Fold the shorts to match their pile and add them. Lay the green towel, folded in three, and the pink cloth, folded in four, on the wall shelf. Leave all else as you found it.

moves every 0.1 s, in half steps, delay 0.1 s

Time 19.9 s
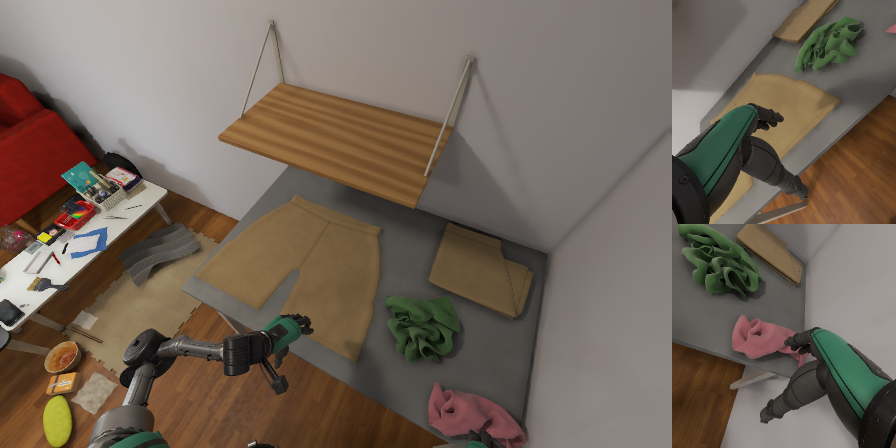C553 R561719252499600499565501576096t515488623i521606624m504606625r487607622l472604602e536721167 L465710311500600500434500425096t515512623i521394624m504394625r488393622l472396602e376705307

hold
R500492500 L500492500
R498474499e496478499 L498476499e503488493
R499456497503500499500e491456495 L498456499503500499500e501472485
R499440497e490440494 L497442497e503458482
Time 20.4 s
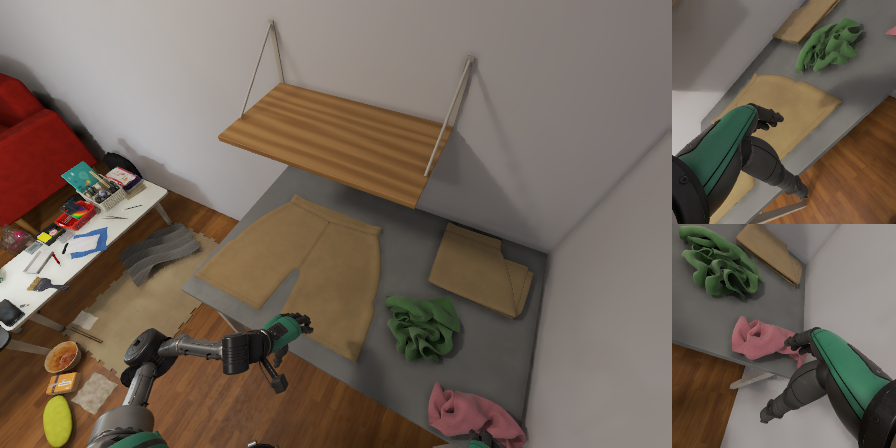C553 R561714253500600500565500576096t515488623i521606624m504606625r487607622l472604602e536717167 L466705311500600501434501425096t515512623i521394624m504394625r488393622l472396602e377703306

R497444497e491442496 L498444495e504458484
R500448500e492444499 L500450500e504458484
R501458503e491448496 L501458503e499460485
R502464501e489452496 L499462502e499464485
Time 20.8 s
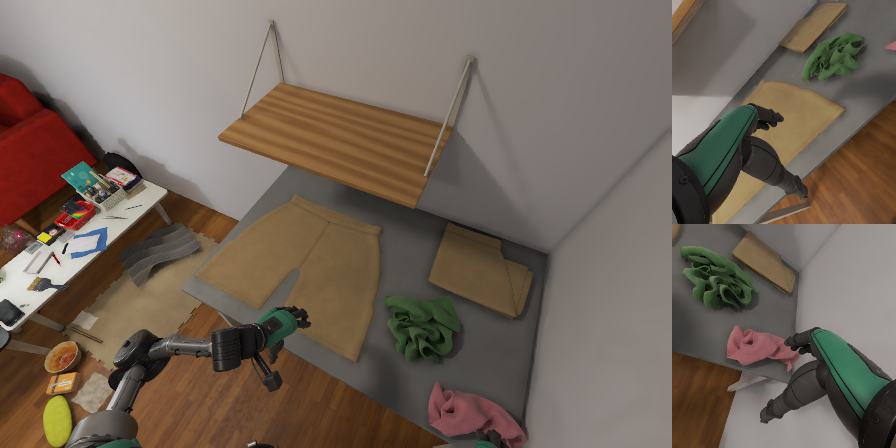C553 R561704252500600500565500576096t515488623i521606624m504606625r487607622l472604602e534705166 L465695311500600501434501425096t515512623i521394624m504394625r488393622l472396602e378694303

R500466500498500499500e488456498 L500466500e500466483
R500478500e485460494 L500478500497500501500e495472479
R499494502499500502500 L502494501e498488484
R500504500 Le500500494
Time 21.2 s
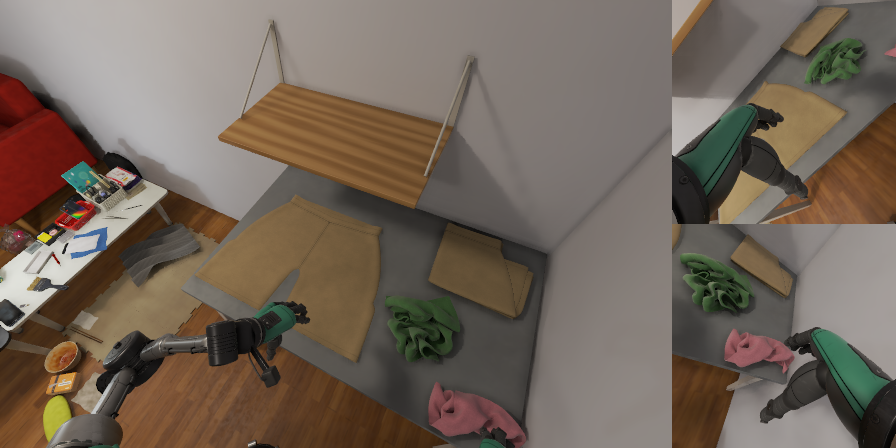C553 R561699252500600500565500576096t515488623i521606624m504606625r487607622l472604602e531697165 L465690311500600500434500425096t515512623i521394624m504394625r488393622l472396602e377688299

hold
hold
hold
B501501501
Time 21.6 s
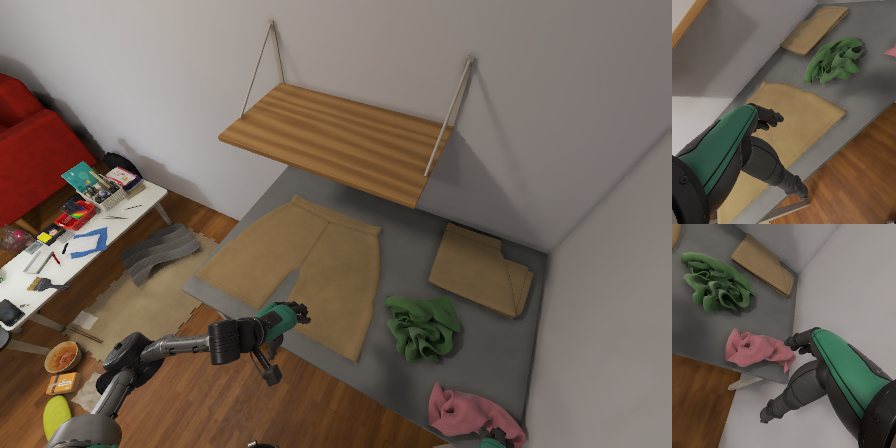C553 R561700253499600499565501576096t515488623i521606624m504606625r487607622l472604602e531698165 L466691311500600500434500425096t515512623i521394624m504394625r488393622l472396602e378689299

B504504507
B509510517
B515516528
B522523538
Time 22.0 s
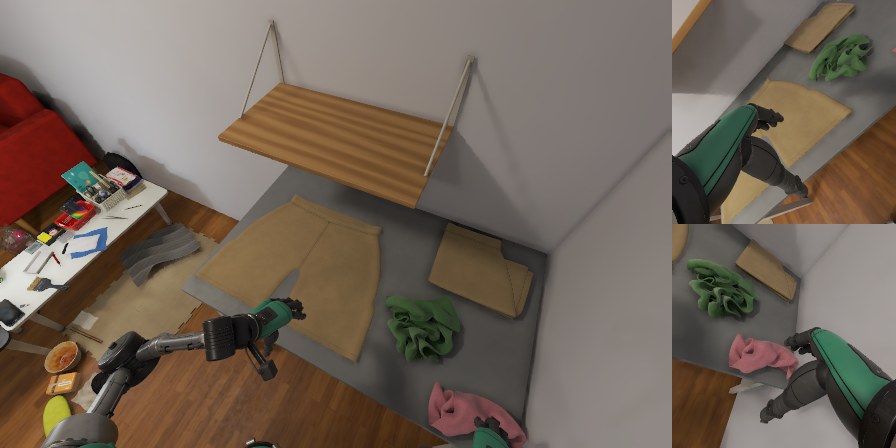C553 R558699262499600500562501579096t515488623i521606624m504606625r487607622l472604602e532698175 L460690317500600501437500422096t515512623i521394624m504394625r488393622l472396602e373689302

B527529548
B531534556
B534538563
B537542568
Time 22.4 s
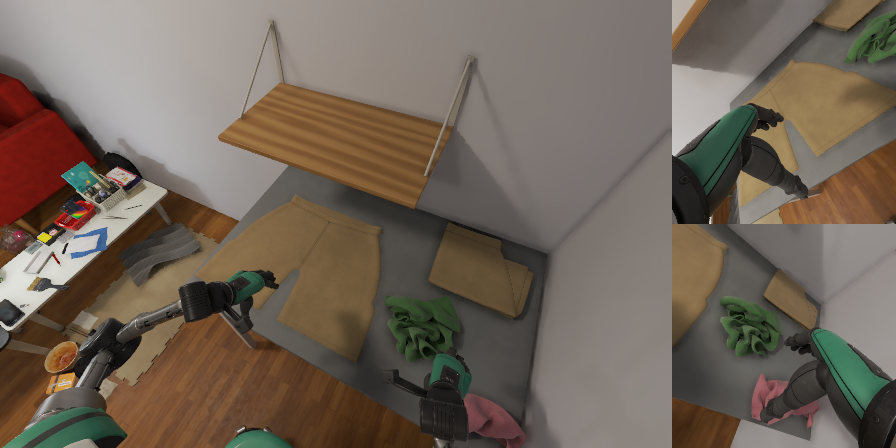C553 R543700300499600500549501587096t515488623i521606624m504606625r487607622l472604602e531698209 L438690339500600500450500413096t515512623i521394624m504394625r488393622l472396602e354689311

B538544572
B539545574
B539545574
B539544571
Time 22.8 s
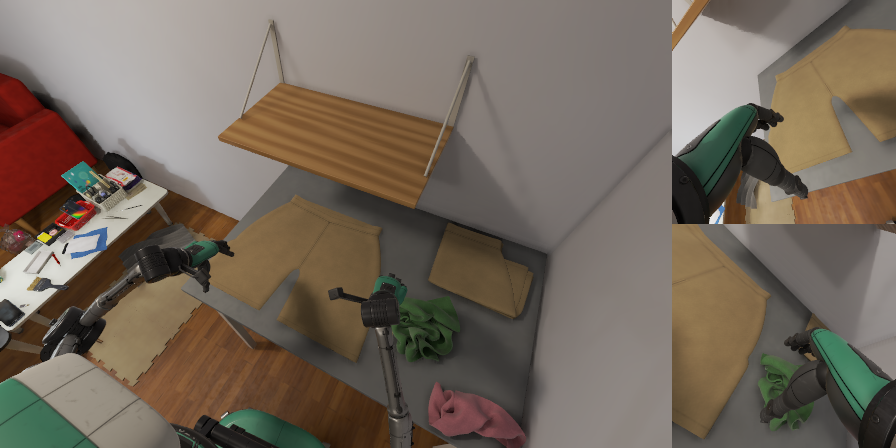C553 R513700346499600499530501595096t515488623i521606624m504606625r487607622l472604602e520698254 L403690362500600500469500405096t515512623i521394624m504394625r488393622l472396602e327689317

B537542568
B534538563
B530534556
B526528547
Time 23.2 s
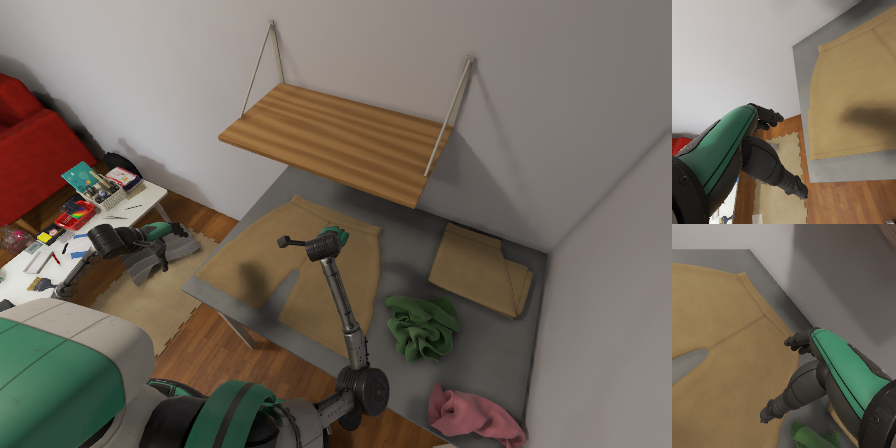C553 R481700380500600499513501599096t515488623i521606624m504606625r487607622l472604602e504698291 L369691377500600500486500401096t515512623i521394624m504394625r488393622l472396602e302689318

B521523538
B515516528
B509510516
hold
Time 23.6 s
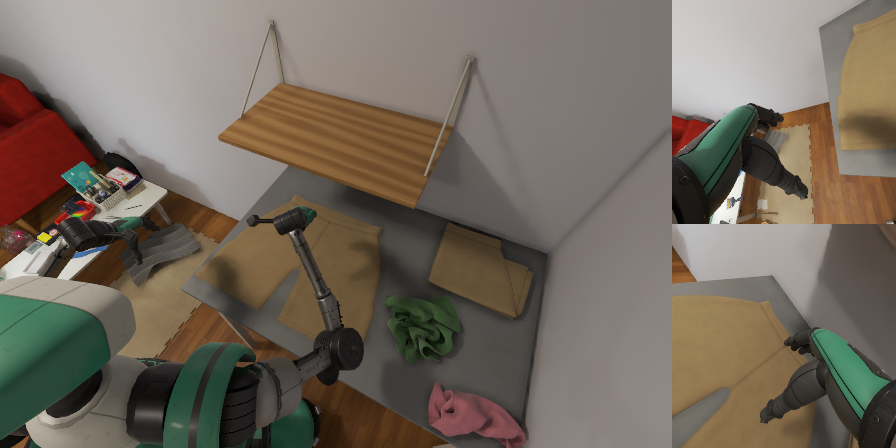C553 R463700394500600499504501600096t515488623i521606624m504606625r487607622l472604602e494698307 L352691381500600500495500400096t515512623i521394624m504394625r488393622l472396602e291689317

hold
hold
hold
hold
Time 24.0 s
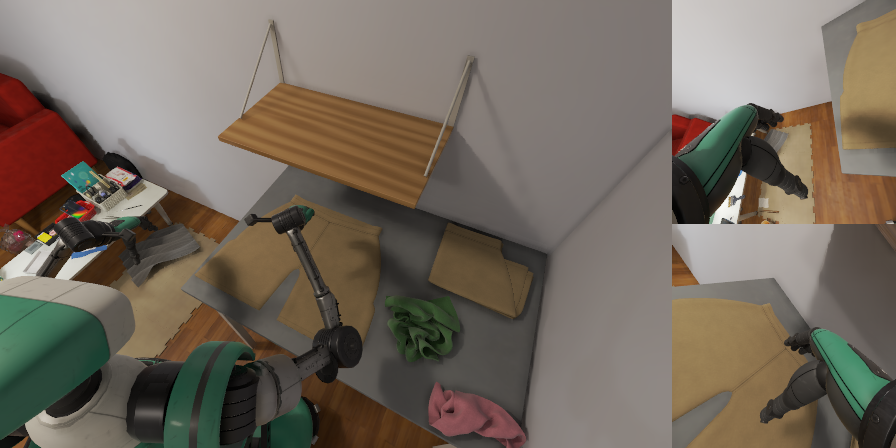C553 R463699394500600499504501600096t515488623i521606624m504606625r487607622l472604602e494698307 L353690381500600500495500400096t515512623i521394624m504394625r488393622l472396602e291689317

hold
hold
hold
R497502501500498500500t500504501i500496501m500496500r500496500l500497502 L503502497500506500500t500496501i500504501m500504500r500505500l500503502
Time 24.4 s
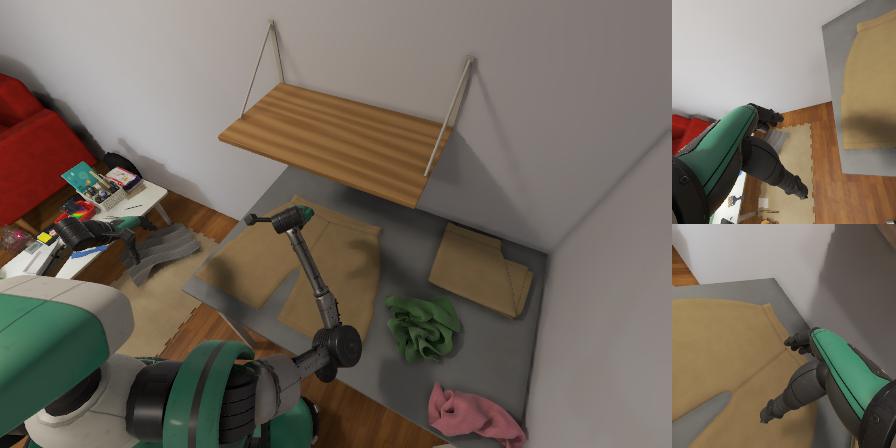C553 R463699394500600499504501600096t515488623i521606624m504606625r487607622l472604602e494698307 L352690381500600500495500400096t515512623i521394624m504394625r488393622l472396602e291689317

R493504502502494501500t500510501i500490501m500490500r500490500l500493504 L505506493500514500500t500490501i500510501m500510500r500510500l500507504
R488508504502490501500t500511501i500488501m500488500r500488500l500491504 L507512488500522500500t500489501i500512501m500512500r500512500l500509505
R486510503504488501500t500513500i500488500m500488500r500488500l501491504 L509514482500526500500t500487500i500512500m500512500r500512500l501509504
R483512504504486501500t500512500i500489500m500488500r500488500l501492503 L510516480500530500500t500488500i500511500m500512500r500512500l501510504
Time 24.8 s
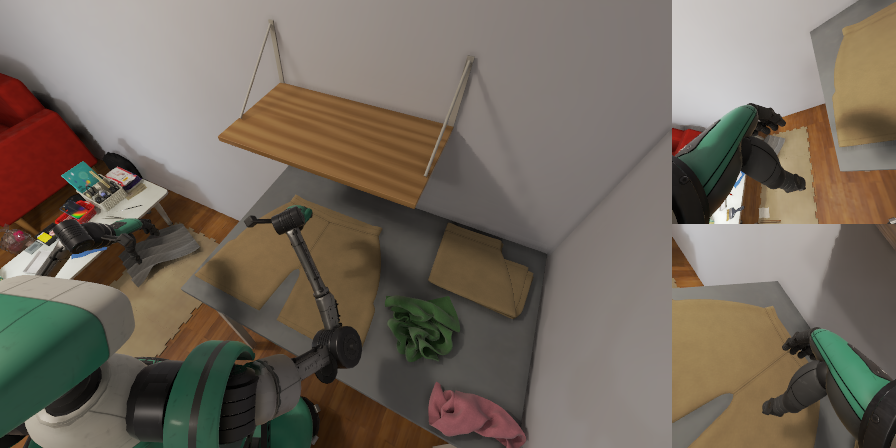C553 R461701395499600500498500600078t515500624i521593626m504594625r488594622l472595607e494699307 L354692379500600500481500402078t515500624i521407626m504406625r488406622l472405607e289689314

R483512504504484501500t500512500i500489500m500488500r500488500l500491502 L512516481500532500500t500488500i500511500m500512500r500512500l500509502
R483512504504484501500t500512500i500489500m500488500r500488500l500491501 L512518481500534500500t500488500i500511500m500512500r500512500l500508501
R483512506504484501500t500505500i500496500m500495500r500495500l500493501 L512518481500534500500t500495500i500505500m500505500r500505500
R483514506504486501500t500503500i500496500m500495500r500496500l500494500 L512518481501534498500t500497500i500504500m500505500r500504500l500504500
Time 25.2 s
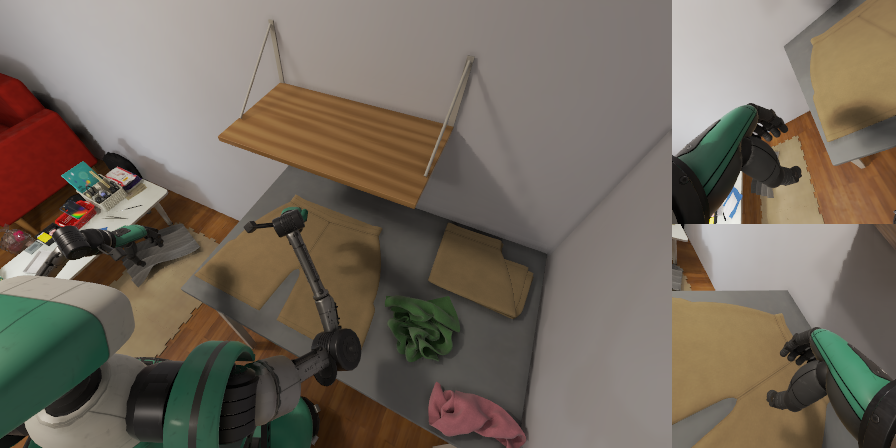C553 R458704396498600503487497599052t515514624i521580626m504580625r488580622l472584609e493700305 L356696375499600500459500409051t515486624i521420626m504420625r488420622l473415609e286690310

R483514504504486501500m500499500r500498500 L512518481499534497500m500501500l500504500
R483514504504484501500t500508499i500494499m500497499 L512518481498534499500t500492499i500505499m500503499
R483512506504484501500t500499500i500499500m500499500 L512516481500534500500t499500500i500501500m500501500l500502500
R483512506504484501500t500507500i500496500m500497500 L512518481500534500500t500493500i500504500m500503500
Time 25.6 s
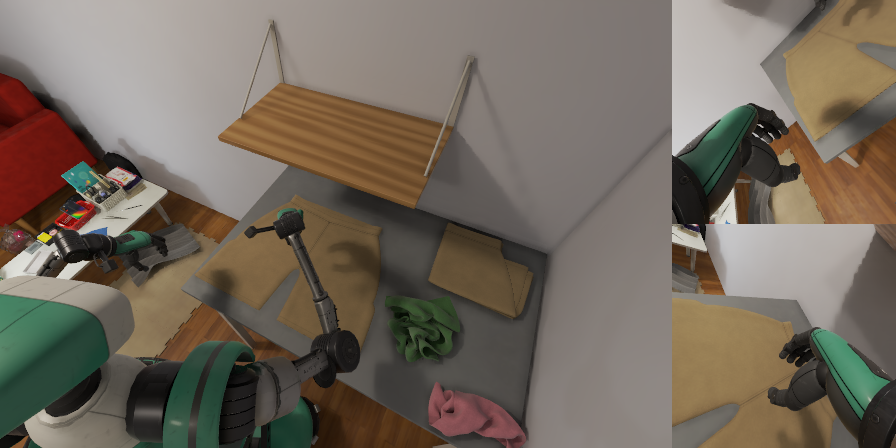C553 R454707397497600505477495597045t515518624i521576625m504578625r488579622l472580609e493701305 L359700371500600500438500422044t515482624i521424625m504422625r488421622l473419609e284690306

R483512506506486502500t500498500i500502500m500500501 L512518481500532500500t500502500i500499500m500500501
R483514504506486502500 L511518483500532500500t500501500i500499500
R483514504504484501500t500497500m500501500 L512518481501534498500m500499500
R483512504504484500500 L512518481501534498500
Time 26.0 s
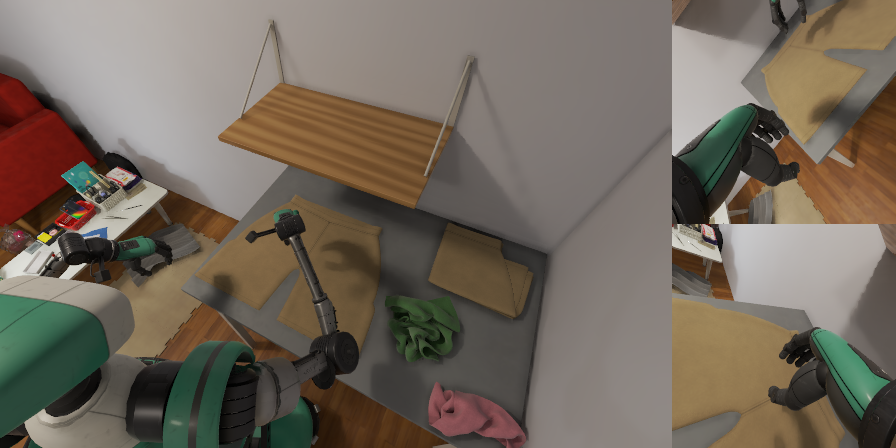C553 R451709398495600508466491594047t515516624i521578625m504578626r488578622l472580609e492702304 L361704367500600500421500438046t515483624i521423625m504422626r488421622l473420609e283690304

R483512506504484500500 L512516481500534500500
R483512506504486501500 L512518481498532499500
R485512505504486501500 L512518481498532499500
R485512505504486501500 L512518481500534500500
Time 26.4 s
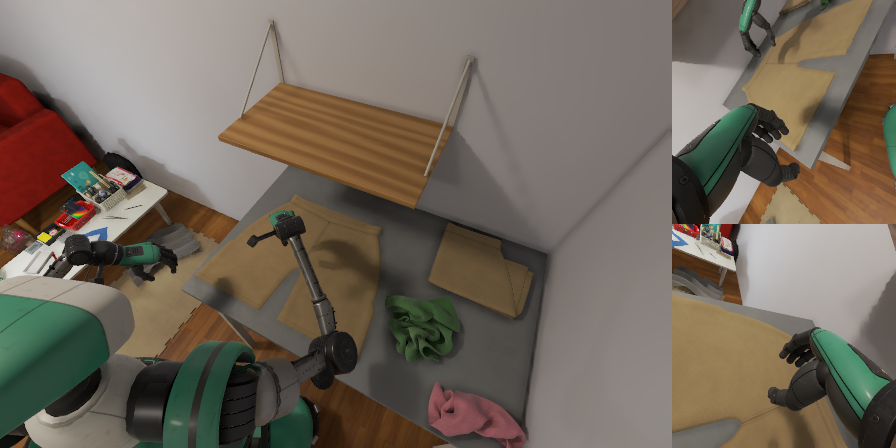C553 R447712400494599510457489589047t515516624i521578625m504578625r488578622l472580609e491703304 L363707363500600500409500459046t515484624i521423625m504422625r488421622l473420609e283691303

R483514504504484501500 L512516481500534500500
R483512506504484501500 L512518481500534500500
R483514506504484501500 L512518481500534500500
R483512506504484501500 L513518482500534500500
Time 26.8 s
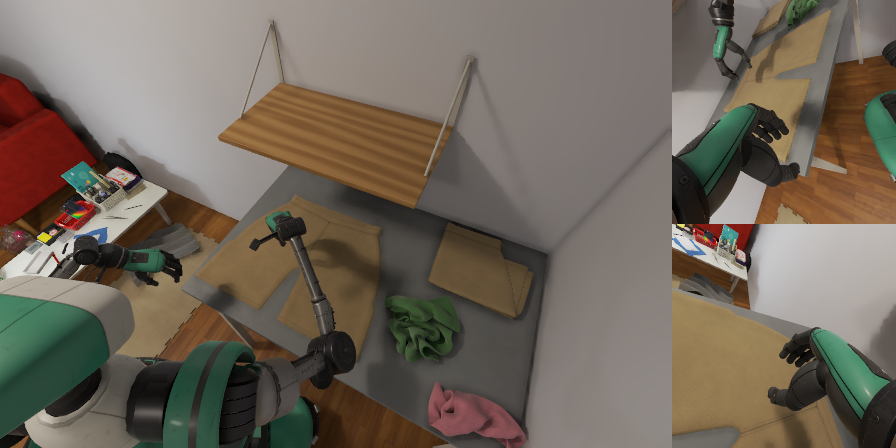C553 R444715401492599511447486584047t515516624i521578625m504578625r488578622l472580609e490703305 L366711359500600500402500482046t515484624i521423625m504422625r488421622l473420609e284692304

R483512504504486501500 L513518482500532500500
R483512504504486501500 L512516481500532500500
R485512505504486501500 L511516483500530500500
R488510504504488501500 L508512486500524500500
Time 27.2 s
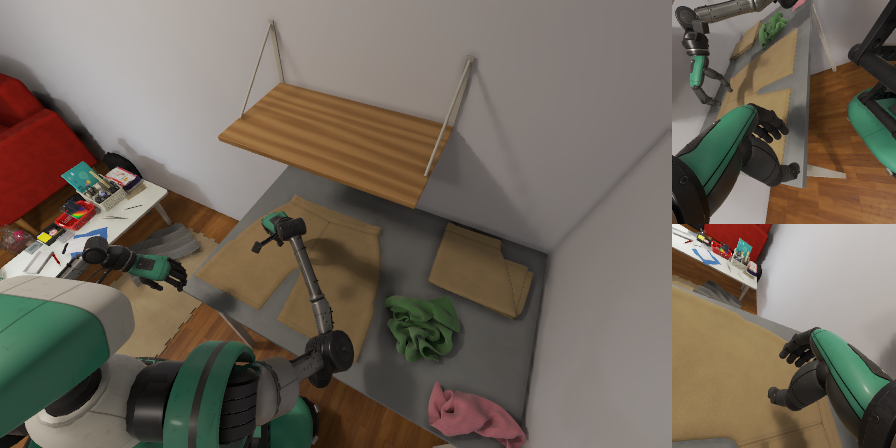C553 R440717402490599513439484577047t515516624i521578625m504578625r488578622l472580609e489704305 L368715356500600501400500505046t515484624i521423625m504422625r488421622l473420609e287694306

R490506503502492501500 L506510490498518499500
hold
hold
L501498498500500500500
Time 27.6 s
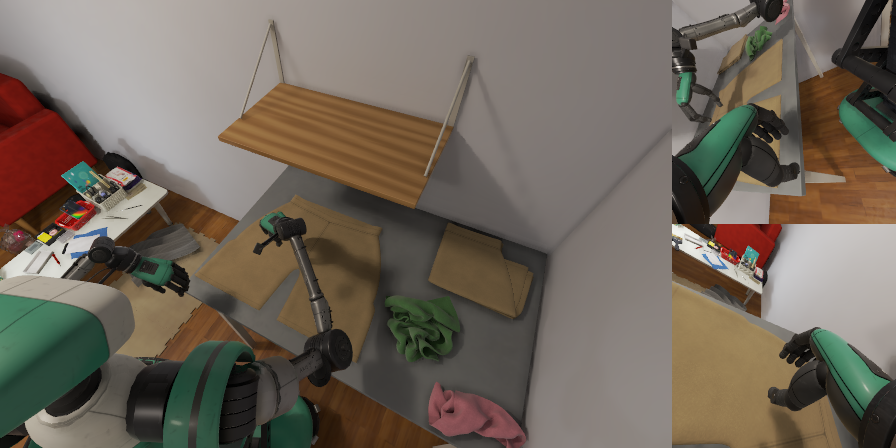C553 R439718402489599513436483575047t515516624i521578625m504578625r488578622l472580609e488704306 L369716354500600500401500513046t515484624i521423625m504422625r488421622l473420609e288695307

hold
R500500500 L500500500
B505499500
B513498499
L501500503 B523496498
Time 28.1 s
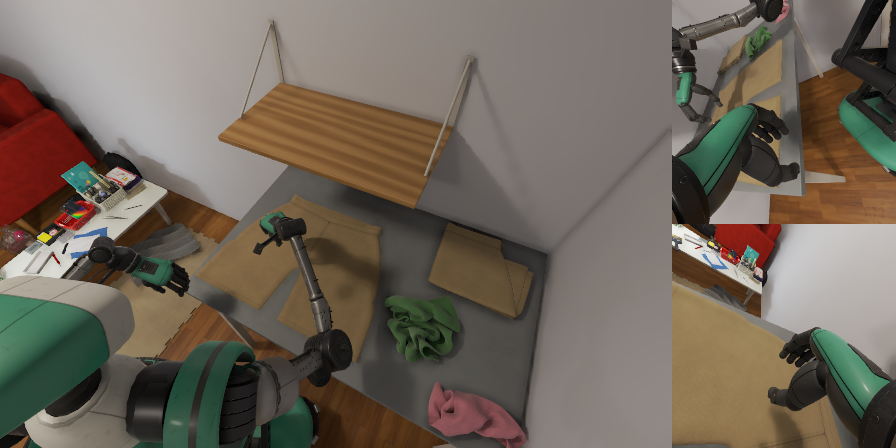C553 R439718403489598514436483575047t515516624i521578625m504578625r488578622l472580609e489704308 L369716355500600500401500513046t515484624i521423625m504422625r488421622l473420609e288695309

B530494497
B535492496
B535492496
B533493496
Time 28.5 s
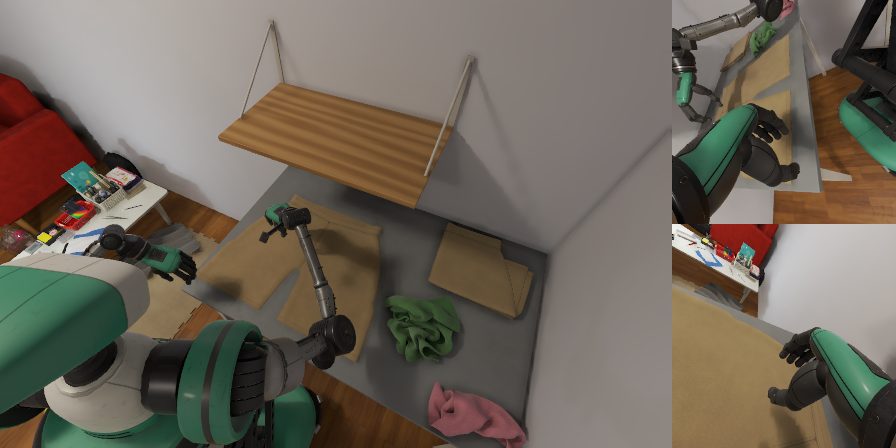C553 R444719416489599513437483576047t515516624i521578625m504578625r488578622l472580609e493704320 L373716368500600500401500514046t515484624i521423625m504422625r488421622l473420609e292695323

B528494497
B522496498
B512498499
hold
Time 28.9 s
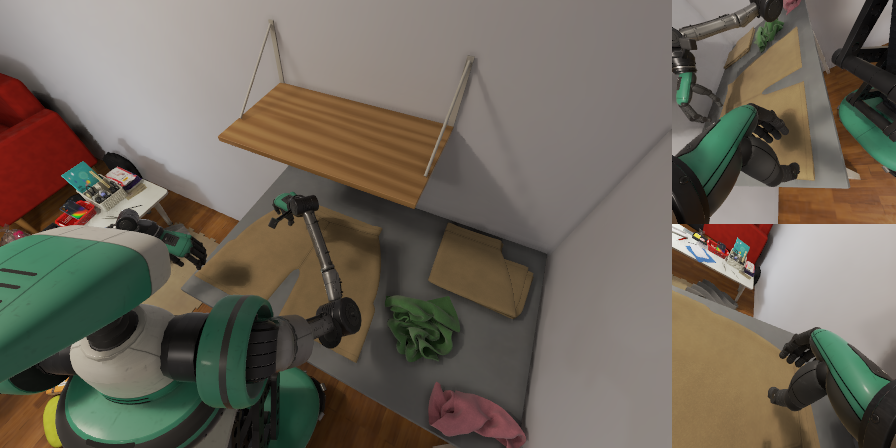C553 R448719426489599513437483576047t515516624i521578625m504578625r488578622l472580609e495704328 L377716379500600500401500515046t515484624i521423625m504422625r488421622l473420609e295695333

hold
hold
hold
hold
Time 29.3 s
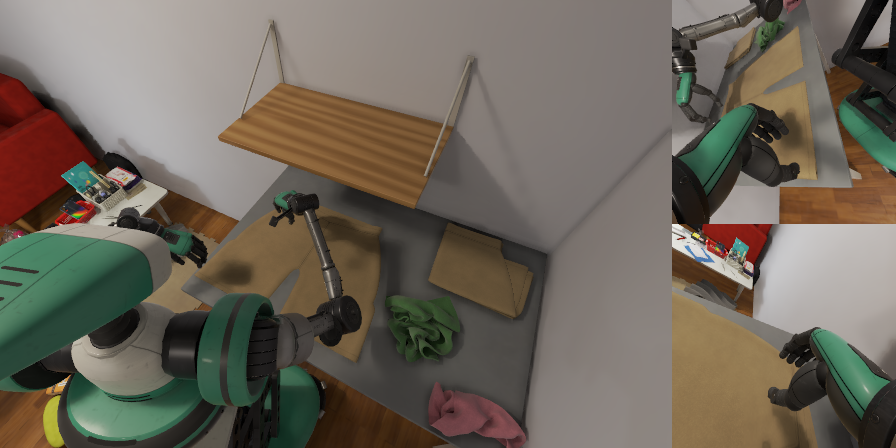C553 R448718425489598514437483576047t515516624i521578625m504578625r488578622l472580609e495704328 L377716378500600500401500515046t515484624i521423625m504422625r488421622l473420609e295695333

hold
hold
R500498500 L501500498
R501504513498500499500 L501506503500502500500
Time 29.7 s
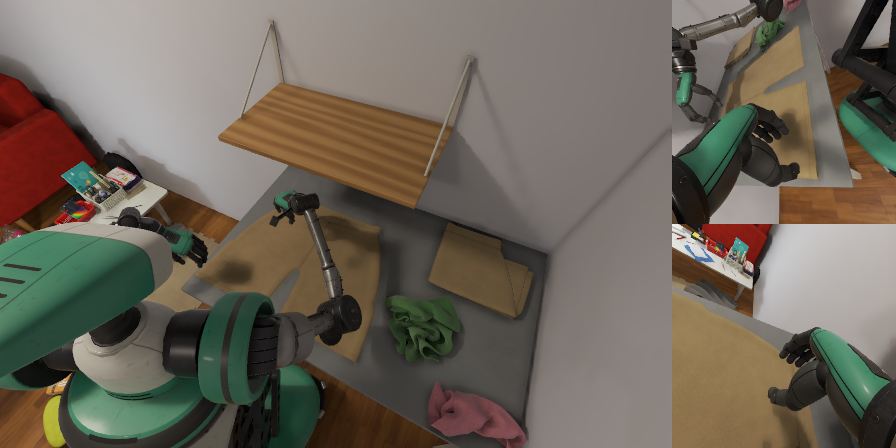C553 R448718426489599513437483576047t515516624i521578625m504578625r488578622l472580609e495704328 L377716379500600500401500515046t515484624i521423625m504422625r488421622l473420609e295695333

R503512531497500497500 L503516510500506500500
R503520553493500495500 L503526514500508500500
R504526568492500493500 L505532519500510500500
R507530578490500492500 L505536521500512500500
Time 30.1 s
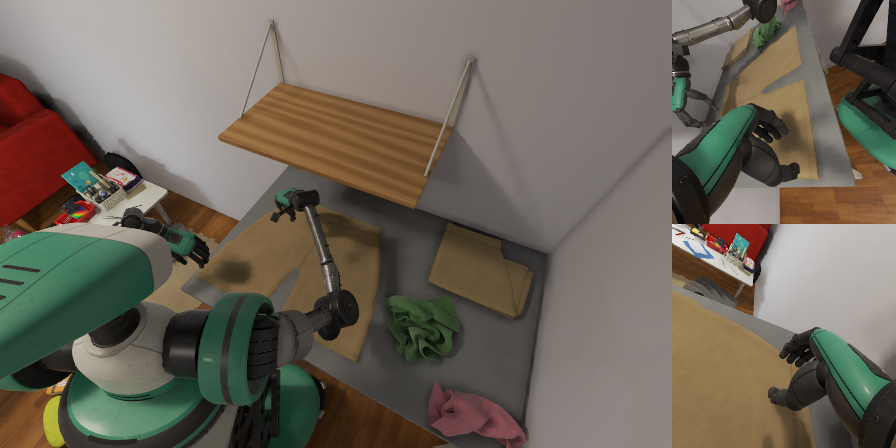C553 R448721433491599510437487577047t515516624i521578625m504578625r488578622l472580609e491701337 L377720381500600500402500519046t515484624i521423625m504422625r488421622l473420609e297696334

R507530582490500492500 L507538520500514500500
R505530581492500493500 L505538519502512501500
R506528575494500493500 L505534519502512501500
R505522560494500493500 L504528517500510500500
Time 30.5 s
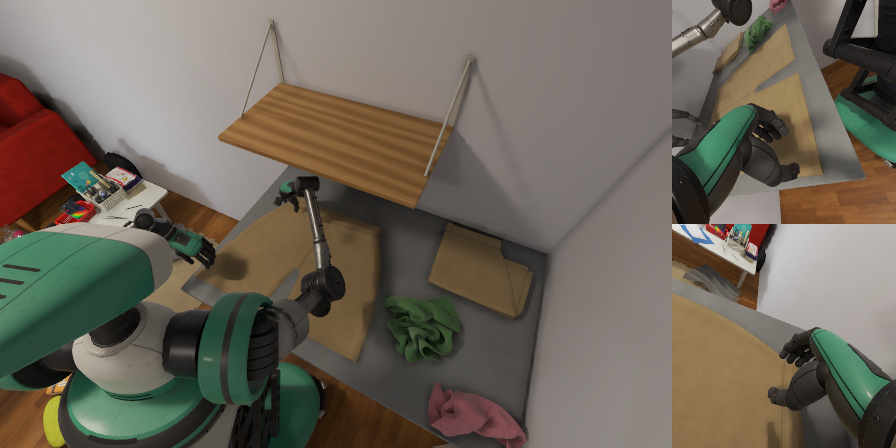C553 R450728449497600503436496577047t515516624i521578625m504578625r488578622l472580609e481692351 L379727385500600500404500527046t515484624i521423625m504422625r488421622l473420609e301698337

R503516544496500494500 L505520510500508500500
R501508524 L502510505
hold
hold
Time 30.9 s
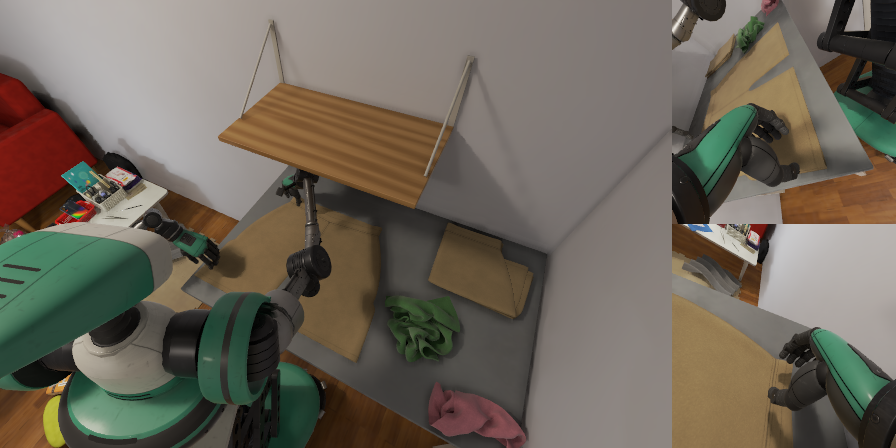C553 R451731457500600500436500577047t515516624i521578625m504578625r488578622l472580609e476686357 L379731387500600500405500532046t515484624i521423625m504422625r488421622l473420609e303699338

hold
R497504501 L496504499
R494510504500498500500 L494510500
R490516509500496500500 L491516501
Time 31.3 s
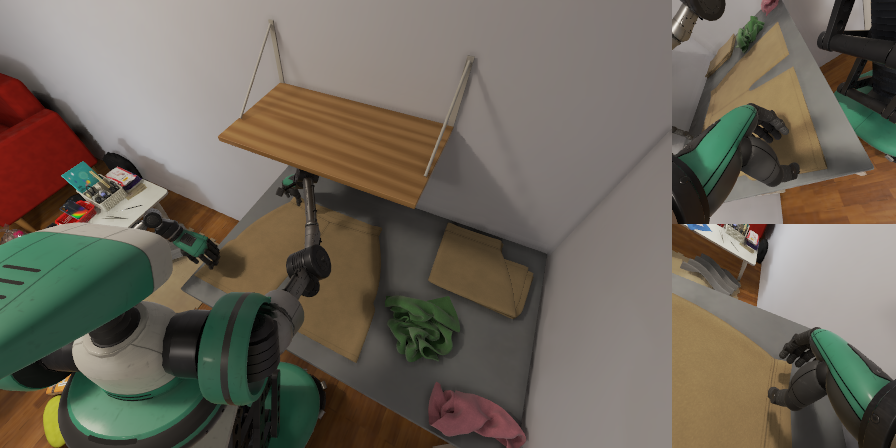C553 R451731457500600500436500577047t515516624i521578625m504578625r488578622l472580609e475686357 L379731387500600500405500532046t515484624i521423625m504422625r488421622l473420609e303699337

R488520510500492500500 L491520501
R488524508500492500500 L492524499
R493524506500492500500 L492526499
R497526503 L496528499
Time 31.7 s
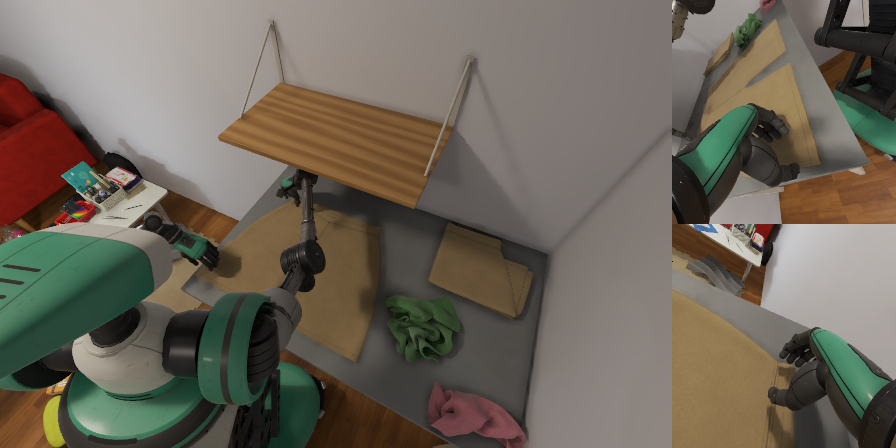C553 R449736459500600500432500574047t515516624i521578625m504578625r488578622l472580609e471682360 L377736387500600500405500532046t515484624i521423625m504422625r488421622l473420609e302700336

R497524501 L498526499
R498522499 L501520498
R500514500 L500514500
R500508500 L500508500
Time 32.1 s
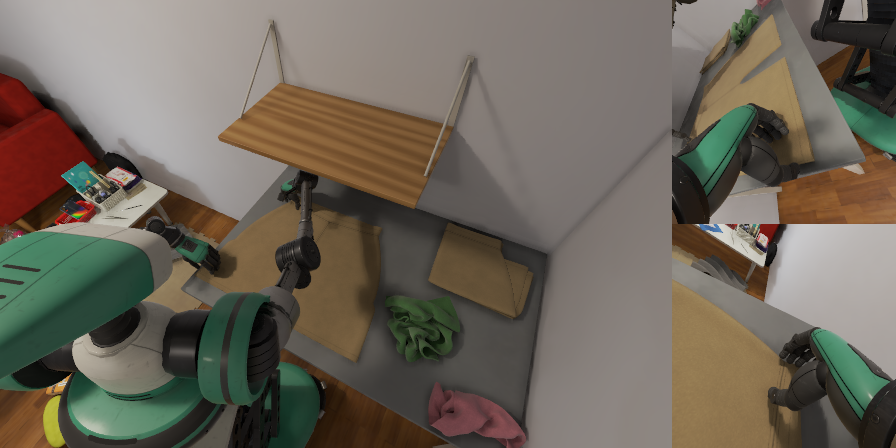C553 R449741459500600500431500573047t515516624i521578625m504578625r488578622l472580609e469681361 L377741387500600500405500532046t515484624i521423625m504422625r488421622l473420609e302701335

R500502500
hold
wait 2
R500502500 L500502500
R500504500 L500506500
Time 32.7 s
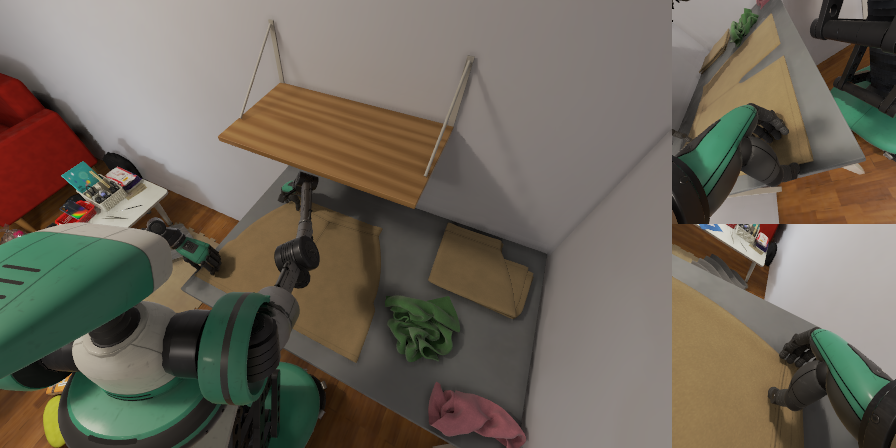C553 R449741459500600500432500573047t515516624i521578625m504578625r488578622l472580609e468681361 L377741387500600500405500532046t515484624i521423625m504422625r488421622l473420609e302701335

R500504500 L500508500
R500504500 L500508500i500499500
R500504500
hold
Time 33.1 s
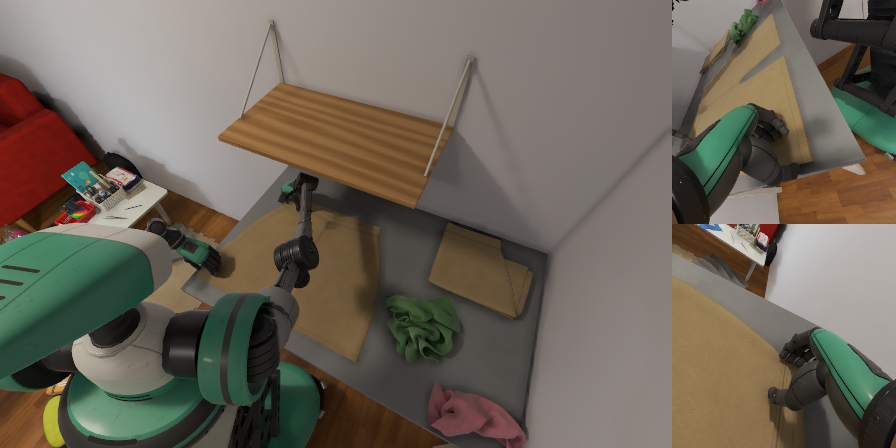C553 R449742459500600500432500573047t515516624i521578625m504578625r488578622l472580609e468681361 L377742387501600500405501532046t515484624i521423625m504423625r488421622l473420609e302701334

Lm499499501
hold
Li500498501
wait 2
R501500503
hold
Lm500498501
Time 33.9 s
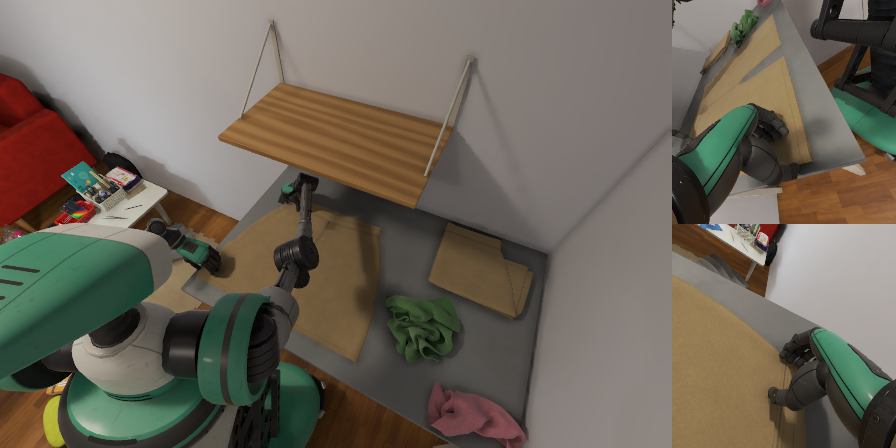C553 R449742459500600500431500573047t515516624i521578625m504578625r488578622l472580609e468681361 L377741387501600500405501532046t515484624i521423626m504423625r488421622l473420609e302701334

Li500497500
hold
R500502500t500505500i500495500m500495500r500495500l500494500 Lt500495500i500505500m500505500r500505500l500505500
R500504500
R502506501t500505500m500495500r500495500l500494500 L500506500r500505500l500505500
R503504499t500504500i500496500m500495500r500495500l500494500 L500506500t500496500i500506500m500505500r500505500l500505500
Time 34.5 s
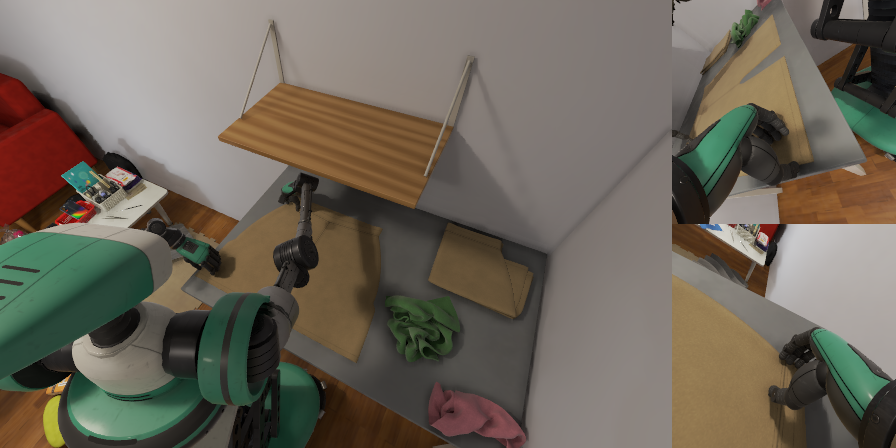C553 R449743459500600500432500573039t515519624i521574625m504574625r488574622l472575609e468681361 L378741387501600500405501532040t515480624i521425626m504426625r488425622l472424609e303701335

R503500497t500504500i500496500m500495500r500495500l500495500 L503506499t500496500i500506500m500505500r500505500l500505500
R504500495t500504500i500496500m500495500r500495500l500495500 L503506497i500506500m500505500r500505500l500505500
R504500495t500504500i500496500m500495500r500494500l500495500 L503506497t500496500i500506500m500505500r500505500l500505500
R504502495t500504500i500496500m500495500r500495500l500495500 L503506499t500496500i500507500m500505500r500505500l500505500
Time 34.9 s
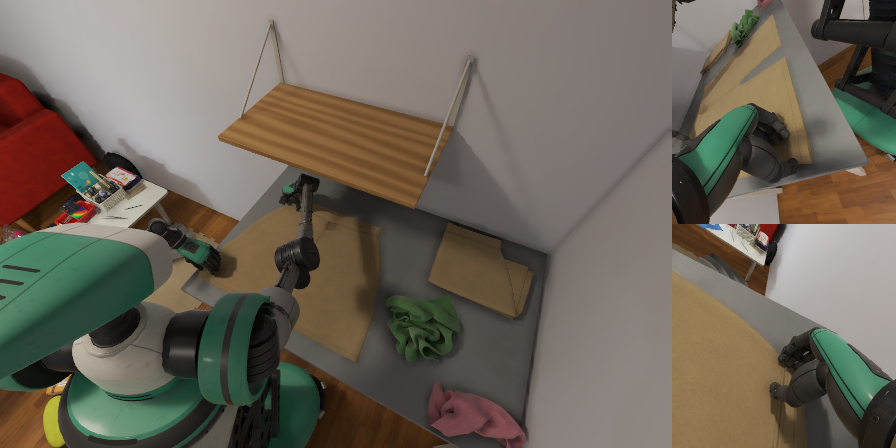C553 R449743458500600500432500573030t515524624i521569625m504568625r488569622l472569609e469683360 L378741387501600500405501532031t515476624i521430626m504430625r488431622l472430609e303701335

Rt500504500i500496500m500495500r500494500l500495500 L503506499t500496500i500507500m500505500r500505500l500505500
R503500497t500505500i500496500m500495500r500494500l500495500 L503508497t500495500i500507499m500505500r500505500l500505500
R506500496t500505500i500496500m500494500r500494500l500495500 L503508497t500495500i500508499m500505500r500505500l500505500
R506502496t500505500i500496500m500494500r500494500l500495500 L503508497t500495500i500508499m500505500r500505500l500505500
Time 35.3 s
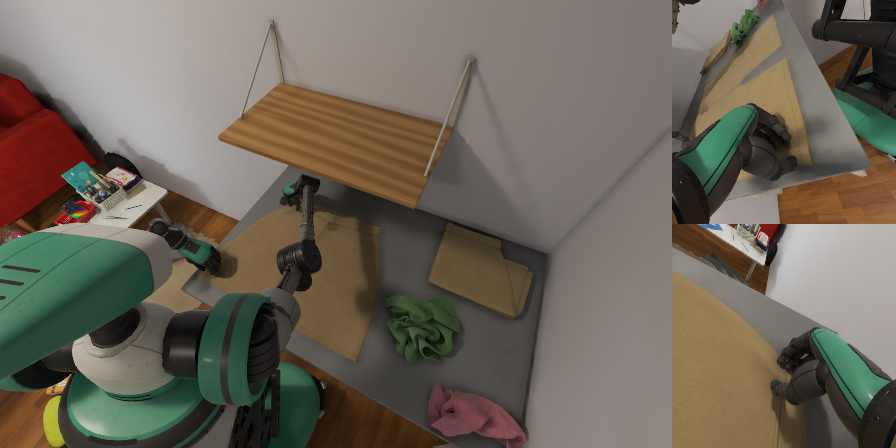C553 R450743457500600500431500573020t515528624i521564625m504563626r488561622l472562609e470684359 L380741387501600500405501532021t515472625i521436626m504436625r488438622l472436609e303702335

R504502495t500505500i500496500m500494500r500494500l501495500 L503506497t500495500m500505500r500505500l500505500
Rt499505500i500496500m500494500r500494500l501495500 L503506497t500495500i500506500m500505500r500505500l500505500
R503500497t499505500i500496501m500494500r500494500l500495500 L503506499t500495500i500506500m500505500r500505500l500505500
R506500496t500506499i500496500m500494499r500494500l500495500 L503506499t500494500i500506500m500505500r500505500l500505500
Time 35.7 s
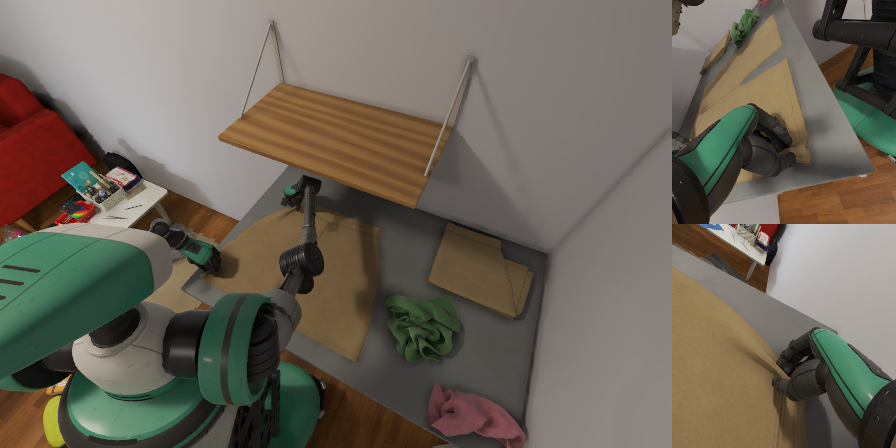C553 R451743457500600500431500573009t515534625i521560625m504556626r488554622l473556609e471685358 L381741386501600500405501532009t515466625i521442626m504442625r488444622l472442609e304702335

R506502496t500506500i500494500m500494500r500494499l500495500 L503508497t500494500i500507500m500505500r500505500l500506500
R504502495t500506499i500493499m500494499l500495500 L503508497t500494500i500507499m500505500r500506500l501506500
Rt500507499i500493499m500494499 Lt500493499i500507498m500506499r500506500
R503502499t501503499i500492499 Lt500496499i500506498m500506500
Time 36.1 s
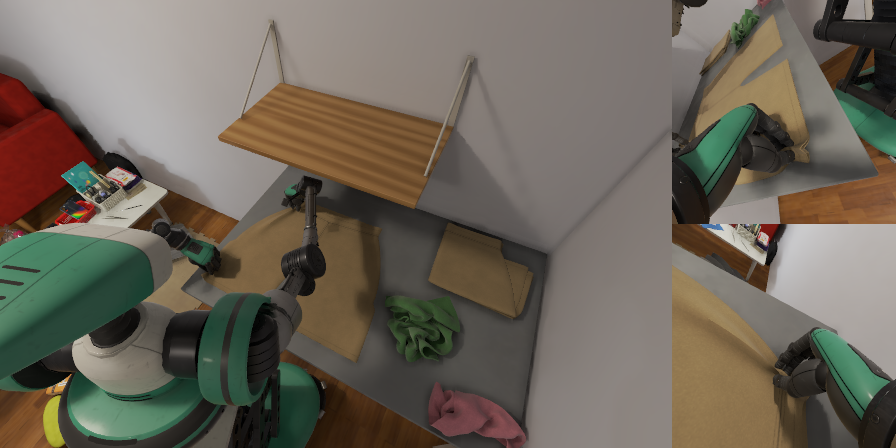C553 R452743456500600500431500573003t514536625i521555626m504551626r487548621l472550609e473687357 L382741386500600500405500532002t515464626i521447626m504447626r487449622l472449609e304702335

Rm500498499r500499500 Lt501494498i500504499m500502499r500503499
Rt501503499i500493498 Lt502482494i499509497m501503498
Rt502518495i499493497m500495497 L498508499t503470488i498515494m501506496
Rt503529489i498488494m501492496 Lt504462483i498520491m501509495
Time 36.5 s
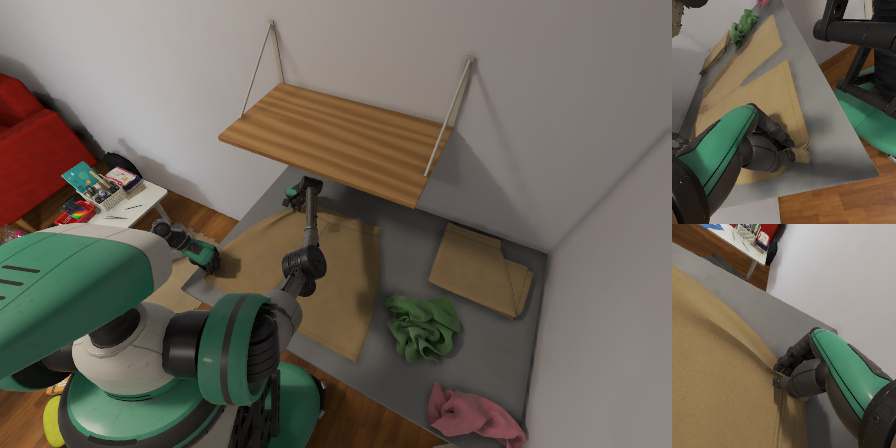C553 R452743456500600500431500573002t514533626i522551626m504550626r487547621l472549609e473686357 L382741386500600500405500532001t515464626i521449626m504448625r487452622l473451609e304702335

Rt505537483i498484492m501489494
R500502500
hold
Lt505464483
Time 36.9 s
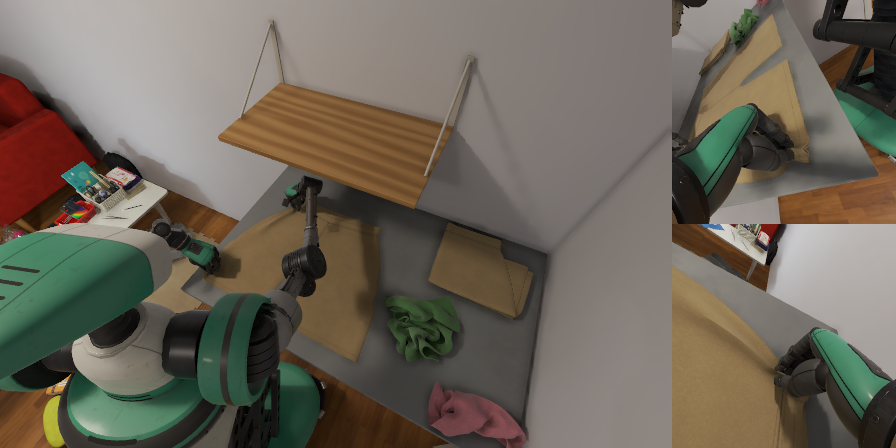C553 R452743455500600500431500573000t513536625i518551625m501551626r487547621l472549609e473687357 L382741386500600500405500532000t514463625i520449626m504448625r487451622l473451609e304702335

hold
R502498501 L501502498
R502492501502500501500 L503494497
R504482500504500501500 L506482496
R505472498505500504500 L510466495
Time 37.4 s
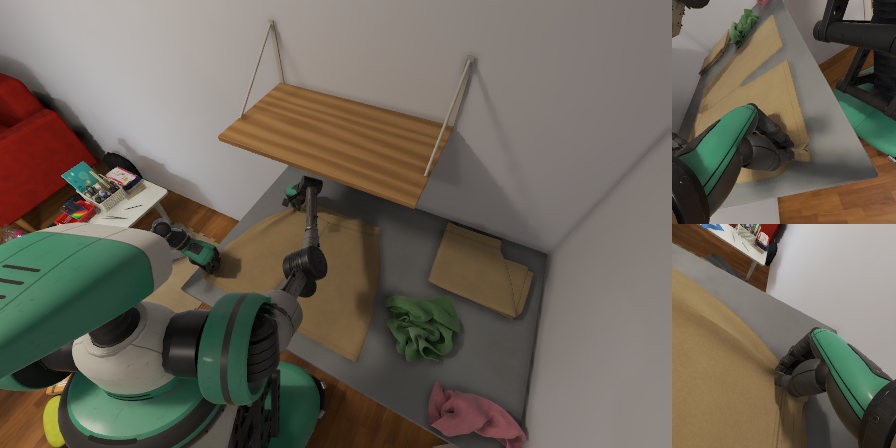C553 R452742456499600501431499573000t513536625i518551625m501551626r487547621l472549609e474688356 L382740386500600500405500532000t514463625i520449626m504448625r487452622l473451609e304702336

R508468495505500504500 L514458492
R507470494504500506500 L516458491
R508474495504500506500 L520460488
R508478497505500504500 L521464489500498500500
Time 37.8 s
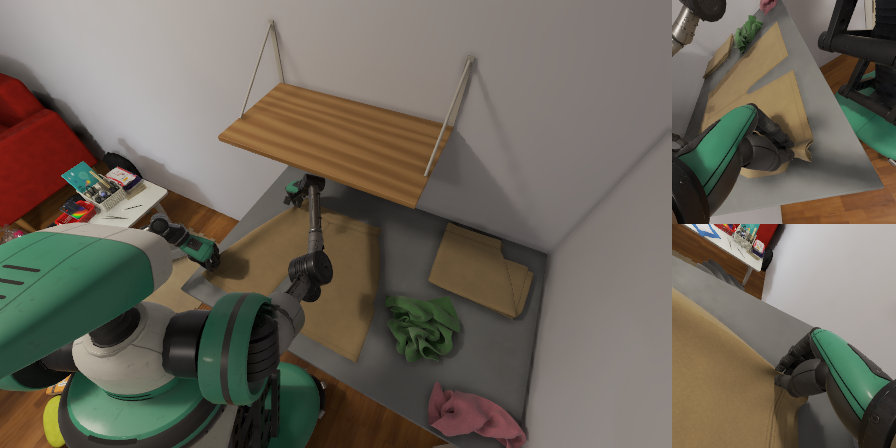C553 R453736455496600504432494573000t513536625i518551625m501551626r487547621l472549609e478690354 L385732384500600500405500532000t514463625i520449626m504448625r487452622l473451609e305701338

R508480497505500504500 L525466486501498503500
R510480495505500504500 L527466485500498504500
R511480494504500506500 L530466484
R510482495504500506500 L531468482501498503500
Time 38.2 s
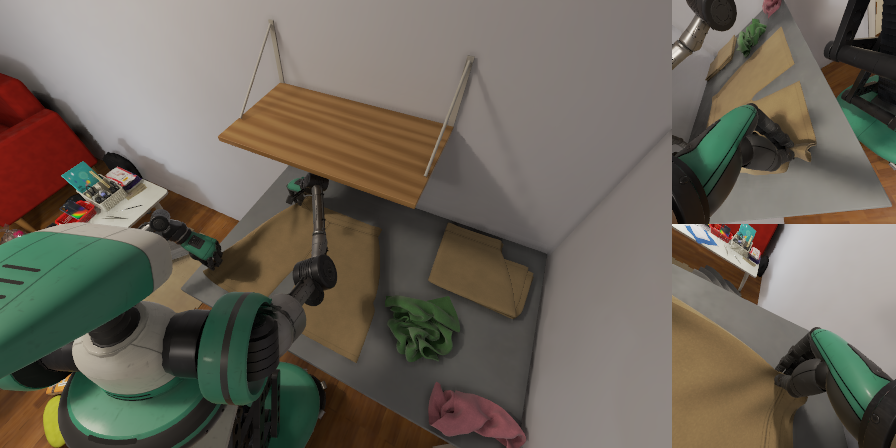C553 R455732454493599508432490572000t513536625i518551625m501551626r487547621l472549609e480691352 L390725381498600501405497531000t514463625i520449626m504448625r487452622l473451609e308701341

R510484495505500504500 L532472482501498503500
R510486495505500504500 L536472479500498504500
R511486494505500504500 L538472478
R511488494504500506500 L539474476501500503500
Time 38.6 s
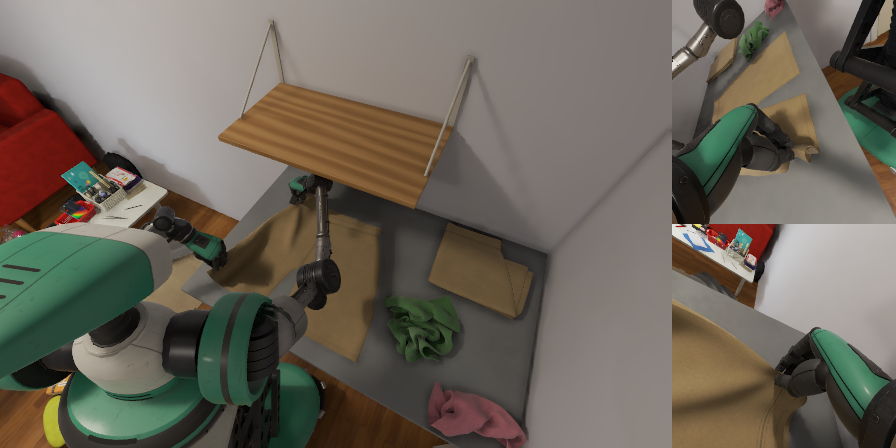C553 R457729453490599511432485572000t512536625i518551625m501551626r487547621l472549609e483693350 L397719377495600501405495529000t514463625i520449626m504448625r487453622l473451609e312701345

R511490494504500506500 L541478477501500503500
R511494494505500504500 L542482475501498503500
R510496495505500504500 L538484478501498503500
R508498497 L531488482
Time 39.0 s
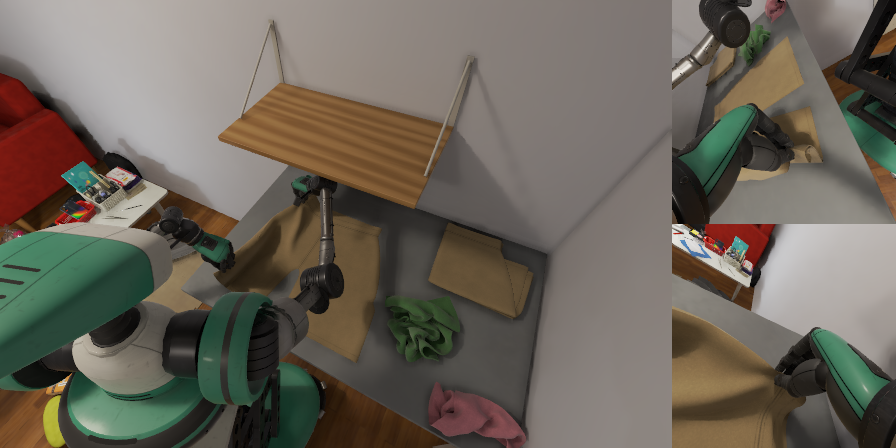C553 R459727452487598514433480571000t512536625i518551625m501551626r487547621l472549609e485694347 L405715372493600502404492528000t514463625i520449626m504448625r487453622l473451609e318701348

R505498498 L520492488
R503498499502500501500 L508498495500500500500
hold
hold
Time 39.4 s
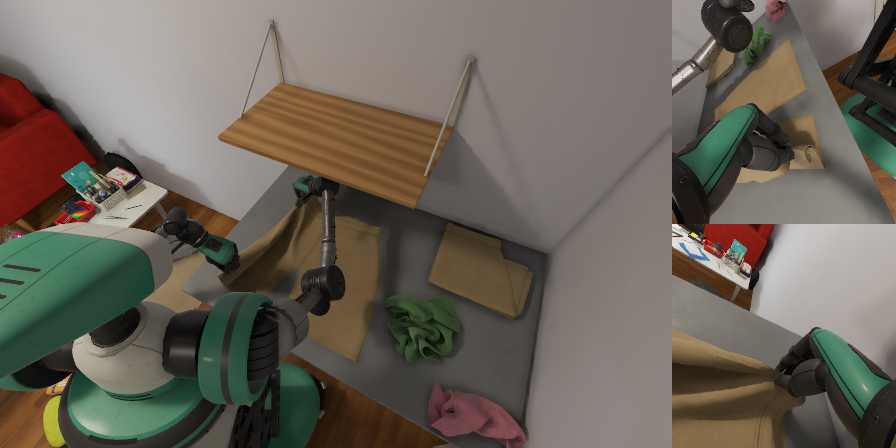C553 R460727452486598515433479571000t512536625i518551625m501551626r487547621l472549609e485695347 L408715371492600503404492528000t514463625i520449626m504448625r487453622l473451609e320702350

hold
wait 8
B499498500
B497493500
B493485500
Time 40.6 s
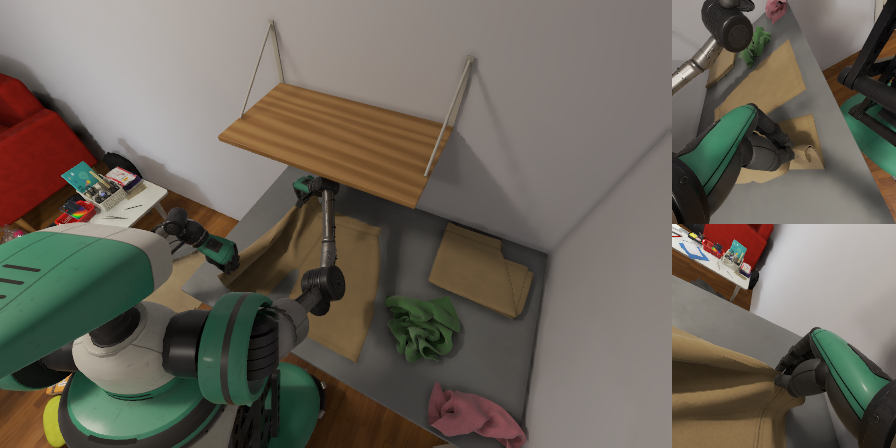C553 R460727452486598515433479571000t512536625i518551625m501551626r487547621l472549609e486695346 L408715371493600502404492528000t514463625i520449626m504448625r487453622l473451609e321702349

L503498497501500503500 B489476500
B485468500
B482462500
B479457500
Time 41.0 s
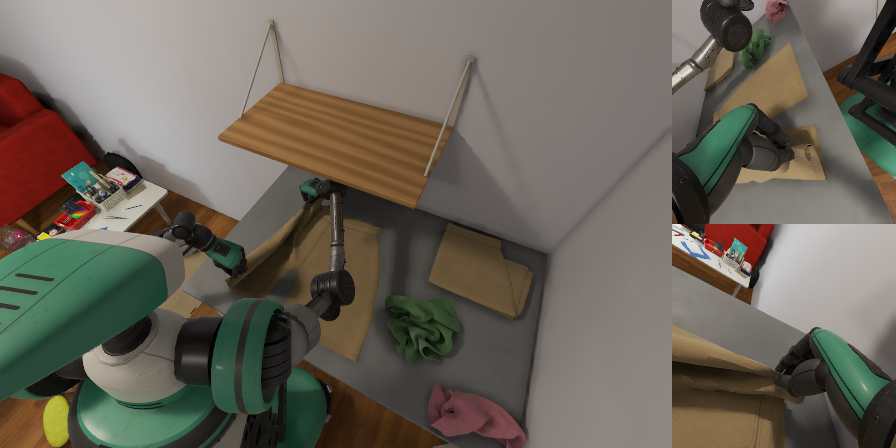C553 R470727446486598515433479571000t512536625i518551625m501551626r487547621l472549609e498695340 L418715365492600503405491528000t514463625i520449626m504448625r487453622l473451609e333701343

B477453499
B476451499
B476451500
B477451500
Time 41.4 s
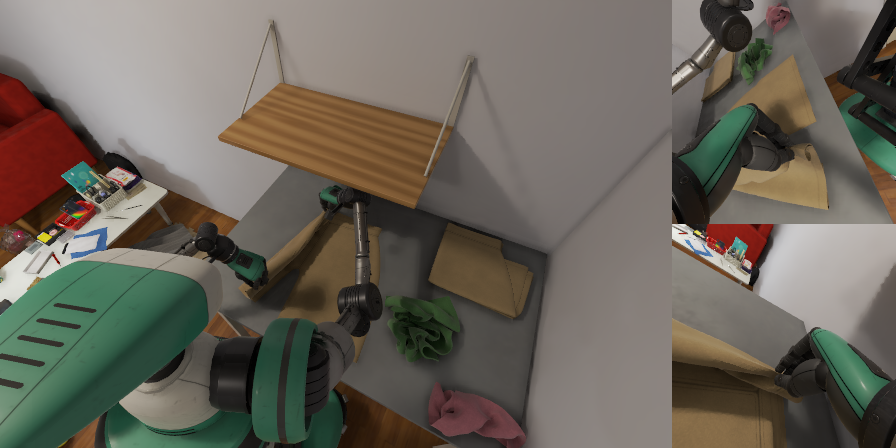C553 R489727435486598515433479571000t513536625i518551625m501551626r487547621l472549609e517695329 L437715355492600503405491529000t514463625i520449626m504448625r487453622l473451609e352701332

B478454500
B480458500
B482463500
B485469499
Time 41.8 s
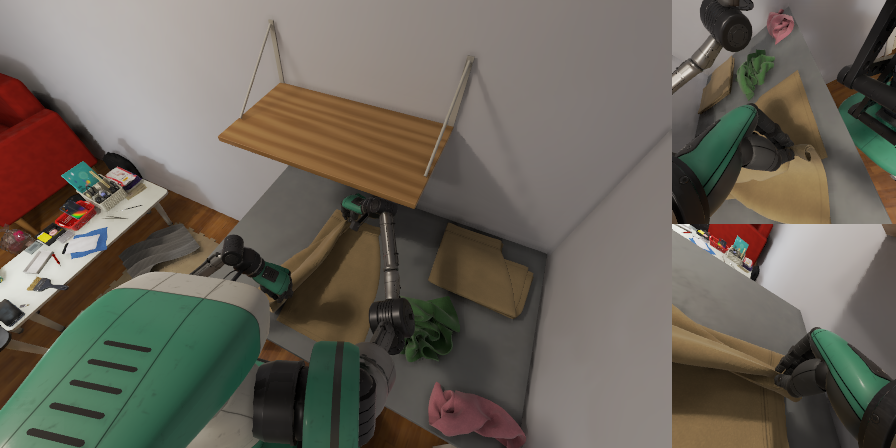C553 R507727426485598516433479571000t513536625i518551625m501551626r487547621l472549609e534695320 L454715345491600503405491529000t514463625i520449626m504448625r487453622l473451609e369701323

B489477499
R497500501 B493486500
hold
hold
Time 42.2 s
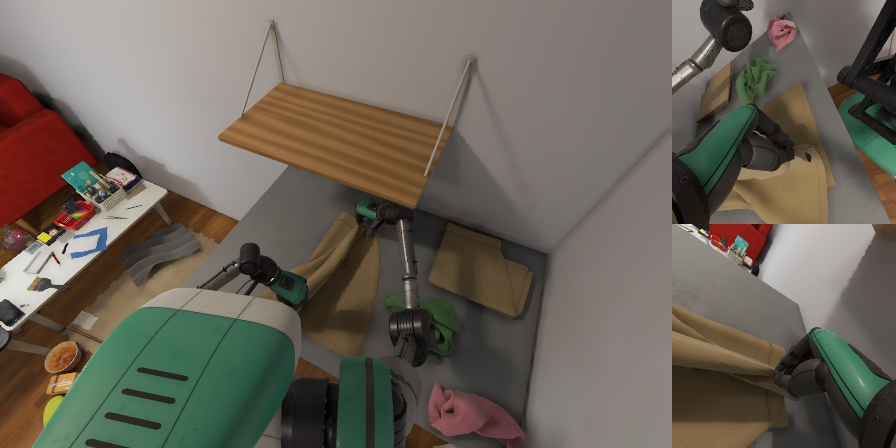C553 R515727421485598516433479571000t513536625i518551625m501551626r487547621l472549609e540695316 L463715340491600503405491529000t514463625i520449626m504448625r487453622l473451609e375701319

hold
hold
hold
hold
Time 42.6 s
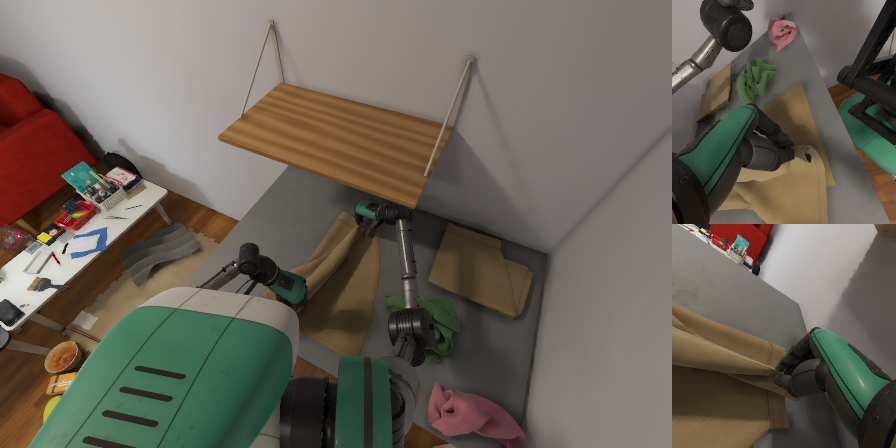C553 R514727421486598515433479571000t513536625i518551625m501551626r487547621l472549609e540695316 L462715340492600503405491529000t514463625i520449626m504448625r487453622l473451609e375701319

hold
hold
R500500500 L508500497
L516502491501500503500
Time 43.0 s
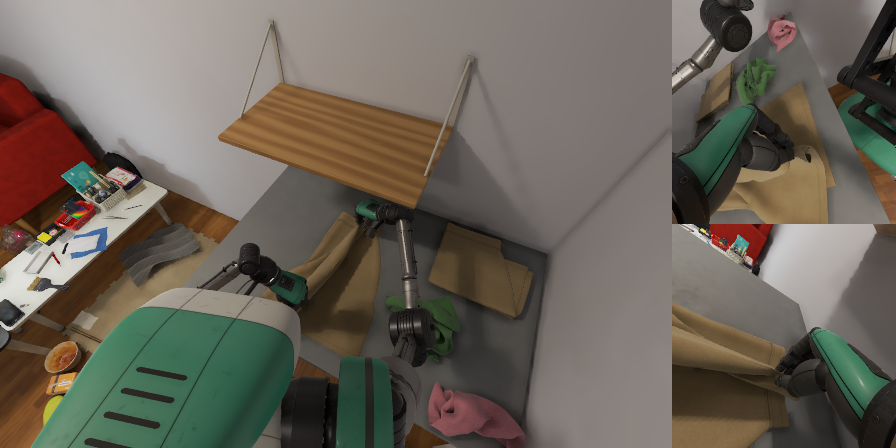C553 R514727421486598515433479571000t513536625i518551625m501551626r487547621l472549609e540695316 L462715340492600503405491529000t514463625i520449626m504448625r487453622l473451609e375701319

R503502499500498500500 L527504485
R504504500498498499500 L534506483501500503500
R504506500 L538508480501500503500
R504506500499498497500 L539510481500500504500
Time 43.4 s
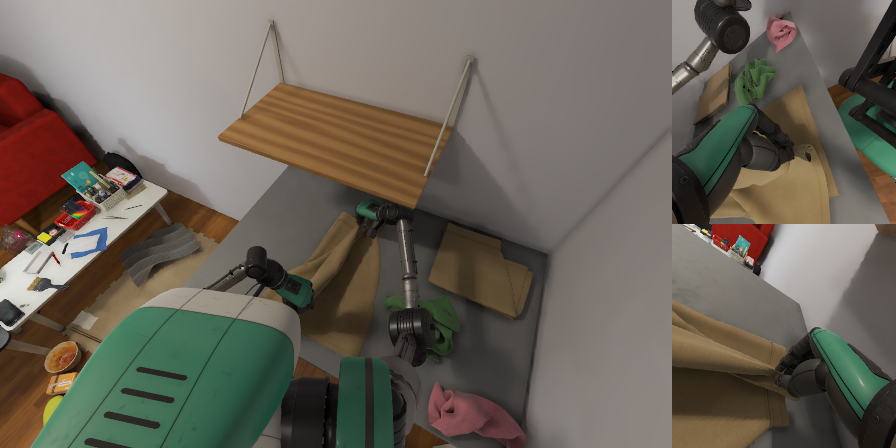C553 R515728421486598515433480571000t513536625i518551625m501551626r487547621l472549609e540694316 L468716337490599503405489528000t514463625i520449626m504448625r487453622l473451609e381702321

R503508499 L540512479500500504500
R504506500498498499500 L540514479
R504508500498498499500 L538516480501500503500
R504506500 L535516481503500503500
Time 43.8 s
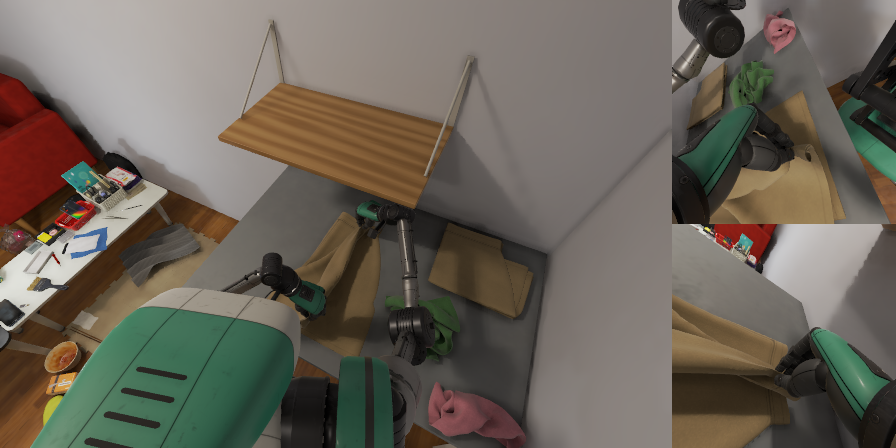C553 R516730421486598513431481570000t513536625i518551625m501551626r487547621l472549609e539694317 L476719333487599504405486529000t514463625i520449626m504448625r487453622l473451609e388703322

R503508499499498497500 L535516481502500505500
R504508500 L535516481
R504508500 L534518483
R504510500498498499500 L532520482500500500500
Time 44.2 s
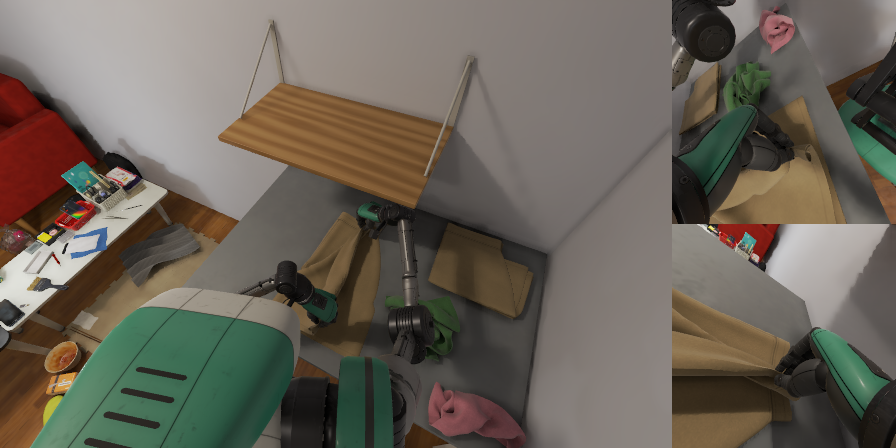C553 R517731421488598513430482570000t513536625i518551625m501551626r487547621l472549609e539693317 L483722330484599505406483528000t514463625i520449626m504448625r487453622l473451609e394704322

R503510499 L531520482500502500500
R503510499498498499500 L530522484
R505512498499498497500 L530526484501502498500
R505512498 L530528484499502497500
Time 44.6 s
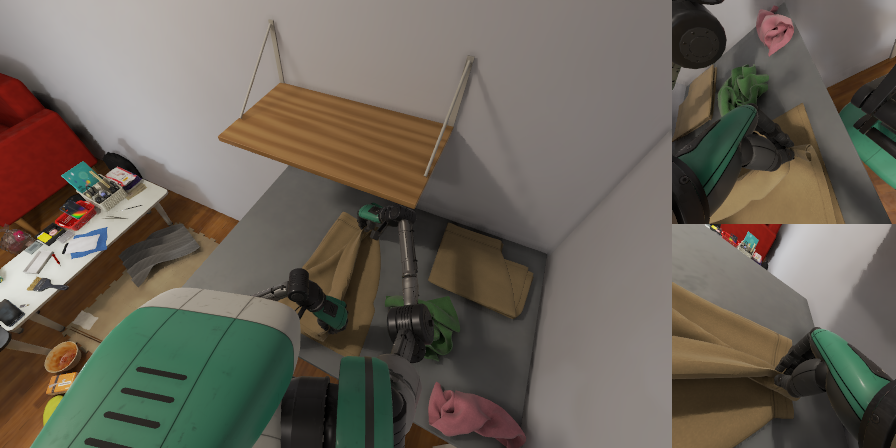C553 R518734421488599511429483569000t513536625i518551625m501551626r487547621l472549609e539693318 L489727327484599505406483529000t514463625i520449626m504448625r487453622l473451609e398705321

R504512500499498497500 L528528483499502497500
R505514498498498499500 L527530485499502497500
R504514500498496499500 L525532486501502498500
R503514497 L524530488501502498500
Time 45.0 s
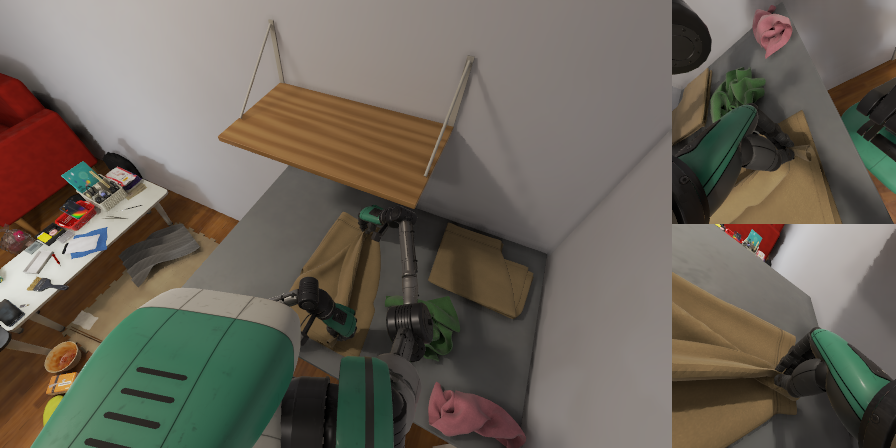C553 R519737420489599510428485568000t513536625i518551625m501551626r487547621l472549609e538692319 L495733323485599504406485531000t514463625i520449626m504448625r487453622l473451609e402707319

R503510499 L519524490
R503508499501500498500 L514518492499502497500
R502504501 L507510494
L501504496501500498500
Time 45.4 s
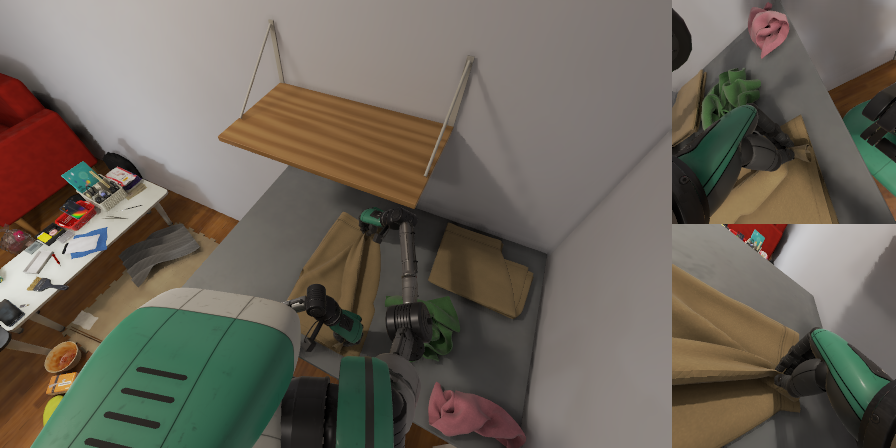C553 R519739420489599510427485567000t513536625i518551625m501551626r487547621l472549609e538692319 L499738322486599504406486532000t514463625i520449626m504448625r487453622l473451609e403708318

hold
hold
R506500496498498499500t506534484m504489494l500501500 L506500496499502497500t505465483i499519491
R511502494497498497500t505523490i502492496m503496496r499507501l498507501 L511500494498502495500t503477490i500509496m500501498r499493501l498494501
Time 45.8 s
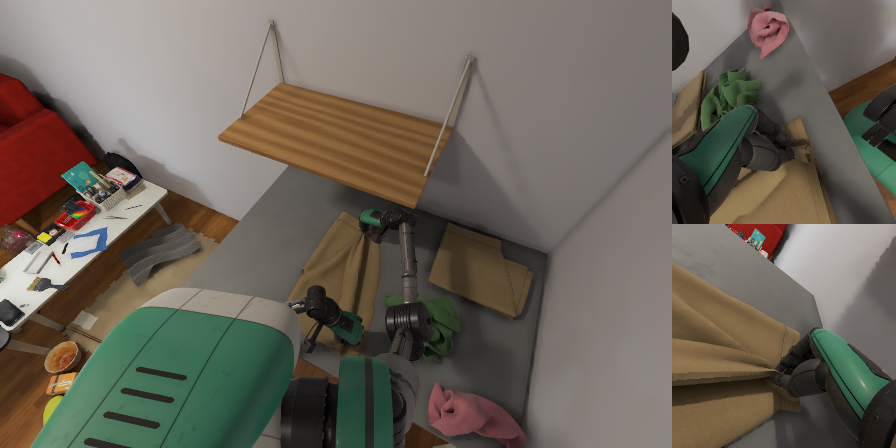C553 R519739420489599510427486567000t513536625i518551625m501551626r487547621l472549609e538692319 L499738322487599505406486532000t514463625i520449626m504448625r487453622l473451609e403708318

R515504493496498494500t503500498i502513501m501513500r499520502l498517502 L516500491498502495500t501501498i501489501m499487500r499480502l497482501
R515502493496496494500t502483500i502525502m500521499r498530502l500524501 L516500491498502495500t500520500i500480500m500482500r498471502l499475500
R514502492495496496500t501478500i501521500r500522500l502522499 L514502490498504495500t500524500i499480499m500484499r500479499
R514502492495496496500t500480501i501516499m501513499r502510498 L514502492498504495500t500521500i500485499m500486500r502490498l501489499
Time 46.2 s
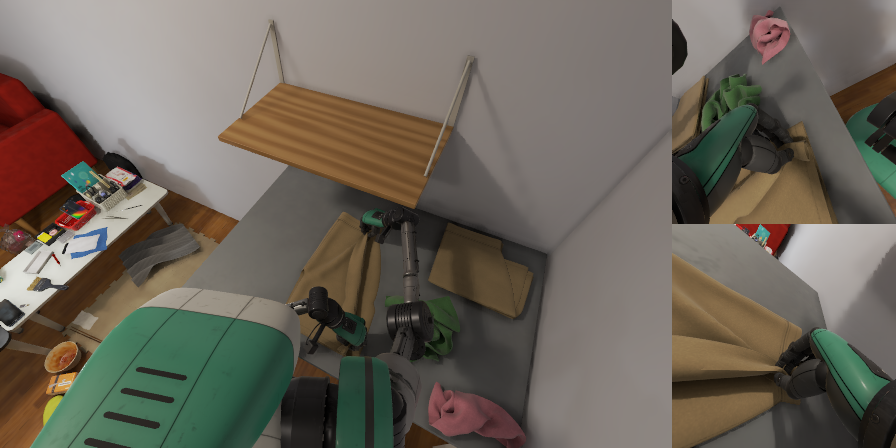C553 R523739419493599507425490566022t515530624i521568627m504567626r486570624l471569611e539691319 L502738320490599503406490534021t515470625i521435627m504434625r486430624l471431610e405709317

R514502492t500492500i500505499m500506499r502503498l501507499 L514500492498502495500t500508499i500492499m500492500r502496498l501494499
R514500492499498497500 L514500492500502496500t500501500
R514500490499500497500 L514500490i500499500m500499500
R514500490497500497500 L516500491499502497500l501499500
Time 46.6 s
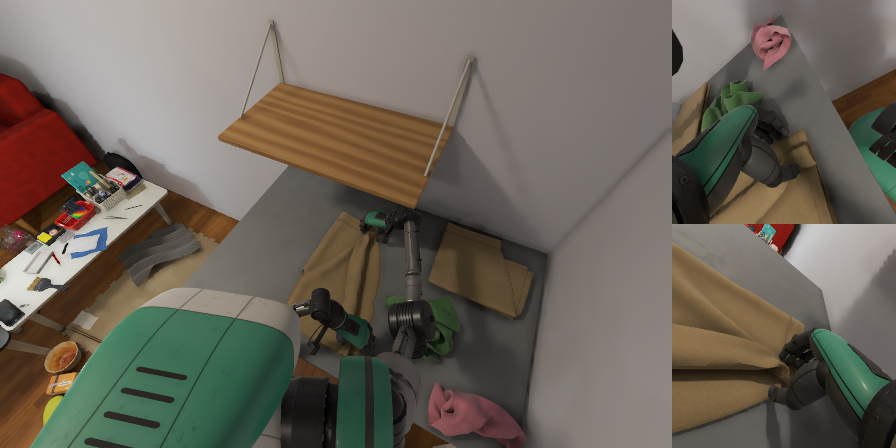C553 R525740417495600505424493565044t515517624i521577626m504576625r488576622l472579610e540691319 L505739318494600502407493536045t515484624i521424625m504424625r488423621l472422609e406709316

R514502492 L515500493
R514502492498498499500 L514500492
R515502493 L514500490501502498500
R516500491 L516500491499502497500
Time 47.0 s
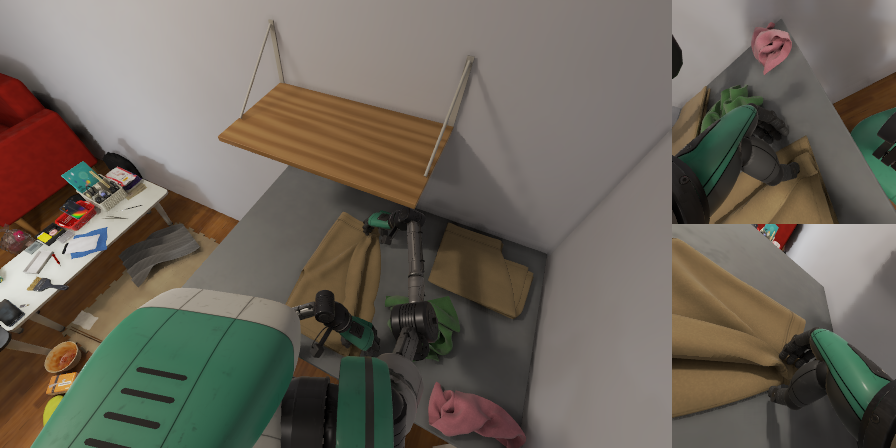C553 R528740415496600503424495564044t515517624i521577626m504576625r488577621l472579610e541691318 L508739316494600502407494537044t515483625i521424626m504424625r488423621l473421609e409709316

R514500490499500497500 L515500493
R514500490 L515500493499500497500
R514500492499498497500 L514500490
R514500492 L514502490499502497500
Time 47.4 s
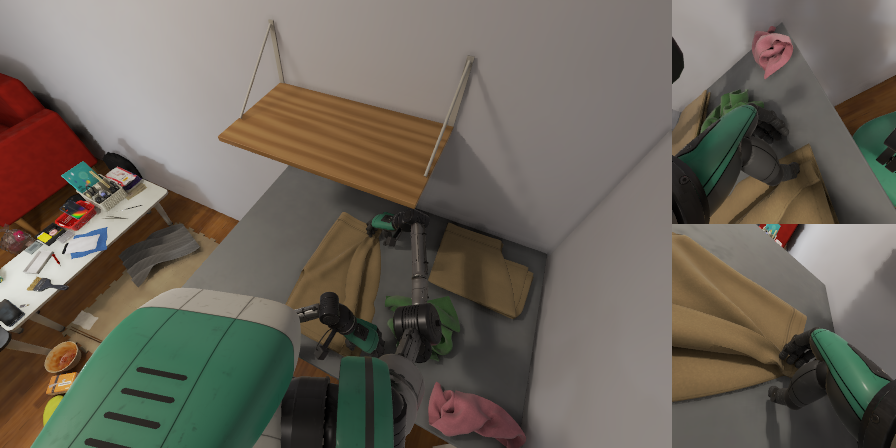C553 R531740413497600503423496564044t515517624i521577626m504576625r488577621l472579610e543691317 L511739315496600501407496537044t515483625i521424626m504424625r488423621l473421609e411710315

R515500493499498497500 L514500490
R515500493 L514500490501502498500e508492507
R515500493498500499500 L516500491501502498500e506488513
R514500492498500499500 L515500493499502497500e505488515
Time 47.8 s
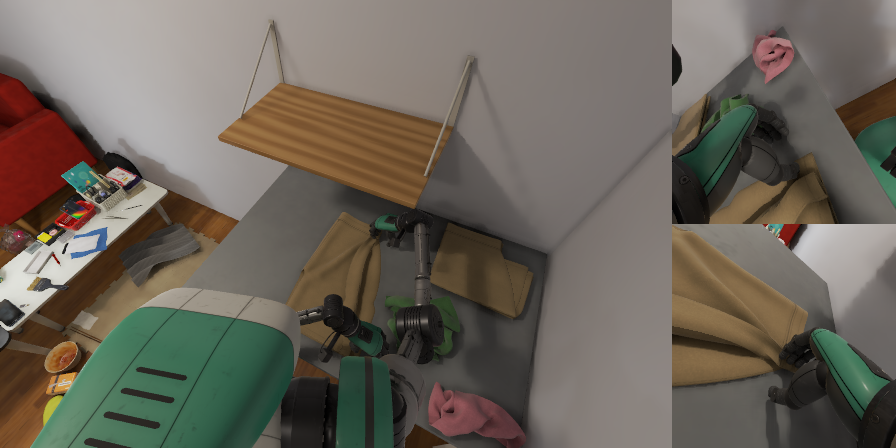C553 R534741412498600502423497563044t515517624i521577626m504576625r488577621l472579610e544691316 L514739313497600501408497539044t515483625i521424626m504424625r488423621l473421609e413708316

R514500490497498497500 L516500491e506490511
R514500492 L514498492499500497500e506490511
R514498492 L514498492499502497500e506488511
R514500492 L514500492e506490511
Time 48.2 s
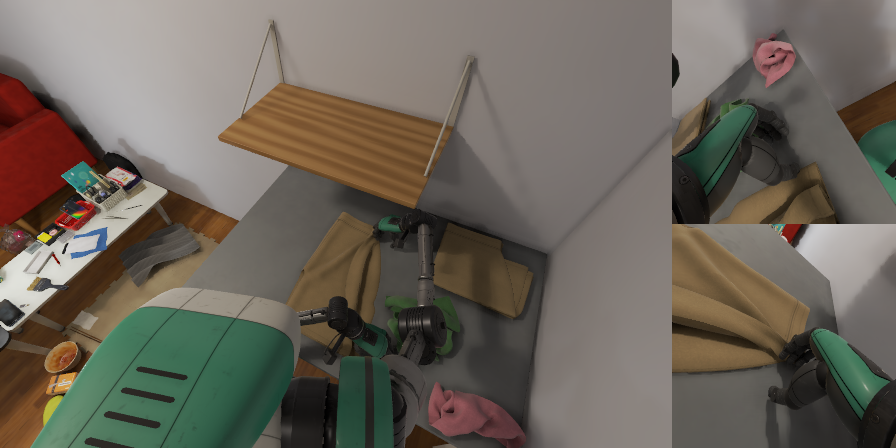C553 R537741410499600501422499563044t515517624i521576626m504576625r488577621l472579610e546691316 L517739311499600500408499539044t515483625i521424626m504424625r488423621l473421609e415706318

R508498495 L510498495e504492506
R503500497498500499500 L503500497501500498500e501498503
hold
L498500499
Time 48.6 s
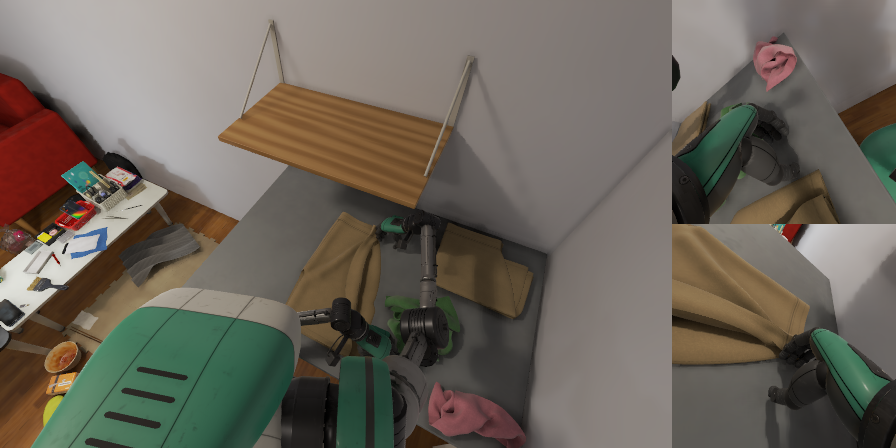C553 R539741409500600500422500563044t515517624i521576626m504576625r488577621l472579610e546690315 L519739310500600500408500540044t515483625i521424626m504424625r488423621l473421609e415705319

hold
hold
hold
R499498497
L500498500
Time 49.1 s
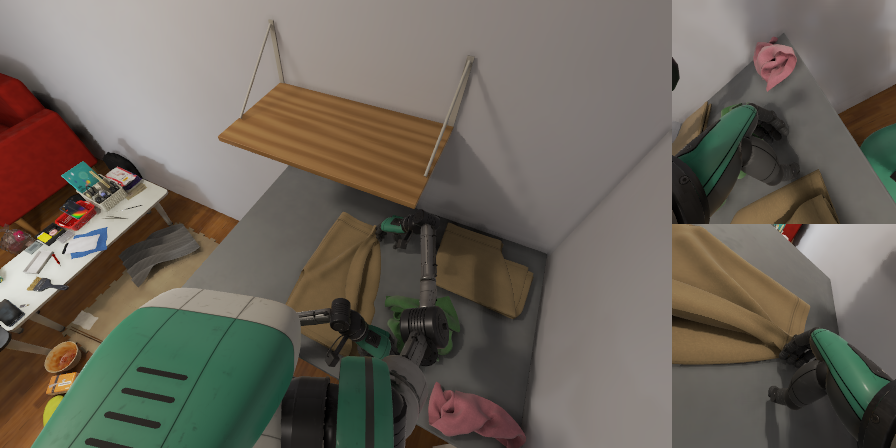C553 R539741409500600500422500563044t515517624i521576626m504576625r488577621l472579610e546691315 L519739310500600500408500540044t515483625i521424626m504424625r488423621l473421609e415705319

hold
hold
hold
R500484500499500497500t500495500i500505500m500505500r500505500l500505500 L497484503500498500500t500505500i500495500m500495500r500495500l500495500e494488515
R501468503496500494500t500491500i500509500m500509500r500509500l501507500 L490468509500494500500t500506500i500493500m500493500r500493500e487476527
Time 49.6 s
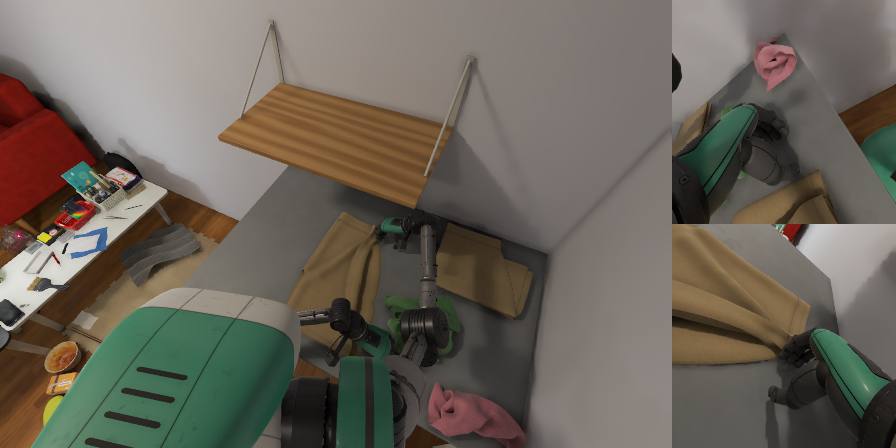C553 R539740409500600500422500563046t515516625i521577626m504577625r488577621l472580610e547691315 L519738311500600500408500540046t515484625i521423626m504423625r488422621l473420609e415704320

R503452503493500491500 L483452517500490500500i500494500e480474529
R501448503492500488500r500505500l501503500 L474446522500486500500l500497500e476482523
R499460504491500490500l500503500 L468454528500482500500
R496478505493500491500 L464468533500480500500
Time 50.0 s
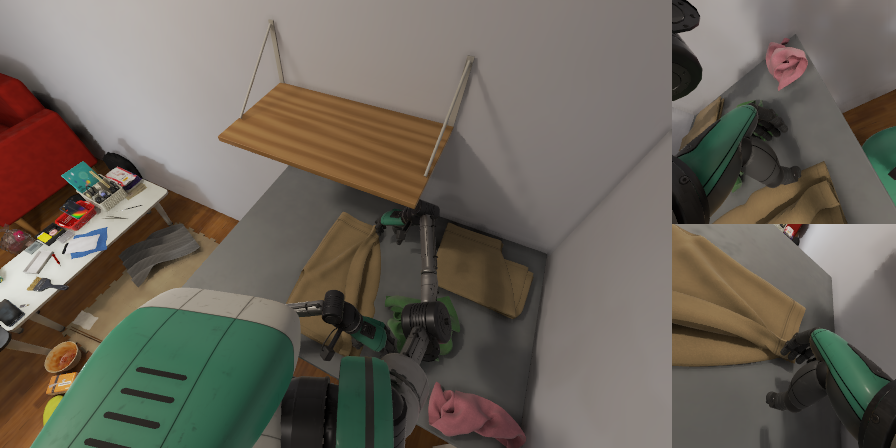C553 R540731410507600494422509562062t515509624i521585626m504585625r488586622l473587610e547686318 L514729315500600500405500531057t515489625i521417626m504417625r488416621l473415609e410701325

R493490508494500493500 L459478540499476502500
R488496508496500494500l500501500 L453482544499476502500
R483494511496500494500l499502499 L449482549500474500500
R480496512496500494500 L446484552500474500500
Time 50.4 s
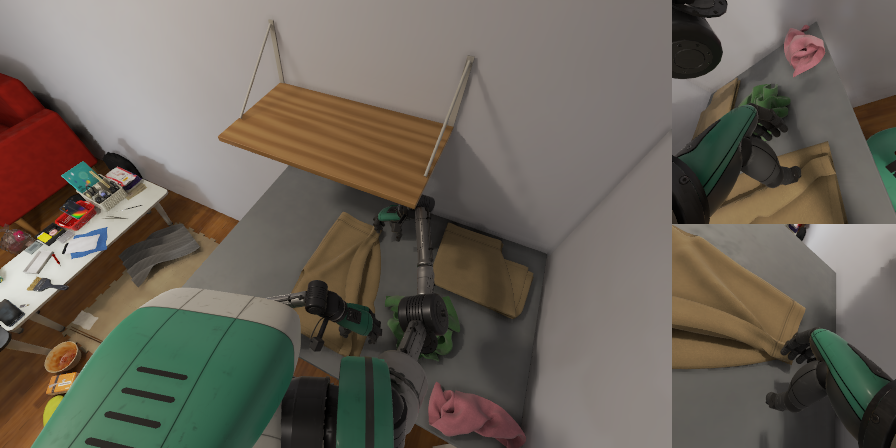C553 R538729411512599491423515562062t515508624i521585626m504585625r488586622l473588609e544683321 L505724324500600500401500514057t515489625i521417626m504417625r488416621l473415609e401700326

R475496514496500494500 L443486555500474500500
R475498514495500496500l500502499 L442490557499476502500e450506490
R475498514497500497500 L441492559499476502500
R475498514498500495500l500502499 L440492561499474502500
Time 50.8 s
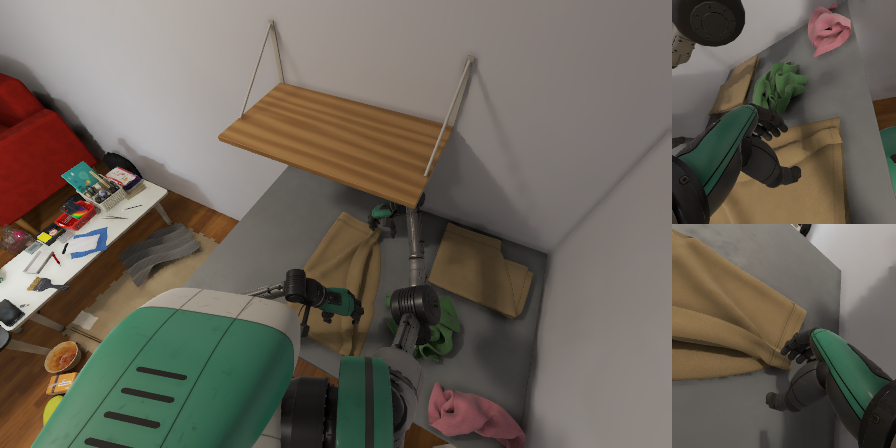C553 R533729414515598487424519561062t515508624i521585626m504585625r488586622l473586610e540680325 L493722335500600500400500496057t515489625i521417626m504417625r488416621l473415609e390701325

R476498512496500494500 L440492561502474501500
R478498513496500494500 L441494559500474500500
R481498510496500494500 L441498559499474502500
R486500508498498495500 L444498558499474502500
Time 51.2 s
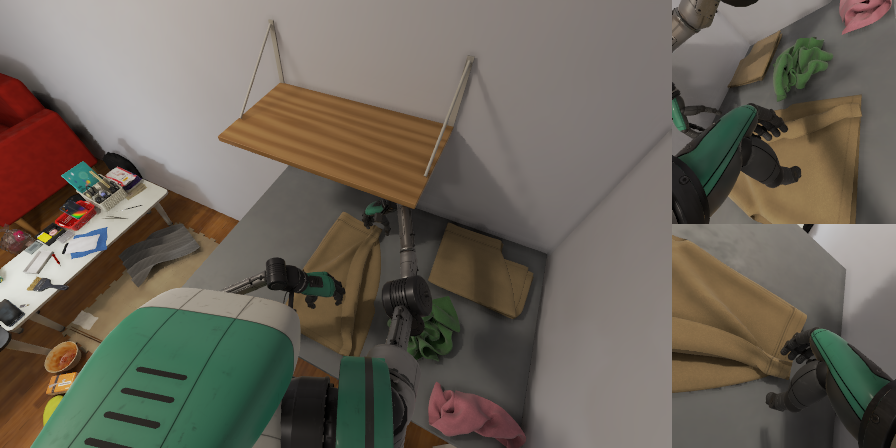C553 R529729417519597485424524561062t515508624i521585626m504585625r488586622l473585610e535676329 L482721348500600499403500478057t515489625i521417626m504417625r488416621l473415609e380700323

R489504506497500497500 L446498558502474501500
R490508505497500497500 L448500557502474501500
R490516505497500497500 L450500558500472500500
R492522505497500497500 L452500559500472500500
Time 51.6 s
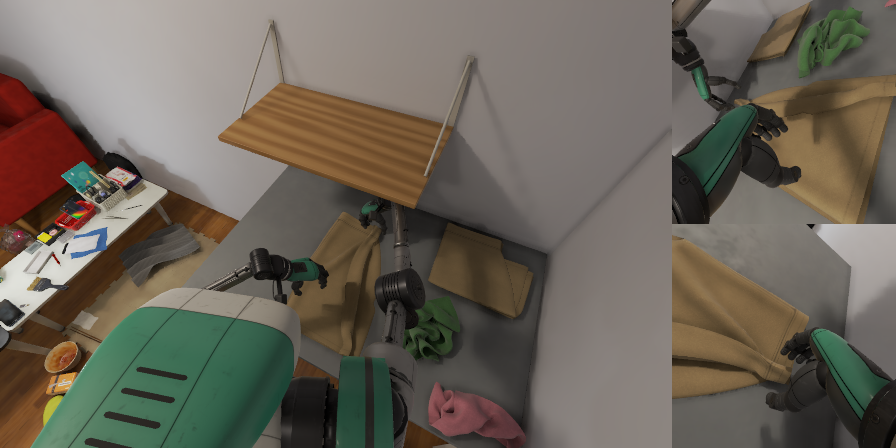C553 R527730418521596483425528560062t515508624i521585626m504585625r488586622l473585610e531673331 L471721360500600500408500460057t515489625i521417626m504417625r488416621l473415609e373698321

R492528505497500497500 L453500557500472500500
R494526504 L454500553501474503500
R496522500499500497500 L464500544501478503500
R498516499499500497500e476476508 L475498533502484501500
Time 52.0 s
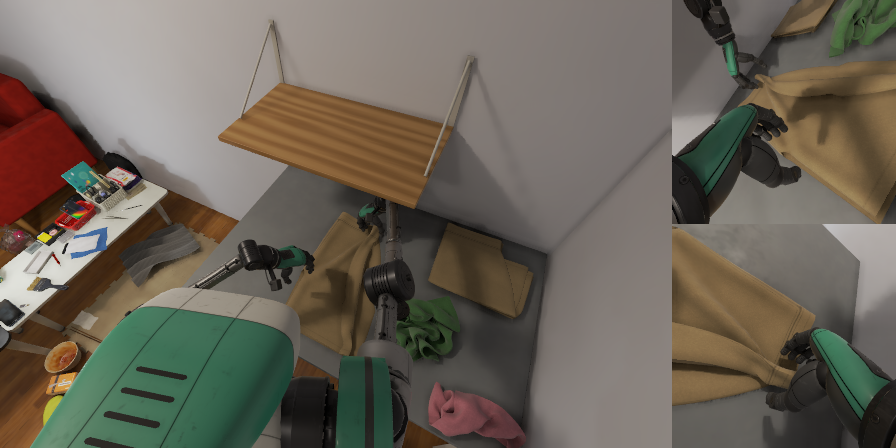C553 R526736418523595481426530560062t515508624i521585626m504585625r488586622l473585610e524668334 L462721371500600500417500444057t515489625i521417626m504417625r488416621l473415609e370697321

R498508499e482480508 L487500517500492500500
Re492490503
hold
L501498498
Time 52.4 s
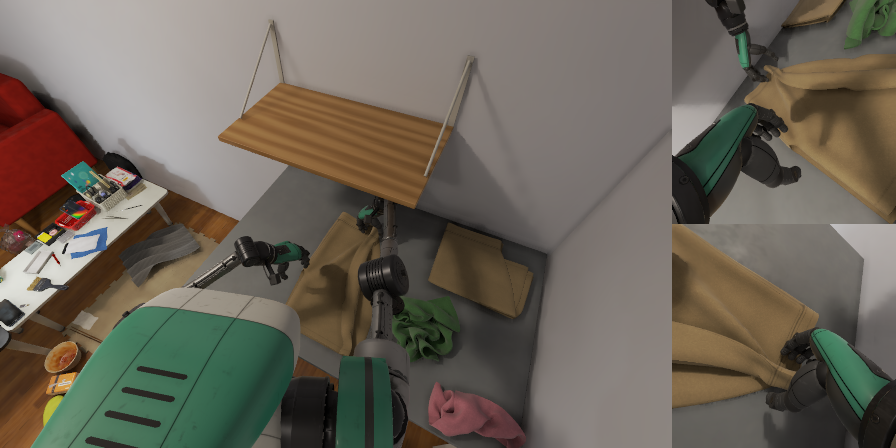C553 R526737418524595481426531560062t515508624i521585626m504585625r488586622l473585610e522665336 L461721373500600500419500441057t515489625i521417626m504417625r488416621l473415609e369697320

hold
R506500496e524528488
R512500490e546556475
R519502479e556566466
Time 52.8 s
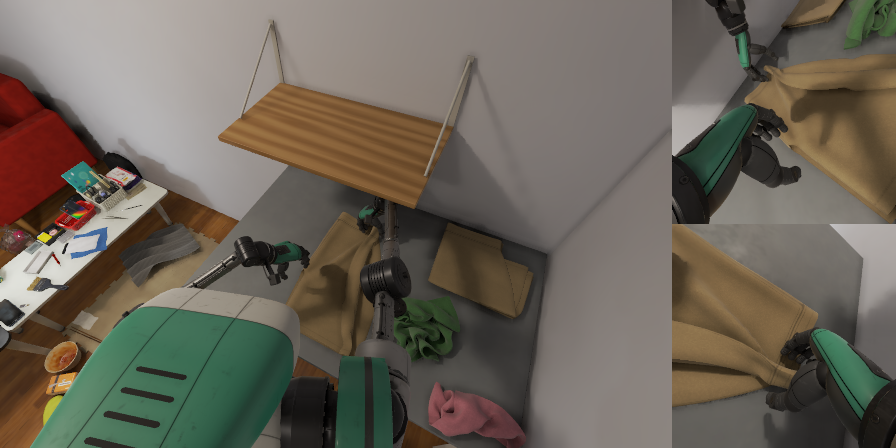C553 R527737417524595481426531559062t515508624i521585626m504585625r488586622l473585610e526671333 L460721373500600500419500441057t515489625i521417626m504417625r488416621l473415609e369697320

R523498473e557560464
R520498469e551548462
R515498465e544542463
R509498465500502500500e540538464
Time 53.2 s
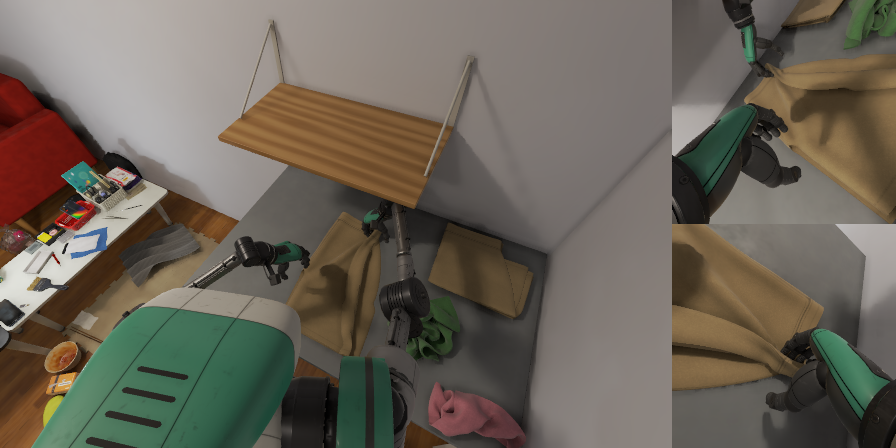C553 R530737411524595481426531559062t515508624i521585626m504585625r488586622l473585610e537682326 L461721373500600500419500441057t515489625i521417626m504417625r488416621l473415609e369697320

R506500462500504500500
R502500460500504500500
R500500460
R496498460499504502500
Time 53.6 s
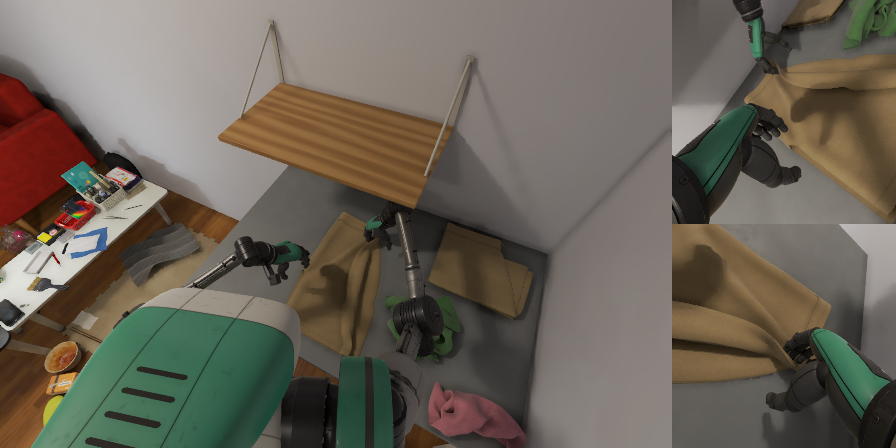C553 R531737404524595481427530561062t515508624i521585626m504585625r488586622l473585610e544689318 L461721373500600500419500441057t515489625i521417626m504417625r488416621l473415609e369697320

R494500459497504501500
R493500461
R493500463497502501500
R491500462497504503500
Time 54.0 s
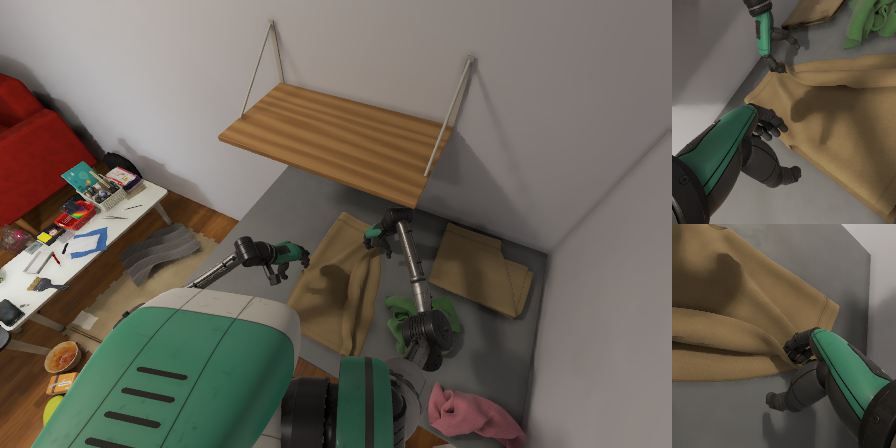C553 R529737396523595480428531562062t515508624i521585626m504585625r488586622l473585610e549693311 L461721373500600500419500441057t515489625i521417626m504417625r488416621l473415609e369697320

R491500462
R491500462497502501500
R490500464497502501500
R488502463497504503500
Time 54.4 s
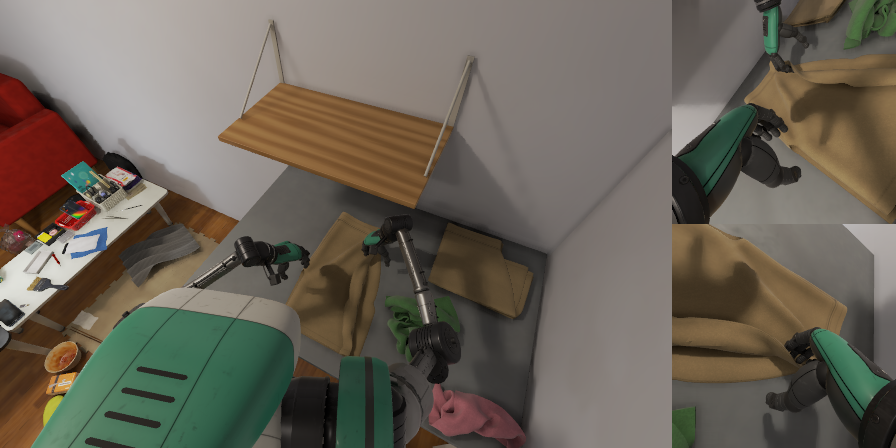C553 R527737388521595478429530563062t515508624i521585626m504585625r488586622l473585610e552696305 L461721373500600500419500441057t515489625i521417626m504417625r488416621l473415609e369697320

R489502462
R489500462497502501500
R491498462497502501500
R491498462497502503500
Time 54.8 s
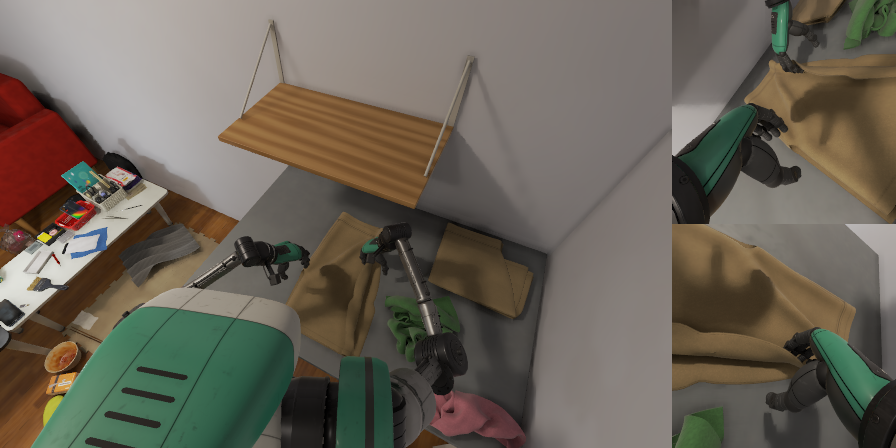C553 R525737380520595476430531564062t515508624i521585626m504585625r488586622l473585610e555698299 L461721373500600500419500441057t515489625i521417626m504417625r488416621l473415609e369697320

R491500462497502503500
R491500462497502503500
R490500464497502503500
R490500464497500503500
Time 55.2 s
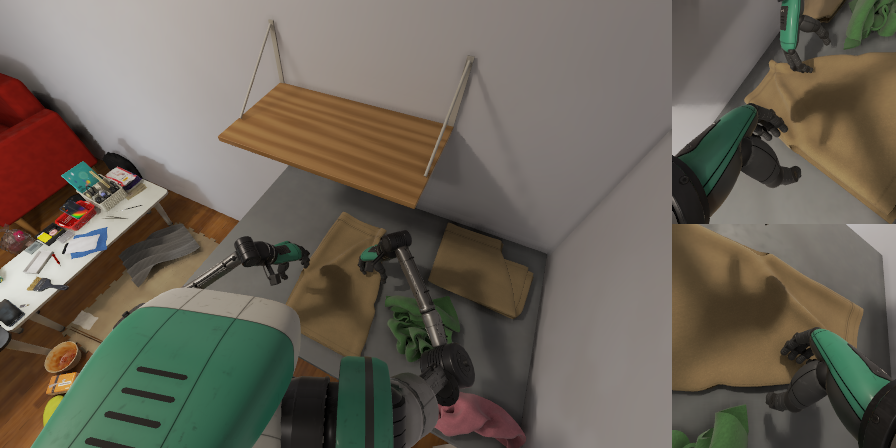C553 R523737373517595474430530565062t515508624i521585626m504585625r488586622l473585610e558700293 L461721373500600500419500441057t515489625i521417626m504417625r488416621l473415609e369697320

R491500462495500502500
R491500462
R491500462497502503500
R491500462497502503500
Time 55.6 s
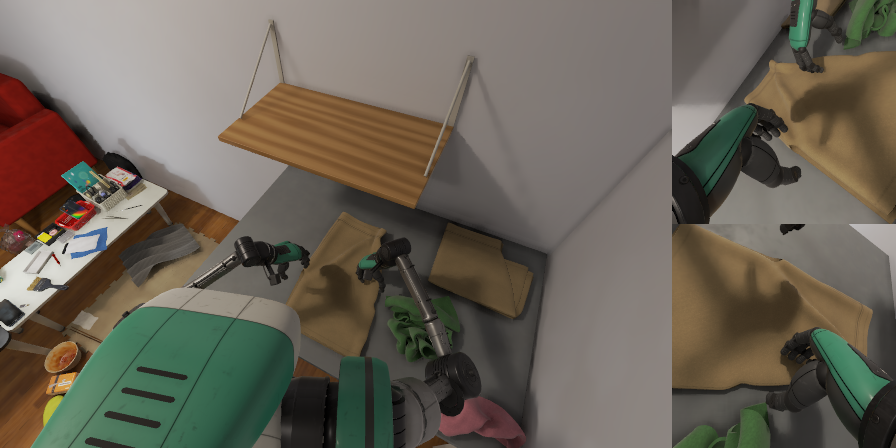C553 R521737365516595472430530564062t515508624i521585626m504585625r488586622l473585610e560700288 L461721373500600500419500441057t515489625i521417626m504417625r488416621l473415609e369697320

R491500462497502503500
R493498463
R491498462497502503500
R491500462
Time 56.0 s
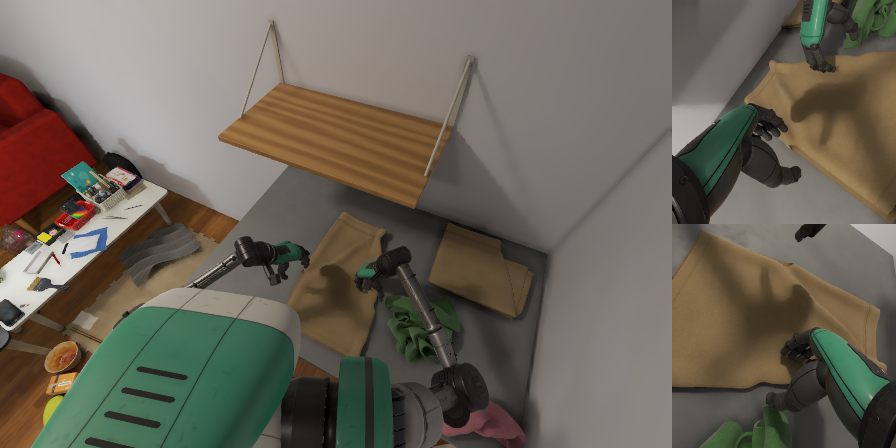C553 R519737357513595470430530565062t515508624i521585626m504585625r488586622l473585610e563700282 L461721373500600500419500441057t515489625i521417626m504417625r488416621l473415609e369697320

R491500462497500503500
R491500462497500503500
R491500462
R491500462497502501500
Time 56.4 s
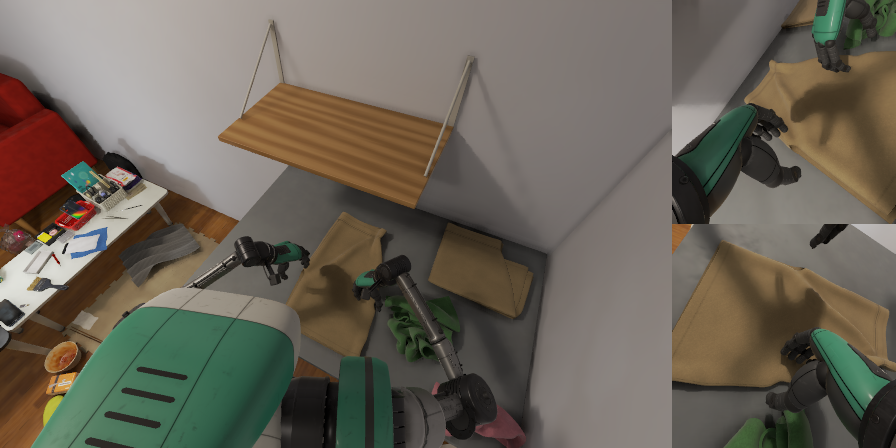C553 R517737349512594469430530565062t515508624i521585626m504585625r488586622l473585610e565699276 L461721373500600500419500441057t515489625i521417626m504417625r488416621l473415609e369697320

R489500462
R491500462497502501500
R491498462497500503500
R491500462497500503500
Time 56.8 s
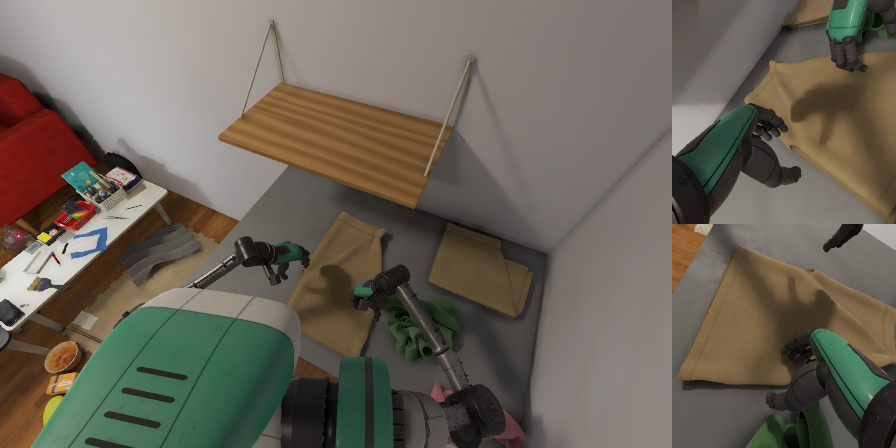C553 R515737341510594467430530565062t515508624i521585626m504585625r488586622l473585610e567698271 L461721373500600500419500441057t515489625i521417626m504417625r488416621l473415609e369697320

R491500462497500501500
R492500460497502501500
R493498461497502503500
R495500462
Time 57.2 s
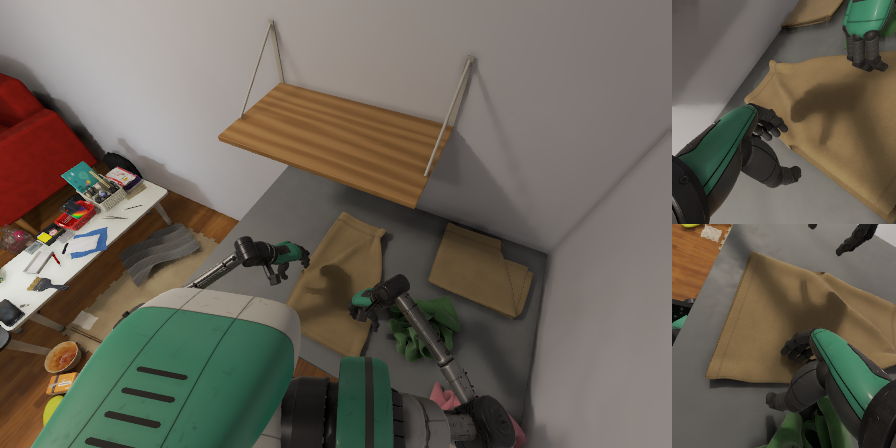C553 R513737334509594466430530565062t515508624i521585626m504585625r488586622l473585610e569696264 L461721373500600500419500441057t515489625i521417626m504417625r488416621l473415609e369697320

R495500462497500501500
R496500460497500501500
R497500456497500503500
R498500454497500503500
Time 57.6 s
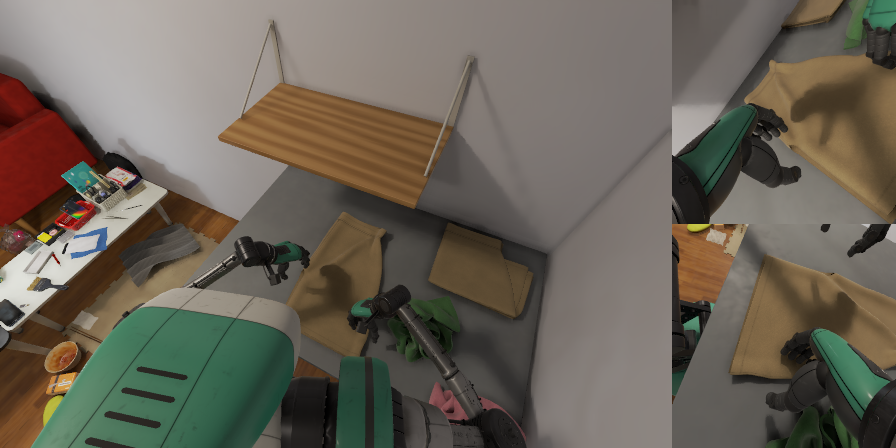C553 R512737325507593464430530565062t515508624i521585626m504585625r488586622l473585610e571693258 L461721373500600500419500441057t515489625i521417626m504417625r488416621l473415609e369697320

R502500456496502500500
R507498466497502501500
R512496475499504502500
R515490482500506504500
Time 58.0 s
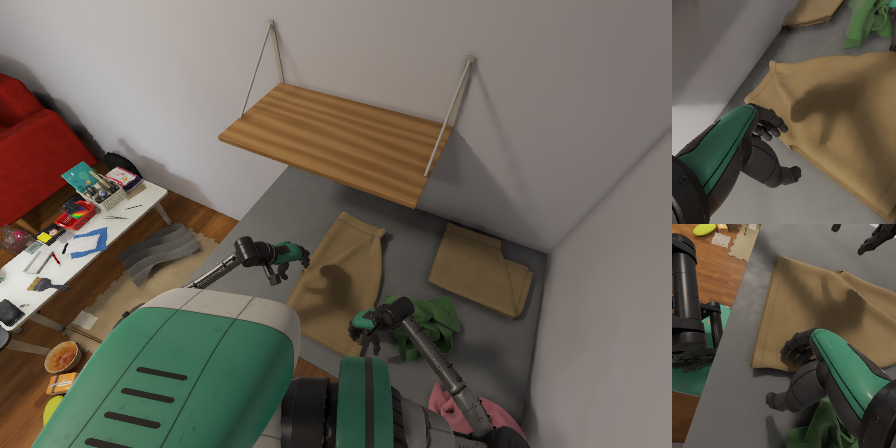C553 R513737318505593463431530565062t515508624i521585626m504585625r488586622l473585610e572690250 L461721373500600500419500441057t515489625i521417626m504417625r488416621l473415609e369697320

R518480487500508504500
R519470490503510503500
R518464492503510503500
R514468492501508503500
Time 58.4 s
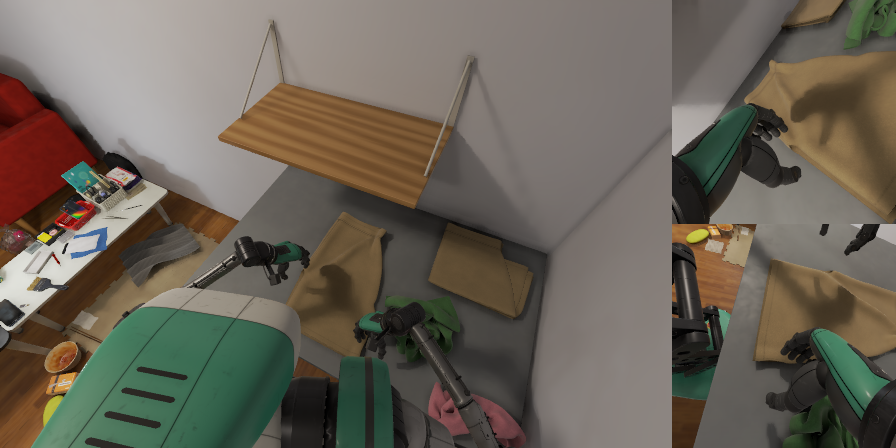C553 R517731316500594465434526571062t515508624i521585626m504585625r488586622l473585610e570689242 L461721373500600500419500441057t515489625i521417626m504417625r488416621l473415609e369697320

R510474495502506501500
R505486498
hold
hold
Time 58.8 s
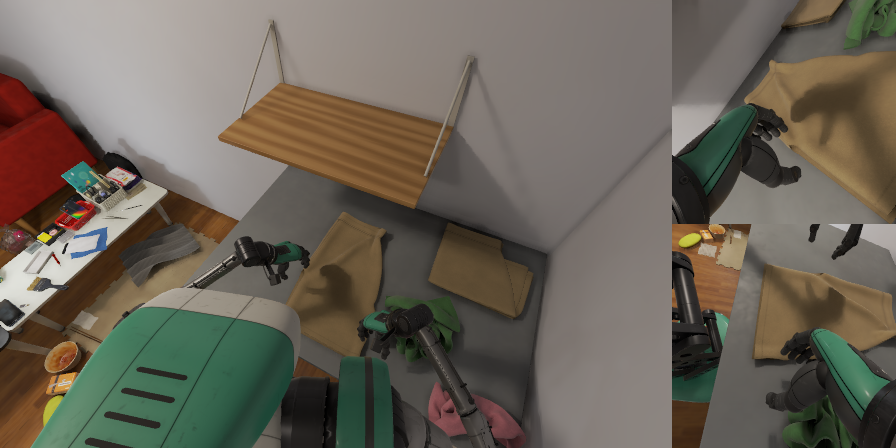C553 R518728315498594466436525573062t515508624i521585626m504585625r488586622l473585610e568690240 L461721373500600500419500441057t515489625i521417626m504417625r488416621l473415609e369697320

R499496513502506501500r500499500l499503499 L502500505500498500500t500502500i500498500m500499500r500499500l500498500
R497490525506512500500t500505500i500498500m500499500l499502499 L507502509
R497486542510518497500t500501500i500499500l499504499 L511504515500496500500i500499500l500499500
R495484552514524497500l499503499 L514504520500494500500m500499500
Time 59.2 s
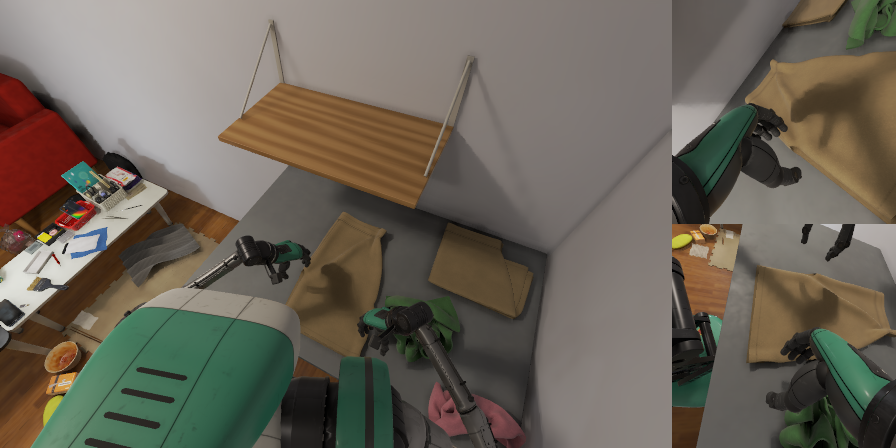C553 R517726320497595469442523578059t515511624i521584626m504585625r488585622l473585610e569690242 L462721374500600500420500440060t515490625i521416626m504416625r488416621l472413609e371697321

R495486558516528498500l499503499 L515506523500492500500
R496486556516530498500 L516506521500492500500
R498488557517530496500 L514506518502492501500
R496490554519530496500 L513506518502492501500
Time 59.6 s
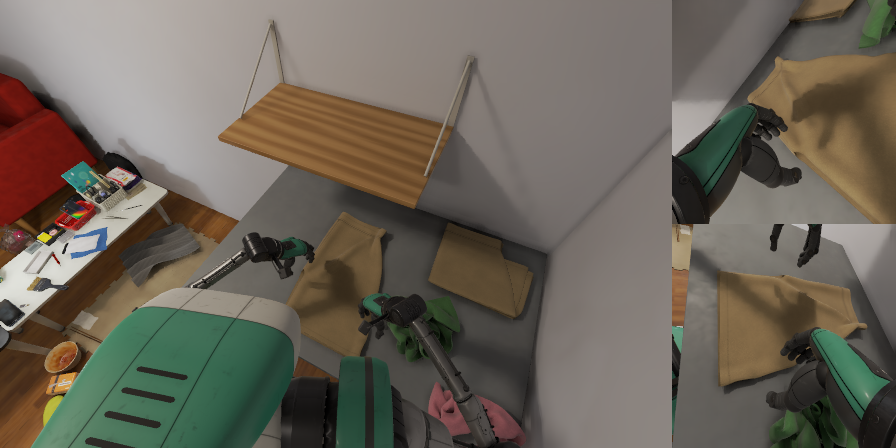C553 R517724332494598480459516590060t515509624i521584626m504584625r488585622l473584611e570691249 L465722379500600500424499435060t515491625i521416626m504415625r488415621l472413609e375697323

R498494551517530496500 L511506515500494500500
R497496548514530497500 L511506515500494500500
R499498547510532495500 L510506512
R500500545508534495500 L511506511501496498500
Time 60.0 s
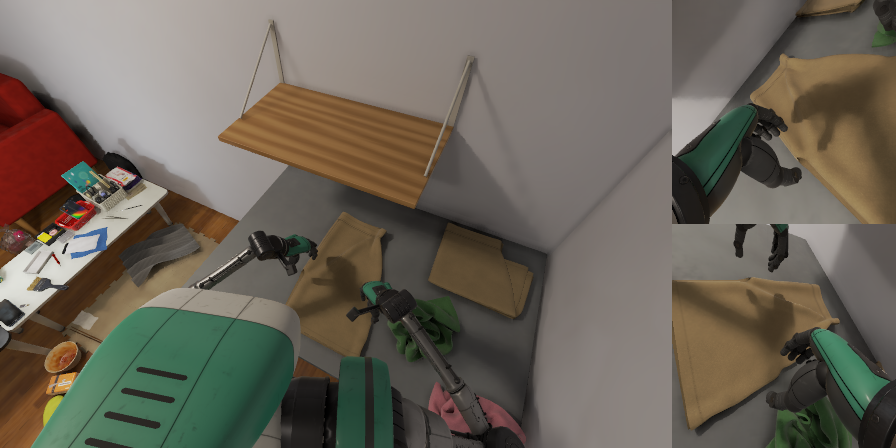C553 R516723343494599491480508598060t515509624i521584626m504584625r488585622l473584611e570694255 L467724382499600500426499432060t515491625i521416626m504415625r488415621l473413609e378698325

R499502542506534496500 L509506510
R499504542506534496500 L510508508500496500500
R500506540506534496500 L510508508
R500506539506532496500 L510506506500498500500
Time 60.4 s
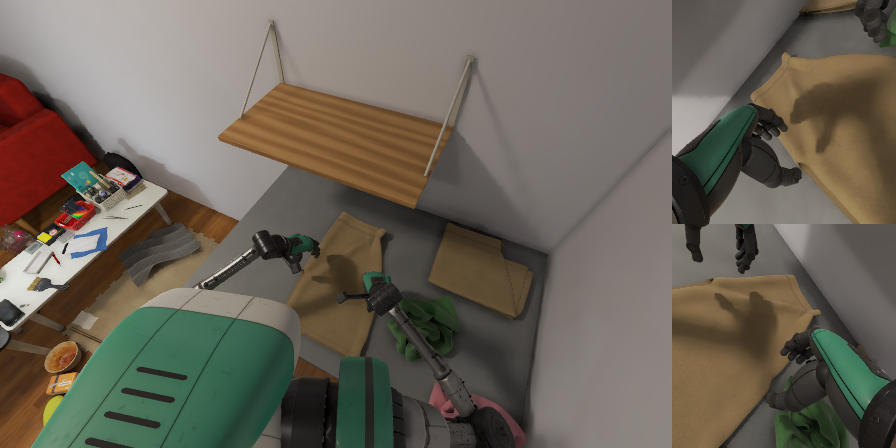C553 R516724352496600496504504600060t515509624i521584626m504584625r488585622l473584611e566699264 L469725384500600499428499431060t515491625i521416626m504415625r488415621l473413609e381698325

R500508534504532495500 L509506505502496501500
R499510530504530495500 L507506503
R500510523504524495500 L504506501500498500500
R500508517504516495500 L502504501
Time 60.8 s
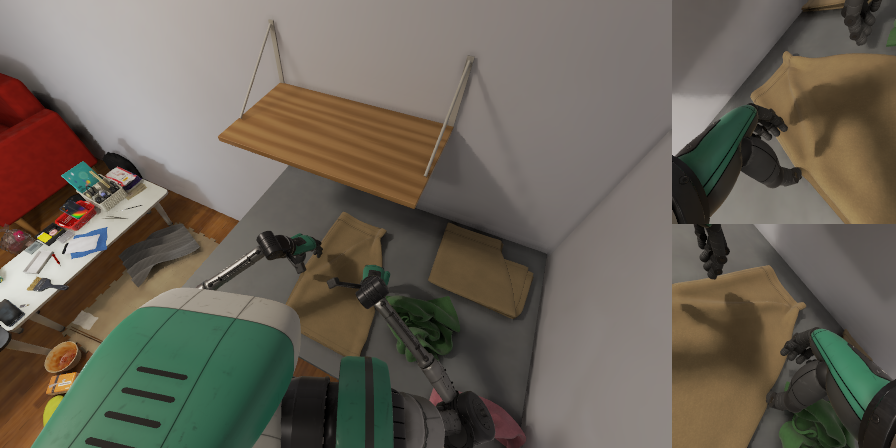C553 R517726358499600499525501597060t515509624i521584626m504584625r488585622l473584611e561705270 L471727385499600500429500429060t515491625i521416626m504415625r488415621l472413609e382698325

R501504509503510499500
hold
R501500498500500500500
hold
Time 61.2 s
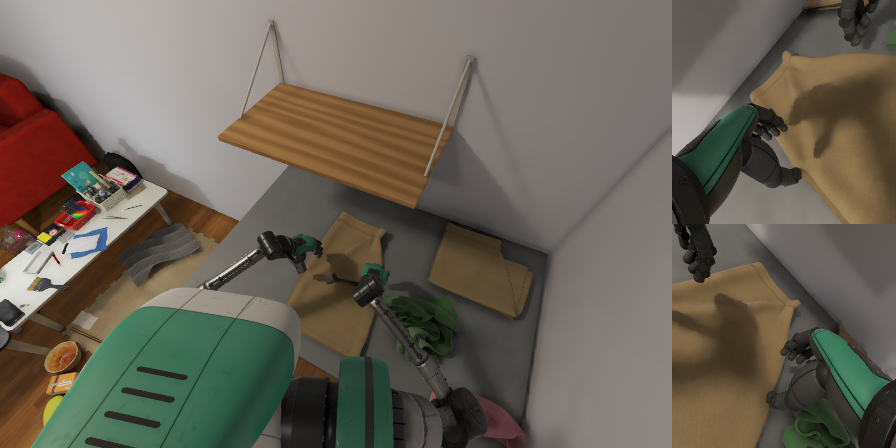C553 R517727360499600500529500596060t515509624i521584626m504584625r488585622l473584611e560706271 L471727385500600500429500429060t515491625i521416626m504415625r488415621l473413609e382698325

hold
L498500499500498500500
R497500501 L496500500 B500500498
R494500504500498500500 L494500500500498500500 B500501496
R492498505 L492498499500498500500 B501501493
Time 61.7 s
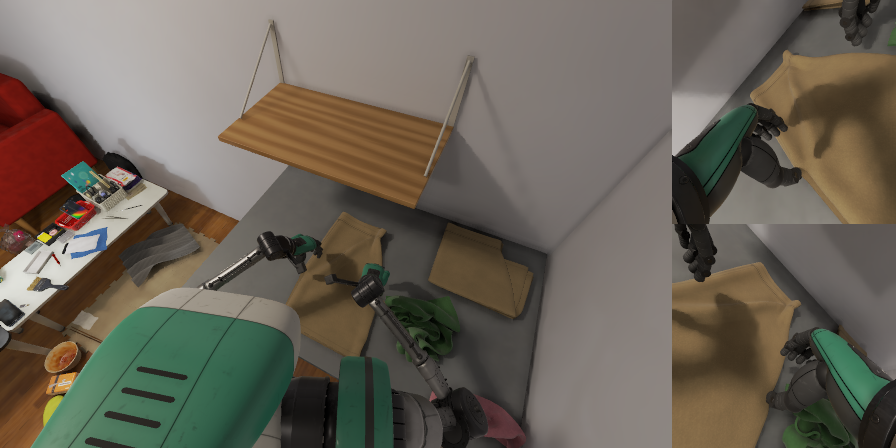C553 R517727359500600500529500596060t515509624i521584626m504584625r488585622l473584611e559706271 L471727385500600500430500429060t515491625i521416626m504415625r488415621l473413609e382699325

R490498505500496500500 L487500499500496500500 B501501492
R489500506500496500500 L485500501500496500500 B501501490
R487500506500496500500 L483500500500496500500 B501502489
R485498507500494500500 L479498498500496500500 B502502487
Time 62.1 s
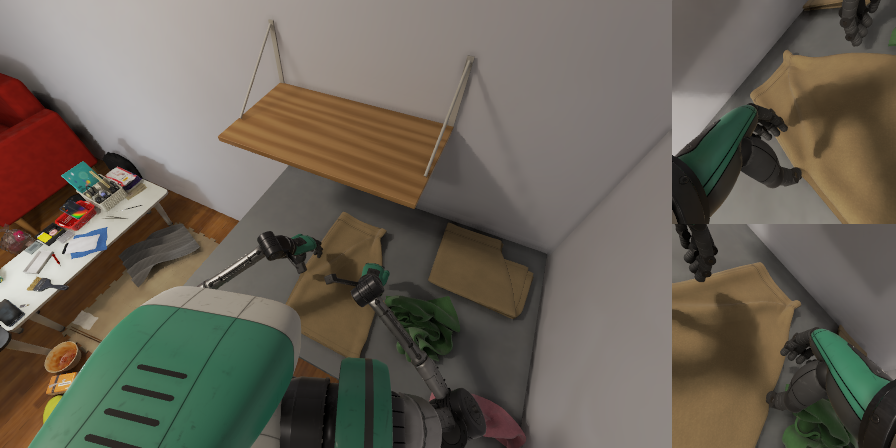C553 R517727360500600500529500596060t515509624i521584626m504584625r488585622l473584611e558707271 L471727385500600500430500429060t515491625i521416626m504415625r488415621l473413609e381699327

R482500508500494500500 L477500500500494500500 B502502486
R481500510500494500500 L475500499500494500500 B502502484
R479500511500494500500 L475498499500492500500 B501502483
R479498511500492500500 L471498497500492500500 B502502481
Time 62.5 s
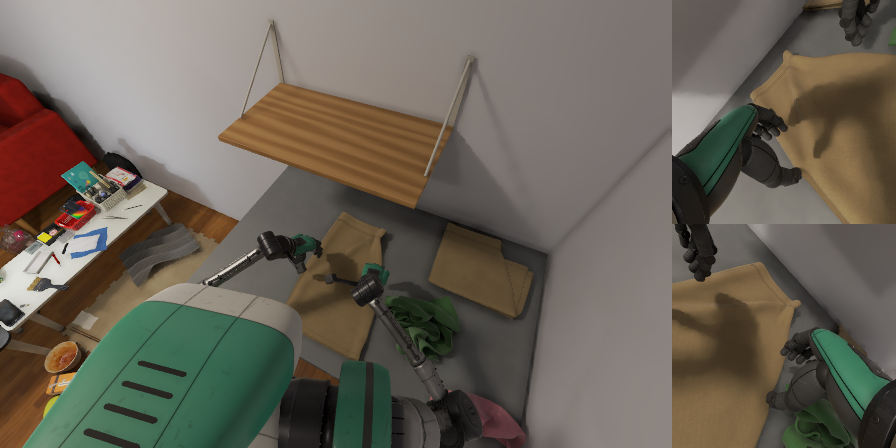C553 R517727360500600500529500596060t515509624i521584626m504584625r488585622l473584611e556708270 L471727385500600500430500429060t515491625i521416626m504415625r488415621l473413609e380699329

R477498510500492500500 L468500499500492500500 B502503480
R474498512500492500500 L468500501500492500500 B502503479
R473500515500490500500 L465500502500492500500 B502503478
R473500513502490501500 L465498497500492500500 B503503477
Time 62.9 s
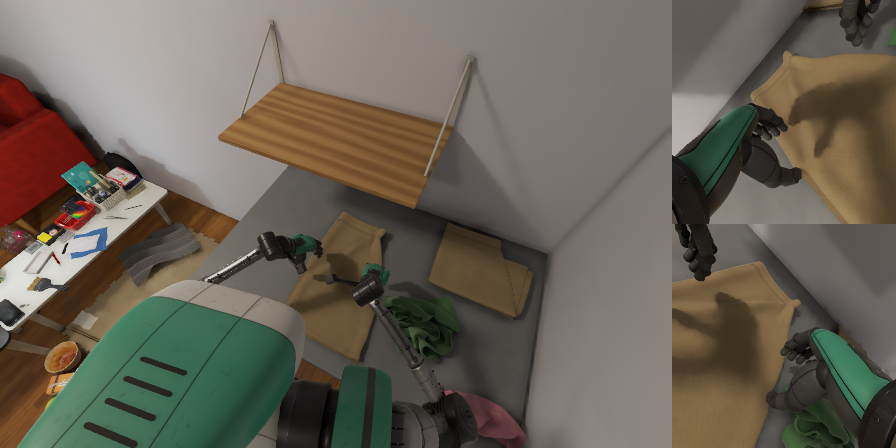C553 R517727359500600500529500596060t515509624i521584626m504584625r488585622l473584611e554709269 L471727385500600500430500429060t515491625i521416626m504415625r488415621l473413609e378699332

R472500513502490501500 L465500497499490502500 B503504476
R468500516500490500500 L462500498499490502500e469492490 B503504476
R468498516500490500500 L460500500500490500500e468490490 B503503475
R468498516500490500500 L460498500500490500500 B503503475
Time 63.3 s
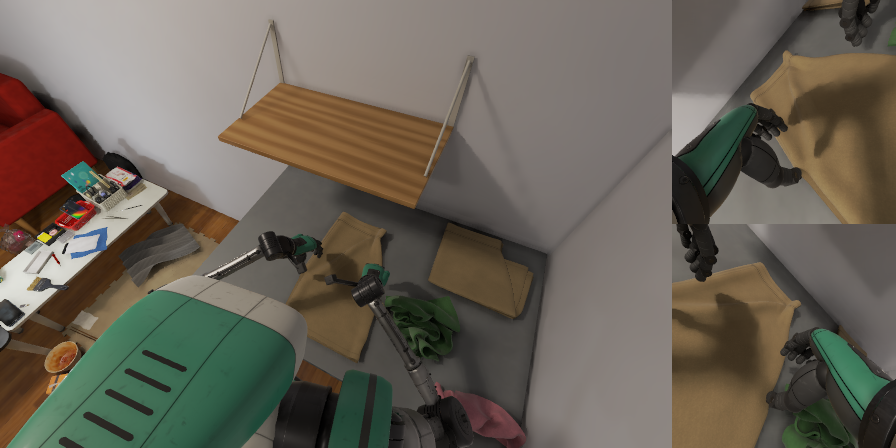C553 R517727360500600500528500596060t515509624i521584626m504584625r488585622l473584611e551710268 L471727385500600500430500429060t515491625i521416626m504415625r488415621l472413609e376698337

R471500515500490500500 L462500498500490500500 B502503474
R471500515500490500500 L463498496500490500500 B502504474
R468498516502490501500 L458500497500490500500 B503504474
R466498515502490501500 L458498499499490502500 B503504474
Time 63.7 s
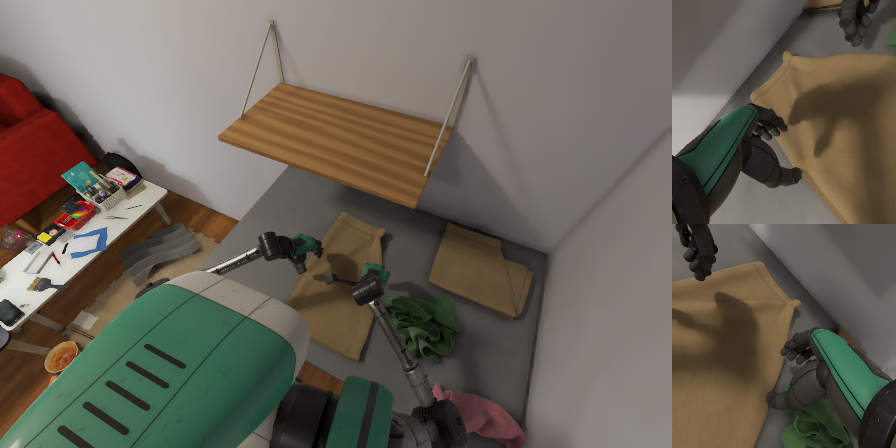C553 R517727359500600500528500596060t515509624i521584626m504584625r488585622l473584611e548710266 L471727384500600500430500429060t515491625i521416626m504415625r488415621l473413609e374697341

R468500518500490500500 L460500500499490502500 B503503474
R471500515500490500500 L462500498500490500500 B503503474
R471498515500490500500 L462498498500490500500 B503504474
R471500515500490500500 L461500500500490500500 B502504475
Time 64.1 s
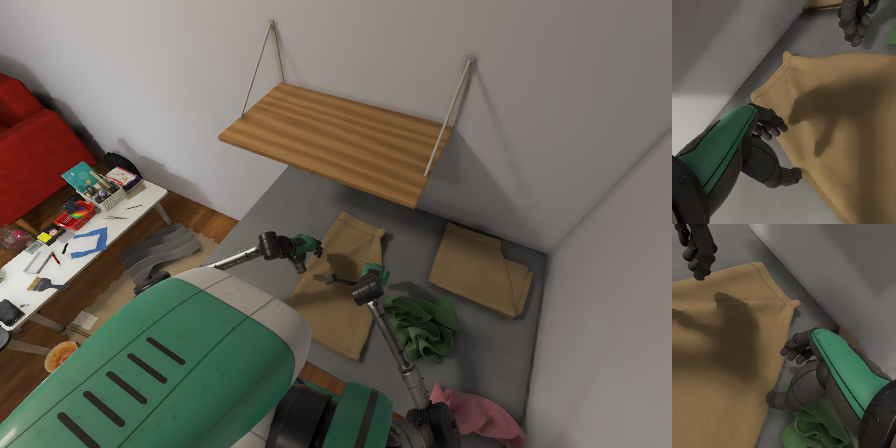C553 R517727360500600500529500596060t515509624i521584626m504584625r488585622l473584611e545711265 L471727384500600500430500429060t515491625i521416626m504415625r488415621l472413609e372696345

R469500514499490502500 L461500500500490500500 B502503476
R472498513500490500500 L465500497500490500500 B503503477
R474498512500490500500 L468498499499492502500 B503503477
R475500514500492500500 L468498499499492502500 B502503478
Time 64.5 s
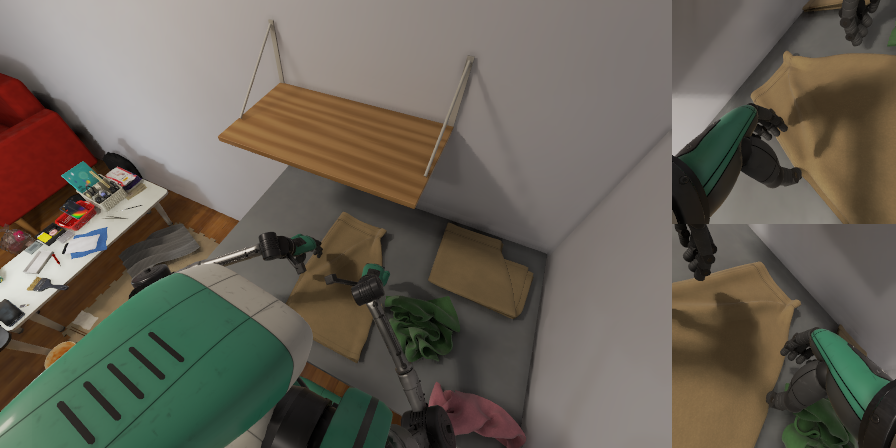C553 R517727359500600500528500596060t515509624i521584626m504584625r488585622l473584611e543711264 L471727384500600500430500429060t515491625i521416626m504415625r488415621l473413609e371693350

R475500514502492501500 L468500499500492500500 B502503480
R477498510502492501500 L471498497500492500500 B502503481
R477498509500494500500 L472500500500494500500 B502503482
R481500510500494500500 L477500500500494500500 B502502484
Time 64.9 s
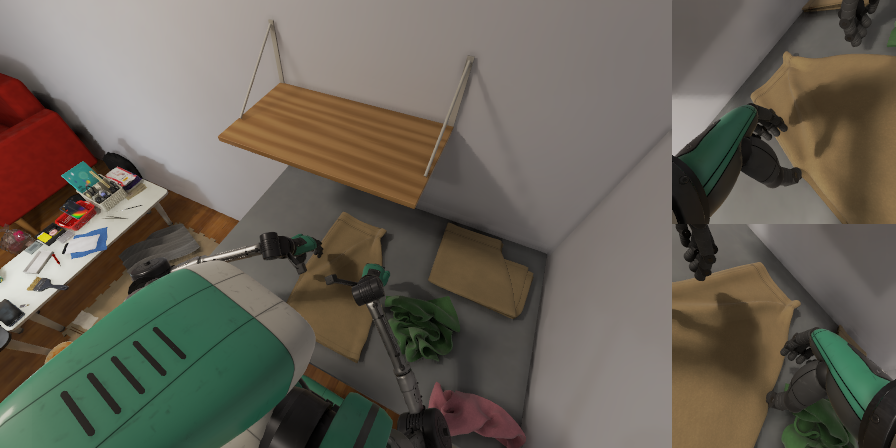C553 R517727359500600500528500596060t515509624i521584626m504584625r488585622l473584611e540712263 L471727384500600500430500429060t515491625i521416626m504415625r488415621l472413609e370691354

R484500509500494500500 L477500500500494500500 B502502485
R484500509500494500500 L481498499500494500500 B501502487
R486498508500496500500 L482498497499496502500 B501502488
R487498506500496500500 L483498500499496502500 B501501490
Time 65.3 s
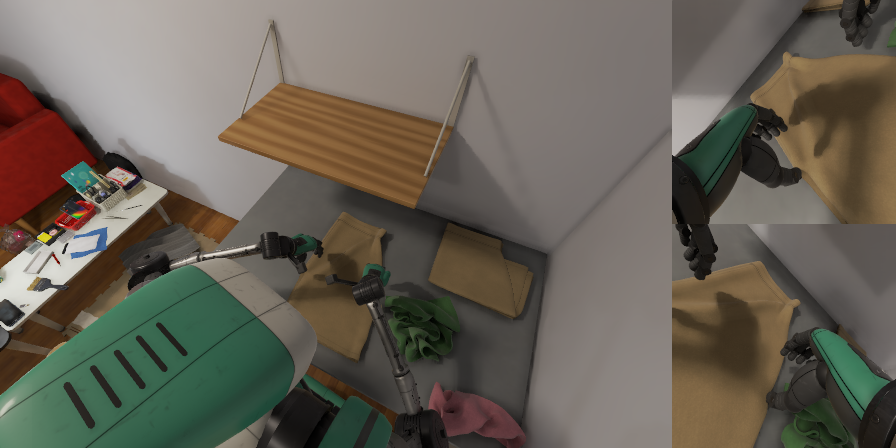C553 R517727359500600500528500596060t515509624i521584626m504584625r488585622l473584611e539712263 L471727384500600500430500429060t515491625i521416626m504415625r488415621l472413609e369688356

R490500505 L487500501 B501501491
R492502503500498500500 L492500499500498500500 B501501493
R495500502500498500500 L494500498 B501501495
L496500500500498500500
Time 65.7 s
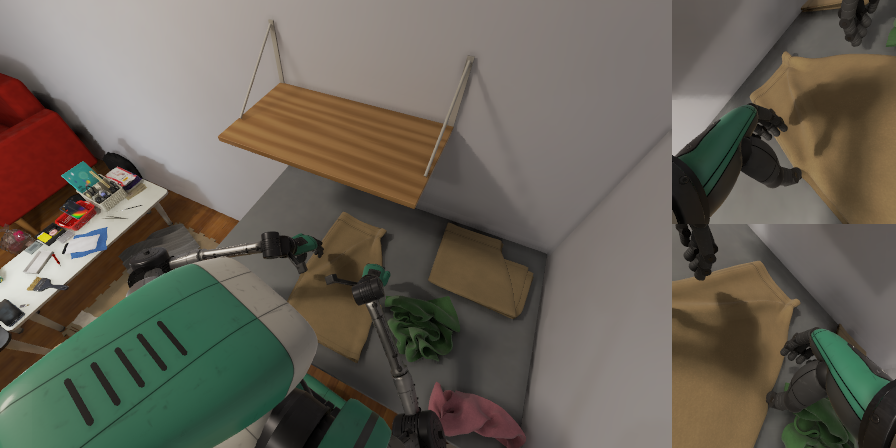C553 R517727359500600500529500596060t515509624i521584626m504584625r488585622l473584611e538712263 L472727384500600500429500429060t515491625i521416626m504415625r488415621l473413609e369687358

R498498499
L498498499
hold
R500500500
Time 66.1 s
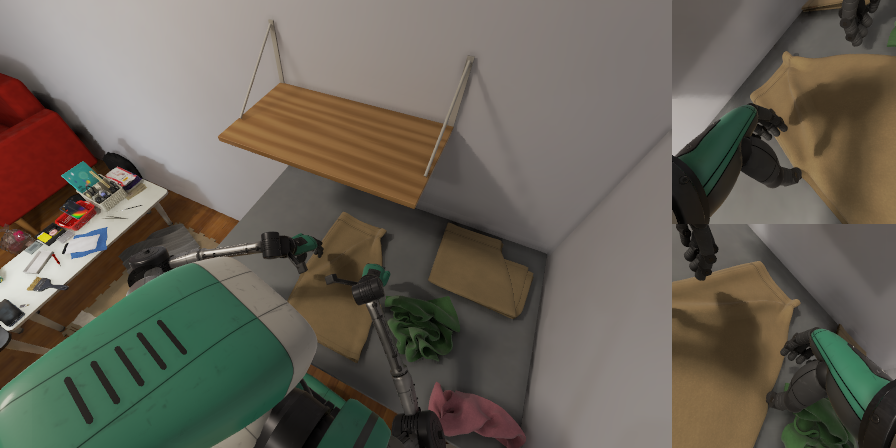C553 R517727359500600500529500596060t515509624i521584626m504584625r488585622l473584611e538712263 L471727384500600500430500429060t515491625i521416626m504415625r488415621l472413609e369687358

hold
hold
R500504500 L500504500
R499510502 L502510501
R499516504 L501518503
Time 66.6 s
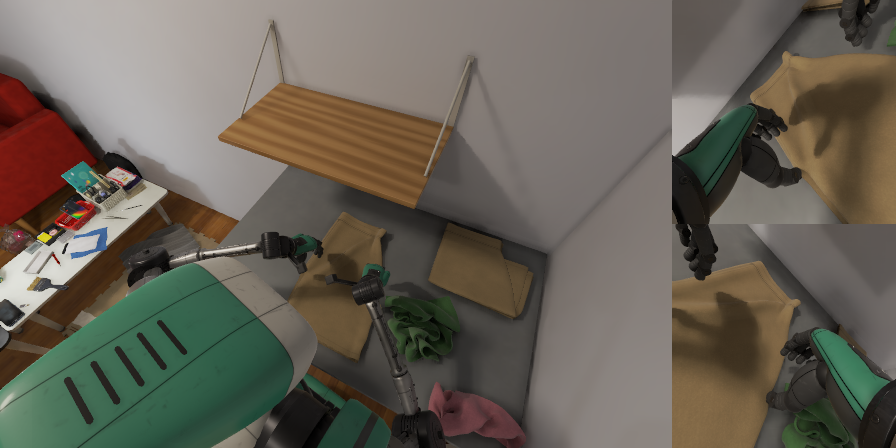C553 R517728359500600500529500596060t515509624i521584626m504584625r488585622l473584611e538712262 L471728385499600500430500429060t515491625i521416626m504415625r488415621l472413609e369687358

R499520504 L501522503
R499524504 L500526504
R499526504 L501526503
R501526503 L501524503
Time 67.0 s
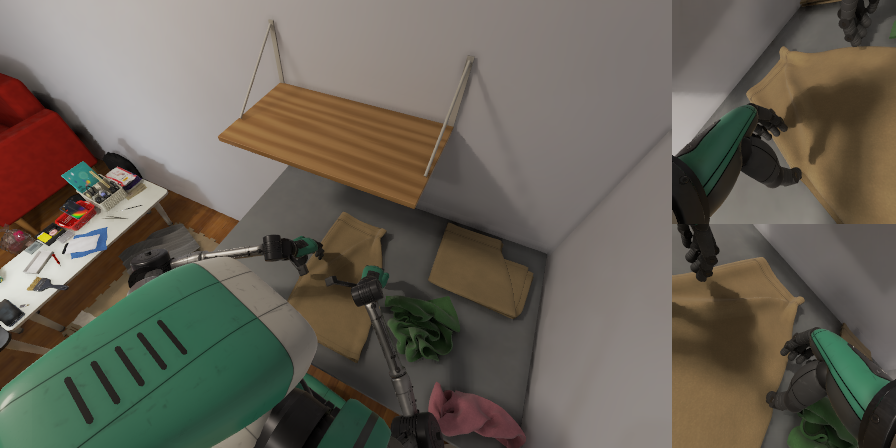C553 R517733360500600500529500596060t515509624i521584626m504584625r488585622l473584611e537713261 L472733385499600500430499429060t515491625i521416626m504415625r488415621l472413609e369689357

R501526503 L502522501
R499526502 L499524502
R499526502 L498522499
R500526500 L498520499
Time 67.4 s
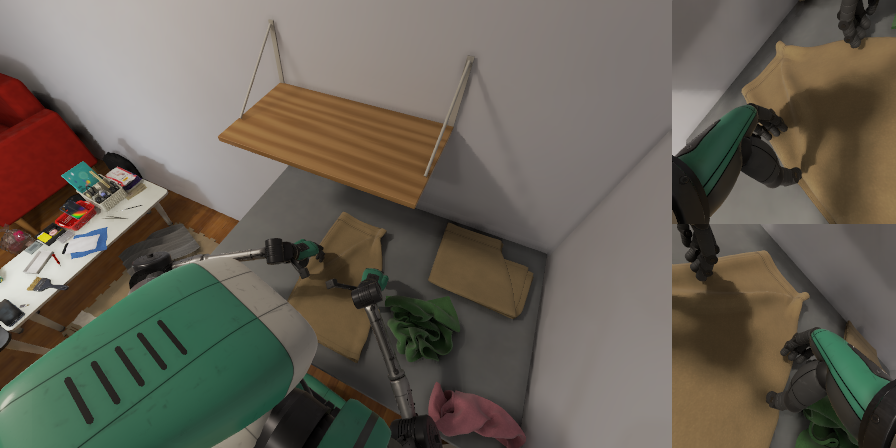C553 R517738361500600500529500596060t515509624i521584626m504584625r488585622l473584611e536714260 L472738386499600500430499429060t515491625i521416626m504415625r488415621l472413609e369690356

R500524500 L500518500
R500520500 L500514500
R500514500 L500510500
hold
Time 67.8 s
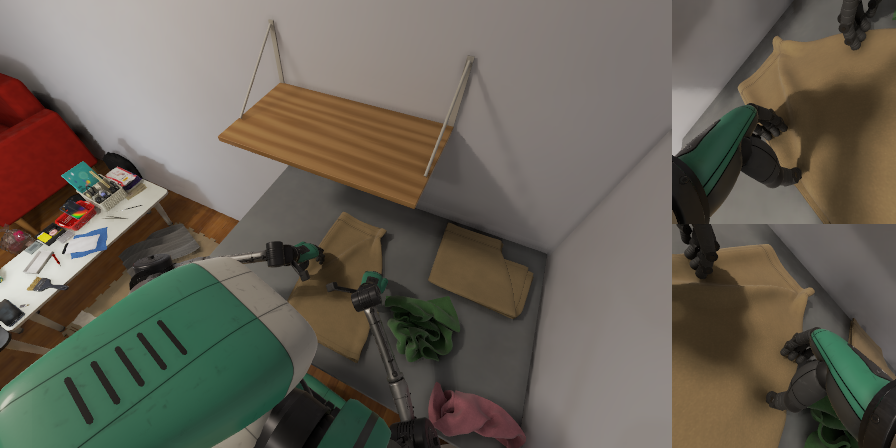C553 R517742361500600500529500596060t515509624i521584626m504584625r488585622l473584611e536714259 L472741386500600500430500429060t515491625i521416626m504415625r488415621l472413609e369691355

hold
hold
R500504500 L500504500r500499500
R500506500 L500508500
R500508500 L501510498
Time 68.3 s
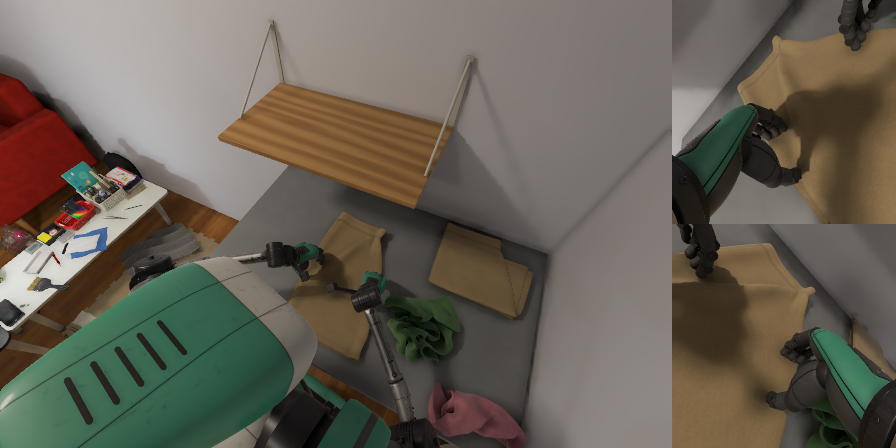C553 R517743361500600500529500596060t515509624i521584626m504584625r488585622l473584611e535714258 L472741386500600500430500429060t515491625i521416626m504416625r488415621l472413609e369691355

R500508500 L501510498
R500508500 L500510500
L498510499m500499501
Rm500501501
Li501499500r499500501
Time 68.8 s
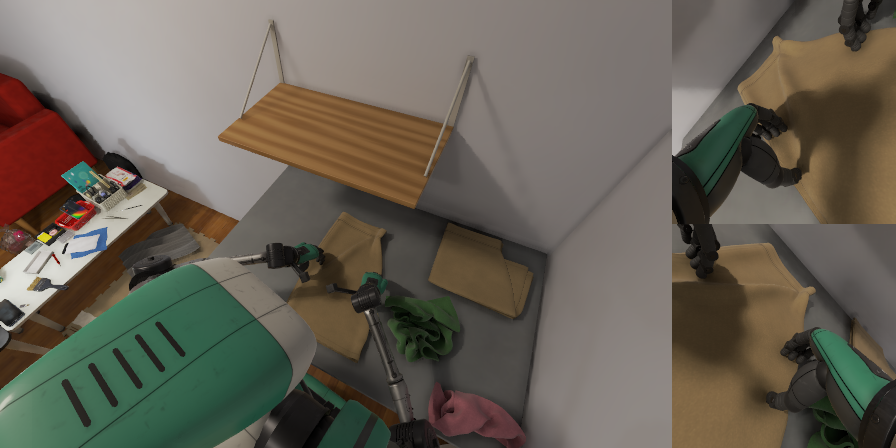C553 R517743361500600500529500596060t515509624i521584626m504584625r488585622l473584611e535714258 L472741386500600501430501429060t515491625i521416625m504416625r488415621l472413609e369691355

Rt500503500i500498500m500497501r500497500 L500510500t501498500i500502500m500502501r500503500l500503500
Rt500505500i500495500m500495500r500495500l499502499 Lt500496500i500505500m500505500r500505500l500505500
Rm500495500r500495500l499502499 L500508500
Rt500505500i500495500m500495500r500495500l499502499 Lt500496500i500505500m500505500r500505500l500504500
Rt500505500i500495500m500495500r500495500l499503498 Lt500496500i500505500m500505500r500505500l500504500
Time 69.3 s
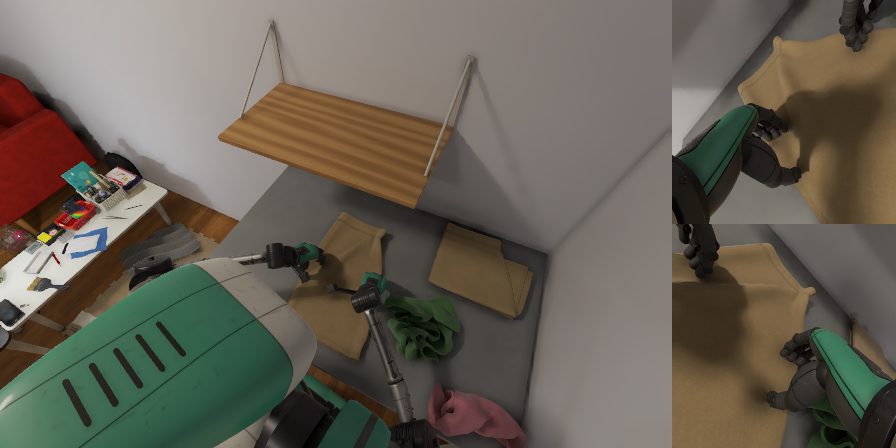C553 R517743361500600500529500596056t515511624i521581626m504581625r488580622l473583611e535714258 L472741386500600501430501429055t515489625i521419625m504419625r488419621l473418609e369691355

Ri500495500m500495500r500495500l500503498 Lt500496500i500505500m500505500r500505500l500505500
Rt500505500i500495500m500495500r500495500l499508498 Lt500496500i500505500m500505500r500505500l500504500
Ri500495500m500495500r500495500 Lt500495500i500505500m500505500r500505500l500504500
Rt500505500i500494500m500495500r500495500l499507498 Li500505500r500505500l500505500
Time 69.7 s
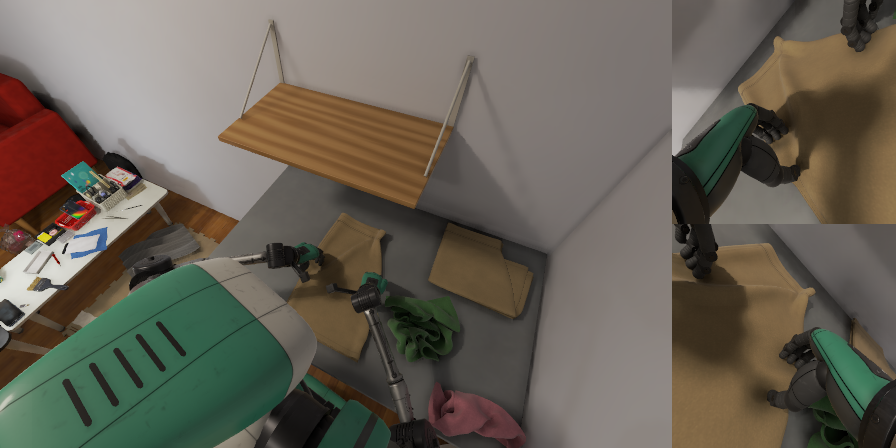C553 R517743361500600500529500596049t515512624i521577626m504576625r488574622l473586610e535714258 L472741386500600501430501429048t515486625i521422625m504424625r488424622l473423609e369691355

Rt501505500i500494500m500495500r500495500 Lt500495500i500505500m500504500r500505500l500505500
Rt501506500i500494500m500495500r500495500 Lt500495500i500505500m500504500r500505500l500505500
Ri500494500m500495500r500495500 Lt500494500i500505500m500504501r500505500l500505500
Rt500505500i500493500m500495500r500495500 Lt500494500i500506500m500504501r500505500l500505500
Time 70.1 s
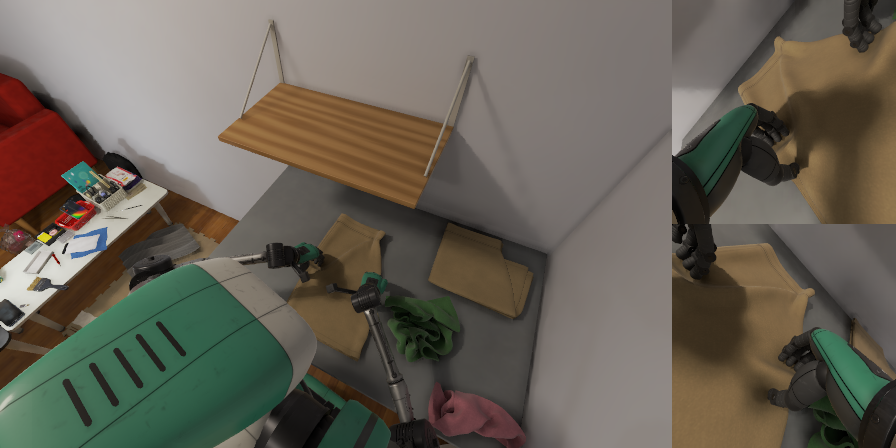C553 R516743361500600500529500596042t515515625i521572626m504571625r488568622l472590609e535714258 L472741386500600501430501429041t515483625i521426626m504428625r488430622l472429609e369691355

Rt500506500i500493500m500495500r500495500 Lt500493500i500506500m500505500r500505500l500505500
Ri500492499m500495500r500495500 Lt500493500i500506500m500506500r500505500l500505500
Rt500506500i500492499m500495500r500495500 Lt500493500i500507500m500506500r500505500l500505500
Rt500506500i500492499m500495500r500495500 Lt500493500i500507500m500506500r500505500l500505500
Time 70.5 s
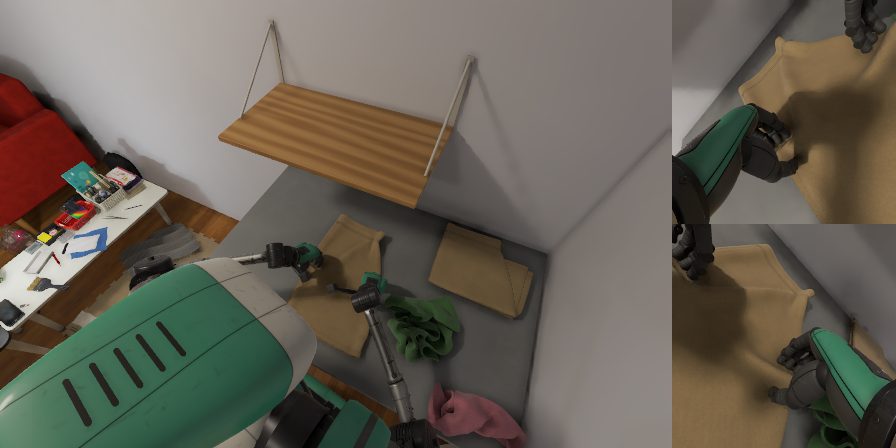C553 R516743361500600500529500596033t515517625i521565626m504566625r488562622l472590609e535714258 L472741386501600501430501429030t515476625i521431626m504432626r488436622l472436609e369691355

Rt500506500m500495500r500495500 Lt500492499i500507499m500506499r500505500l500505500
Rt500507500i500494500m500495500r500495500 Lt500492499i500508499m500506499r500505500l500506500
Rt500508500i500494500m500495500r500495500 Lt500492499i500507499m500506499r500505500l500506500
Rt500508500i500494500m500494500r500495500 Li500506500m500505500r500505500l500506500
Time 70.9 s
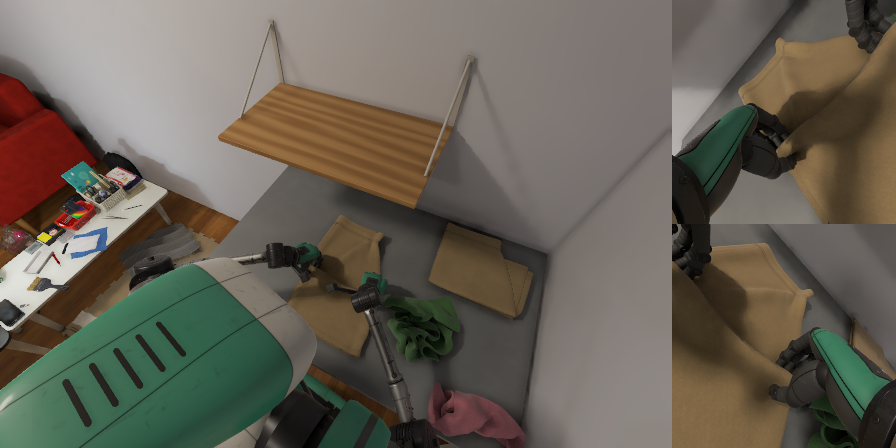C553 R516743361500600500529500596024t515521625i521559626m504560626r488556622l472590609e535714259 L472741386500600501430501429018t515470625i521437626m504438625r488442622l472442609e369691355

Rt500509499i500493499m500494499r500495500 Lt500493500i500506500m500505500r500506500l500506500
Rt500504499i500492499m500494499r500495500 Lt500498500i500507500m500505500r500506500l501506500
Ri499492499m500494500r500495500 Lt500499499i500505499m500506499r500506499
Ri499492498m500495500 Li500502499m500507499r500506499
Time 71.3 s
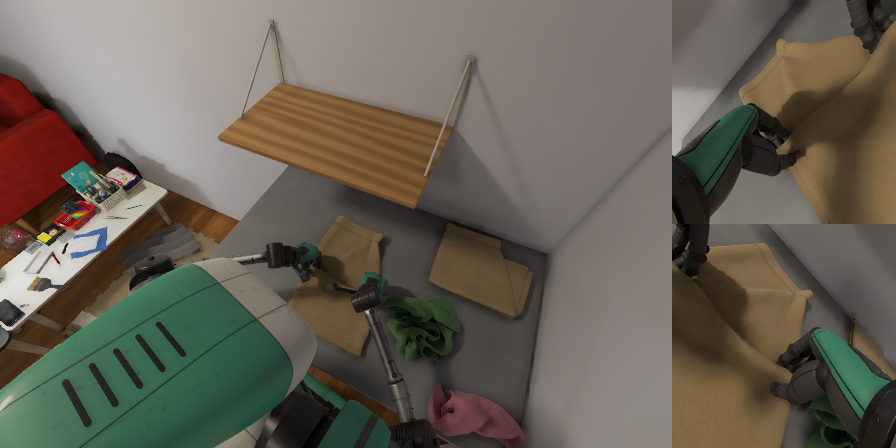C553 R516743361500600500529500596015t515524625i522554627m504554625r488550622l472590609e535714259 L472741386500600501430501429013t515469626i522441627m504441626r488448622l472450610e370691355

Rm500495500 Lm500507499
Rt501509498m500498499 Lt500491498i499506498m500502499r500500499l500497500
Rt502521495i499489496m500496497 Lt501479494i499512496m501504497r500499500
Rt503531490i498484493m501493496l500499500 Lt503468488i499517494m501507496
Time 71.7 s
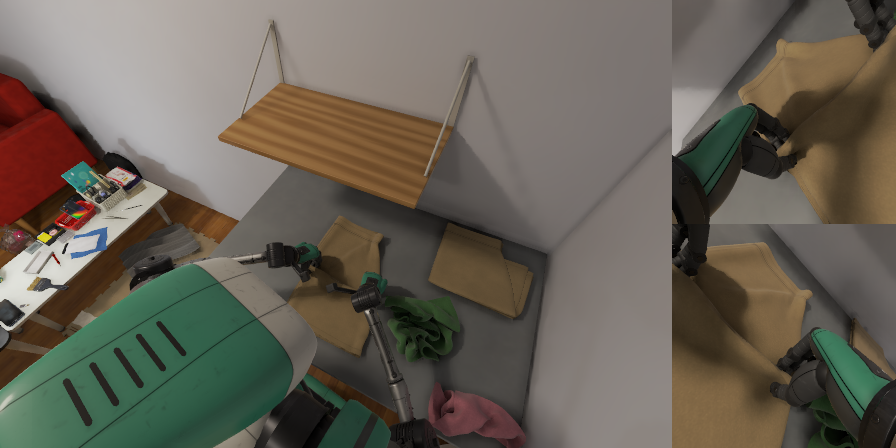C553 R516743361500600500529500596010t515525624i521549625m504550625r488547622l472590609e535714258 L472741386500600501430501429010t516469625i521444626m504444626r488451621l473450609e370692355

Rt503532488i498483492m501492496 Lt503468486i499517493m501508496
Rt503531488
Rm500492496 Lt502470487i497517493m500507497r500501500l500501500
Lm500508497
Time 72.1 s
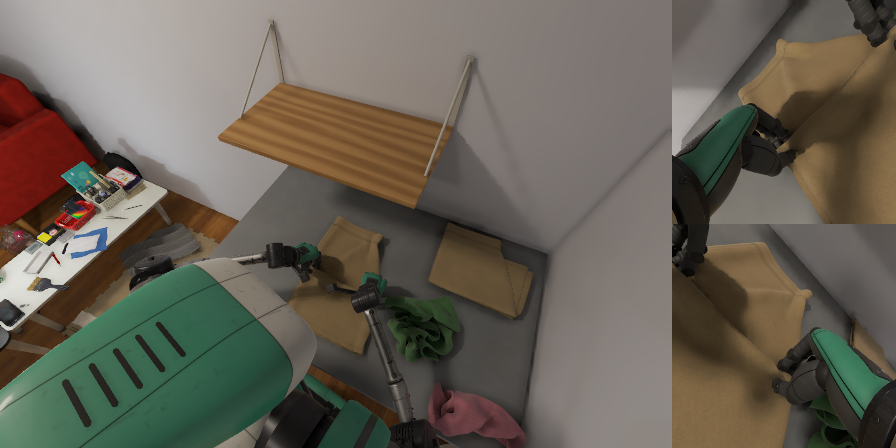C553 R516743361500600500529500596004t515530624i520547625m505549625r488547622l473586610e535714258 L472741386500600501430501429003t517464624i523445625m504446624r488450622l473448609e370692355

Rt504531488i498483492m500491496 Lt502470486i498518492r500502500
Lt503470486i500519492l500501500
Rt504532488 L497510501m501509496l500501500
Rt504532487m500490495 Li492516493
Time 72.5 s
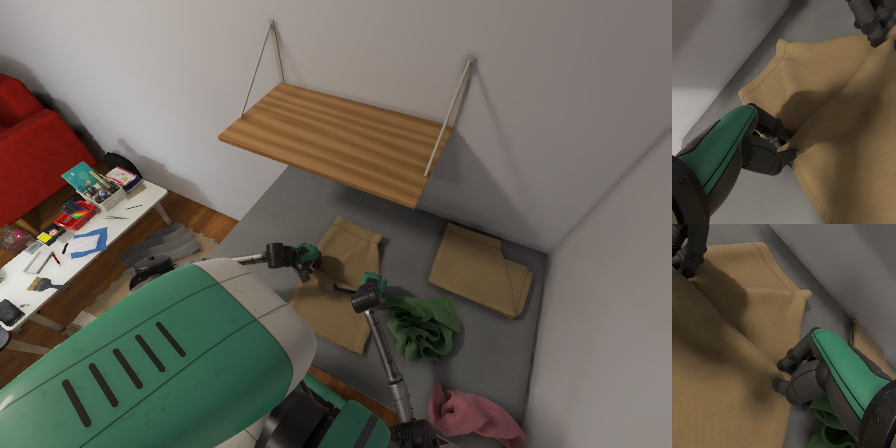C553 R516743361500600500529500596004t515530624i522547625m505549625r488547622l472586610e535714258 L472741386500600501430501429002t519464624i529447625m504446625r487451622l473449610e370691355

Lt500468485r500502499l500501500
Rt503533487
Rm503491496
Lr500501500
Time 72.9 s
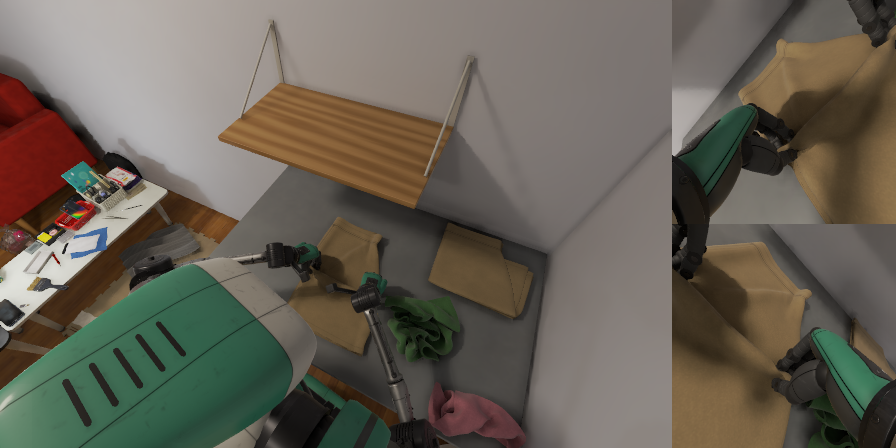C553 R516743361500600500529500596003t515530624i522547625m502548625r488547622l472586610e535714258 L472741386500600501430500429002t520464624i529447625m505446625r487452622l472450610e370691355

hold
Rm500490495
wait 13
R500498500502500501500 L498500499500500500500
R501488498503500499500 L498490499501500498500
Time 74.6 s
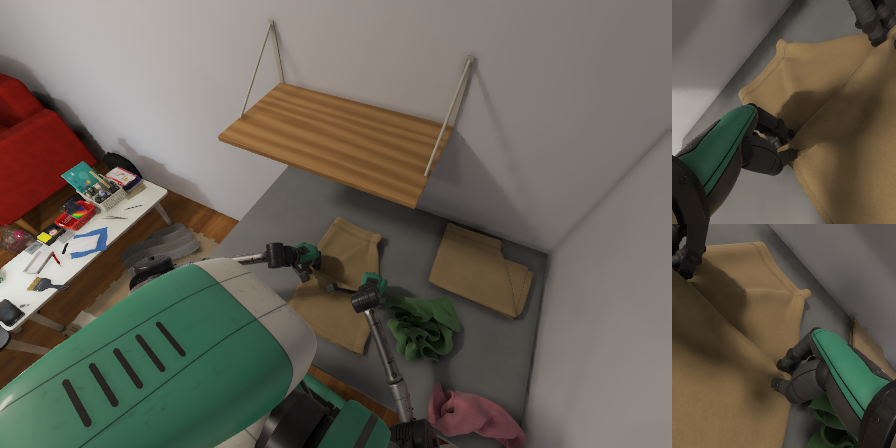C553 R516743361500600500529500596003t516530624i522548625m506548626r488547622l472586610e535714258 L472741386500600501430500429002t520464624i529447625m504446625r487452622l472450610e369691355

R501472498505500498500 L498472499504500495500
R501456498508500497500 L498458499505500493500
R501448498512502496500 L496448499510500491500
R501446498517504496500 L496446499511500489500
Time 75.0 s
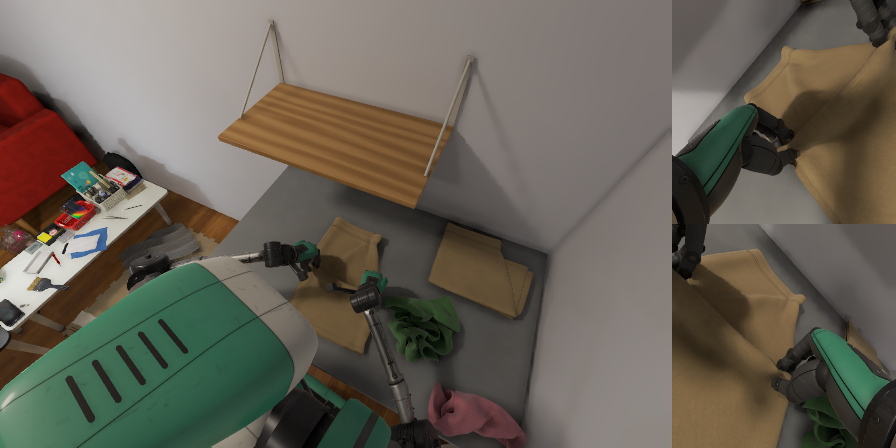C553 R517737361502600504529495596003t516530624i522548625m506549626r488547622l472586610e536714258 L472735386503600503430505429002t519464624i529447625m504446625r487452622l472450610e367688355

R501448498517504494500 L498446499513500488500
R501448498517504494500 L500448500513500488500
R501450498517504496500e508496495 L500450500513500488500
R501452498515504495500 L498452499511498489500
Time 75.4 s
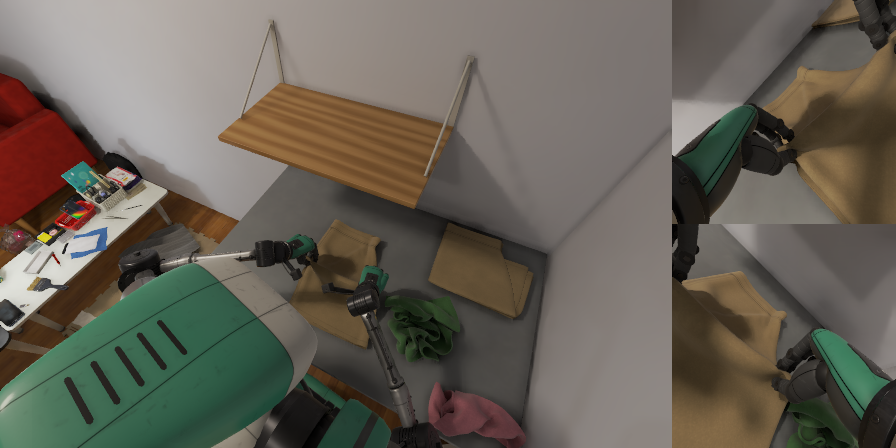C553 R517726361506598517531482593003t516531624i522548625m506549626r488547622l472586610e537714256 L472724386512598513431517430002t519464624i529447625m504446625r487452622l472450610e362683355

R503460499512504496500 L499460497508498490500
R503472499510502497500 L500470500507500494500
R503486499 L500486500
L500494500501500498500i491516493
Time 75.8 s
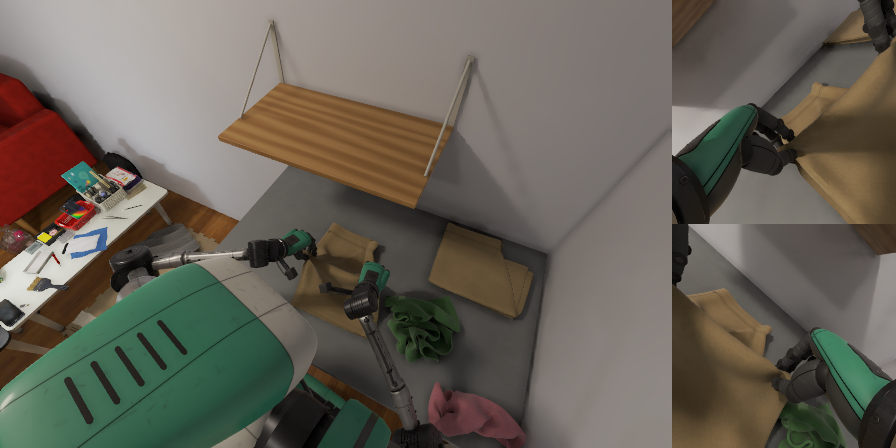C553 R517719361509597524533474591003t516531624i522548625m506549626r488547622l472586610e538713256 L471717386517597518433525430002t519464624i529447625m504446625r487452622l472451610e361680355

hold
hold
Li495519492
hold
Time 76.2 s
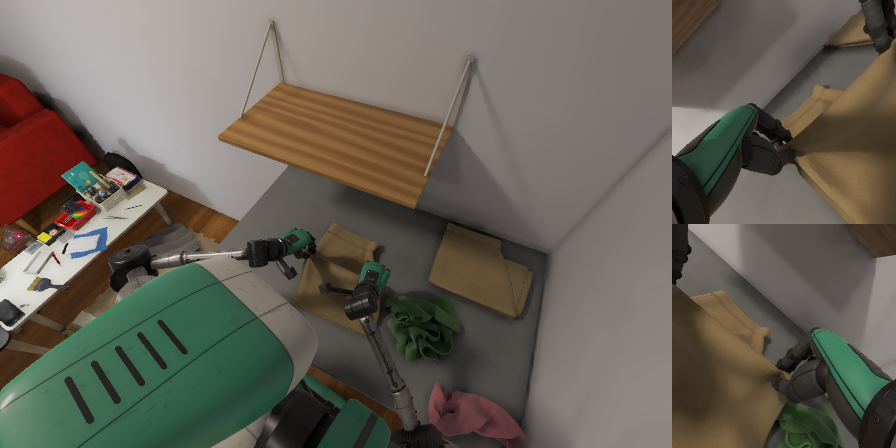C553 R517718361509597525532474591003t516531624i522548625m506549626r488547622l472587610e538713256 L472717386518597518433526430002t517463624i523445626m504446625r487452622l472450610e360680355

L499502502m500509496l500501500
hold
hold
L498500499
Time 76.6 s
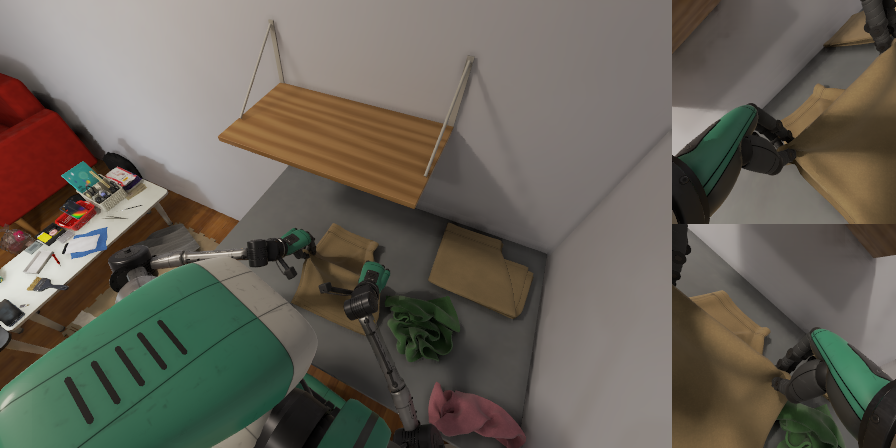C553 R517719361509597524532474591003t516531624i522548625m506549626r488547622l472587610e538713256 L472717386518597518433526430002t518463624i526446626m503446625r487452622l472451610e360680355

hold
hold
hold
R501488503 L501488503t501468486
R502474505 L504474506
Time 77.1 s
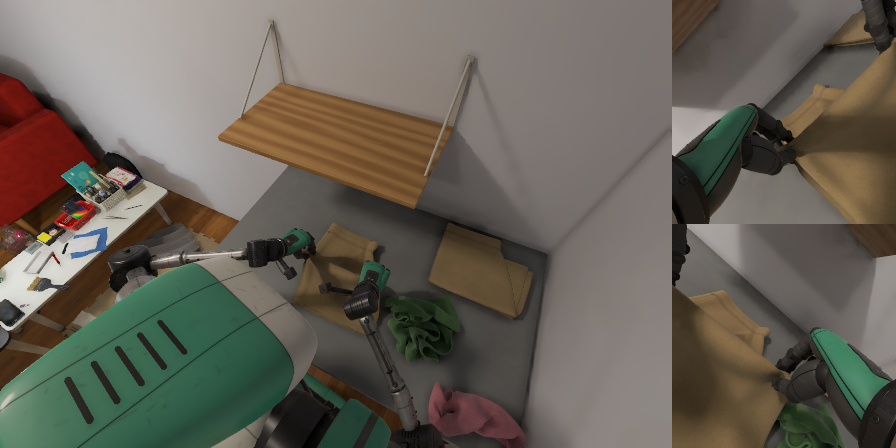C553 R517718361509597524532474591003t516531624i522548625m506549626r488547622l472587610e538713256 L471717386518597518433526430002t518463624i526446626m503446625r487452622l472451610e360680355

R503458508501502498500 L505456510t501468485m501510496
R505448508 L506446513503498499500t501468485i494519492e509488516
R507438509502502501500 L508438514
R507436509502502501500 L508438512i495521491
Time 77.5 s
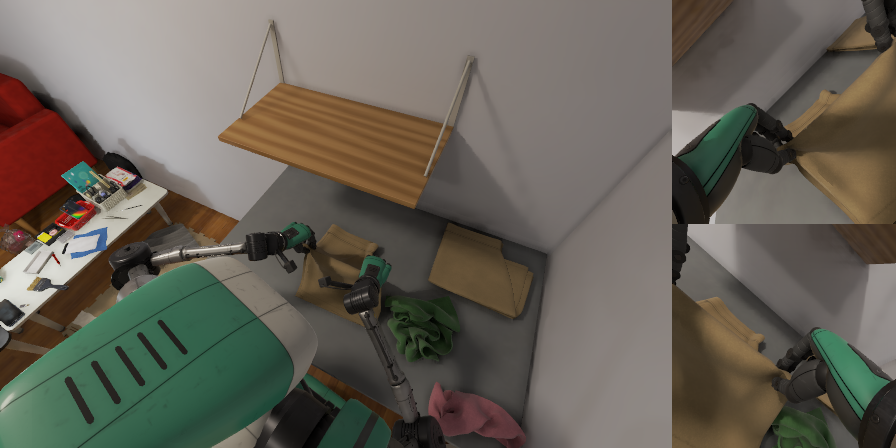C553 R518710363510596525533473591003t516531624i522548625m506549626r488547622l472587610e538712263 L472708388518596519434527430002t517463625i521445627m503447626r487452622l472451610e362678358

R505436508 L506436511t502468485
R504436506500502500500 L505436508500498500500
R503436503500504500500 L502436505501498498500m502510495
R504436500 L504434501t501467484
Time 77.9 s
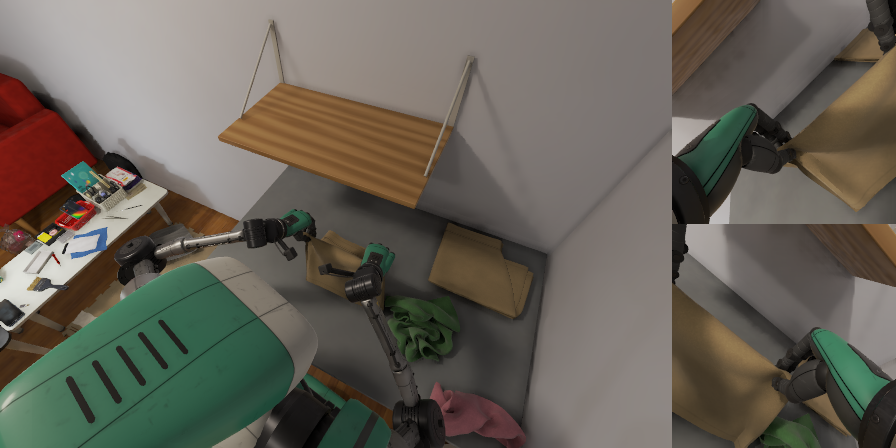C553 R520697365510596525535473590003t515531624i522548625m506549626r488547622l472587610e539708272 L474695390518596520434527429002t518463625i523446627m503447626r487452622l472451610e366678361

R505434498503502499500 L505432498501498498500m501510495
R508430495e512470535 L508430497503498499500
R511428489503500499500 L514428492
R516428487503502499500 L517430489501500498500
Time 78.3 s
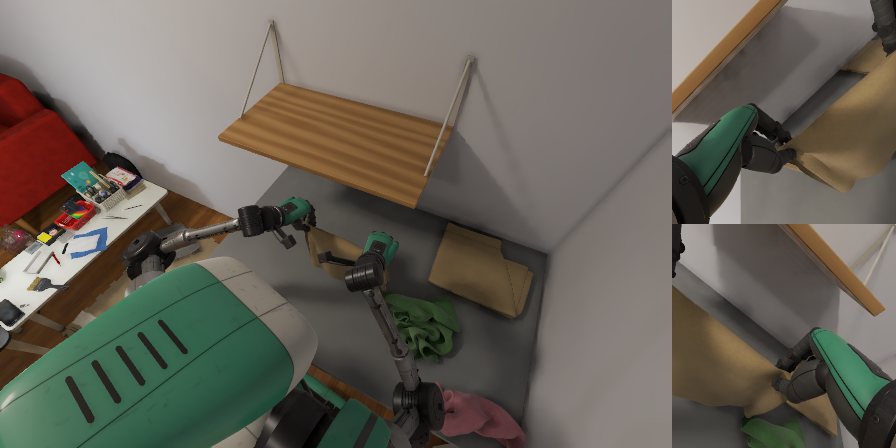C553 R521683364511596526536471589003t515531624i522548625m506549626r488547622l472587610e541702279 L475682390519596521435529429002t518463625i523446627m504447626r487452622l472451610e373678366

R520436486503502499500 L520436486501498496500
R523442485503502499500 L523442485
R525454484505500498500 L527454485503498497500
R529466481505502498500 L530466484506500496500
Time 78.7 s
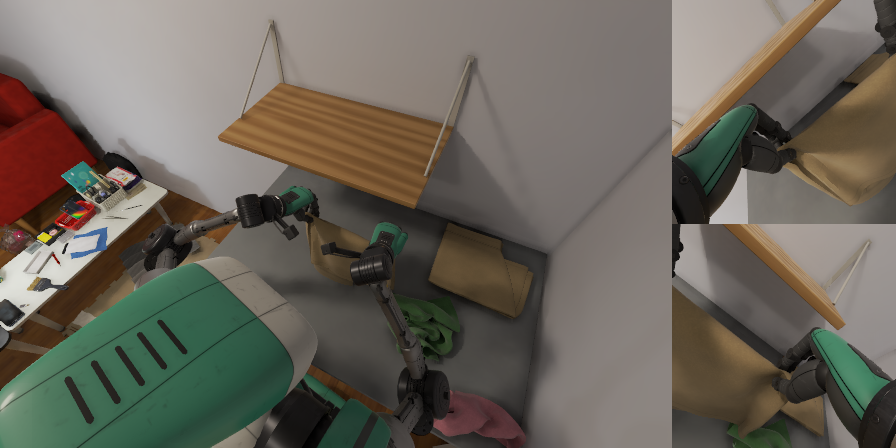C553 R525671361512595528537469588003t515531624i522548625m506549626r488547622l472587610e543698283 L479669387520595522437530429002t518463625i523446627m504447626r487452622l472451610e384678372

R538474478508502497500 L538474478507500494500
R544478474508502495500 L544476474507500494500
R554482471510502495500 L554480469509500493500
R560484467510502495500 L560482467509500493500
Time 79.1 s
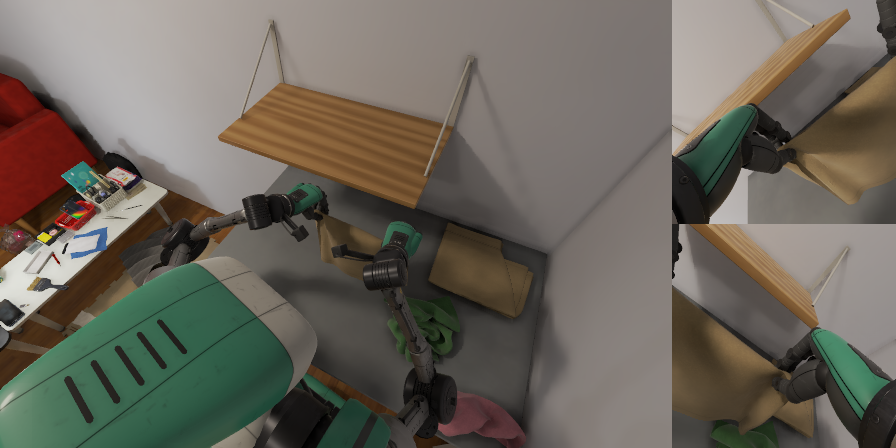C553 R533666357515593533537464586003t515531624i522548625m506549626r488547622l472587610e547698278 L487664383524593527438536430002t518463625i523446627m504447626r487452622l472451610e396678375

R564486467510502495500 L562486466509500493500
R564488467510504495500 L562488466507500492500
R562492468510504495500 L560494467507500492500e561494504
R559496469508502495500 L559496469509500493500
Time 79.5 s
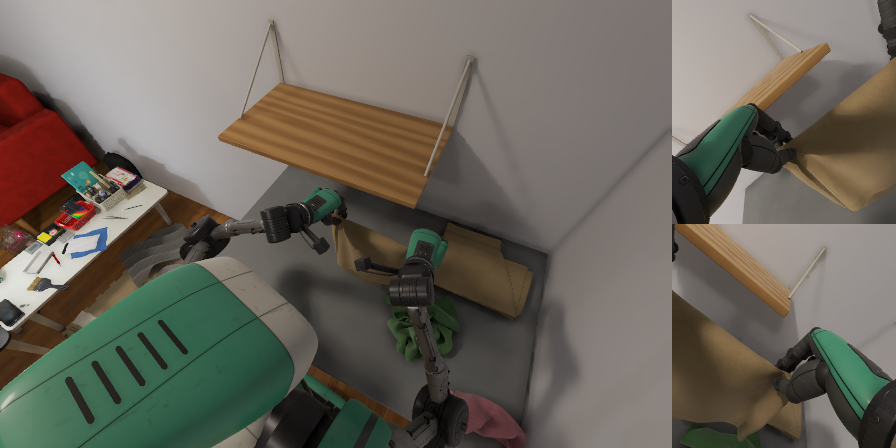C553 R546663351518590540537456582003t515531624i522548625m506549627r488547622l472587610e550701268 L500662377528590532440543433002t518463625i523446627m504447626r487452622l472451610e410678376

R556498470508502495500 L556500470509500493500
R556500470510502495500 L556500470510502491500
R558500471511504494500 L556500472508500490500
R556500470511502494500 L556500470507500492500
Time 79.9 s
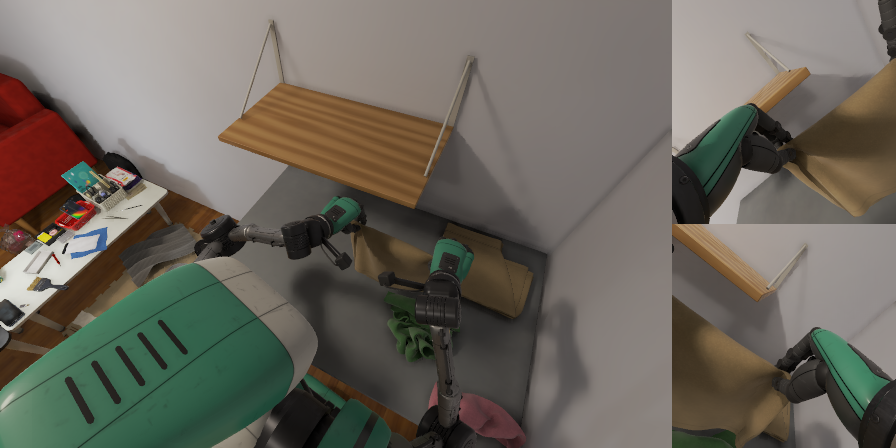C553 R558663345521586546537450578002t515531624i522548625m506549627r488547622l472587610e550704257 L512662371533586538442550436002t518463625i523445627m504447626r487452622l472451610e421677375

R556500472510502495500 L556500470509500493500
R558500473510502495500 L556500472509500493500
R558500473508504495500 L555500474510502491500e543492489
R553500473508502495500 L552500475507502492500e540492490
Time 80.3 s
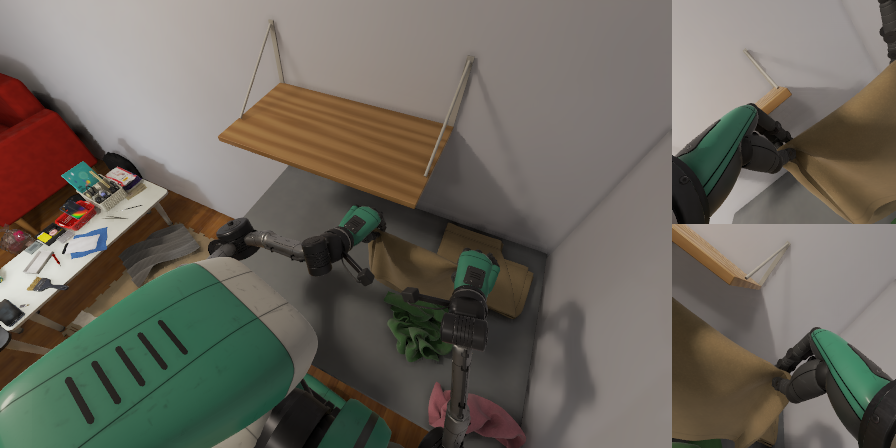C553 R570663340525582551536443574002t515532624i522548625m506549627r488547622l472587610e548707248 L524661365537582543445557438002t518463625i523445627m504447626r487452622l472451610e431677373

R542500480508502497500 L542500480507500494500e534494489
R529500485506502496500 L529498485504500495500
R515498493 L515498493503500497500
hold
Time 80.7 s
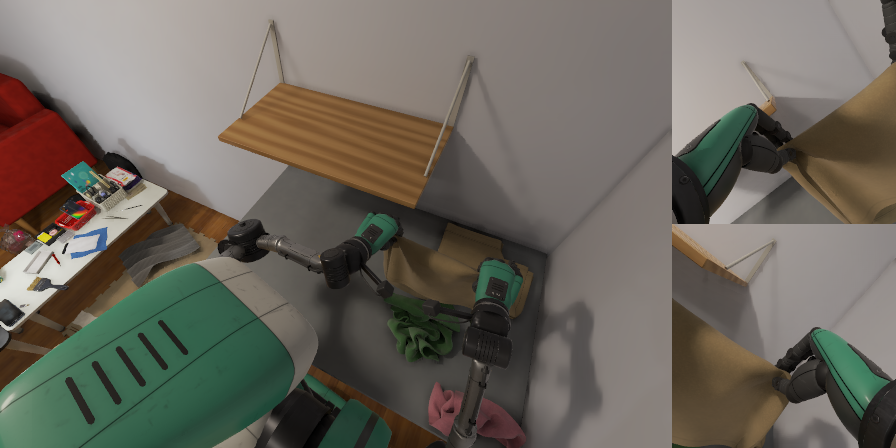C553 R578663336528579555535439570002t515532624i522548625m506549627r488547622l472587610e546708245 L532661362541579546447561441002t518463625i523445627m504447626r487452622l472451610e437676371

R498498499
hold
hold
hold
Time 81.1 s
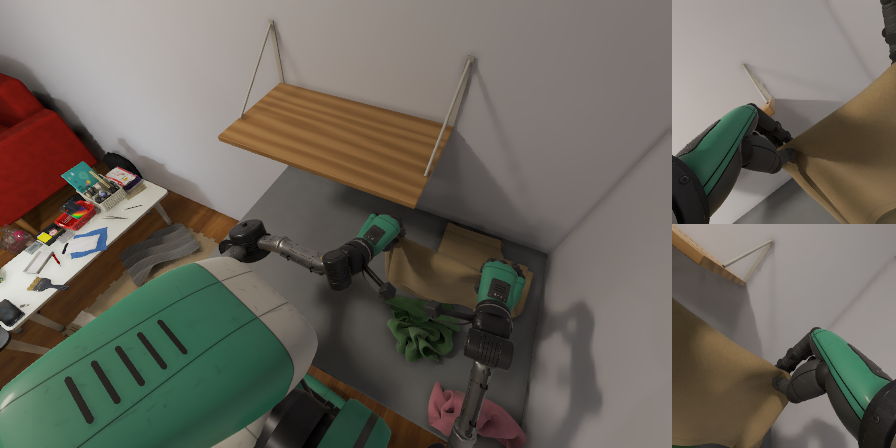C553 R578663336528579555535438570002t515532624i522549625m506549627r488547622l472587610e546708245 L532662362541579546447561441002t518463625i523445627m504447626r487452622l472451610e437676371

hold
L498496499
hold
hold
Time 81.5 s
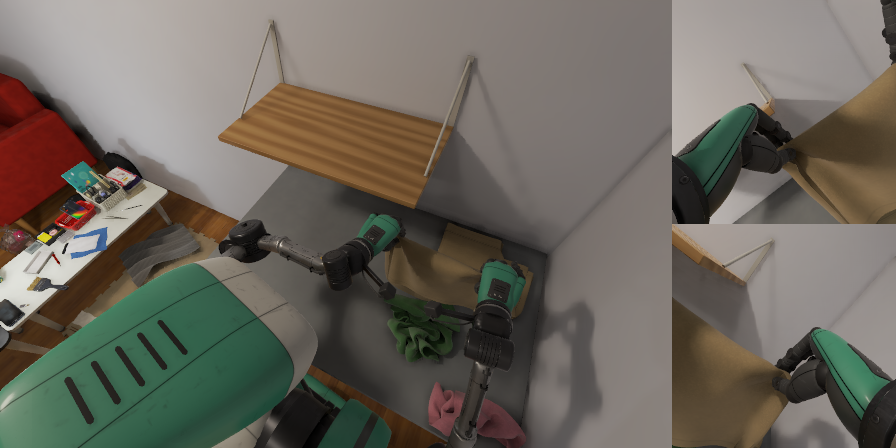C553 R578663336528579555535438570002t515532624i522549625m506549627r488547622l472587610e546708245 L532661362541579546447561441002t518463625i523445627m504447626r487452622l472451610e437676371

hold
hold
hold
hold
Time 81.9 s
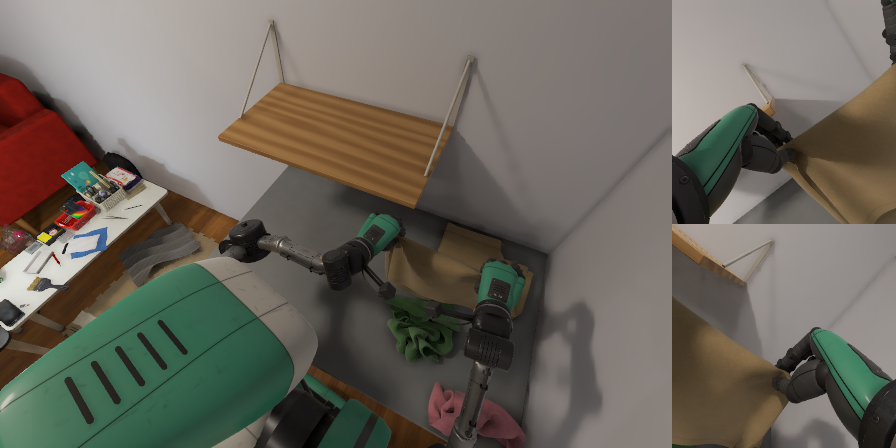C553 R578663336528579555535438570002t515532624i522549625m506549627r488547622l472587610e546708245 L532661362541579546447561441002t518463625i523445627m504447626r487452622l472451610e437676371

hold
hold
hold
hold
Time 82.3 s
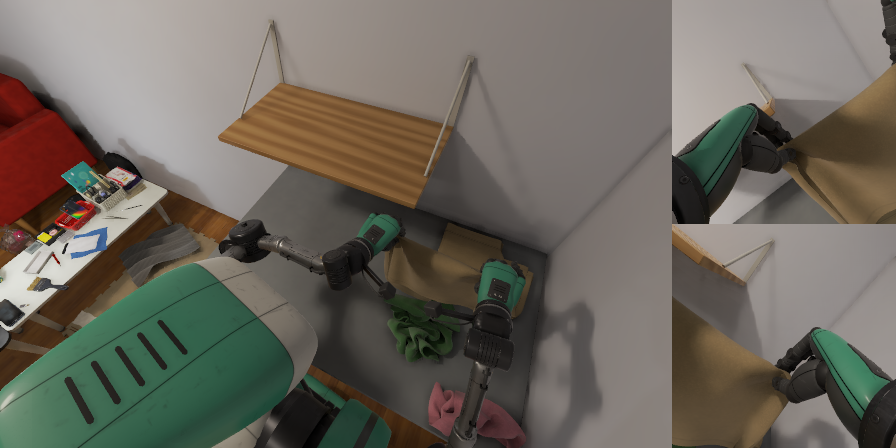C553 R578663336528579555535438570002t515532624i522549625m506549627r488547622l472587610e546708245 L532661362541579546447561441002t518463625i523445627m504447626r487452622l472451610e437676371

hold
hold
hold
hold
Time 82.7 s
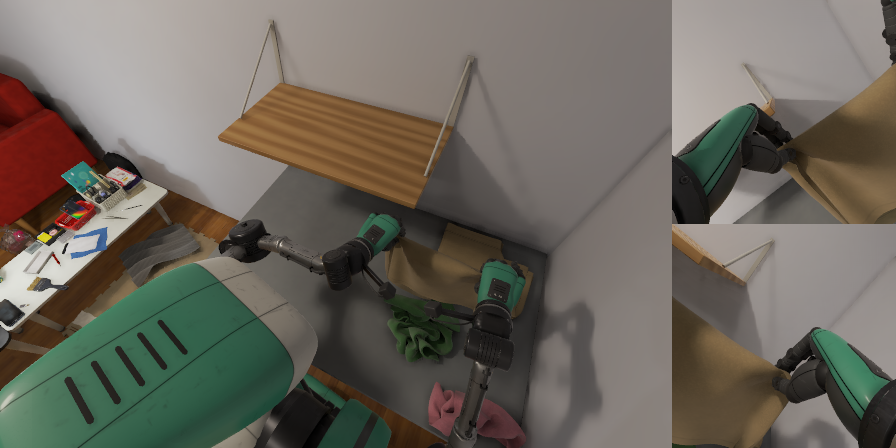C553 R578663336528579555535438570002t515532624i522549625m506549627r488547622l472587610e546708245 L532661362541579546447561441002t518463625i523445627m504447626r487452622l472451610e437676371

hold
hold
hold
hold
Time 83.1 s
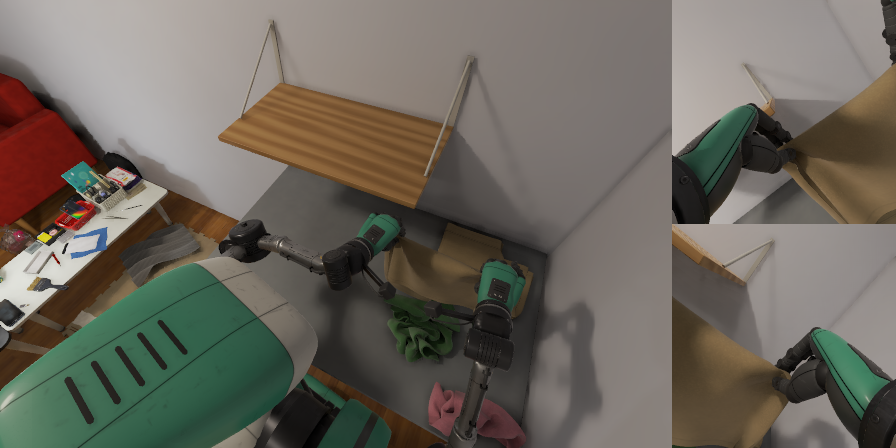C553 R578663336528579555535438570002t515532624i522549625m506549627r488547622l472587610e546708245 L532661362541579546447561441002t518463625i523445627m504447626r487452622l472451610e437676371

Re484512524
R500500500e466524551
R500500500e455528568
Re452522569
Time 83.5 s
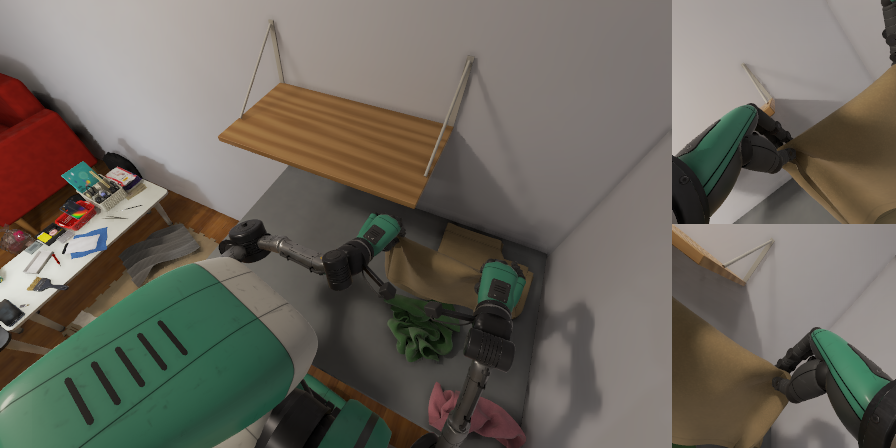C553 R579663336528579555535438570002t515532624i522549625m506549627r488547622l472587610e541712253 L532661362541579546447561441002t518463625i523445627m504447626r487452622l472451610e437676371

R500500500500500500500e452516569
Re450510569
R499500497499500502500e453506568
Re468500545
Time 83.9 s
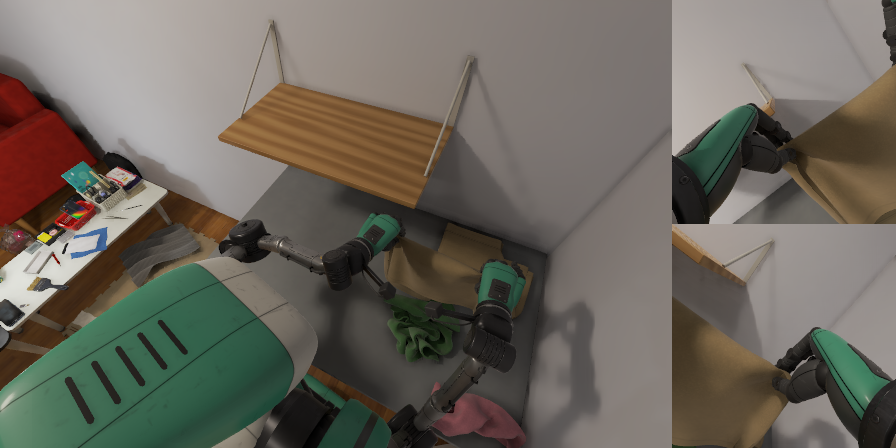C553 R579663336528579555535438570002t515532624i522549625m506549627r488547622l472587610e531715267 L532661362541579546447561441002t518463625i523445627m504447626r487452622l472451610e437676371

hold
hold
hold
hold
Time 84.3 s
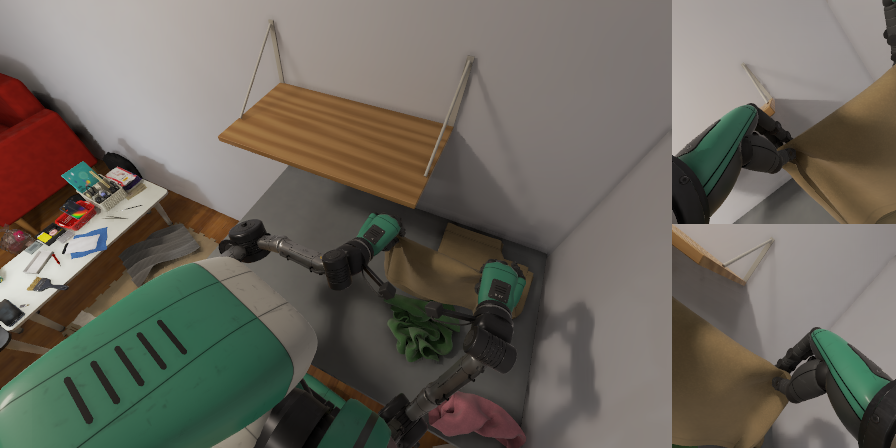C553 R579663336528579555536439570002t515532624i522549625m506549627r488547622l472587610e529714269 L532661362541579546447561441002t518463625i523445627m504447626r487452622l472451610e437676371

hold
hold
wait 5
B501493499
B503480497
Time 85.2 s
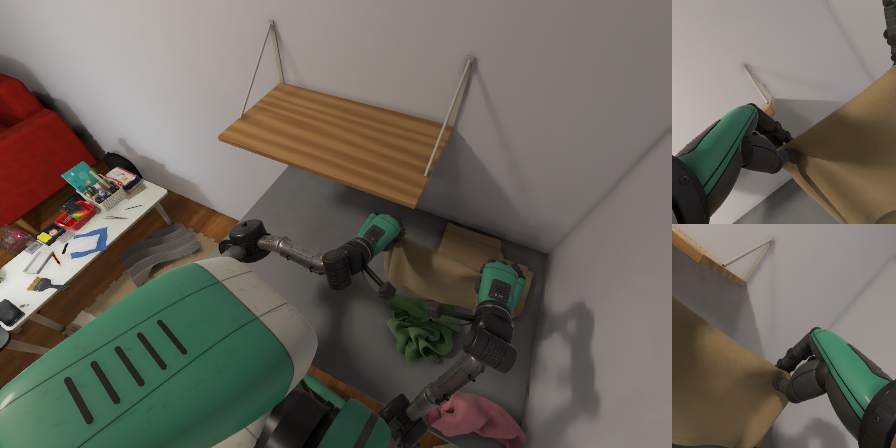C553 R579663336528579555536439570002t515532624i522549625m506549627r488547622l472587610e530714269 L532661362541579546447561441002t518463625i523445627m504447626r487452622l472451610e437676371

B506464494
B508454492
B509449492
B508452493
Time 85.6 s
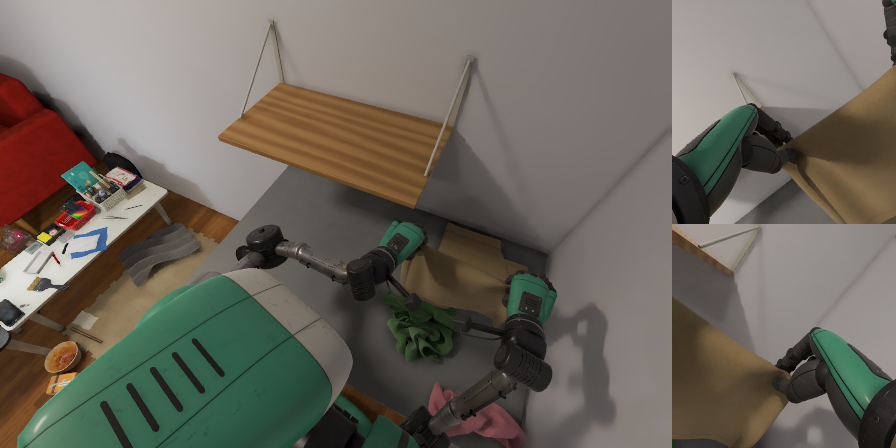C553 R597663326529579554537439570002t515532624i522549625m506549627r488547622l472587610e546714260 L551661352541579545446561442002t518463625i523445627m504447626r487452622l472451610e455676364

B506462494
B503478496
hold
hold
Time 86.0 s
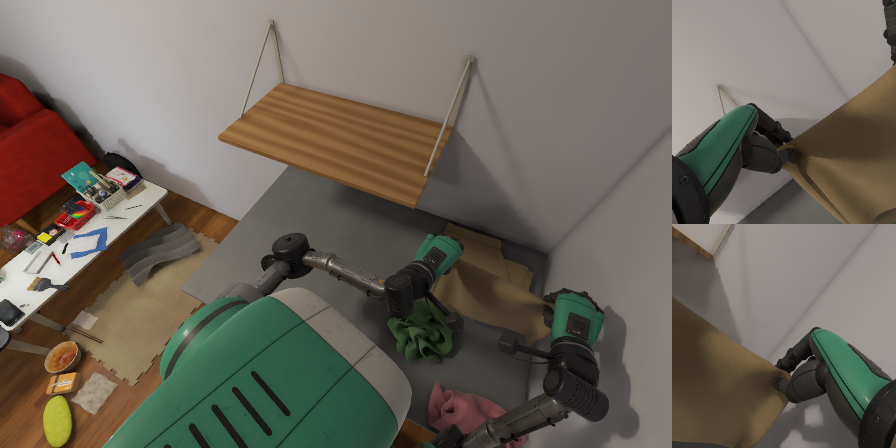C553 R607663319529579554538439569002t515532624i522549625m506549627r488547622l472587610e555714254 L562661346542579545445561443002t518463625i523445627m504447626r487452622l472451610e466676359

L492498503
R500500500
hold
hold
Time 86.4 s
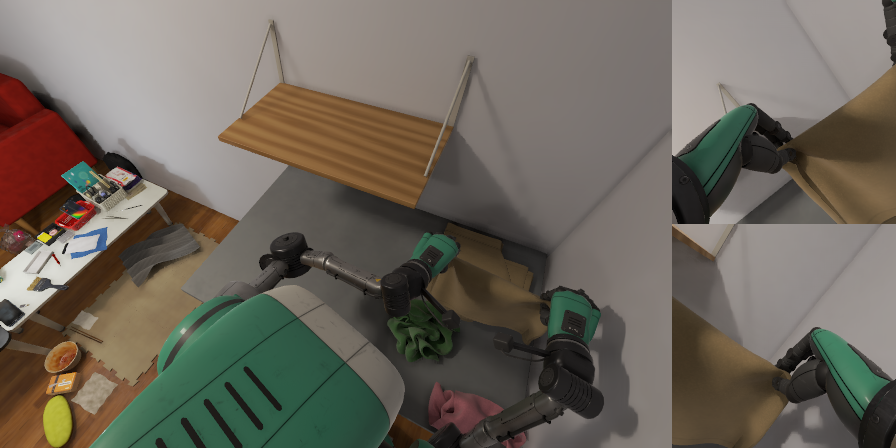C553 R607663320529579554538439569002t515532624i522549625m506549627r488547622l472587610e555714254 L561661347542579545445561443002t518463625i523445627m504447626r487452622l472451610e466676359

hold
hold
hold
hold
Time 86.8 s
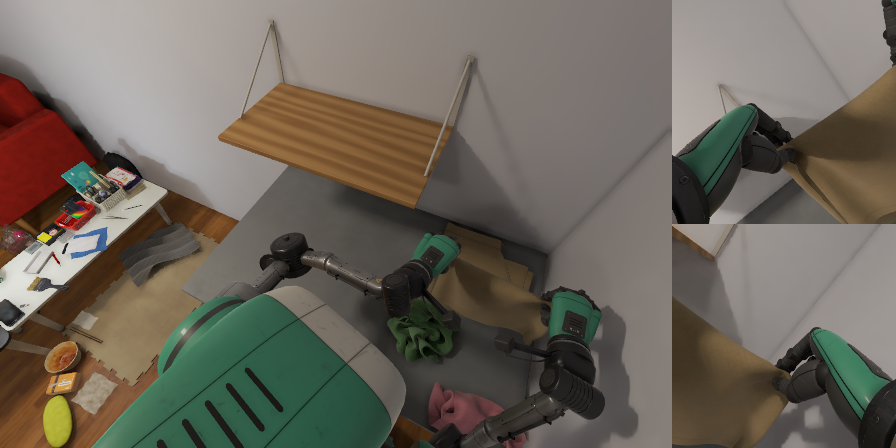C553 R606663320529579554538439569002t515532624i522549625m506549627r488547622l472587610e555714254 L561661347542579545446561443002t518463625i523445627m504447626r487452622l472451610e466676359

hold
hold
hold
hold
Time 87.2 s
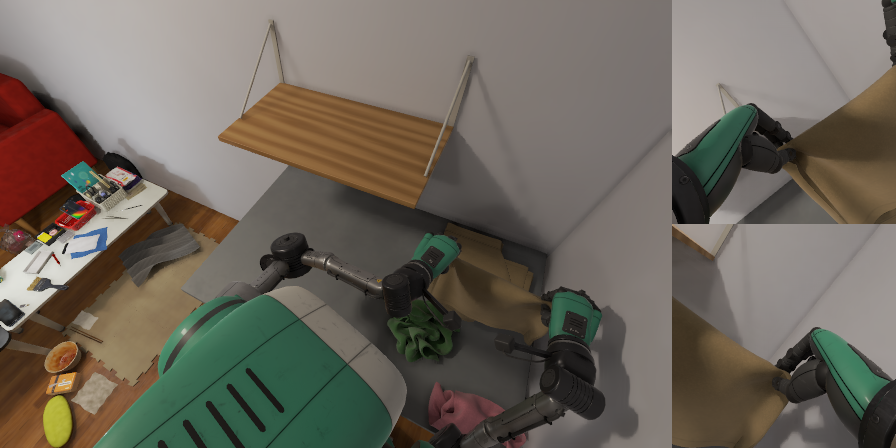C553 R606663320529579554538439569002t515532624i522549625m506549627r488547622l472587610e555714254 L561661347542579545446561443002t518463625i523445627m504447626r487452622l472451610e466676359

hold
hold
hold
hold
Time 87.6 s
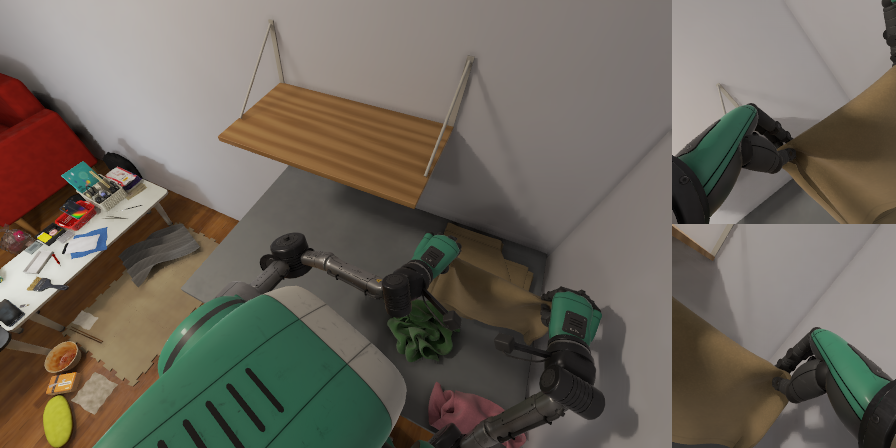C553 R606663320529579554538439569002t515532624i522549625m506549627r488547622l472587610e555714254 L561661347542579545445561443002t518463625i523445627m504447626r487452622l472451610e466676359

hold
hold
hold
hold
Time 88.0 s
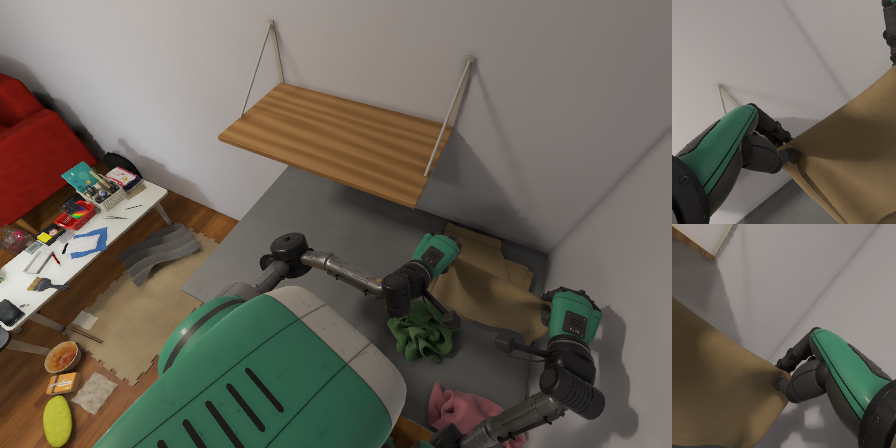C553 R606663320529579554538439569002t515532624i522549625m506549627r488547622l472587610e555714254 L561661347542579545446561443002t518463625i523445627m504447626r487452622l472451610e466676359

hold
hold
hold
hold
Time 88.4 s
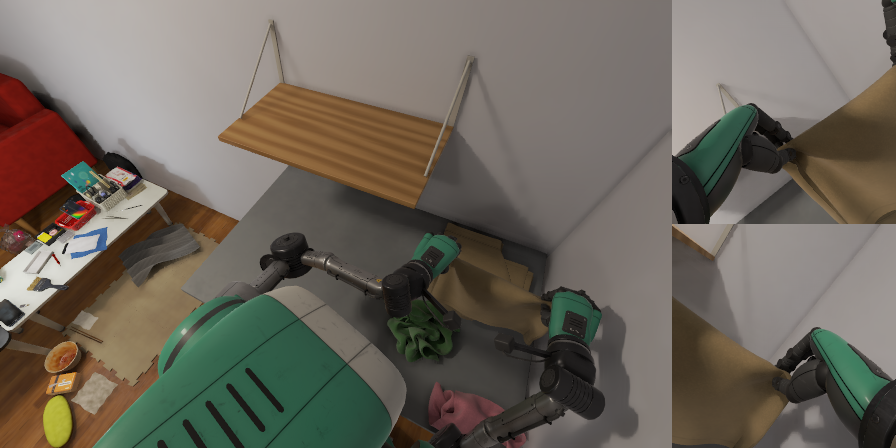C553 R606663320529579554538439569002t515532624i522549625m506549627r488547622l472587610e555714254 L561661347542579545446561443002t518463625i523445627m504447626r487452622l472451610e466676359

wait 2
R505502508503500499500e501502492 L503502508503500499500
R509508521505500498500e502506484 L510508519504500495500
R517514534508500495500e503508475 L516514532507500492500
R521516545511500494500e505506470 L521518540510500491500
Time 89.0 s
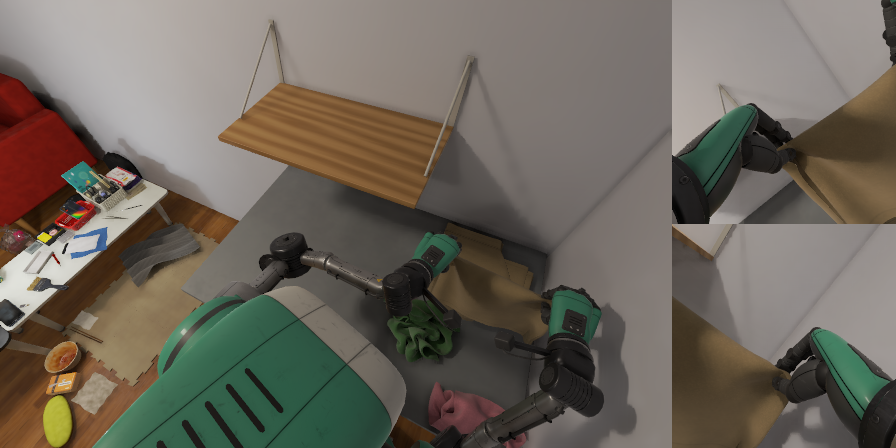C553 R608664323530577556537437568002t515532624i522549625m506549627r488547622l472587610e555715251 L563662349544577546447563444002t518463625i523445627m504447626r487452622l472451610e464677360

R528516551514500492500e512502462 L525518548511500489500
R527516553514500490500e519500462 L526518550511498489500
R529518554514500490500e510500480 L526518550511498489500
R528518556515500493500e497502501 L528518551512500490500
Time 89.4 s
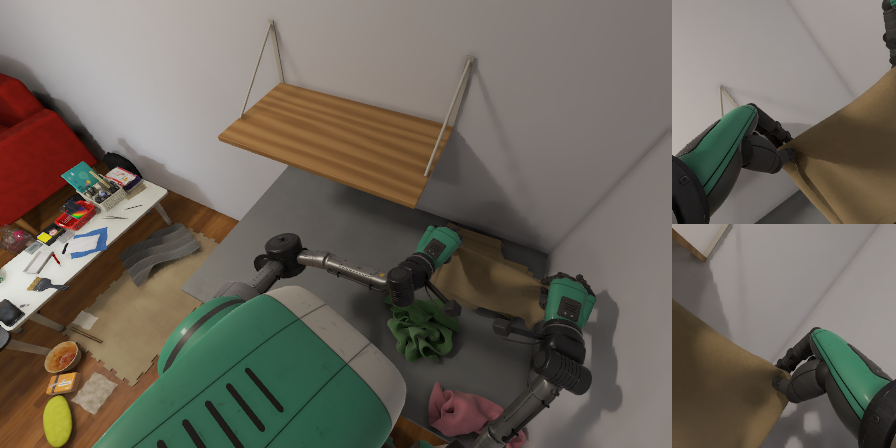C553 R613668333534571562534429562002t515532624i522549625m506549627r488547622l472587610e558715245 L568666359548571552452571448001t518462625i523445627m504447626r487452622l472451610e461679360

R528514556515500493500e492500516 L527514553513500488500
R528514556514500490500e495498518 L527516553512500490500
R528510556514500490500e512492507 L528512551511500489500
R529510554514500492500e521486506 L527510553508500490500
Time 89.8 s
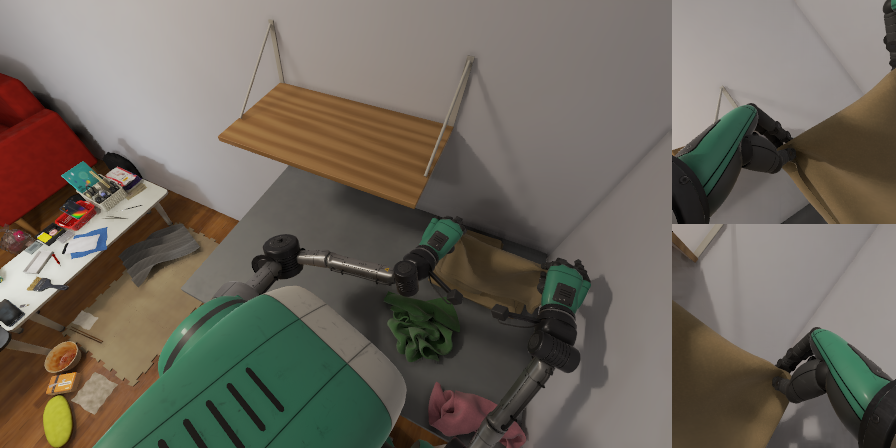C553 R619671345537563568530422555002t515532624i522549625m506549627r488547622l472587610e558715248 L574669370553563557457578454001t518462625i523445627m504446626r487452622l472451610e459680360

R532506555e521482519 L529508554507502492500
R533504560505502498500e517478534 L529506558504504495500
R531502563505502498500e516476542 L530504561503506497500
R531504563e515474544 L531504563501506496500
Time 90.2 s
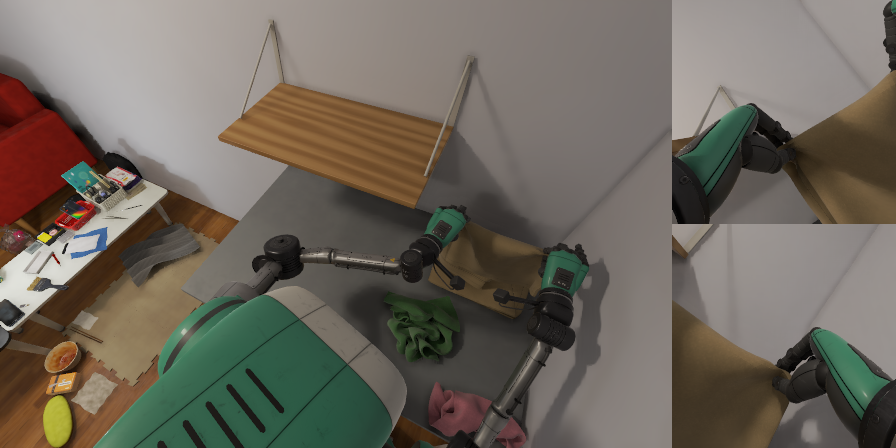C553 R626672357539558571528419551002t515532624i522549625m506549627r488547622l472587610e563710254 L581671382556558559460581458001t518462624i523445627m504446626r487452622l472451610e460679360

R534502562503500497500 L531502563503506497500
R535500565503500497500 L531502563503504497500
R535500565505502498500 L531500563503504497500
R533498564 L531500563501504496500t501468485
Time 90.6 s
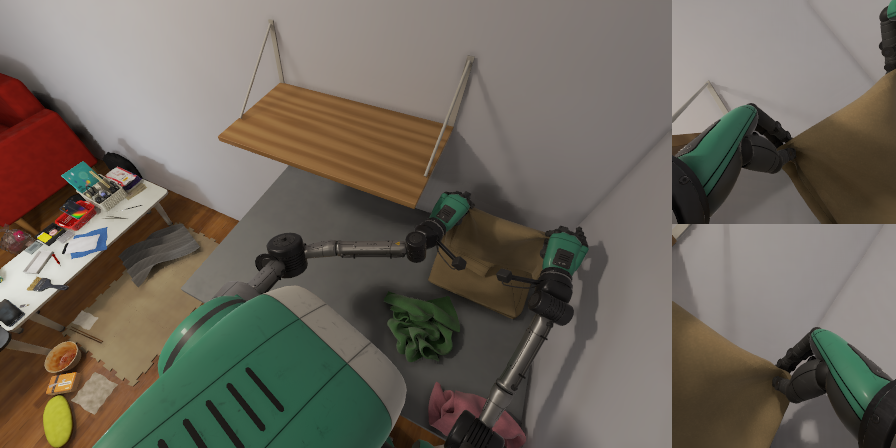C553 R633673371540556572527417549002t515532624i522549625m506549627r488547622l472587610e567703263 L588672395559556558460583461001t518462624i523445627m504446626r487452622l472451610e465677359

R530500563503500499500e528452534 L532502562501506496500e531482492
R531500559503500497500e534446530 L531504559501506496500e534482489
R531502554e527444530 L528502556503504497500e538484485
R527502553505500498500e522442532 L526502550503504497500e540486479
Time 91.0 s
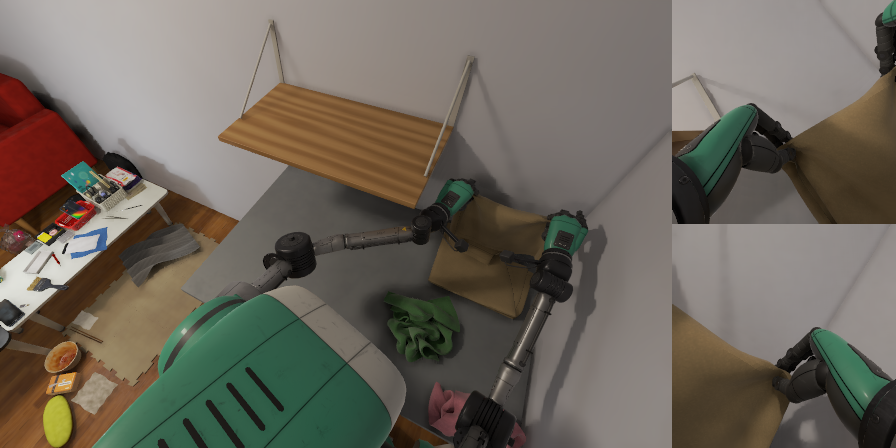C553 R640674383541554573526416547002t515532624i522549625m506549627r488547622l472587610e572693270 L595672408562554556460584463001t518462625i523445627m504446626r487452622l472451610e471673357

R522504549e521440529 L523504545504504495500e543486478
R520508544e522436526 L520510542501504496500e544488474
R515518538e522434521 L517522534e546490470
R512532530e517432522 L515532527497502501500e547486467
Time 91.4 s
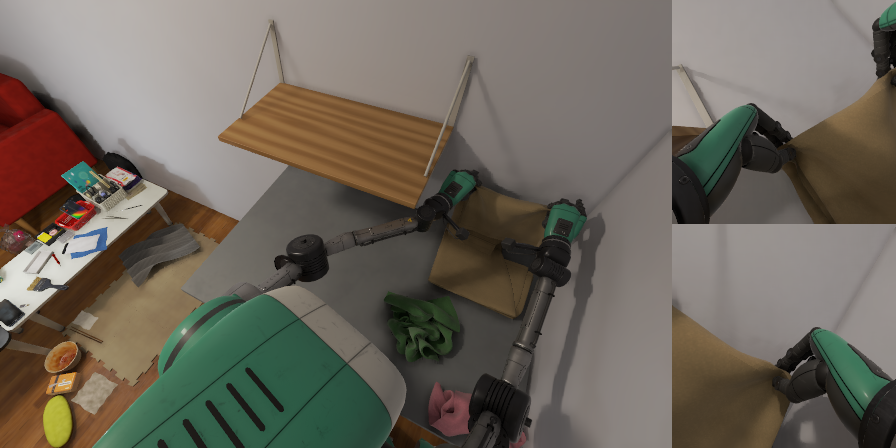C553 R645676393542552574525415546002t515532624i522549625m506549627r488547622l472587610e577679275 L600674417565552555461585466001t518462625i523445627m504446626r487452622l472451610e480671352

R512542513497502501500 L510542514497500503500e536490473
R507546498497500503500 L501548503497498503500e516500485
R494550489494500504500 L494550489497496503500e494518500
R488548480495498502500 L487546478497496503500e477528509
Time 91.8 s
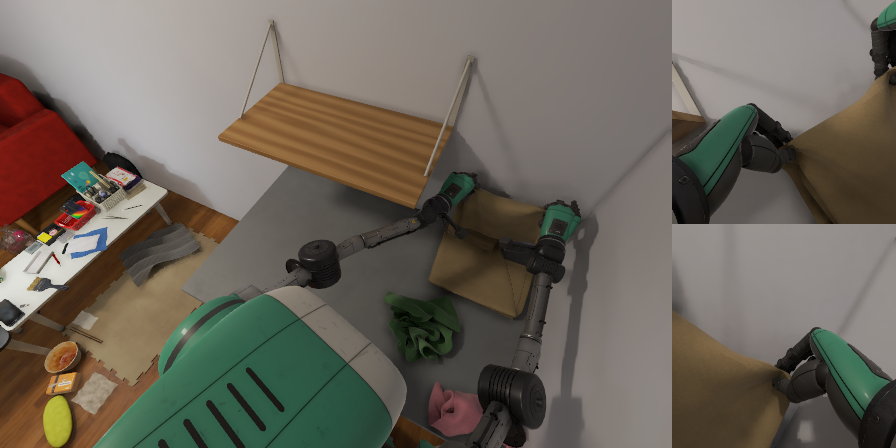C553 R647685395542554573527416547002t515532624i522549625m506549627r488547622l472587610e578676276 L602683420564554555459584464001t518462625i523445627m504446626r487452622l472451610e484671348

R482548469495498502500 L482546468496496505500e464536516
R479544460495500502500 L477542459496496505500
R476546450492500503500 L475544452496496505500
R477542448495500502500 L474542450496496505500
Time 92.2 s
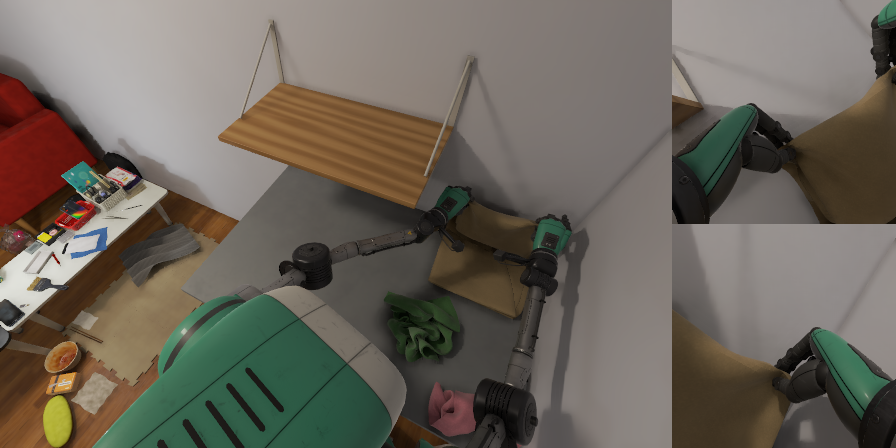C553 R643695389540558571528419551002t515532624i522549625m506549627r488547622l472587610e574691269 L598693413560558555457581460001t518462625i523445627m504446626r487452622l472451610e476679352

R474542445495500502500 L473542447496496505500
R472544444495500502500 L471542446496496505500
R472542444495500502500 L471542446496496505500
R472542449495498502500 L473542447496496505500e470524501
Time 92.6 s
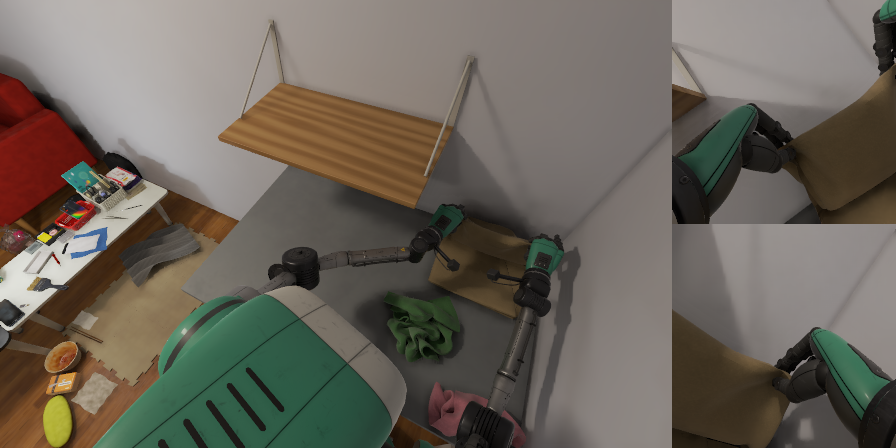C553 R638704378539562569530421554002t515532624i522549625m506549627r488547622l472587610e568704259 L592702402557562555456579457001t518462625i523445627m504446626r487452622l472451610e468686353

R474542451492498505500 L474540450493496506500
R477540455489498506500 L477538455491498507500
R476540457486500508500 L479540455489498511500
R476540457484500509500 L478538457487498512500
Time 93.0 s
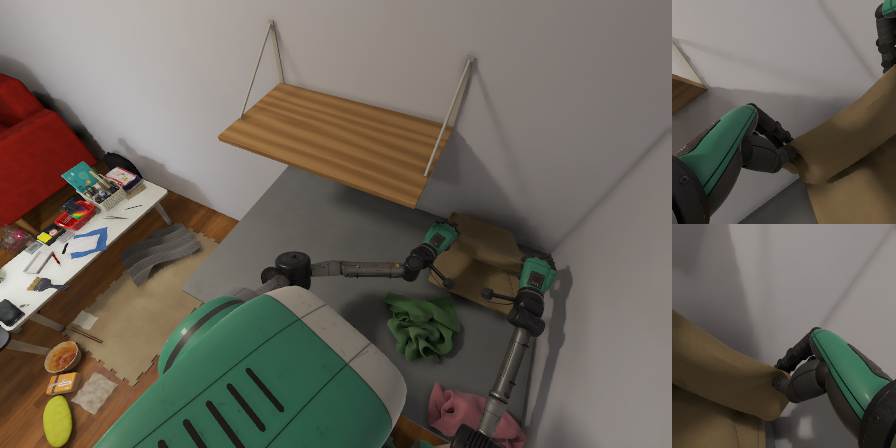C553 R632713368536567565532426559002t515532624i522549625m506549627r488547622l472587610e564711251 L587711392552567553453574452001t518462625i523445627m504446626r487452622l472451610e464690353

R475540458483498511500 L477538455486496514500
R476538457482498508500 L476536457486496514500e487508499
R476538457482498508500 L479536455484498513500e490506498
R476538457481500510500 L479536455484498513500e490508498
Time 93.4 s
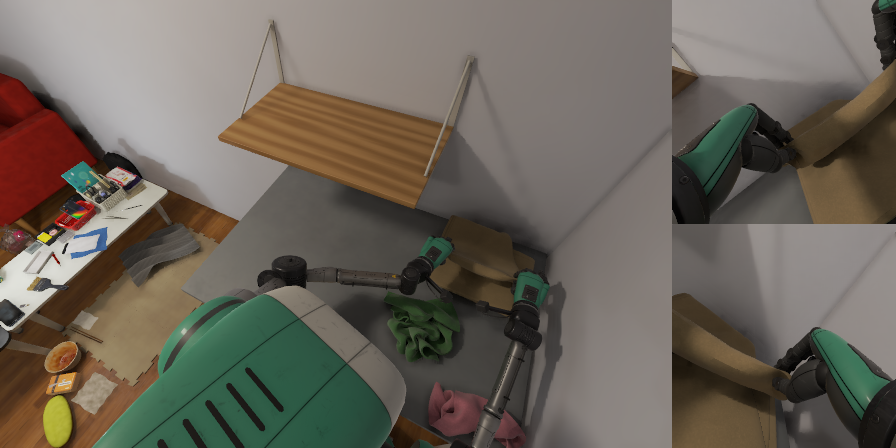C553 R627722359531576557536435567002t515532624i522549625m506549627r488547622l472587610e560715244 L582720383544576547448565444001t518462625i523445627m504447626r487452622l472451610e461692352

R478536457483500511500 L477536455486498514500e491512495
R477536459484498509500 L476536457487496512500e493512495
R481528465486498508500 L481528465488498510500
R485520473489500506500 L487520472490498509500
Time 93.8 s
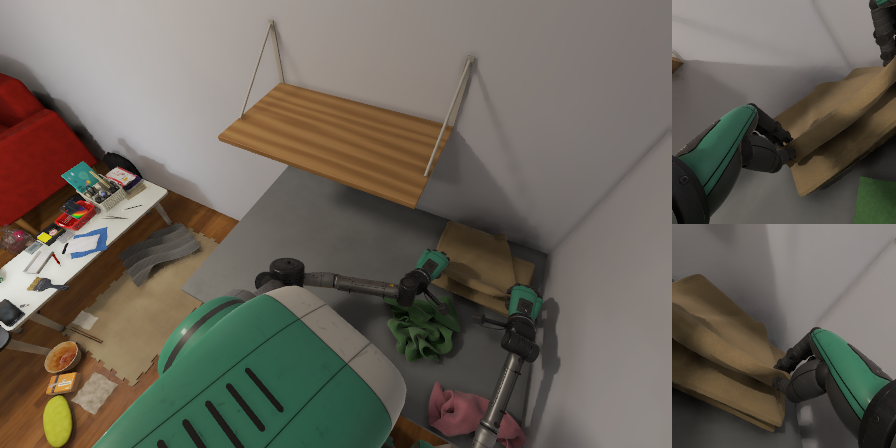C553 R622729350526584548539446574002t515532624i522548625m506549627r488547622l472587610e558717238 L577728374537584540444554437001t518462625i523445627m504447626r487452622l472451610e459695351

R491510484492500503500 L491510484
R497504492 L497504490497500503500
R499502497 L499502497
L500500500
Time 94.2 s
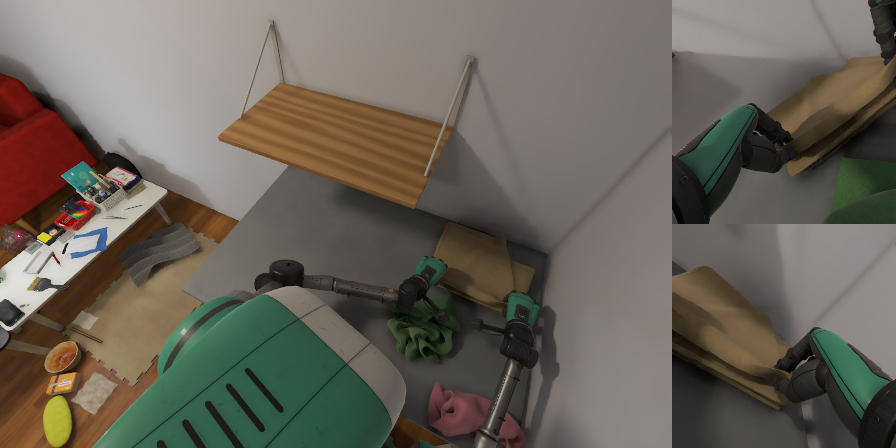C553 R621732347524587544540450577002t515532624i522548625m506549627r488547622l472587610e557717236 L575730371533587537442550435001t518462625i523445627m504447626r487452622l472451610e459695351

L500500500500500500500
R498498499499500502500t503525491i497488495m499494496r499504500l501500500 L498498499t500475488i497516493m501505496r500496501l499496501
R498494499497500501500t501507497i499507500m498509498r498519503l500499500 L499496497497500501500t498497497i498496499m500491499r499483502l498487501
R499492497497500503500t500489500i500525501m498522499r498529502l500493500 L499494497497500503500t497518500i499483499m500484500r498474500l499475501
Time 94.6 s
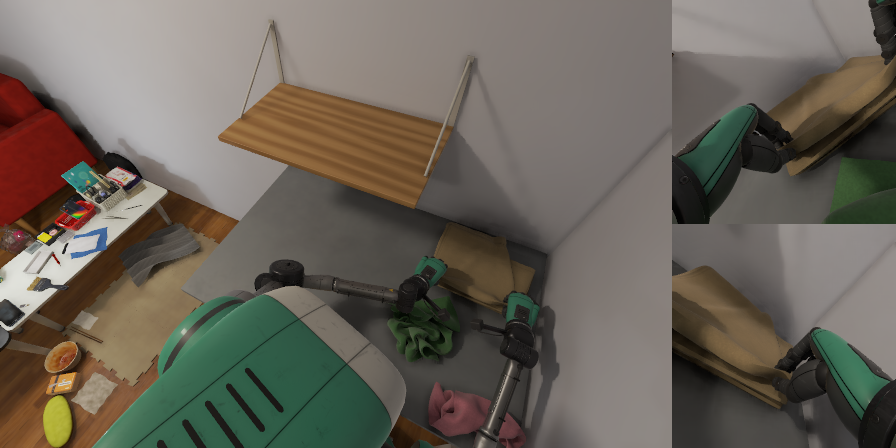C553 R620732347523587544540451577004t514532624i518551626m505551626r487552622l472587610e557717236 L575730371533587537442549435003t518462624i522444627m504444625r487447623l471447610e459695351

R499492497495500502500t501483501i503527500m499522500r498525500l501492500 L499492497497500503500t497524500i499479498m500480500r500475499l500476500
R499490497t501479501i502524499m500516500r500511498l500497499 L499490497497500503500t498525500i499480498m500482500l501485499
R496490499497500501500t500489500i500510499m500511500r501504499l500502499 L499490497497500503500t499511500i499490499m500490500r502493499l502493499
R497490497497500503500t500497500i500502500r502503499l500500499 L499488497497500503500t500502500l501495499
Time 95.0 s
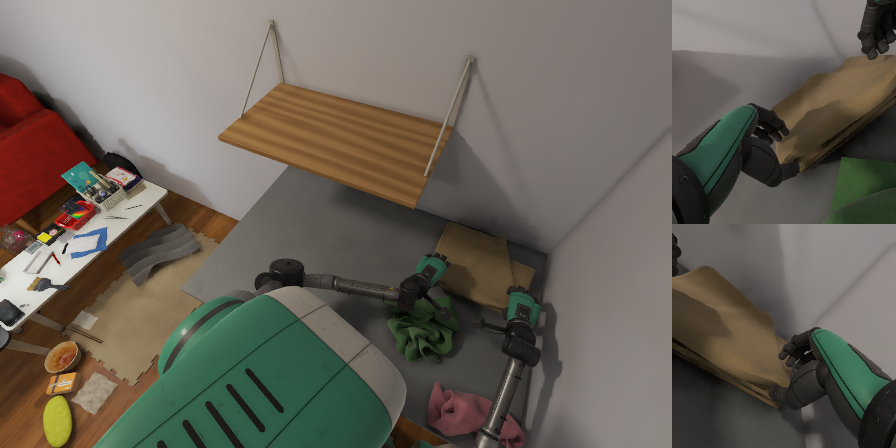C553 R620730346522588541541453578047t515514624i521579625m504574625r486575623l472581609e558717237 L575728371531589534441546434049t515486624i521422625m504423625r487423622l472424610e460694351

R497490497495500502500t500501500 L497488497497500503500
R497488497t500502500i500499500m500501500 L497488497t500498500i500501501
R497488497497500501500 L497488497497500501500
R498486495497500503500 L497488497497500503500
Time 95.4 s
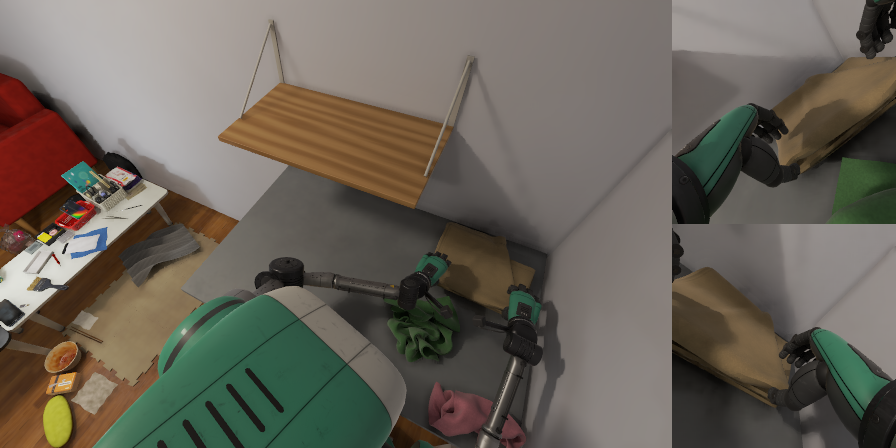C553 R619728346521590539542456579048t515515624i521578625m504578626r488578622l472580609e559716237 L574726370530590533440544433047t515484624i521422626m504422625r488422622l472420610e460694352

R498486495497500503500 L495486496497500503500
R494482493495500502500 L493482497497500503500
R491478495493500502500 L488478498494500504500
R488468493490500505500 L482468495493502508500
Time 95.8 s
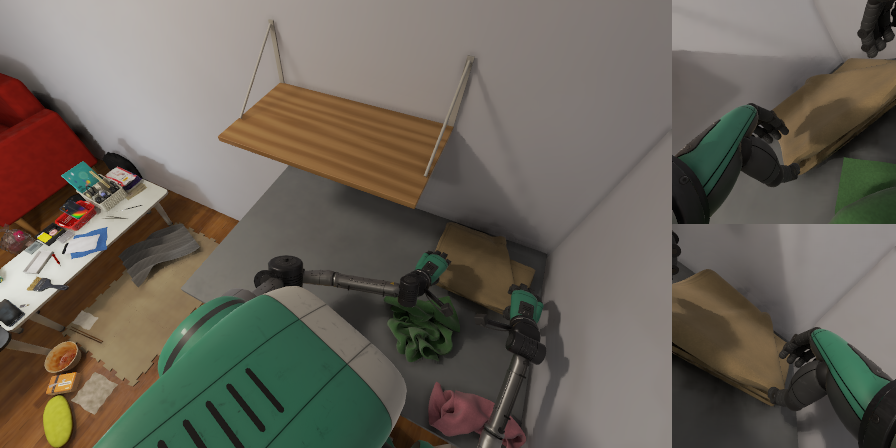C553 R619725344520591536542459581047t515516624i521578625m504578626r488578622l472580609e560716237 L573723369528591530439541432047t515484624i521422626m504422625r488422622l472420610e459692353

R482460491488500508500 L474458494490502509500
R477454487486500508500 L468454494489502511500
R474456484486498508500 L464456493488504510500e481476523
R474460484487498506500 L460458491490504509500
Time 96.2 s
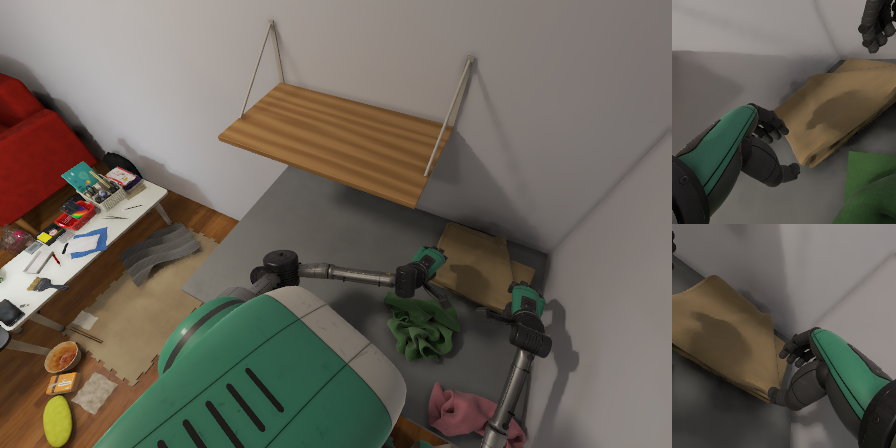C553 R614717342515595528544469584047t515516624i521578625m504578626r488578622l472580609e563714239 L566715367522595523435531430047t515484624i521422626m504422625r488422622l472420610e456689357

R472462483490498505500 L456460492493504508500
R468466483492498505500e503496510 L452464490493504508500
R466468483492498505500 L448468491491506507500
R466472483490498505500 L448470491491506507500
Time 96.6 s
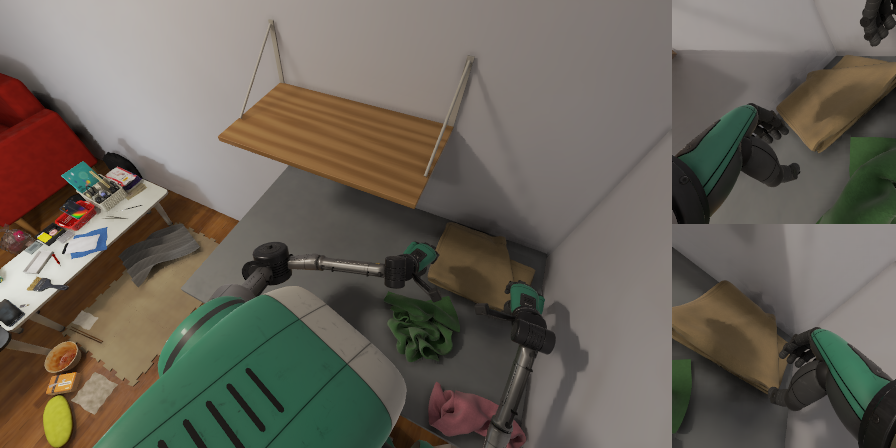C553 R608710338511597522544476586047t515516624i521578625m504578626r488578622l472580609e564713241 L556707365518597517432524431047t515484624i521422626m504422625r488422622l472420610e449686360

R468476483490496505500 L448476491493504508500
R472482485492496505500 L453480493495504507500
R476490489494498504500 L464488493496504505500
R486494492 L478494496497502503500
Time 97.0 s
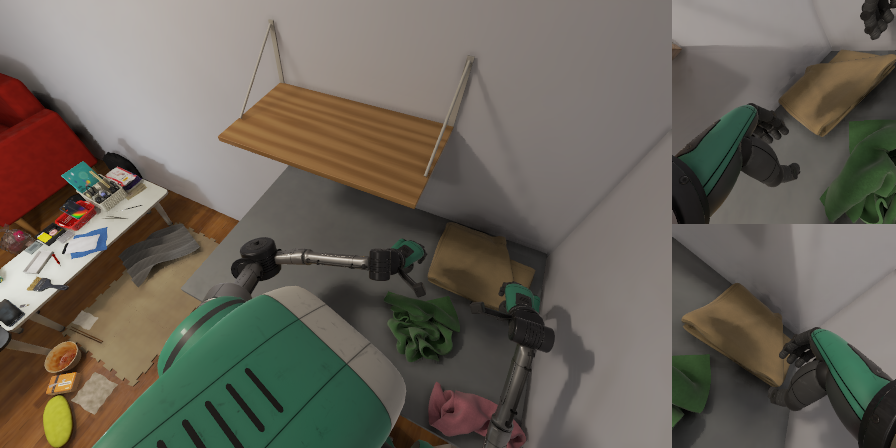C553 R602706335508598516543482588047t515516624i521578625m504578626r488578622l472580609e565712241 L547704364514598513429519433047t515484624i521422626m504422625r488422622l472420610e442684362

hold
hold
hold
L500498500
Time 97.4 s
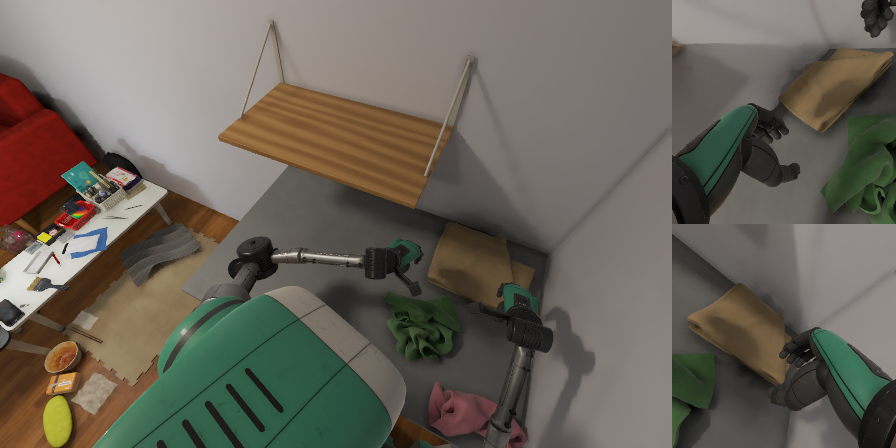C553 R601706334508598516543482589047t515516624i521578625m504578626r488578622l472580609e565712241 L546703363513598512428518433047t515484624i521422626m504422625r488422622l472420610e441684362

Lt500501500i500499500m500499500r500499500l500499500
L496504500499498502500t500506500i500493500m500494500r500493500l501495500
L491512501497496503500m500493500l501496500
L487522501494492504500t500505500m500495500l500496500
L482530502493490506500l500497500
L478536500493488506500
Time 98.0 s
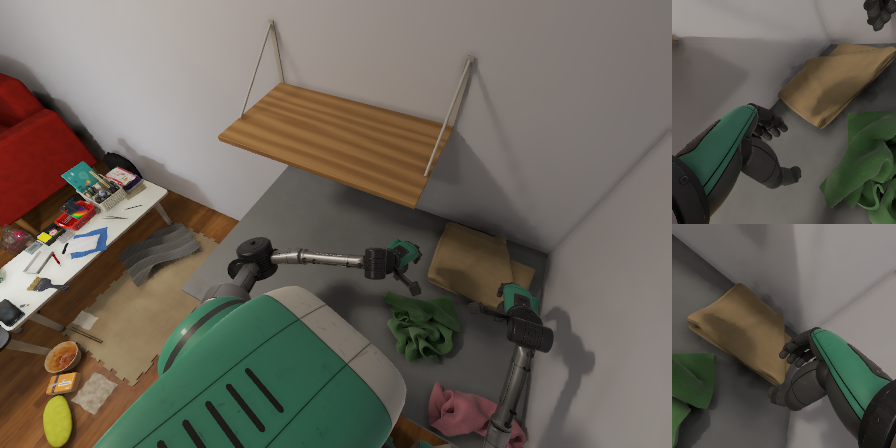C553 R601706334508598516543482589047t515516624i521578625m504578626r488578622l472580609e565712241 L544707363511599510431514429059t515490624i521416626m504416625r488415622l473415610e440685362

L478540500493488508500e491506496
L481540499491488507500
L484540498491488507500
L485542494491486507500
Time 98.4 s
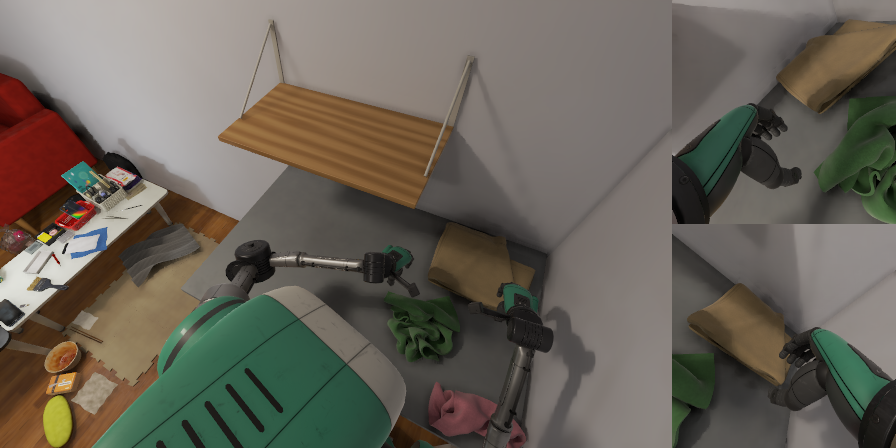C553 R601706334508598516543482589047t515516624i521578625m504578626r488578622l472580609e565712241 L539715363505600505436507423060t515490624i521416626m504416625r488415622l473413610e439687361

L488542493493486508500
L492542493493488506500
L495544492493490506500
L495548490492490505500
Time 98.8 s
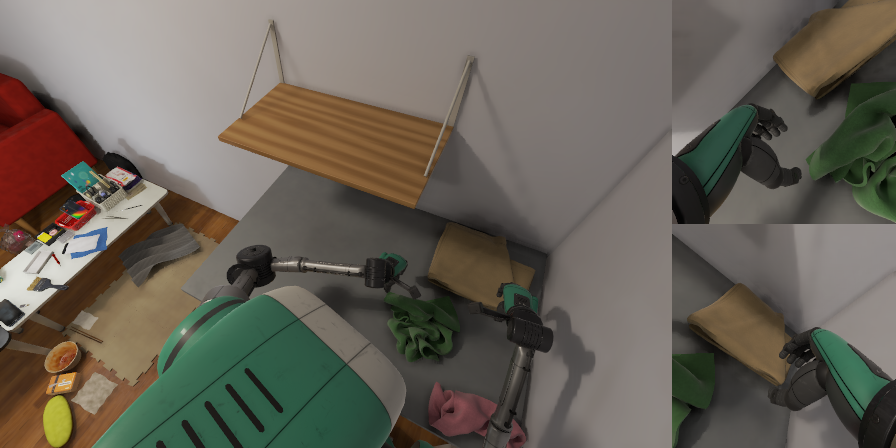C553 R601706334508598516543482589047t515516624i521578625m504578626r488578622l472580609e565712241 L537723362500600500443500418060t515490624i521416626m504416625r488415622l473413610e439691358

L497550490492490505500
L497548490492492505500
L498542489494492504500e507510494
L492532482494492504500
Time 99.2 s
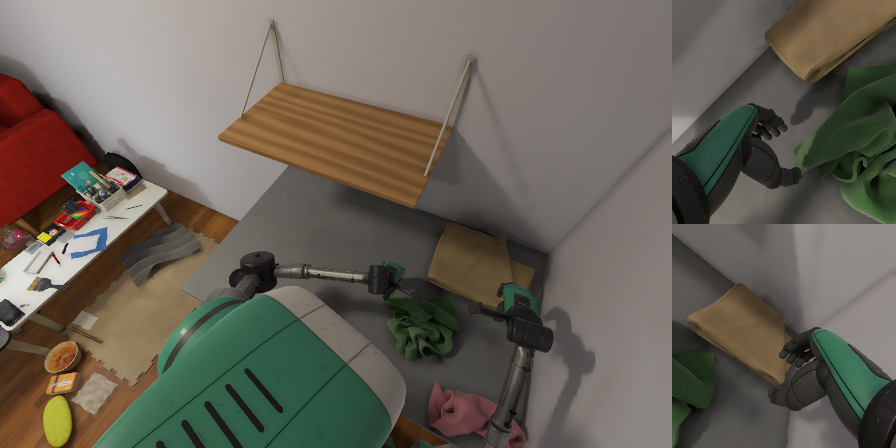C553 R601706334508598516543482589047t515516624i521578625m504578626r488578622l472580609e565712241 L537733360497600493449493414060t515490624i521416626m504416625r488415622l473413610e441694356

L488522476495494502500
L485514471
L485512471
L489516479
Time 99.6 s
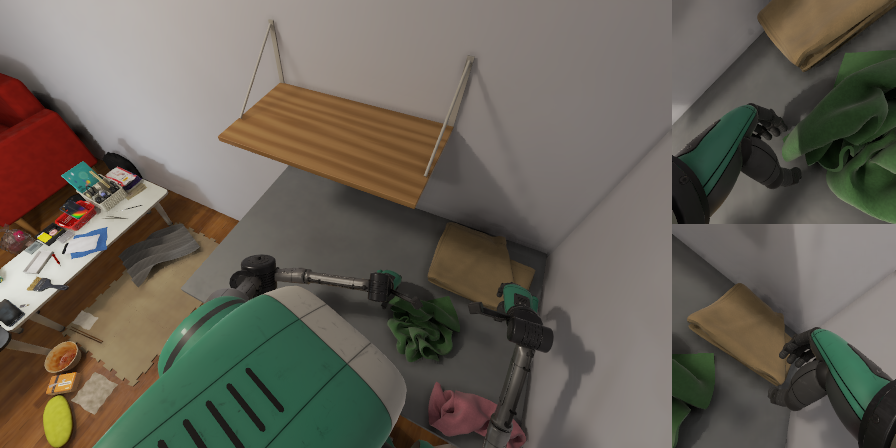C553 R601706334508598516543482589047t515516624i521578625m504578626r488578622l472580609e565712241 L534738355496599491452490413060t515490624i521416626m504416625r488415622l473413610e439696355

L494520489
L497516497
hold
L498506499499500502500
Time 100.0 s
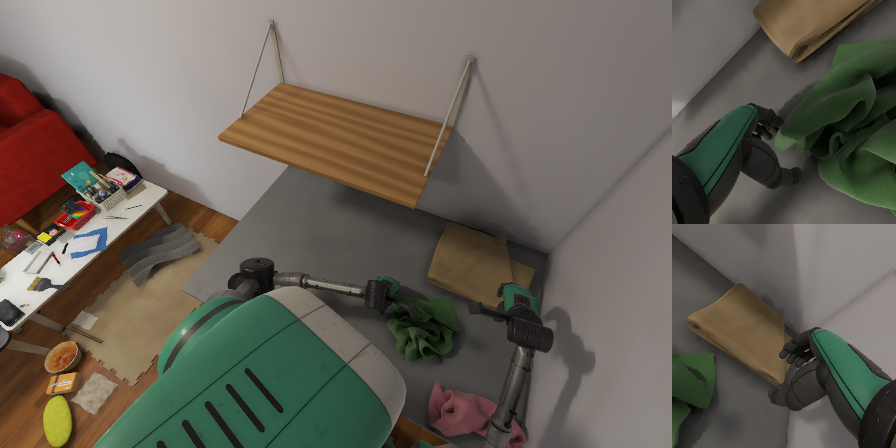C553 R601706334508598516543482589047t515516624i521578625m504578626r488578622l472580609e565712241 L533740353496600491452490413060t515490624i521416626m504416625r488415622l473413610e439697354

hold
hold
L494506504i500500499
L488504510m500499500
L478504519
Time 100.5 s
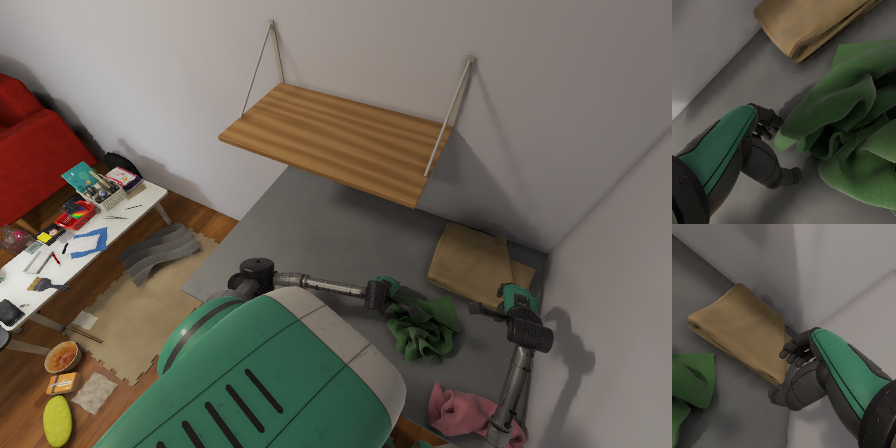C553 R601706334508598516543482589047t515516624i521578625m504578626r488578622l472580609e565712241 L533740353496600492452491413059t515490624i521416625m504416625r488415622l473413610e438697354

L470504527
L464504531
L462504533i500499501m500498501
L460502532
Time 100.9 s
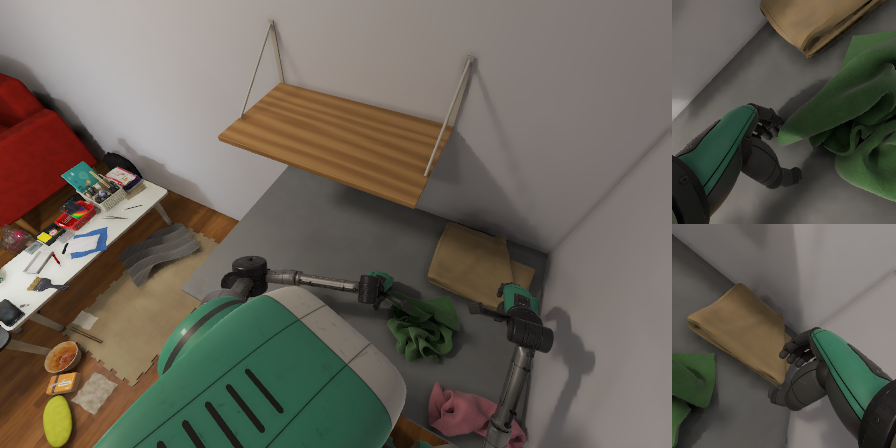C553 R601706334508598516543482589047t515516624i521578625m504578626r488578622l472580609e565712241 L527741359496600491452490413059t515491624i521416625m504416625r488415622l473413610e431695356

L459502529e459480508
L458504527m499499501
L455504528
L456504526
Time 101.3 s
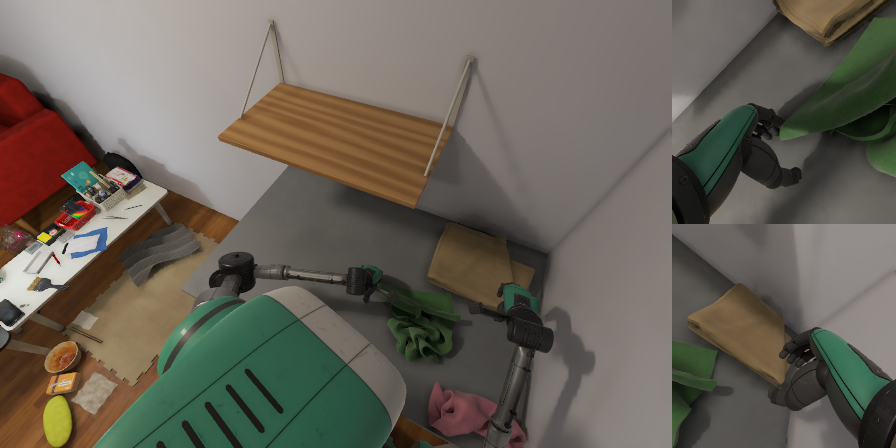C553 R601706334508598516543482589047t515516624i521578625m504578626r488578622l472580609e565712241 L519740364496600491452490413060t515491624i521415626m504415625r488415622l473413610e422691357

L455504528
L456504526
L456504526m500499500
L456504526
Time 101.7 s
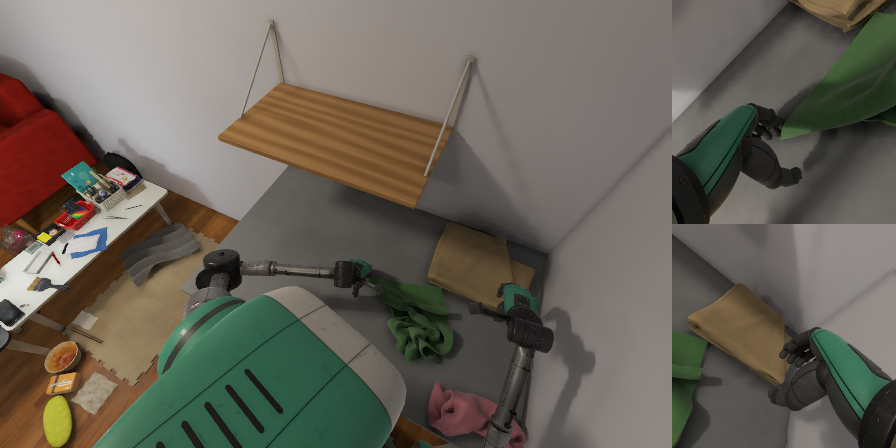C553 R601706334508598516543482589047t515516624i521578625m504578626r488578622l472580609e565712241 L511740369496600491452490413060t515491624i521415626m504415626r488415622l473413610e413688356

L456504526
L454504525
L453504527
L453504527
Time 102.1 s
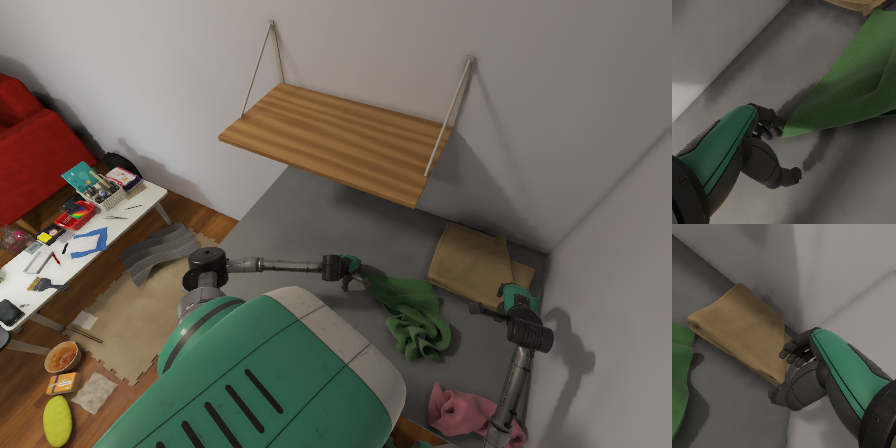C553 R601706334508598516543482589047t515516624i521578625m504578626r488578622l472580609e565712241 L503741375496600491452490413060t515491624i521415626m504415625r488415622l473413610e405683355

L454504525
L454504525
L454502525i500501500
L454502525
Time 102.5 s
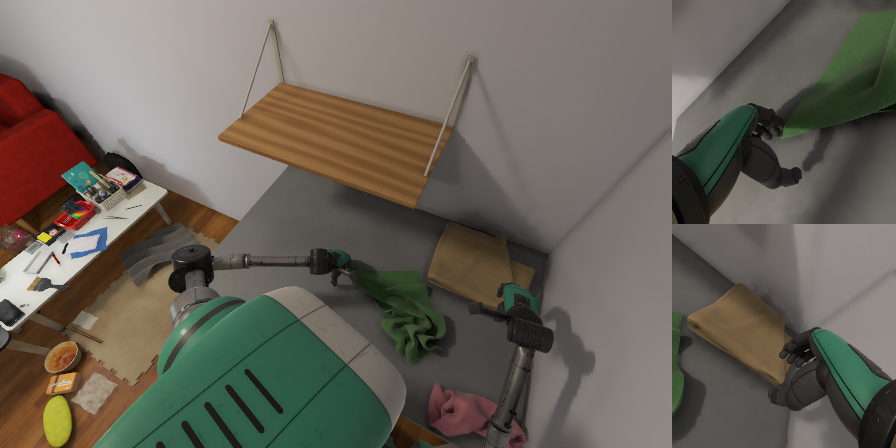C553 R601706334508598516543482589047t515516624i521578625m504578626r488578622l472580609e565712241 L494741380496600491452490413060t515491624i521415626m504415625r488415622l473413610e398678354

L454502525
L454502525
L454502525
L456502526
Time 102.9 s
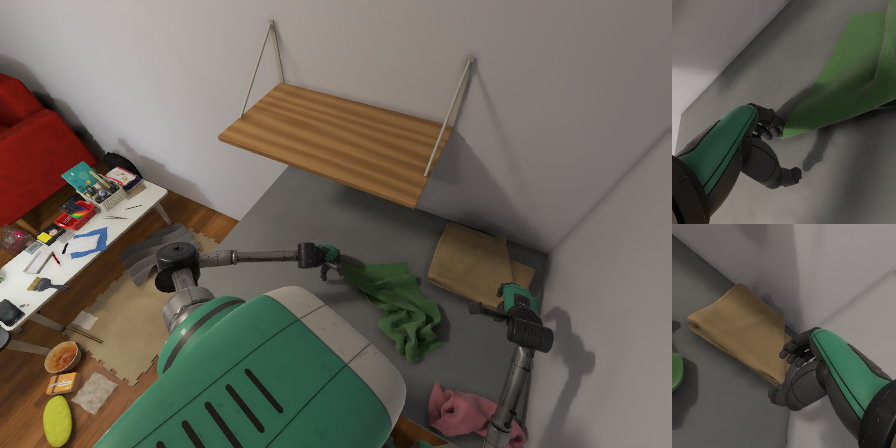C553 R601706334508598516543482589047t515516624i521578625m504578626r488578622l472580609e565712241 L485741385496599491452490413060t515491624i521416626m504415625r488415622l473413610e392671352

L457502524
L462502520i500500499
L471502515
L482502508i500499500
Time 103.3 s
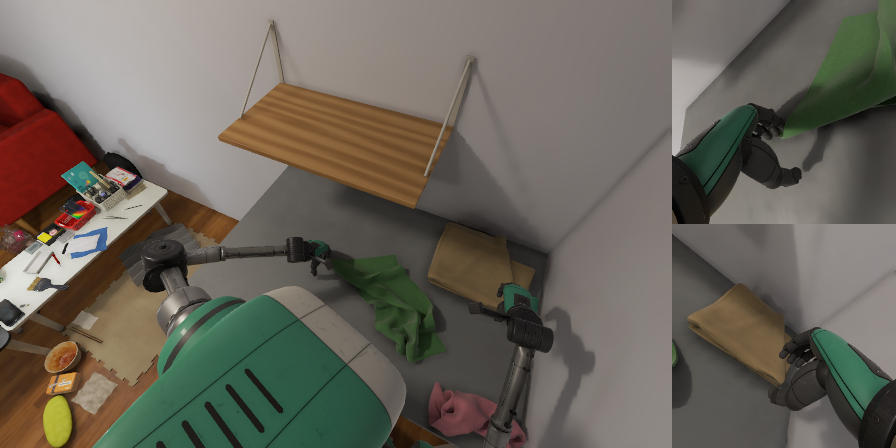C553 R601706334508598516543482589047t515516624i521578625m504578626r488578622l472580609e565712241 L478741389496599491452490413060t515491624i521416625m504415625r488415622l473413610e388666350

hold
L497502501
hold
hold
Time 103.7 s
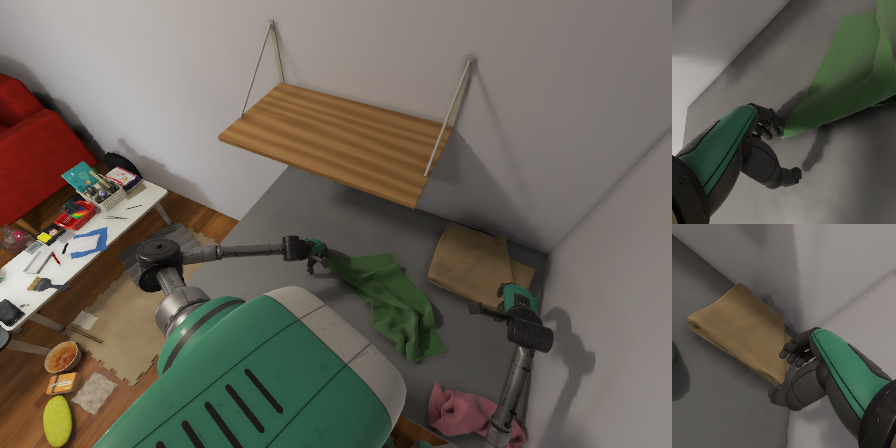C553 R601706334508598516543482589047t515516624i521578625m504578626r488578622l472580609e565712241 L476741389496599491452490413060t515491624i521415625m504415625r488415622l473413610e387666350

R492502505500498500500 L499502502500500500500
R480508512500496500500 L500500506i499500500
R464516521503492499500 L501500509
R451522528503490499500 L501496513502500501500
R440528535503488499500 L501492513m499500500
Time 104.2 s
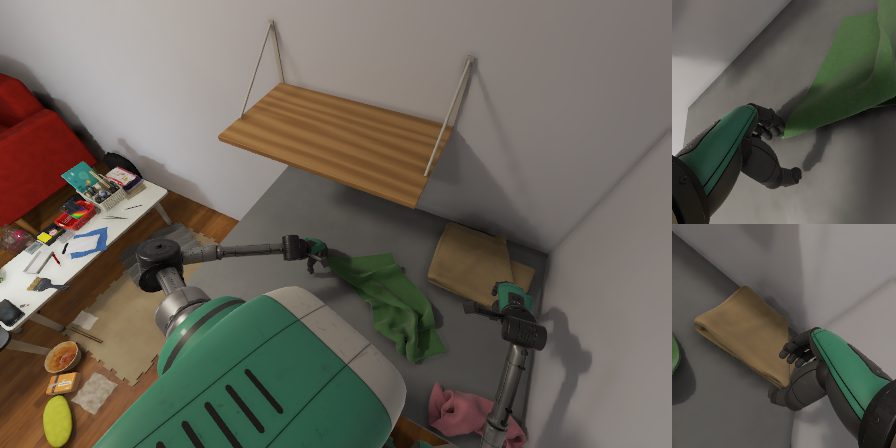C553 R596708337508598517539481590047t515516624i521578625m504578626r488578622l472580609e562714241 L476741391496599491452490413060t515491624i520416625m504415625r488415622l473413610e387666350

R437526540504488500500 L501490513503500499500
R435526541505488498500 L502488511i501500500m500501500
R435524541505486498500 L498486510m501500500
R437522542504486500500 L497486507503500499500
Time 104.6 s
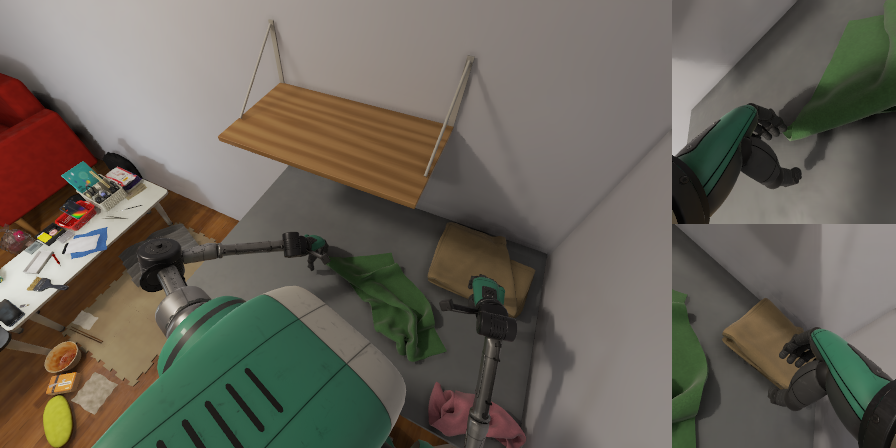C553 R583713345507598520531479592047t515516624i521578625m504578626r488578622l472580609e557716243 L477739393496600492452491413060t515491624i521416625m503416625r488415622l473413610e387666350

R437520542504486500500 L495486507
R436518544503486499500 L496484505503502499500
R435514546498486499500 L495482502503508499500
R436510550493486502500e508486540 L491480501503512497500
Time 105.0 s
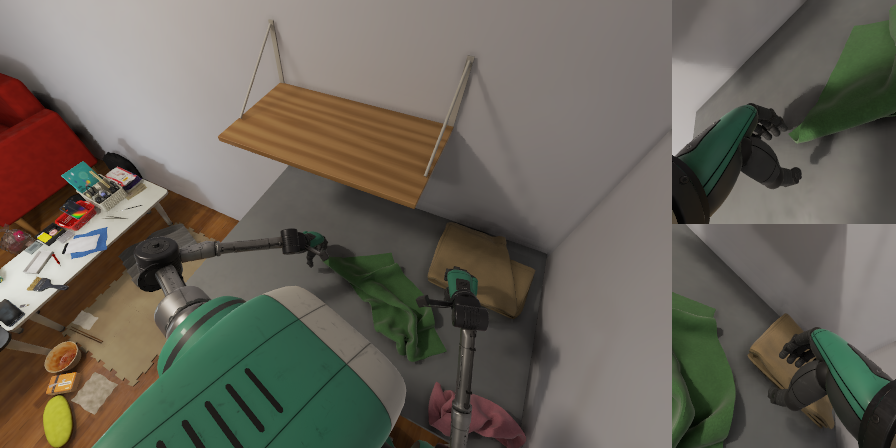C553 R570718354506597523522477595047t515516624i521578625m504578626r488578622l472580609e554717248 L476736395497600494451493413060t515491624i521416625m504415625r488415622l473413610e386663349

R438510551493486502500e520478542 L491476501503514497500
R441512553491486501500e529472543 L489474500503514497500
R439510554493486502500e529466547 L491472496503514497500
R440508556493486502500e529460552 L487472495503514497500
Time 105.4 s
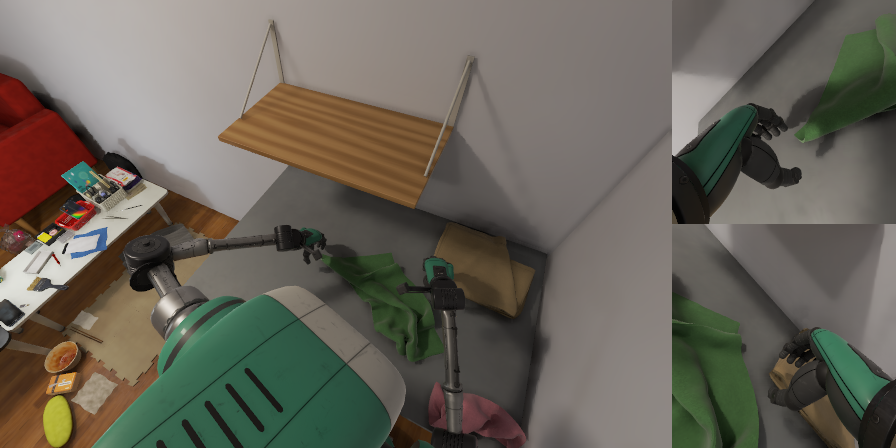C553 R558720365503599517512483598047t515516624i521578625m504578626r488578622l472580609e559711258 L474731395498600497442496418060t515491624i521416625m504415625r488415622l473413610e383658347

R440506556493486502500e526456555 L485470494503514499500
R442506557493486502500e521452557 L485468494503514499500
R444504556493486502500e516448560 L485466494503512499500
R454502549495490502500e504456551 L485472494501510498500
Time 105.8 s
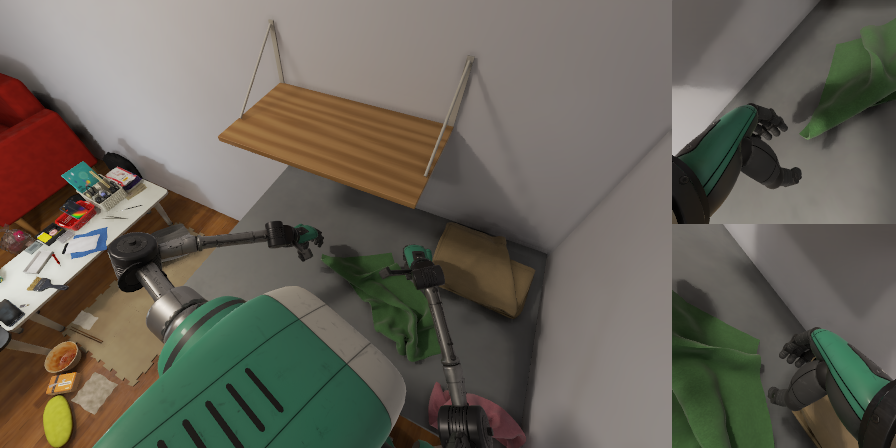C553 R546722376502599511503489599047t515516624i521578625m504578626r488578622l472580609e563701269 L471725394499600499435499424060t515491624i521416625m504415625r488415622l473413610e379651344

R464498538497492503500 L488478493501508498500
R479498522497494501500 L493486495501506498500
R490498509
R499500502
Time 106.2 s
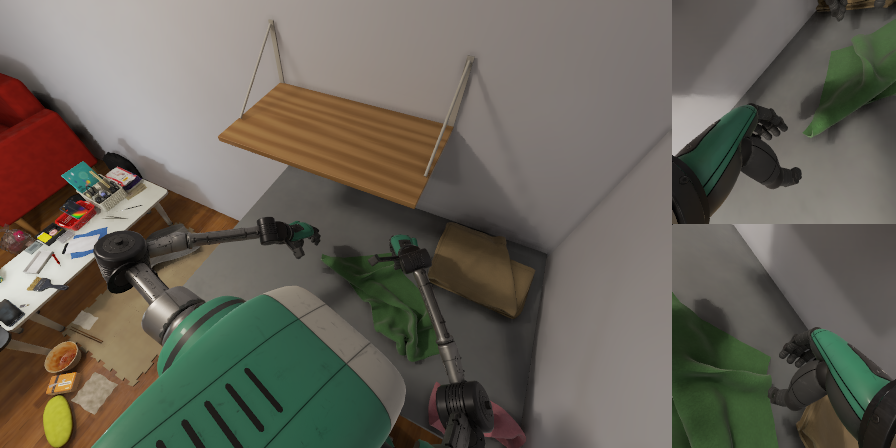C553 R539722382500600508498492600047t515516624i521578625m504578626r488578622l472580609e562697275 L469721393500600500431500428060t515491624i521416625m504415625r488415622l473413610e378647342

hold
hold
hold
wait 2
L501500498
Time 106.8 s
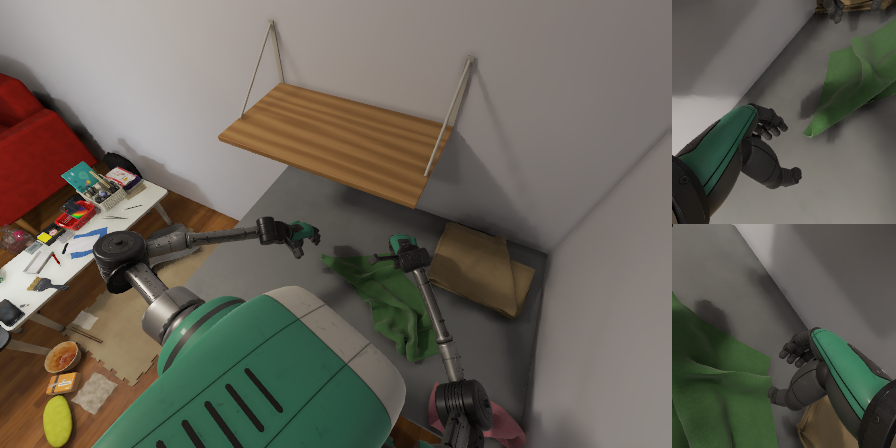C553 R539722383500600508498492600047t515516624i521578625m504578626r488578622l472580609e561697275 L469721392500600500431500428060t515491624i521416625m504415625r488415622l473413610e378647342

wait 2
Rm500499500r500499500l500498500
R497502507t500506500i500494500m500493500r500495500l500494500
R496504516t500507500i500492500r500494500
R493508525497498501500t500508499i500496499m500498499r500494500l500496500
R493514529496496500500t500501500i500499500m500498500r500498500l500498500
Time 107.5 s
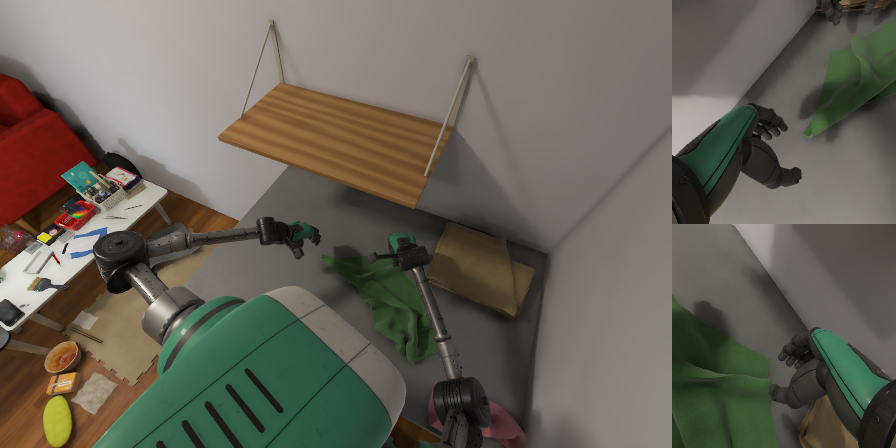C553 R539723385500600508497492600035t515522624i521571625m504572625r488572622l472574609e560696278 L469721392500600500431500428060t515491624i521416625m504415625r488415622l473413610e378647342

R492516533496496500500t500503500i500496500m500495500r500496500l500496500
R492518531496498499500i500497500m500495500
R494518528496498499500t500504500i500496500
R493520523498496499500t500508498i500497499m500498499e490480522
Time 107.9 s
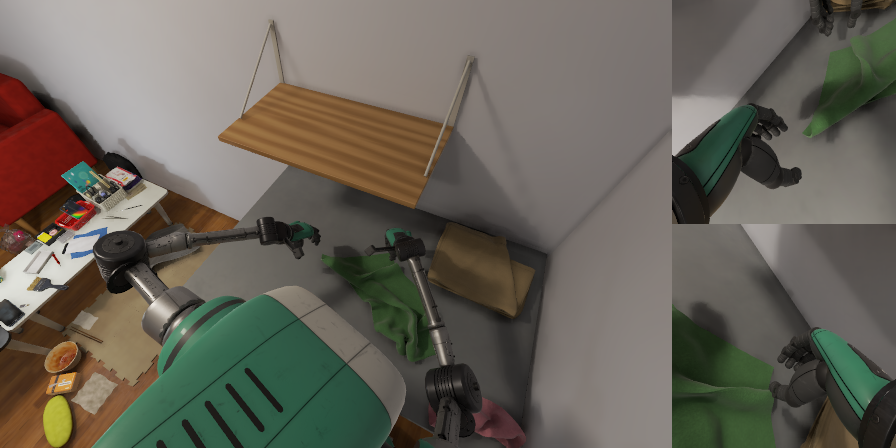C553 R537727392500600504495496600029t515525624i521568625m504568625r488569622l472570609e556693284 L469721392500600500431500428060t515491624i521416625m504415625r488415622l473413610e378647342

R494522521497496501500t501517495i500492498m500495498e495478519
R495522518497496501500t500501500i500501500m501500500e495480518
R495524513496496499500t500503500i500498500m500499500e494484517
R496522509496498499500t499491503i500504501m500502501e493486512
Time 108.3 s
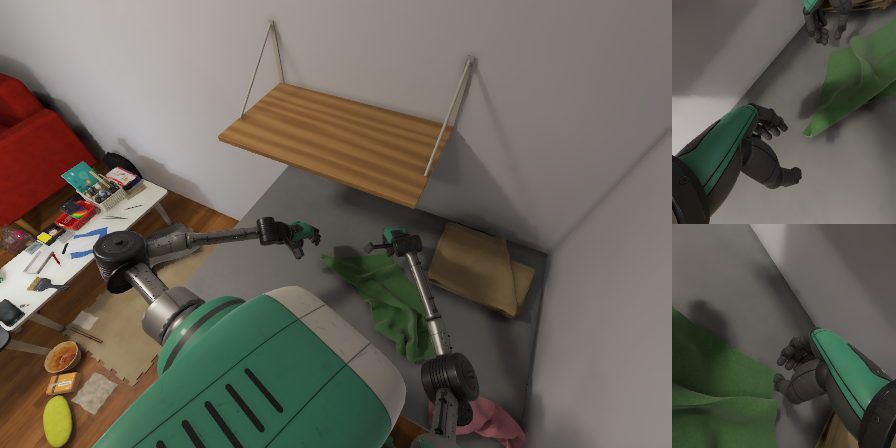C553 R536732395500600502492498600019t515532623i521566624m504566624r488568622l472570609e554688288 L469721392500600500431500428060t515491624i521416625m504415625r488415622l473413610e378647342

R500524506498498499500i500502501m500501501e496490509
R499526502497498501500e499494504
R499528497e504496501
R500528496e507496498
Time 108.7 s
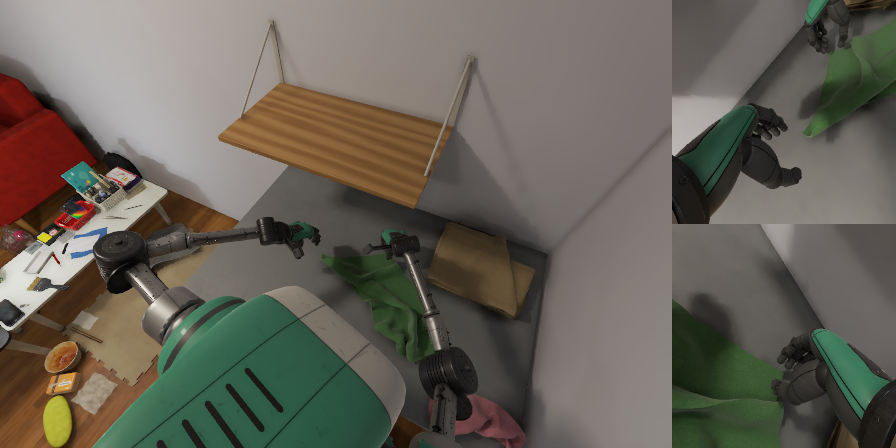C553 R536737396500600499491501600025t515527624i521568625m504567625r488568622l472570609e554687289 L469721392500600500431500428060t515491624i521416625m504415625r488415622l473413610e378647342

R501528496e508498497
R502528494e505500498
R501522496e505500498
R501516498e503498499
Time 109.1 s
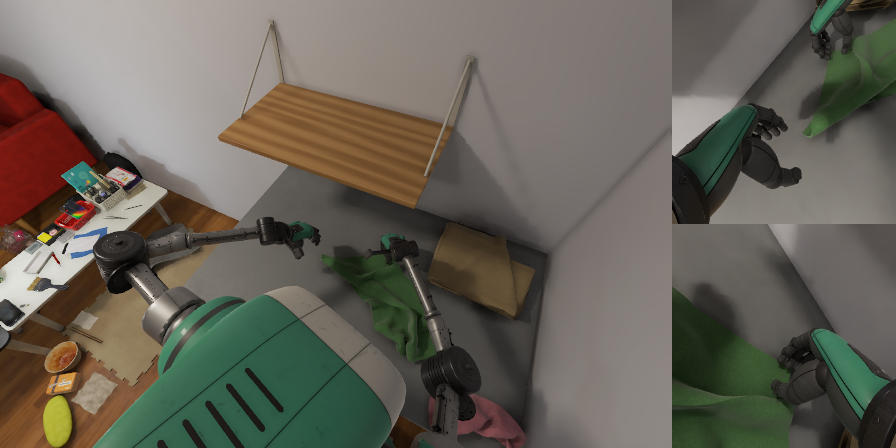C553 R536743395500600500491500600026t515527624i521568625m504567625r488568622l472570609e555686289 L469721392500600500431500428060t515491624i521416625m504415625r488415622l473413610e378647342

Re502498501
R501504498
Rt501499500m500501500
hold
Rt500502500i500497500m500497500r500497500l500497500
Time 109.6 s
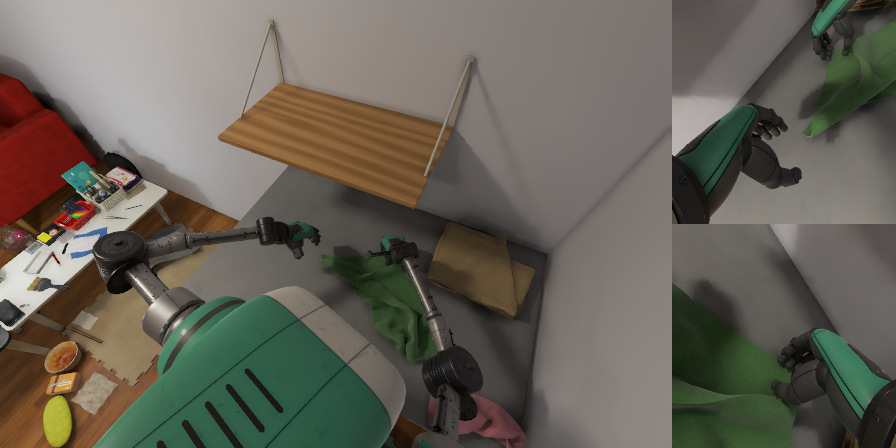C553 R536743395500600500491500600026t515527624i521567625m504567625r488568622l472570609e555686289 L469721392500600500431500428060t515491624i521416625m504415625r488415622l473413610e378647342

Rt500504500i500495500m500496500r500494500l500495500
R498506499m500495500l500495500e502494501
R499506497t500504500i500495500m500495500r500494500l500495500e507492498
R500506494t500504500i500495500m500496500r500494500l500495500e510494497
R501506492i500495500m500495500r500494500l500495500
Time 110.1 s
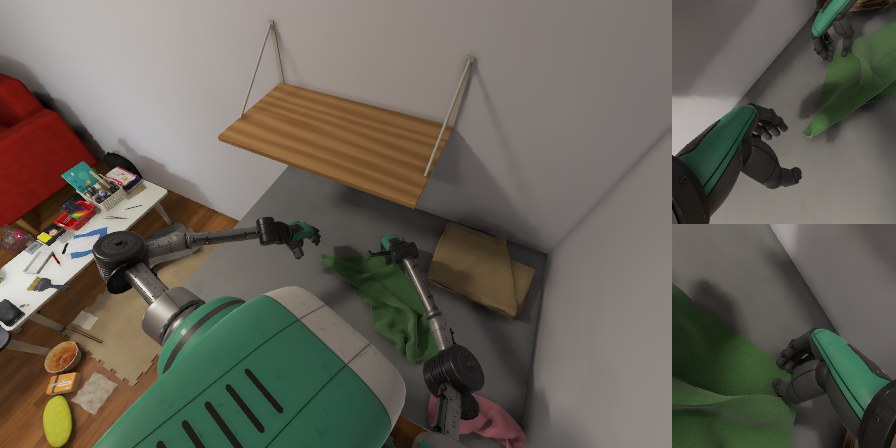C553 R536743395500600500491500600017t514530624i521562625m504561625r488561622l472564609e557685289 L469721392500600500431500428060t515491624i521416625m504415625r488415622l473413610e378647342

R502506490t501504500i500494500m500495500r500494500l501495500
R502506490t501505500i500494500m500495500r500494500l501495500
R502506490i500493499m500495500r500494500l500495500
R501506492t501504500i500493499m500495500r500494500l500496500
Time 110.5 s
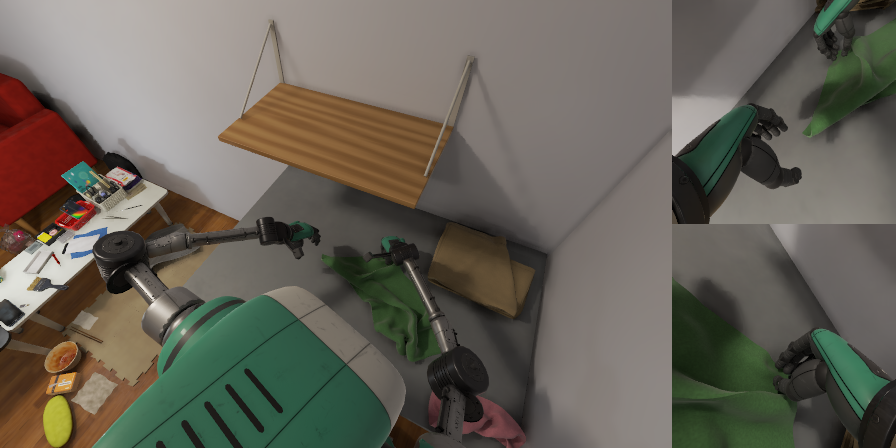C553 R536743393500600500491500600006t514535624i521556626m504556625r488554622l473557609e558685287 L469721392500600500431500428060t515491624i521416625m504415625r488415622l473413610e378647342

R501506492t500504500i500494499m500495500r500494499l500495500
Rt500504501i500495500m500495500l500495500
Rt500505500i500495499m500494500l500495500
Rt500506500
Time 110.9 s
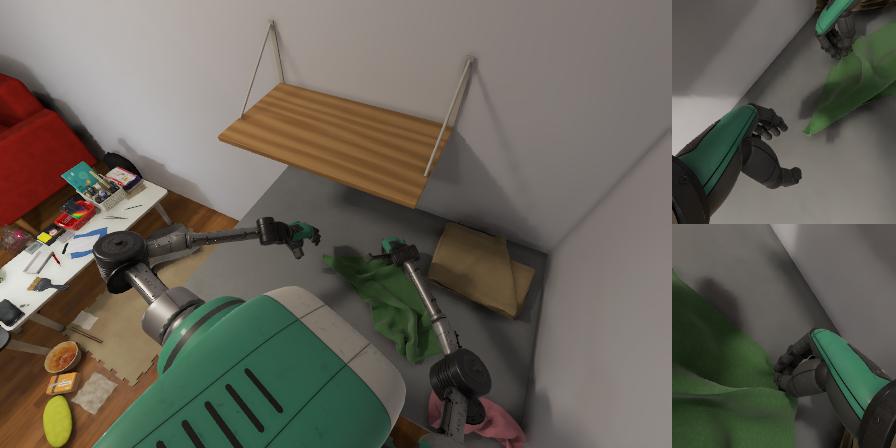C553 R536743393500600500491500600000t515538625i521552626m504552626r487547621l472552609e559685287 L469721392500600500431500428060t515491624i521416625m504415625r488415622l473413610e378647342

Rt500508499
Rt502514495i499493497m500495497
Rt503526489i498486494m501492495
Rt505534483i497482492m501490494
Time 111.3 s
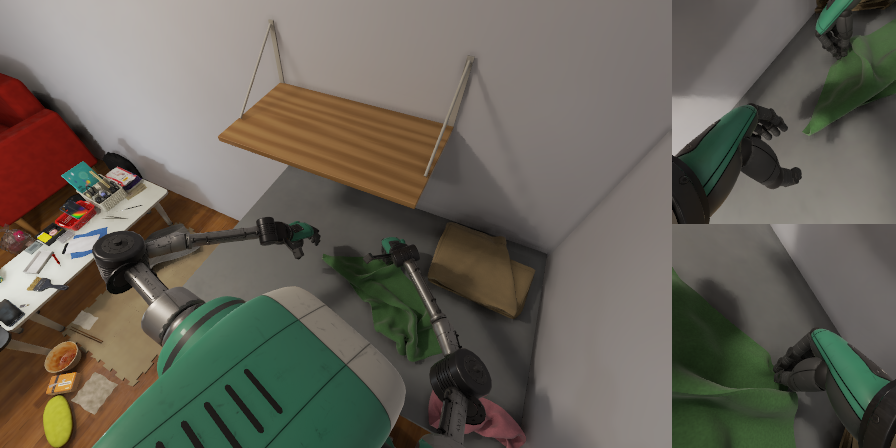C553 R536743392500600500491500600000t514542625i521548625m504549626r488547621l472549609e559686287 L469721392500600500431500428060t515491624i521416625m504415625r488415622l473413610e378647342

hold
Rt505528485i496484492
hold
R501504498
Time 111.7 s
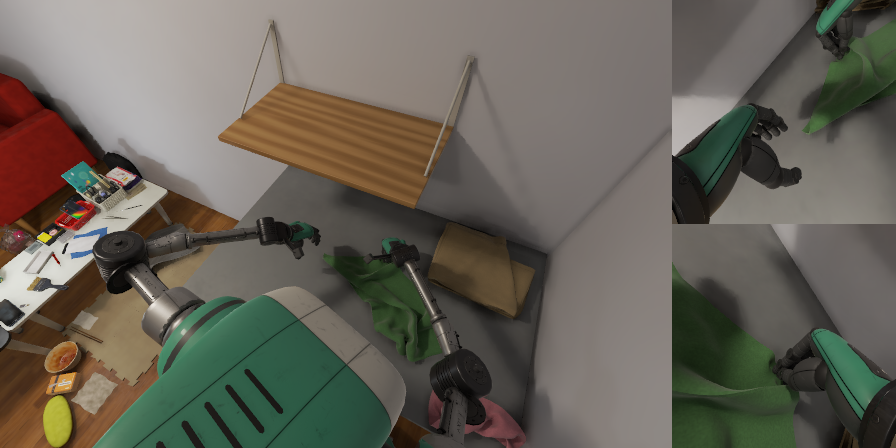C553 R537743392500600500491500600000t514547623i523548625m505547625r488547621l472549609e559686287 L469721392500600500431500428060t515491624i521416625m504415625r488415622l473413610e378647342

R503496499t505526486
R504486500
R510472502503500499500
R514462503504502500500
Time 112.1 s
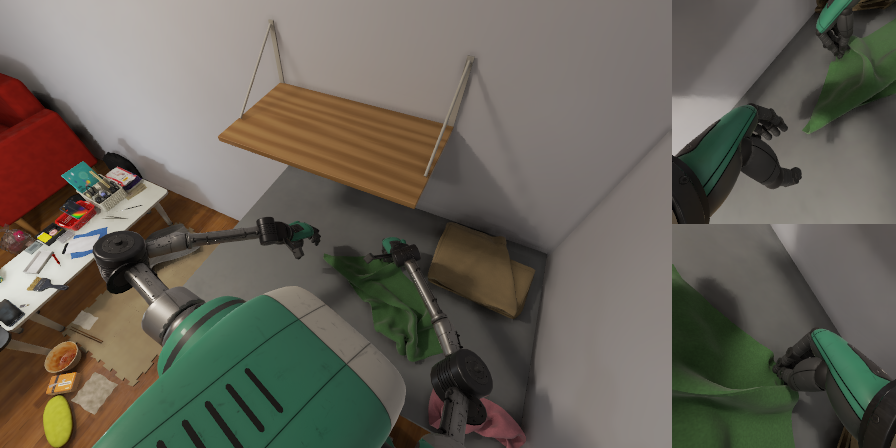C553 R537742392500600500491500600000t514548623i523549625m505548625r488547621l472549609e560685286 L469721393500600500431500428060t515491624i521416625m504415625r488415622l473413610e378647342

R522460504504504500500
R526462504506506500500
R531466503508506501500
R537468504508506501500t501502499i498499499m499501499r500504500l500504500
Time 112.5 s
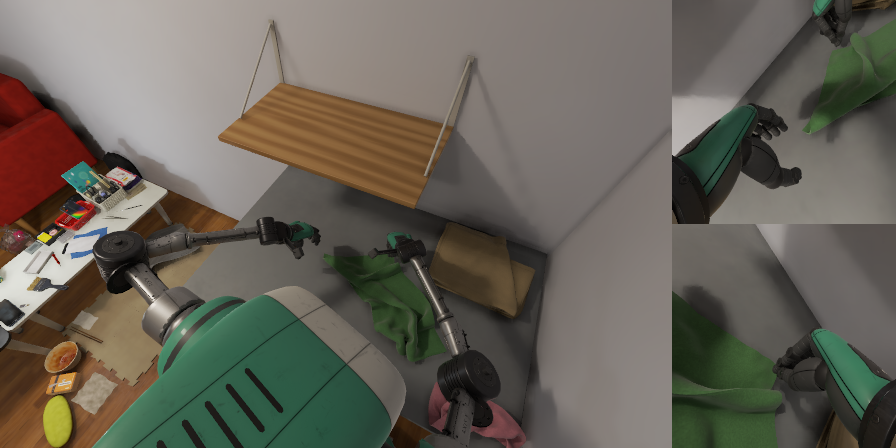C553 R542734393500600504494496600000t514548623i523549625m505548625r488547621l472549609e564683285 L469721392500600500431500428060t515491624i521416625m504415625r488415622l473413610e378647342

R543470506508506501500
R547472505508506501500t502506498i498496498m500500499
R550476504508506501500t503514494i498489496m500497498
R552482503506506500500t502509496i499492497m500498499
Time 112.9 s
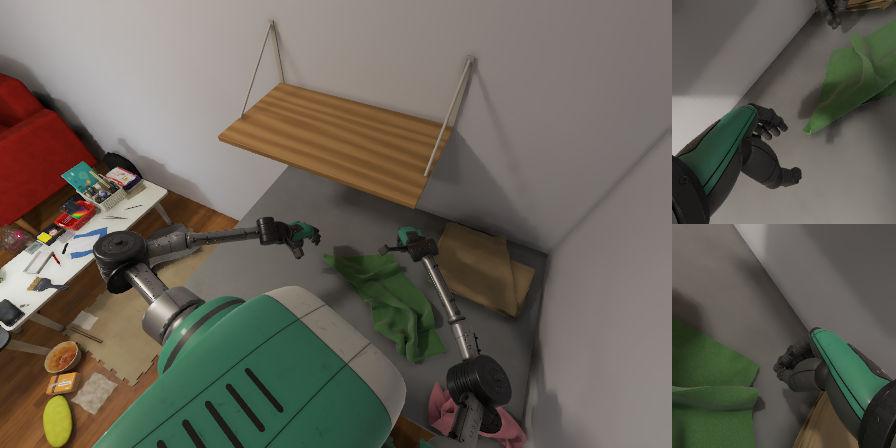C553 R550728395500600510498490600000t514547623i522552626m504549625r488551621l472553609e568682282 L469721392500600500431500428060t515491624i521416625m504415625r488415622l473413610e378647342

R545488504506504500500t501500499i500497499m499500500e516490491
R535492503504504500500t501497500i500498499m500501500
R519496501503502499500m500501501
Rt501500500m500501501
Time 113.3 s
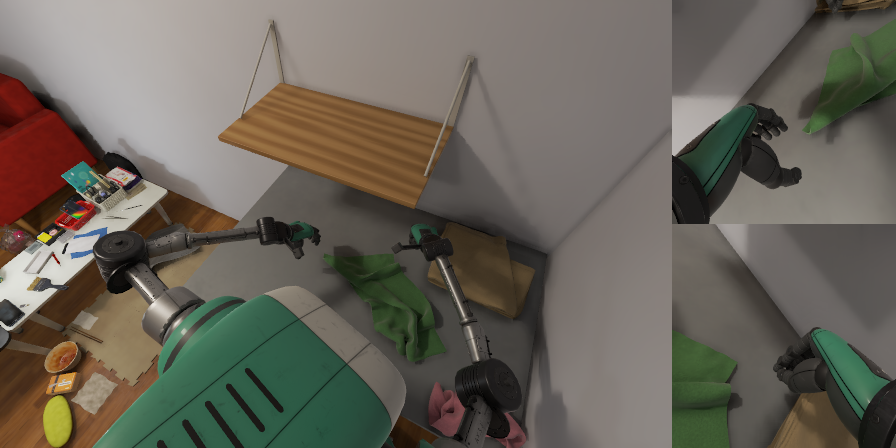C553 R559726395500599513502487599000t514546623i522552626m503550625r488551621l472553609e571681281 L469721392500600500431500428060t515491624i521416625m504415625r488415622l473413610e378647342

Ri500498500
Rt500500499
R500500500
R503500497i500498499m499501500 L503500499
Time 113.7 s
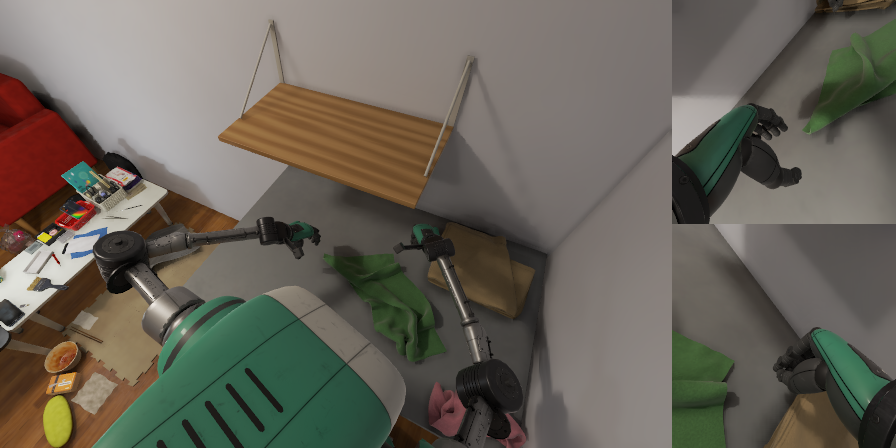C553 R559726395501599514501486599000t514545622i523552626m503550625r488551621l472553609e570681281 L469721392500600500431500428060t515491624i521416625m504415625r488415622l473413610e378647342

R508500495i500499500 L508500497 B500502501
R512500492 L512498496500502500500 B500504503
R517500489500502500500t501501500 L517498496 B500505504
R520498488 L520500493500502500500 B500506505
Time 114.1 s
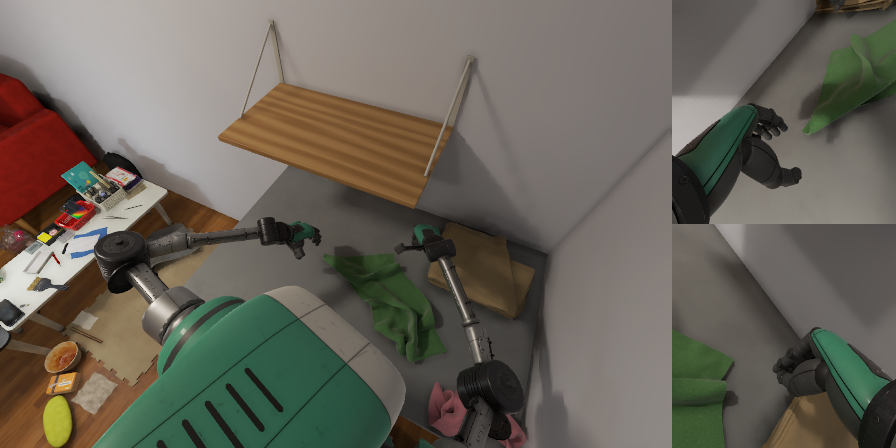C553 R560726395500599514501486599000t513544622i523550626m502551625r487551621l472553609e571681281 L470721392500600500431500428060t515491624i521416625m504415625r488415622l473413610e377649343

R526498482500504500500 L528500489500502500500 B499508506
R531498480m501500500 L530500488500504500500 B499510507
R535500477500504500500 L533500487 B499511508
R537498476 L537500486500504500500 B500513509
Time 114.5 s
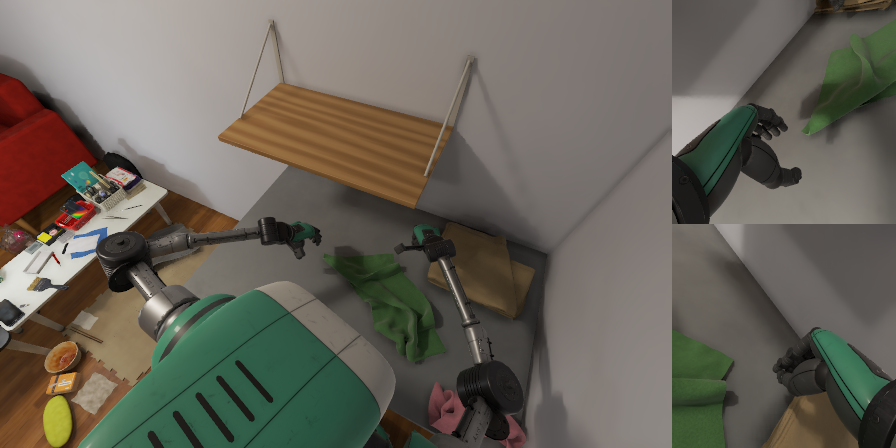C553 R560726395500599514501486599000t513544622i523550626m503551625r487551621l472553609e571682280 L470721392500600500431500428060t515491624i521416625m504415625r488415622l473413610e374653346

R542500473500504500500 L542500486500504500500 B500514510
R545500472500504500500i500501500 L544500485500504500500 B499514511
R546500468500504500500 L547500484500504500500 B499515511
R550498465500504500500 L550498481500504500500e529534524 B499516512
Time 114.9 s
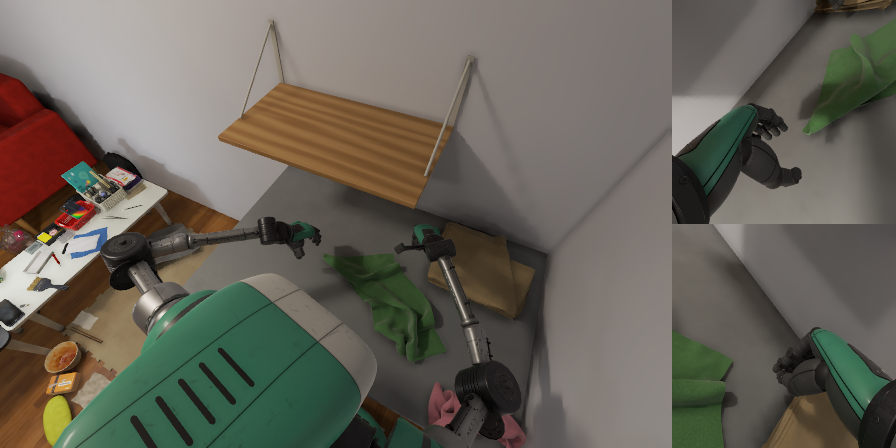C553 R560726395500599514501486599000t513544622i522550626m503551625r487551621l472553609e570683280 L470721392500600499431500428060t515491624i521416625m504415625r488415622l473413610e371661350

R552498464500506500500t500501499 L552500481500504500500 B499517512
R553502467 L554502482500506500500 B499517513
R554500465500506500500t500501499e529494464 L555502478500506500500 B499518513
R554498465 L555498478501506498500 B499518513
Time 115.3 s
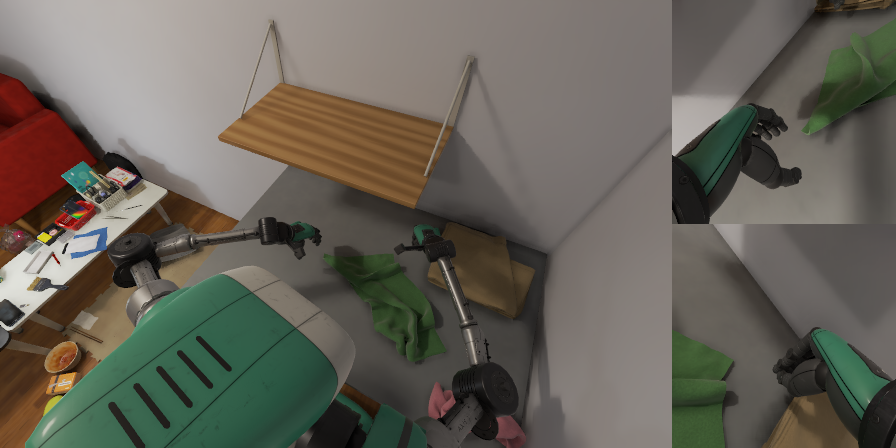C553 R560726395500599514501486599000t513543622i522549625m503551625r487551621l472553609e568682280 L470721392500600499431499428060t515491624i521416625m504415625r488415622l473413610e369669356

R555500463498506499500m500499500 L555500478 B499518513
R555498463i501503501 L553498479500504500500 B499518513
R557500464500506500500 L555500480500506500500 B499517513
R554500465 L552500481 B499517512
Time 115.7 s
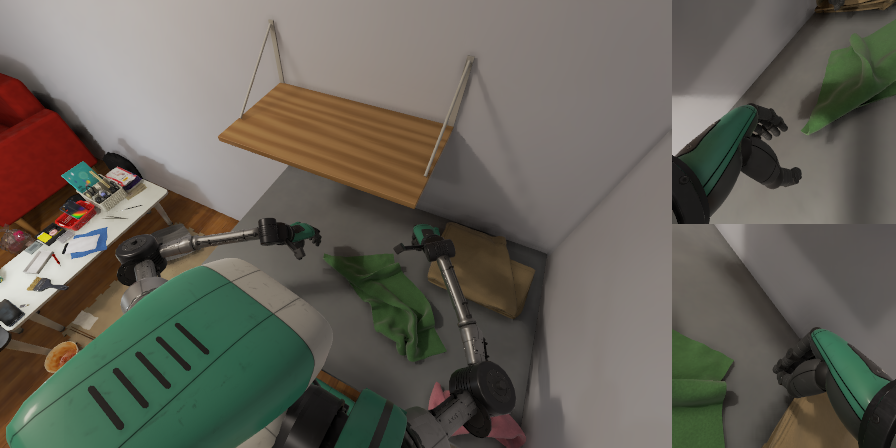C553 R560726395501599514501486599000t512543622i523549625m503550626r487551621l472553609e566681280 L470721392500600499431500428060t515491624i521416625m504415625r488415622l473413610e368676360

R551500466499504502500 L553500479500504500500 B499517512
R551498468500504500500i500501500 L550500483500504500500 B499516512
R546498470500506500500 L545500483500506500500 B499515511
R544500470 L542500484 B499514511
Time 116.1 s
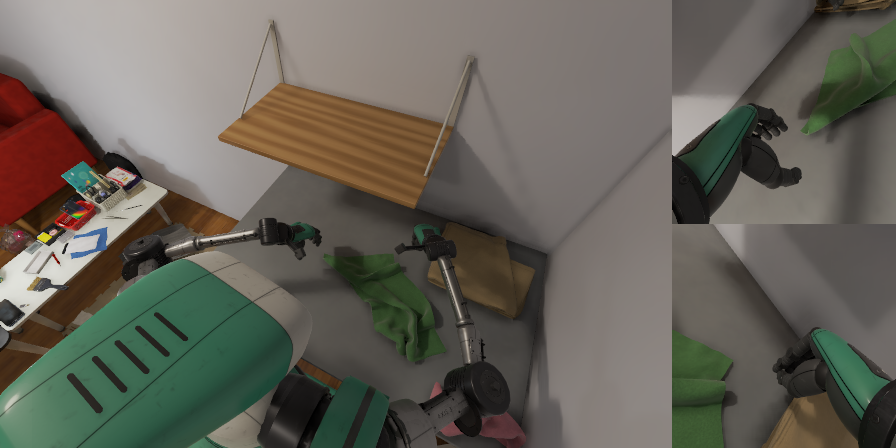C553 R560726395501599514501486599000t513543622i523550625m503550626r487551621l472553609e563681280 L470721392500600500431500427060t515491624i521416625m504415625r488415622l473413610e368681363

R540500473500504500500 L542498484500504500500e535510514 B500514510
R537498476500504500500 L537500486500504500500 B500512509
R534500479 L534498489 B500511508
R529502479m501499499 L528502487500502500500 B499509507
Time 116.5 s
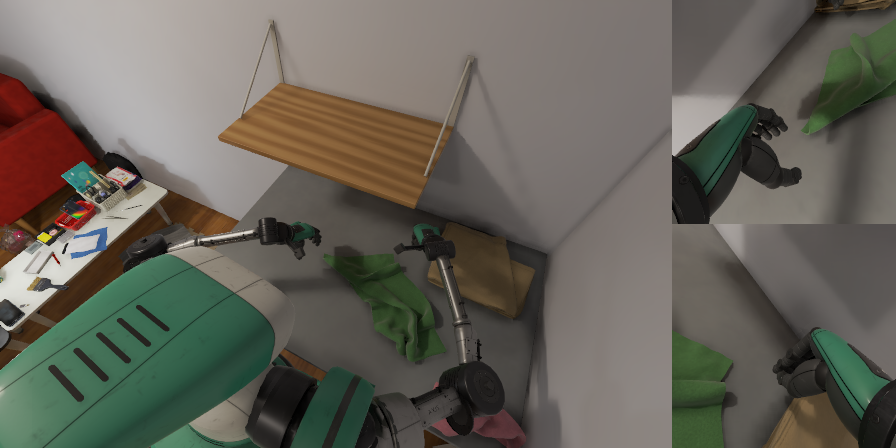C553 R560726395500599514501486599000t513543622i522549625m503550626r487551621l472553609e560680280 L470721392500600500431500428060t515491624i521416625m504415625r488415622l473413610e368683366

R526500482500502500500 L526498488 B499508506
R520500486 L521498491500502500500 B499507505
R516498491500502500500 L515498495 B500506504
R510500495 L510500497
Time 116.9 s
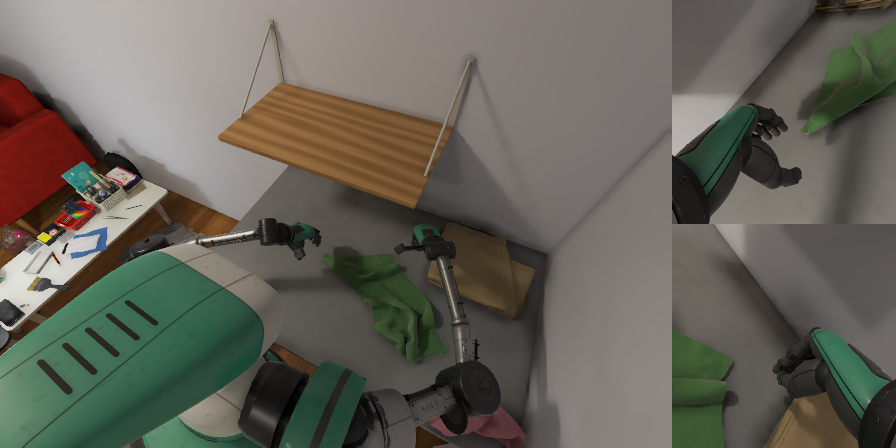C553 R559726395500599514501486599000t513543622i522549625m504550625r487551621l472553609e558679281 L469721392500600500431500427060t515491624i521416625m504415625r488415622l473413610e367685367

R506500496 L506500500 B500502501
Rt500501500
R501498498
hold
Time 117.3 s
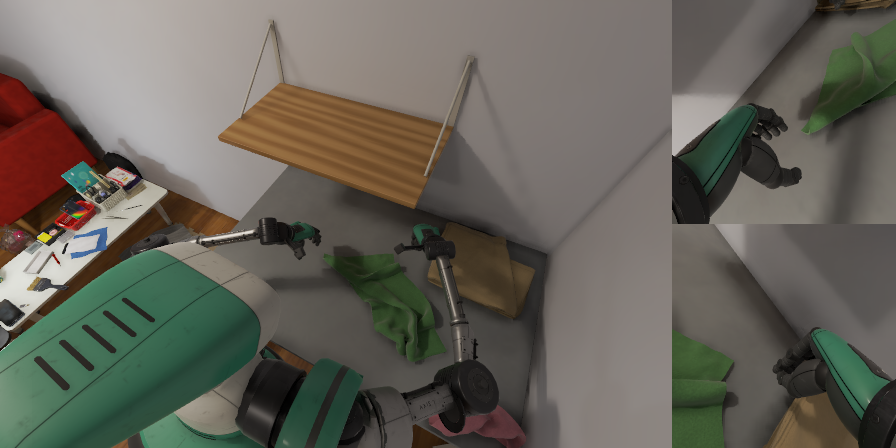C553 R559726395500599514501486599000t513543622i522549625m504550625r487551621l472553609e558679280 L470721392500600500431500427060t515491624i521416625m504415625r488415622l473413610e368685367

hold
Rt500501499
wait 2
R489500500i501503501
R478504502498500499500
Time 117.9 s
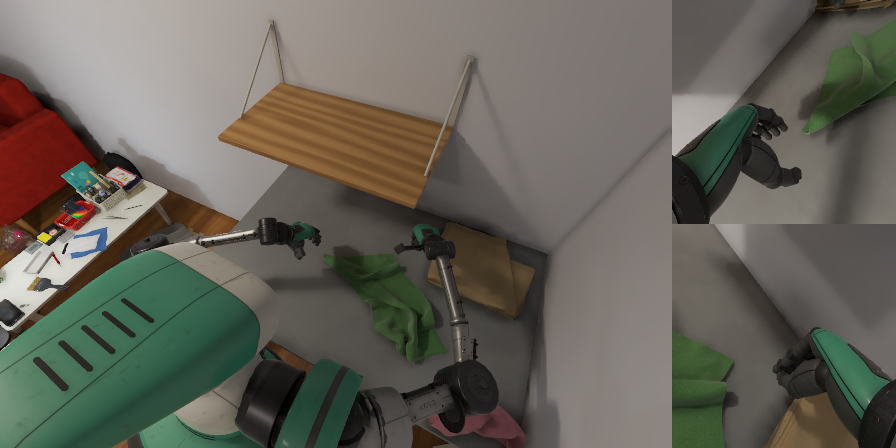C553 R559726395500599514501486599000t513542622i522549625m504550625r487551621l472553609e558679281 L470721392500600500431500427060t515491624i521416625m504415625r488415622l473413610e368685367

R464510505496498500500
R455514506494498500500
R451518505494498500500i500501500
R454522502494498500500
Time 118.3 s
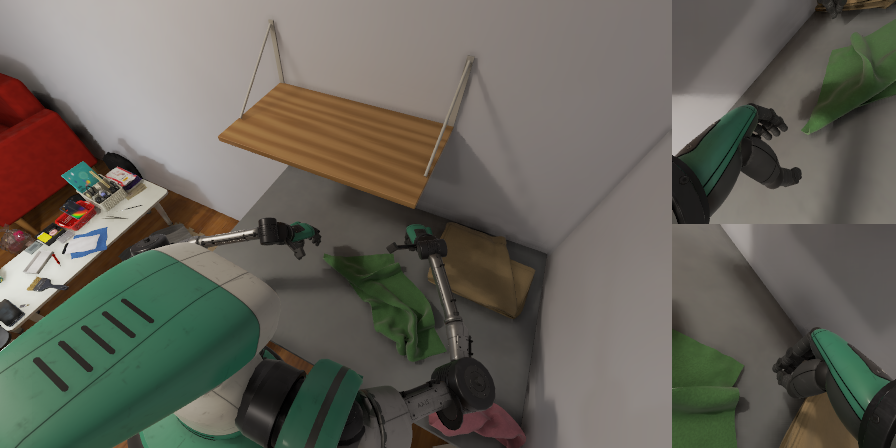C553 R552728396500599511500489599000t513543622i523550626m504550625r487551621l472553609e557681283 L470721392500600500431500427060t515491624i521416625m504415625r488415622l473413610e368685367

R457526501494498500500
R461528500494498500500
R465532497493498502500
R470534495493498502500
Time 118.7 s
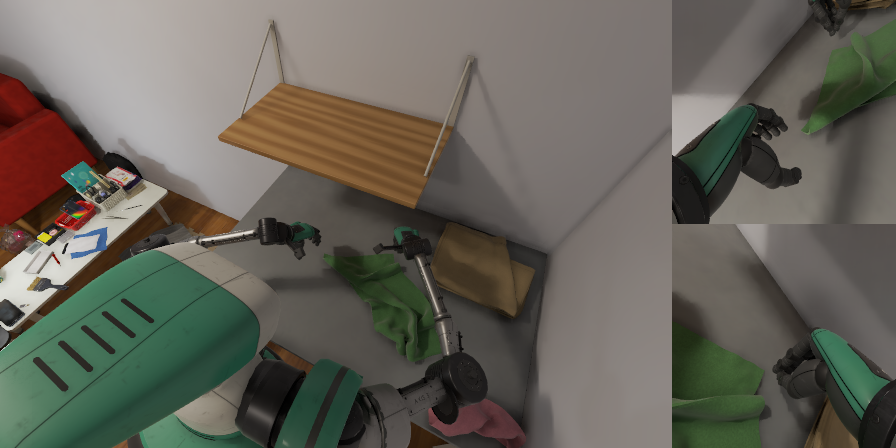C553 R543734396500600506498494600000t513542622i523549625m504550625r487551621l472553609e554683286 L470721392500600500431500427060t515491624i521416625m504415625r488415622l473413610e368685367

R474538494491498501500
R479538494492500499500
R486534497494500500500
R496526499
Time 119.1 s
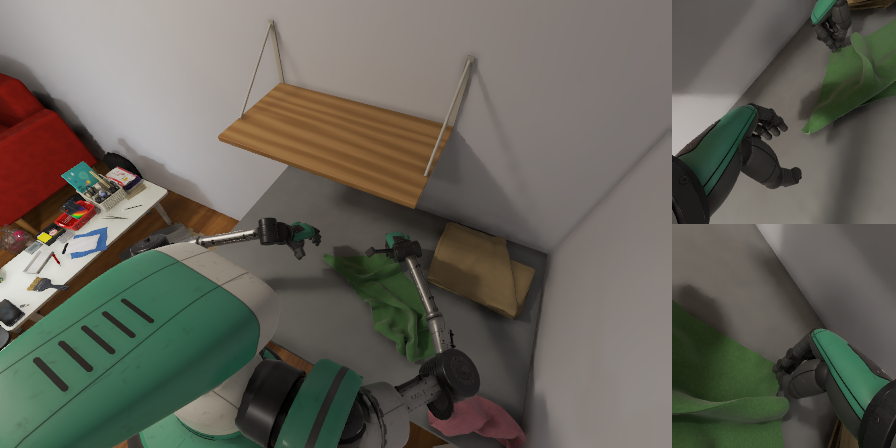C553 R538741395500600501498499600000t513542622i523549625m504550625r487551621l472553609e552686287 L470721392500600500431500427060t515491624i521416625m504415625r488415622l473413610e368685367

R502514505
R506504511500502500500t501512496i499494498m500493498r500496500l500496500
R512502520t503524490i498488495m501491497
R516502525500504500500t504529487i497485493m501490496
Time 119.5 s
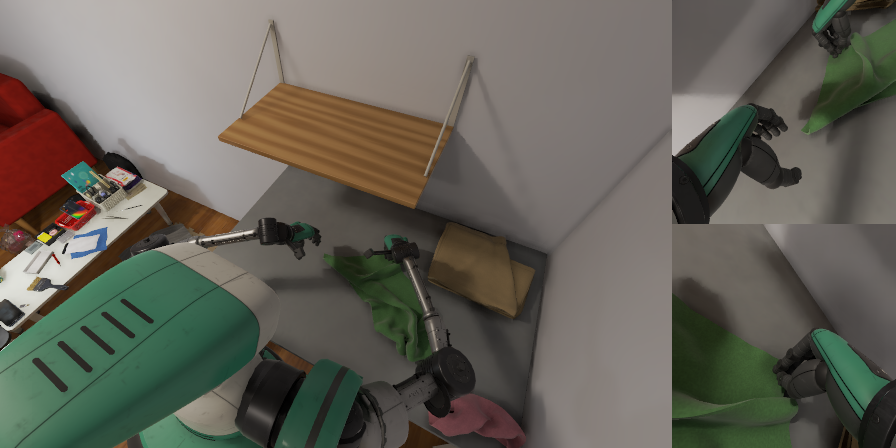C553 R539744396499600500498500600000t513544622i523547625m503549625r487549621l472551609e551686290 L469721392500600500431500427060t515491624i521416625m504415625r488415622l473413610e368685367

R519502529t504527487i496488493
R523502530501504498500t504524488i496491495
R523502530t505524488i499488494
R523504528500504500500t507524488
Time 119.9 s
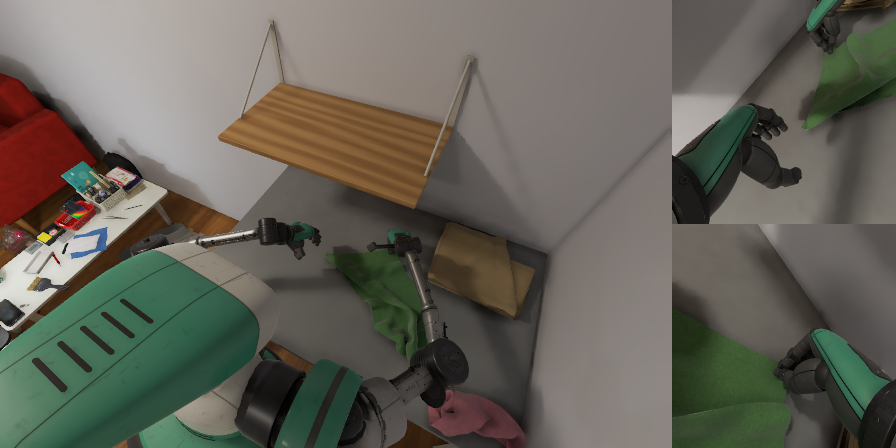C553 R543744402500600500501500600000t510548621i518545623m502550626r487547621l472549609e548686295 L469721392500600500431500427060t515491624i521416625m504415625r488415622l473413610e368685367

R526504527500504500500i502487494
R527504525500506500500t508525488i501487494
R529504524500506500500
R533504521500506500500i500486493
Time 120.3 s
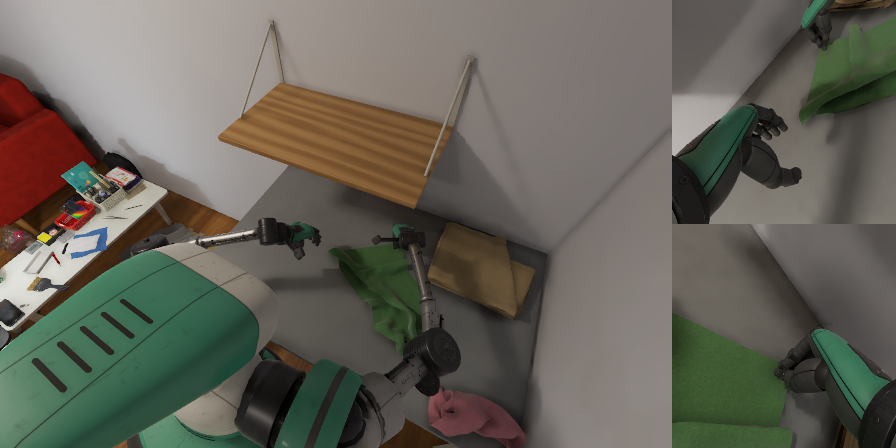C553 R548743408500600500504500600000t511549622i520545624m502550626r487547621l472549609e545685301 L469721392500600500431500427060t515491624i521416625m504415625r488415622l473413610e368685367

R533504519500504500500i499486493
R532504517500504500500t507524487
R527504514500504500500
R521504508500504500500
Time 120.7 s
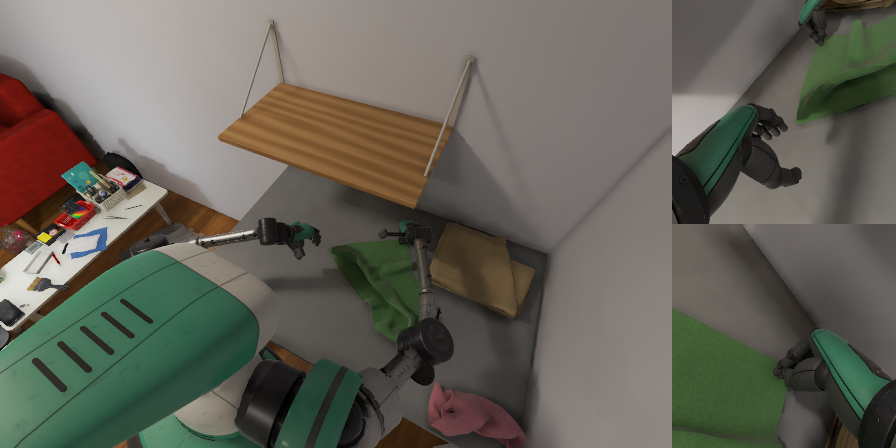C553 R554743411500600500507500600000t512550622i521545624m502550626r487547621l472549609e542683305 L469721392500600500431500427060t515491624i521416625m504415625r488415622l473413610e368685367

R513504505
hold
hold
hold
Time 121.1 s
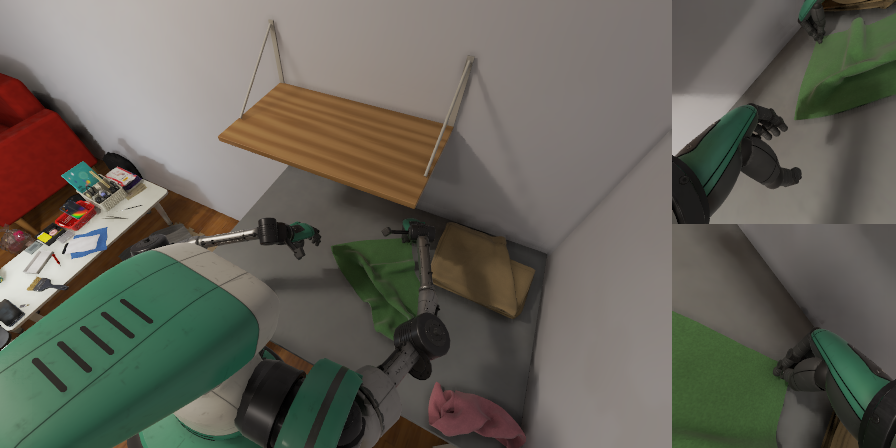C553 R556743412500600500508500600000t512550622i521545624m502550626r487547621l472549609e542682306 L469721392500600500431500427060t515491624i521416625m504415625r488415622l473413610e368685367

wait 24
R501502498t506522489i498488494m503490495r500501501l500501500 L506502500500496500500t500496500i500504500m500504500r500504500l500503500
R501500498t505506496i500504501m501500498r499509502l497508502 L513504501500490500500t500495500i500505500m500505500r500505500l500504500
R503496499500498500500t503481503i501520503m501517500r499520502l498523502 L519506501500484500500t500495500i500505500m500505500r500505500
R502492501t503468503i501530502m500524501r499528500l500525501 L521508502500480500500t500493500i500503500m500502500l500503500
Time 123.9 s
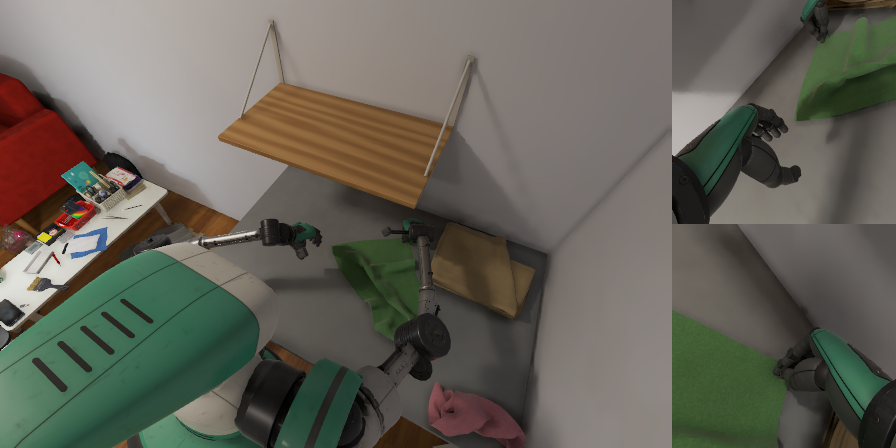C553 R556743412500600500508500600000t512550621i521548624m503554625r487556623l469558611e542682306 L472722392500600500436500423051t515486624i521420625m504420626r488420622l473417610e371687368

R502486501499498502500t503469504m500525500r500521500l503523498 L525510501500476500500t500499500i500501500m500501500l500500499
R500486500499498502500t501477501i499515499m501515499r501509498 L526510504500474500500t500496500i500503500m500502500l500501500
R501488498501498503500i499507499r501506499 L526510504502474501500t500502500i499500500m500501500
R501490498502498501500 L526510506502476501500i500499500
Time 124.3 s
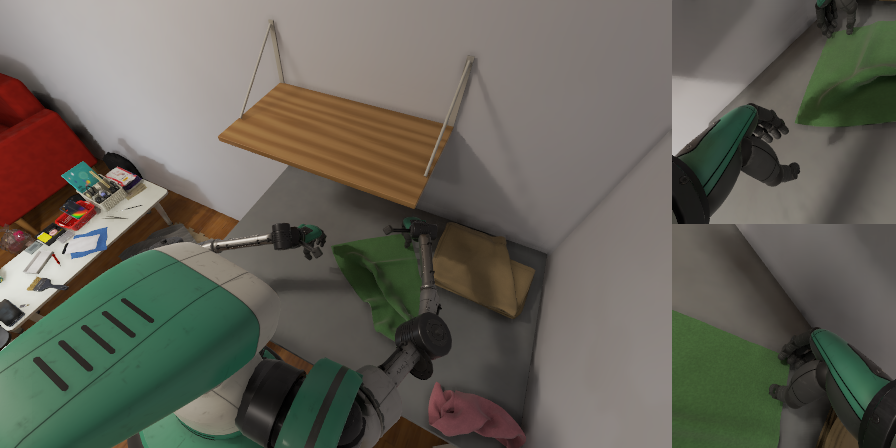C553 R556741412499600500506500600045t515517625i521575625m504578625r487575622l472581609e543682306 L477724393500600500451500413046t515483624i521423625m504422626r488420622l473418609e379690368

R500492500500498500500 L524512505500476500500i500499500
R498492499499496502500 L523510507500476500500
Ri500501500 L522510509500478500500
R501496496499496502500 L523510513501480498500
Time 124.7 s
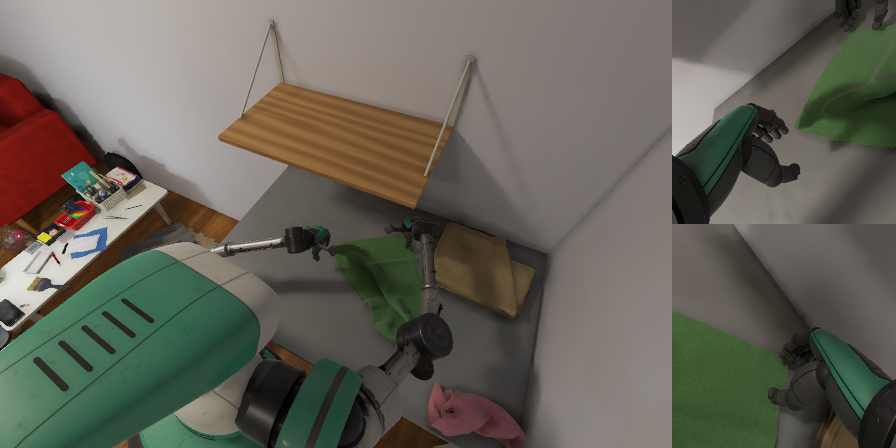C553 R556739412498600500504500600049t515515624i521578625m504579625r487579622l472581609e543681306 L482726395500600500466500406049t515485624i521421625m504421626r488420622l473418610e388692368

R500498494499496502500 L524512516501482498500
R501498492501496503500 L523510517500482496500
R499498491501496503500 L525508518500482496500
R500498489e510496491 L524510520500482496500
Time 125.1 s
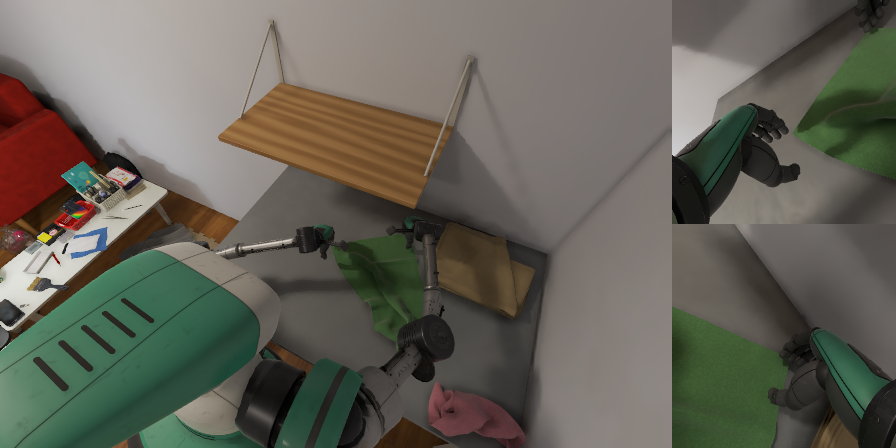C553 R556739411496600500501500600049t515515624i521579625m504579625r487579622l472581609e544682305 L487728398503600499478500402049t515485624i521421625m504421626r488420622l473418610e395694367

R500498489499496502500e511496489 L524510520501482498500
R501498487499496504500 L523510519501482498500
R498500489499496504500 L521512517501482498500e532498499
R500498489501496503500 L520510516501482496500
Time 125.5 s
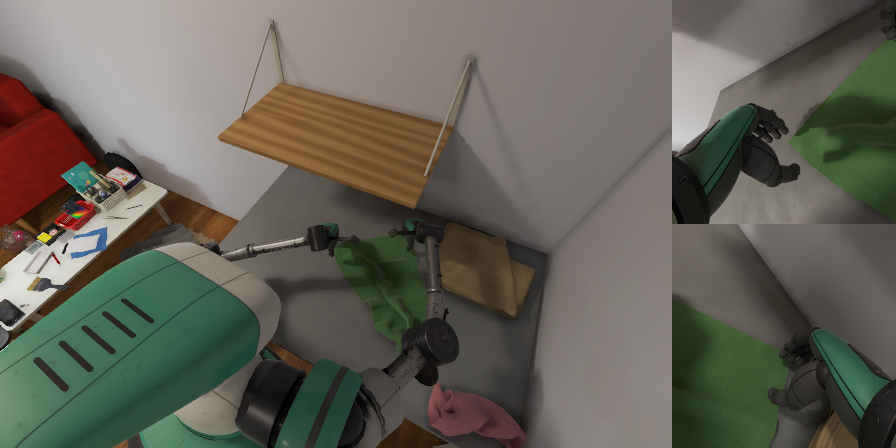C553 R556739409495600500499500600049t515515624i521579625m504579625r487579622l472581609e546681303 L492731402504600500491500400049t515485624i521421625m504421626r488420622l473418610e402694366

R499498491501496503500 L515512510500482496500
R498498493 L511516504500482496500
R498498495499498502500 L508518501501484498500
R500502496 L504520500500486500500
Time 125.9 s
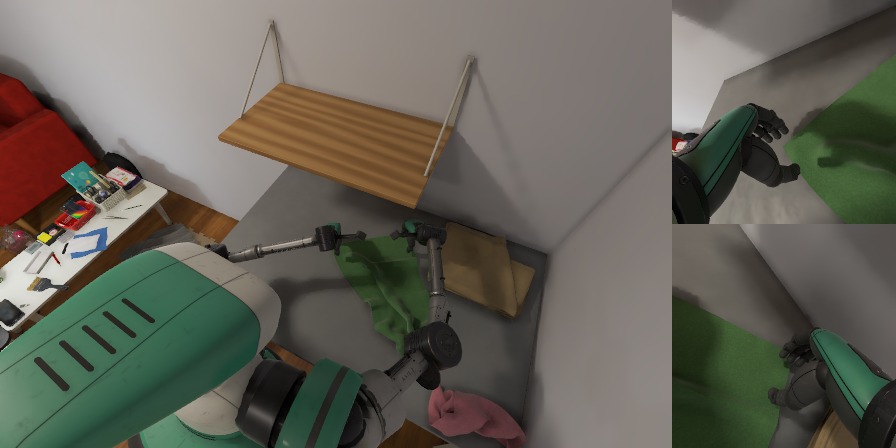C553 R555739407493600500497500600049t515515624i521579625m504579625r487579622l472581609e547682301 L495733404507600500503500400049t515485624i521421625m504421626r488420622l473418610e407694365

R501508498500498500500 L503524497500488500500
R500514500 L503528497500488500500
R498516499 L503528499500490500500
R498518499 L500526500
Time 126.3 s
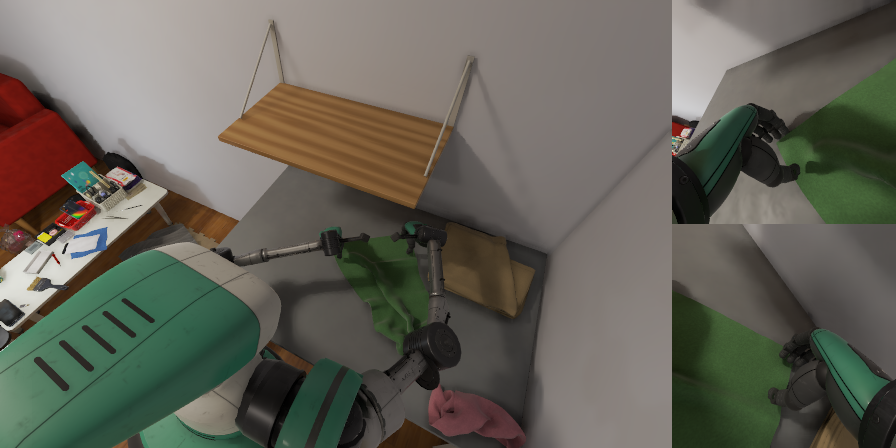C553 R555741407493600500496500600049t515515624i521579625m504579625r487579622l472581609e546683301 L495739404507600500512500401049t515485624i521421625m504421626r488420622l473418610e410696363

R500518500 L501520498
R500516500 L499516497
L499512497500500500500
hold
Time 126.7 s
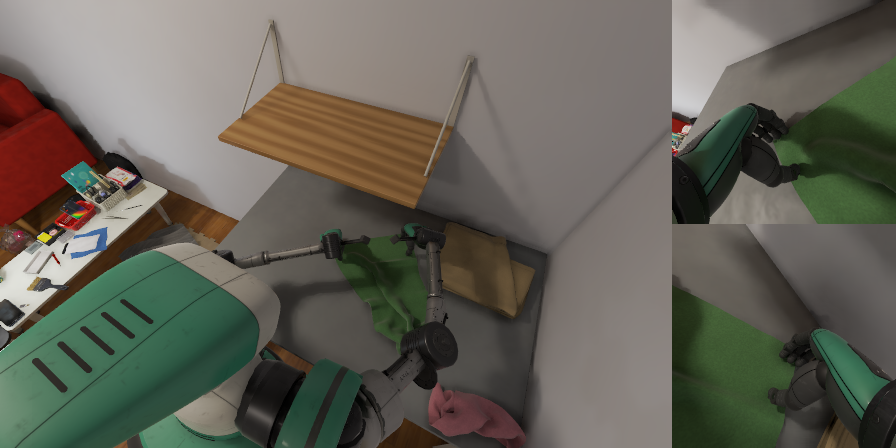C553 R555743407493600500496499600049t515515624i521579625m504579625r487579622l472581609e545683302 L495741404507600502512501401049t515485624i521421625m504421625r488420622l473418610e410697362

Rt501500500
hold
Rt501503500i500497500m500498501r500497500l500496500 Lt500497500i500503500m500502500r500503500l500501500
Rt500505500i500495500m500496501r500495500l500494500 L498510499t500495500i500505500m500504500r500505500l500503500
Rr500495500l500494500 L498508499
R501508498t500505500i500495500m500495500r500495500l500494500 Li500505500m500504501r500505500l500503500
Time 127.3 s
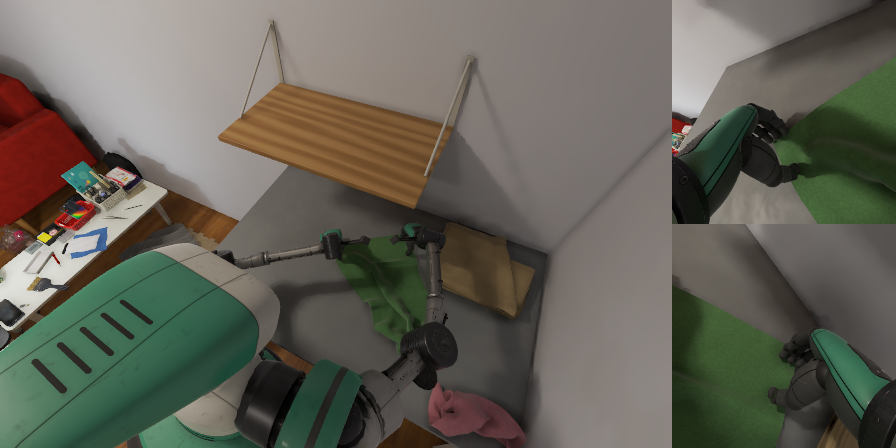C553 R555743407493600500496499600044t515517624i521575625m504576625r487576622l472576609e545683302 L495741403507600502512501401045t515483624i521424625m504423625r488424622l473420610e410697362

Rt500504500i500495500m500495500r500494500l500494500 Lt500496500i500505500m500504501r500505500l500503500
R501508496t500504500i500495500m500495500l500495500 L499508497t500496500i500505500m500504501r500505500l500503500
Rt500505500i500495500m500495500r500494500l500495500 Lt500496500i500505500m500504500r500505500l500503500
R501508496t500505500i500495500m500496500r500494500l500495500 Lt500496500i500505500m500505500r500505500l500503500
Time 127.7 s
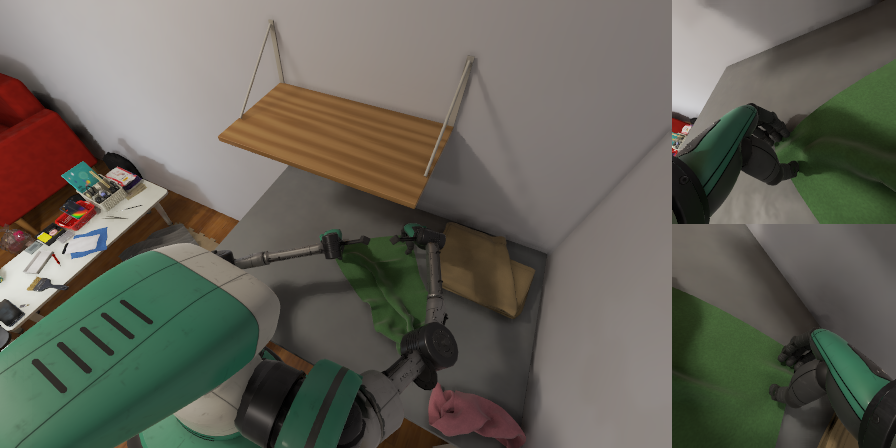C553 R555743407493600500496499600034t515521625i521570625m504571625r487569622l472570609e545684302 L495741403507600502512501401036t515480624i521429625m504428625r488430622l473424610e410697362

Rt500505500i500495500m500496501r500494500l500495500 L501508498t500495500i500505500r500505500l500503500
R501506496t500506500i500494500m500496501r500494500l500495500 Li500505500m500504501r500505500l500504500
Rt500506500i500494500m500496501r500494500l500495500 L499508497t500495500i500505500m500504501r500505500l500504500
R501508496t500506500i500494500m500495500r500494500l500495500 Lt500495500i500505500m500504501r500505500l500504500
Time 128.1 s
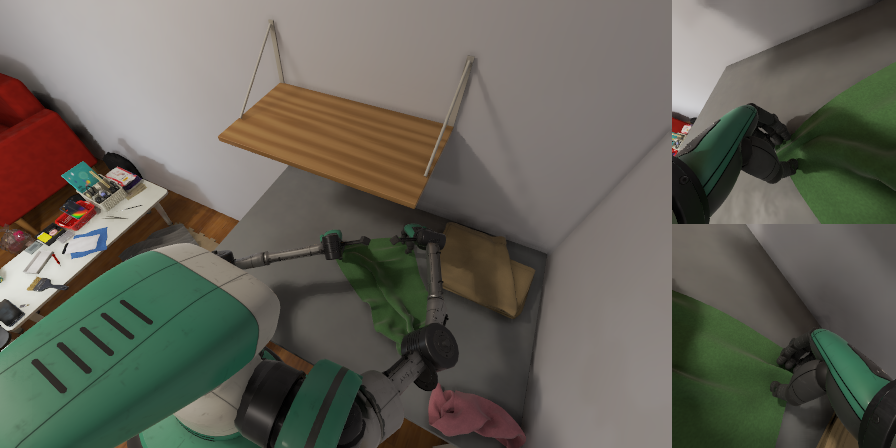C553 R555743406493600500496499600023t515526625i521564626m504565625r487562622l472563609e546684301 L495741403507600501512500401028t515477625i521435626m504433625r488436622l473428610e410697362

Rt500506500i500494500m500495500r500494500l501495500 Lt500495500i500506500m500505500r500505500l500505500
Rt500506499i500494499m500495500r500494500l501495500 Lt500494500i500506500m500505500r500505500l500505500
R501508498t500506500i500493500m500496501r500494500l500495500 L501510498t500494500i500506500m500504500r500505500l500506500
R501508496t500506500i500494500m500496501r500494500l500495500 Lt500494500i500506500m500504501r500505500l500506500
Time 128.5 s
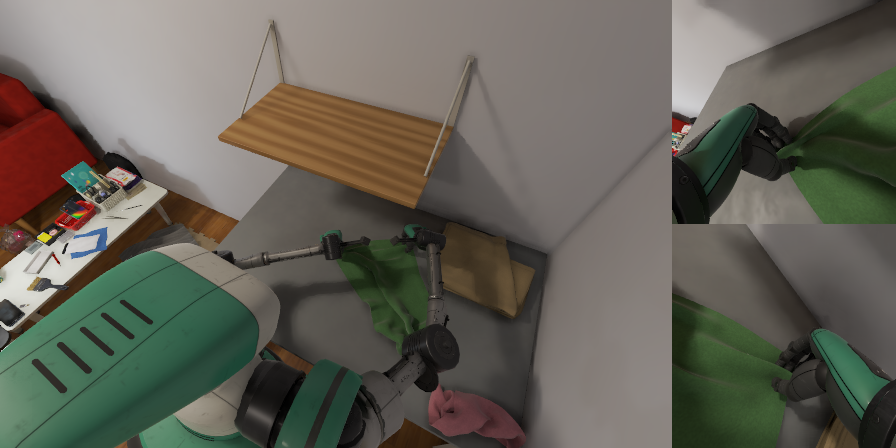C553 R555743406493600500496499600011t515532625i521557626m504559625r487555622l473557609e546684301 L495741403507600501512500401017t515472625i521441626m504440625r488442622l473434610e410697362

Rt500506500i500494500m500496501r500494499l500495500 L499508497t500493500i500507500m500504501r500505500l500506500
R501508496t500508499i499492498m500495500r500495499l500495500 Lt500493499i500507499m499504500r500505500l500506500
Rt500504499i499492498m500494500l500496500 L498510499t500492499i500508498m499505500r500505500l500506500
Ri499495499m500494500 Lt500492499i500506498m500505500r500505500l500506500
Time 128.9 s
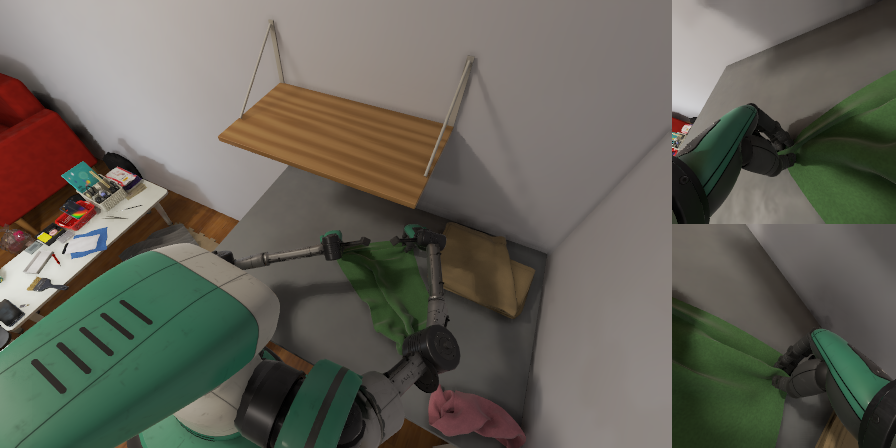C553 R555743406493600500496499600006t515534626i521553627m504555626r487548621l472551609e546684300 L495741402507600501512500401006t515467625i521448626m504444625r488448622l472441610e410697362

Rt500506498m500498499 Lt500498499m500505500r500504500l500506500
Rt501519495i499491497m500497498 Lm500505500l500506499
Rt503530489i498484494m500494496 L500510500i499502500m500505500l500505499
Rt504538483i498479491m501491495 Lt500491498i499503499m500501500
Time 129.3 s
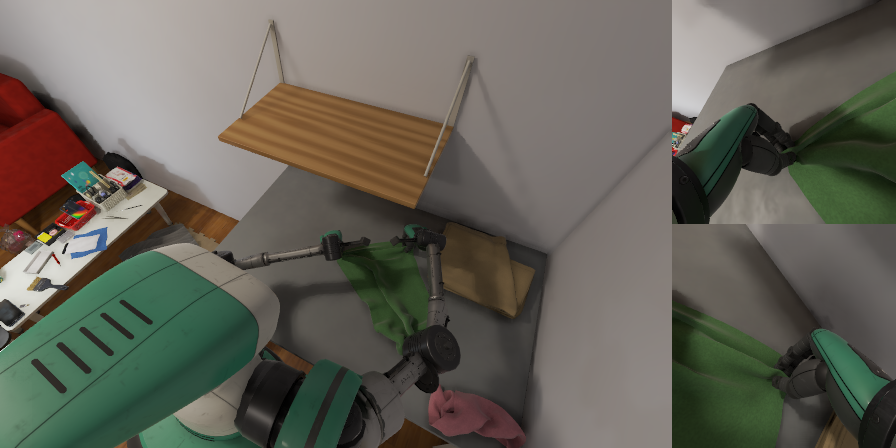C553 R555743406493600500496499600004t515534626i521553626m504553626r487547621l472549609e546684300 L495741402507600501512500401003t516468625i522450626m504450625r488453622l472449609e410697362

Lt501479494i498509496m501502498
Lt503468487i498515493m501505496
R501510498 Lt504465485i498517492m501507496
Li498517492
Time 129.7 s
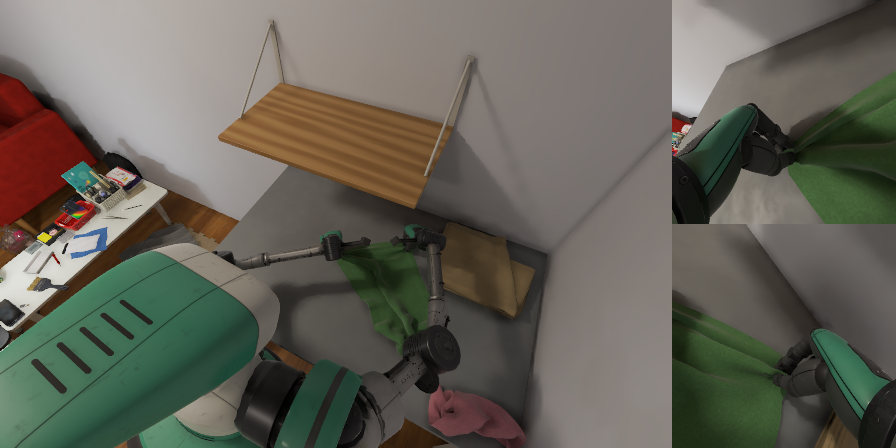C553 R555743406493600500496499600002t515536625i521553626m505553625r487547621l472549609e546684300 L496741402507600501512500401000t516466625i523451625m505450624r488453622l472451609e410697361

Lt503466485m500507497
Lt503467485m500508497
hold
R501502496500502500500 L497502503502502501500i498519491
R500492496502502501500 L496492505504506501500
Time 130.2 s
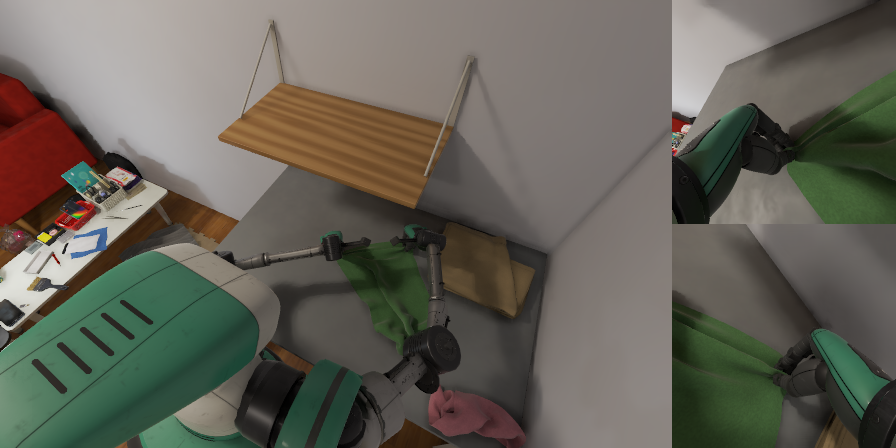C553 R555743405493600500496499600002t515536625i521553626m505553625r487547621l472549609e546684300 L496741402507600501512500401000t515464625i521449626m504450625r488453622l472451609e410697362

R497476492504504501500 L493476506506512500500
R492460488508506501500 L490460509508518501500e473484520
R487452484511508498500 L487450512511522500500e464480522
R481454482510512497500 L484450513511526500500e457480522
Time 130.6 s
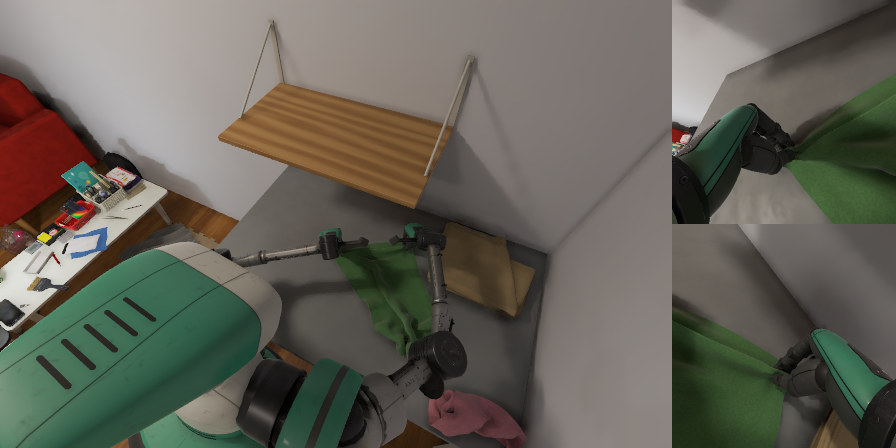C553 R554738404493600505499495600002t515536625i521553626m505553625r487547621l472549609e551684293 L494735404507600505503505400000t515463625i522449626m504450625r488453622l472451609e405695365

R474456484510514497500 L478454517510530502500
R470460484508514495500 L474458522510530502500
R465462486510514495500 L471460525511530500500
R459466484508514495500 L466460528511530500500
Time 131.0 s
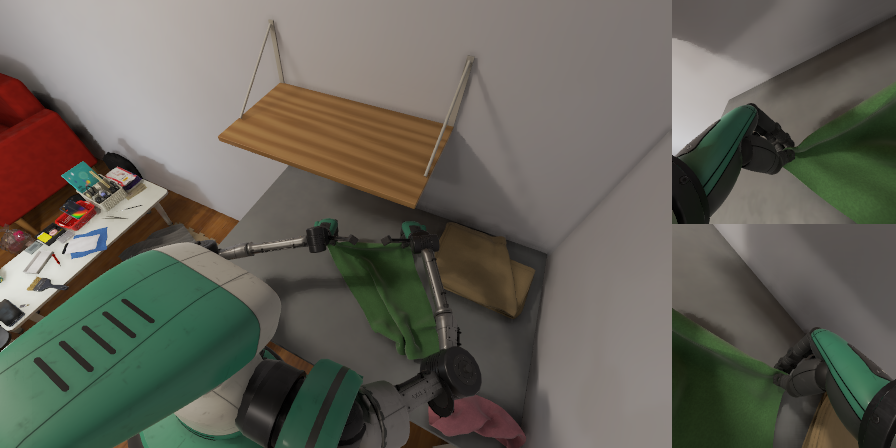C553 R549729401497599512509488599002t515536625i521553626m505553625r487547621l472549609e554683286 L490726407508599511483513402000t516463625i522448626m504450625r488453622l472451609e394691369

R453468484508514497500e507498481 L463462531511530500500i497520491
R448468484508514495500 L459464534511530500500
R443474487510514495500 L457468535508530501500t503468485
R441482486510512497500 L454472536508528501500
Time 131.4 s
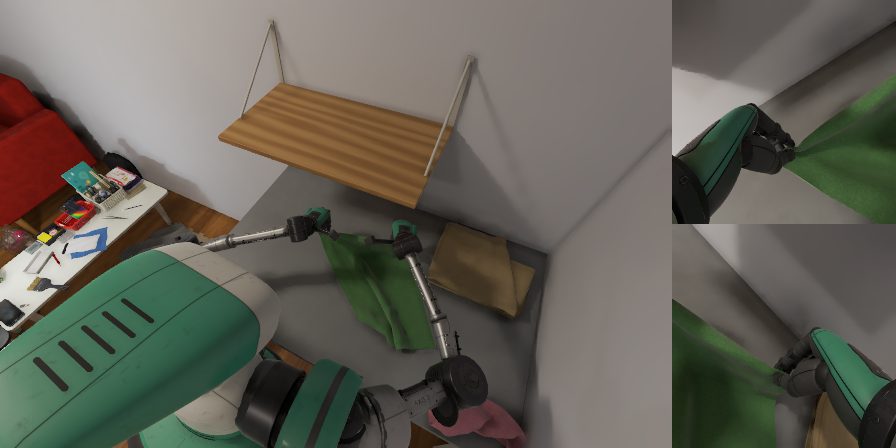C553 R539722398502598519518481597002t514536625i521553626m505553625r487547621l472549609e555684283 L482719414510598517462520410000t516463625i523449626m504450625r488453622l472451609e381687370

R447486488508510497500 L457476533509524499500t503467485m500509496
R457492490505508498500 L464484527506520500500
R472496496503506499500 L478492517504512500500i496521490
Lt503467484
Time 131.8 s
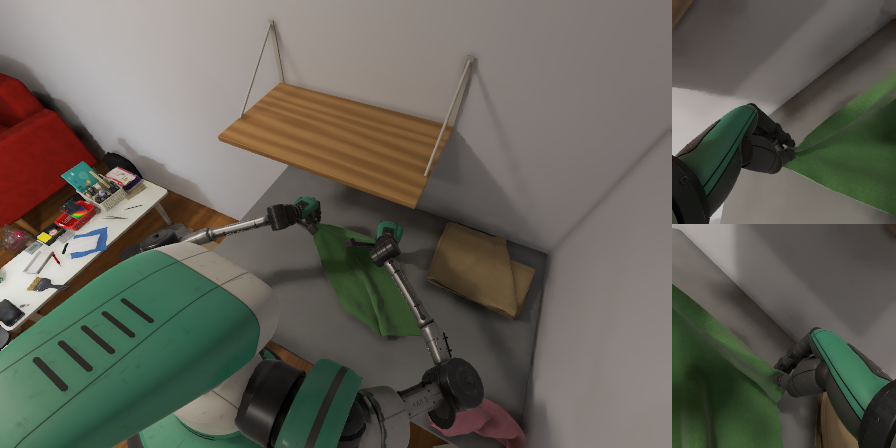C553 R529720396506597524524476594002t514536625i521553626m505553625r487547621l472549609e553687283 L475715420513597520448524418000t516463625i523448626m502451625r488453622l472451609e372683370

R498500499 L497500501
hold
hold
hold
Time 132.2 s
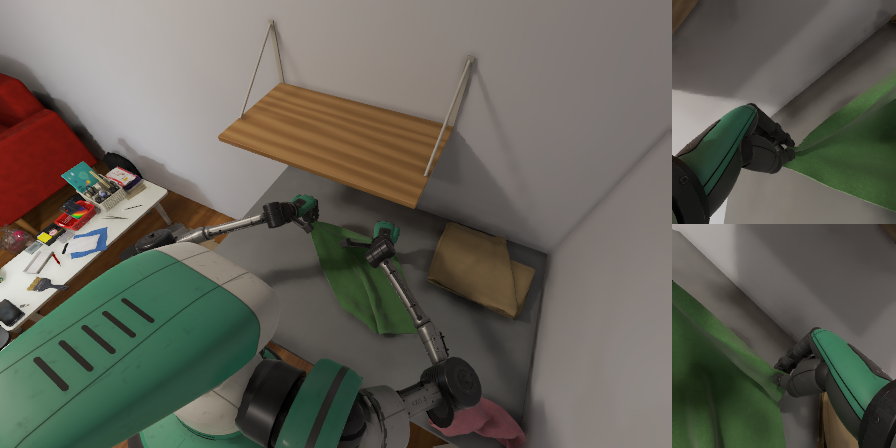C553 R529720396506597523525476594002t514536625i521553626m505553625r487547621l472549609e553687283 L474714421514597521448525418000t516463625i522448626m502452625r488453622l472451609e371683370

hold
L498502499
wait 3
B499501500
B494505498
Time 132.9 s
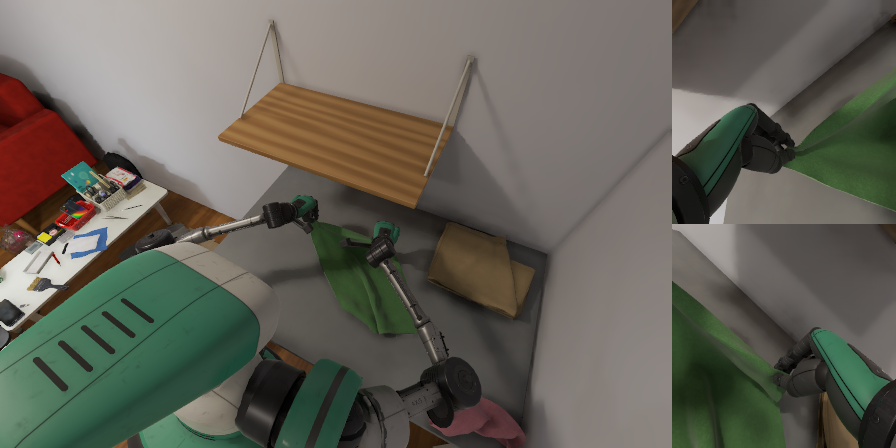C553 R529720396506597523525476594002t514536625i521553626m505553625r487547621l472549609e553687283 L474715421514597521448525418000t516463625i522448626m502452625r488453622l472451609e371683370

B484511495
L496496499 B473519492
B465526490
B459530487
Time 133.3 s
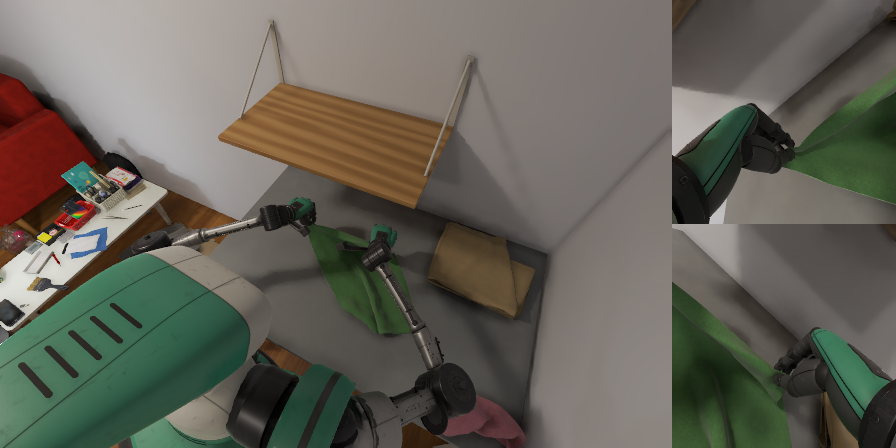C553 R523720390506597523526476594002t514536625i521553626m505553625r487547621l472549609e543687275 L469715416513597520446524419000t516463625i522448626m502452625r488453622l472451609e363683365

B457532486
B457532487
B461529488
B467524490
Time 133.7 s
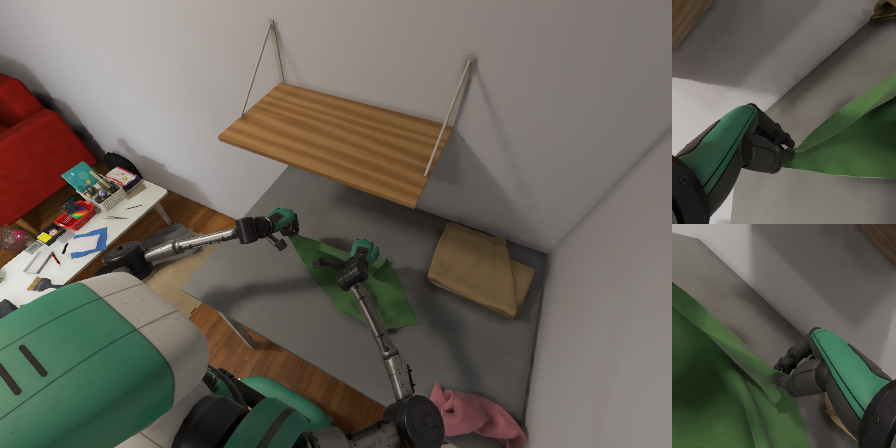C553 R508720377507597523529476592002t514536625i521553626m505553625r487547621l472549609e525687261 L455715404515597520444525421000t516463625i522448626m502452625r488453622l472451609e348683358

B476518492
B486510496
hold
hold
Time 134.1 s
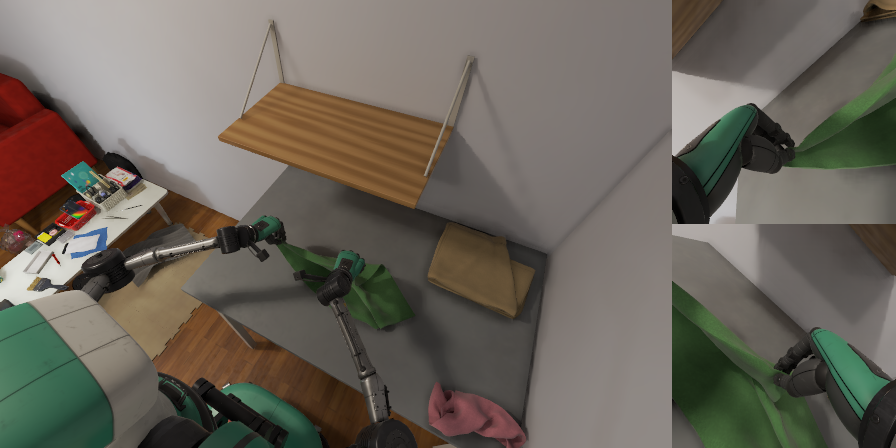C553 R500719370508597523531476592002t514536625i521553626m505553625r487547621l472549609e517687256 L447714398515597520442525422000t516463625i522448626m502452625r488453622l472451609e342683355

hold
hold
hold
hold
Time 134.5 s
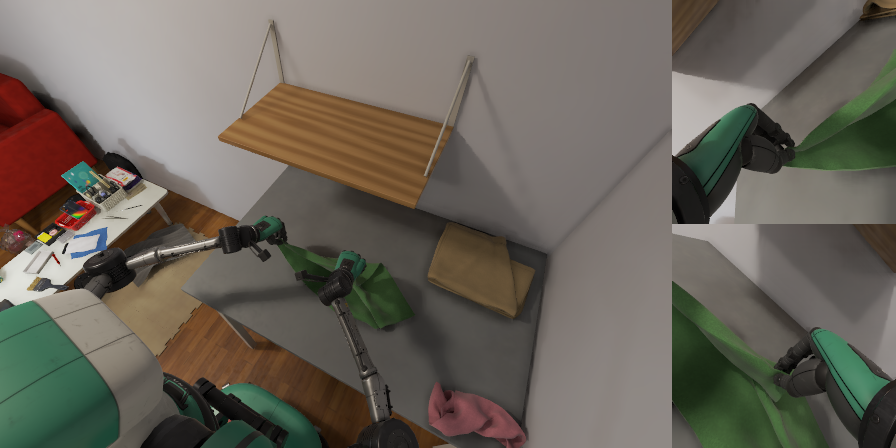C553 R501720370507597523531476592002t514536625i521553626m505553625r487547621l472549609e517687256 L448715399515597520442525422000t516463625i522448626m502452625r488453622l472451609e342683355

hold
hold
hold
hold
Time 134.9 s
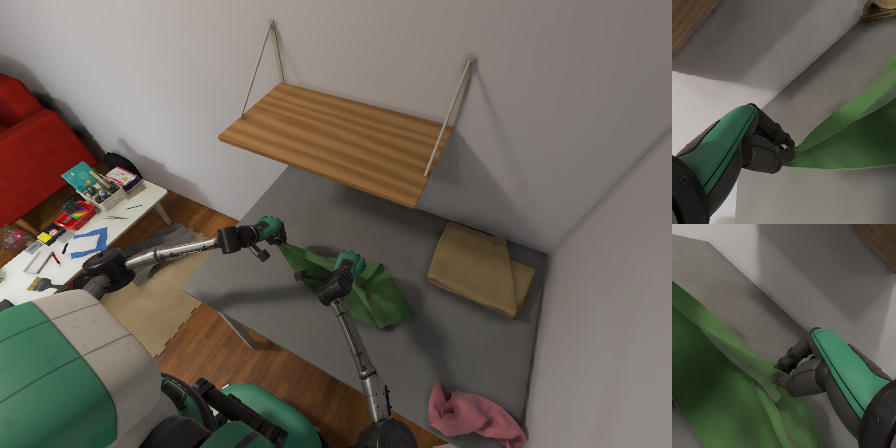C553 R501720370507597523531476592002t514536625i521553626m505553625r487547621l472549609e517687256 L448715399515597520442525422000t516463625i522448626m502452625r488453622l472451609e342683355

R498496499 L498496499
R500488500 L500486500
R500476500503500499500 L499474502503500499500
R498462499505500498500 L499458502503502497500
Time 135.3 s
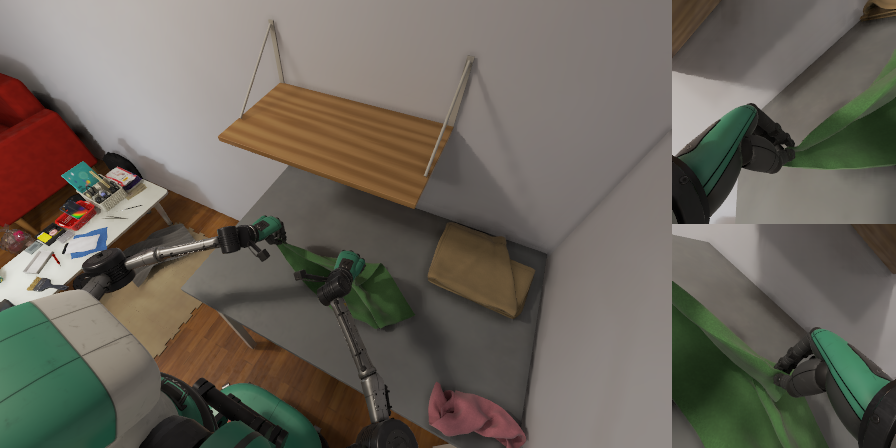C553 R501718370507597523531476592002t514536625i521553626m505553625r487547621l472549609e518686256 L448713399515597520442525422000t516463625i522448626m502452625r488453622l472451609e342683355

R497450501505500498500 L497446501503502497500
R497440501505500498500 L497436503505502498500
R497438501505500498500 L497434503506502496500
R497438501507500498500 L499434504506502496500
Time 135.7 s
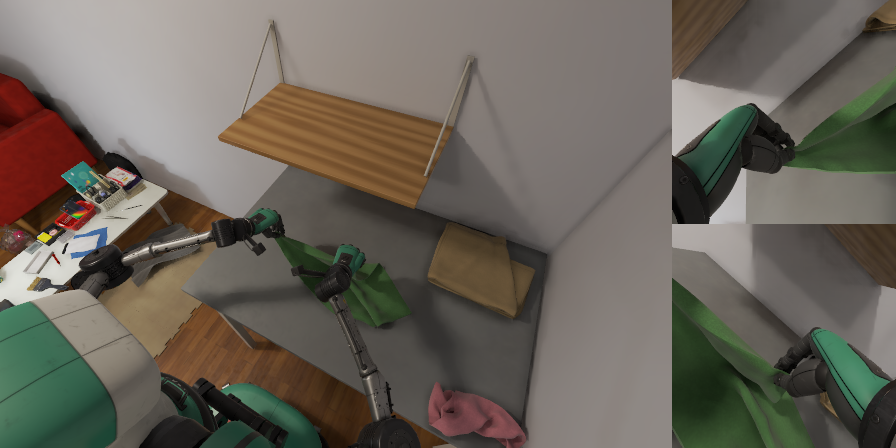C553 R500708371509596527531472591002t514536625i521553626m505553625r487547621l472549609e519684257 L448702399517596523442528424000t516463625i522448626m502452625r488453622l472451609e341679356

R499436502507500498500 L499434504506502496500
R498438499505500498500 L499434504e500474511
R498438499505500498500 L499432504503500497500e500472511
R499438502505500498500 L499432502506502496500
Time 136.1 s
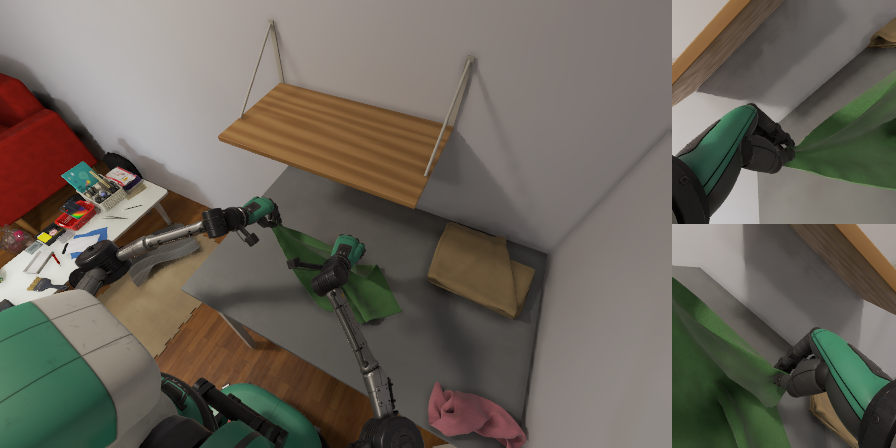C553 R500695371510595531530468590002t514537625i521553626m505553625r487547621l472549609e520681258 L447689400520595525442532425000t516463625i522448626m502452625r488453622l472451609e341674358

R499436502507500498500e507476509 L499434502506502496500
R498436499507500498500 L499434502506502496500
R501436498508500497500 L499432502506500496500
R500436500510500495500 L500434500507500494500
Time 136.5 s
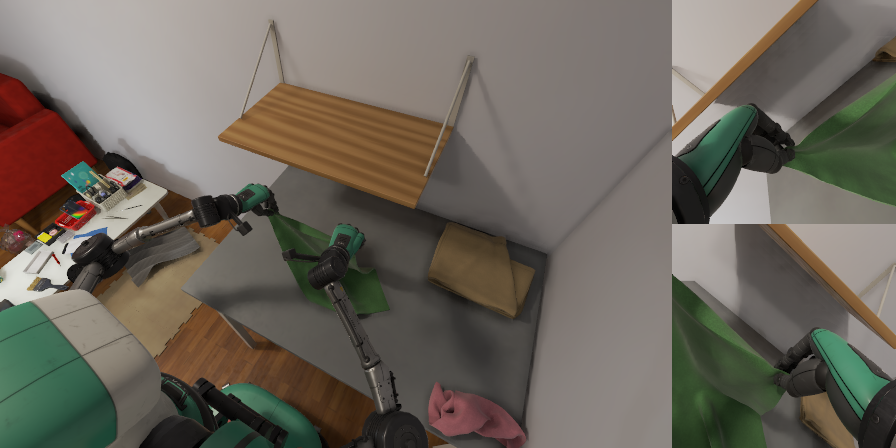C553 R500682372512593535530463588002t514537625i521553626m505553625r487547621l472549609e521676260 L448675401523593529442537428000t516462625i522448626m502452625r488453622l472451609e342670360

R500436500512500496500 L500434500509500493500
R501436498512500496500 L499434502512500492500
R501436498512500496500 L499434502512500492500
R501436498512500496500 L500434500510500491500
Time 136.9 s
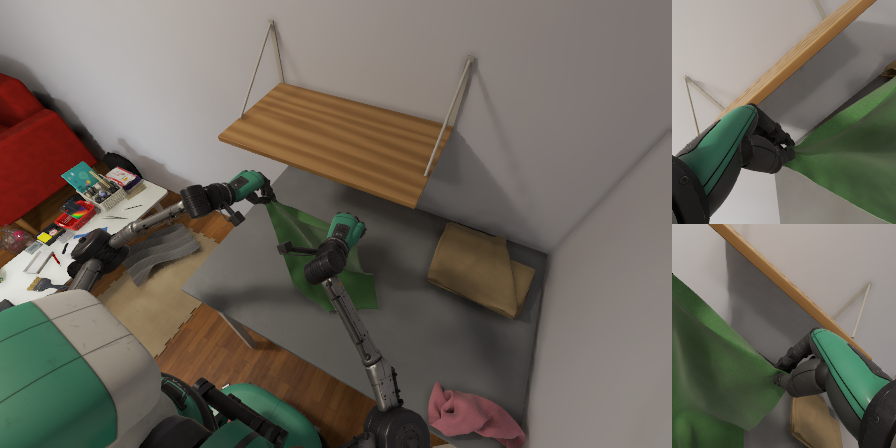C553 R500670372514589542529455585002t514537625i521553626m505553625r487547621l472549609e521673262 L448662401528589535444545430000t516462625i522448626m502452625r488453622l472451609e343667361

R500436500512500496500 L500434500510500491500e502476505
R500434500513500494500 L500436500512500492500
R498434499513500494500e504478506 L499434502512500492500
R499436497512500496500 L500434500509502493500
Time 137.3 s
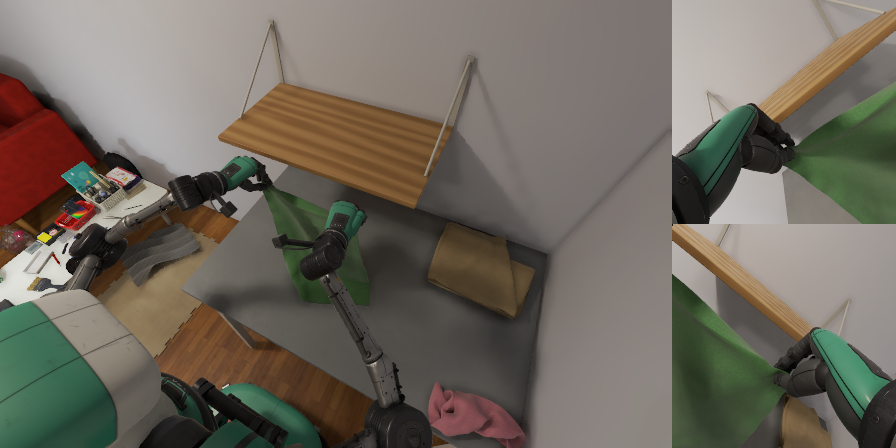C553 R500656373517585550527447580002t514537625i521553626m505553626r487547621l472549609e522670264 L448649401533585542447553434000t516462624i522448626m502452625r488453622l472451609e344663362

R501436498514500497500 L500434500509500493500
R501434498514500497500 L500436500512500492500
R502434501512500496500 L499436502512500492500
R500434500512500496500 L497434501510500491500
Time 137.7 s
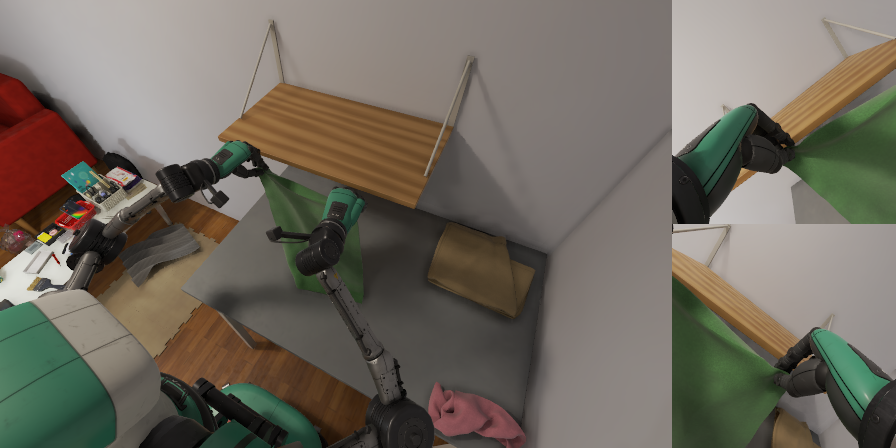C553 R501643373519580558526439575002t514537625i521553626m505553626r487547621l472549609e522666266 L448636402538580547450561438000t516462624i522447626m502451625r488453622l472451609e346660363

R500434500513500494500 L498434499510500491500
R501436498513500494500 L500436500510500491500
R501440498512500496500 L500440500510500491500
R501452498510500497500 L500452500508500495500
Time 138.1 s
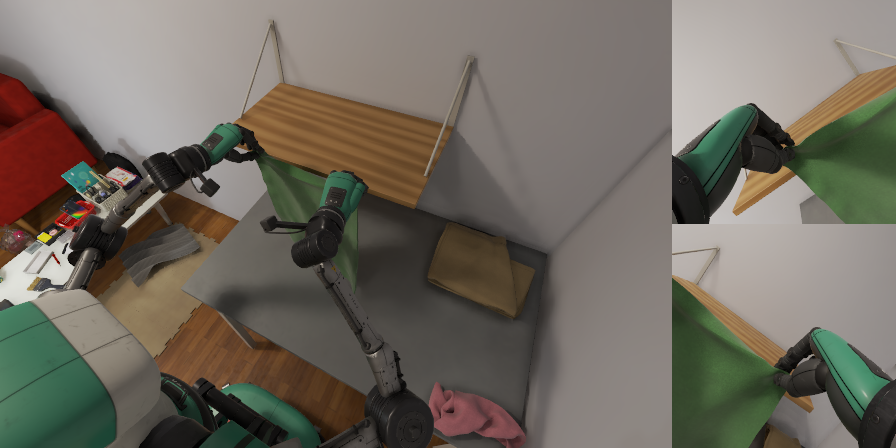C553 R501630373522574564523433570002t514537625i521553626m505553626r487547621l472549609e521662268 L448622402542574552454567442000t516462624i522447626m502451625r488453622l472451609e349656363

R500464500507500498500e500484504 L500466500508500497500e502484501
R500480500505500498500 L500480500
hold
hold
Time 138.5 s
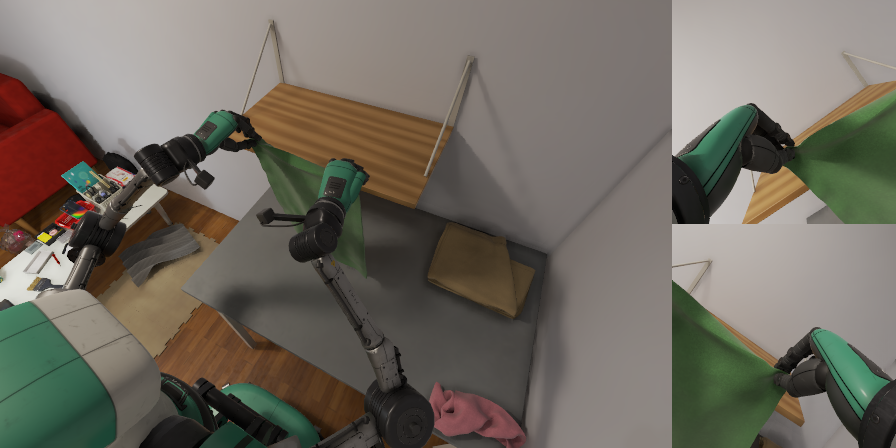C553 R501623373523571567522429567002t514537625i521553626m505553626r487547621l472549609e521660269 L448616402544571555455571445000t516462624i522447626m502451625r488453622l472451609e349654364

hold
hold
hold
hold
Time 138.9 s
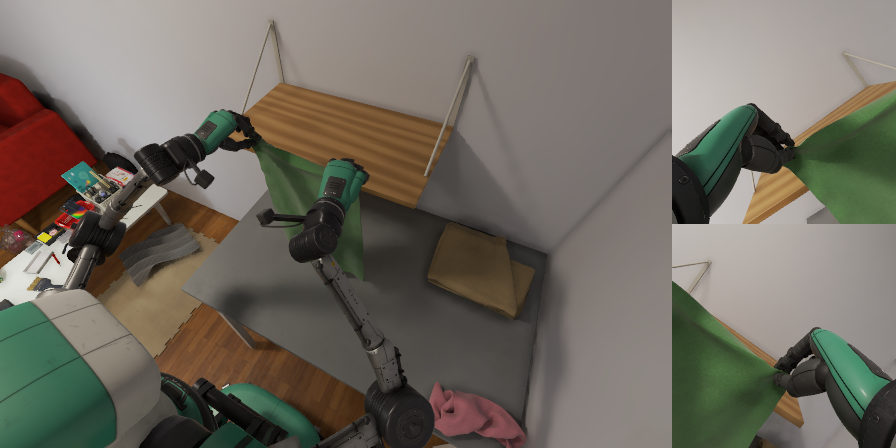C553 R501623373523570567522429567002t514537625i521553626m505553626r487547621l472549609e521660269 L449616402544571555455571445000t516462624i522447626m502451625r488453622l472451609e349654364

hold
hold
hold
hold
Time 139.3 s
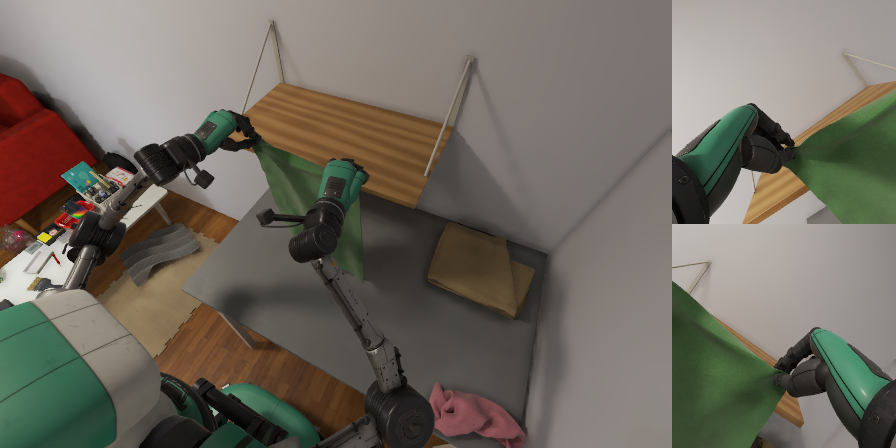C553 R501623373523571567522429567002t514537625i521553626m505553626r487547621l472549609e521660269 L448616402544571555455571445000t516462624i522447626m502451625r488453622l472451609e349654364

hold
hold
hold
hold
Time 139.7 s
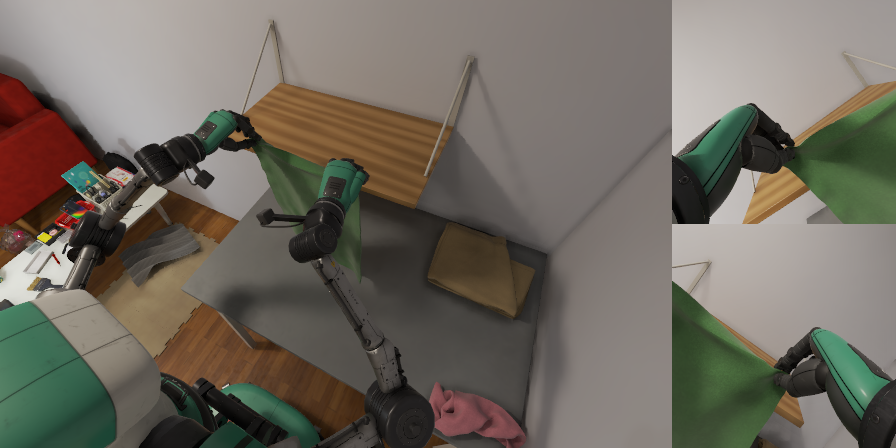C553 R501623373523571567522429567002t514537625i521553626m505553626r487547621l472549609e521660269 L448616402544571555455571445000t516462624i522447626m502451625r488453622l472451609e349654364

hold
hold
hold
hold
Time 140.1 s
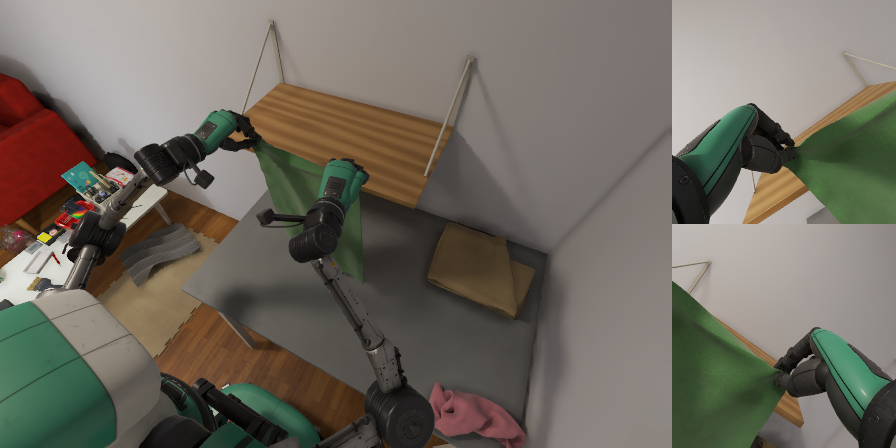C553 R501623373523571567522429567002t514537625i521553626m505553626r487547621l472549609e521660269 L448616402544571555455571445000t516462624i522447626m502451625r488453622l472451609e349654364

hold
hold
hold
hold
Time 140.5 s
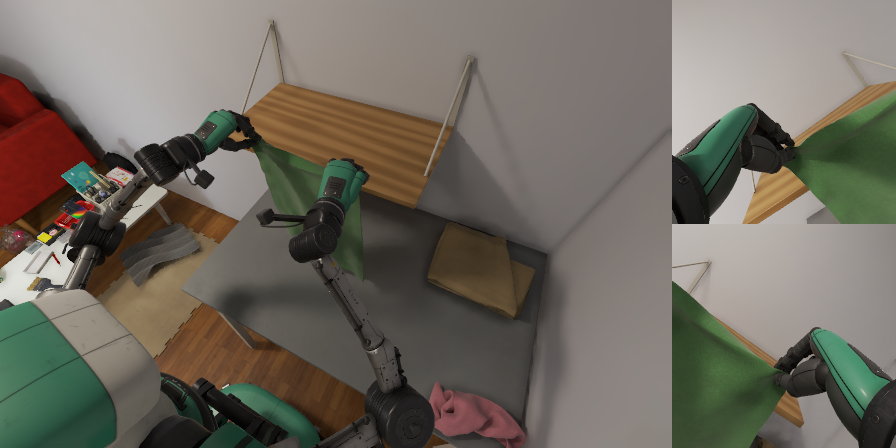C553 R501623373523571567522429567002t514537625i521553626m505553626r487547621l472549609e521660269 L448616402544571555455571445000t516462624i522447626m502451625r488453622l472451609e349654364

hold
hold
hold
hold
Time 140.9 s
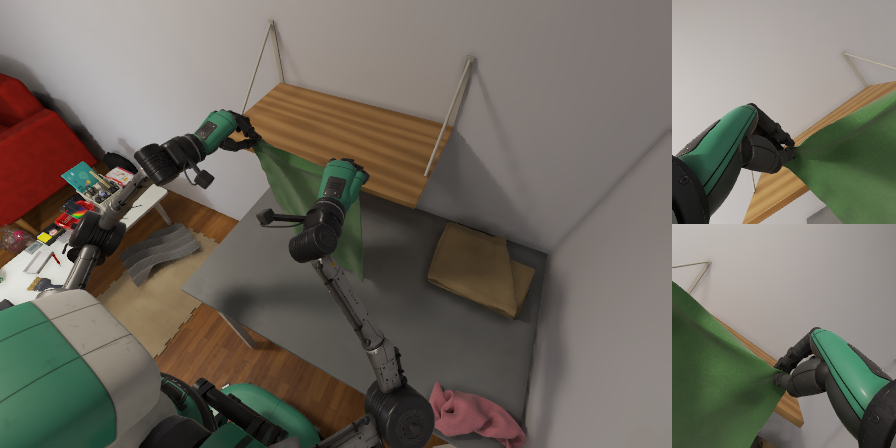C553 R501623373523571567522429567002t514537625i521553626m505553626r487547621l472549609e521660269 L448616402544571555455571445000t516462624i522447626m502451625r488453622l472451609e349654364

hold
hold
hold
hold
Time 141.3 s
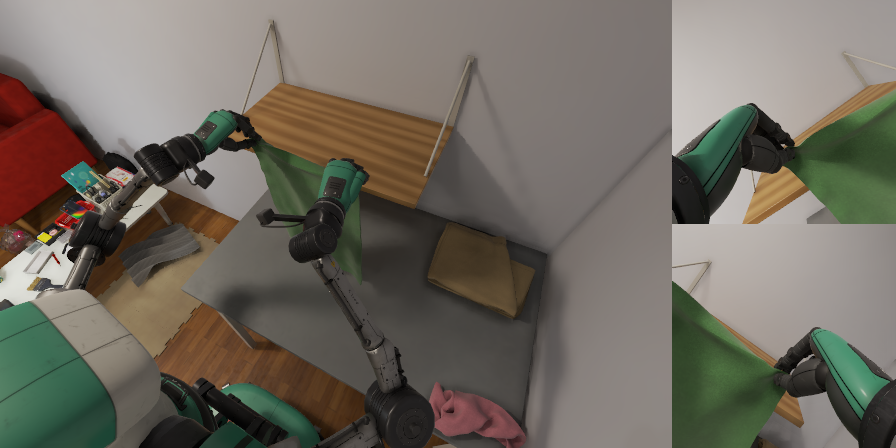C553 R501623373523571567522429567002t514537625i521553626m505553626r487547621l472549609e521660269 L448616402544571555455571445000t516462624i522447626m502451625r488453622l472451609e349654364

hold
hold
hold
hold
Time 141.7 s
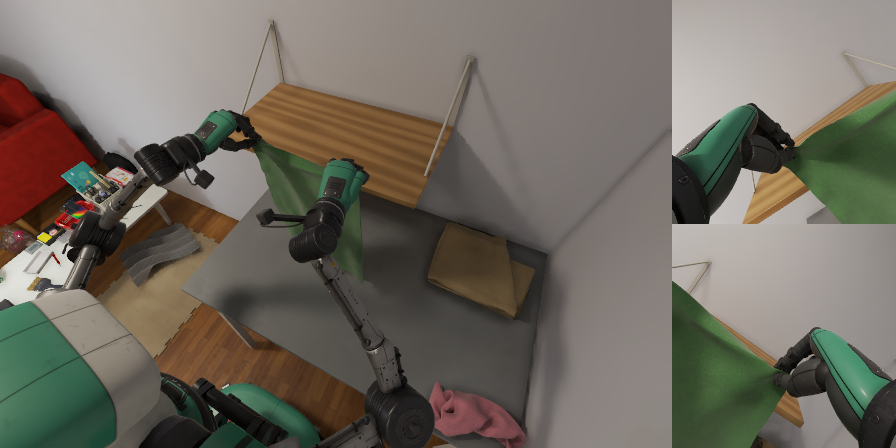C553 R501623373523571567522429567002t514537625i521553626m505553626r487547621l472549609e521660269 L448616402544571555455571445000t516462624i522447626m502451625r488453622l472451609e349654364

hold
R500498500499500502500
R500498500495500502500 L499500502495500502500
R500498500490500505500 L501500503491500507500
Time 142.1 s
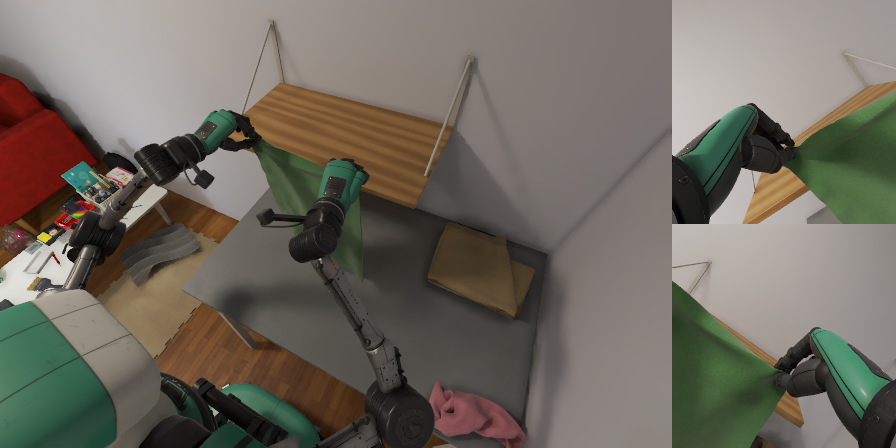C553 R501623373522571567523430567002t514537625i521553626m505553626r487547621l472549609e521660269 L448616402544571555455571445000t516462624i522447626m502451625r488453622l472451609e349654364

R501500503483500506500 L501500503485500511500
R502502505476500506500 L503500503482500514500
R502502505474500507500 L503500503478500517500
R500502504473500509500 L502502505476500519500
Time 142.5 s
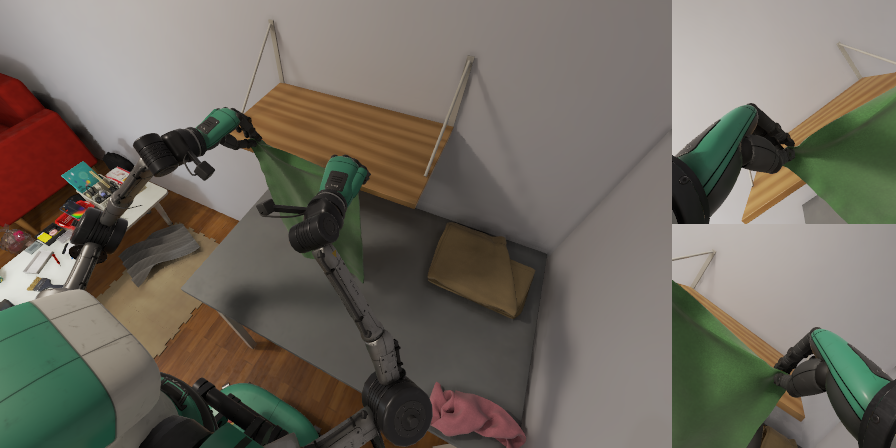C553 R501624374519580557525440576002t514537625i521553626m505553626r487547621l472549609e520655274 L449617403537580547450560438000t516462624i522447626m502451625r488453622l472451609e354649364

R502502505470500510500 L502502505476500519500
R502502505470500510500 L502502505476500519500
R502500505470500510500 L503500503478500519500
R500502504473500509500 L503502503478500517500
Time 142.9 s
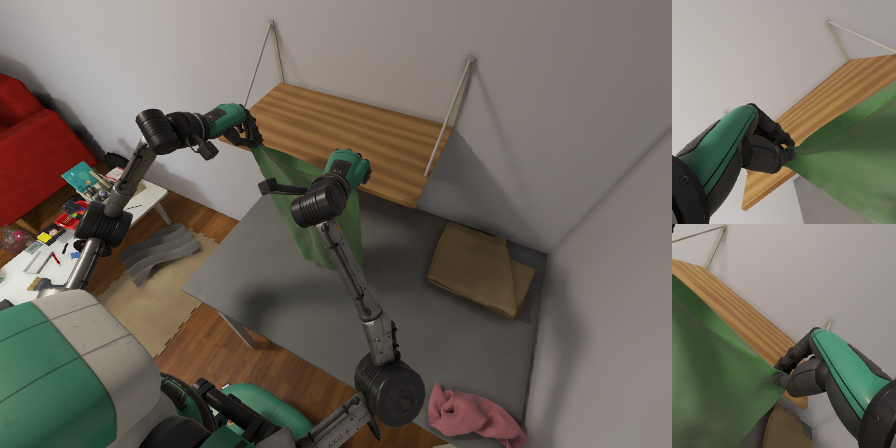C553 R501625374513591539529459586002t514537625i521553626m505553625r487547621l472549609e516649280 L449618403526591532443541429000t516462624i522448626m502452625r488453622l472451609e361642364

R500502504473500509500 L503502503478500517500
R500502504476500508500 L502502505478500517500
R501500503478500507500 L503502503484500515500
R501502503485500505500 L501502503488500510500
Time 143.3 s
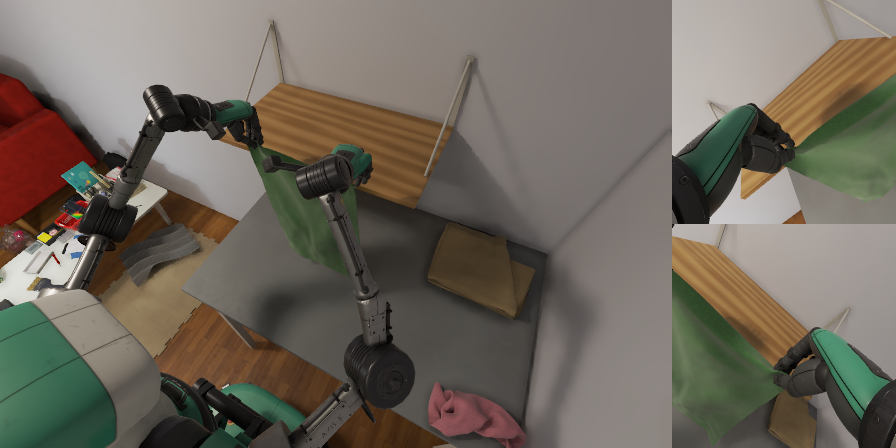C553 R501626375507597522531477592001t514536625i521552626m505553625r487547621l472549609e511643285 L449619404514598517439522424000t516462625i522448626m502452625r488453622l472451609e368636362

R500500500493500502500
L500498500
hold
R501498498500500500500
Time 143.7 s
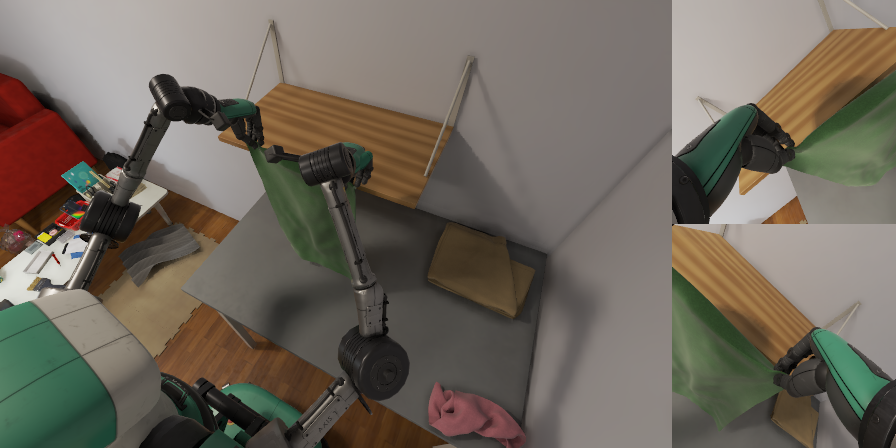C553 R501626375506598517532482593001t514536625i521552626m505553625r487547621l472549609e511642286 L449619404511598514438517423000t516462625i522448626m502452625r488453622l472451609e370635361

hold
hold
R500498500
hold
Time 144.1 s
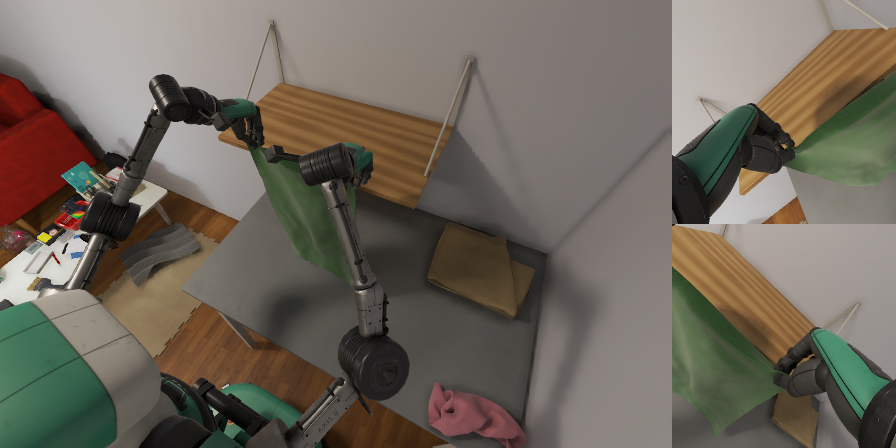C553 R502626375506598517532482593001t514536625i521552626m505553625r487547621l472549609e511642286 L449619404511598514438518423000t516462625i522448626m502452625r488453622l472451609e370635361

hold
hold
hold
hold
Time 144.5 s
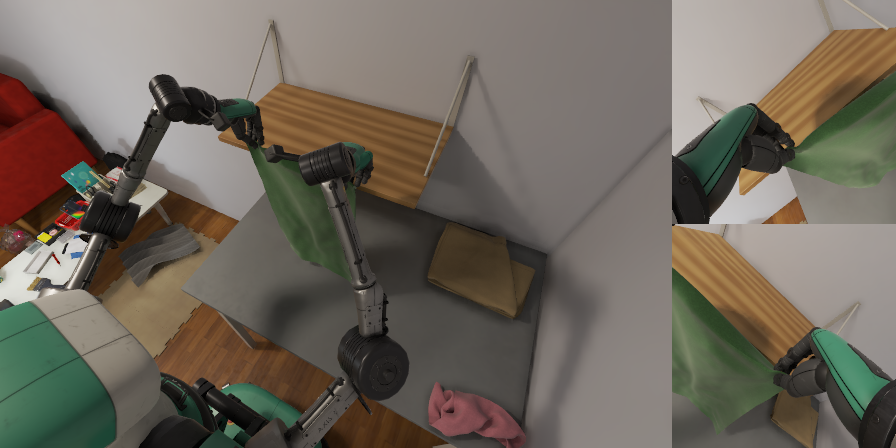C553 R502626375506598517532482593001t514536625i521552626m505553625r487547621l472549609e511641286 L449619404511598514438518423000t516462625i522448626m502452625r488453622l472451609e370635362

hold
hold
hold
hold
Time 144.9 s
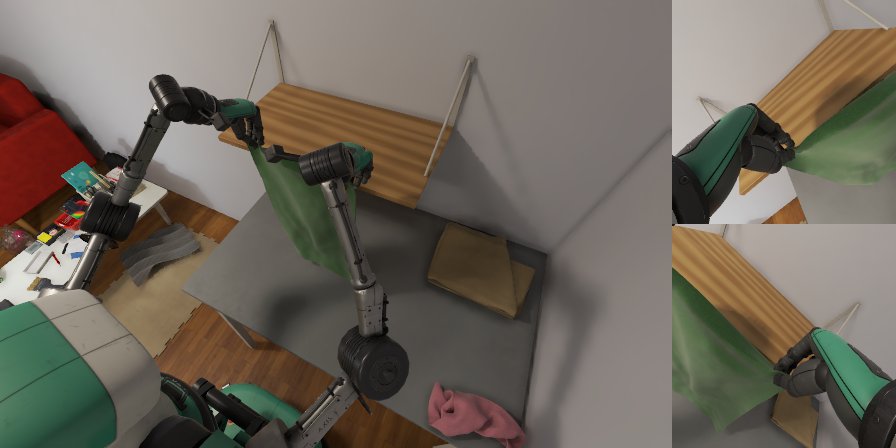C553 R502626375506598517532482593001t514536625i521552626m505553625r487547621l472549609e511641286 L449619404511598514438518423000t516462625i522448626m502452625r488453622l472451609e370635362

hold
hold
hold
hold
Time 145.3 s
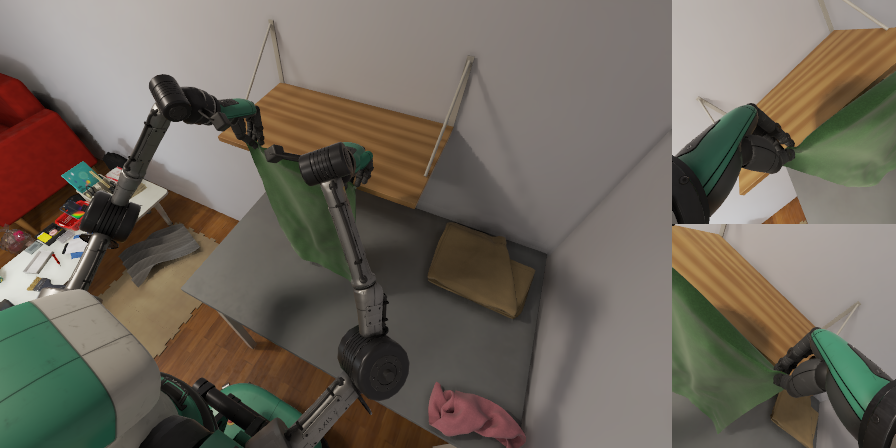C553 R502626375506598517532482593001t514536625i521552626m505553625r487547621l472549609e511641286 L449619404511598514438518423000t516462625i522448626m502452625r488453622l472451609e370635362

hold
hold
hold
hold
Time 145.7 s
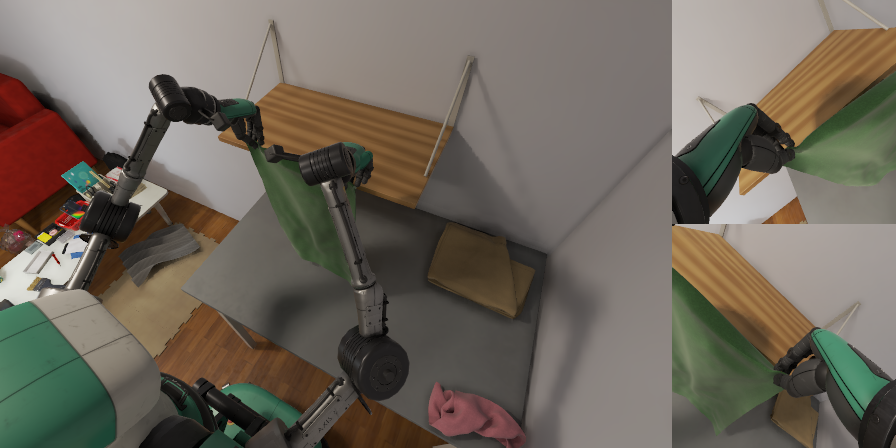C553 R502626375506598517532482593001t514536625i521552626m505553625r487547621l472549609e511641286 L449619404511598514438518423000t516462625i522448626m502452625r488453622l472451609e370635362

hold
hold
hold
hold
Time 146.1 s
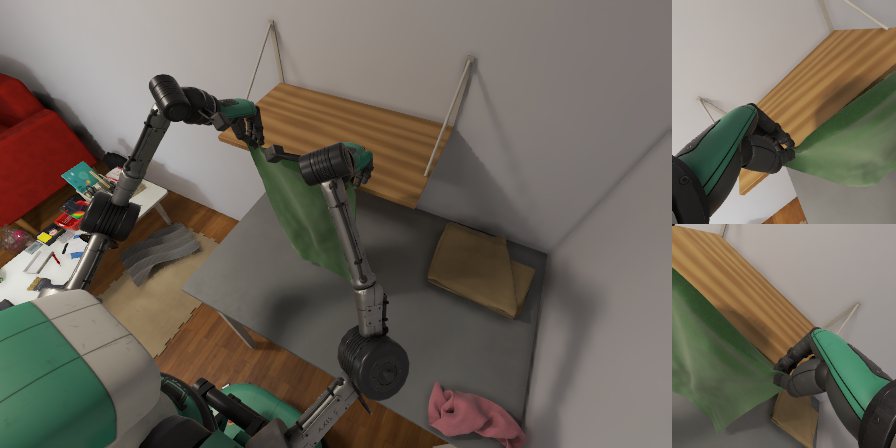C553 R502626375506598517532482593001t514536625i521552626m505553625r487547621l472549609e511641286 L449619404511598514438518423000t516462625i522448626m502452625r488453622l472451609e370635362

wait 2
R500510500 L500508500
R501520503 L500520500
R503534503 L501534503
R503540503 L501542503
R501546503 L499544502
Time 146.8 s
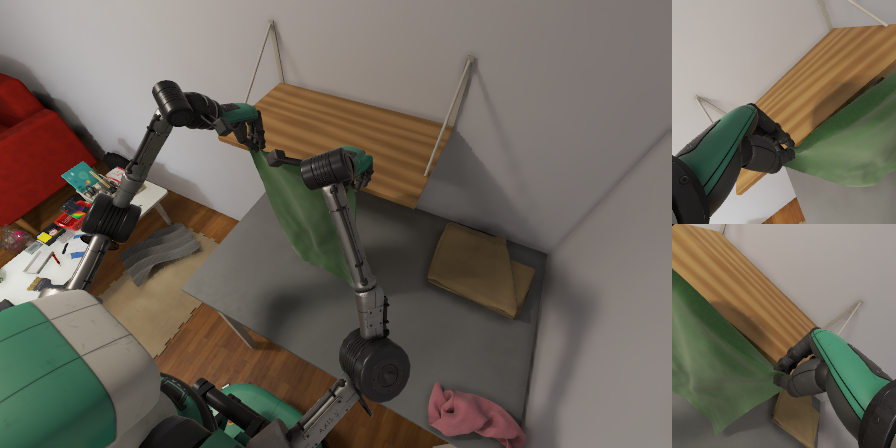C553 R502631375506598517532482593001t514536625i521552626m505553625r487547621l472549609e512646285 L450624404511598514438518423000t516462625i522448626m502452625r488453622l472451609e368640363

R500544500 L498544499e483526506
R498542495 L497542497e481524505
R495536490e513520482 L495538492e476522506
R491534479 L489536479e477526504
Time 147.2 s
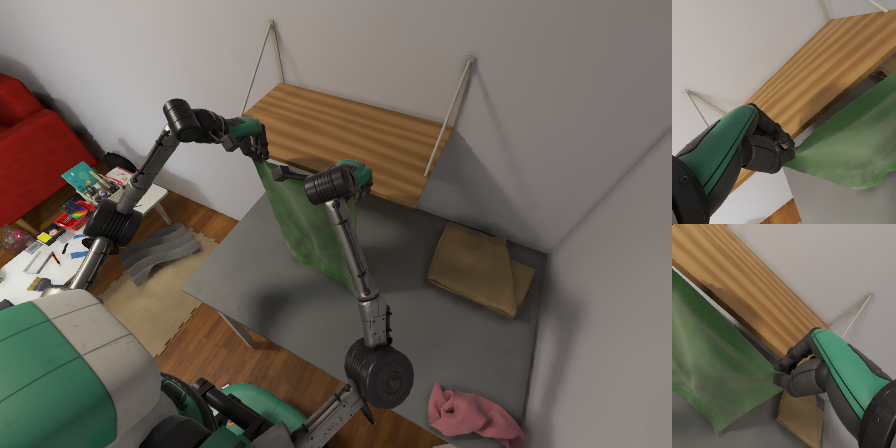C553 R502640375506598517532482593001t514536625i521552626m505553625r487547621l472549609e514651282 L449633404511598514438518423000t516462625i522448626m502452625r488453622l472451609e364645364

R485532471 L484530470e473528503
R480532462 L480530462e471526502
R479530460 L477530459e470522501
R480530462 L478530462e468520501
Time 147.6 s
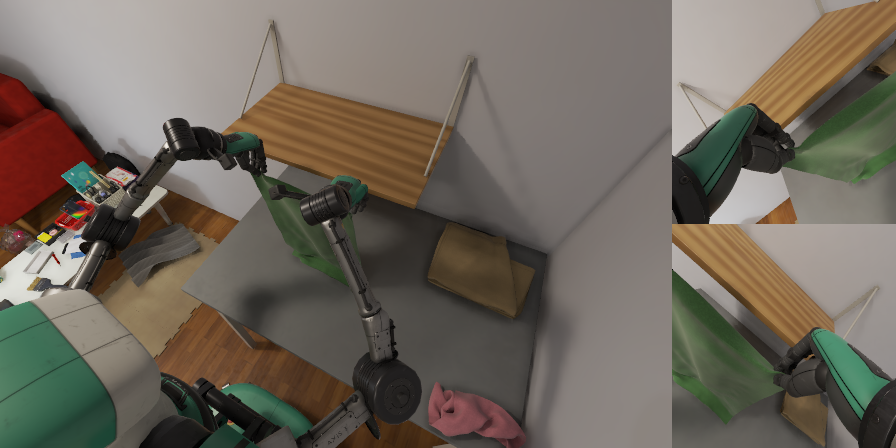C553 R499647369506598517531482593001t514536625i521552626m505553625r487547621l472549609e518656276 L446640398511598514438518423000t516462625i522448626m502452625r488453622l472451609e358650364

R481532465 L481530465
R482532468497500501500 L482532468497500501500
R484532468 L482532468
R484532468 L482532468
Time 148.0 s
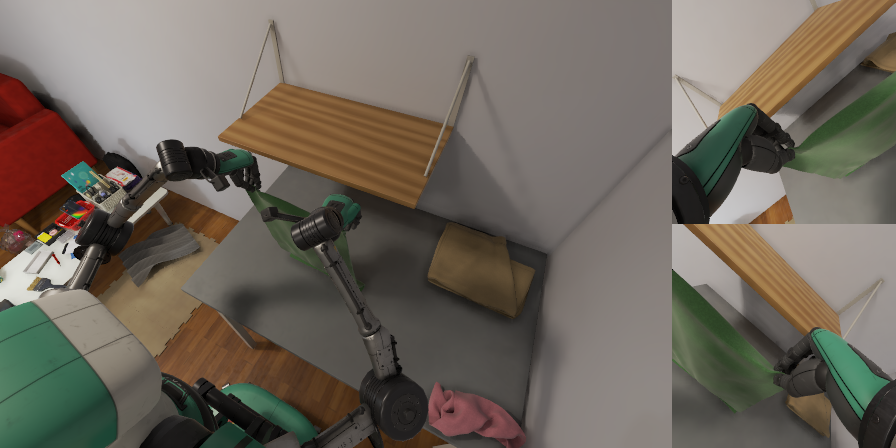C553 R495654362505598517532482593001t514536625i521552626m505553625r487547621l472549609e520661271 L442647391511598514438518423000t516462625i522448626m502452625r488453622l472451609e352655364

R482532469497500501500 L482530468497500501500
R482532469 L482530469
R482532469 L484532468
R484534468498500499500 L484532468499500502500
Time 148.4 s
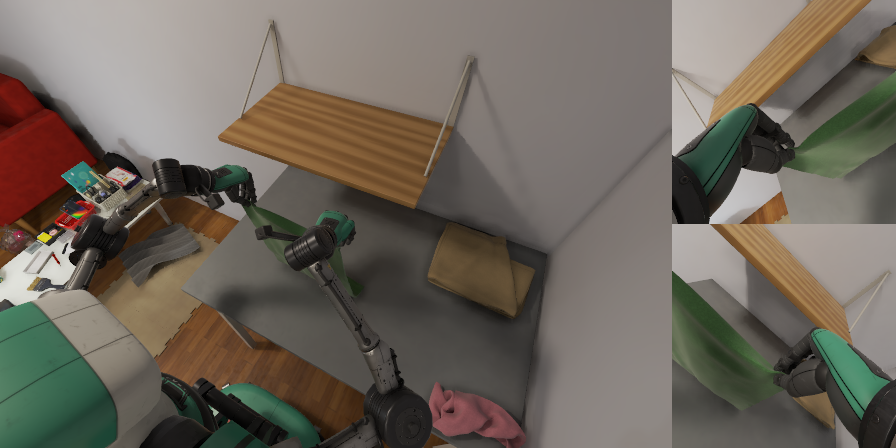C553 R491660356505599516532483593001t514536625i521552626m505553625r487547621l472549609e522665267 L439653385511599513439517423000t516462625i522448626m502452625r488453622l472451609e347659363

R484532468 L482532468
R484532468 L482532468
R482532468497500501500 L482532468497502501500
R484532468 L482532468
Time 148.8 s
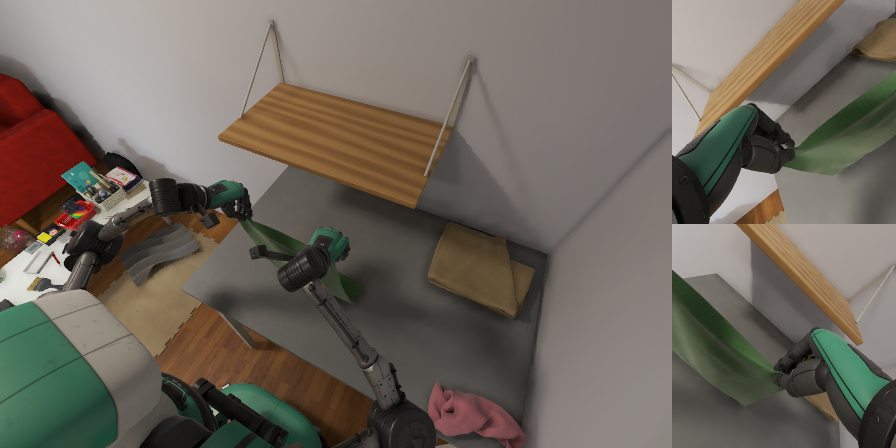C553 R488667349505599516532484593001t514536625i521552626m505553625r487547621l472549609e523669261 L435660378510599513439516423000t516462625i522448626m502452625r488453622l472451609e342662362

R484532470 L484530468
R484532470498500499500 L484532468499500502500
R482532468 L482532468
R482530468497500501500e506504472 L482530469
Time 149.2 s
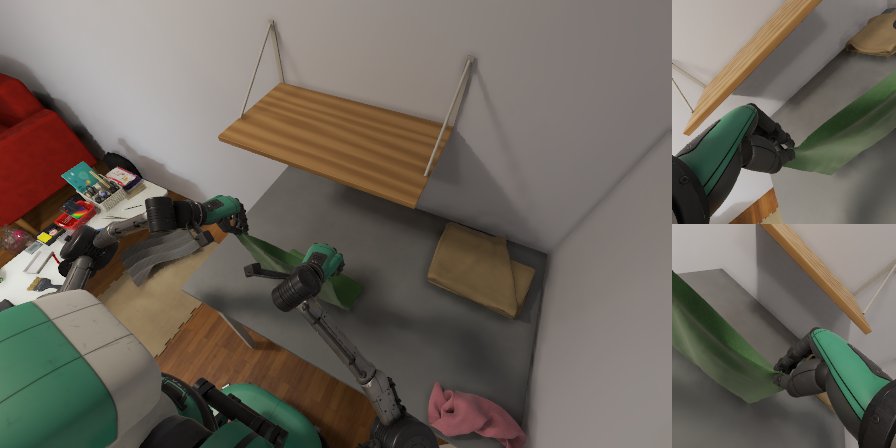C553 R484674343505599515532485594001t514536625i521552626m505553625r487547621l472549609e524672256 L432667372510599512438515423000t516462625i522448626m502452625r488453622l472451609e337665360

R483528472 L484528470497500501500
R487522478 L487522478
R491518484 L491516484
R497510490 L495508492
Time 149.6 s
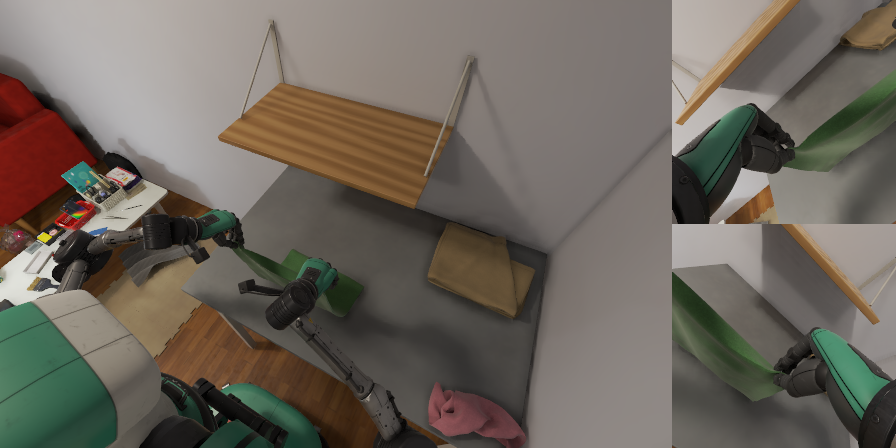C553 R481679338504599514532486594001t514536625i521552626m505553625r487547621l472549609e525672252 L429672366509599511438514423000t516462625i522448626m502452625r488453622l472451609e333667358

L499504497499500502500
L500500500
hold
hold
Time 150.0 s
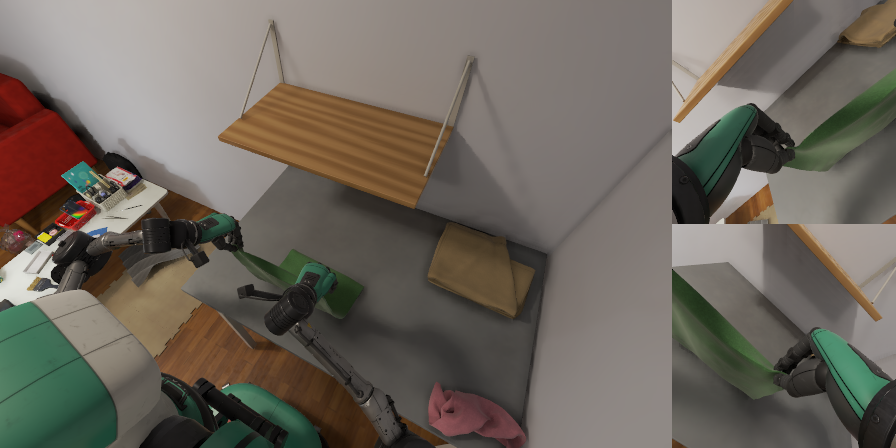C553 R481680337504599514532486594001t514536625i521552626m505553625r487547621l472549609e525673251 L428673366508599511438514423000t516462625i522448626m502452625r488453622l472451609e333667358

hold
hold
hold
hold
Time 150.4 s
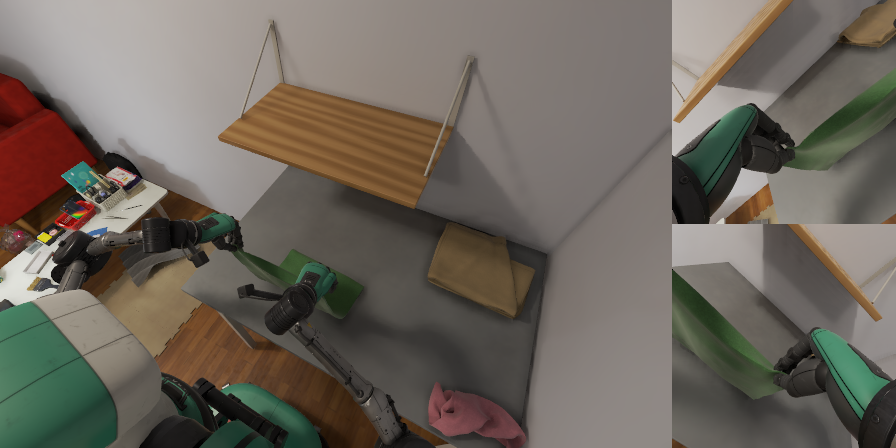C553 R481680337504599514532486594001t514536625i521552626m505553625r487547621l472549609e525673251 L428673366508599511438514423000t516462625i522448626m502452625r488453622l472451609e333667358

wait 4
R503504503 L505506504
R508510507 L509512510
R514518514498502499500 L514520518500502500500
R519524518500504500500 L519526522
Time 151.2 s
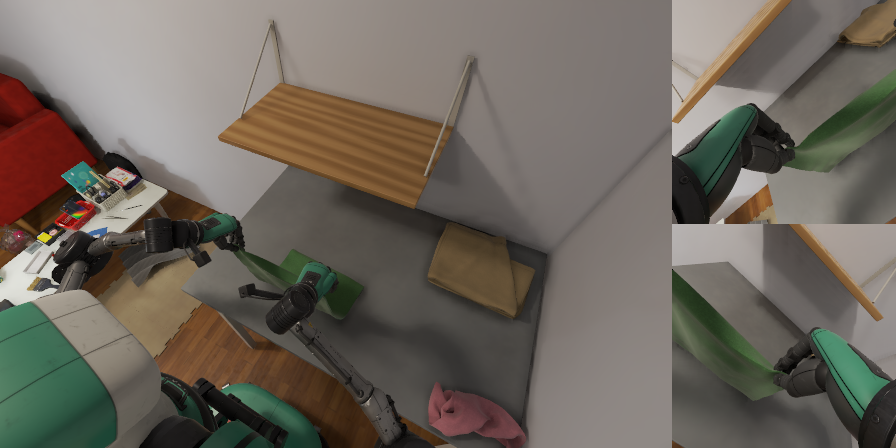C553 R482682338504599513532486594001t514536625i521552626m505553625r487547621l472549609e525673251 L430675367508599511438514423000t516462625i522448626m502452625r488453622l472451609e334668358

R520528520500504500500 L522530526e504508500
R522530521500504500500 L522532528500502500500
R522530521500504500500 L520530527
R519530522 L520534527
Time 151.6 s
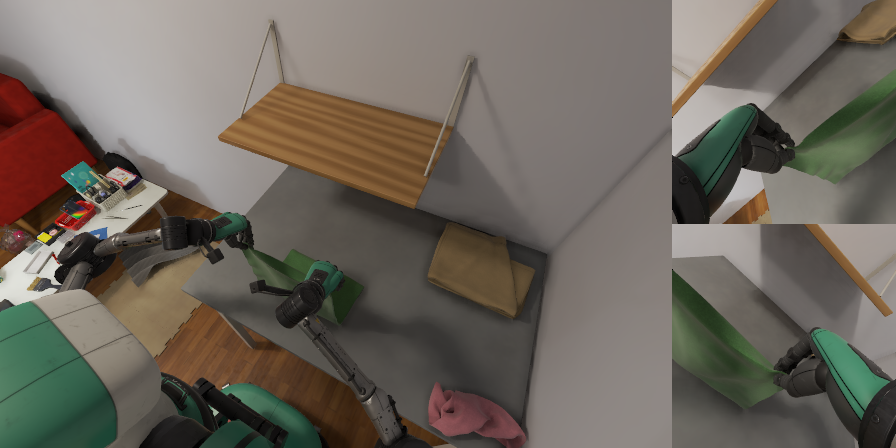C553 R486688342505599513535486593001t514536625i521552626m505553625r487547621l472549609e524675250 L434681373508599510437513424000t516462625i522448626m502452625r488453622l472451609e336670358

R517530522500504500500 L520534527
R517530522 L519534529
R519530522501504498500 L520534527
R517530522 L518534526
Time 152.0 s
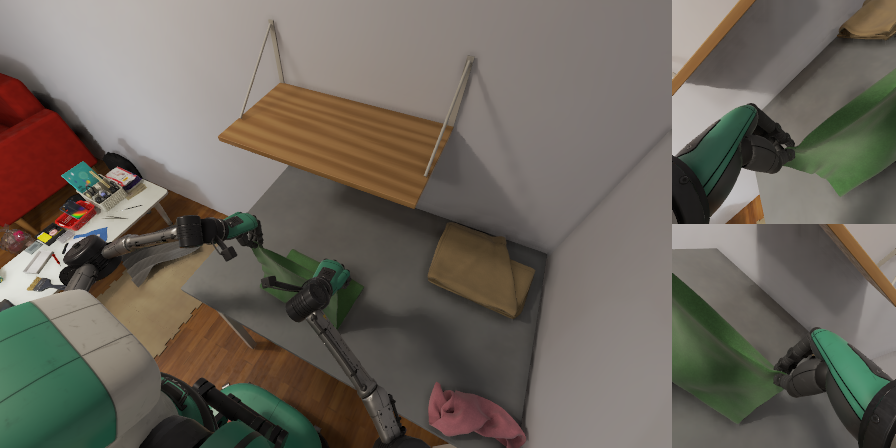C553 R490694347505599513537487592001t514536625i521552626m505553625r487547621l472549609e523677250 L438688378508599510437513424000t516462625i522448626m502452625r488453622l472451609e338673358

R517532522500504500500 L518536526500502500500
R517530522 L517534528
R517530522502504501500 L518536526
R516530521 L517536528
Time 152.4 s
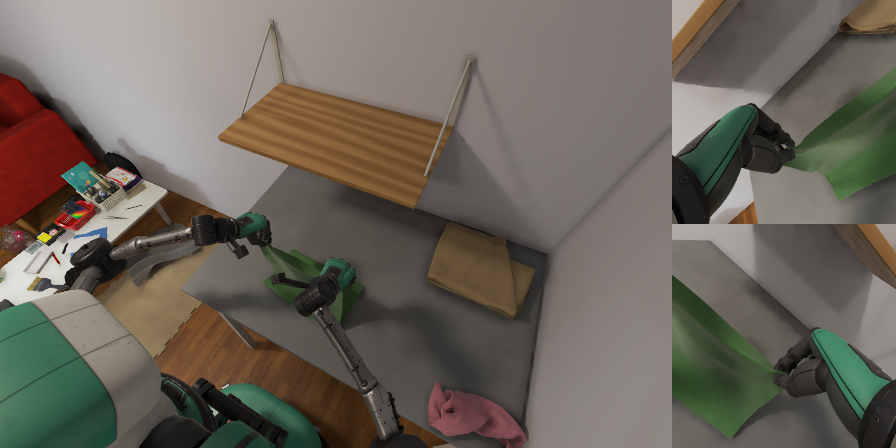C553 R493700351505599512539487591001t514536625i521552626m505553625r487547621l472549609e522680251 L442695384509599510436513424000t516462625i522448626m502452625r488453622l472451609e340676358

R517532522500504500500 L518536526503500499500
R517532522 L518536526
R517532524 L516536525
R515532523501502498500 L515536527
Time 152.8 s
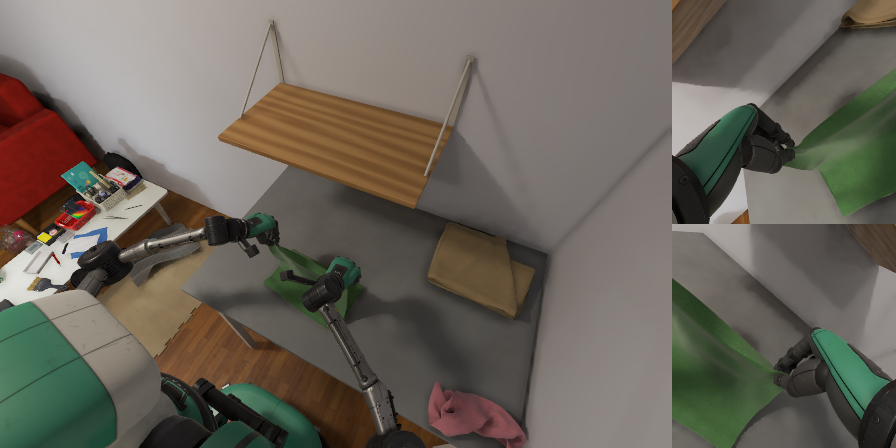C553 R497707356505599512541487590001t514536625i521552626m505553625r487547621l472549609e521682252 L446702389509599511436514425000t516462625i522448626m502452625r488453622l472451609e343679357

R517532522501504498500 L517534528500502500500
R517532522500504500500 L517536528
R517532524500504500500 L517536528e516504502
R517532524499504502500 L515536527499500502500
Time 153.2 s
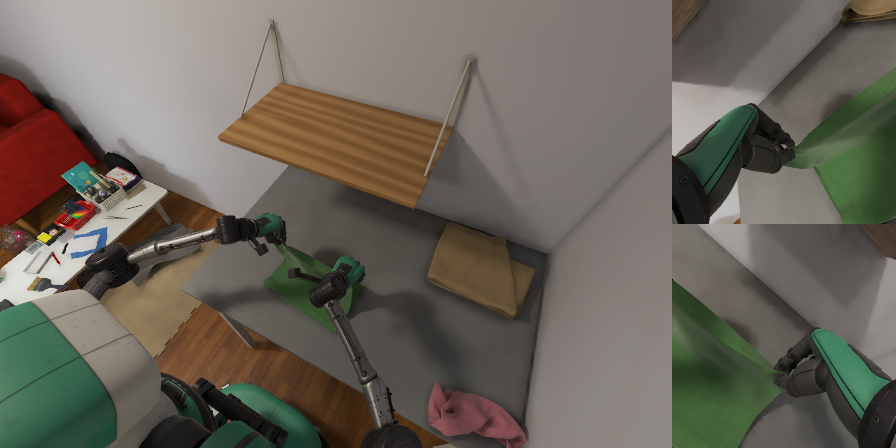C553 R500714361506599512542487590001t514536625i521552626m505553625r487547621l472549609e519685255 L450710395509599510435513425000t516462625i522448626m502452625r488453622l472451609e347681357

R517532524e495504513 L517534528
R517532522497502501500 L518534526499500502500
R517530522497502501500 L517536528499500502500
R517532524497504501500 L515534527497500501500
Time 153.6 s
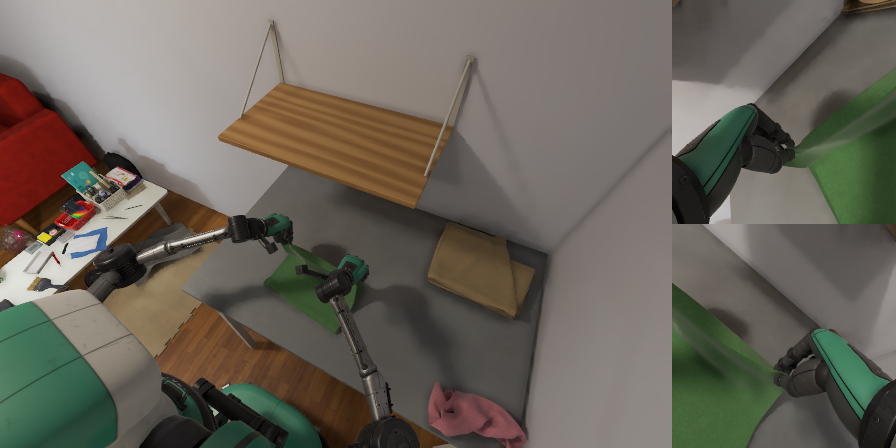C553 R504721365505599510544488589001t514536625i521552626m505553625r487547621l472549609e517686258 L454717400507599509435512425000t516462625i522448626m502452625r488453622l472451609e352682357

R517532524497504501500 L515536527497500501500
R517534524497504501500 L515536527497502501500
R517532524497502501500 L517536528499502504500
R517532524497502501500 L517534528499500504500
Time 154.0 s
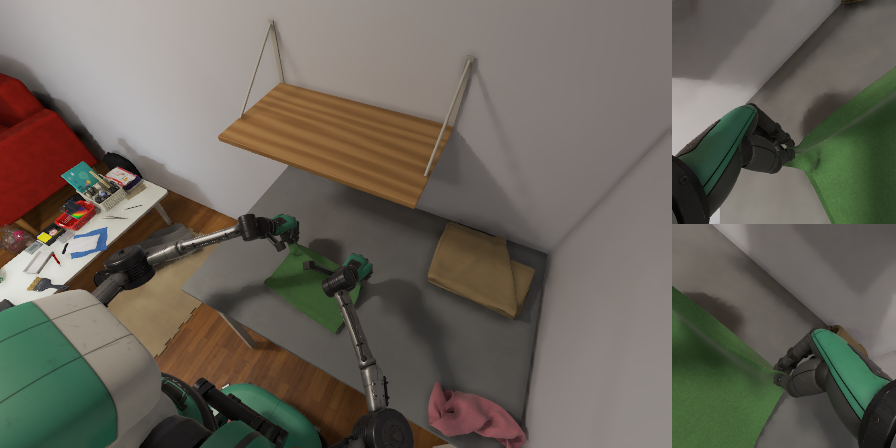C553 R507728370504600508547491588001t514536625i521552626m505553625r487547621l472549609e515688262 L457725406506600507434509425000t516462625i522448626m502452625r488453622l472451609e358684357

R517532522497504501500 L517534528
R517532524497504501500 L515536527497500501500
R517532522497502501500 L513534527
R516530521497502501500 L513532527499500502500
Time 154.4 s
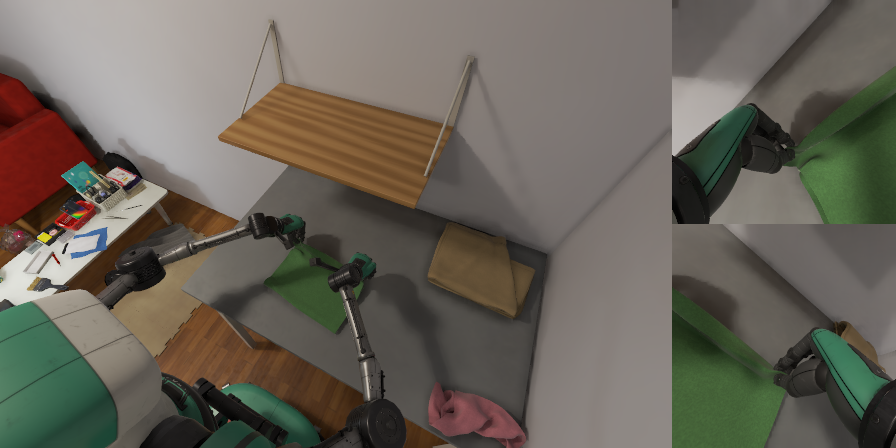C553 R510735375503600506548493587001t514536625i521552626m505553625r487547621l472549609e512689266 L461732411504600505434506425000t516462625i522448626m502452625r488453622l472451609e365685356

R513524518 L511526521499500502500
R510516512498502499500 L507518515
R506508507 L503508508
hold
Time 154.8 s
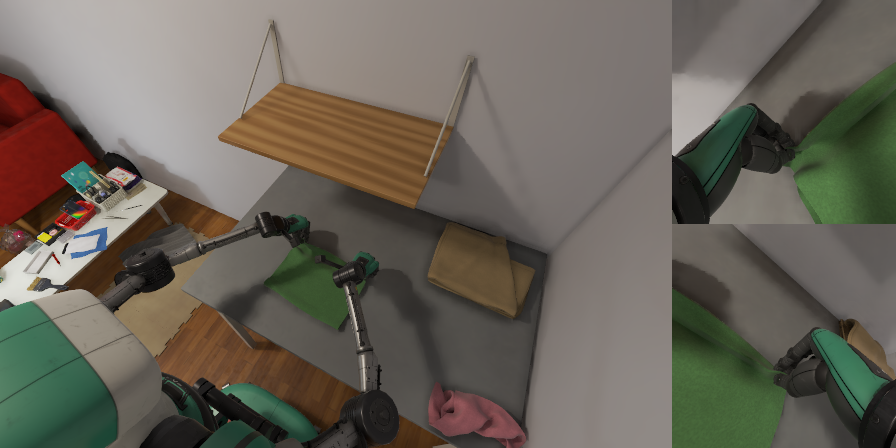C553 R512739378502600504549495587001t514536625i521552626m505553625r487547621l472549609e510690270 L464737415503600504433505426000t516462625i522448626m502452625r488453622l472451609e370685355

L497498501
L497498501
hold
R504500501 L502500505499500502500
R507502505497502501500 L505502510497498503500
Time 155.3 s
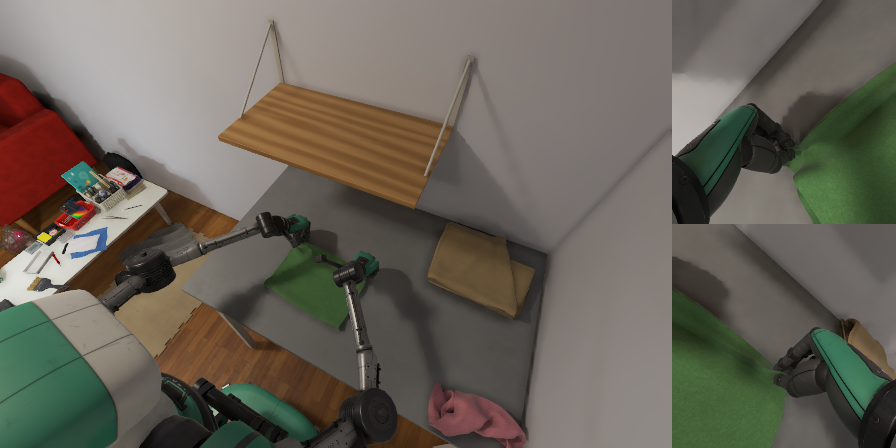C553 R512739378503600504549495587001t514536625i521552626m505553625r487547621l472549609e510690270 L464737415504600504433506426000t516462625i522448626m502452625r488453622l472451609e370685355

R509504510497502503500 L506504517496498505500
R510508512494502504500 L507508522496498505500
R512510513495502502500 L509512521497498503500
R510512512495502502500 L508514518497498503500
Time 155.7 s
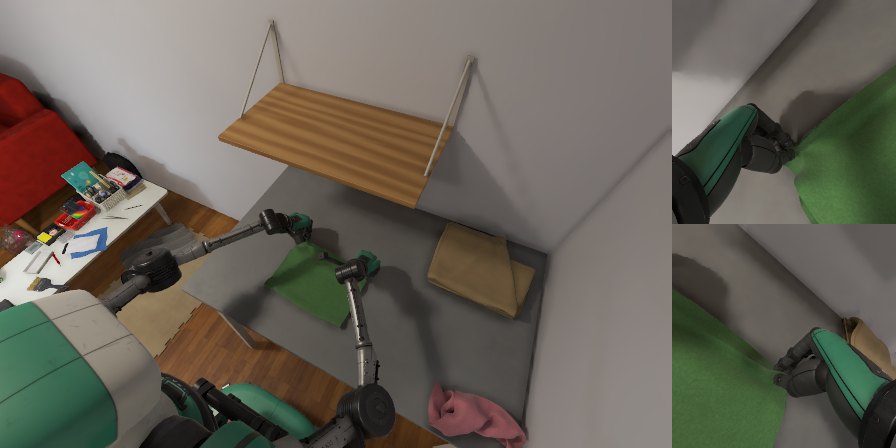C553 R514741380501600501550499586001t514536625i521552626m505553625r487547621l472549609e508689274 L465739418501600501434501425000t516463625i522448626m502452625r488453622l472451609e377683354

R509512510 L503512514
R506512507 L500510511
hold
R504508500
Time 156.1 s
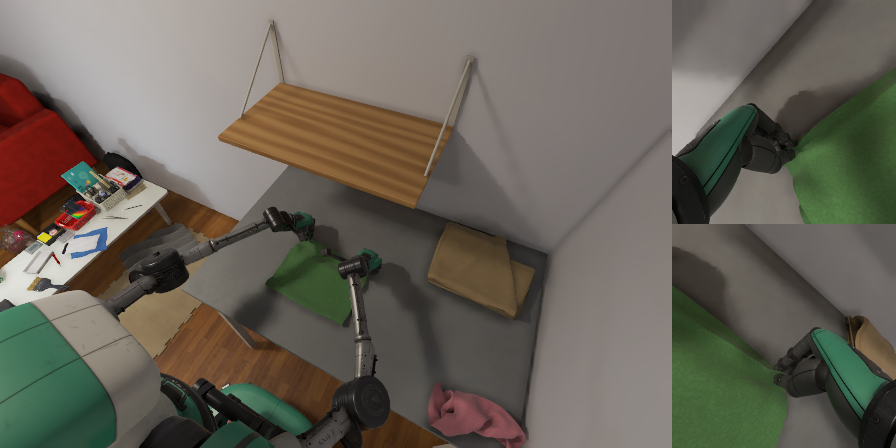C553 R515743382500600500551500586001t514536625i521552626m505553625r487547621l472549609e506689276 L467741420500600500434500425000t516463625i522448626m502452625r488453622l472451609e381682353

L499508504
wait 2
R506508502t505534484i498481491m500492496 L498508506t503468485
R507508505t503521491i499494498m499500498r499508502l498507502 L501508509t501480492i498510496m502500499r500496500l498493502
R509506505t501495499i500512500m499511499r498521502l497518502 L501508509t499505499i499489500m501482501r497475503l497481503
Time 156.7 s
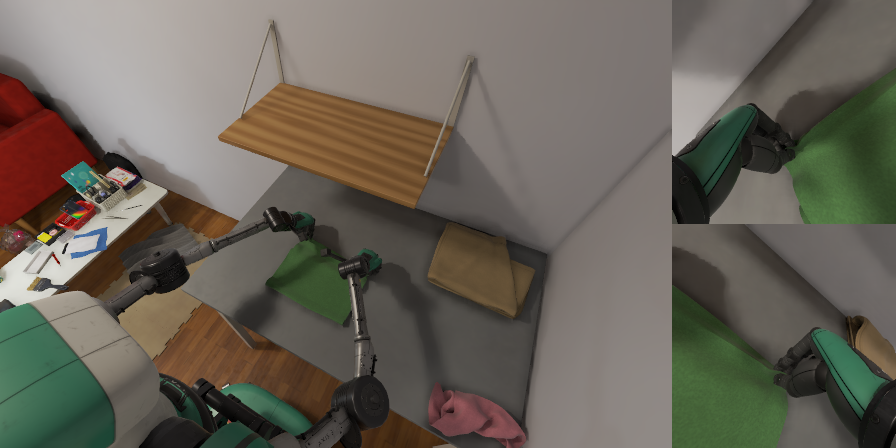C553 R515743382500600500551500586001t514537625i521552626m505553625r487548621l472550609e506689277 L467741420500600500434500425000t516463625i522448626m502452625r488453622l472451609e382682353

R509506505t501479500i499523500m499521500r500529501l500530500 L501508509t499522500i500473500m500474501r499471501l500469500
R508506507t501473500i500526498m500519500r501526500l501522499 L501508509t499526500i499472499m501472500r500471500l502475499
R503504508t500473499m500515500r502513498l502513499 L503506508t499526499i499474498m502479499r502486498
R502504507t499479499i500509499m500509500r501506498l502507499 L502508507t499518498i499482497m502483498r501494498l502494499
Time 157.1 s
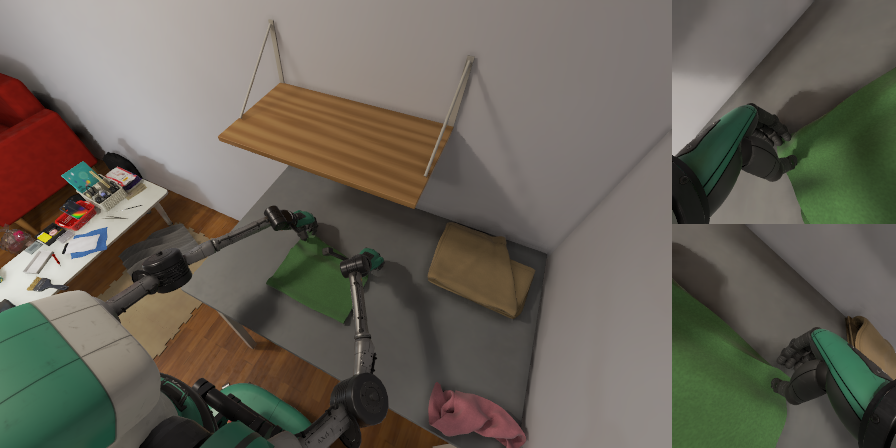C553 R517743384500600500551500586040t516520624i521576626m504574625r487578623l471577610e505688278 L468741422500600501434501424039t516480624i521426625m503427625r487422623l471421610e384681353

R502504505t499485499i500502500 L502506505t499515499i499487498m502487499
R502504505l501503499 L502504505t499510499i500499500m500498500
R503502503t499496500i500499500 L502504505t499505500i501506502m499505501
R502502505t499499500 L504504506t499501500i501507502
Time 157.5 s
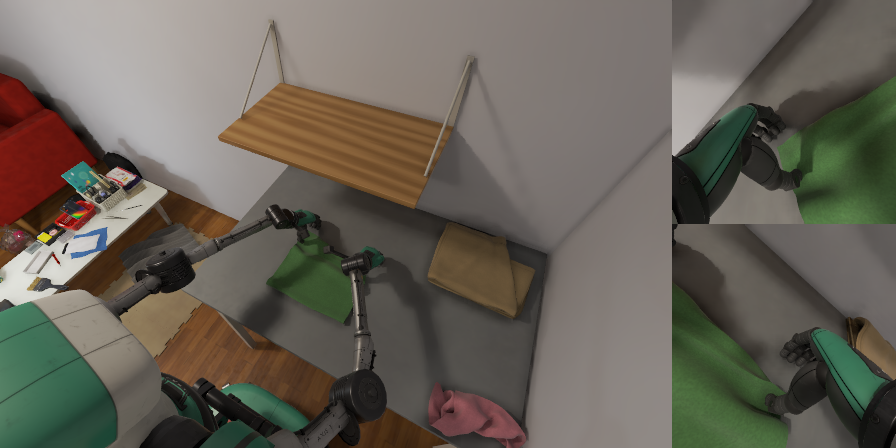C553 R517743385500600500551500586061t516505623i521581625m504580625r487581621l473583609e505688279 L468741423500600500435500424066t515495623i520414624m505414624r488419621l473417609e387680352

R502502505t498502500 L504502506t499499501m499504501
R504502506t498504501 L504504506t498496501
R504502506t498506501 L503504508t498494501i500501500
R503502508t498507501 L503504508t499493501
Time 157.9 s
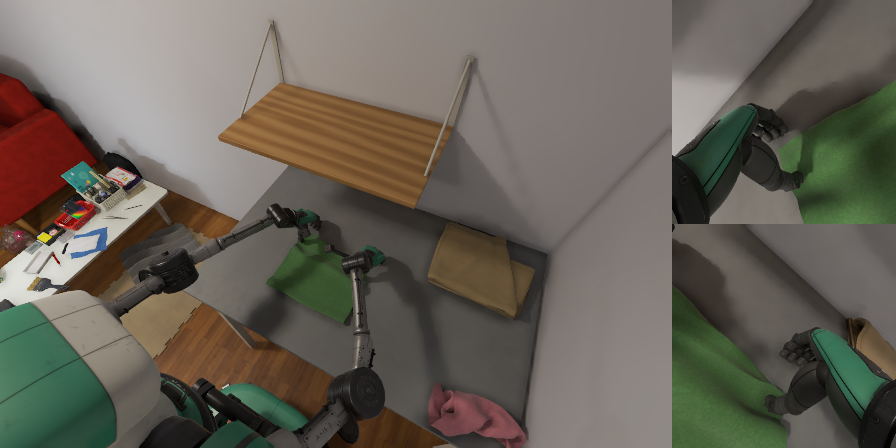C553 R518743386500600499551501586061t515505624i521580625m504580625r487581621l472583609e504687280 L469741424500600500434500424061t515496624i521419625m504419625r488419621l473417609e390678351

R503504508t498508500 L503504508t499492501
R505504508t499508500 L503504508t499491500
R506502507t499507500 L503504508t499491500
R504498506t499506500 L504500506t499492500
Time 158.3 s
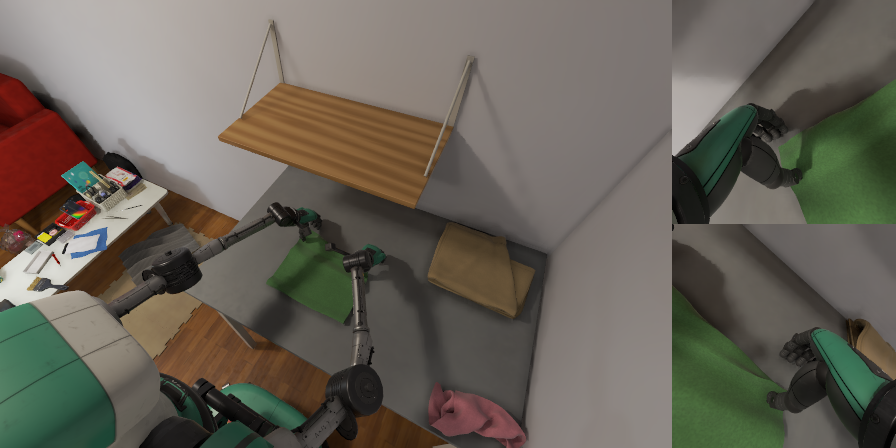C553 R518743387500600500551500586054t515511624i521580625m504580625r487581621l472583609e503687282 L470741425500600500435500424055t515490624i521420625m504420625r488419621l473417609e394676350

R503492503 L502494505t499494500
R501480503t499503500 L503482503t499495500
R499468502e512486496 L501468503
R498456499t501500500e514482497 L500456500t500501500
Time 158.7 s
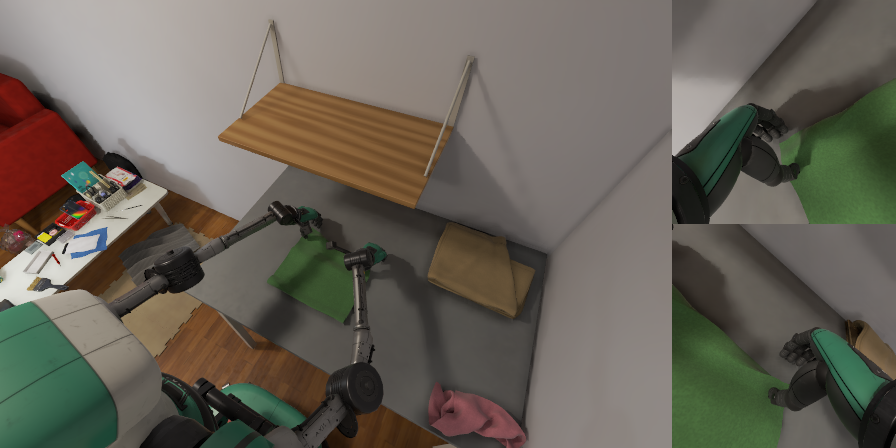C553 R519741388500600500551500586050t514516624i521580625m504580625r487581621l472583609e504685282 L470739426500600500435500424048t514483624i521420625m504420625r488419621l473417609e393676351

R498452499t501498500 L500452500t501504500
R500454500t501497500 L500454500
R500462500 L500462500
R500478500 L500478500
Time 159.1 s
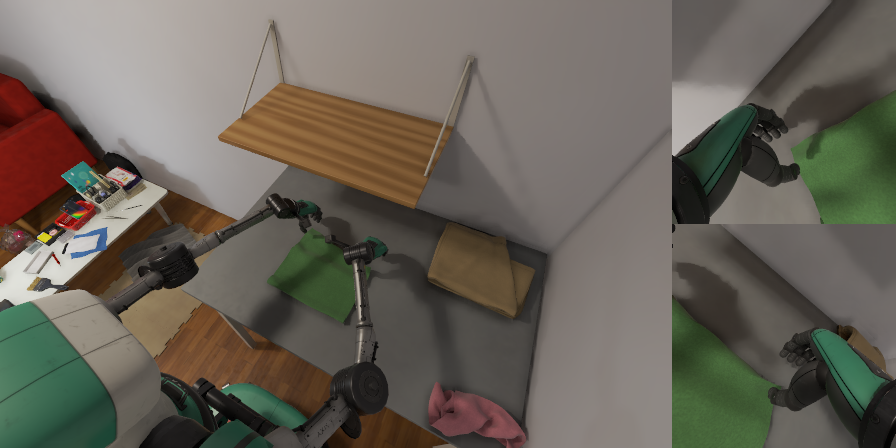C553 R519731388500600500551500586051t515514624i521580625m504580625r487581621l472583609e506682281 L470730426500600500435500424051t515486624i521420625m504420625r488419621l473417609e389674354

hold
hold
hold
R495500492503498499500 L494498487501498498500
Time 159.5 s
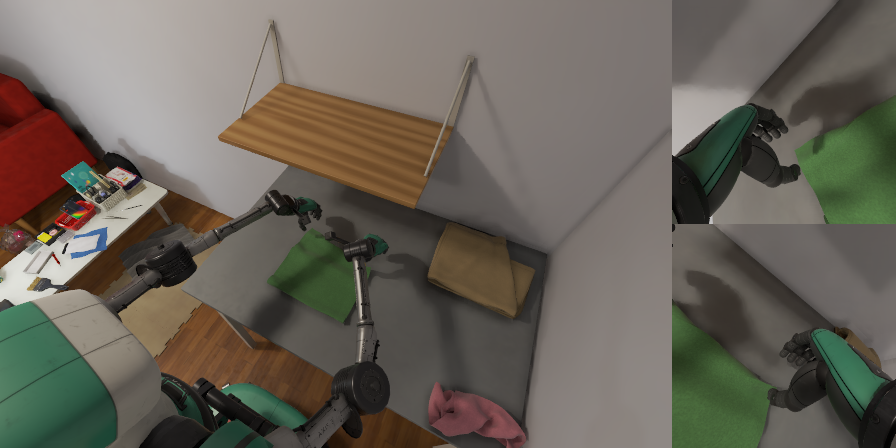C553 R519730388500600500551500586052t515514624i521580625m504580625r487581621l472583609e506682281 L470728426500600500435500424051t515486624i521420625m504420625r488419621l473417609e389674354

R487500482505498498500 L489498472503498497500e442522516
R482500469508496497500 L478502457506498496500e418530518
R475500465510494495500 L474504445507496494500
R473506460510492495500 L472504438507496492500
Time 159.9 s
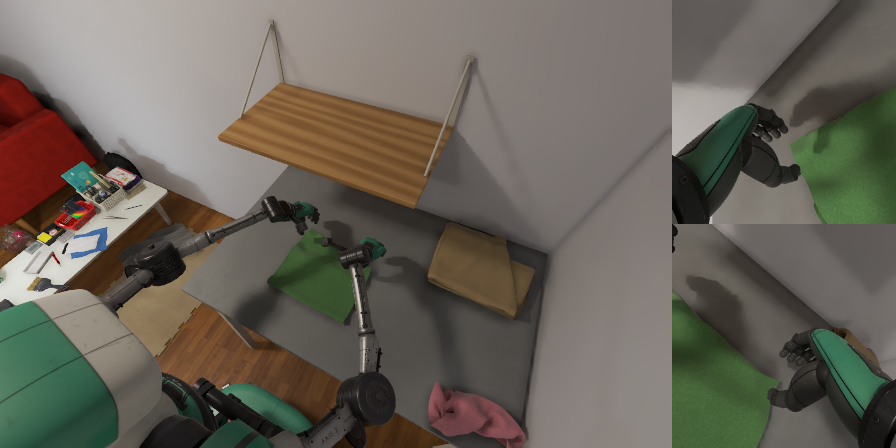C553 R516730383502600505549494587052t515514624i521580625m504580625r487581621l472583609e510685274 L467728419503600504436505423052t515486624i521420625m504420625r488419621l473417609e375679357

R471508457510492495500 L472506438509496493500
R473510458510492495500 L473510442509496493500
R475512458510494495500 L474512445509496493500
R475518458508494495500 L473516447507496494500
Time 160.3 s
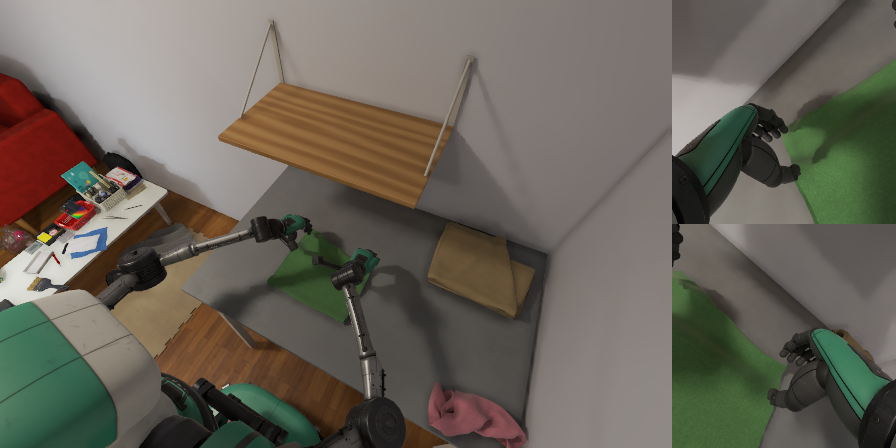C553 R510732375506599513543486589052t515514624i521580625m504580625r487581621l472583609e513689263 L461730407508599512439514422052t515486624i521420625m504420625r488419621l473417609e360686356

R477522459506496496500e513506456 L474522450504496495500
R480532462 L478532457501498496500
R484540470 L481540465e474514490
R488542480 L487540478
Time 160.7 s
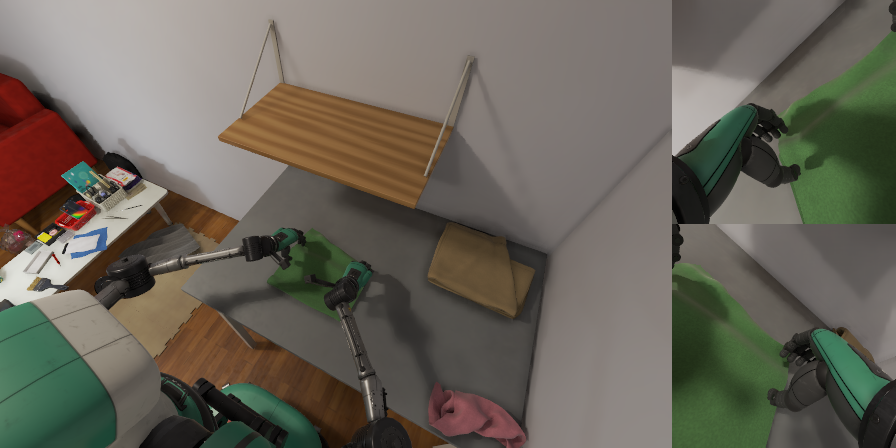C553 R506738367507598516542483589052t515514624i521580625m504580625r487581621l472583609e515691255 L457736398511598514441518421052t515486624i521420625m504420625r488419621l473417609e353690353

R494532489 L494532489
R495518490 L495518492
R493508485 L492510486t500501500
R489506479 L487510478
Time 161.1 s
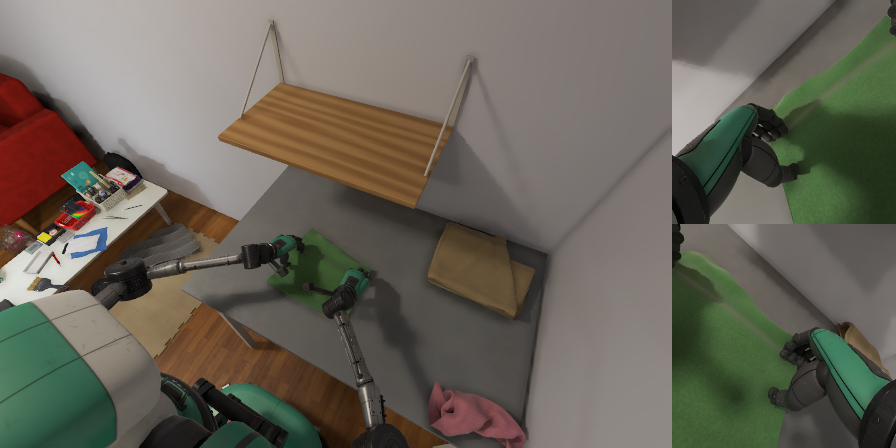C553 R504742365507598516541483589049t515516624i521580625m504580625r487581621l472583609e514693253 L455739396511598514441518421048t515482624i521420625m504420625r488419621l473417609e351691352

R485506473t500496501 L484508470t501505501
R482506468 L481508467t501507501
R481506465t500494501 L481508465t501508501
R482506463 L480508462t501509501
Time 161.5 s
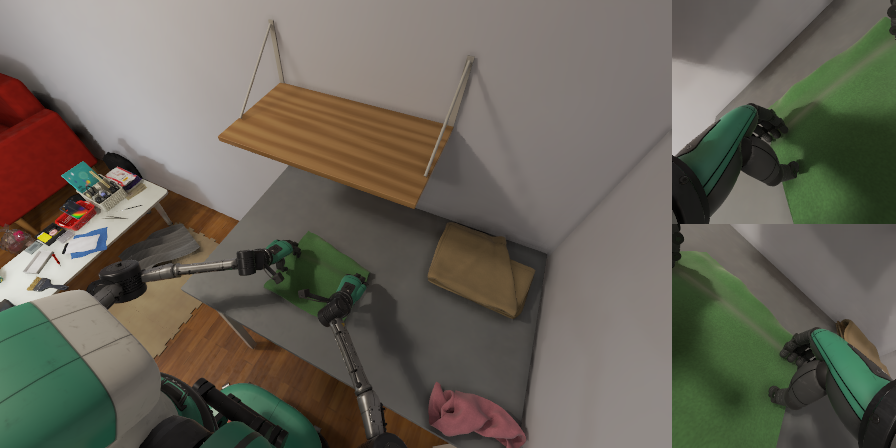C553 R501742359507598516542483589049t515517624i521580625m504580625r487581621l472583609e515693248 L452739390511598514441518421047t515482624i521420625m504420625r488419621l473417609e347692351

R482506463t500493500 L479508464t501510501
R481506465t500492500 L479508464t501510500
R481506465 L479508464t501510500e479498494
R481506465t501492500 L479510464t501510500
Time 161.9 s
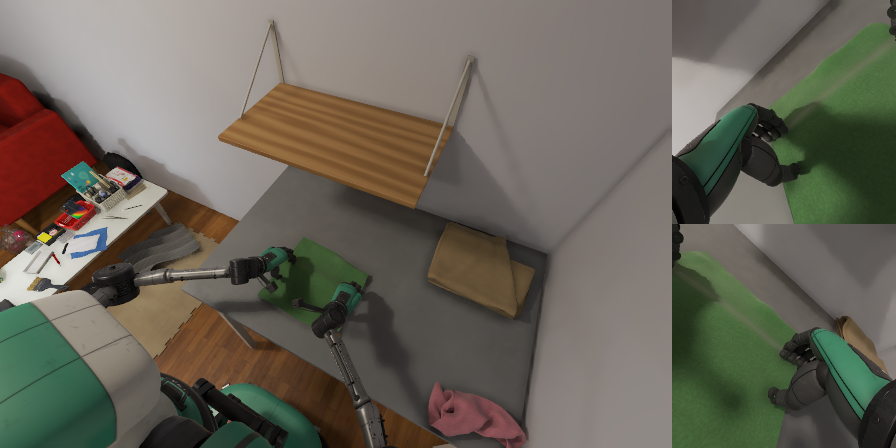C553 R497742352507598516542483589051t515515624i521580625m504580625r487581621l472583609e516692243 L448739383511598514441518421051t515486624i521420625m504420625r488419621l473417609e342693349

R480508462 L479510464
R482508463t501493500 L480510462
R482508463500500500500 L480510462
R481508465e507492477 L479510464
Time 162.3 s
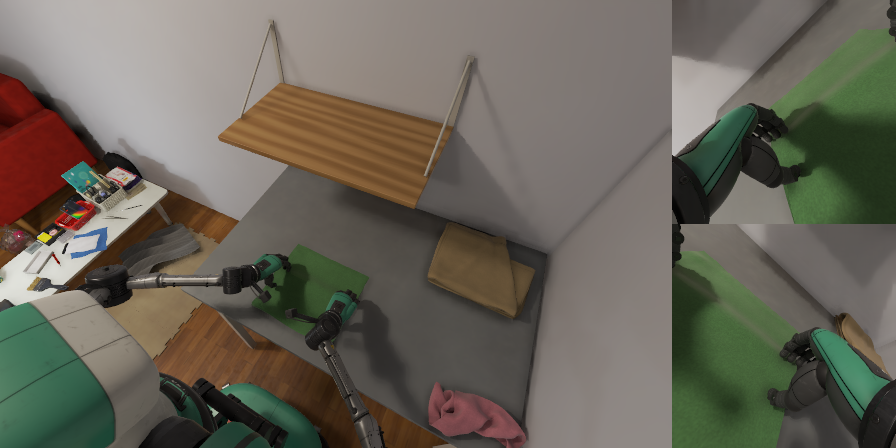C553 R494742345507598516542482589052t515513624i521580625m504580625r487581621l472583609e517692238 L444739376511598514441518421053t515487624i521420625m504420625r488419621l473417609e338693348

R479508464 L479510464
R482508463 L479510464
R482508463 L480510462
R481508465 L482510463
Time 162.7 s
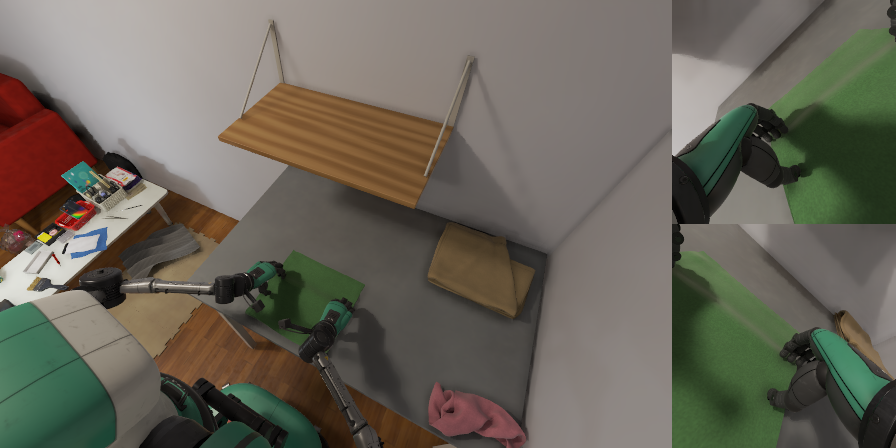C553 R490742338507598516542482589052t515513624i521580625m504580625r487581621l472583609e518690233 L440739369511598514441518421053t515487624i521420625m504420625r488419621l473417609e334693346

R482508468 L481510467
R487508473t500494501 L485510473e487496495
R491508479 L488510480t501506500
R494508487 L494510489
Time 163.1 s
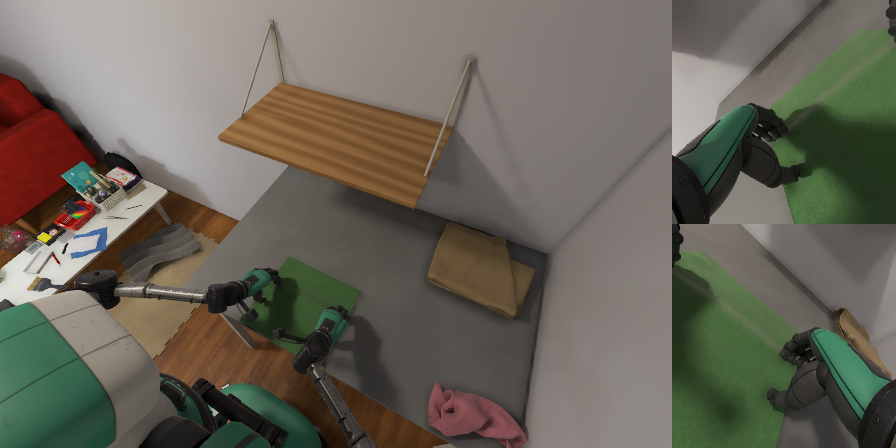C553 R487741333507598516542482589052t515513625i521580625m504580625r487581621l472583609e518689230 L438739364511598514441518421053t515487624i521420625m504420625r488419621l473417609e332693345

hold
Rt500493500 Lt502506501
hold
R501508498 L498508499
R504502501496500500500 L499502504497500503500
R509494505492500503500 L501496509493500506500
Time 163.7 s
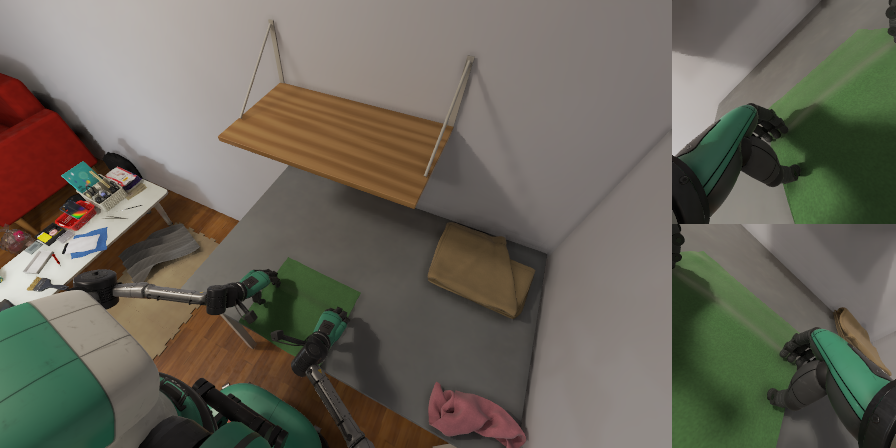C553 R487741332507599516542483589052t515513625i521580625m504580625r487581621l472583609e518689230 L437739363511599513441517421052t515486625i521420625m504420625r488419621l473417609e332692345

R514486514488500504500 L506488517490500509500t501506500
R517480522483500506500t499497500 L510480523487500512500t500503500
R519482529477500510500t499502500 L515482529482500514500t499499499
R521490534473500513500t500505500 L518490532476500517500t498495499
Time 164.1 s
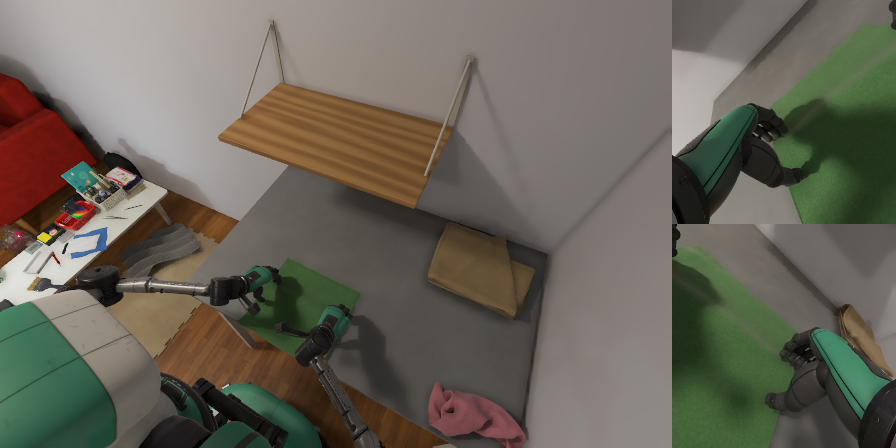C553 R489739335503600505542494591059t515507625i521580625m504580625r487581621l472583609e519688236 L438737366503600505440506420058t517492625i521420625m504420625r488419621l473417609e336691349

R522496538469500514500t500506500 L521498536471500519500
R520500538468500516500 L522500538471500521500t499496500
R515504529473498513500 L517506528476500517500
R509510516482498508500 L509510516485500511500
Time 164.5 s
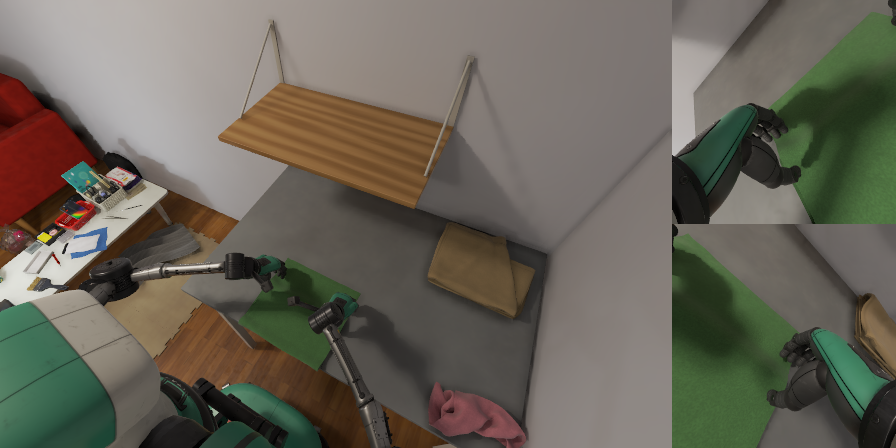C553 R493738342492598484541518589053t515513625i521580625m504580625r487581621l472583609e518689248 L442736373489598486441482421053t515487624i521420625m504420625r488419621l473417609e347689353

R502516507490500503500 L502516505492500505500
R499520502 L499518502
R502514505 L503514503
R506506511 L506506511
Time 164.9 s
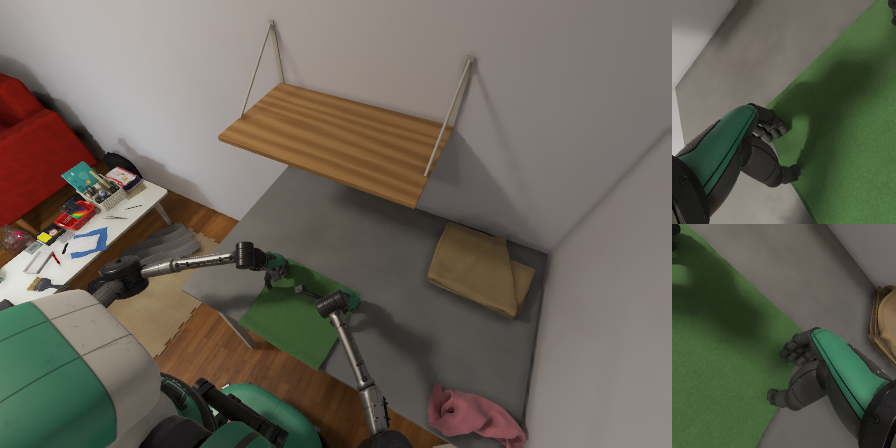C553 R494742343490597478541524588052t515513625i521580625m504580625r487581621l472583609e516690251 L443739374486597481442476422051t515486624i521420625m504420625r488419621l473417609e350690353

R512502520 L512504520
R515502527 L513504527
R518502531e498494523 L516504532i500498501m500498501
R518500532i500502500 L518504532i500497501m500497501
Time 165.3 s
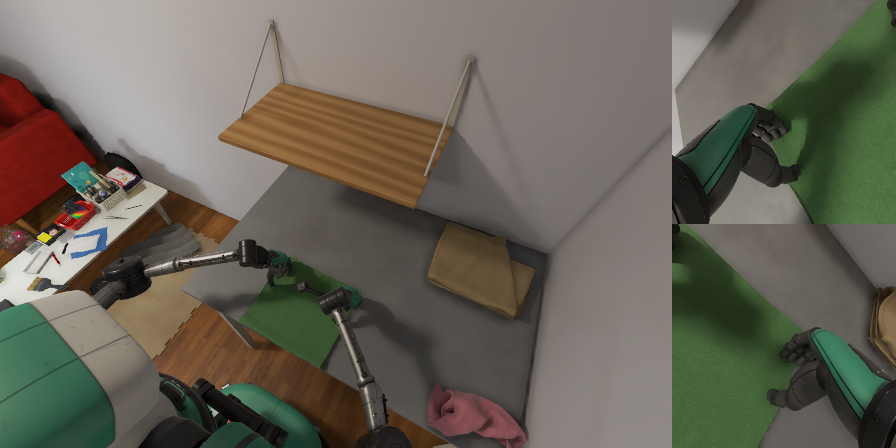C553 R496742347490597478541524588052t515513625i521579625m504580625r487581621l472583609e516690255 L445739378486597481441476423050t515486624i521422625m504422625r488419621l473417609e353689353

R518500532 L517504534
R518502532 L518504532i500496500m500496501
R518502532m500502501 L515504534i500495500
R518500532 L517504534
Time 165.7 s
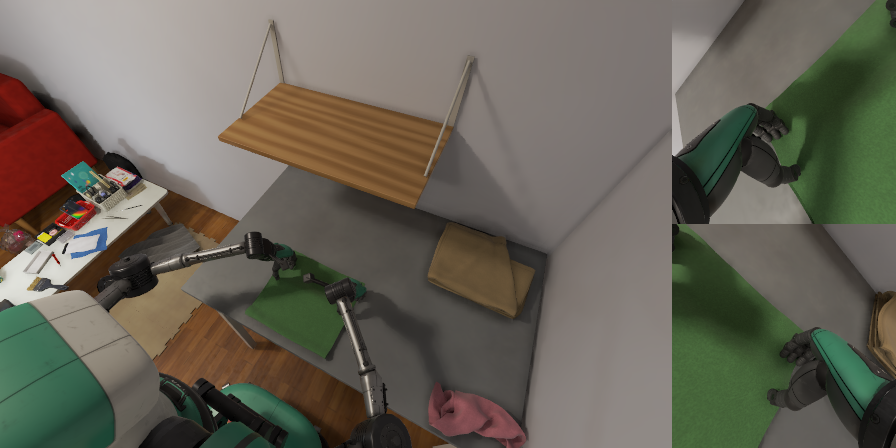C553 R500742354490597478541524588052t515513625i521580625m504580625r487581621l472583609e514689260 L449739384486597481441476423050t515487624i521421625m504421625r488419621l473417609e358688354

R518500531i500502501 L515506534m501496500
R516502530 L516506530i500496500
R514502525 L512506526
R508500518 L508504518
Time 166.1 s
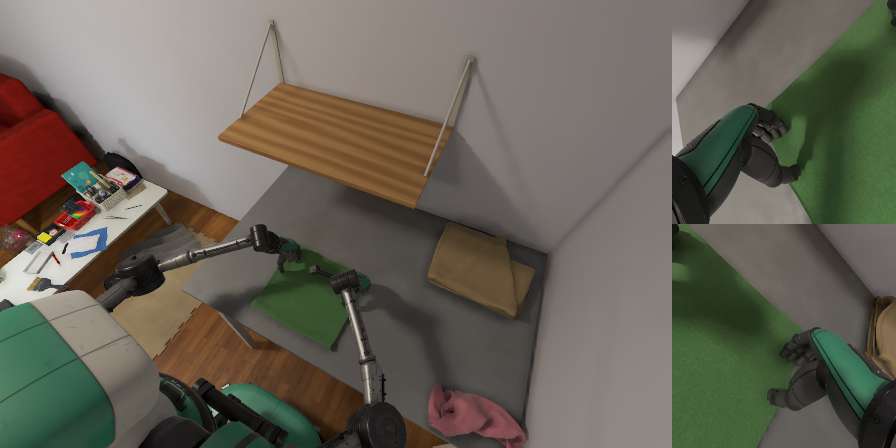C553 R503741360490597478541524588052t515513625i521580626m504580626r487581621l472583609e512689265 L452739390486597481441476423052t515487624i521420625m505420625r488419621l473417609e363687354

R505490508i500502500 L504492512m499497501
R503478503502500501500m500501500 L500482504502498501500e499488508
R500478496508500497500 L497480497508500497500
R494486487515500493500i500499499m500499499 L494486489514500490500i500502500m500502500
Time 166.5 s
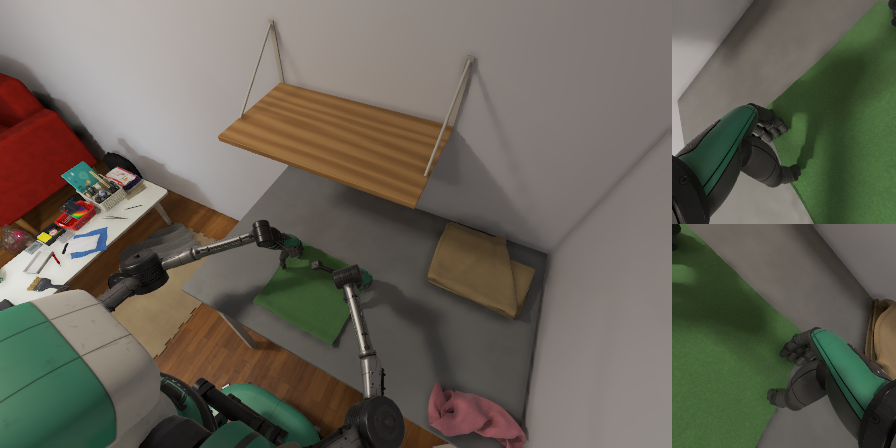C553 R504739362490597479541523588054t515513625i521582626m504581626r487581621l472583609e513688265 L453737392486597481442477422055t515487624i521417625m504417626r488419621l473417609e363686356

R486494475521500491500 L488494476518500486500
R484496470523500490500 L485498471518500486500i500503500m500503500
R487498478515500493500 L490500477512500490500
R493500491
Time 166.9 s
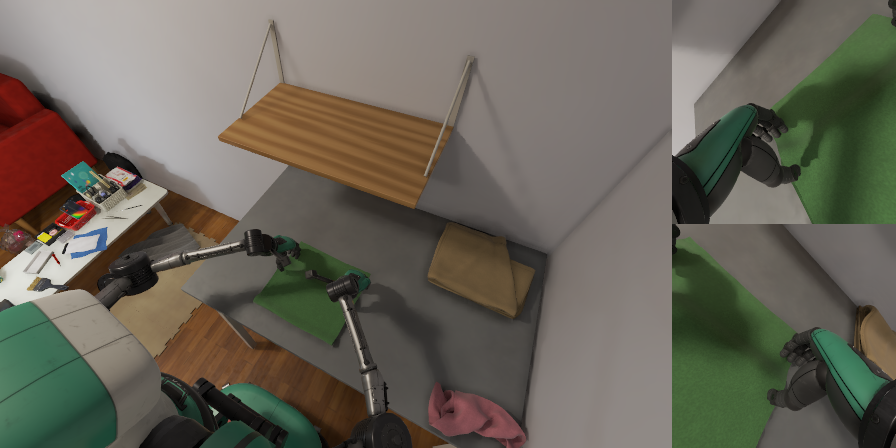C553 R502738357497600493542507591052t515513625i521581625m504580625r487581621l472583609e516690255 L451736388495600493440492420052t515487624i521419625m504419626r488419621l473417609e354688354

L500500500500500500500
hold
hold
hold
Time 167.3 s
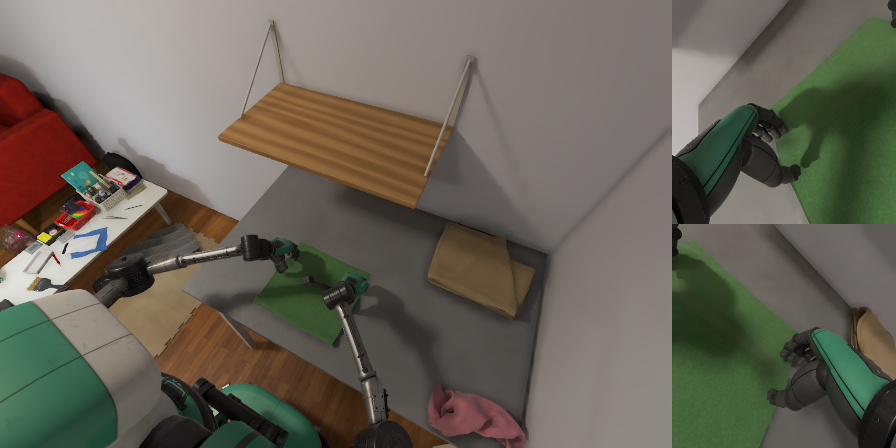C553 R501738357497600494542507591052t515513625i521581625m504580625r487581621l472583609e516690255 L451736388496600494440493420052t515487624i521420625m504420626r488419621l473417609e353688354

L501498498
L501498498
hold
hold
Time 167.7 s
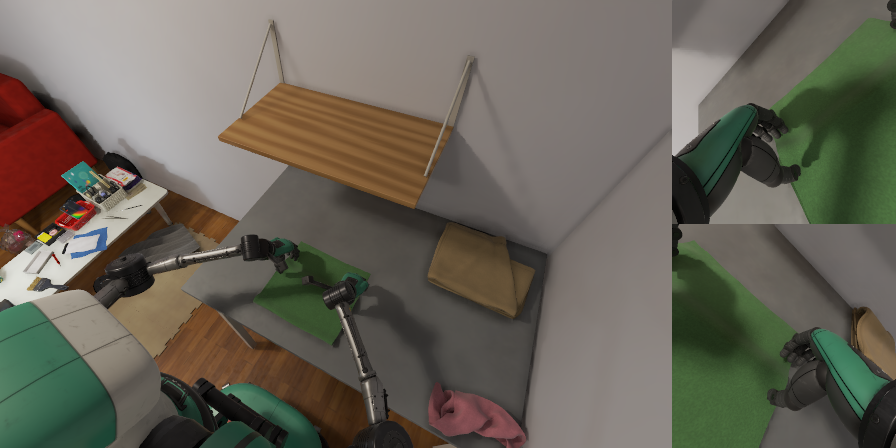C553 R501738357497600494542507591052t515513625i521581625m504580625r487581621l472583609e516690255 L451736388496600494440493420052t515487624i521420625m504420626r488419621l473417609e353688354

hold
R503498508497500501500 L503500508499500502500
R509498516495500502500 L510500519497500503500
R513498527492500505500 L517498528492500505500
R516500532489500506500 L519498533489500506500
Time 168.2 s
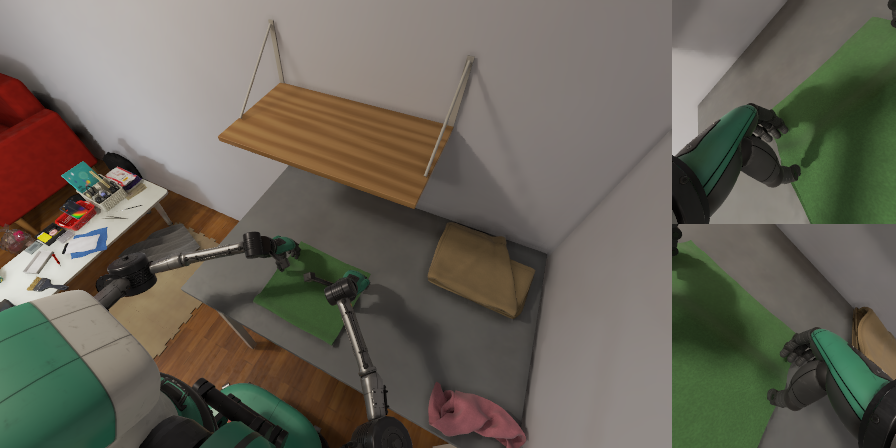C553 R503738360495599490542511590052t515513625i521581625m504580625r487581621l472583609e515689259 L453736391494599491440489420052t515487624i521420625m504420626r488419621l473417609e357688355

R518500532487500506500 L519498533488500508500
R516500530487500506500 L516502532488500508500
R514506525488500504500 L513508527491500507500
R512514520490500503500 L509514521493500506500
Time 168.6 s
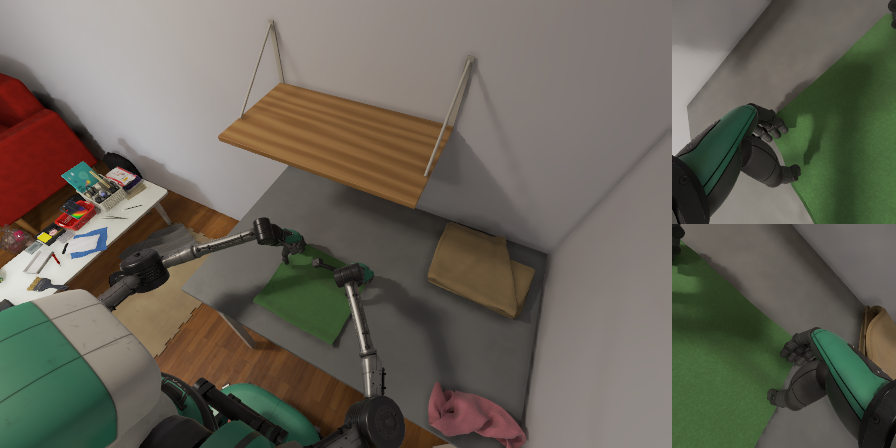C553 R506738366491598481541521589052t515513625i521581625m504580625r487581621l472583609e512688268 L456736397488598483441479422052t515487624i521420625m504420626r488419621l473417609e367685355

R506520513493500502500 L508518514496500505500
R502520507497500501500 L504518506497500503500
R497512497e503498499 L498512495
R492506486500500500500 L491506484m500499500
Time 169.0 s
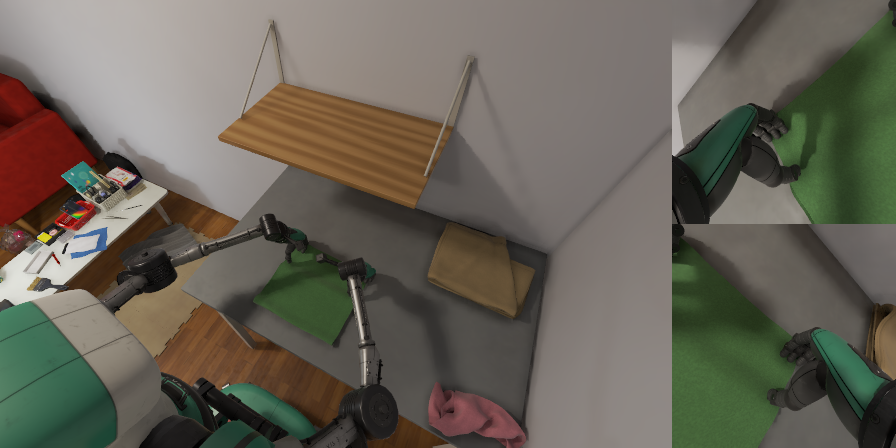C553 R507742367490597478541524588052t515513625i521581625m504580625r487581621l472583609e510688271 L457739398486597481442476422051t515487624i521420625m504421625r488419621l473417609e371685355

R488502474 L486506475
R484502468m500500501 L482506468i500499500m500499500
R481502465 L478504462m500499500e465506502
R480502462i500499501 L477504459
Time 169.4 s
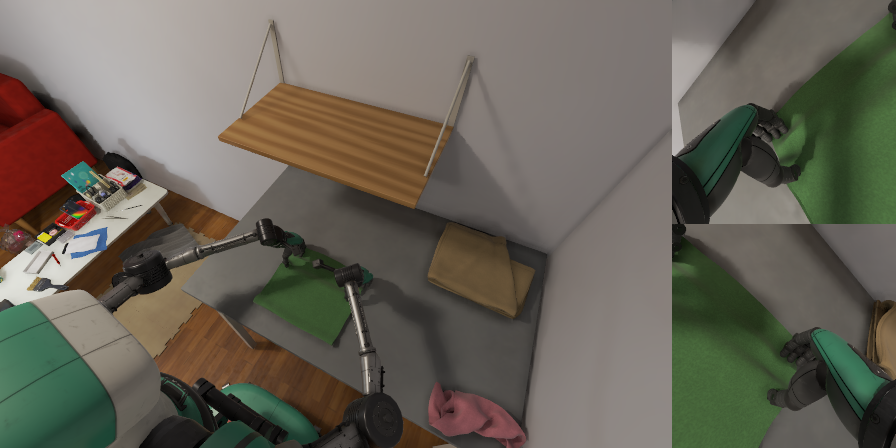C553 R504742362490597479541524588052t515513625i521581625m504580625r487581621l472583609e512688266 L454739393486597481442477422052t515487624i521419625m504420625r488419621l473417609e365686355

R479502460 L475504458
R479502460 L477504459
R479502460m500501500 L477504459
R479502460 L477504459
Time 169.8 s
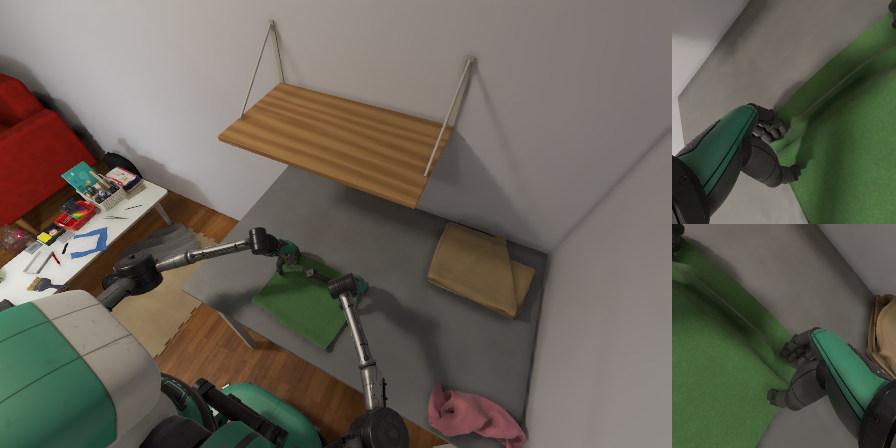C553 R500742354490597479541523588052t515513625i521580626m504580625r487581621l472583609e515689259 L450739385486597482442477422052t515487624i521419625m504419625r488419621l473417609e358688354

R479504460 L477504459i501501500
R481502461 L478504457
R479502460i500499499 L476504457
R479504460 L478504457
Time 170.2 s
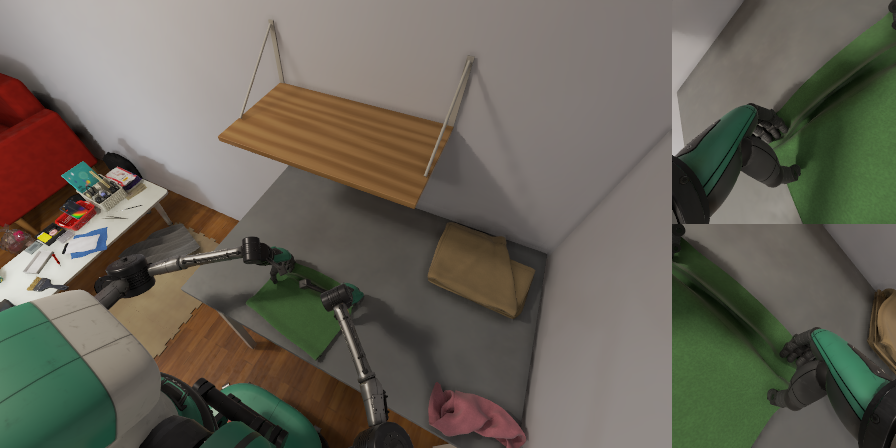C553 R495742346490597479541523588052t515513625i521580626m504580625r487581621l472583609e516690253 L445739377486597482442477422052t515487624i521419625m504419625r488419621l473417609e353689353

R478504462 L477504459
R478502462 L477504459
R479502460 L475504458i500501501e474498496
R479502460 L476504457
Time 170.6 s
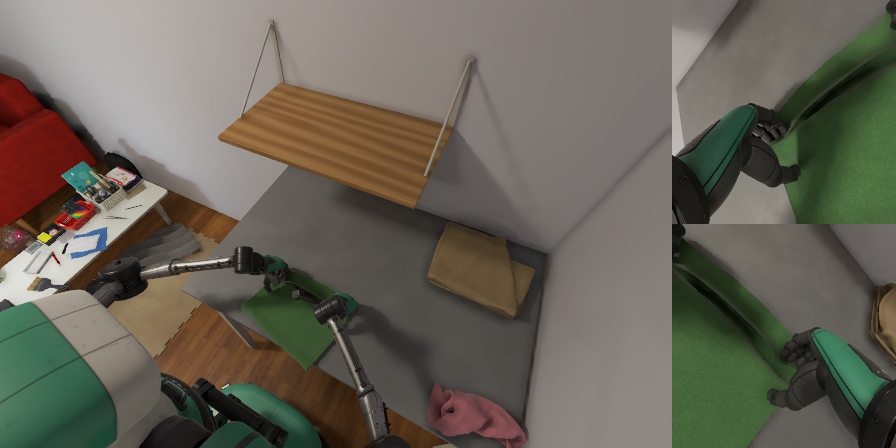C553 R491742338490597479541524588052t515513625i521580625m504580625r487581621l472583609e517690247 L441739369486597482442477422052t515487624i521420625m504419625r488419621l473417609e347690352

R481502461e508490473 L477504459m500500501
R478502462e507490475 L477504459i499501500
R479502460 L475504458
R479504460 L476504457
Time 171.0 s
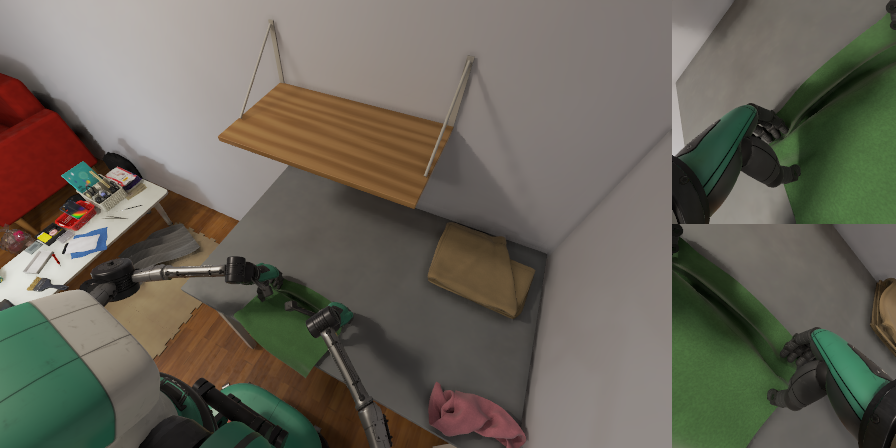C553 R487742331490597479541524588052t515513625i521580625m504580625r487581621l472583609e519688242 L437739362486597482442477422051t515487624i521420626m504420626r488419621l473417609e343690351

R481504461i500500501 L476504457i500500499
R478504462 L478504457
R478502462 L477504459
R479504460 L477504459
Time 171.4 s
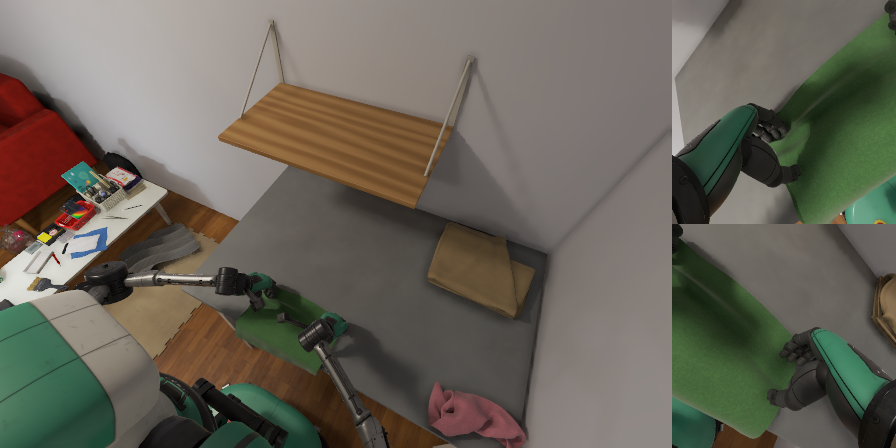C553 R483742323490597479541524588052t515513625i521580626m504580625r487581621l472583609e519687237 L432739354486597482442477422051t515487624i521420625m504420626r488419621l473417609e339691349

R479504460 L478504457i501499500
R479504460i501500500 L477502459m500499499
R480504462 L477504459
R482504463 L478504462
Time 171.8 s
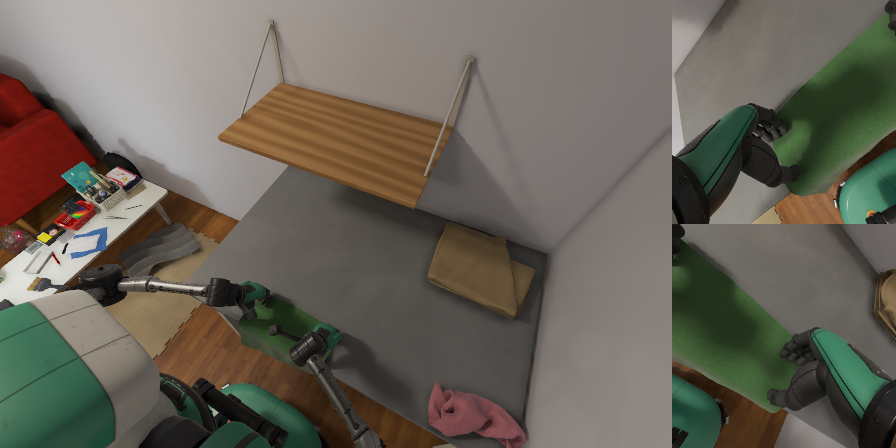C553 R479741316490597479541523588052t515513625i521580626m504580625r487581621l472583609e520686232 L428740346486597482442477422052t515487624i521419625m504419625r488419621l473417609e335691348

R484504470 L482502468
R488504476 L486502475i500500501m500500501
Ri500500499 L492502486
hold
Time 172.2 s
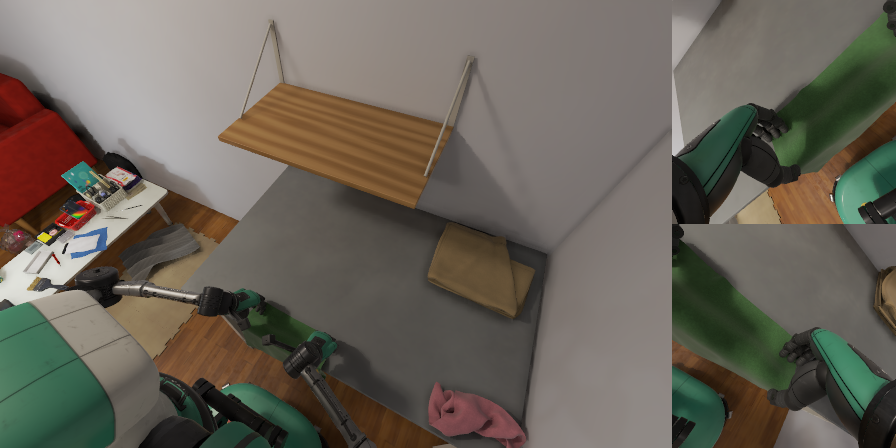C553 R476741311490597479541524588052t515513625i522580626m504580625r487581621l472583609e520685229 L426739341486597482442477422052t515487624i521419626m504419625r488419621l473417609e333692346

hold
Ri499500500
Rm500501501 Li499501500
hold
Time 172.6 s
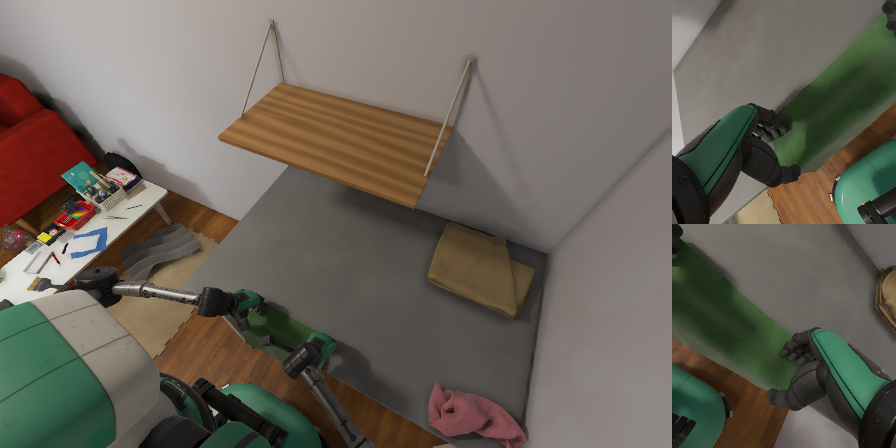C553 R476742311490597478541524588052t515513625i521580625m504580625r487581621l472583609e520685229 L426739341486597481442477422052t515487624i521419626m504419625r488419621l473417609e333692346

hold
hold
hold
Ri500500501
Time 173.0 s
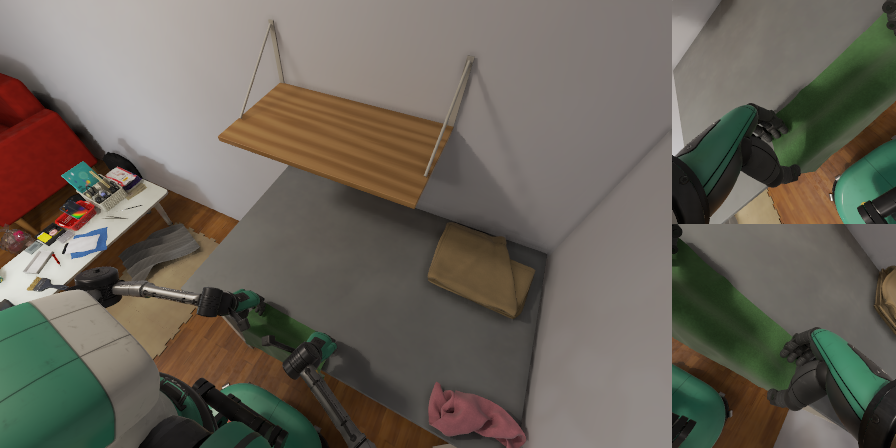C553 R476742311490597478541524588052t515513625i521580625m504580625r487581621l472583609e520685229 L426739341486597481442477422052t515487624i520420626m504420625r488419621l473417609e333692346

hold
Li501500499
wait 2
R504504506500500500500 L502502505i500499500
R510506514 L508502514m500500501
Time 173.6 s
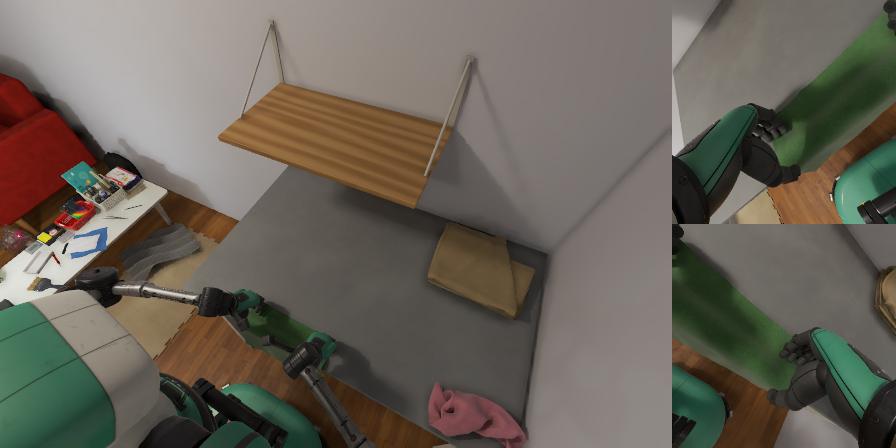C553 R476742311490597479541524588051t515513625i521579626m504579625r487581621l472583609e520685229 L426740341486597481442476422051t515487624i521421625m504420625r488419621l473417609e333692347

R515504527 L513502527e509494510
R521504536i500502500m500503501 L518504537i500498501
R524504543500500500500i500503500m500504501 L522504543501500498500
R525504546i500504500 L523504545i500497501m500496500
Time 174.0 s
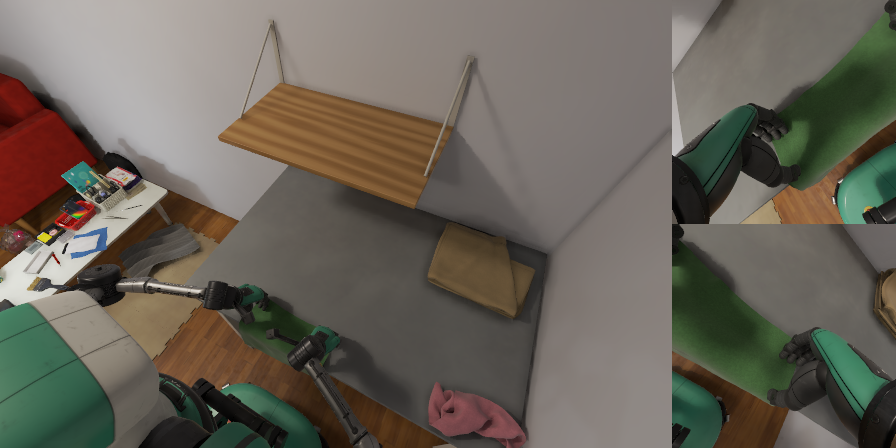C553 R479742317490597479541523588050t515513625i521578626m504578625r487581621l472583609e520686233 L429740348486597481442477422050t515487624i521421625m504422625r488419621l473417609e336691348

R525504546i500505500m500505501e500504528 L523504545
R528504545501500498500 L523504545i500496500m500495500
R528504545503500499500m500505501 L523504545503500499500
R525504546i500504500 L523506545i500495500m500496501
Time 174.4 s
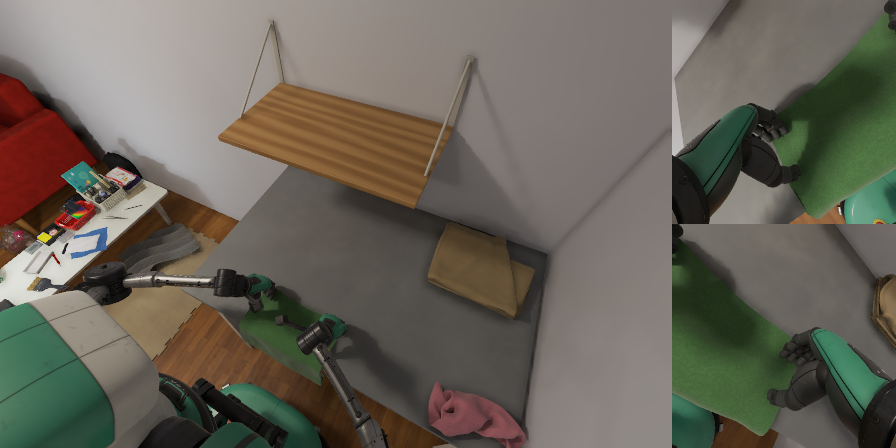C553 R484742326491598480540522589051t515513625i521579625m504579625r487581621l472583609e519687238 L434740357487597482441478422051t515487624i521421625m504420625r488419621l473417609e340691350

R525504546m500505501 L523506545503498499500
R525504546503500499500i500504500 L523504545
R527506547 L523506545503500499500
R527504547503500499500m500505500 L521506545
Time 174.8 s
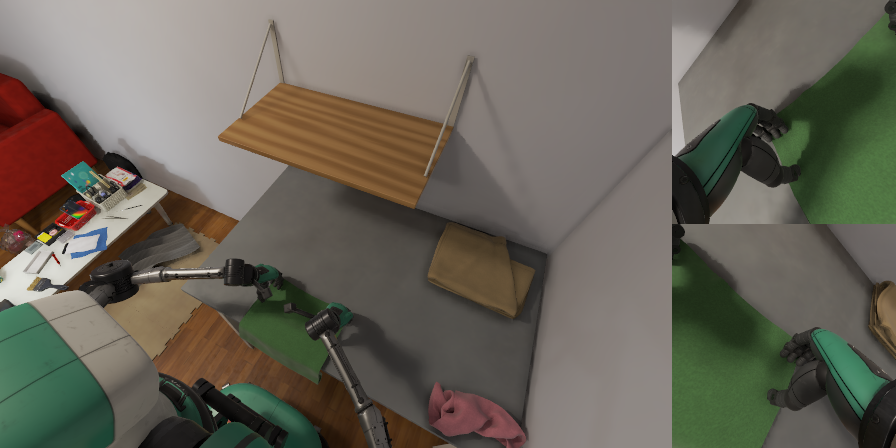C553 R489742335492598482540520589052t515513625i521581625m504580625r487581621l472583609e518689244 L439740365488598484441480422052t515487624i521420625m504420625r488419621l473417609e344691351

R525504546i501503500 L521506545503500499500
R525504546503502499500 L523506547e522494510
R525504546 L523506545503500499500e524492509
R525504546503500499500r500499500l500499500 L523506545m499497501
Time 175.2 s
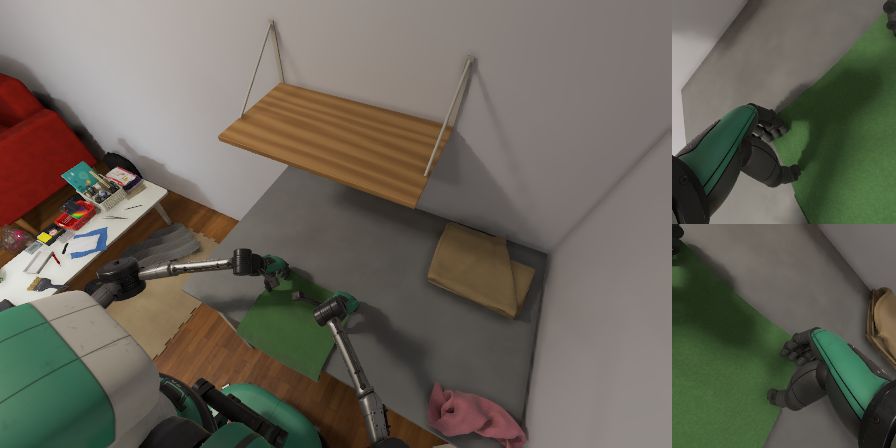C553 R494742344492598483541518589054t515513625i521582625m504582625r487581621l472583609e517690250 L444740375489598485441482422052t515487624i521420625m504420625r488419621l473417609e349690353

R525504546t500505499i500498500m500500501r500496500l500496500 L521506545501500498500
R525504546503500499500t500508499i499495500m500498500 L521506545501498498500
R528504545t500508499m500498500r500496500l500497500 L521506545503498499500
R527504547503500499500t500496500i500501500r500503500l500503500 L523506545503500499500
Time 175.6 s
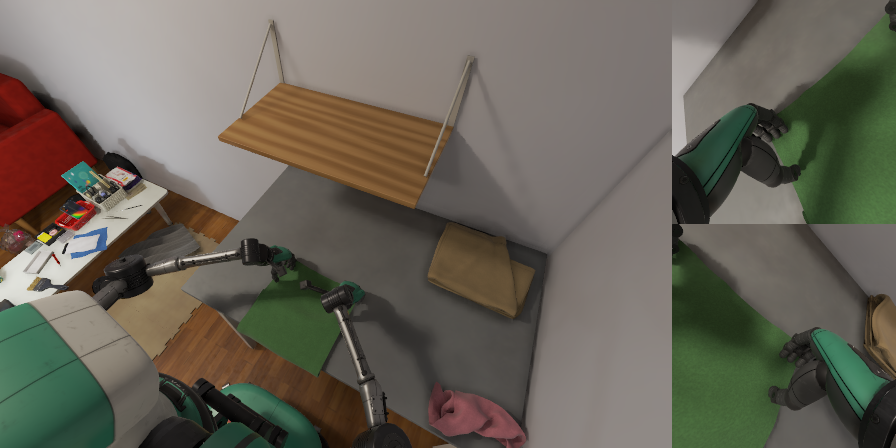C553 R499742353493599485541517590044t515520624i521577625m504579625r487577621l472579609e515690256 L449740383490599486441483421052t515487624i521419625m504419625r488419621l473417609e354689354

R525502546503500499500i500504501m500501501 L523506545503500499500
R523502545503500499500i500505500m500502501 L521506545
R523502545503500499500i500504500m500502501 L522506543503500499500m500498501
R526502544503500499500i500504500m500502501e492492533 L521506545503500499500
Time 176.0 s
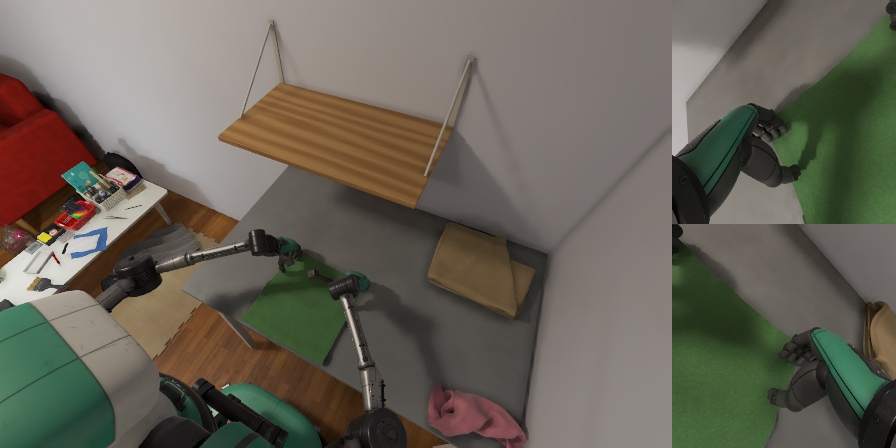C553 R504742362494599486541515590051t515514624i521579625m504579625r487581621l472582609e513690263 L454740392491599488441485421052t515487624i521419625m504419625r488419621l473417609e361688354

R526502544503500499500m500503501e492490533 L523506545503500499500
R525502546503500499500 L523508545503500499500i500499500
R523504545503500499500 L523506545m501497500
R524504543503500499500 L521506545503500499500
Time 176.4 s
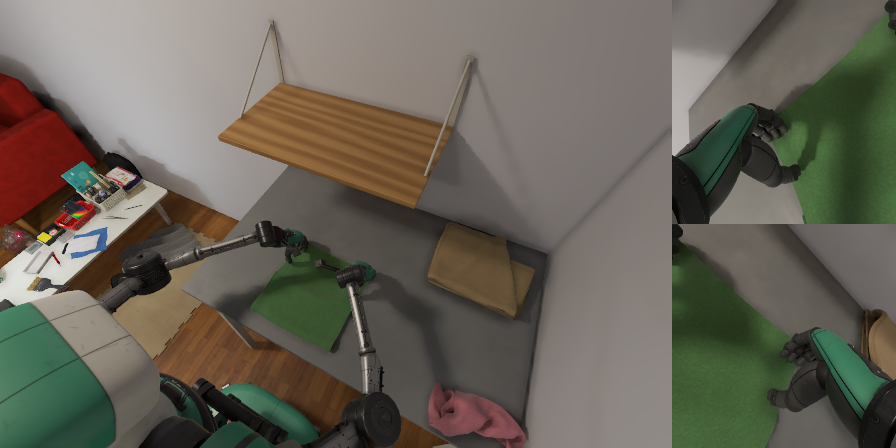C553 R509742371494599488541513590052t515513624i521581625m504580625r487581621l472582609e510688270 L459740401492599490440487421052t515487624i521419625m504420625r488419621l473417609e368686355

R524502543503500497500 L522506543
R524504543 L522506543503498499500
R523502545503500499500 L521506545503498499500
R523502545504500500500i501501500 L523506545503500499500i500499501m499498501
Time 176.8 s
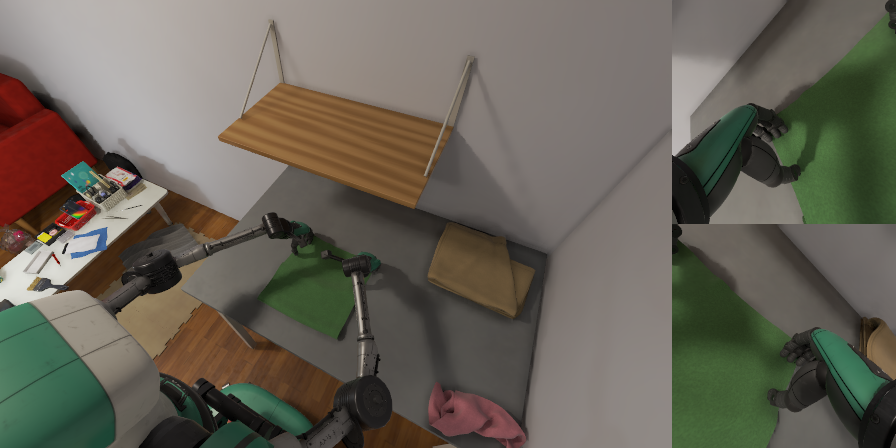C553 R514743380495599489541511590053t515513624i521581625m504580625r487581621l472582609e506687278 L463740410493599491441489420052t515487624i521419625m505419625r488419621l473417609e377684354

R522504543 L522508543503500499500
R521504540503502499500 L521506540503500499500
R518502532i500501500 L517508534
R513502527503500499500m499502500 L512508526
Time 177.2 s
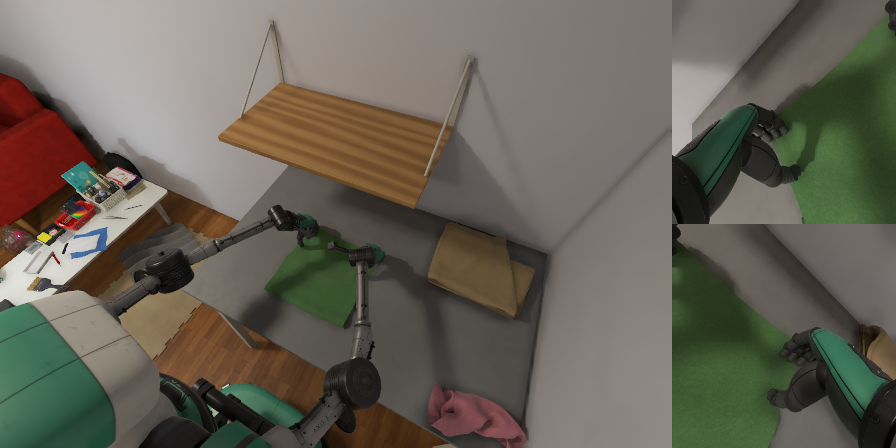C553 R518743388496600491542509590053t515513624i522581625m504580625r487581621l472582609e501683286 L468740418495600493440491420052t515487624i521420626m504419625r488419621l473417609e388679352

R510504514 L505508515i500498499
hold
R501502503 L500506500500500500500
Ri499500500m500501500 L498506499i501498500
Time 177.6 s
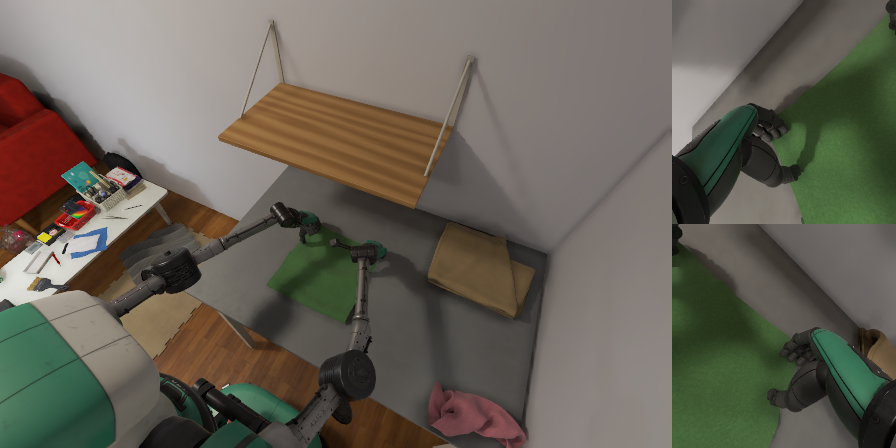C553 R519743390496600493541508591053t515513624i521581625m504581625r487581621l472582609e500683288 L469740420495600493440491420052t515487624i521420625m504420625r488419621l473417609e392677351

hold
Lm500498500
R500500500
R501492498 L498496499500500500500
R499482497i501500500 L499484497
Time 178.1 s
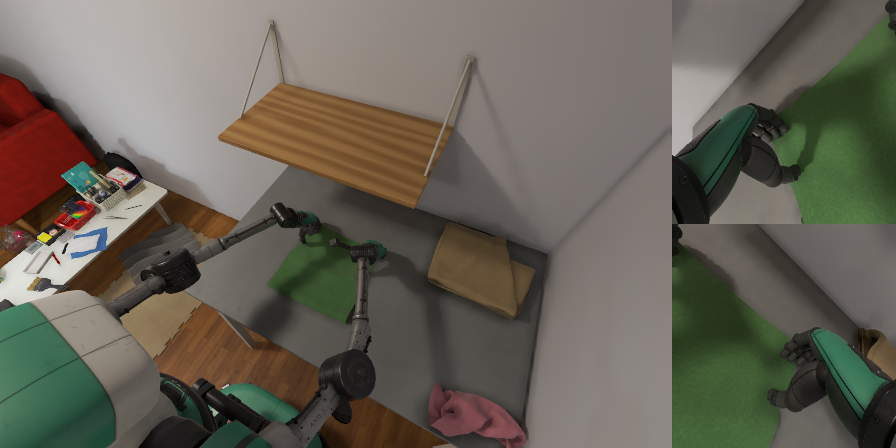C553 R519743390496600493541508591053t515513624i520581625m504581625r487581621l472582609e500683287 L469740420495600493440492420052t515487624i521419625m504420625r488419621l473417609e390678351

R498474495503500499500m501500500 L497476492503500499500
R494474487503500497500m500499500 L494474487i499501500m500501500
R487480473505498498500m500499500 L484480475503500497500e442512518
R479488460 L478486462503500497500
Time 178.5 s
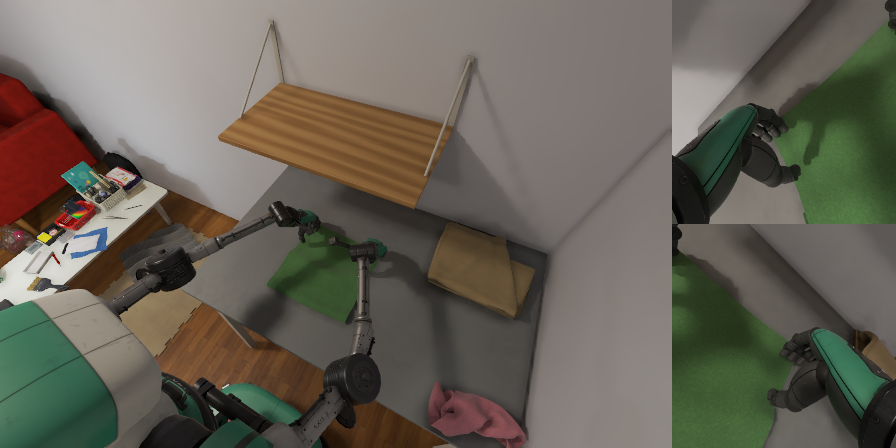C553 R518738388498600494542506591053t515513624i521581625m504581625r487581621l472582609e504684283 L468736418496600495440494420053t515487624i521419625m504418625r488419621l473417609e383679354

R477492453504498500500e537514443 L470494454503500497500m500501500
R476496450505498498500 L472498451503500497500
R477502453 L473500453503500497500
R478506457503496499500 L478504457501500496500
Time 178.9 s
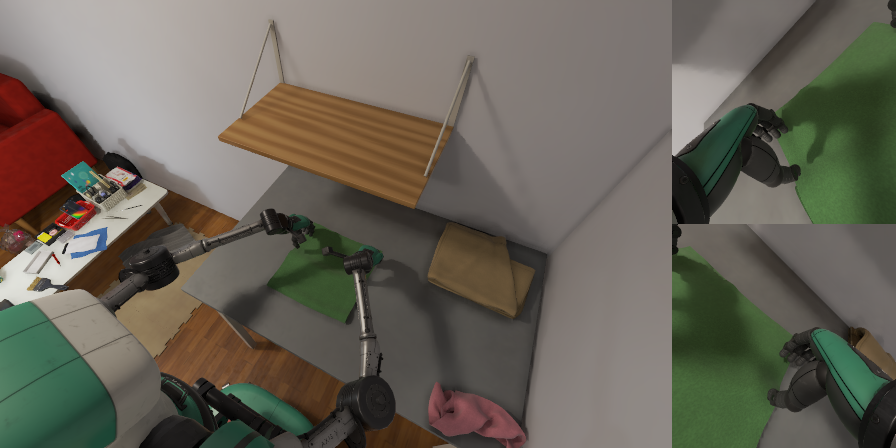C553 R514737379499600498540502592053t515513624i521581625m504581625r487581621l472582609e511687271 L462734409498600499440498420052t515487624i521419625m504419625r488419621l473417609e368684356

R482506468503496499500 L482506468501500498500
R488508476503498499500 L485508477501500498500
R492504486 L492504486
hold
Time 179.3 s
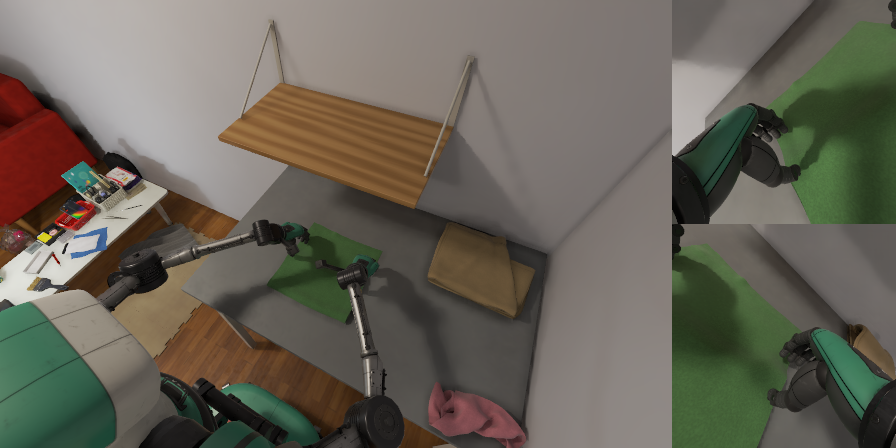C553 R510738373500600500539500592053t515513624i521581625m504581625r487581621l472582609e512689265 L459736403500600500440500420052t515487624i521419625m504419625r488419621l473417609e363686355

hold
hold
R500500500 L500500500
hold
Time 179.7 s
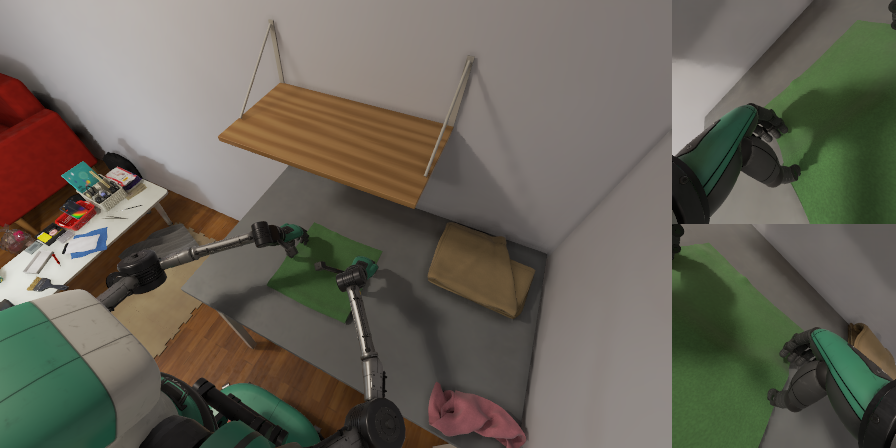C553 R510738372500600500539500592053t515513624i521581625m504581625r487581621l472582609e512689265 L459736403500600500440500420052t515487624i521419625m504419625r488419621l473417609e363686355

R500500500 L500502500
R502502501
hold
R500500500
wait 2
R500502500 L500502500
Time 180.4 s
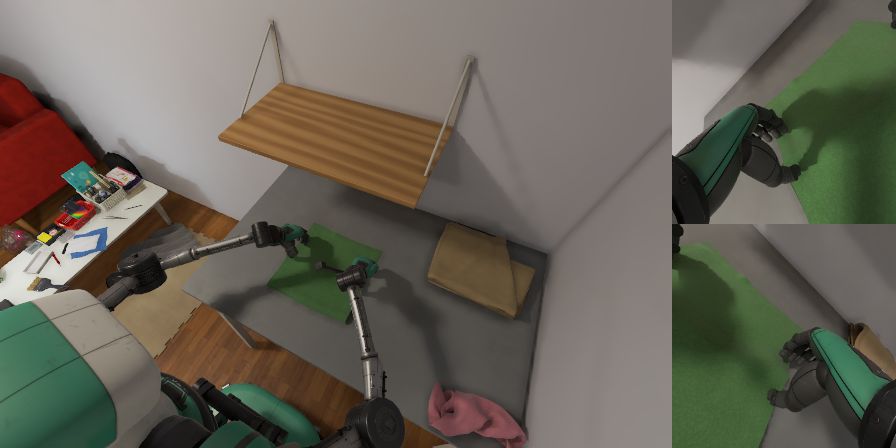C553 R510739373500600500539500592053t515513624i521581625m504581625r487581621l472582609e512689265 L459736403500600500440500420052t515487624i521419625m504419625r488419621l473417609e363686355

R500508500 L499506502
R498514499 L500512500
R498516499 L498516499
R498518499 L498518499
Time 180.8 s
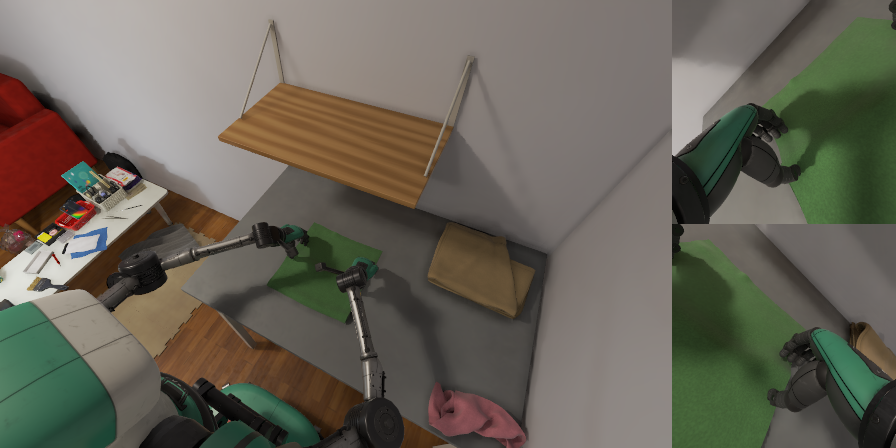C553 R510741373500600500539500592053t515513624i521581625m504581625r487581621l472582609e512690265 L459738403500600500440500420052t515486624i521419625m504419625r488419621l473417609e363687355

R498518499 L498518499
R498516499 L500516500
R498512499 L498514499
Lt500501500
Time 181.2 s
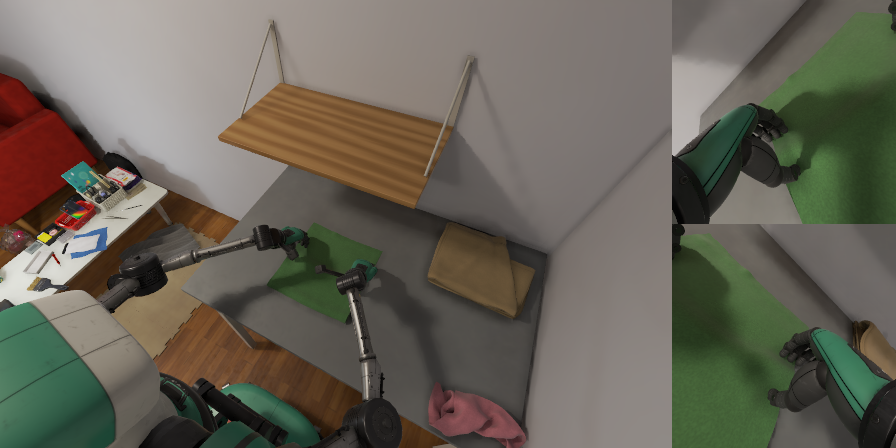C553 R510743372500600500539500592052t514514624i521581625m504581625r487581621l472582609e511690265 L459740403500600500440500420052t515486624i521419625m504420625r488419621l473417609e363688354

R500510500
Rt501499501 L499512502
hold
R500510500
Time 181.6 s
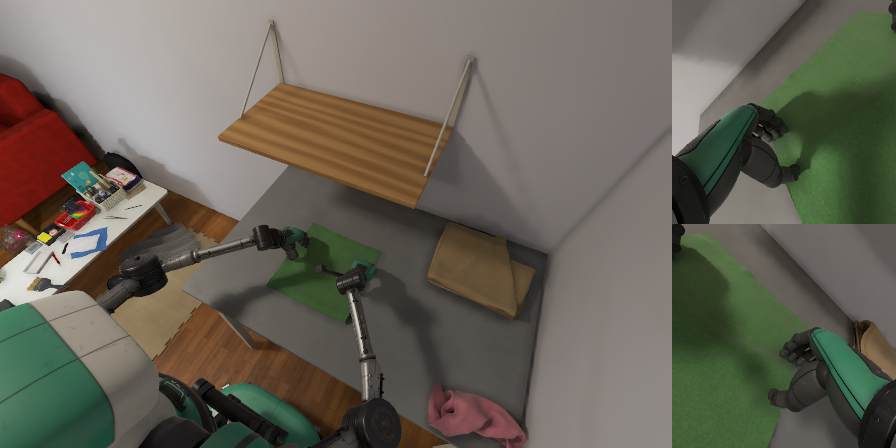C553 R510743372500600500539500592052t514514624i521580625m504581625r487581621l472582609e511690266 L459740403500600499440500420052t515486624i521419625m504420625r488419621l473417609e364688354

Rt501501500i500498500m500498500r500498500l500498500 Lt500499500i500502500m500502500r500502500l500501500
Rt501504500i500495500m500495500r500495500l500495500 Lt500496500i500505500m500505500r500505500l500504500
Rl500495500 Lm500505500
Rt501505500i500495500m500495500r500495500l500495500 Lt500496500i500505500m500505500r500505500l500504500
Ri500495500m500495500r500495500l500495500 Li500505500m500505500r500505500l500504500
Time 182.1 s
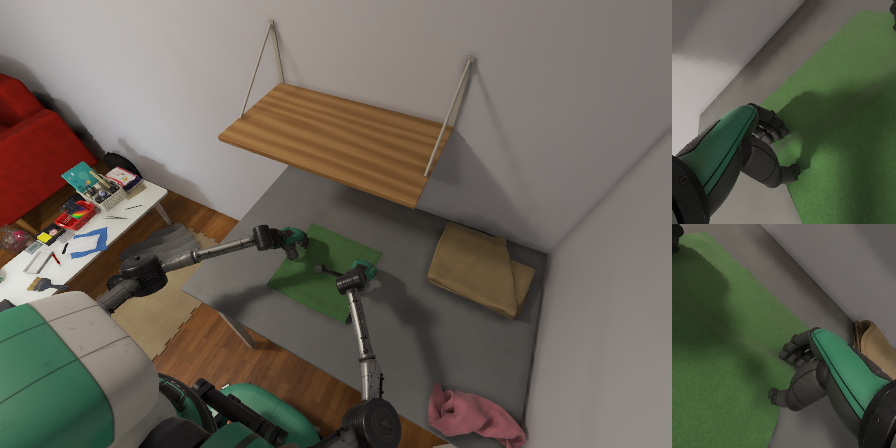C553 R510743372500600500539500592046t514515624i521576625m504576625r487576621l472577609e511690266 L459740403500600499440500420046t515485624i521424625m504425625r488424621l473421609e364688354

Ri500495500m500495500l500495500 Lt500496500i500505500m500505500r500505500l500504500
Rt501500500i500495500m500495500r500496500l500495500 Lt500500501i500505500m500505500r500505500l500504500
Ri500495500m500495500r500496500l500495500 Li500505500m500505500r500505500l500504500
Ri500495500m500495500r500496500l500495500 Li500505500m500505500r500505500l500504500
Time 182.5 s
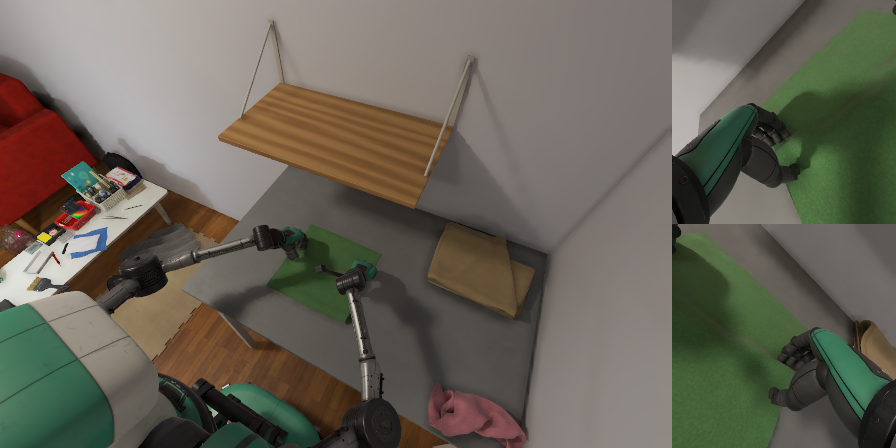C553 R510743372500600500539500592040t514515624i521570625m504570625r487570621l472571609e511690266 L459740403500600499440500420040t515485624i521431625m504431625r488431621l473426609e364688354

Ri500495500m500495500r500496500l500495500 Li500505500m500505500r500505500l500505500
Ri500495500m500495500r500496500l500495500 Li500505500m500505500r500505500l500505500
Ri500495500m500495500r500496500l500495500 Li500505500m500505500r500505500l500505500
Ri500494500m500495500r500496500l500495500 Li500505500m500505500r500505500l500505500
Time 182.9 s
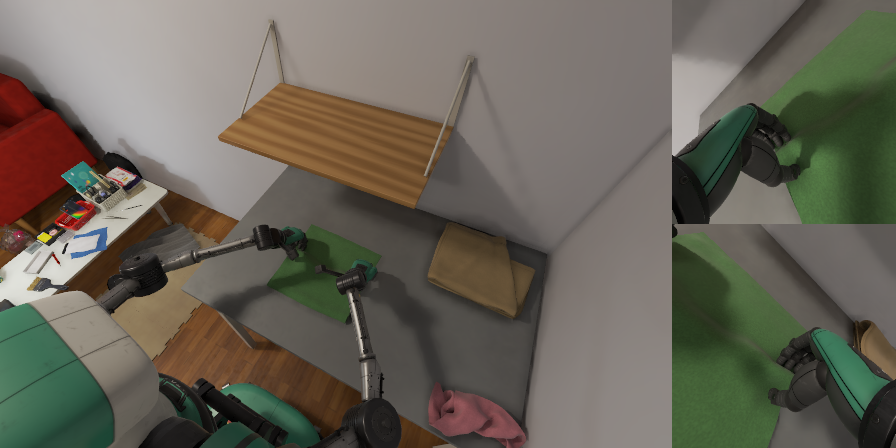C553 R510743372500600500539500592034t514515624i521564626m504564625r487565621l472564609e511690266 L459740403500600499440500420034t515486625i521437625m504437626r488437621l473432609e364688354

Ri500494500m500495500r500496500l501495500 Li500505500m500505500r500505500l500505500
Ri500494500m500495500r500496500l501495500 Li500505500m500506500r500505500l500505500
Ri500494499m500495500r500496500l500495500 Li500505500m500506500r500505500l500505500
Ri500493499m500495500r500496500l500495500 Li500505500m500506500r500505500l500506500
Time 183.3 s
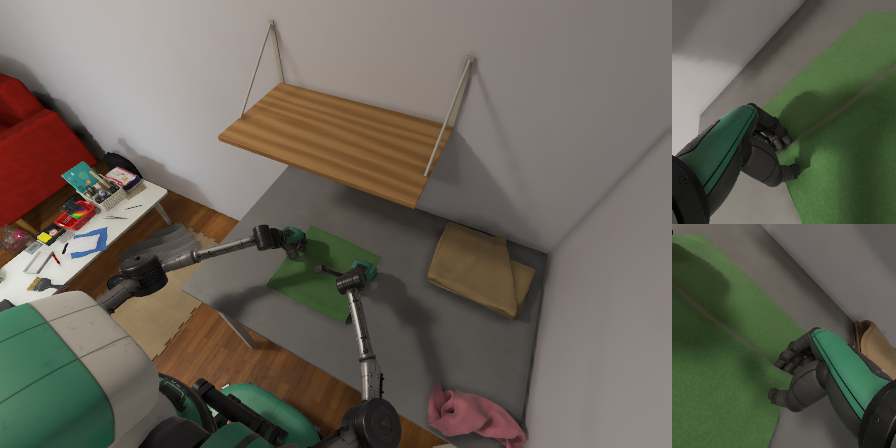C553 R510743372500600500539500592028t514515624i521557626m504558625r487561621l473558609e511690266 L459740403500600499440500420027t515485625i521443626m504444626r488443622l472438609e364688354

Ri500494500m500495500r500496500l500495500 Li500505500m500506500r500505500l500506500
Rm500495500r500496500l500495500 Li500506500m500506500r500505500l500506500
Ri499494499m500495500r500496500l500495500 Li500506500m500506500r500505500l500506500
Ri499494498m500495500r500496500l500495500 Li500506498m500505499r500505500l500506500
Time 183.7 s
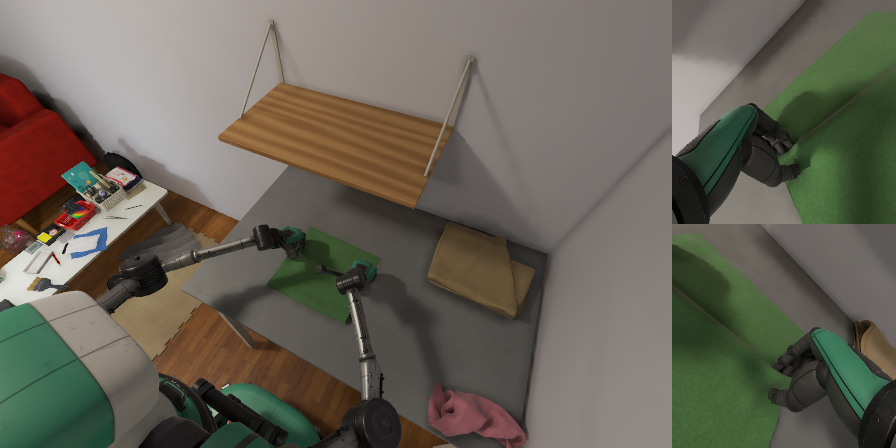C553 R510743373500600500539500592023t514514624i521552626m504552626r487556621l472552609e511690266 L459740403500600499440500420021t515485625i521449626m504450626r487449622l472446610e364688354

R500510500t501505500i500496499r500495500 Lt501482498i500506498m500504498r500504500l500505500
Rt502518498i499494498m500497498r500492500 Lt502470494i499511496m501505497
Rt503530494i499488495m501495497r500494500 Lt503460488i498515493m501508495
Rt504539489i498482491m501492495 Lt503466489i498515493m501508496
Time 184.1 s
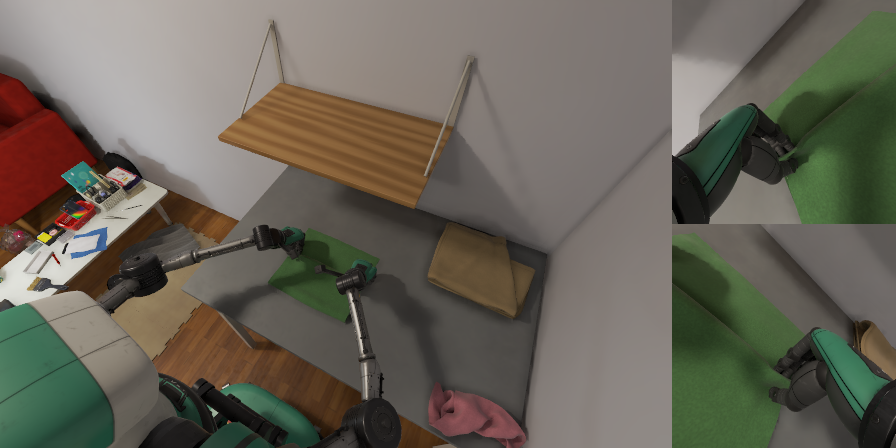C553 R510743372500600500539500592011t514522624i521548625m504548624r487548622l472549609e511690266 L459740403500600499440500420006t516475624i521454624m504454625r487453622l472451610e364688354

Rm501491496 Lt503467488i498515492
Rt504533489i497484492m501490496 Lt503467488
Lt503466488
Rt505533489
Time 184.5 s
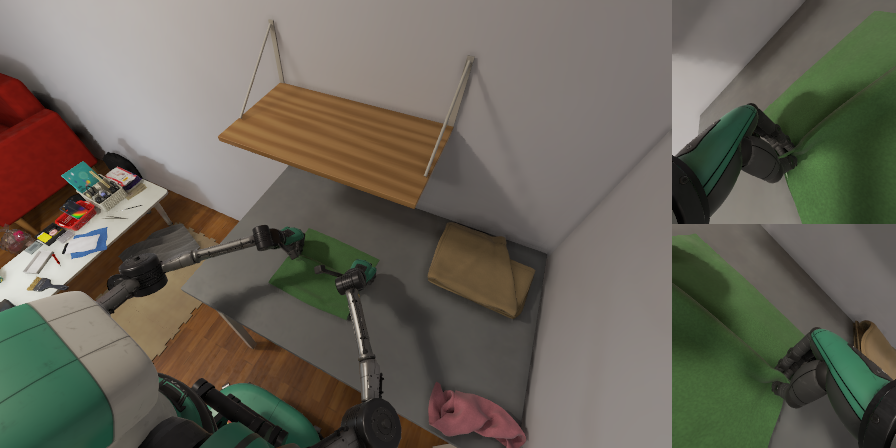C553 R510743372500600500539500592007t513526624i521547625m502547625r487547621l472549609e511691266 L459740403500600500440500420004t516473624i521454624m505454625r487453622l472451610e363688354

Rt505534488m503492496
hold
Rm501491495
hold
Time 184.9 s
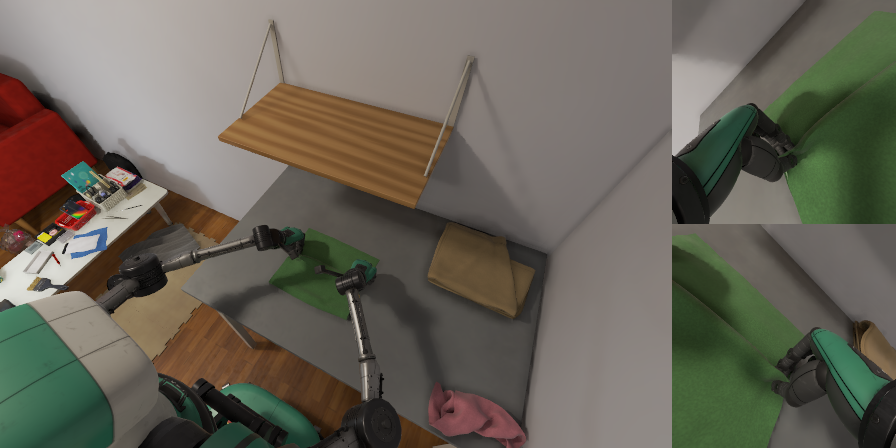C553 R510743372500600500539500592006t514526624i521548625m508547625r487547621l472549609e511691265 L459740403500600500440500420004t516472624i521453624m505453625r487453622l472451610e363688354

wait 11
R502498501 L499500502
R502484501 L499484502
R502462501 L499464502
R501442498 L498446499
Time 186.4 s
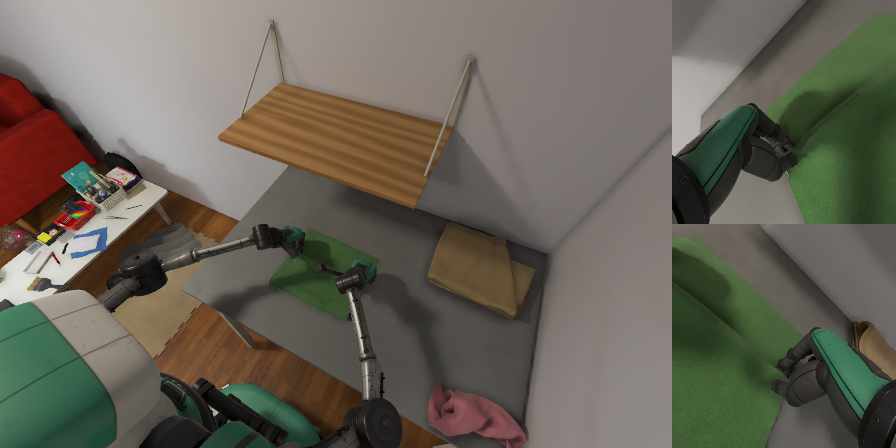C553 R510740373500600500539500592006t514527624i521548625m508547625r487547622l472549609e512690265 L459737403500600499440500420004t516472624i521453625m505453625r487453622l472451610e363687355

R498432493 L497434497e492474514
R497430492e518474498 L498430495e492470514
R497430492 L498430495
R498430493 L496430494
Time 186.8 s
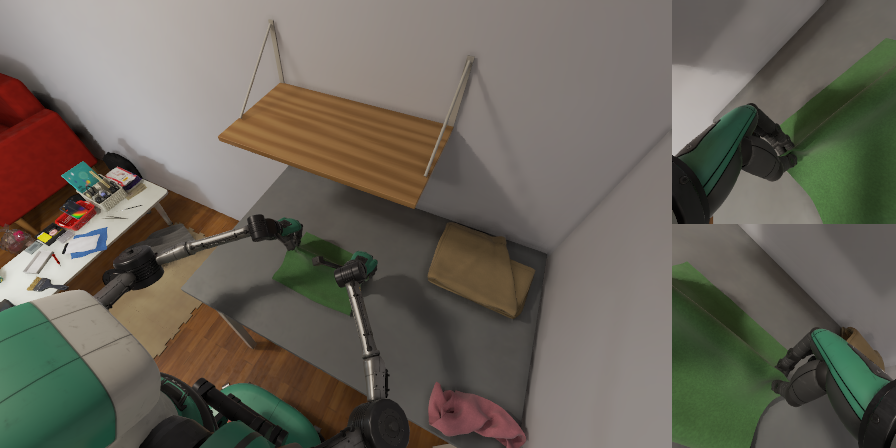C553 R509726371500600500539500592006t514527624i521548625m508547625r487547622l472549609e515685265 L458724402500600500440500420004t516472624i521453625m505453625r487453622l472451610e361682357

R497432492m497491495 L497430492
R495430492 L495430490
R492432486 L494430489
R493432485 L494432489
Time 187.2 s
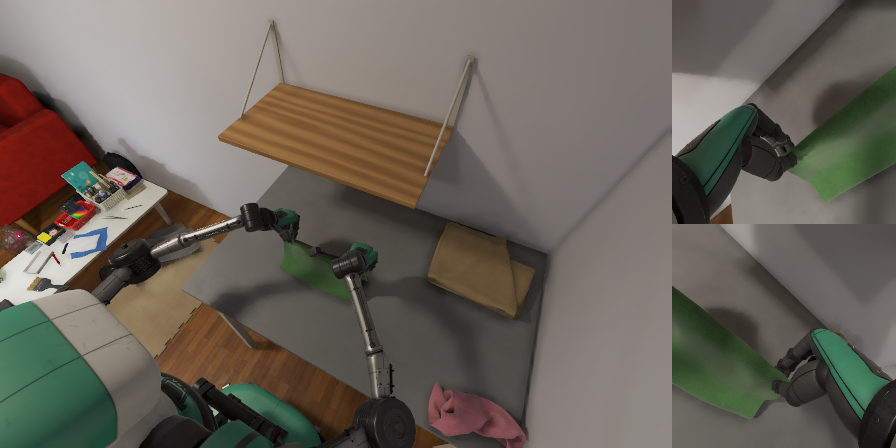C553 R508712370500600500539500592006t514527624i521548625m505548626r487547622l472549609e517681265 L457709400500600500440500420004t516472624i521453625m505453625r487453622l472451610e360678359

R491434484 L492434486
R490434481 L492434482
R489436479e511474498 L489436479e495472509
R489440479 L489440479
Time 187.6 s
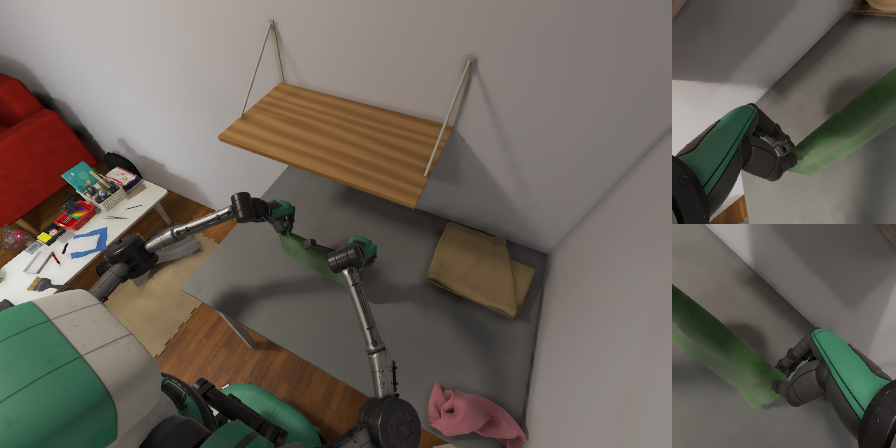C553 R507699366500600500539500592006t514527624i521548625m505548626r487547622l472549609e519676265 L455696397500600500440500420004t516472624i521453625m505453625r487453622l472451610e360673361

R490454481 L490450481
R492466486 L492466486
R497482492 L496482494
hold
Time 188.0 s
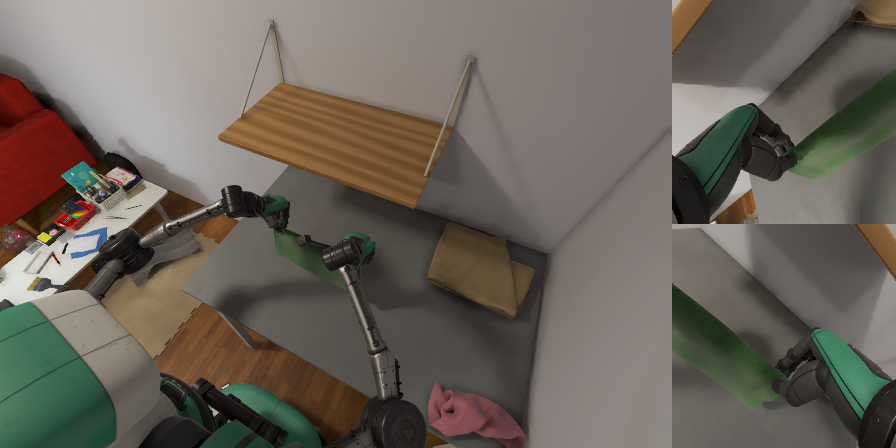C553 R505691363500600500539500592006t514527624i521548625m505548626r487547622l472549609e520674265 L454689394500600500440500420004t516472624i521453625m505453625r487453622l472451610e359670362

hold
hold
hold
hold
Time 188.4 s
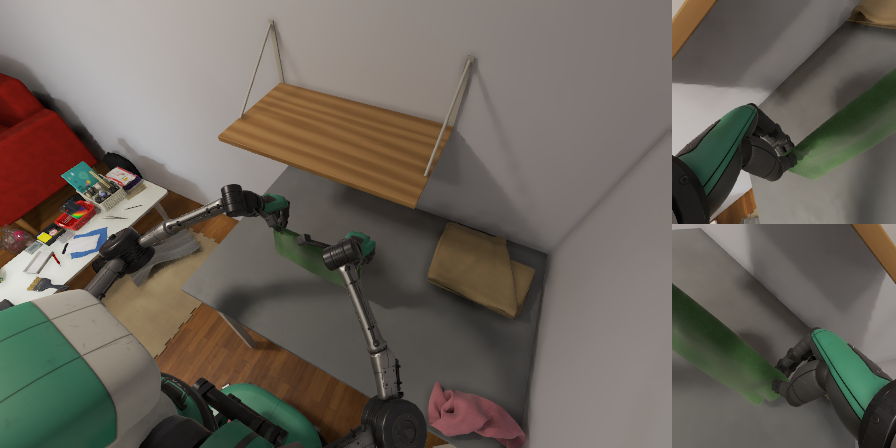C553 R505691363500600500539500592006t514527624i521548625m505548626r487547622l472549609e520674265 L454689394500600500440500420004t516472624i521453625m505453625r487453622l472451610e359670362

hold
hold
hold
hold
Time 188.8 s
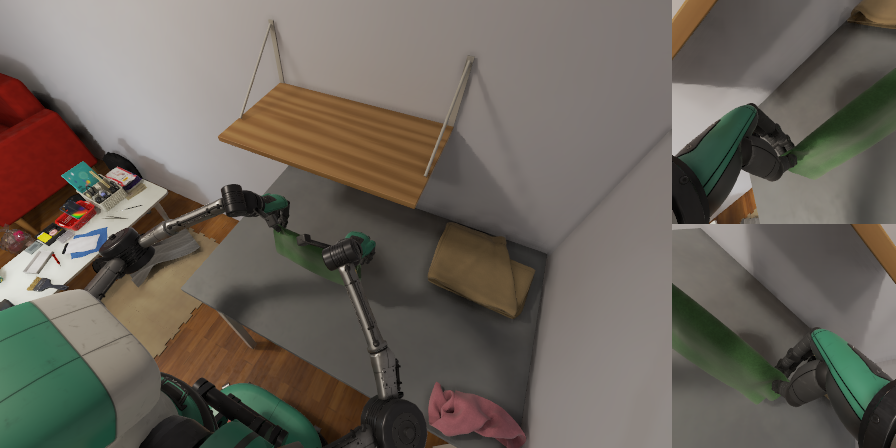C553 R505691363500600500539500592006t514527624i521548625m505548626r487547622l472549609e520674265 L454689394500600500440500420004t516472624i521453625m505453625r487453622l472451610e359670362

hold
hold
hold
hold
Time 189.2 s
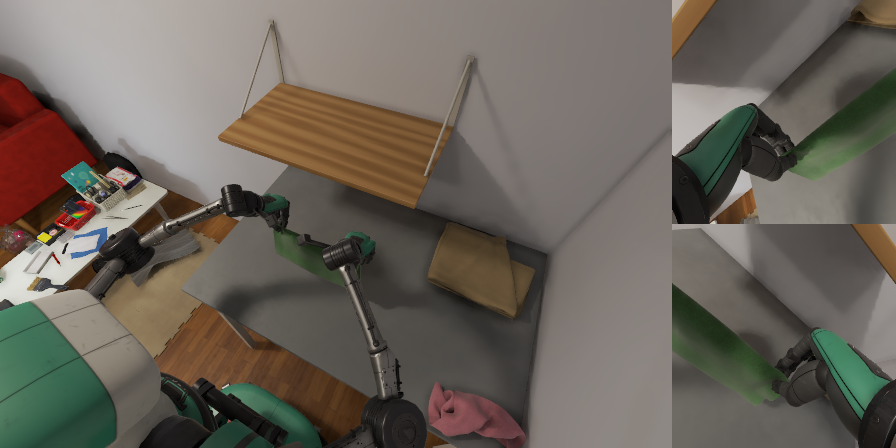C553 R505691363500600500539500592006t514527624i521548625m505548626r487547622l472549609e520674265 L454689394500600500440500420004t516472624i521453625m505453625r487453622l472451610e359670362

hold
hold
hold
hold
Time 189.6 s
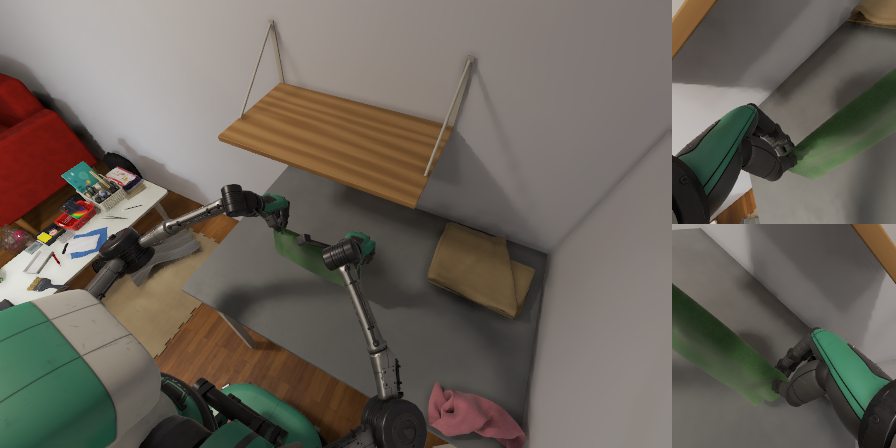C553 R505691363500600500539500592006t514527624i521548625m505548626r487547622l472549609e520674265 L454689394500600500440500420004t516472624i521453625m505453625r487453622l472451610e359670362

hold
hold
R496486494503500499500 L496486494503500499500
R494470487505500498500 L494470487503500497500
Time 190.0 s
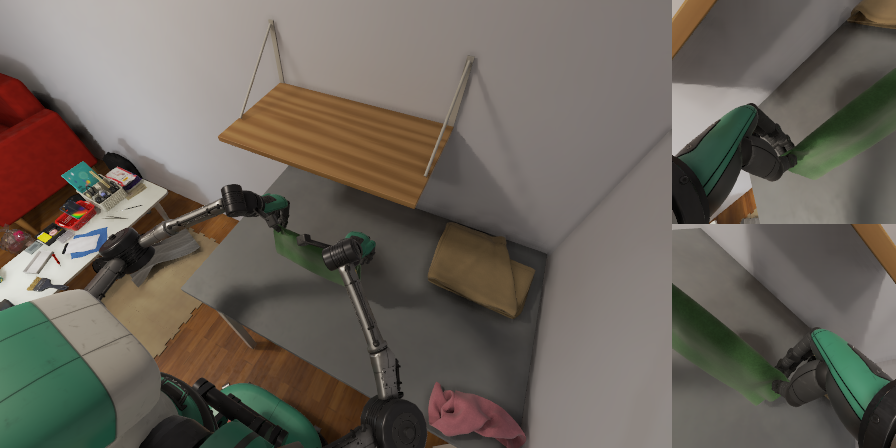C553 R505691363500600500539500592006t514527624i521548625m505548626r487547622l472549609e520674265 L453688394500600500440500420004t516472624i521453625m505453625r487453622l472451610e359670362

R491450479508500497500 L490450481507500494500
R488438474510500497500 L488436476509500493500
R487428473510500495500 L486428475509500493500
R486426475510500495500 L486424475509500493500
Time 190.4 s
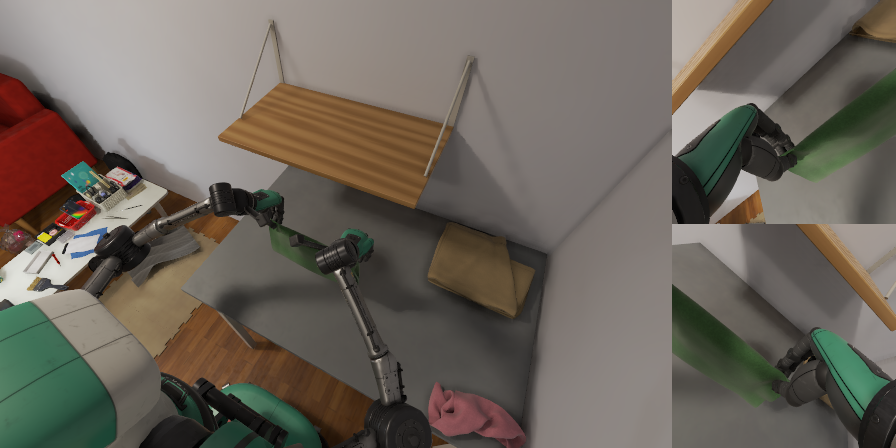C553 R503679359503600507539492592006t514527624i521548625m505548626r487547622l472549609e522671262 L451676390505600506440508420004t516471624i521452625m505453626r487453622l472451610e357667362

R489424479512500496500 L489424479509500493500
R490426481512500496500 L491422484511500494500e493468506
R493424485513500494500 L494422489511500494500
R495422490511500494500e507468505 L495422492512500492500
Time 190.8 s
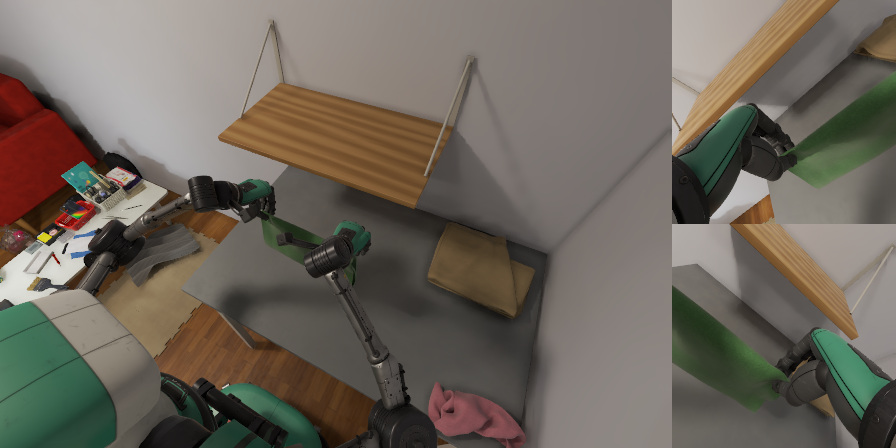C553 R501664355506599516538483591006t514528624i521548625m505548626r487547622l472549609e523666263 L449661387510599514441517421004t516471624i521452625m505453626r487453622l472451610e356661363

R497420492513500494500 L497422492510500491500
R498422495513500494500 L498420495512500492500
R496422494513500494500 L498420495512500492500
R498422495513500494500 L498420495512500492500
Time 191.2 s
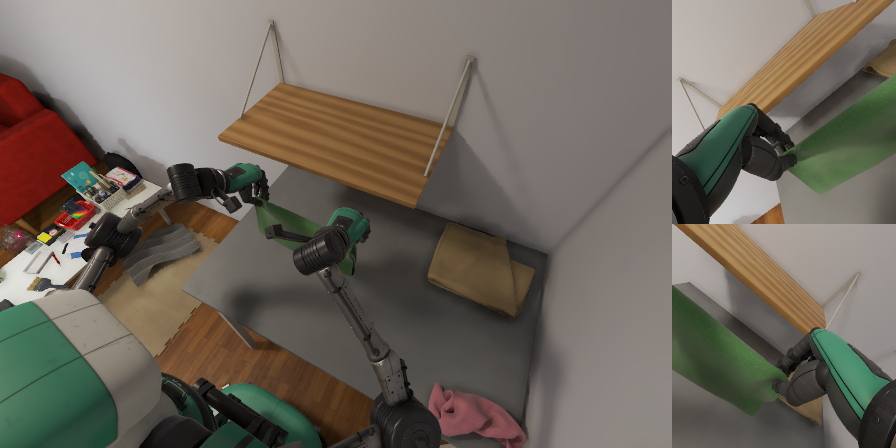C553 R500648355510596524537473589006t514528624i521549625m505548626r487547622l472549609e523660265 L449645386516596522442527423004t516471624i521452625m505452626r487453622l472451610e358655364

R498420495515500495500 L497420497512500492500
R498420495515500495500 L497420497512500490500
R498422495515500495500 L497422497512500490500e503464499
R498422495513500494500 L499422497512500492500
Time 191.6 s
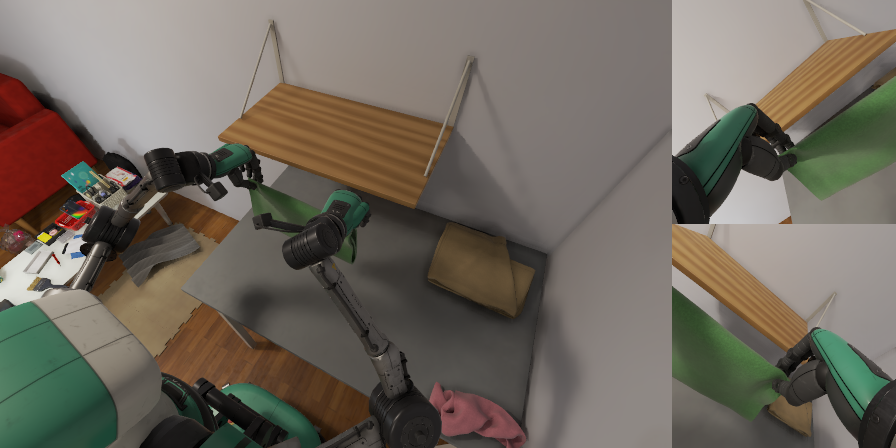C553 R500631354514593534536463586006t514528624i521549625m505549626r487547622l472549609e523654268 L449629385522593529444537426004t516471624i521452625m505452626r487453622l472451610e360649364

R500424500513500494500 L499424502512500492500
R502426505513500494500 L502426505512500492500
R506426511513500494500 L506426513510500491500
R511426517512500496500 L510424519509500493500
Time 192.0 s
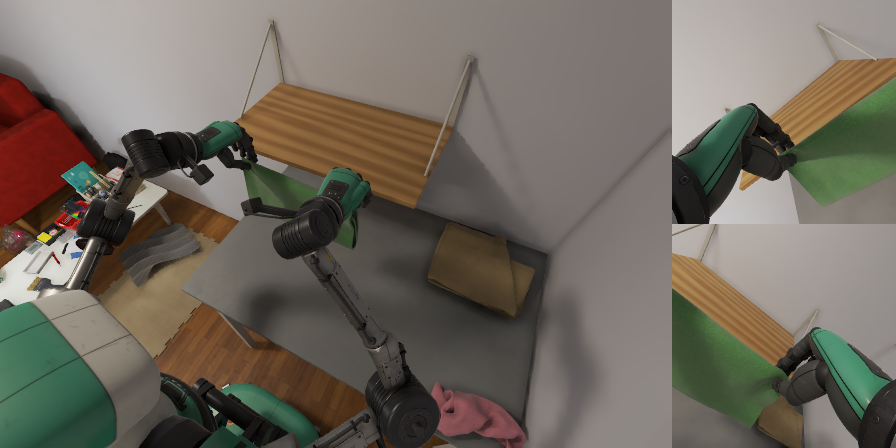C553 R501616356518589542534455582006t514529624i521549625m505549626r487547622l472549609e521647271 L450613386527589536446545429004t516470624i521451625m504452626r487453622l472451610e363641363

R513428522512500496500 L512428524509500493500
R512434524510500495500 L513434527511500494500
R511446521508500495500 L510448523509500493500
R509462516508500497500 L506462517
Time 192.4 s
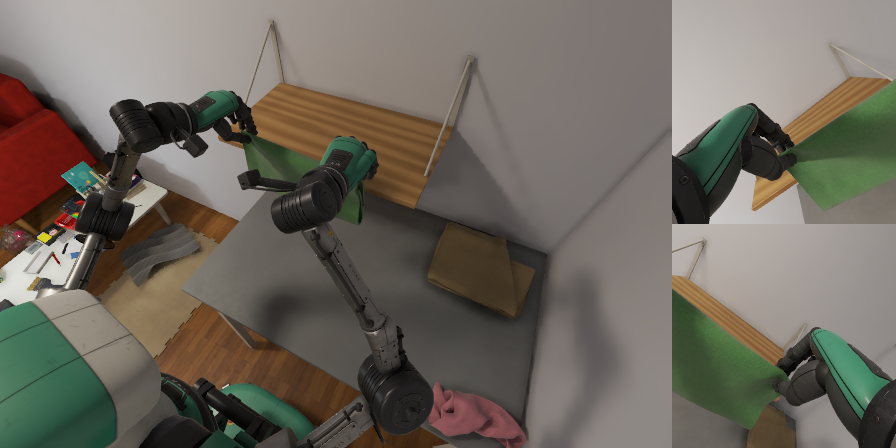C553 R504603360520586547533449579006t514529624i521549625m505549627r487547622l472549609e518640276 L452600392531586541448551431004t516470624i521451625m504451626r487453622l472451610e367635362

R505480508 L503478508503500497500
hold
hold
hold
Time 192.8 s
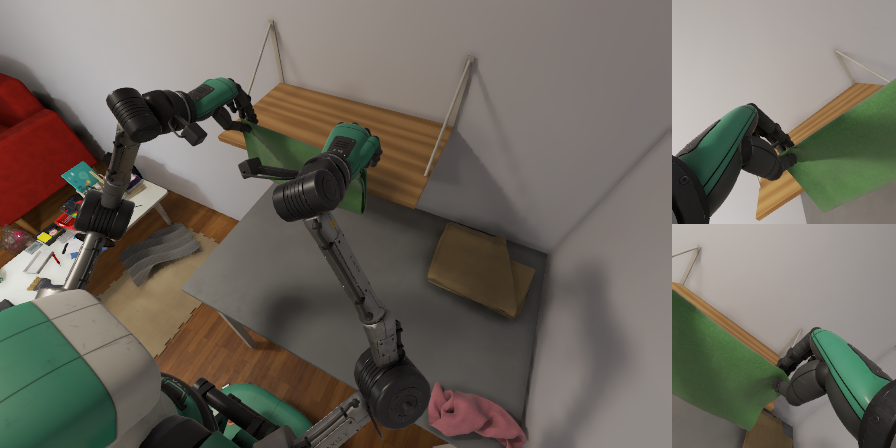C553 R504600362520585549532447578006t514529624i521549625m505549627r487547622l472549609e517639276 L453597393532585542449553432004t516470624i521451625m504451626r487453622l472451610e368633361

hold
L500500500 B504500500
B511500500
R501500503 B519500500
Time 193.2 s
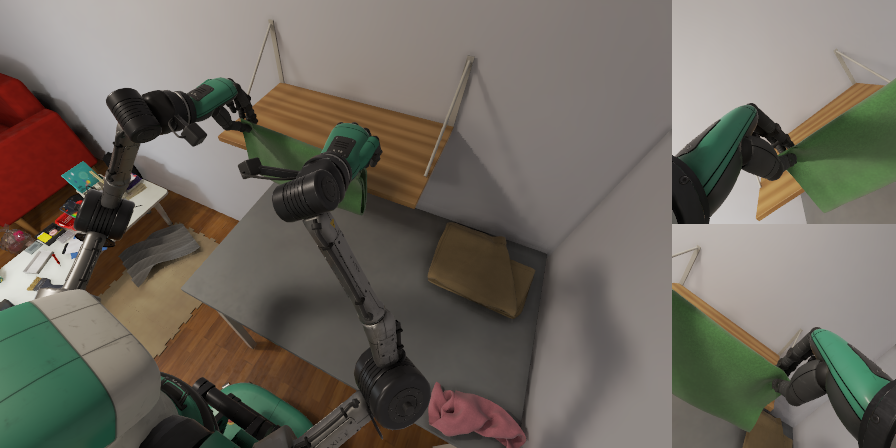C553 R505599362521584549532446578006t514529624i521549625m505549627r487547622l472549609e518639278 L453597393532585543449553432004t516470624i521451625m504451626r487453622l472451610e369633363

B525500500
B531500500
B534500500
B535500500
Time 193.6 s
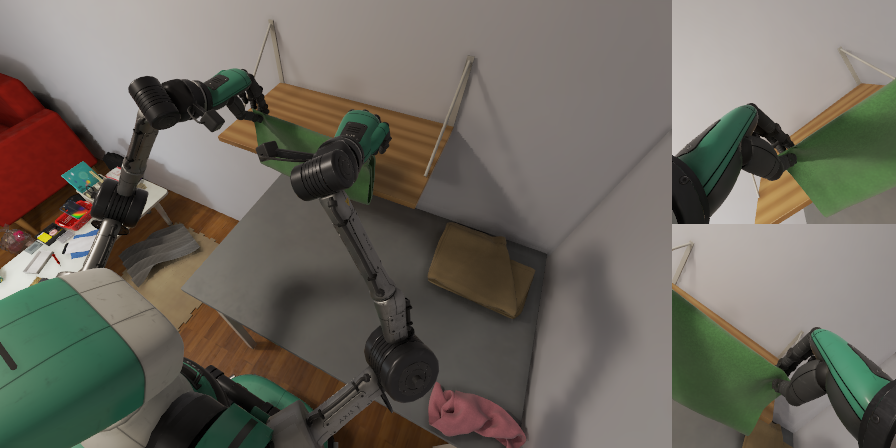C553 R511600374521585549533447578006t514529624i521549625m505549627r487547622l472549609e524639288 L459598405532585542449553432004t516470624i521451625m504451626r487453622l472451610e374633373

B534500500
B531500500
B526500500
B519500500
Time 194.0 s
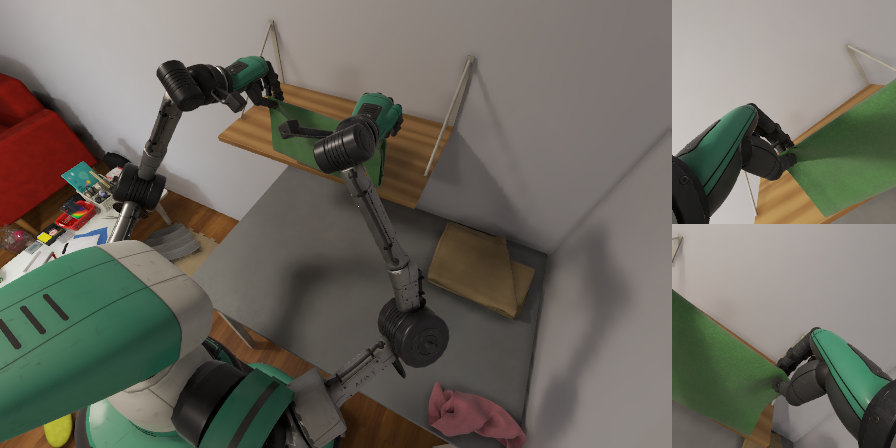C553 R517600385520585549533447578006t514529624i521549625m505549627r487547622l472549609e529639299 L466598416532585542449553432004t516470624i521451625m504451626r487453622l472451610e380633384

B512500500
hold
hold
hold
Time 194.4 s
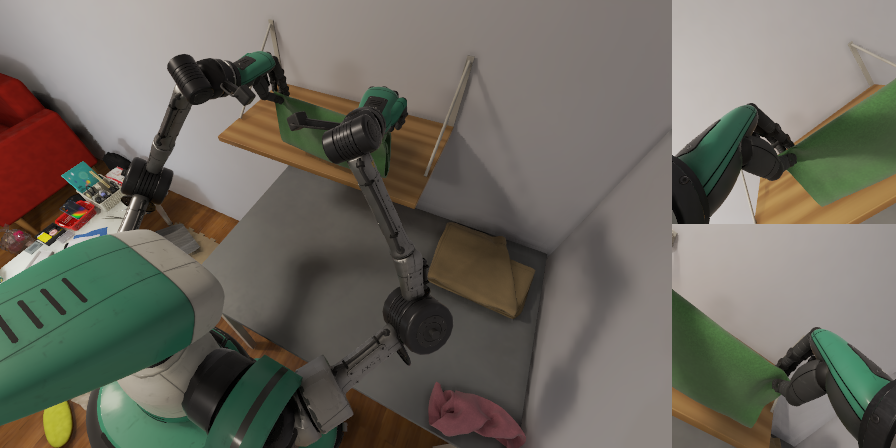C553 R518600387520585549533447578006t514529624i521549625m505549627r487547622l472549609e531639302 L467598418532585542449553432004t516470624i521451625m504451626r487453622l472451610e382633387

hold
hold
hold
hold
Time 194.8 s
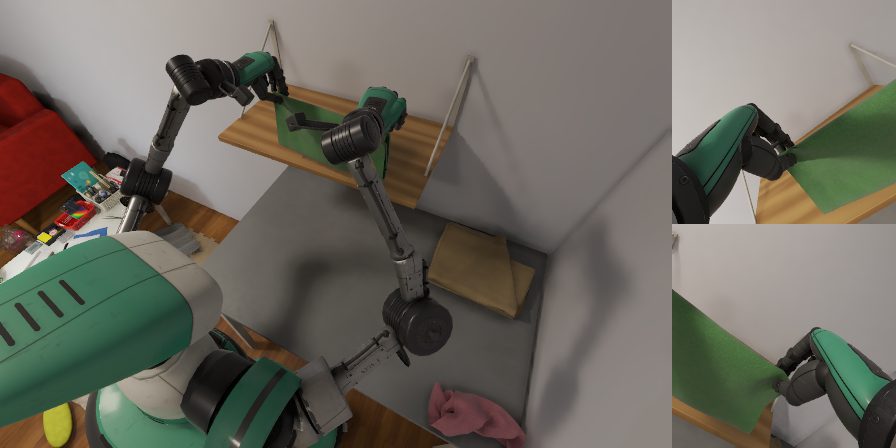C553 R518600388520585549533447578006t514529624i521549625m505549627r487547622l472549609e531639302 L467598418532585542449553432004t516470624i521451625m504451626r487453622l472451610e382633387

hold
hold
hold
hold
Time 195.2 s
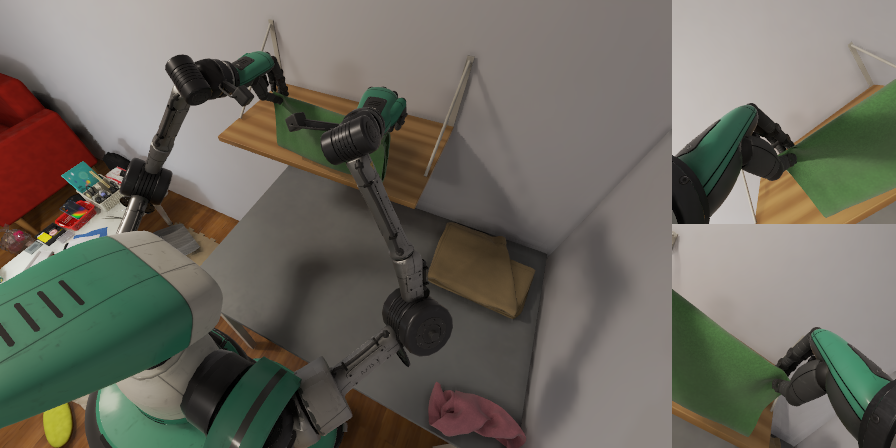C553 R518600387520585549532447578006t514529624i521549625m505549627r487547622l472549609e531639302 L467597418532585542449553432004t516470624i521451625m504451626r487453622l472451610e382633387

hold
hold
hold
hold
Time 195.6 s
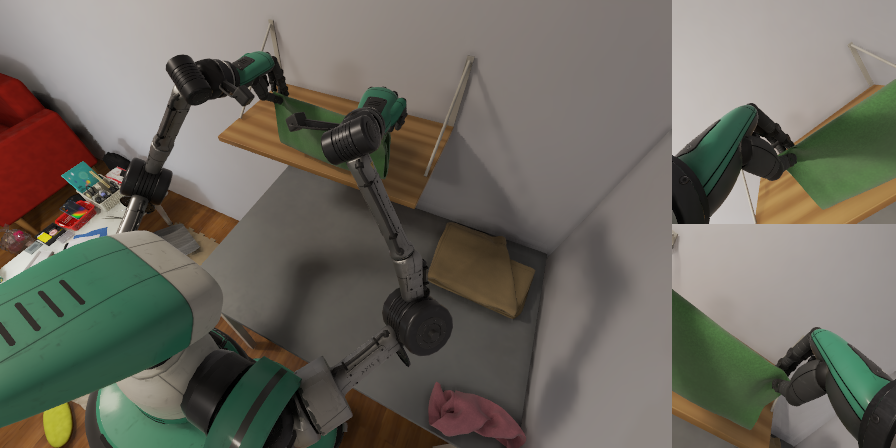C553 R518600387520585549532447578006t514529624i521549625m505549627r487547622l472549609e531639302 L467598418532585542449553432004t516470624i521451625m504451626r487453622l472451610e382633387

hold
hold
hold
hold
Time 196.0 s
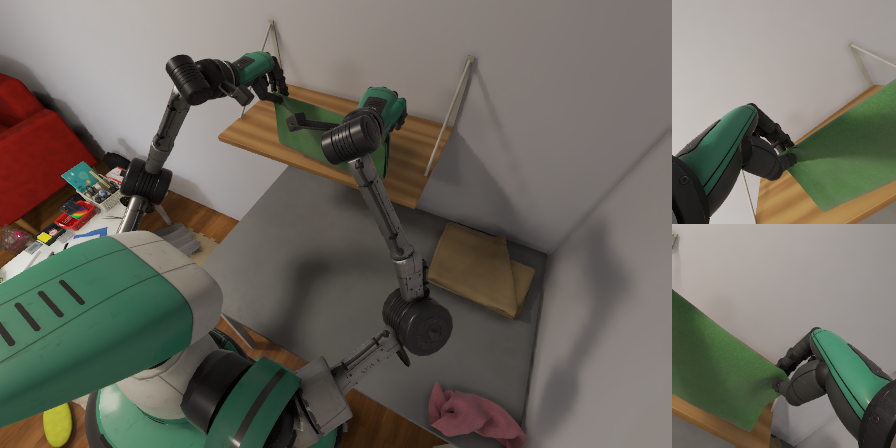C553 R518600387520585549533447578006t514529624i521549625m505549627r487547622l472549609e531639302 L467598418532585542449553432004t516470624i521451625m504451626r487453622l472451610e382633387

hold
hold
hold
hold
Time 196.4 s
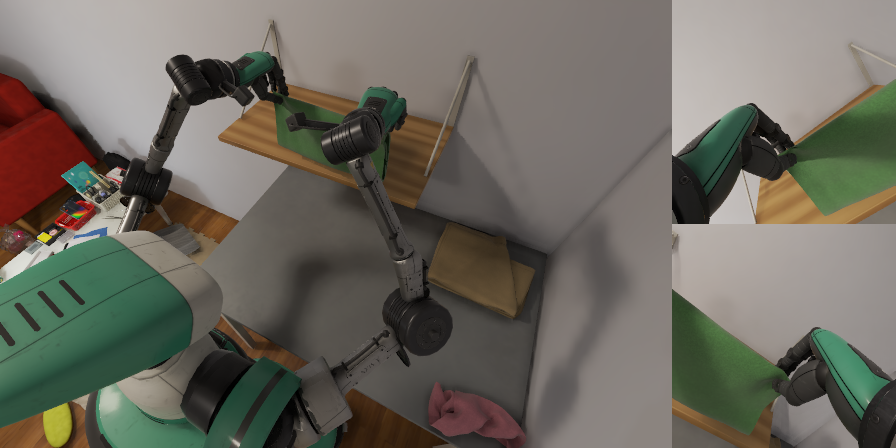C553 R518600387520585549532447578006t514529624i521549625m505549627r487547622l472549609e531639302 L467598418532585542449553432004t516470624i521451625m504451626r487453622l472451610e382633387

hold
hold
hold
hold
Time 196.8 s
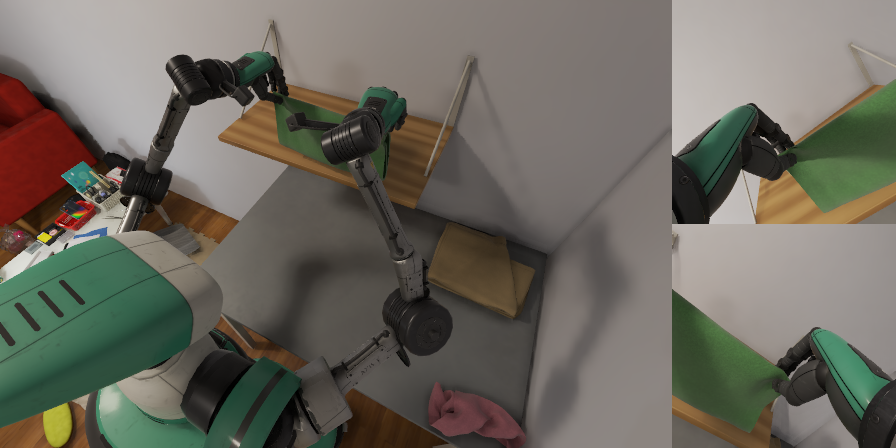C553 R518600387520585549532447578006t514529624i521549625m505549627r487547622l472549609e531639302 L467598418532585542449553432004t516470624i521451625m504451626r487453622l472451610e382633387

hold
hold
hold
hold
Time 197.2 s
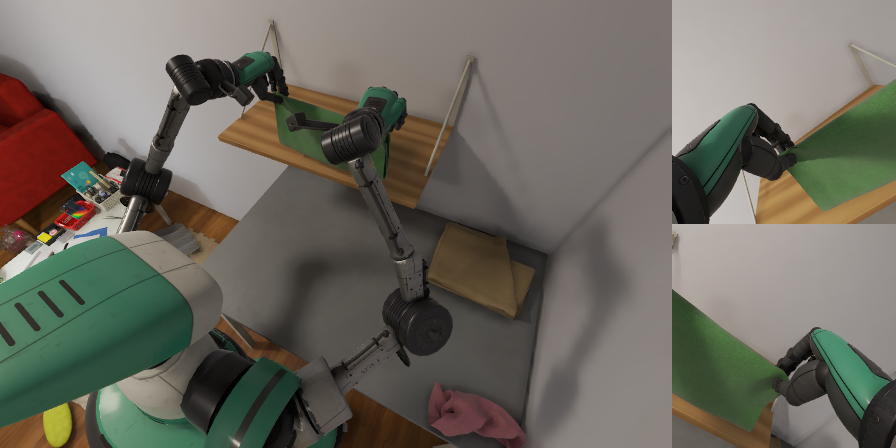C553 R518600387520585549532447578006t514529624i521549625m505549627r487547622l472549609e531639302 L467598418532585542449553432004t516470624i521451625m504451626r487453622l472451610e382633387

hold
hold
R503498508 L504498506
R509498516503500499500 L507498515503500499500
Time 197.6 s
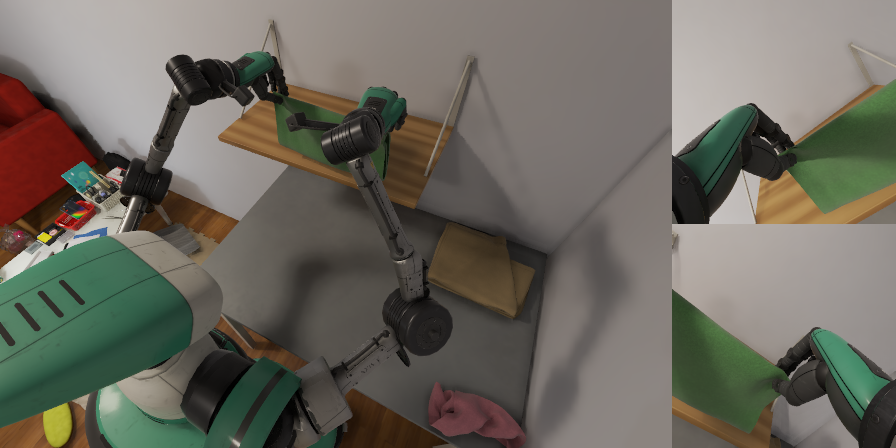C553 R518600388520585549533447578006t514529624i521549625m505549627r487547622l472549609e531639302 L467597419532585542449553432004t516470624i521451625m504451626r487453622l472451610e382633387

R513500527 L513500527
R517500534504500500500 L518502537503500497500
R521500540505500498500 L521502540504500495500
R523500541505500498500 L520502542506500496500
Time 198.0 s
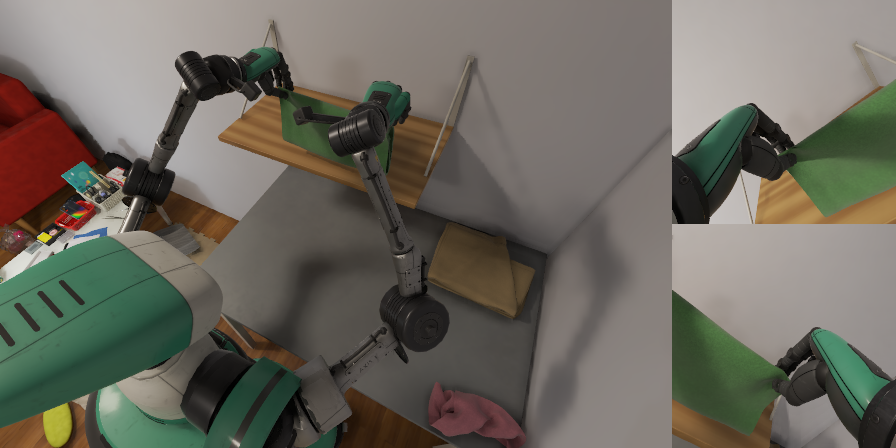C553 R522600394521583551532445577006t514529624i521549625m505549627r487547622l472549609e530639304 L471598425533584544450555433004t516470624i521451625m504451626r487453622l472451610e384634387

R522500543505500498500 L520502542
R522500543505500498500 L520502542505498498500
R523500541505500498500 L522502543506498496500
R523500541505500498500 L522502543
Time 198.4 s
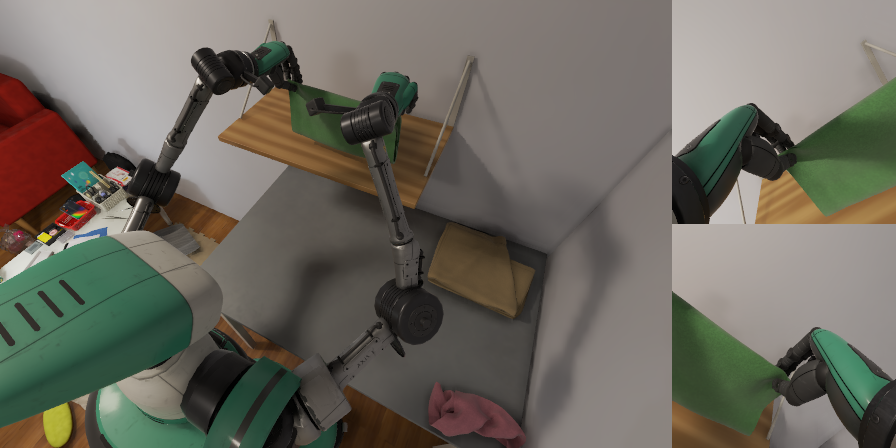C553 R527600403522582553531443576006t514529624i521550625m505549627r487547622l472549609e527639307 L475598434534582547451558435004t516470624i521451625m504451627r487453622l472451610e387634386

R523500541507500498500 L522502543503500497500
R522500543507502498500 L520502542506500496500
R522502543507502498500 L520504542506500496500
R524502543506500496500 L522504543506500496500
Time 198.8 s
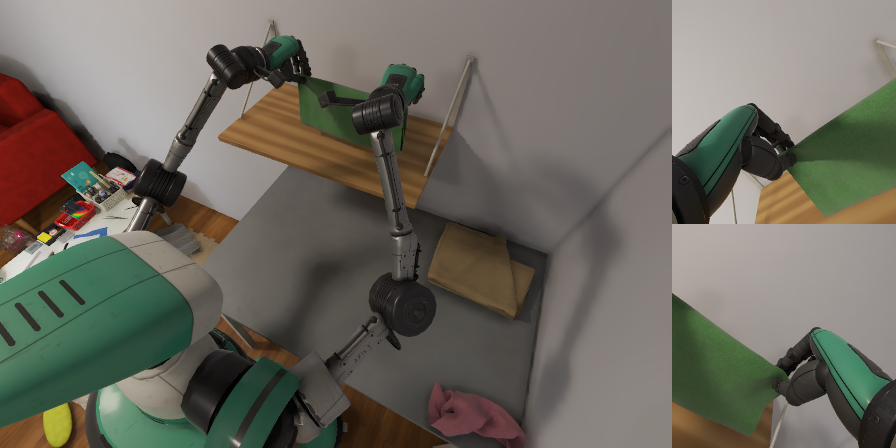C553 R532601412523580556531440573006t514529624i521550625m505549627r487547622l472549609e525639310 L480598443536580548452560436004t516470624i521451625m504451627r487453622l472451610e391634385

R524504543506500496500 L522504543506500496500
R524506543507500498500 L524506543506500496500
R522508543507500498500 L522506543506500496500
R523508541508500497500 L520508542506498496500
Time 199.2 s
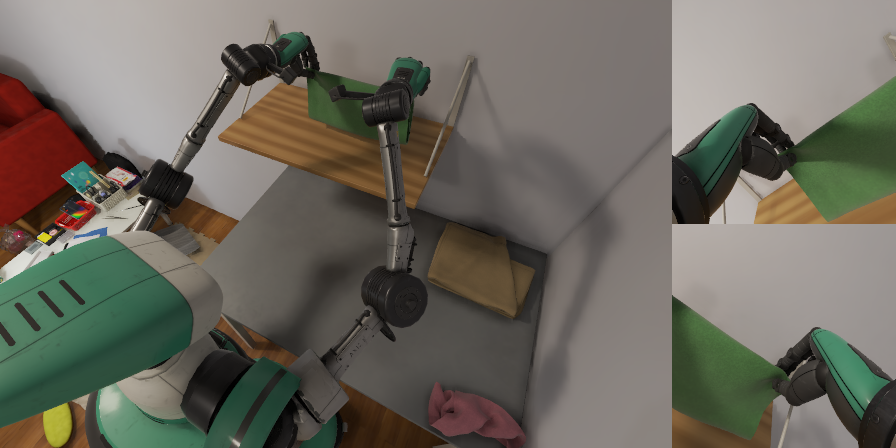C553 R537602421524577559530436571006t514529624i521550625m505549627r487547622l472549609e521638314 L485600452538577551453563438004t516470624i521451625m504451627r487453622l472451610e397633383

R522508538508500497500 L519508539507498494500
R521512536507500498500 L518512537507500494500
R517522534505500498500 L518522532506500496500
R515532527505500498500 L515532527505500498500
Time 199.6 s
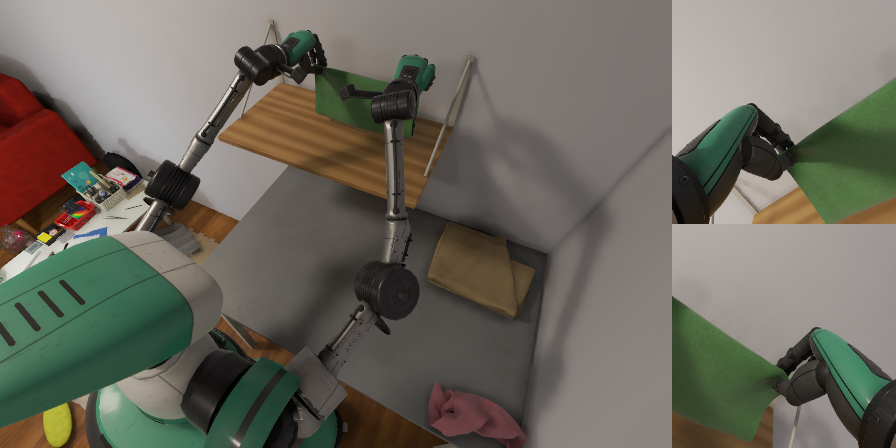C553 R541605429525574562529433569006t514529624i521550625m505549627r487547622l472549609e518638317 L489602460540574553456567440004t516470624i521451625m504451627r487453622l472451610e401632381

R505538510e515522495 L506538511503500499500
R495536490500502500500 L495538492500500500500e471532521
R487532473497502501500 L485534473497500501500
R481526465495500502500 L479526464497500503500
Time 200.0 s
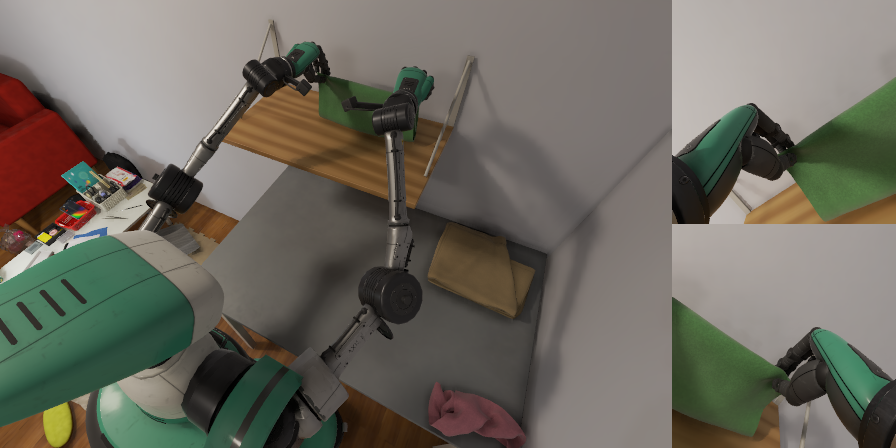C553 R541612429526574562529433568006t514529624i521550625m505549627r487547622l472549609e522644314 L489610460540574554456567441004t516470624i521451625m504451627r487453622l472451610e397638384

R481522461 L478522462494500504500
R479520460495500502500 L479518460494500504500
R479518460494500504500 L479518460494500504500
R479518460492500503500 L477518459494500504500
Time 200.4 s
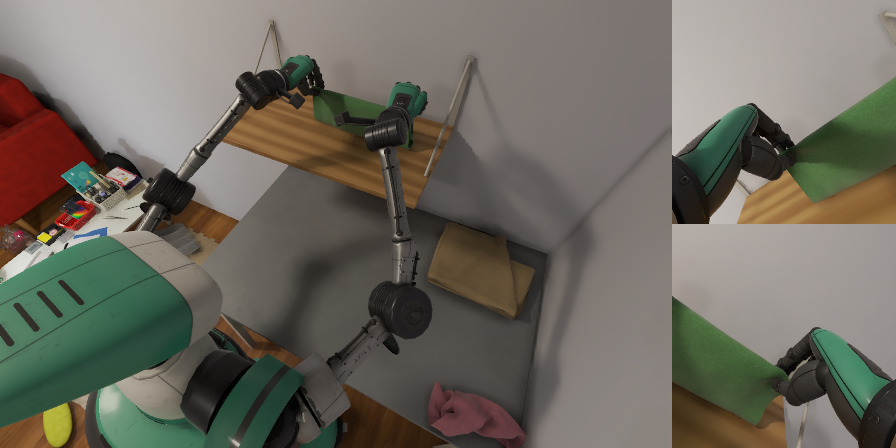C553 R536617421525577559530436571006t514529624i521550625m505549627r487547622l472549609e527649309 L485615452538577552454564439004t516470624i521451625m504451627r487453622l472451610e390644387

R479518460492500503500 L477518459494500504500
R479520460493500502500 L479520460494500504500
R480524462492498503500 L482524463492500505500
R481528465492498503500 L481526465492500505500
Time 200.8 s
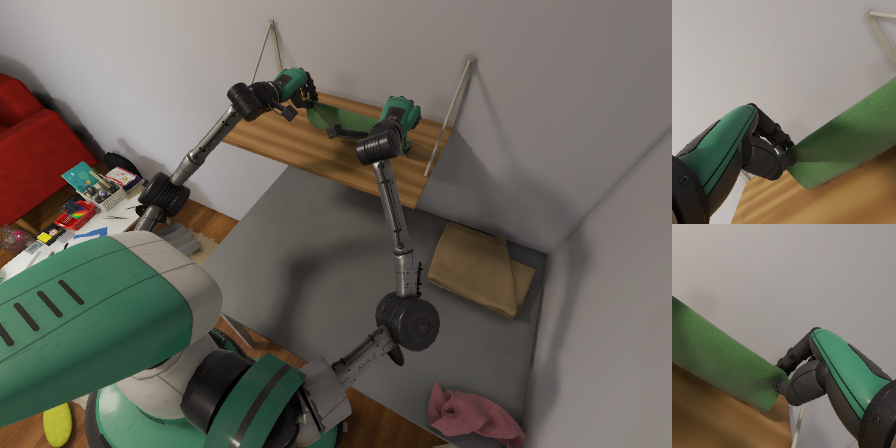C553 R532622413523580555531440574006t514529624i521550625m505549627r487547622l472549609e530653305 L481619444536580548453560436004t516470624i521451625m504451627r487453622l472451610e385648389

R482528468492500503500 L482528468493500506500
R482530468492500503500 L482530468494502504500
R482530468492500503500 L482532468493500506500e475512503
R484532468492500503500 L482532468492500505500
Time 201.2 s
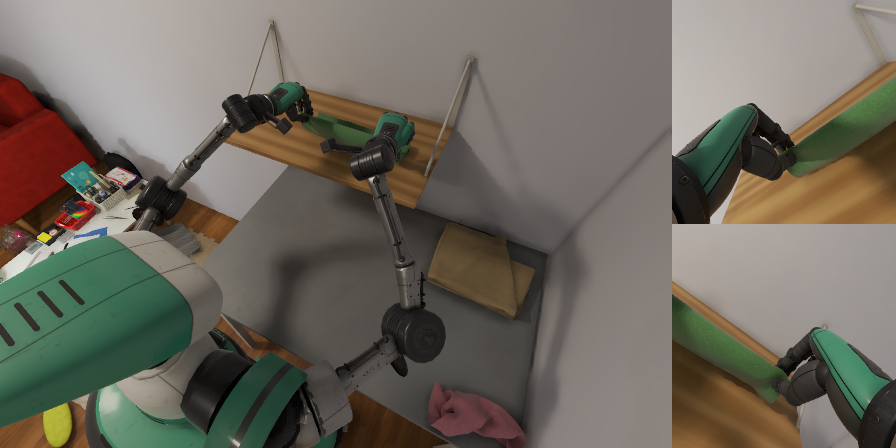C553 R528628406521583552532444577006t514529624i521549625m505549627r487547622l472549609e532656301 L477626437534583545450556434004t516470624i521451625m504451627r487453622l472451610e380651389

R484534470492500503500 L484532468493500506500
R485534471492500503500 L485534471494500504500
R485534473493500502500e511510476 L485534473494500504500
R486532475495500502500 L487532473
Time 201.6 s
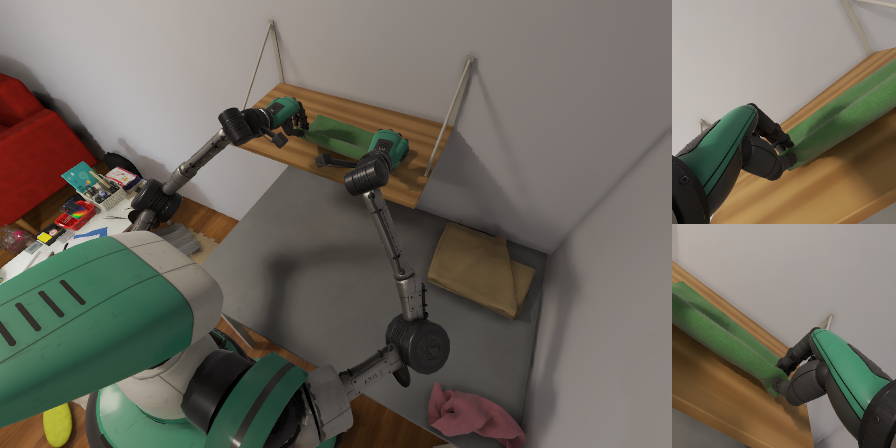C553 R525635400520586548533448579006t514529624i521549625m505549626r487547622l472549609e534660297 L474633431531586542449552431004t516470624i521451625m504451626r487453622l472451610e376655390

R486526480 L489524479497500503500
R491518484497500501500 L491518484
R495508490 L495510492
R499504497
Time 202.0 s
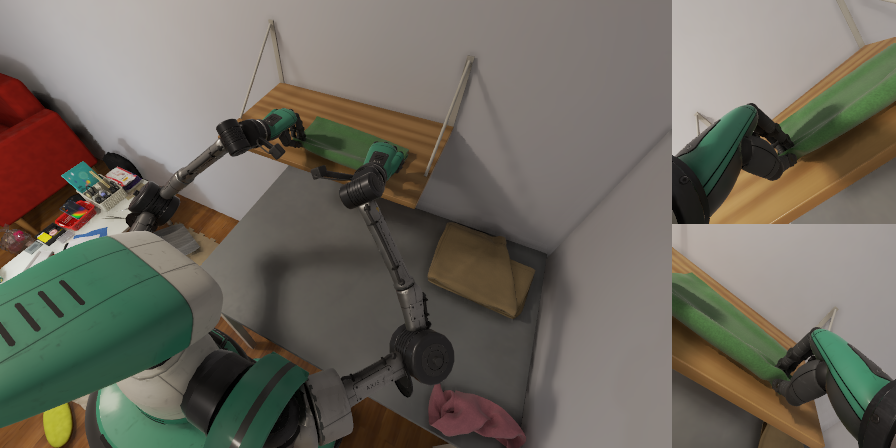C553 R523639397519586546534450580006t514529624i521549625m505549626r487547622l472549609e536661294 L472637428530586541448550431004t516470624i521452625m504452626r487453622l472451610e374657390

hold
hold
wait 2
Rt504528490i498485493m500492495r500502501l499503500 Lt502473489i498514493m500507495r500498500l500498500
R501500498t502512496i500504500m499508499r499511501l498512502 Lt500489496i500497500m499492500r499489501l498490501
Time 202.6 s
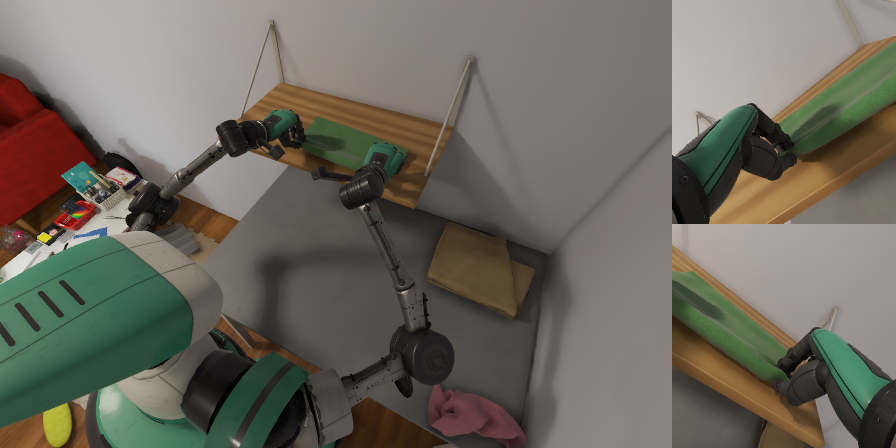C553 R523640397519587546534450580006t514529624i521549625m505549626r487548622l472549609e536662294 L472637428530587540448550431004t516470624i522452625m504452626r487452622l472451610e374657390

Rt501494500i500521501m498520500r499523502l498525501 Lt499507500i500476502m500481500r498471502l498478501
Rt501487501i500525501m499522500r500530501l501525500 L499498497t499514500i500475501m500475500r499470501l499474500
R498498499t501483501i499521499m499517499r501520499 Lt499518501i498478499m501478499r501480499l502480499
Rt500489501i499513499m500513499l502508499 Lt499511500i499487498r502493498
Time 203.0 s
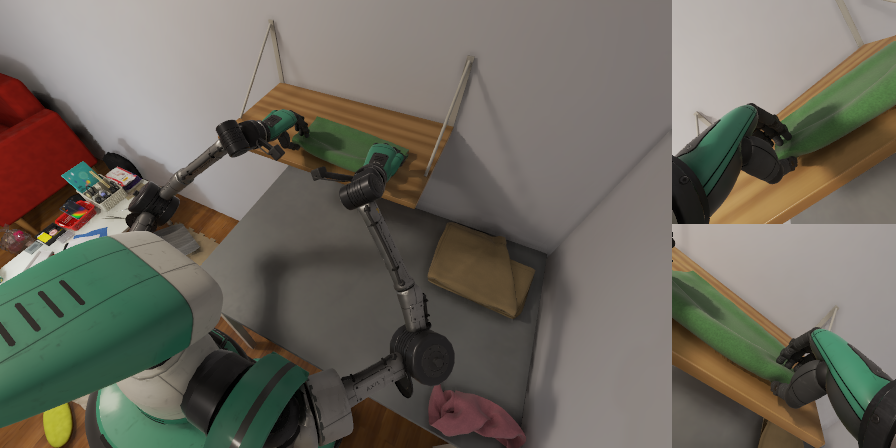C553 R523640397519587546534450580039t515519624i522573626m504571626r487576623l472575610e536662294 L472637428530587540448550431039t515481624i522427626m504427626r486422623l471424610e374657390

Rt500497500i499505499m500507499l501505499 L500500500t500503500i499495499m500495499l502495499
Lm500499500
hold
hold
hold
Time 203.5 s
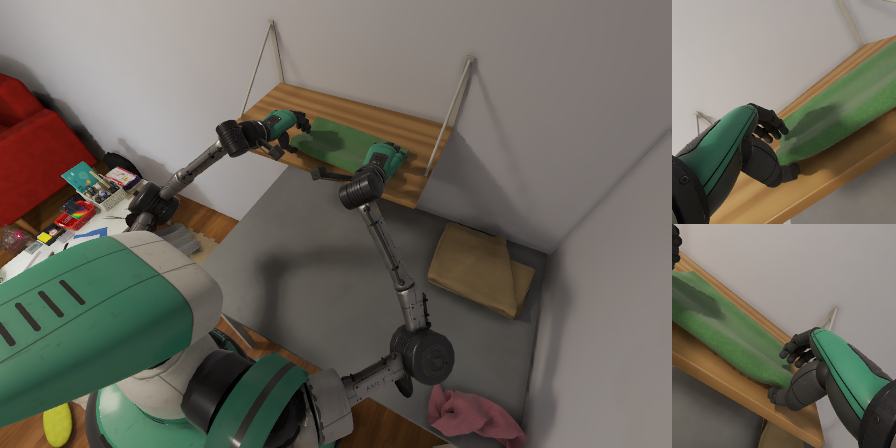C553 R523640397519587546534450580048t515515624i521578625m504578625r487578622l472580609e536661294 L472637428530587540448550430047t515484624i521422625m504422625r488421622l473420609e374657390

hold
R501498498 L499498497
R499498497
hold
R499498497 L498498499
L499498497
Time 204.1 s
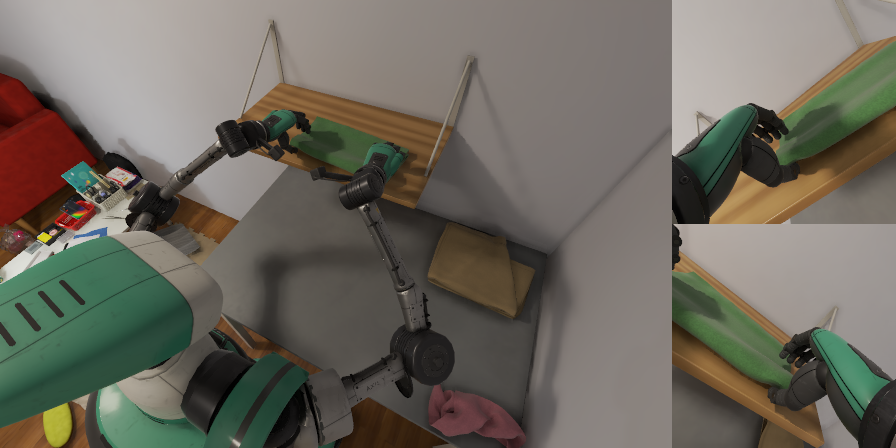C553 R523639396519587546534450580048t515515624i521578625m504578625r487578622l472580609e536661294 L472637427530587540448550431047t515484624i521422625m504422625r488421622l473420609e374657390

R499498497 L499498497
L499498497
R499498497
L499498497
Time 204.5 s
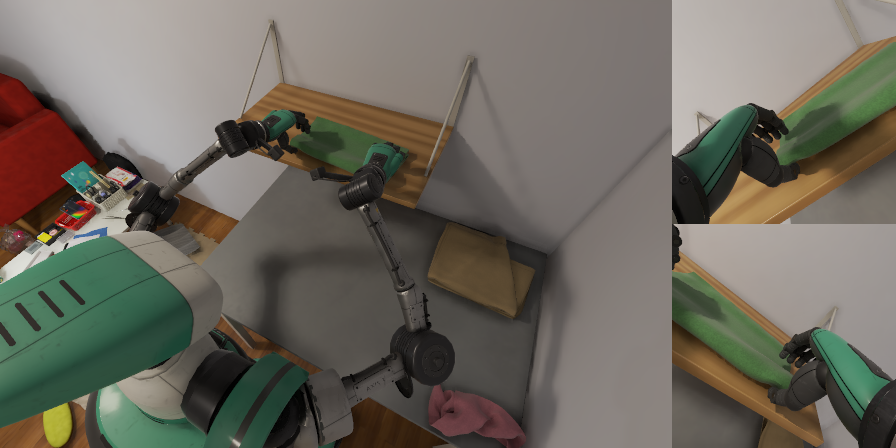C553 R523639396519587546534450580048t515515624i521578625m504578625r487578622l472580609e536661293 L471637427530587540448550431047t515484624i521422625m504422625r488421622l473420609e373657390

R499500497 L499498497
R499500497
hold
hold
R496496494 L495496492
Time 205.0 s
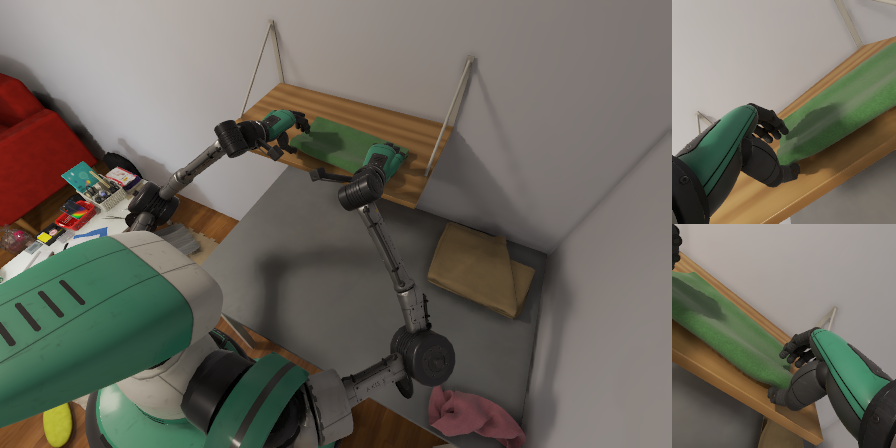C553 R523639396519587546534450580048t515515624i521578625m504578625r487578622l472580609e536661293 L471637427530587540448550431047t515484624i521422625m504422625r488421622l473420609e373657390

R492492486 L490492486
R488486476 L488486476
R482480469 L485480471
R481476465497500501500 L483476466497502501500
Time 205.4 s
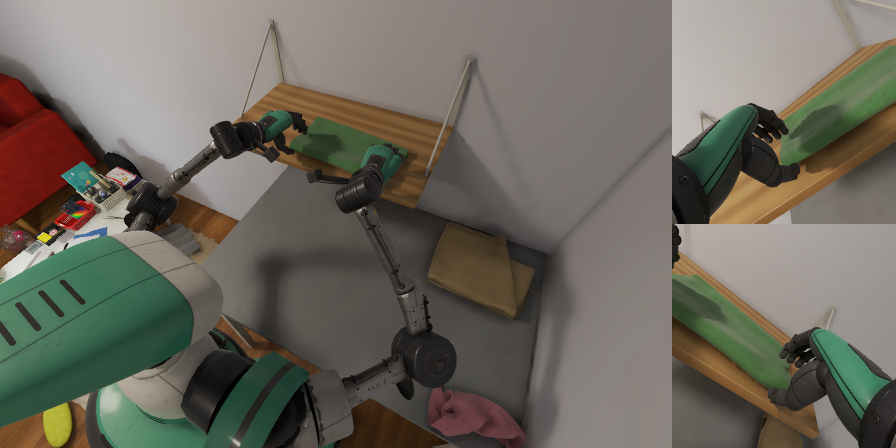C553 R520637392519587546534450580048t515516624i521578625m504578625r487578622l472580609e536661292 L469635423530587540448550431047t515484624i521422625m504422625r488421622l473420609e372656390

R481474465 L481474467
R482474468497500501500 L482474468497500501500
R482474468497500501500 L482474468497498501500e496478500
R482474468496500500500 L483472466497500503500
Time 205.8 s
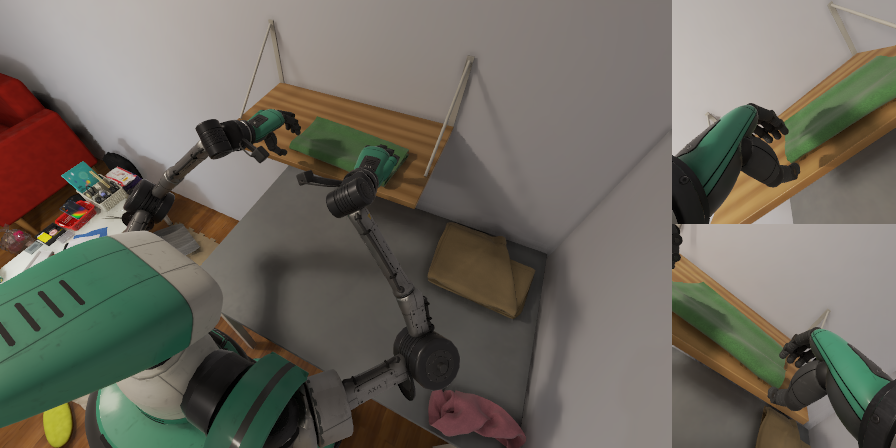C553 R517632385519587545534451581048t515516624i521578625m504578625r487578622l472580609e537658292 L465630416529587539448549430047t515484624i521422625m504422625r488421622l473420609e371653390

R482472468496500500500 L482472468497500503500
R482472468495500502500 L482472468497500503500
R482472468 L484472468495500502500
R482474469497500503500 L484472468
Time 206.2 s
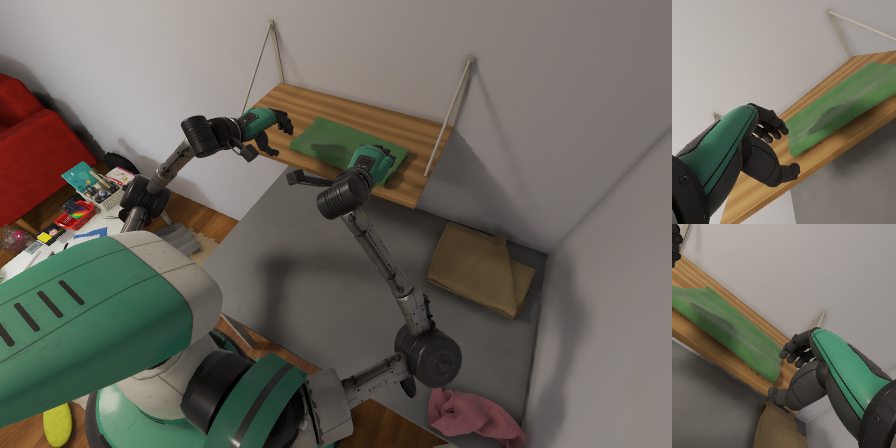C553 R513626378518589542535454582048t515516624i521578625m504578625r487578622l472580609e537654292 L461624409528589537447546429047t515484624i521422625m504422625r488421622l473420609e372649390

R484476470 L485474471497500503500
R488478476496498500500 L488478476
R491484484 L491482484
R495492492 L495492492497502501500
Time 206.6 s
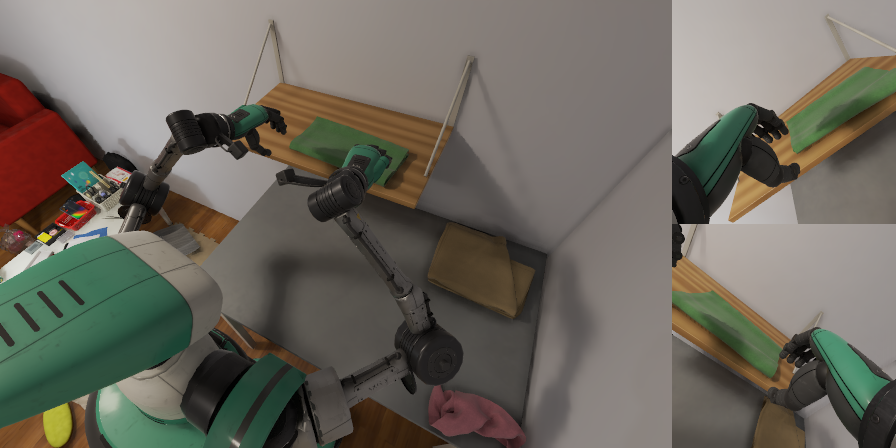C553 R511622373517590541534456583048t515516624i521578625m504578625r487578622l472580609e537651293 L459620404526590536447544428047t515484624i521422625m504422625r488421622l473420609e373646390

hold
L500500500500500500500
hold
hold
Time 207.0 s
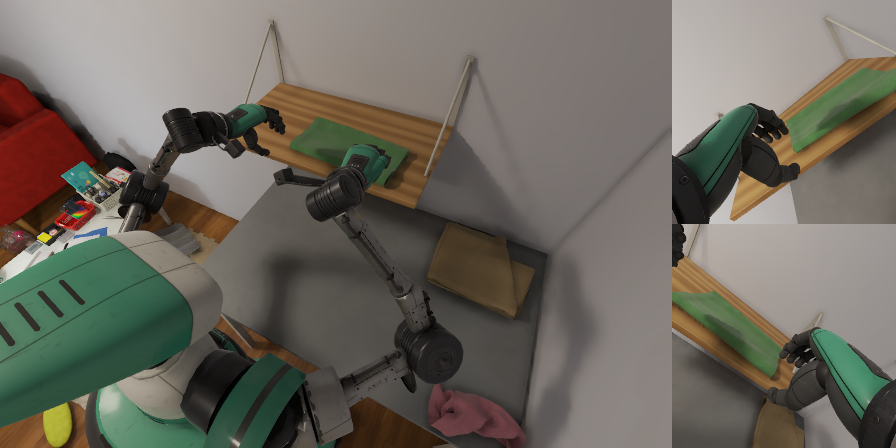C553 R510622373517590540534456583048t515516624i521578625m504578625r487578622l472580609e537651293 L459620404526590535446544428047t515484624i521422625m504422625r488421622l473420609e373646390

B499500500
B491500500
B476500500
B460500500
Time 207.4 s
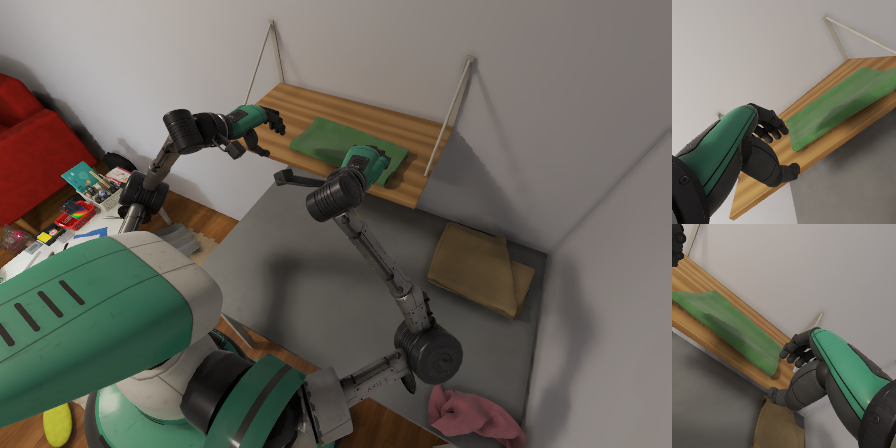C553 R509623372517590540534457583048t515516624i521578625m504578625r487578622l472580609e535651290 L458621403526590534446543428047t515484624i521422625m504422625r488421622l473420609e371646386

B449501500
B446501500
R496496494 B452501500
B465500500
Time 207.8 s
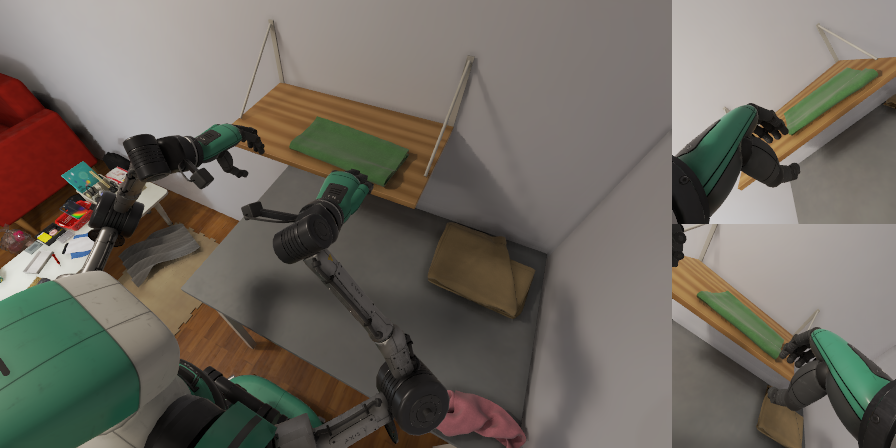C553 R497621350517590541534455583048t515516624i521578625m504578625r487578622l472580609e525651272 L446619381527589536446545428047t515484624i521422625m504422625r488421622l473420609e361646368

B482500500
hold
hold
hold
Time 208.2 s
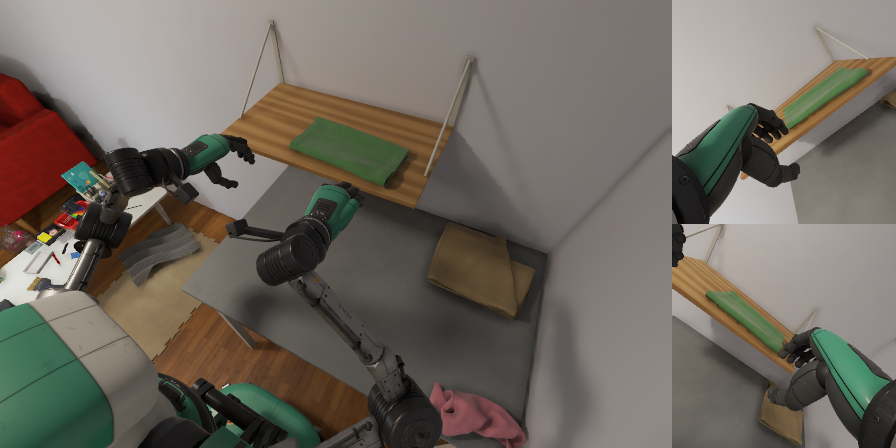C553 R497622348517590540534456583048t515516624i521578625m504578625r487578622l472580609e523651268 L445620379526590535446544428047t515484624i521422625m504422625r488421622l473420609e359646364

hold
hold
hold
hold
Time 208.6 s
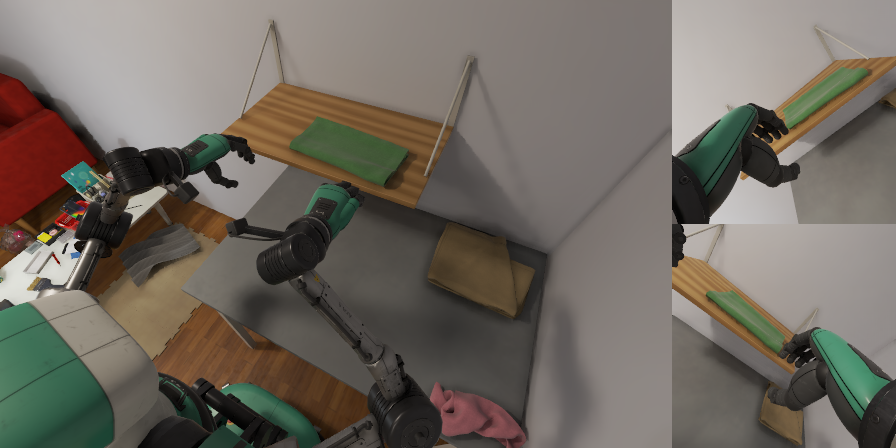C553 R496622347517590541534456583048t515516624i521578625m504578625r487578622l472580609e522651268 L444619378527590535446544428047t515484624i521422625m504422625r488421622l473420609e359646364

hold
hold
hold
R507510492498500499500t500498500i500502500m500502500r500503500l500502500
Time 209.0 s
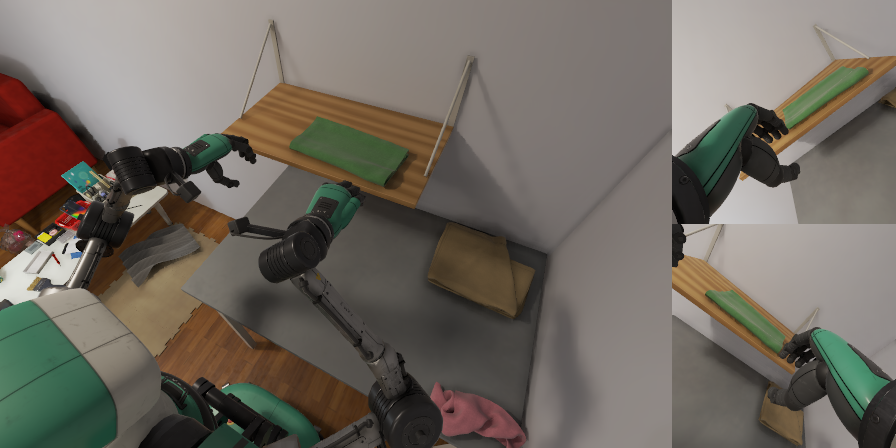C553 R496622348517590540534456583048t515516624i521578625m504578625r487578622l472580609e522651268 L445620379526590535446544428047t515484624i521422625m504422625r488421622l473420609e359646364

R518524487496502500500
R531542480494504500500l500502500
R540554474492504499500
R546562470487504499500
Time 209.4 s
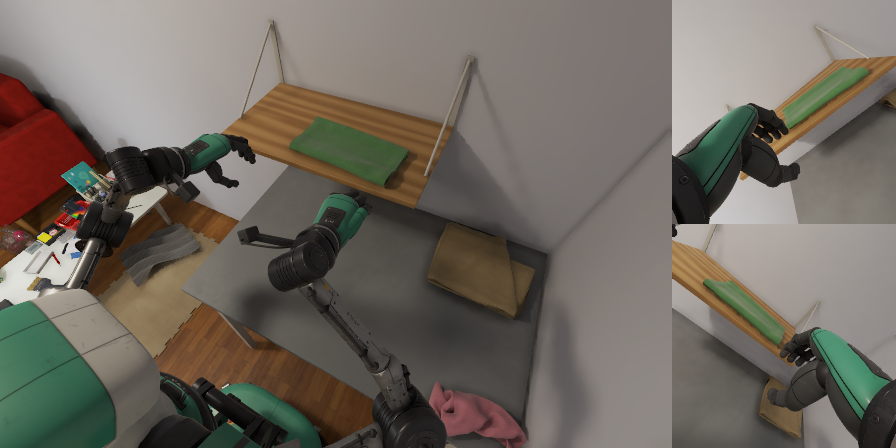C553 R502630344518591537536459584051t515514624i521580625m504580625r487581622l472582609e525656261 L445620379526590535446544428047t515484624i521422625m504422625r488421622l473420609e359646364

R545564466487504499500
R545564466487504499500
R545566466487504499500
R545564466487506499500
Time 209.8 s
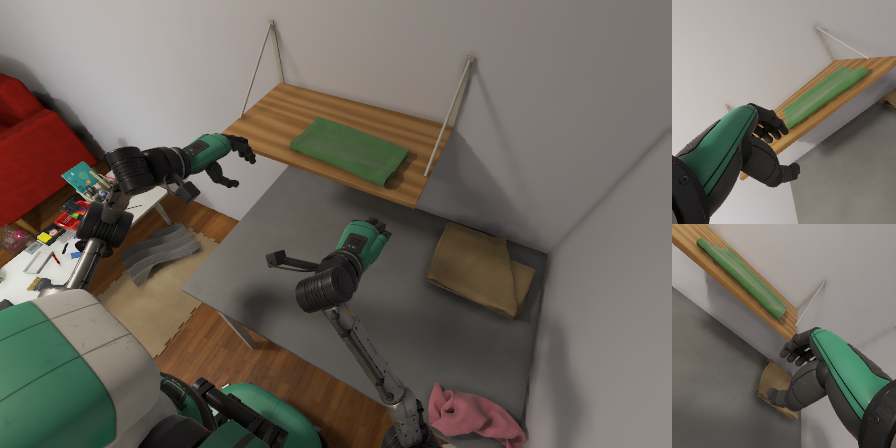C553 R511643337519594528538467586052t515514624i521580625m504580625r487581622l472583609e527661248 L445620379526590535446544428047t515484624i521422625m504422625r488421622l473420609e359646364

R543566465487506499500
R541566464489504500500e500500416
R540566464490502498500e497490407
R538566461491502496500
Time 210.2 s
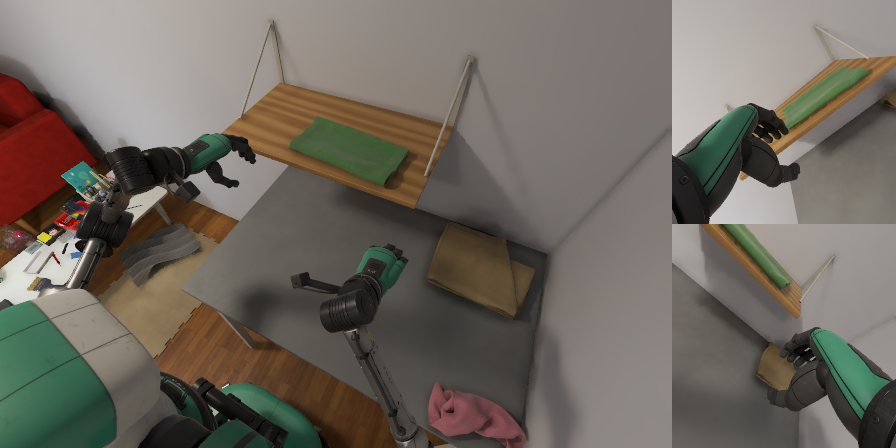C553 R520657329520596520540473587052t515514624i521580625m504580625r487581622l472583609e528662231 L445620379526590535446544428047t515484624i521422625m504422625r488421622l473420609e359646364

R538566461491504496500
R538566461491504496500
R537564460491502496500
R535566458490502498500
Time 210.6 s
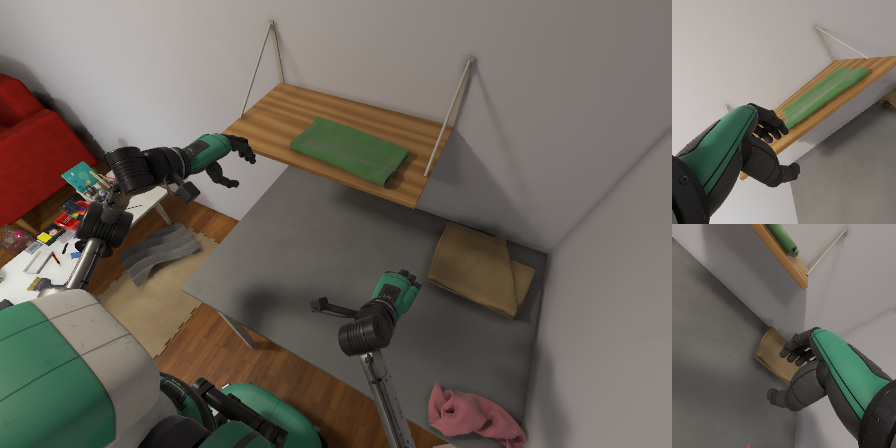C553 R528671321523596513542478588052t515514624i521580625m504580625r487581622l472583609e524652212 L445620379526590535446544428047t515484624i521422625m504422625r488421622l473420609e359646364

R534566457492502499500
R534566457493502497500e464426450
R534566455493502497500
R534568457491502496500
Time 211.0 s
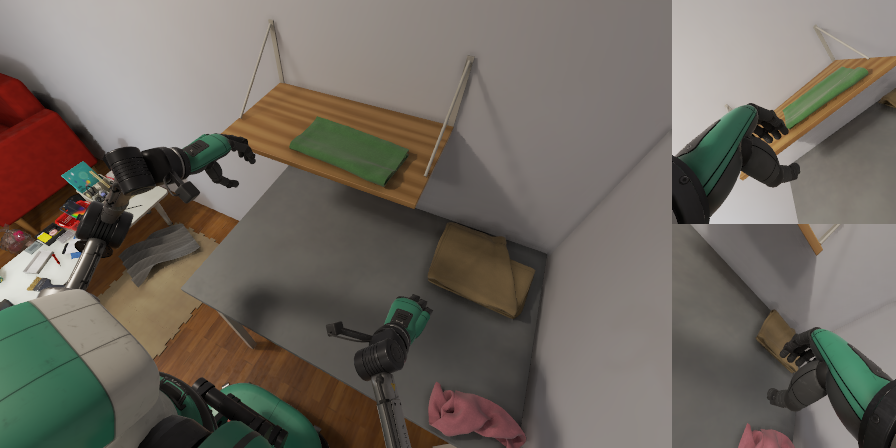C553 R535684312525597508543482589052t515514624i521580625m504580625r487581622l472583609e517636201 L444620379526590535446544428047t515484624i521422625m504422625r488421622l473420609e359646364

R534568457491504496500
R532570456491504496500
R532568456493502497500
R531570458492502499500
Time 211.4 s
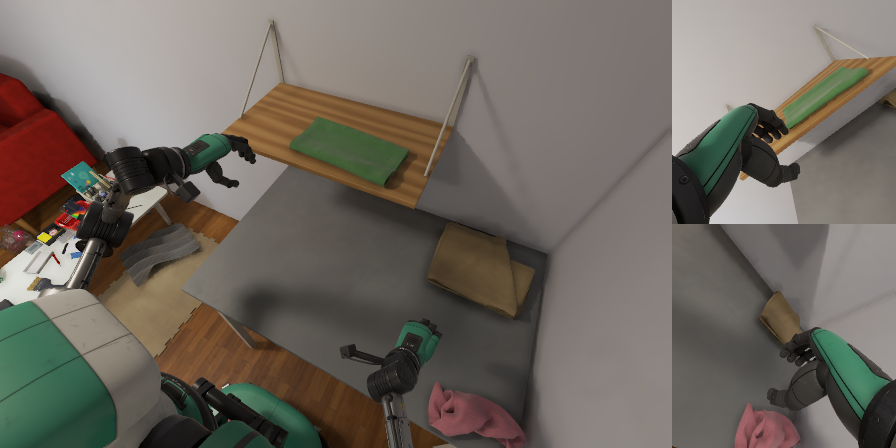C553 R541698302527596501544487589052t515514624i521580625m504580625r487581622l472583609e513631198 L445620379526590535446544428047t515484624i521422625m504422625r488421622l473420609e359646364

R532570461493502497500
R532570461493502497500
R532570461493502497500
R529572462493500497500
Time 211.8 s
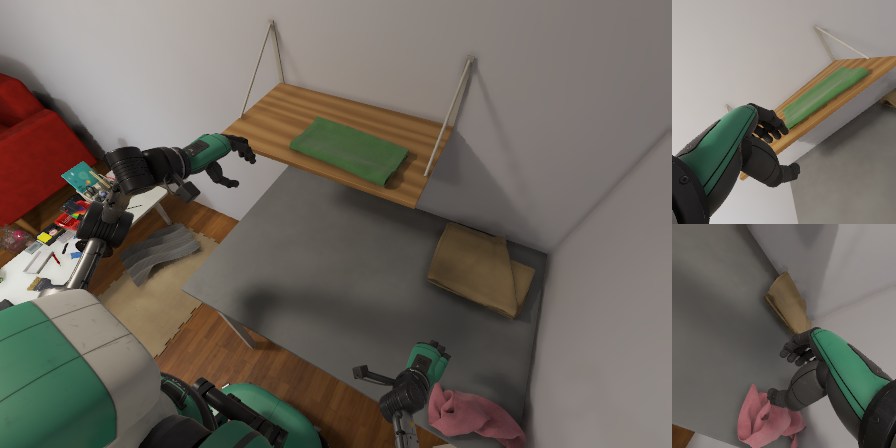C553 R548713294528596495545491589052t515514624i521580625m504580625r487581622l472583609e513631198 L445620379526590535446544428047t515484624i521422625m504422625r488421622l473420609e359646364

R529572464493500497500
R527570463493500497500
R525566467495502496500
R521554474495500496500
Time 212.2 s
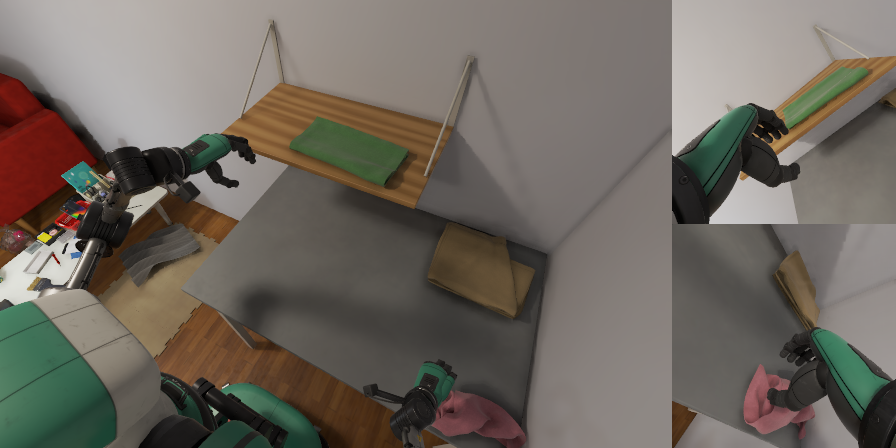C553 R554727286530595491545494589052t515514624i521580625m504580625r487581622l472583609e515635199 L445620379526590535446544428047t515484624i521422625m504422625r488421622l473420609e359646364

R516538480
R507520488498500499500
hold
hold
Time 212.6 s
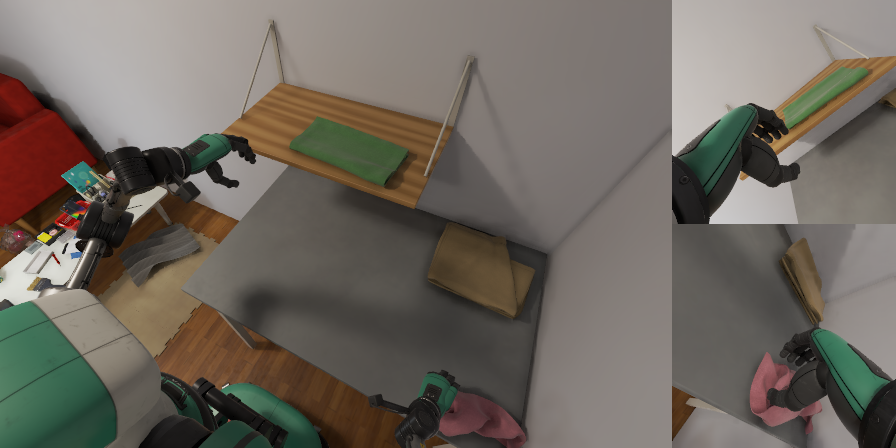C553 R556733283531594489545495589052t515514624i521580625m504580625r487581622l472583609e516637200 L445620379526590535446544428047t515484624i521422625m504422625r488421622l473420609e359646364

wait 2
R500504500
R501512498
R501520498
R501524496
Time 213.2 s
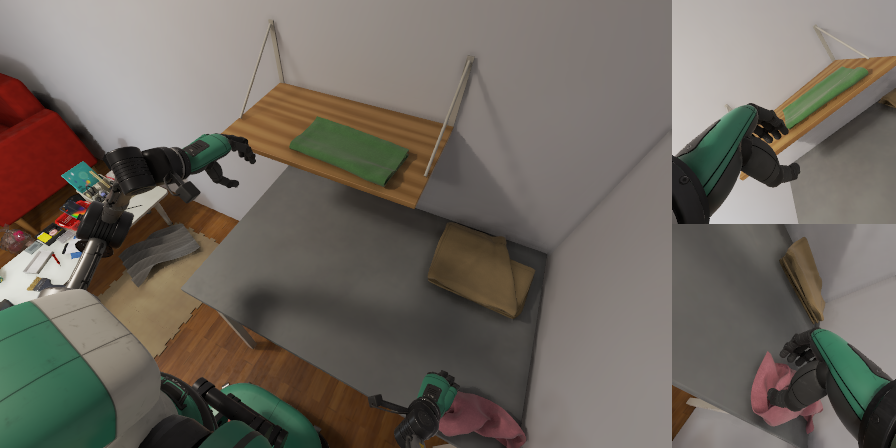C553 R556734283531594489545495589052t515514624i521580625m504580625r487581622l472583609e517638200 L445620379526590535446544428047t515484624i521422625m504422625r488421622l473420609e359646364

R501526496
R503528497
R503528499
R503526499
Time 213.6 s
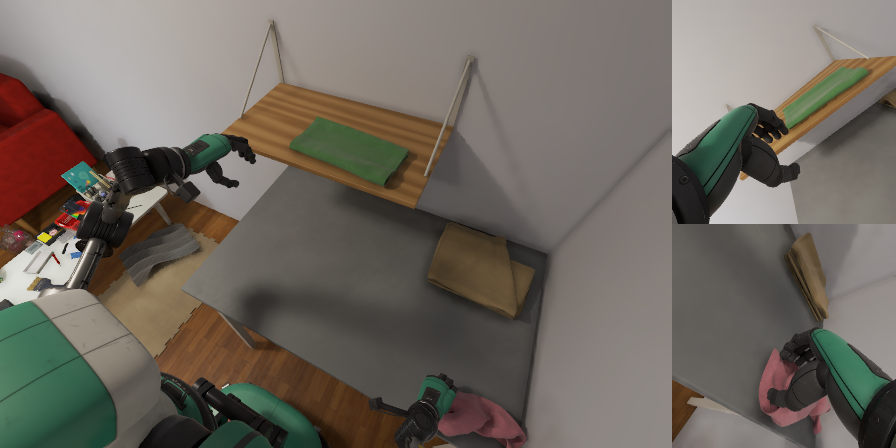C553 R556740283531594489545495589052t515514624i521580625m504580625r487581622l472583609e518642201 L445620379526590535446544428047t515484624i521422625m504422625r488421622l473420609e359646364

R501522498
R501516498
hold
R501504498
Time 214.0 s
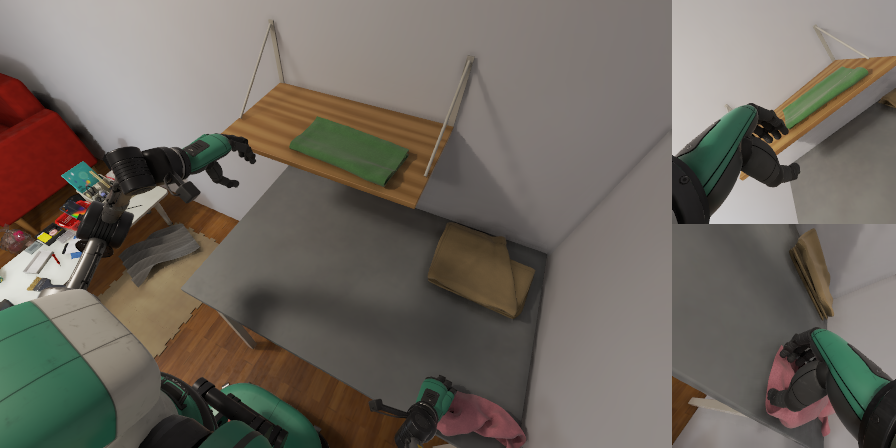C553 R556743282531594489545495589052t515514624i521580625m504580625r487581622l472583609e519643202 L444620379526590535446544428047t515484624i521422625m504422625r488421622l473420609e359646364

hold
hold
Rt501505500i500495500m500495500r500495500l500495500
hold
R503504499i500495500r500495500l500495500
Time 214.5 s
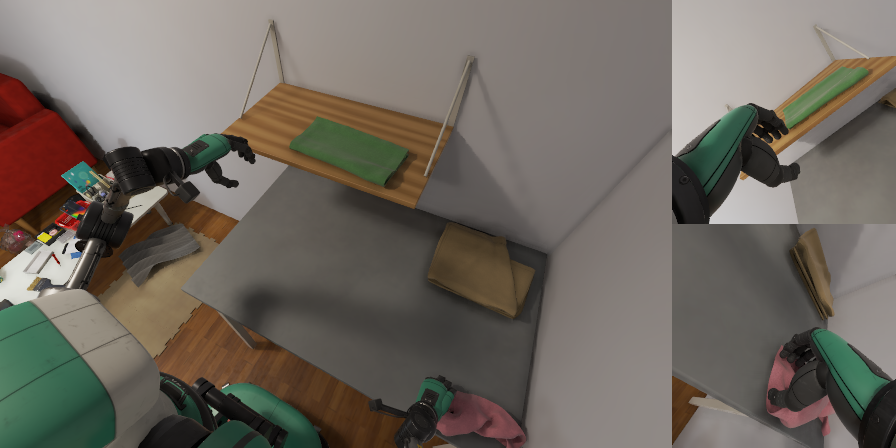C553 R556743282531594489545496589046t514515624i521577625m504577625r487577622l472579609e519643202 L444620379526590535446544428047t515484624i521422625m504422625r488421622l473420609e359646364

Rt501505500i500495500m500496500r500494500l500495500
R502504501i500495500m500496500r500494500l500495500
Ri500495500m500496500r500494500l500495500
Rt502505500i500495500m500496500r500494500l500495500
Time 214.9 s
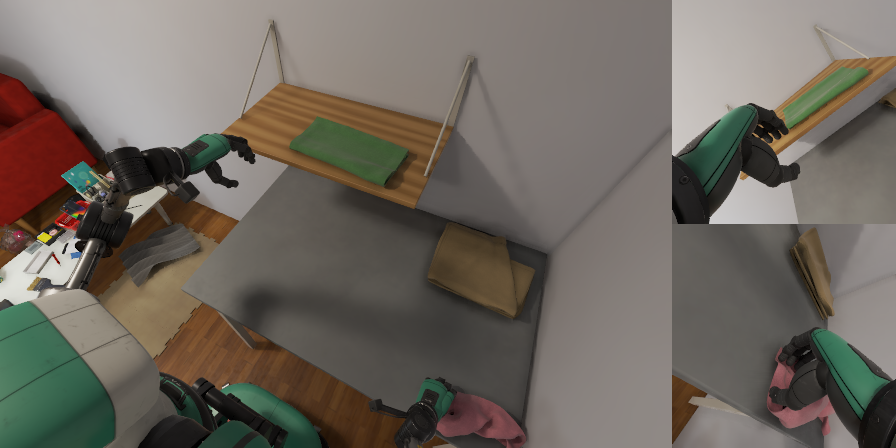C553 R556744282531594489545496589039t513517624i521571626m504572625r487570622l472573609e519644202 L444620379526590535446544428047t515484624i521422625m504422625r488421622l473420609e359646364

Ri500495500m500496500r500494500l500495500
Rt502505500i500494500m500496500r500494500l500495500
Rt502506500i500494500m500496500r500494500l500495500
Ri500494500m500496500r500494500l500495500
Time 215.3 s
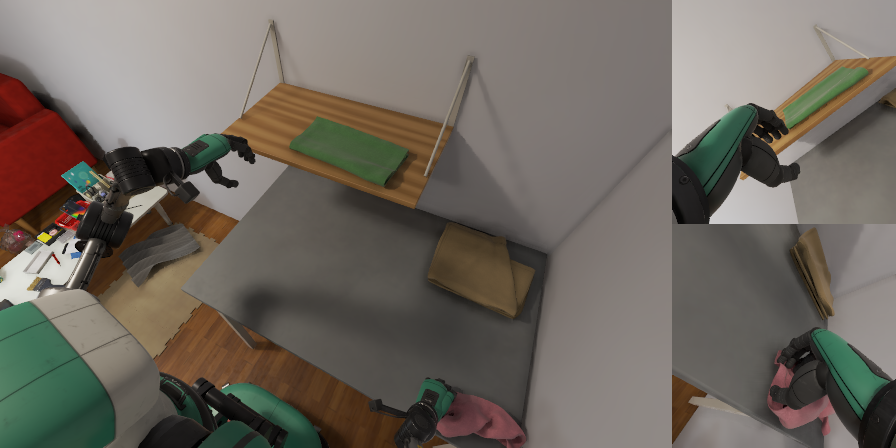C553 R556744282531594489545496589031t513520624i521564626m504567625r487563622l472567609e519644202 L444620379526590535446544428047t515484624i521422625m504422625r488421622l473420609e359646364

Rt502506500i500494500m500496500r500494500l500495500
Rt502506500i500494500m500496500r500494500l500495500
Rt501506500i501493499m500496500r500494500l501495500
Rt501506500i501493499m500496500r500494499l501494500
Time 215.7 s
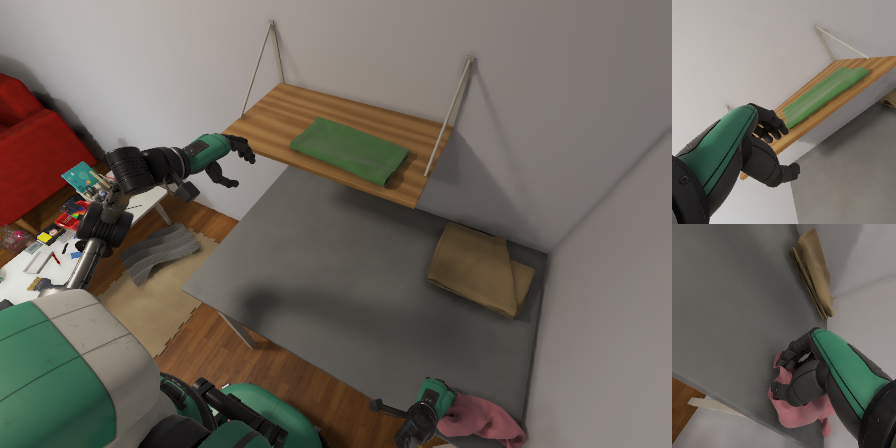C553 R557743283532594489545495589019t514526624i521559626m504562625r487556622l472561609e519644202 L444620379526590535446544428047t515484624i521422625m504422625r488421622l473420609e359646364

Rt501506500i500493499m500496500r500494499l500495500
Rt500506500i500494500m500496500r500494500l500495500
Rt500506500i500494500m500496500r500495500l500495500
Rt500506500i500494499m500496500l500494500
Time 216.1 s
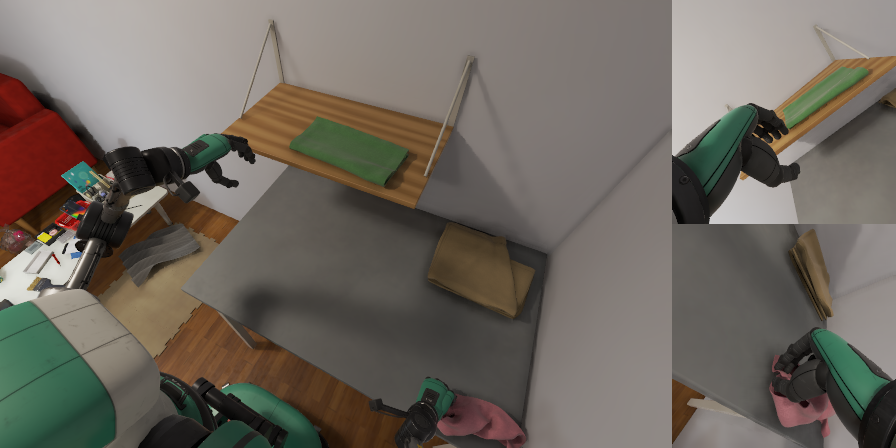C553 R557743283532594490545495589007t515533625i521553626m504557625r487549622l472554609e519644202 L444620379526590535446544428047t515484624i521422625m504422625r488421622l473420609e359646364

Rt500506500i500494498m500495500l500495500
Rt500506500m500495500
Rt500507500m500495500
Rt501502500m500495500
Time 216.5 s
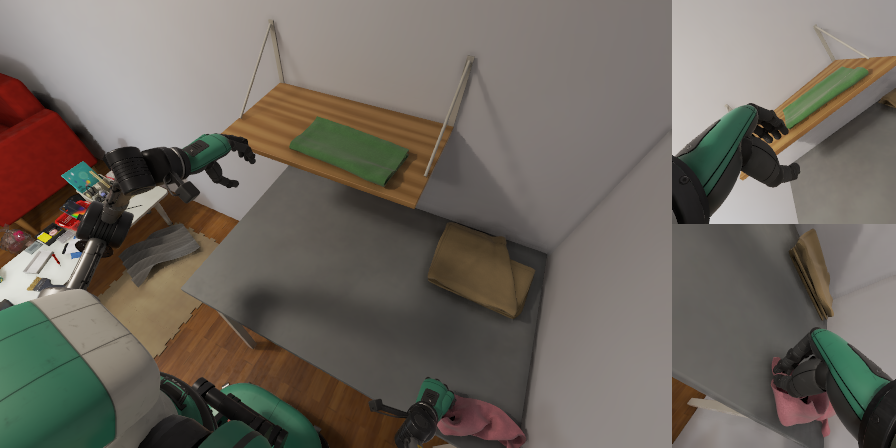C553 R556743283531594489545495589000t514536625i521548625m504553626r487547621l472550609e519644202 L444620379526590535446544428047t515484624i521422625m504422625r488421622l473420609e359646364

Rt501502499m500494499
Rt502511497i499495498m500496498
Rt503524492i499490496m501494496
Rt505535485i498485493m501492495
Rt505537483i497483492m501490495
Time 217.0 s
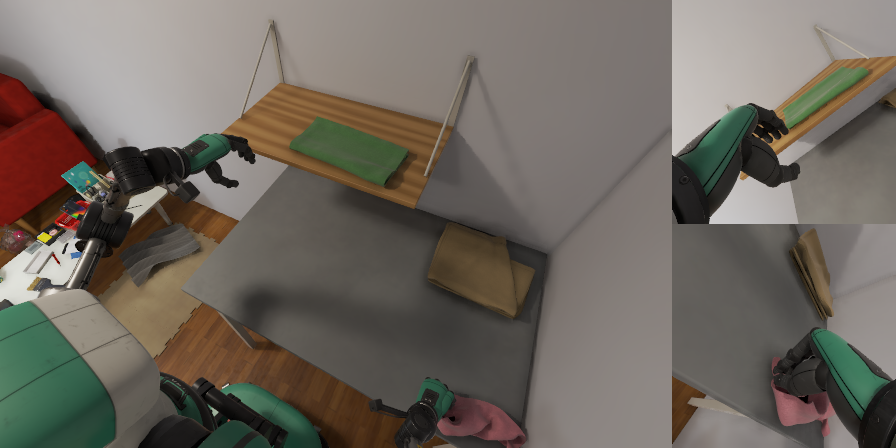C553 R556744282531594489545495589000t514538625i521547625m504553626r487547621l472549609e519644202 L444620379526590535446544428047t515484624i521422625m504422625r488421622l473420609e359646364

hold
hold
Rm501489494
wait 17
R497490503 L497510503496500499500t500505500i500495500m500495500r500495500l500496500
R495474507501500503500 L493520508493498495500
R491454514503500503500t505531486i497485493m501490495 L489532513490496492500l500496500
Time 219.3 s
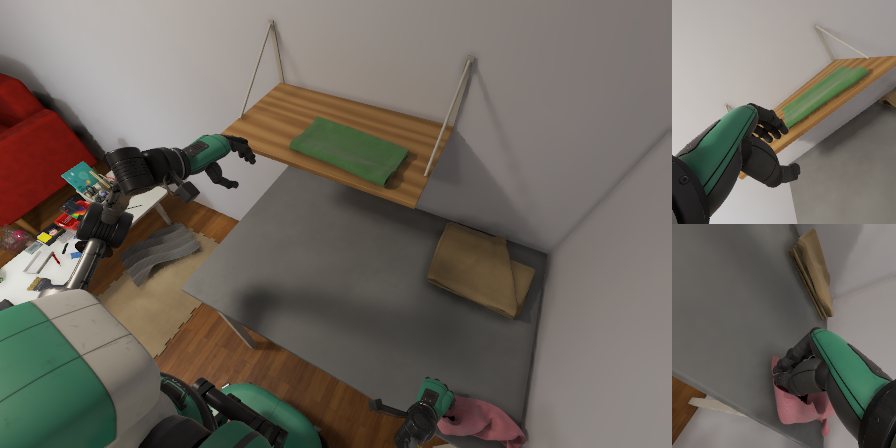C553 R556742283531595490545495589000t514539625i522547625m503553626r487547621l472549609e518642202 L444622379527590533447543427054t515487624i521419625m504418625r488418622l473416609e358648364

R487440518505500504500t503523491i498489495m501492496 L486538514486496491500
R482432525505500504500t503518493i498492496m501494497 L487544512485496488500
R479432528507498505500 L489546511484498485500
R476434529507498505500i497492497 L494546510485498484500
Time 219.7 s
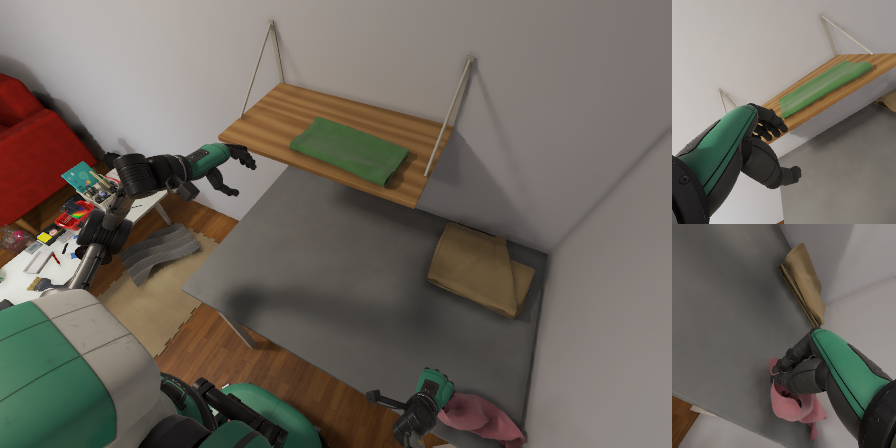C553 R552729288528596493545493589000t514539625i522548625m503553626r487547621l472549609e516636200 L442630382534590525452540422057t515489624i521418625m504417625r488417622l473415609e352655364

R477436532509498505500t503518494 L494546510485498484500
R476436536509498505500 L495544509485498484500
R474438539509498505500 L495542509485498484500
R472438541509498504500 L497542507485498484500
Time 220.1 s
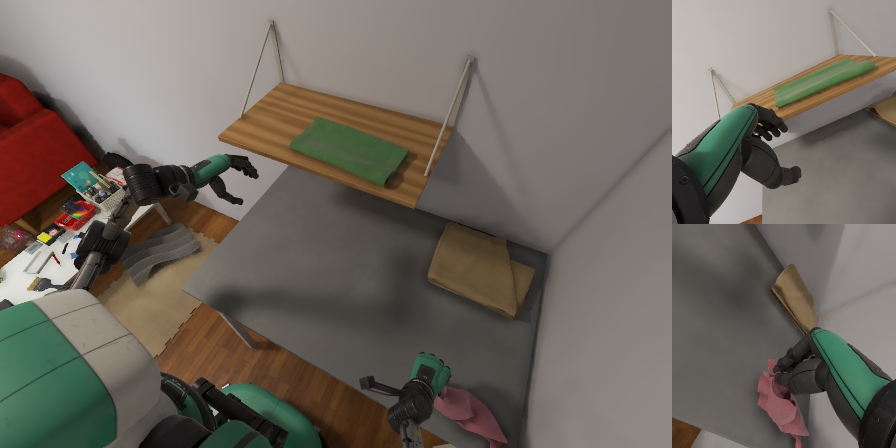C553 R548716295525597499544489589000t513540625i522549625m503554626r487547621l472549609e514632199 L441639383545588516458537417057t515489624i521418625m504417625r488417622l473415609e346664362

R472440541509498504500 L496542509483498483500
R472440541507498503500 L495542507483500483500e466534483
R472442541507498505500 L495542507485500484500
R472442541509498505500 L497544503485498484500
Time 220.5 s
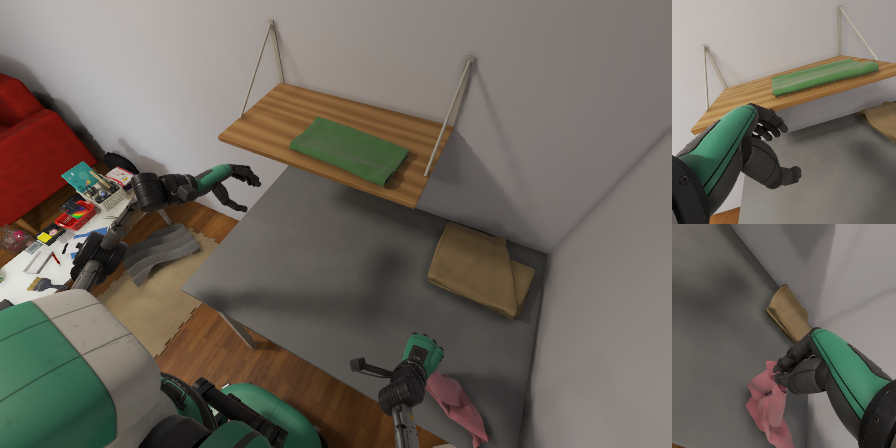C553 R542704304522597505543485589000t513540625i522549625m503554626r487547621l472549609e515632199 L441647384555583507462532413057t515489624i521418625m504417625r488417622l473415609e340672359

R471442542509498505500 L497544503485498484500
R469442542509498504500e513528511 L497544501486498482500
R469444542510498502500 L497544501488496480500
R467446541510498502500 L499544497488494480500
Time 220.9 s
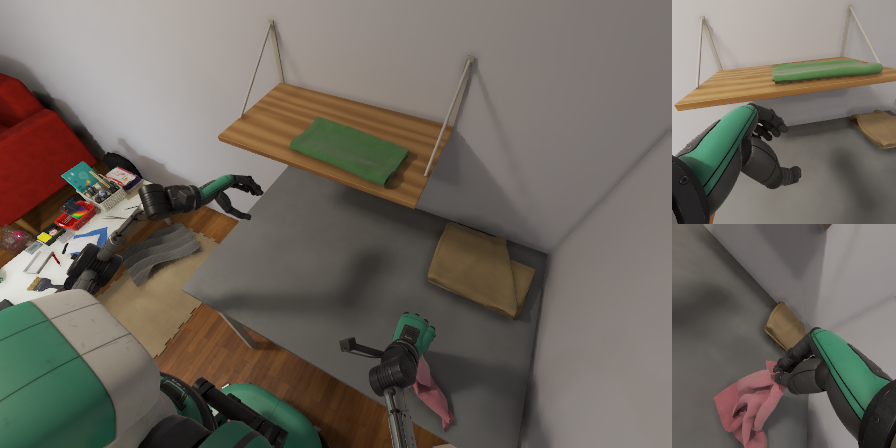C553 R536692313520597512542481589000t513540625i521549625m503554626r487547621l472549609e517637201 L441656385565576499468527409057t515489624i521418625m504417625r488417622l473415609e334680354

R466446543508498501500 L497542497488494480500
R466448543507498503500 L500546496488496480500
R468448545509498504500 L500546494489496479500
R468448545510498502500 L500546494489494479500
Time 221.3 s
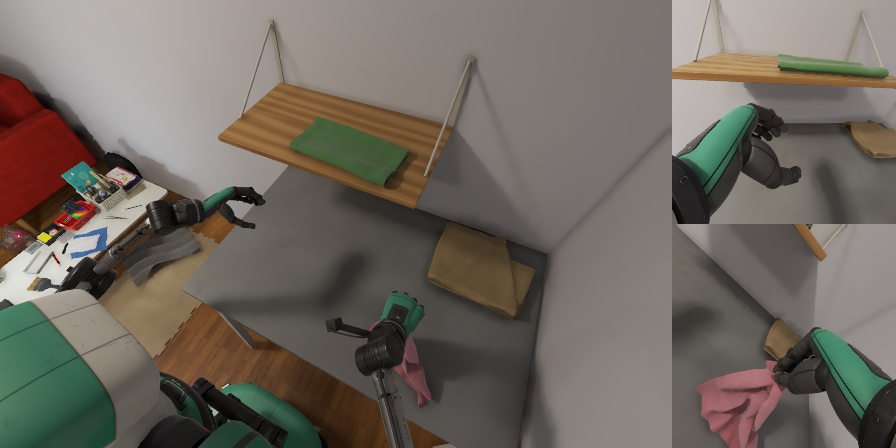C553 R529682322518597518542476588000t513540625i521549625m503554626r487547621l472549609e522647208 L441665384575566496475523406057t515489624i521418625m504417625r488417622l473415609e328687348

R466448545508498501500 L501544492488494480500
R464450544508498501500 L502544490488496480500
R463450546510498502500 L502546490486496480500e482532463
R465450547510498502500 L502546488487496478500e485532460
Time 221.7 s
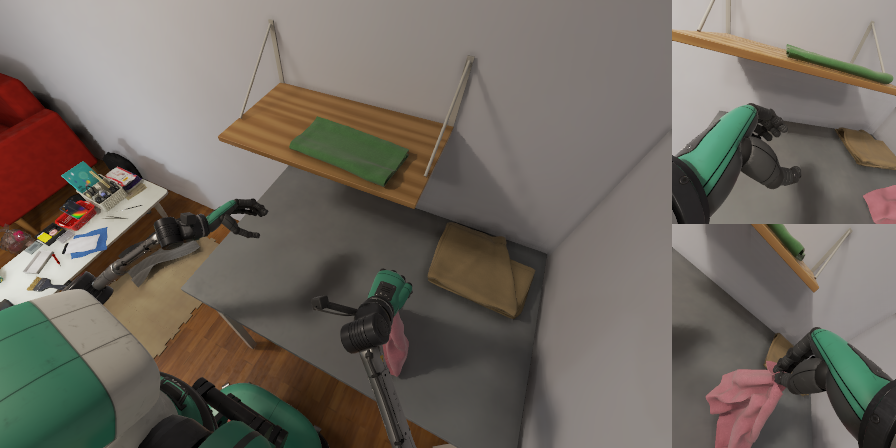C553 R522671332517596524540471587000t513539625i521549625m503554626r487547621l472549609e526661222 L442673382584554494481518403057t515489624i521418625m504417625r488417622l473415609e324694340

R466448545508498501500 L502544488489494479500
R466446545508498501500 L503544486488494480500
R466448543508498501500 L505544487488494480500
R466446543508498501500 L508544486489494479500
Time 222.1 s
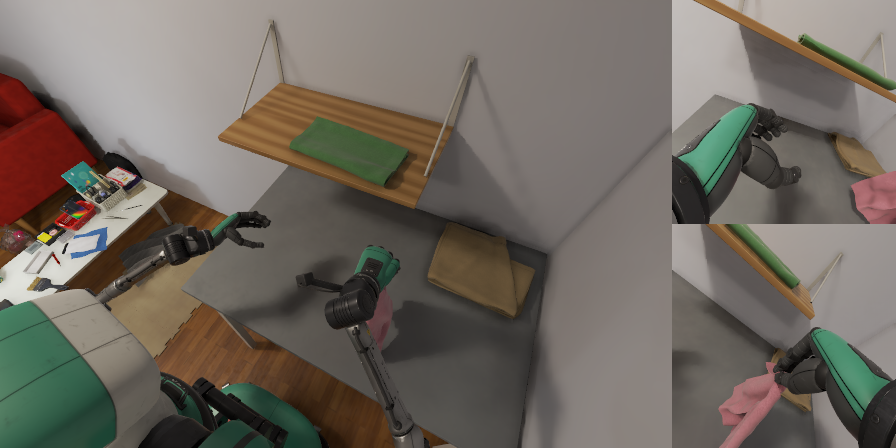C553 R515661341515594530539467586000t513539625i521549625m503554626r487547621l472549609e527667239 L443682379591540493487512402057t515489624i521418625m504417625r488417622l473415609e323702331

R469446542509498499500 L509544482490494477500
R469444542509498499500 L511544476488494474500
R470442540508498497500 L513544473488492474500
R471444538508498497500 L513542471490492477500
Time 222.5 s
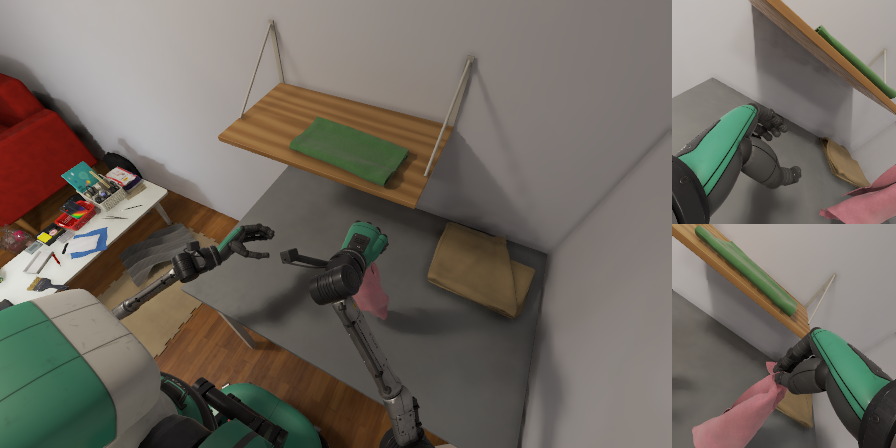C553 R508649350516593535538462584000t513539625i521549625m503554626r487547621l472549609e526666254 L446690375597523495493506400057t515489624i521418625m504417625r488417622l473415609e326712317

R474446535508500497500 L516538470491492477500
R479458528505500498500 L514530473493494480500
R483468521505500498500 L512524481494496487500
R491482512 L506512490497498492500
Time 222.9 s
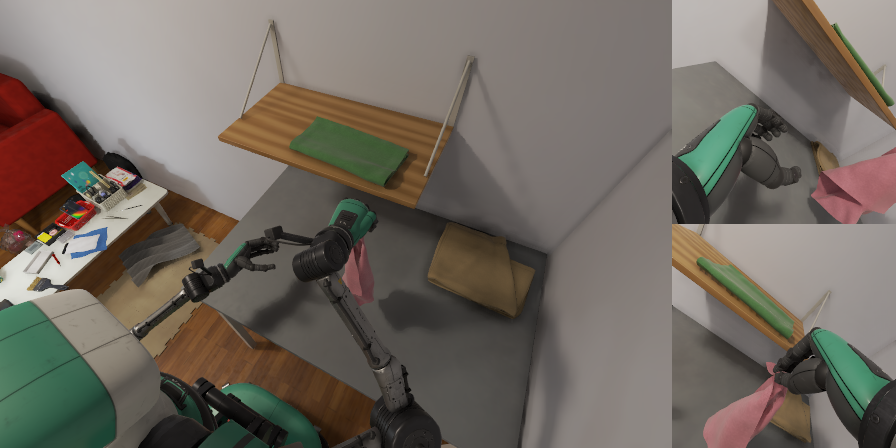C553 R504640357517591538537458583000t513540625i521549625m503554626r487547621l472549609e523662264 L448696371599510498498501400057t515489624i521418625m504417625r488417622l473415609e332719303

L501504496
hold
hold
hold
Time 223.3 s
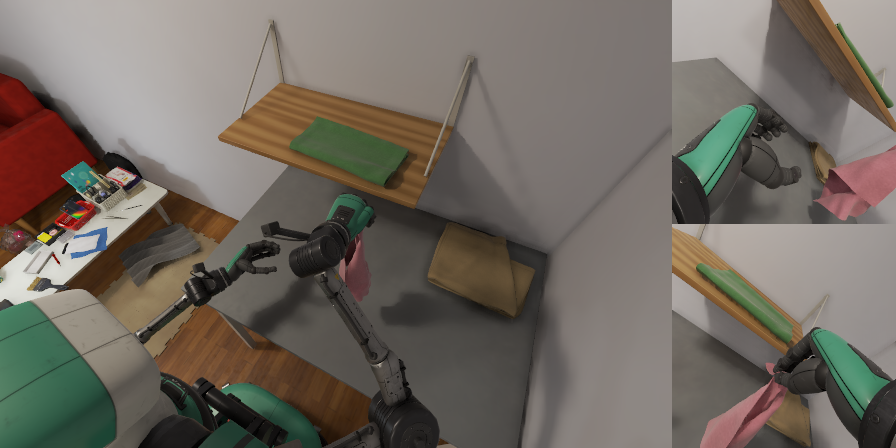C553 R504640357518590539537457583000t513540625i521549625m503554626r487547621l472549609e523662265 L449696370600508499499500400057t515489624i521418625m504417625r488417622l473415609e333719301

hold
hold
hold
hold
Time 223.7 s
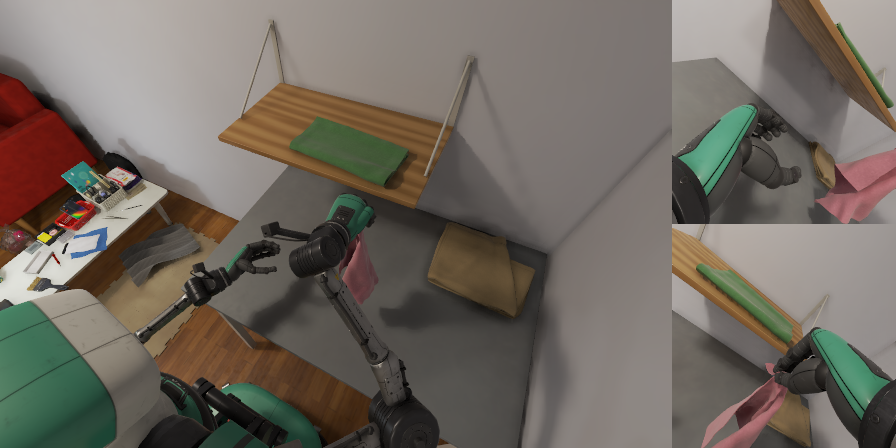C553 R504640357518590539537457583000t513540625i521549625m503554626r487547621l472549609e523662265 L449696370600508499499500400057t515489624i521418625m504417625r488417622l473415609e333719301

hold
hold
hold
hold
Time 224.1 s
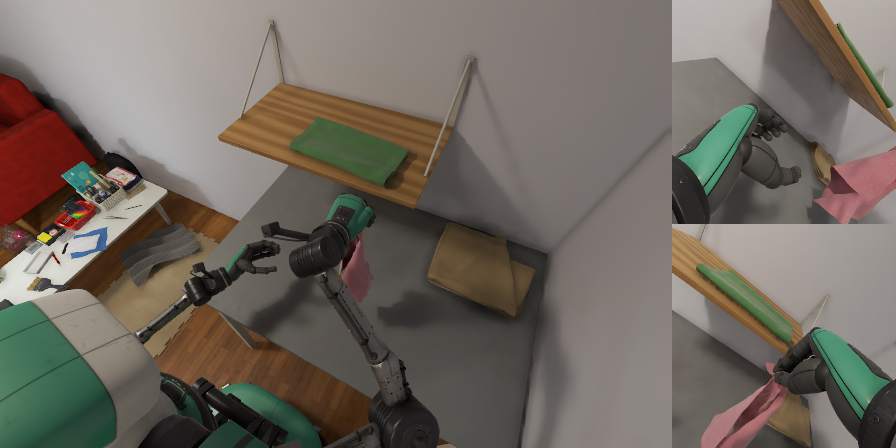C553 R504640357518590539537457583000t513540625i521549625m503554626r487547621l472549609e523662265 L449696370600508499499500400057t515489624i521418625m504417625r488417622l473415609e333719301

hold
hold
hold
hold
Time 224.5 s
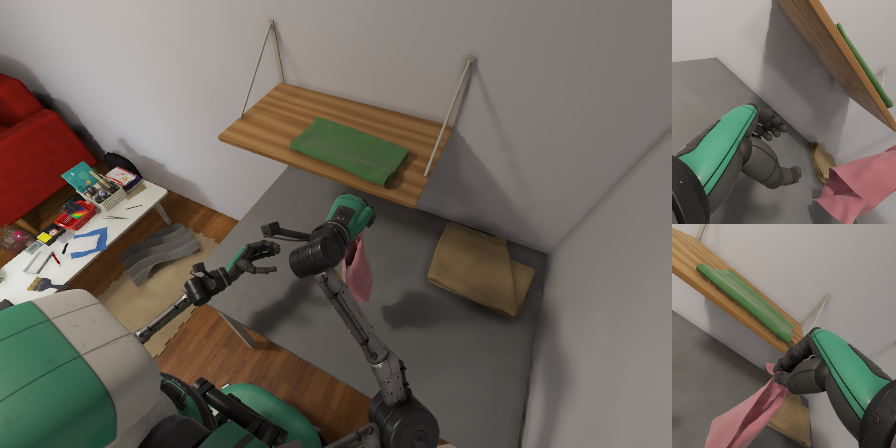C553 R504640357518590539537457583000t513540625i521549625m503554626r487547621l472549609e523662265 L449696370600508499499500400057t515489624i521418625m504417625r488417622l473415609e333719301

hold
hold
hold
hold
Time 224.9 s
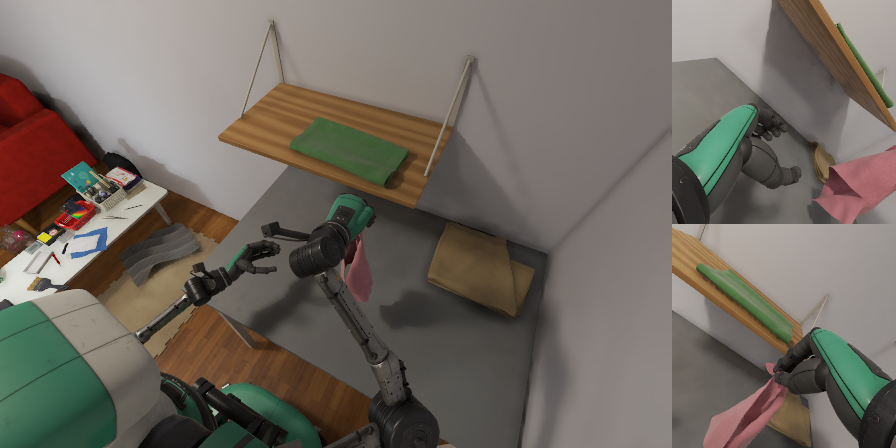C553 R504640357518590539537457583000t513540625i521549625m503554626r487547621l472549609e523662265 L449696370600508499499500400057t515489624i521418625m504417625r488417622l473415609e333719301

hold
hold
hold
hold
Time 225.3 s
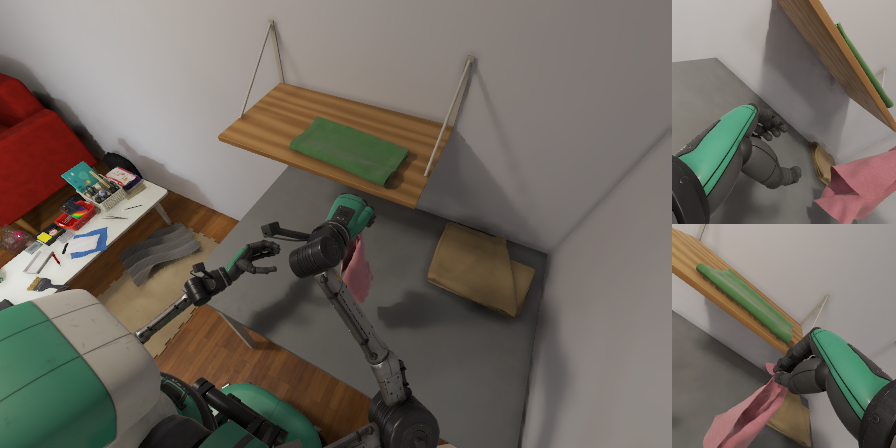C553 R504640357518590539537457583000t513540625i521549625m503554626r487547621l472549609e523662265 L449696370600508499499500400057t515489624i521418625m504417625r488417622l473415609e333719301

hold
hold
hold
hold
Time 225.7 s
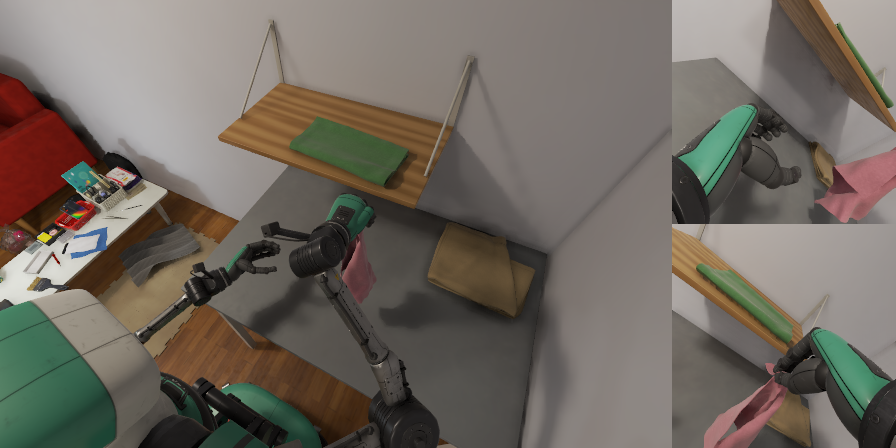C553 R504640357518590539537457583000t513540625i521549625m503554626r487547621l472549609e523662265 L449696370600508499499500400057t515489624i521418625m504417625r488417622l473415609e333719301

hold
hold
hold
hold
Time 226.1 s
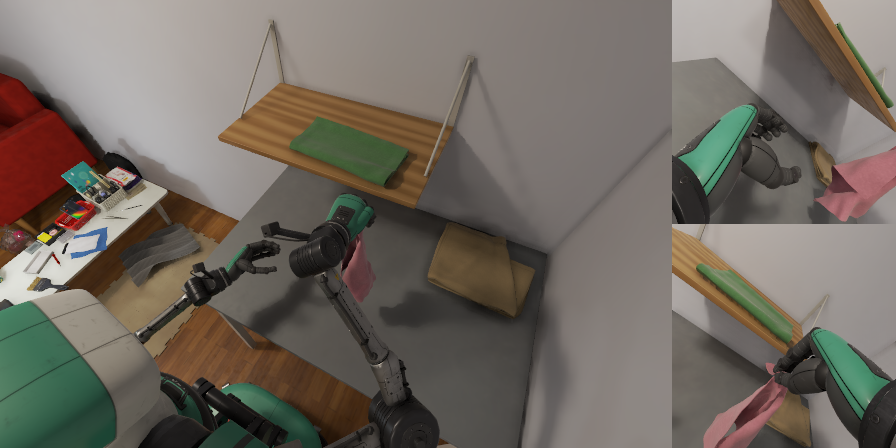C553 R504640357518590539537457583000t513540625i521549625m503554626r487547621l472549609e523662265 L449696370600508499499500400057t515489624i521418625m504417625r488417622l473415609e333719301

hold
hold
hold
hold
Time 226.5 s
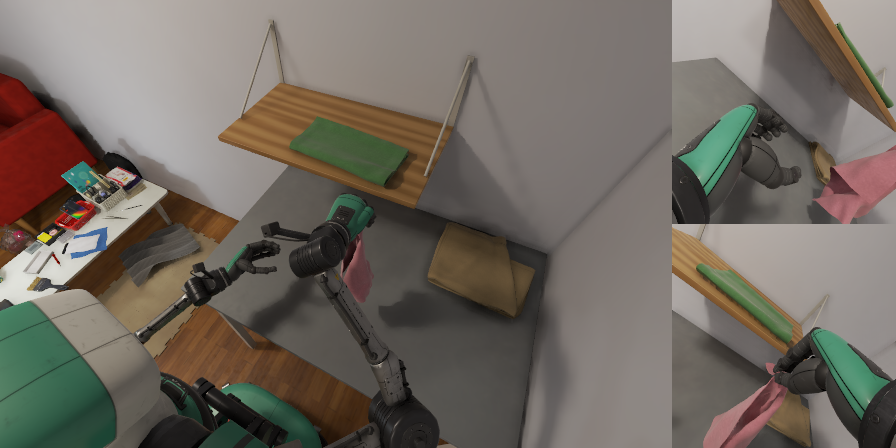C553 R504640357518590539537457583000t513540625i521549625m503554626r487547621l472549609e523662265 L449696370600508499499500400057t515489624i521418625m504417625r488417622l473415609e333719301

hold
hold
hold
hold
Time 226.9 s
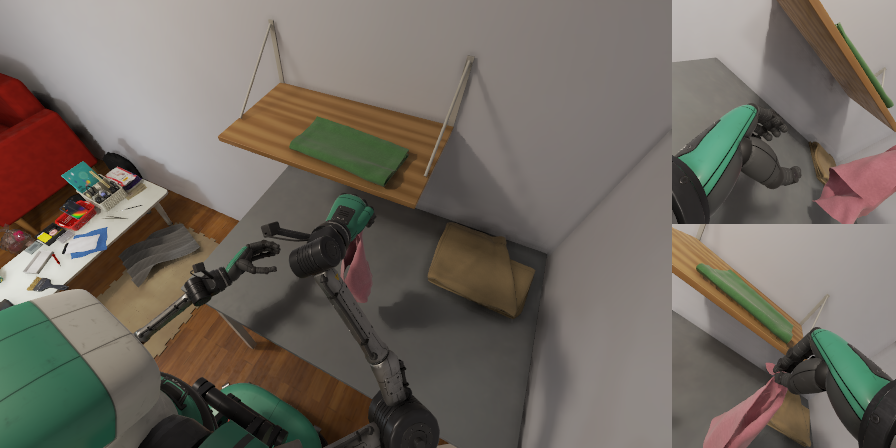C553 R504640357518590539537457583000t513540625i521549625m503554626r487547621l472549609e523662265 L449696370600508499499500400057t515489624i521418625m504417625r488417622l473415609e333719301

hold
Le488492515
Le477484532
Le468478544
L500500500e470474546
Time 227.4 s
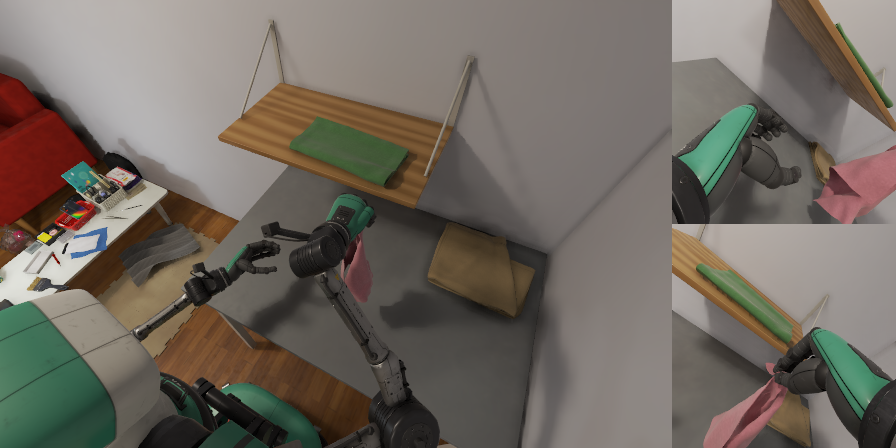C553 R504640357518590539537457583000t513540625i521549625m503554626r487547621l472549609e523662265 L449696370600508499499500400057t515489624i521418625m504417625r488417622l473415609e329717306

Le471472549
Lt500498500i500501500e471470547
R497502501 L499500497t500494500i500505500m500505500r500505500l500505500
R492502505500502500500 L495494496500498500500
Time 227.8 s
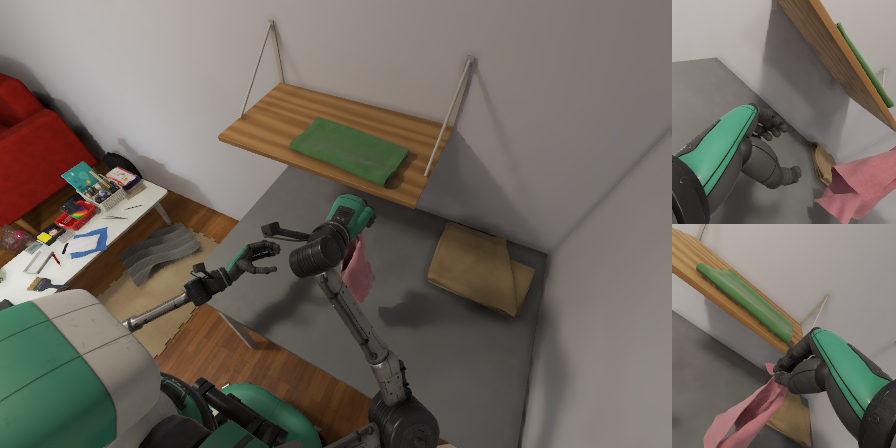C553 R503640357518590539537457583000t513540625i521549625m503554626r487547621l472549609e523662265 L449696370600508499499500400054t515487624i521419625m504418625r488417622l473416609e324712314

R485506511500506500500 L491494495500494500500t500495500i500505500m500505500r500505500l500505500e498504489
R479506516500508500500 L490490494501490498500t500499500i500501500m499500500r500504500l500504500e504508478
R476508519500510500500 L491490495501488498500t500493500i500504500m500502500
R475508520500510500500 L491488495501488496500t500499500i500502500m500503500
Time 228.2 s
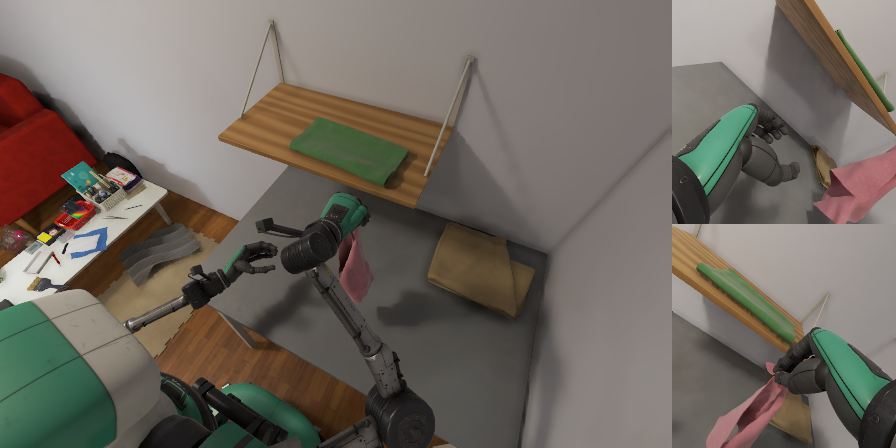C553 R500641360519590538541457581000t513539625i521549625m503554626r487547621l472549609e521661269 L447695370600507505505500400045t515482624i521423625m504422625r488423622l473422609e324713311

R475512520500512500500 L494490493501488498500t500495500i500503500m500503500
R473512520500512500500 L494490493499488497500t501488498i500507499m500505499
R472510522500512500500 L496488494500486496500t500501500i500499500m500501500
R472510522500510500500e484490530 L497488497501486496500i500498500
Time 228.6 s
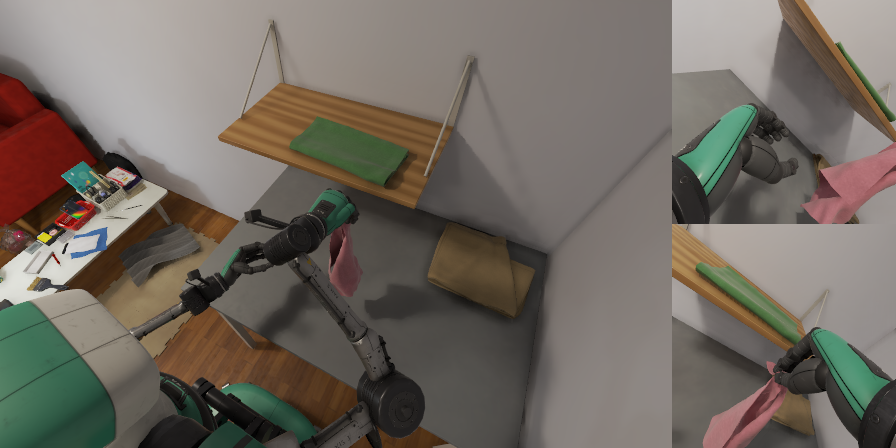C553 R495644365522591536547457577000t513540625i522549625m503554626r487547621l472549609e517661276 L445692369599505514514500401031t516473623i521429625m504427625r488424622l473423609e328717303

R473512520500510500500 L499488497501486498500t499508501m500498501
R475512520500512500500 L501488496501488498500m500499500
R472512522500512500500 L501488496501488498500
R473512520500512500500 L503488499501488498500
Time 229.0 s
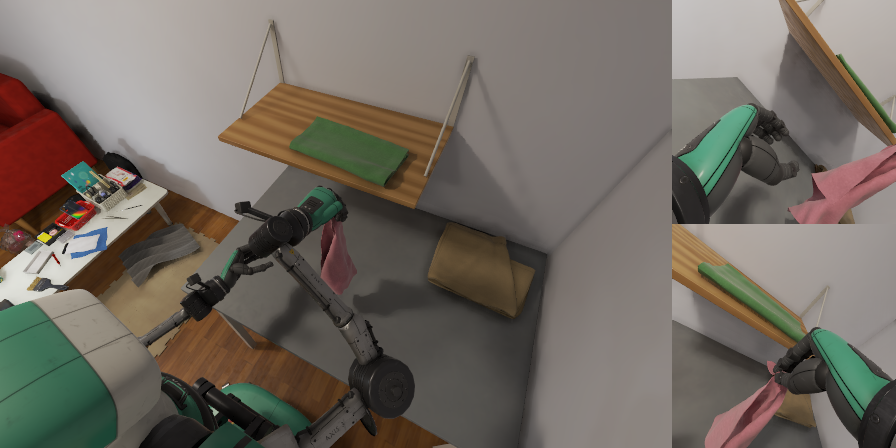C553 R489646369525591534553458573000t513540625i522549625m503554626r487547621l472549609e514659282 L445690369597504523523500403041t515481624i521425625m504425625r488424622l473423609e334720298

R473512520500512500500 L504488500501488498500
R475510520500512500500 L509490499501488498500
R473512520500510500500 L513490501501488498500e534508483
R473512520500510500500 L515488501501488498500e532506495
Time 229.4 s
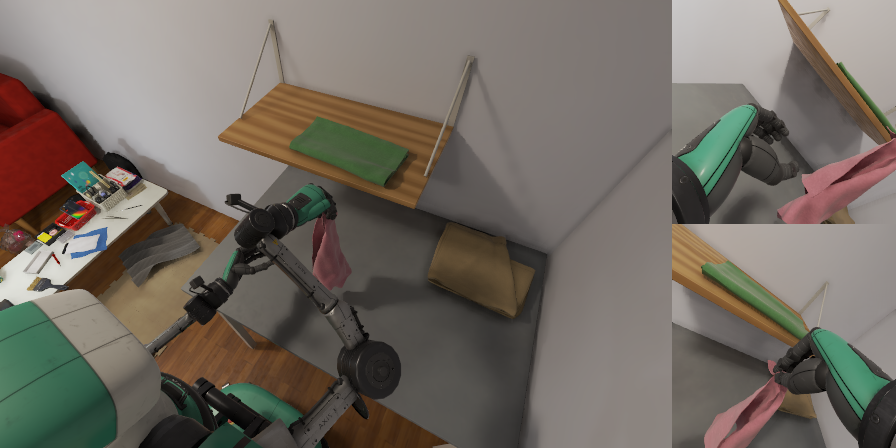C553 R484649373528591532559458569000t513540625i522549625m503554626r487547621l472549609e508659288 L447688369595503531531500405041t515481624i521425625m504425625r488424622l473423609e341723293

R473514520500512500500 L516488502501488498500e532506501
R475514520500512500500 L518490503501488498500e535508505
R475512520502512501500 L520488503501490498500e536506507
R476512519500512500500 L520488503501490498500e534504511
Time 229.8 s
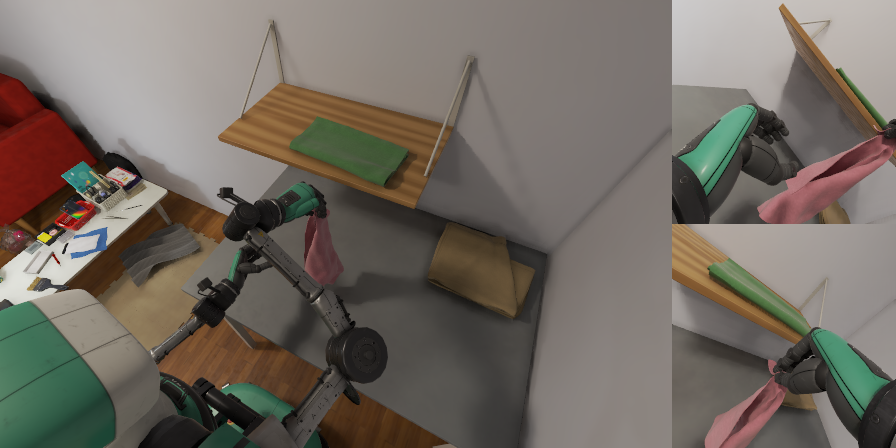C553 R479651377530591530565457563000t513540625i522549625m503554626r487547621l472549609e503658294 L450686370592501539539500408041t515481624i521425625m504425625r488424622l473423609e348724294

R479512516500510500500 L518490503501490498500e527502513
R482508513500506500500 L516494502501492498500e520500516
R489504506500504500500 L511494500e512500513
Le504500506
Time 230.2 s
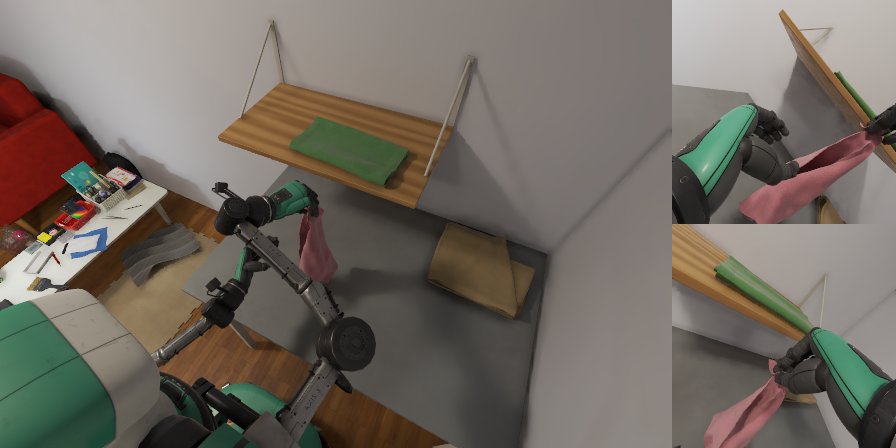C553 R476653380532591528568458560000t513540625i522549625m503554626r487547621l472549609e498657297 L453684371590500544544500410041t515481624i521425625m504425625r488424622l473423609e352724297

hold
R500498500
hold
hold
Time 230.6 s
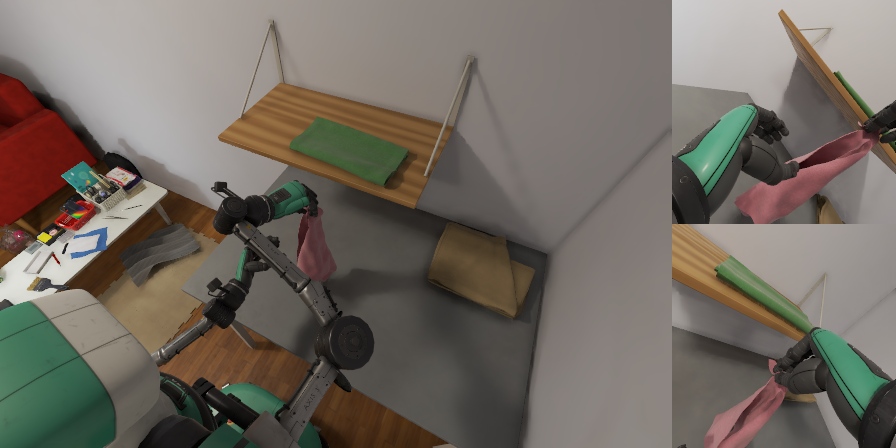C553 R476653380532591528568458560000t513540625i522549625m503554626r487547621l472549609e498657297 L453684370590500544544500410041t515481624i521425625m504425625r488424622l473423609e352724297

hold
hold
hold
hold
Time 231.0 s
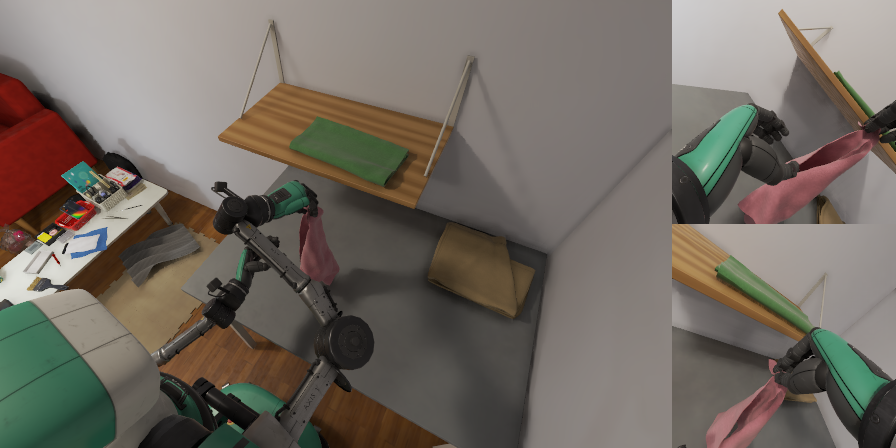C553 R476653380532591528568458560000t513540625i522549625m503554626r487547621l472549609e498657297 L453684371590500544544500410041t515481624i521425625m504425625r488424622l473423609e352724297

hold
hold
hold
hold
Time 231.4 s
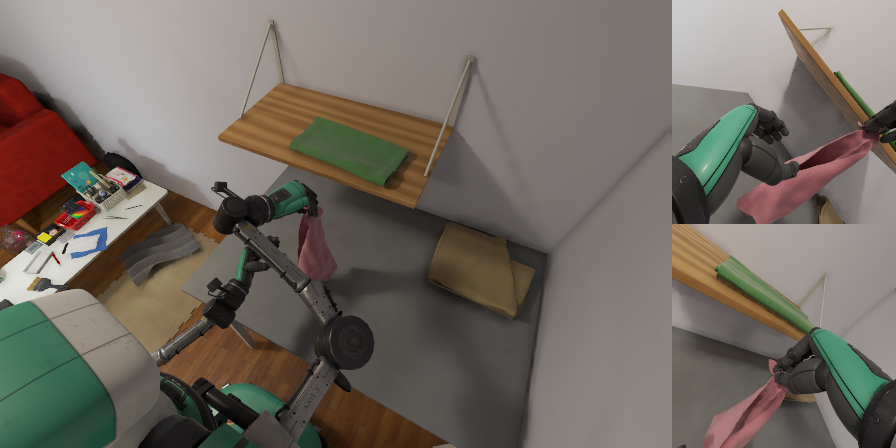C553 R476653380532591528568458560000t513540625i522549625m503554626r487547621l472549609e498657297 L453684371590500544544500410041t515481624i521425625m504425625r488424622l473423609e352724297

hold
hold
hold
hold
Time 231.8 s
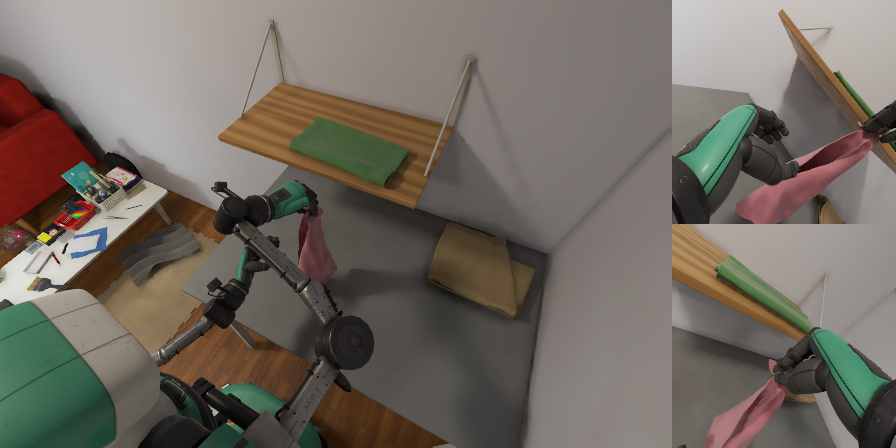C553 R476653380532591528568458560000t513540625i522549625m503554626r487547621l472549609e498657297 L453684371590500544544500410041t515481624i521425625m504425625r488424622l473423609e352724297

hold
hold
hold
hold
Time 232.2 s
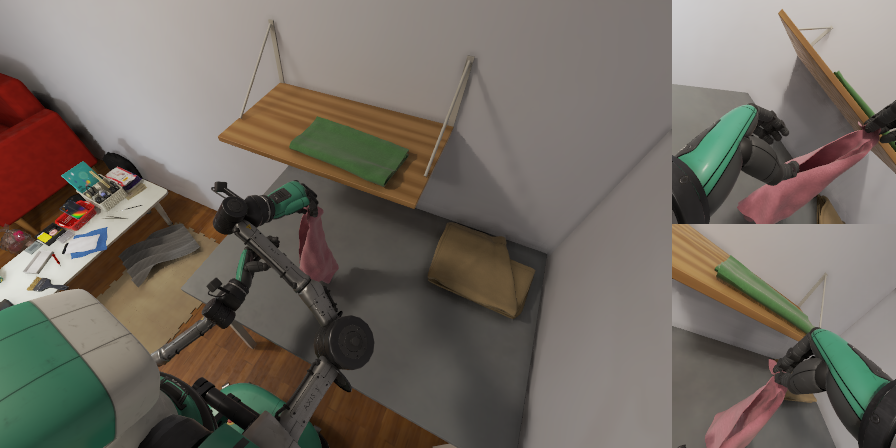C553 R476653380532591528568458560000t513540625i522549625m503554626r487547621l472549609e498657297 L453684371590500544544500410041t515481624i521425625m504425625r488424622l473423609e352724297

hold
hold
hold
hold
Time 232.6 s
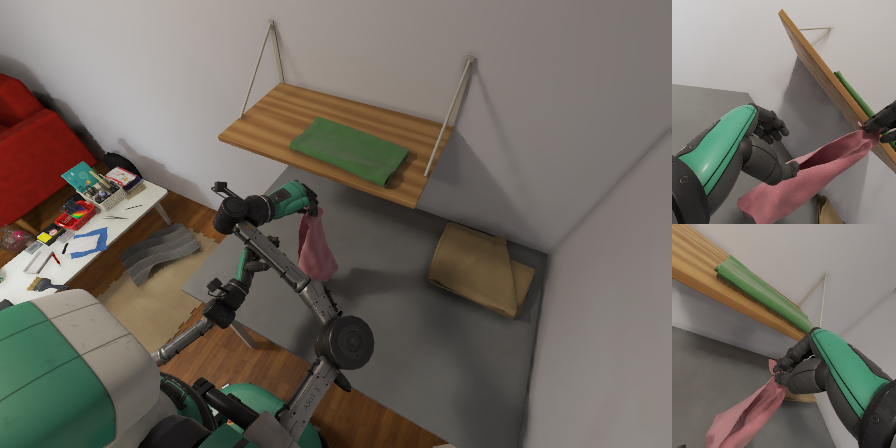C553 R476653380532591528568458560000t513540625i522549625m503554626r487547621l472549609e498657297 L453684371590500544544500410041t515481624i521425625m504425625r488424622l473423609e352724297

hold
hold
hold
hold
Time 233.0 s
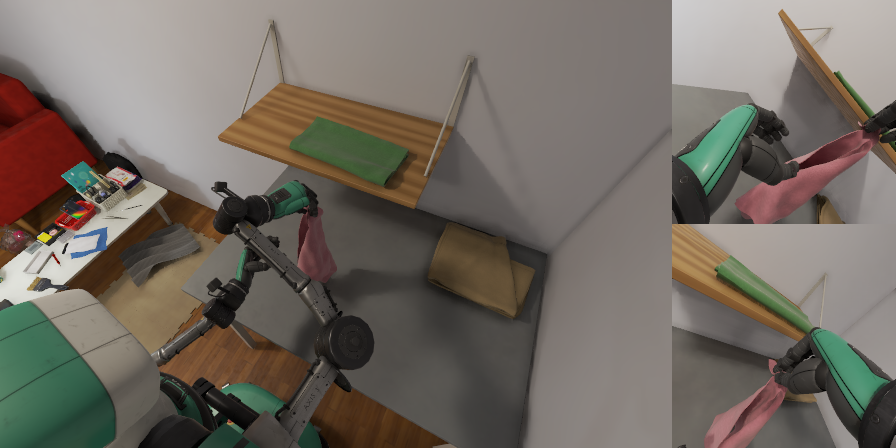C553 R476653380532591528568458560000t513540625i522549625m503554626r487547621l472549609e498657297 L453684371590500544544500410041t515481624i521425625m504425625r488424622l473423609e352724297

hold
hold
hold
hold
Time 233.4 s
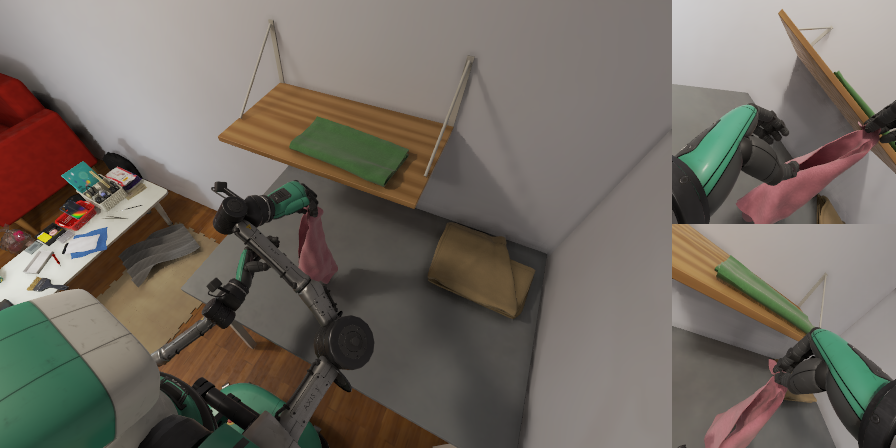C553 R476653380532591528568458560000t513540625i522549625m503554626r487547621l472549609e498657297 L453684371590500544544500410041t515481624i521425625m504425625r488424622l473423609e352724297

hold
hold
hold
hold
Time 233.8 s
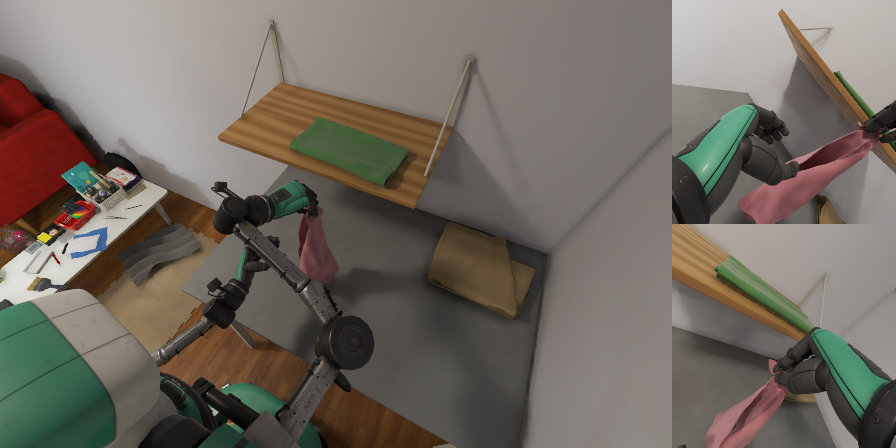C553 R476653380532591528568458560000t513540625i522549625m503554626r487547621l472549609e498657297 L453684371590500544544500410041t515481624i521425625m504425625r488424622l473423609e352724297

hold
hold
hold
hold
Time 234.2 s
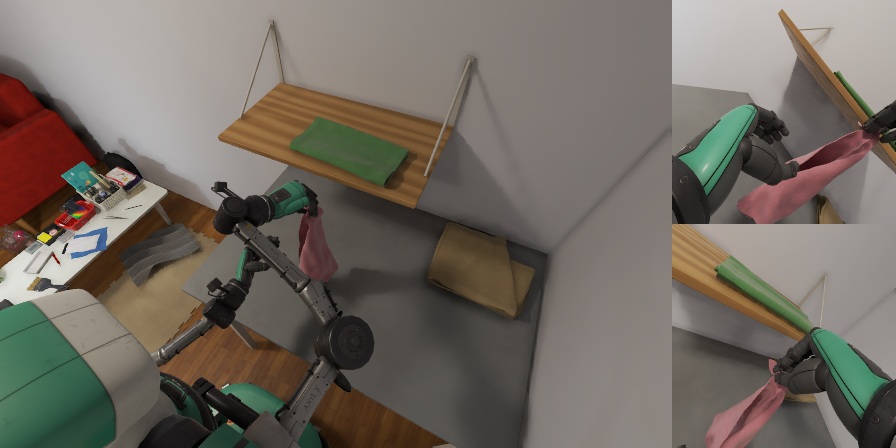C553 R476653380532591528568458560000t513540625i522549625m503554626r487547621l472549609e498657297 L453684371590500544544500410041t515481624i521425625m504425625r488424622l473423609e352724297

hold
hold
hold
hold
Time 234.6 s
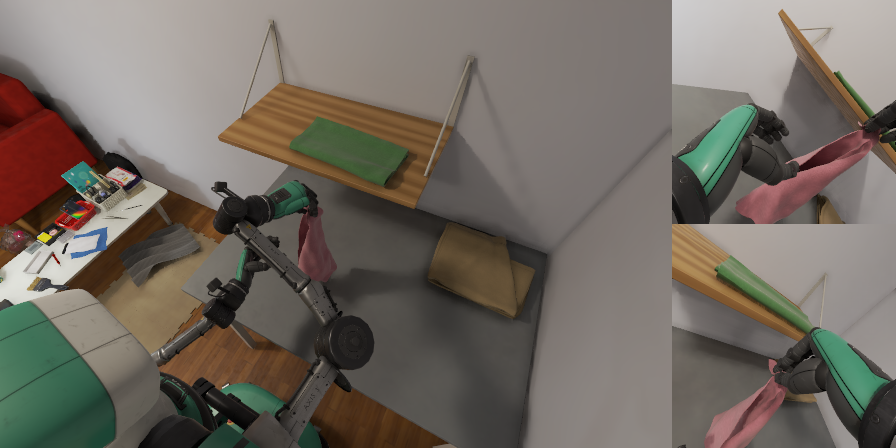C553 R476653380532591528568458560000t513540625i522549625m503554626r487547621l472549609e498657297 L453684371590500544544500410041t515481624i521425625m504425625r488424622l473423609e352724297

hold
L504496501e502500511
L507492503e504498523
L514488503e510498530
L519484505e516496532
L521484506e519496533
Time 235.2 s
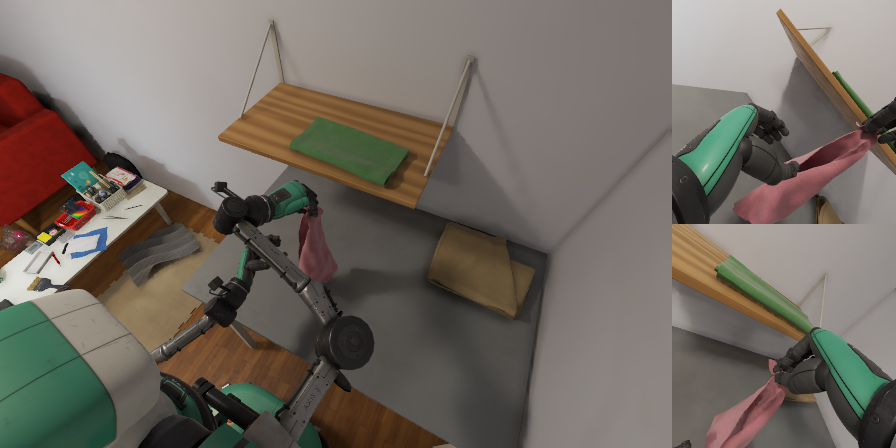C553 R476653380532591528568458560000t513540625i522549625m503554626r487547621l472549609e498657297 L455682371590500544544500410041t515481624i521425625m504425625r488424622l473423609e354724302

L521482508e519494535
L520486510e519494535
L519486512e517492534
L518490515e515490534
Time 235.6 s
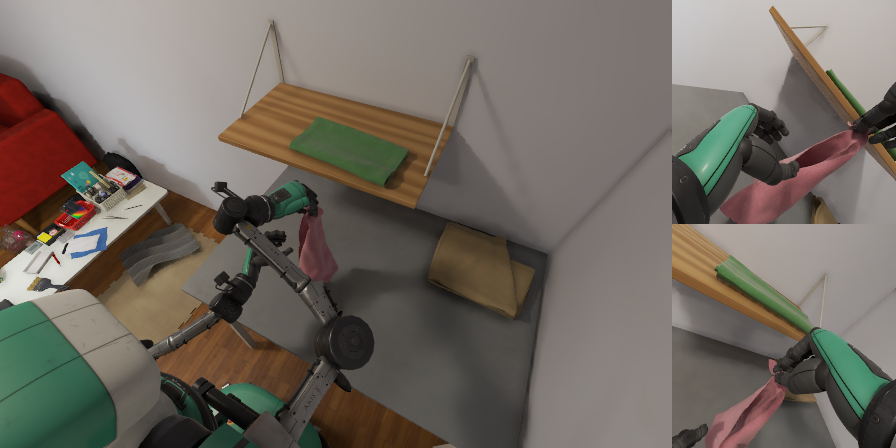C553 R476653380532591528568458560000t513540625i522549625m503554626r487547621l472549609e498657297 L460679373590500544544500410041t515481624i521425625m504425625r488424622l473423609e358723309

L518492515e513490533
L517496517e511490532
L516496521e511490532
L516496525500498500500e513490527
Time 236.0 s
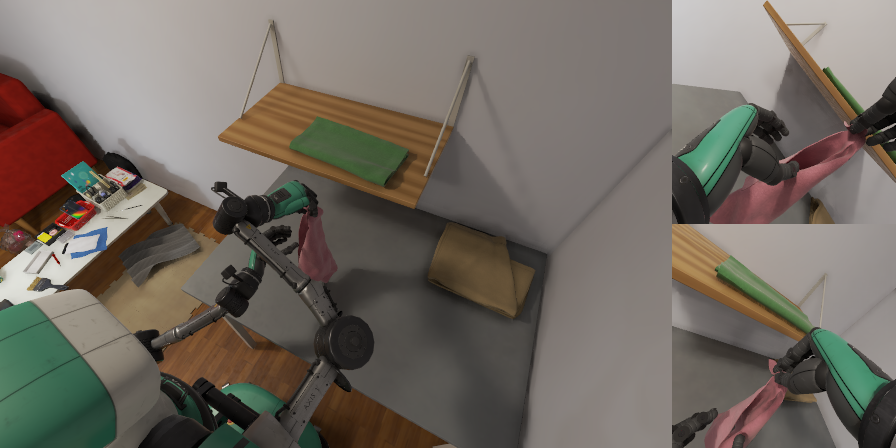C553 R476653380532591528568458560000t513540625i522549625m503554626r487547621l472549609e498657297 L463678376590500544544500410041t515481624i521425625m504425625r488424622l473423609e360721315

L518498526
L517498524
L514500520
L508500514
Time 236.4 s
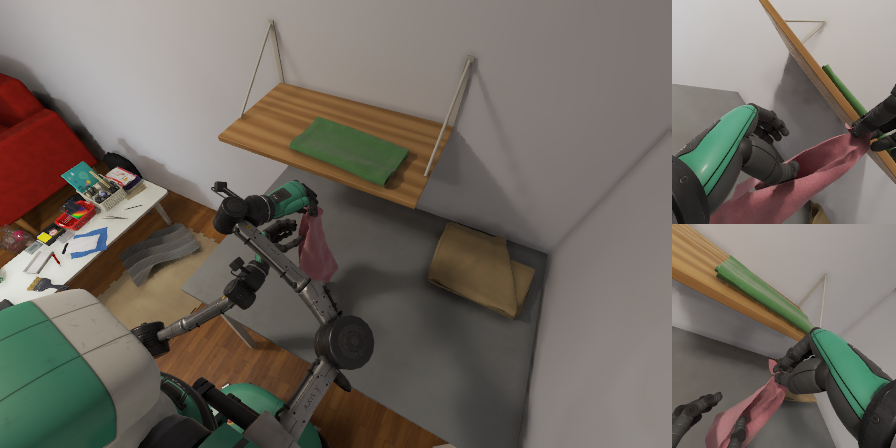C553 R476653380532591528568458560000t513540625i522549625m503554626r487547621l472549609e498657297 L467678381590500544544500410041t515481624i521425625m504425625r488424622l473423609e363719318

L502504505
L498512499
L498524499
L496530499
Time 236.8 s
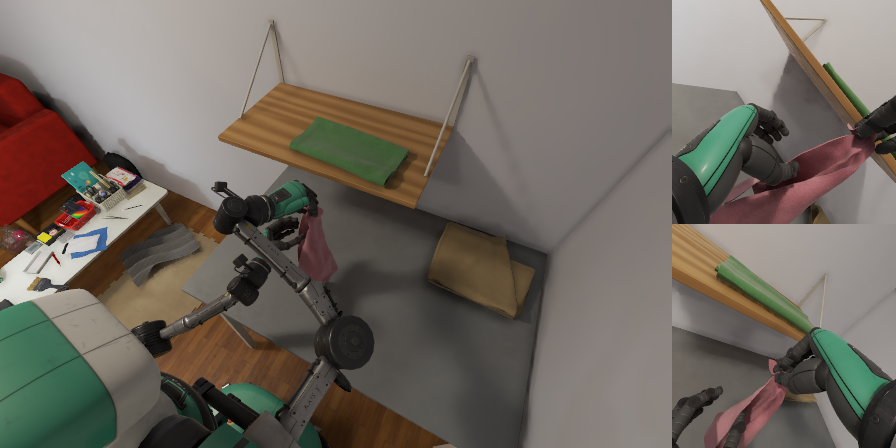C553 R476653380532591528568458560000t513540625i522549625m503554626r487547621l472549609e498657297 L467679383590500544544500410041t515481624i521425625m504425625r488424622l473423609e363719318

L496532499
L497530497e484502496
L497528497e484502496
L495524496500502500500
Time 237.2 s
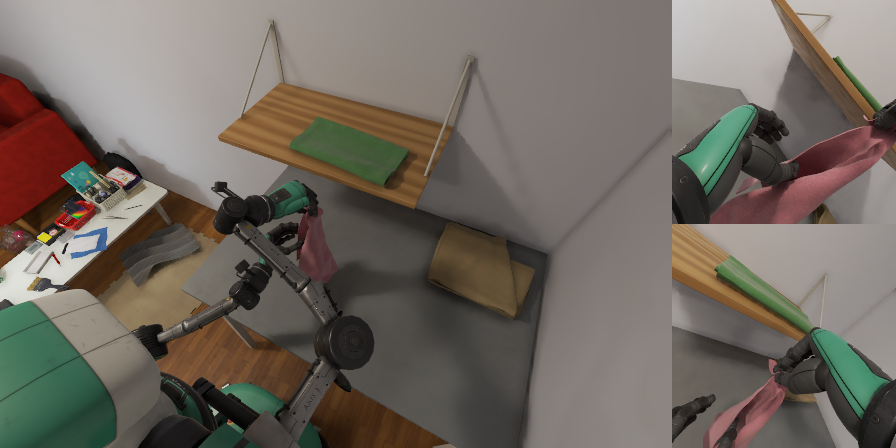C553 R476653380532591528568458560000t513540625i522549625m503554626r487547621l472549609e498657297 L467686382590500545545500410041t515481624i521425625m504425625r488424622l473423609e360720316

L494526498
L495526496
L495526496
L494524493
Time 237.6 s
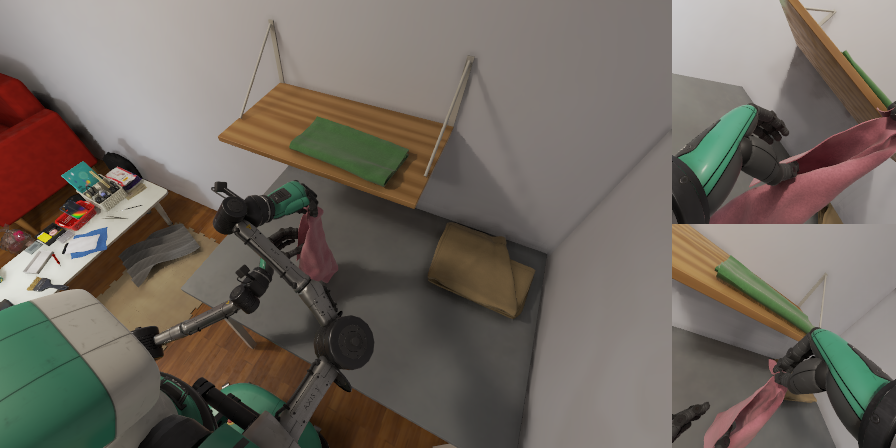C553 R476653380532591528568458560000t513540625i522549625m503554626r487547621l472549609e498657297 L466691382590500544544500410041t515481624i521425625m504425625r488424622l473423609e358721314

L494524493e493506478
L494522493
L494522493
L494518493
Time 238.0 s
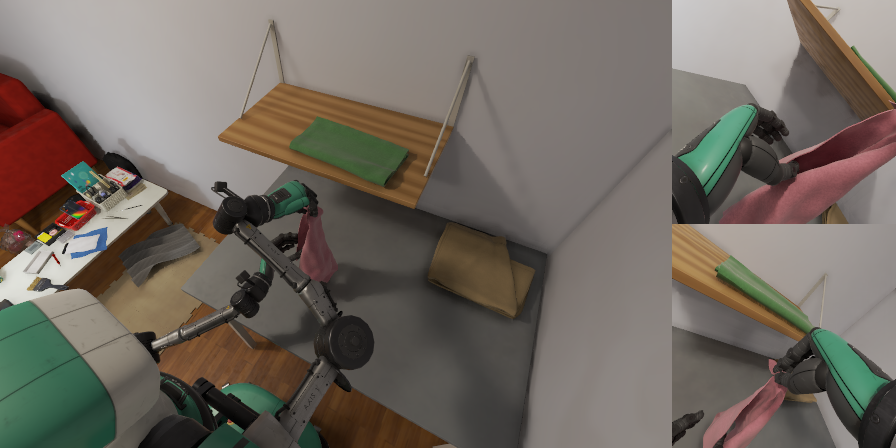C553 R476653380532591528568458560000t513540625i522549625m503554626r487547621l472549609e498657297 L465696381590500544544500410041t515481624i521425625m504425625r488424622l473423609e356722311

L496514494
hold
hold
hold
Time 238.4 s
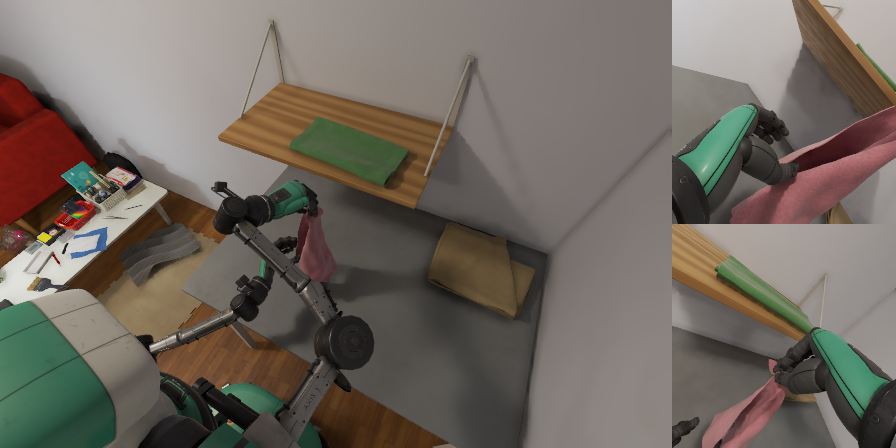C553 R476653380532591528568458560000t513540625i522549625m503554626r487547621l472549609e498657297 L464698380590500544544500410041t515481624i521425625m504425625r488424622l473423609e355722310

hold
hold
hold
L502498501
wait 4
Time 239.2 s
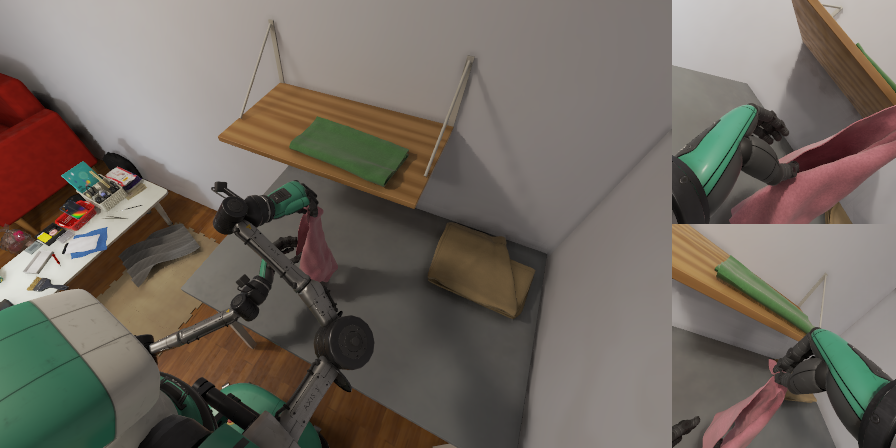C553 R476653380532591528568458560000t513540625i522549625m503554626r487547621l472549609e498657297 L464698380590500544544500410041t515481624i521425625m504425625r488424622l473423609e356722310

hold
L499500497t500496500i500503500m500504500r500504500l500504500
L500500496t500495500i500504500m500505500r500505500l500505500
L502500494t500495500r500506500
L502500494t500496500i500504500m500505500r500506500l500505500
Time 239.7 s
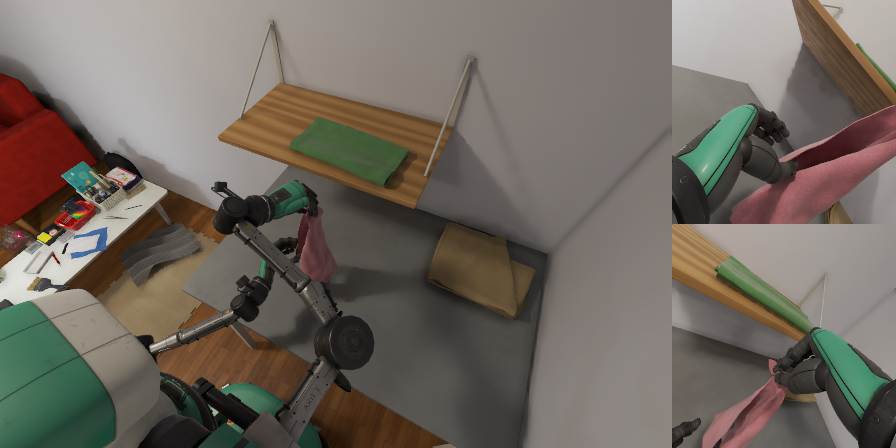C553 R476653380532591528568458560000t513540625i522549625m503554626r487547621l472549609e498657297 L464698379590500544544500410033t515477624i521429625m504430625r488429622l473427609e356722309

L502500494t500496500i500504500m500505500r500506500l500505500
Lt500496500m500505500r500506500l500505500
L501500496t500496500i500504500m500505500r500506500l500505500
L500500496t500496500i500504500m500505500r500506500l500505500
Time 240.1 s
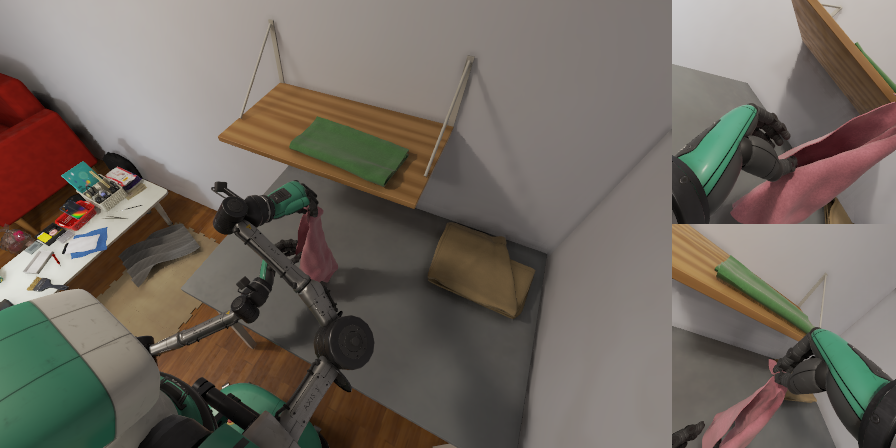C553 R476653380532591528568458560000t513540625i522549625m503554626r487547621l472549609e498657297 L465698379590500544544500410023t515473624i521433625m504435625r488436622l472433609e356722309

L500500494t500496500m500505500r500506500l500505500
L502500494t500496500i500504500m500505500r500506500l500505500
L502500494t500495500i500504500m500505500r500506500l500505500
Lt500495500m500505500r500506500l500505500
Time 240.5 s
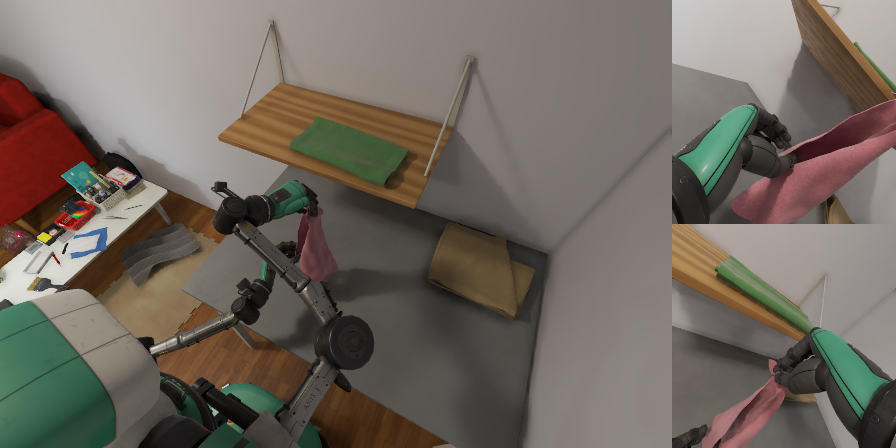C553 R476653380532591528568458560000t513540625i522549625m503554626r487547621l472549609e498657297 L465698378590500544544500410013t515468624i521438625m504442625r488444622l472439609e356722308

L501500498t500495500i500504500m500505500r500506500l500505500
Lt500495500i500504500m500505500r500506499l500506500
Lt500495500i500504500m500505500r500506499l500506500
Lt500495500i500504500m500505500l500506500
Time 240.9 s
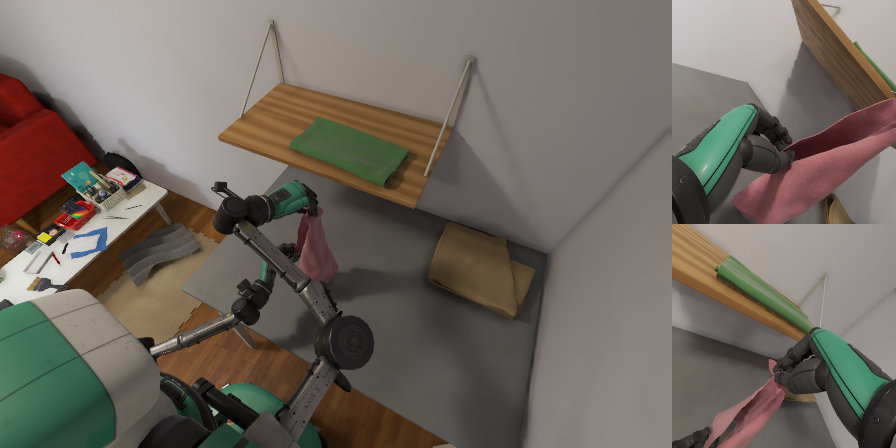C553 R476653380532591528568458560000t513540625i522549625m503554626r487547621l472549609e498657297 L465698377590500544544500410002t515462625i521442625m504448625r488451621l472446609e356723308

Lt500495500i500504500m500505500r500502500l501505500
Lt500494500i500504500m500505500
Lt499493499i500505500
Li500505500
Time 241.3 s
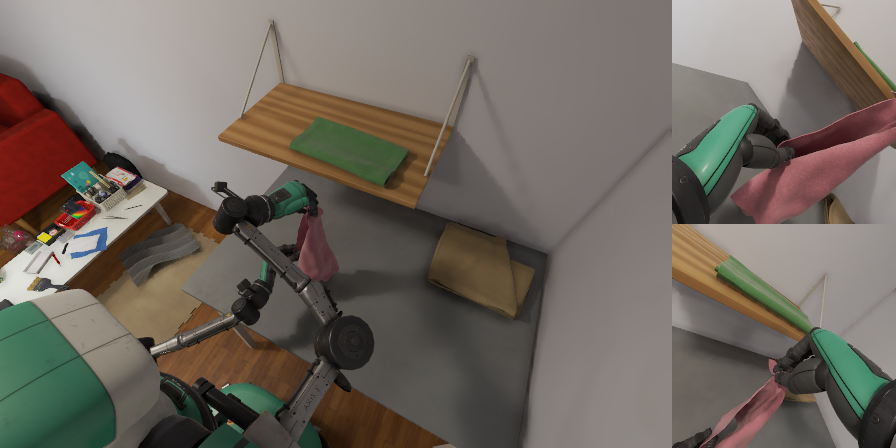C553 R476653380532591528568458560000t513540625i522549625m503554626r487547621l472549609e498657297 L465698377590500544544500410000t516460626i521445626m504450627r488453621l473451609e356723308

Lt499497498i500507499
Lt500496498
Lt501484495i499508497m501506497
Lt502471489i499513494m501508495
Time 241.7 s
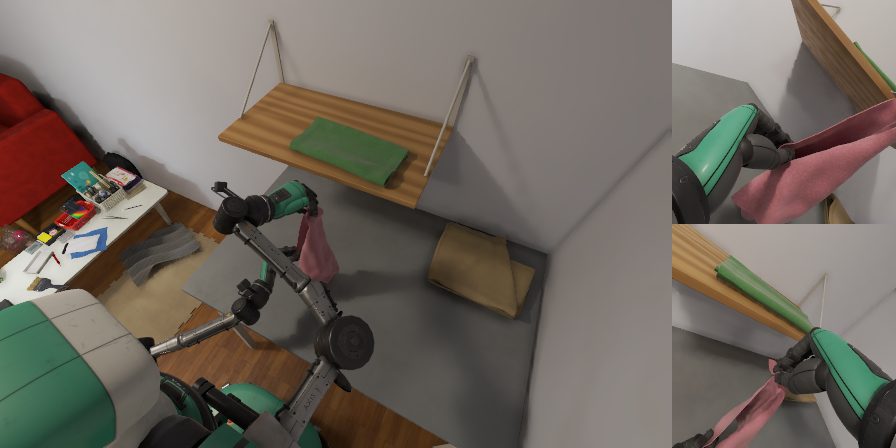C553 R476653380532591528568458560000t513540625i522549625m503554626r487547621l472549609e498657297 L465698377590500544544500410000t515461626i521449626m504452627r488453621l473451609e356723308

Lt504463483i498517492m501510494
hold
hold
hold
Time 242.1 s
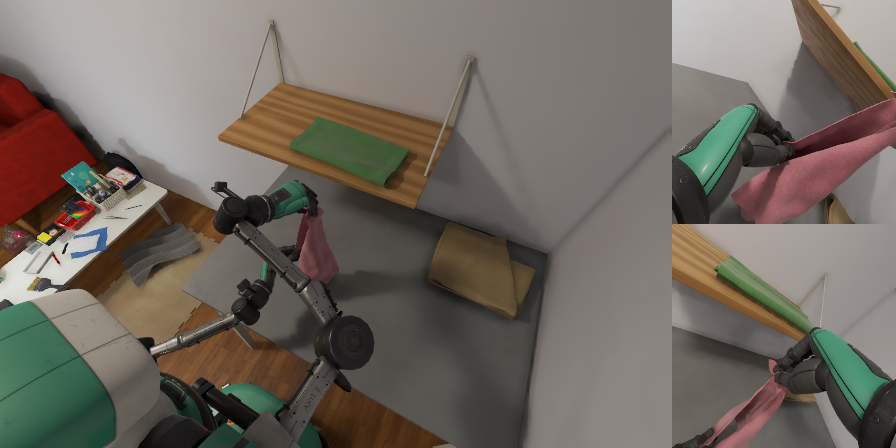C553 R476653380532591528568458560000t513540625i522549625m503554626r487547621l472549609e498657297 L465698377590500544544500410000t517457625i524447626m502454625r488453621l473451609e356723308

hold
hold
hold
hold
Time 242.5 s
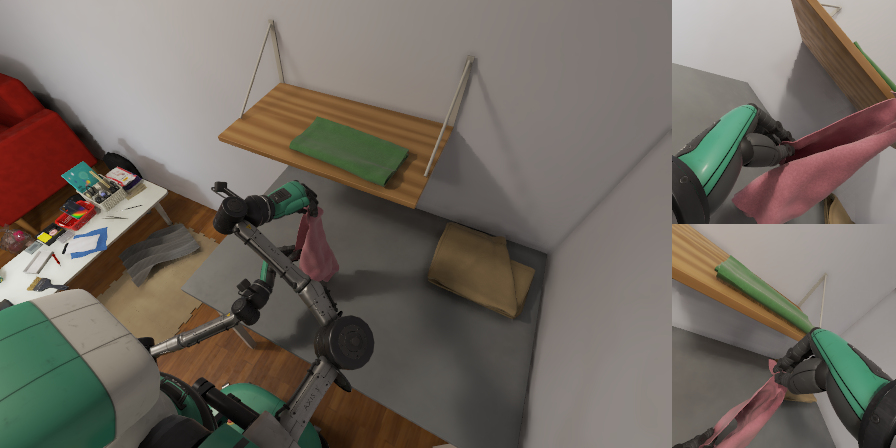C553 R476653380532591528568458560000t513540625i522549625m503554626r487547621l472549609e498657297 L465698377590500544544500410000t517457625i524447626m502454625r488453621l473451609e356723308

hold
hold
hold
hold
hold
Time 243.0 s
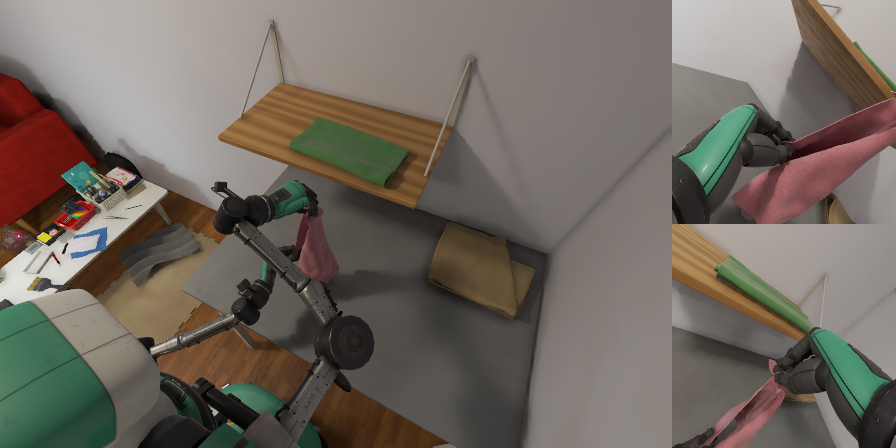C553 R476653380532591528568458560000t513540625i522549625m503554626r487547621l472549609e498657297 L465698377590500544544500410000t517457625i524447626m502454625r488453621l473451609e356722308

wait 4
R503500497501498503500 L497496501500502504500
R509500493504494506500 L495492502501504509500
R517498489505492508500 L492486505503506514500
R522498487506490511500 L490482509505510519500
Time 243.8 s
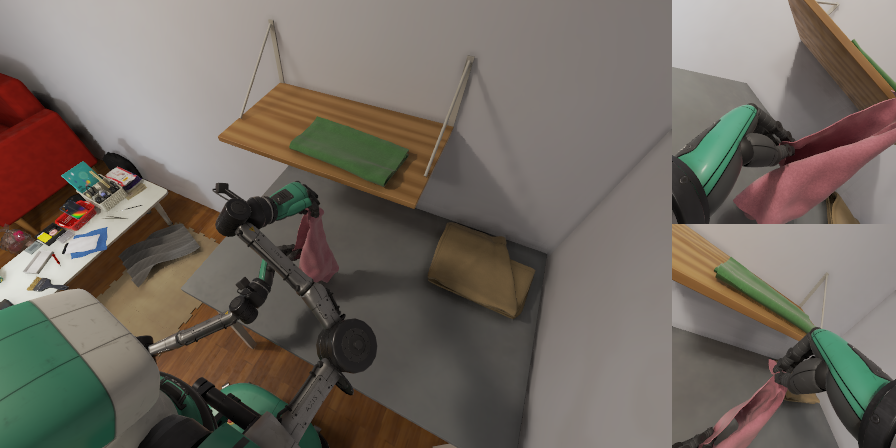C553 R477653379528591531568459561000t513540625i522549625m503554626r487547621l472549609e501659295 L464697378591505542542503409000t517457625i524447626m502454625r488453621l473451609e354722310

R522498487508488514500 L488480510507512522500
R523500485508488514500 L488480510507512522500
R525500486508488514500 L488478508506512524500
R525500486510486514500 L490476509506512524500e474476552
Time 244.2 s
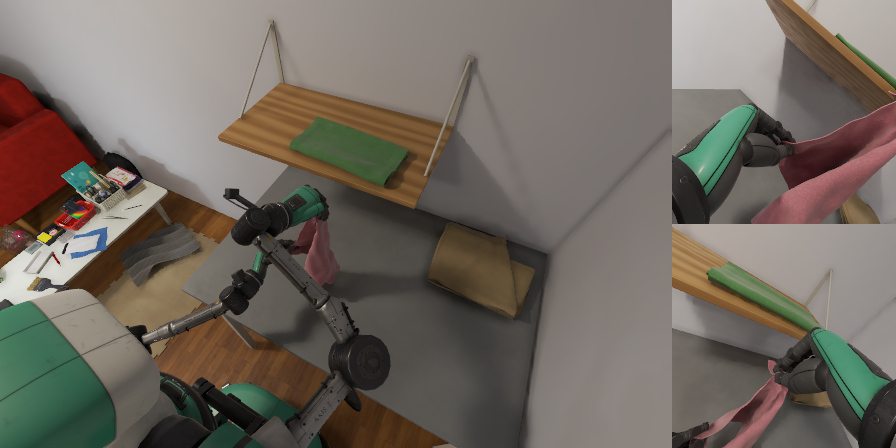C553 R481653376516591537566462565000t513540625i522549625m503554626r487547621l472549609e507664289 L462694379592517535533513406000t518457625i524447626m503454625r488453621l473451609e349719318

R523500485510486514500 L492476510506512524500e476472553
R523502485508488514500 L492478510506510524500e479470550
R522502487508488514500 L492474510506512524500
R522504487508486514500 L490474509506512524500
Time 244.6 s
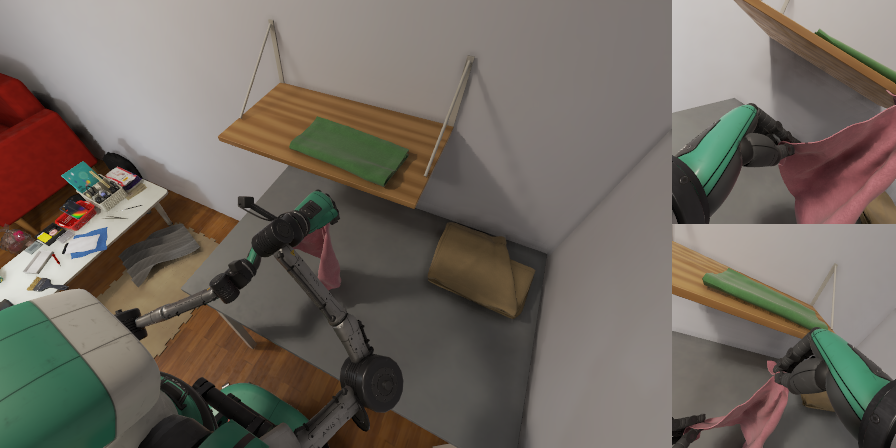C553 R485654374504590544564464568000t513540625i522549625m503554626r487547621l472549609e512669281 L460690381591532528522522405000t518456625i524447626m503454625r488453621l473451609e344713328

R520504486510486514500 L492474510507512522500
R520506486510488514500e521520457 L495474509507512522500
R520506486508488514500 L495474509506512524500
R520506488508486514500 L495472509506512524500
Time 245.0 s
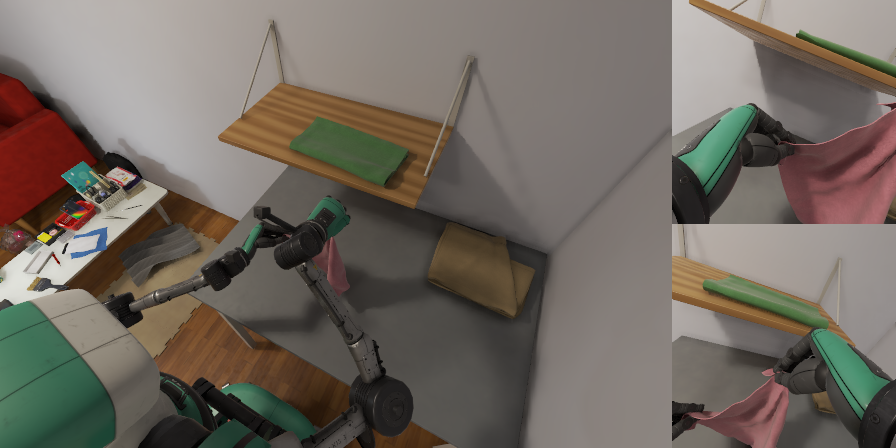C553 R489655371491587549561466572000t513540625i522549625m503554626r487547621l472549609e516673272 L459686382587545522510529405000t518456625i525447626m503454625r488453621l473451609e341706337

R520506488507486515500 L495472509506512524500
R520508488509488516500 L497472507506512524500
R518508487510488514500 L497472507506510524500
R515508489508486514500 L498472506506510524500
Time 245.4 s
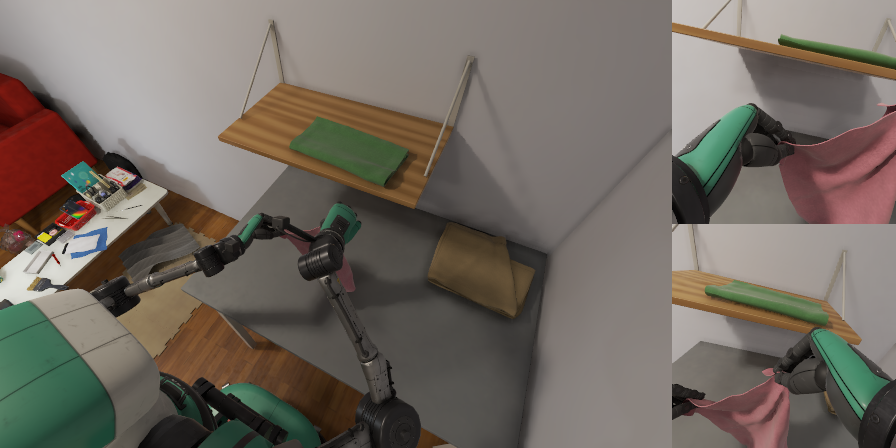C553 R492656369477582552557468575000t513540625i521549625m503554626r487547621l472549609e518678264 L458681384579558518497534406000t518456625i525447626m503454625r488453621l473451609e341698345

R517508489508486514500 L500470506504512523500
R517508489510486514500 L500470506504512523500
R517510489510488514500 L500470506506512524500
R517510489508488514500 L500470504506512524500
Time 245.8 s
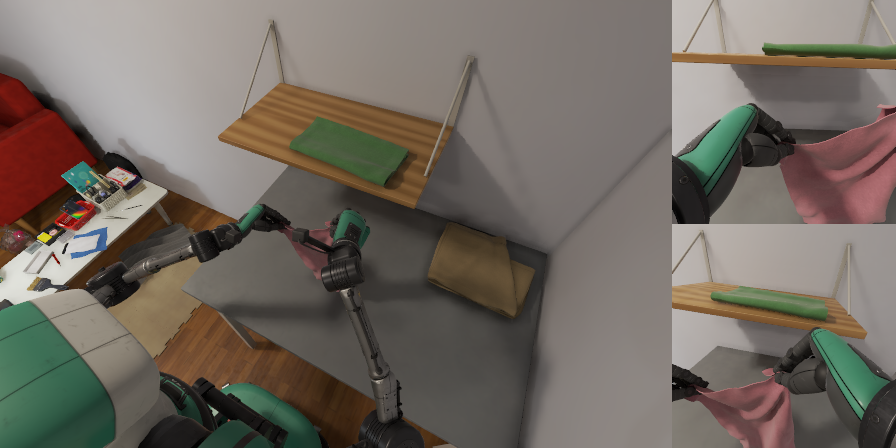C553 R495658367464576554553469579000t513540625i521549625m503554626r487547621l472549609e519682256 L458676385570570514483536408000t518456625i525447626m503454625r488453621l473451609e342691351

R514510490508486514500 L502468505506512524500
R512512492508486514500 L502470505507512522500
R512514492508488514500 L502472505507512522500
R509514493510488514500 L502472505506512524500
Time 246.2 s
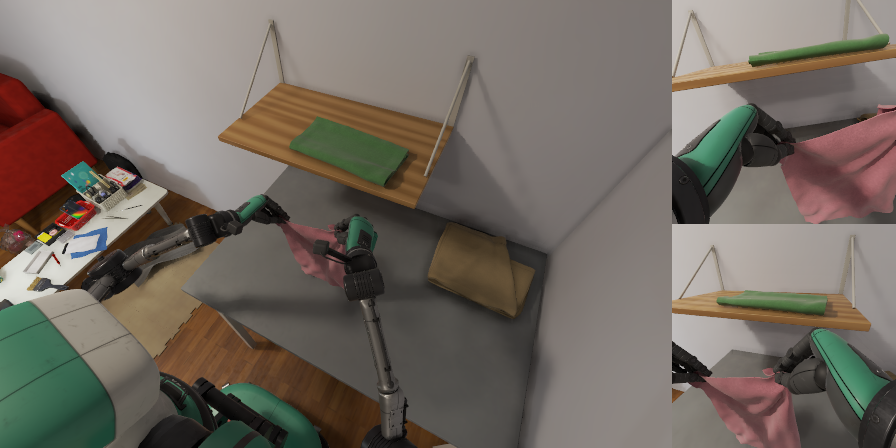C553 R497660365452569554549470582000t513540625i522549625m503554626r487547621l472549609e519685250 L458670386559580512470536412000t518455625i525447626m503454625r488453621l473451609e346683356

R509516493510486514500 L502472505506512524500
R507518494508486514500 L502474505506512524500e518460520
R507518494508486514500 L503476503505512521500e519462518
R504518495508488514500 L501478503505510521500
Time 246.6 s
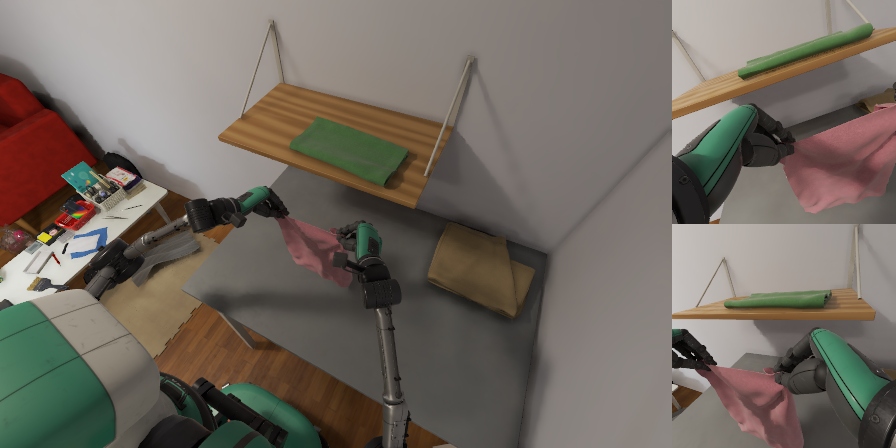C553 R498663364440560553544469584000t513540625i522549625m503554626r487547621l472549609e518689246 L458666387546588511457533416000t518455625i525447627m503454625r488453621l473451609e350676360

R503514497506490511500e496510488 L501482503504508517500
R503510499503494508500 L501484503504506512500
R501506498
hold
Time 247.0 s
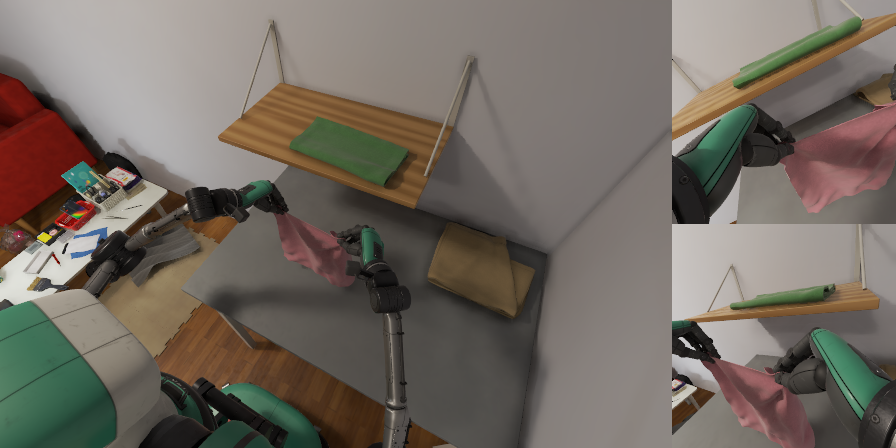C553 R499666364434555552542469585000t513540625i522549625m503554626r487547621l472549609e517691244 L458663387538592512450531419000t518455625i525447627m503454625r488453621l473451609e353672361

hold
hold
hold
hold
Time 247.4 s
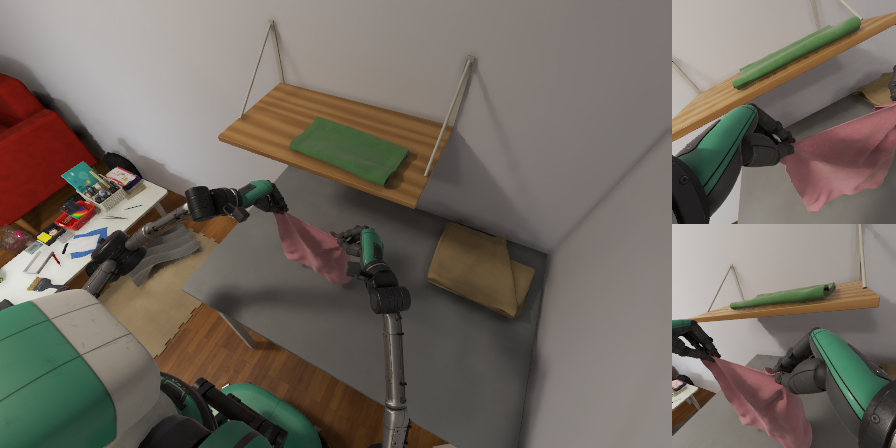C553 R499666363434555552542469585000t513540625i522549625m503554626r487547621l472549609e517691244 L458663387538592512450531419000t518455625i525447627m503454625r488453621l473451609e353672361

hold
hold
hold
hold
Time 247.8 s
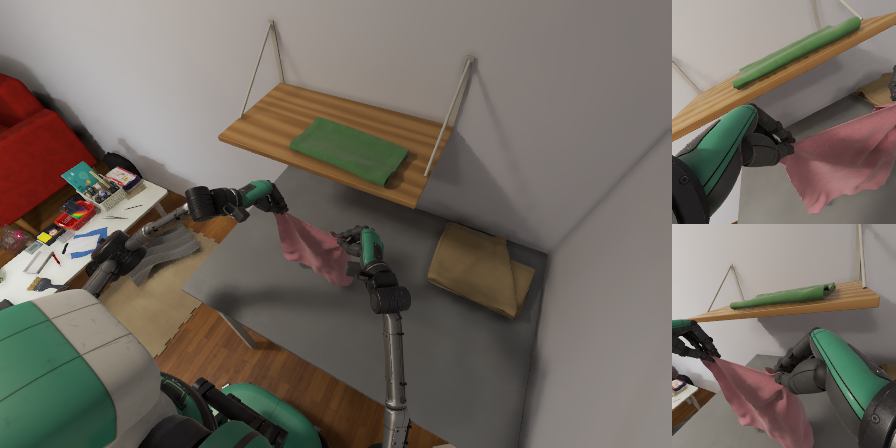C553 R499666363434555552542469585000t513540625i522549625m503554626r487547621l472549609e517691244 L458663387538592512450531419000t518455625i525447627m503454625r488453621l473451609e353672361

hold
hold
hold
hold
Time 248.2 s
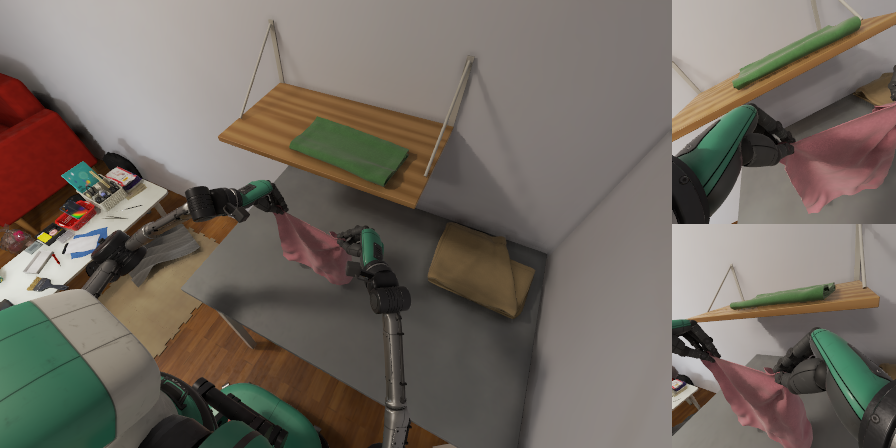C553 R499666363434555552542469585000t513540625i522549625m503554626r487547621l472549609e517691244 L458663387538592512450531419000t518455625i525447627m503454625r488453621l473451609e353672361

hold
hold
hold
hold
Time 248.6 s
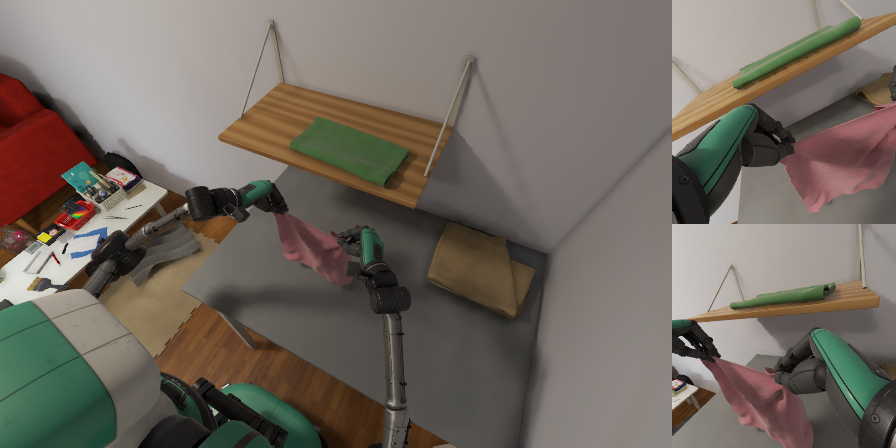C553 R499666363434555552542469585000t513540625i522549625m503554626r487547621l472549609e517691244 L458663387538592512450531419000t518455625i525447627m503454625r488453621l473451609e353672361

hold
hold
hold
hold
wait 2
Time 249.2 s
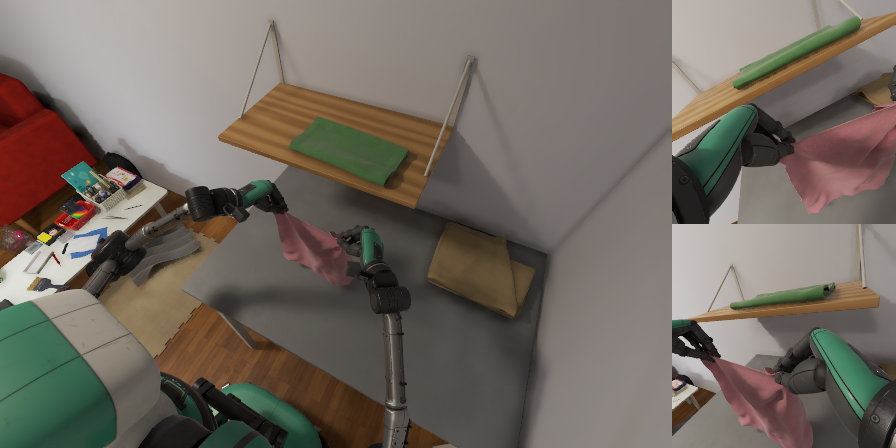C553 R499666363434555552542469585000t513540625i522549625m503554626r487547621l472549609e517691244 L458663387538592512450531419000t518455625i525447627m503454625r488453621l473451609e353672361

hold
hold
hold
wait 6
R508502501505502498500 L506504502504500500500
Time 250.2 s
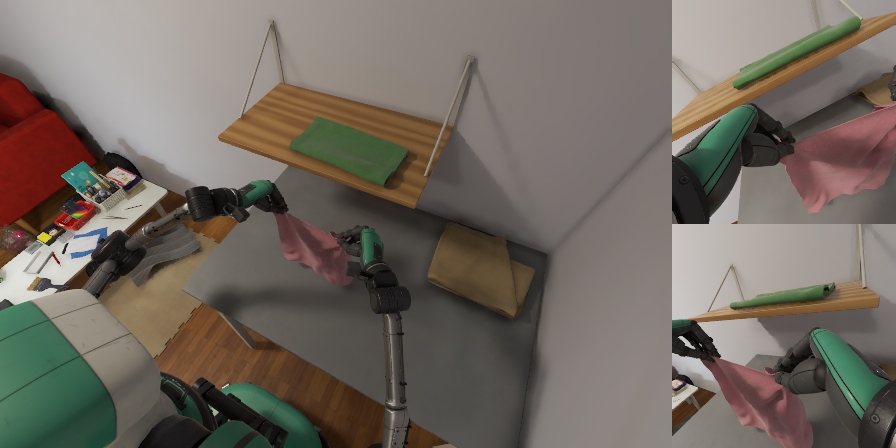C553 R499666363434555552542469585000t513540625i522549625m503554626r487547621l472549609e517691244 L458663387538592512450531419000t518455625i525447627m503454625r488453621l473451609e353672361

R516508504509504493500 L515510506510500495500
R525516507513508488500 L525518507516500491500
R531520510519512484500 L531522510520500488500
R532526512522514483500 L532526510523500485500
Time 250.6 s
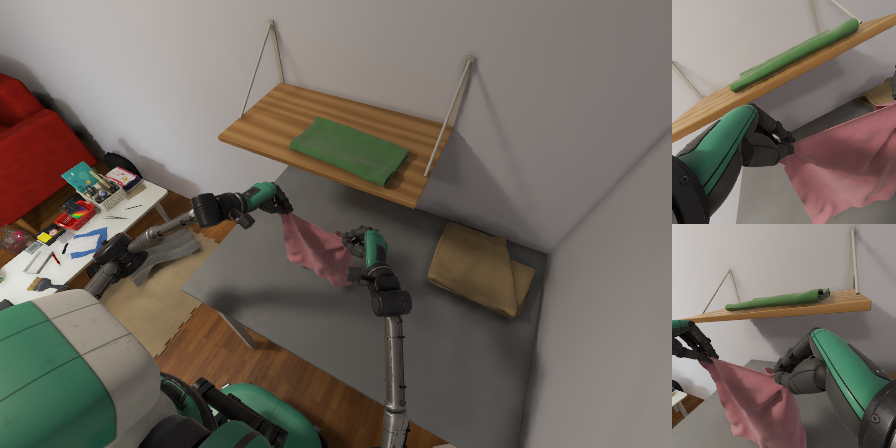C553 R503668365441554560543458580000t513540625i522549625m503554626r487547621l472549609e516693242 L462666389543588520452541423000t518455625i525447627m503454625r488453621l473451609e353675360

R532528512522516483500t503519493i498489496m501493497 L532530512525500486500
R532530517519514484500t503517494i498490496 L533532515522500487500
R533532519516512485500 L534534517520500488500
R533536519514512486500 L533538519517500489500
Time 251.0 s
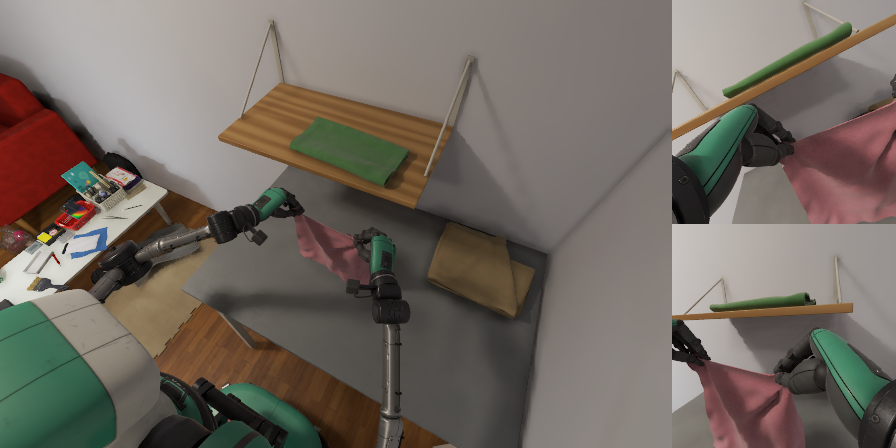C553 R510674369454551572545443569000t513539625i520548625m504554627r487547621l472549609e512697240 L470672393551580533457557430000t517455625i525447626m503454625r488453621l473451609e355682358

R530538518514512486500 L530540518517500489500
R518538513512512490500 L519538512514500490500e501524487
R505536508509510493500 L504538506511500494500
R485536505504508495500 L483536506
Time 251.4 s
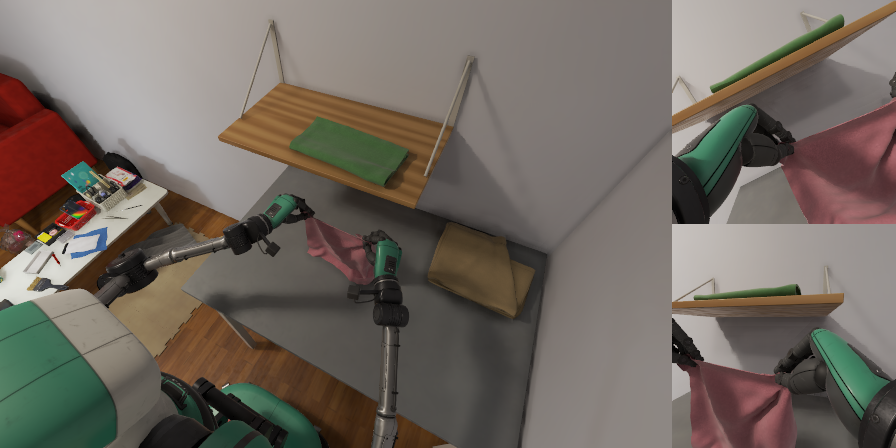C553 R515682372464548580545434560000t513539625i520548625m504554627r487547621l472549609e509701240 L474680396555573540460566436000t517455625i525447626m503454625r488453621l473451609e355687355

R471536504501508498500 L468536505500500500500
R463536501497506501500 L461534502497500501500
R462534498495506502500 L462534498497500503500
R464530493495506502500t504519493i500490496 L462530494497500503500
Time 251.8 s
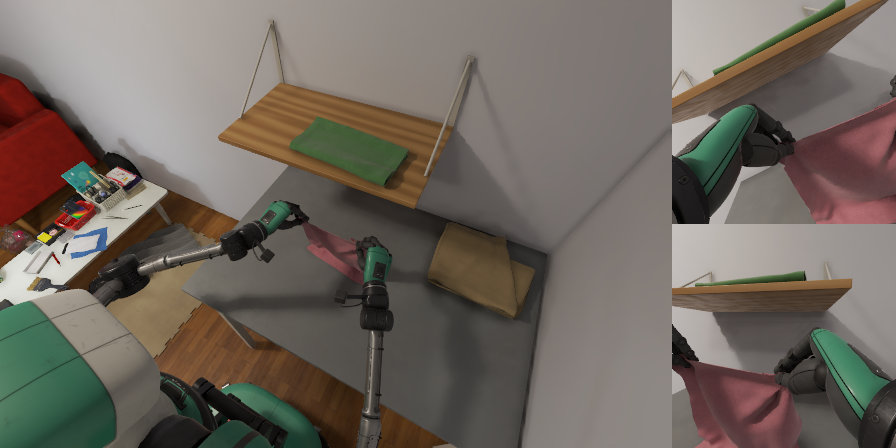C553 R508690373467549581548435559000t513539625i520548625m504554627r487547621l472549609e501709241 L467687396555573540460565435000t517455625i525447626m503454625r488453621l473451609e348689353

R462528488495506502500t504518494 L461528489495500502500
R462528481493506502500 L460528482495500502500
R463530479493504502500 L463526479494500504500
R469528475493504502500i498491496 L466528476494500504500
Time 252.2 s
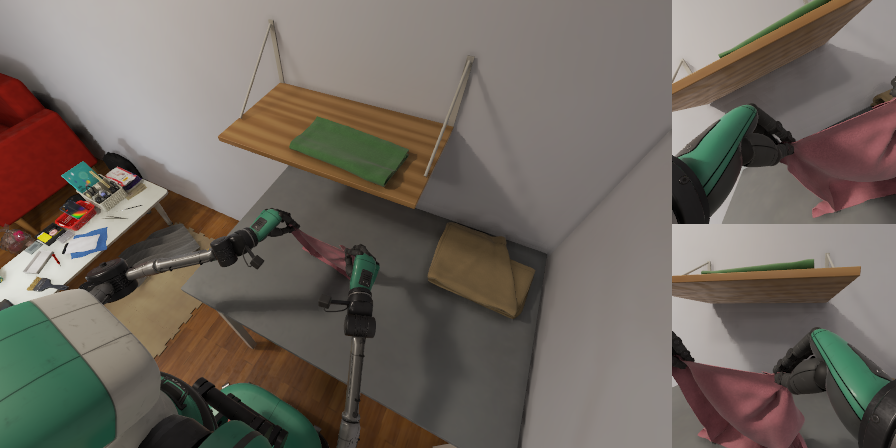C553 R500695369469552580551438560000t513539625i522548625m504554627r487547621l472549609e490716239 L460693393554576537459562433000t517455625i525447626m503454625r488453621l473451609e340690350

R473530475493504502500t504521492i498490495m501492496 L473530475494500504500
R477530472494504500500t504524490i498488495 L476530474e471498491
R478532472494502500500t505527488i498487494m501491495 L477530472497500503500e474498490
R481532471494502500500t504524490i498488495m500492496 L477532470495502502500
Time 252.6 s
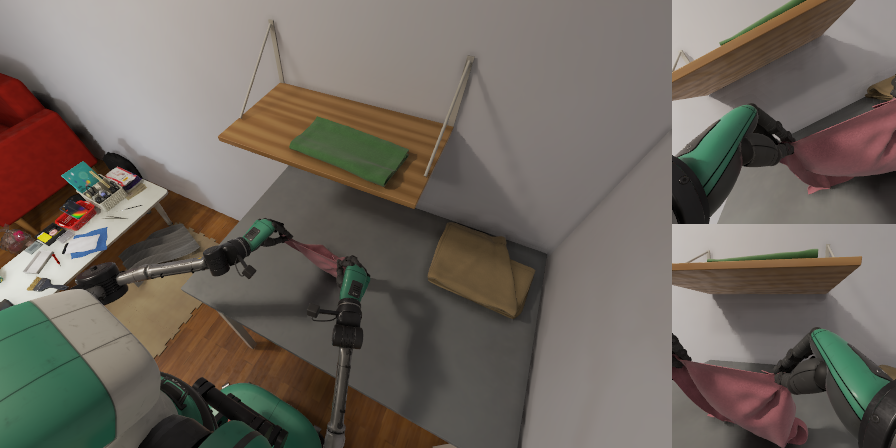C553 R495702364471555578553441561000t514539625i523548625m505554627r487547621l472549609e483719233 L454699388552578535458559431000t517455625i525447626m503454625r488453621l473451609e334690348

R481530471495502502500t504527488i497487494m500491495 L479532471494502504500
R480530469495502502500t504529487i495486493m500489495 L481530471494500504500
R481530471494502500500t505532485i496484492m501489494 L483528472
R486524475494502500500t506533484i498482491m501488494 L486524475497500501500
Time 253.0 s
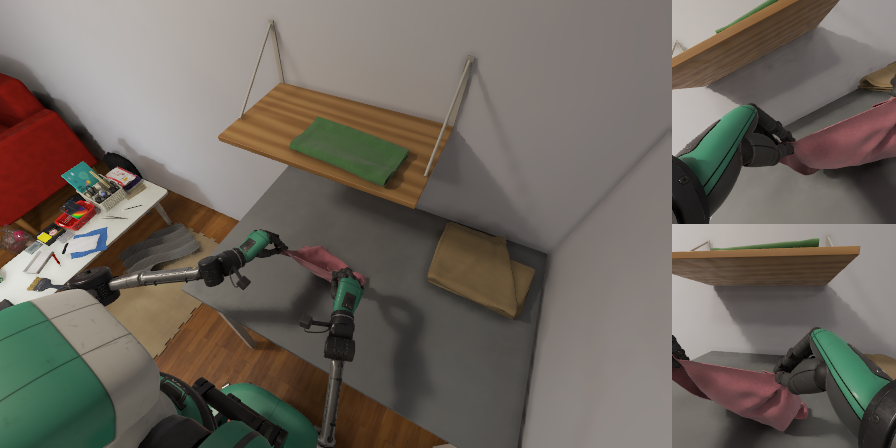C553 R491708358471558576554444563000t514540625i522548625m504554627r487547621l472549609e477720227 L450706382550580532456556429000t517455625i525447626m503454625r488453621l473451609e330692345

R492518482 L489518483497500501500
R495510490 L493508491
L497504497
hold
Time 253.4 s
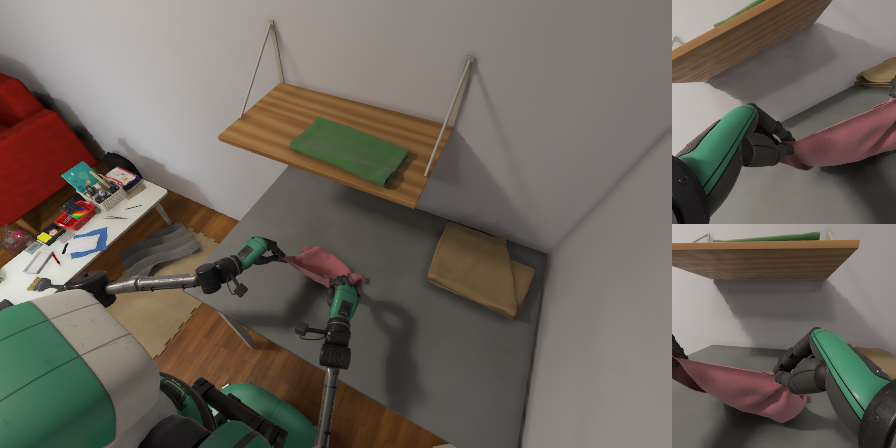C553 R490711356472559576555445563000t514541625i521548625m505554627r487547621l472549609e475720224 L449708379550581531456555429000t517455625i525447626m503454625r488453621l473451609e328692344

hold
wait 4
R502494501499500502500 L502486501499500502500
R504486501500502506500 L504472501
R506478500500502511500 L510456502499500502500
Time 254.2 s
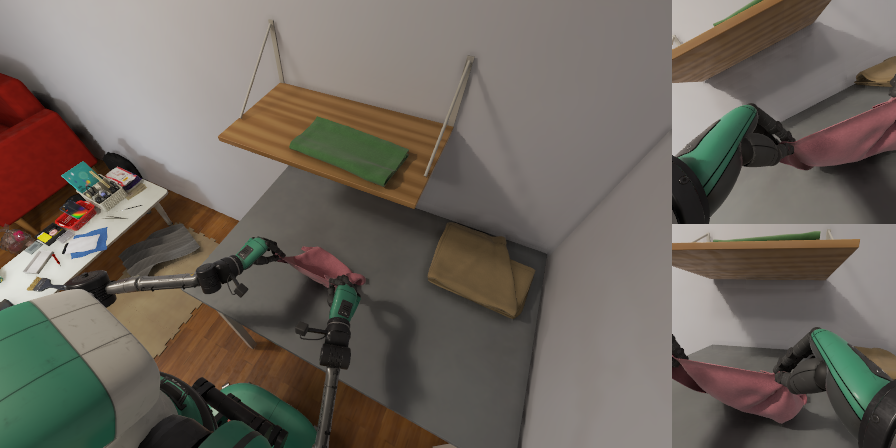C553 R490710356471559575555446563000t514541625i521548625m505554627r487547621l472549609e475721225 L449707379549581531456554428000t517455625i525447626m503454625r488453621l473451609e329692345

R506474500499502513500t505529486i497484492m500489494 L513446501499498504500
R506472500499502513500t504525489i498486494m500490495 L516436498499498504500e530482529
R506470502499502515500t503518493i498490496m499492496 L518434498499498504500e534478530
R504470501500504517500t503516494i498491496 L519434501500498506500
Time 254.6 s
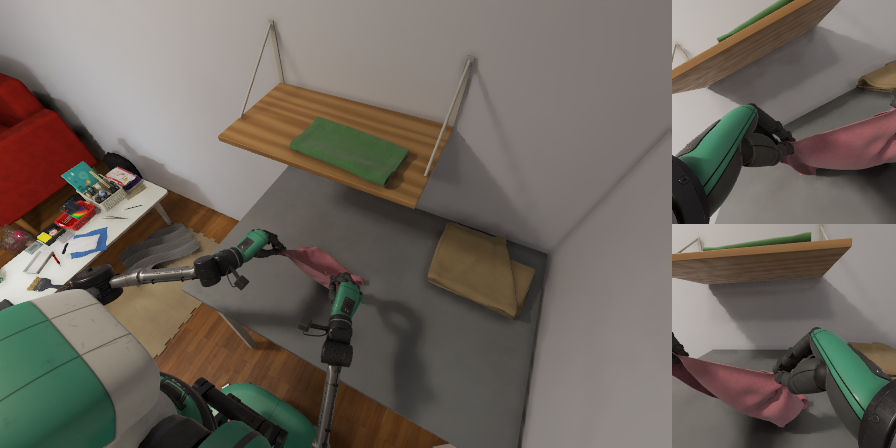C553 R491705356467556576561451563000t513540625i521548625m505555627r487547621l472549609e474722228 L452696379547583531455553428000t517455625i525447626m503454625r488453621l473451609e335689350

R504470501503504520500m500493497 L521434502500496506500
R502472501504504523500 L523436500500494506500
R501470503506506524500 L526436499500494506500
R501470503506506524500e487504517 L528434500501494509500
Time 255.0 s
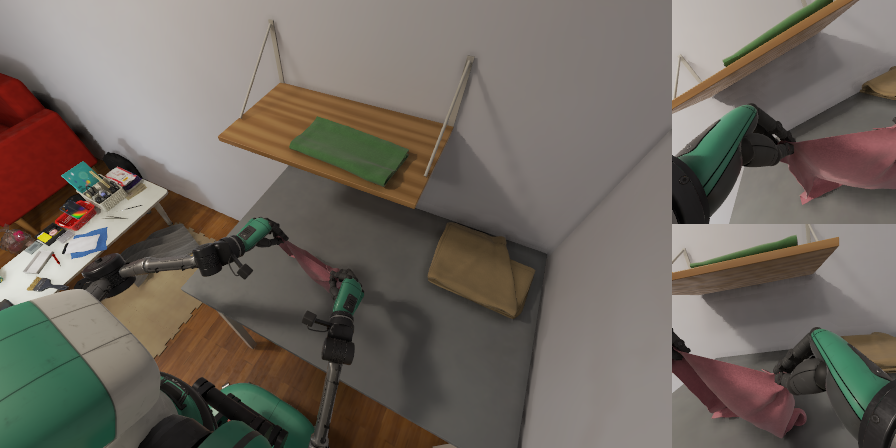C553 R491699357461550578569460560000t513539625i521548625m504554627r487547621l472549609e471723232 L456683379542585532456550426000t517455625i525447627m503454625r488453621l473451609e345685355

R500472504506506524500e500500511 L528436500501494509500
R501474503504504523500e500500511 L529436498502494507500
R499476502506504524500e498500510 L529438498502494507500
R499478504506506524500e500500506 L530438501502494507500
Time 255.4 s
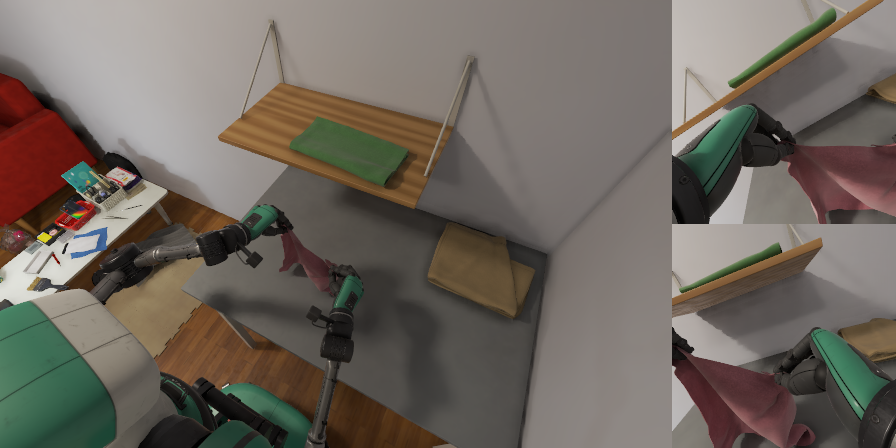C553 R492693357457540581577470556000t513539625i521547625m504554627r487547621l472549609e470723234 L461671379536587534456548425000t518455625i525447627m503454625r488453621l473451609e359679359

R498480506508506524500e500500504 L530438501499494508500
R496482505510508525500e492502503 L530438499499492508500
R494484504512510526500e482504502 L531438497501492509500
R492486505513510528500e474506505 L532440495502492507500
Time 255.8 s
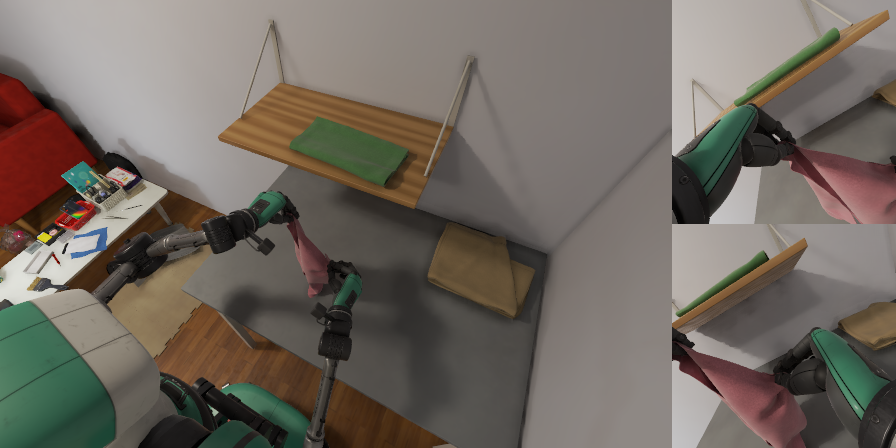C553 R491689359455527585584481550000t513539625i521547625m504554627r487547621l472549609e469723235 L467658379529589536457546422000t518455625i525447627m503454625r488453621l473451609e372670361

R488486508513510527500e469506508 L531440497502492507500
R488490510513510527500e467506509 L531442497500492506500
R488490510512510524500e467504509 L531444497500494506500e545436494
R489496506509508521500e471502508 L525456497500496506500e530440494
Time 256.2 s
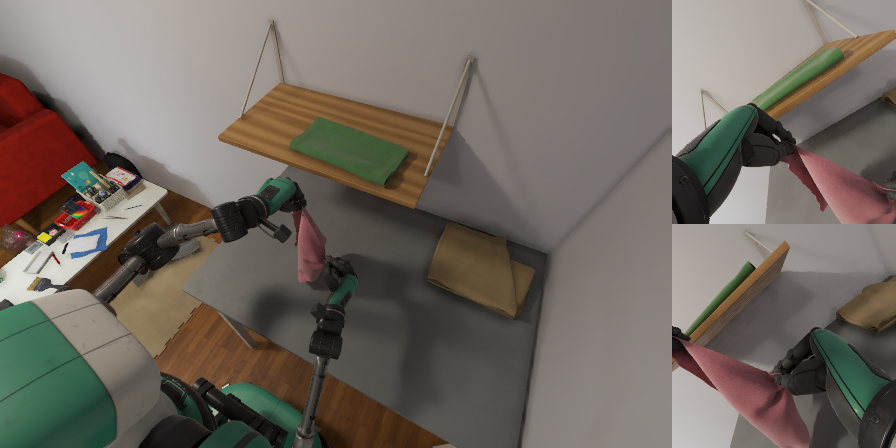C553 R489685361458511590590494543000t513539625i521547624m504554627r487547621l472549609e463724237 L473647378523590537459543420000t518455625i525447627m503454625r488453621l473451609e383659360

R492496505508506514500e476502506 L518466498500496504500e519452496
Rt503520493i499491497m501493497e486500503 L510482497e510474497
Rt504523491i499490495m501492496 Le503490499
Rt504526490i498488495
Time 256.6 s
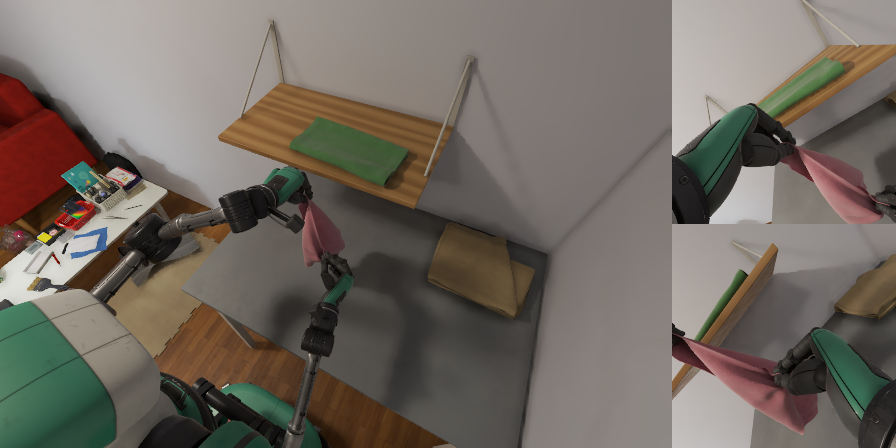C553 R488684362461503592592499539000t514539625i522548625m504553627r487547621l472549609e459724238 L477641378519591538459542419000t518455625i525447627m503454625r488453621l473451609e386653359

Rt504528488i497486494m500491495
Rt504531486i495485493m500490495
Rt503522490i497492496m500495496r499505501l499505501
Rt502499498i501510501m501510499r499514502l498517502
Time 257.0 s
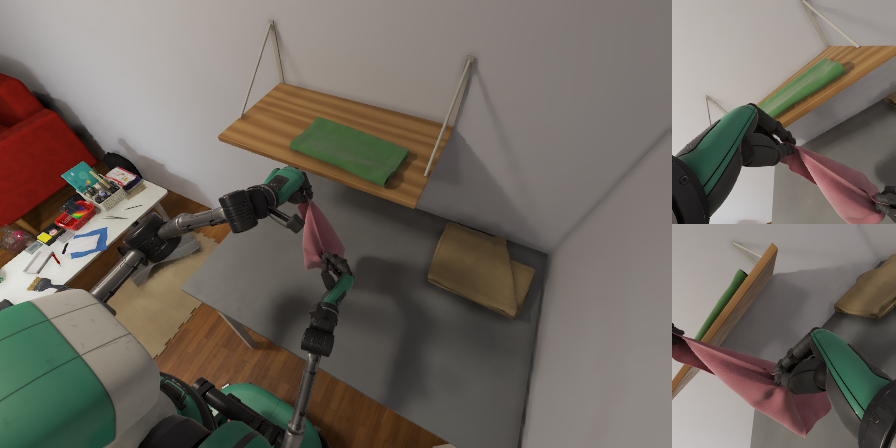C553 R488684362461503592592499539000t513540625i520548625m503554627r487547621l472549609e459724238 L477642378519591538459542419000t518455625i525447627m503454625r488453621l473451609e386653359

Rt502480500i501525501m501519499r499524501l499524501 L498496499
Rt501474500i500528500m501523500r500522500l501524499
R498498499500500500500t500476500i499521499r501514499l502514498
R498498499t500489500m500507500r501509499l502507498 L500500500
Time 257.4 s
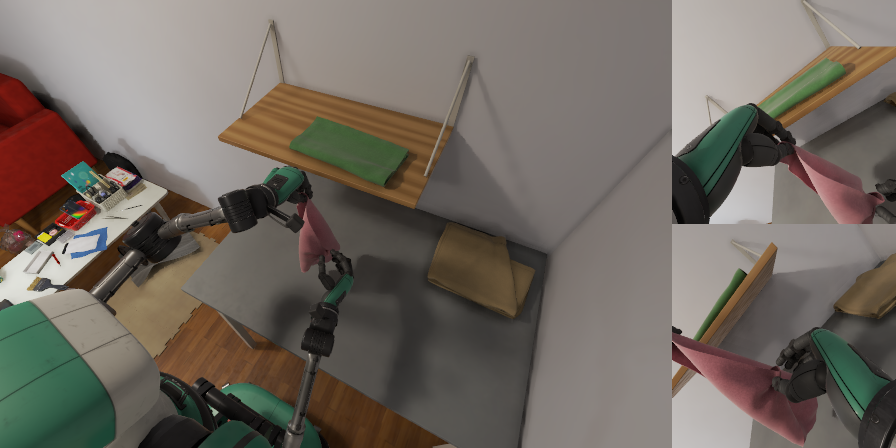C553 R488685362461503592592499539037t515522625i521573626m504574626r486571623l471575610e459724237 L476641378519591538459542419000t518455625i525447627m503454625r488453621l473451609e386653359

Rt500497500i500502500r501506499l501503499
hold
Rt500501500
Rl500501500
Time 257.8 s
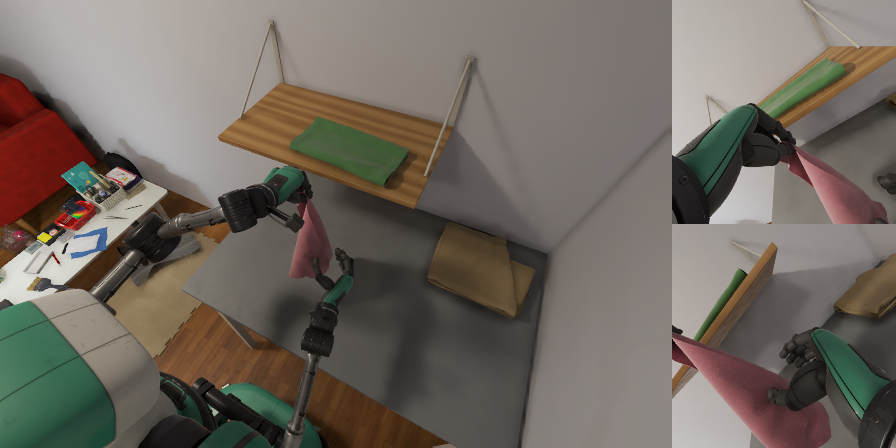C553 R487684362461503592592500539048t515515624i521578625m504578626r488578621l473580609e459724238 L476641378519591538459542419000t518455625i525447627m503454625r488453621l473451609e386653359

hold
hold
hold
hold
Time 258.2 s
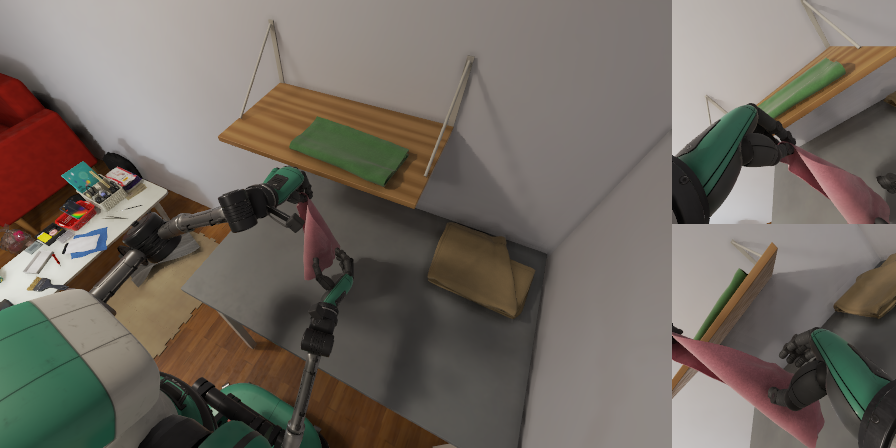C553 R487684362461503592592499539047t515516624i521578625m504578626r488578621l472580609e459724238 L476641378519591538459542419000t518455625i525447627m503454625r488453621l473451609e386653359

R501500498e510500495
R502500494e516500491
R504500491e521498484
R506500485e520498480
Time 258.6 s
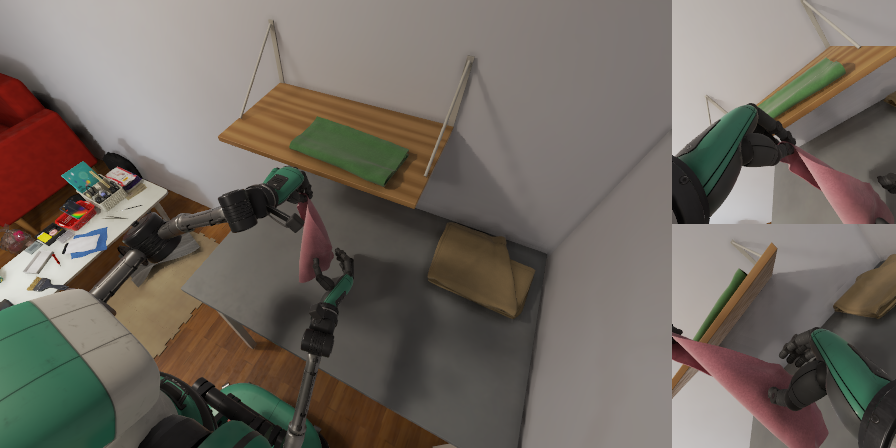C553 R488685361461503592592499539047t515516624i521578625m504578626r488578621l472580609e462724236 L476641378519591538459542419000t518455625i525447627m503454625r488453621l473451609e386653359

R508502479e528494472
R509508476e533492463
R513512473e529490458
R513520471e517490455
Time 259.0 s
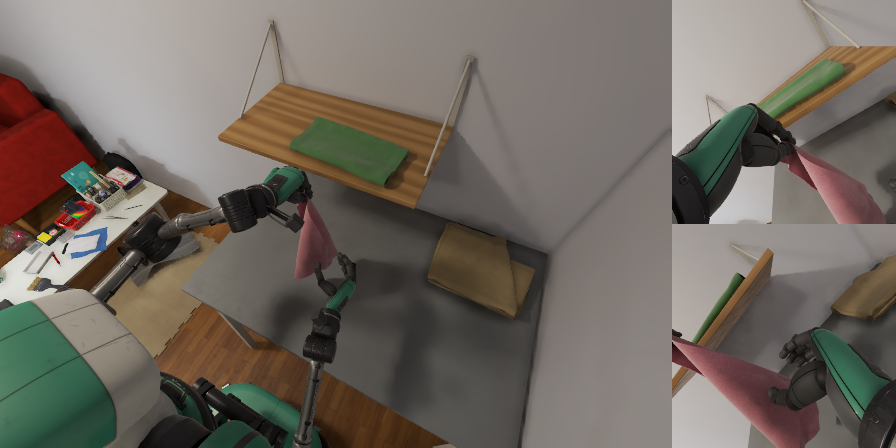C553 R489686357461504592592500539047t515516624i521578625m504578626r488578621l472580609e467723229 L476641378519591538459542419000t518455625i525447627m503454625r488453621l473451609e386653359

R513526471
R511530472
R509530476
R508530479
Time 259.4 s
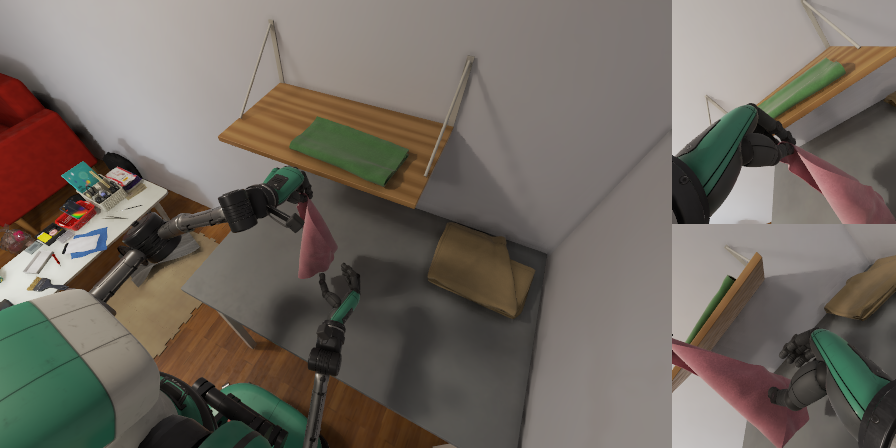C553 R492691351461504592592500539047t515516624i521578625m504578626r488578621l472580609e468721220 L476641378519591538459542419000t518455625i525447627m503454625r488453621l473451609e386653359

R508526484
R504522489
R502512494
R501504498
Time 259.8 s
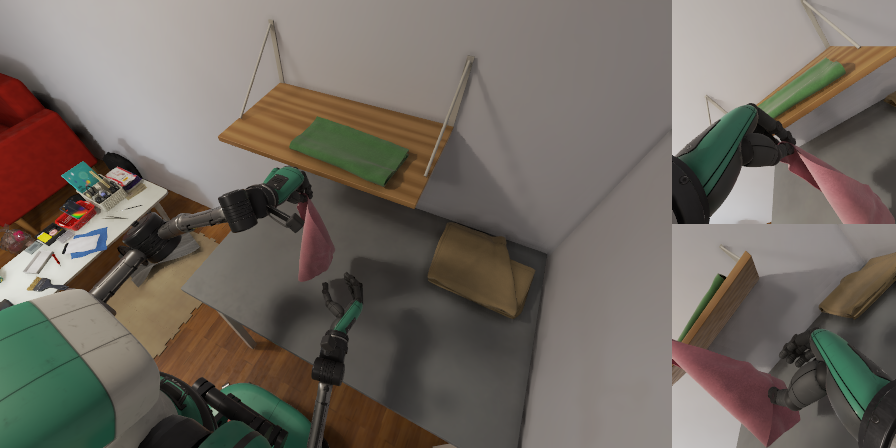C553 R493696348461503592592500539047t515516624i521578625m504578626r488578621l472580609e468720216 L477641378519591538459542419000t518455625i525447627m503454625r488453621l473451609e386653359

hold
hold
hold
hold
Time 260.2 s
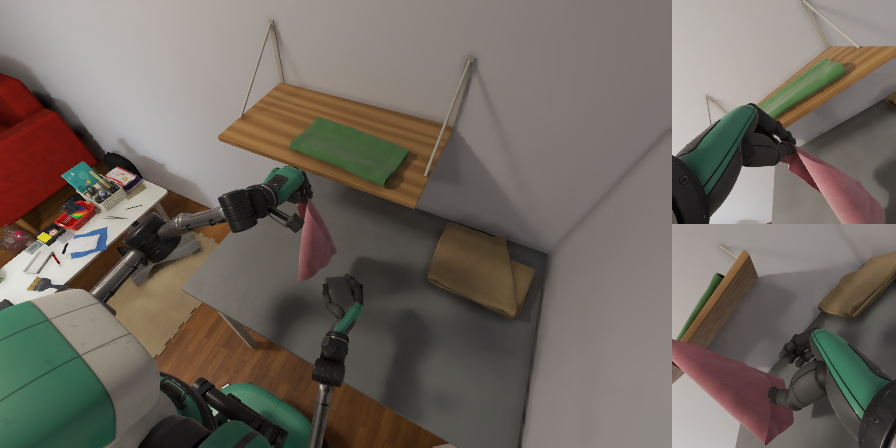C553 R493696348461503592592500539047t515516624i521578625m504578626r488578621l472580609e469720216 L476641378519591538459542419000t518455625i525447627m503454625r488453621l473451609e386653359

hold
hold
hold
hold
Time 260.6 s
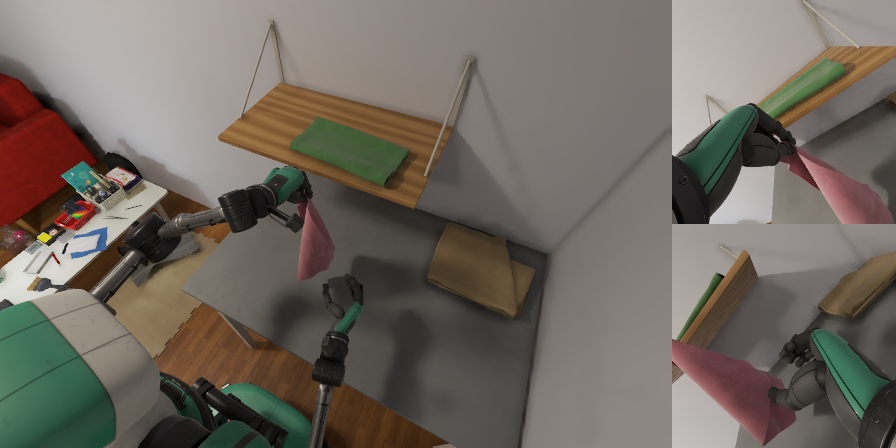C553 R493696348461503592592500539047t515516624i521578625m504578626r488578621l472580609e468720216 L476641378519591538459542419000t518455625i525447627m503454625r488453621l473451609e386653359

hold
hold
hold
hold
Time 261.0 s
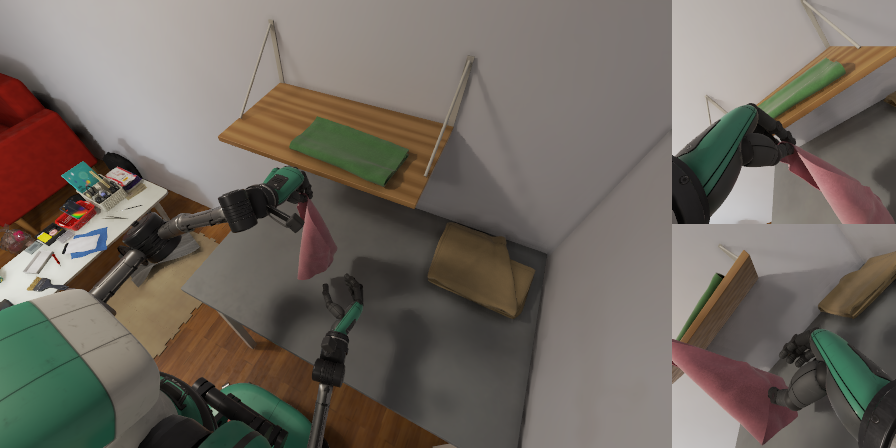C553 R493696348461503592592500539047t515516624i521578625m504578626r488578621l472580609e469720216 L476641378519591538459542419000t518455625i525447627m503454625r488453621l473451609e386653359

hold
hold
hold
hold
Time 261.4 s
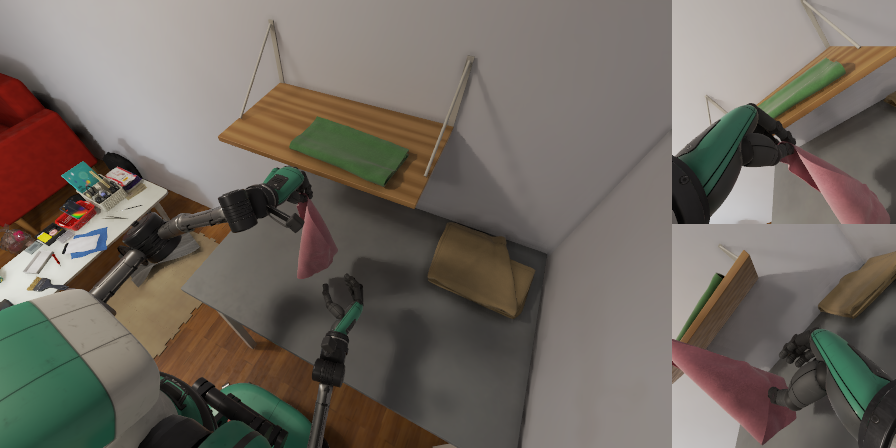C553 R493696348461503592592500539047t515516624i521578625m504578626r488578621l472580609e468720216 L476641378519591538459542419000t518455625i525447627m503454625r488453621l473451609e386653359

hold
hold
hold
hold
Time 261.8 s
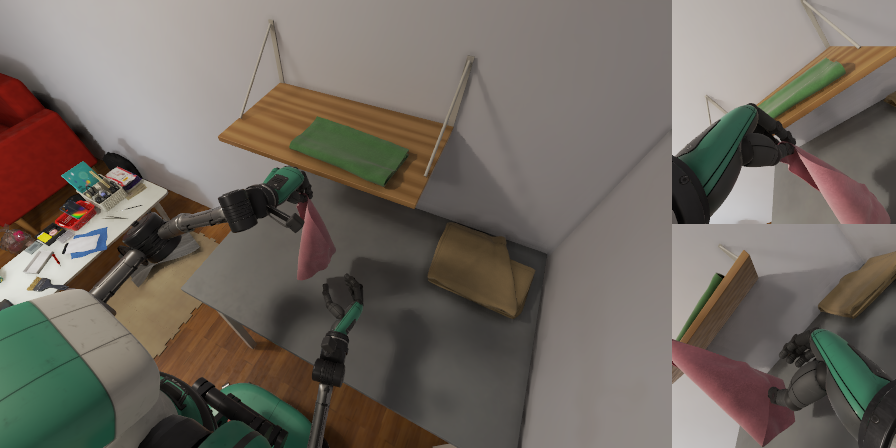C553 R493696348461503592592500539047t515516624i521578625m504578626r488578621l472580609e468720216 L476641378519591538459542419000t518455625i525447627m503454625r488453621l473451609e386653359

hold
hold
hold
hold
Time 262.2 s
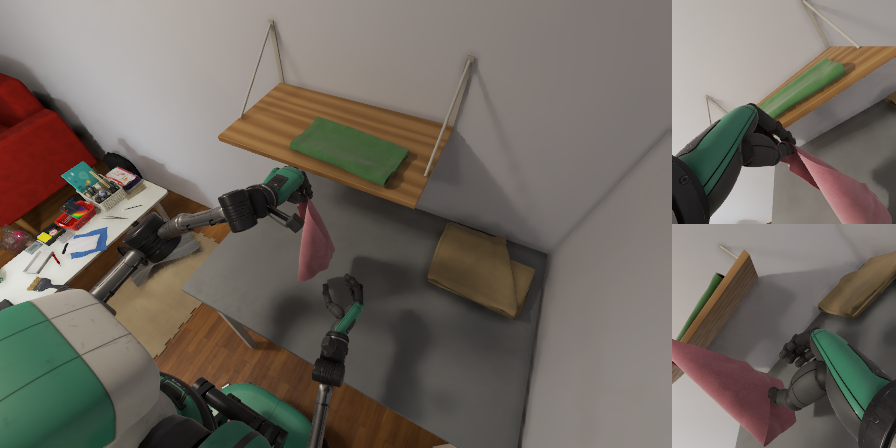C553 R493696348461503592592500539047t515516624i521578625m504578626r488578621l472580609e468720216 L476641378519591538459542419000t518455625i525447627m503454625r488453621l473451609e386653359

hold
hold
hold
hold
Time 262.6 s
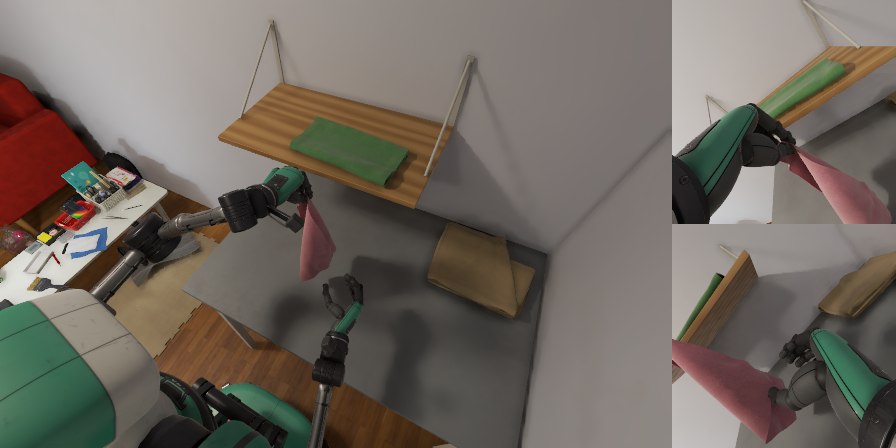C553 R493696348461503592592500539047t515516624i521578625m504578626r488578621l472580609e469720216 L476641378519591538459542419000t518455625i525447627m503454625r488453621l473451609e386653359

hold
hold
R501500498t500502500i500498500m500497500r500498500l500497500 L498498499500504500500
R501500498500498500500t500503500m500498500r500495500l500495500 L498498499500510500500
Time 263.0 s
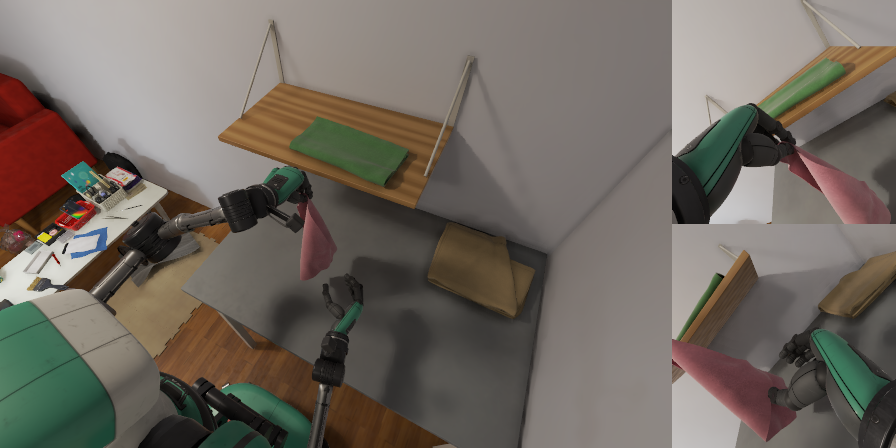C553 R494696348461503592592500539047t515516624i521577625m504577626r488578621l472580609e469720216 L476641378520591538458542419000t518455625i525447627m503454625r488453621l473451609e385653359

R501502498t501513498i500493499m500496499 L496498500500516500500
R501502498500498500500t500503500i500497500m500497500 L495498502500522500500
R501502496500498500500t500508499i500495499m500496499 L495498502500524500500
R501502496t499496501i500501500m500499500 L495498502500526500500
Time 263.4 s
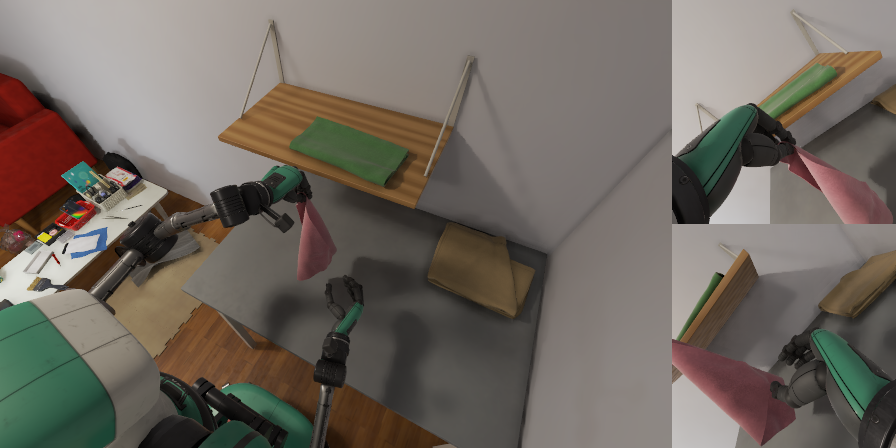C553 R494697347459503591591500541035t515523624i521572625m504573625r488574621l472575609e471719215 L476641378524591534448542426000t517455625i525447627m503454625r488453621l473451609e381655361

R501502496502496501500 L496498500500526500500
R501502498 L496496500501526498500
R501502498 L496498500501526498500
R501502498500498500500 L495498502500526500500
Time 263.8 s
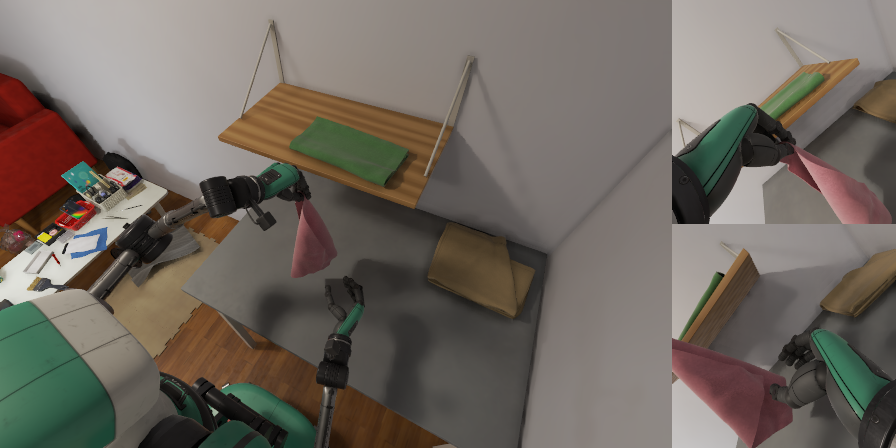C553 R494697347458502591591500542038t515521624i521573625m504573625r488574621l472575609e473718214 L475641378531590530435543437000t517455624i525447626m503454625r488453621l473451609e376658362

R499502497500496500500 L493498502500526500500
R501502498 L495498502500526500500
R501502498500498500500 L496498500500526500500
R499502497500498500500 L495498502500526500500
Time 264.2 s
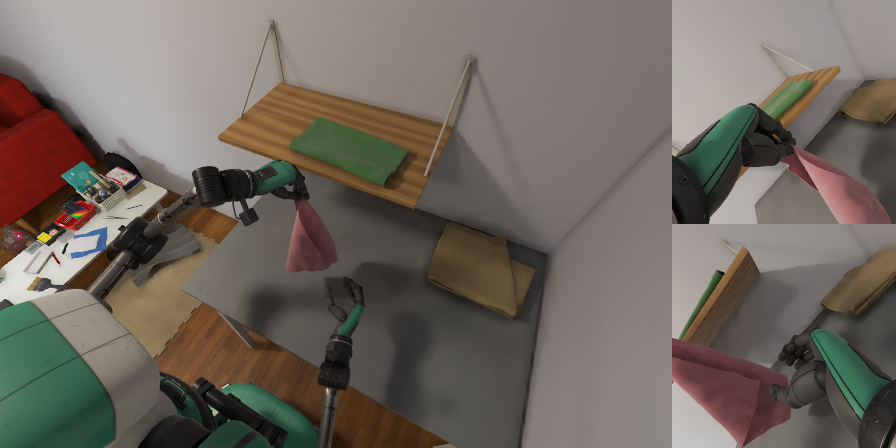C553 R494698347456502590590500544038t515520624i521573625m504573625r488574621l472575609e475717212 L475640378535591524424542450000t517455624i525447626m502454625r488453621l473451609e372660362

R499502497500496500500 L495498502498526499500
R499502497 L495498502499526497500
R499502497502496501500 L497498501501526498500
R499502497 L497498501500526500500
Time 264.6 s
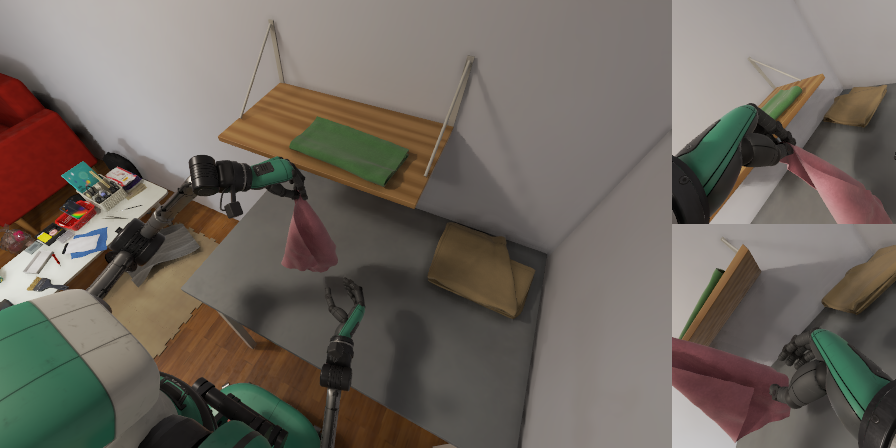C553 R494699346454502589589500546038t515520624i521573625m504573625r488574621l472575609e478716211 L474640378539590517417543465000t517455624i525447626m502454625r488453621l473451609e370662363

R499502497 L496496500500526500500
R499502497500498500500 L495496502500526500500
R496502499500496500500 L495498502500526500500
R496502499 L497498503500526500500
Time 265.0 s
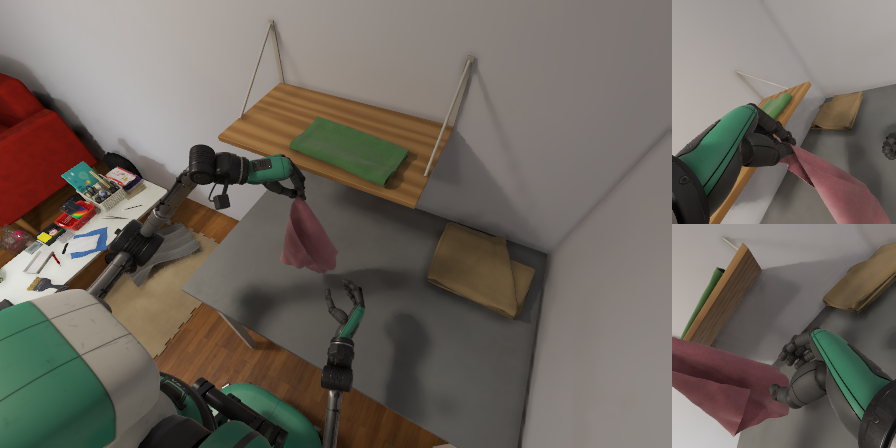C553 R493699346452502588588500548038t515520624i521573625m504573625r488574621l472575609e479714210 L473640378541591509411542481000t516455624i525447626m502453625r488453621l473451609e369663363

R496502499500498500500 L497500501500526500500
R496502499502496501500 L497498501500526500500
R494502500 L497498503501526498500
R493502502 L497498503501526498500
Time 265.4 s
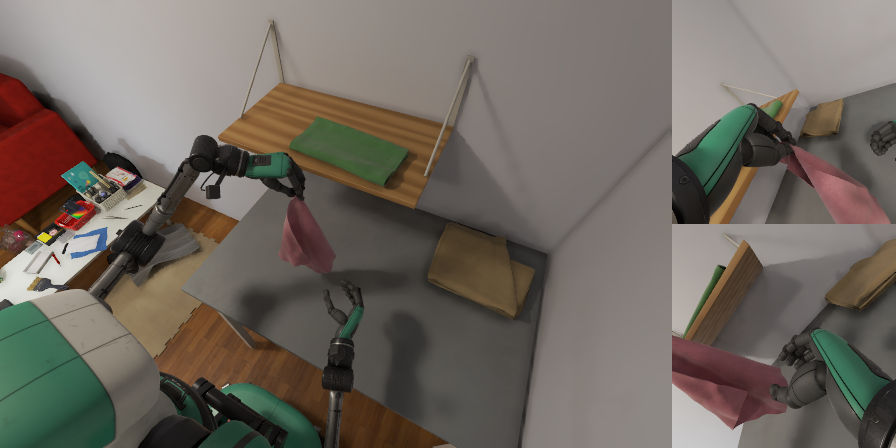C553 R492700345450501587587500550038t515520624i521573625m504573625r488574621l472575609e481714210 L473639378542591501409542498000t516455624i525447626m502453625r488453621l473451609e371663362

R491502501500498500500 L497500501500526500500
R491502501500496500500 L496498500500526500500
R491502501 L497498501500526500500
R491504501500498500500 L497498501500526500500
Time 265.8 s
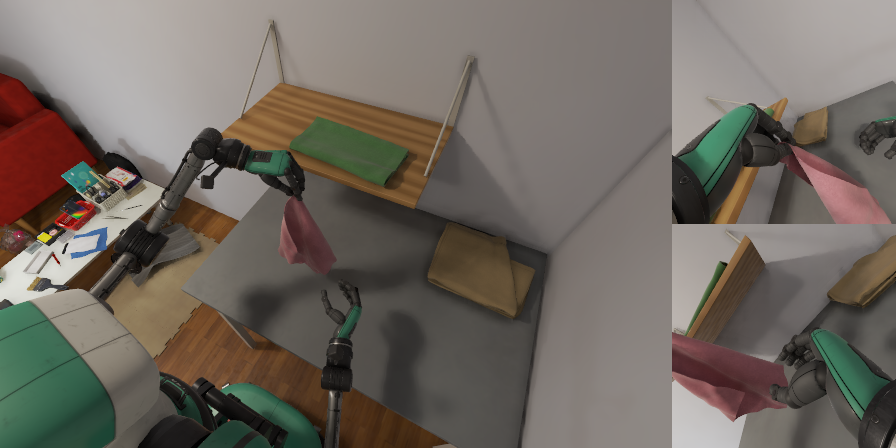C553 R491700346449501586586500551038t515520624i521573625m504573625r488574621l472575609e482713210 L472639378542590494411543515000t516455624i525448626m502453626r488453621l473451609e374662362

R489502502500496500500 L497498501500526500500
R489502502 L497498503500524500500
R489502502 L497498501500524500500
R489502502502498501500 L497498501500526500500
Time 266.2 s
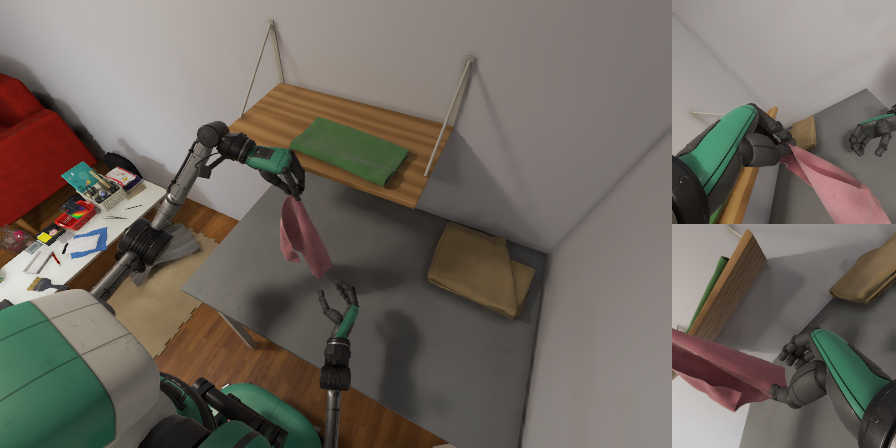C553 R488701346447501585585500553038t515520624i521573625m504573625r488574621l472575609e482713210 L471639379540590486415543530000t516455624i525448626m502452626r488453621l473451609e378659361

R489502502502496501500 L497498501500526500500
R490502503 L497498501500524500500
R490502503500498500500 L498500499500518500500
R493500502 L498498499500512500500
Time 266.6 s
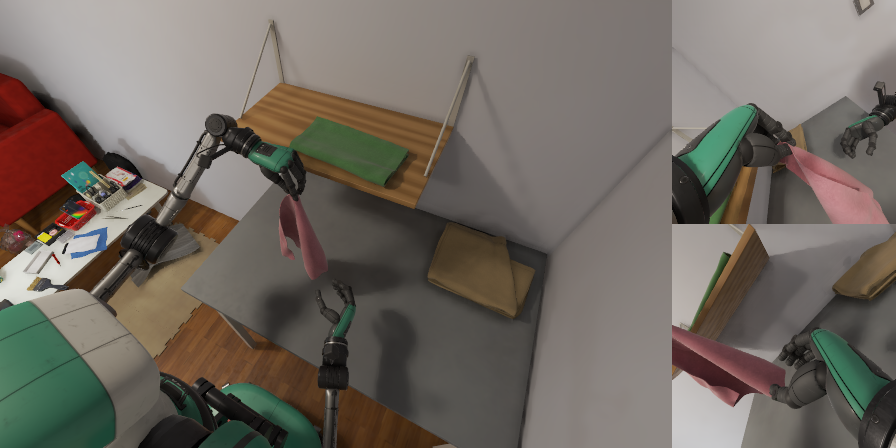C553 R486702347446500584584500554038t515520624i521573625m504573625r488574621l472575609e482714210 L471639378538590479421543544000t515455624i525448626m502452626r488453621l473451609e383655360

R496498500 L498498499500508500500
L500498500
hold
R500500500
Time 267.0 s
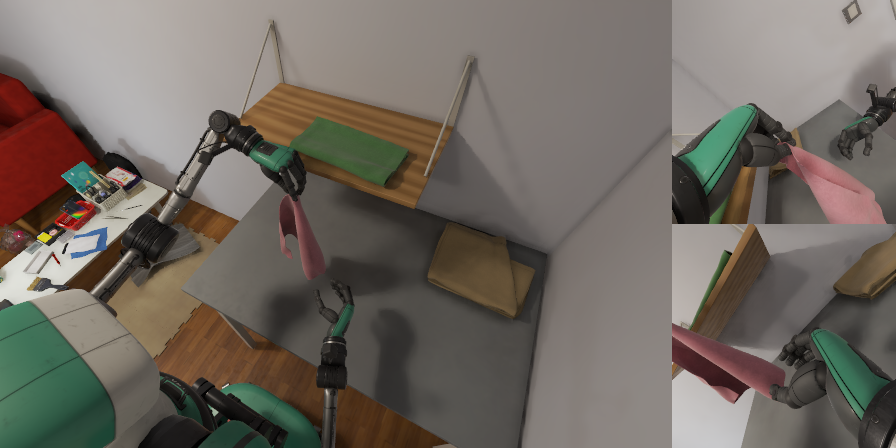C553 R486701347446500584584500554038t515520624i521573625m504573625r488574621l472575609e481714210 L471639378537590478423543547000t515455624i525448626m502452626r488453621l473451609e384654360

hold
hold
hold
hold
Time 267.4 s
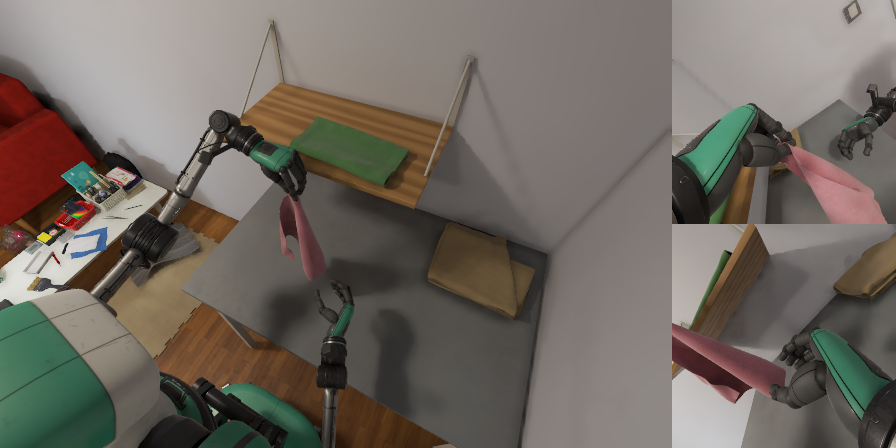C553 R486702347446500584584500554038t515520624i521573625m504573625r488574621l472575609e482714210 L471639378537590478423543547000t515455624i525448626m502452626r488453621l473451609e384654360

hold
hold
hold
hold
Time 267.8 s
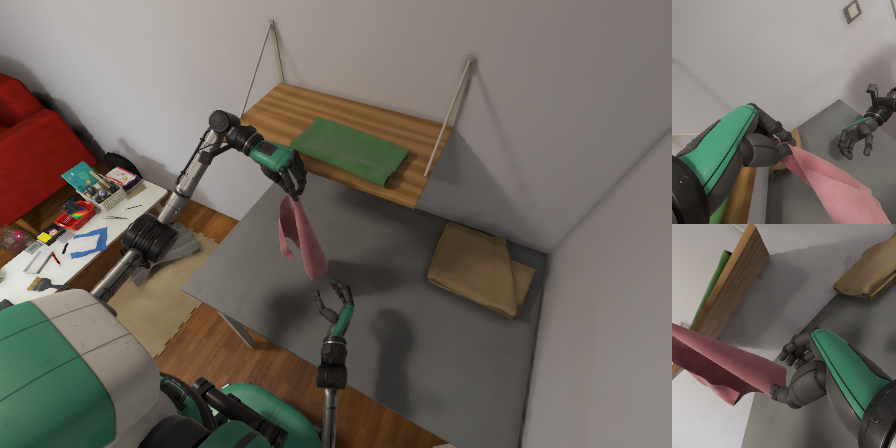C553 R486701347446500584584500554038t515520624i521573625m504573625r488574621l472575609e482714210 L471639378537590478423543547000t515455624i525448626m502452626r488453621l473451609e384654360

hold
hold
hold
hold
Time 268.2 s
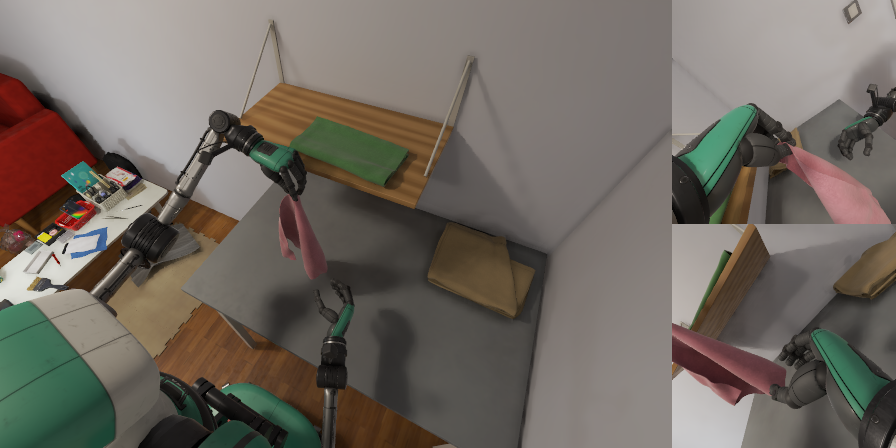C553 R486701347446500584584500554038t515520624i521573625m504573625r488574621l472575609e482714210 L471639378537590478423543547000t515455624i525448626m502452626r488453621l473451609e384654360

hold
hold
hold
hold
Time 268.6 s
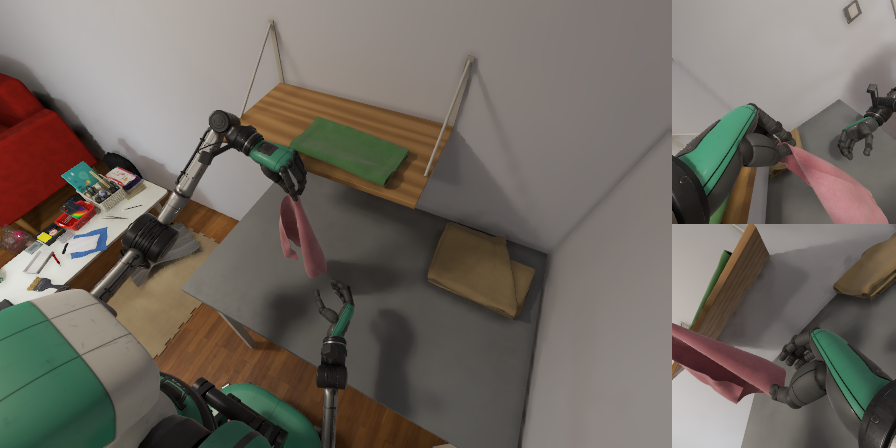C553 R486702347446500584584500554038t515520624i521573625m504573625r488574621l472575609e482714210 L471639378537590478423543547000t515455624i525448626m502452626r488453621l473451609e384654360

hold
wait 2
R495496502
R491490507500498500500
R484484513
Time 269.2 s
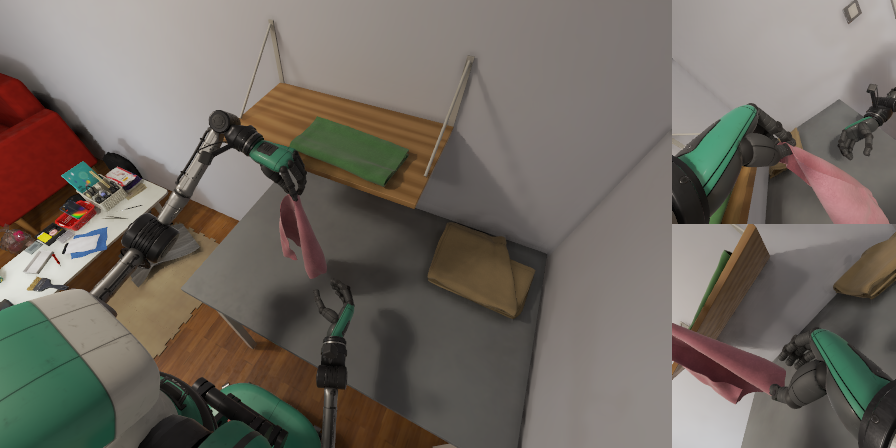C553 R485701347446500584584500554038t515520624i521573625m504573625r488574621l472575609e481714211 L471639378537590478423543547000t515455624i525448626m502452626r488453621l473451609e384654360

R481482516
R476480519
R475480520
R474482522500498500500
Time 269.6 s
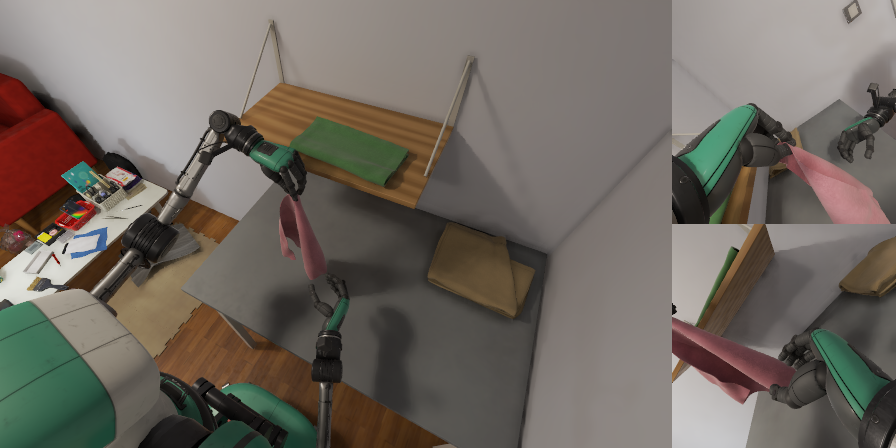C553 R481697351445500583583500555038t515520624i521573625m504573625r488574621l472575609e478717216 L471639378537590478423543547000t515455624i525448626m502452626r488453621l473451609e384654360

R474484522
R472486522500498500500 L500500500
R472488522500498500500
R472490522
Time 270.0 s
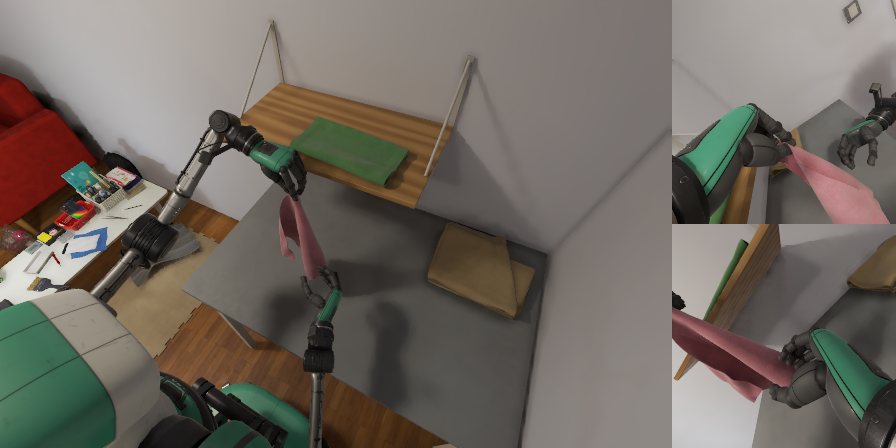C553 R475694355444500583583500556038t515520624i521573625m504573625r488574621l472575609e474720222 L471639378537590478423543547000t515455624i525448626m502452626r488453621l473451609e384654360

R474490522500498500500
R472492523500496500500e494508528
R472494523e496506528
R470496523500498500500e487508527
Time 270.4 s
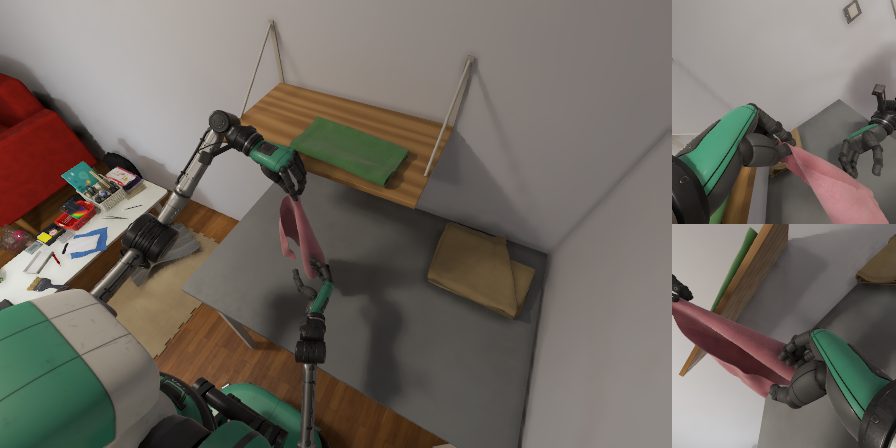C553 R470693360442500581581500558038t515520624i521573625m504573625r488574621l472575609e472722228 L471639379537590478423543547000t515455624i525448626m502452626r488453621l473451609e384654360

R470496523500498500500e479508526
R471498521
R473500520
R477500515
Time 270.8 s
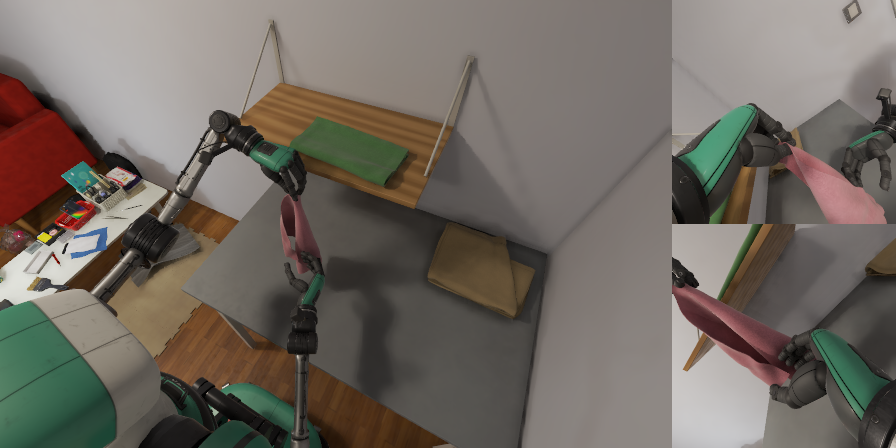C553 R464692365441500581581500559038t515520624i521573625m504573625r488574621l472575609e467723233 L471639379537590478423543547000t515455624i525448626m502452626r488453621l473451609e384654360

R483500511
R492500505
hold
hold
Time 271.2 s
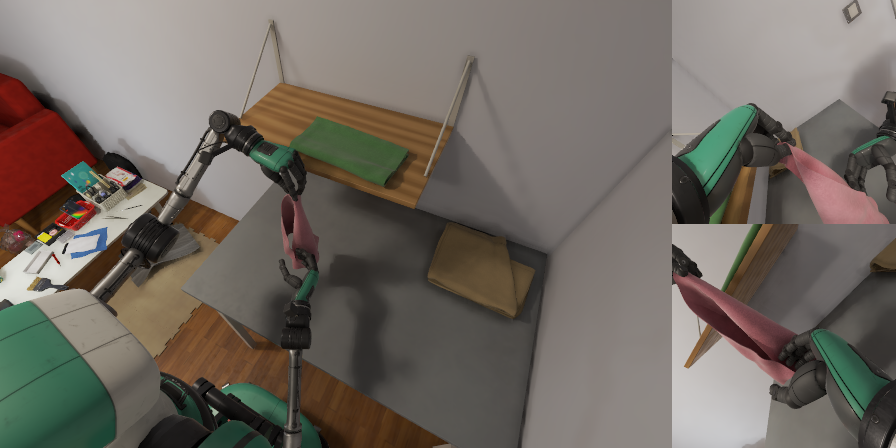C553 R461692367441500581581499559038t515520624i521573625m504573625r488574621l472575609e465724235 L471639379537590478423543547000t515455624i525448626m502452626r488453621l473451609e384654360

hold
hold
hold
hold
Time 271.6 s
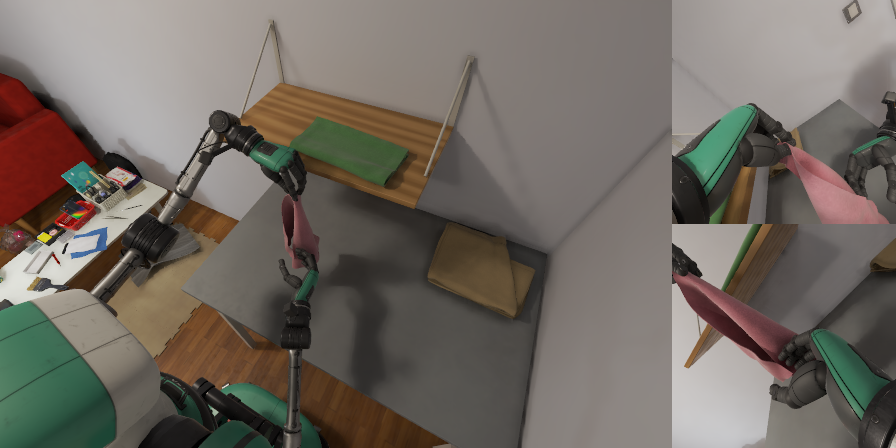C553 R461692367441500581581499559038t515520624i521573625m504573625r488574621l472575609e465724235 L471639379537590478423543547000t515455624i525448626m502452626r488453621l473451609e384654360

hold
hold
hold
hold
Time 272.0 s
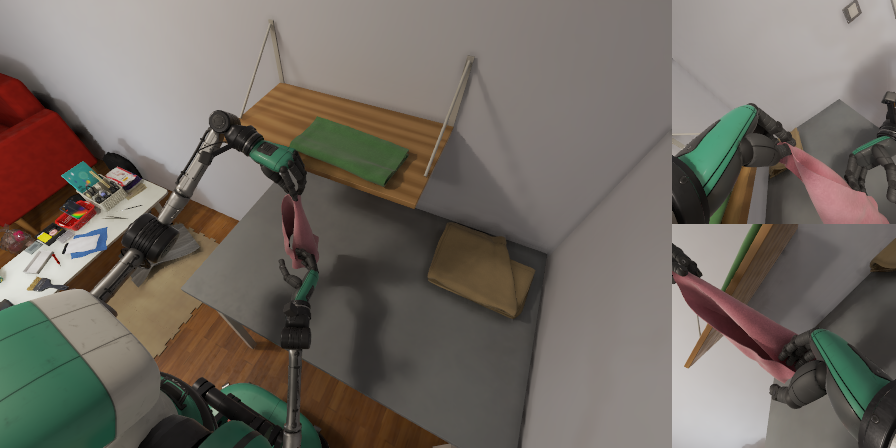C553 R461692367441500581581499559038t515520624i521573625m504573625r488574621l472575609e465724235 L471639379537590478423543547000t515455624i525448626m502452626r488453621l473451609e384654360

hold
hold
hold
hold
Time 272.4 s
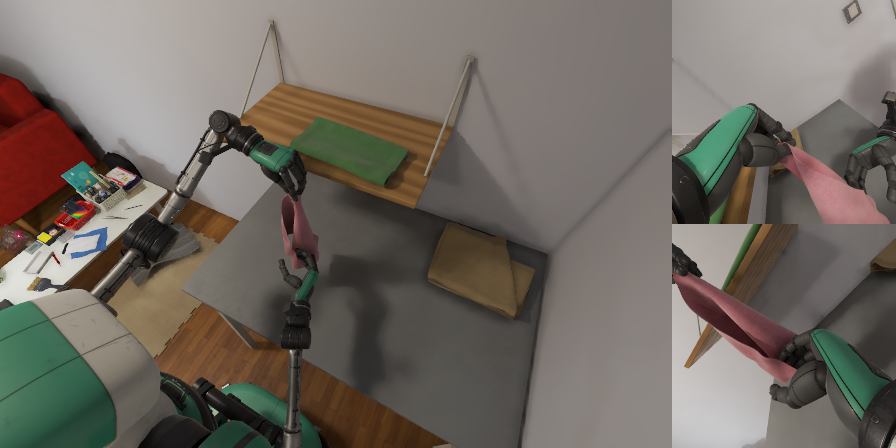C553 R461692367441500581581499559038t515520624i521573625m504573625r488574621l472575609e465724235 L471639379537590478423543547000t515455624i525448626m502452626r488453621l473451609e384654360

hold
hold
hold
hold
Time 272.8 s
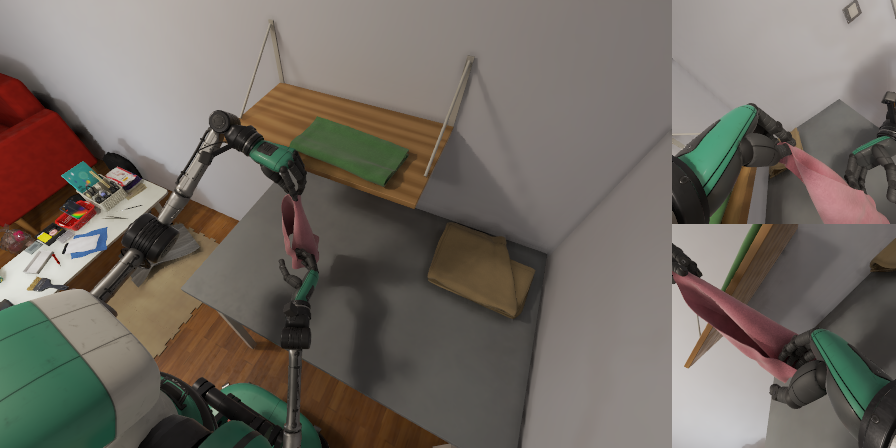C553 R461692367441500581581499559038t515520624i521573625m504573625r488574621l472575609e465724235 L471639379537590478423543547000t515455624i525448626m502452626r488453621l473451609e384654360

hold
hold
hold
hold
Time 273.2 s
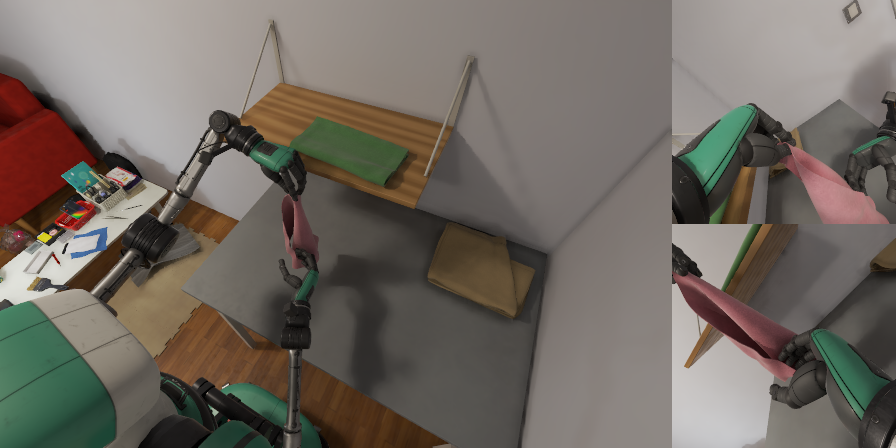C553 R461692367441500581581499559038t515520624i521573625m504573625r488574621l472575609e465724235 L471639379537590478423543547000t515455624i525448626m502452626r488453621l473451609e384654360

hold
hold
hold
hold
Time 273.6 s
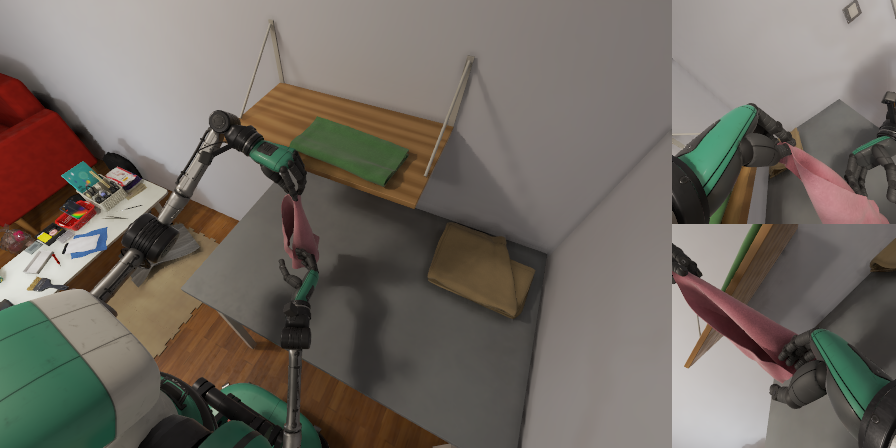C553 R461692367441500581581499559038t515520624i521573625m504573625r488574621l472575609e465724235 L471639379537590478423543547000t515455624i525448626m502452626r488453621l473451609e384654360

hold
hold
hold
hold
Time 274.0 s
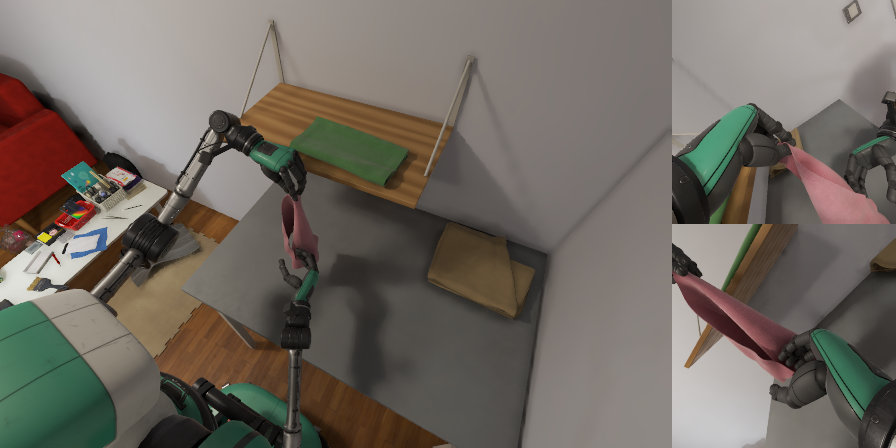C553 R461692367441500581581499559038t515520624i521573625m504573625r488574621l472575609e465724235 L471639379537590478423543547000t515455624i525448626m502452626r488453621l473451609e384654360

hold
hold
hold
hold
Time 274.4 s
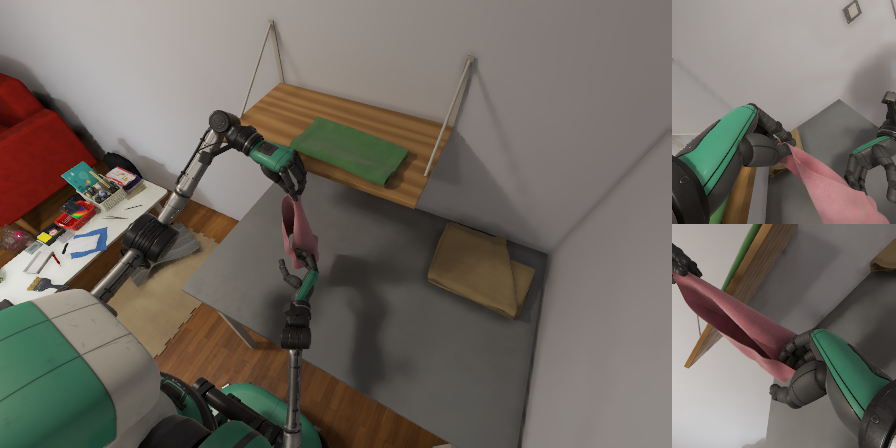C553 R461692367441500581581499559038t515520624i521573625m504573625r488574621l472575609e465724235 L471639379537590478423543547000t515455624i525448626m502452626r488453621l473451609e384654360

R495500502
R490500505500502500500
R487500506500504500500
R487500506500504500500
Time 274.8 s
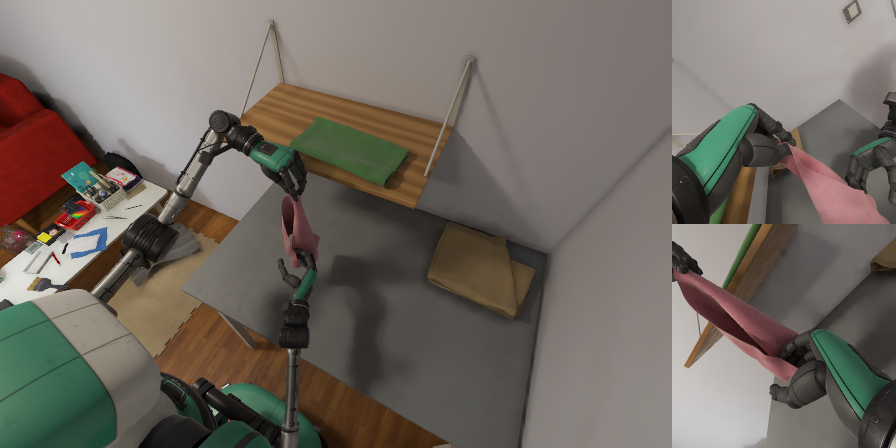C553 R459692367442500581581500558038t515520624i521573625m504573625r488574621l472575609e462724235 L471639379537590478423543547000t515455624i525448626m502452626r488453621l473451609e384654360

R487498506500504500500
R488498504
R492498503500502500500
R497500501
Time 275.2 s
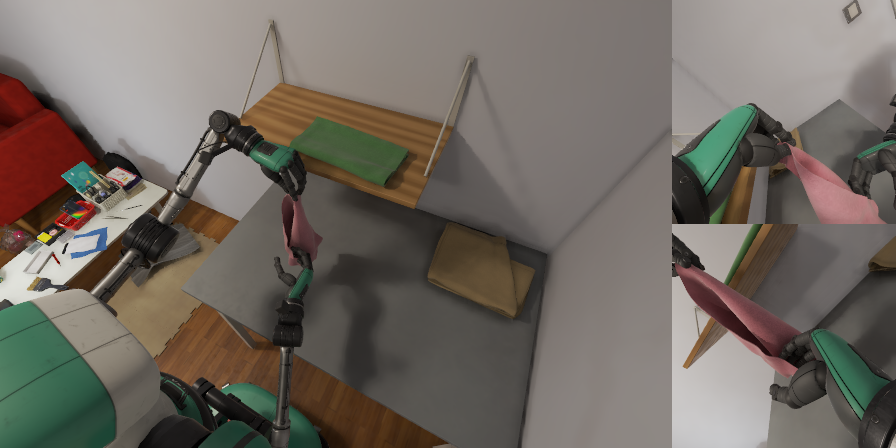C553 R457692368444500583583500556038t515520624i521573625m504573625r488574621l472575609e457725237 L471639379537590478423543547000t515455624i525448626m502452626r488453621l473451609e384654360

hold
hold
hold
hold
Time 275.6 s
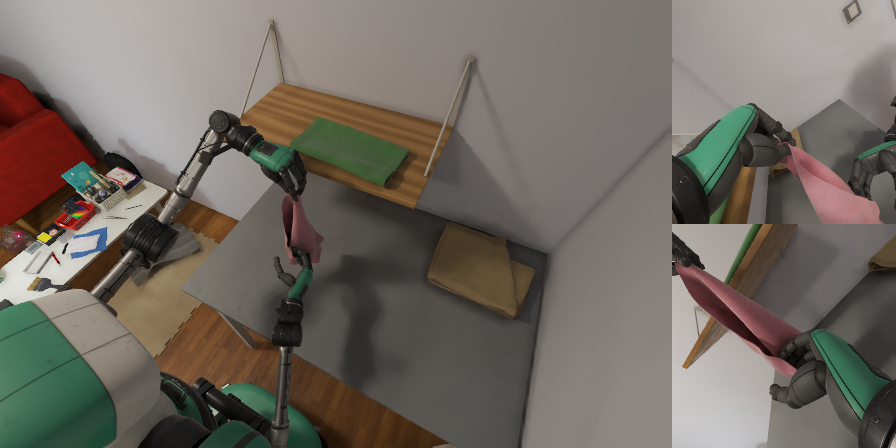C553 R457692369444500583583500556038t515520624i521573625m504573625r488574621l472575609e457725237 L471639379537590478423543547000t515455624i525448626m502452626r488453621l473451609e384654360

hold
hold
hold
hold
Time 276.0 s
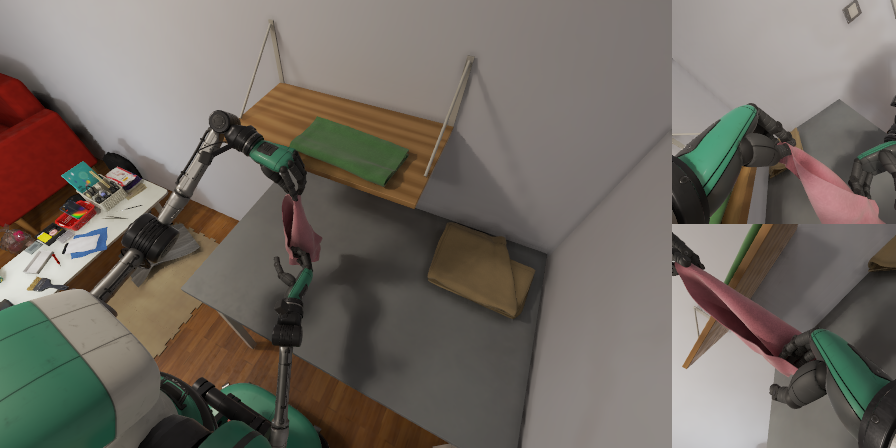C553 R457692369444500583583500556038t515520624i521573625m504573625r488574621l472575609e457725237 L471639379537590478423543547000t515455624i525448626m502452626r488453621l473451609e384654360

hold
hold
hold
hold
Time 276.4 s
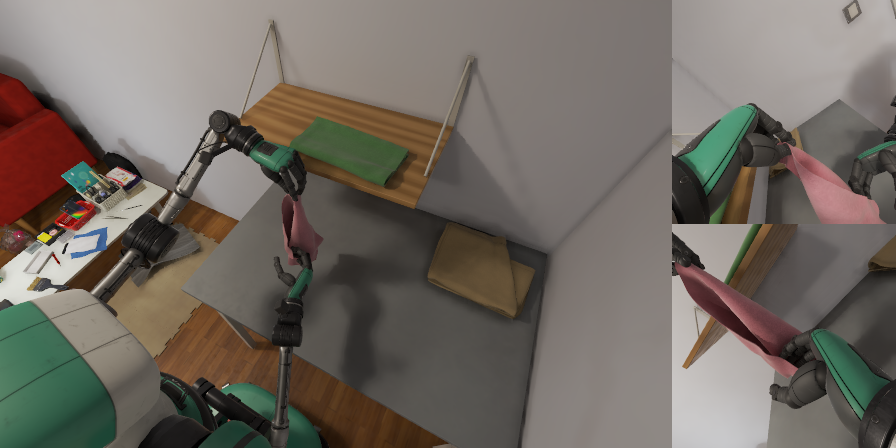C553 R457692369444500583583500556038t515520624i521573625m504573625r488574621l472575609e457725237 L471639379537590478423543547000t515455624i525448626m502452626r488453621l473451609e384654360

hold
hold
hold
hold
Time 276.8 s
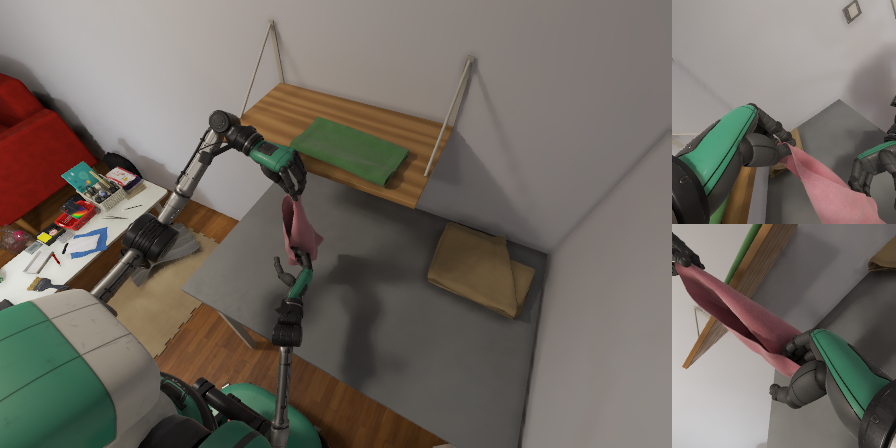C553 R457692369444500583583500556038t515520624i521573625m504573625r488574621l472575609e457725237 L471639379537590478423543547000t515455624i525448626m502452626r488453621l473451609e384654360

hold
hold
hold
hold
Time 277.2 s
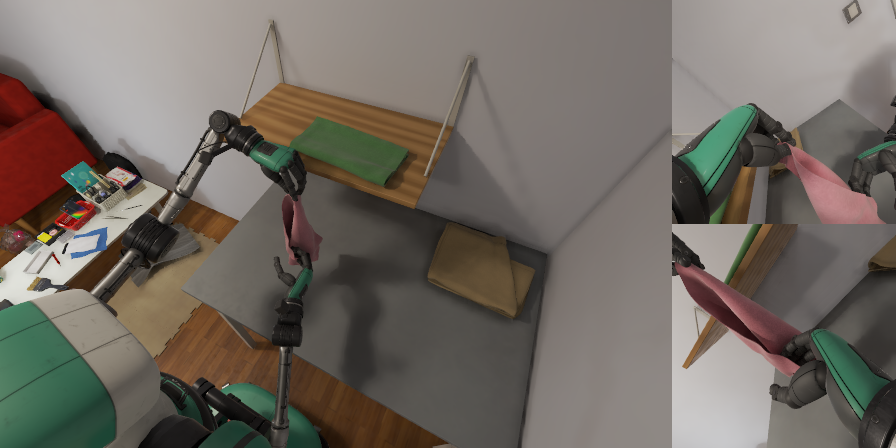C553 R457692369444500583583500556038t515520624i521573625m504573625r488574621l472575609e457725237 L471639379537590478423543547000t515455624i525448626m502452626r488453621l473451609e384654360

hold
hold
hold
hold
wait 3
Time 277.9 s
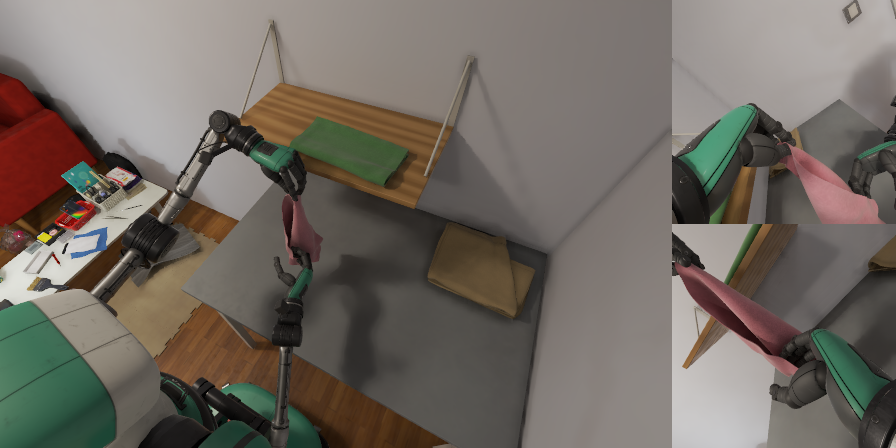C553 R457692369444500583583500556038t515520624i521573625m504573625r488574621l472575609e457725237 L471639379537590478423543547000t515455624i525448626m502452626r488453621l473451609e384654360

hold
hold
hold
hold
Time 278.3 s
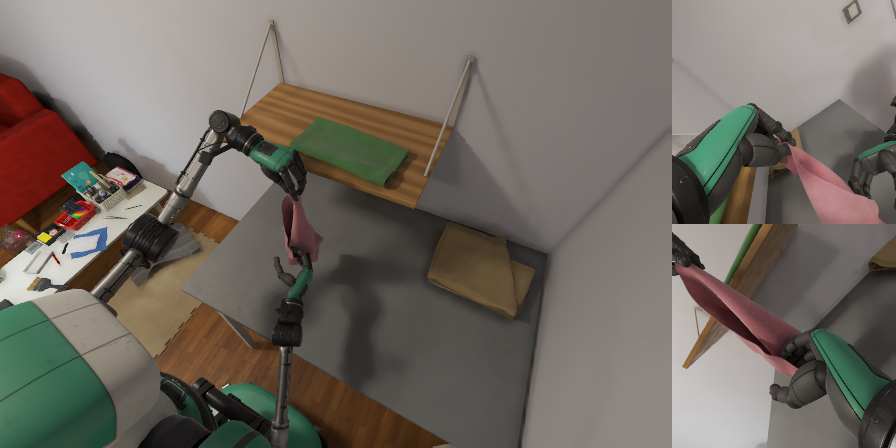C553 R457692369444500583583500556038t515520624i521573625m504573625r488574621l472575609e457725237 L471639379537590478423543547000t515455624i525448626m502452626r488453621l473451609e384654360

hold
hold
R497500501t500505500i500496500m500495500r500495500l500495500
R495500502
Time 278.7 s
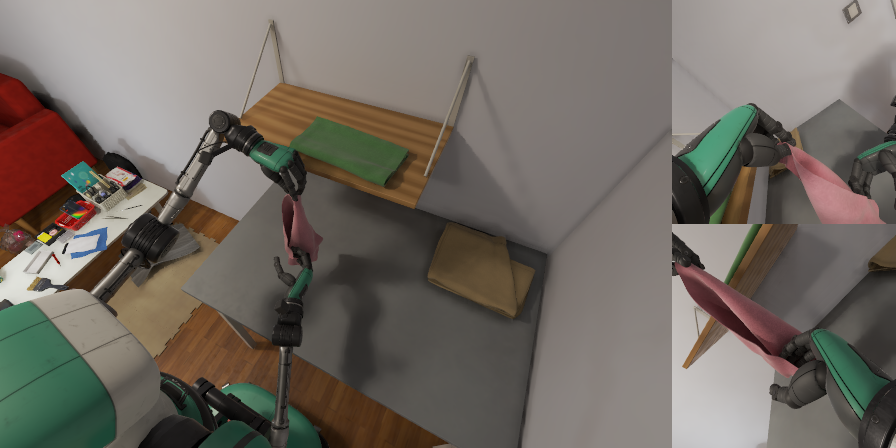C553 R457692369444500583583500556038t515521624i521573625m504573625r488573621l472575609e457725237 L471639379537590478423543547000t515455624i525448626m502452626r488453621l473451609e384654360

R494500504t500505500m500495500r500495500l500495500
R494500504t500504500i500497500m500495500r500495500l500495500
R496500505t500504500i500497500m500495500r500495500l500495500
R496502505t500504500i500496500m500495500r500495500l500495500
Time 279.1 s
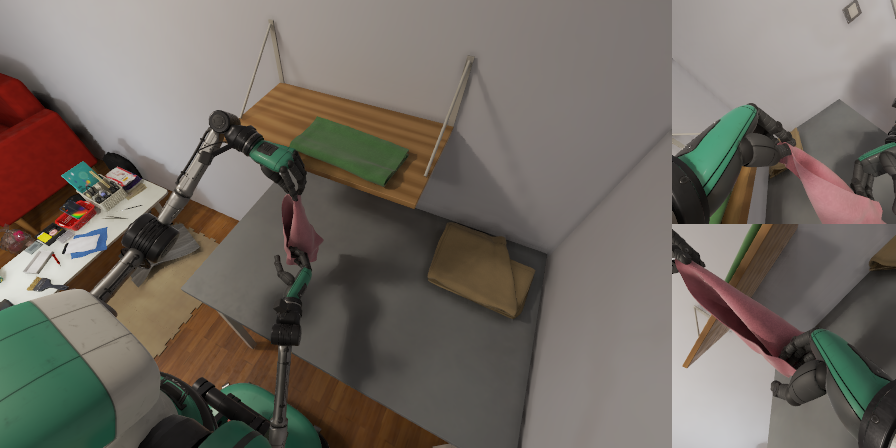C553 R456692369444500583583500556026t515527624i521569625m504566625r488567622l472568609e456725238 L471639379537590478423543547000t515455624i525448626m502452626r488453621l473451609e384654360

R496502505t500504500i500497500m500495500r500495500l500495500
R495500502t500504500i500496500m500495500r500495500l500495500
Rt500504500m500495500r500495500l500495500
Rt500505500i500496500m500495500r500495500l500495500
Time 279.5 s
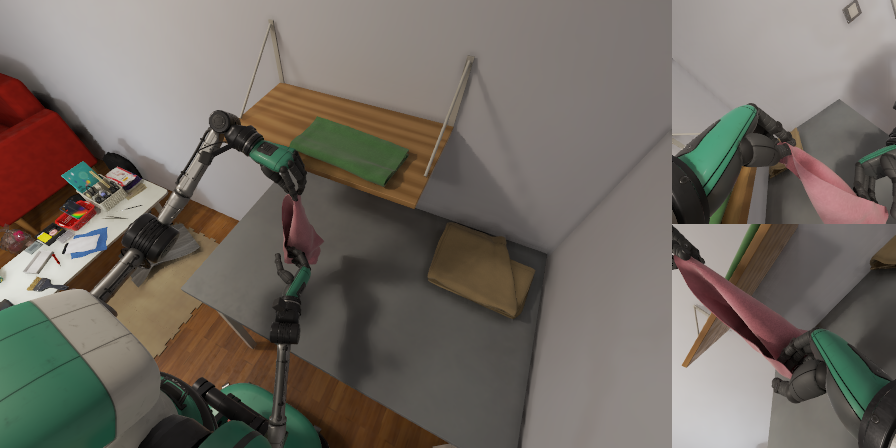C553 R455693370444500583583499556016t515531624i521564625m504560625r488560622l472562609e455725238 L471639379537590478423543547000t515455624i525448626m502452626r488453621l473451609e384654360

R500500500t500505500i500496500m500495500r500495500l500495500
Rt500505500m500495500r500495500l500495500
Rt500505500i500496500m500495500r500495500l501495500
Rt500505500i500496500m500495500r500495500l501495500
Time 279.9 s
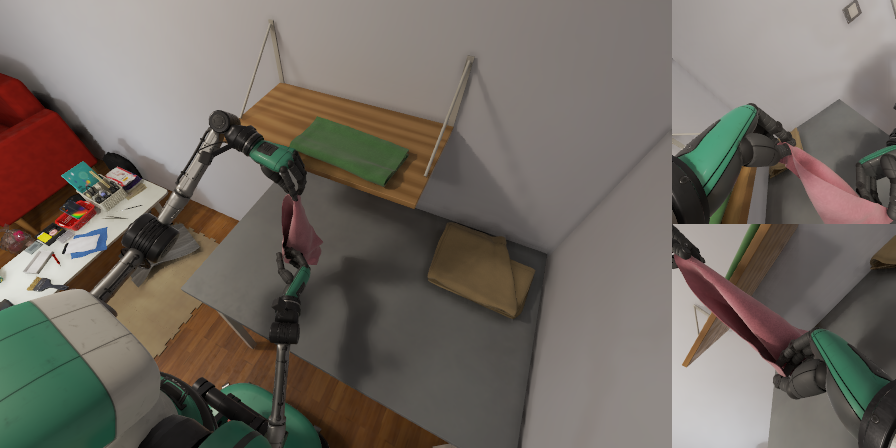C553 R455693370444500583583500556005t515537625i521560625m504554625r488554622l472556609e455725238 L471639379537590478423543547000t515455624i525448626m502452626r488453621l473451609e384654360

Rt500505500i500496500m500495500r500495500l500495500
Rt500506500i500496500m500495500r500495500l500495500
Rt500507499i500495500
Rt500508499i500495500
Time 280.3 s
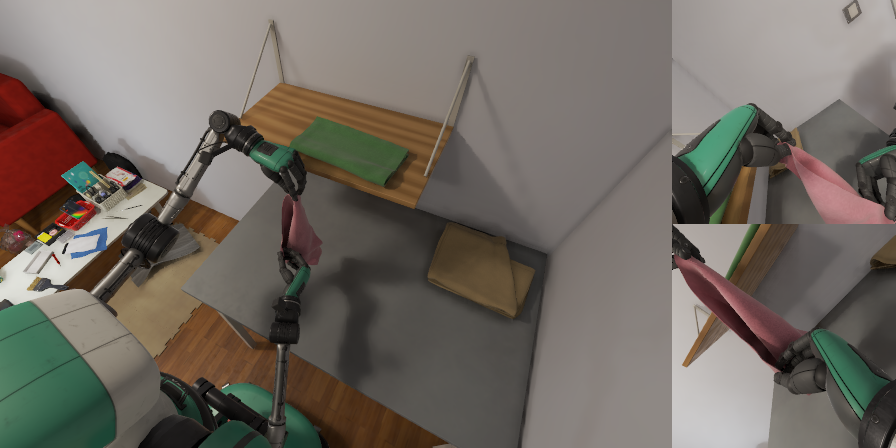C553 R455693370444500583583500556000t515540626i521556626m504550627r487548622l472550609e455725238 L471639379537590478423543547000t515455624i525448626m502452626r488453621l473451609e384654360

Rt500503498i500493499
Ri500492498
Rt500503498
Rt501511497i499496499m500496498
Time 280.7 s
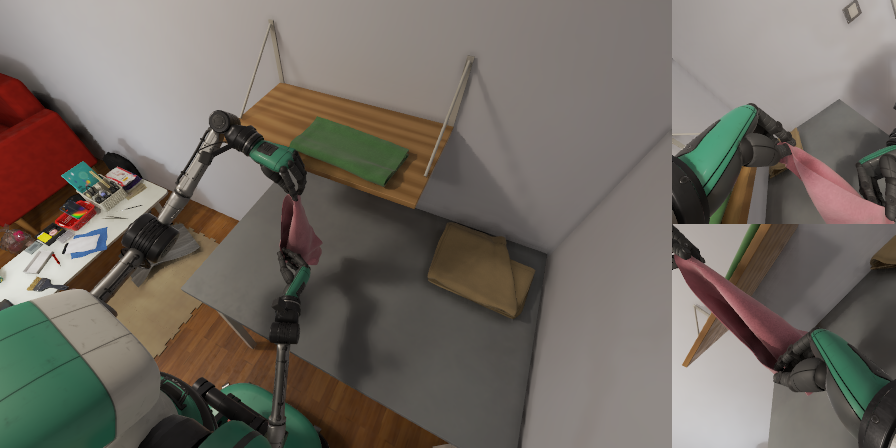C553 R455693370444500583583500556000t515537626i522552626m504549627r488547622l472549609e455725238 L471639379537590478423543547000t515455624i525448626m502452626r488453621l473451609e384654360

Rt502524492i498491496m500493496
R501498498498500499500t503534485i498485493m501490494 L498498499500498500500
R506496496498500495500t504536483i498483492e522500498 L495496502499494502500
R514492492495498490500e546498496 L490494505497488501500
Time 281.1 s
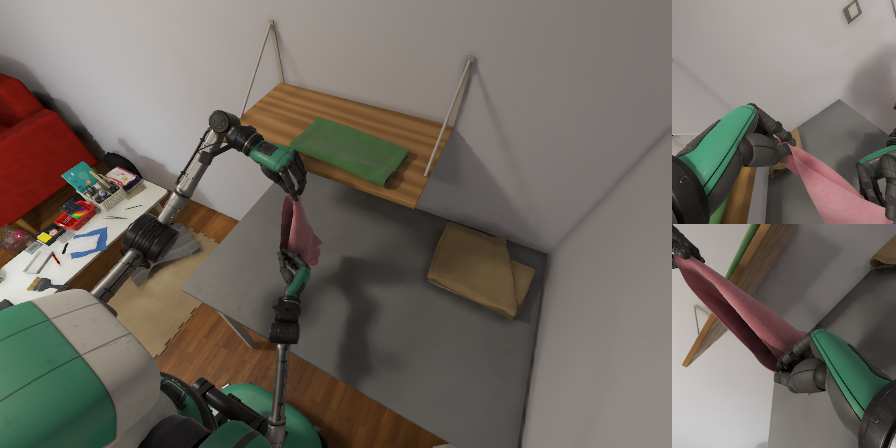C553 R455693370444501583583500556000t515542625i523551626m503549626r488547622l472549609e456725238 L471639379537590478422543546000t515455624i525448626m502452626r488453621l473451609e383654360

R522490487491496484500m501489494e570494495 L483492506497482501500
R527488485490496481500t504530484i494486493 L479492509496478500500
R531484482489496479500 L477492509496474500500e457516511
R531482482487494478500t504529485e565486497 L476492508496474500500
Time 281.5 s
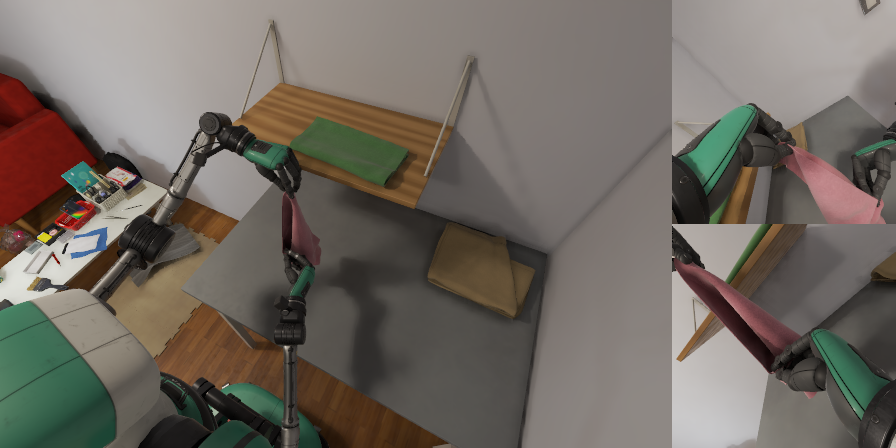C553 R460691367443512581581494558000t515546624i527550625m501550626r488547622l472549609e470723237 L467637380539590481416543534000t515455624i525448626m502452626r488453621l473451609e377658362

R531482482487494478500i492487494e566482500 L474494507495474502500
R530480484487494478500 L476496508493474502500
R530480484488496476500t504526486 L478500507493472502500
R530478484488496476500i496484492 L476502506496472500500
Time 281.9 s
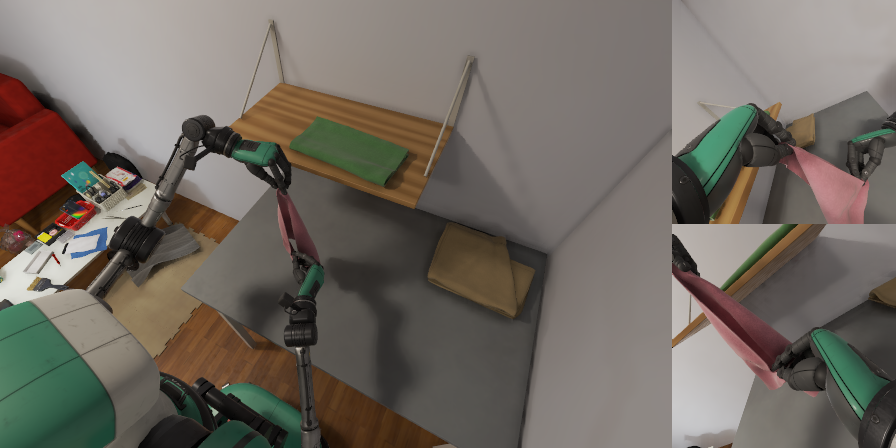C553 R466688364443528577577487562000t514549623i523552626m501550627r488547622l472549609e483719237 L463637382541590485411543516000t516455624i525448626m502453626r488453621l473451609e369661363

R528476483490494477500i497483492 L475502503496474500500
R527476485489494479500 L476502501495474502500
R527476485487494478500 L478504502493474502500
R527476485487496478500 L478506500495474502500
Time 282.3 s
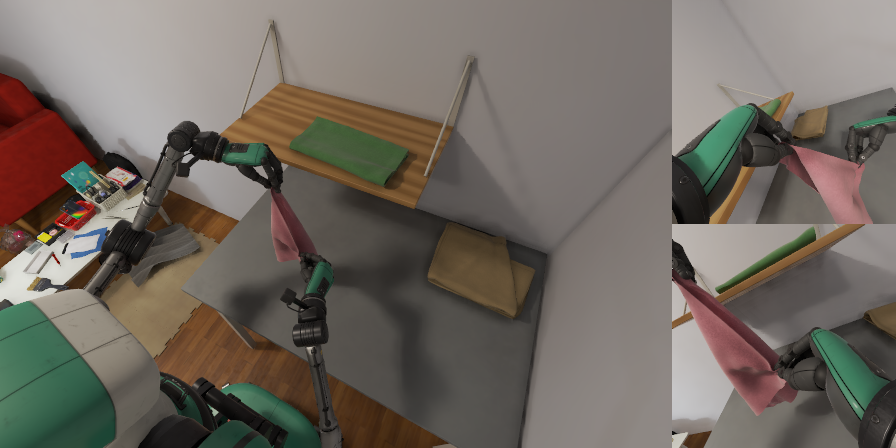C553 R472685360446543572572480566000t513549623i520553626m501550627r488547622l472549609e496713237 L458638383542590490409542497000t516455624i525448626m502453626r488453621l473451609e361664363

R525476484488496476500 L477508500495474502500
R523476485488494476500 L477512498495474502500
R523474485488494476500 L477514498495472502500
R523474485487494478500 L480516497495472502500
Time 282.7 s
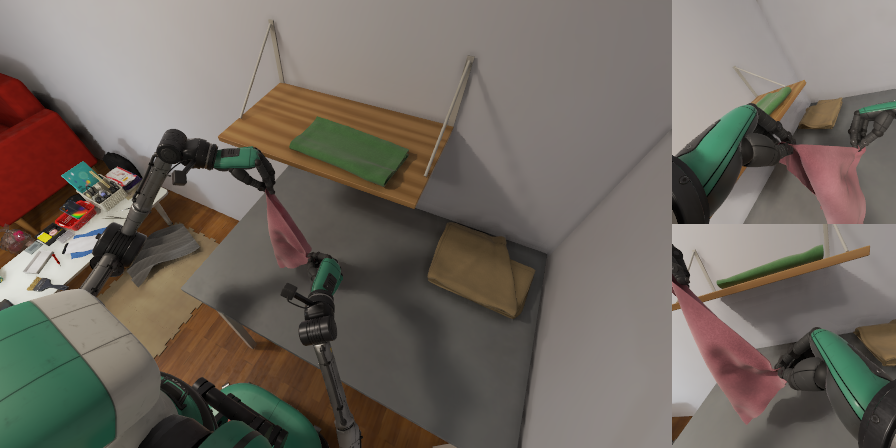C553 R478680357452558566566475571000t513549623i520554626m501550627r488547622l472549609e505705239 L454640383543590495411541478000t516455624i525448626m502453625r488453621l473451609e354666363

R520474486487494478500 L481516495495474502500
R520474486487494478500 L481518493495474502500
R520474486488496476500i499480491 L479520492495474502500
R518472486490496477500 L480522490496474500500
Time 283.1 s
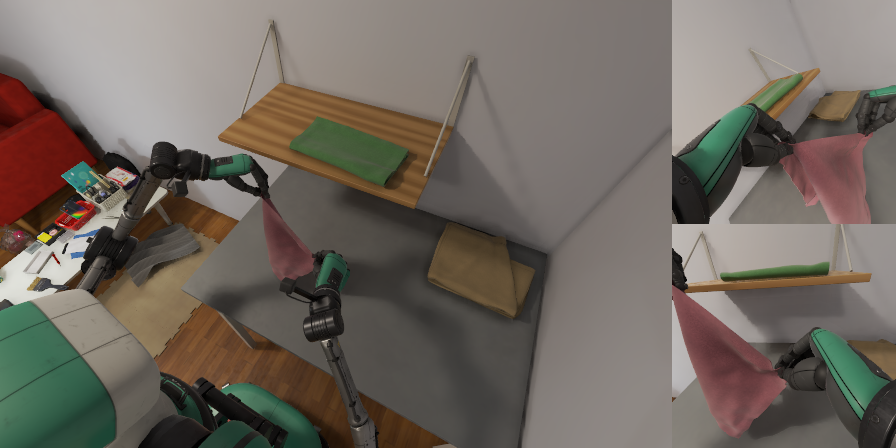C553 R483676354459570558559472575000t513549623i520554626m501551627r488547622l472549609e513697241 L450644382542591500417539460000t516455624i525447626m502454625r488453621l473451609e347668362

R516472487489494479500 L480524490495474502500
R515472489487494478500 L483524489495474502500
R515472489488496476500 L485526488495472502500
R512472490488496476500 L486528486495472502500
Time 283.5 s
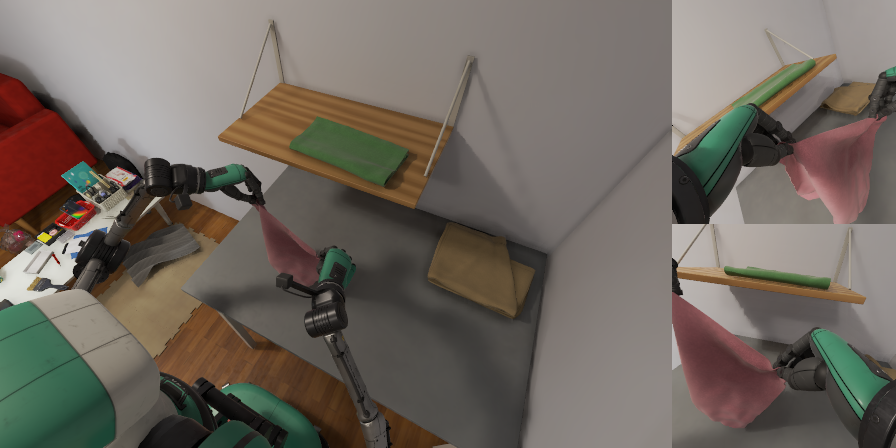C553 R487671351470581551552469580000t514549623i523554626m501550627r488547622l472549609e517690244 L446649381541591505426536444000t517455624i525447626m502454625r488453621l473451609e342670360

R511470489487494478500 L487530484495474502500
R510470491487494478500 L487530484495474502500
R510472491489496479500 L489530485495474502500
R507474492491496479500 L489528483495476502500
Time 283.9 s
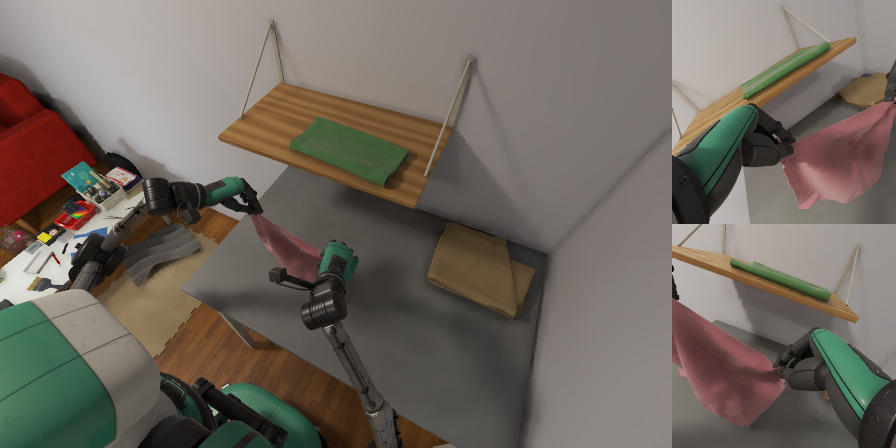C553 R489665349482589543543468584000t514550623i523554626m501550627r488547622l472549609e521683249 L443655378539592509438533429000t517455624i525447626m503454625r488453621l473451609e340671359

R505478493491496484500 L492524486496482500500
R501484496494498489500 L495516492497488501500
R501492498
L499502497499498502500
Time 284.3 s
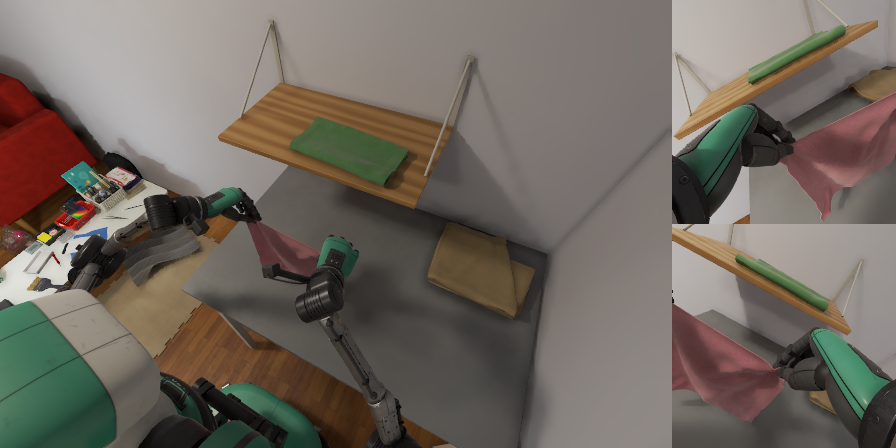C553 R491662348490592538539469587000t514550622i523554626m501550627r488547622l472549609e522679252 L441659376537592511447531421000t517455624i525447626m503454625r488453621l473451609e340673359

hold
L501498498
hold
hold
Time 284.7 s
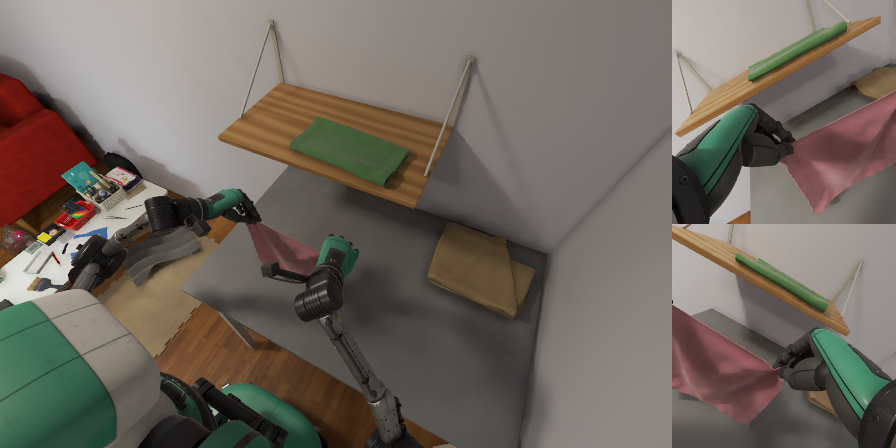C553 R491662348490592538539469587000t514550622i523554626m501550627r488547622l472549609e522679252 L441659376537592511447531421000t517455624i525447626m503454625r488453621l473451609e341672359

hold
hold
hold
hold
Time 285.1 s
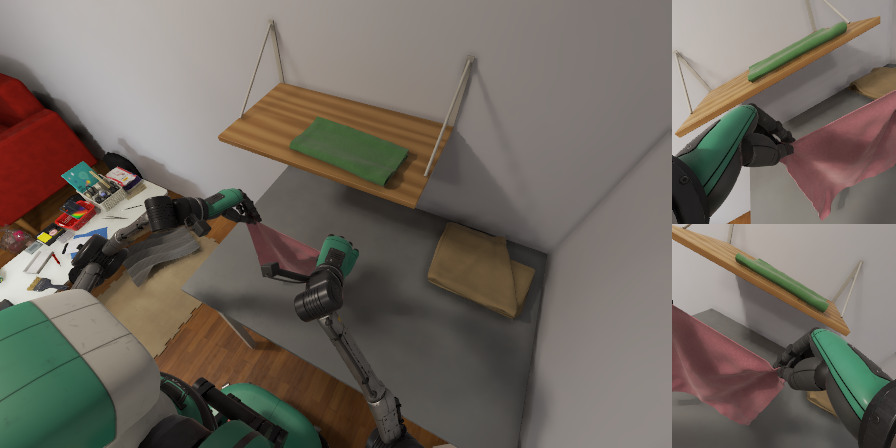C553 R491662348490592538539469587000t514550622i523554626m501550627r488547622l472549609e522679252 L441659376537592511447531421000t517455624i525447626m503454625r488453621l473451609e341672359

hold
hold
hold
hold
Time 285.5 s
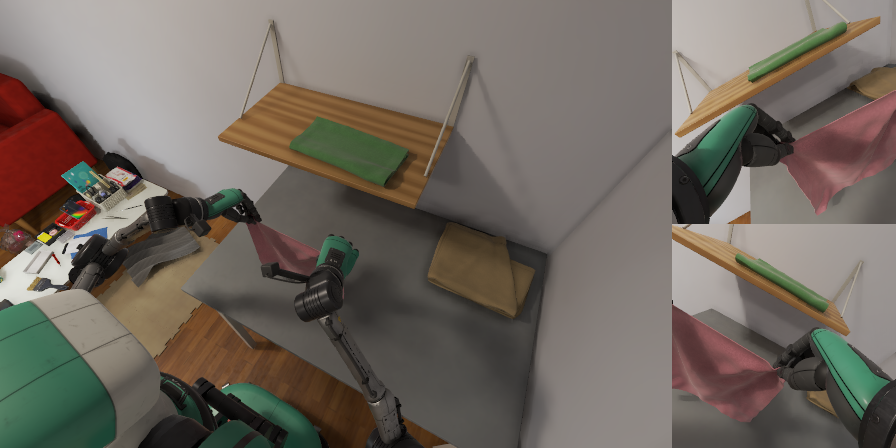C553 R491662348490592538539469587000t514550622i523554626m501550627r488547622l472549609e522679252 L441659376537592511447531421000t517455624i525447626m503454625r488453621l473451609e341672359

hold
hold
hold
hold
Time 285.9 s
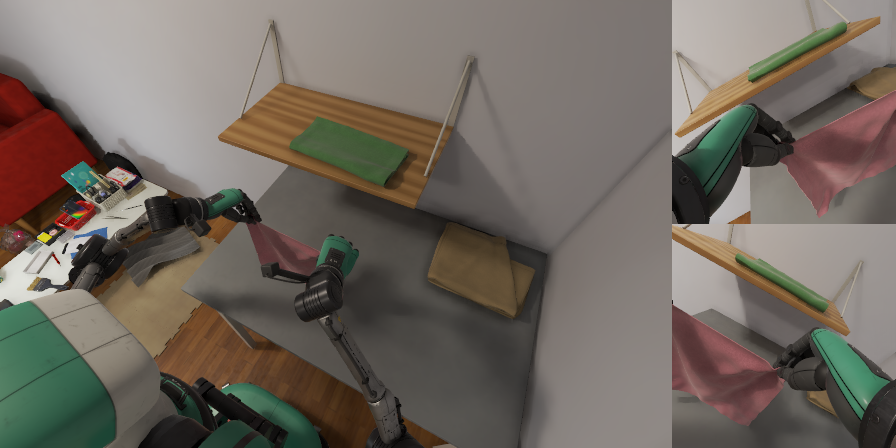C553 R491662348490592538539469587000t514550622i523554626m501550627r488547622l472549609e522679252 L441659376537592511447531421000t517455624i525447626m503454625r488453621l473451609e341672359

hold
hold
hold
hold
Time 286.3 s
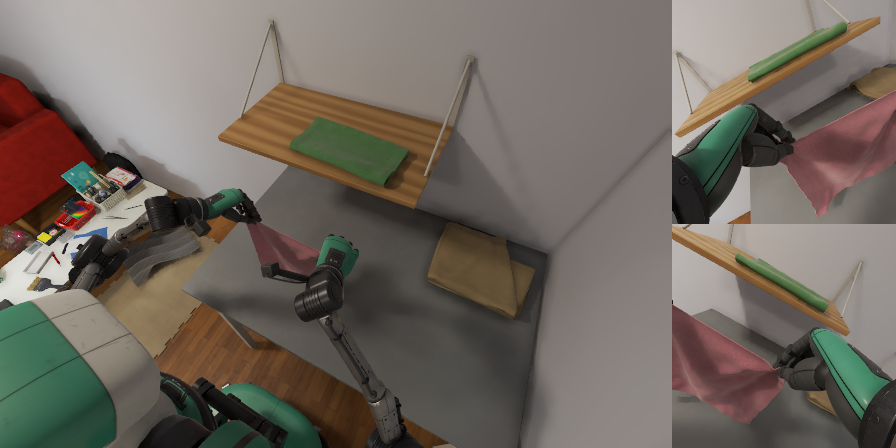C553 R491662348490592538539469587000t514550622i523554626m501550627r488547622l472549609e522679252 L441659376537592511447531421000t517455624i525447626m503454625r488453621l473451609e341672359

hold
hold
hold
hold
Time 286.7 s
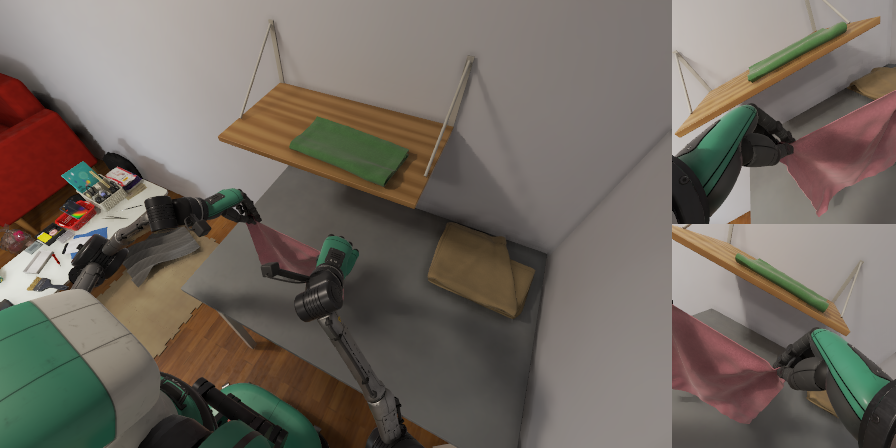C553 R491662348490592538539469587000t514550622i523554626m501550627r488547622l472549609e522679252 L441659376537592511447531421000t517455624i525447626m503454625r488453621l473451609e341672359

hold
R497508497 L497508497
R496516494 L497516492e484502496
R495528492 L495528492
R497534492 L496534494
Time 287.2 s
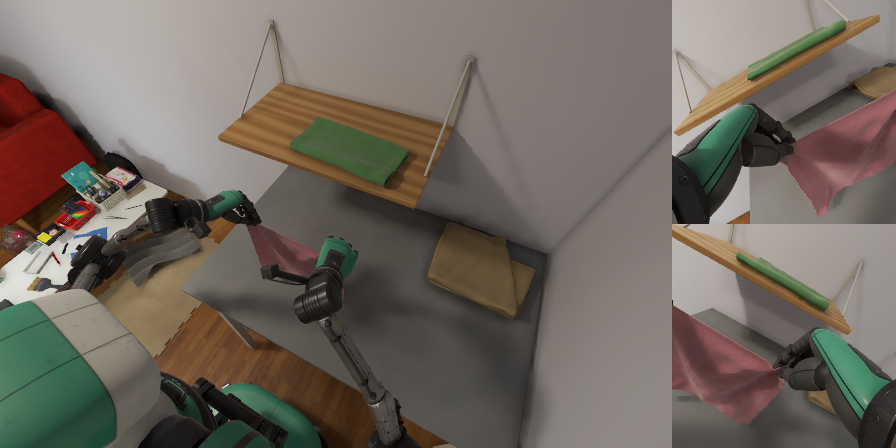C553 R490664347490592538539469587000t514550622i523554626m501550627r488547622l472549609e522681250 L441662375537592511447531421000t517455624i525447626m503454625r488453621l473451609e338673358

R499540497 L499542497501500498500
R504542506501500498500e499510474 L503542503
R506542511 L506542511503500499500
R509540516503500499500 L509540516
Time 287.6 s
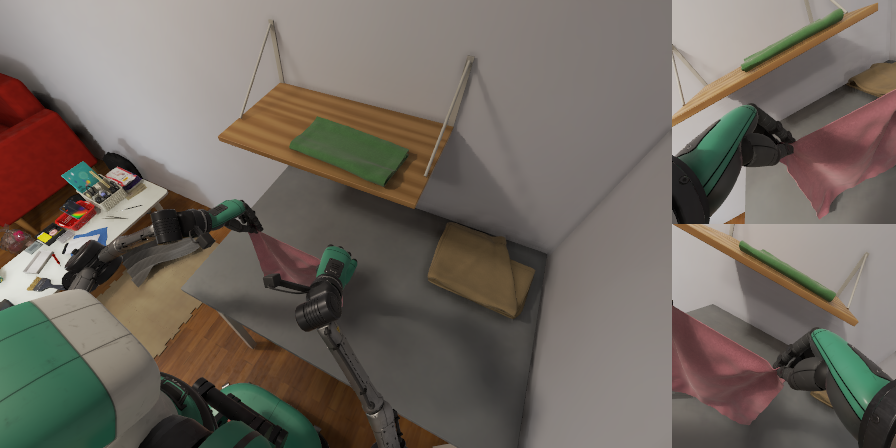C553 R490672347491592538538468587000t514550622i523554626m501550627r488547622l472549609e521683245 L441670375537592512447532421000t517455624i525447626m503454625r488453621l473451609e335677356

R511536521503500499500 L511536521503500499500
R516530525503500499500 L512530526
R518524531503500499500 L515526529503500497500
R518524532503500499500 L518524532
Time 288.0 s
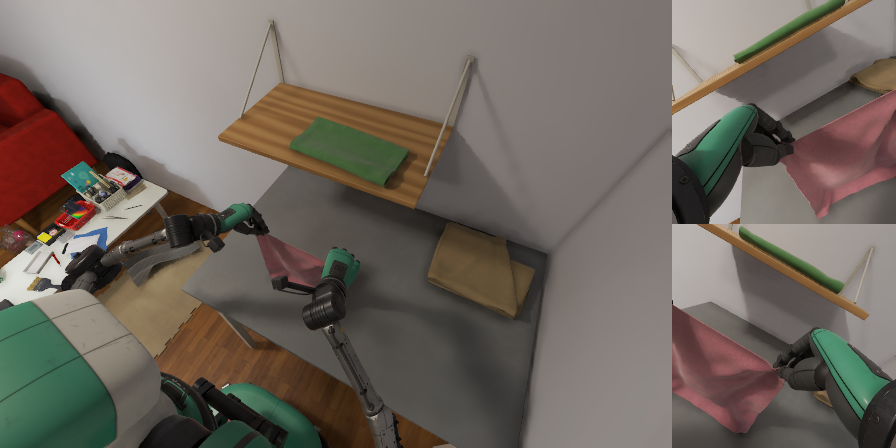C553 R493679352491591540538467586000t514550622i523554626m501550627r488547622l472549609e520686244 L444677380538592513447533422000t517455624i525447626m503454625r488453621l473451609e335680355

R517522534503500497500 L519524535503498497500
R519522533505500498500 L517524534503498499500
R519524533 L516526532505500498500
R518528531503500499500 L516526532
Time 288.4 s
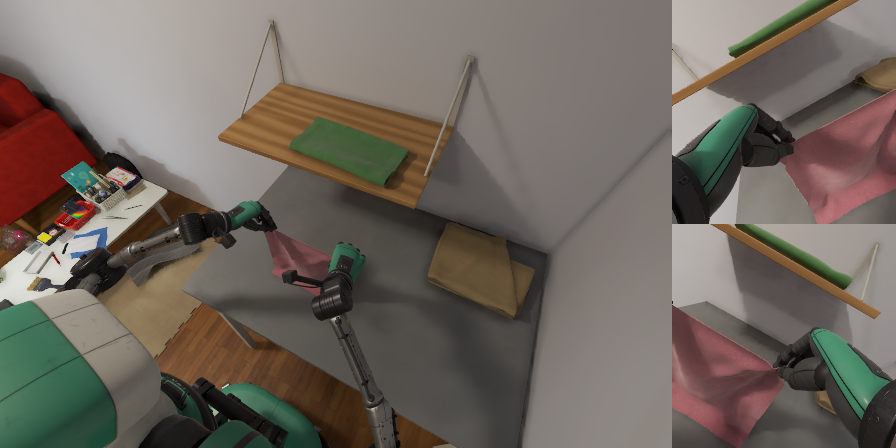C553 R497684359492591542537464585000t514550622i523554626m501550627r488547622l472549609e518688246 L448682387539591515448535422000t517455624i525447626m503454625r488453621l473451609e337682354

R516526530503500497500 L515528529503500497500
R515528529505500498500 L515530529
R515530527 L515532529503500497500
R517530528503502499500 L515530529
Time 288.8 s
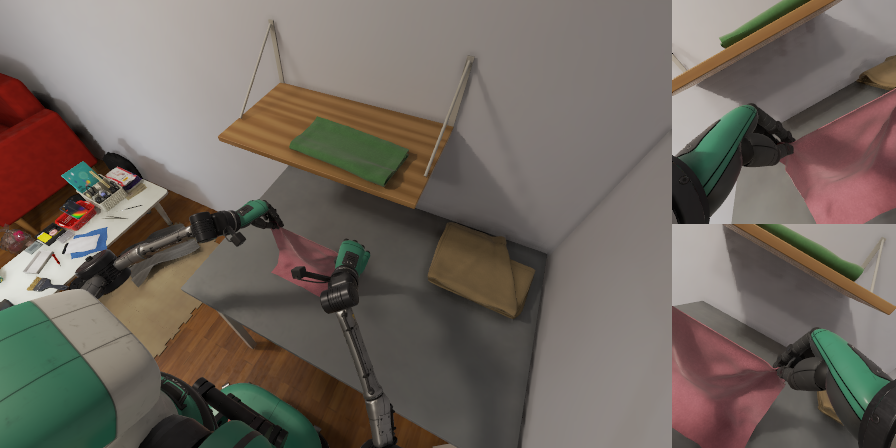C553 R500690365493590544537462585000t514550622i523554626m501550627r488547622l472549609e516691248 L451688393541590516448537423000t517455624i525447626m503454625r488453621l473451609e339685354

R517530528503502499500 L513528527505498498500e507506498
R515530527504500500500 L513530527
R513530527505500498500 L513532527503500497500
R513530527 L513532527503500497500
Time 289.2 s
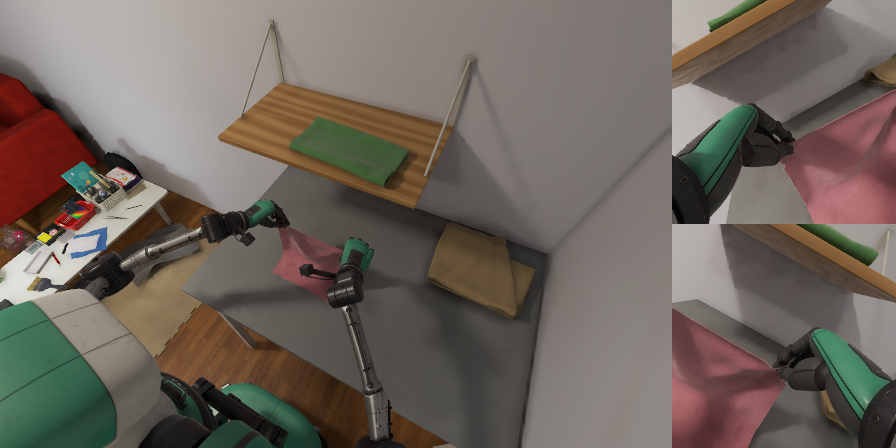C553 R503696371493589545537460584000t514550622i523554626m501550627r488547622l472549609e514693250 L454694399542589519449540424000t517455624i525447626m503454625r488453621l473451609e341686353

R514532525503500497500 L513532527505500498500
R516532525505500498500 L514532525
R514534525 L512534524503500497500
R514532525504500500500 L512532524503500497500
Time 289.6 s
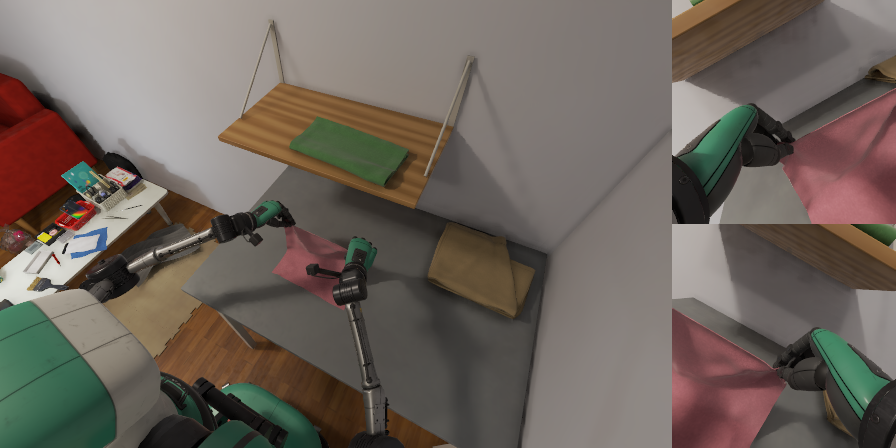C553 R506703376495588548536457583000t514550622i523554626m501550627r488547622l472549609e512695252 L457700405543588521449542425000t517455624i525447626m503454625r488453621l473451609e344689352

R514532525503500497500 L512534524505500498500
R514532525503500497500 L512534524
R515532523505502498500 L511534521503500497500
R511532521 L511532521
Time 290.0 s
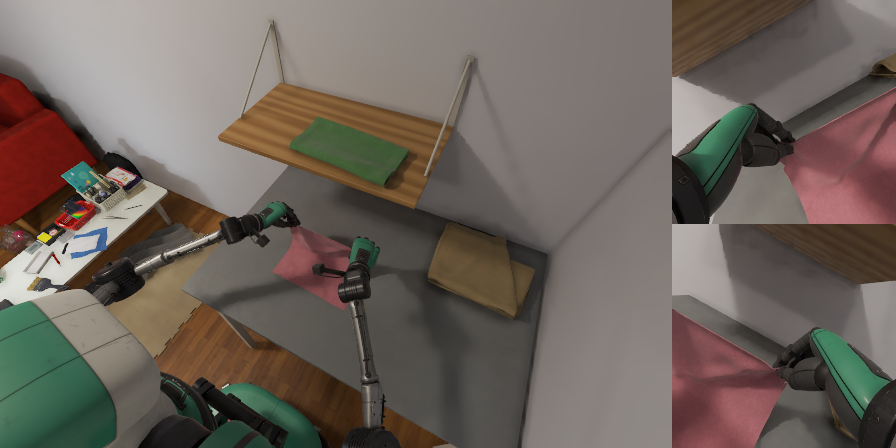C553 R509710381496587550535455582000t514550622i523554626m501550627r488547622l472549609e510697255 L460707410544587523450545426000t517455624i525447626m503454625r488453621l473451609e347691351

R509526516503500499500i496481492 L509526516503498497500
R506518511 L506518513
R504508506
hold
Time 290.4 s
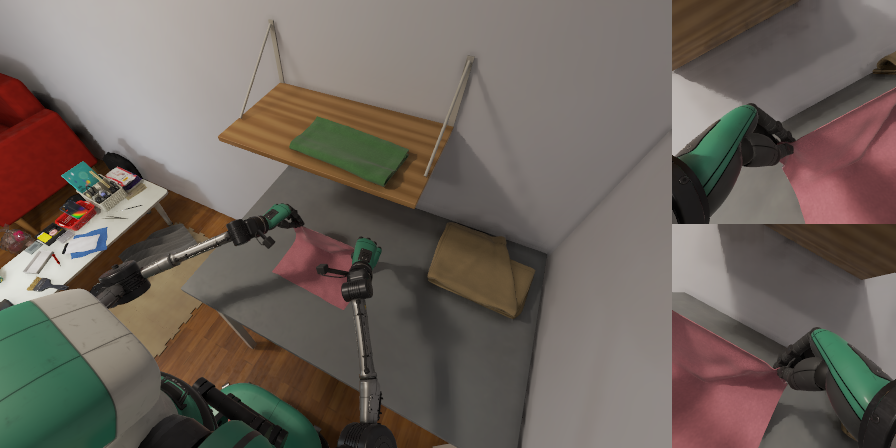C553 R511715385496586551535453581000t514550622i522554626m501550627r488547622l472549609e509698256 L462712413546586524451547426000t517455624i525447626m503454625r488453621l473451609e349693351

Ri497480491
hold
hold
hold
hold
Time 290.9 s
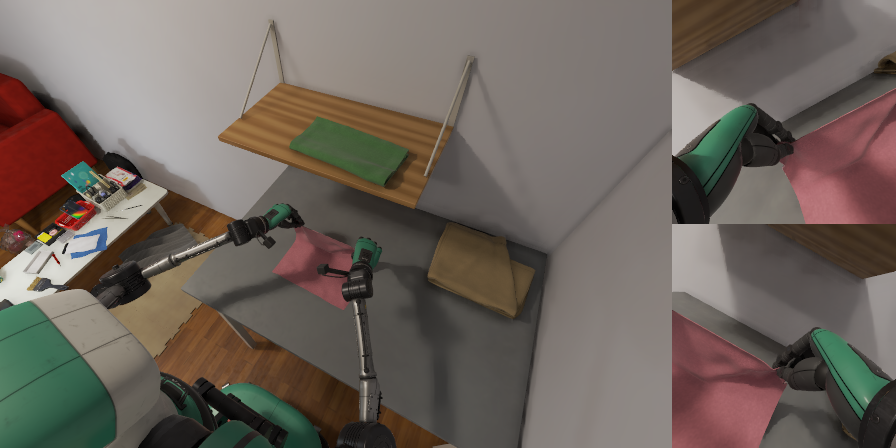C553 R511715385496586551535453581000t515549623i524553626m502549627r488547622l472549609e509698256 L462712413546586524451547426000t517455624i525447626m503454625r488453621l473451609e349693351

R497498492i495481492 L496500494
R490498486503502499500 L492500488502500501500
R486500475 L488500480
R482502469501502496500i496481491 L484498475504500501500
R481502467e501506468 L481500471504500500500
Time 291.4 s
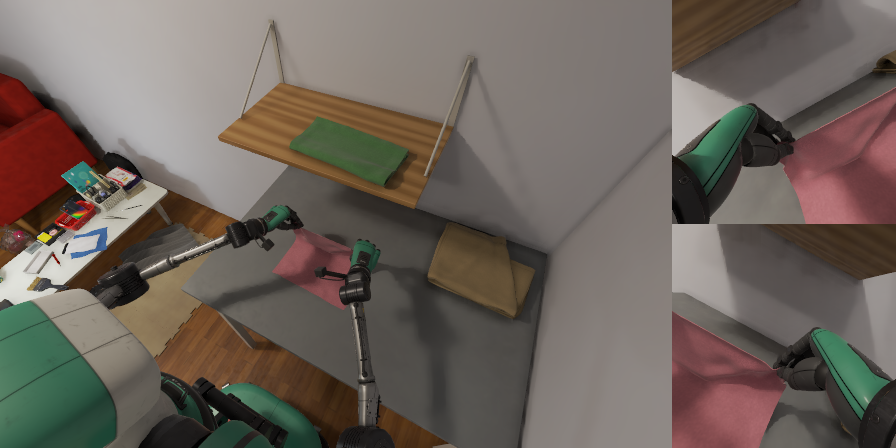C553 R509715381497585552536452580000t515549623i523554627m502549627r488547622l472549609e508700252 L460713410545586525451547427000t517455624i525447626m503454625r488453621l473451609e346694349

R479504464501502496500e502506467 L482504469
R479508464 L484508470503502499500e472504489
R479514464503500499500 L484512468503502499500e473506487
R481514465503500499500 L484516468e474508484
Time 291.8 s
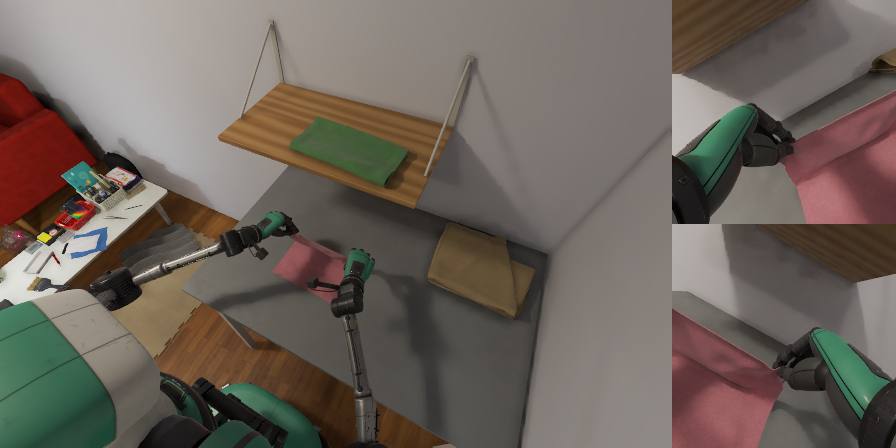C553 R505716374500585553536450579000t515550623i524554626m502549627r488547622l472549609e508702245 L457714404546585527451550428000t517455624i525447626m503454625r488453621l473451609e340696347

R481518465503500499500 L484518470503500499500e477512483
R482520468503500499500 L484518470503500497500
R484524468503500499500 L485522471
R484524468503502499500 L487522473503502499500
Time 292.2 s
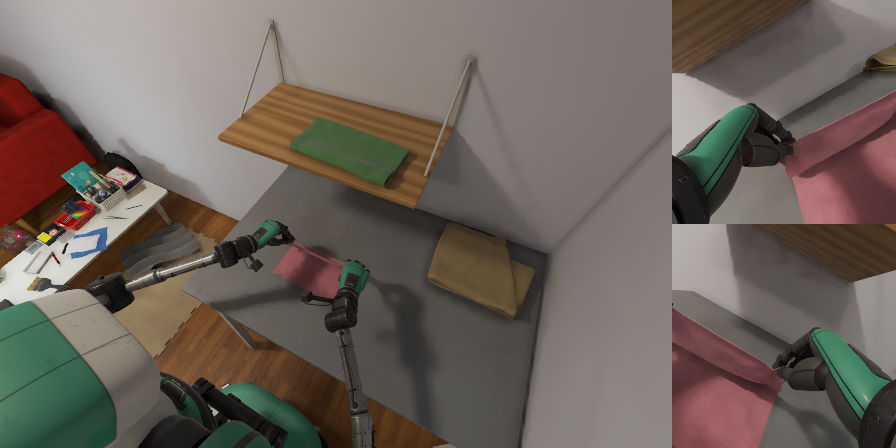C553 R501720368500584555535449578000t515550623i524554626m502549627r488547622l472549609e506705238 L453717398547583529452552429000t517455624i525447626m503454625r488453621l473451609e336699343

R484526470503502499500 L486524475503502499500
R483526472503500499500 L484526475503500499500
R485528473503500499500 L486530475503500499500
R487532473503500499500 L488532476503500499500
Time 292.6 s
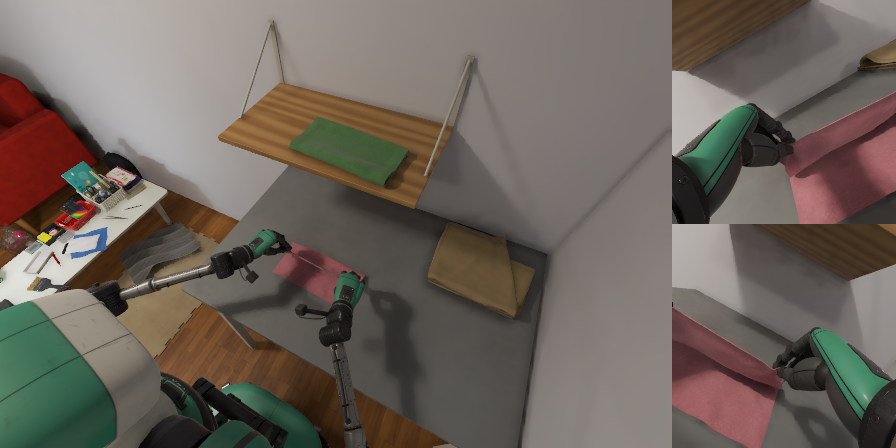C553 R498725362501582557535447577000t515550623i524554626m502549627r488547622l472549609e502707231 L450723393548583530452553430000t517455624i525447626m503454625r488453621l473451609e332701338

R488532476503500499500 L490532477503500497500
R489534479503500499500 L489532479
R490532481503500499500 L490532481
R492528486 L492528486503500499500
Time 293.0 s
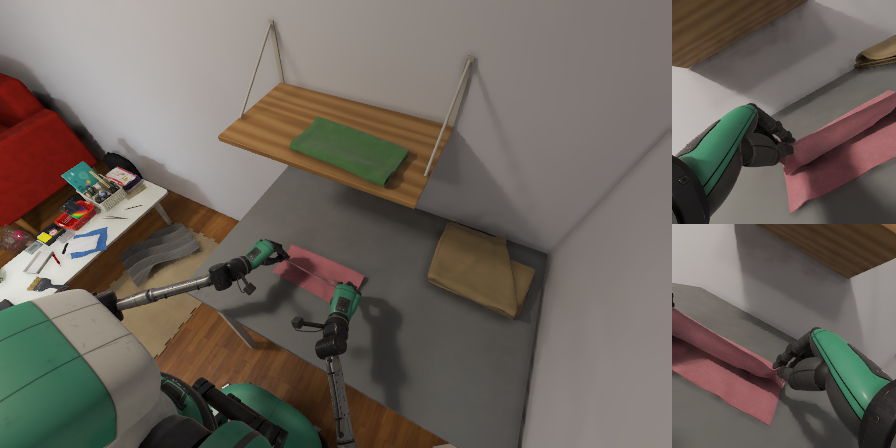C553 R495731357502581558535445576000t515550623i524554626m502549627r488547622l472549609e497710226 L448729389549581531453555431000t517455624i525447626m503454625r488453621l473451609e330705333

R497520492501502498500 L495522490
R500510496
R499504497 L498502499
hold
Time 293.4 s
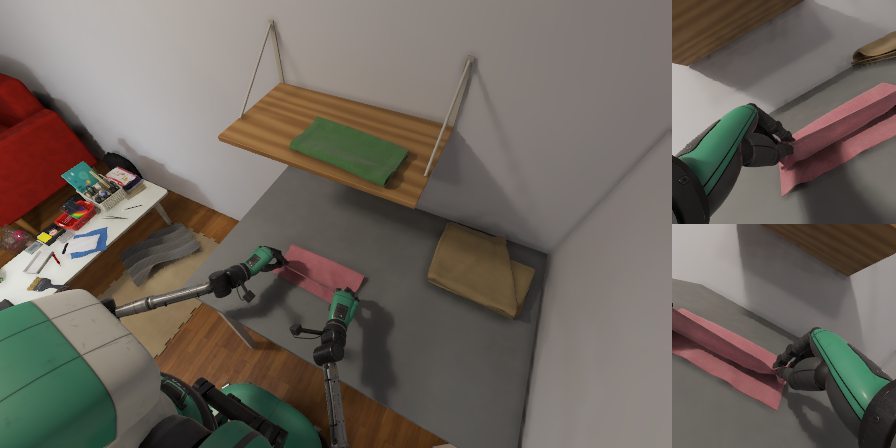C553 R495735355503581559535444575000t515550623i524554626m502549627r488547622l472549609e495712224 L447733387550581532453556432000t517455624i525447626m503454625r488453621l473451609e330706330

hold
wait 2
R503492503 L501492503
R503482508 L503482508
R506472513 L508472514
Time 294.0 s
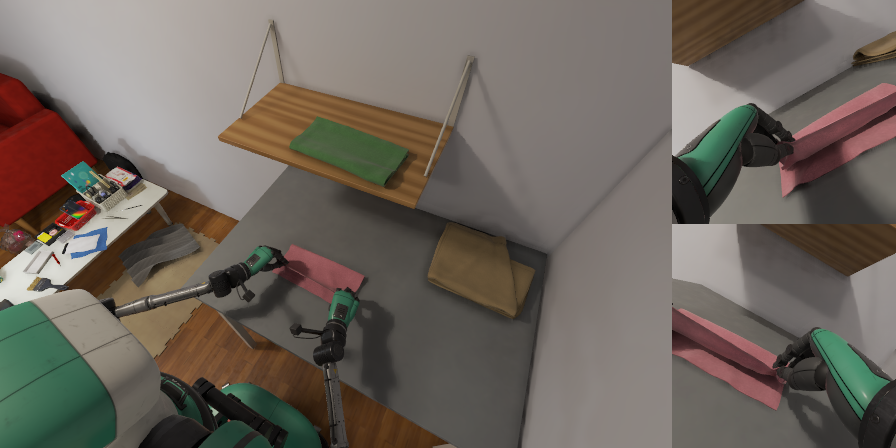C553 R495733356503581559535444575000t515550623i524554626m502549627r488547622l472549609e496711225 L448731388550581532453556432000t517455624i525447626m503454625r488453621l473451609e330706331

R509466516 L510464519497500501500e506478530
R512462520499498502500 L511462521e509476533
R512462524 L512460524
R514464525497500501500 L513466527
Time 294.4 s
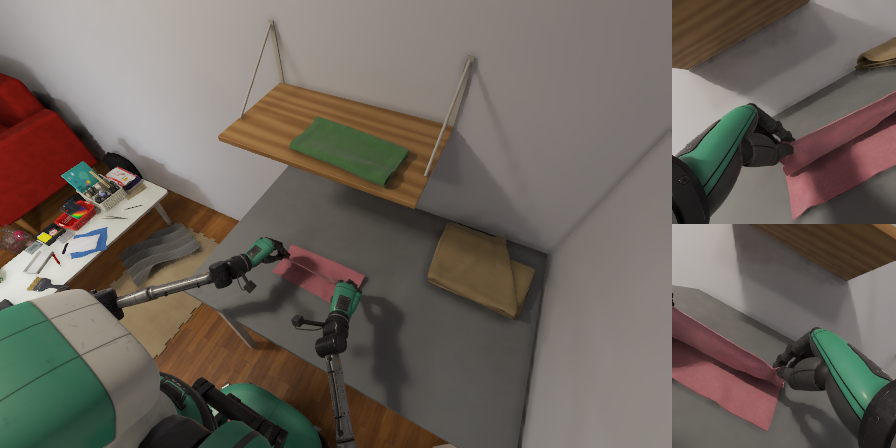C553 R497726360502581558535445576000t515550623i524554626m502549627r488547622l472549609e500709229 L450724392549581531453555431000t517455624i525447626m503454625r488453621l473451609e332702337

R513464527 L515464527
R515464527497500501500 L515466529497500501500
R516466530 L514466531
R518466532497500501500 L518466532497500501500
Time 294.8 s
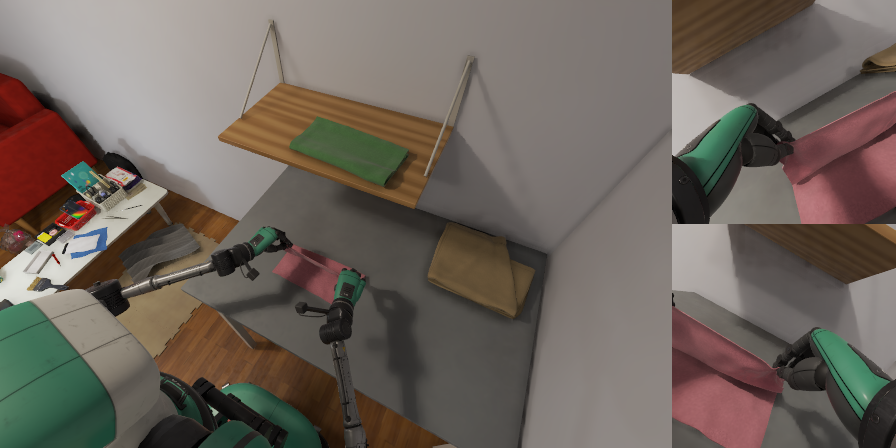C553 R500719366502582557535446577000t515550623i524554626m502549627r488547622l472549609e504706236 L453717398549582530452554431000t517455624i525447626m503454625r488453621l473451609e335699342

R519470535497500501500e519482539 L519470533497500501500
R521474536497500501500e517482539 L519474535497500501500
R521482536497500501500e511486538 L518482537
R520492538e505490538 L520492542499500502500
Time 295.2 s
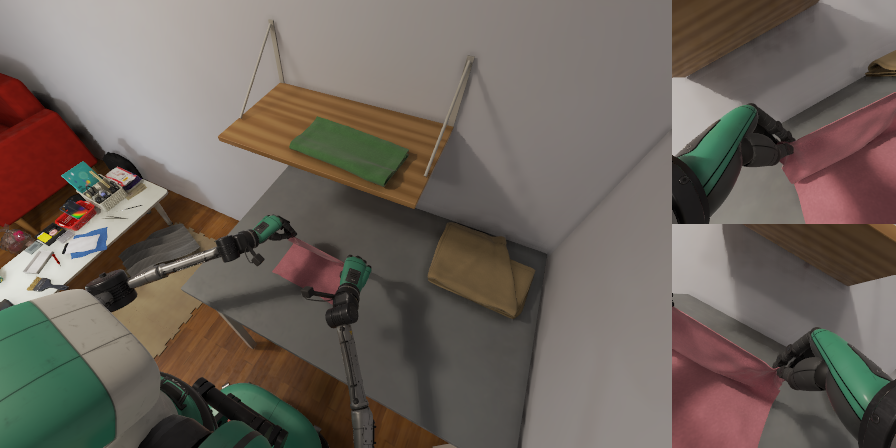C553 R504715373501583555536448578000t515550623i524554626m502549627r488547622l472549609e507703244 L457712405548583529451552430000t517455624i525447626m503454625r488453621l473451609e341695347

R521500540 L522502543
R515506527 L515508529
R507512509 L505512510
R493514485503500499500 L492514486503500499500
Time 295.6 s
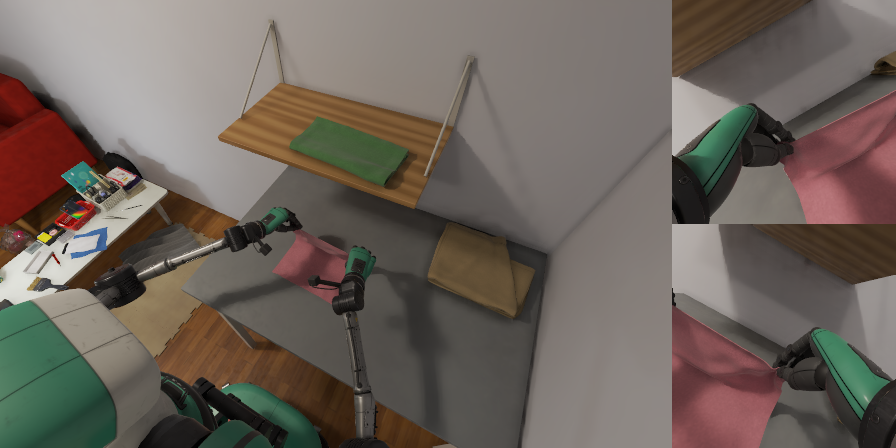C553 R507716379501584555536449578000t515550623i524554626m502549627r488547622l472549609e507702249 L460714411547584528451551430000t517455624i525447626m503454625r488453621l473451609e345694349

R483518466 L484518470
R478522457503502499500 L478522462503500499500
R479524460 L478522462
R479528464503500499500 L481526465501500498500
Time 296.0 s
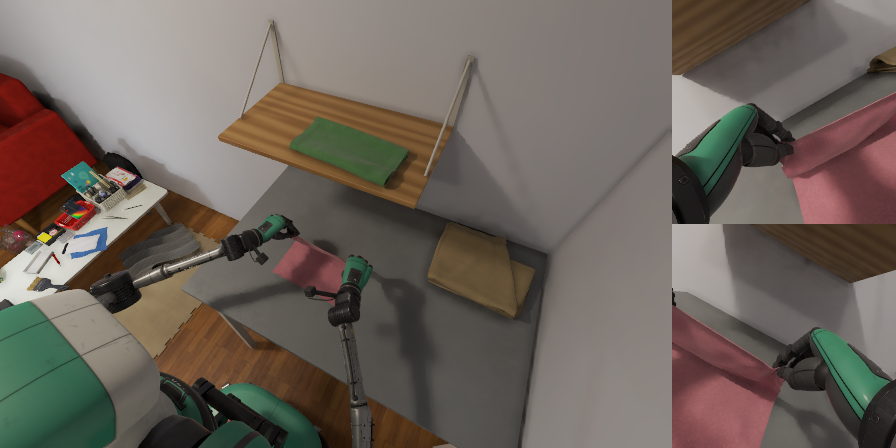C553 R503720372501583556536447577000t515550623i524554626m502549627r488547622l472549609e505705242 L457718404548583530451553431000t517455624i525447626m503454625r488453621l473451609e341698345

R482528468 L482530468501500496500e474516477
R484530468503500499500 L482530468
R484530468 L482530468503500499500
R484532470503500499500 L484530470
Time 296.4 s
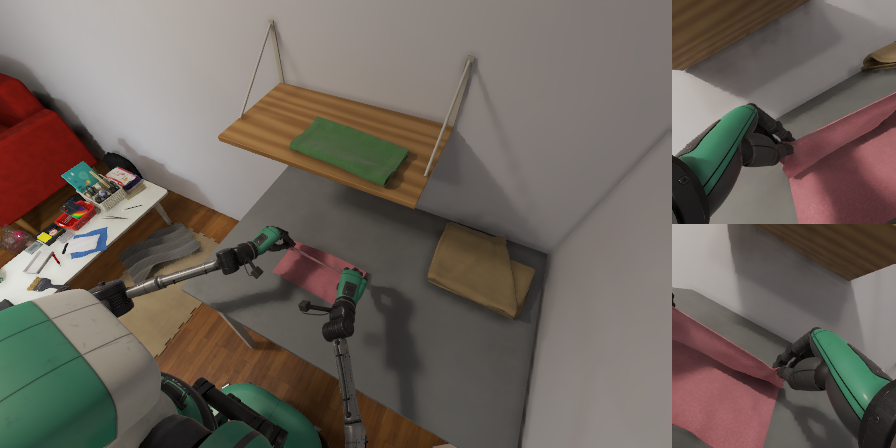C553 R500726365502582558535446576000t515550623i524554626m502549627r488547622l472549609e501708234 L453724398549582531452555431000t517455624i525447626m503454625r488453621l473451609e336702340

R485532471 L484532470
R487532473 L485532471503500499500
R486530475501500498500 L487530473
R488524480 L489524479
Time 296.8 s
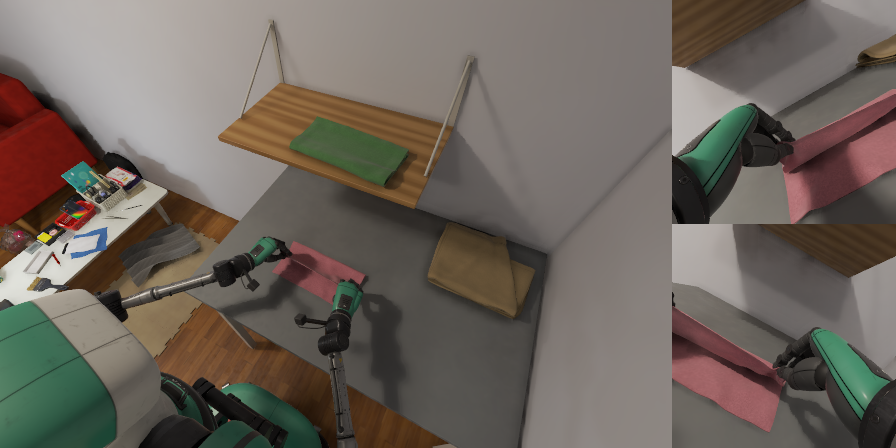C553 R497733360502581559535444576000t515550623i524554626m502549627r488547622l472549609e497711228 L450730392550581532453556432000t517455624i525447626m503454625r488453621l473451609e333705334

R493518485 L491518484
R497510492
hold
hold
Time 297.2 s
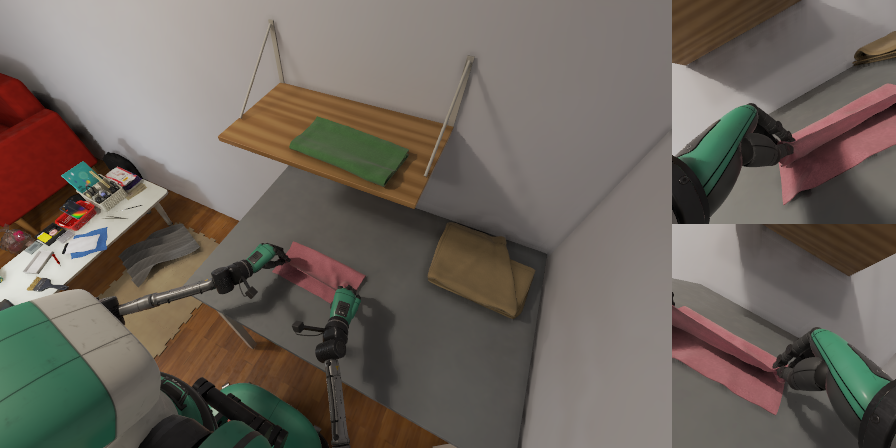C553 R496735358503581559535444575000t515550623i524554626m502549627r488547622l472549609e495712226 L449733390550581532453556432000t517455624i525447626m503454625r488453621l473451609e332706332

hold
R500502496503500499500 L497504497503500499500
R497504490503502497500 L495506492
R495508485506502496500e483506483 L492510486505500498500
R496510483507502494500e476508480 L491508484508498497500
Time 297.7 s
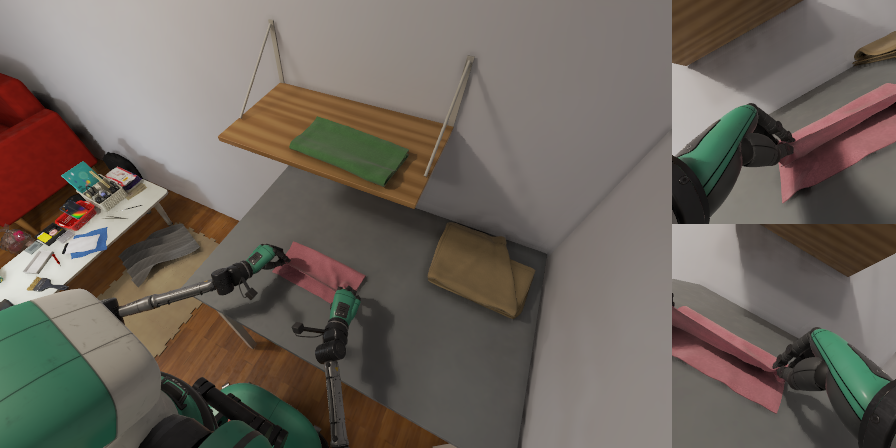C553 R495736357504580560534443574000t515550623i524554626m502549627r488547622l472549609e493713224 L448733389550580533453557433000t517455624i525447626m503454625r488453621l473451609e331708329

R496512481507502494500 L490512481510498497500
R495512481507502494500 L489510483511498498500
R495508485507502494500 L490510486510498497500e493512474
R496506488506502496500 L493506491e495508481
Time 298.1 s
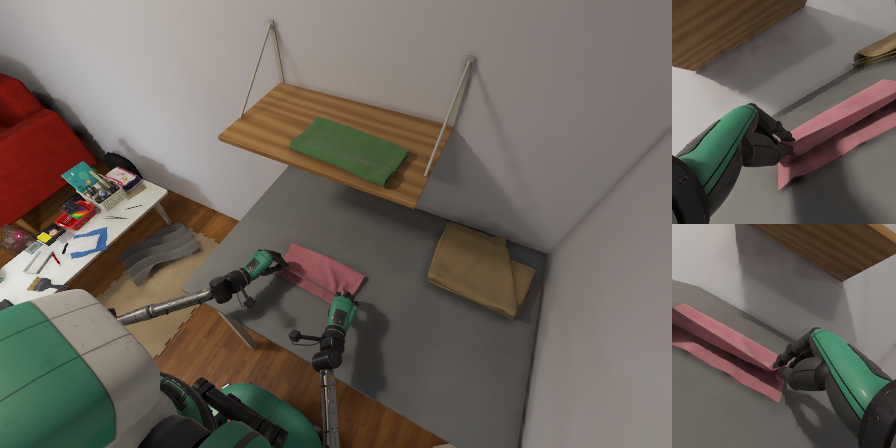C553 R494738353507577564533438571000t515550622i524554626m502549627r488547622l472549609e486715220 L447735386551576539455563436000t517455624i525447626m503454625r488453621l473451609e330711323

R500502494503502497500 L496504494503500499500e498504489
Le498502495
L497500501
hold
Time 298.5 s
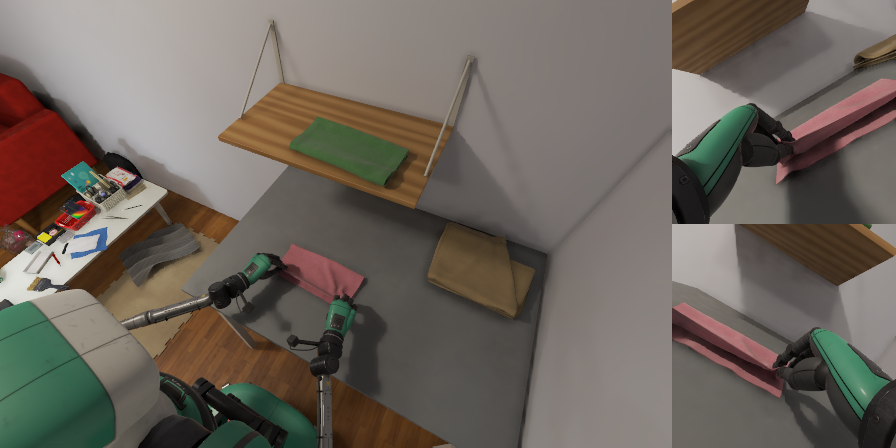C553 R494738352509575565532436569000t515550622i524553626m502549627r488547622l472549609e484716219 L446736385552575541456564437000t517455624i525447626m503454625r488453621l473451609e329712321

Rt504524487i495482492l500501500 Lt502471485
Rt503513493i496489495m502496496r499507501l499506501 Lt501482491i495511495m501501498r500496500l499495500
R501498498t500491500i496504499m502510499r498516501l498515501 L497498501t499505498i496496498m501487500r499485502l497483501
Rt499477502i494516499m500519500r499523501l499521501 Lt499518500i498484499m500480501r499478501l499481501
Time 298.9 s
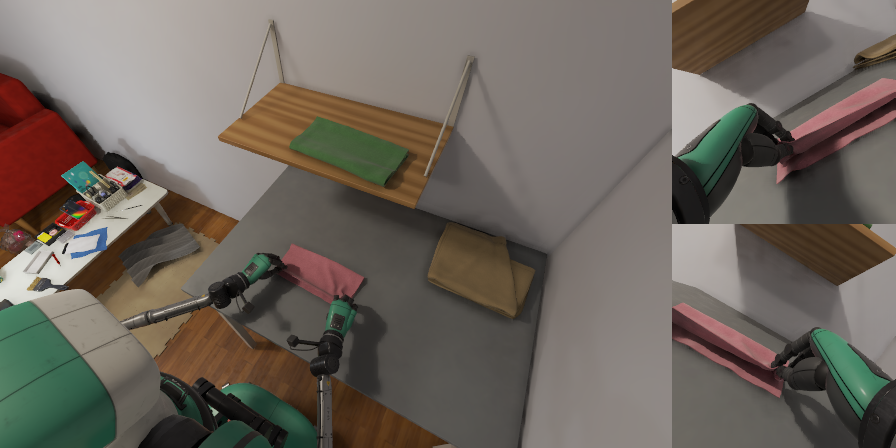C553 R494738352509575565532436569000t516551621i524555626m503549624r487553622l471555610e484716219 L446736385552575541456564437000t517455624i522444627m503451625r487448622l472446610e329712321

Rt500475503i497516499m501519501r500516500l501515500 Lt498524501i498485500m501482501r500480501l500485500
Rt499472502i498514499m502515500r502508499l501508499 Lt498521501i499486500m501486500r501490499
Rt500488500i499506500m501509500r501504499l501505499 L501500498t499510500i499495500m501492500r501495499l501494499
Rt500496500i500501500m500504500 Lt500502500l501495499
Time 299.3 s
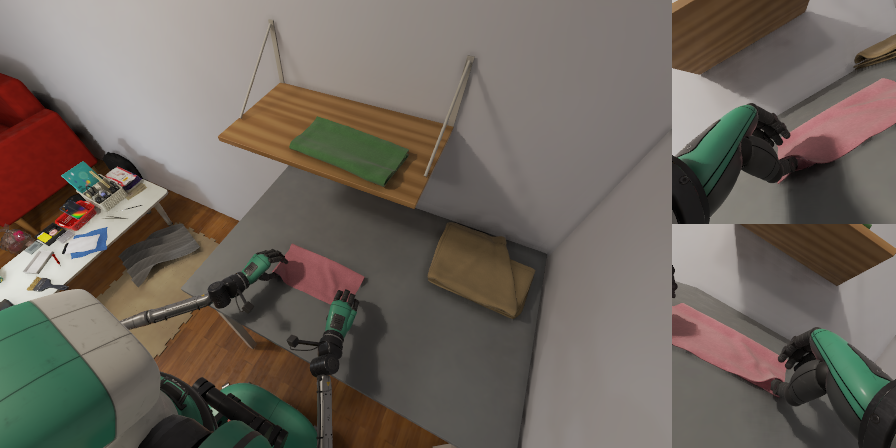C553 R494738352509575565532436569035t515521624i521572625m504569625r487569622l472570610e484716219 L446736385552575541456564437034t515478624i521429626m504430625r488430622l472430610e329711321

hold
hold
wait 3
L499498497
R499498497
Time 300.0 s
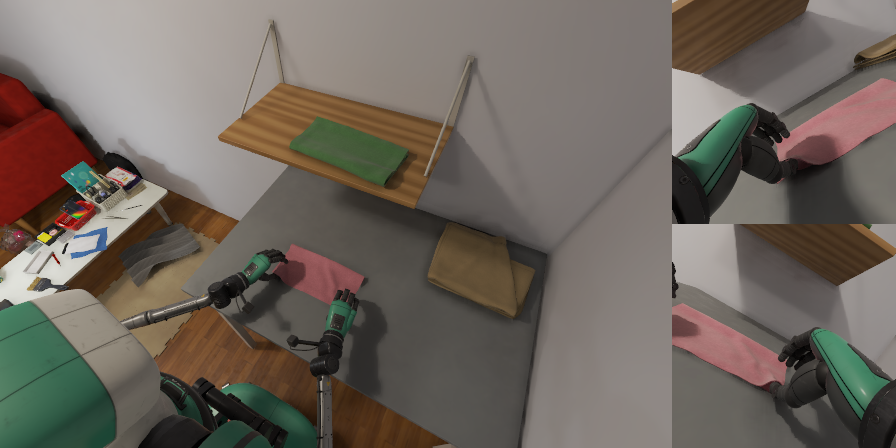C553 R494738352509575565532436569034t515522624i521571625m504571625r487572622l472573609e484716219 L446736385552575541456564437034t515478625i521429626m504429625r488428622l473426609e329711321

hold
L498498499
R498500499
R499498497 L499498497
R499498497
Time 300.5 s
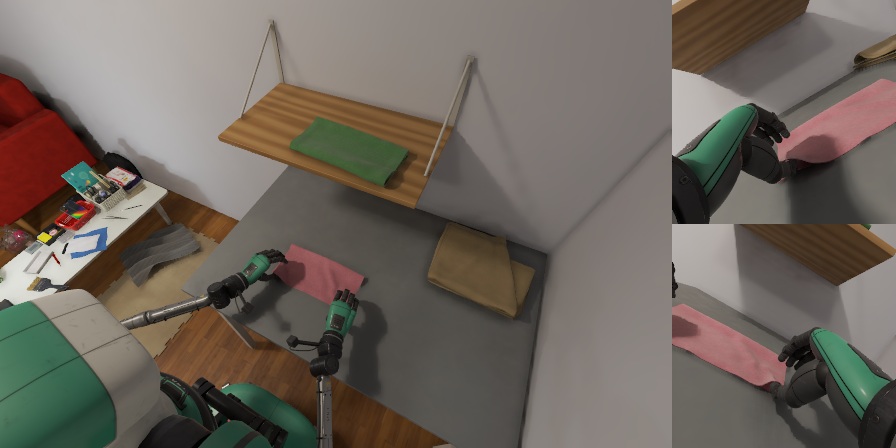C553 R494738352509575565532436569034t515522624i521571625m504571625r487572622l472573609e484716218 L445736385552575541456564437034t515478625i521429626m504429625r488428622l473426609e329711321

hold
hold
R497498492 L496496494
R492494486497500501500 L492494486
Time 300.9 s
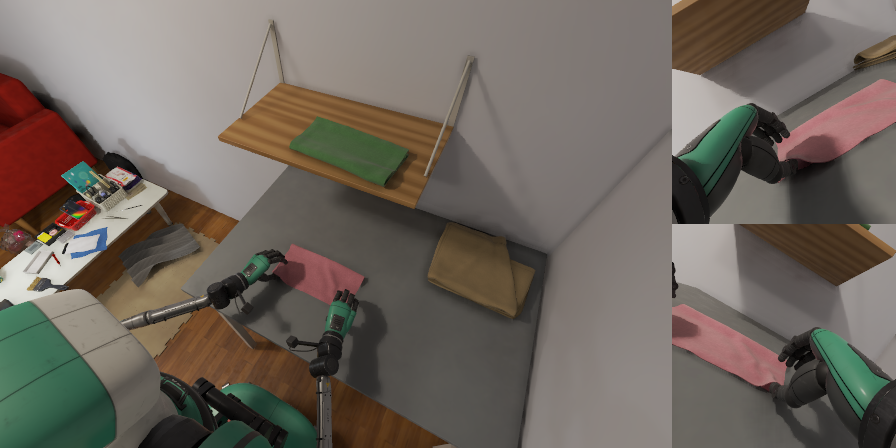C553 R493738351509575565532436569034t515522624i521571625m504571625r487572622l472573609e483716218 L445735384552575541456564437034t515478625i521429626m504429625r488428622l473426609e328711321

R490490477 L486490480497500501500
R489486472496500500500 L483484476497500503500
R491480469493500502500 L480480475495498507500
R490474470492500503500 L480476475493498506500
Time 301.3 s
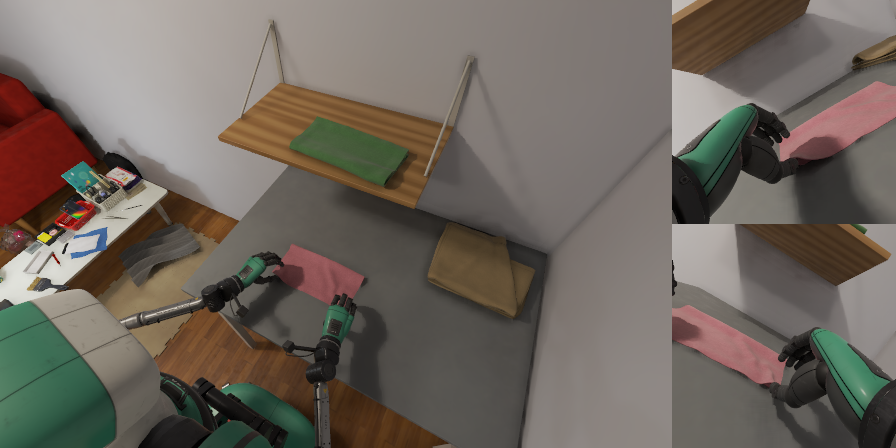C553 R491735346509577563533438571034t515522624i521571625m504571625r487572622l472573609e485713213 L442733380550577539455562436034t515478625i521429626m504429625r488428622l473426609e324709321

R494472472490502503500 L480472480493498506500
R499470476490502503500 L482468485493498508500
R503466482489502502500 L485466490492498510500
R508466484487502501500 L488466493492498510500
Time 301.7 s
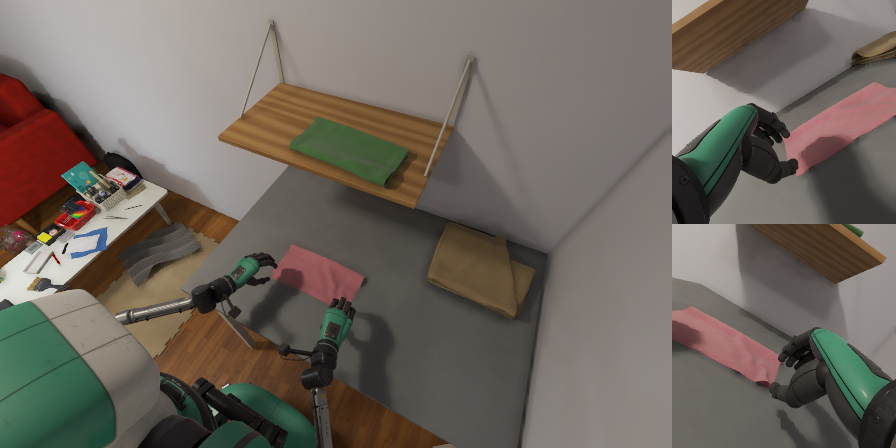C553 R491729340508582557535444575034t515522624i521571625m504571625r487572622l472573609e491709210 L438727376545582536453556432034t515478625i521429626m504429625r488428622l473426609e320705324

R512466485487502501500e550466504 L489466496490498509500
R513468488488502504500 L490464498490498509500
R512472492490500503500 L493470502493500508500
R509478493491500501500 L495480502495500507500
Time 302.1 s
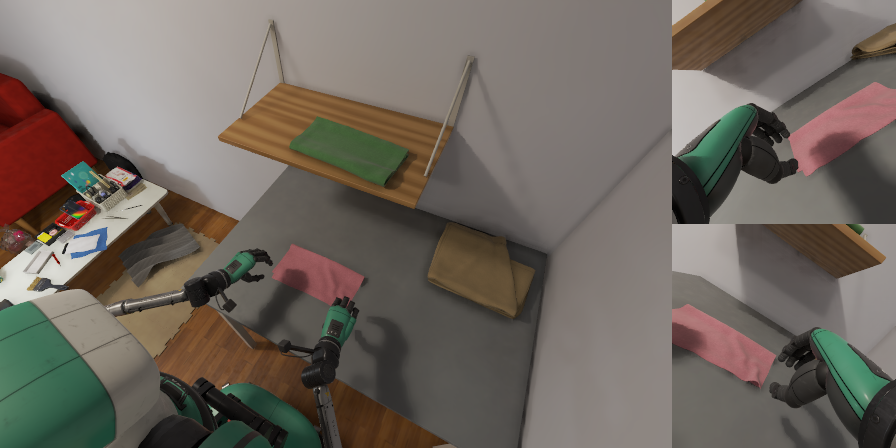C553 R493723338507586550537451579034t515522624i521571625m504571625r487572622l472573609e500703211 L435721375540586531450549428034t515478625i521429626m504429625r488428622l473426609e319700329

L497488501
hold
hold
hold
L504500501499504502500t500504500i500495500m500495500r500496500l500495500
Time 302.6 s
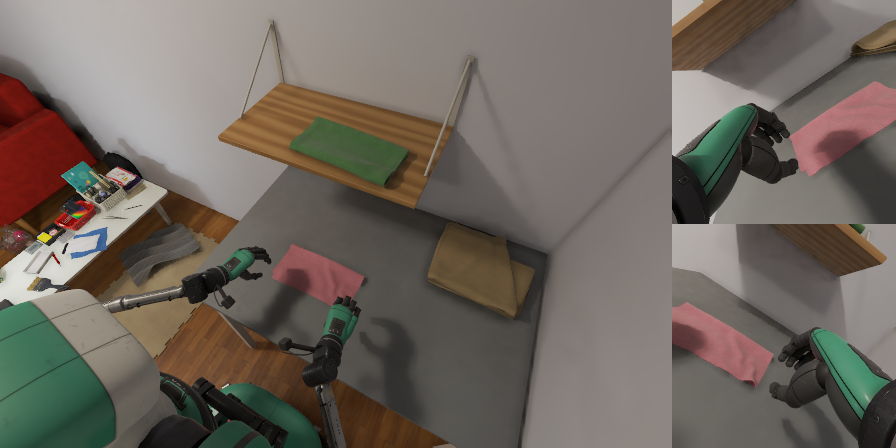C553 R494722337507587548537453580034t515522624i521571625m504571625r487572622l472573609e502701212 L435719375538587530449547428034t515478625i521429626m504429625r488428622l473426609e319700330

L509498504499512504500t500509500i500491500m500491500r500491500l500491500
R500498500 L517496506498518506500
L521496506497524507500
L523496507496528509500
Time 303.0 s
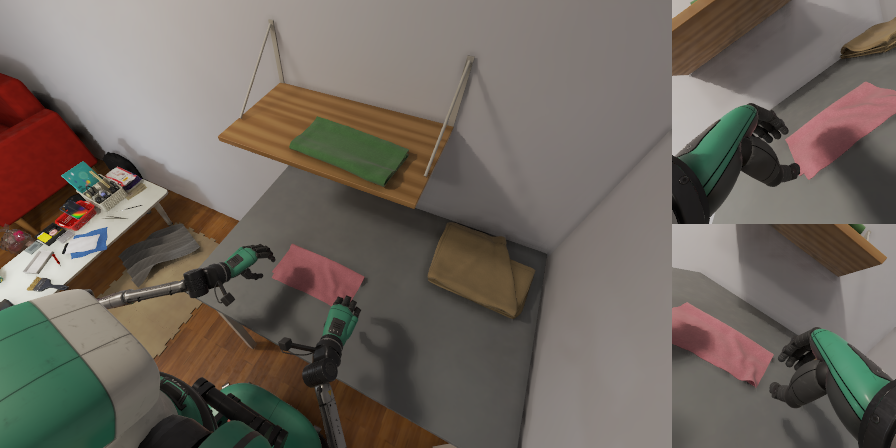C553 R494722337507587548537453580034t515522624i521571625m504571625r487572622l472573609e502701212 L438719376538589525440544433051t515486625i521420626m504420626r488420622l472418609e320697334

L525496507496530509500
L527496508496530509500
L528496506495530509500
L528496506494530510500
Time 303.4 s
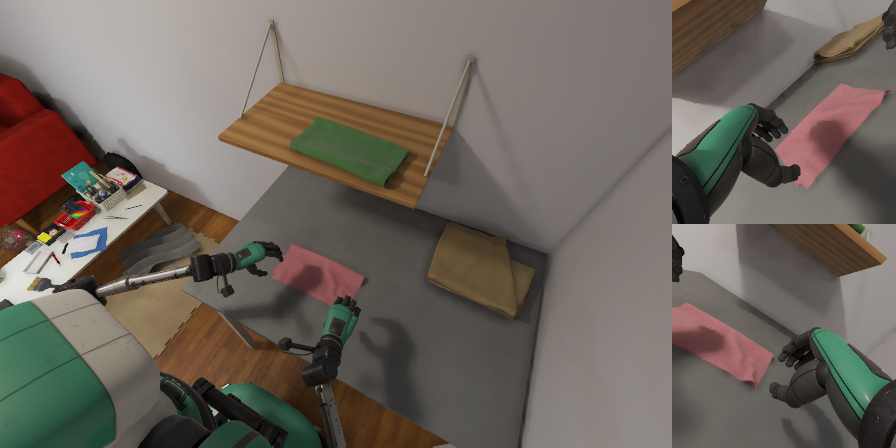C553 R494722337507587548537453580034t515522624i521571625m504571625r487572622l472573609e502701212 L443719377535592515424537447051t515486625i521420626m504420626r488419622l473418609e324691342

L528496506496530511500
L529498507496530509500
L529498507496528509500
L529498507496528509500
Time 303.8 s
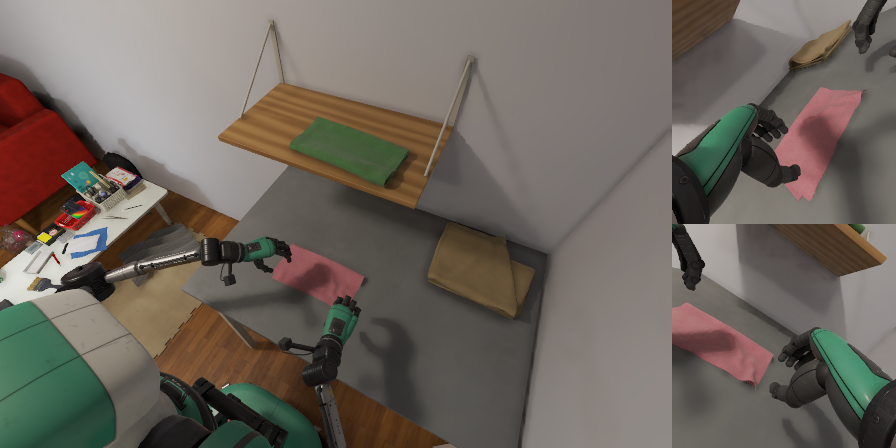C553 R494722337507587548537453580034t515522624i521571625m504571625r487572622l472573609e502701212 L449719377530595505412529464051t515486625i521420626m504420626r488419622l473418609e330687349

L530498505496530509500
L532498506499530508500
L532500506501530509500
L533502504503530510500
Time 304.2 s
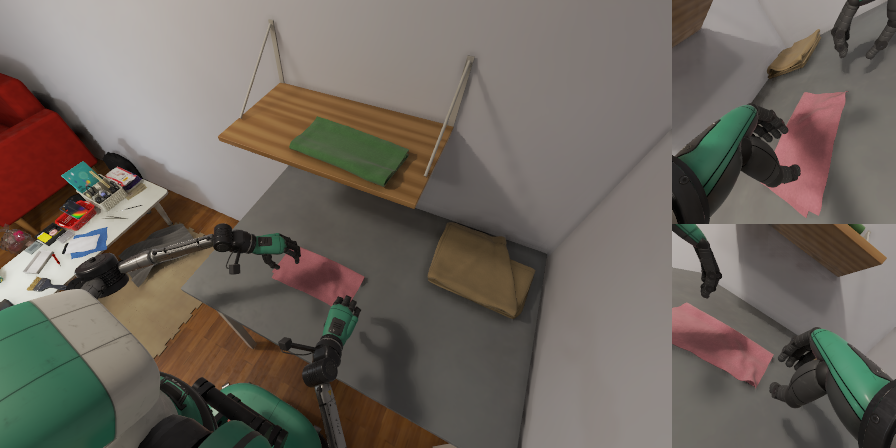C553 R494722337507587548537453580034t515522624i521571625m504571625r487572622l472573609e502701212 L455719378524597498404523483051t515486625i521420626m504420626r488419622l473418609e339685353

L533506504503530510500
L535508503505528508500
L535512503505528508500
L535514503505530510500
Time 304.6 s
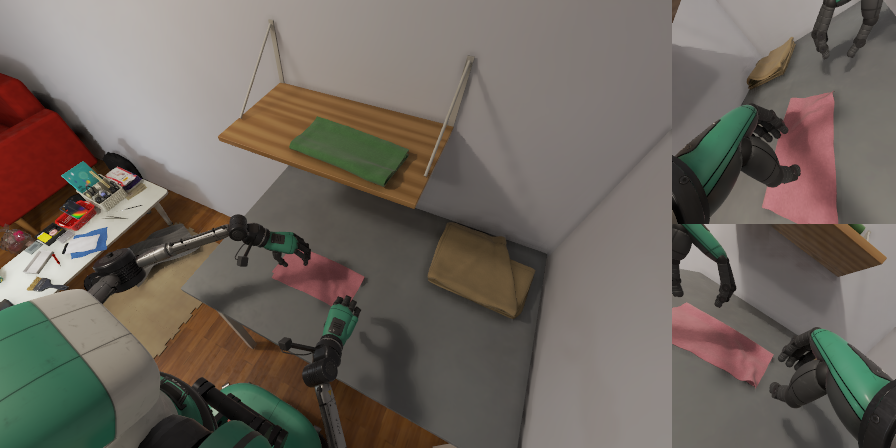C553 R494722337507587548537453580034t515522624i521571625m504571625r487572622l472573609e502701212 L462721379517599497401517504051t515486625i521420626m504420626r488419622l473418609e351684356

L535514503503530510500
L533516502503530508500
L532520501505530508500
L532522501505530508500
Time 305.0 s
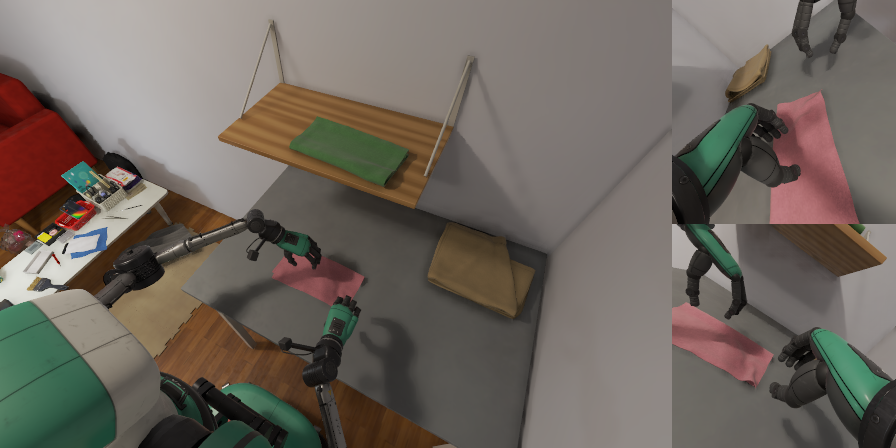C553 R494722337507587548537453580034t515522624i521571625m504571625r487572622l472573609e502701212 L469724379510599497404510526051t515486625i521420626m504420626r488419622l473418609e365683357

L530524499505530510500
L528530500505528510500
L526534499505526508500
L520532499504522506500
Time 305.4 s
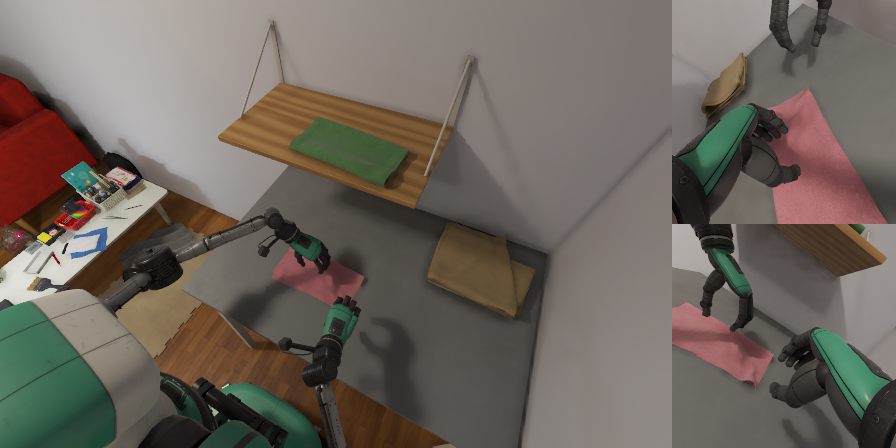C553 R494722337507587548537453580034t515522624i521571625m504571625r487572622l472573609e502701212 L474730379502600498411503545051t515486625i521420626m504420626r488419622l473418609e379681355

L513526499504516506500
L504514500503508503500
hold
hold
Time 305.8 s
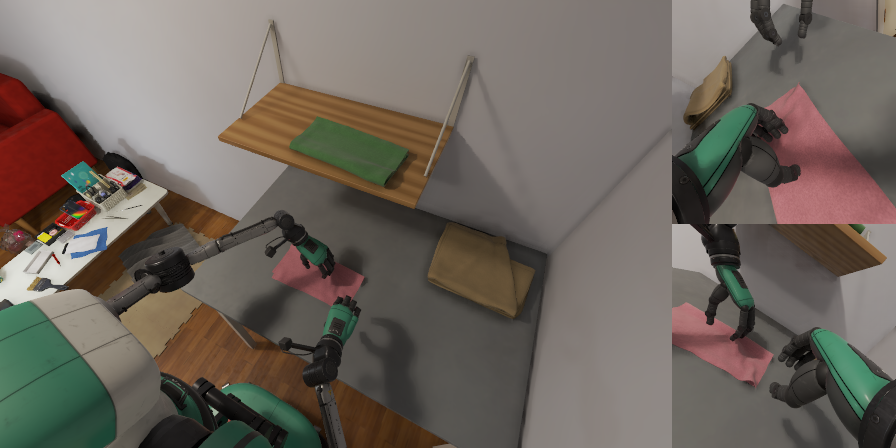C553 R494722337507587548537453580034t515522624i521571625m504571625r487572622l472573609e502701212 L476734379500600500415500552051t515486625i521420626m504420626r488419622l473418609e385680353

L500500500
hold
L500504500
L501510498
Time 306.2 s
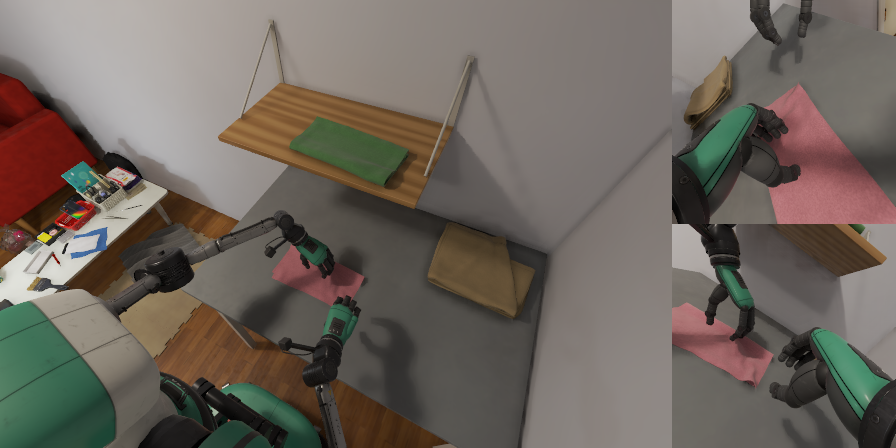C553 R494722337507587548537453580034t515522624i521571625m504571625r487572622l472573609e502701212 L476734380500600500415500552051t515486625i521420626m504420626r488419622l473418609e385680353

L501516498
L501522498
L498524499
L499524497
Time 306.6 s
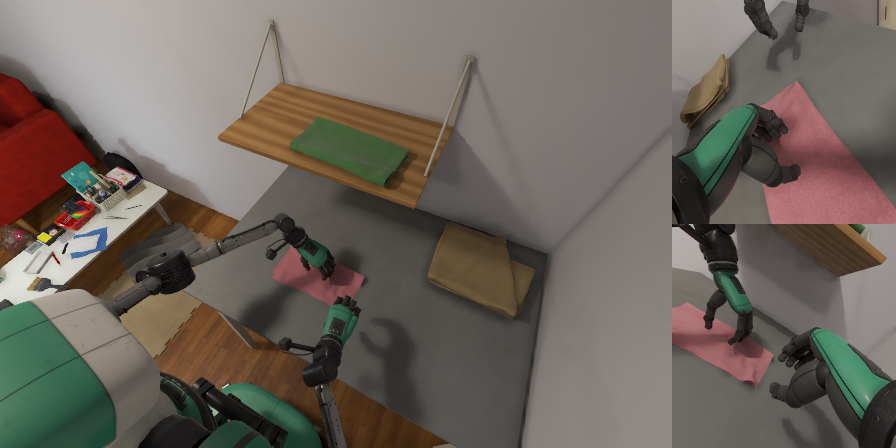C553 R494722337507587548537453580034t515522624i521571625m504571625r487572622l472573609e502701212 L476738379500600500415500552051t515486625i521420626m504420626r488419622l473418609e386682352

L500518500
L500514500
hold
hold
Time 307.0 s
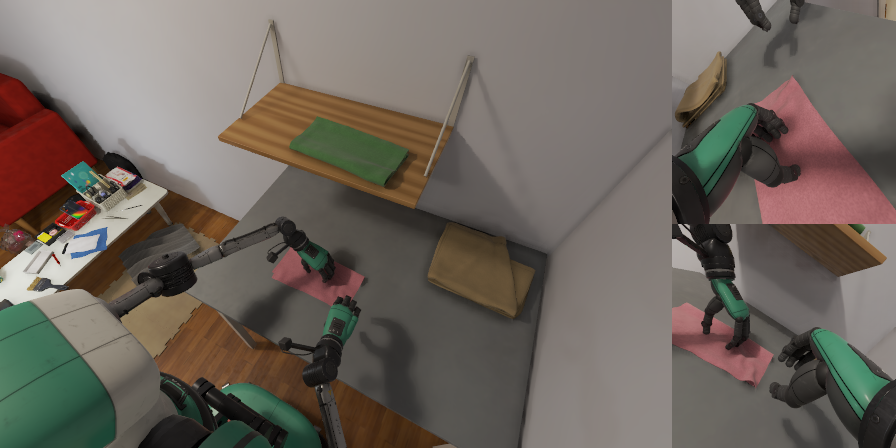C553 R494722337507587548537453580034t515522624i521571625m504571625r487572622l472573609e502701212 L476741379500600500414500552052t515486625i521420626m504420625r488419622l473418609e387682351

hold
L500502500
Li501500500
Lt500493500i500505500m500505500r500505500l500506500
Lt500494500
R500500500 Li500505500m500505500r500505500l500506500
Lt500495500i500506500m500505500r500505500l500506500
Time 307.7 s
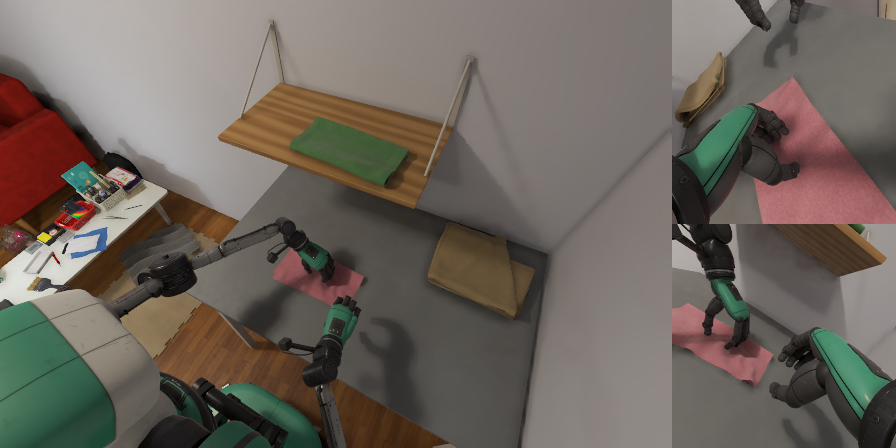C553 R494722337507587548537453580034t515522624i521571625m504571625r487572622l472573609e502701212 L476741379500600500414500552043t515482625i521424626m504424625r488424622l472423609e387682351

Li500506500m500505500r500505500l500506500
Lt500496500i500506500m500505500r500505500l500505500
Lt500495500i500506500m500505500r500505500l500505500
Lt500495500i500506500m500505500r500505500l500505500
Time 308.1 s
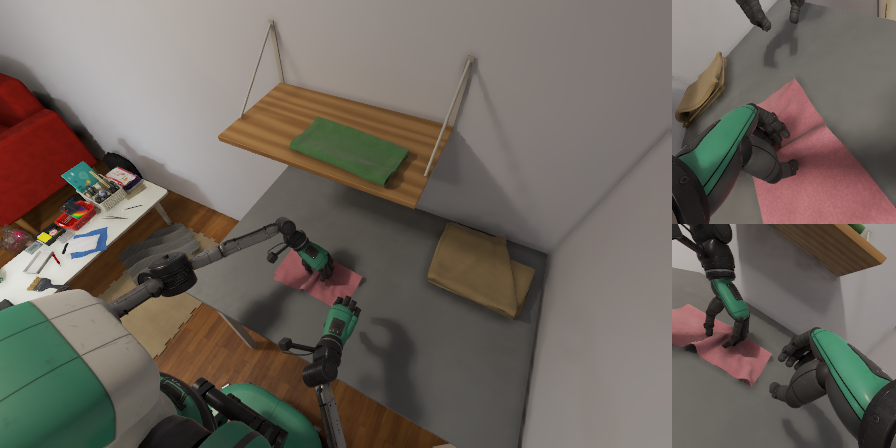C553 R494722337507587548537453580034t515522624i521571625m504571625r487572622l472573609e502701211 L476741379500600500414500552033t515478625i521431626m504430625r488430622l472430609e387682351

Lt500494500i500507500m500505500r500505500l500505500
Lt500494500i500507500m500505500r500505500l500505500
Lt500494500i500507500m500505500r500505500l500505500
Lt500494500i500507500m500505500r500505500l500505500
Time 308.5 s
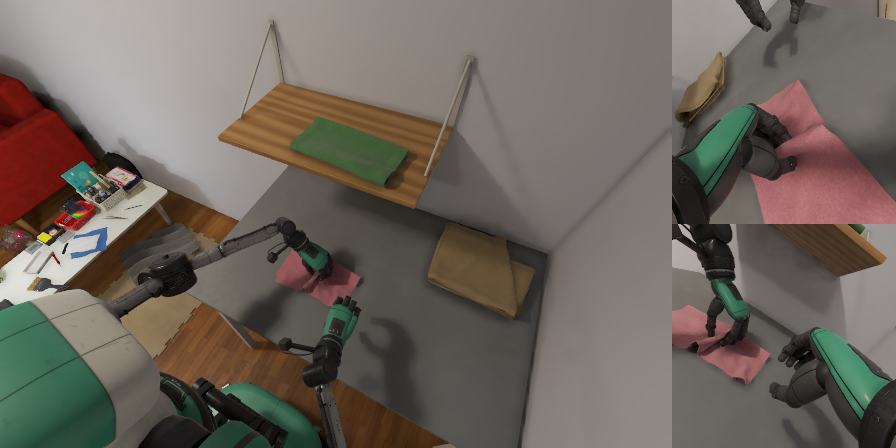C553 R494722337507587548537453580034t515522624i521571625m504571625r487572622l472573609e502701211 L476741379500600500414500552019t515472625i521438626m504436625r488436622l472437609e387682351

Lt500494500i500507500m500505500r500505500l500505500
Lt500493499i500508499m500506499r500505500l500505500
Lt500493499i500508499m500506500r500505500l500505500
Lt500493500i500508499m500505500r500505500l500505500
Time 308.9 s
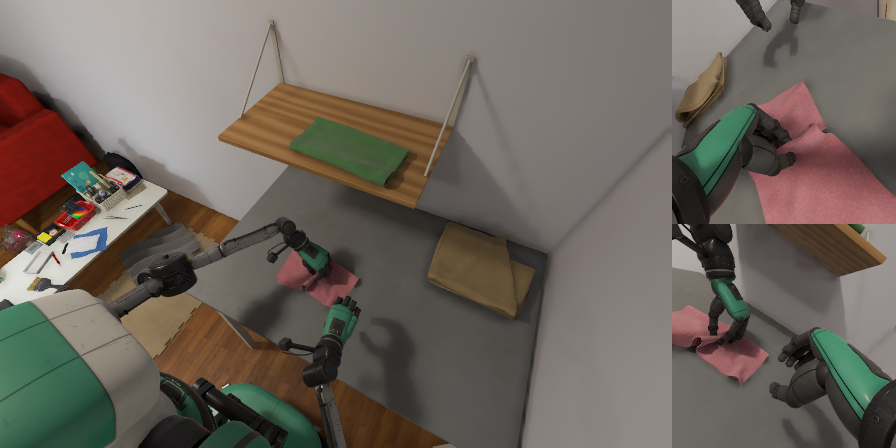C553 R494722337507587548537453580034t515522624i521571625m504571625r487572622l472573609e502701211 L476741379500600500414500552007t515466625i521445626m504443625r488443622l472443609e387682351

Li500505499m500505500r500505500l500505500
Lt501498499i500502499m500506500r500505500l501505500
Lm500506500r500505500l501505500
Lm500506500r500505500
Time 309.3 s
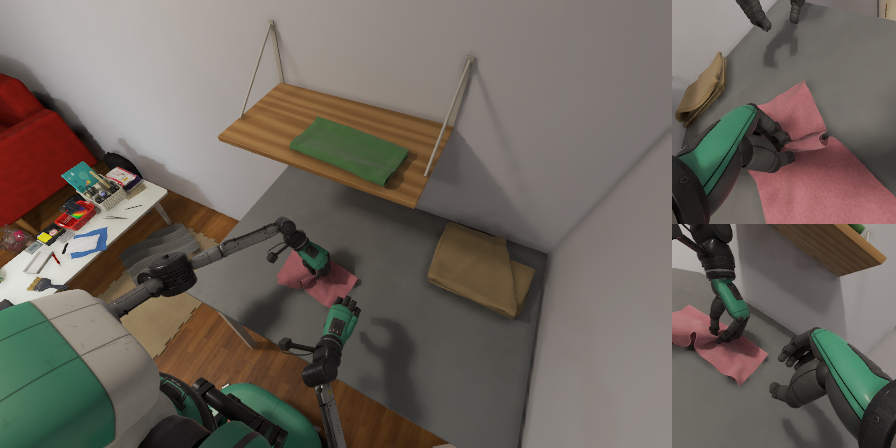C553 R494722337507587548537453580034t515522624i521571625m504571625r487572622l472573609e502701211 L476741379500600500414500552003t514466625i521448626m504448626r488449622l472449609e387682351

Lt501491498i500504499m500502499r500505500
Lt502479493i499510496m501503497
Lt504469487i498515493m501505495
Lt505467485i498517492m501508496
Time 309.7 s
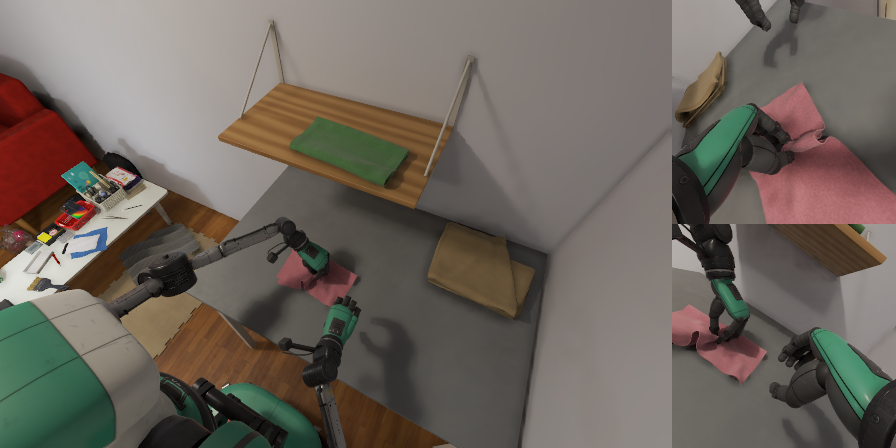C553 R494722337507587548537453580034t515522624i521571625m504571625r487572622l472573609e502701211 L476741379500600500414500552000t514463624i520449625m504449625r488453622l473451609e387682351

Lm500508496
hold
hold
Lt505469485
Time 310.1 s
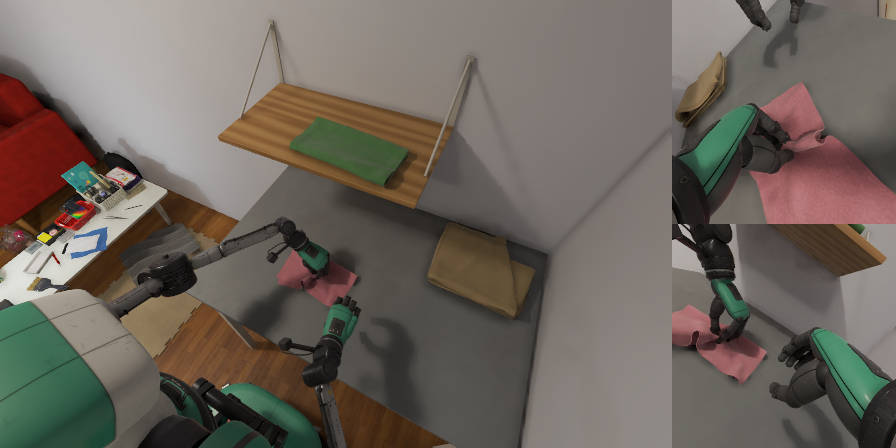C553 R494722337507587548537453580034t515522624i521571625m504571625r487572622l472573609e502701211 L476741379500600500414500552000t514462624i521448626m503449625r488453622l473451609e387682351

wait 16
L498494499
L498484499
L500470500t505469485e491486512
L502460501
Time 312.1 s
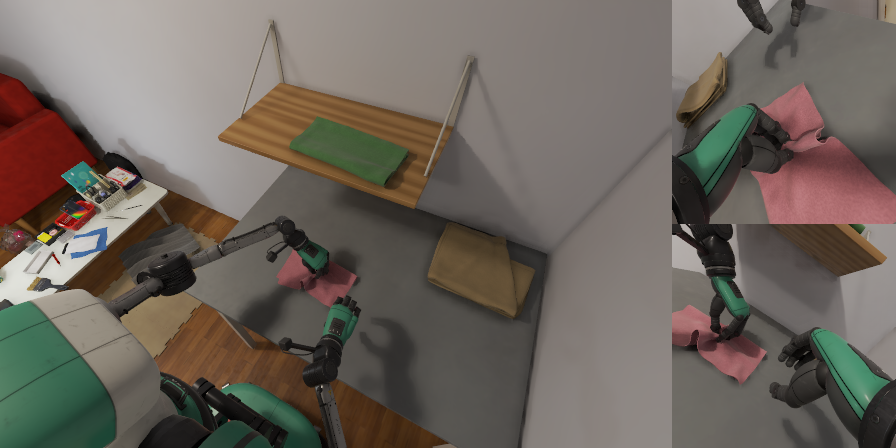C553 R494722337507587548537453580034t515522624i521571625m504571625r487572622l472573609e502701211 L476738379500600500414500552000t514461624i521448626m503449625r488453622l473451609e386681352

L502454501
L501454498
L498452499500498500500
L498450499498496499500
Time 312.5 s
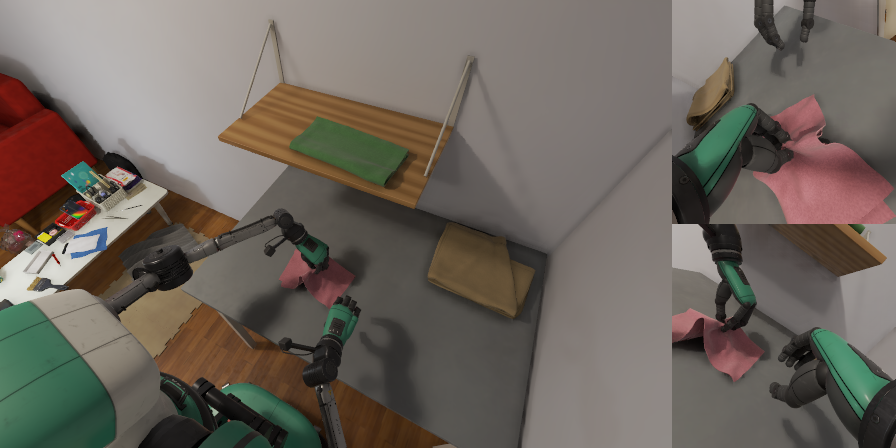C553 R494722337507587548537453580034t515522624i521571625m504571625r487572622l472573609e502701211 L476729379500600501414500551000t514461624i521448626m503449625r488453622l473451609e384678354

L498452499
L498452499500498500500
L498452499500498500500
L496452499500496500500
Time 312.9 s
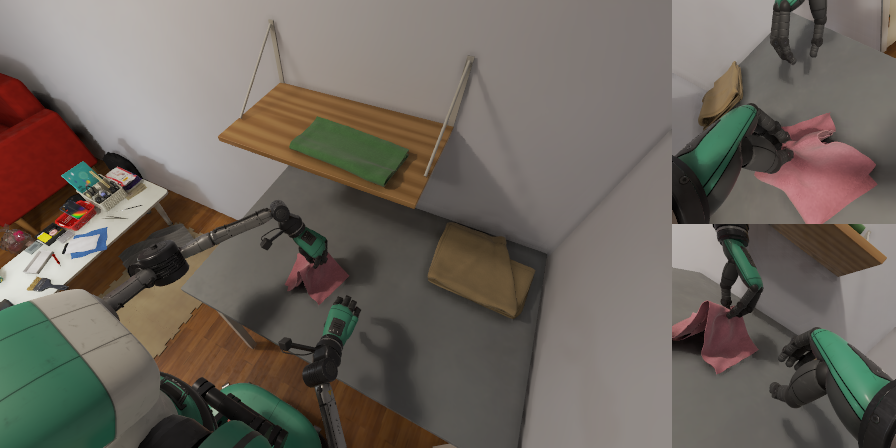C553 R494722337507587548537453580034t515522624i521571625m504571625r487572622l472573609e502701211 L476719379500600500413500550000t514461624i521448626m503449625r488454622l473451609e382676356

L494454498498494499500
L494452498498490499500e480482512
L494452498499486497500
L491454501499484497500
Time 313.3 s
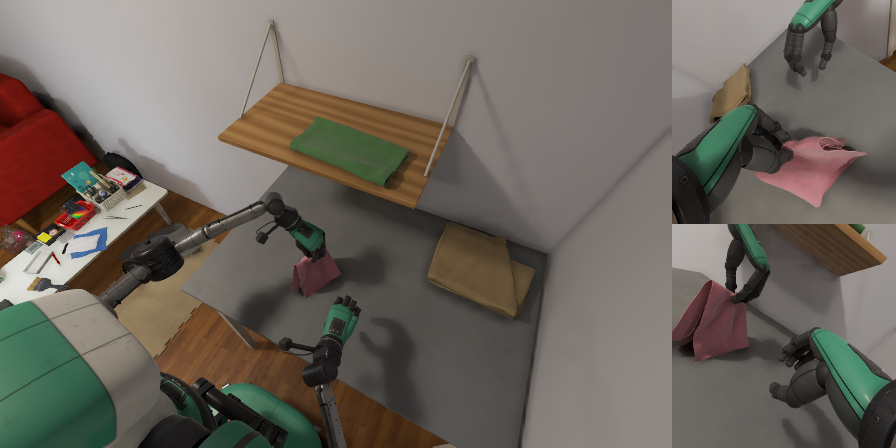C553 R494722337507587548537453580034t515522624i521571625m504571625r487572622l472573609e502701211 L474710379501600500410501544000t514461624i521448626m503449625r488454622l473451609e378673358

L487456499497482497500
L487454501497480497500
L485454501500482496500
L485458501500484496500
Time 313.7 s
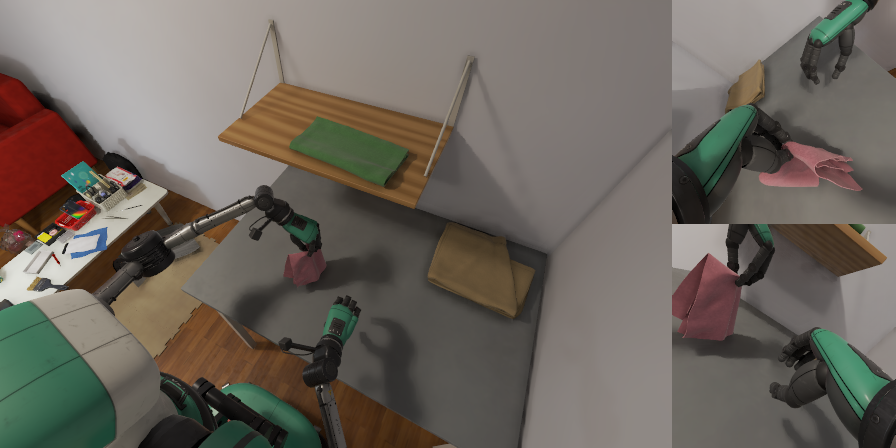C553 R494722337507587548537453580034t515522624i521571625m504571625r487572622l472573609e502701211 L472701379504600499405504531000t514461624i521448626m503449625r488454622l473451609e371671360

L487466499499486497500
L489476500498490499500
L496486500498494499500
hold
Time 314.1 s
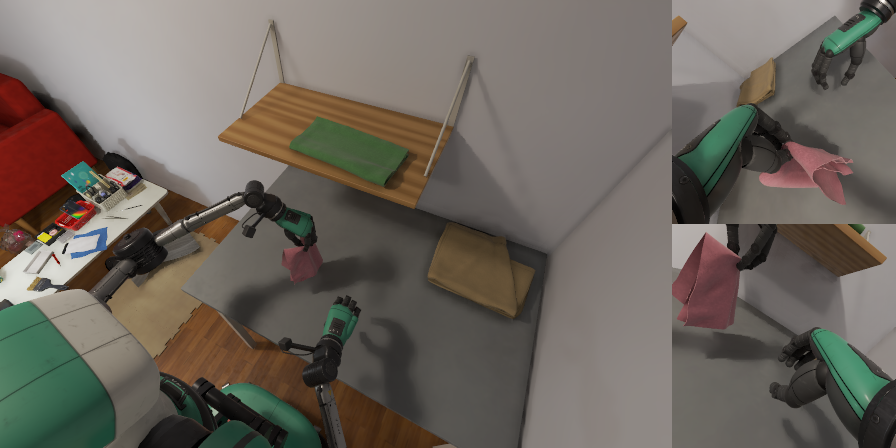C553 R494722337507587548537453580034t515522624i521571625m504571625r487572622l472573609e502701211 L470696379505600499403505524000t514461624i521448626m503449625r488454622l473451609e368670361

L501500498500500500500
hold
hold
hold
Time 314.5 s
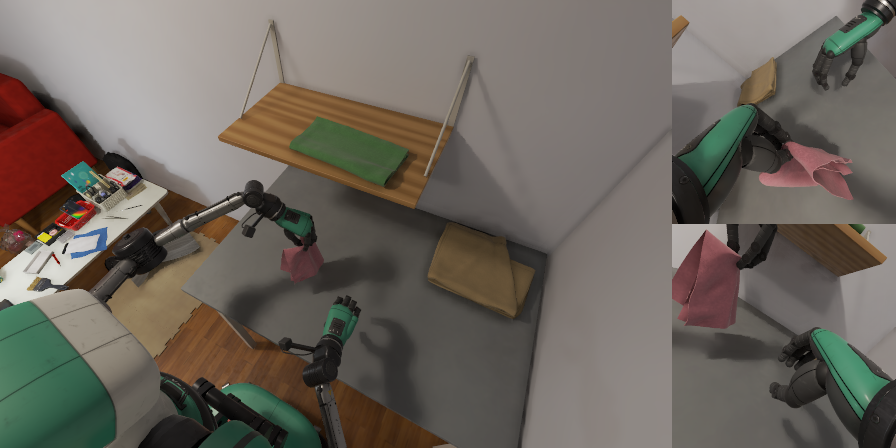C553 R494722337507587548537453580034t515522624i521571625m504571625r487572622l472573609e502701211 L470696378505600499403505524000t514461624i521448626m503449625r488454622l473451609e368670361

hold
hold
hold
hold
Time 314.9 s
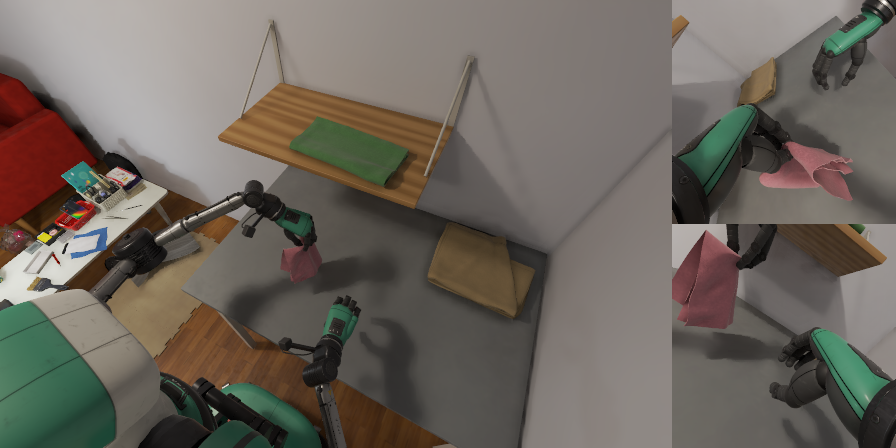C553 R494722337507587548537453580034t515522624i521571625m504571625r487572622l472573609e502701211 L470696378505600499403505524000t514461624i521448626m503449625r488454622l473451609e368670361

hold
hold
hold
hold
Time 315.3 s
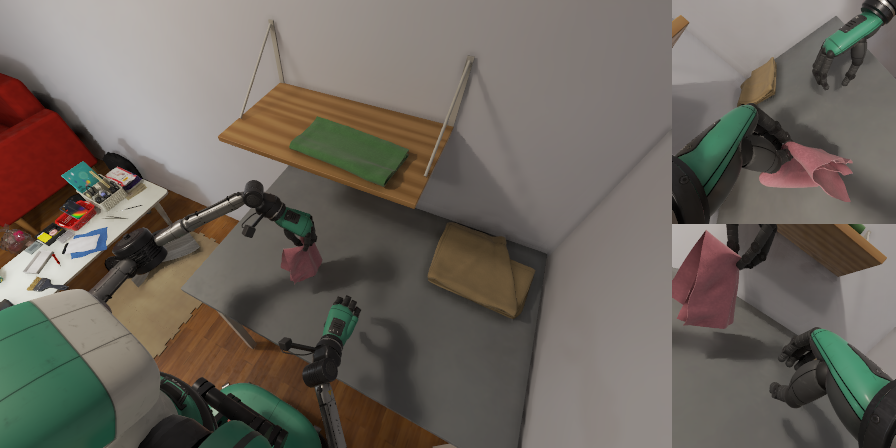C553 R494722337507587548537453580034t515522624i521571625m504571625r487572622l472573609e502701211 L470696378505600499403505524000t514461624i521448626m503449625r488454622l473451609e368670361

hold
hold
hold
hold
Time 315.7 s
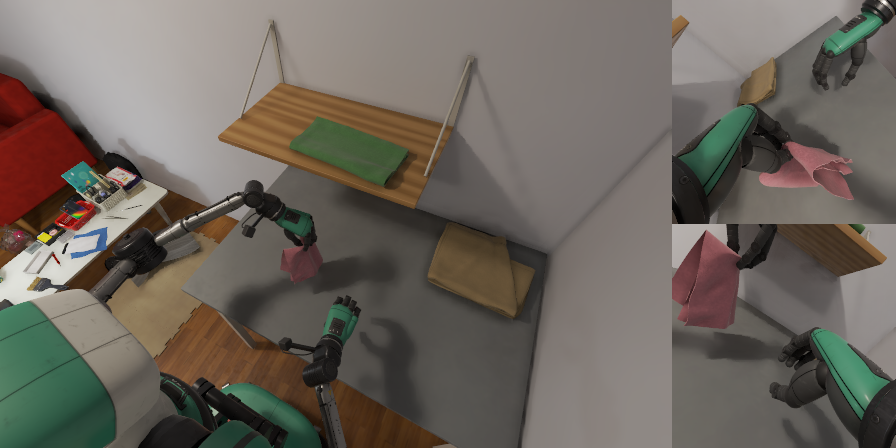C553 R494722337507587548537453580034t515522624i521571625m504571625r487572622l472573609e502701211 L470696378505600499403505524000t514461624i521448626m503449625r488454622l473451609e368670361

hold
L492494503500494500500
L483488504501488498500
L473482509501482498500
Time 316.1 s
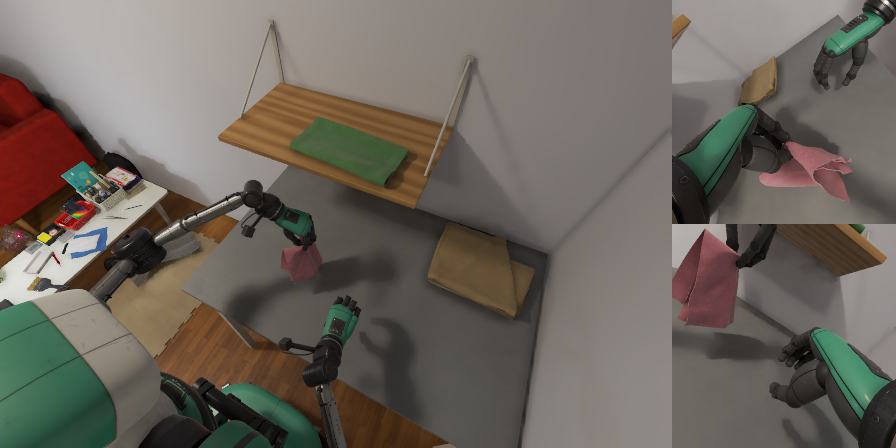C553 R494722337507587548537453580034t515522624i521571625m504571625r487572622l472573609e502701211 L468695379505600499402506520000t514461624i521448626m503449625r488454622l473451609e366670362

L466478511501478498500e455490506
L463472514501476498500
L461470513499474497500
L461468513499472497500
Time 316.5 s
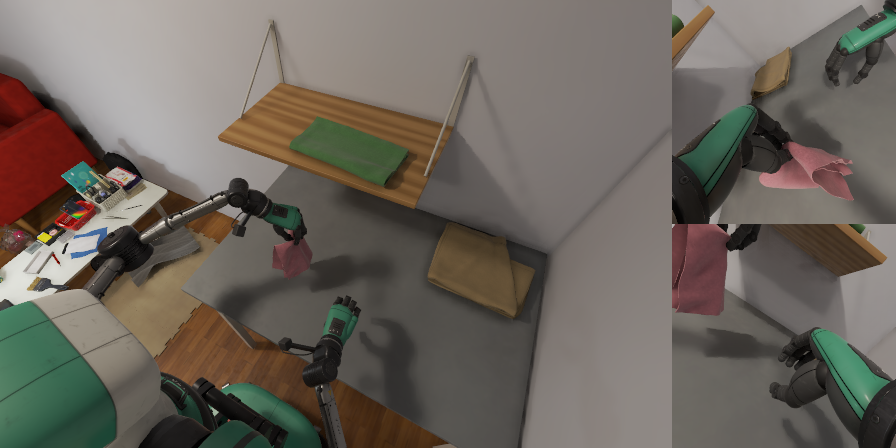C553 R494722337507587548537453580034t515522624i521571625m504571625r487572622l472573609e502701212 L461690382507600500400507504000t514461624i521448626m503449625r488454622l473451609e356668362

L458470514499472497500
L458470514501472498500
L459470517501472498500
L459468517501472498500
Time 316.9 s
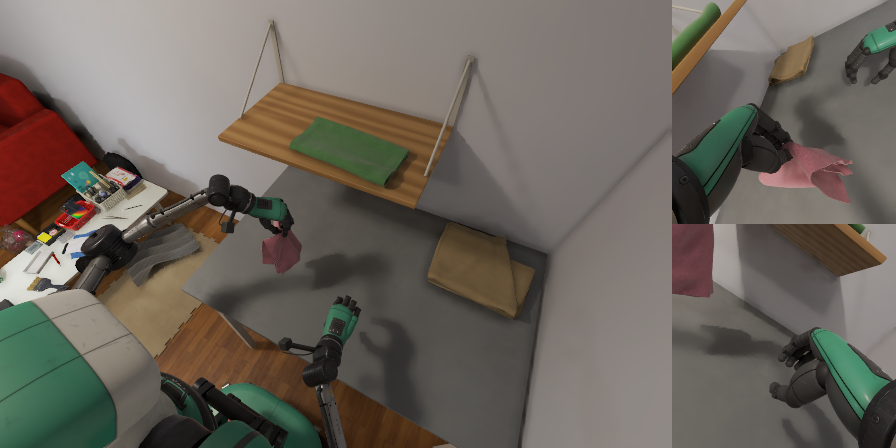C553 R494722337507587548537453580034t515522624i521571625m504571625r487572622l472573609e502701212 L453684385509600502402509483000t513461624i521448626m503449625r488454622l473451609e347666362

L459466517499474497500
L461466517499474497500
L461464517501472498500
L461464517501472498500
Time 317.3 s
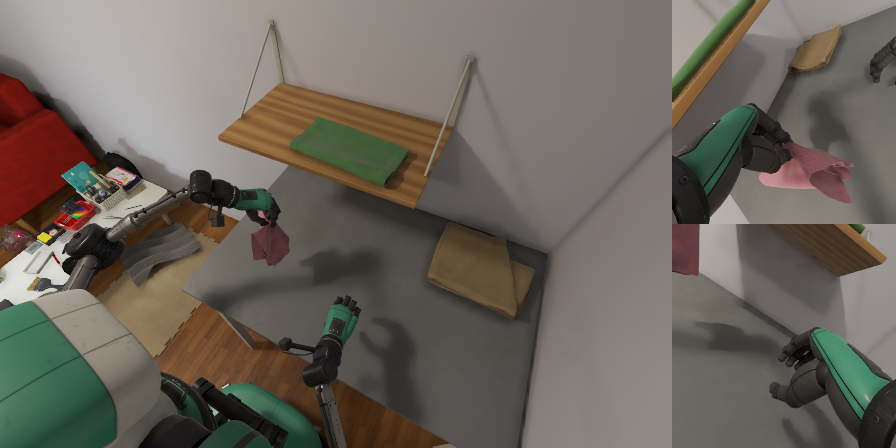C553 R494722337507587548537453580034t515522624i521571625m504571625r487572622l472573609e502701211 L445677388511599504407511465000t513461624i521448626m503449625r488454622l473451609e340664361

L461464517503472499500
L461464519503474499500
L461462519501474498500e474476494
L461460519501472498500
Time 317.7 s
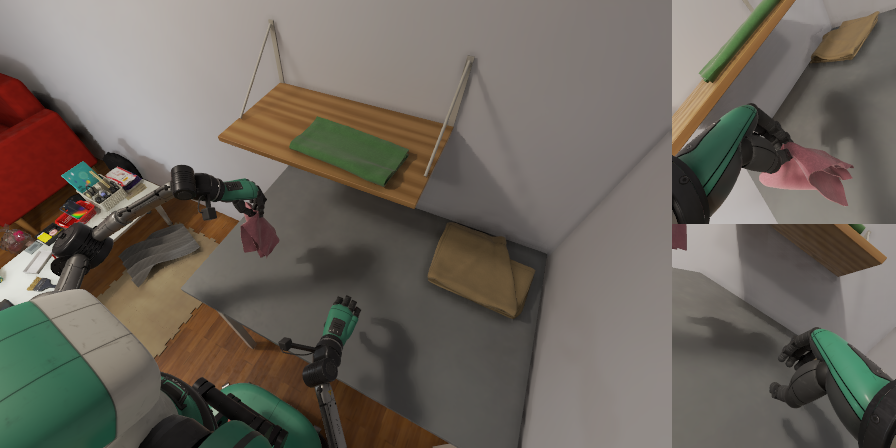C553 R494722337507587548537453580034t515522624i521571625m504571625r487572622l472573609e502701212 L437670392511599507416513448000t513461624i521448626m503448625r488454622l473451609e335660360

L461462519501472498500
L461460517503472499500
L461460519503472499500
L461458519503472499500
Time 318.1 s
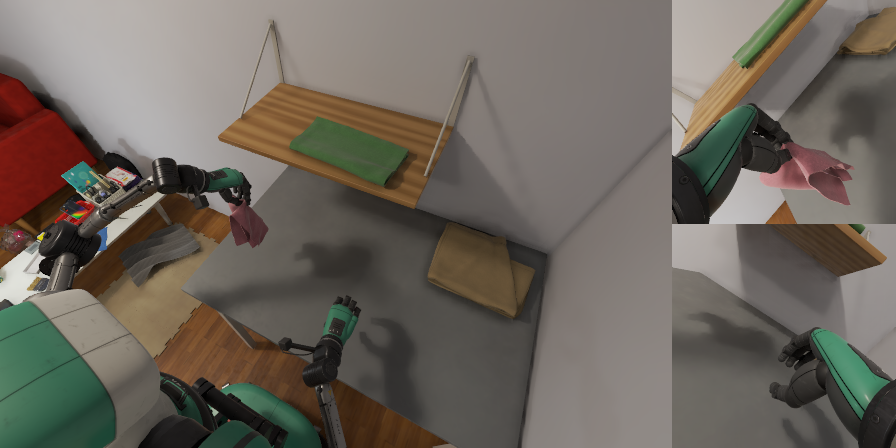C553 R494722337507587548537453580034t515522624i521571625m504571625r487572622l472573609e502701211 L429662396511599511428515432000t513461624i521448626m503448625r488454622l473451609e331656359

L460458521501472498500
L461458519501474498500
L465460519501476498500
L471468515502480501500
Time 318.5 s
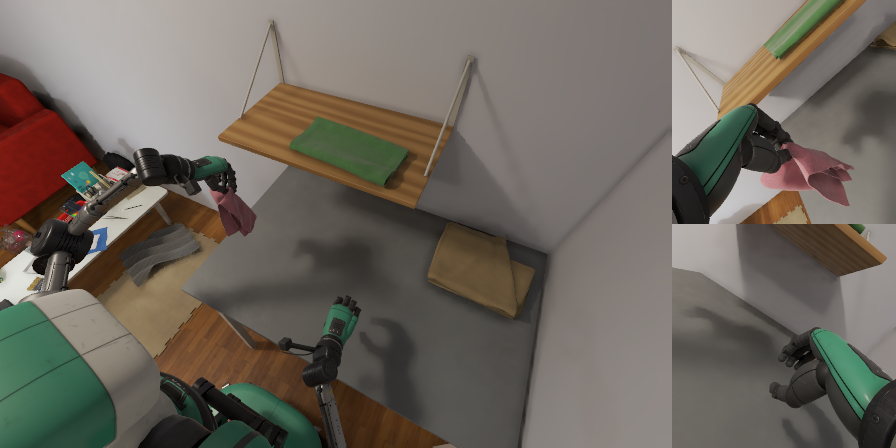C553 R494722337507587548537453580034t515522624i521571625m504571625r487572622l472573609e502701211 L421654401510599513442517420000t513461624i521449625m503448625r488454622l473451609e329653358

L479476509502486501500
L490488505500492500500
hold
hold
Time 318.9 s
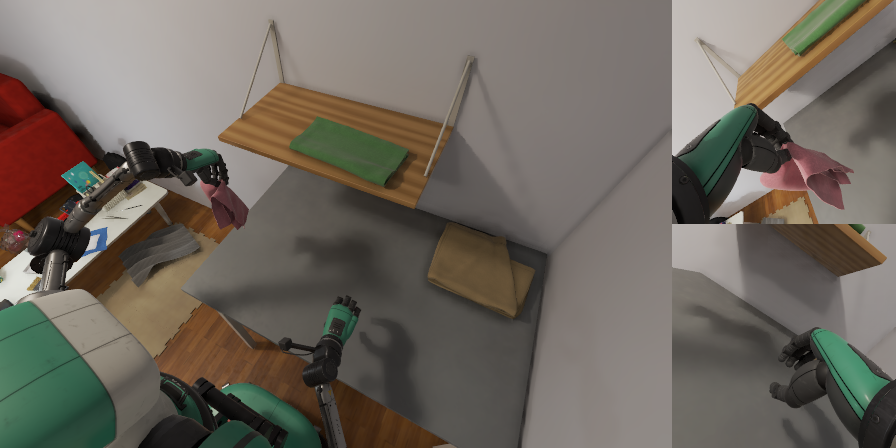C553 R494722337507587548537453580034t515522624i521571625m504571625r487572622l472573609e502701211 L418651402510598514448517416000t513461624i521449625m503448625r488454622l473451609e329652358

hold
hold
R500496500 L498496499
R500488500e490500498 L498488499502500501500e503494499
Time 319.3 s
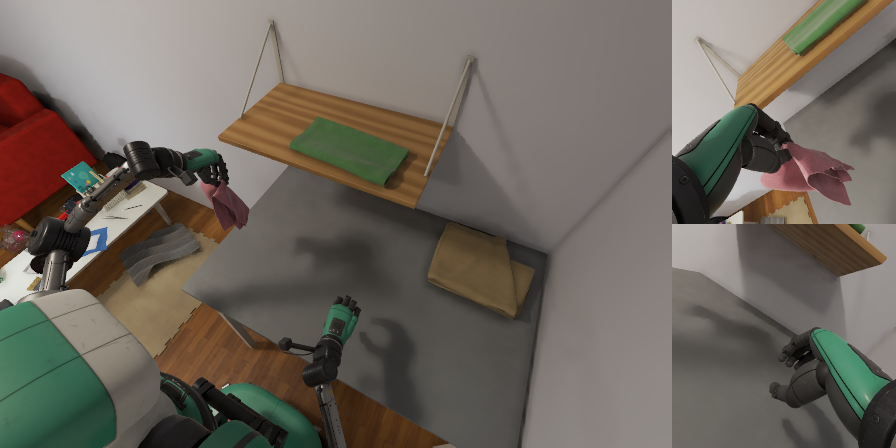C553 R494722337507587548537453580034t515522624i521571625m504571625r487572622l472573609e502701212 L418651402509599514448517416000t513461624i521449625m503448625r488454622l473451609e329652358

R501476498e480494497 L499476497e505488498
R501464498e474484496 L500464496e508478495
R499456497e475474497 L499456497e509470493
R498448499e479468498 L498446499e511464494
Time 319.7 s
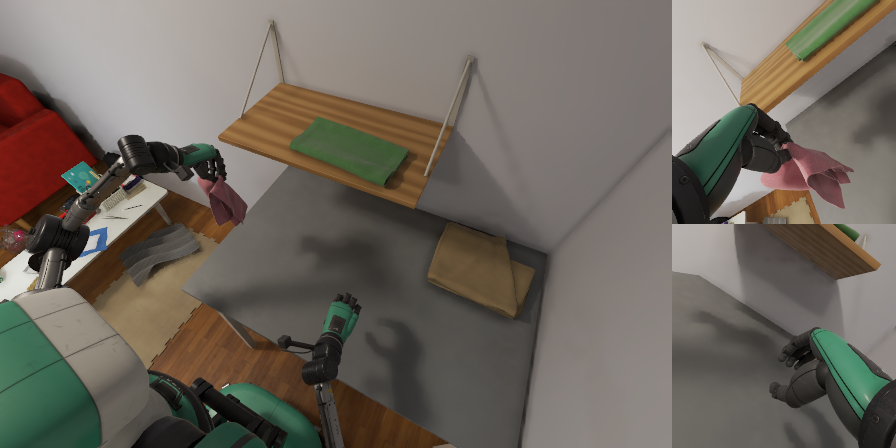C553 R494715337507587548537453580034t515522624i521571625m504571625r487572622l472573609e498698211 L418644402509598515448518417000t513461624i521449625m503448625r488454622l473451609e331648358

R500442500e483464500 L500442500e515460495
R502444501e485462501 L500444500e511460494
R502450501e485460499 L500452500e507458492
R500454500e485460499 L500454500e505458493
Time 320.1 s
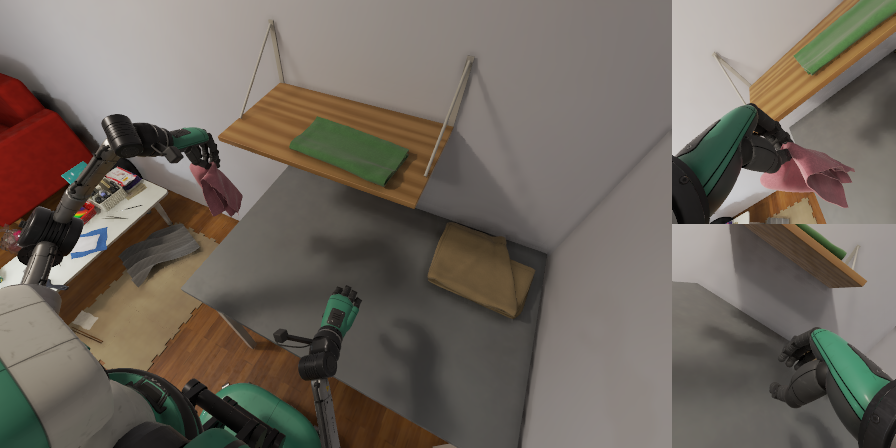C553 R494703337507587548537453580034t515522624i521571625m504571625r487572622l472573609e495691211 L418632402509598515448518416000t513461624i521449625m503448625r488454622l473451609e333639357

R498454499e488460498 L500454500e505458493
R498454499e488460498 L500452500e505460493
R501454498e488460498 L500456500e505460493
R500456500e488460498 L500458500e503460493
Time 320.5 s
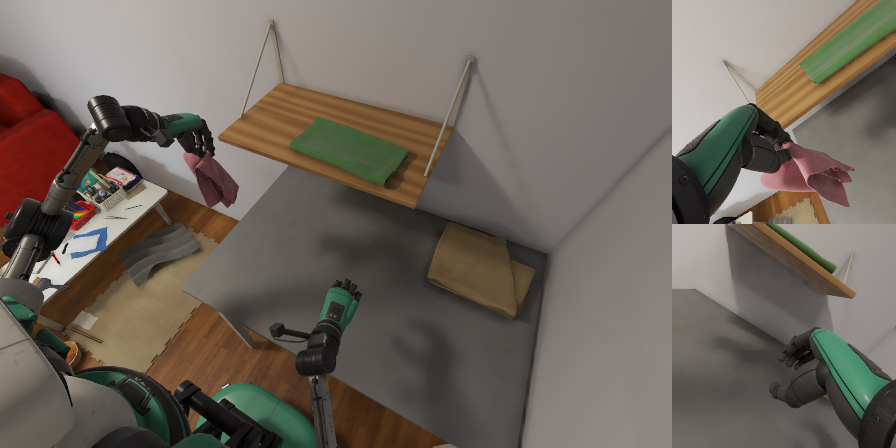C553 R494694337507587548537453580034t515522624i521571625m504571625r487572622l472573609e492682211 L418623402509598515448518417000t513461624i521449625m503448625r488454622l473451609e335631355

R500458500e488460498 L500458500e502460494
R500456500e489460500 L500454500e506460496
R501458498e490460498 L499456502e506462496
R500456500e489460500 L502458501e506462496
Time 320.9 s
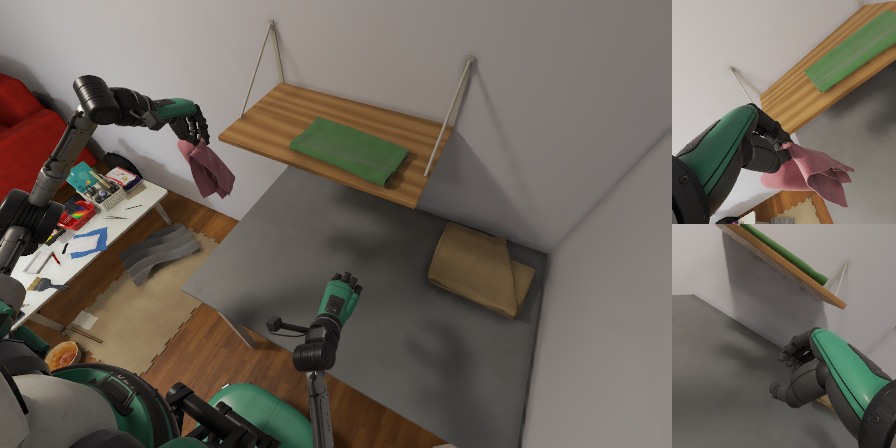C553 R494685337507587548537453580034t515522624i521571625m504571625r487572622l472573609e490674211 L418613402509598515448518417000t513461624i521449625m503448625r488454622l473451609e336623354

R500456500e489460500 L502458501e506460496
R500456500e489460500 L500456500e506460496
R500460500e489462500 L499458502e506464496
R500458500e487462501 L500460500e508466497
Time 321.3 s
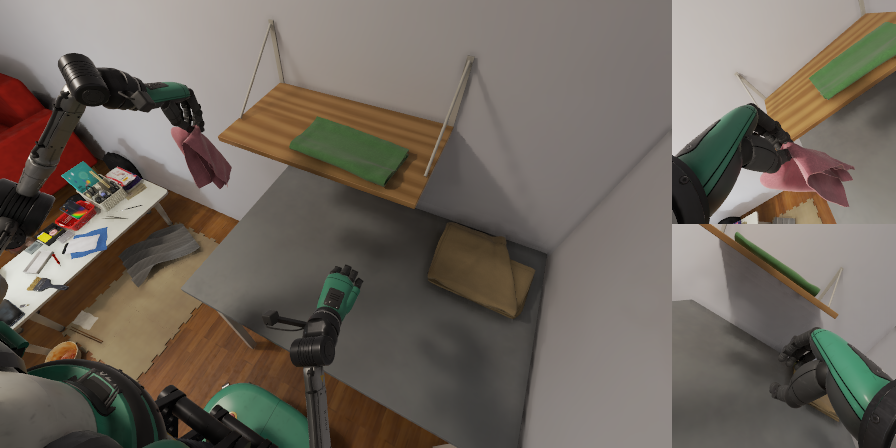C553 R494676337507587548537453580034t515522624i521571625m504571625r487572622l472573609e488666211 L418605402509598515448518416000t513461624i521448625m503448625r488454622l473451609e337615353

R500460500e485462501 L502462501e508466497
R500468500e484462498 L500468500e504470495
R501480498e484474498 L500480500e505480498
Re485492501 L500490500e507496498
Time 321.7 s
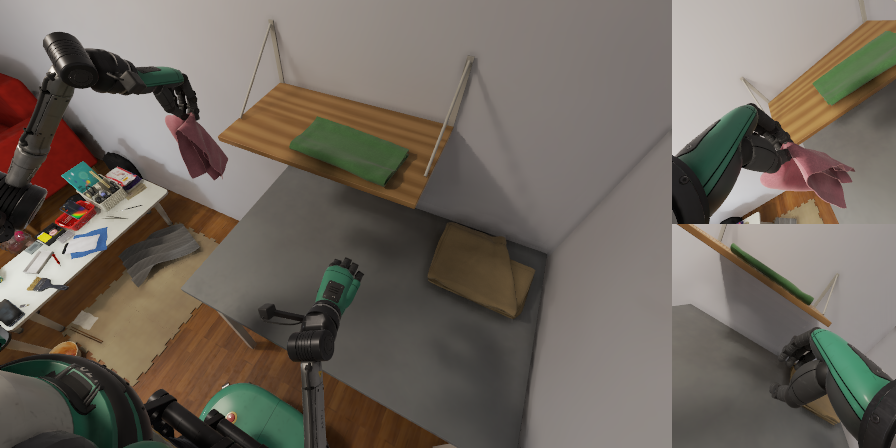C553 R494669337507587548537453580034t515522624i521571625m504571625r487572622l472573609e485659211 L418598402509598515448518416000t513461624i521448625m503448625r488454622l473451609e338609353

hold
hold
hold
hold
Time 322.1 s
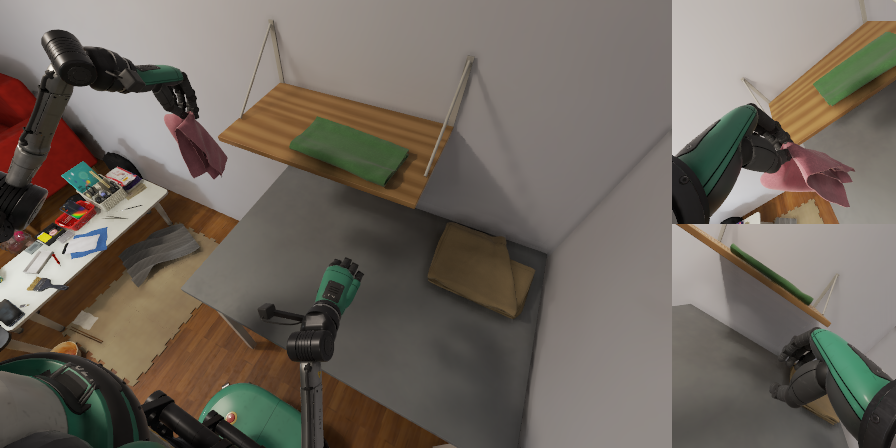C553 R494670337507587548537453580034t515522624i521571625m504571625r487572622l472573609e484660211 L418598402509598515448518417000t513461624i521448625m503448625r488454622l473451609e339610353

R500496500
hold
hold
hold
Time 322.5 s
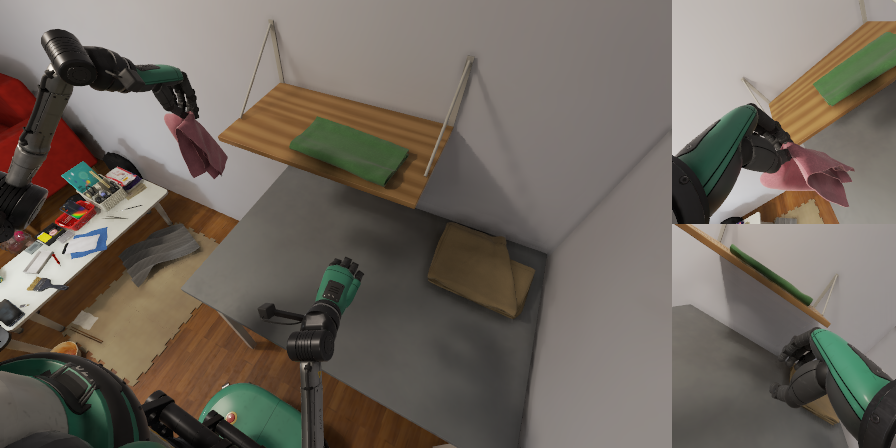C553 R494669337507587548537453580034t515522624i521571625m504571625r487572622l472573609e484660211 L418598402509598515448518417000t513461624i521448625m503448625r488454622l473451609e339610353

hold
hold
hold
hold
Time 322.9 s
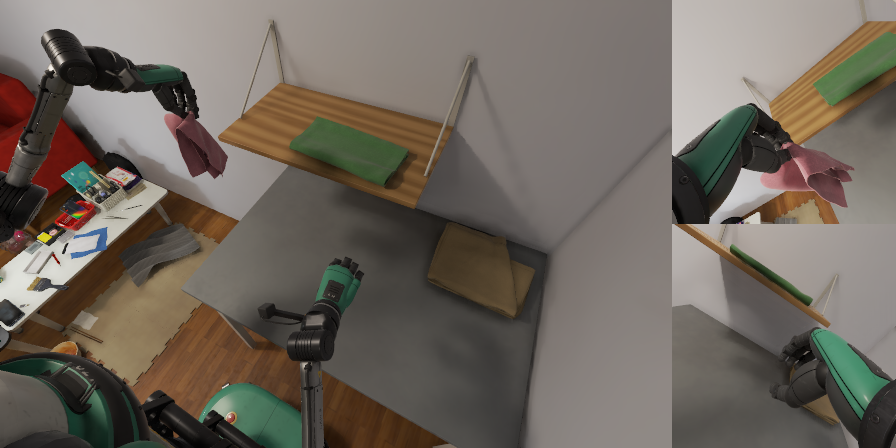C553 R494669337507587548537453580034t515522624i521571625m504571625r487572622l472573609e484660211 L418598402509598515448518417000t513461624i521448625m503448625r488454622l473451609e339610353

hold
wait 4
B503500500
B510500500
B518500500
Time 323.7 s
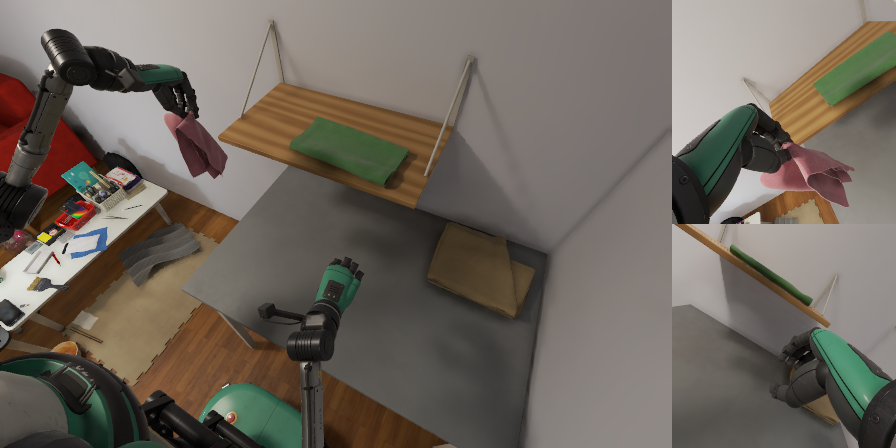C553 R494669337507587549537452580034t515522624i521571625m504571625r487572622l472573609e485660213 L418598402510598515448518417000t513461624i521448625m503448625r488454622l473451609e339610354

B526500500
L506506511497500501500 B533500500
L503504508 B538500500
B539500501
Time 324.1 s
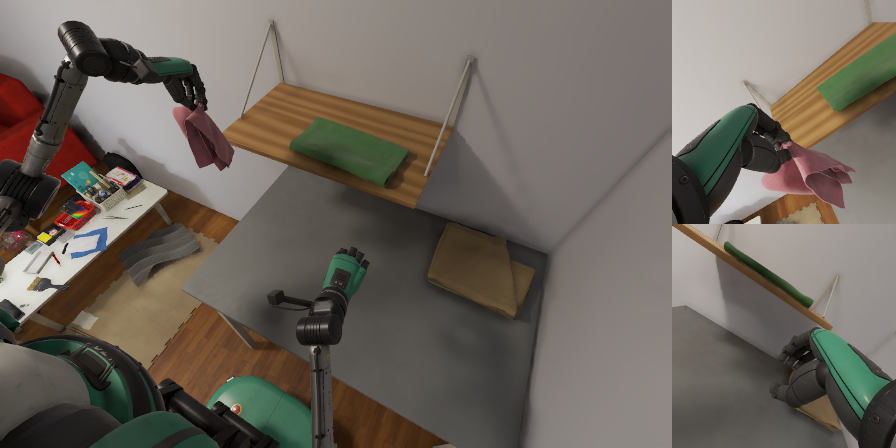C553 R500669347507587549537452580034t515522624i521571625m504571625r487572622l472573609e490660224 L424598412509598515448517416000t513461624i521448626m503448625r488454622l473451609e346609365

B539500501
B538500500
B535500500
B529500500
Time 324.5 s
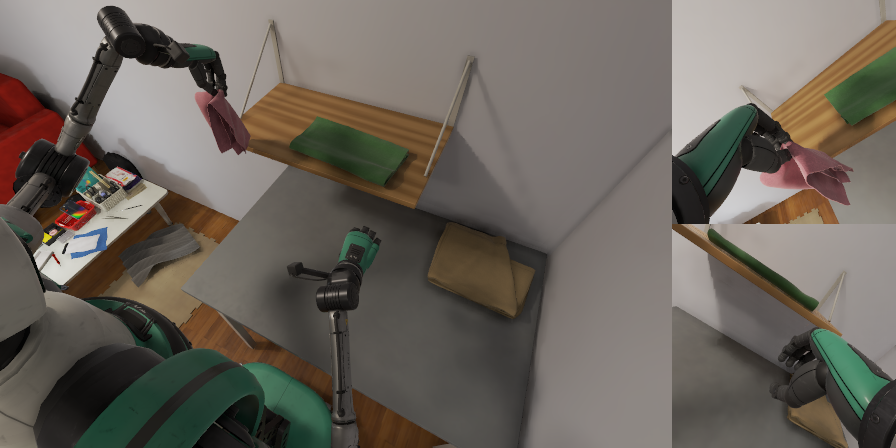C553 R507669361507587548537453580034t515522624i521571625m504571625r487572622l472573609e498660237 L431598426509599515448517416000t513461624i521448626m503448625r488454622l473451609e353609378

B521500500
B513500500
hold
hold
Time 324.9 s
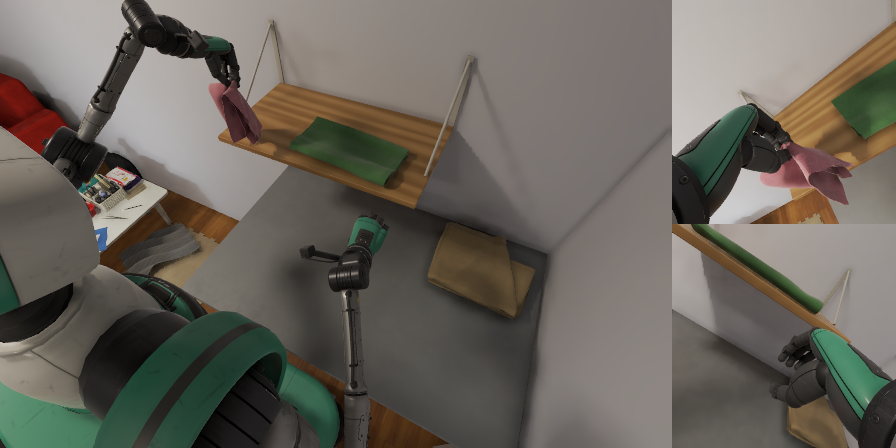C553 R511670369507587548537453580034t515522624i521571625m504571625r487572622l472573609e501660243 L435599434509599514448517416000t513461624i521448626m503448625r488454622l473451609e356609384

hold
hold
hold
hold
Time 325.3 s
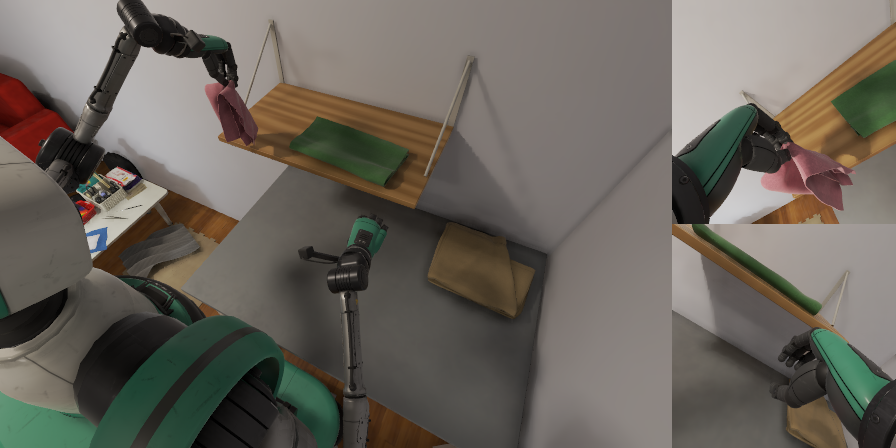C553 R511669368507587548536452580034t515522624i521571625m504571625r487572622l472573609e501660243 L435598433509598515448517416000t513461624i521448625m503448625r488454622l473451609e355609384

hold
hold
hold
hold
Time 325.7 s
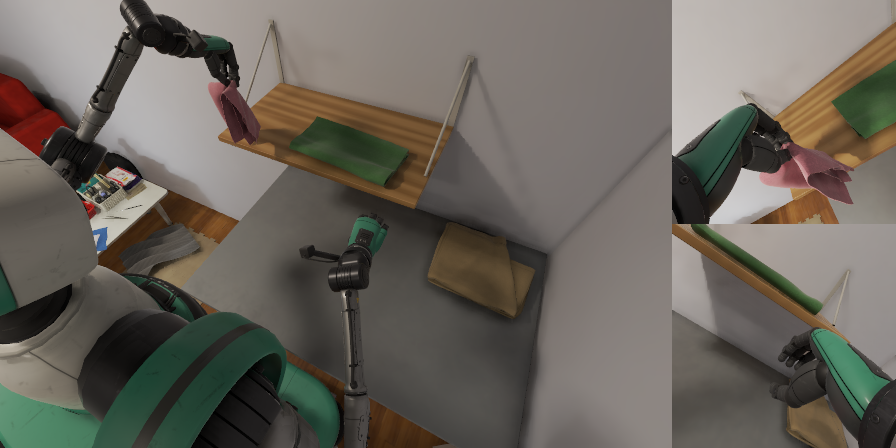C553 R511669368507587548536453580034t515522624i521571625m504571625r487572622l472573609e501660243 L435598433509599515448517416000t513461624i521448625m503448625r488454622l473451609e355609384

hold
hold
hold
hold
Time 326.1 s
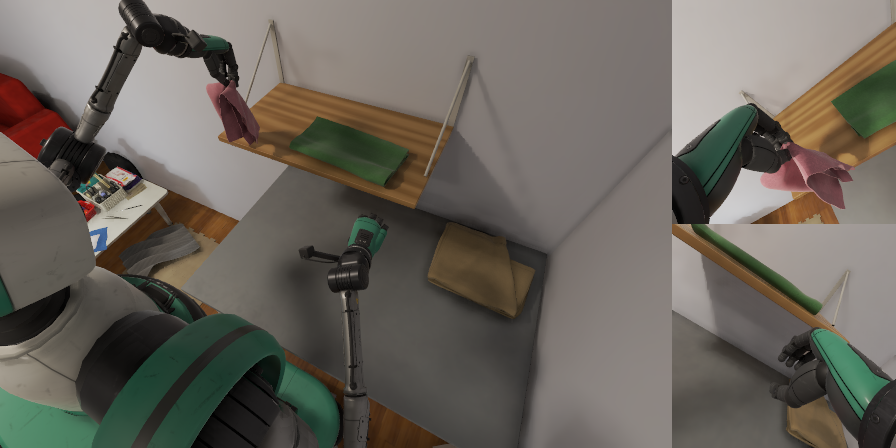C553 R511669368507587548536453580034t515522624i521571625m504571625r487572622l472573609e501660243 L435598433509599515448517416000t513461624i521448625m503448625r488454622l473451609e355609384

hold
hold
hold
hold
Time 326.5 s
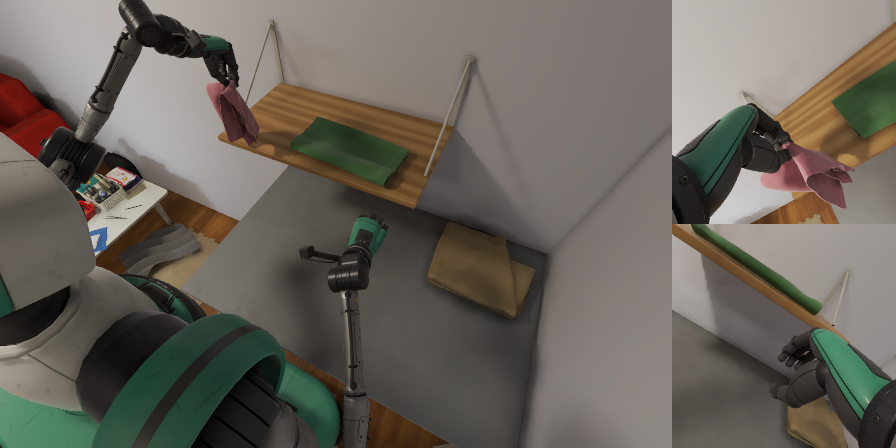C553 R511669368507587548536453580034t515522624i521571625m504571625r487572622l472573609e501660243 L435598433509598515448517416000t513461624i521448625m503448625r488454622l473451609e355609384

hold
hold
hold
hold
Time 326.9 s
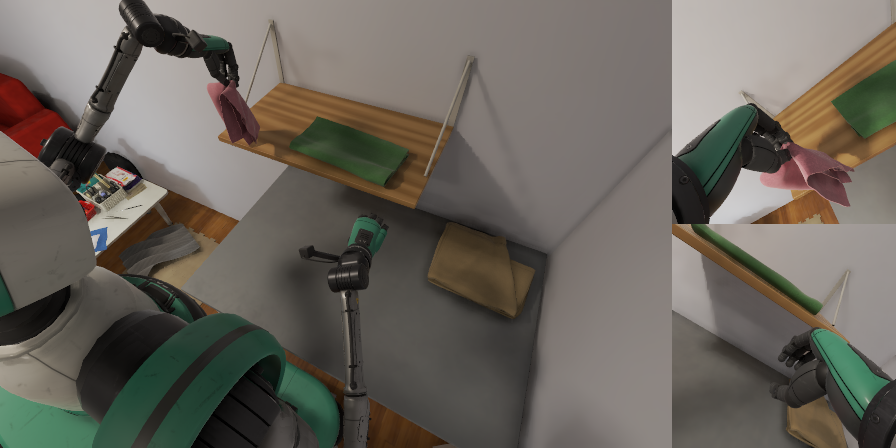C553 R511669368507587548536453580034t515522624i521571625m504571625r487572622l472573609e501660243 L435598433509599515448517416000t513461624i521448625m503448625r488454622l473451609e355609384

hold
hold
L501506503497500501500
L502512505495500502500
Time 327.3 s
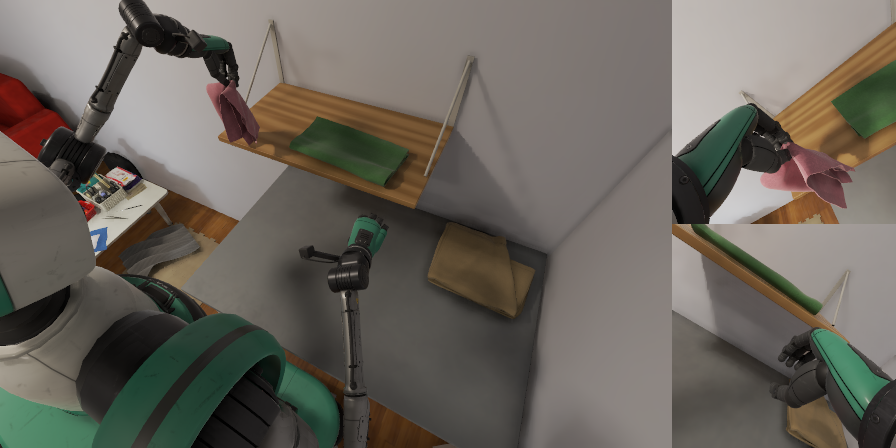C553 R511669368507587548536453580034t515522624i521571625m504571625r487572622l472573609e501660243 L435598433509599515448517416000t513461624i521448626m503448625r488454622l473451609e356609384

L507520509492502505500
L508526512491502507500
L510528514489502506500
L511528517491502507500
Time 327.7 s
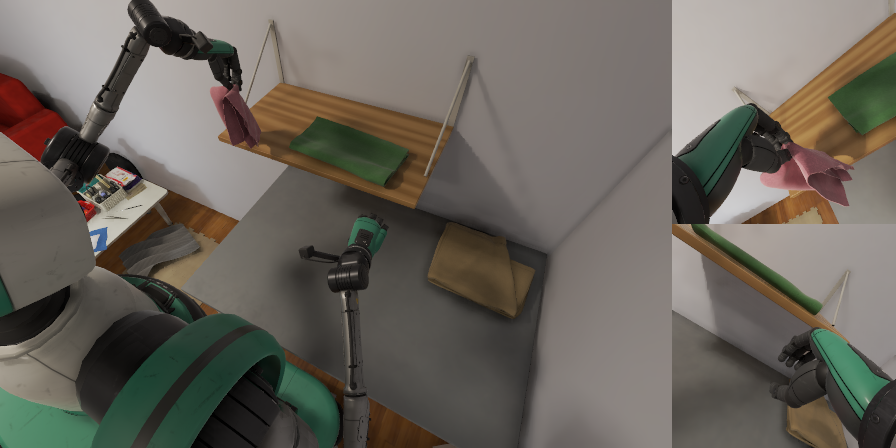C553 R511669368507587548536453580034t515522624i521571625m504571625r487572622l472573609e501660243 L436603435505599509447510416000t513461624i521449625m503448625r488454622l473451609e359610384

L512528520492500505500
L511528521494500504500
L511526521495500502500
L510522523497500503500
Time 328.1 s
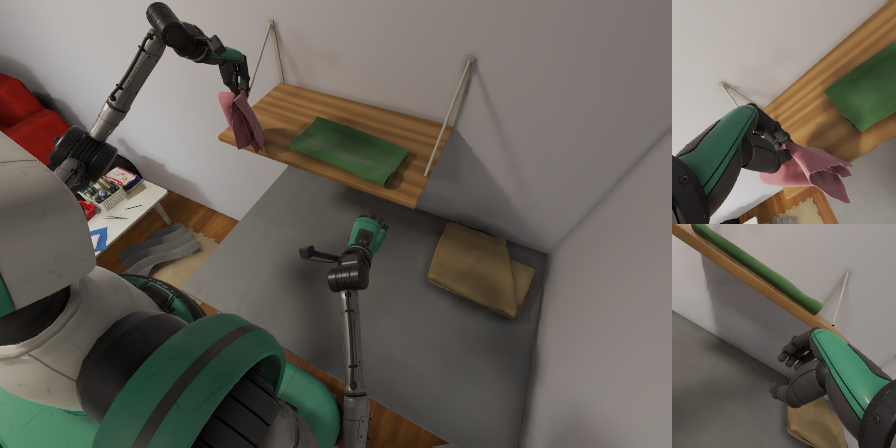C553 R511669368507587548536453580034t515522624i521571625m504571625r487572622l472573609e501660243 L438609439502600503446503416000t513461624i521449625m503448625r488454622l473451609e362610385

L512520524497500503500
L513518527497500503500
L515518527497500503500
L516516530
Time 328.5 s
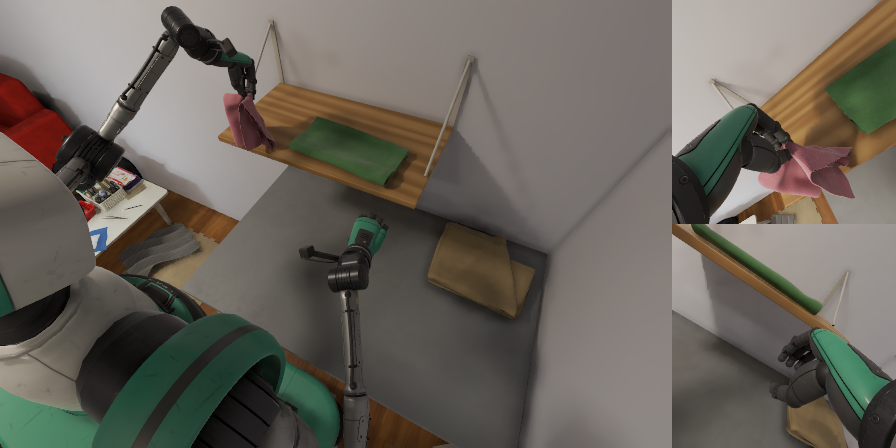C553 R511669368507587548536453580034t515522624i521571625m504571625r487572622l472573609e501660243 L441613444500600500445499416000t513461624i521449625m503448625r488454622l473451609e367609385

L515516527497500501500
L515516527497500501500
L514518525497500501500
L514520525
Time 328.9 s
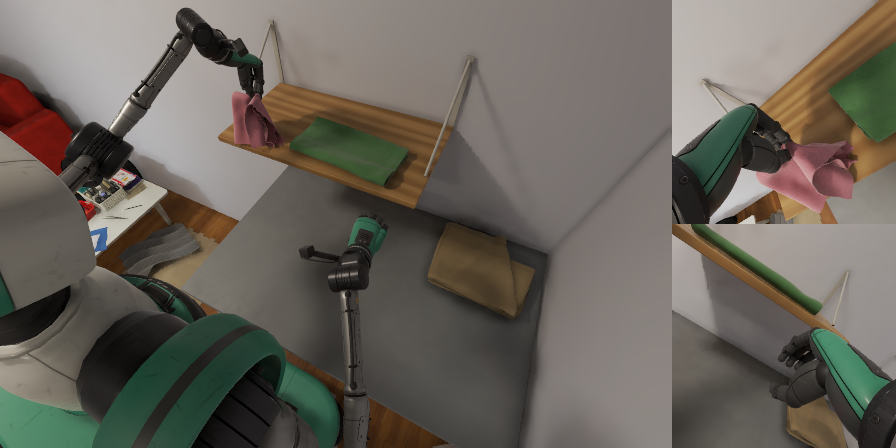C553 R511669368507587548536453580034t515522624i521571625m504571625r487572622l472573609e501660243 L444616450498600497446497416000t513461624i521449625m503448625r488454622l473451609e373608385

L512522524499500502500
L512522524
L512522524499500502500
L512524524497498501500
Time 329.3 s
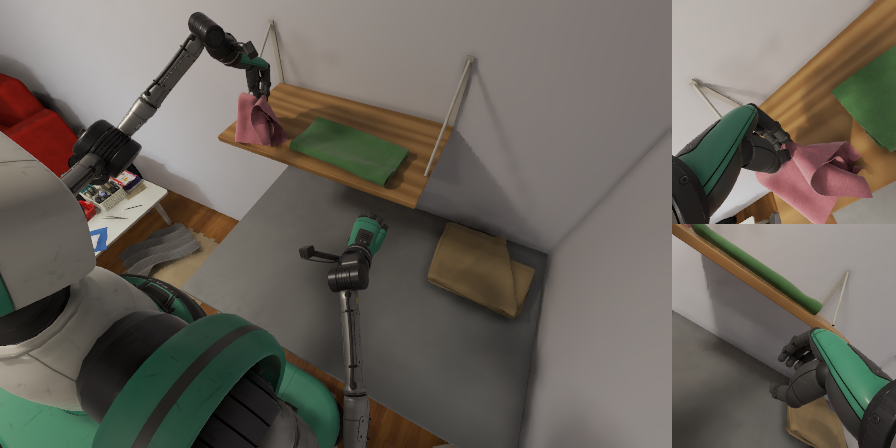C553 R511669368507587548536453580034t515522624i521571625m504571625r487572622l472573609e501660243 L447620455497600496445495416000t513461624i521449625m503448625r488454622l473451609e378607385

L513524522
L513524522499500502500
L511524521
L511524521499500502500
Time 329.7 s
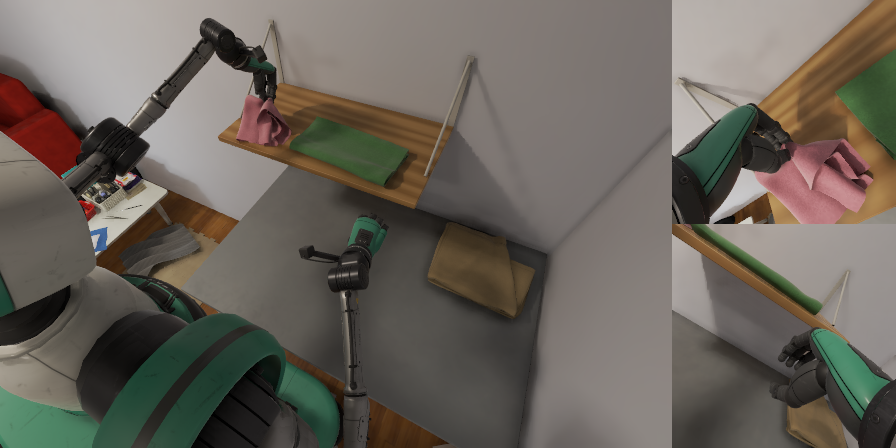C553 R511669368507587548536453580034t515522624i521571625m504571625r487572622l472573609e501660243 L450625459496600494446493416000t513461624i521449625m503448625r488454622l473451609e383605385

L509526521
L512526520
L510528519500500500500
L508524518
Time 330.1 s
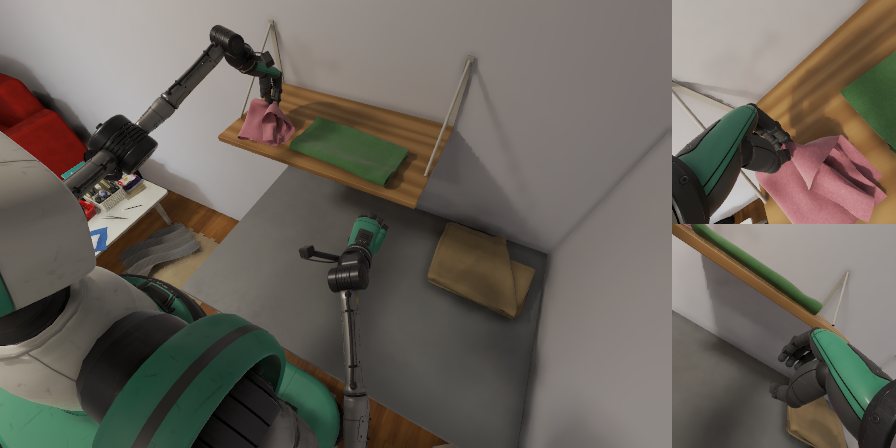C553 R511669368507587548536453580034t515522624i521571625m504571625r487572622l472573609e501660243 L452631464496600494446492416000t513461624i521449625m503448625r488454622l473451609e389603384

L508520514500500500500
L505514508499500502500
L502506505
hold
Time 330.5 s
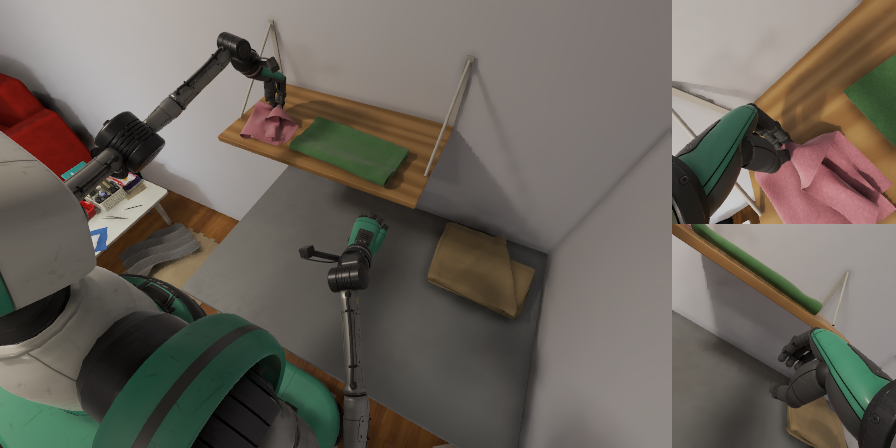C553 R511669368507587548536453580034t515522624i521571625m504571625r487572622l472573609e501660243 L453635466495600493446491416000t513461624i521449625m503448625r488454622l473451609e394600382

L500500500
hold
hold
L498494499500498500500
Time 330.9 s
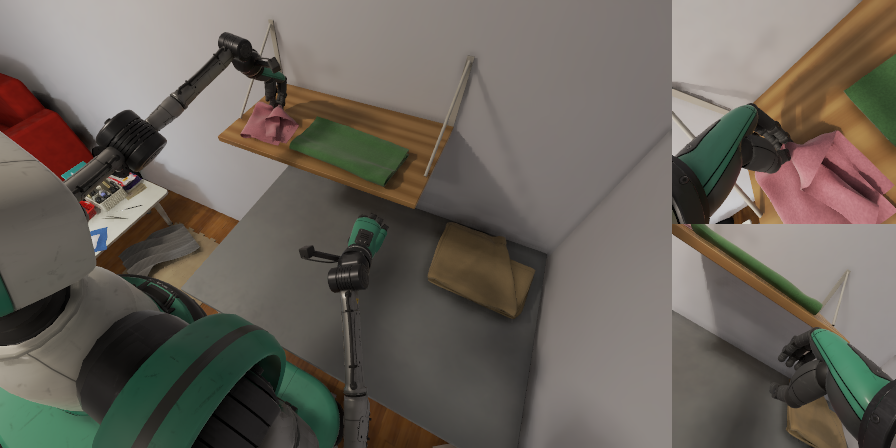C553 R511669368507587548536453580034t515522624i521571625m504571625r487572622l472573609e501660243 L453635466495600493446491416000t513461624i521449625m503448625r488454622l473451609e394600382

L497486497500494500500
L495476496498492499500
L494472493498490499500
L493466491497488501500
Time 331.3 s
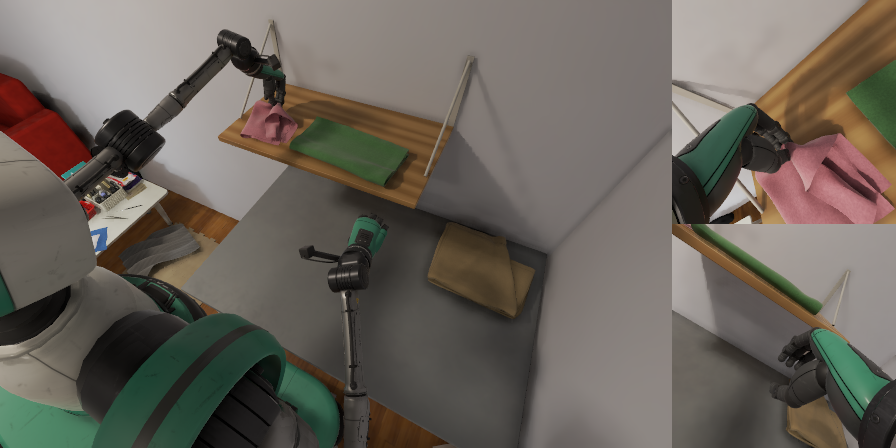C553 R511669368507587548536453580034t515522624i521571625m504571625r487572622l472573609e501660243 L453632466495600492449491414000t513461624i521449625m503448625r488454622l473451609e393600383

L491466490497486501500
L491464490497486501500
L491466490497486501500
L491466490497486501500
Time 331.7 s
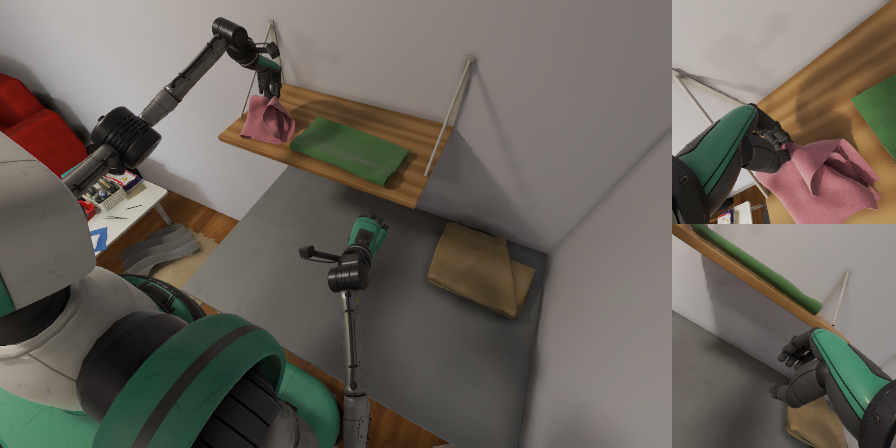C553 R511669368507587548536453580034t515522624i521571625m504571625r487572622l472573609e501660243 L451625464496599490458489410000t513461624i521449625m503448625r488454622l473451609e391598383

L491466490497486501500
L491466490497486501500
L491468490497488501500
L492476493497490501500
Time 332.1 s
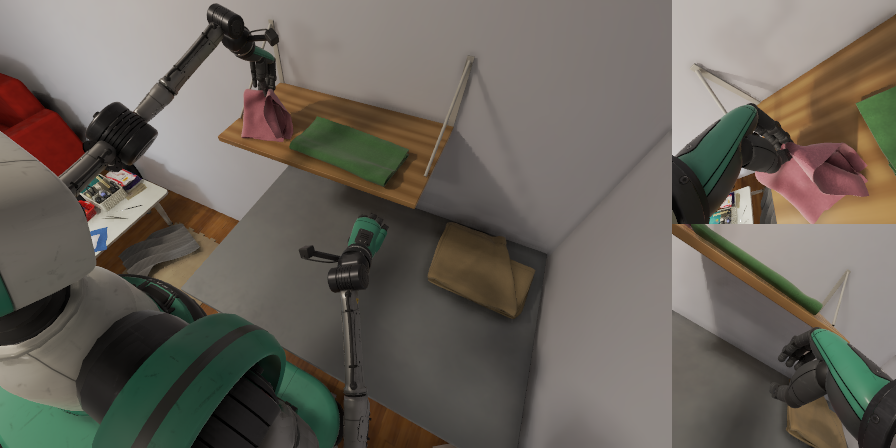C553 R511669368507587548536453580034t515522624i521571625m504571625r487572622l472573609e501660243 L449618462496599488467488406000t513461624i521449625m503448625r488454622l473451609e391595383

L494484493497492501500
L497490497
hold
hold
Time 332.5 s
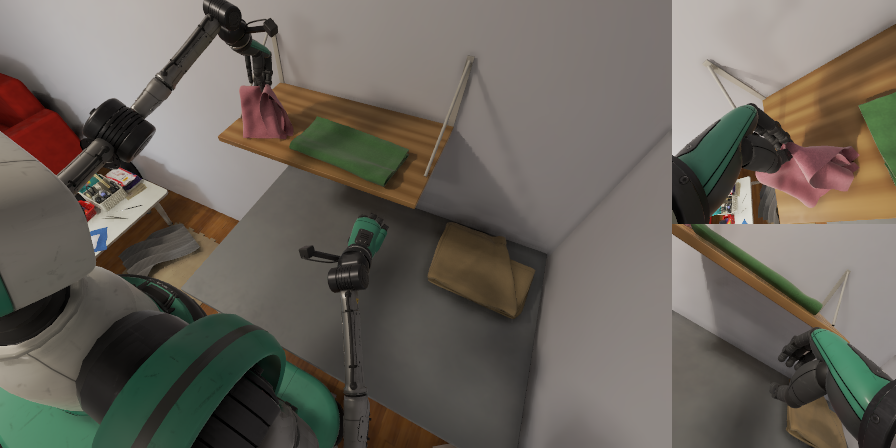C553 R511669368507587548536453580034t515522624i521571625m504571625r487572622l472573609e501660243 L448615461496599487472487405000t513461624i521449625m503448625r488454622l473451609e391594383

hold
hold
hold
hold
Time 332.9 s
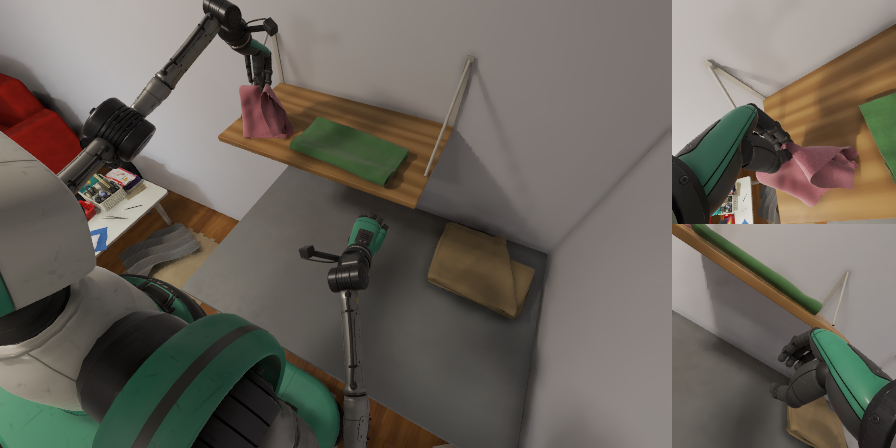C553 R511669368507587548536453580034t515522624i521571625m504571625r487572622l472573609e501660243 L448615461496599487471486405000t513461624i521449625m503448625r488454622l473451609e391594383

hold
hold
hold
hold
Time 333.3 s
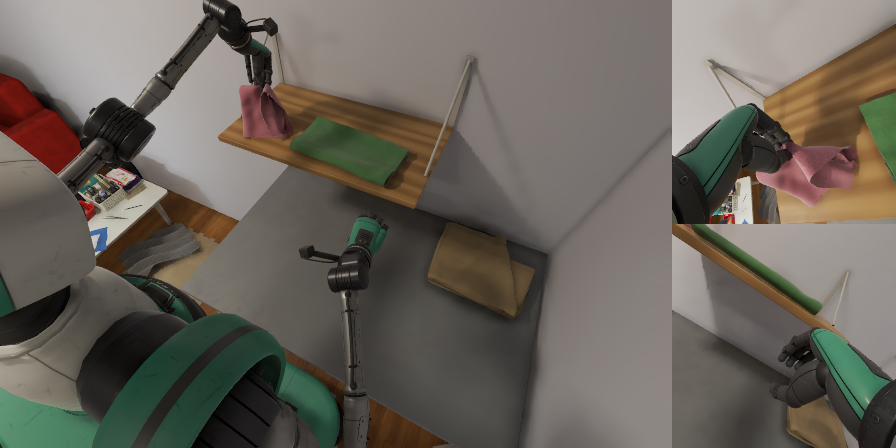C553 R511669368507587548536453580034t515522624i521571625m504571625r487572622l472573609e501660243 L448615461496599487471486405000t513461624i521449625m503448625r488454622l473451609e391594383

hold
hold
hold
hold
R497488497500500504500t500495500i500505500m500505500r500505500l500506500 L499494497
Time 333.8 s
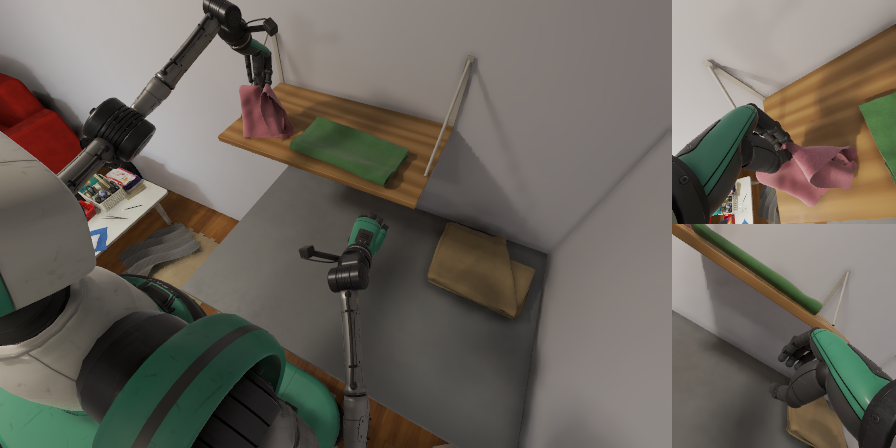C553 R511669368507587548536453580034t515522624i521571625m504571625r487572622l472573609e501660243 L448615461496599487471486405000t513461624i521449625m503448625r488454622l473451609e391594383

R492474493500500511500t500493500i500506500m500507500r500507500l500507500 L500486496503500499500
R487456489498498516500 L500476496505500498500
R484446485498498521500 L500474496507500498500
R485440490500498523500 L500472494507500498500
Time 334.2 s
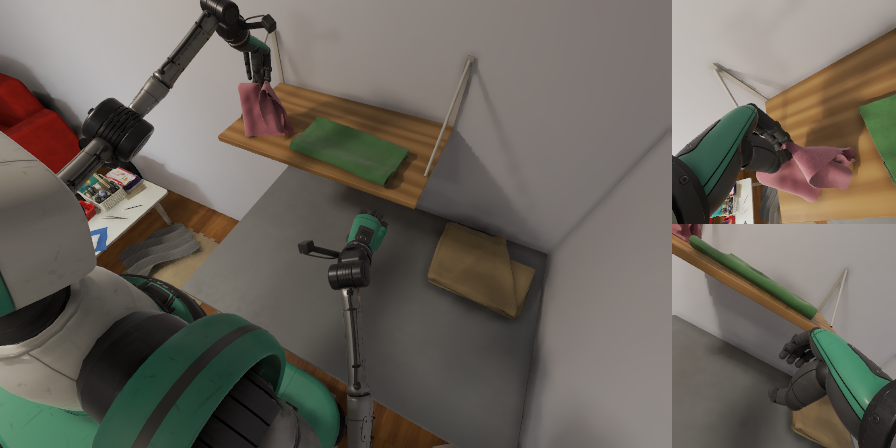C553 R508662366498588548541457581047t515516624i521577625m504578625r487578622l472580609e503658243 L448611460497599490471490405000t513461624i521449625m503448625r488454622l473451609e389594384

R483440494499498525500 L500476494507500498500e481496505
R485440501501500524500 L500478494505500498500e483494504
R485442505505502526500 L500482496505500498500e489502502
R485444511507504526500 L502484494e494502500
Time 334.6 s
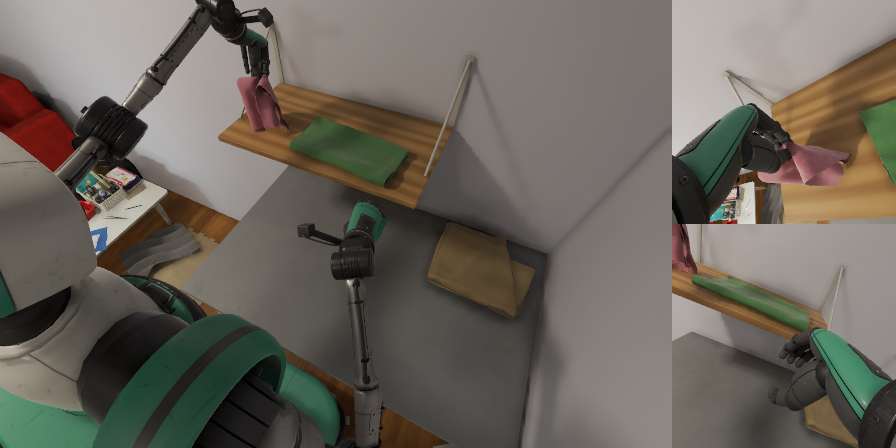C553 R505650366483585549548464580047t515516624i521577625m504578625r487578622l472580609e506658248 L448607459498600495471494404000t513461624i521449625m503448625r488454622l473451609e386594384

R484444513507504526500 L500488494503500499500
R484446513507504526500 L500488494504500500500
R482448514507504526500 L500488494504500500500
R481450516507504526500 L500490494504500500500
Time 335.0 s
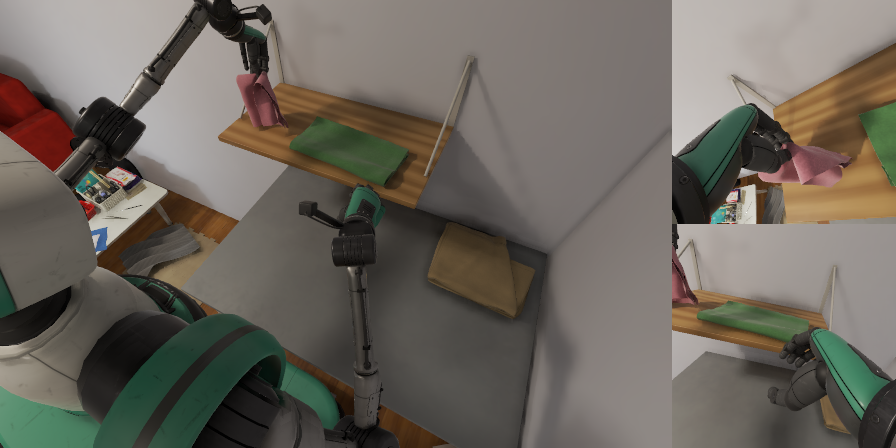C553 R501638369469578554556469577047t515516624i521577625m504578625r487578622l472580609e505660256 L448605458499600497471497404000t513461624i521449625m503448625r488454622l473451609e385595385

R478452517505504526500 L500490494503500499500
R478454519507506526500 L503492493503500499500
R477456521507506526500 L503492493503500499500
R476458523510508525500 L502494494503500499500
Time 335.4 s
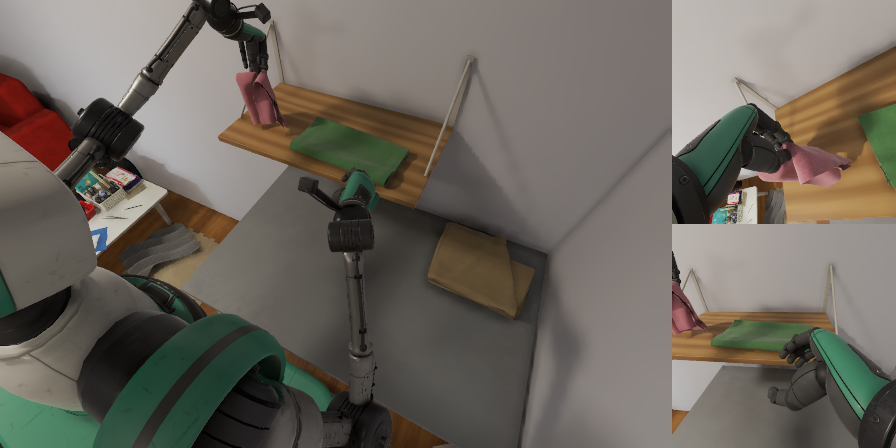C553 R496629373457569559564477573047t515516624i521577625m504578625r487578622l472580609e503661265 L449603456500600500471500404000t513461624i521449625m503448625r488454622l473451609e384595385

R474456524510510523500 L500494496503500499500
R471458530513510522500 L500494494503500499500
R470458534513510522500 L500494494503500499500
R469462535511510521500 L500494494
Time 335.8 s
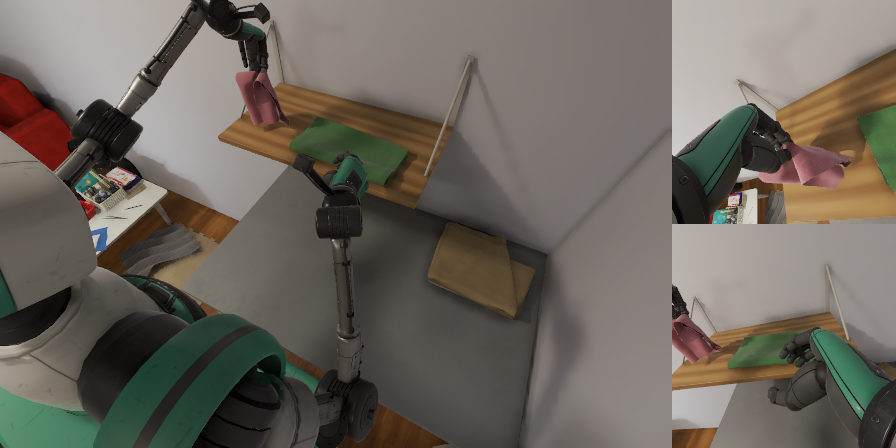C553 R490619380452556567572483567047t515516624i521577625m504578625r487578622l472580609e497662275 L449602455501600502471502404000t513461624i521449625m503448625r488454622l473451609e382596385

R469464537511510521500e482494542 L500494494
R467466541510510523500e493490536 L500496494502500501500
R467468541513512522500e501488532 L502496494503500499500
R465474542511512521500e508486531 L502498494
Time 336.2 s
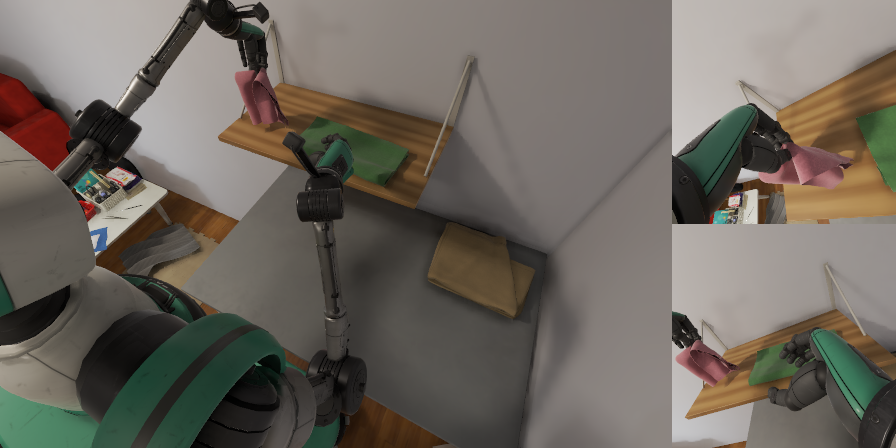C553 R483612388449543574579490560047t515516624i521577625m504578625r487578622l472580609e495660283 L449601454501600503471503404000t513461624i521449625m503448625r488454622l473451609e382596385

R463478541511510517500e516482530 L501498496
R462478543510510514500e519474535 L501496496502500501500
R461482545506510511500e519472539 L501496496
R460482549506510511500e518468543
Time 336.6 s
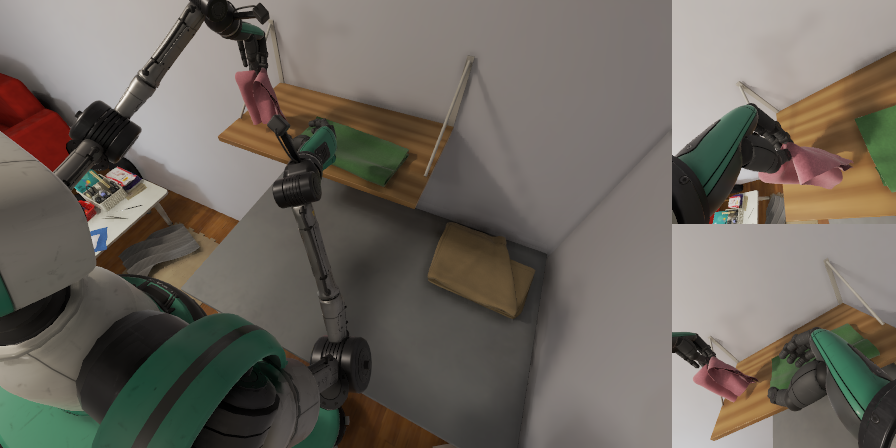C553 R476608397451533581584495553047t515516624i521577625m504578625r487578622l472580609e498656291 L449601454501600504471504404000t513461624i521449625m503448625r488454622l473451609e381597385

R457484550507510509500e513466545 L499498497501500498500
R457486550507508509500e511464545 L501498498
R459490546505508508500e509464544 L501498498
R468494539503506508500e510466536 L501498498502500501500
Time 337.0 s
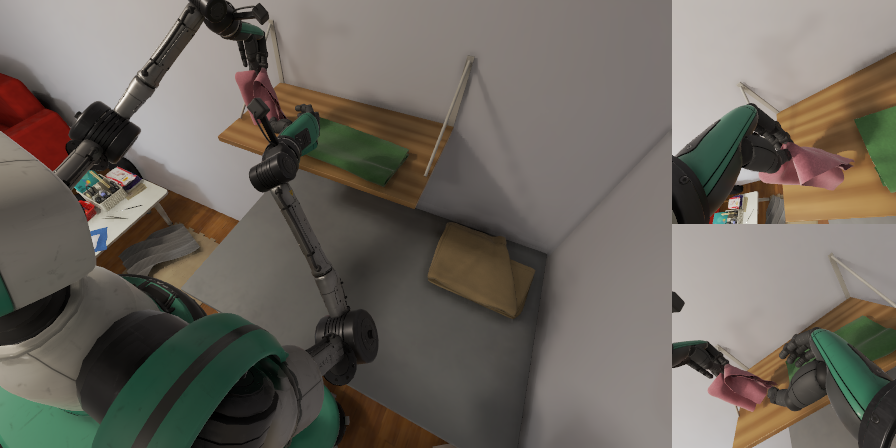C553 R467605408454527585588498548047t515516624i521577625m504578625r487578622l472580609e501649300 L450601453502600504471505404000t513461624i521449625m503448625r488454622l473451609e381597385

R477496527504506506500e509472527
R488496515e506484513
hold
hold
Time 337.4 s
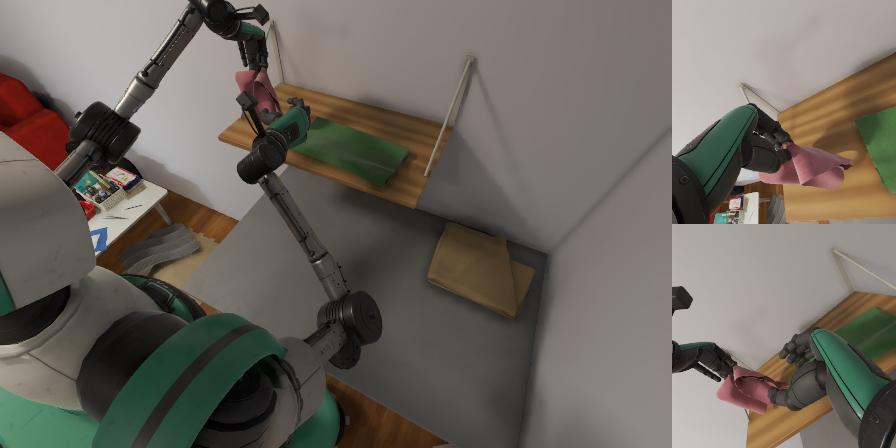C553 R464604412456524587589500545047t515516624i521577625m504578625r487578622l472580609e502645303 L450601453501600505471505404000t513461624i521449625m503448625r488454622l473451609e381597385

R501500498
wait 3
R494496504500502500500t500495500i500506500m500505500r500505500l501505500e501492509 L501500498500498500500
R487494512502504501500m500506500e500484517 L501498498500496500500
R480490520502506501500r500505500l500505500e498476527 L501498498500494500500
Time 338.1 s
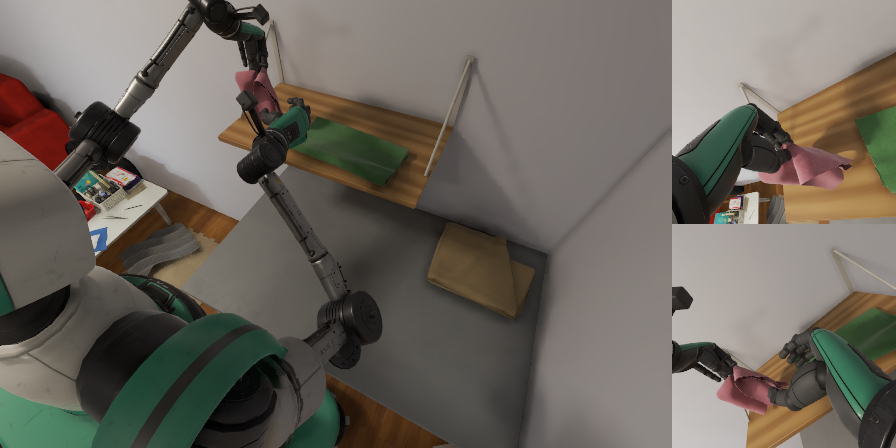C553 R464604413457524587590500545052t515514624i521580625m504580625r487581622l472583610e502643305 L450601453501600505472505404000t513461624i521449625m503448625r488454622l473451609e381597385

R477490527502508501500t500498500e496468533 L500498500500490500500
R473492532503510503500e492466538 L500500500500490500500
R474494535503510503500e480472535 L500498500500490500500
R474498535504510501500e469484531 L500500500500490500500
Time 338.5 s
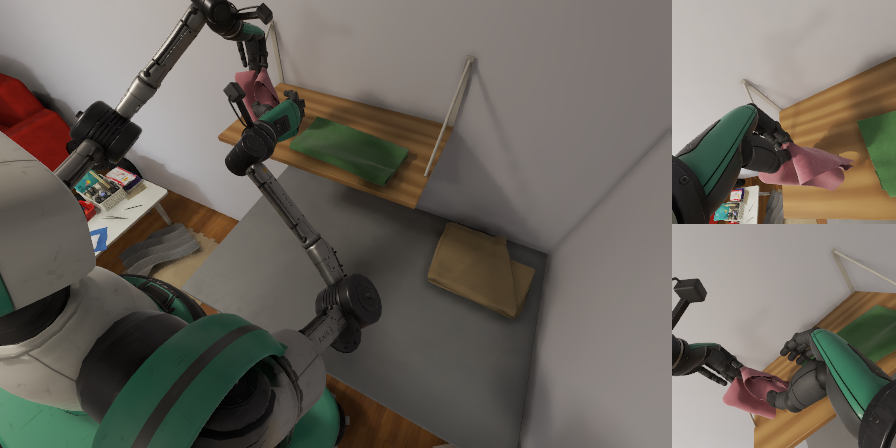C553 R459602419462522590592500539058t515511624i521583625m504584625r487584622l472586610e500637312 L450601453501600505478505403000t513461624i521449625m503448625r488454622l473451609e382597385

R476500536502510501500e463488529 L500498500500490500500
R478506536502510501500e464490527 L499500497500490500500
R479508537504508501500 L499500497500492500500
R480510535504508501500 L500500500500492500500
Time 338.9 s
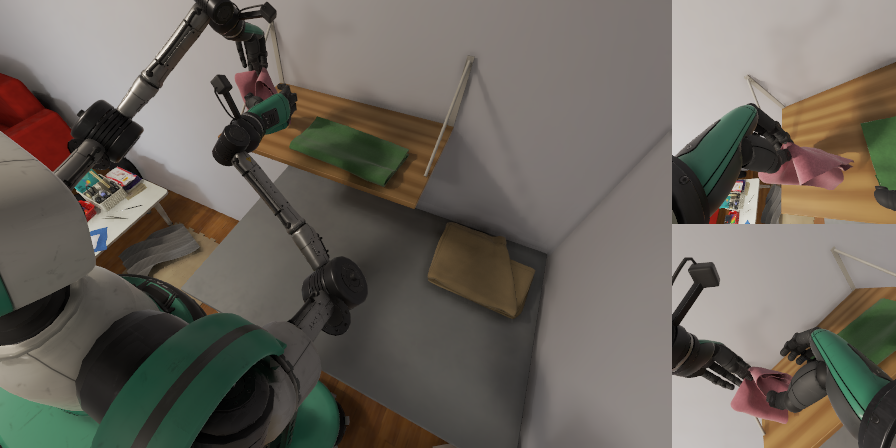C553 R455603426468520593595500533058t515511624i521583625m504584625r487584622l472586610e493635317 L450601453501600505485505401000t513460624i521449625m503448625r488454622l473451609e383596385

R483510534504508501500e478482519 L500500500500492500500
R486512527e491476518
R490510520502504501500e497480514 L500498500500496500500
Re497490507
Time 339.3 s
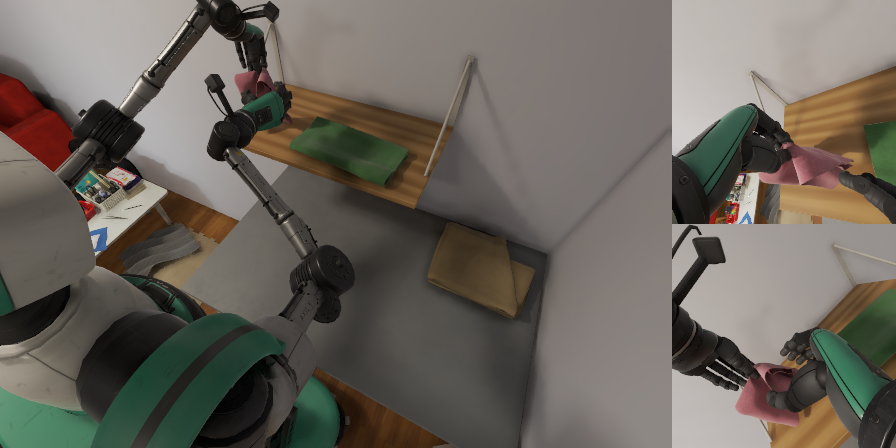C553 R452605433472517594596500529058t515510624i521583625m504584625r487584622l472586610e490631321 L449601453501600505489505401000t513460624i521449625m503448625r488454622l473451609e384596385

R499500502
L501498498
R500500500
hold
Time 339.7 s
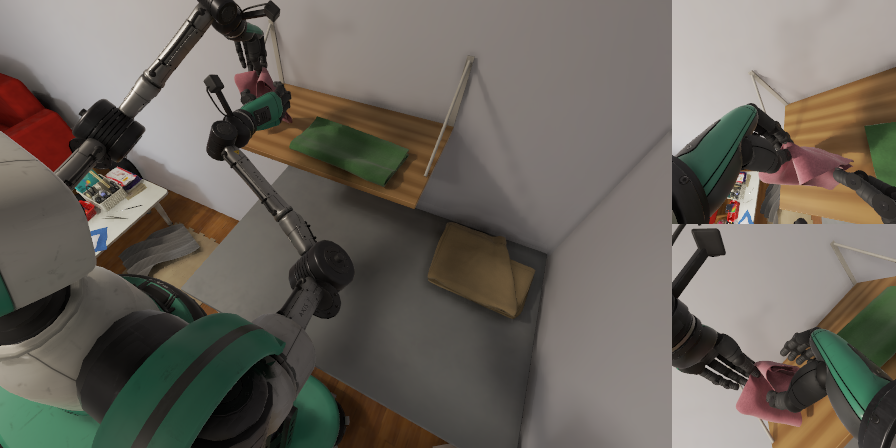C553 R452606434473517595596500528058t515510624i521583625m504584625r487584622l472586610e489631321 L450601453501600505490505401000t513460624i521449625m503448625r488454622l473451609e384596385

hold
hold
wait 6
R498500506
R495502513e501484509
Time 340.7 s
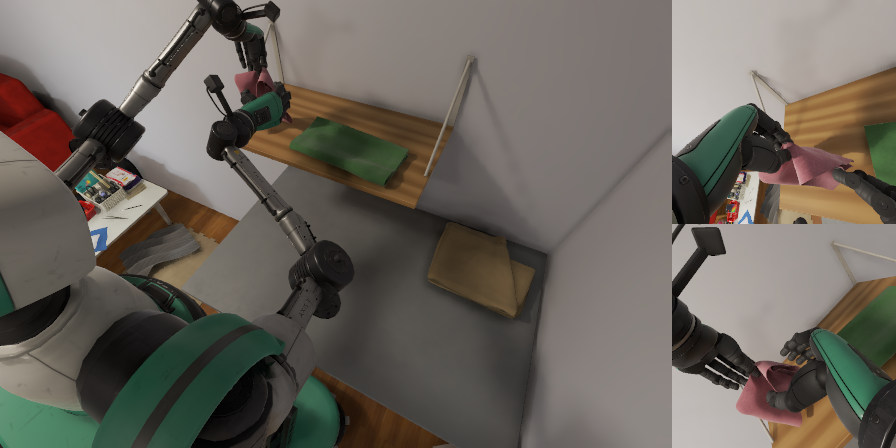C553 R452606434473517595596500528058t515511624i521583625m504584625r487584622l472586610e489631321 L450601453501600505490505401000t513460624i521449625m503448625r488454622l473451609e384596385

R494502521e503470514
R494504528e502462518
R490504531e497460518
R490506531e495462518
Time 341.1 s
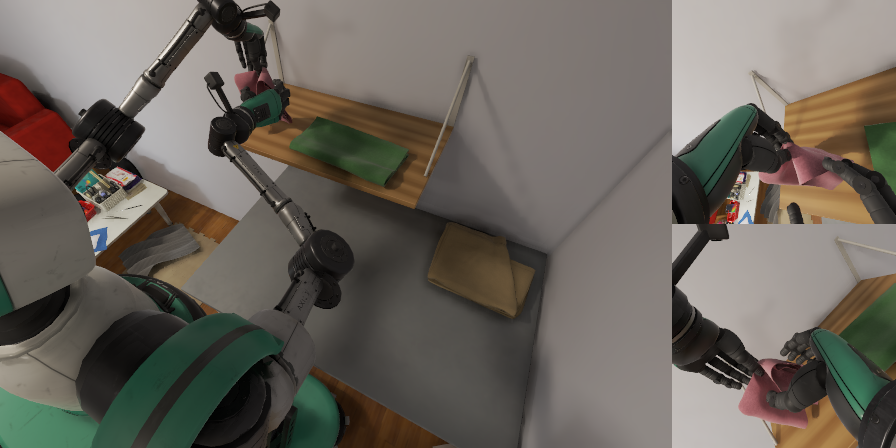C553 R450607440473517595596500527058t515510624i521583625m504584625r487584622l472586610e489624325 L450601453501600505490505401000t513460624i521449625m503448625r488454622l473451609e384596385

R493504525e494470515
R495502518e494478510
R497500507e498488506
hold
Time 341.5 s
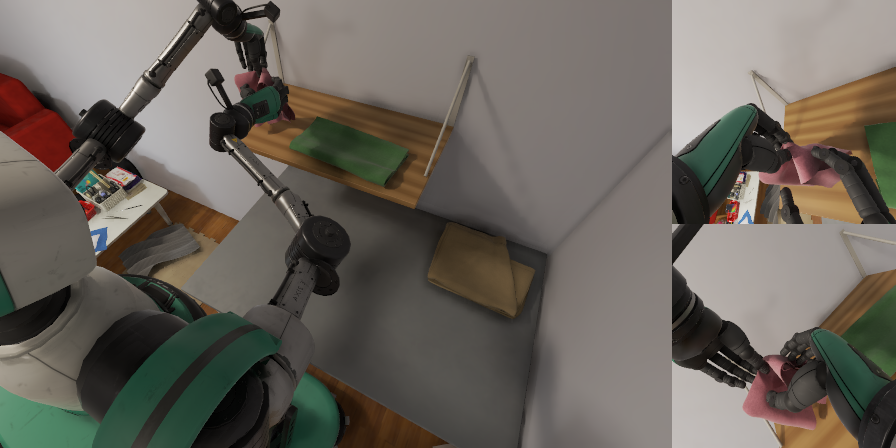C553 R449607444473517595596500527058t515510624i521583625m504584625r487584622l472586610e488619327 L449601453501600505490505401000t513460624i521449625m503448625r488454622l473451609e384596385

hold
R500498500
hold
hold
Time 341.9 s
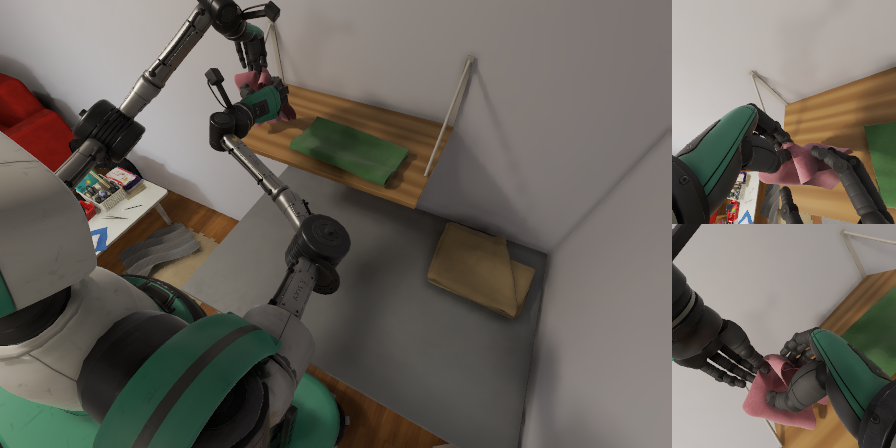C553 R449607444473517595596500527058t515510624i521583625m504584625r487584622l472586610e488619327 L450601453501600505490505401000t513460624i521449625m503448625r488454622l473451609e384596385

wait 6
Rr500504500l501501500
Rr501513499l501511496
Rr500513499l500511496
Rr499513499l498511496
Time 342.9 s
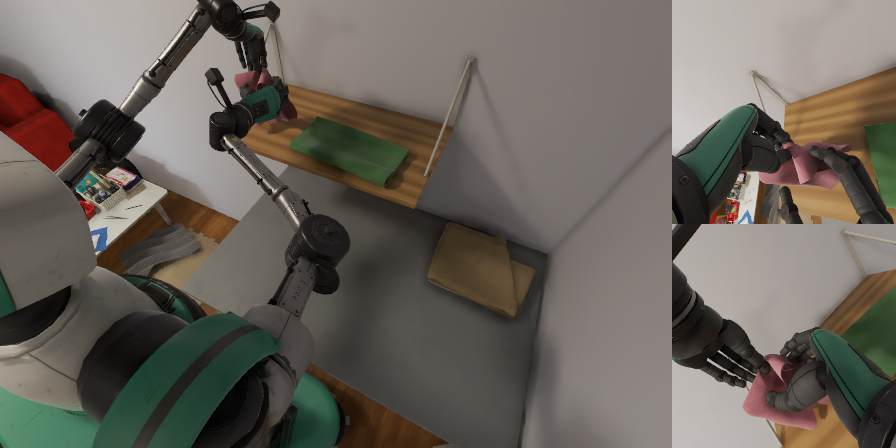C553 R449607444473517595596500527058t515510624i521583625m504584625r488595621l473595607e488619327 L450601453501600505490505401000t513460624i521449625m503448625r488454622l473451609e384596385

Rr499513498l497510495
Rr499513497l497509496
Rr499513496l499504498
Rr499512496l499504498
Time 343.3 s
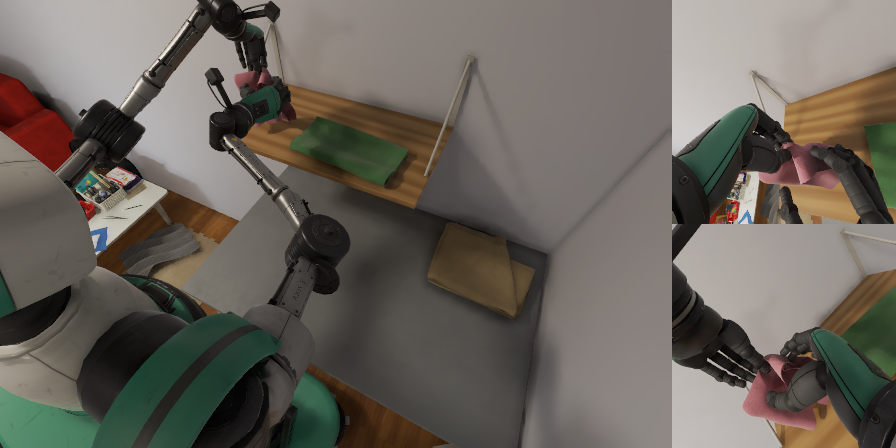C553 R449607444473517595596500527058t515510624i521583625m504584625r486611618l470605602e488619327 L450601453501600505490505401000t513460624i521449625m503448625r488454622l473451609e384596385

Rr499509497l499505496
Rr500507498l499504497
Rr500505498
Rr500505498l499504497
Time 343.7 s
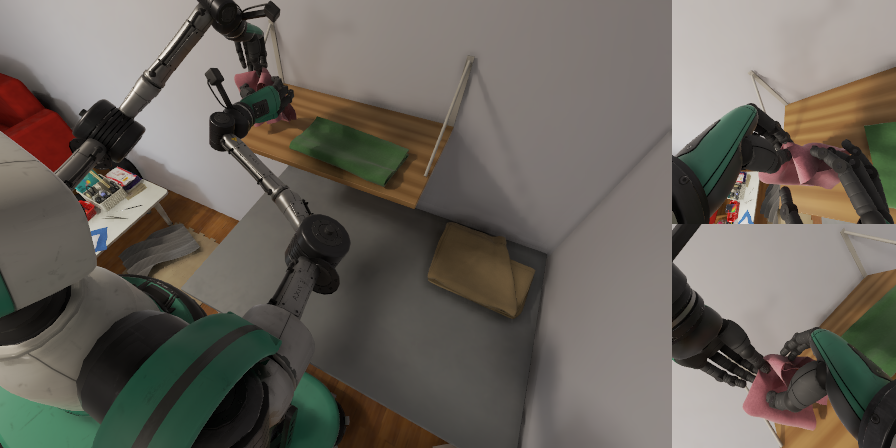C553 R449607444473517595596500527058t515510624i521583625m504584625r486621615l469606601e488619327 L450601453501600505490505401000t513460624i521449625m503448625r488454622l473451609e384596385

Ri500504500m500503500r500505498
Ri500508500m500513500
Ri500508500m501513500r500503499l499504497
Ri500506500m501513500
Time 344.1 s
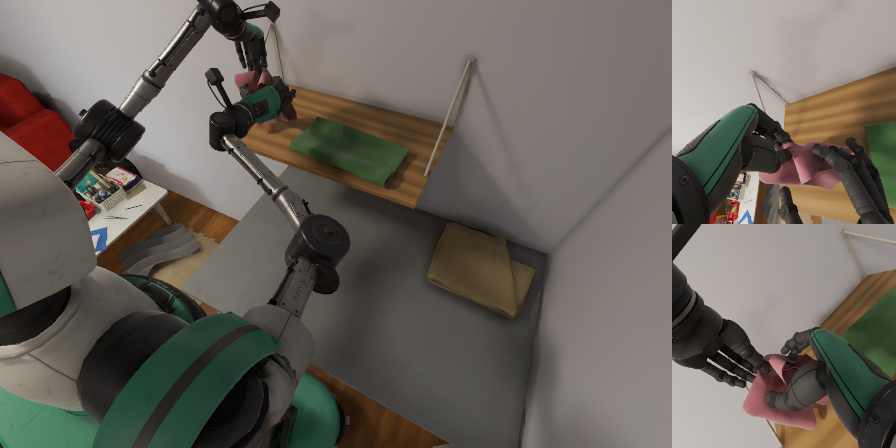C553 R449607444473517595596500527067t515510624i521590625m504594625r486626613l469608600e488619327 L450601453501600505490505401000t513460624i521449625m503448625r488454622l473451609e384596385

Rm500512499l499504497
Ri500502500m500510499l499504497
Rm500508500
Rm500505500l499504497
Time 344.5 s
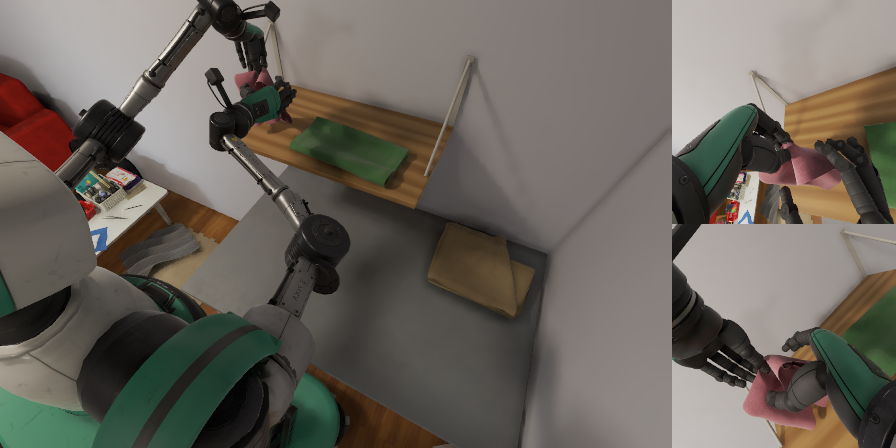C553 R449607444473517595596500527075t515510624i521593625m504607625r485627613l468612597e488619327 L450601453501600505490505401000t513460624i521449625m503448625r488454622l473451609e384596385

Rl499503497
hold
Rl499502498
Rl499504497
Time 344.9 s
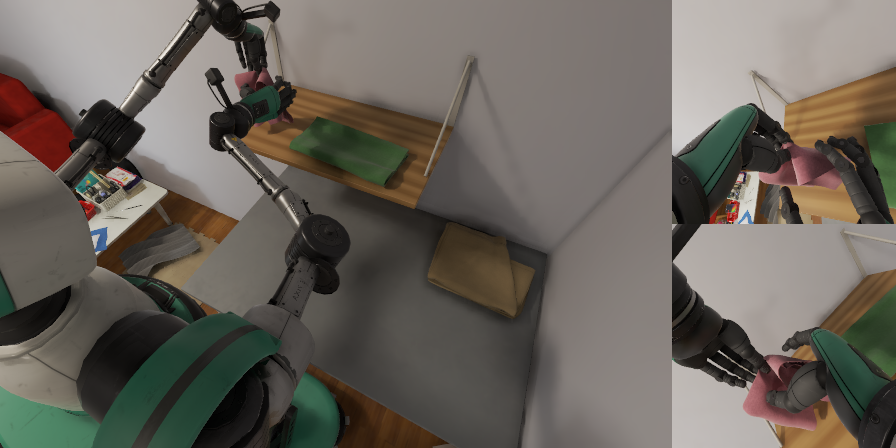C553 R449607444473517595596500527076t515510624i521593625m504609625r485627613l468612597e488619327 L450601453501600505490505401000t513460624i521449625m503448625r488454622l473451609e384596385

hold
Rl499502498
hold
hold
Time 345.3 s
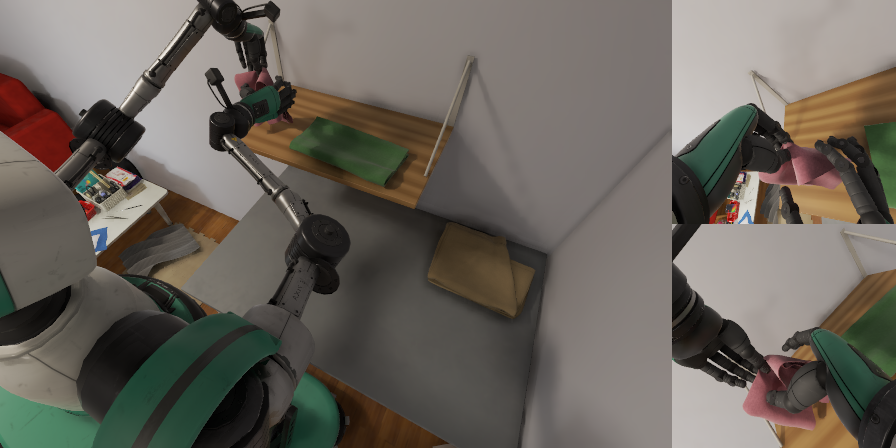C553 R449607444473517595596500527076t515511624i521593625m504609625r485627613l467615594e488619327 L450601453501600505490505401000t513460624i521449625m503448625r488454622l473451609e384596385

hold
hold
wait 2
Rt501514501i500488500m500488501
Rt501516501i501487501m499487502
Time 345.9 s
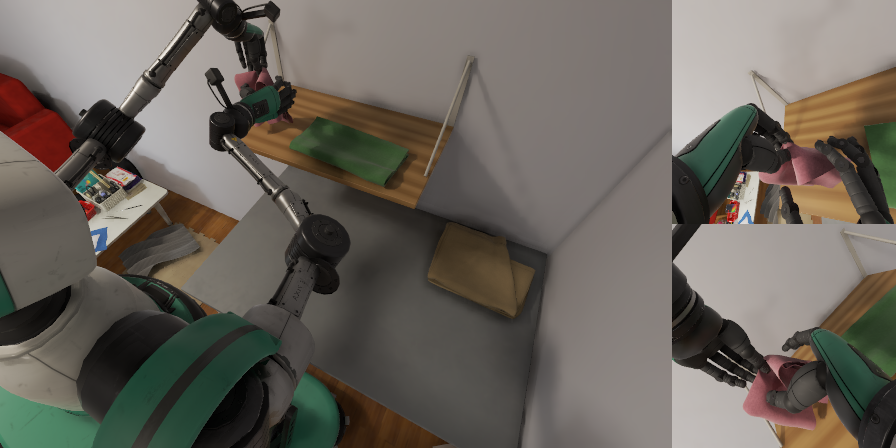C553 R449607444473517595596500527072t515513625i521591625m504607625r485627613l467615594e488619327 L450601453501600505490505401000t513460624i521449625m503448625r488454622l473451609e384596385

Rt501517500i502487500m499487501
Rt502518499i502489500m499487500
Rt502518498i501489500m499487500
Rt503517497i500490500m500487499
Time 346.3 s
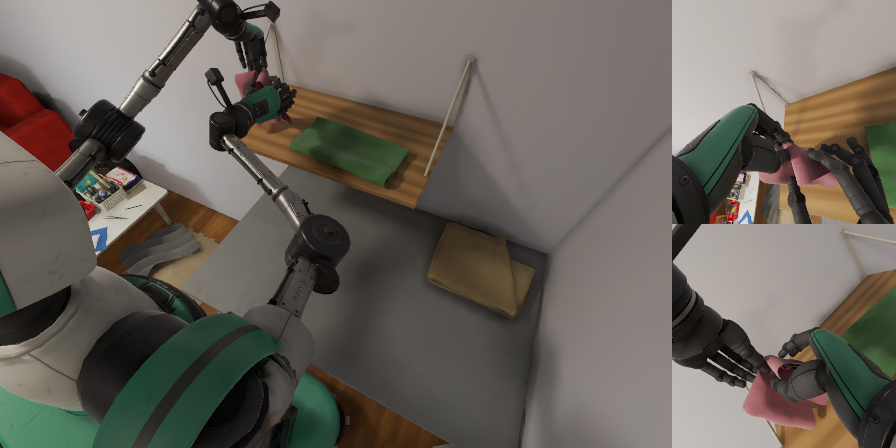C553 R449607444473517595596500527031t518536624i523574626m503589626r485627613l467615594e488619327 L450601453501600505490505401000t513460624i521449625m503448625r488454622l473451609e384596385

Ri499490499m500488499
Ri499490498m500489499
Ri499490498m500490499
Ri499491498m501491499
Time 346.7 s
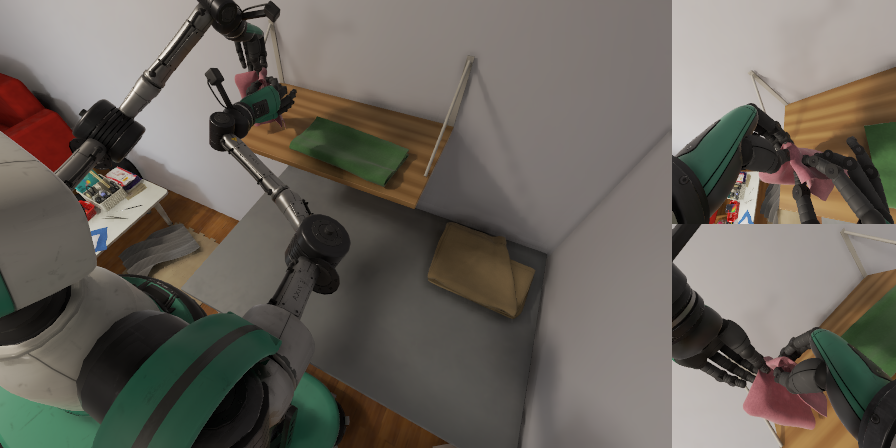C553 R449607444473517595596500527009t520545622i522564625m503574625r485627613l467615594e488619327 L450601453501600505490505401000t513461624i521449625m503448625r488454622l473451609e384596385

Ri499491498m501491499
Ri499490498m501491499
Ri499490497m500491498
Ri499489497m500491498
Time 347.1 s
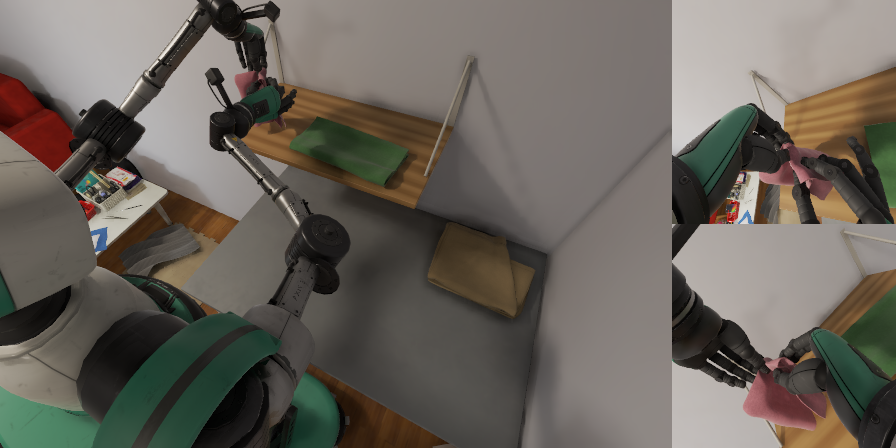C553 R449607444473517595596500527004t520543623i522561625m504563623r485627613l467615594e488619327 L450601453501600505490505401000t513461624i521449625m503448625r488454622l473451609e384596385

Ri499489496m500491498
Ri499489496m501491497
Ri499489496m501491497
Ri499489496m501491496
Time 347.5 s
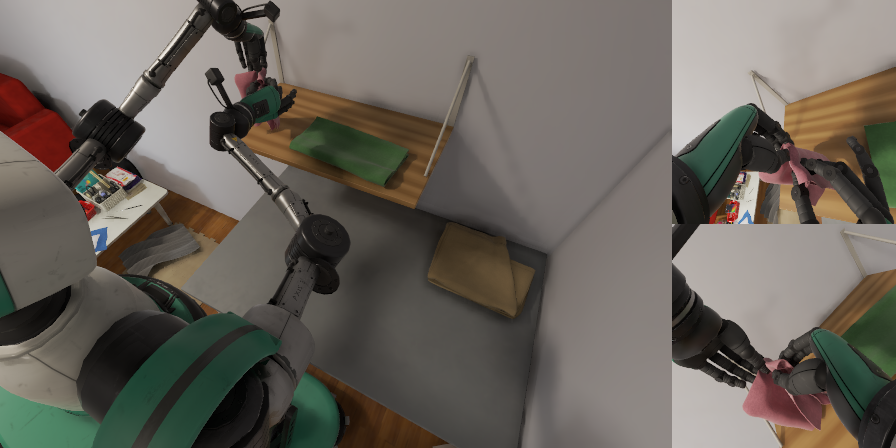C553 R449607444473517595596500527001t520541624i521559625m504555622r485627613l467615594e488619327 L450601453501600505490505401000t513461624i521449625m503448625r488454622l473451609e384596385

Ri499489496m500491496
Ri499489496m500493497
Rt499507498
Ri500489496
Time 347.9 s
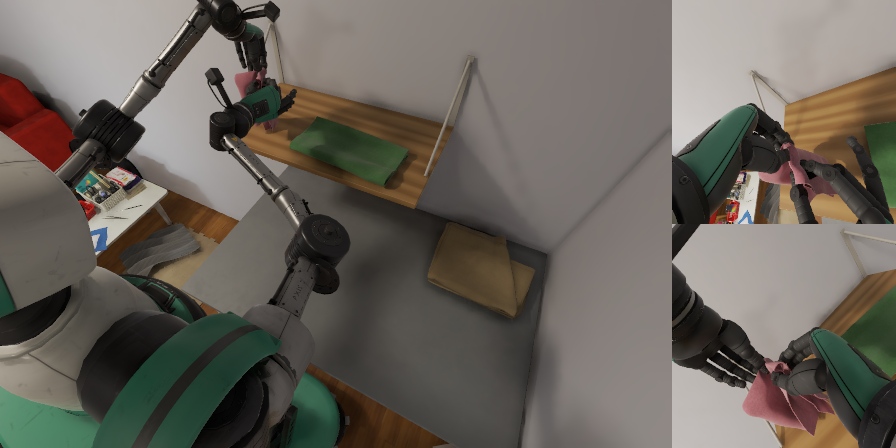C553 R449607444473517595596500527000t520539624i521557624m504550620r485627613l467615594e488619327 L449601453501600505490505401000t513461624i521449625m503448625r488454622l473451609e384596385

hold
Ri499489496
hold
hold
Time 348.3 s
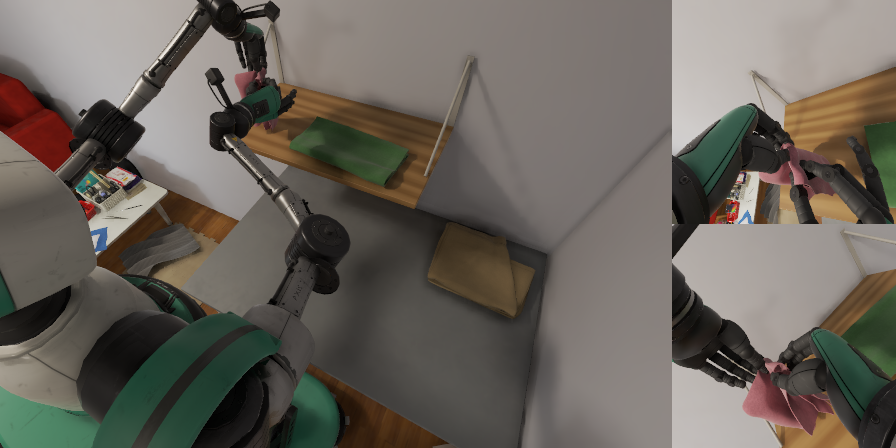C553 R449607444473517595596500527000t520538625i521556624m504550620r485627613l467615594e488619327 L449601453501600505490505401000t513461624i521449625m503448625r488454622l473451609e384596385

hold
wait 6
R502498501501498498500 L501498503502504501500
R505498504503496499500e513490499 L502498505502508501500
R510498508505492498500e520486497 L503498510502514501500
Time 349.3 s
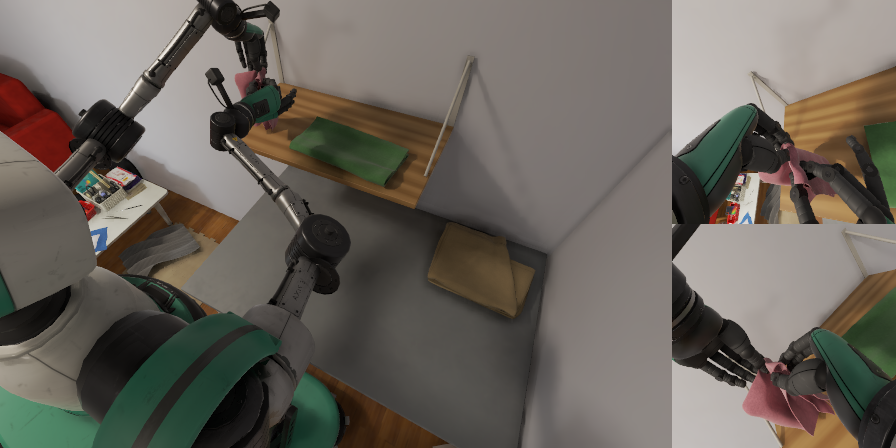C553 R449607444472517594596499529000t520538625i520556624m504549620r485627613l467615594e489618327 L450601454501600506487506401000t513461624i521449625m503448625r488454622l473451609e384596385

R513498511507490498500e523488496 L504496512503520499500
R515498512508490497500e517498494 L504496512503522499500
R517500513508490497500e514508492 L504500512503524499500
R516500515506488496500 L503498514503524499500
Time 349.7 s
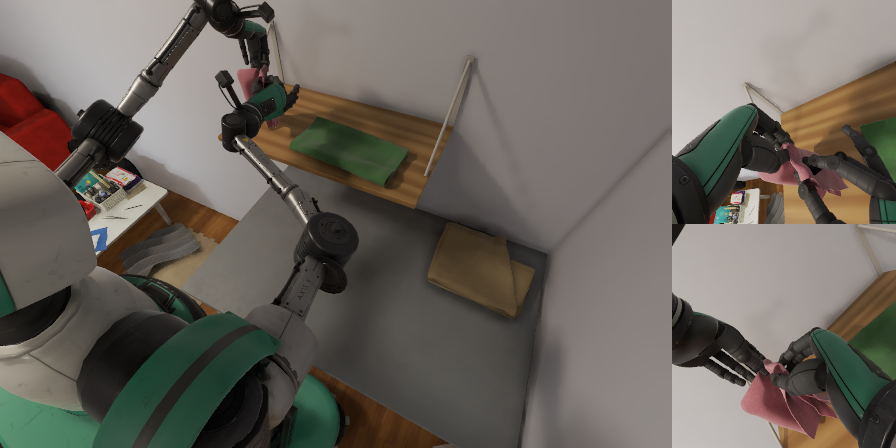C553 R452607447466512593593496535000t520538625i520555624m504549620r485627613l467615594e492618326 L451600456502600507472507404000t513461624i521449625m503448625r488454622l473451609e383596385

R516500515503488497500 L504500512503524499500
R518500515501488496500 L506500513503524497500
R520500516502488494500 L506502513505524498500
R520500516502486494500 L506502511505524498500
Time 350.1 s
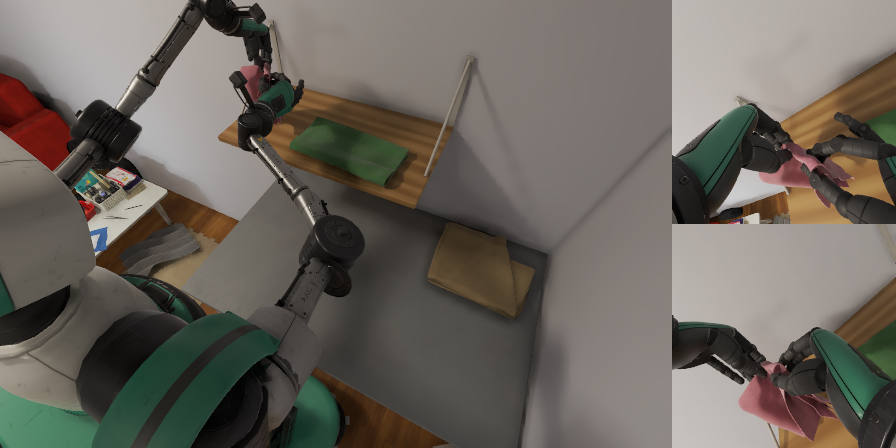C553 R455607450458512590590492543000t520538625i520555624m504549620r485627613l467615594e495617325 L452600459504600509456510411000t513460624i521449625m503448625r488454622l473451609e382596385

R519500518502484494500 L506500511503522497500
R521498519502484494500 L506500511503522497500
R519498518502484494500 L506500511503522497500
R517498513502486494500 L505502508503518497500
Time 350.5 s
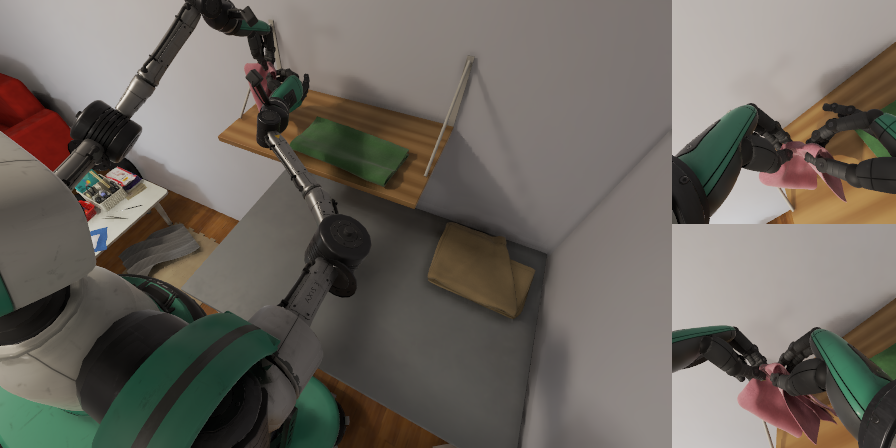C553 R459607454448512585584488553000t520537625i520555624m505549620r485627613l467615594e497616324 L453601462507599510443513419000t513460624i521448626m503448625r488454622l473451609e382596385

R514500509500490496500 L502500505503512499500
R507500505 L501500503503506499500
hold
hold
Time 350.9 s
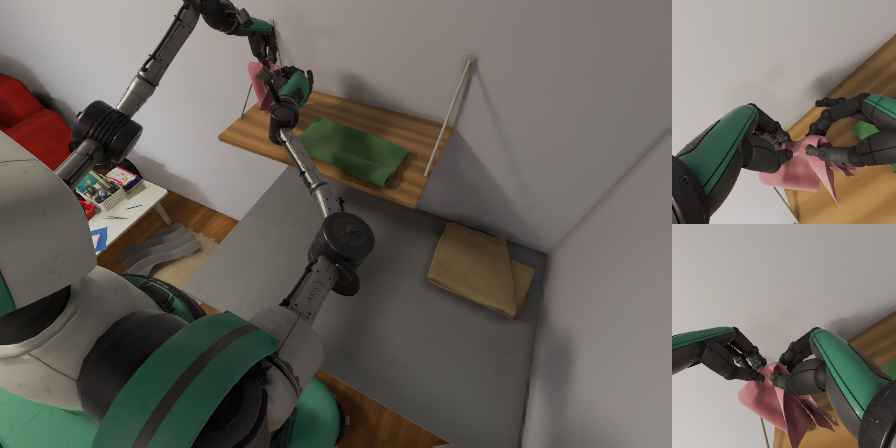C553 R460607455445513582581487557000t520537625i520555624m505549620r485627613l467615594e498615324 L454601463509599511438514423000t513460624i521448626m503448625r488454622l473451609e382597385

hold
hold
hold
hold
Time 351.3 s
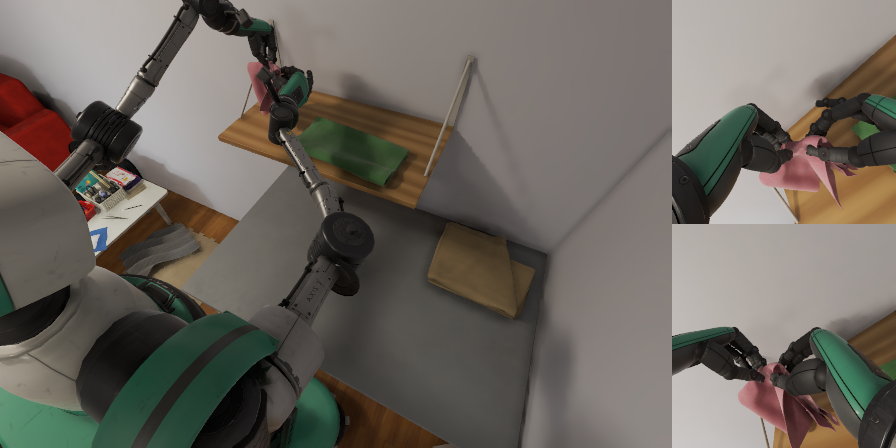C553 R460607455445514582581487557000t520537625i520555624m505549620r485627613l467615594e498615324 L454601463509599511438514423000t513460624i521448626m503448625r488454622l473451609e382597385

hold
hold
hold
hold
hold
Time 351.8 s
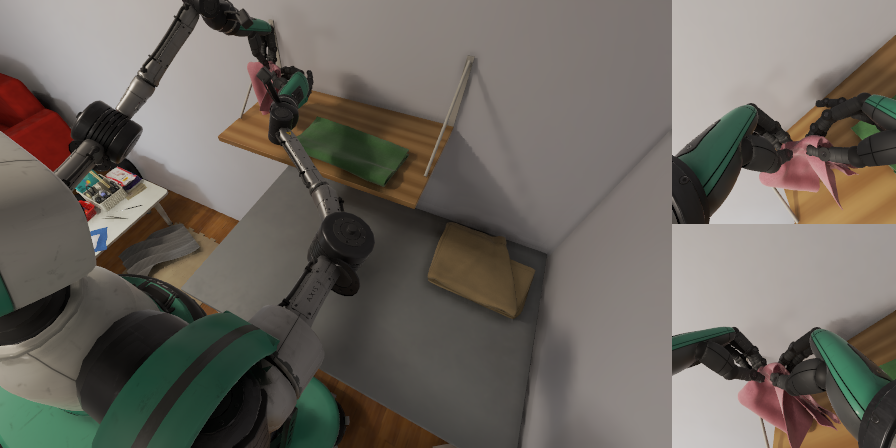C553 R460607455445514582581487557000t520537625i520555624m505549620r485627613l467615594e498615324 L454601463509599511438514423000t513460624i521448626m503448625r488454622l473451609e382597385

hold
hold
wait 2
R501494498499500497500 L499496497497502497500
R500490496495500492500 L500496496494502493500
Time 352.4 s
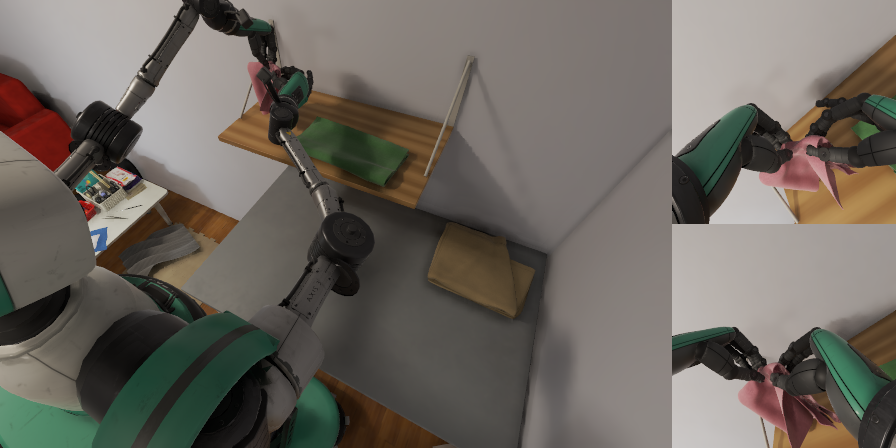C553 R460607455445514582581487557000t520537625i520555624m505549620r485627613l467615594e499614324 L454601462510599511438514423000t513460624i521448626m503448625r488454622l473451609e382597385

R499486491492502488500 L498494495491502490500
R498484489489504485500e517458500 L497494492489502485500
R499482487486504482500i500491496e517452500 L495492492486504482500
R501480487484502481500 L495492490486504482500
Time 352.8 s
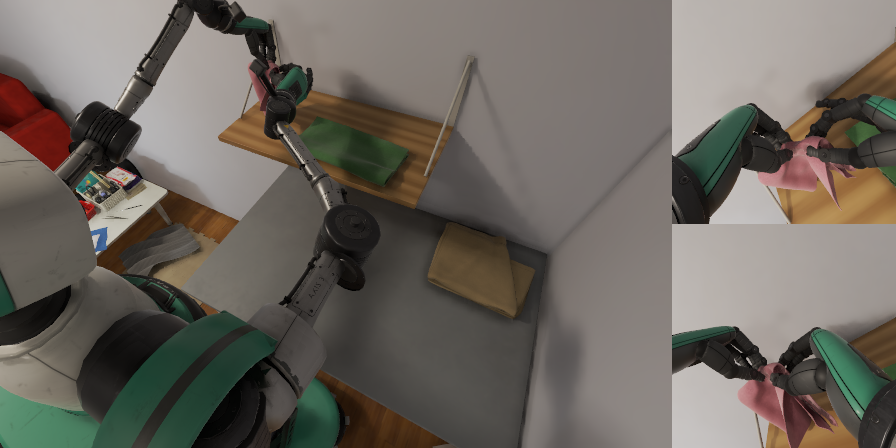C553 R460605453449525582581483556000t521537625i520554624m505549620r485627613l467615594e502607324 L454600461519598503438514423000t513460624i521448626m503448625r488454622l473451609e381597385

R497480486484502481500 L497494490486504482500
R499482487486504482500 L497494490486504482500
R499482487486504482500 L497494490484502481500
R498482489486504482500 L497494490484502481500
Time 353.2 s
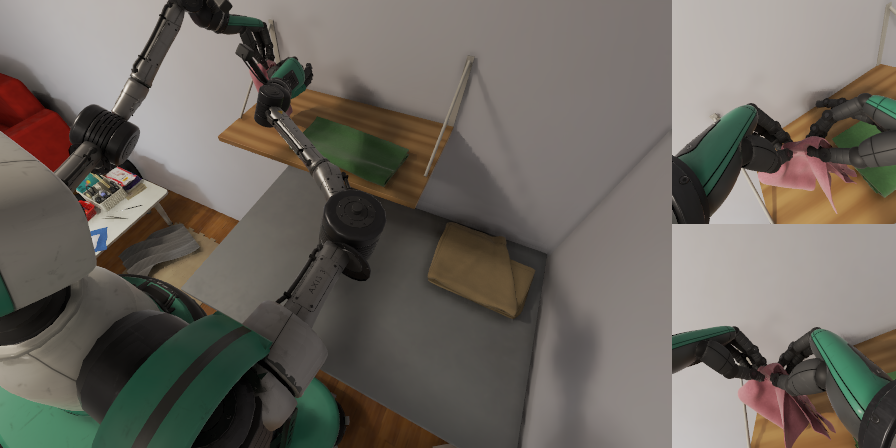C553 R460602450455540580580478556000t521537625i520554624m505549620r485627613l467615594e503600324 L454598459532595492438514423000t513460624i521448626m503448625r488454622l473451609e379599386

R496482488484502481500 L497496490486504482500
R496482488484502481500 L497496490486504482500
R496484488484504481500 L497496490486504482500
R496484488486504482500e490460503 L497498490486502482500
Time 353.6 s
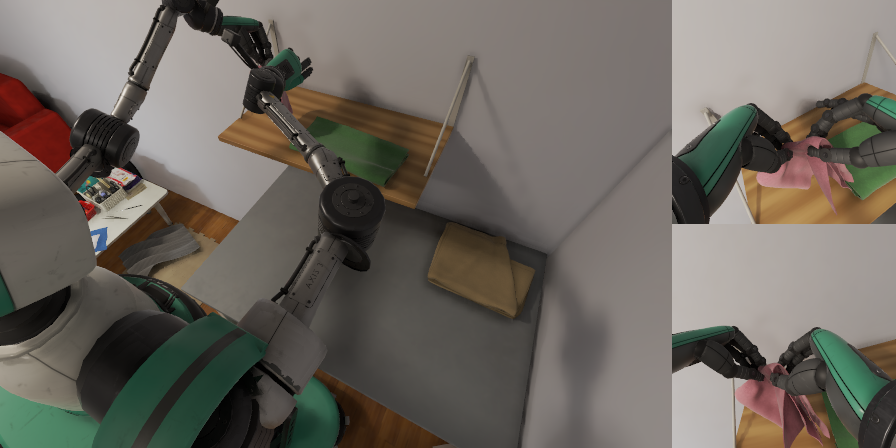C553 R460599448463554575578474557000t521537625i520554624m505549620r485627613l467615594e502593325 L454597456543588481438514423000t513460624i521448626m503448625r488454622l473451609e378601386

R495484490486504482500e485464505 L497498490486502482500
R495482490486502482500e486468503 L499496491486504482500
R495488490486502482500e483474506 L499500491486504482500
R497484490487504484500 L499496491487502482500
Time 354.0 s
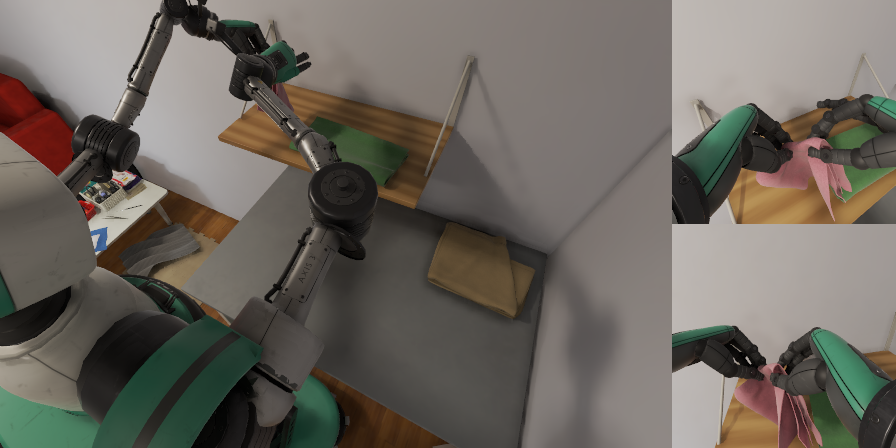C553 R460596445472566570575470558000t521537625i520554624m505549620r485627613l467615594e499587325 L454597454553580472438514423000t513460624i521448626m503448625r488454622l473451609e377604386

R497490492488504487500 L499500491488502487500
R496492494491502490500 L498500493491502490500
hold
R499498497499500497500
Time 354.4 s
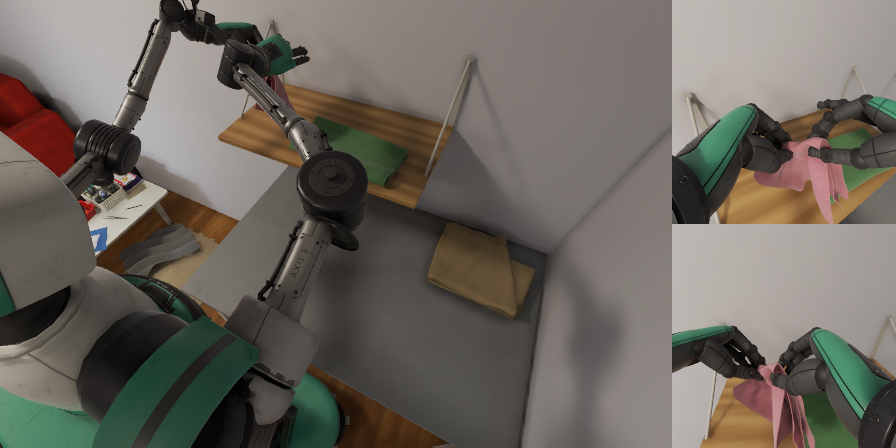C553 R459595444478572566574469559000t521537625i520554624m505549620r485627613l467615594e497583326 L454596453559574466438514423000t513460624i521448626m503448625r488454622l473451609e376607385

hold
hold
hold
hold
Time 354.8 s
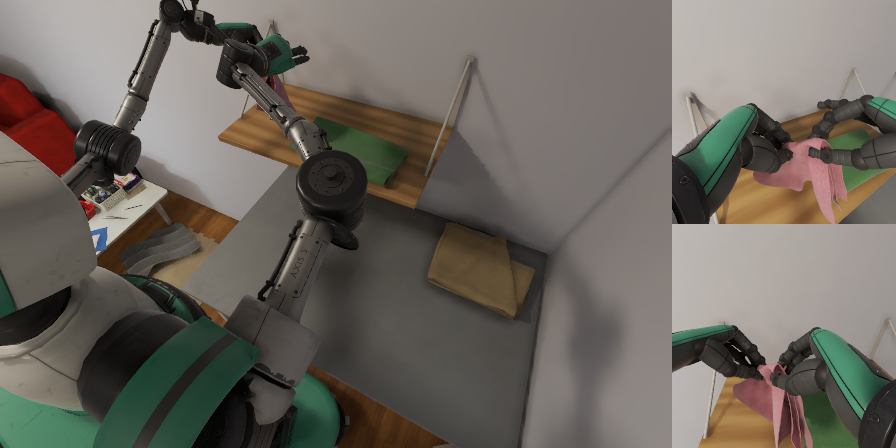C553 R459595444478572566574468559000t521537625i520554624m505549620r485627613l467615594e497583326 L454596453558574466438514423000t513460624i521448626m503448625r488454622l473451609e376607385

hold
hold
hold
hold
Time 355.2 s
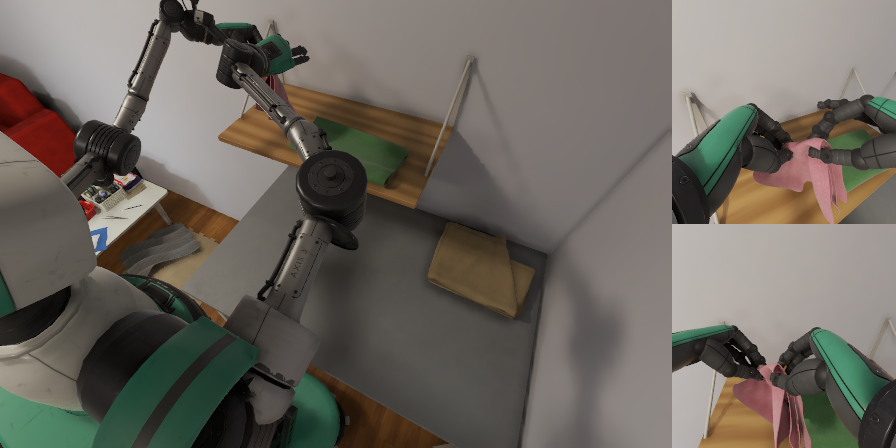C553 R459595444478572566574468559000t521537625i520554624m505549620r485627613l467615594e497583326 L454596453558574466438514423000t513460624i521448626m503448625r488454622l473451609e376607385

hold
hold
hold
Lt505472487i498515493m501508496r500498500l499499500
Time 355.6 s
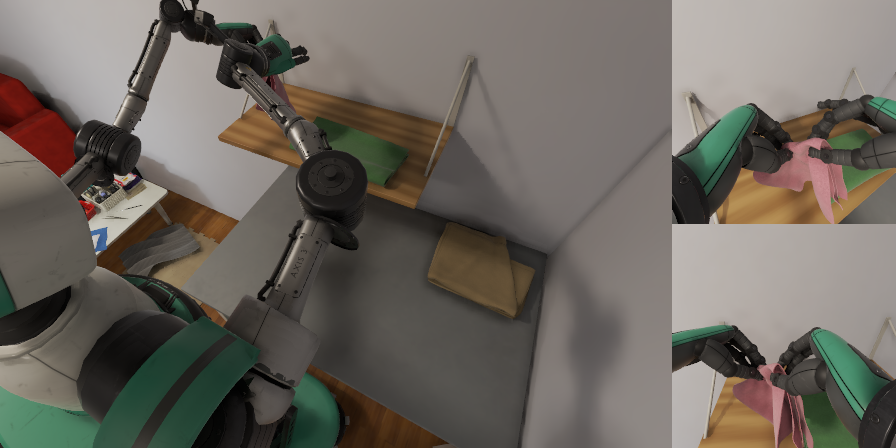C553 R459595444478572566574468559000t521537625i520554624m505549620r485627613l467615594e497583326 L454596453558574466438514423000t513460624i521448626m503448625r488454622l473451609e376607385

Lt504488495i499502498m501497499r499493500l498493501
Lt503511500i501482501m501482500r499477501l498480502
Lt503523501i503478500m501478500r499475500l500473500
Lt502527501r500482500
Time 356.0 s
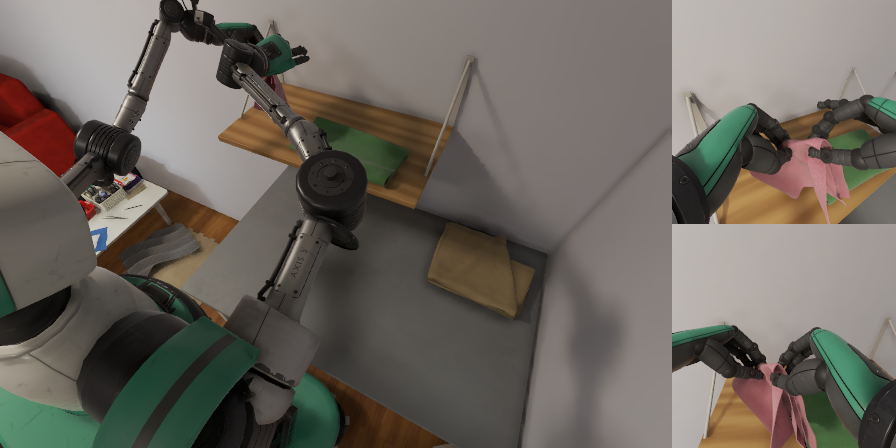C553 R459595444478572566574468559000t521537625i520554624m505549620r485627613l467615594e497583326 L454596453558574466438514423018t515468624i521435626m504434625r487435623l471433611e376607385

Lt500516501i500488499m500490500r501491499l502490498
Lt500505500i500495500r501494499l501496499
Li500498500
Lt500499500
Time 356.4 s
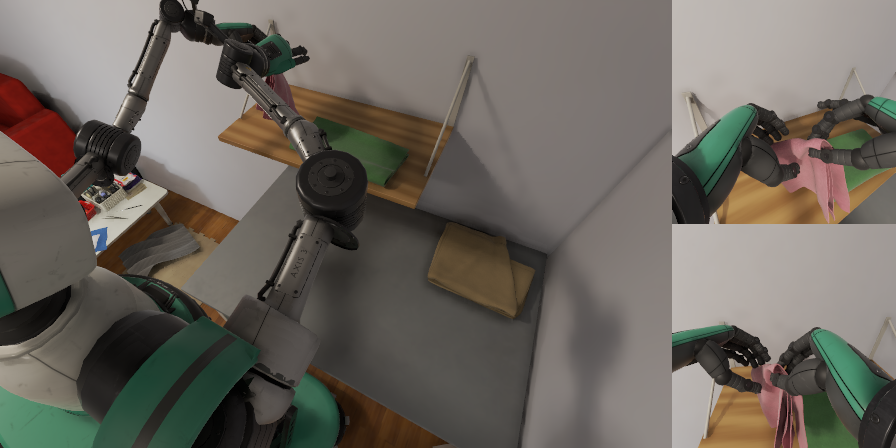C553 R459595444478572566574468559000t521537625i520554624m505549620r485627613l467615594e497583326 L454596453558574466438514423045t515483624i521423625m504424625r488424621l472422609e376607385

hold
hold
hold
hold
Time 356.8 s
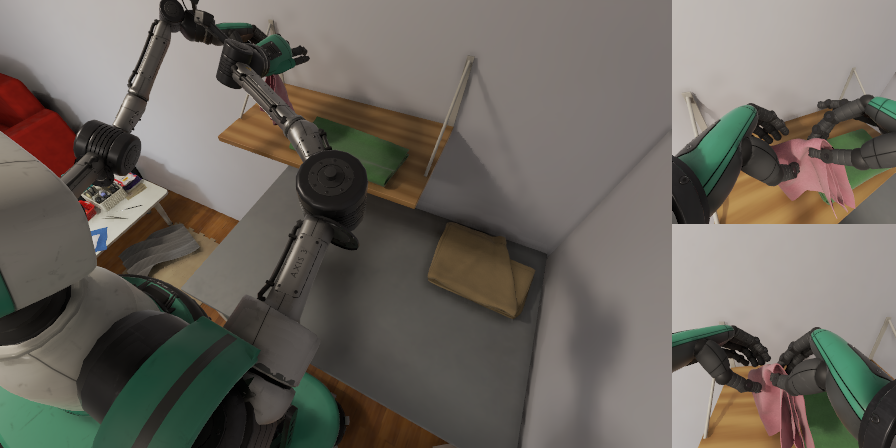C553 R459595444478572566574468559000t521537625i520554624m505549620r485627613l467615594e497583326 L454596453558574466438514423044t515483624i521423625m504424625r488423621l472422609e376607385

hold
hold
hold
L500500500
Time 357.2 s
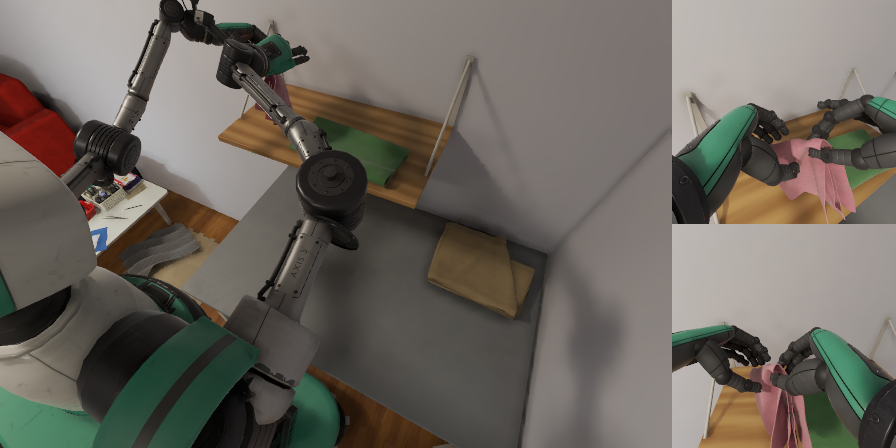C553 R459595444478572566574468559000t521537625i520554624m505549620r485627613l467615594e497583326 L454596453558574466438514423044t515483624i521423625m504424625r488423621l472422609e376607385

L497504501
L494508504
L490514509
L489516511
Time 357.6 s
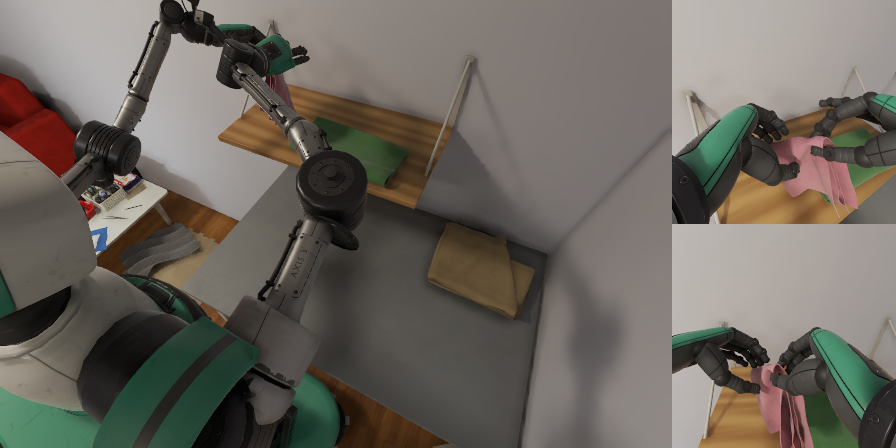C553 R459595444478572566574468559000t521537625i520554624m505549620r485627613l467615594e497583326 L453598454558574466438514423044t515483624i521423625m504424625r488423621l472422609e376607385

L489520513
L487520512
L487520512
L487520512
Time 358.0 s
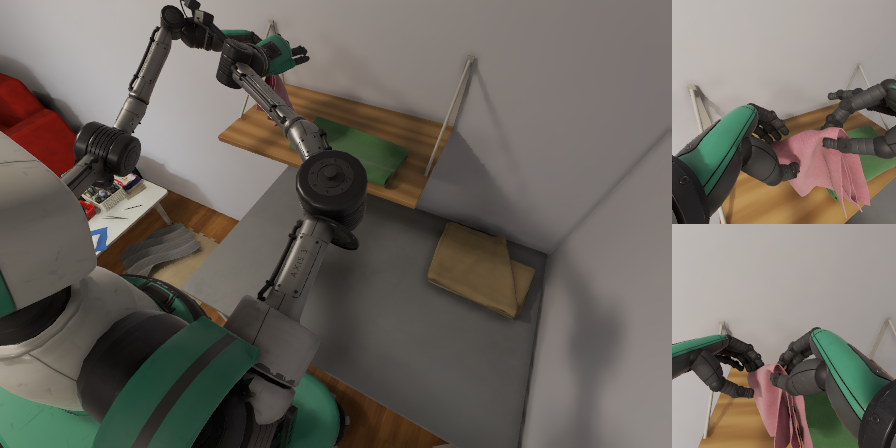C553 R459595444478572566574468559000t521537625i520554624m505549620r485627613l467615594e497583326 L451602456558574466438514423044t515483624i521423625m504424625r488423621l472422609e375608385

L489518513
L489516511
L493512508
L494510504
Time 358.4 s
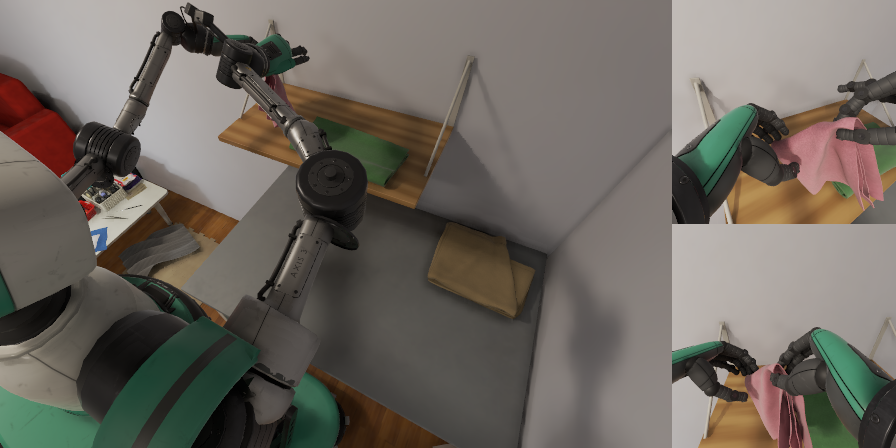C553 R459595444478572566574468559000t521537625i520554624m505549620r485627613l467615594e497583326 L449606459559574466438514423044t515483624i521423625m504424625r488423621l472422609e375608385

hold
hold
hold
hold
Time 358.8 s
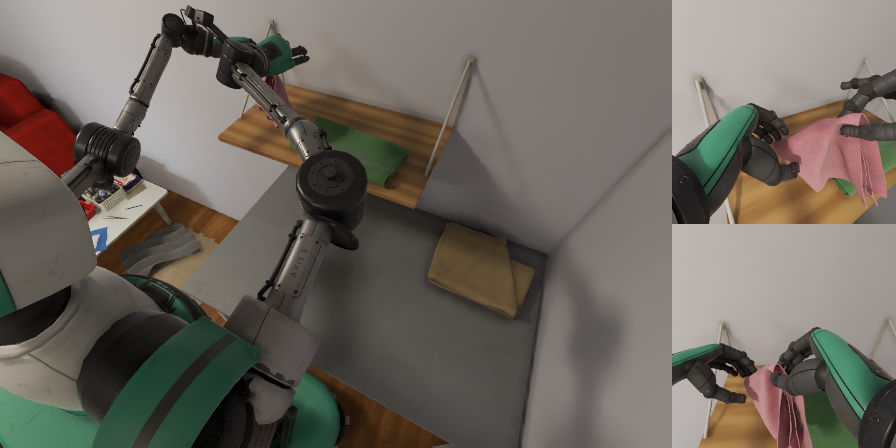C553 R459595444478572566574468559000t521537625i520554624m505549620r485627613l467615594e497583326 L448606459559574466438514423044t515483624i521423625m504424625r488423621l472422609e375608385

hold
hold
hold
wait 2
L503500503
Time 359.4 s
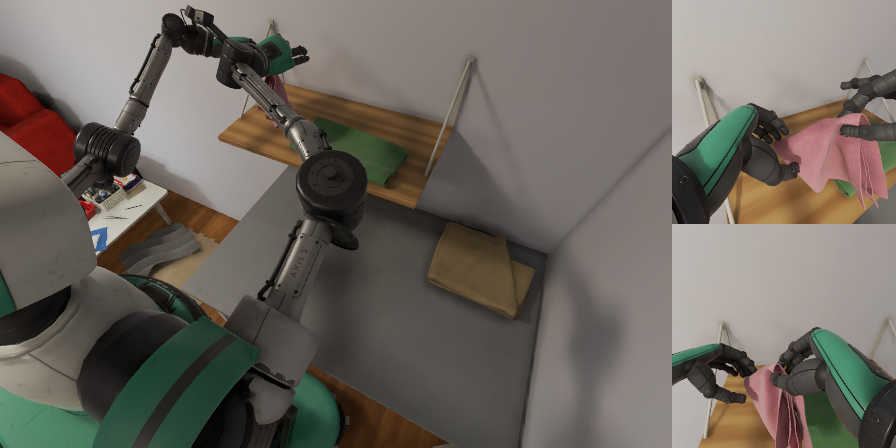C553 R459595444478572566574468559000t521537625i520554624m505549620r485627613l467615594e497583326 L448606459559574466438514423044t515483624i521423625m504424625r488423621l472422609e375608385

L503502508
L506506511
L506510511
L508512507
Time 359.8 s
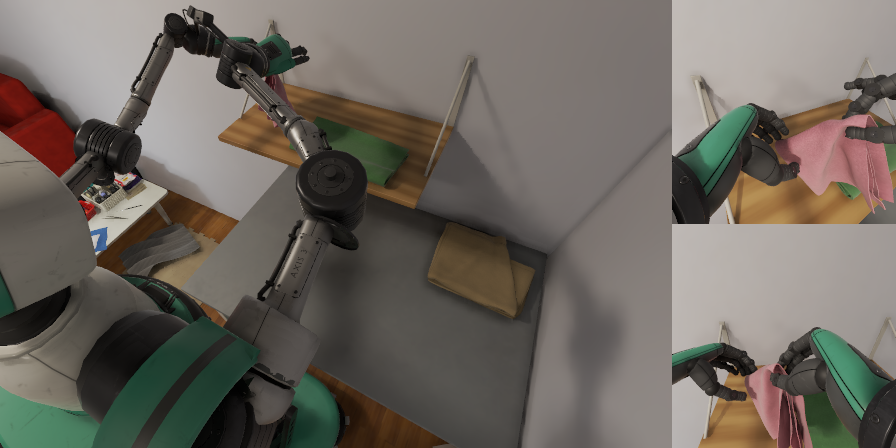C553 R459595444478572566574468559000t521537625i520554624m505549620r485627613l467615594e497583326 L449608461559574466438514423044t515483624i521423625m504424625r488423621l472422609e378605385

L506512502
L505514498
L506514496
L506512496
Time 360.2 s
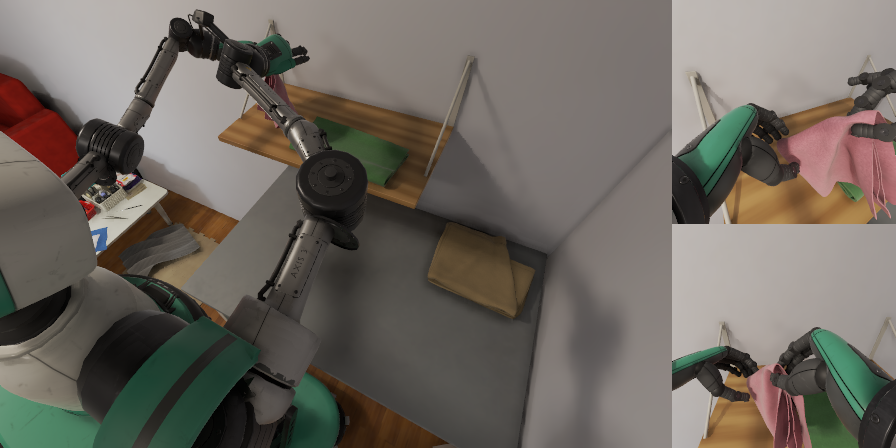C553 R459595444478572566574468559000t521537625i520554624m505549620r485627613l467615594e497583326 L450610461559574466438514423044t515483624i521423625m504424625r488423621l472422609e378606385

L505510498
L503506499
hold
hold
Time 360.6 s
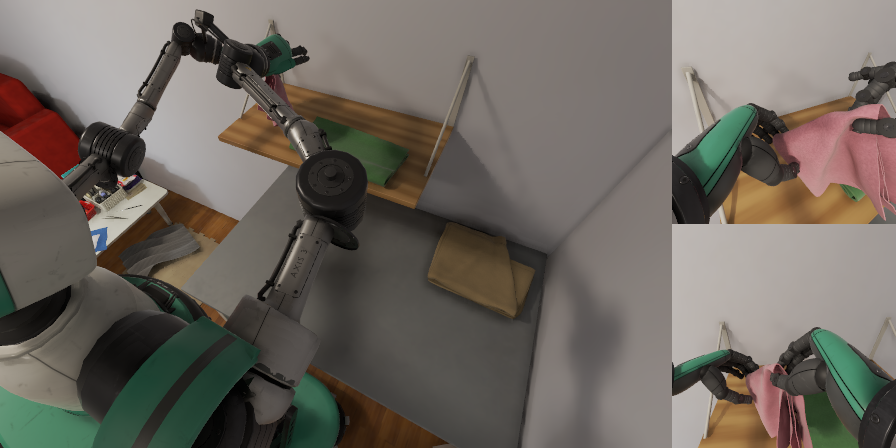C553 R459595444478572566574468559000t521537625i520554624m505549620r485627613l467615594e497583326 L451612461559574466438514423044t515483624i521423625m504424625r488423621l472422609e378608385

hold
hold
hold
hold
hold
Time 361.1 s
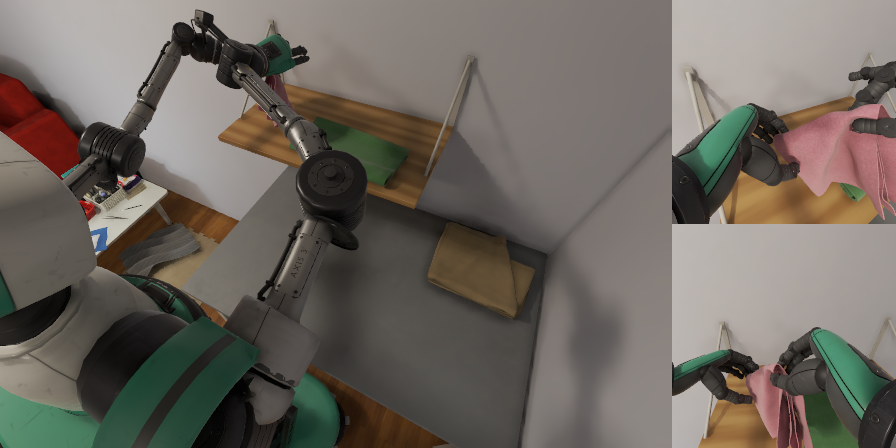C553 R459595444478572566574468559000t521537625i520554624m505549620r485627613l467615594e497583326 L451612461559574466438514423044t515483624i521423625m504424625r488423621l472422609e378608385

hold
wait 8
Lt500495500i500505500m500505500r500504500l500505500
hold
Lt500495500i500505500m500505500r500505500l500506500
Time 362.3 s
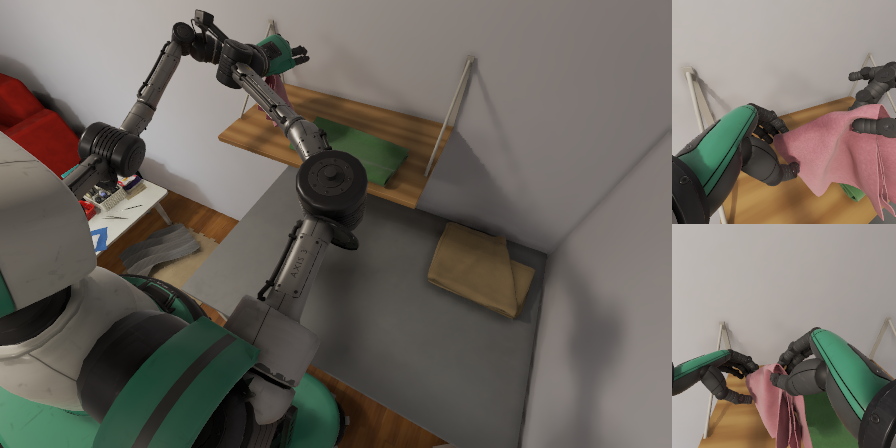C553 R459595444478572566574468559000t521537625i520554624m505549620r485627613l467615594e497583326 L451612461559574466438514423040t515481624i521426625m504426625r488425621l472424609e378608385

Lt500495500i500505500m500505500r500504500l500505500
Lt500496500i500505500m500505500r500504500l500505500
Lt500496500i500505500m500505500r500504500l500505500
Lt500495500i500505500m500505500r500504500l500505500
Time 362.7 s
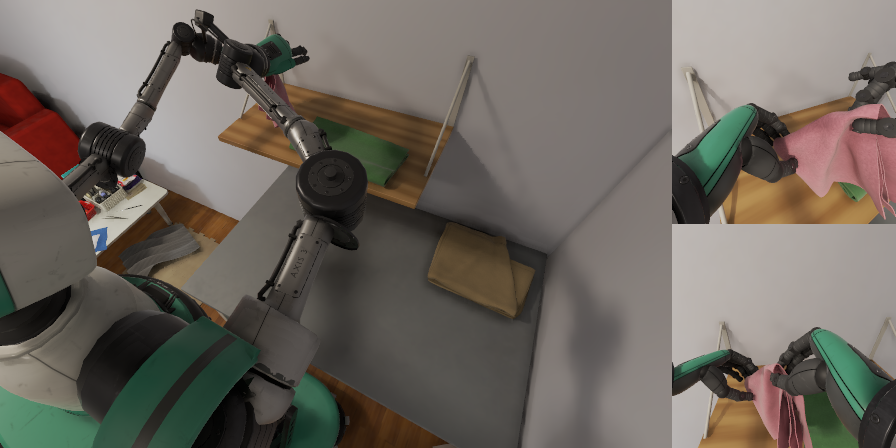C553 R459595444478572566574468559000t521537625i520554624m505549620r485627613l467615594e497583326 L451612461559574466438514423028t515475625i521432625m504432625r488430621l472431609e378608385

Lt500495500i500505500m500505500r500504500l500505500
Lt500495500i500505500m500505500r500504500l500505500
Lt500495500i500506500m500505500r500504500l500505500
Lt500495500i500506500m500505500r500504500l500505500
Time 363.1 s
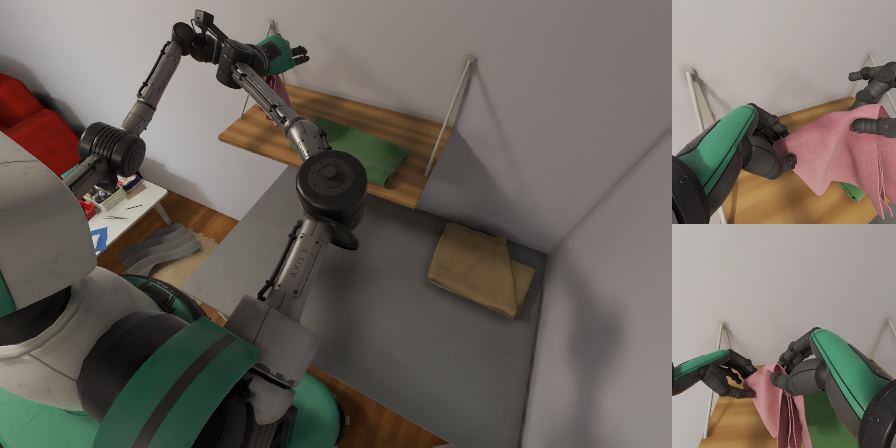C553 R459595444478572566574468559000t521537625i520554624m505549620r485627613l467615594e497583326 L451612461559574466438514423016t515470625i521438626m504438625r488435621l472437609e378608385

Lt500495500i500506500m500505500r500504500l500505500
Lt500495500i500506500m500506500r500504500l500505500
Lt499495500i500506500m500506500r500504500l500505500
Lt499495500i500507500m500506500r500504500l501505500
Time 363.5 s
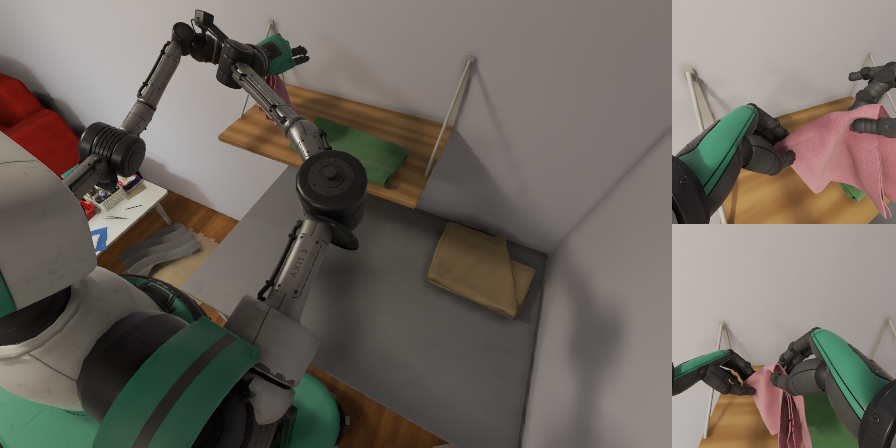C553 R459595444478572566574468559000t521537625i520554624m505549620r485627613l467615594e497583326 L451612461559574466438514423004t516464625i521445626m504445626r488440621l472443609e378608385

Lt500494499i500507498m500506499r500504500l501505500
Lt500493499i500507498m500507499r500504500l500505500
Lt500491498i499505498m500503498r500506500l500504500
Lt502479493i498510496m501506497r500509500
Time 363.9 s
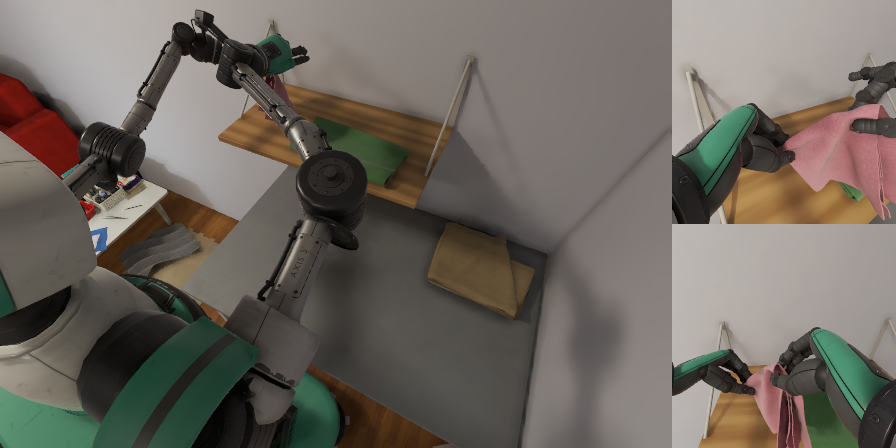C553 R459595444478572566574468559000t521537625i520554624m505549620r485627613l467615594e497583326 L451612461559574466438514423001t514465626i522450626m503449627r488445621l472449609e378608385

Lt504467486i497517493m501509495
Lt505462482i498519491m501511494
hold
hold
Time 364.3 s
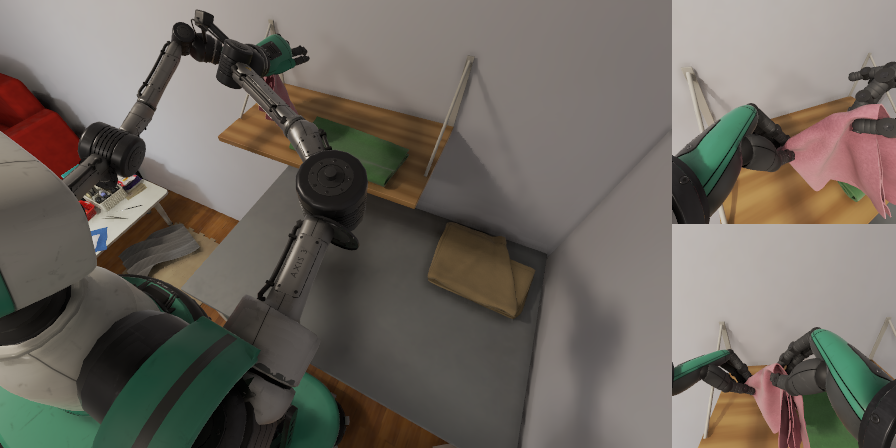C553 R459595444478572566574468559000t521537625i520554624m505549620r485627613l467615594e497583326 L451612461559574466438514423000t514463625i522450626m502449626r488453621l472451609e378608385

Lt505464483
hold
hold
hold
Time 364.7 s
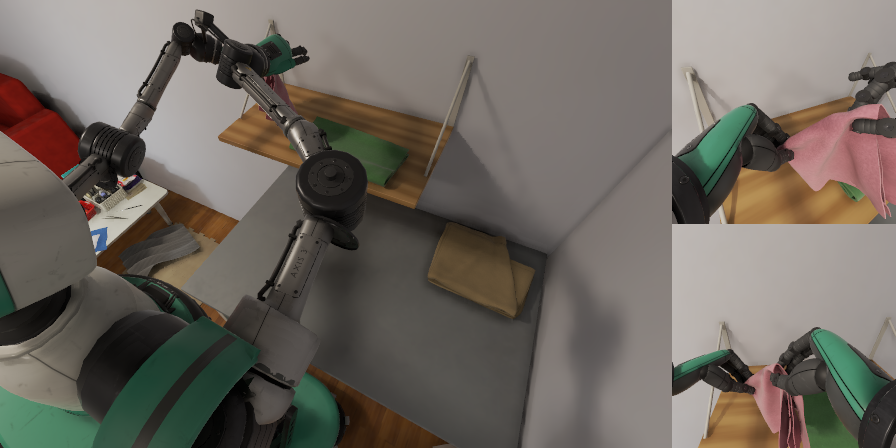C553 R459595444478572566574468559000t521537625i520554624m505549620r485627613l467615594e497583326 L451612461559574466438514423000t514462625i521449626m501449626r488453621l472451609e378608385

R502500501501498503500 L499496502503498503500
R505500504504496506500 L498492506506496507500
R509502505505494508500 L494486510508494512500
R510504506506492511500 L493484512509494516500
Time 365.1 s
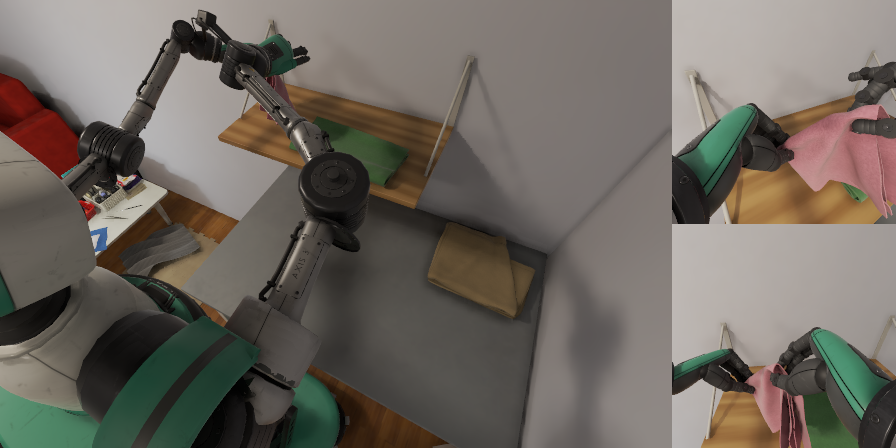C553 R460595445474570567574469560000t521537625i520554624m505549620r485627613l467615594e498585326 L451611462556577470439514422000t514462625i521449626m501449626r488453621l472451609e378606385

R510506508508490514500 L491482514511492517500
R510506508509490516500 L493482512513492518500
R510508508509490516500 L491484512512492520500
R510506508510490514500 L492482510512492520500
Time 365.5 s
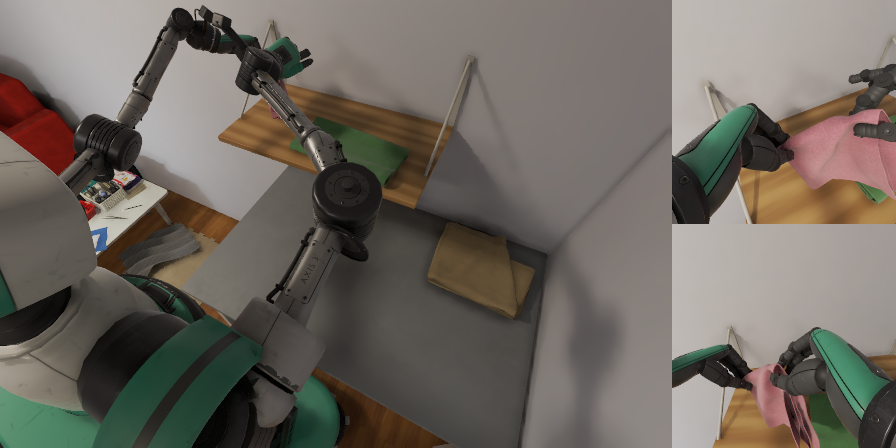C553 R461596447463563568572474564000t521537625i520554624m505549620r485627613l467615594e502589324 L449608465547586479442513420000t514462625i521449626m501449626r488453621l472451609e378602386

R507508509508490514500 L493484508513492518500
R510508508508492514500 L495484509513492518500
R508508507507492515500 L495486507512492520500
R508508507509490516500 L496486505512492520500
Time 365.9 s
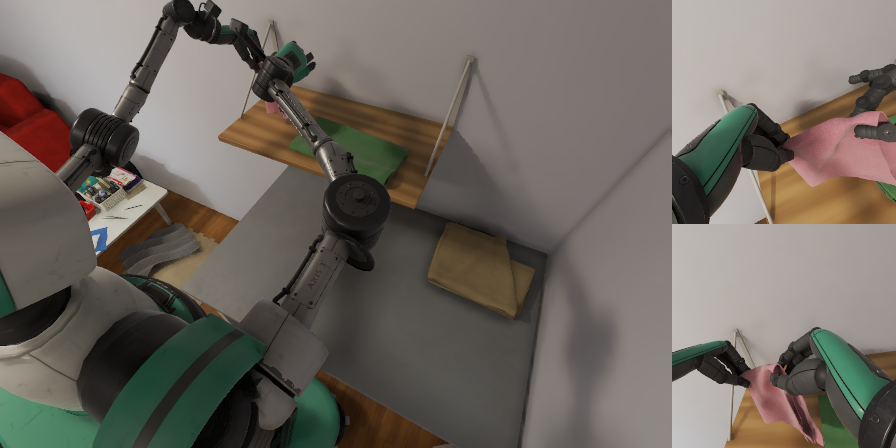C553 R463598448453555569571477567000t521537625i520554624m505549620r485627613l467615594e505593323 L447605468537592489445512417000t514462625i521449626m501449626r488453621l472451609e379599386

R508508507509490516500 L495486502512492520500i498521490
R508510507509490516500 L495488502510490519500
R506510507507492515500e505518498 L496488500510492519500
R506510507506492517500e506512496 L496490499509492521500
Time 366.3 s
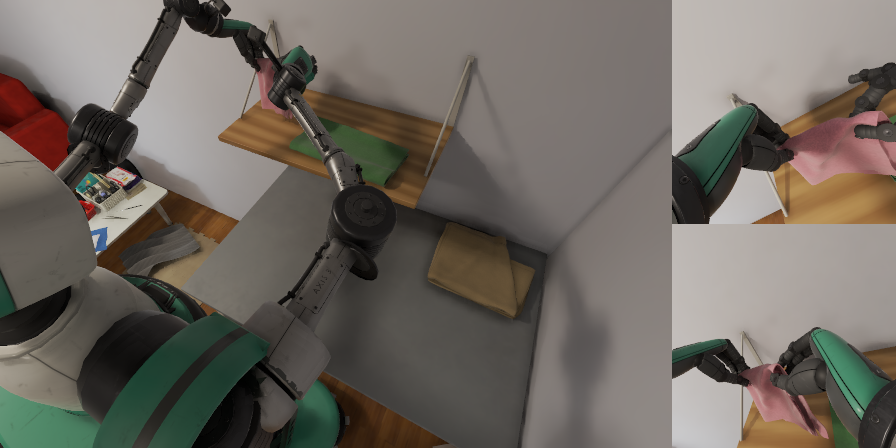C553 R464600450442545568568481571000t521537625i520554623m505549620r485627613l467615594e506598322 L445603469524597499449512415000t513462625i521449626m501449626r488453621l472451609e379598386

R506512507508492518500 L496490499509492521500
R506512507508492518500 L499490497507492520500
R505512508508492518500 L497490497507492520500
R505512508506490517500 L498490495509492521500
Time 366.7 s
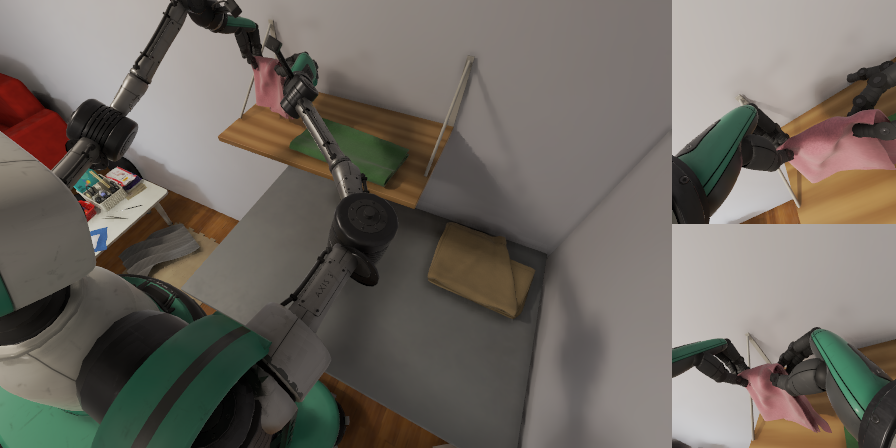C553 R464602452433534566566486574000t521537625i520554623m505549620r485627613l467615594e507602322 L444601469510599505453510412000t513462625i521449626m501449626r488453621l472451609e381595385

R503514508506490517500 L498494495509492521500e502488501
R504514506506492517500 L498494493508494518500
R502510505505494515500 L498494495505494515500
R501506503503496510500 L500496496505496510500
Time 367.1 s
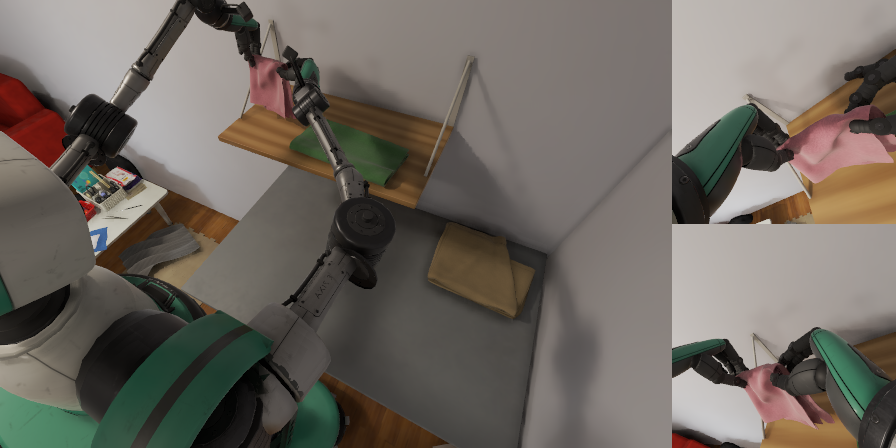C553 R465604453426523563563490577000t521537625i520554623m505548620r485627613l467615594e506604322 L443600468497599511456509411000t513462625i521449626m501449626r488453621l472451609e382593385

hold
L499498497501500503500
hold
hold
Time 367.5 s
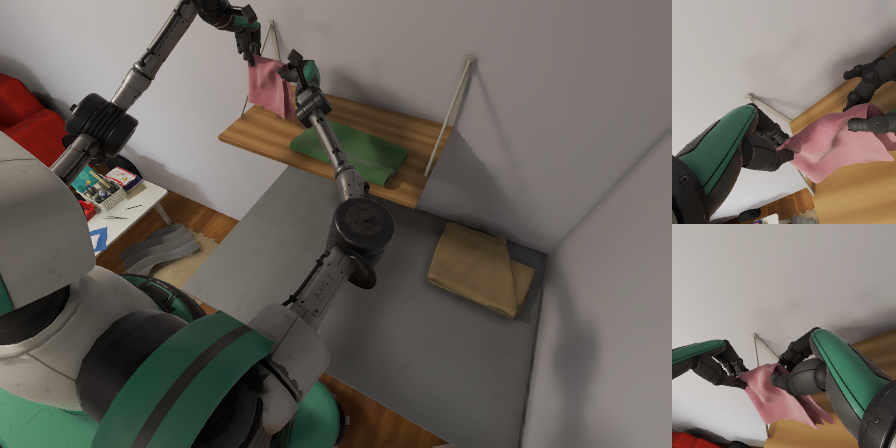C553 R465604453425521563563491577000t521537625i520554623m505548620r485627613l467615594e506604322 L443600468494599513456509410000t513462625i521449626m501449626r488453621l472451609e382593385

R500500500
hold
hold
hold
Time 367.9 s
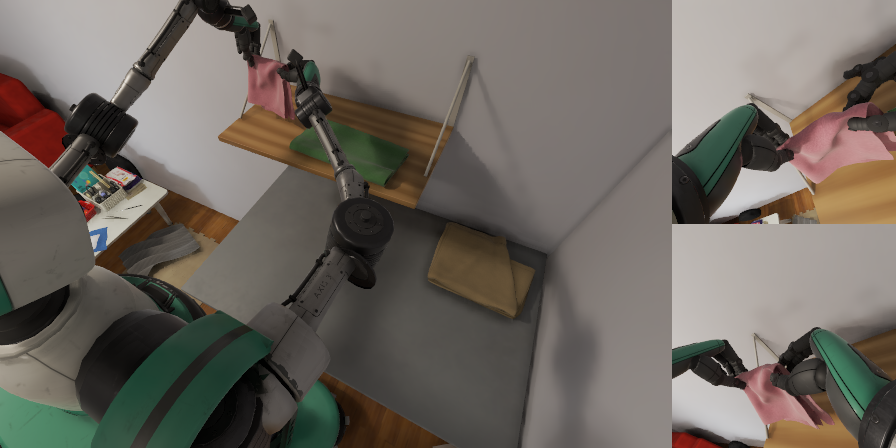C553 R465604453425521563563491577000t521537625i520554623m505548620r485627613l467615594e506604322 L443600468494599513456509410000t513462625i521449626m501449626r488453621l472451609e382593385

hold
hold
hold
hold
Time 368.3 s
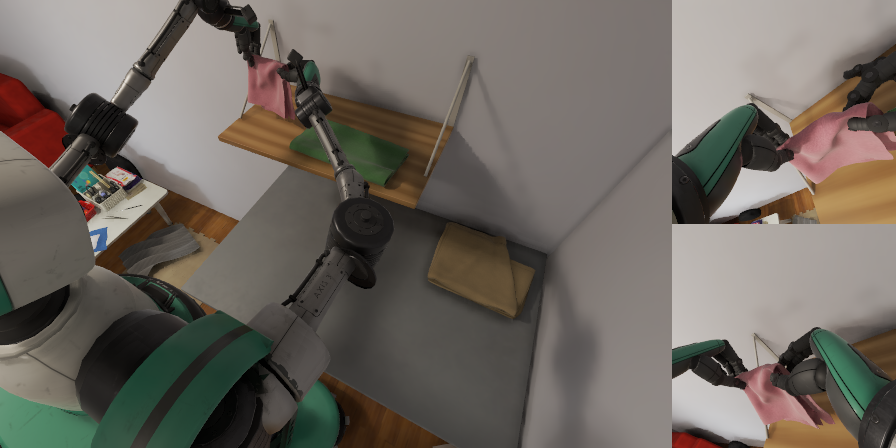C553 R465604453425521563563491577000t521537625i520554623m505548620r485627613l467615594e506604322 L443600468494599513456509410000t513462625i521449626m501449626r488453621l472451609e382593385

hold
hold
hold
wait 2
R496500494 L498500495
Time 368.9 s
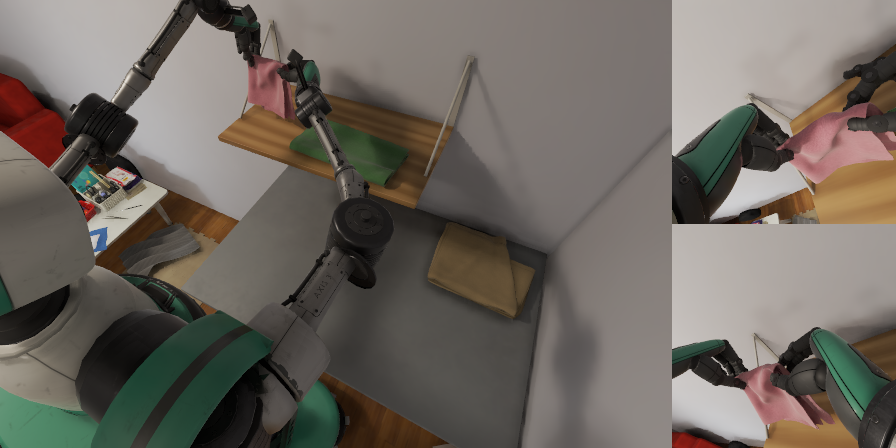C553 R465604453425521563563491577000t521537625i520554623m505548620r485627613l467615594e506604322 L443600468494599513456509410000t513462625i521449626m501449626r488453621l472451609e382593385

R492500488 L494500489
R487500482 L487500482
R487498478 L485498477
R484500475 L484498475
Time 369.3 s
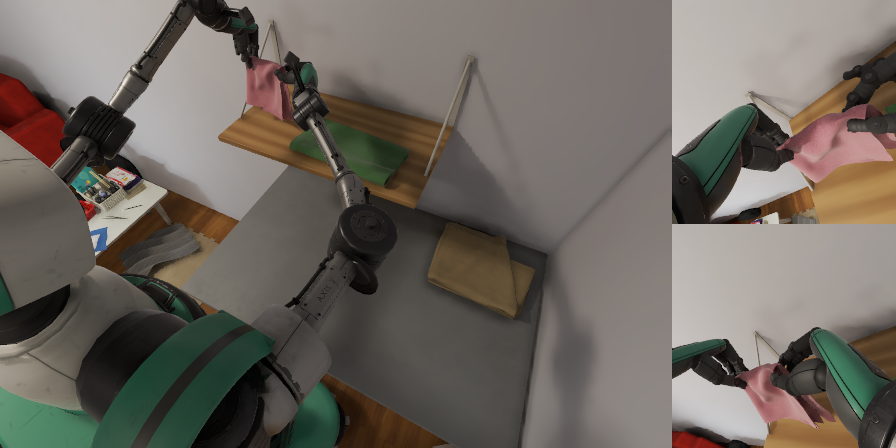C553 R463605450425521563563491577000t521537625i520554623m505548620r485627613l467615594e507608321 L441600465494599513456509410000t513462625i521449626m501449626r488453621l472451609e378595386

R484500475 L484502475
R484502475 L484502475
R486504475 L483502476
R486504475 L485502477
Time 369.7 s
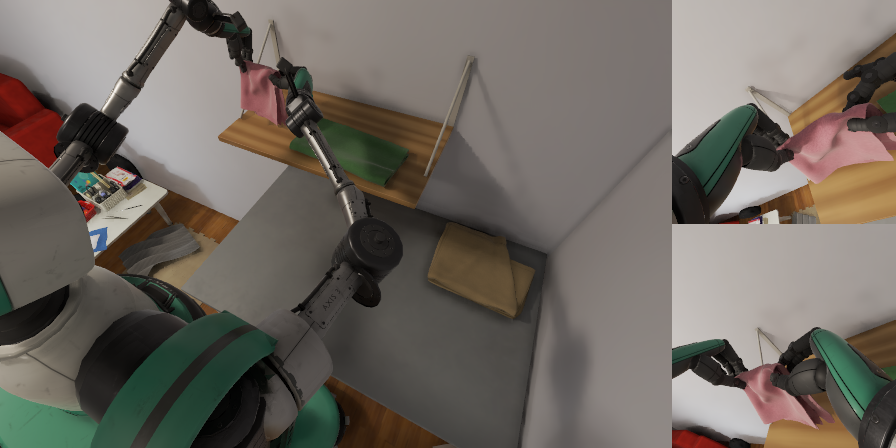C553 R459605445425521563563491577000t521537625i520554623m505548620r485627613l467615594e509613318 L438601460494599513456509410000t513462625i521449626m501449626r488453621l472451609e372599386

R487504478 L486504475
R487506478 L486506475
R485506477 L487508478
R486514475 L487514478
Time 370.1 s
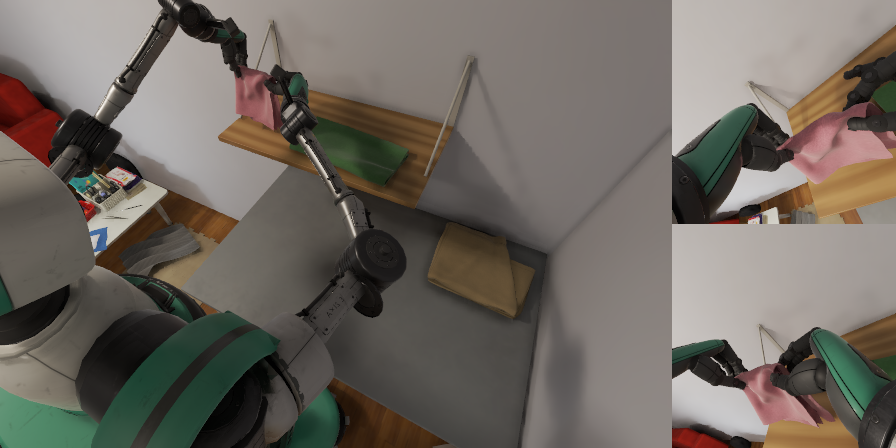C553 R457606441425521563563491577000t521537625i520554623m505548620r485627613l467615594e511617316 L435602455494599513456509410000t513462625i521449626m501449626r488453621l472451609e367602386

R487516478 L487518478
R489520483499500497500 L490520481
R492522488 L494522489
R499524497496500499500e503502497 L498524499496500500500
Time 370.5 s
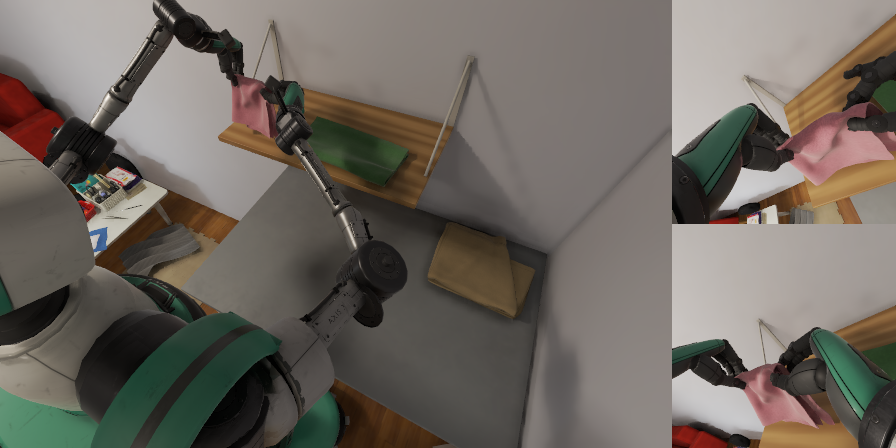C553 R454610437425522563563491577000t521537625i520554623m505548620r485627613l467615594e511622314 L433606451494599513457509410000t513462625i521449626m501449626r488453621l472451609e363605385

R504526506494500500500e504494501 L502524505493500502500
R506524511492500499500e500490506 L506526511492500503500e510496502
R508524514492500499500e497490507 L510526514494500504500
R507520515494500498500e497486507 L509522516495500502500
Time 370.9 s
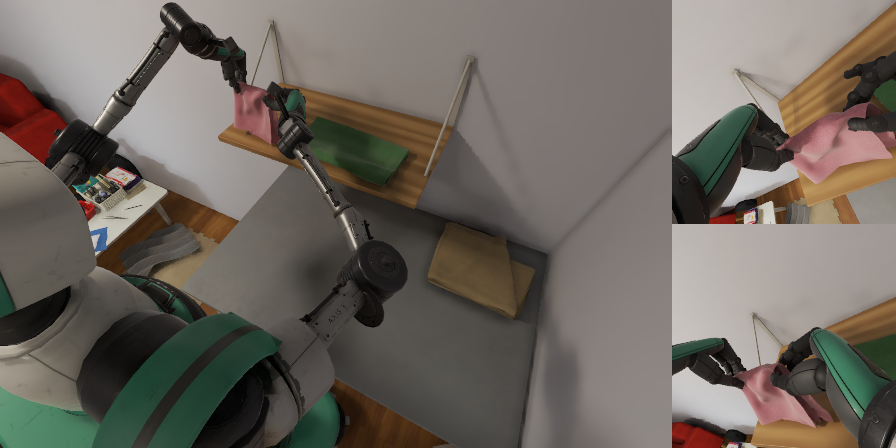C553 R455616439426526562563495578000t521537625i520554623m505548620r485627613l467615594e511620314 L434612453492599508456504410000t513462625i521449626m501449626r488453621l472451609e364606386

R507520515493500497500e496484509 L508522514495500502500
R507518515493500495500e496482509 L507522515495500502500
R507516515493500495500e496480511 L509522516
R509516516493498495500e494482510 L510522519496500500500
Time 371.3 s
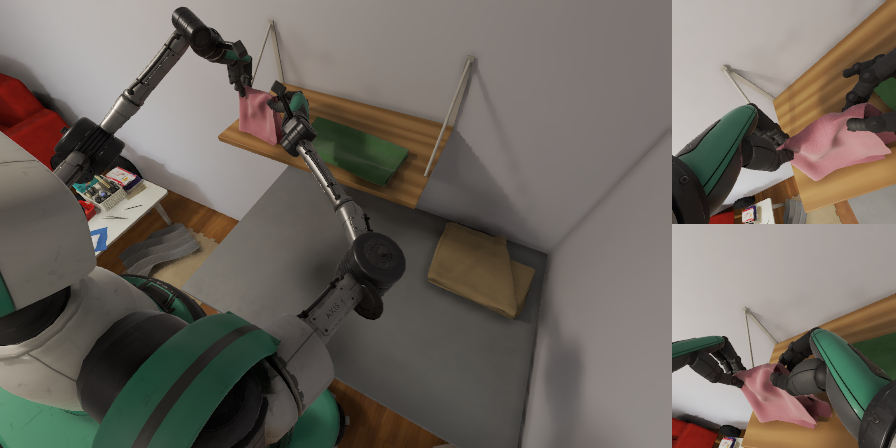C553 R457620442426530560562496578000t521537625i520554623m505548620r485627613l467615594e510617316 L435616456491599505456500410000t513462625i521449626m501449626r488453621l472451609e368606386

R509516516493498497500e493480512 L511522517496500500500
R510516519493500497500e491478512 L510518519496500500500
R510516519493500495500 L510520519496500500500
R508514518493498495500 L510520519496500500500
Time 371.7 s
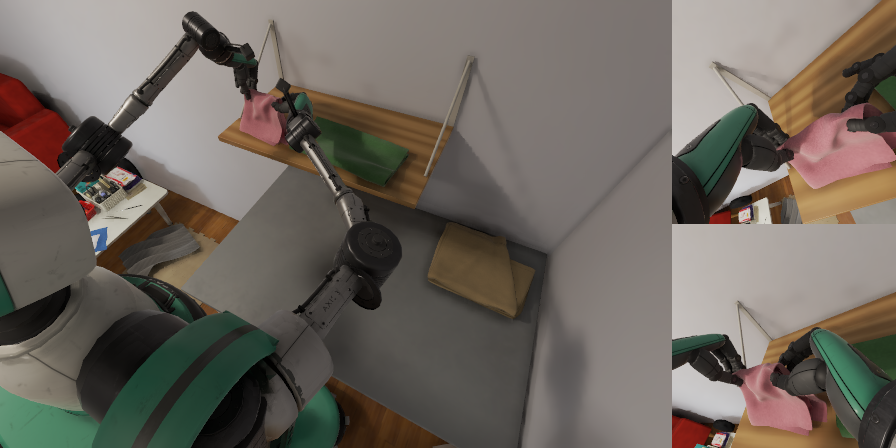C553 R459623446426535558562499579000t521537625i520554623m505548620r485627613l467615594e508613319 L437621460491600501456496410000t513462625i521449626m501449626r488453621l472451609e373605386

R509516516493498495500 L510520519497500501500
R509516516493500495500 L508520518496500500500
R509516516492500493500 L509520516496500500500
R508514518493498491500 L509522516496498499500
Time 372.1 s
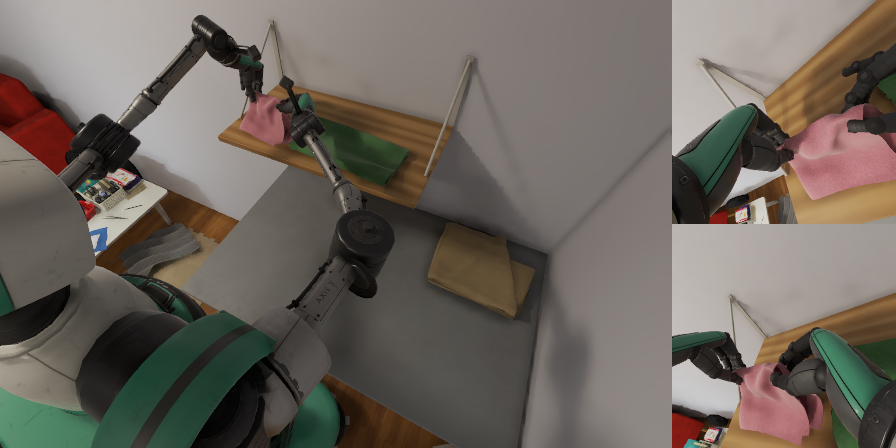C553 R461627449427540556561501579000t521537625i520554623m505548620r485627613l467615594e506609322 L439625464490599497456493410000t513462625i521449626m501449626r488453621l472451609e378603386

R510514519493498491500 L509522516496498499500
R510516519493498491500 L508520518496500499500
R509516516493498491500e475484516 L508520518496500500500
R509512516492498493500e472486517 L509520516496500500500
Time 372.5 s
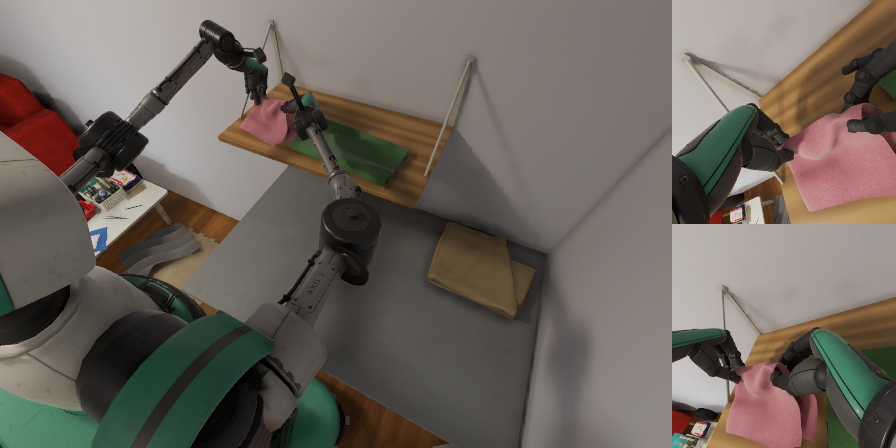C553 R463631453429547552560501580000t521537625i520554623m505548620r485627613l467615594e501605325 L441629468491599494456490410000t513462625i521449626m501449626r488453621l472451609e384601385

R509510516492498493500 L510518514496500499500
R508510514494498493500 L508516512496500499500
R505508508 L505510508
R503504503499500497500
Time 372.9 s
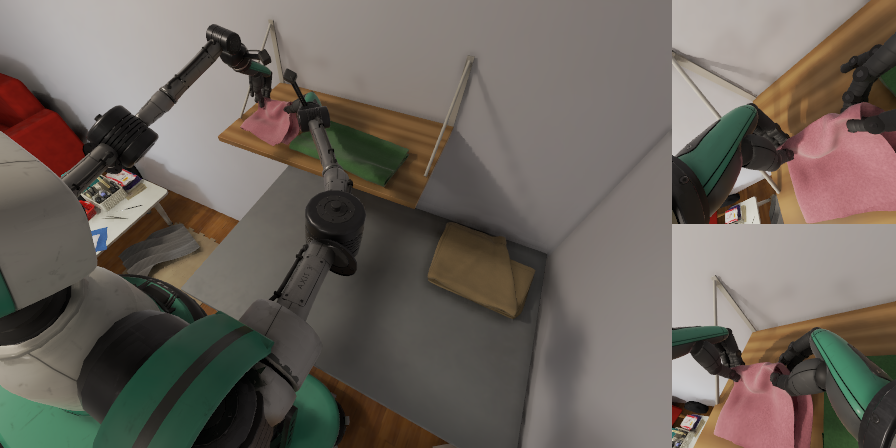C553 R465633455430552549558502581000t521537625i520554623m505548620r485627613l467615594e496605328 L443633470492599491456488411000t513462625i521449626m501449626r488453621l472451609e391597383

R500502500
hold
hold
R500498500t494495499i501508502m499514506r500477510l501480512 Lt505465484i498520491r500499500
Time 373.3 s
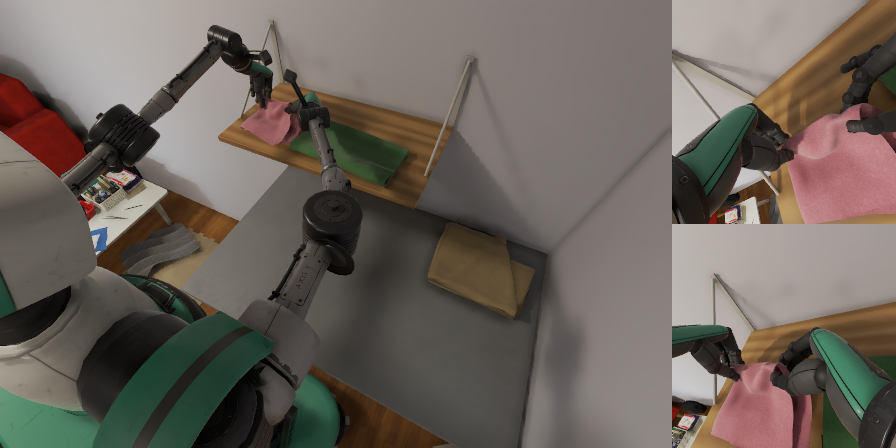C553 R465633456431553549559501581000t521537625i520554623m505548620r485627613l467615594e495605328 L443633470491599491456488411000t513462625i521449626m501449626r488453621l472451609e391597383

R501498503t493488499i501515502m499523507r502444510l507454515 L500500500t504479492i500507497m502501498r499490502l497491502
Rt492481498i501524502m500530505r501457508l506463512 Lt502509499i501481502m502480501r499477503l496474503
R501500503t498480500i500521501r502476499l504486503 Lt501530500i500467500m502468501r500461501l499465501
Rt500483500i500516500m500514499r501502498l501507500 Lt501536500i499465499m501470500r500470499l502473499
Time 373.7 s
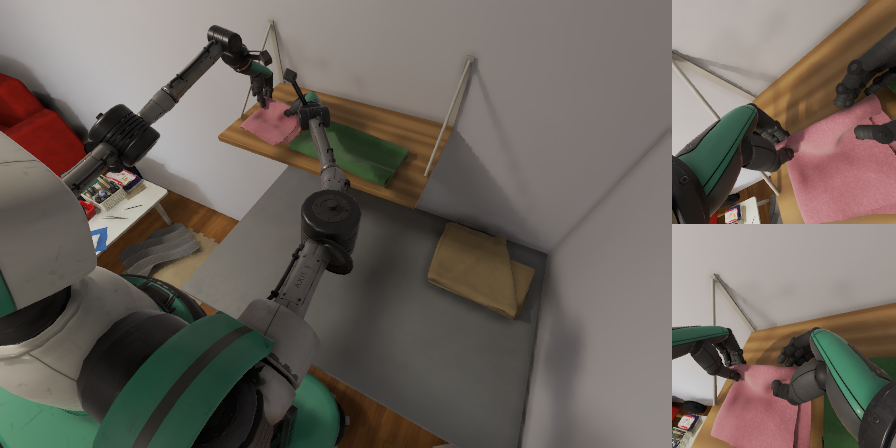C553 R465633456431553549559501581041t513520624i521576626m504577626r487579623l472576609e494605328 L443633470491599491457488411021t515469625i522433628m503432627r487431624l468427613e391598383

Rt502485501i500513500m500511500r501509499l500514500 Lt500527499i499478497m501484498r501483498l502485497
R502500501m500508500 Lt500510498i499491498m501491498r501493498l503492498
Lt500502499i500499499
R501498503l500501500
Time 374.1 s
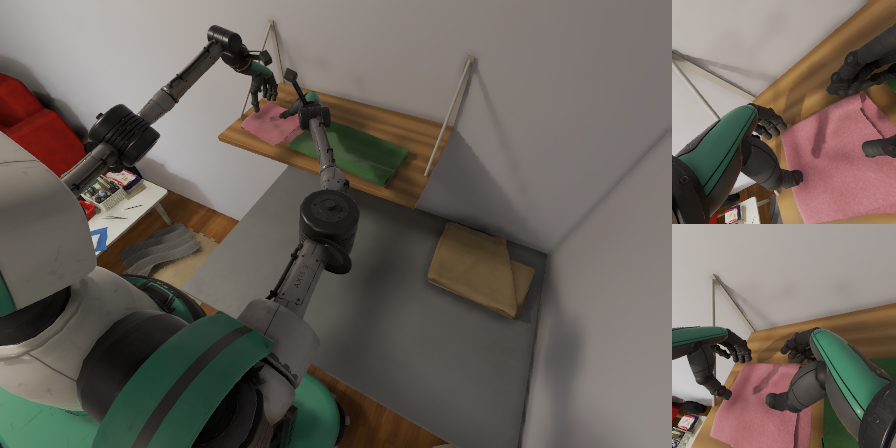C553 R465633456431553549559501581067t515506625i521588626m504588626r488588622l472590609e494605328 L443633470491599491456488411067t515494624i521412625m504413625r488412622l472411609e391598383

Lm500499500
R501498503
hold
R504498500
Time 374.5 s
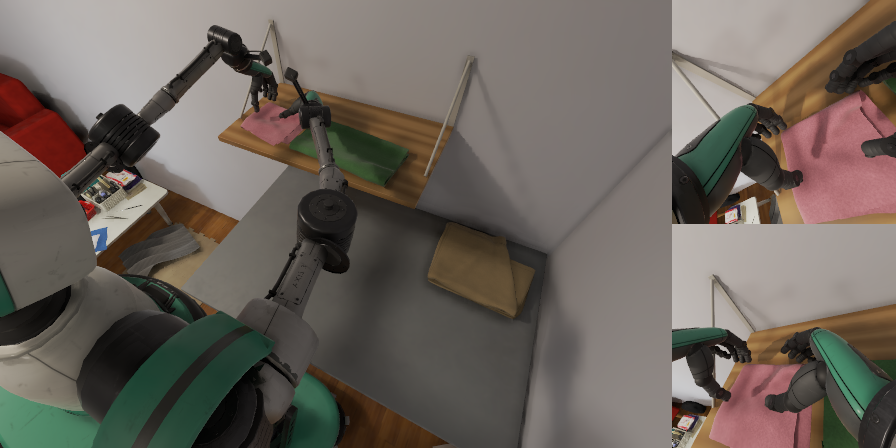C553 R465633457431553549559502581068t515505625i521588626m504588626r488588622l472590609e493605329 L443633470491599491456488411068t515495624i521412625m504412625r488411622l473411609e391598383

R510496497 L499498502
R517492494
R521490491 L502496501
R523488490 L502494501
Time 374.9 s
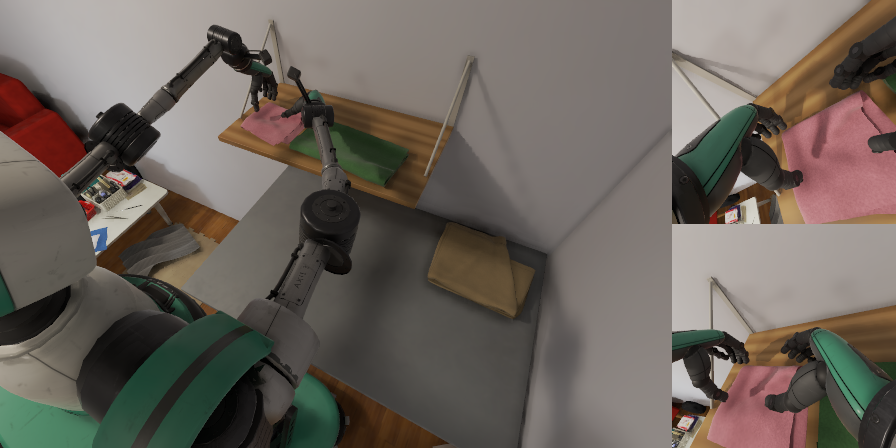C553 R468632456431553549559501581068t515505625i521588626m504588626r488588622l472590609e495605328 L443633471491599491456488411068t515495624i521412625m504412625r488411622l473411609e392597383

R521488489 L502492501
R521486489 L500490500
R520486486 L501486498
R520484486 L500482500
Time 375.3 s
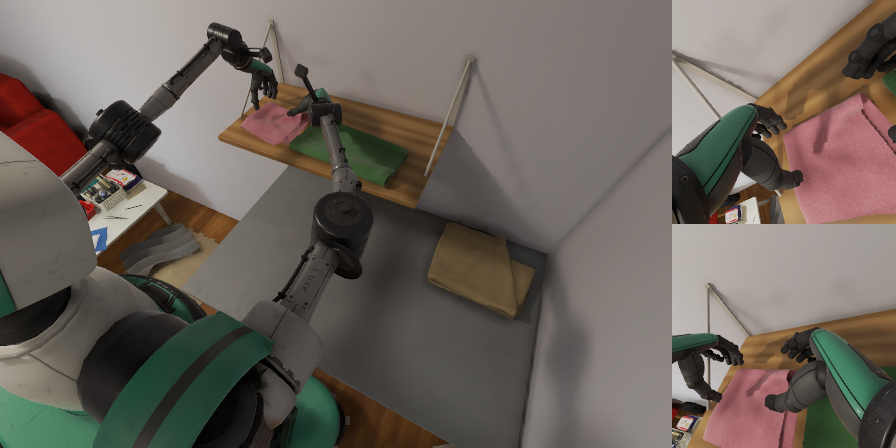C553 R473629454431553549559501581068t515505625i521588626m504588626r488588622l472590609e500604325 L443631471491599491456488411068t515495624i521412625m504412625r488411622l473411609e394595382

R520484488 L500480500
R519482490 L499480497
R517482489499500497500 L499478497
R515480489 L498476499
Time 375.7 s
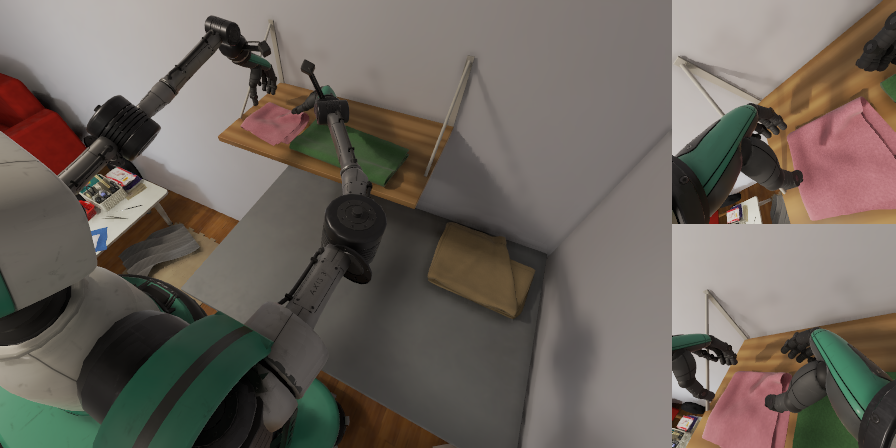C553 R477626452431553549559501581068t515505625i521588626m504588626r488588622l472590609e504603323 L443627470491599491456488411068t515495624i521412625m504412625r488411621l473411609e395592382

R511480489497500497500 L500472500501500498500
R511480489e514482490 L501472498
R507480488e515478493 L499472497503500499500
R508482490499500497500e512488492 L499476497
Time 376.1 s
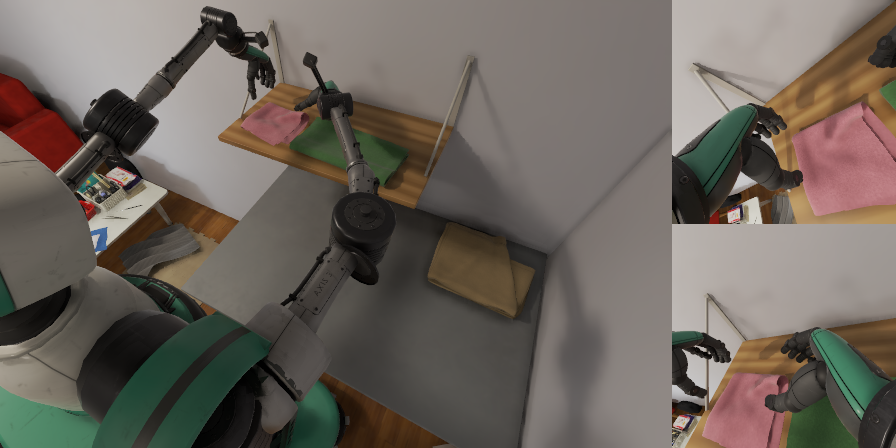C553 R479622449432555549559502581068t515505625i521588626m504588626r488588622l472590609e507599322 L443621470492599492456489411068t515495624i521412625m504412625r488411621l473411609e395589381

R505488493e507494498 L496486499
R501492498 L500490500
hold
hold
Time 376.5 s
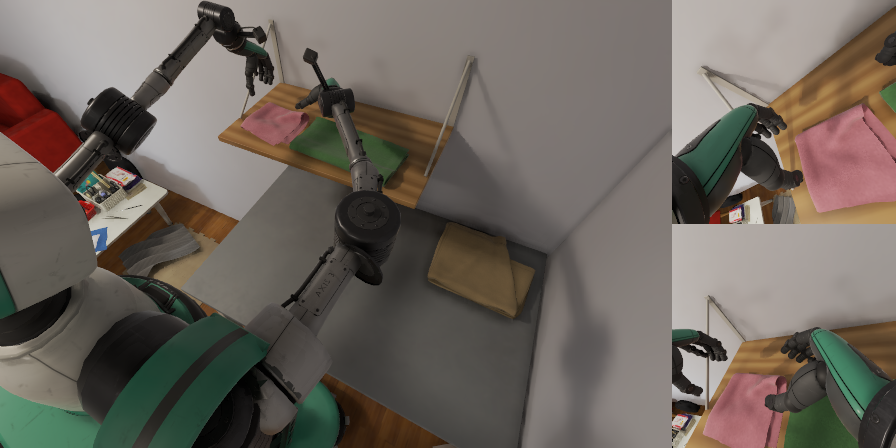C553 R479621449433556548559501581068t515505625i521588626m504588626r488588622l472590609e508598321 L443619470492599492456490411068t515495624i521412625m504412625r488411621l473411609e396588381

hold
hold
hold
L498500499
hold
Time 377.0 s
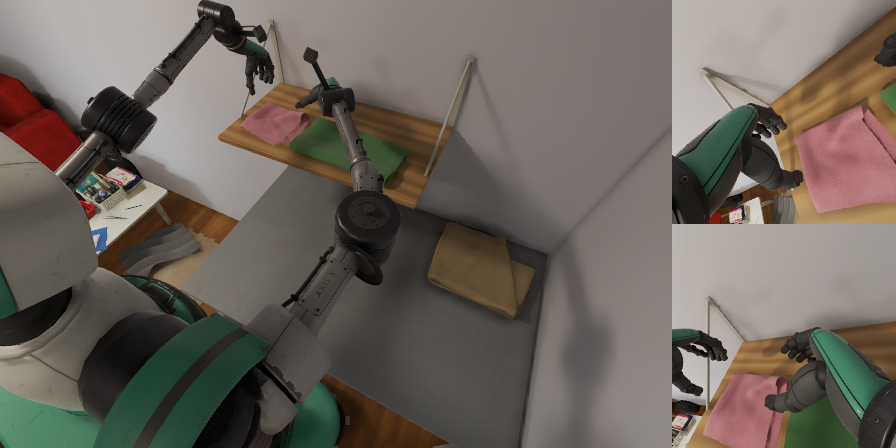C553 R479621449433556548559501581068t515505625i521588626m504588626r488588622l472590609e508598321 L443619470492599492456490411068t515495624i521412625m504412625r488411621l473411609e396588381

hold
hold
Rt505503500i500503499
Rt531520499i501518496m500511500r499505500l500501500
Rt552545486i503533489m500528500r498517499l498507497
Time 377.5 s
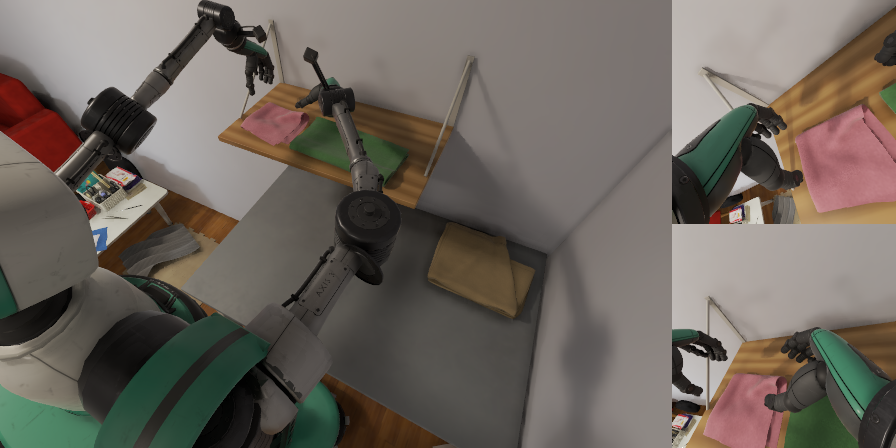C553 R479621449433556548559501581068t524509625i522593625m504590626r488589622l472590609e508598321 L443619470492599492456490411068t515495624i521412625m504412625r488411621l473411609e395588381

Rt550567468i504543479m500550488r497535492l494515493
Rt518575455i504532481m500551478r496548478l490525483
Rt488559461i502518487m500535478r497537479l491523482
Rt481534477i501509491r498520485
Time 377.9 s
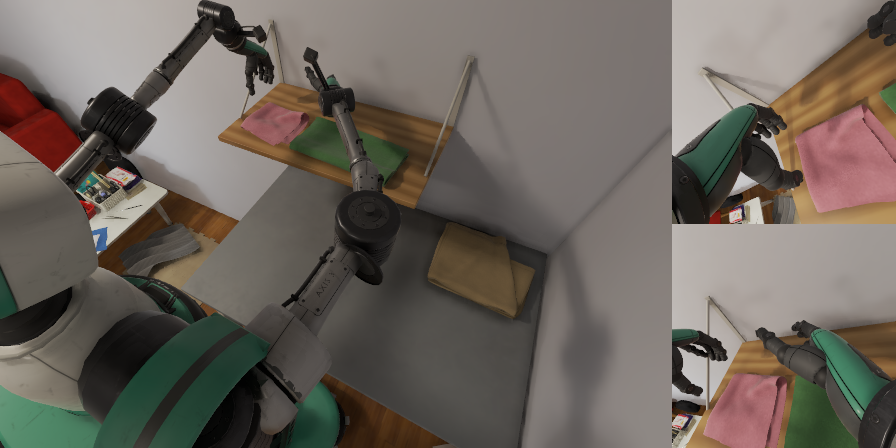C553 R479621449433556548559501581037t569591583i526637604m504648608r483638605l463614595e508598321 L443619470492599492456490411068t515495624i521412625m504412625r488411621l473411609e395588381

Rt492510492i499501499m500503496
Rt499494505i494480516m500480514r499495505l499500500
Rt495479513i490445528m500427519r502455521l501481512
Rt484466513i493419521m501399486r505411504l510439511
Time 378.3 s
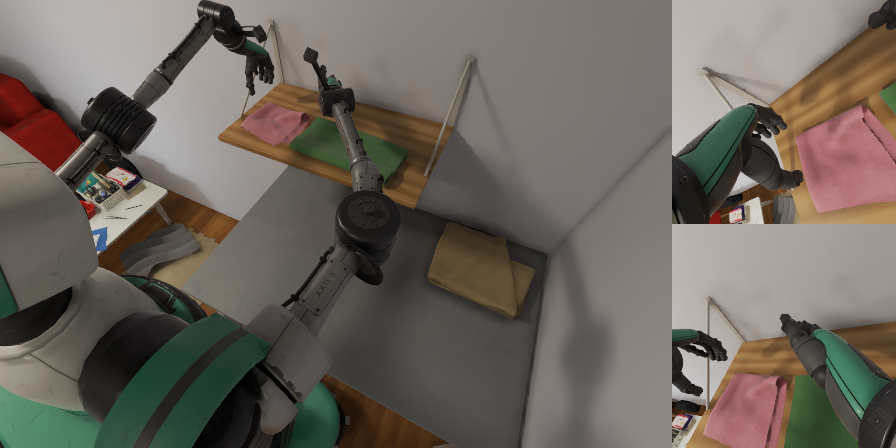C553 R480621449433556548559501581013t558595582i520619618m504625621r483631610l461615592e508598321 L443619470492599492456490411068t515495624i521412625m504412625r488411621l473411609e395588381

Rt471457503i497430507m502418456r507409465l516423482
Rt470461494m502463454r505444446l513443460
Rt480476494i501486497m501493477l509478461
Rt490489496i500497499m501499493
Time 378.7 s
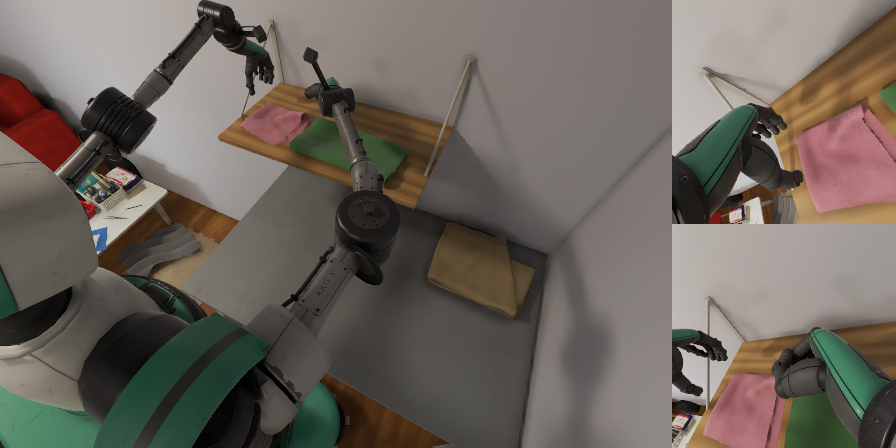C553 R479621449433556548559501581000t526548584i517551625m506544577r490540570l477539565e508598321 L443619470492599492456490411068t515495624i521412625m504412625r488411621l473411609e395588381

Rt496497498i500497499
Rt497497498l500500498 Lt504498501i500496500
Lt531480500i501488499m500489501r499496500l499497499
Lt552455487i503464488m500468498r498485498l497493498
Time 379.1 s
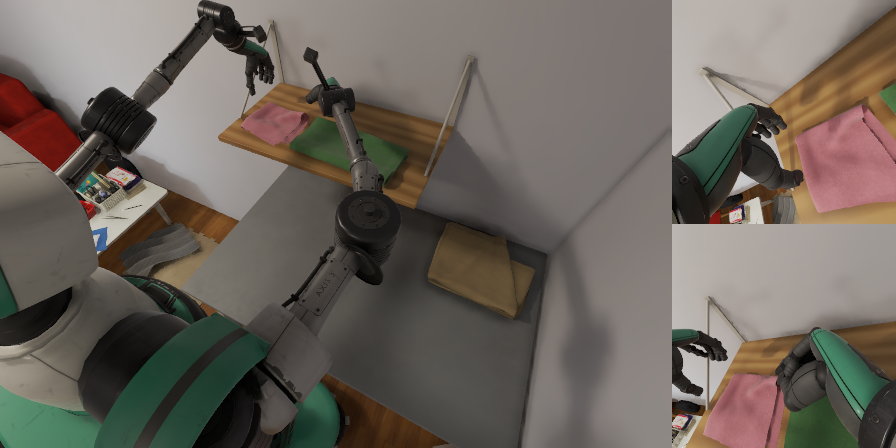C553 R480621449433556548559501581000t521545581i517548625m507543575r490540567l477538560e508598321 L443619470492599492456490411067t524491625i521408625m504410626r488410622l473411609e395588381

Lt550433468i505454477m500447486r497467493l492480490
Lt518425454i504463478m500454482r496452479l489469479
Lt490441460i502483487m500473484r496462479l490473479
Li501491491m500489491l494485486
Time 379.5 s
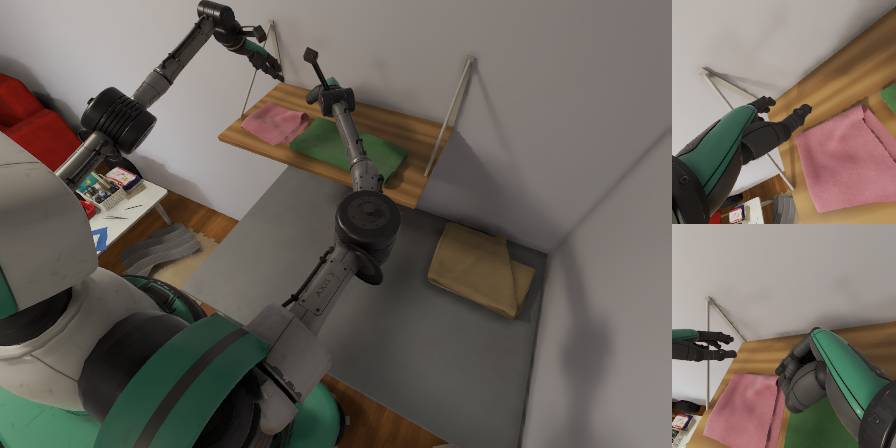C553 R480621449433556548559501581000t521544580i517548624m507543575r490540567l477538560e508598321 L443619470492599492456490411036t569409582i526362602m504355610r483363605l463384593e395588381

Lt493490492i499499499m500497497r499494494
Lt497505505i494520516m500521513r500507506l499500499
Lt494521513i491554529m500570516r502547521l502520512
Lt483535513i492581523m501597483r506590503l510559509
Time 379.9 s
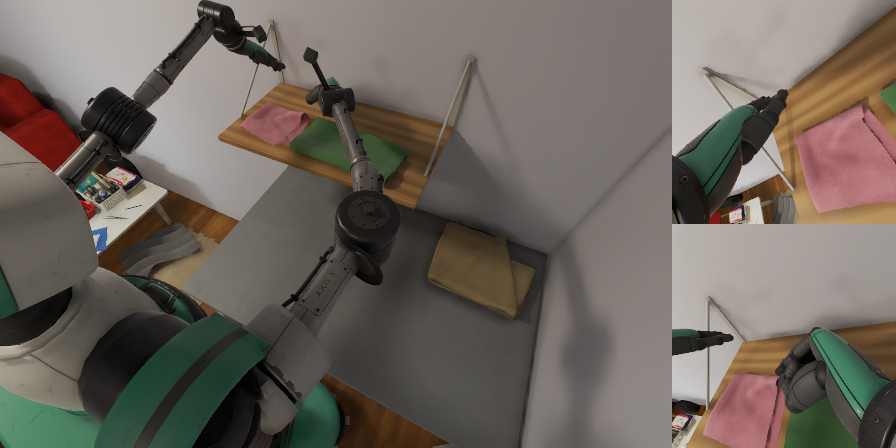C553 R479621449433556548559501581000t521544580i517548624m507543575r490540567l477538560e508598321 L443619470492599492456490411010t557405582i520380617m504379622r483371610l461385594e395588381

Lt471544503i496568509m502578455r507589464l515576480
Lt470538494i501546497m501536454r505554447l512555459
Lt480524494i501516497l508521462
Lt490509495i501505499m501501494l504502482
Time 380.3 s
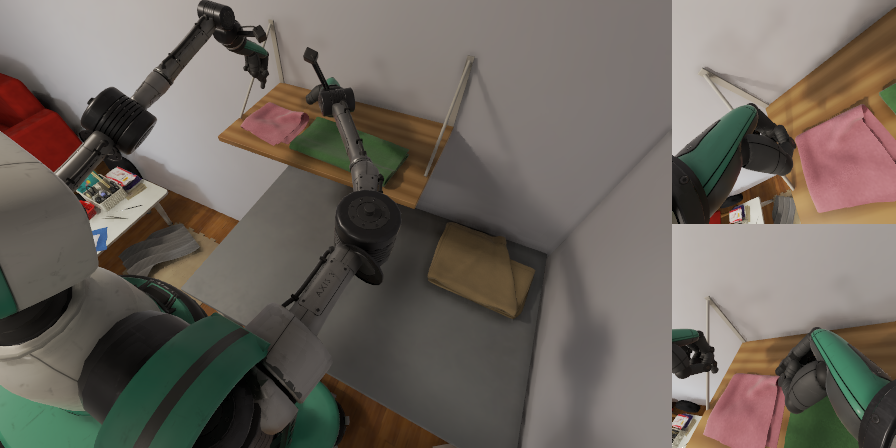C553 R479621449433556548559501581000t521544580i517548624m507543575r490540567l477538560e508598321 L443619470492599492456490411000t526452584i517449626m505456577r490460570l476461566e395588381

Lt497502498m501500497l501500493
R499498497499498497500 L501500496501502498500t498502499i500503499r500500499
R497498497498496495500 L501500492500504494500t498502499l500500499
R493498495498494489500 L500500483500508489500
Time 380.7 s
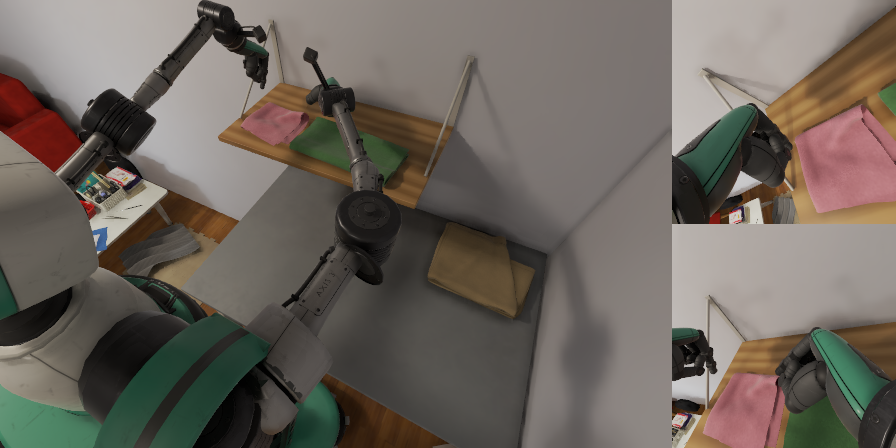C553 R479621448433557547558501581000t521544580i517548624m507543575r490540567l477538560e508598321 L443619470494600493455491411000t522455582i517451625m506456574r490460566l477461559e392591383

R487502495498492484500 L499500476500514483500t499501499
R485502494499492480500 L499502470501516481500
R484504492498490478500 L498504467500518478500
R484506492498490478500 L501506464500518478500
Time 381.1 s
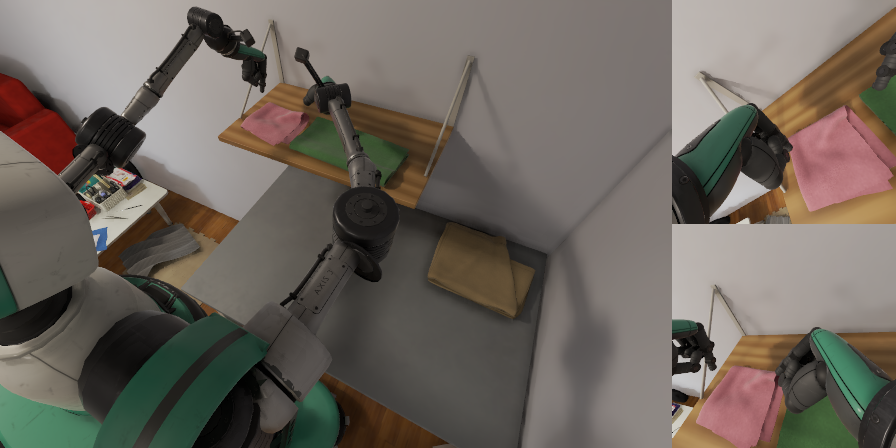C553 R477621447438566542553495585000t521544580i517548624m507543575r490540567l477538560e508596322 L444620464505600493445497416000t521456581i517452625m506456574r490460566l478461560e379603386

R486510492498490478500 L503508465500520477500
R486510492498490478500 L502510467500520477500e450540496
R486510492496490477500 L502510467500518478500
R483510494498490478500 L502510467500518478500
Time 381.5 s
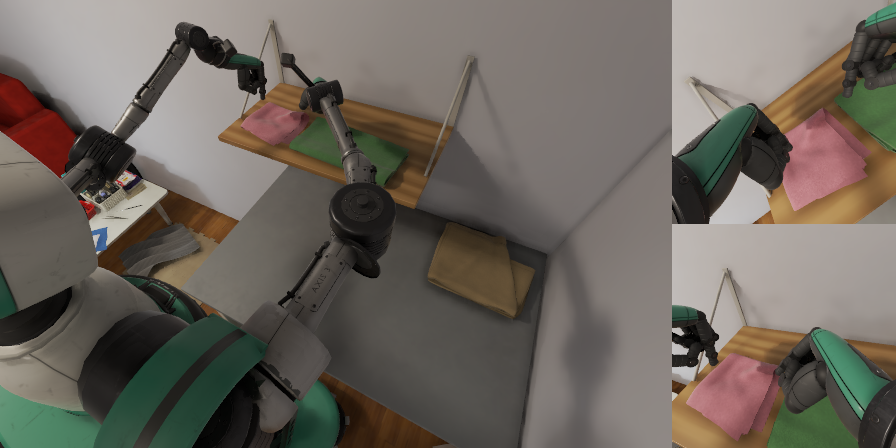C553 R474624445447576537545489588000t521544580i517548624m507543575r490540567l477538560e506594322 L445622457519598493435507425000t521456581i517452625m506456574r490460566l478461560e369612385

R481516493498490478500 L503514465498520478500
R481516493498490478500 L502516467498520478500
R481516493498490478500 L505516465495520479500
R481518493500490477500 L503522465495520481500
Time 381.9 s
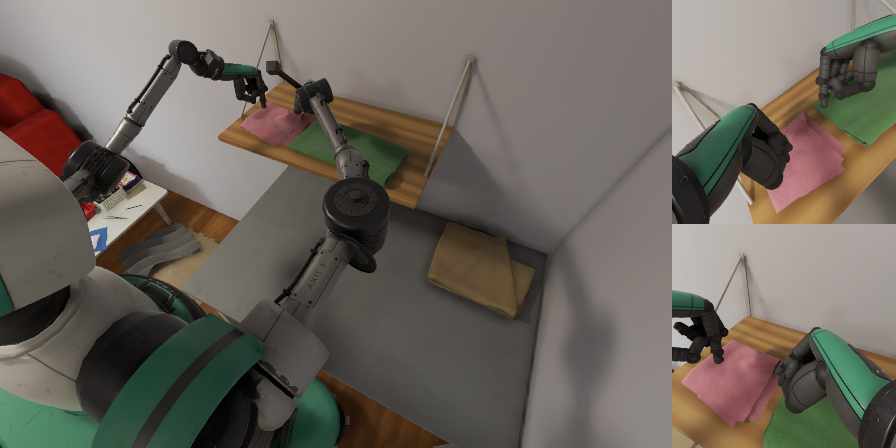C553 R471628444457584532537484592000t521544580i517548624m507543575r490540567l477538560e505593323 L446625450532594488427516434000t521456581i517452625m506456574r490460566l478461560e362620382

R479520492501492475500 L505526464492520482500
R479524494503492475500 L505532464491522484500
R479528494503492475500 L507534466492522482500
R481532495502492477500 L507538471493518485500
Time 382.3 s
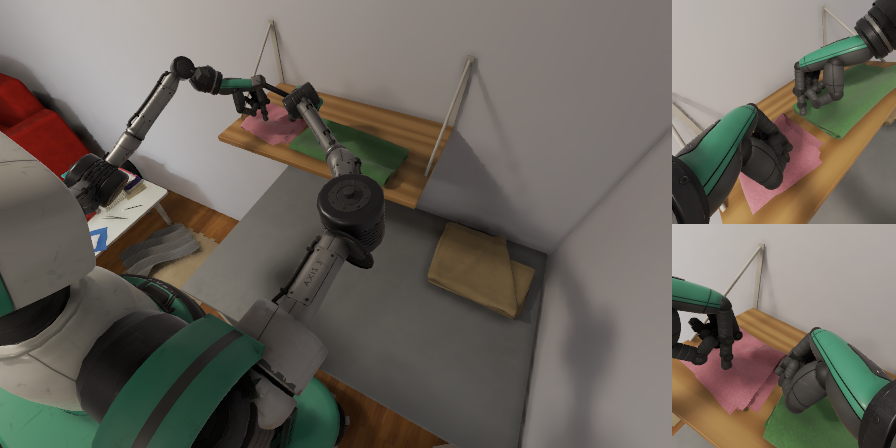C553 R468633443470590531528477593000t521544580i517548624m507543575r490540567l477538560e503593324 L447630442541589478420523445000t521456581i517452625m506456574r490460566l478461560e360626379

R485532494500494483500e493498502 L507538475494514489500
R491530496500498489500e495502502 L505532481496510494500
R493526495e497504501 L503526486
R495518496e500504500 L504516491
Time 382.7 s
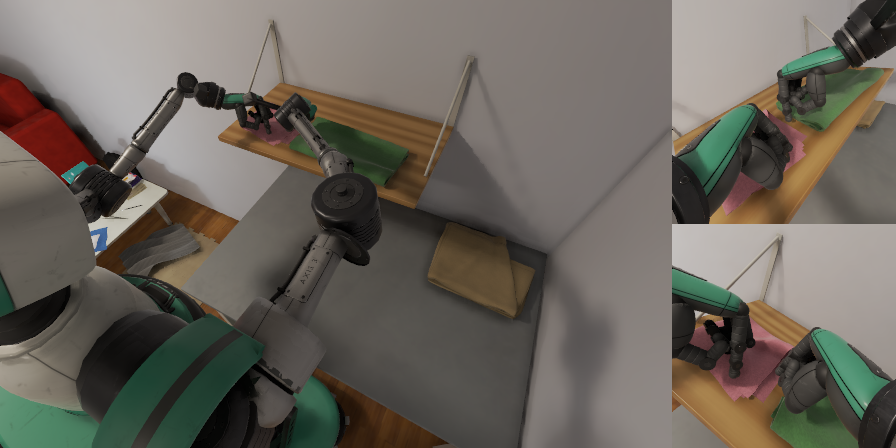C553 R465639442478592531523474594000t521544580i517548624m507543575r490540567l477538560e502593325 L448637438544585472417526450000t521456581i517452625m506456574r490460566l478461560e360631377

hold
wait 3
L500500500
R502498501
hold
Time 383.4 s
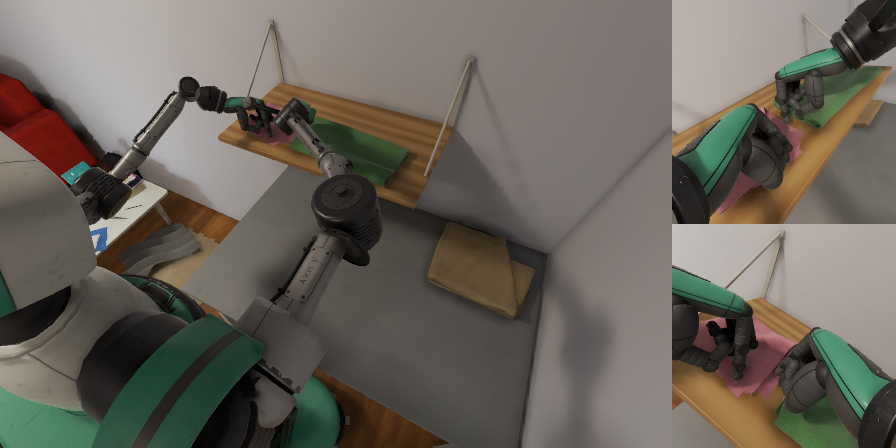C553 R465640442477592531523474594000t521544580i517548624m507543575r490540567l477538560e502593325 L449638437544585472417526450000t521456581i517452625m506456574r490460566l478461560e360632377

hold
hold
R498508499 L498506499
R498516499 L499512497
R500518500 L499516497
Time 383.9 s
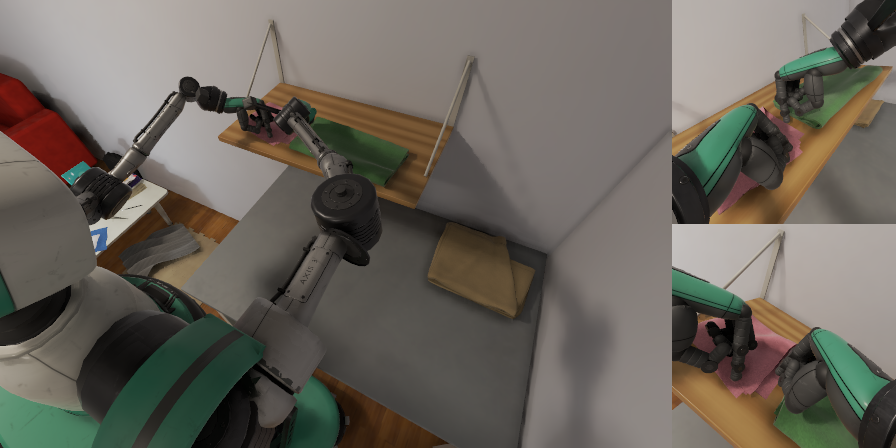C553 R465641442478592531523475594000t521544580i517548624m507543575r490540567l477538560e502594325 L449639437544585472417526450000t521456581i517452625m506456574r490460566l478461560e359632376

R500514500 L499514497
R500512500 L499510497
R498510499 L499506497
L500504500
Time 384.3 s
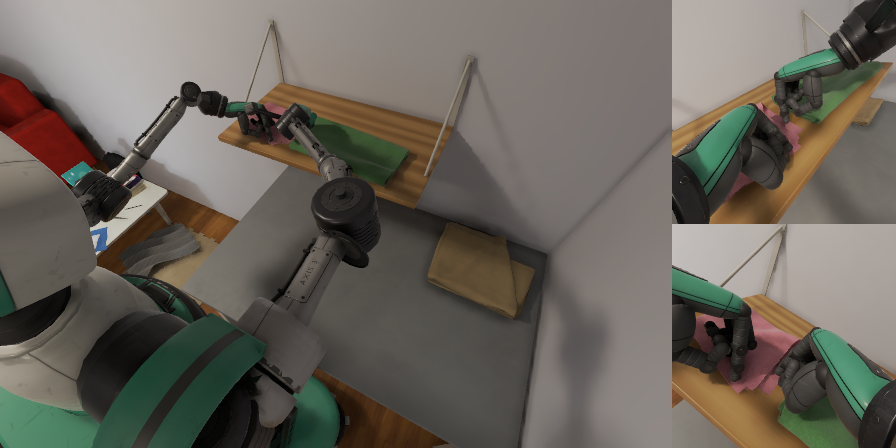C553 R465644442477592531523475594000t521544580i517548624m507543575r490540567l477538560e502596325 L448641437544585472417526450000t521456581i517452625m506456574r490460566l478461560e359633376

hold
R500500500 L500504500500500500500
Li500501500
hold
R500502500
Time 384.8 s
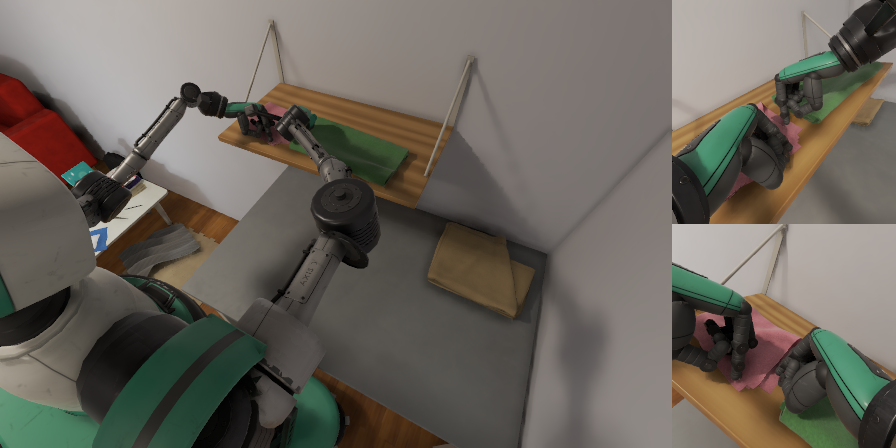C553 R465644442477592531523474594000t521544580i517548624m507543575r490540567l477538560e502596325 L448642437544585472417526450000t521456581i517452625m506456574r490460566l478461560e359633376

R500506500
hold
L500504500
L503504499
R499504497
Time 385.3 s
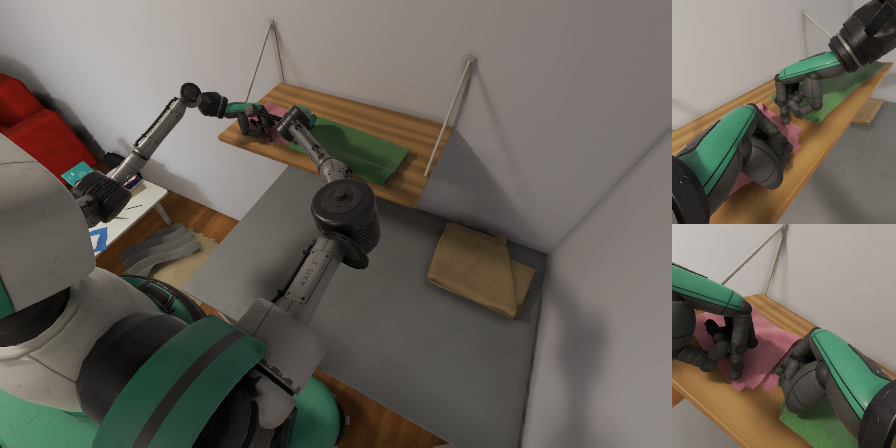C553 R465645442477592531523474594000t521544580i517548625m507543575r490540567l477538560e502596325 L448642437544585472418526450000t521456581i517453624m506456574r490460566l478461560e359633376

R498504495 L505504498
R498504495 L506504496
R498504495 L508504495
R498504495i500498499 L508504495i500498501
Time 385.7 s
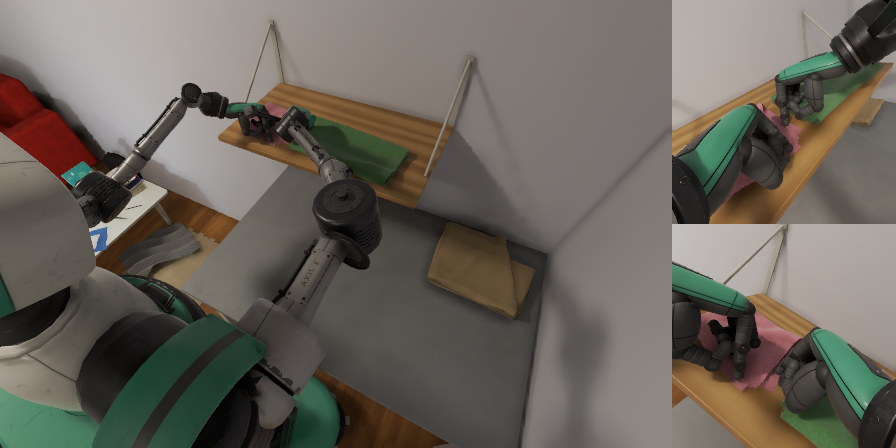C553 R465645441477592531523474594000t521544580i517549625m507543575r490540567l477538560e502596325 L449642436544585472418526450000t521456581i517454624m506456574r490460566l478461560e359634375

R498504495 L508504497
R498504495 L508504497
R498504495i501496499 L508504497
Ri501494498 L508504497i499497501
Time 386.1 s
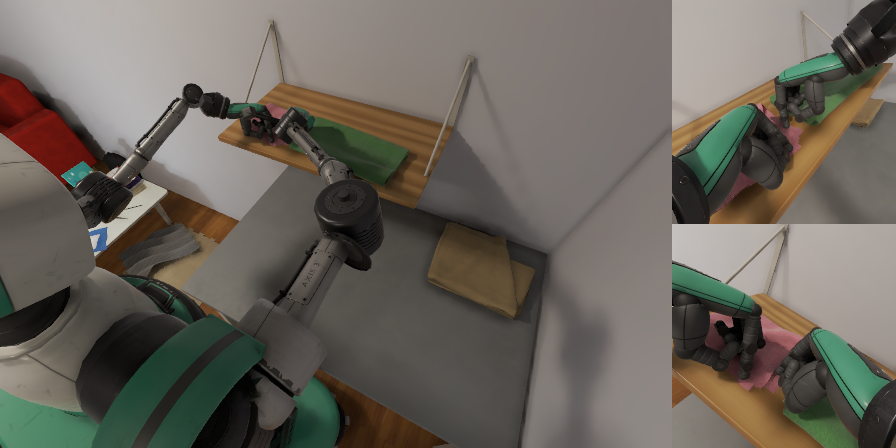C553 R464645440477592531523474594000t521544580i517549625m507543575r490540567l477538560e503595324 L450642436544585472418526450000t521456581i518453624m506456574r490460566l478461560e360634375

R499504497i501495498
R499504497 L505504498
hold
Ri501496499
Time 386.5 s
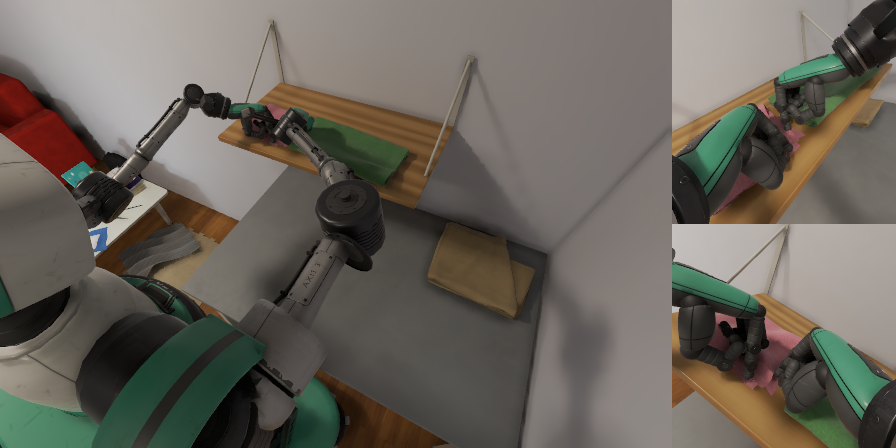C553 R464645439477592531523474594000t521544580i518545623m507543575r490540567l477538560e504595324 L451642436544585472418526450000t521456581i517452624m506456574r490460566l478461560e360634375

Ri501495498
Ri500496498
Ri500498499
Li499497501
Ri500499499
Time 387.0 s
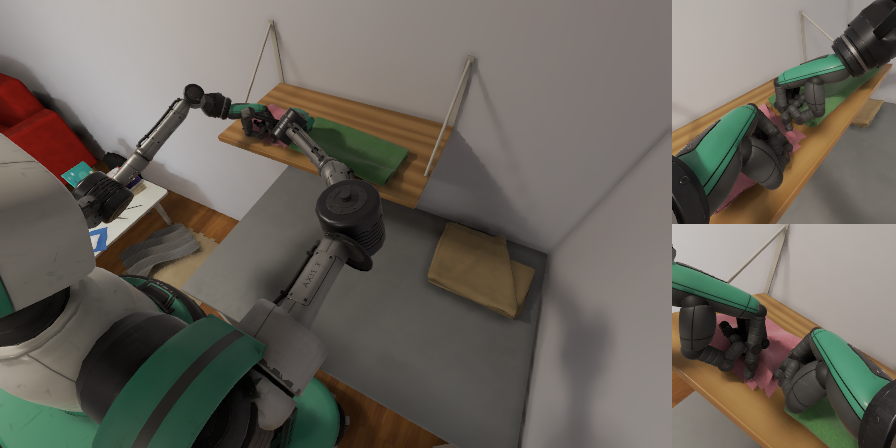C553 R464645439477592531523474594000t521544580i518542622m507543575r490540567l477538560e504595324 L451642435544585472418526450000t521456581i517452625m506456574r490460566l478461560e360634375

R502498501i500500499
R502492501i500501500
R502482501
R504474500i499505503 L503504499
R506470500i499505503 L503500499
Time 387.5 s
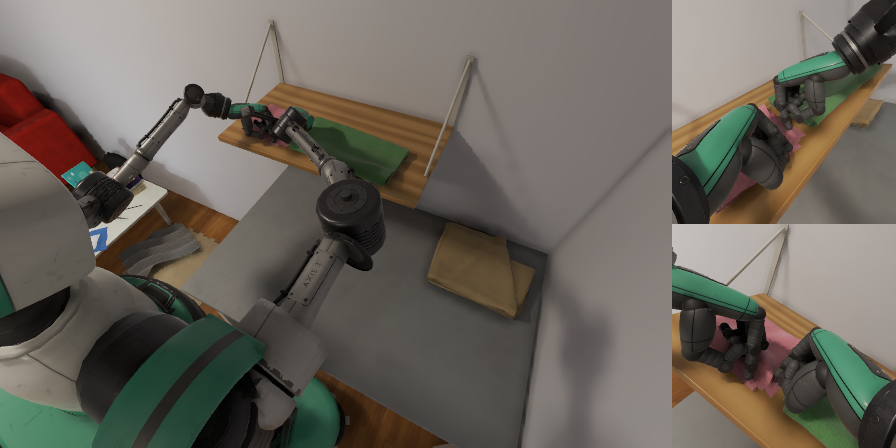C553 R464643439478593531523475594000t521544580i518543622m507543575r490540567l477538560e504594324 L451642436544585472417526450000t521456581i517452625m506456574r490460566l478461560e360634375

R507470498e506480496 L503492499e503500499
R507468498e506478496 L503482499e500492504
R508466497e507480494 L502472501i500499500e500486506
R508466497499500502500e507486494 L497468501501498503500i500502499
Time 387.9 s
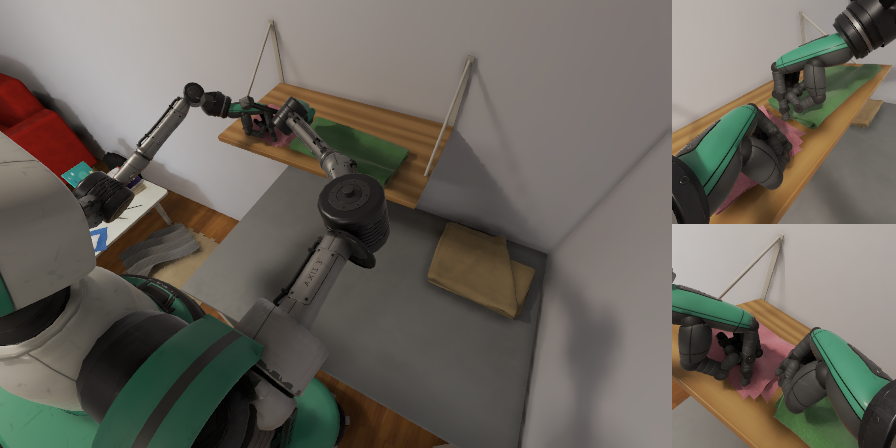C553 R465636439478592531523474594000t521544580i518546624m507543575r490540567l477538560e505590323 L451640435544585472417526450000t521456581i517450625m506456574r490460566l478461560e360632376

R507470494499502504500e507484492 L494468504502494505500
R508466490500504506500e512486492 L489464506505488510500i500502499
R509456486498506510500 L486454510506484513500i500503499
R513450483496508511500 L480446512507480515500
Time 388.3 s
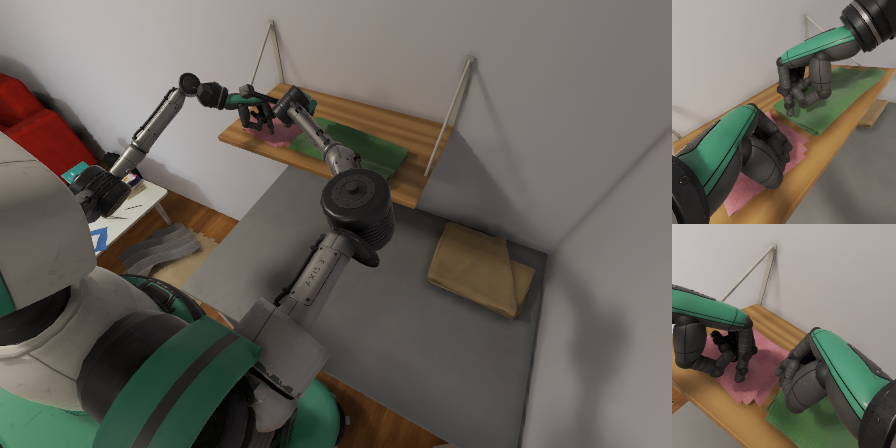C553 R467630438475592531526476593000t521544580i518546624m507543575r490540567l477538560e507587321 L450633437541588476419523446000t521456581i517452624m506456574r490460566l478461560e358628378

R512452481496508511500 L478446513506480517500i500502500
R510456478496508511500 L473448513505480519500
R511460476496508511500 L470452516505480521500i500499501
R512462475494508510500 L468454518505478521500i500498501
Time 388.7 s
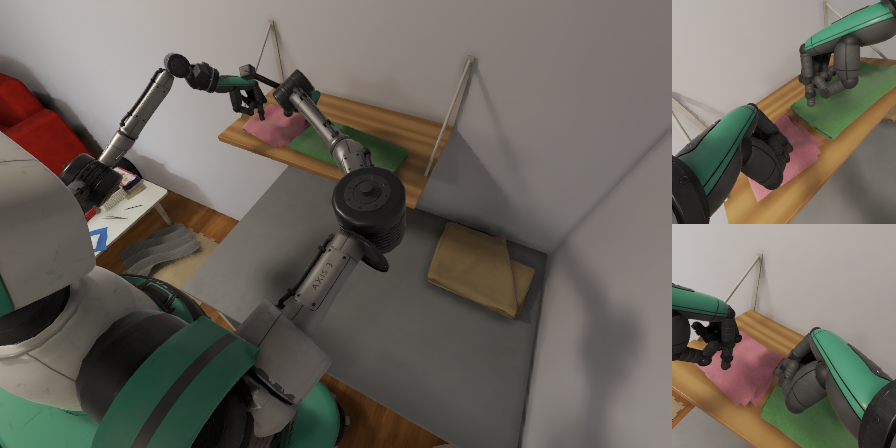C553 R469620434469590530533481592000t521544580i518546624m507543575r490540567l477538560e511584318 L444623440532594485425516435000t521456581i518454624m506456574r490460566l478461560e357621381

R510464474493508512500 L466458517503478520500
R509470471493508512500e515478482 L463462518503480520500
R507474471494508510500e515480482 L461464519503480520500
R508478473495506509500 L466472517502484516500
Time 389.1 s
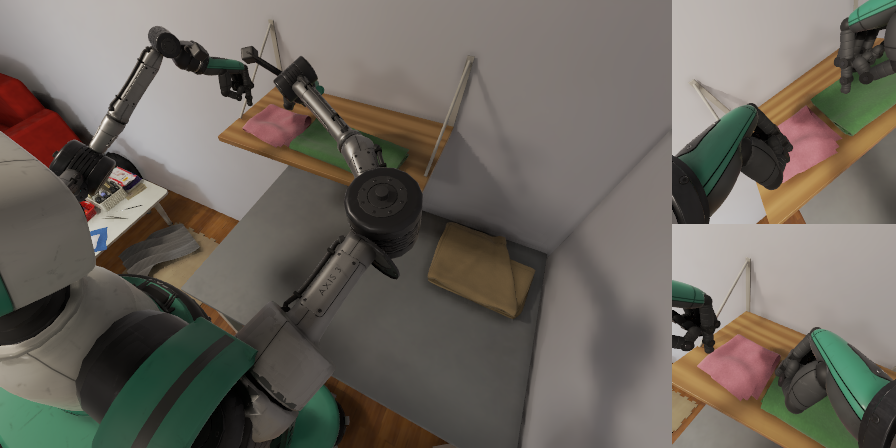C553 R471613428464589529540487591000t521544580i518546624m507543575r490540567l477538560e515580314 L437615444520598492434507425000t521456581i518452625m506456574r490460566l478461560e357614383

R503484480495504507500 L472478511502488511500
R504492489 L485488507502492507500
hold
hold
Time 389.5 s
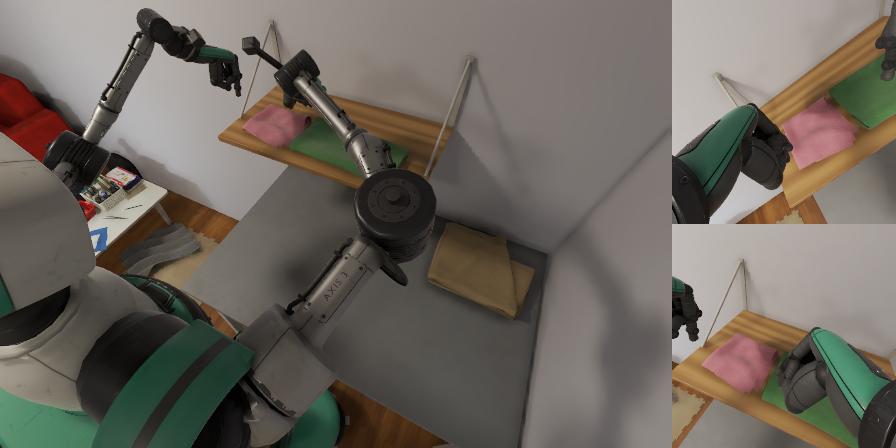C553 R471611425461588527543491590000t521544580i518546624m507543575r490540567l477538560e516580312 L432611446514599495441504420000t521456581i518452625m506456574r490460566l478461560e357611384

R500500500 L500500500
hold
Rt500501504i499506502m500500501
Rt499497521i498519504m499501514r500499507l501500502
Rt496477540i499541504m498519538r499505531l502497518
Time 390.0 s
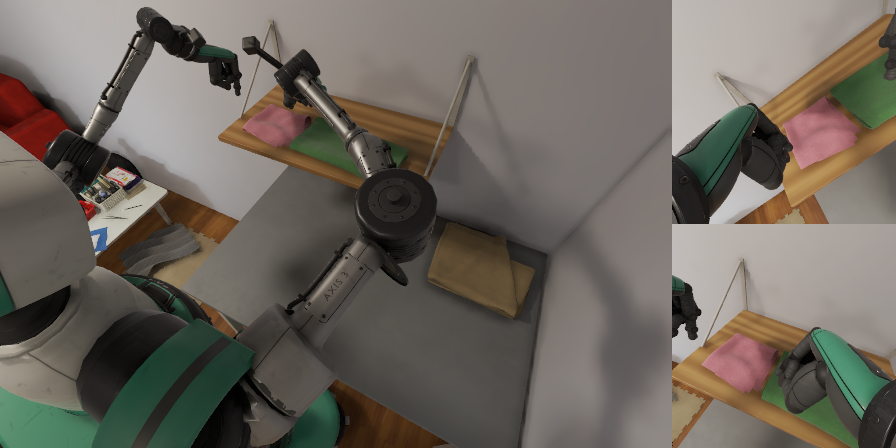C553 R471611425461588527543491590000t521544583i517549625m507543575r490540567l477538560e516580312 L432611446514599495440504420000t521456581i518452625m506456574r490460566l478461560e357611384

Rt495453539i501551499m497549547r498536553l498516542
Rt496451522i503541496m498558534r499564545l494550545
Rt498464504i504520496m500545513r500560523l493563525
Rt499484497i504508498m500521501r498529504l496545503
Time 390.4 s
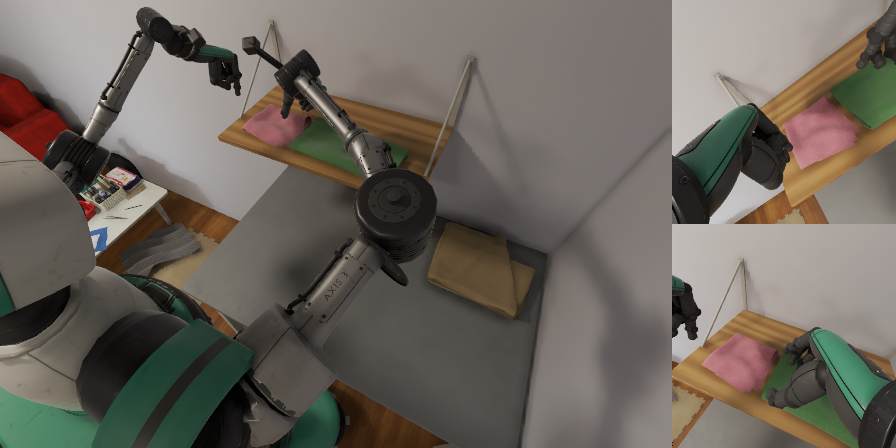C553 R472611425461588527543491590083t516499625i518599626m503593626r489585623l474567609e516580312 L432611447514599495440504420000t521456581i518452625m506456574r490460566l478461560e357611384

Rt499493498m500508499r499512498l500520494
Rl500510495
Ri500502499m500501500 Lt500499504i499495502m500500502
Lt499504522i499479504m499499515r500501507l500501502
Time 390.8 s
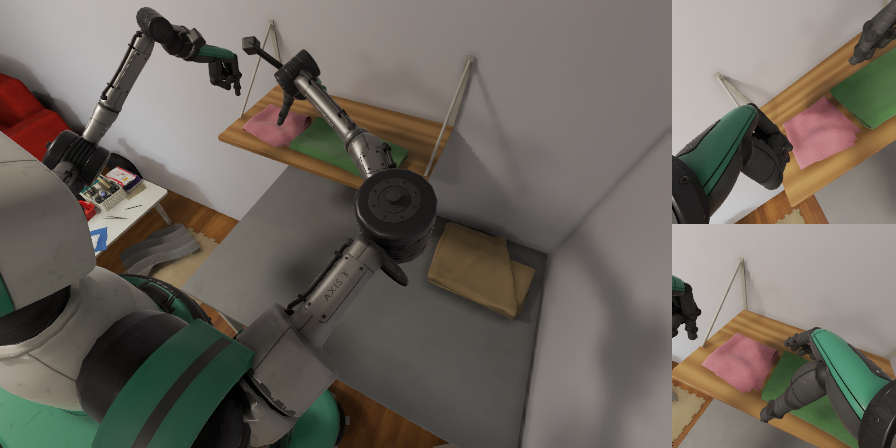C553 R471611425461588527543491590096t515488623i521605624m504607625r488605622l472602604e516580312 L432611446514599495440504420000t521456581i518452625m506456574r490460566l478461560e357611384

Rr500501500 Lt496524540i500460503m498481538r499495531l501502520
Lt495548538i502452499m498451547r498464553l498485542
Lt496551521i504463497m499442534r498436546l493451544
Lt498533504i502480496m500463513r499440523l492437523
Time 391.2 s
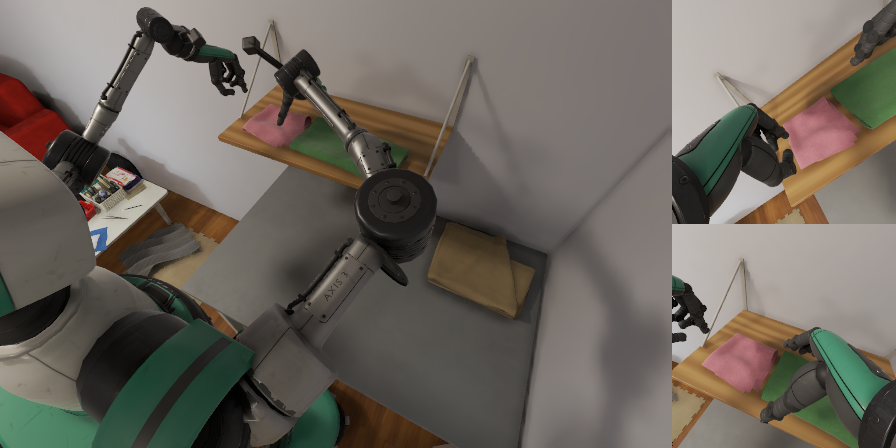C553 R471611425461588527543491590096t515488623i521602625m504606625r488607621l472604602e516580312 L432611447514599495440504420053t516488624i518412628m504427621r489444612l477458593e357611384

Lt499514498i503487497m500481500r499471503l496452502
Lt499505498m500491499r500488498l501479495
Li501493498l502493497
R502500490 L496502494l501496497
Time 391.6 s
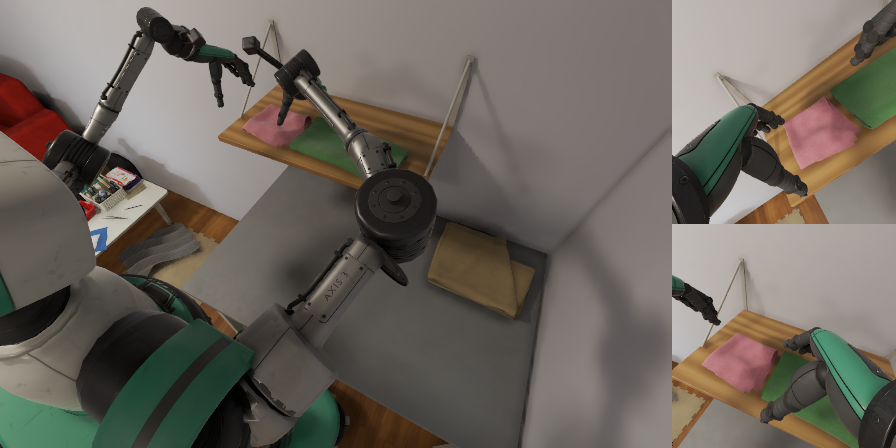C553 R472611425461588527543491590096t515488623i521602626m504606625r488607621l472604602e516580312 L432611447514599495440504420096t515511623i521397625m504395625r488396622l472400604e357611384

R504502478501500496500 L492504486503500499500t500501500
R508504462503502493500 L486506475507500498500
R510506450504502489500 L479506466510498497500
R514508441503502486500 L474506460510498495500
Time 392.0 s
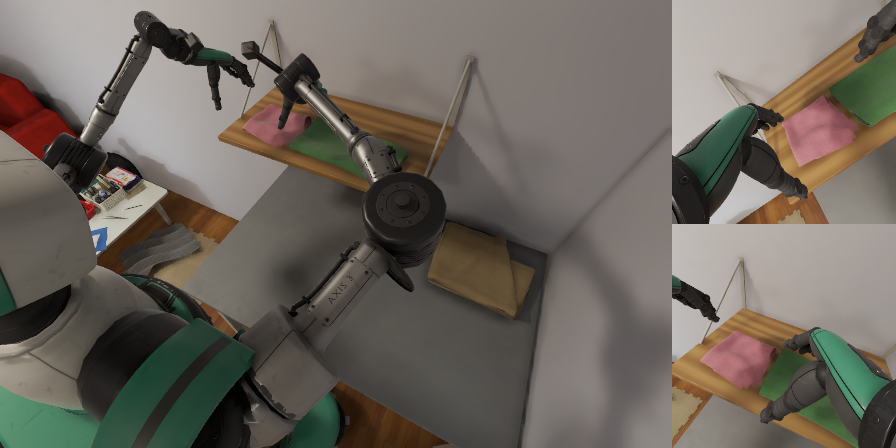C553 R473612420464589529543489589096t515488623i521602626m504606625r488607621l472604602e521579307 L430612444515599498441507420096t515512623i521394624m504394625r488394622l473399604e351614381

R514510437503500486500 L473508458508498495500
R514510437503500486500e530490454 L473508458508498495500
R514512437503500486500e529488453 L473510460510498495500e437504469
R515510437501500485500 L473510460510498495500
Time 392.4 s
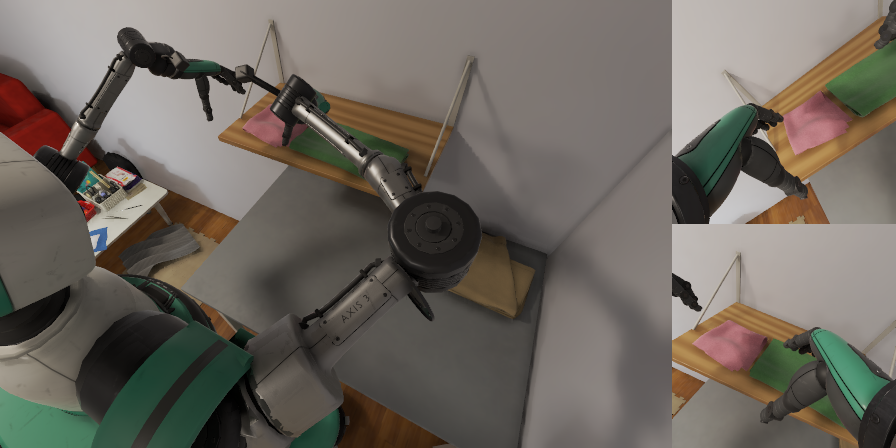C553 R476614407473591532543482589096t515488623i521602626m504606625r488607621l472604602e527577298 L424614435518598505443515419096t515512623i521394624m504394625r488394622l473399604e338617376

R514510435501502485500 L473508458510498495500
R514512435504502484500 L474510456510498497500
R514512435504500484500 L473510458510498497500
R515510437503500486500 L473510460508498495500
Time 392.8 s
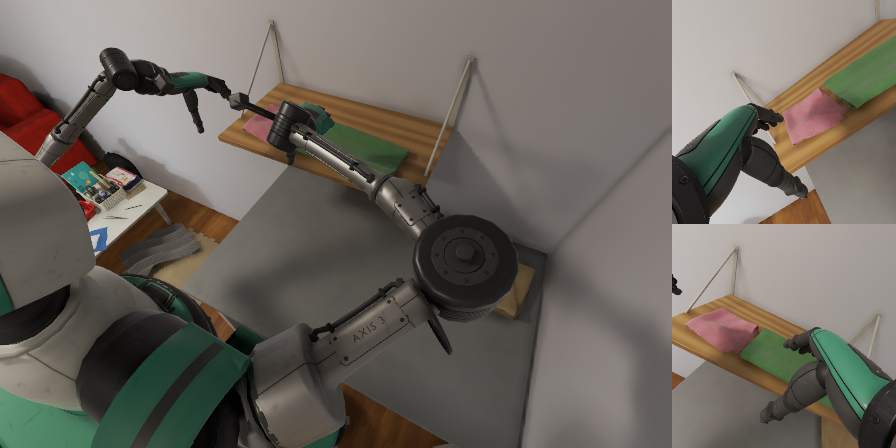C553 R479616394483592534541475588096t515488623i521602626m504606625r488607621l472604602e532577288 L419616427521597514445523420096t515512623i521394624m504394625r488394622l473399604e325615368

R514510441501500487500 L474508460508500495500
R510510450502502490500 L479506466508500497500
R508506462501502492500 L486506475505500498500
R506504479500500494500 L492504486503500499500
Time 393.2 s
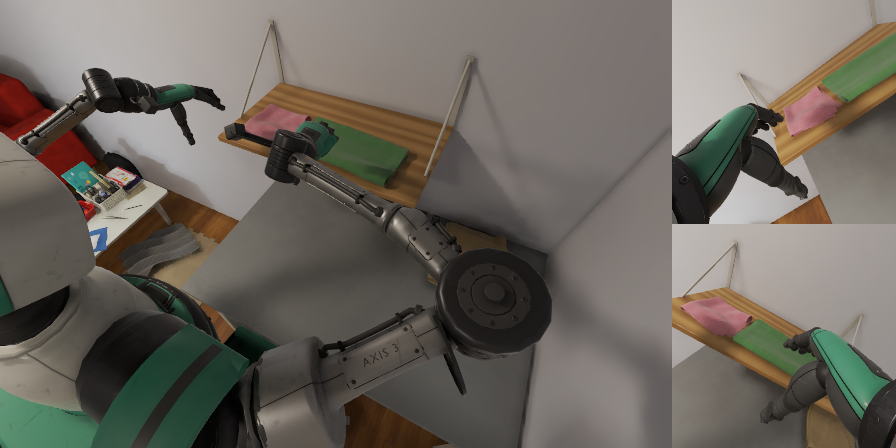C553 R482618383491593536540470587096t515488623i521602625m504606625r488607621l472604602e536579280 L414618420524595520446530421096t515512623i521394624m504394625r488394622l473399604e314607359

R503502493
hold
hold
hold
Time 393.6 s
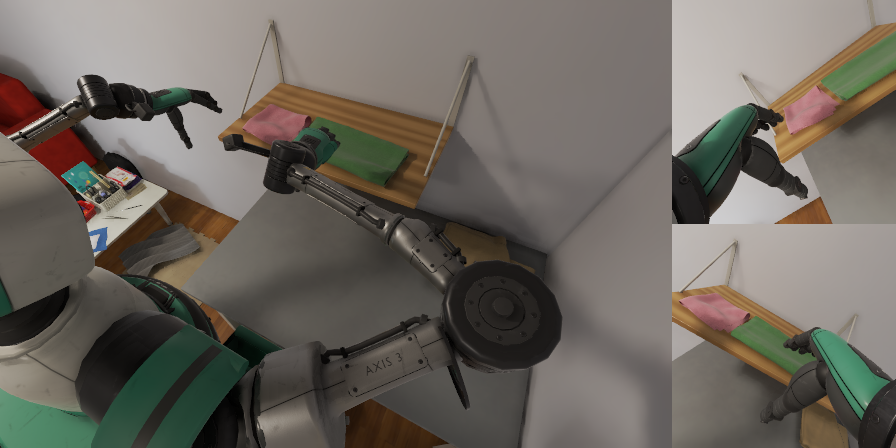C553 R483619381493593536539469587096t515488623i521602625m504606625r488607621l472604602e536579280 L414618419524595520446531421096t515512623i521394624m504394625r488394622l473399604e313605358

hold
hold
hold
hold
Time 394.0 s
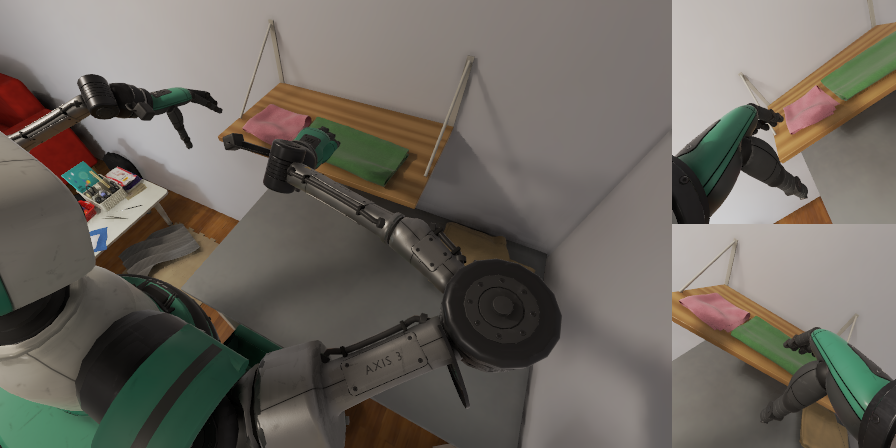C553 R482618381493593536539469587096t515488623i521602625m504606625r488607621l472604602e536579280 L414618419524595520446531421096t515512623i521394624m504394625r488394622l473399604e313606358

L500500500
hold
hold
hold
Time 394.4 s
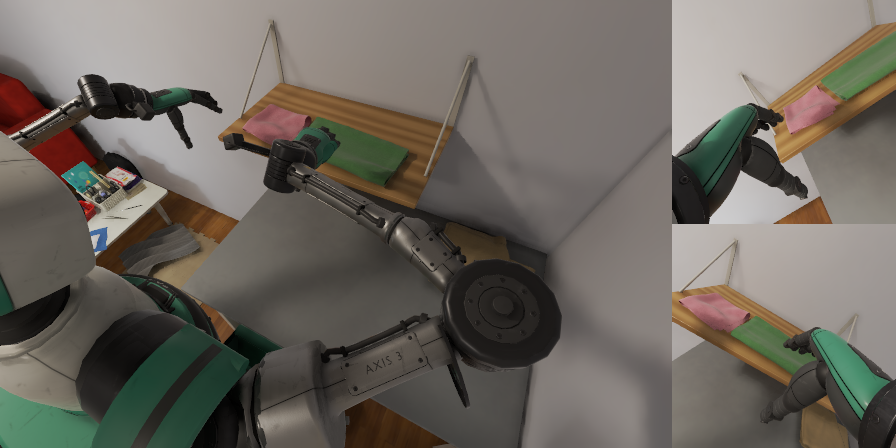C553 R482618381493593536539469587096t515488623i521602625m504606625r488607621l472604602e536579280 L414618419524595520446531421096t515512623i521394624m504394625r488394622l473399604e313605358

hold
hold
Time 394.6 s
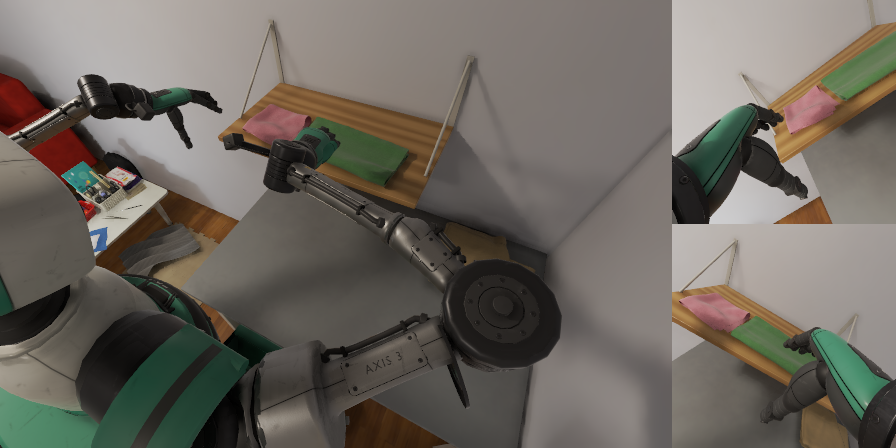C553 R482618381493593536539469587096t515488623i521602625m504606625r488607621l472604602e536579280 L414618419524595520446531421096t515512623i521394624m504394625r488394622l473399604e313605358

hold
hold
hold
hold
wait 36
done
